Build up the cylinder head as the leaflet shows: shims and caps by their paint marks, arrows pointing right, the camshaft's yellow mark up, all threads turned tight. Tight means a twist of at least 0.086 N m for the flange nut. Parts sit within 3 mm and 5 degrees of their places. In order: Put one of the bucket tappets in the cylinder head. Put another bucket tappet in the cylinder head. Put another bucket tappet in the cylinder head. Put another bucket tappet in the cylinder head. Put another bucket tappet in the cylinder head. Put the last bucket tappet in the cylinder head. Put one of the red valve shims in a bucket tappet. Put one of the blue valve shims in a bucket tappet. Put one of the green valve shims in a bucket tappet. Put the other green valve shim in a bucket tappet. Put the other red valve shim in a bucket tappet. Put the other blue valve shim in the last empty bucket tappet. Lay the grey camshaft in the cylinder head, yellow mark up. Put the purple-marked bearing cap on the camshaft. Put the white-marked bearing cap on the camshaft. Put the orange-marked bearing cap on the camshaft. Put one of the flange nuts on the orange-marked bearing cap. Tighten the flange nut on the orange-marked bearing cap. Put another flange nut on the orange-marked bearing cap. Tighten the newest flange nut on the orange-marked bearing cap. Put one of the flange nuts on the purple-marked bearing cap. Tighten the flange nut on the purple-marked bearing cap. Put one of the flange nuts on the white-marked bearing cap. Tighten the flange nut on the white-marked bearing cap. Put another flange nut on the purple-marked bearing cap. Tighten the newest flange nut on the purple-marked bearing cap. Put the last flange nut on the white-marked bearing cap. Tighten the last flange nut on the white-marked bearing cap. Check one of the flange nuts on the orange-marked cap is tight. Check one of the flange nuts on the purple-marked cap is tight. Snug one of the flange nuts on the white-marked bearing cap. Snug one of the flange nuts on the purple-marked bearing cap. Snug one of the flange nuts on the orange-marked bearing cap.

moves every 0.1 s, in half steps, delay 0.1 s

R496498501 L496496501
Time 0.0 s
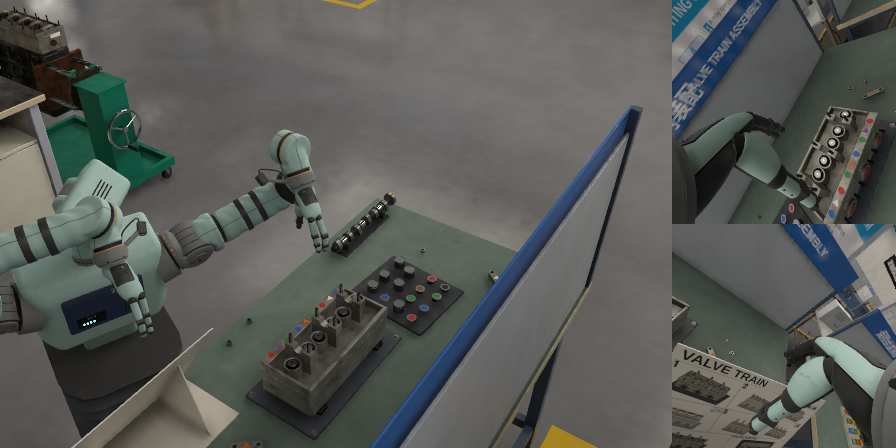C537 R403725476500600500553500415081t513490603i518589604m503590605e321693467 L483730543500600500447500585081t513510603i520411604m505410605e468741611

hold
Li501500500
R497496500 Lm501500500
Li502500500m502500500
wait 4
L497500500i500501500
L503518497500498500500t500494501i500509501m500506500
L513538493500494500500t500489501i500514501m500512500
L534552487500484500500t500488501i500514501m500512500
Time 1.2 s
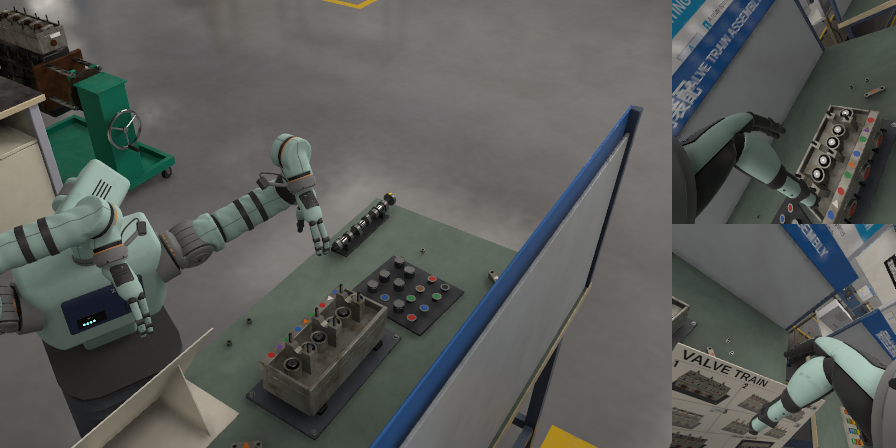C537 R402725476500600500553500415081t513490603i518589604m503590605e321693467 L484734542500600500446500584080t513507604i520417605m505414605e468742611

L554558485499474499500t500488500i500512500m500512500
L565554494499468499500t500489500i500511500m500512500
L569548507500464500500t500488500i500509500m500512500
L566542521501464499500t500495500i500505500m500505500
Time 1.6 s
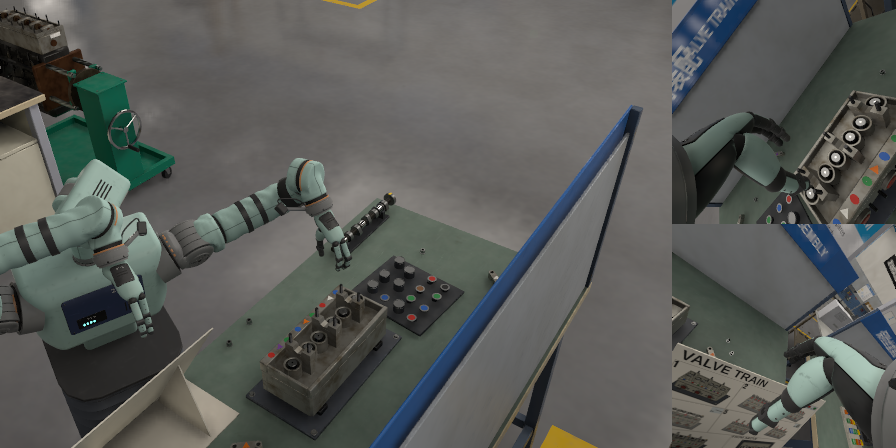C537 R403725476500600500553500415081t513490603i518589604m503590605e321693467 L497746540499600500430499571049t513493605i520432606m505429605e468747613

L560536532500464497500t500496500m500505500
L552532541499464499500t500501500i500501500m500501500
L548528548499464499500t500493499i500504499m500504499
L543526552500464497500t500499500i500500499m500501500
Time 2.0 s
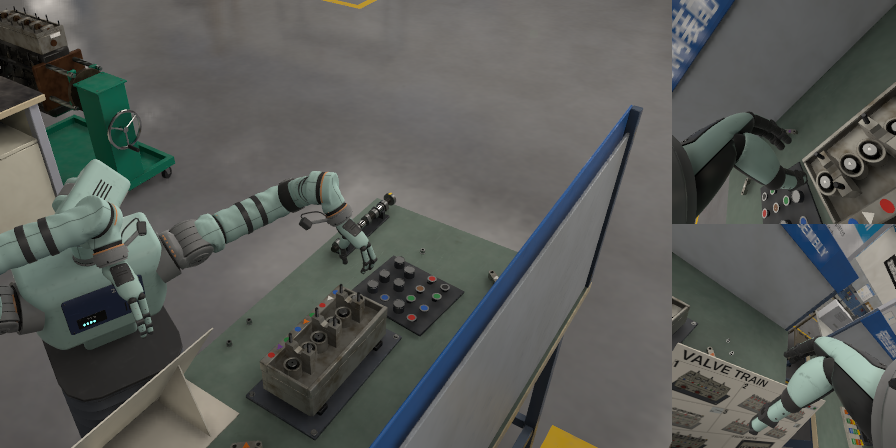C537 R402725476500600500553500415081t513490603i518589604m503590605e321693467 L511755547499600500413499550040t513488605i520436606m505435605e467751616

L538524555501464499500t500495500i500502500m500503500
L532522558501464499500t500501500i500498500m500500501
L529520558501464499500
L525520559500464500500t500501500m500499500
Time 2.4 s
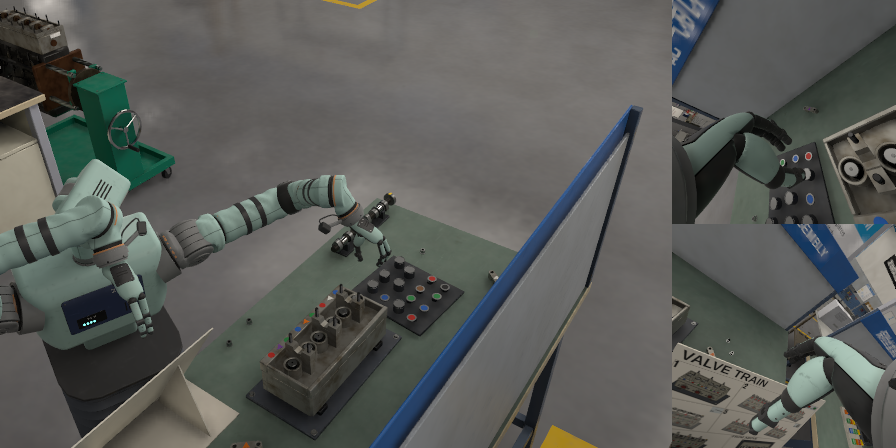C537 R403725476500600500553500415081t513490603i518589604m503590605e321693467 L519761560500600500403500524035t513485604i520437605m505437606e465756620

L523522560501464499500
L522522562501464499500
L518524563501464499500
L515526563501464499500
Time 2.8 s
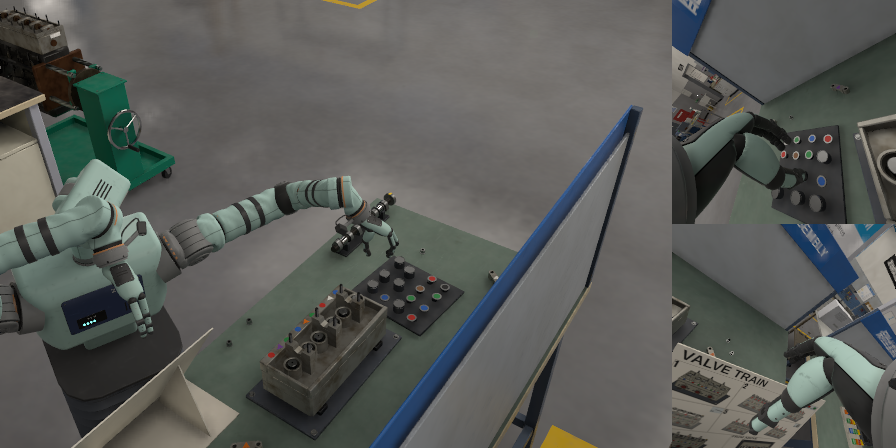C537 R403725476500600500553500415081t513490603i518589604m503590605e321693467 L525767573500600500400500496037t513486604i520436605m505436605e463759623

L515528563500464500500
L513532564500464500500
L512538566501464499500
L510546564501464499500
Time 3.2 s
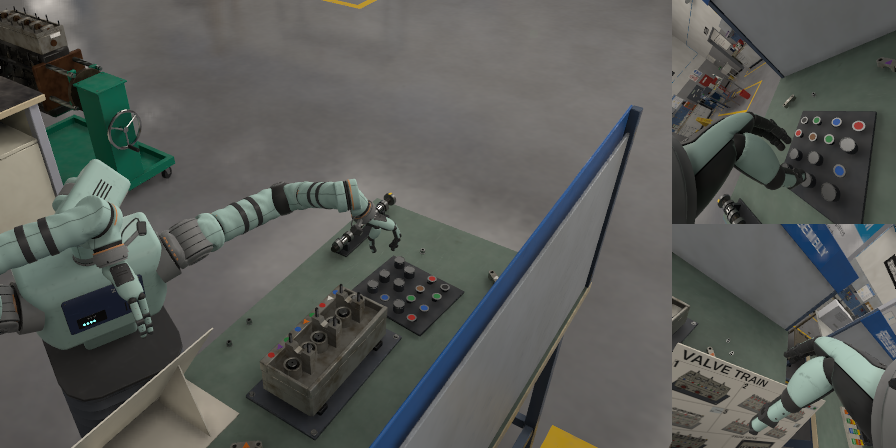C537 R402725476500600500553500415081t513490603i518589604m503590605e321693467 L529775587500600500405500469037t513486604i520436605m505436605e459762628

L508554561500466500500
L505566555500466500500
L503572544501468499500
L500570530501476499500
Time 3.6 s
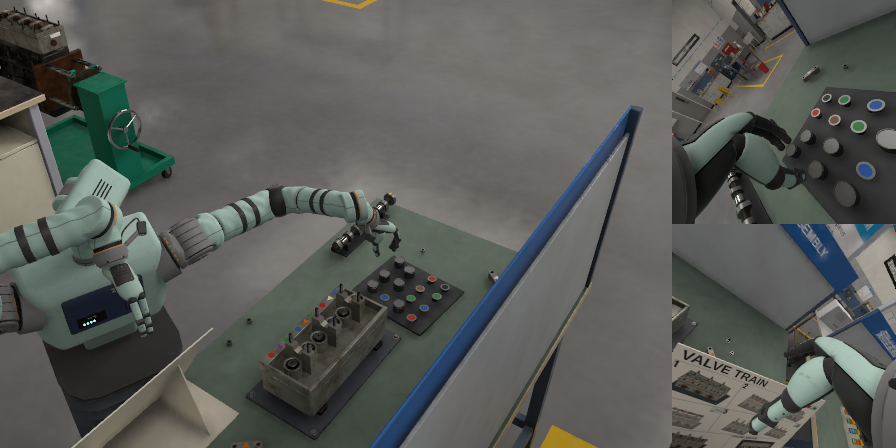C537 R402725476500600500553500415081t513490603i518589604m503590605e321693467 L531789600500600500417500445037t513486604i520436605m505436605e455767631

L498564515500484500500e493530501
L497550506e494528500
L497536503
L497516500
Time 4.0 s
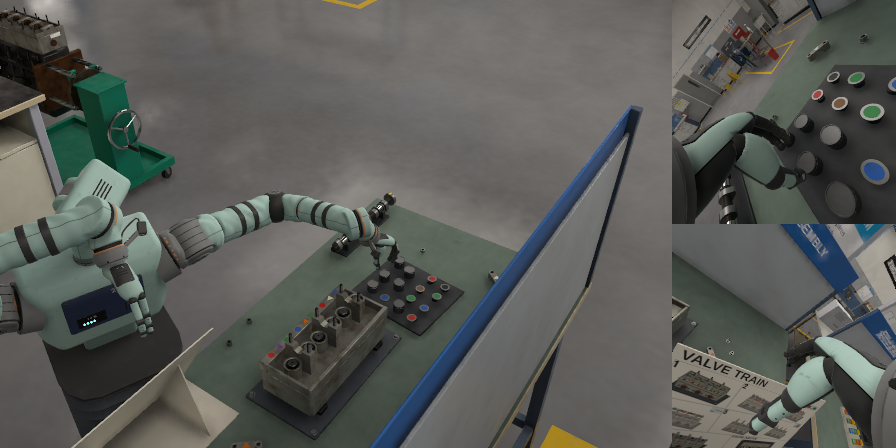C537 R403725476500600500553500415081t513490603i518589604m503590605e321693467 L532803603500600500423500437037t513486604i520436605m505436605e453772632

hold
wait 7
L496494501
L494492503
hold
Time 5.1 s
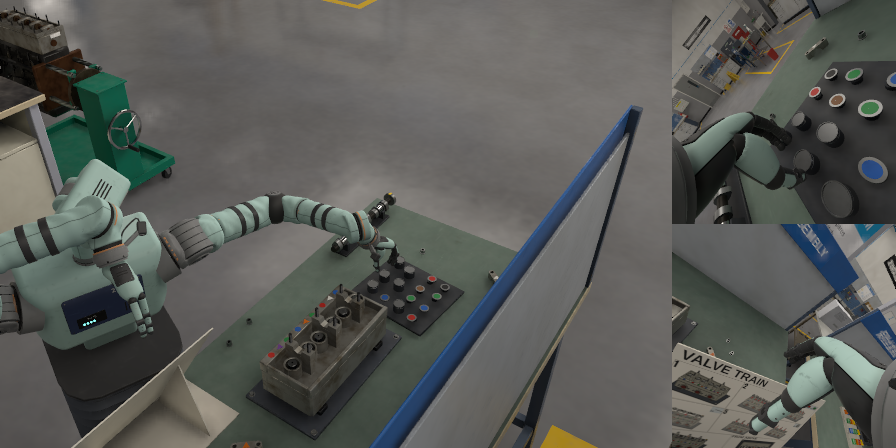C537 R403725476500600500553500415081t513490603i518589604m503590605e321693467 L532804603500600500422500437037t513486604i520436605m505436605e453773632

hold
L500514500500498500500
L501532501
L500534503
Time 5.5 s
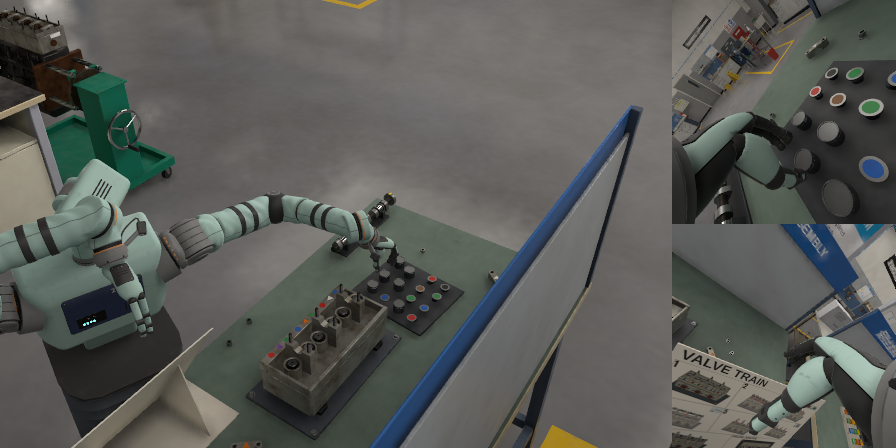C537 R402725476500600500553500415081t513490603i518589604m503590605e321693467 L532806603500600500423500436037t513486604i520436605m505436605e453774632

L499526501500500497500
L497512500
hold
hold
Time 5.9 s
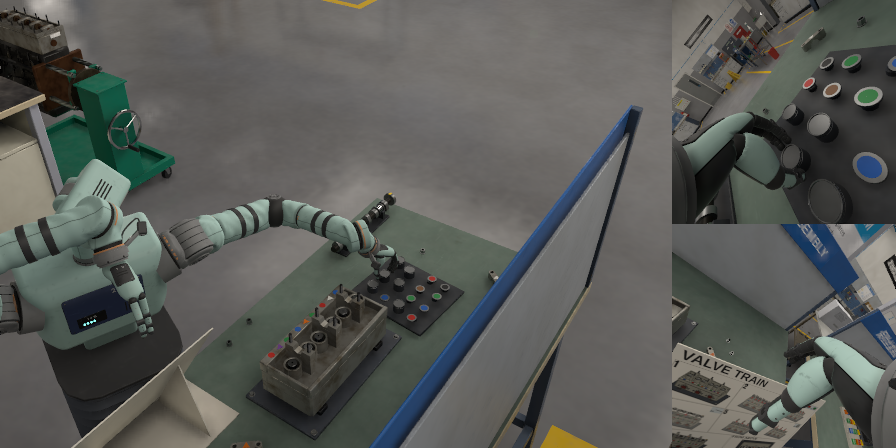C537 R403725476500600500553500415081t513490603i518589604m503590605e321693467 L532812604500600500423500436037t513486604i520436605m505436605e452776632

Lt500497500i500502500m500503500
Lt500495500i500507500m500505500
Lt500495500i500509500m500505500
Lt500495500i500504500m500505500
Lt500501500i500499500m500505500
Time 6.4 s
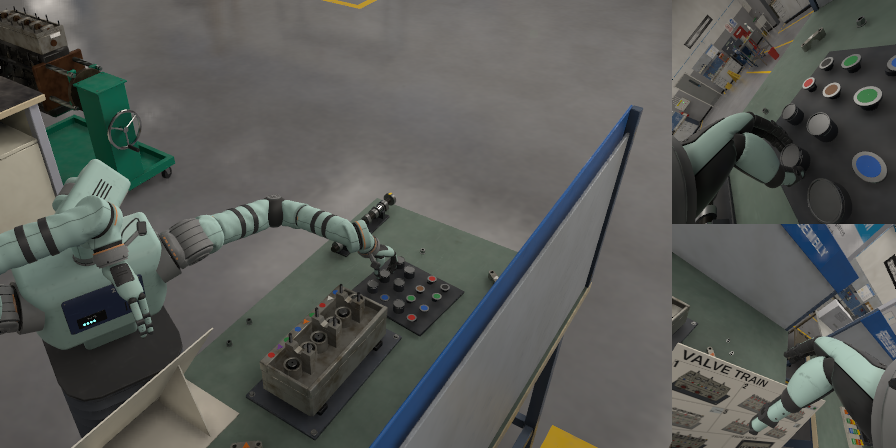C537 R403725476500600500553500415081t513490603i518589604m503590605e321693467 L532812604501600500423501436029t513482604i520441605m505440605e452777632

Lt501490498i499504499m500504498
Lt502479494i499510497m500508496
Lt501482495i499508498m500506497
Lt501482495i499508498m500507498
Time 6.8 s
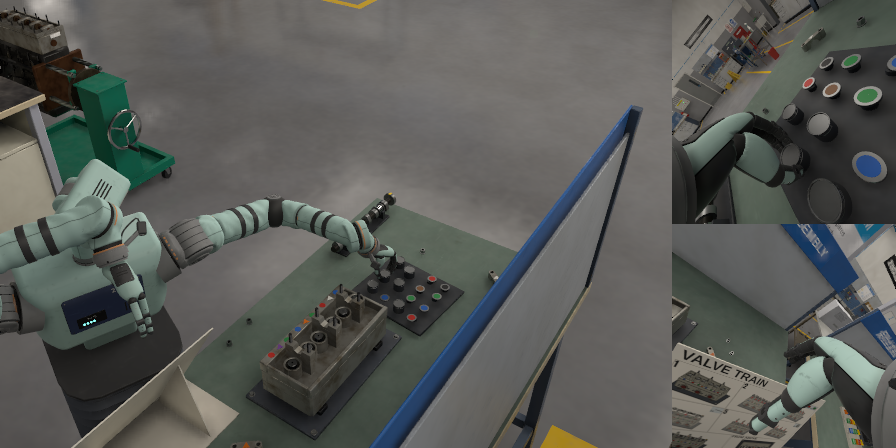C537 R402725476500600500553500415081t513490603i518589604m503590605e321693467 L532812604501600500423501436025t513480604i520442605m505443605e452777632

Lt501482495i499509498
hold
Lm499508497
hold
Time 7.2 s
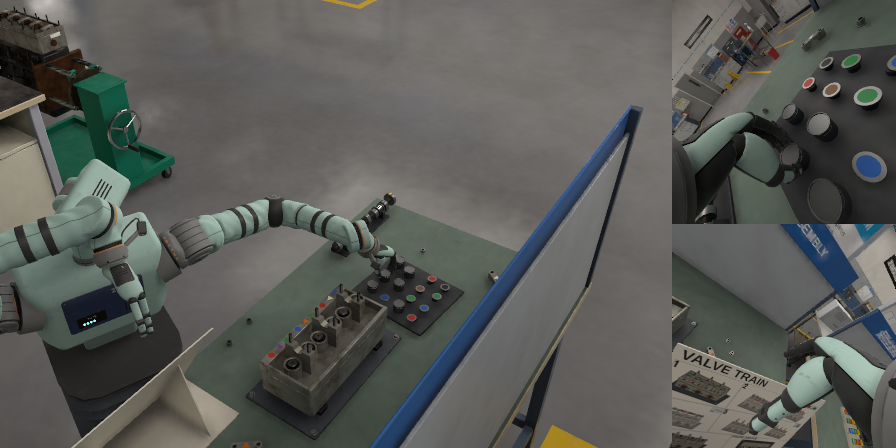C537 R403725476500600500553500415081t513490603i518589604m503590605e321693467 L532812604501600500423501436024t513479604i520442605m505443605e452777632

hold
L497482500
L497458500
L496434493500504500500
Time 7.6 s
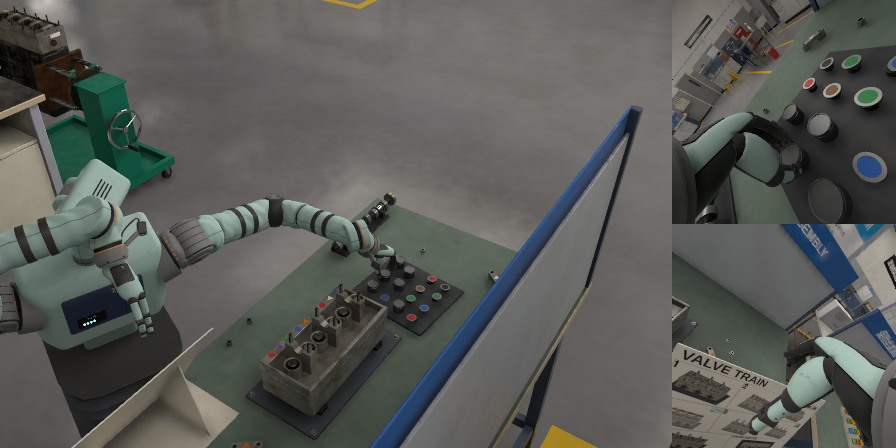C537 R403725476500600500553500415081t513490603i518589604m503590605e321693467 L532811604501600500423501436024t513479604i520442605m504443605e452776632

L494414481500510500500
L491406464500516500500
L489410447500520500500t502479493i498511497m500509497
L484418433501524501500t503477492i498513496m500510496
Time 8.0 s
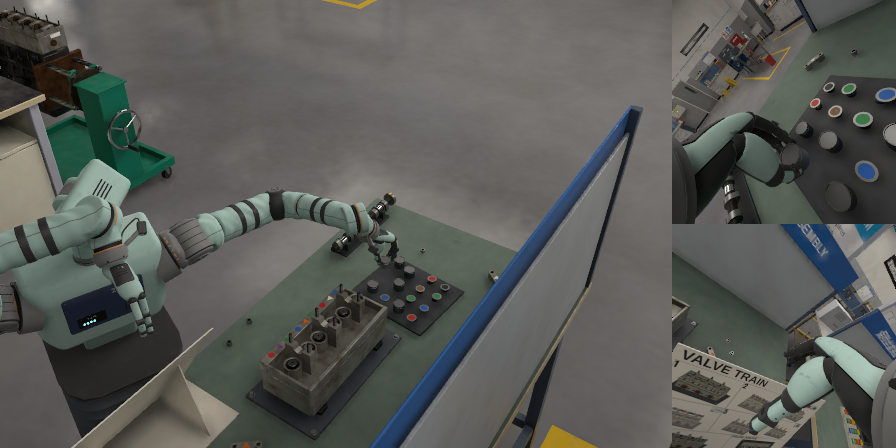C537 R402725476500600500553500415081t513490603i518589604m503590605e321693467 L531794599501600500419501442024t513479604i520442605m504443605e455769631

L480424426500526500500t503474490i498514495m500512495
L477430423500528500500
L475434420500530500500i498514496
L469438417499532501500
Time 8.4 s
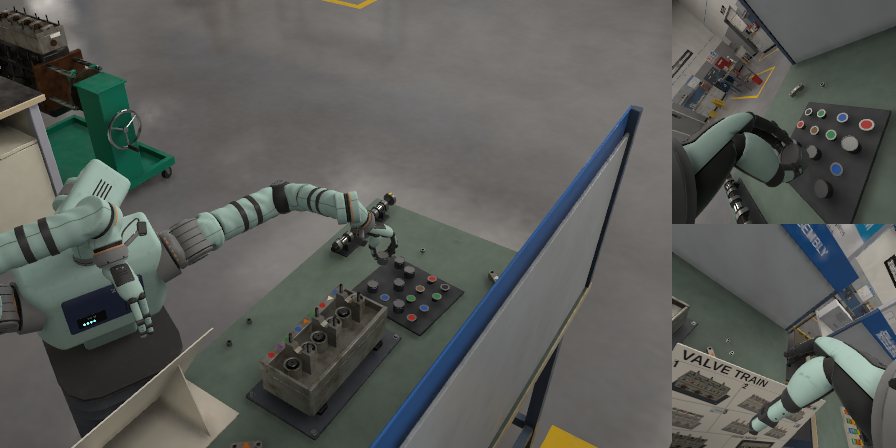C537 R403725476500600500553500415081t513490603i518589604m503590605e321693467 L528778583501600500409501459023t513478604i520442605m504443605e460760627

L466442417499532501500
L465444415500534500500
L461446414500534500500
L458450414499534501500
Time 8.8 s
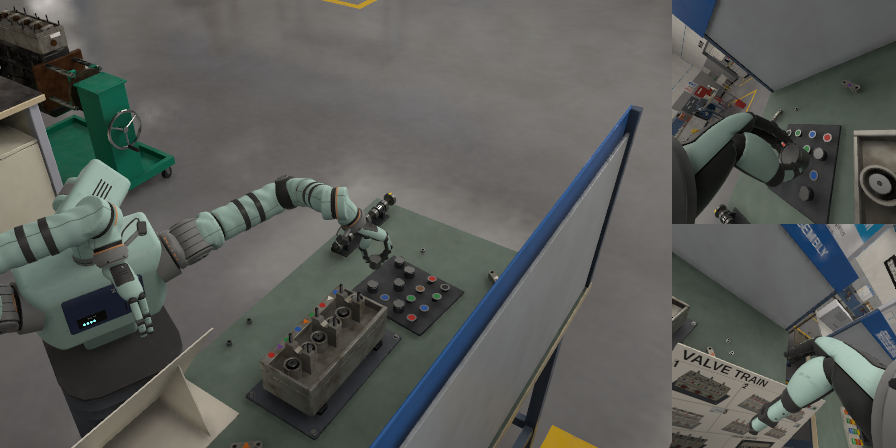C537 R403725476500600500553500415081t513490603i518589604m503590605e321693467 L521765564500600501401501483023t513478604i520442605m504443605e464752620

L456456415497536500500t502476491m500511496
L451458415499536499500
L448462415500536500500
L445466415499536501500
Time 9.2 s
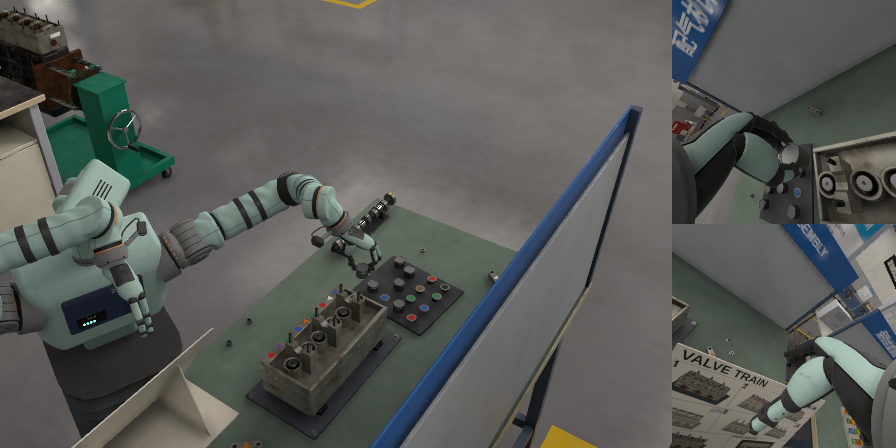C537 R403725476500600500553500415081t513490603i518589604m503590605e321693467 L512756545501600501401501511023t513478604i520442605m504443605e468743612

L442470414499534501500
L438476416497534500500
L436484417497534500500t501477492m501511496
L433492420499532501500
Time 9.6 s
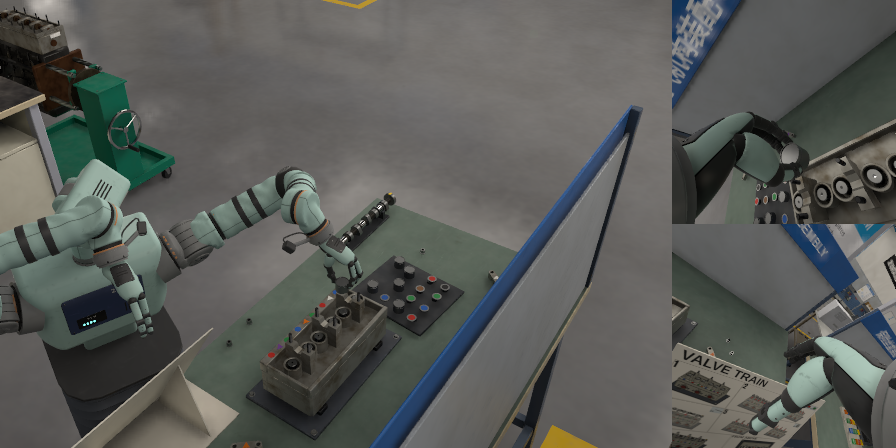C537 R403725476500600500553500415081t513490603i518589604m503590605e321693467 L499750525501600501407500537023t513478604i520442605m504443605e468734603

L431502423499530501500
L429518427497530500500
L429534435497528500500
L438554448499526501500
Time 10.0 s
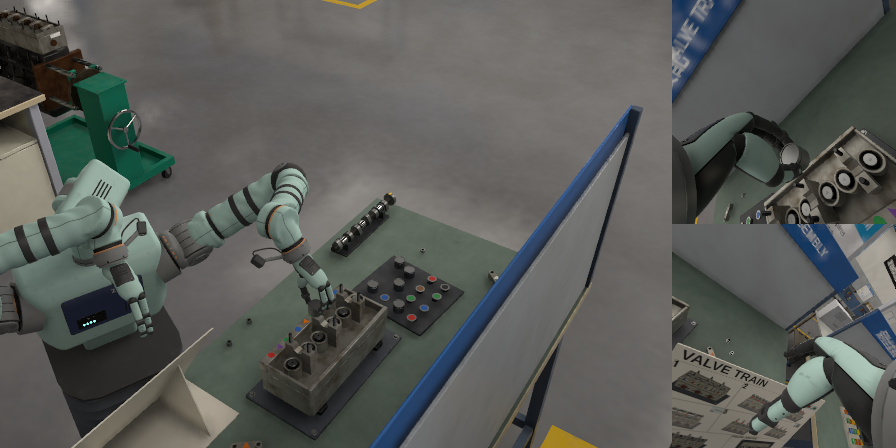C537 R402725476500600500553500415081t513490603i518589604m503590605e321693467 L484752508501600501418500558023t512478604i520442605m506443605e467725594

L450572461499524501500t503478492i498513496m499510496
L467576476497518500500e510514488
L482572489497514500500
L492560497499508501500
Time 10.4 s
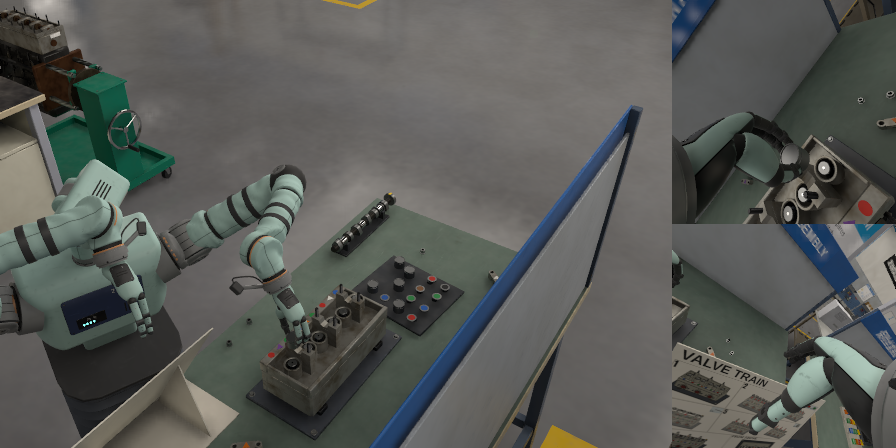C537 R402725476500600500553500415081t513490603i518589604m503590605e321693467 L473767498501600501429500571023t512479604i520442605m505443605e468724589

L496546501t503477492i498514496
L497526503
L497508503t502484495i499510497m500507497
Lm500507498
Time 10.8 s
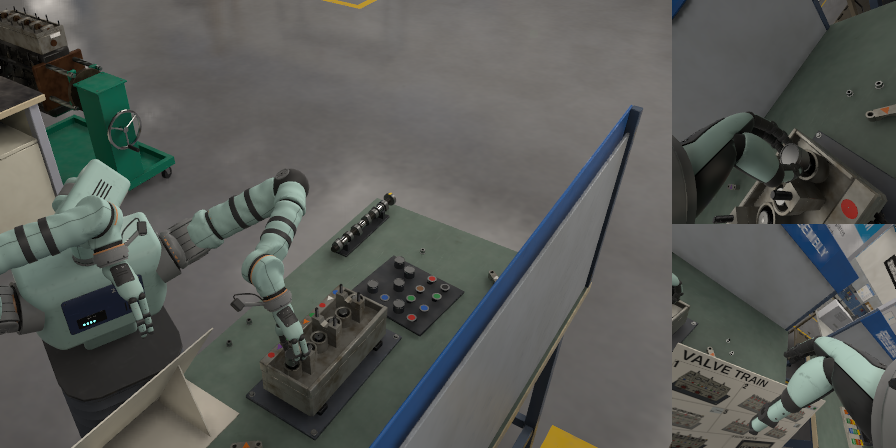C537 R403725476500600500553500415081t513490603i518589604m503590605e321693467 L473778498501600500432500573023t513479604i519442605m505443605e469726589

hold
Lt502483495
L497496500
hold
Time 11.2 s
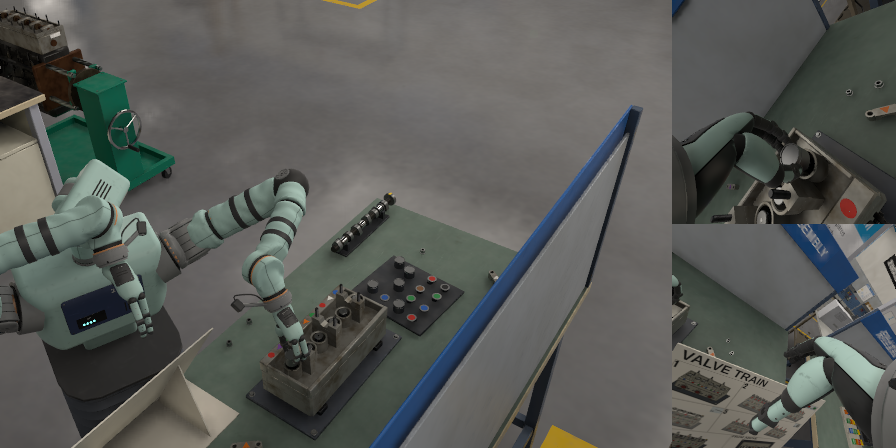C537 R402725476500600500553500415081t513490603i518589604m503590605e321693467 L473778498500600500432500573024t513479604i520442605m505443605e469727589

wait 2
L499498501
L497504503497502500500
L497506503
L496506504497500500500
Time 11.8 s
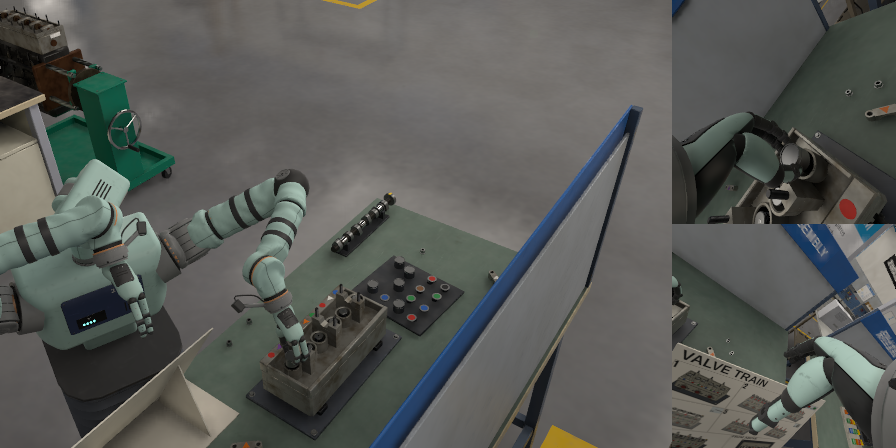C537 R402725476500600500553500415081t513490603i518589604m503590605e321693467 L473779498500600499433501574024t513479604i520442605m505443605e469727589

L496508504496500501500
L497508503
L497506503
L496508501t502482494i498511497
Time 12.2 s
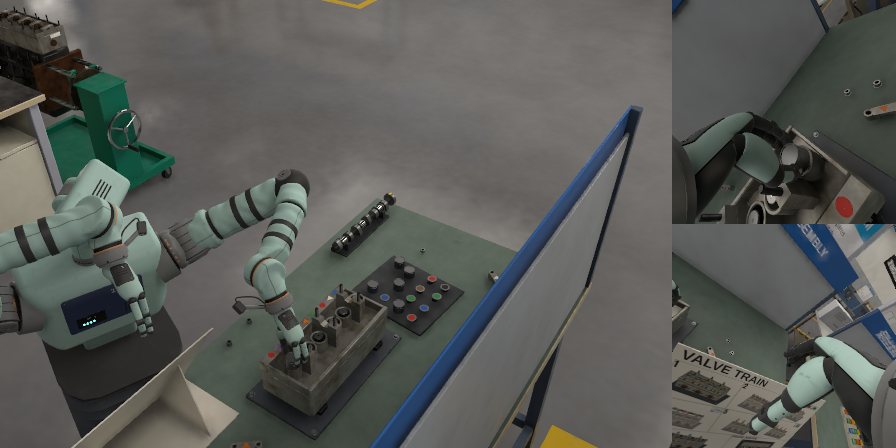C537 R402725476500600500553500415081t513490603i518589604m503590605e321693467 L473781499500600497433502574024t513479604i520442605m505443605e470728591

L497510500t502480494m500508497
L497506500t501490498i499506499m500504499
Lt500501500i501500500m500501500
Li501499500m500499500
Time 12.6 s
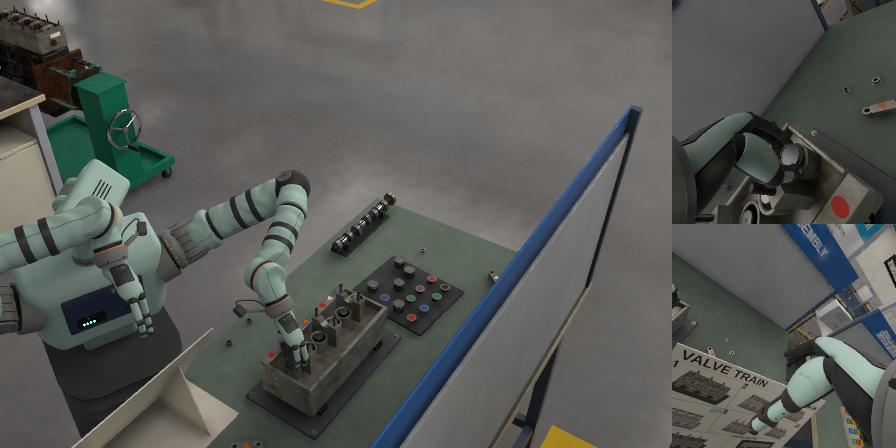C537 R403725476500600500553500415081t513490603i518589604m503590605e321693467 L473784498500600497433502574025t513479604i519442605m505443605e470728590

Lt500501500i500498500m500498500
Lt500501500i500498500m500497500
Lt500502500i500497500m500497500
Lt500503500
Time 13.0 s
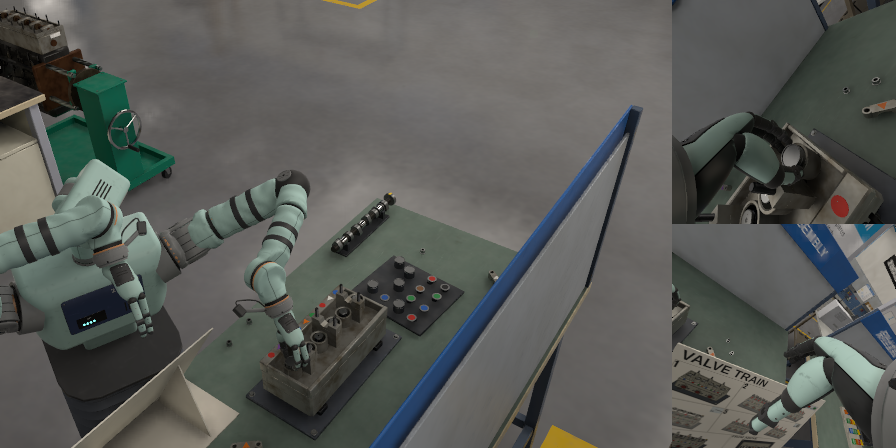C537 R402725476500600500553500415081t513490603i518589604m503590605e321693467 L473784498500600497433502574029t512482604i520439605m505440605e470728590

Li500499500m500498500
Lm500498500
hold
Li500499500
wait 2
L499470501t500501500i500499500m501499500
L499442501
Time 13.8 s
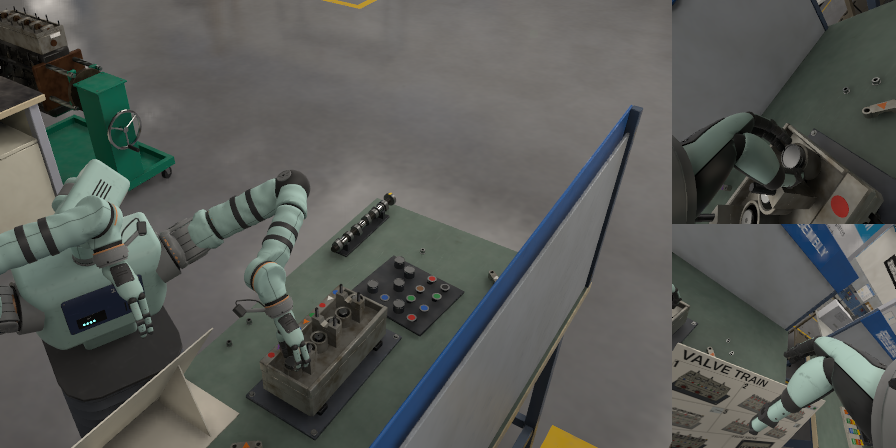C537 R402725476500600500553500415081t513490603i518589604m503590605e321693467 L473784498500600497433502574035t512484604i520437605m505437605e470728590

L498420504500494500500
L505402509500486500500
L518398522500480500500
L530404538501474499500
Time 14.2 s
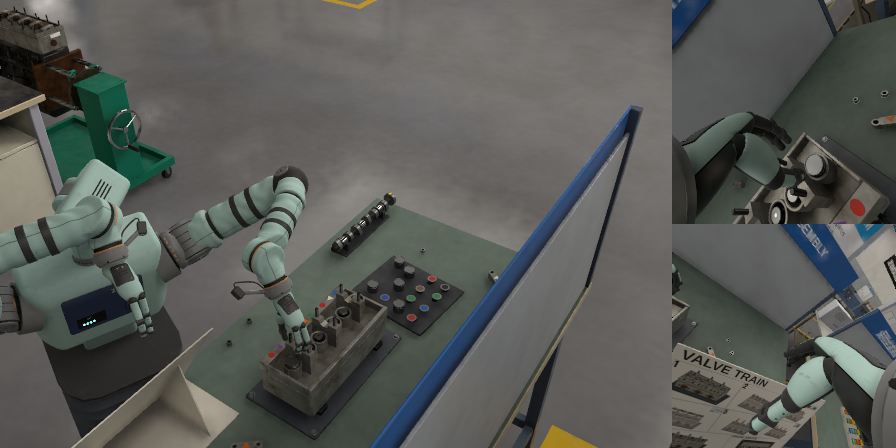C537 R402725476500600500553500415081t513490603i518589604m503590605e321693467 L474767499499600497429502570036t512485604i520436605m506436605e468726592

L545424554501470499500
L557444570501470499500
L564466580501468499500
L565484584503464500500
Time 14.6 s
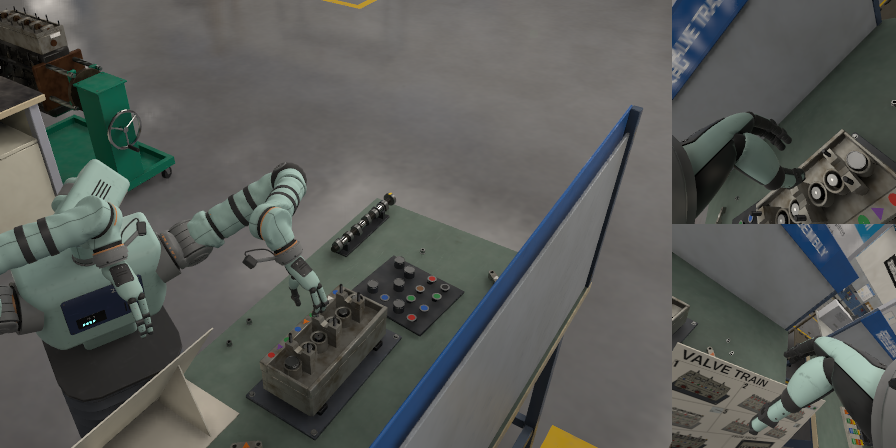C537 R402725476500600500553500415081t513490603i518589604m503590605e321693467 L484751511500600497416502554036t512485604i520436605m506436605e468728597

L565496584503464500500
L564506586503462500500
L562516587501462499500
L559524587503462497500e495536535
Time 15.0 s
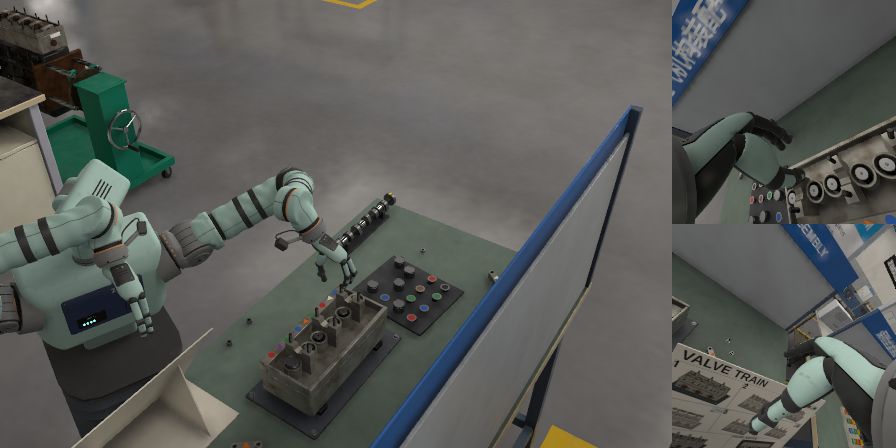C537 R403725476500600500553500415081t513490603i518589604m503590605e321693467 L499750530500600497404501530036t512485604i520436605m506436605e469737606

L558528586504460499500
L558532586503460500500
L556538584501462499500
L555542583501462499500
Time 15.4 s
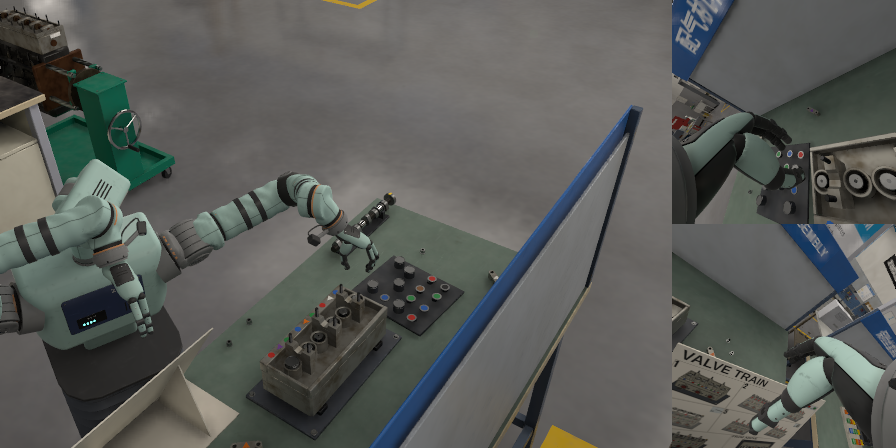C537 R402725476500600500553500415081t513490603i518589604m503590605e321693467 L512757548500600498400500501036t512485604i520436605m506436605e467745614

L552546582503462500500
L551550581503462500500
L550554580501462499500
L548558578501464499500
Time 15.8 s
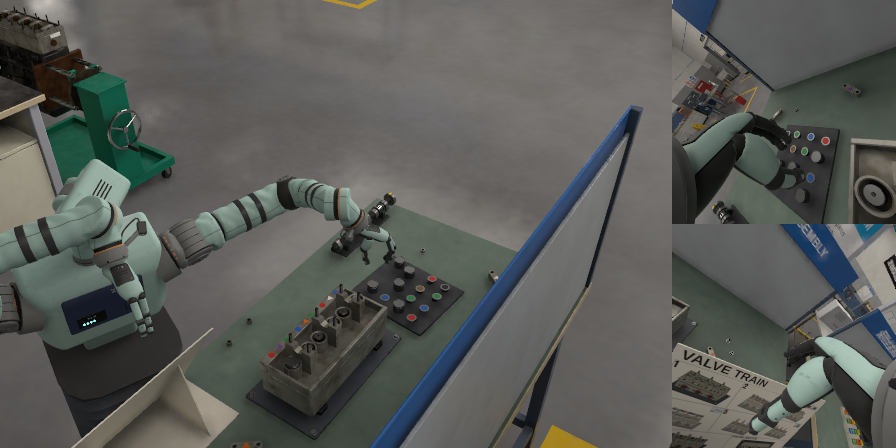C537 R403725476500600500553500415081t513490603i518589604m503590605e321693467 L525767566500600499404499473036t512485604i520436605m506436605e465752619

L545564578501468499500
L541568574501470499500
L537572566501472499500
L533576559501474499500
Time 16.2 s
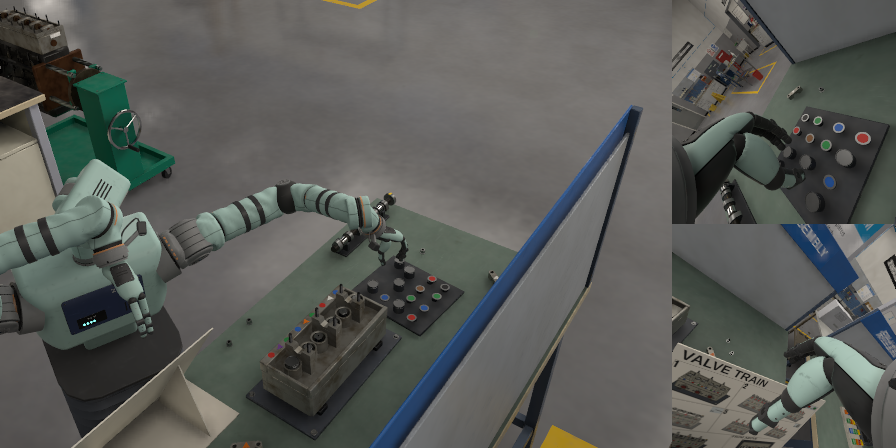C537 R403725476500600500553500415081t513490603i518589604m503590605e321693467 L535782583499600499413499450036t512485604i520436605m506436605e463758623

L524572543503480497500
L515566530501488499500
L505554517501494499500
L501538507
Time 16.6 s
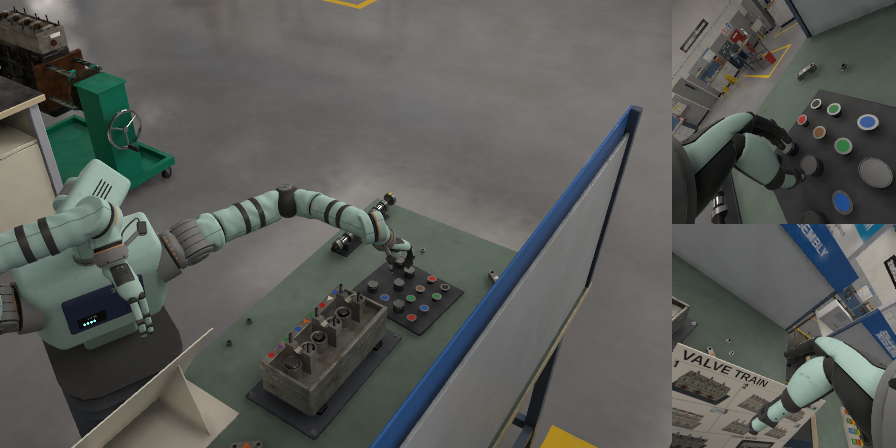C537 R403725476500600500553500415081t513490603i518589604m503590605e321693467 L541799592499600500422499438036t512485604i520436605m506436605e463762623

L497518503
L496504501
hold
hold
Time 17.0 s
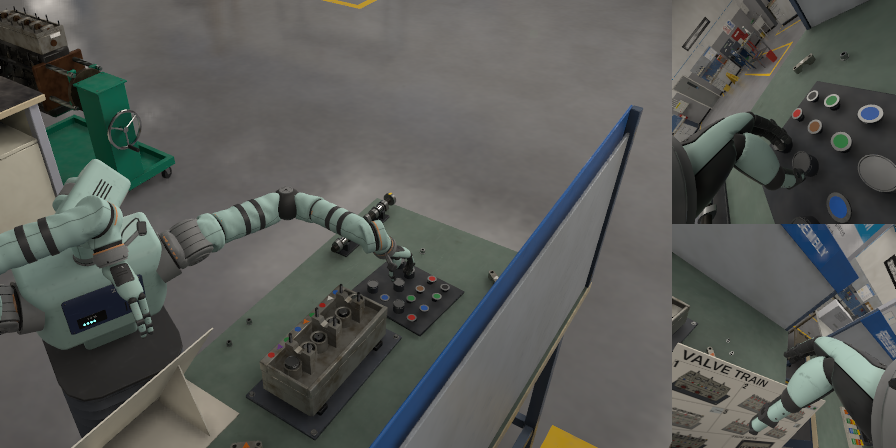C537 R402725476500600500553500415081t513490603i518589604m503590605e321693467 L542805593500600500422500437036t512485604i520436605m506436605e463764623

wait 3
L497510503499498499500
L496526504
L496530504
L496524501
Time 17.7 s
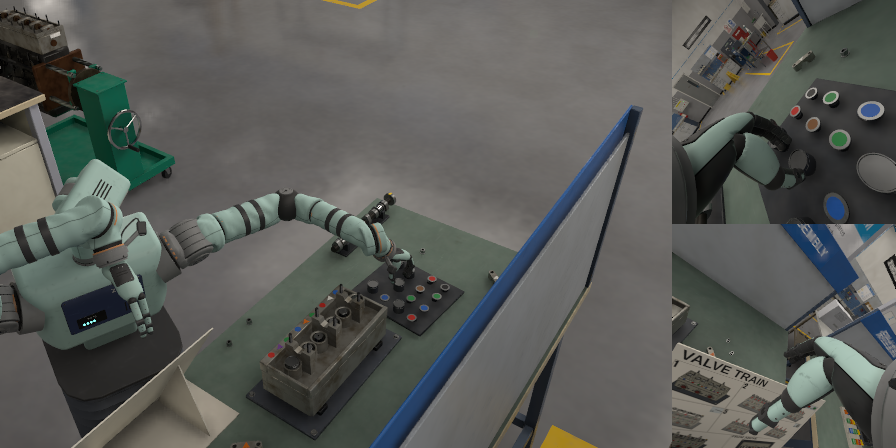C537 R402725476500600500553500415081t513490603i518589604m503590605e321693467 L542808594500600500423500436036t512485604i520436605m506436605e462765624

L497510500
hold
L496496501
Lt500497500i500502500m500503500
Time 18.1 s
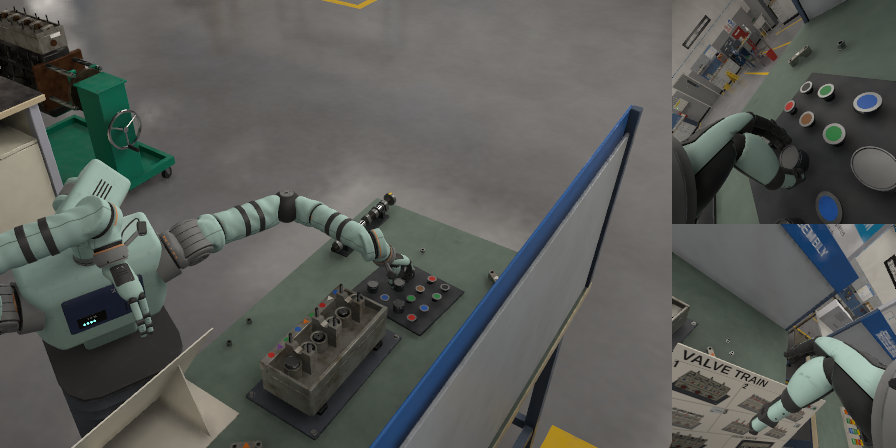C537 R403725476500600500553500415081t513490603i518589604m503590605e321693467 L542812594500600500423500436036t512485604i520436605m506436605e462766624

Lt500495500i500505500m500505500
Lm500505500
Lt500496500i500505500m500505500
Lt500501500i500504500m500505500
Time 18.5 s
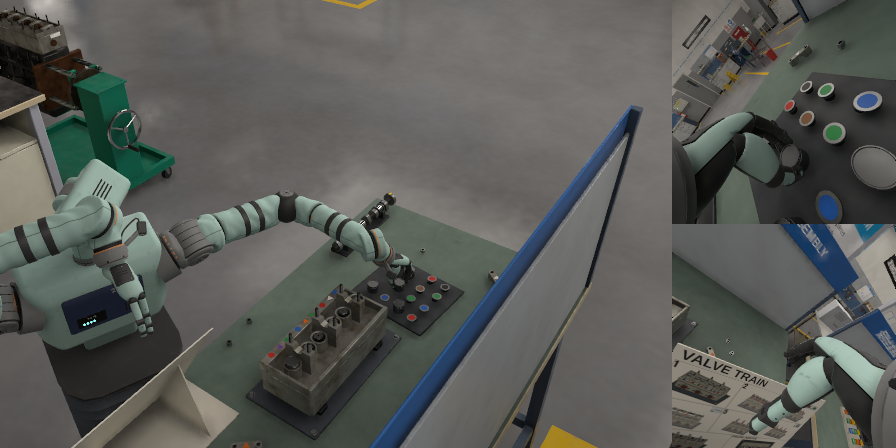C537 R403725476500600500553500415081t513490603i518589604m503590605e321693467 L542812594500600500423500436028t512481604i520441605m506440605e462766624

Lt500501500i499500500m500501499
Lt501489498i499504499m499505498
Lt502476493i499509497m499509496
Lt503470489i499513496m499513495
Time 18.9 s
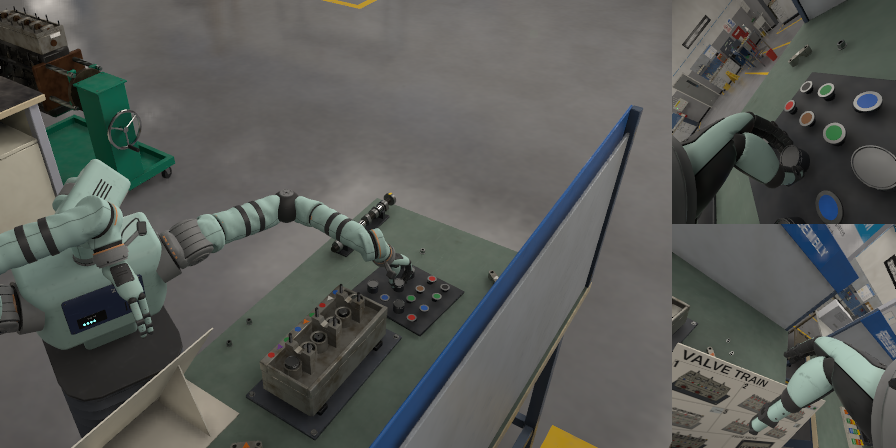C537 R403725476500600500553500415081t513490603i518589604m503590605e321693467 L542812594500600500423500436026t513481604i520442605m505442605e462766624

Lt503473490
Lt503473490i498515495m500514494
hold
hold
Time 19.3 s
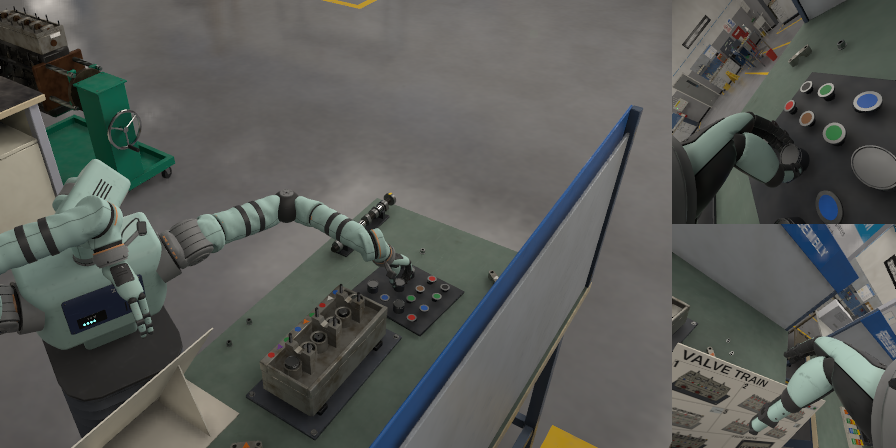C537 R403725476500600500553500415081t513490603i518589604m503590605e321693467 L542812594500600500423500436023t513478604i521443605m505443605e462766624

L497472500
L497448500
L492428491500508500500
L485414478500516500500t503474490i497514496m499513495
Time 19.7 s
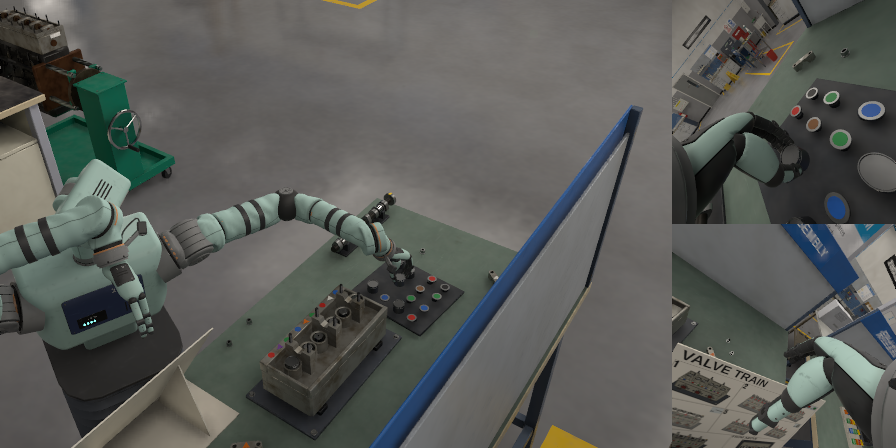C537 R403725476500600500553500415081t513490603i518589604m503590605e321693467 L542805593500600499422500437023t512479604i521443605m506443605e462765624

L479412462500524500500
L471416451500530500500
L468426445500534500500
L468434445501534501500t503475491i498514496m500513496
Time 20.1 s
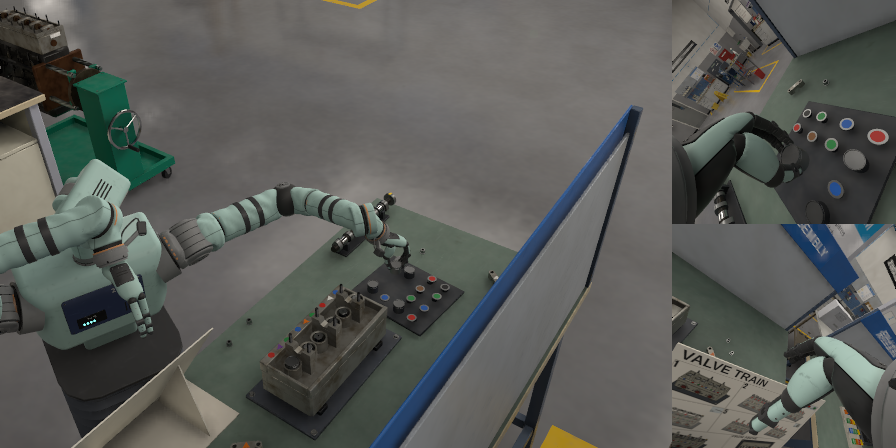C537 R402725476500600500553500415081t513490603i518589604m503590605e321693467 L537787584501600499411500454023t513479604i520443605m505443605e462761624

L466440446500534500500
L465444448500536500500
L465446448500536500500t502477492i498513496m499512495
L465448448499534501500t502478493
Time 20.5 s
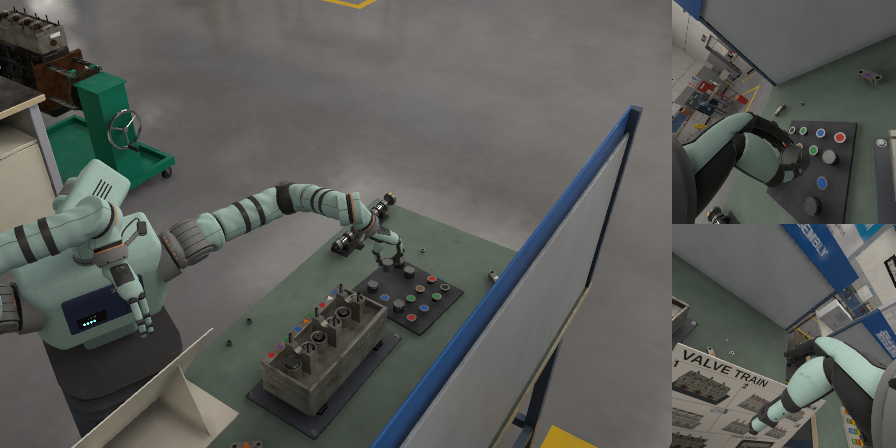C537 R403725476500600500553500415081t513490603i518589604m503590605e321693467 L530774572501600500402501479023t513479604i520443605m506443605e463758623

L462452448499534501500t502479494i498512497m499511496
L462456448500534500500
L461456446500536500500t502479493i498511497m500510496
L458458446500536500500
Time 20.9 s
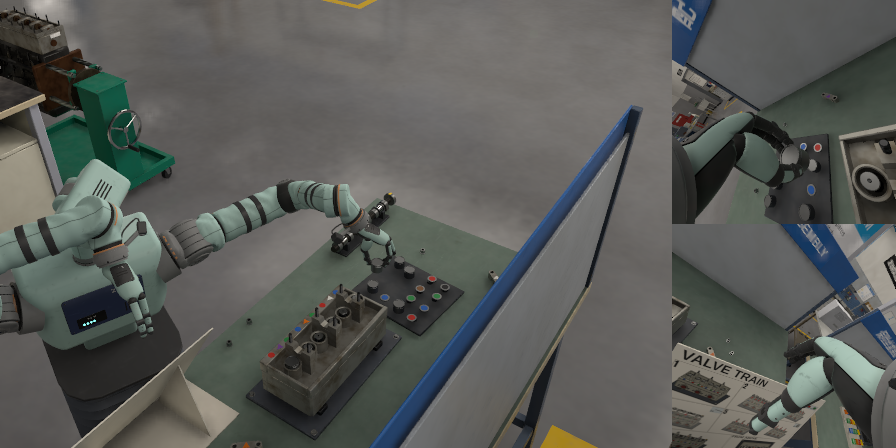C537 R403725476500600500553500415081t513490603i518589604m503590605e321693467 L522765560501600500400501506024t512479604i520443605m505443605e465755620

L455460446500534500500t502480494m500509497
L451464445499534501500t502478493m500510497
L444478440499536501500t502477492i499512496m500511496
L438496440499534501500
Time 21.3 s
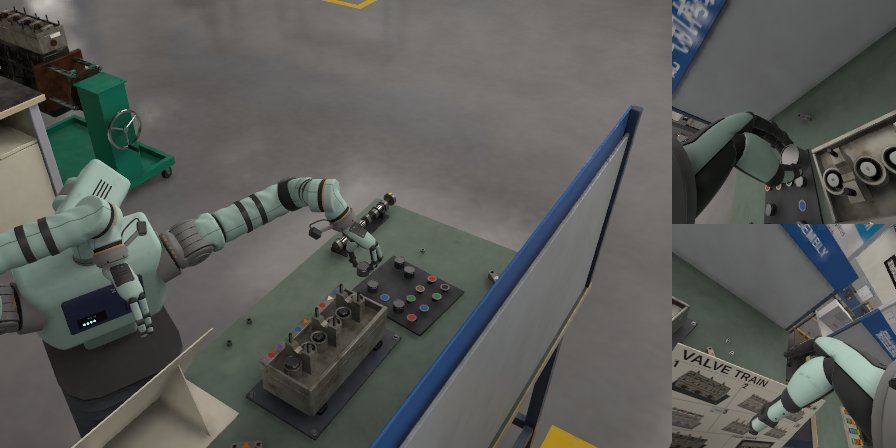C537 R402725476500600500553500415081t513490603i518589604m503590605e321693467 L512757548501600500406501533024t512479604i519443605m505443605e467751616

L448530456499532501500
L461560473499530501500
L475570488499522501500
L487564498499514501500
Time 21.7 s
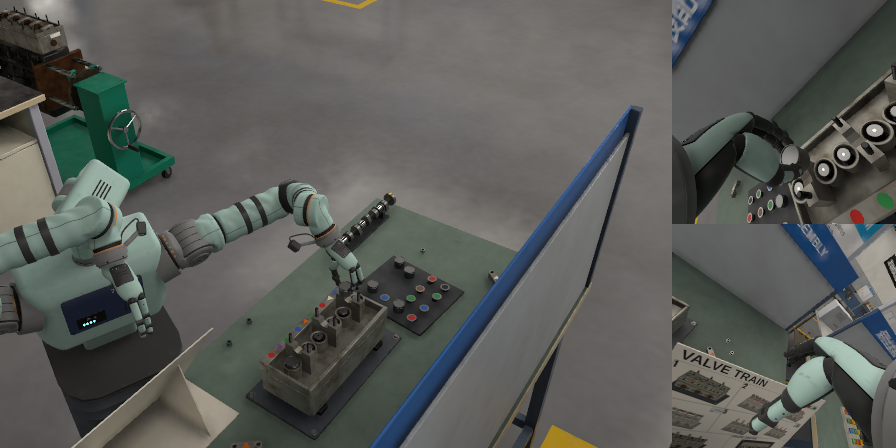C537 R402725476500600500553500415081t513490603i518589604m503590605e321693467 L502766539500600500416500554023t512479604i520443605m505443605e467753617

L494550500
L496536501500502500500
L496518501
hold
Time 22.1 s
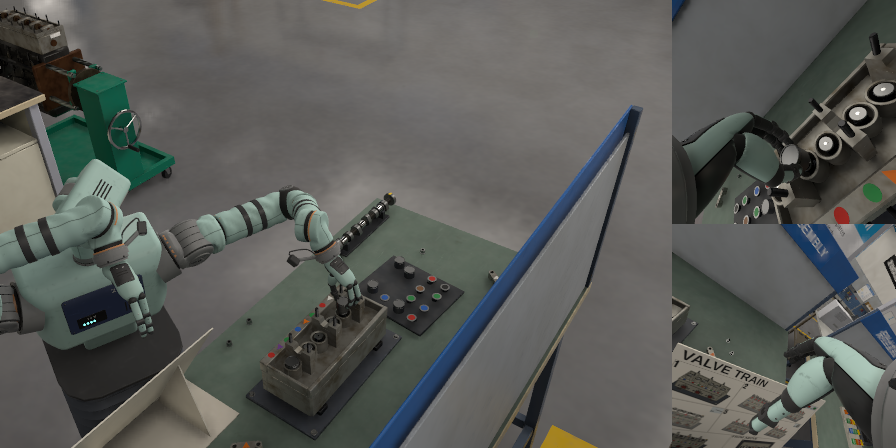C537 R403725476500600500553500415081t513490603i518589604m503590605e321693467 L502777539500600500418500558023t512479604i520443605m505443605e466760619

hold
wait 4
L497498500
L496502501
L497506503
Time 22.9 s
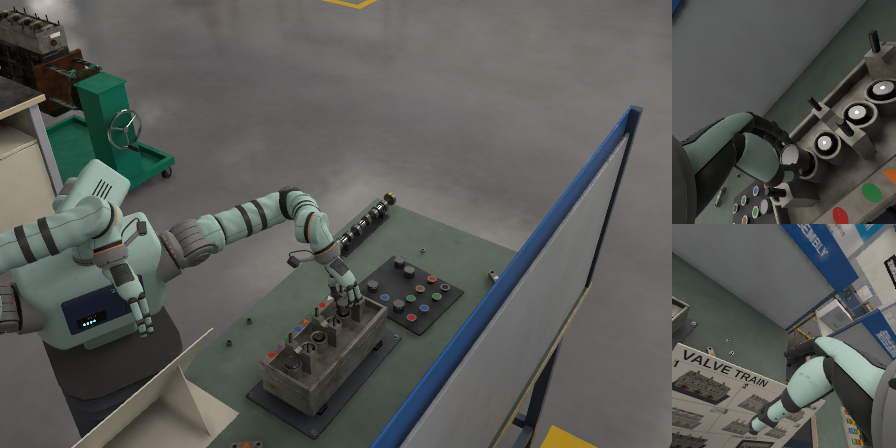C537 R402725476500600500553500415081t513490603i518589604m503590605e321693467 L502778539500600500418500558023t512479604i520443605m505443605e465761620

L497508503
L496508501
L496506501
L496506501499500499500
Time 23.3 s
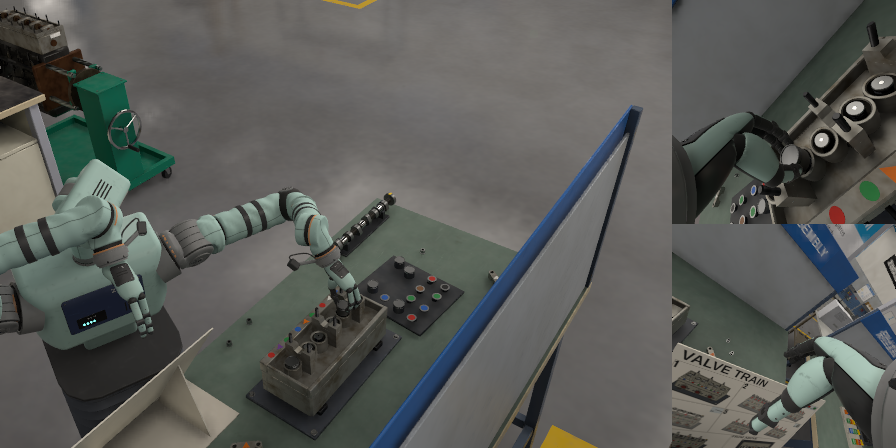C537 R403725476500600500553500415081t513490603i518589604m503590605e321693467 L502780539500600500418500558023t512479604i520443605m505443605e465762620

L497506503
L497506503
L496508501t502481494i498510497m500509497
L497504500t501492498i499504499m500504499
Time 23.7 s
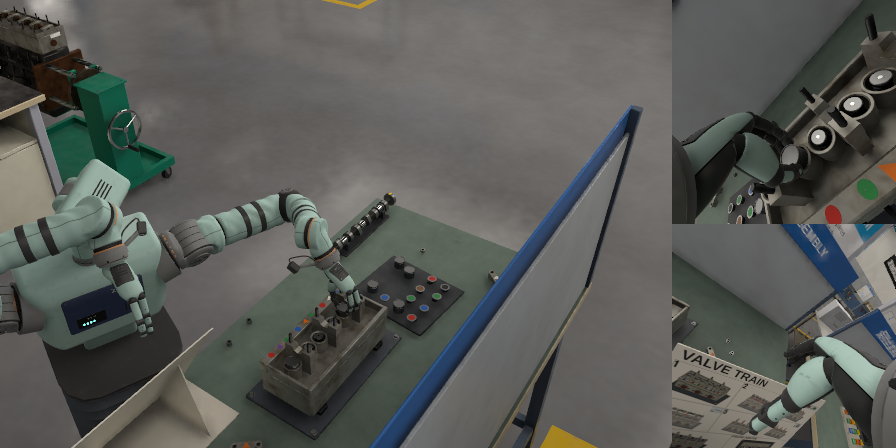C537 R403725476500600500553500415081t513490603i518589604m503590605e321693467 L502782539501600499418501558023t512479604i520443605m505443605e464764621

L497498500t500501500i500499500m500499500
Lt500501500
Lt500501500i500498500m500498500
Lt500501500i500498500m500498500
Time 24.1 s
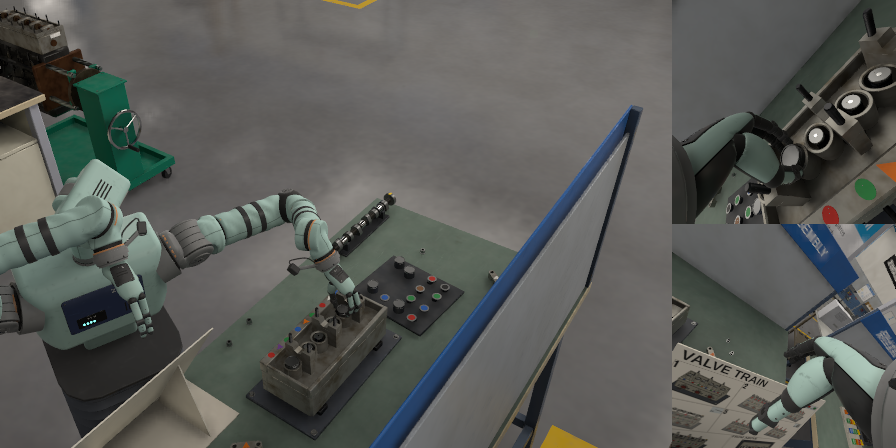C537 R403725476500600500553500415081t513490603i518589604m503590605e321693467 L501784539501600499418501558027t512481604i520441605m505441606e464764621

Lt500504500i500496500m500496500
Li500496500
Li500498500
Lt500501500
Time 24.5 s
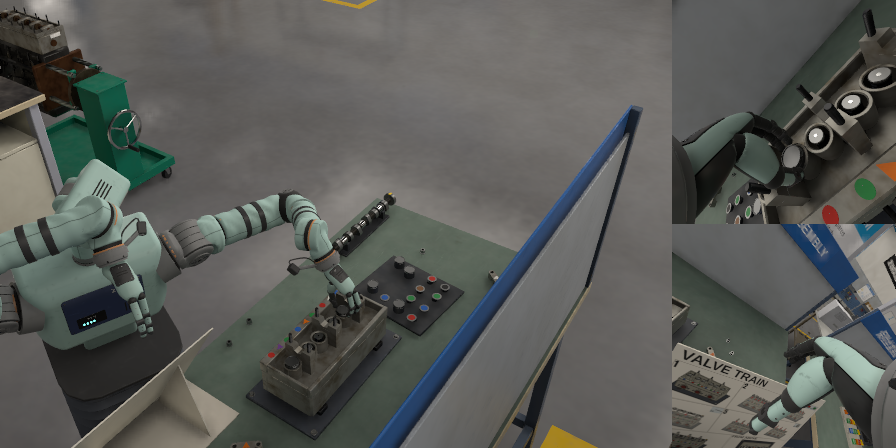C537 R402725476500600500553500415081t513490603i518589604m503590605e321693467 L501783539501600499418501558034t512484604i520438605m505438606e464764621

hold
hold
L496472501i500499500m500499499
L499446501
L499422501500494500500m500499500
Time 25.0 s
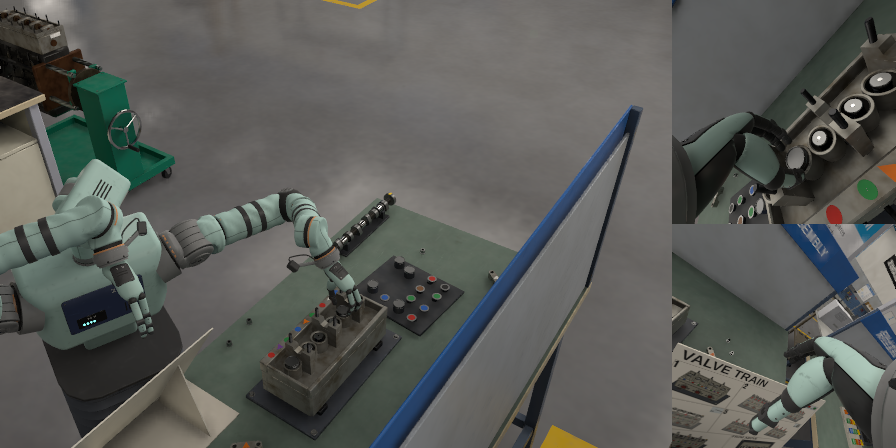C537 R403725476500600500553500415081t513490603i518589604m503590605e321693467 L501781539501600499418501558036t512485604i520437605m505437606e465763621

L501406504500486500500
L515410522500478500500
L530424543501470499500
L540458566501466499500
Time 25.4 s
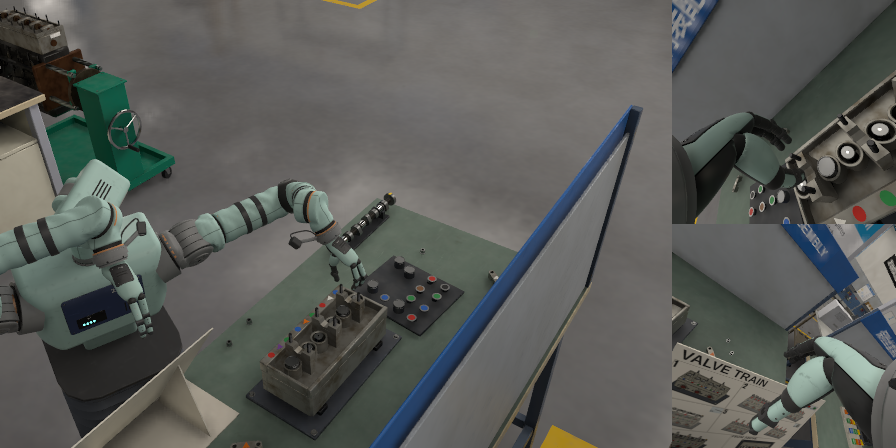C537 R402725476500600500553500415081t513490603i518589604m503590605e321693467 L504761543501600499412501547036t512485604i520436605m505436605e466753618

L547490582500466500500
L546512588500464500500
L544522585501462499500
L541526582503462500500
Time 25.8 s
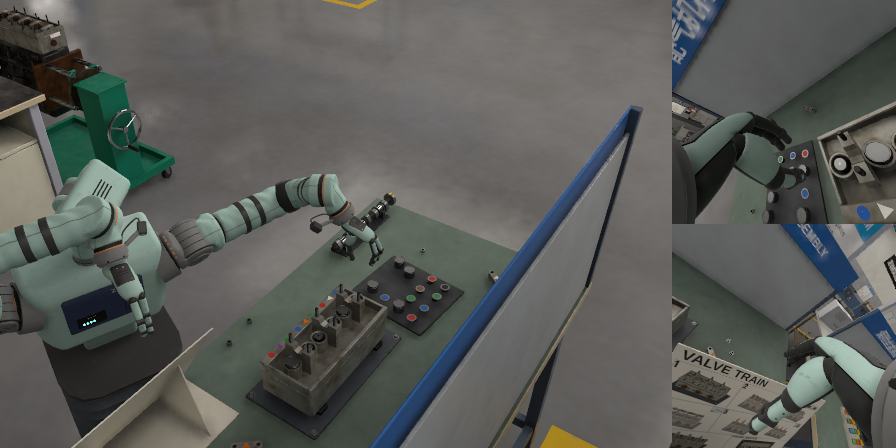C537 R403725476500600500553500415081t513490603i518589604m503590605e321693467 L515760560500600499402500522036t512485604i520436605m505436606e464756621

L538530579503464500500
L537534578501464499500
L536536576501462499500
L534538578501462499500e488526514
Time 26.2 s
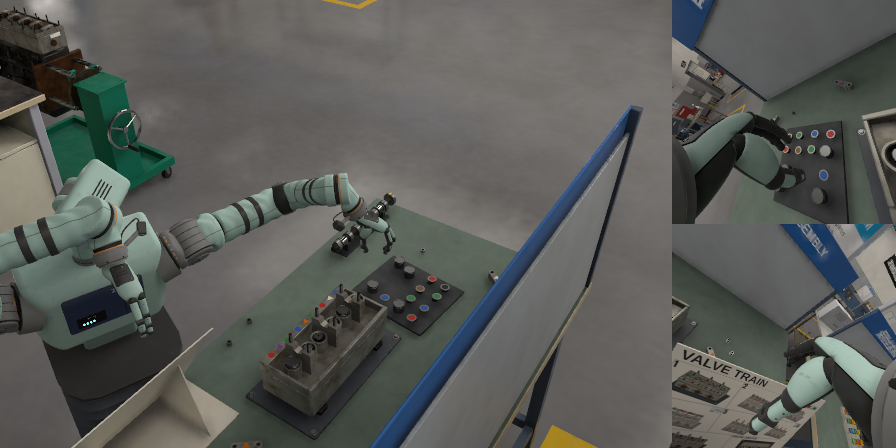C537 R402725476500600500553500415081t513490603i518589604m503590605e321693467 L524767577500600499400500494036t512485604i520436605m505436606e461761626

L534540578501464499500e491528508
L534544578501464499500
L534550578501462499500
L535552579501462499500
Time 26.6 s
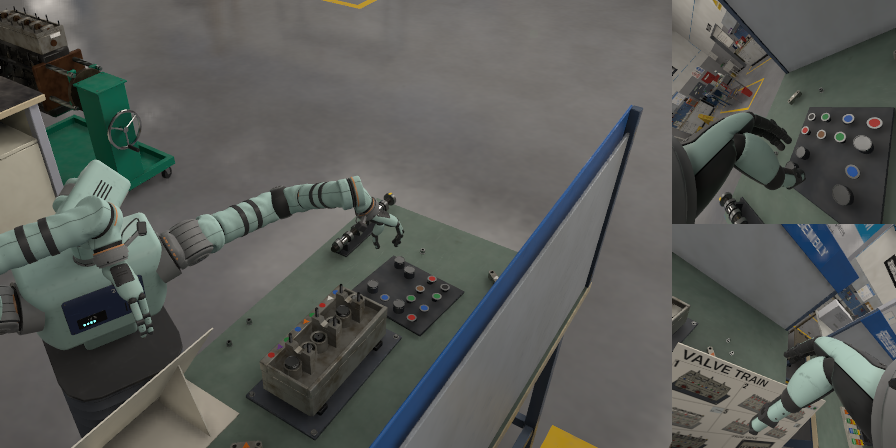C537 R403725476500600500553500415081t513490603i518589604m503590605e321693467 L532777594500600499406500466036t512485604i520436605m505436606e458766628

L535556579501466499500
L533562576501468499500
L529564569501472499500
L521562554501480499500
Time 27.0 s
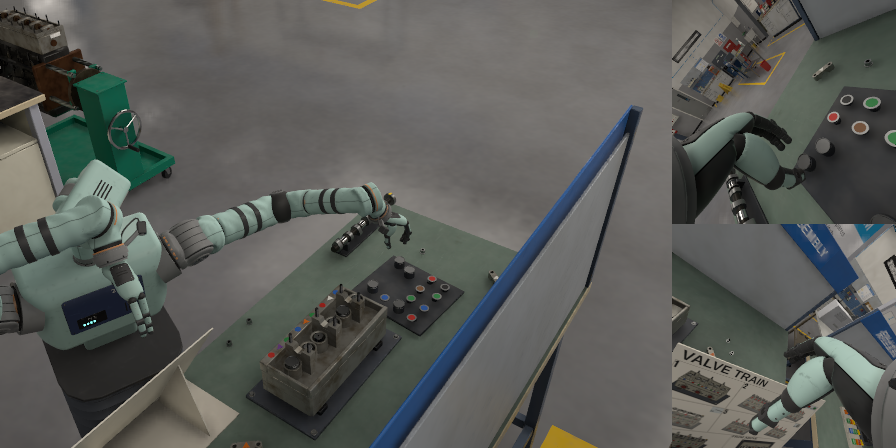C537 R402725476500600500553500415081t513490603i518589604m503590605e321693467 L541790611500600499418499443036t512485604i520436605m505436606e457770629

L514558539501486499500
L506548521
L500536508
L497520503
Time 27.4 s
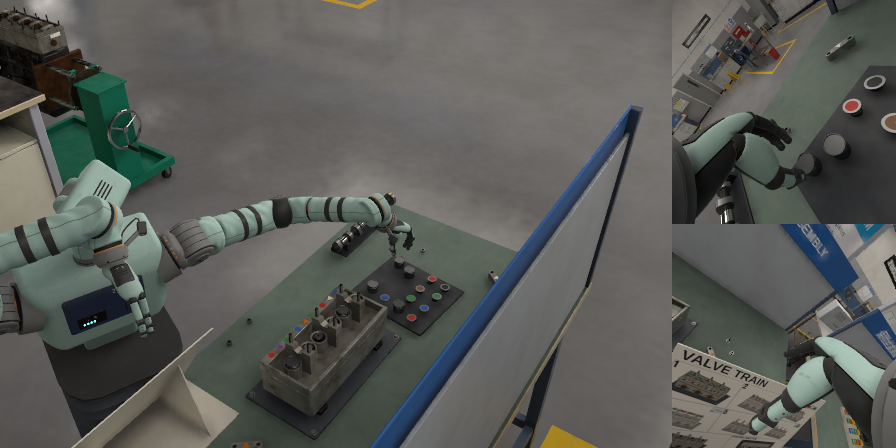C537 R403725476500600500553500415081t513490603i518589604m503590605e321693467 L544803618499600500423499436036t512485604i520436605m505436606e457775628

hold
hold
hold
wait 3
L497512503
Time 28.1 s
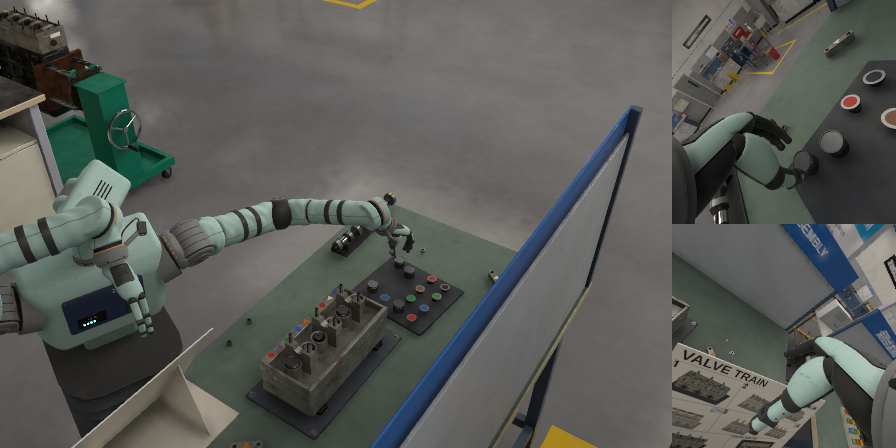C537 R403725476500600500553500415081t513490603i518589604m503590605e321693467 L544805618500600500423500437036t512485604i520436605m505436606e456776629

L497528503
L499530501
L499524501
L497512500
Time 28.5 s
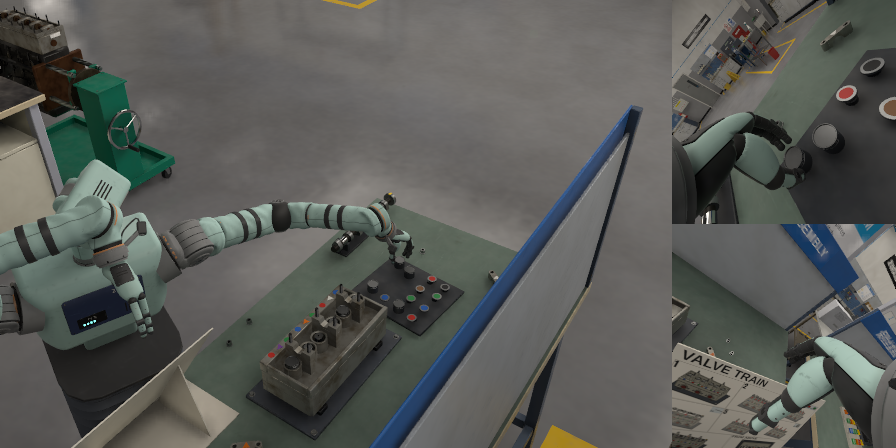C537 R403725476500600500553500415081t513490603i518589604m503590605e321693467 L544811618500600500423500437036t512485604i520436605m505436606e456778628

hold
hold
Lt501497500i500503500m500503500
Lt501495500i500505500m500505500
Lm500506500
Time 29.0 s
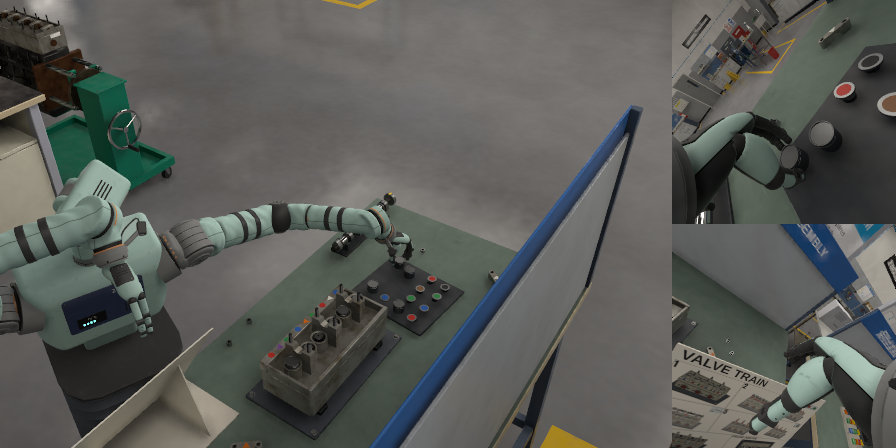C537 R402725476500600500553500415081t513490603i518589604m503590605e321693467 L544812618500600500423500437036t512485604i520437605m505436606e455779628

Lt500496500i500505500m500506500
Lt500496500i500505500m500505500
Lt500495499i499502500m500503499
Lt501484496i499506498m500507497
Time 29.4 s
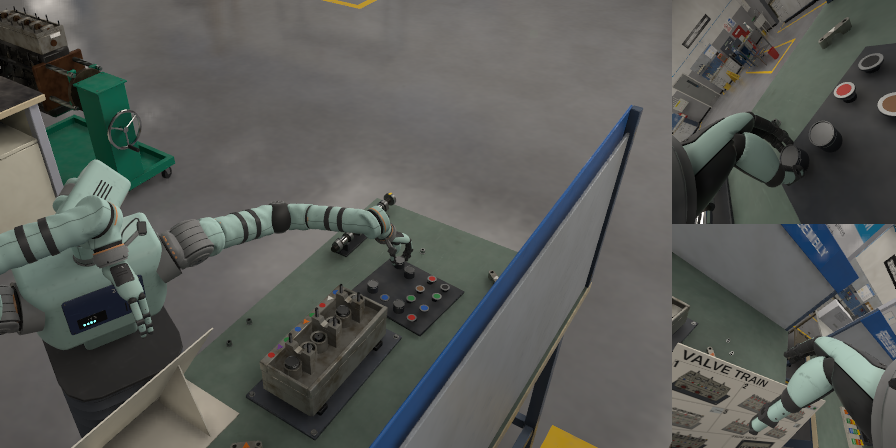C537 R403725476500600500553500415081t513490603i518589604m503590605e321693467 L544812618500600500423500437027t513481605i520442605m505442606e455779628

Lt502473490i498511496m500512494
Lt503472489i498513496m500513494
Lt503472489i498514496m499515494
hold
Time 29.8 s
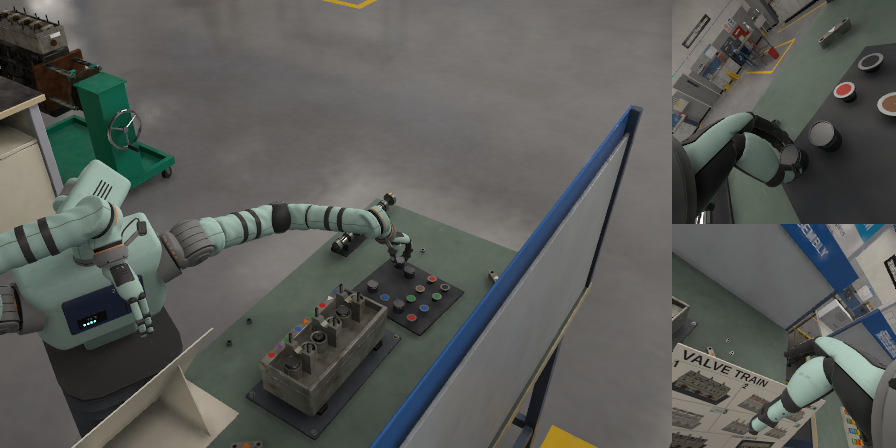C537 R403725476500600500553500415081t513490603i518589604m503590605e321693467 L544812618500600500423500437023t513479604i520443605m506442605e455779628

Lt502473490
hold
Lt502475491i499513496m501514495
L497480503t501476492m501513495
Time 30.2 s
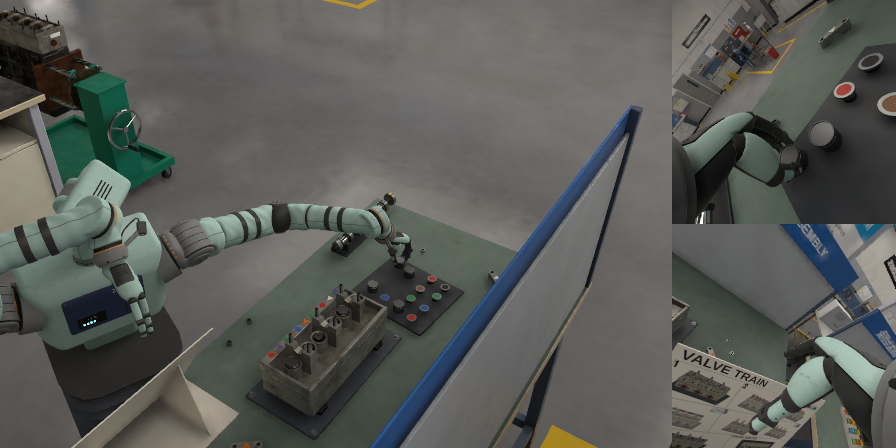C537 R403725476500600500553500415081t513490603i518589604m503590605e321693467 L544812618500600500423500437023t513478604i520443605m504443605e455779628

L497456500t501477492i498512496
L492436486500504500500t501478493i498511497m499512495
L484424465500508500500t502479493i498510497
L478424447500514500500
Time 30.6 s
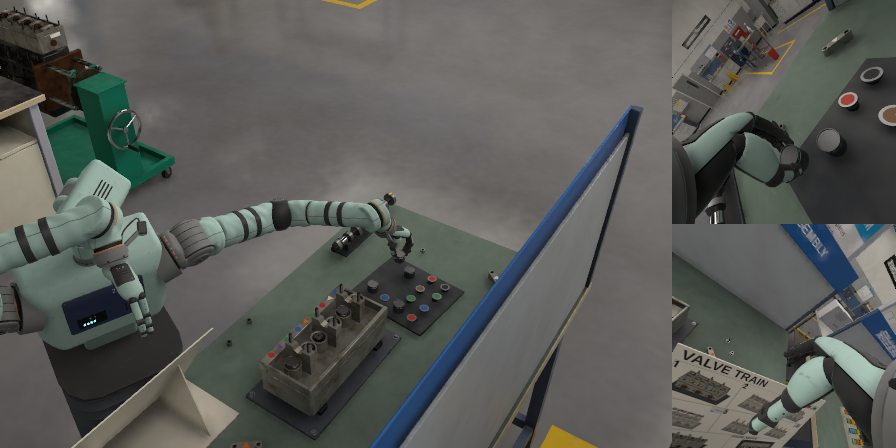C537 R403725476500600500553500415081t513490603i518589604m503590605e321693467 L544804617500600500422500438023t513479604i520443605m506442605e456776629

L473428433500518500500m500511496
L469434425500522500500t502478493m500512496
L466436422500524500500
L466438422500526500500
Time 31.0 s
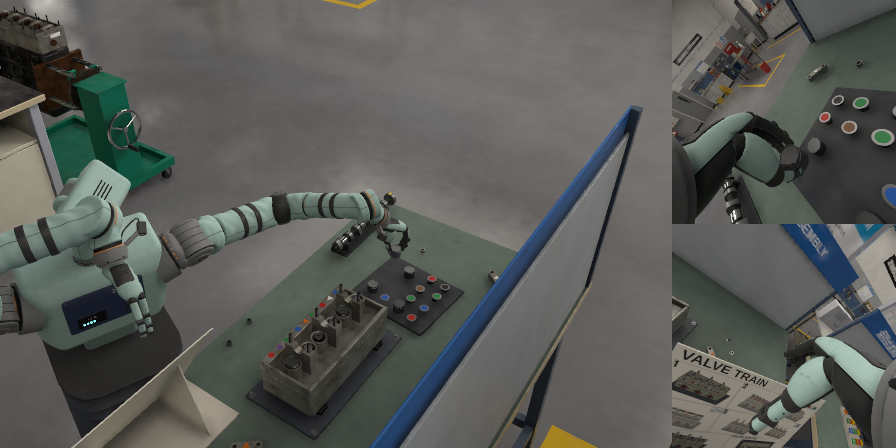C537 R402725476500600500553500415081t513490603i518589604m503590605e321693467 L538789603501600500414501449023t513479604i520443605m505442605e458771628

L463440422499528501500
L460442419499528501500
L459444421499530501500
L459444421499530501500
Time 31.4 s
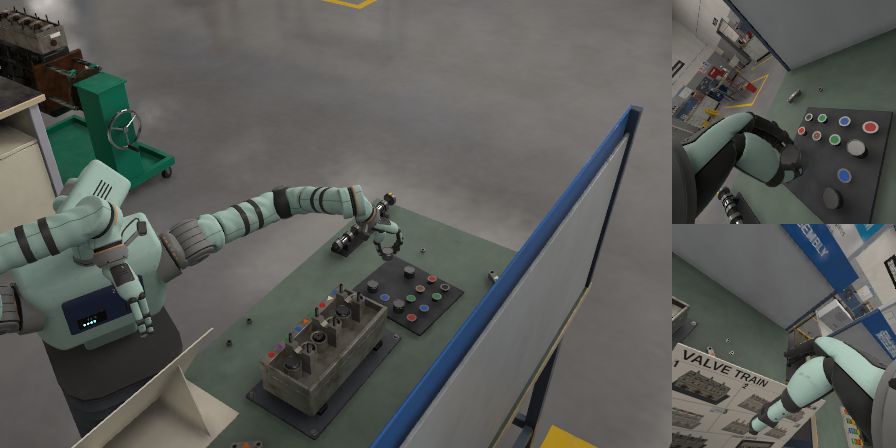C537 R403725476500600500553500415081t513490603i518589604m503590605e321693467 L531777585501600500406501467023t513479604i520443605m505442605e460764626

L456446421500530500500
L455448419500532500500
L452450419499532501500
L450452420499530501500
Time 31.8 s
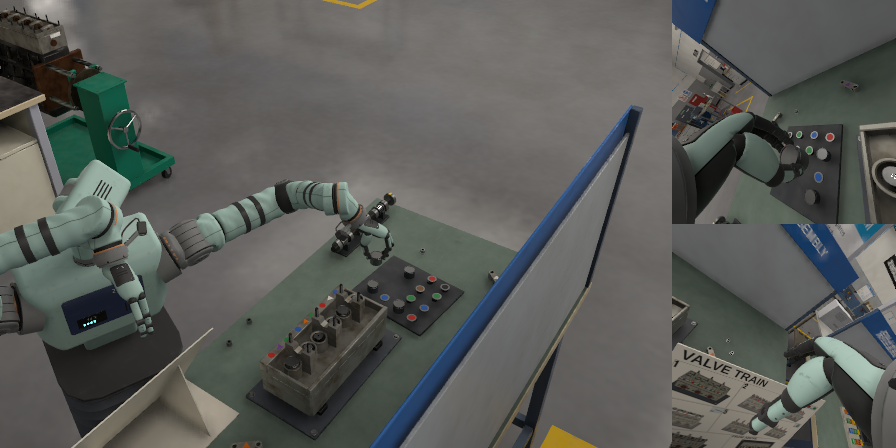C537 R403725476500600500553500415081t513490603i518589604m503590605e321693467 L522766568501600500401501490023t513479604i520443605m505443605e463756622

L448454420499530501500t501479493
L445460417499530501500
L442468417500528500500
L439486420500526500500
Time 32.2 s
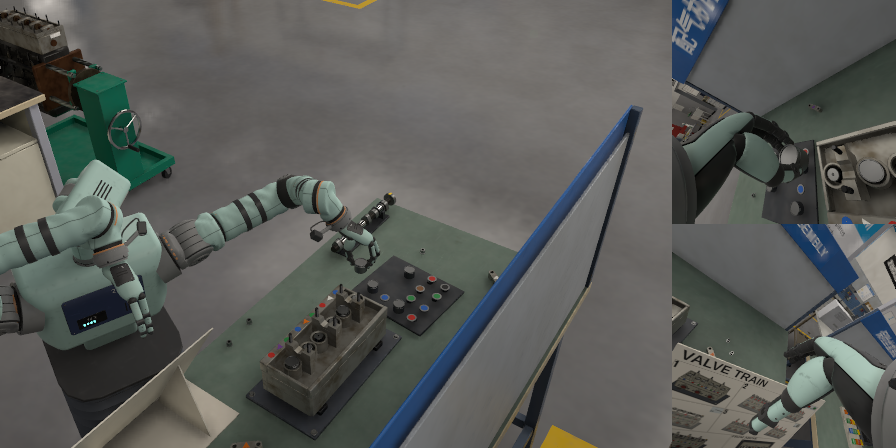C537 R403725476500600500553500415081t513490603i518589604m503590605e321693467 L511757550500600500401500513023t513479604i520443605m505442605e467748616

L438506424499526501500
L445534441499524501500
L459562462499520501500
L475572479499516501500
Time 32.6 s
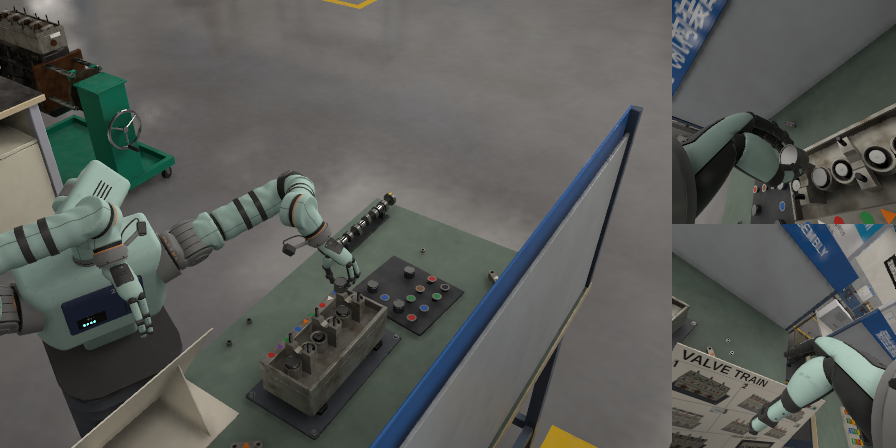C537 R402725476500600500553500415081t513490603i518589604m503590605e321693467 L499759534501600501405500531023t513479604i520443605m505442605e468742610

L486568491499512501500
L492554497
L494540500497502500500
L497522500
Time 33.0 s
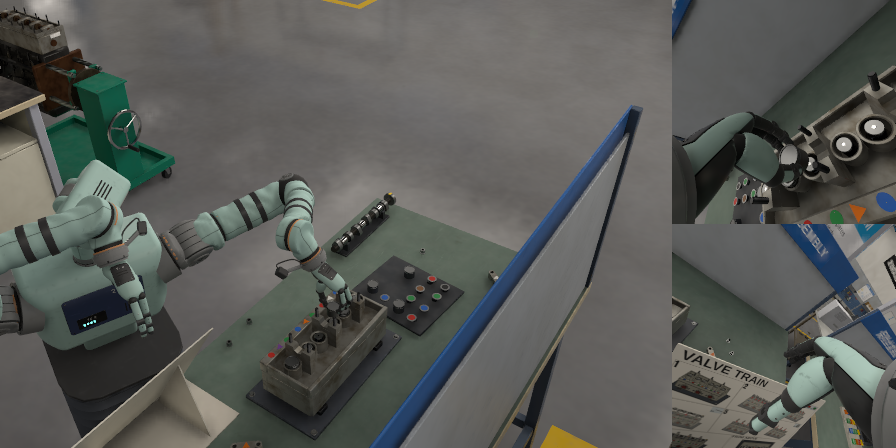C537 R403725476500600500553500415081t513490603i518589604m503590605e321693467 L496774531500600501408500539023t513479604i520443605m505442605e468746613

hold
L496498501
hold
hold
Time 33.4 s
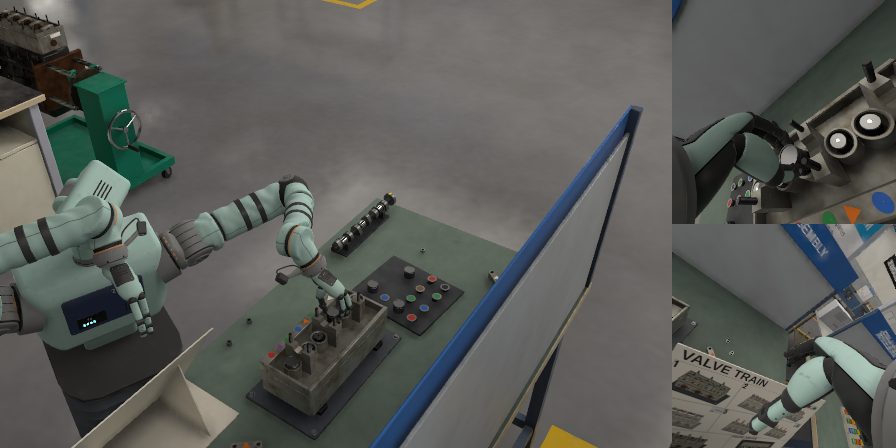C537 R402725476500600500553500415081t513490603i518589604m503590605e321693467 L495778530500600500408500540023t513479604i520443605m505442605e468747614

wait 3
L497502500
L497506500501500499500
L496506501
L496506501501500499500
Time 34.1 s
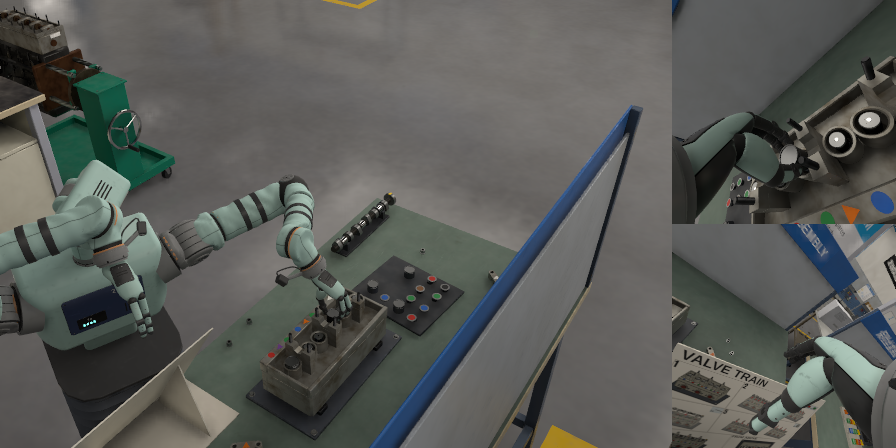C537 R403725476500600500553500415081t513490603i518589604m503590605e321693467 L495779530500600500408500540023t513479604i520443605m505442605e468747614

L496508501
L497508500
L497506500t502478493m500512495
L496506501
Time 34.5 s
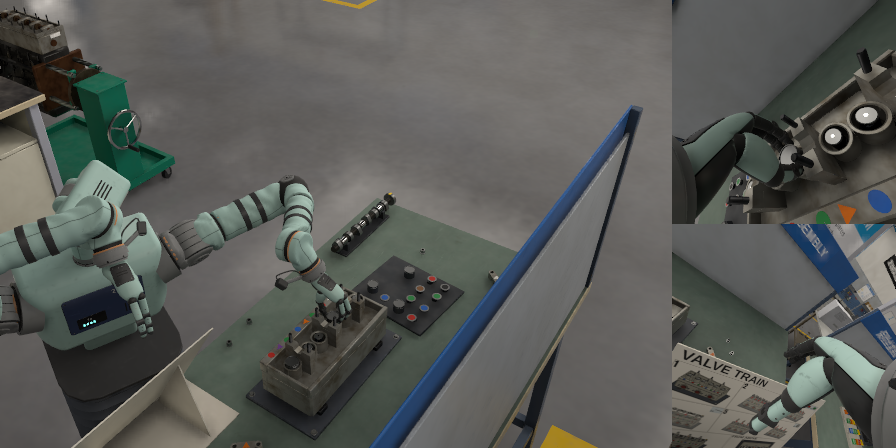C537 R402725476500600500553500415081t513490603i518589604m503590605e321693467 L495782530501600501408500540023t513479604i520443605m505442606e468748614

L496506501t502481494i498509498m500511496
L499504501t501492498i499504499m500505498
Lt500501500i500499500m499500500
L496496501m500499500
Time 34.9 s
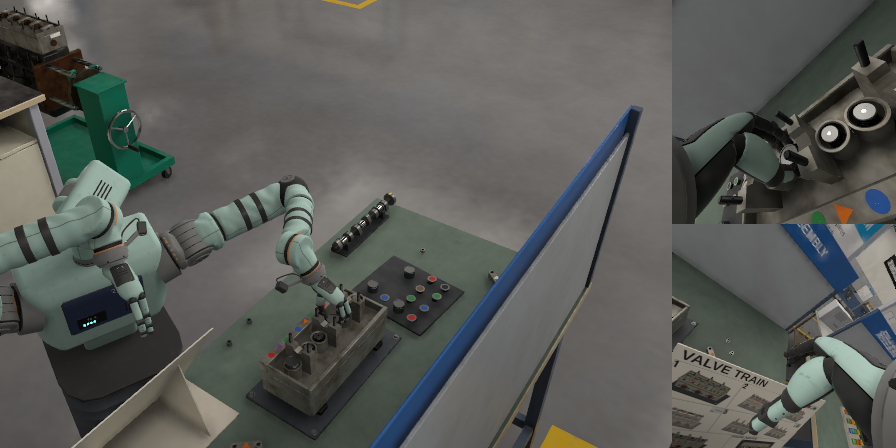C537 R403725476500600500553500415081t513490603i518589604m503590605e321693467 L495784530501600501408501540024t513479604i520443605m505442605e468748614

Lt500501500i500498500m500498500
Lt500501500i500498500m500497500
Lt500504500i500496500m500495500
Lt500504500i500496500m500495500
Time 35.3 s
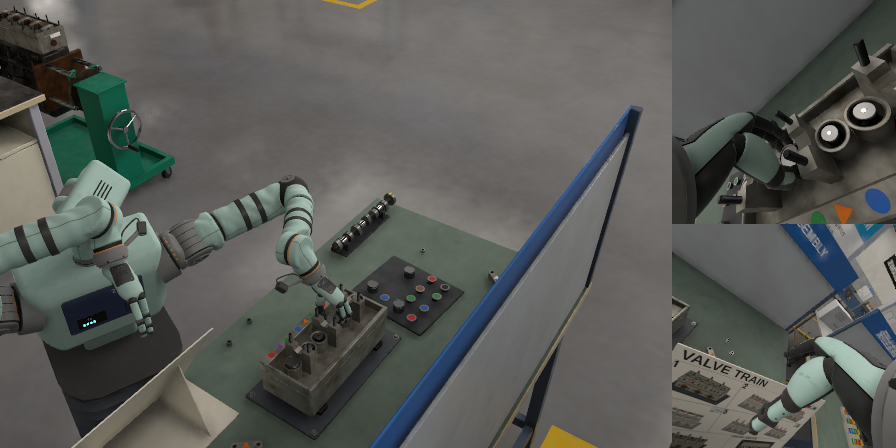C537 R403725476500600500553500415081t513490603i518589604m503590605e321693467 L495784530501600501408501540029t513482604i520441605m505440605e468748614

Lt500503500m500497500
Lt500501500m501500500
hold
Lm500501500
hold
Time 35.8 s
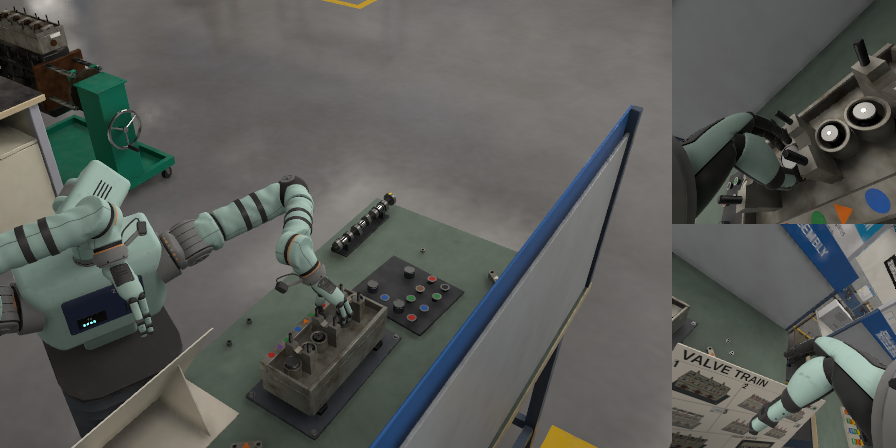C537 R403725476500600500553500415081t513490603i518589604m503590605e321693467 L495784530501600501408501540036t513485604i520437605m505437606e468748614

hold
L497472500i500499500m500499500
L499444501
L499422501500494500500
L503406506503488500500
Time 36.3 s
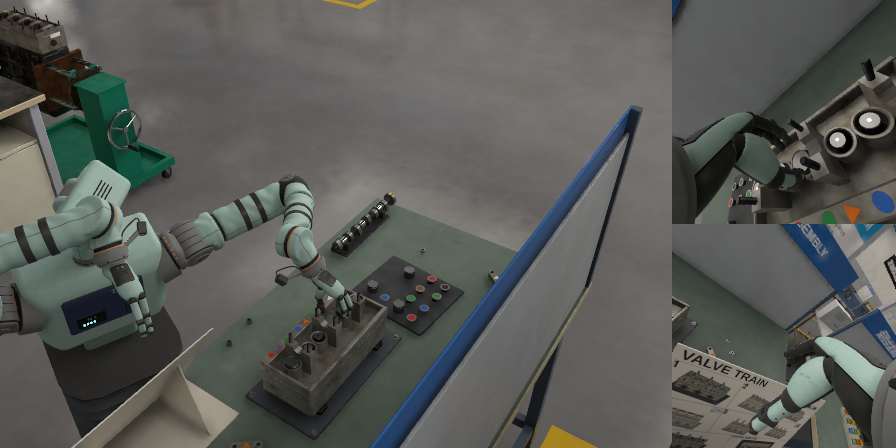C537 R403725476500600500553500415081t513490603i518589604m503590605e321693467 L495776530501600501408501539036t513485604i520436605m505436606e468747613

L514402517501482499500
L526410533500478500500
L543440555500474500500
L558474571500472500500
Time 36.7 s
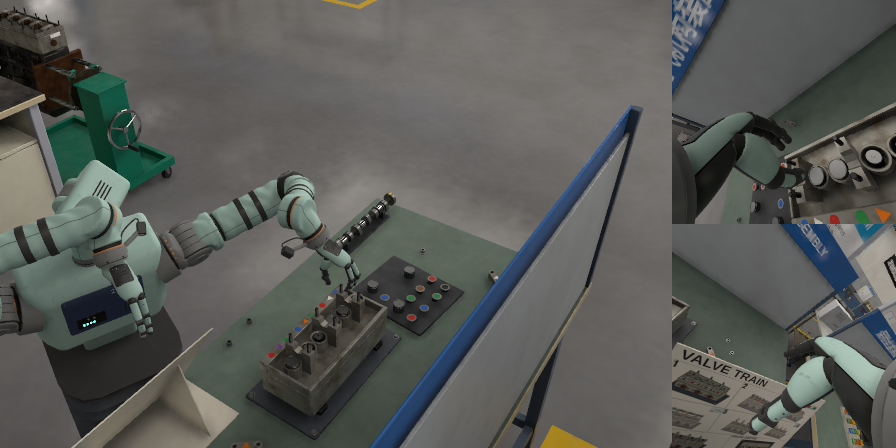C537 R402725476500600500553500415081t513490603i518589604m503590605e321693467 L500757536500600501403500526037t513485604i520436605m505436606e468742610

L564502580501470499500
L561520583501468499500
L559530581501468499500
L555538580501466499500
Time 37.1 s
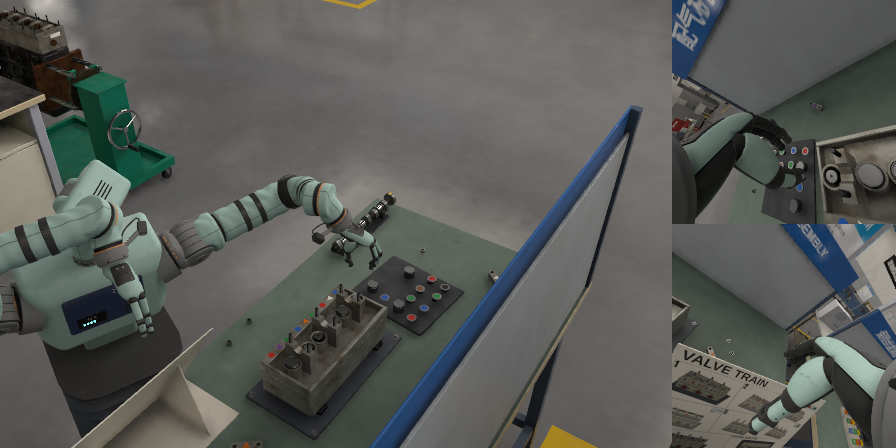C537 R403725476500600500553500415081t513490603i518589604m503590605e321693467 L514759553500600500400500503037t513485604i520436605m505436606e467748615

L554544578501466499500
L554546578501466499500
L551548578501466499500
L550550580500466497500
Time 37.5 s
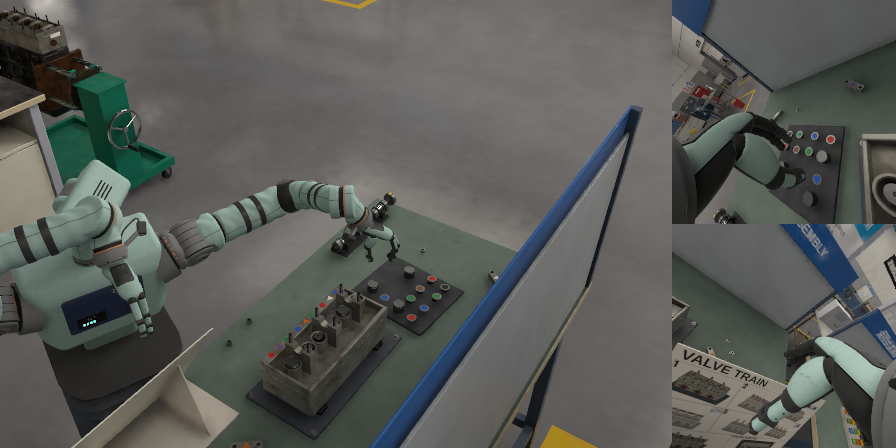C537 R402725476500600500553500415081t513490603i518589604m503590605e321693467 L527769570499600500403499477037t513485604i520436605m505436606e465755620

L548552578500468497500
L547554577501470499500
L545556578501470499500
L544558577500472497500
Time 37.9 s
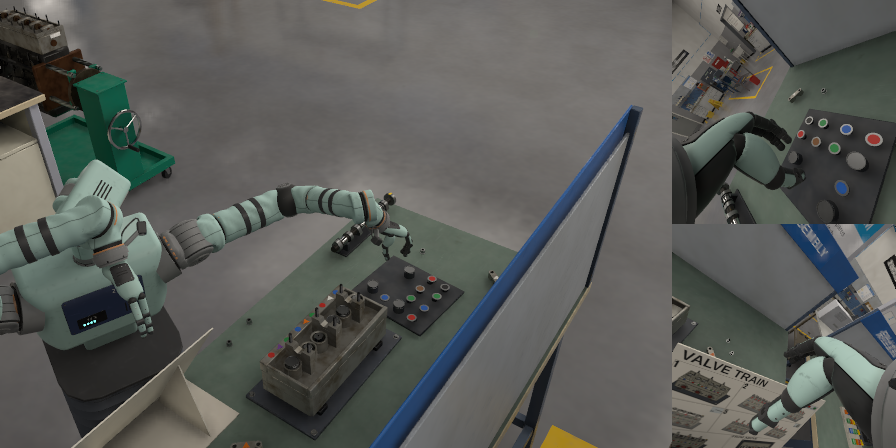C537 R402725476500600500553500415081t513490603i518589604m503590605e321693467 L538781587499600500411499455037t513485604i520436605m505436606e463760622

L541558574500474497500
L537560569501478499500
L528558556503484497500e503508500
L518554543503490497500e500512497
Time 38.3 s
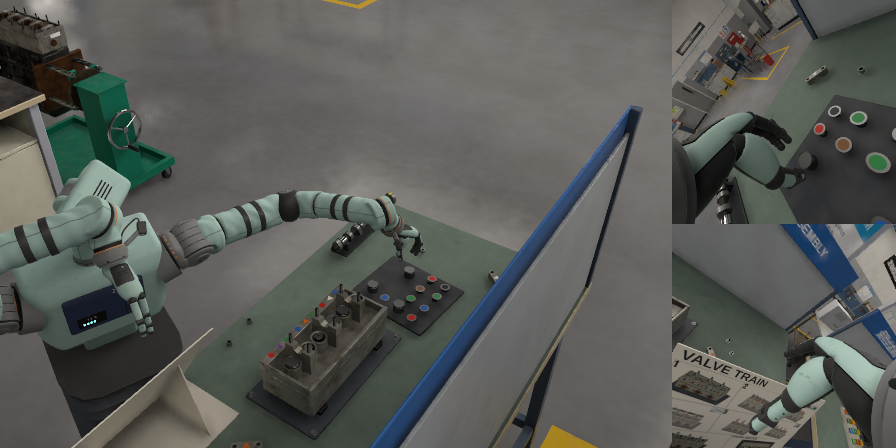C537 R403725476500600500553500415081t513490603i518589604m503590605e321693467 L548794602499600500420499439037t513485604i520436605m505436606e464764622

L509544527500494497500e503518497
L504534513
L500518506
hold
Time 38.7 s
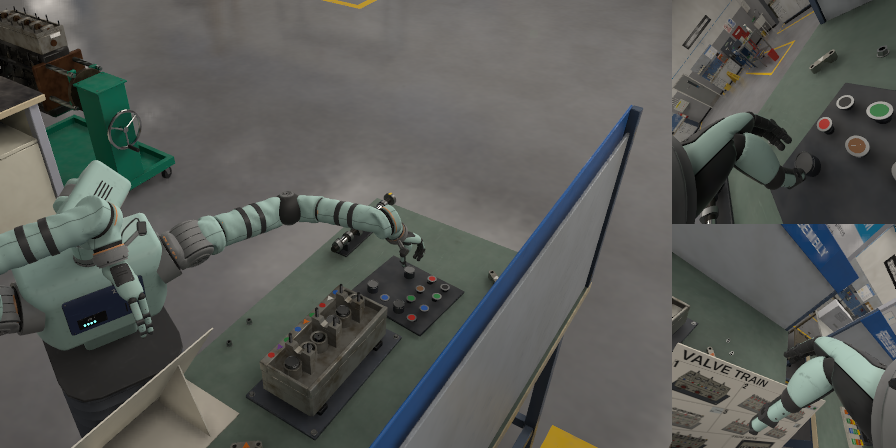C537 R403725476500600500553500415081t513490603i518589604m503590605e321693467 L550804607500600500423500436037t513485604i520436605m505436606e463767622

hold
hold
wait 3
L496514501
L496530501
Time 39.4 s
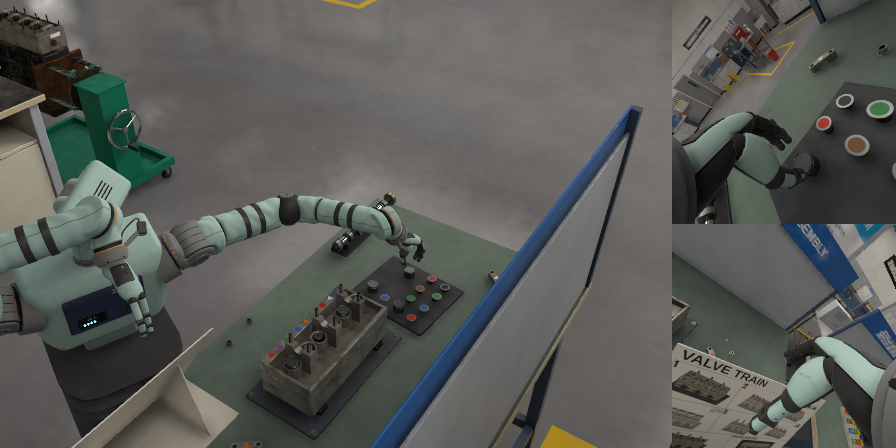C537 R403725476500600500553500415081t513490603i518589604m503590605e321693467 L550804607500600500423500436037t513485604i520436605m505436606e463768622

L497530500
L497524500
L497512500
hold
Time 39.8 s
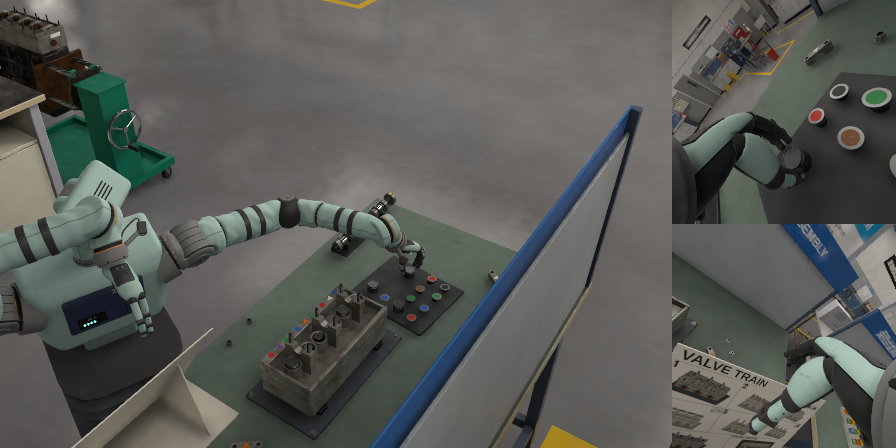C537 R403725476500600500553500415081t513490603i518589604m503590605e321693467 L550811607500600500423500436037t513485604i520436605m505436606e463770622

L496496501
Lt500497500i500503500m500503500
Lt500495500i500505500m500506500
hold
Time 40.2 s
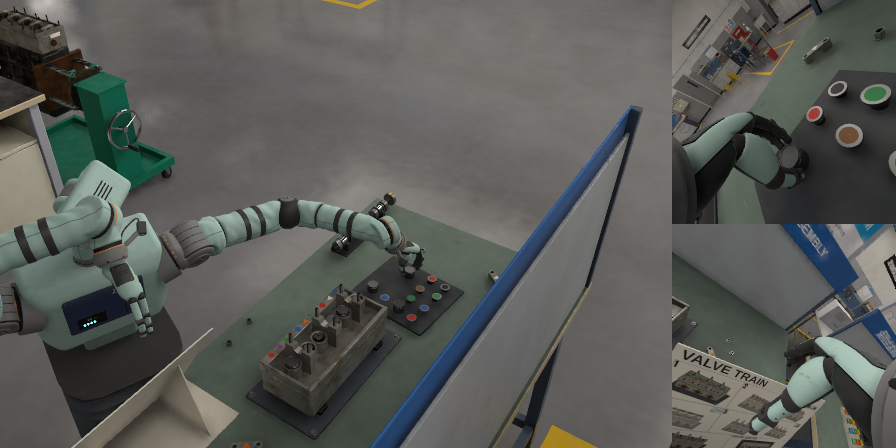C537 R402725476500600500553500415081t513490603i518589604m503590605e321693467 L550812607500600500423500436036t513485604i520436605m505436606e463771623

Lt500496500i500505500m500506500
Lt500499500i500505500m500505500
Li500501500m500501499
Lt501489498i499504499m500505498
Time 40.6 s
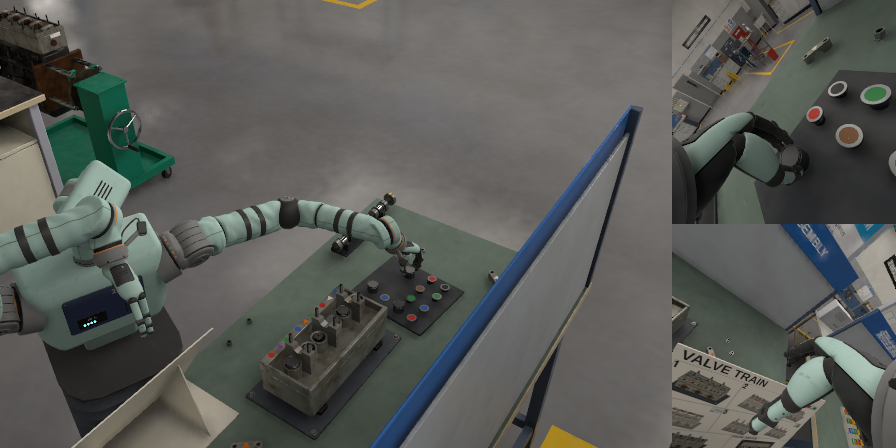C537 R403725476500600500553500415081t513490603i518589604m503590605e321693467 L550812607500600500423500436027t513481605i520442605m505442606e463771623

Lt502477493i498508498m500510496
Lt503470489i498513496m499514494
hold
Li498515496m499516494
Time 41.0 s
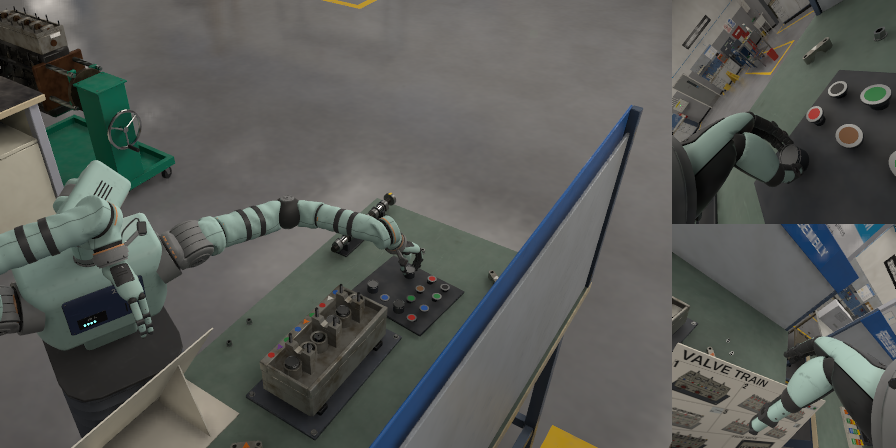C537 R403725476500600500553500415081t513490603i518589604m503590605e321693467 L550812607500600500423500436024t513479604i520442605m505442605e463771623

hold
hold
L497470500t501475491i498513496m501514495
L494444497500502500500t501477492i499512496m501513495
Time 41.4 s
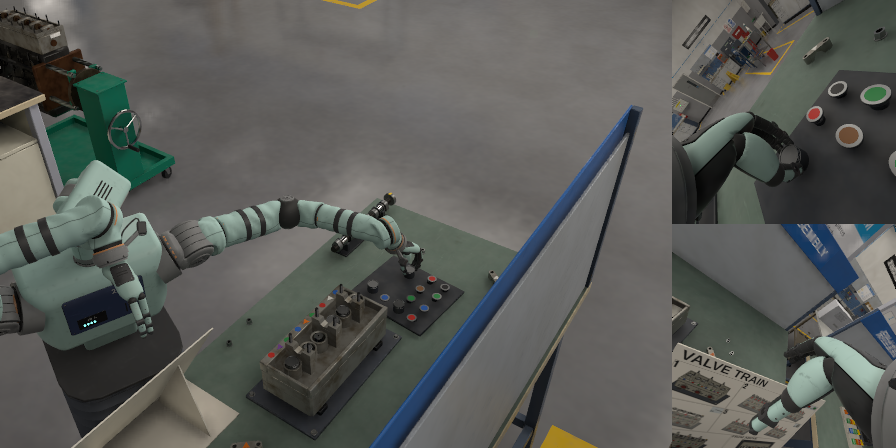C537 R402725476500600500553500415081t513490603i518589604m503590605e321693467 L550812607500600500423500436023t514479604i520443605m504443605e463771623

L488424481500508500500t500479493i499511497m501511496
L479412462500514500500t500480494i499509497
L469414444500518500500t500481494m500510496
L464422432501522501500t501482495i499508498
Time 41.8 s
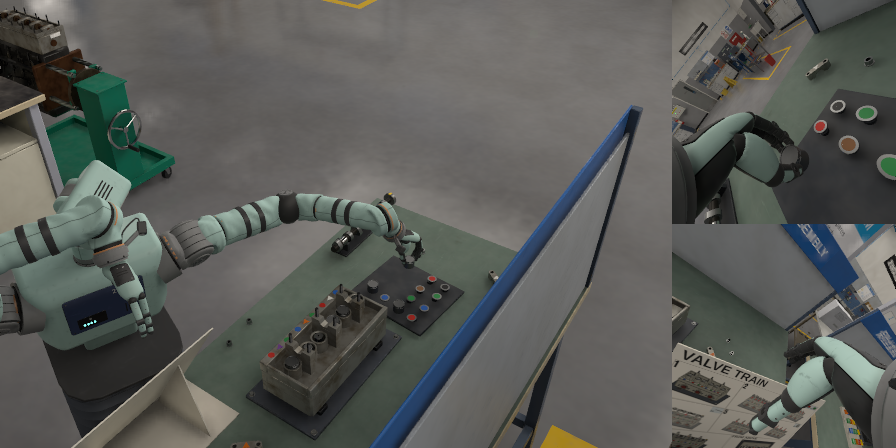C537 R403725476500600500553500415081t513490603i518589604m503590605e321693467 L548797603500600500419500441023t513479604i520443605m505443606e463766623

L459426426501528501500t501482495
L456430423500530500500t502481494
L453434421499530501500t502480494i498509498m500511496
L450436420499532501500t502479493i498509497
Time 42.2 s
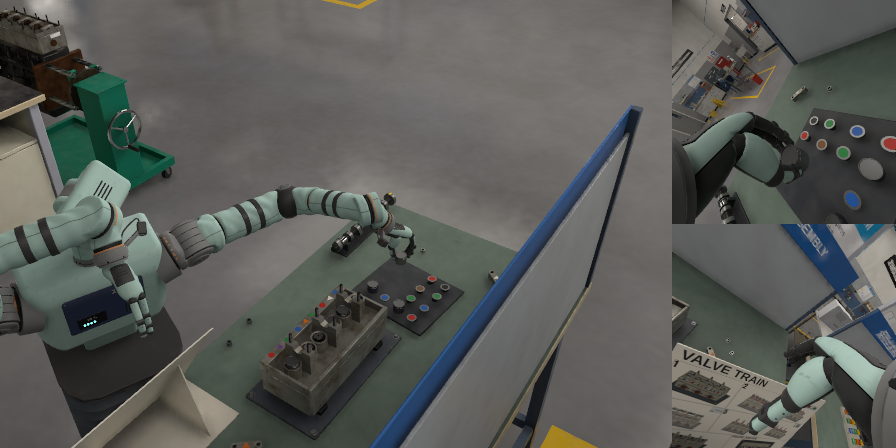C537 R403725476500600500553500415081t513490603i518589604m503590605e321693467 L540781587501600501409501458024t512479604i521443605m505443606e463761623

L448440420500534503500t502477493i498510497m500512496
L446442419500536503500m499512495
L445444417499536501500t502476492i498511497m499513495
L443446419499536501500
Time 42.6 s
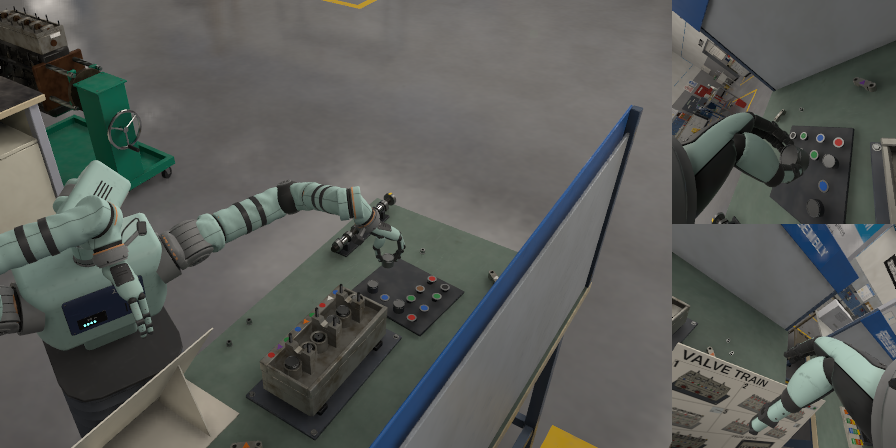C537 R402725476500600500553500415081t513490603i518589604m503590605e321693467 L529769569500600501401500483024t512479604i520443605m506443606e465755620

L441450419499536501500
L436454417499536501500t502478493i499510497
L435460418500536500500
L432464418499536501500
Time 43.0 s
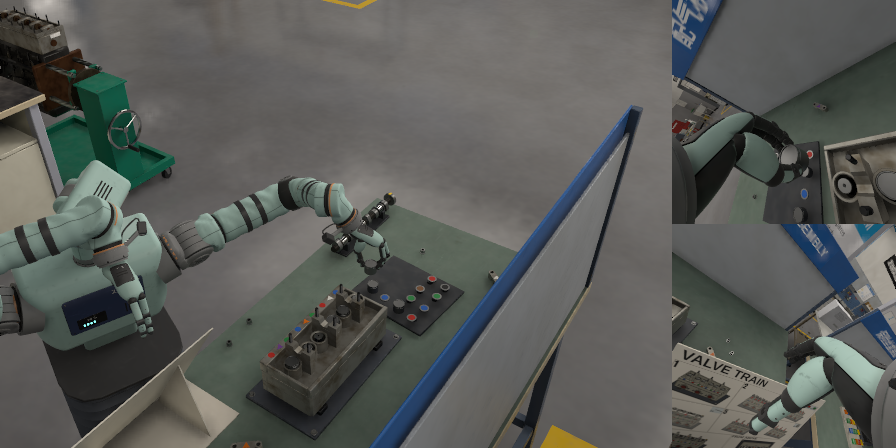C537 R403725476500600500553500415081t513490603i518589604m503590605e321693467 L517759551500600501401500510023t512479604i520443605m505443606e467748614

L429472418499534501500
L425480420499532501500m500512496
L422498422499530501500
L425520428499530501500
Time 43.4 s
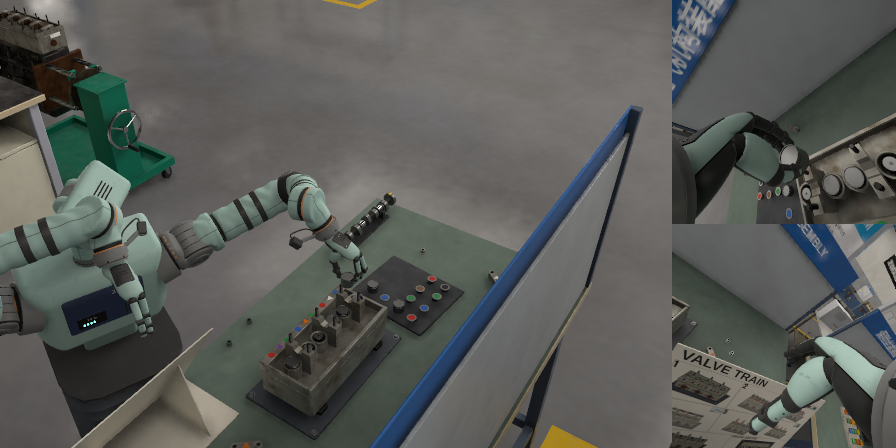C537 R403725476500600500553500415081t513490603i518589604m503590605e321693467 L502753532500600501406500535023t512479604i521443605m505443606e469740608

L437548444499528501500
L452572463499524501500t502479493i498509497m500511495
L468578480499518501500
L485572492499512501500
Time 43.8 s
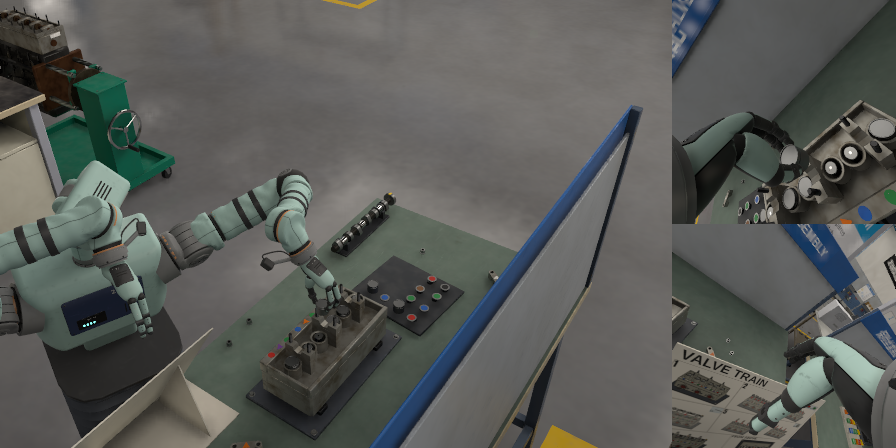C537 R402725476500600500553500415081t513490603i518589604m503590605e321693467 L489764520501600501416500554024t512479604i521443605m505443606e469737605

L493556498
L494538500499502501500t503476492i498511497m499513495
L494518500t503475491i498512497
L496504501
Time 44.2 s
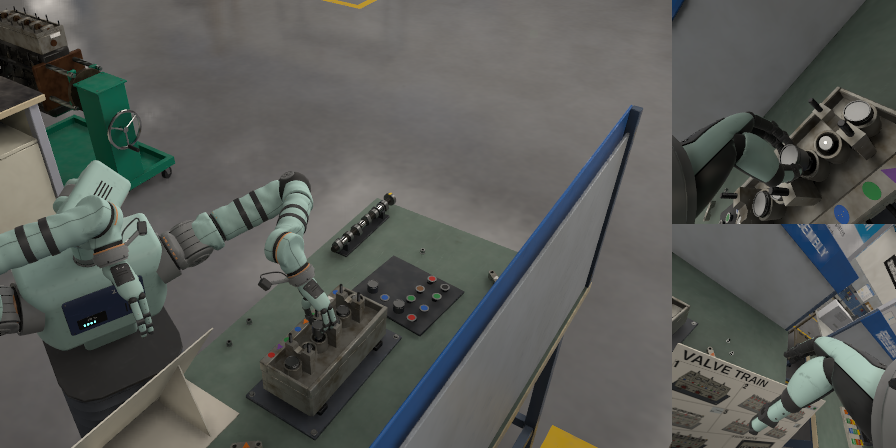C537 R403725476500600500553500415081t513490603i518589604m503590605e321693467 L487777519500600501419500558024t513479604i520443605m505443605e469740607

hold
hold
hold
Lt501477492
hold
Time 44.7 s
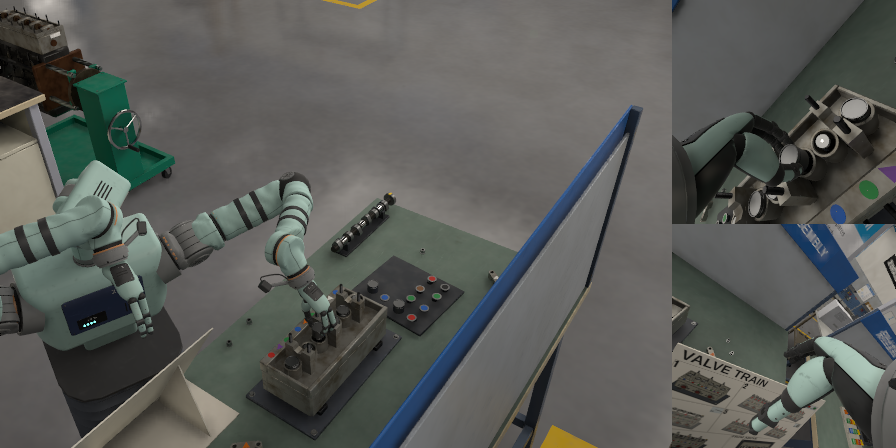C537 R403725476500600500553500415081t513490603i518589604m503590605e321693467 L487778519500600500419500558023t513479604i520443605m505443605e469741607

Lt501478493i499511497m500512496
hold
Lt501479493
Lt501480494i498510497m500512496
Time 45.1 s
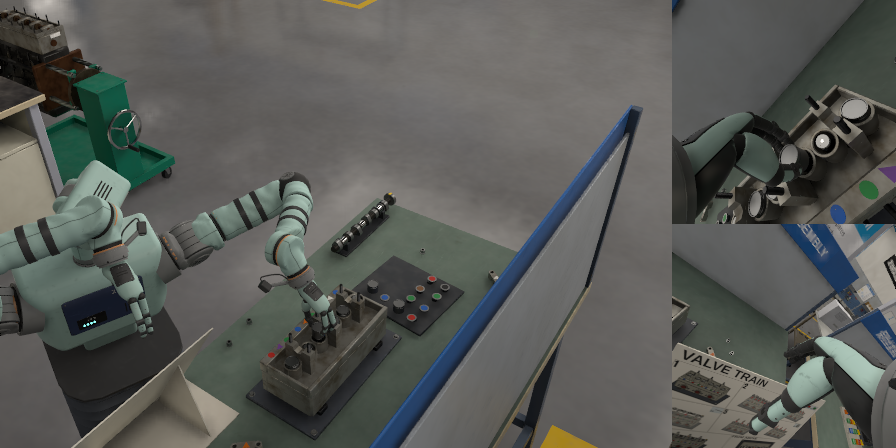C537 R402725476500600500553500415081t513490603i518589604m503590605e321693467 L487778519500600500419500558023t513479604i521443605m505442606e469741607

L497500500t501481494m500511496e499492501
L497506500499500499500i498509497e499494501
L496508501
L497506503497500500500
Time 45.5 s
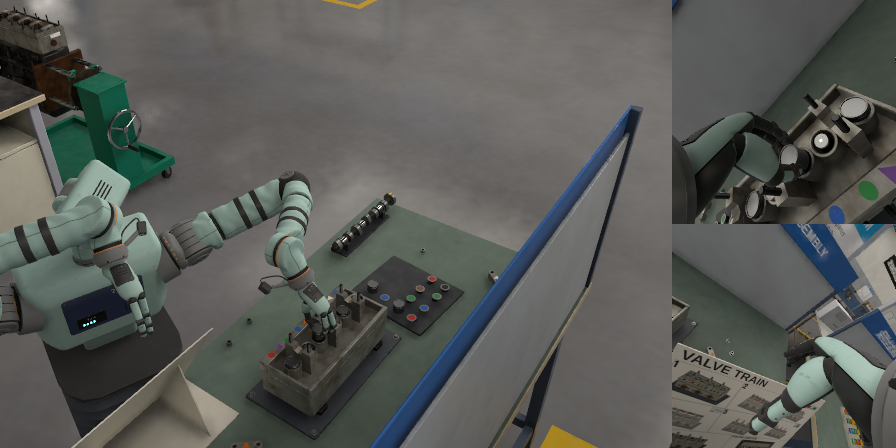C537 R402725476500600500553500415081t513490603i518589604m503590605e321693467 L487780518500600500419500558024t513479604i520443605m505442606e469740607

L499506501t502478493i499511497m500512495
L497508500t502477492m500513495
L496508501
L496506501
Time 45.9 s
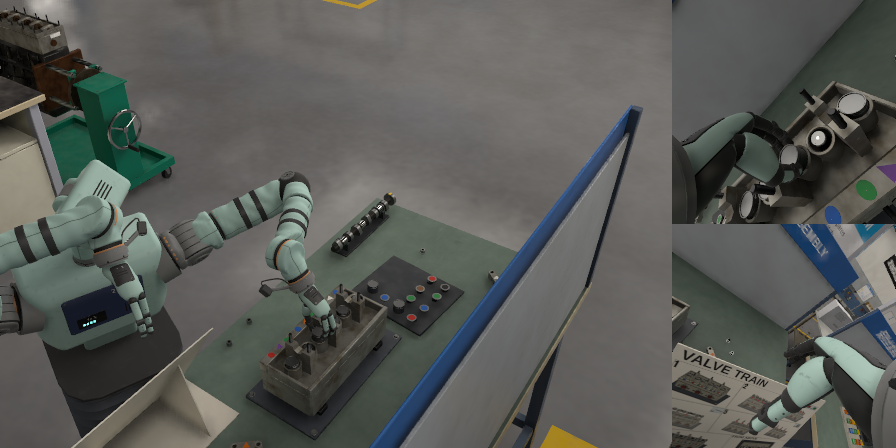C537 R403725476500600500553500415081t513490603i518589604m503590605e321693467 L487782519500600499419501558023t513479604i521443605m505442606e469741608

L496506501t501485496i499507498m500508497
Lt500496499i500502499m500502499
Lt500501500i500499500m500499500
Lt500501500i500499500m500499500
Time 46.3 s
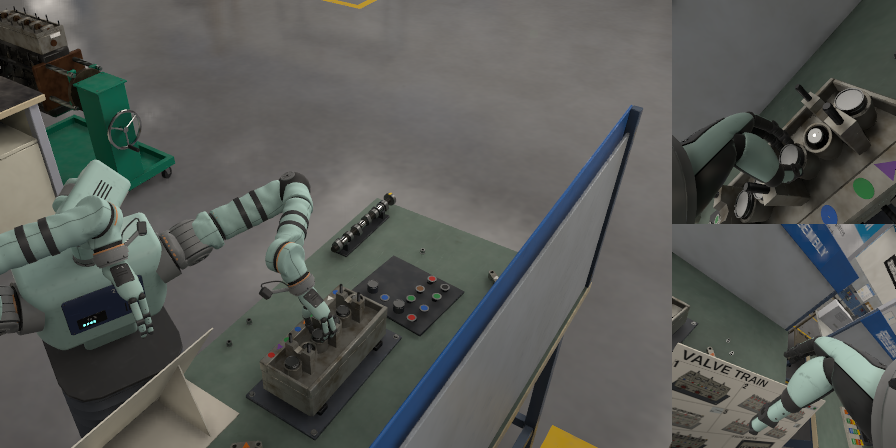C537 R403725476500600500553500415081t513490603i518589604m503590605e321693467 L487784519500600499419501558024t513479604i521443605m505442606e469741608

Lt500502500i500498500m500498500
Lt500502500i500498500m500498500
Lt500505500i499495500m500496500
Lt500504500i499496500
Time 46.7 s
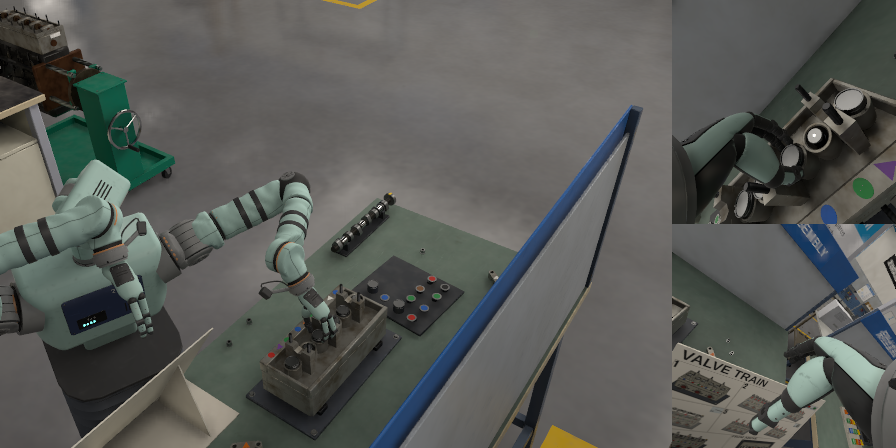C537 R402725476500600500553500415081t513490603i518589604m503590605e321693467 L487784519500600499419501558030t512482604i521440605m505439606e469741608

Lt500502500i499498500
Lm500500499
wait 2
L499474501
L499448501
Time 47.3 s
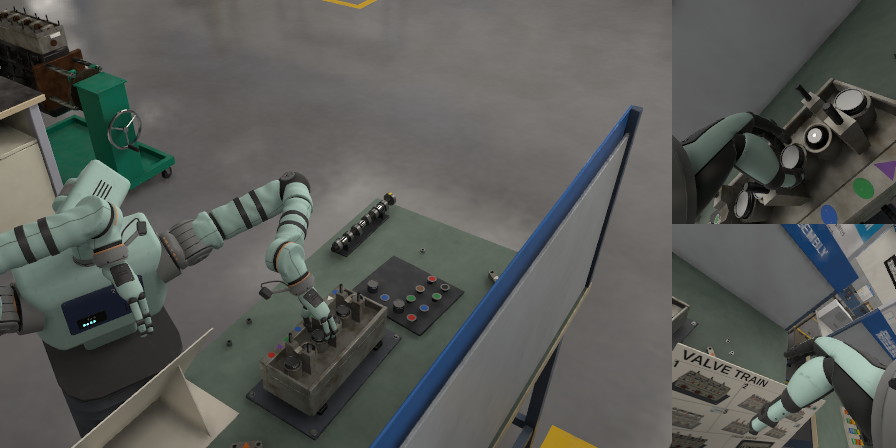C537 R403725476500600500553500415081t513490603i518589604m503590605e321693467 L487784519500600499419501558035t512485604i520437605m505437605e469741608

L496426501
L491410503
L483402505
L473404509
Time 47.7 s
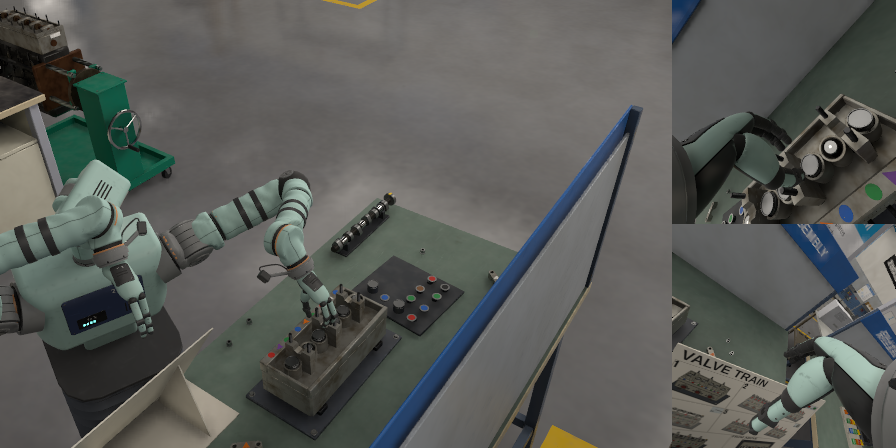C537 R403725476500600500553500415081t513490603i518589604m503590605e321693467 L486769519500600499419501558035t512485604i520437605m505437605e469739607

L457416513503500500500
L444432514
L449444507
L459454500
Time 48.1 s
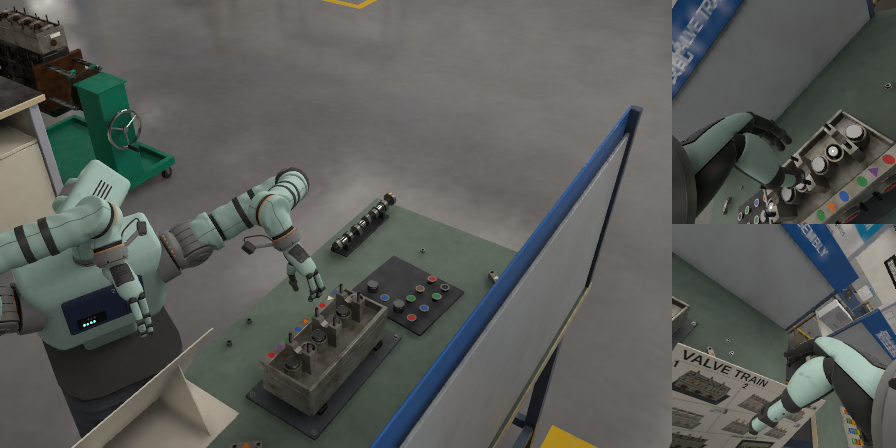C537 R402725476500600500553500415081t513490603i518589604m503590605e321693467 L478751521500600499419500558035t512485604i520437605m505437605e468735604

L476474498
L492490500
hold
hold
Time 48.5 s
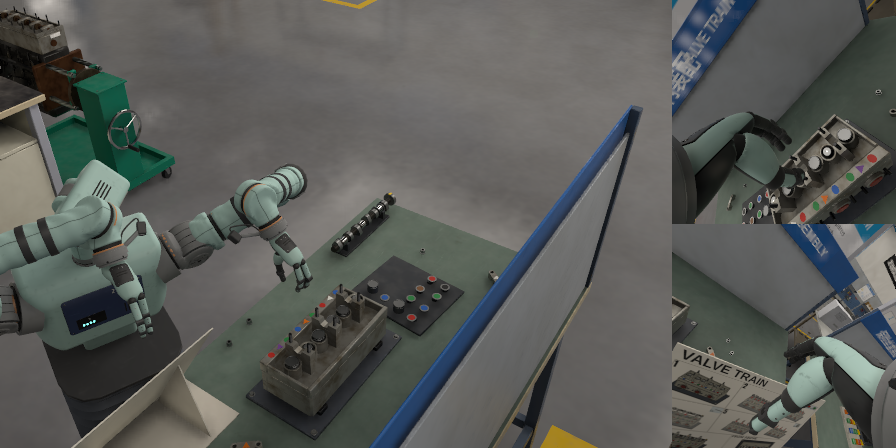C537 R402725476500600500553500415081t513490603i518589604m503590605e321693467 L473745521500600500419500558035t512485604i520437605m505437605e468731602

R496496501 L496496501
R494486503e497486506 L494484503e497486503
R493468504499500499500e492466515 L493466504499500499500e491464508
R493452507e491452519 L493452507e487444512
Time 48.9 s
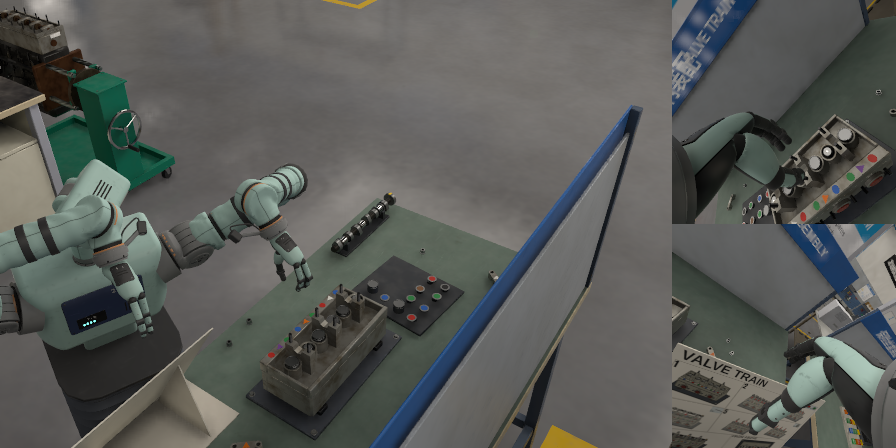C537 R403724476499600500553500415081t513490603i518589604m503590605e321692468 L473744521500600500419500558035t512485604i520437605m505437605e467730602

R493446507e492448521 L494446505e483432514
R496446501e495450518 L497446503e480428511
R499454499e497456514 L499452499e480430511
R500460497e498458513 L499460496e478432512
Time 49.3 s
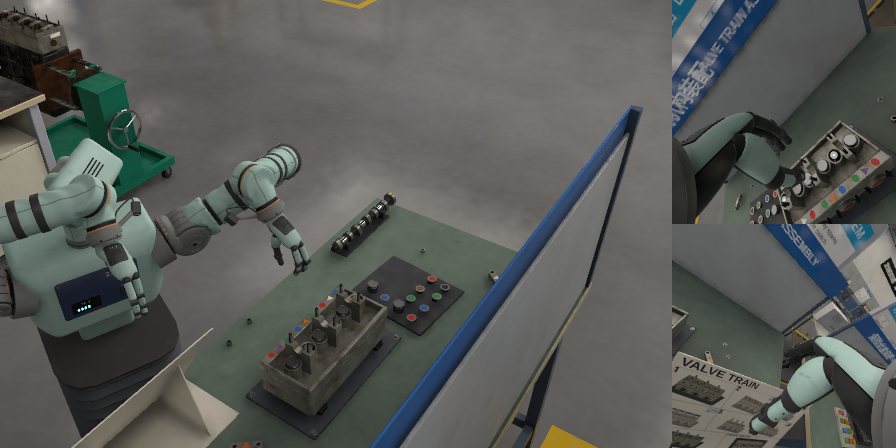C537 R402713477500600499553499415081t513490603i518589604m503590605e319680473 L472733522500600499419501558035t512485604i520437605m505437605e464716605

R499464496e498460510 L499462499e477432513
R499468496e500462506 L499466499e474430513
R499480499e501470501 L499480499500500500500e473432512
R499494499e501486499 Le479458506
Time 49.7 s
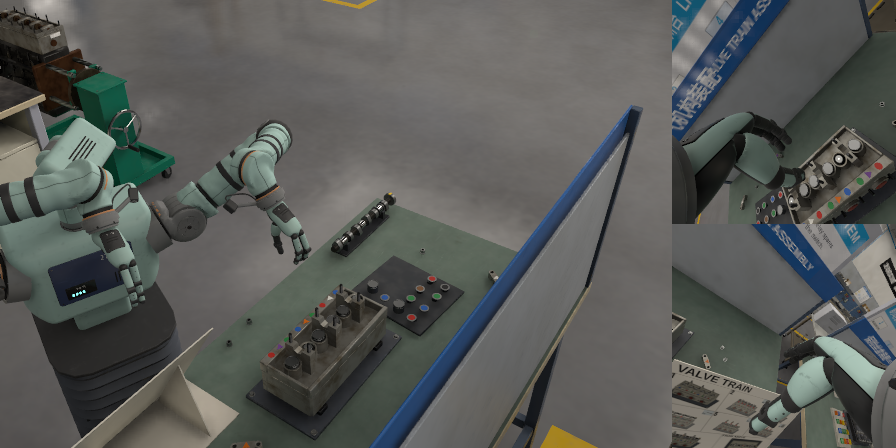C537 R402705476500600500553500415081t513490603i518589604m503590605e318671475 L473725521500600499419500558035t512485604i520437605m505437605e458700608

L497498500
hold
R497496500
hold
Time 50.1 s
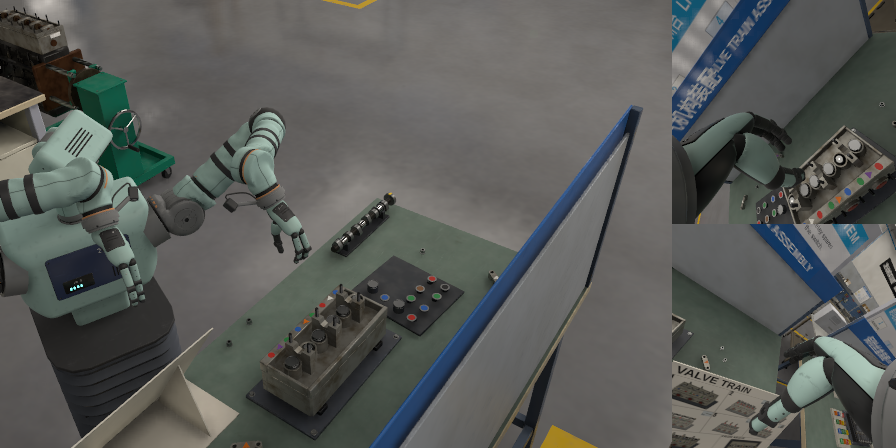C537 R403705476500600500553500415081t513490603i518589604m503590605e318669475 L473725521500600500419500558035t512485604i520437605m505437605e456695609

R494494503500500500500 B500502500
B499509502
B497519504
B495530507
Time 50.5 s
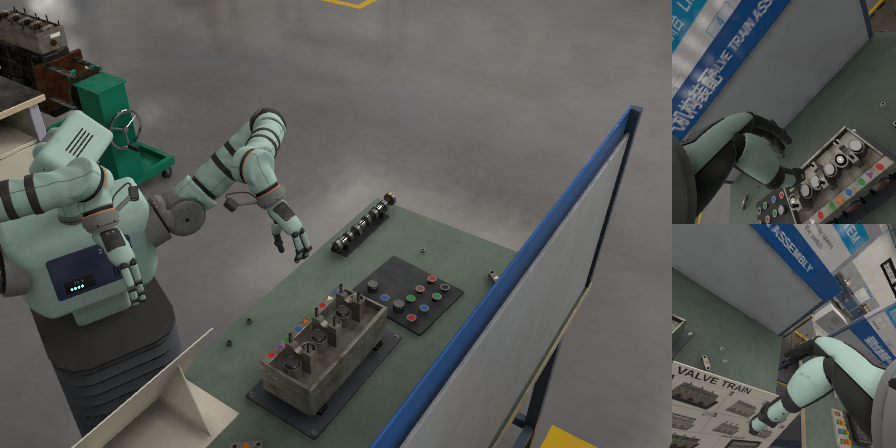C537 R403705476500600500553500415081t513490603i518589604m503590605e320669476 L474724522500600500419500558035t512485604i520437605m505437605e457695610

B494540509
B493548510
B491554512
B490559513
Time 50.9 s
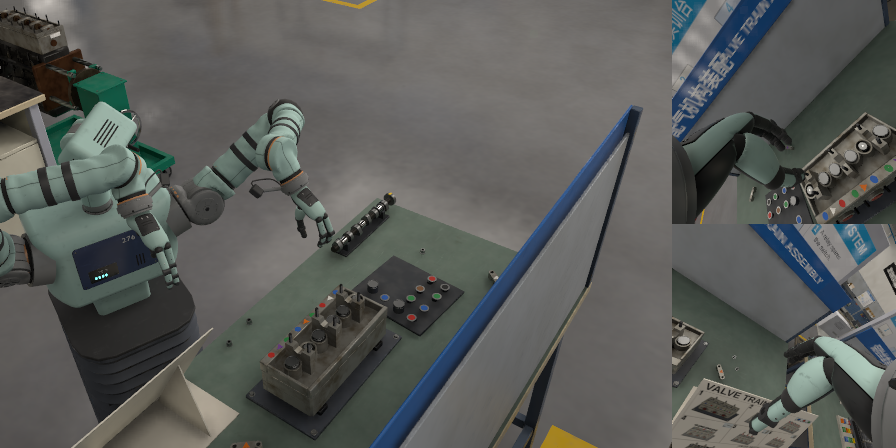C537 R419705490500600500556500417081t513490603i518589604m503590605e335669487 L488724537500600500417500556035t512485604i520437605m505437605e469696624

B490563513
B490564514
B490564514
B490561513
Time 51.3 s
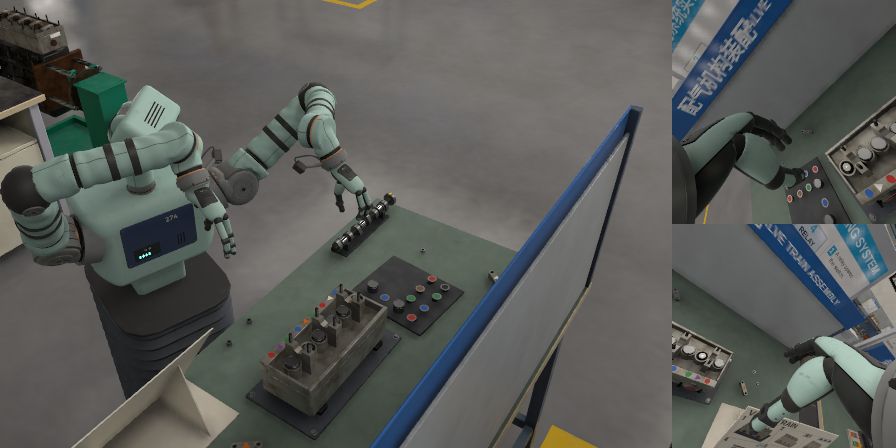C537 R442705512500600500559500419081t513490603i518589604m503590605e358669505 L510724562500600500415500552035t512485604i520437605m505437605e486695648

B491557512
B492551511
B493544510
B495535508
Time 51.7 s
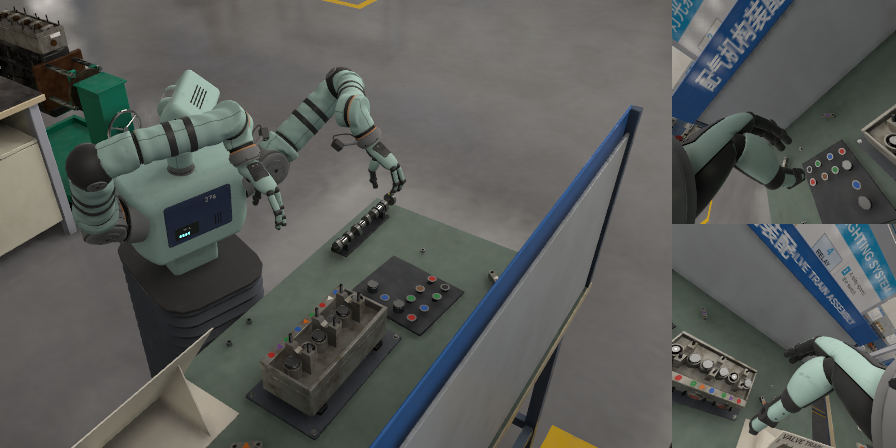C537 R464705533500600499562500421081t513490603i518589604m503590605e379669522 L530725586500600499413500549035t512485604i520437605m505437605e502695670

B497525505
B498514503
hold
hold
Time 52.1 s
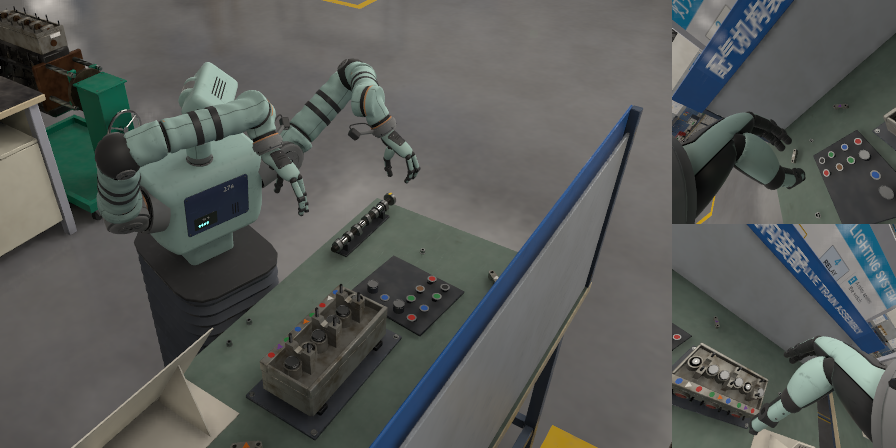C537 R474705543500600499563500423081t513490603i518589604m503590605e389669530 L538725597500600499412500548035t512485604i520437605m505437605e509694680

hold
hold
hold
R503498509500500500500
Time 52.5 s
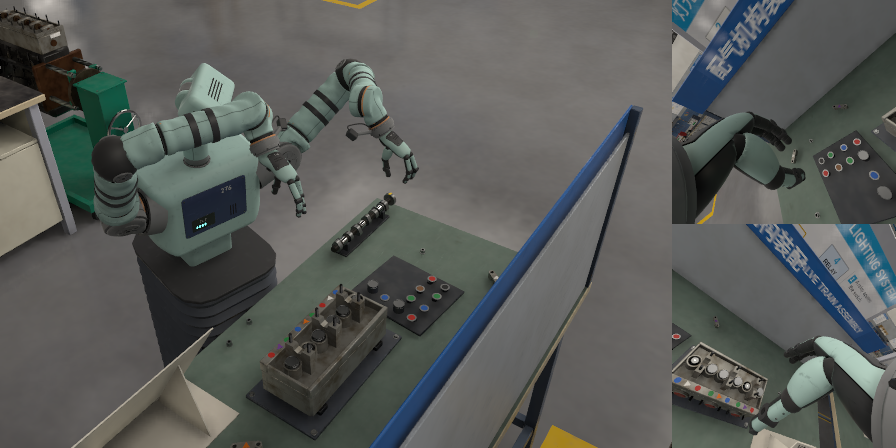C537 R472705542500600500563500423081t513490603i518589604m503590605e389669531 L537724595500600500412500548035t512485604i520437605m505437605e509695681

hold
R494496497
hold
hold
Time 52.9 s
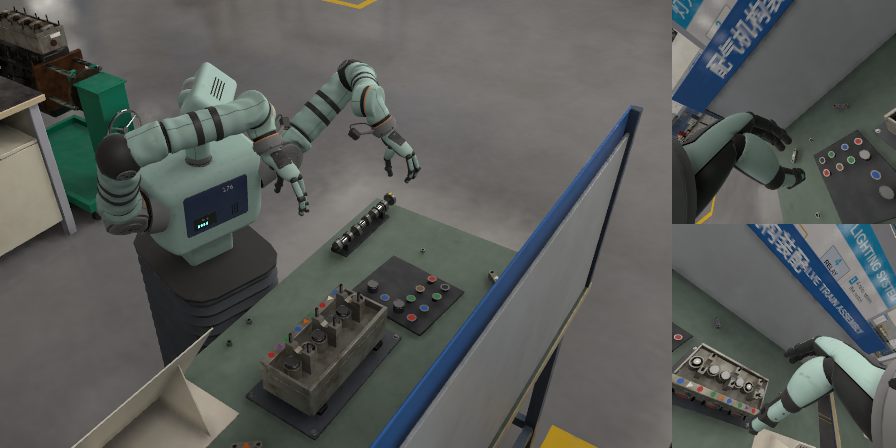C537 R473705543500600500563500423081t513490603i518589604m503590605e389669531 L538724596500600499412500548035t512485604i520437605m505437605e509695681

L499498501
L508504506499502501500
L524518511497506503500e517530512
L536538510496512501500e526550516
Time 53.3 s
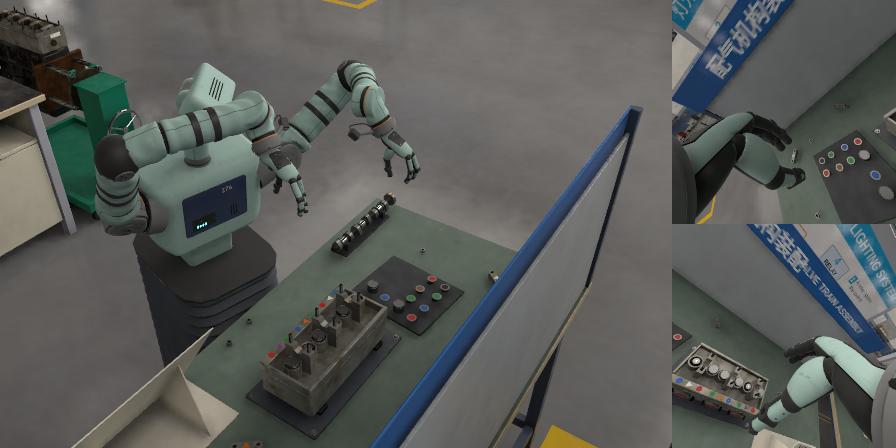C537 R473705543500600500563500423081t513490603i518589604m503590605e389669531 L538725596500600499412500548035t512485604i520437605m505437605e510697681

L541562503496518504500e536570513
L536582483496528504500e547586500
L520596457499538501500e554594482
L498600433501544499500e555592462
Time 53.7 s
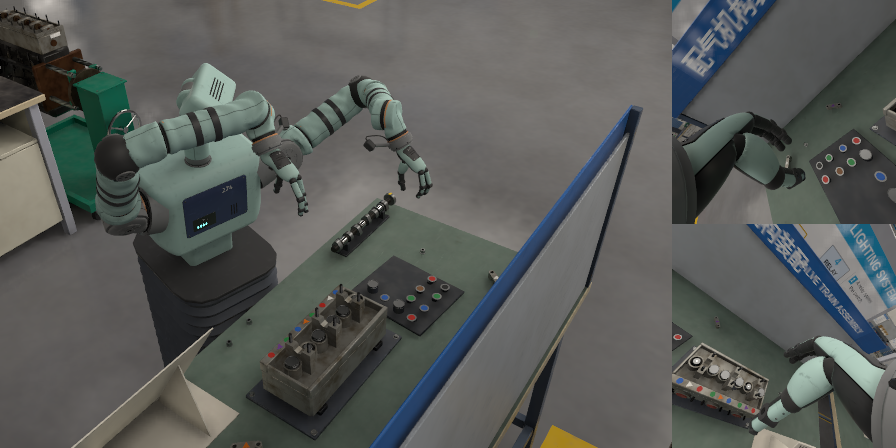C537 R473705543500600500563500423081t513490603i518589604m503590605e389669531 L547739596496600496420499561035t512485604i520437605m505437605e518712683

L476594416502548496500e550582445
L461578414502548493500e540564438
L457556425502542493500e530548442
L464534449500528494500e518530458
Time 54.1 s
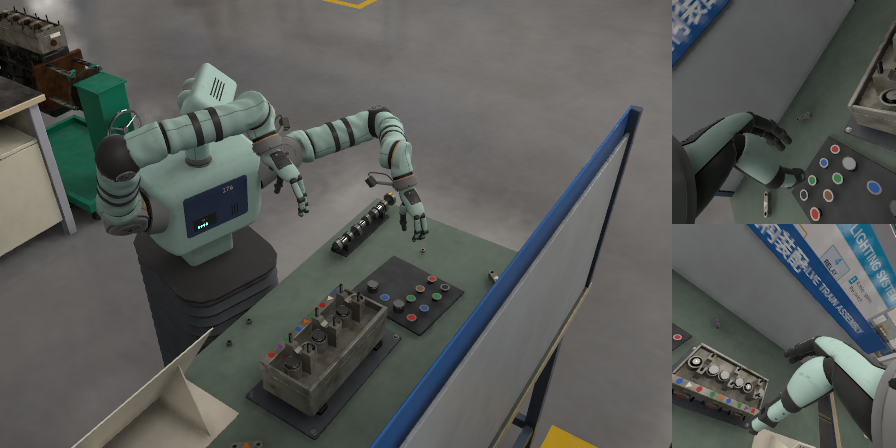C537 R473705542500600500563500423081t513490603i518589604m503590605e389669531 L544760579497600500447499585035t512485604i520437605m505437605e529729672

L478514477499514496500e508514479
Le502502496
hold
hold
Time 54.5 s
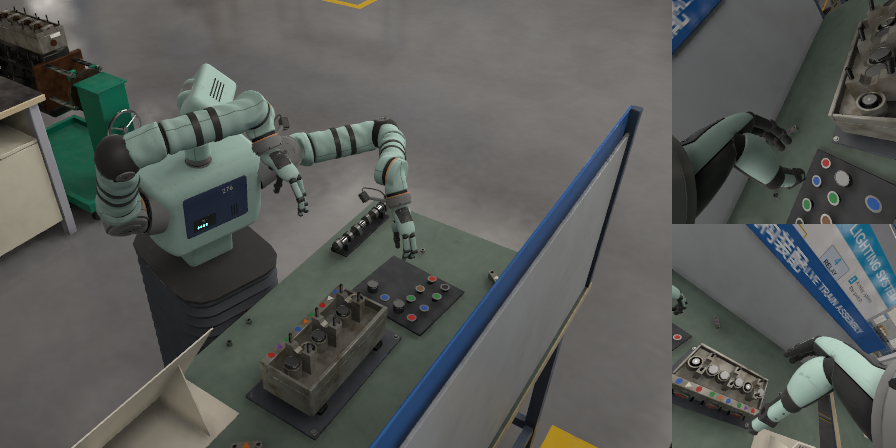C537 R473704543500600500563500423081t513490603i518589604m503590605e389669531 L540765572500600500459500591035t512485604i520437605m505437605e531733667

hold
L497520497t500501500i500499500m500499500
L497546500
L499568501500500500500
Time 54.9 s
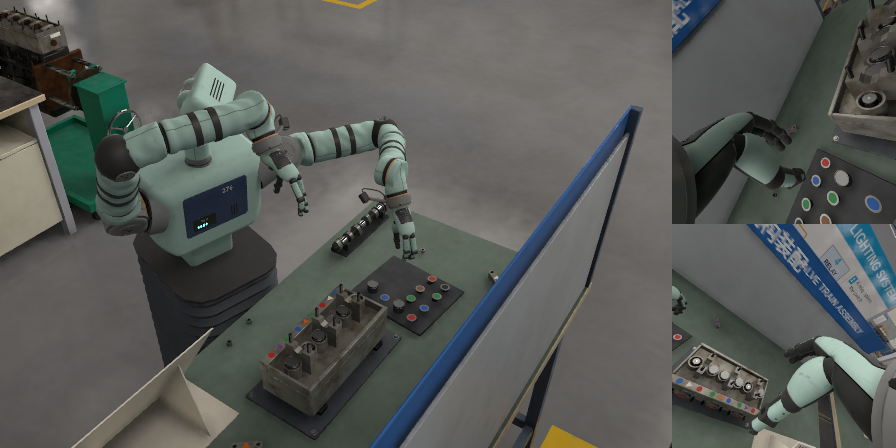C537 R473705543500600500563500423081t513490603i518589604m503590605e389669531 L540767572500600500459500591035t512485604i520437605m505437605e531734667

L499584501
L497592500
L497592500
L497580500
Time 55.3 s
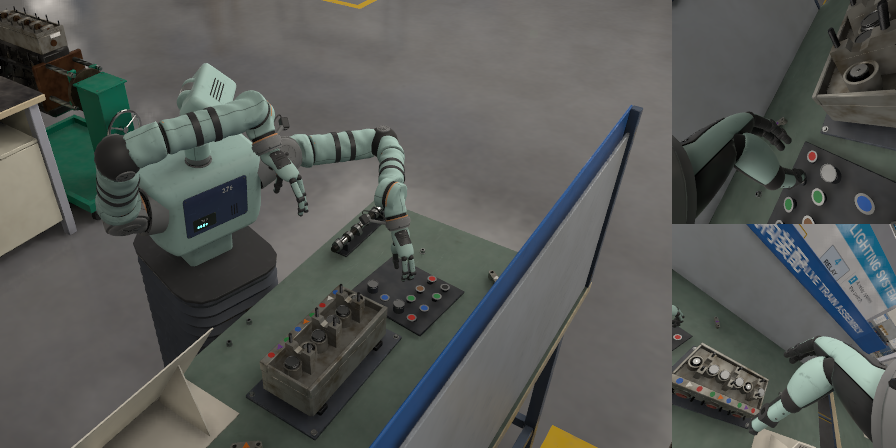C537 R473705543500600500563500423081t513490603i518589604m503590605e389669531 L540786572500600500459500591037t512486604i520436605m505436605e531742667

L496566501
L496550501
L496536501
L497518500
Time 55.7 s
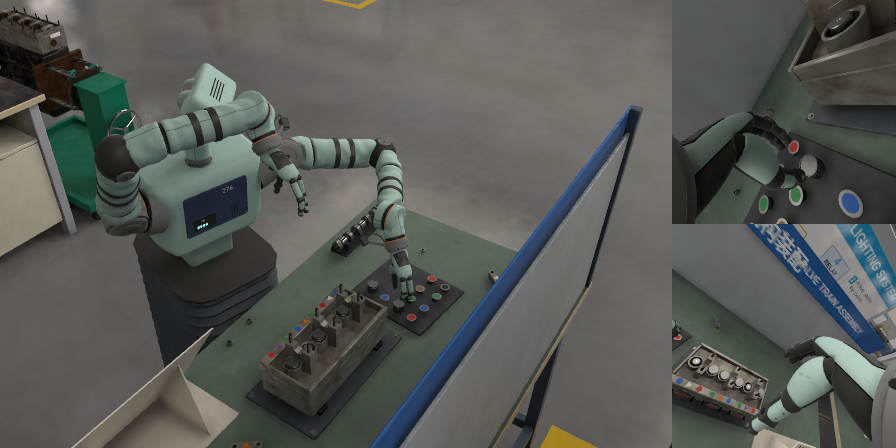C537 R473705543500600500563500423081t513490603i518589604m503590605e389669531 L540802572500600500459500591037t512486604i520436605m505436605e530751667

L497502500
L497496500500500500500
hold
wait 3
L497514503
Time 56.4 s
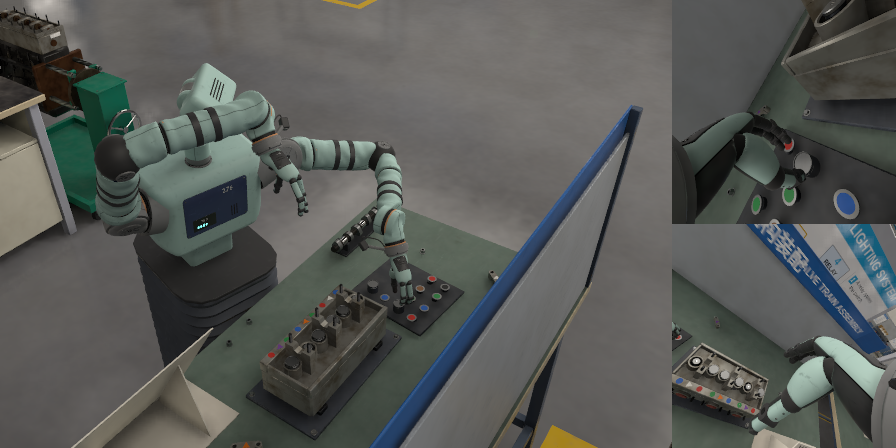C537 R473705543500600500563500423081t513490603i518589604m503590605e389669531 L540804572500600500459500591037t512486604i520436605m505436605e530753667

L497530503
L499530501
L499524501
L496514501
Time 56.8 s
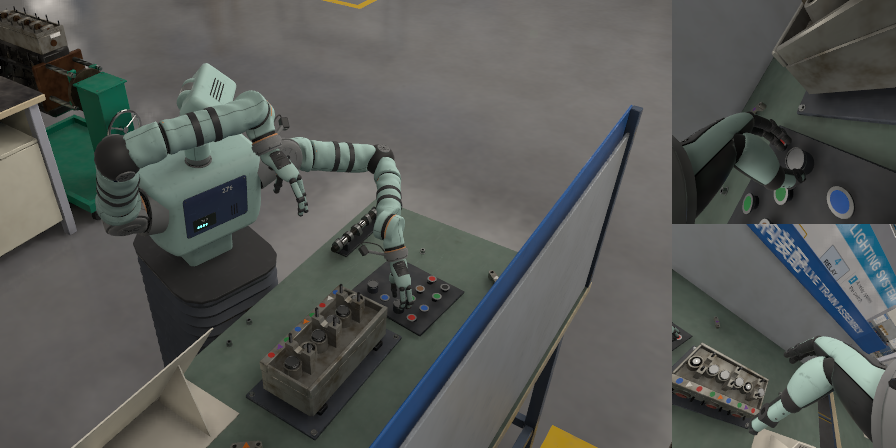C537 R473705543500600500563500423081t513490603i518589604m503590605e389669531 L540810572500600500459500591037t512486604i520436605m505436605e529756667

hold
hold
Lt501497500i500502500m500502500
Lt501495500i500504500m500504500
Li500504500m500504500
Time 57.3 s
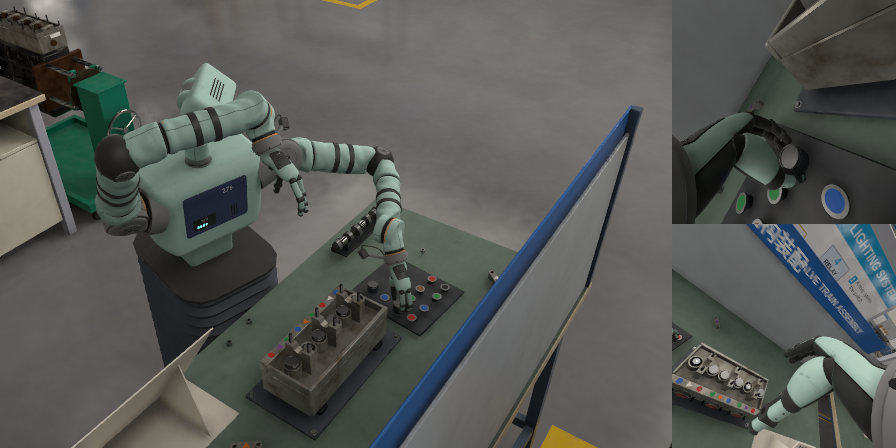C537 R473705543500600500563500423081t513490603i518589604m503590605e389669531 L540812572500600500459500591036t512485604i520436605m505436605e529758667

Lt500496500i500504500m500504500
Lt500496500i500504500m500504500
Lt500499500i500504500m500504500
Lt500496499i500501500m500502500
Lt501484496i499506499m500506498
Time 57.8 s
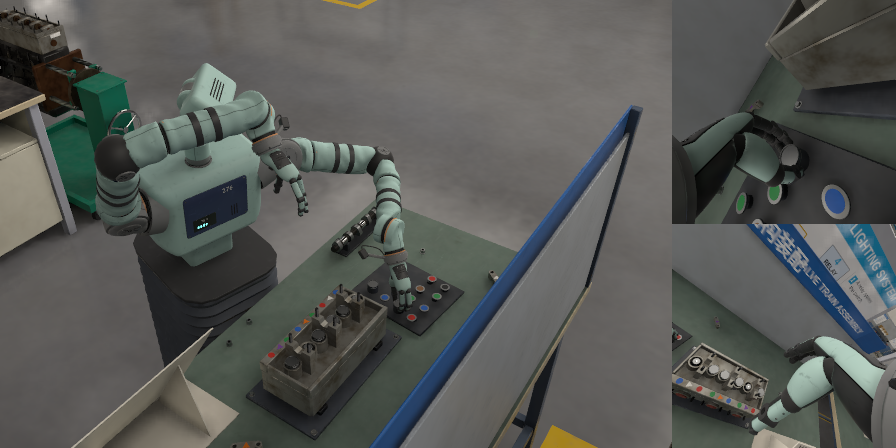C537 R473705543500600500563500423081t513490603i518589604m503590605e389669531 L540812572500600500459500591027t513481605i520442605m505441605e529757667

Lt502473491i499511497m500510496
Lt503472490i498513496m500513495
Lt503472489i498516495m499515494
hold
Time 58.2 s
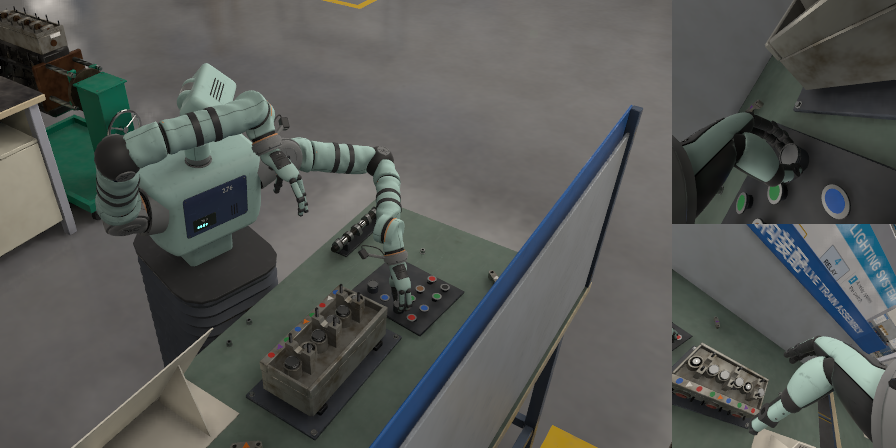C537 R473705543500600500563500423081t513490603i518589604m503590605e389669531 L540812572500600500459500591024t513478604i520442605m505442605e529757667

hold
hold
Lt503474490i498515495m501513494
L497492500t502475491i498514496m501513495
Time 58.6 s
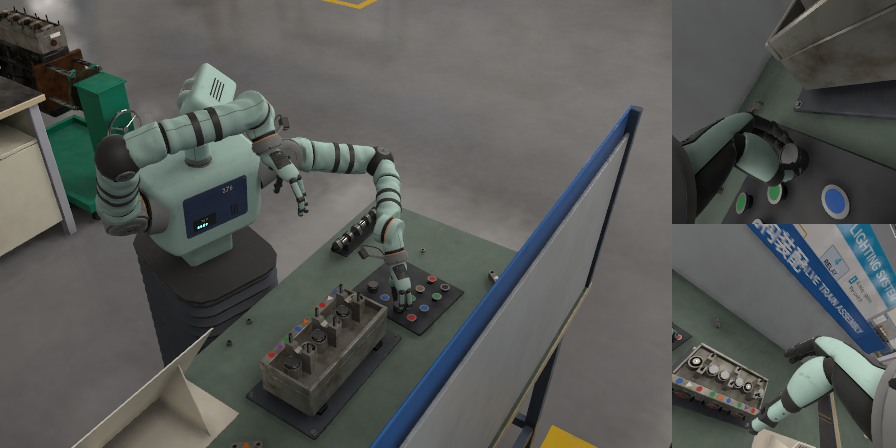C537 R473705543500600500563500423081t513490603i518589604m503590605e389669531 L540812572500600500459500591023t513478604i520442605m504442605e529757667

L497474500t502476491m500512495
L497452500i498513496
L497430497499494499500t502477492
L497412494499486499500
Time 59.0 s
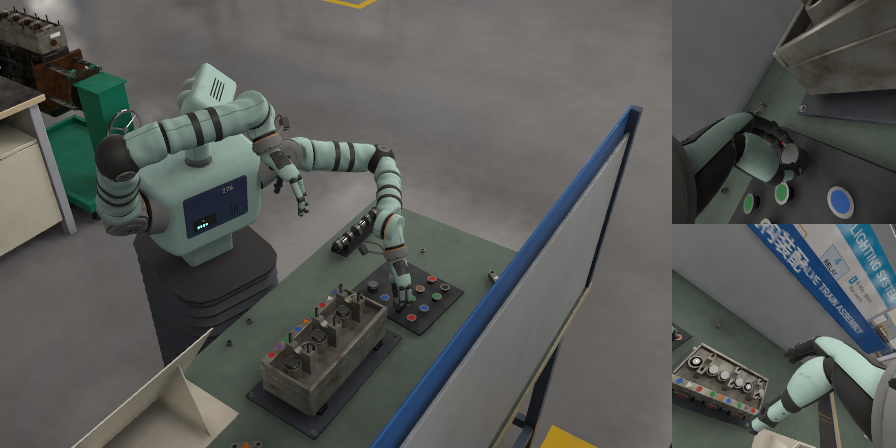C537 R473705543500600500563500423081t513490603i518589604m503590605e389669531 L540807572500600500459500591023t513478604i521442605m505443605e529754667

L495406488500476500500
L494406481501470501500
L490410474501468501500
L483418467501466499500
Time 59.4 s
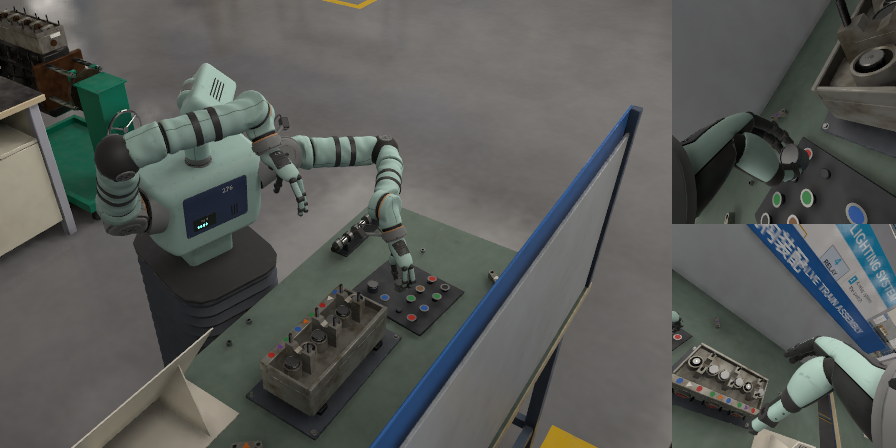C537 R473705543500600500563500423081t513490603i518589604m503590605e389669531 L539787570500600499444500583023t513478604i521442605m504443605e532746663

L474428461501466499500
L463436458500466500500
L448450456500466500500
L435468454500466500500
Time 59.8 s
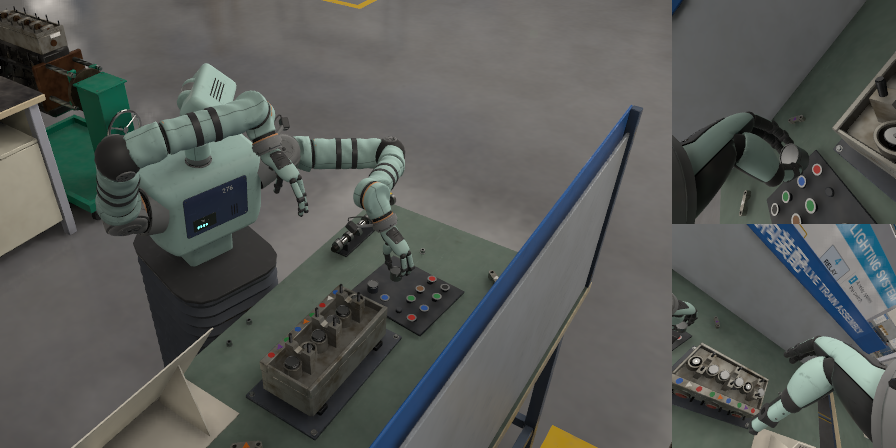C537 R473705543500600500563500423081t513490603i518589604m503590605e389669531 L534772561500600500424500565023t513478604i521442605m504443605e535740648

L425490461499468499500
L420510467500472500500
L431524479500480500500
L444530490500488500500
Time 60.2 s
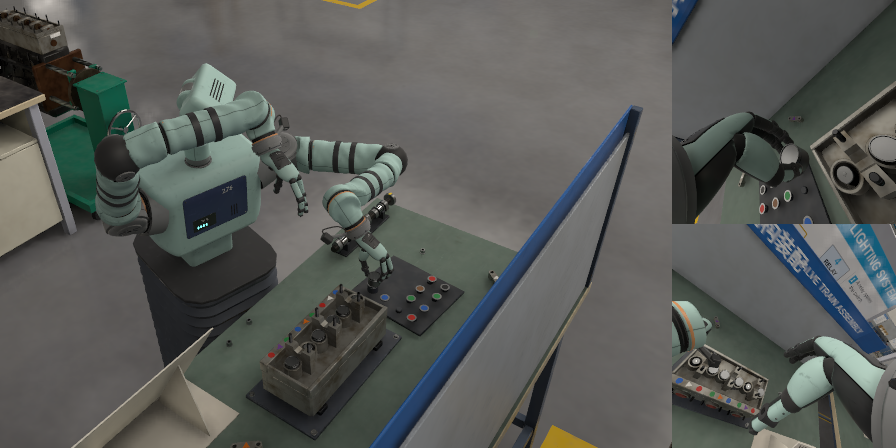C537 R473705542500600500563500423081t513490603i518589604m503590605e389669531 L519770552500600500411500545023t513478604i521442605m504443605e534734628

L461530496500494500500
L477524499
L490514501e497520494
L496502501
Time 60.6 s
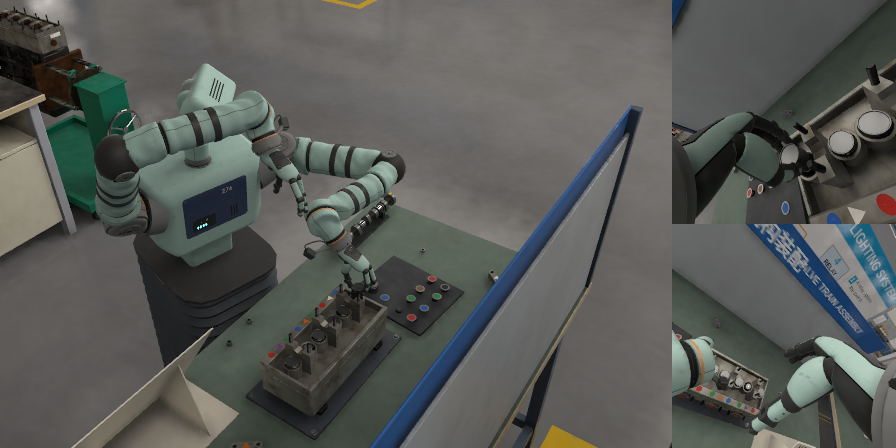C537 R473705543500600500563500423081t513490603i518589604m503590605e389669531 L510777551500600500408500540023t513478604i521442605m504443605e532734621

hold
hold
hold
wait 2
L496500501
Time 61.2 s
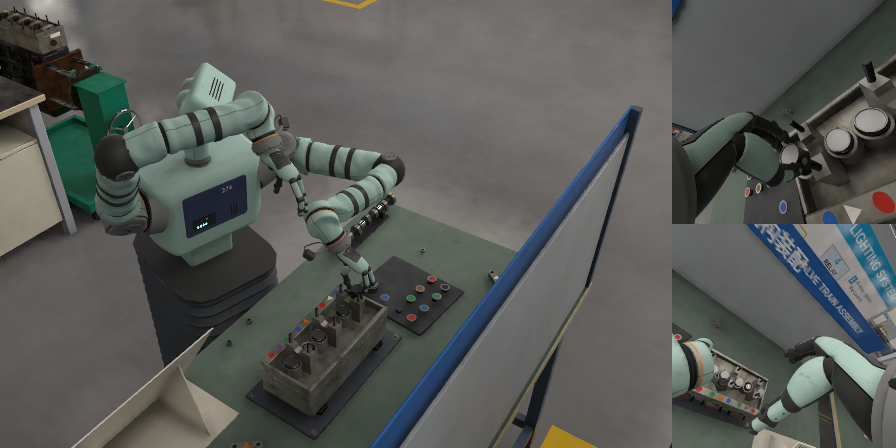C537 R473705542500600500563500423081t513490603i518589604m503590605e389669531 L510778551500600500408500540023t513478604i521442605m504443605e532736621

L496504501
L497506503
L497508503
L496508501499500501500
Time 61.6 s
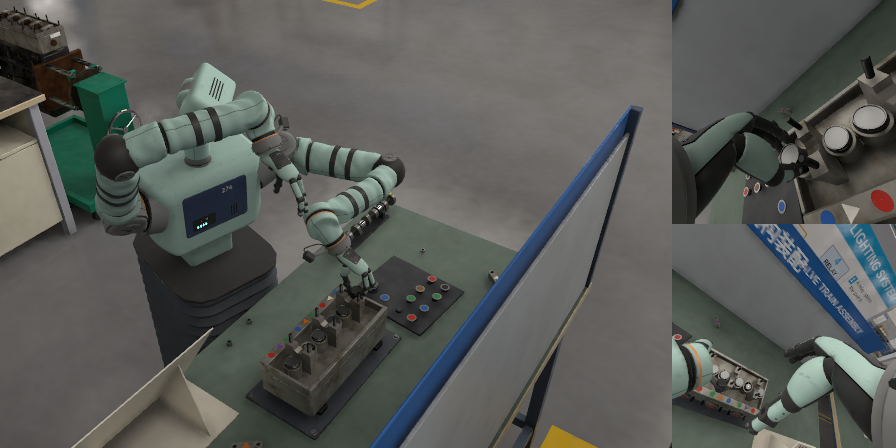C537 R473705543500600500563500423081t513490603i518589604m503590605e389669531 L510779551500600500408500540023t513478604i521442605m504443605e532737621

L497506500
L497506500i497513496m501511496
L496508501
L497508503
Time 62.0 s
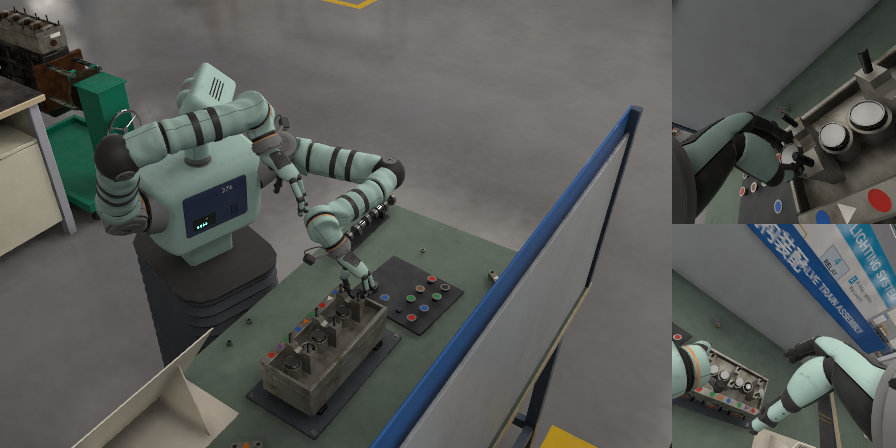C537 R473705543500600500563500423081t513490603i518589604m503590605e389669531 L510782551499600499408500540023t513478604i520442605m505443605e532738621

L496508501t502481494i499511497m500509497
Lt501492498i500504499m500504499
Lt500501500i500499500m499500500
Lt500501500m500499500
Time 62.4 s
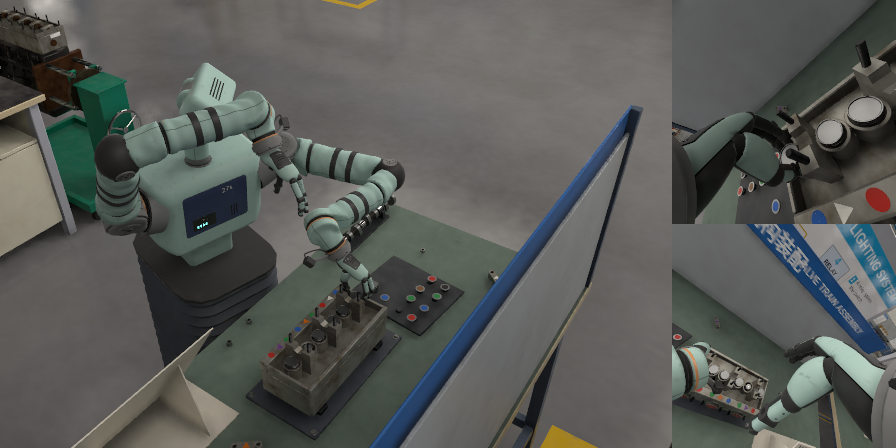C537 R473705543500600500563500423081t513490603i518589604m503590605e389669531 L510784551499600499408500540025t513479604i520442605m506442605e532740621

Lt500502500i500498500m500499500
Lt500502500i500498500m500498500
L499498501t500505500i500496500m500496500
Li500496500m500496499
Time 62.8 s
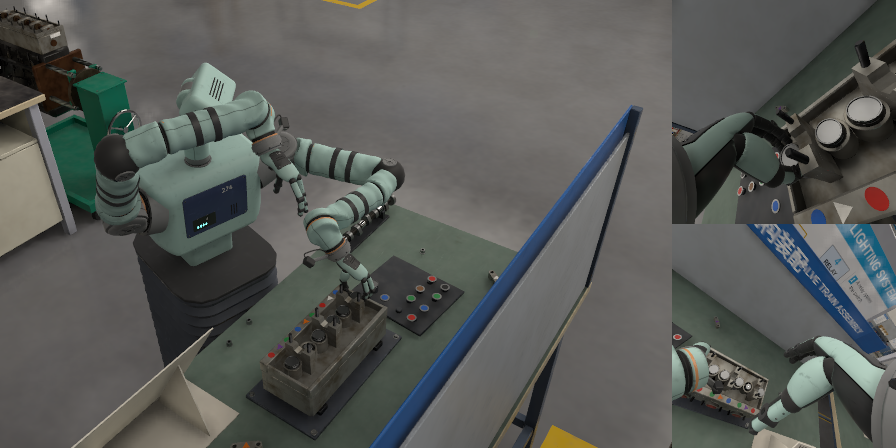C537 R473705543500600500563500423081t513490603i518589604m503590605e389669531 L510784551499600499408500540030t513482604i520439605m505439606e532740621

Lt500503500i500499500m500497500
L497496500t500501500
Li500501500m500501500
Lm500501500
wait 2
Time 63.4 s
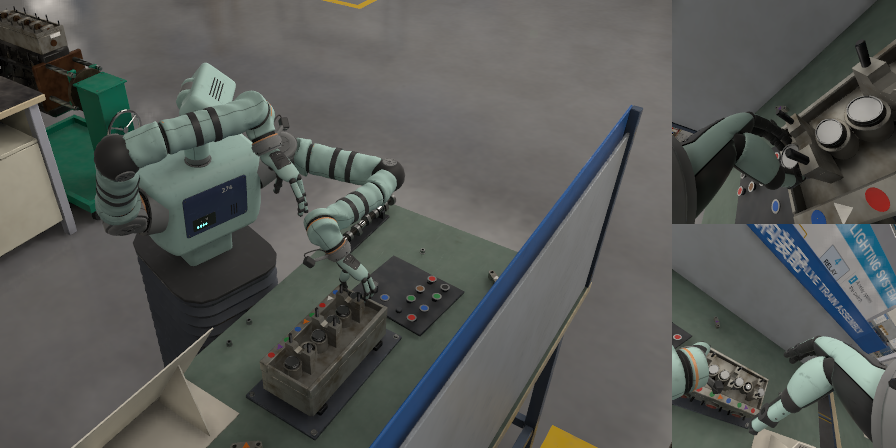C537 R473705543500600500563500423081t513490603i518589604m503590605e389669531 L510784551499600499408500540036t513485604i520437605m505437605e532740621

L499472501i500499500m500499500
L503448500
L530440497500510500500
L560444496500520500500
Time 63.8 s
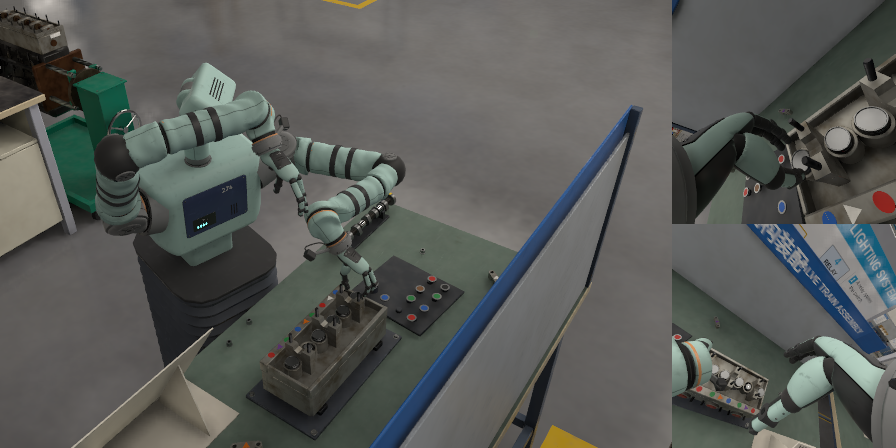C537 R473705542500600500563500423081t513490603i518589604m503590605e389669531 L511777551499600499409500541036t513485604i520436605m505436605e532736621

L578464507499528499500e512530563
L583488518499534499500
L571508535500536500500
L553522549499538499500
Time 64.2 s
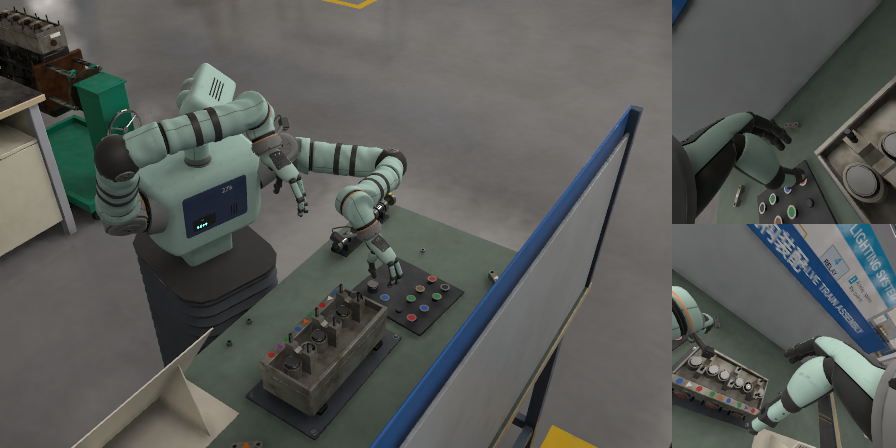C537 R473705543500600500563500423081t513490603i518589604m503590605e389669531 L528771553499600499421499561037t513485604i520436605m505436605e535740635

L531532556500538497500
L512538560500536497500
L498538559500536500500
L489540562500536500500
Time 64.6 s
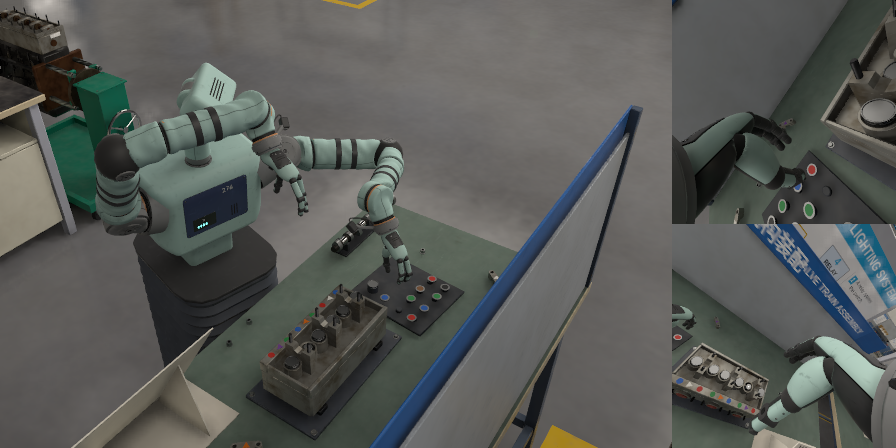C537 R473705543500600500563500423081t513490603i518589604m503590605e389669531 L535779565500600499441500581037t513485604i520436605m505436605e534744655

L482544563500536500500
L475546561500536500500
L468548563500536500500
L464550564501534501500
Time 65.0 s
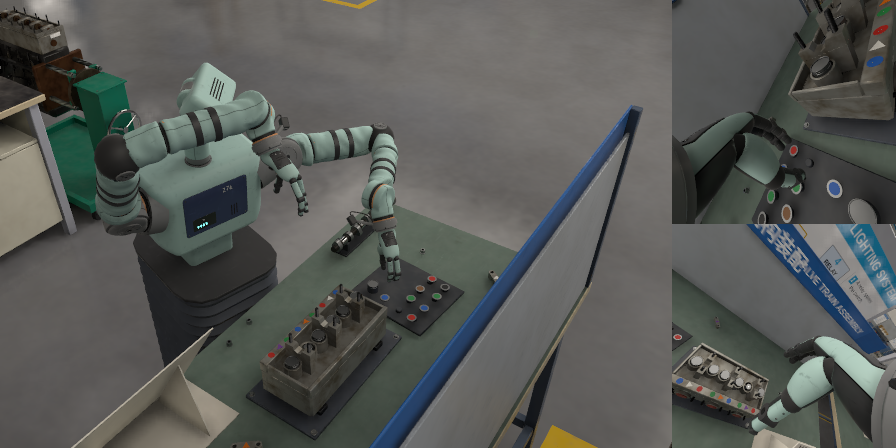C537 R473705543500600500563500423081t513490603i518589604m503590605e389669531 L531790579500600499466501594037t513485604i520436605m505436605e529742674

L465548557501526501500
L469544546501518501500e482494530
L476538530e489506518
L485532516500502500500e494516508
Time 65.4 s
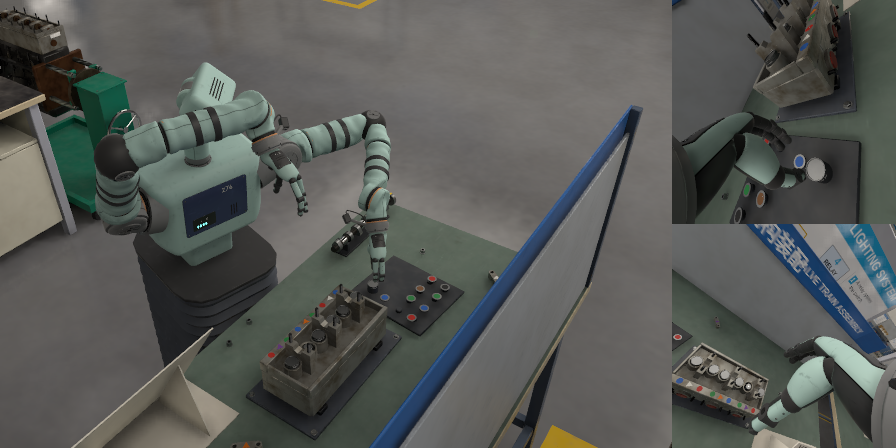C537 R473704543500600500563500423081t513490603i518589604m503590605e389669531 L524801591500600499483500599037t513485604i520436605m505436605e523737684

L493518507
hold
L496498501
hold
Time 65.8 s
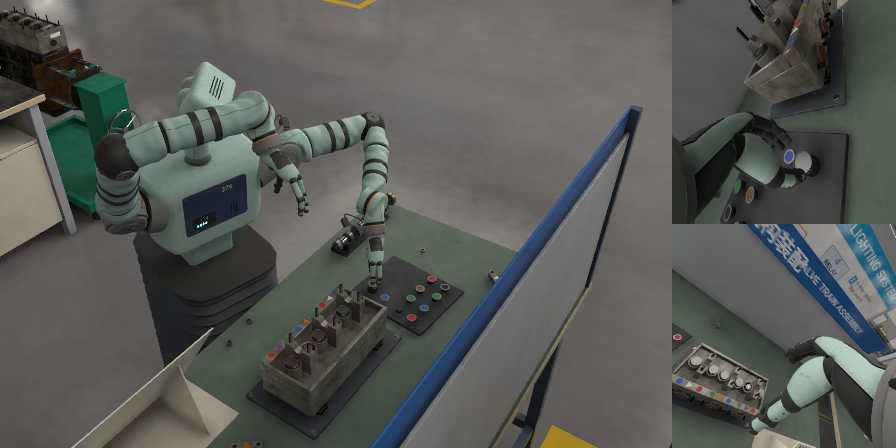C537 R473705543500600500563500423081t513490603i518589604m503590605e389669531 L523805592500600499484501599037t513485604i520436605m505436605e523739686

hold
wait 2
L497514500
L496530501501500499500
L497530503
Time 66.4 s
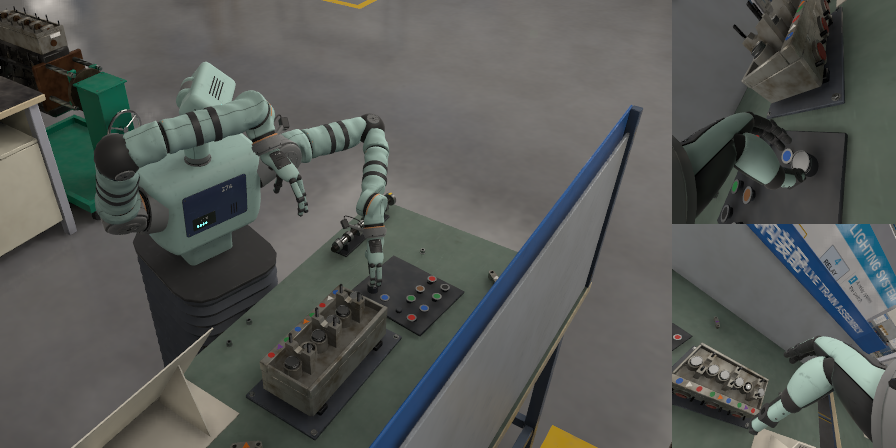C537 R473705543500600500563500423081t513490603i518589604m503590605e389669531 L523807592500600500484500599037t513485604i520436605m505436605e523740685

L499524501
L497514500
hold
hold
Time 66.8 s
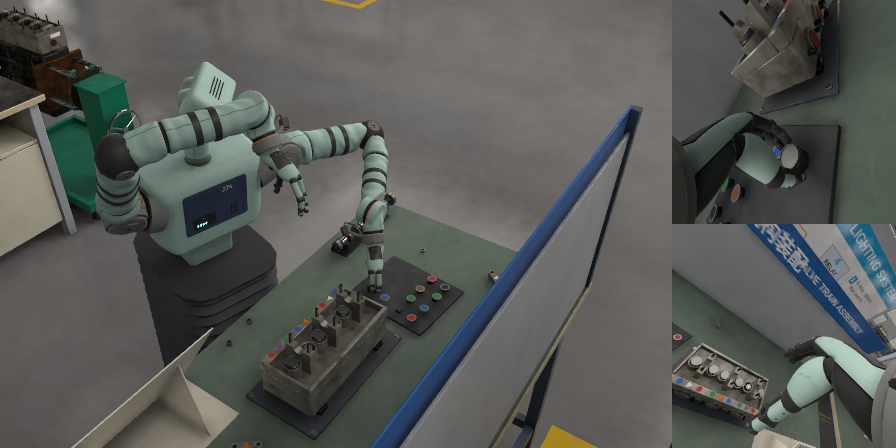C537 R473705543500600500563500423081t513490603i518589604m503590605e389669531 L523812592500600500484500599037t513485604i520436605m505436605e522746685

Lt500497500i500503500m500503500
Lt500495500i500505500m500505500
Li500505500m500505500
Lt500496500i500505500m500505500
L497496500t500496500i500505500m500505500
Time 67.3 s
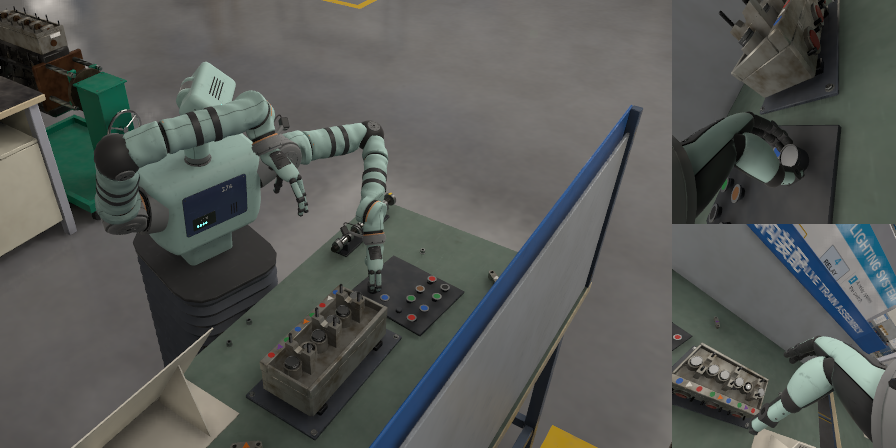C537 R473705543500600500563500423081t513490603i518589604m503590605e389669531 L523812592500600500483500599028t513481604i520441605m505441605e522746685

Lt500495499i500502499m500502499
Lt501484496i499507498m500506497
Lt503473490i498511496m500511495
Lt503472489i498513496m499513495
Lt503472490i498515496m499514495
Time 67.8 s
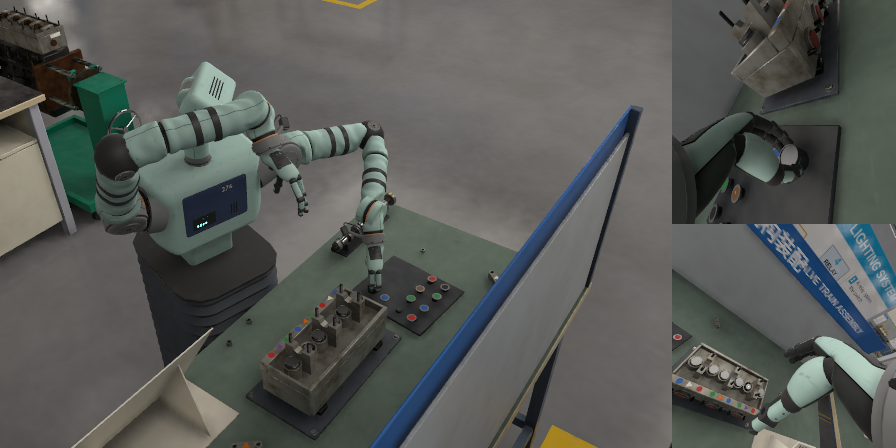C537 R473705543500600500563500423081t513490603i518589604m503590605e389669531 L523812592500600500483500599024t513479604i520442605m505442605e522746685

hold
hold
Lt502473490
Lt502475491i498513496
R496504501500502500500 Lt502476491m500512495
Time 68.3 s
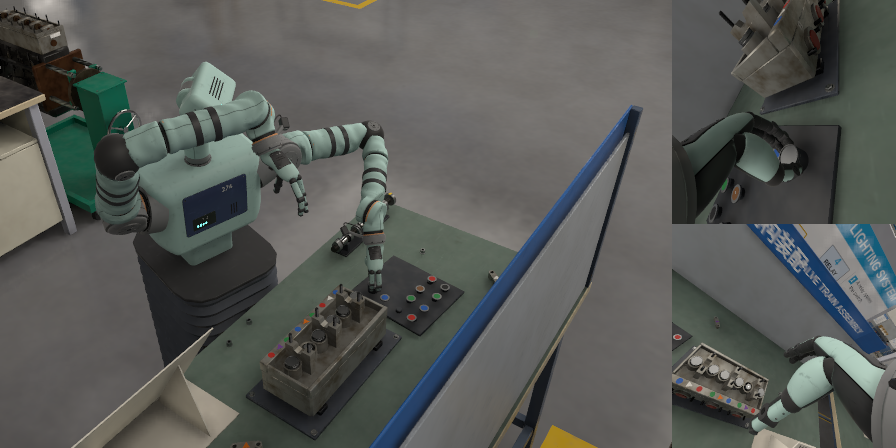C537 R473705543500600500563500423081t513490603i518589604m503590605e389669531 L523812592500600500483500599023t513478604i520443605m504442605e522746685

R496522501500506500500 Lt502477492i498512496m501512496
R496534501500514500500 Lt502478492
R497532503500526500500
R496526504500534500500
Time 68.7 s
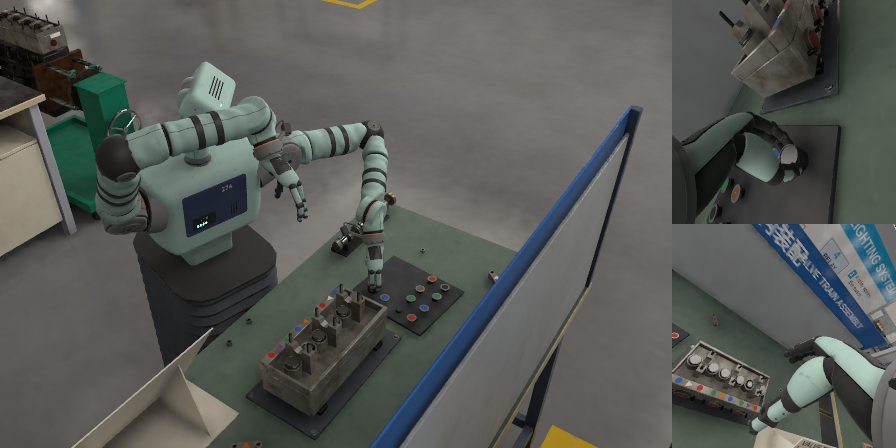C537 R473709543500600500559500419081t513490603i518589604m503590605e390669530 L523812592500600500483500599023t513478604i520443605m505442605e522746685

R494522505500538500500
R494520505500538500500 Li499511497m499511496
R493520504499536499500
R491518505499536499500
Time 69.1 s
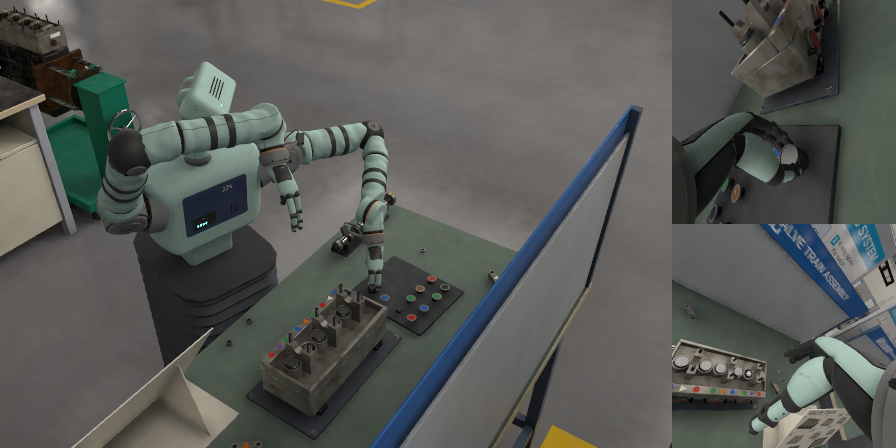C537 R473715544500600500534501406081t513490603i518589604m503590605e395669535 L523812592500600500483500599024t513479604i520443605m506442605e522746685

R490516507500538500500 Lt501478493
R488516505500538500500
R487514507500536500500
R484512507500536500500
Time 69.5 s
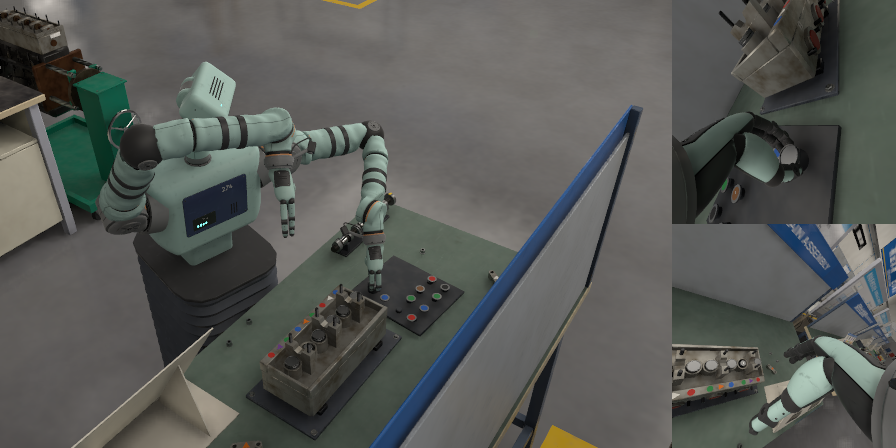C537 R471720545500600500506500400081t513490603i518589604m503590605e400668540 L523812592500600500483500599023t513479604i520443605m505442605e522746685

R483510505500536500500
R481508504500536500500
R483508505500536500500
R481506504500538500500
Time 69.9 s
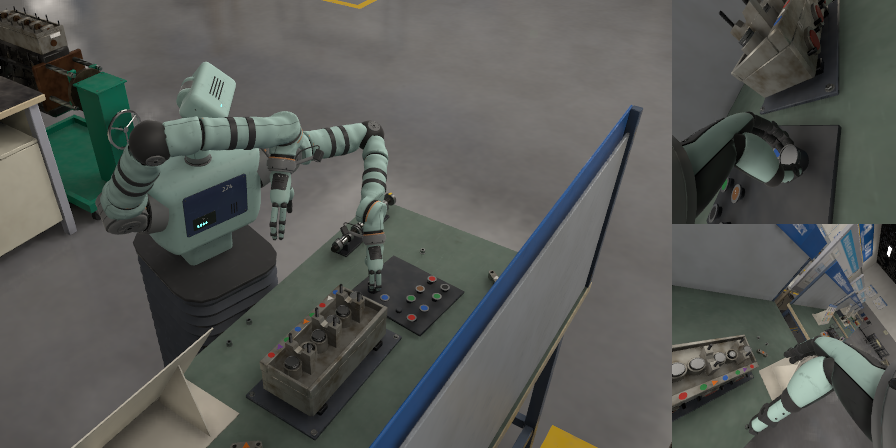C537 R468723546500600500478500403081t513490603i518589604m503590605e404668544 L523812592500600500483500599024t512479604i520443605m505442605e522746685

R481504504500538500500
R480504505501536501500
R479504503501536501500
R479502501500536500500
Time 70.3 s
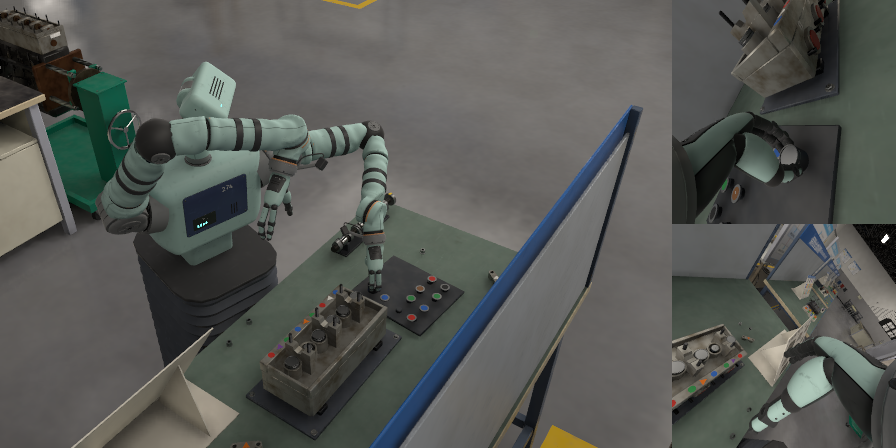C537 R465724547500600500451500413081t513490603i518589604m503590605e406669546 L523812592500600500483500599024t512479604i520443605m505442605e522746685

R480500499500536500500
R480500499500536500500
R480502502500538500500 Lt503477493
R479502501500538500500
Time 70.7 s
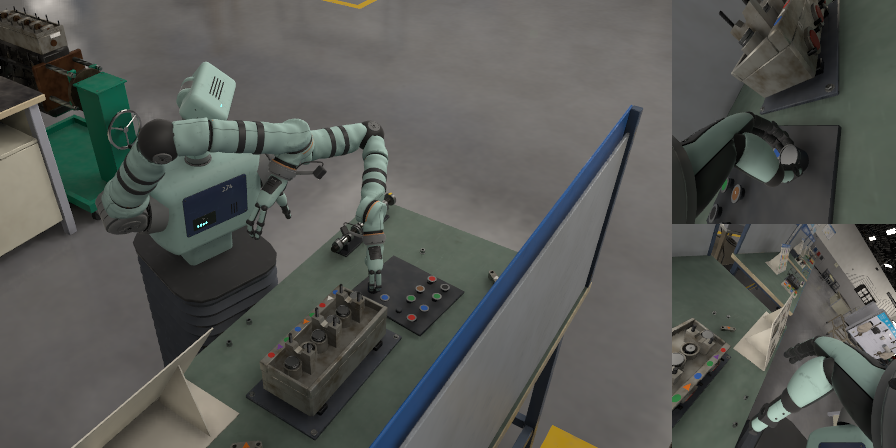C537 R461725547500600500428501430081t513490603i518589604m503590605e407669546 L523812592500600500483500599024t512479604i520443605m505442605e522746685

R480500499500536500500
R480500499500536500500
R480500499501536501500
R480500499501538501500e502512482
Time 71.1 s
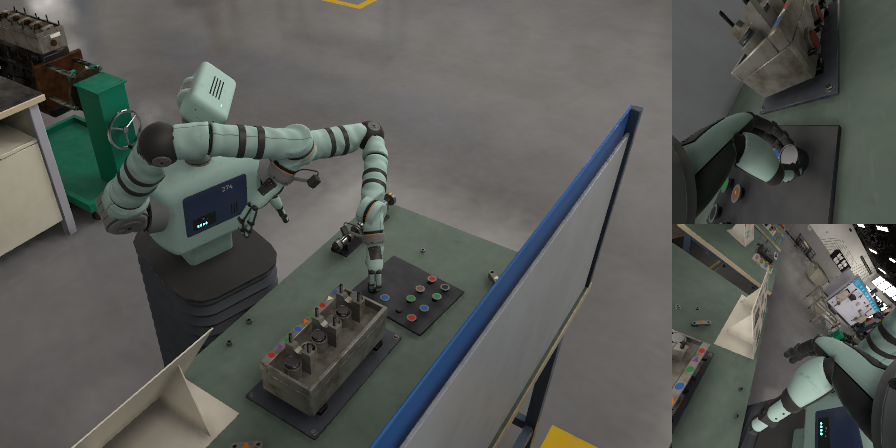C537 R458726547501600500411501454081t513490603i518589604m503590605e407670544 L523812592500600500483500599023t513479604i520443605m505442605e522746685

R480500499500538500500e499514476 Lt502478493
R480500496500536500500
R480500496500536500500
R480500499500536500500 L497488500
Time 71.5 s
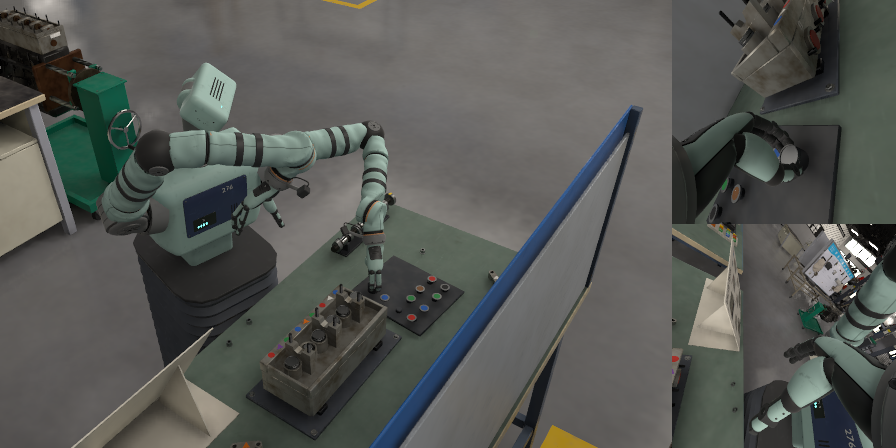C537 R454726546500600500402500481081t513490603i518589604m503590605e406672539 L523812592500600500483500599023t513479604i520443605m505442605e522746685

R480500499500536500500 L497464500
R479500498501538501500 L499440496
R479500498501538501500 L504422480501496501500
R480500496500536500500 L508412462501492501500
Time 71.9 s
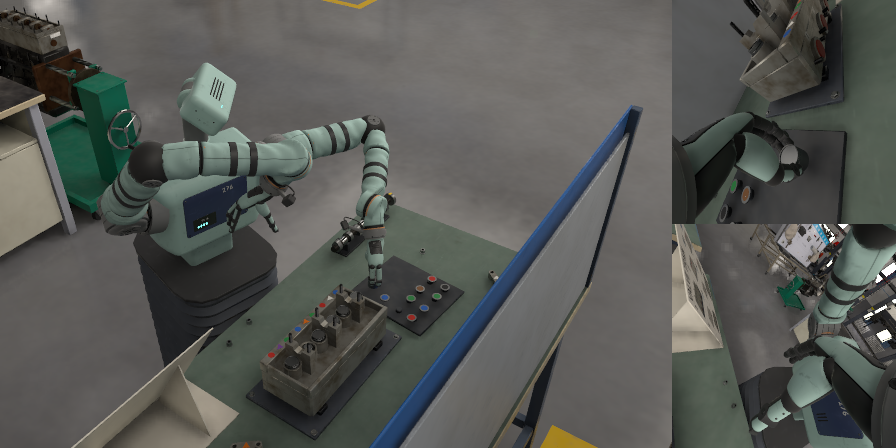C537 R450727546500600500401500510081t513490603i518589604m503590605e404675532 L523805592500600500483500599023t513479604i520443605m505442605e523739685

R480500496501536499500 L510410447500488500500
R480500496501538499500 L508412438500484500500
R480500496500538500500 L501416431500484500500
R479500498501536501500 L497420426499482499500
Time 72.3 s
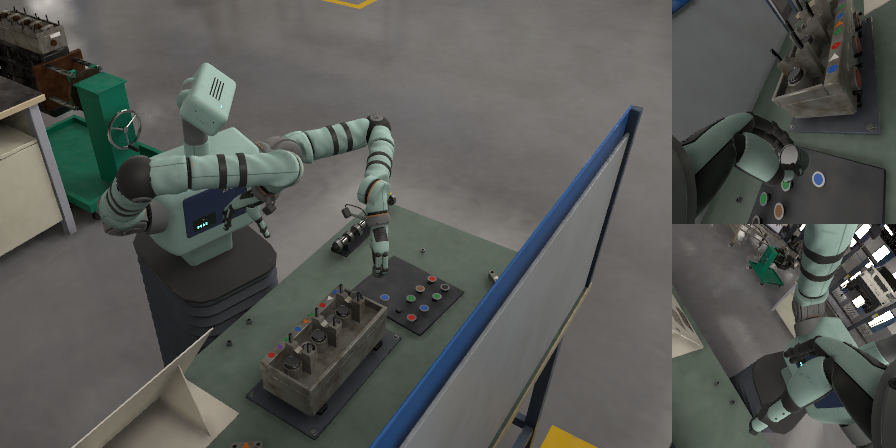C537 R447727545501600500408501538081t513490603i518589604m503590605e399679524 L526786581499600501474499597023t513479604i520443605m505442605e527738676

R479500498501536501500 L490422425499480499500
R480502496500536500500 L482426422499480499500
R480502496500538500500 L476430418499480499500
R479502495500538500500 L470432418499480499500
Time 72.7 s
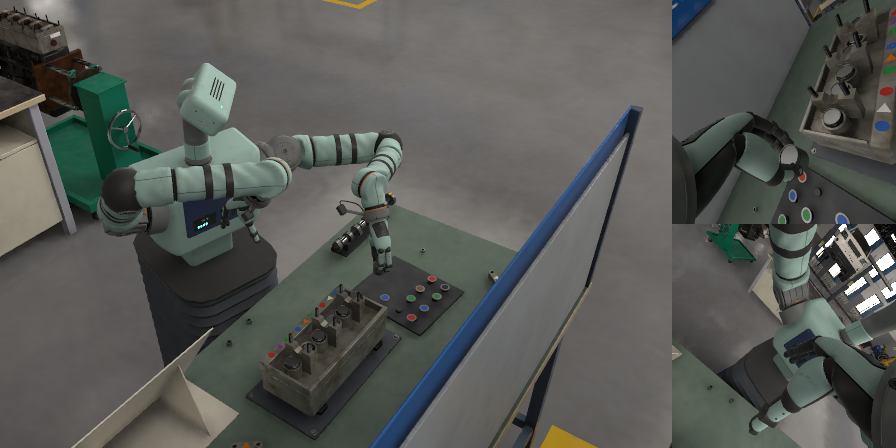C537 R443728545500600500422500562081t513490603i518589604m503590605e393681518 L524770564499600501461499592023t513479604i520443605m505442605e534739656

R477502496500536500500 L463438419499480499500
R477502496501536499500 L455444419499480499500
R480502496501538499500 L449450419499478499500
R480504496500538500500e459500491 L441456419499478499500
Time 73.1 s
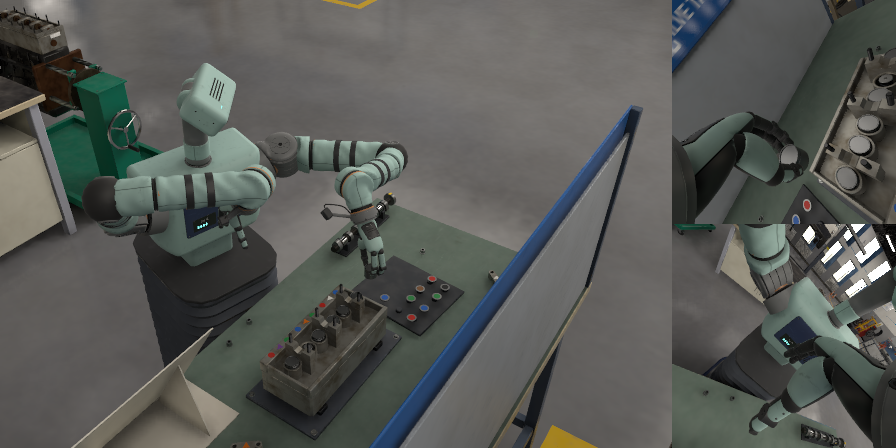C537 R439729543500600500443500582081t513490603i518589604m503590605e384683513 L517757545499600501447499585023t513479604i520443605m505442605e534733630

R479504495500536500500 L435466421499480499500
R479504495500536500500 L431478423499480499500
R480506496500536500500 L425492425499480501500e443480400
R480508496501536499500 L422510434497482500500
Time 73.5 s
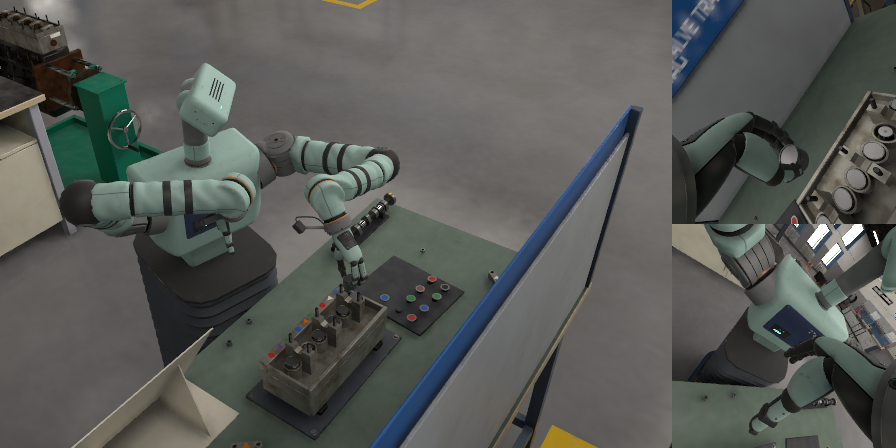C537 R435731542500600500469500595081t513490603i518589604m503590605e374683511 L503750527500600501433499575023t513479604i520443605m505442605e525723607

R482510498501538499500 L423530441497482500500
R482512498500538500500 L430550451497484500500
R485514498500536500500 L443570465499486501500
R487518498500536500500 L460580480499488501500
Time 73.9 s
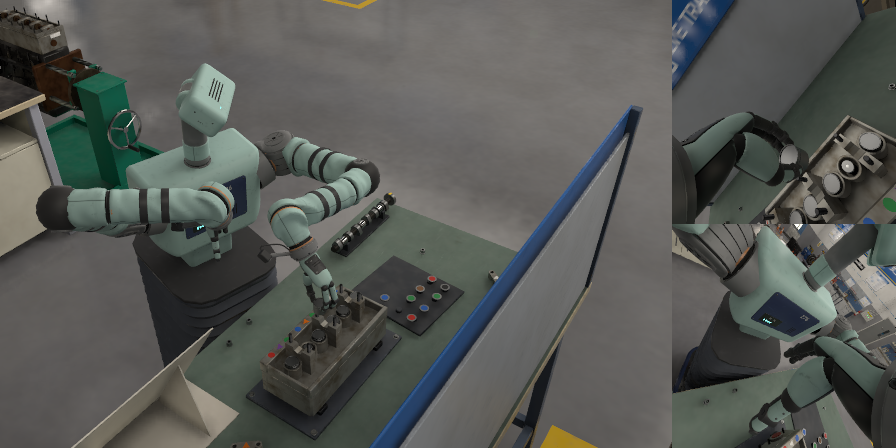C537 R431734541500600500498500600081t513490603i518589604m503590605e363685510 L487756513501600501424500564023t513479604i520443605m505442605e512722589

R490520498500536500500 L478578491499490501500
R492528500500532500500 L490568498499494501500
R493540501500518500500e485508498 L497552503e499542496
R496542501500506500500 L498532504e500534500
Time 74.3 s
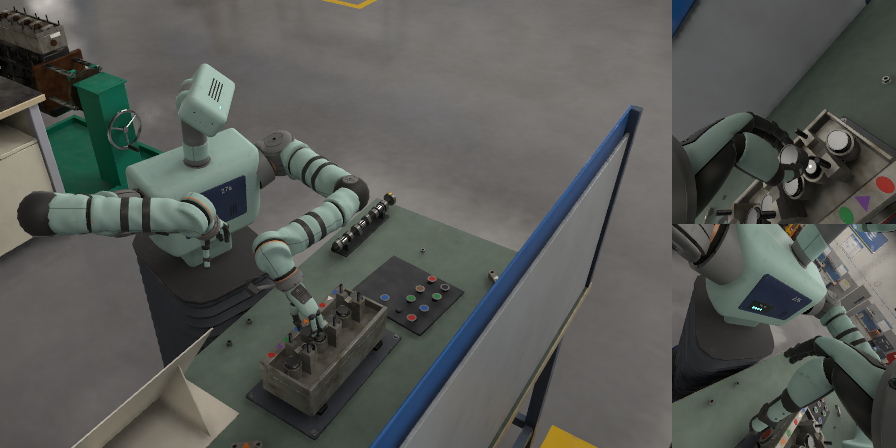C537 R428739540500600500524500597081t513490603i518589604m503590605e354688509 L480773509500600501419500558023t513479604i520443605m505442605e507730583

R500522503 L501514504
hold
hold
R498496504
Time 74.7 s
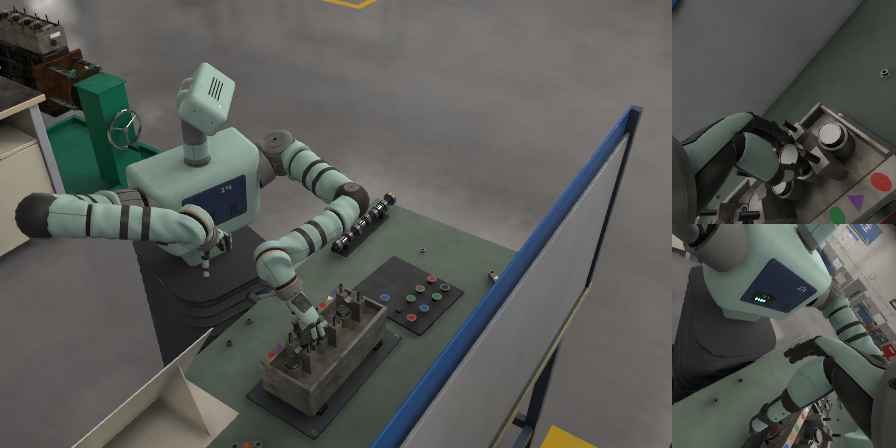C537 R428745539500600501527499596081t513490603i518589604m503590605e354688509 L480778509500600501419500558023t513479604i520443605m505442605e507734583

hold
hold
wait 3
R501496504 L501496504
R501494507 L503496506
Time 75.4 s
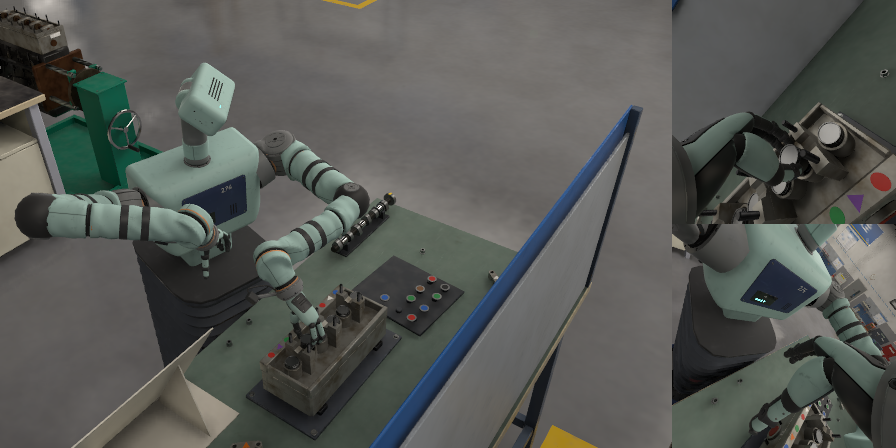C537 R428745540500600501527499596081t513490603i518589604m503590605e353688509 L480778509500600500419500558023t513479604i520443605m505442605e507734583

hold
hold
R500498503
hold
L501500504
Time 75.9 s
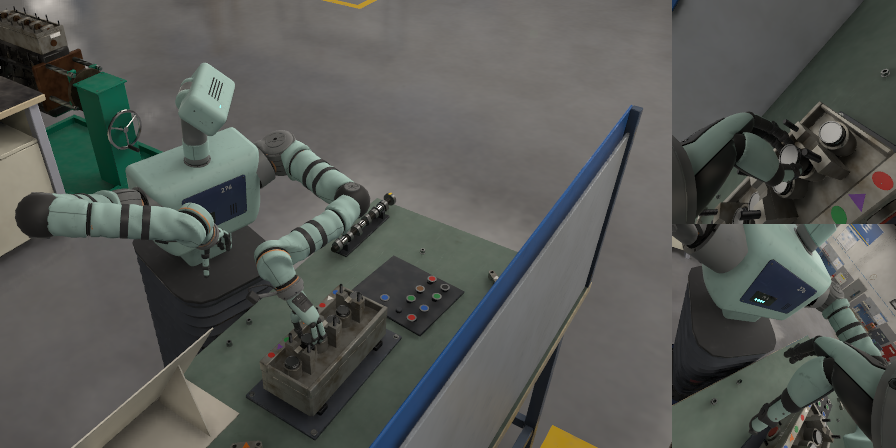C537 R428745540500600501527499596081t513490603i518589604m503590605e354688509 L481778510500600500419500558023t513479604i520443605m505442605e507734583

L500504506
L500508506
L498508504
L500508503
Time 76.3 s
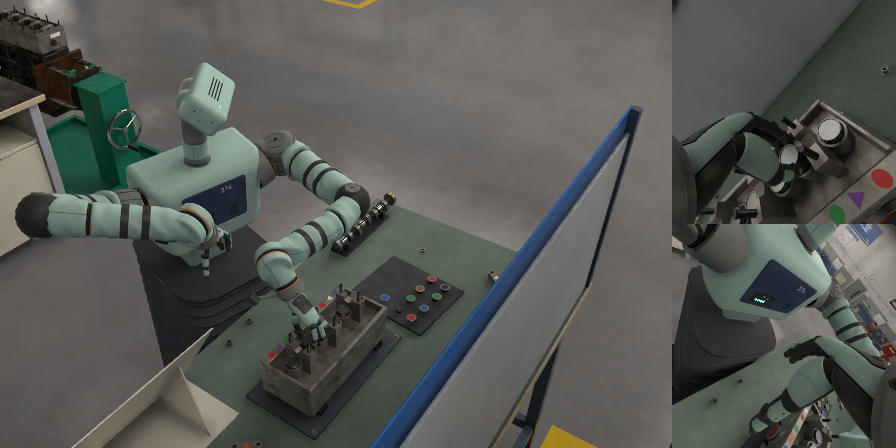C537 R428745540500600501527499596081t513490603i518589604m503590605e354688509 L481780510500600500419500558023t513479604i520443605m505442605e508735584

L501508504501500499500
L501508504
L500510506
L501510504t501479493i498510497m500510497
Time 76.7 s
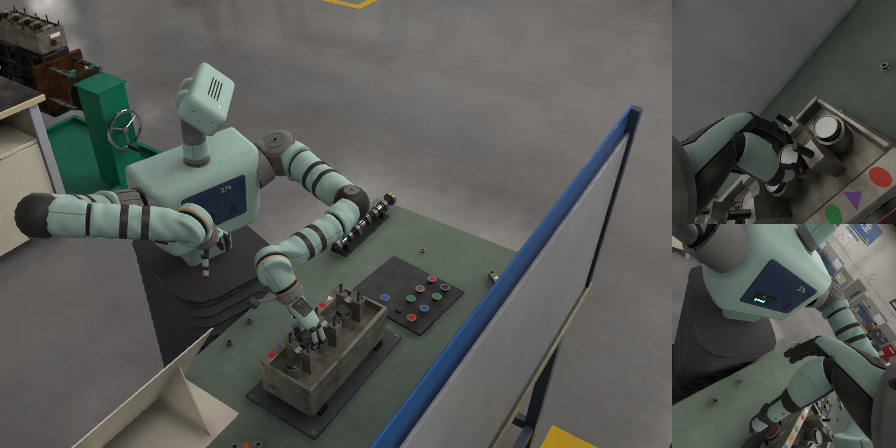C537 R428745540500600501527499596081t513490603i518589604m503590605e354688509 L481782510500600501419500558023t514479604i520443605m505442605e507736583

Lt500491498i499505499m500504499
L498500504t500501500i500499500m500500499
Lt500501500m500499500
Lt500501500i500498500m500498500
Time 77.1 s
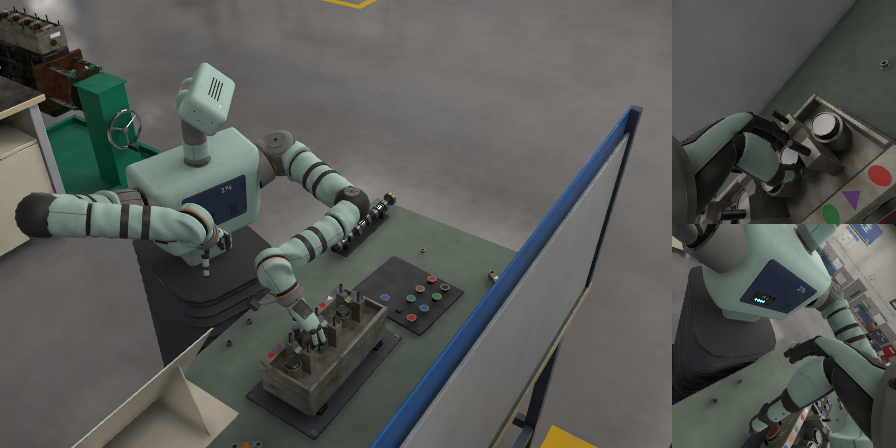C537 R428745540500600501527499596081t513490603i518589604m503590605e354688509 L481784510500600501419500558026t513480605i520442605m505441605e507737583

Lt500502500i500498500m500498500
Lt500504500i500496500m500496500
Lt500505500i500496500m500495500
Lt499503500i500498500m500495500
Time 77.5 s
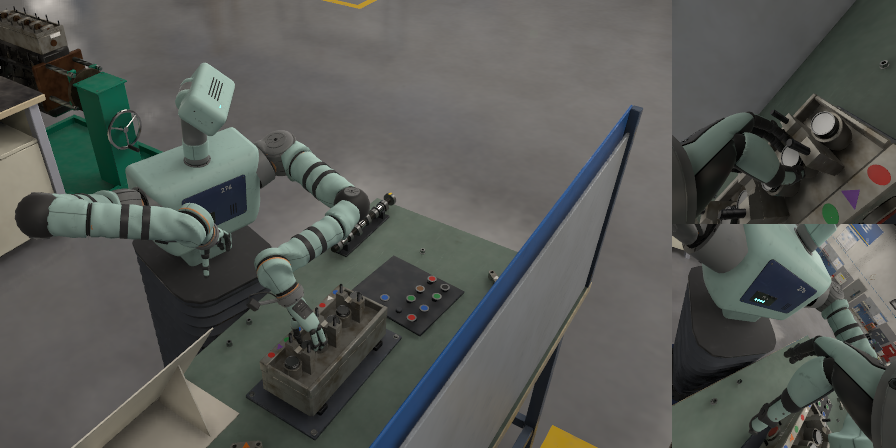C537 R428745540500600501527499596081t513490603i518589604m503590605e354688509 L481784510500600501419500558032t513483605i520439605m505439605e507737583

Lt499501500m500496500
Lm500501500
hold
hold
L500472503t500498500i500501500m500502500
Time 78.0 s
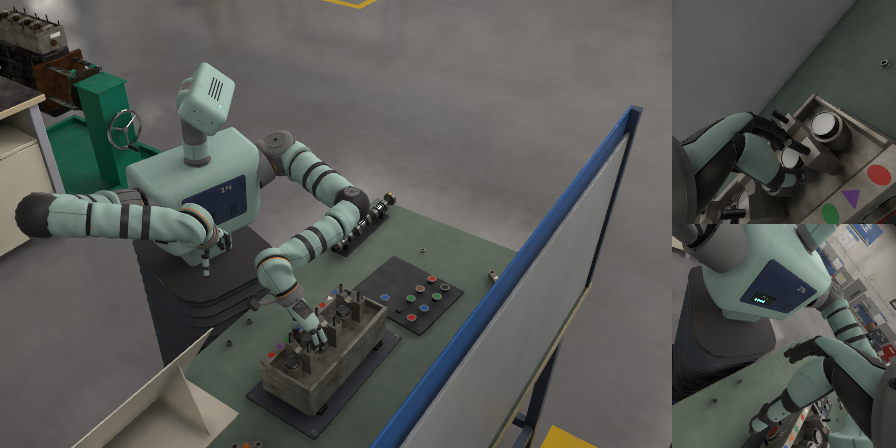C537 R428745540500600501527499596081t513490603i518589604m503590605e354688509 L481784510500600501419500558036t513485605i520437605m505436605e507737583

L500444503t500494499i499502500
L503420503500504500500t500498500i500501500
L508404506500508500500
L528406521500512500500
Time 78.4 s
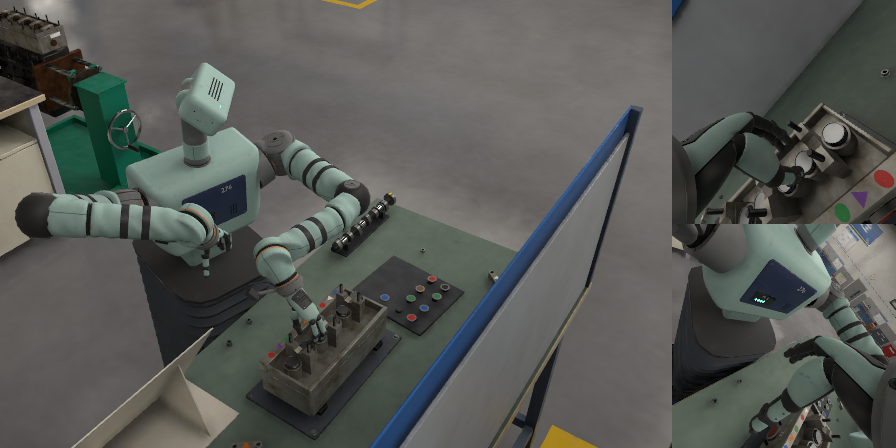C537 R428745540500600501527499596081t513490603i518589604m503590605e354688509 L481773510500600501420500560031t513482604i520439605m505438605e508730584

L548416537500516500500
L566436550500518500500
L579460561500520500500e564512574
L584480567500520500500e562528581
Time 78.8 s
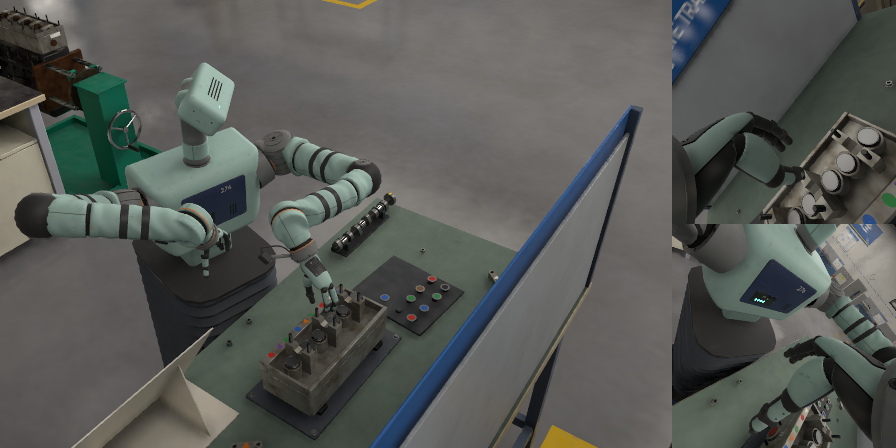C537 R428745540500600501527499596081t513490603i518589604m503590605e354688509 L491756517501600501427500568032t513483605i520438605m505438605e517722594

L585492568501520501500e558532591
L585502568501522501500e549538594
L584514569500524500500
L580524568500524500500
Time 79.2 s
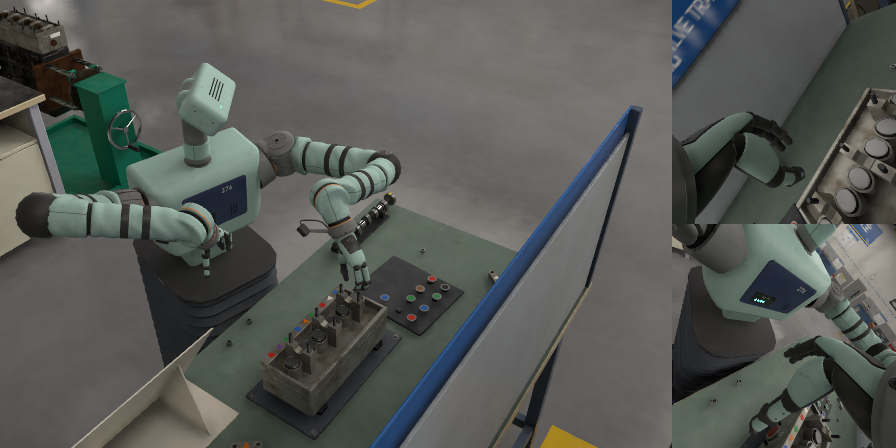C537 R428745540500600501527499596081t513490603i518589604m503590605e354688509 L509754531500600500439500580032t513483605i520438605m505438605e530729614

L580532565501522499500
L577540562501522499500
L572548559500524500500
L566558556500522500500
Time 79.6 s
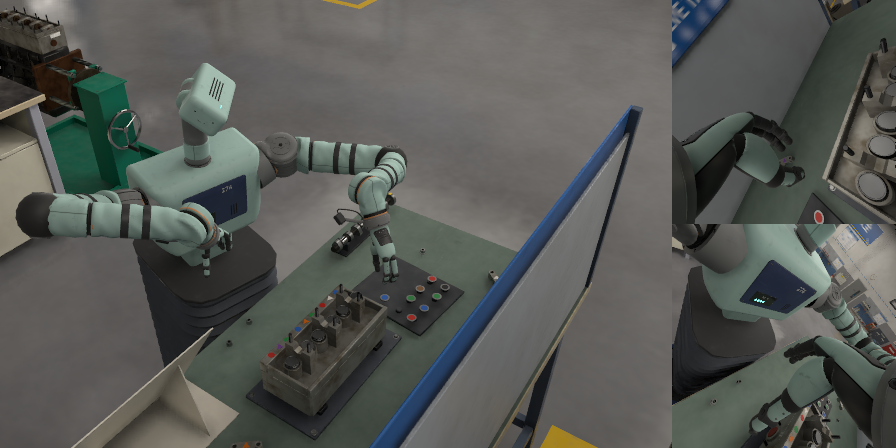C537 R428745540500600501527499596081t513490603i518589604m503590605e354688509 L527761546501600500455500589032t513483605i520438605m505438605e535738636

L560566553500520500500
L554576546501520499500
L544584538501520499500e489550541
L533590529500518500500
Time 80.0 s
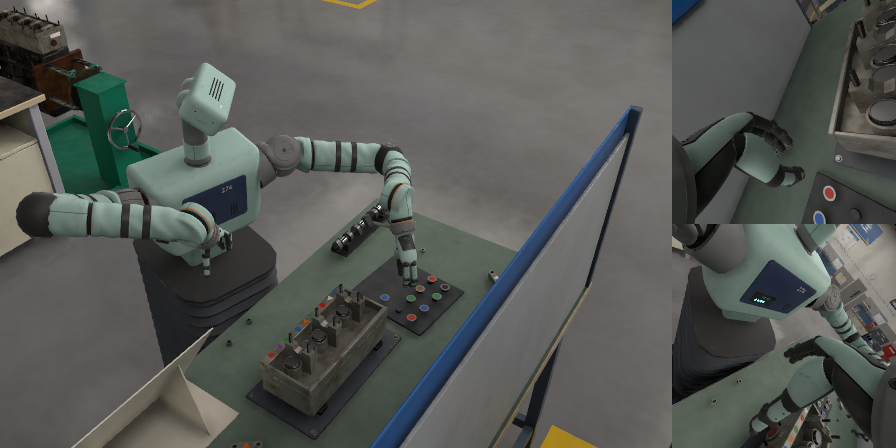C537 R428745540500600500527499596081t513490603i518589604m503590605e354688509 L541777557500600500470500596032t513483605i520438605m505438605e534746652

L522592521500516500500
L512584513500512500500
L505572506500506500500
L500554503
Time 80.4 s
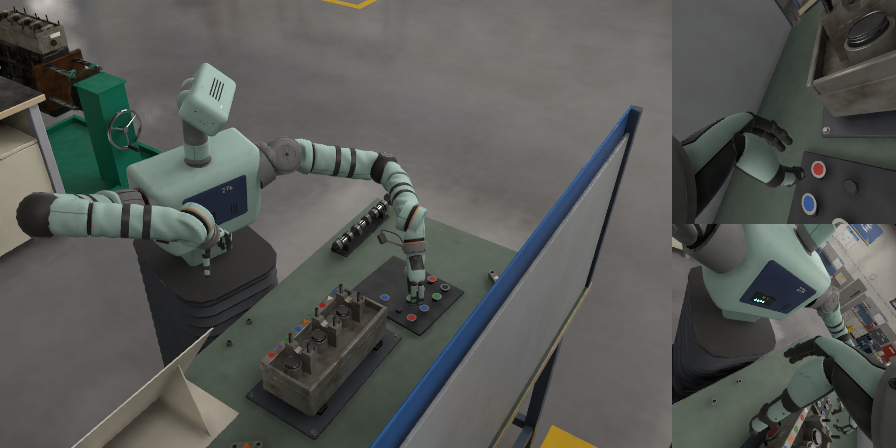C537 R428745540500600500527499596081t513490603i518589604m503590605e354688509 L547797562500600500482500598032t513483605i520438605m505438605e531757657

L497538503500502497500
L497520500
L497504500
hold
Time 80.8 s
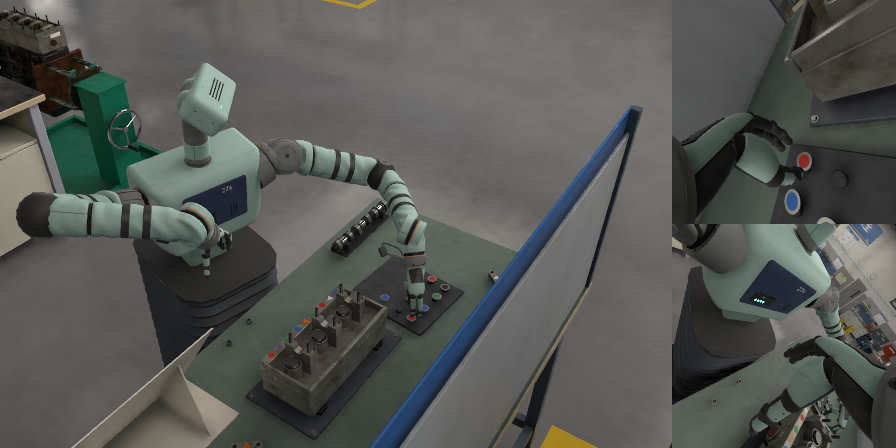C537 R428745540500600500527500596081t513490603i518589604m503590605e354688509 L548807562500600500484500599032t513483605i520438605m505438605e530762657

hold
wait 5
L496496498
hold
hold
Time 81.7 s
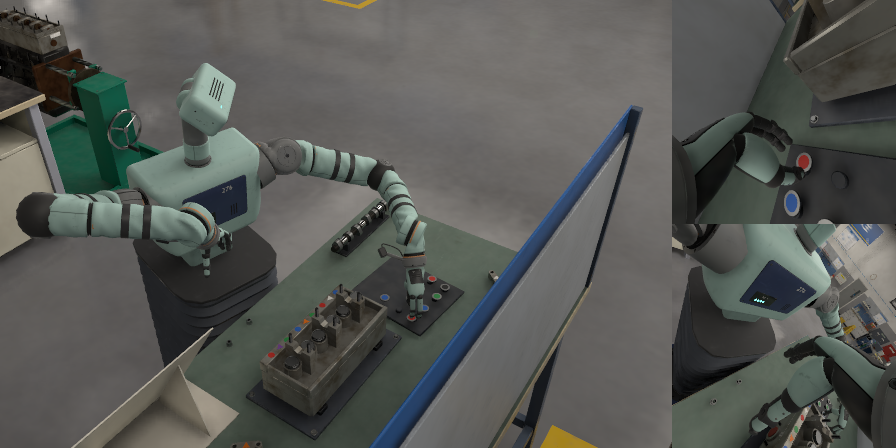C537 R428745540500600500527500596081t513490603i518589604m503590605e354688509 L547807562501600500484500599032t513483605i520438605m505438605e530763657

hold
L496514501
L494530500500498503500
L497530500
L500524500500500500500
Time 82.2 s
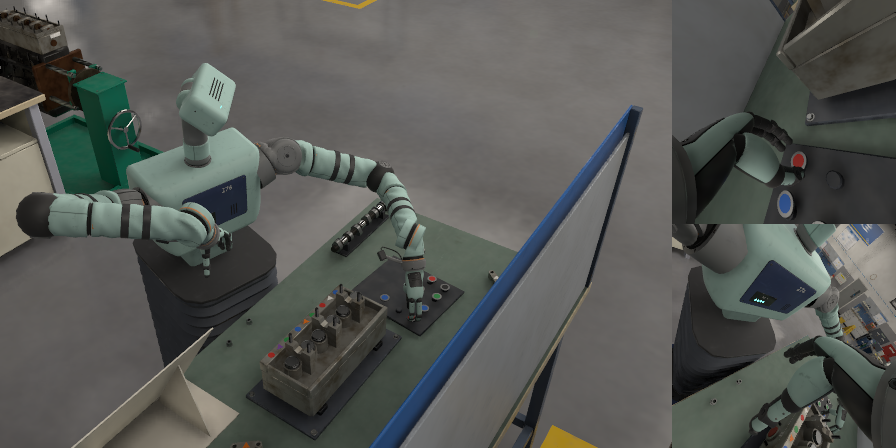C537 R428745540500600500527500596081t513490603i518589604m503590605e354688509 L547810562499600500483500599032t513483605i520438605m505438605e529765656

L497514500
L496502501
hold
hold
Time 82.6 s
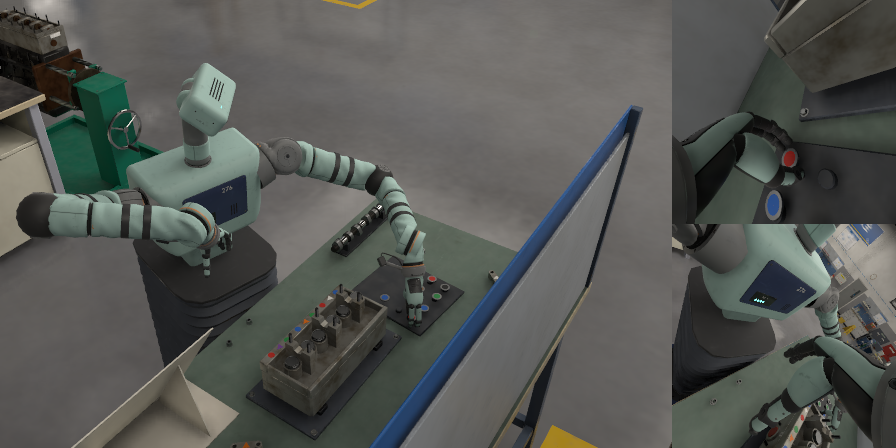C537 R428745540500600500527500596081t513490603i518589604m503590605e354688509 L547814561499600500483500599032t513483605i520438605m505438605e528767656

Lt500497500i500503500m500502500
Lt500495500i500505500m500505500
Lt500495500i500505500
Lt500495500i500505500m500505500
Lt500495500i500505500m500505500
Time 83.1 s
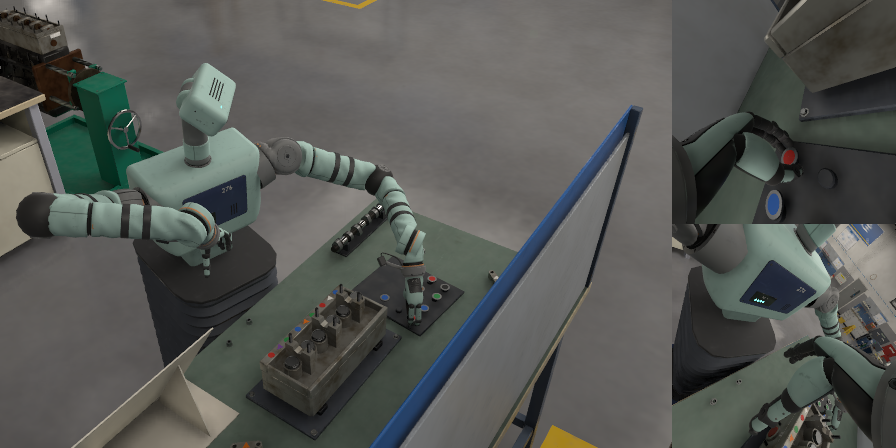C537 R428745540500600500527499596081t513490603i518589604m503590605e354688509 L547814562499600500483500599024t513479605i520443605m505442605e528767656

Lt500500499i500505500m501500500
Lt500497499i499501499m500501499
Lt501492498i499502499m500503499
Li499501499
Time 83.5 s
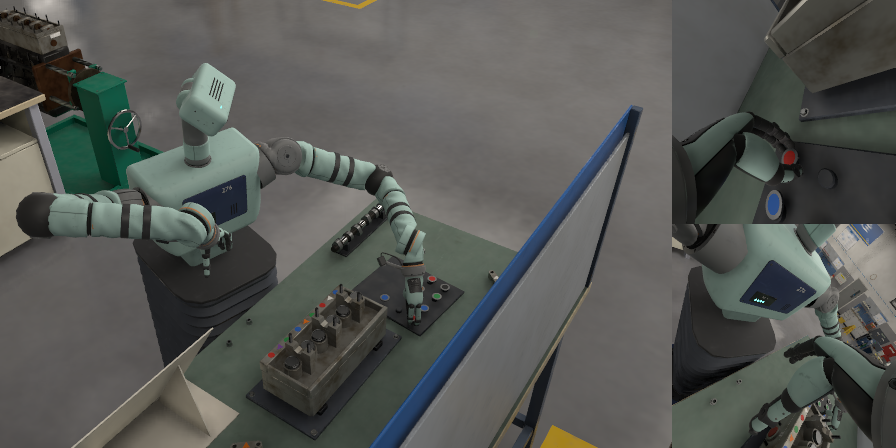C537 R428745540500600500527499596081t513490603i518589604m503590605e354688509 L547814562499600500483500599022t513479605i520446605m505443605e528766656

Lt500494499m500502499
Lt500495499m500503499
hold
hold
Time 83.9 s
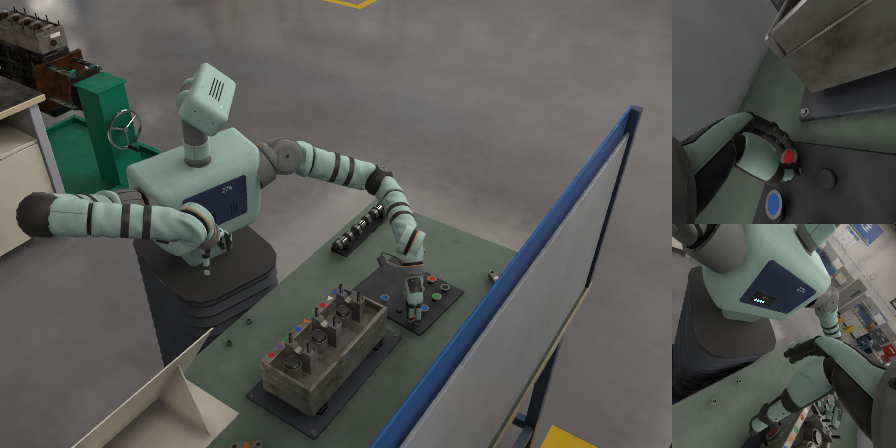C537 R428745540500600500527500596081t513490603i518589604m503590605e354688509 L547814562499600500483500599021t513478604i520445605m505443605e528767656

L499472501
L497446500
L495422494500496500500
L491404487500494500500
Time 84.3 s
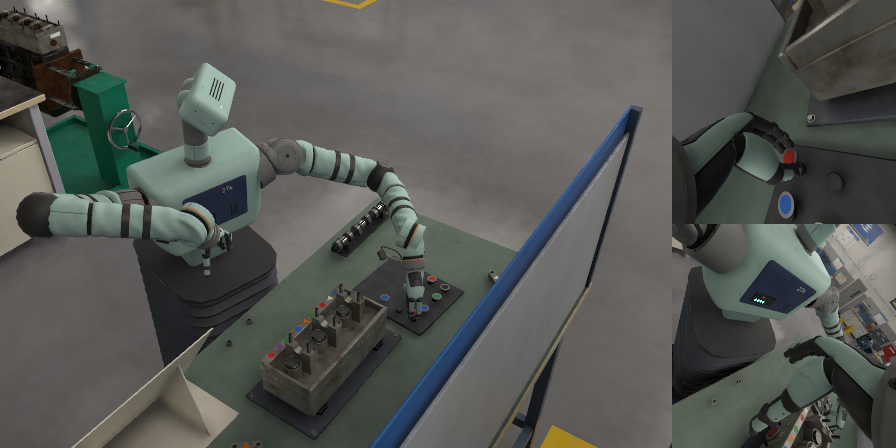C537 R428745540500600500527500596081t513490603i518589604m503590605e354688509 L547807561499600500483500598021t513478604i520445605m505443605e529764656

L484400474500492500500
L476404462500490500500t500494499i500503500
L466410452500488500500m500504499
L458418443500486500500t500493498i500503499
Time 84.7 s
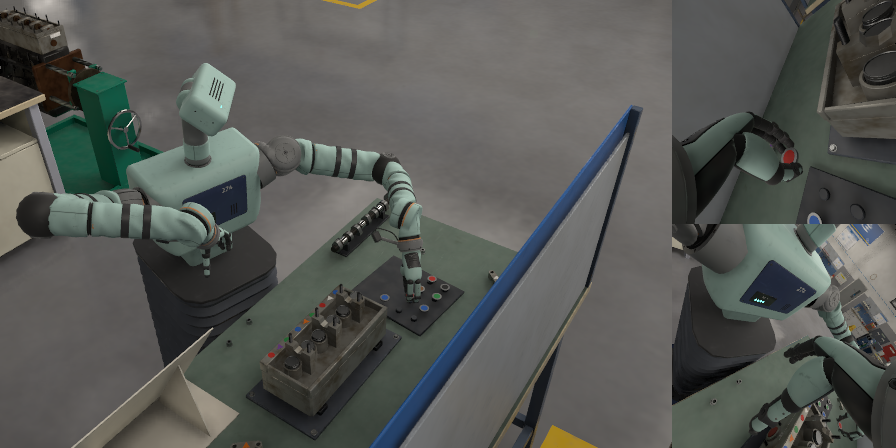C537 R428745540500600500527500596081t513490603i518589604m503590605e354688509 L543786554500600500476500597021t513478605i520445605m505443605e533754651

L451424436500486500500
L444430434500486500500
L439438434500486500500
L437444433499486499500
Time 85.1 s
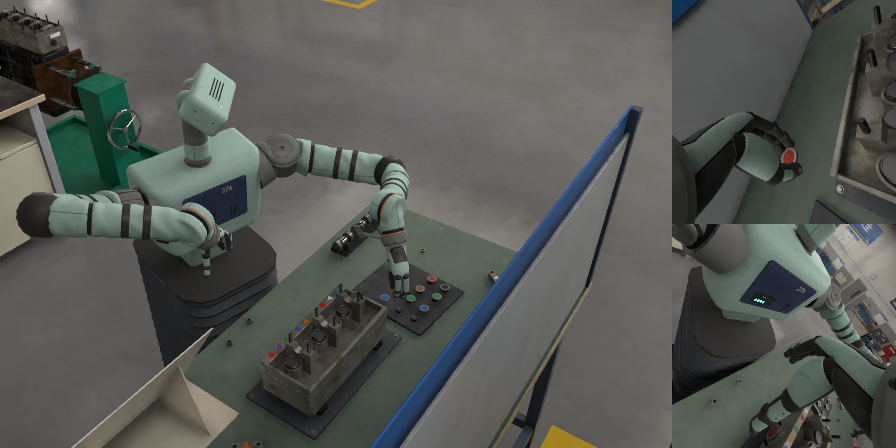C537 R428745540500600500527500596081t513490603i518589604m503590605e354688509 L532770540499600500465499594021t513477604i521445605m505443605e534746635

L433448434499486499500
L429452435500484500500e475472411
L427456437500484500500
L422462436499486499500
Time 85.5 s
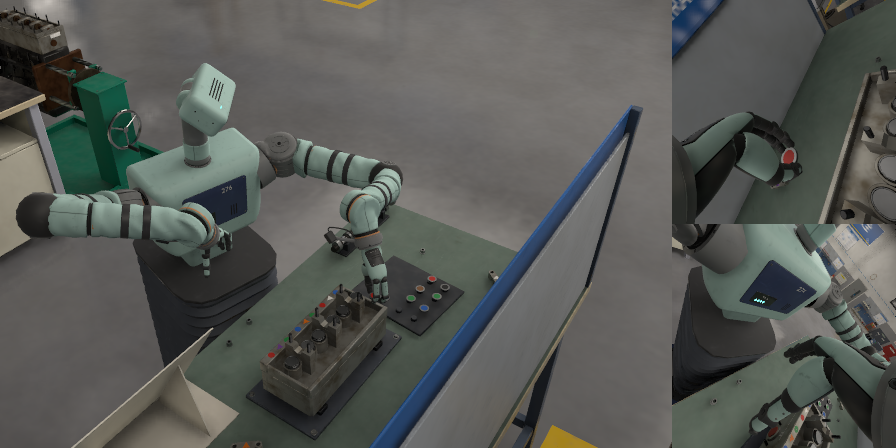C537 R428745540500600500527500596081t513490603i518589604m503590605e354688509 L517760525499600501454499589021t513477604i521445605m505443605e530739616

L417468438497486500500
L416474442499484501500
L413482445500486500500
L410490447499486499500
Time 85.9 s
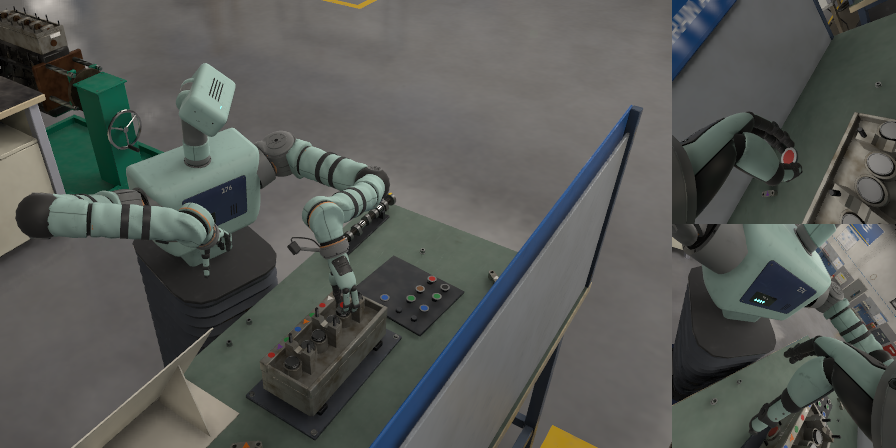C537 R428745540500600500527500596081t513490603i518589604m503590605e354688509 L499754511499600501444499583021t513477604i521445605m505443605e520731597

L410506453497486500500
L412524459497488500500
L425548469497490500500
L443568480500492500500
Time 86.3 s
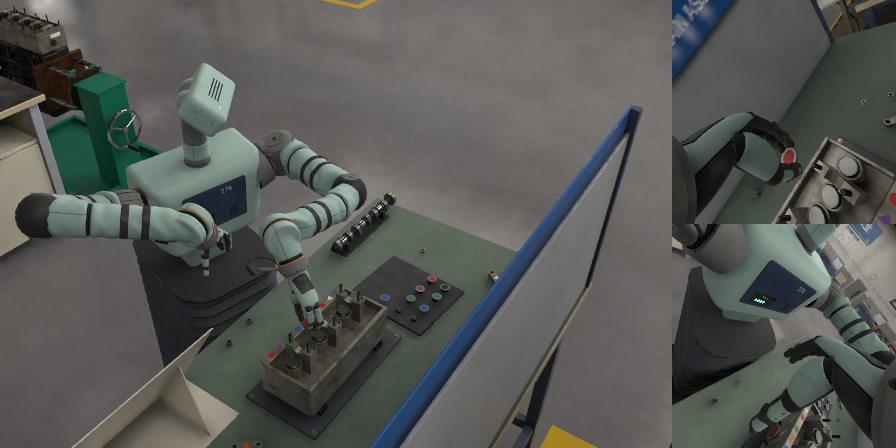C537 R428745540500600500527499596081t513490603i518589604m503590605e354688509 L479758500500600500436500577021t513477604i521445605m505443605e505727582

L465574492500494500500
L484566501497496500500
L496554504t501495499i499502500
L498538504t501496500
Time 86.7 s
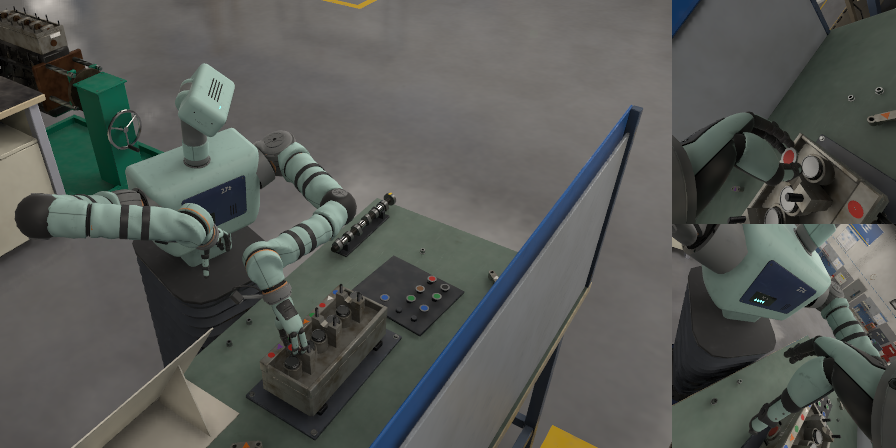C537 R428745540500600501527499596081t513490603i518589604m503590605e354688509 L473773498500600500433500574021t513477604i521445605m505443605e499734577

L500518503
Lt500495499
Lm500503499
hold
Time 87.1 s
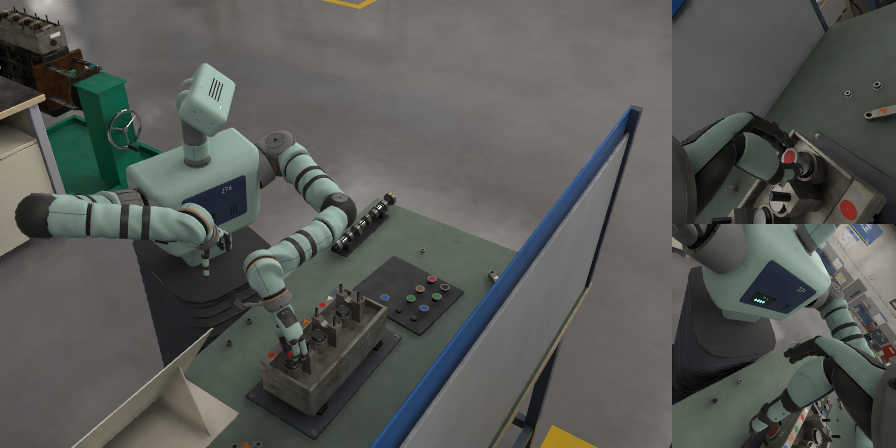C537 R428745540500600501527499596081t513490603i518589604m503590605e354688509 L472778497500600500433500574021t513478605i520445605m505443605e499738577

hold
hold
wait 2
L498496504500498500500
L501496507
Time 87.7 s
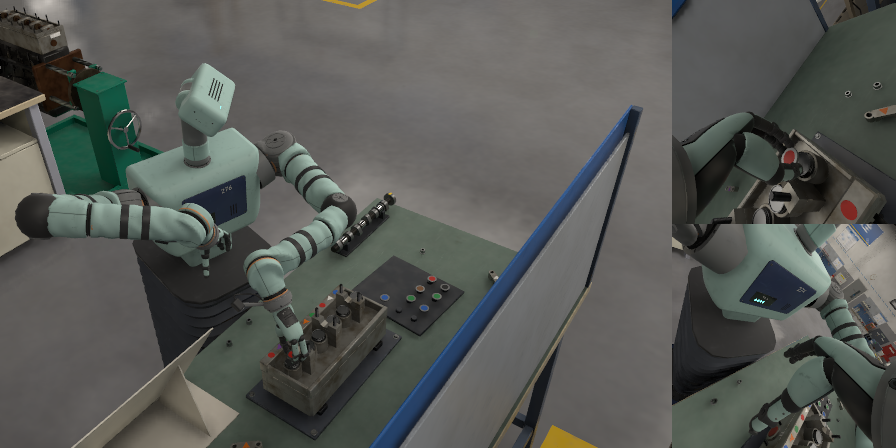C537 R428745540500600501527499596081t513490603i518589604m503590605e354688509 L472778498500600500433500574021t513478605i520445605m505443605e499738577

L503498506
hold
hold
hold
L498504504500502500500
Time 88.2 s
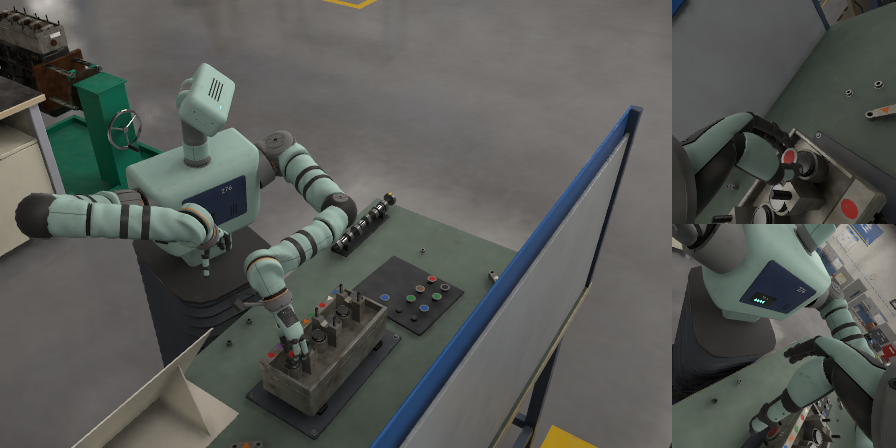C537 R428745540500600501527499596081t513490603i518589604m503590605e354688509 L473778498500600500432500573021t513478605i520445605m505443605e499738578

L497514506
L498516504
L500514503
hold
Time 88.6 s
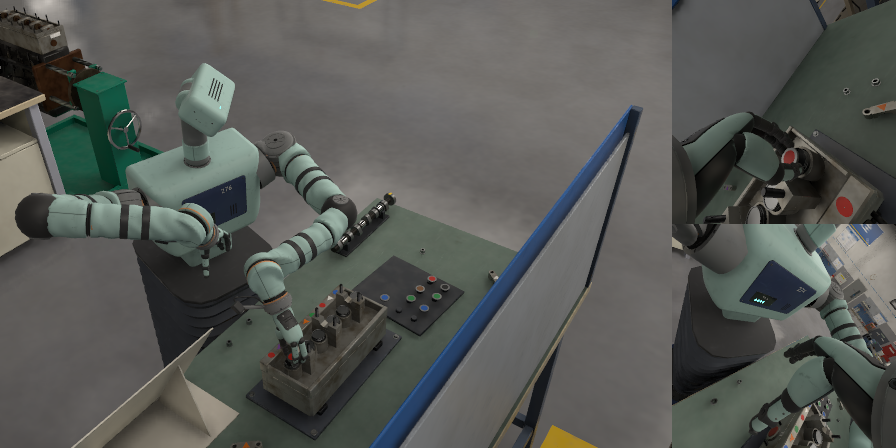C537 R428745540500600501527499596081t513490603i518589604m503590605e354688509 L472781498500600500433500574021t513478605i520445605m505443605e499739578

Lt499496499i500501500m500502499
Lt500499500m500501500
Lt500501500i500499500m500499500
Lt500501500i500499500m500499500
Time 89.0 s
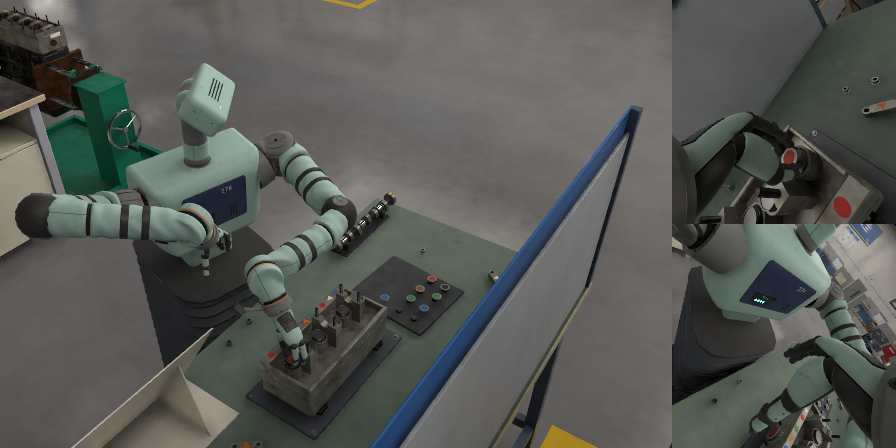C537 R428745540500600501527499596081t513490603i518589604m503590605e354688509 L472782498500600500433500574022t513478605i520445606m505443605e499740578

Lt500502500i500498500m500498500
Lt500502500i500497500m500497500
Lt500504500i500495500m500496500
Li500495500m500497500
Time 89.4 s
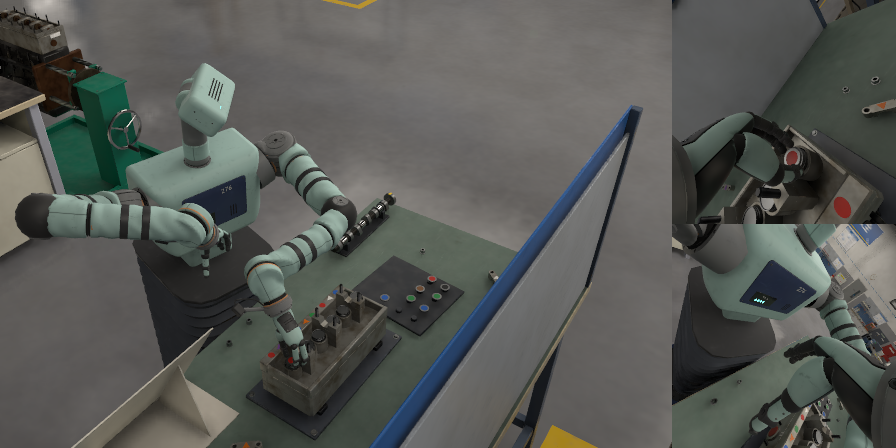C537 R428745540500600501527499596081t513490603i518589604m503590605e354688509 L472782498500600500433500574026t513480605i520443606m505441606e499740578

Lt500502500
hold
hold
hold
L500474503
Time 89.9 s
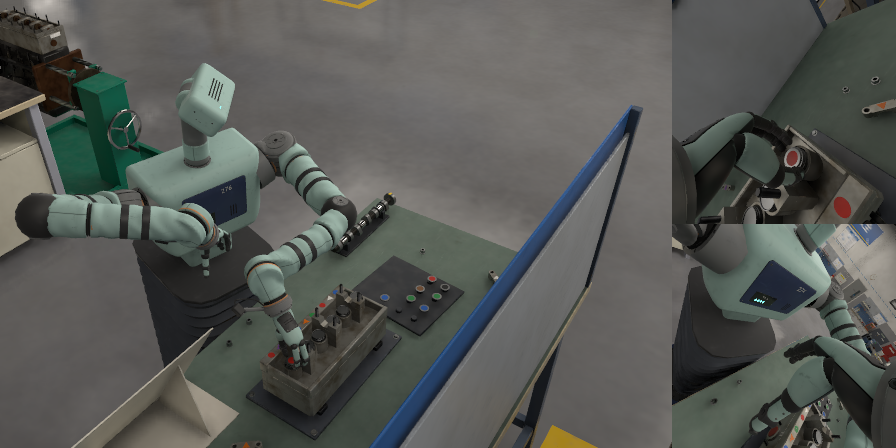C537 R428745540500600501527499596081t513490603i518589604m503590605e354688509 L472782498500600500433500574033t513483605i520438606m505438606e499740578

L501448504
L507426504
L514412506
L536414513
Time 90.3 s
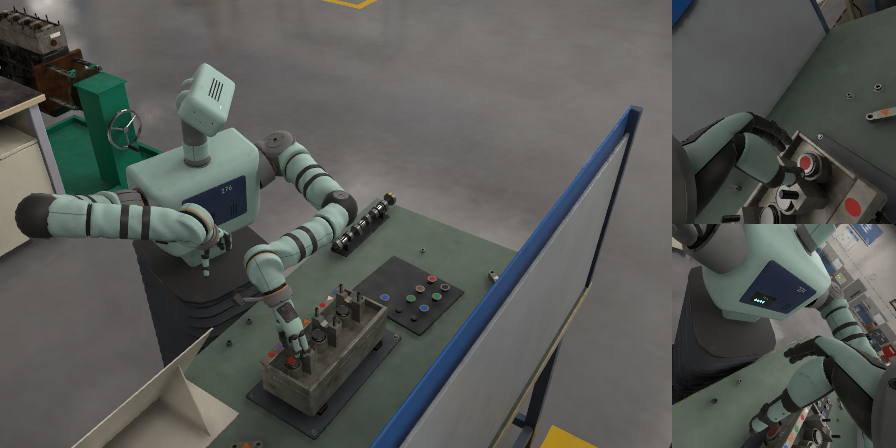C537 R428745540500600501527499596081t513490603i518589604m503590605e354688509 L473772498500600500433500574033t513483605i520438606m505438606e500735578

L562426519500502500500
L581450531
L589474543
L590490550
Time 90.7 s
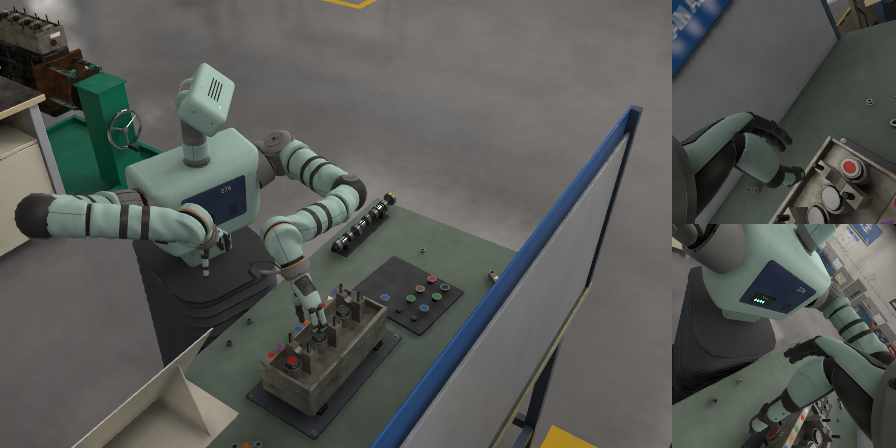C537 R428745540500600501527499596081t513490603i518589604m503590605e354688509 L485757502500600500433500575033t513483605i520438606m505438606e507727584

L587502555500502500500e559524560
L583508560
L583514562
L580518565
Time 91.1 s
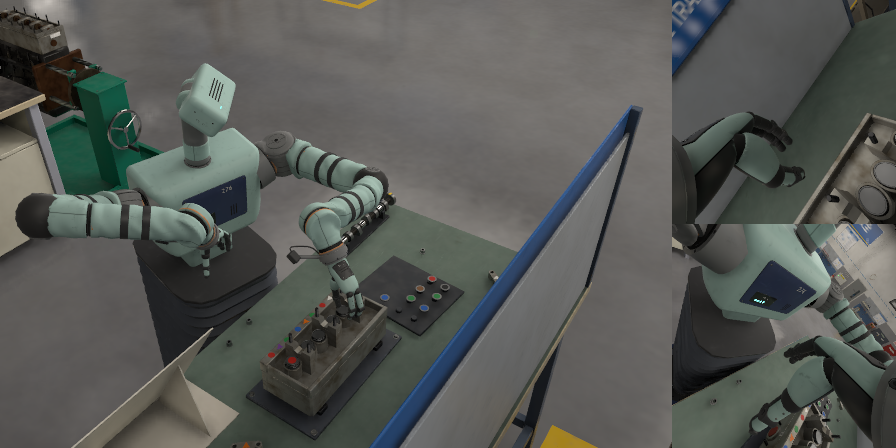C537 R428745540500600501527499596081t513490603i518589604m503590605e353688509 L505757513500600499434501575033t513483605i520438606m505438606e521731598

L576520566501502501500
L573524569
L571526570
L568530570501500499500
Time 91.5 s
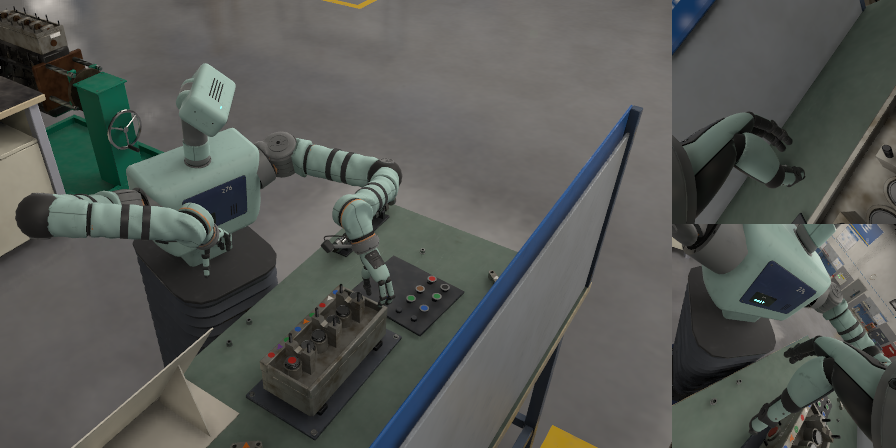C537 R428745540500600501527499596081t513490603i518589604m503590605e353688509 L522762528499600499435500576033t513483605i520438606m505438606e530736615

L564534572
L561534571
L560538573501502501500
L557542573
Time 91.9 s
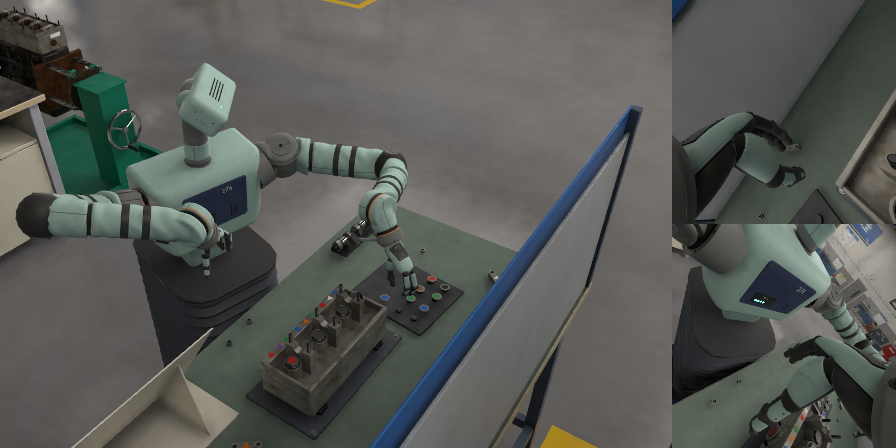C537 R428745540500600501527499596081t513490603i518589604m503590605e354688509 L537770544500600500435500576033t513483605i520438606m505438606e535740634

L553548571
L549554570
L544560565500502500500
L538568558
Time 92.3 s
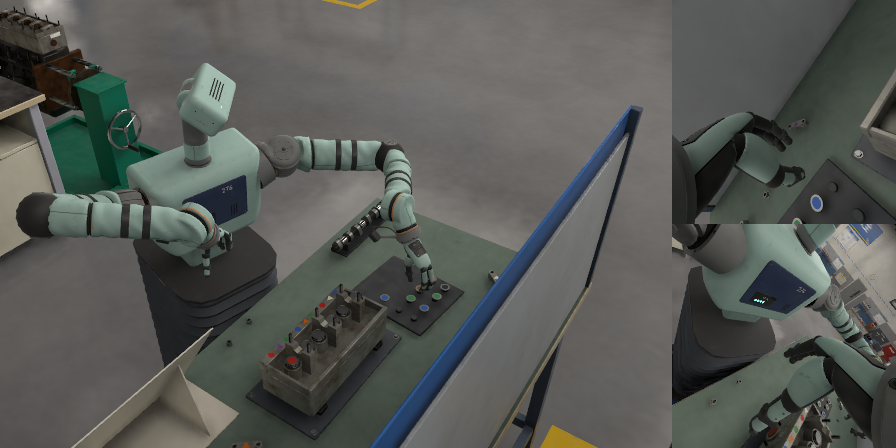C537 R428745540500600501527499596081t513490603i518589604m503590605e354688509 L550782559499600500436500577033t513483605i520438606m505438606e534743652

L528572548
L517570530
L508564517
L501550507
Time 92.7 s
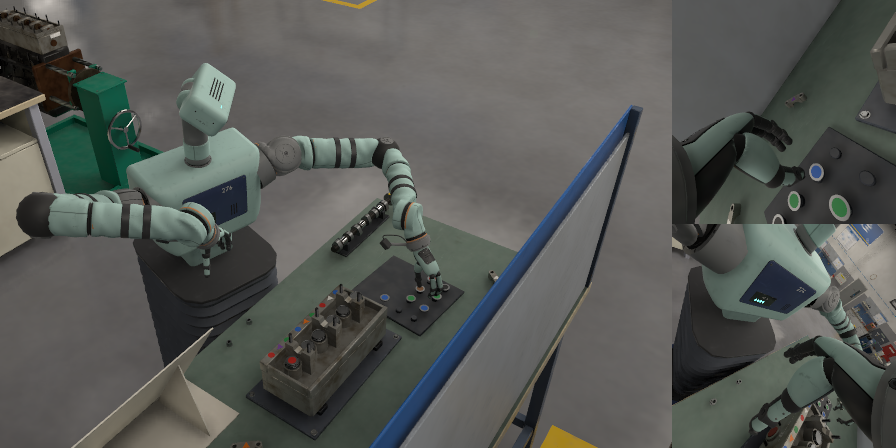C537 R428745540500600500527500596081t513490603i518589604m503590605e354688509 L557798570499600500437500578033t513483605i520438606m505438606e532747661

L498534504
L497518503
hold
L497496500
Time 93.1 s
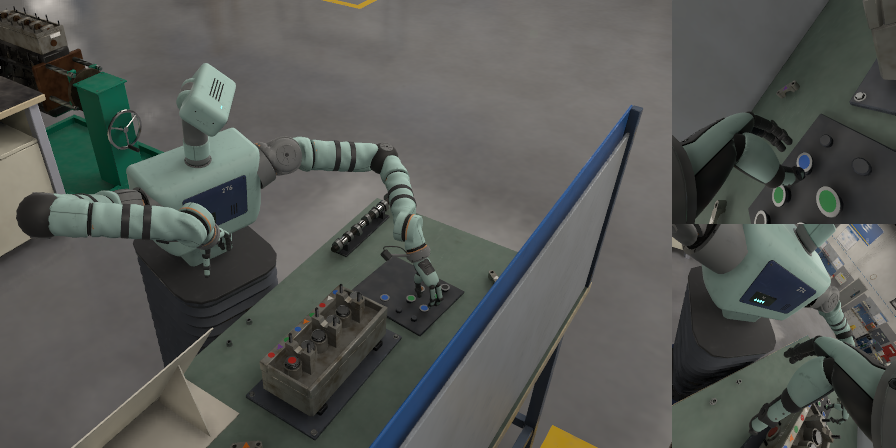C537 R428745540500600500527499596081t513490603i518589604m503590605e354688509 L557807571499600500437499577033t513483605i520438606m505438606e531752662

hold
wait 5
L496496498
hold
hold
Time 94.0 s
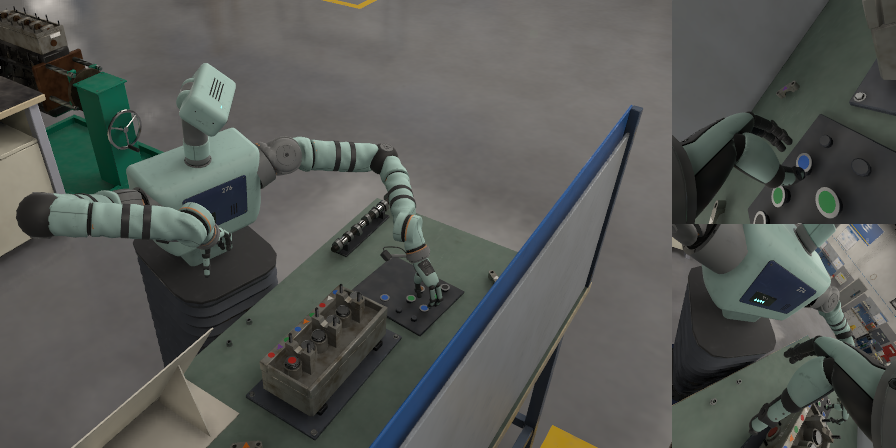C537 R428745540500600500527500596081t513490603i518589604m503590605e354688509 L557807570499600500437500577033t513483605i520438606m505438606e531752662

hold
L496514501500500497500
L496530501
L497530500
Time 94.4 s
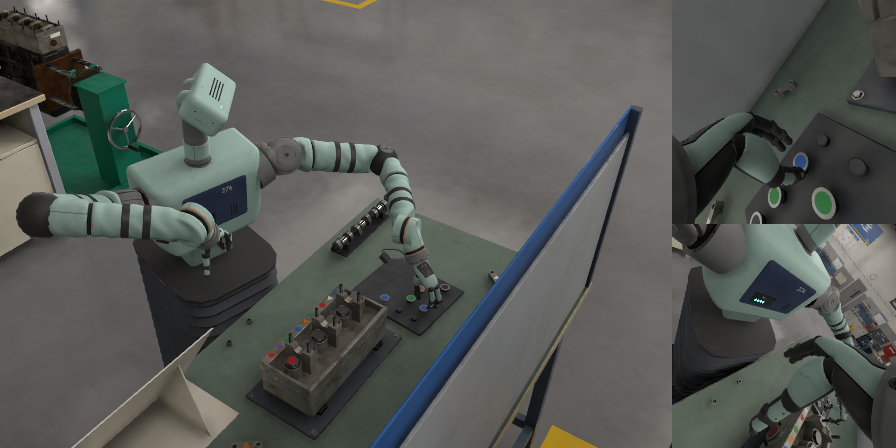C537 R428745540500600500527500596081t513490603i518589604m503590605e354688509 L557809570500600500437500577033t513483605i520438606m505438606e531753661

L499524501
L499514501
hold
hold
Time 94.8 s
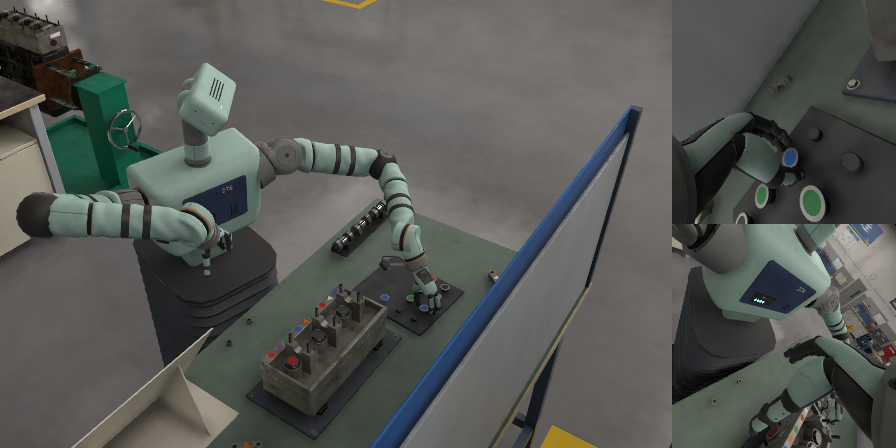C537 R428745540500600500527500596081t513490603i518589604m503590605e354688509 L557814570500600500437500577033t513483605i520438606m505438606e531756661

Lt500496500i500504500m500504500
Lt500494500i500506500m500506500
Lt500494500i500506500
Lt500495500i500506500m500506500
Lt500500499i500506500m500501500
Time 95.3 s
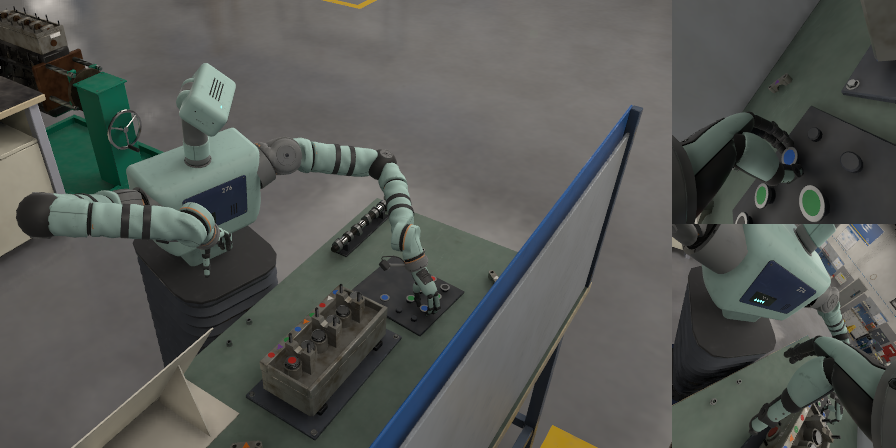C537 R428745540500600500527500596081t513490603i518589604m503590605e354688509 L557814570500600500437500577024t513479605i520443606m505442606e531756661

Lt500498499i500502499m500502499
Lt500493498i499502499m500503498
Lt501491499
Lt501493499m500502499
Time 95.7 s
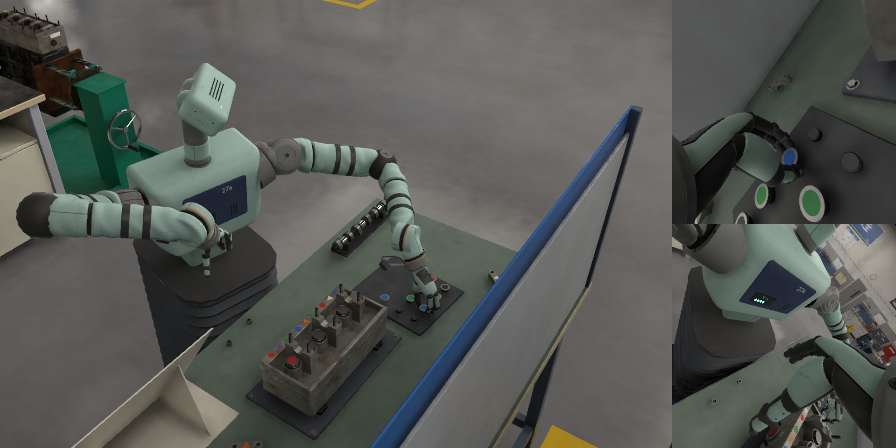C537 R428745540500600500527500596081t513490603i518589604m503590605e354688509 L557814570500600500437500577022t513479604i520446605m505444605e531756661

hold
Lt500495499m500503499
Li500503499
hold
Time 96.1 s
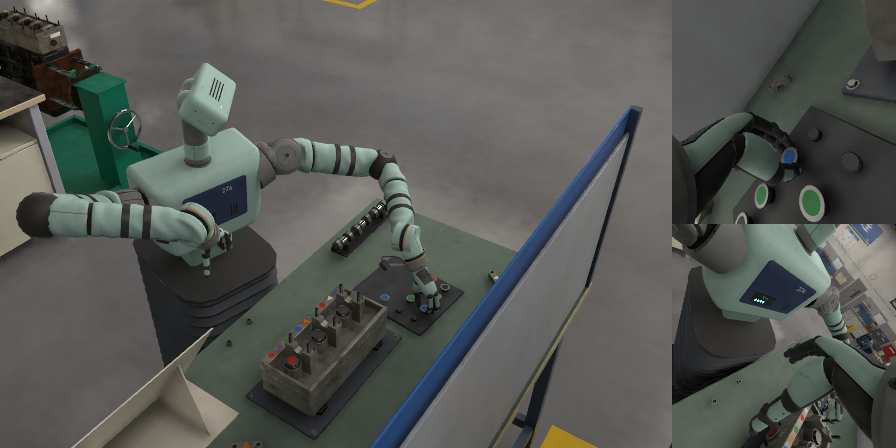C537 R428745540500600500527500596081t513490603i518589604m503590605e354688509 L557814570500600500437500577021t513478605i520445606m506443605e531756661

L499492501t500494499
L497472500
L496448498
L489426488
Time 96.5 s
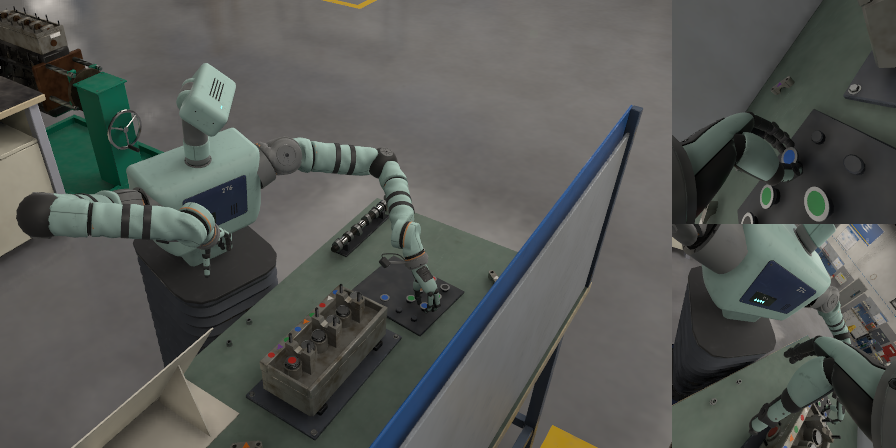C537 R428745540500600500527500596081t513490603i518589604m503590605e354688509 L557811570500600500437500577021t513478605i520445605m506443605e531755661

L481410474
L472410461
L464414449500498500500
L455418443
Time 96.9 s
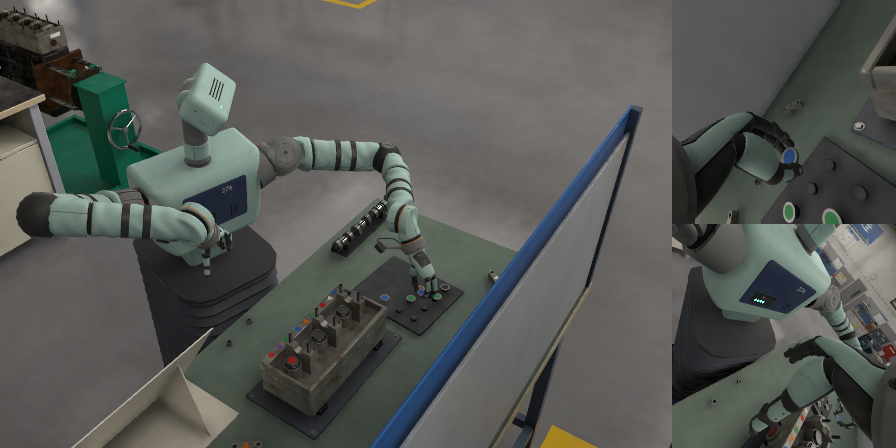C537 R428745540500600500527500596081t513490603i518589604m503590605e354688509 L552792563501600500436500577021t513478605i520445605m506443605e533748657

L448424442t501493498m500504499
L443428441
L440432441500498500500i499503499
L436434443
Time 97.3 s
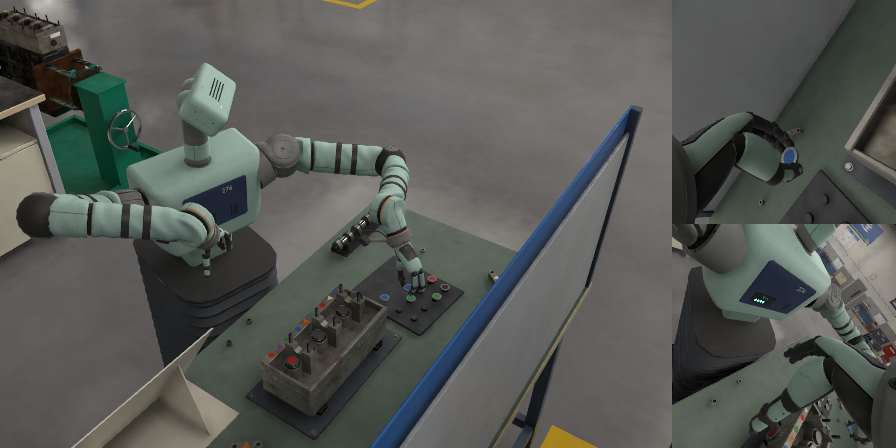C537 R428745540500600500527500596081t513490603i518589604m503590605e354688509 L541776550500600500436500577021t513478604i520445605m506443605e535744644

L433438442500498500500
L428442444
L425444446
L421448448
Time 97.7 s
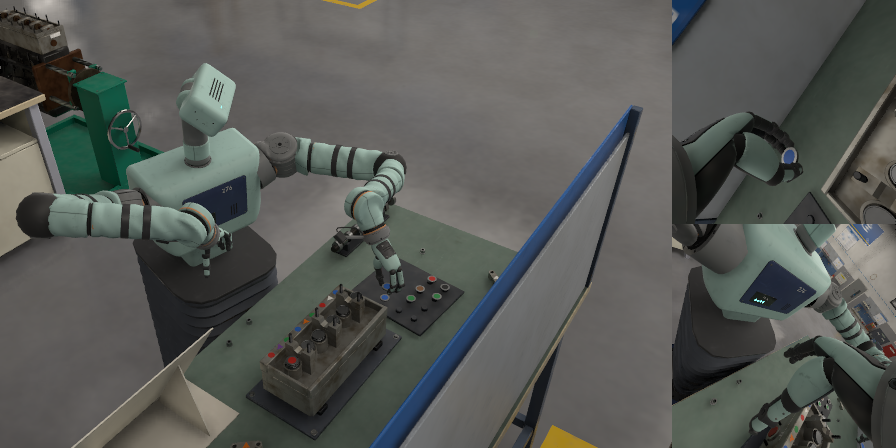C537 R428745540500600500527500596081t513490603i518589604m503590605e354688509 L526763537501600500435500576021t513478604i520445605m506444605e534737626

L415454450500498500500
L412464453
L410474456e463478428
L407494461499500501500e460490431
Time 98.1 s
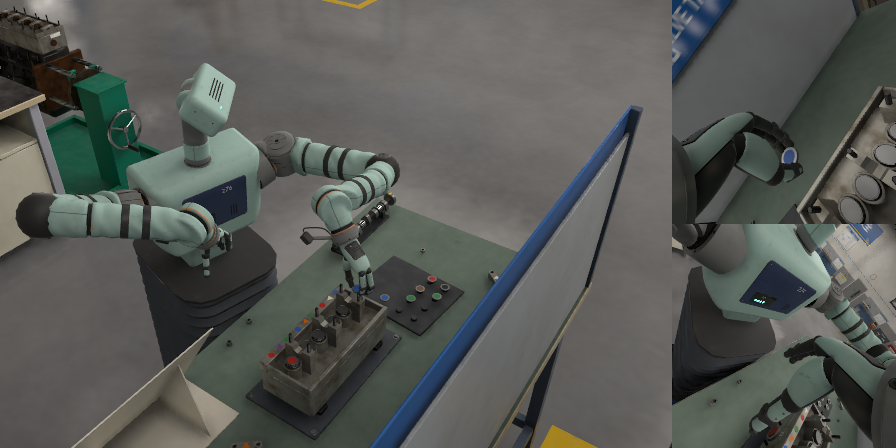C537 R428745540500600500527500596081t513490603i518589604m503590605e354688509 L507755526501600501434500575021t513478604i520445605m506444605e528729609

L408518468499498501500e458502435
L426548479e468522451
L449572490
L473576498
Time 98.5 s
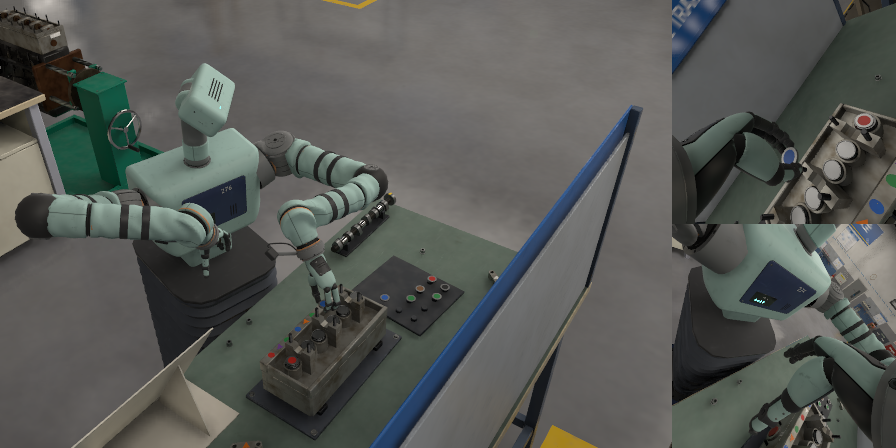C537 R428745540500600501527499596081t513490603i518589604m503590605e354688509 L489762519501600501433500574021t513478604i520445605m506444605e519729596

L489568502
L497554503
L498538504
L498518504
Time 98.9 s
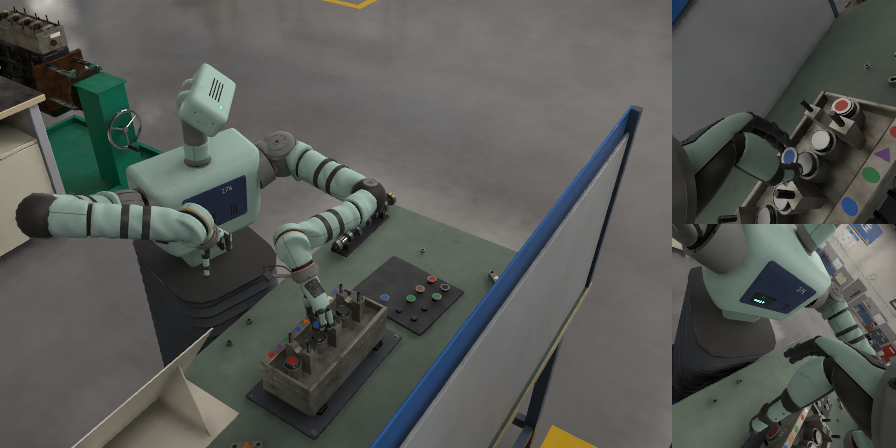C537 R428745540500600501527499596081t513490603i518589604m503590605e354688509 L487777518500600500433500574021t513478604i520445605m506444605e518738594

hold
hold
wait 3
Lt499493499
hold
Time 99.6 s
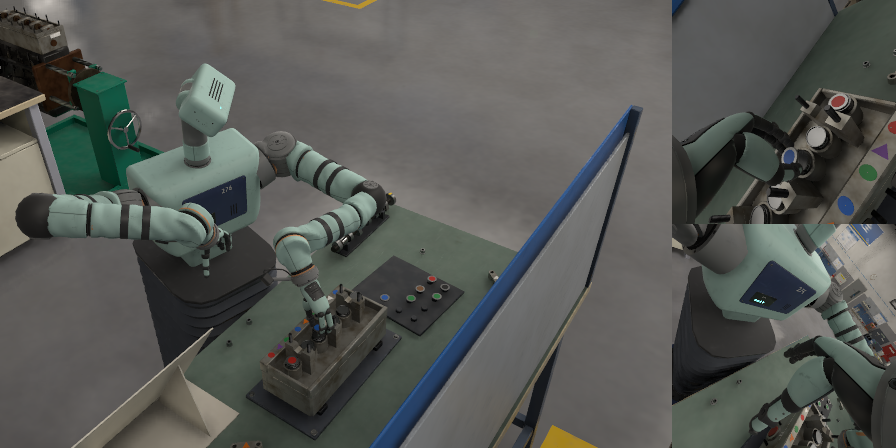C537 R428745540500600501527499596081t513490603i518589604m503590605e354688509 L487778519500600500433500574021t513478604i520445605m506444605e518740594

hold
hold
hold
L503498503
hold
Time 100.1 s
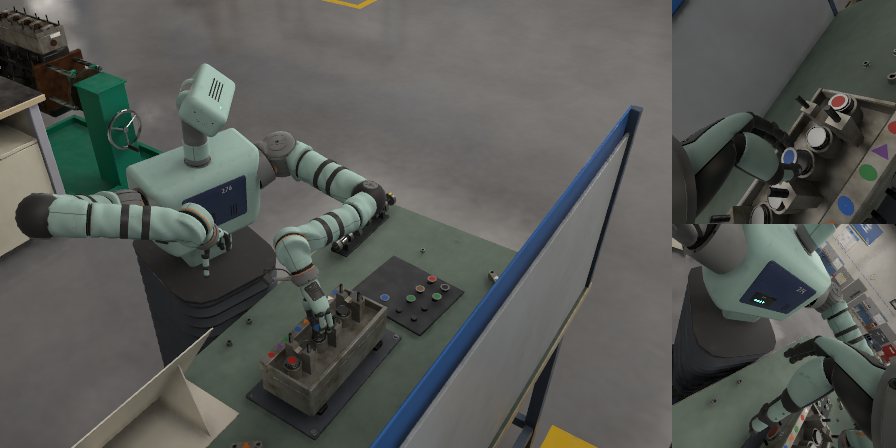C537 R428745540500600501527499596081t513490603i518589604m503590605e354688509 L487778519500600500433500574021t512478605i520445605m506444605e518740594

hold
hold
L499504501500498500500
L499512501
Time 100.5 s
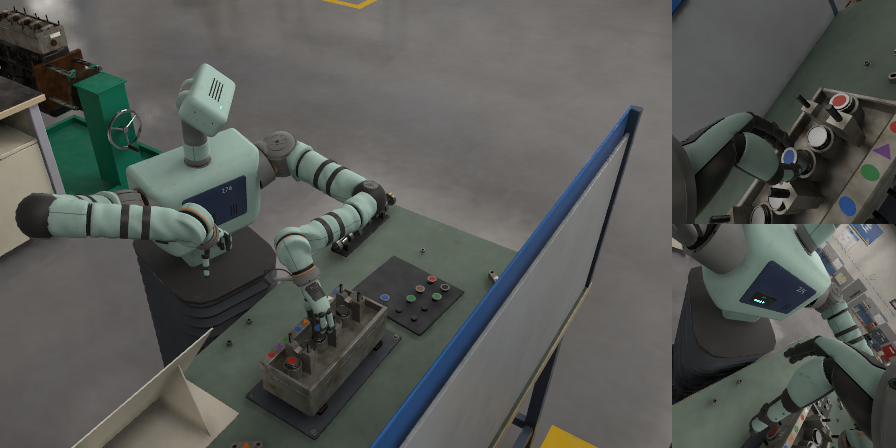C537 R428745540500600501527499596081t513490603i518589604m503590605e354688509 L487779518500600500433500574021t512478605i520445605m506444605e518740595

L500512503t501493498i500503500
L500510503
hold
Lt501495499i500502499m499503499
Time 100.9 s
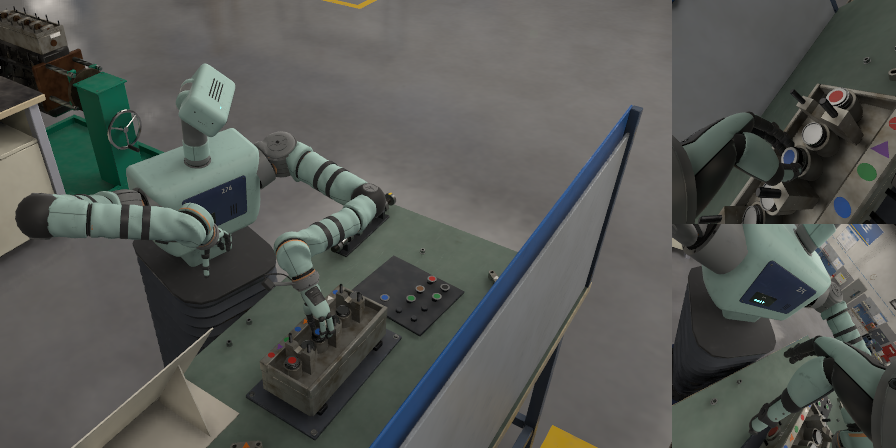C537 R428745540500600501527499596081t513490603i518589604m503590605e354688509 L487782518500600500432500574021t512478604i520445606m506443605e518742594

Lt500498500i500501500m500501500
L500498503t500501500i500499500m500499500
Lt500501500i500498500
Lt500502500i500498500m500498500
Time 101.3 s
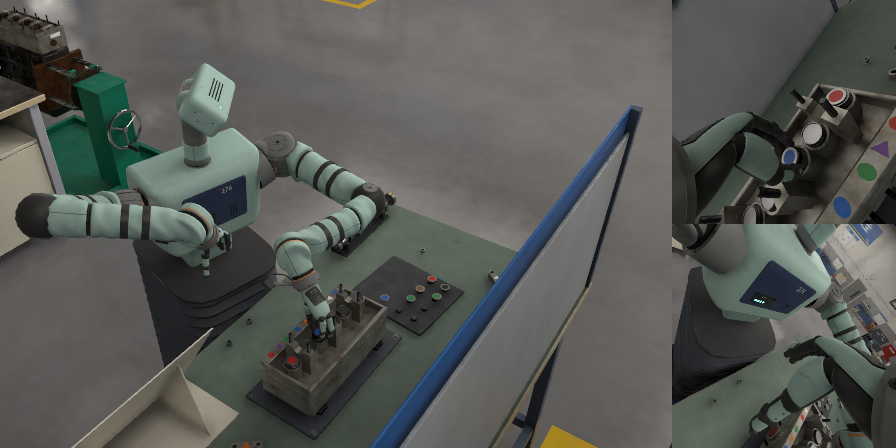C537 R428745540500600501527499596081t513490603i518589604m503590605e354688509 L487782518500600500432500574023t512479605i521444606m505443606e518742594

Lt500502500i500497500m500497500
Lt500505500i500495500m500496500
Lt500504500
Lt500502500
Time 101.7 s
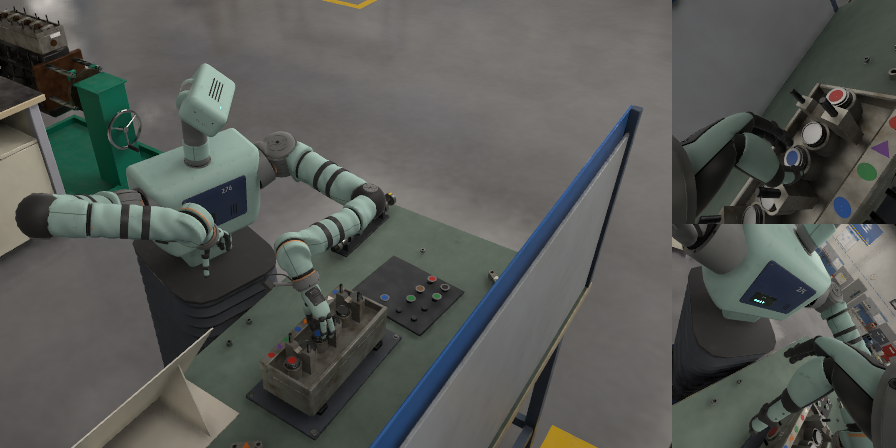C537 R428745540500600501527499596081t513490603i518589604m503590605e354688509 L487782518500600500432500574030t512482605i521440606m506439606e518742594

Li499499500
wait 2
L500472503
L500446503
L503424506
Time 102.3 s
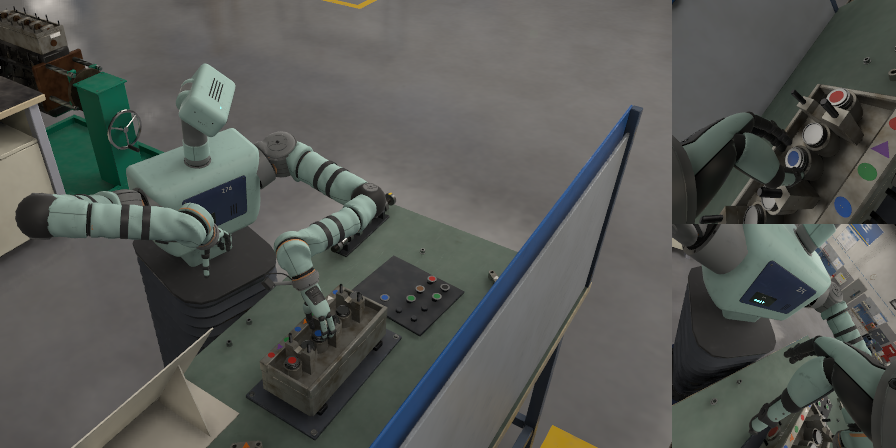C537 R428745540500600501527499596081t513490603i518589604m503590605e354688509 L487780518500600500432500574032t512483605i520438606m506438606e518741594

L508408512
L523406525
L540418542
L557442559500502500500e536480559
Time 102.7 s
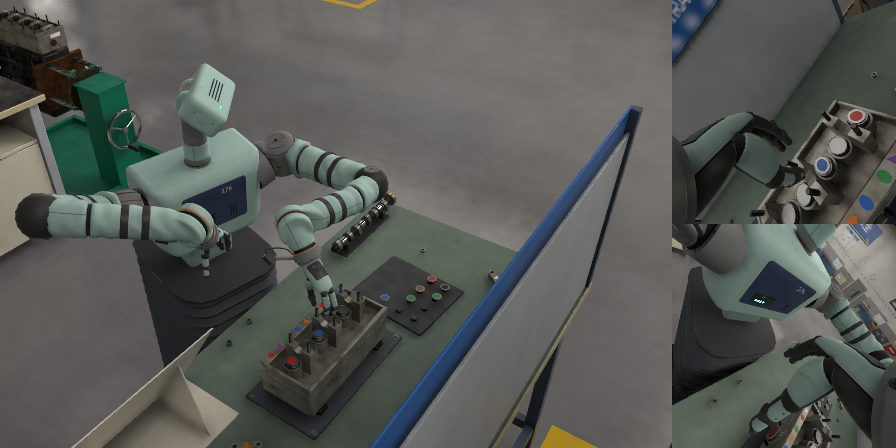C537 R428745540500600501527499596081t513490603i518589604m503590605e354688509 L490762521500600500432500574032t512483605i520438606m506438606e520729597

L571468570e543502575
L577490576e544512588
L575506578e538520590
L572518575
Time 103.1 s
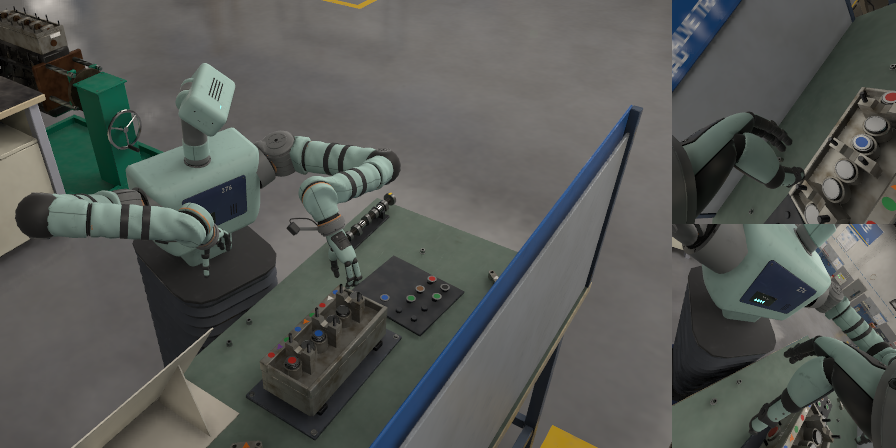C537 R428745540500600501527499596081t513490603i518589604m503590605e354688509 L504754535500600499433501574032t512483605i520438606m506438606e529727614

L571528573501502499500
L568534573
L567538572501502501500
L565544570
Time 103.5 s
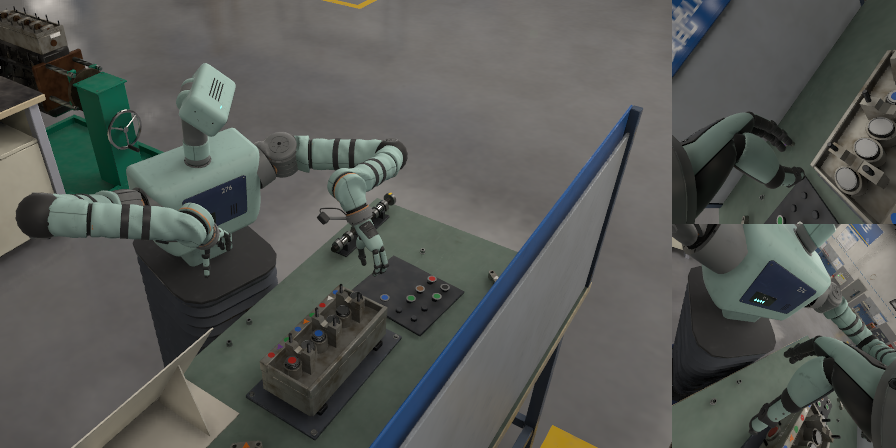C537 R428745540500600501527499596081t513490603i518589604m503590605e354688509 L520760551501600499434501575032t512483605i520438606m506438606e535732636

L563550567
L560556564501502499500
L557560561
L550566557
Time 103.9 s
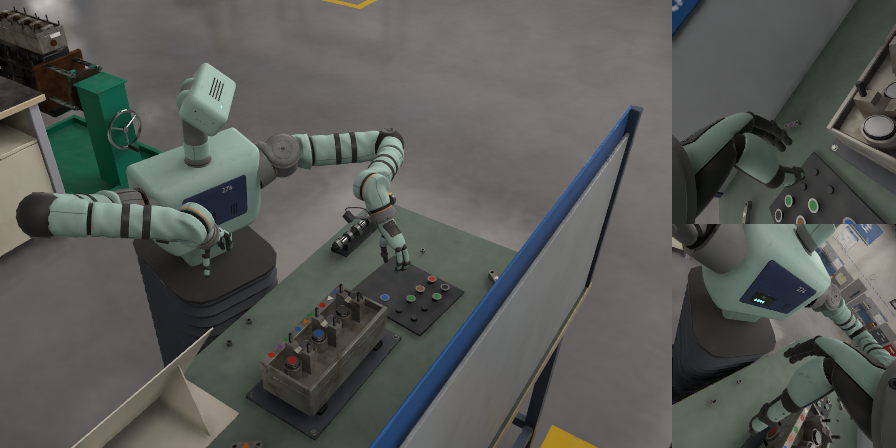C537 R428745540500600501527499596081t513490603i518589604m503590605e354688509 L535771566500600500435500576032t512483605i520438606m506438606e534736657

L546572553500500500500
L539578545
L530582535
L518578522
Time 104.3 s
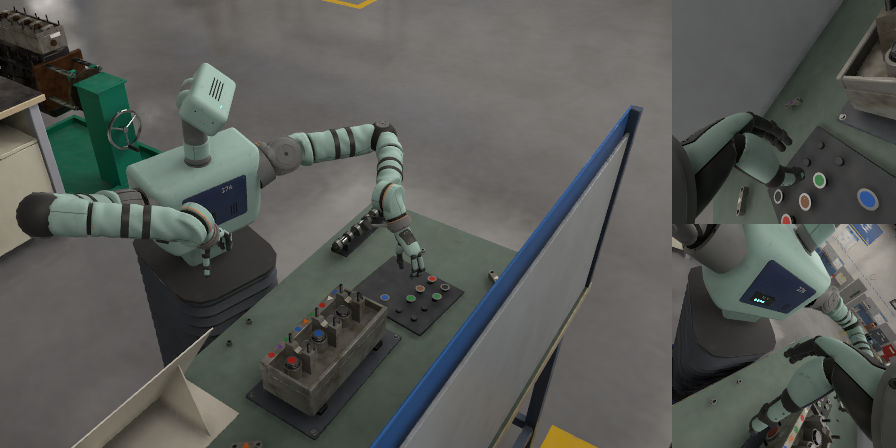C537 R428745540500600500527499596081t513490603i518589604m503590605e354688509 L546788577500600500436500577032t512483605i520438606m506438606e530738670

L508568512499502499500
L503552506
L498536504
L497518503
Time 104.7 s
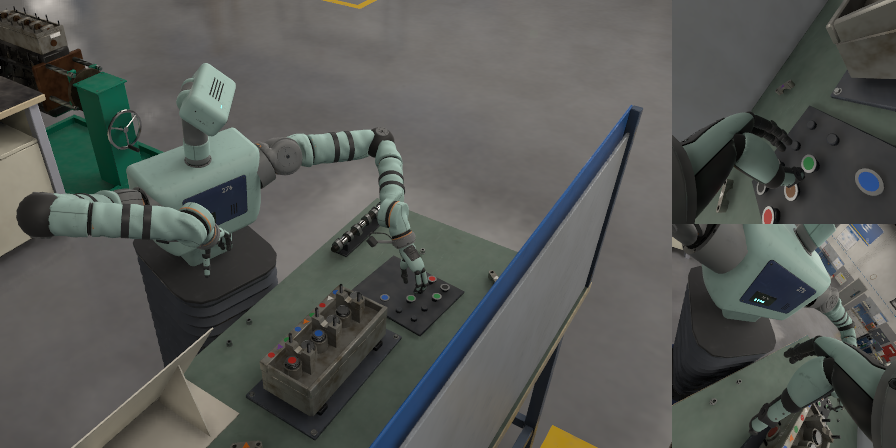C537 R428745540500600500527499596081t513490603i518589604m503590605e354688509 L549804581500600500436500577032t512483605i520438606m506438606e529745672

hold
hold
hold
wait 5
L496496498
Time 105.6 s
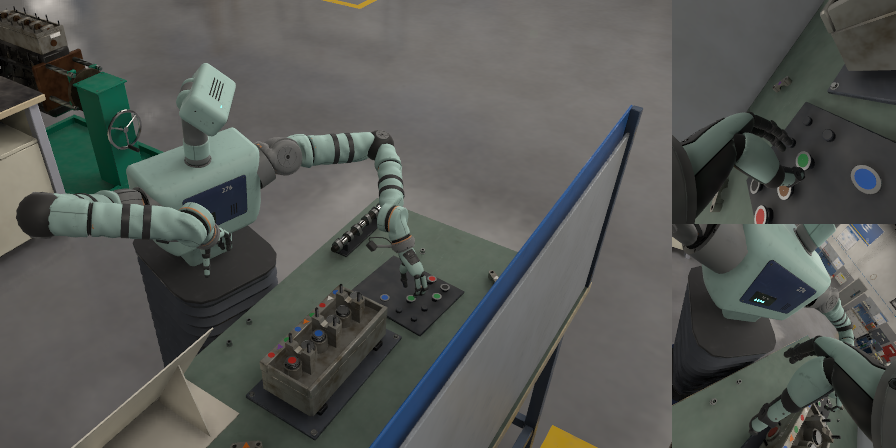C537 R428745540500600500527500596081t513490603i518589604m503590605e354688509 L549807581500600500436500577032t512483605i520438606m506438606e529747672

hold
hold
hold
L499514499
L500530497501500501500
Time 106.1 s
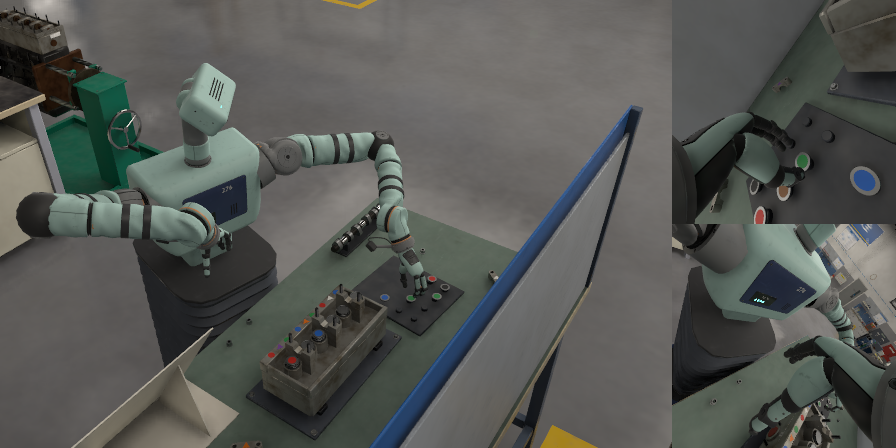C537 R428745540500600500527500596081t513490603i518589604m503590605e354688509 L548807581500600500436500577032t512483605i520438606m506438606e529747672

L500532497
L499526499
L497512503
L497500503
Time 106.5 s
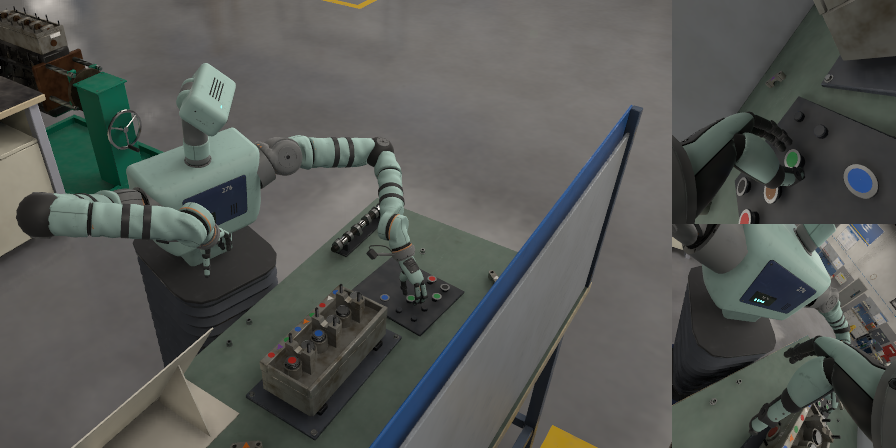C537 R428745540500600500527500596081t513490603i518589604m503590605e354688509 L549814580499600500436499577032t512483605i520438606m506438606e529752670

hold
Lt500497500i500503500m500504500
Lt500494500i500506500m500506500
hold
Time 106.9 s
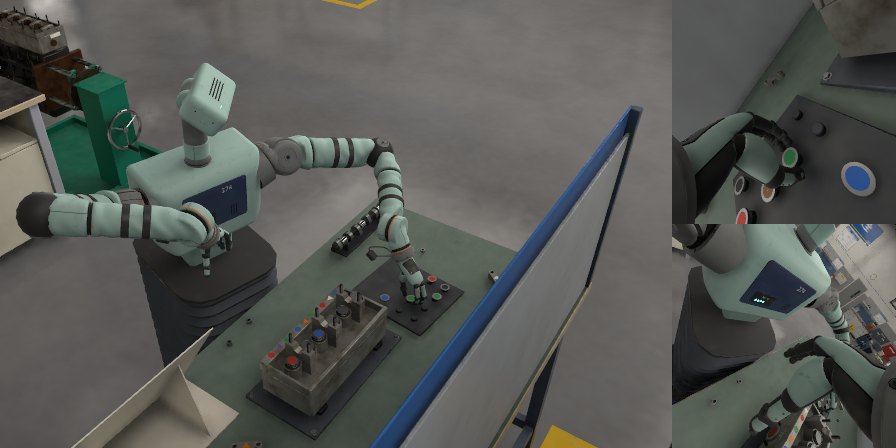C537 R428745540500600500527500596081t513490603i518589604m503590605e354688509 L549814580500600500436500577031t512483605i520439606m506439606e529752670

Lt500495500i500506500m500506500
Lt501500500i500506500m500501500
Lt500499500i500501500m500502499
Lt501494498i500502499m500503498
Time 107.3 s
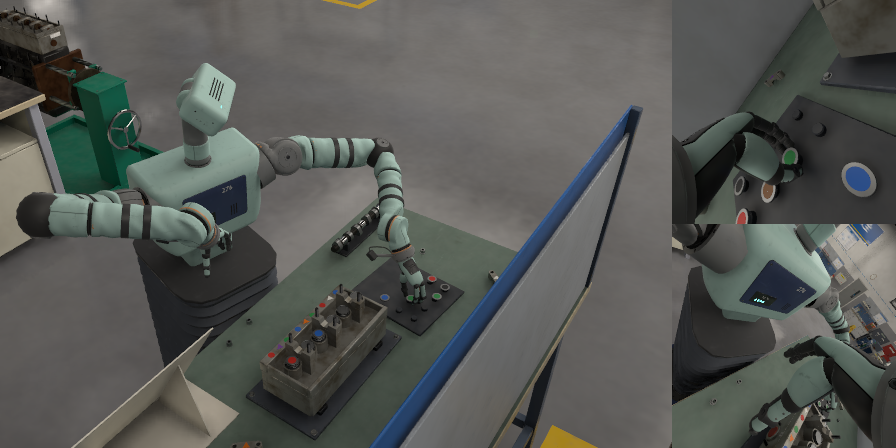C537 R428745540500600500527500596081t513490603i518589604m503590605e354688509 L549814580500600500436500577022t512479605i520445606m506444606e529752670

Lt501492498
Lt500493498
Lt500494499i500503499m500503499
Lm500504499
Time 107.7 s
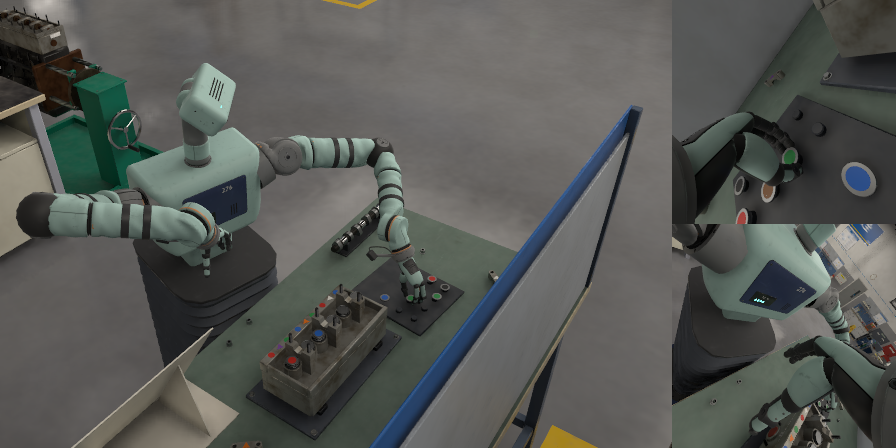C537 R428745540500600500527500596081t513490603i518589604m503590605e354688509 L549814580500600500436500577021t513478604i520445605m506444605e529752670

hold
hold
L497474500
L497446500t500493498
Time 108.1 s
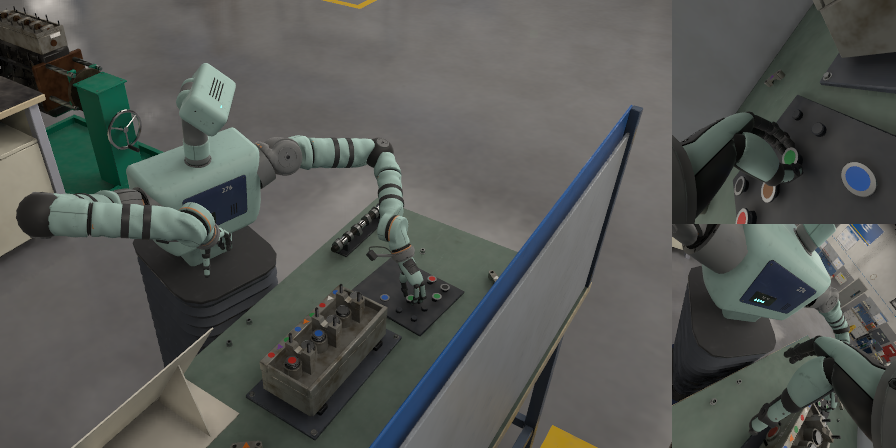C537 R428745540500600500527500596081t513490603i518589604m503590605e354688509 L549814580500600500436500577021t513479604i521446605m506444605e529752670

L493422496500498500500
L485406487500494500500
L475402476501492499500t501492499i499503499
L467404465500492500500m499504499
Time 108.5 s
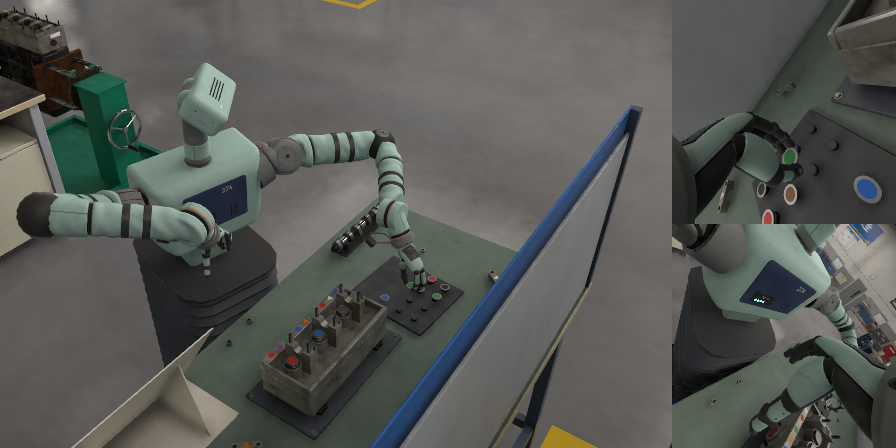C537 R428745540500600500527500596081t513490603i518589604m503590605e354688509 L547799578500600500435500576021t513478604i521446605m506444605e530744670

L459410456500490500500
L451416450501490501500
L445422444500490500500
L443428441500488500500
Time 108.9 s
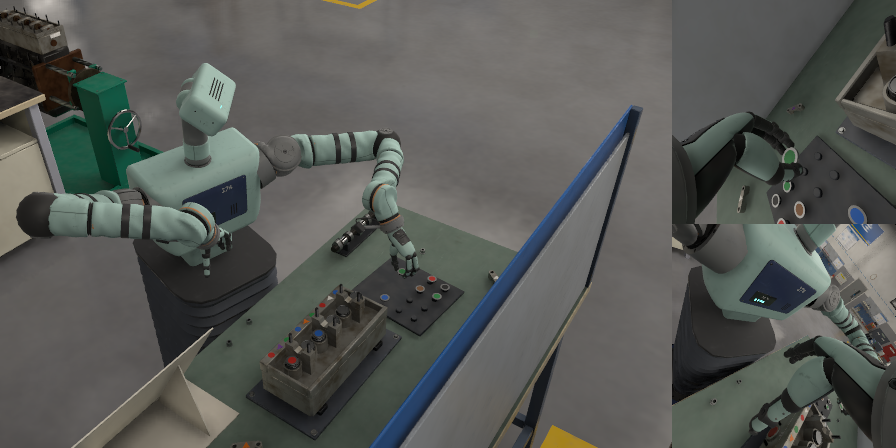C537 R428745540500600500527500596081t513490603i518589604m503590605e354688509 L539779569500600500429500571021t513478605i520445605m505444606e533739660

L440434438500488500500
L439438437500488500500
L434442435500488500500
L433448434500488500500
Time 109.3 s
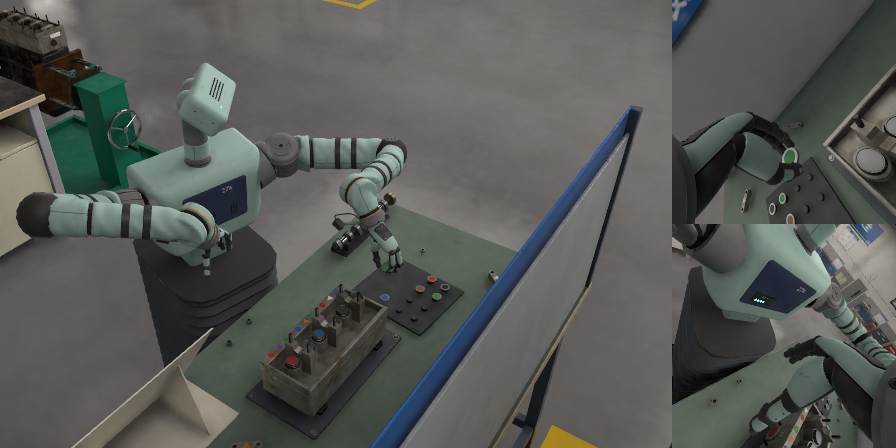C537 R428745540500600500527500596081t513490603i518589604m503590605e354688509 L526765555500600500423500564021t513478605i520445605m505444606e535734639

L432454433500488500500
L429458430500488500500t499493498e465460395
L428466428499488499500e456464397
L426474429499488499500e447466402
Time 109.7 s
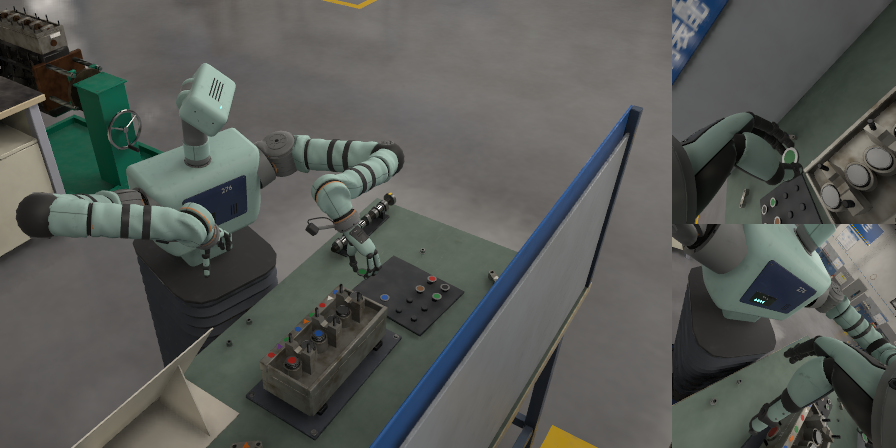C537 R428745540500600500527500596081t513490603i518589604m503590605e354688509 L511755540500600501417499556021t513478605i520445605m505444606e530724616

L425484428499488501500
L425494428499490501500
L427514431497490500500
L433534437497490500500e435518427
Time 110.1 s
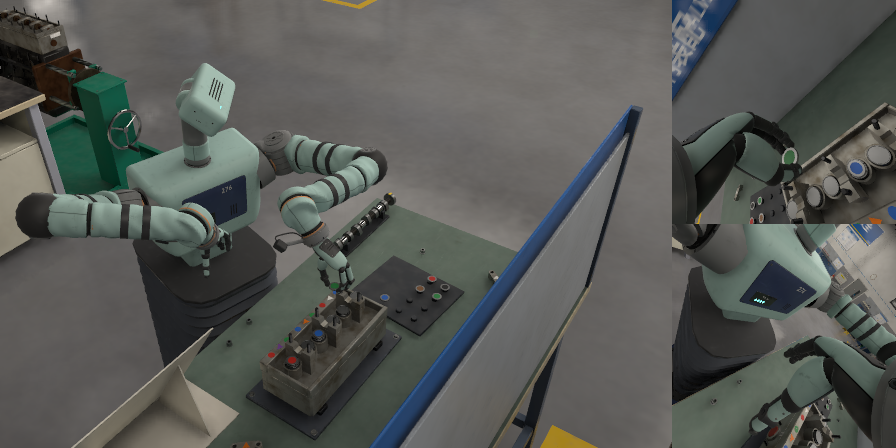C537 R428745540500600500527500596081t513490603i518589604m503590605e354688509 L495752523500600502412499548021t512478604i520446605m505444606e516717595

L445558450497492500500e447542440
L462578465497494500500
L479578481499494501500
L493570496
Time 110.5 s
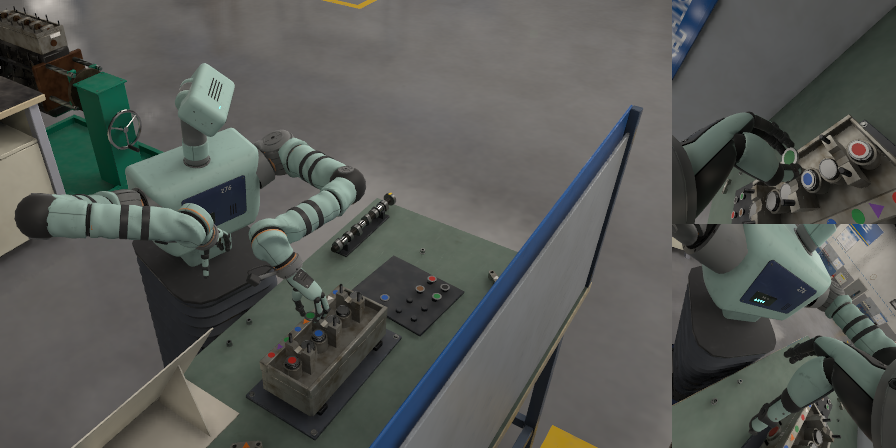C537 R428745540500600501527499596081t513490603i518589604m503590605e354688509 L482764511501600501409500542021t512478604i520446605m505444606e504723582

L497556503
L498540504497500500500
L500520503
L500504503
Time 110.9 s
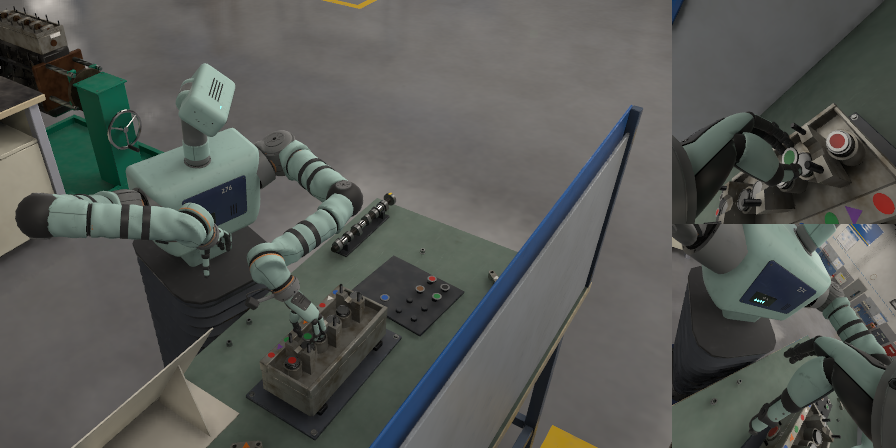C537 R428745540500600500527499596081t513490603i518589604m503590605e354688509 L481777509500600501408500540021t512478604i520446605m505444606e503731580

hold
hold
hold
hold
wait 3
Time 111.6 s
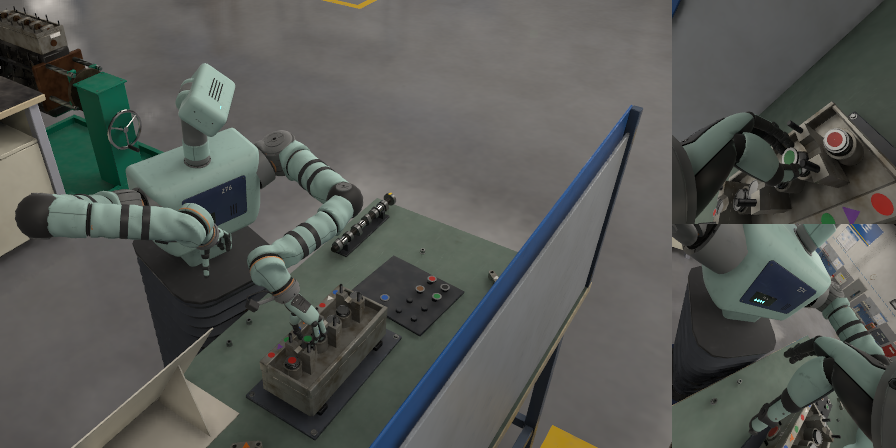C537 R428745540500600501527499596081t513490603i518589604m503590605e354688509 L481778509500600500408500540021t512478604i520446605m505444606e503731580

L503498506
hold
hold
hold
L498504504
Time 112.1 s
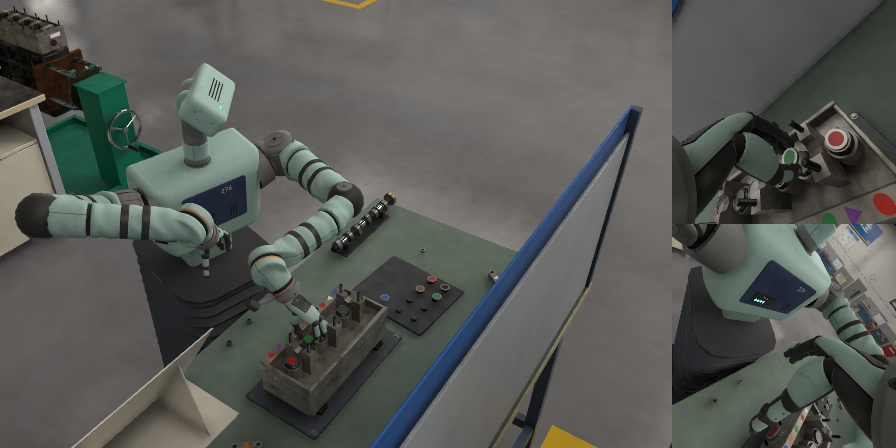C537 R428745540500600501527499596081t513490603i518589604m503590605e354688509 L481778510500600500408500540021t512478604i520446605m505444606e503731580

L498512504
L500512506
L501510504
L500504503
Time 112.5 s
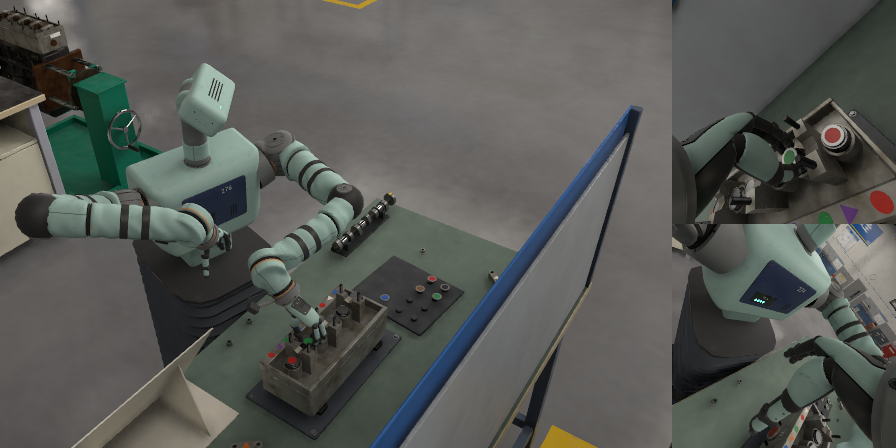C537 R428745540500600501527499596081t513490603i518589604m503590605e354688509 L481781510500600500408500540021t512478604i520446605m505444606e503733580

Lt501494499m501504499
Lt500498500i500501500m500501500
Lt500501500i500499500m500499500
Lt500501500i500498500m499499500
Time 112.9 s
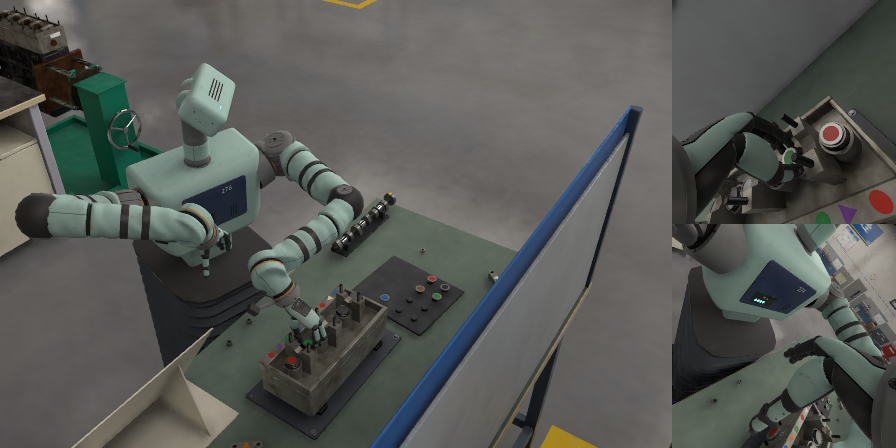C537 R428745540500600501527499596081t513490603i518589604m503590605e354688509 L481782510500600500408500540021t512479604i520445605m505444606e503733580

L501498504t500502500i500498500m500498500
Lt500502500i500497500m500497500
Lt500504500i500496500m500496500
Lt500503500i500496500
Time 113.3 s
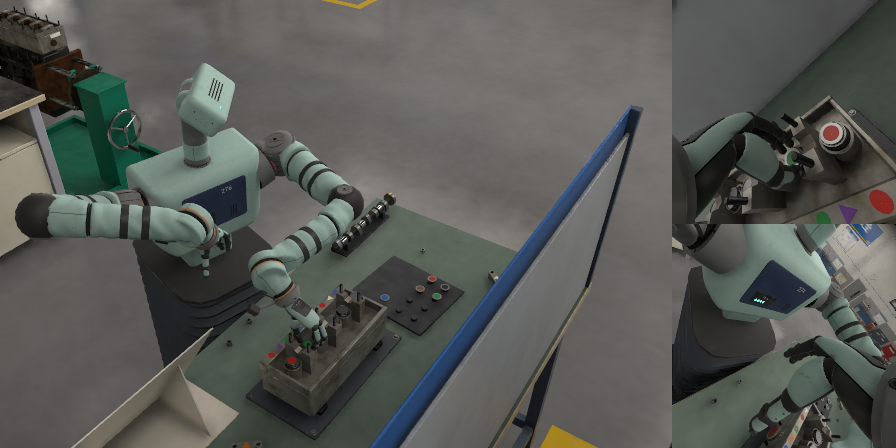C537 R428745540500600501527499596081t513490603i518589604m503590605e354688509 L481782510500600500408500540026t512481605i520443605m505442606e503733580

Lt501502500i500497500m500498499
Lt501500500
hold
hold
L500474503
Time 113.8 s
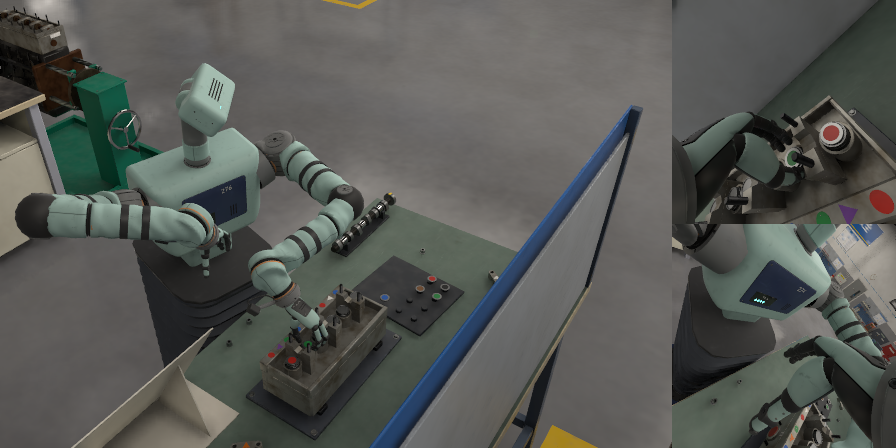C537 R428745540500600501527499596081t513490603i518589604m503590605e354688509 L481782510500600500408500540032t513483605i520439605m505438605e503733580

L500446503e500478500
L503422500
L508410500
L529410508
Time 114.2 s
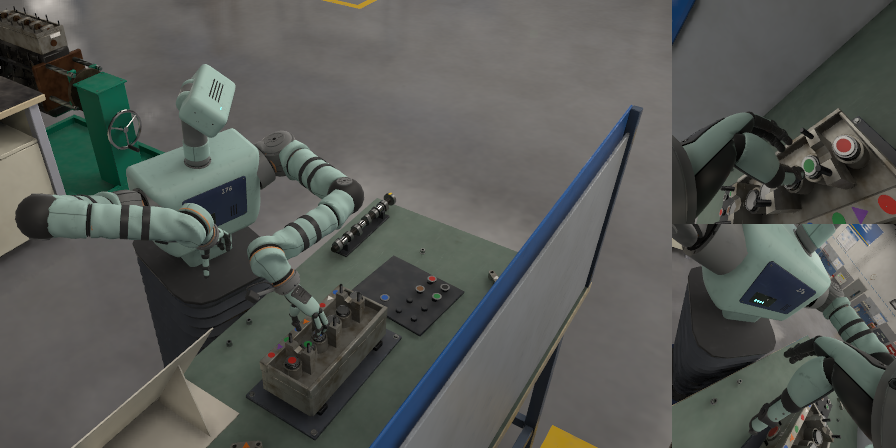C537 R428745540500600501527499596081t513490603i518589604m503590605e354688509 L482769510500600500408500540032t513483605i520439605m505438605e503728580

L553422519
L574448535500498500500
L586474551e558504553
L587492561
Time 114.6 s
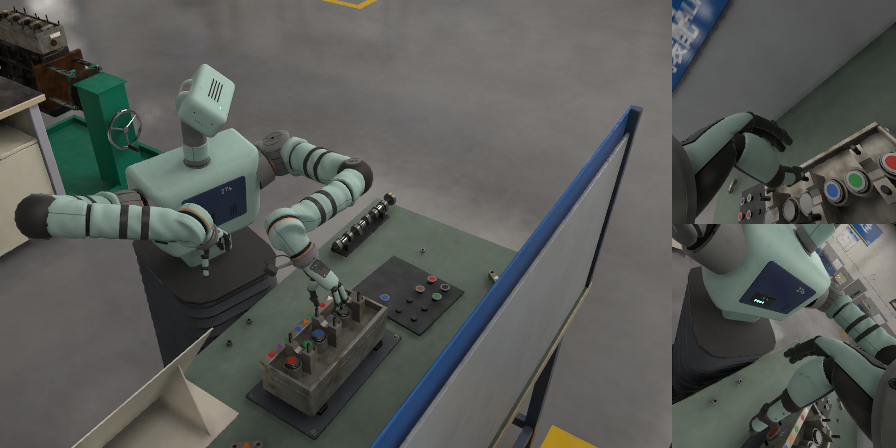C537 R428745540500600501527499596081t513490603i518589604m503590605e354688509 L494755515500600500408500539032t513483605i520439605m505438605e509719587

L584504564
L580512565
L577514568500498500500
L575518569e544530577
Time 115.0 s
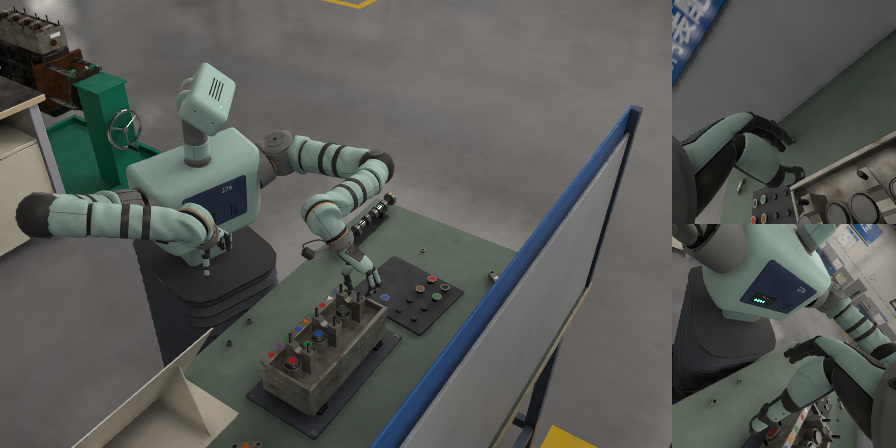C537 R428745540500600501527499596081t513490603i518589604m503590605e354688509 L513757529500600499408500539032t513483605i520439605m505438605e523722603

L575522569503498500500e537534575
L574526571
L571528570500498500500
L570530569500498500500
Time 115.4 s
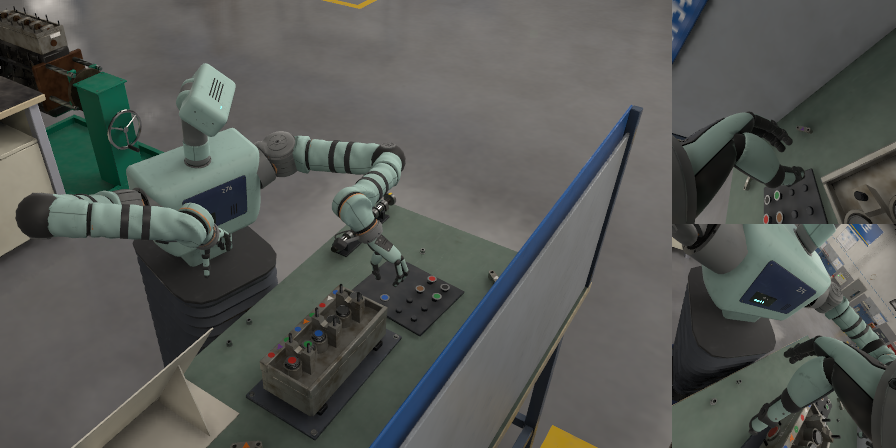C537 R428745540500600501527499596081t513490603i518589604m503590605e354688509 L530763544500600500408500538032t513483605i520439605m505438605e532728621

L567532569
L565534570501498499500
L564538569
L563544567500498500500
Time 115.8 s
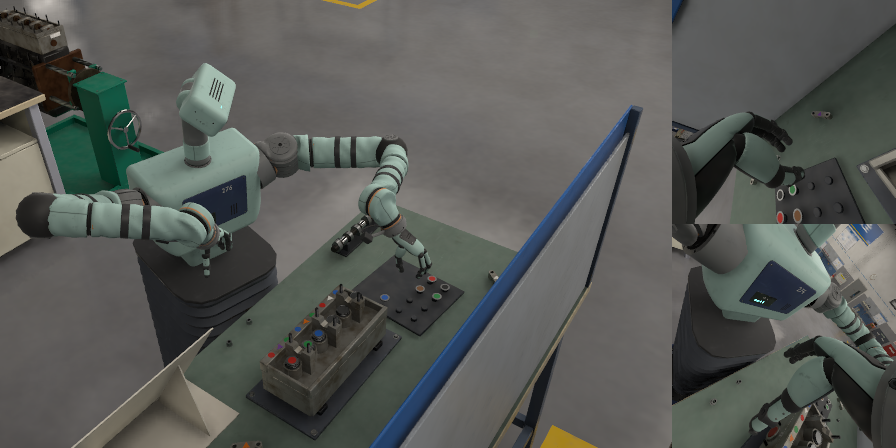C537 R428745540500600501527499596081t513490603i518589604m503590605e354688509 L546771559500600500407500537032t513483605i520439605m505438605e535733640

L561548566500498500500
L557554564500498500500
L553560560
L545566551
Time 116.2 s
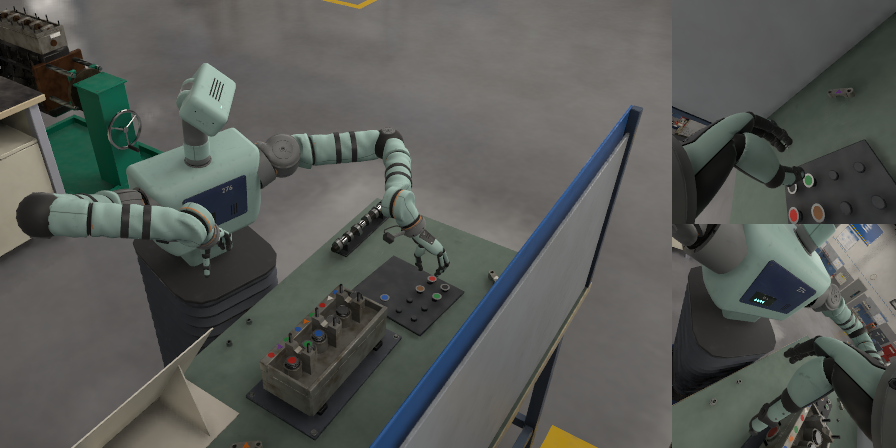C537 R428745540500600500527499596081t513490603i518589604m503590605e354688509 L559783573500600500407500536032t513483605i520439605m505438605e534736656

L535572544
L523570531
L509564516500498500500
L504550507
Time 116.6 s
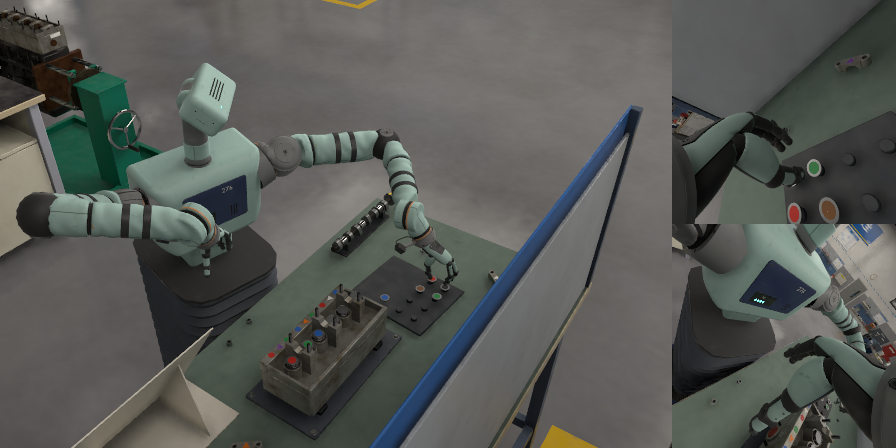C537 R428745540500600500527500596081t513490603i518589604m503590605e354688509 L567799582499600500407499536032t513483605i520439605m505438605e532740663

L500534503
L496518501
hold
hold
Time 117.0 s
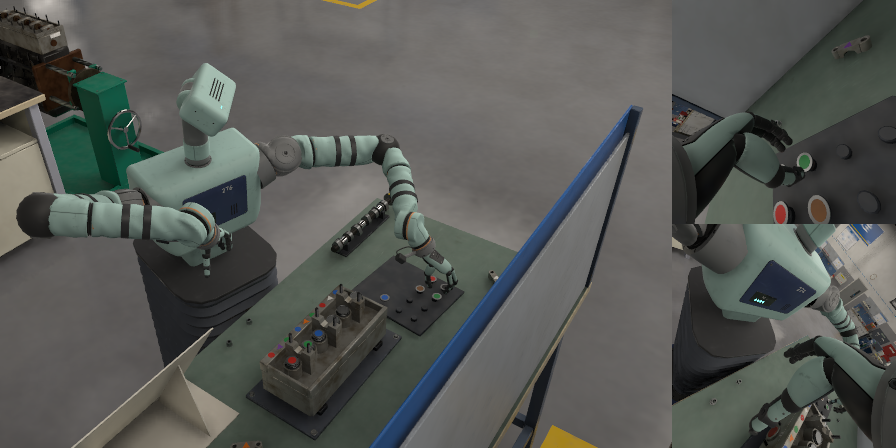C537 R428745540500600500527500596081t513490603i518589604m503590605e354688509 L567807582499600500406499535032t513483605i520439605m505438605e532745663

hold
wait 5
L496496498
hold
hold
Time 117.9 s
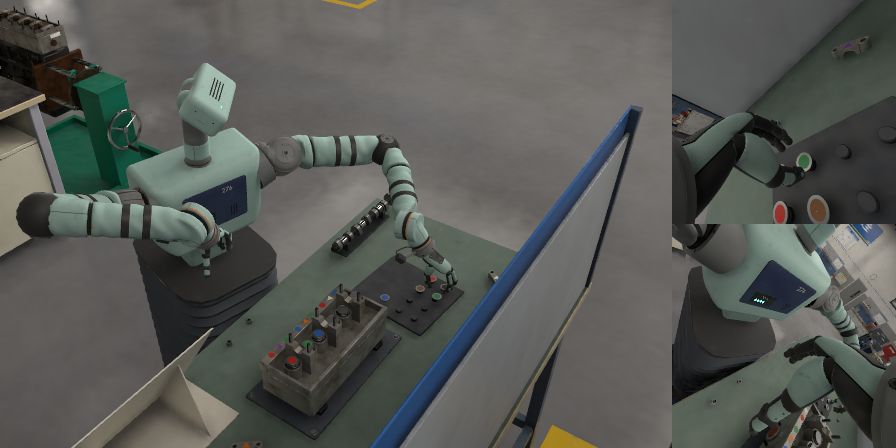C537 R428745540500600500527500596081t513490603i518589604m503590605e354688509 L567806582499600500406499535032t513483605i520439605m505438605e532745662

hold
L497512500
L497530500500500497500
L497532500
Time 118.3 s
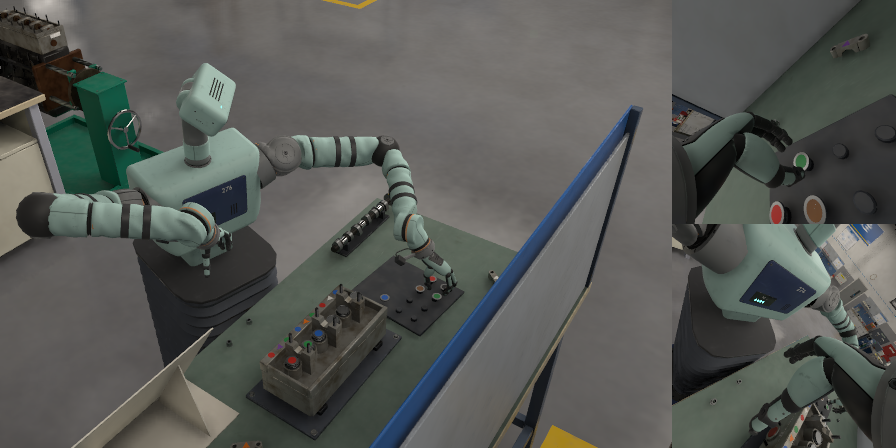C537 R428745540500600500527500596081t513490603i518589604m503590605e354688509 L567809582500600500406500535032t513483605i520439605m505438605e532746662

L497526500
L497514500
hold
hold
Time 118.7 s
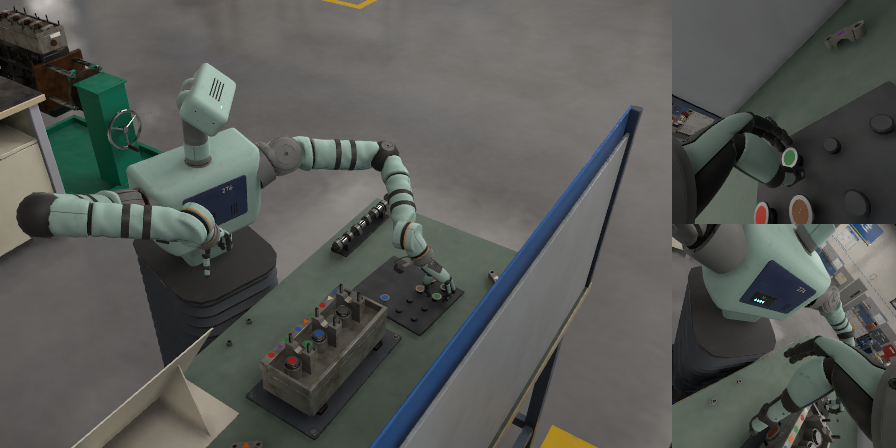C537 R428745540500600500527500596081t513490603i518589604m503590605e354688509 L567814582501600500406500535032t513483605i520439605m505438605e532749661

Lt500497500i500502500m500502500
Lt500494500i500505500m500505500
hold
Lt500495500i500505500m500505500
Lt500501500i500505500m500502500
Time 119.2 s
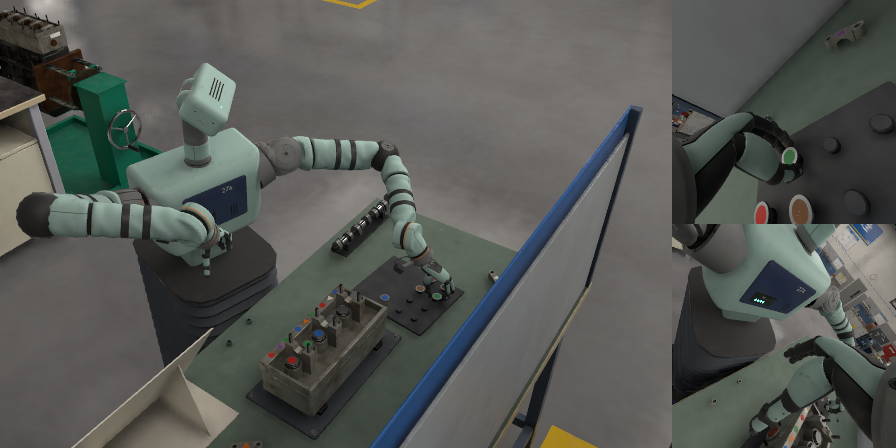C537 R428745540500600500527500596081t513490603i518589604m503590605e354688509 L567814582501600500406500535023t513479605i520443605m505442605e532749661

Lt500501500i500505500m500499500
Lt500497499i499500500m500501500
Lt501491498i499500499m500503499
Lt501493498m500503499
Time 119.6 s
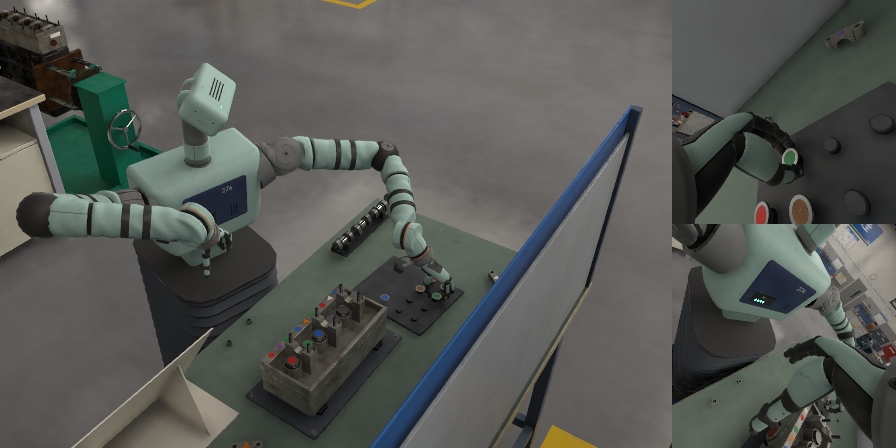C537 R428745540500600500527500596081t513490603i518589604m503590605e354688509 L567814582501600500406500535023t513479605i520445606m505443605e532749661

Lt500495499
hold
Lt500495499i500503500
hold
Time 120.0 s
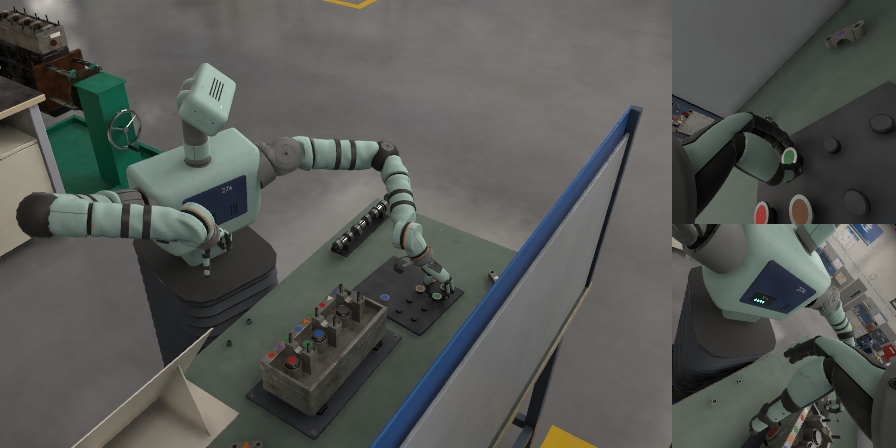C537 R428745540500600500527500596081t513490603i518589604m503590605e354688509 L567814582501600500406500535022t513478604i520444605m505443605e532749661

L499492501
L499474501
L496450498
L486428488
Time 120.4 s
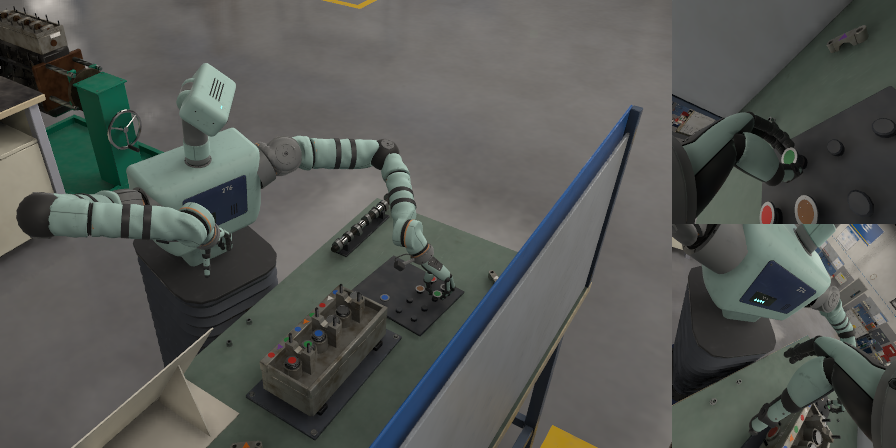C537 R428745540500600500527500596081t513490603i518589604m503590605e354688509 L567811582501600500406501535021t513478604i520445605m505443605e532748662

L475414479
L463412469t500494499
L452414460500502500500m500503499
L446420454t500493499m500504499
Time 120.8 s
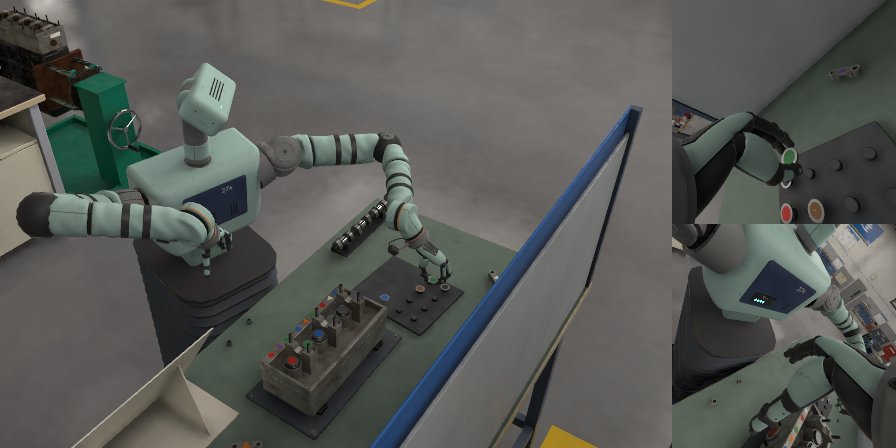C537 R428745540500600500527500596081t513490603i518589604m503590605e354688509 L561793576501600500406501535021t513478604i520445605m505443605e533741660

L442426453501502501500
L437430450
L434432450500502500500
L431436449
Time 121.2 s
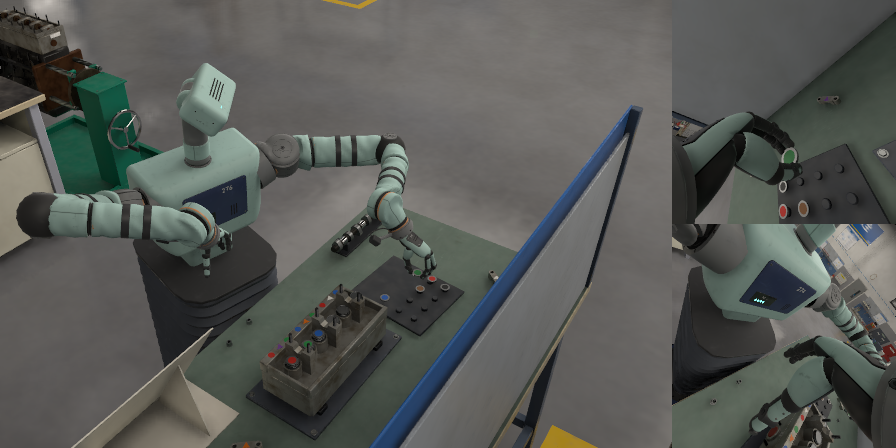C537 R428745540500600500527500596081t513490603i518589604m503590605e354688509 L548777565501600500407501537021t512478605i520445605m505443605e535737650

L430440448
L427444448500502500500
L425448449
L423452449501502501500
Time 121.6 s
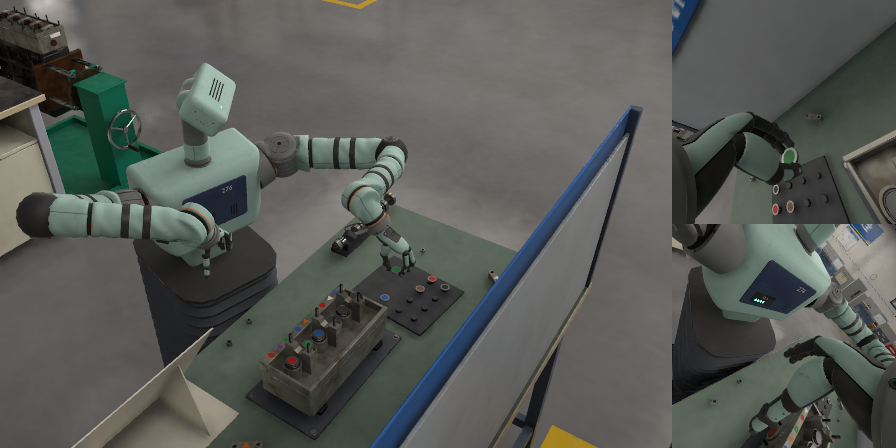C537 R428745540500600500527500596081t513490603i518589604m503590605e354688509 L532765553501600500407501538021t512478605i520445605m505443605e535731635

L421456448
L418464448499502501500
L416474448
L414492449500502500500
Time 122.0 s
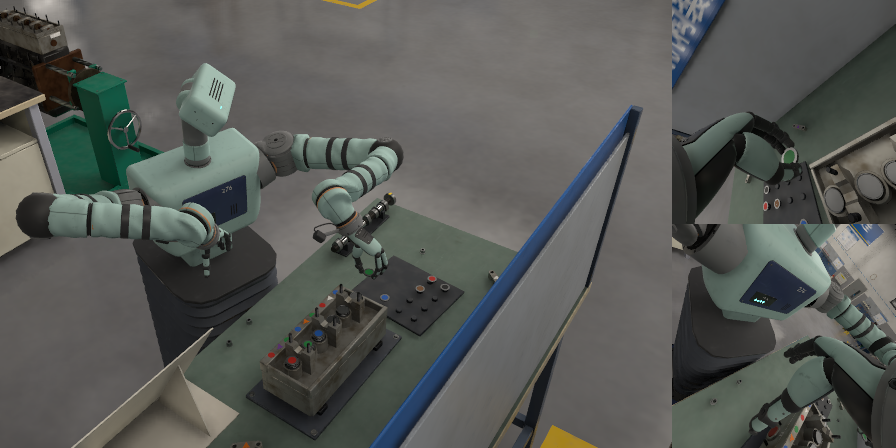C537 R428745540500600500527500596081t513490603i518589604m503590605e354688509 L514757541500600500408500539021t512478605i520445605m505443605e530722618

L415512453e462498424
L431540464
L451564474499502501500
L472572488
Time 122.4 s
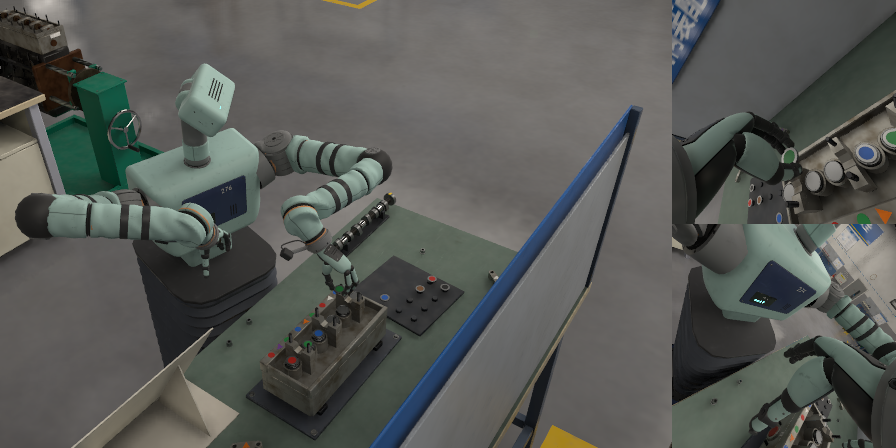C537 R428745540500600501527499596081t513490603i518589604m503590605e354688509 L498763531501600501408500539021t512478605i520445605m505443605e522720602

L487564498
L496550501
L500536503e501538499
L498520504
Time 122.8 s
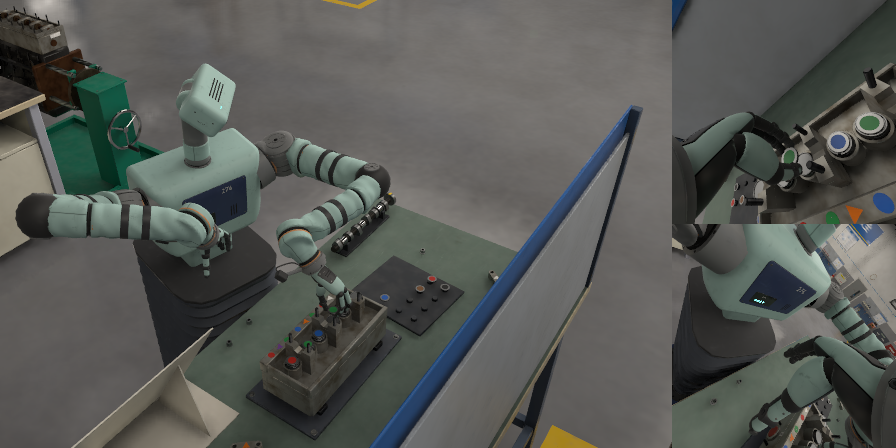C537 R428745540500600500527499596081t513490603i518589604m503590605e354688509 L495776530500600501408500540021t512478605i520445605m505443605e521729598

hold
hold
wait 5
L500496503
L501496504
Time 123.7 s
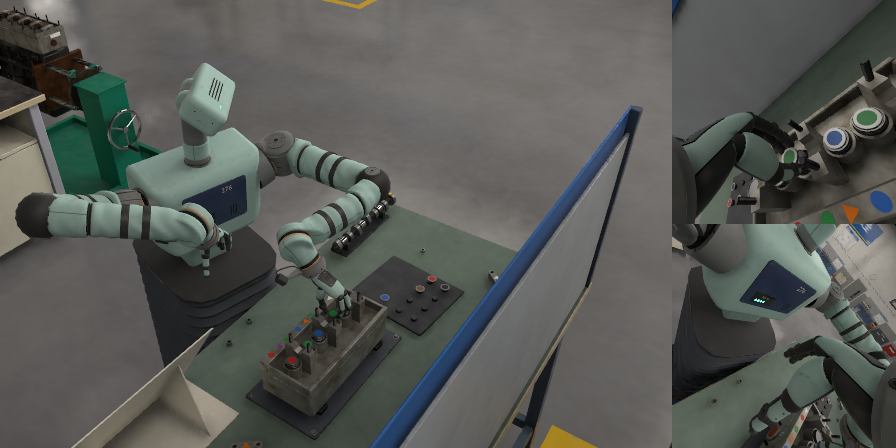C537 R428745540500600501527499596081t513490603i518589604m503590605e354688509 L495778530500600500408500540021t512478605i520445605m505443605e521732598

hold
L500498503
hold
hold
L499504501
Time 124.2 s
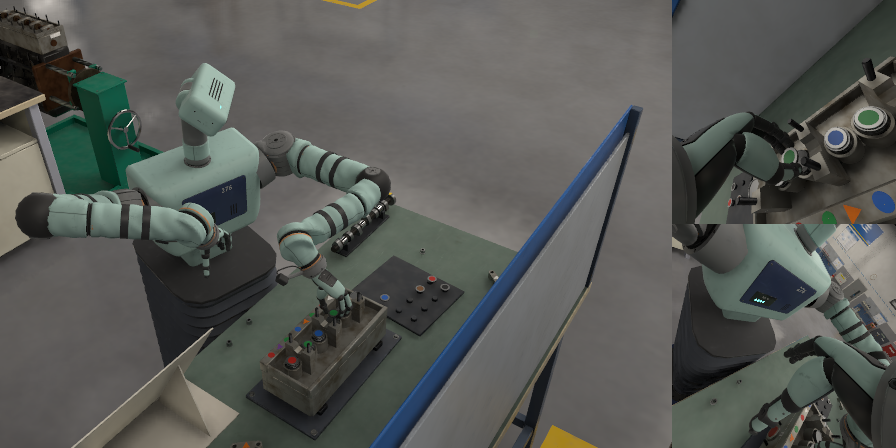C537 R428745540500600501527499596081t513490603i518589604m503590605e354688509 L495778530500600500408500540021t512478605i520445605m505443605e521732598

L497512500
L497514500
L499512501
L500506503
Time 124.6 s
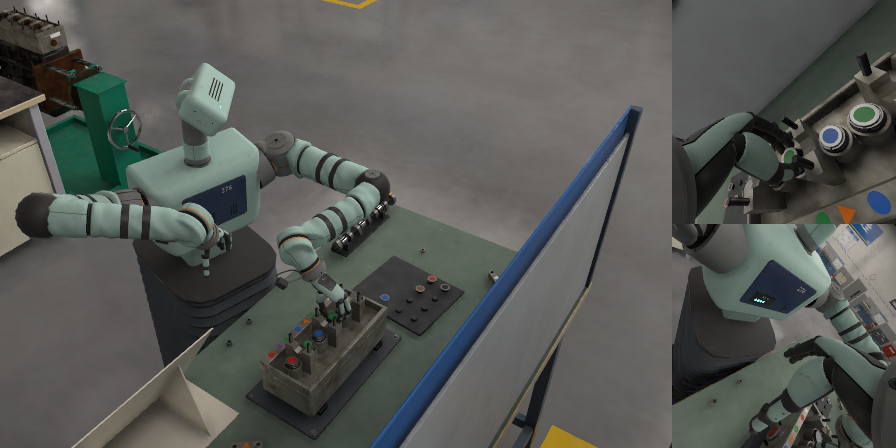C537 R428745540500600501527499596081t513490603i518589604m503590605e354688509 L495781530500600500408500540021t512478605i520445605m505443605e521734597

Lt501495499m500503499
Lt500498500i500501500m500501500
Lt500501500i500499500m500499500
Lt500501500i500498500m500498500
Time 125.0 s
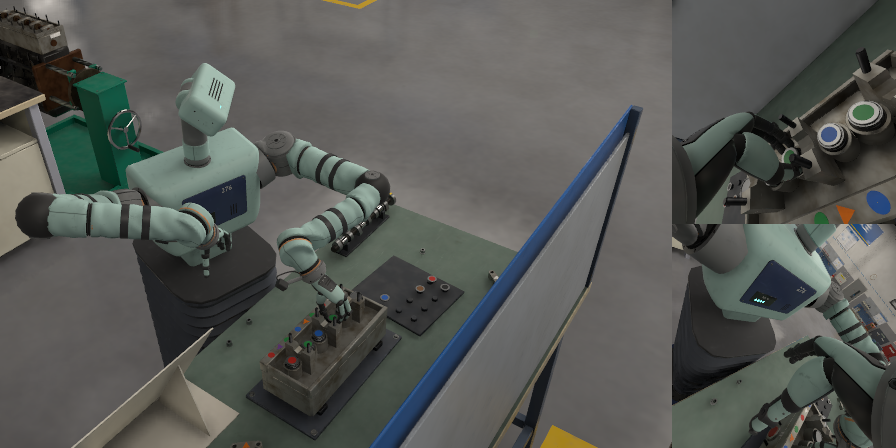C537 R428745540500600501527499596081t513490603i518589604m503590605e354688509 L495782530500600500408500540022t513478605i520445606m505443605e521734597

Lt500502500i500498500m500498500
Lt500502500i500497500m500497500
Lt500505500i500496500m500496500
Lm500498500
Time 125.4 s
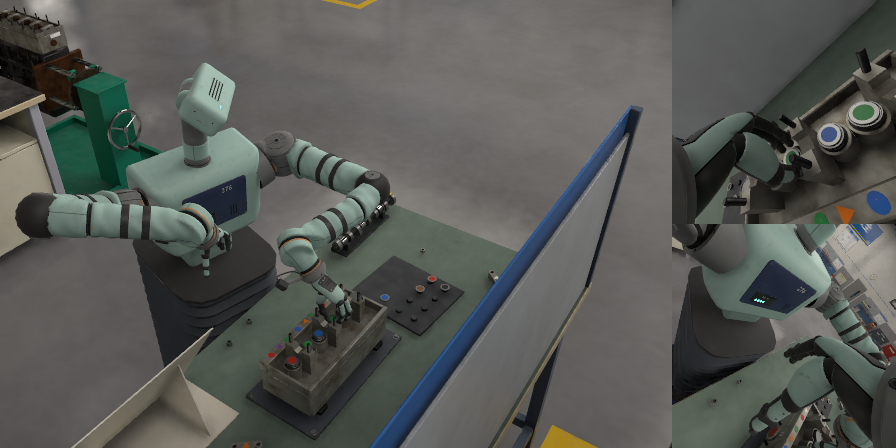C537 R428745540500600501527499596081t513490603i518589604m503590605e354688509 L495782530500600500408500540027t512480605i520442606m505440606e521734597

Lt500503500i500497500
Lt500501500
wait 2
L500472503t500499500
L500444503
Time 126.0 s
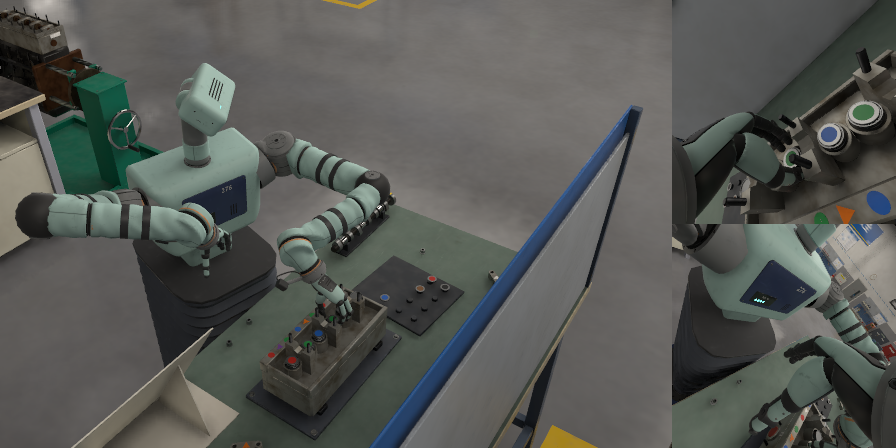C537 R428745540500600501527499596081t513490603i518589604m503590605e354688509 L495782530500600500408500540033t512484605i520438606m505438606e521734597

L501420507499498499500
L505404512499496499500e501438513
L525406526500496500500e509446527
L544420544501494501500e520454547
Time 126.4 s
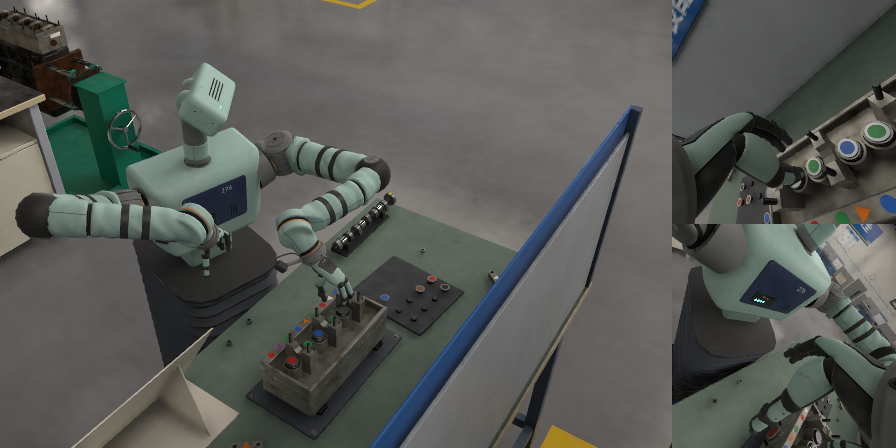C537 R428745540500600501527499596081t513490603i518589604m503590605e354688509 L496766531501600499408501539032t512483605i520438606m505438606e521722599

L560452562501492501500e532478566
L572482572500492500500
L578512578500492500500
L577526576500490500500
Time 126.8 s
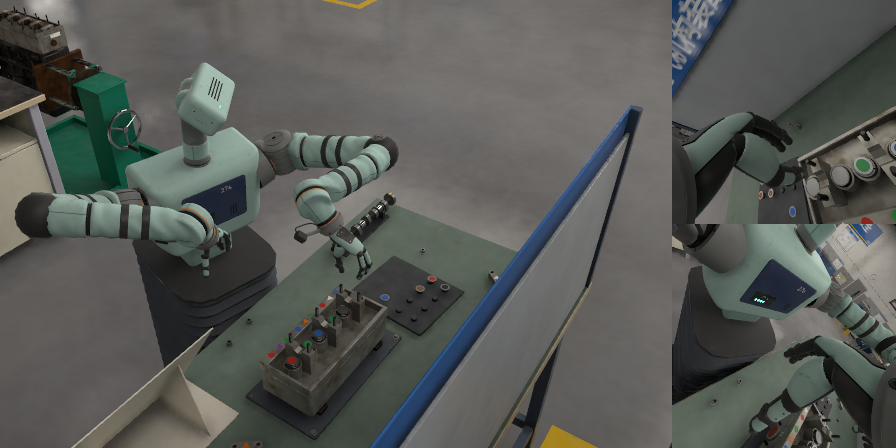C537 R428745540500600501527499596081t513490603i518589604m503590605e354688509 L508755543500600499406500534032t512483605i520438606m505438606e528717614

L572532575501490499500
L570536572501490499500e520534583
L568542570501490501500e514540583
L568544570501490501500
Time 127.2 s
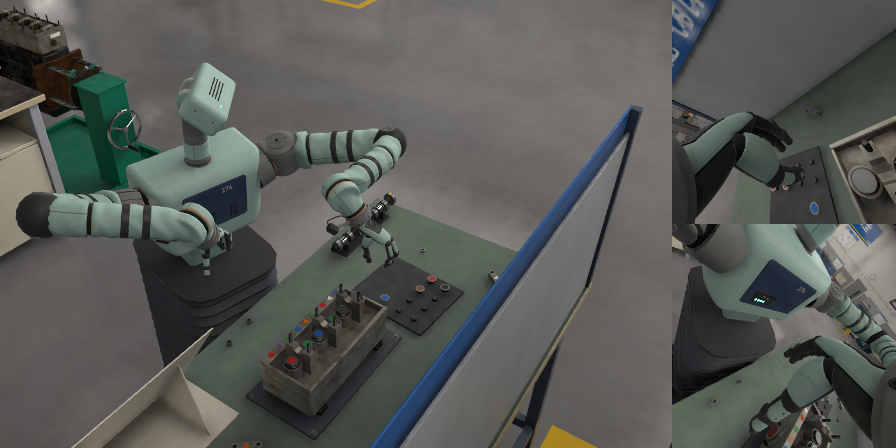C537 R428745540500600501527499596081t513490603i518589604m503590605e354688509 L525762559500600499404501527032t512483605i520438606m505438606e534723634

L568546570501490499500
L565550570501490499500
L563552567500492500500
L563554564499492499500
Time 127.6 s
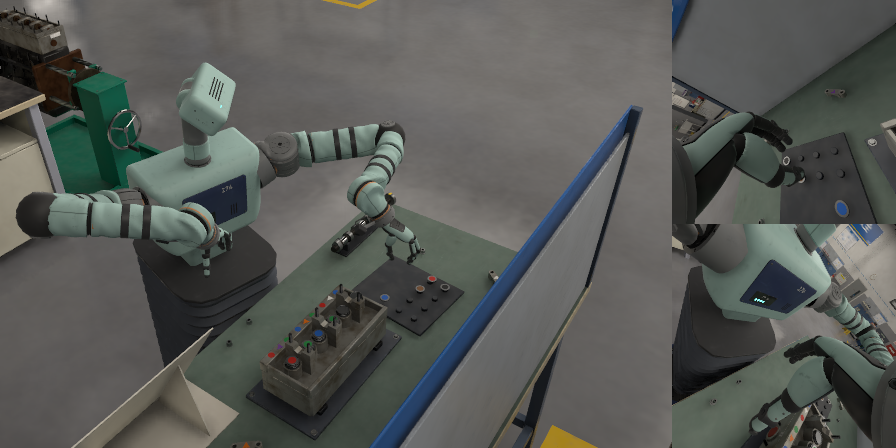C537 R428745540500600501527499596081t513490603i518589604m503590605e354688509 L541774575500600500402500520032t512483605i520438606m505438606e534728653

L563556564500492497500
L560558564501492499500
L557560561500492500500
L552562556500492500500
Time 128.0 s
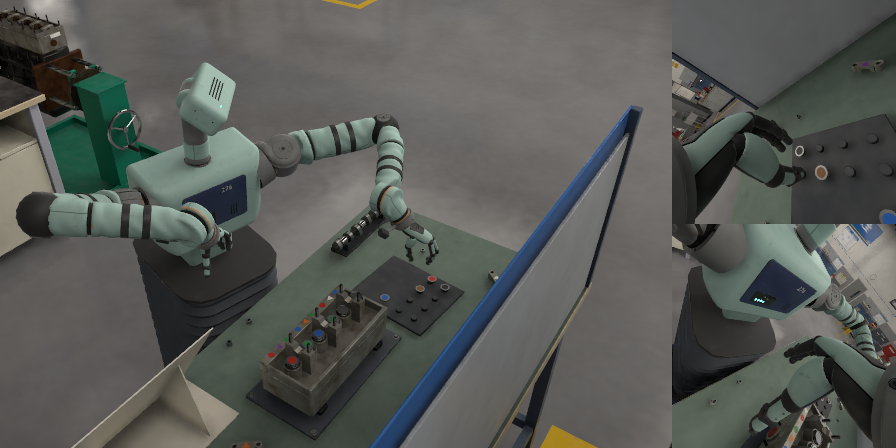C537 R428745540500600500527499596081t513490603i518589604m503590605e354688509 L555787589500600500401500514032t512483605i520438606m505438606e531730667

L541562544
L527558532499498499500
L515548519499498499500
L505536509
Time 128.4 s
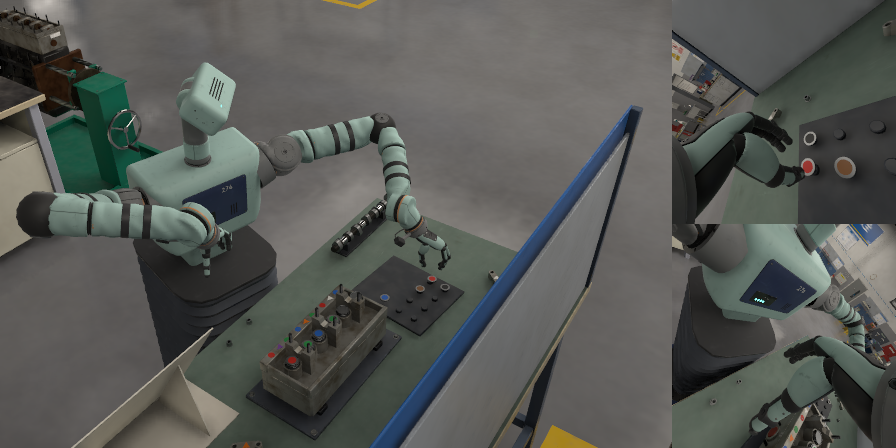C537 R428745540500600500527500596081t513490603i518589604m503590605e354688509 L565801599500600500401500511032t512483605i520438606m505438606e529733672

L500516503
L497502500
hold
hold
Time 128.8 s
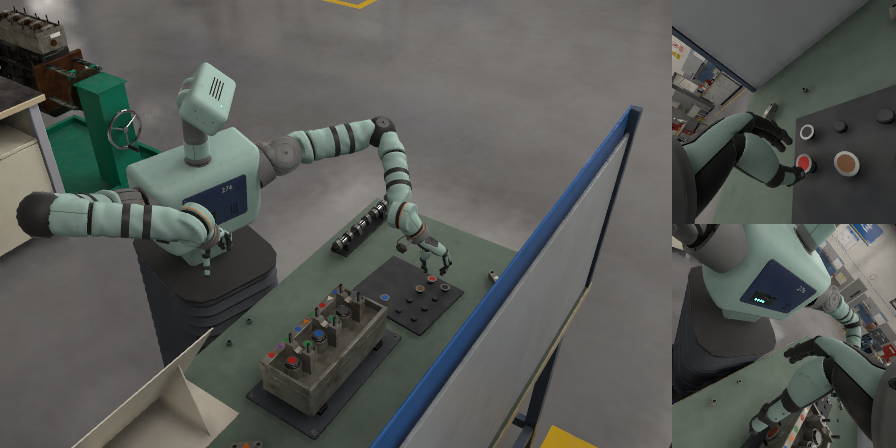C537 R428745540500600500527500596081t513490603i518589604m503590605e354688509 L566807600500600500401500510032t512483605i520438606m505438606e530735671

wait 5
L496496498
hold
hold
hold
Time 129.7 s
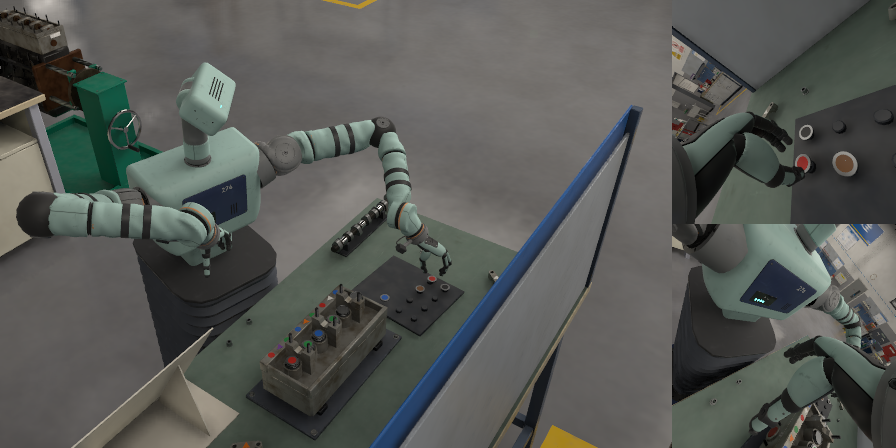C537 R428745540500600500527500596081t513490603i518589604m503590605e354688509 L566807600500600500401500510032t512483605i520438606m505438606e530735671

L496512501
L494528503
L497530503
L499526501
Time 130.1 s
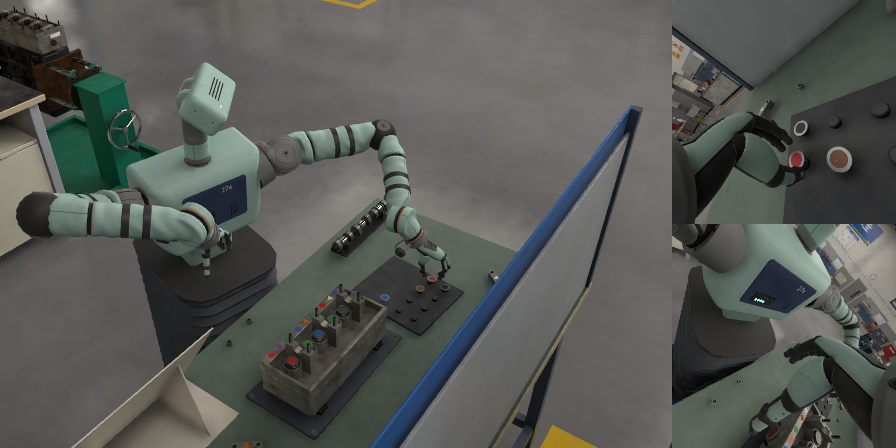C537 R428745540500600500527500596081t513490603i518589604m503590605e354688509 L566811600500600500401500510032t512483605i520438606m505438606e530737671

L497514500
hold
hold
Lt500496500i500504500m500503500
Lt500494500i500506500m500505500
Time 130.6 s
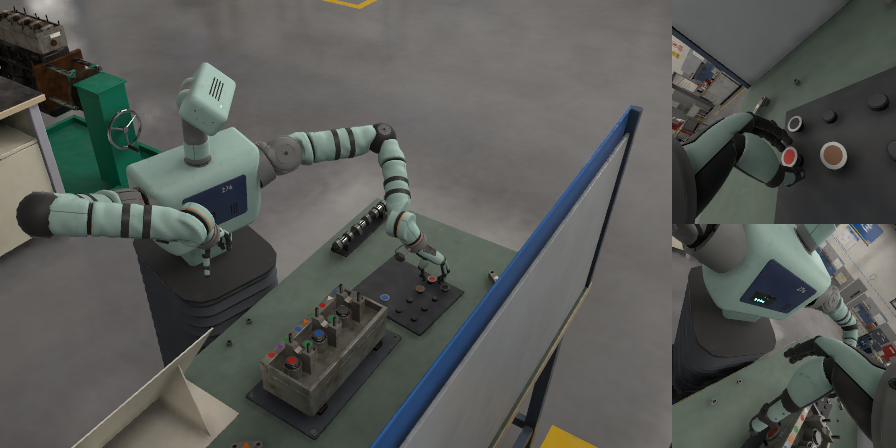C537 R428745540500600500527500596081t513490603i518589604m503590605e354688509 L566814600500600500401500510032t512483605i520438606m505438606e530740670

Li500506500m500505500
Lt500495500i500506500m500506500
Lt500500499i500506500m500506500
Lt500498499i500502499m500501499
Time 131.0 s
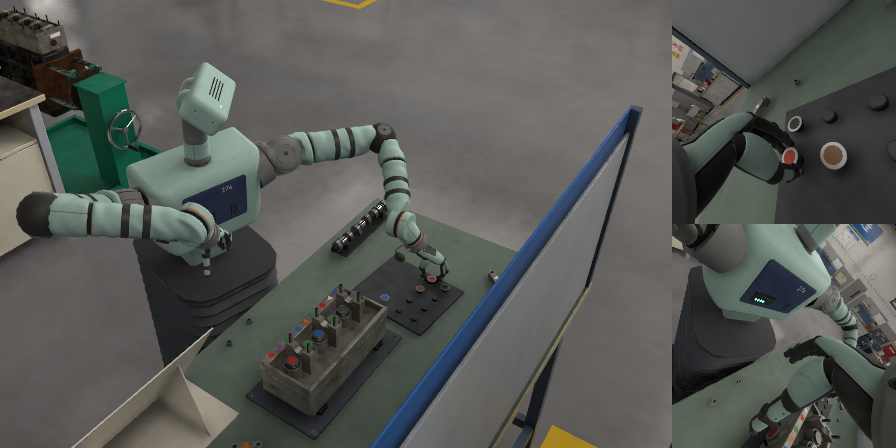C537 R428745540500600500527500596081t513490603i518589604m503590605e354688509 L566814600500600500401500510022t512479605i520445606m505444606e530740670

Lt501493498i499502499m500502498
Lt501489498i499502499
Lm500503499
Lt501492498
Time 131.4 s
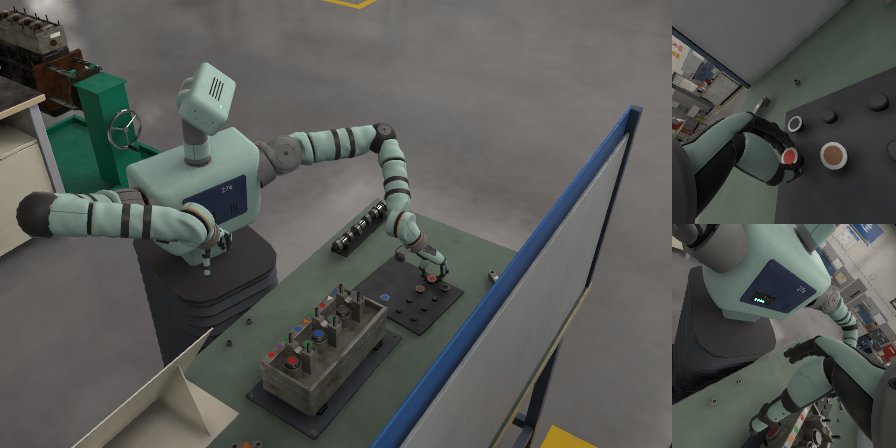C537 R428745540500600500527500596081t513490603i518589604m503590605e354688509 L566814600500600500401500510021t513478604i520445606m505444605e530740670

Li499504499
hold
hold
L499474501
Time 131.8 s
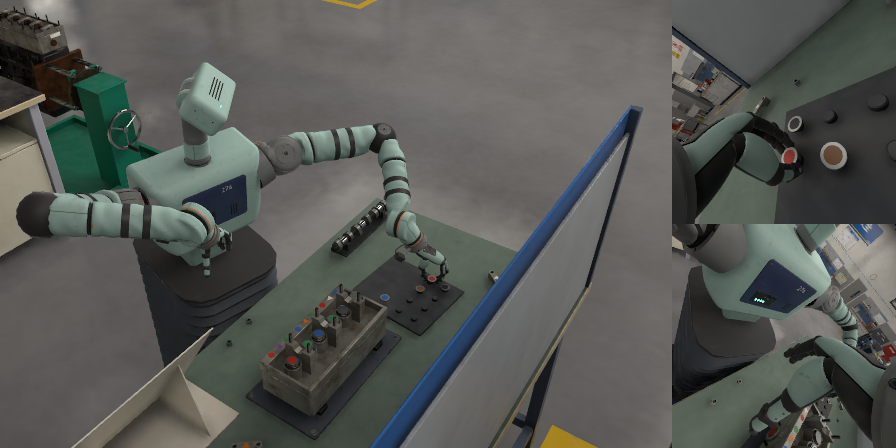C537 R428745540500600500527500596081t513490603i518589604m503590605e354688509 L566814600500600500401500510021t513478604i520445606m505444605e530740670

L496448498
L489426491500504500500
L479414481500510500500
L466412469501512501500
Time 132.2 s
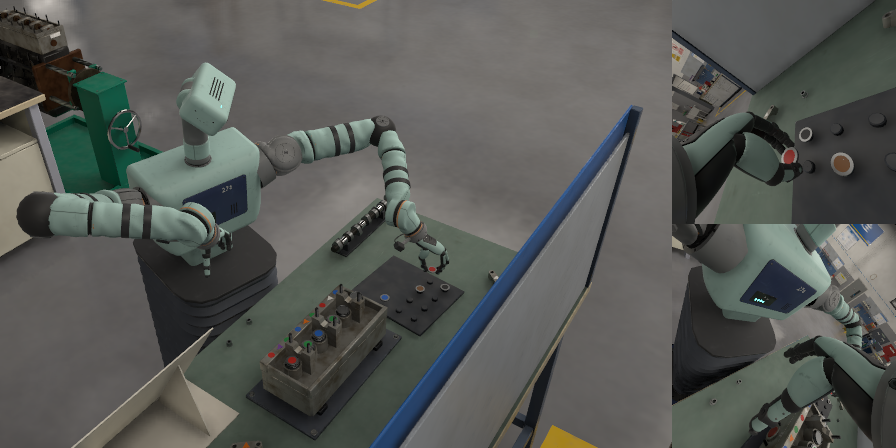C537 R428745540500600500527500596081t513490603i518589604m503590605e354688509 L564802598500600499401501512021t513478604i520445606m505444605e530734672

L456418456501514501500t500493499i500504499
L448426447500518500500
L443432441500520500500
L440438441500520500500
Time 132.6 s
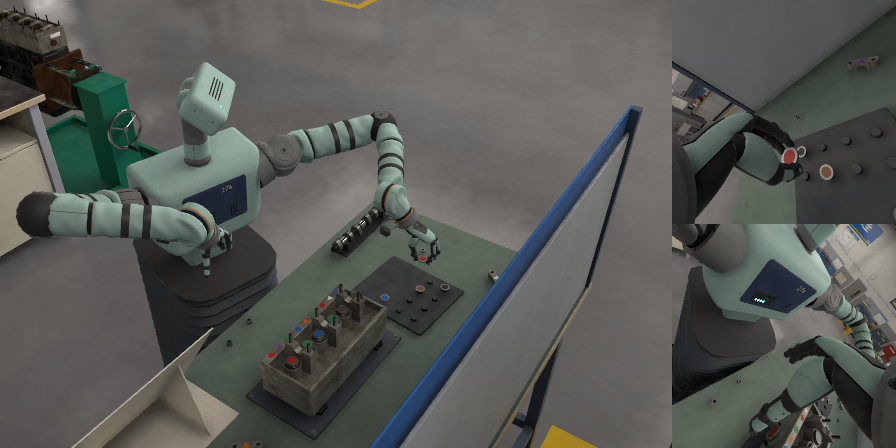C537 R428745540500600500527500596081t513490603i518589604m503590605e354688509 L554785588500600500403501525021t513478604i520445606m505444605e530729669

L438440440500520500500
L437442438501520501500
L434446438500522500500e512492437
L433450437499522501500
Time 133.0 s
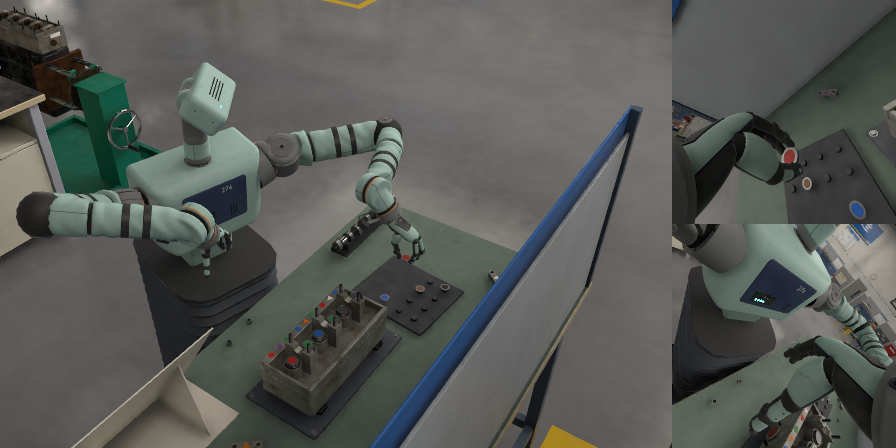C537 R428745540500600500527500596081t513490603i518589604m503590605e354688509 L541773574500600500408500539021t513478605i520445606m505444605e533729659

L433450437499522501500
L430452437500522500500
L430456437500522500500
L429460435499520501500
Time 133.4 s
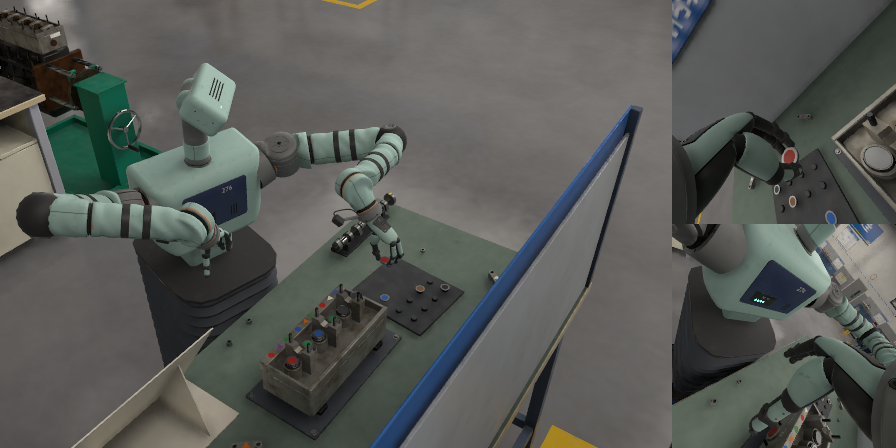C537 R428745540500600500527500596081t513490603i518589604m503590605e354688509 L526762560500600500416500555021t513478605i520445606m505444605e535727644

L426468435499520501500
L424480437500520500500
L424496439500518500500
L438530454499516501500e487532439
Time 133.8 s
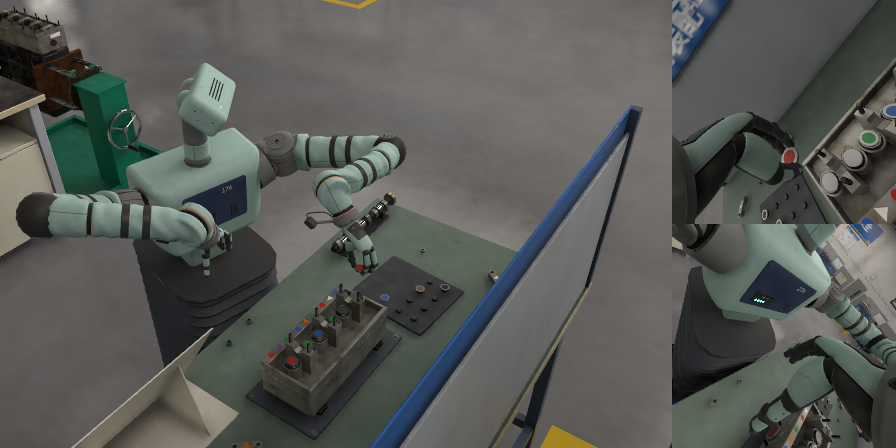C537 R428745540500600500527500596081t513490603i518589604m503590605e354688509 L510757545500600501425500567021t513478605i520445606m505444605e533724626

L457560469497514500500e493558460
L476570486497510500500
L490566498499506501500
L497552503500504500500
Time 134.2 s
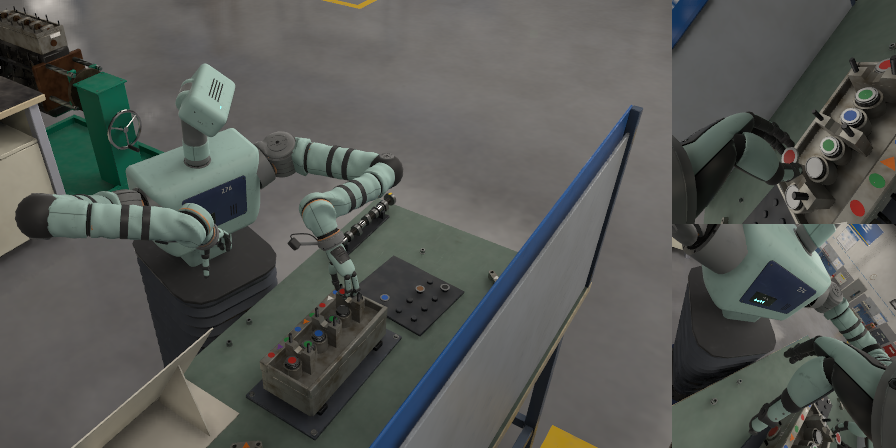C537 R428745540500600501527499596081t513490603i518589604m503590605e354688509 L501770539500600500432500573021t513478605i520445606m505444605e530733616

L499536501
L499518501
hold
hold
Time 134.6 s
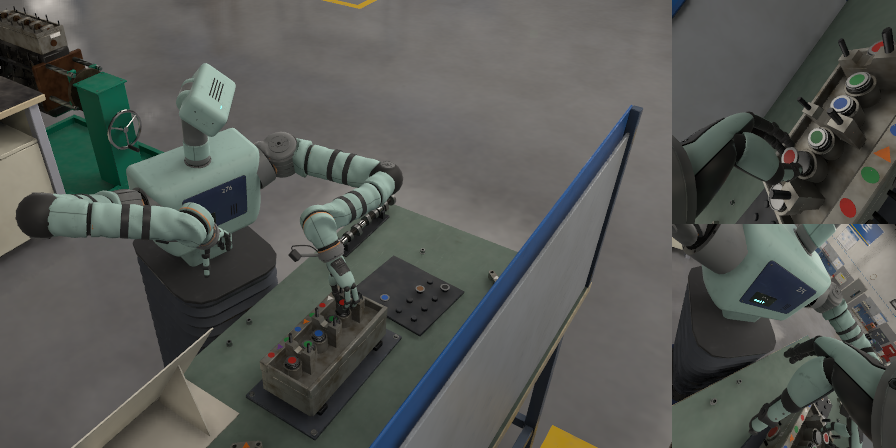C537 R428745540500600500527499596081t513490603i518589604m503590605e354688509 L501778539500600500433500574021t513478605i520445606m505444605e531739616

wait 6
L500498503
hold
hold
L498506504
L498514504499500501500
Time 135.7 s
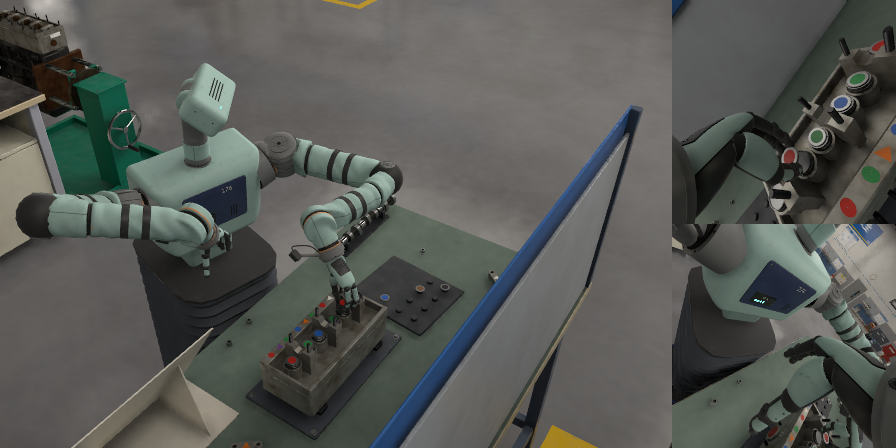C537 R428745540500600500527499596081t513490603i518589604m503590605e354688509 L502778539500600500433500574021t513478605i520445606m505444605e531739616

L497516503
L499514501
hold
Lt500495499i499503499m500502499
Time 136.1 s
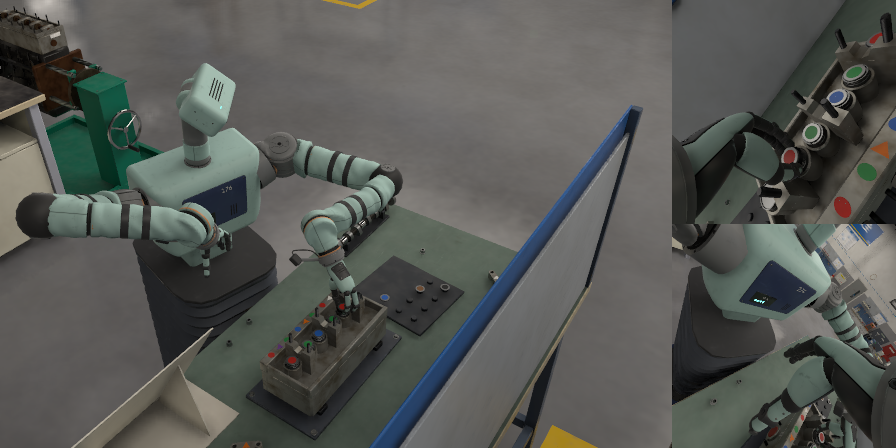C537 R428745540500600500527499596081t513490603i518589604m503590605e354688509 L501781539500600499433500574021t513478605i520445606m505444605e531742617

Lt500498500i500501500m500501500
Lt500501500i500499500m500499500
Lt500501500i500498500m500498501
Lt500501500i500497500m500497501
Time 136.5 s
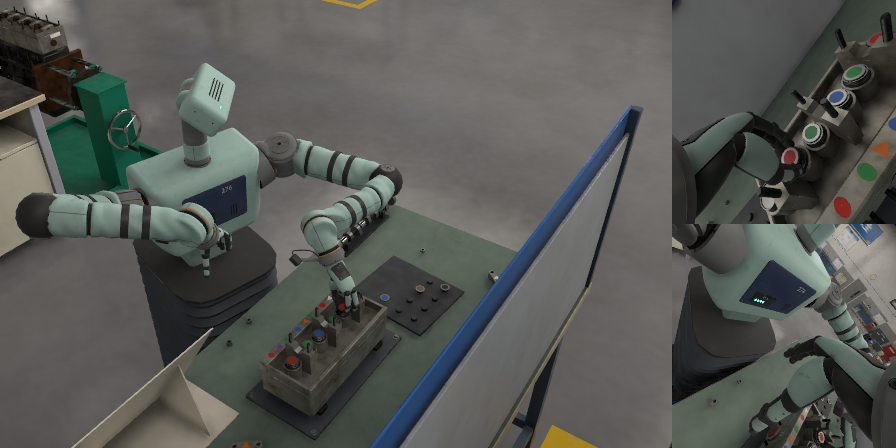C537 R428745540500600500527499596081t513490603i518589604m503590605e354688509 L501782539500600499433500574023t513480605i520445606m505444605e531742617

Lt500502500i500497500m500496501
Lt500504500i500494500m500493501
L500500503m500493501
Lt500502500i500497500
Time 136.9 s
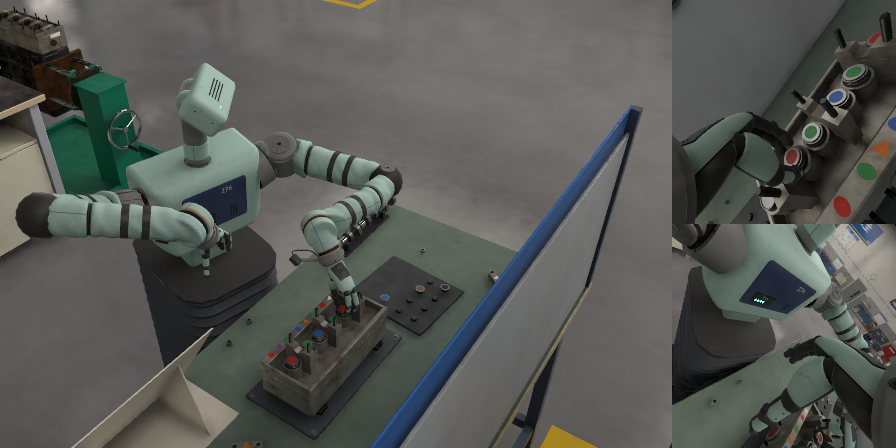C537 R428745540500600500527499596081t513490603i518589604m503590605e354688509 L501782539500600500433500574030t512482605i520440606m505439605e531742617

Lm501500500
Lm500501500
hold
Lm500501500
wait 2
L499474501
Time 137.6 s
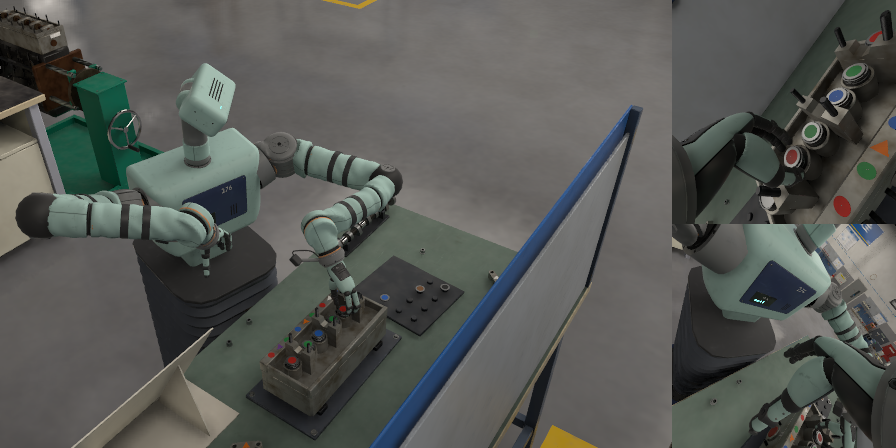C537 R428745540500600500527499596081t513490603i518589604m503590605e354688509 L501782539500600500433500574033t512484605i520438606m505438606e531742617

L499450501
L497440503
L497444503
L499464501
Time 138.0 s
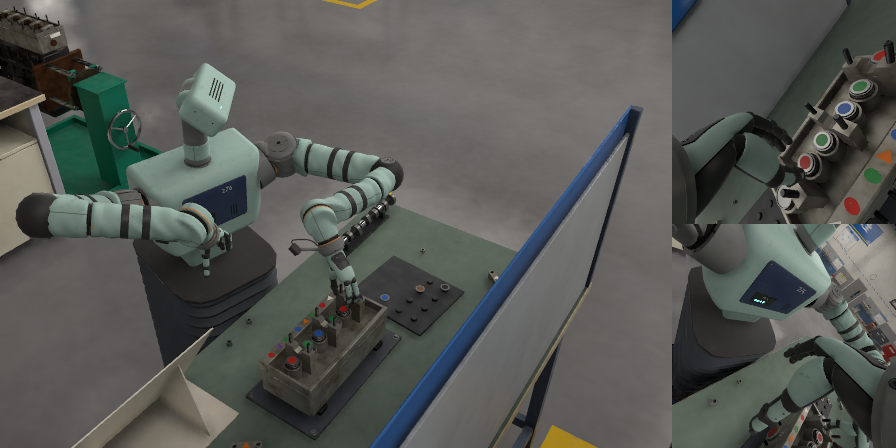C537 R428745540500600500527499596081t513490603i518589604m503590605e354688509 L501772539500600500433500574033t512484605i520438606m505438606e531736616

hold
hold
hold
hold
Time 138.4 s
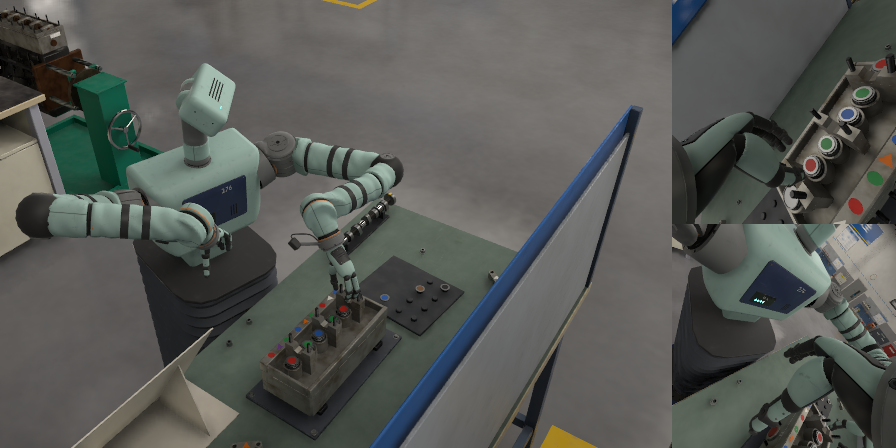C537 R428745540500600501527499596081t513490603i518589604m503590605e354688509 L501769539499600500433500574033t512484605i520438606m505438606e531733616

Lt500502500i499496501m500504498
Lt500511501i497487501m499515489
Lt500520500i495480500m499523474
Lt501523498i495480498m500520466
Lt501518497i495485497m501511471
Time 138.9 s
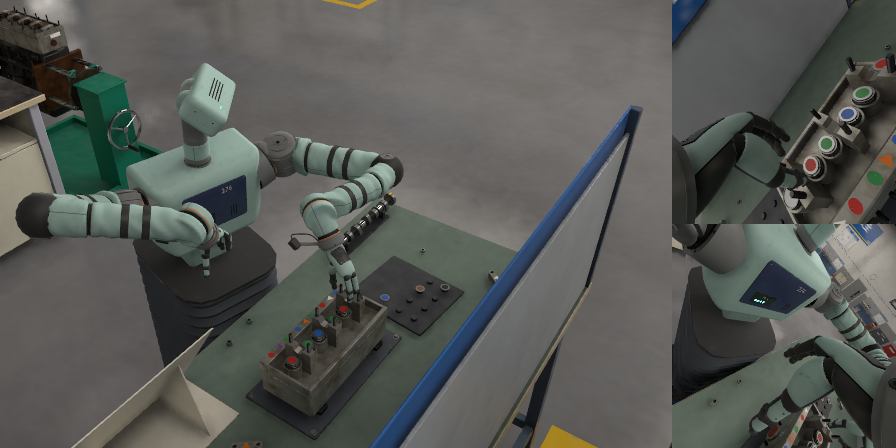C537 R428745540500600500527499596081t513490603i518589604m503590605e354688509 L501769539500600500433500574041t512493606i518426607m504453594e531733616

hold
hold
Lm500500496
L500496503t500495501i500505501m500499497
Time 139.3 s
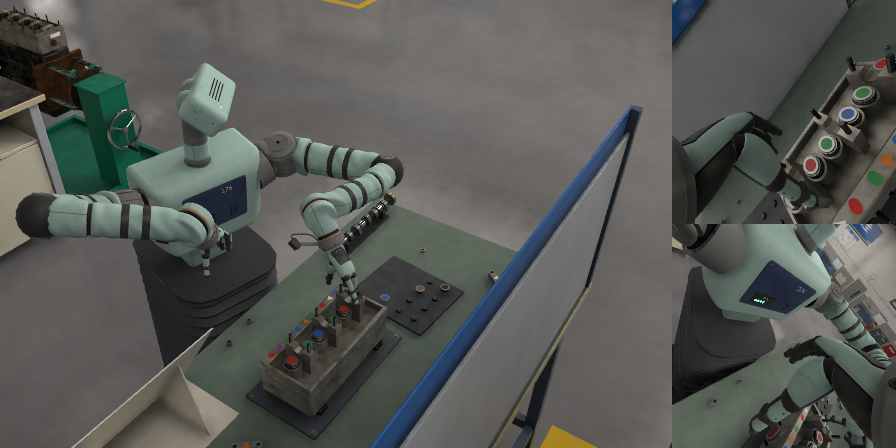C537 R428745540500600501527499596081t513490603i518589604m503590605e354688509 L501769539499600500433500574060t513510603i513411604m505464565e531733616

L508484509t500490499i500511497
L518468519500502500500t500486494i500515490
L537472539500510500500t500485488i500513487
L553488560500516500500t500489488i500510490e521518587
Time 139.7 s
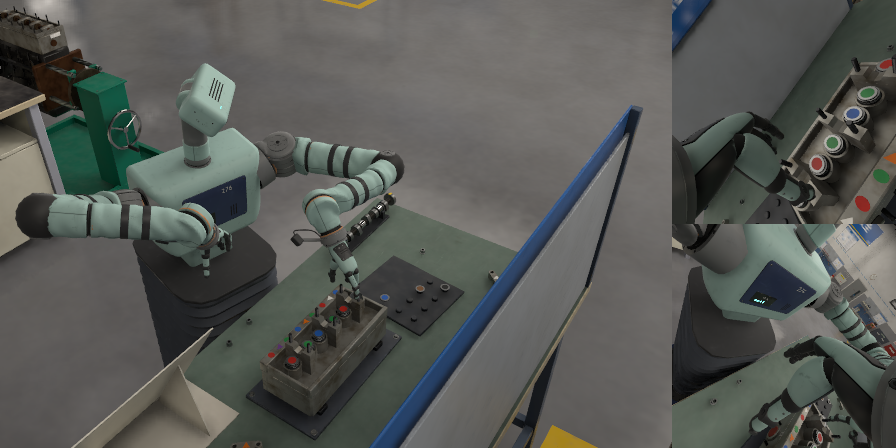C537 R428745540500600501527499596081t513490603i518589604m503590605e354688509 L504766541500600500433500574045t513501602i513424602m505463562e532731619

L563506573500522500500t500489492i501510495
L561522577500526500500t500494498i500500499
L555536577501528499500t500497499i501504499m500500499
L548546575501530499500t500497499i500504500m500501500
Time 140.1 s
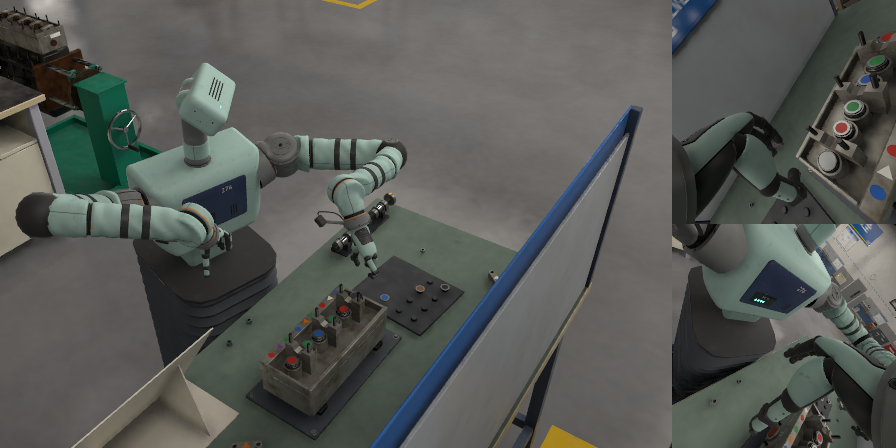C537 R428745540500600501527499596081t513490603i518589604m503590605e354688509 L516768555499600499446500584025t513487591i514435592m505463562e535736642

L540554572500530500500t500497499i500505500m500501500
L534562569500530500500m500500501
L529572563501530499500t500500499i500501500m500499500
L523578557501530499500t500502500
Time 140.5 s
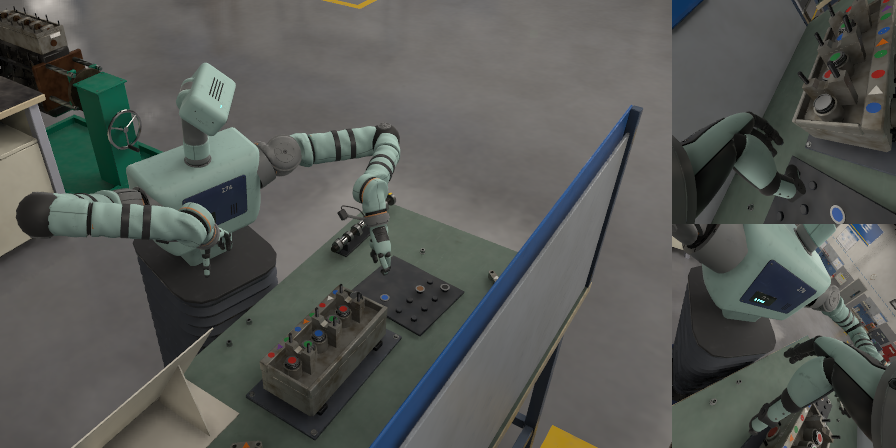C537 R428745540500600501527499596081t513490603i518589604m503590605e354688509 L526780571500600500467500594020t513484590i514439592m505464562e531737667

L517582547500526500500t500501500
L510584537500522500500t500499500i500503499m500500499
L505578526500518500500t500498500i500499500m500501500
L502568514500512500500i500502500
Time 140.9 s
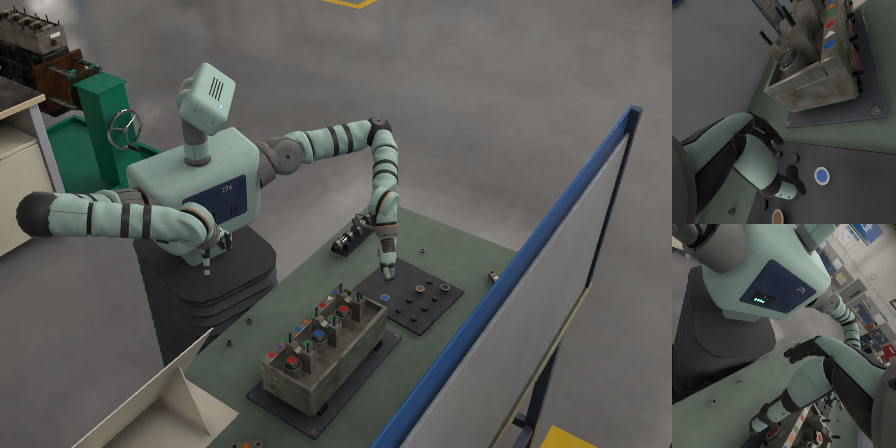C537 R428745540500600500527499596081t513490603i518589604m503590605e354688509 L531799582500600500487500599021t513484590i514440591m505463562e527739677

L500554508i500499500m500500501
L498538504i500499500
L496520501
hold
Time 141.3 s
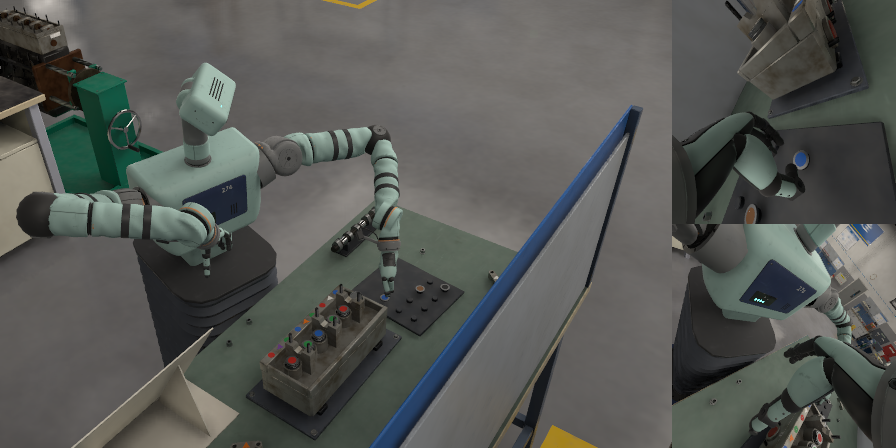C537 R428745540500600500527500596081t513490603i518589604m503590605e354688509 L531812584500600500492500600019t513483590i514440591m505463563e527746677

hold
hold
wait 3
L499510499500502500500
L500524497
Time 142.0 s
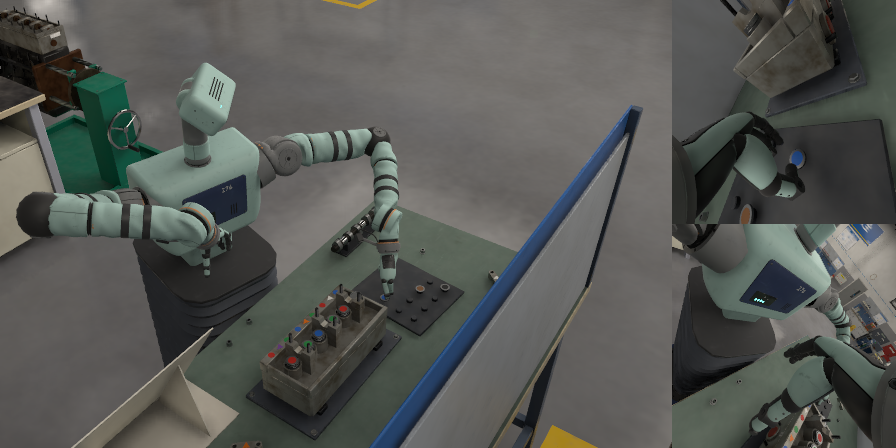C537 R428745540500600500527500596081t513490603i518589604m503590605e354688509 L531813584500600500492500600019t513483590i514439591m505463563e527747677

L500526500
L499522501
L499512501
hold
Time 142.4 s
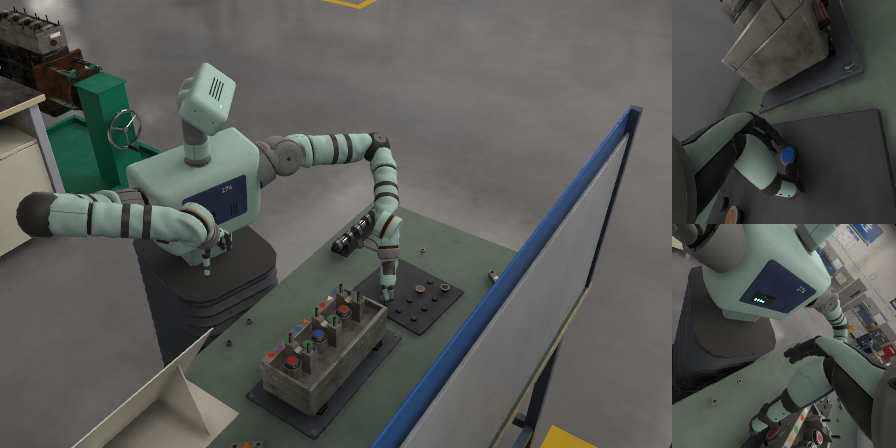C537 R428745540500600500527500596081t513490603i518589604m503590605e354688509 L532819584500600500493500600019t513483590i514439591m505463563e526751676

hold
Li500500501
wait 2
Lt501495500i500504501
hold
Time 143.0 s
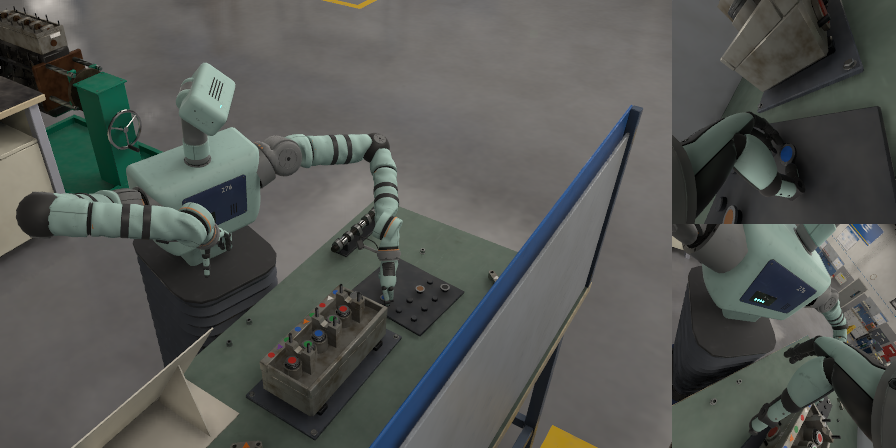C537 R428745540500600500527499596081t513490603i518589604m503590605e354688509 L532819584500600500493500600019t513483590i514439591m505463563e526751676

Li501504500
Li500504500
Lt500503500i500500501
Lt500500499i500502500m500500498
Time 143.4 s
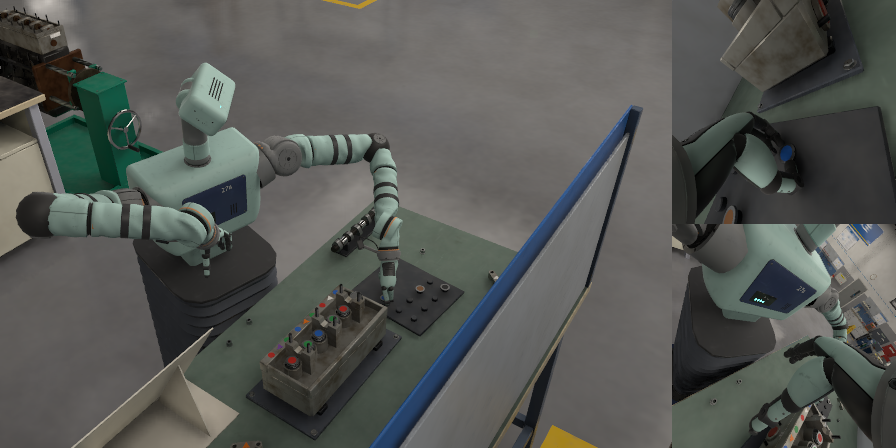C537 R428745540500600500527499596081t513490603i518589604m503590605e354688509 L532819584500600500493500600013t514479590i514443591m505463563e526751676

Lt500498499i500503499m500500497
hold
L497490500t500497500i500503500m500500497
L497476500i500504500m500500497
L503468494t500497499
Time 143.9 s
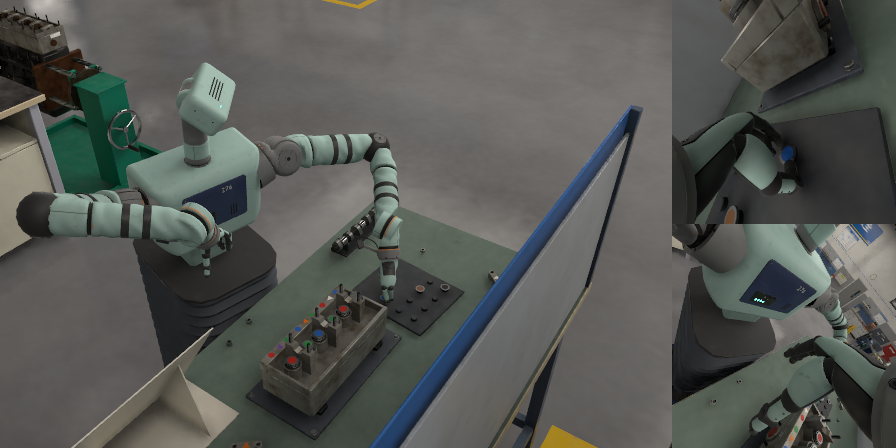C537 R428745540500600500527500596081t513490603i518589604m503590605e354688509 L531818584500600500493500600012t514478590i514444591m505463559e526751676

L509468483i501504499m500500497
L517478471t501496499
L524488464t500496499i501505498m500500497
L527494461
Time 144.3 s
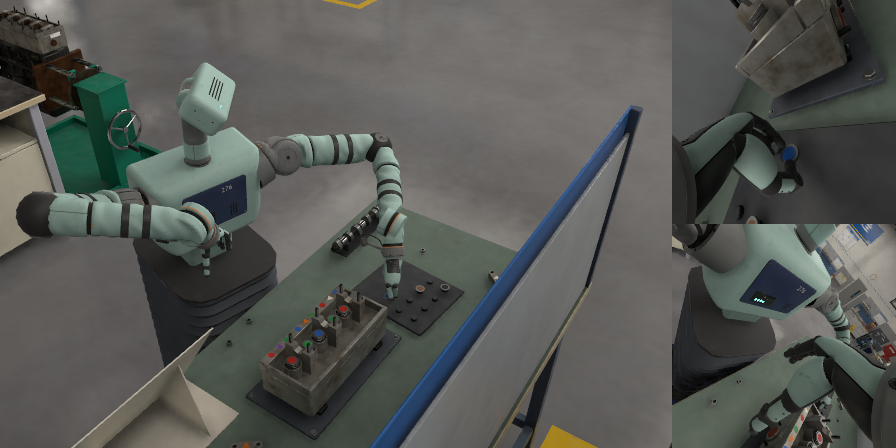C537 R428745540500600500527500596081t513490603i518589604m503590605e354688509 L535813579500600500493500600012t514478590i515444592m505463556e528750674

L525498463
L518504470
L509512483
L503512494t500498499i500502499
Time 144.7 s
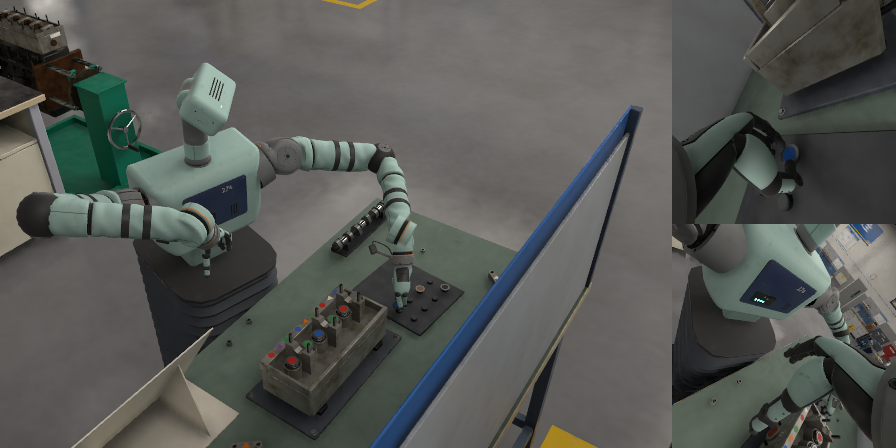C537 R428745540500600500527500596081t513490603i518589604m503590605e354688509 L540814571500600500493500600012t514478591i515444592m505463554e530754666

Lt501500500i500501500
Lt500501500i500499500
Lt500502500i500498500
L497498500t499503500i500497500
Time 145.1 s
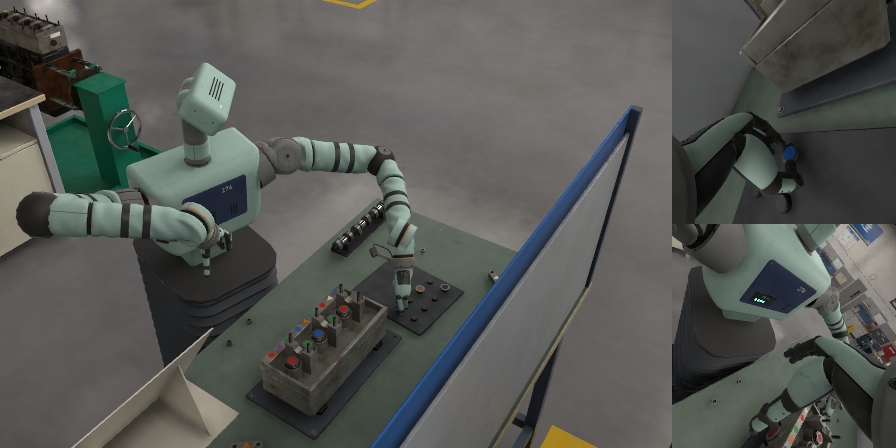C537 R428745540500600500527500596081t513490603i518589604m503590605e354688509 L540816571500600500493500600012t514479591i514444592m505463554e530756665

Lt499504500i499495500m500500503
Lm500500505
Lm500501506
Lm500500505
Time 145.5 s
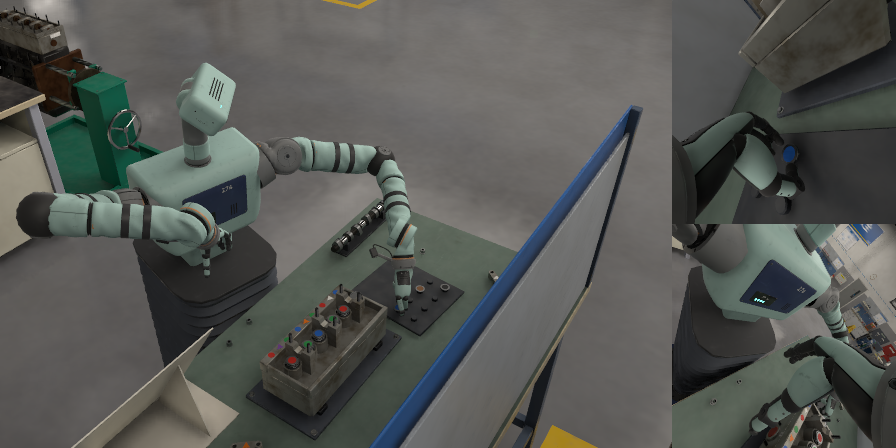C537 R428745540500600500527500596081t513490603i518589604m503590605e354688509 L540816571500600500493500600019t513483591i514439592m505463558e530756665

hold
hold
Lm500500501
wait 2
L499476501
L499456501
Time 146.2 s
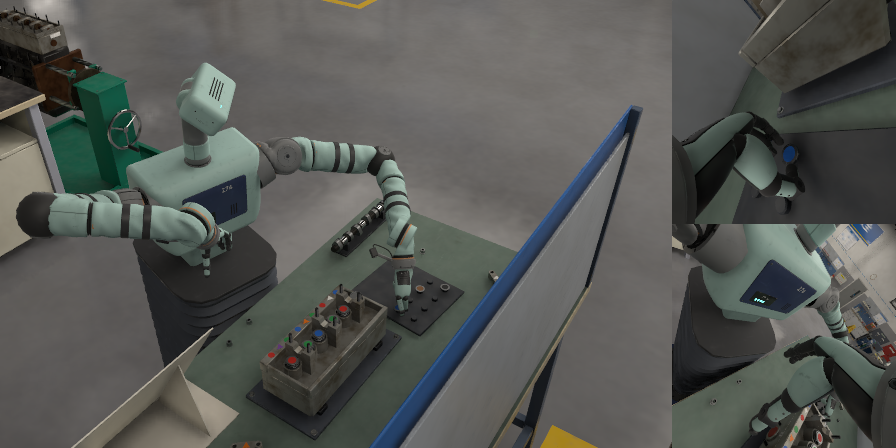C537 R428745540500600500527500596081t513490603i518589604m503590605e354688509 L540816571500600500493500600019t513483591i514439592m505464562e530756665

L497450500
L497452500
L499468501
hold
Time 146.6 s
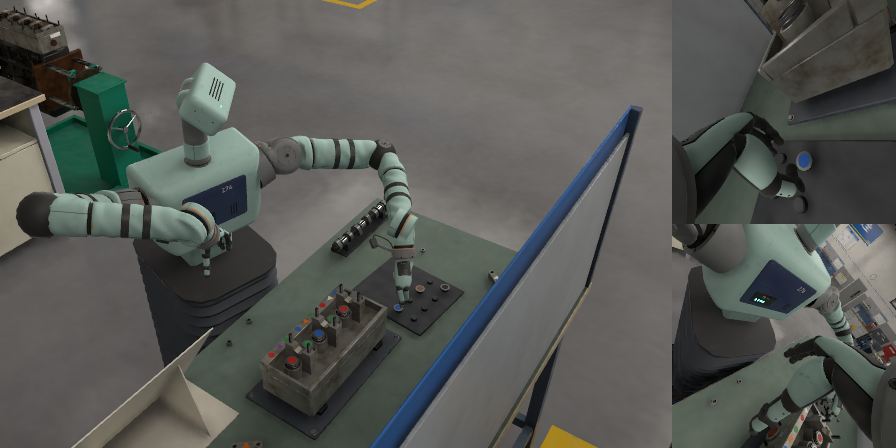C537 R428745540500600500527500596081t513490603i518589604m503590605e354688509 L540806571500600500493500600019t513483591i514439592m505464562e530750666

hold
hold
Lt500500501i500499501m500500501
Lt501504507i500493508m499499510
Lt501514513i502483513m499492527
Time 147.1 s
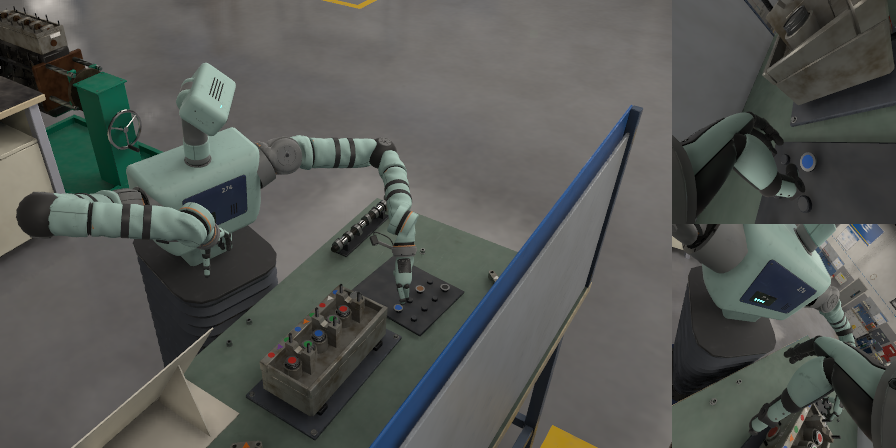C537 R428745540500600500527500596081t513490603i518589604m503590605e354688509 L540805571500600500493500600019t513483591i514439592m505464562e531750666

Lt500523512i505476511m499468540
Lt500523506i504480504m501450532
Lt499514500i503492500m501455516
Lt499507498i503497499m501476501
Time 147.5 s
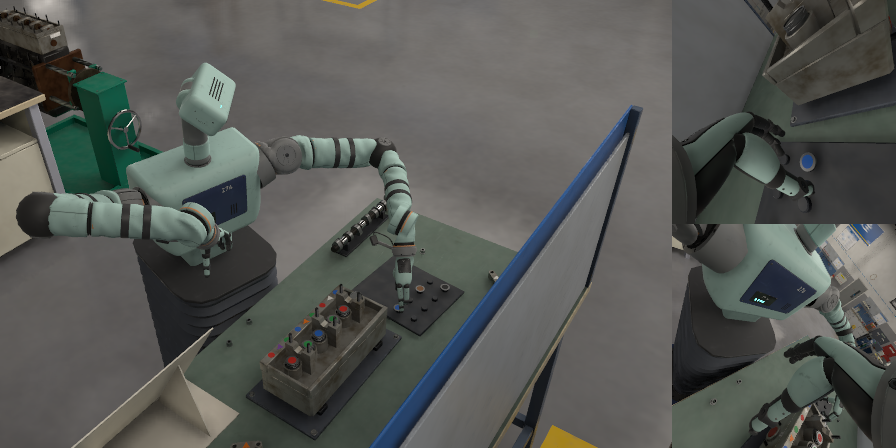C537 R428745540500600500527500596081t513490603i518589604m503590605e354688509 L540805571500600500493500600066t514504605i517413605m504438603e531750666

Lt499503499m500490499
Lm500496500
L497498500500498500500t500491501i501504500m500506500
L496500501500492500500t500485501i500510500m500512500
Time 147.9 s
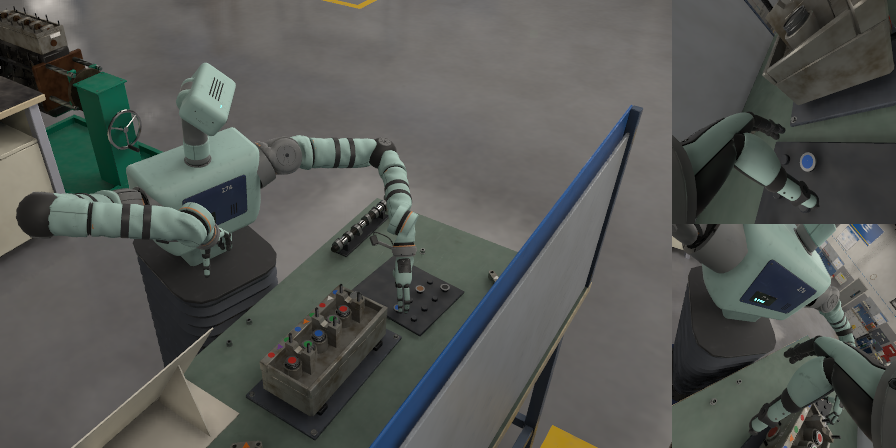C537 R428745540500600500527500596081t513490603i518589604m503590605e354688509 L540805571500600500493500600081t513511603i520412605m505411605e531750666

L493500501500488500500t500484501i500511500m500512500
L493502501500488500500t500487500m500512500
L496502501500492500500t500487500i500508499m500512500
L496500501500496500500t500493500i500511500m500512500
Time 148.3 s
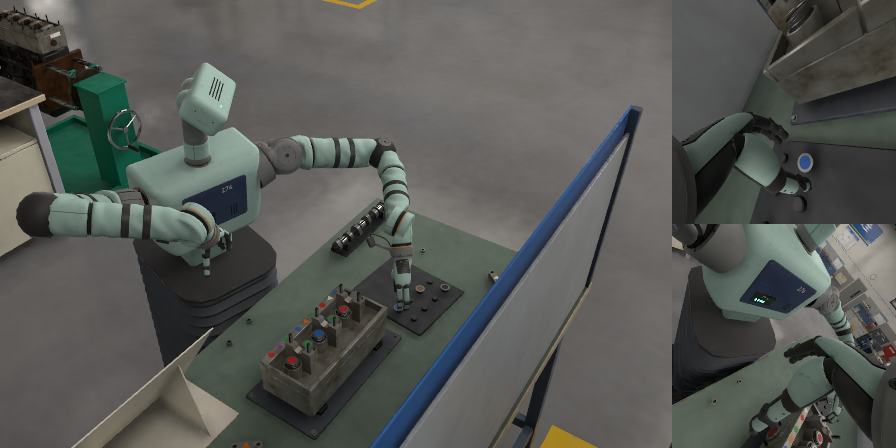C537 R428745540500600500527500596081t513490603i518589604m503590605e354688509 L540806571500600500485500599057t513494604i520424605m505424605e530750666

Lt500494500i500512500m500507500
Lt500496500i500505500m500505500
Li500505500m500503500
Lt500501500i500501500m500501500
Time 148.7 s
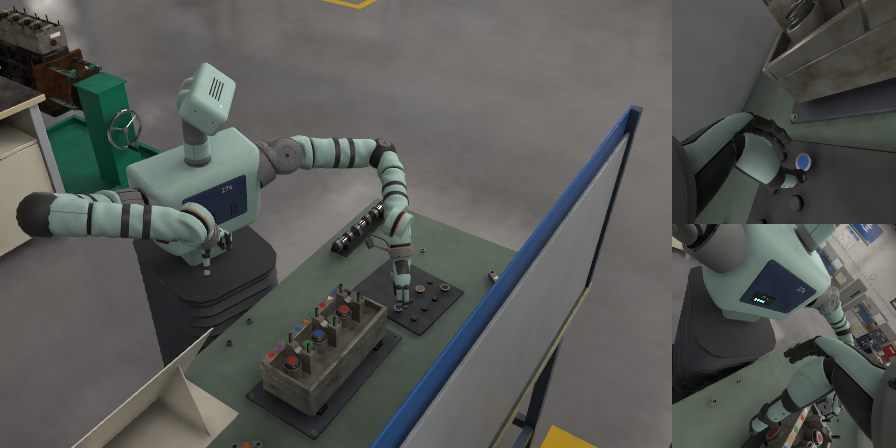C537 R428745540500600500527500596081t513490603i518589604m503590605e354688509 L539807571500600500483500599036t513485604i520436605m505436605e530750666

Lt500496499i500504499m500503499
Lt500501500i501500500m501500500
Lt500496500i500502500m500502500
Lt500501500i500500501m500500501
Lt500497500i500501500m500501500
L499502501t500501500i500499500m500499500
L499518501
L497530500t500501500
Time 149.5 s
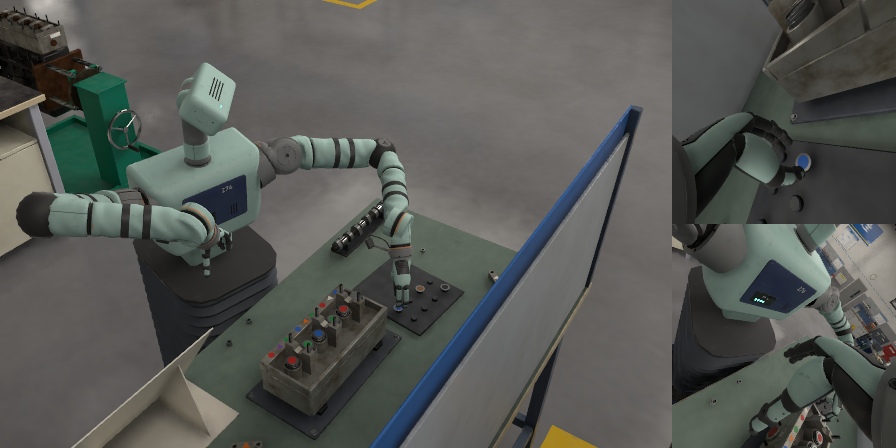C537 R428745540500600500527500596081t513490603i518589604m503590605e354688509 L539807571500600500484500599031t513482604i520439605m505439605e530751666

L497530500
L499522501
L497510503m500501500
hold
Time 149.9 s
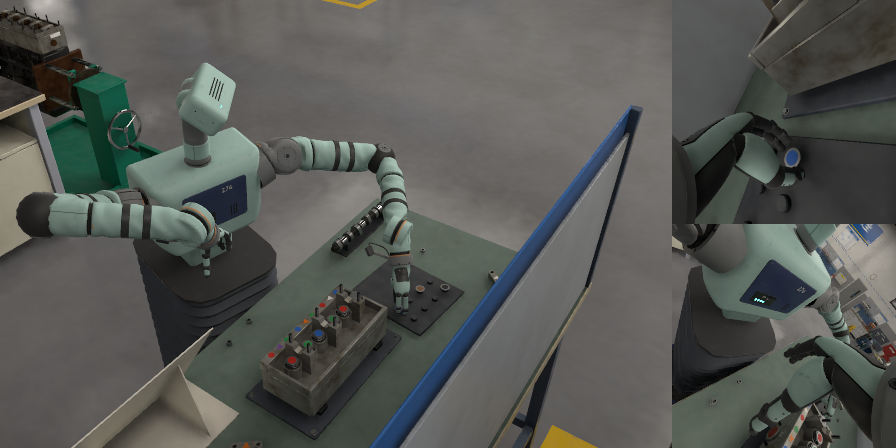C537 R428745540500600500527500596081t513490603i518589604m503590605e354688509 L539814571500600500484500599033t513483604i520438605m505438605e530755666

hold
Lt500499500i500502500m500501500
Lt500496500i500505500m500505500
Li500505500
Lt500496500i500505500m500505500
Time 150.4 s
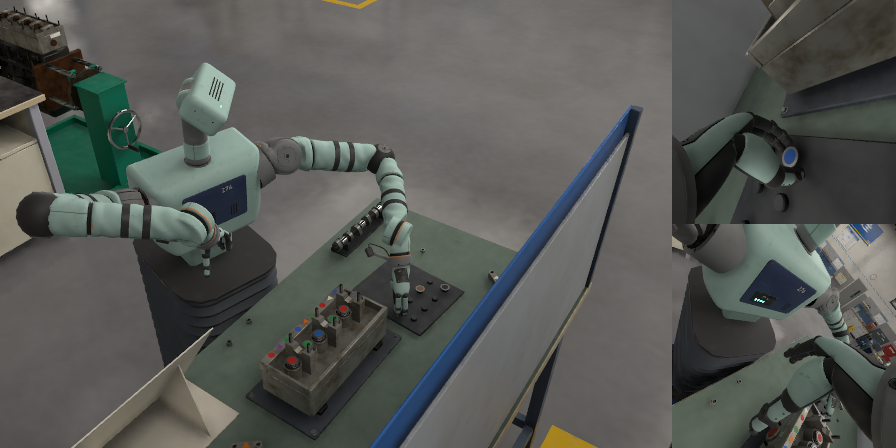C537 R428745540500600500527500596081t513490603i518589604m503590605e354688509 L539814571500600500484500599030t513482604i520440605m505440605e530755666

Lt500496500i500505500m500505500
Lt500499500i500505500m500505500
Li500501500m500501500
Lt500495499i499501499m500501499
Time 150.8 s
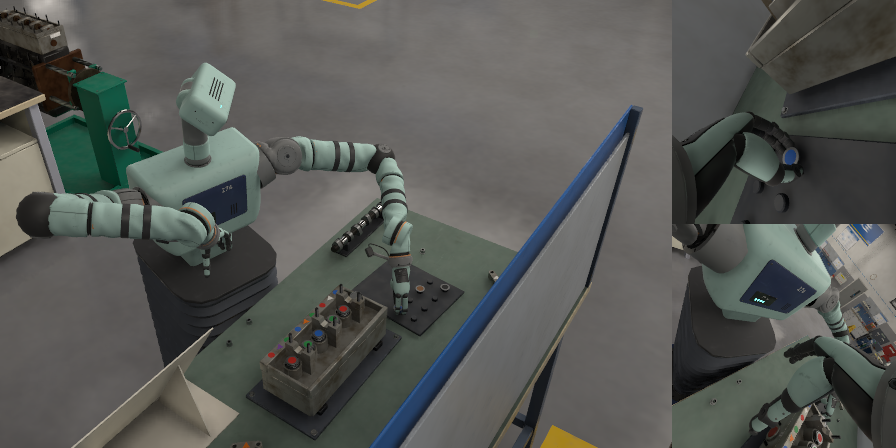C537 R428745540500600500527500596081t513490603i518589604m503590605e354688509 L539814571500600500484500599022t513480605i520445606m505445606e530755666

Lt500492498i499501499m500501498
Lt500491498i500503499m500503498
Lt500493499i500504499m500504499
hold
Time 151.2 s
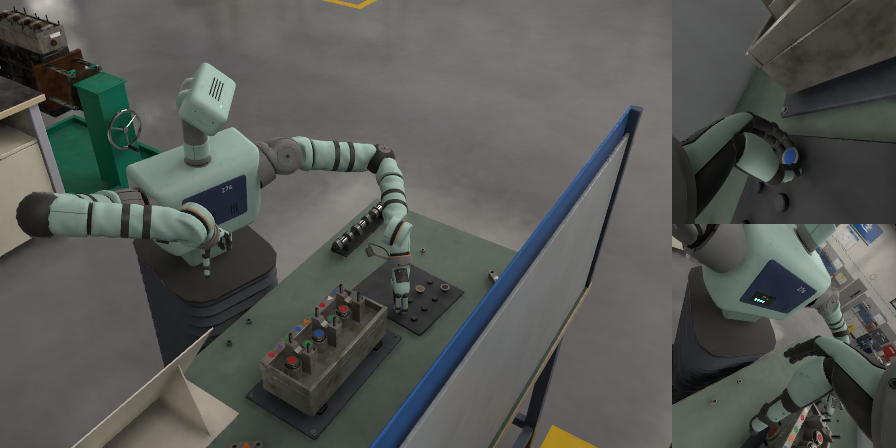C537 R428745540500600500527500596081t513490603i518589604m503590605e354688509 L539814571500600500484500599021t513478604i520444605m505444605e530755666

hold
L497474500
L497448500
L497424500500492500500
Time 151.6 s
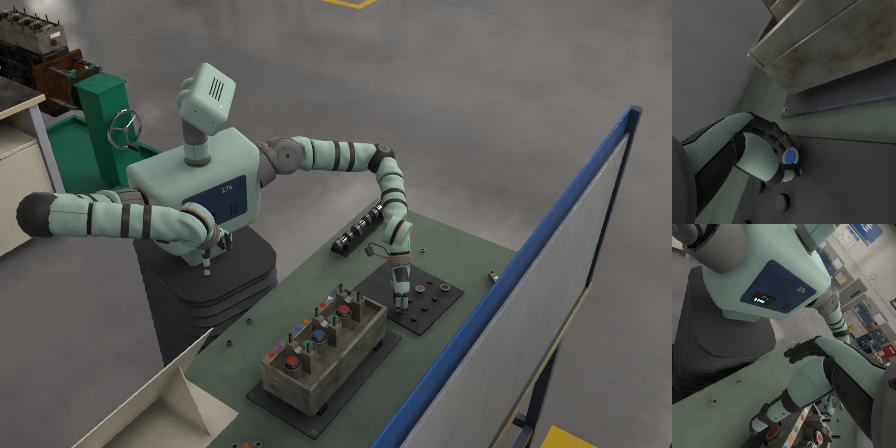C537 R428745540500600500527500596081t513490603i518589604m503590605e354688509 L539812571500600500483500599021t513479605i520445605m505445605e530754666

L497408500501480499500
L495400494501472499500
L492398491500468500500
L488402487500466500500
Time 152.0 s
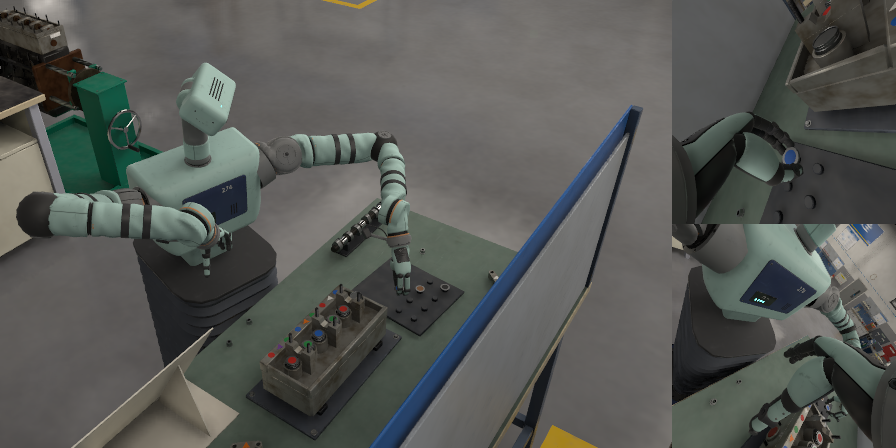C537 R428745540500600500527500596081t513490603i518589604m503590605e354688509 L539794571500600500470500596021t513479605i520445605m505445605e531743666

L482410481500466500500
L474418472500466500500
L466426463500464500500
L452444452500464500500
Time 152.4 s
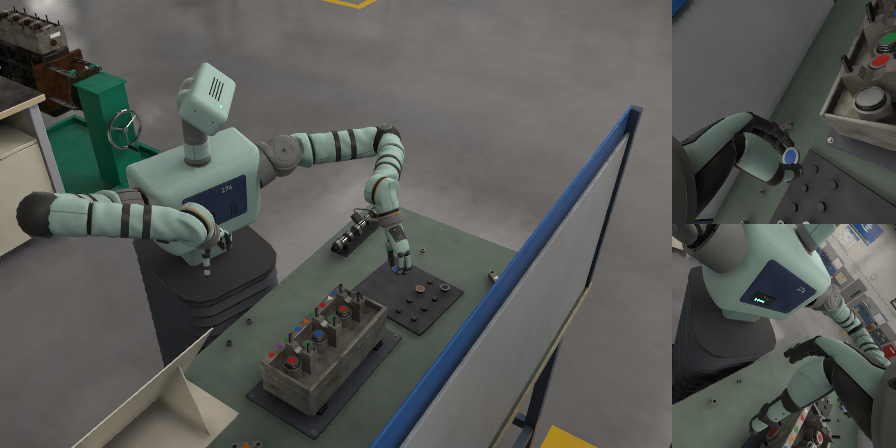C537 R428745540500600500527500596081t513490603i518589604m503590605e354688509 L535774566500600500447500585021t513479605i520445605m505445605e533736660

L437468444500466500500t501493499
L425498446500468500500
L424520456500470500500
L433532472499478499500
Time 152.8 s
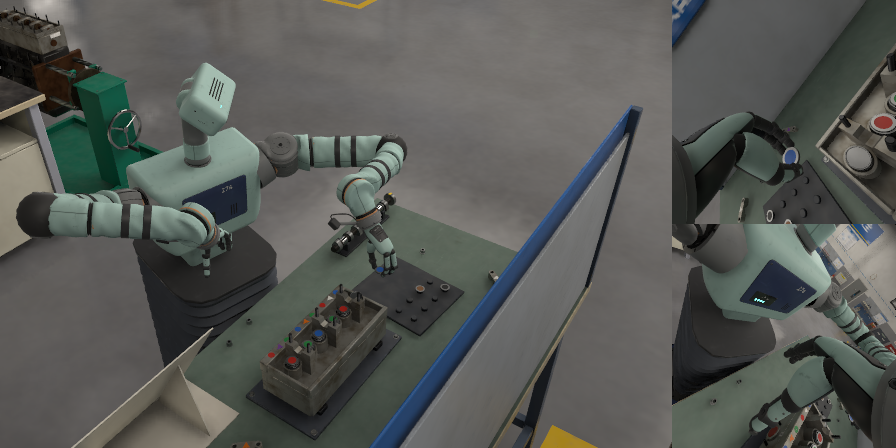C537 R428745540500600500527500596081t513490603i518589604m503590605e354688509 L523768555500600500426500568021t513479605i520445605m505445605e535733639

L447536487499486499500
L465536497
L480530502
L490516504
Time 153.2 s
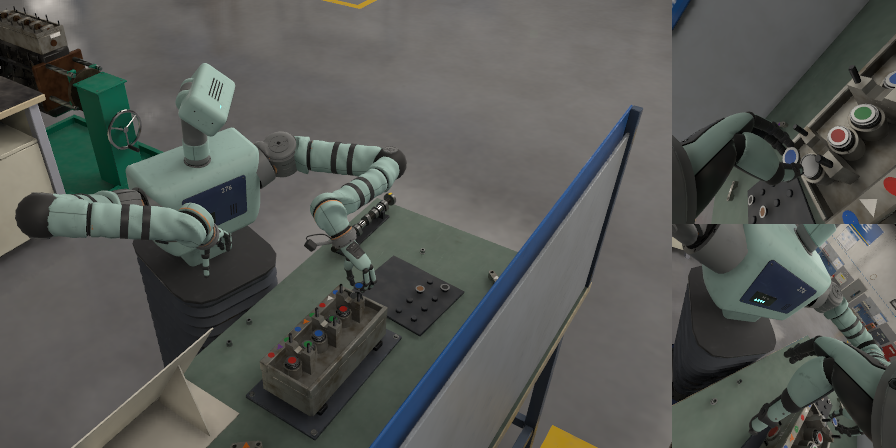C537 R428745540500600500527499596081t513490603i518589604m503590605e354688509 L511776550501600500419501558021t513479605i520445605m505445605e534735626

hold
hold
hold
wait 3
L499506501
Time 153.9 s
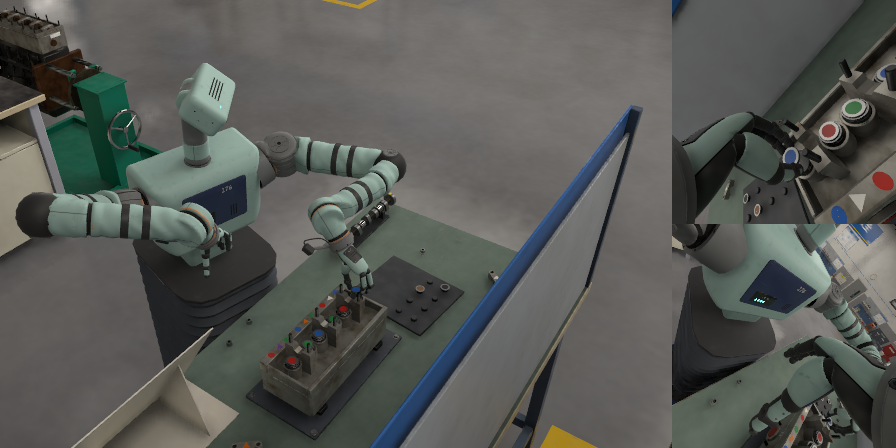C537 R428745540500600500527499596081t513490603i518589604m503590605e354688509 L510778550501600500419500558021t513479605i520445605m505445605e534736626

L499512501
L499514501501500501500
L500512503
hold
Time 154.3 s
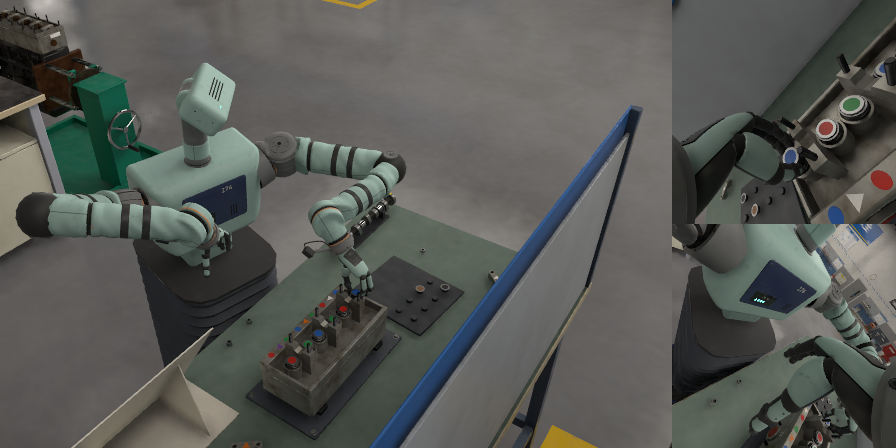C537 R428745540500600500527499596081t513490603i518589604m503590605e354688509 L510781550500600501419500558021t513479605i520445605m505445605e533738626

L497500503t501494499i499502500m500502500
Lt500498500i500501500m500501500
Lt500501500i500499500m500499500
Lt500501500i500499500m500498500
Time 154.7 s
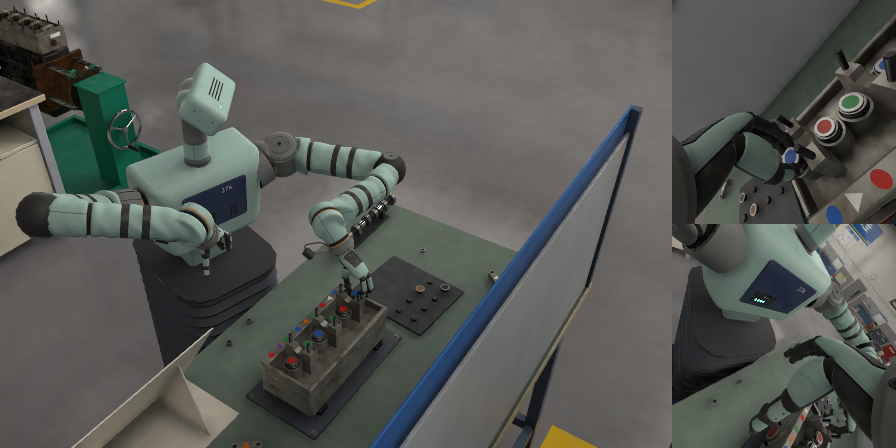C537 R428745540500600500527499596081t513490603i518589604m503590605e354688509 L510781551500600500419500558022t514479605i520445605m505445605e533738626

Lt500502500i500498500
Lt500502500i500497500m500497501
Lt500504500i500495500m500493501
Lt500503500m500492501
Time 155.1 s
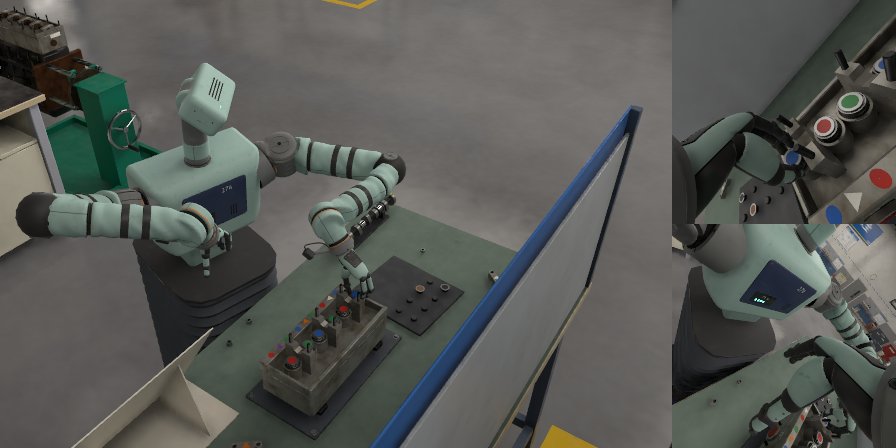C537 R428745540500600500527499596081t513490603i518589604m503590605e354688509 L510782551500600501419500558025t513481605i520443605m505444605e533738626

Lt500501500m500492501
Lm500498500
Lm500501500
hold
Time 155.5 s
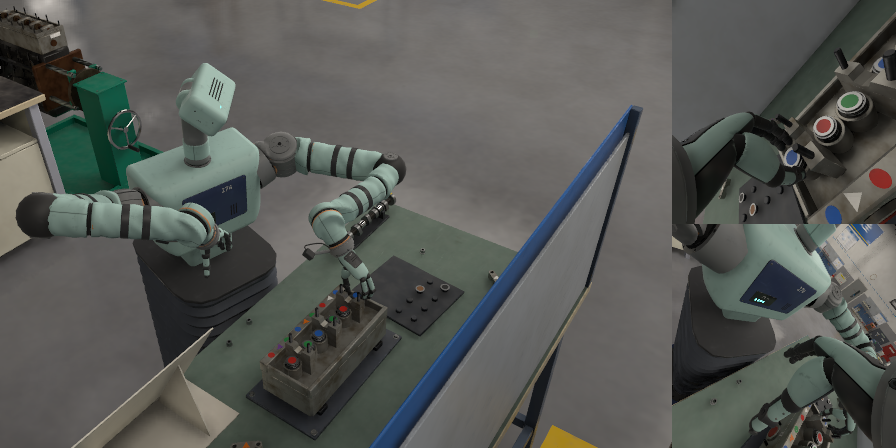C537 R428745540500600501527499596081t513490603i518589604m503590605e354688509 L510782551500600501419499558033t513483605i520439605m505437605e533738626

hold
L499474501
L504454502
L529448508
L556448516e508484544
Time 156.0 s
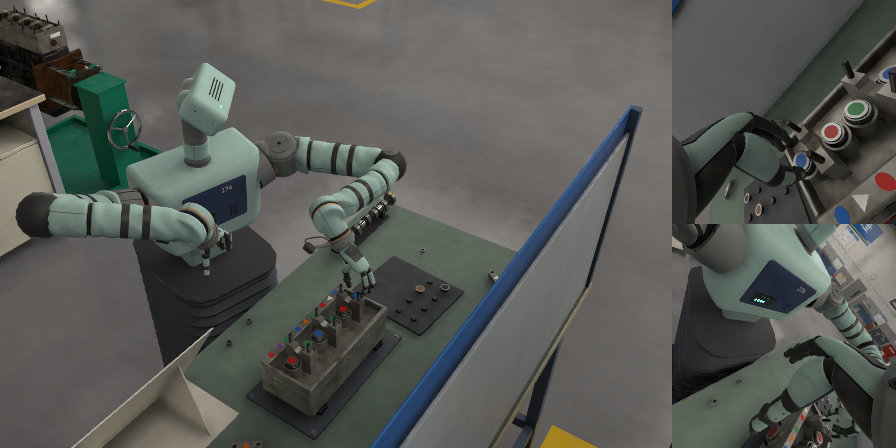C537 R428745540500600501527499596081t513490603i518589604m503590605e354688509 L511776551500600501419500559032t513483605i520439605m505438605e534735626

L566452526e508492553
L565460532
L556472527
L540482523
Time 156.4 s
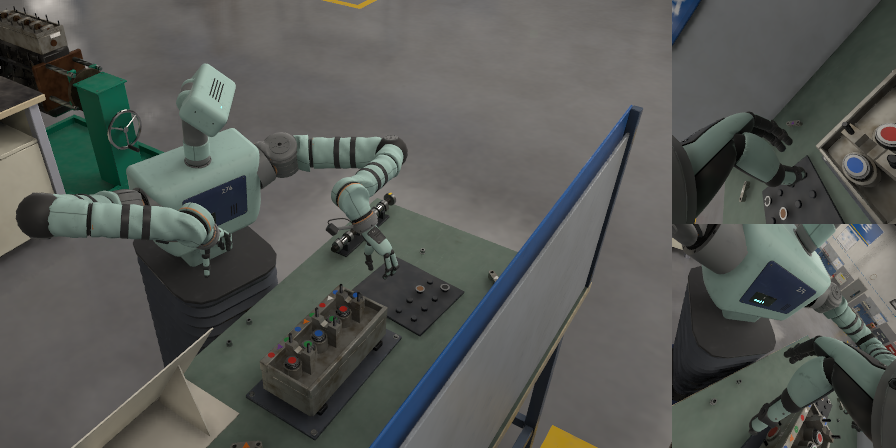C537 R428745540500600500527499596081t513490603i518589604m503590605e354688509 L526766556500600501419499558032t513483605i520439605m505438605e535732637

L521490513
hold
hold
hold
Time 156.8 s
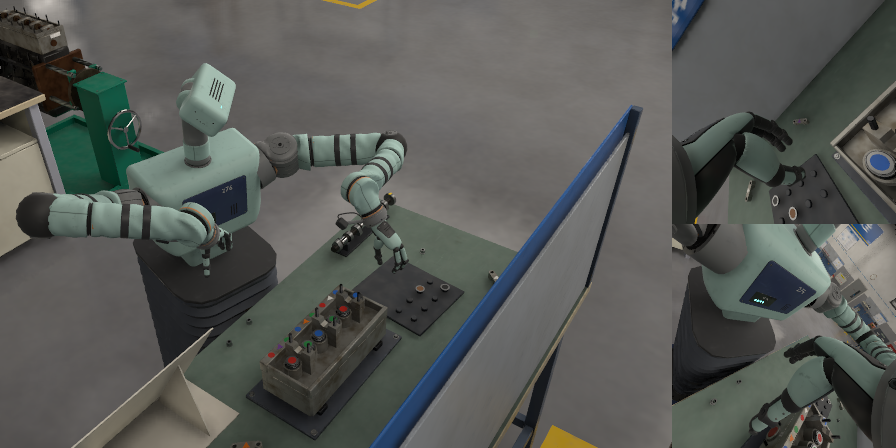C537 R428745540500600500527499596081t513490603i518589604m503590605e354688509 L530765558500600501419499558032t513483605i520439605m505438605e535731642

hold
R497492503e502504493 L497492503e499492501
R497478503e499508484 L497476503499500499500e496468504
R496462504499500499500e498504480 L497458503e491448505
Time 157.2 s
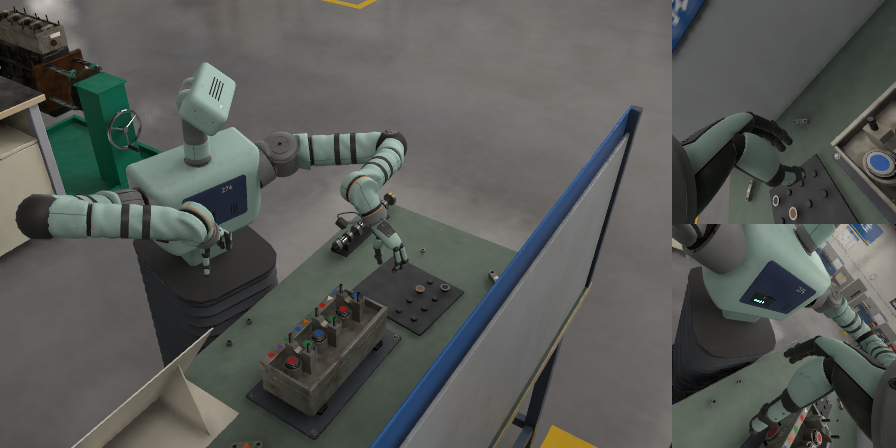C537 R428744540500600500527500596081t513490603i518589604m503590605e353689508 L530764558500600500419500558032t513483605i520439605m505438605e535730642

R494452503e499498482 L497448503e490442504
R496448501e502492485 L497448503e491442503
R499454501e506492486 L499456501e493446501
R501466499e509496486 L500466500e493454501
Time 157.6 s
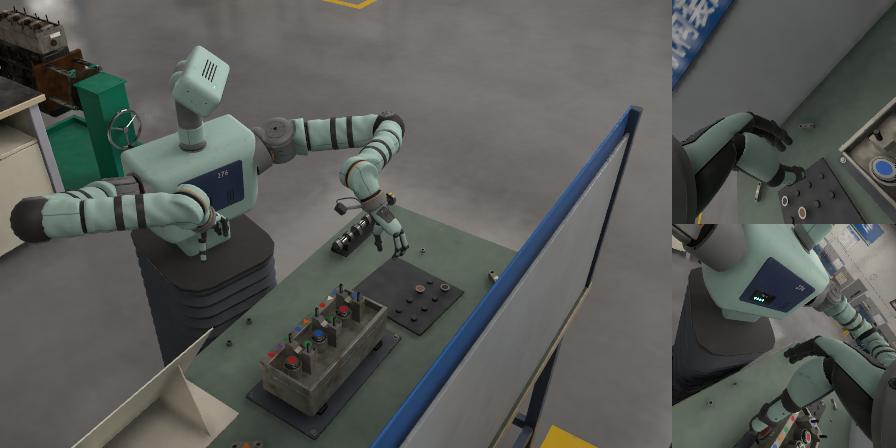C537 R428733541501600500527500596081t513490603i518589604m503590605e353688505 L530753559501600500419500558032t513483605i520439605m505438605e533717644

R501482499e508512485 L501482499e499472499
Re506518489 Le501490499
R500500500
hold
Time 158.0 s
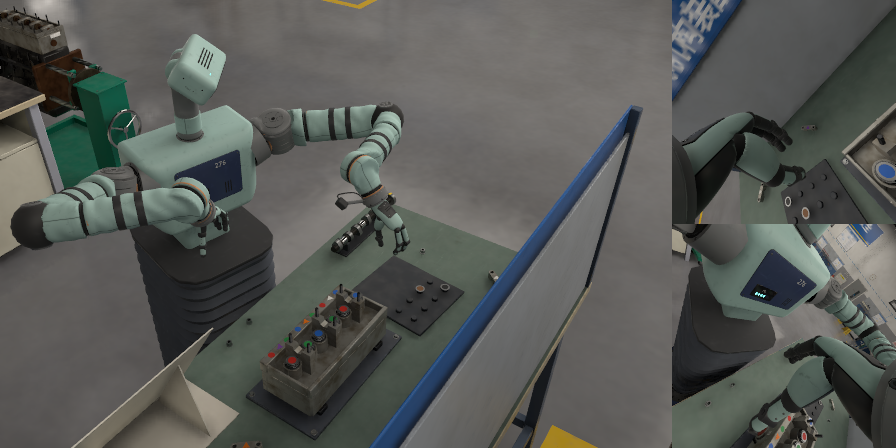C537 R428730540501600500527500596081t513490603i518589604m503590605e354689502 L530750558500600500419500558032t513483605i520439605m505438605e532710644

R497496503500500500500
hold
R497496503 L497496503 B500501503
B499504512
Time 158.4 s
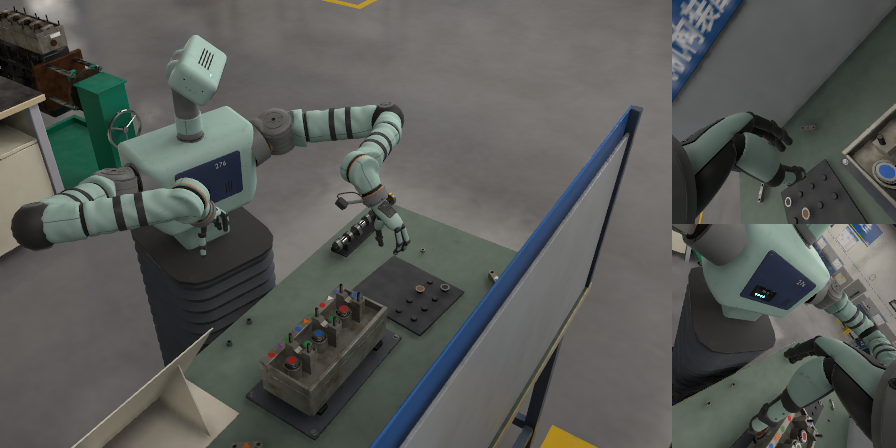C537 R428730540501600500527500596081t513490603i518589604m503590605e354690502 L530750558500600500419500558032t513483605i520439605m505438605e532710644

B499507524
B498510536
B497513548
L501498507499500501500 B497516557
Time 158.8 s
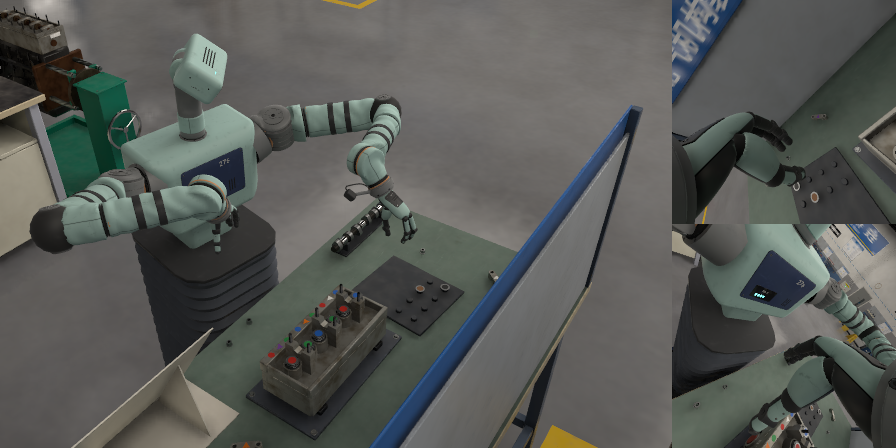C537 R437730545501600500518499598081t513490603i518589604m503590605e364690501 L537750572501600501414500551032t513483605i520439605m505438605e532710655

B496519564
B496520570
B496521573
B495521574
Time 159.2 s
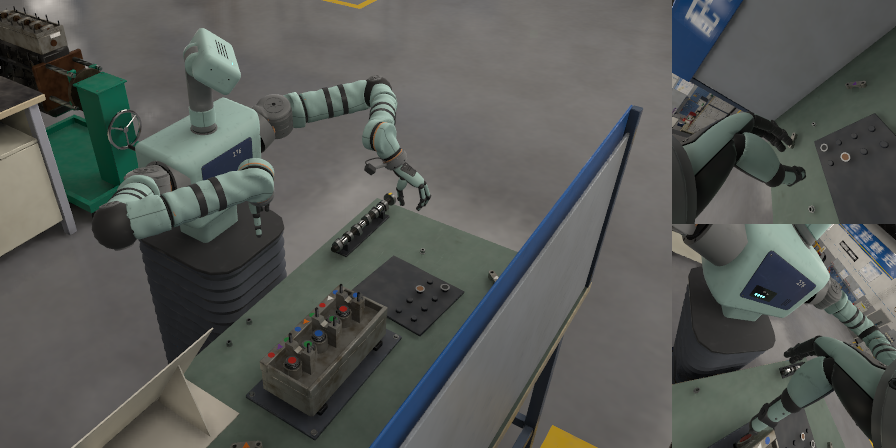C537 R456730561500600500498500600081t513490603i518589604m503590605e392689502 L548750607500600500405500532032t513483605i520439605m505438605e527710686

B495520572
B496519568
R496496498500500500500 B496518563
B496516555
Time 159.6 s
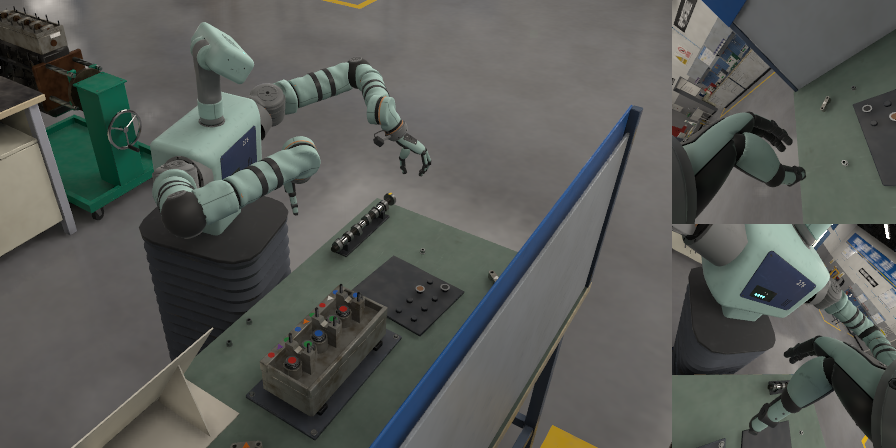C537 R473730581500600500476500597081t513490603i518589604m503590605e423689510 L552750647500600500401500511032t513483605i520439605m505438605e514710719

B498513544
B499509533
B499506521
B499503509
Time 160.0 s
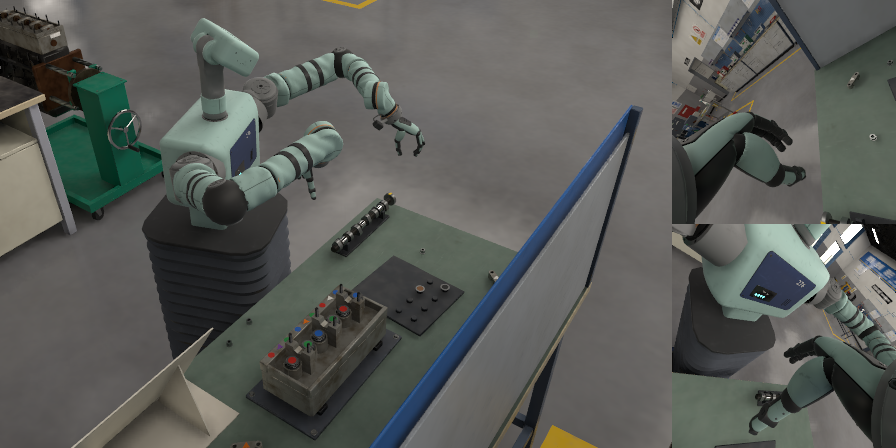C537 R480730594500600500464500593081t513490603i518589604m503590605e442689518 L551751669500600500400500498032t513483605i520439605m505438605e502710738

B501501508
R494498497 B503503517
B506506529
B508509541
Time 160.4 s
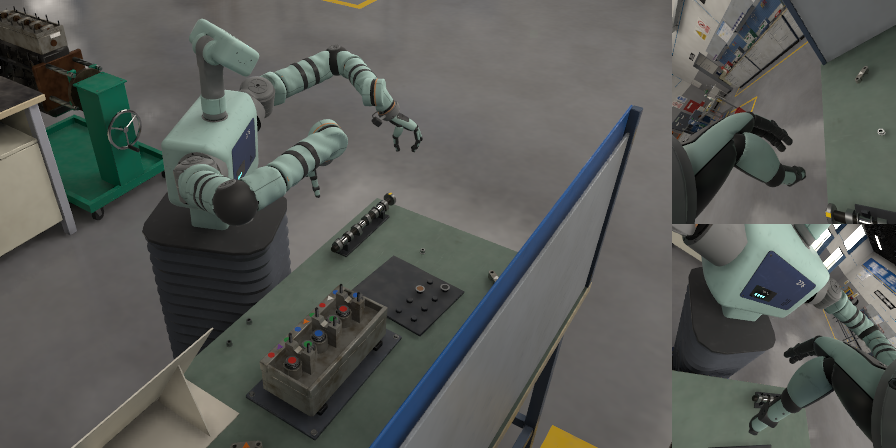C537 R482730597500600501460500592081t513490603i518589604m503590605e448689521 L550750675500600500400500494032t513483605i520439605m505438605e499710743

B510511552
B511512561
B512514567
B513515572
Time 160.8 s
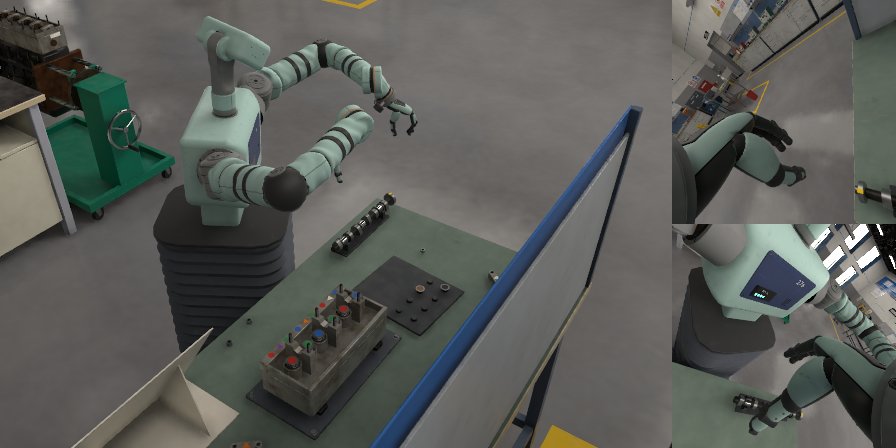C537 R496730614500600500445500584081t513490603i518589604m503590605e471690531 L548751703500600500403500477032t513483605i520439605m505438605e487710758

B513515574
B513516574
B513515571
B512514567
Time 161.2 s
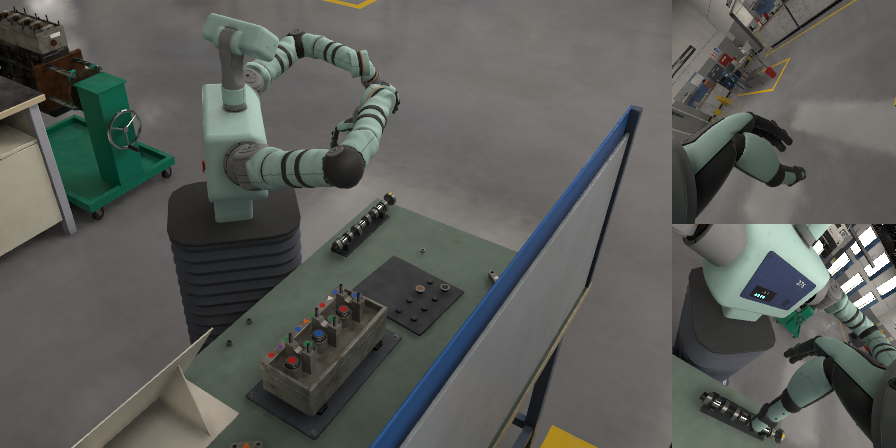C537 R506730638500600500428500569081t513490603i518589604m503590605e501689552 L538750737500600500410500456032t513483605i520439605m505438605e466710777

B511513560
B510511551
B508508541
B505506529
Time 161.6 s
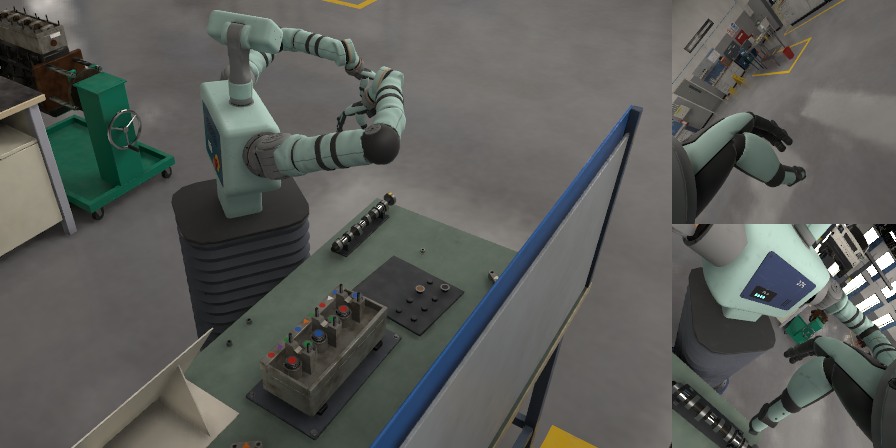C537 R511730659500600500417500555081t513490603i518589604m503590605e523689574 L525751762500600500419500441032t513483605i520439605m505438605e445710789

B503503517
hold
hold
hold
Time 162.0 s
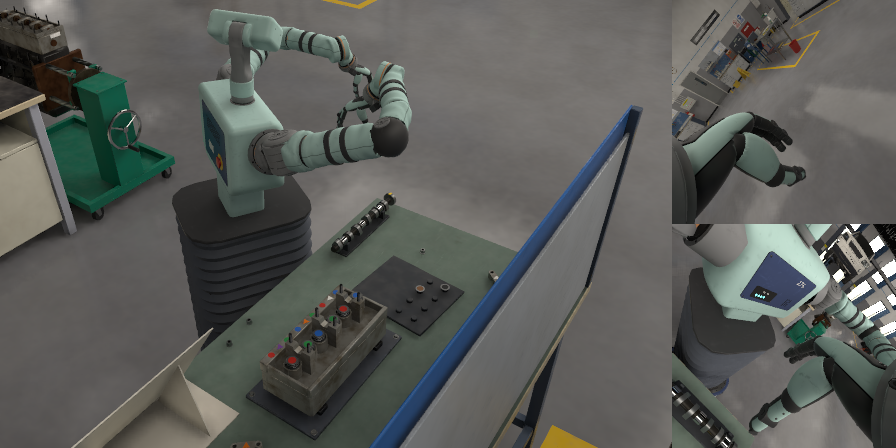C537 R511730664500600500414500551081t513490603i518589604m503590605e528689582 L521750767500600500422500437032t513483605i520439605m505438605e439710792

hold
hold
hold
hold
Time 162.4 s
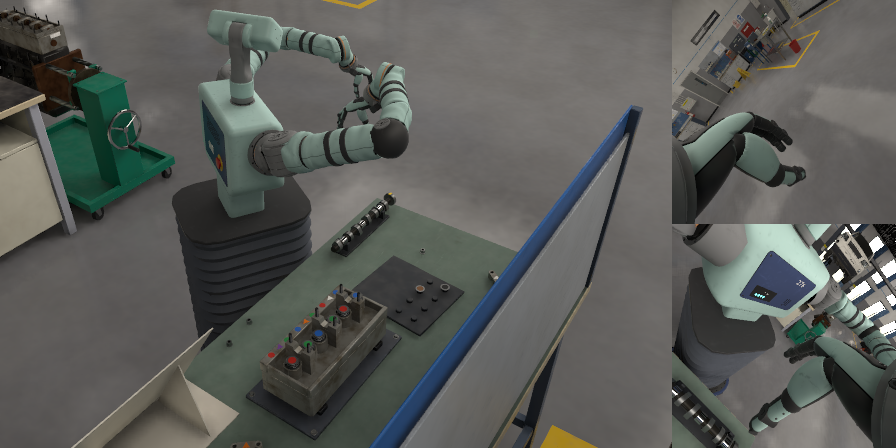C537 R512730664500600500414500552081t513490603i518589604m503590605e528689582 L521750766500600500422500437032t513483605i520439605m505438605e439710792

hold
hold
hold
Ri501500500
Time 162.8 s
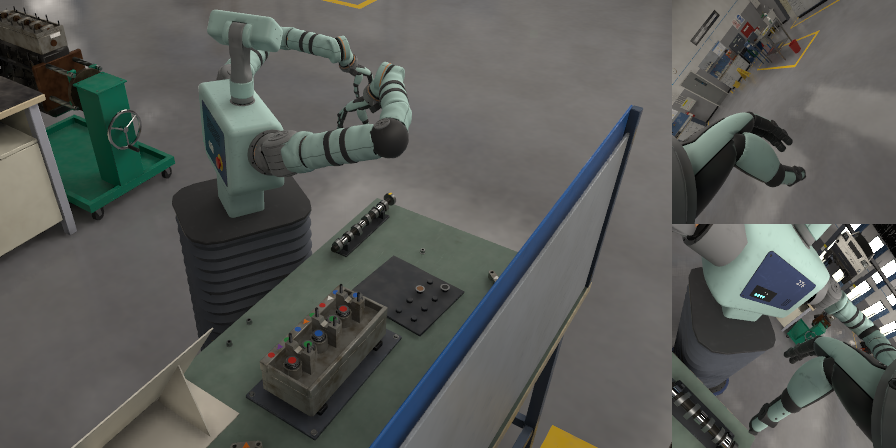C537 R512730664500600500414500552081t513490603i518589604m503590605e528689582 L521750766500600500422500437032t513483605i520439605m505438605e439710792

Ri502500500m501500500
Rm502500500
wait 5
R496498501503498500500
R488496514511496506500
R480492532525492512500e508512506
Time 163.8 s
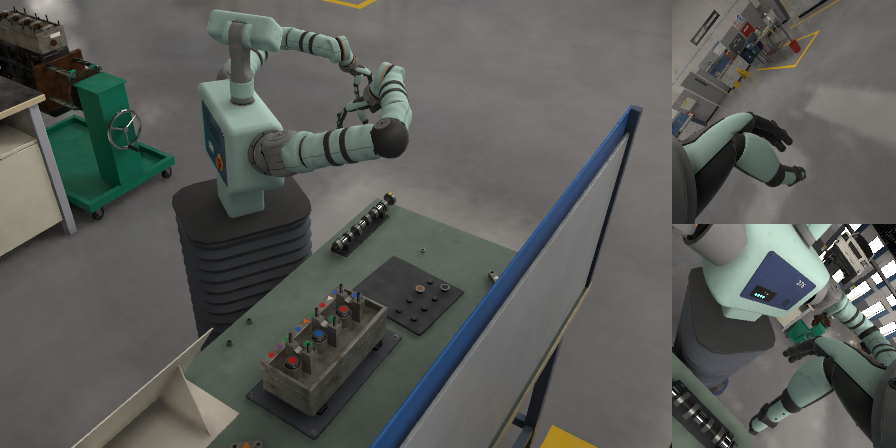C537 R511730664500600501414499551081t513490603i520589604m505590605e528690582 L521750766500600500422500437032t513483605i520439605m505438605e439710792

R473488550540488517500e511516509
R468480565554490523500e515526513
R467468580564496528500e518534513
R479458588571508529500e519542515
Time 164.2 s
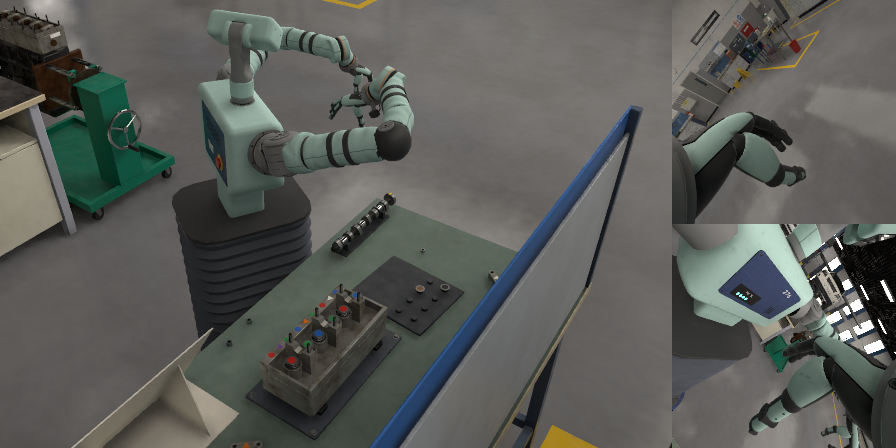C537 R506727676486595529412475541081t513490603i520589604m505590605e531693584 L521750766500600500422500437032t513483605i520439605m505438605e439710792

R500454593573524528500e519548512
R528456592568542526500e518554513
R555470585554556523500e519562512
R578496572535566517500e517570512
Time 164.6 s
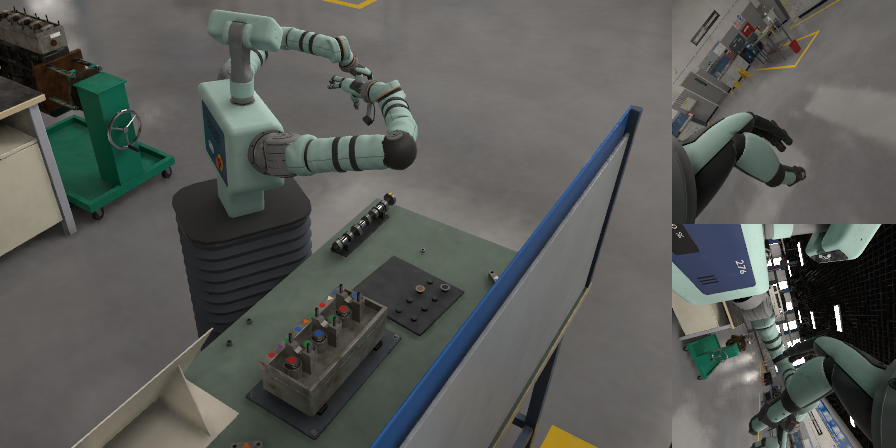C537 R506717698479564574427439531081t513490603i520589604m505590605e535702587 L521750767500600500422500437032t513483605i520439605m505438605e439710792

R590530553515570513500e512572510
R589560531494566508500e505566506
R575586513477556505500e504562504
R553600495466544502500e501560504
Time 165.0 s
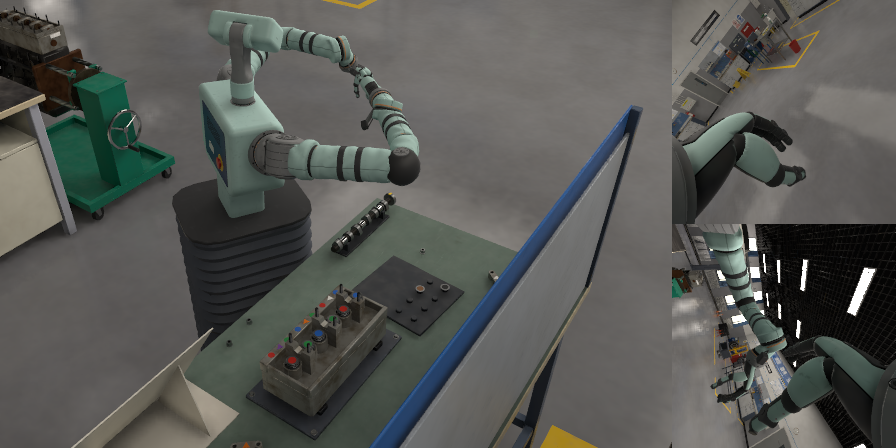C537 R526723711513553584455428553081t513490603i520589604m505590605e538715590 L521750767500600500422500437032t513483605i520439605m505438605e439710792

R536596486463532502500e500552503
R518582481463520502500e500538503
R506564480470510500500e498530504
R499538484480504499500e499518501
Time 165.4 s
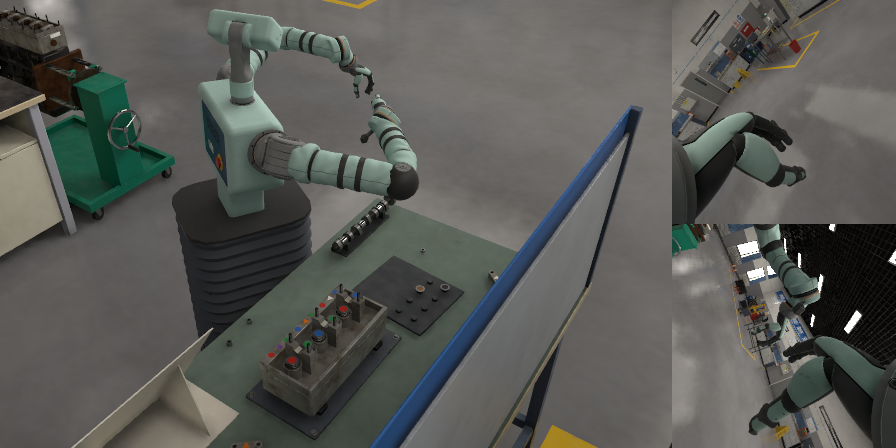C537 R535744708530573561472445579081t513490603i520589604m505590605e538726590 L521750766500600500422500437032t513483605i520439605m505438605e439710792

R497514491490502501500
hold
hold
hold
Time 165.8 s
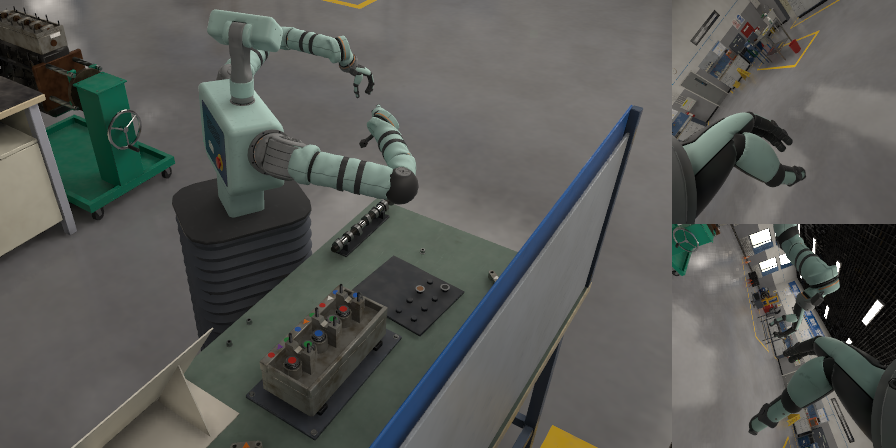C537 R535750706531579554474453584081t513490603i520589604m505590605e537728591 L521750766500600500422500437032t513483605i520439605m505438605e439710792

hold
hold
R499498496
hold
hold
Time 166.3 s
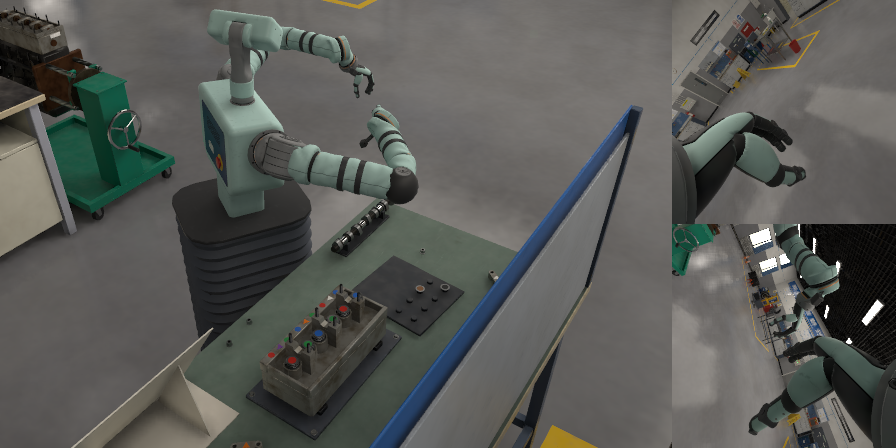C537 R536750706531579554474453584081t513490603i520589604m505590605e537728590 L521750766500600500422500437032t513483605i520439605m505438605e439710792

hold
R496502496497500500500
R489522491487498501500e500512506
R475556485473494503500e500528511
R453586473459486506500e500536514
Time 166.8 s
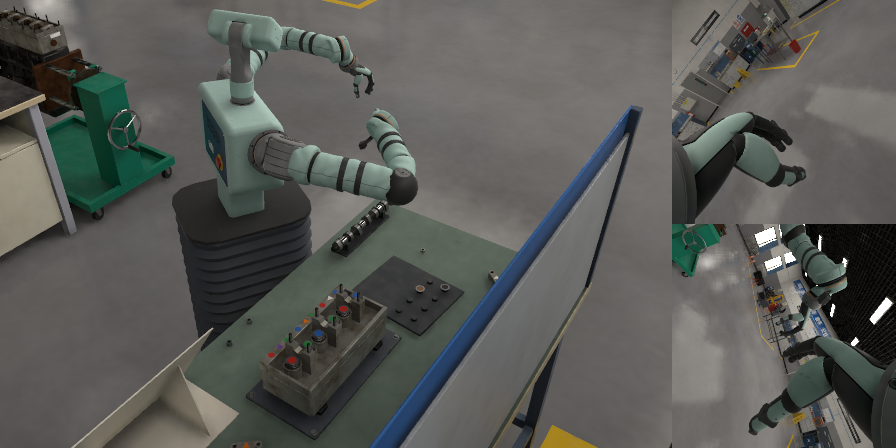C537 R534755704529583548473459587081t513490603i520589604m505590605e537729590 L521750766500600500422500437032t513483605i520439605m505438605e439710792

R427602454446472509500e495548518
R402600439440454512500e492556521
R388584427444440514500e491554522
R389562425456432517500e489552521
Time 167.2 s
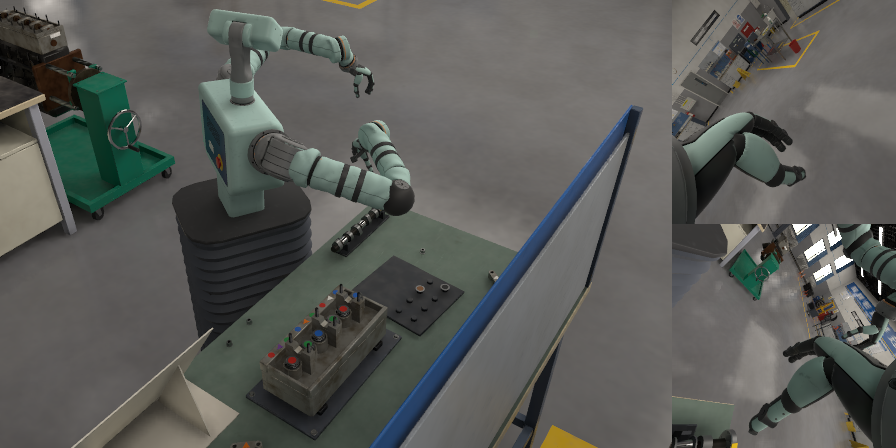C537 R516777693515597517451492587081t513490603i520589604m505590605e536740594 L521750767500600500422500437032t513483605i520439605m505438605e439710792

R406536434470436517500e489544518
R435516451483450514500e491530514
R466506472491472508500e495514510
R488500490496490504500e498504507
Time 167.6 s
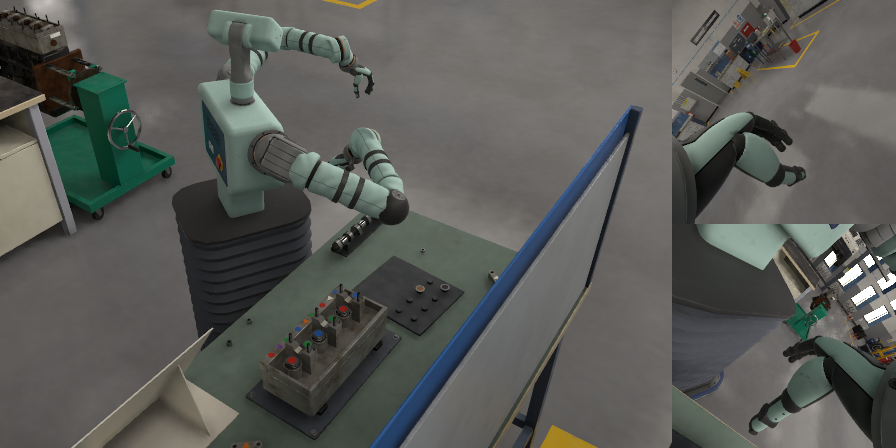C537 R498785680501600502420500560081t513490603i520589604m505590605e533750597 L521750767500600500422500437032t513483605i520439605m505438605e439710792

hold
hold
hold
R520504504t500504501i500493501m500496500 L498506477500502500500m500501500
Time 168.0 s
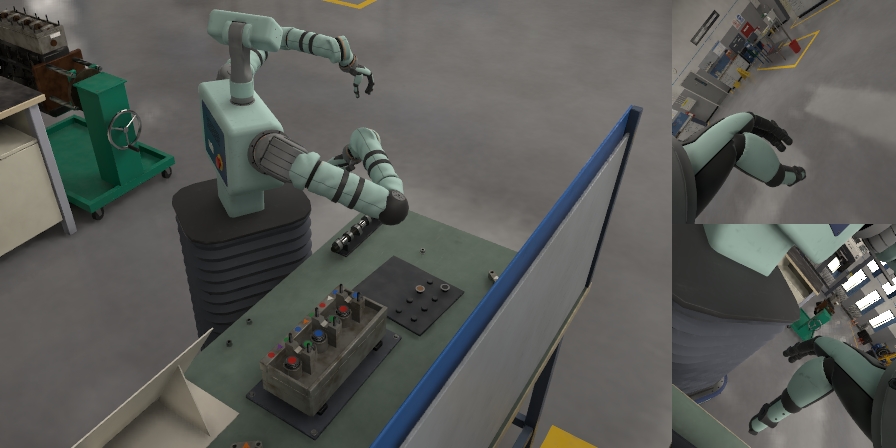C537 R498785679500600500419499558081t513490603i520589604m505590605e533750597 L521750767500600500422500437032t513483605i520439605m505438605e439710792

R542510510t500510501i500487501m500490500 L497516453500504500500
R563512515t500511501i500486501m500488500 L497526429499512501500
R581516520t500513500i500489500m500488500 L496534414498520504500
R590518523t500511500i500489500m500488500 L495536406497526506500
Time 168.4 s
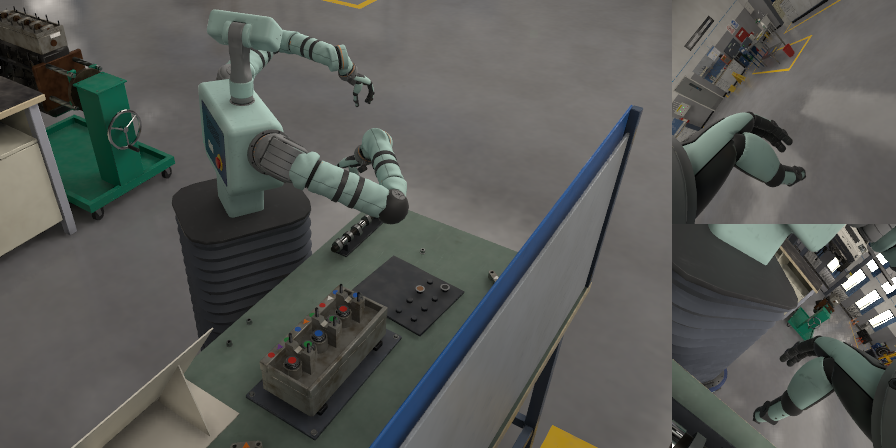C537 R506787681499600500419499558068t513498605i520577606m505581605e533750598 L521754757500600499419499441032t513483605i520439605m505439605e443712790

R592520526t500512500i500489500m500488500 L494536402497530506500
R588524527t500513500i500490500m500488500 L489536401497532506500
R581528525t500506500i500495500m500495500 L489534401496532507500
R564534519t500503500i500497500m500495500 L491532402496534507500
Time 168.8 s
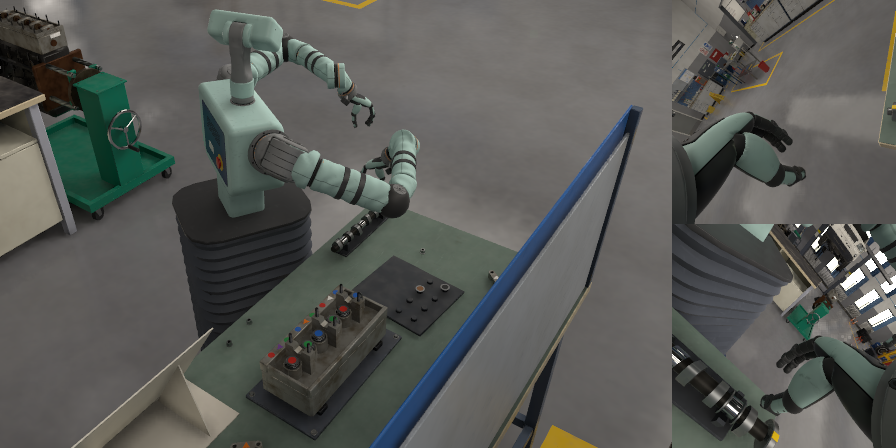C537 R529794688498600500418499558038t513514605i520563606m505565605e534750605 L519764733494600499407494463032t513483605i520439605m505439605e453717786

R546538514m500499500 L491532405496536507500
R527536508t500506499i500495499m500496499 L489530406498536507500
R510530502t500501500i500499500m500498500 L489528406498536507500
R500516500t500505499i500498499m500497499 L490528408498536507500
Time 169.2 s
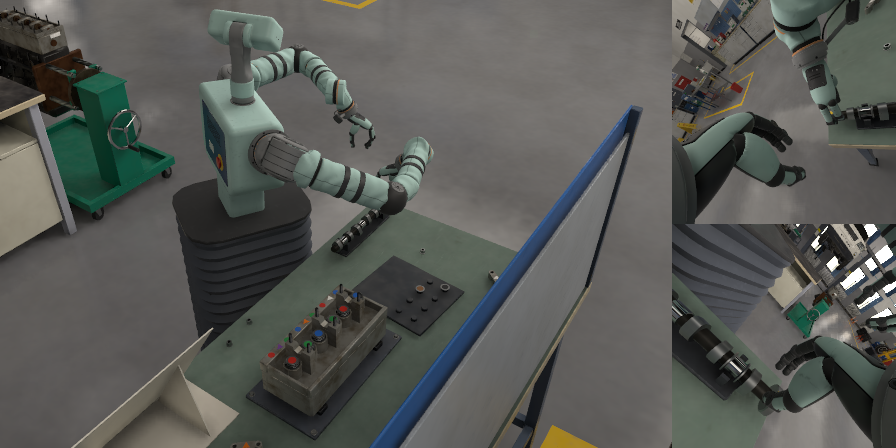C537 R538802691499600500419499558031t513517604i520559605m505562605e533753612 L517772712488599500401488490032t513483605i520439605m505439605e465724778

R497504500t499500500i500502500m500500501 L489530409498536507500
R497498500499500499500 L488530408498534507500e543542443
Rt500499500m500501500 L488530405500534506500
L488532405500536506500
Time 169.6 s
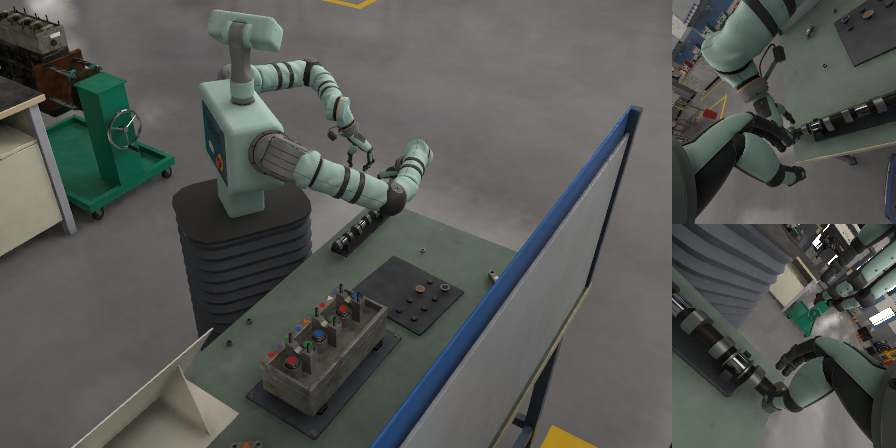C537 R538804691499600500419500558030t512518604i520561605m505561606e533754613 L515779692482598504403482516032t513483605i520439605m505439605e475731767

R499498499 L486532403501534507500
L485534402501532507500
L485536402501532504500
R497496500 L486540406500528503500
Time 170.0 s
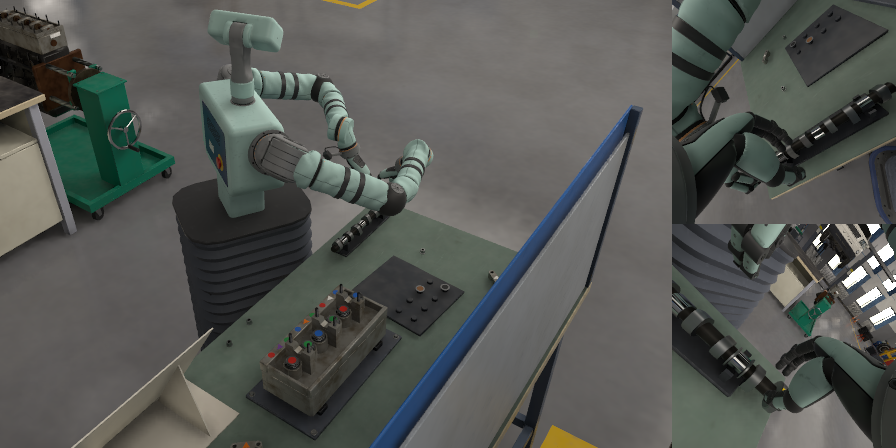C537 R539804691500600500419500558031t513518604i520561605m505561605e533754613 L512787670479597510412476541032t513483605i520439605m505439605e484738750

L486542415500524503500
L487544430500518503500
L490544449500512500500e496540452
L494542473500506500500
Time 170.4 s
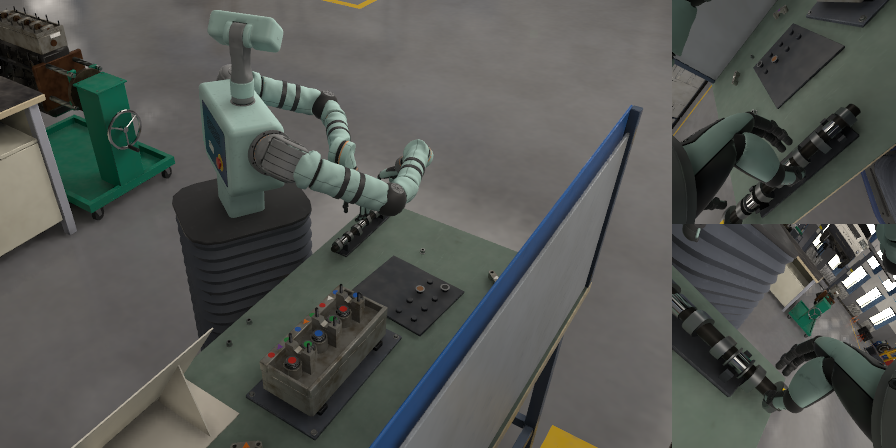C537 R539804691500600500419500558031t513518604i520561605m505561605e533754613 L510797652478596515421473555032t513483605i520439605m505439605e488745733

L497534491
L497518500
L496504501499500499500
hold
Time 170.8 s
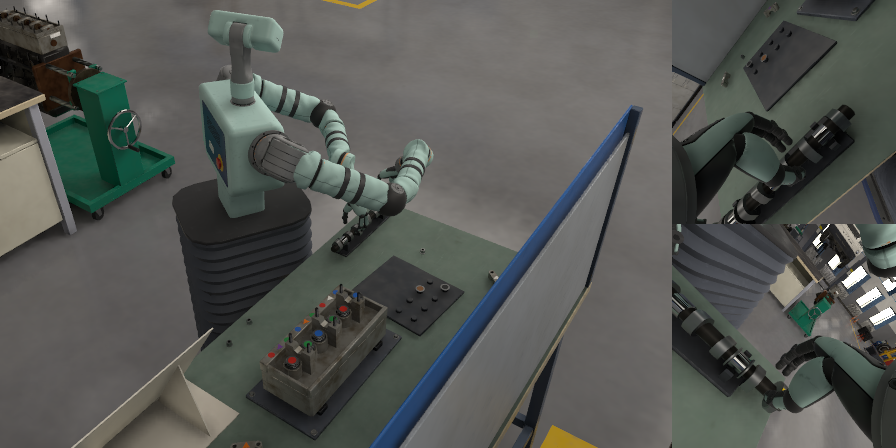C537 R539804691500600500419500558031t513518604i520561605m505561605e533754613 L509804650478596516422473556032t513483605i520439605m505439605e486750729

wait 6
R497496503 L499498501
hold
L497496503
hold
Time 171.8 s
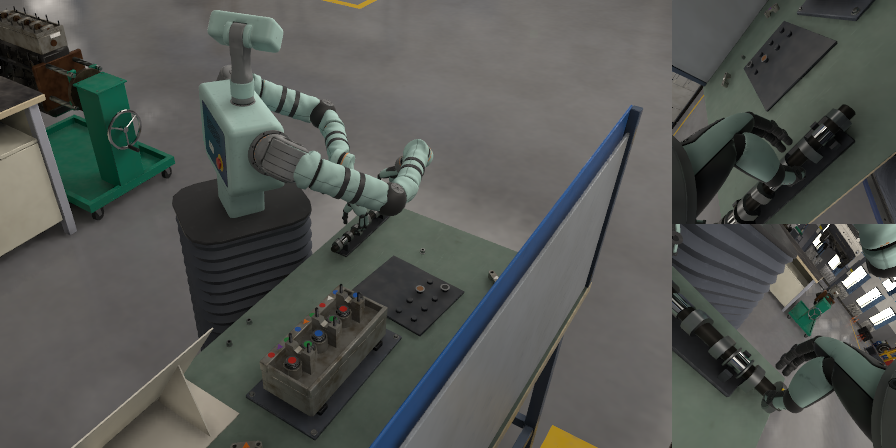C537 R539804691500600500419500558031t513518604i520561605m505561605e533754613 L510804650478596516421473556032t513483605i520439605m505439605e486750729

hold
R499514501 L499508501
R500528500500502497500 L499518501499500499500
R500530500 L499522501
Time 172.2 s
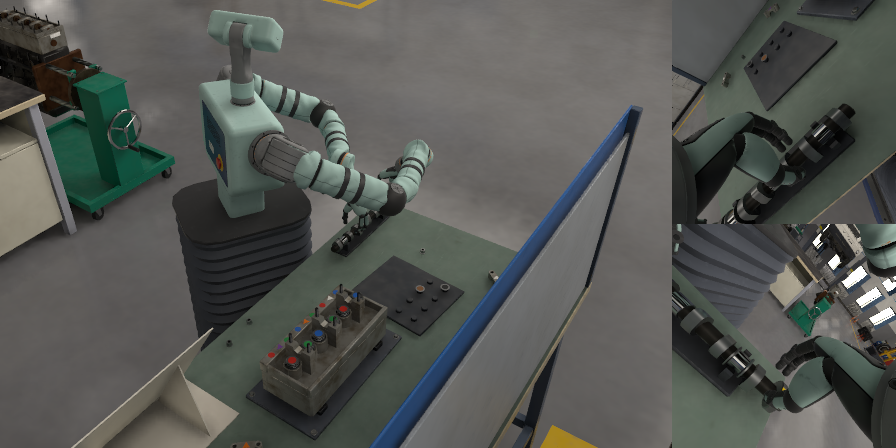C537 R539805691500600500419500558031t513518604i520561605m505561605e533755613 L510805650478596516421473556032t513483605i520439605m505439605e486751729

R497526500 L499522501499502499500
R496514501 L499518501
L499516501499500499500
hold
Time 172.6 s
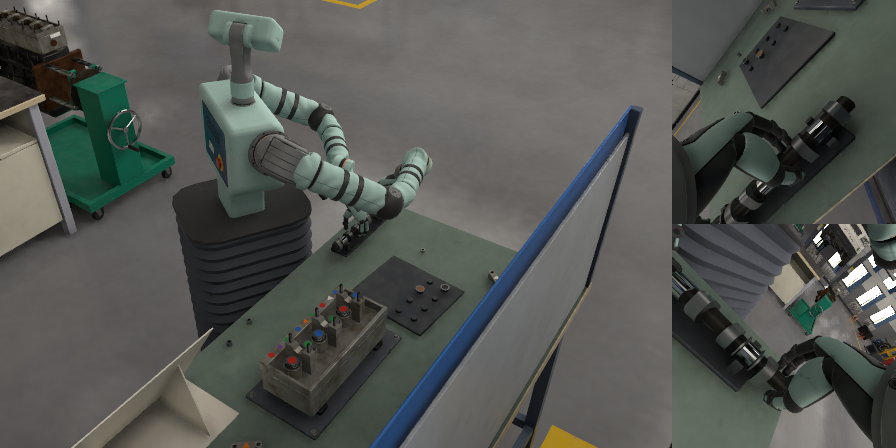C537 R539811691500600500419501559031t513518604i520561605m505561605e531758614 L510810650479597515422474557032t513483605i520439605m505439605e484754729

hold
hold
L496498501
hold
hold
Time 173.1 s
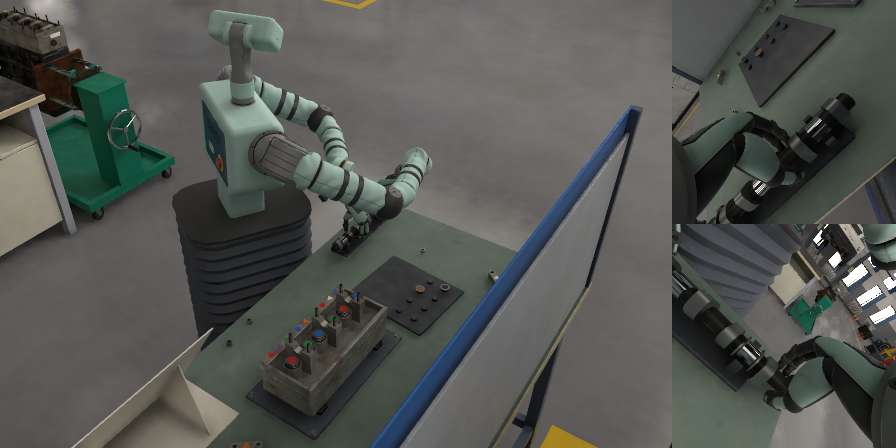C537 R539811691501600500419501559031t513518604i520561605m505561605e531758614 L510811650480597514422475557032t513483605i520439605m505439605e484755729

R497498500
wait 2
L499496499
R499496499t500502500i500498500m500498500 Lt499495500i500503500m500503500
Rt500504500i500496500m500496500 Lt499493500i500505500m500505500
Rm500496500 Lt499493500i500505500m500505500
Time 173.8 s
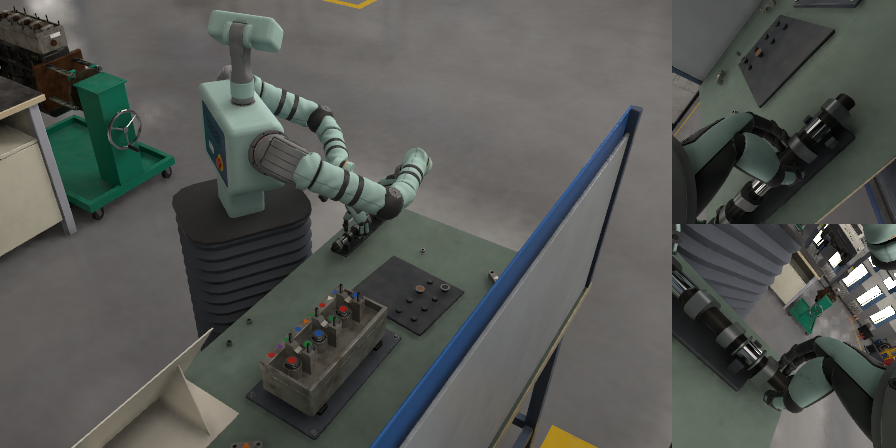C537 R539811691501600500419501559030t513518604i520561605m505561605e531758614 L510811650480597514422475557031t513483605i520439605m505439605e484755729

Rt500504500i500496500m500496500 Lt500494500i500505500m500505500
Rt500503500i500496500m500496500 Lt500494500i500505500m500505500
Rt500503500i500496500m500496500 Li500506500m500505500
Rt500503500i500496500m500496500 Lt500497499i500501500m500501500
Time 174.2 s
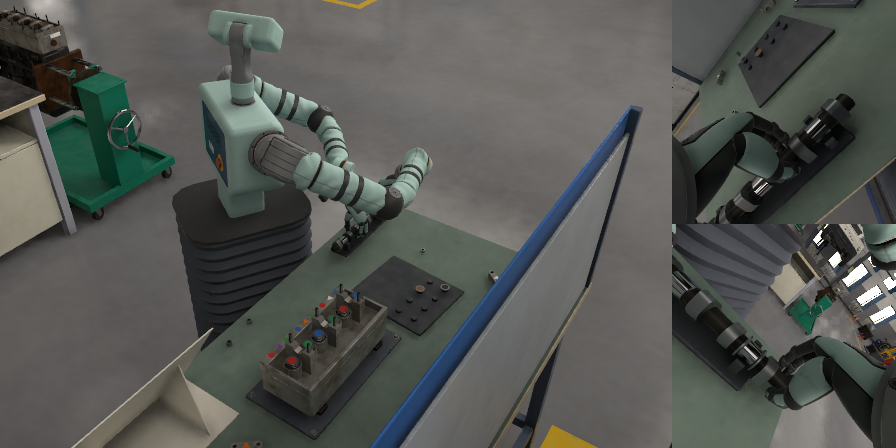C537 R539811691501600500419501559021t513522604i520556605m505556605e531758614 L510811650480597514422475557018t513476605i520445606m505445606e484755729

Rt500503500i500501500m500501500 Lt501486495i499506498m500506497
Rt500503500 Lt503476490i498511496m499511495
Ri500497499m500497499 Lt504469486i497515494m499514493
Rt501513496i499490498m500491497 Lt503471486
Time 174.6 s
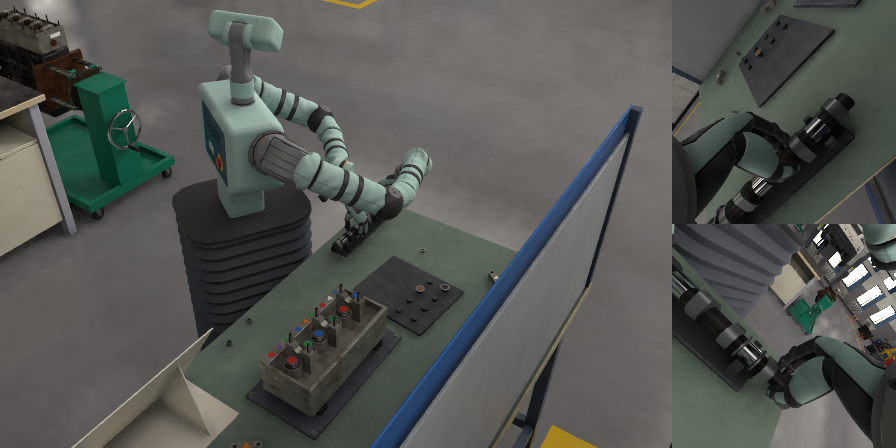C537 R539811691501600500419501559018t513525604i520556605m505556605e531758614 L510812650480597514422475557014t513473605i520447605m505447605e484755729

Rt502523491i498485496m499486495 Lm500514493
Rt503526488i498485495m499486494
Rt503527488i498485495m499486494 Lt504472487
hold
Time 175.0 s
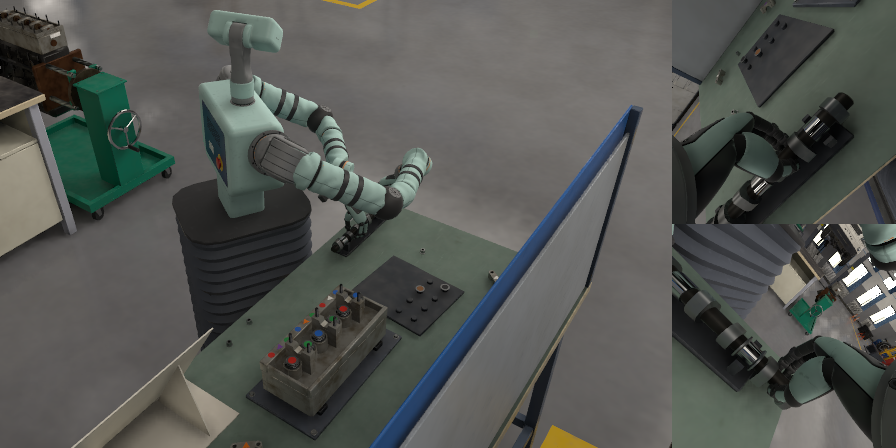C537 R539811691501600500419501559014t513527604i520553605m505553605e531758614 L510812650480597514422475557012t513472604i519447605m506447605e484755729

hold
Ri497485494
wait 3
R499480501 L497476500
R499460501 L497458500
R496442501 L499440499
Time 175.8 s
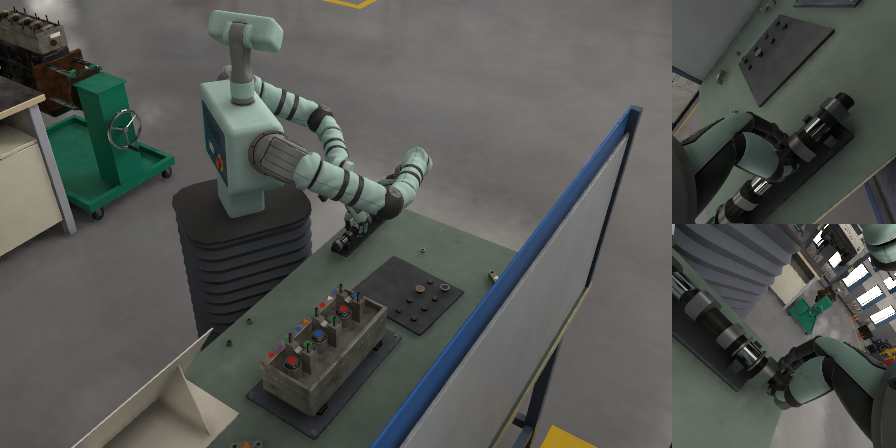C537 R539810691501600500419501559013t513527604i519553605m505553605e531757613 L510810650480597514422475557013t513472604i519447605m507447605e484755730

R496430501 L497428500
R496418501 L497414500
R496416501 L496412498
R494420503 L497416500503500500500
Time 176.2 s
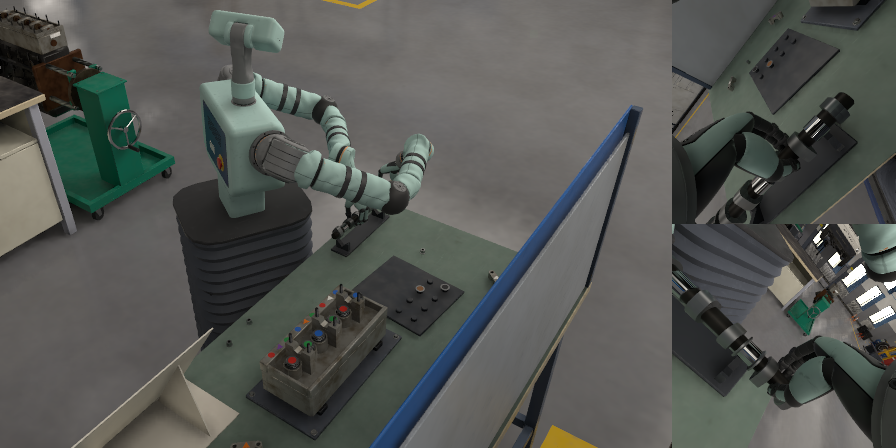C537 R539797691501600500419501559013t513527604i519553605m505553605e535750611 L510797650480597514421475557013t513472604i519447605m507447605e488746731

R496422501 L497420500
R496420501 L497420500
R497420503 L497418500
R496420501 L497418500e507458499
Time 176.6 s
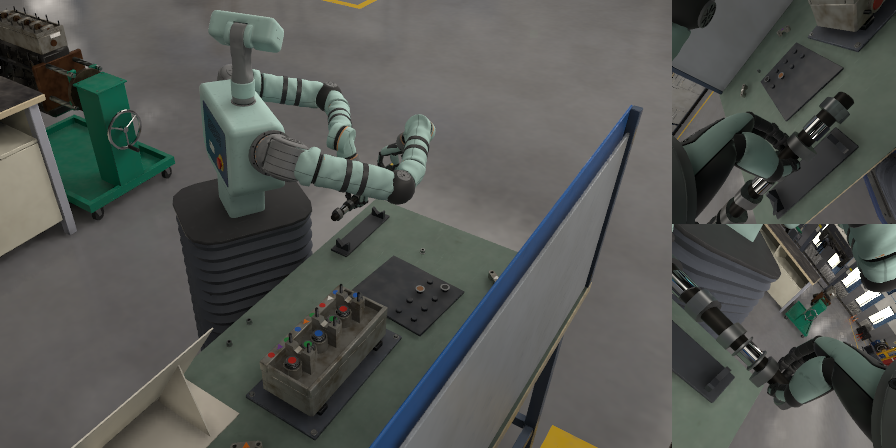C537 R539781690501600500419501559013t513527604i519553605m505553605e538741610 L510780650480597515422474556013t513472604i519447605m507447605e491734730

R496422501 L497422500e506458497
R496430501 L497428500e504458502
R496438501 L497436500m498515493e503458500
R496448501 L497446500e501464501
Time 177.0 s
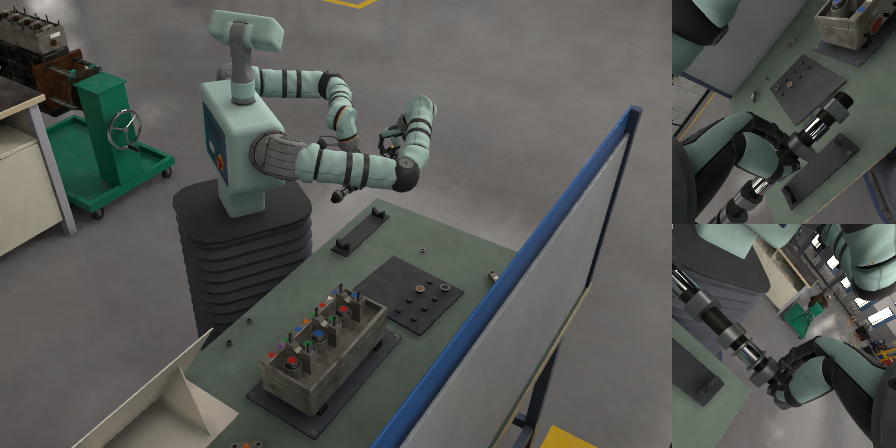C537 R539765691501600500419501559013t513527604i519553605m505553605e540732611 L510765650480597515422475557013t513472604i519447605m507447605e493725730

R496458501 L497456500e501474499
R496474501 L496472501e500486503
Le500496503
hold
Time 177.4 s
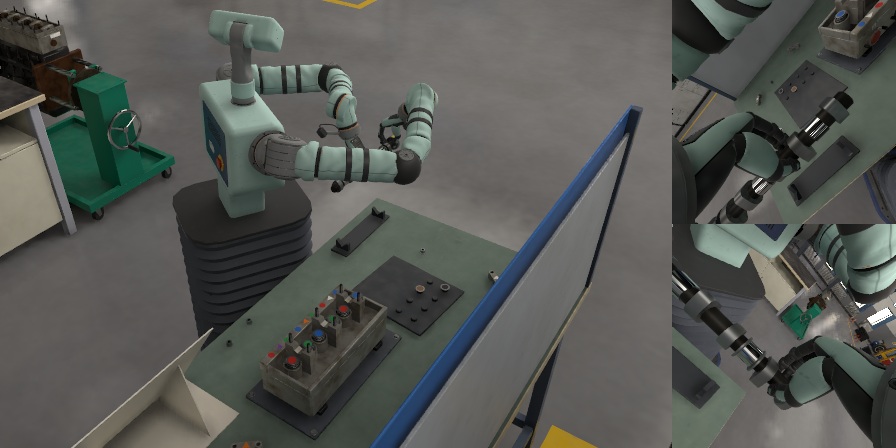C537 R539757690501600500419501559013t513527604i519553605m505553605e541727611 L510757650479597515422474556013t513472604i519447605m507447605e493719730

hold
hold
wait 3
R493494501
hold
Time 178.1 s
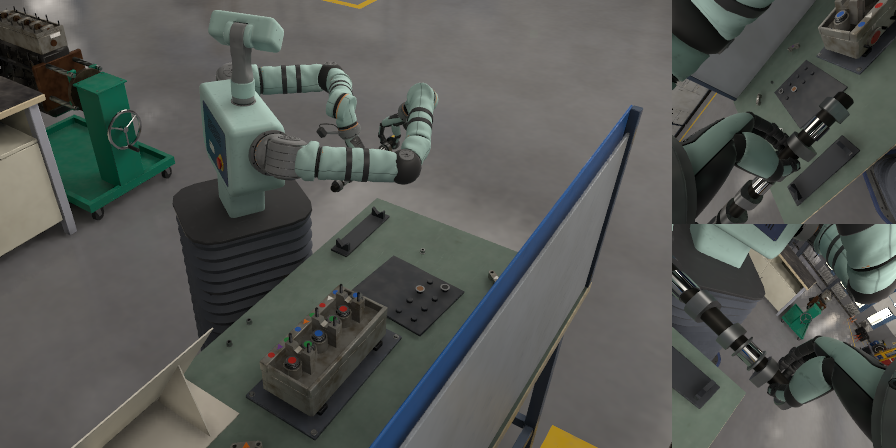C537 R539757691501600500419501559013t513527604i519553605m505553605e541727611 L510757650479597515422474556013t513472604i519447605m507447605e493719730

hold
hold
B500500498
B499500491
B498499480
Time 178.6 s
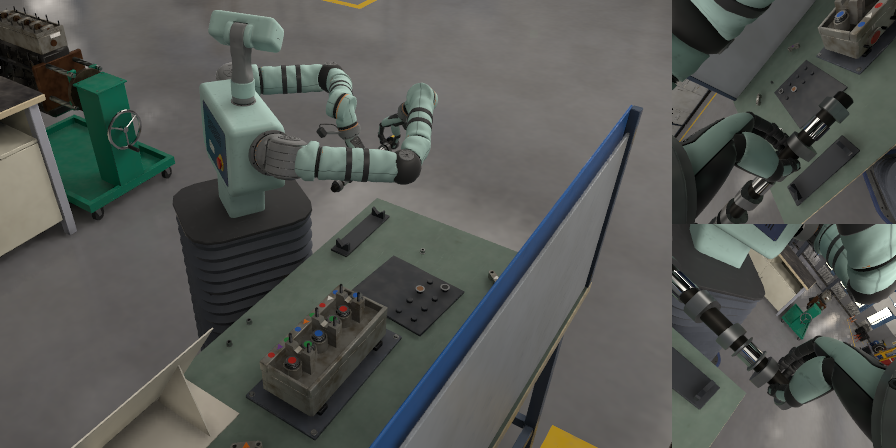C537 R539757690501600500419501559013t512527604i519553605m505553605e540727611 L510757650479597515422474557013t513472604i519447605m507447605e493719730

B497498470
L496492496500500500500 B496498461
B495497452
Lt503473488i499514495m498516492 B494497443
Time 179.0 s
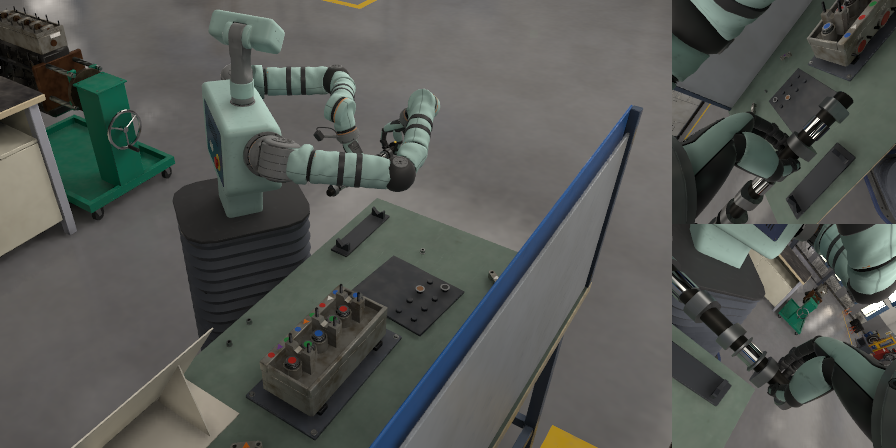C537 R540757680501600500425501566013t512527604i519553605m505553605e535727600 L508757642481597517427474563013t513472604i519447605m507447605e498719723

B494497437
B493496431
B492496427
B492496424
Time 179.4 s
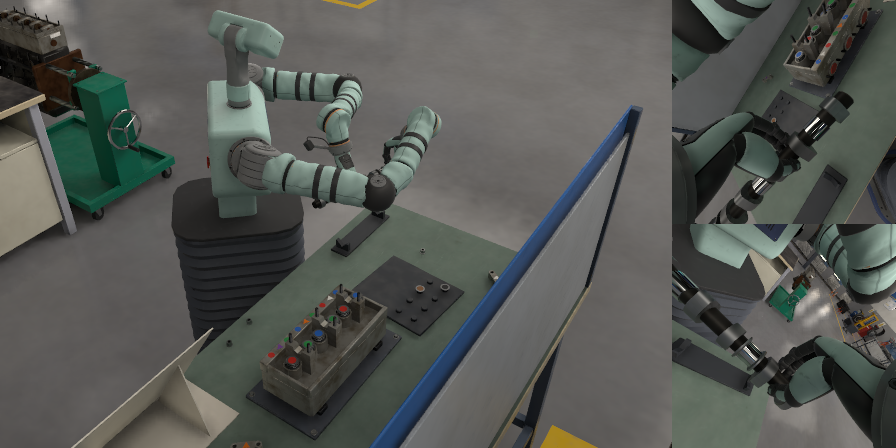C537 R540757656500600500439501579013t512527604i519553605m505553605e519727579 L501757625484597521440474576013t513472604i521447605m507447605e506719706

B492496423
B492496423
B492496424
B493497427
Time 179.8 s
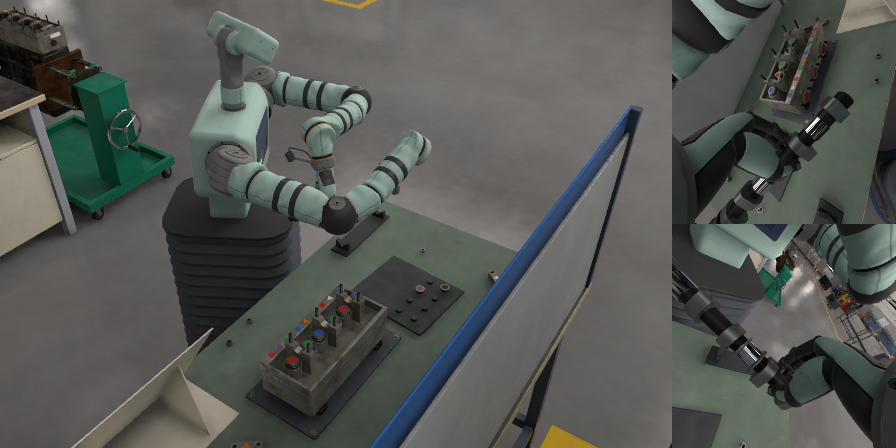C537 R532757627500600500459500591013t512527604i519553605m505553605e494727557 L487757606490597524460474588013t513472604i521447605m507447605e512719684

B493497431
B493497436
B494497443
B495497451
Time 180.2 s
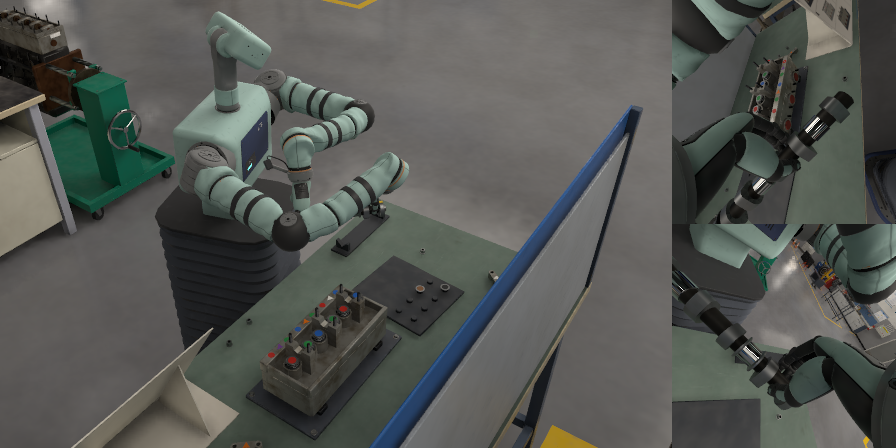C537 R521757604500600500480501598013t512527604i519553605m505553605e468727544 L472757593495597525480474594013t513472604i521447605m507447605e513719664

B496498460
B497498470
B498499479
B499500489
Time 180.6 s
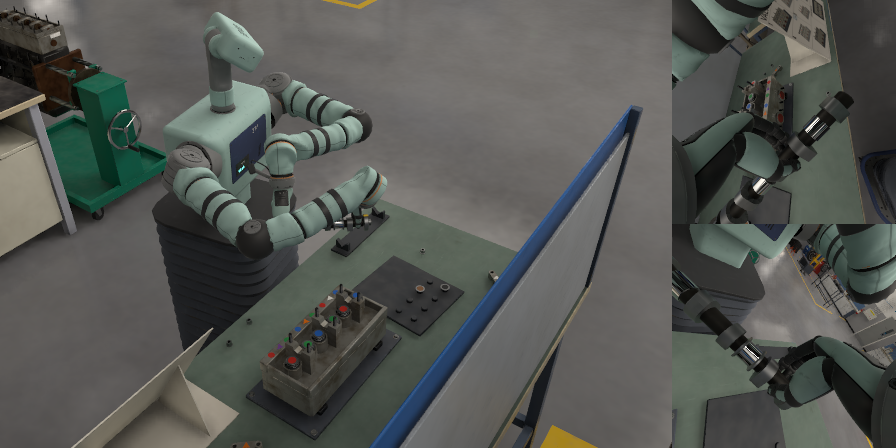C537 R511757591500600500492500600013t512527604i519553605m505553605e452727538 L461757586498597526492474596013t513472604i521447605m507447605e511719652

B500500494
B501499490
B502498480
B502497469
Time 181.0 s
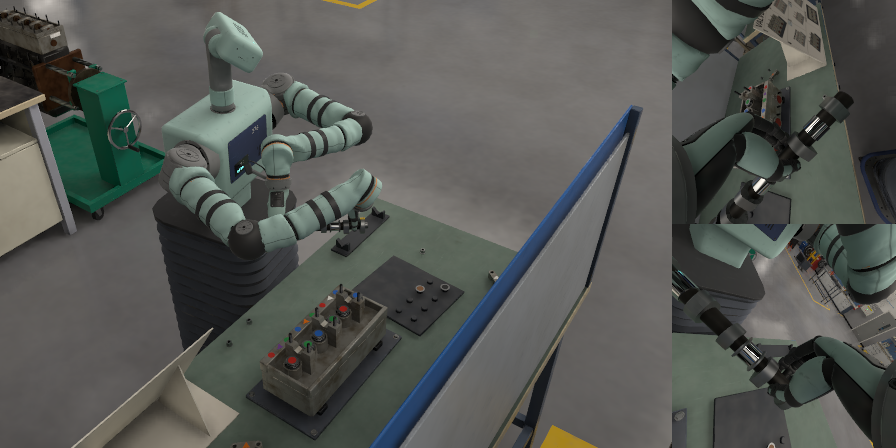C537 R509757588500600499496501600013t512527604i519553605m505553605e448727537 L459757585499597526496474597013t513472604i521447605m507447605e511719648

B502496459
B503495450
B504494442
B504494436
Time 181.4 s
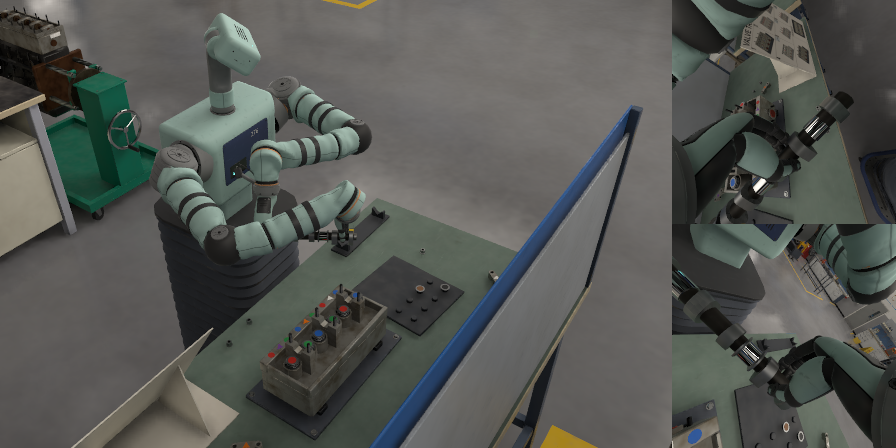C537 R500757575500600499508501600013t512527604i519553605m505553605e433727532 L450757579502597526507474596013t513472604i521447605m507447605e510719635

B504493430
B504493426
B504493424
B504492423
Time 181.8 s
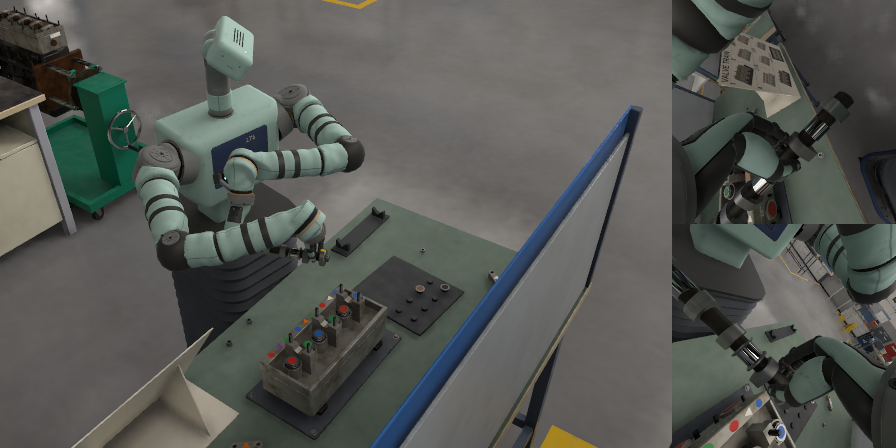C537 R482757556500600499529501596013t512527604i519553605m505553605e407727529 L434757570508597525528474593013t513472604i521447605m507447605e503719612

B505492423
B505493425
B504493429
B503493434
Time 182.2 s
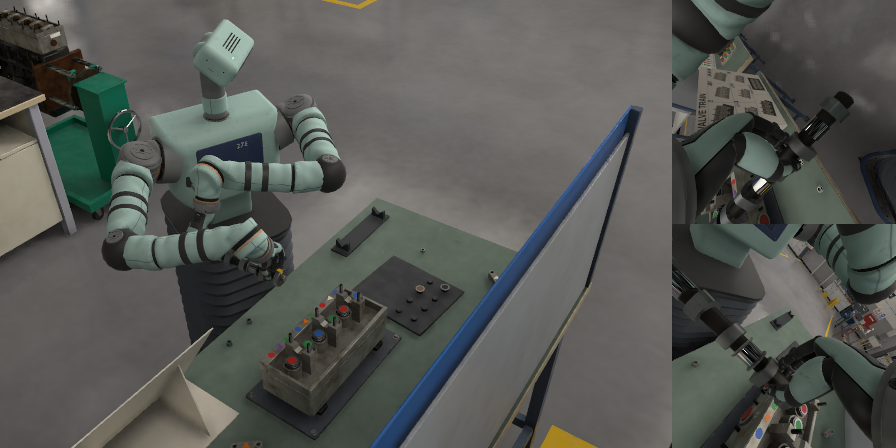C537 R457757540500600499551500586013t512527604i519553605m505553605e378727531 L413757565513597522549474583013t513472604i521447605m507447605e491719590

B503494441
B503495449
B503496457
B502497466
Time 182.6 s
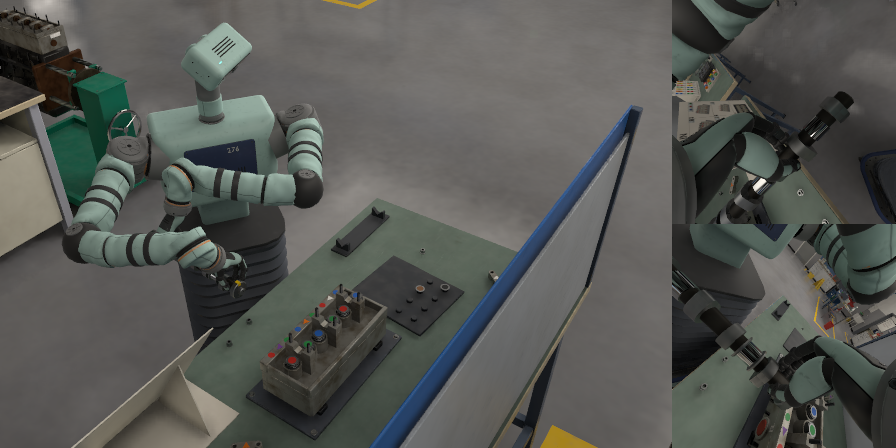C537 R435757532500600499566500575013t512527604i519553605m505553605e355727538 L397757565517597519563474573013t513472604i521447605m507447605e478719574

B501498477
B501499487
hold
hold
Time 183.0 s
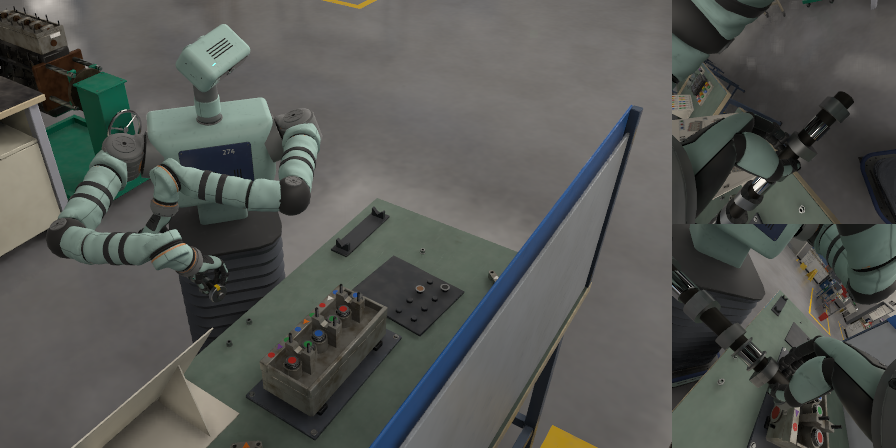C537 R425757530500600500572500570013t512527604i519553605m505553605e347727542 L390757565519597518569474568013t513472604i521447605m507447605e472719569

hold
hold
R500494503
hold
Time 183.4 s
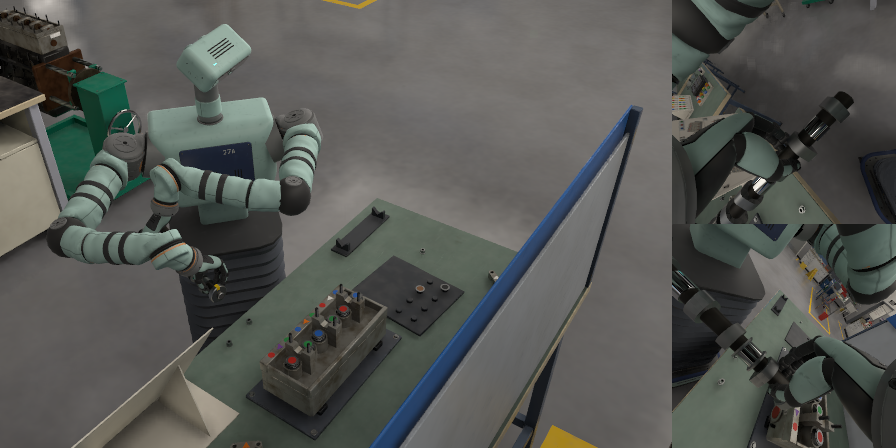C537 R426757530500600499572501570013t512527604i519553605m505553605e347727542 L390757565519597518569474568013t513472604i521447605m507447605e472719569

hold
hold
R514492495500506500500 L520490501500506500500
R526492484500512500500 L541490497500512500500
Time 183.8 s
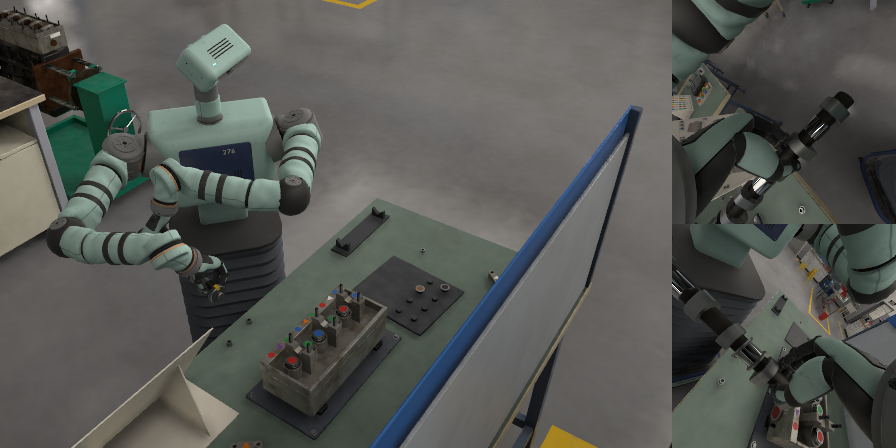C537 R426757530500600500572501569013t513527604i519553605m505553605e347727542 L391757565519597518569474567013t513472604i521447605m507447605e472719569

R538494473500518500500 L560490494500518500500
R544494468500524500500 L574492491500524500500
R542494463497528500500 L582492492500528500500
R541492462497532500500 L587492493500532500500e577538518
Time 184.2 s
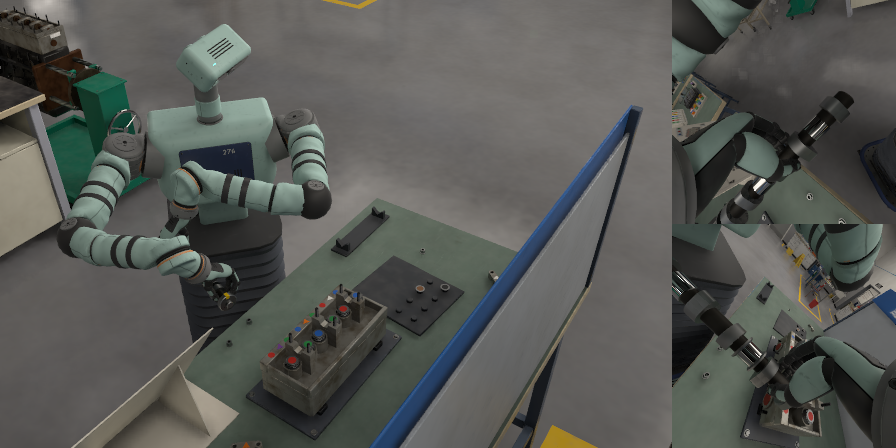C537 R434757522499600500582500557013t512527604i519553605m505553605e353726541 L405757563521597515579474556013t513472604i521447605m507447605e484722570

R537492463499536499500 L587492493500534500500
R534492466499536499500 L588492492499536499500
R529492467499536499500 L587492490500536497500
R528492468499536499500 L585492489501536499500
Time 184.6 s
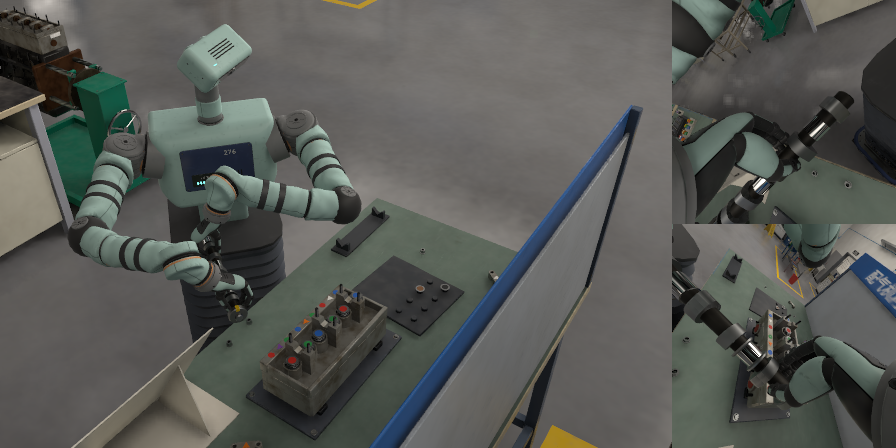C537 R442757513499600500594501534013t512527604i519553605m505553605e360725540 L424757560524597508591475533013t513472604i521447605m507447605e502730575

R526492473497536500500 L584492487501536499500e553528533
R525492474497536500500 L585492486500536497500e547524533
R522492477499536499500 L584492485499536499500e547510533
R522494480499536499500 L584492482501536499500t504473488i498513495m498517491
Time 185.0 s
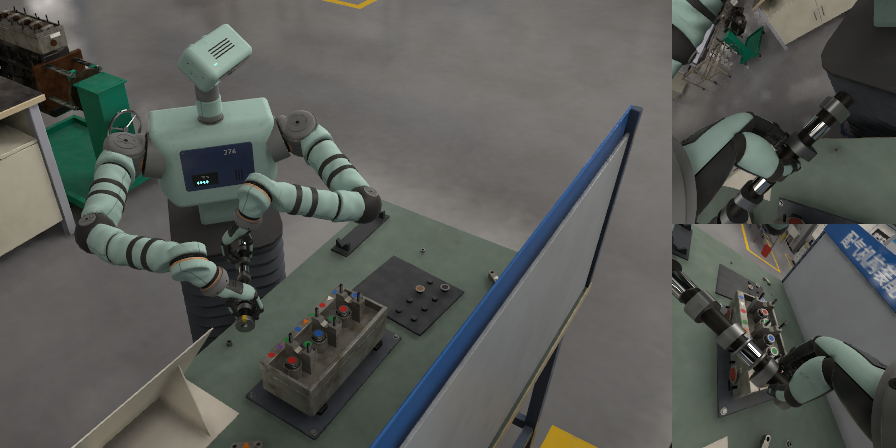C537 R448757506499600500600501507013t513527604i519553605m505553605e364723540 L444757556525597501596475508013t513473604i521447605m507447605e514736582

R523492481499536499500 L584492479501536499500
R525492482499536499500 L584490476499536499500
R526492484497536500500 L586490475499536499500i497512496m495518490
R527492485497536500500 L587492473501536499500
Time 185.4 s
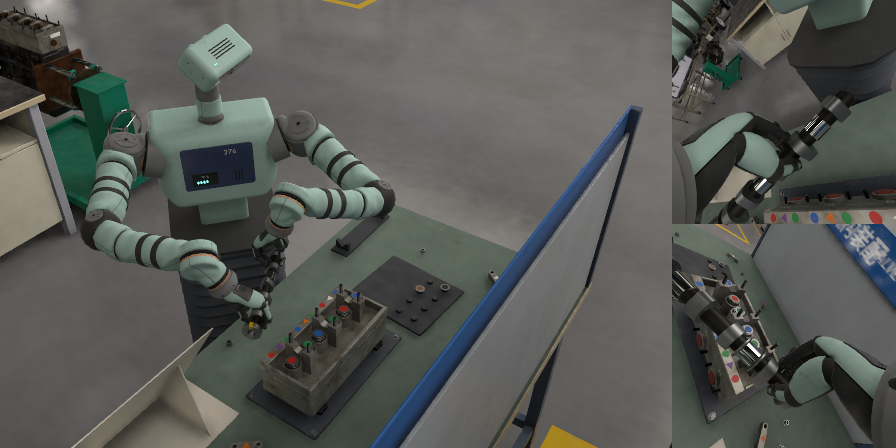C537 R454757501499600501598501480013t513527604i519553605m505553605e367721541 L463757550525597494595475481013t515473605i522448605m510448605e523736589

R530494485499534499500 L589492469501536499500
R533494486499534499500 L587492468499534499500e507492504
R534500487499532499500 L583498466499532499500e501492499
R534506490499528499500 L579506467500528497500e504480499
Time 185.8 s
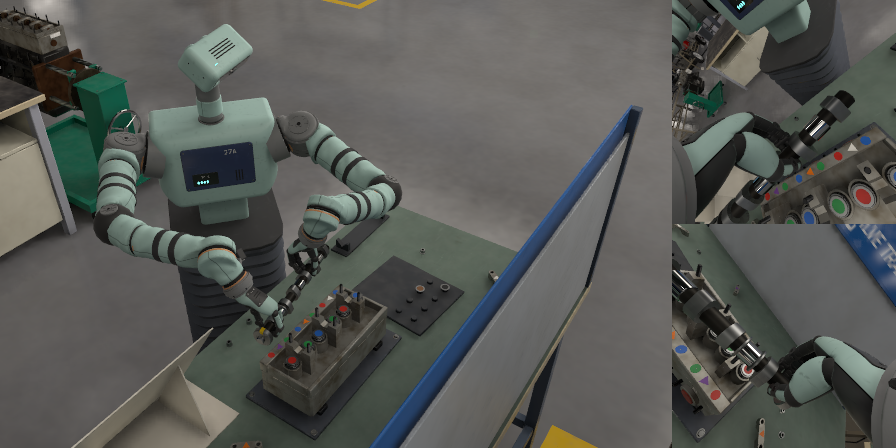C537 R462758497499600501589501455013t513527604i519553605m505553605e375718542 L483758542522597488587475457013t514473605i522448605m509448605e528734592

R534518490497522500500 L569516471500522497500e501484499
R530530491497514500500 L555526476499516499500e499494499
R517538495499508499500 L530536488e496510498
R503542500 L510538499e494526500
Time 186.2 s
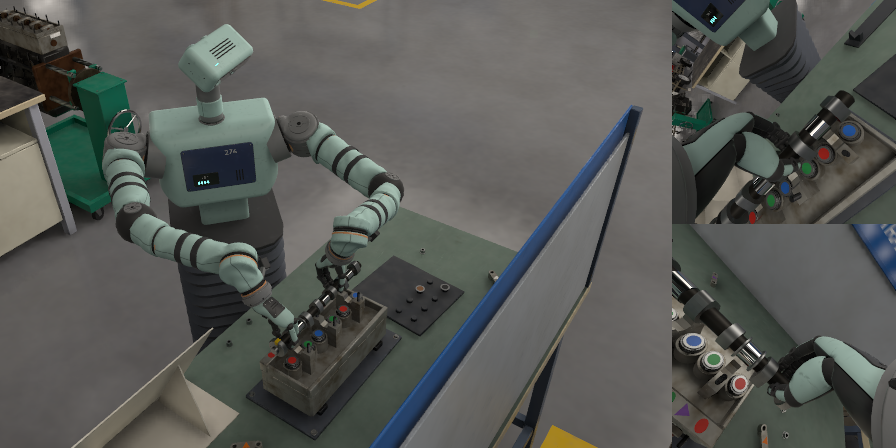C537 R469763494499600500582501443013t513527604i519553605m505553605e386719544 L497763535520597485579475445013t515473605i522448605m509448605e528732593

R494536503 L497532503e492528500
R493526504 L494524505e493520498
R493512504 L494508505e494510497
Le494506497
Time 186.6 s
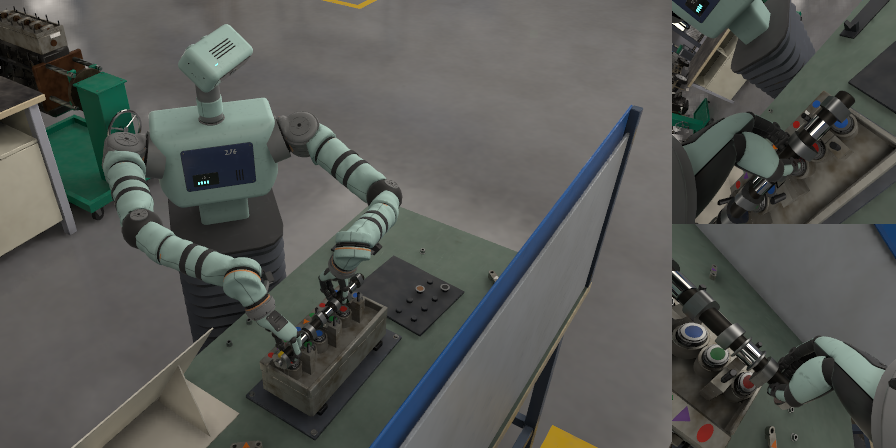C537 R470773494500600501581501442013t513527604i519553605m505553605e388724545 L499773535521597485579474444013t514473605i521448605m509448605e528738594

hold
hold
hold
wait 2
R488498505 L493498504499500499500
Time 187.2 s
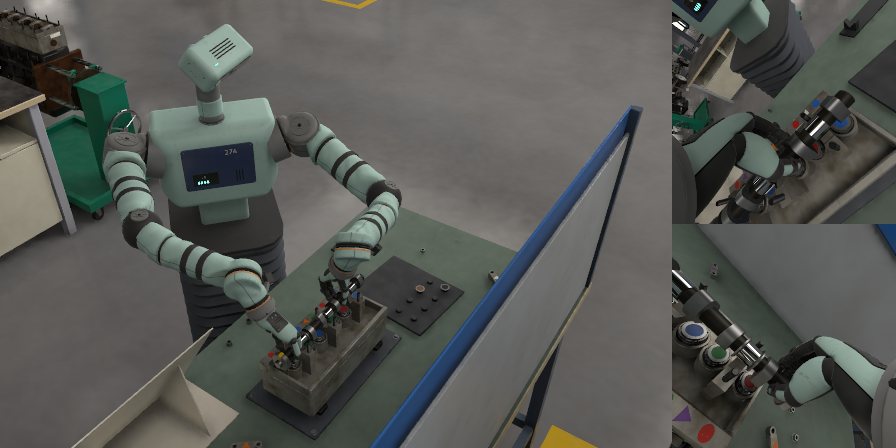C537 R471773494500600500581500442013t513527604i519553605m505553605e388725546 L499773535521597484579474444013t514473605i521448605m509448605e527739594

R487506507497500497500 L491506505499500496500
R487512507 L491510505499500496500
R488514505497500497500 L493510504497500497500
R493512504 L494510505
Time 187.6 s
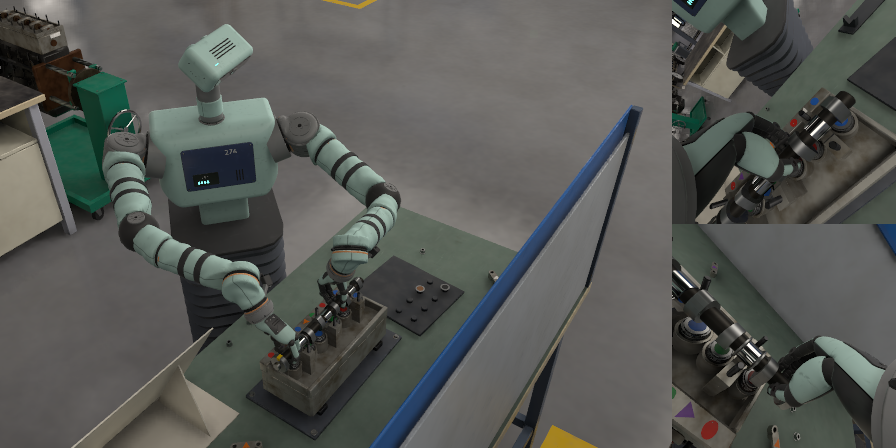C537 R469776494501600499581499441013t513527604i519553605m505553605e386726545 L498776535523596484578472445013t514473605i521448605m509448605e527741594

R496510504 L496508507
R496504504 L497500506
R493496504
Lt504472487i498511496m495517491
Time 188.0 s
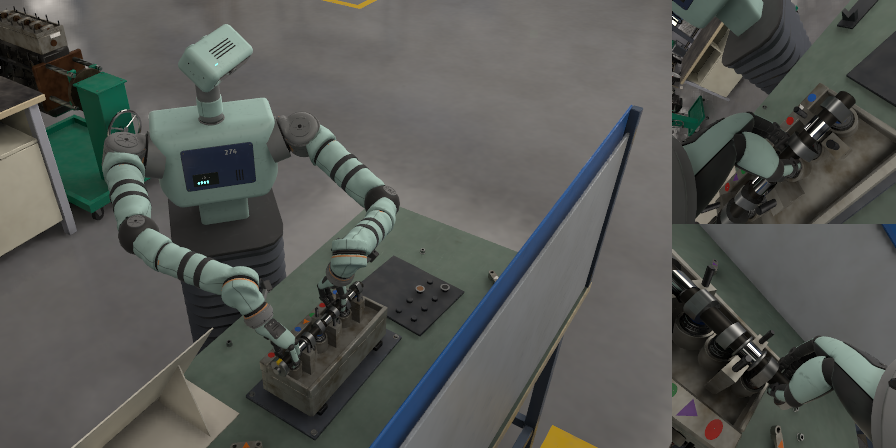C537 R469779494502600498581498441013t513527604i519553605m505553605e385728545 L498779535523596483578471445012t514473605i521448605m509448605e527743595

hold
hold
R496492504 L496488504
hold
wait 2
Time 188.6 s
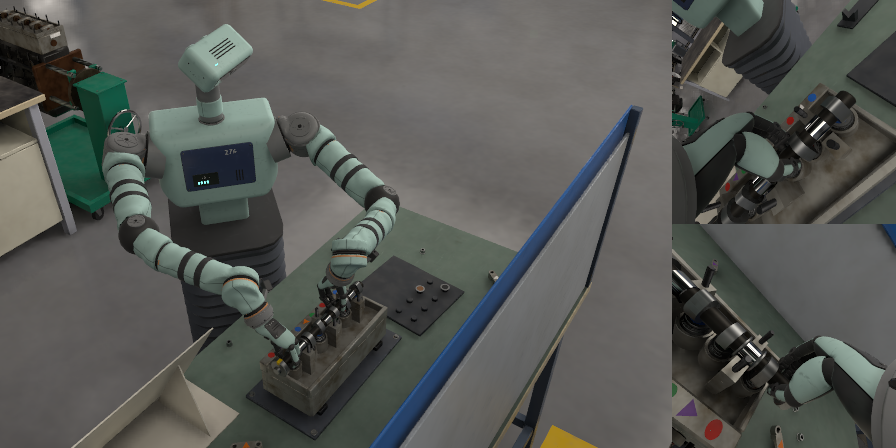C537 R469779494502600499581498441013t513527604i519553605m505553605e385728545 L498779535523596483578471445012t515473605i522448605m509448605e527743595

L496488504
hold
hold
hold
R496494504t502519493i499490497m500490496 L496498504t503480492i498507497m496514493
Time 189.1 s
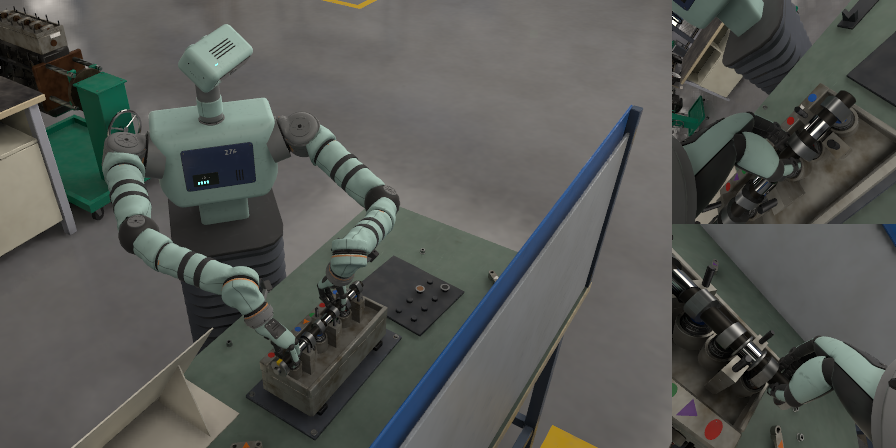C537 R469779494502600499581498441013t513527604i519553605m505553605e385728545 L498779535523596483578471445012t515473605i522448605m509448605e527743595

Rt500506498i500497499m500497499 Lt501494499i499502500m498504499
Rt500499500i500501500m500501500 Lt500501500i500499500m500499500
R496496504t500499500i500501500m499501500 L496492504t500501500i500499500m501498500
Rt500499500i499502500m500502500 Lt500501499i500498499m501498499
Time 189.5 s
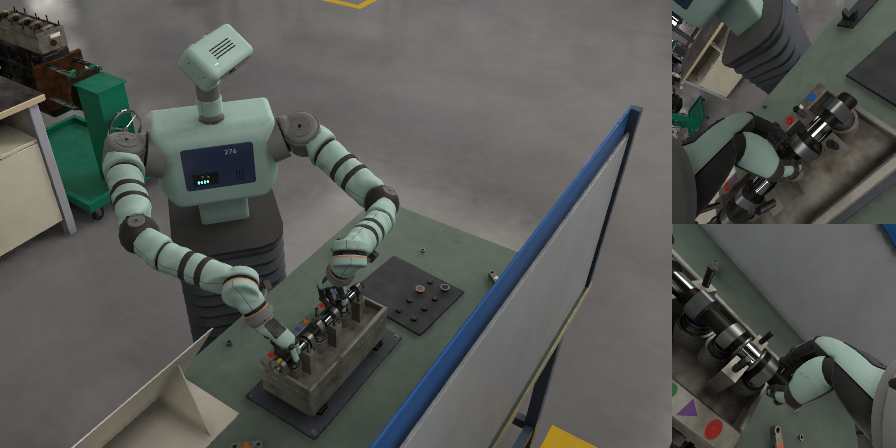C537 R469779494502600498581498441017t513525604i520554606m505554606e386728545 L498779535523596483578471445016t514476605i522447605m508446606e526743595

Rt500498500i500502500m500502500 Lt500501499i500498499m501498499
Rt500493500i500506500m500506500 Lt500505500i500494500m500494500
Rt500492500i500508500m500508500 Lt499509499i499490500m498492500
Ri500506500m500506500 Li499492501
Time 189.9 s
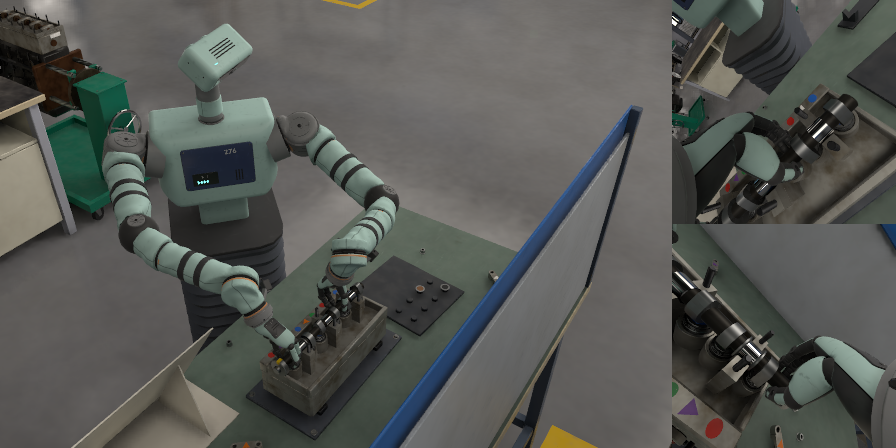C537 R469779494502600498581498441025t513521604i520558606m505558606e386728545 L498779535523596483578471445024t514479605i522442605m509442605e526743594

Lt499504499i498497500m497497500
Lt499500500
Li499501500
hold
hold
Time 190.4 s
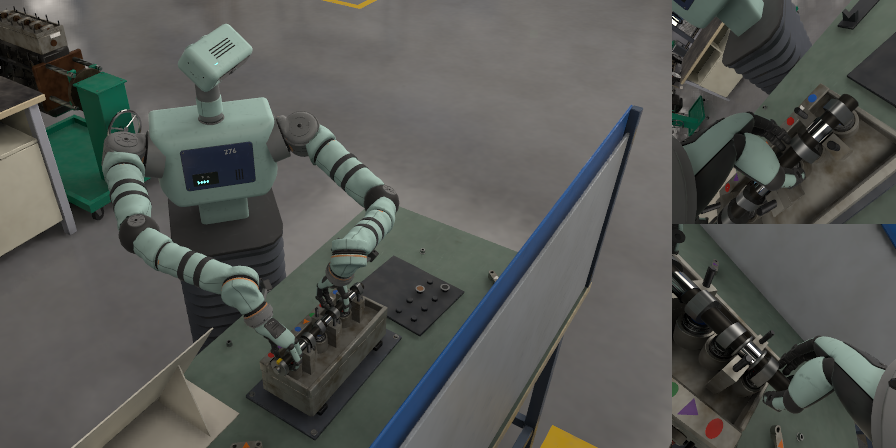C537 R469779494502600498581498441034t513516604i520563606m505563606e386728545 L498779535523596483578471445034t513484604i520437605m506437605e526743594

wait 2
R494496503 L496496501
R493496501 L494494503
R493496501
L496496501
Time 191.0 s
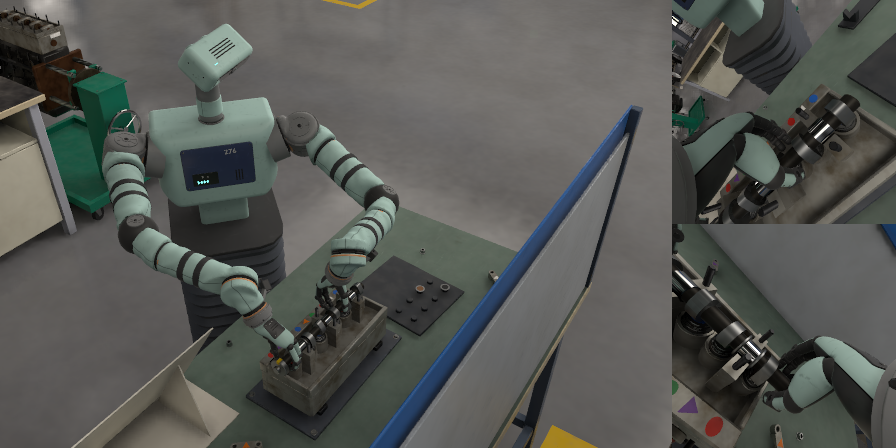C537 R469779494502600498581498441034t513516604i520563606m505563606e385728545 L498779535523596483578471445034t513484604i520437605m506437605e526743594

hold
hold
R494476503m500499499 L497478503
R493454504 L497456503
R487432507 L493440504501494501500
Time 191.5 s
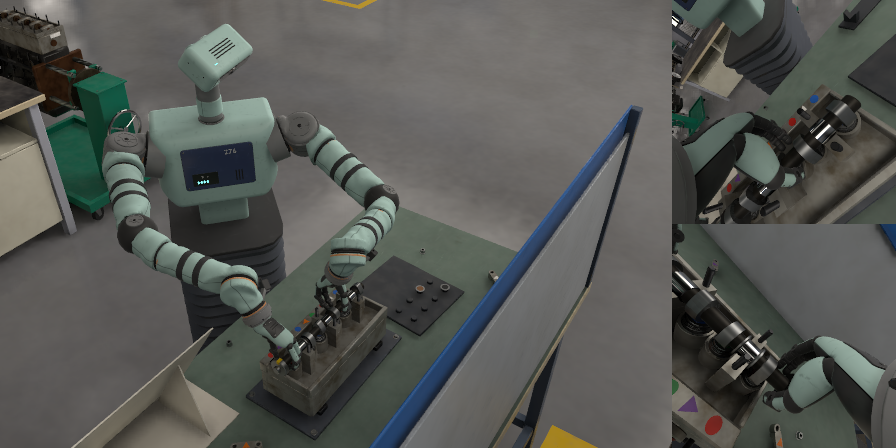C537 R469777494502600498581498441034t513516604i520563606m505563605e385727545 L497777535523596483578471445034t513484604i520437605m506437605e527742594

R480416513 L487432504503484503500
R458420525 L479438506504476507500
R438432536 L471452510505470509500
R422444540501498501500 L463466513505468509500
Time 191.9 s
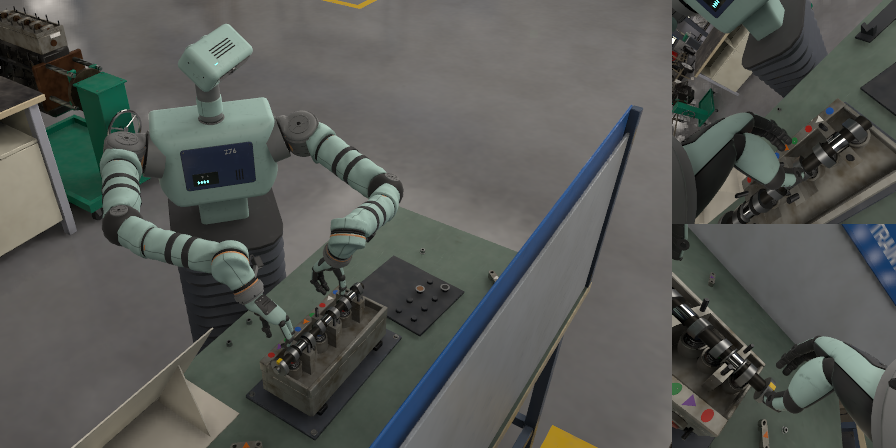C537 R464761497502600498581497441034t513516604i520563606m505562605e376719542 L495764536522597487585475453034t513484604i520437605m506438605e529733593

R414454539504498502500e411464495 L461476514505468509500
R410462538504500502500 L463482516503468509500
R410466535 L464486517501468510500
R407468532503500503500 L465488519502468511500e505518512
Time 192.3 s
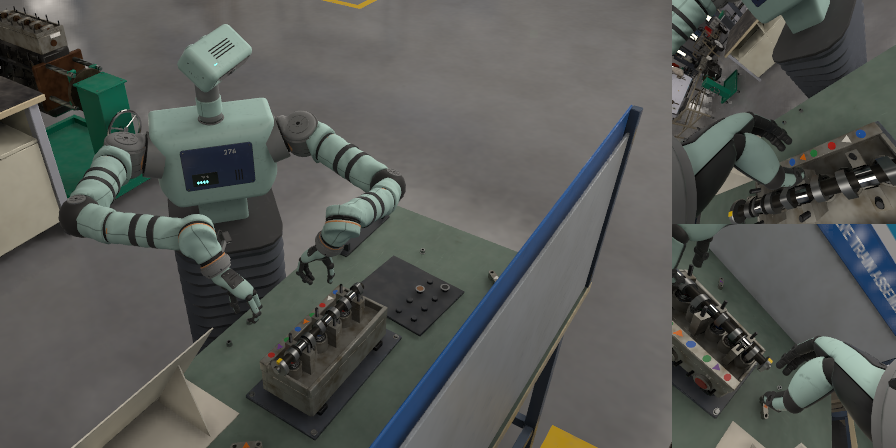C537 R446751505502600498581498442034t513516604i520563606m505562605e355711541 L487759539518598495595481475034t513484604i520437605m506438605e531731595

R407468529 L465490519502468511500
R410472524 L464492520501468510500
R416478518504500502500 L464492523500468511500
R432492512 L465488524500468511500
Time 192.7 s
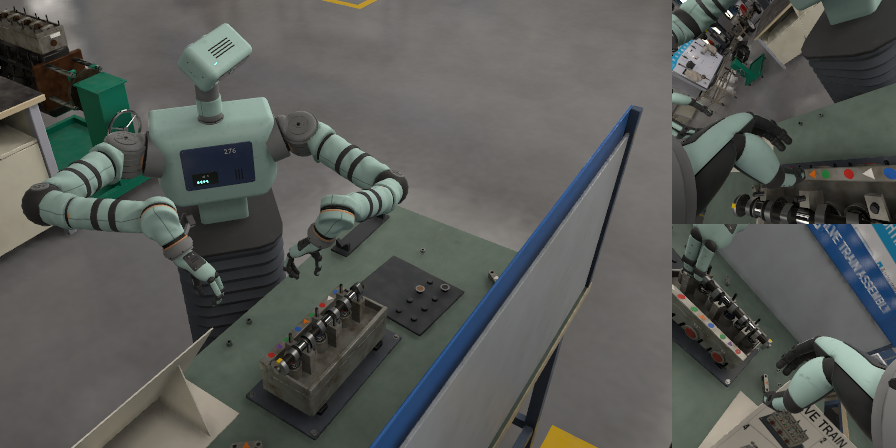C537 R426745511501600498581498442034t513516604i520563606m505562605e335706546 L479757543511599500599489500034t513484604i520437605m506438605e533734598

R452504507 L465486527500468511500
R474504505 L465476530498468510500
L466466531498472510500
L478456523498482507500
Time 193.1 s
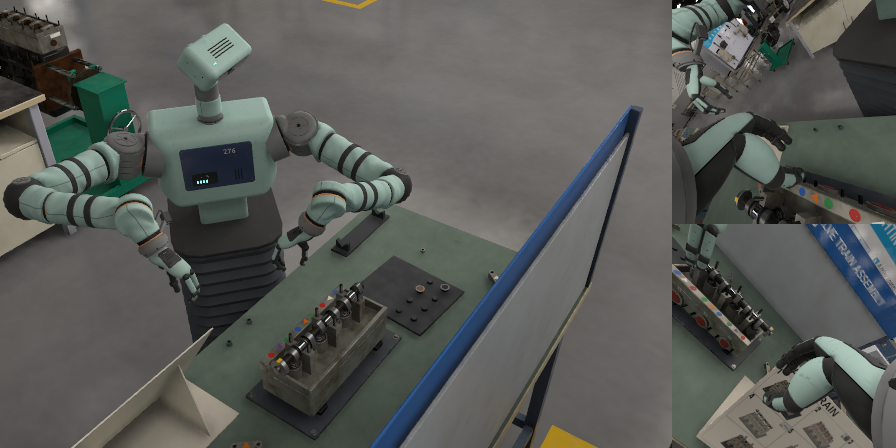C537 R415745512501600500581499441034t513516604i520563606m505562605e326706550 L471754548503600501597497525034t513484604i520437605m506438605e536736603

L490452512
L496468507
hold
L499496501
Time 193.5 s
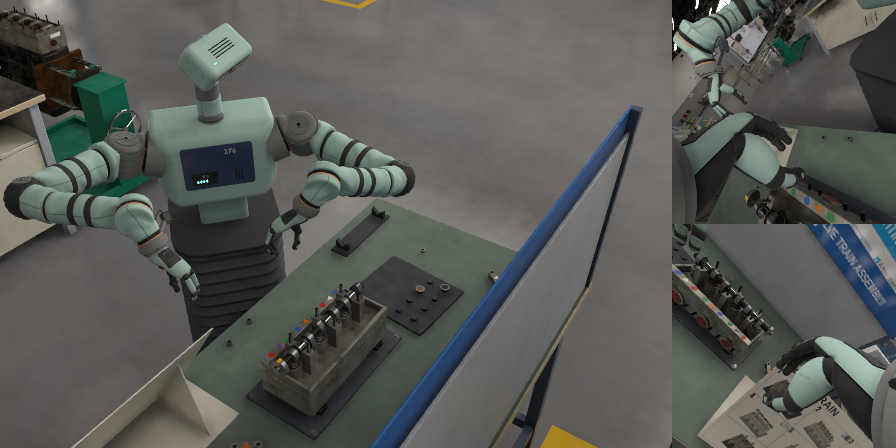C537 R415745513500600500581500441034t513516604i520563606m505562605e326706550 L467745552500600500595500533034t513484604i520437605m506438605e537731603

hold
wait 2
L500498503
R501498501
L501498501
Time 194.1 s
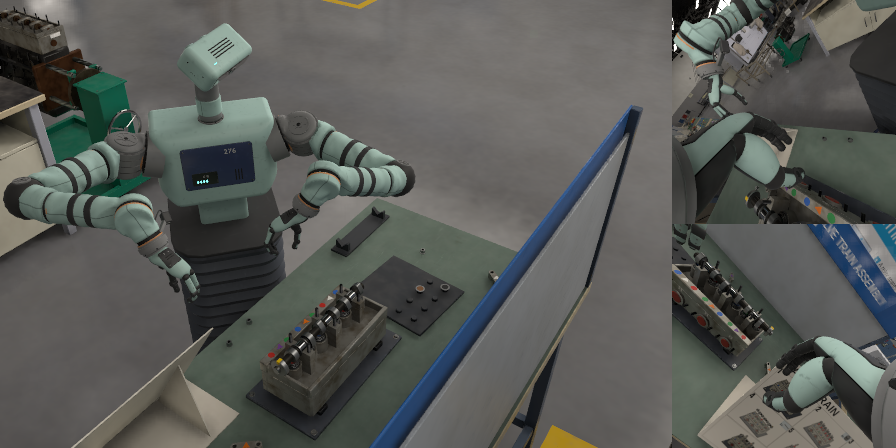C537 R415745513500600500581500442034t513516604i520563606m505562605e326706550 L467745551500600500595500532034t513484604i520437605m506438605e537731603

hold
hold
hold
B497503498
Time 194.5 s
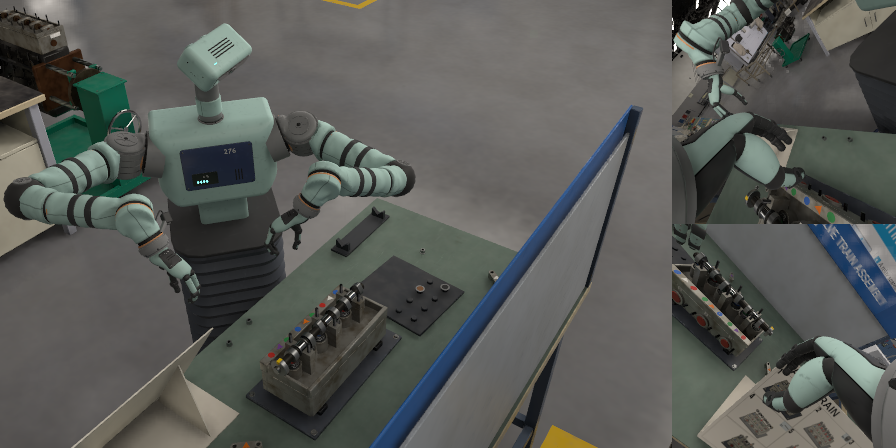C537 R415745512500600500581500442034t513516604i520563606m505562605e326706550 L468745551500600500595500532034t513484604i520437605m506438605e537731604

B489512492
B479523485
B471531480
B469534478
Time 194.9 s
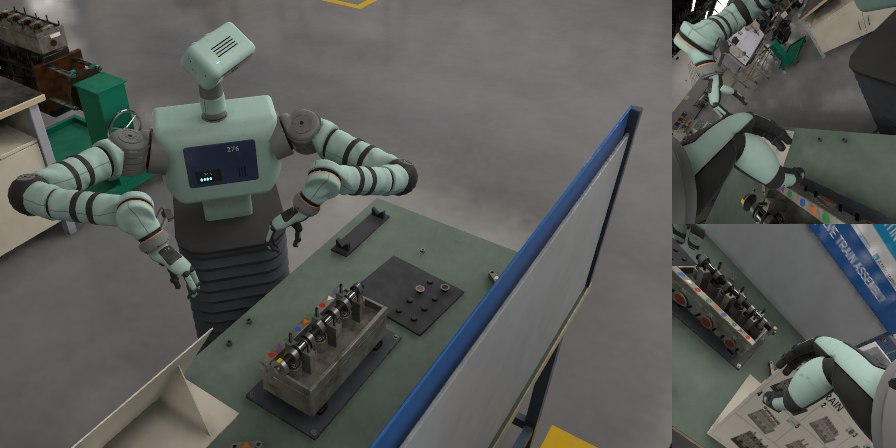C537 R415746519501600501579500439034t513516604i520563606m505562605e328706558 L469746556501600501596499529034t513484604i520437605m506438605e541730607

B473530481
B481520487
hold
L482502481
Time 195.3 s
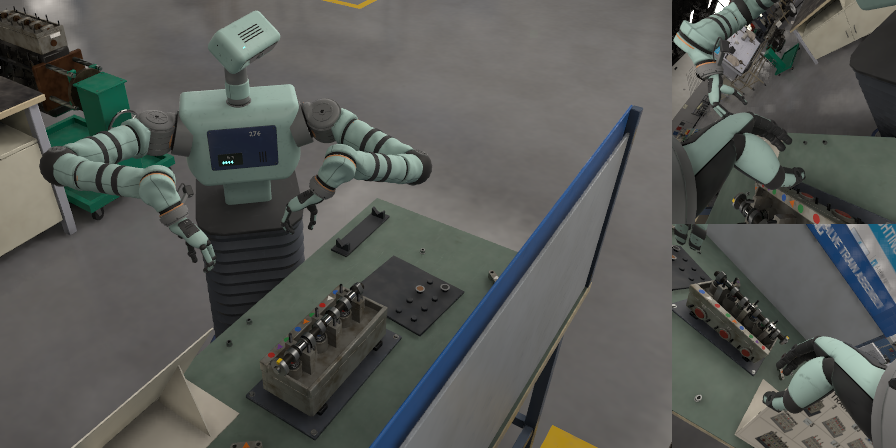C537 R421744536499600499576500435034t513516604i520563606m505562605e333706577 L476745570499600499597501525034t513484604i520437605m506438605e547731614

hold
hold
hold
hold
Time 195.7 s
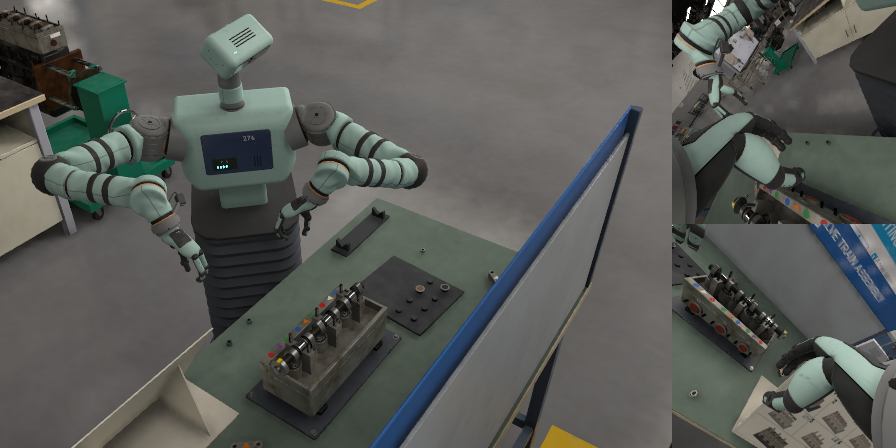C537 R417746531501600501576500435034t513516604i520563606m505562605e333706577 L473746566500600501597499525034t513484604i520437605m506438605e548731614

R507492510499500501500
hold
R495502494
hold
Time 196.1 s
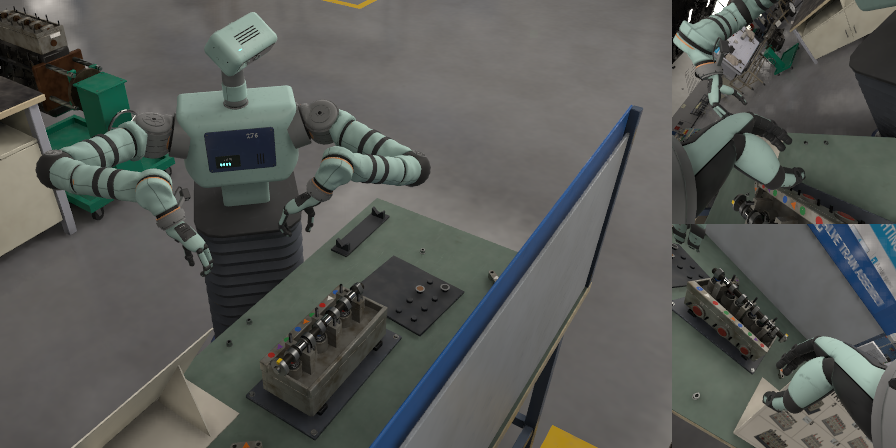C537 R419744534500600500576500435034t513516604i520563606m505562605e333706577 L475745568500600500597500525034t513484604i520437605m506438605e548731614

L497498503
R501502507e502512496 L500504506e503500500
R503516506e502528493 L503518506e507504499
R501532501e502542490 L503530503e509516497
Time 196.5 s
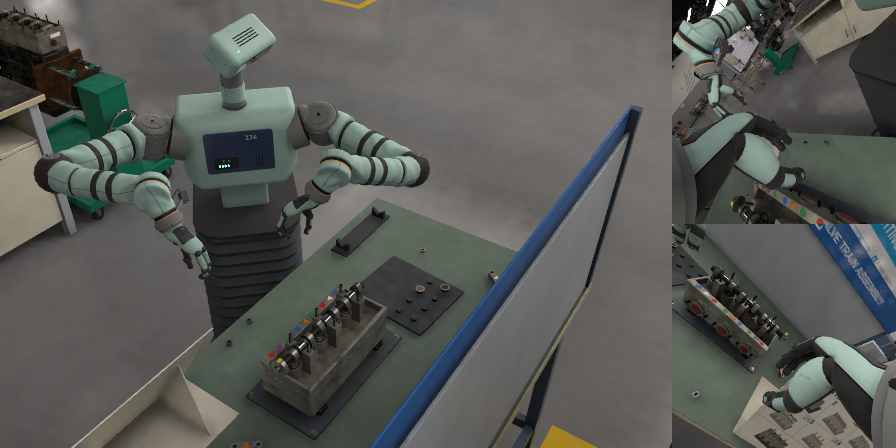C537 R418746533500600500576500435034t513516604i520563606m505562605e333707577 L474747568500600500597500525034t513484604i520437605m506438605e548730614

R500542500e500552489 L500540497e507526496
R499550499e499554490 L499548496e509532497
R497550500e499550490 L499548501501500501500e507536496
R500540503501500501500e500546489 L498540504e507534493
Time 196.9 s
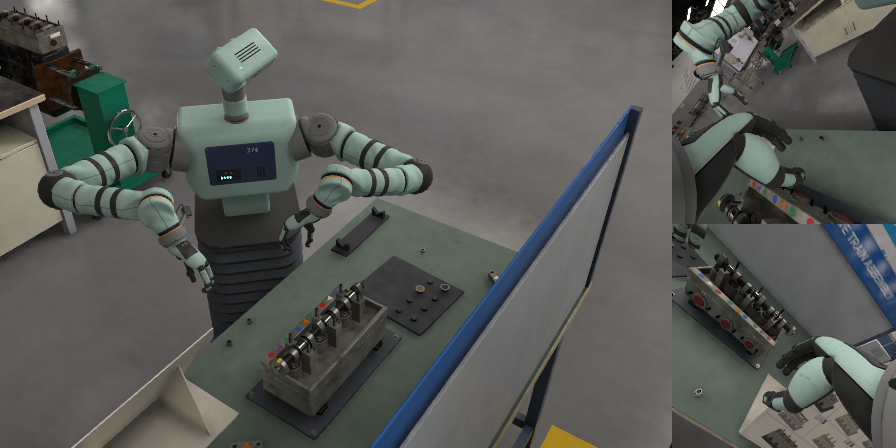C537 R418757532500600500576500435034t513516604i520563606m505562605e332717575 L474758567500600501597500525034t513484604i520437605m506438605e550736614

R501538504e500548489 L498538504500500500500e506536492
R500536503500500500500e499546490 L501536504e506536492
R500534503e498544489 L501534501e506534492
R500538503e498546489 L499538501e506536489
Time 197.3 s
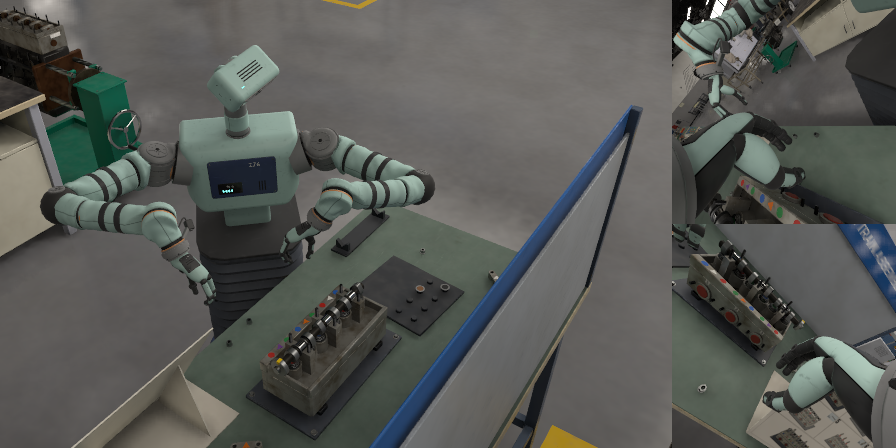C537 R419767532499600500576501435034t513516604i520563606m505562605e332728573 L474767567500600501597500525034t513484604i520437605m506438605e552744613

R499540501e499548487 L499540501e506540489
R499540501e499550487 L499540501e506540489
R499538501e499548487 L500538503e506538489
R500536503e499546487 L500536503e506538489
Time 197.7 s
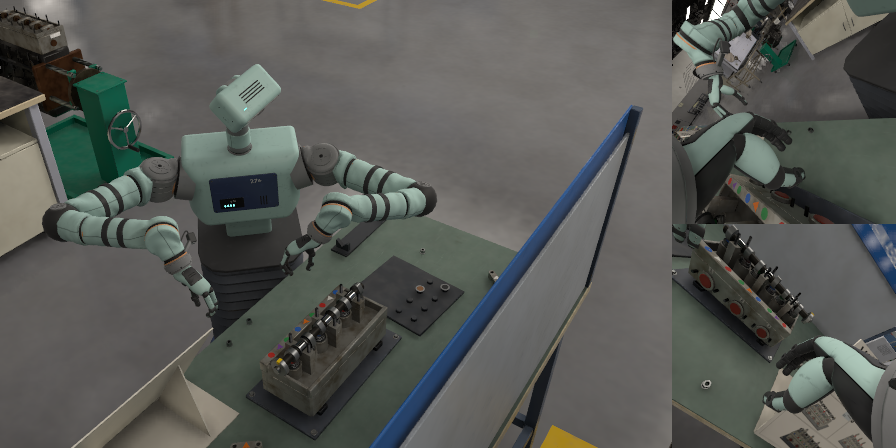C537 R419776532500600501576501435034t513516604i520563606m505562605e331738571 L474777567500600501597500525034t513484604i520437605m506438605e554752611

R501532504e499544487 L498534504e506536489
R500528506e499542487 L500530503e507532490
R498522504e498540489 L500524506e506528489
R498510504499500499500e499530490 L500512506499500499500e505520490
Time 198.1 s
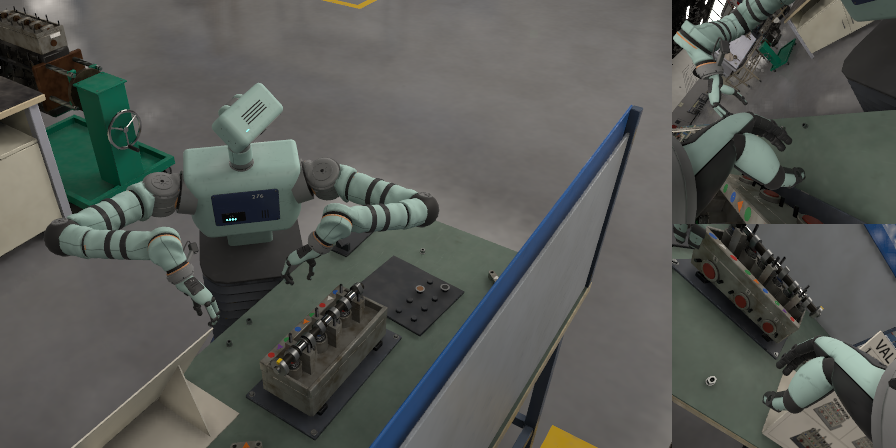C537 R419784533500600500576501435034t513516604i520563606m505562605e330748568 L474785567500600501597500525034t513484604i520437605m506438605e555759609

L498500504e502508493
R498496504 Le500502497
hold
L500500503
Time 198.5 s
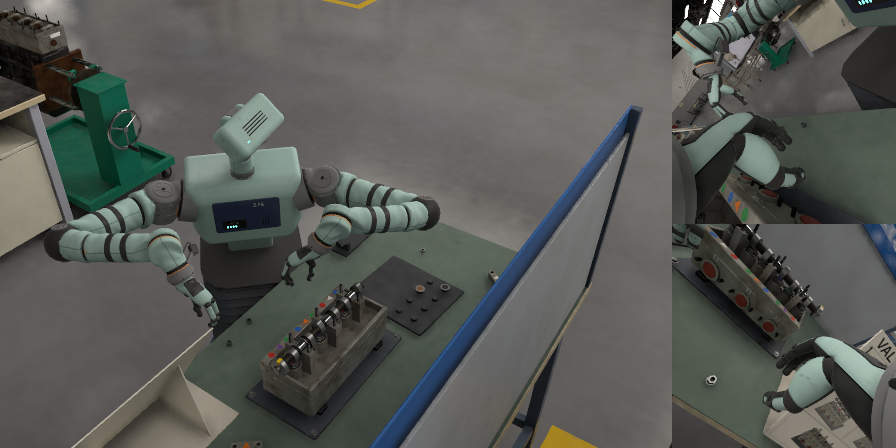C537 R418784533500600499576499435034t513516604i520563606m505562605e329751567 L474785568500600500597500525034t513484604i520437605m506438605e556761608

hold
R500500500 L500492500t500504500i500496500m500495500
L500468500500496500500t500510500i500490500m500490500
L504446499500488500500t500515500i500485500m500485500
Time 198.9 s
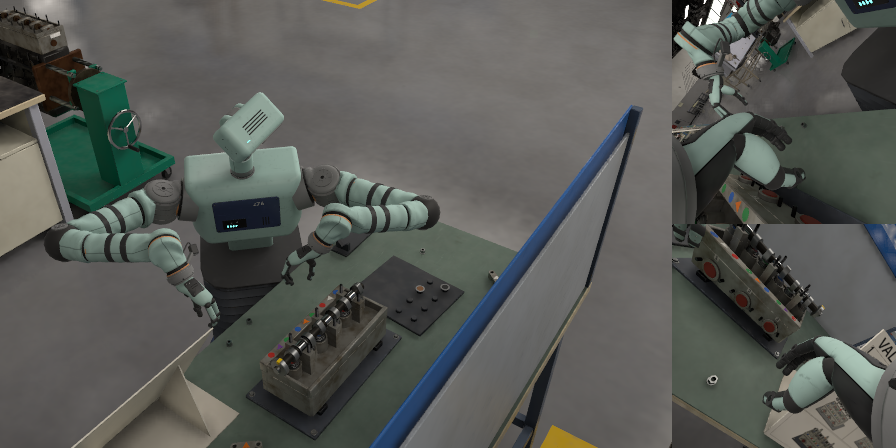C537 R419785533500600500576500435034t513516604i520563606m505562605e330751567 L474784568500600500597500525038t513486604i520436605m506435605e556761608

L512430492500476500500t500518500i500483500m500483500
L523424484500468500500t500514500i500487500m500485500
L535432476500464500500t500510500
L542444472500462500500i500496500
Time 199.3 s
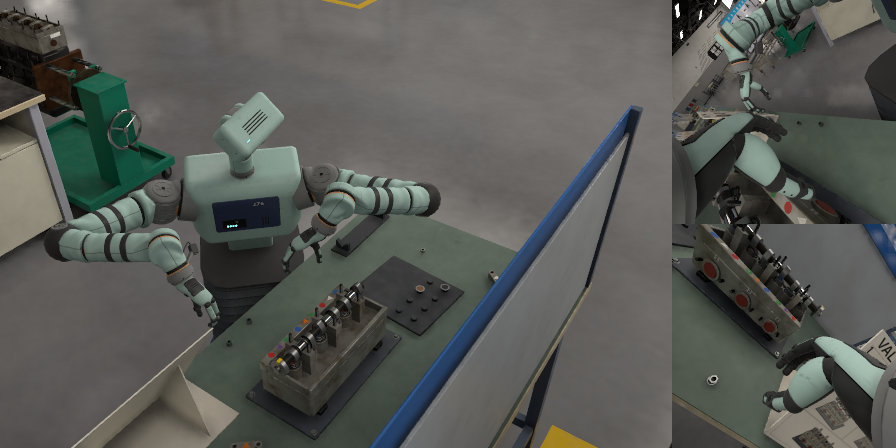C537 R418785533500600500576500435034t513516604i520563606m505562605e330751567 L478769565500600500590499544076t513505604i520416606m506416605e556752610

L546454470500462500500
L549462471500462500500
L551470472499462499500
L551476472499462499500
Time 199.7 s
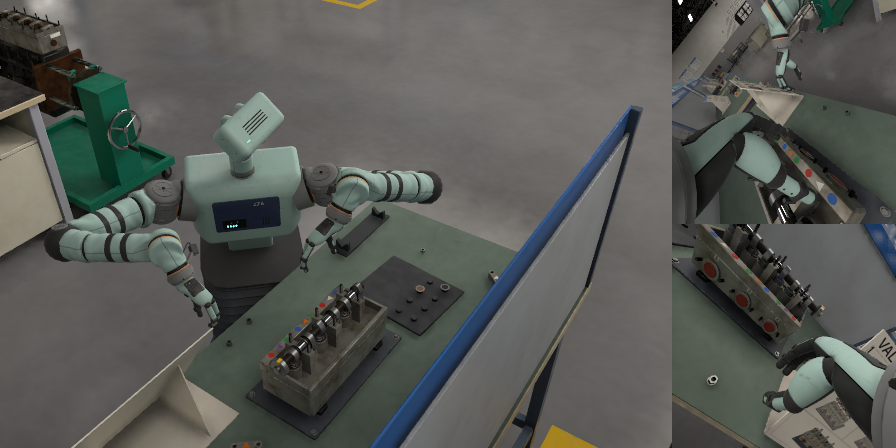C537 R419785533500600500576500435034t513516604i520563606m505562605e330751567 L489759558500600501573499568081t513507604i520414605m506414605e557745615

L551480472499464499500
L550484475500464500500
L549486476500462500500
L549490476499462499500
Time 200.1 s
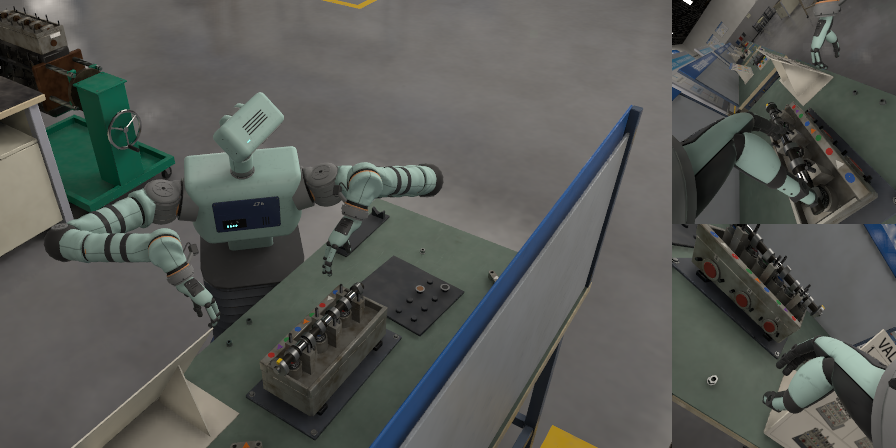C537 R419785533500600500576500435034t513516604i520563606m505562605e330751567 L500755551499600501551499586081t513508604i520414605m506414605e558742619

L549492476499462499500
L549494479499464499500
L549494479499464499500
L549496479499462499500
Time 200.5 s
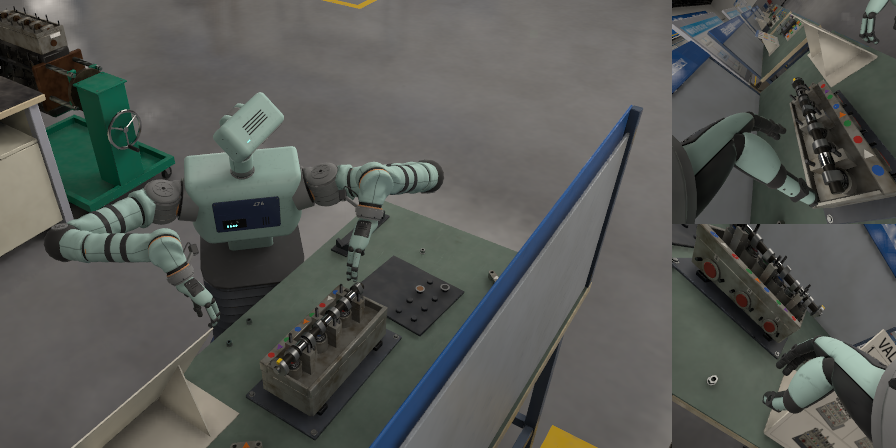C537 R419785533500600500576500435034t513516604i520563606m505562605e330751567 L512754546499600501524499597081t513508604i520414605m506414605e559741621

L547500480499462499500
L546500482499462499500
L546500482500462497500
L546504482501464499500
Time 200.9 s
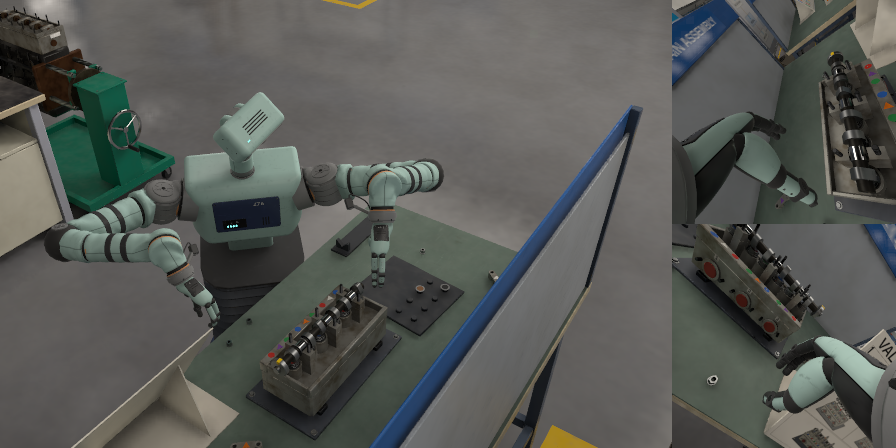C537 R419785533500600500576500435034t513516604i520563606m505562605e330751567 L523754541499600500495500600081t513508604i520414605m506414605e559740622

L547506483500464500500
L547508483499462499500
L547508483499462499500
L547508483500464497500
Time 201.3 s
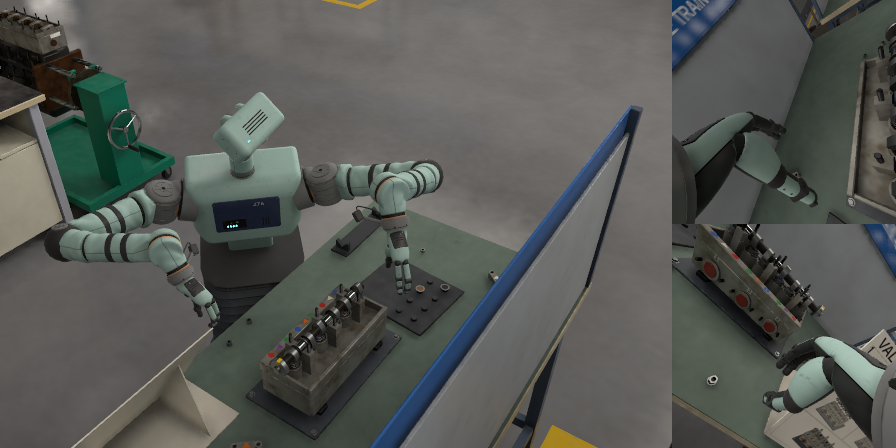C537 R419785533500600500576500435034t513516604i520563606m505562605e330751567 L534757536499600501466499594081t513508604i520414605m506414605e558740621

L546512485500464497500
L546514485499462499500
L546516485499462499500
L546518485499462499500
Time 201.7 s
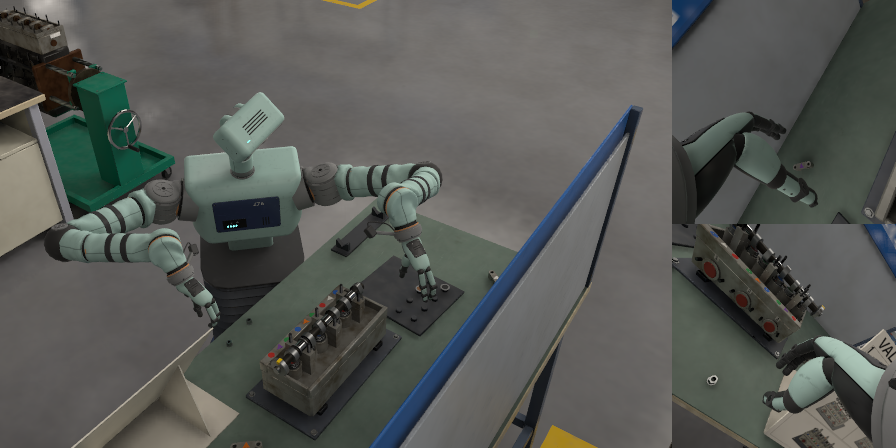C537 R419785533500600500576500435034t513516604i520563606m505562605e330751567 L545760532499600500441499581081t513508604i520414605m506414605e557740618

L546522485500464500500
L546524487501464499500
L544528489500462497500
L544532489500462497500
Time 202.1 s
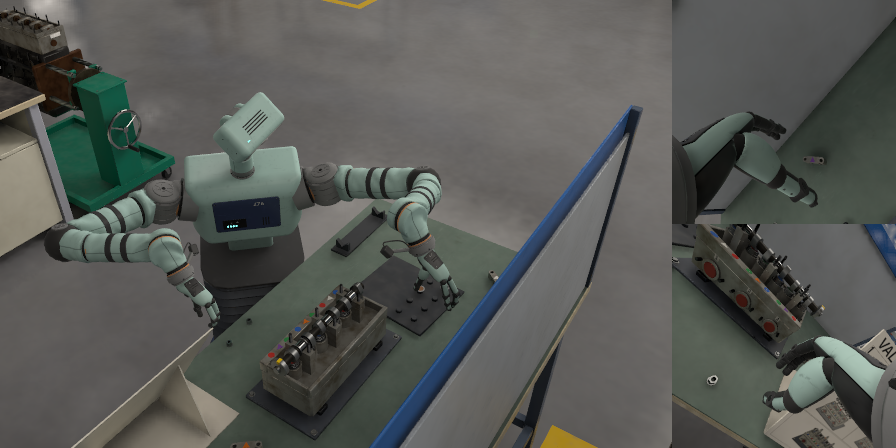C537 R419785533500600500576500435034t513516604i520563606m505562605e330751567 L556765529499600501420499560081t513508604i520414605m506414605e556741614

L544534489499464499500
L541538489499464499500
L537546490500462500500
L536550491499462499500
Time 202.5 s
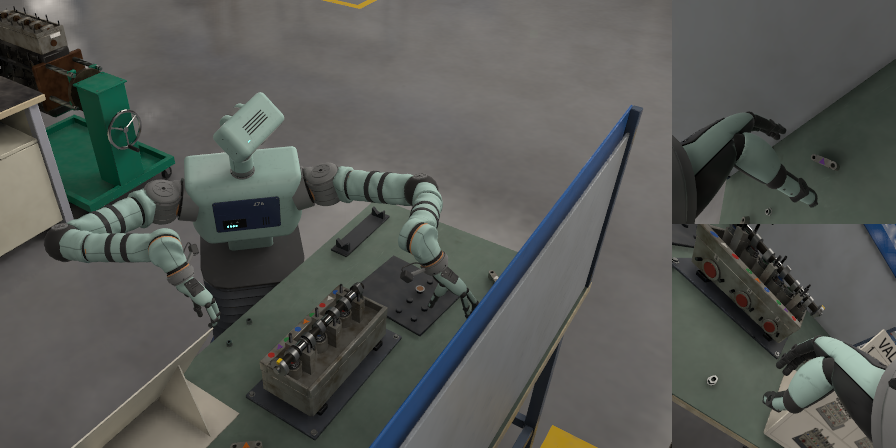C537 R419785533500600500576500435034t513516604i520563606m505562605e330751567 L566774526499600500406499535081t513508604i520414605m506414605e554744609

L534556493500464497500
L528562495501464499500
L521570497499462499500
L514576498499464499500
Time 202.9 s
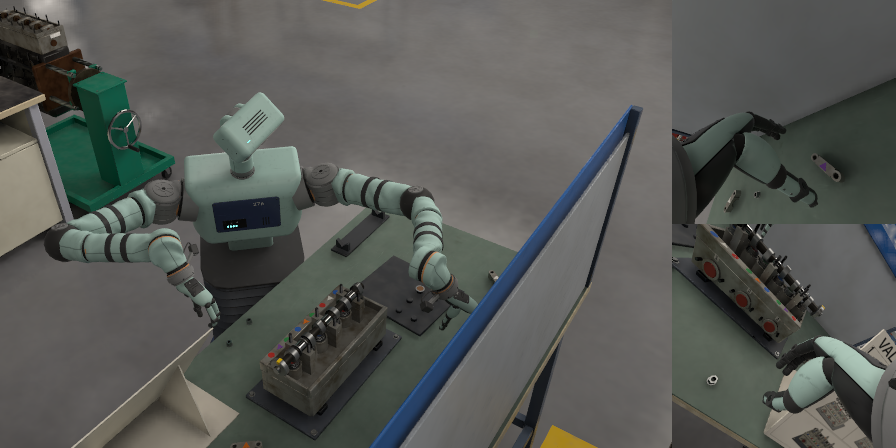C537 R419785533500600500576500435034t513516604i520563606m505562605e330751567 L573788524499600501400499506081t513508604i520414605m506414605e551749602

L508574500500472500500
L504566502500480500500
L500552503499490499500
L498536504
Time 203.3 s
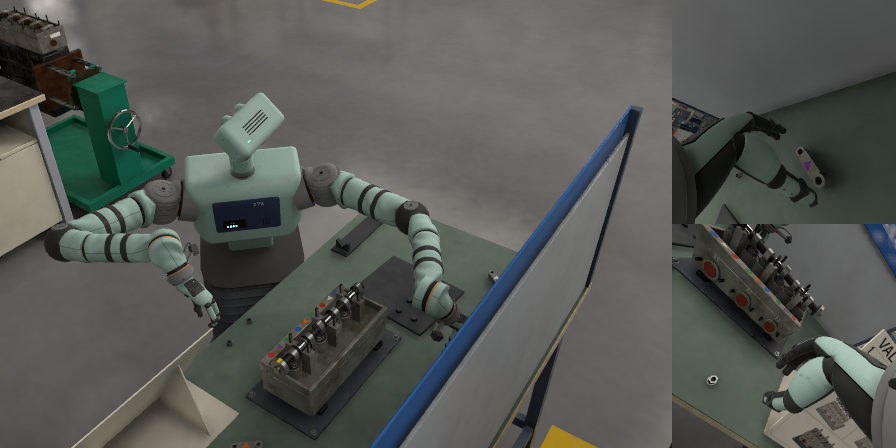C537 R419785533500600500576500435034t513516604i520563606m505562605e329751567 L575805523499600501401499487081t513508604i520414605m506414605e547756596

L498516504
L497502503500500500500
hold
hold
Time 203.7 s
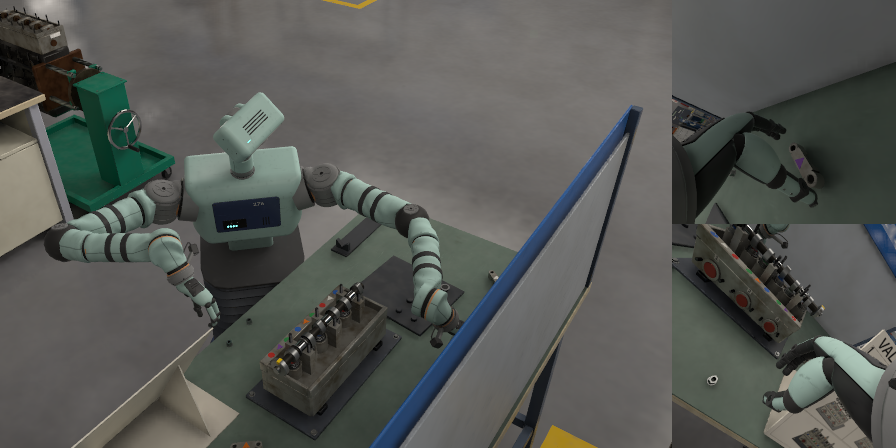C537 R419785533500600500576500435034t513516604i520563606m505562605e329751567 L575808523500600500401500486081t513508604i520414605m506414605e547759596

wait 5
L498494504
hold
hold
L498508504
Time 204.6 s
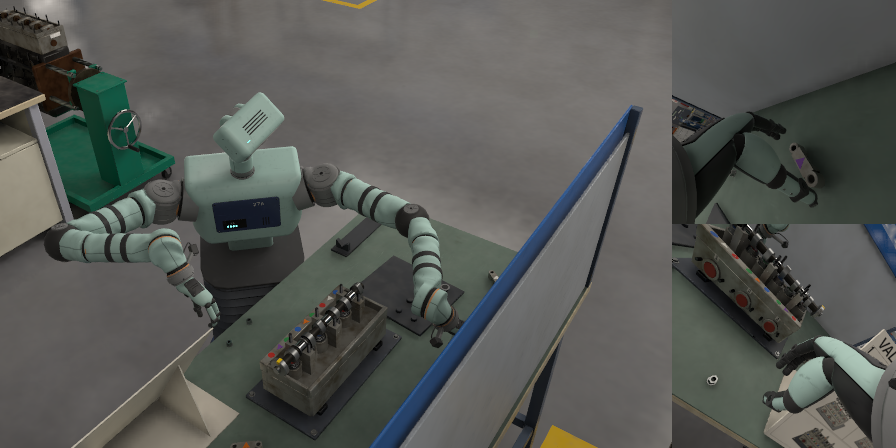C537 R419785533500600500576500435034t513516604i520563606m505562605e329751567 L575808523500600500401500486081t513508604i520414605m506414605e547759596

L500520506
L500526506
L500526506
L500522503
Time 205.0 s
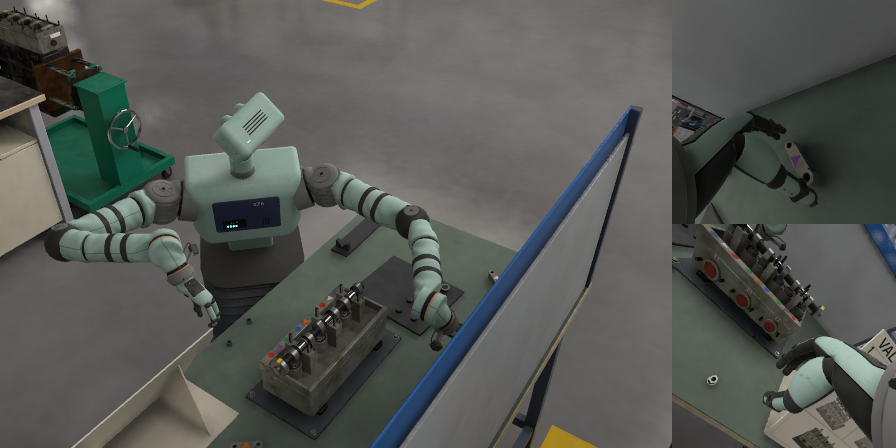C537 R419785533500600500576500435034t513516604i520563606m505562605e329751567 L576812524500600500401500486081t513508604i520414605m506414605e548761596

L499516501e490506490
hold
hold
L498496504
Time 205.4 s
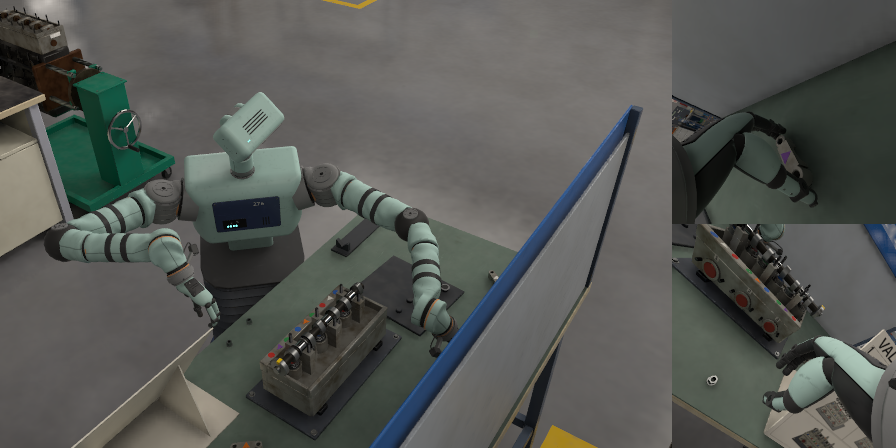C537 R419785533500600500576500435034t513516604i520563606m505562605e329751567 L576817524500600500401500486081t513508604i520414605m506414605e547762596

Lt500493500i500504500m500506500
Lt500488500i500510500m500512500
Lt500488500i500510500m500512500
Lt500490500i500510499m500510500
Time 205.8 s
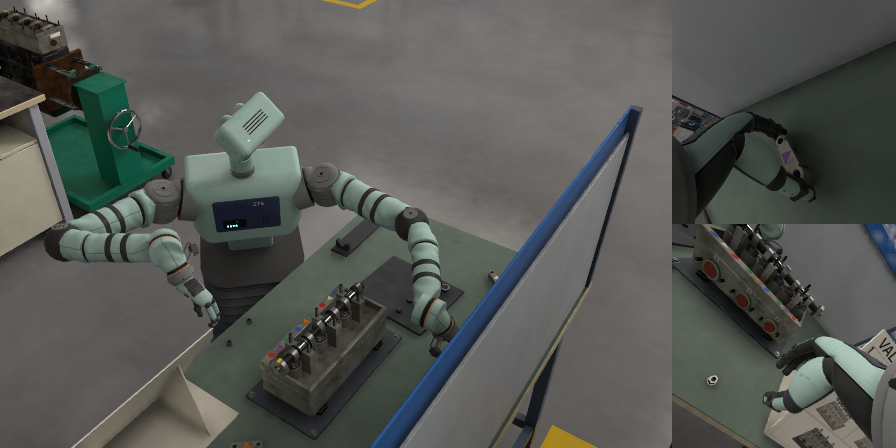C537 R419785533500600500576500435034t513516604i520563606m505562605e330751567 L576817524500600500401500486070t513502605i520419606m506419605e547762596

Lt500497500i500499500m500501500
Lt500491501i499500501m500502500
Lt500485501i499503501m500504500
Lt500485501i499506501m500506500
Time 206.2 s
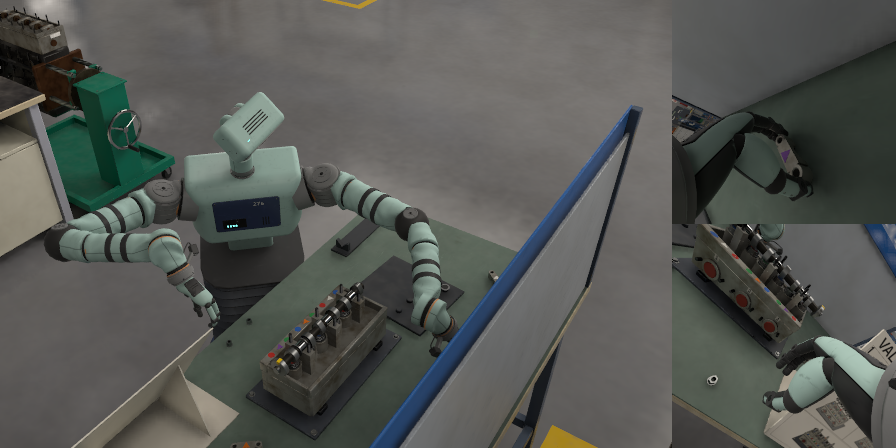C537 R419785533500600500576500435034t513516604i520563606m505562605e330751567 L576817524500600500401500486065t513499604i521421606m506422605e547762596

Li499508500m500508499
hold
hold
L497472503t501486500i499506501
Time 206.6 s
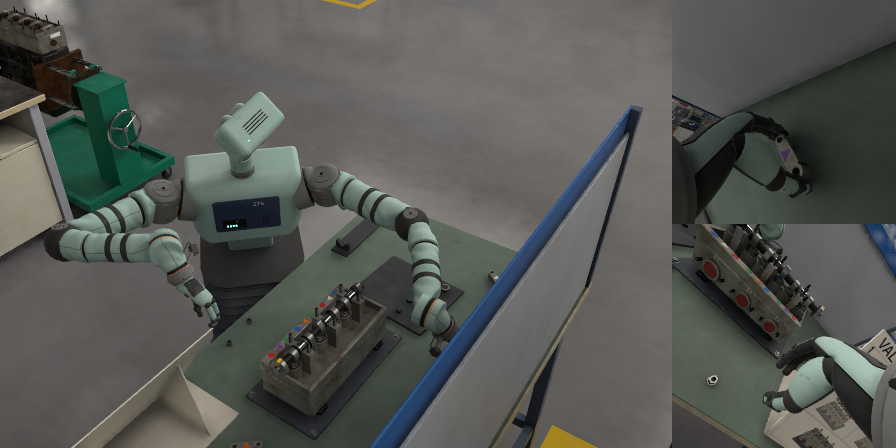C537 R419785533500600500576500435034t513516604i520563606m505562605e329751567 L576817524500600500401500486062t513497605i520422606m505423605e547762596

L496446501
L487424498499504499500
L473410495501510499500
L455408487501514499500
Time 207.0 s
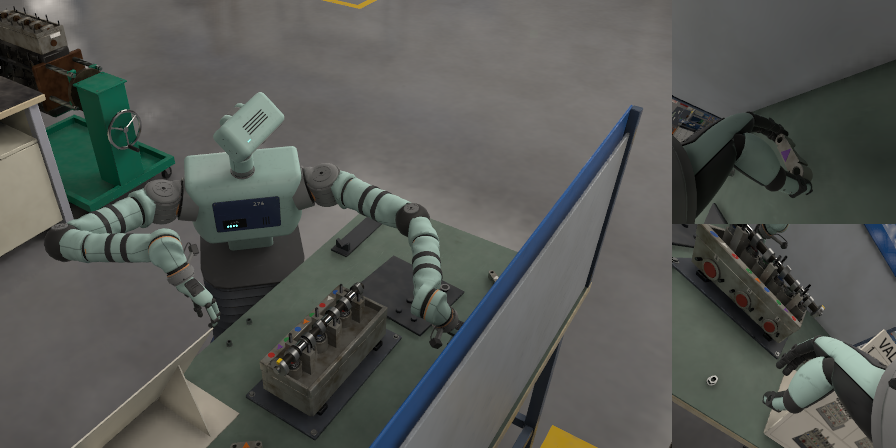C537 R419785533500600500576500435034t513516604i520563606m505562605e329751567 L575807523500600500401500488062t513497605i520422606m505423605e548757596

L440416479500516500500
L429424476500516500500
L420430476500518500500
L415436476500520500500
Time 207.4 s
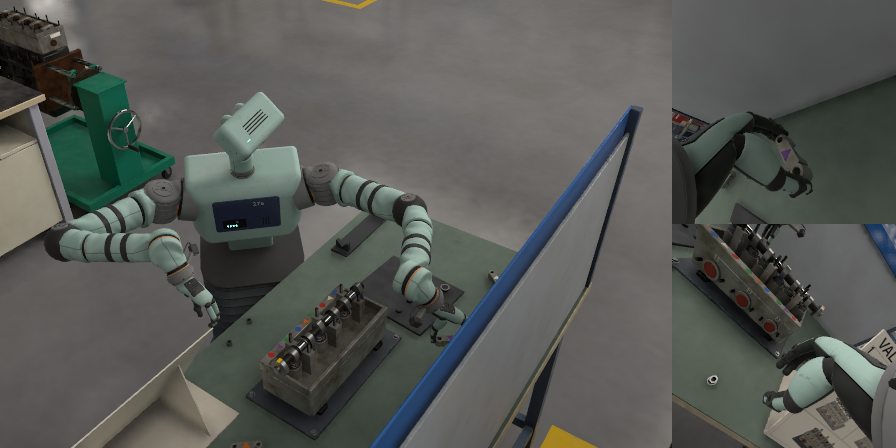C537 R419785533500600500576500435034t513516604i520563606m505562605e330751567 L562788519500600500400500499062t513497605i520422606m505423605e544749594

L413440477500522500500
L410444477501522501500
L409446478501522501500
L407450480500522500500
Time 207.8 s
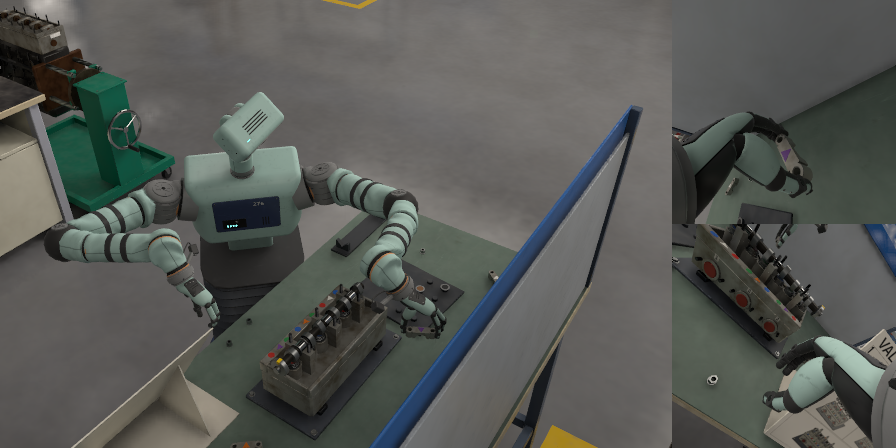C537 R419785533500600500576500435034t513516604i520563606m505562605e330751567 L543776513500600500401500516062t513497605i520422606m505423605e537743589

L406452481500522500500
L404456482499522501500
L403460484499522501500
L403462487500522500500
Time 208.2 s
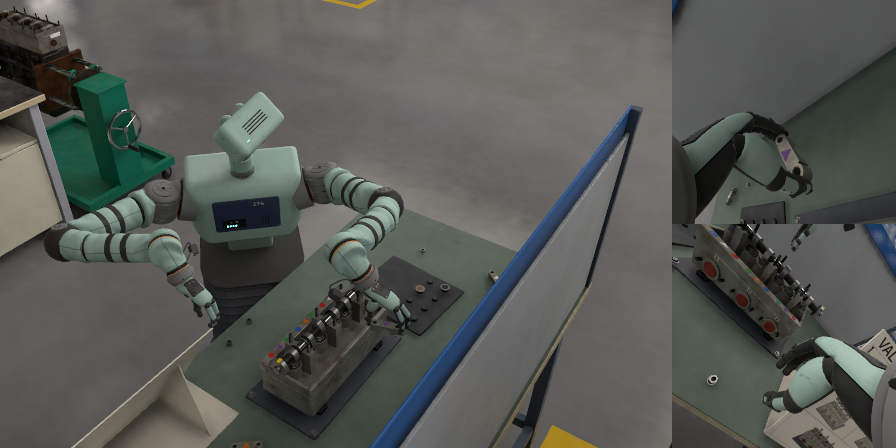C537 R418785533500600500576500435034t513516604i520563606m505562605e330751567 L522766508500600500405500532062t513497605i520422606m505423605e527738584

L401464488500522500500
L398470491499520501500
L398478494499518501500
L400488498500516500500
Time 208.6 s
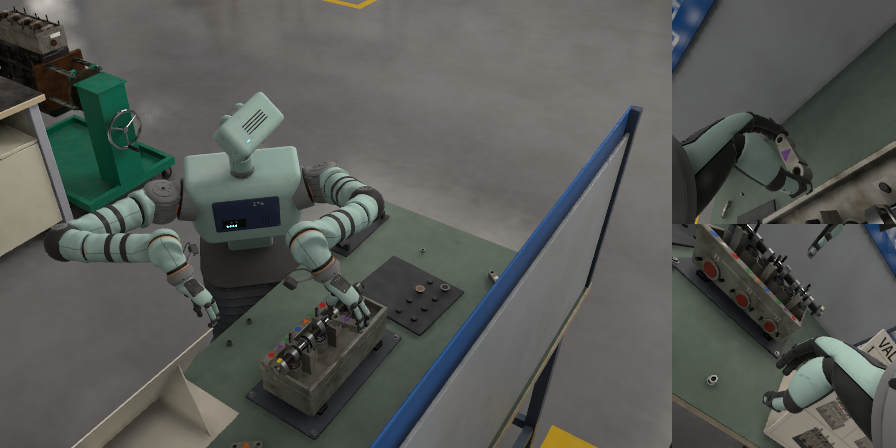C537 R418785533500600500576500435034t513516604i520563606m505562605e330751567 L500758504500600500412500547062t513497605i520422606m505423605e515734580

L405498501500514500500t499486499m501507500
L425518504499512501500
L450536508499508501500
L476540506
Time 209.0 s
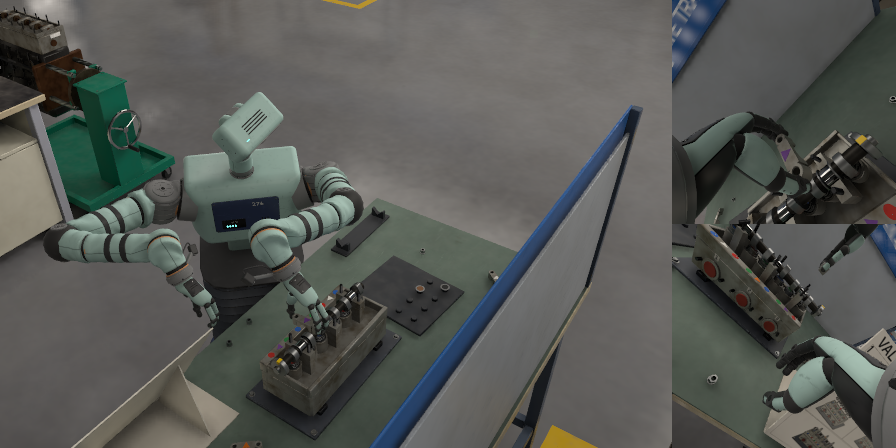C537 R418785533500600500576500435034t513516604i520563606m505562605e330751567 L479759504500600500418500557062t512497605i520422606m506422605e503733577

L494534505
L500518506
Lt501487500
hold
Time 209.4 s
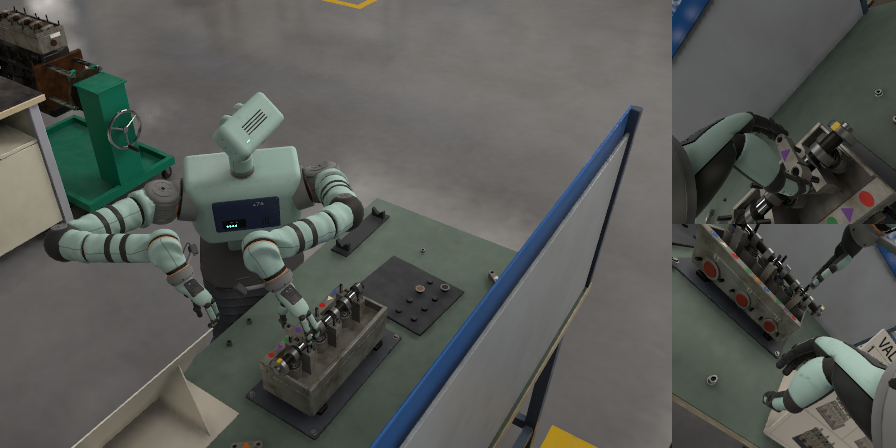C537 R418785533500600500576500435034t513516604i520563606m505562605e330751567 L476767504500600500419500558062t512497604i520422606m506422605e504736575

hold
hold
hold
hold
L501498504t502487500i498507500
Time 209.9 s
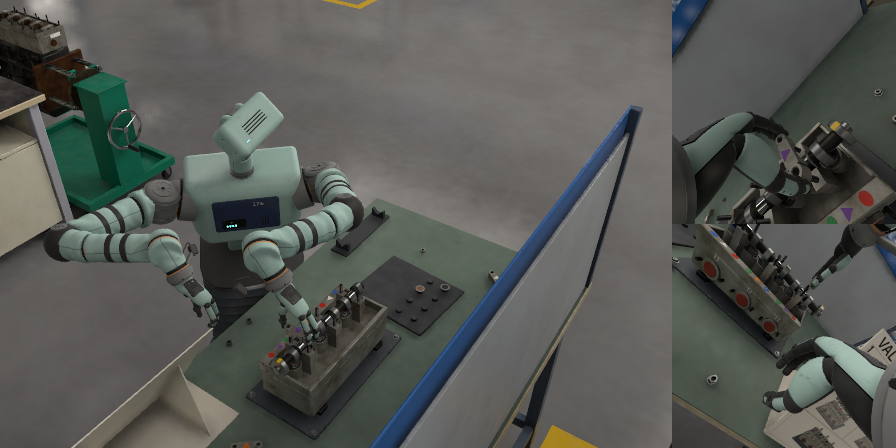C537 R418785533500600500576500435034t513516604i520563606m505562605e329751567 L476767504500600500418500558062t512497604i520422606m506422605e504736575

hold
L504502504
L504506504
L504506504
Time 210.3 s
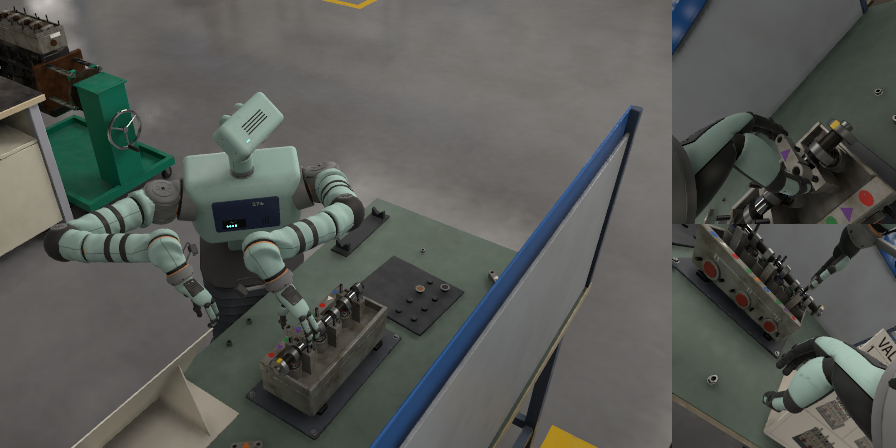C537 R418785533500600500576500435034t513516604i520563606m505562605e329751567 L476768504500600500419500558062t513497604i520422606m506423605e504736576

L505506506497502500500
L505508506
L503510506
L501512504
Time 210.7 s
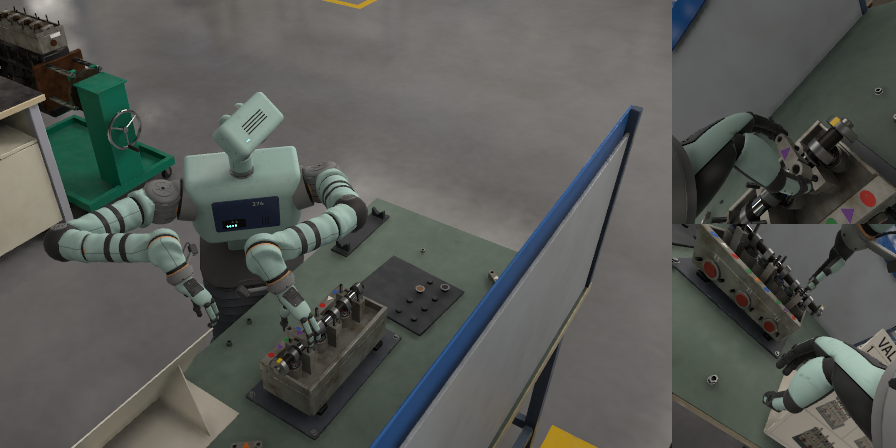C537 R418785533500600500576500435034t513516604i520563606m505562605e329751567 L477770505500600499419501559062t513497604i520422606m506423605e506737576

L501508501
L501508501
L501508504497500500500
L501508504
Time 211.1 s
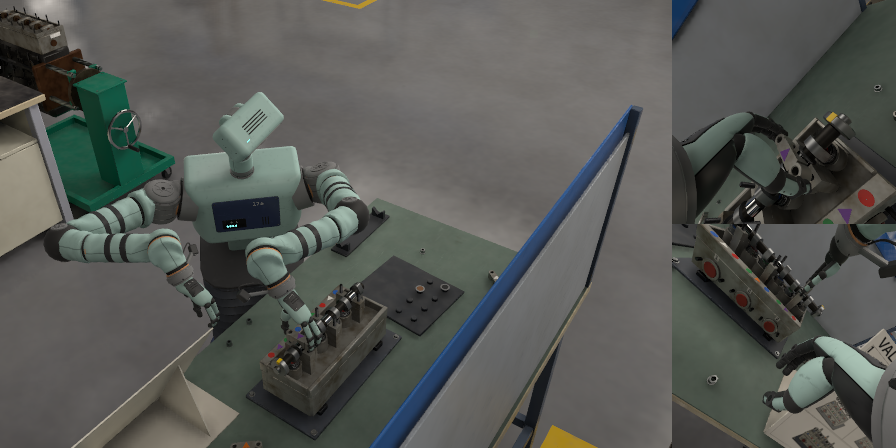C537 R418785533500600500576500435034t513516604i520563606m505562605e330751567 L477773505500600499419501559062t512497604i520422606m506423605e507739575

L500508503
L500508503
L501508504
L501506504t500491501i499504501m500505500
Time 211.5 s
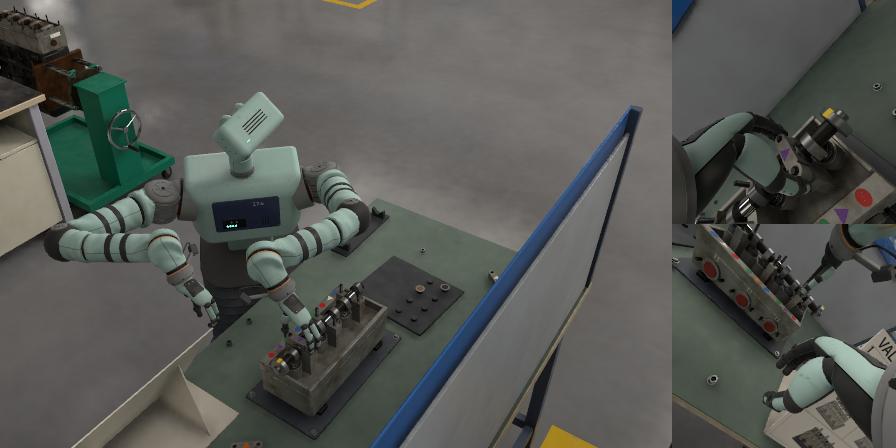C537 R418785533500600500576500435034t513516604i520563606m505562605e330751567 L477775505500600498419501559062t512497604i520422606m506423605e508740575

L501502501t500498500i500501500m500501500
Lt500501500i500499500m500499500
Lt501501500i500498500m500498500
Lt501501500i500498500m500498500
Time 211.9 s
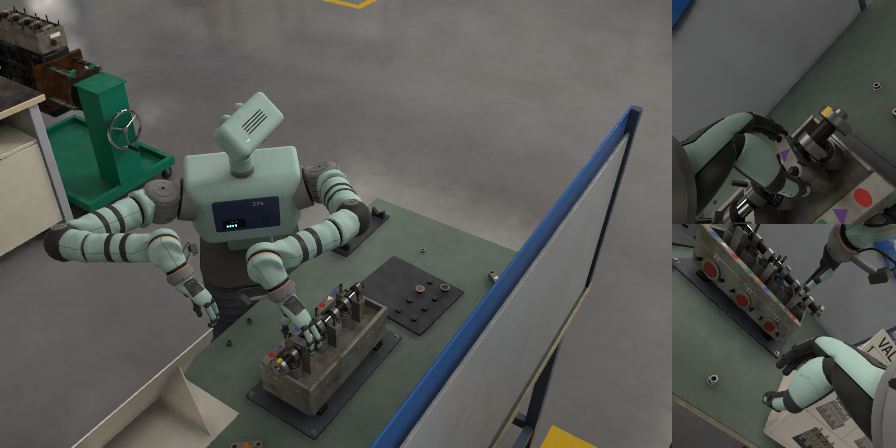C537 R418785533500600500576500435034t513516604i520563606m505562605e329751567 L477776505500600498419502559065t512499604i520421606m505422605e508740575

Lt501502500i500497500m500497500
Lt501507500i500494500m500494500
Lt500508500m500493500
hold
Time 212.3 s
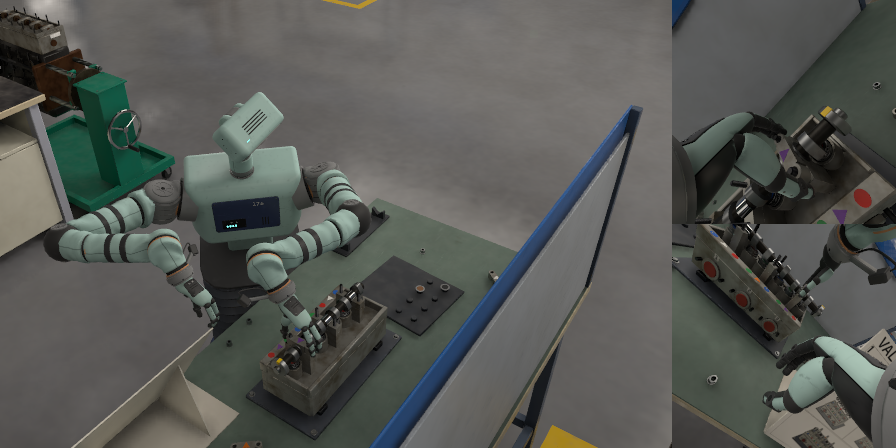C537 R418785533500600500576500435034t513516604i520563606m505562605e330751567 L477776505500600498419501559076t513504604i520415606m505417605e508741575

hold
hold
Li500499500
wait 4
L504498504
hold
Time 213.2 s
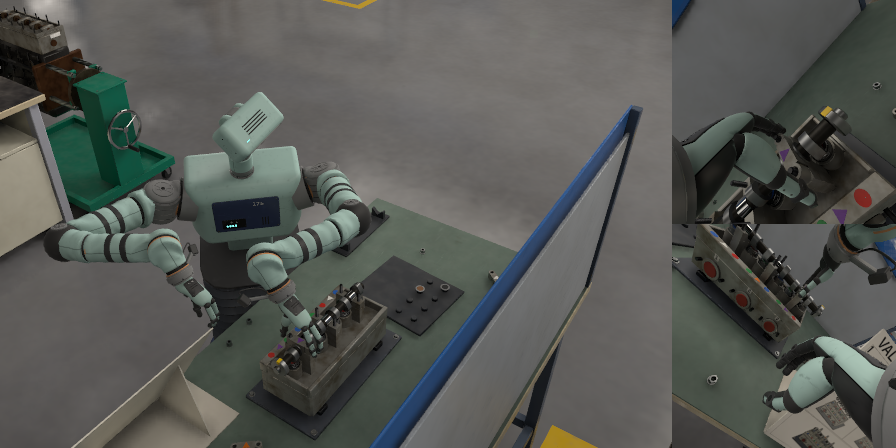C537 R418785533500600500576500435034t513516604i520563606m505562605e329751567 L477776505500600498419501559081t512508604i520413605m505414605e508741575

hold
L501472504
L503446506500502500500
L514426517500504500500
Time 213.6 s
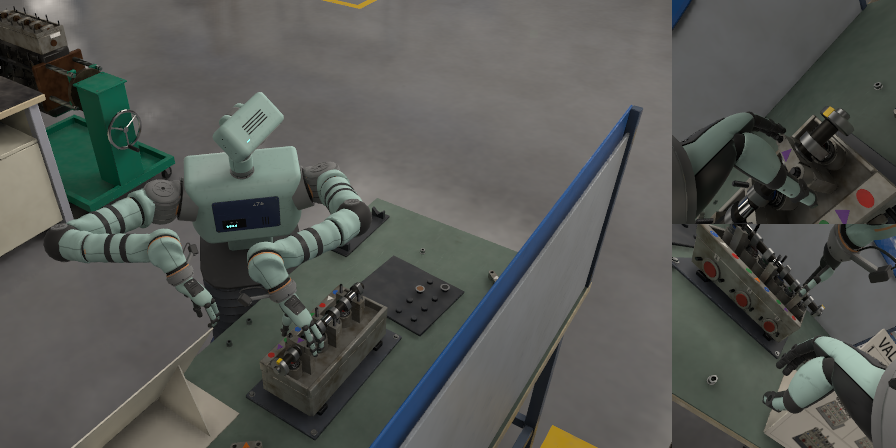C537 R418785533500600500576500435034t513516604i520563606m505562605e329751567 L477774505500600498419501559081t512508604i520413605m505414605e508739575

L531418531500504500500
L553432549500506500500
L571454565500508500500e583482543
L582470571501510501500e593494550
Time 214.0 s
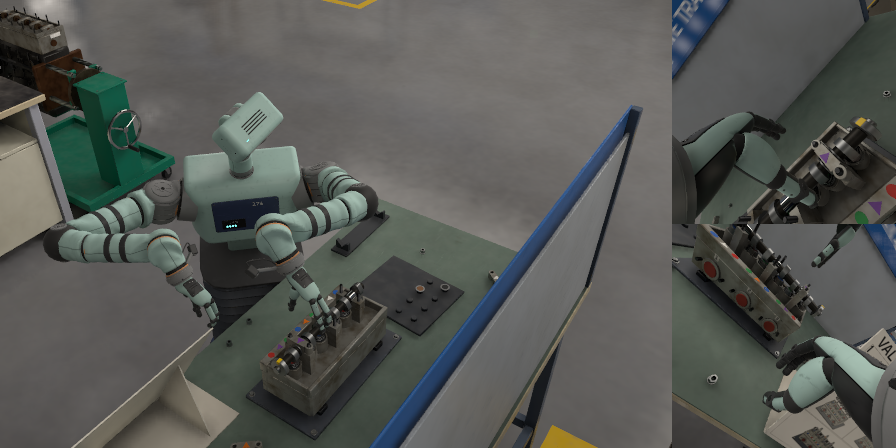C537 R418785533500600500576500435034t513516604i520563606m505562605e329751567 L483759511500600498421502562081t512508604i520413605m505414605e515731581

L585482571503510500500e590502556
L585492571503510500500e587510561
L584496569503512500500e583514568
L585500571503512500500e575522569
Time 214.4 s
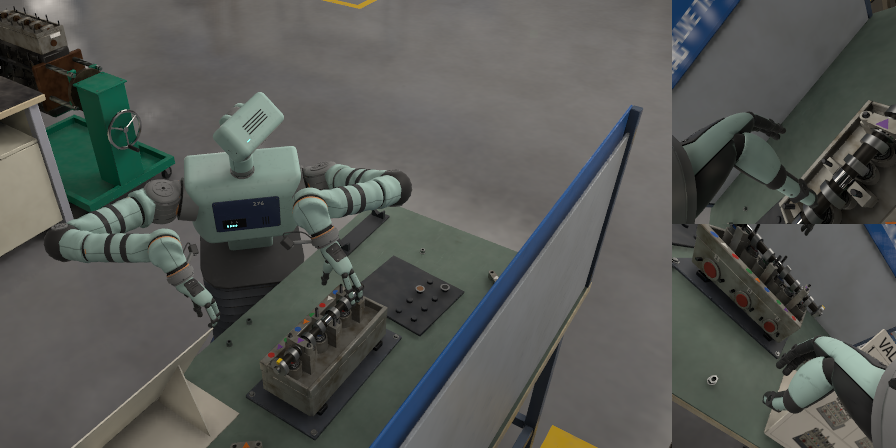C537 R418785533500600500576500435034t513516604i520563606m505562605e329751567 L502755526500600497427502568081t512508604i520413605m505414605e537730594

L587502570503512500500
L587504567503512500500
L587510567501512499500
L587512567501512499500
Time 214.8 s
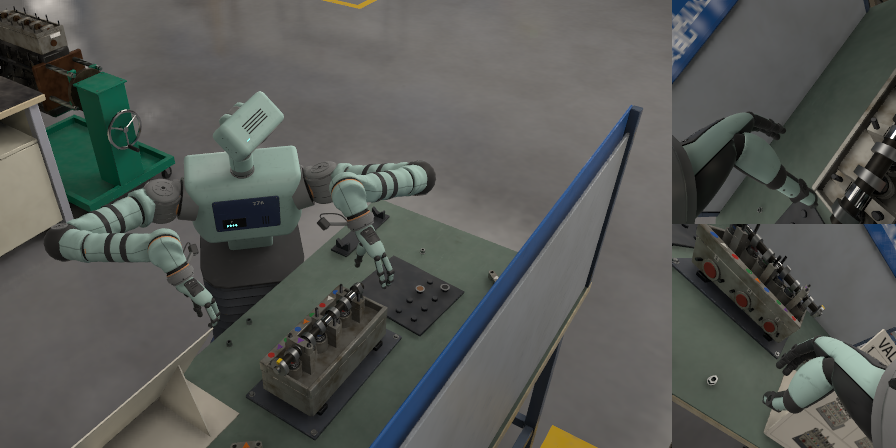C537 R419785533500600500576500435034t513516604i520563606m505562605e329751567 L521756541500600498434501575081t512508604i520413605m505414605e553735613

L585512565503512500500
L585514565503514500500
L585516565501514499500
L586518562500514500500
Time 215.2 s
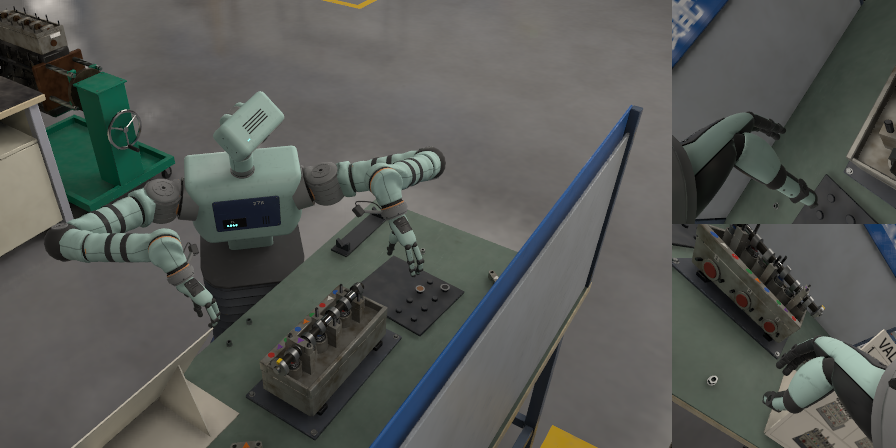C537 R419785533500600500576500435034t513516604i520563606m505562605e330751567 L540759555500600499442501581081t512508604i520413605m505414605e562738638

L584520561501514501500
L584522561501512499500
L586524560501512499500e479494577
L584526558500514500500e481502562
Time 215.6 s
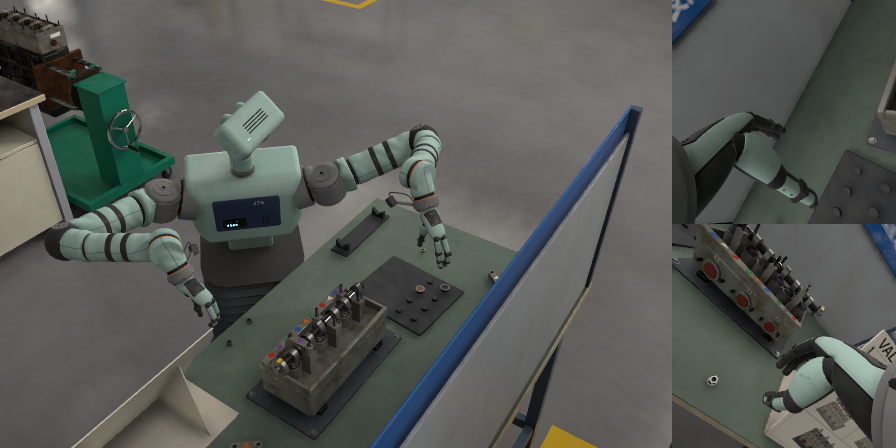C537 R419785533500600500576500435034t513516604i520563606m505562605e330751567 L560765569500600499450501587081t512508604i520413605m505414605e559735662

L584528558500514500500e484506550
L584532558501512499500
L583536557501512499500
L582540552501512499500
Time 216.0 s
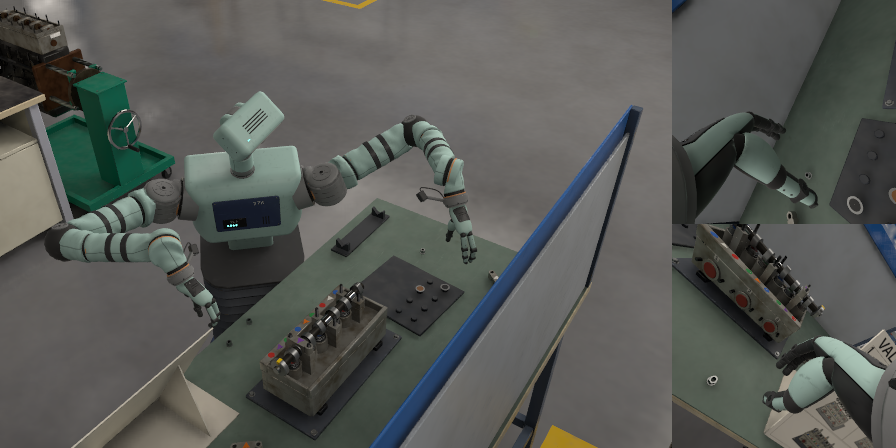C537 R419785533500600500576500435034t513516604i520563606m505562605e330751567 L579772581499600499460500591081t512508604i520413605m505414605e555736675

L580542551500512497500
L579548549500510497500
L575554548501510499500e512524495
L566562542501510499500
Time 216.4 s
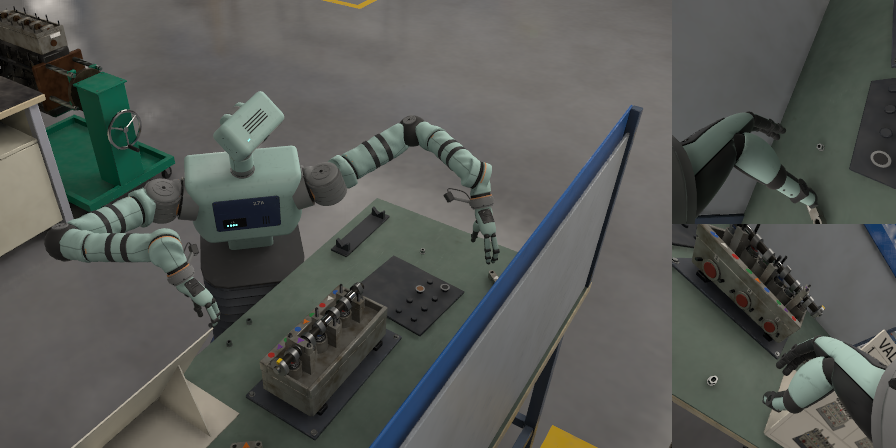C537 R419785533500600500576500435034t513516604i520563606m505562605e330751567 L598783592499600499468501595081t512508604i520413605m505414605e554739678

L557568535501508499500
L540568525500506497500
L522562515500504497500
L510550507
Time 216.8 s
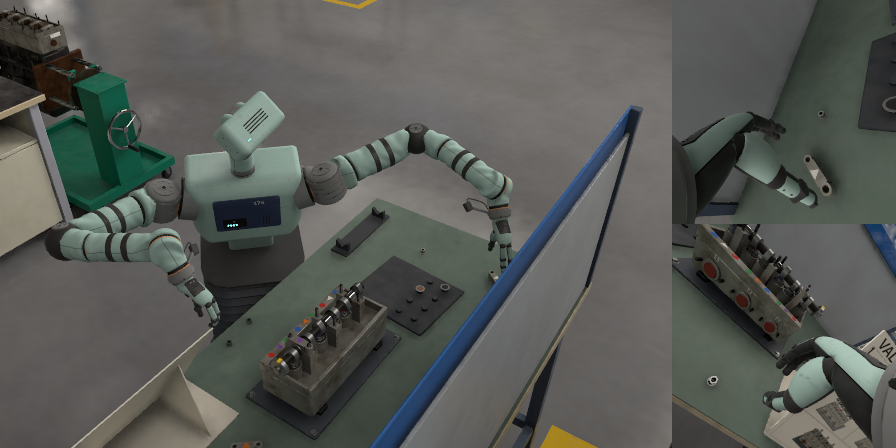C537 R419785533500600500576500435034t513516604i520563606m505562605e330751567 L611798600499600500474500597081t512508604i520413605m505414605e557743676

L501538504
L497518503
hold
hold
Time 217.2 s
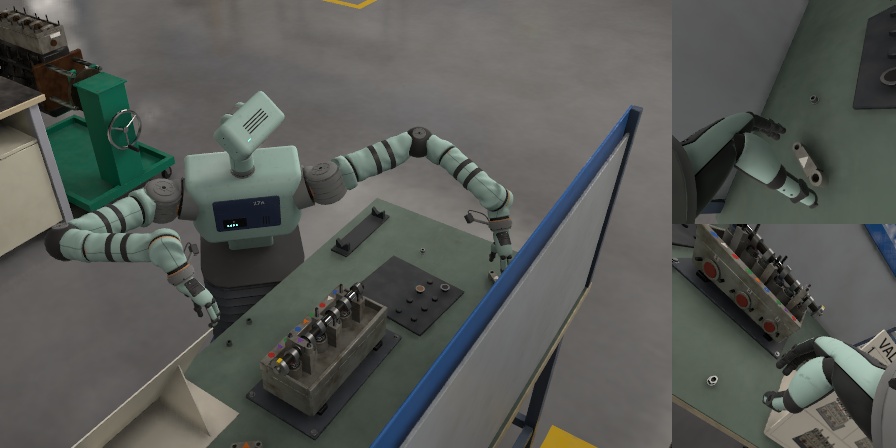C537 R419785533500600500576500435034t513516604i520563606m505562605e330751567 L612808601500600500475500597081t512508604i520413605m505414605e558745674

hold
L499496501
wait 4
L496496501
L494494500
L494494500
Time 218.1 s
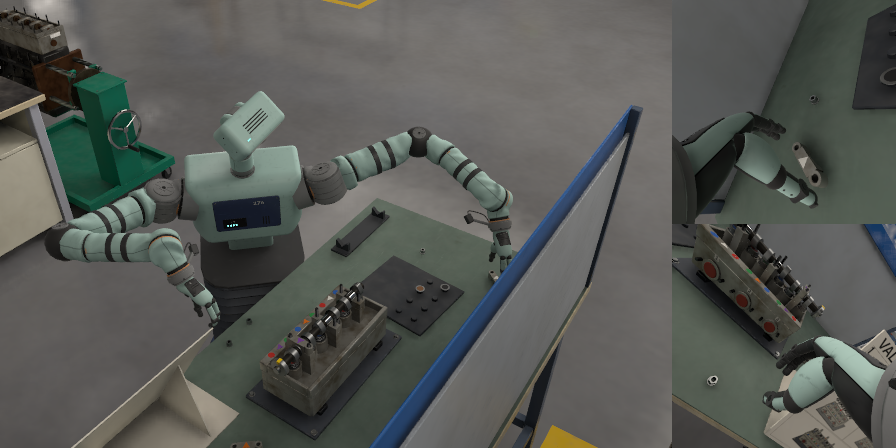C537 R419785533500600500576500435034t513516604i520563606m505562605e330751567 L612808601500600500475500597081t512508604i520413605m505414605e558745674

hold
hold
L496510501
L494522500
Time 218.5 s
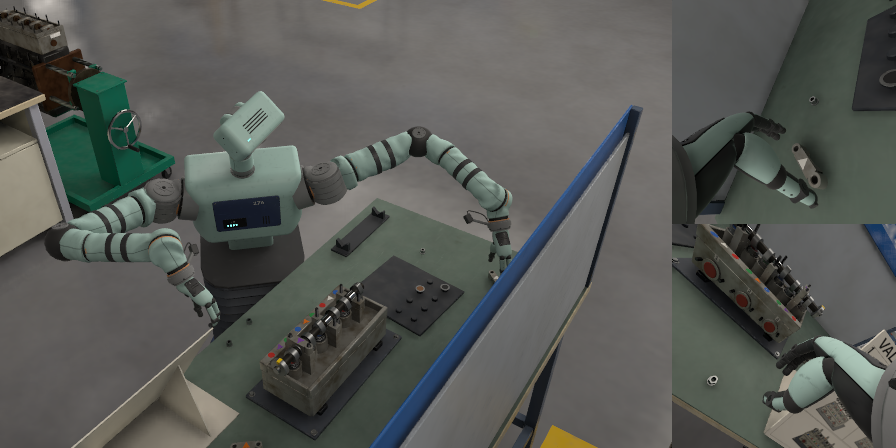C537 R419785533500600500576500435034t513516604i520563606m505562605e330751567 L612808601500600500475500597081t512508604i520413605m505414605e558745674

L496526498
L496526501
L497522503
L497516503
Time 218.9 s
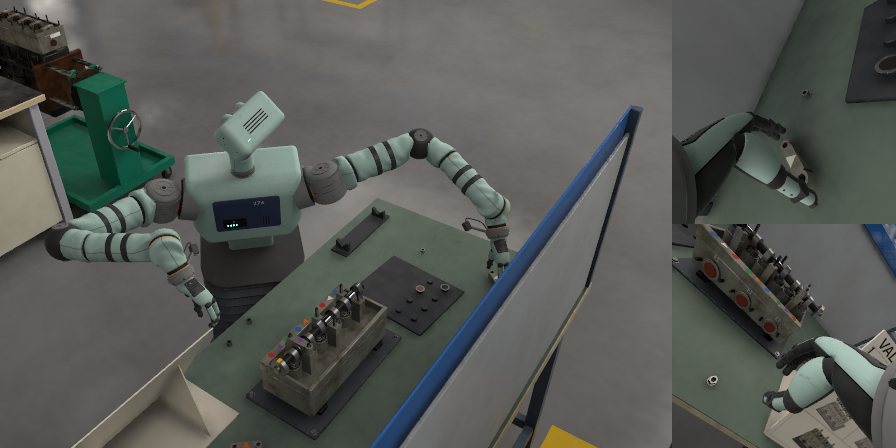C537 R419785533500600500576500435034t513516604i520563606m505562605e330751567 L611815600500600500475500597081t512508604i520413605m505414605e559745672

L499508501
hold
hold
Lt500495501i500502500m500503500
Lt500490501i500508500m500508500
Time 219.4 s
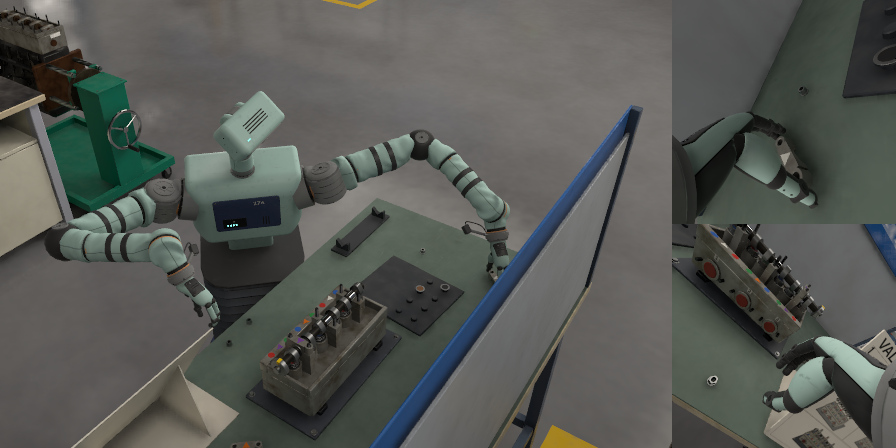C537 R419785533500600500576500435034t513516604i520563606m505562605e330751567 L611817600500600500475500597081t512508604i520413605m505414605e559746671

Lt500487500i500512500m500512500
Lt500489500i500511500m500512500
Lt500501500i500499500m500501500
Lt500496501i500499500m500501500
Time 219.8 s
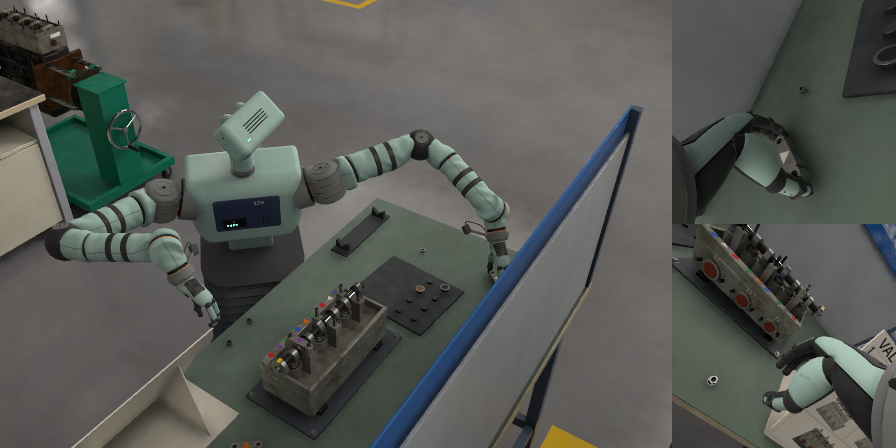C537 R419785533500600500576500435034t513516604i520563606m505562605e330751567 L611817600500600500475500597064t512500604i520424605m505423605e559746671

Lt501489502i499502501m500502500
Lt501486501i499505501m500505500
hold
Lt500489500i500507500m500507499
hold
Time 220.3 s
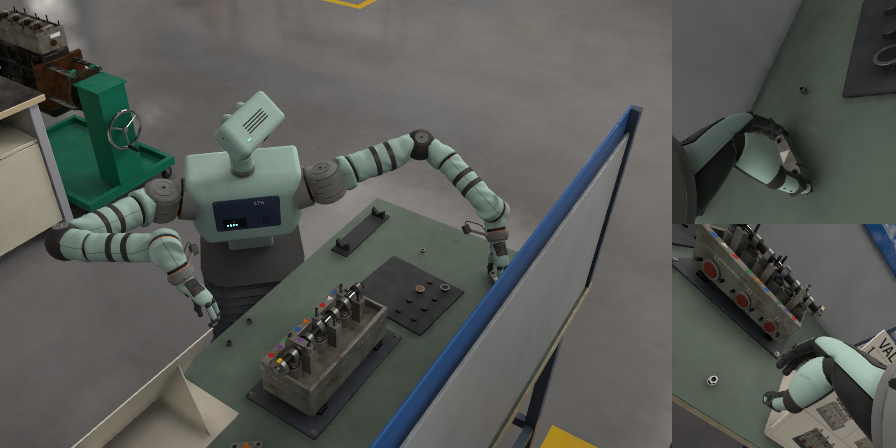C537 R419785533500600500576500435034t513516604i520563606m505562605e330751567 L611817600500600500475500597063t513497605i520422606m505422605e559746671

hold
Lt500488500i499505500
L497492503
L496472501
L495450494
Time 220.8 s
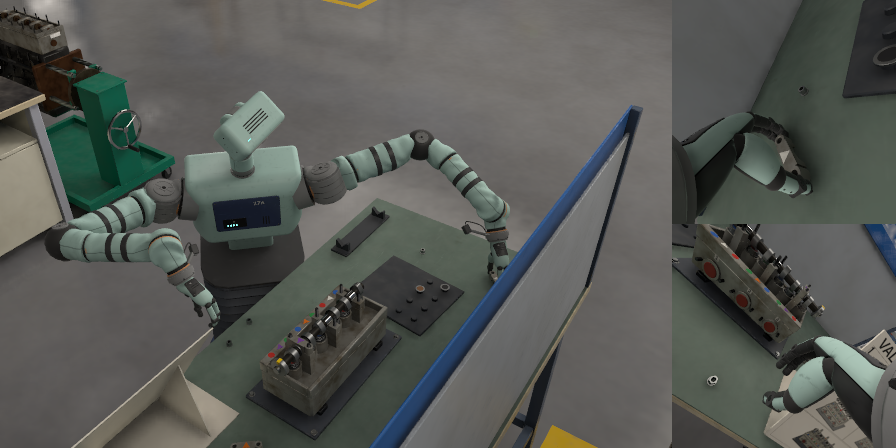C537 R419785533500600500576500435034t513516604i520563606m505562605e330751567 L611816600500600500475500597063t513498605i520423605m505423605e559746672

L484438474500498500500
L471434451499494501500
L461436435499490501500
L453440429500488500500
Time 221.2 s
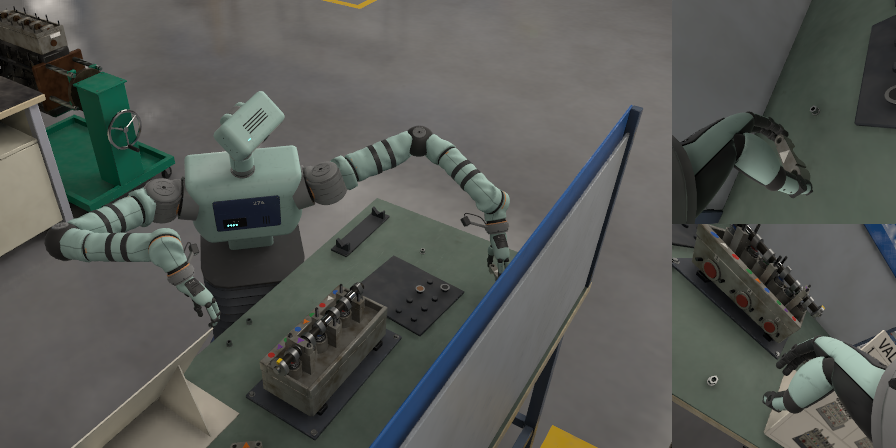C537 R419785533500600500576500435034t513516604i520563606m505562605e330751567 L608804594500600500473500596062t513498605i520423605m505422605e558743672

L447444429500488500500e507494475
L443448430500486500500
L439448434500484500500
L434450435499484501500
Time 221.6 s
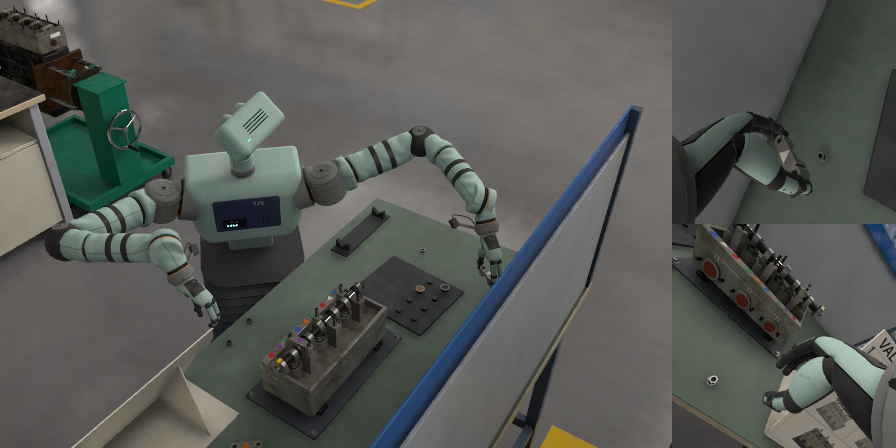C537 R419785533500600500576500435034t513516604i520563606m505562605e330751567 L597793578500600500463500593062t513498605i520423605m505422605e560740667

L431450438499484501500
L428450441500484500500
L426452444499484499500
L423454446497482500500
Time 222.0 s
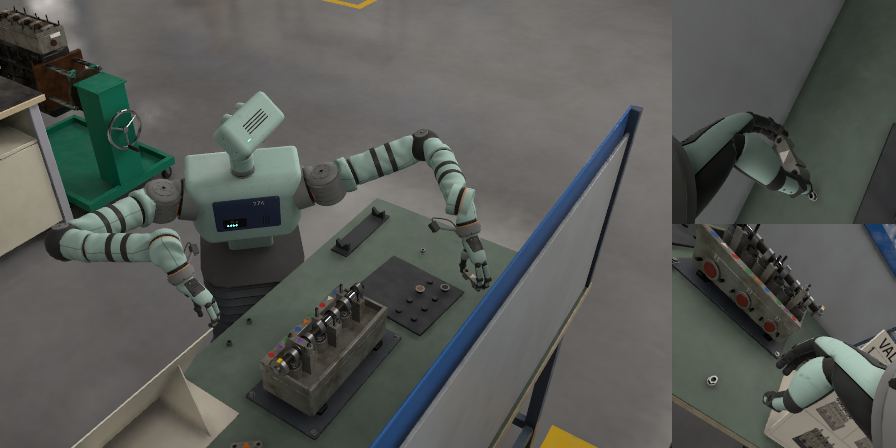C537 R419785533500600500576500435034t513516604i520563606m505562605e330751567 L583782564500600501452499588062t513498605i520423605m505422605e561739658

L420454452499482501500
L417454455500482500500
L415456459500484500500
L412458464500484500500
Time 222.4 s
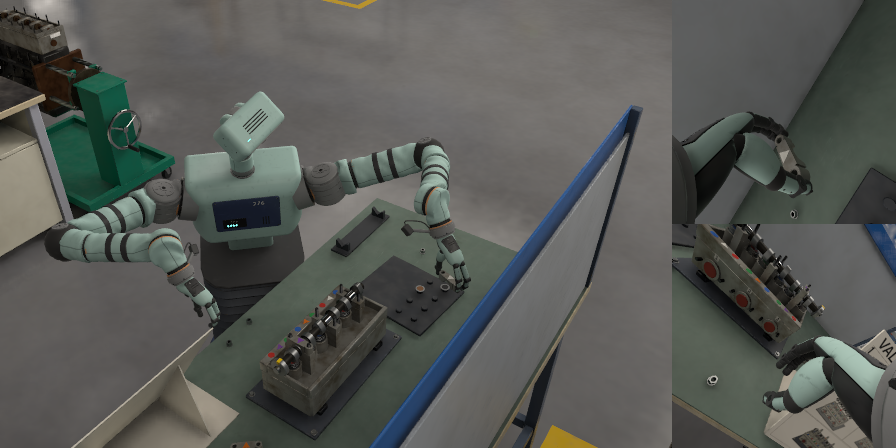C537 R419785533500600500576500435034t513516604i520563606m505562605e330751567 L565773553500600500440500580062t513498605i520423605m505422605e562739645

L408458468500482500500e486484423
L406460473500484500500e477476423
L404462480500484500500
L401466485501484501500
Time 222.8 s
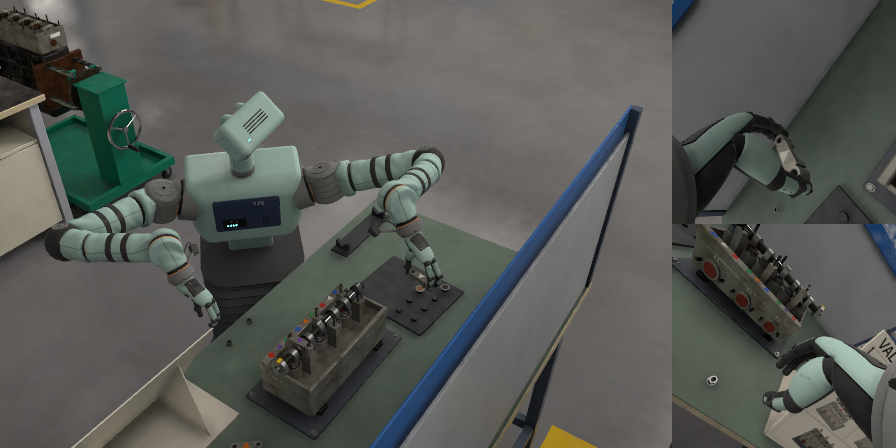C537 R419785533500600500576500435034t513516604i520563606m505562605e330751567 L545764545500600500431500572062t513498605i520423605m505422605e559736629

L400470492500486500500
L400476498500486500500t499488500m501506500
L402486506500488500500
L408498512500490500500
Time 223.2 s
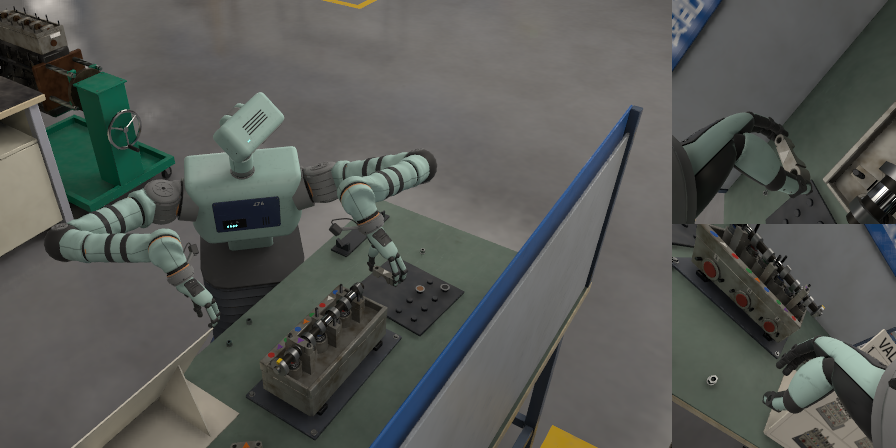C537 R419785533500600500576500435034t513516604i520563606m505562605e330751567 L523758542500600500423500563062t512498605i520423605m505422605e551729615

L426516514500492503500
L447530514500494503500
L471536510
L490532507
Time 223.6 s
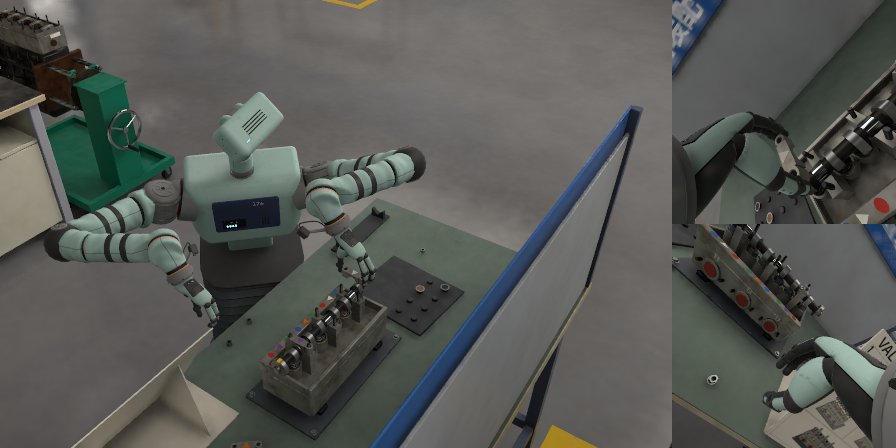C537 R418785533500600500576500435034t513516604i520563606m505562605e330751567 L507762545500600499419500558063t511498605i520423605m505422605e544723609

L498518504
hold
Lt502489500
hold
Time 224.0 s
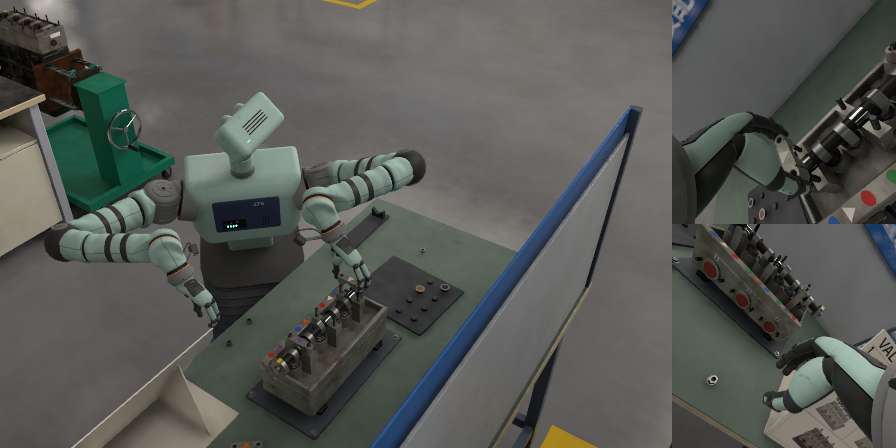C537 R419785533500600500576500435034t513516604i520563606m505562605e330751567 L505767545500600500419500558063t511498605i520423605m505422605e544724608

hold
hold
hold
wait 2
L503498503
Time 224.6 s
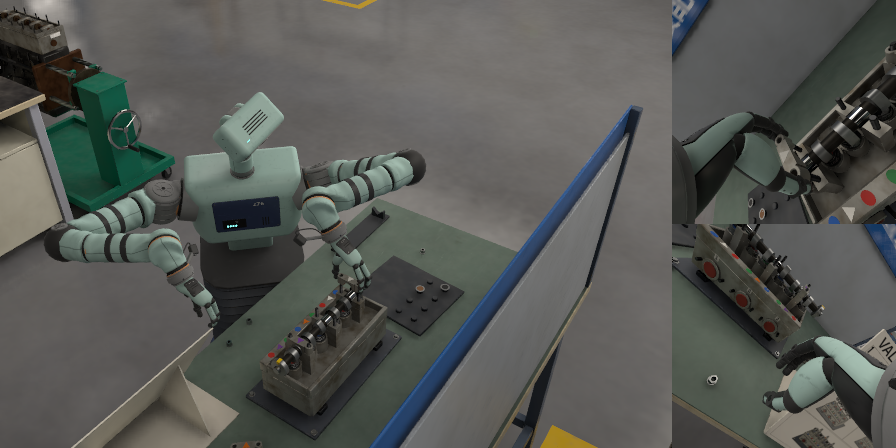C537 R418785533500600500576500435034t513516604i520563606m505562605e330751567 L505767545500600500419500558063t513498605i520423605m505422605e544724608

hold
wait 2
L499498501
L499504501
L500508503
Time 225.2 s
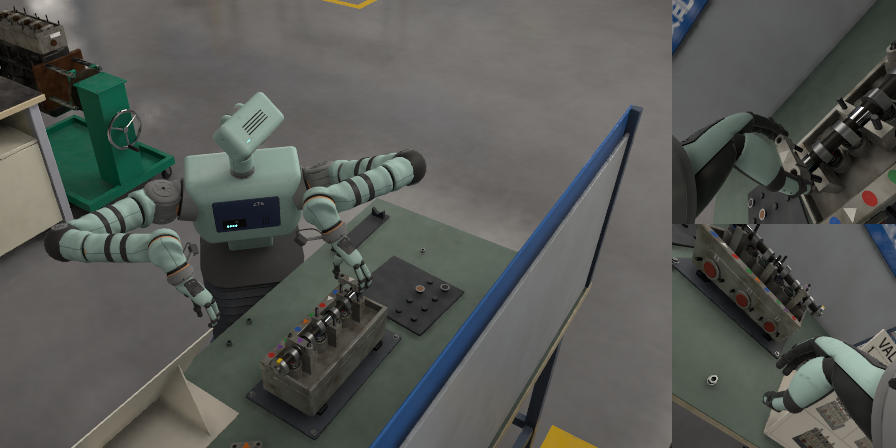C537 R418785533500600500576500435034t513516604i520563606m505562605e330751567 L506767545500600500419500558063t513498605i520423605m505422605e544725608

L500508503501498499500
L499508501
L499506501
L500508503499500499500
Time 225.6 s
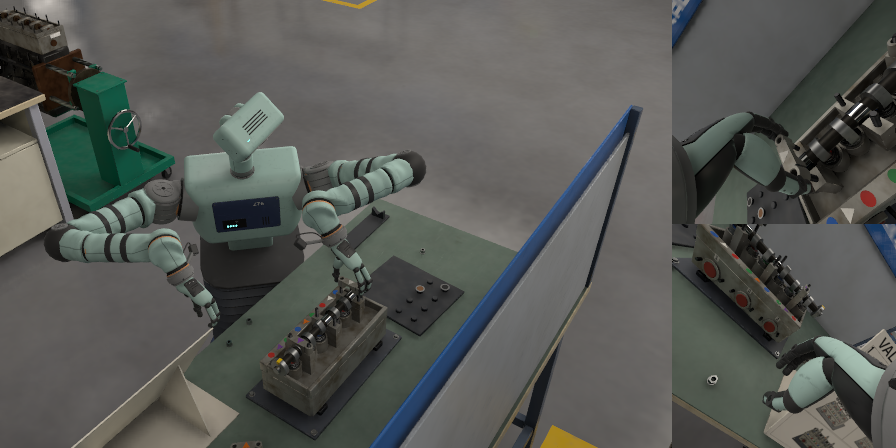C537 R418785533500600500576500435034t513516604i520563606m505562605e330751567 L506770545500600500418500558063t513498605i520423605m505422605e544725607

L500508503
L500508503500498500500
L501508501
L501508501
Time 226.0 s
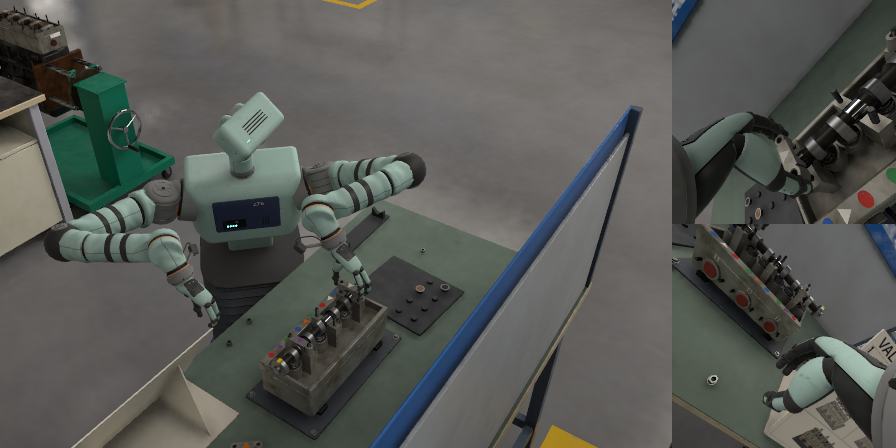C537 R418785533500600500576500435034t513516604i520563606m505562605e330751567 L506772545501600500418500557063t513498605i520423605m505422605e544726606

L500508503t499488500
L500508503
L500508503
L500506503t499490500m500505500
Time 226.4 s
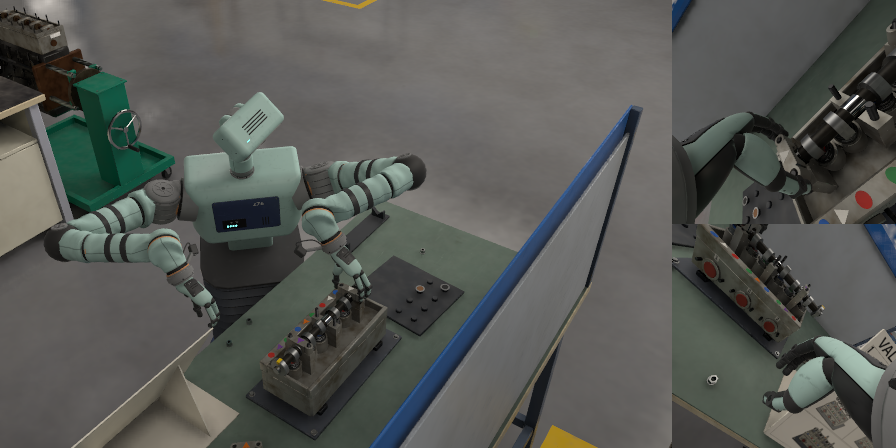C537 R418785533500600500576500435034t513516604i520563606m505562605e330751567 L506775545501600500418500557063t513498605i520423605m505422605e544727606

L500504503t500496500i499502500m500502500
Lt500501500i500499500m500499500
hold
Lt500502500i500498500m500498500
Lt500502500i500498500m500498500
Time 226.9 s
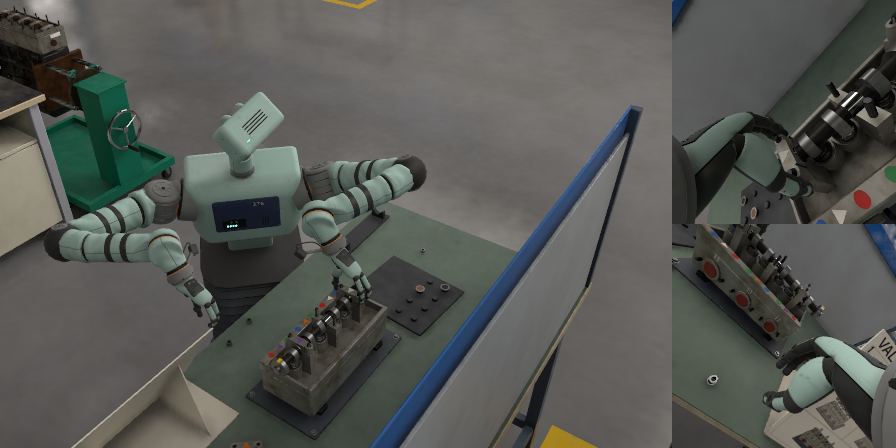C537 R418785533500600500576500435034t513516604i520563606m505562605e330751567 L506776545501600500418500557066t513500605i521421605m505421605e545727605

Lt500504500i500495500m500495500
Lt500506500i500495500m500493500
Lt500506499
Li499497500
Lt500502500
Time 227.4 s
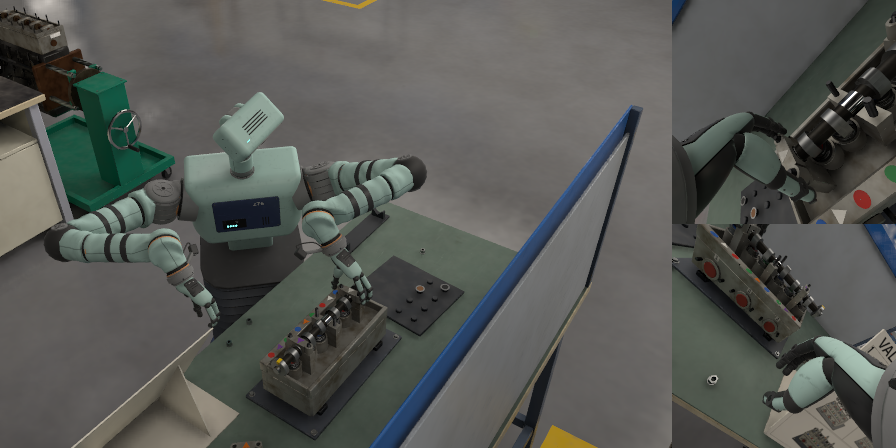C537 R418785533500600500576500435034t513516604i520563606m505562605e330751567 L506776545501600500418500557079t513506604i521416605m505414605e545728605

hold
hold
hold
R500476503 L500474503
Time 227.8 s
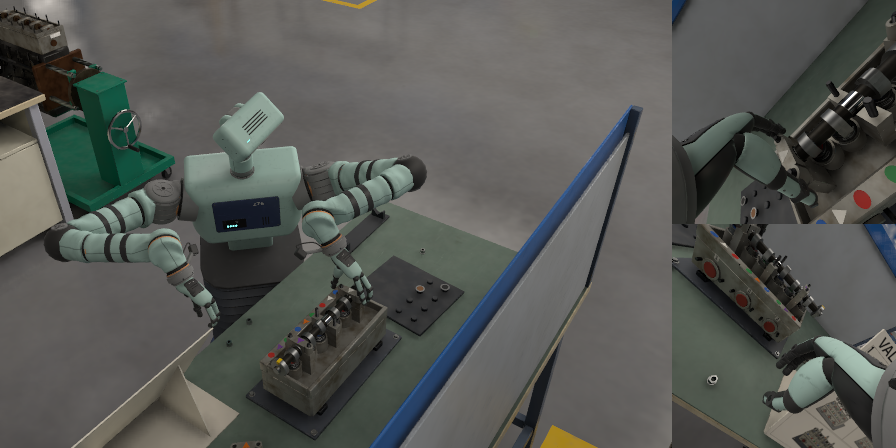C537 R418785533500600500576500435034t513516604i520563606m505562605e330751567 L506776545501600500418500557081t513508604i520414605m505413605e545728605

R500454503 L500448503
R500438503 L497432503499510499500
R503430503501500501500 L496426501500522500500
R503434503 L494432500500528500500
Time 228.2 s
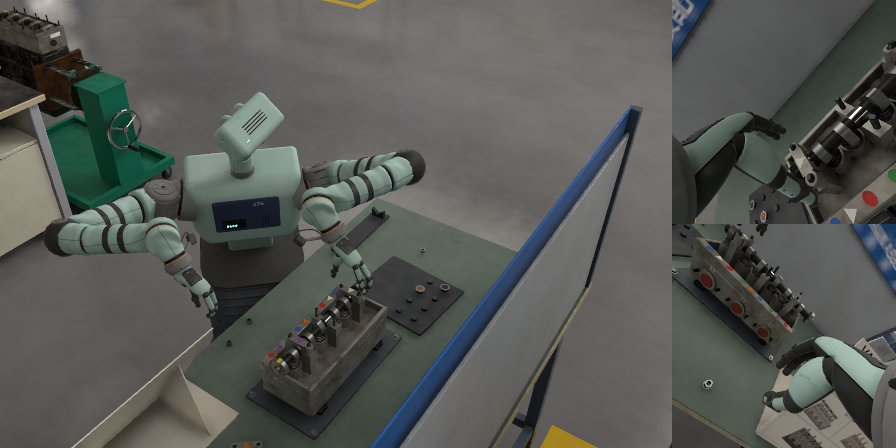C537 R418775533500600500576500435034t513516604i520563606m505562605e330747567 L505765545501600500421501561081t513508604i520414605m505413605e544724607

R503446503 L493440501500532500500
R503470503 L491440505501534501500e511510506
R501488501 L493440510500532500500e511510506
L511450517499520501500e512502519
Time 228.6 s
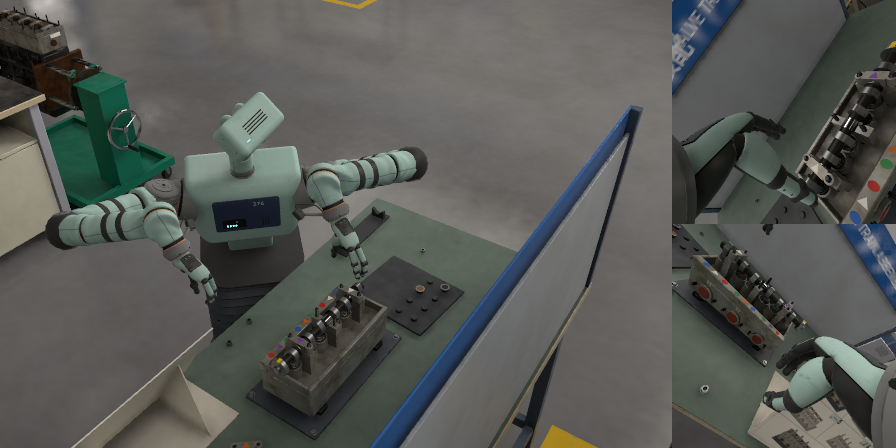C537 R419766533499600501576501435034t513516604i520563606m505562605e333742567 L504751545500600501439500579081t513508604i520414605m505413605e545724610

L528464521
L522480515500502500500
L507490507
hold
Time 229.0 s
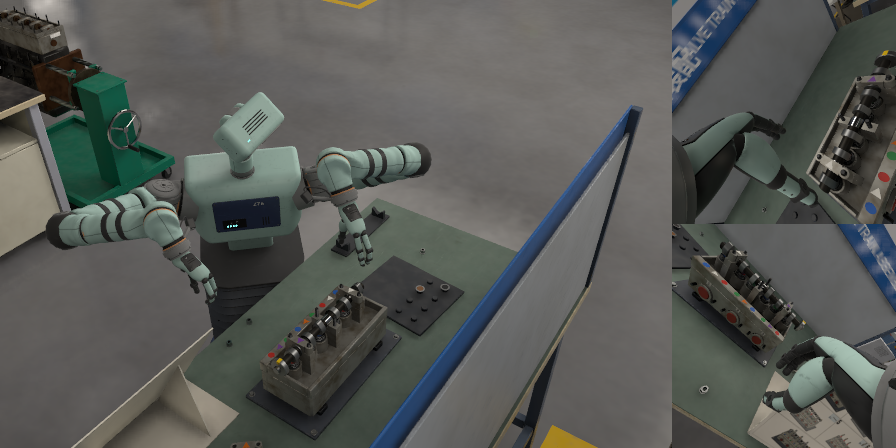C537 R419765533499600501576501435034t513516604i520563606m505562605e333742567 L508745548500600500444500583081t513508604i520414605m505413605e548724615

hold
hold
hold
R498492504 L500492506
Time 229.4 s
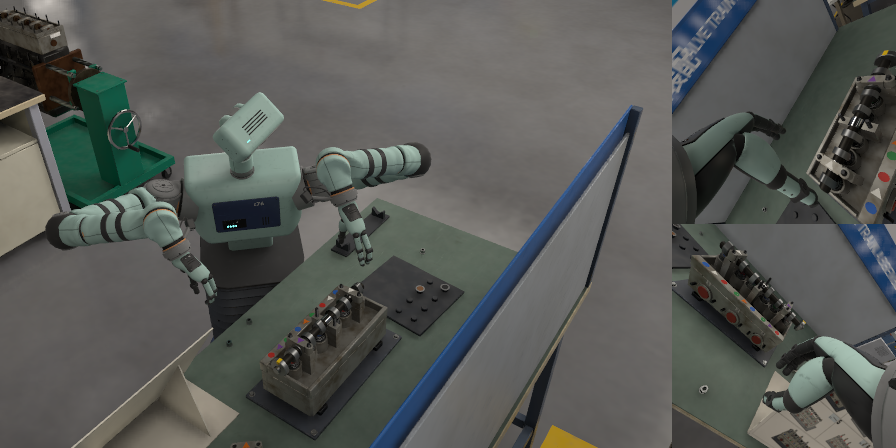C537 R419766533500600501576501435034t513516604i520563606m505562605e333742567 L508745548500600500444500583081t513508604i520414605m505413605e548724615

R500478506497500500500e501484504 L500478506e496474507
R500460506e502464511 L498460507e492452515
R498448507e504454513 L497446508497500500500e490442515
R498444507e507456510 L498444507e488444511
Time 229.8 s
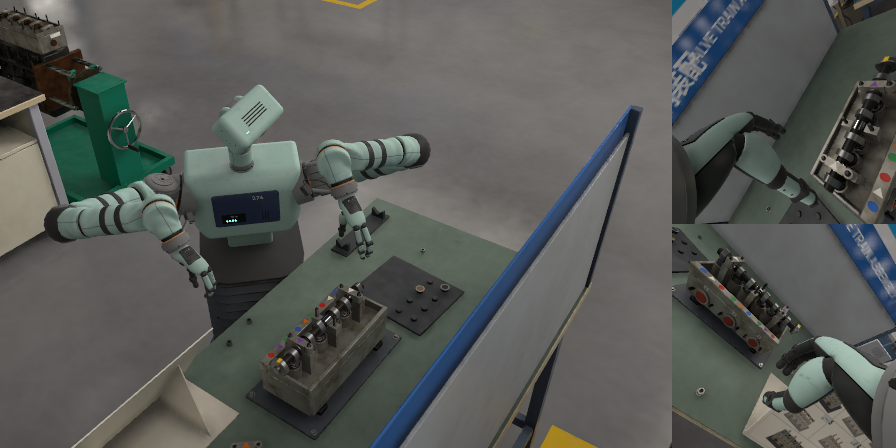C537 R419759533500600499576500435034t513516604i520563606m505562605e333737569 L508739549500600500444500583081t513508604i520414605m505413605e547718617

R500448503e507456510 L499448501e488446508
R499458499e505460509 L500456497e490452507
R500464497e505464509 L501464499e491458505
R500466500e504466507 L500466500e494462505
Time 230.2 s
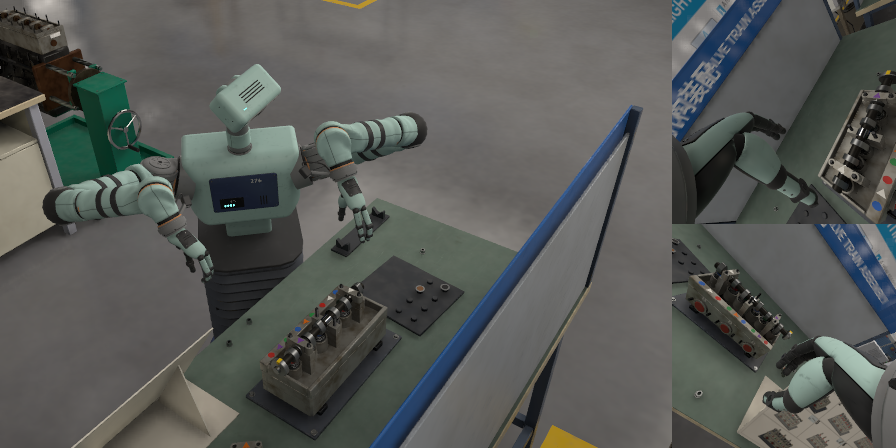C537 R419749534500600500576500435034t513516604i520563606m505562605e334727571 L508728549500600500444501583081t513508604i520414605m505413605e545705621

R499466501e504468507 L499466501e493460504
R500464503e505466506 L499464501e493458504
R501470501e505468506 L500470500500500500500e493460501
R499484499e503480503 L501484499e496472498
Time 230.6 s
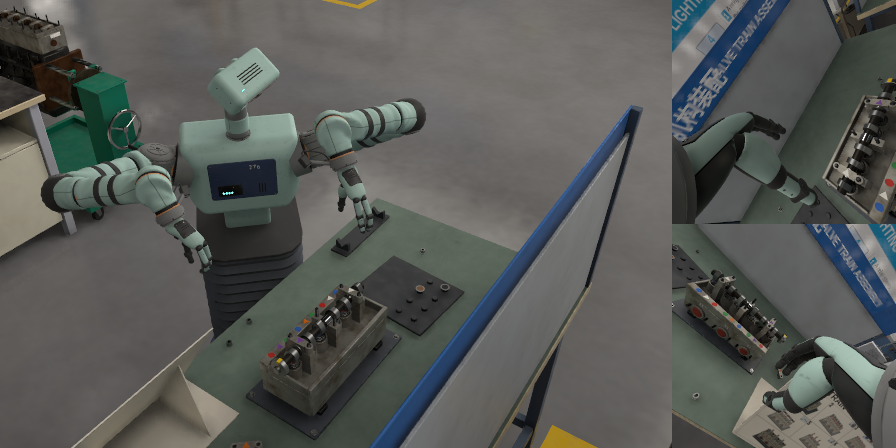C537 R419741534500600500576500435034t513516604i520563606m505562605e335719573 L508721549500600500444501583081t513508604i520414605m505413605e544696622

R499496499
L500500500500500500500
R500498500501500499500
hold
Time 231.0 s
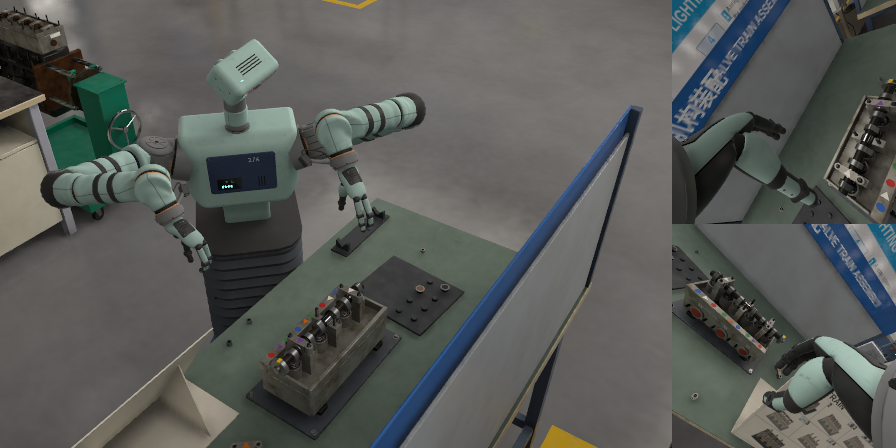C537 R419741533500600500576500435034t513516604i520563606m505562605e335716574 L508721548501600500444500583081t513508604i520414605m505413605e543692623

R498494504500500500500
R500494506 B500500502
B500497507
B501494515
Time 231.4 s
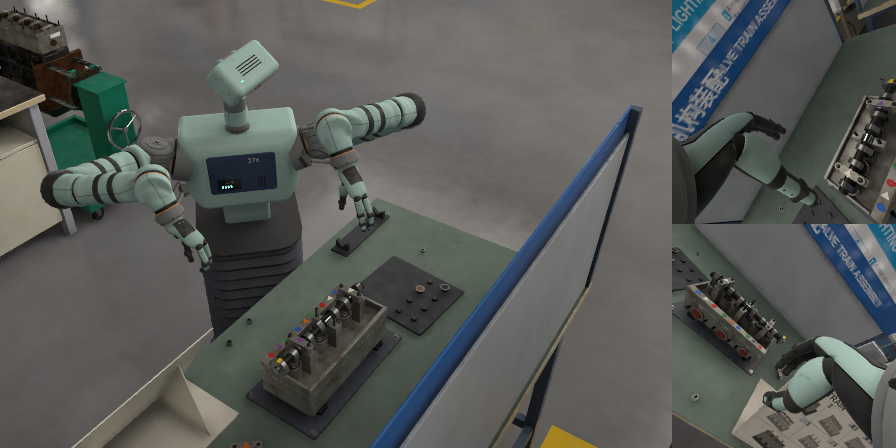C537 R420741533500600500576500435034t513516604i520563606m505562605e335716573 L508720549500600500443500582081t513508604i520414605m505413605e544692623

B502490523
B502487530
B503484537
B504481544
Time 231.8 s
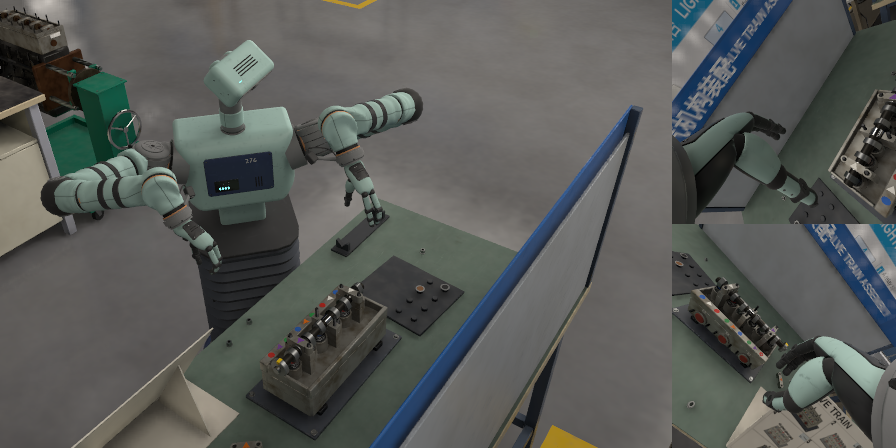C537 R426741531500600500581501442034t513516604i520563606m505562605e337716566 L513720553500600500437500578081t513508604i520414605m505413605e542692629

B505479551
B505476557
B506474562
B507472567
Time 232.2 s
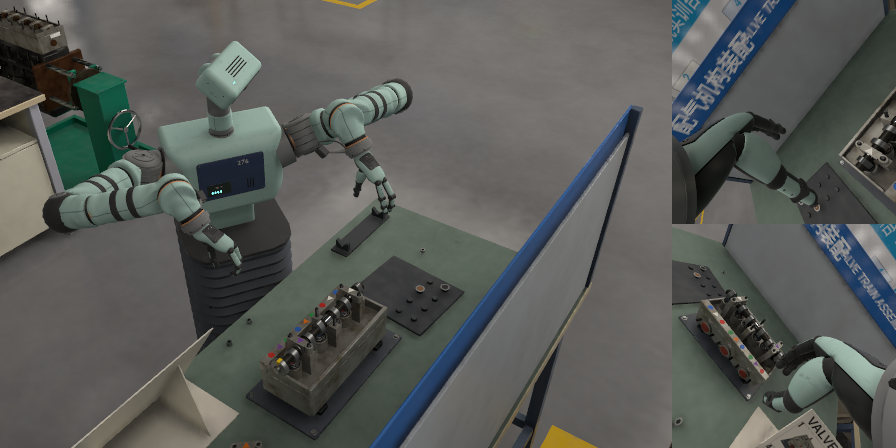C537 R438741528500600500590501456034t513516604i520563606m505562605e344716549 L520720565500600500425500566081t513508604i520414605m505413605e537692643

B507470571
B507468574
B508467577
B508467579
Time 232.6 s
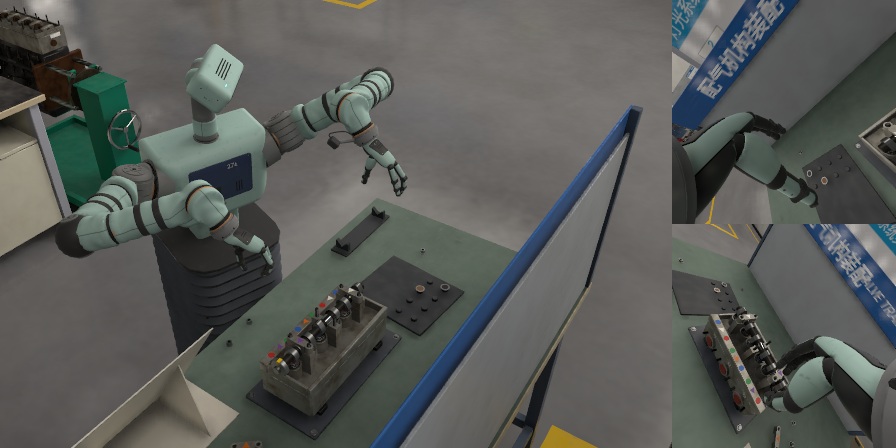C537 R454741527500600500597501477034t513516604i520563606m505562605e359716528 L526720581500600500412500548081t513508604i520414605m505413605e526692661

B508467580
B508466581
B508466581
B508467579
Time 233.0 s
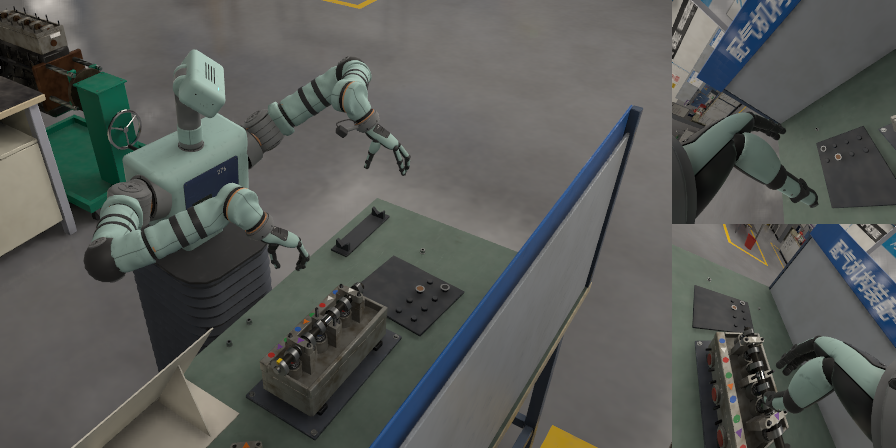C537 R473741531499600500600501502034t513516604i520563606m505562605e380716508 L529720601500600500403500524081t513508604i520414605m505413605e509692679

B508467578
R499496501 B508468576
B507470572
B507472567
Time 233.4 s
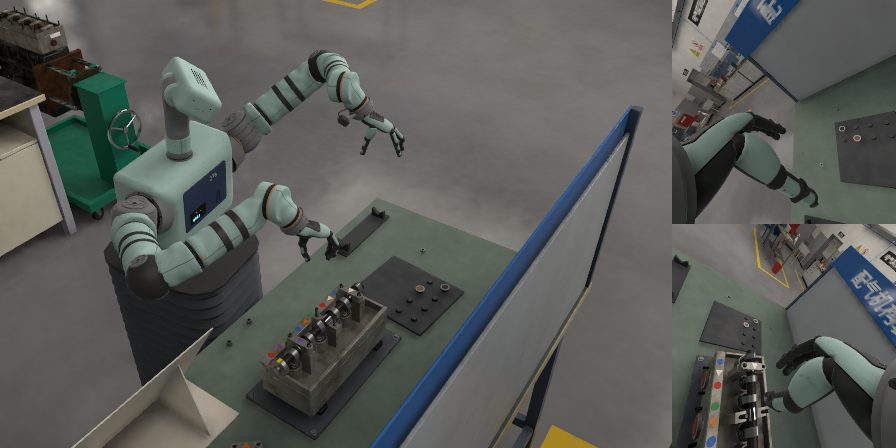C537 R489741539500600500597500526034t513516604i520563606m505562605e405716494 L527720620500600500400500501081t513508604i520414605m505413605e489692691

B506473563
B505475558
B505478552
B505481546
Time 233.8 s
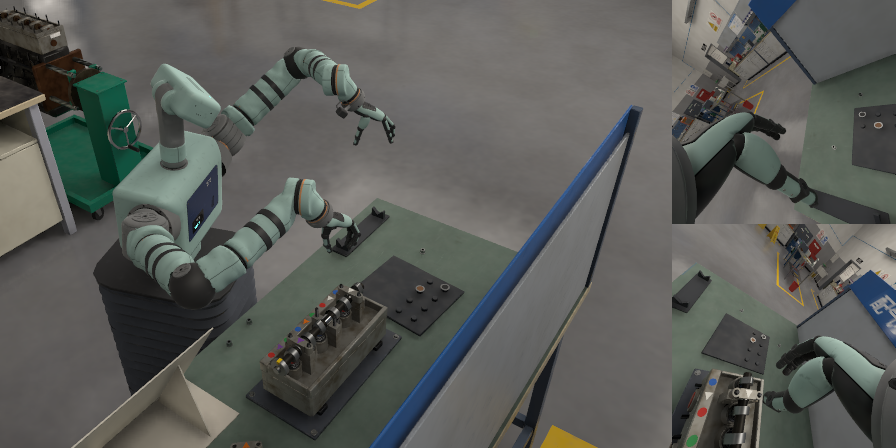C537 R501741548499600500590500543034t513516604i520563606m505562605e427716488 L522720635500600500402500482081t513508604i520414605m505413605e470692697

B504483540
B502486532
B502490524
B502493517
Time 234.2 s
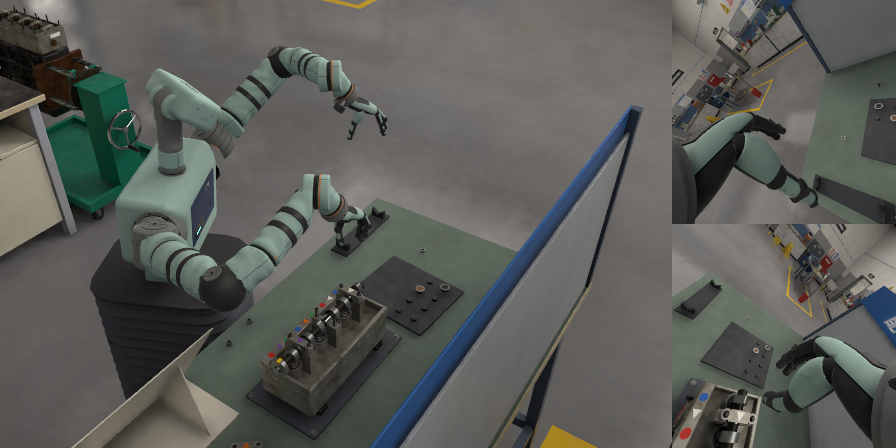C537 R507741554499600500584501554034t513516604i520563606m505562605e442716486 L519720643500600501404500471081t513508604i520414605m505413605e458692699

B500496510
hold
hold
hold
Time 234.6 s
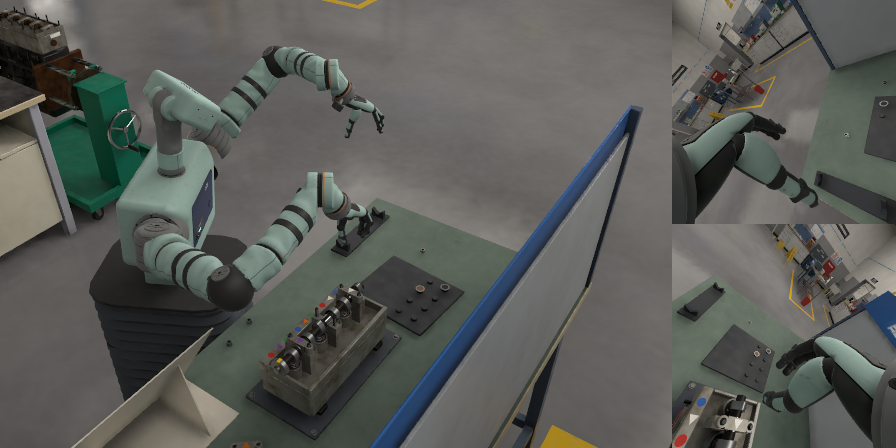C537 R508741556500600500583500556034t513516604i520563606m505562605e446716486 L517720645500600500405500468081t513508604i520414605m505413605e455692700

hold
hold
hold
hold
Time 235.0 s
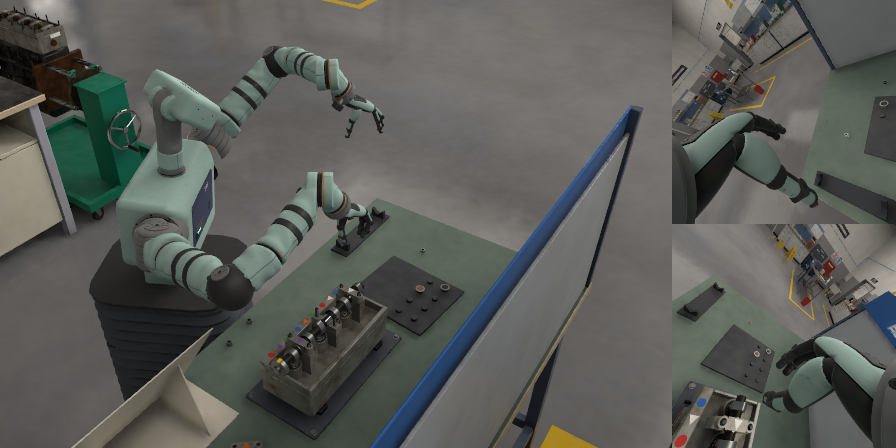C537 R508741556500600500583500556034t513516604i520563606m505562605e446716486 L517720645500600500405500468081t513508604i520414605m505413605e455692700

hold
R499496499
R507496490500502494500
R524494475500506486500
R543492455498510477500e482502484
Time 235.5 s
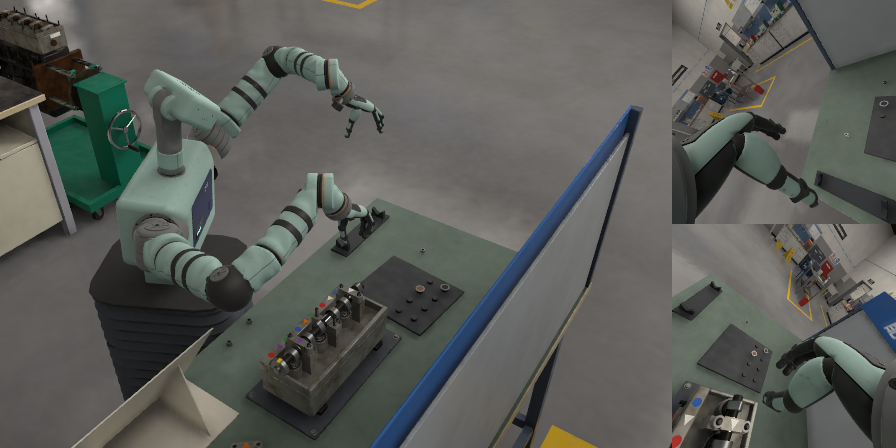C537 R510740554503600500584498555034t513516604i520563606m505562605e445716485 L517720645500600500405500468081t513508604i520414605m505413605e455692700

R558488430494512467500e475498479
R567480408492514456500e470508473
R572474384483514447500e459508467
R569466359472512441500e450508464
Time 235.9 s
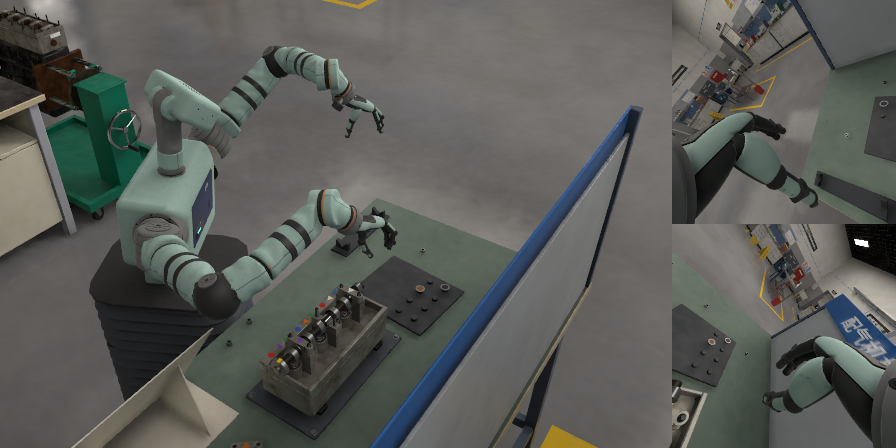C537 R525737537530595494585477547034t513516604i520563606m505562605e440717480 L517720645500600500405500468081t513508604i520414605m505413605e455692700

R558456342460510436500e446506466
R540448332447506434500e438504465
R516444332433500440500e432502468
R491446341420498446500e432496474
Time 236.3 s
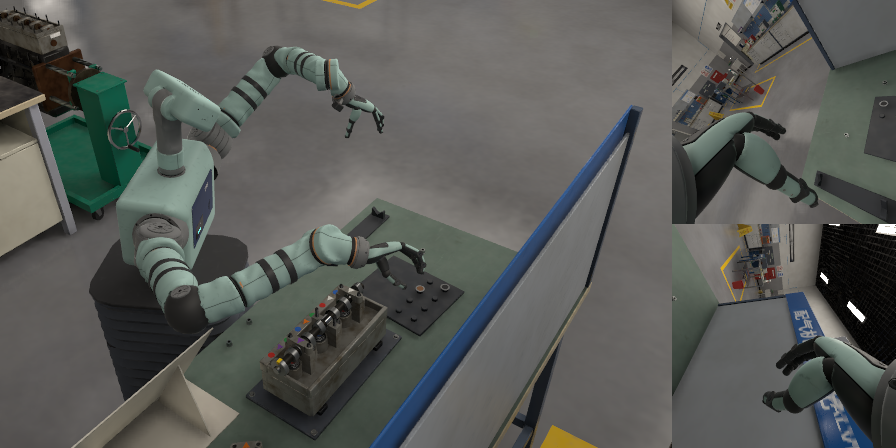C537 R537727501567565464571457555034t513516604i520563606m505562605e427718473 L517720645500600500405500468081t513508604i520414605m505413605e455692700

R471454357411494457500
R455466375405488471500
R443484395403486484500
R437502411405484495500
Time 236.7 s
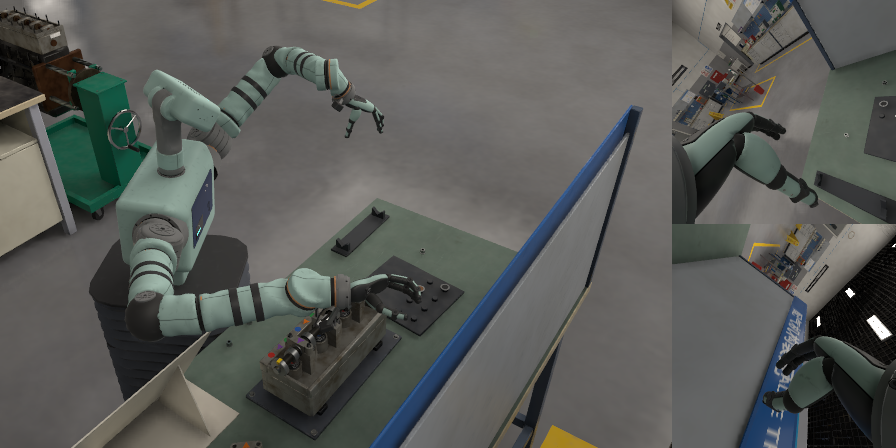C537 R531717469582509444557487581034t513516604i520563606m505562605e411717467 L517720645500600500405500468081t513508604i520414605m505413605e455692700

R432518424412484508500
R430530434422484516500
R433538442433486522500
R438538451444490525500
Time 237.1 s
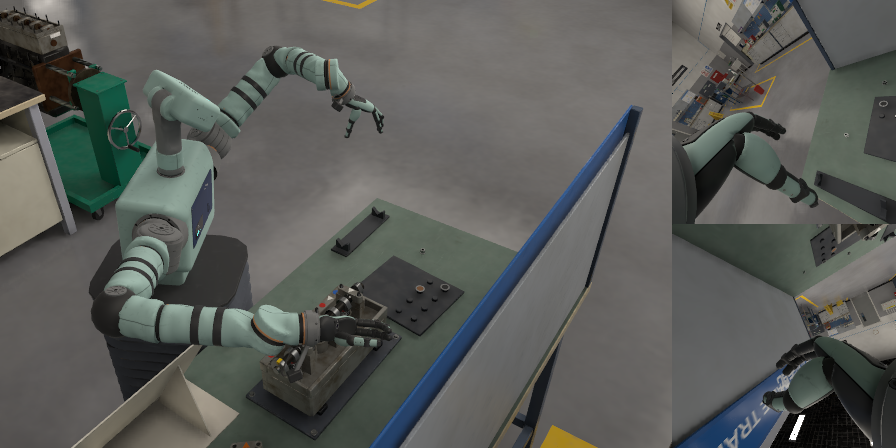C537 R516721453590483459544544578034t513516604i520563606m505562605e396713467 L517720645500600500405500468081t513508604i520414605m505413605e455692700

R448532461458492523500
R460524472471494519500
R475512482481496512500
R489502494
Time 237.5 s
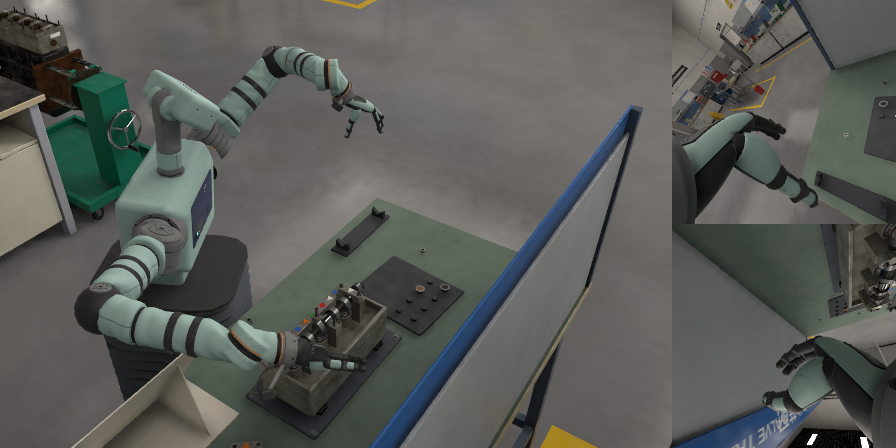C537 R506729445594486469531571563034t513516604i520563606m505562605e389712468 L517720645500600501405500468081t513508604i520414605m505413605e455692699

hold
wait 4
R498496504
hold
hold
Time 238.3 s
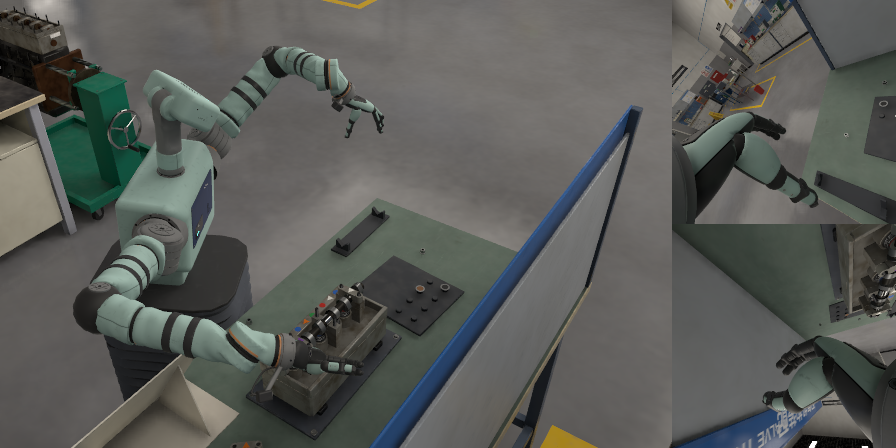C537 R506729445594487470530572562034t513516604i520563606m505562605e388711468 L517720645500600501405500468081t513508604i520414605m505413605e455692699

hold
R497500506499498501500
R495516515494490508500
R493540528488480519500
R487566542482470530500
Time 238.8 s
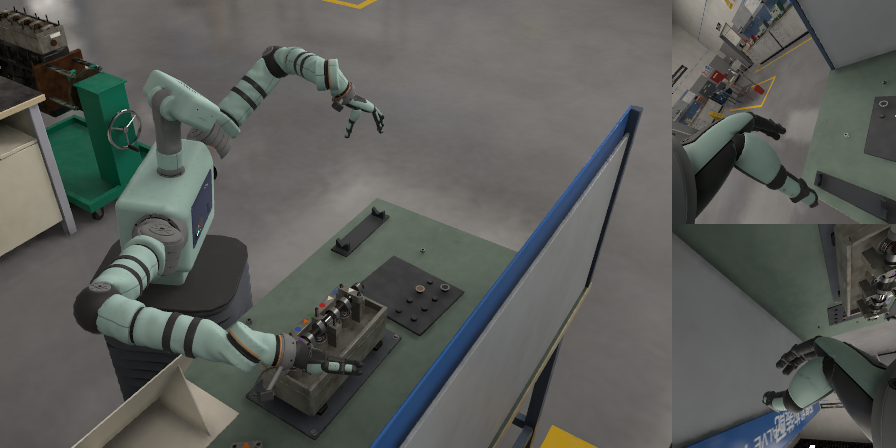C537 R505731447596489473526574562034t513516604i520563606m505562605e389711468 L517720645500600501405500468081t513508604i520414605m505413605e455692699

R476590550476458542500
R459608552474448551500
R437618550474444563500
R416620542475442570500
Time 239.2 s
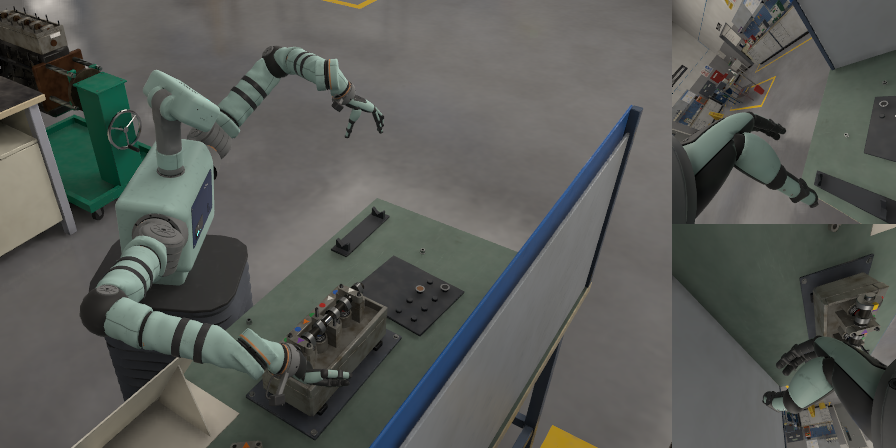C537 R500752457599517503484585549034t513516604i520563606m505562605e392713467 L517720645500600501405500468081t513508604i520414605m505413605e455692699

R397610528476442574500e537508498
R386592516480448579500
R384566504483456579500
R390544496486464576500
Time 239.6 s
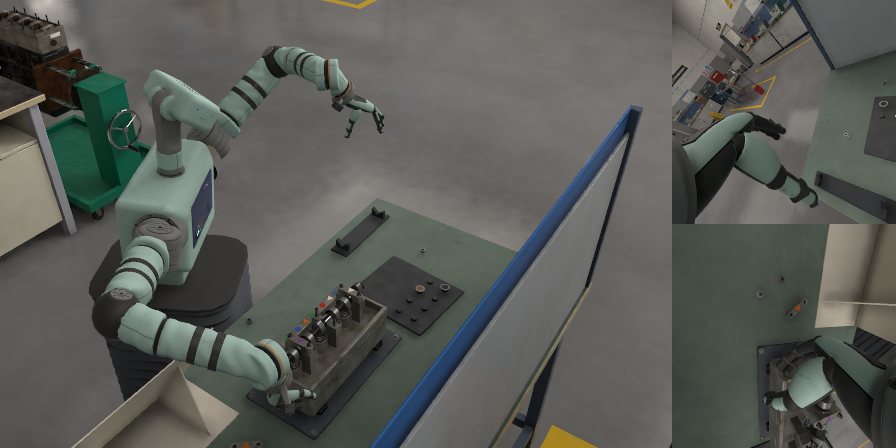C537 R478778465567567532426566516034t513516604i520563606m505562605e397714467 L517720645500600501405500468081t513508604i520414605m505413605e455692699

R404522494486472570500
R420508493489482562500
R438498495491490549500e531498504
R458494499493494537500e525498504
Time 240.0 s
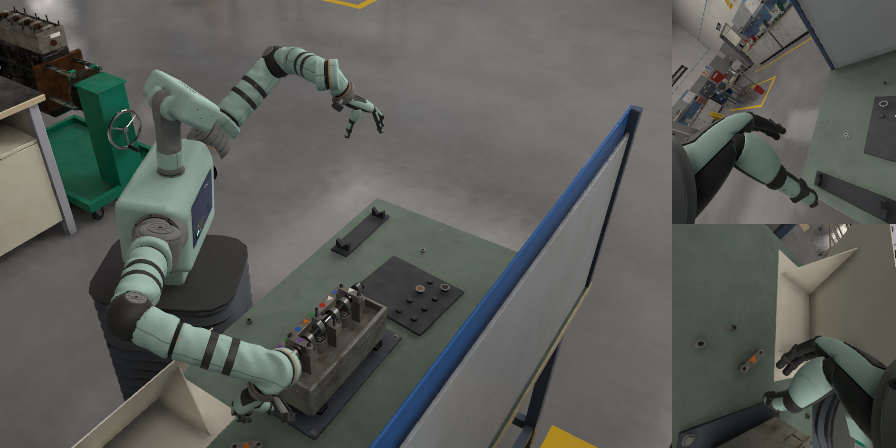C537 R454786463517592534402520493034t513516604i520563606m505562605e403716466 L517720645500600501405500468081t513508604i520414605m505413605e455692700

R473492500493496525500
R484494501497500514500
hold
hold
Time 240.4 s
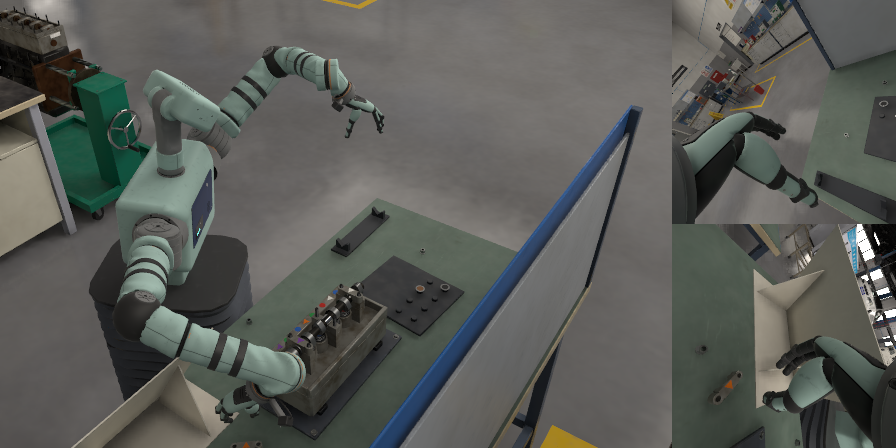C537 R447785462498595531400501491034t513516604i520563606m505562605e406716467 L517720645500600501405500468081t513508604i520414605m505413605e455692699

hold
hold
R497516503t500495501i500504500m500505501
R496538501t500490501i500510500m500511501
R497554500500498500500t500485500i500515500m500516500
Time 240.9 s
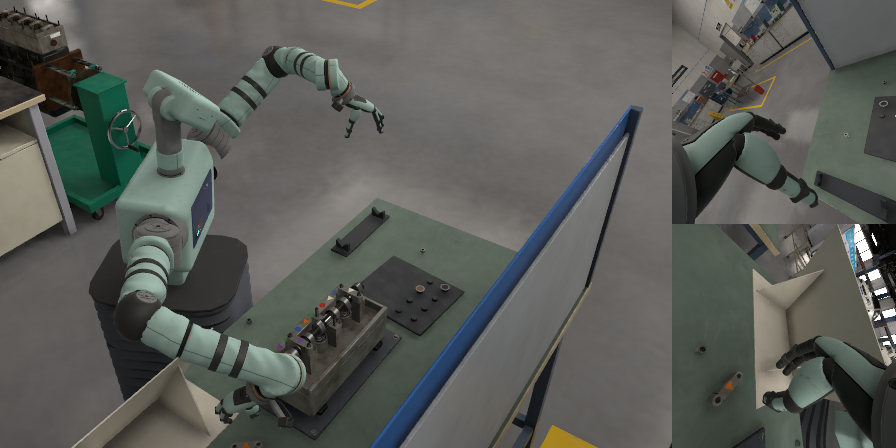C537 R447787462497595531400500491035t513515604i520563606m505563605e406716467 L517720645500600501405500468081t513508604i520414605m505413605e455692699

R499562501t500483500i500517500m500517500
R500562503t500485499i500514500m500515500
R500554503497500500500m500509500
R499540501i500504499
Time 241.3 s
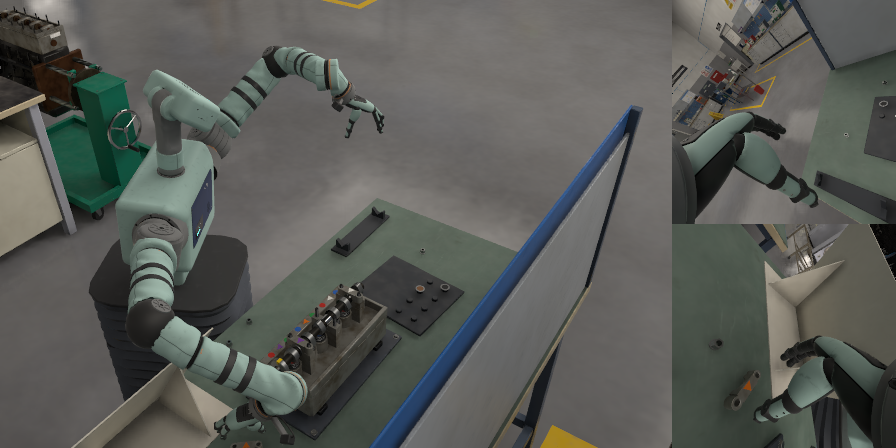C537 R447801462496595531401499490074t513496605i520583606m505582606e411721467 L517720645500600501405500468081t513508604i520414605m505413605e455692700

R497528503
R497514503
hold
hold
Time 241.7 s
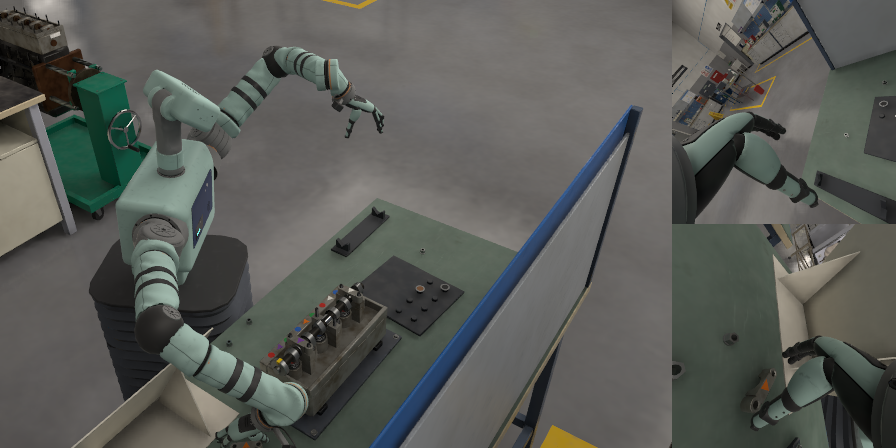C537 R447808462496595530401499490081t513493604i520587605m505586605e414724467 L517720645500600501405500468081t513508604i520414605m505413605e455692700

hold
R499496501
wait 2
R498508504
R498520510501500499500
R500526511
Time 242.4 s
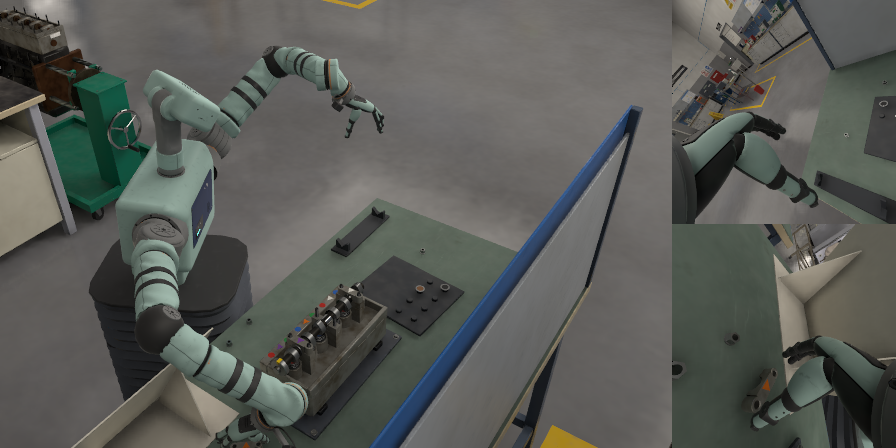C537 R447809462496595530401499490081t513493604i520587605m505586605e414725467 L517720645500600501405500468081t513508604i520414605m505413605e455692700

R498526510
R498522510
R497516508
R497506506
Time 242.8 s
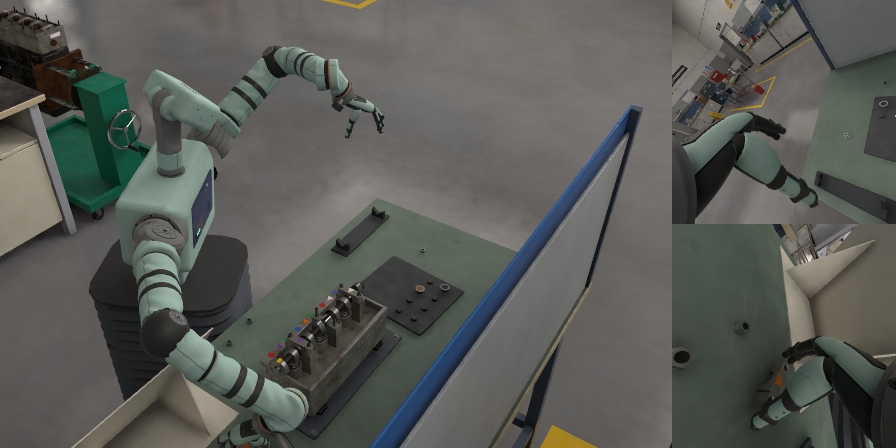C537 R447816464497595531401500490081t513493604i520587605m505586605e416728467 L517720645500600501405500468081t513508604i520414605m505413605e455692700

R497500503
hold
Rt500503501i500496501m500498500
Rt500509501i500490501m500492500
Rt500512500i500487500m500489500
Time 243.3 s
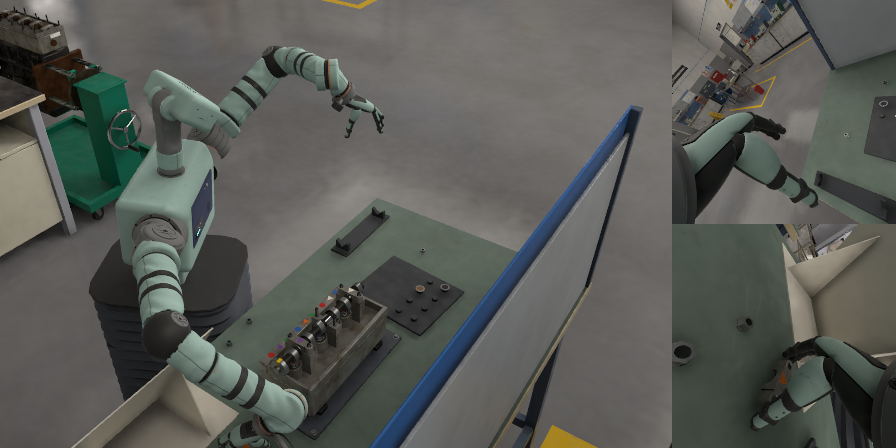C537 R447817465497595531401500490081t513493604i520586605m505586605e417729467 L517720645500600501405500468081t513508604i520414605m505413605e455692700

Ri500489500m500489500
Rt500501500i500502500m500498500
Rt500502501i500502500
Rt500509502i500499501m500498500
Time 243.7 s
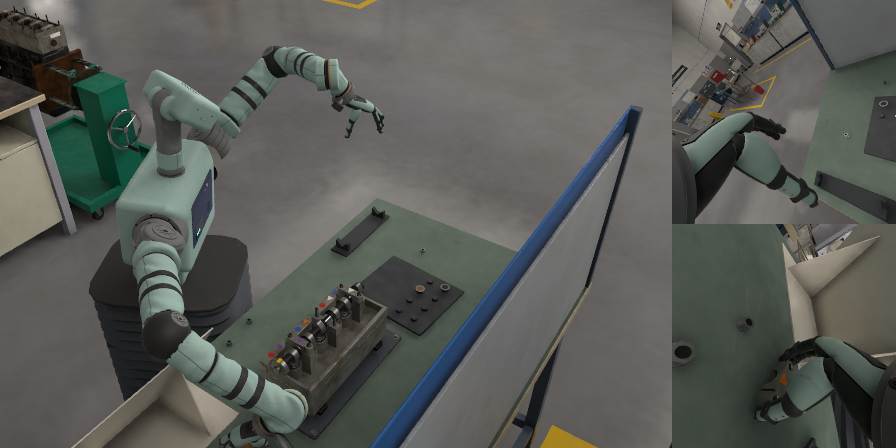C537 R447817465497595531401500490065t513499604i520576606m505577606e417729467 L517720645500600501405500468081t513508604i520414605m505413605e455692700

Rt500513501i500495500m500495499
Rt500511501
Rt500511500i499494500m500493499
Ri499494500m500493500
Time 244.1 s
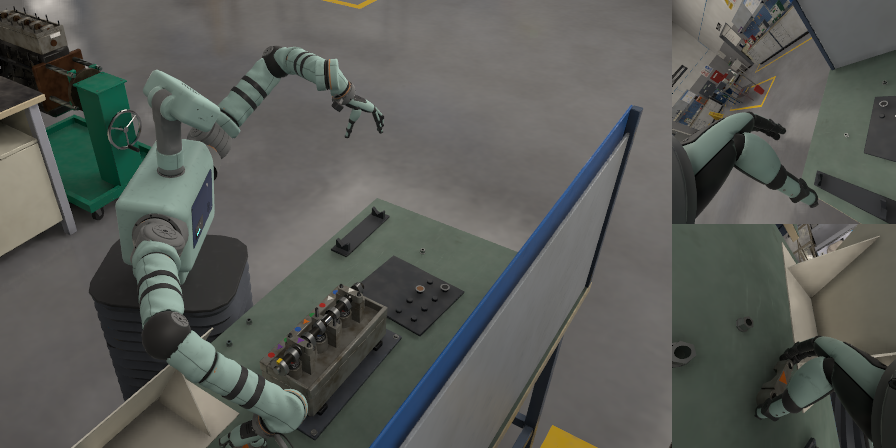C537 R447817465497595531401500490063t513502606i520577606m505578605e417729467 L517720645500600501405500468081t513508604i520414605m505413605e455692700

Rt500511500
Rt500512500i499493500m500493500
R499492501
R499472501
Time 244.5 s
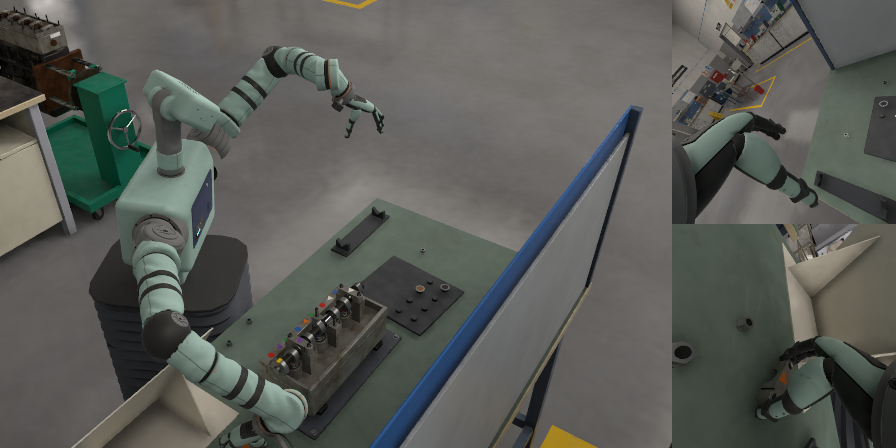C537 R447817465497595531401500490063t513501605i520576605m505578605e417729467 L517720645500600501405500468081t513508604i520414605m505413605e455692700

R497452503499504499500
R497440503496514498500
R497438503494522500500
R497442503493528501500
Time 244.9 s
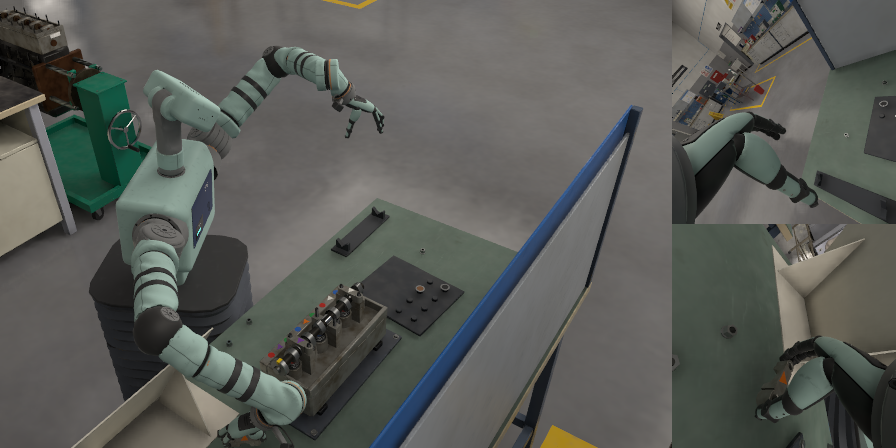C537 R447809465499596529400501495063t513501605i520576605m505577605e412724466 L517720645500600501405500468081t513508604i520414605m505413605e455692700

R498450504493534501500
R496456504493534501500
R496458504491534503500
R496458504493534504500
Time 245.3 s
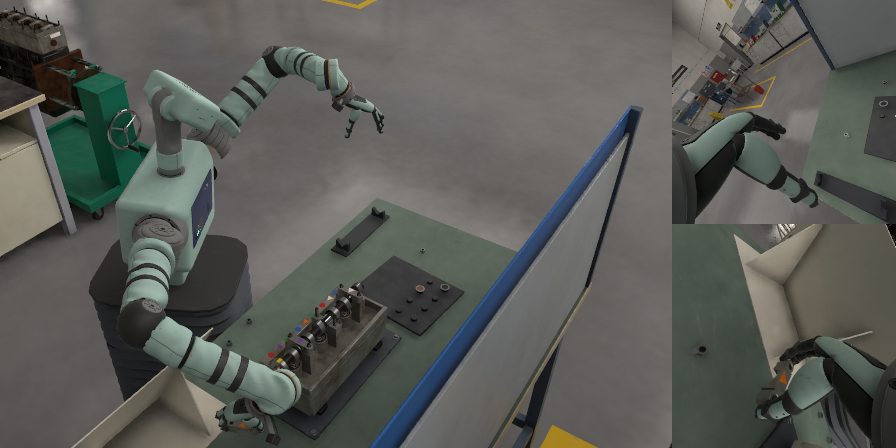C537 R447798465505597523402501519063t513501605i520576605m505577605e406720466 L517720645500600501405500468081t513508604i520414605m505413605e455692699

R497460503493534504500
R498460504491534503500
R497462506493534504500
R496462504494534505500
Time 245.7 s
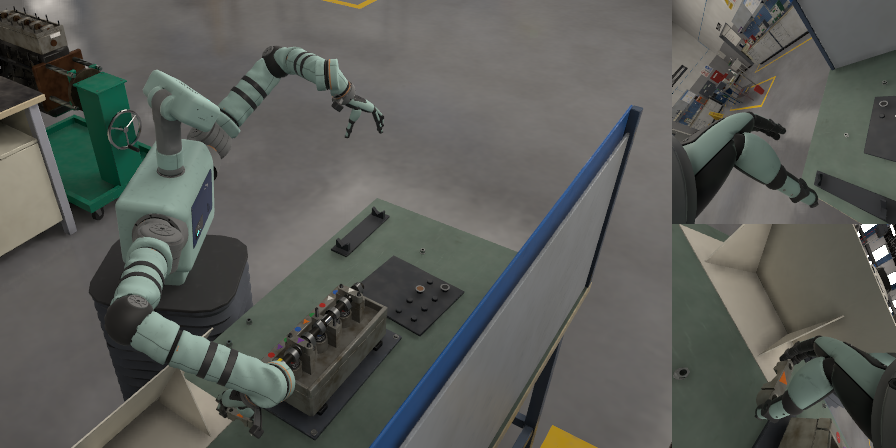C537 R447789465508599515410501544063t513501605i520576605m505577605e401717466 L517720645500600501405500468081t513508604i520414605m505413605e455692699

R496460504491532505500
R496460504491532505500
R494458505494534505500
R494458505496534507500
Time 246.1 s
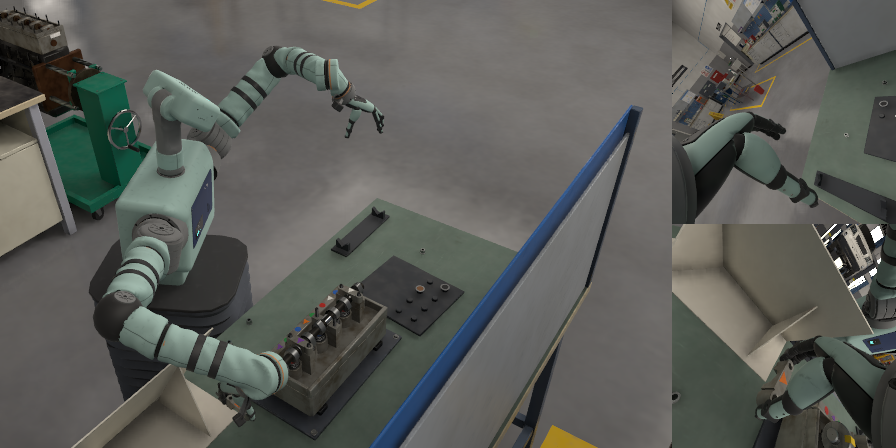C537 R446781465507600507424501566063t513501605i520576605m505577605e396715466 L517720645500600501405500468081t513508604i520414605m505413605e455692699

R496456507496534507500
R494450511496534507500
R497448517496530507500
R509458524497518506500
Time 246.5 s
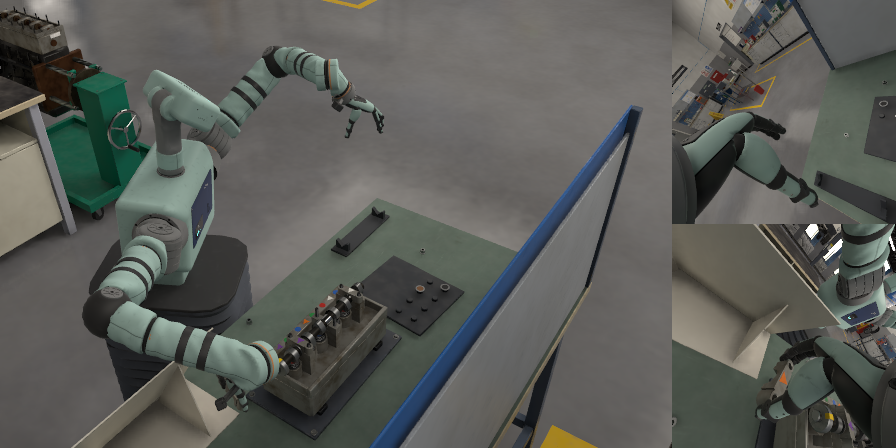C537 R445771466503600501445500583063t513501605i520576605m505577605e391713467 L517720645500600501405500468081t513508604i520414605m505413605e455692699

R519470529
R515484519
R505492509
hold
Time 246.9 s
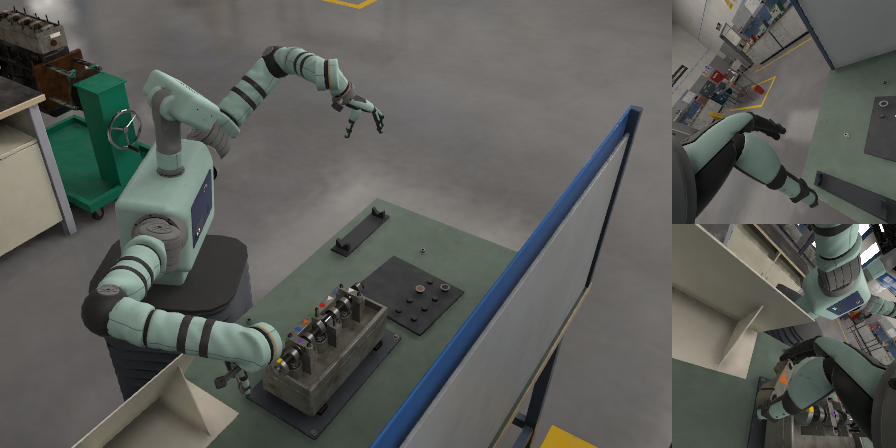C537 R448765471500600500451500587063t513501605i520576605m505577605e392713467 L517720645500600501405500468081t513508604i520414605m505413605e455692699

R496496501501502499500
hold
R499498501500500500500
R500496503
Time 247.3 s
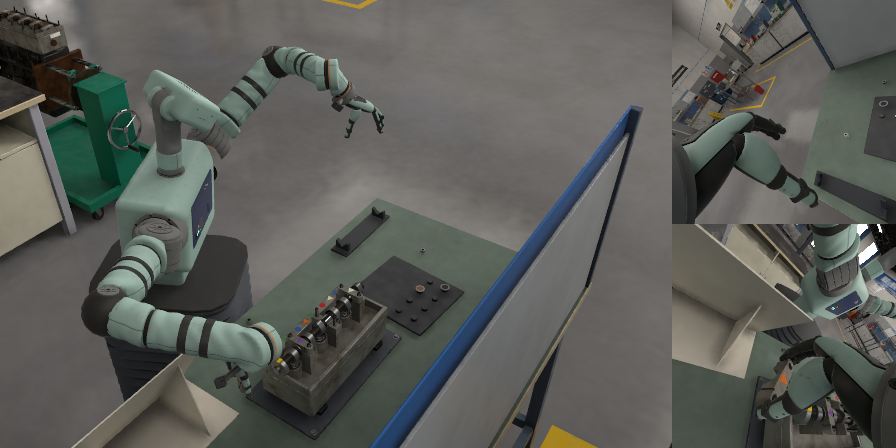C537 R448765471501600501452500588063t513501605i520576605m505577605e392713467 L517720645500600501405500468081t513508604i520414605m505413605e455692699

R497486503e501490499 L497486503e499488499
R497468503499500499500e500474500 L494466503e492468497
R496452501e500464500 L493452504e490456495
R494448503e501464499 L494448503e493456493
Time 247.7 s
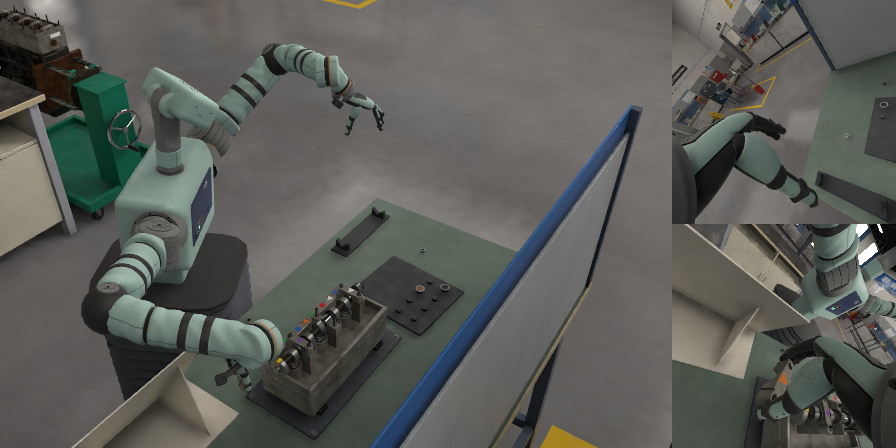C537 R448762471501600500452500588063t513501605i520576605m505577605e392710467 L517717645500600501405500468081t513508604i520414605m505413605e454689699

R497454503e504468499 L497456503e496460493
R501464501e506474497 L501466501e497464494
R501470501e504480496 L504474502e500468497
R501482501e503486494 L503486503e500474500
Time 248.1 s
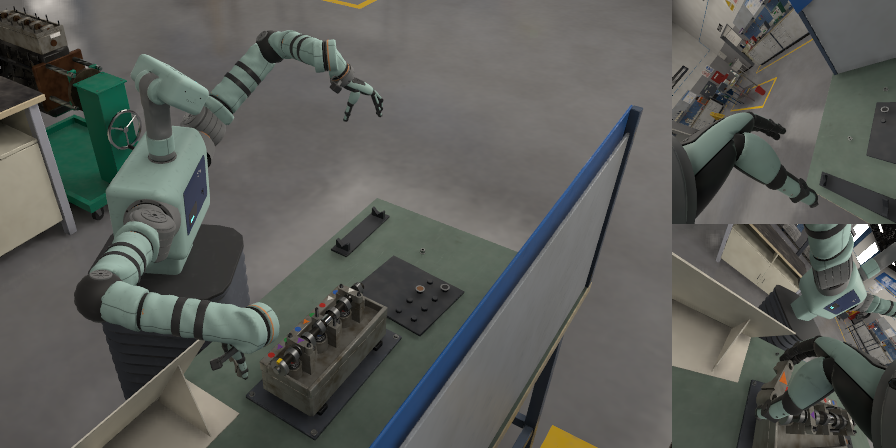C537 R448752471501600500452500588063t513501605i520576605m505577605e392703467 L516707645500600501405500468081t513508604i520414605m505413605e453680698

L499496501
R497498503500500500500
hold
hold
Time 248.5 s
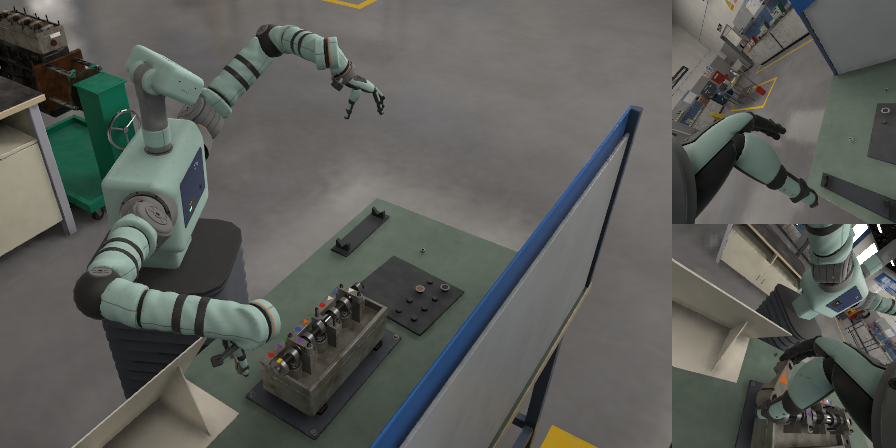C537 R448751471501600500452500588063t513501605i520576605m505577605e392701466 L517706645500600501405500468081t513508604i520414605m505413605e452676698

R503514506500494500500
R507532510500488500500
R514530515500478497500
R519520518502468496500
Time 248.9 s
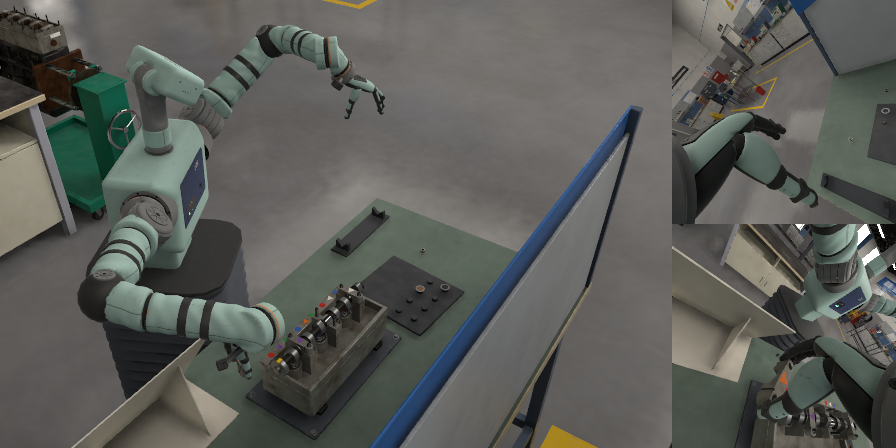C537 R449755472500600500448500585063t513501605i520576605m505577605e394703466 L517706645500600501405500468081t513508604i520414605m505413605e452676698

R522510521503464497500
R522504523501464499500
R520500522500464497500
R519498523502462496500
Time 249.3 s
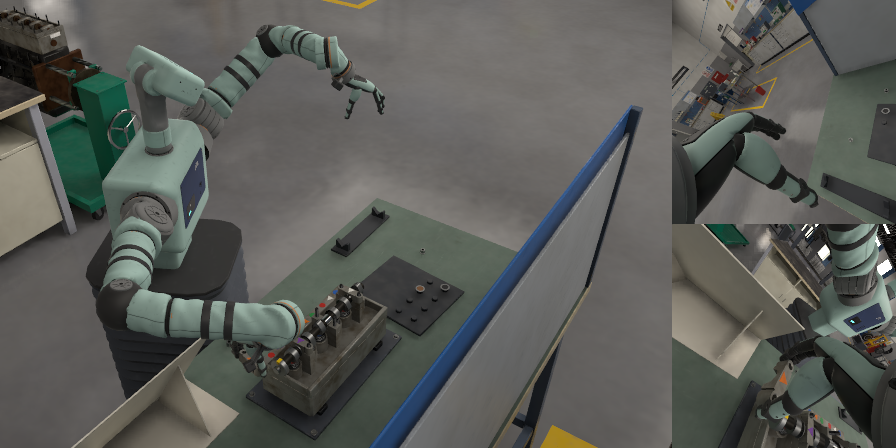C537 R454758476502600503428499569063t512501605i520576605m505577605e401708466 L517706645500600501405500468081t513508604i520414605m505413605e452676698

R516496523503462497500
R516496520501464499500
R516496520501464499500
R516494520503464500500m502493500
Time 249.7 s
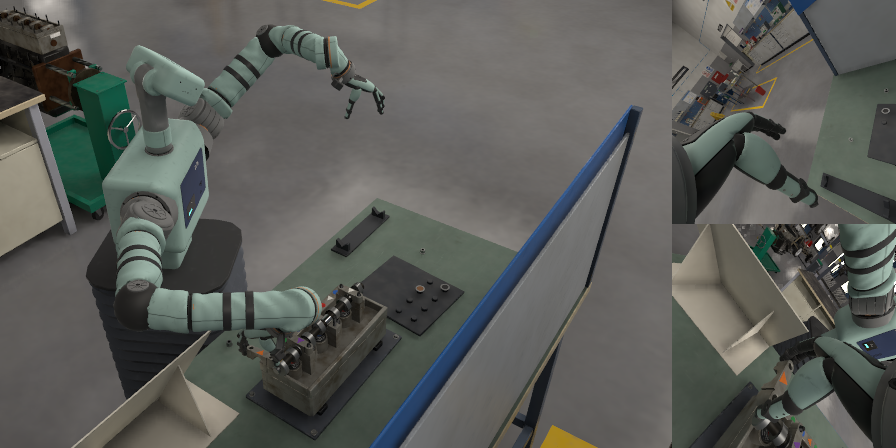C537 R459759480503600505411500545063t513501605i520576605m505577605e409709467 L517706645500600501405500468081t513508604i520414605m505413605e452676698

R515494522503464500500
R513494520503464497500e532478514
R513492520503464497500e531474515
R513492520503464500500e528478515 L497496503
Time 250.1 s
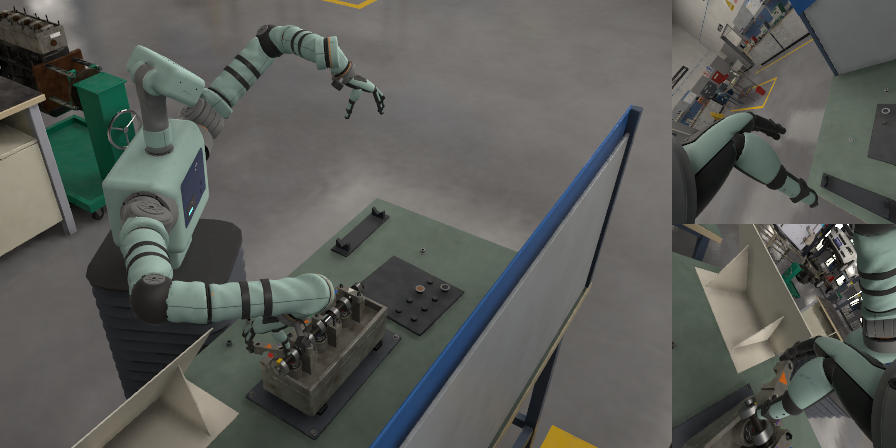C537 R463758484501600508402500518063t512501605i520576605m506577605e415706469 L517706645500600501405500468081t513508604i520414605m505413605e452676698

R512494519503464500500e529478517
R514492517503464500500
R512492519503464500500
R512492519503462500500e525478518
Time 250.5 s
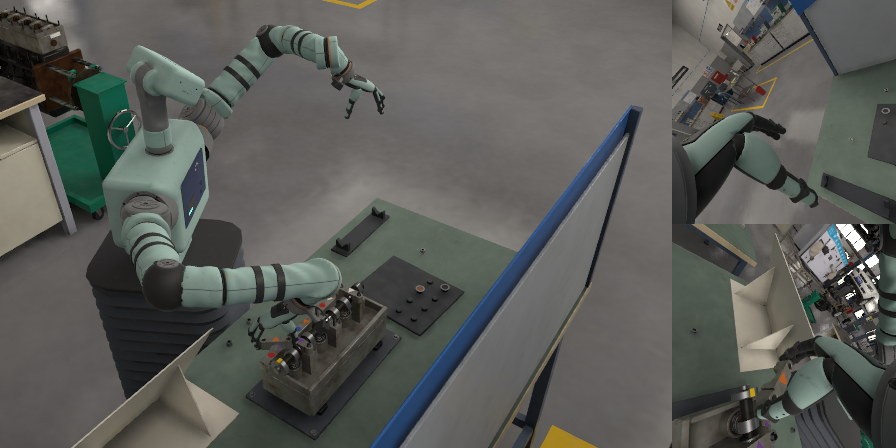C537 R466757488499599510400500490063t512501605i520576605m506577605e421701473 L517706645500600501405500468081t513508604i520414605m505413605e452676698

R512494519503462500500e526476519
R512492519503464500500
R512492519503464500500
R512494519503464500500t501513500i498494500m500494499
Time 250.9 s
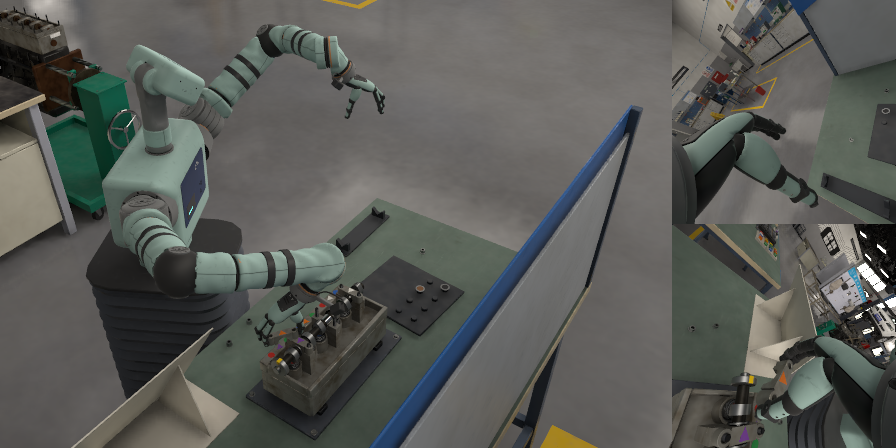C537 R469757492495599512407500462063t512501605i520576605m506577605e426697476 L517705645500600501405500468081t513508604i520414605m505413605e452676698

R512492519501464501500
R512492519501464501500
R511492520504464502500
R511494520503464503500
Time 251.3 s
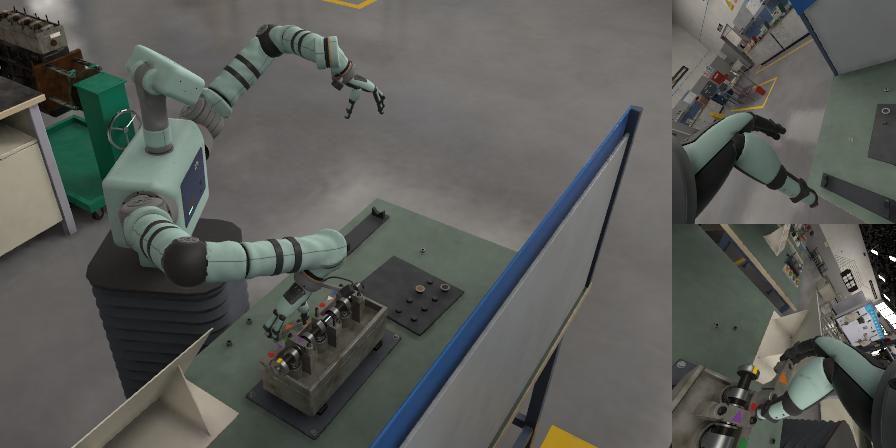C537 R473756496490599512422500438063t513501605i520576605m506577605e430694479 L517706645500600501405500468081t513508604i520414605m505413605e452676698

R512492519501464501500
R511492517501464501500
R509492519501464501500
R511494520501462501500
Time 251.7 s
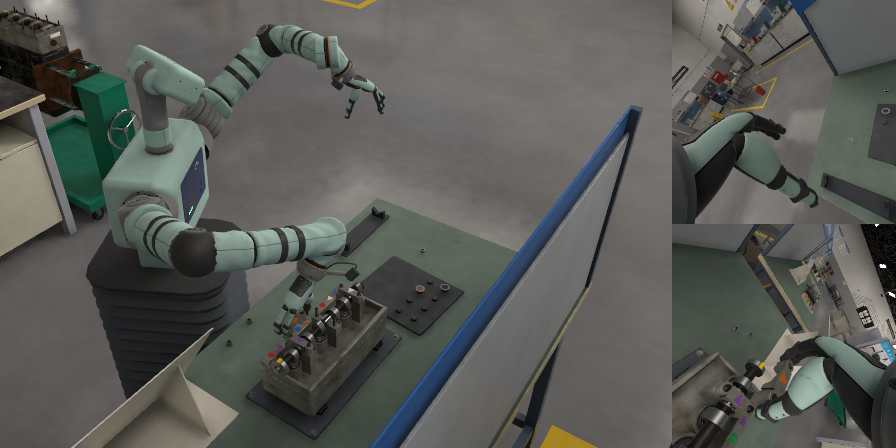C537 R475755500485598510443499418063t513501605i520576605m506577605e433691483 L517705645500600501405500468081t513508604i520414605m505413605e452676698

R511494520503462503500
R511494520503464503500
R511494520501464501500
R511494520500464503500
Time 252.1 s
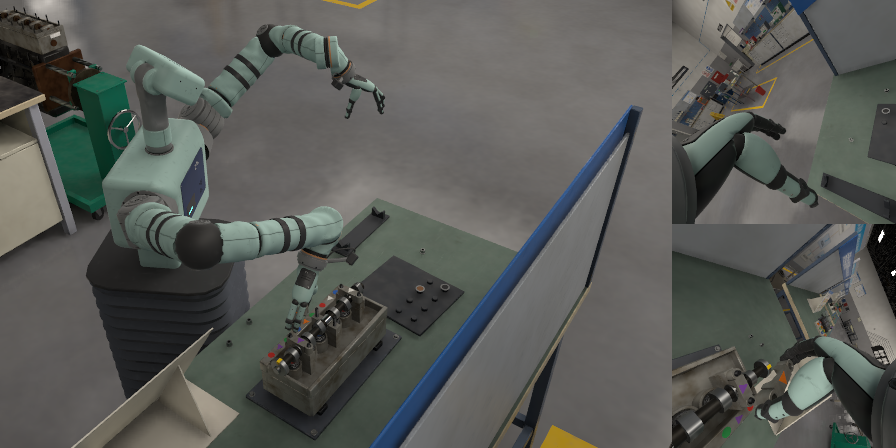C537 R478754504480598506468500405063t513501605i520576605m506577605e435689485 L517705645500600501405500468081t513508604i520414605m505413605e452676698

R511494520500464503500
R512492522500464503500
R512494522500464503500e508498509
R511496520500464503500e508504506
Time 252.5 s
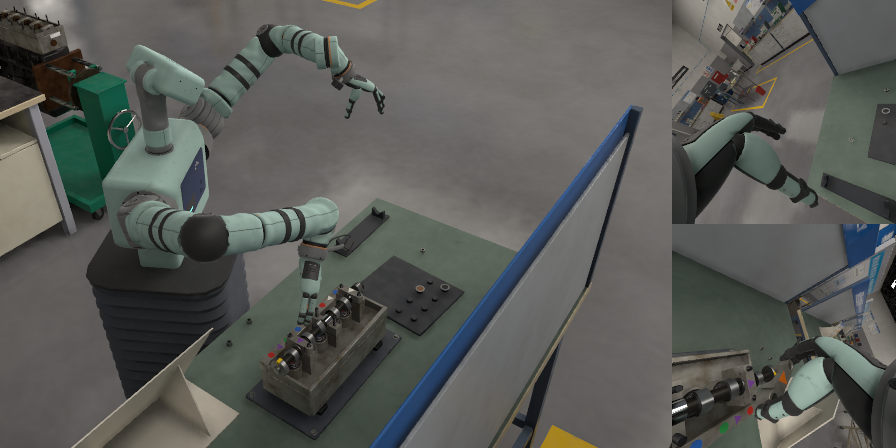C537 R481753509477597500496499400063t513501605i520576605m506577605e437686488 L517705645500600501405500468081t513508604i520414605m505413605e452676698

R509496522500464503500
R511496523500464503500
R512498524500464503500
R512498524500462503500
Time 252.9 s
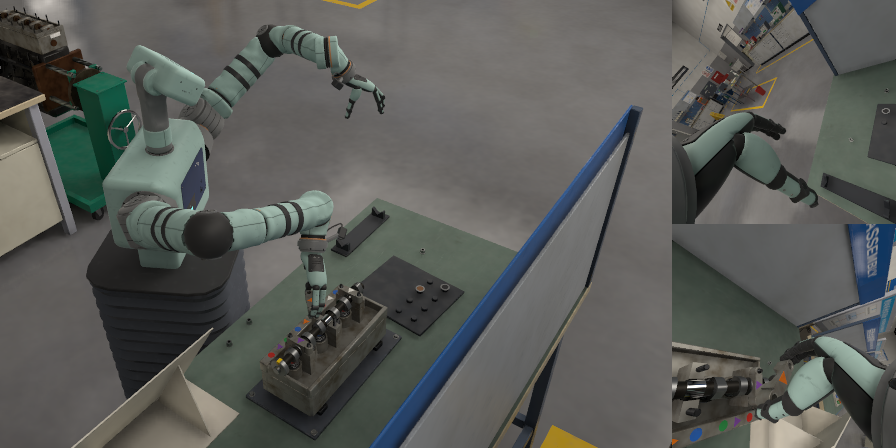C537 R484753513475597493525499403063t513501605i520576605m506577605e439686490 L517705645500600500405500468081t513508604i520414605m505413605e452676698

R512500524500462503500
R510502526500464503500
R510504526499464501500
R510508526499464501500
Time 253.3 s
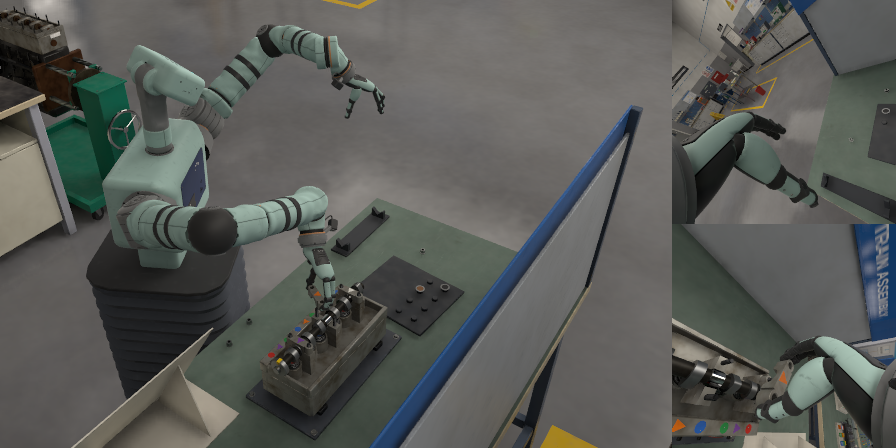C537 R487754519476596485551500414063t513501605i520576605m506577605e440686492 L517705645500600500405500468081t513508604i520414605m505413605e452676698

R509516524499464501500
R508522520499464501500
R507530516499468501500
R502538511500474500500
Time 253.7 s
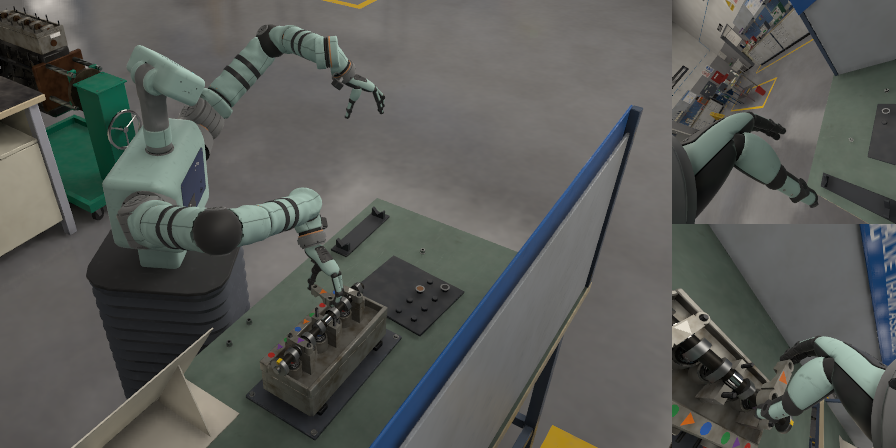C537 R490758524480595477573500432063t513501605i520576605m506577605e442687493 L517706645500600500405500468081t513508604i520414605m505413605e452676698

R500538506500484500500
R499534501
R499520501
hold
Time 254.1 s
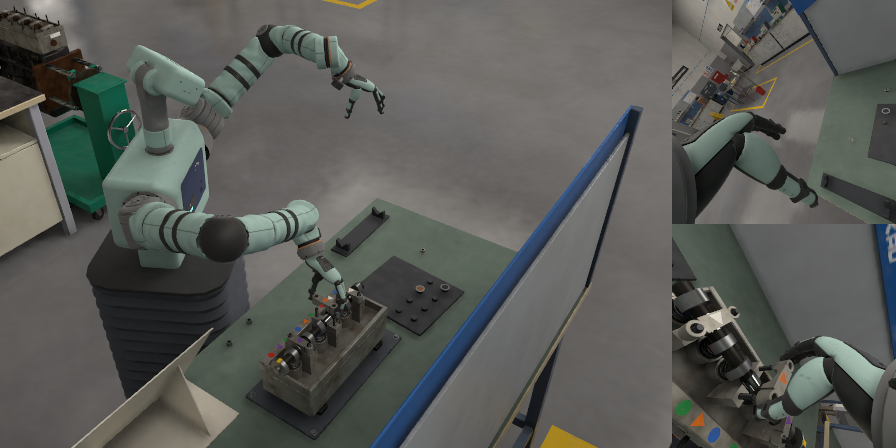C537 R491767525482595474582500442063t513501605i520576605m506577605e445692493 L517705645500600500405500468081t513508604i520414605m505413605e452676698

hold
hold
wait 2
R497498500i500494501m500493500
hold
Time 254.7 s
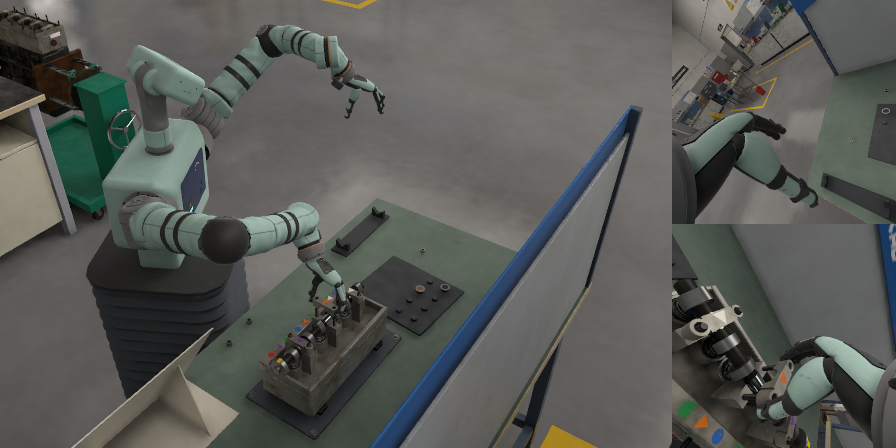C537 R491767526482595474581500442063t513501605i520576605m506577605e445692493 L517705645500600500405500468081t513508604i520414605m505413605e452676698

hold
hold
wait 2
R497498497
hold
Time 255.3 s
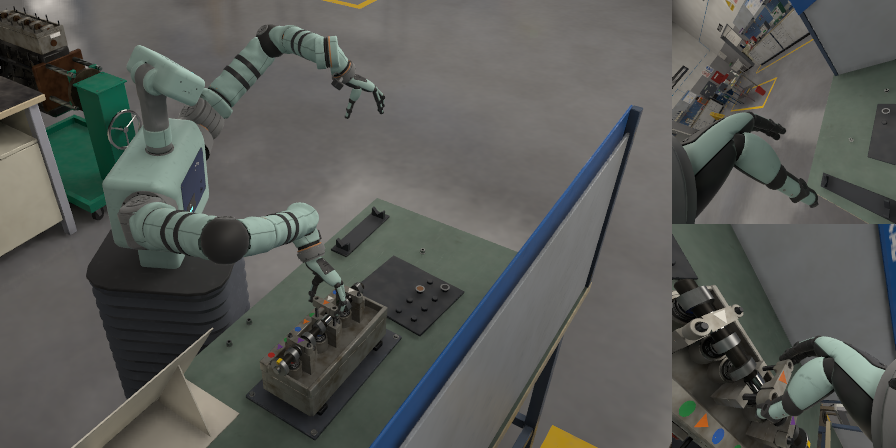C537 R491768526482595474581500442063t513502605i520576606m505577605e445692493 L517705645500600500405500468081t513508604i520414605m505413605e452676698

hold
hold
R499500499
R497504497501500499500
R497506497503498497500
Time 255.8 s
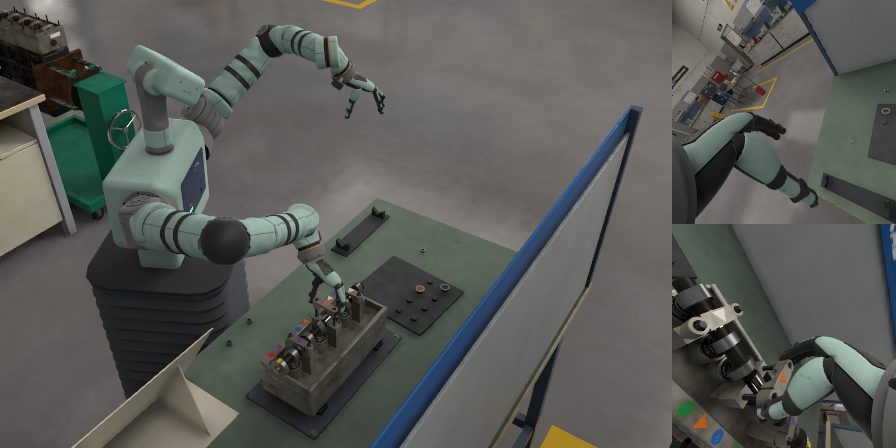C537 R491768525482595474581500442063t513502605i520576606m505577605e445693492 L517705645500600500405500468081t513508604i520414605m505413605e452676698

R497506497
R497508497501498499500
R499508499503498497500
R497508500
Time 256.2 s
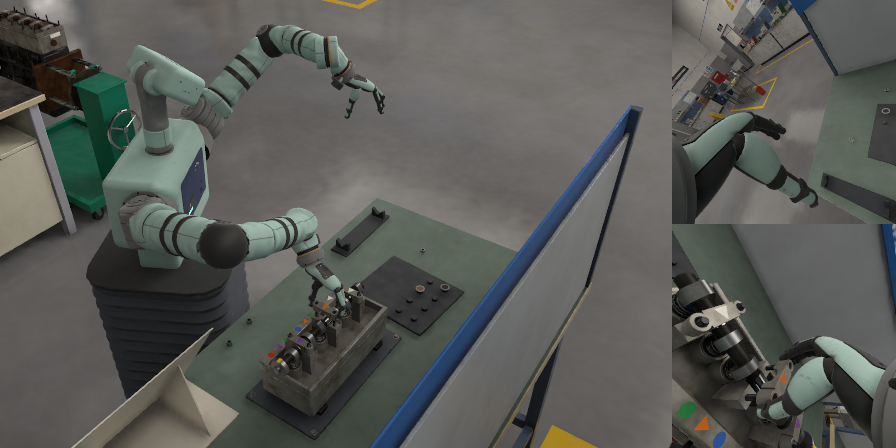C537 R491770525484596476582499443063t513502605i521577606m505577605e444694491 L517705645500600500405500468081t513508604i520414605m505413605e452676698

R496508498501498499500
R497508497503498497500
R497508497
R497508500501498499500
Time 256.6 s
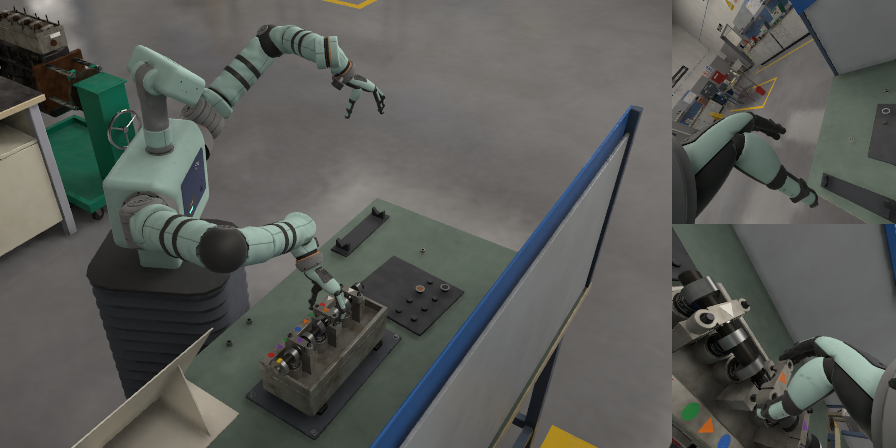C537 R491773524486596477583499444063t513502605i521577606m505577605e444696490 L517706645500600500405500468081t513508604i520414605m505413605e452676698

R497510500
R497510500
R497508500
R499506499t500508501i499496500m500496500
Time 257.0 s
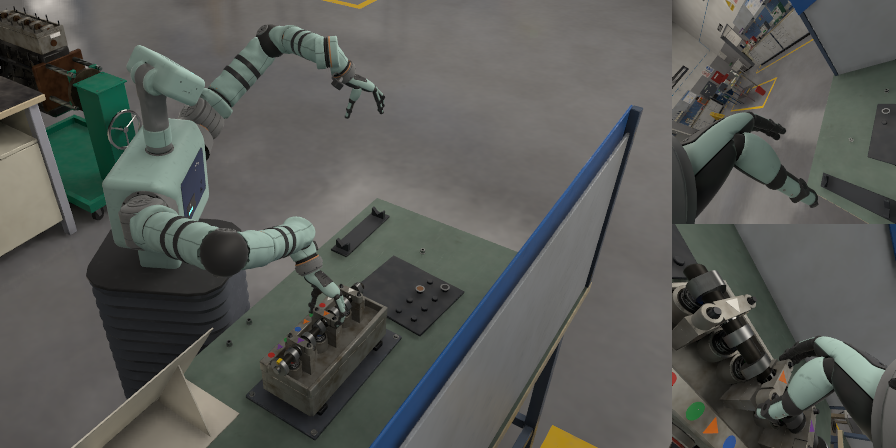C537 R491775525486597478584499445063t513502605i521576606m505577605e444697490 L517705645500600500405500468081t513508604i520414605m505413605e452676698

Rt500502500i500499500m500499500
Rt500499500i500501500m500501500
Rt500499500i500502500m500502500
Rt500498500i500502500m500502500
R497498500t500498500i500503500m500503500
Rt500494500i500507500m500507500
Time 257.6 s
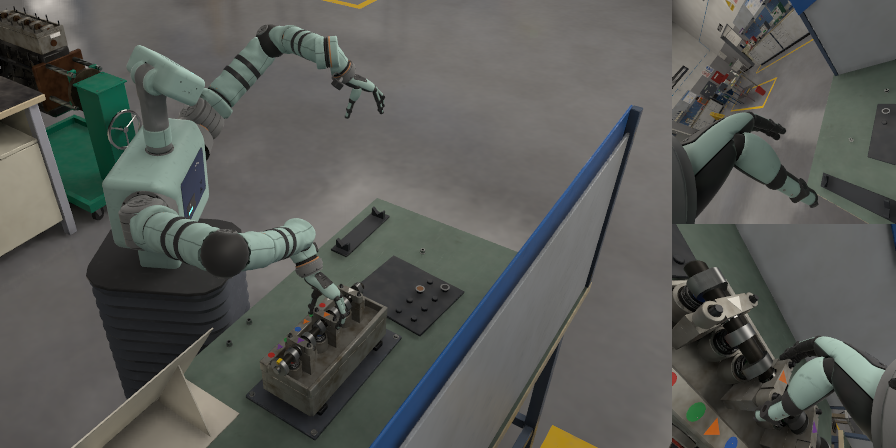C537 R491776524486597478583499445068t513499605i521579606m505579605e445698490 L517705645500600500405500468081t513508604i520414605m505413605e452676698

Rm500507500
Rt500496500i499504500
hold
Rt500499500i499501500
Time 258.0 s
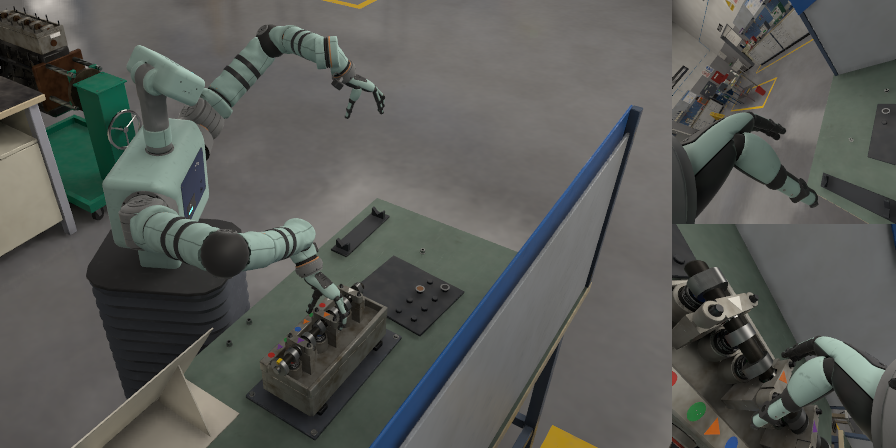C537 R491776524486597478583499445080t513493604i520586606m505586605e445698490 L517705645500600500405500468081t513508604i520414605m505413605e452676698

hold
hold
hold
R497474500
R497450500
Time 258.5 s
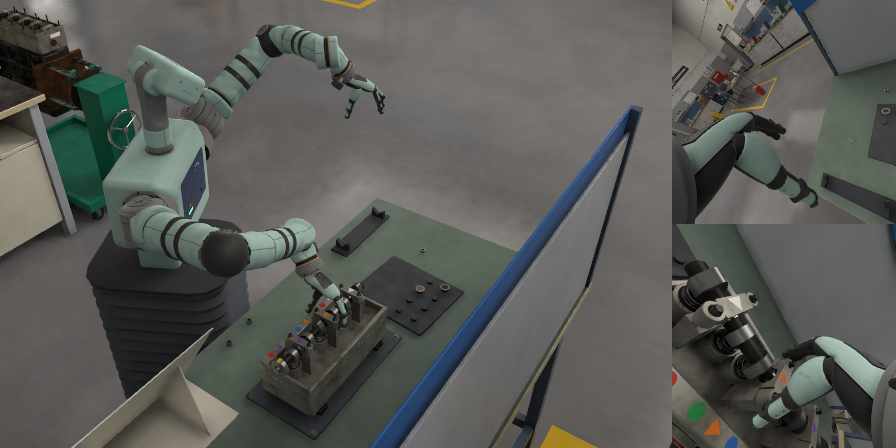C537 R491776524486597478584499445081t513492604i520587605m505587605e445698490 L517705645500600500405500468081t513508604i520414605m505413605e452676698

R497442500e483476494
R497444500
R497464500
hold
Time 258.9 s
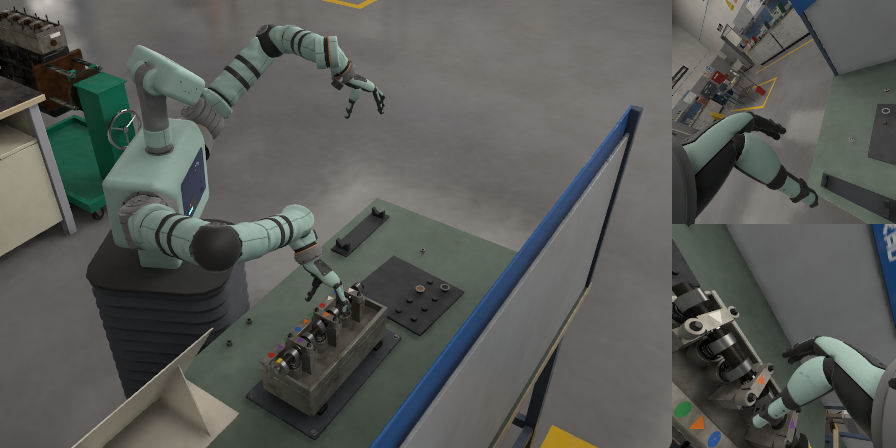C537 R491765524486597478584499445081t513492604i520587605m505587605e441692488 L517705645500600500405500468081t513508604i520414605m505413605e452676698

hold
hold
hold
hold
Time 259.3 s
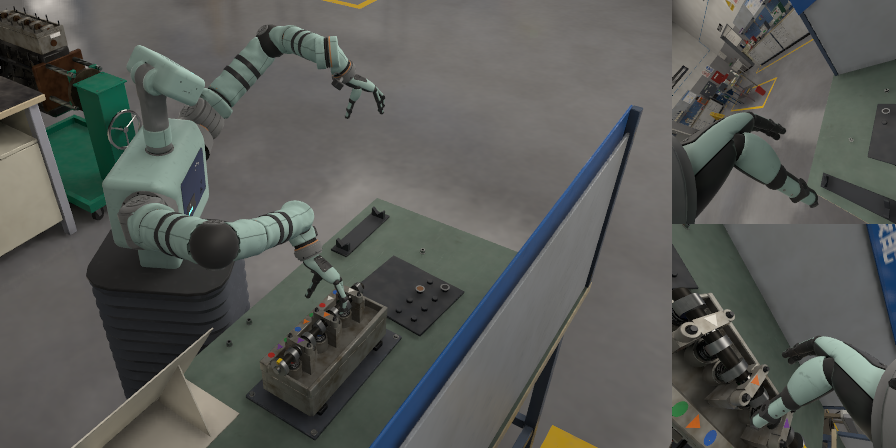C537 R491764524486597478583499445081t513492604i520587605m505587605e440692488 L517706645500600500405500468081t513508604i520414605m505413605e452676698

Ri499500500m500495500
Rt500499500i497501500m499479495
Rt500498499i495502499m499459479
Rt500497499i494502499m500457462
hold
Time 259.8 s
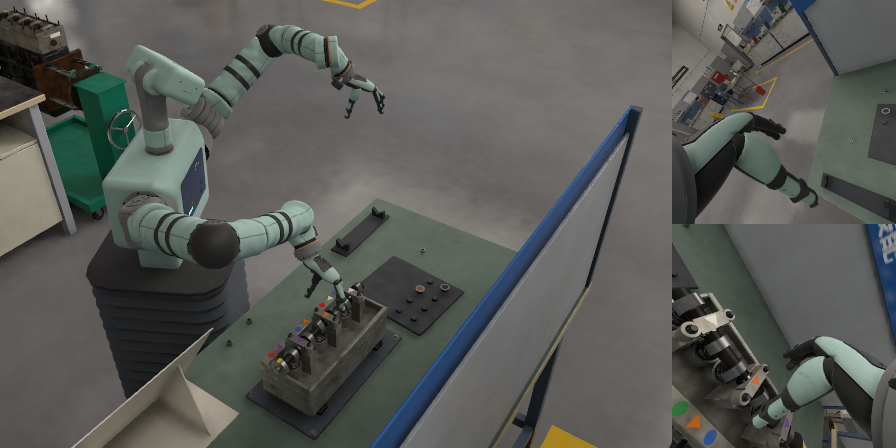C537 R491764524486597478583499445071t513491604i517587605m504564600e440692488 L517705645500600500405500468081t513508604i520414605m505413605e452676698

hold
Rm501498494
Rm500499495
R496494498t500507501i500497501m500500495
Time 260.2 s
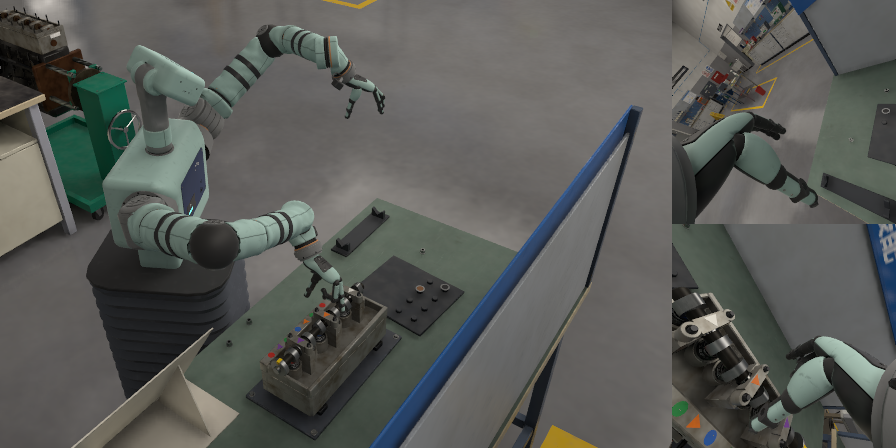C537 R491764524486597478583499445060t513490603i513589604m505537567e440692488 L517705645500600500405500468081t513508604i520414605m505413605e452676698

R492478488500504500500t500512501i500492501
R484462474501508499500t500515501i500489501
R469462449503520497500t500513500i500488500
R456472426503530497500t500512500i500488500
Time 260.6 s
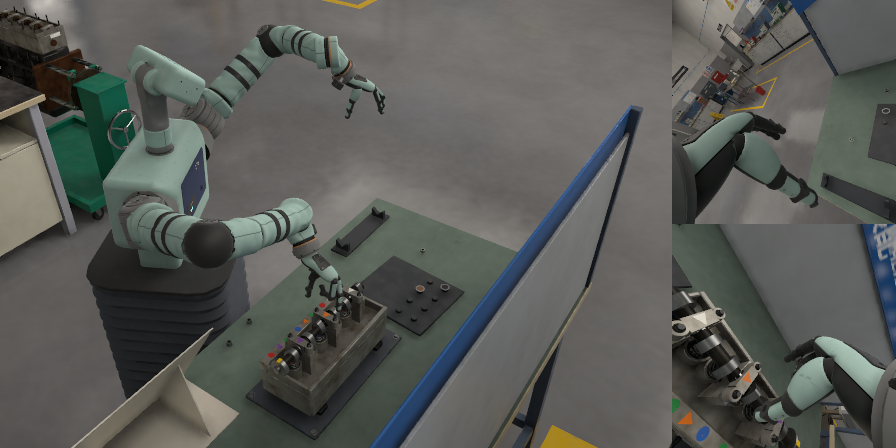C537 R490761523486597478582499443049t513498605i513583605m505537562e437690486 L517706645500600500405500468081t513508604i520414605m505413605e452676698

R455482419503536497500t500514500i500487500
R460492422503538497500t500515500i500487500
R466498425503538497500i500488500
R469500428503538497500t500499500i500498500
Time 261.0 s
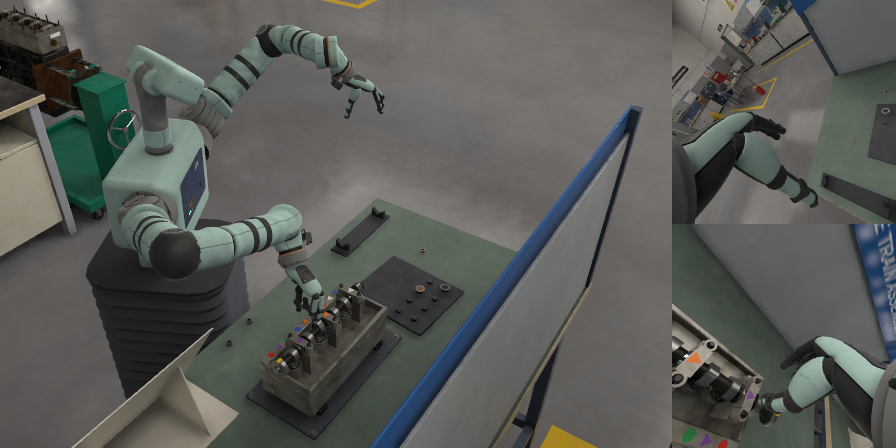C537 R480756505484598486565499424022t513516605i513566605m505537562e423689478 L517705645500600500405500468081t513508604i520414605m505413605e452676698

R470502432502538496500t500504499i500493499m500500499
R470504435502536496500t500502500i500496500m500500501
R471506437502536496500t500504499m501500500
R475510438502538496500t499500500i500500501m500500501
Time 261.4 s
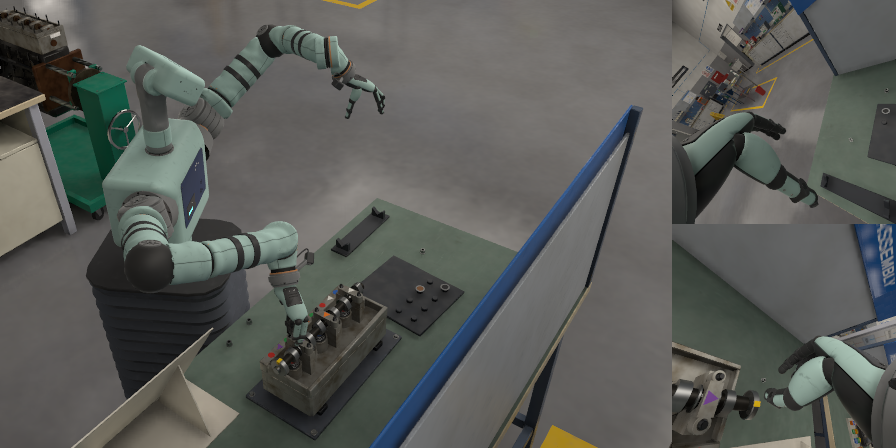C537 R474757490484598493540500408013t513521604i513558605m505537562e413691473 L517706645500600500405500468081t513508604i520414605m505413605e452676698

R478512438499538496500t500502500i500498500
R479514440499536496500t500507499i500493498m500500498
R479518443500536494500t500500501i500499500m499500500
R479520443500536494500t500498500m500500501
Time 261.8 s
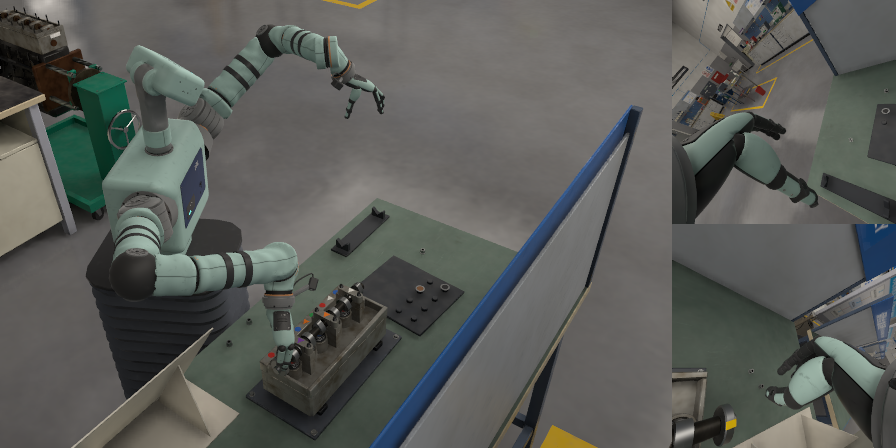C537 R469761476486599498512500401009t513524604i513555605m505537562e407694470 L517705645500600500405500468081t513508604i520414605m505413605e452676698

R481524444499536496500m500500501
R482528446497538494500t500498500
R486534447497538494500
R486538450497536494500
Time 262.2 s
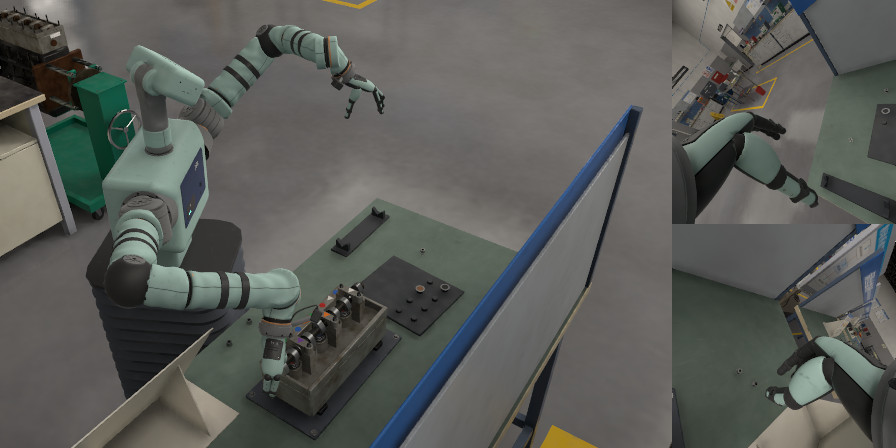C537 R465767463490599502483500401011t513522604i513556606m505536562e405697469 L517705645500600500405500468081t513508604i520414605m505413605e452676698

R488544451497536494500
R489552456497536494500
R490560463496536496500
R493566469496536496500
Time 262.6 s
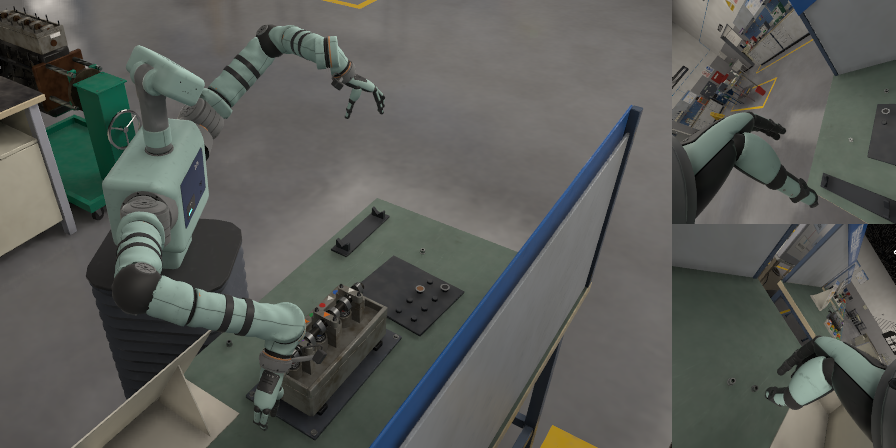C537 R463778452495600503456500410012t513522604i513556606m505536562e409701468 L517705645500600501405500468081t513508604i520414605m505413605e452676698

R494576476496536493500
R495582483495534494500
R496578490496528496500
R497570497497520497500
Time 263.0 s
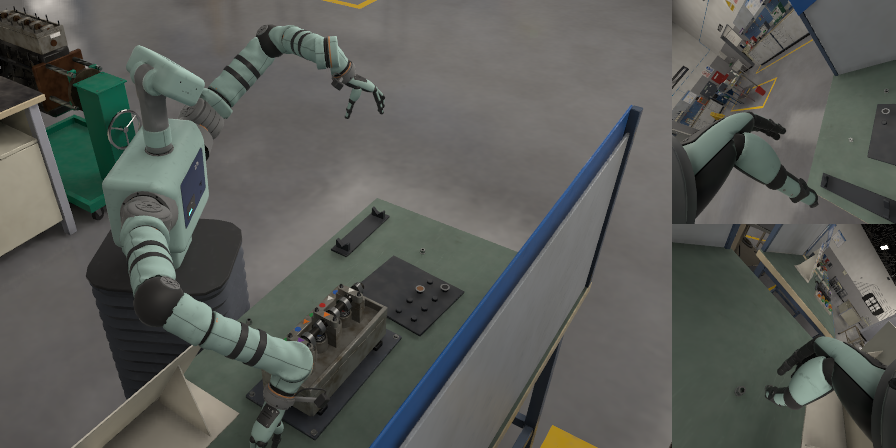C537 R462796446498600501433500426012t513522604i513556606m505536562e417710469 L517705645500600501405500468081t513508604i520414605m505413605e452676698

R499554501499510499500
R497538503
R497518503
hold
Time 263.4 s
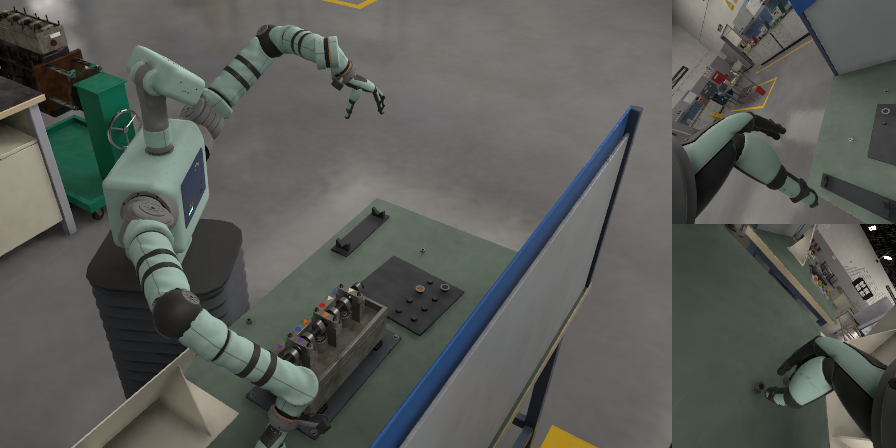C537 R462809445499600500426500433012t513522604i513556606m505536562e423719471 L517705645500600501405500468081t513508604i520414605m505413605e452676698

R499496501
hold
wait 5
R500494503
hold
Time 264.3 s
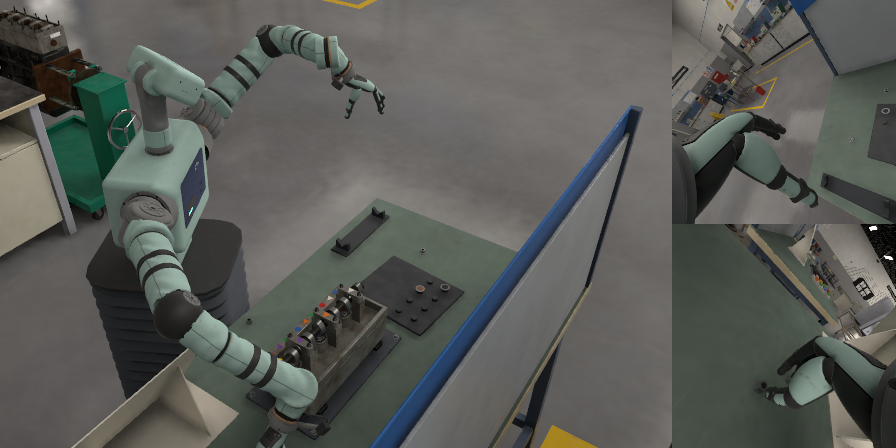C537 R462810445499600500426500433012t513522604i513556606m505536562e423719471 L517705645500600501405500468081t513508604i520414605m505413605e452676698

hold
hold
R499514501
R501532501499500499500
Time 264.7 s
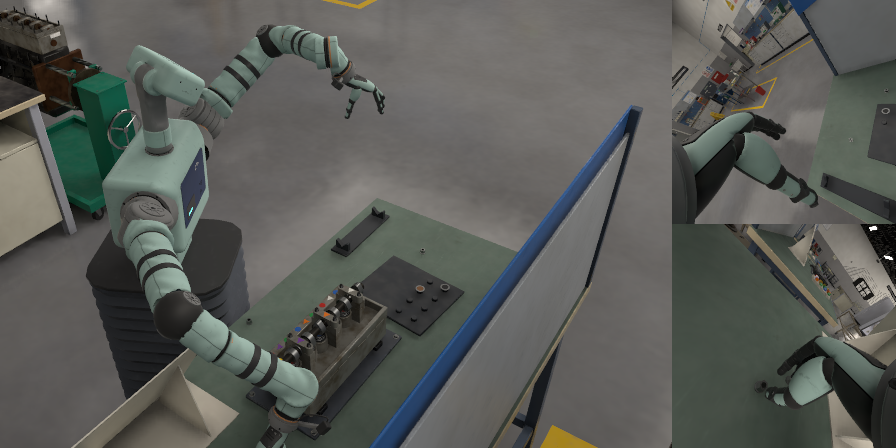C537 R463810445499600500426500433012t513522604i513556606m505536562e423719471 L517705645500600501405500468081t513508604i520414605m505413605e452676698

R501532501
R499526501
R497514500
R497502503
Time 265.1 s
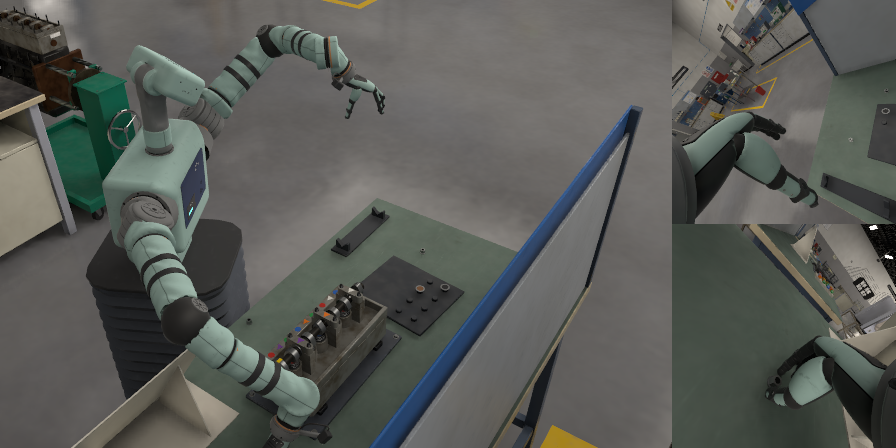C537 R463817445500600500426500433012t513522604i513556606m505536562e425724472 L517705645500600501405500468081t513508604i520414605m505413605e452676698

hold
Rt500503500i500497500
Rt500505500i500494500
Rt500505500
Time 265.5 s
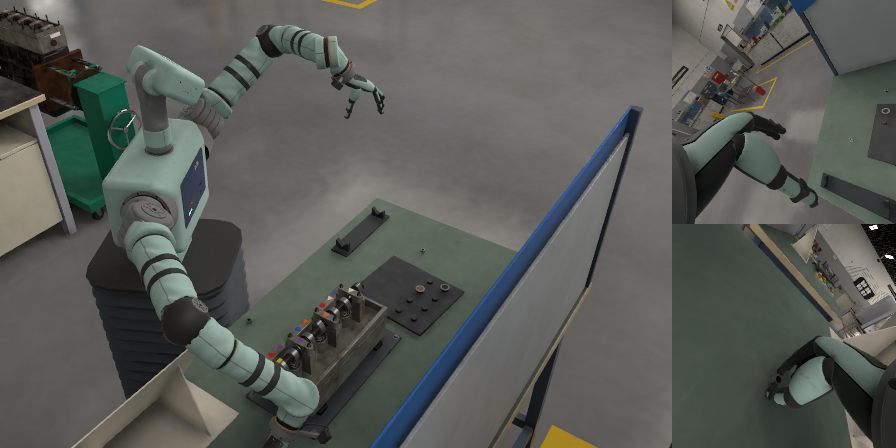C537 R463818445500600500426500433010t513523604i513555606m505536562e425725472 L517705645500600501405500468081t513508604i520414605m505413605e452676698

Rt500505500i500494500
Rt500504500i501495500
Rt500501500i500498499
Rt500504499i501494498
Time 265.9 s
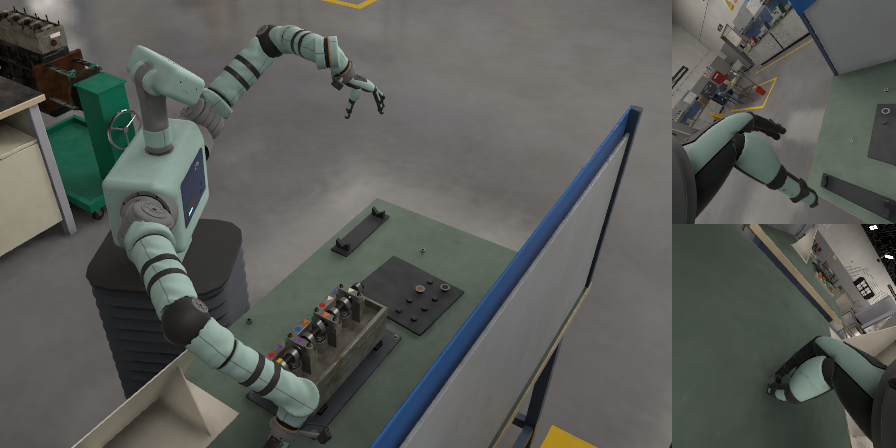C537 R463817445500600500426500433003t513527605i513550606m505536562e425725472 L517705645500600501405500468081t513508604i520414605m505413605e452676698

Rt500508497i501491496m500500498
Rt501511496i502489496m500500497
hold
Rm500500497
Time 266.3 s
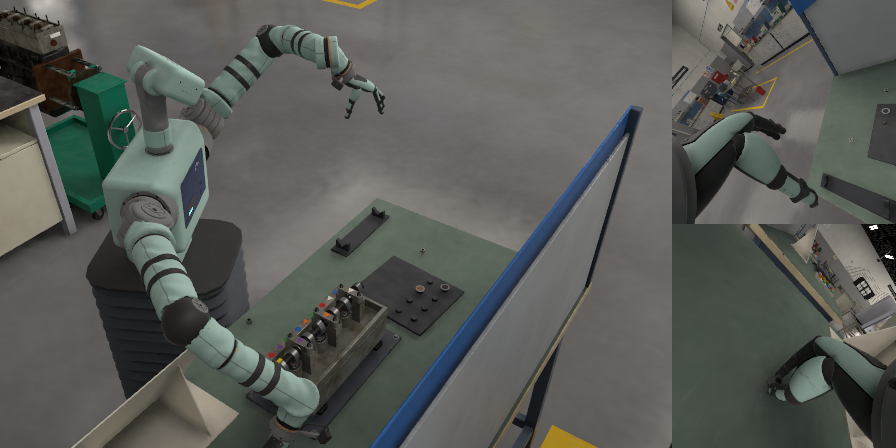C537 R463818445500600500426500433002t513528604i513548605m505537560e425725472 L517705645500600501405500468081t513508604i520414605m505413605e452676698

Rt501511497m500500497
hold
R499492501
R499474501m500500497
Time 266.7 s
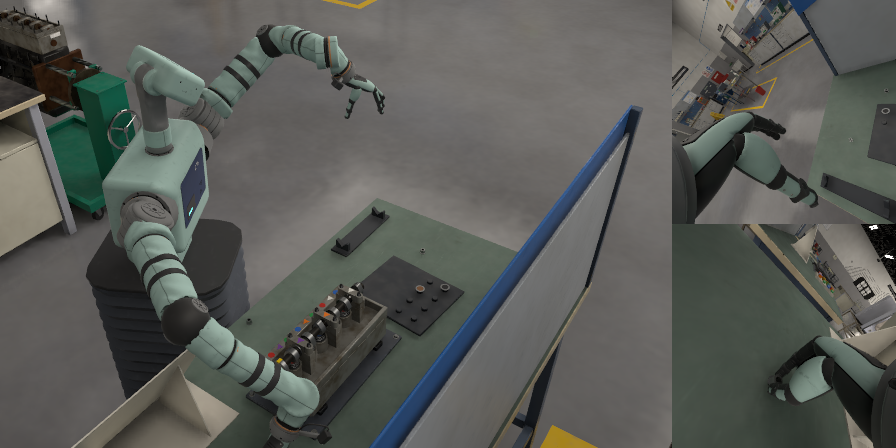C537 R463817445500600500426500433002t513528604i514549605m505537557e425725472 L517705645500600501405500468081t513508604i520414605m505413605e452676698

R500452503
R504428507
R511412512t502511497m500500498
R522408521
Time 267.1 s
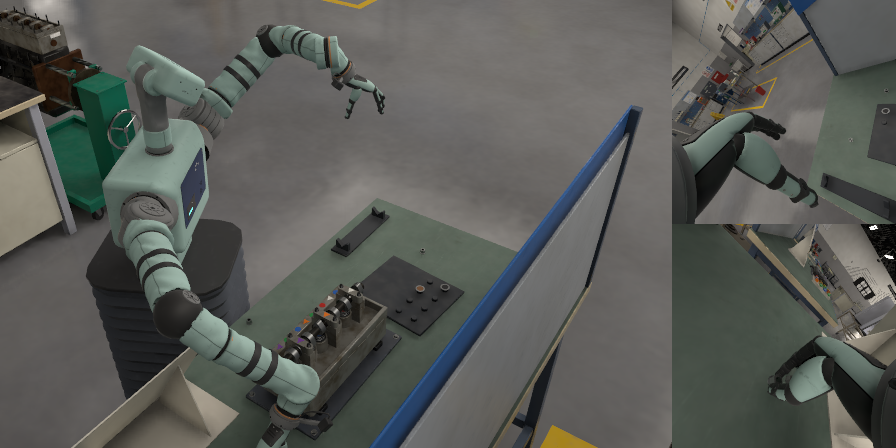C537 R464805446500600500426500432002t513528604i514549605m505537555e423718471 L517705645500600501405500468081t513508604i520414605m505413605e452676698

R530408529
R534410539500500500500
R537414548
R538420555
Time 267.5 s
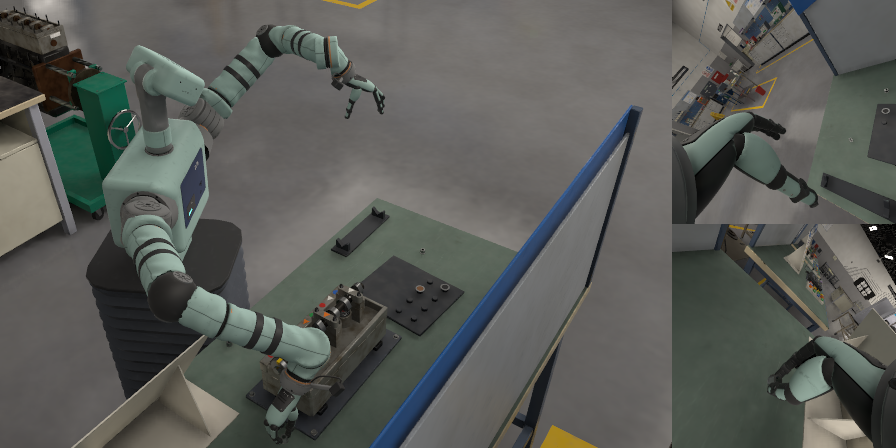C537 R471786452501600499426500432002t513528604i514549605m505537553e422708471 L517705645500600501405500468081t513508604i520414605m505413605e452676698

R536424562501498501500
R534430569
R531436575
R530442579
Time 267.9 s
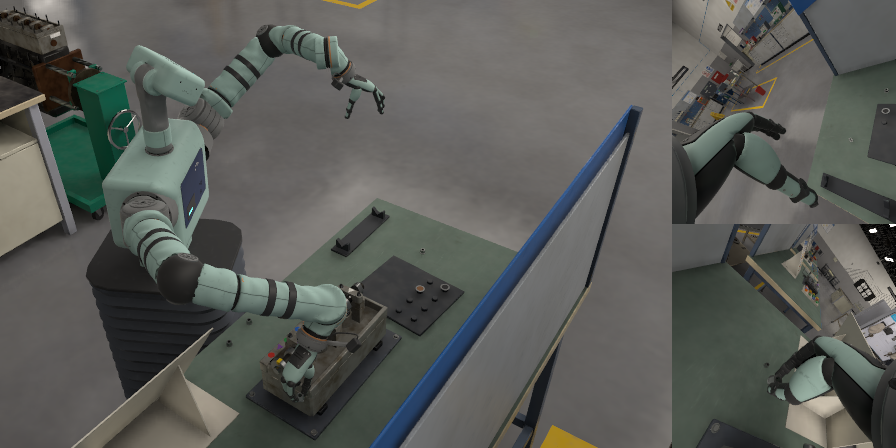C537 R479770467501600500427501431002t513528604i514549605m505537553e427700475 L517705645500600501405500468081t513508604i520414605m505413605e452676698

R527446584
R522454589
R518460593
R514468597500498500500
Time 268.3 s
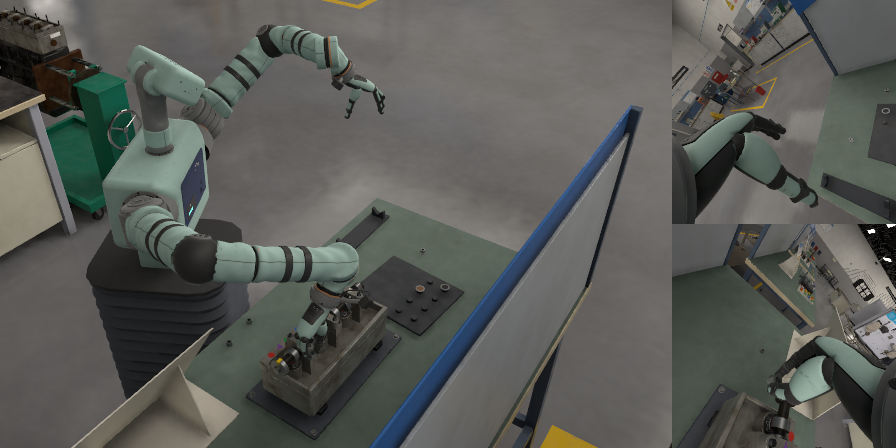C537 R485760485501600500427500432002t513528604i514549605m505537553e434694482 L517705645500600501405500468081t513508604i520414605m505413605e452676698

R509476598
R505484599
R501492600501500501500
R497504596
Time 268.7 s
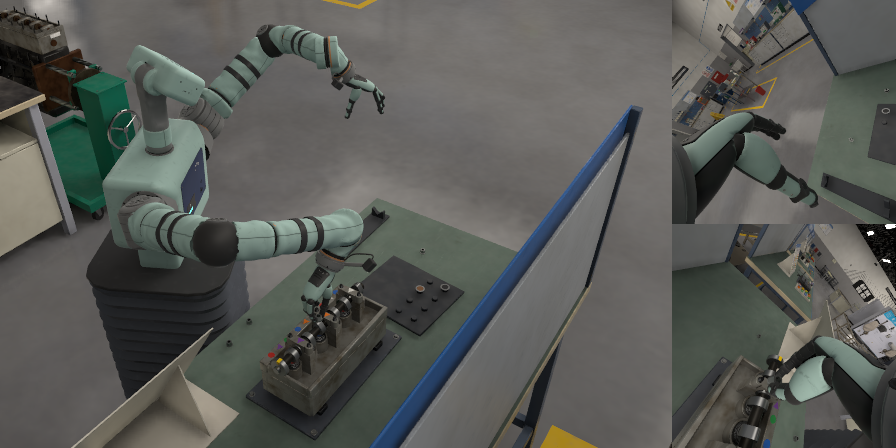C537 R488755507501600499428500431002t513528604i514549605m505537553e442691490 L517705645500600501405500468081t513508604i520414605m505413605e452676698

R493518589
R490530572
R488536552
R491536528
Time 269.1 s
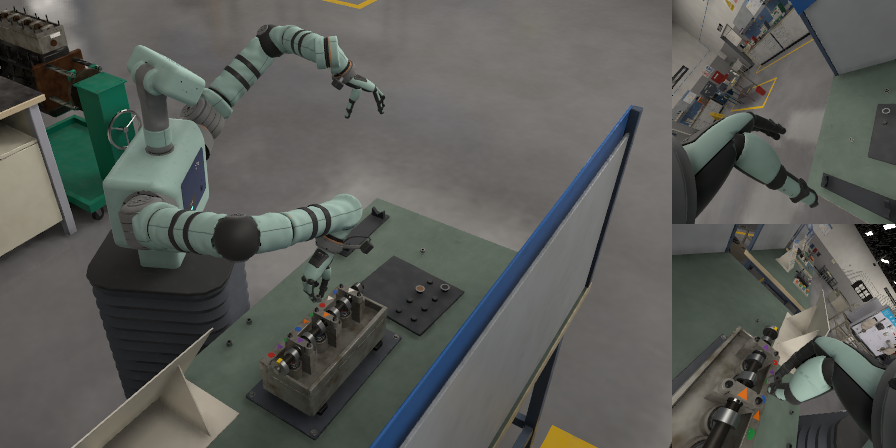C537 R486760526500600499428499431002t513528604i514549605m505537553e450695497 L517706645500600500405500468081t513508604i520414605m505413605e452676698

R495532510
R497518503
R497504500
hold
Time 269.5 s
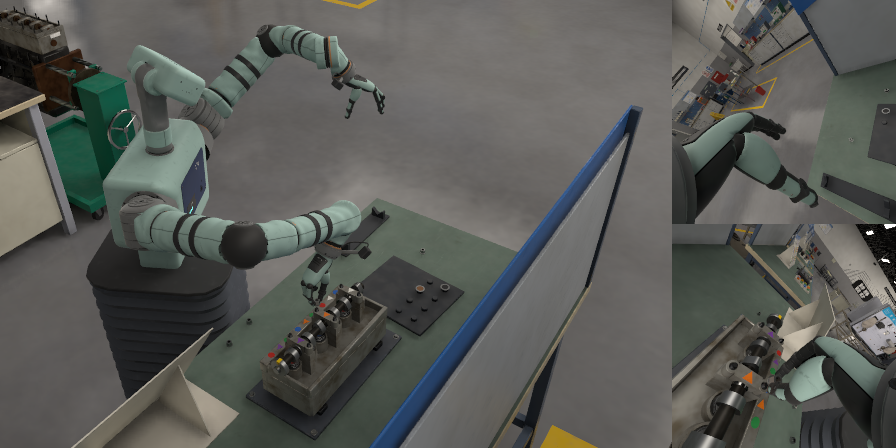C537 R486766528500600500428500431002t513528604i514549605m505537553e452700499 L517705645500600500405500468081t513508604i520414605m505413605e452676698

hold
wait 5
R497498497
hold
R497498500500498500500
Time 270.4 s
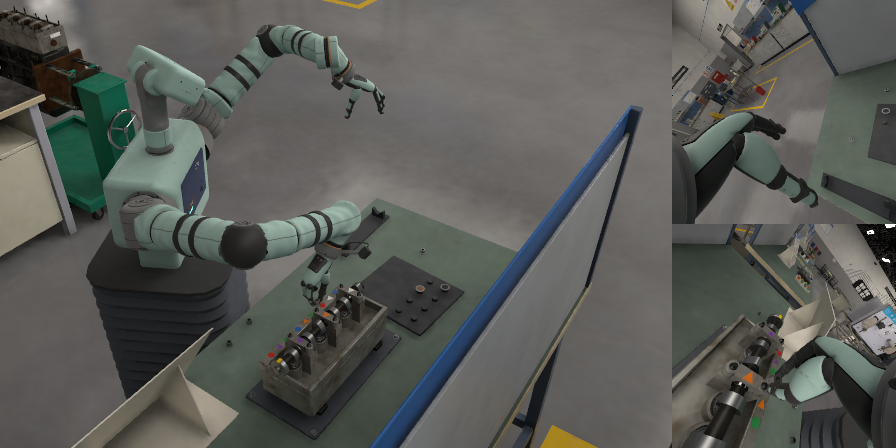C537 R486766528500600500428500431002t513528604i514549605m505537553e452700498 L517706645500600500405500468081t513508604i520414605m505413605e452676698

R497498500
hold
R497498500
R499504501
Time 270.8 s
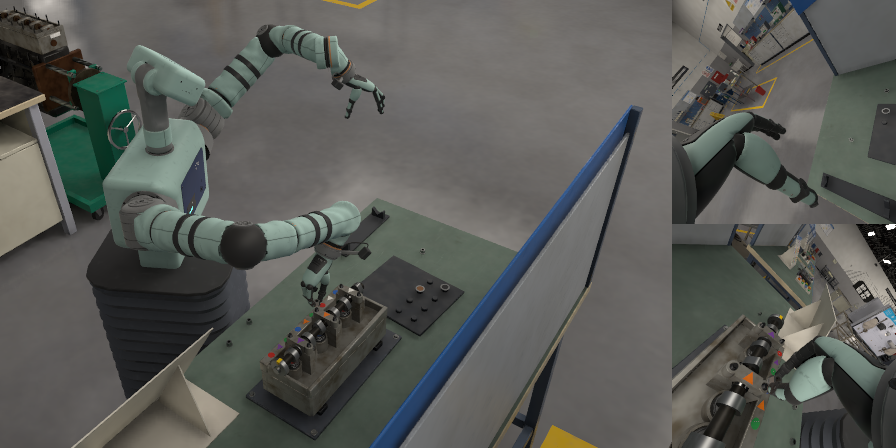C537 R486766528500600500428500430002t513528604i514549605m505537553e452700498 L517705645500600500405500468081t513508604i520414605m505413605e452676698

R498510504
R497510503
R497508500
R496506498
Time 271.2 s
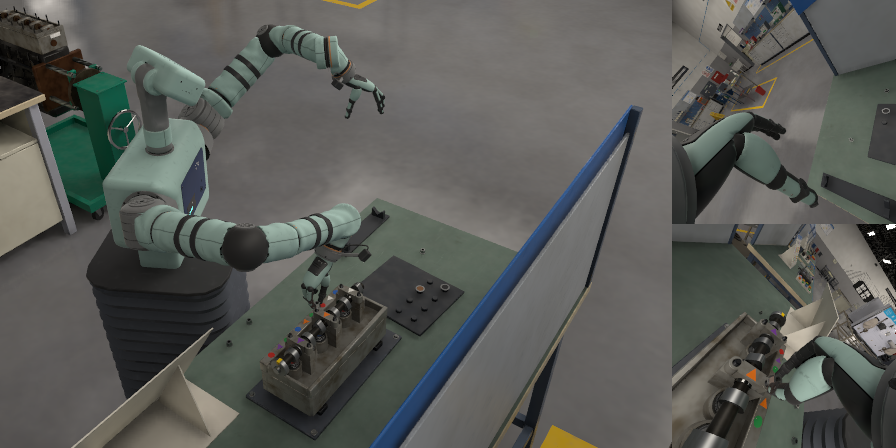C537 R486769528500600500428500430002t513528604i514549605m505537553e453701499 L517706645500600500405500468081t513508604i520414605m505413605e452676698

R494504500
Rt502512496i501491497m500501499
hold
R499500499
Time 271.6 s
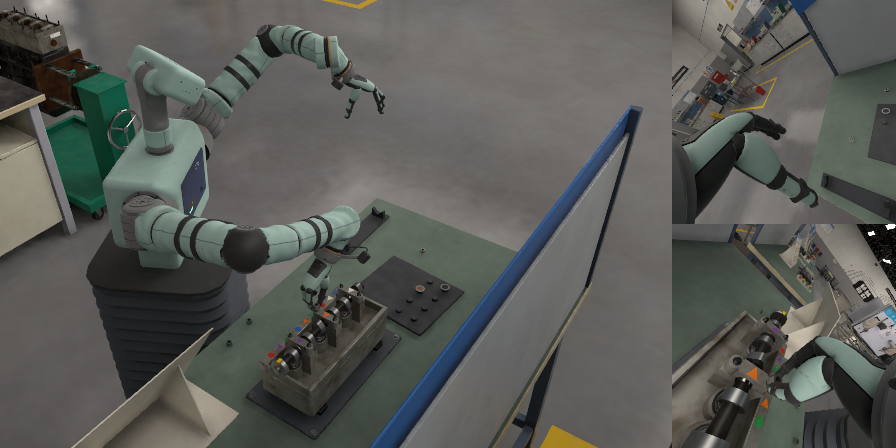C537 R485770528500600500428500430002t514528604i513549605m505537553e453702498 L517705645500600500405500468081t513508604i520414605m505413605e452676698

hold
hold
R497498500
hold
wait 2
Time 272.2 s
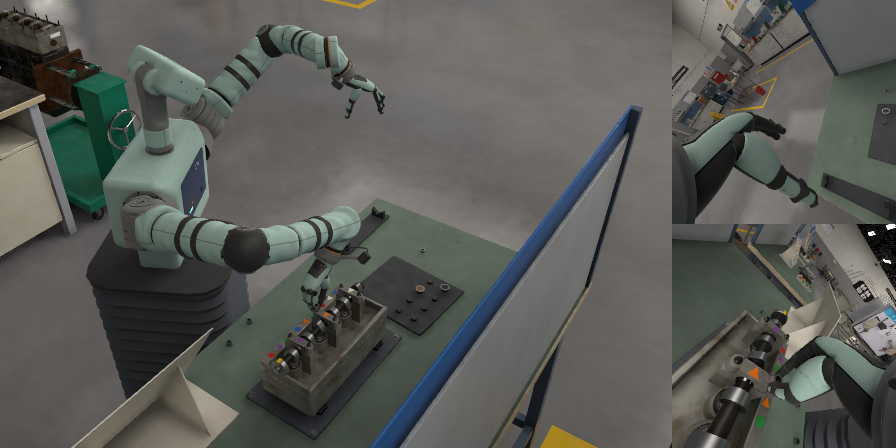C537 R486770528500600500428500430002t514529604i513549605m506538552e453703498 L517705645500600500405500468081t513508604i520414605m505413605e452676698

R497498500501546499500
R499498501501592499500
R500498500500608500500
R500498500501608501500e480568464
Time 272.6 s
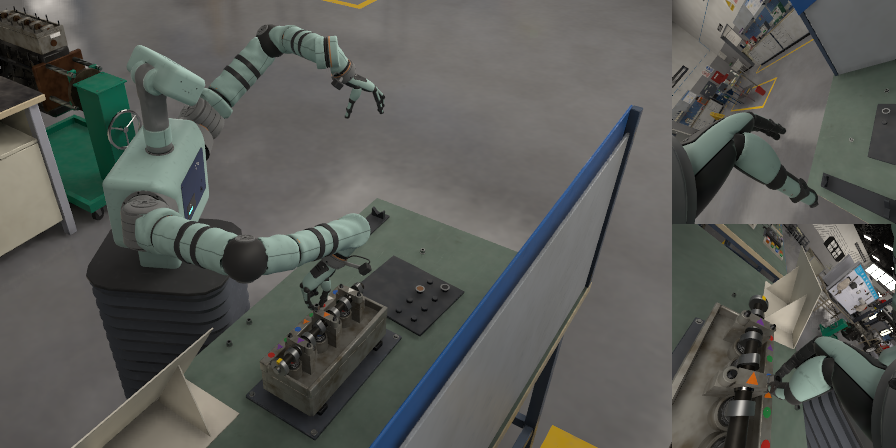C537 R486770529501600500405501469002t514529604i513550605m506538552e453707496 L517706645500600500405500468081t513508604i520414605m505413605e452676698

R499498499503608500500t500510497i502489497
R499498499501600499500
R497498500500562500500
hold
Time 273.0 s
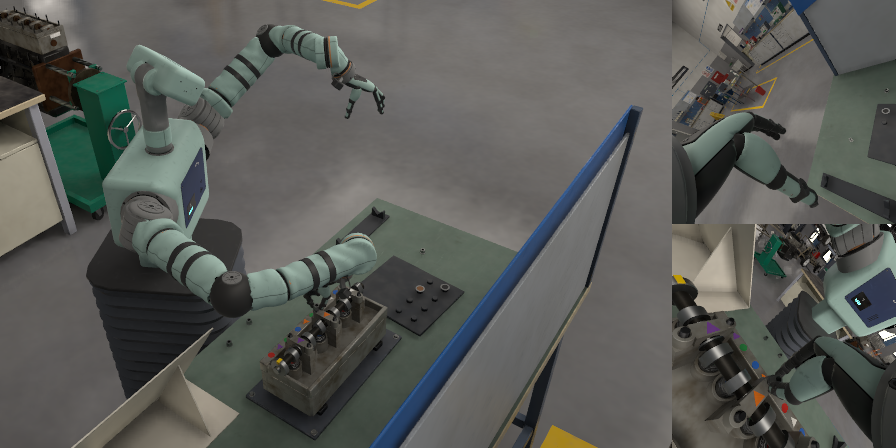C537 R486770528500600500410500543002t513529604i514550606m506538552e446722487 L517705645500600500405500468081t513508604i520414605m505413605e452676698

hold
R499498501500500500500
hold
hold
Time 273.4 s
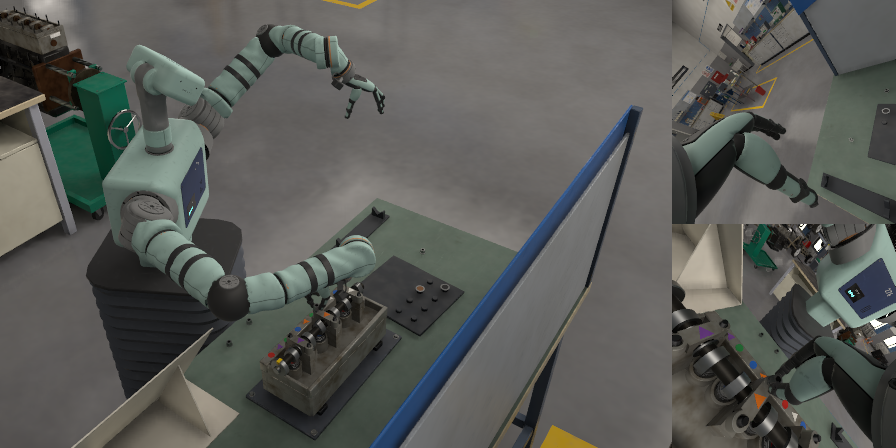C537 R486770529500600500412500547002t512529604i514549606m506538552e445723486 L517706645500600500405500468081t513508604i520414605m505413605e452676698

Rt502508497i501492497
Rt501503499i500497499
Rt500499500i500501500
Rt500499500i500501500
Rt500498500i500502500
Rt500498500i500502500
Rt500494500i499507500m500500501
Rt500496500i499505499m500500502
Rm500499506
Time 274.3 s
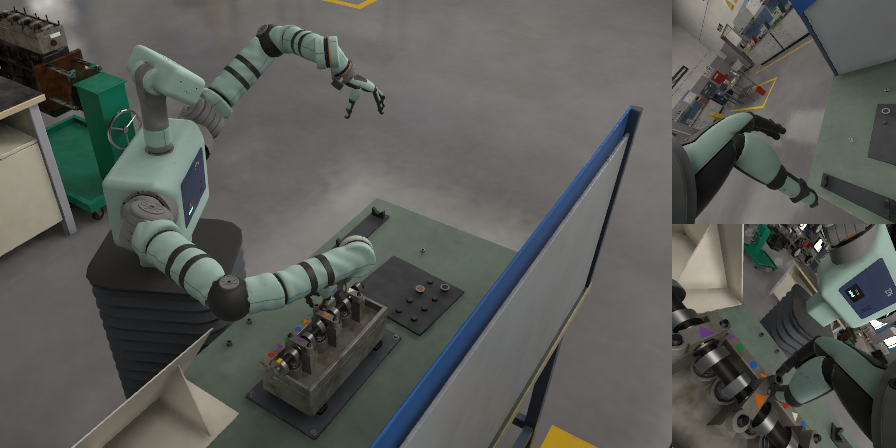C537 R486771528500600500411500547008t512525604i513554606m506538553e445723486 L517705645500600500405500468081t513508604i520414605m505413605e452676698

Rm500500505
Ri500499500m500500503
Ri500499500m500500502
hold
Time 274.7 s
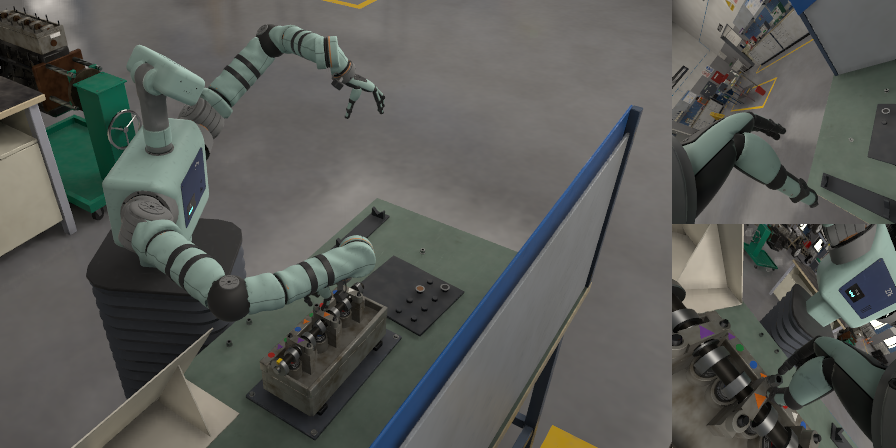C537 R486771528500600500411500547012t512522604i513557605m506537558e445723486 L517705645500600500405500468081t513508604i520414605m505413605e452676698

Rm500500502
Rm500500502
hold
Rm500500502
hold
R497498503
Rm500500501
hold
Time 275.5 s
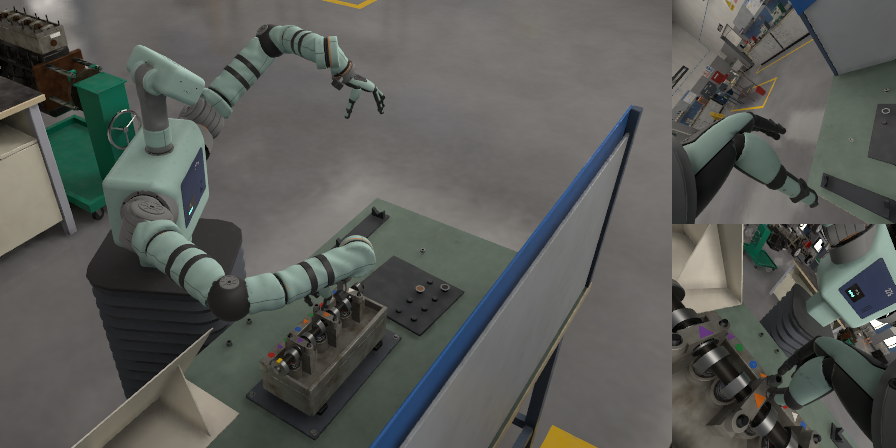C537 R486771529500600500411500547012t512522604i513556605m506537561e445724486 L517705645500600500405500468081t513508604i520414605m505413605e452676698

hold
R505494482
R512494469
R510496488
R507496513
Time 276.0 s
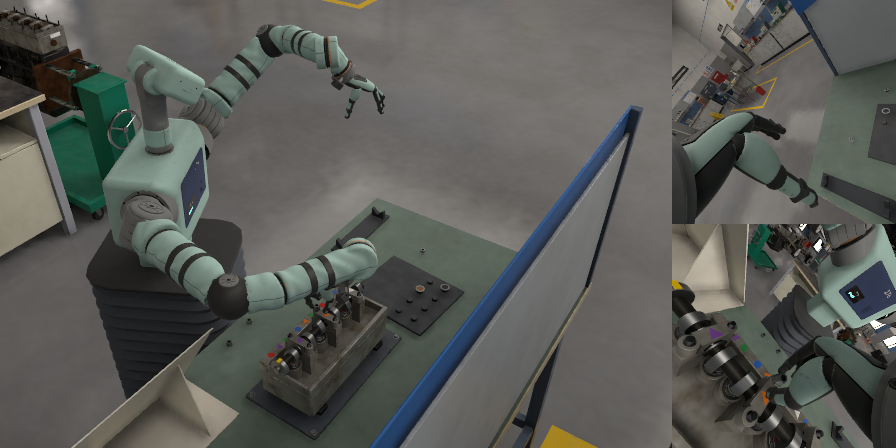C537 R487770525500600500411500547013t512522604i512559606m506537562e445722486 L517705645500600500405500468081t513508604i520414605m505413605e452676698

R511496523i500495499
R513498523i500494499
R486498526i500492499
R461498526
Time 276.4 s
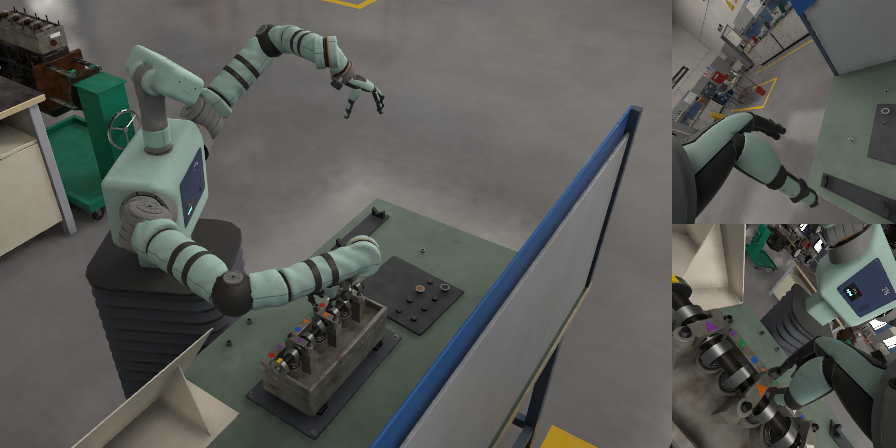C537 R489770529500600500411500546013t512522604i512560606m506537562e448722489 L517705645500600501405500468081t513508604i520414605m505413605e452676698

R463496504i500499500
R478496485i500502500
R482498478t501501500
R485498478t504503500
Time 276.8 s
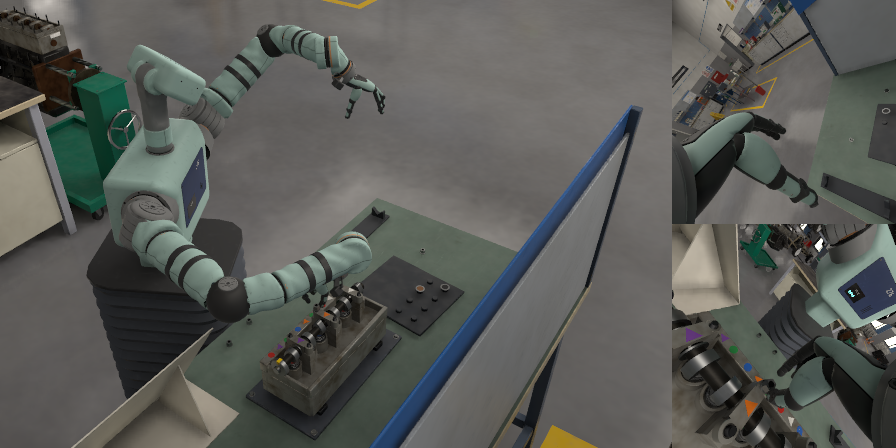C537 R484770530501600500411501546013t509520604i513555605m506537562e444724485 L517705645500600500405500468081t513508604i520414605m505413605e452676698

R509498475t507506500
R535498476
R530498494t502502500
R515498516t499500500
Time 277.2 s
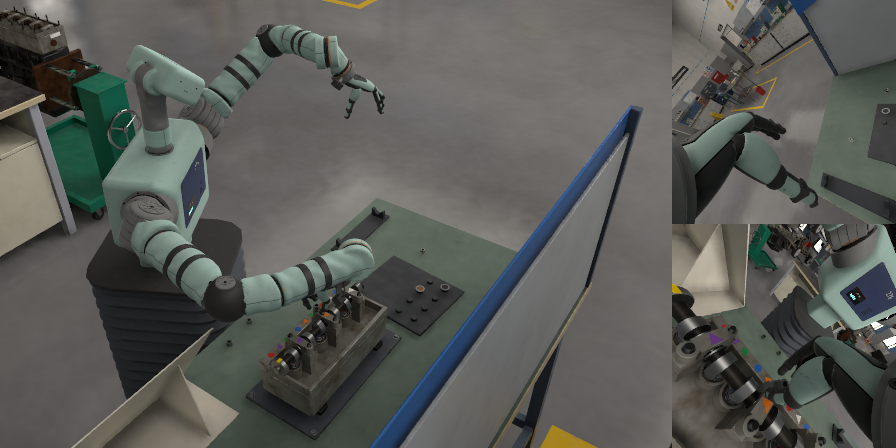C537 R487770525500600500411500547011t514523605i513556605m506537562e444722485 L517705645500600501405500468081t513508604i520414605m505413605e452676698

R512496524
R512496527i499497500
R489498529i499494500
R462498527i500493500
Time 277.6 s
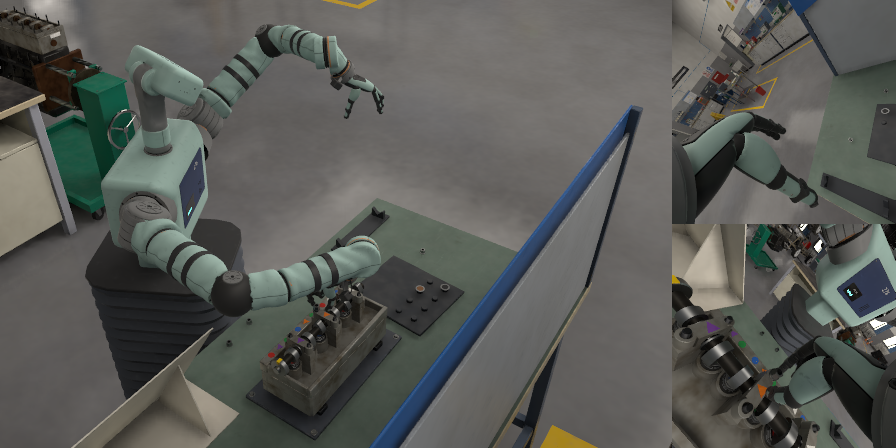C537 R489770529500600500411500546013t513523605i513561606m506537562e448722489 L517705645500600501405500468081t513508604i520414605m505413605e452676698

R463498504i500498500
R477498484
R482496478i500501500
R485498478
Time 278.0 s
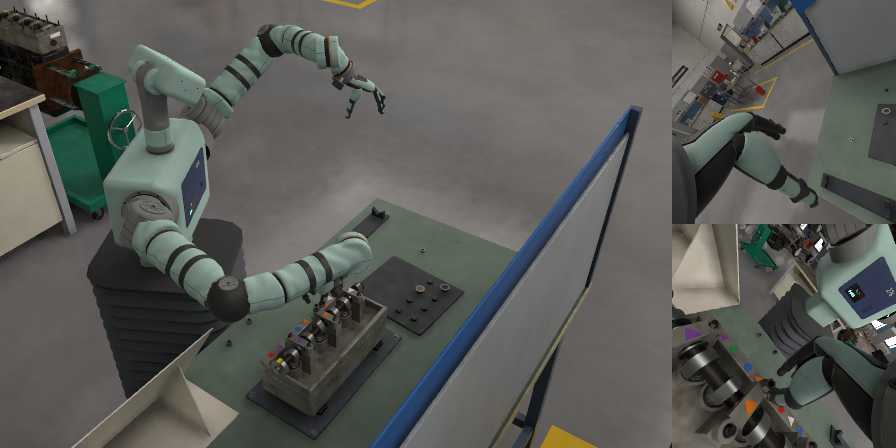C537 R484770530501600500411501546012t509521605i513555606m506537562e444724485 L517706645500600500405500468081t513508604i520414605m505413605e452676698

R509498472t507505500
R535498473t507507499
R530496494t502503500
R514498517
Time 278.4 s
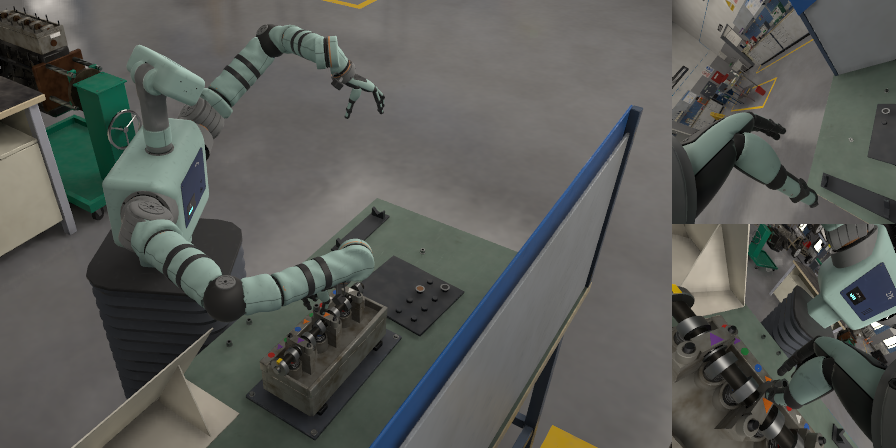C537 R485770525500600500412500547012t512522605i513556606m506537562e444722485 L517705645500600500405500468081t513508604i520414605m505413605e452676698

R512498524t499499500i500499499e516512518
R513498526t499499500i499497499
R489498529
R462498527i500494499
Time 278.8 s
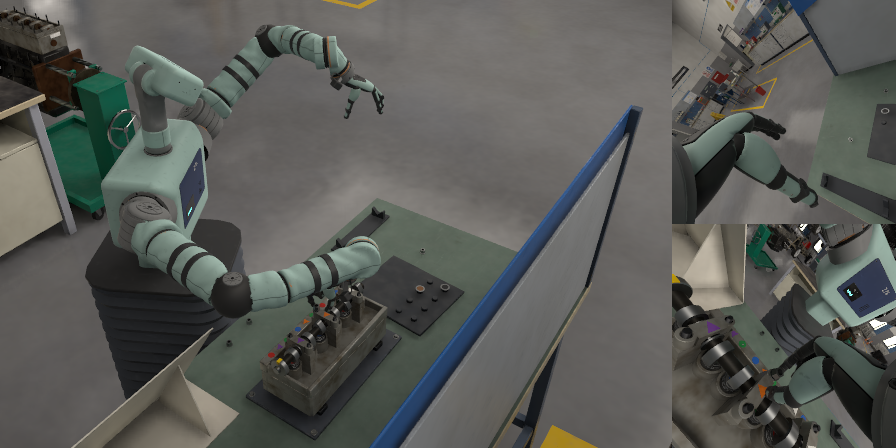C537 R489770528500600500411500546013t513523605i513560606m506537562e448723489 L517705645500600501405500468081t513508604i520414605m505413605e452676698

R464498506i500498500
R477496484
R481496477i500501500
R485498478
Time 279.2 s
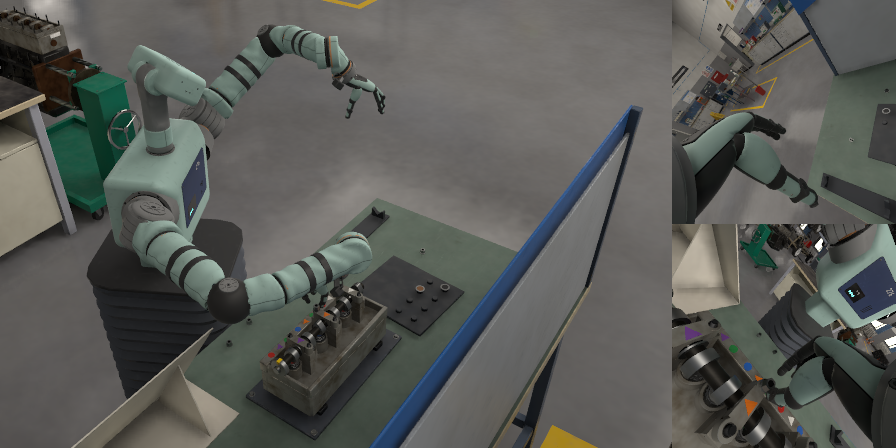C537 R484770530501600500411501546013t509521605i513555605m506537562e444725485 L517706645500600500405500468081t513508604i520414605m505413605e452676698

R511498473t506506499
R535498476t505507499
R530498497t502503499
R515496516t500501500
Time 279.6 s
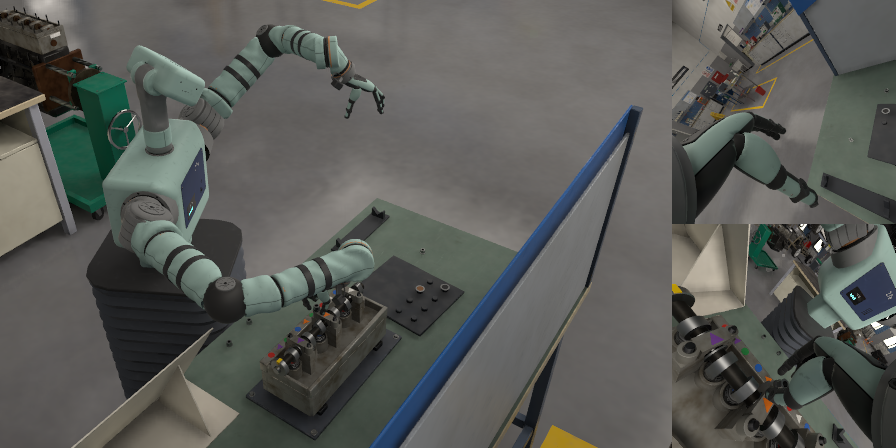C537 R486770525500600500411500547011t513523604i513556605m506537562e444723485 L517705645500600501405500468081t513508604i520414605m505413605e452676698

R512496522t499499500
R512498524i499496499
R489498529i499493499
R462498527i500493499
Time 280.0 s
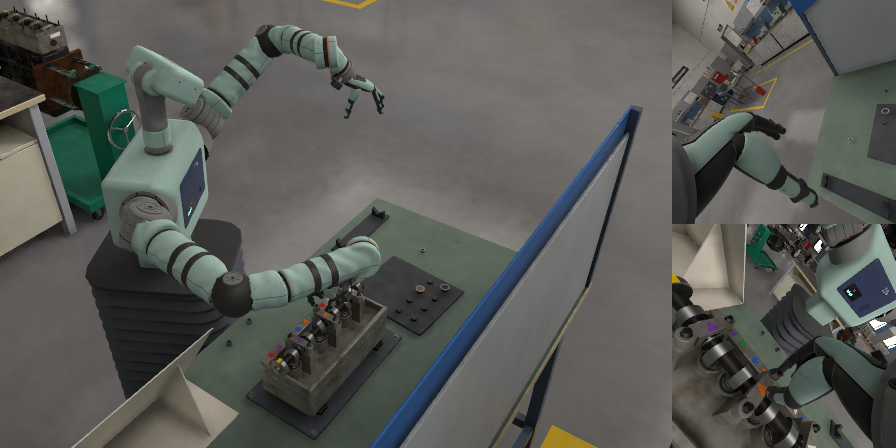C537 R489770528500600500411500546013t513523604i513561606m506537562e447723489 L517705645500600501405500468081t513508604i520414605m505413605e452676698

R463498504i500498500
R477496484i500501500
R482496478
R485498478
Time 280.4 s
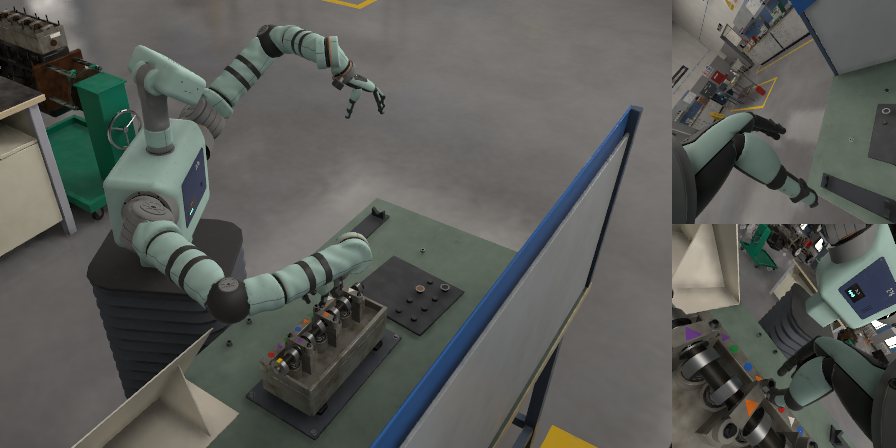C537 R484770530501600500411501546013t509520604i513555605m506537562e444724485 L517706645500600500405500468081t513508604i520414605m505413605e452676698

R511498473t506506500
R533498474t506507500
R530498494t502503500
R515498516
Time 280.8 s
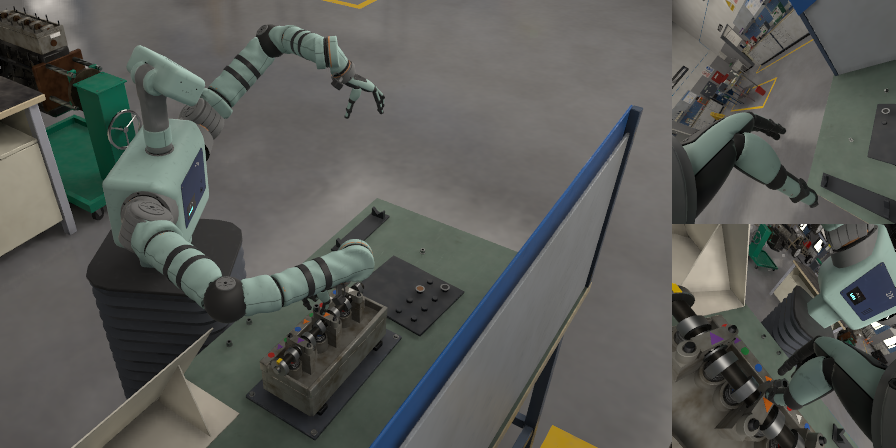C537 R486770525500600500411500547011t513523604i513556605m506537562e444722485 L517705645500600501405500468081t513508604i520414605m505413605e452676698

R512496524t499499500
R512496527i499497500
R489498529t499499500i500493499
R462498527i500493499
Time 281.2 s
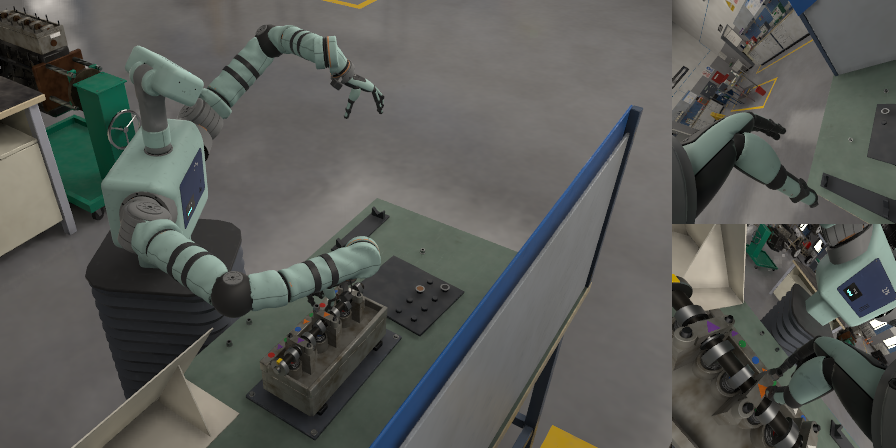C537 R489770529500600500411500546013t513523605i512560606m506537562e448723489 L517705645500600501405500468081t513508604i520414605m505413605e452676698

R463498504i500498500
R477498484i500501500
R482496478
R485498478t504502500
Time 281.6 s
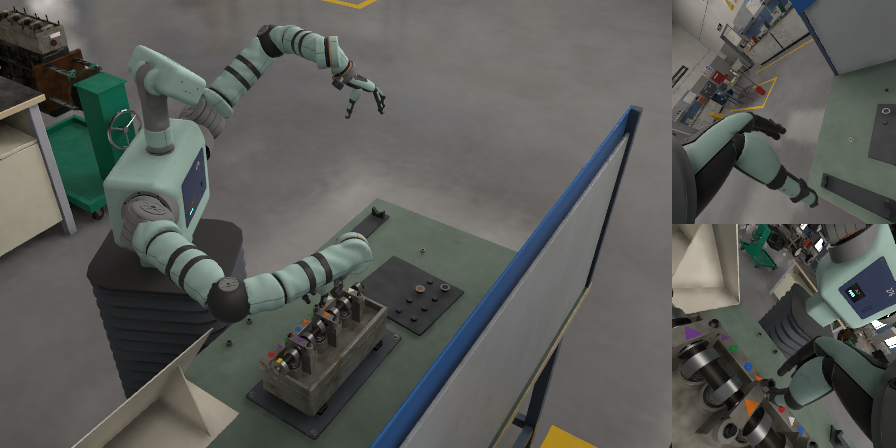C537 R484771531501600500411501546013t509521605i513555605m506537562e444724485 L517706645500600500405500468081t513508604i520414605m505413605e452676698

R509498472t507505500
R535498473t506507499
R530496494t502503499
R514496517t500501500
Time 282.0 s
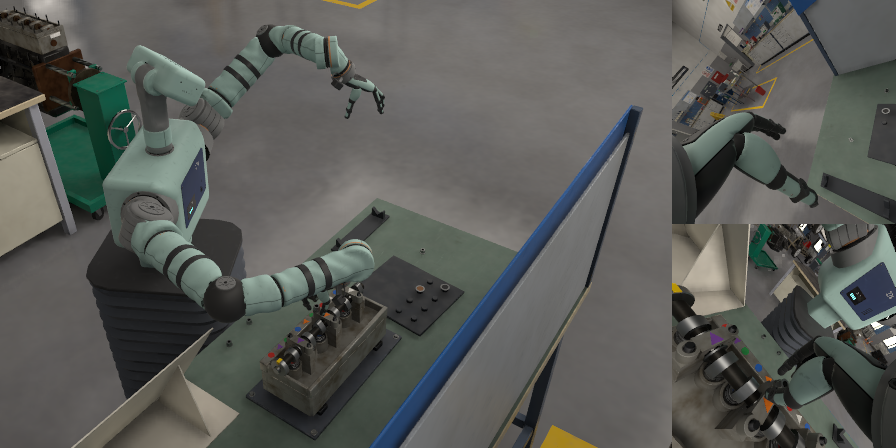C537 R487771525500600500411500547012t514522605i513556605m506537562e444722485 L517705645500600501405500468081t513508604i520414605m505413605e452676698

R512498524t499499500
R513498526i499497500
R488498528i499493499e497520500
R461498526t499500500i500493499e482524484
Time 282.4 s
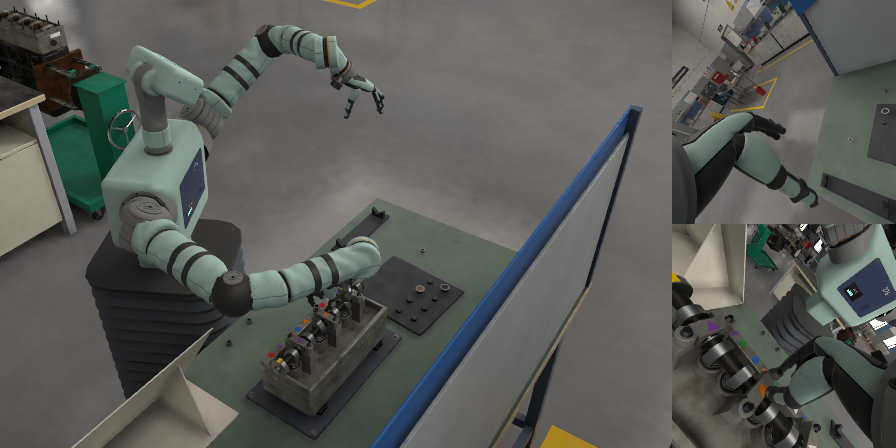C537 R489771529500600500411500546013t513523604i513561606m506537562e448723489 L517705645500600501405500468081t513508604i520414605m505413605e452676698

R464498506i500498499
R478496485
R482496478i500501500
R484498480t504502500
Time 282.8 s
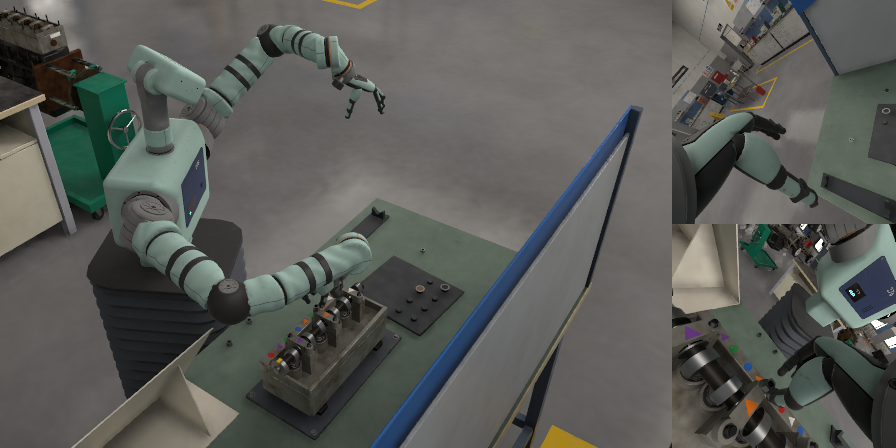C537 R484771530500600500411500546012t509521604i513555605m506537562e444725485 L517706645500600500405500468081t513508604i520414605m505413605e452676698

R503498489t507505500
R521498499t507508500
R517496503
Rt500501500
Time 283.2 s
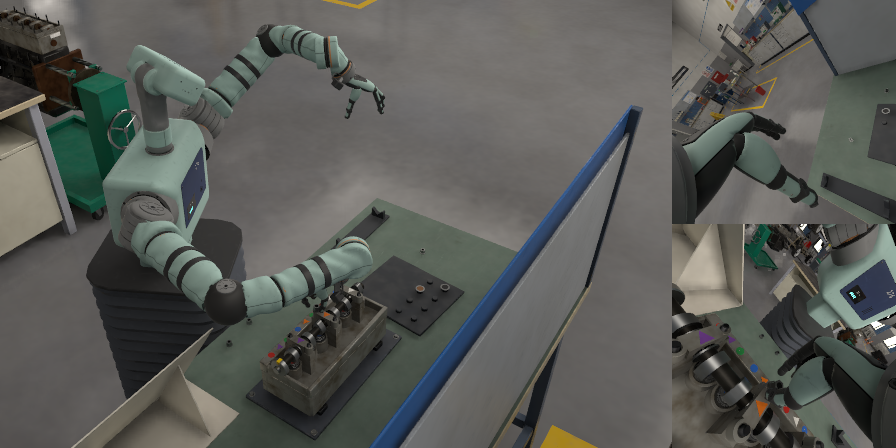C537 R485771528500600500411500547012t513522605i513556605m506537562e444724485 L517705645500600501405500468081t513508604i520414605m505413605e452676698

R500498503
R499498501
Rt499499500
hold
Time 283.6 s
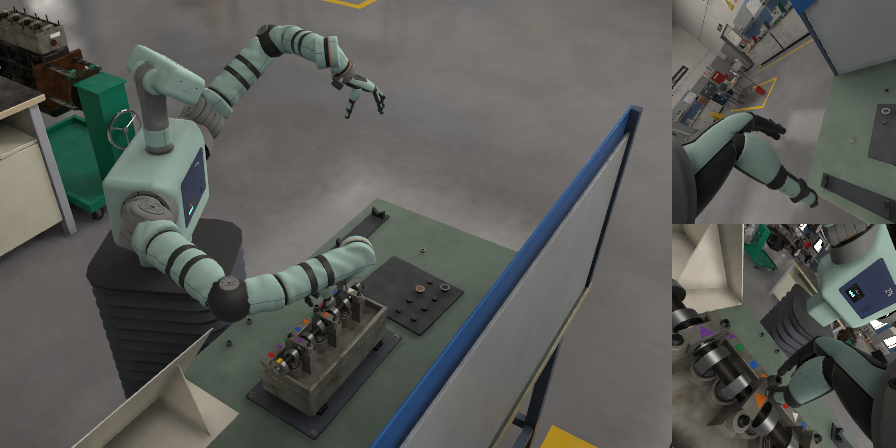C537 R486771528500600500411500547011t513523605i513556605m506537562e445724486 L517706645500600500405500468081t513508604i520414605m505413605e452676698

hold
hold
R505496485
R512496472
R510498490
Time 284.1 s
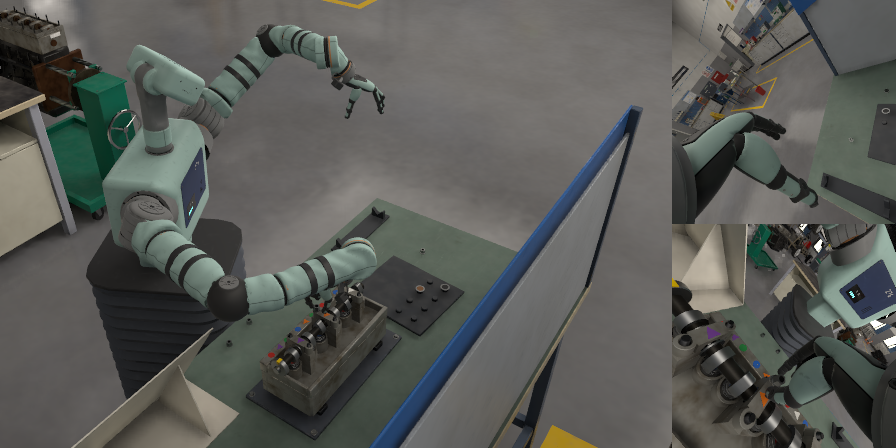C537 R487771526500600500411500547012t513523605i512558605m506537562e445724486 L517705645500600500405500468081t513508604i520414605m505413605e452676698

R507498513
R511498520
R512498524i500494500
R488498528i500492499
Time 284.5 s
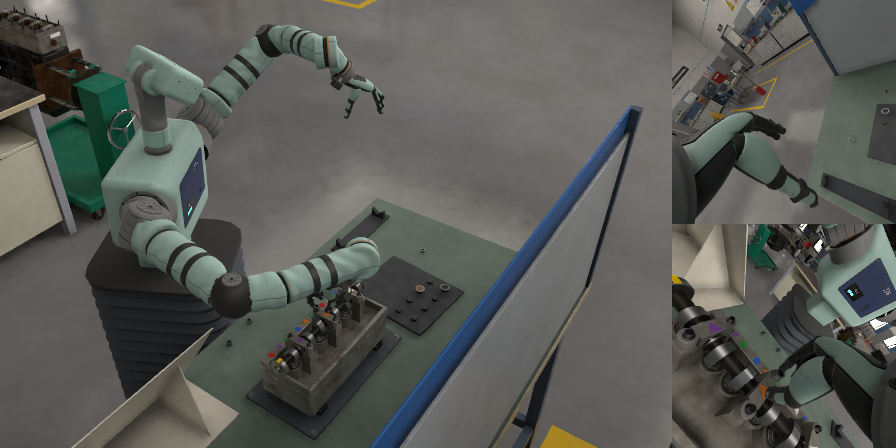C537 R489771528500600500411500546014t513523605i512561606m506537562e447723488 L517705645500600501405500468081t513508604i520414605m505413605e452676698

R461498526i501492499
R463498507i500499500
R478496485i500502500
R482496478
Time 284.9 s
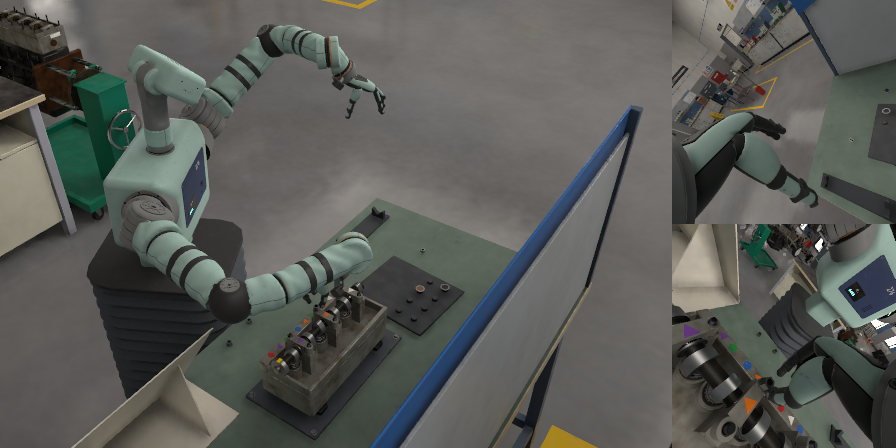C537 R484771531501600500411501546012t511521605i513554605m506537562e445725486 L517706645500600500405500468081t513508604i520414605m505413605e452676698

R485498478
R509498475t506506499
R535498476t506507499
R530496494t502503499
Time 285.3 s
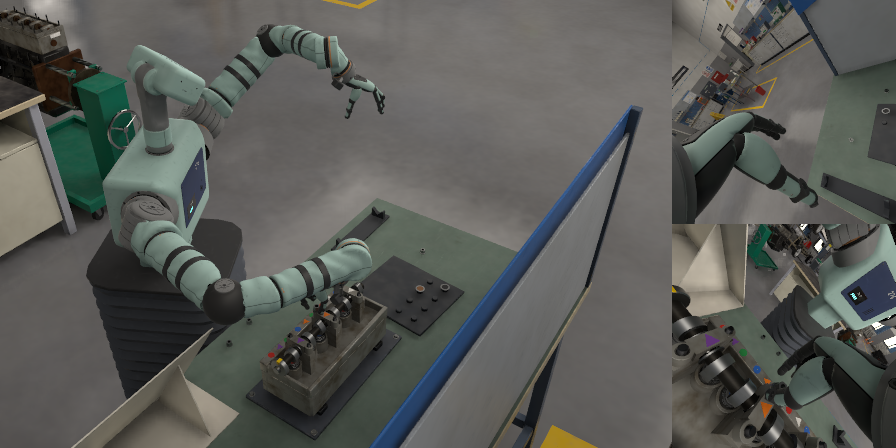C537 R485771526500600500411500547012t513522605i513556605m506537562e443724484 L517705645500600501405500468081t513508604i520414605m505413605e452676698

R515496516t499500500
R512498524
R513498526
R488498528i499494499
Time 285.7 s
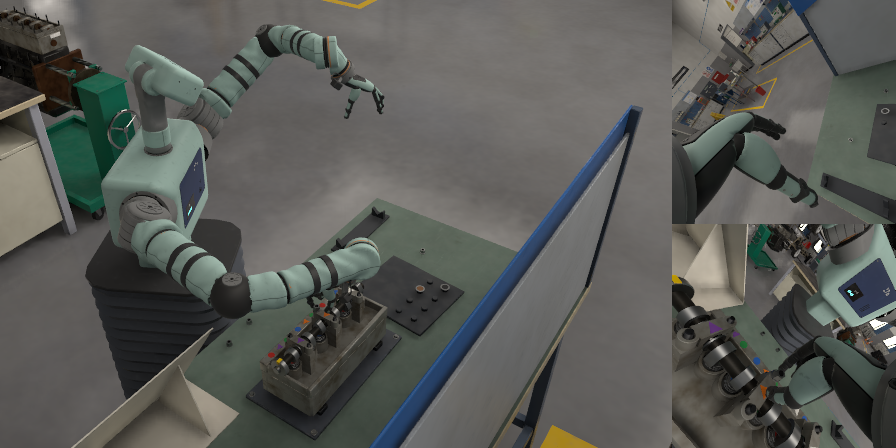C537 R489771528500600500411500546013t513523604i513561606m506537562e447723488 L517705645500600501405500468081t513508604i520414605m505413605e452676698

R461498526i500493499
R464496506i500498500
R478496485
R481498477i500501500
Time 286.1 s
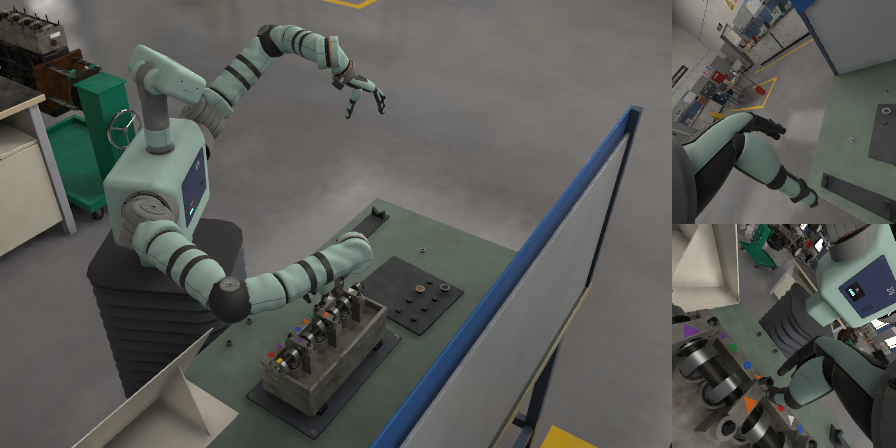C537 R485771532500600500411501546011t512522604i513555605m506537562e445725486 L518706645500600500405500468081t513508604i520414605m505413605e452676698

R485498478t504502500
R509498475t507505500
R533498474t507507499
R530496494t502503499
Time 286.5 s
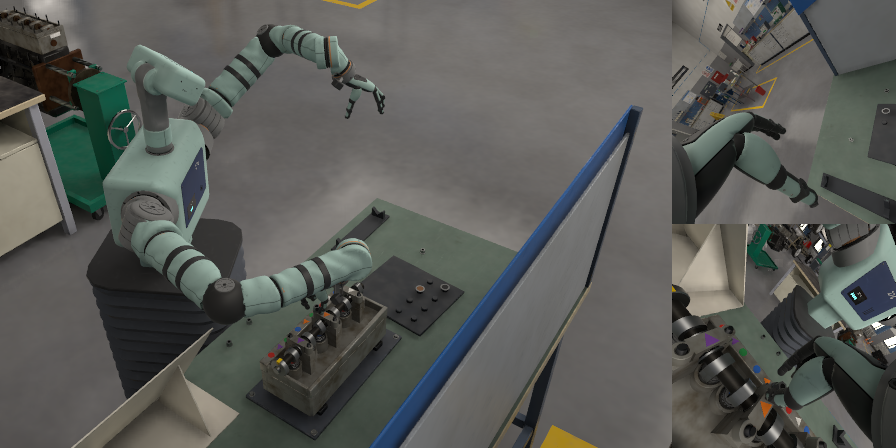C537 R485771526500600500411500547012t513522605i513556605m506537562e443723484 L517705645500600500405500468081t513508604i520414605m505413605e452676698

R515496516t499500500
R512498524
R513498526
R489498529i500494499e497518500
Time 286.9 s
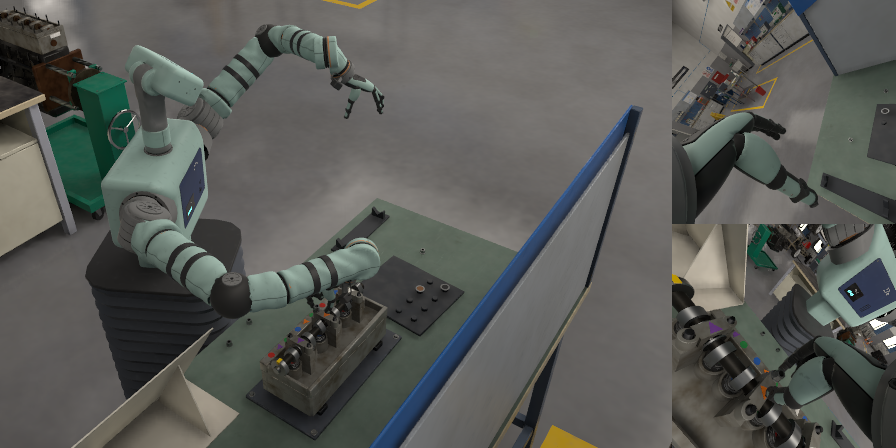C537 R489771528500600500411500546014t513523604i513561606m506537562e447723488 L517705645500600501405500468081t513508604i520414605m505413605e452676698

R461498526i500494499
R463496504i500498500
R478496485
R482498478i500501500
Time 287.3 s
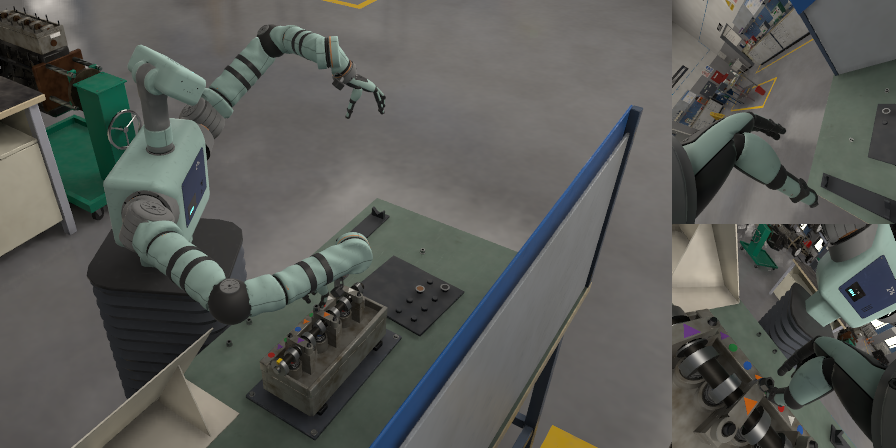C537 R484771531500600500411501546012t510521605i513555605m506537562e445726486 L518706645500600500405500468081t513508604i520414605m505413605e452676698

R487498477t504502500
R511498473t507505500
R535498473t507507499
R530496494t503503499
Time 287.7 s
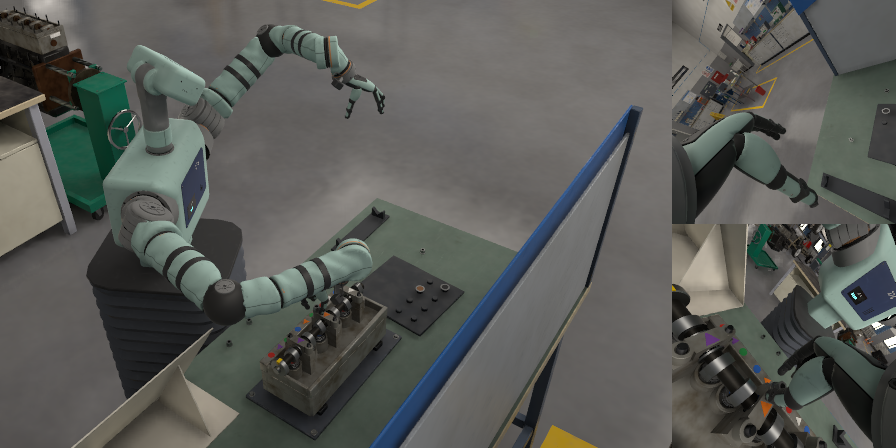C537 R485771526500600500411500546012t512521605i513556605m506537562e443724484 L517705645500600500405500468081t513508604i520414605m505413605e452676698

R514496517t500501500
R512496524
R513498526
R489498529t499499500i499493499
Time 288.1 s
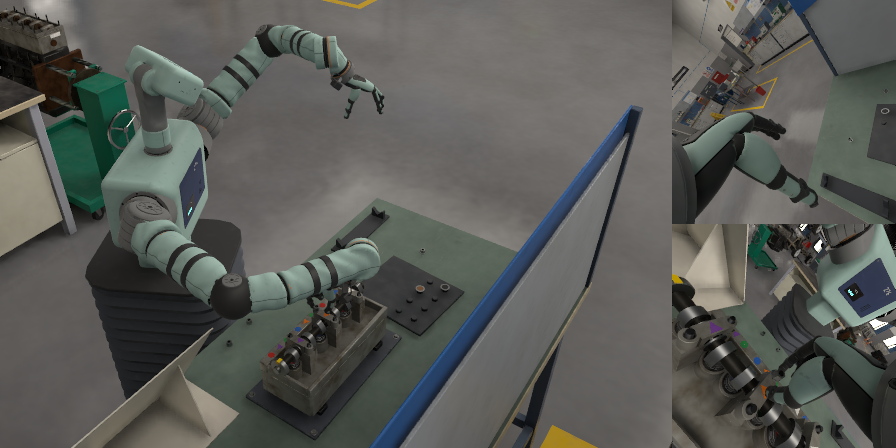C537 R489771528500600500411500546014t514523604i513562606m506537562e447723488 L517705644500600501405500468081t513508604i520414605m505413605e452676698

R459498527i500493499
R463498504i500498500
R478496482
R482496478
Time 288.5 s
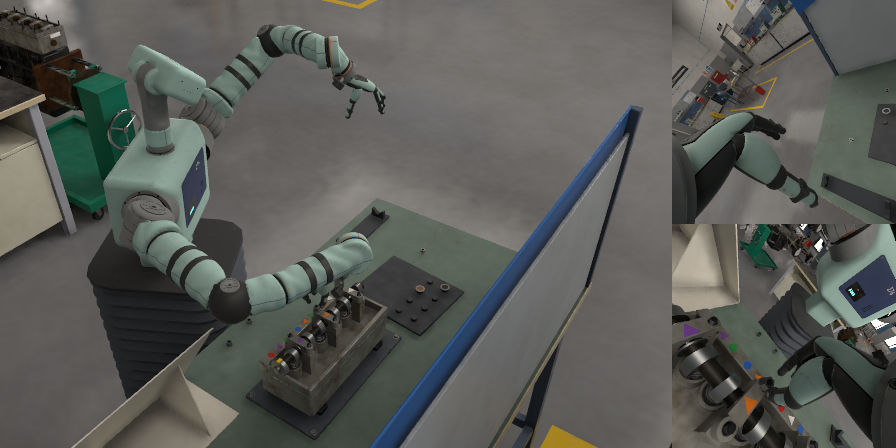C537 R484771531500600500411500546012t511521604i513555605m506537562e445725486 L518706645500600500405500468081t513508604i520414605m505413605e452676698

R485498478t504502500i500501500
R509498475t506506500
R533498474t505507499
R530496494t502503500
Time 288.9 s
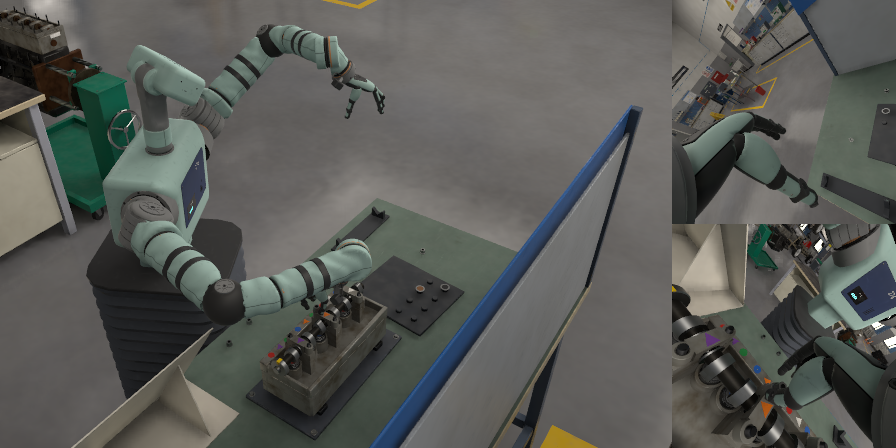C537 R485771526500600500411500546012t513522605i513556605m506537562e443724484 L517705645500600501405500468081t513508604i520414605m505413605e452676698

R515496516t499500500
R512498524t499499500
R513498526i499496500
R488498528
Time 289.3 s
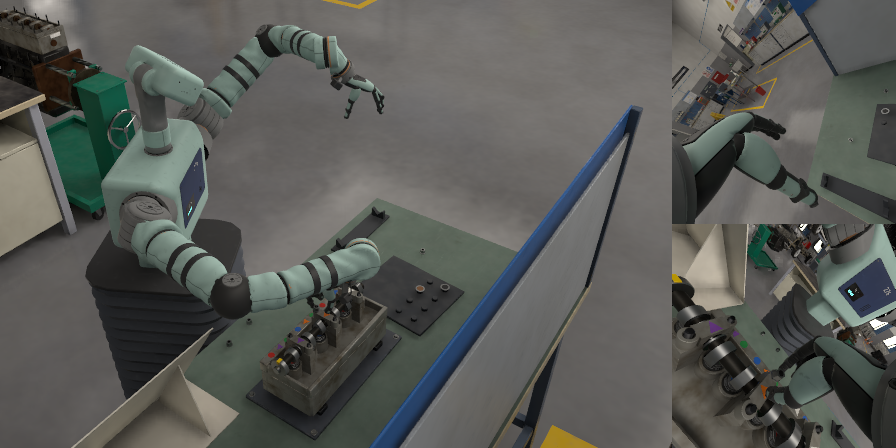C537 R489771528500600500411500546014t513523604i513561606m506537562e447723488 L517705645500600501405500468081t513508604i520414605m505413605e452676698

R461498526i500493499
R463498504i500498499
R478496485i500501500
R482496478
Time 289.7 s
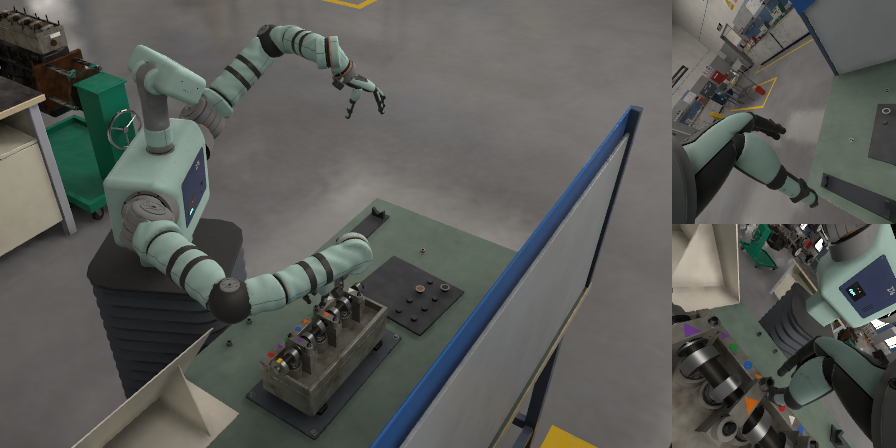C537 R484771531501600500411501546012t511521604i513555605m506537562e445725486 L517706645500600500405500468081t513508604i520414605m505413605e452676698

R485498478t504502500i500501500
R509498475t506505500
R533498474t506507500
R530496494t502503500
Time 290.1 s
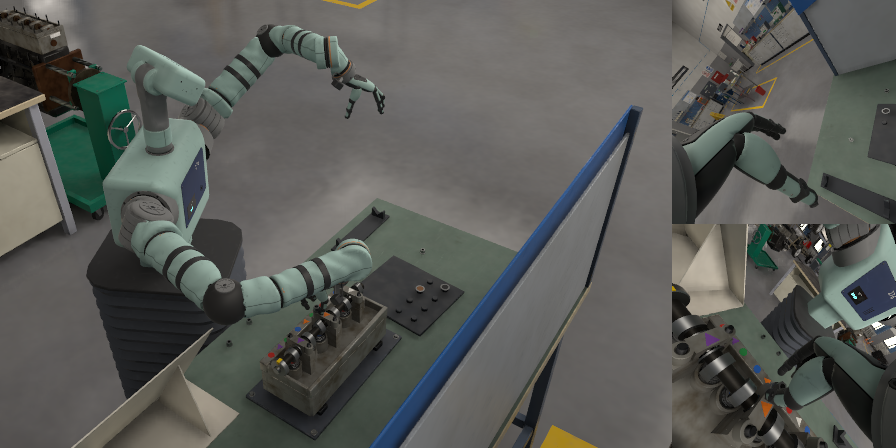C537 R485771526500600500411500546012t513521605i513556605m506537562e443724484 L517705645500600500405500468081t513508604i520414605m505413605e452676698

R515496516t500501500
R512498524t499499500e516512518
R513498526
R488498528t499499500i500494500
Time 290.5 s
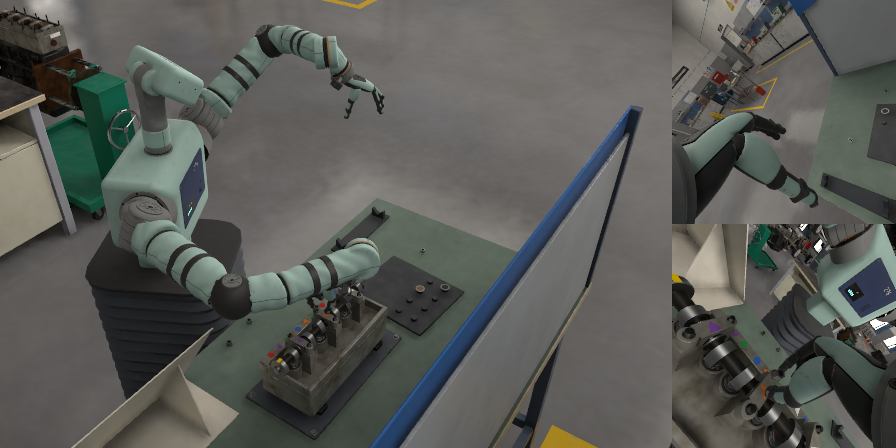C537 R489771528500600500411500546013t514523605i513561606m506537562e447724488 L517705645500600501405500468081t513508604i520414605m505413605e452676698

R461496526i500494500
R463498504i500498500
R477498484
R482496478i500501500
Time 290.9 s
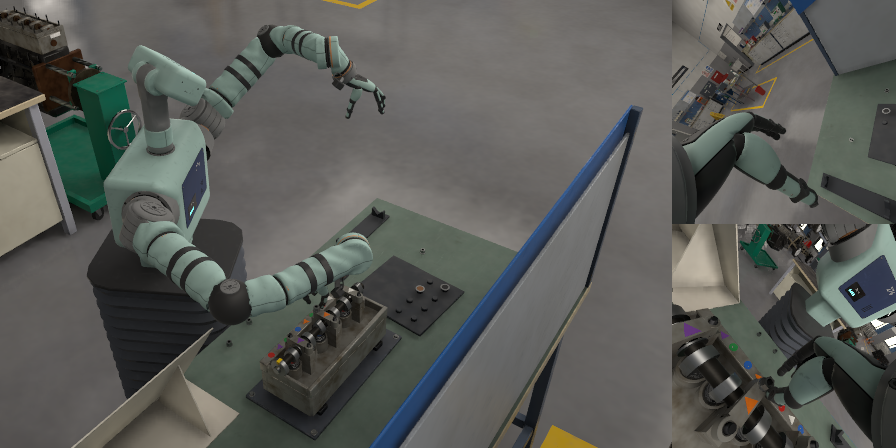C537 R484771531500600500411500546012t511521605i513555606m506537562e445726486 L517706645500600500405500468081t513508604i520414605m505413605e452676698

R481498480t504502500
R485498487t506506500
Rt506508499
Rt504508499
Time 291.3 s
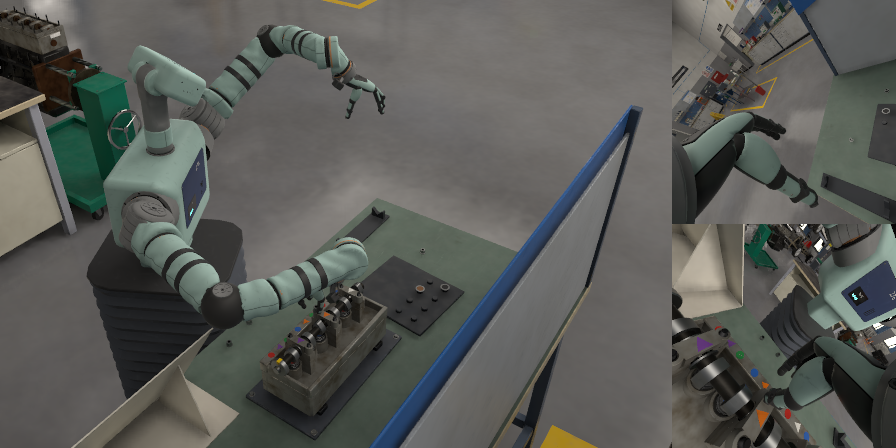C537 R482771527500600500411500547014t513519605i513556606m506537562e442725483 L517706645500600500405500468081t513508604i520414605m505413605e452676698

hold
Rt499500500
Rt498498500
hold
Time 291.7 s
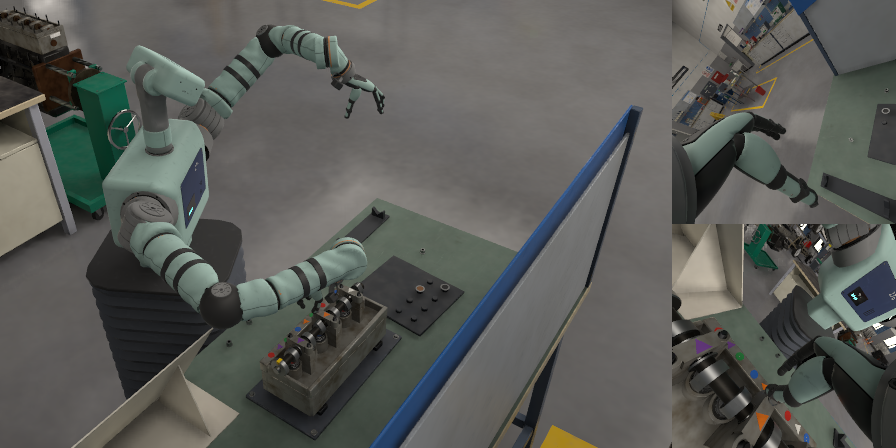C537 R481771528500600500411500547009t515524604i513556606m506537562e442725483 L517705645500600500405500468081t513508604i520414605m505413605e452676698

R500498500t498498500
hold
Rt498499500
Rt498499500
hold
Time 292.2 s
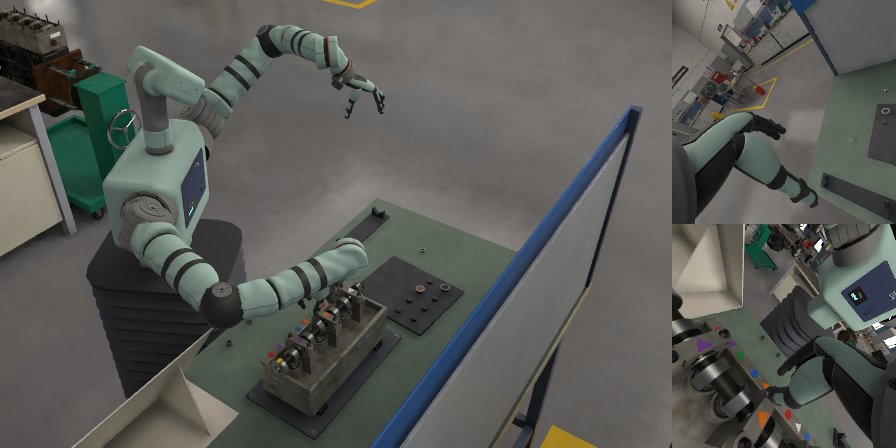C537 R482771527500600500411500547011t513522604i513556606m506537562e442725483 L517705645500600501405500468081t513508604i520414605m505413605e452676698

R512498495
R536498483
R539496486t499500500
R521496505t500501500
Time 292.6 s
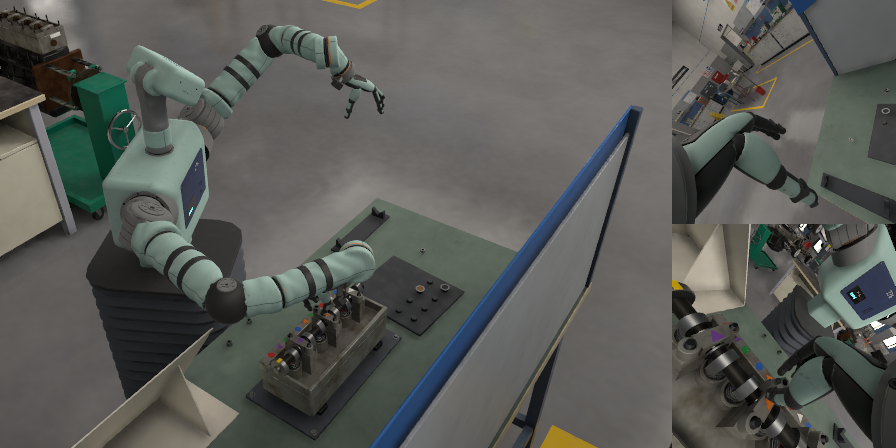C537 R487771525500600500412500547012t512522604i513556606m506537562e444724485 L517705645500600501405500468081t513508604i520414605m505413605e452676698

R511496520
R515496525t501500500i499495499
R502498528i500492498
R472498529i500491498
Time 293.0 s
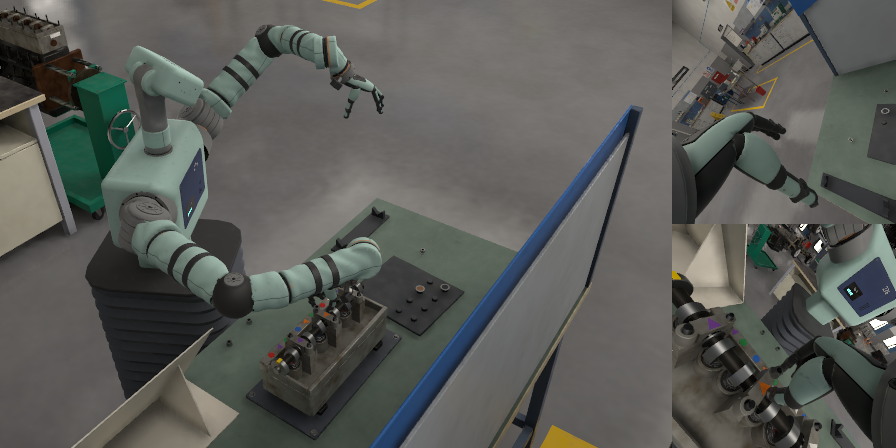C537 R490771529500600500411500546014t512523604i512561606m506537562e448724489 L517705645500600501405500468081t513508604i520414605m505413605e452676698

R458498517i500496499
R471498492i500501500
R481496480
R482496478
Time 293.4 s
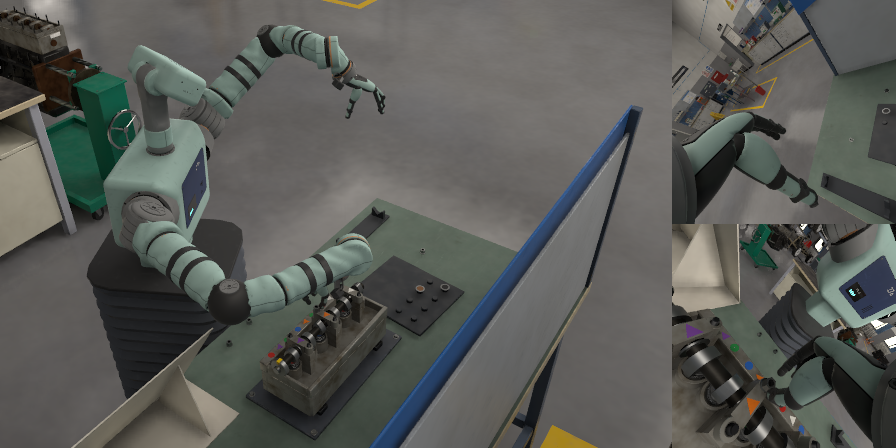C537 R484771530500600500411500546012t509521604i513555605m506537562e445726486 L517706645500600500405500468081t513508604i520414605m505413605e452676698

R493498484t506503500
R513498493t510505500
R520498501t508507500
R513496502t502502500
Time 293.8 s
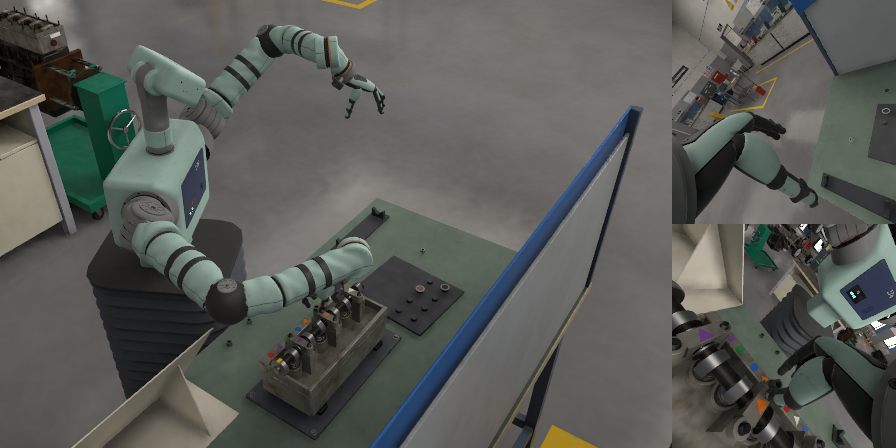C537 R485771528500600500411500546012t514522604i513556605m506537562e444725485 L517705645500600500405500468081t513508604i520414605m505413605e452676698

Rt499500500
Rt498499500
Rt498499500
hold
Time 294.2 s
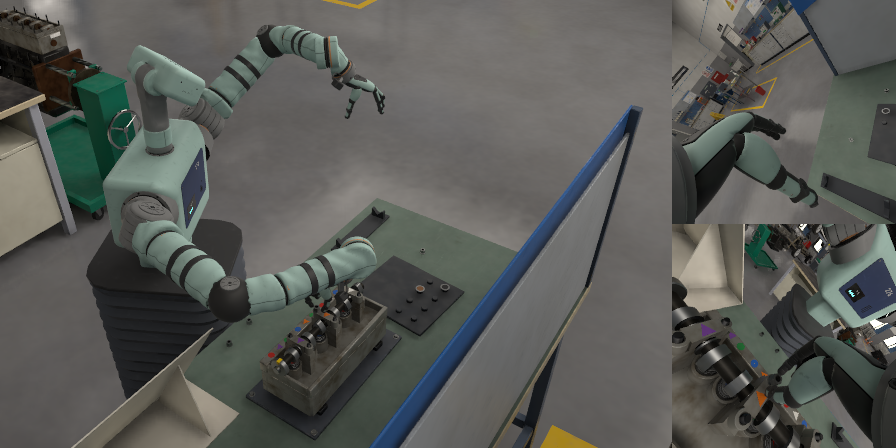C537 R486771528500600500411500547011t514523605i513556605m506537562e445724486 L517706645500600500405500468081t513508604i520414605m505413605e452676698

hold
R497498500
hold
R494498500
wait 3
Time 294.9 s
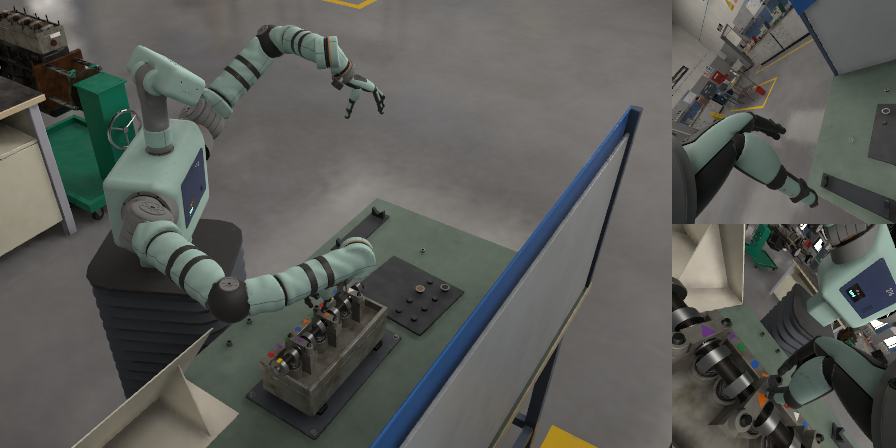C537 R486771528500600500411500547011t513523605i513556605m506537562e445724486 L517705645500600500405500468081t513508604i520414605m505413605e452676698

R497474500
R499450496
R504440469500494500500
R505442438500490500500
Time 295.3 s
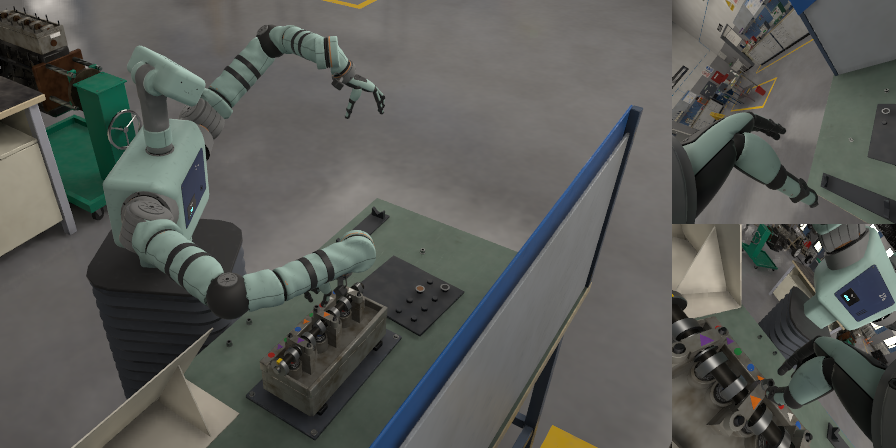C537 R486765527500600500411500546011t513523605i513556605m506537562e445721486 L517705645500600500405500468081t513508604i520414605m505413605e452676698

R500458415500486500500
R492474401500482500500
R481486397500480500500
R472494397499478499500
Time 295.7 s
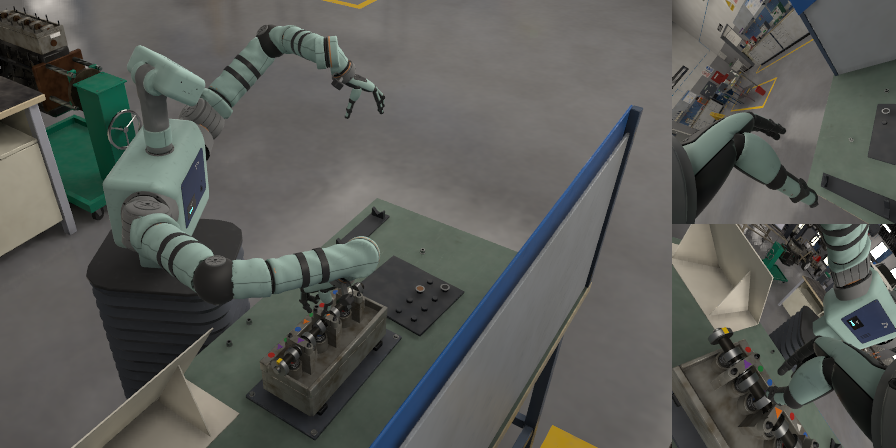C537 R486757507500600501406500535011t513523605i513556605m506537562e441709483 L517705645500600500405500468081t513508604i520414605m505413605e452676698

R464500400497474500500
R458506402497474500500
R452514405497474500500
R448518409497472500500
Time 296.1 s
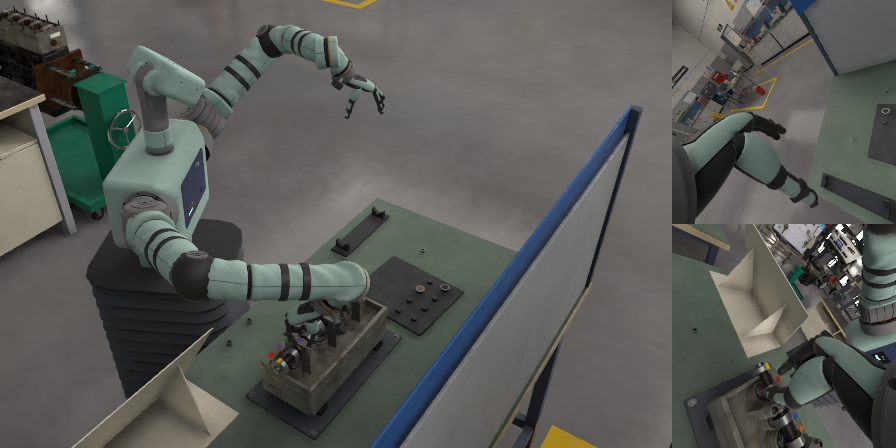C537 R478758485501600501402501517011t513523605i513556605m506537562e432702478 L517705645500600500405500468081t513508604i520414605m505413605e452676698

R444524413499472501500
R442532417499472501500
R440540422497472500500
R440546427497474500500
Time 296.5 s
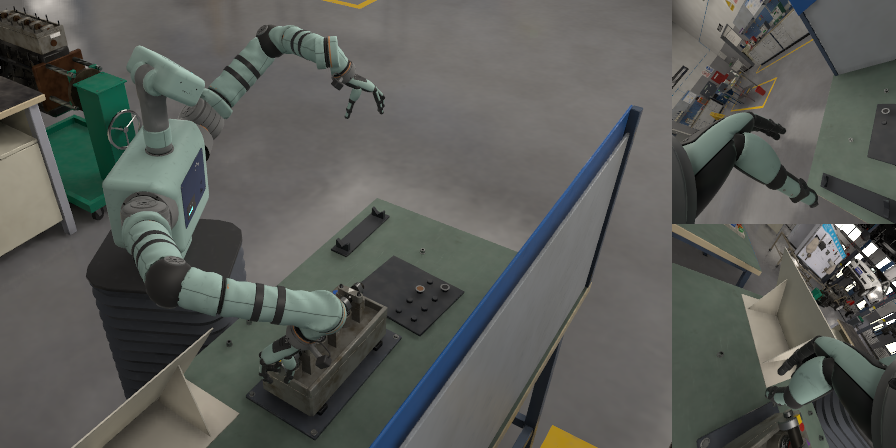C537 R466765466500600501400500496011t513523605i513556605m506537562e422700473 L517705645500600500405500468081t513508604i520414605m505413605e452676698

R441554434499474499500
R443562441499474499500
R448572450499476501500
R455580460499478501500
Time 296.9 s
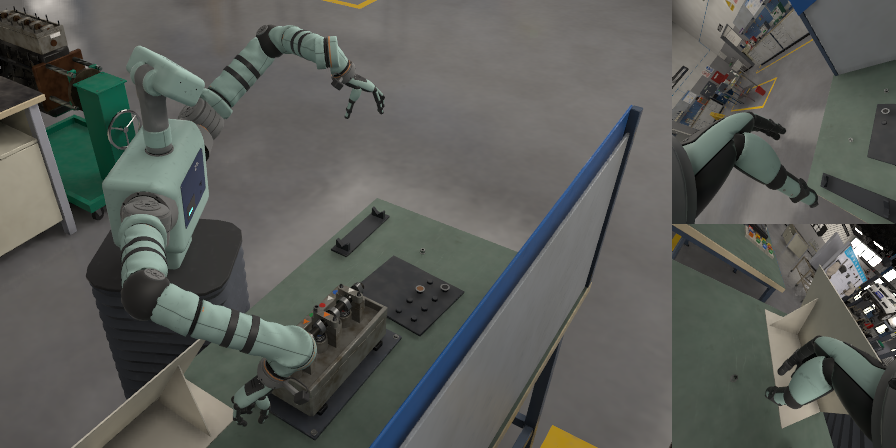C537 R454779451500600501403500477011t513523605i513556605m506537562e412704468 L517705645500600500405500468081t513508604i520414605m505413605e452676698

R466586472499482499500
R475588482499484499500
R485580492499486499500
R493568498499490499500
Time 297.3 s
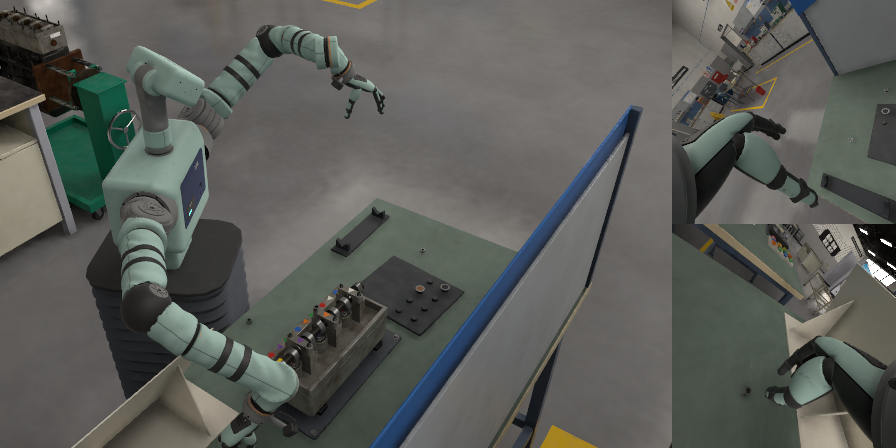C537 R447799445499600500407499463011t513523605i513556605m506537562e411711467 L517705645500600501405500468081t513508604i520414605m505413605e452676698

R496552501
R497536503
R497518503
hold
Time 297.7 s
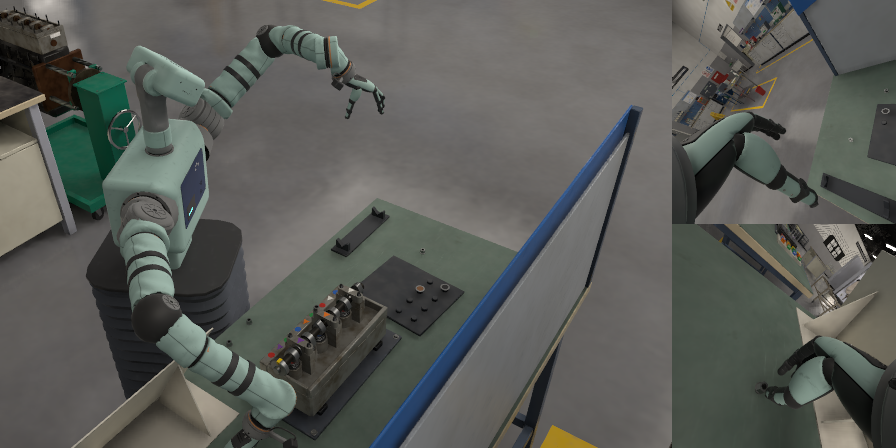C537 R447810445500600500408500461011t513523605i513556605m506537562e414718467 L517705645500600501405500468081t513508604i520414605m505413605e452676698

R499496501
hold
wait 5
R500494503
hold
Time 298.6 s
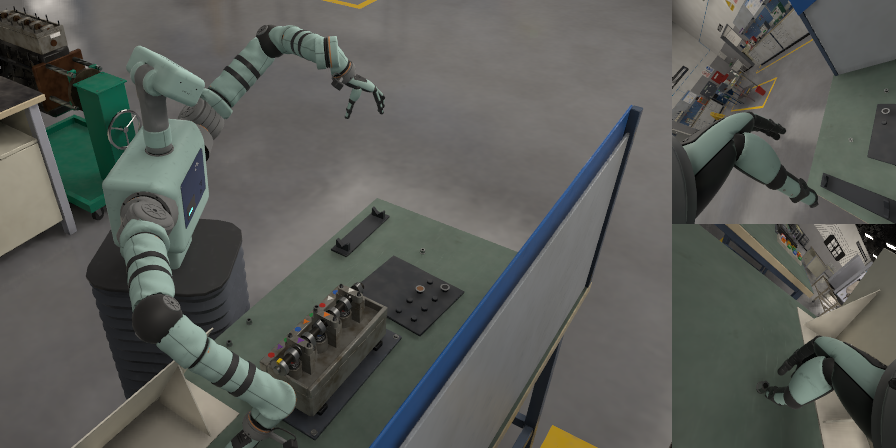C537 R447810445500600500408500461011t513523605i513556605m506537562e414718467 L517705645500600501405500468081t513508604i520414605m505413605e452676698

hold
hold
R497514503
R497530503500498500500
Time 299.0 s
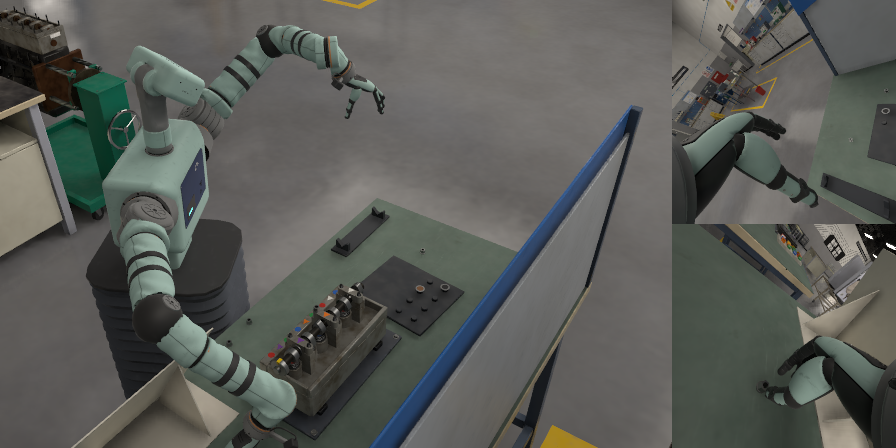C537 R447810445500600500408500461011t513523605i513556605m506537562e414718467 L517705645500600501405500468081t513508604i520414605m505413605e452676698

R499530501
R499524501
R498512504500498497500
hold
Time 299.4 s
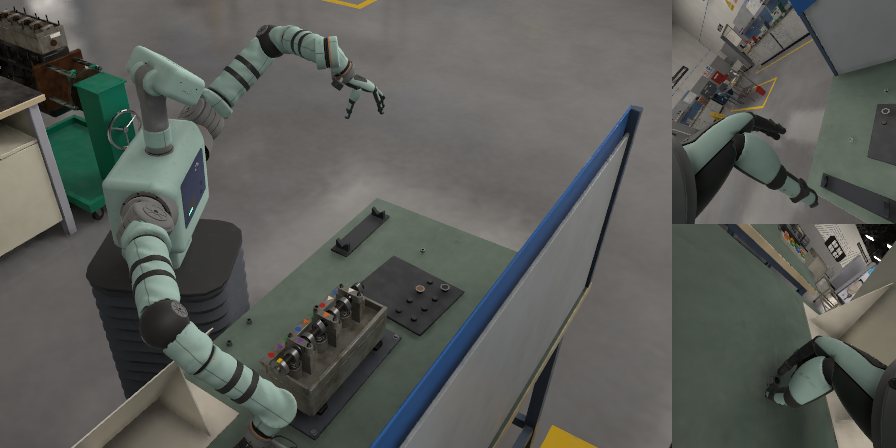C537 R447817445500600500408500460011t513523605i513556605m506537562e416722468 L517705645500600501405500468081t513508604i520414605m505413605e452676698

R499496501
Rt500503500i500499501
Rt500505500i500497501
Rt500505500i500496500
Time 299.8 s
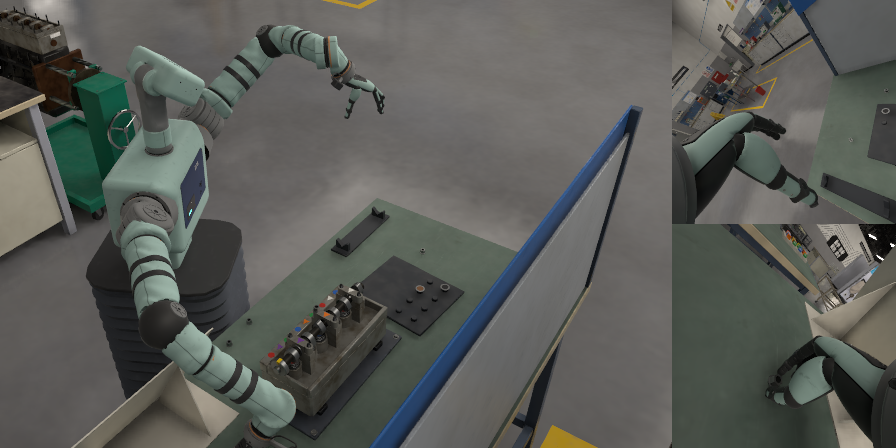C537 R447817445501600500409501459010t513524605i513556605m506537562e416723468 L517705645500600501405500468081t513508604i520414605m505413605e452676698

Rt499505500i500494500
Rt500505500i501494500
Rt500505500i501494500
Rt501504498i501496498
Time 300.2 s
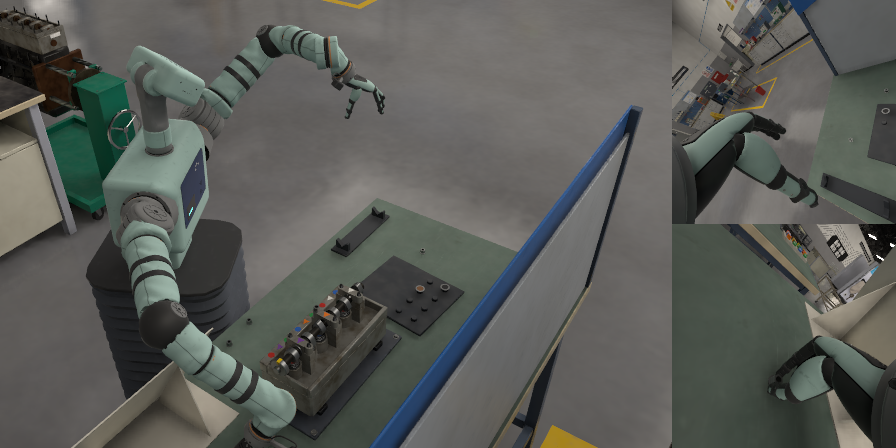C537 R447817445501600500409501459003t513528605i513551606m506537562e416723468 L517705645500600501405500468081t513508604i520414605m505413605e452676698

Rt501507497i501492497m500500498
Rt501510496i501490496m500500497
hold
Rt501511497i502489496m500500497
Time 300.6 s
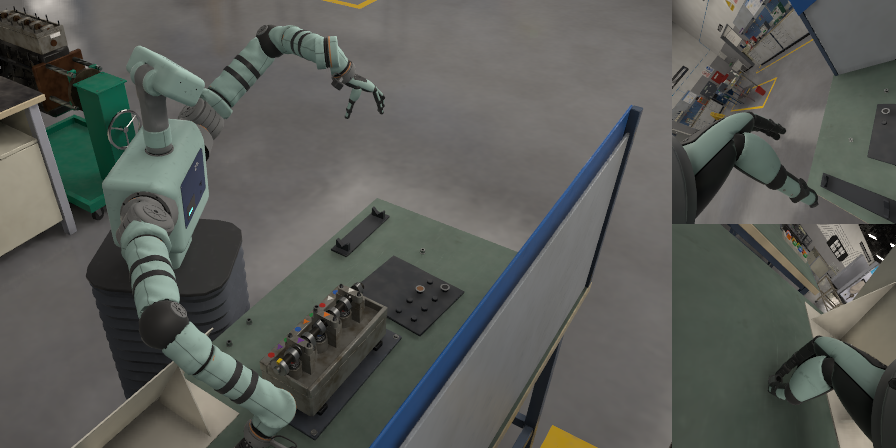C537 R447817445501600500409501459002t513529604i513550605m506537560e416723468 L517705645500600501405500468081t513508604i520414605m505413605e452676698

hold
Rm500500497
R497492503
R499472501
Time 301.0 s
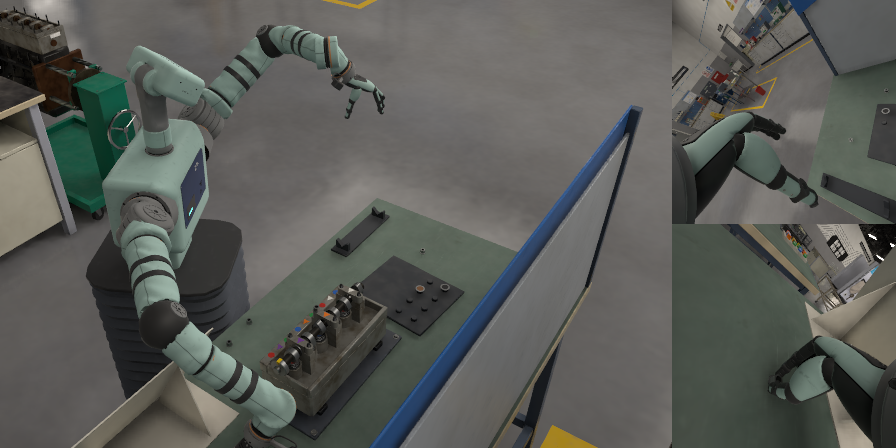C537 R447817445501600500409501459002t513529604i514550605m506537557e416723468 L517705645500600501405500468081t513508604i520414605m505413605e452676698

R503448503500502500500m500500498
R519428509500510500500
R536416518500520500500
R551414526500528503500m500500498
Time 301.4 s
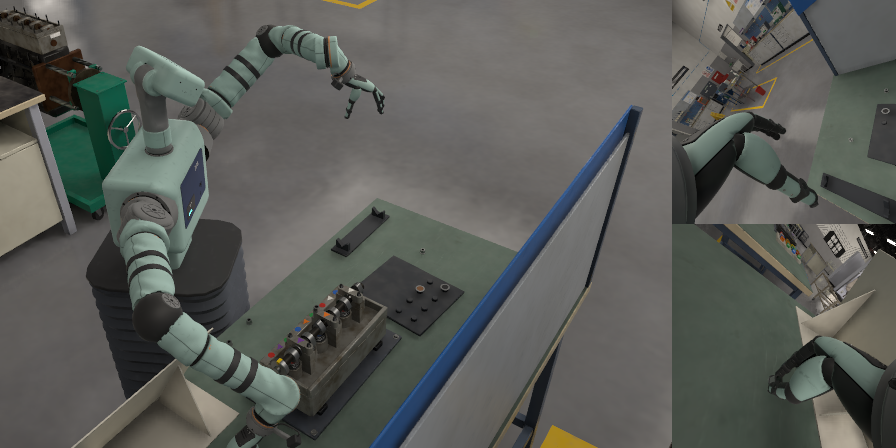C537 R450805446501600500407501464002t513529604i514550605m506537555e414717467 L517705645500600501405500468081t513508604i520414605m505413605e452676698

R562420535500534503500
R565428543500536500500
R562432549500536500500
R558438553500538500500
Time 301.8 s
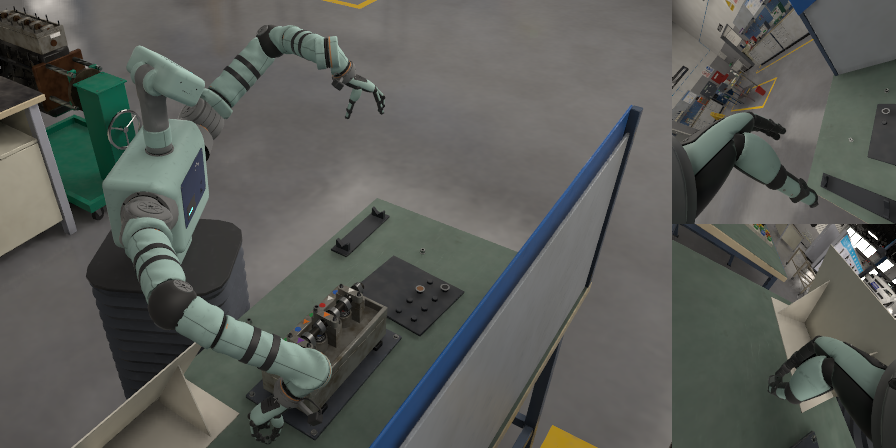C537 R464789454501600500401501489002t513529604i514550605m506537553e422712471 L517706645500600501405500468081t513508604i520414605m505413605e452676698

R553442554500538500500
R550446557501536501500
R549448558501536501500
R545450560501538499500
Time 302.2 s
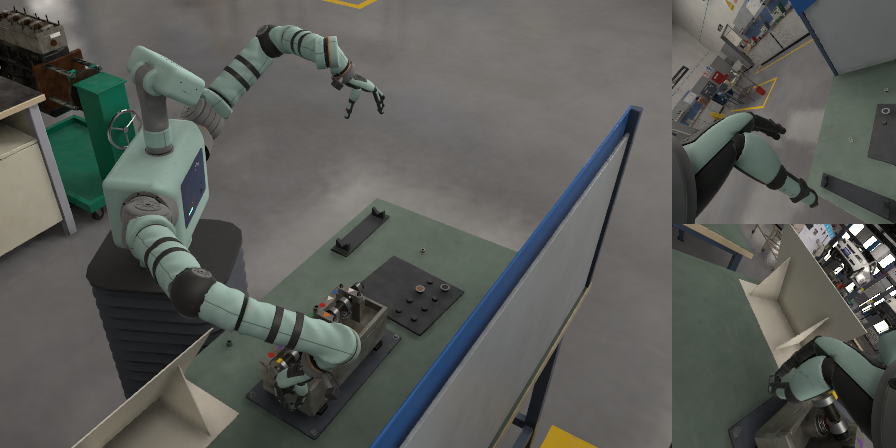C537 R476776466500600500402500517002t513529604i514550605m506537553e431710476 L517705645500600501405500468081t513508604i520414605m505413605e452676698

R540454564500538500500
R537456566500536500500
R536456571501536499500
R534458575501536499500
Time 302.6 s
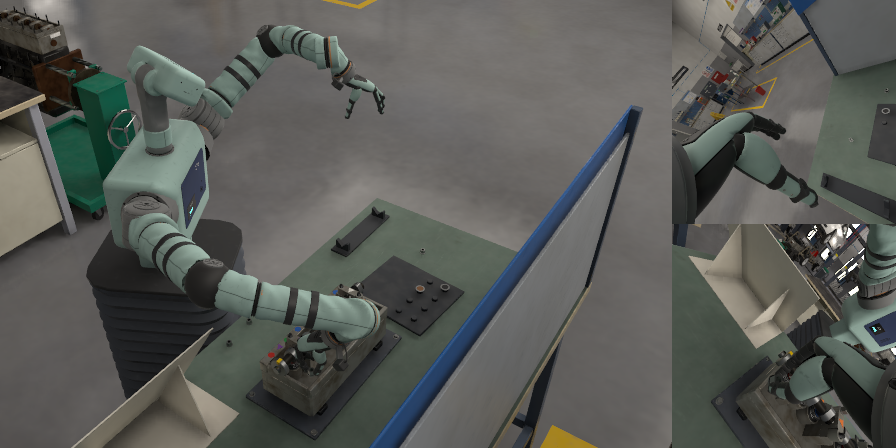C537 R486767480500600500411501545002t513529604i514550605m506537553e437708480 L517705645500600501405500468081t513508604i520414605m505413605e452676698

R533462582500536500500
R528466589500538500500
R525470594503536500500
R521480598503534500500
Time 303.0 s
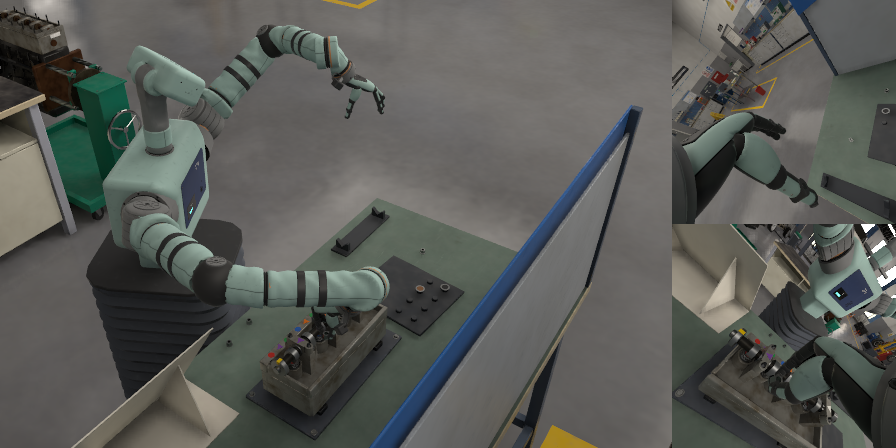C537 R493759498500600499427501568002t513529604i514550605m506537553e440709482 L517705645500600501405500468081t513508604i520414605m505413605e452676698

R515492598501530499500e510538505
R506510582501522499500
R499528561501516499500
R497538535
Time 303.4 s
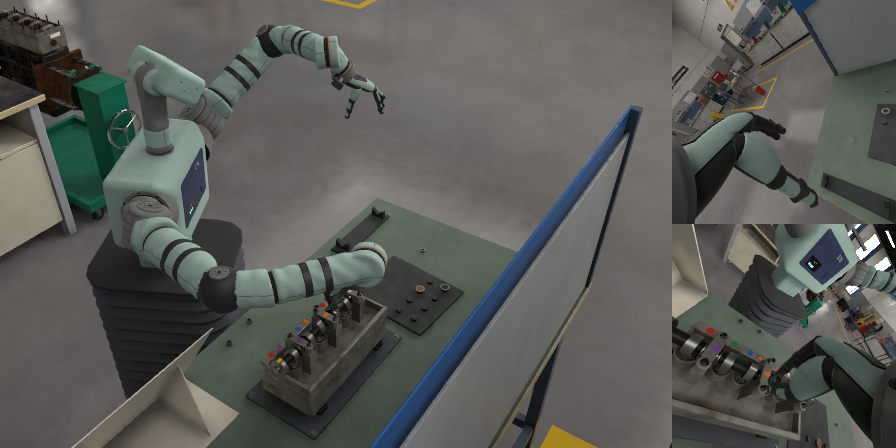C537 R496759518500600499442500581002t513529604i514550605m506537553e442716483 L517705645500600500405500468081t513508604i520414605m505413605e452676698

R498536513
R497520503
Rt502511496i501490497m500501499
hold
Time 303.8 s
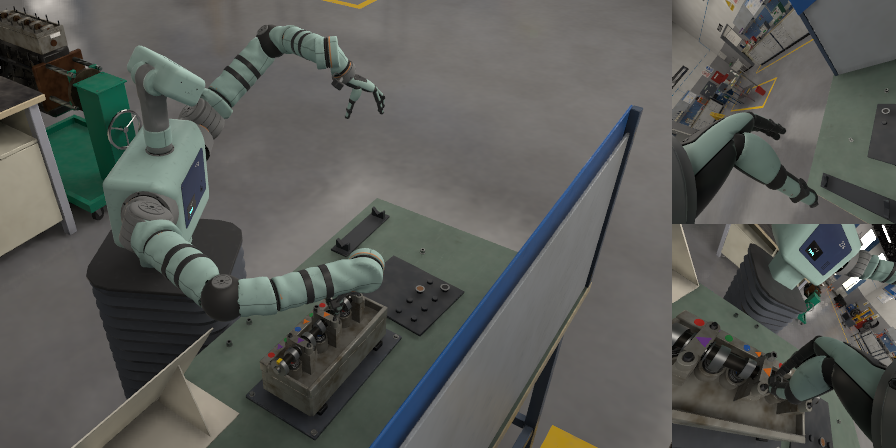C537 R496766521500600500443500582002t513529604i514550605m506537553e442721484 L517705645500600501405500468081t513508604i520414605m505413605e452676698

R497498503
hold
hold
hold
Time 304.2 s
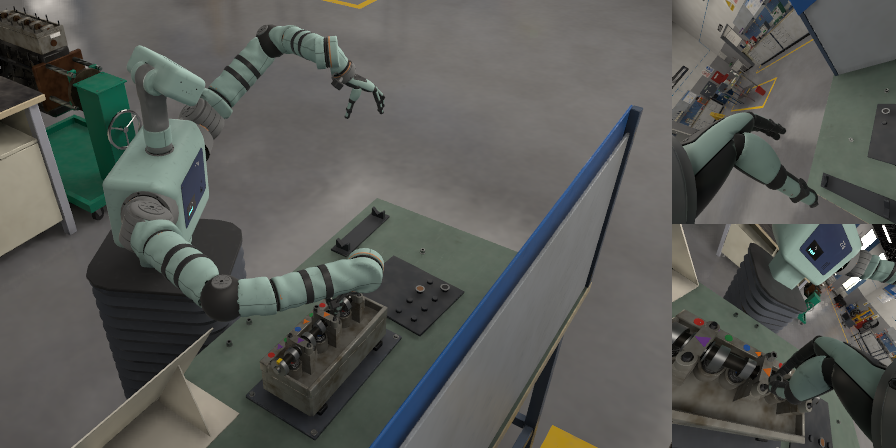C537 R496766521500600500443500582002t514530604i513551606m506538552e442721483 L517705645500600500405500468081t513508604i520414605m505413605e452676698

hold
hold
R497498500
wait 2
R500504500
R503510497
R501512499500502500500t500509497i502488496
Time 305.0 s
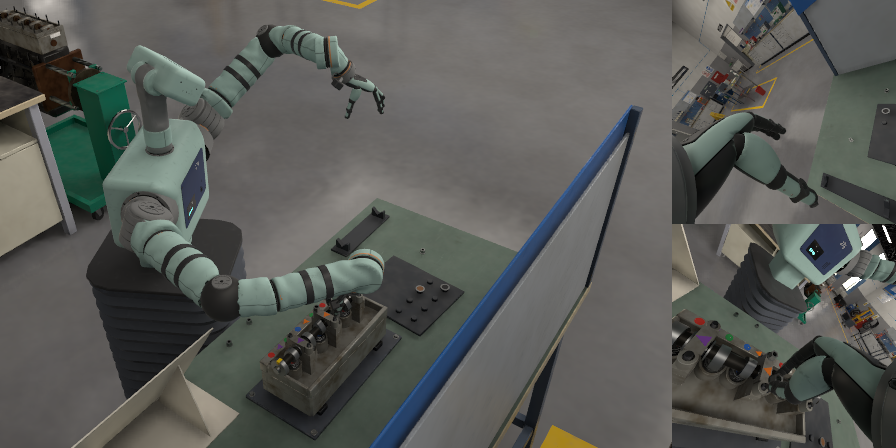C537 R496766521500600500443500582002t514530604i513551606m506538552e443721484 L517705645500600500405500468081t513508604i520414605m505413605e452676698

R499512501
R497508503
R498504504
hold
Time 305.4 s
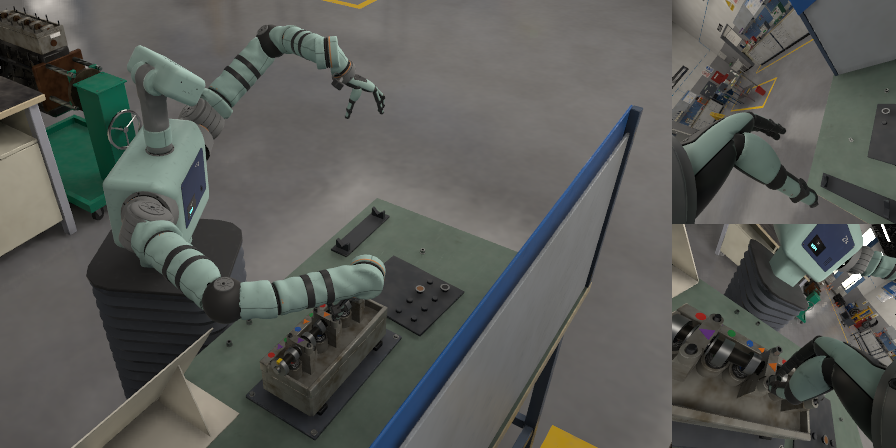C537 R497769520500600500444500583002t513530604i513550606m506538552e443723484 L517705645500600500405500468081t513508604i520414605m505413605e452676698

hold
R497498500
R497500500
hold
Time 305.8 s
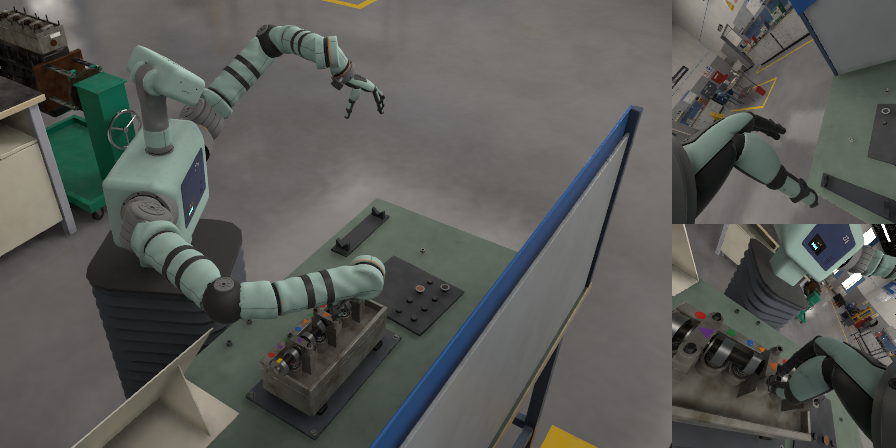C537 R497770521500600500444500583002t514530604i513550606m506538552e443723484 L517705645500600500405500468081t513508604i520414605m505413605e452676698

hold
hold
hold
hold
R500498500500546500500
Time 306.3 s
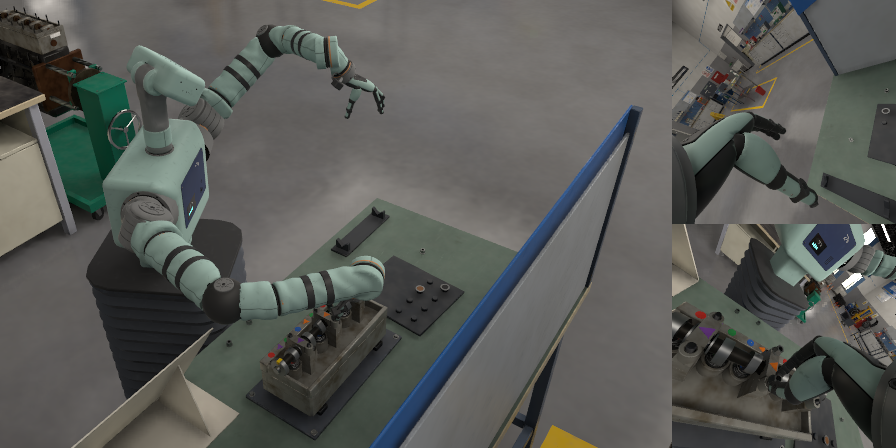C537 R497770521500600500444500583002t513530604i513550606m506538552e443723484 L517705645500600500405500468081t513508604i520414605m505413605e452676698

R499498499500592500500
R497498497501608499500
R497498497501610499500
R497498497501610499500
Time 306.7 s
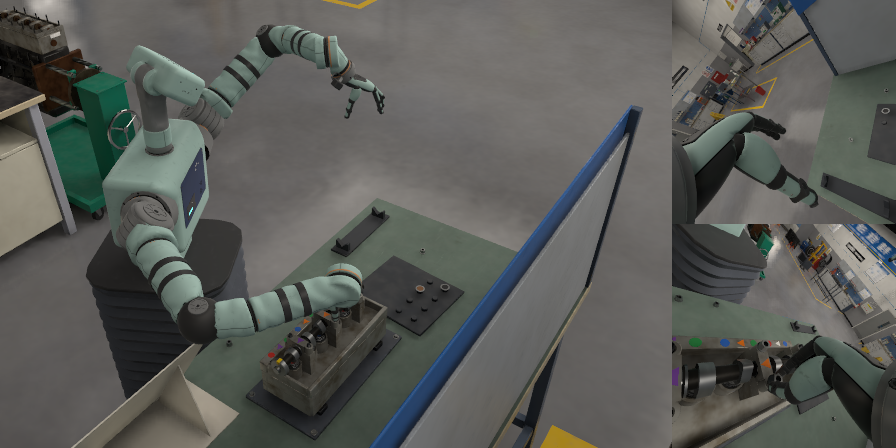C537 R497770520500600499506501600002t513530604i513550606m506538552e432728476 L517705645500600500405500468081t513508604i520414605m505413605e452676698

R499496499501602499500
R499496499501562499500
R499496499501522499500
R499496499501504499500
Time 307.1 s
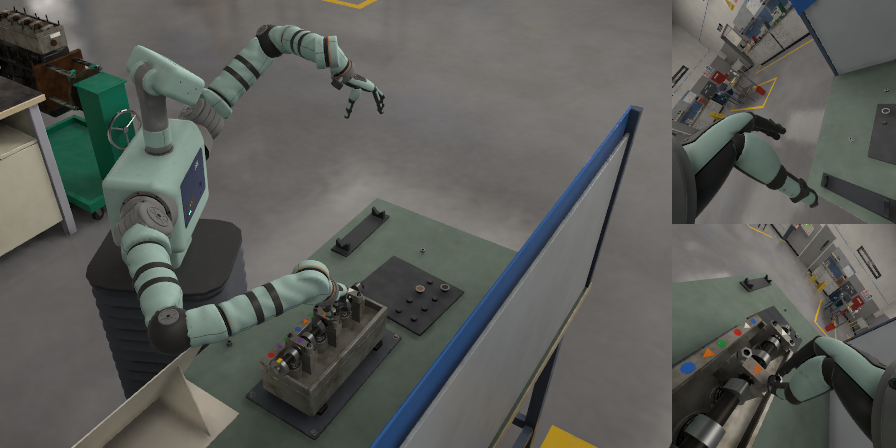C537 R497770520500600500561500579002t513530604i513550606m506538552e419729469 L517705645500600500405500468081t513508604i520414605m505413605e452676698

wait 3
Rt500505499i501494498
Rt501500500i500499500
Rt500499500i500501500
Rt500498500i500502500
Rt500498500i500502500
R499498501t500497500i500502500
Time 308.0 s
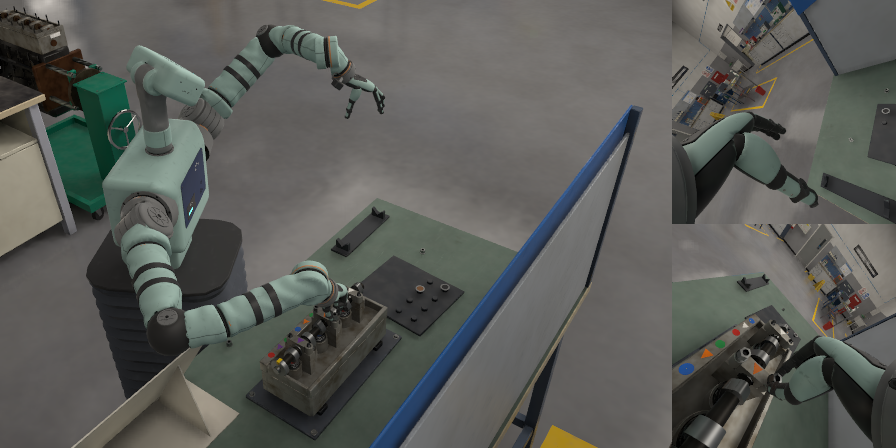C537 R497770520500600500561500579004t514528604i513552606m506538552e418729469 L517705645500600500405500468081t513508604i520414605m505413605e452676698

Rt499496500i499504500m500499504
Rm500499503
Ri500502499m500499506
Rt500498500m500500503
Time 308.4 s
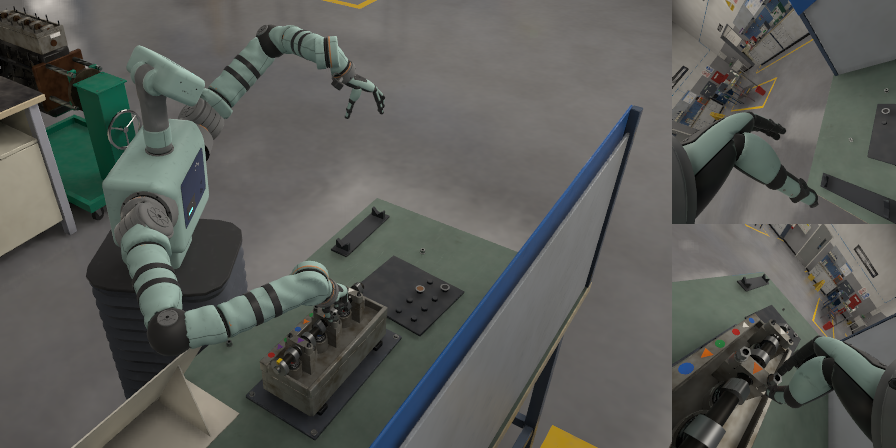C537 R497770520500600500561500579010t513524604i512556606m506537555e418729469 L517705645500600501405500468081t513508604i520414605m505413605e452676698

Rt500499500
Rm499500502
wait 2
R479496498m500500502
R465496495
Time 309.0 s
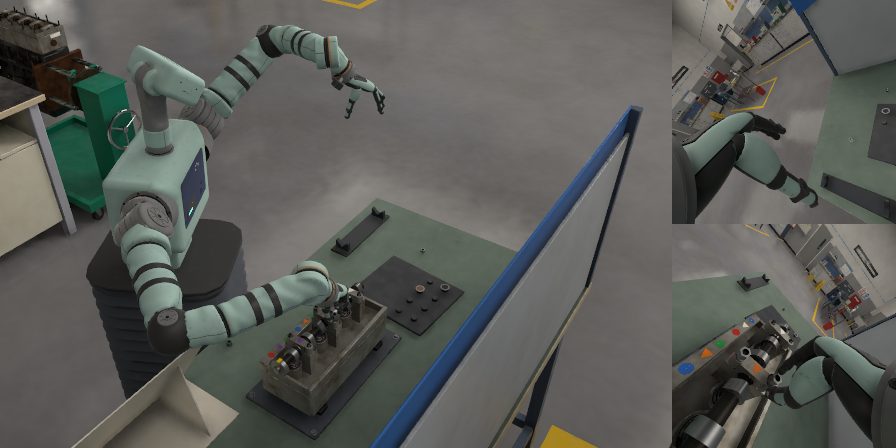C537 R497770520500600500561500579011t513523604i513557605m505537559e418729469 L517705645500600501405500468081t513508604i520414605m505413605e452676698

R482496492m500500502
R507498490i500496500m500500502
R518498484
R520498481i499493499
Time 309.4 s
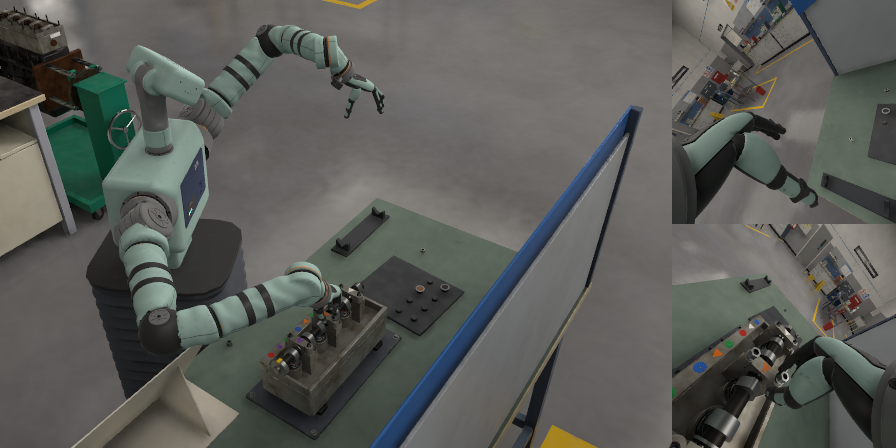C537 R494770519501600500561499579013t513523604i513561606m505537561e416728468 L517705645500600500405500468081t513508604i520414605m505413605e452676698

R527498505
R529498534i500492499
R509496533i500499500
R485496522i500501500
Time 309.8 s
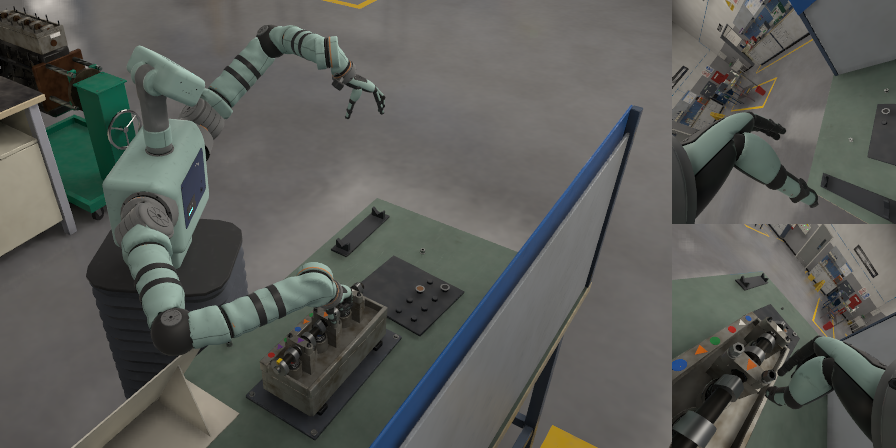C537 R500770520500600500561500579010t513523604i513554605m505536562e421730470 L517705645500600501405500468081t513508604i520414605m505413605e452676698

R477496519500500500500i500502500
R475496518
R470496495t506505500i500501500
R469496469t505506499
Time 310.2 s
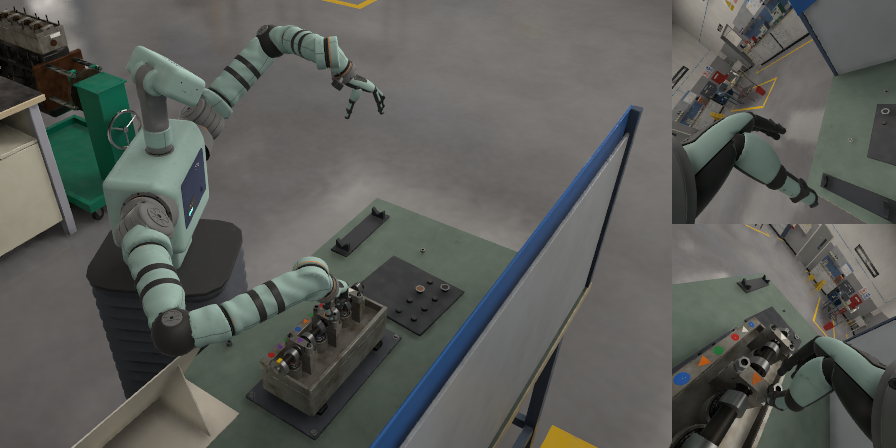C537 R496770524500600500561500579015t510518605i513555605m505537562e420730470 L517705644500600501405500468081t513508604i520414605m505413605e452676698

R485498470t501502500
R509498483
R519498482t499499500
R523498481
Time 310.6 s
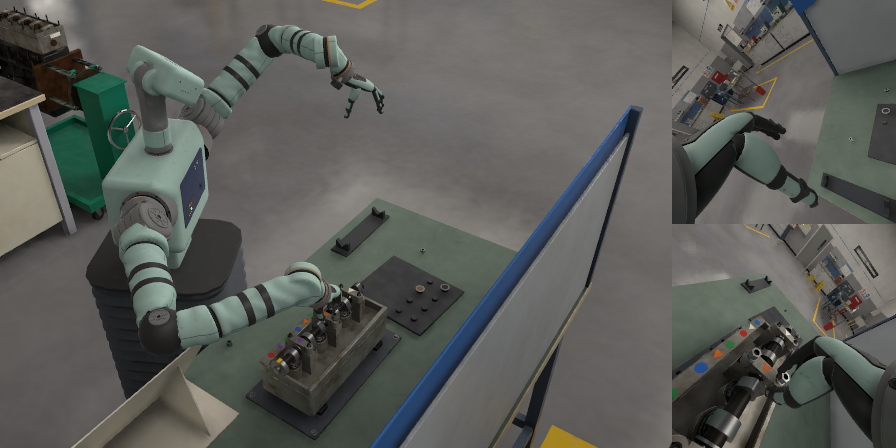C537 R493770519500600501561500579011t514523605i514558605m505537562e416728468 L517705645500600500405500468081t513508604i520414605m505413605e452676698

R528500504i499494499
R529500531i500494499
R509496533i500498500
R485494522
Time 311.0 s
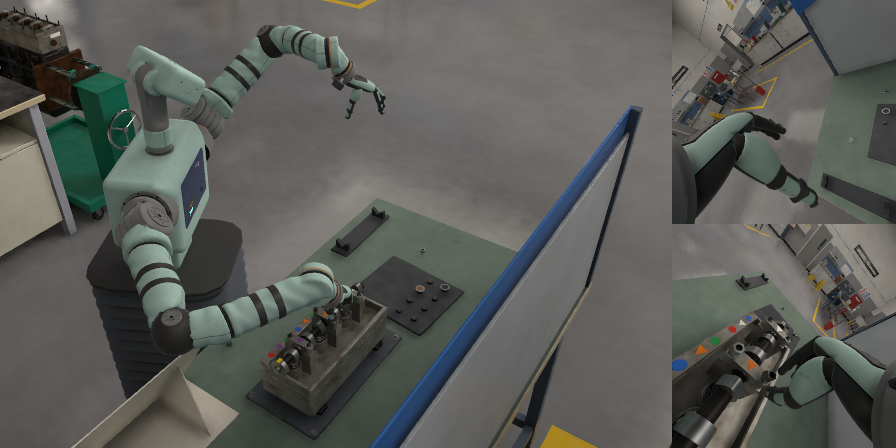C537 R500771520500600500561500579011t513523604i513556605m505537562e421730470 L518706645500600501405500468081t513508604i520414605m505413605e452676698

R477494519i500501500
R475496518
R469496493t506505500
R469498469t504506499
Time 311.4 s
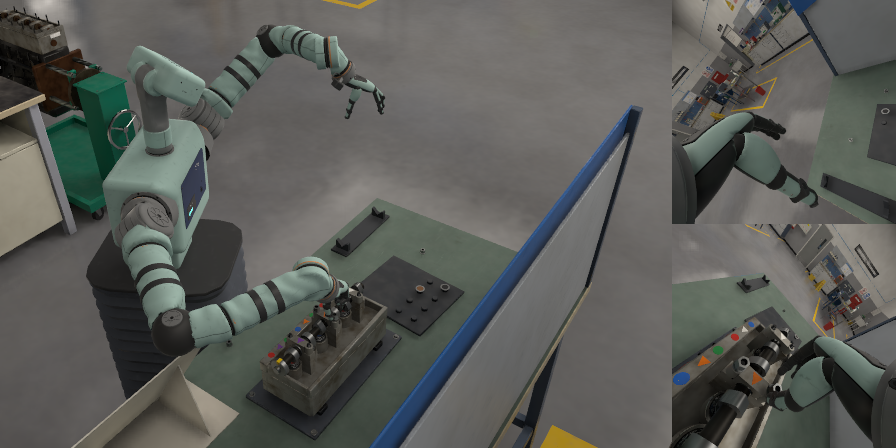C537 R497770524500600500561500579016t510518605i513556605m505537562e420730470 L517705644500600501405500468081t513508604i520414605m505413605e452676698

R487498471t501502500
R509498483t499500500
R519498482
R522498482i499497500
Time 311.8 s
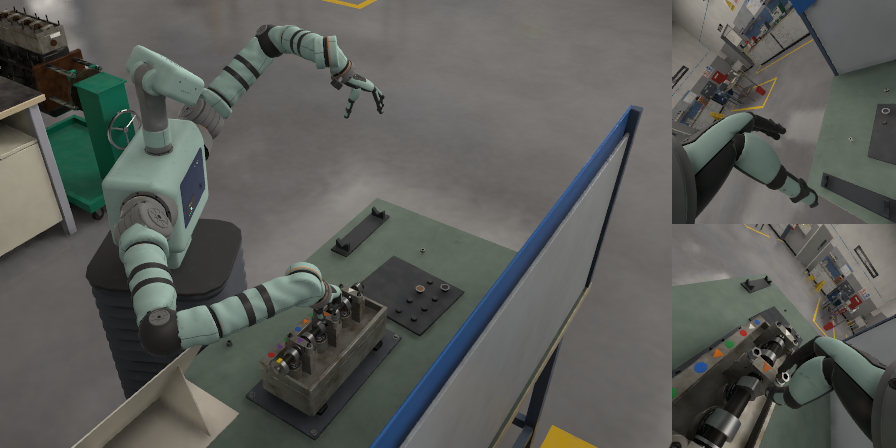C537 R494770519500600501561500579012t513523604i514559606m505537562e416728468 L517705645500600500405500468081t513508604i520414605m505413605e452676698

R527498505i499493499
R529498531i500493499
R509496533i500498500
R485496522
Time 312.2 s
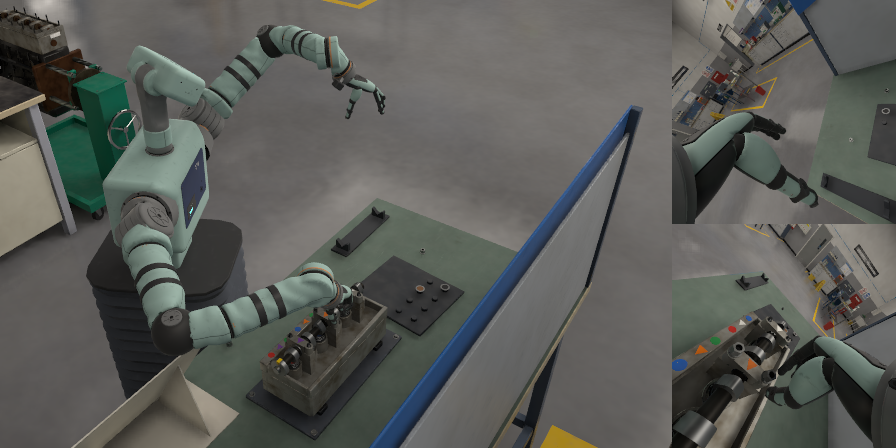C537 R500771520500600500561500579011t513523604i513556605m505537562e421730470 L518706645500600501405500468081t513508604i520414605m505413605e452676698

R477496519i500501500
R475496518t504501500
R468496495t507504500
R467496471t506506499
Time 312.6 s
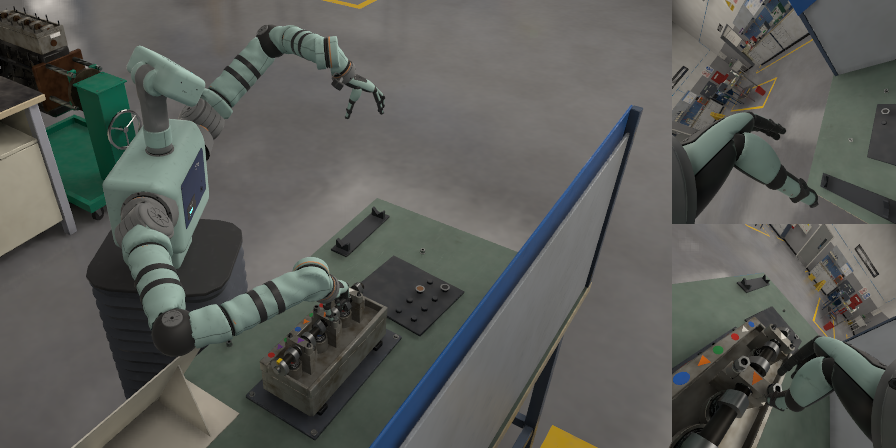C537 R497771524500600500561500579015t509518605i513556605m505537562e420730470 L517705644500600501405500468081t513508604i520414605m505413605e452676698

R487498471t501502500
R511498482
R519498482
R523498481t499500500
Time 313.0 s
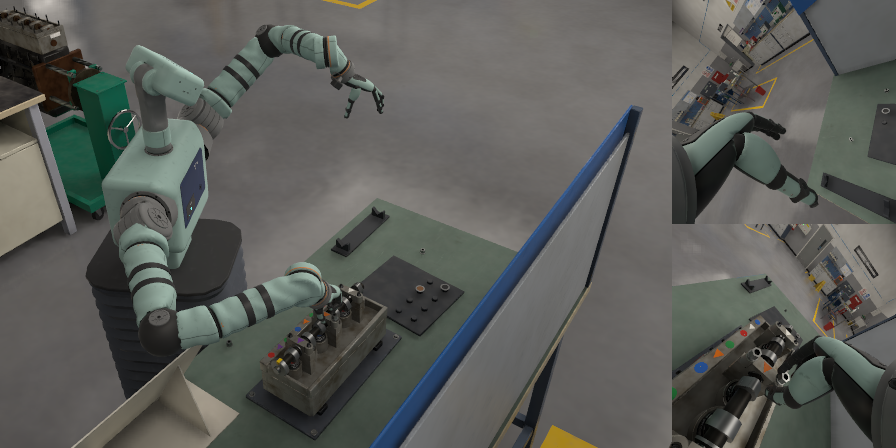C537 R493770519500600501561500579012t514523604i514558606m505537562e416728468 L517705645500600500405500468081t513508604i520414605m505413605e452676698

R528500504i499494499
R529500531i500494499
R509496533i500498500
R484494523
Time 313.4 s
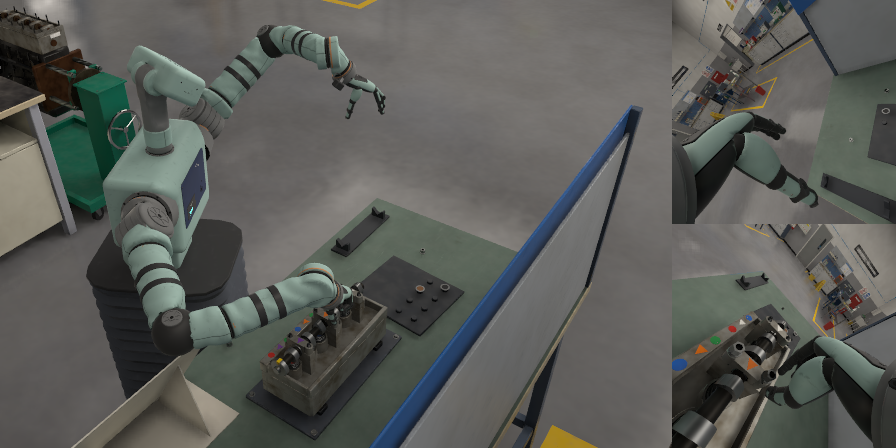C537 R500771520500600501561500579011t513523605i513556605m505537562e421730471 L518706644500600501405500468081t513508604i520414605m505413605e452676698

R477494519i500501500
R475496518
R468496495t506504500
R467496471t506506499
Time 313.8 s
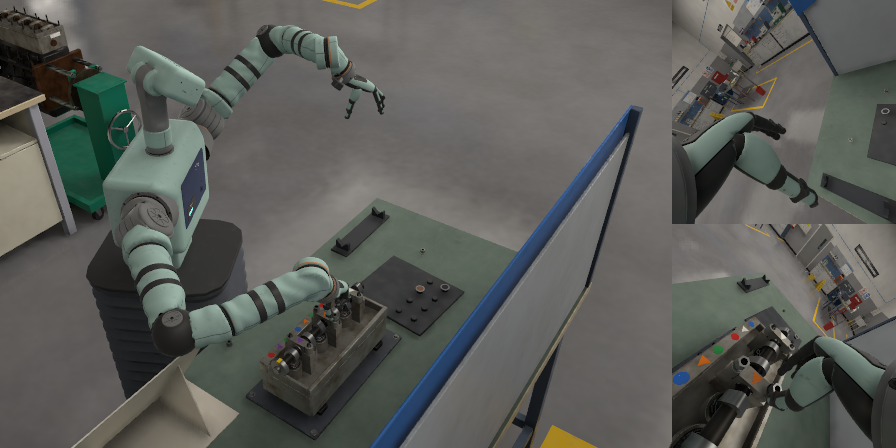C537 R497771524500600500561500579016t509518605i513556605m505537562e420730470 L517705644500600501405500468081t513508604i520414605m505413605e452676698

R488498470t502502499
R511498482t500501500
R519498482
R522498482i499497500
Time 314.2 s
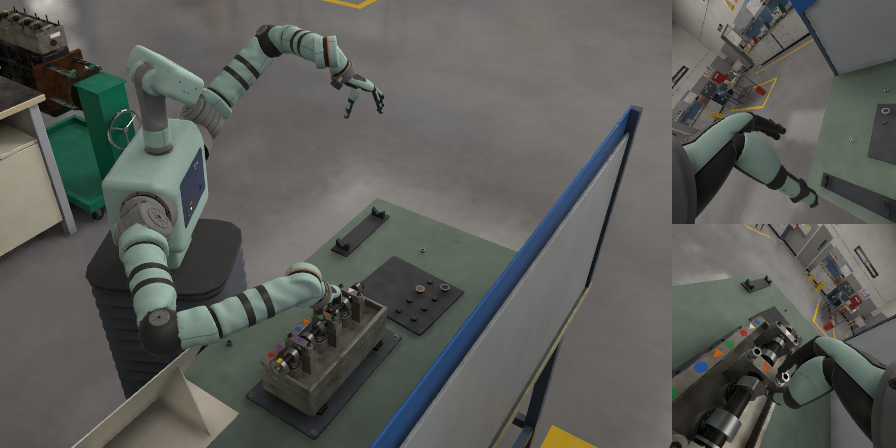C537 R494770519500600501561500579012t514523604i514559606m505537562e416729468 L517705645500600500405500468081t513508604i520414605m505413605e452676698

R528500507t499499500i499493499
R529498531i500493499
R507496531i500498500
R485496522
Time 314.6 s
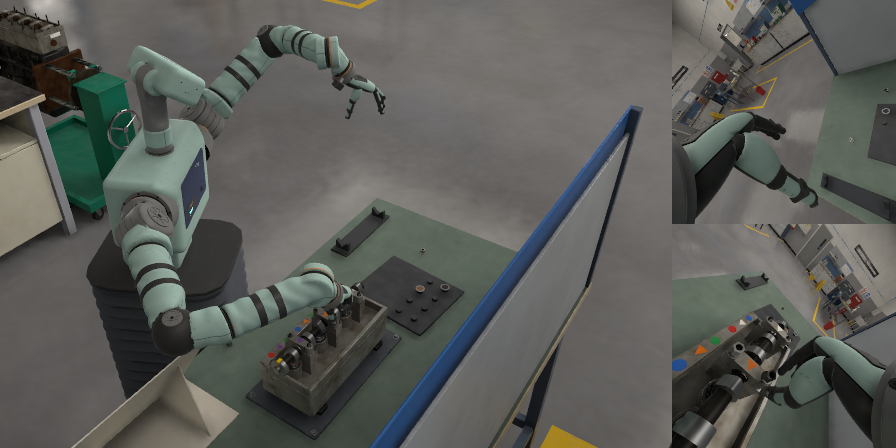C537 R500771520500600501561500579011t513523604i513555605m505537562e421730471 L518706644500600501405500468081t513508604i520414605m505413605e452676698

R477496519i500501500
R475496518t504502500
R470496495t506505500
R469496469t505506499
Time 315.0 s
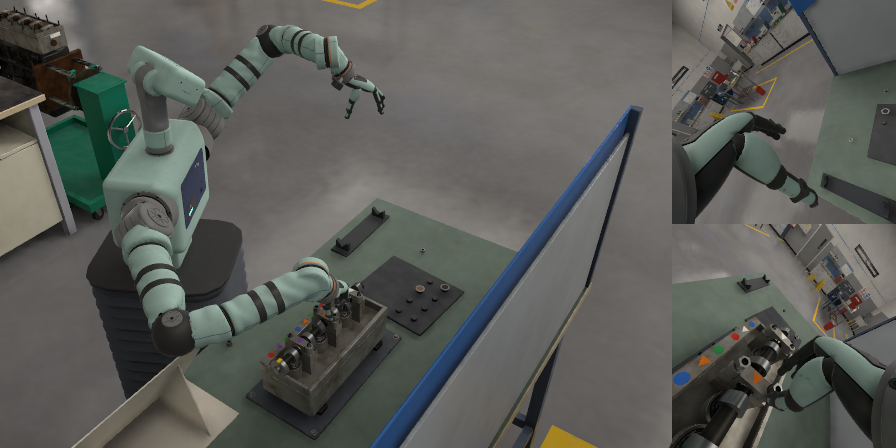C537 R496771524500600500561500579015t510518605i513555605m505537562e420730470 L517705645500600501405500468081t513508604i520414605m505413605e452676698

R487496471t501502500
R509498483t499500500
R519498482
R520498481
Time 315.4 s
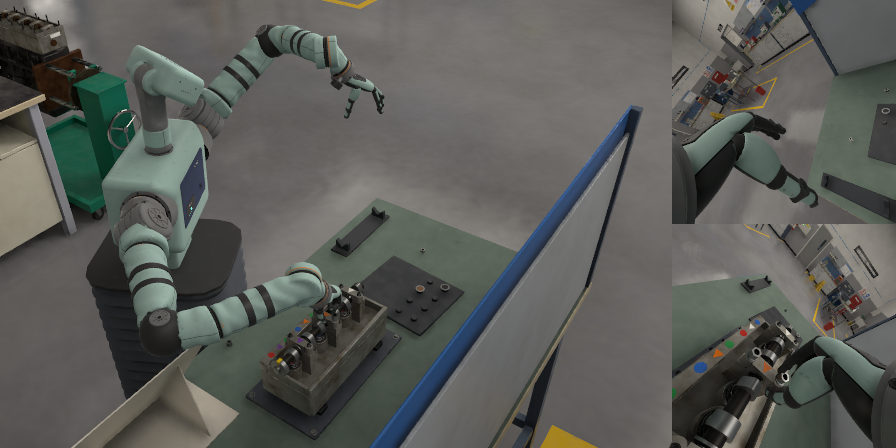C537 R494770519500600501561500579012t514523604i514558606m505537562e416729468 L517705645500600500405500468081t513508604i520414605m505413605e452676698

R527500505i499494499
R529500531i500494499
R510496531i500498500
R485494522
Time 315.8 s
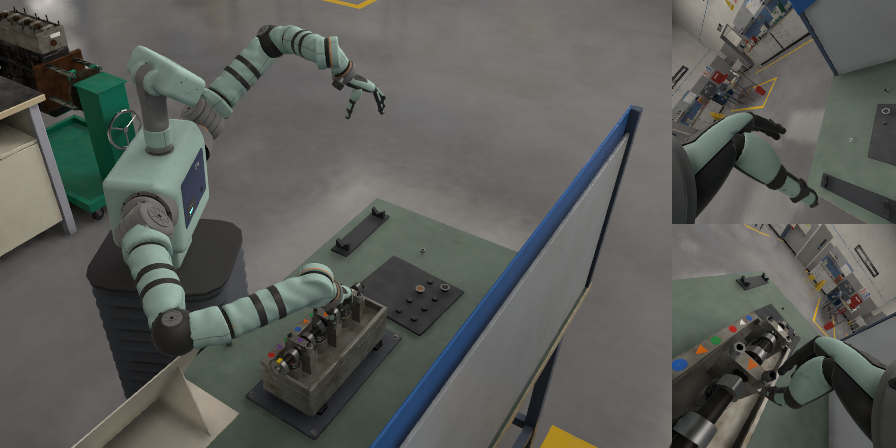C537 R500771520500600501561500579011t513523604i512556605m505537562e421730470 L518706645500600501405500468081t513508604i520414605m505413605e452676698

R477494519i500501500
R480496519t504501500
R486496500t506504500
R494498479t506506499
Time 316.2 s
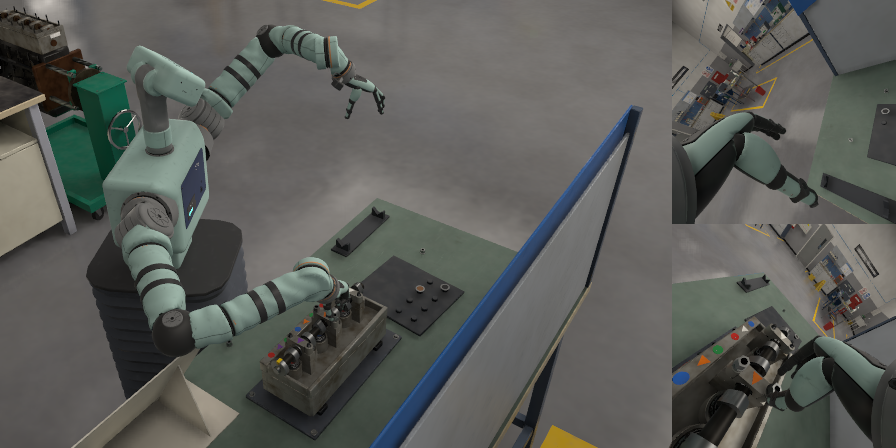C537 R497771524500600500561500579016t509518605i513556605m505537562e420730470 L517705644500600501405500468081t513508604i520414605m505413605e452676698

R499498482t502504499
Rt500501500
R499496499
Rt499499500
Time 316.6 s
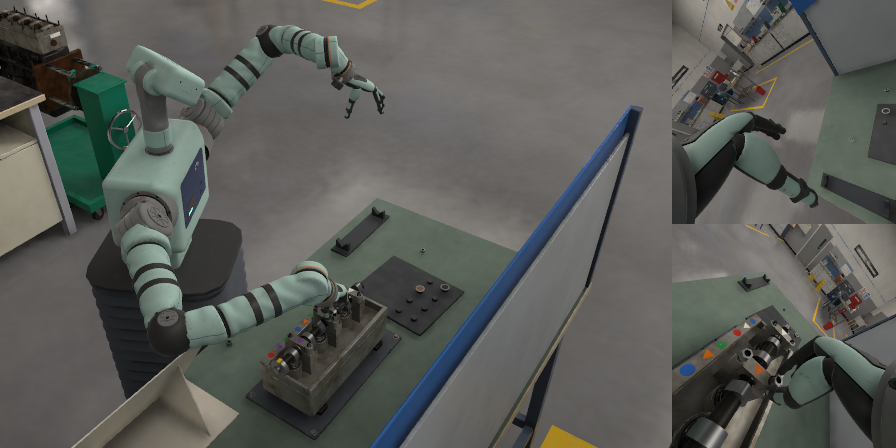C537 R497771521500600500561500579010t514523604i513556605m505537562e418730469 L517705645500600500405500468081t513508604i520414605m505413605e452676698

hold
hold
hold
hold
R482498498
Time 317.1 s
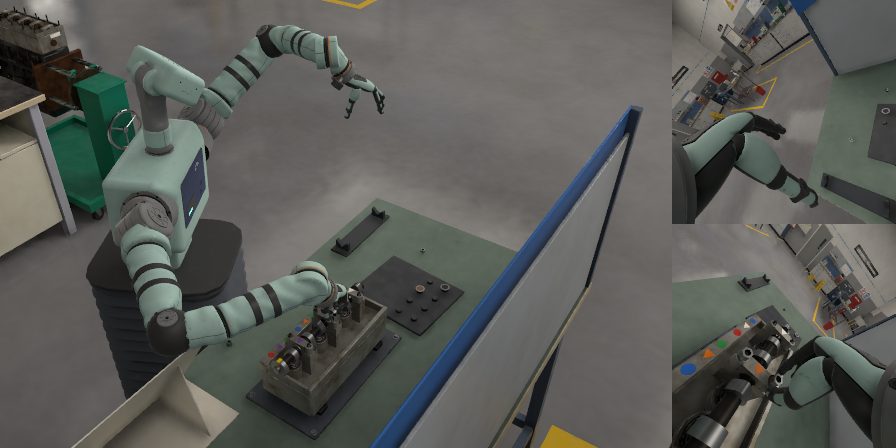C537 R496771520500600500561500579011t513522604i513556605m505537562e418730469 L517705645500600500405500468081t513508604i520414605m505413605e452676698

R468498492
R485498490
R507496490i500497500
R518496484i500496499
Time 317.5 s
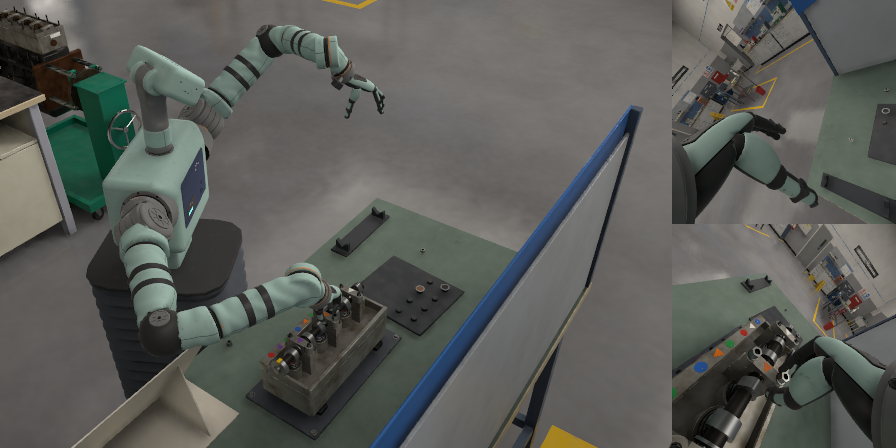C537 R493771519500600500561500579013t513522604i513559606m505537562e415729468 L517705645500600500405500468081t513508604i520414605m505413605e452676698

R520498481i500495499
R527500505i500492499
R529498531i500492499
R509496533i500498500
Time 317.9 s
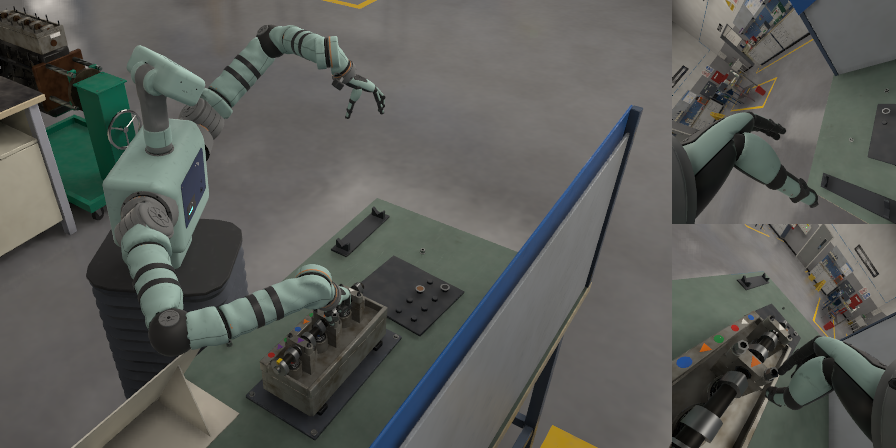C537 R499771519500600500561500579011t513522604i513555605m505537562e419730469 L517706645500600501405500468081t513508604i520414605m505413605e452676698

R485496522i500501500
R477496519
R475496518i500502500
R469496493t506505500
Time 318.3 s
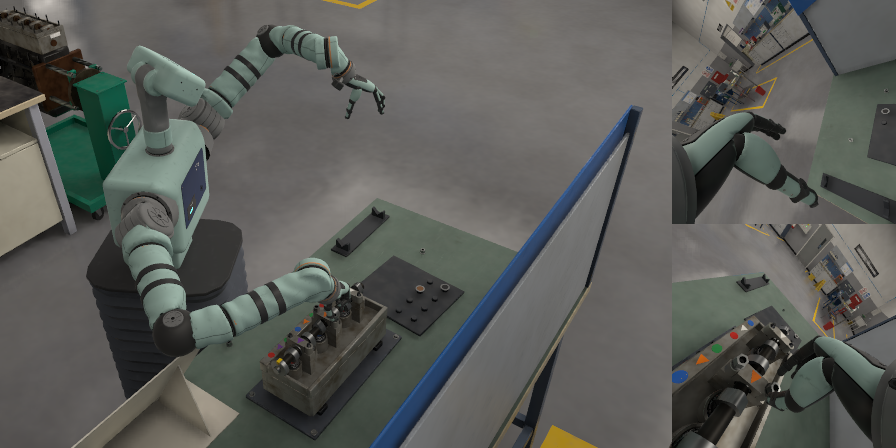C537 R497771523500600500561500579015t509518604i513555605m505537562e420730470 L517705644500600501405500468081t513508604i520414605m505413605e452676698

R469498469t504506500
R487498471t501502500
R509498483t499500500
R519498482
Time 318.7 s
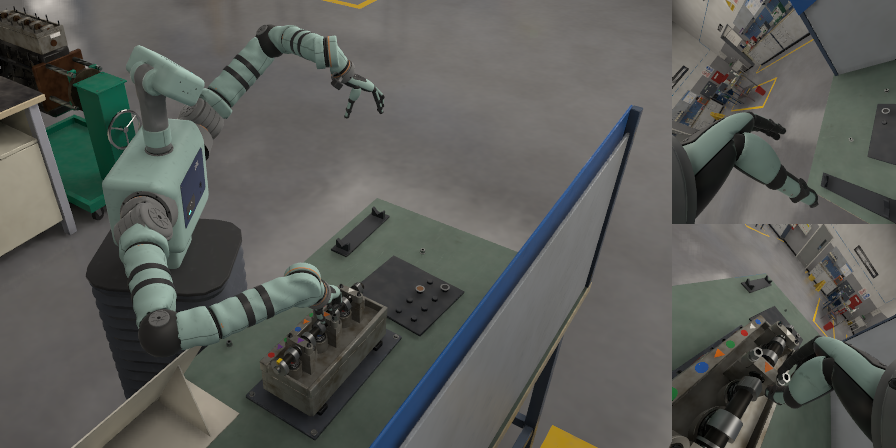C537 R493771519500600501561500579011t514523604i514557605m505537562e415729468 L517705645500600500405500468081t513508604i520414605m505413605e452676698

R522498482
R530498505i499493499
R529498531
R507496531i500498500
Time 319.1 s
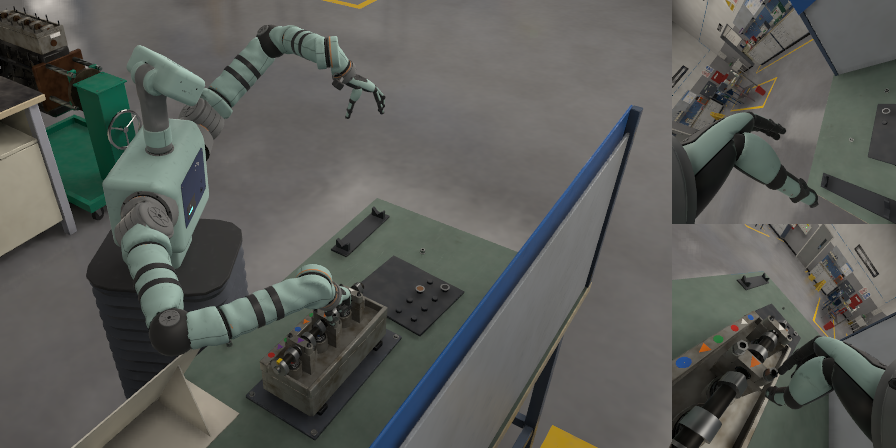C537 R499771519500600500561500579011t513523604i513556605m505537562e419730470 L518706645500600501405500468081t513508604i520414605m505413605e452676698

R484496521
R477496519i500501500
R477496519t504501500
R470496495t506504500
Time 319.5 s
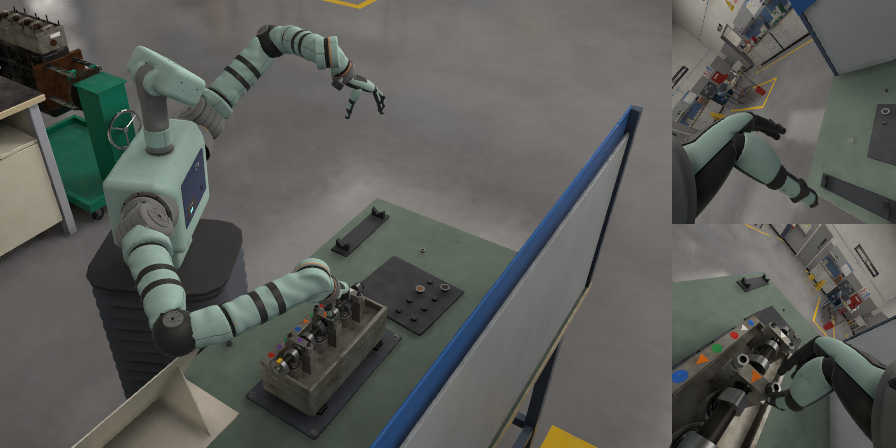C537 R497771523500600500561500579016t509518605i513556605m505537562e420730470 L517705645500600501405500468081t513508604i520414605m505413605e452676698

R469496469t505506499
R487498471t501502500
R509498483
R519498482t499500500
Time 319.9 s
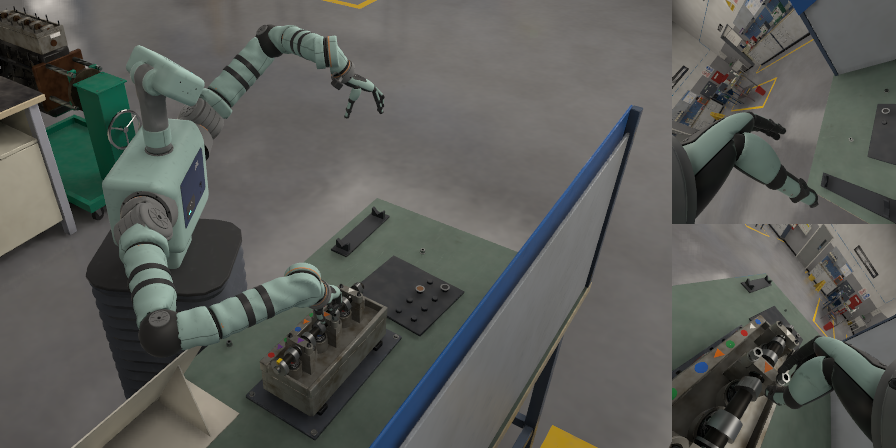C537 R493771519500600501561499579012t514523604i513558605m505537562e415729468 L517705645500600500405500468081t513508604i520414605m505413605e452676698

R520498481i499497500
R527498505t499500500i499493499
R529498531i500493499
R509496533i500498500
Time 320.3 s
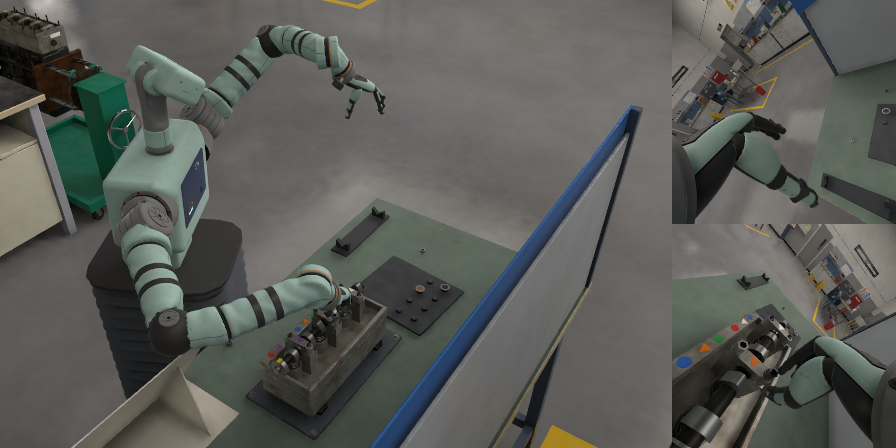C537 R499771519500600500561500579011t513523604i513556605m505537562e419730470 L518706645500600501405500468081t513508604i520414605m505413605e452676698

R485496522
R477496519i500501500
R475496518t504501500
R469496496t506504500
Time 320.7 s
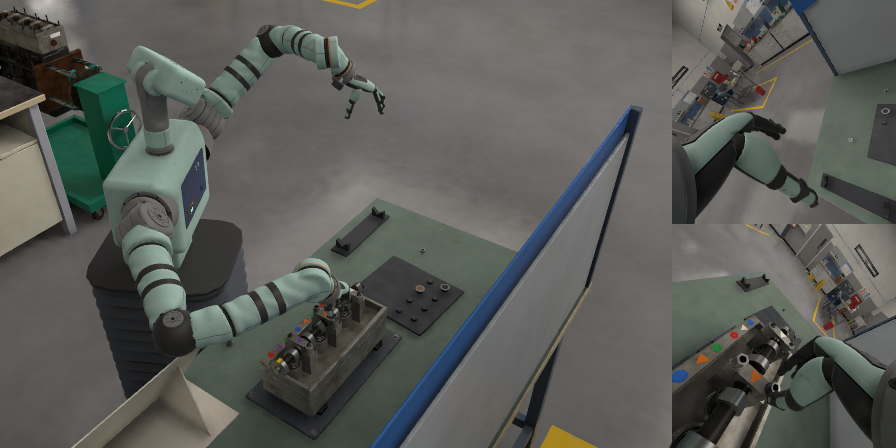C537 R497771523500600500561500579015t508518605i513555605m505537562e420730470 L517705645500600501405500468081t513508604i520414605m505413605e452676698

R467498471t506506499
R487498471t501502500
R511498482
R519498482
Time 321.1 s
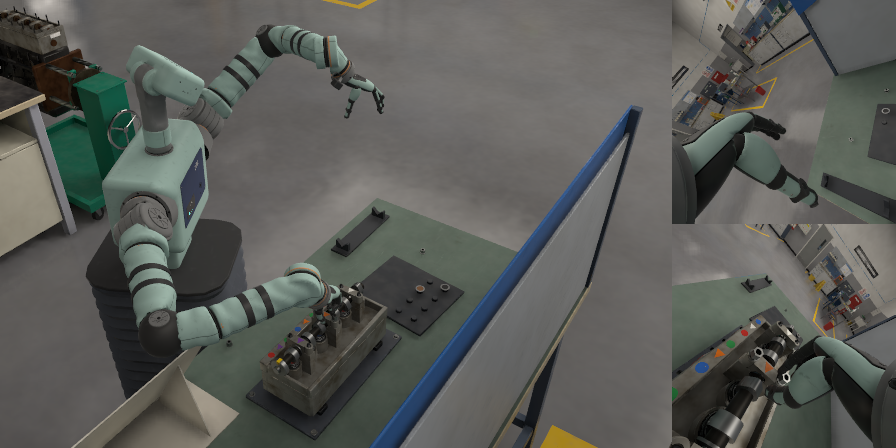C537 R493771519500600501561499579011t514523604i513557605m505537562e415729468 L517705645500600500405500468081t513508604i520414605m505413605e452676698

R520498481
R528498504i499494499
R530498529i500493499
R509496533i500498500
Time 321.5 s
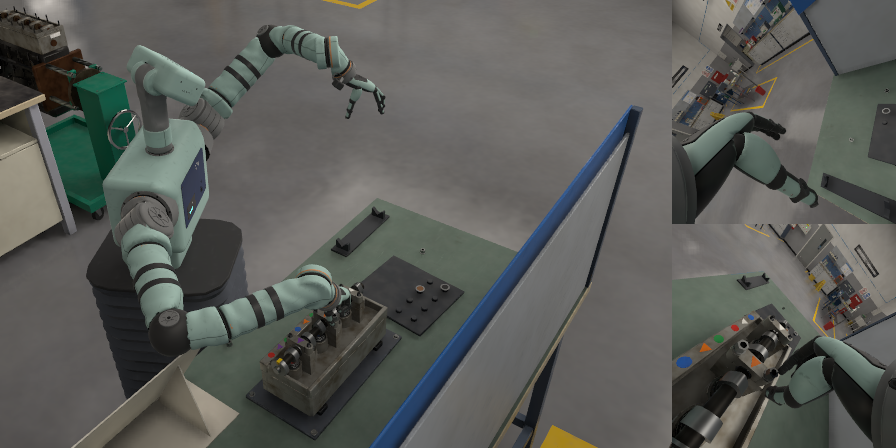C537 R499771519500600500561500579011t513523605i513557605m505537562e419730470 L518706645500600501405500468081t513508604i520414605m505413605e452676698

R484496523
R477496519i500501500
R475496518
R470496495t506504499
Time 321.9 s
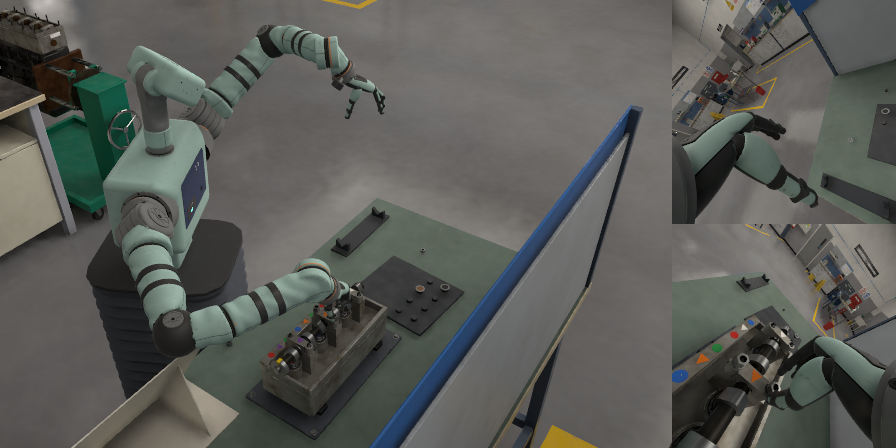C537 R497771523500600500561500579015t509518605i513556605m505537562e420731470 L517705644500600501405500468081t513508604i520414605m505413605e452676698

R469496469t505506499
R487498471t501502499
R509498483t499500500
R519498482
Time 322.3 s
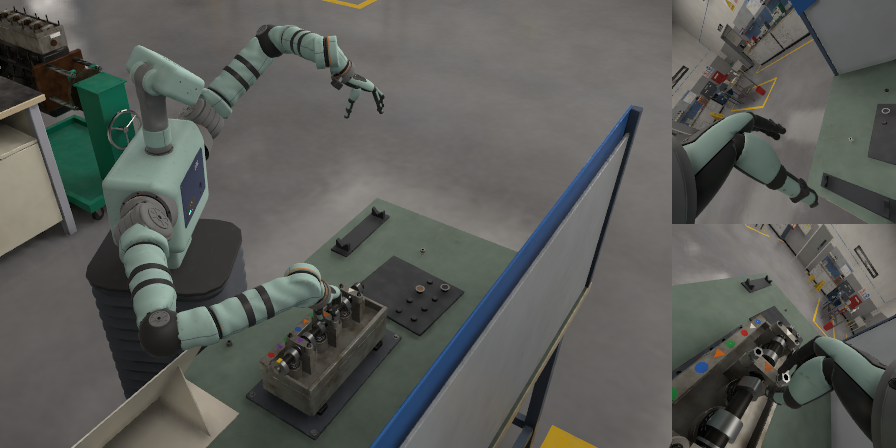C537 R493771519500600501561499579011t514523604i513557605m505537562e415729468 L517705645500600500405500468081t513508604i520414605m505413605e452676698

R520498481
R527500505i499493499
R530498532i500493499
R509496533i500498500
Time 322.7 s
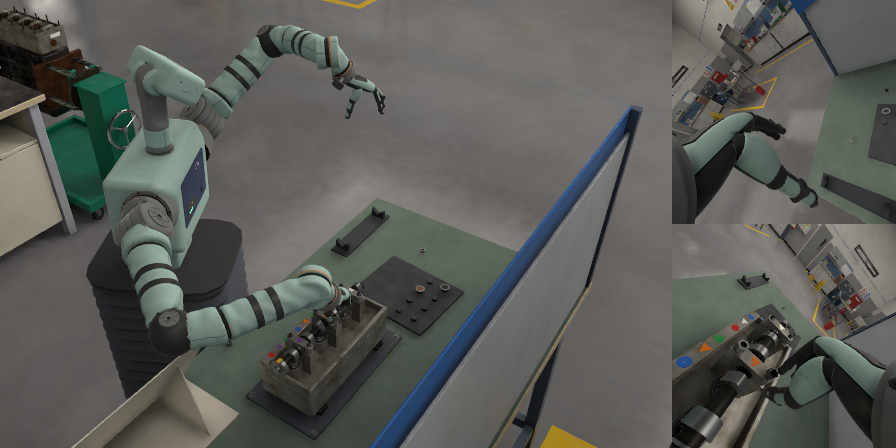C537 R499771519500600500561500579011t513523604i512556605m505537562e419730469 L518706645500600501405500468081t513508604i520414605m505413605e452676698

R484496521
R477496519i500501500
R477496519t504501500
R470496495t506504500
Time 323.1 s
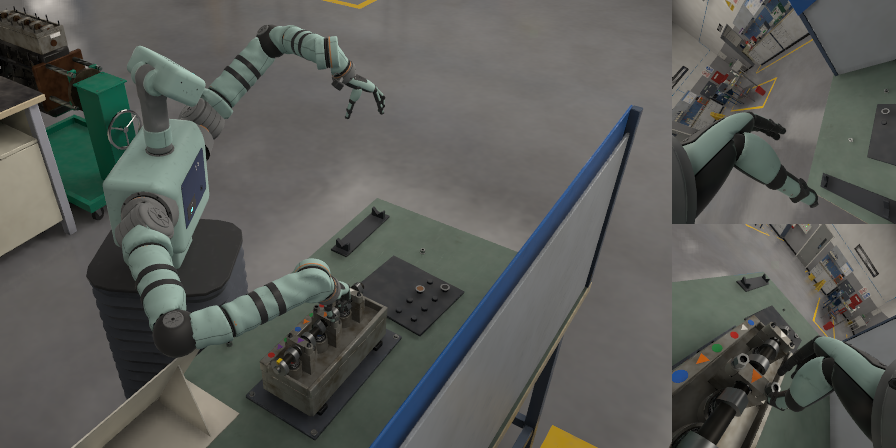C537 R497771523500600500561500579016t508518605i513556605m505537562e420731470 L517705644500600501405500468081t513508604i520414605m505413605e452676698

R467496468t505506499
R485498470t501502500
R509498483
R520498484
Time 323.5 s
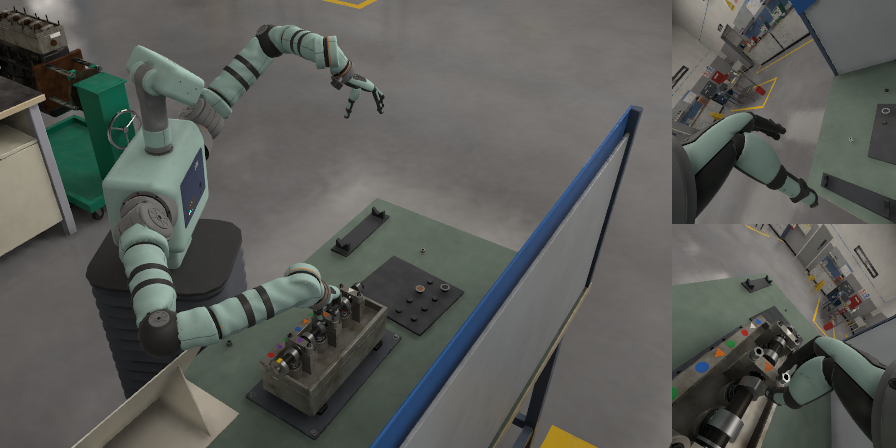C537 R493771519500600501561499579012t514523604i513558605m505537562e415729468 L517705645500600500405500468081t513508604i520414605m505413605e452676698

R522498482
R528500504i499494499
R529498531i500493499
R507496531i500498500
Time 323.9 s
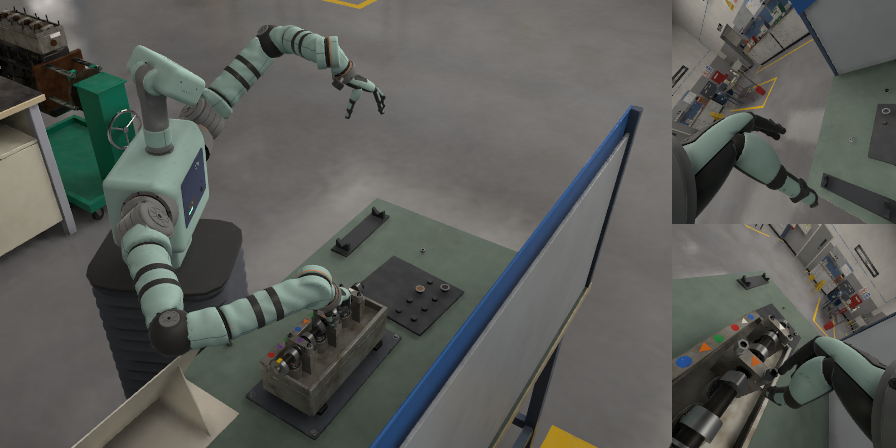C537 R499772519500600500561500579011t513523605i512557605m505537562e419730470 L518706645500600501405500468081t513508604i520414605m505413605e452676698

R485496522
R477496519i500501500
R479496522
R487496518t506504499
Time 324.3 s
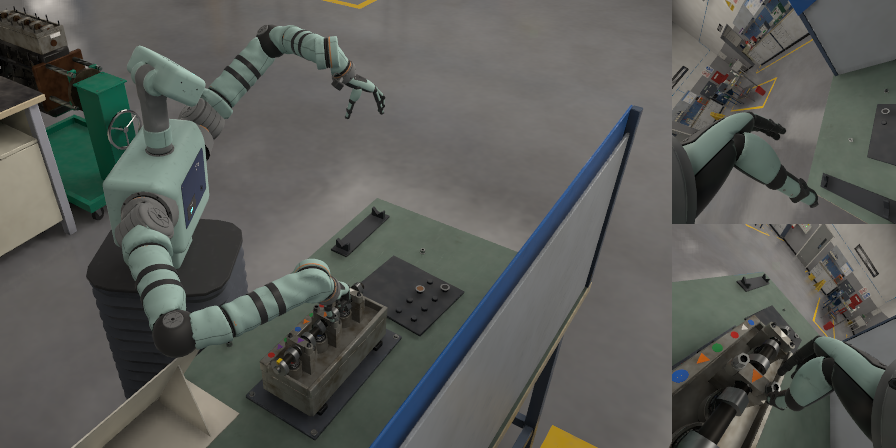C537 R497771523500600500561500579015t509518605i513556605m505537562e420731470 L517705645500600501405500468081t513508604i520414605m505413605e452676698

Rt505506499
Rt502504499
Rt500501500
Rt499500500
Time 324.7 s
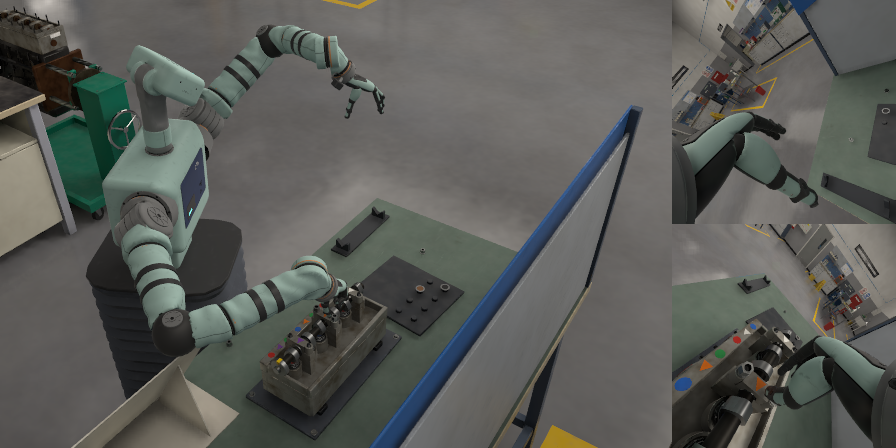C537 R496771525500600500561500579011t514523604i513556605m505537562e420731470 L517706645500600500405500468081t513508604i520414605m505413605e452676698

Rt498500500
R489498488
R473498468
R476496462
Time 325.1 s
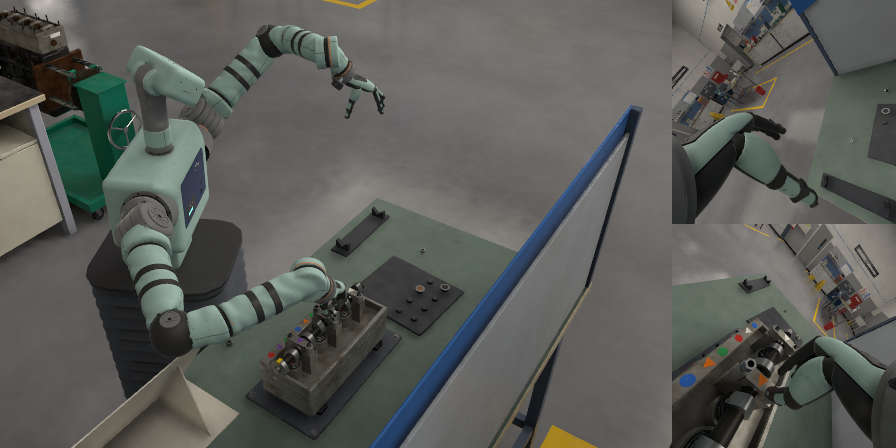C537 R495771523500600500561500579011t513523604i513556605m505537562e419731470 L517705645500600500405500468081t513508604i520414605m505413605e452676698

R497496476
R515498484
R520498481
R527498491i499495499
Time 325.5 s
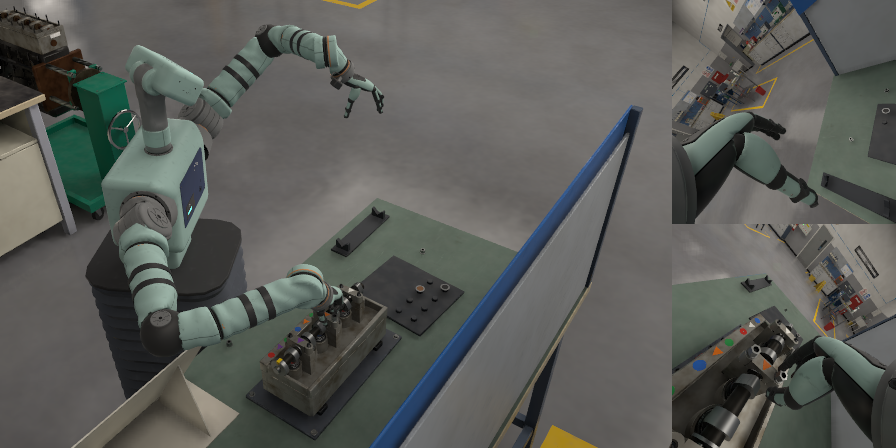C537 R494771519500600501561500580014t512523604i514562606m505537562e416729468 L517705646500600500405500468081t513508604i520414605m505413605e452676698

R533500518i499492499
R522498532
R495494527i500499500
R478494520i500501500
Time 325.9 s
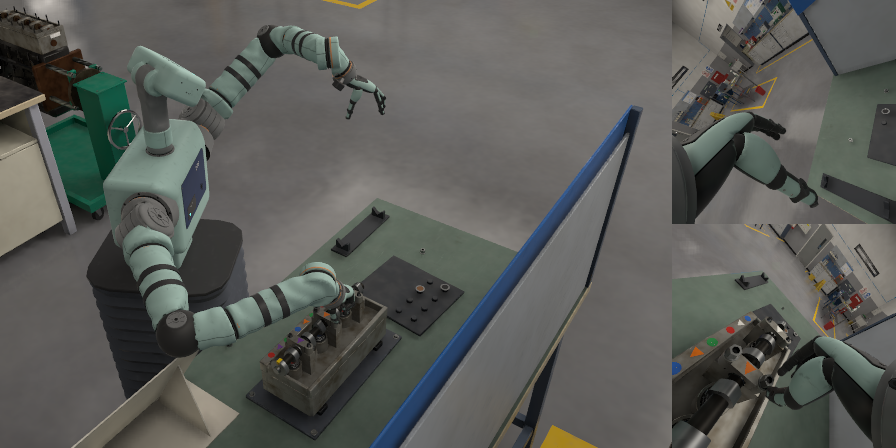C537 R500772521500600500561500579011t512522604i513555605m505537562e422731471 L518706644500600501405500468081t513508604i520414605m505413605e452676698

R477496522t502501500
R483496511t505503500
R491496487t508506500
R498498477t504505500
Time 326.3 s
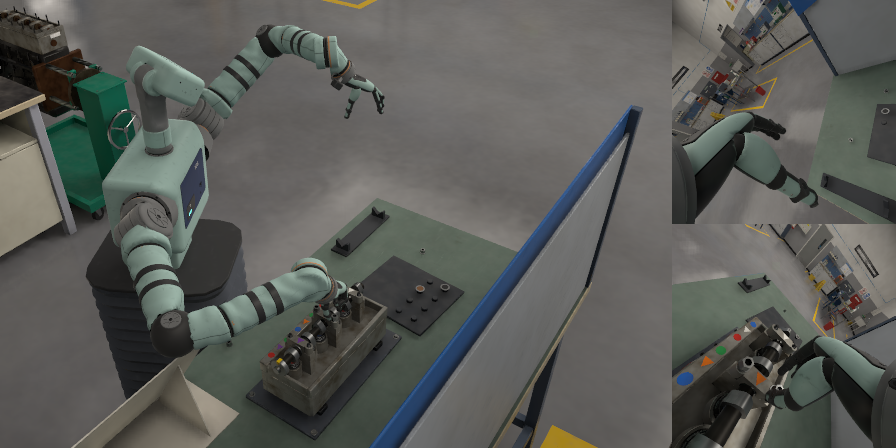C537 R496771523500600500561500579013t512521605i513556605m505537562e420731470 L517705645500600501405500468081t513508604i520414605m505413605e452676698

R500498486t500502500
Rt499500500
hold
Rt499499500
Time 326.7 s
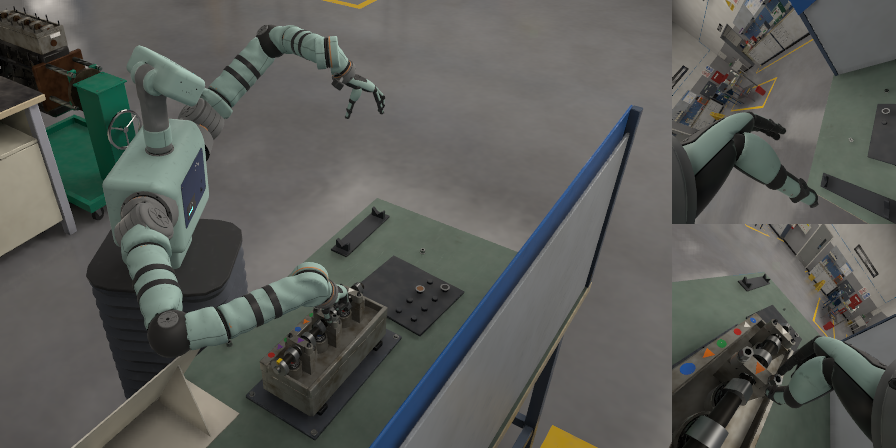C537 R497771520500600500561500579010t513523605i513556605m505537562e418730469 L517706645500600501405500468081t513508604i520414605m505413605e452676698

hold
hold
hold
R499480501
R499466501
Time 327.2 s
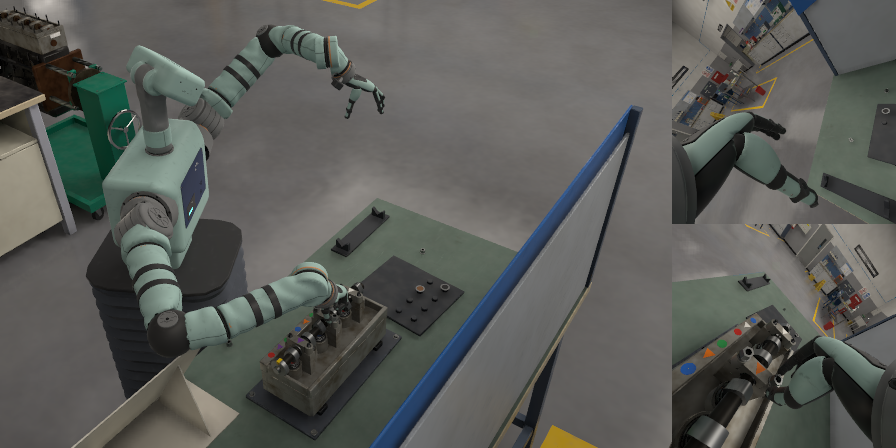C537 R496771520500600500561500579011t513523605i513556605m505537562e418730469 L517705645500600500405500468081t513508604i520414605m505413605e452676698

R496474501
R496488501
hold
hold
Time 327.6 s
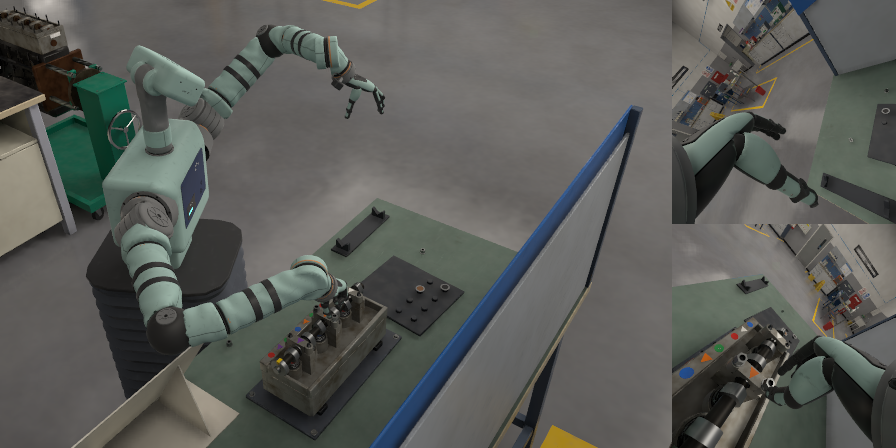C537 R496767520500600500561500579011t513523605i513556605m505537562e418728469 L517705645500600501405500468081t513508604i520414605m505413605e452676698

R499498501
Re501472499
Re500446497
Re503444500
Re507442504
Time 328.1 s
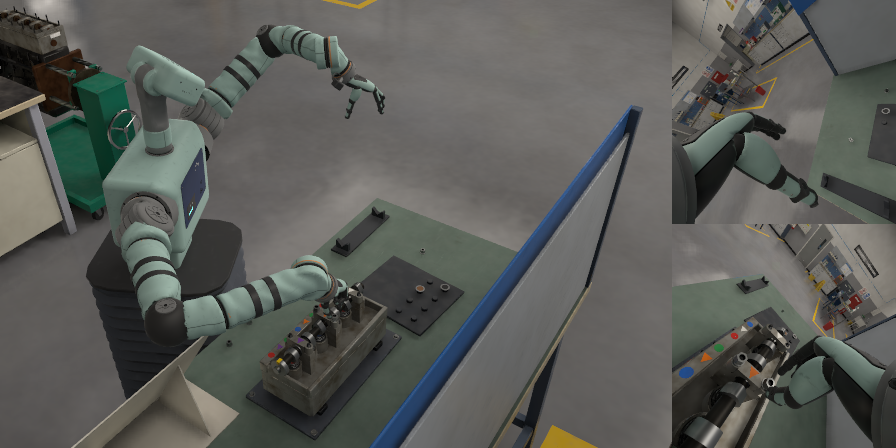C537 R496767521500600500561500579011t513523605i513556605m505537562e418722469 L517705645500600501405500468081t513508604i520414605m505413605e452676698

Re507448504
Re507452507 Le501500499
Re505454509
Re508454512
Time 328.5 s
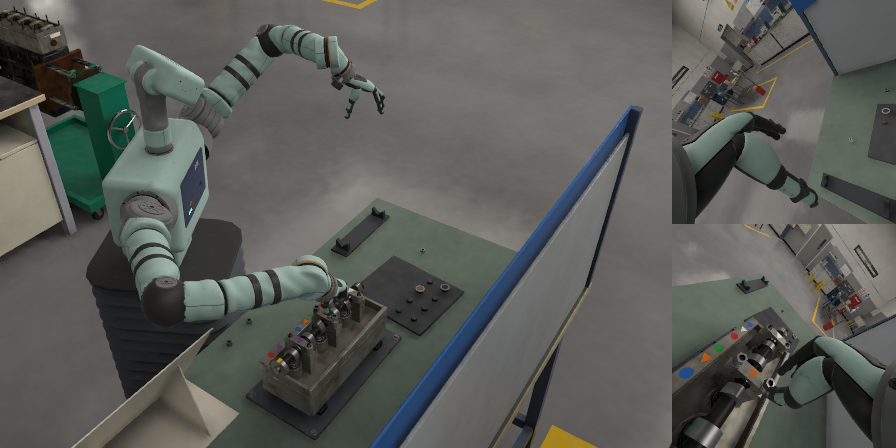C537 R496767521500600500561500579011t513523605i513556605m505537562e419710470 L517706645500600501405500468081t513508604i520414605m505413605e452676698

Re511454515
Re511460515
Re514458517
Re512456519
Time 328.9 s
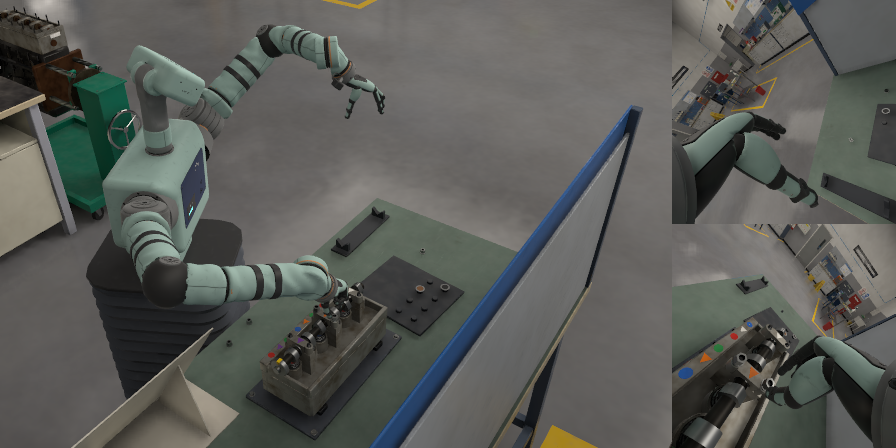C537 R496767521500600500561500579011t513523605i513556605m505537562e421700472 L517705645500600501405500468081t513508604i520414605m505413605e452676698

Re514468517
hold
hold
hold
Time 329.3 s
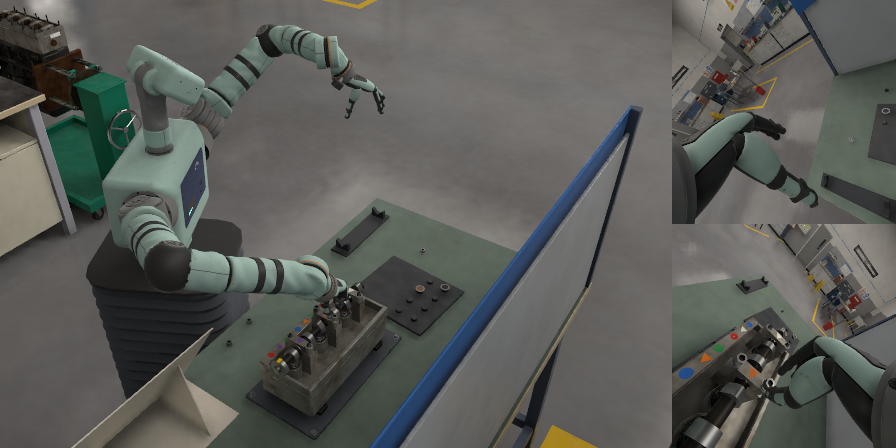C537 R496767521500600500561500579011t513523605i513556605m505537562e422693475 L517705645500600500405500468081t513508604i520414605m505413605e452676698

R499472501500496500500
R497446503500490500500
R494432508500478500500
R488428517500468500500
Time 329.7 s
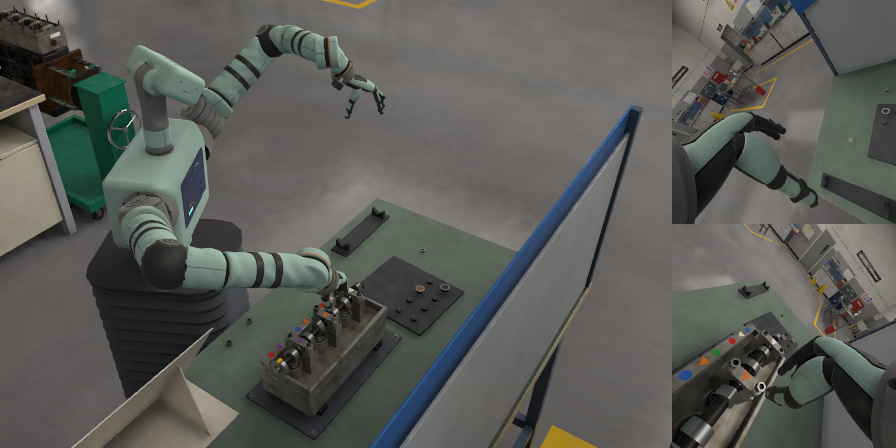C537 R496759521500600500556500583011t513523605i513556605m505537562e421692475 L517705645500600501405500468081t513508604i520414605m505413605e452676698

R476446527500464500500
R465470536499462501500
R456496535499462501500
R455514531501462501500
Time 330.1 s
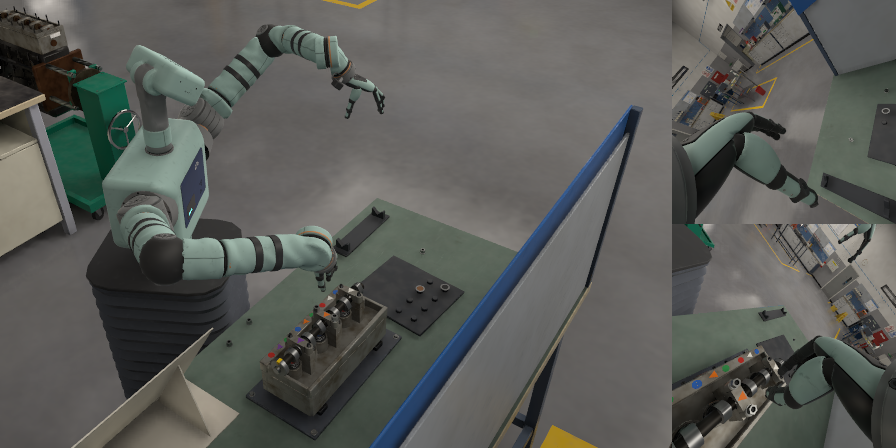C537 R491750527500600500531500595011t513523605i513556605m505537562e421690476 L517705645500600500405500468081t513508604i520414605m505413605e452676698

R454522527501462501500e508502503
R455526522500464500500
R458526520500464500500
R460528518501462501500
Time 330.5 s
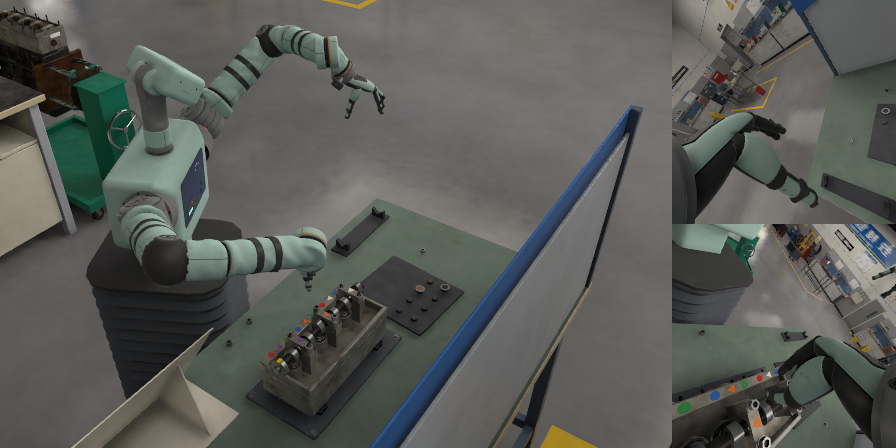C537 R481756532501600500503500600011t513523605i513556605m505537562e421690476 L517705645500600501405500468081t513508604i520414605m505413605e452676698

R460528516500462500500
R461526514499464501500
R461526514499464501500
R461528514500462500500
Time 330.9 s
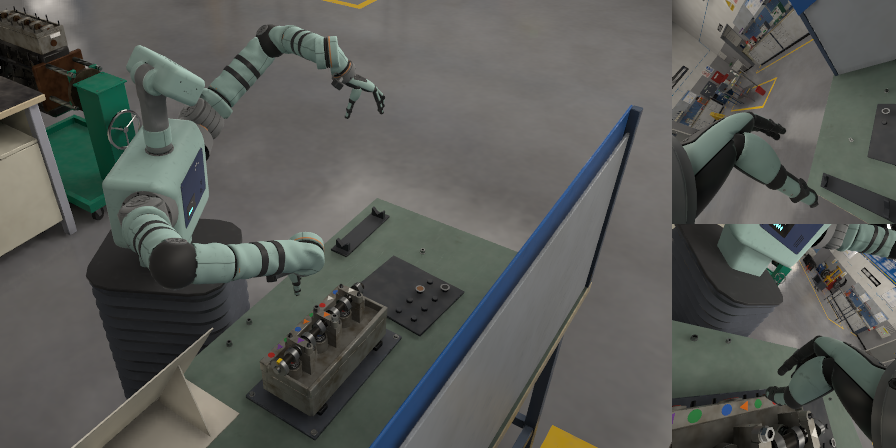C537 R473763536500600500474500597011t513523605i513556605m505537562e424693477 L517705645500600500405500468081t513508604i520414605m505413605e452676698

R461528511500462500500
R461526511500464500500
R461528511500464500500
R460528510499462501500
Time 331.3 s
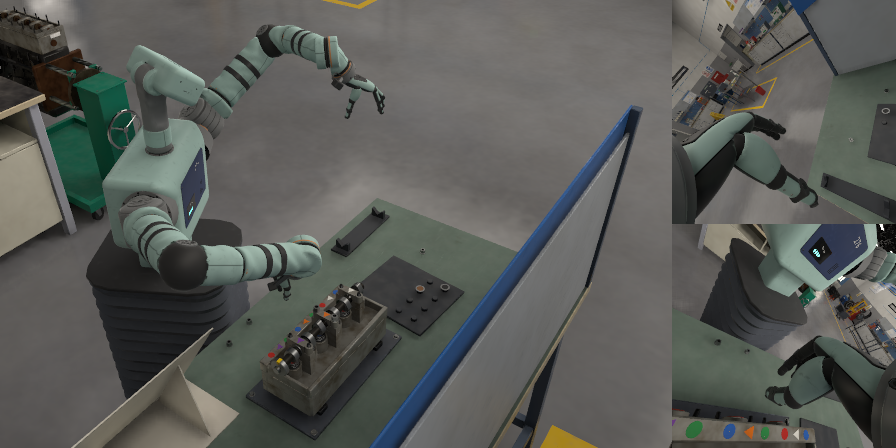C537 R465769538500600500448500585011t513523605i513556605m505537562e428695478 L517705645500600500405500468081t513508604i520414605m505413605e452676698

R461528509500462500500
R460528510500464500500
R460530510500464500500e526504516
R460530507500464500500
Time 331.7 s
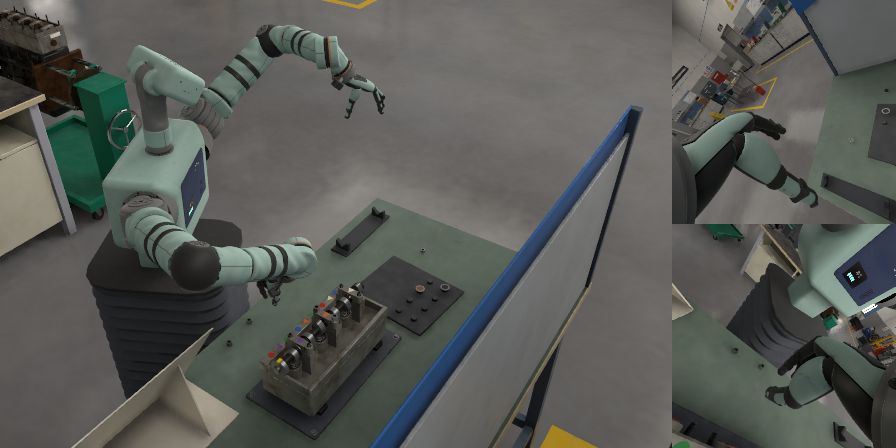C537 R456777540500600500426500567011t513523605i513556605m505537562e432697480 L517705645500600501405500468081t513508604i520414605m505413605e452676698

R460530507499464501500
R459530508499462501500
R457532507500462500500
R456534506500464500500
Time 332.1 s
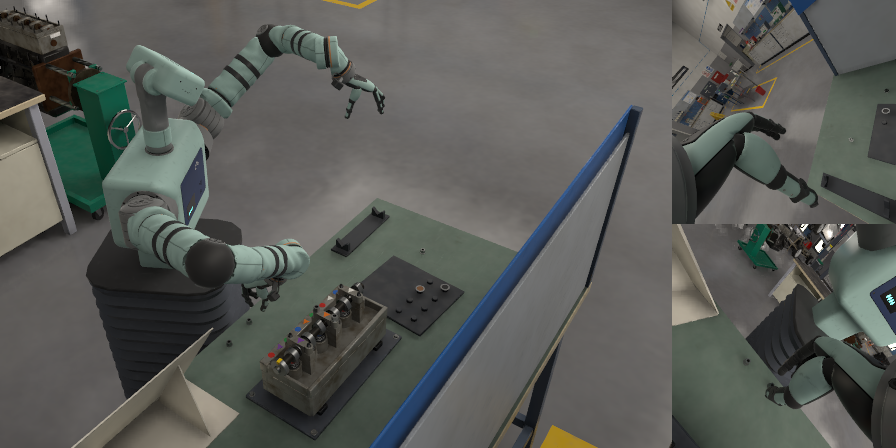C537 R447784542500600500409500542011t513523605i513556605m505537562e438699484 L517705645500600501405500468081t513508604i520414605m505413605e452676698

R454536507500464500500
R453540505500464500500
R452544507500462500500
R449546507500464500500
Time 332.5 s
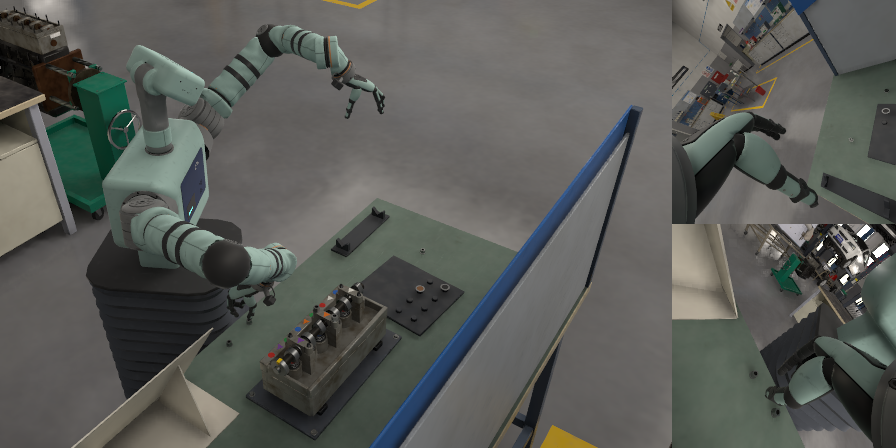C537 R437794543500600500401500515011t513523605i513556605m505537562e445703488 L517705645500600501405500468081t513508604i520414605m505413605e452676698

R452550504500470500500
R458552501500476500500
R472546502500486500500
R486536500
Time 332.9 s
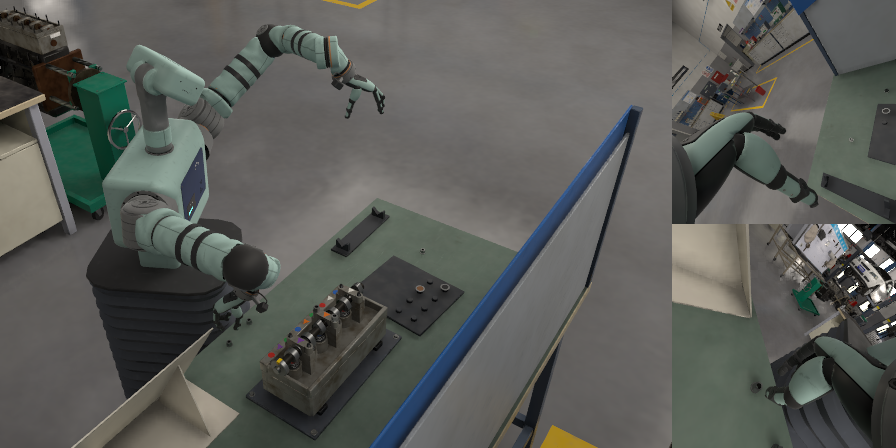C537 R428805544499600500400499494011t513523605i513556605m505537562e453712495 L517706645500600500405500468081t513508604i520414605m505413605e452676698

R494518500
hold
R497498500
hold
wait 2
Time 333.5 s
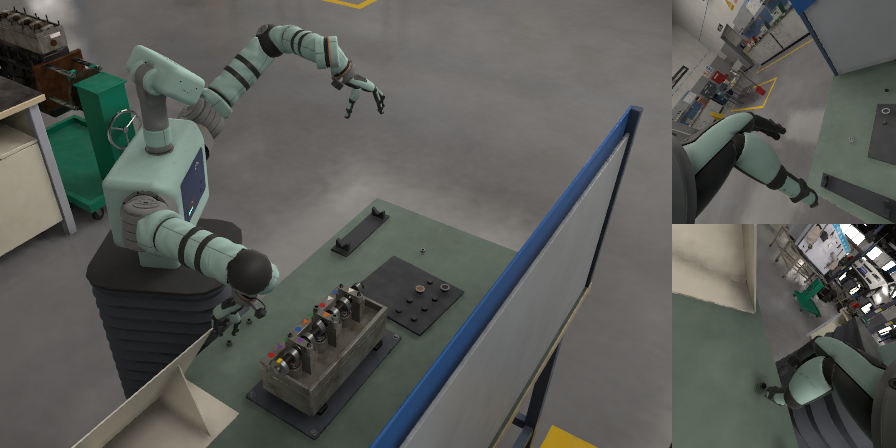C537 R427809544499600500400499493011t513523605i513556605m505537562e454716497 L517705645500600500405500468081t513508604i520414605m505413605e452676698

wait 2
R499516499501498499500
R501532499500496497500
R501534499
R499528499
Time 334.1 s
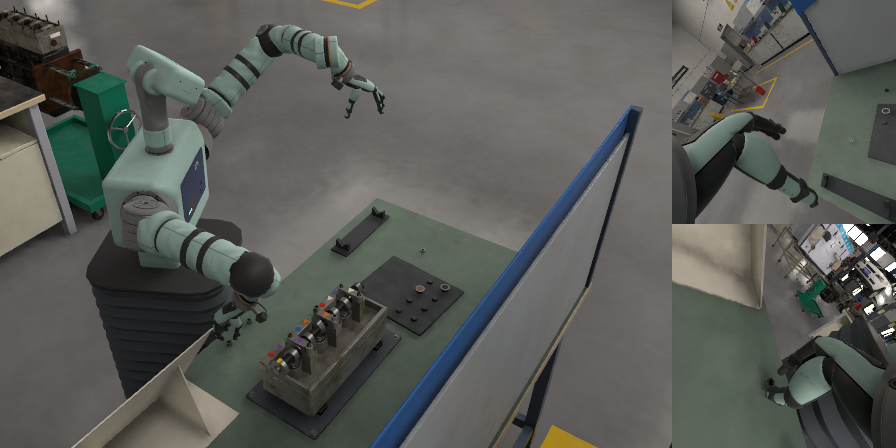C537 R427814544500600500400500491011t513523605i513556605m505537562e455719498 L517705645500600500405500468081t513508604i520414605m505413605e452676698

R497516500501500499500e504510507
hold
hold
Rt500503500i500498500
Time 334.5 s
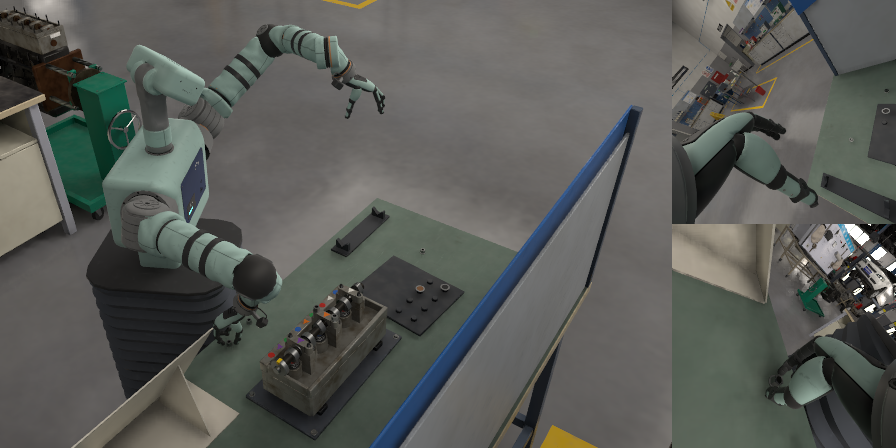C537 R427818544501600500400501491011t513523605i513556605m505537562e456721499 L517705645500600500405500468081t513508604i520414605m505413605e452676698

Rt500505500i500496500
Rt500505500i500496500
Rt500505500i501495500
Rt500505500i501495500
Ri501495500
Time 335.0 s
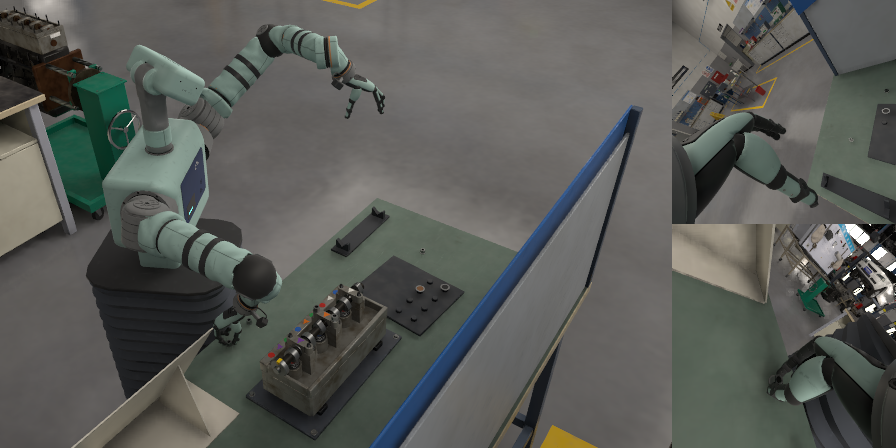C537 R427817544501600500400501491004t513527605i513552605m505537562e456721499 L517706645500600500405500468081t513508604i520414605m505413605e452676698

Rt500503499i500497499
Rt501507497i501494497m500500498
Rt501511496i501490496m500500497
hold
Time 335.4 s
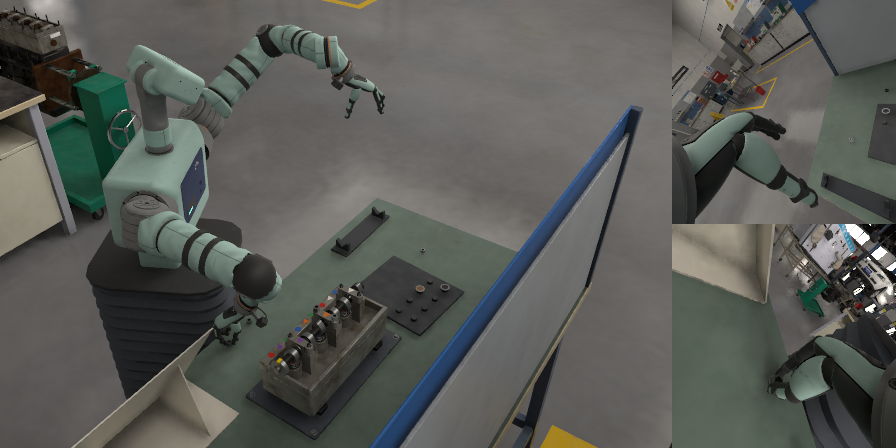C537 R427817544501600500400501491002t513529605i513551605m505537562e456721499 L517705645500600500405500468081t513508604i520414605m505413605e452676698

Rm500500497
hold
Rm500500497
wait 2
R501472499m500500498
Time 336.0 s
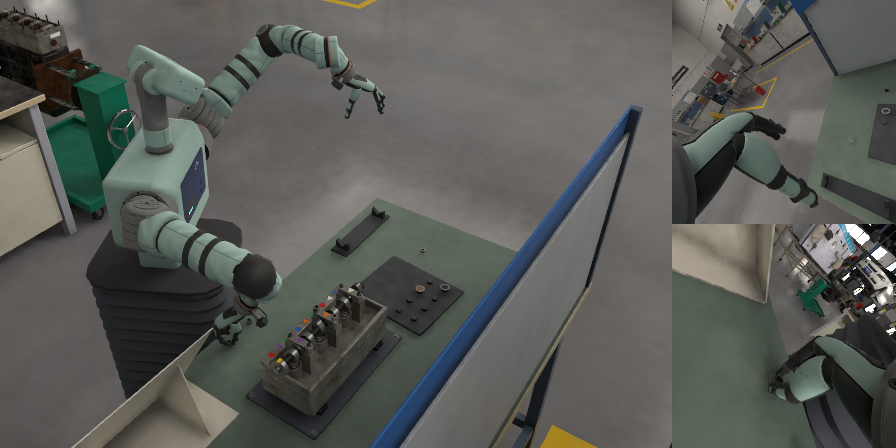C537 R427817544501600500400501491002t513529604i513550605m505537557e456721499 L517705645500600500405500468081t513508604i520414605m505413605e452676698

R506446495
R519428482
R535416473m500500498
R545412466
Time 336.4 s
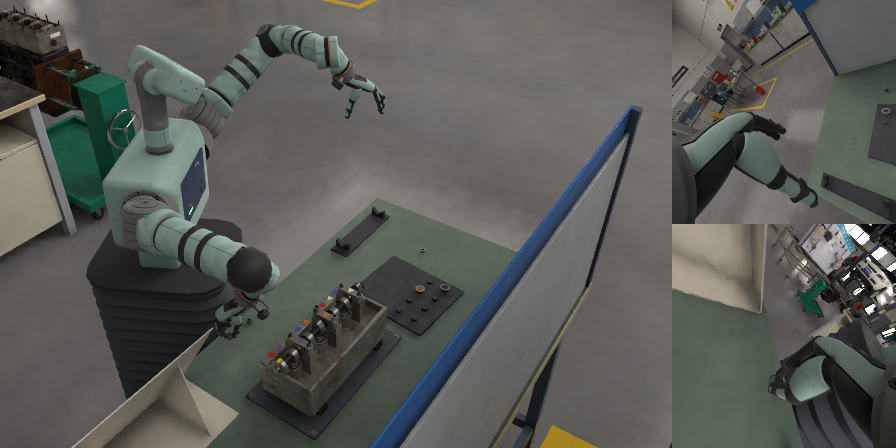C537 R430808542501600500400501491002t513529604i513550605m505537555e453713496 L517706645500600500405500468081t513508604i520414605m505413605e452676698

R549412462
R552414459m500501498
R555416457
R557418455
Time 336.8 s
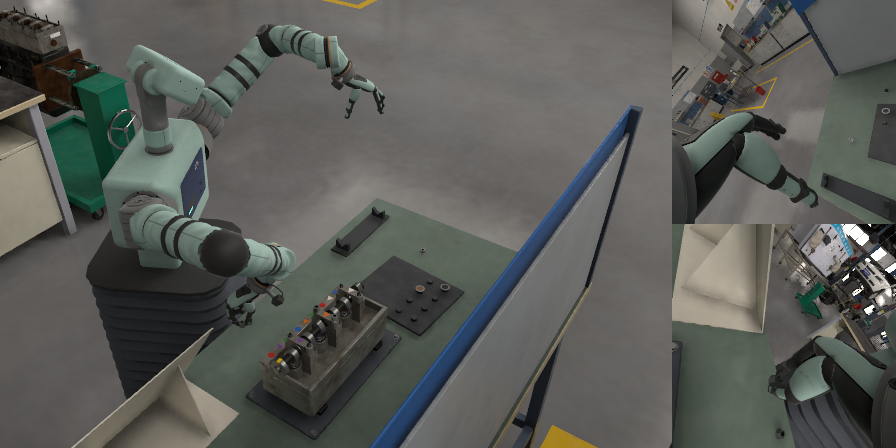C537 R441788534501600501400501491002t513529604i513550605m505537553e443696489 L517705645500600500405500468081t513508604i520414605m505413605e452676698

R557420452
R560422450499502501500
R561424448
R561432446e489480502
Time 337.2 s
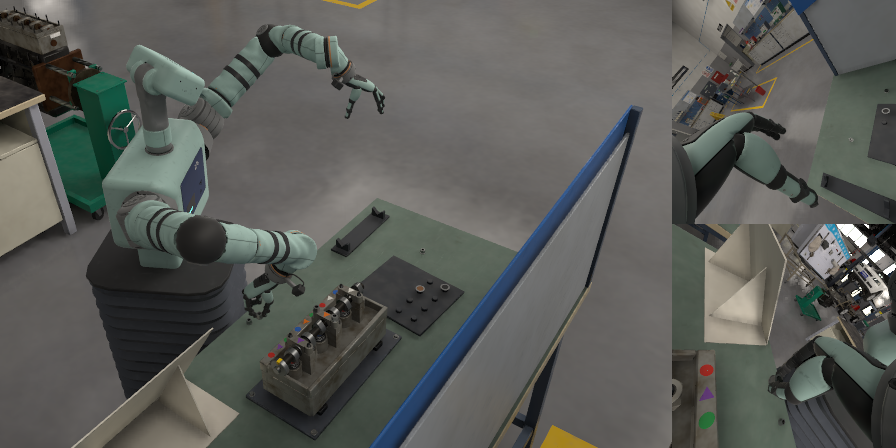C537 R454771523501600501400501492002t513529604i513550605m505538552e435686486 L517705645500600500405500468081t513508604i520414605m505413605e452676698

R561444443e498492504
R554474447e511496512
R543504458e518512508
R524522475e520530498
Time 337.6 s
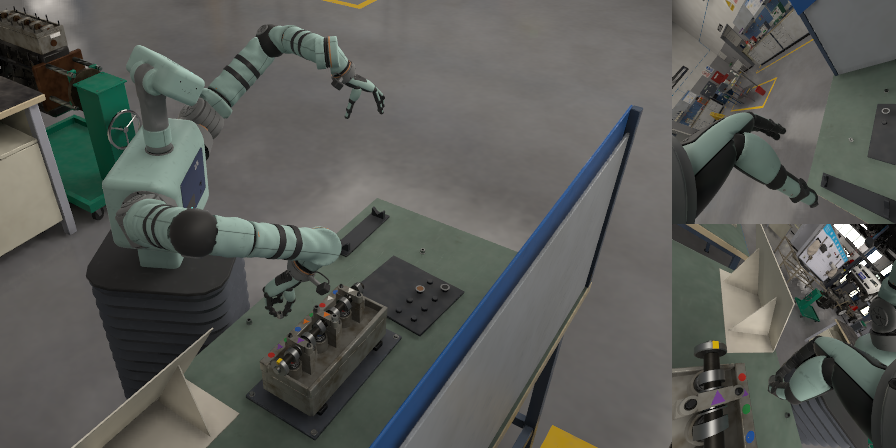C537 R468761511500600501400500493002t513529604i513550605m505538552e433683487 L517706645500600500405500468081t513508604i520414605m505413605e452676698

R507530490
R500520497
hold
hold
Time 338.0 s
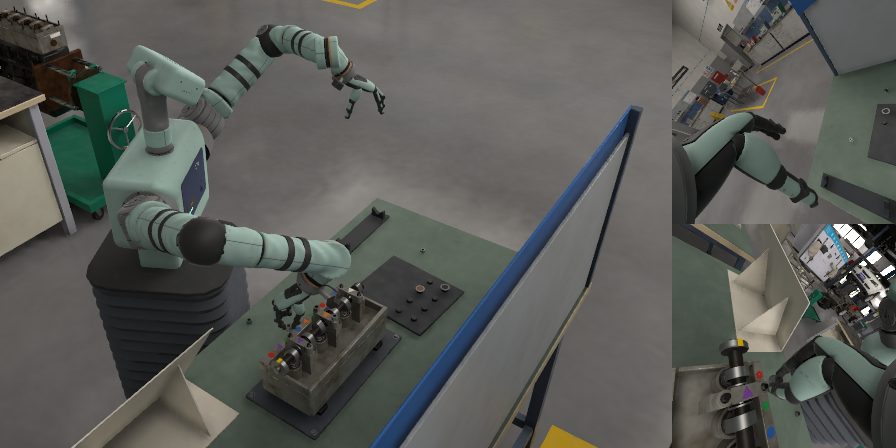C537 R471766508500600500400500492002t513529604i513550605m505538552e436688487 L517706645500600501405500468081t513508604i520414605m505413605e452676698

hold
hold
hold
hold
R500504500
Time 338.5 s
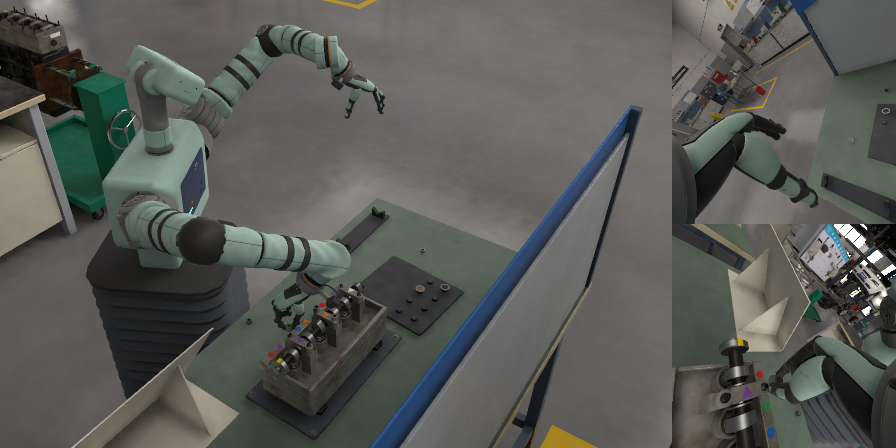C537 R471766508500600500400500492002t513529604i513550605m505538552e436688487 L517705645500600500405500468081t513508604i520414605m505413605e452676698

R503510500
R501510501
R500510503
R497506503
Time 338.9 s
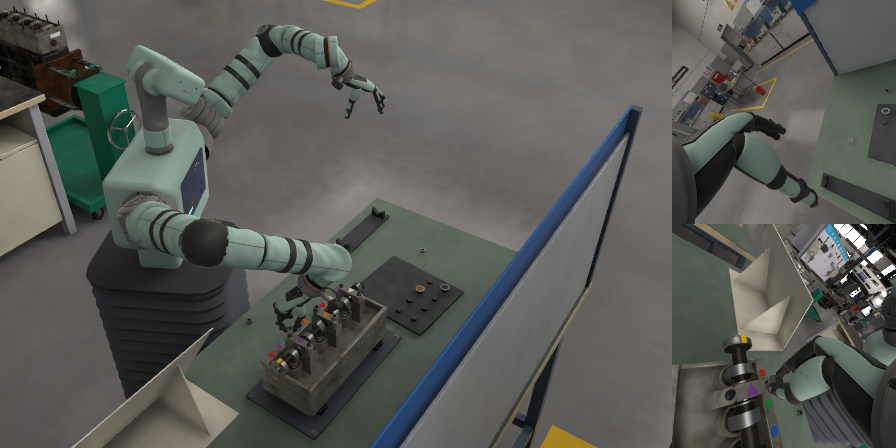C537 R472768508500600500400500492002t513529604i513550605m505538552e437689487 L517705645500600500405500468081t513508604i520414605m505413605e452676698

R496502501
R496500501
hold
R497500500
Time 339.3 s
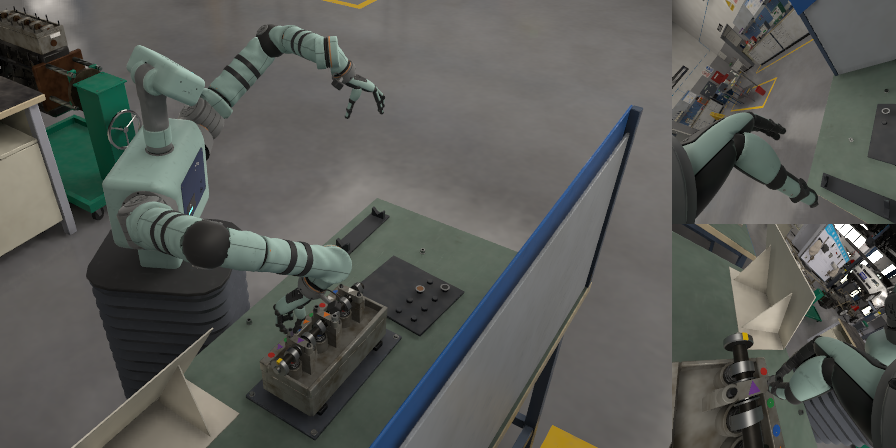C537 R472770508500600500400500492002t513529604i513550605m505538552e438690487 L517705645500600500405500468081t513508604i520414605m505413605e452676698

R499502499
hold
hold
hold
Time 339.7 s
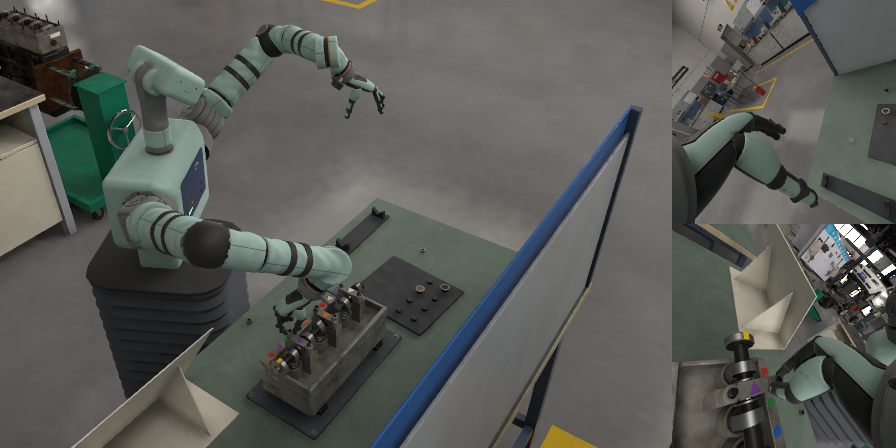C537 R472770508500600500400500492002t513530604i513551605m505538552e438690487 L517705645500600500405500468081t513508604i520414605m505413605e452676698

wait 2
R499496501500546500500
R499496501500594500500
R499496499500608500500
R499496499500608500500
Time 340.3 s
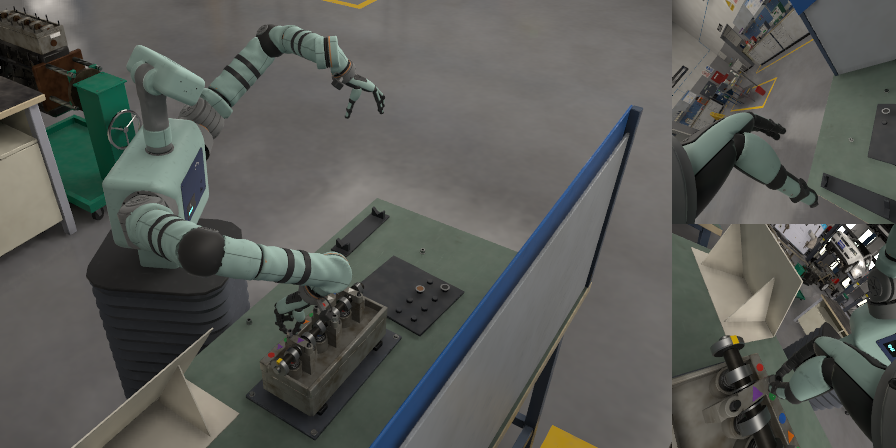C537 R472770508500600500404500527002t513530604i513551605m505538552e435693483 L517706645500600500405500468081t513508604i520414605m505413605e452676698

R499496499501608499500e436514458
R497496500501600499500
R499496501501562499500
R499496501501522499500
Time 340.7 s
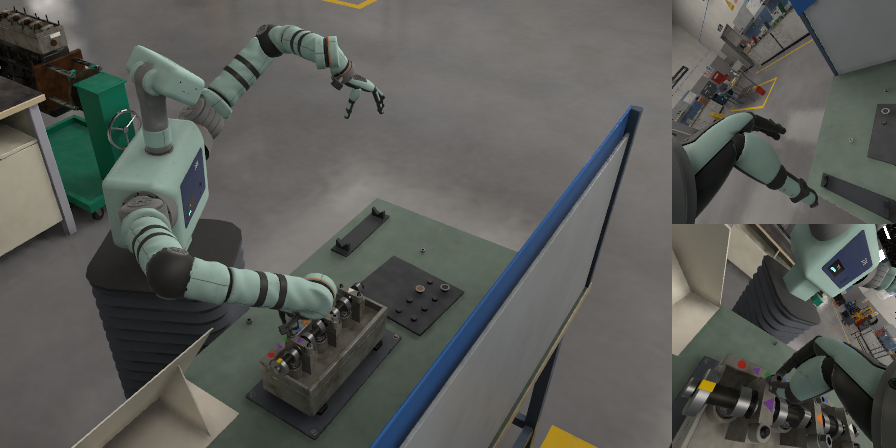C537 R472770508500600499453500588002t513530604i513551605m505538552e421697474 L517705645500600500405500468081t513508604i520414605m505413605e452676698

hold
hold
hold
hold
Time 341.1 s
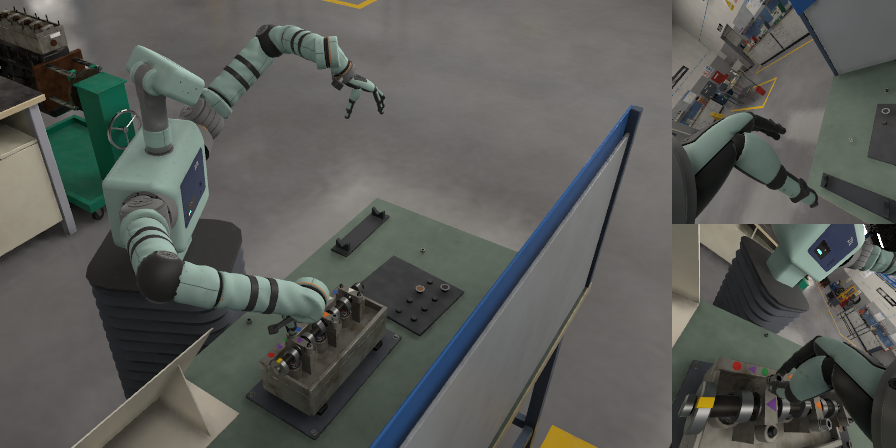C537 R472770508500600500462500593002t513530604i513551605m505538552e419697473 L517705645500600501405500468081t513508604i520414605m505413605e452676698

Rt500506498i501491497
Rt500502499i500497499
Rt500499500i500501500
Rt500499500
Rt500498500i500502500
Rt500498500i500502500
Rt500496500i500504500
Rt500496500i500503500m500500501
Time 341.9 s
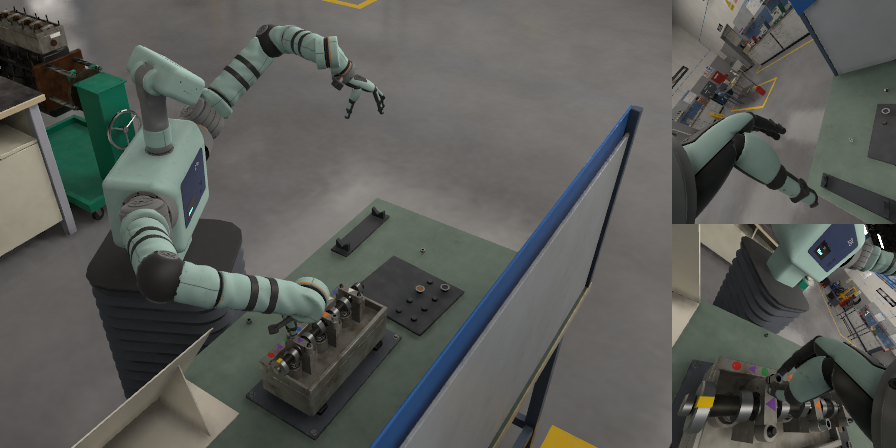C537 R472770508500600500462500592006t513527604i513554605m505538552e419697473 L517705645500600501405500468081t513508604i520414605m505413605e452676698

Ri500501500m500499505
Rt500498500m500498506
Rt500498500m500499506
hold
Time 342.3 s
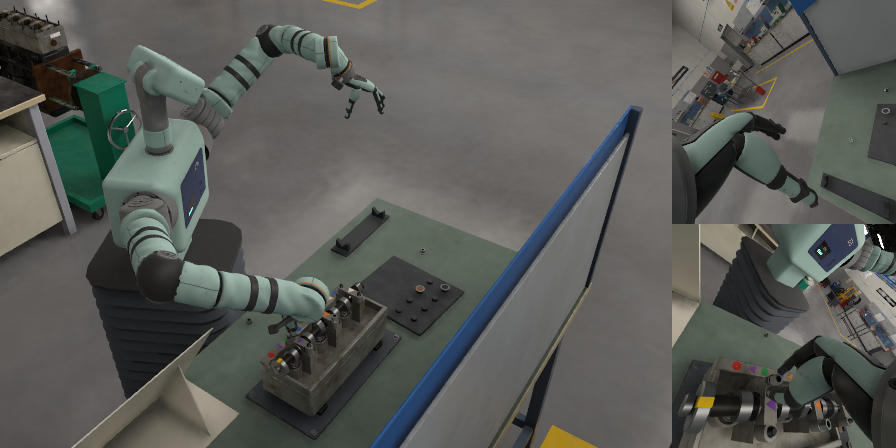C537 R472770508500600500462500592010t513524604i513556605m505536557e419697473 L517705645500600501405500468081t513508604i520414605m505413605e452676698

Rm500501503
Rm500500502
Rm500500502
R497498497m500500502
R493498484
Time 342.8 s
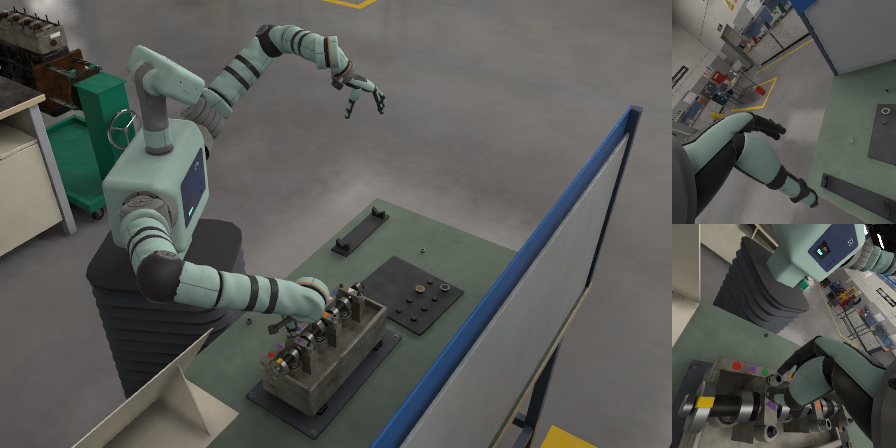C537 R472770508500600500462500592011t512523604i513556605m506536561e419697473 L517705645500600501405500468081t513508604i520414605m505413605e452676698

R490496474
R499496487
R513498505
R521498508i500495499
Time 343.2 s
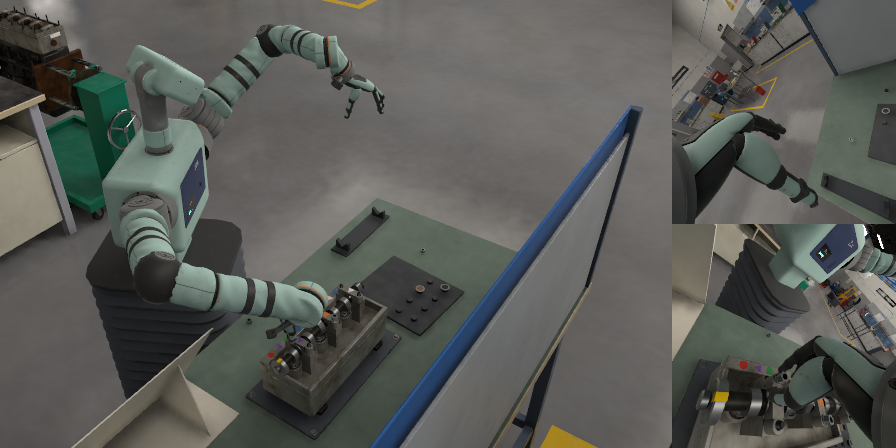C537 R471770505500600500462500592013t512523604i513560606m506537562e417697472 L517705645500600500405500468081t513508604i520414605m505413605e452676698

R524498508
R509498527i500492498
R487498545i500492498
R474496527i500498500
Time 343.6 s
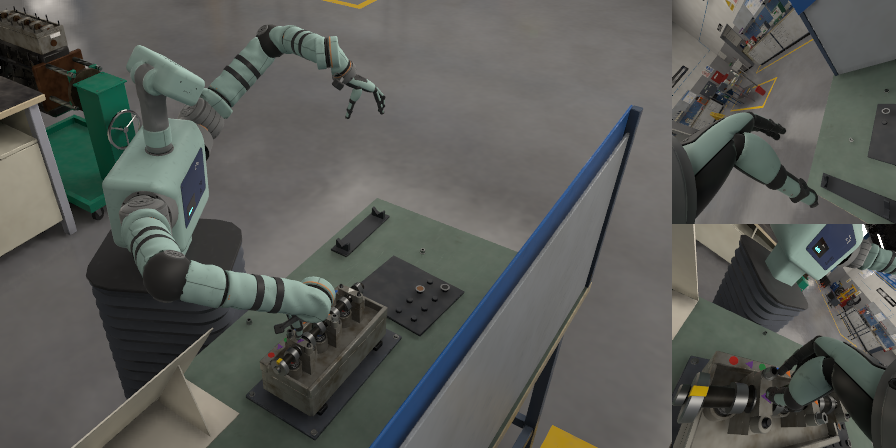C537 R474770509500600500462500592011t512522604i513555605m506537562e421697474 L518706645500600501405500468081t513508604i520414605m505413605e452676698

R472496502i500502501
R472496493
R475496491t504503500
R491498473t507506500
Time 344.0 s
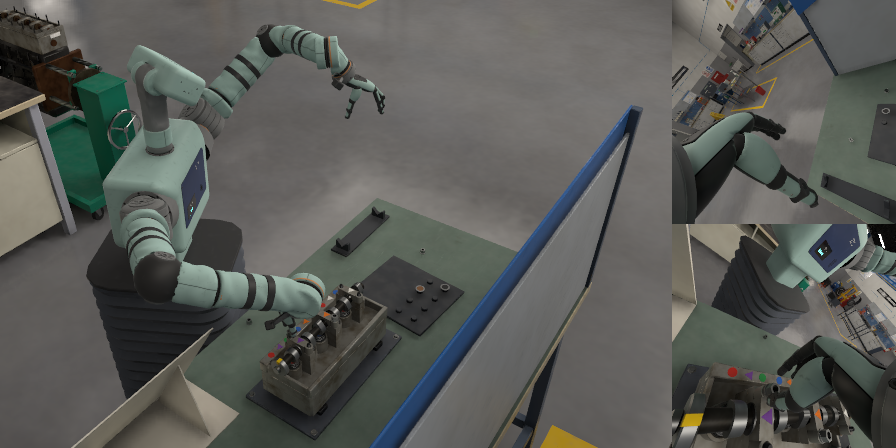C537 R469770510501600500462500592017t508517605i513556605m506537562e417697472 L517705645500600501405500468081t513508604i520414605m505413605e452676698

R510498458t506508500
R519498477t502503500
R521498502t499500500e528494512
R525496509e528496512
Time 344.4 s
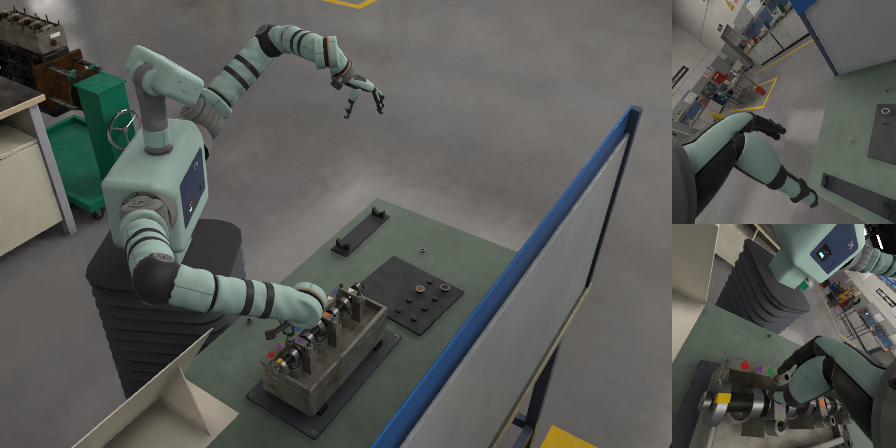C537 R471770504500600501462499592011t514524605i514558606m506537562e417698472 L517705645500600501405500468081t513508604i520414605m505413605e452676698

R527496511i499497499
R509498530i499493499
R486498543i500493499
R474496525i500498500
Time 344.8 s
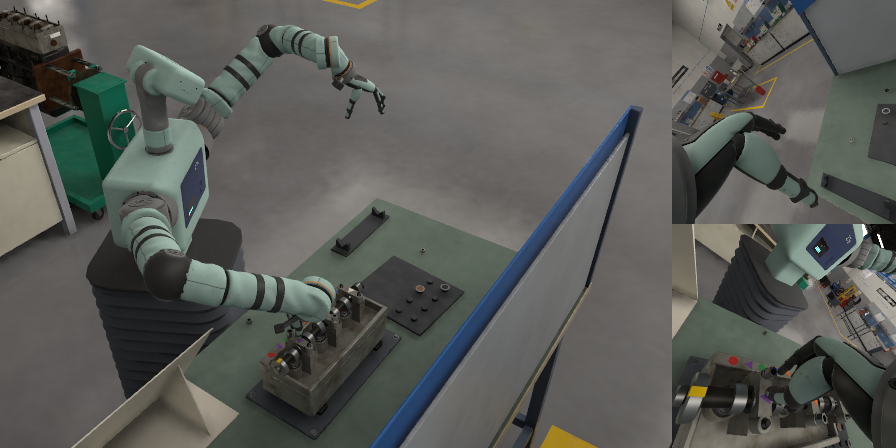C537 R474770510500600500462500592011t513523605i513556605m506537562e421697474 L518706645500600500405500468081t513508604i520414605m505413605e452676698

R473496500i500501500
R472496493
R473498492t504502500
R491498473t507505500
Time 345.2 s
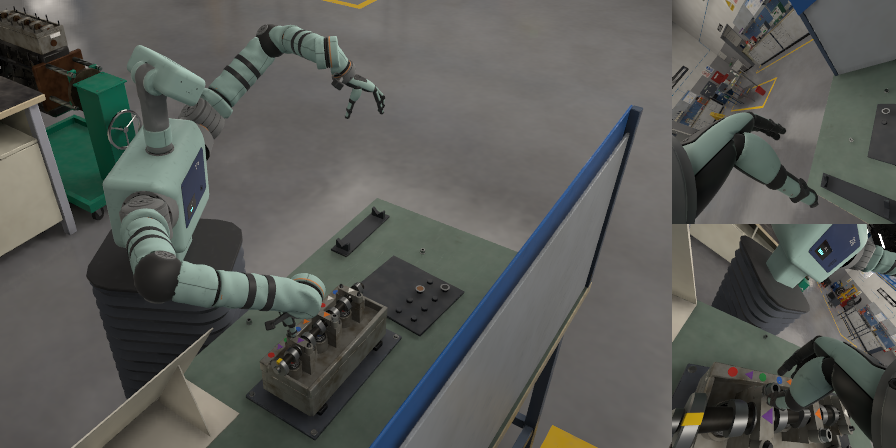C537 R469770510501600500462500592016t508517605i513556605m506537562e417697472 L517705645500600501405500468081t513508604i520414605m505413605e452676698

R510496458t506507499
R519496477t502503499
R521498502t499500500
R524498511
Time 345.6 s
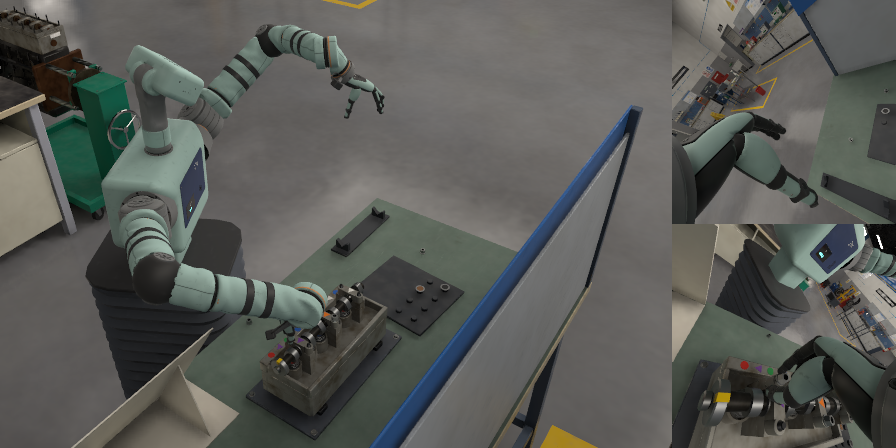C537 R471770504500600500462500592011t514524604i513558606m506537562e417697472 L517705645500600501405500468081t513508604i520414605m505413605e452676698

R525498512i499496499
R509500527
R486498543i500494499
R475496526i500498500
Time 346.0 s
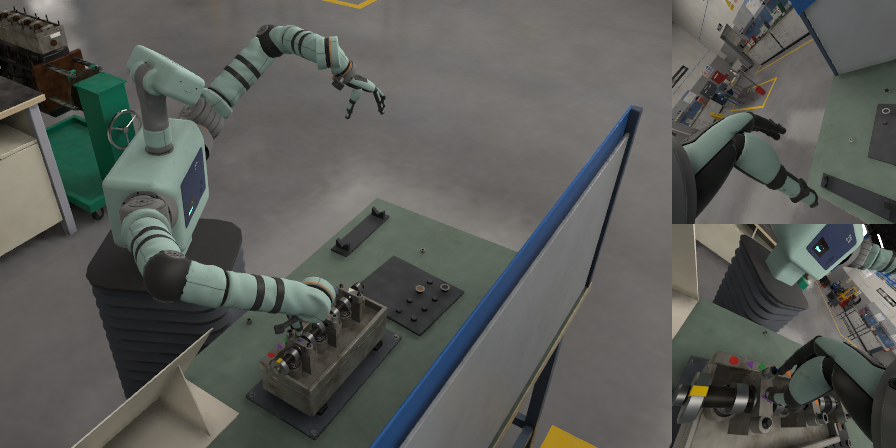C537 R474771509500600500462500592012t513522605i513556605m506537562e421698474 L518706645500600500405500468081t513508604i520414605m505413605e452676698

R472496502i500500501
R472496493i500501500
R475498491t504502500
R490498471t507505500
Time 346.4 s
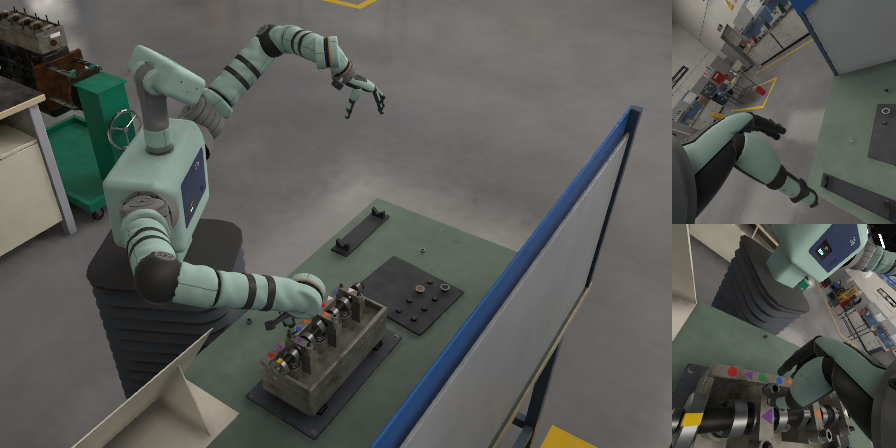C537 R469770510501600500462500592016t508517605i513556605m506537562e417697472 L517705645500600501405500468081t513508604i520414605m505413605e452676698

R509496456t506507499e510498505
R519496477t502503499
R523498504
R524498511t499499500
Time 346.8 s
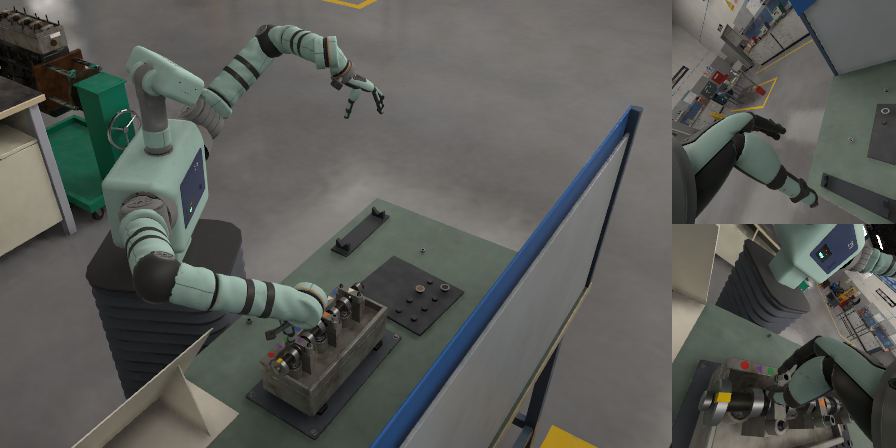C537 R471770504500600500462500592011t514524604i513558605m506537562e418697472 L517705645500600501405500468081t513508604i520414605m505413605e452676698

R525498512i499497500
R510498529i499494499
R487498545i500493499
R475496526i500498500
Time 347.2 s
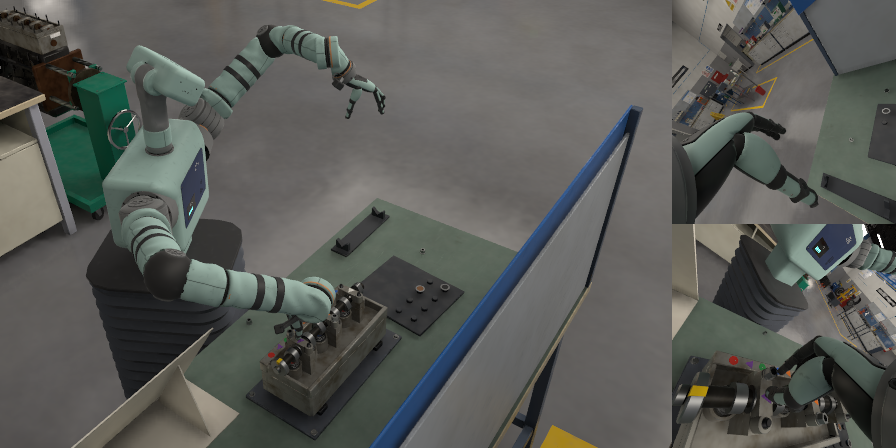C537 R474771509500600500462500592011t513523604i512557605m506537562e422697474 L518706645500600500405500468081t513508604i520414605m505413605e452676698

R472496499
R471496492i500501500
R473498492
R490498474t506505500
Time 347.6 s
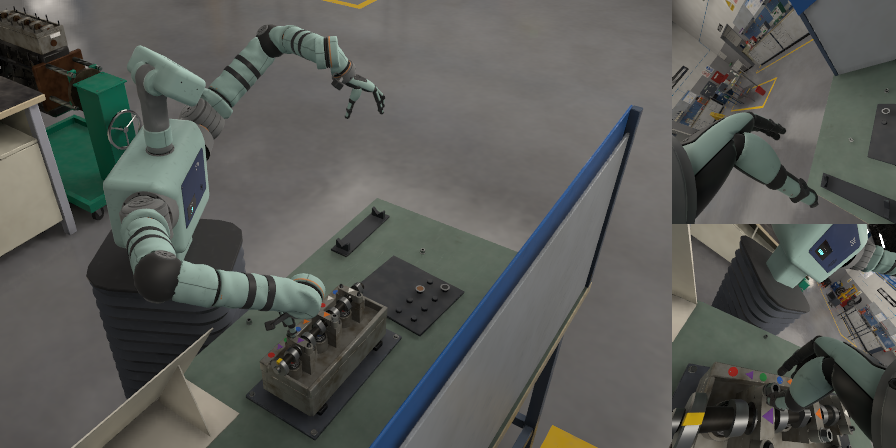C537 R469770510501600500462500592016t509517605i513556605m506537562e417697472 L517705645500600501405500468081t513508604i520414605m505413605e452676698

R510498458t505507499
R521498475t501503500
R523498504t499500500
R524498511
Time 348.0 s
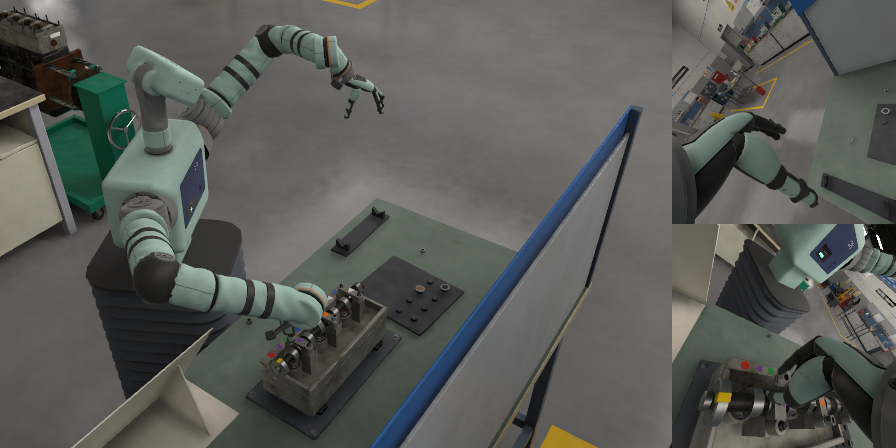C537 R471771504500600501462499592011t514523604i513557605m506537562e417697472 L517705645500600501405500468081t513508604i520414605m505413605e452676698

R527498511
R510498529i500494499
R487498545i500493499
R474496527i500498500
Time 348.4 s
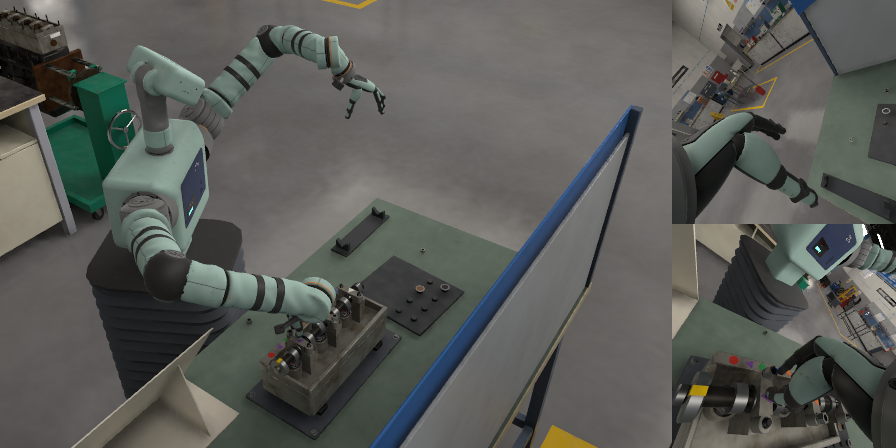C537 R474771509500600500462500592012t513522605i513556605m506537562e422698474 L518706645500600500405500468081t513508604i520414605m505413605e452676698

R470494500
R471496492i500501500
R473498492t504502500
R491498473t507506500
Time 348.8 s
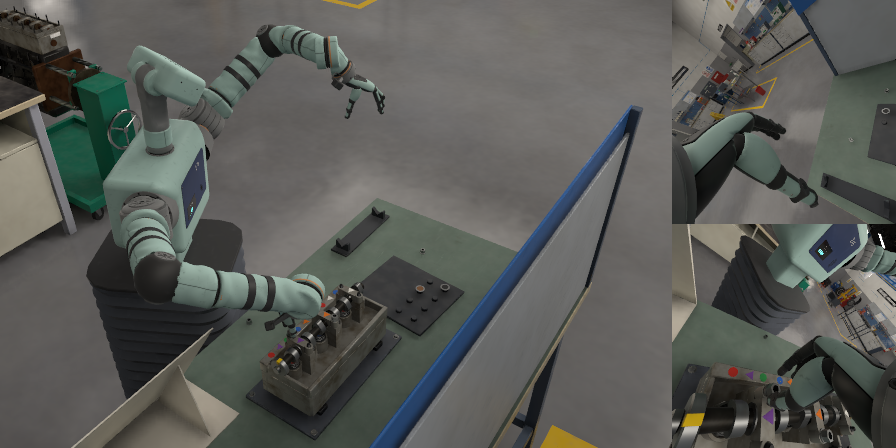C537 R469771510501600500462500592017t508517605i513556605m506537562e417697472 L517705645500600501405500468081t513508604i520414605m505413605e452676698

R511496457t506508499
R519496477t502503499e521498508
R521498502t499500500
R525498509
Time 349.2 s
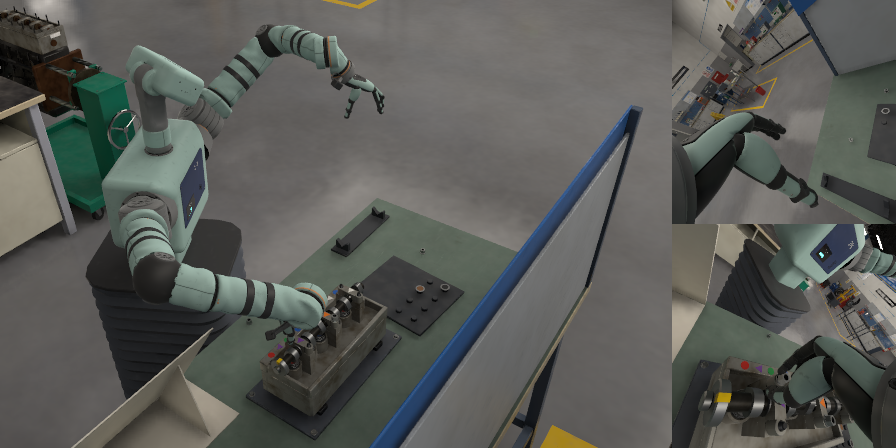C537 R471771504500600501462499592011t514524604i513557605m506537562e417697472 L517705645500600501405500468081t513508604i520414605m505413605e452676698

R526498514
R510498529i499494499
R487498545i500493499
R475496526i500498500
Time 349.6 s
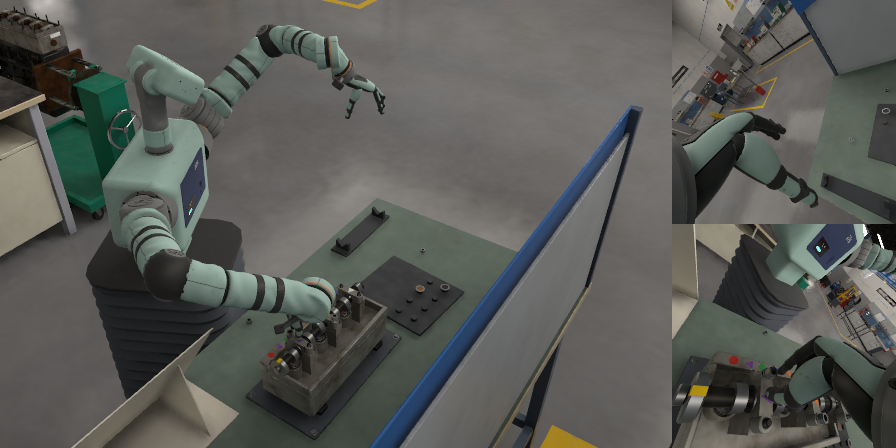C537 R474771509500600500462500592012t513522605i513557605m506537562e422697474 L518706645500600500405500468081t513508604i520414605m505413605e452676698

R472496499
R471496492
R473498495t504501500i500501500
R495498491t507505499
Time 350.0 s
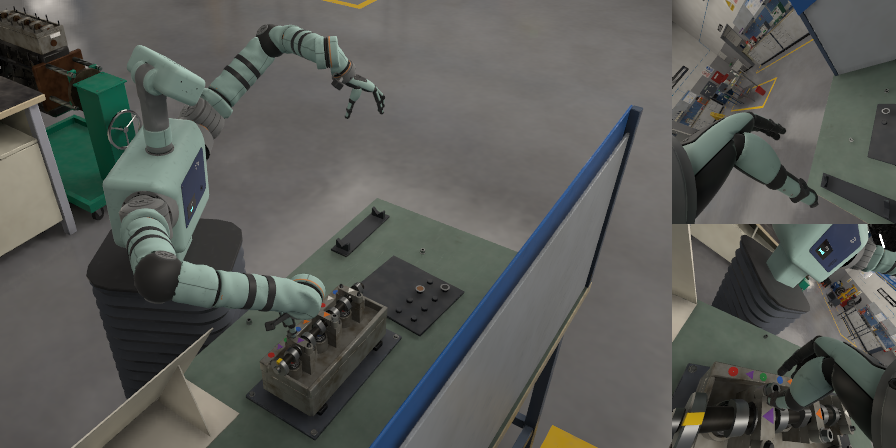C537 R469771510501600500462500592016t508517605i513555605m506537562e418697472 L517705645500600501405500468081t513508604i520414605m505413605e452676698

R517496486t506507499
R517496492t503505499
Rt500501500
R500498500
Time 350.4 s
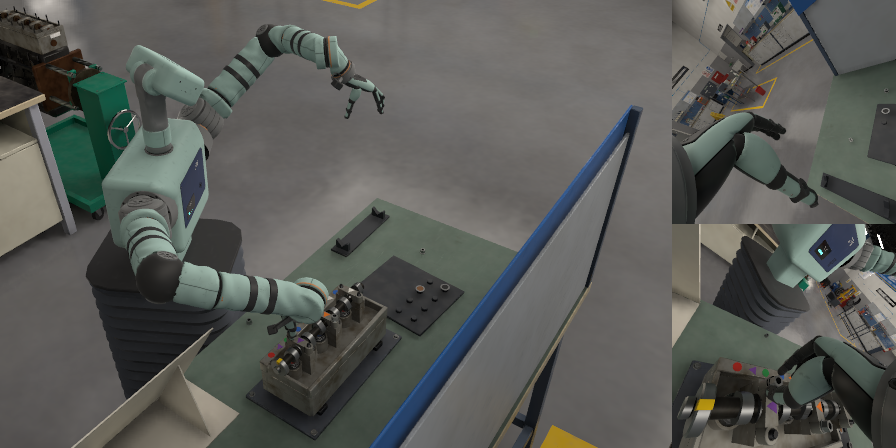C537 R471771508500600500462500592010t514524604i513556605m506537562e419697473 L517705645500600501405500468081t513508604i520414605m505413605e452676698

Rt499499500
Rt499499500
hold
hold
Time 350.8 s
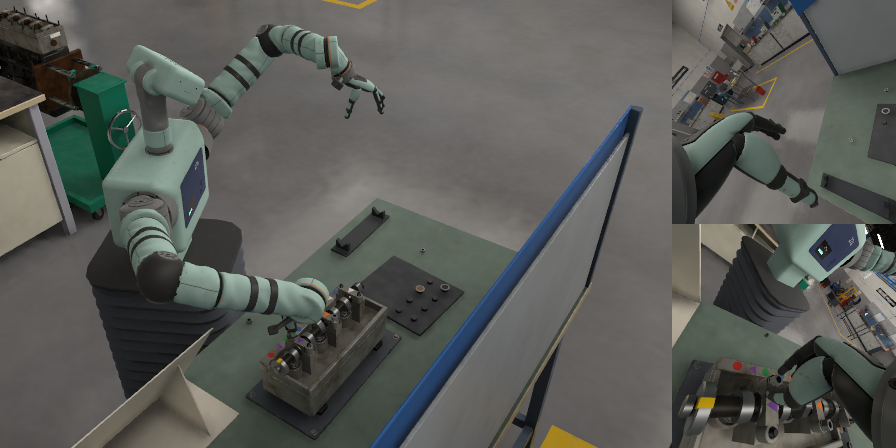C537 R471771508500600500462500592011t513523604i513556605m506537562e419697473 L517705645500600501405500468081t513508604i520414605m505413605e452676698

hold
R493498484
R490498471
R499496484
R513496505
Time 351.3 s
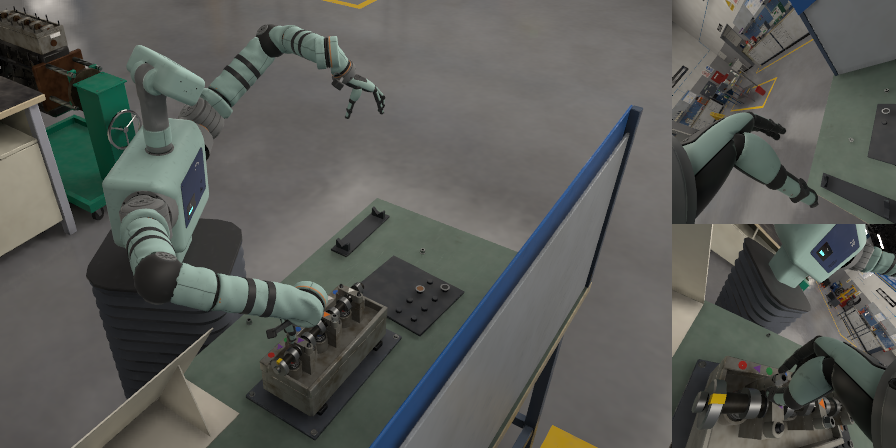C537 R471771505500600500462500592013t513522604i512559606m506537562e417697472 L517706645500600500405500468081t513508604i520414605m505413605e452676698

R524498511i500496499
R527498511
R509496527i500492499
R487496545i500492499
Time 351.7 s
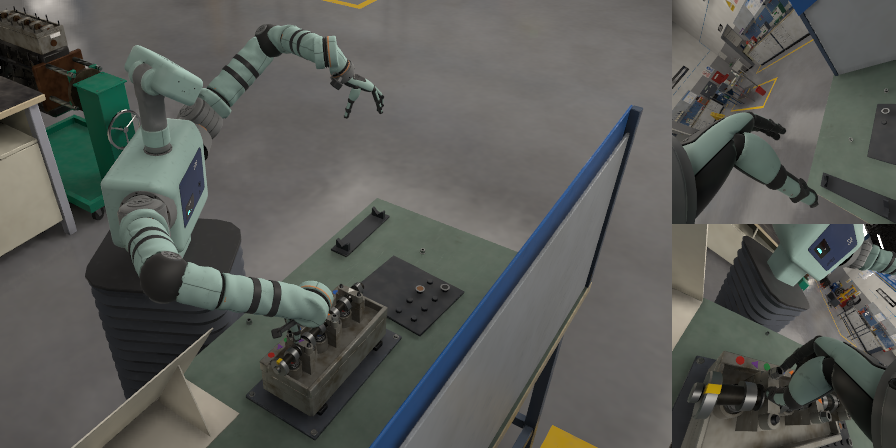C537 R474771506500600500462500592014t513522604i513560606m506537562e421698473 L517705645500600500405500468081t513508604i520414605m505413605e452676698

R474496527i500498500
R470496500i500501500
R471496492i500502500
R473498492t504503500
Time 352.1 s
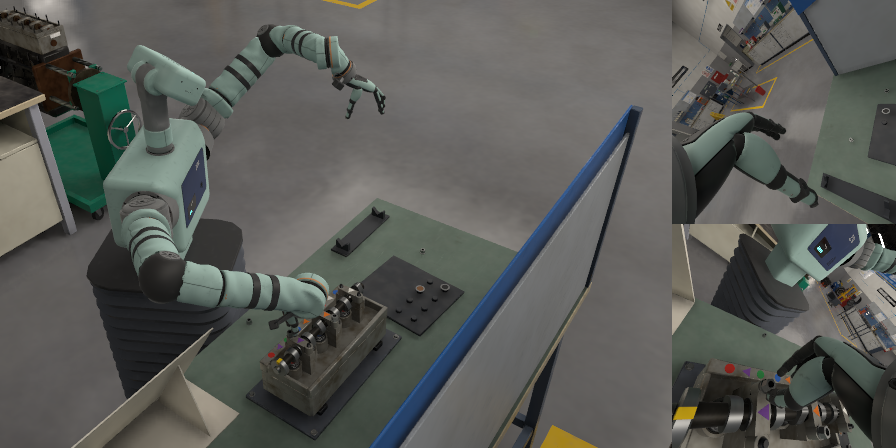C537 R472771511501600500462500592012t511521604i513554605m506537562e418697472 L518706645500600500405500468081t513508604i520414605m505413605e452676698

R491498473t506506500e497498500
R513498458t505507500e513500505
R521498478t501502500e521500508
R520498504t499500500
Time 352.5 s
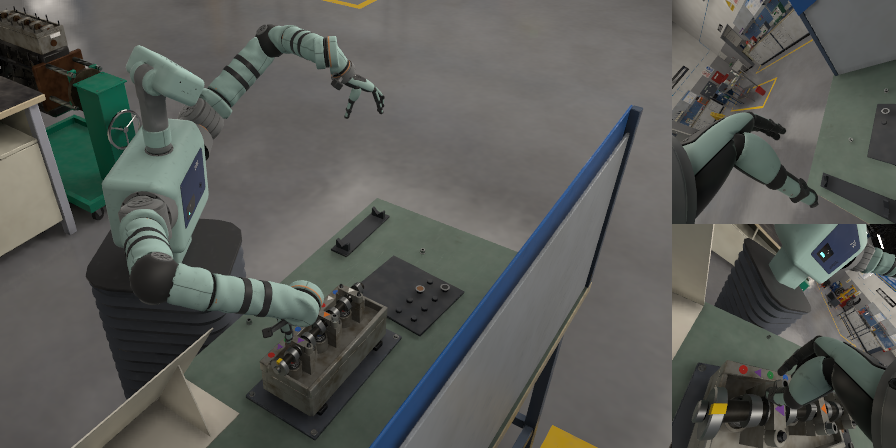C537 R470771505501600500462500593011t514523605i513555605m506537562e417697472 L517705645500600501405500468081t513508604i520414605m505413605e452676698

R524496508
R527498511i499498500
R510498529i499494500
R487498545i500493500
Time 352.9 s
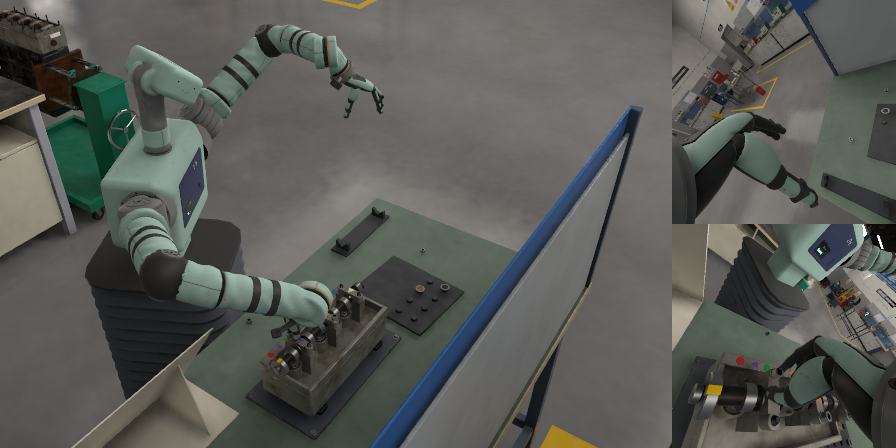C537 R474771506500600500462500592013t513523605i513561606m506537562e421697474 L517705645500600500405500468081t513508604i520414605m505413605e452676698

R475496526i500498500
R473496500
R470496495
R473496492i500501500
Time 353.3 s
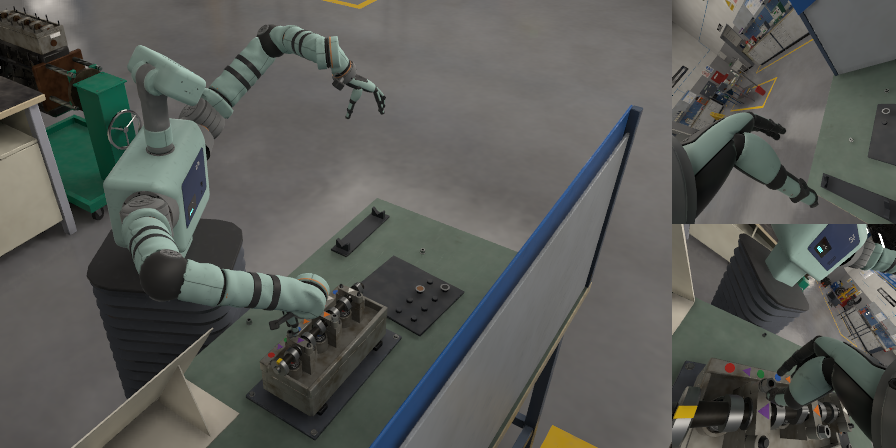C537 R471771511501600500462500592012t509521605i513555606m506537562e419696473 L517706645500600500405500468081t513508604i520414605m505413605e452676698

R490498471t507505500
R509498456t506507499
R519498477t502503500
R523498504
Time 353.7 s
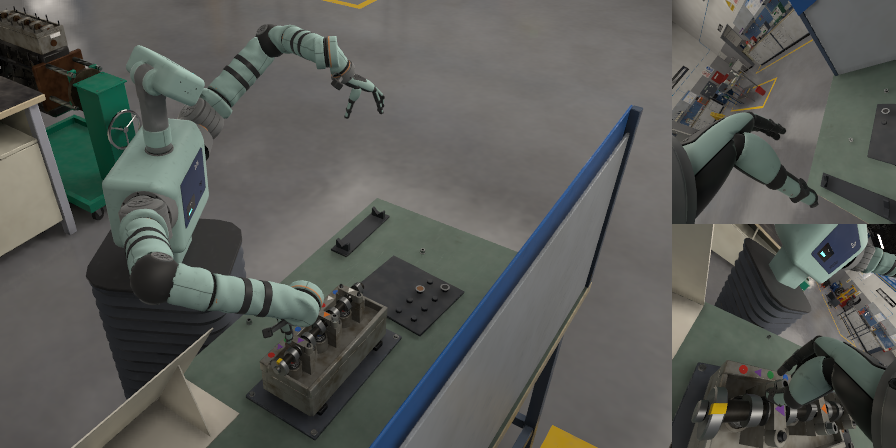C537 R470771505501600500462500592011t513522605i513556606m506537562e416697472 L517705645500600501405500468081t513508604i520414605m505413605e452676698

R525498509t499499500
R528498512i499498499
R510498529i499494499
R486498543i500493499
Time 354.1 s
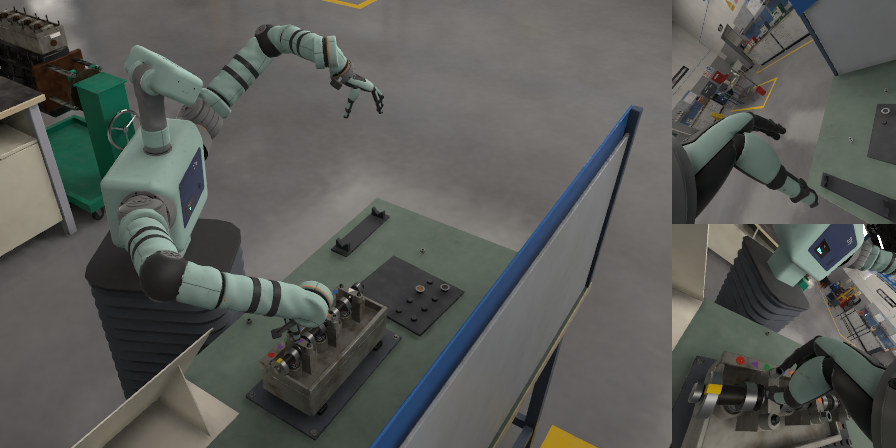C537 R474771506500600500462500592013t513523605i513561606m506537562e421698474 L517705645500600500405500468081t513508604i520414605m505413605e452676698

R472496526i500498500
R470496500
R472496493i500501500
R473496492t504502500
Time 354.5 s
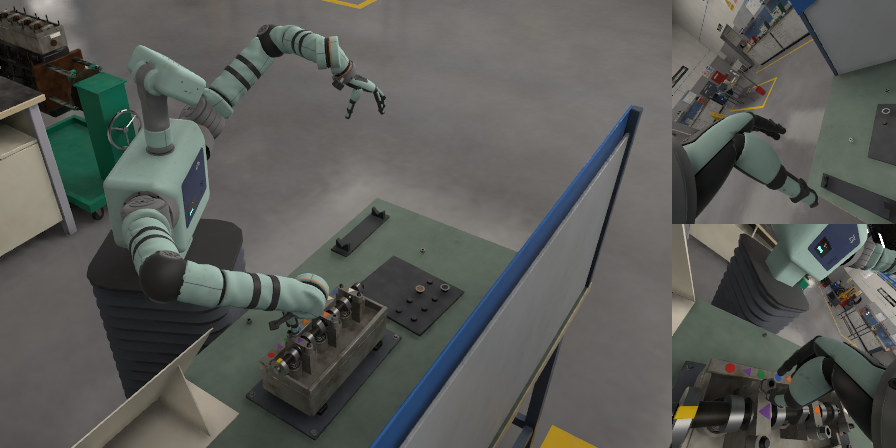C537 R471771511501600500462500592013t509520605i513555605m506537562e419697473 L517706645500600500405500468081t513508604i520414605m505413605e452676698

R491498473t506506500
R513498458t505507499
R519498477t501503500
R520498504t499500500
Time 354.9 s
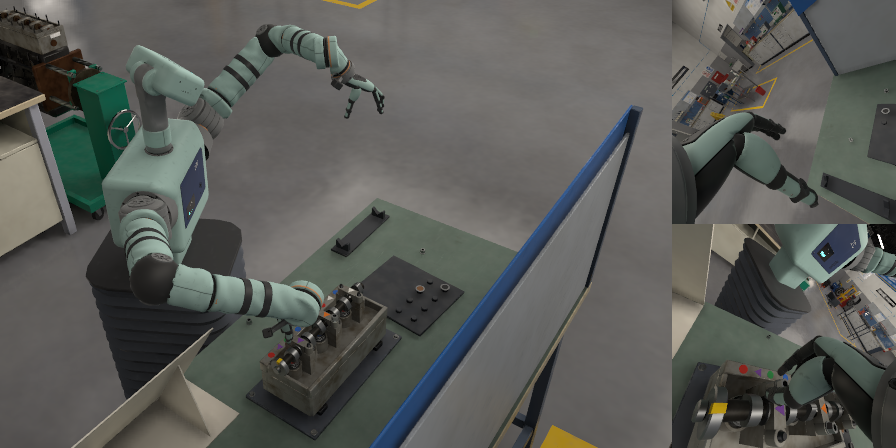C537 R470771505501600500462500592011t514523605i513556605m506537562e417697472 L517705645500600501405500468081t513508604i520414605m505413605e452676698

R524498511
R527498511
R510498529i499494499e514492509
R487498545i500493499
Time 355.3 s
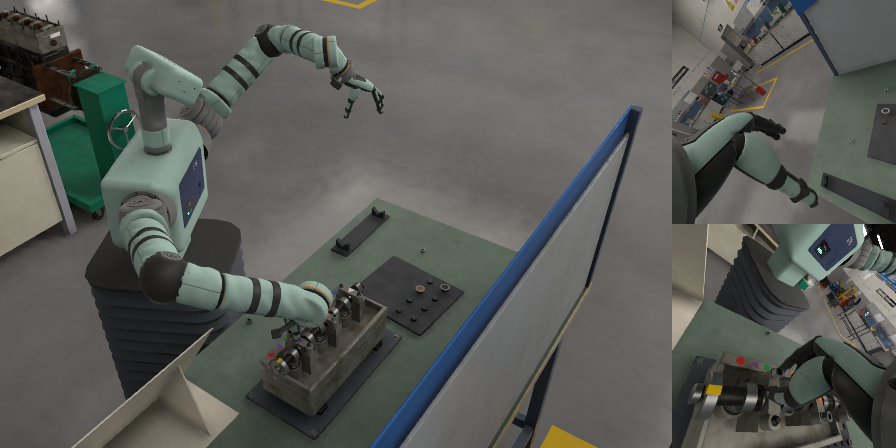C537 R474771506500600500462500592013t513523605i513561606m506537562e421698473 L517705645500600500405500468081t513508604i520414605m505413605e452676698

R475496526i500498500
R472494499
R469496493i500501500
R473498492t504502500
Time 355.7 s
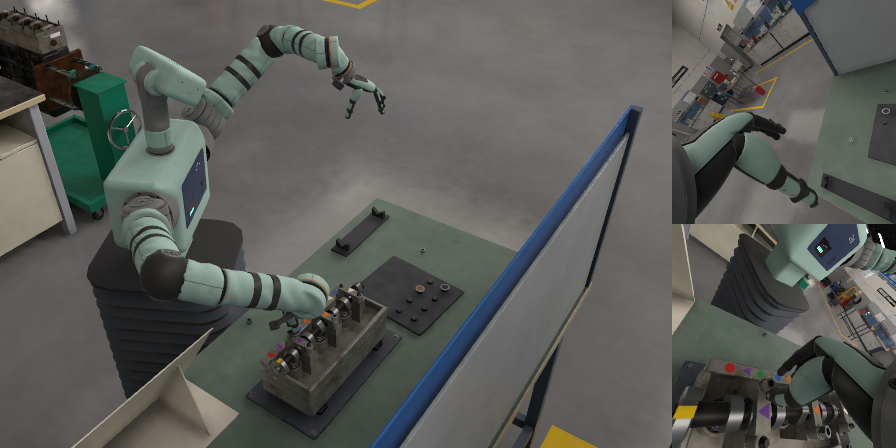C537 R471771511501600500462500592013t509521605i513555606m506537562e419696473 L518706645500600500405500468081t513508604i520414605m505413605e452676698

R491498473t506505500
R510496458t506507499
R519498477t502503499
R523498504t500501500
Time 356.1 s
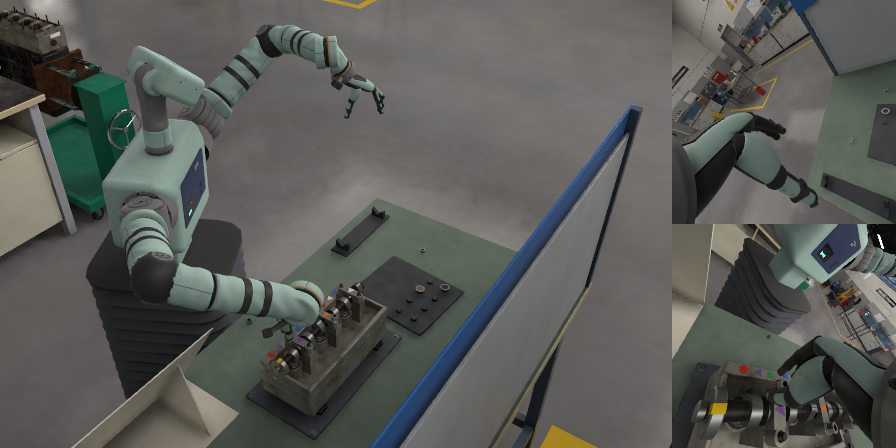C537 R470771505501600500462500592011t513522605i513556605m506537562e417697472 L517705645500600501405500468081t513508604i520414605m505413605e452676698

R525496509t499499500
R527498511
R510498529t499499500i499494499
R487498545i500493499
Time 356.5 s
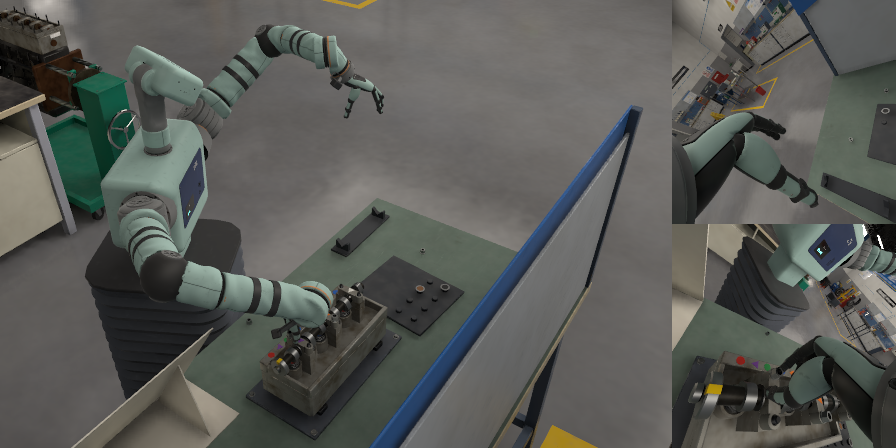C537 R474771506500600500462500592013t513523605i513561606m506537562e421698474 L517705645500600500405500468081t513508604i520414605m505413605e452676698

R474496527i500498500
R470496500
R471496492i500501500
R473498492t504502500
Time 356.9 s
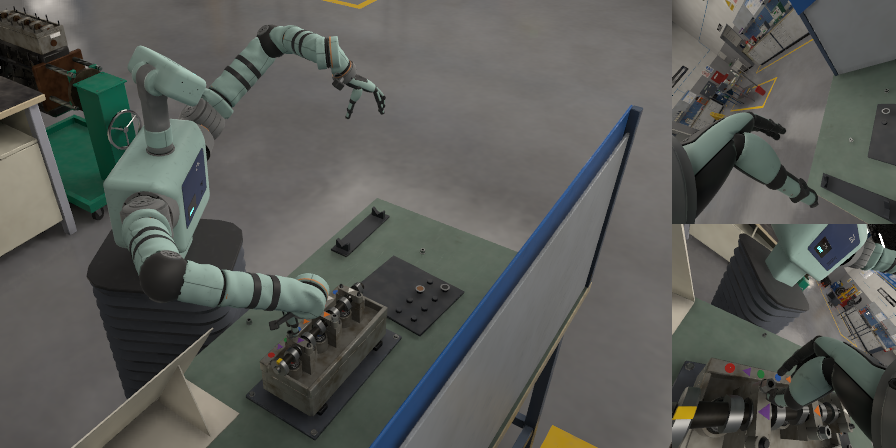C537 R471771511501600500462501592013t509520605i513556605m506537562e419697473 L517706645500600500405500468081t513508604i520414605m505413605e452676698

R491498473t506506500
R511496457t505507499
R519496477t502503499
R520498504t500500499
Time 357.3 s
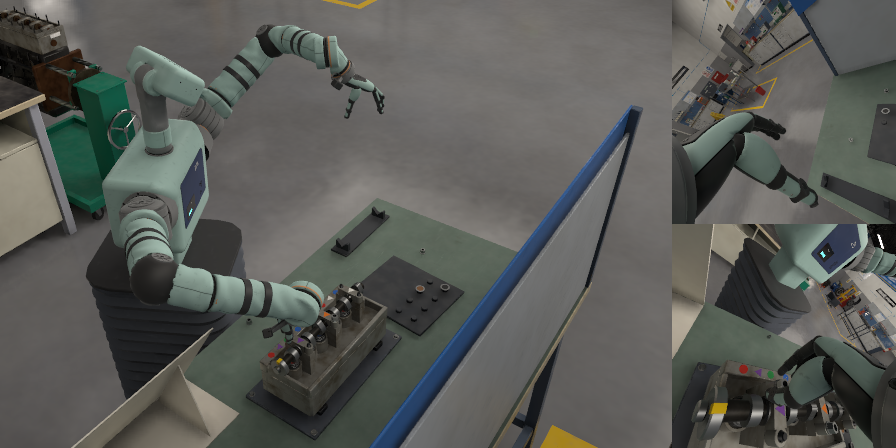C537 R470771505501600500462500592011t513523605i513556605m506537562e416697472 L517705645500600501405500468081t513508604i520414605m505413605e452676698

R524498511t499499500
R527498511
R510498529i499494499e515496508
R487498545i500493499e500490503
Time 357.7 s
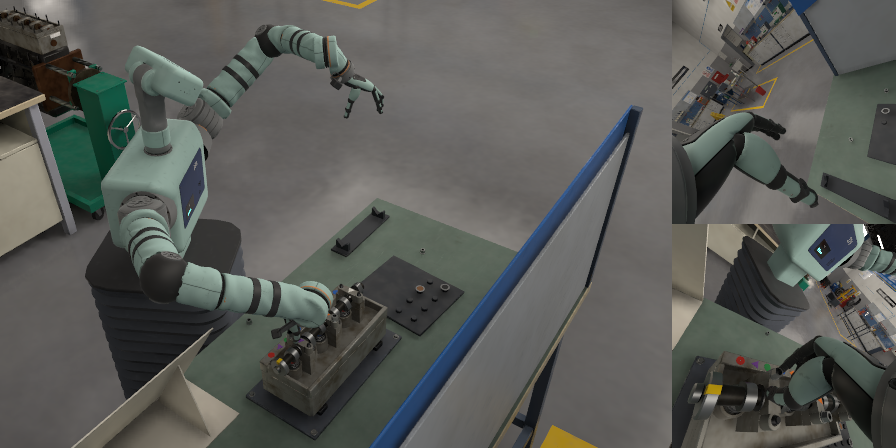C537 R474771506500600500462500592013t513523604i512561606m506537562e421698473 L517705645500600500405500468081t513508604i520414605m505413605e452676698

R474498527i500498500
R472496499
R471496492i500501500
R472496496
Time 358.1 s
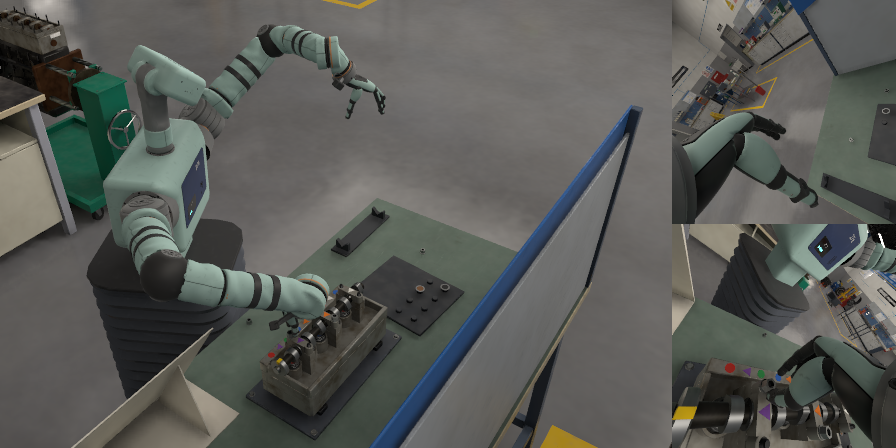C537 R471771511501600500462500592013t509521604i512556605m506537562e419697473 L517706645500600501405500468081t513508604i520414605m505413605e452676698

R480496499t506505500
Rt506508499
Rt503507499
Rt500502500
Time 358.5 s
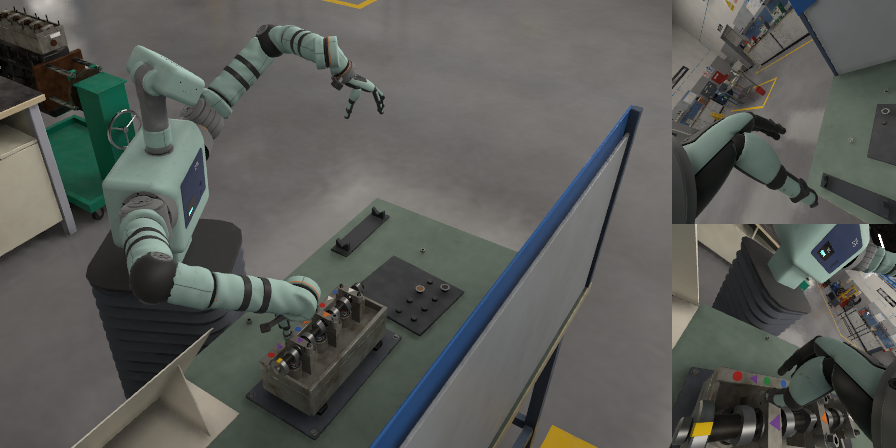C537 R467771510501600500462500593012t513522605i513556605m506537562e416697472 L517705645500600501405500468081t513508604i520414605m505413605e452676698

R500498503t499499500
Rt498498500
R503498486
R514496462t497499500
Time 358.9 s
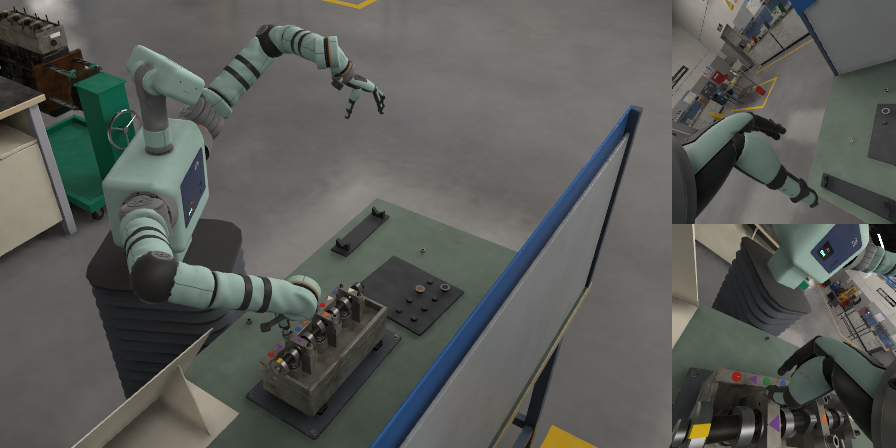C537 R468771510500600500462500593011t514523604i513556605m506537562e416697472 L517705645500600501405500468081t513508604i520414605m505413605e452676698

R521496464t499500500
R519498491
R519498509
R527498508
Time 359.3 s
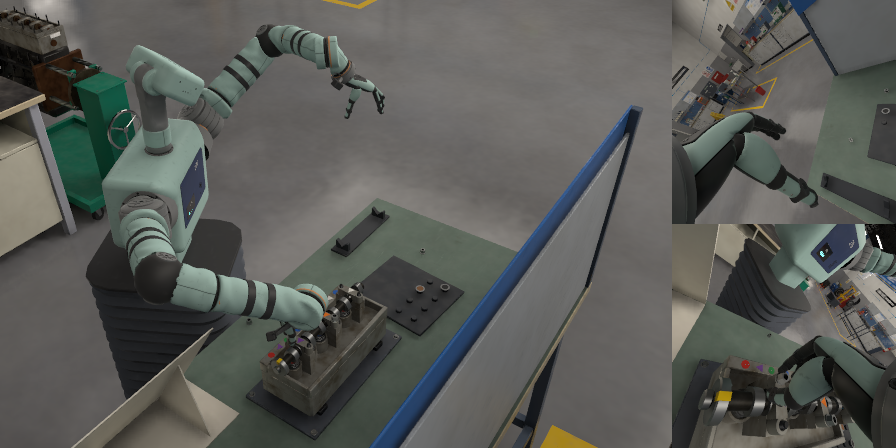C537 R471771504500600501462499592013t512522604i513558606m506537562e418697472 L517705645500600501405500468081t513508604i520414605m505413605e452676698

R521498519i499495499
R497498541i500492499
R479496539i500496499
R473496512i500499500
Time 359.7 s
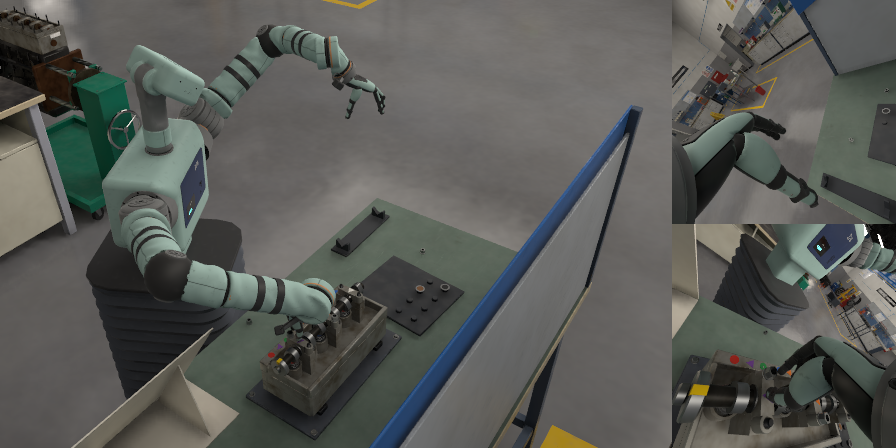C537 R474772510500600500462500592011t512522604i513556605m506537562e422698474 L518706645500600500405500468081t513508604i520414605m505413605e452676698

R472496493i500501500
R469496493t502501500
R483498494t506503500
R508498488t510507500
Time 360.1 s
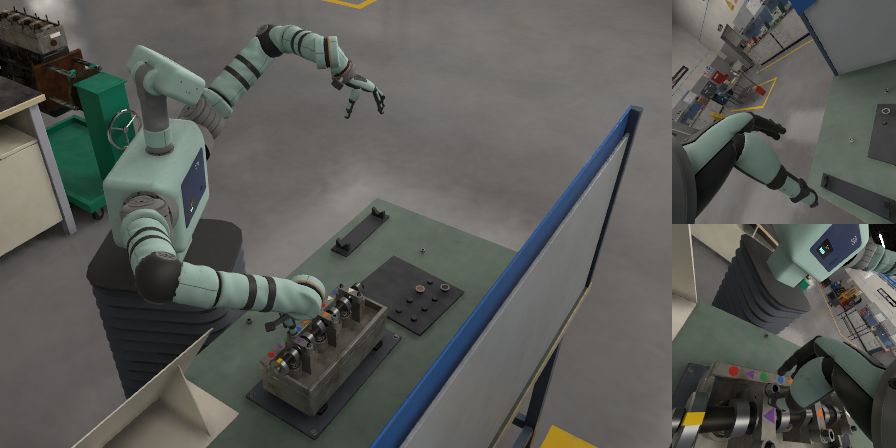C537 R469771510501600500462500592017t505517604i513555605m506537562e417697472 L517705645500600501405500468081t513508604i520414605m505413605e452676698

R517496486t506507499
R512496495t501503500
R503498500t499500500
Rt498499500
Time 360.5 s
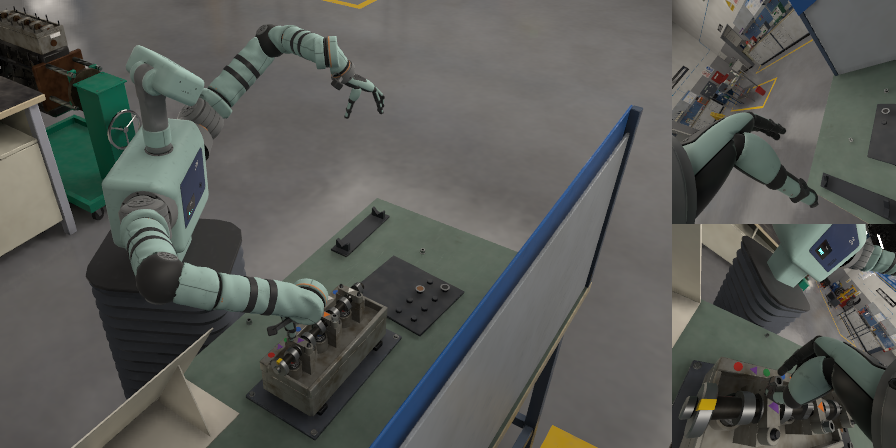C537 R471771508500600500462500592010t515524604i513556605m506537562e419698472 L517705645500600501405500468081t513508604i520414605m505413605e452676698

hold
hold
R499474501t499499500i500501500
R496452507e493480504
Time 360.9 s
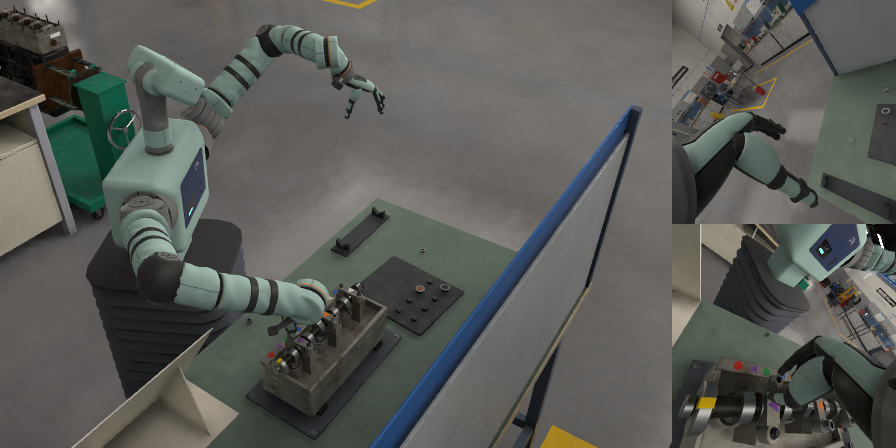C537 R471771508500600500462500592011t513523604i513556605m506537562e419698472 L517705645500600501405500468081t513508604i520414605m505413605e452676698

R485452531500496500500
R471462557500492500500
R461488575500488500500
R453514582500484500500
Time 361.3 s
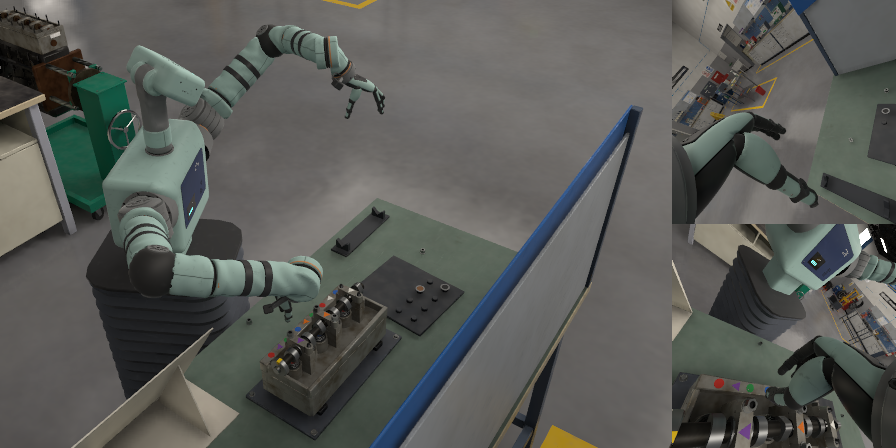C537 R468762516501600500458501591012t513522604i513556605m506537562e416694473 L517705645500600501405500468081t513508604i520414605m505413605e452676698

R450532582501480501500
R452540580501478501500
R452546578501478501500
R452552575501478501500e559514525
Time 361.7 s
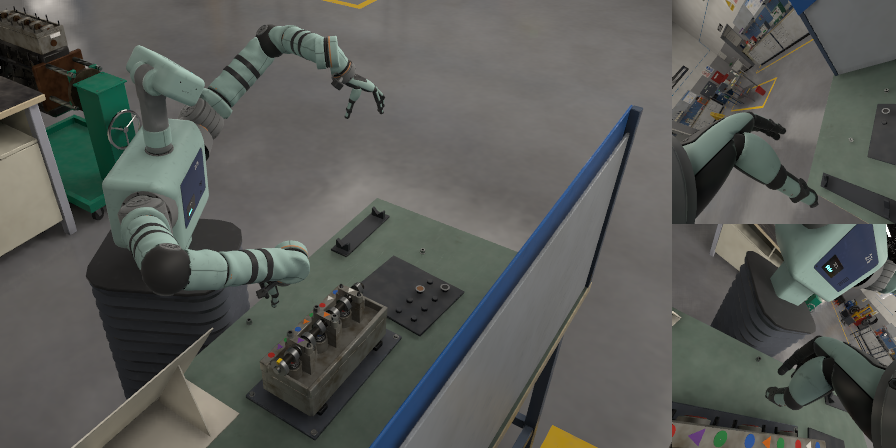C537 R457770534500600499445501583012t513522604i513557605m506537562e421694475 L517705645500600501405500468081t513508604i520414605m505413605e452676698

R452556572500478500500e564516531
R452558572501478499500e568526535
R454564568503480500500e571534541
R457568562503480500500
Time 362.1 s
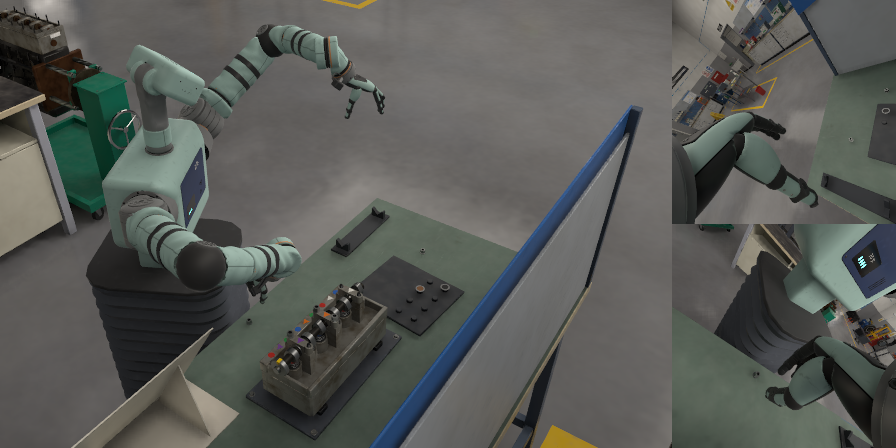C537 R448783550500600499431501573012t513522604i513557605m506537562e435698481 L517705645500600501405500468081t513508604i520414605m505413605e452676698

R461572555501482499500
R467572547501486499500
R475568534500490500500
R482560522500492500500
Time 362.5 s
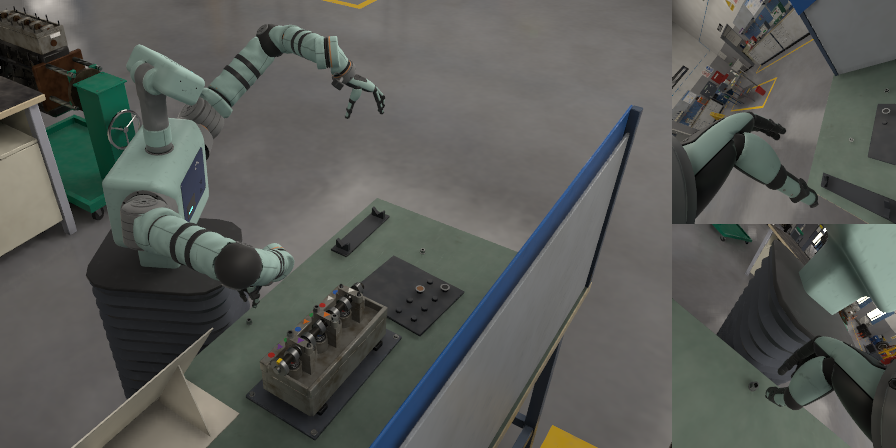C537 R440799561500600499423500564012t513522604i513557605m506537562e450708492 L517706645500600500405500468081t513508604i520414605m505413605e452676698

R490548512501496499500
R493536504
R496518498
hold
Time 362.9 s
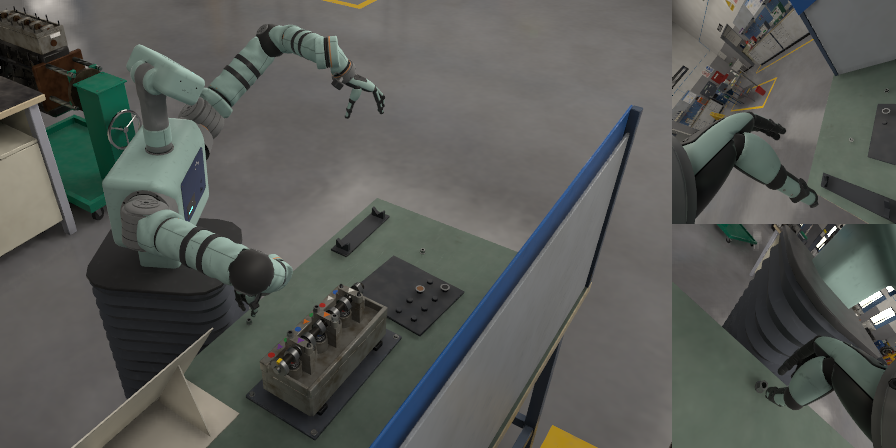C537 R438810563500600500421500562012t513522604i513557605m506537562e455717498 L517706645500600500405500468081t513508604i520414605m505413605e452676698

hold
hold
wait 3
R496514501500498500500
R496532501
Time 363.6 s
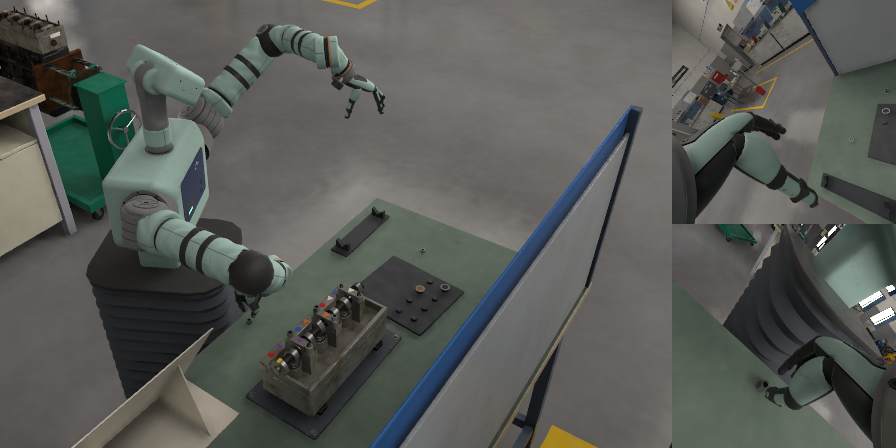C537 R439810563500600500421500562012t513522604i513557605m506537562e455717498 L517706645500600500405500468081t513508604i520414605m505413605e452676698

R497534500500498500500
R497528500
R499514501
hold
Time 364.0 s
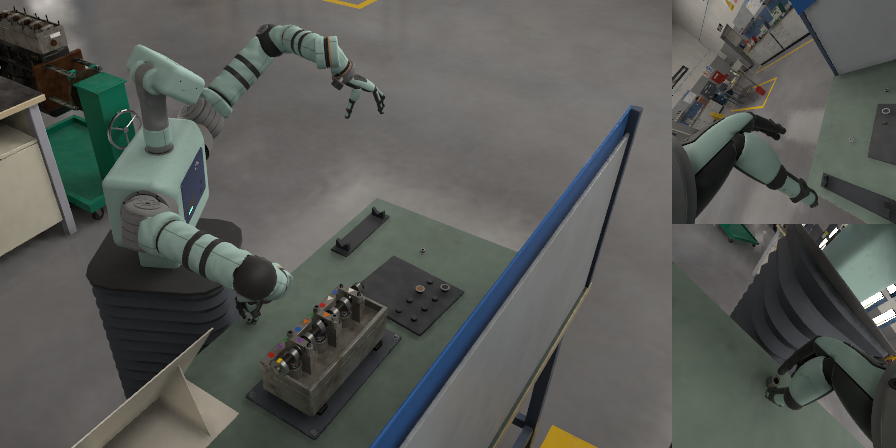C537 R438817564500600500420500561012t513522604i513557605m506537562e456723500 L517706645500600500405500468081t513508604i520414605m505413605e452676698

hold
Rt500502500i500498500
Rt500504500i500496500
Rt500504500
Rt500504500i500496500
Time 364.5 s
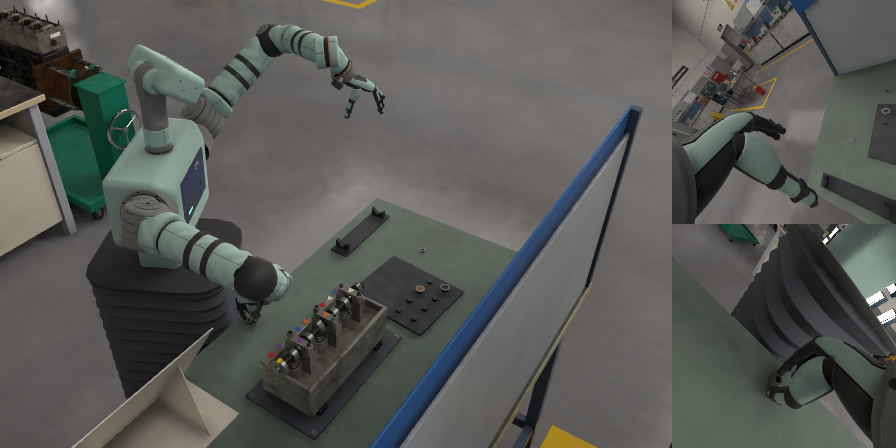C537 R438818564500600500420500561008t513525604i513554605m506537562e456723500 L517705645500600500405500468081t513508604i520414605m505413605e452676698

Rt500504500i500496500
Ri500496500
Rt500504500i501496500
Rt500502499i500497499
Rt501506498i501494498m500500498
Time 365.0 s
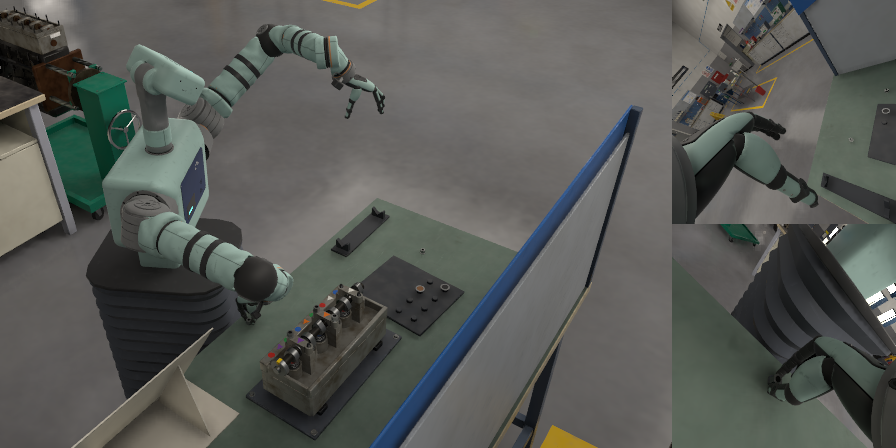C537 R438818564500600500420500561003t513528605i513551606m506537562e456723500 L517705645500600500405500468081t513508604i520414605m505413605e452676698

Rt501510496i502490496m500500497
Rt501510497
R497498500t501510497m500500497
Rm500500497
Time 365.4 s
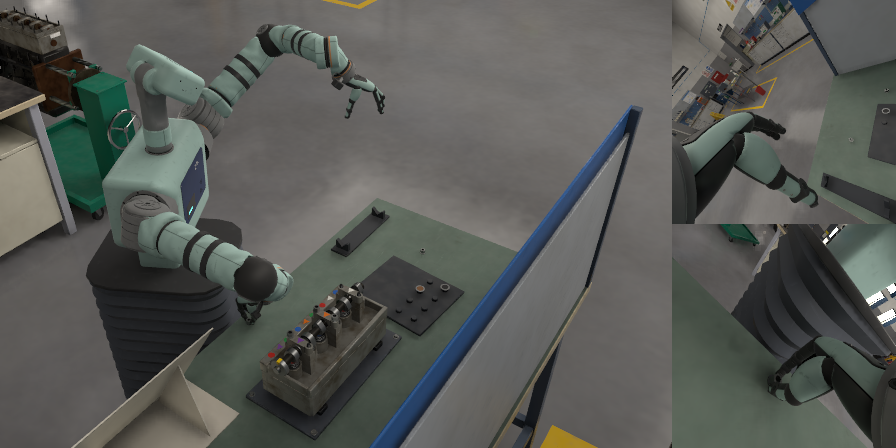C537 R438818564500600500420500561002t513529604i514549605m506537560e456723500 L517705645500600500405500468081t513508604i520414605m505413605e452676698

hold
Rm500500497
R497494500
R497474500
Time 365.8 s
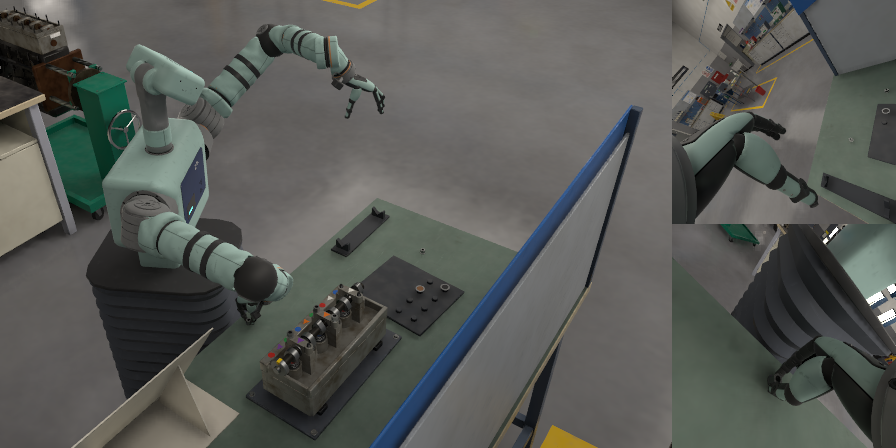C537 R438818564500600500420500561002t513529604i514549605m506537556e456723500 L517705645500600500405500468081t513508604i520414605m505413605e452676698

R499448499m500500498
R501424499
R507406499500498500500
R520400495m500501498
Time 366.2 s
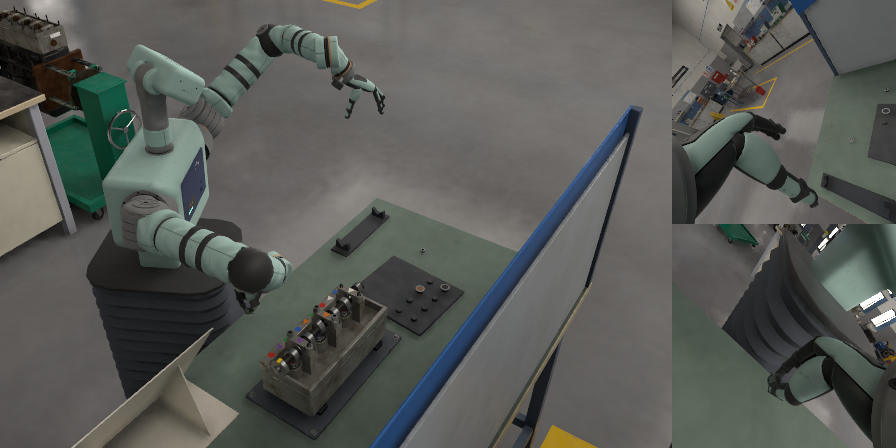C537 R439805564501600500420500560002t513529604i514549605m506537554e454715498 L517706645500600500405500468081t513508604i520414605m505413605e452676698

R533402494
R548408493
R561416489
R574424486
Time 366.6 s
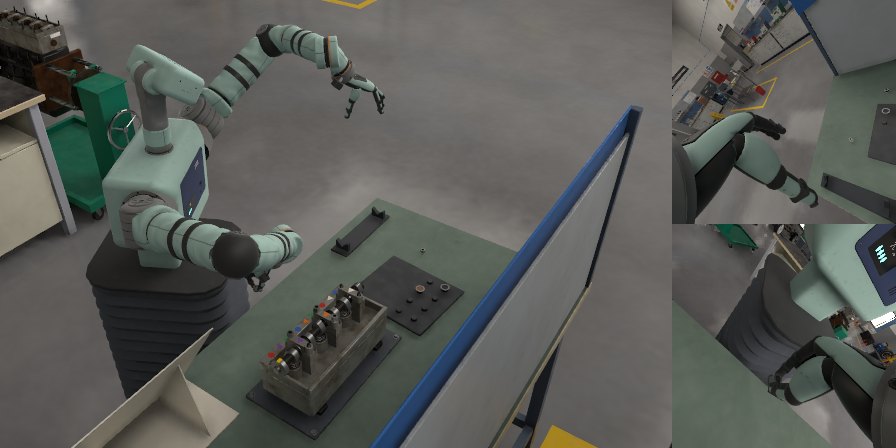C537 R448784562501600500420501560002t513529604i514549605m506538552e449702493 L517705645500600500405500468081t513508604i520414605m505413605e452676698

R583432486501498501500
R588442483
R593450482
R597458481
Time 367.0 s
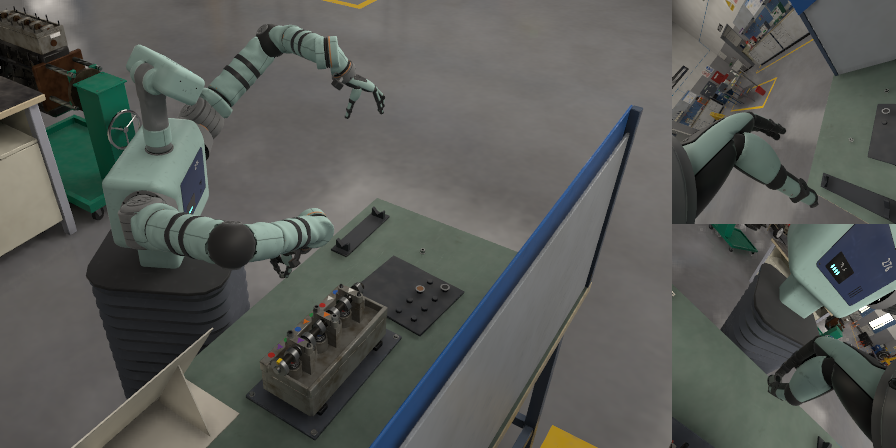C537 R467770558500600501419499559002t513529604i514549605m506538552e447696494 L517706645500600500405500468081t513508604i520414605m505413605e452676698

R597464478499498499500
R596470476
R593478476
R582488476
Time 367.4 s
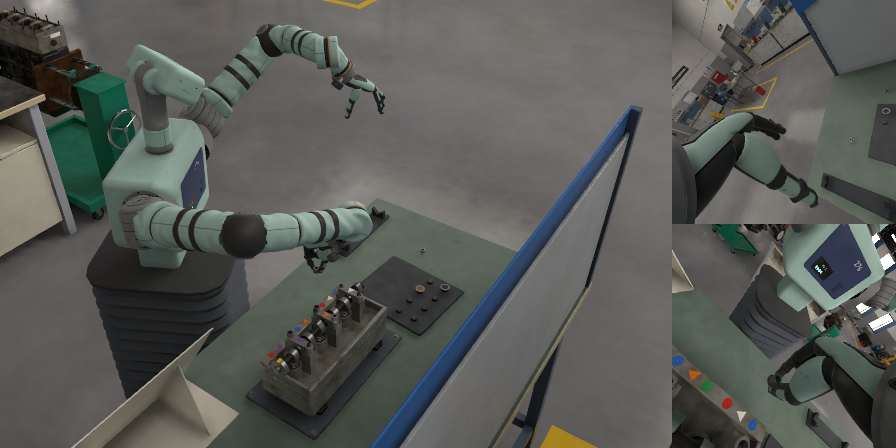C537 R488763553500600501419499558002t513529604i514549605m506538552e453696501 L517705645500600500405500468081t513508604i520414605m505413605e452676698

R566498477
R539514480t503510497
R513524488
R502516493
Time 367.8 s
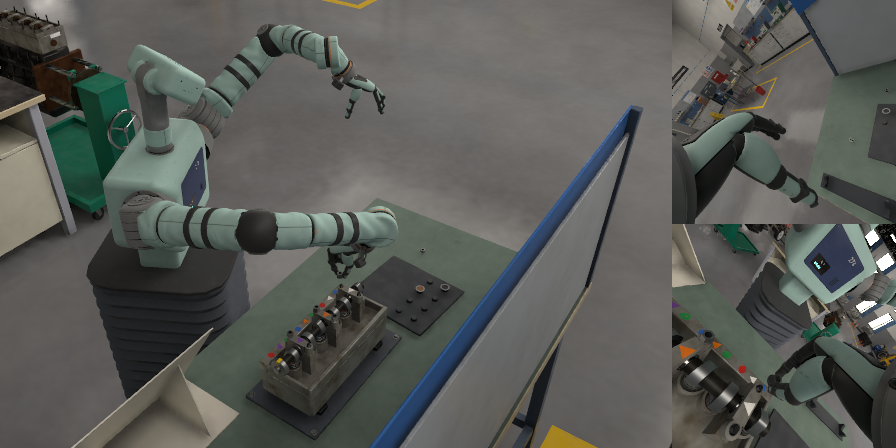C537 R501765549500600501419499558002t514529604i514549605m506538552e458700509 L517706645500600500405500468081t513508604i520414605m505413605e452676698

R497504497
hold
hold
hold
hold
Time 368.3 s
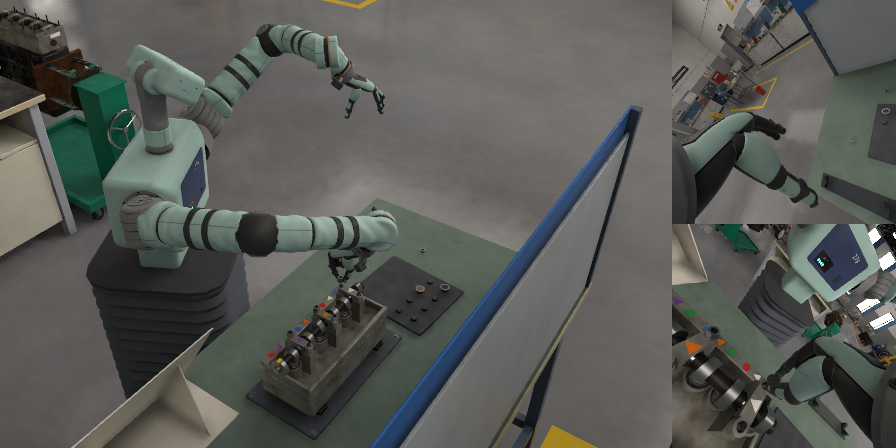C537 R501766548500600500419500558002t515529604i514550605m506538552e458701509 L517705645500600500405500468081t513508604i520414605m505413605e452676698

Rt500510497
hold
hold
R499504501
R499510501
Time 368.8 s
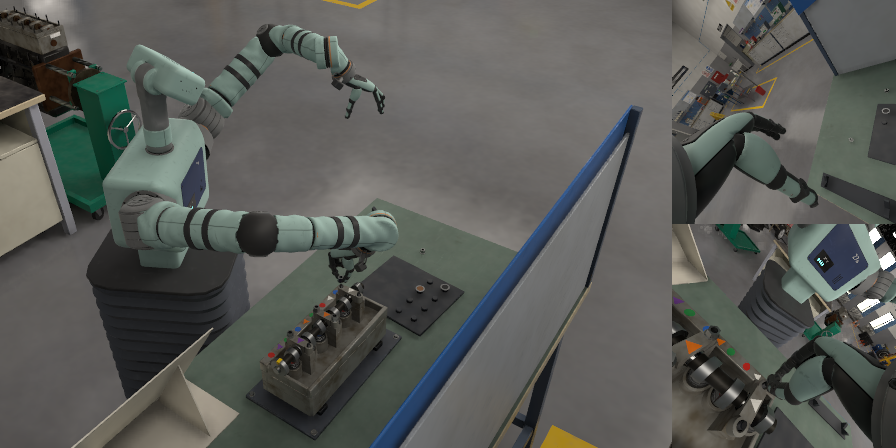C537 R501766548500600500419500558002t514529604i514550605m506538552e458701509 L517706645500600500405500468081t513508604i520414605m505413605e452676698

R499510501
R499508501
R497506500
R496504501
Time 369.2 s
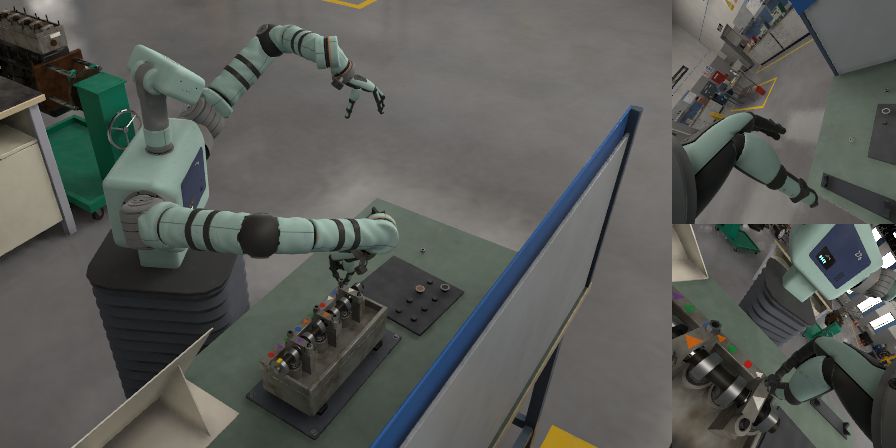C537 R501769549500600500419500558002t514529604i514550605m506538552e459703509 L517706645500600500405500468081t513508604i520414605m505413605e452676698

hold
hold
R497498500
R499500499
hold
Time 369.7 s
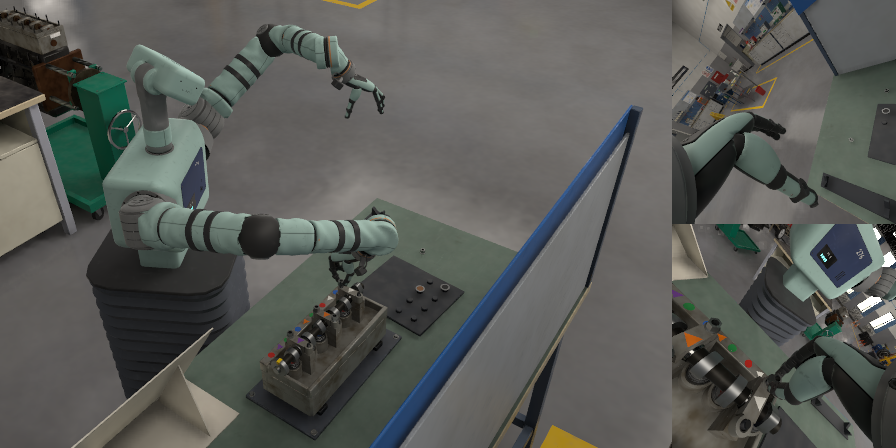C537 R501770549500600500419500558002t514529604i514550605m506538552e459703509 L517705645500600500405500468081t513508604i520414605m505413605e452676698

hold
hold
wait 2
R497498497499546501500e485494470
R497498497499592501500
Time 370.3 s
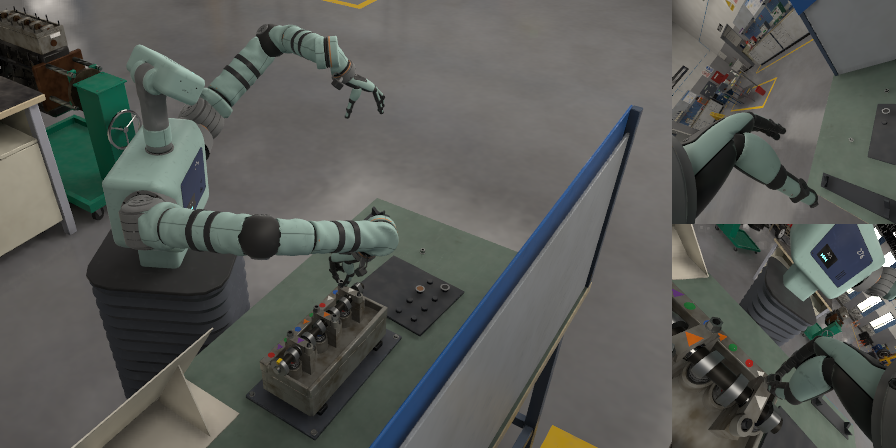C537 R501770549500600500419500558002t514529604i514550605m506538552e459703509 L517705645500600500405500468081t513508604i520414605m505413605e452676698

R499496496500608500500
R497496494501610499500
R496496496501610499500
R497496497501602499500
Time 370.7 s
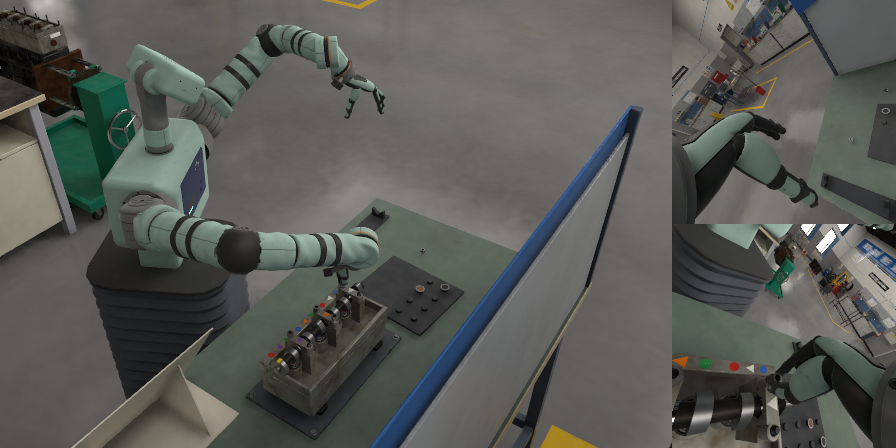C537 R501770548500600499482501598002t514530604i514551605m506538552e449700494 L517705645500600500405500468081t513508604i520414605m505413605e452676698

R499496499504562499500
R497496500504522499500
hold
hold
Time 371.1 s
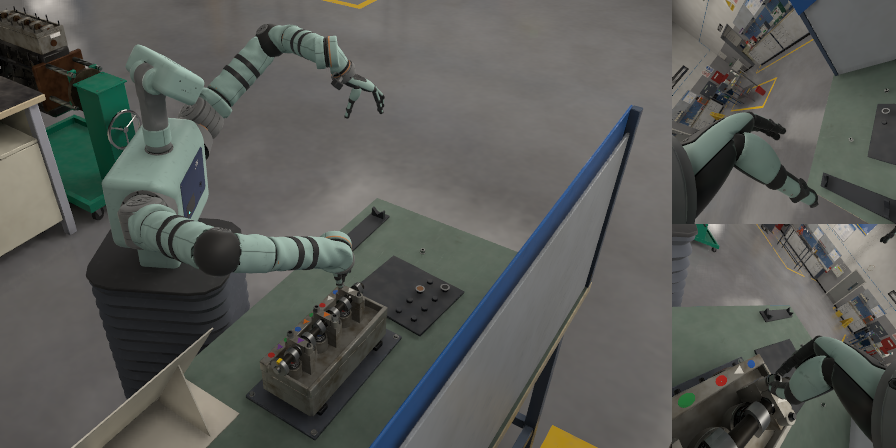C537 R501770548500600501530499595002t514530604i514551605m506538552e442696488 L517705645500600500405500468081t513508604i520414605m505413605e452676698

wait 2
Rt500504499i500494499
Rt501500500i500499500
Rt500499500i500501500
Rt500499500i500502500
Rt500498500i500502500
Rt500497500i500503500
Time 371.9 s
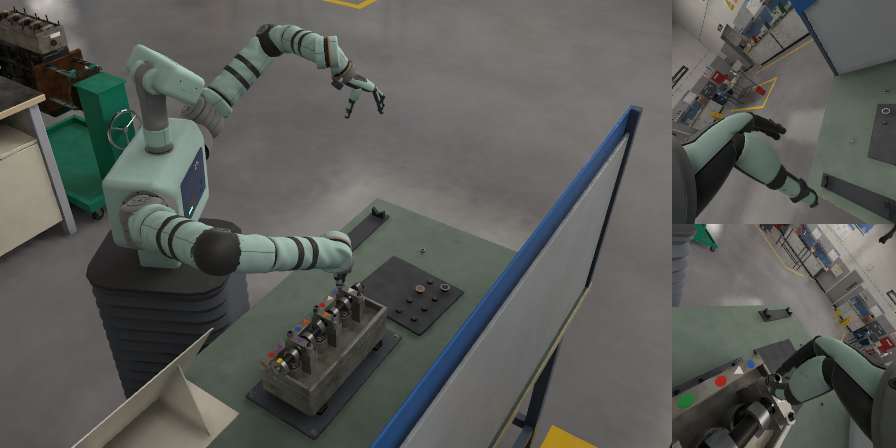C537 R501770548500600501530499595005t513528604i514553606m506538552e442696488 L517705645500600500405500468081t513508604i520414605m505413605e452676698

hold
Rt500497500m500499504
Rt499497500i499501500m500498506
Rm500499507
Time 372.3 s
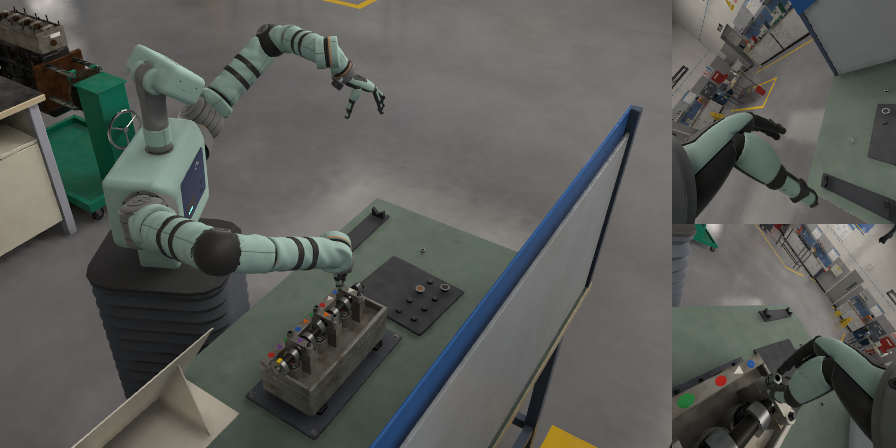C537 R501770548500600501530499595009t513525604i514555606m506537554e442696488 L517705645500600500405500468081t513508604i520414605m505413605e452676698

Rm500500506
Rt500499500m500500502
Rm500500502
Rm499500502
hold
R489496497
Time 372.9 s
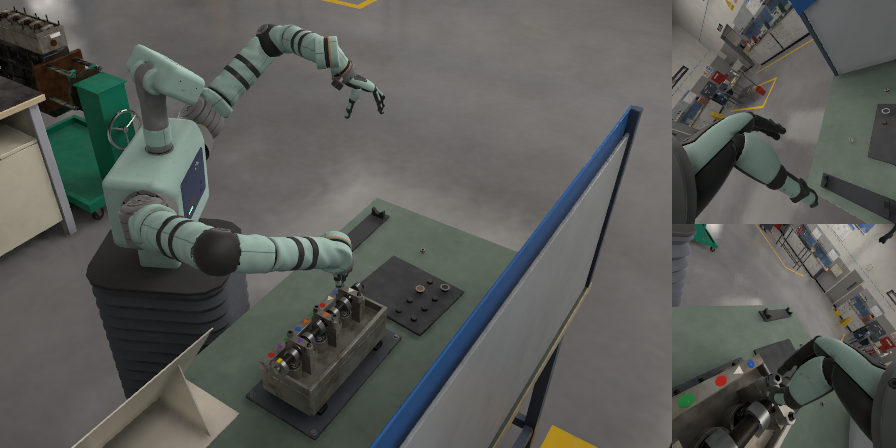C537 R501770548500600501530499595010t513523604i513556605m506536561e442696488 L517705645500600500405500468081t513508604i520414605m505413605e452676698

R472496488
R475496485
R500496492499500501500
R519498494
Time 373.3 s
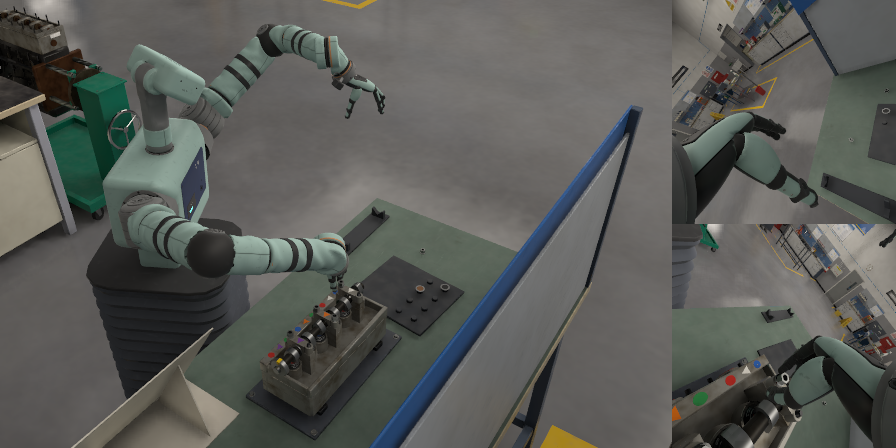C537 R498770546500600501530499595012t513523604i513559606m505536562e439695485 L517706645500600500405500468081t513508604i520414605m505413605e452676698

R524498488i500496499
R524498499
R522500529i500492498
R509498539
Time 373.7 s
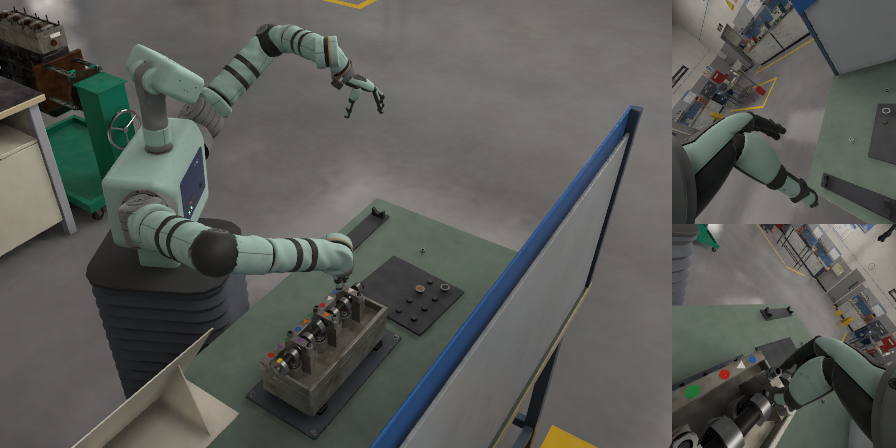C537 R502770546499600500530500595012t513523604i513558606m505536562e442696487 L517706645500600500405500468081t513508604i520414605m505413605e452676698

R486496524i499500500
R473496512
R471496513i500502501
R473496498t505504500
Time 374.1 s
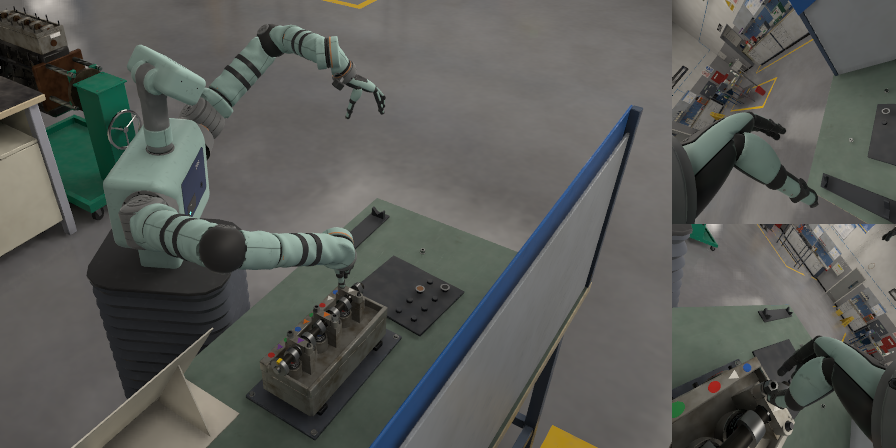C537 R501770551499600500530500595014t508519604i513555605m505536562e443695490 L518706645500600501405500468081t513508604i520414605m505413605e452676698

R476496468t506507500
R489498461t503504500
R508498479500500500500t500501500
R522498491t499499500
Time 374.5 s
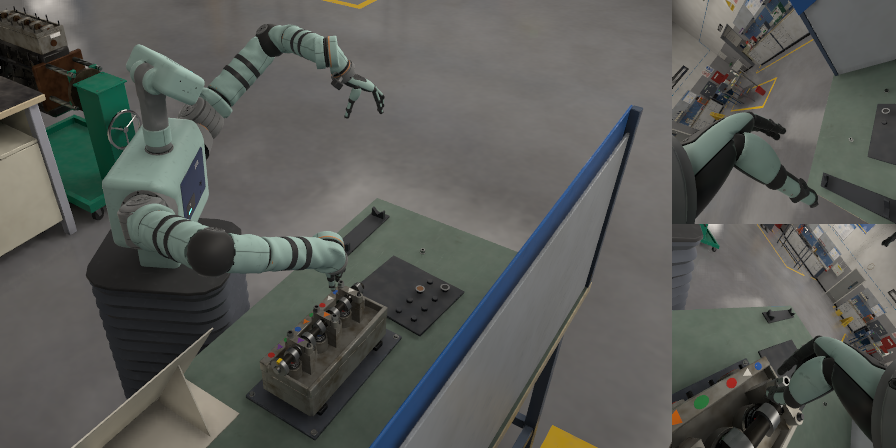C537 R497770547500600500530500595011t514523605i513556606m505536562e439695486 L517705645500600500405500468081t513508604i520414605m505413605e452676698

R524498488i499498499
R525498501
R522500532i499493499e527496529
R507498540
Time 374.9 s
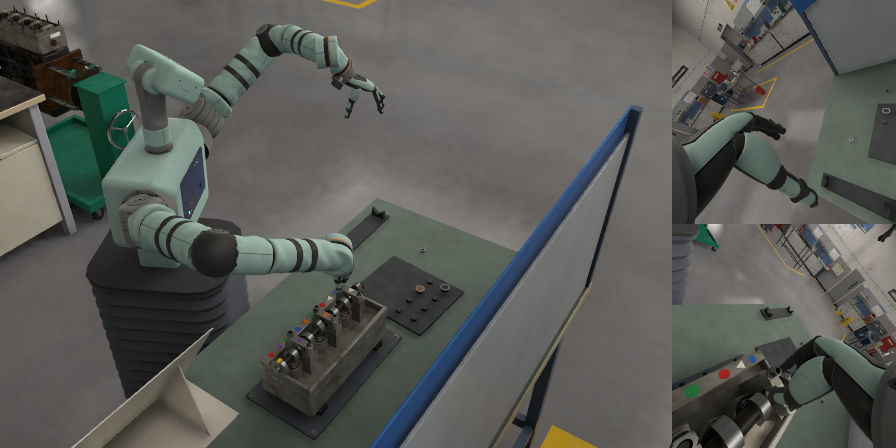C537 R502770546499600500530500595012t513522605i513558606m505536562e442696487 L517706645500600500405500468081t513508604i520414605m505413605e452676698

R485496522i500499500
R474494510
R471496513
R472496499t505504500
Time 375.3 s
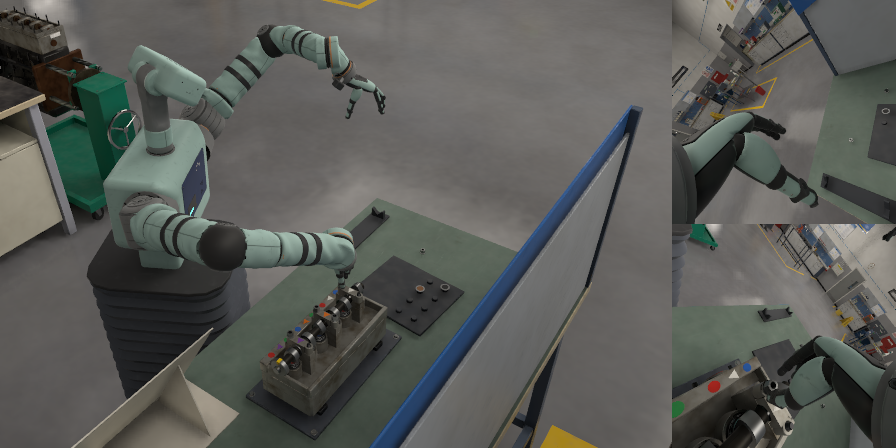C537 R502771551500600500530500595014t508519605i513556605m505536562e443694490 L518706645500600500405500468081t513508604i520414605m505413605e452676698

R476496468t506507499
R487498460t503504499
R509498478t500501500
R522498491
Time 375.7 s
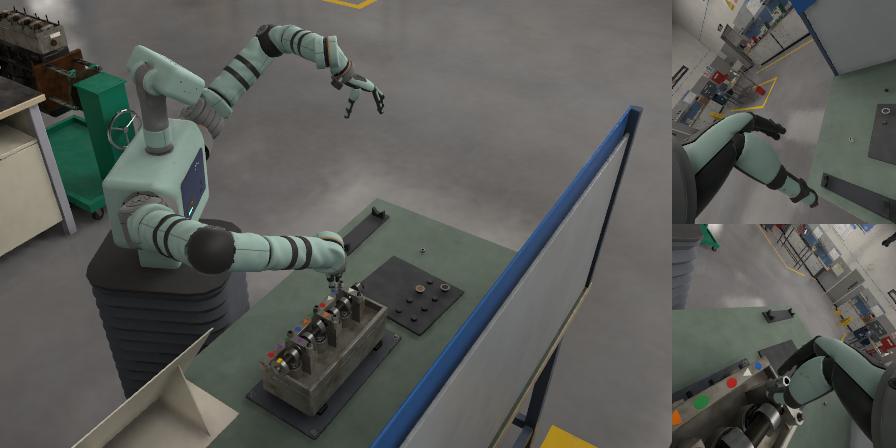C537 R497770547500600500530500595010t514523604i513556605m505536562e439694486 L517705645500600500405500468081t513508604i520414605m505413605e452676698

R524498488
R525498501
R523500531i500493499
R509498539
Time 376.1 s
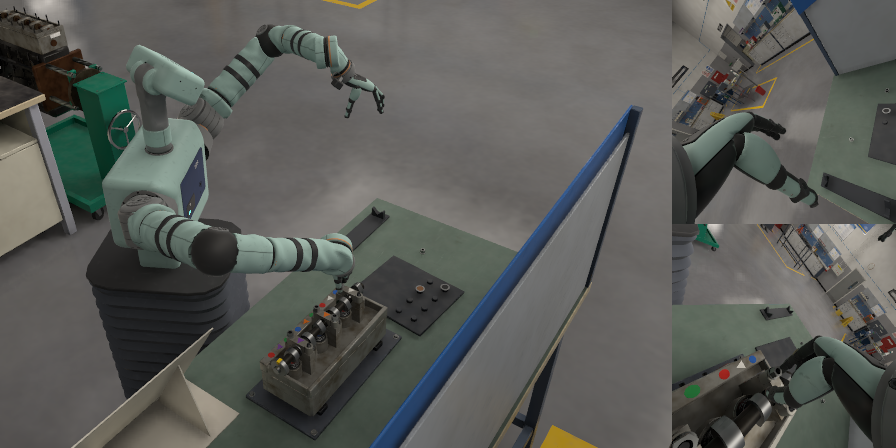C537 R502770546499600500530500595012t513523605i513558606m505536562e442696488 L517706646500600500405500468081t513508604i520414605m505413605e452676698

R485496522i500499500
R473494512
R471496513i500501500
R472496499t506503499
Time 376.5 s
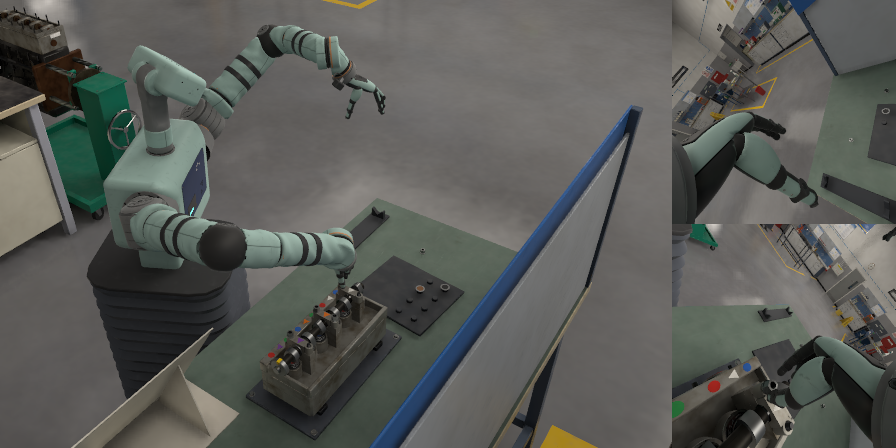C537 R502771551500600500530500595014t508520605i513555605m505536562e443694490 L518706645500600501405500468081t513508604i520414605m505413605e452676698

R474496469t507507499
R487498460t503504499
R509498478t500501500
R522498491
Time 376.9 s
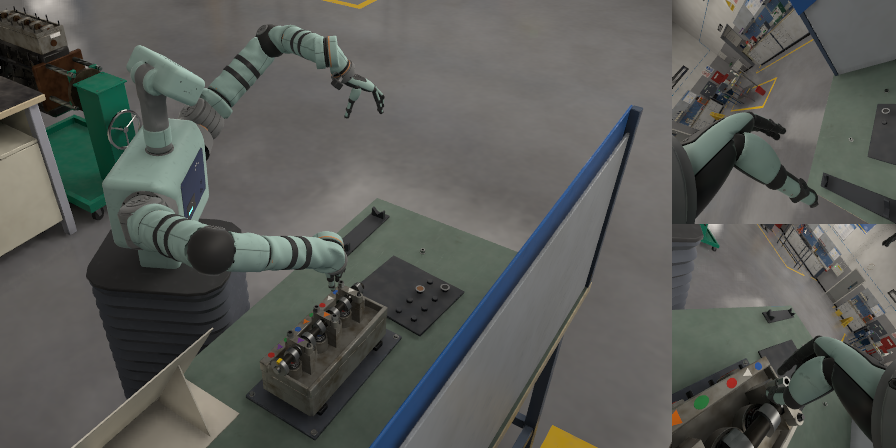C537 R497770547500600500530500595011t514523604i513556605m505536562e439694486 L517705645500600500405500468081t513508604i520414605m505413605e452676698

R524498488i499499500
R525500501i499496499
R523500531i499493499
R507498540
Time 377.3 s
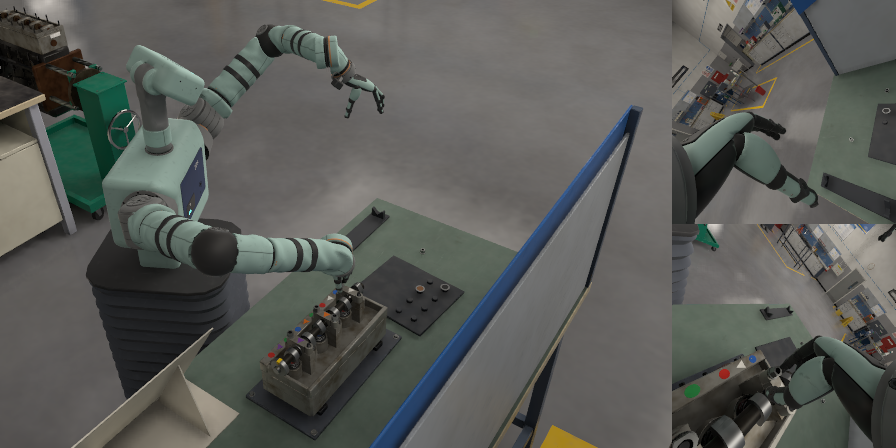C537 R502771546499600500530500595012t513523604i513559606m505536562e442696488 L517706645500600500405500468081t513508604i520414605m505413605e452676698

R485494522i500499500
R473494512
R471496513
R472496499
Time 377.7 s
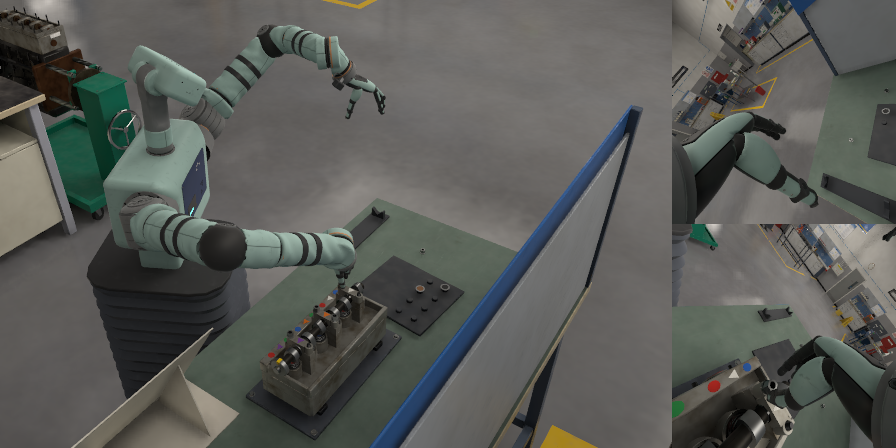C537 R502771551500600500530500595014t508519605i513556605m505536562e443694490 L518706645500600501405500468081t513508604i520414605m505413605e452676698

R474496469t506507500
R487498460
R509498478t500501500
R522498491
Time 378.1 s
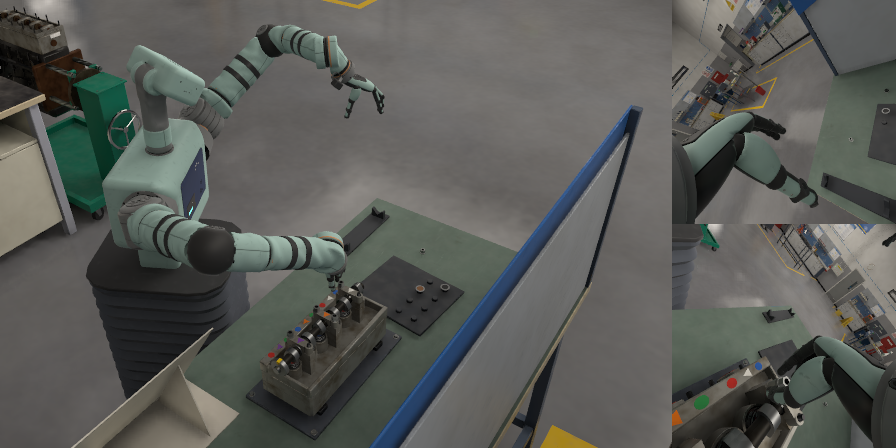C537 R497770547500600500530500595010t514523605i513556605m505536562e439694486 L517705645500600500405500468081t513508604i520414605m505413605e452676698

R524498488t499499500
R527500500
R523500531i499493499
R507498540
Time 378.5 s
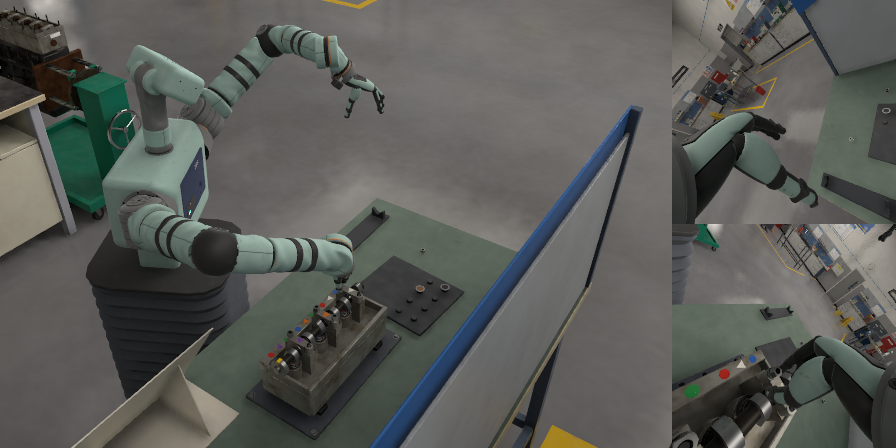C537 R502771546499600500530500595012t513523605i513558606m505536562e442696488 L517706646500600500405500468081t513508604i520414605m505413605e452676698

R485496522i500499500
R473494512
R471496513i500501500
R472496499
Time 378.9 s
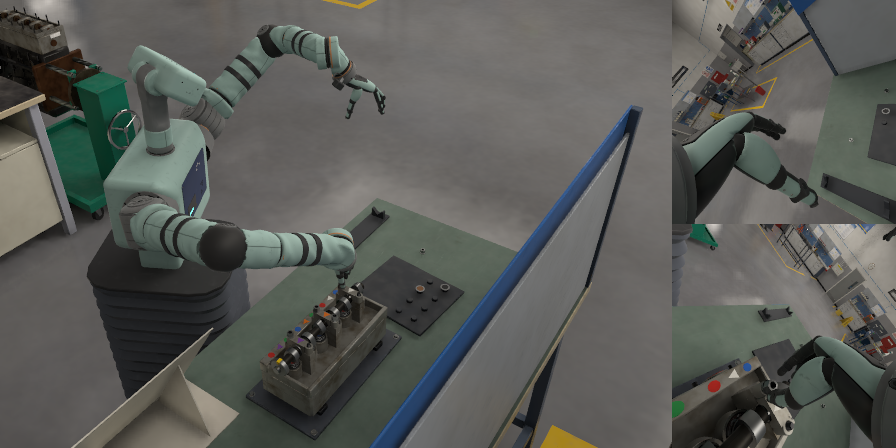C537 R502771551500600500530500595014t508519605i513555605m505536562e443694490 L518706645500600501405500468081t513508604i520414605m505413605e452676698

R476496468t506507499
R487498460t503504499
R509498478t501501500
R522498491t499499500
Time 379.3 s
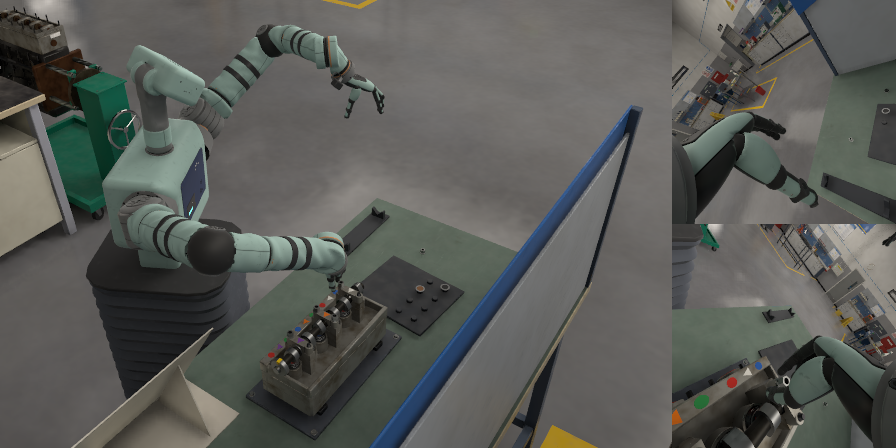C537 R497771547500600500530500595011t513523604i513556605m505536562e439694486 L517705645500600500405500468081t513508604i520414605m505413605e452676698

R524498488t499499500
R525498501i499495499
R523500531i500493499
R507498540
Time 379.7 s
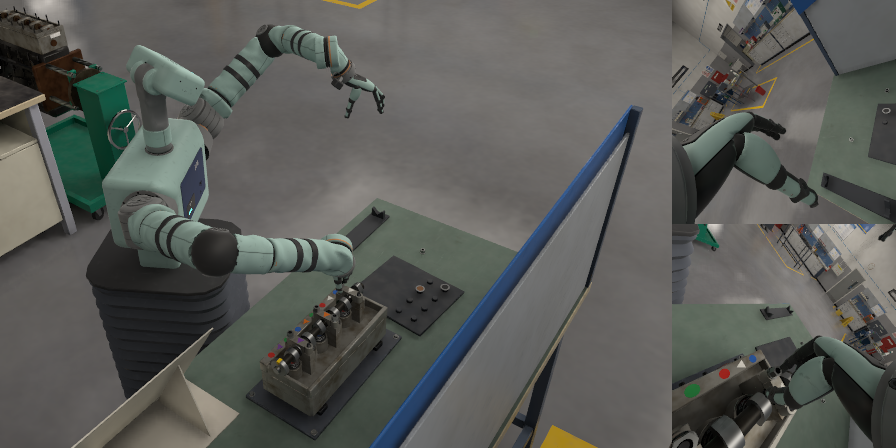C537 R502771546499600500530500595012t513522604i513559606m505536562e442696488 L517706645500600500405500468081t513508604i520414605m505413605e452676698

R484496523i500499500
R473494512
R473496512i500501500
R480496502t506504500
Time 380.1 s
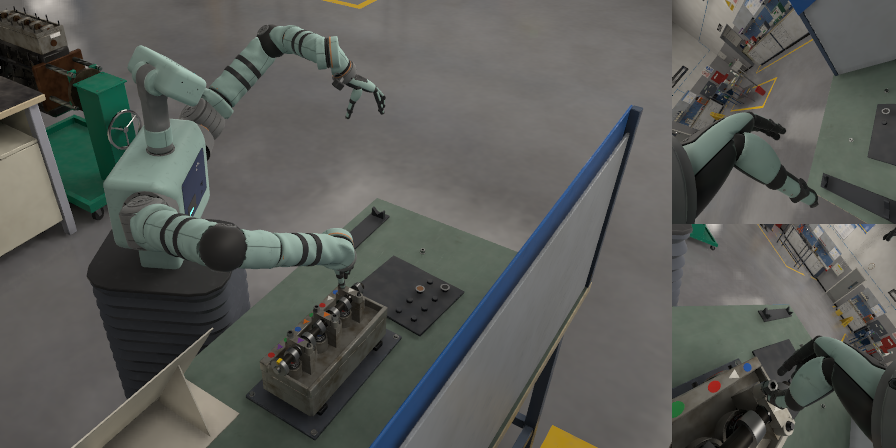C537 R502771551500600500530500595014t508519604i513555605m505536562e443694490 L518706645500600501405500468081t513508604i520414605m505413605e452676698

R496496484t507507500
R505498479t504507499
R505498487t501502500
Rt499500500
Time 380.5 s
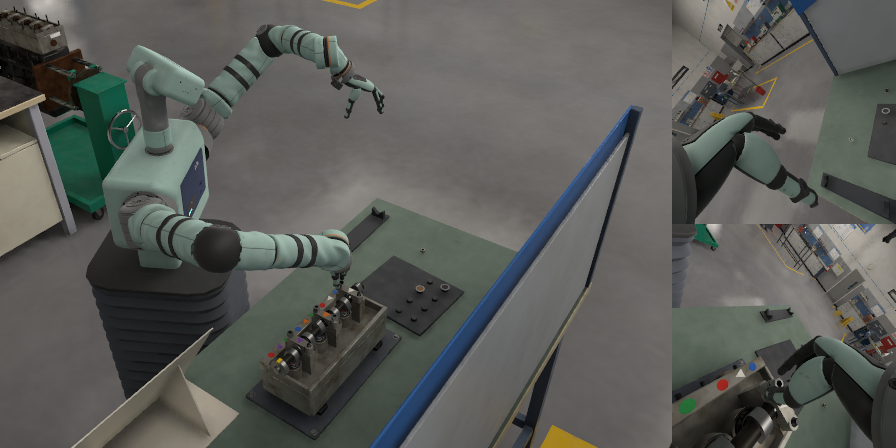C537 R500771549500600500530500595010t514523605i513556605m505536562e442695489 L517705645500600500405500468081t513508604i520414605m505413605e452676698

Rt498498500
hold
Rt499499500
hold
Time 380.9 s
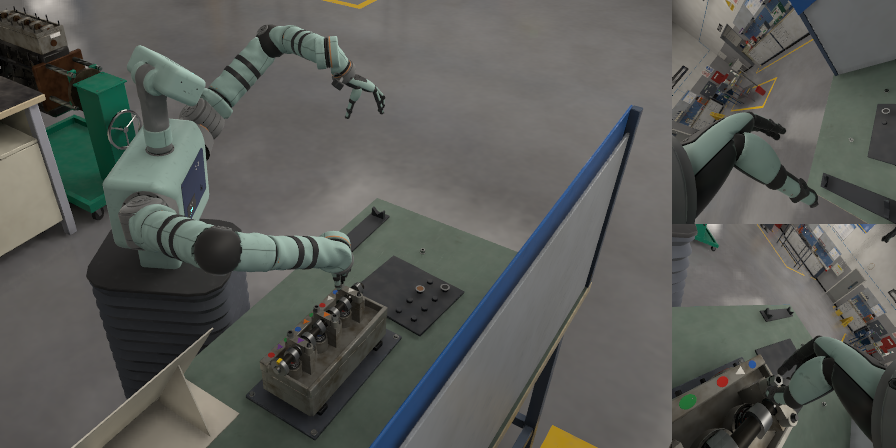C537 R501771548500600500530500595011t513523604i513556605m505536562e442695488 L517706645500600500405500468081t513508604i520414605m505413605e452676698

hold
hold
R483498491
R472498482
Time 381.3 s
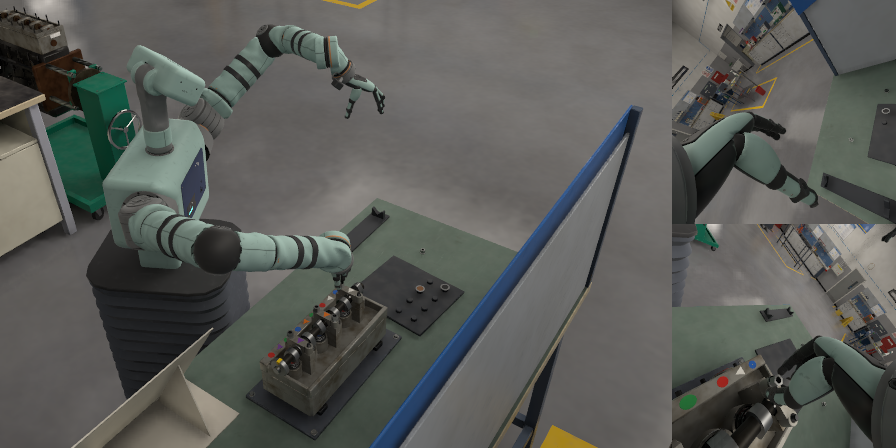C537 R500771548500600500530500595011t513522604i513556605m505536562e442695488 L517706645500600500405500468081t513508604i520414605m505413605e452676698

R488496487
R510496493i500498500
R522498491
R526498490i499496499
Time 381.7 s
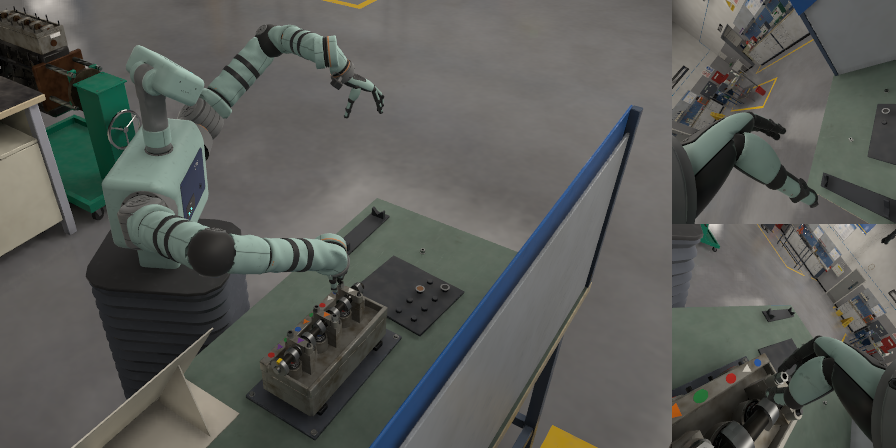C537 R499771546500600500530500595013t513522604i513560606m505536562e440695487 L517705645500600500405500468081t513508604i520414605m505413605e452676698

R525500515i499493499
R518500540i500492499
R497496532i500498500
R478494515i500501500
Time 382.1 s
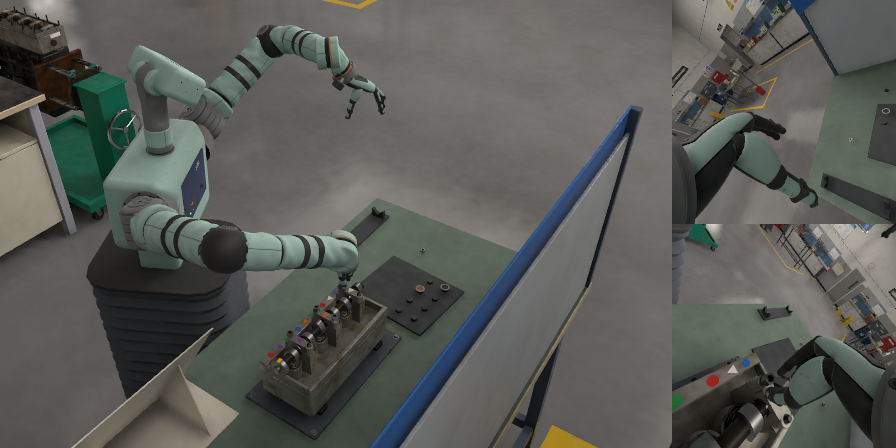C537 R504771550499600500530500595011t513522604i513554605m505536562e444696490 L518706645500600501405500468081t513508604i520414605m505413605e452676698

R470494512
R470496509t504502500
R474496484t507506500
R480496458t506507499
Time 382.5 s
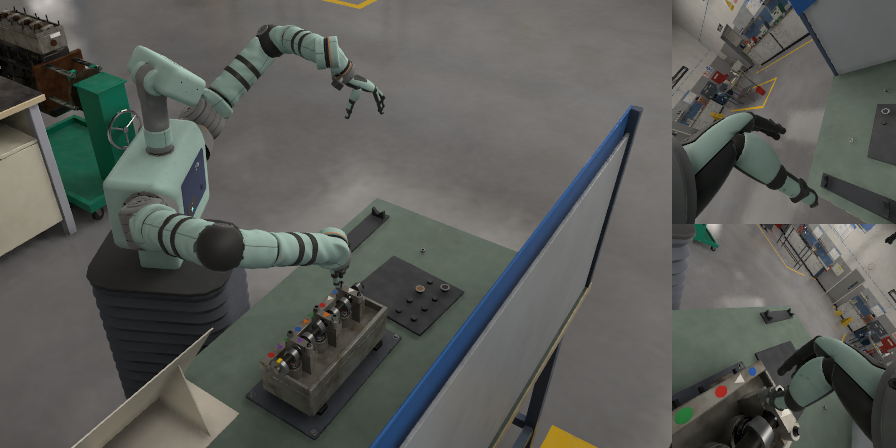C537 R499771551500600500530500595014t511519605i513556605m505536562e443694490 L517705645500600501405500468081t513508604i520414605m505413605e452676698

R497498467t502502500
R516500488t499500500
R524500491
R527498488
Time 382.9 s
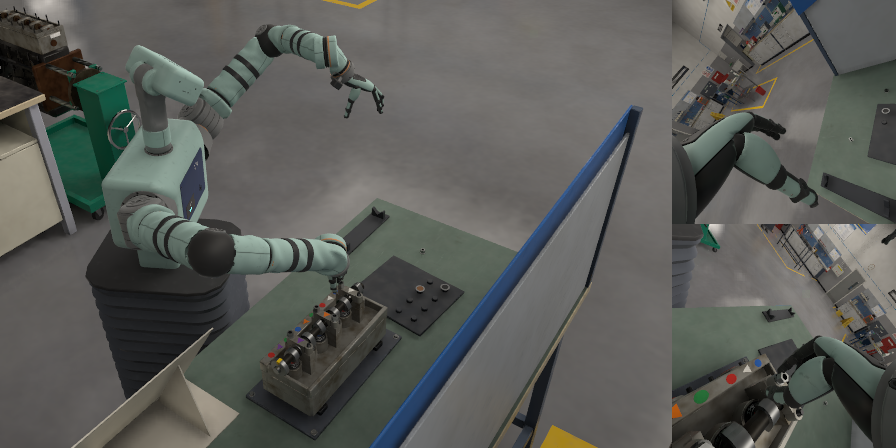C537 R499771546500600500530500595012t513523605i513559606m505536562e440695487 L517705645500600500405500468081t513508604i520414605m505413605e452676698

R525500515i499494499
R516500540i500494499
R496496534i500498500
R478494515
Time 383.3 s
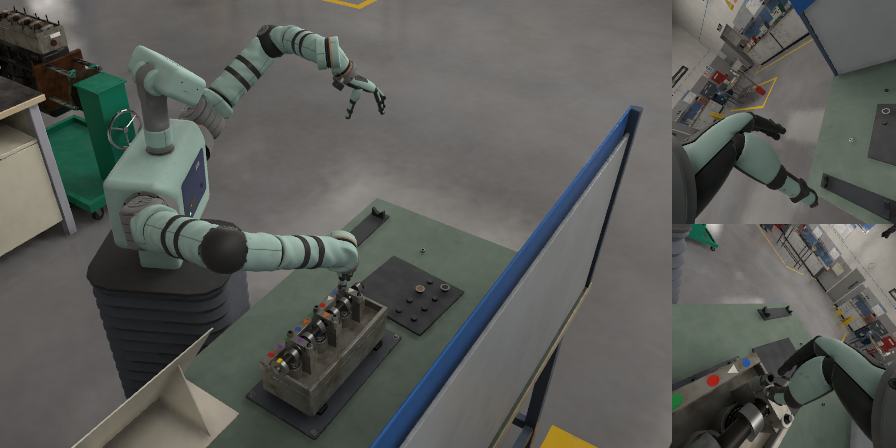C537 R504771550499600500530500595011t513523605i513556605m505536562e444696490 L518706645500600501405500468081t513508604i520414605m505413605e452676698

R471494510
R470496509t505502500
R474496484t507505500
R480496458t506507499
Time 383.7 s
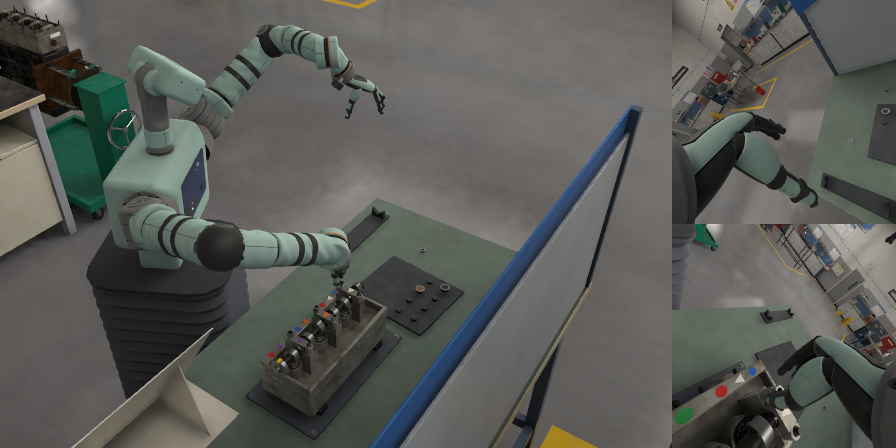C537 R499771551500600500530500595014t511519605i513556606m505536562e443694490 L517705645500600501405500468081t513508604i520414605m505413605e452676698

R497498467t501502500
R516498488
R524498491
R529498490
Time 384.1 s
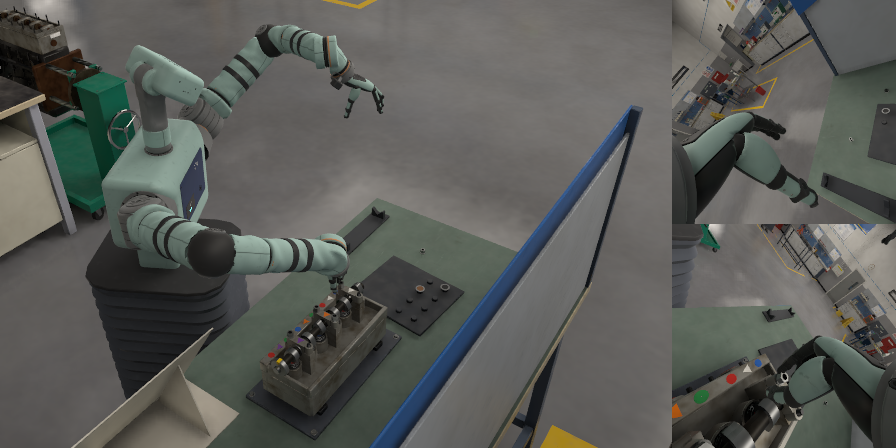C537 R499771546499600500530500595012t514523605i514559606m505536562e440695487 L517705645500600500405500468081t513508604i520414605m505413605e452676698

R525500515
R516500540i500494498
R495498532i500498499
R478494515i500500499
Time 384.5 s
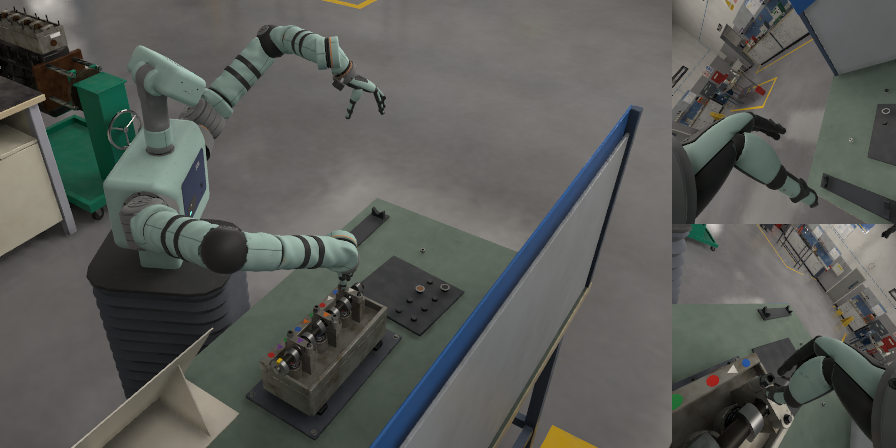C537 R504771550499600500530500595011t513523605i513555605m505536562e444696490 L518706645500600501405500468081t513508604i520414605m505413605e452676698

R471494510i500501500
R470496509t504502499
R472496485t507505499i500501501
R480496461t505506499
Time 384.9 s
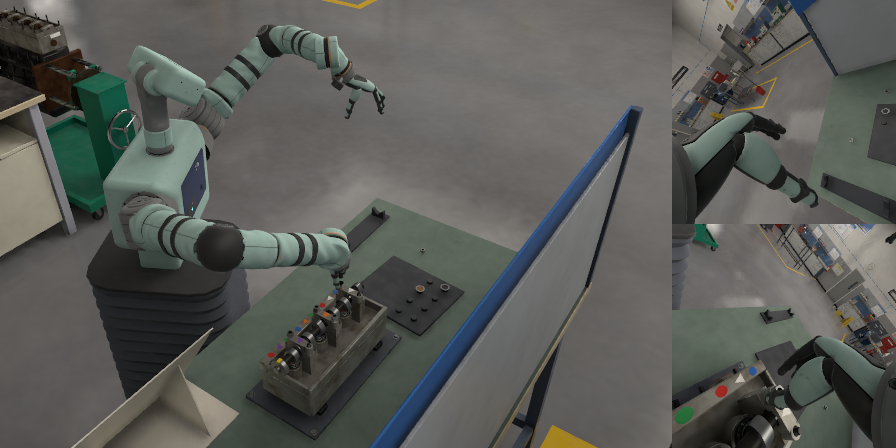C537 R499771551500600500530500595014t511520605i513556605m505536562e443694490 L517705645500600501405500468081t513508604i520414605m505413605e452676698

R498498466t501502500
R516500485t499500500
R523500492
R527498491i499498499
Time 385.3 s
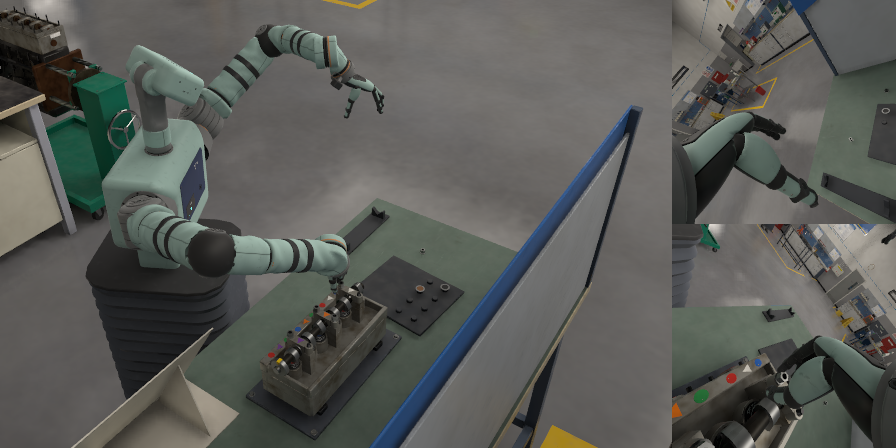C537 R499771546500600500530500595012t513523604i514560606m505536562e440695486 L517705645500600500405500468081t513508604i520414605m505413605e452676698

R524500514i499494499
R516500540i500494499
R496496534i500498500
R478494515
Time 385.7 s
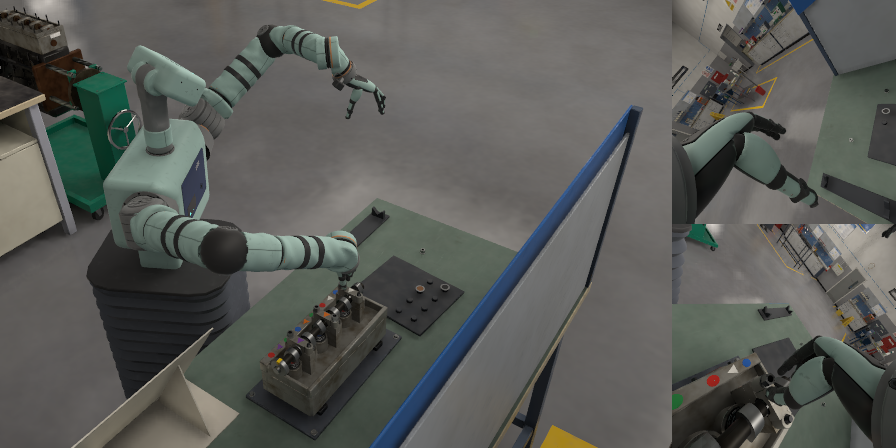C537 R504772550499600500530500595011t513522604i513556605m505536562e444696490 L518706645500600501405500468081t513508604i520414605m505413605e452676698

R471494510i500501500
R471496507t505502500
R474496484t507505500
R479496460t506507500
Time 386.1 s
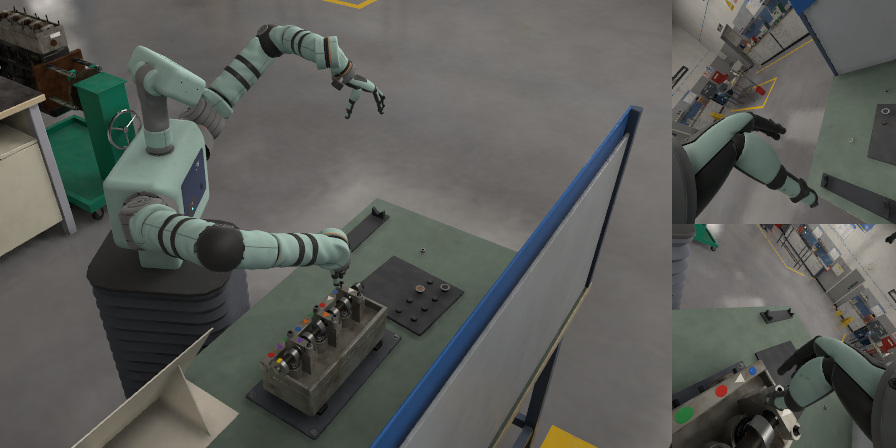C537 R499771551500600500530500595014t511519605i513556605m505536562e443694490 L517705645500600501405500468081t513508604i520414605m505413605e452676698

R497498467t501503500
R517500486t499500500
R523500492
R526498490i499498500
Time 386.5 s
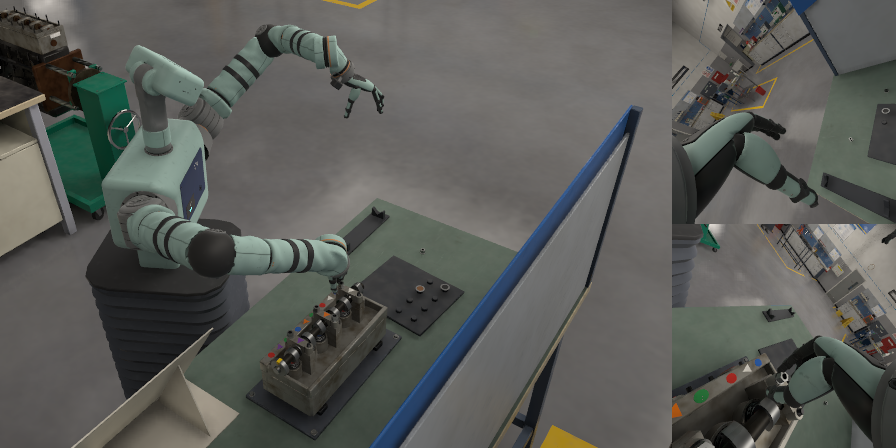C537 R499771546500600500530500595012t514523605i514560606m505536562e440695487 L517705645500600500405500468081t513508604i520414605m505413605e452676698

R525500515i499494499
R517500539i499493499
R496496534i500498500
R478494515
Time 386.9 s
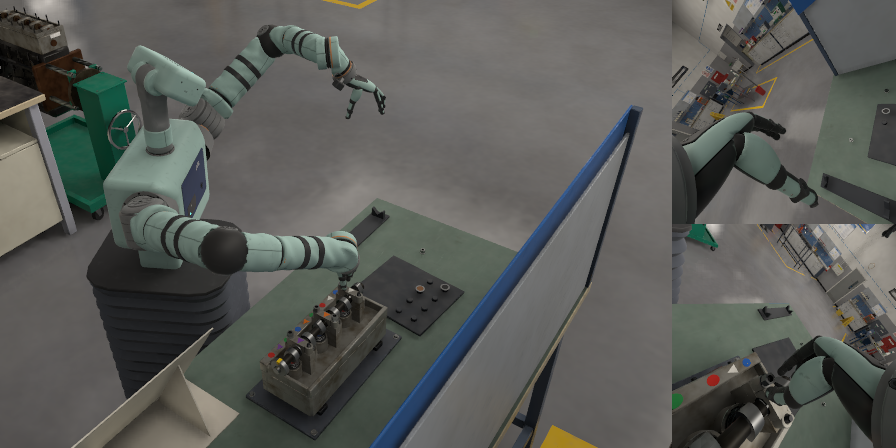C537 R504772550499600500530500595011t513522605i513555605m505536562e444696490 L518706645500600501405500468081t513508604i520414605m505413605e452676698

R471494510i500501500
R470496509
R474496484t507506500
R480496458t506507499
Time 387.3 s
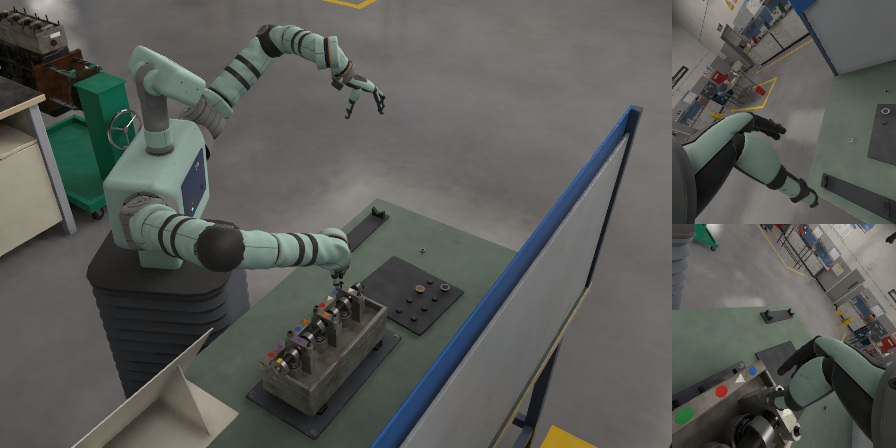C537 R499771551500600500530500595014t511519605i513556605m505536562e443694490 L517705645500600501405500468081t513508604i520414605m505413605e452676698

R497498467t502503500
R516500488t499500500
R524498491
R526498490
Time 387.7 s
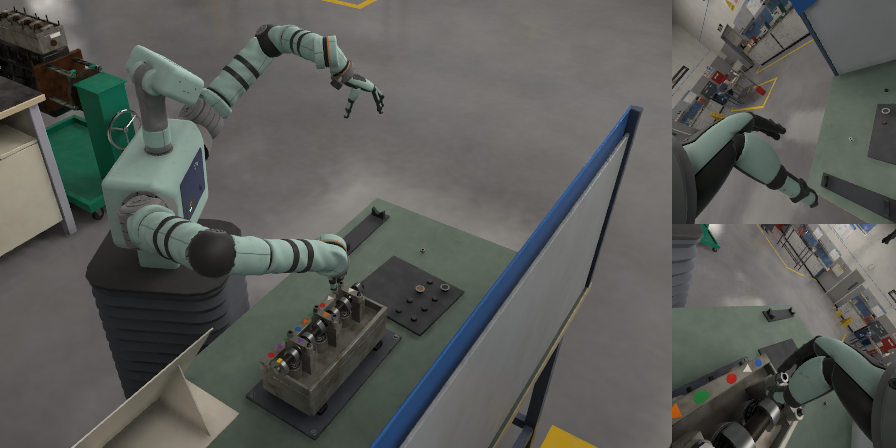C537 R499771546500600500530500595012t514523605i513559606m505536562e440695487 L517705645500600500405500468081t513508604i520414605m505413605e452676698

R524500514i499494499
R517500539i500494499
R496496534i500498500e518490522
R478494515
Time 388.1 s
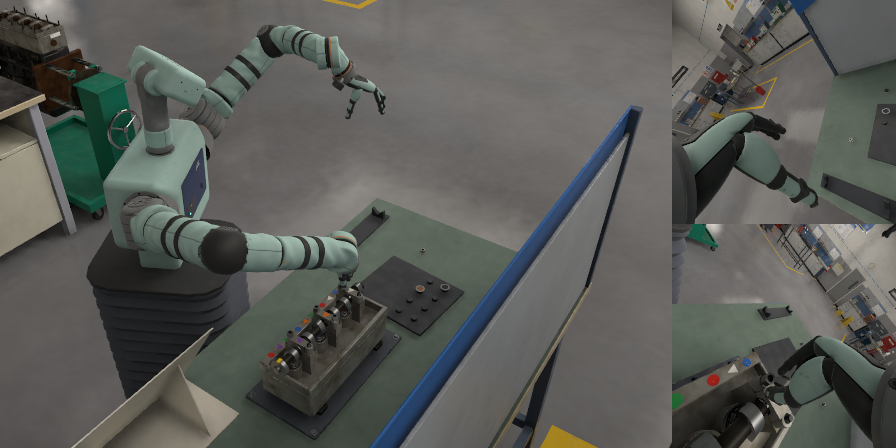C537 R504772550499600500530500595011t513523605i513556605m505536562e444696490 L518706645500600501405500468081t513508604i520414605m505413605e452676698

R471494510
R471496513t505502500
R480496511t509504500
R488496508t511508500
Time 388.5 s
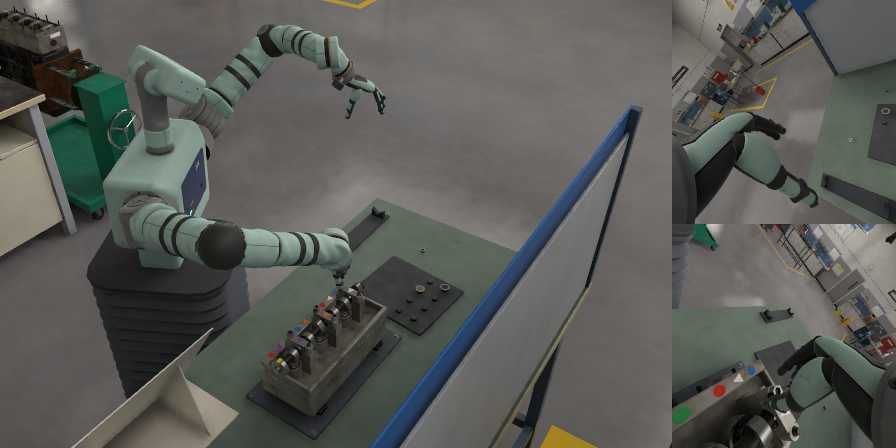C537 R500771552500600500530500595017t505516605i513556606m505536562e443694490 L518706645500600501405500468081t513508604i520414605m505413605e452676698

Rt506507499
Rt501503499
Rt498500500
Rt497498500
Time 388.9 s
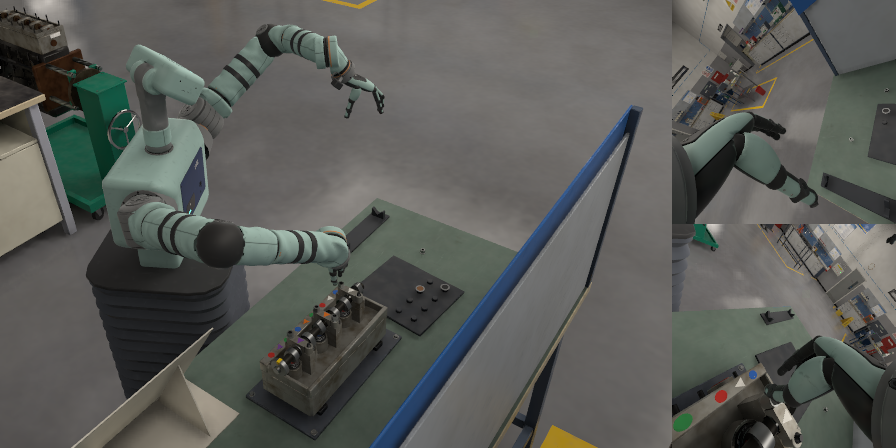C537 R499771553500600500530500595009t515524604i513556606m505536562e443693490 L517706645500600500405500468081t513508604i520414605m505413605e452676698

R497498497
R497498497
R499498499
Rt499499500
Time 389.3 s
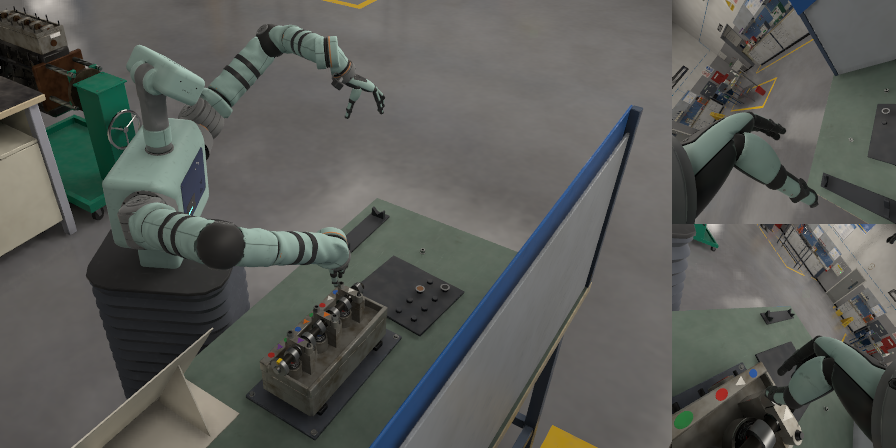C537 R499771553500600500530500595011t514523604i513556606m505536562e443693490 L517705645500600500405500468081t513508604i520414605m505413605e452676698

Rt498499500
hold
R495498486t498500500
R486496458
R489496456
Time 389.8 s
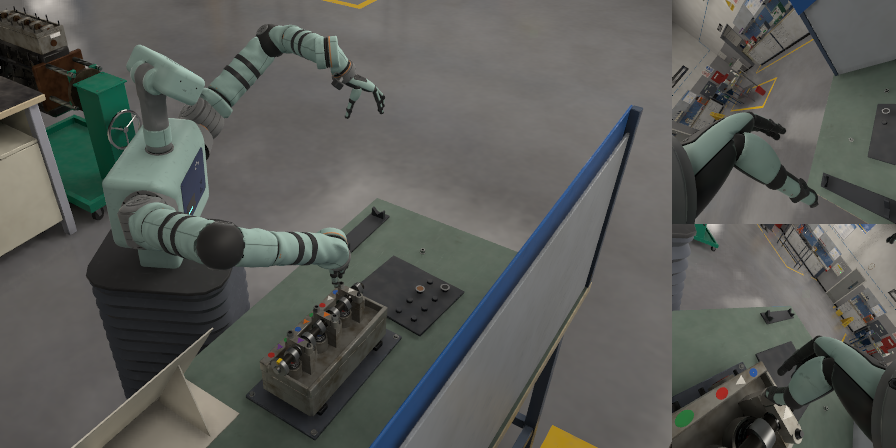C537 R499772551500600500530500595011t513522604i513556606m505536562e443694489 L517706645500600500405500468081t513508604i520414605m505413605e452676698

R506498478t501500500
R519498491t501500500i500498499
R524498488
R527500500i499493498
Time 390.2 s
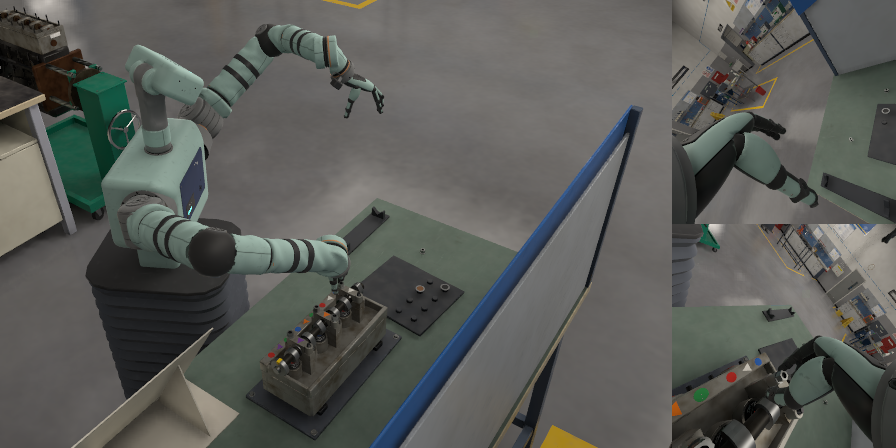C537 R499771546499600500530500595014t512522604i514561606m505536562e441695487 L517705645500600500405500468081t513508604i520414605m505413605e452676698

R523500531i500492498
R507498540i500496499
R485496522i500500501
R473496512i500501501
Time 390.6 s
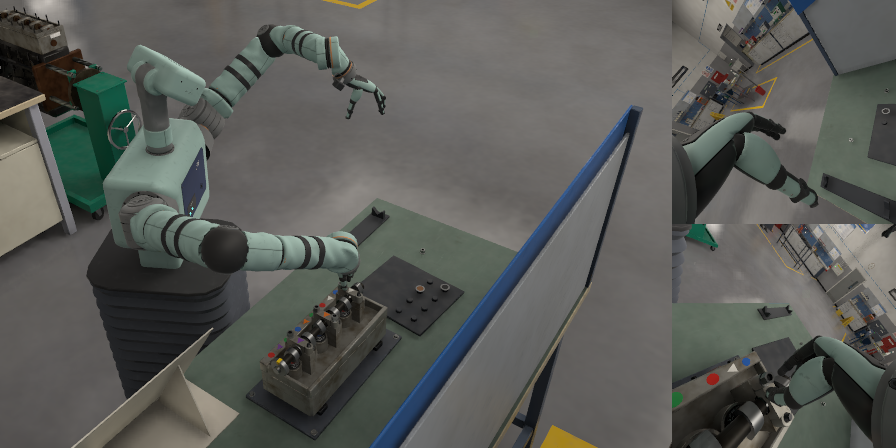C537 R504772550499600500530500595011t513522604i513555604m505536562e445696491 L518706645500600501405500468081t513508604i520414605m505413605e452676698

R473496512t501501500
R481496504t504503500
R496496484t506507500
R505498476
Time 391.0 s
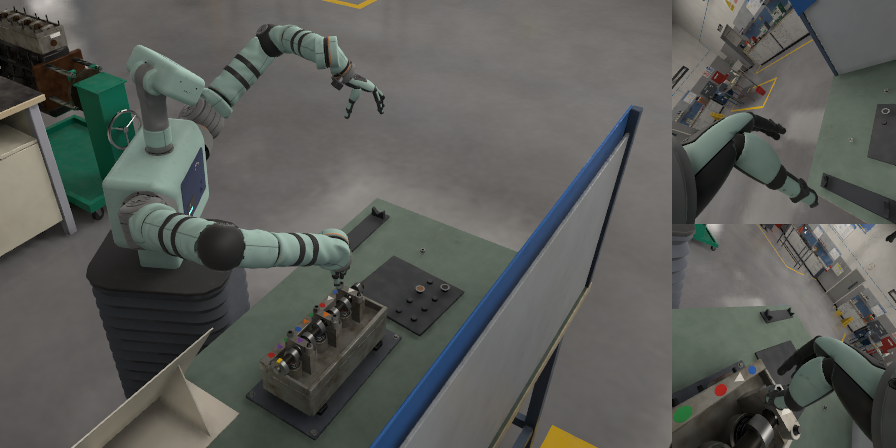C537 R500771551500600500530500595014t511519605i513556605m505536562e443694490 L517705645500600501405500468081t513508604i520414605m505413605e452676698

R503498486t501502500
hold
Rt499499500
hold
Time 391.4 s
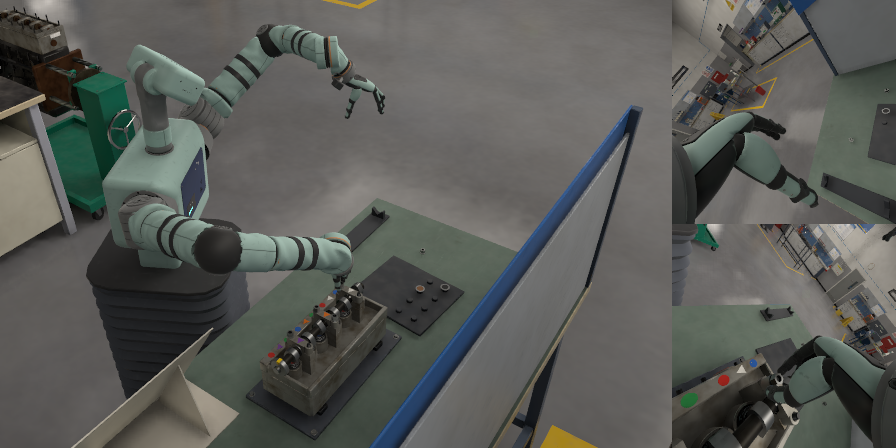C537 R501772548500600500530500595010t514524605i513556605m505536562e442695488 L517706645500600500405500468081t513508604i520414605m505413605e452676698

hold
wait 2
R497496503
hold
hold
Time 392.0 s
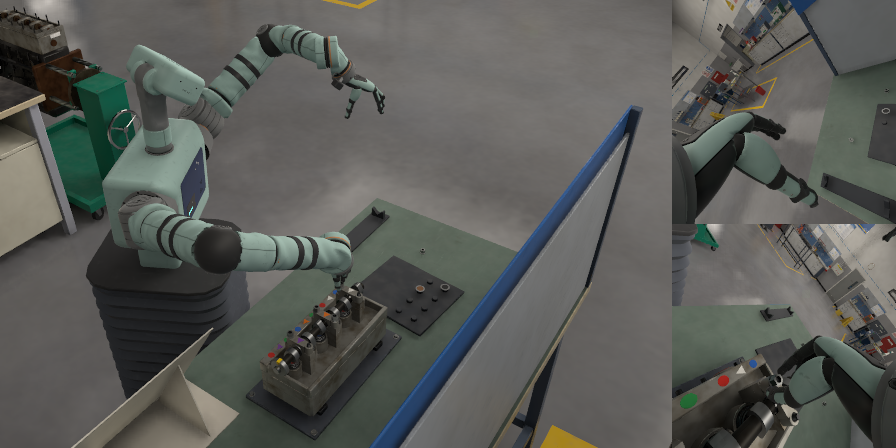C537 R500771548500600500530500595011t513523605i513556605m505536562e442695489 L517705645500600500405500468081t513508604i520414605m505413605e452676698

hold
R499478501
R499454501
R506436503
R515426508
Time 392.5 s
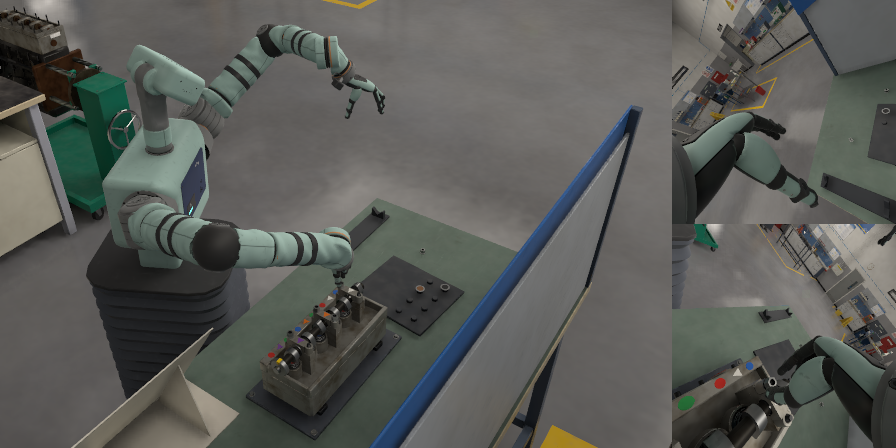C537 R501767548500600500530500595011t513523605i513556605m505536562e441692489 L517706645500600500405500468081t513508604i520414605m505413605e452676698

R523426519
R527434526
R522442526
R513452520
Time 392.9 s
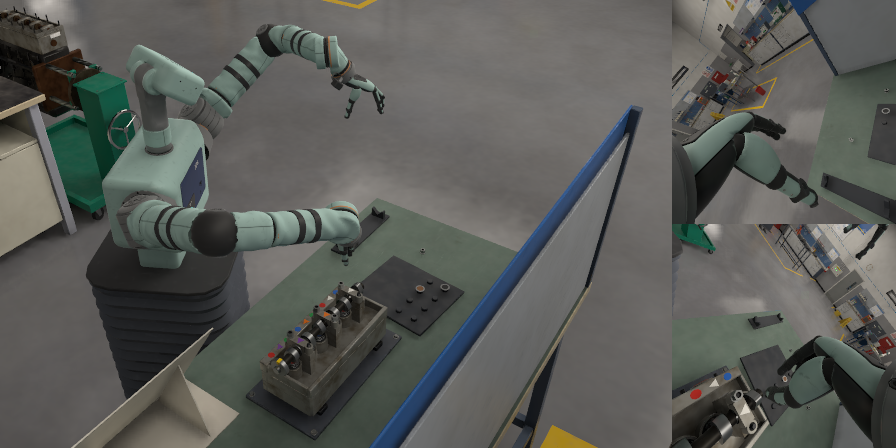C537 R506751552500600500530500595011t513523605i513556605m505536562e442687493 L517705645500600501405500468081t513508604i520414605m505413605e452676698

R505472512
R498490504
hold
hold
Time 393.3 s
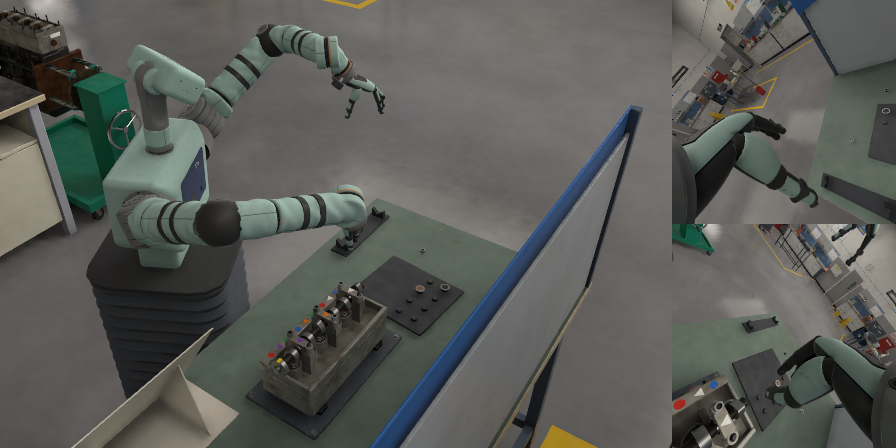C537 R508745555499600500530500595011t513523605i513556605m505536562e443684495 L517706645500600500405500468081t513508604i520414605m505413605e452676698

hold
hold
R497496500 B501503505
B505511518
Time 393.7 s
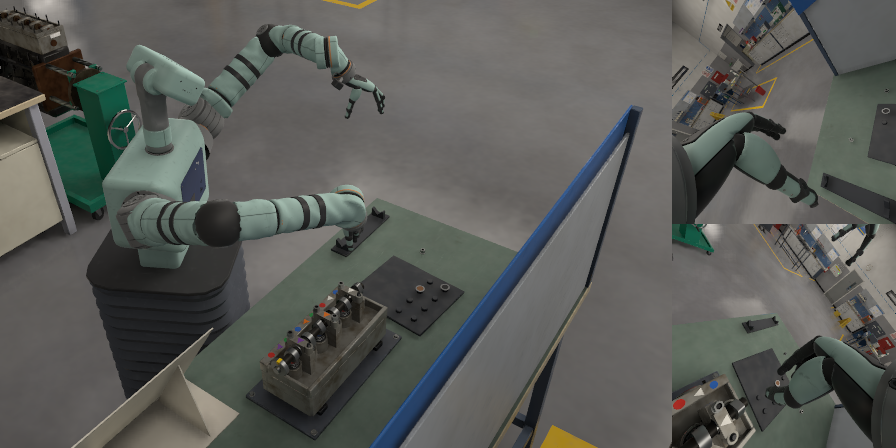C537 R508745555500600500530500595011t513523605i513556605m505536562e443684495 L517705645500600501405500468081t513508604i520414605m505413605e452676698

B509522535
B512531549
B514536557
B514537558
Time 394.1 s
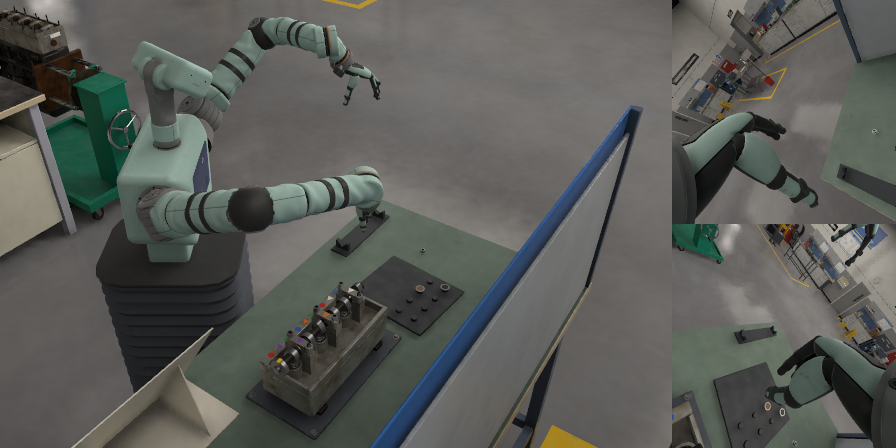C537 R518745579500600500519500598011t513523605i513556605m505536562e458684510 L516705670500600501410500457081t513508604i520414605m505413605e446676713

B513533552
B510525540
B505513523
B504505512
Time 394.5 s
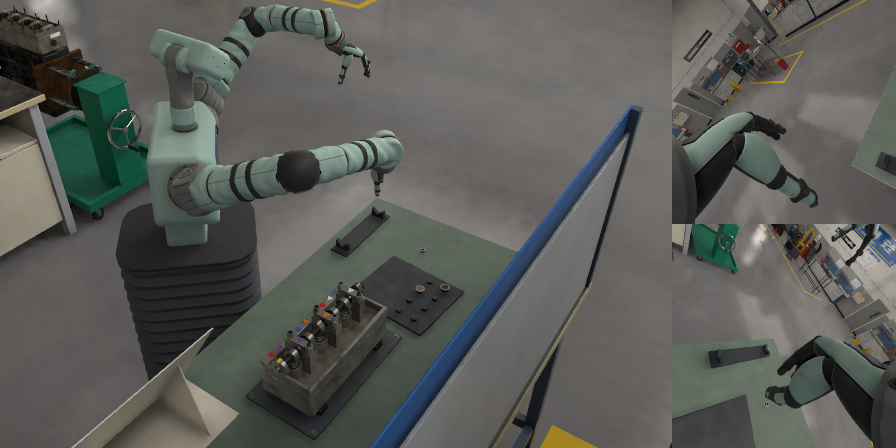C537 R525745614500600499504501600011t513523605i513556605m505536562e477684535 L511706704500600499417500445081t513508604i520414605m505413605e435676734

B511506518
B521511534
B529516549
B533520557
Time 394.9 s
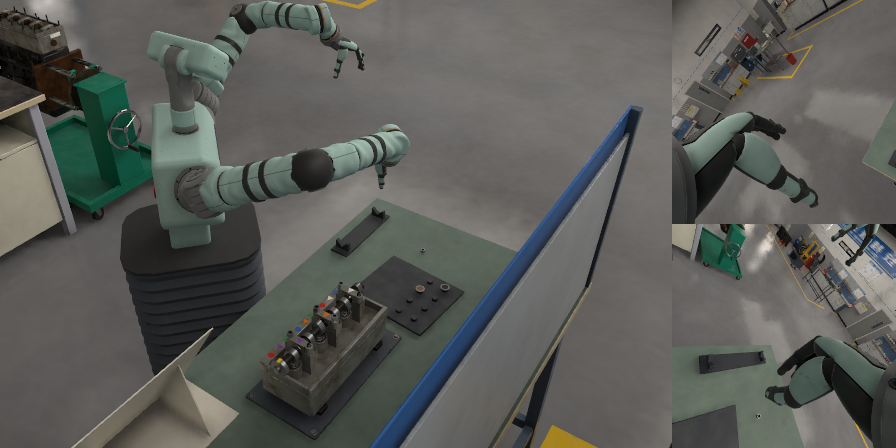C537 R530745624500600501496499600011t513523605i513556605m505536562e487684546 L508704711500600502422501438081t513508604i520414605m505413605e432676741

B534521558
B530518551
B522513538
B512506521
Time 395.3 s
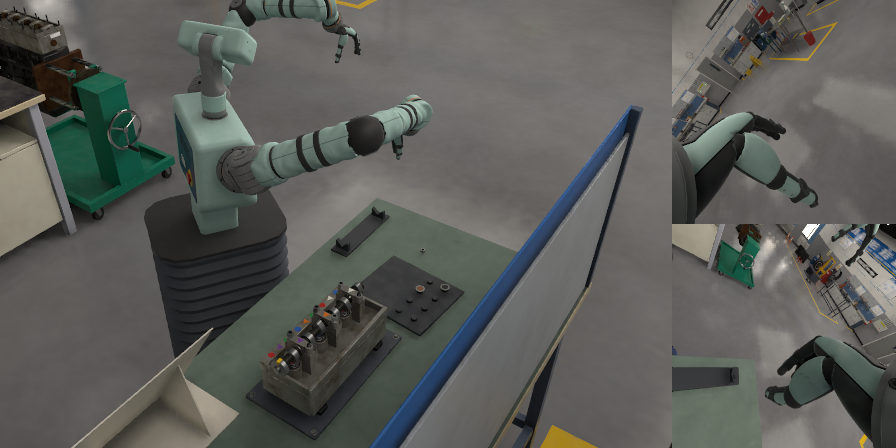C537 R542746663499600499480501598011t513523605i513556605m505536562e511684574 L507707746499600499433499426081t513508604i520414605m505413605e423676756

hold
hold
hold
hold
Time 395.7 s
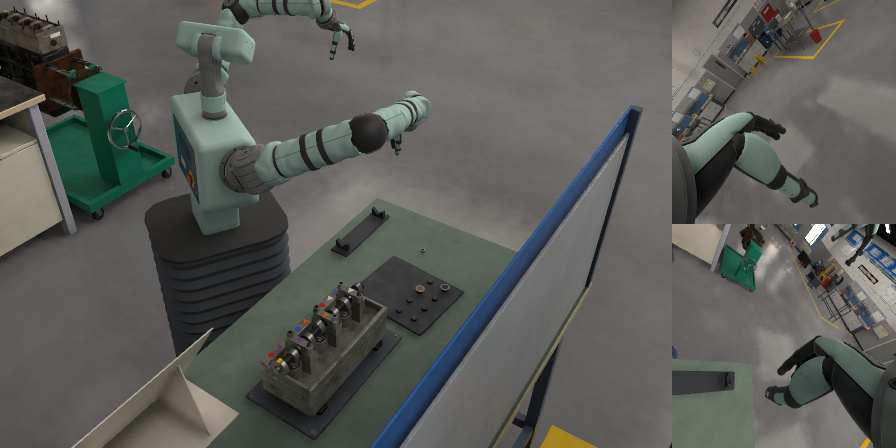C537 R541745663500600500478500597011t513523605i513556605m505536562e516684579 L503705745500600501434501424081t513508604i520414605m505413605e421675759

hold
hold
hold
hold
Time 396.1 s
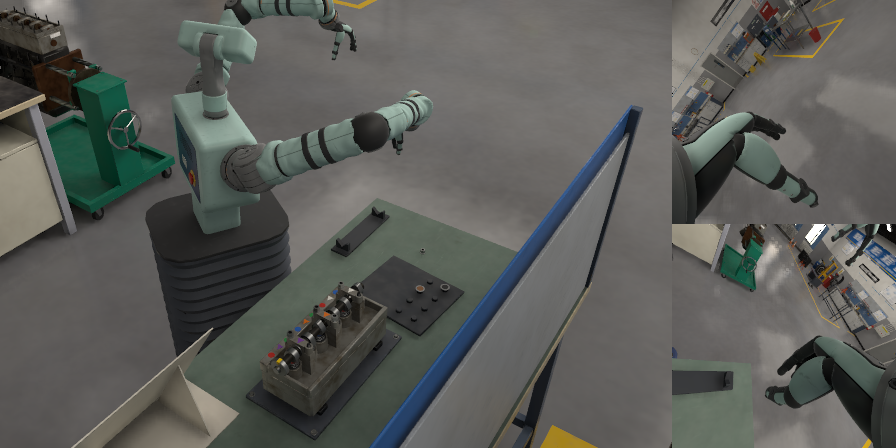C537 R542746665499600499478500597011t513523605i513556605m505536562e516684580 L505706747500600500434500424081t513508604i520414605m505413605e421676759

hold
hold
Re507516499
Re515536489
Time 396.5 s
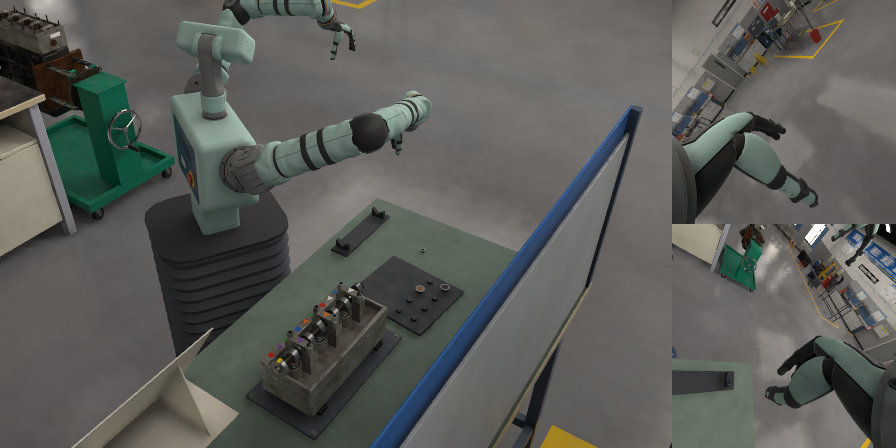C537 R542745664500600500478500597011t513523605i513556605m505536562e516684580 L504705746500600501434500424081t513508604i520414605m505413605e421676759

Re518550484
Re517554486
Re517560489
Re516558493
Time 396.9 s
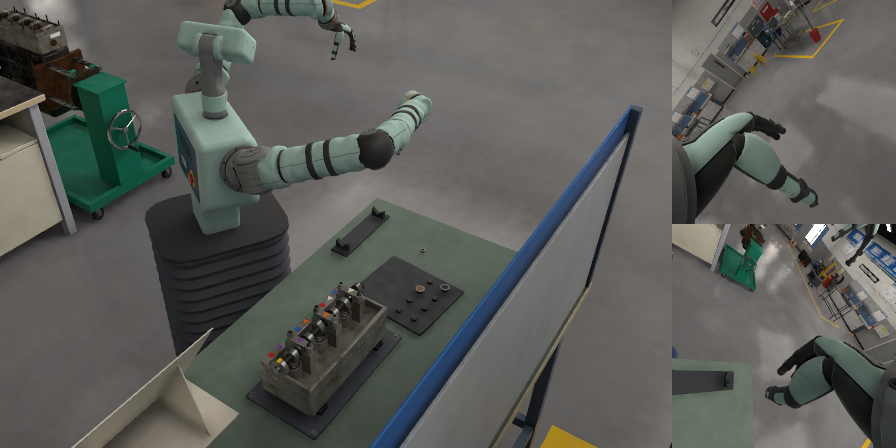C537 R542745664500600500478500597011t513523605i513556605m505536562e519693576 L504706747500600500434500424081t513508604i520414605m505413605e421676759

Re514558498
Re513560502 Le506506500
Re508544503
hold
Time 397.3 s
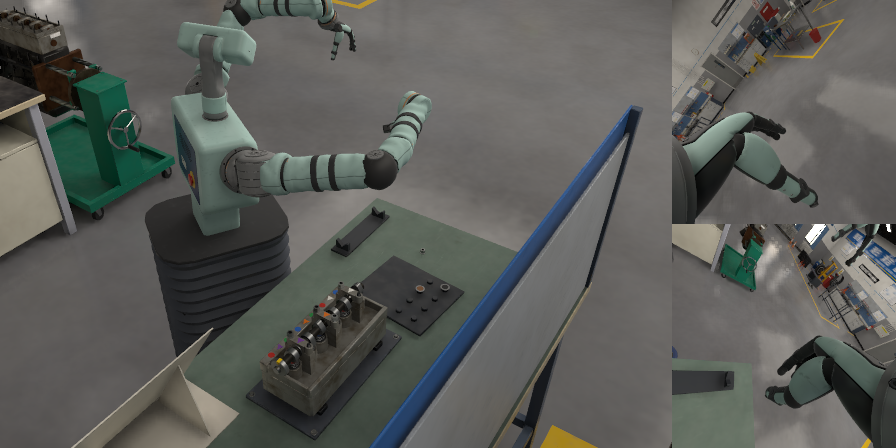C537 R542745664500600500478500598011t513523605i513556605m505536562e522706575 L504705746500600500434500424081t513508604i520414605m505413605e421677759

hold
hold
hold
R506518492t500499500i500501500
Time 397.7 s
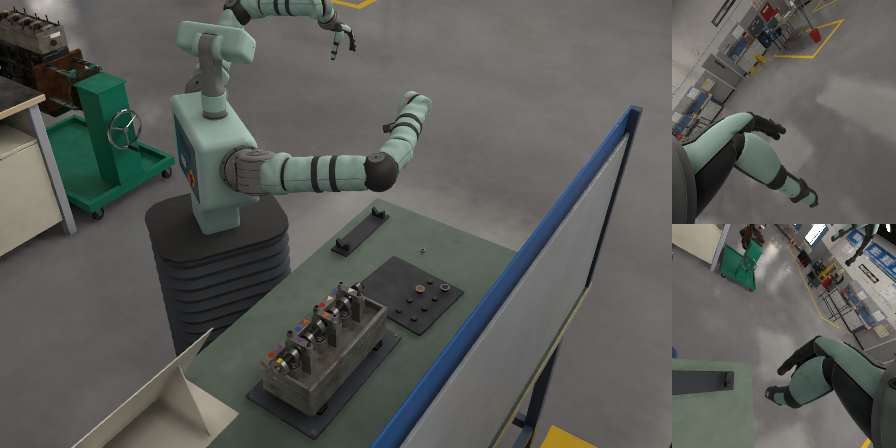C537 R542745664500600500478500598011t513523605i513556605m505536562e522708575 L504705746500600500434500424081t513508604i520414605m505413605e421676759

R516542485500504500500
R525560474500512500500
R530574464500516500500
R534580457501522499500
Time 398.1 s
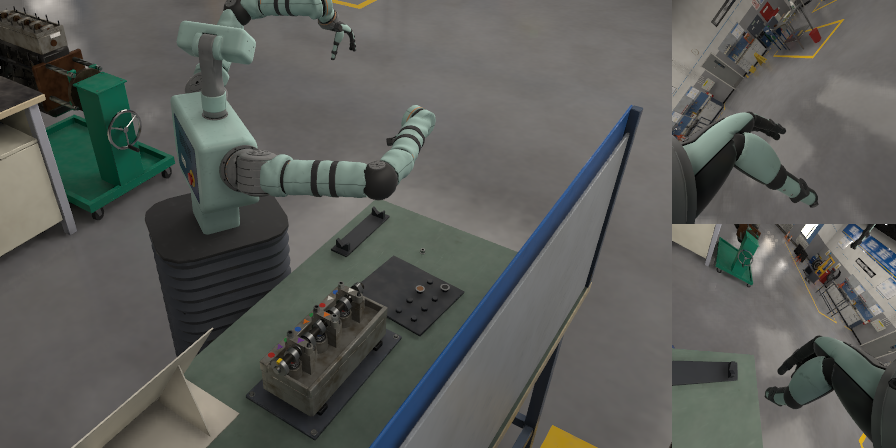C537 R546756660499600500484500599012t513522605i513557605m505536562e522712572 L504706747500600500434500424081t513508604i520414605m505413605e421676759

R534582454501526499500
R533582450500526500500
R532580449499528499500
R533580450500528497500
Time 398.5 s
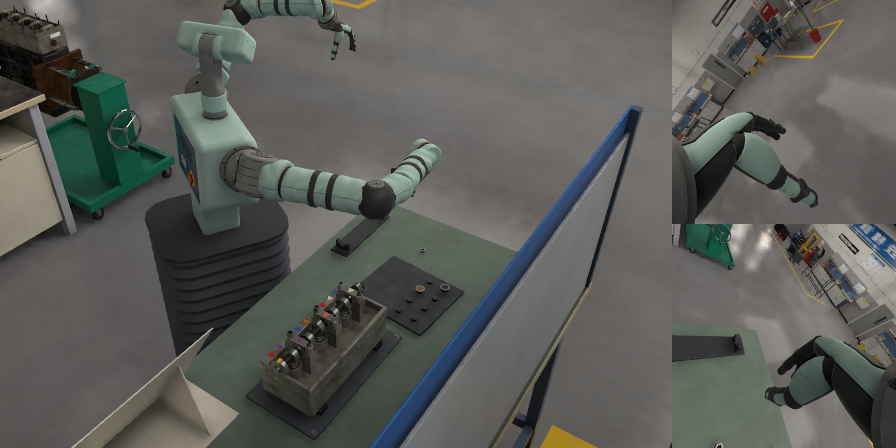C537 R554775650499600500503500600012t513522605i513557605m505536562e520721565 L504705746500600500434500424081t513508604i520414605m505413605e421676759

R530582453500528500500
R526582454500526500500
R521580458500522497500
R515574469499516499500
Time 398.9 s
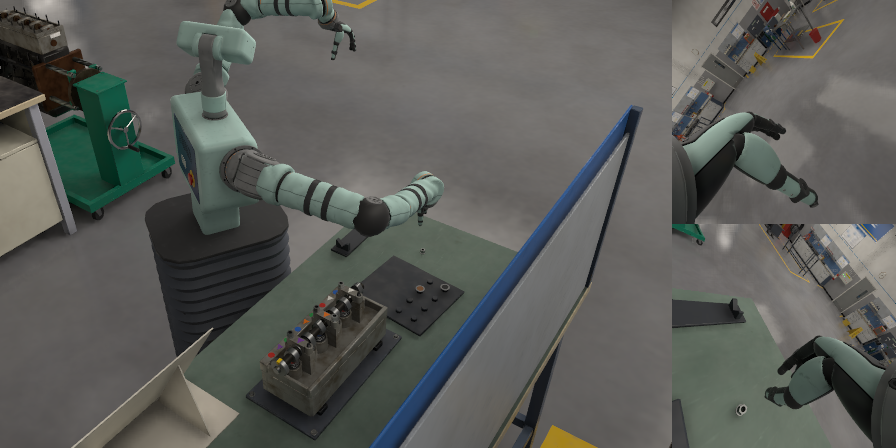C537 R561794639499600500523500597012t513522605i513557605m505536562e517729559 L504705746500600500434500424081t513508604i520414605m505413605e421676759

R508564482500510500500
R503550492
R500536497
R499518499
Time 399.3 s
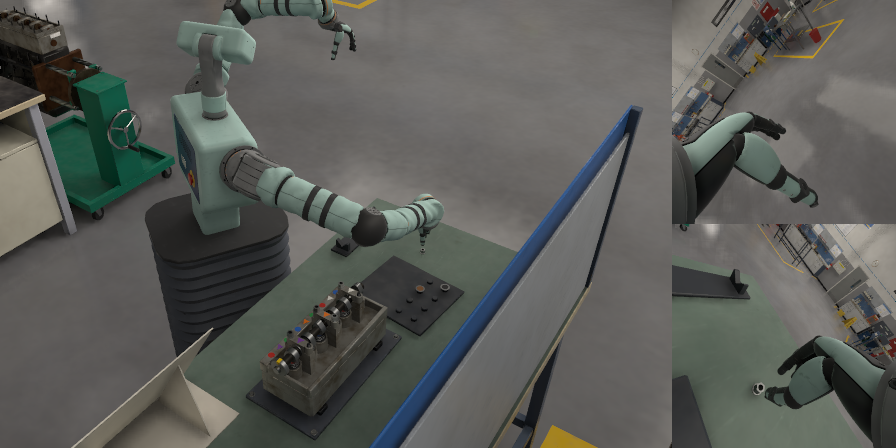C537 R563808636499600500529500596012t513522605i513557605m505536562e516737560 L504705746500600500434500424081t513508604i520414605m505413605e421676759

hold
hold
hold
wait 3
R497514500499498499500
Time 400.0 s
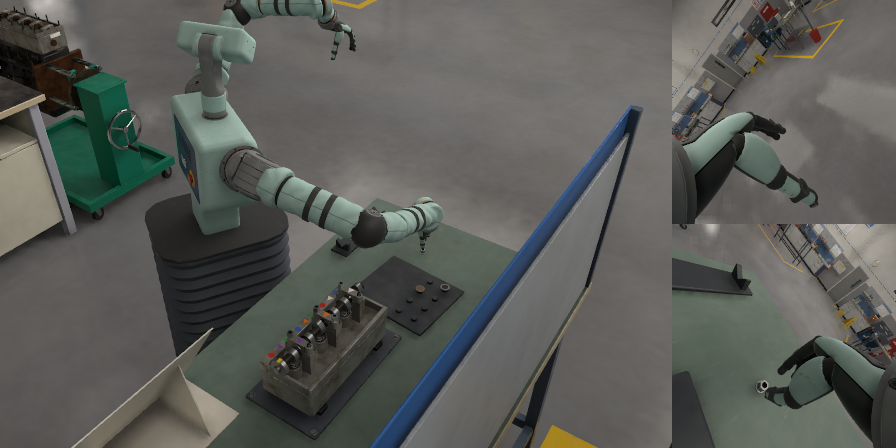C537 R563810636500600500529500596012t513522605i513557605m505536562e516738560 L504705746500600501434500424081t513508604i520414605m505413605e421676759

R496530501
R497532500
R497526500
R497514500
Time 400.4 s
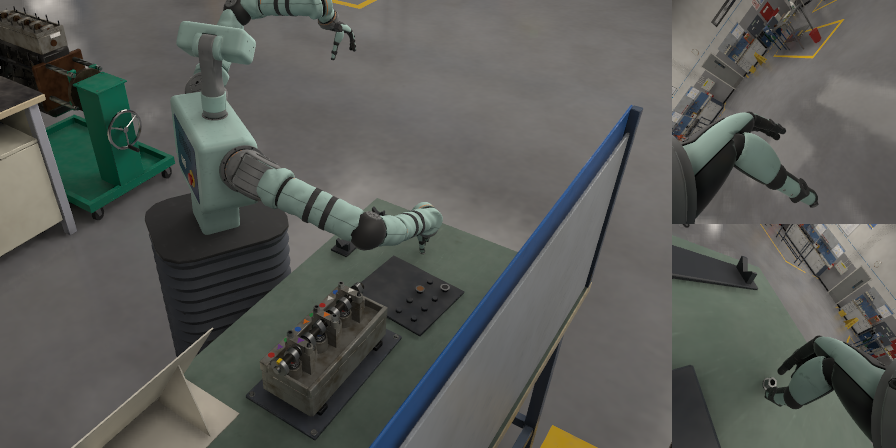C537 R563815636500600500528500596012t513522605i513557605m505536562e516742562 L504705746500600500434500424081t513508604i520414605m505413605e421676759

hold
R497496500
Rt500504500i500497500
Rt500506500i500495500
Rt500506500i500495500
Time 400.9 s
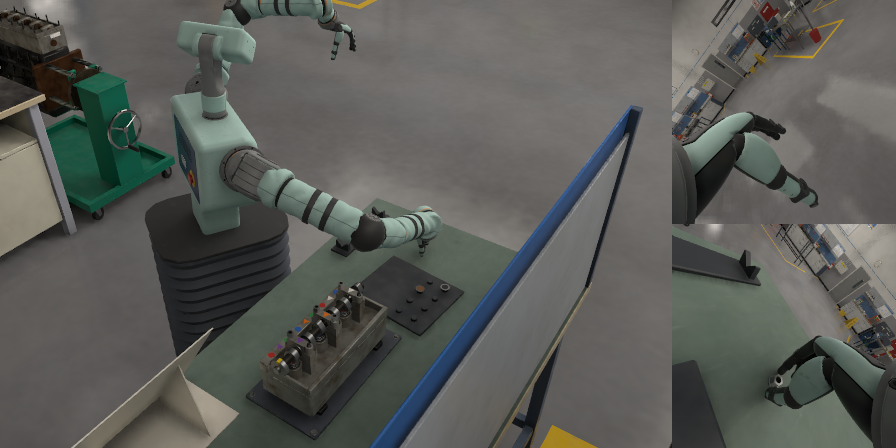C537 R563817636500600500528500596012t513522605i513557605m505536562e515743562 L504705746500600501434500424081t513508604i520414605m505413605e421676759

Rt500506500i500495500
Rt500505500i500494500
Rt500502500i500497500
Rt500505498i500495498m500500499
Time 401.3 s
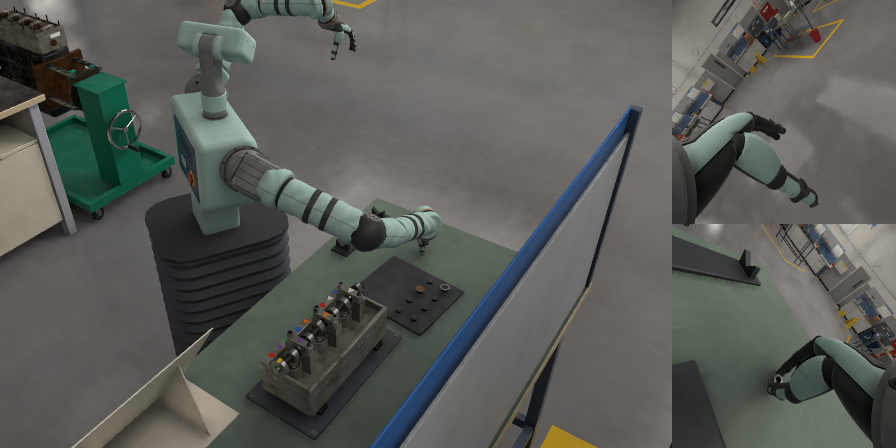C537 R563817636500600500528500596003t513528605i513551606m505536562e515743562 L504705746500600500434500424081t513508604i520414605m505413605e421676759

Rt501509496i502491496m501500497
Rt501511496i502490496
Rm500500497
Rt501511497i501490497m500500497
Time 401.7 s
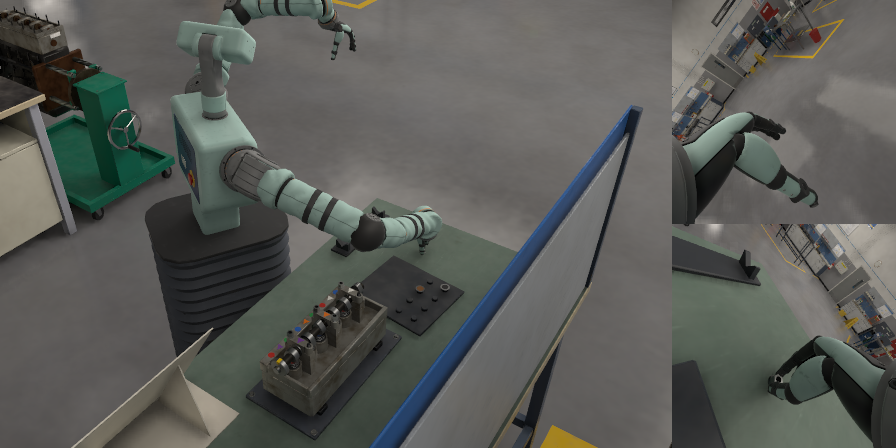C537 R563817636500600500528500596002t513529604i514550605m506537560e515743562 L504705746500600500434500424081t513508604i520414605m505413605e421676759

hold
Rm500500497
R497492500
R499472499
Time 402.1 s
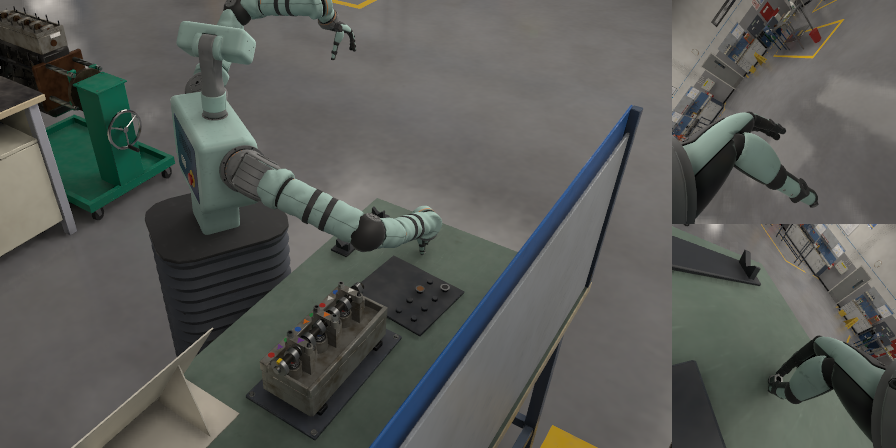C537 R563817636500600500528500596001t513530604i513550605m505537557e515743562 L504705746500600500434500424081t513508604i520414605m505413605e421676759

R497450494500498500500i502489496m500500498
R495430480500494500500
R496418463500492500500
R494424438500490500500m500501498
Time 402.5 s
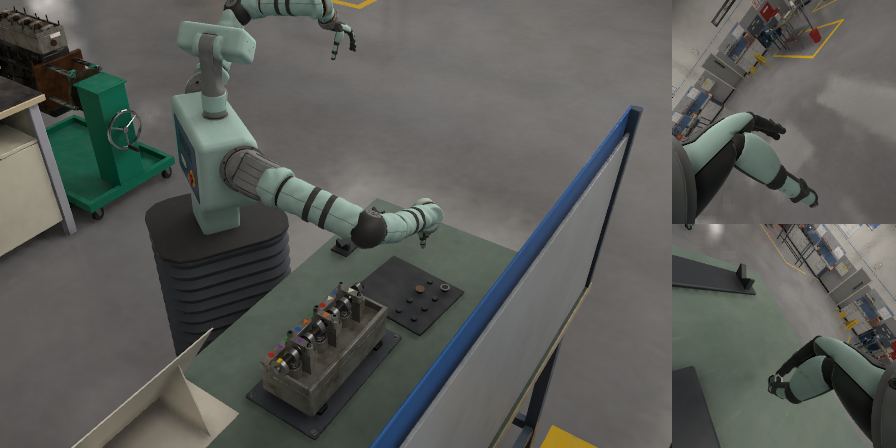C537 R563808634501600500526500596001t513529604i513550605m505537555e515737558 L504706746500600500434500424081t513508604i520414605m505413605e421676759

R492436418500488500500
R489448406500488500500
R486456403500486503500
R484462403500486503500
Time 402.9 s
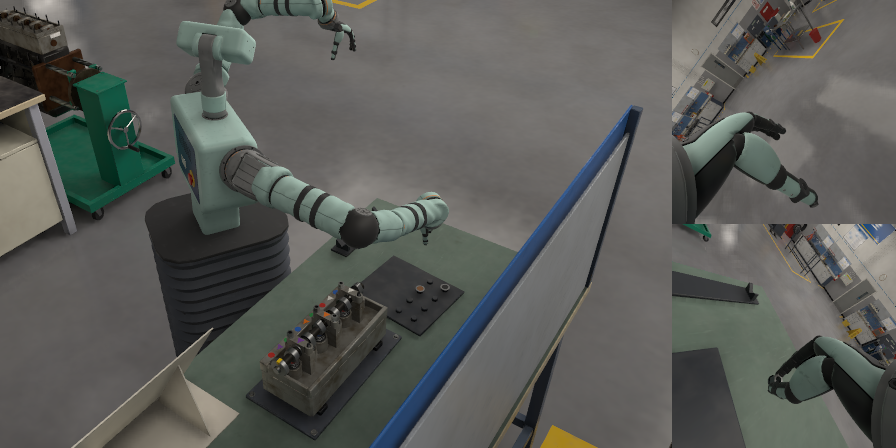C537 R562794617502600500519500598002t513529605i513550605m505538553e509727546 L504705746500600500434500424081t513508604i520414605m505413605e421676759

R482464402500484500500
R478466400499484501500
R475468400499484501500
R472470400499482501500
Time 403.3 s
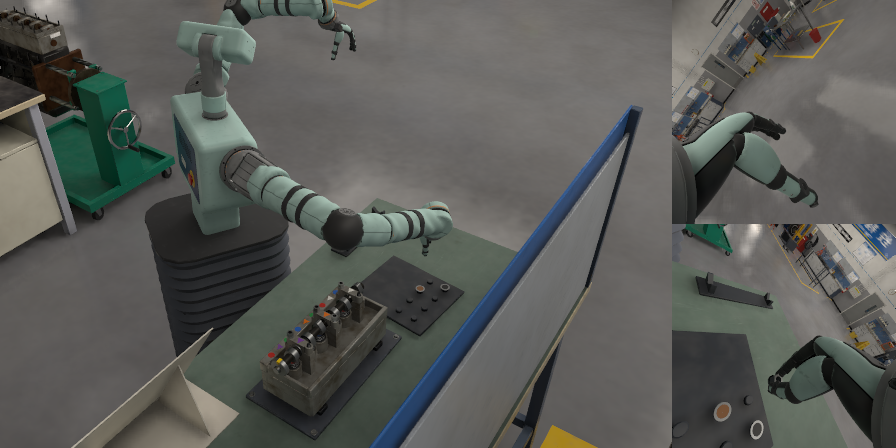C537 R558786595501600500507500600002t513529605i513550605m505538553e500719535 L504705746500600500434500424081t513508604i520414605m505413605e421676759

R468470401500482503500
R465472401500482503500
R464472403500482500500
R461472405500482500500
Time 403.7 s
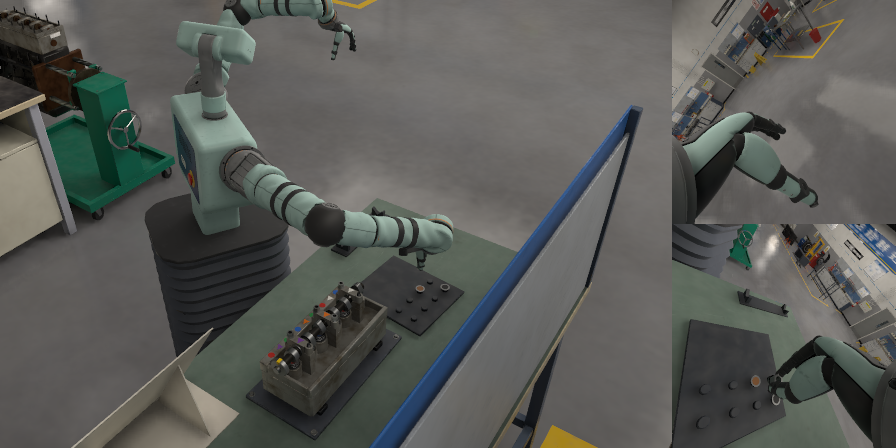C537 R552780573501600500494500600002t513529605i513550605m505538553e491711529 L504705746500600500434500424081t513508604i520414605m505413605e421676759

R458472405499482501500
R454474406499482501500
R449474408499482501500
R448474409499482501500
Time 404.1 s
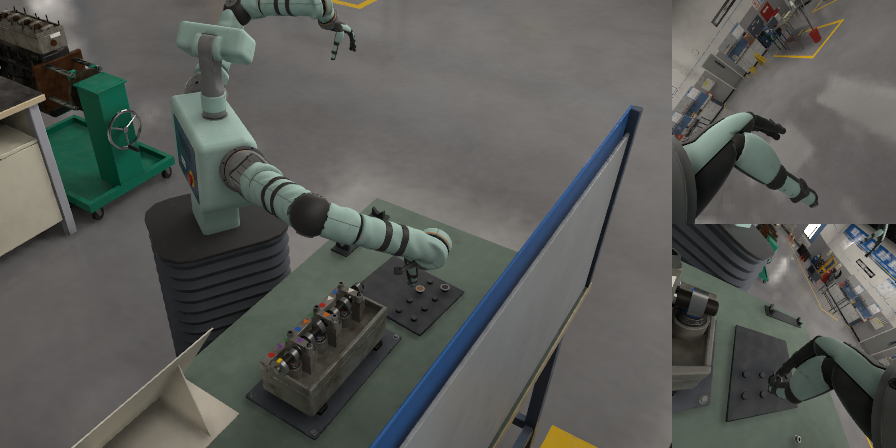C537 R543775553501600500480500598002t513529605i513550605m505538553e483702527 L504705746500600501434500424081t513508604i520414605m505413605e422676759

R445472412499482501500
R439472414499482501500
R436474417499484501500
R432474421499484501500
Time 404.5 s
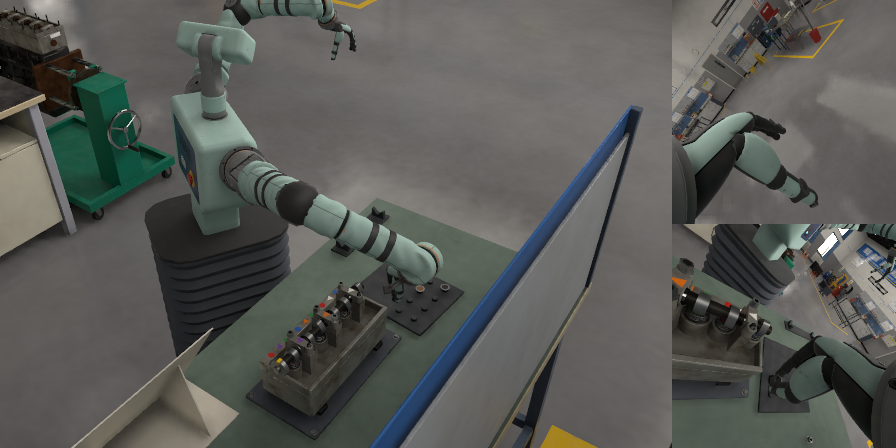C537 R531769533501600500467500595002t513529605i513550605m505538553e478694527 L504705746500600501434500424081t513508604i520414605m505413605e422676759

R426474424499484501500
R422474428499484501500
R419476433499484501500e476478503
R414476438499486501500
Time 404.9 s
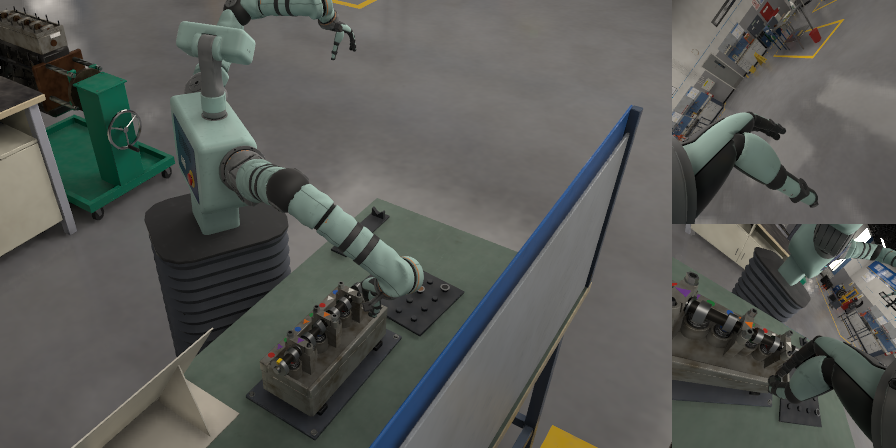C537 R516764516501600500457501590002t513529605i513550605m505538553e473687528 L504705746500600501434500424081t513508604i520414605m505413605e422676759

R410478444499486501500
R405482454499488501500
R405490466500490503500
R416502477500490503500
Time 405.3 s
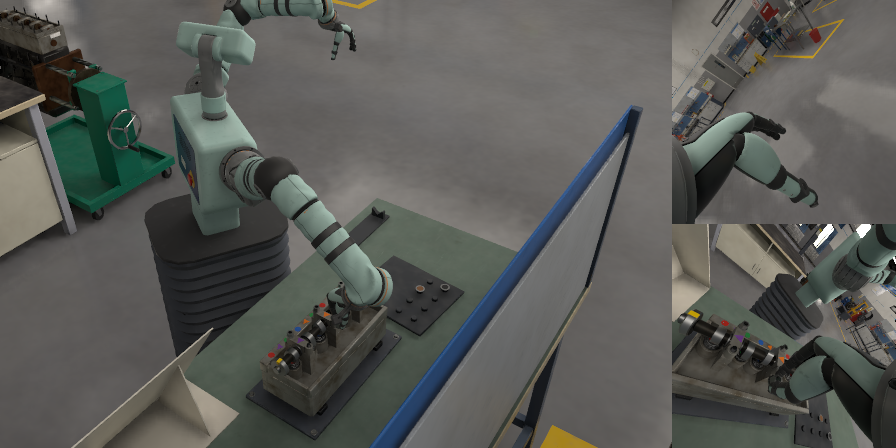C537 R497760504501600500448501585002t513529605i513550605m505538553e467681530 L504705746500600501434500424081t513508604i520414605m505413605e422676759

R431514488
R456522494
R479526498500498500500
R493518501
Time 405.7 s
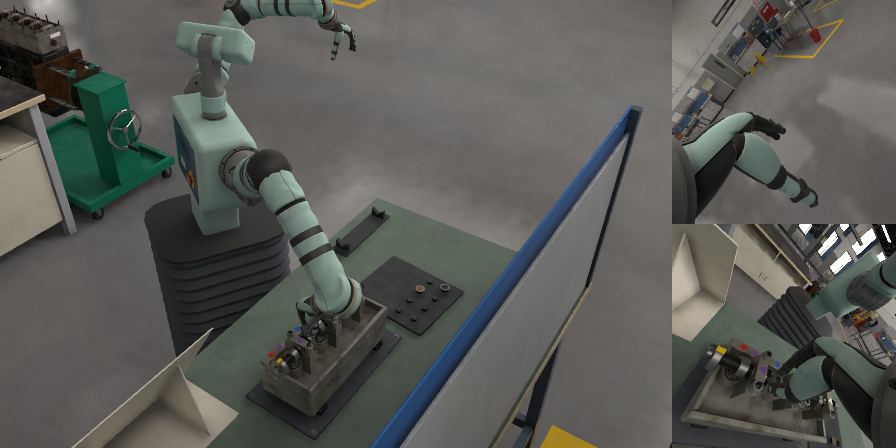C537 R482763500501600500444500583002t513529605i513550605m505538553e464679531 L504705746500600501434500424081t513508604i520414605m505413605e422677759

hold
hold
R496494501
hold
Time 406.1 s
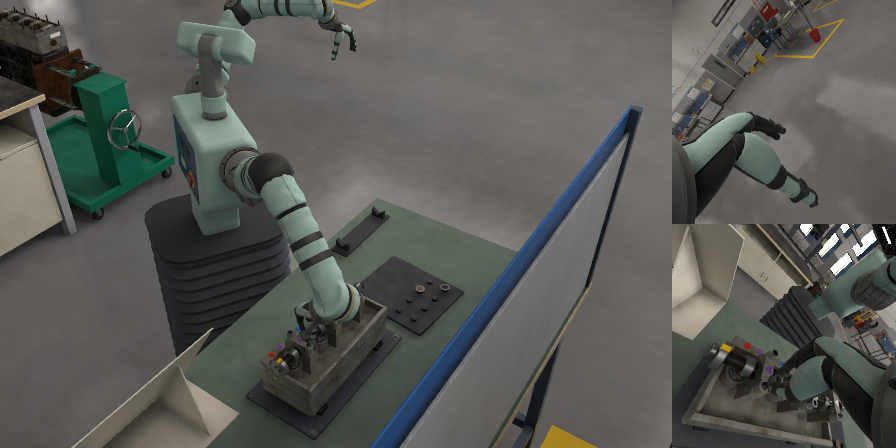C537 R482766500501600500444500583002t513529605i513550605m505538553e465680530 L504705746500600501434500424081t513508604i520414605m505413605e422677759

hold
hold
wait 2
R497496503
hold
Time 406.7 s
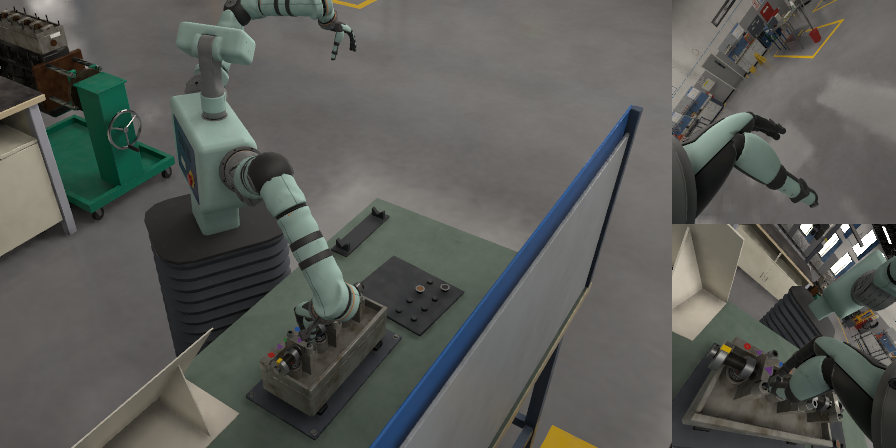C537 R482766500501600500444500583002t513529605i513550605m505538553e465680530 L504705746500600501434500424081t513508604i520414605m505413605e422677759

hold
R499502499
R500508497499500501500
R500510500
R499510501
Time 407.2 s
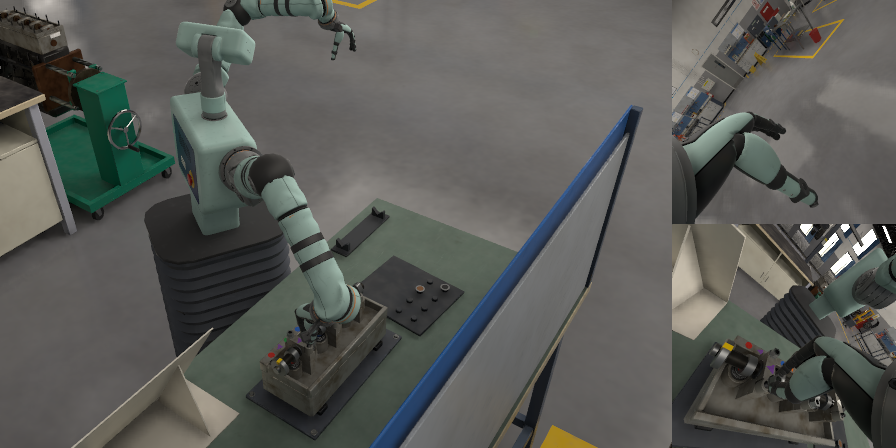C537 R482768500500600500444500583002t513529605i513550605m505538553e465680530 L504705746500600501434500424081t513508604i520414605m505413605e422677759

R497506503
R496502504
hold
hold
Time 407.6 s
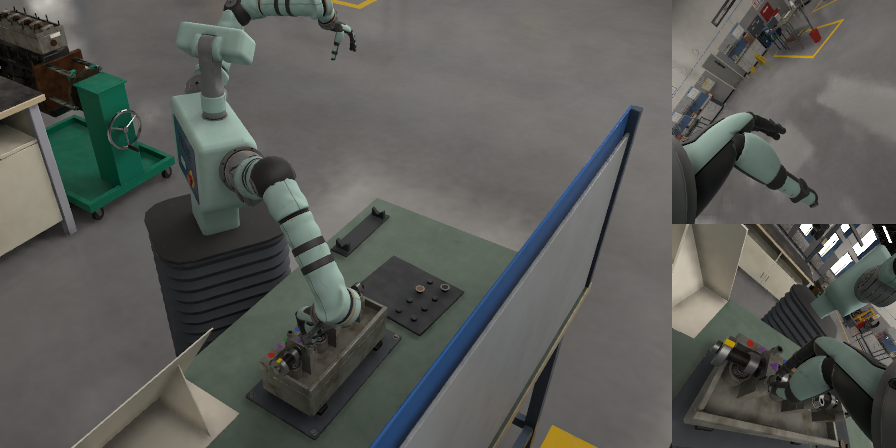C537 R482770500500600500444500583002t513529605i513550605m505538553e466681529 L504705746500600501434500424081t513508604i520414605m505413605e422677759

R497498500
hold
R497498500
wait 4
R497496500500546500500
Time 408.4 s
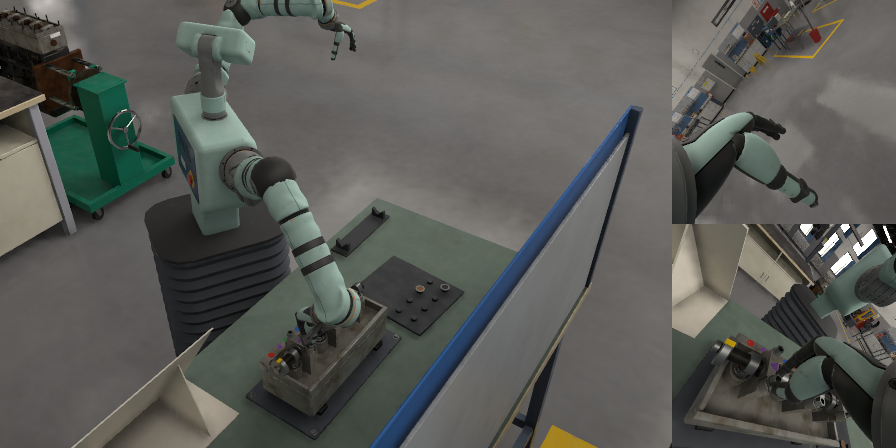C537 R482770500500600500444500583002t513530605i513550605m505538553e466682529 L504705746500600501434500424081t513508604i520414605m505413605e422677759

R497498500500594500500
R497498500501608499500
R497496500500608497500e474486502
R497496500499608499500
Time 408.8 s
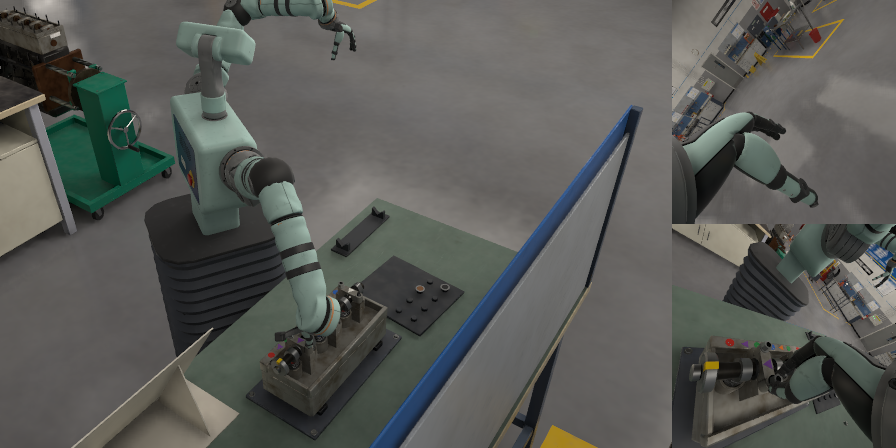C537 R482770500500600500497500600002t513530604i513550605m505538553e465682529 L504705746500600501434500424081t513508604i520414605m505413605e422676759

R497496500500602500500
R497496500500562500500
R497496500499520499500
hold
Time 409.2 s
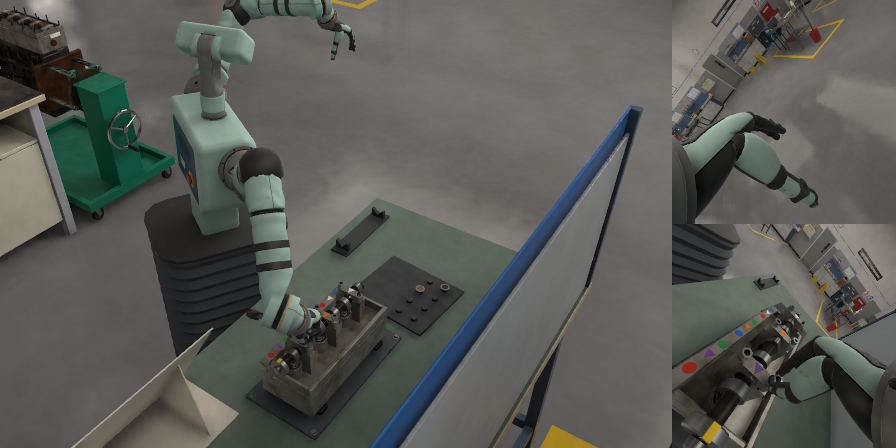C537 R482770500499600500561501580002t512530604i514550605m505538553e460677531 L504705746500600500434500424081t513508604i520414605m505413605e422676759

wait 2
Rt502508498i501492498
Rt500503499i500497499
Rt500499500i500501500
Rt500498500
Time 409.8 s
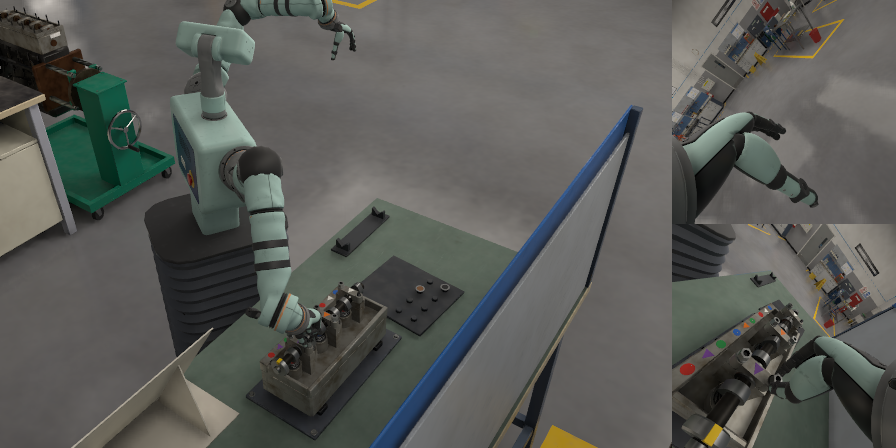C537 R482770500500600499561501579003t513529605i513551605m505538553e460677531 L504705746500600501434500424081t513508604i520414605m505413605e422676759

Rt500498500i500501500
Rt500498500i500502500
Rt500495500i500505500m500500501
Rm500500502
Ri499502500m500498506
Rm500498506
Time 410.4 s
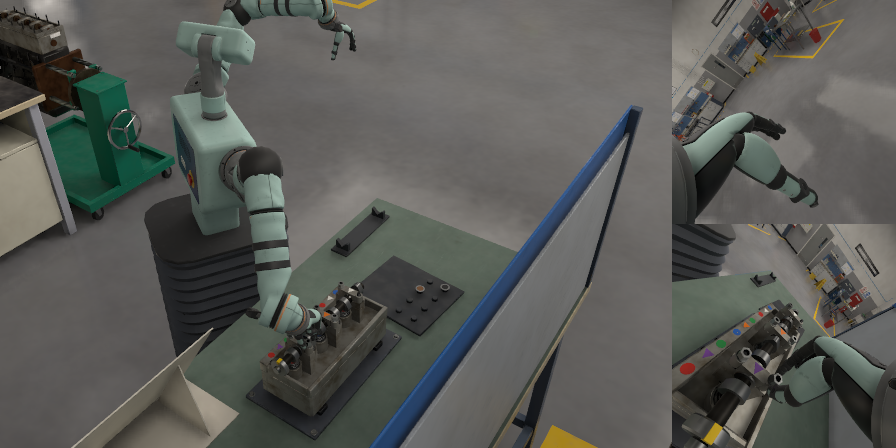C537 R482770500500600499561501579010t512524605i513556606m505538554e460677531 L504705746500600501434500424081t513508604i520414605m505413605e422676759

Rm500499506
hold
Rm500501503
hold
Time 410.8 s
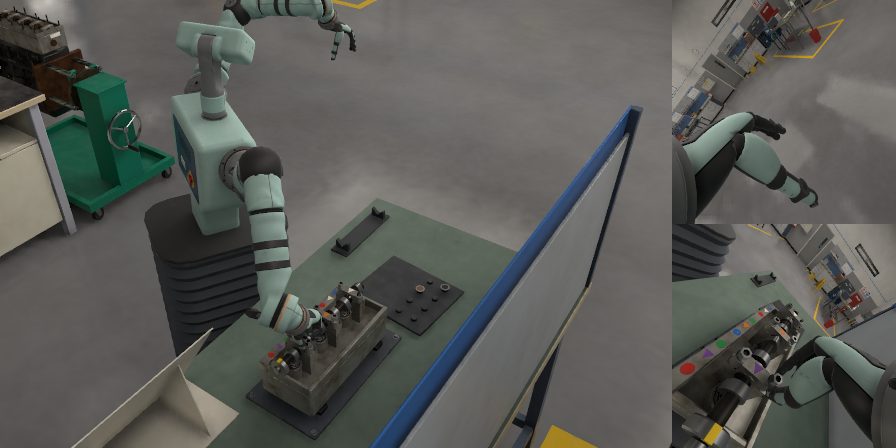C537 R482770500500600499561501579011t512523605i512556606m506536561e460677531 L504705746500600501434500424081t513508604i520414605m505413605e422676759

hold
R482496498
R468496495
R483496494
R507498490
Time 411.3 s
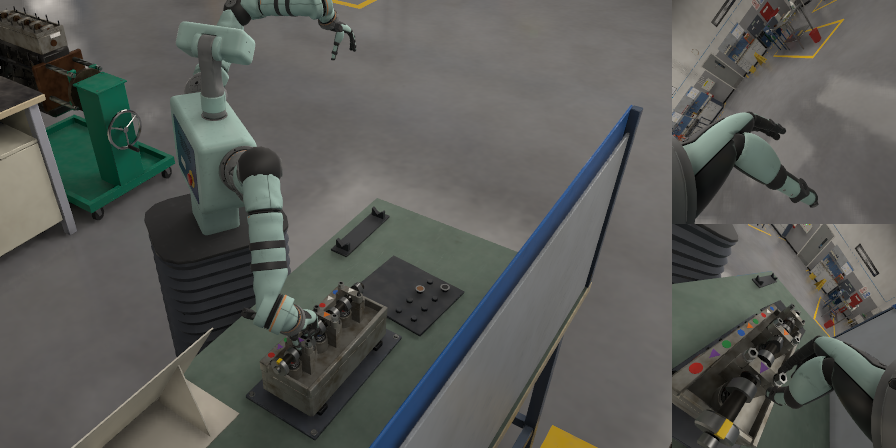C537 R479770499500600499561500579012t512523605i512559606m506537562e459677531 L504706746500600501434500424081t513508604i520414605m505413605e422676759

R515498484i501495499
R516498482
R525498507i500493499
R529498534i500493499
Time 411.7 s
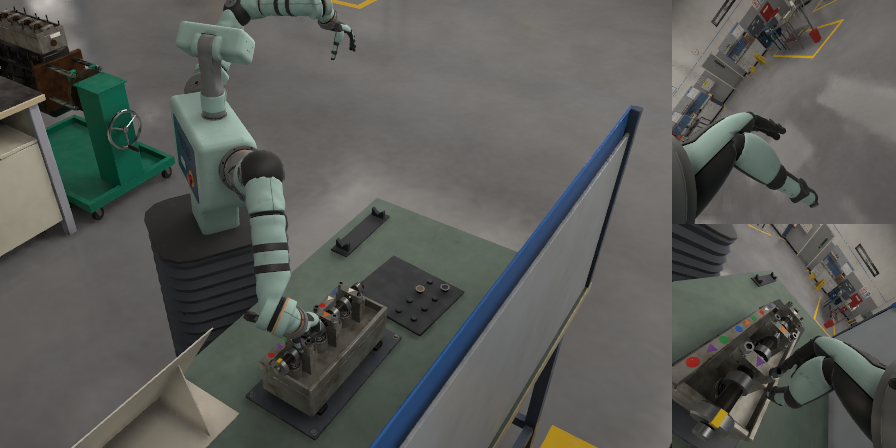C537 R482770497500600499561501579013t512523605i513560606m506537562e461679530 L504706747500600500434500424081t513508604i520414605m505413605e422676759

R509496533i500499500
R485494522i500501500
R477494519i500502500
R477496516t505503500
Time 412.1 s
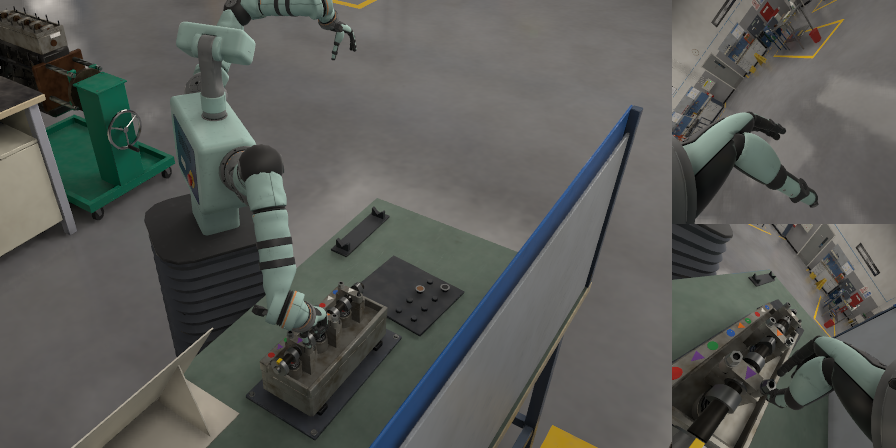C537 R484770502500600499561501579013t509520605i513555605m506537562e460675532 L504705746500600501434500424081t513508604i520414605m505413605e422676759

R469496493t507506499i500501500
R466496469t506507499
R487498471t502503499
R511500482t499500500
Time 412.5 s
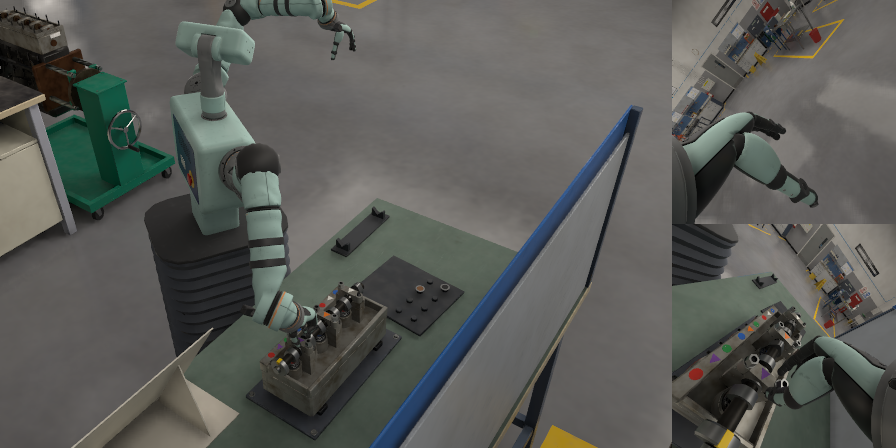C537 R478770500500600499561500579011t514523604i513556605m506537562e459676531 L504705746500600500434500424081t513508604i520414605m505413605e422676759

R519498482500500500500
R520498481
R527500505i499495499
R529500531i500494499
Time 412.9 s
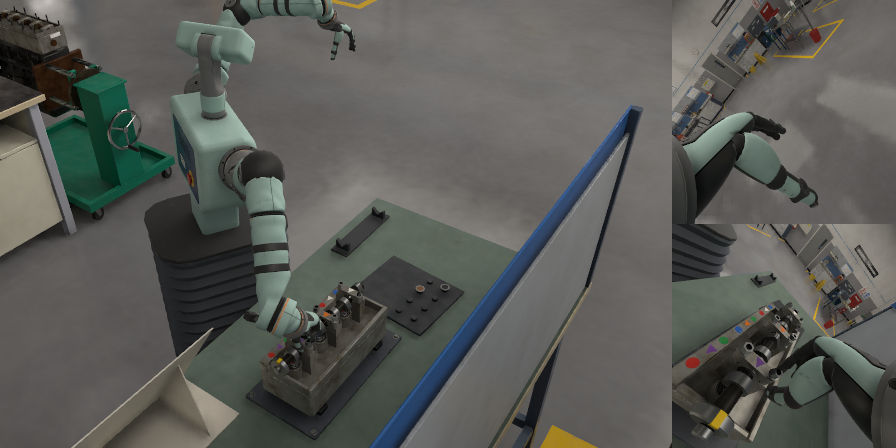C537 R482770497500600500561500579013t513523604i513560606m506537562e461679530 L504706747500600500434500424081t513508604i520414605m505413605e422676759

R507496531i500498500
R484492523i500500501
R477494522i500501500
R475496518t505502500
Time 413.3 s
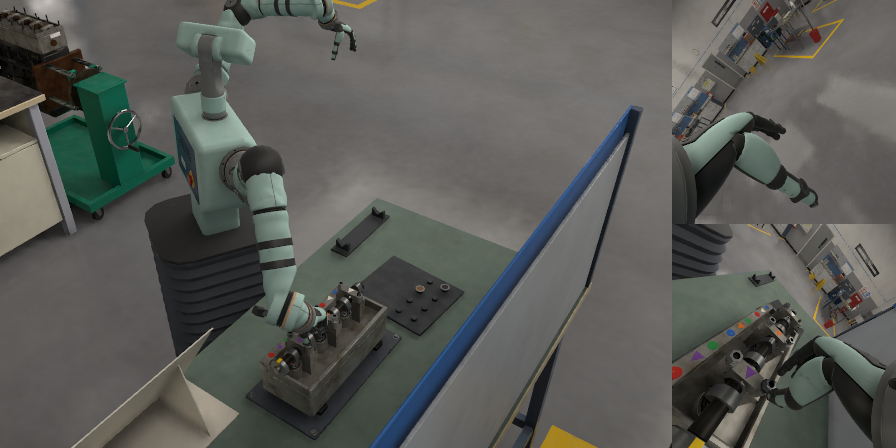C537 R484770502500600499561501579013t508521604i513556605m506537562e460676532 L504705746500600501434500424081t513508604i520414605m505413605e422676759

R469496493t508505500
R466496469t507507499
R485498470t502503500
R511498482t499501500
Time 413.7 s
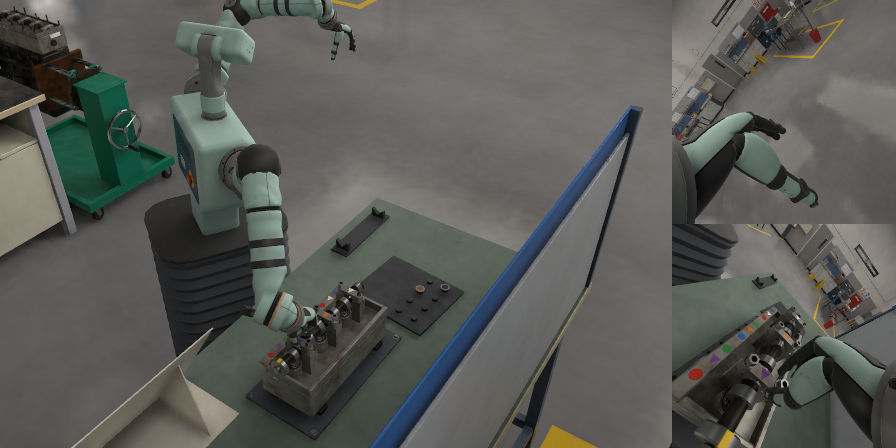C537 R478770500500600500561500579012t514522604i513556605m506537562e459676531 L504705746500600500434500424081t513508604i520414605m505413605e422676759

R519498482
R520498481
R527500505t499499500i499494499e496496501
R530500532i500494499
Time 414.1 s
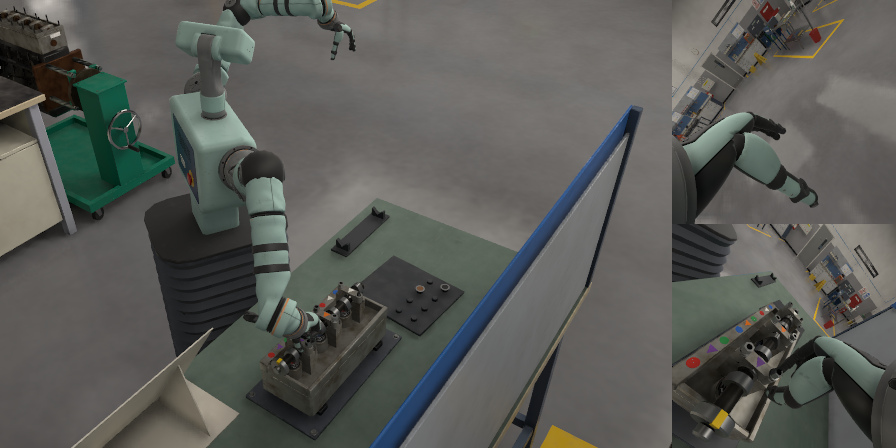C537 R482770497500600500561500579013t513523604i513560606m506537562e461679530 L504706747500600500434500424081t513508604i520414605m505413605e422676759

R509496533i500498500
R482492522
R477494519i500501500
R478496518t505502500
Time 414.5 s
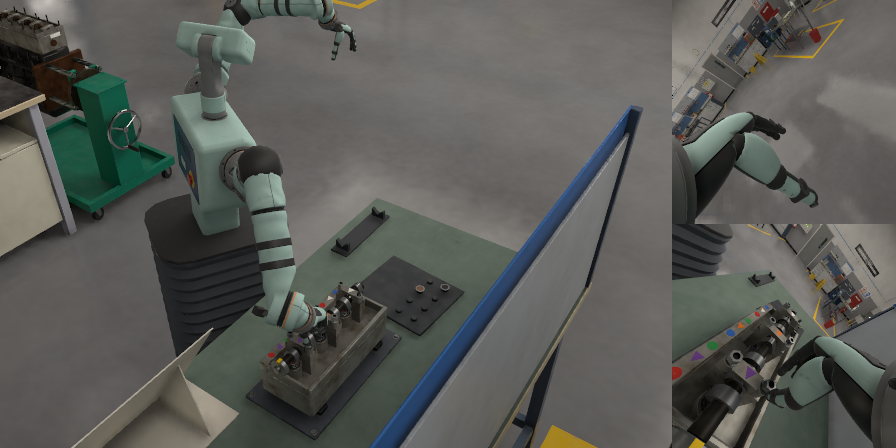C537 R484770502500600499561500579013t509520604i513555605m506537562e459676532 L504705746500600501434500424081t513508604i520414605m505413605e422676759

R469496493t507506500
R466496469t506508499
R487498471t502503499
R511500482t499500500
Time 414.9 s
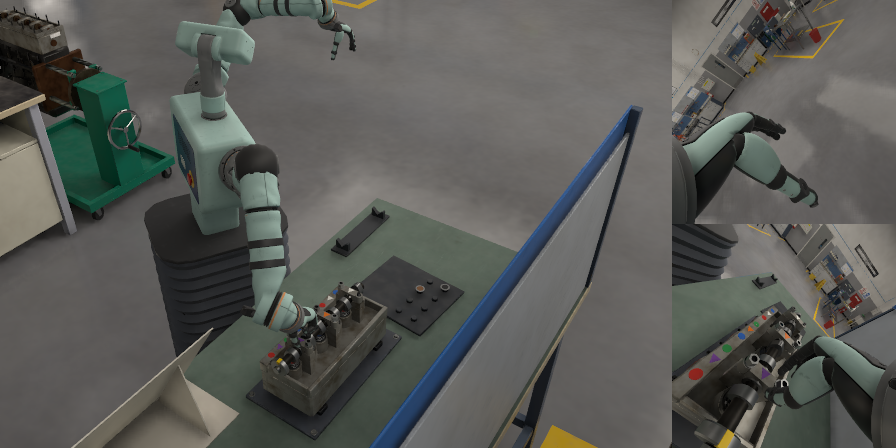C537 R478770500500600500561500579011t514523605i513556605m506537562e458676531 L504705746500600500434500424081t513508604i520414605m505413605e422676759

R518498484
R519498482
R525498504i500495500
R529498531i500494500
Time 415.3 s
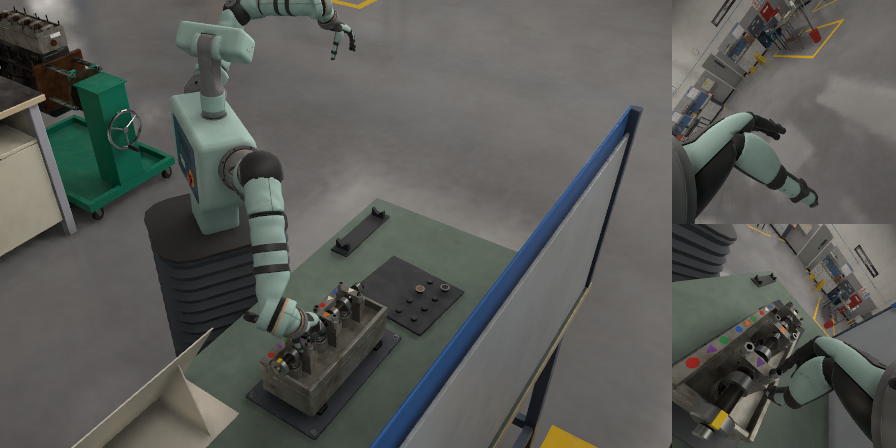C537 R482770497500600500561500579013t513523605i512560606m506537562e460679529 L504706747500600500434500424081t513508604i520414605m505413605e422676759

R509496533i500498500
R485494522
R477496519i500501500
R475496518t505502500
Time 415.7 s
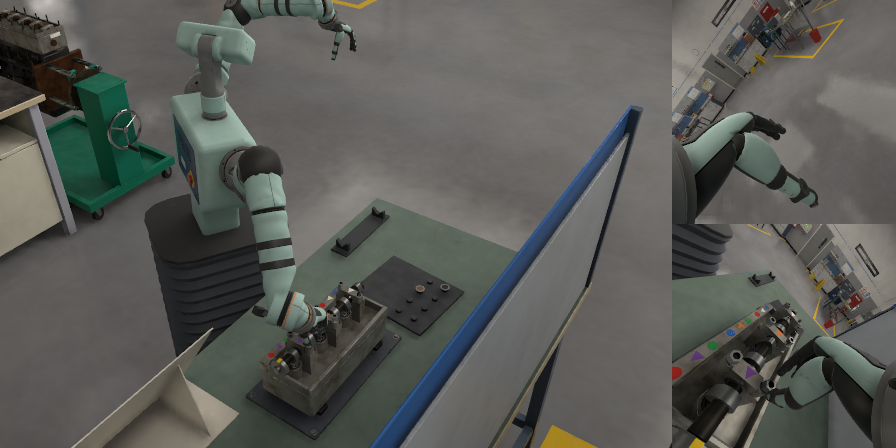C537 R485770502500600499561500579013t509521605i513555605m506537562e459676532 L504705746500600501434500424081t513508604i520414605m505413605e422676759

R468496495t507505500
R466496469t507507499
R487498471t502503500
R511498482t499500500
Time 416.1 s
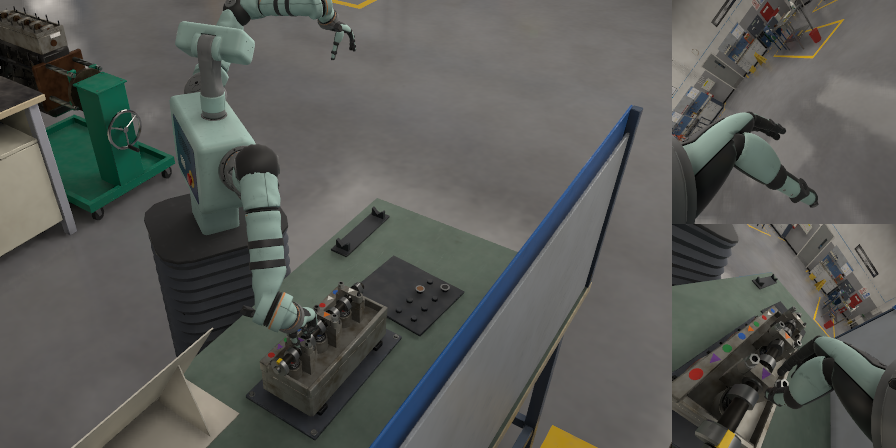C537 R478770500500600500561500579011t514522605i513556606m506537562e458676531 L504705746500600500434500424081t513508604i520414605m505413605e422676759

R519498482
R520498481
R527500505i499494499
R529500531i500494499
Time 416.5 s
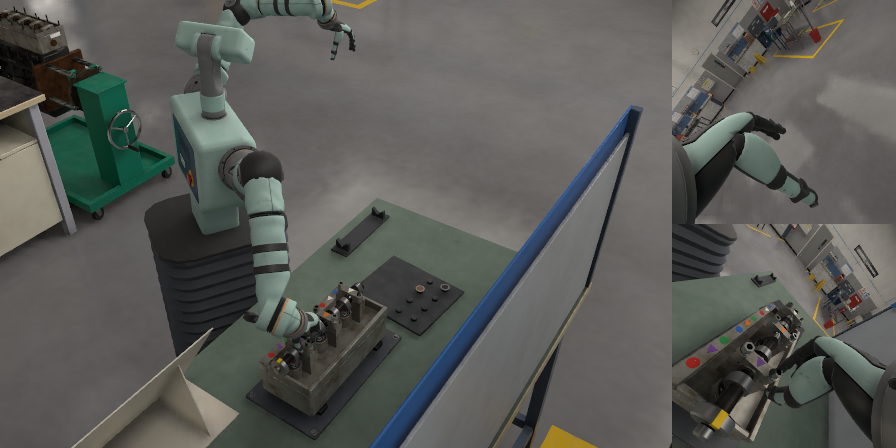C537 R482770497500600500561500579013t513523605i513560606m506537562e461679529 L504706747500600500434500424081t513508604i520414605m505413605e422676759

R509496533i500498500
R485494522i500501500
R477494519i500501500
R475496518t505502500
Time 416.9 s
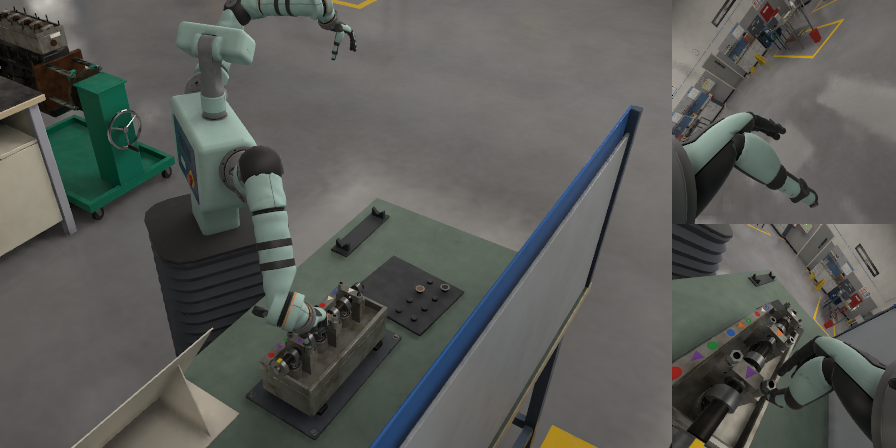C537 R485771502500600499561500579013t509521605i513555606m506537562e459676532 L504705746500600501434500424081t513508604i520414605m505413605e422676759

R468496495t507505500
R466496469t506507499e495518486
R485498470t502503499
R511498482t500501500
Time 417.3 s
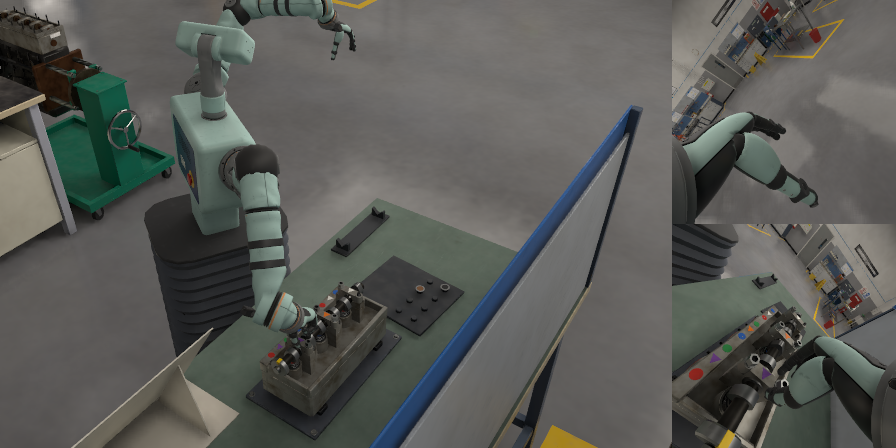C537 R478770500500600500561500579011t513522605i513556605m506537562e458677531 L504705746500600500434500424081t513508604i520414605m505413605e422676759

R519498482t499499500
R522498482
R527500505i500494499
R529500531i500494499
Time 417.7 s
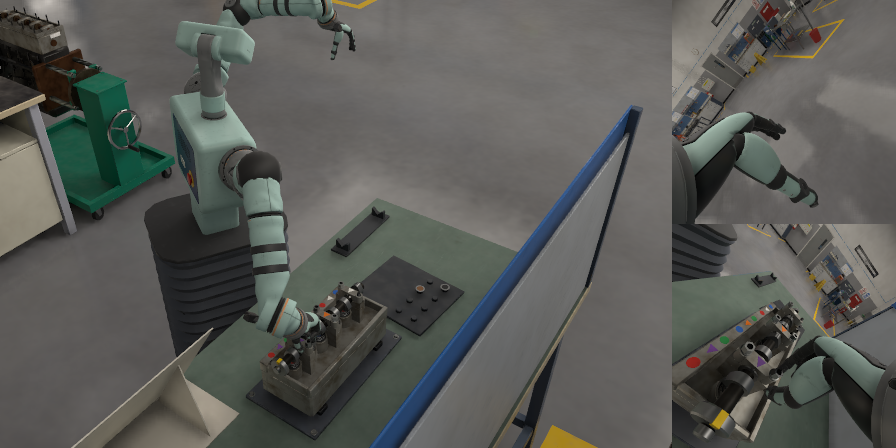C537 R482770497500600500561500579013t513523604i512560606m506537562e460679529 L504706747500600500434500424081t513508604i520414605m505413605e422676759

R509496533i500498500
R484494523i500501500
R477494519i500501500
R480496519
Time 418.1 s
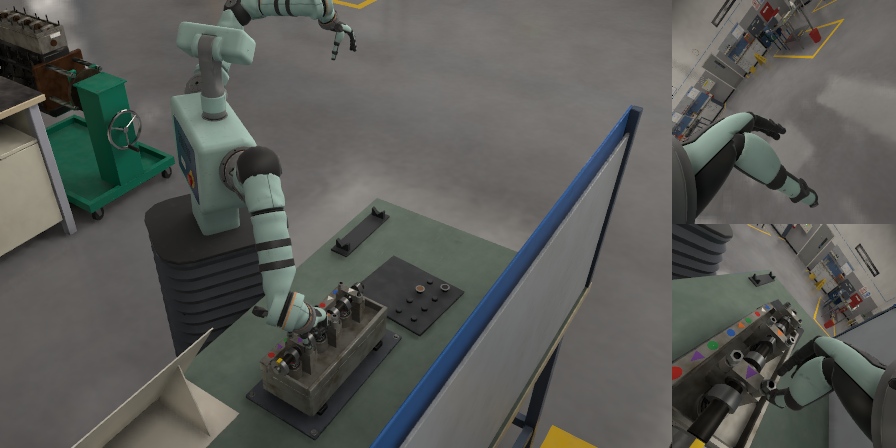C537 R484771502500600499561501579013t509520604i513555605m506537562e459676531 L504705746500600501434500424081t513508604i520414605m505413605e422676759

R487496498t507506500
R495496477t506508499
R498498480t503505499
R499498493t500501500
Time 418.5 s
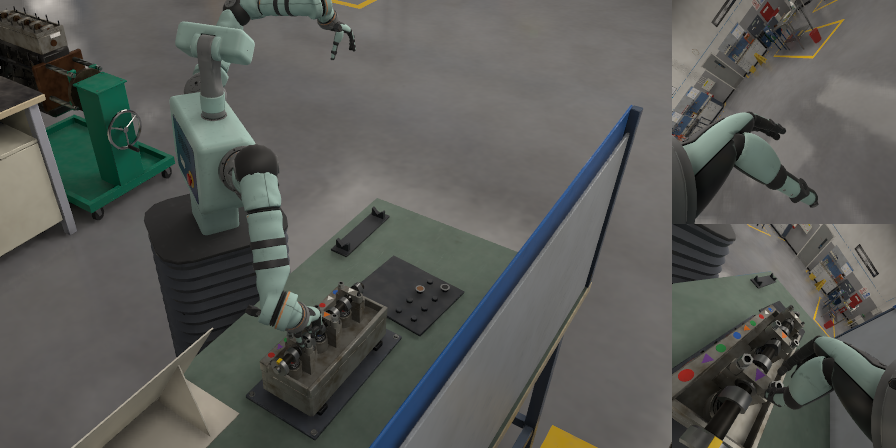C537 R482771501500600500561500579011t514522605i513556605m506537562e458676531 L504705746500600500434500424081t513508604i520414605m505413605e422676759

Rt498499500
hold
hold
hold
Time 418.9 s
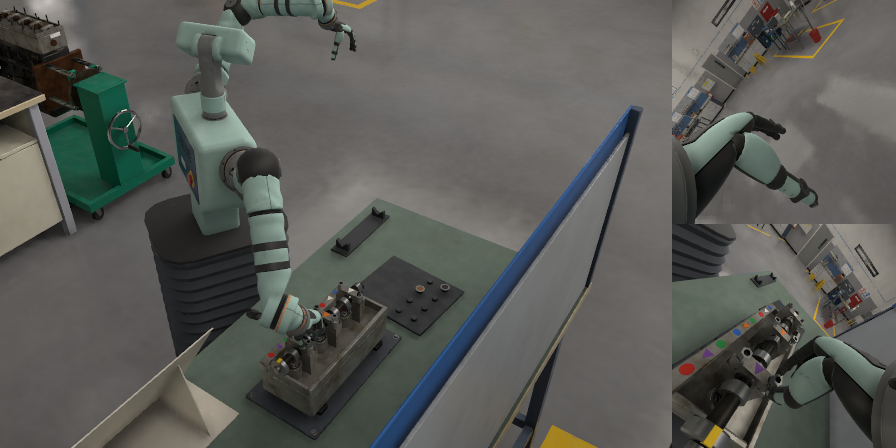C537 R482771500500600500561500579010t513523604i513556605m506537562e459677531 L504705746500600501434500424081t513508604i520414605m505413605e422676759

hold
R480496496
R468496492
R485496490
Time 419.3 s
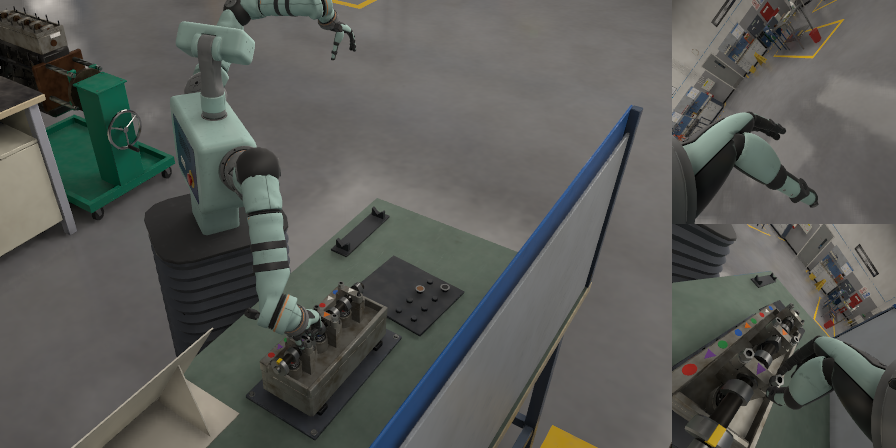C537 R480771500500600500561500579011t513523604i513556605m506537562e458677531 L504705746500600501434500424081t513508604i520414605m505413605e422676759

R509498489
R518498484
R519498482i499495499
R527498505i500493499
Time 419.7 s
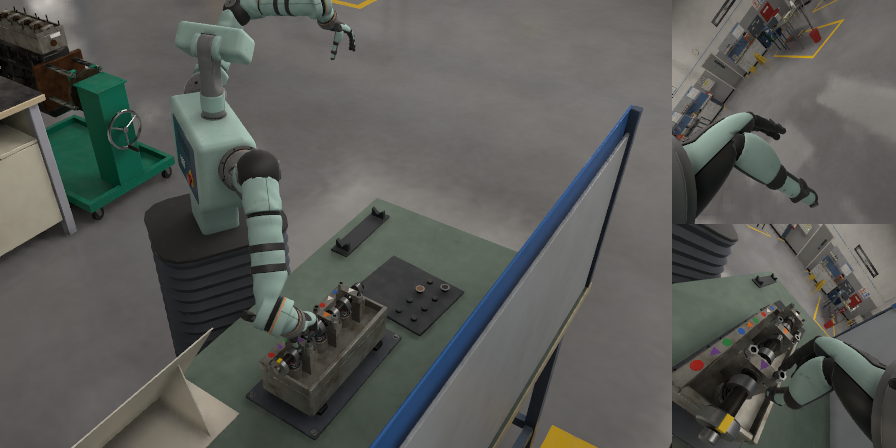C537 R480770498500600500561500579013t513523604i513561606m506537562e459679530 L504706747500600500434500424081t513508604i520414605m505413605e422676759

R530500532i500493499
R509496533i500498500
R485494522i500501500
R478494520
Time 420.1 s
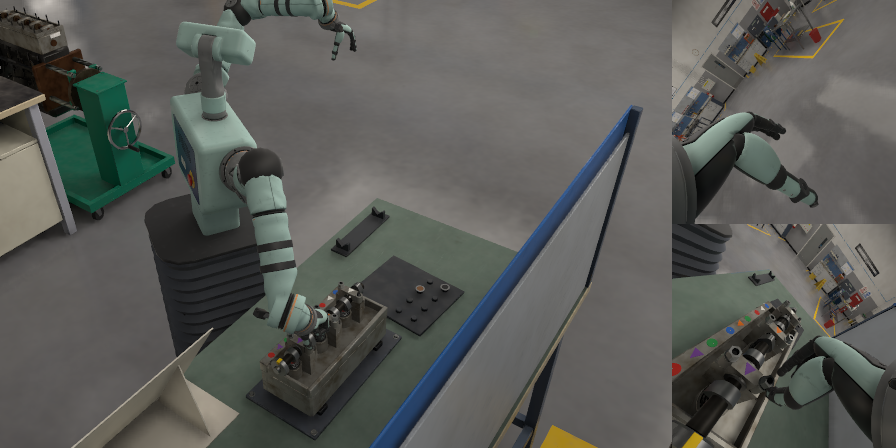C537 R485771501500600499561501579011t512522604i513554605m506537562e459677531 L505705746500600501434500424081t513508604i520414605m505413605e422676759

R478496518t505502500
R469496493t507505500
R466496469t506507500
R487498471t502503500
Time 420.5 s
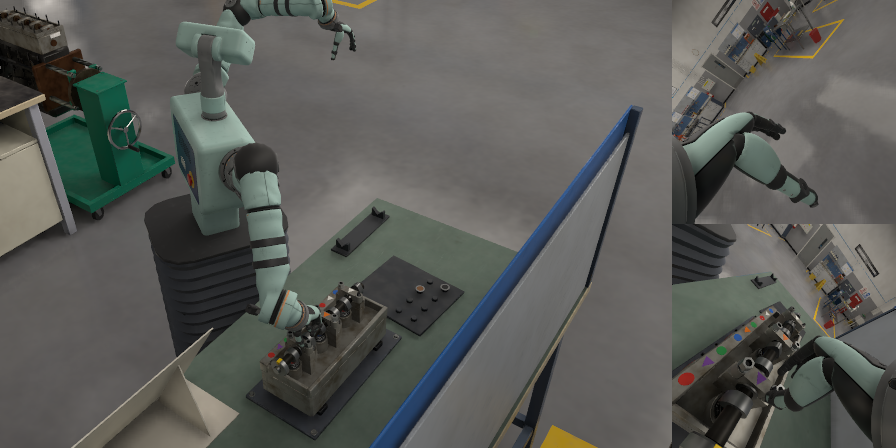C537 R480771502500600499561500579013t512520605i513556605m506537562e458675532 L504705746500600501434500424081t513508604i520414605m505413605e422676759

R511500482t500501500
R518498484t499499500
R520498481
R527498505i499495499
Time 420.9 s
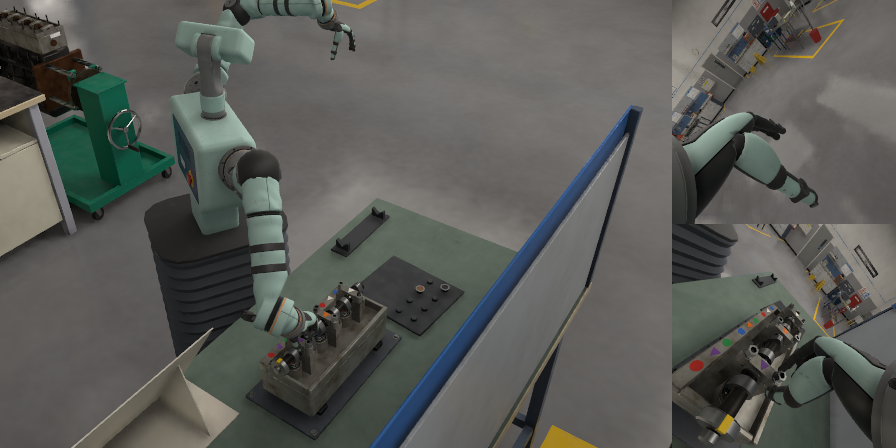C537 R480770498500600500561500579013t514523605i513561606m506537562e460679530 L504706747500600500434500424081t513508604i520414605m505413605e422676759

R529500531i500494499
R507496531i500498500
R485494522i501500500
R478494520i500501500
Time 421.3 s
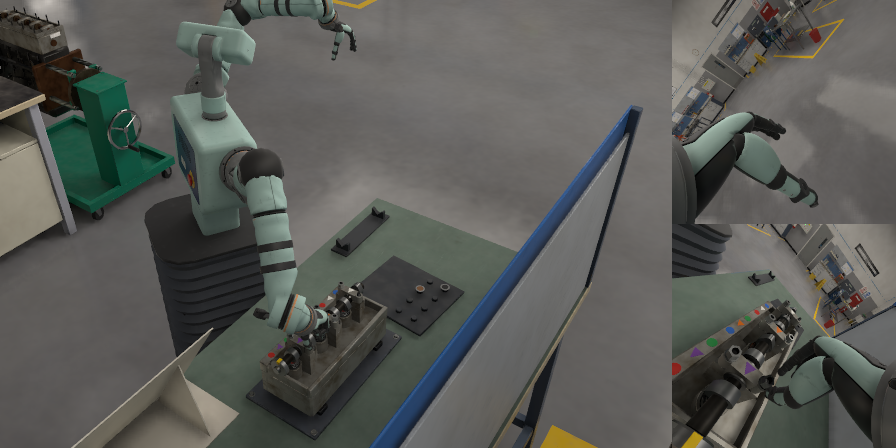C537 R485771501500600499561501579011t512522605i513555605m506537562e460677531 L505705746500600501434500424081t513508604i520414605m505413605e422676759

R475496518t504503500e484490504
R469496493t506506499
R466496469t505507499
R485498470t501503499
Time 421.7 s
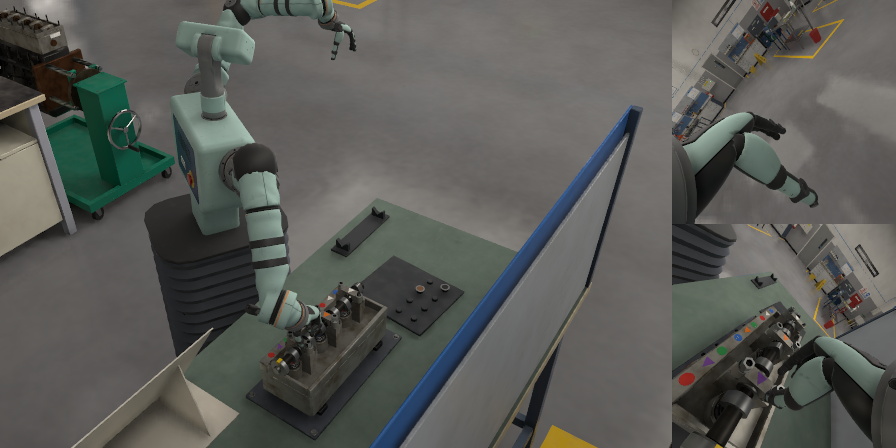C537 R480771503500600500561500579013t512521605i513556605m506537562e457675532 L504705746500600501434500424081t513508604i520414605m505413605e422676759

R511498482t499500500
R519498482
R522498482
R527500505i500494499
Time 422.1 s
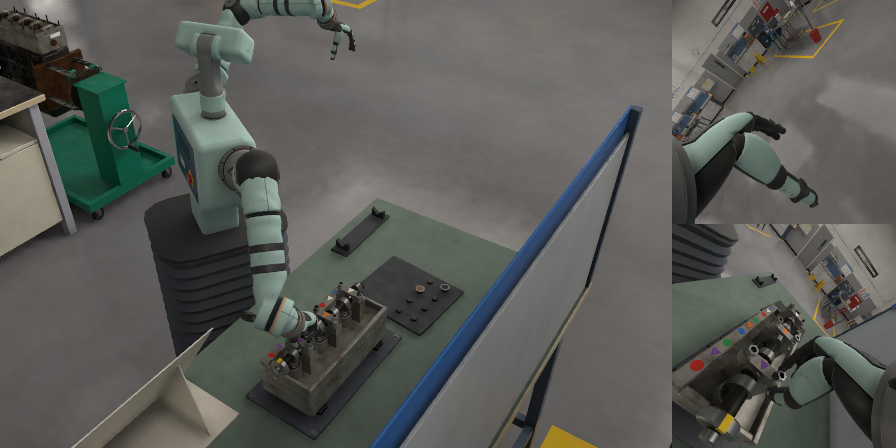C537 R480771498500600500561500579013t513523604i513561606m506537562e459679529 L504706747500600500434500424081t513508604i520414605m505413605e422676759

R527500532i500494499
R506496533i500498500
R485494522i500500501
R478494520t501500500i500501500
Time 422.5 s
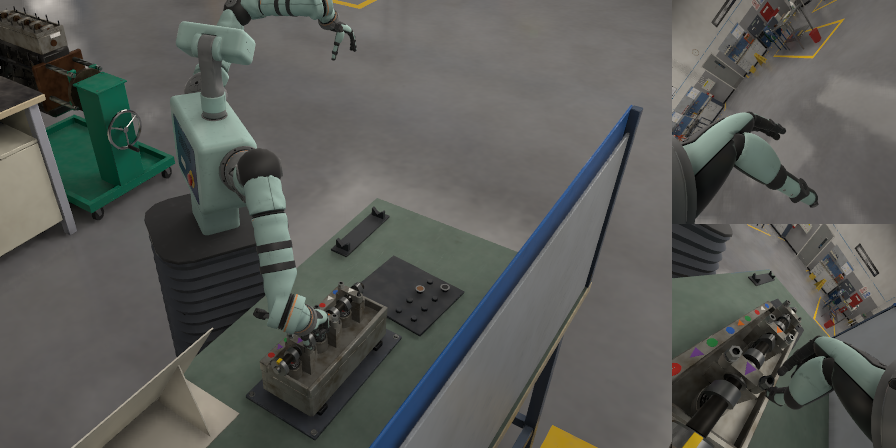C537 R485771501500600500561500579011t512522604i513555605m506537562e459677531 L505705746500600501434500424081t513508604i520414605m505413605e422676759

R478496518t505502500i500501500
R469496493t508505500
R466496469t507507499
R485496470t502503500
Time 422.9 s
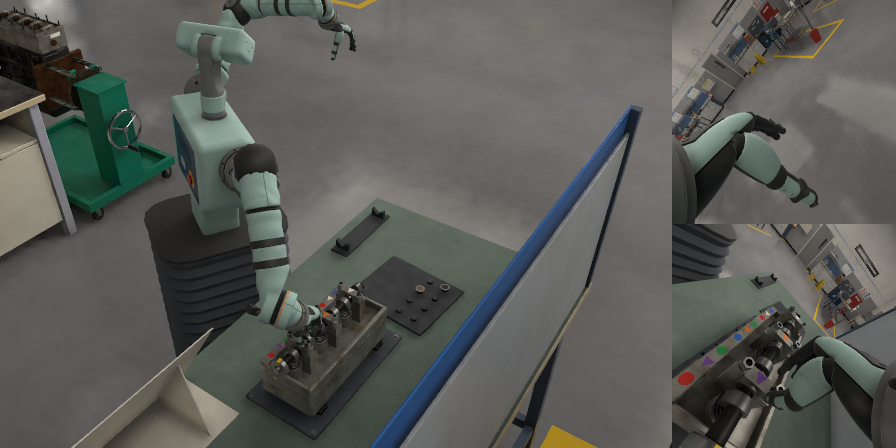C537 R480771502500600500561500579013t512520605i513556605m506537562e457675531 L504705746500600501434500424081t513508604i520414605m505413605e422676759

R511498482t499501500
R518498484
R519498482i499496499
R527500505
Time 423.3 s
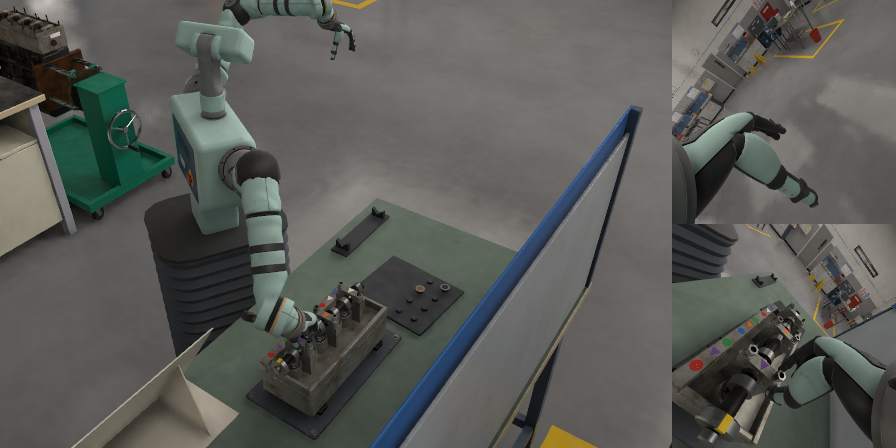C537 R480771498500600500561500579013t513523604i513561606m506537562e459679529 L504706747500600500434500424081t513508604i520414605m505413605e422676759

R527500532t500499500i500494499
R506496533i500499500
R485494522
R480494519
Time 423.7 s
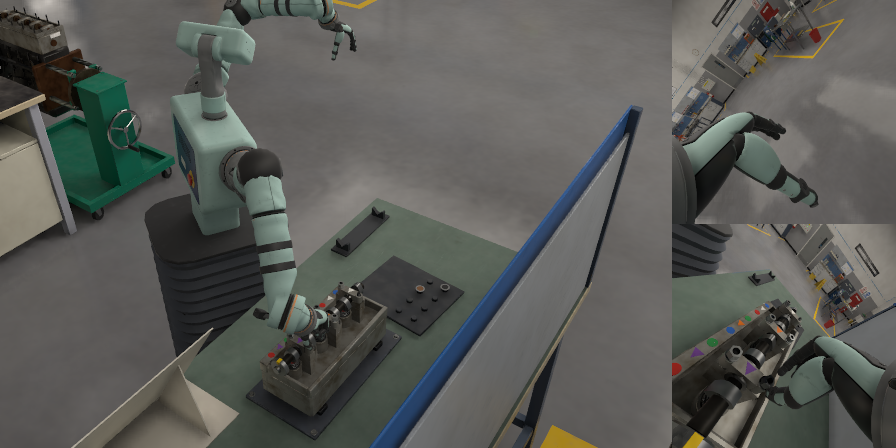C537 R485771501500600500561501579011t512522604i513555605m506537562e459677531 L505705746500600501434500424081t513508604i520414605m505413605e422676759

R478496518t504503500
R469496493t506506500
R466496469t506508499e495518486
R485498470t502503499
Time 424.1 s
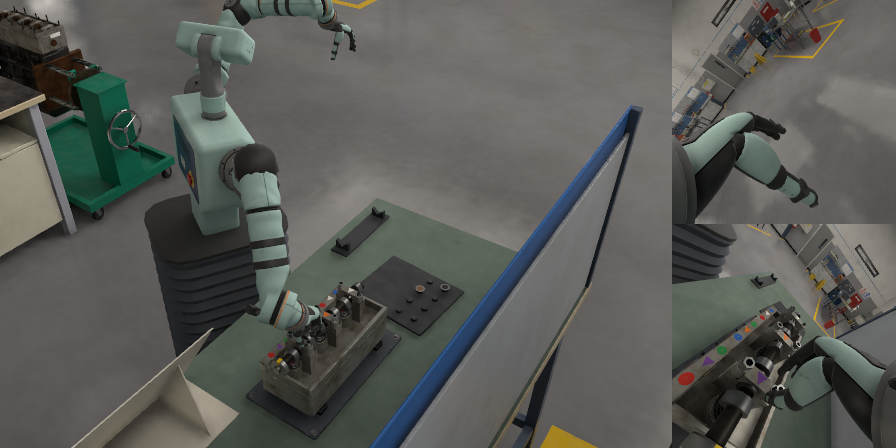C537 R480771502500600500561500579013t512520605i513556605m506537562e457676531 L504705746500600501434500424081t513508604i520414605m505413605e422676759

R509498483t499500500
R518496484
R520498481
R527500505i500494499
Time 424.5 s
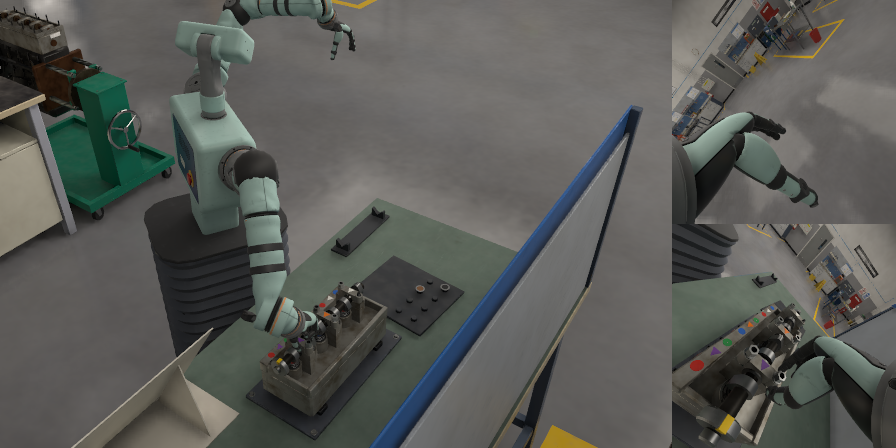C537 R480771498500600500561500579013t513523604i513561606m506537562e458679529 L504706747500600500434500424081t513508604i520414605m505413605e422676759

R529500531
R507496531i500499500
R485494522
R478494520t501500500
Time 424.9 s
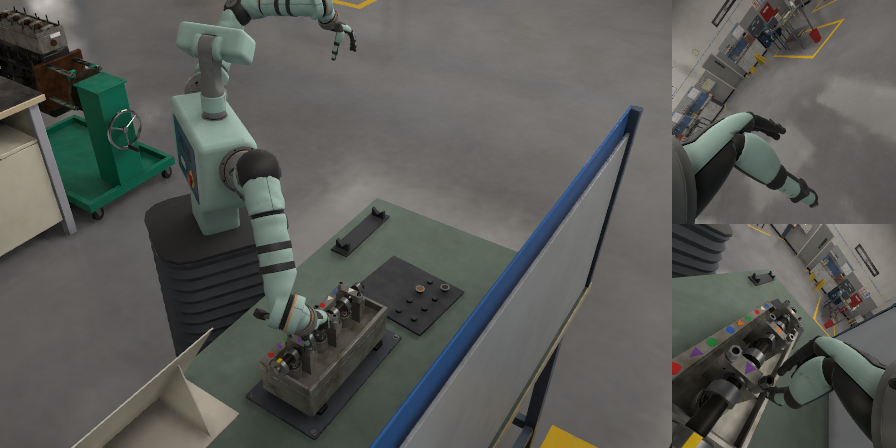C537 R485771501500600500561500579011t512522605i513555605m506537562e458677531 L505705746500600501434500424081t513508604i520414605m505413605e422676759

R475496518t505502500
R469496493t508505500
R466496469t507507499
R485498470t502503499
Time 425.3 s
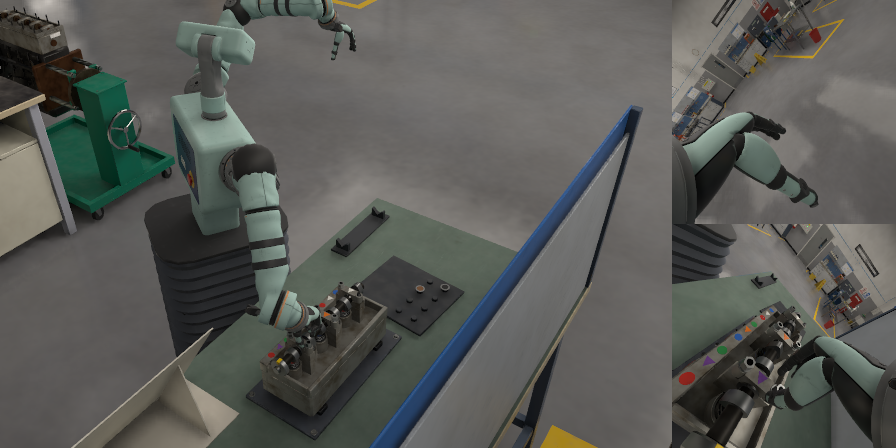C537 R480771502500600500561500579013t512521605i513556605m506537562e457676531 L504705746500600501434500424081t513508604i520414605m505413605e422676759

R511498482t499500500
R519498482
R522498482
R527500505i499494499
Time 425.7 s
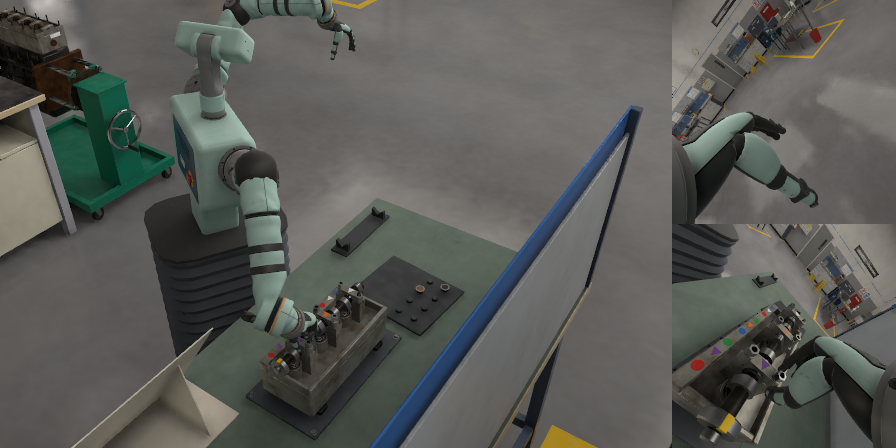C537 R480771498500600500561500579014t513523604i513561606m506537562e459679529 L504706747500600500434500424081t513508604i520414605m505413605e422676759

R529500531i500494499
R509496533i500498500
R484494523i500501500
R477494519i500501500
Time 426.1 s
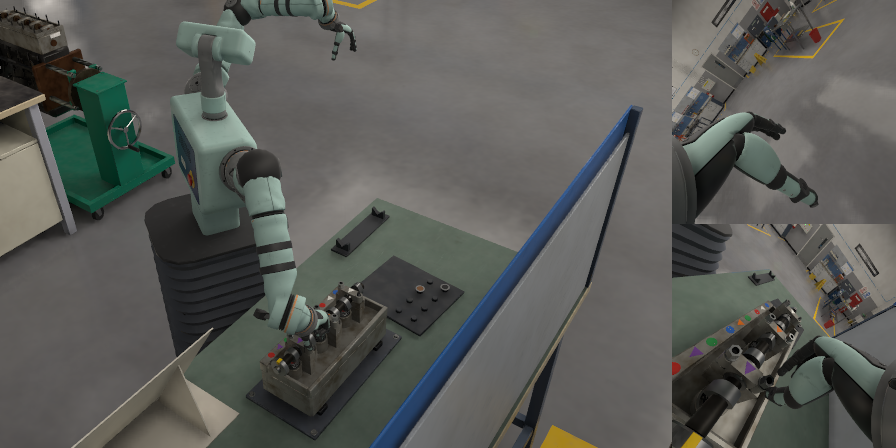C537 R485772501500600500561501579011t512522605i513555605m506537562e458677531 L505705746500600501434500424081t513508604i520414605m505413605e422676759

R479496522
Rt507506499
R494496508t507508499
R498496504t504508499
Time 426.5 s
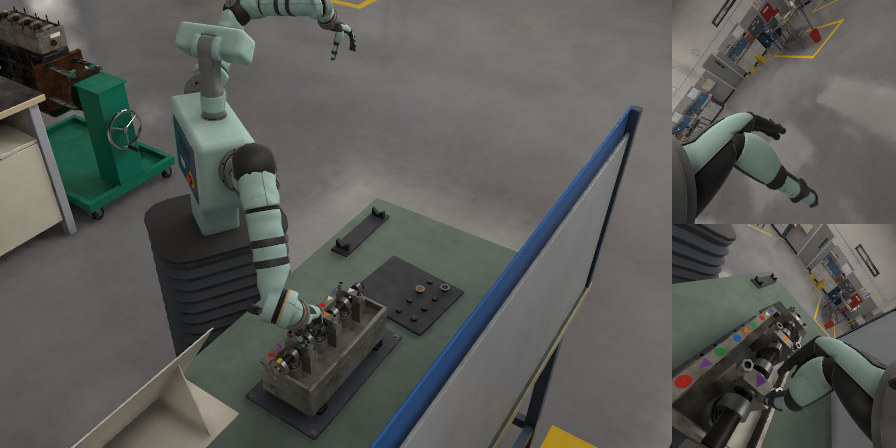C537 R482771504500600499561500579015t512518605i513556605m506537562e457675532 L504705746500600501434500424081t513508604i520414605m505413605e422676759

Rt500503500
Rt498500500
Rt498498500
Rt497498500
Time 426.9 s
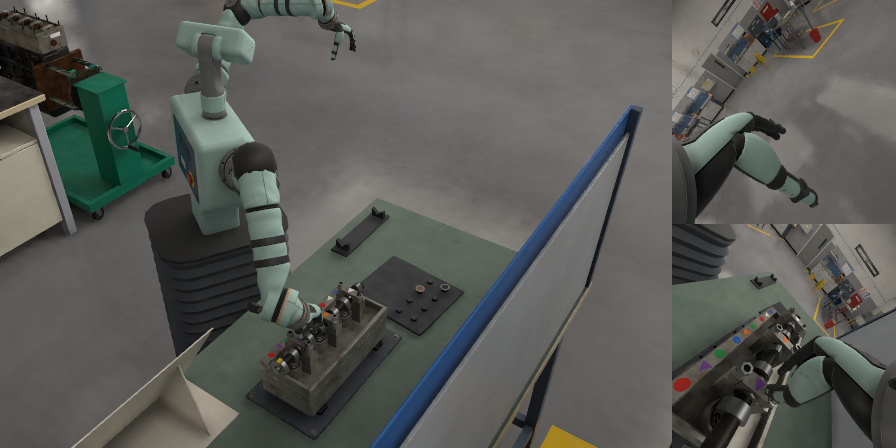C537 R482771505500600500561500579009t515525604i513556605m506537562e457675532 L504706746500600501434500424081t513508604i520414605m505413605e422676759

R496496498t497497500
hold
R500498500
Rt498499500
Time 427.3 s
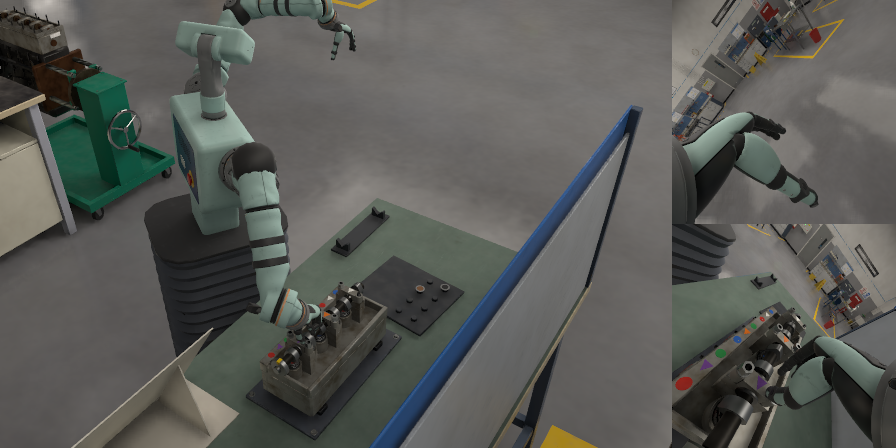C537 R482771505500600500561500579011t513522604i513556605m506537562e457675532 L504705746500600501434500424081t513508604i520414605m505413605e422676759

hold
R489496488
R471496466t498500500
R476498462t500501500
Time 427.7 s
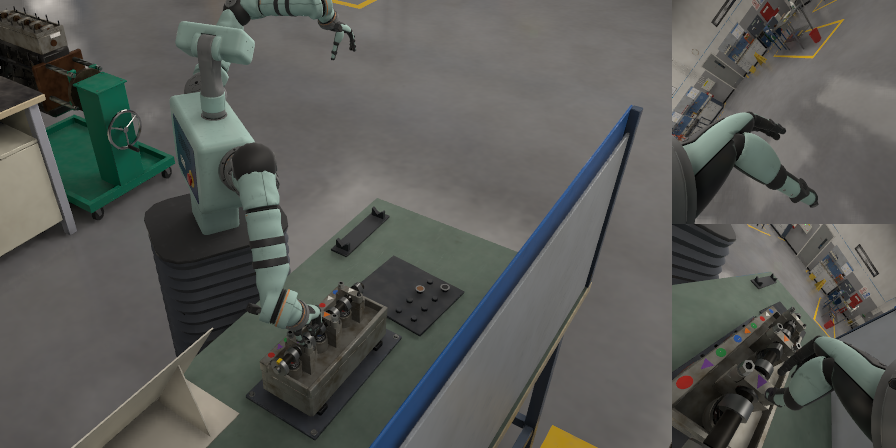C537 R481771504500600500561500579012t512521604i513556605m506537562e457675532 L504705746500600501434500424081t513508604i520414605m505413605e422676759

R499498476t501501500
R513498485
R520498481
R526500490i499495499
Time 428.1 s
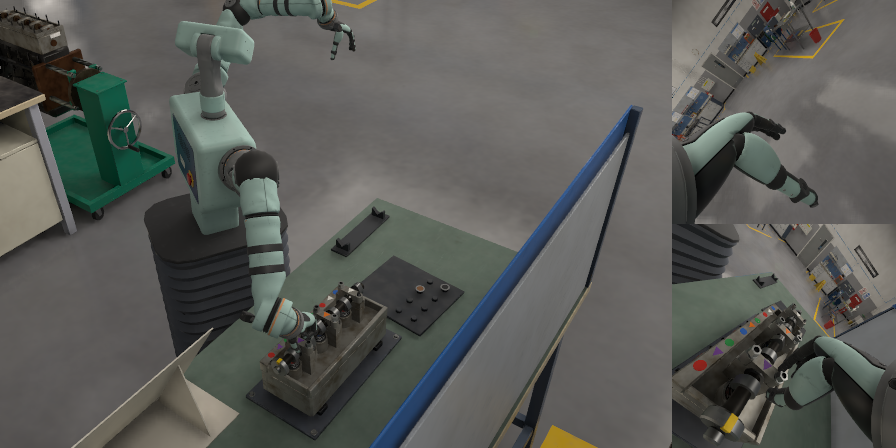C537 R479771499500600500561500579014t512522604i514560606m506537562e458679529 L504705747500600500434500424081t513508604i520414605m505413605e422676759

R533502518i500492499
R523498533
R495494527i500499500
R478494520i500501500
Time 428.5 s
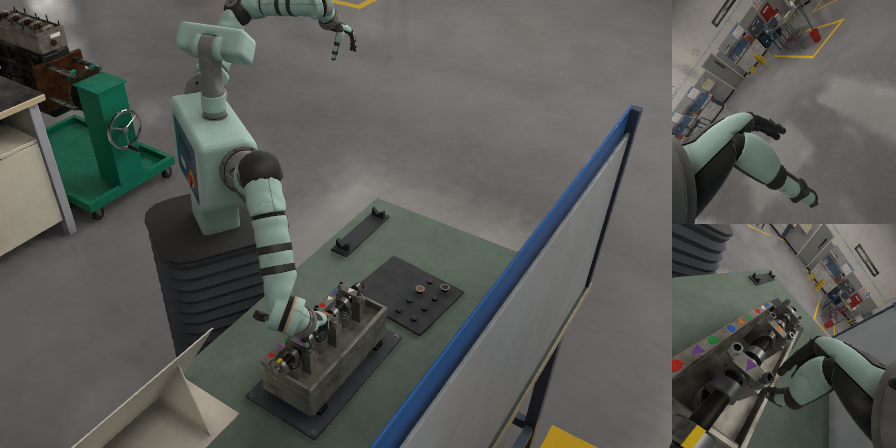C537 R486772500500600500561500579011t512522604i513555605m506537562e459677530 L505705745500600501434500424081t513508604i520414605m505413605e422676759

R477494522t502501500
R484496509t505504500e489498500
R492498486t508507500
R497498476t504506499
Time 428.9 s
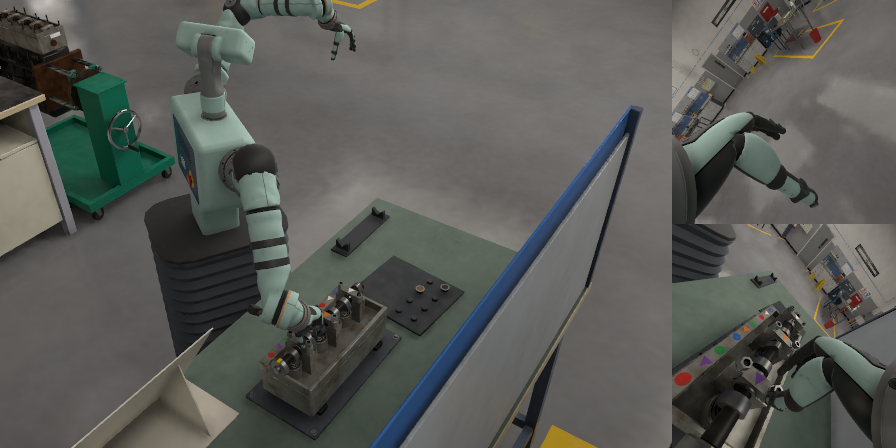C537 R482771503500600499561500579015t511519605i513556605m506537562e456675531 L504705746500600501434500424081t513508604i520414605m505413605e422676759

R498498486t501502500
Rt499500500
hold
hold
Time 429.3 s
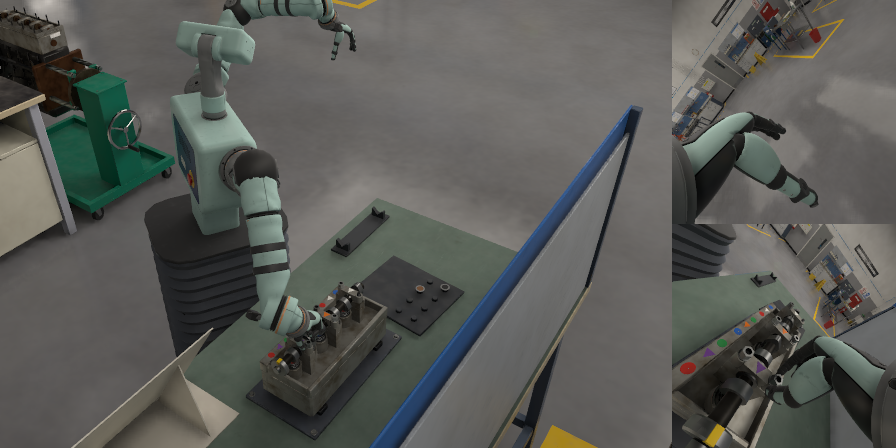C537 R482772500500600500561500579010t514523604i513556605m506537562e457678530 L504705746500600501434500424081t513508604i520414605m505413605e422676759

hold
hold
R499496501
hold
R497496503
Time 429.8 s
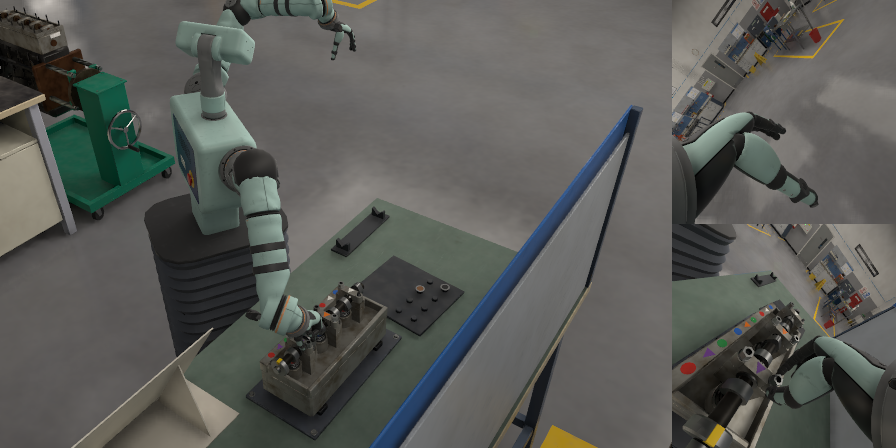C537 R482771500500600500561500579010t513523604i513556605m506537562e457678530 L504705746500600501434500424081t513508604i520414605m505413605e422676759

hold
hold
R499474501t500499500i500501500
R506452500
R537460501500502500500
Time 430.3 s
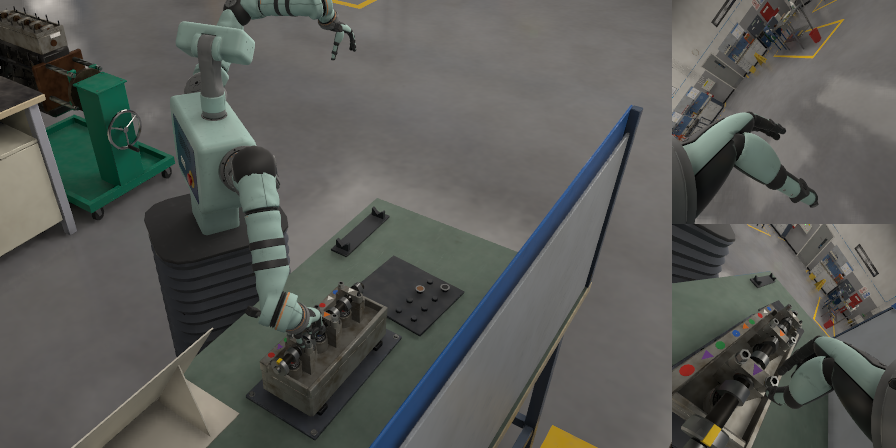C537 R482768500500600500561500579011t513523605i513556605m506537562e457676531 L504705746500600501434500424081t513508604i520414605m505413605e422676759

R571478500500506500500
R591496500500508500500
R599510506501508499500
R600516513501508499500
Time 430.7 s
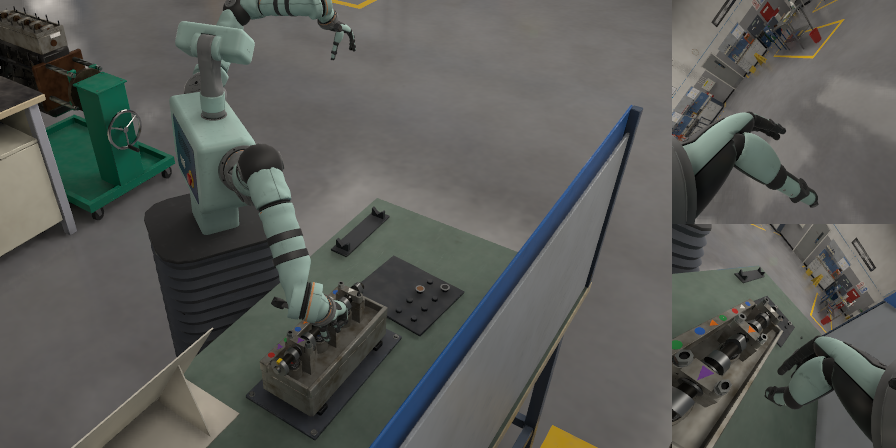C537 R498765500499600500564501576012t513522605i513556605m506537562e460676532 L504705746500600501434500424081t513508604i520414605m505413605e422676759

R597518519500510497500
R595518526497512497500
R594518530499512499500
R592518534500512497500
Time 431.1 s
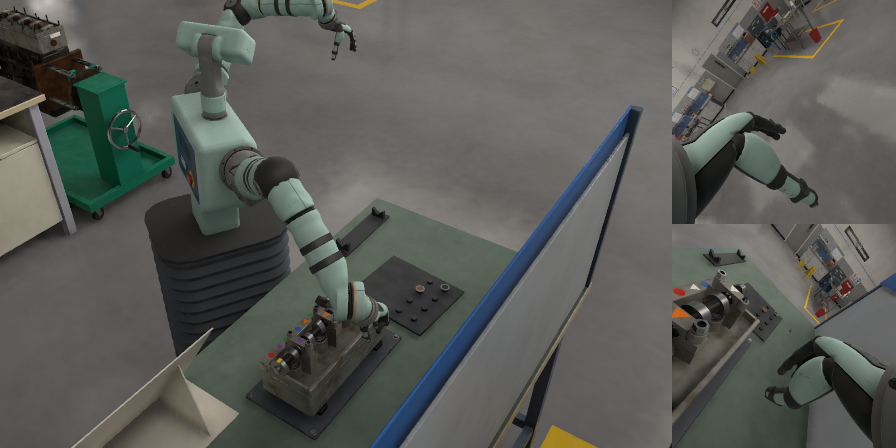C537 R521770505499600500570501571012t513522605i513557605m506537562e467682530 L504705746500600501434500424081t513508604i520414605m505413605e422676759

R591520539500512497500
R589522543500512497500
R588520544499514499500
R585520550499514499500
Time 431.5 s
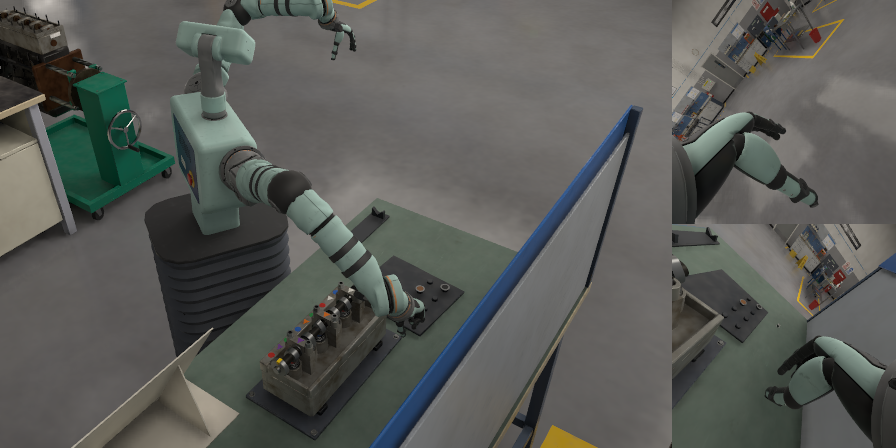C537 R541775513499600500576501565012t513522605i513557605m506537562e474689528 L504705746500600501434500424081t513508604i520414605m505413605e422676759

R582520555500512497500
R580520559500512497500
R580520562499514496500
R577520565497514497500
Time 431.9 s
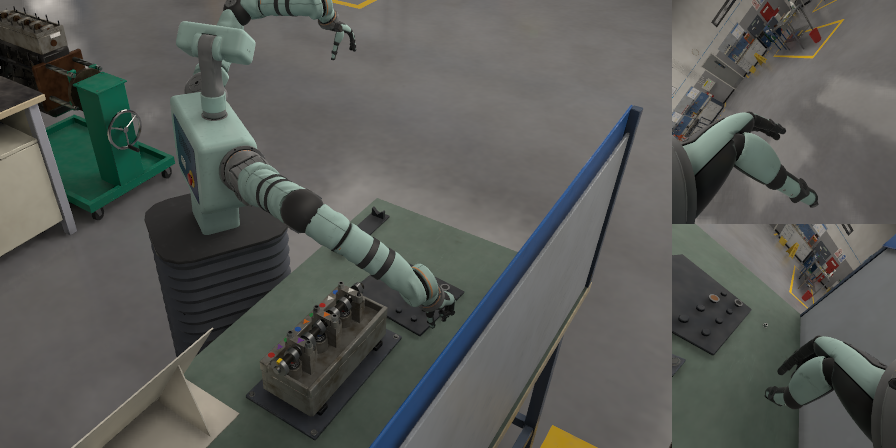C537 R560780525499600500582501557012t513522605i513557605m506537562e480700526 L504705746500600501434500424081t513508604i520414605m505413605e422676759

R574520568499514499500
R571520573500512497500
R567520577500512497500e551546526
R562522579499512499500e554538534
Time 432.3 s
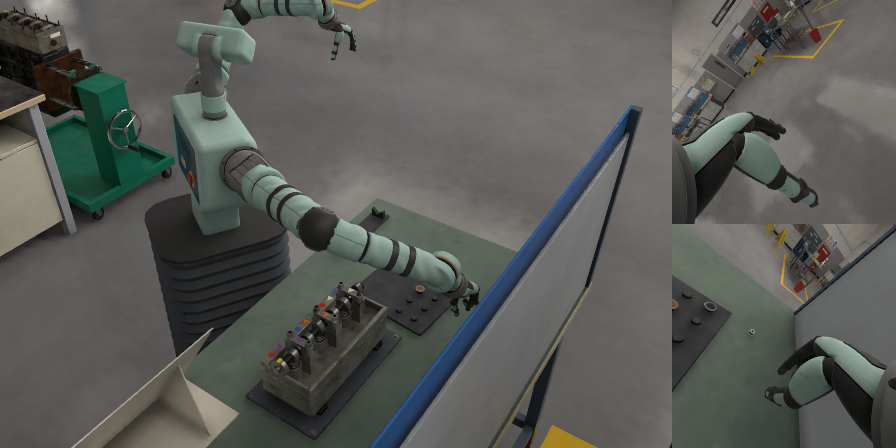C537 R576786540499600500587501548012t513522605i513557605m506537562e489713527 L504705746500600501434500424081t513508604i520414605m505413605e422676759

R559524581499510499500e555536542
R555528583500510497500e556538546
R551530584500510497500e552536550
R542536584499508499500e550536554
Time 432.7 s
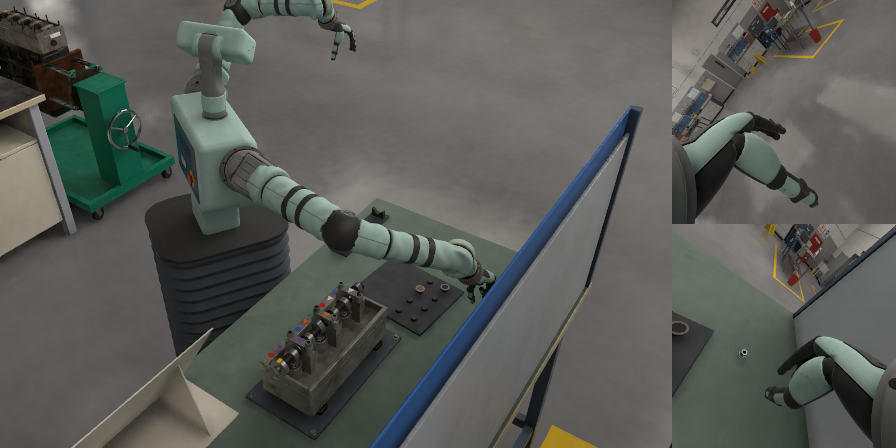C537 R590792557499600501591501541012t513522605i513557605m506537562e501721536 L504706746500600501434500424081t513508604i520414605m505413605e421676759

R534542578497508497500e543536552
R522548559
R513550540499502499500
R503544521
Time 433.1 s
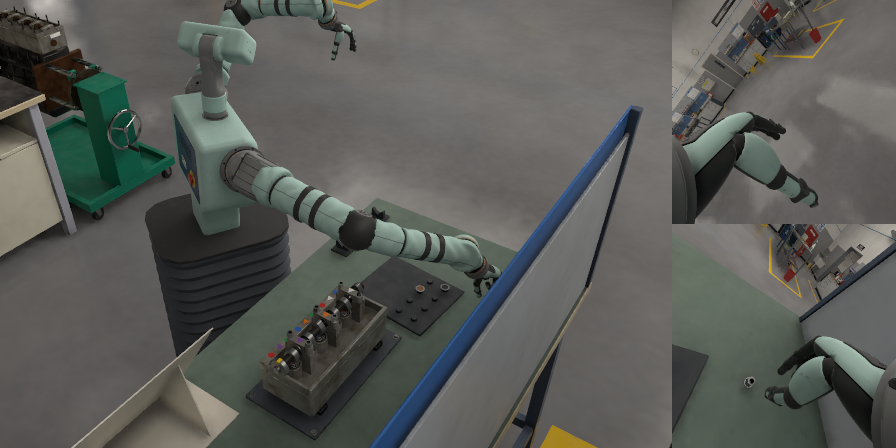C537 R597803572500600500593500537012t513522605i513557605m506537562e509729546 L504706746500600501434500424081t513508604i520414605m505413605e421676759

R500534508
R499518501
hold
hold
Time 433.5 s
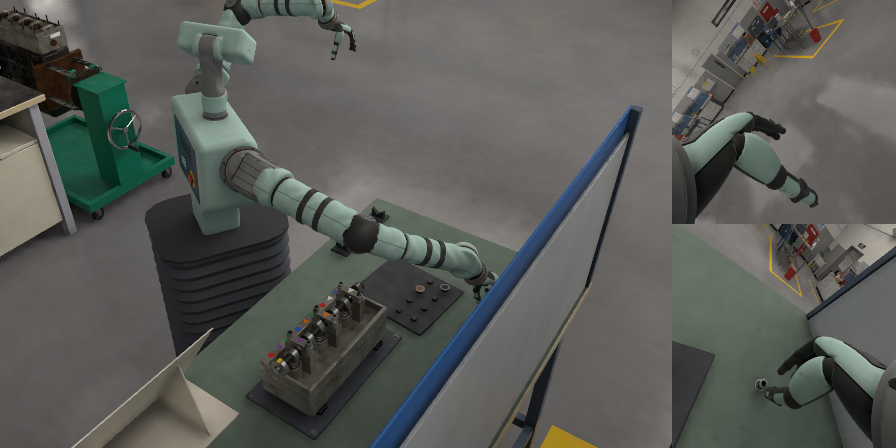C537 R598810573500600500593500536012t513522605i513557605m506537562e511735551 L504705746500600501434500424081t513508604i520414605m505413605e421676759

hold
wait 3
R496512504501502499500
R496530507
R496532507
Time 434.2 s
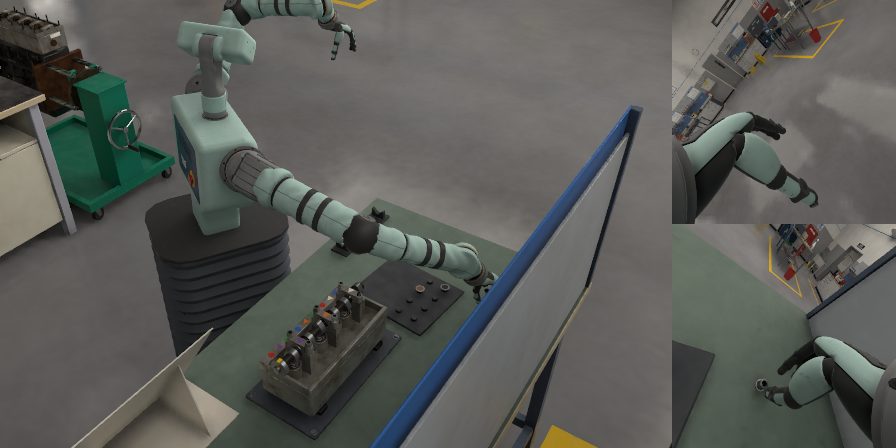C537 R598811574500600500593500536012t513522605i513557605m506537562e511736551 L504705746500600501434500424081t513508604i520414605m505413605e421676759

R497524503
R499512501
R497502500
hold
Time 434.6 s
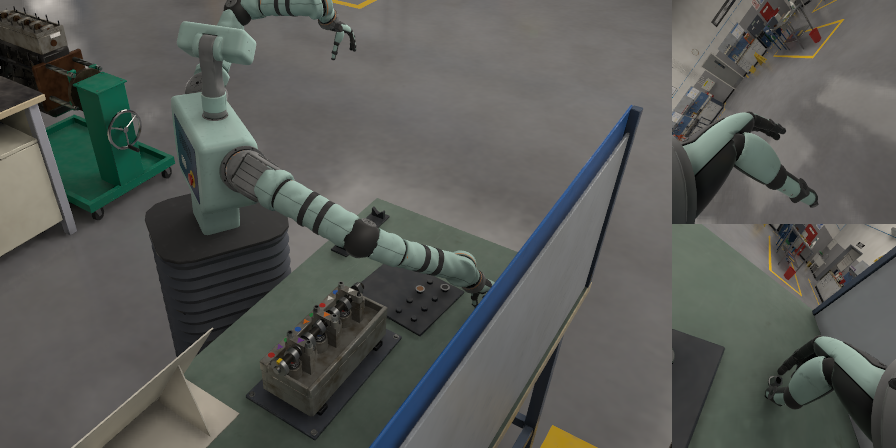C537 R598817574500600500593500536012t513522605i513557605m506537562e512740553 L504705746500600501434500424081t513508604i520414605m505413605e421676759

Rt500503500i500498500
Rt500505500i500496500
Ri500496500
Rt499505500i500496500
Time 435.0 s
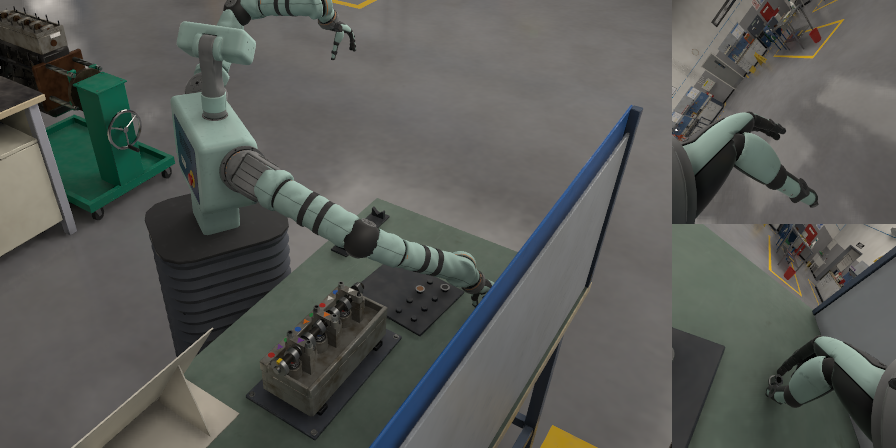C537 R597817574500600500593500536008t513525605i513554605m506537562e512740553 L504705746500600501434500424081t513508604i520414605m505413605e421676759

Rt499504500i500496500
Rt499504500i500495500
Rt500501500i500499500
Rt501505498i501496498
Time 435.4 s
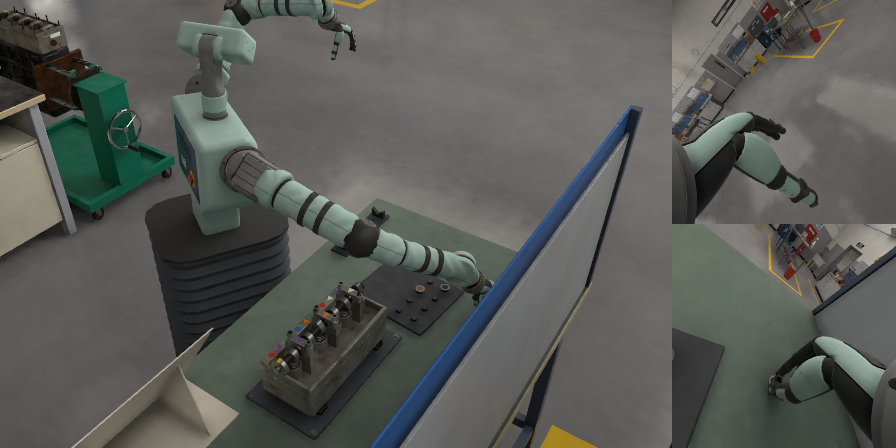C537 R597817574500600500593500536003t512528605i513551606m506537562e512740553 L504705746500600501434500424081t513508604i520414605m505413605e421676759

Rt501509497i501492497m500500497
Rt502511496i502490496
Rt501510497
Ri502490497m500500497
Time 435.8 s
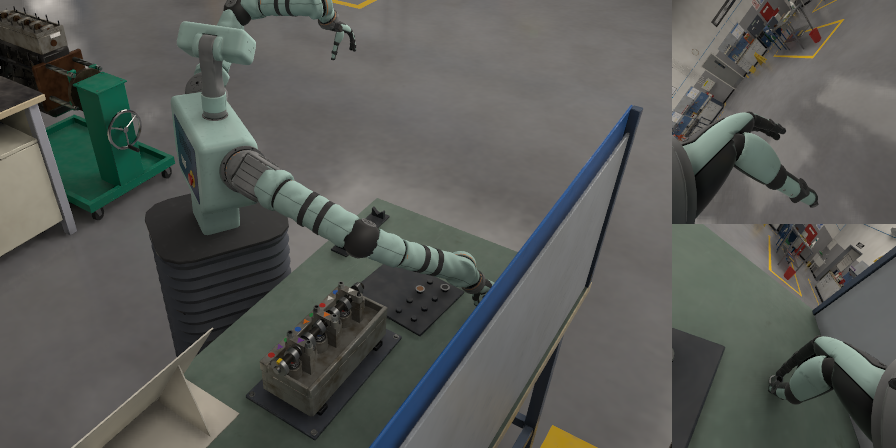C537 R597817574500600500593500536001t513530604i513550605m506537560e512740554 L504705746500600501434500424081t513508604i520414605m505413605e421676759

hold
Rm500500497
hold
R497492503m500500497
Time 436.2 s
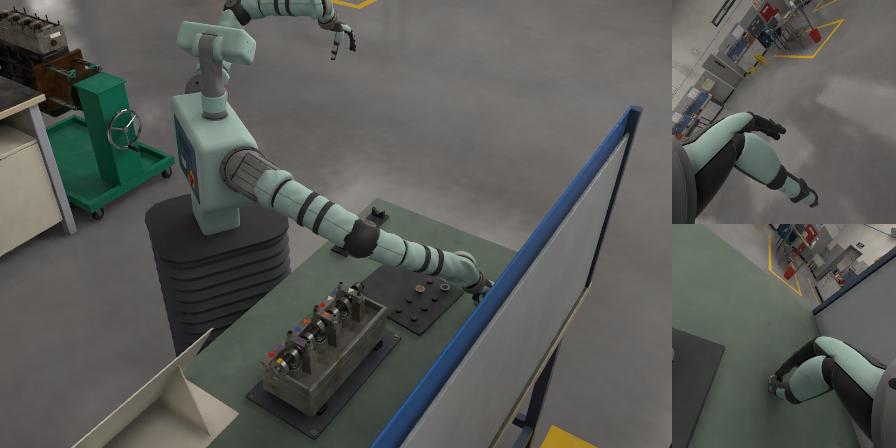C537 R597817574500600500593500536001t513529604i514550605m506537557e512740553 L504705746500600501434500424081t513508604i520414605m505413605e421676759

R497470503
R497446500500498500500
R496422498500486500500m500501498
R494406500500472500500
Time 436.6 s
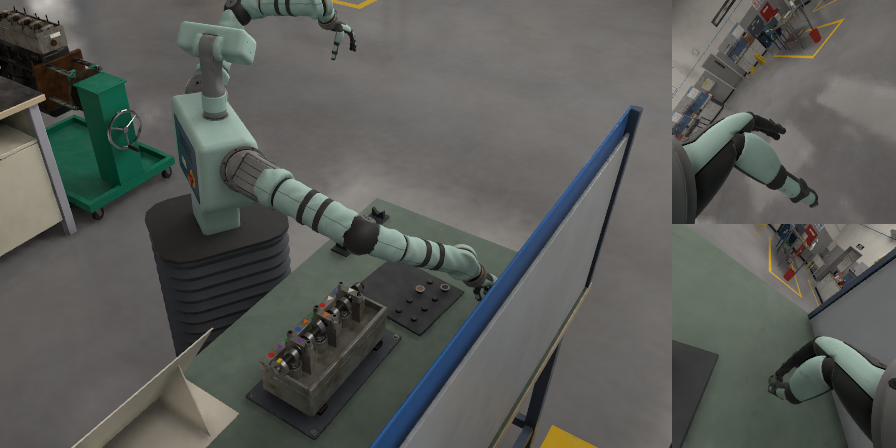C537 R598810574500600500593500538002t513529604i514550605m506537554e512736551 L504705746500600501434500424081t513508604i520414605m505413605e421676759

R491402503500466500500
R490406501501464501500
R487414501501462501500
R484420501500462500500
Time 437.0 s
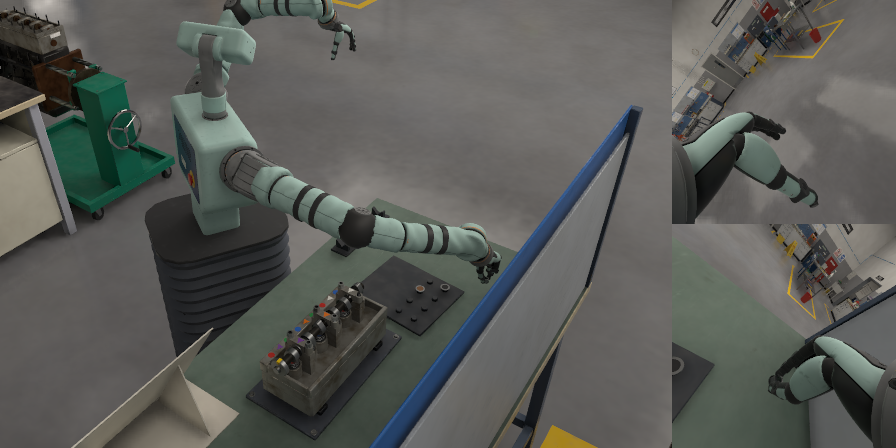C537 R596790574500600500580500560002t513529604i514550605m506538553e510727546 L504705746500600501434500424081t513508604i520414605m505413605e421676759

R482424501500462500500
R477428502501462501500
R473432500501462501500
R469434499500462500500
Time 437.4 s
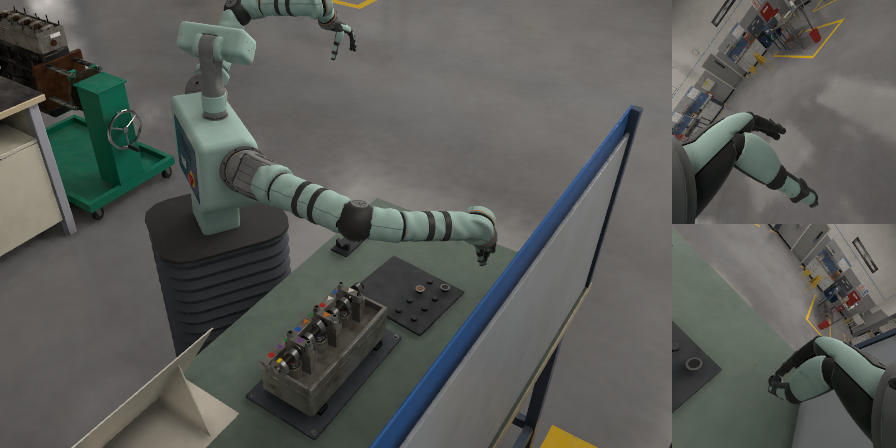C537 R592774574501600500560500580002t513529604i514550605m506538553e509721545 L504705746500600501434500424081t513508604i520414605m505413605e421676759

R466438499500462500500
R463442499501462501500
R458448499501462501500
R453452497501462501500
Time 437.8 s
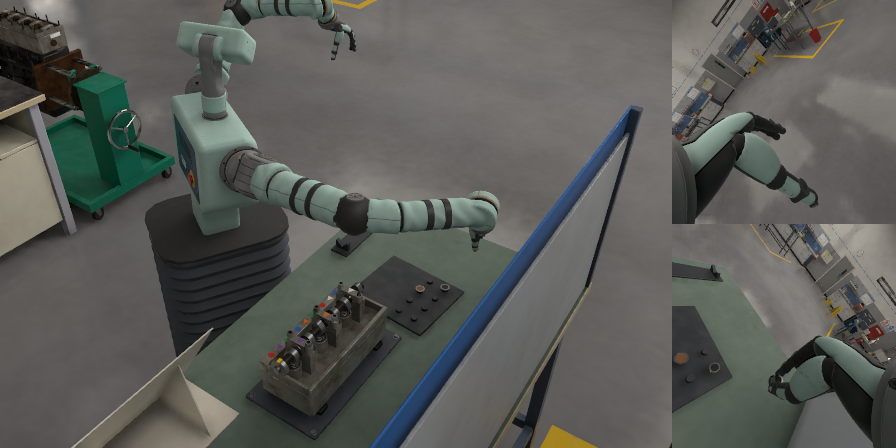C537 R585762574501600500535500594002t513529604i514550605m506538553e507715544 L504705746500600501434500424081t513508604i520414605m505413605e421676759

R451456497500462500500t502510497
R448462497499462501500
R445466494500462503500
R442472494501462501500
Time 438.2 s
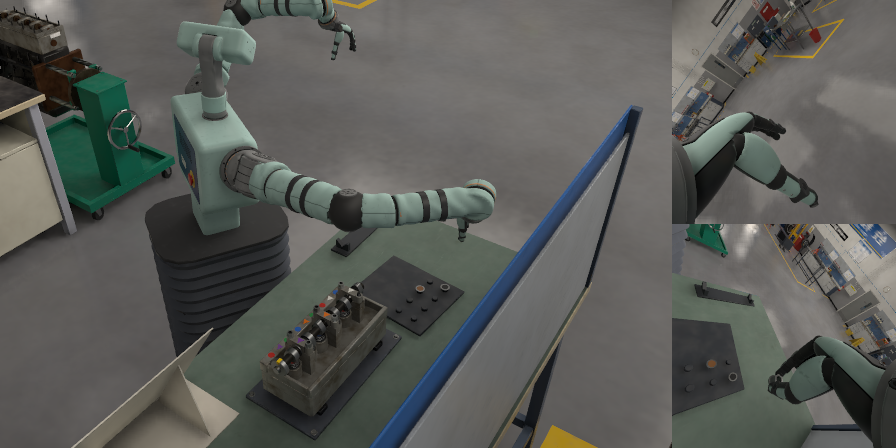C537 R575753573501600500507500600002t513530604i514550605m506538553e504710541 L504705746500600501434500424081t513508604i520414605m505413605e421676759

R439476494501462501500
R439480491501462501500
R438484489500462503500
R438490489499462501500
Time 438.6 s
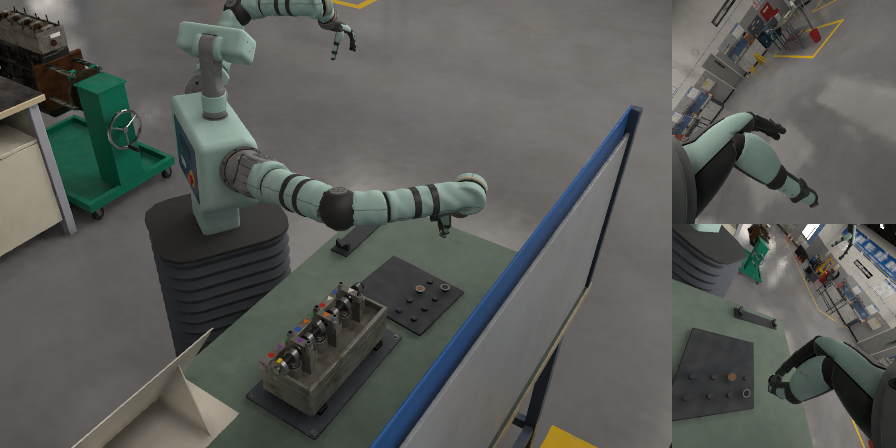C537 R562749570501600500478500598002t513530604i514550605m506538553e499706537 L504705746500600501434500424081t513508604i520414605m505413605e421676759

R438492489500462500500
R437494488501460501500
R434498485500460503500
R435502484500462503500
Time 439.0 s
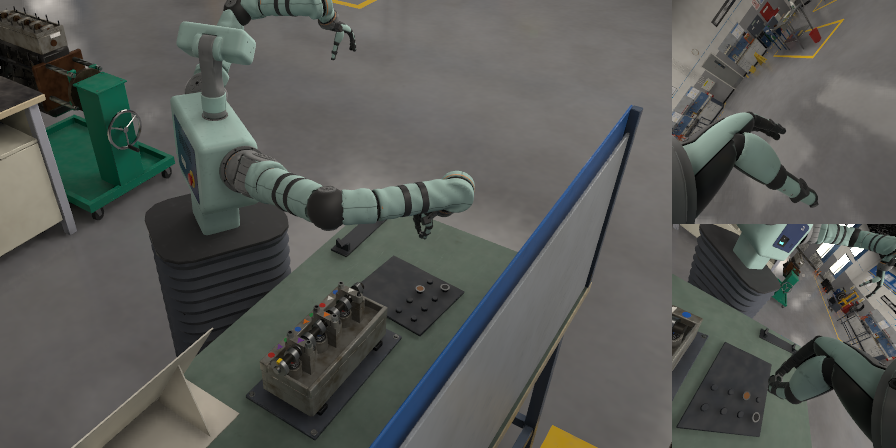C537 R551748568501600500454500589002t513530604i514550605m506538553e493703533 L504705746500600501434500424081t513508604i520414605m505413605e422676759

R434504482501462501500
R434508479500462500500
R433512475499462501500
R433514472500462503500
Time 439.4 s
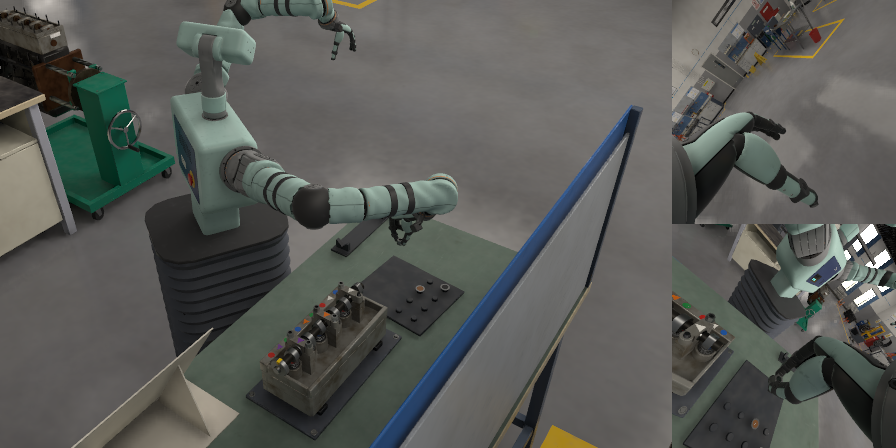C537 R535750563501600500428501570002t513530604i514550605m506538553e486699529 L504705746500600501434500424081t513508604i520414605m505413605e422676759

R433516469501462501500
R432522465500462500500
R432528457499462501500
R435530448500464503500
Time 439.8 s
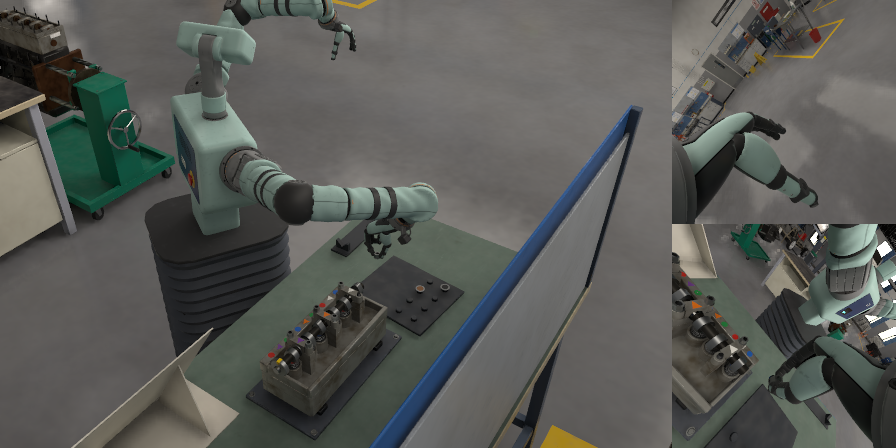C537 R521755555501600500412501547002t513530604i514550605m506538553e477695526 L504705746500600501434500424081t513508604i520414605m505413605e422676759

R447532446500470500500
R462534448500478500500
R480530461499488501500
R491526476
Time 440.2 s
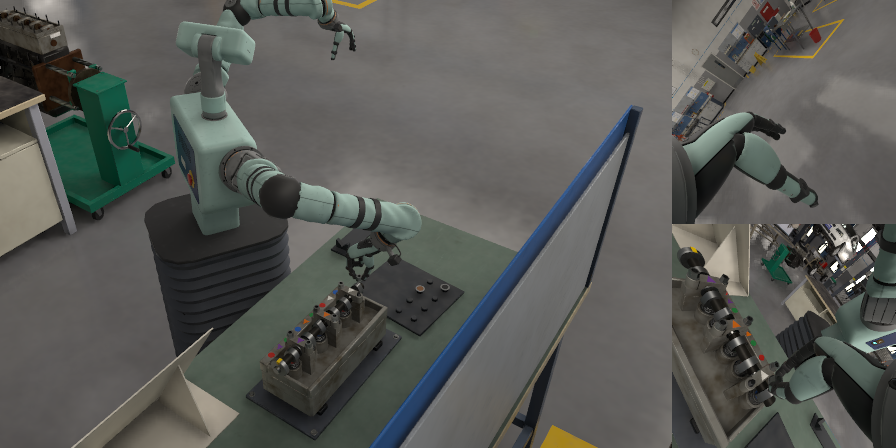C537 R511763544501600501404500528002t513530604i514550605m506538553e470690525 L504705746500600501434500424081t513508604i520414605m505413605e422676759

R496514490
R497502497
hold
hold
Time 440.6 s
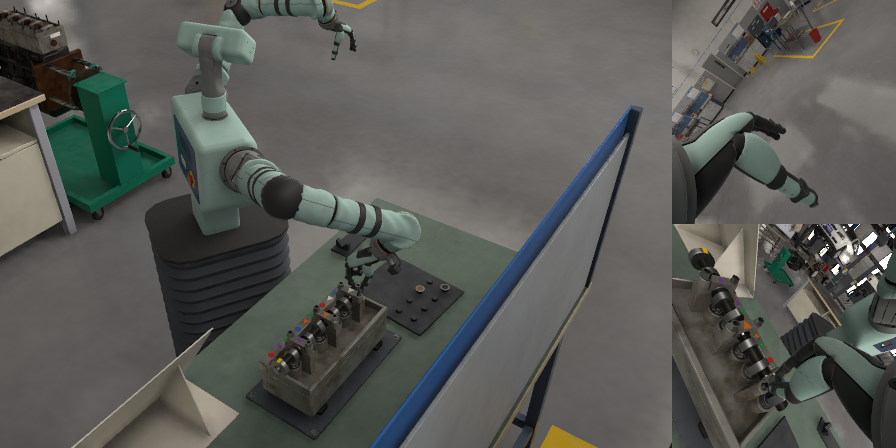C537 R511766541500600500404500528002t513530604i514550605m506538553e471691525 L504705746500600501434500424081t513508604i520414605m505413605e422676759

hold
hold
hold
R501502501
R501508501
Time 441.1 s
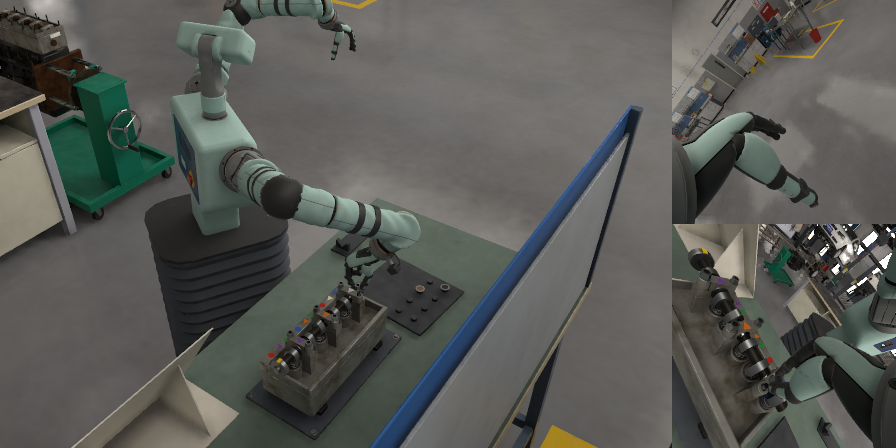C537 R511766541500600500404500528002t513530604i514550605m506538553e471691525 L504705746500600501434500424081t513508604i520414605m505413605e422676759

R500510500
R497508500
R496506501
R496502504
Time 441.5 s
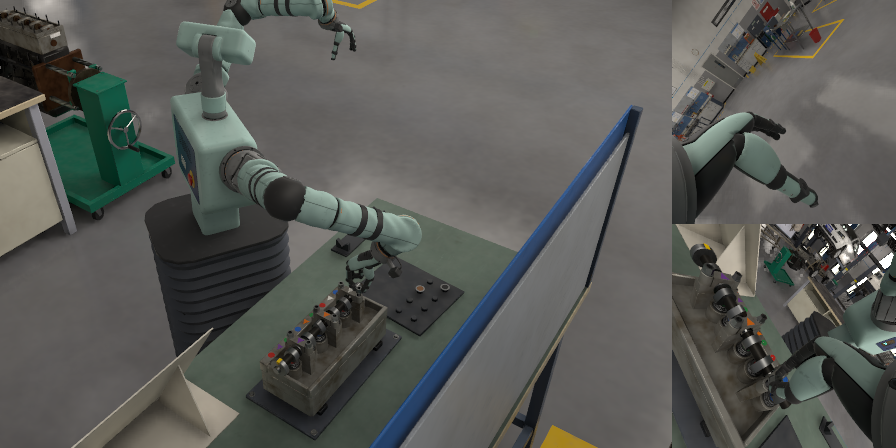C537 R511769541500600500404500528002t513530604i514550605m506538553e472692525 L504705746500600501434500424081t513508604i520414605m505413605e422676759

R496500504
hold
R497498500
R497500500
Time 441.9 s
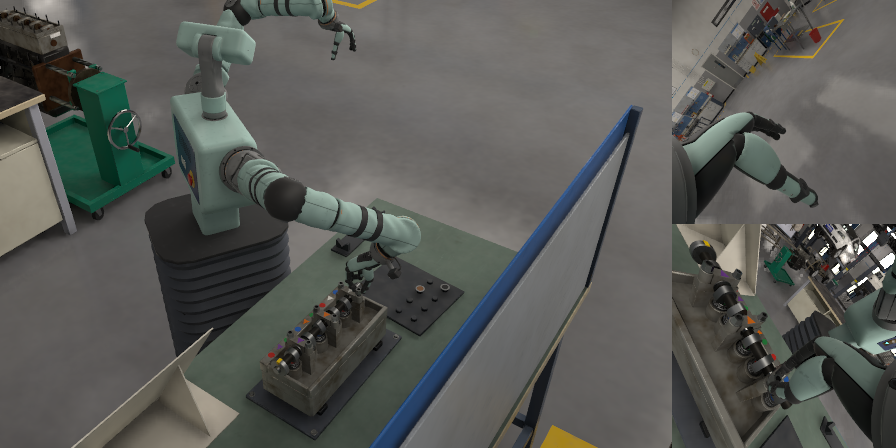C537 R511770541500600500404500528002t514529604i514550605m506538553e472692525 L504705746500600501434500424081t513508604i520414605m505413605e422676759

hold
hold
hold
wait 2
R499496501500546500500
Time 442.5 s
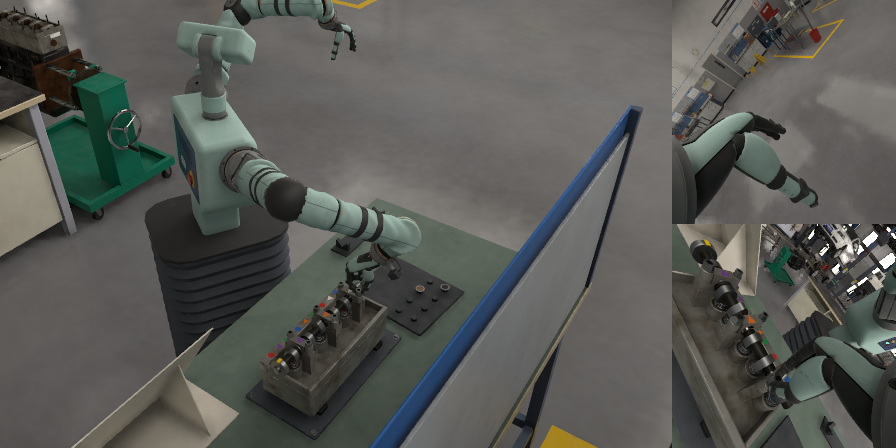C537 R511770541500600500404500528002t514529604i514550605m506538553e472692525 L504705746500600501434500424081t513508604i520414605m505413605e422676759

R499496501500592500500e471494492
R497496500500606500500
R497496500501608499500
R499496501501608499500
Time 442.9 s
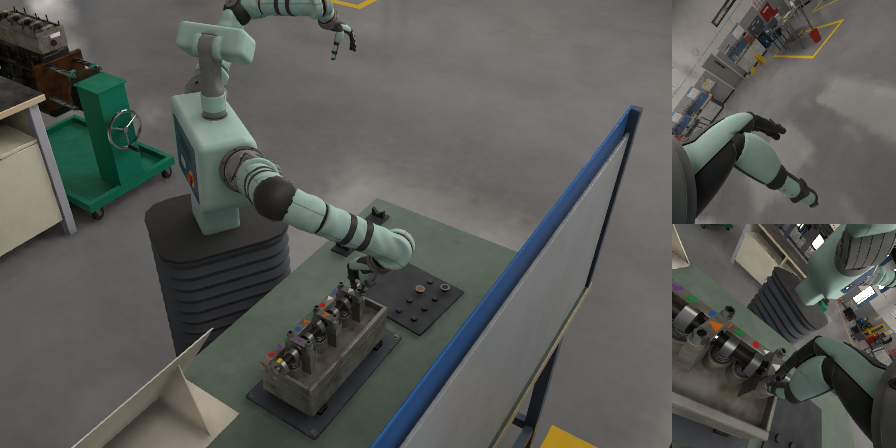C537 R511770541500600500441500581002t513529604i514550605m506538553e467691524 L504705746500600501434500424081t513508604i520414605m505413605e422676759

R497496503501602499500
R497496503501564499500e458490499
hold
R499496501500502500500
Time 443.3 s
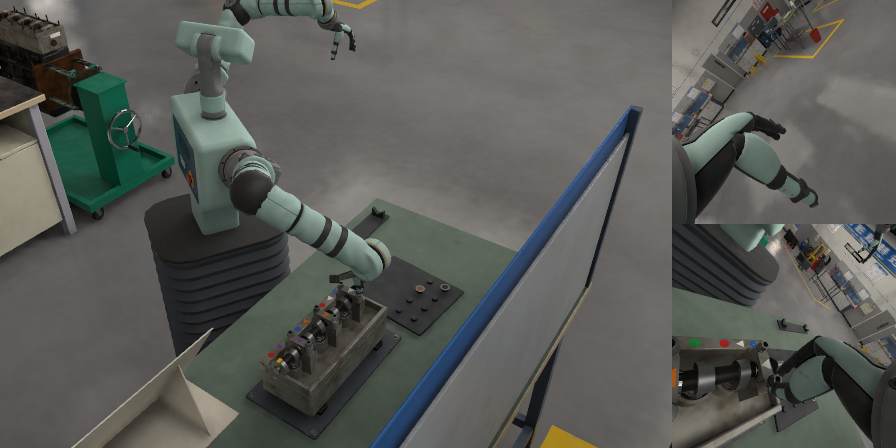C537 R511770541500600500497500600002t513529605i514549605m506538553e456686524 L504705746500600501434500424081t513508604i520414605m505413605e422676759

hold
hold
R497496503
hold
hold
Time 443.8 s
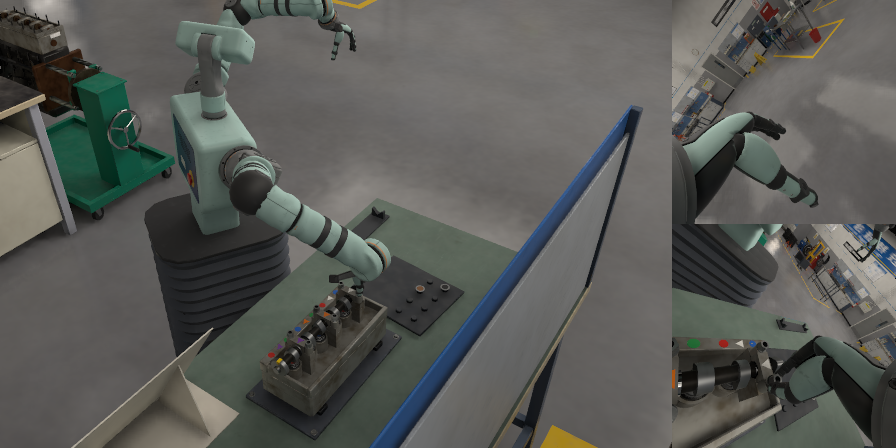C537 R511770541500600500497500600002t513529605i514549605m506538553e455687524 L504705746500600501434500424081t513508604i520414605m505413605e422676759

Rt501508498i500494498
Rt501503499i500498499
Rt500499500i500501500
Rt500499500i500501500
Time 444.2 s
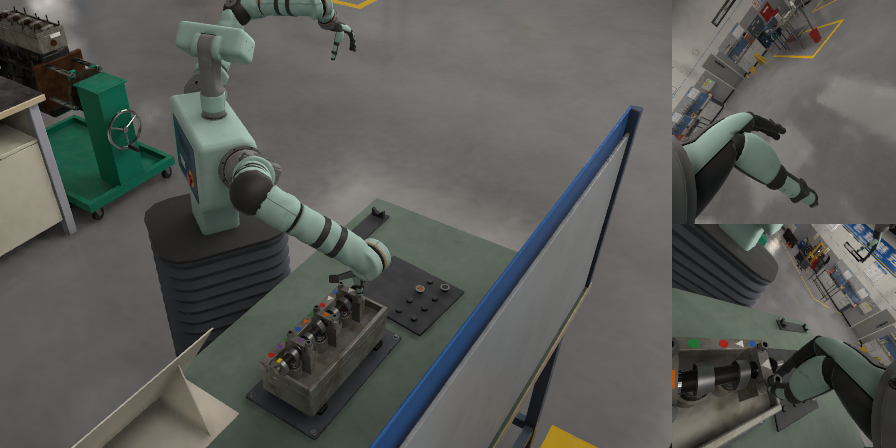C537 R511770541500600500496500600004t513527605i514550605m506538553e455687524 L504705746500600501434500424081t513508604i520414605m505413605e422676759

Rt500499500i500502500
Rt500498500i500503500
Rt500496500i500504500
hold
Rm500499503
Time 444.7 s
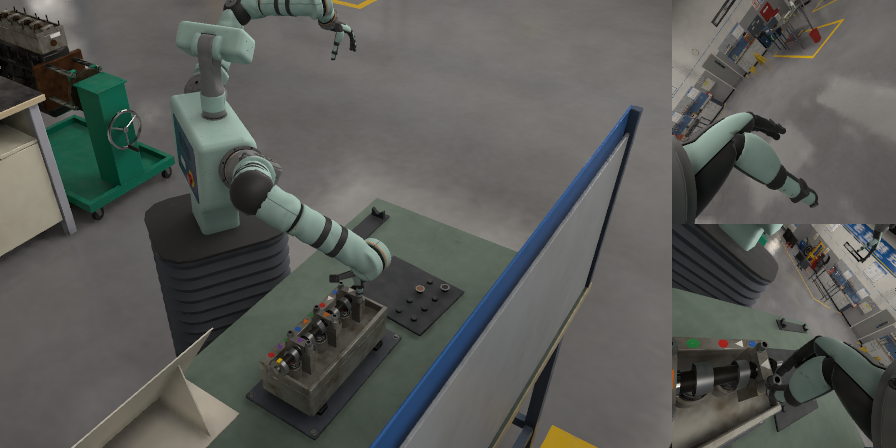C537 R512770541500600500496500600009t513524605i514554605m506538553e455687524 L504705746500600501434500424081t513508604i520414605m505413605e422676759

Rm500500505
Ri499501500m500500505
Rm500500505
Rm500500502
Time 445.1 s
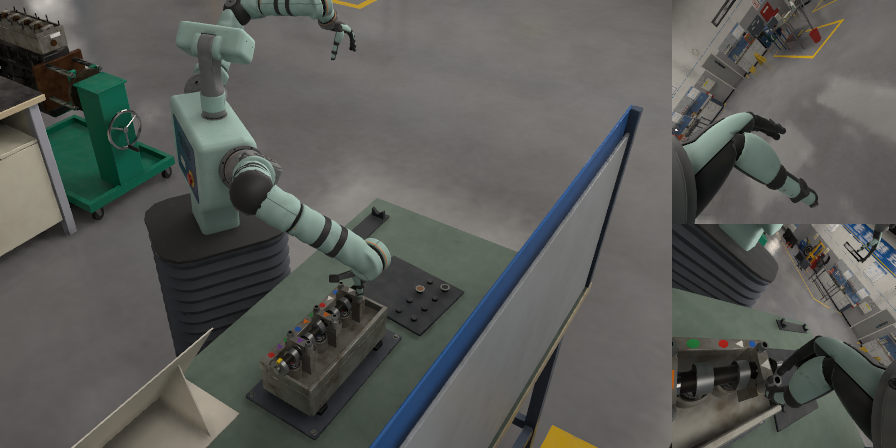C537 R511770541500600500496500600011t513523605i513555605m506538558e455687524 L504705746500600501434500424081t513508604i520414605m505413605e422676759

Rm500500502
Rm499500502
R496496498
R486496485
R478496474m500500501
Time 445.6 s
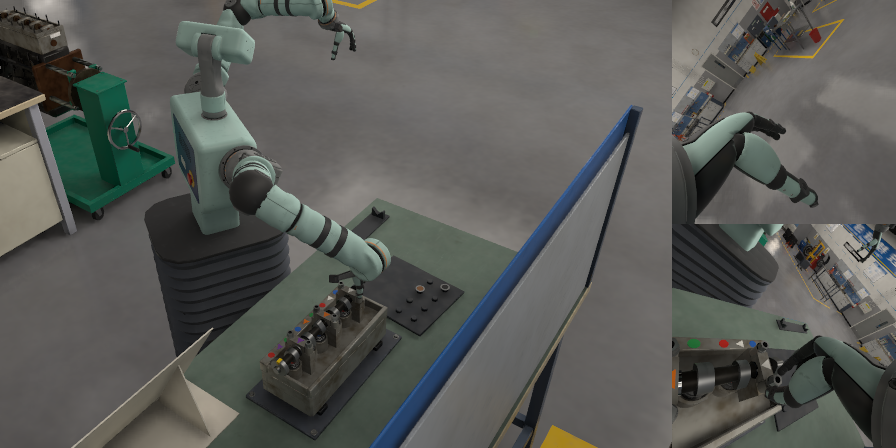C537 R511770541500600500496500600011t513523605i513556605m505537561e455686524 L504705746500600501434500424081t513508604i520414605m505413605e422676759

R492496486
R511496498t499500500
R523496498m500499501
R524498499i500495499
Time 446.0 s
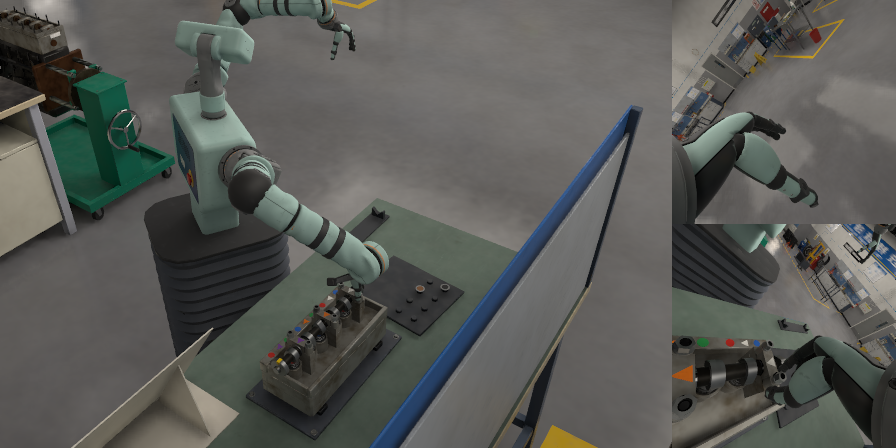C537 R511770538500600500496500600014t513522605i513560606m505537562e455686524 L504705747500600500434500424081t513508604i520414605m505413605e422676759

R516498523i500493499
R501498545i500493499
R485496531i500498500
R474494508i500501500
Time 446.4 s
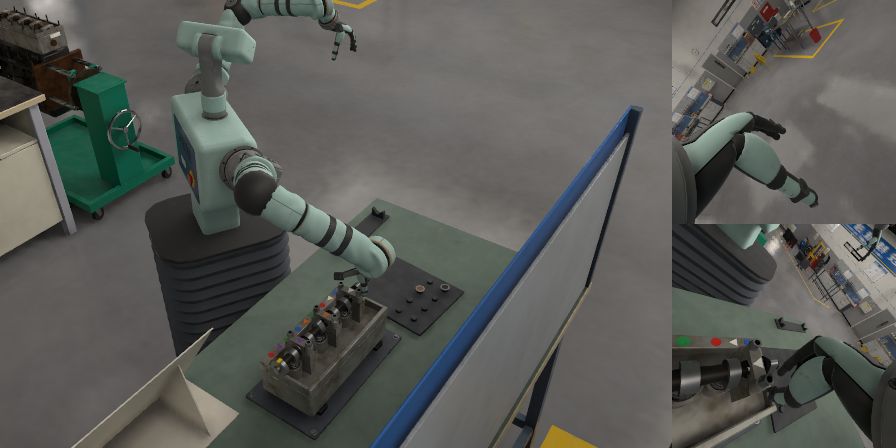C537 R514770544500600500496500600010t512522605i513554605m505536562e457687524 L505705746500600501434500424081t513508604i520414605m505413605e422676759

R470496503
R472498502t505502499
R480496478t508505499
R492496456t508508499e500508497
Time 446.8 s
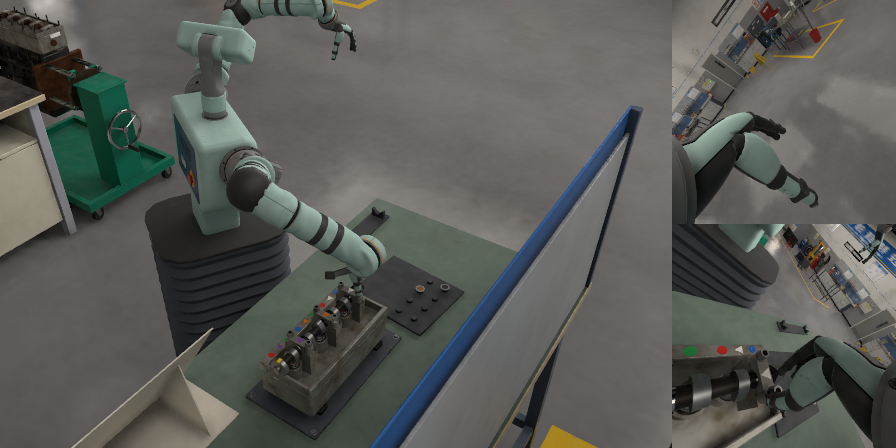C537 R509770543500600500496500600015t510518605i513555605m505536562e453685525 L504705746500600501434500424081t513508604i520414605m505413605e422676759

R507498469t503503500
R520498495t500501500
R525498501t498499500
R527498500
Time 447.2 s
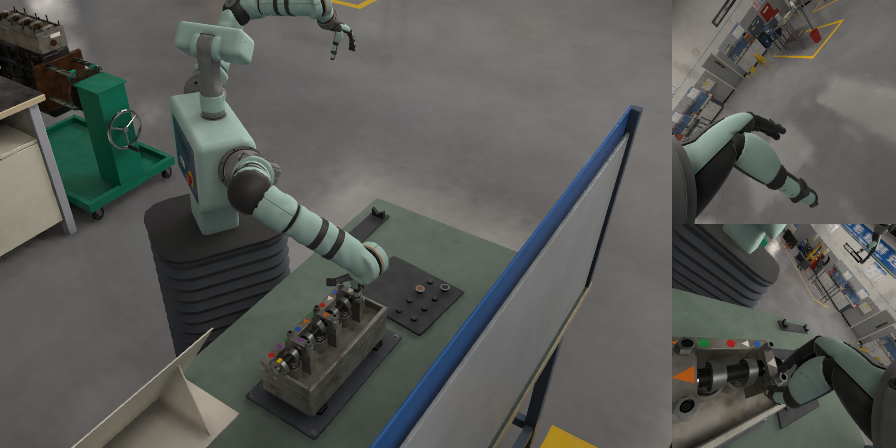C537 R510770538500600500496500600012t514523604i513559606m505536562e455687524 L504705746500600500434500424081t513508604i520414605m505413605e422676759

R518498522
R503498544i500495499
R485496531i500498500
R474494508i500499500
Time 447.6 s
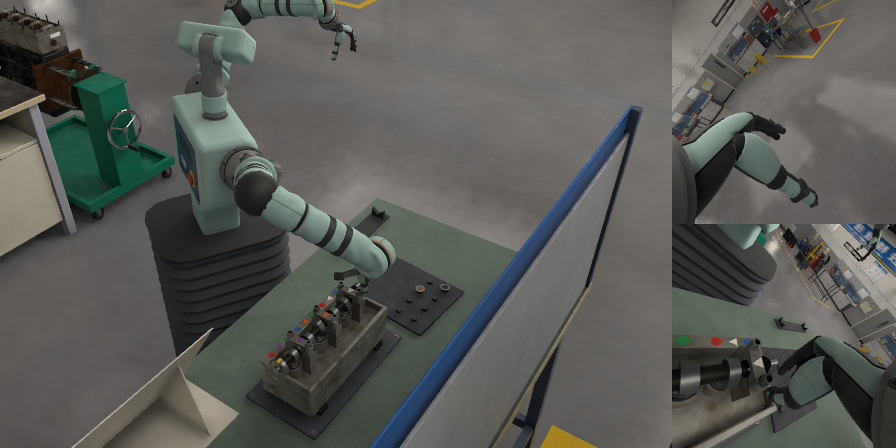C537 R514770544500600500496500600011t513522604i513556605m505536562e457687524 L505706746500600501434500424081t513508604i520414605m505413605e422676759

R470496503i500500501
R470496500
R480496478t507505500
R493496457t507507500
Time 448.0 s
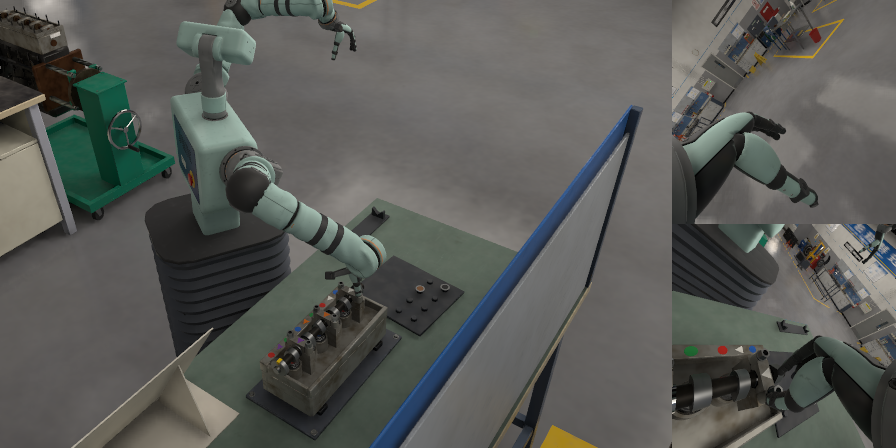C537 R509770543500600500496500600015t510519605i513556606m505536562e453685525 L504705746500600501434500424081t513508604i520414605m505413605e422676759

R508498471t502503500i500500499
R519500494t500501500
R524498499t498499500
R527498500
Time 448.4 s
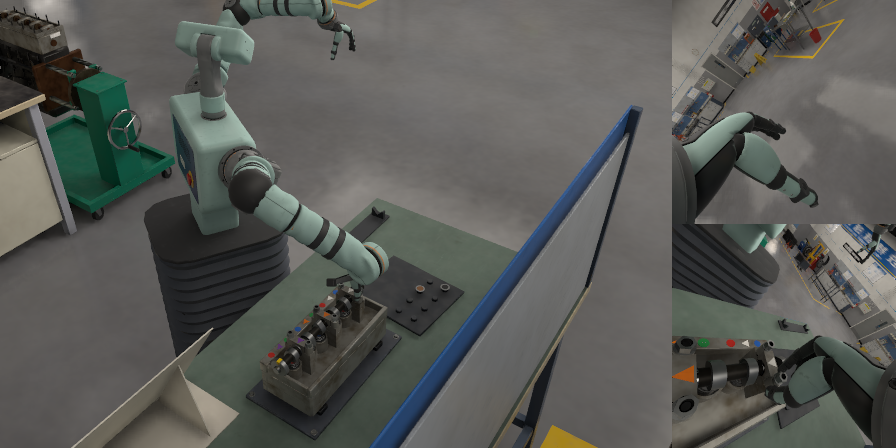C537 R511770538500600501496499600012t514523605i513560606m505536562e455686524 L504705746500600500434500424081t513508604i520414605m505413605e422676759

R518498522i499495499
R500498544i500495500e493502498
R483496532i500498500
R474494508
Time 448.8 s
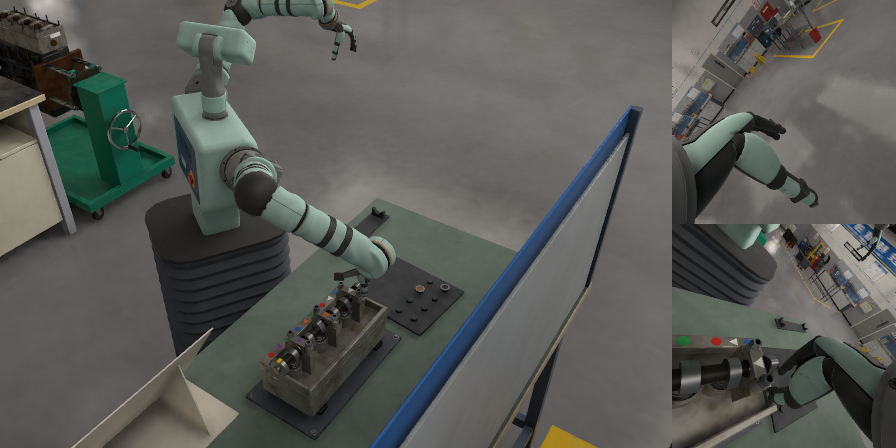C537 R514771544500600500496500600011t513522605i513556605m505536562e457687524 L505706746500600501434500424081t513508604i520414605m505413605e422676759

R470494503t501501500i500501500
R472496502t505502500i500501500
R480496478t508506500
R493496457t507508499
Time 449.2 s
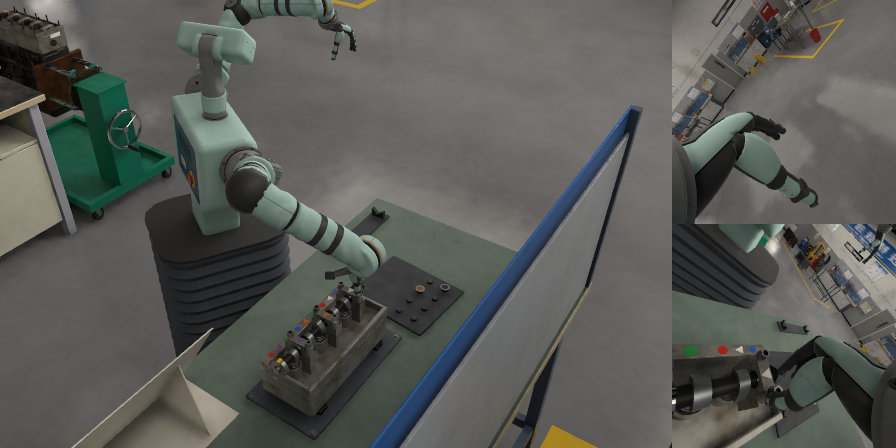C537 R509770543500600500496500600015t511518605i513556605m505536562e453686525 L504705746500600501434500424081t513508604i520414605m505413605e422676759

R510498469t502503499
R520498492t499500500
R524498499
R525498501i499497499
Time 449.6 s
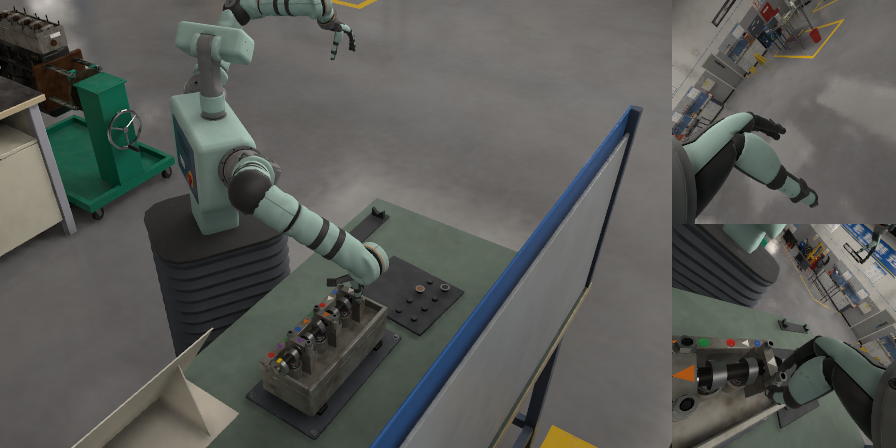C537 R511770538500600500496500600012t514523604i514560606m505536562e455686524 L504705746500600500434500424081t513508604i520414605m505413605e422676759

R516498523i499494499
R501498545i499494499
R485496531i500498500
R474494508
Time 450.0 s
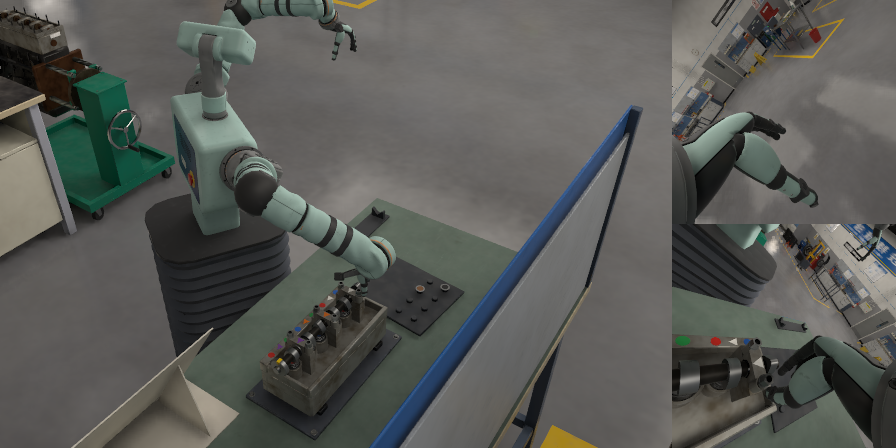C537 R514771544500600500496500600011t513522605i512555605m505536562e457687524 L505706746500600501434500424081t513508604i520414605m505413605e422676759

R469496502i500501501
R470496500i500501500e479498498
R480496478t507505499
R493496457t506507499
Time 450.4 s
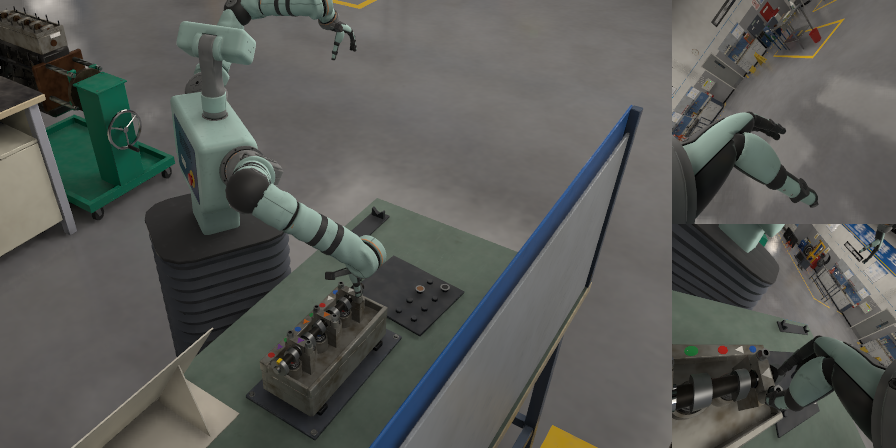C537 R509770543500600500496500600015t511519605i513556605m505536562e453686524 L504705746500600501434500424081t513508604i520414605m505413605e422676759

R508498471t502503499
R520498495t500501500
R524498499t499499500
R527498500i499497500
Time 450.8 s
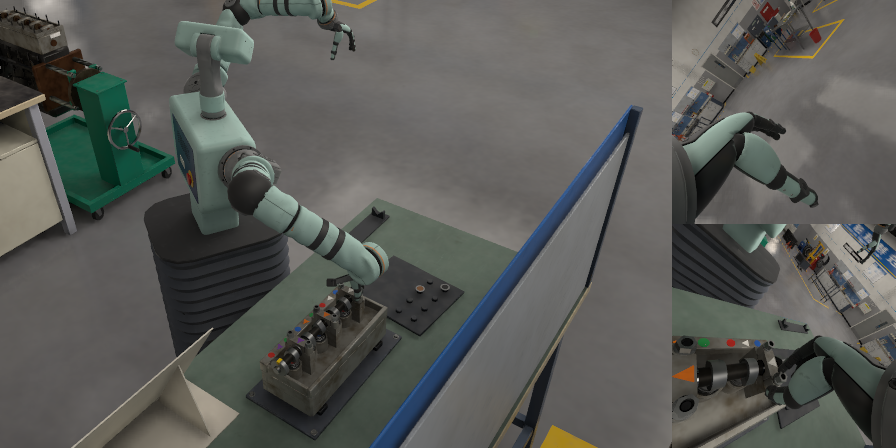C537 R511770538500600500496500600012t514523604i513560606m505536562e455687524 L504705746500600500434500424081t513508604i520414605m505413605e422676759

R516498523
R501498545t499500500i500494499
R485496531i500498499
R474494508i500500499
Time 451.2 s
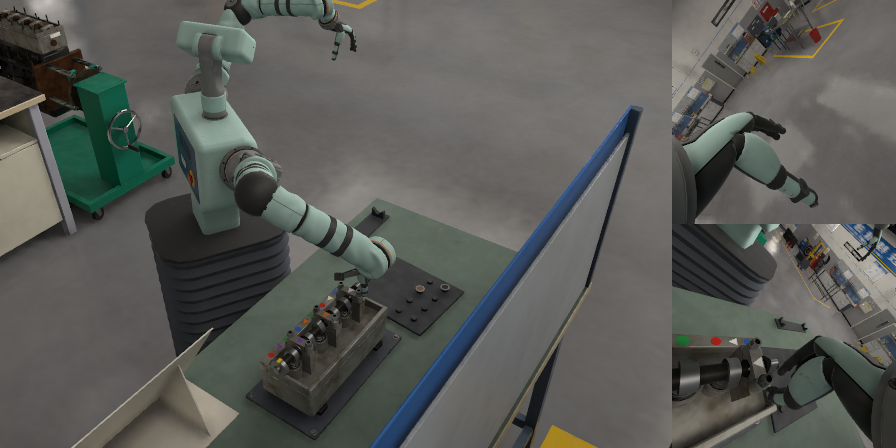C537 R514771544500600500496500600011t513522604i513555605m505536562e457687524 L505706746500600501434500424081t513508604i520414605m505413605e422676759

R470496503i500501500
R470496500t505502501
R478496477t508505500
R492496456t508507500
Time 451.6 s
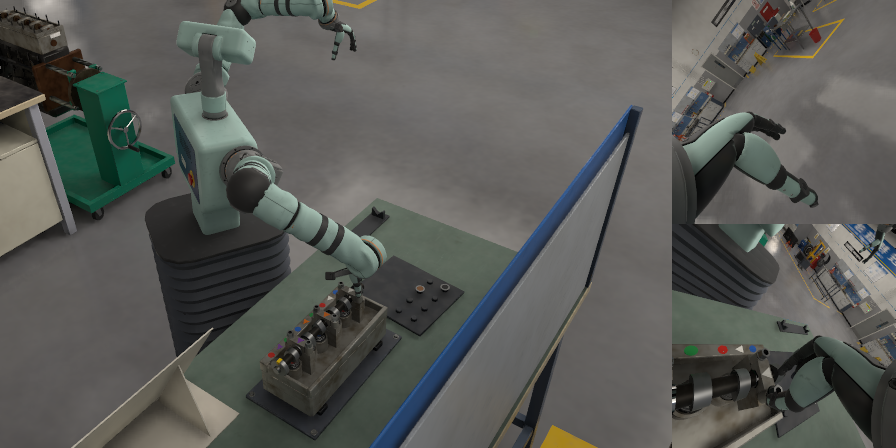C537 R509770543500600500496500600015t510519605i513556605m505536562e453685525 L504705746500600501434500424081t513508604i520414605m505413605e422676759

R508496471t502503499
R520498495t499500500
R525498501
R527498500i499498500e514514495
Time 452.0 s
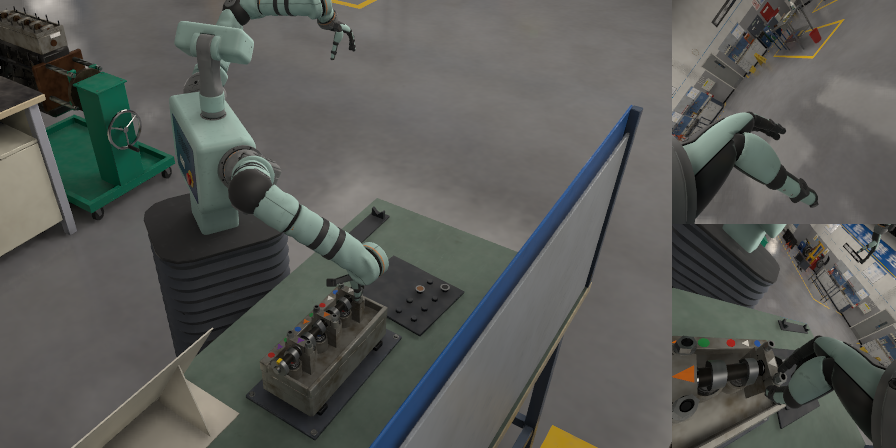C537 R511770538500600501496499600012t514523604i513560606m505536562e455686524 L504705746500600500434500424081t513508604i520414605m505413605e422676759

R516500520i499495500
R501500545i500495500
R483496532i500498500
R474494508
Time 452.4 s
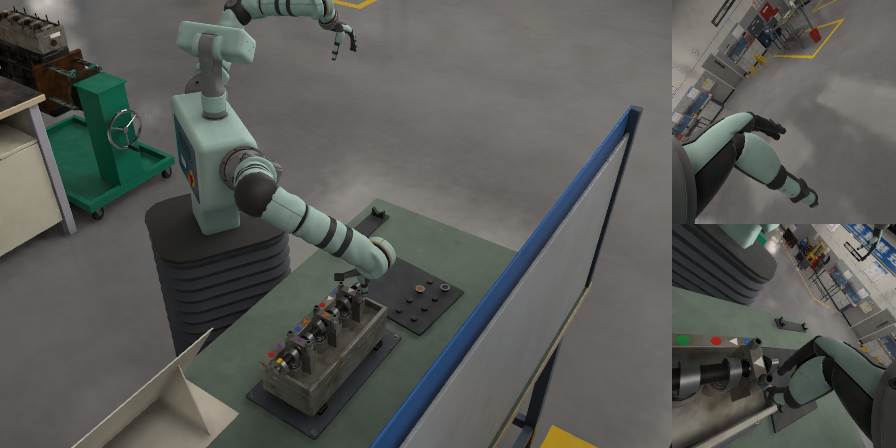C537 R514771544500600500496500600011t513522605i513556606m505536562e457688524 L505705746500600501434500424081t513508604i520414605m505413605e422676759

R470494503i500501500
R473496503t505502500
R489496491t507506500
R508496482t507508499
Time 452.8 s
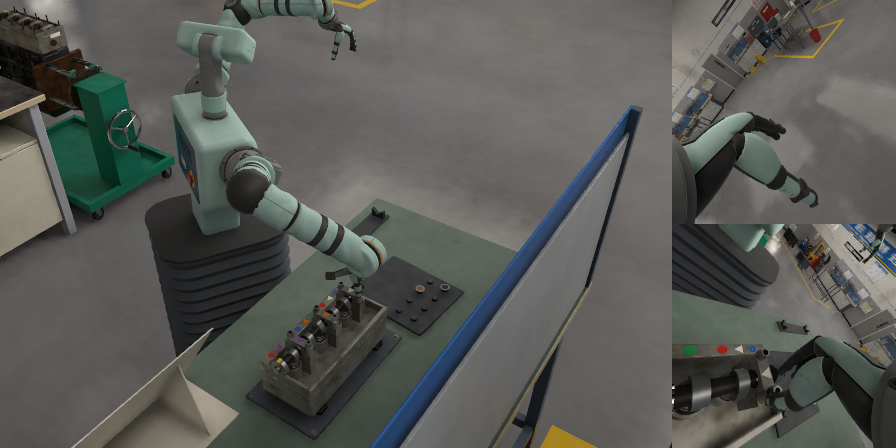C537 R509771544500600500496500600016t510517605i513556606m505536562e453686524 L504705746500600501434500424081t513508604i520414605m505413605e422676759

R512498486t504506499
Rt500501500
Rt498499500
R497496500
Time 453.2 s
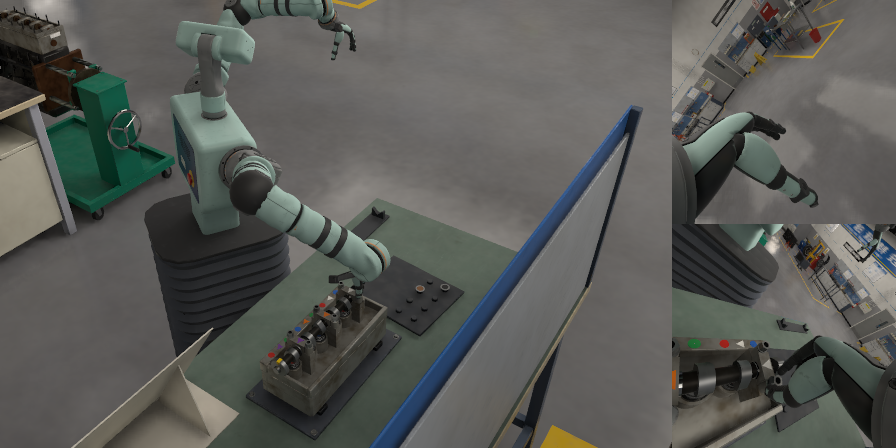C537 R511771541500600500496500600010t514524605i513556606m505536562e455687524 L504706746500600501434500424081t513508604i520414605m505413605e422676759

hold
hold
hold
hold
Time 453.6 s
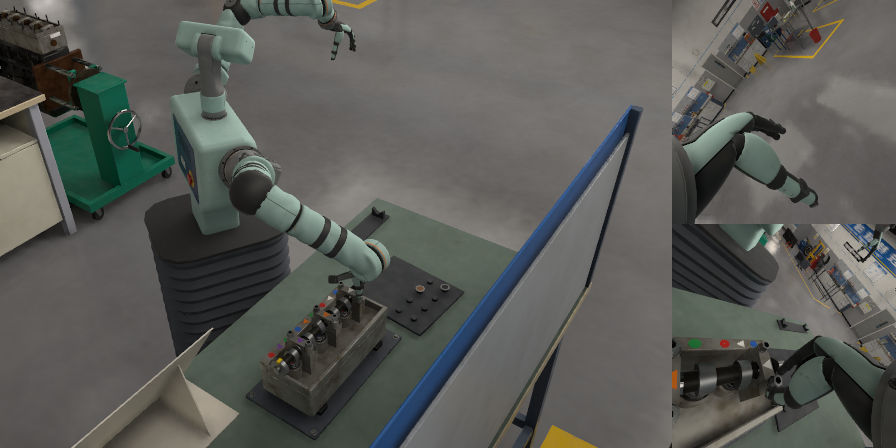C537 R511771541500600500496500600011t513523604i513556606m505536562e455687524 L504705746500600501434500424081t513508604i520414605m505413605e422676759

R488496487
R481496474
R493496484
R511496498i500497499
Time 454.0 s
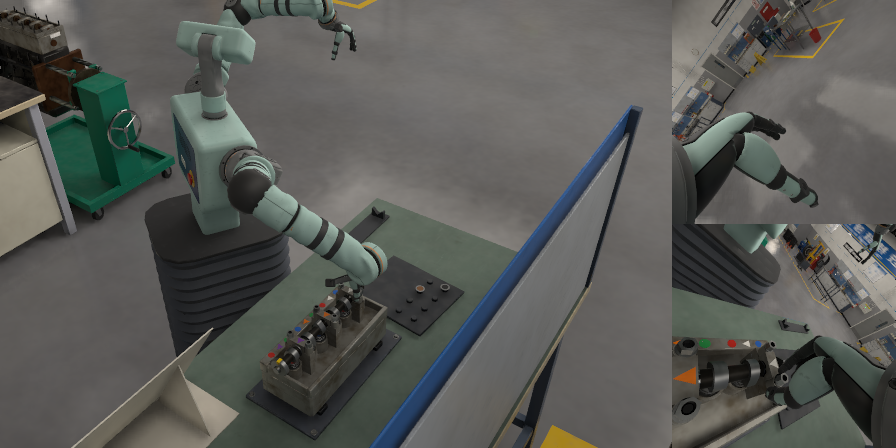C537 R509771538500600500496500600012t513523604i513559606m505536562e454686524 L504705746500600501434500424081t513508604i520414605m505413605e422676759

R523498501i500496499
R525498501
R516498523i500493499
R501498545i500493499
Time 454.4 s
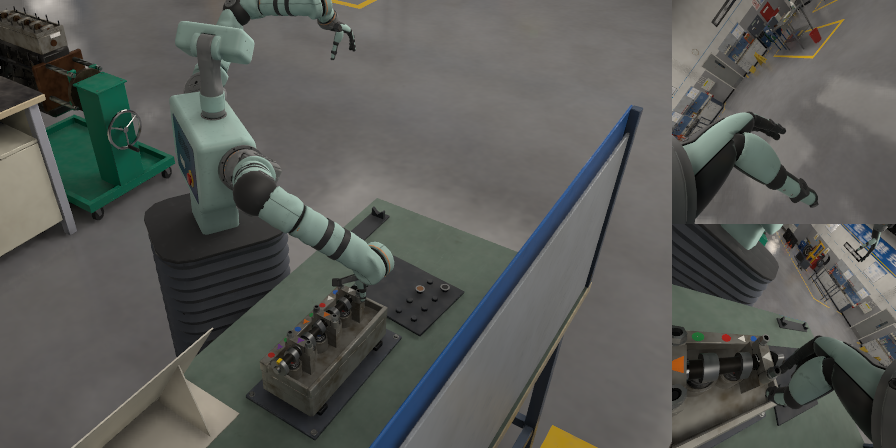C537 R513771539500600500496500600012t513523604i513558606m505536562e457687524 L504706746500600500434500424081t513508604i520414605m505413605e422676759

R485496531i500498500
R474494508i500501500e480498499
R470496503i500502500
R470496500t505502500
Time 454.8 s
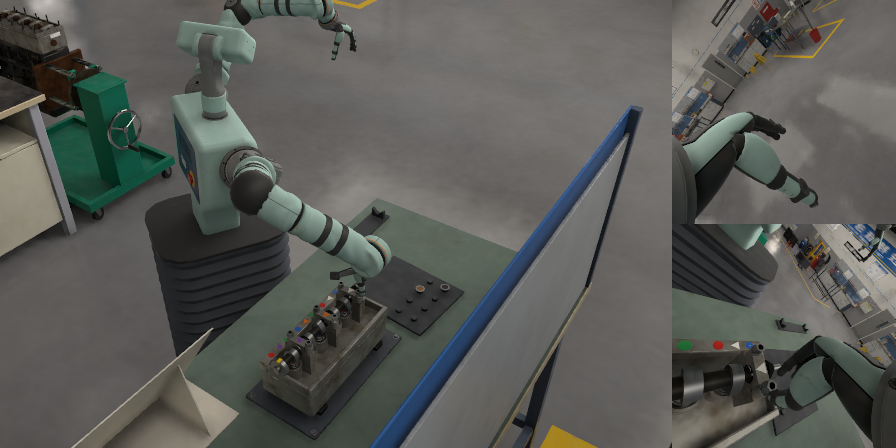C537 R511771544500600500496500600013t507519604i513555605m505536562e455687524 L504706746500600501434500424081t513508604i520414605m505413605e422676759

R480496478t508506500
R493496457t507508499
R508498471t502503499
R520498495t499500500
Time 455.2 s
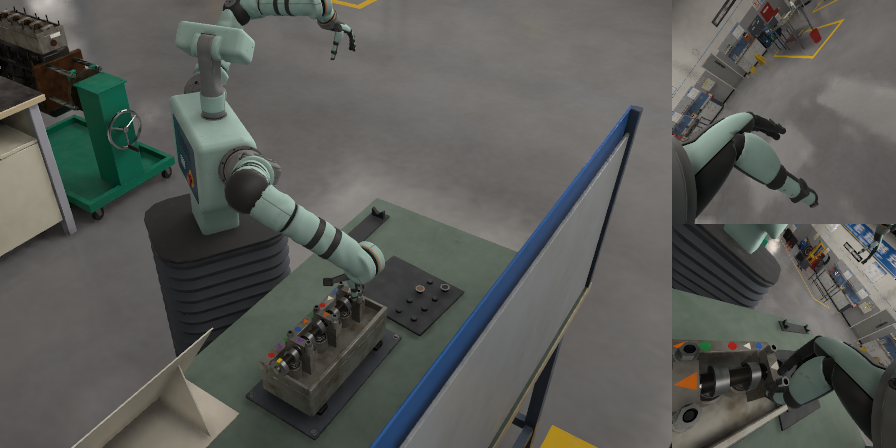C537 R508770538500600500496500600010t514523604i513556605m505536562e453686524 L504705746500600500434500424081t513508604i520414605m505413605e422676759

R526498498
R527498500i499498500
R516498523i499495499
R501498545i500495499
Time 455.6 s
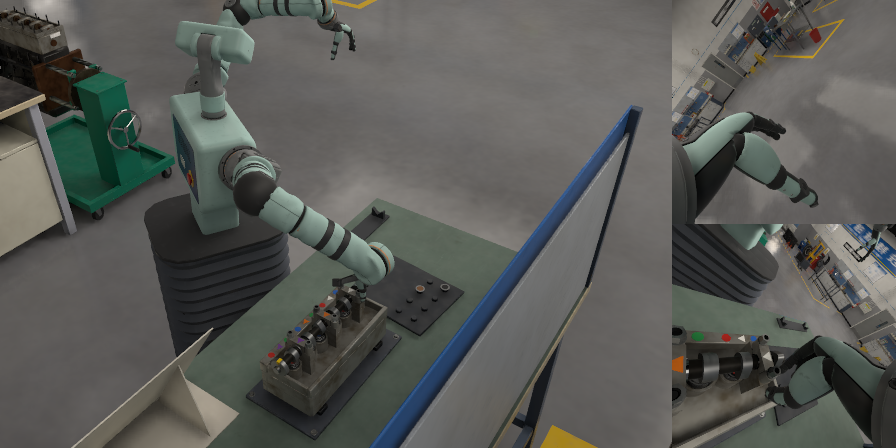C537 R514771539500600500496500600012t513523605i513558606m505536562e458688524 L504706747500600500434500424081t513508604i520414605m505413605e422676759

R485496531i500498500
R474494508
R470494503i500501500
R470496500
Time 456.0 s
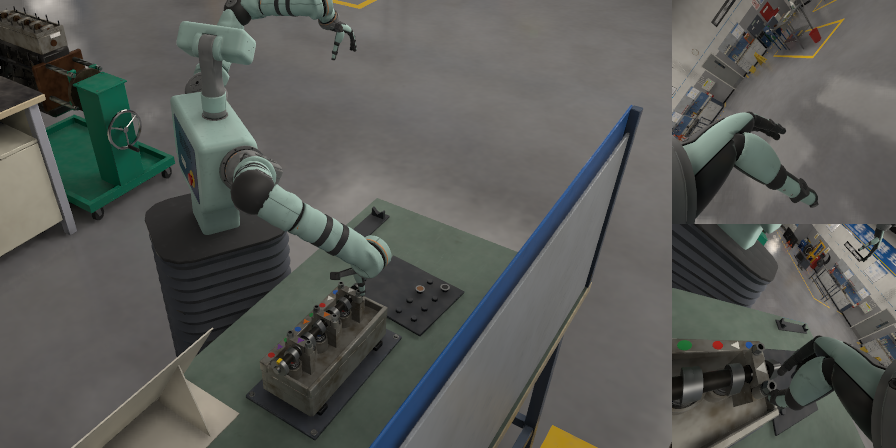C537 R511771544500600500496500600014t507520605i513556605m505536562e456686524 L504705746500600501434500424081t513508604i520414605m505413605e422676759

R478496477t508505500e487502498
R492496456t507507499e499508496
R508498471t502503499
R520500495
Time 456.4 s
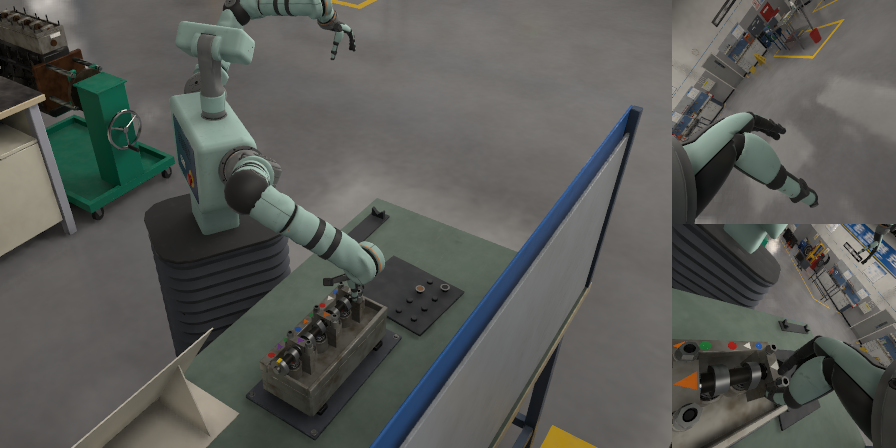C537 R509770538500600500496500600011t514523604i513556605m505536562e453686524 L504705746500600500434500424081t513508604i520414605m505413605e422676759

R524498499t499499500i500499500
R525498501i499497500
R516498523i499494499
R500498544t499500500
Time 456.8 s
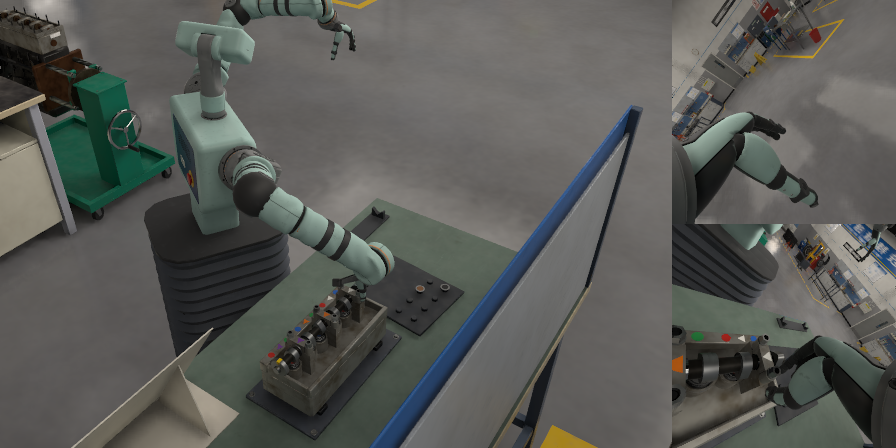C537 R514771539500600500496500600012t514523604i513558606m505536562e457688524 L504706746500600500434500424081t513508604i520414605m505413605e422676759

R485496531i500499500
R474494508
R470496503
R470496500t505502500
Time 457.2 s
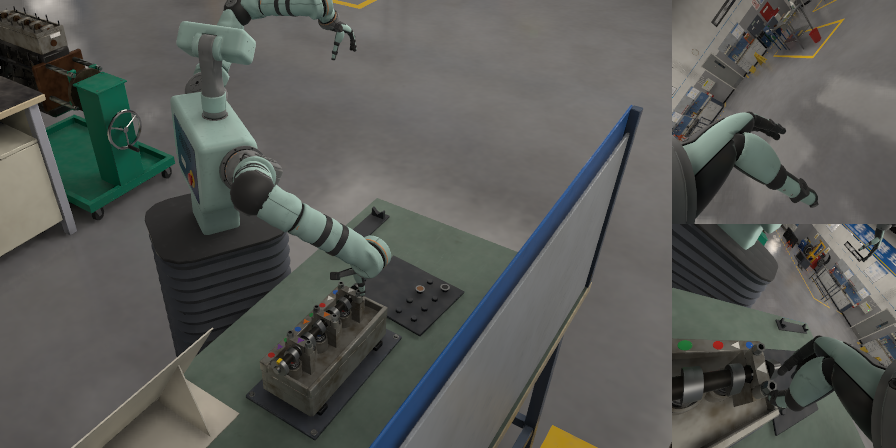C537 R511771544500600500496500600014t507520604i513556605m505536562e455687524 L504705746500600501434500424081t513508604i520414605m505413605e422676759

R478496477t508505500
R493496457t507507500
R508496471t502503500
R520498495t499501500
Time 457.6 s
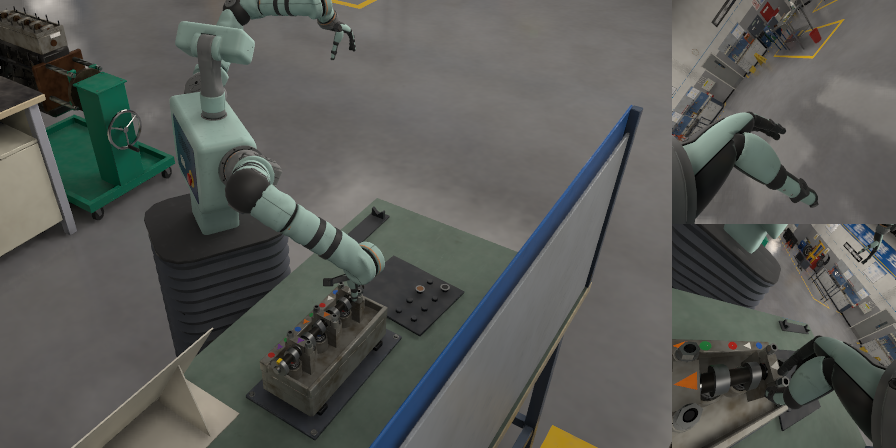C537 R509771538500600500497500600011t514523604i513556606m505536562e454686524 L504705746500600500434500424081t513508604i520414605m505413605e422676759

R525498501t498499500
R527498500
R516498520i500495499
R500498544i500495499e493502498
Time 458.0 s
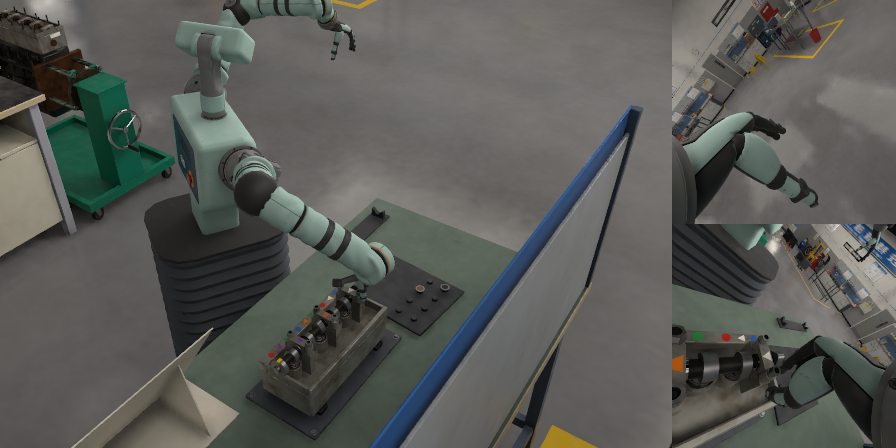C537 R514771539500600500496500600012t513522604i513558606m505536562e458687524 L504706746500600500434500424081t513508604i520414605m505413605e422676759

R483496532i500499500
R473496509
R470496503
R470496500t505502500
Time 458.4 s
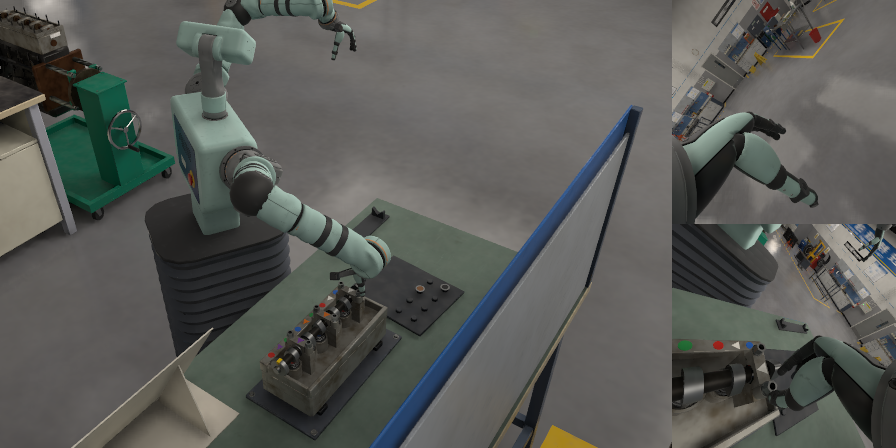C537 R511771544500600500496500600014t507519604i513556606m505536562e455687524 L504705746500600501434500424081t513508604i520414605m505413605e422676759

R481496477t508506500
R494496456t508508500
R508498471t503503500
R519498494t499500500
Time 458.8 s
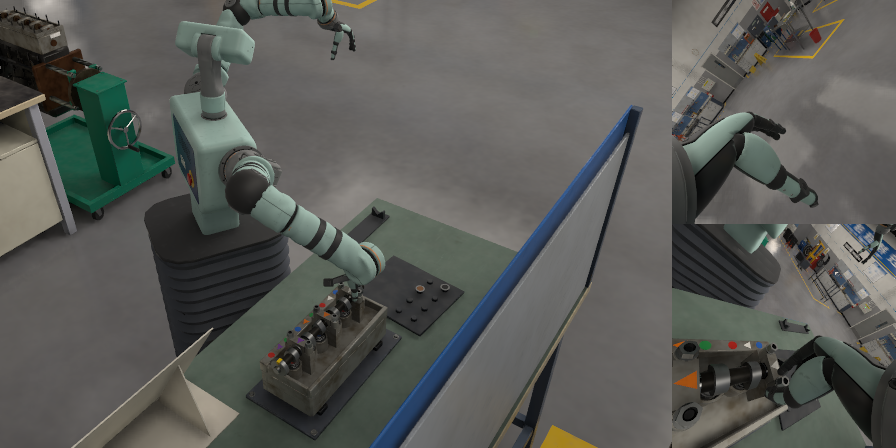C537 R509771538500600500496500600010t514523605i513556606m505536562e453686524 L504705746500600500434500424081t513508604i520414605m505413605e422676759

R524498499
R525498501i499497499
R516498523i499494499
R501498545i500494499
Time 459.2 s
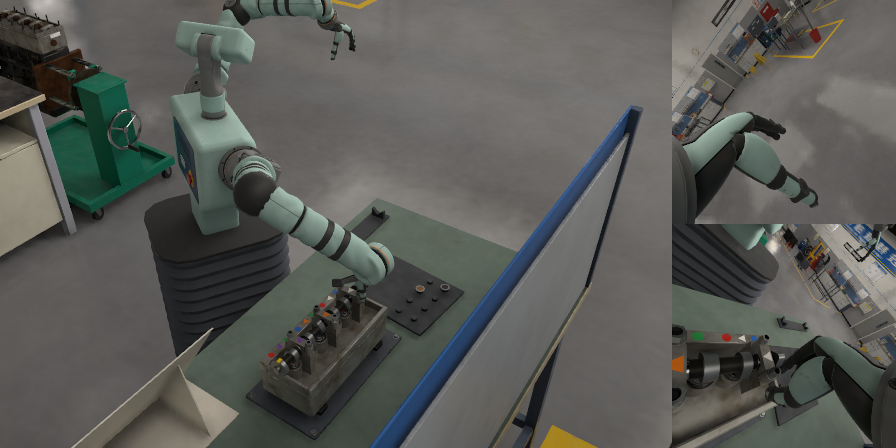C537 R513771539500600500496500600012t513523605i513558606m505536562e457688524 L504706747500600500434500424081t513508604i520414605m505413605e422676759

R485496531i500498500
R474494508i500501500
R470494503i500501500
R470496500t505502500e477498499
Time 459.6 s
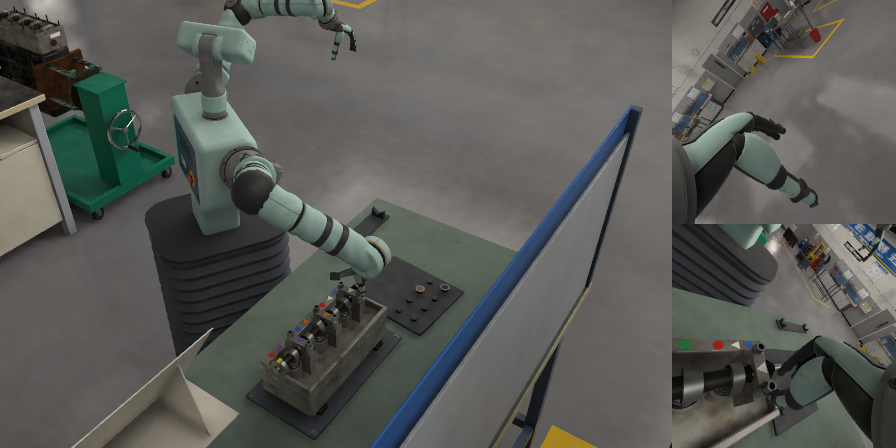C537 R511771544500600500496500600014t507520605i513556605m505536562e456686524 L504705746500600501434500424081t513508604i520414605m505413605e422676759

R478496477t508505500
R492496456t507508499
R508498471t502503499
R520498495t500501500
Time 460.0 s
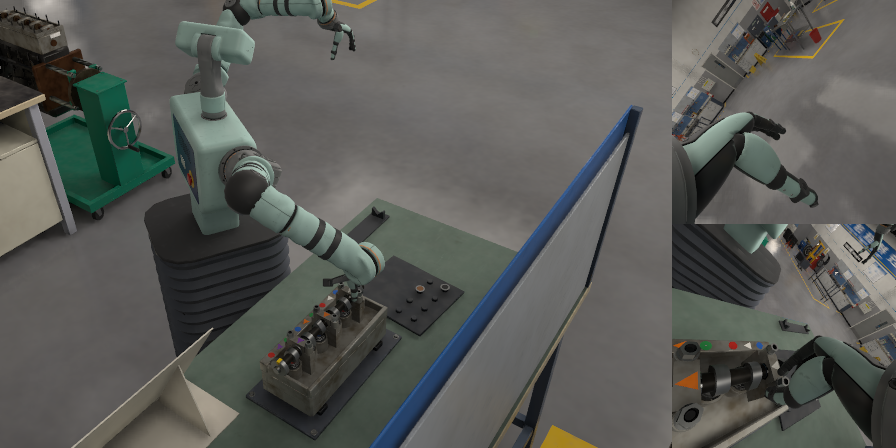C537 R508771538500600500496500600010t514523605i513556605m505536562e453686524 L504705746500600501434500424081t513508604i520414605m505413605e422676759

R527498500t499499500
R527498500t499499500
R516498523i500495499
R501498545i500495499
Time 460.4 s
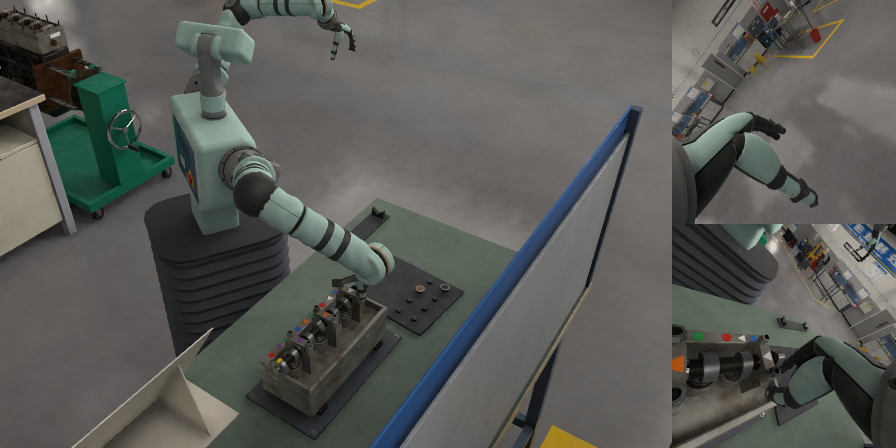C537 R514771539500600500496500600012t513523604i513558606m505536562e457688524 L504706747500600500434500424081t513508604i520414605m505413605e422676759

R485496531i500498500
R473494506i500499500
R469496502i500501500
R470496506
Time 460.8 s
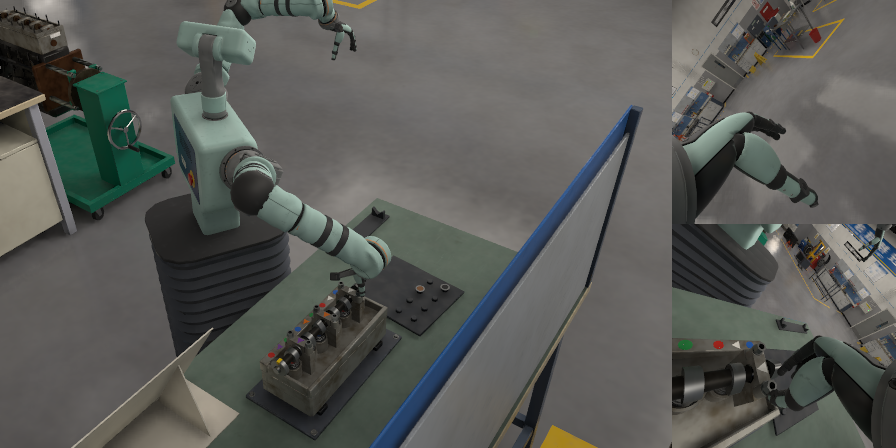C537 R511771544500600500496500600014t508519604i513556605m505536562e455687524 L504705746500600501434500424081t513508604i520414605m505413605e422676759

R480496508t507506500
R490496507t506508500
Rt503507499
Rt500502500
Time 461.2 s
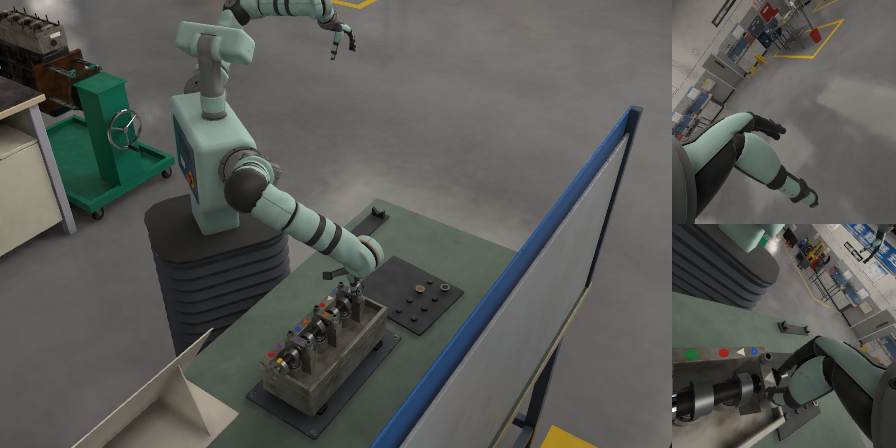C537 R508771545500600500496500600011t514523605i513556605m505536562e453686525 L504705746500600501434500424081t513508604i520414605m505413605e422676759

Rt499500500
Rt498498500
R499496499
R497498497t497498500
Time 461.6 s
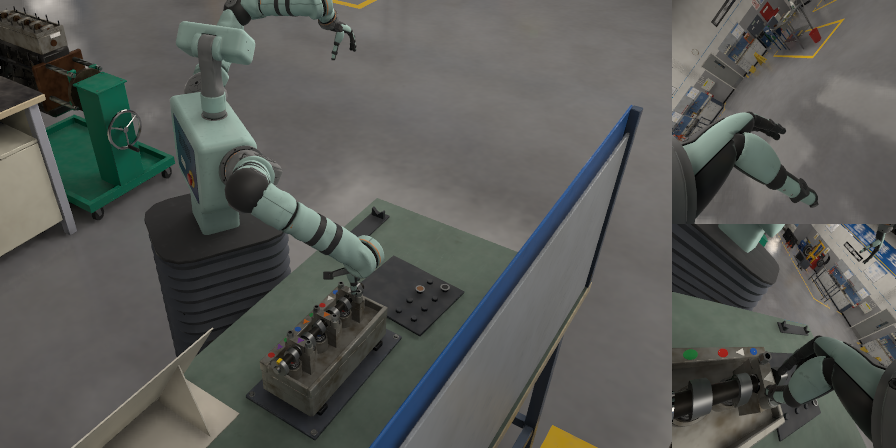C537 R508771545500600500496500600010t515524604i513556605m505536562e453686525 L504706746500600501434500424081t513508604i520414605m505413605e422676759

R499498499
hold
Rt498499500
hold
R498496486t497499500
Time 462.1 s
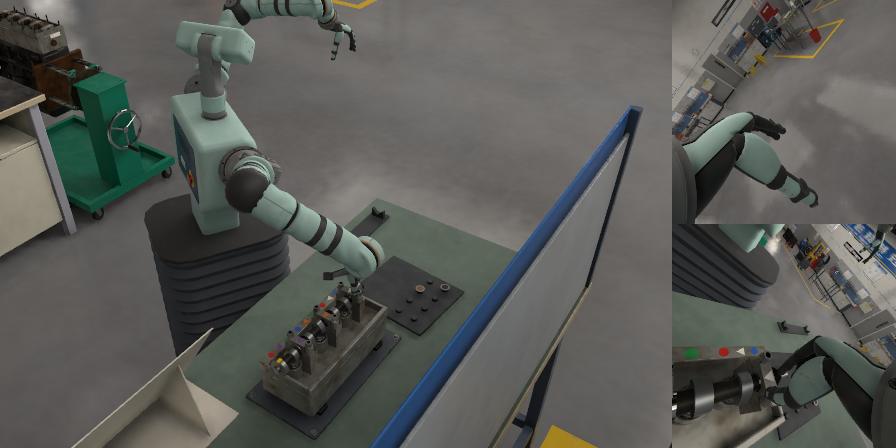C537 R508771544500600500496500600012t513522605i513556605m505536562e453686525 L504705746500600501434500424081t513508604i520414605m505413605e422676759

R500496459t497500500
R504498458t499500500e506510495
R513498482t501501500
R520496498t502501500i500499500
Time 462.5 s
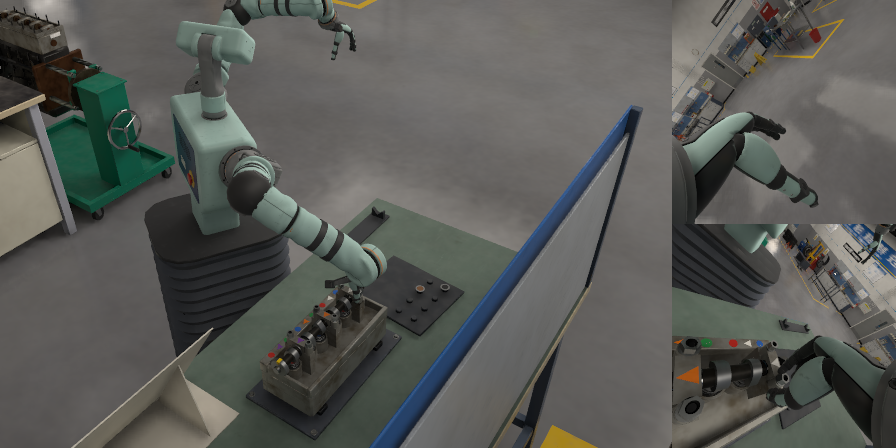C537 R509771538500600501496499600013t511522605i513558606m505536562e454687524 L504705746500600501434500424081t513508604i520414605m505413605e422676759

R526496498
R524498511i499494499
R513500537i499492499
R496498542
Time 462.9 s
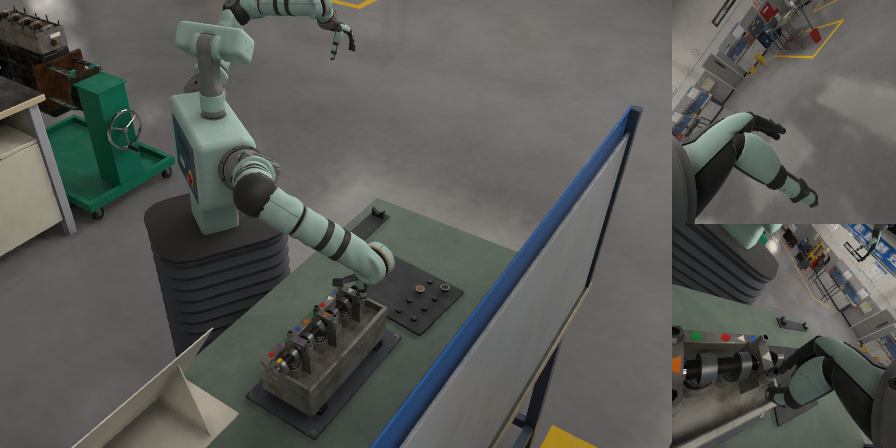C537 R514771540500600500496500600012t513522605i513557605m505536562e458688524 L504706746500600500434500424081t513508604i520414605m505413605e422676759

R480496519i500499500
R470494503i500501500
R467496503
R480496499t505503500
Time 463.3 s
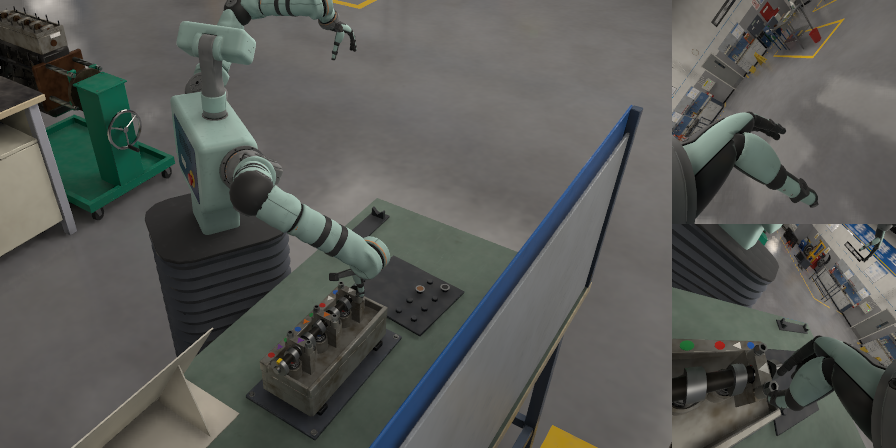C537 R511771544500600500496500600014t507519605i513555605m505536562e455687524 L504705746500600501434500424081t513508604i520414605m505413605e422676759

R500496486t509506500
R512496481t505507499
Rt501503499
Rt499500500
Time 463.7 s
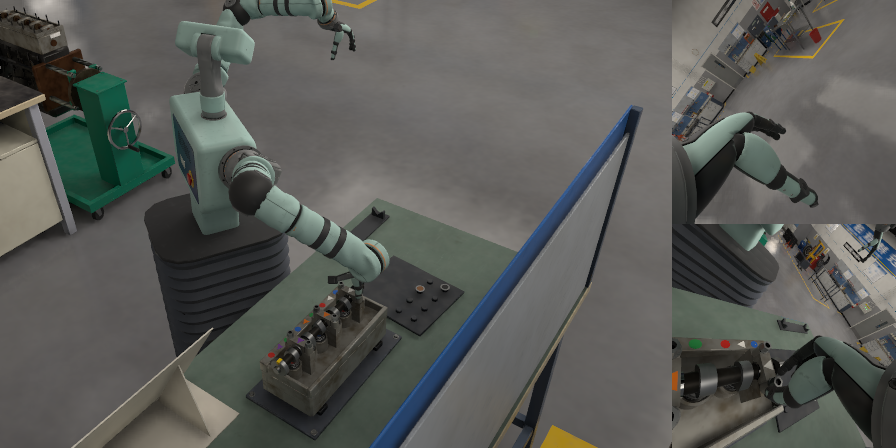C537 R511771541500600500496500600010t514523604i513556605m505536562e455687524 L504705746500600501434500424081t513508604i520414605m505413605e422676759

hold
hold
hold
hold
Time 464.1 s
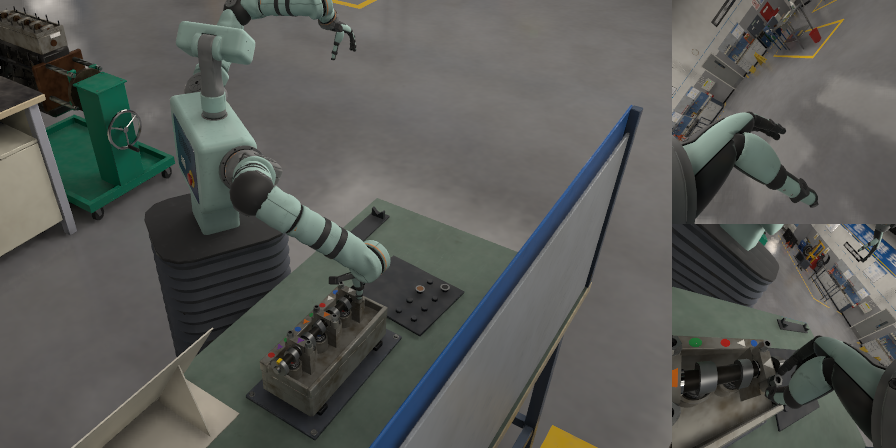C537 R511771541500600500496500600011t513523605i513556605m505536562e455687524 L504705746500600501434500424081t513508604i520414605m505413605e422676759

hold
hold
hold
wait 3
R496474501
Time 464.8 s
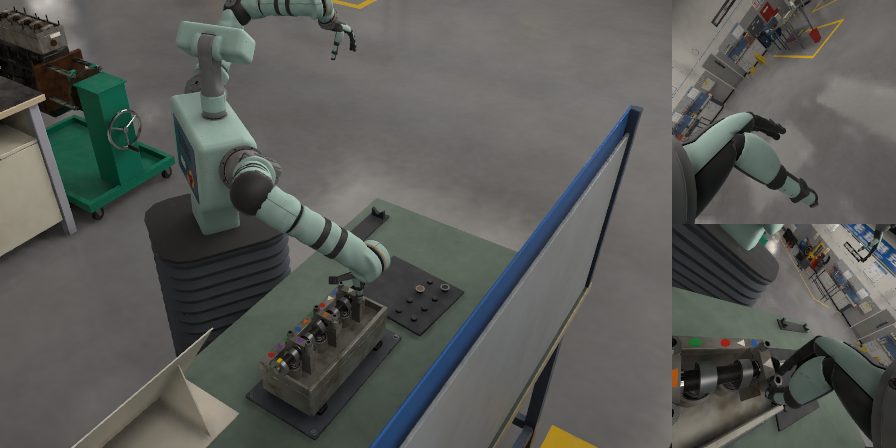C537 R511771541500600500496500600011t513523605i513556605m505536562e455687524 L504705746500600501434500424081t513508604i520414605m505413605e422676759

R497452503
R499444501e476492503
R497446500
R497466500
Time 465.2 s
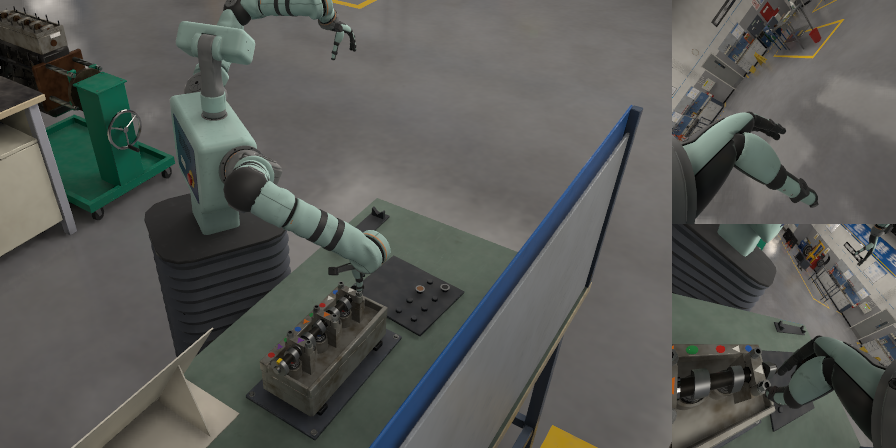C537 R511763541500600500496500600011t513523605i513556605m505536562e452685525 L504705746500600501434500424081t513508604i520414605m505413605e422676759

hold
R497496500
R497496500
hold
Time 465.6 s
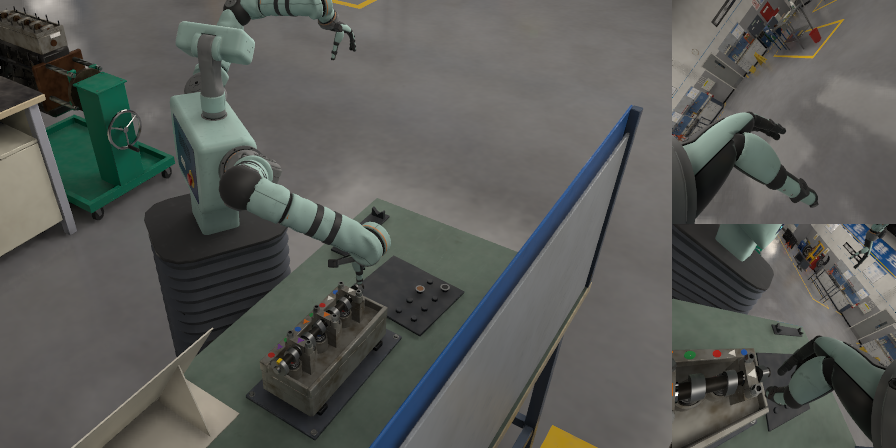C537 R511759541500600500496500600011t513523605i513556605m505536562e450684525 L504705746500600501434500424081t513508604i520414605m505413605e422676759

Rt499496501i499505501
Rt499487502i499516502
Rt500475501i500523501
Rt500473498i500527497
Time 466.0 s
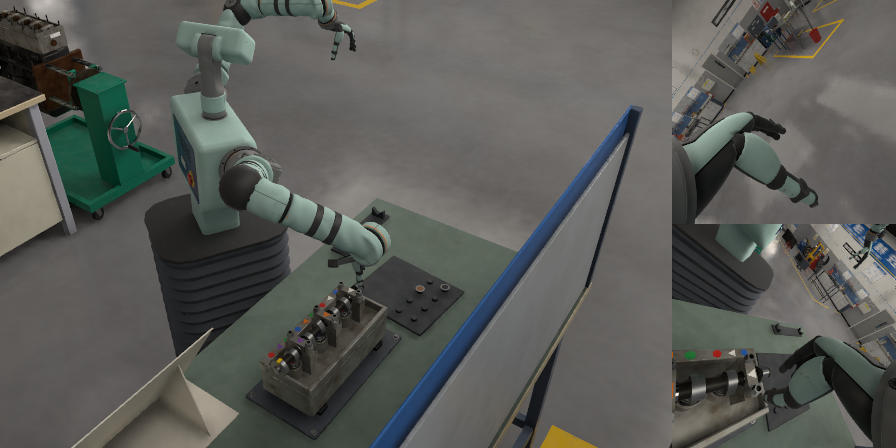C537 R511759541500600500496500600023t512515606i512566607m505536562e450684525 L504705746500600501434500424081t513508604i520414605m505413605e422676759

Rt500479496i501519496
hold
hold
hold
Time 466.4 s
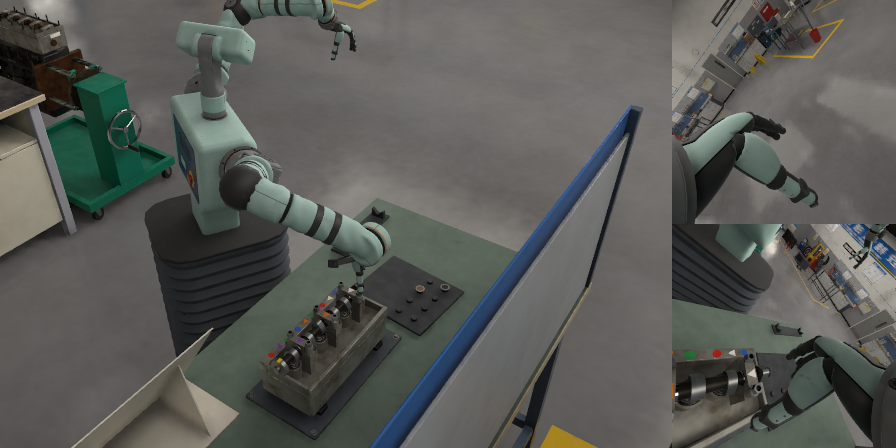C537 R511759541500600500496500600059t512491603i513589604m505536562e450684525 L504706746500600501434500424081t513508604i520414605m505413605e422676759

R513502505500496500500t500502501i500496501
R528508507500490500500t501509500i500489498
R528508507500480500500t501514495i500483490
R520508506499472499500t500515488i500485487
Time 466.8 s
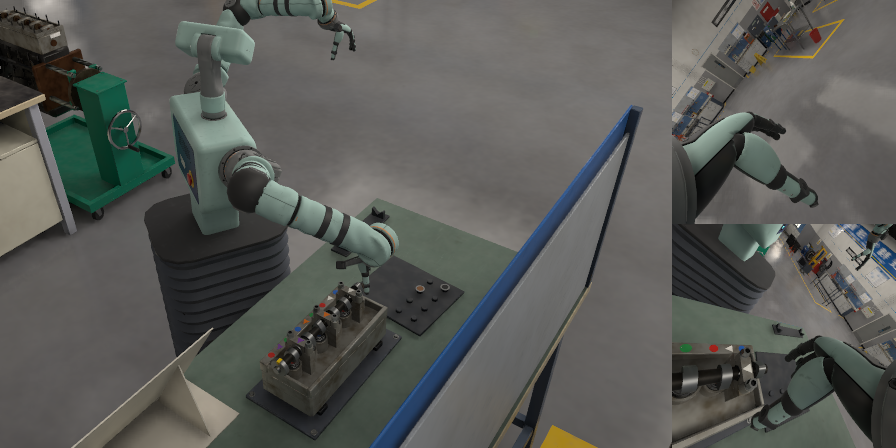C537 R515761542499600500490500600050t513495604i513581604m505536562e454686525 L504705746500600501434500424081t513508604i520414605m505413605e422676759

R515508505499468499500t500512488i500489490
R511506503500466500500t501510491i501490495
R508508503501466499500t501511496i501490499
R507510504499466499500i501490500
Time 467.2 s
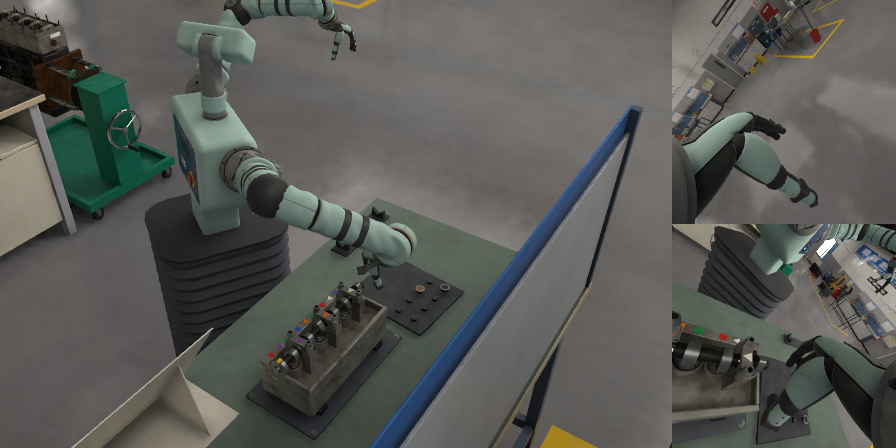C537 R519763543500600500466499594026t513512591i513564591m505536562e463689524 L504705746500600501434500424081t513508604i520414605m505413605e422676759

R504510504499466499500t501506499i501495500
R501512501500466500500i501496500
R494512500500466500500t500501500i500498500
R485510498500468500500t500501500
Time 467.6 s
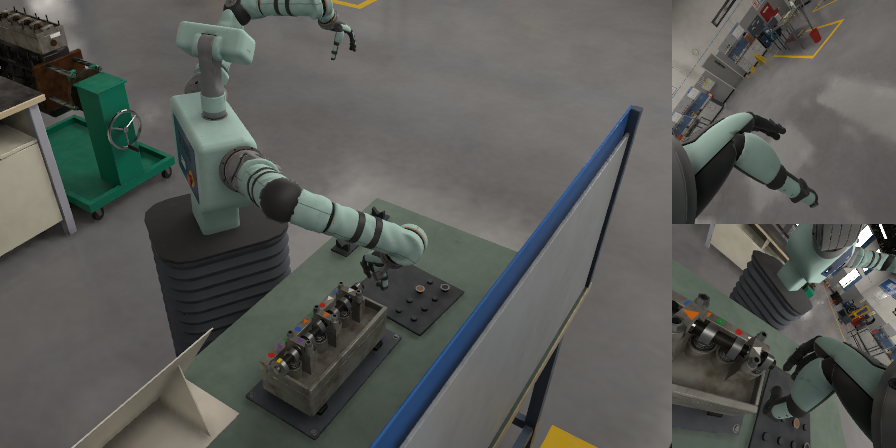C537 R520766543500600501442499582015t514519590i515557592m505536562e470692525 L504705746500600501434500424081t513508604i520414605m505413605e422676759

R472508496499472499500t500503500
R463508496499478499500t500500499i500499500
R463506496500488500500t500502499i500497499m500500499
R468506495t500501500i500499500m500501500
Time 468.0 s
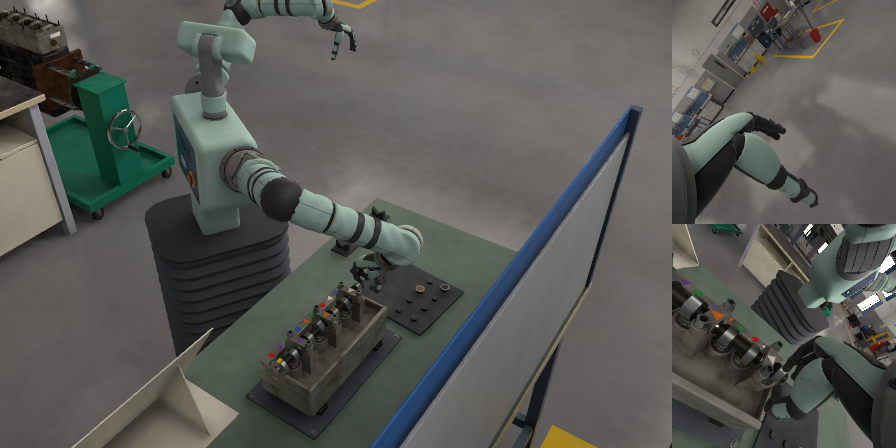C537 R515769542501600500428500569013t514521590i514556592m505536562e470692525 L504705746500600501434500424081t513508604i520414605m505413605e422676759

R480502496t500503500i500498499m500500499
Ri500501500m500500501
hold
hold
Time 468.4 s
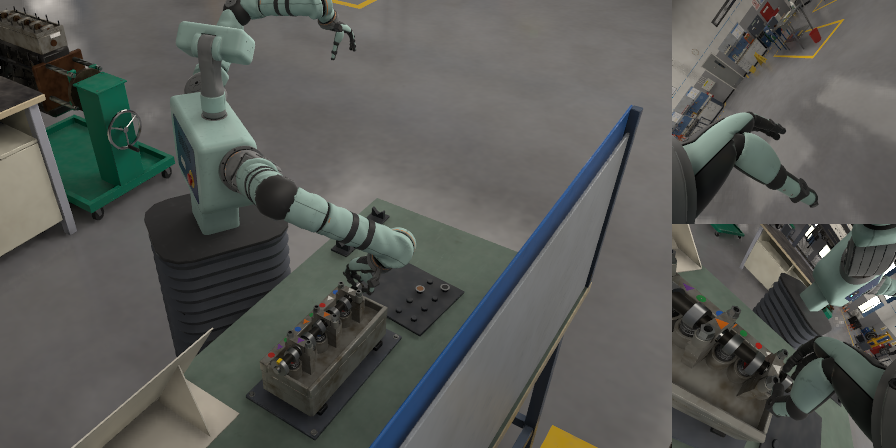C537 R511770541500600500427500569010t514523590i515555591m505536562e468690525 L504705746500600501434500424081t513508604i520414605m505413605e422676759

hold
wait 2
R496508501
R496516501497500500500
R496516501
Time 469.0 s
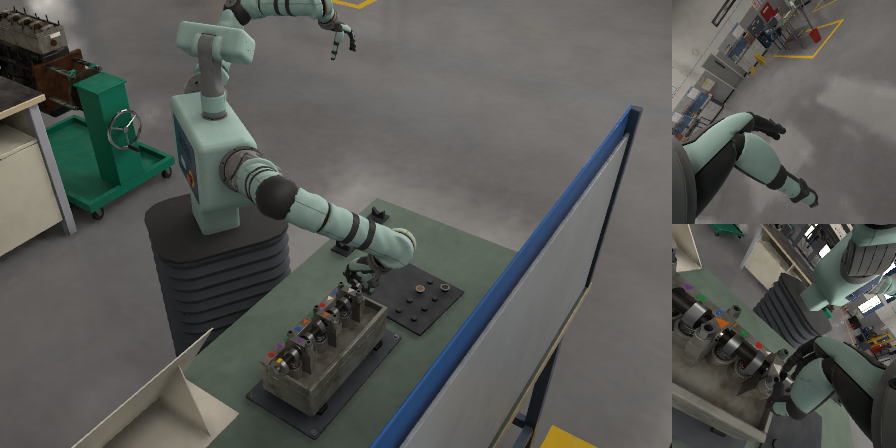C537 R511771541500600500427500569009t514524590i515555591m505536563e468691525 L504705746500600501434500424081t513508604i520414605m505413605e422676759

R499514501
hold
hold
R496496501t500502501i500498501
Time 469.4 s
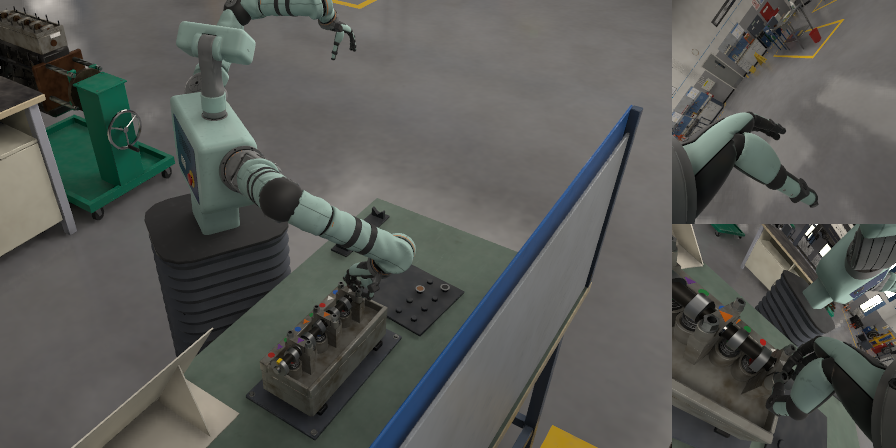C537 R511774541500600499428500569009t514524590i515555591m505536563e470692525 L504705746500600501434500424081t513508604i520414605m505413605e422676759

Rt500504501i500496501
Ri500495500
Rt501503500i501494500
Ri501494500
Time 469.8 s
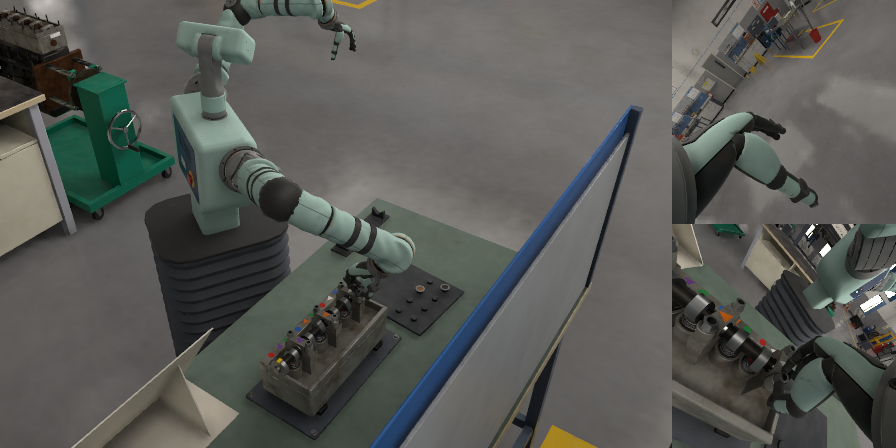C537 R511774541500600499427501569005t514527591i515552592m505536563e470691525 L504705746500600501434500424081t513508604i520414605m505413605e422676759

Rt501500500i500499500
Rt500503497i501494496m500500499
Rt501510494i502489492m500500497
Rt501515491i503485489
Ri503485490m500500497
Rt502515492i504483490m500500497
hold
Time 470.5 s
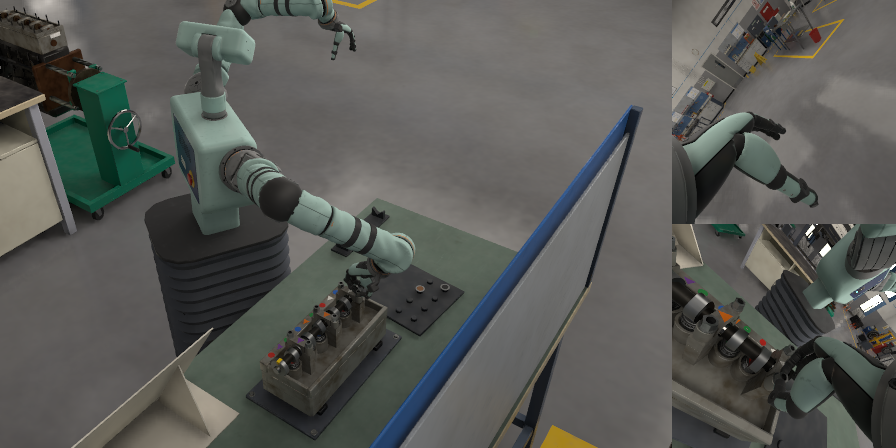C537 R511774541500600499427501569002t515528590i516550592m505536560e470692525 L504705746500600501434500424081t513508604i520414605m505413605e422676759

Rm500500497
R499498499500502500500i504483489
R499498499500516500500
R499498499500530500500m500500498
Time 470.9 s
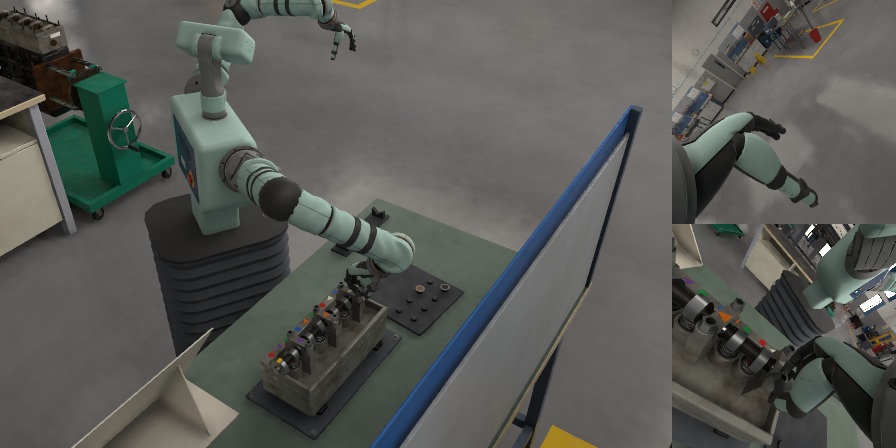C537 R511774541500600499428500569002t515528590i515549592m505536556e470692525 L504705746500600501434500424081t513508604i520414605m505413605e422676759

R499498499500536500500e482498495
R499498499500538500500
R500498500501538499500m500501498
R500498500499538499500
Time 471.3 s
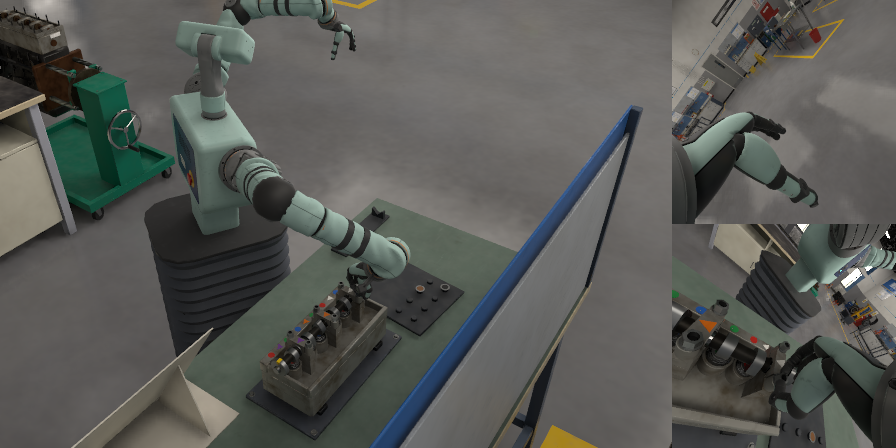C537 R511774541500600500448500585002t514528590i515549592m505536554e466691524 L504705746500600500434500424081t513508604i520414605m505413605e422676759

R499498499499538499500
R500498497500540500500
R501498499500540500500
R501498499501538499500
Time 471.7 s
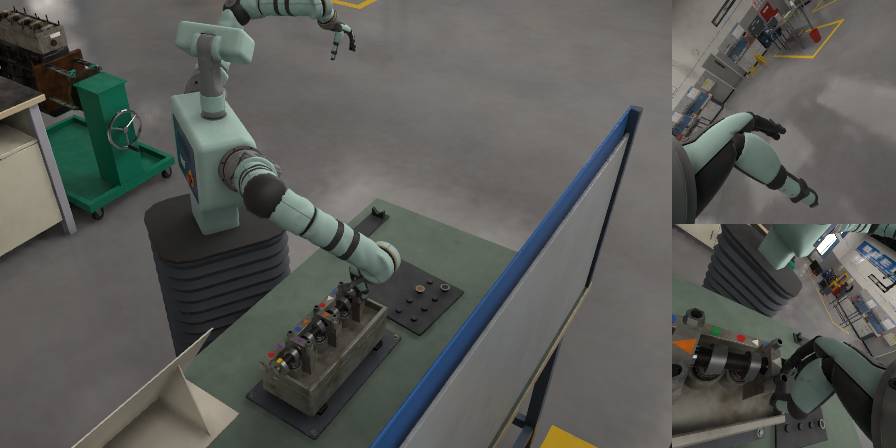C537 R511774541500600499474500597003t512528590i515549592m505537553e462689524 L504705746500600500434500424081t513508604i520414605m505413605e422676759

R500498497501538499500
R501498499500536500500
R501498499499524499500
hold
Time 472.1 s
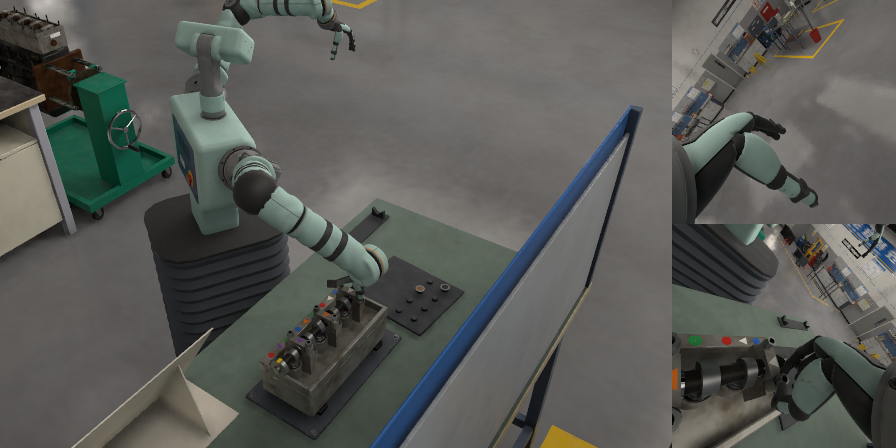C537 R511774541500600500502500600003t510527590i515549592m505537553e457687524 L504705746500600500434500424081t513508604i520414605m505413605e422676759

R503498497500502500500t508517491
hold
hold
R500498500500500500500
hold
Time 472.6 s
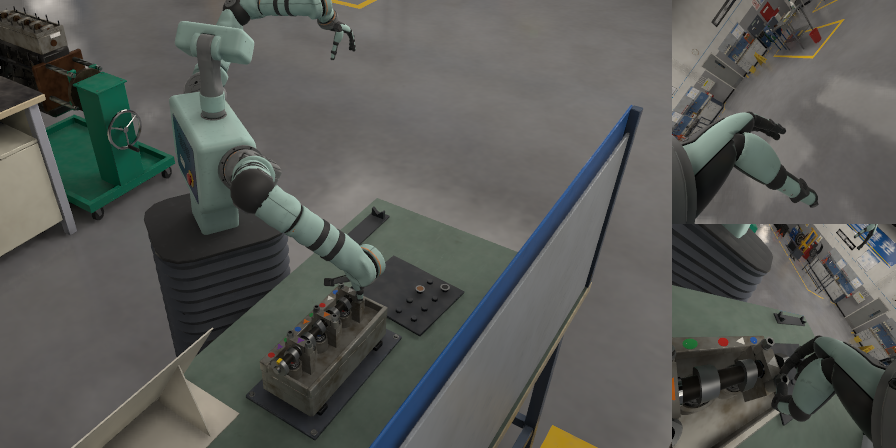C537 R511774541500600500505500600003t510527590i515549592m505537553e456686524 L504705746500600500434500424081t513508604i520414605m505413605e422676759

hold
hold
R499498501500500500500
hold
hold
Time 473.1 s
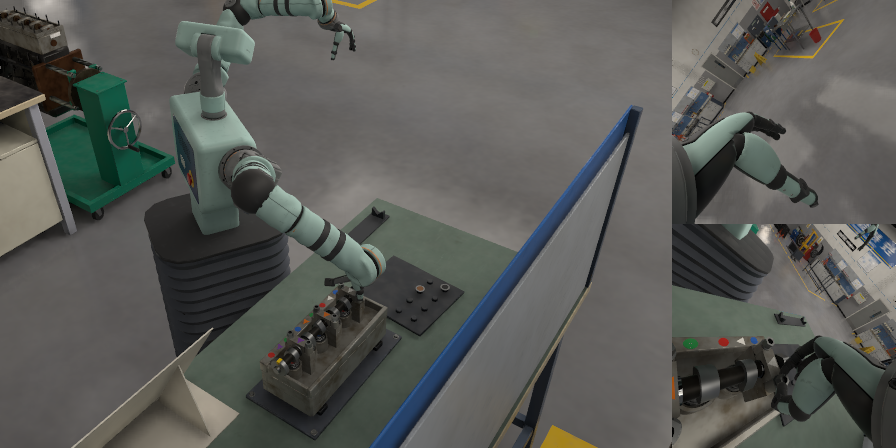C537 R511774541500600500504500600003t510527590i515549592m505537553e456686524 L504705746500600501434500424081t513508604i520414605m505413605e422676759

Rt509517491i503484489
R499496501500500500500
hold
hold
hold
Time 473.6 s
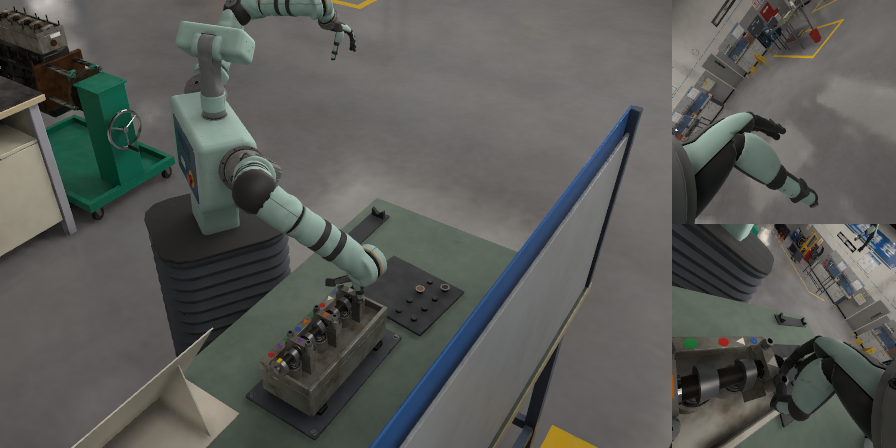C537 R511774541499600500503500600003t511527591i516548592m505537553e457686524 L504705746500600501434500424081t513508604i520414605m505413605e422676759

hold
Rt505510495i501491494
Rt500501500i500499500
Rt500499500i500501500
Rt500498500i500502500
Rt501498500i500503500
Rt501497500i500503500
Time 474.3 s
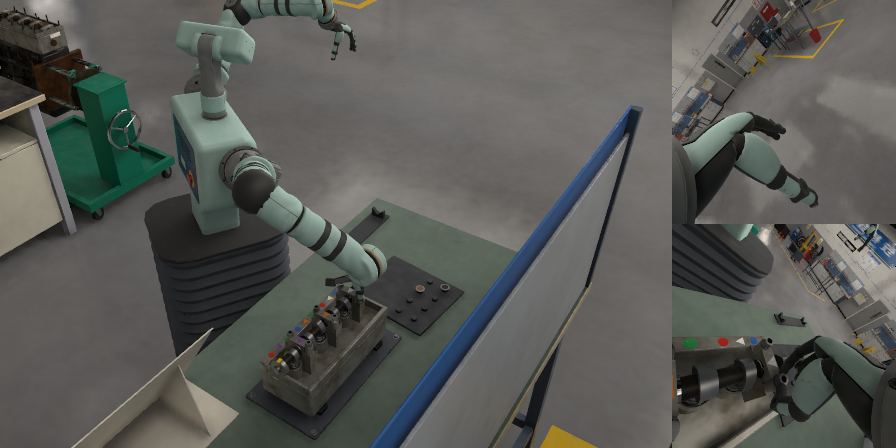C537 R511774541499600500504500600005t511525591i516549592m505537553e457686524 L504705746500600501434500424081t513508604i520414605m505413605e422676759

Rt501495501i499506500m500499503
Rt502496500m500499506
Rt502500499m500499506
Rt502502499i499501499m500500505
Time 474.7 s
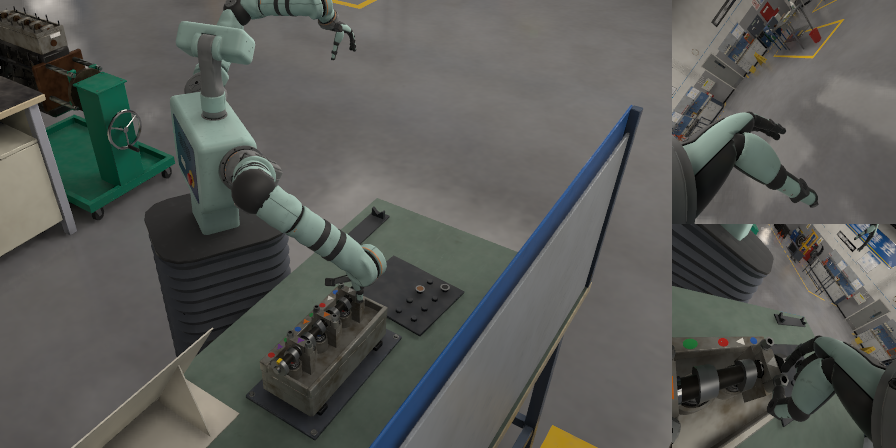C537 R511774542499600500504500600012t512521591i516555592m505536556e456686524 L504705746500600501434500424081t513508604i520414605m505413605e422676759

Rm500500504
Rt501501500
hold
hold
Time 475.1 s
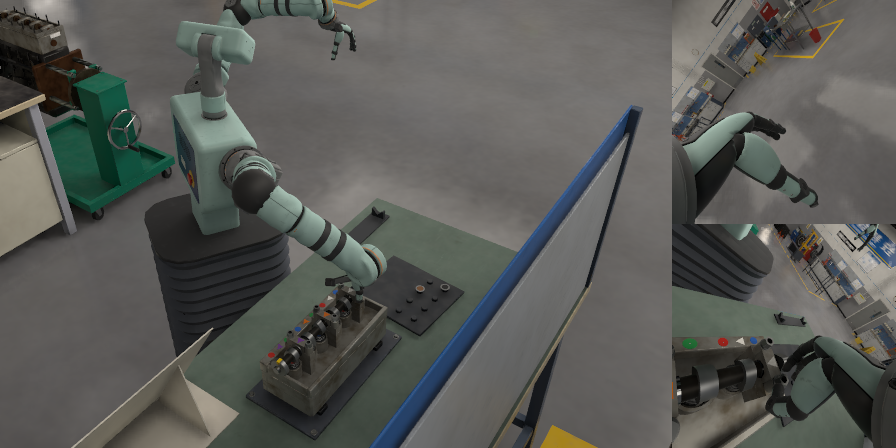C537 R511774542499600500504500600011t514522590i515556591m505536561e456686524 L504705746500600501434500424081t513508604i520414605m505413605e422676759

R503478497499504499500
R512458492499502499500
R522462482500488500500
R531474474500476500500
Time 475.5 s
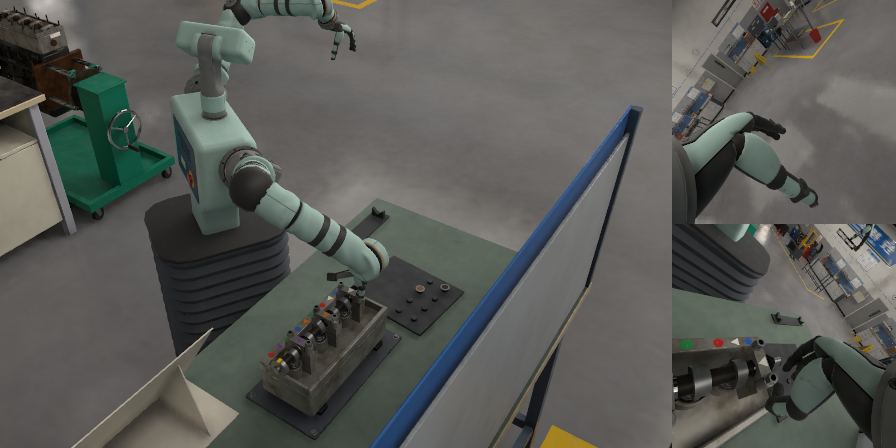C537 R513769540500600499504501600011t514523590i515556591m505536562e455685525 L504705746500600501434500424081t513508604i520414605m505413605e422676759

R529482473500470500500
R518486472500466500500
R507488472500466500500
R497490473499466499500
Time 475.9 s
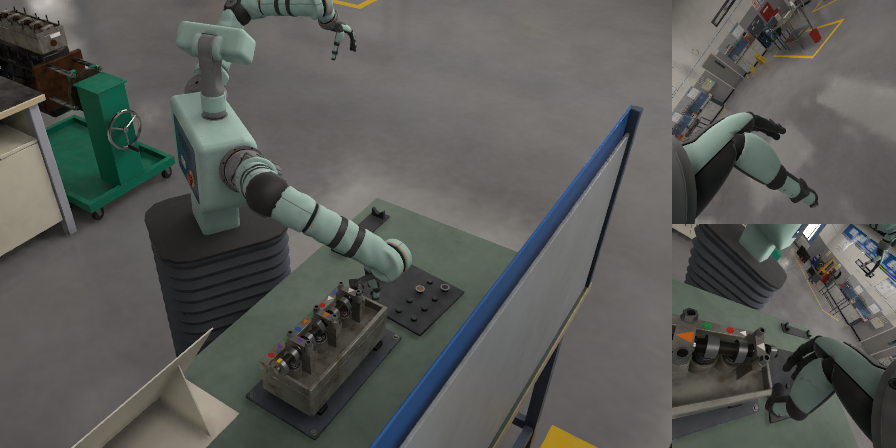C537 R519766534500600500480500598011t514523590i515556591m505536562e463688525 L505706746500600501434500424081t513508604i520414605m505413605e422676759

R488490476499464499500
R482492478500464500500
R478494479499466501500
R475496482499466501500
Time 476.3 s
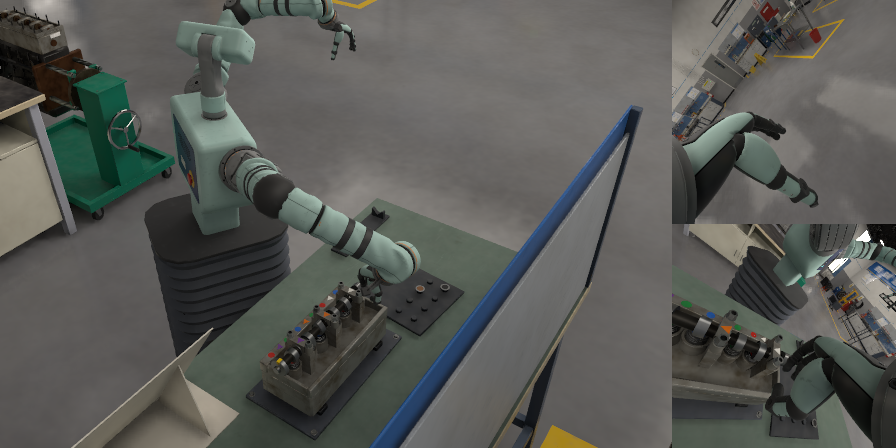C537 R516764528500600500454500589011t514523590i515556591m505536562e467689525 L504705746500600501434500424081t513508604i520414605m505413605e422676759

R474498486500466500500
R472498488500464500500
R471498489497464500500
R468500492499466501500
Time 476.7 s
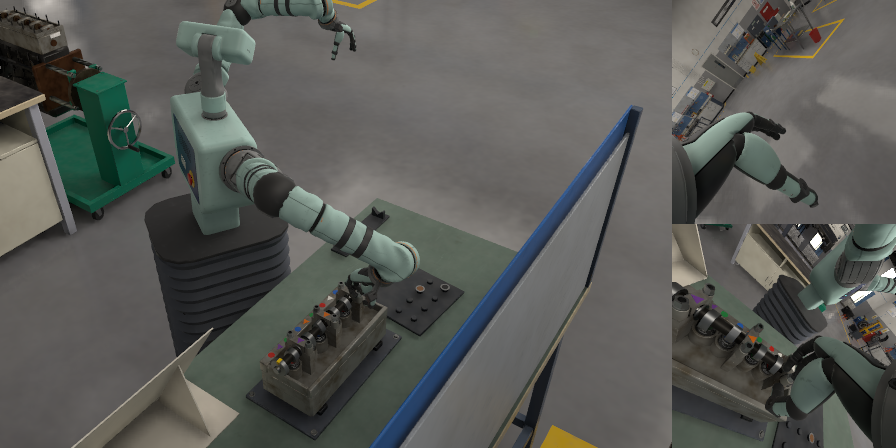C537 R511765525500600500432500573011t514523590i515556591m505536562e467689525 L504705746500600501434500424081t513508604i520414605m505413605e422676759

R465500492500466500500
R464502490500466500500e486494500
R458506490499470501500e480494499
R455510493500476500500
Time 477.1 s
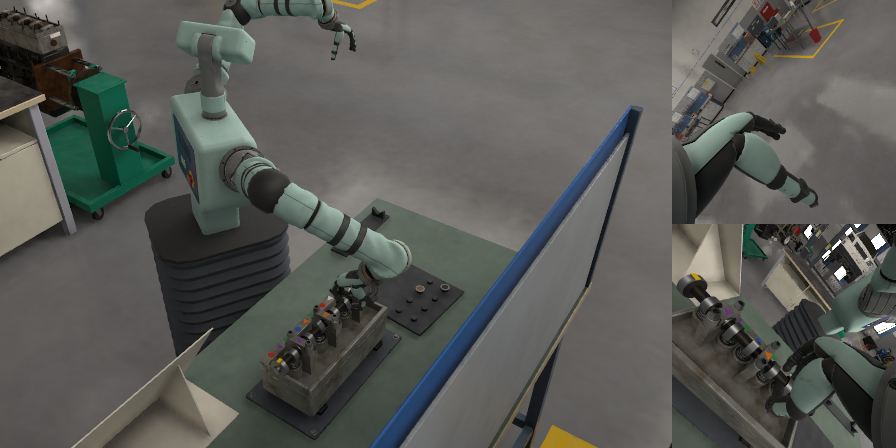C537 R503766522500600500415500553011t514523590i515556591m505536562e464687526 L504705746500600501434500424081t513508604i520414605m505413605e422676759

R462516494500488500500
R473520498
R486512500
hold
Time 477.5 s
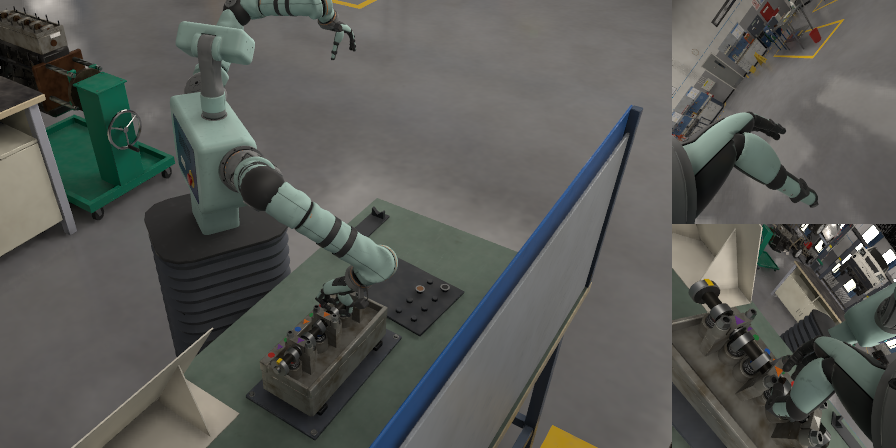C537 R497770521500600500411500546011t514523590i515556591m505536562e461685526 L504705746500600501434500424081t513508604i520414605m505413605e422676759

hold
hold
hold
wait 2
R497506500500498500500
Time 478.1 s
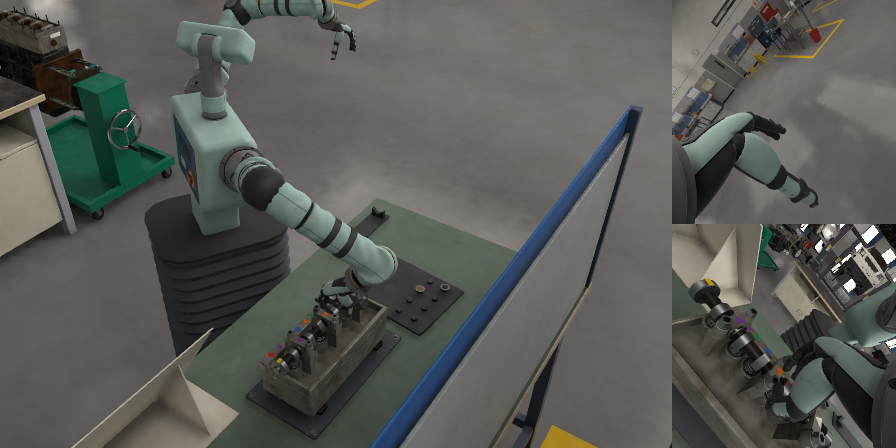C537 R497770521500600500411500546011t514523590i515556591m505536562e461685526 L504705746500600501434500424081t513508604i520414605m505413605e422676759

R497516500
R497516500
R499512501
hold
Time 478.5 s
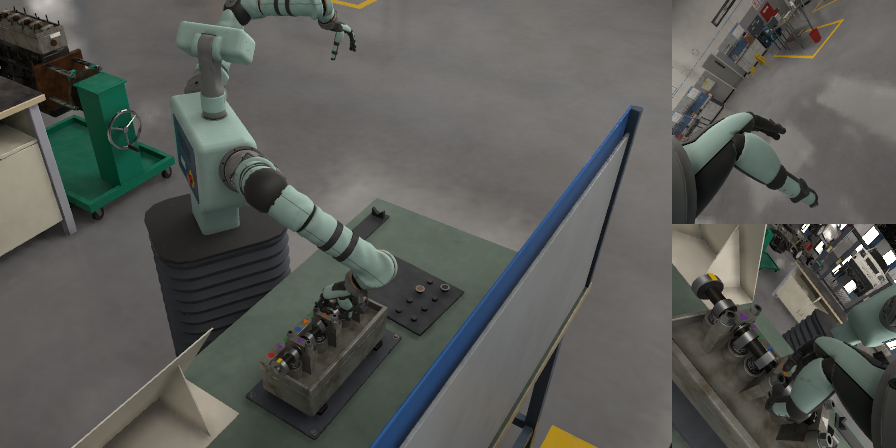C537 R497773521500600500411500545011t514523590i515556591m505536562e463686525 L504705746500600501434500424081t513508604i520414605m505413605e422676759

hold
R496498501t500502500i500497500
Rt500505500i500495500
hold
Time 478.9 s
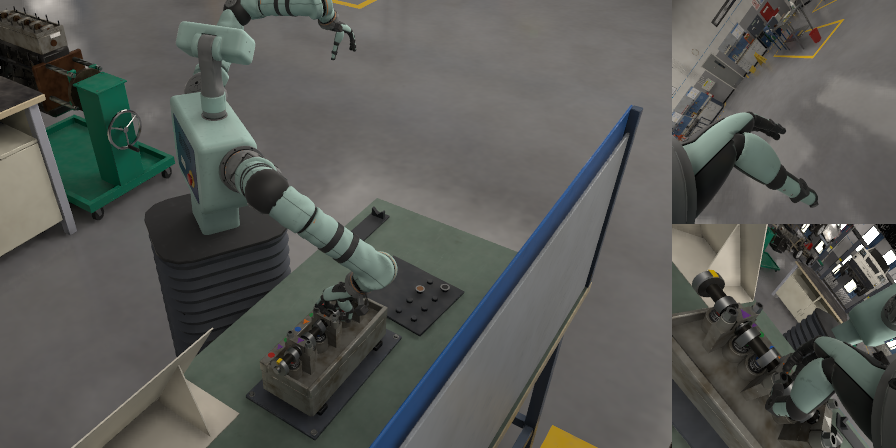C537 R497774521500600500411500545010t514523590i515555591m505536562e463687525 L504705746500600501434500424081t513508604i520414605m505413605e422676759

Ri501495500
Ri501495500
Rt500502500i500499500
Rt500500499i500497498
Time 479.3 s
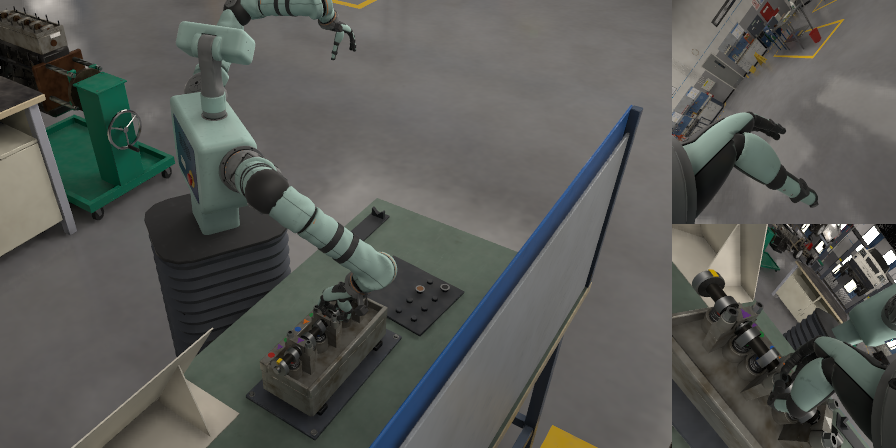C537 R496774521500600500411500545003t514527590i515550592m505536562e463687525 L504705746500600501434500424081t513508604i520414605m505413605e422676759

Rt501507496i501492495m500501498
Rt502513492i503486491m500500497
Rt502514493i503485491
Rt502515492i503484490m500500497
hold
R499496499i503484490m500500497
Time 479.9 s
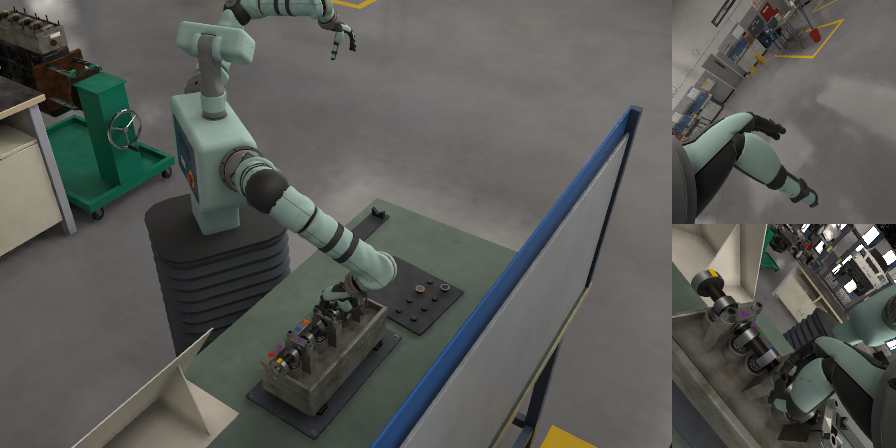C537 R496774521500600500411500545002t515528590i516549592m505536558e463687525 L504705746500600501434500424081t513508604i520414605m505413605e422676759

hold
hold
R500496500500516500500m500500498
R500496500500532500500
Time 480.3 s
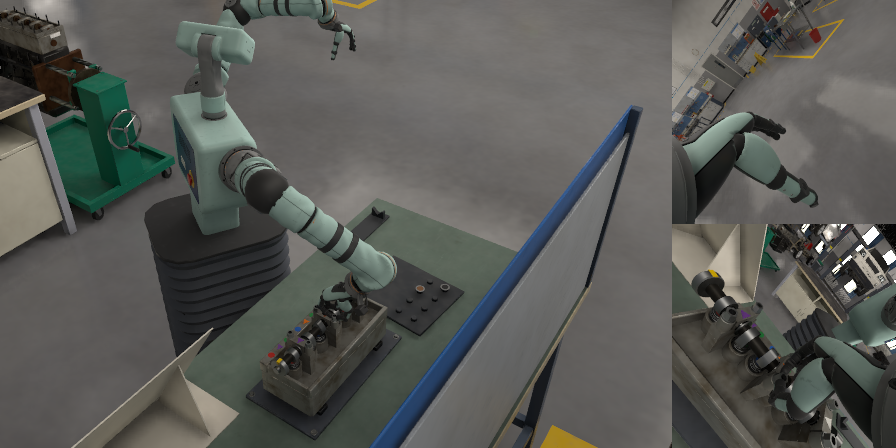C537 R496774521500600500412500547002t514528590i515549592m505536556e463687525 L504705746500600501434500424081t513508604i520414605m505413605e422676759

R500496500501538499500
R500496500500538500500m500501498
R500496500500538500500
R500496500500538500500
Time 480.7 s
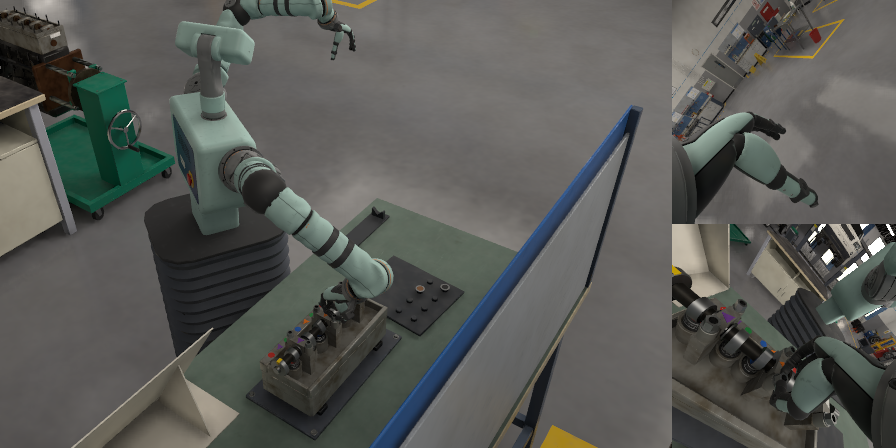C537 R496774521499600500428500570002t513528590i515549592m505537553e462687525 L504705746500600501434500424081t513508604i520414605m505413605e422676759

R500496500499538499500
R500496500499538499500
R500496500500538500500e483500497
R500496500500540500500
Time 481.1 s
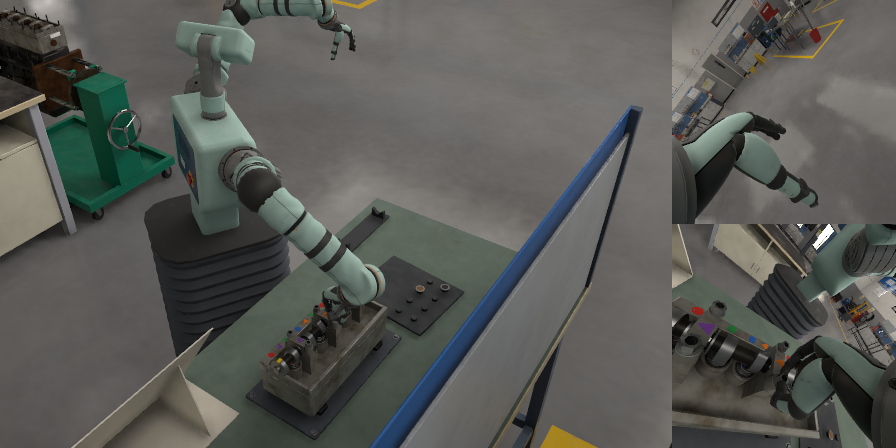C537 R496774521500600500451500587003t511528590i515550592m505537553e460686525 L504705746500600501434500424081t513508604i520414605m505413605e422676759

R503498500500540500500
R503498500500536500500t507515491
R503496500499522499500
hold
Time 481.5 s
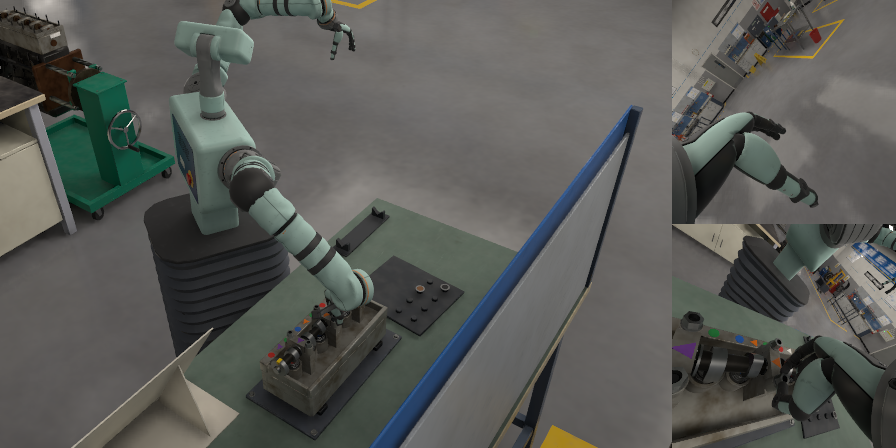C537 R496774521500600500476500597003t510528590i516550592m505537553e456686525 L504705746500600500434500424081t513508604i520414605m505413605e422676759

hold
hold
R500498500500500500500
hold
hold
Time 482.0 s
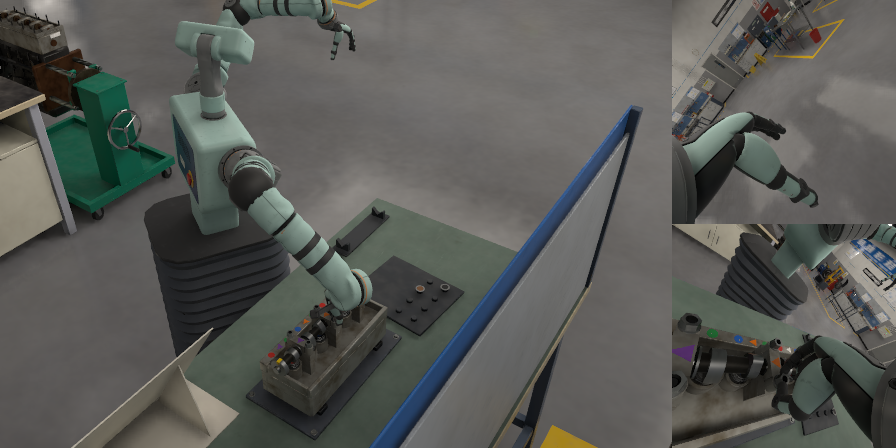C537 R496774521500600500476500597003t510528590i516549592m505537553e455685525 L504705746500600501434500424081t513508604i520414605m505413605e422676759

hold
R497498500500500500500t509516491
hold
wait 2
R497496500500500500500
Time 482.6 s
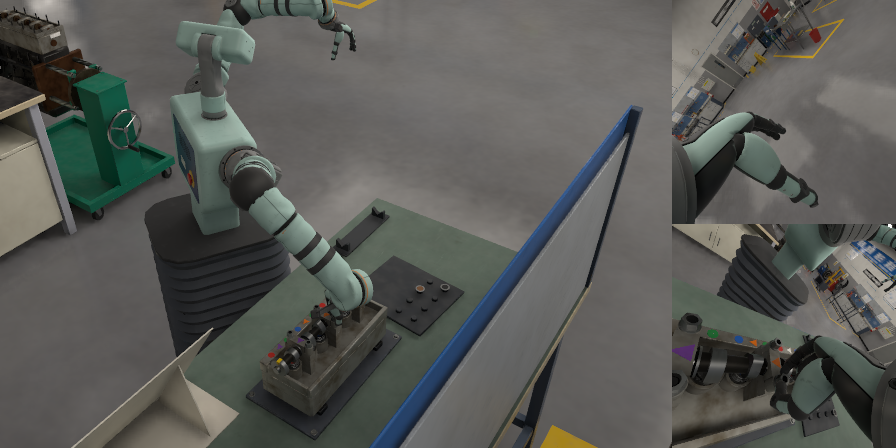C537 R496774521499600500476500597003t513527590i515549592m505537553e455685525 L504706746500600501434500424081t513508604i520414605m505413605e422676759

hold
hold
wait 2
Rt503510495i502491495
Rt500501500i500499500
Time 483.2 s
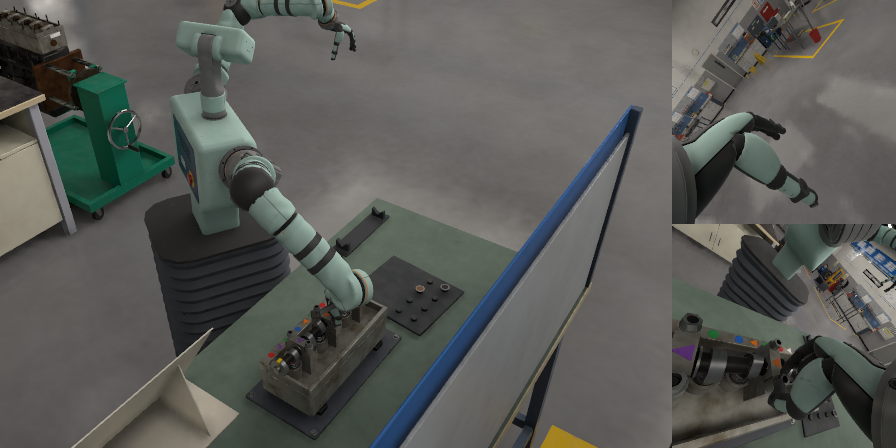C537 R496774521499600500475500597004t514527591i515549592m505537553e456685525 L504705746500600501434500424081t513508604i520414605m505413605e422676759

Rt500499500i500501500
Rt499498500i499502500
Rt500497500i500503500
Rt500496500i500503500
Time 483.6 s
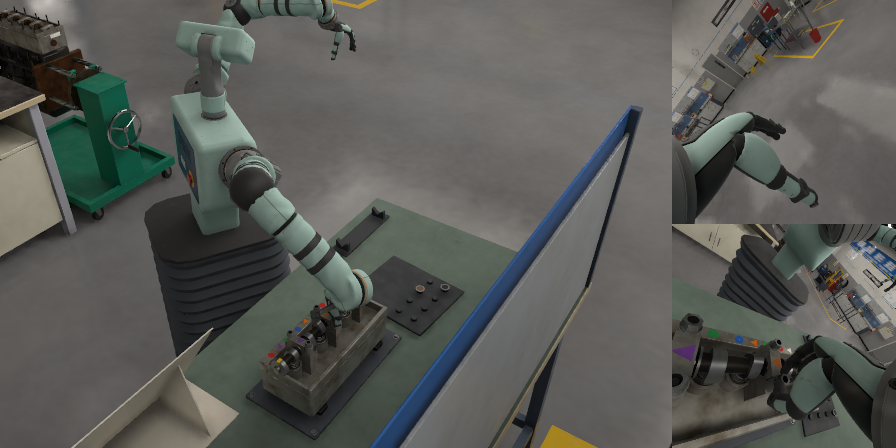C537 R496774521499600500476500597005t514526591i515551592m505537553e455685525 L504705746500600501434500424081t513508604i520414605m505413605e422676759

Ri499505500m500499503
Rm500500505
Rm500500506
Rm500500505
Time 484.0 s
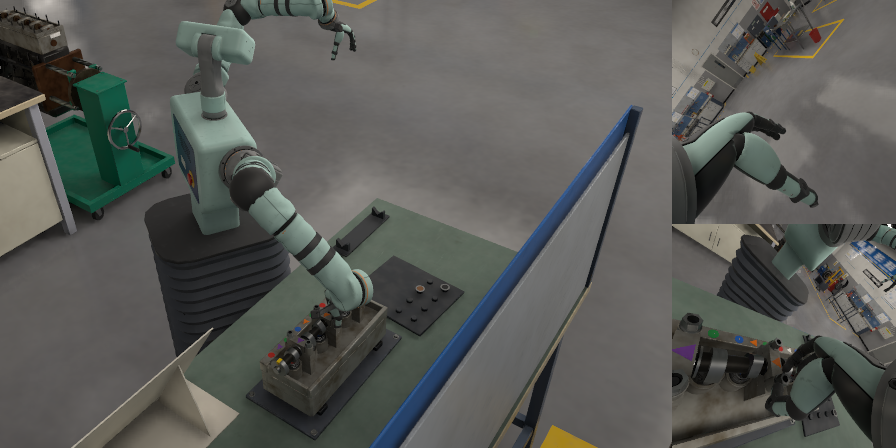C537 R496774521499600500476500597011t514523591i514556592m505537556e455685525 L504705746500600501434500424081t513508604i520414605m505413605e422676759

Rm500500505
Ri500500499
hold
Rm500500501
hold
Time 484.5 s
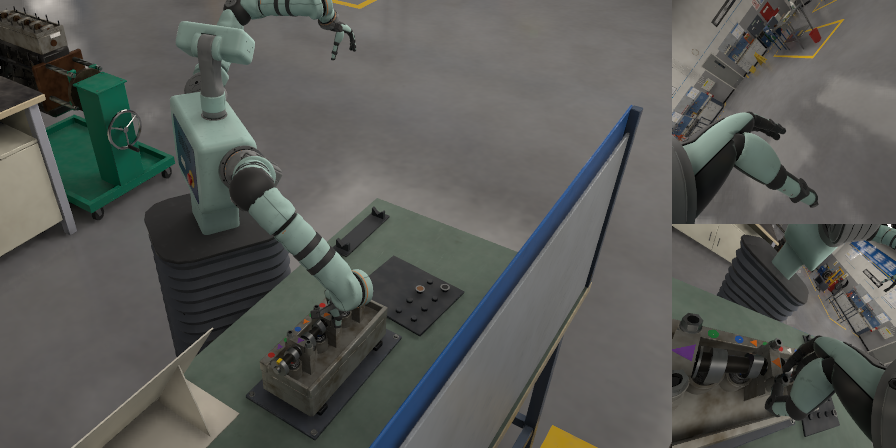C537 R496774521499600500476500597011t515523591i514556591m505537562e455685525 L504705746500600501434500424081t513508604i520414605m505413605e422676759

R500488500499502499500
R507468499500504497500t500501500
R520458492501498499500
R539462480500484500500
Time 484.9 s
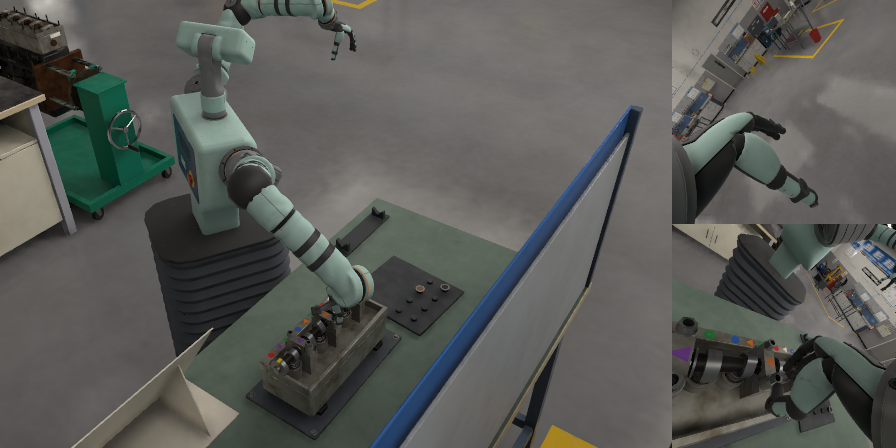C537 R498770520500600500477500597011t515523591i514556591m505537562e454684525 L504705746500600501434500424081t513508604i520414605m505413605e422676759

R546472470500472500500
R539480466500468500500
R523486463500466500500
R500488462500464500500
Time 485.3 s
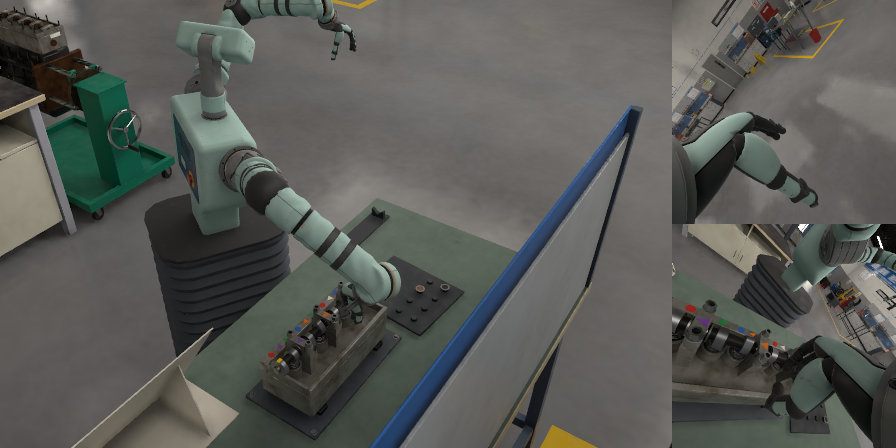C537 R507765513500600500457500590010t515523591i514556591m505537562e463687525 L504706746500600501434500424081t513508604i520414605m505413605e422676759

R481490465499464499500
R468496472499466499500
R460500477497466500500
R458502482499464501500
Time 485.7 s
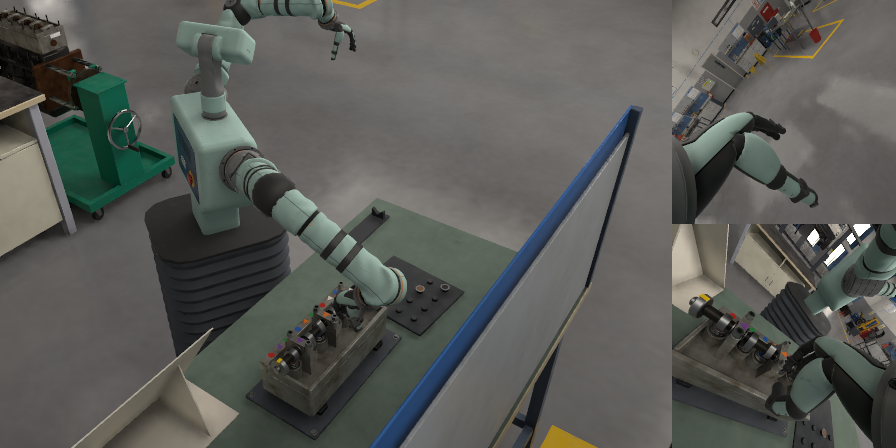C537 R503764506500600500435500576010t515523591i514556591m505537562e466689525 L504705746500600501434500424081t513508604i520414605m505413605e422676759

R457504486500464500500
R452504487500466500500
R445506488499468501500e472486502
R441510489499474501500
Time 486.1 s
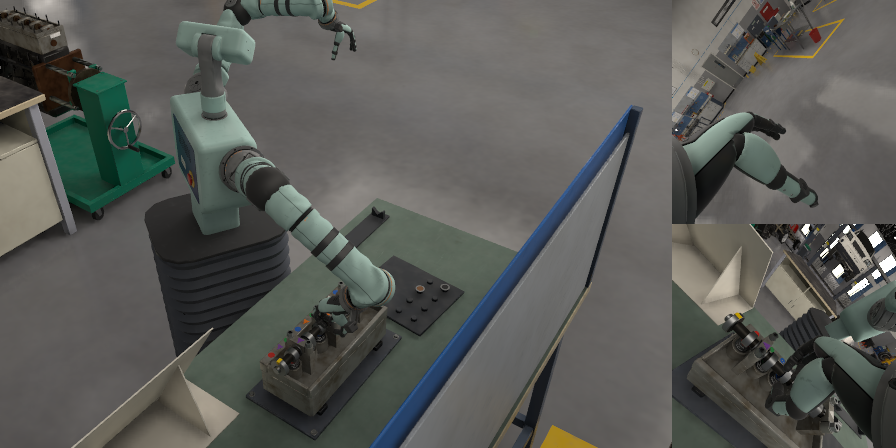C537 R493766502500600500417500555010t515523591i514556591m505537562e463686526 L504706746500600501434500424081t513508604i520414605m505413605e422676759

R446512492500482500500
R458514496
R473512498500498500500
R489506500
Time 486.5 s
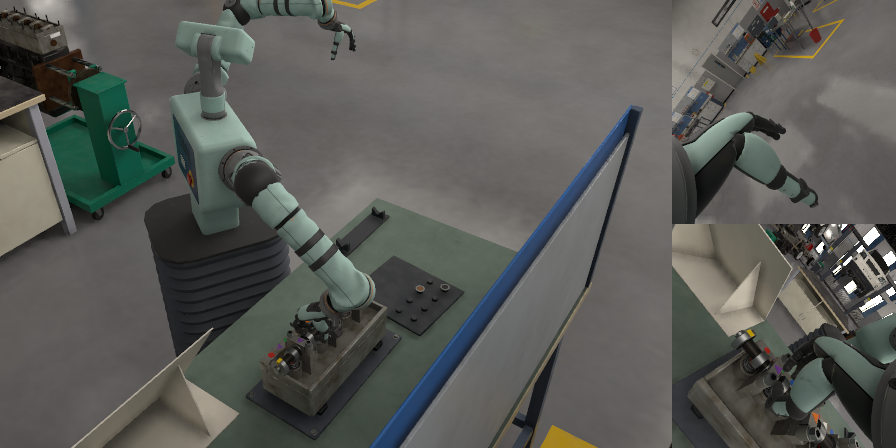C537 R483769501500600500411500546010t515523591i514556591m505537562e458683526 L504705746500600501434500424081t513508604i520414605m505413605e422676759

hold
hold
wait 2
R496496501
hold
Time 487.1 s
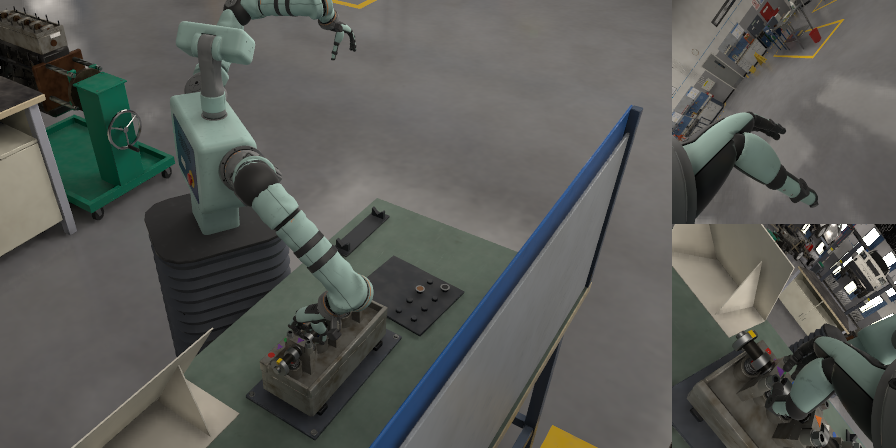C537 R482770501500600500411500545010t515523591i514556591m505537562e458683526 L504705746500600501434500424081t513508604i520414605m505413605e422676759

hold
R496506501
R496516501
R499516501
R497512500
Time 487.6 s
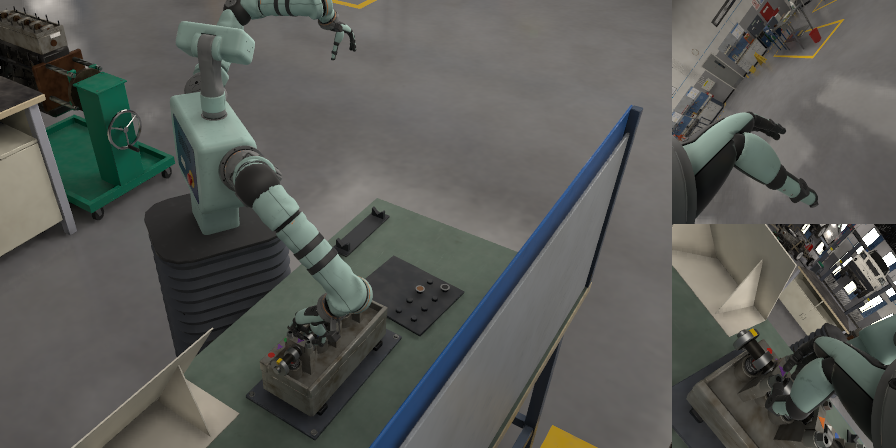C537 R482772501500600500411500545010t515523591i514556591m505537562e459684526 L504705746500600501434500424081t513508604i520414605m505413605e422676759

hold
R497498503
R497496503
Rt500504500i501495500
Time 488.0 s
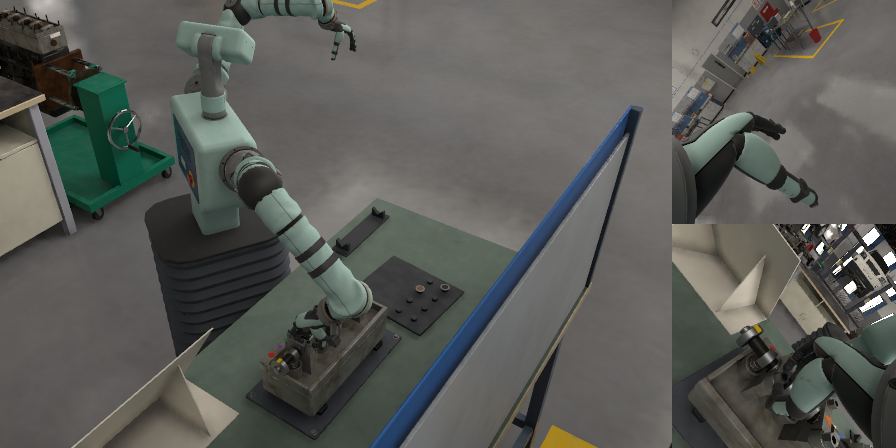C537 R482774501500600500411500546010t515523591i514556591m505537562e459685525 L504705746500600501434500424081t513508604i520414605m505413605e422676759

hold
hold
Rt500502500i500495500
hold
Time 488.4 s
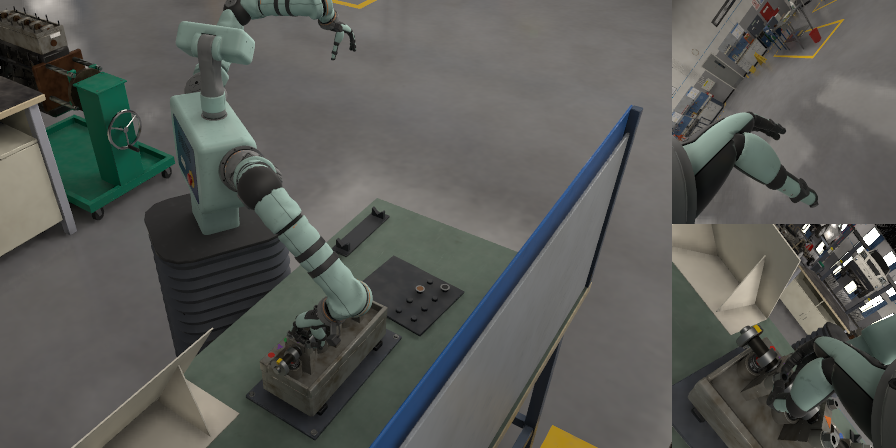C537 R482774501500600500411500546005t515527591i515552591m505537562e459685526 L504705746500600501434500424081t513508604i520414605m505413605e422676759

Rt500500499i499500500
Rt500503497i501495497m500500499
Rt501510494i502490493m500500497
Rt502514492i503485491
Rm500500497
Rt502515493i503484491m500500497
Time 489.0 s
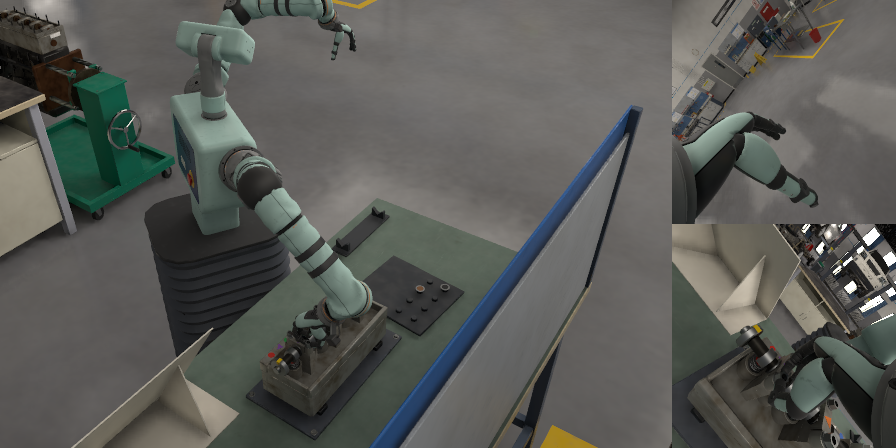C537 R482774501500600500411500546003t515528589i515550591m505537560e459685526 L504705746500600501434500424081t513508604i520414605m505413605e422676759

hold
Rm500500497
Rt501515492
hold
R499498499500510500500m500500498
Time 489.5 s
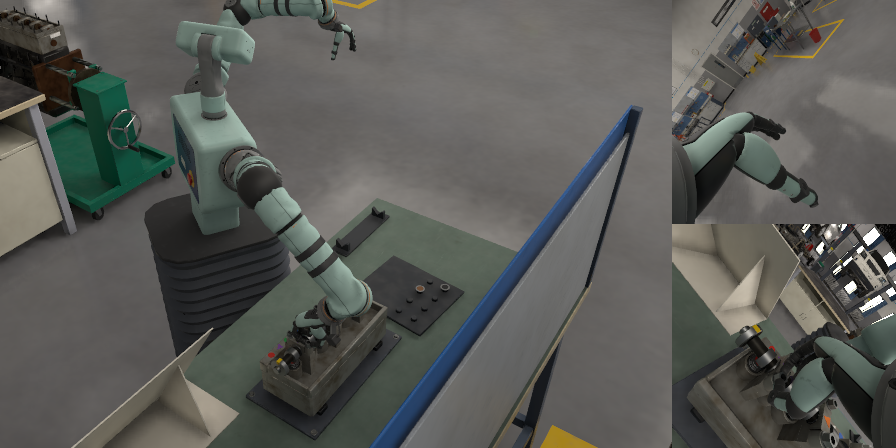C537 R482774501500600500411500546002t515528590i516549592m505537556e459685526 L504706746500600501434500424081t513508604i520414605m505413605e422676759

R499498499500524500500
R499498499499534499500
R499498499499538499500i502484489m500501498
R500498500500538500500
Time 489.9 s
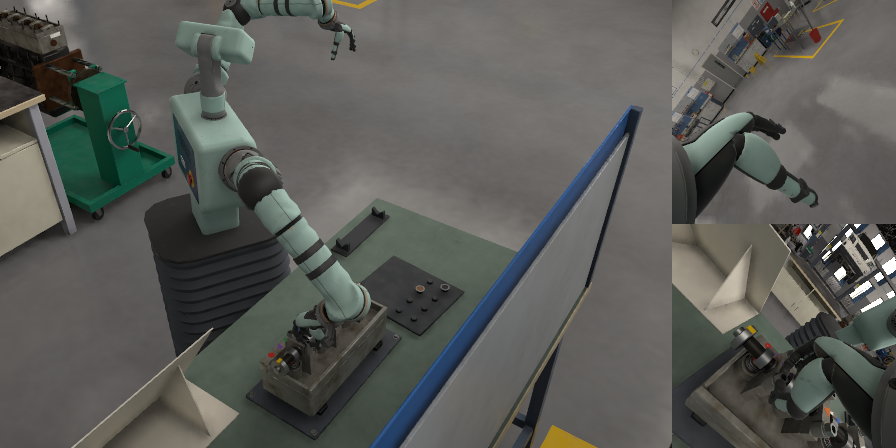C537 R482774501500600500419500559002t514528590i516549592m505537554e460686525 L504705746500600500434500424081t513508604i520414605m505413605e422676759

R500498500500538500500
R499498499500538500500
R499498499500538500500e490506495
R500498500500538500500
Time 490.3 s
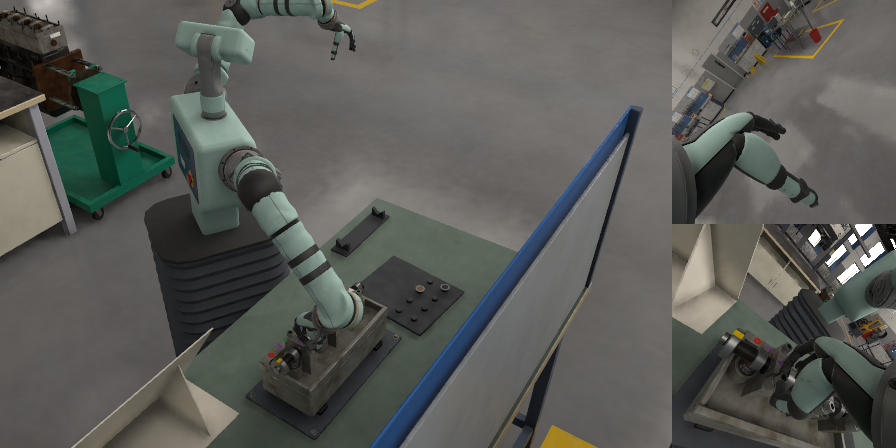C537 R482774501500600500440500580003t512528590i517549592m505538552e460686525 L504705746500600500434500424081t513508604i520414605m505413605e422676759

R500498500499538499500t506515491i502484489
R500498500499538499500
R500498500500538500500
R503498500500530500500
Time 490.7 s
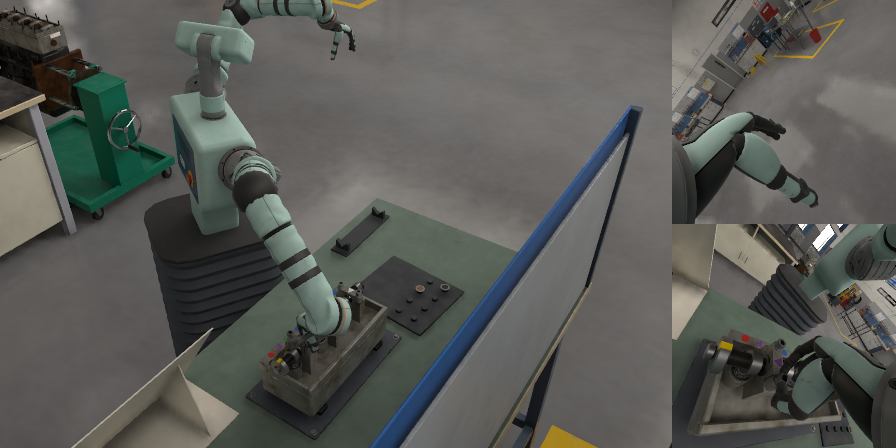C537 R482774500500600500465500594003t511528590i516549592m505538552e457687524 L504705746500600501434500424081t513508604i520414605m505413605e422676759

R503498500
hold
R503498500500502500500
hold
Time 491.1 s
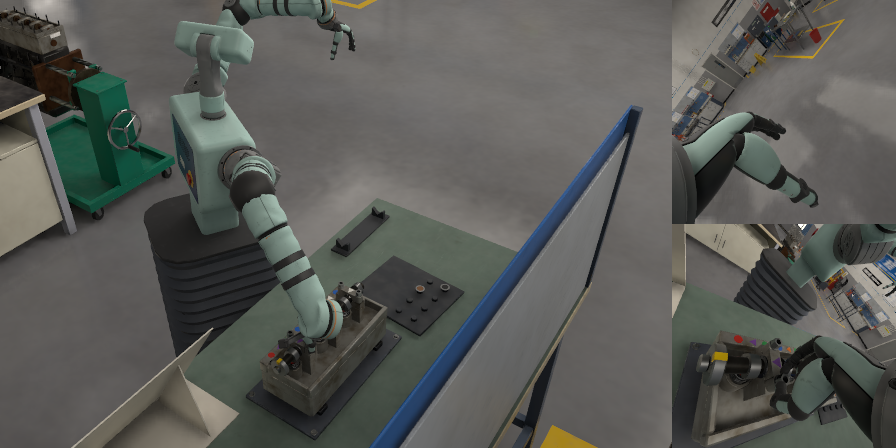C537 R481774500500600500477500597004t512527590i516549592m505538552e456687524 L504705746500600501434500424081t513508604i520414605m505413605e422676759

hold
R500498500
hold
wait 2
Rt504510495i502490494
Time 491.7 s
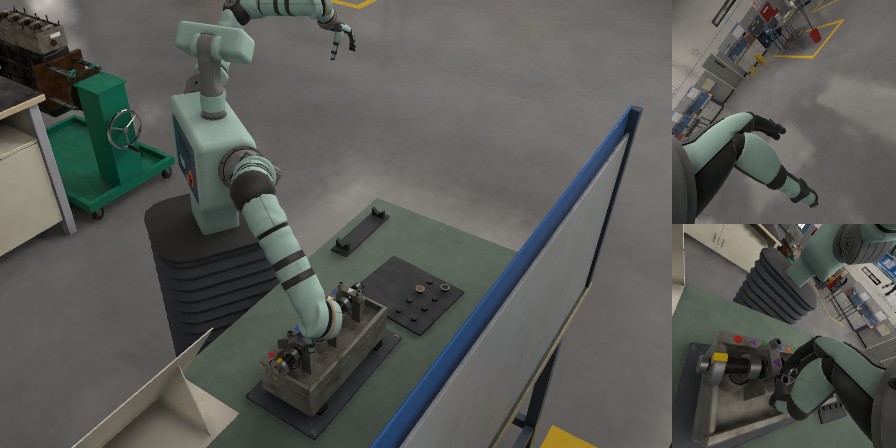C537 R481774500500600500478500598004t513527591i515549592m505538552e456687524 L504705746500600501434500424081t513508604i520414605m505413605e422676759

Rt500502499i500498499
Rt500499500i500501500
Rt499498500i499502500
Rt500497500i500502500
Rt500497500i500503500
Rt500497500i499505500m500499503
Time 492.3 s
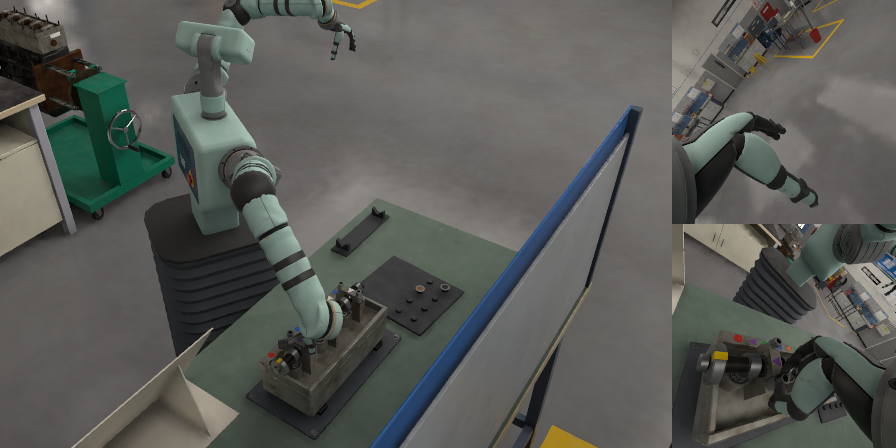C537 R482774500500600500478500598007t513525590i515551592m505538552e456687524 L504705746500600501434500424081t513508604i520414605m505413605e422676759

Rt501498500m500499506
Rt501499500m500498506
Rm500499506
Rm500500504
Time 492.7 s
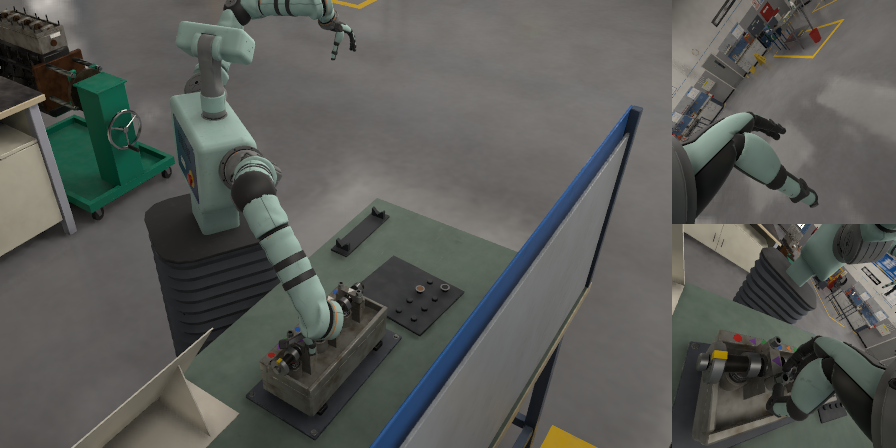C537 R482774500500600500478500598011t514523590i514556592m505536557e456687524 L504705746500600501434500424081t513508604i520414605m505413605e422676759

Rm500501503
hold
hold
R504472502m500500501
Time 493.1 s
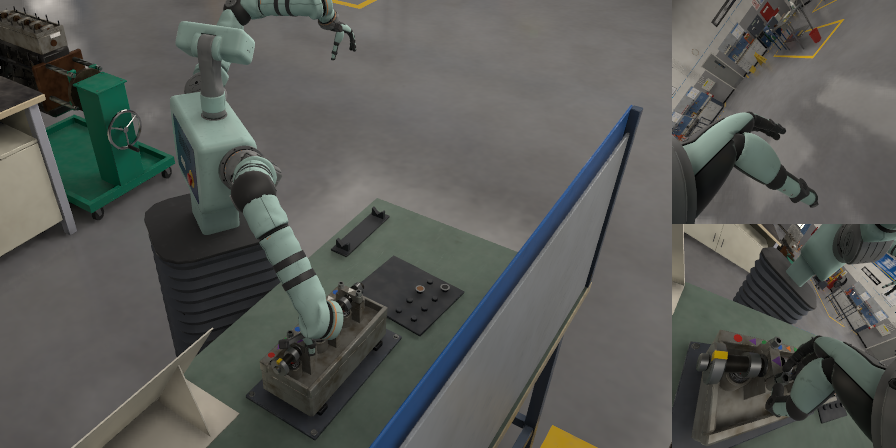C537 R482774500500600500478500598011t514523590i514556592m505537562e456687524 L504705746500600501434500424081t513508604i520414605m505413605e422676759

R514452500500498500500
R530456505500486500500
R543470511501472499500
R543478514500464500500
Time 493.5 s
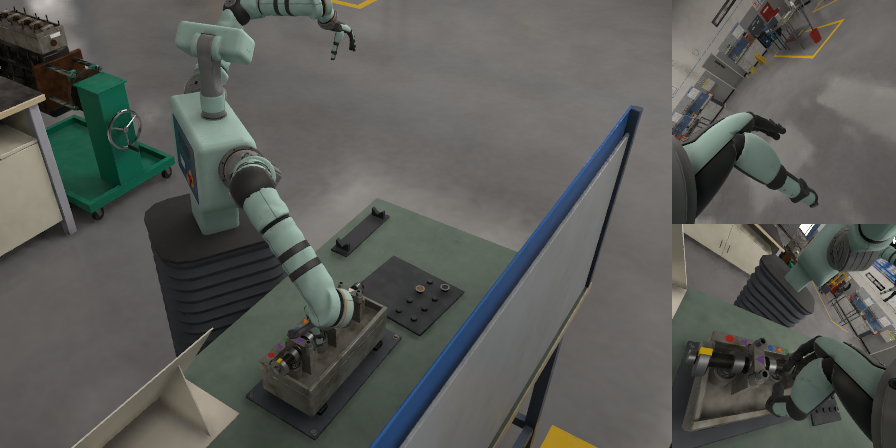C537 R487767501500600500470500596011t514523590i514556592m505536562e456685525 L504705746500600501435500424081t513508604i520414605m505413605e422676759

R539482518500464500500
R532482522500464500500
R525482524500462500500
R519482526501462499500
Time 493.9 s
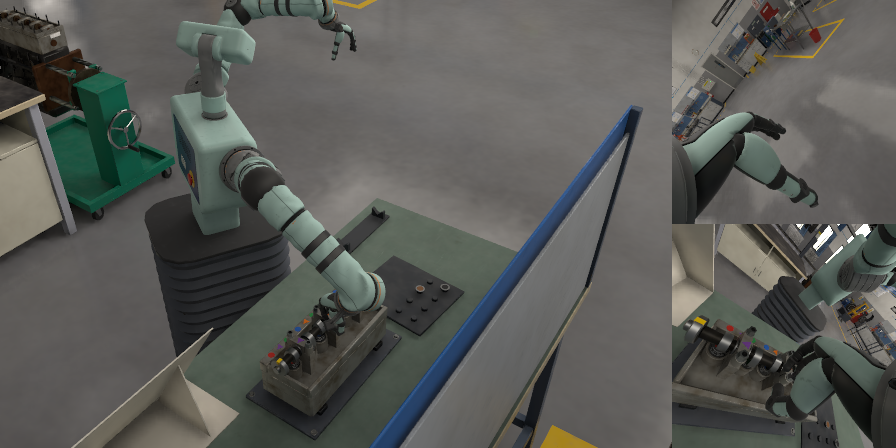C537 R496763505500600500445500583011t514523590i514556592m505536562e461685526 L505706746500600501434500424081t513508604i520414605m505413605e422676759

R517482527501464499500
R515484527500464500500
R515484527500462500500
R513484529500462500500
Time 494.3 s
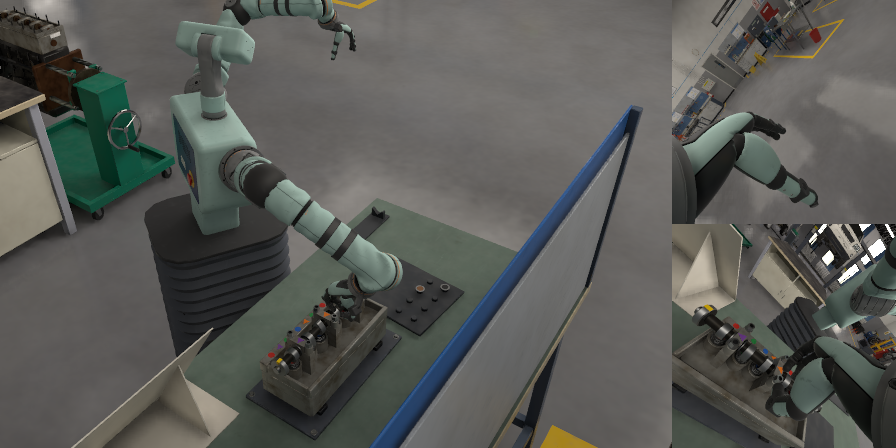C537 R500760511500600500423500564011t514523590i514556592m505536562e462684526 L504705746500600501434500424081t513508604i520414605m505413605e422676759

R509486530500464500500
R506486530500464500500e496498501
R505484528500462500500
R503486530501464499500
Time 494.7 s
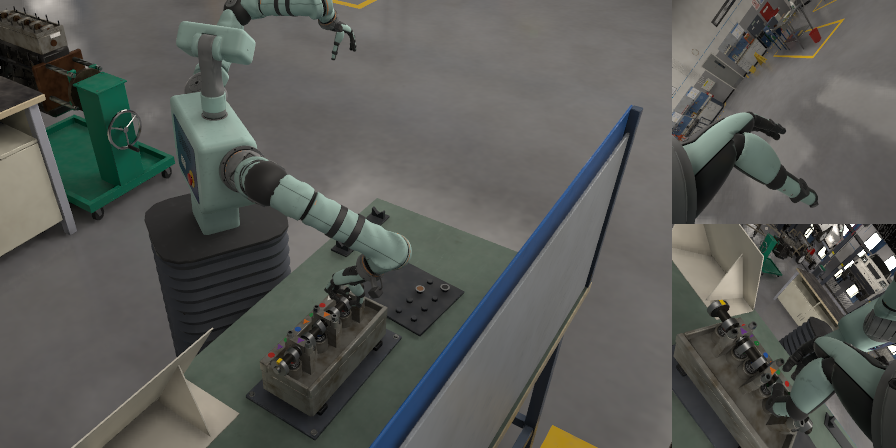C537 R503758517500600500408500539011t514523590i514556592m505536562e463683527 L504705746500600501434500424081t513508604i520414605m505413605e422676759

R500488530501464499500
R500488530500462500500
R502488531500464500500
R500488533500464500500
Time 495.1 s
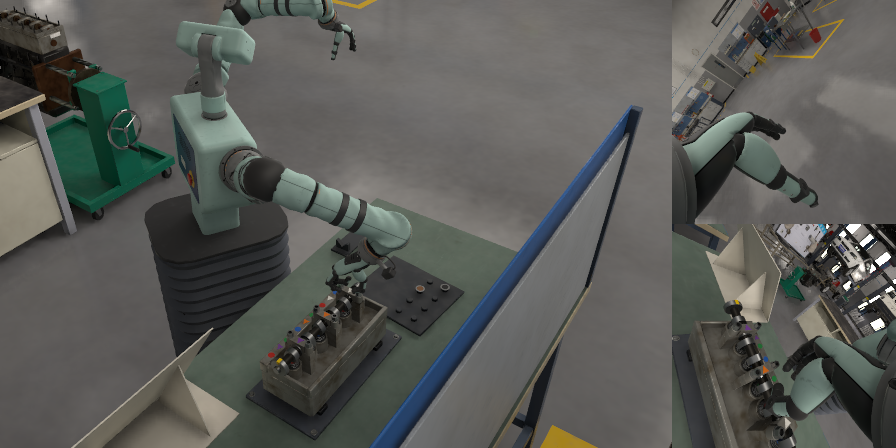C537 R504755524500600500401500511011t514523590i514556592m505536562e462681528 L504705746500600501434500424081t513508604i520414605m505413605e422676759

R497490532500462500500
R496492531500462500500
R496492531500464500500
R495492532500464500500e499500499
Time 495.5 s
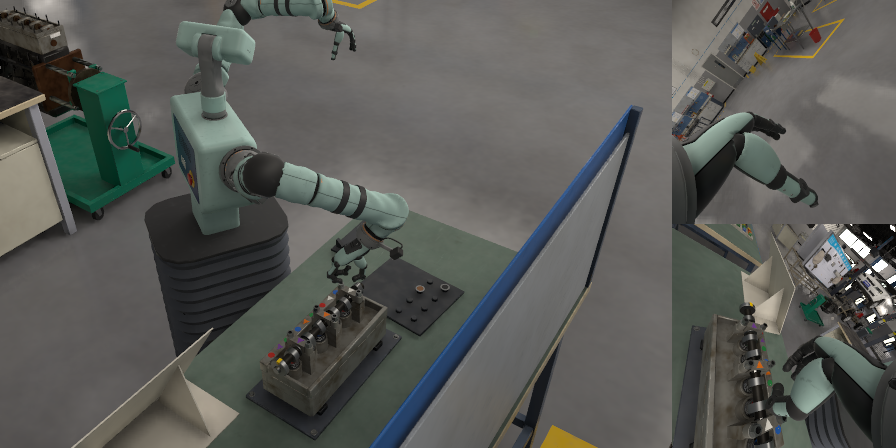C537 R504754531500600500402500482011t514523590i514556592m505536562e462680529 L504705746500600501434500424081t513508604i520414605m505413605e422676759

R493496534500464500500
R492498535500464500500
R490500536501464501500
R490506536503464500500
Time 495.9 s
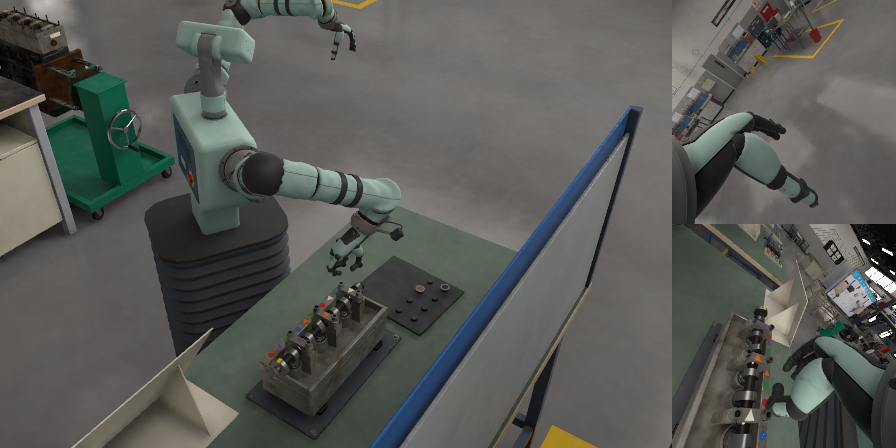C537 R503754538500600499411500455011t514523590i514556592m505536562e462679529 L504705746500600501434500424081t513508604i520414605m505413605e422676759

R490512536501462499500
R489520532500462500500
R489530527500464500500
R491540522500468500500
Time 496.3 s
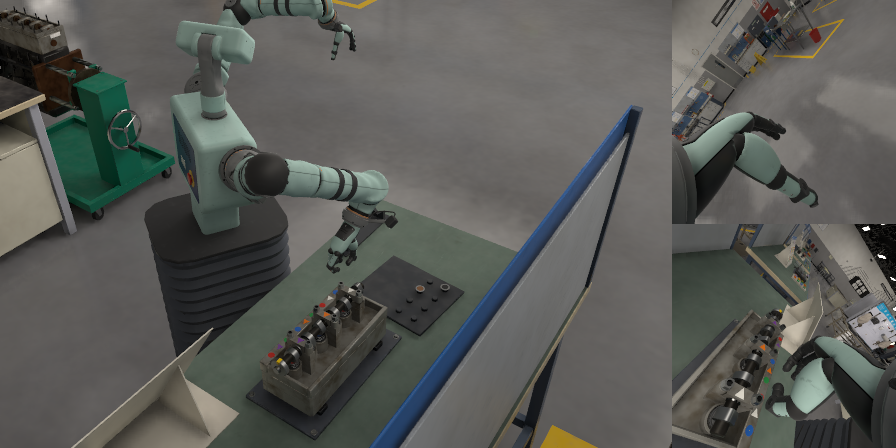C537 R501758546500600499428500431011t514523590i514556592m505536562e463680529 L504705746500600501434500424081t513508604i520414605m505413605e422676759

R492546515501474501500
R496544507503484500500
R497536503
R497520500
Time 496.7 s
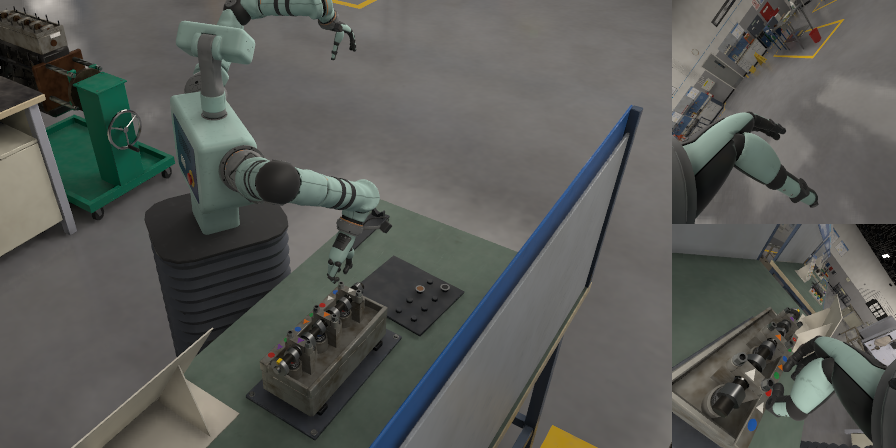C537 R500768549500600500440500420011t514523590i514556592m505536562e468684528 L504705746500600501434500424081t513508604i520414605m505413605e422676759

R497504500
hold
hold
hold
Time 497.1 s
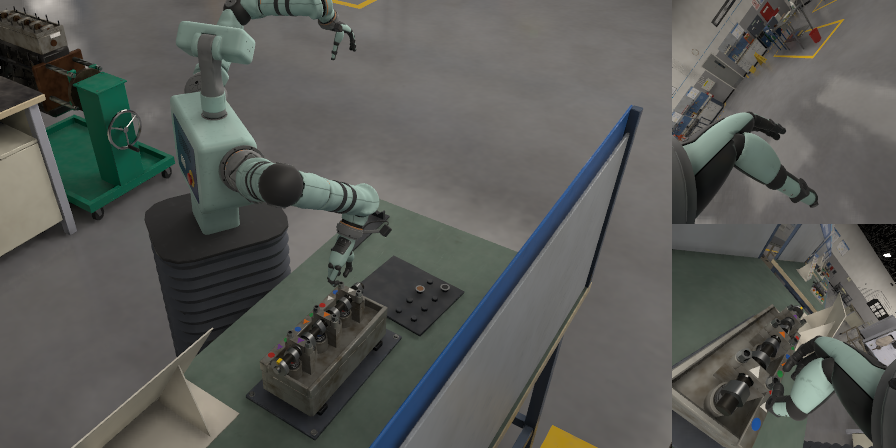C537 R500770549500600500440500420011t514523590i514556592m505536562e470685528 L504705746500600501434500424081t513508604i520414605m505413605e422676759

hold
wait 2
R497508500
R496516501497500500500
R497516503
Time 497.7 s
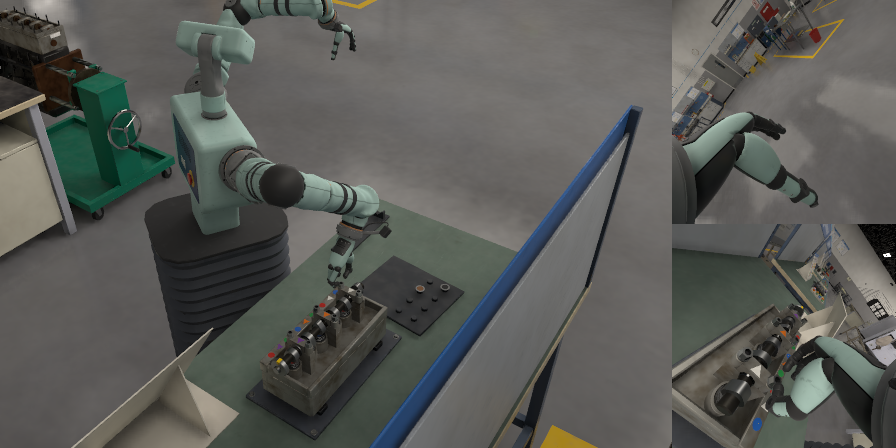C537 R500772549500600500440500420011t514523590i514556592m505536562e470686528 L504705746500600501434500424081t513508604i520414605m505413605e422676759

R499514501
hold
R497500500
hold
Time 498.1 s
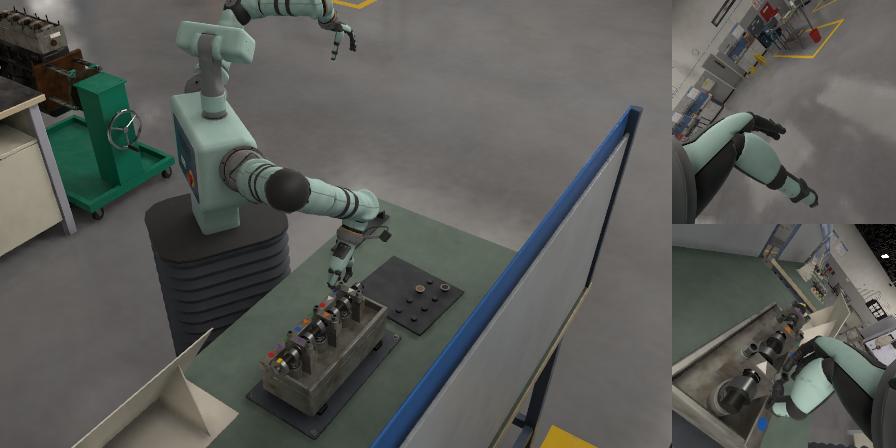C537 R500774549500600499440499420011t514523590i514556592m505536562e473688527 L504705746500600501434500424081t513508604i520414605m505413605e422676759

Rt501505500i501494500
hold
Ri501494500
Rt500502500i501494500
Ri500499499
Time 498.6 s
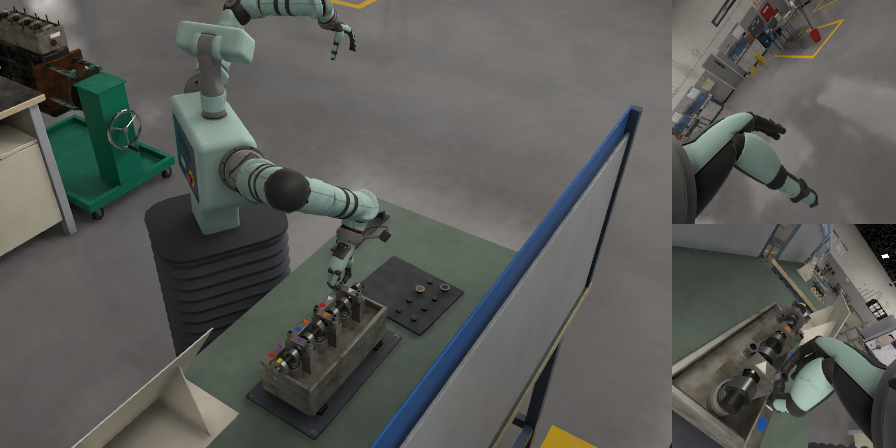C537 R500774549500600499440499420004t515527590i515551592m505536562e473688527 L504705746500600501434500424081t513508604i520414605m505413605e422676759

Rt500497500i500498499
Rt500503498i501493496m500500499
Rt501510494i502487492m500500497
Rt502515492i504484489
Rm500500497
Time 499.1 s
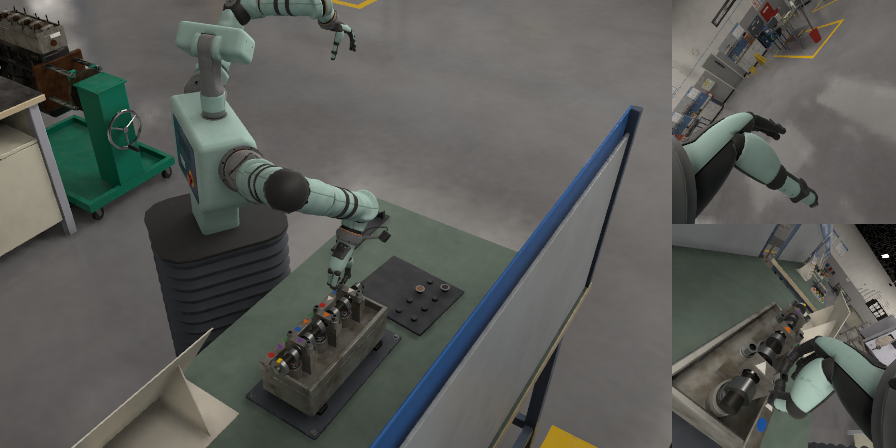C537 R500774549500600499440499420002t514528590i520548592m505537561e473688527 L504705746500600501434500424081t513508604i520414605m505413605e422676759

Rt503515493i499484490m500500497
hold
Ri504483489m500500497
Rt503515492
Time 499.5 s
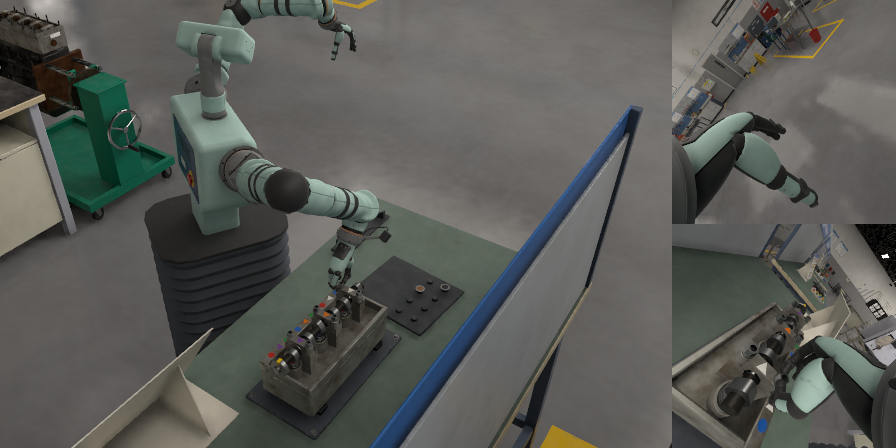C537 R500774548500600499440499420002t514528590i515549592m506537558e473688527 L504705746500600501434500424081t513508604i520414605m505413605e422676759

hold
R497496503500510500500m500500498
R497496503500524500500
R498496504500534500500
R498496504500538500500m500501498
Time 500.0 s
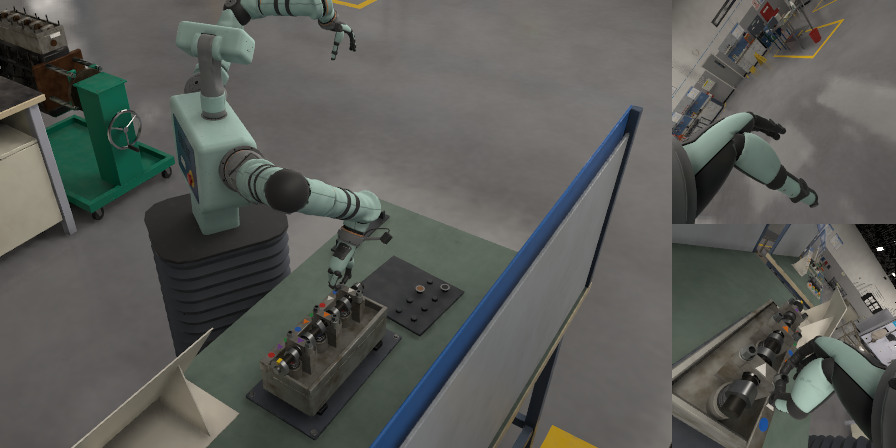C537 R500774548500600499434499425002t514528590i515549592m506537555e473688527 L504705746500600501434500424081t513508604i520414605m505413605e422676759

R498496504501538499500
R498496504501538499500
R498496504500538500500
R498496504500540500500
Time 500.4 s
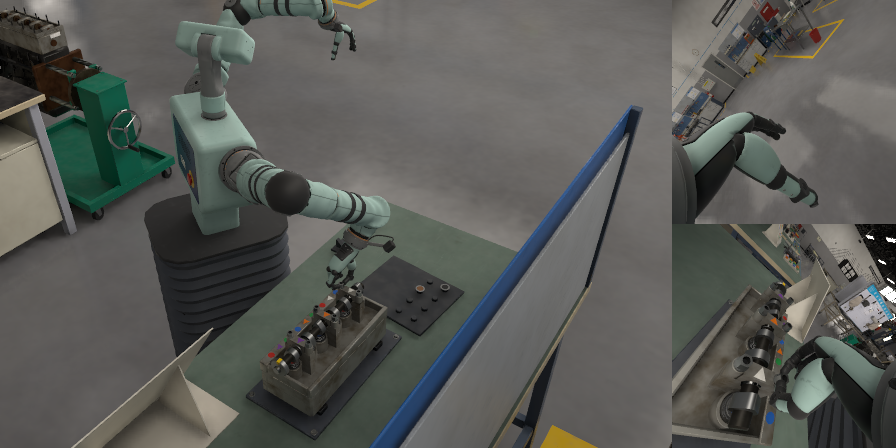C537 R500774548500600500415500447003t513528590i515549592m506538553e473689527 L504705746500600501434500424081t513508604i520414605m505413605e422676759

R498496504499540499500
R498496504499538499500
R500496506500538500500
R500496506500540500500t507515491e492504494
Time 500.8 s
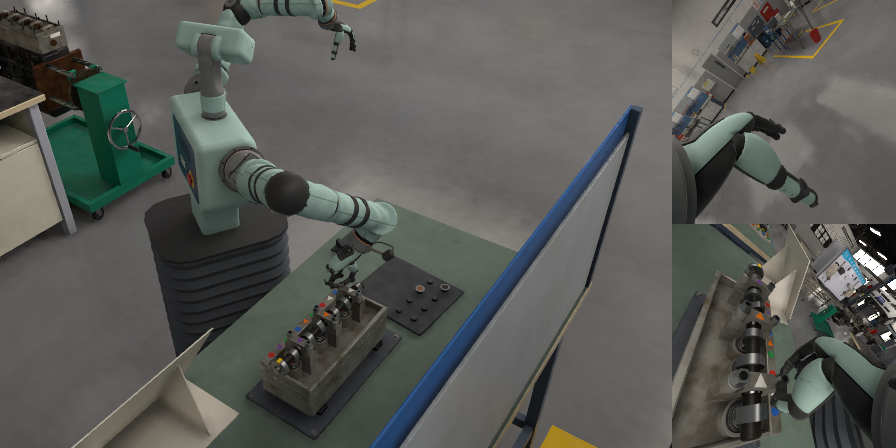C537 R500774548500600499404500473003t512528590i515549592m506538553e473689527 L504705746500600501434500424081t513508604i520414605m505413605e422676759

R500496506501530499500
R500496506500514500500
hold
hold
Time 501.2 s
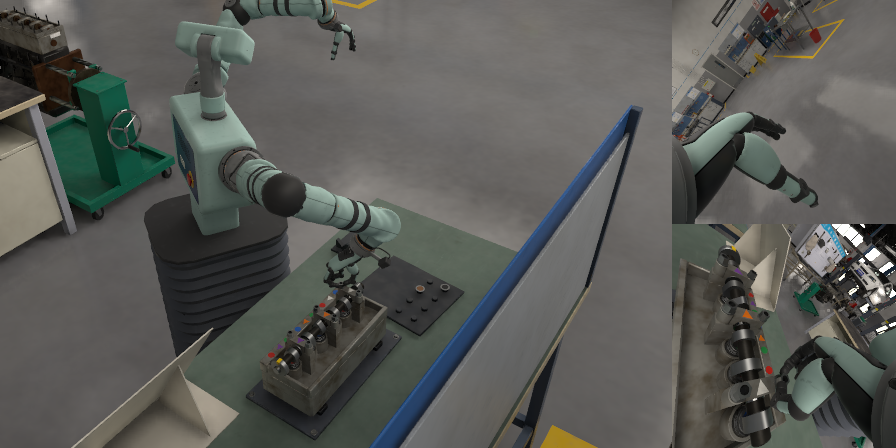C537 R500774548500600499400500493003t512528590i515549592m506538553e472689526 L504705746500600501434500424081t513508604i520414605m505413605e422676759

hold
R500496503500500500500
hold
hold
hold
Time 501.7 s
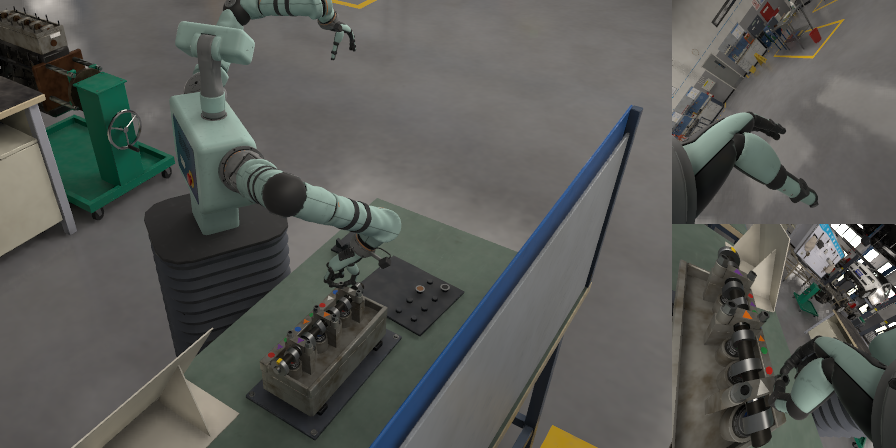C537 R500774548499600499400499493004t514527590i515549592m506538553e472689526 L504705746500600501434500424081t513508604i520414605m505413605e422676759

R498496504t503510495i502489494
Rt500502499i500498499
Rt500499500i500501500
Rt500498500i500502500
Rt500497500i500502500
Rt500497500i500503499
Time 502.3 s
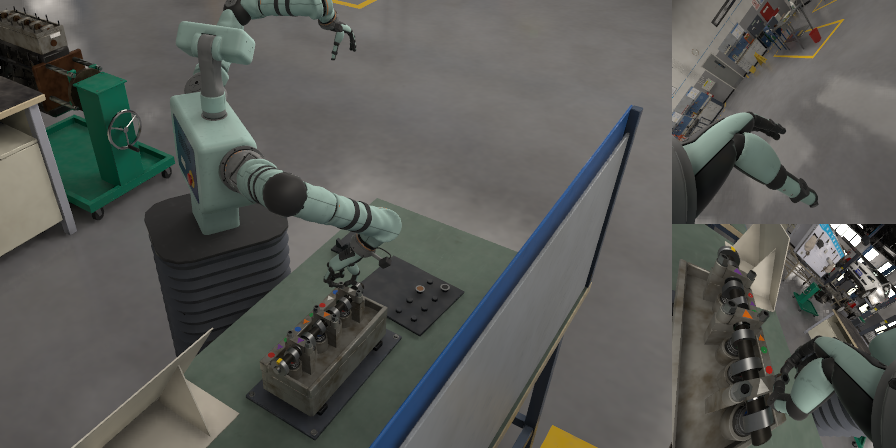C537 R501774548499600499400499493006t514526590i515551593m506538553e472689526 L504705746500600501434500424081t513508604i520414605m505413605e422676759

Rt500496500i499506499m500499503
Rt500498500m500500505
Ri499503500m500500506
Rm500500505
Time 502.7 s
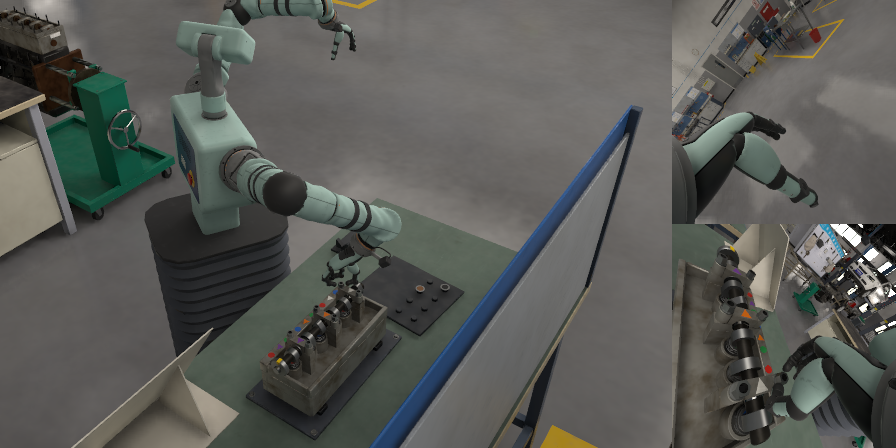C537 R500774549499600499400499493012t514523590i514557592m506537556e472689526 L504705746500600501434500424081t513508604i520414605m505413605e422676759

Ri500499500m500500504
Rm500499503
R497498500m500500502
hold
Rm500500501
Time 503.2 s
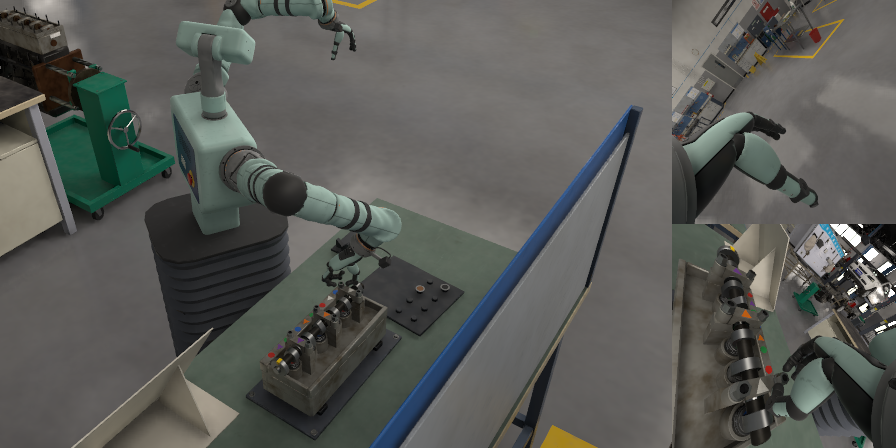C537 R500774548499600499400499494011t514523590i514556592m506537562e472689526 L504705746500600501434500424081t513508604i520414605m505413605e422676759

R499492501
R497478503501502499500
R498472504
R497482503
hold
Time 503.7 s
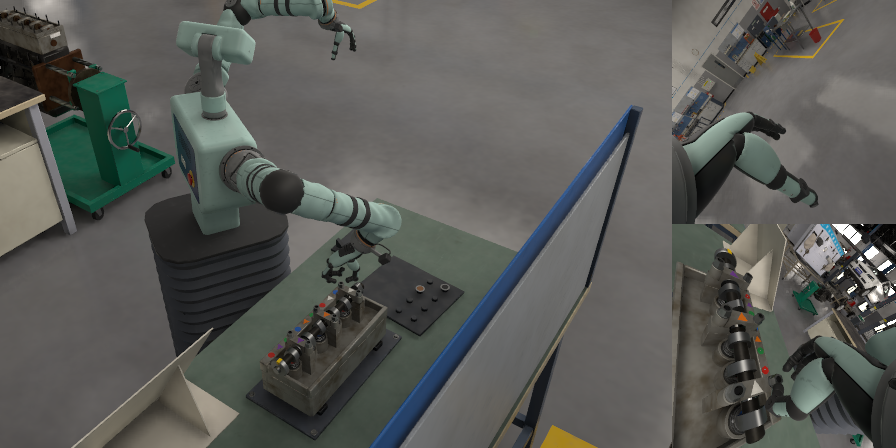C537 R501771549500600500400500494011t514523590i514556592m506536562e470688527 L504705746500600501434500424081t513508604i520414605m505413605e422676759

hold
hold
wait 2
Re505492506
Re509482513
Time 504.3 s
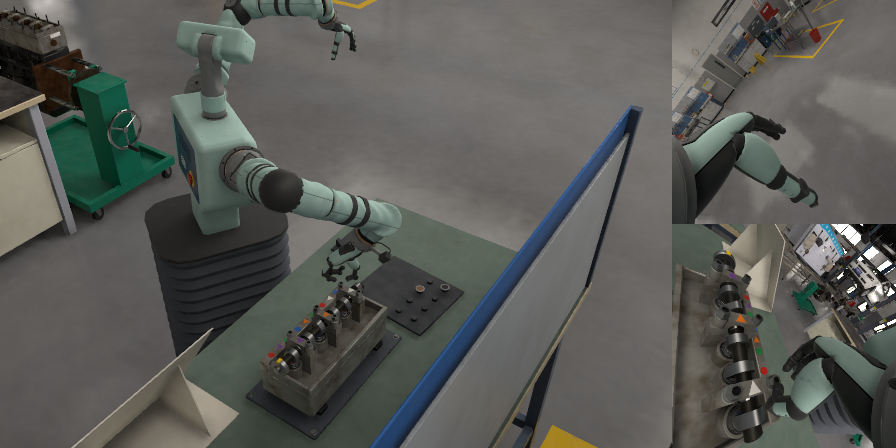C537 R501771549500600500400500494011t514523590i514556592m506536562e470688527 L504705746500600501434500424081t513508604i520414605m505413605e422676759

Re509480516
Re511482517
Re509480519
Re512478522
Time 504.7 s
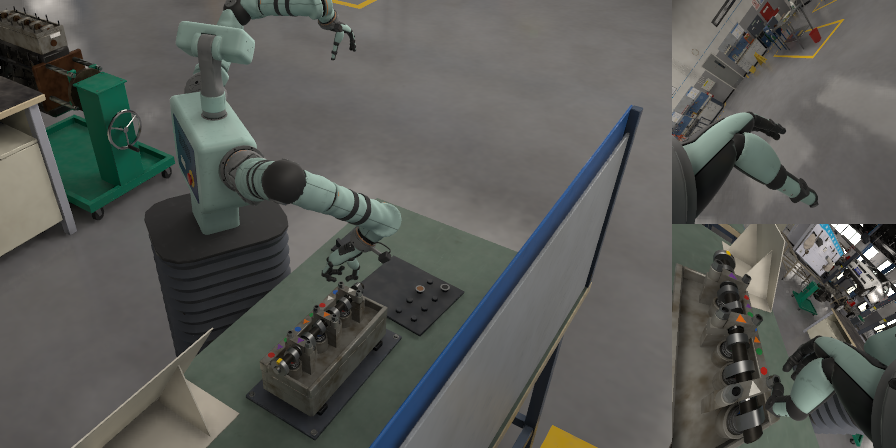C537 R500771549500600500400500494011t514523590i514556592m506536562e472683530 L504706746500600501434500424081t513508604i520414605m505413605e422676759

hold
hold
hold
R503484483499504499500
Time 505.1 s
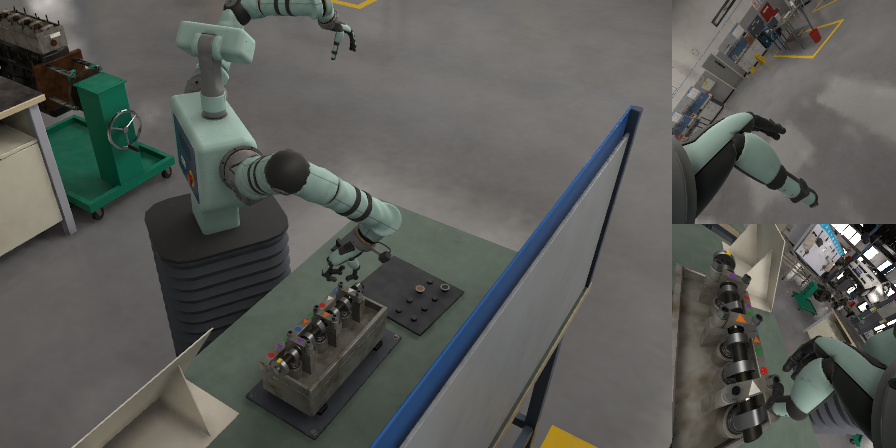C537 R500771549500600500400500494011t514523590i514556592m506536562e473680533 L504705746500600501434500424081t513508604i520414605m505413605e422676759

R510472464499508499500
R512472448500520500500
R512476437500530500500
R511482432500534500500
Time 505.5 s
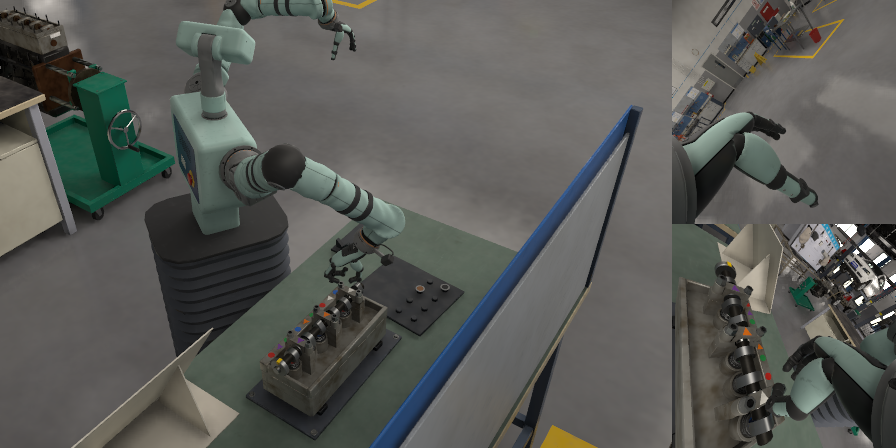C537 R503766542500600500400500503011t514523590i514556592m506536562e471677534 L504705746500600500434500424081t513508604i520414605m505413605e422676759

R509486437500536500500
R508488441499536499500
R503488445499536499500
R500490448499536499500
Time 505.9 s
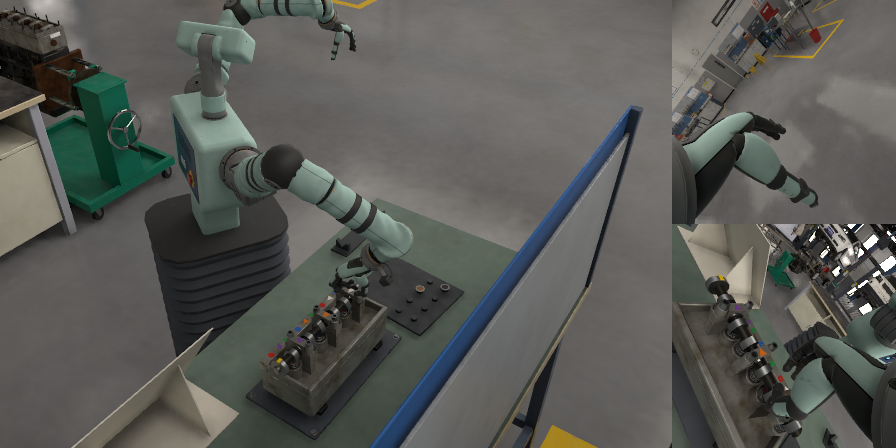C537 R505763527500600500405500530011t514523590i514556592m506536562e471678534 L504705746500600501434500424081t513508604i520414605m505413605e422676759

R499490449499536501500
R495490450499534501500
R492492450499534499500
R488494451499536499500
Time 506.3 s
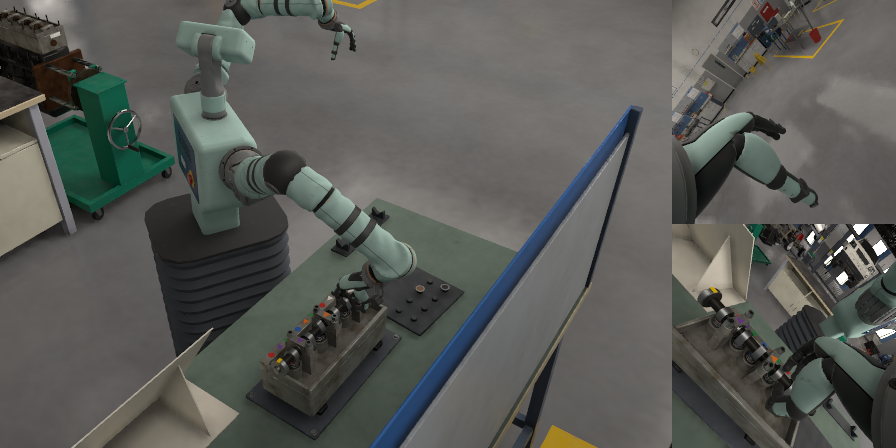C537 R506762516500600500417500555011t514523590i514556592m506536562e472680532 L504705746500600501434500424081t513508604i520414605m505413605e422676759

R482494451499536499500
R475496455499534499500
R467498462500536500500
R459500470500536500500
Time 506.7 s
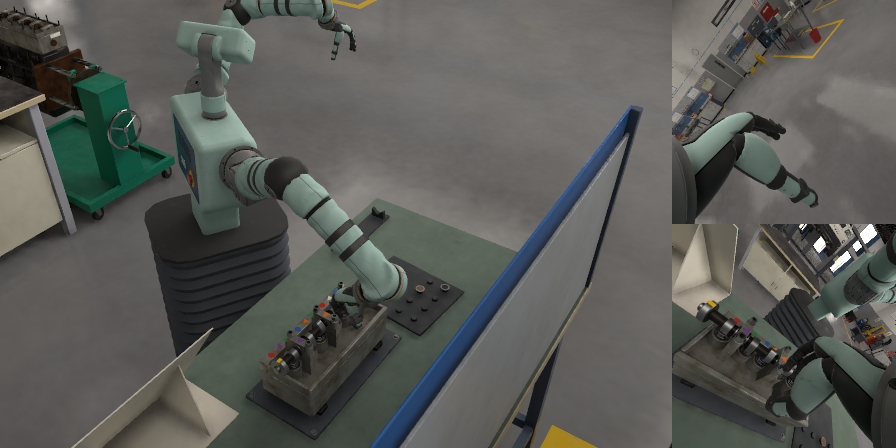C537 R502761505501600500435500576011t514523590i514556592m506536562e472683531 L504705746500600501434500424081t513508604i520414605m505413605e422676759

R450502478500534500500
R444502490500536500500
R439506502499536501500
R436508513499536501500
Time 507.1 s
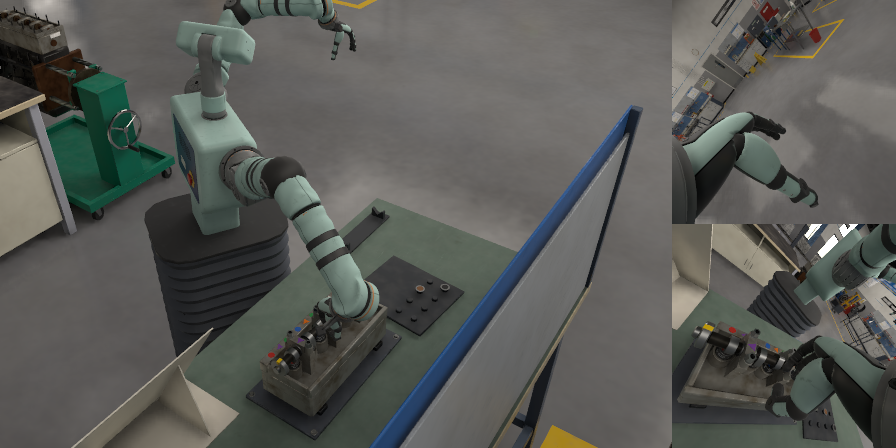C537 R492763500501600500459500591011t514523590i514556592m506536562e470682531 L504705746500600501434500424081t513508604i520414605m505413605e422676759

R436512522500534500500
R437514529500528500500
R441516530500522500500
R455518525
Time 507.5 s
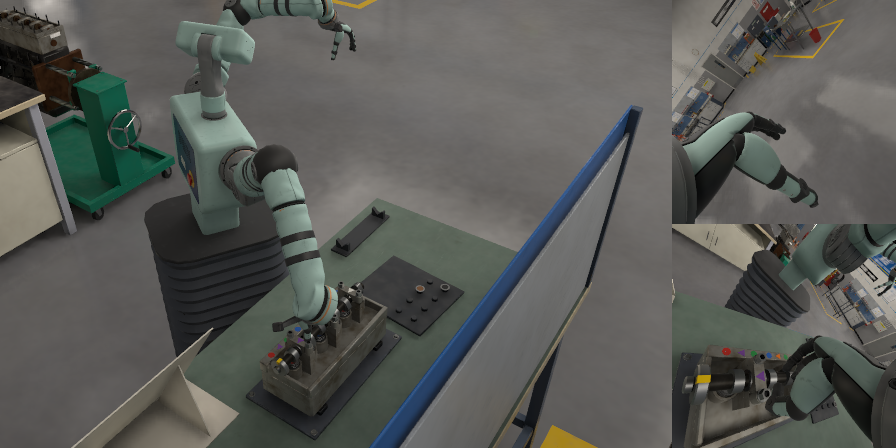C537 R478766504500600500484500599011t514523590i514556592m506536562e466676533 L504705746500600501434500424081t513508604i520414605m505413605e422676759

R473518517500502500500
R487510509
R496500504
hold
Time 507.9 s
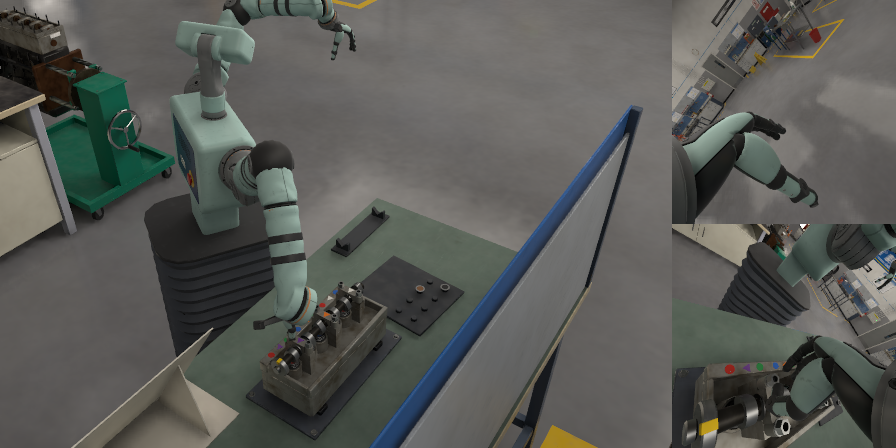C537 R472770508501600499489501599011t514523590i514556592m506536562e465675534 L504705746500600501434500424081t513508604i520414605m505413605e422676759

hold
hold
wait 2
R496508501
R496518501501500501500
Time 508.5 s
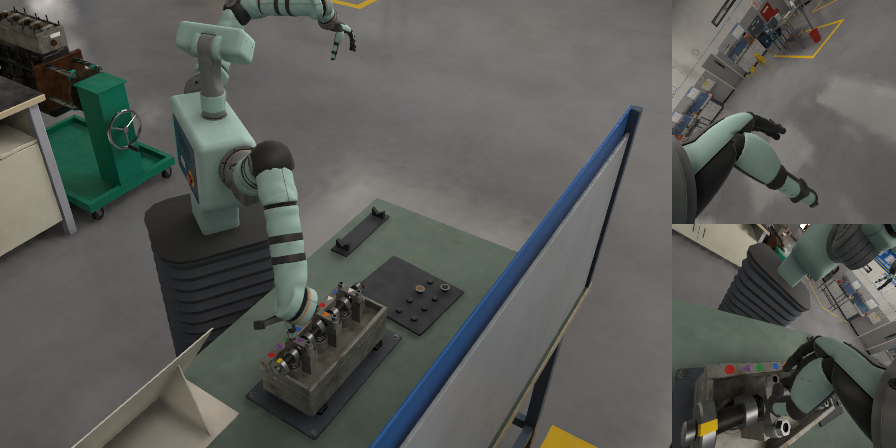C537 R472770508500600499488501599011t514523590i514556592m506536562e465675534 L504705746500600501434500424081t513508604i520414605m505413605e422676759

R497516503
R499512501
R497506500
hold
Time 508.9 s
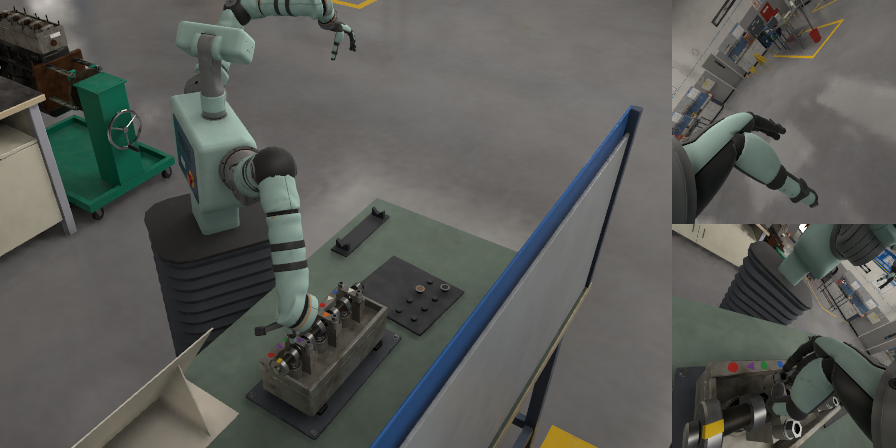C537 R472775508500600500488500599011t514523590i514556592m506536562e466677532 L504705746500600501434500424081t513508604i520414605m505413605e422676759

hold
R497496503t500503500i500497500
Rt501505500i501495500
Ri501495500
Ri500495500
Ri500495500
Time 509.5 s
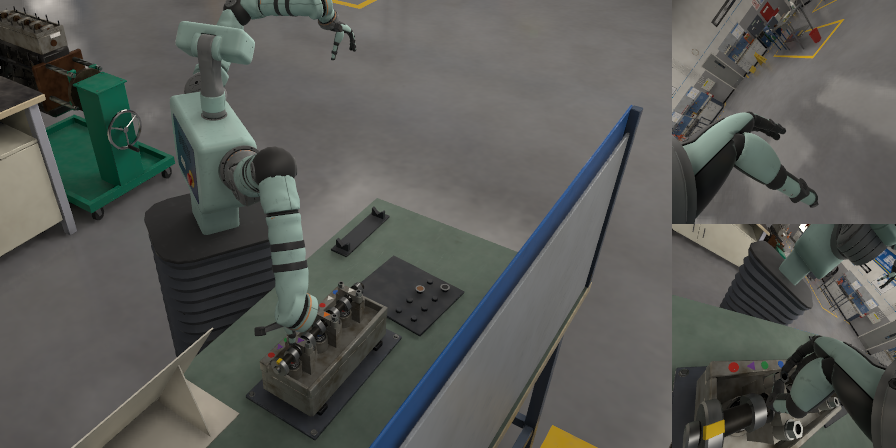C537 R472775508500600500488500599005t515526590i515552592m506536562e466678532 L504705746500600501434500424081t513508604i520414605m505413605e422676759

Rt500498500i500499500
Rt500503498i501494497m500500499
Rt501510494i503489492m500500497
Rt501515492i503485490
Rm500500497
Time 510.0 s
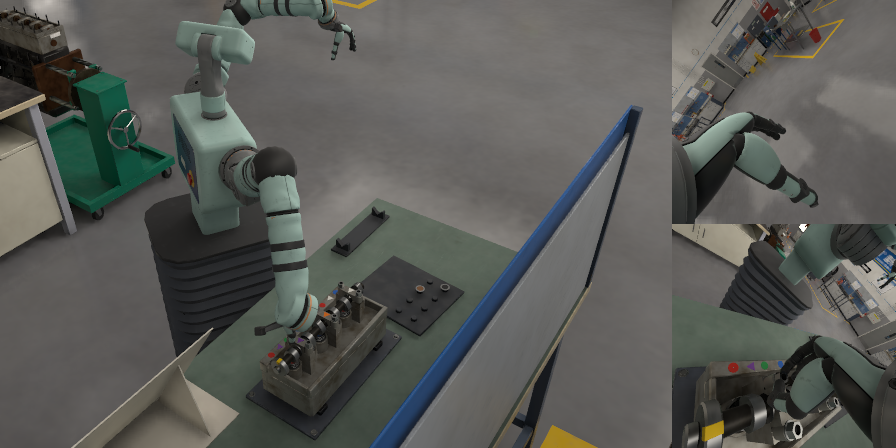C537 R472775508500600500488500599003t515528590i517549592m506536561e466678532 L504706746500600501434500424081t513508604i520414605m505413605e422676759

Rt502515493i499484491m500500497
Ri501484490
Rm500500497
R499498499500504500500t504515492
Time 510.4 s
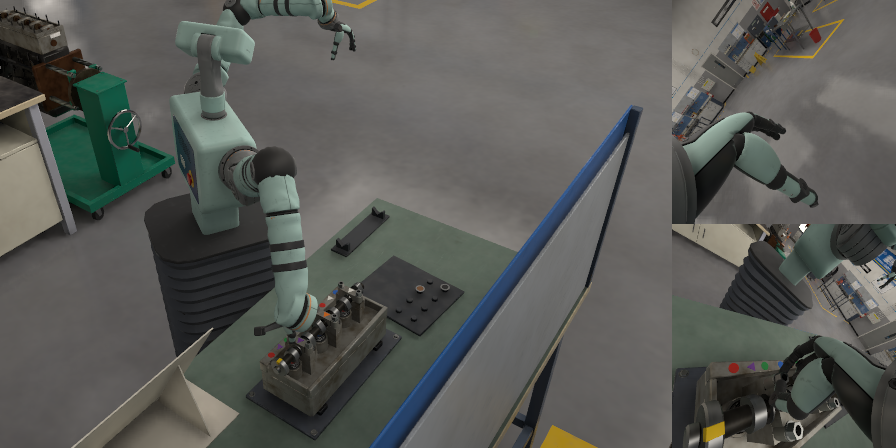C537 R471774508500600500488500599002t513528590i516549592m506537557e466678532 L504705746500600501434500424081t513508604i520414605m505413605e422676759

R499498499500516500500
R499498499500530500500m500500498
R499498499499536499500
R499498499499538499500
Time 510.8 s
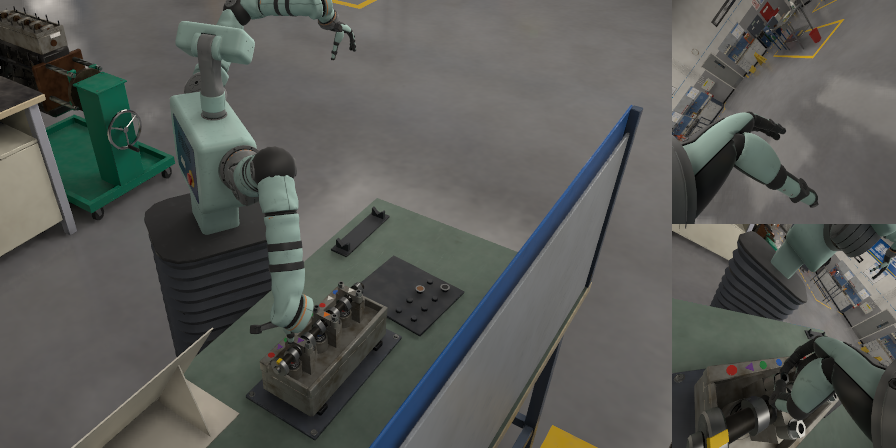C537 R471774508499600500500500600002t513528590i516549592m506537555e466678532 L504706746500600500434500424081t513508604i520414605m505413605e422676759

R499498499500538500500m500501499
R499498499500538500500
R499496499500538500500
R499496499500538500500
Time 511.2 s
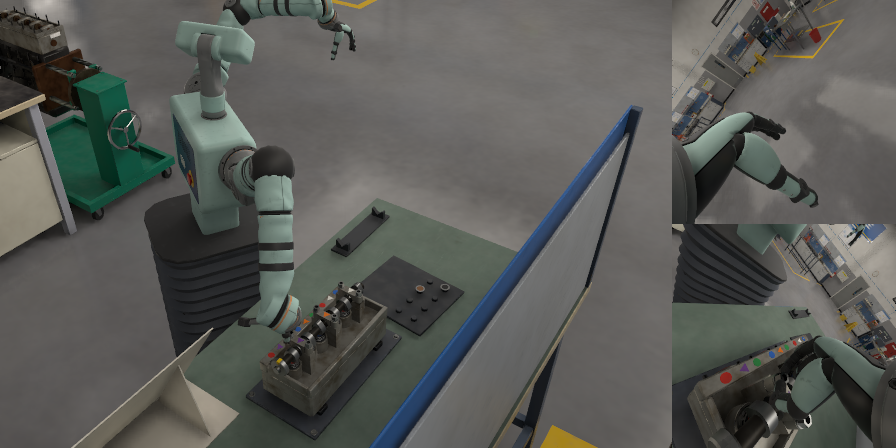C537 R472774508500600500529500596003t513528590i516549592m506537553e465677532 L504705746500600500434500424081t513508604i520414605m505413605e422676759

R499498499500540500500
R499498499500538500500
R497498497500538500500
R497498497500536500500t507516491m500500499
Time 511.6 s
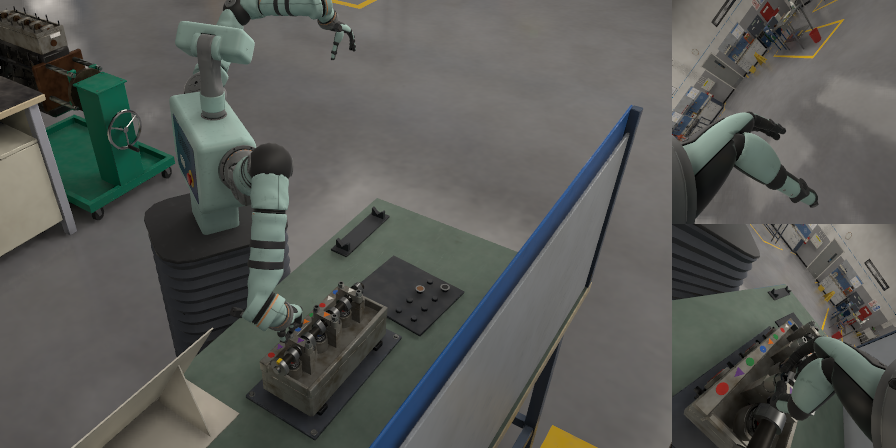C537 R471774508500600500555500583003t512528590i516549592m506538553e465676533 L504705746500600500434500424081t513508604i520414605m505413605e422676759

R499498496500522500500
hold
hold
R499498499
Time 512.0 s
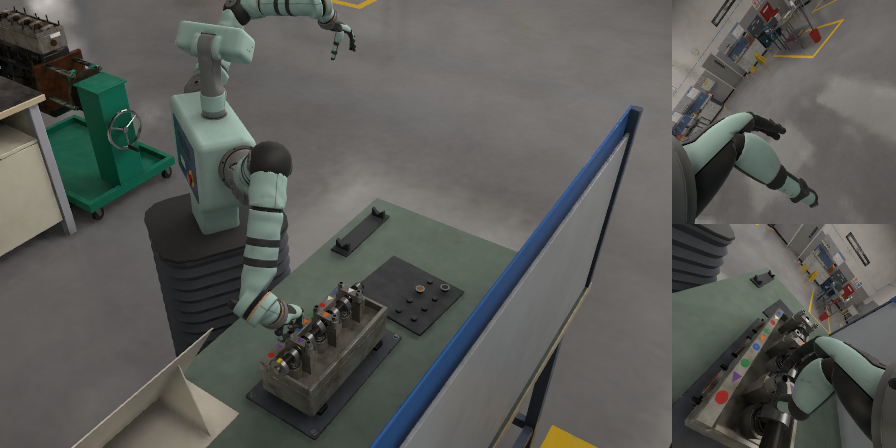C537 R471774508500600501568500573003t511528590i516549592m506538552e465675533 L504706747500600500434500424081t513508604i520414605m505413605e422676759

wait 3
R497498500
hold
Rt509516490
hold
Rt508516491
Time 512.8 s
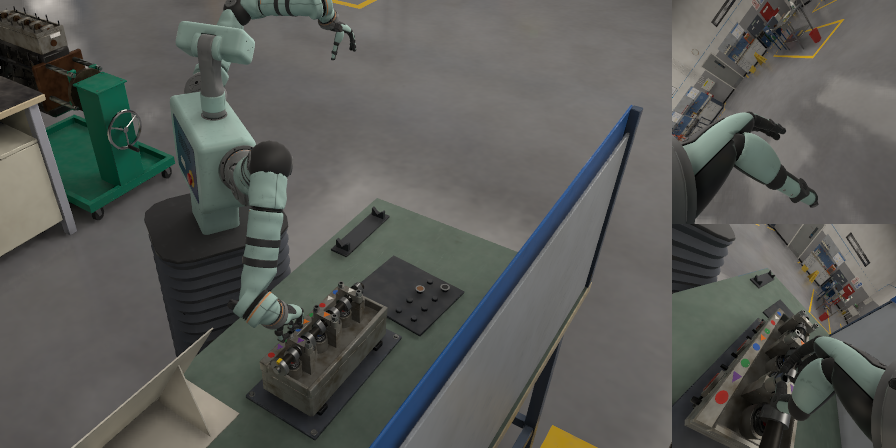C537 R471774508500600501568500573003t512527590i516549592m506538552e465675534 L504706746500600501434500424081t513508604i520414605m505413605e422676759

Rt504508497i501492496
Rt497500500i501500500
Rt497499500i500501500
Rt497498500i500502500
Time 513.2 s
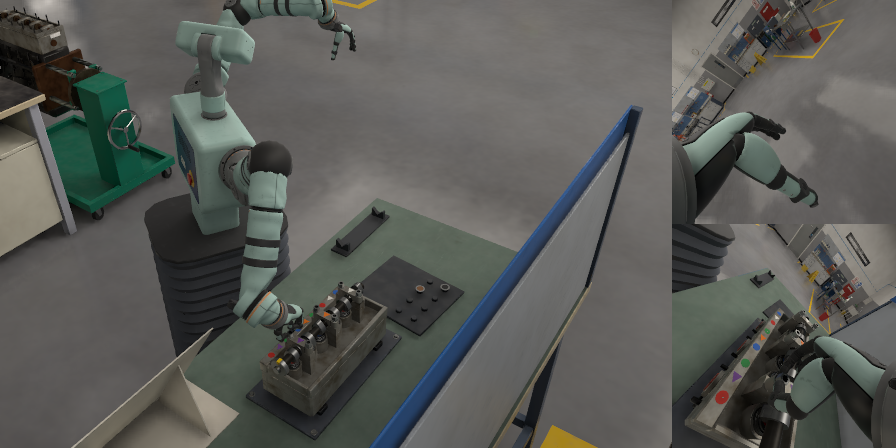C537 R471774508500600500568500573004t513527591i516549593m506538552e465675534 L504705746500600501434500424081t513508604i520414605m505413605e422676759

Rt498498500i499503500
Rt499497500i500504500
R499496501t501497500i499506500m500499504
Rt502498500i499504499m500498506
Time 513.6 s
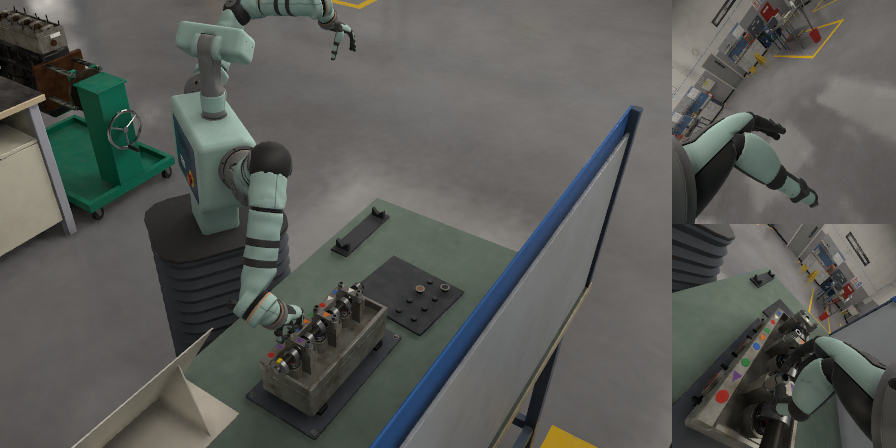C537 R471775508500600500569500573009t511524591i516553593m506537552e465675533 L504705746500600501434500424081t513508604i520414605m505413605e422676759

Rt503499500m500499507
Ri499500499m500500505
Rm500501504
hold
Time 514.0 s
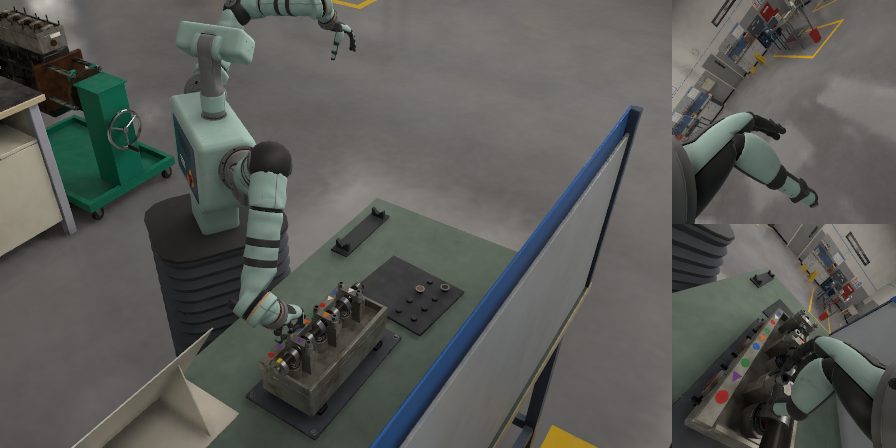C537 R471774508500600500569500573011t514523591i515556592m506536560e465675534 L504705746500600501434500424081t513508604i520414605m505413605e422676759

hold
R499476499
R500454494
R505442473
R510440449
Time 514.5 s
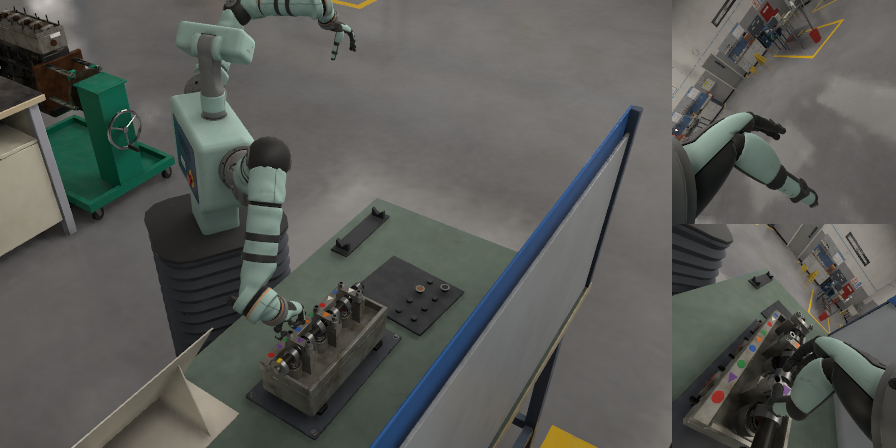C537 R472770507500600500568500573011t514523591i514556591m506537562e464672536 L504705746500600501434500424081t513508604i520414605m505413605e422676759

R521450431
R531464419
R540478414
R545486417
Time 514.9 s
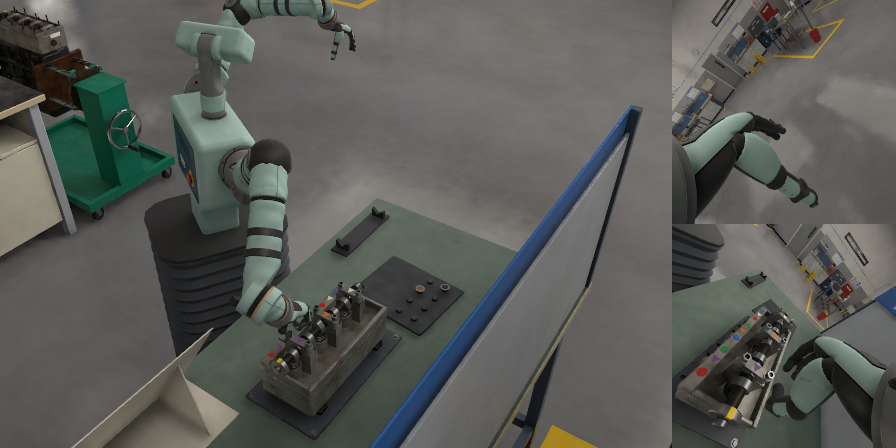C537 R477759493499600501568500573011t514523591i514556591m506537562e465676533 L504706746500600500434500424081t513508604i520414605m505413605e422676759

R549496427
R552504441
R545516463
R532524481
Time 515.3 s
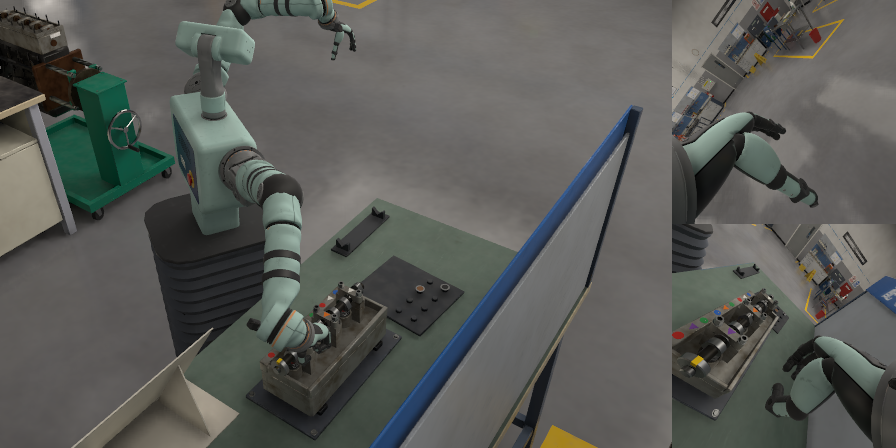C537 R488758477499600501568500573011t514523591i514556591m506537562e470691525 L504705746500600501434500424081t513508604i520414605m505413605e422676759

R517516492
hold
hold
hold
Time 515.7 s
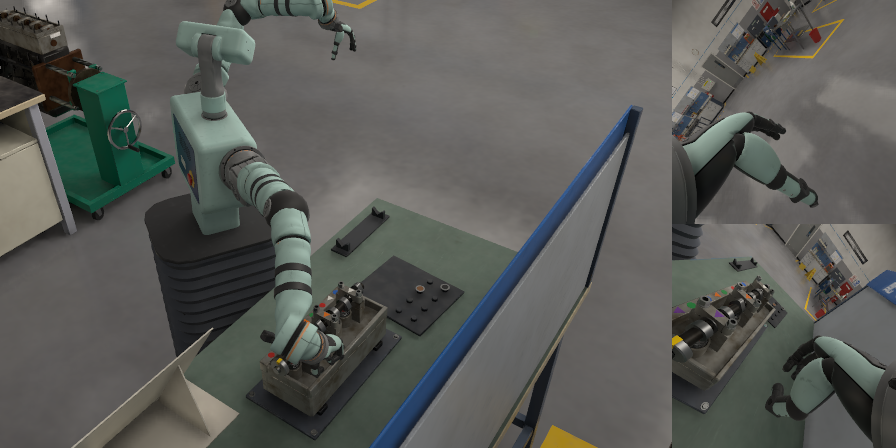C537 R493762474499600501568500573011t514523591i514556591m506537562e472698523 L504705746500600501434500424081t513508604i520414605m505413605e422676759

B500500505
B501498518
B502497535
B502496550
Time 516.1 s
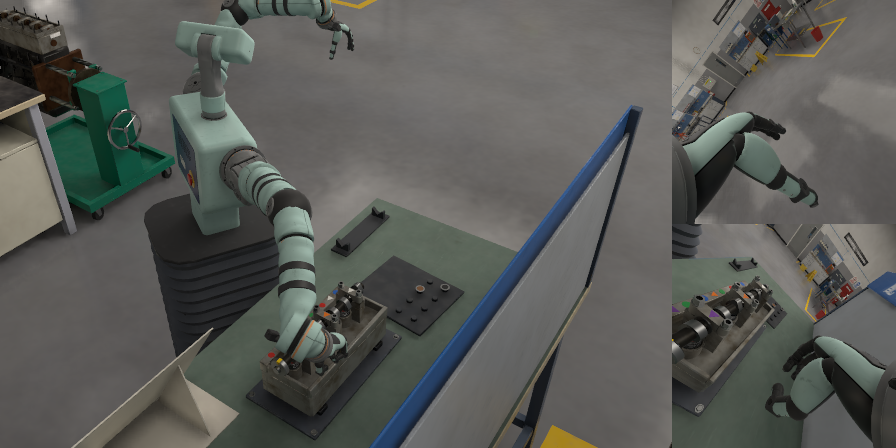C537 R497762476500600500567500575011t514523591i514556591m506537562e475698524 L501705748500600501436500423081t513508604i520414605m505413605e419676759

B502495558
B502495558
B502496551
B502497539
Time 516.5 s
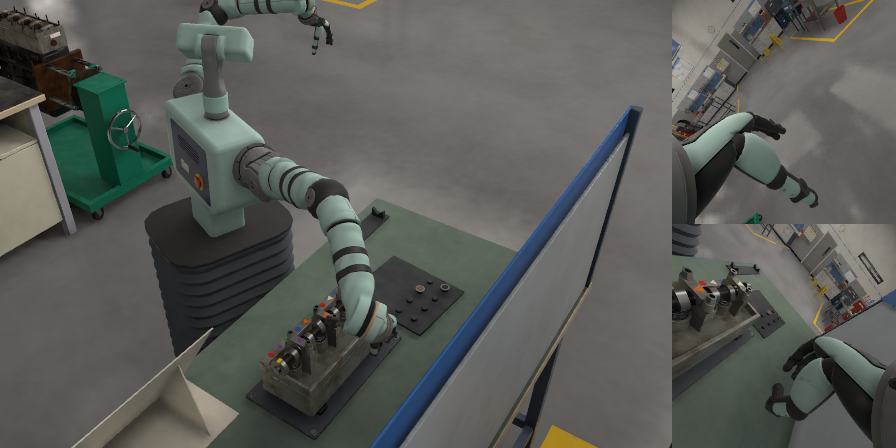C537 R525762490500600500553500585011t514523591i514556591m506537562e496698534 L485705760500600501450500413081t513508604i520414605m505413605e401676757

B501498521
hold
hold
hold
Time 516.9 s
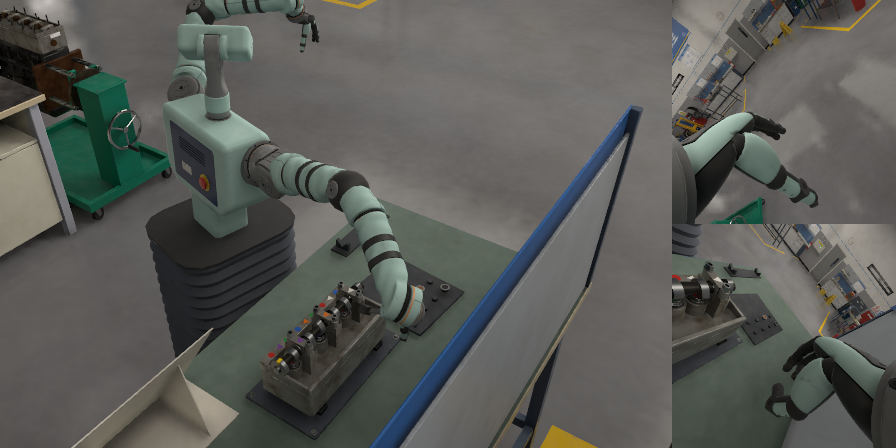C537 R537762498500600500547500588011t514523591i514556591m506537562e504698540 L477706764500600500457500410081t513508604i520414605m505413605e393676755

hold
hold
R494496500
R479498495
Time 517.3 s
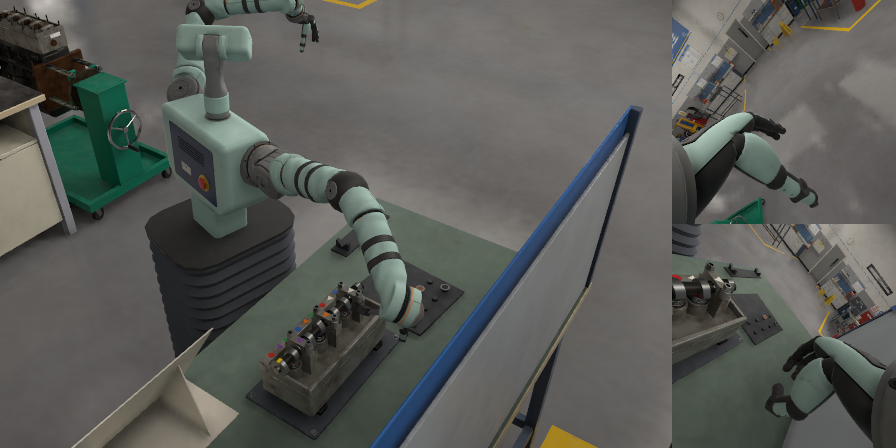C537 R537762498500600500547500588011t514523591i514556591m506537562e504698540 L476705764500600501457500410081t513508604i520414605m505413605e393676755

R458502490500498500500
R434502491500494500500
R417500496500492500500
R409498508500490500500e497476508
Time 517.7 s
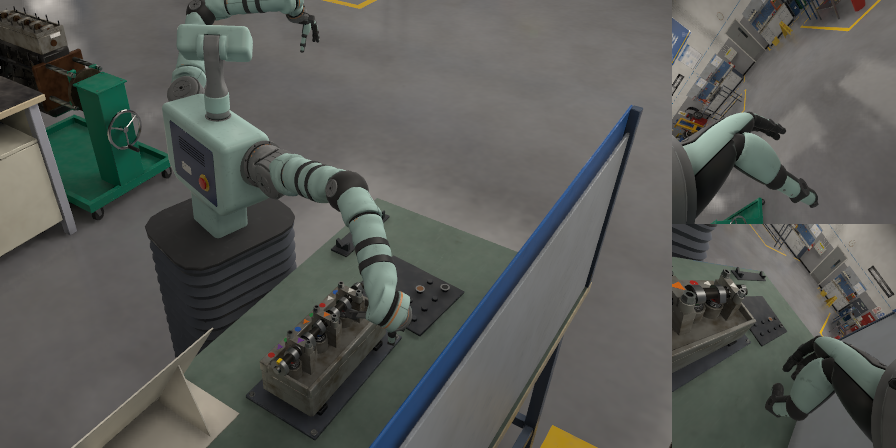C537 R528763496500600500545500589011t514523591i514556591m506537562e503697540 L477705764500600500456500410081t513508604i520414605m505413605e393676755

R406498522500488500500
R410500538499486501500
R415502549500484503500
R422502560501484501500
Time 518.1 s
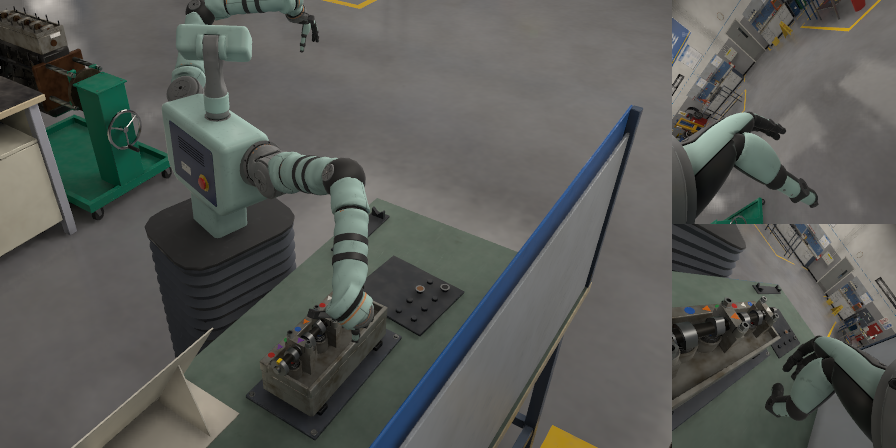C537 R509764501501600500538500593011t514523591i514556591m506537562e502689543 L476705764500600501456500410081t513508604i520414605m505413605e393676755

R428504567501484501500
R438506571501486501500
R449508572501490501500
R460510565500492503500
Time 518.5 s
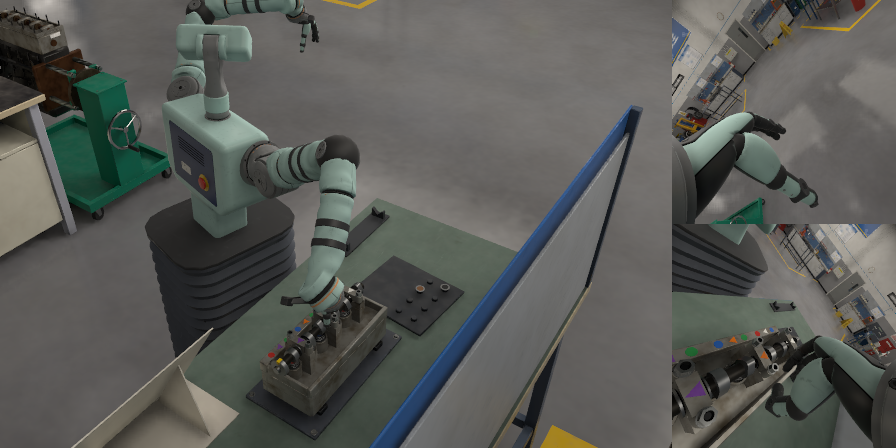C537 R493765515501600500527500596011t514523591i514556591m506537562e499679548 L477705764500600501457500410081t513508604i520414605m505413605e394676755

R470512556
R482514539
R489516524
R494510511
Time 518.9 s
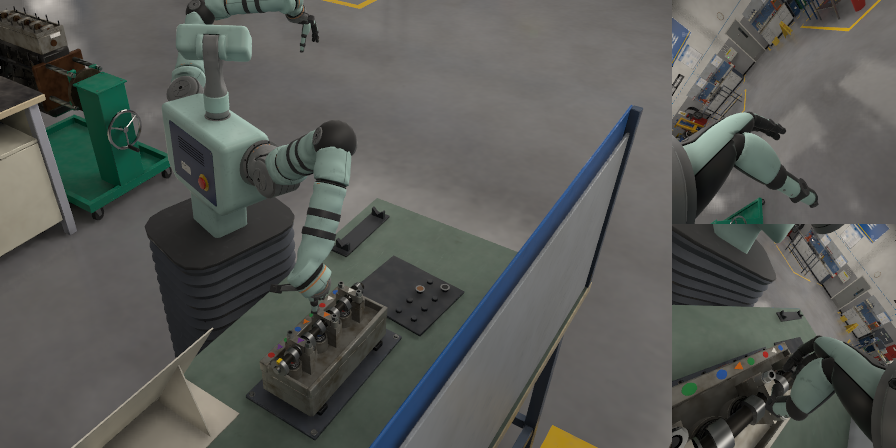C537 R487769527500600499524501597011t514523591i514556591m506537562e498674552 L476706764500600500457500410081t513508604i520414605m505413605e394676755

R497502503
hold
hold
hold
hold
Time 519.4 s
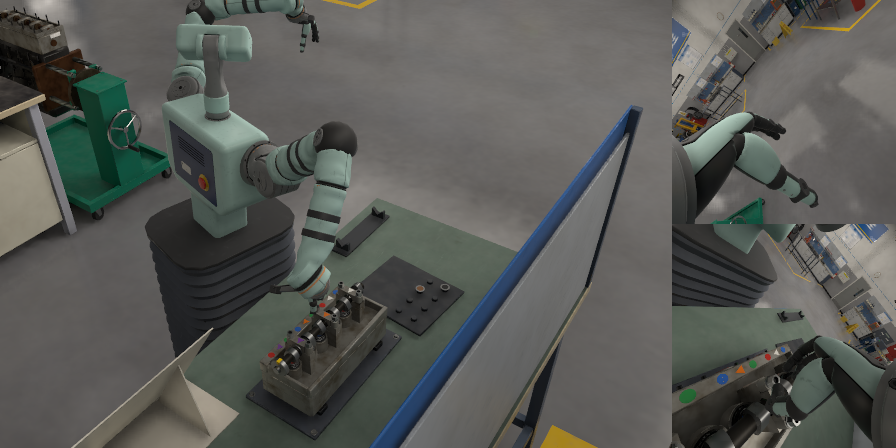C537 R486770528500600500524500597011t514523591i514556591m506537562e498674552 L477705764500600500456500410081t513508604i520414605m505413605e394676755

hold
R497506500501498499500
R497516500
R497516500500498500500
R497512500
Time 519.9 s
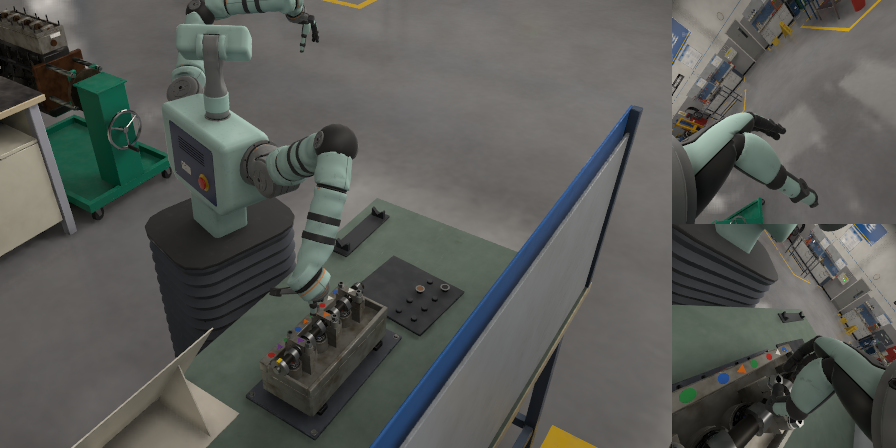C537 R486772528500600500523500597011t514523591i514556591m506537562e498676551 L476705764500600500456500410081t513508604i520414605m505413605e393676755

hold
hold
Rt500503500i500497500
Rt501505500i501495500
hold
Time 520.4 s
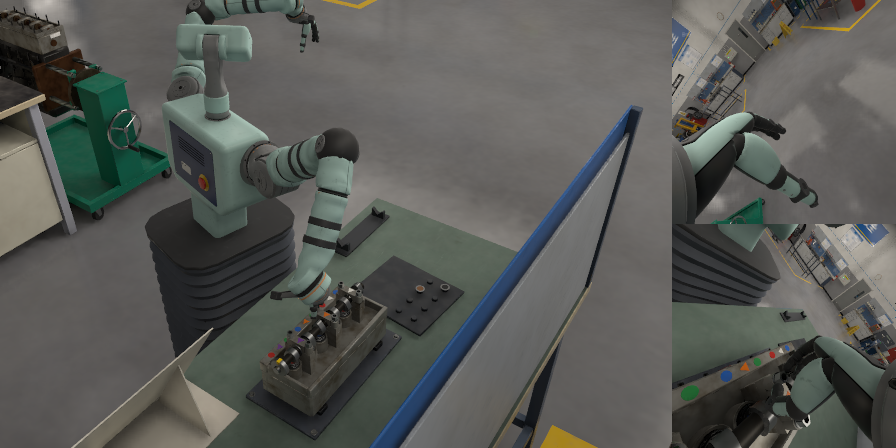C537 R486774528500600500522500597010t514523591i514555591m506537562e499677550 L477705764500600500456500410081t513508604i520414605m505413605e394676755

Ri500495500
Ri500495500
Rt500501500i499500500
R497498500t500500498i501497498
Rt501507496i502491495m500500498
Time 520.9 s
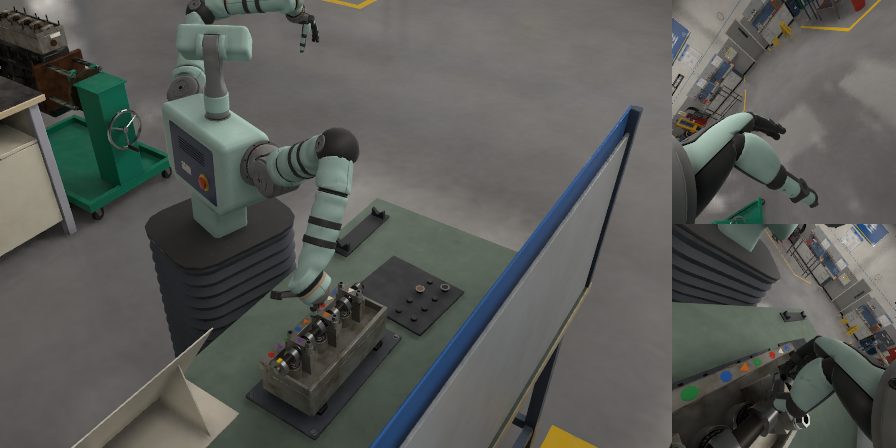C537 R486774528500600500522500597004t515527591i515551592m506537562e499677550 L477705764500600500456500410081t513508604i520414605m505413605e394676755

Rt501513492i503486491m500500497
Rt502514493i503486491
Rt502515492i503484491m500500497
hold
Rm500500497
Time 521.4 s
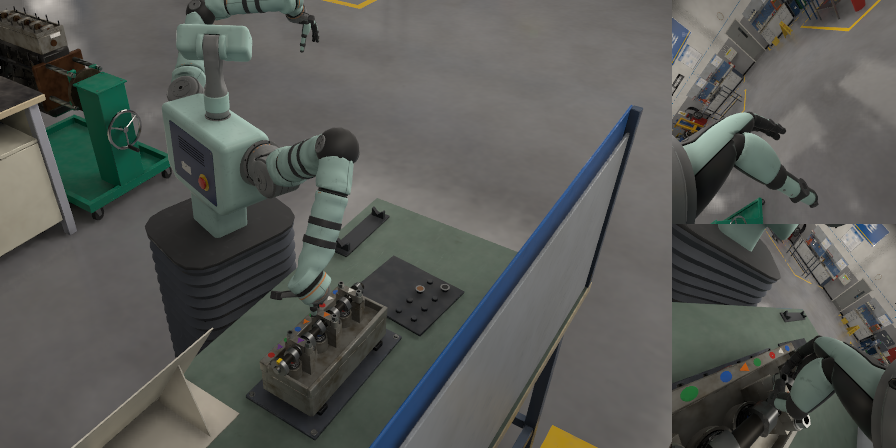C537 R486774528500600500522500597003t515528590i515549591m506537558e499677550 L477706764500600500456500410081t513508604i520414605m505413605e394676755

hold
hold
R499498499500516500500m500500498
R497498497500532500500
R497498497500538500500
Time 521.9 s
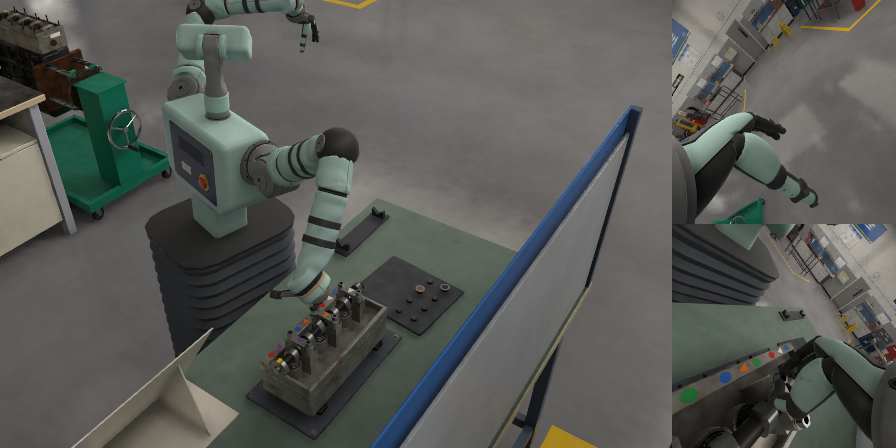C537 R486774528500600500527500596003t515528590i515549592m506537555e499677550 L477706764500600500456500410081t513508604i520414605m505413605e394676755

R497498497500538500500i503484489m500501498
R497498497500538500500
R497498497500538500500
R496498498500538500500
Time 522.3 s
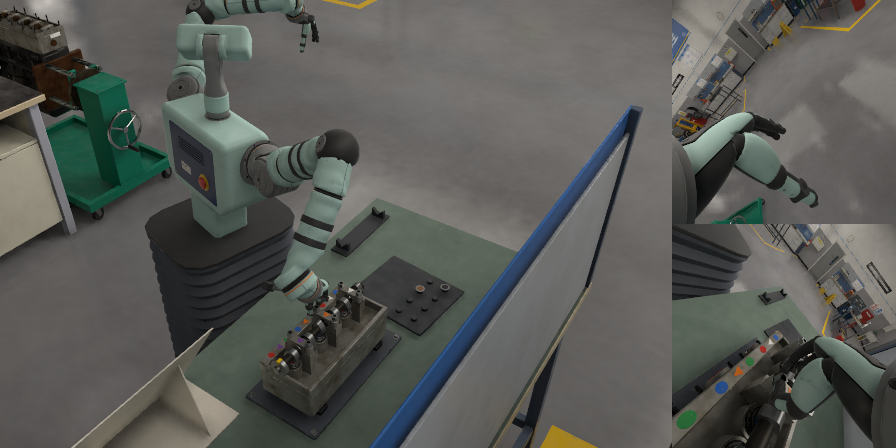C537 R486774528500600500554500584003t514528590i516549592m506538553e499678549 L476706764500600500456500410081t513508604i520414605m505413605e393676755

R496498498500538500500
R496498498500538500500
R496498498500538500500
R497498497500538500500e511508503
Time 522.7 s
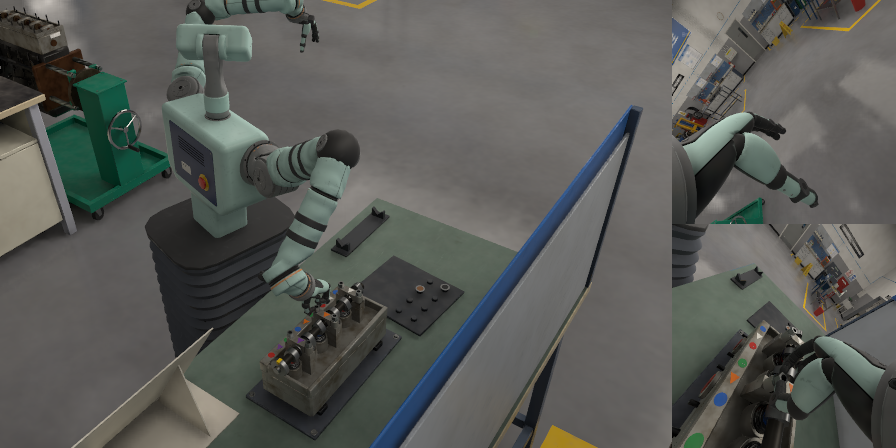C537 R486774528500600500576500565003t513528590i517549592m506538553e499678549 L477706764500600500457500410081t513508604i520414605m505413605e394676755

R497498497500534500500
R497498497500522500500
Rt507516491i502484489
hold
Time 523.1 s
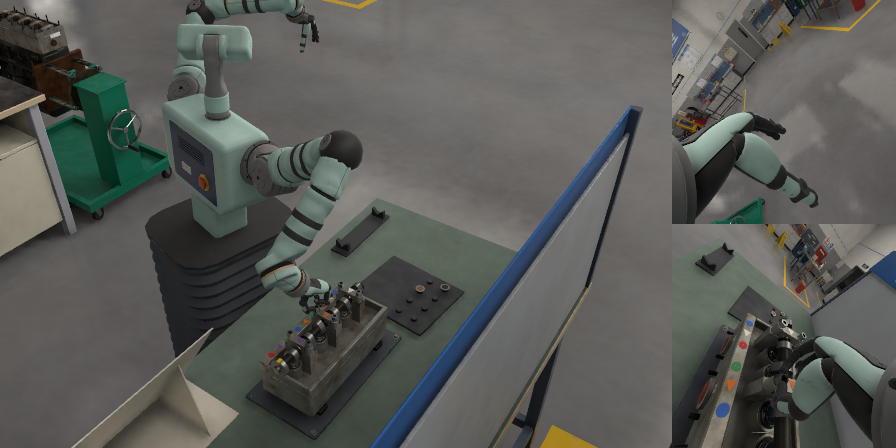C537 R486774528501600500589500546003t511528590i517549592m506538553e501679550 L477706764500600500456500410081t513508604i520414605m505413605e394676755

hold
R497498497
hold
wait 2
Rt505510495i501490494
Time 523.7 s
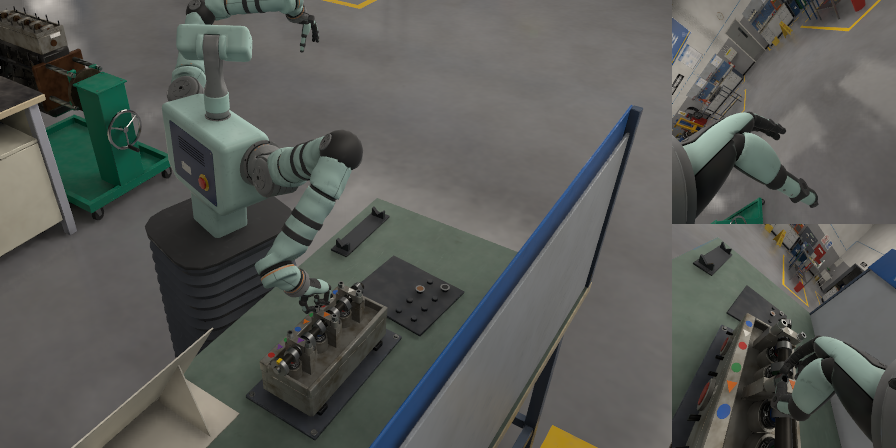C537 R486774529500600500589500546003t511527590i516549592m506538553e501679550 L477706764500600500456500410081t513508604i520414605m505413605e394676755

Rt501502499i500498499
Rt500499500i500501500
Rt500498500i500502500
Rt500497500i500502500
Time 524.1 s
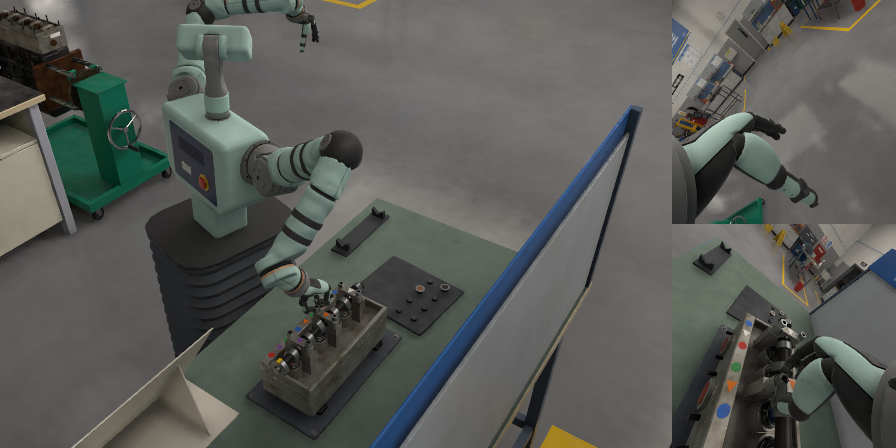C537 R486774528500600500589500546005t511527590i515550592m506538553e501679550 L476705764500600500456500410081t513508604i520414605m505413605e393676755

Rt500497500i500502500
Rt501497500i500506499m500499503
Rt502498500m500500505
Rt503499500i500503499m500500505
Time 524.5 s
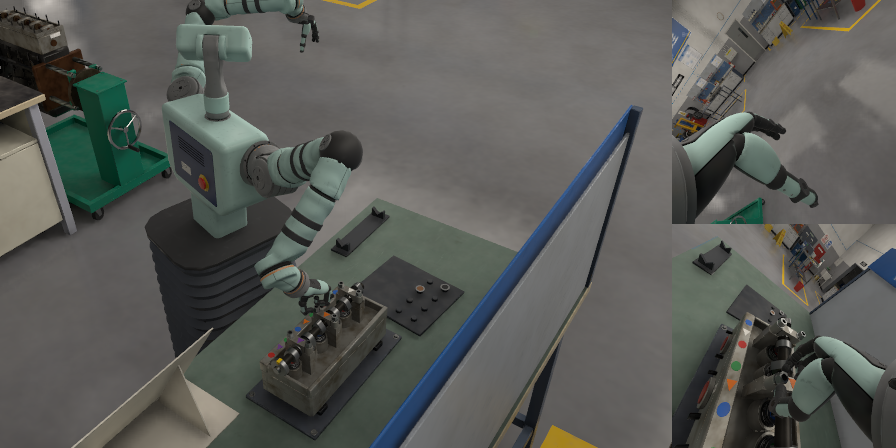C537 R486774528500600500589500545010t511523590i515555592m506537554e501679550 L476705764500600500456500410081t513508604i520414605m505413605e394676755

Ri499500500m500500505
Rt502500500m499500504
Rm499499504
hold
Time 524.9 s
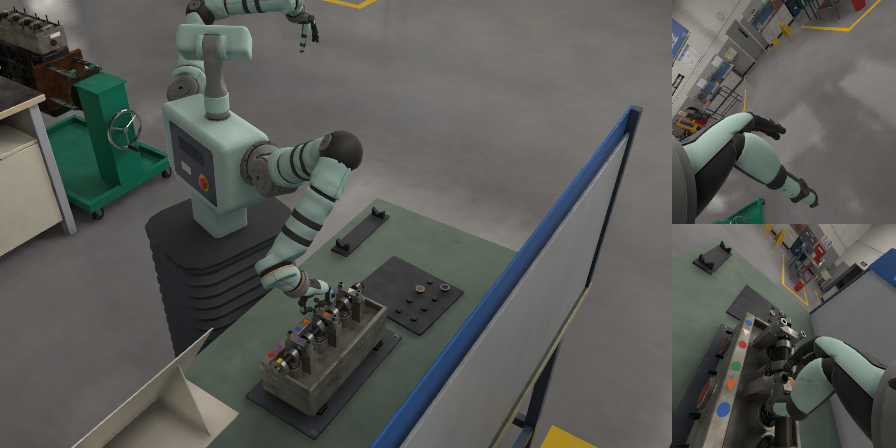C537 R486774528500600500589500545011t514523590i514556591m505537560e501679550 L476705764500600500456500410081t513508604i520414605m505413605e394676755

hold
R499474499
R500450494t500497500i500503500
R502436473500508500500t499492501i499508500e509484524
R507432449500516500500t498488501i498514500e518502516
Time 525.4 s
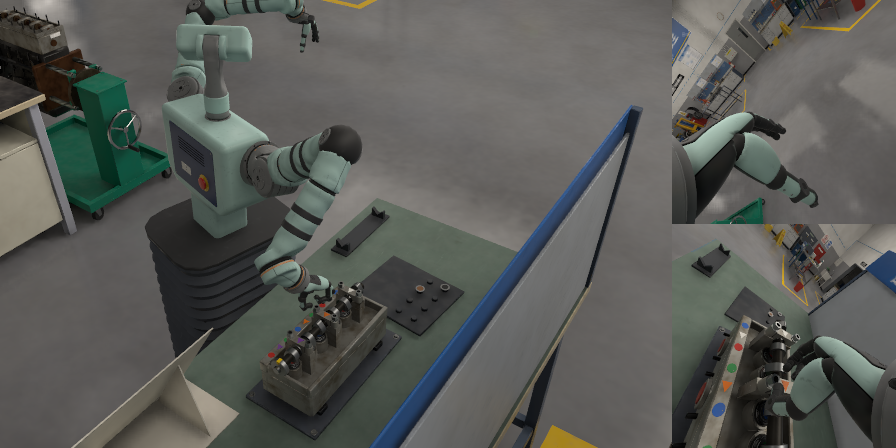C537 R486769527500600500589500545011t514522590i514556591m505536562e500676553 L477705764500600501457500410081t513508604i520414605m505413605e394676755

R518444428501522499500t499488503i499513503
R526460413501526499500t499491502
R533474406500530500500
R542482404500532500500i500501500
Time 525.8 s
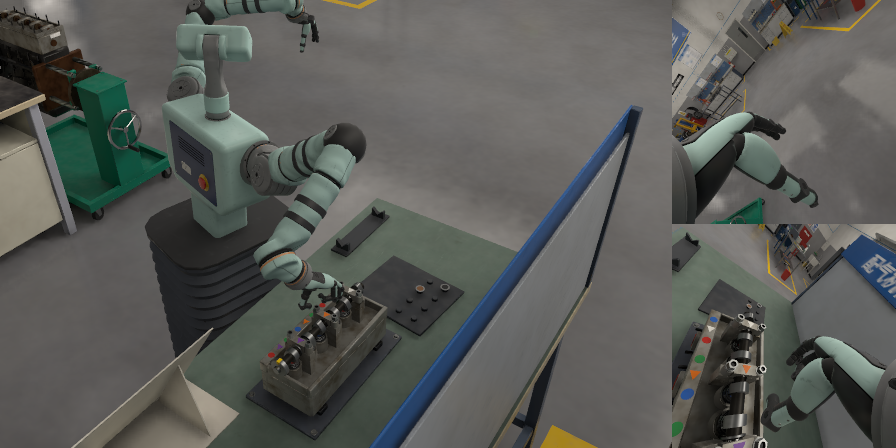C537 R490757513500600501595500531032t513509593i513571594m505536562e503678553 L476706764500600500456500410081t513508604i520414605m505413605e394676755

R548490408499532499500
R553494413499534499500t500499500
R557500417499534499500
R562506423496530498500
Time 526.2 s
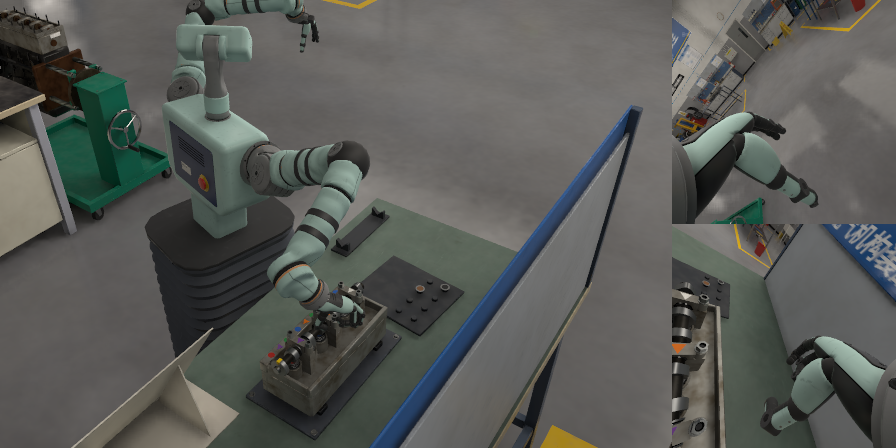C537 R501755492499600502600501507034t512507593i513572594m505536562e505685548 L477705764500600501456500410081t513508604i520414605m505413605e394676755

R565512432496526498500
R563518441497520497500
R552524457497512497500
R539526472
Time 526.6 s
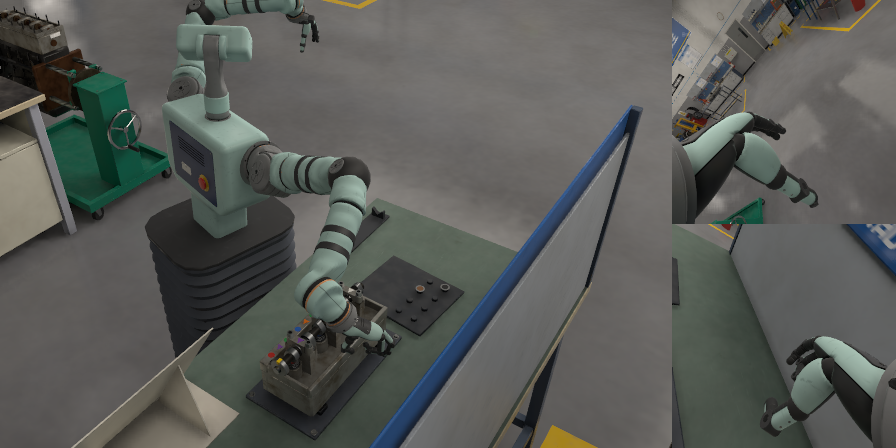C537 R515758477499600502599501488035t513507593i513572594m505536562e505692543 L477705764500600500456500410081t513508604i520414605m505413605e394676755

R520514487
hold
hold
R496498501
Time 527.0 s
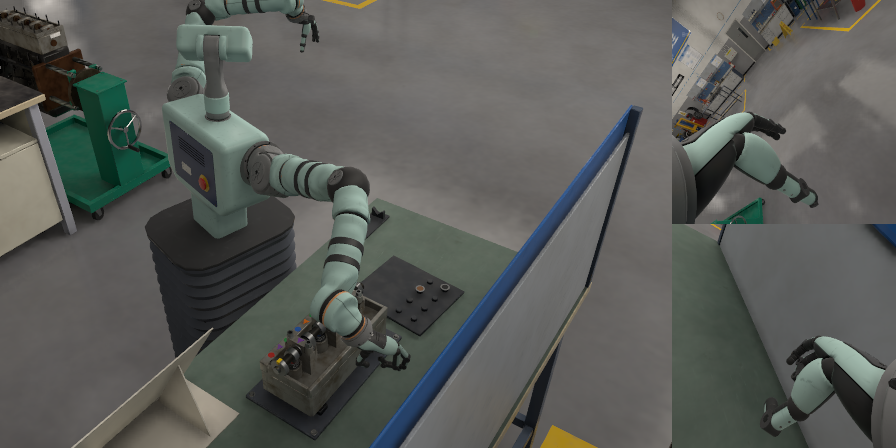C537 R521762473500600501599500486035t513507593i513572594m505536562e504695541 L477705764500600501456500410081t513508604i520414605m505413605e393676755

hold
hold
hold
hold
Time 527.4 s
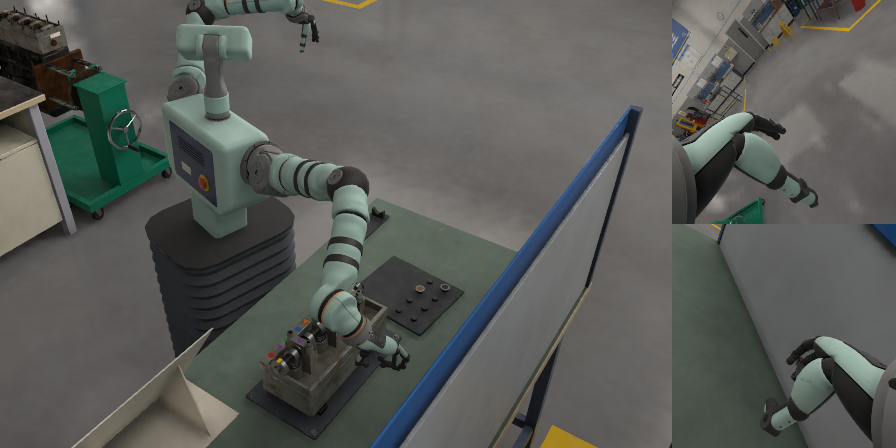C537 R521762473500600500599500486035t513507593i513572594m505536562e504696541 L477705764500600500457500410081t513508604i520414605m505413605e394676755

hold
hold
hold
hold
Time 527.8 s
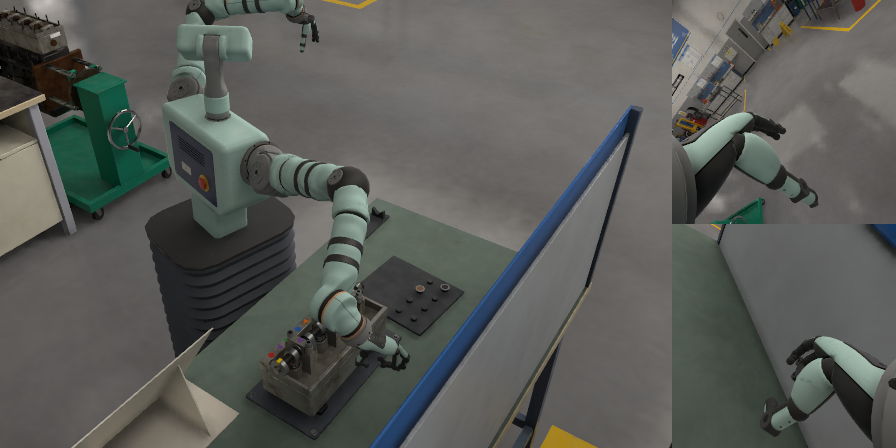C537 R521762473500600500599500486035t513507593i513572594m505536562e504695541 L477705764500600501456500410081t513508604i520414605m505413605e393676755

hold
hold
hold
hold
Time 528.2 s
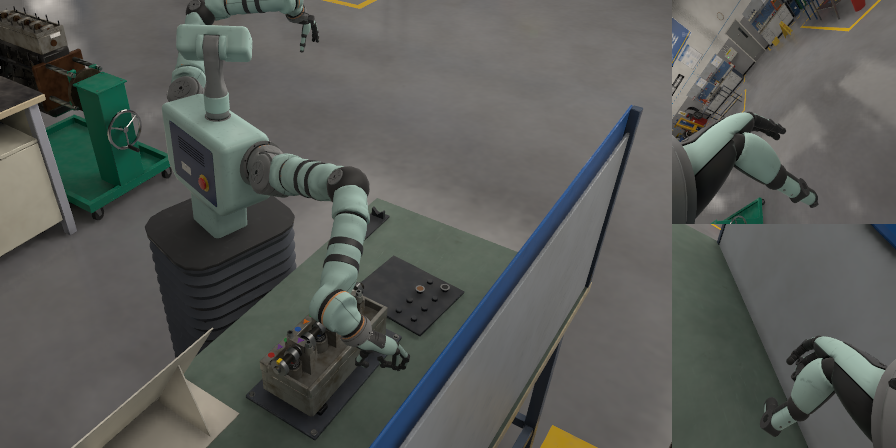C537 R521762473500600500599500486035t513507593i513572594m505536562e504695541 L477705764500600500457500410081t513508604i520414605m505413605e393676755

done
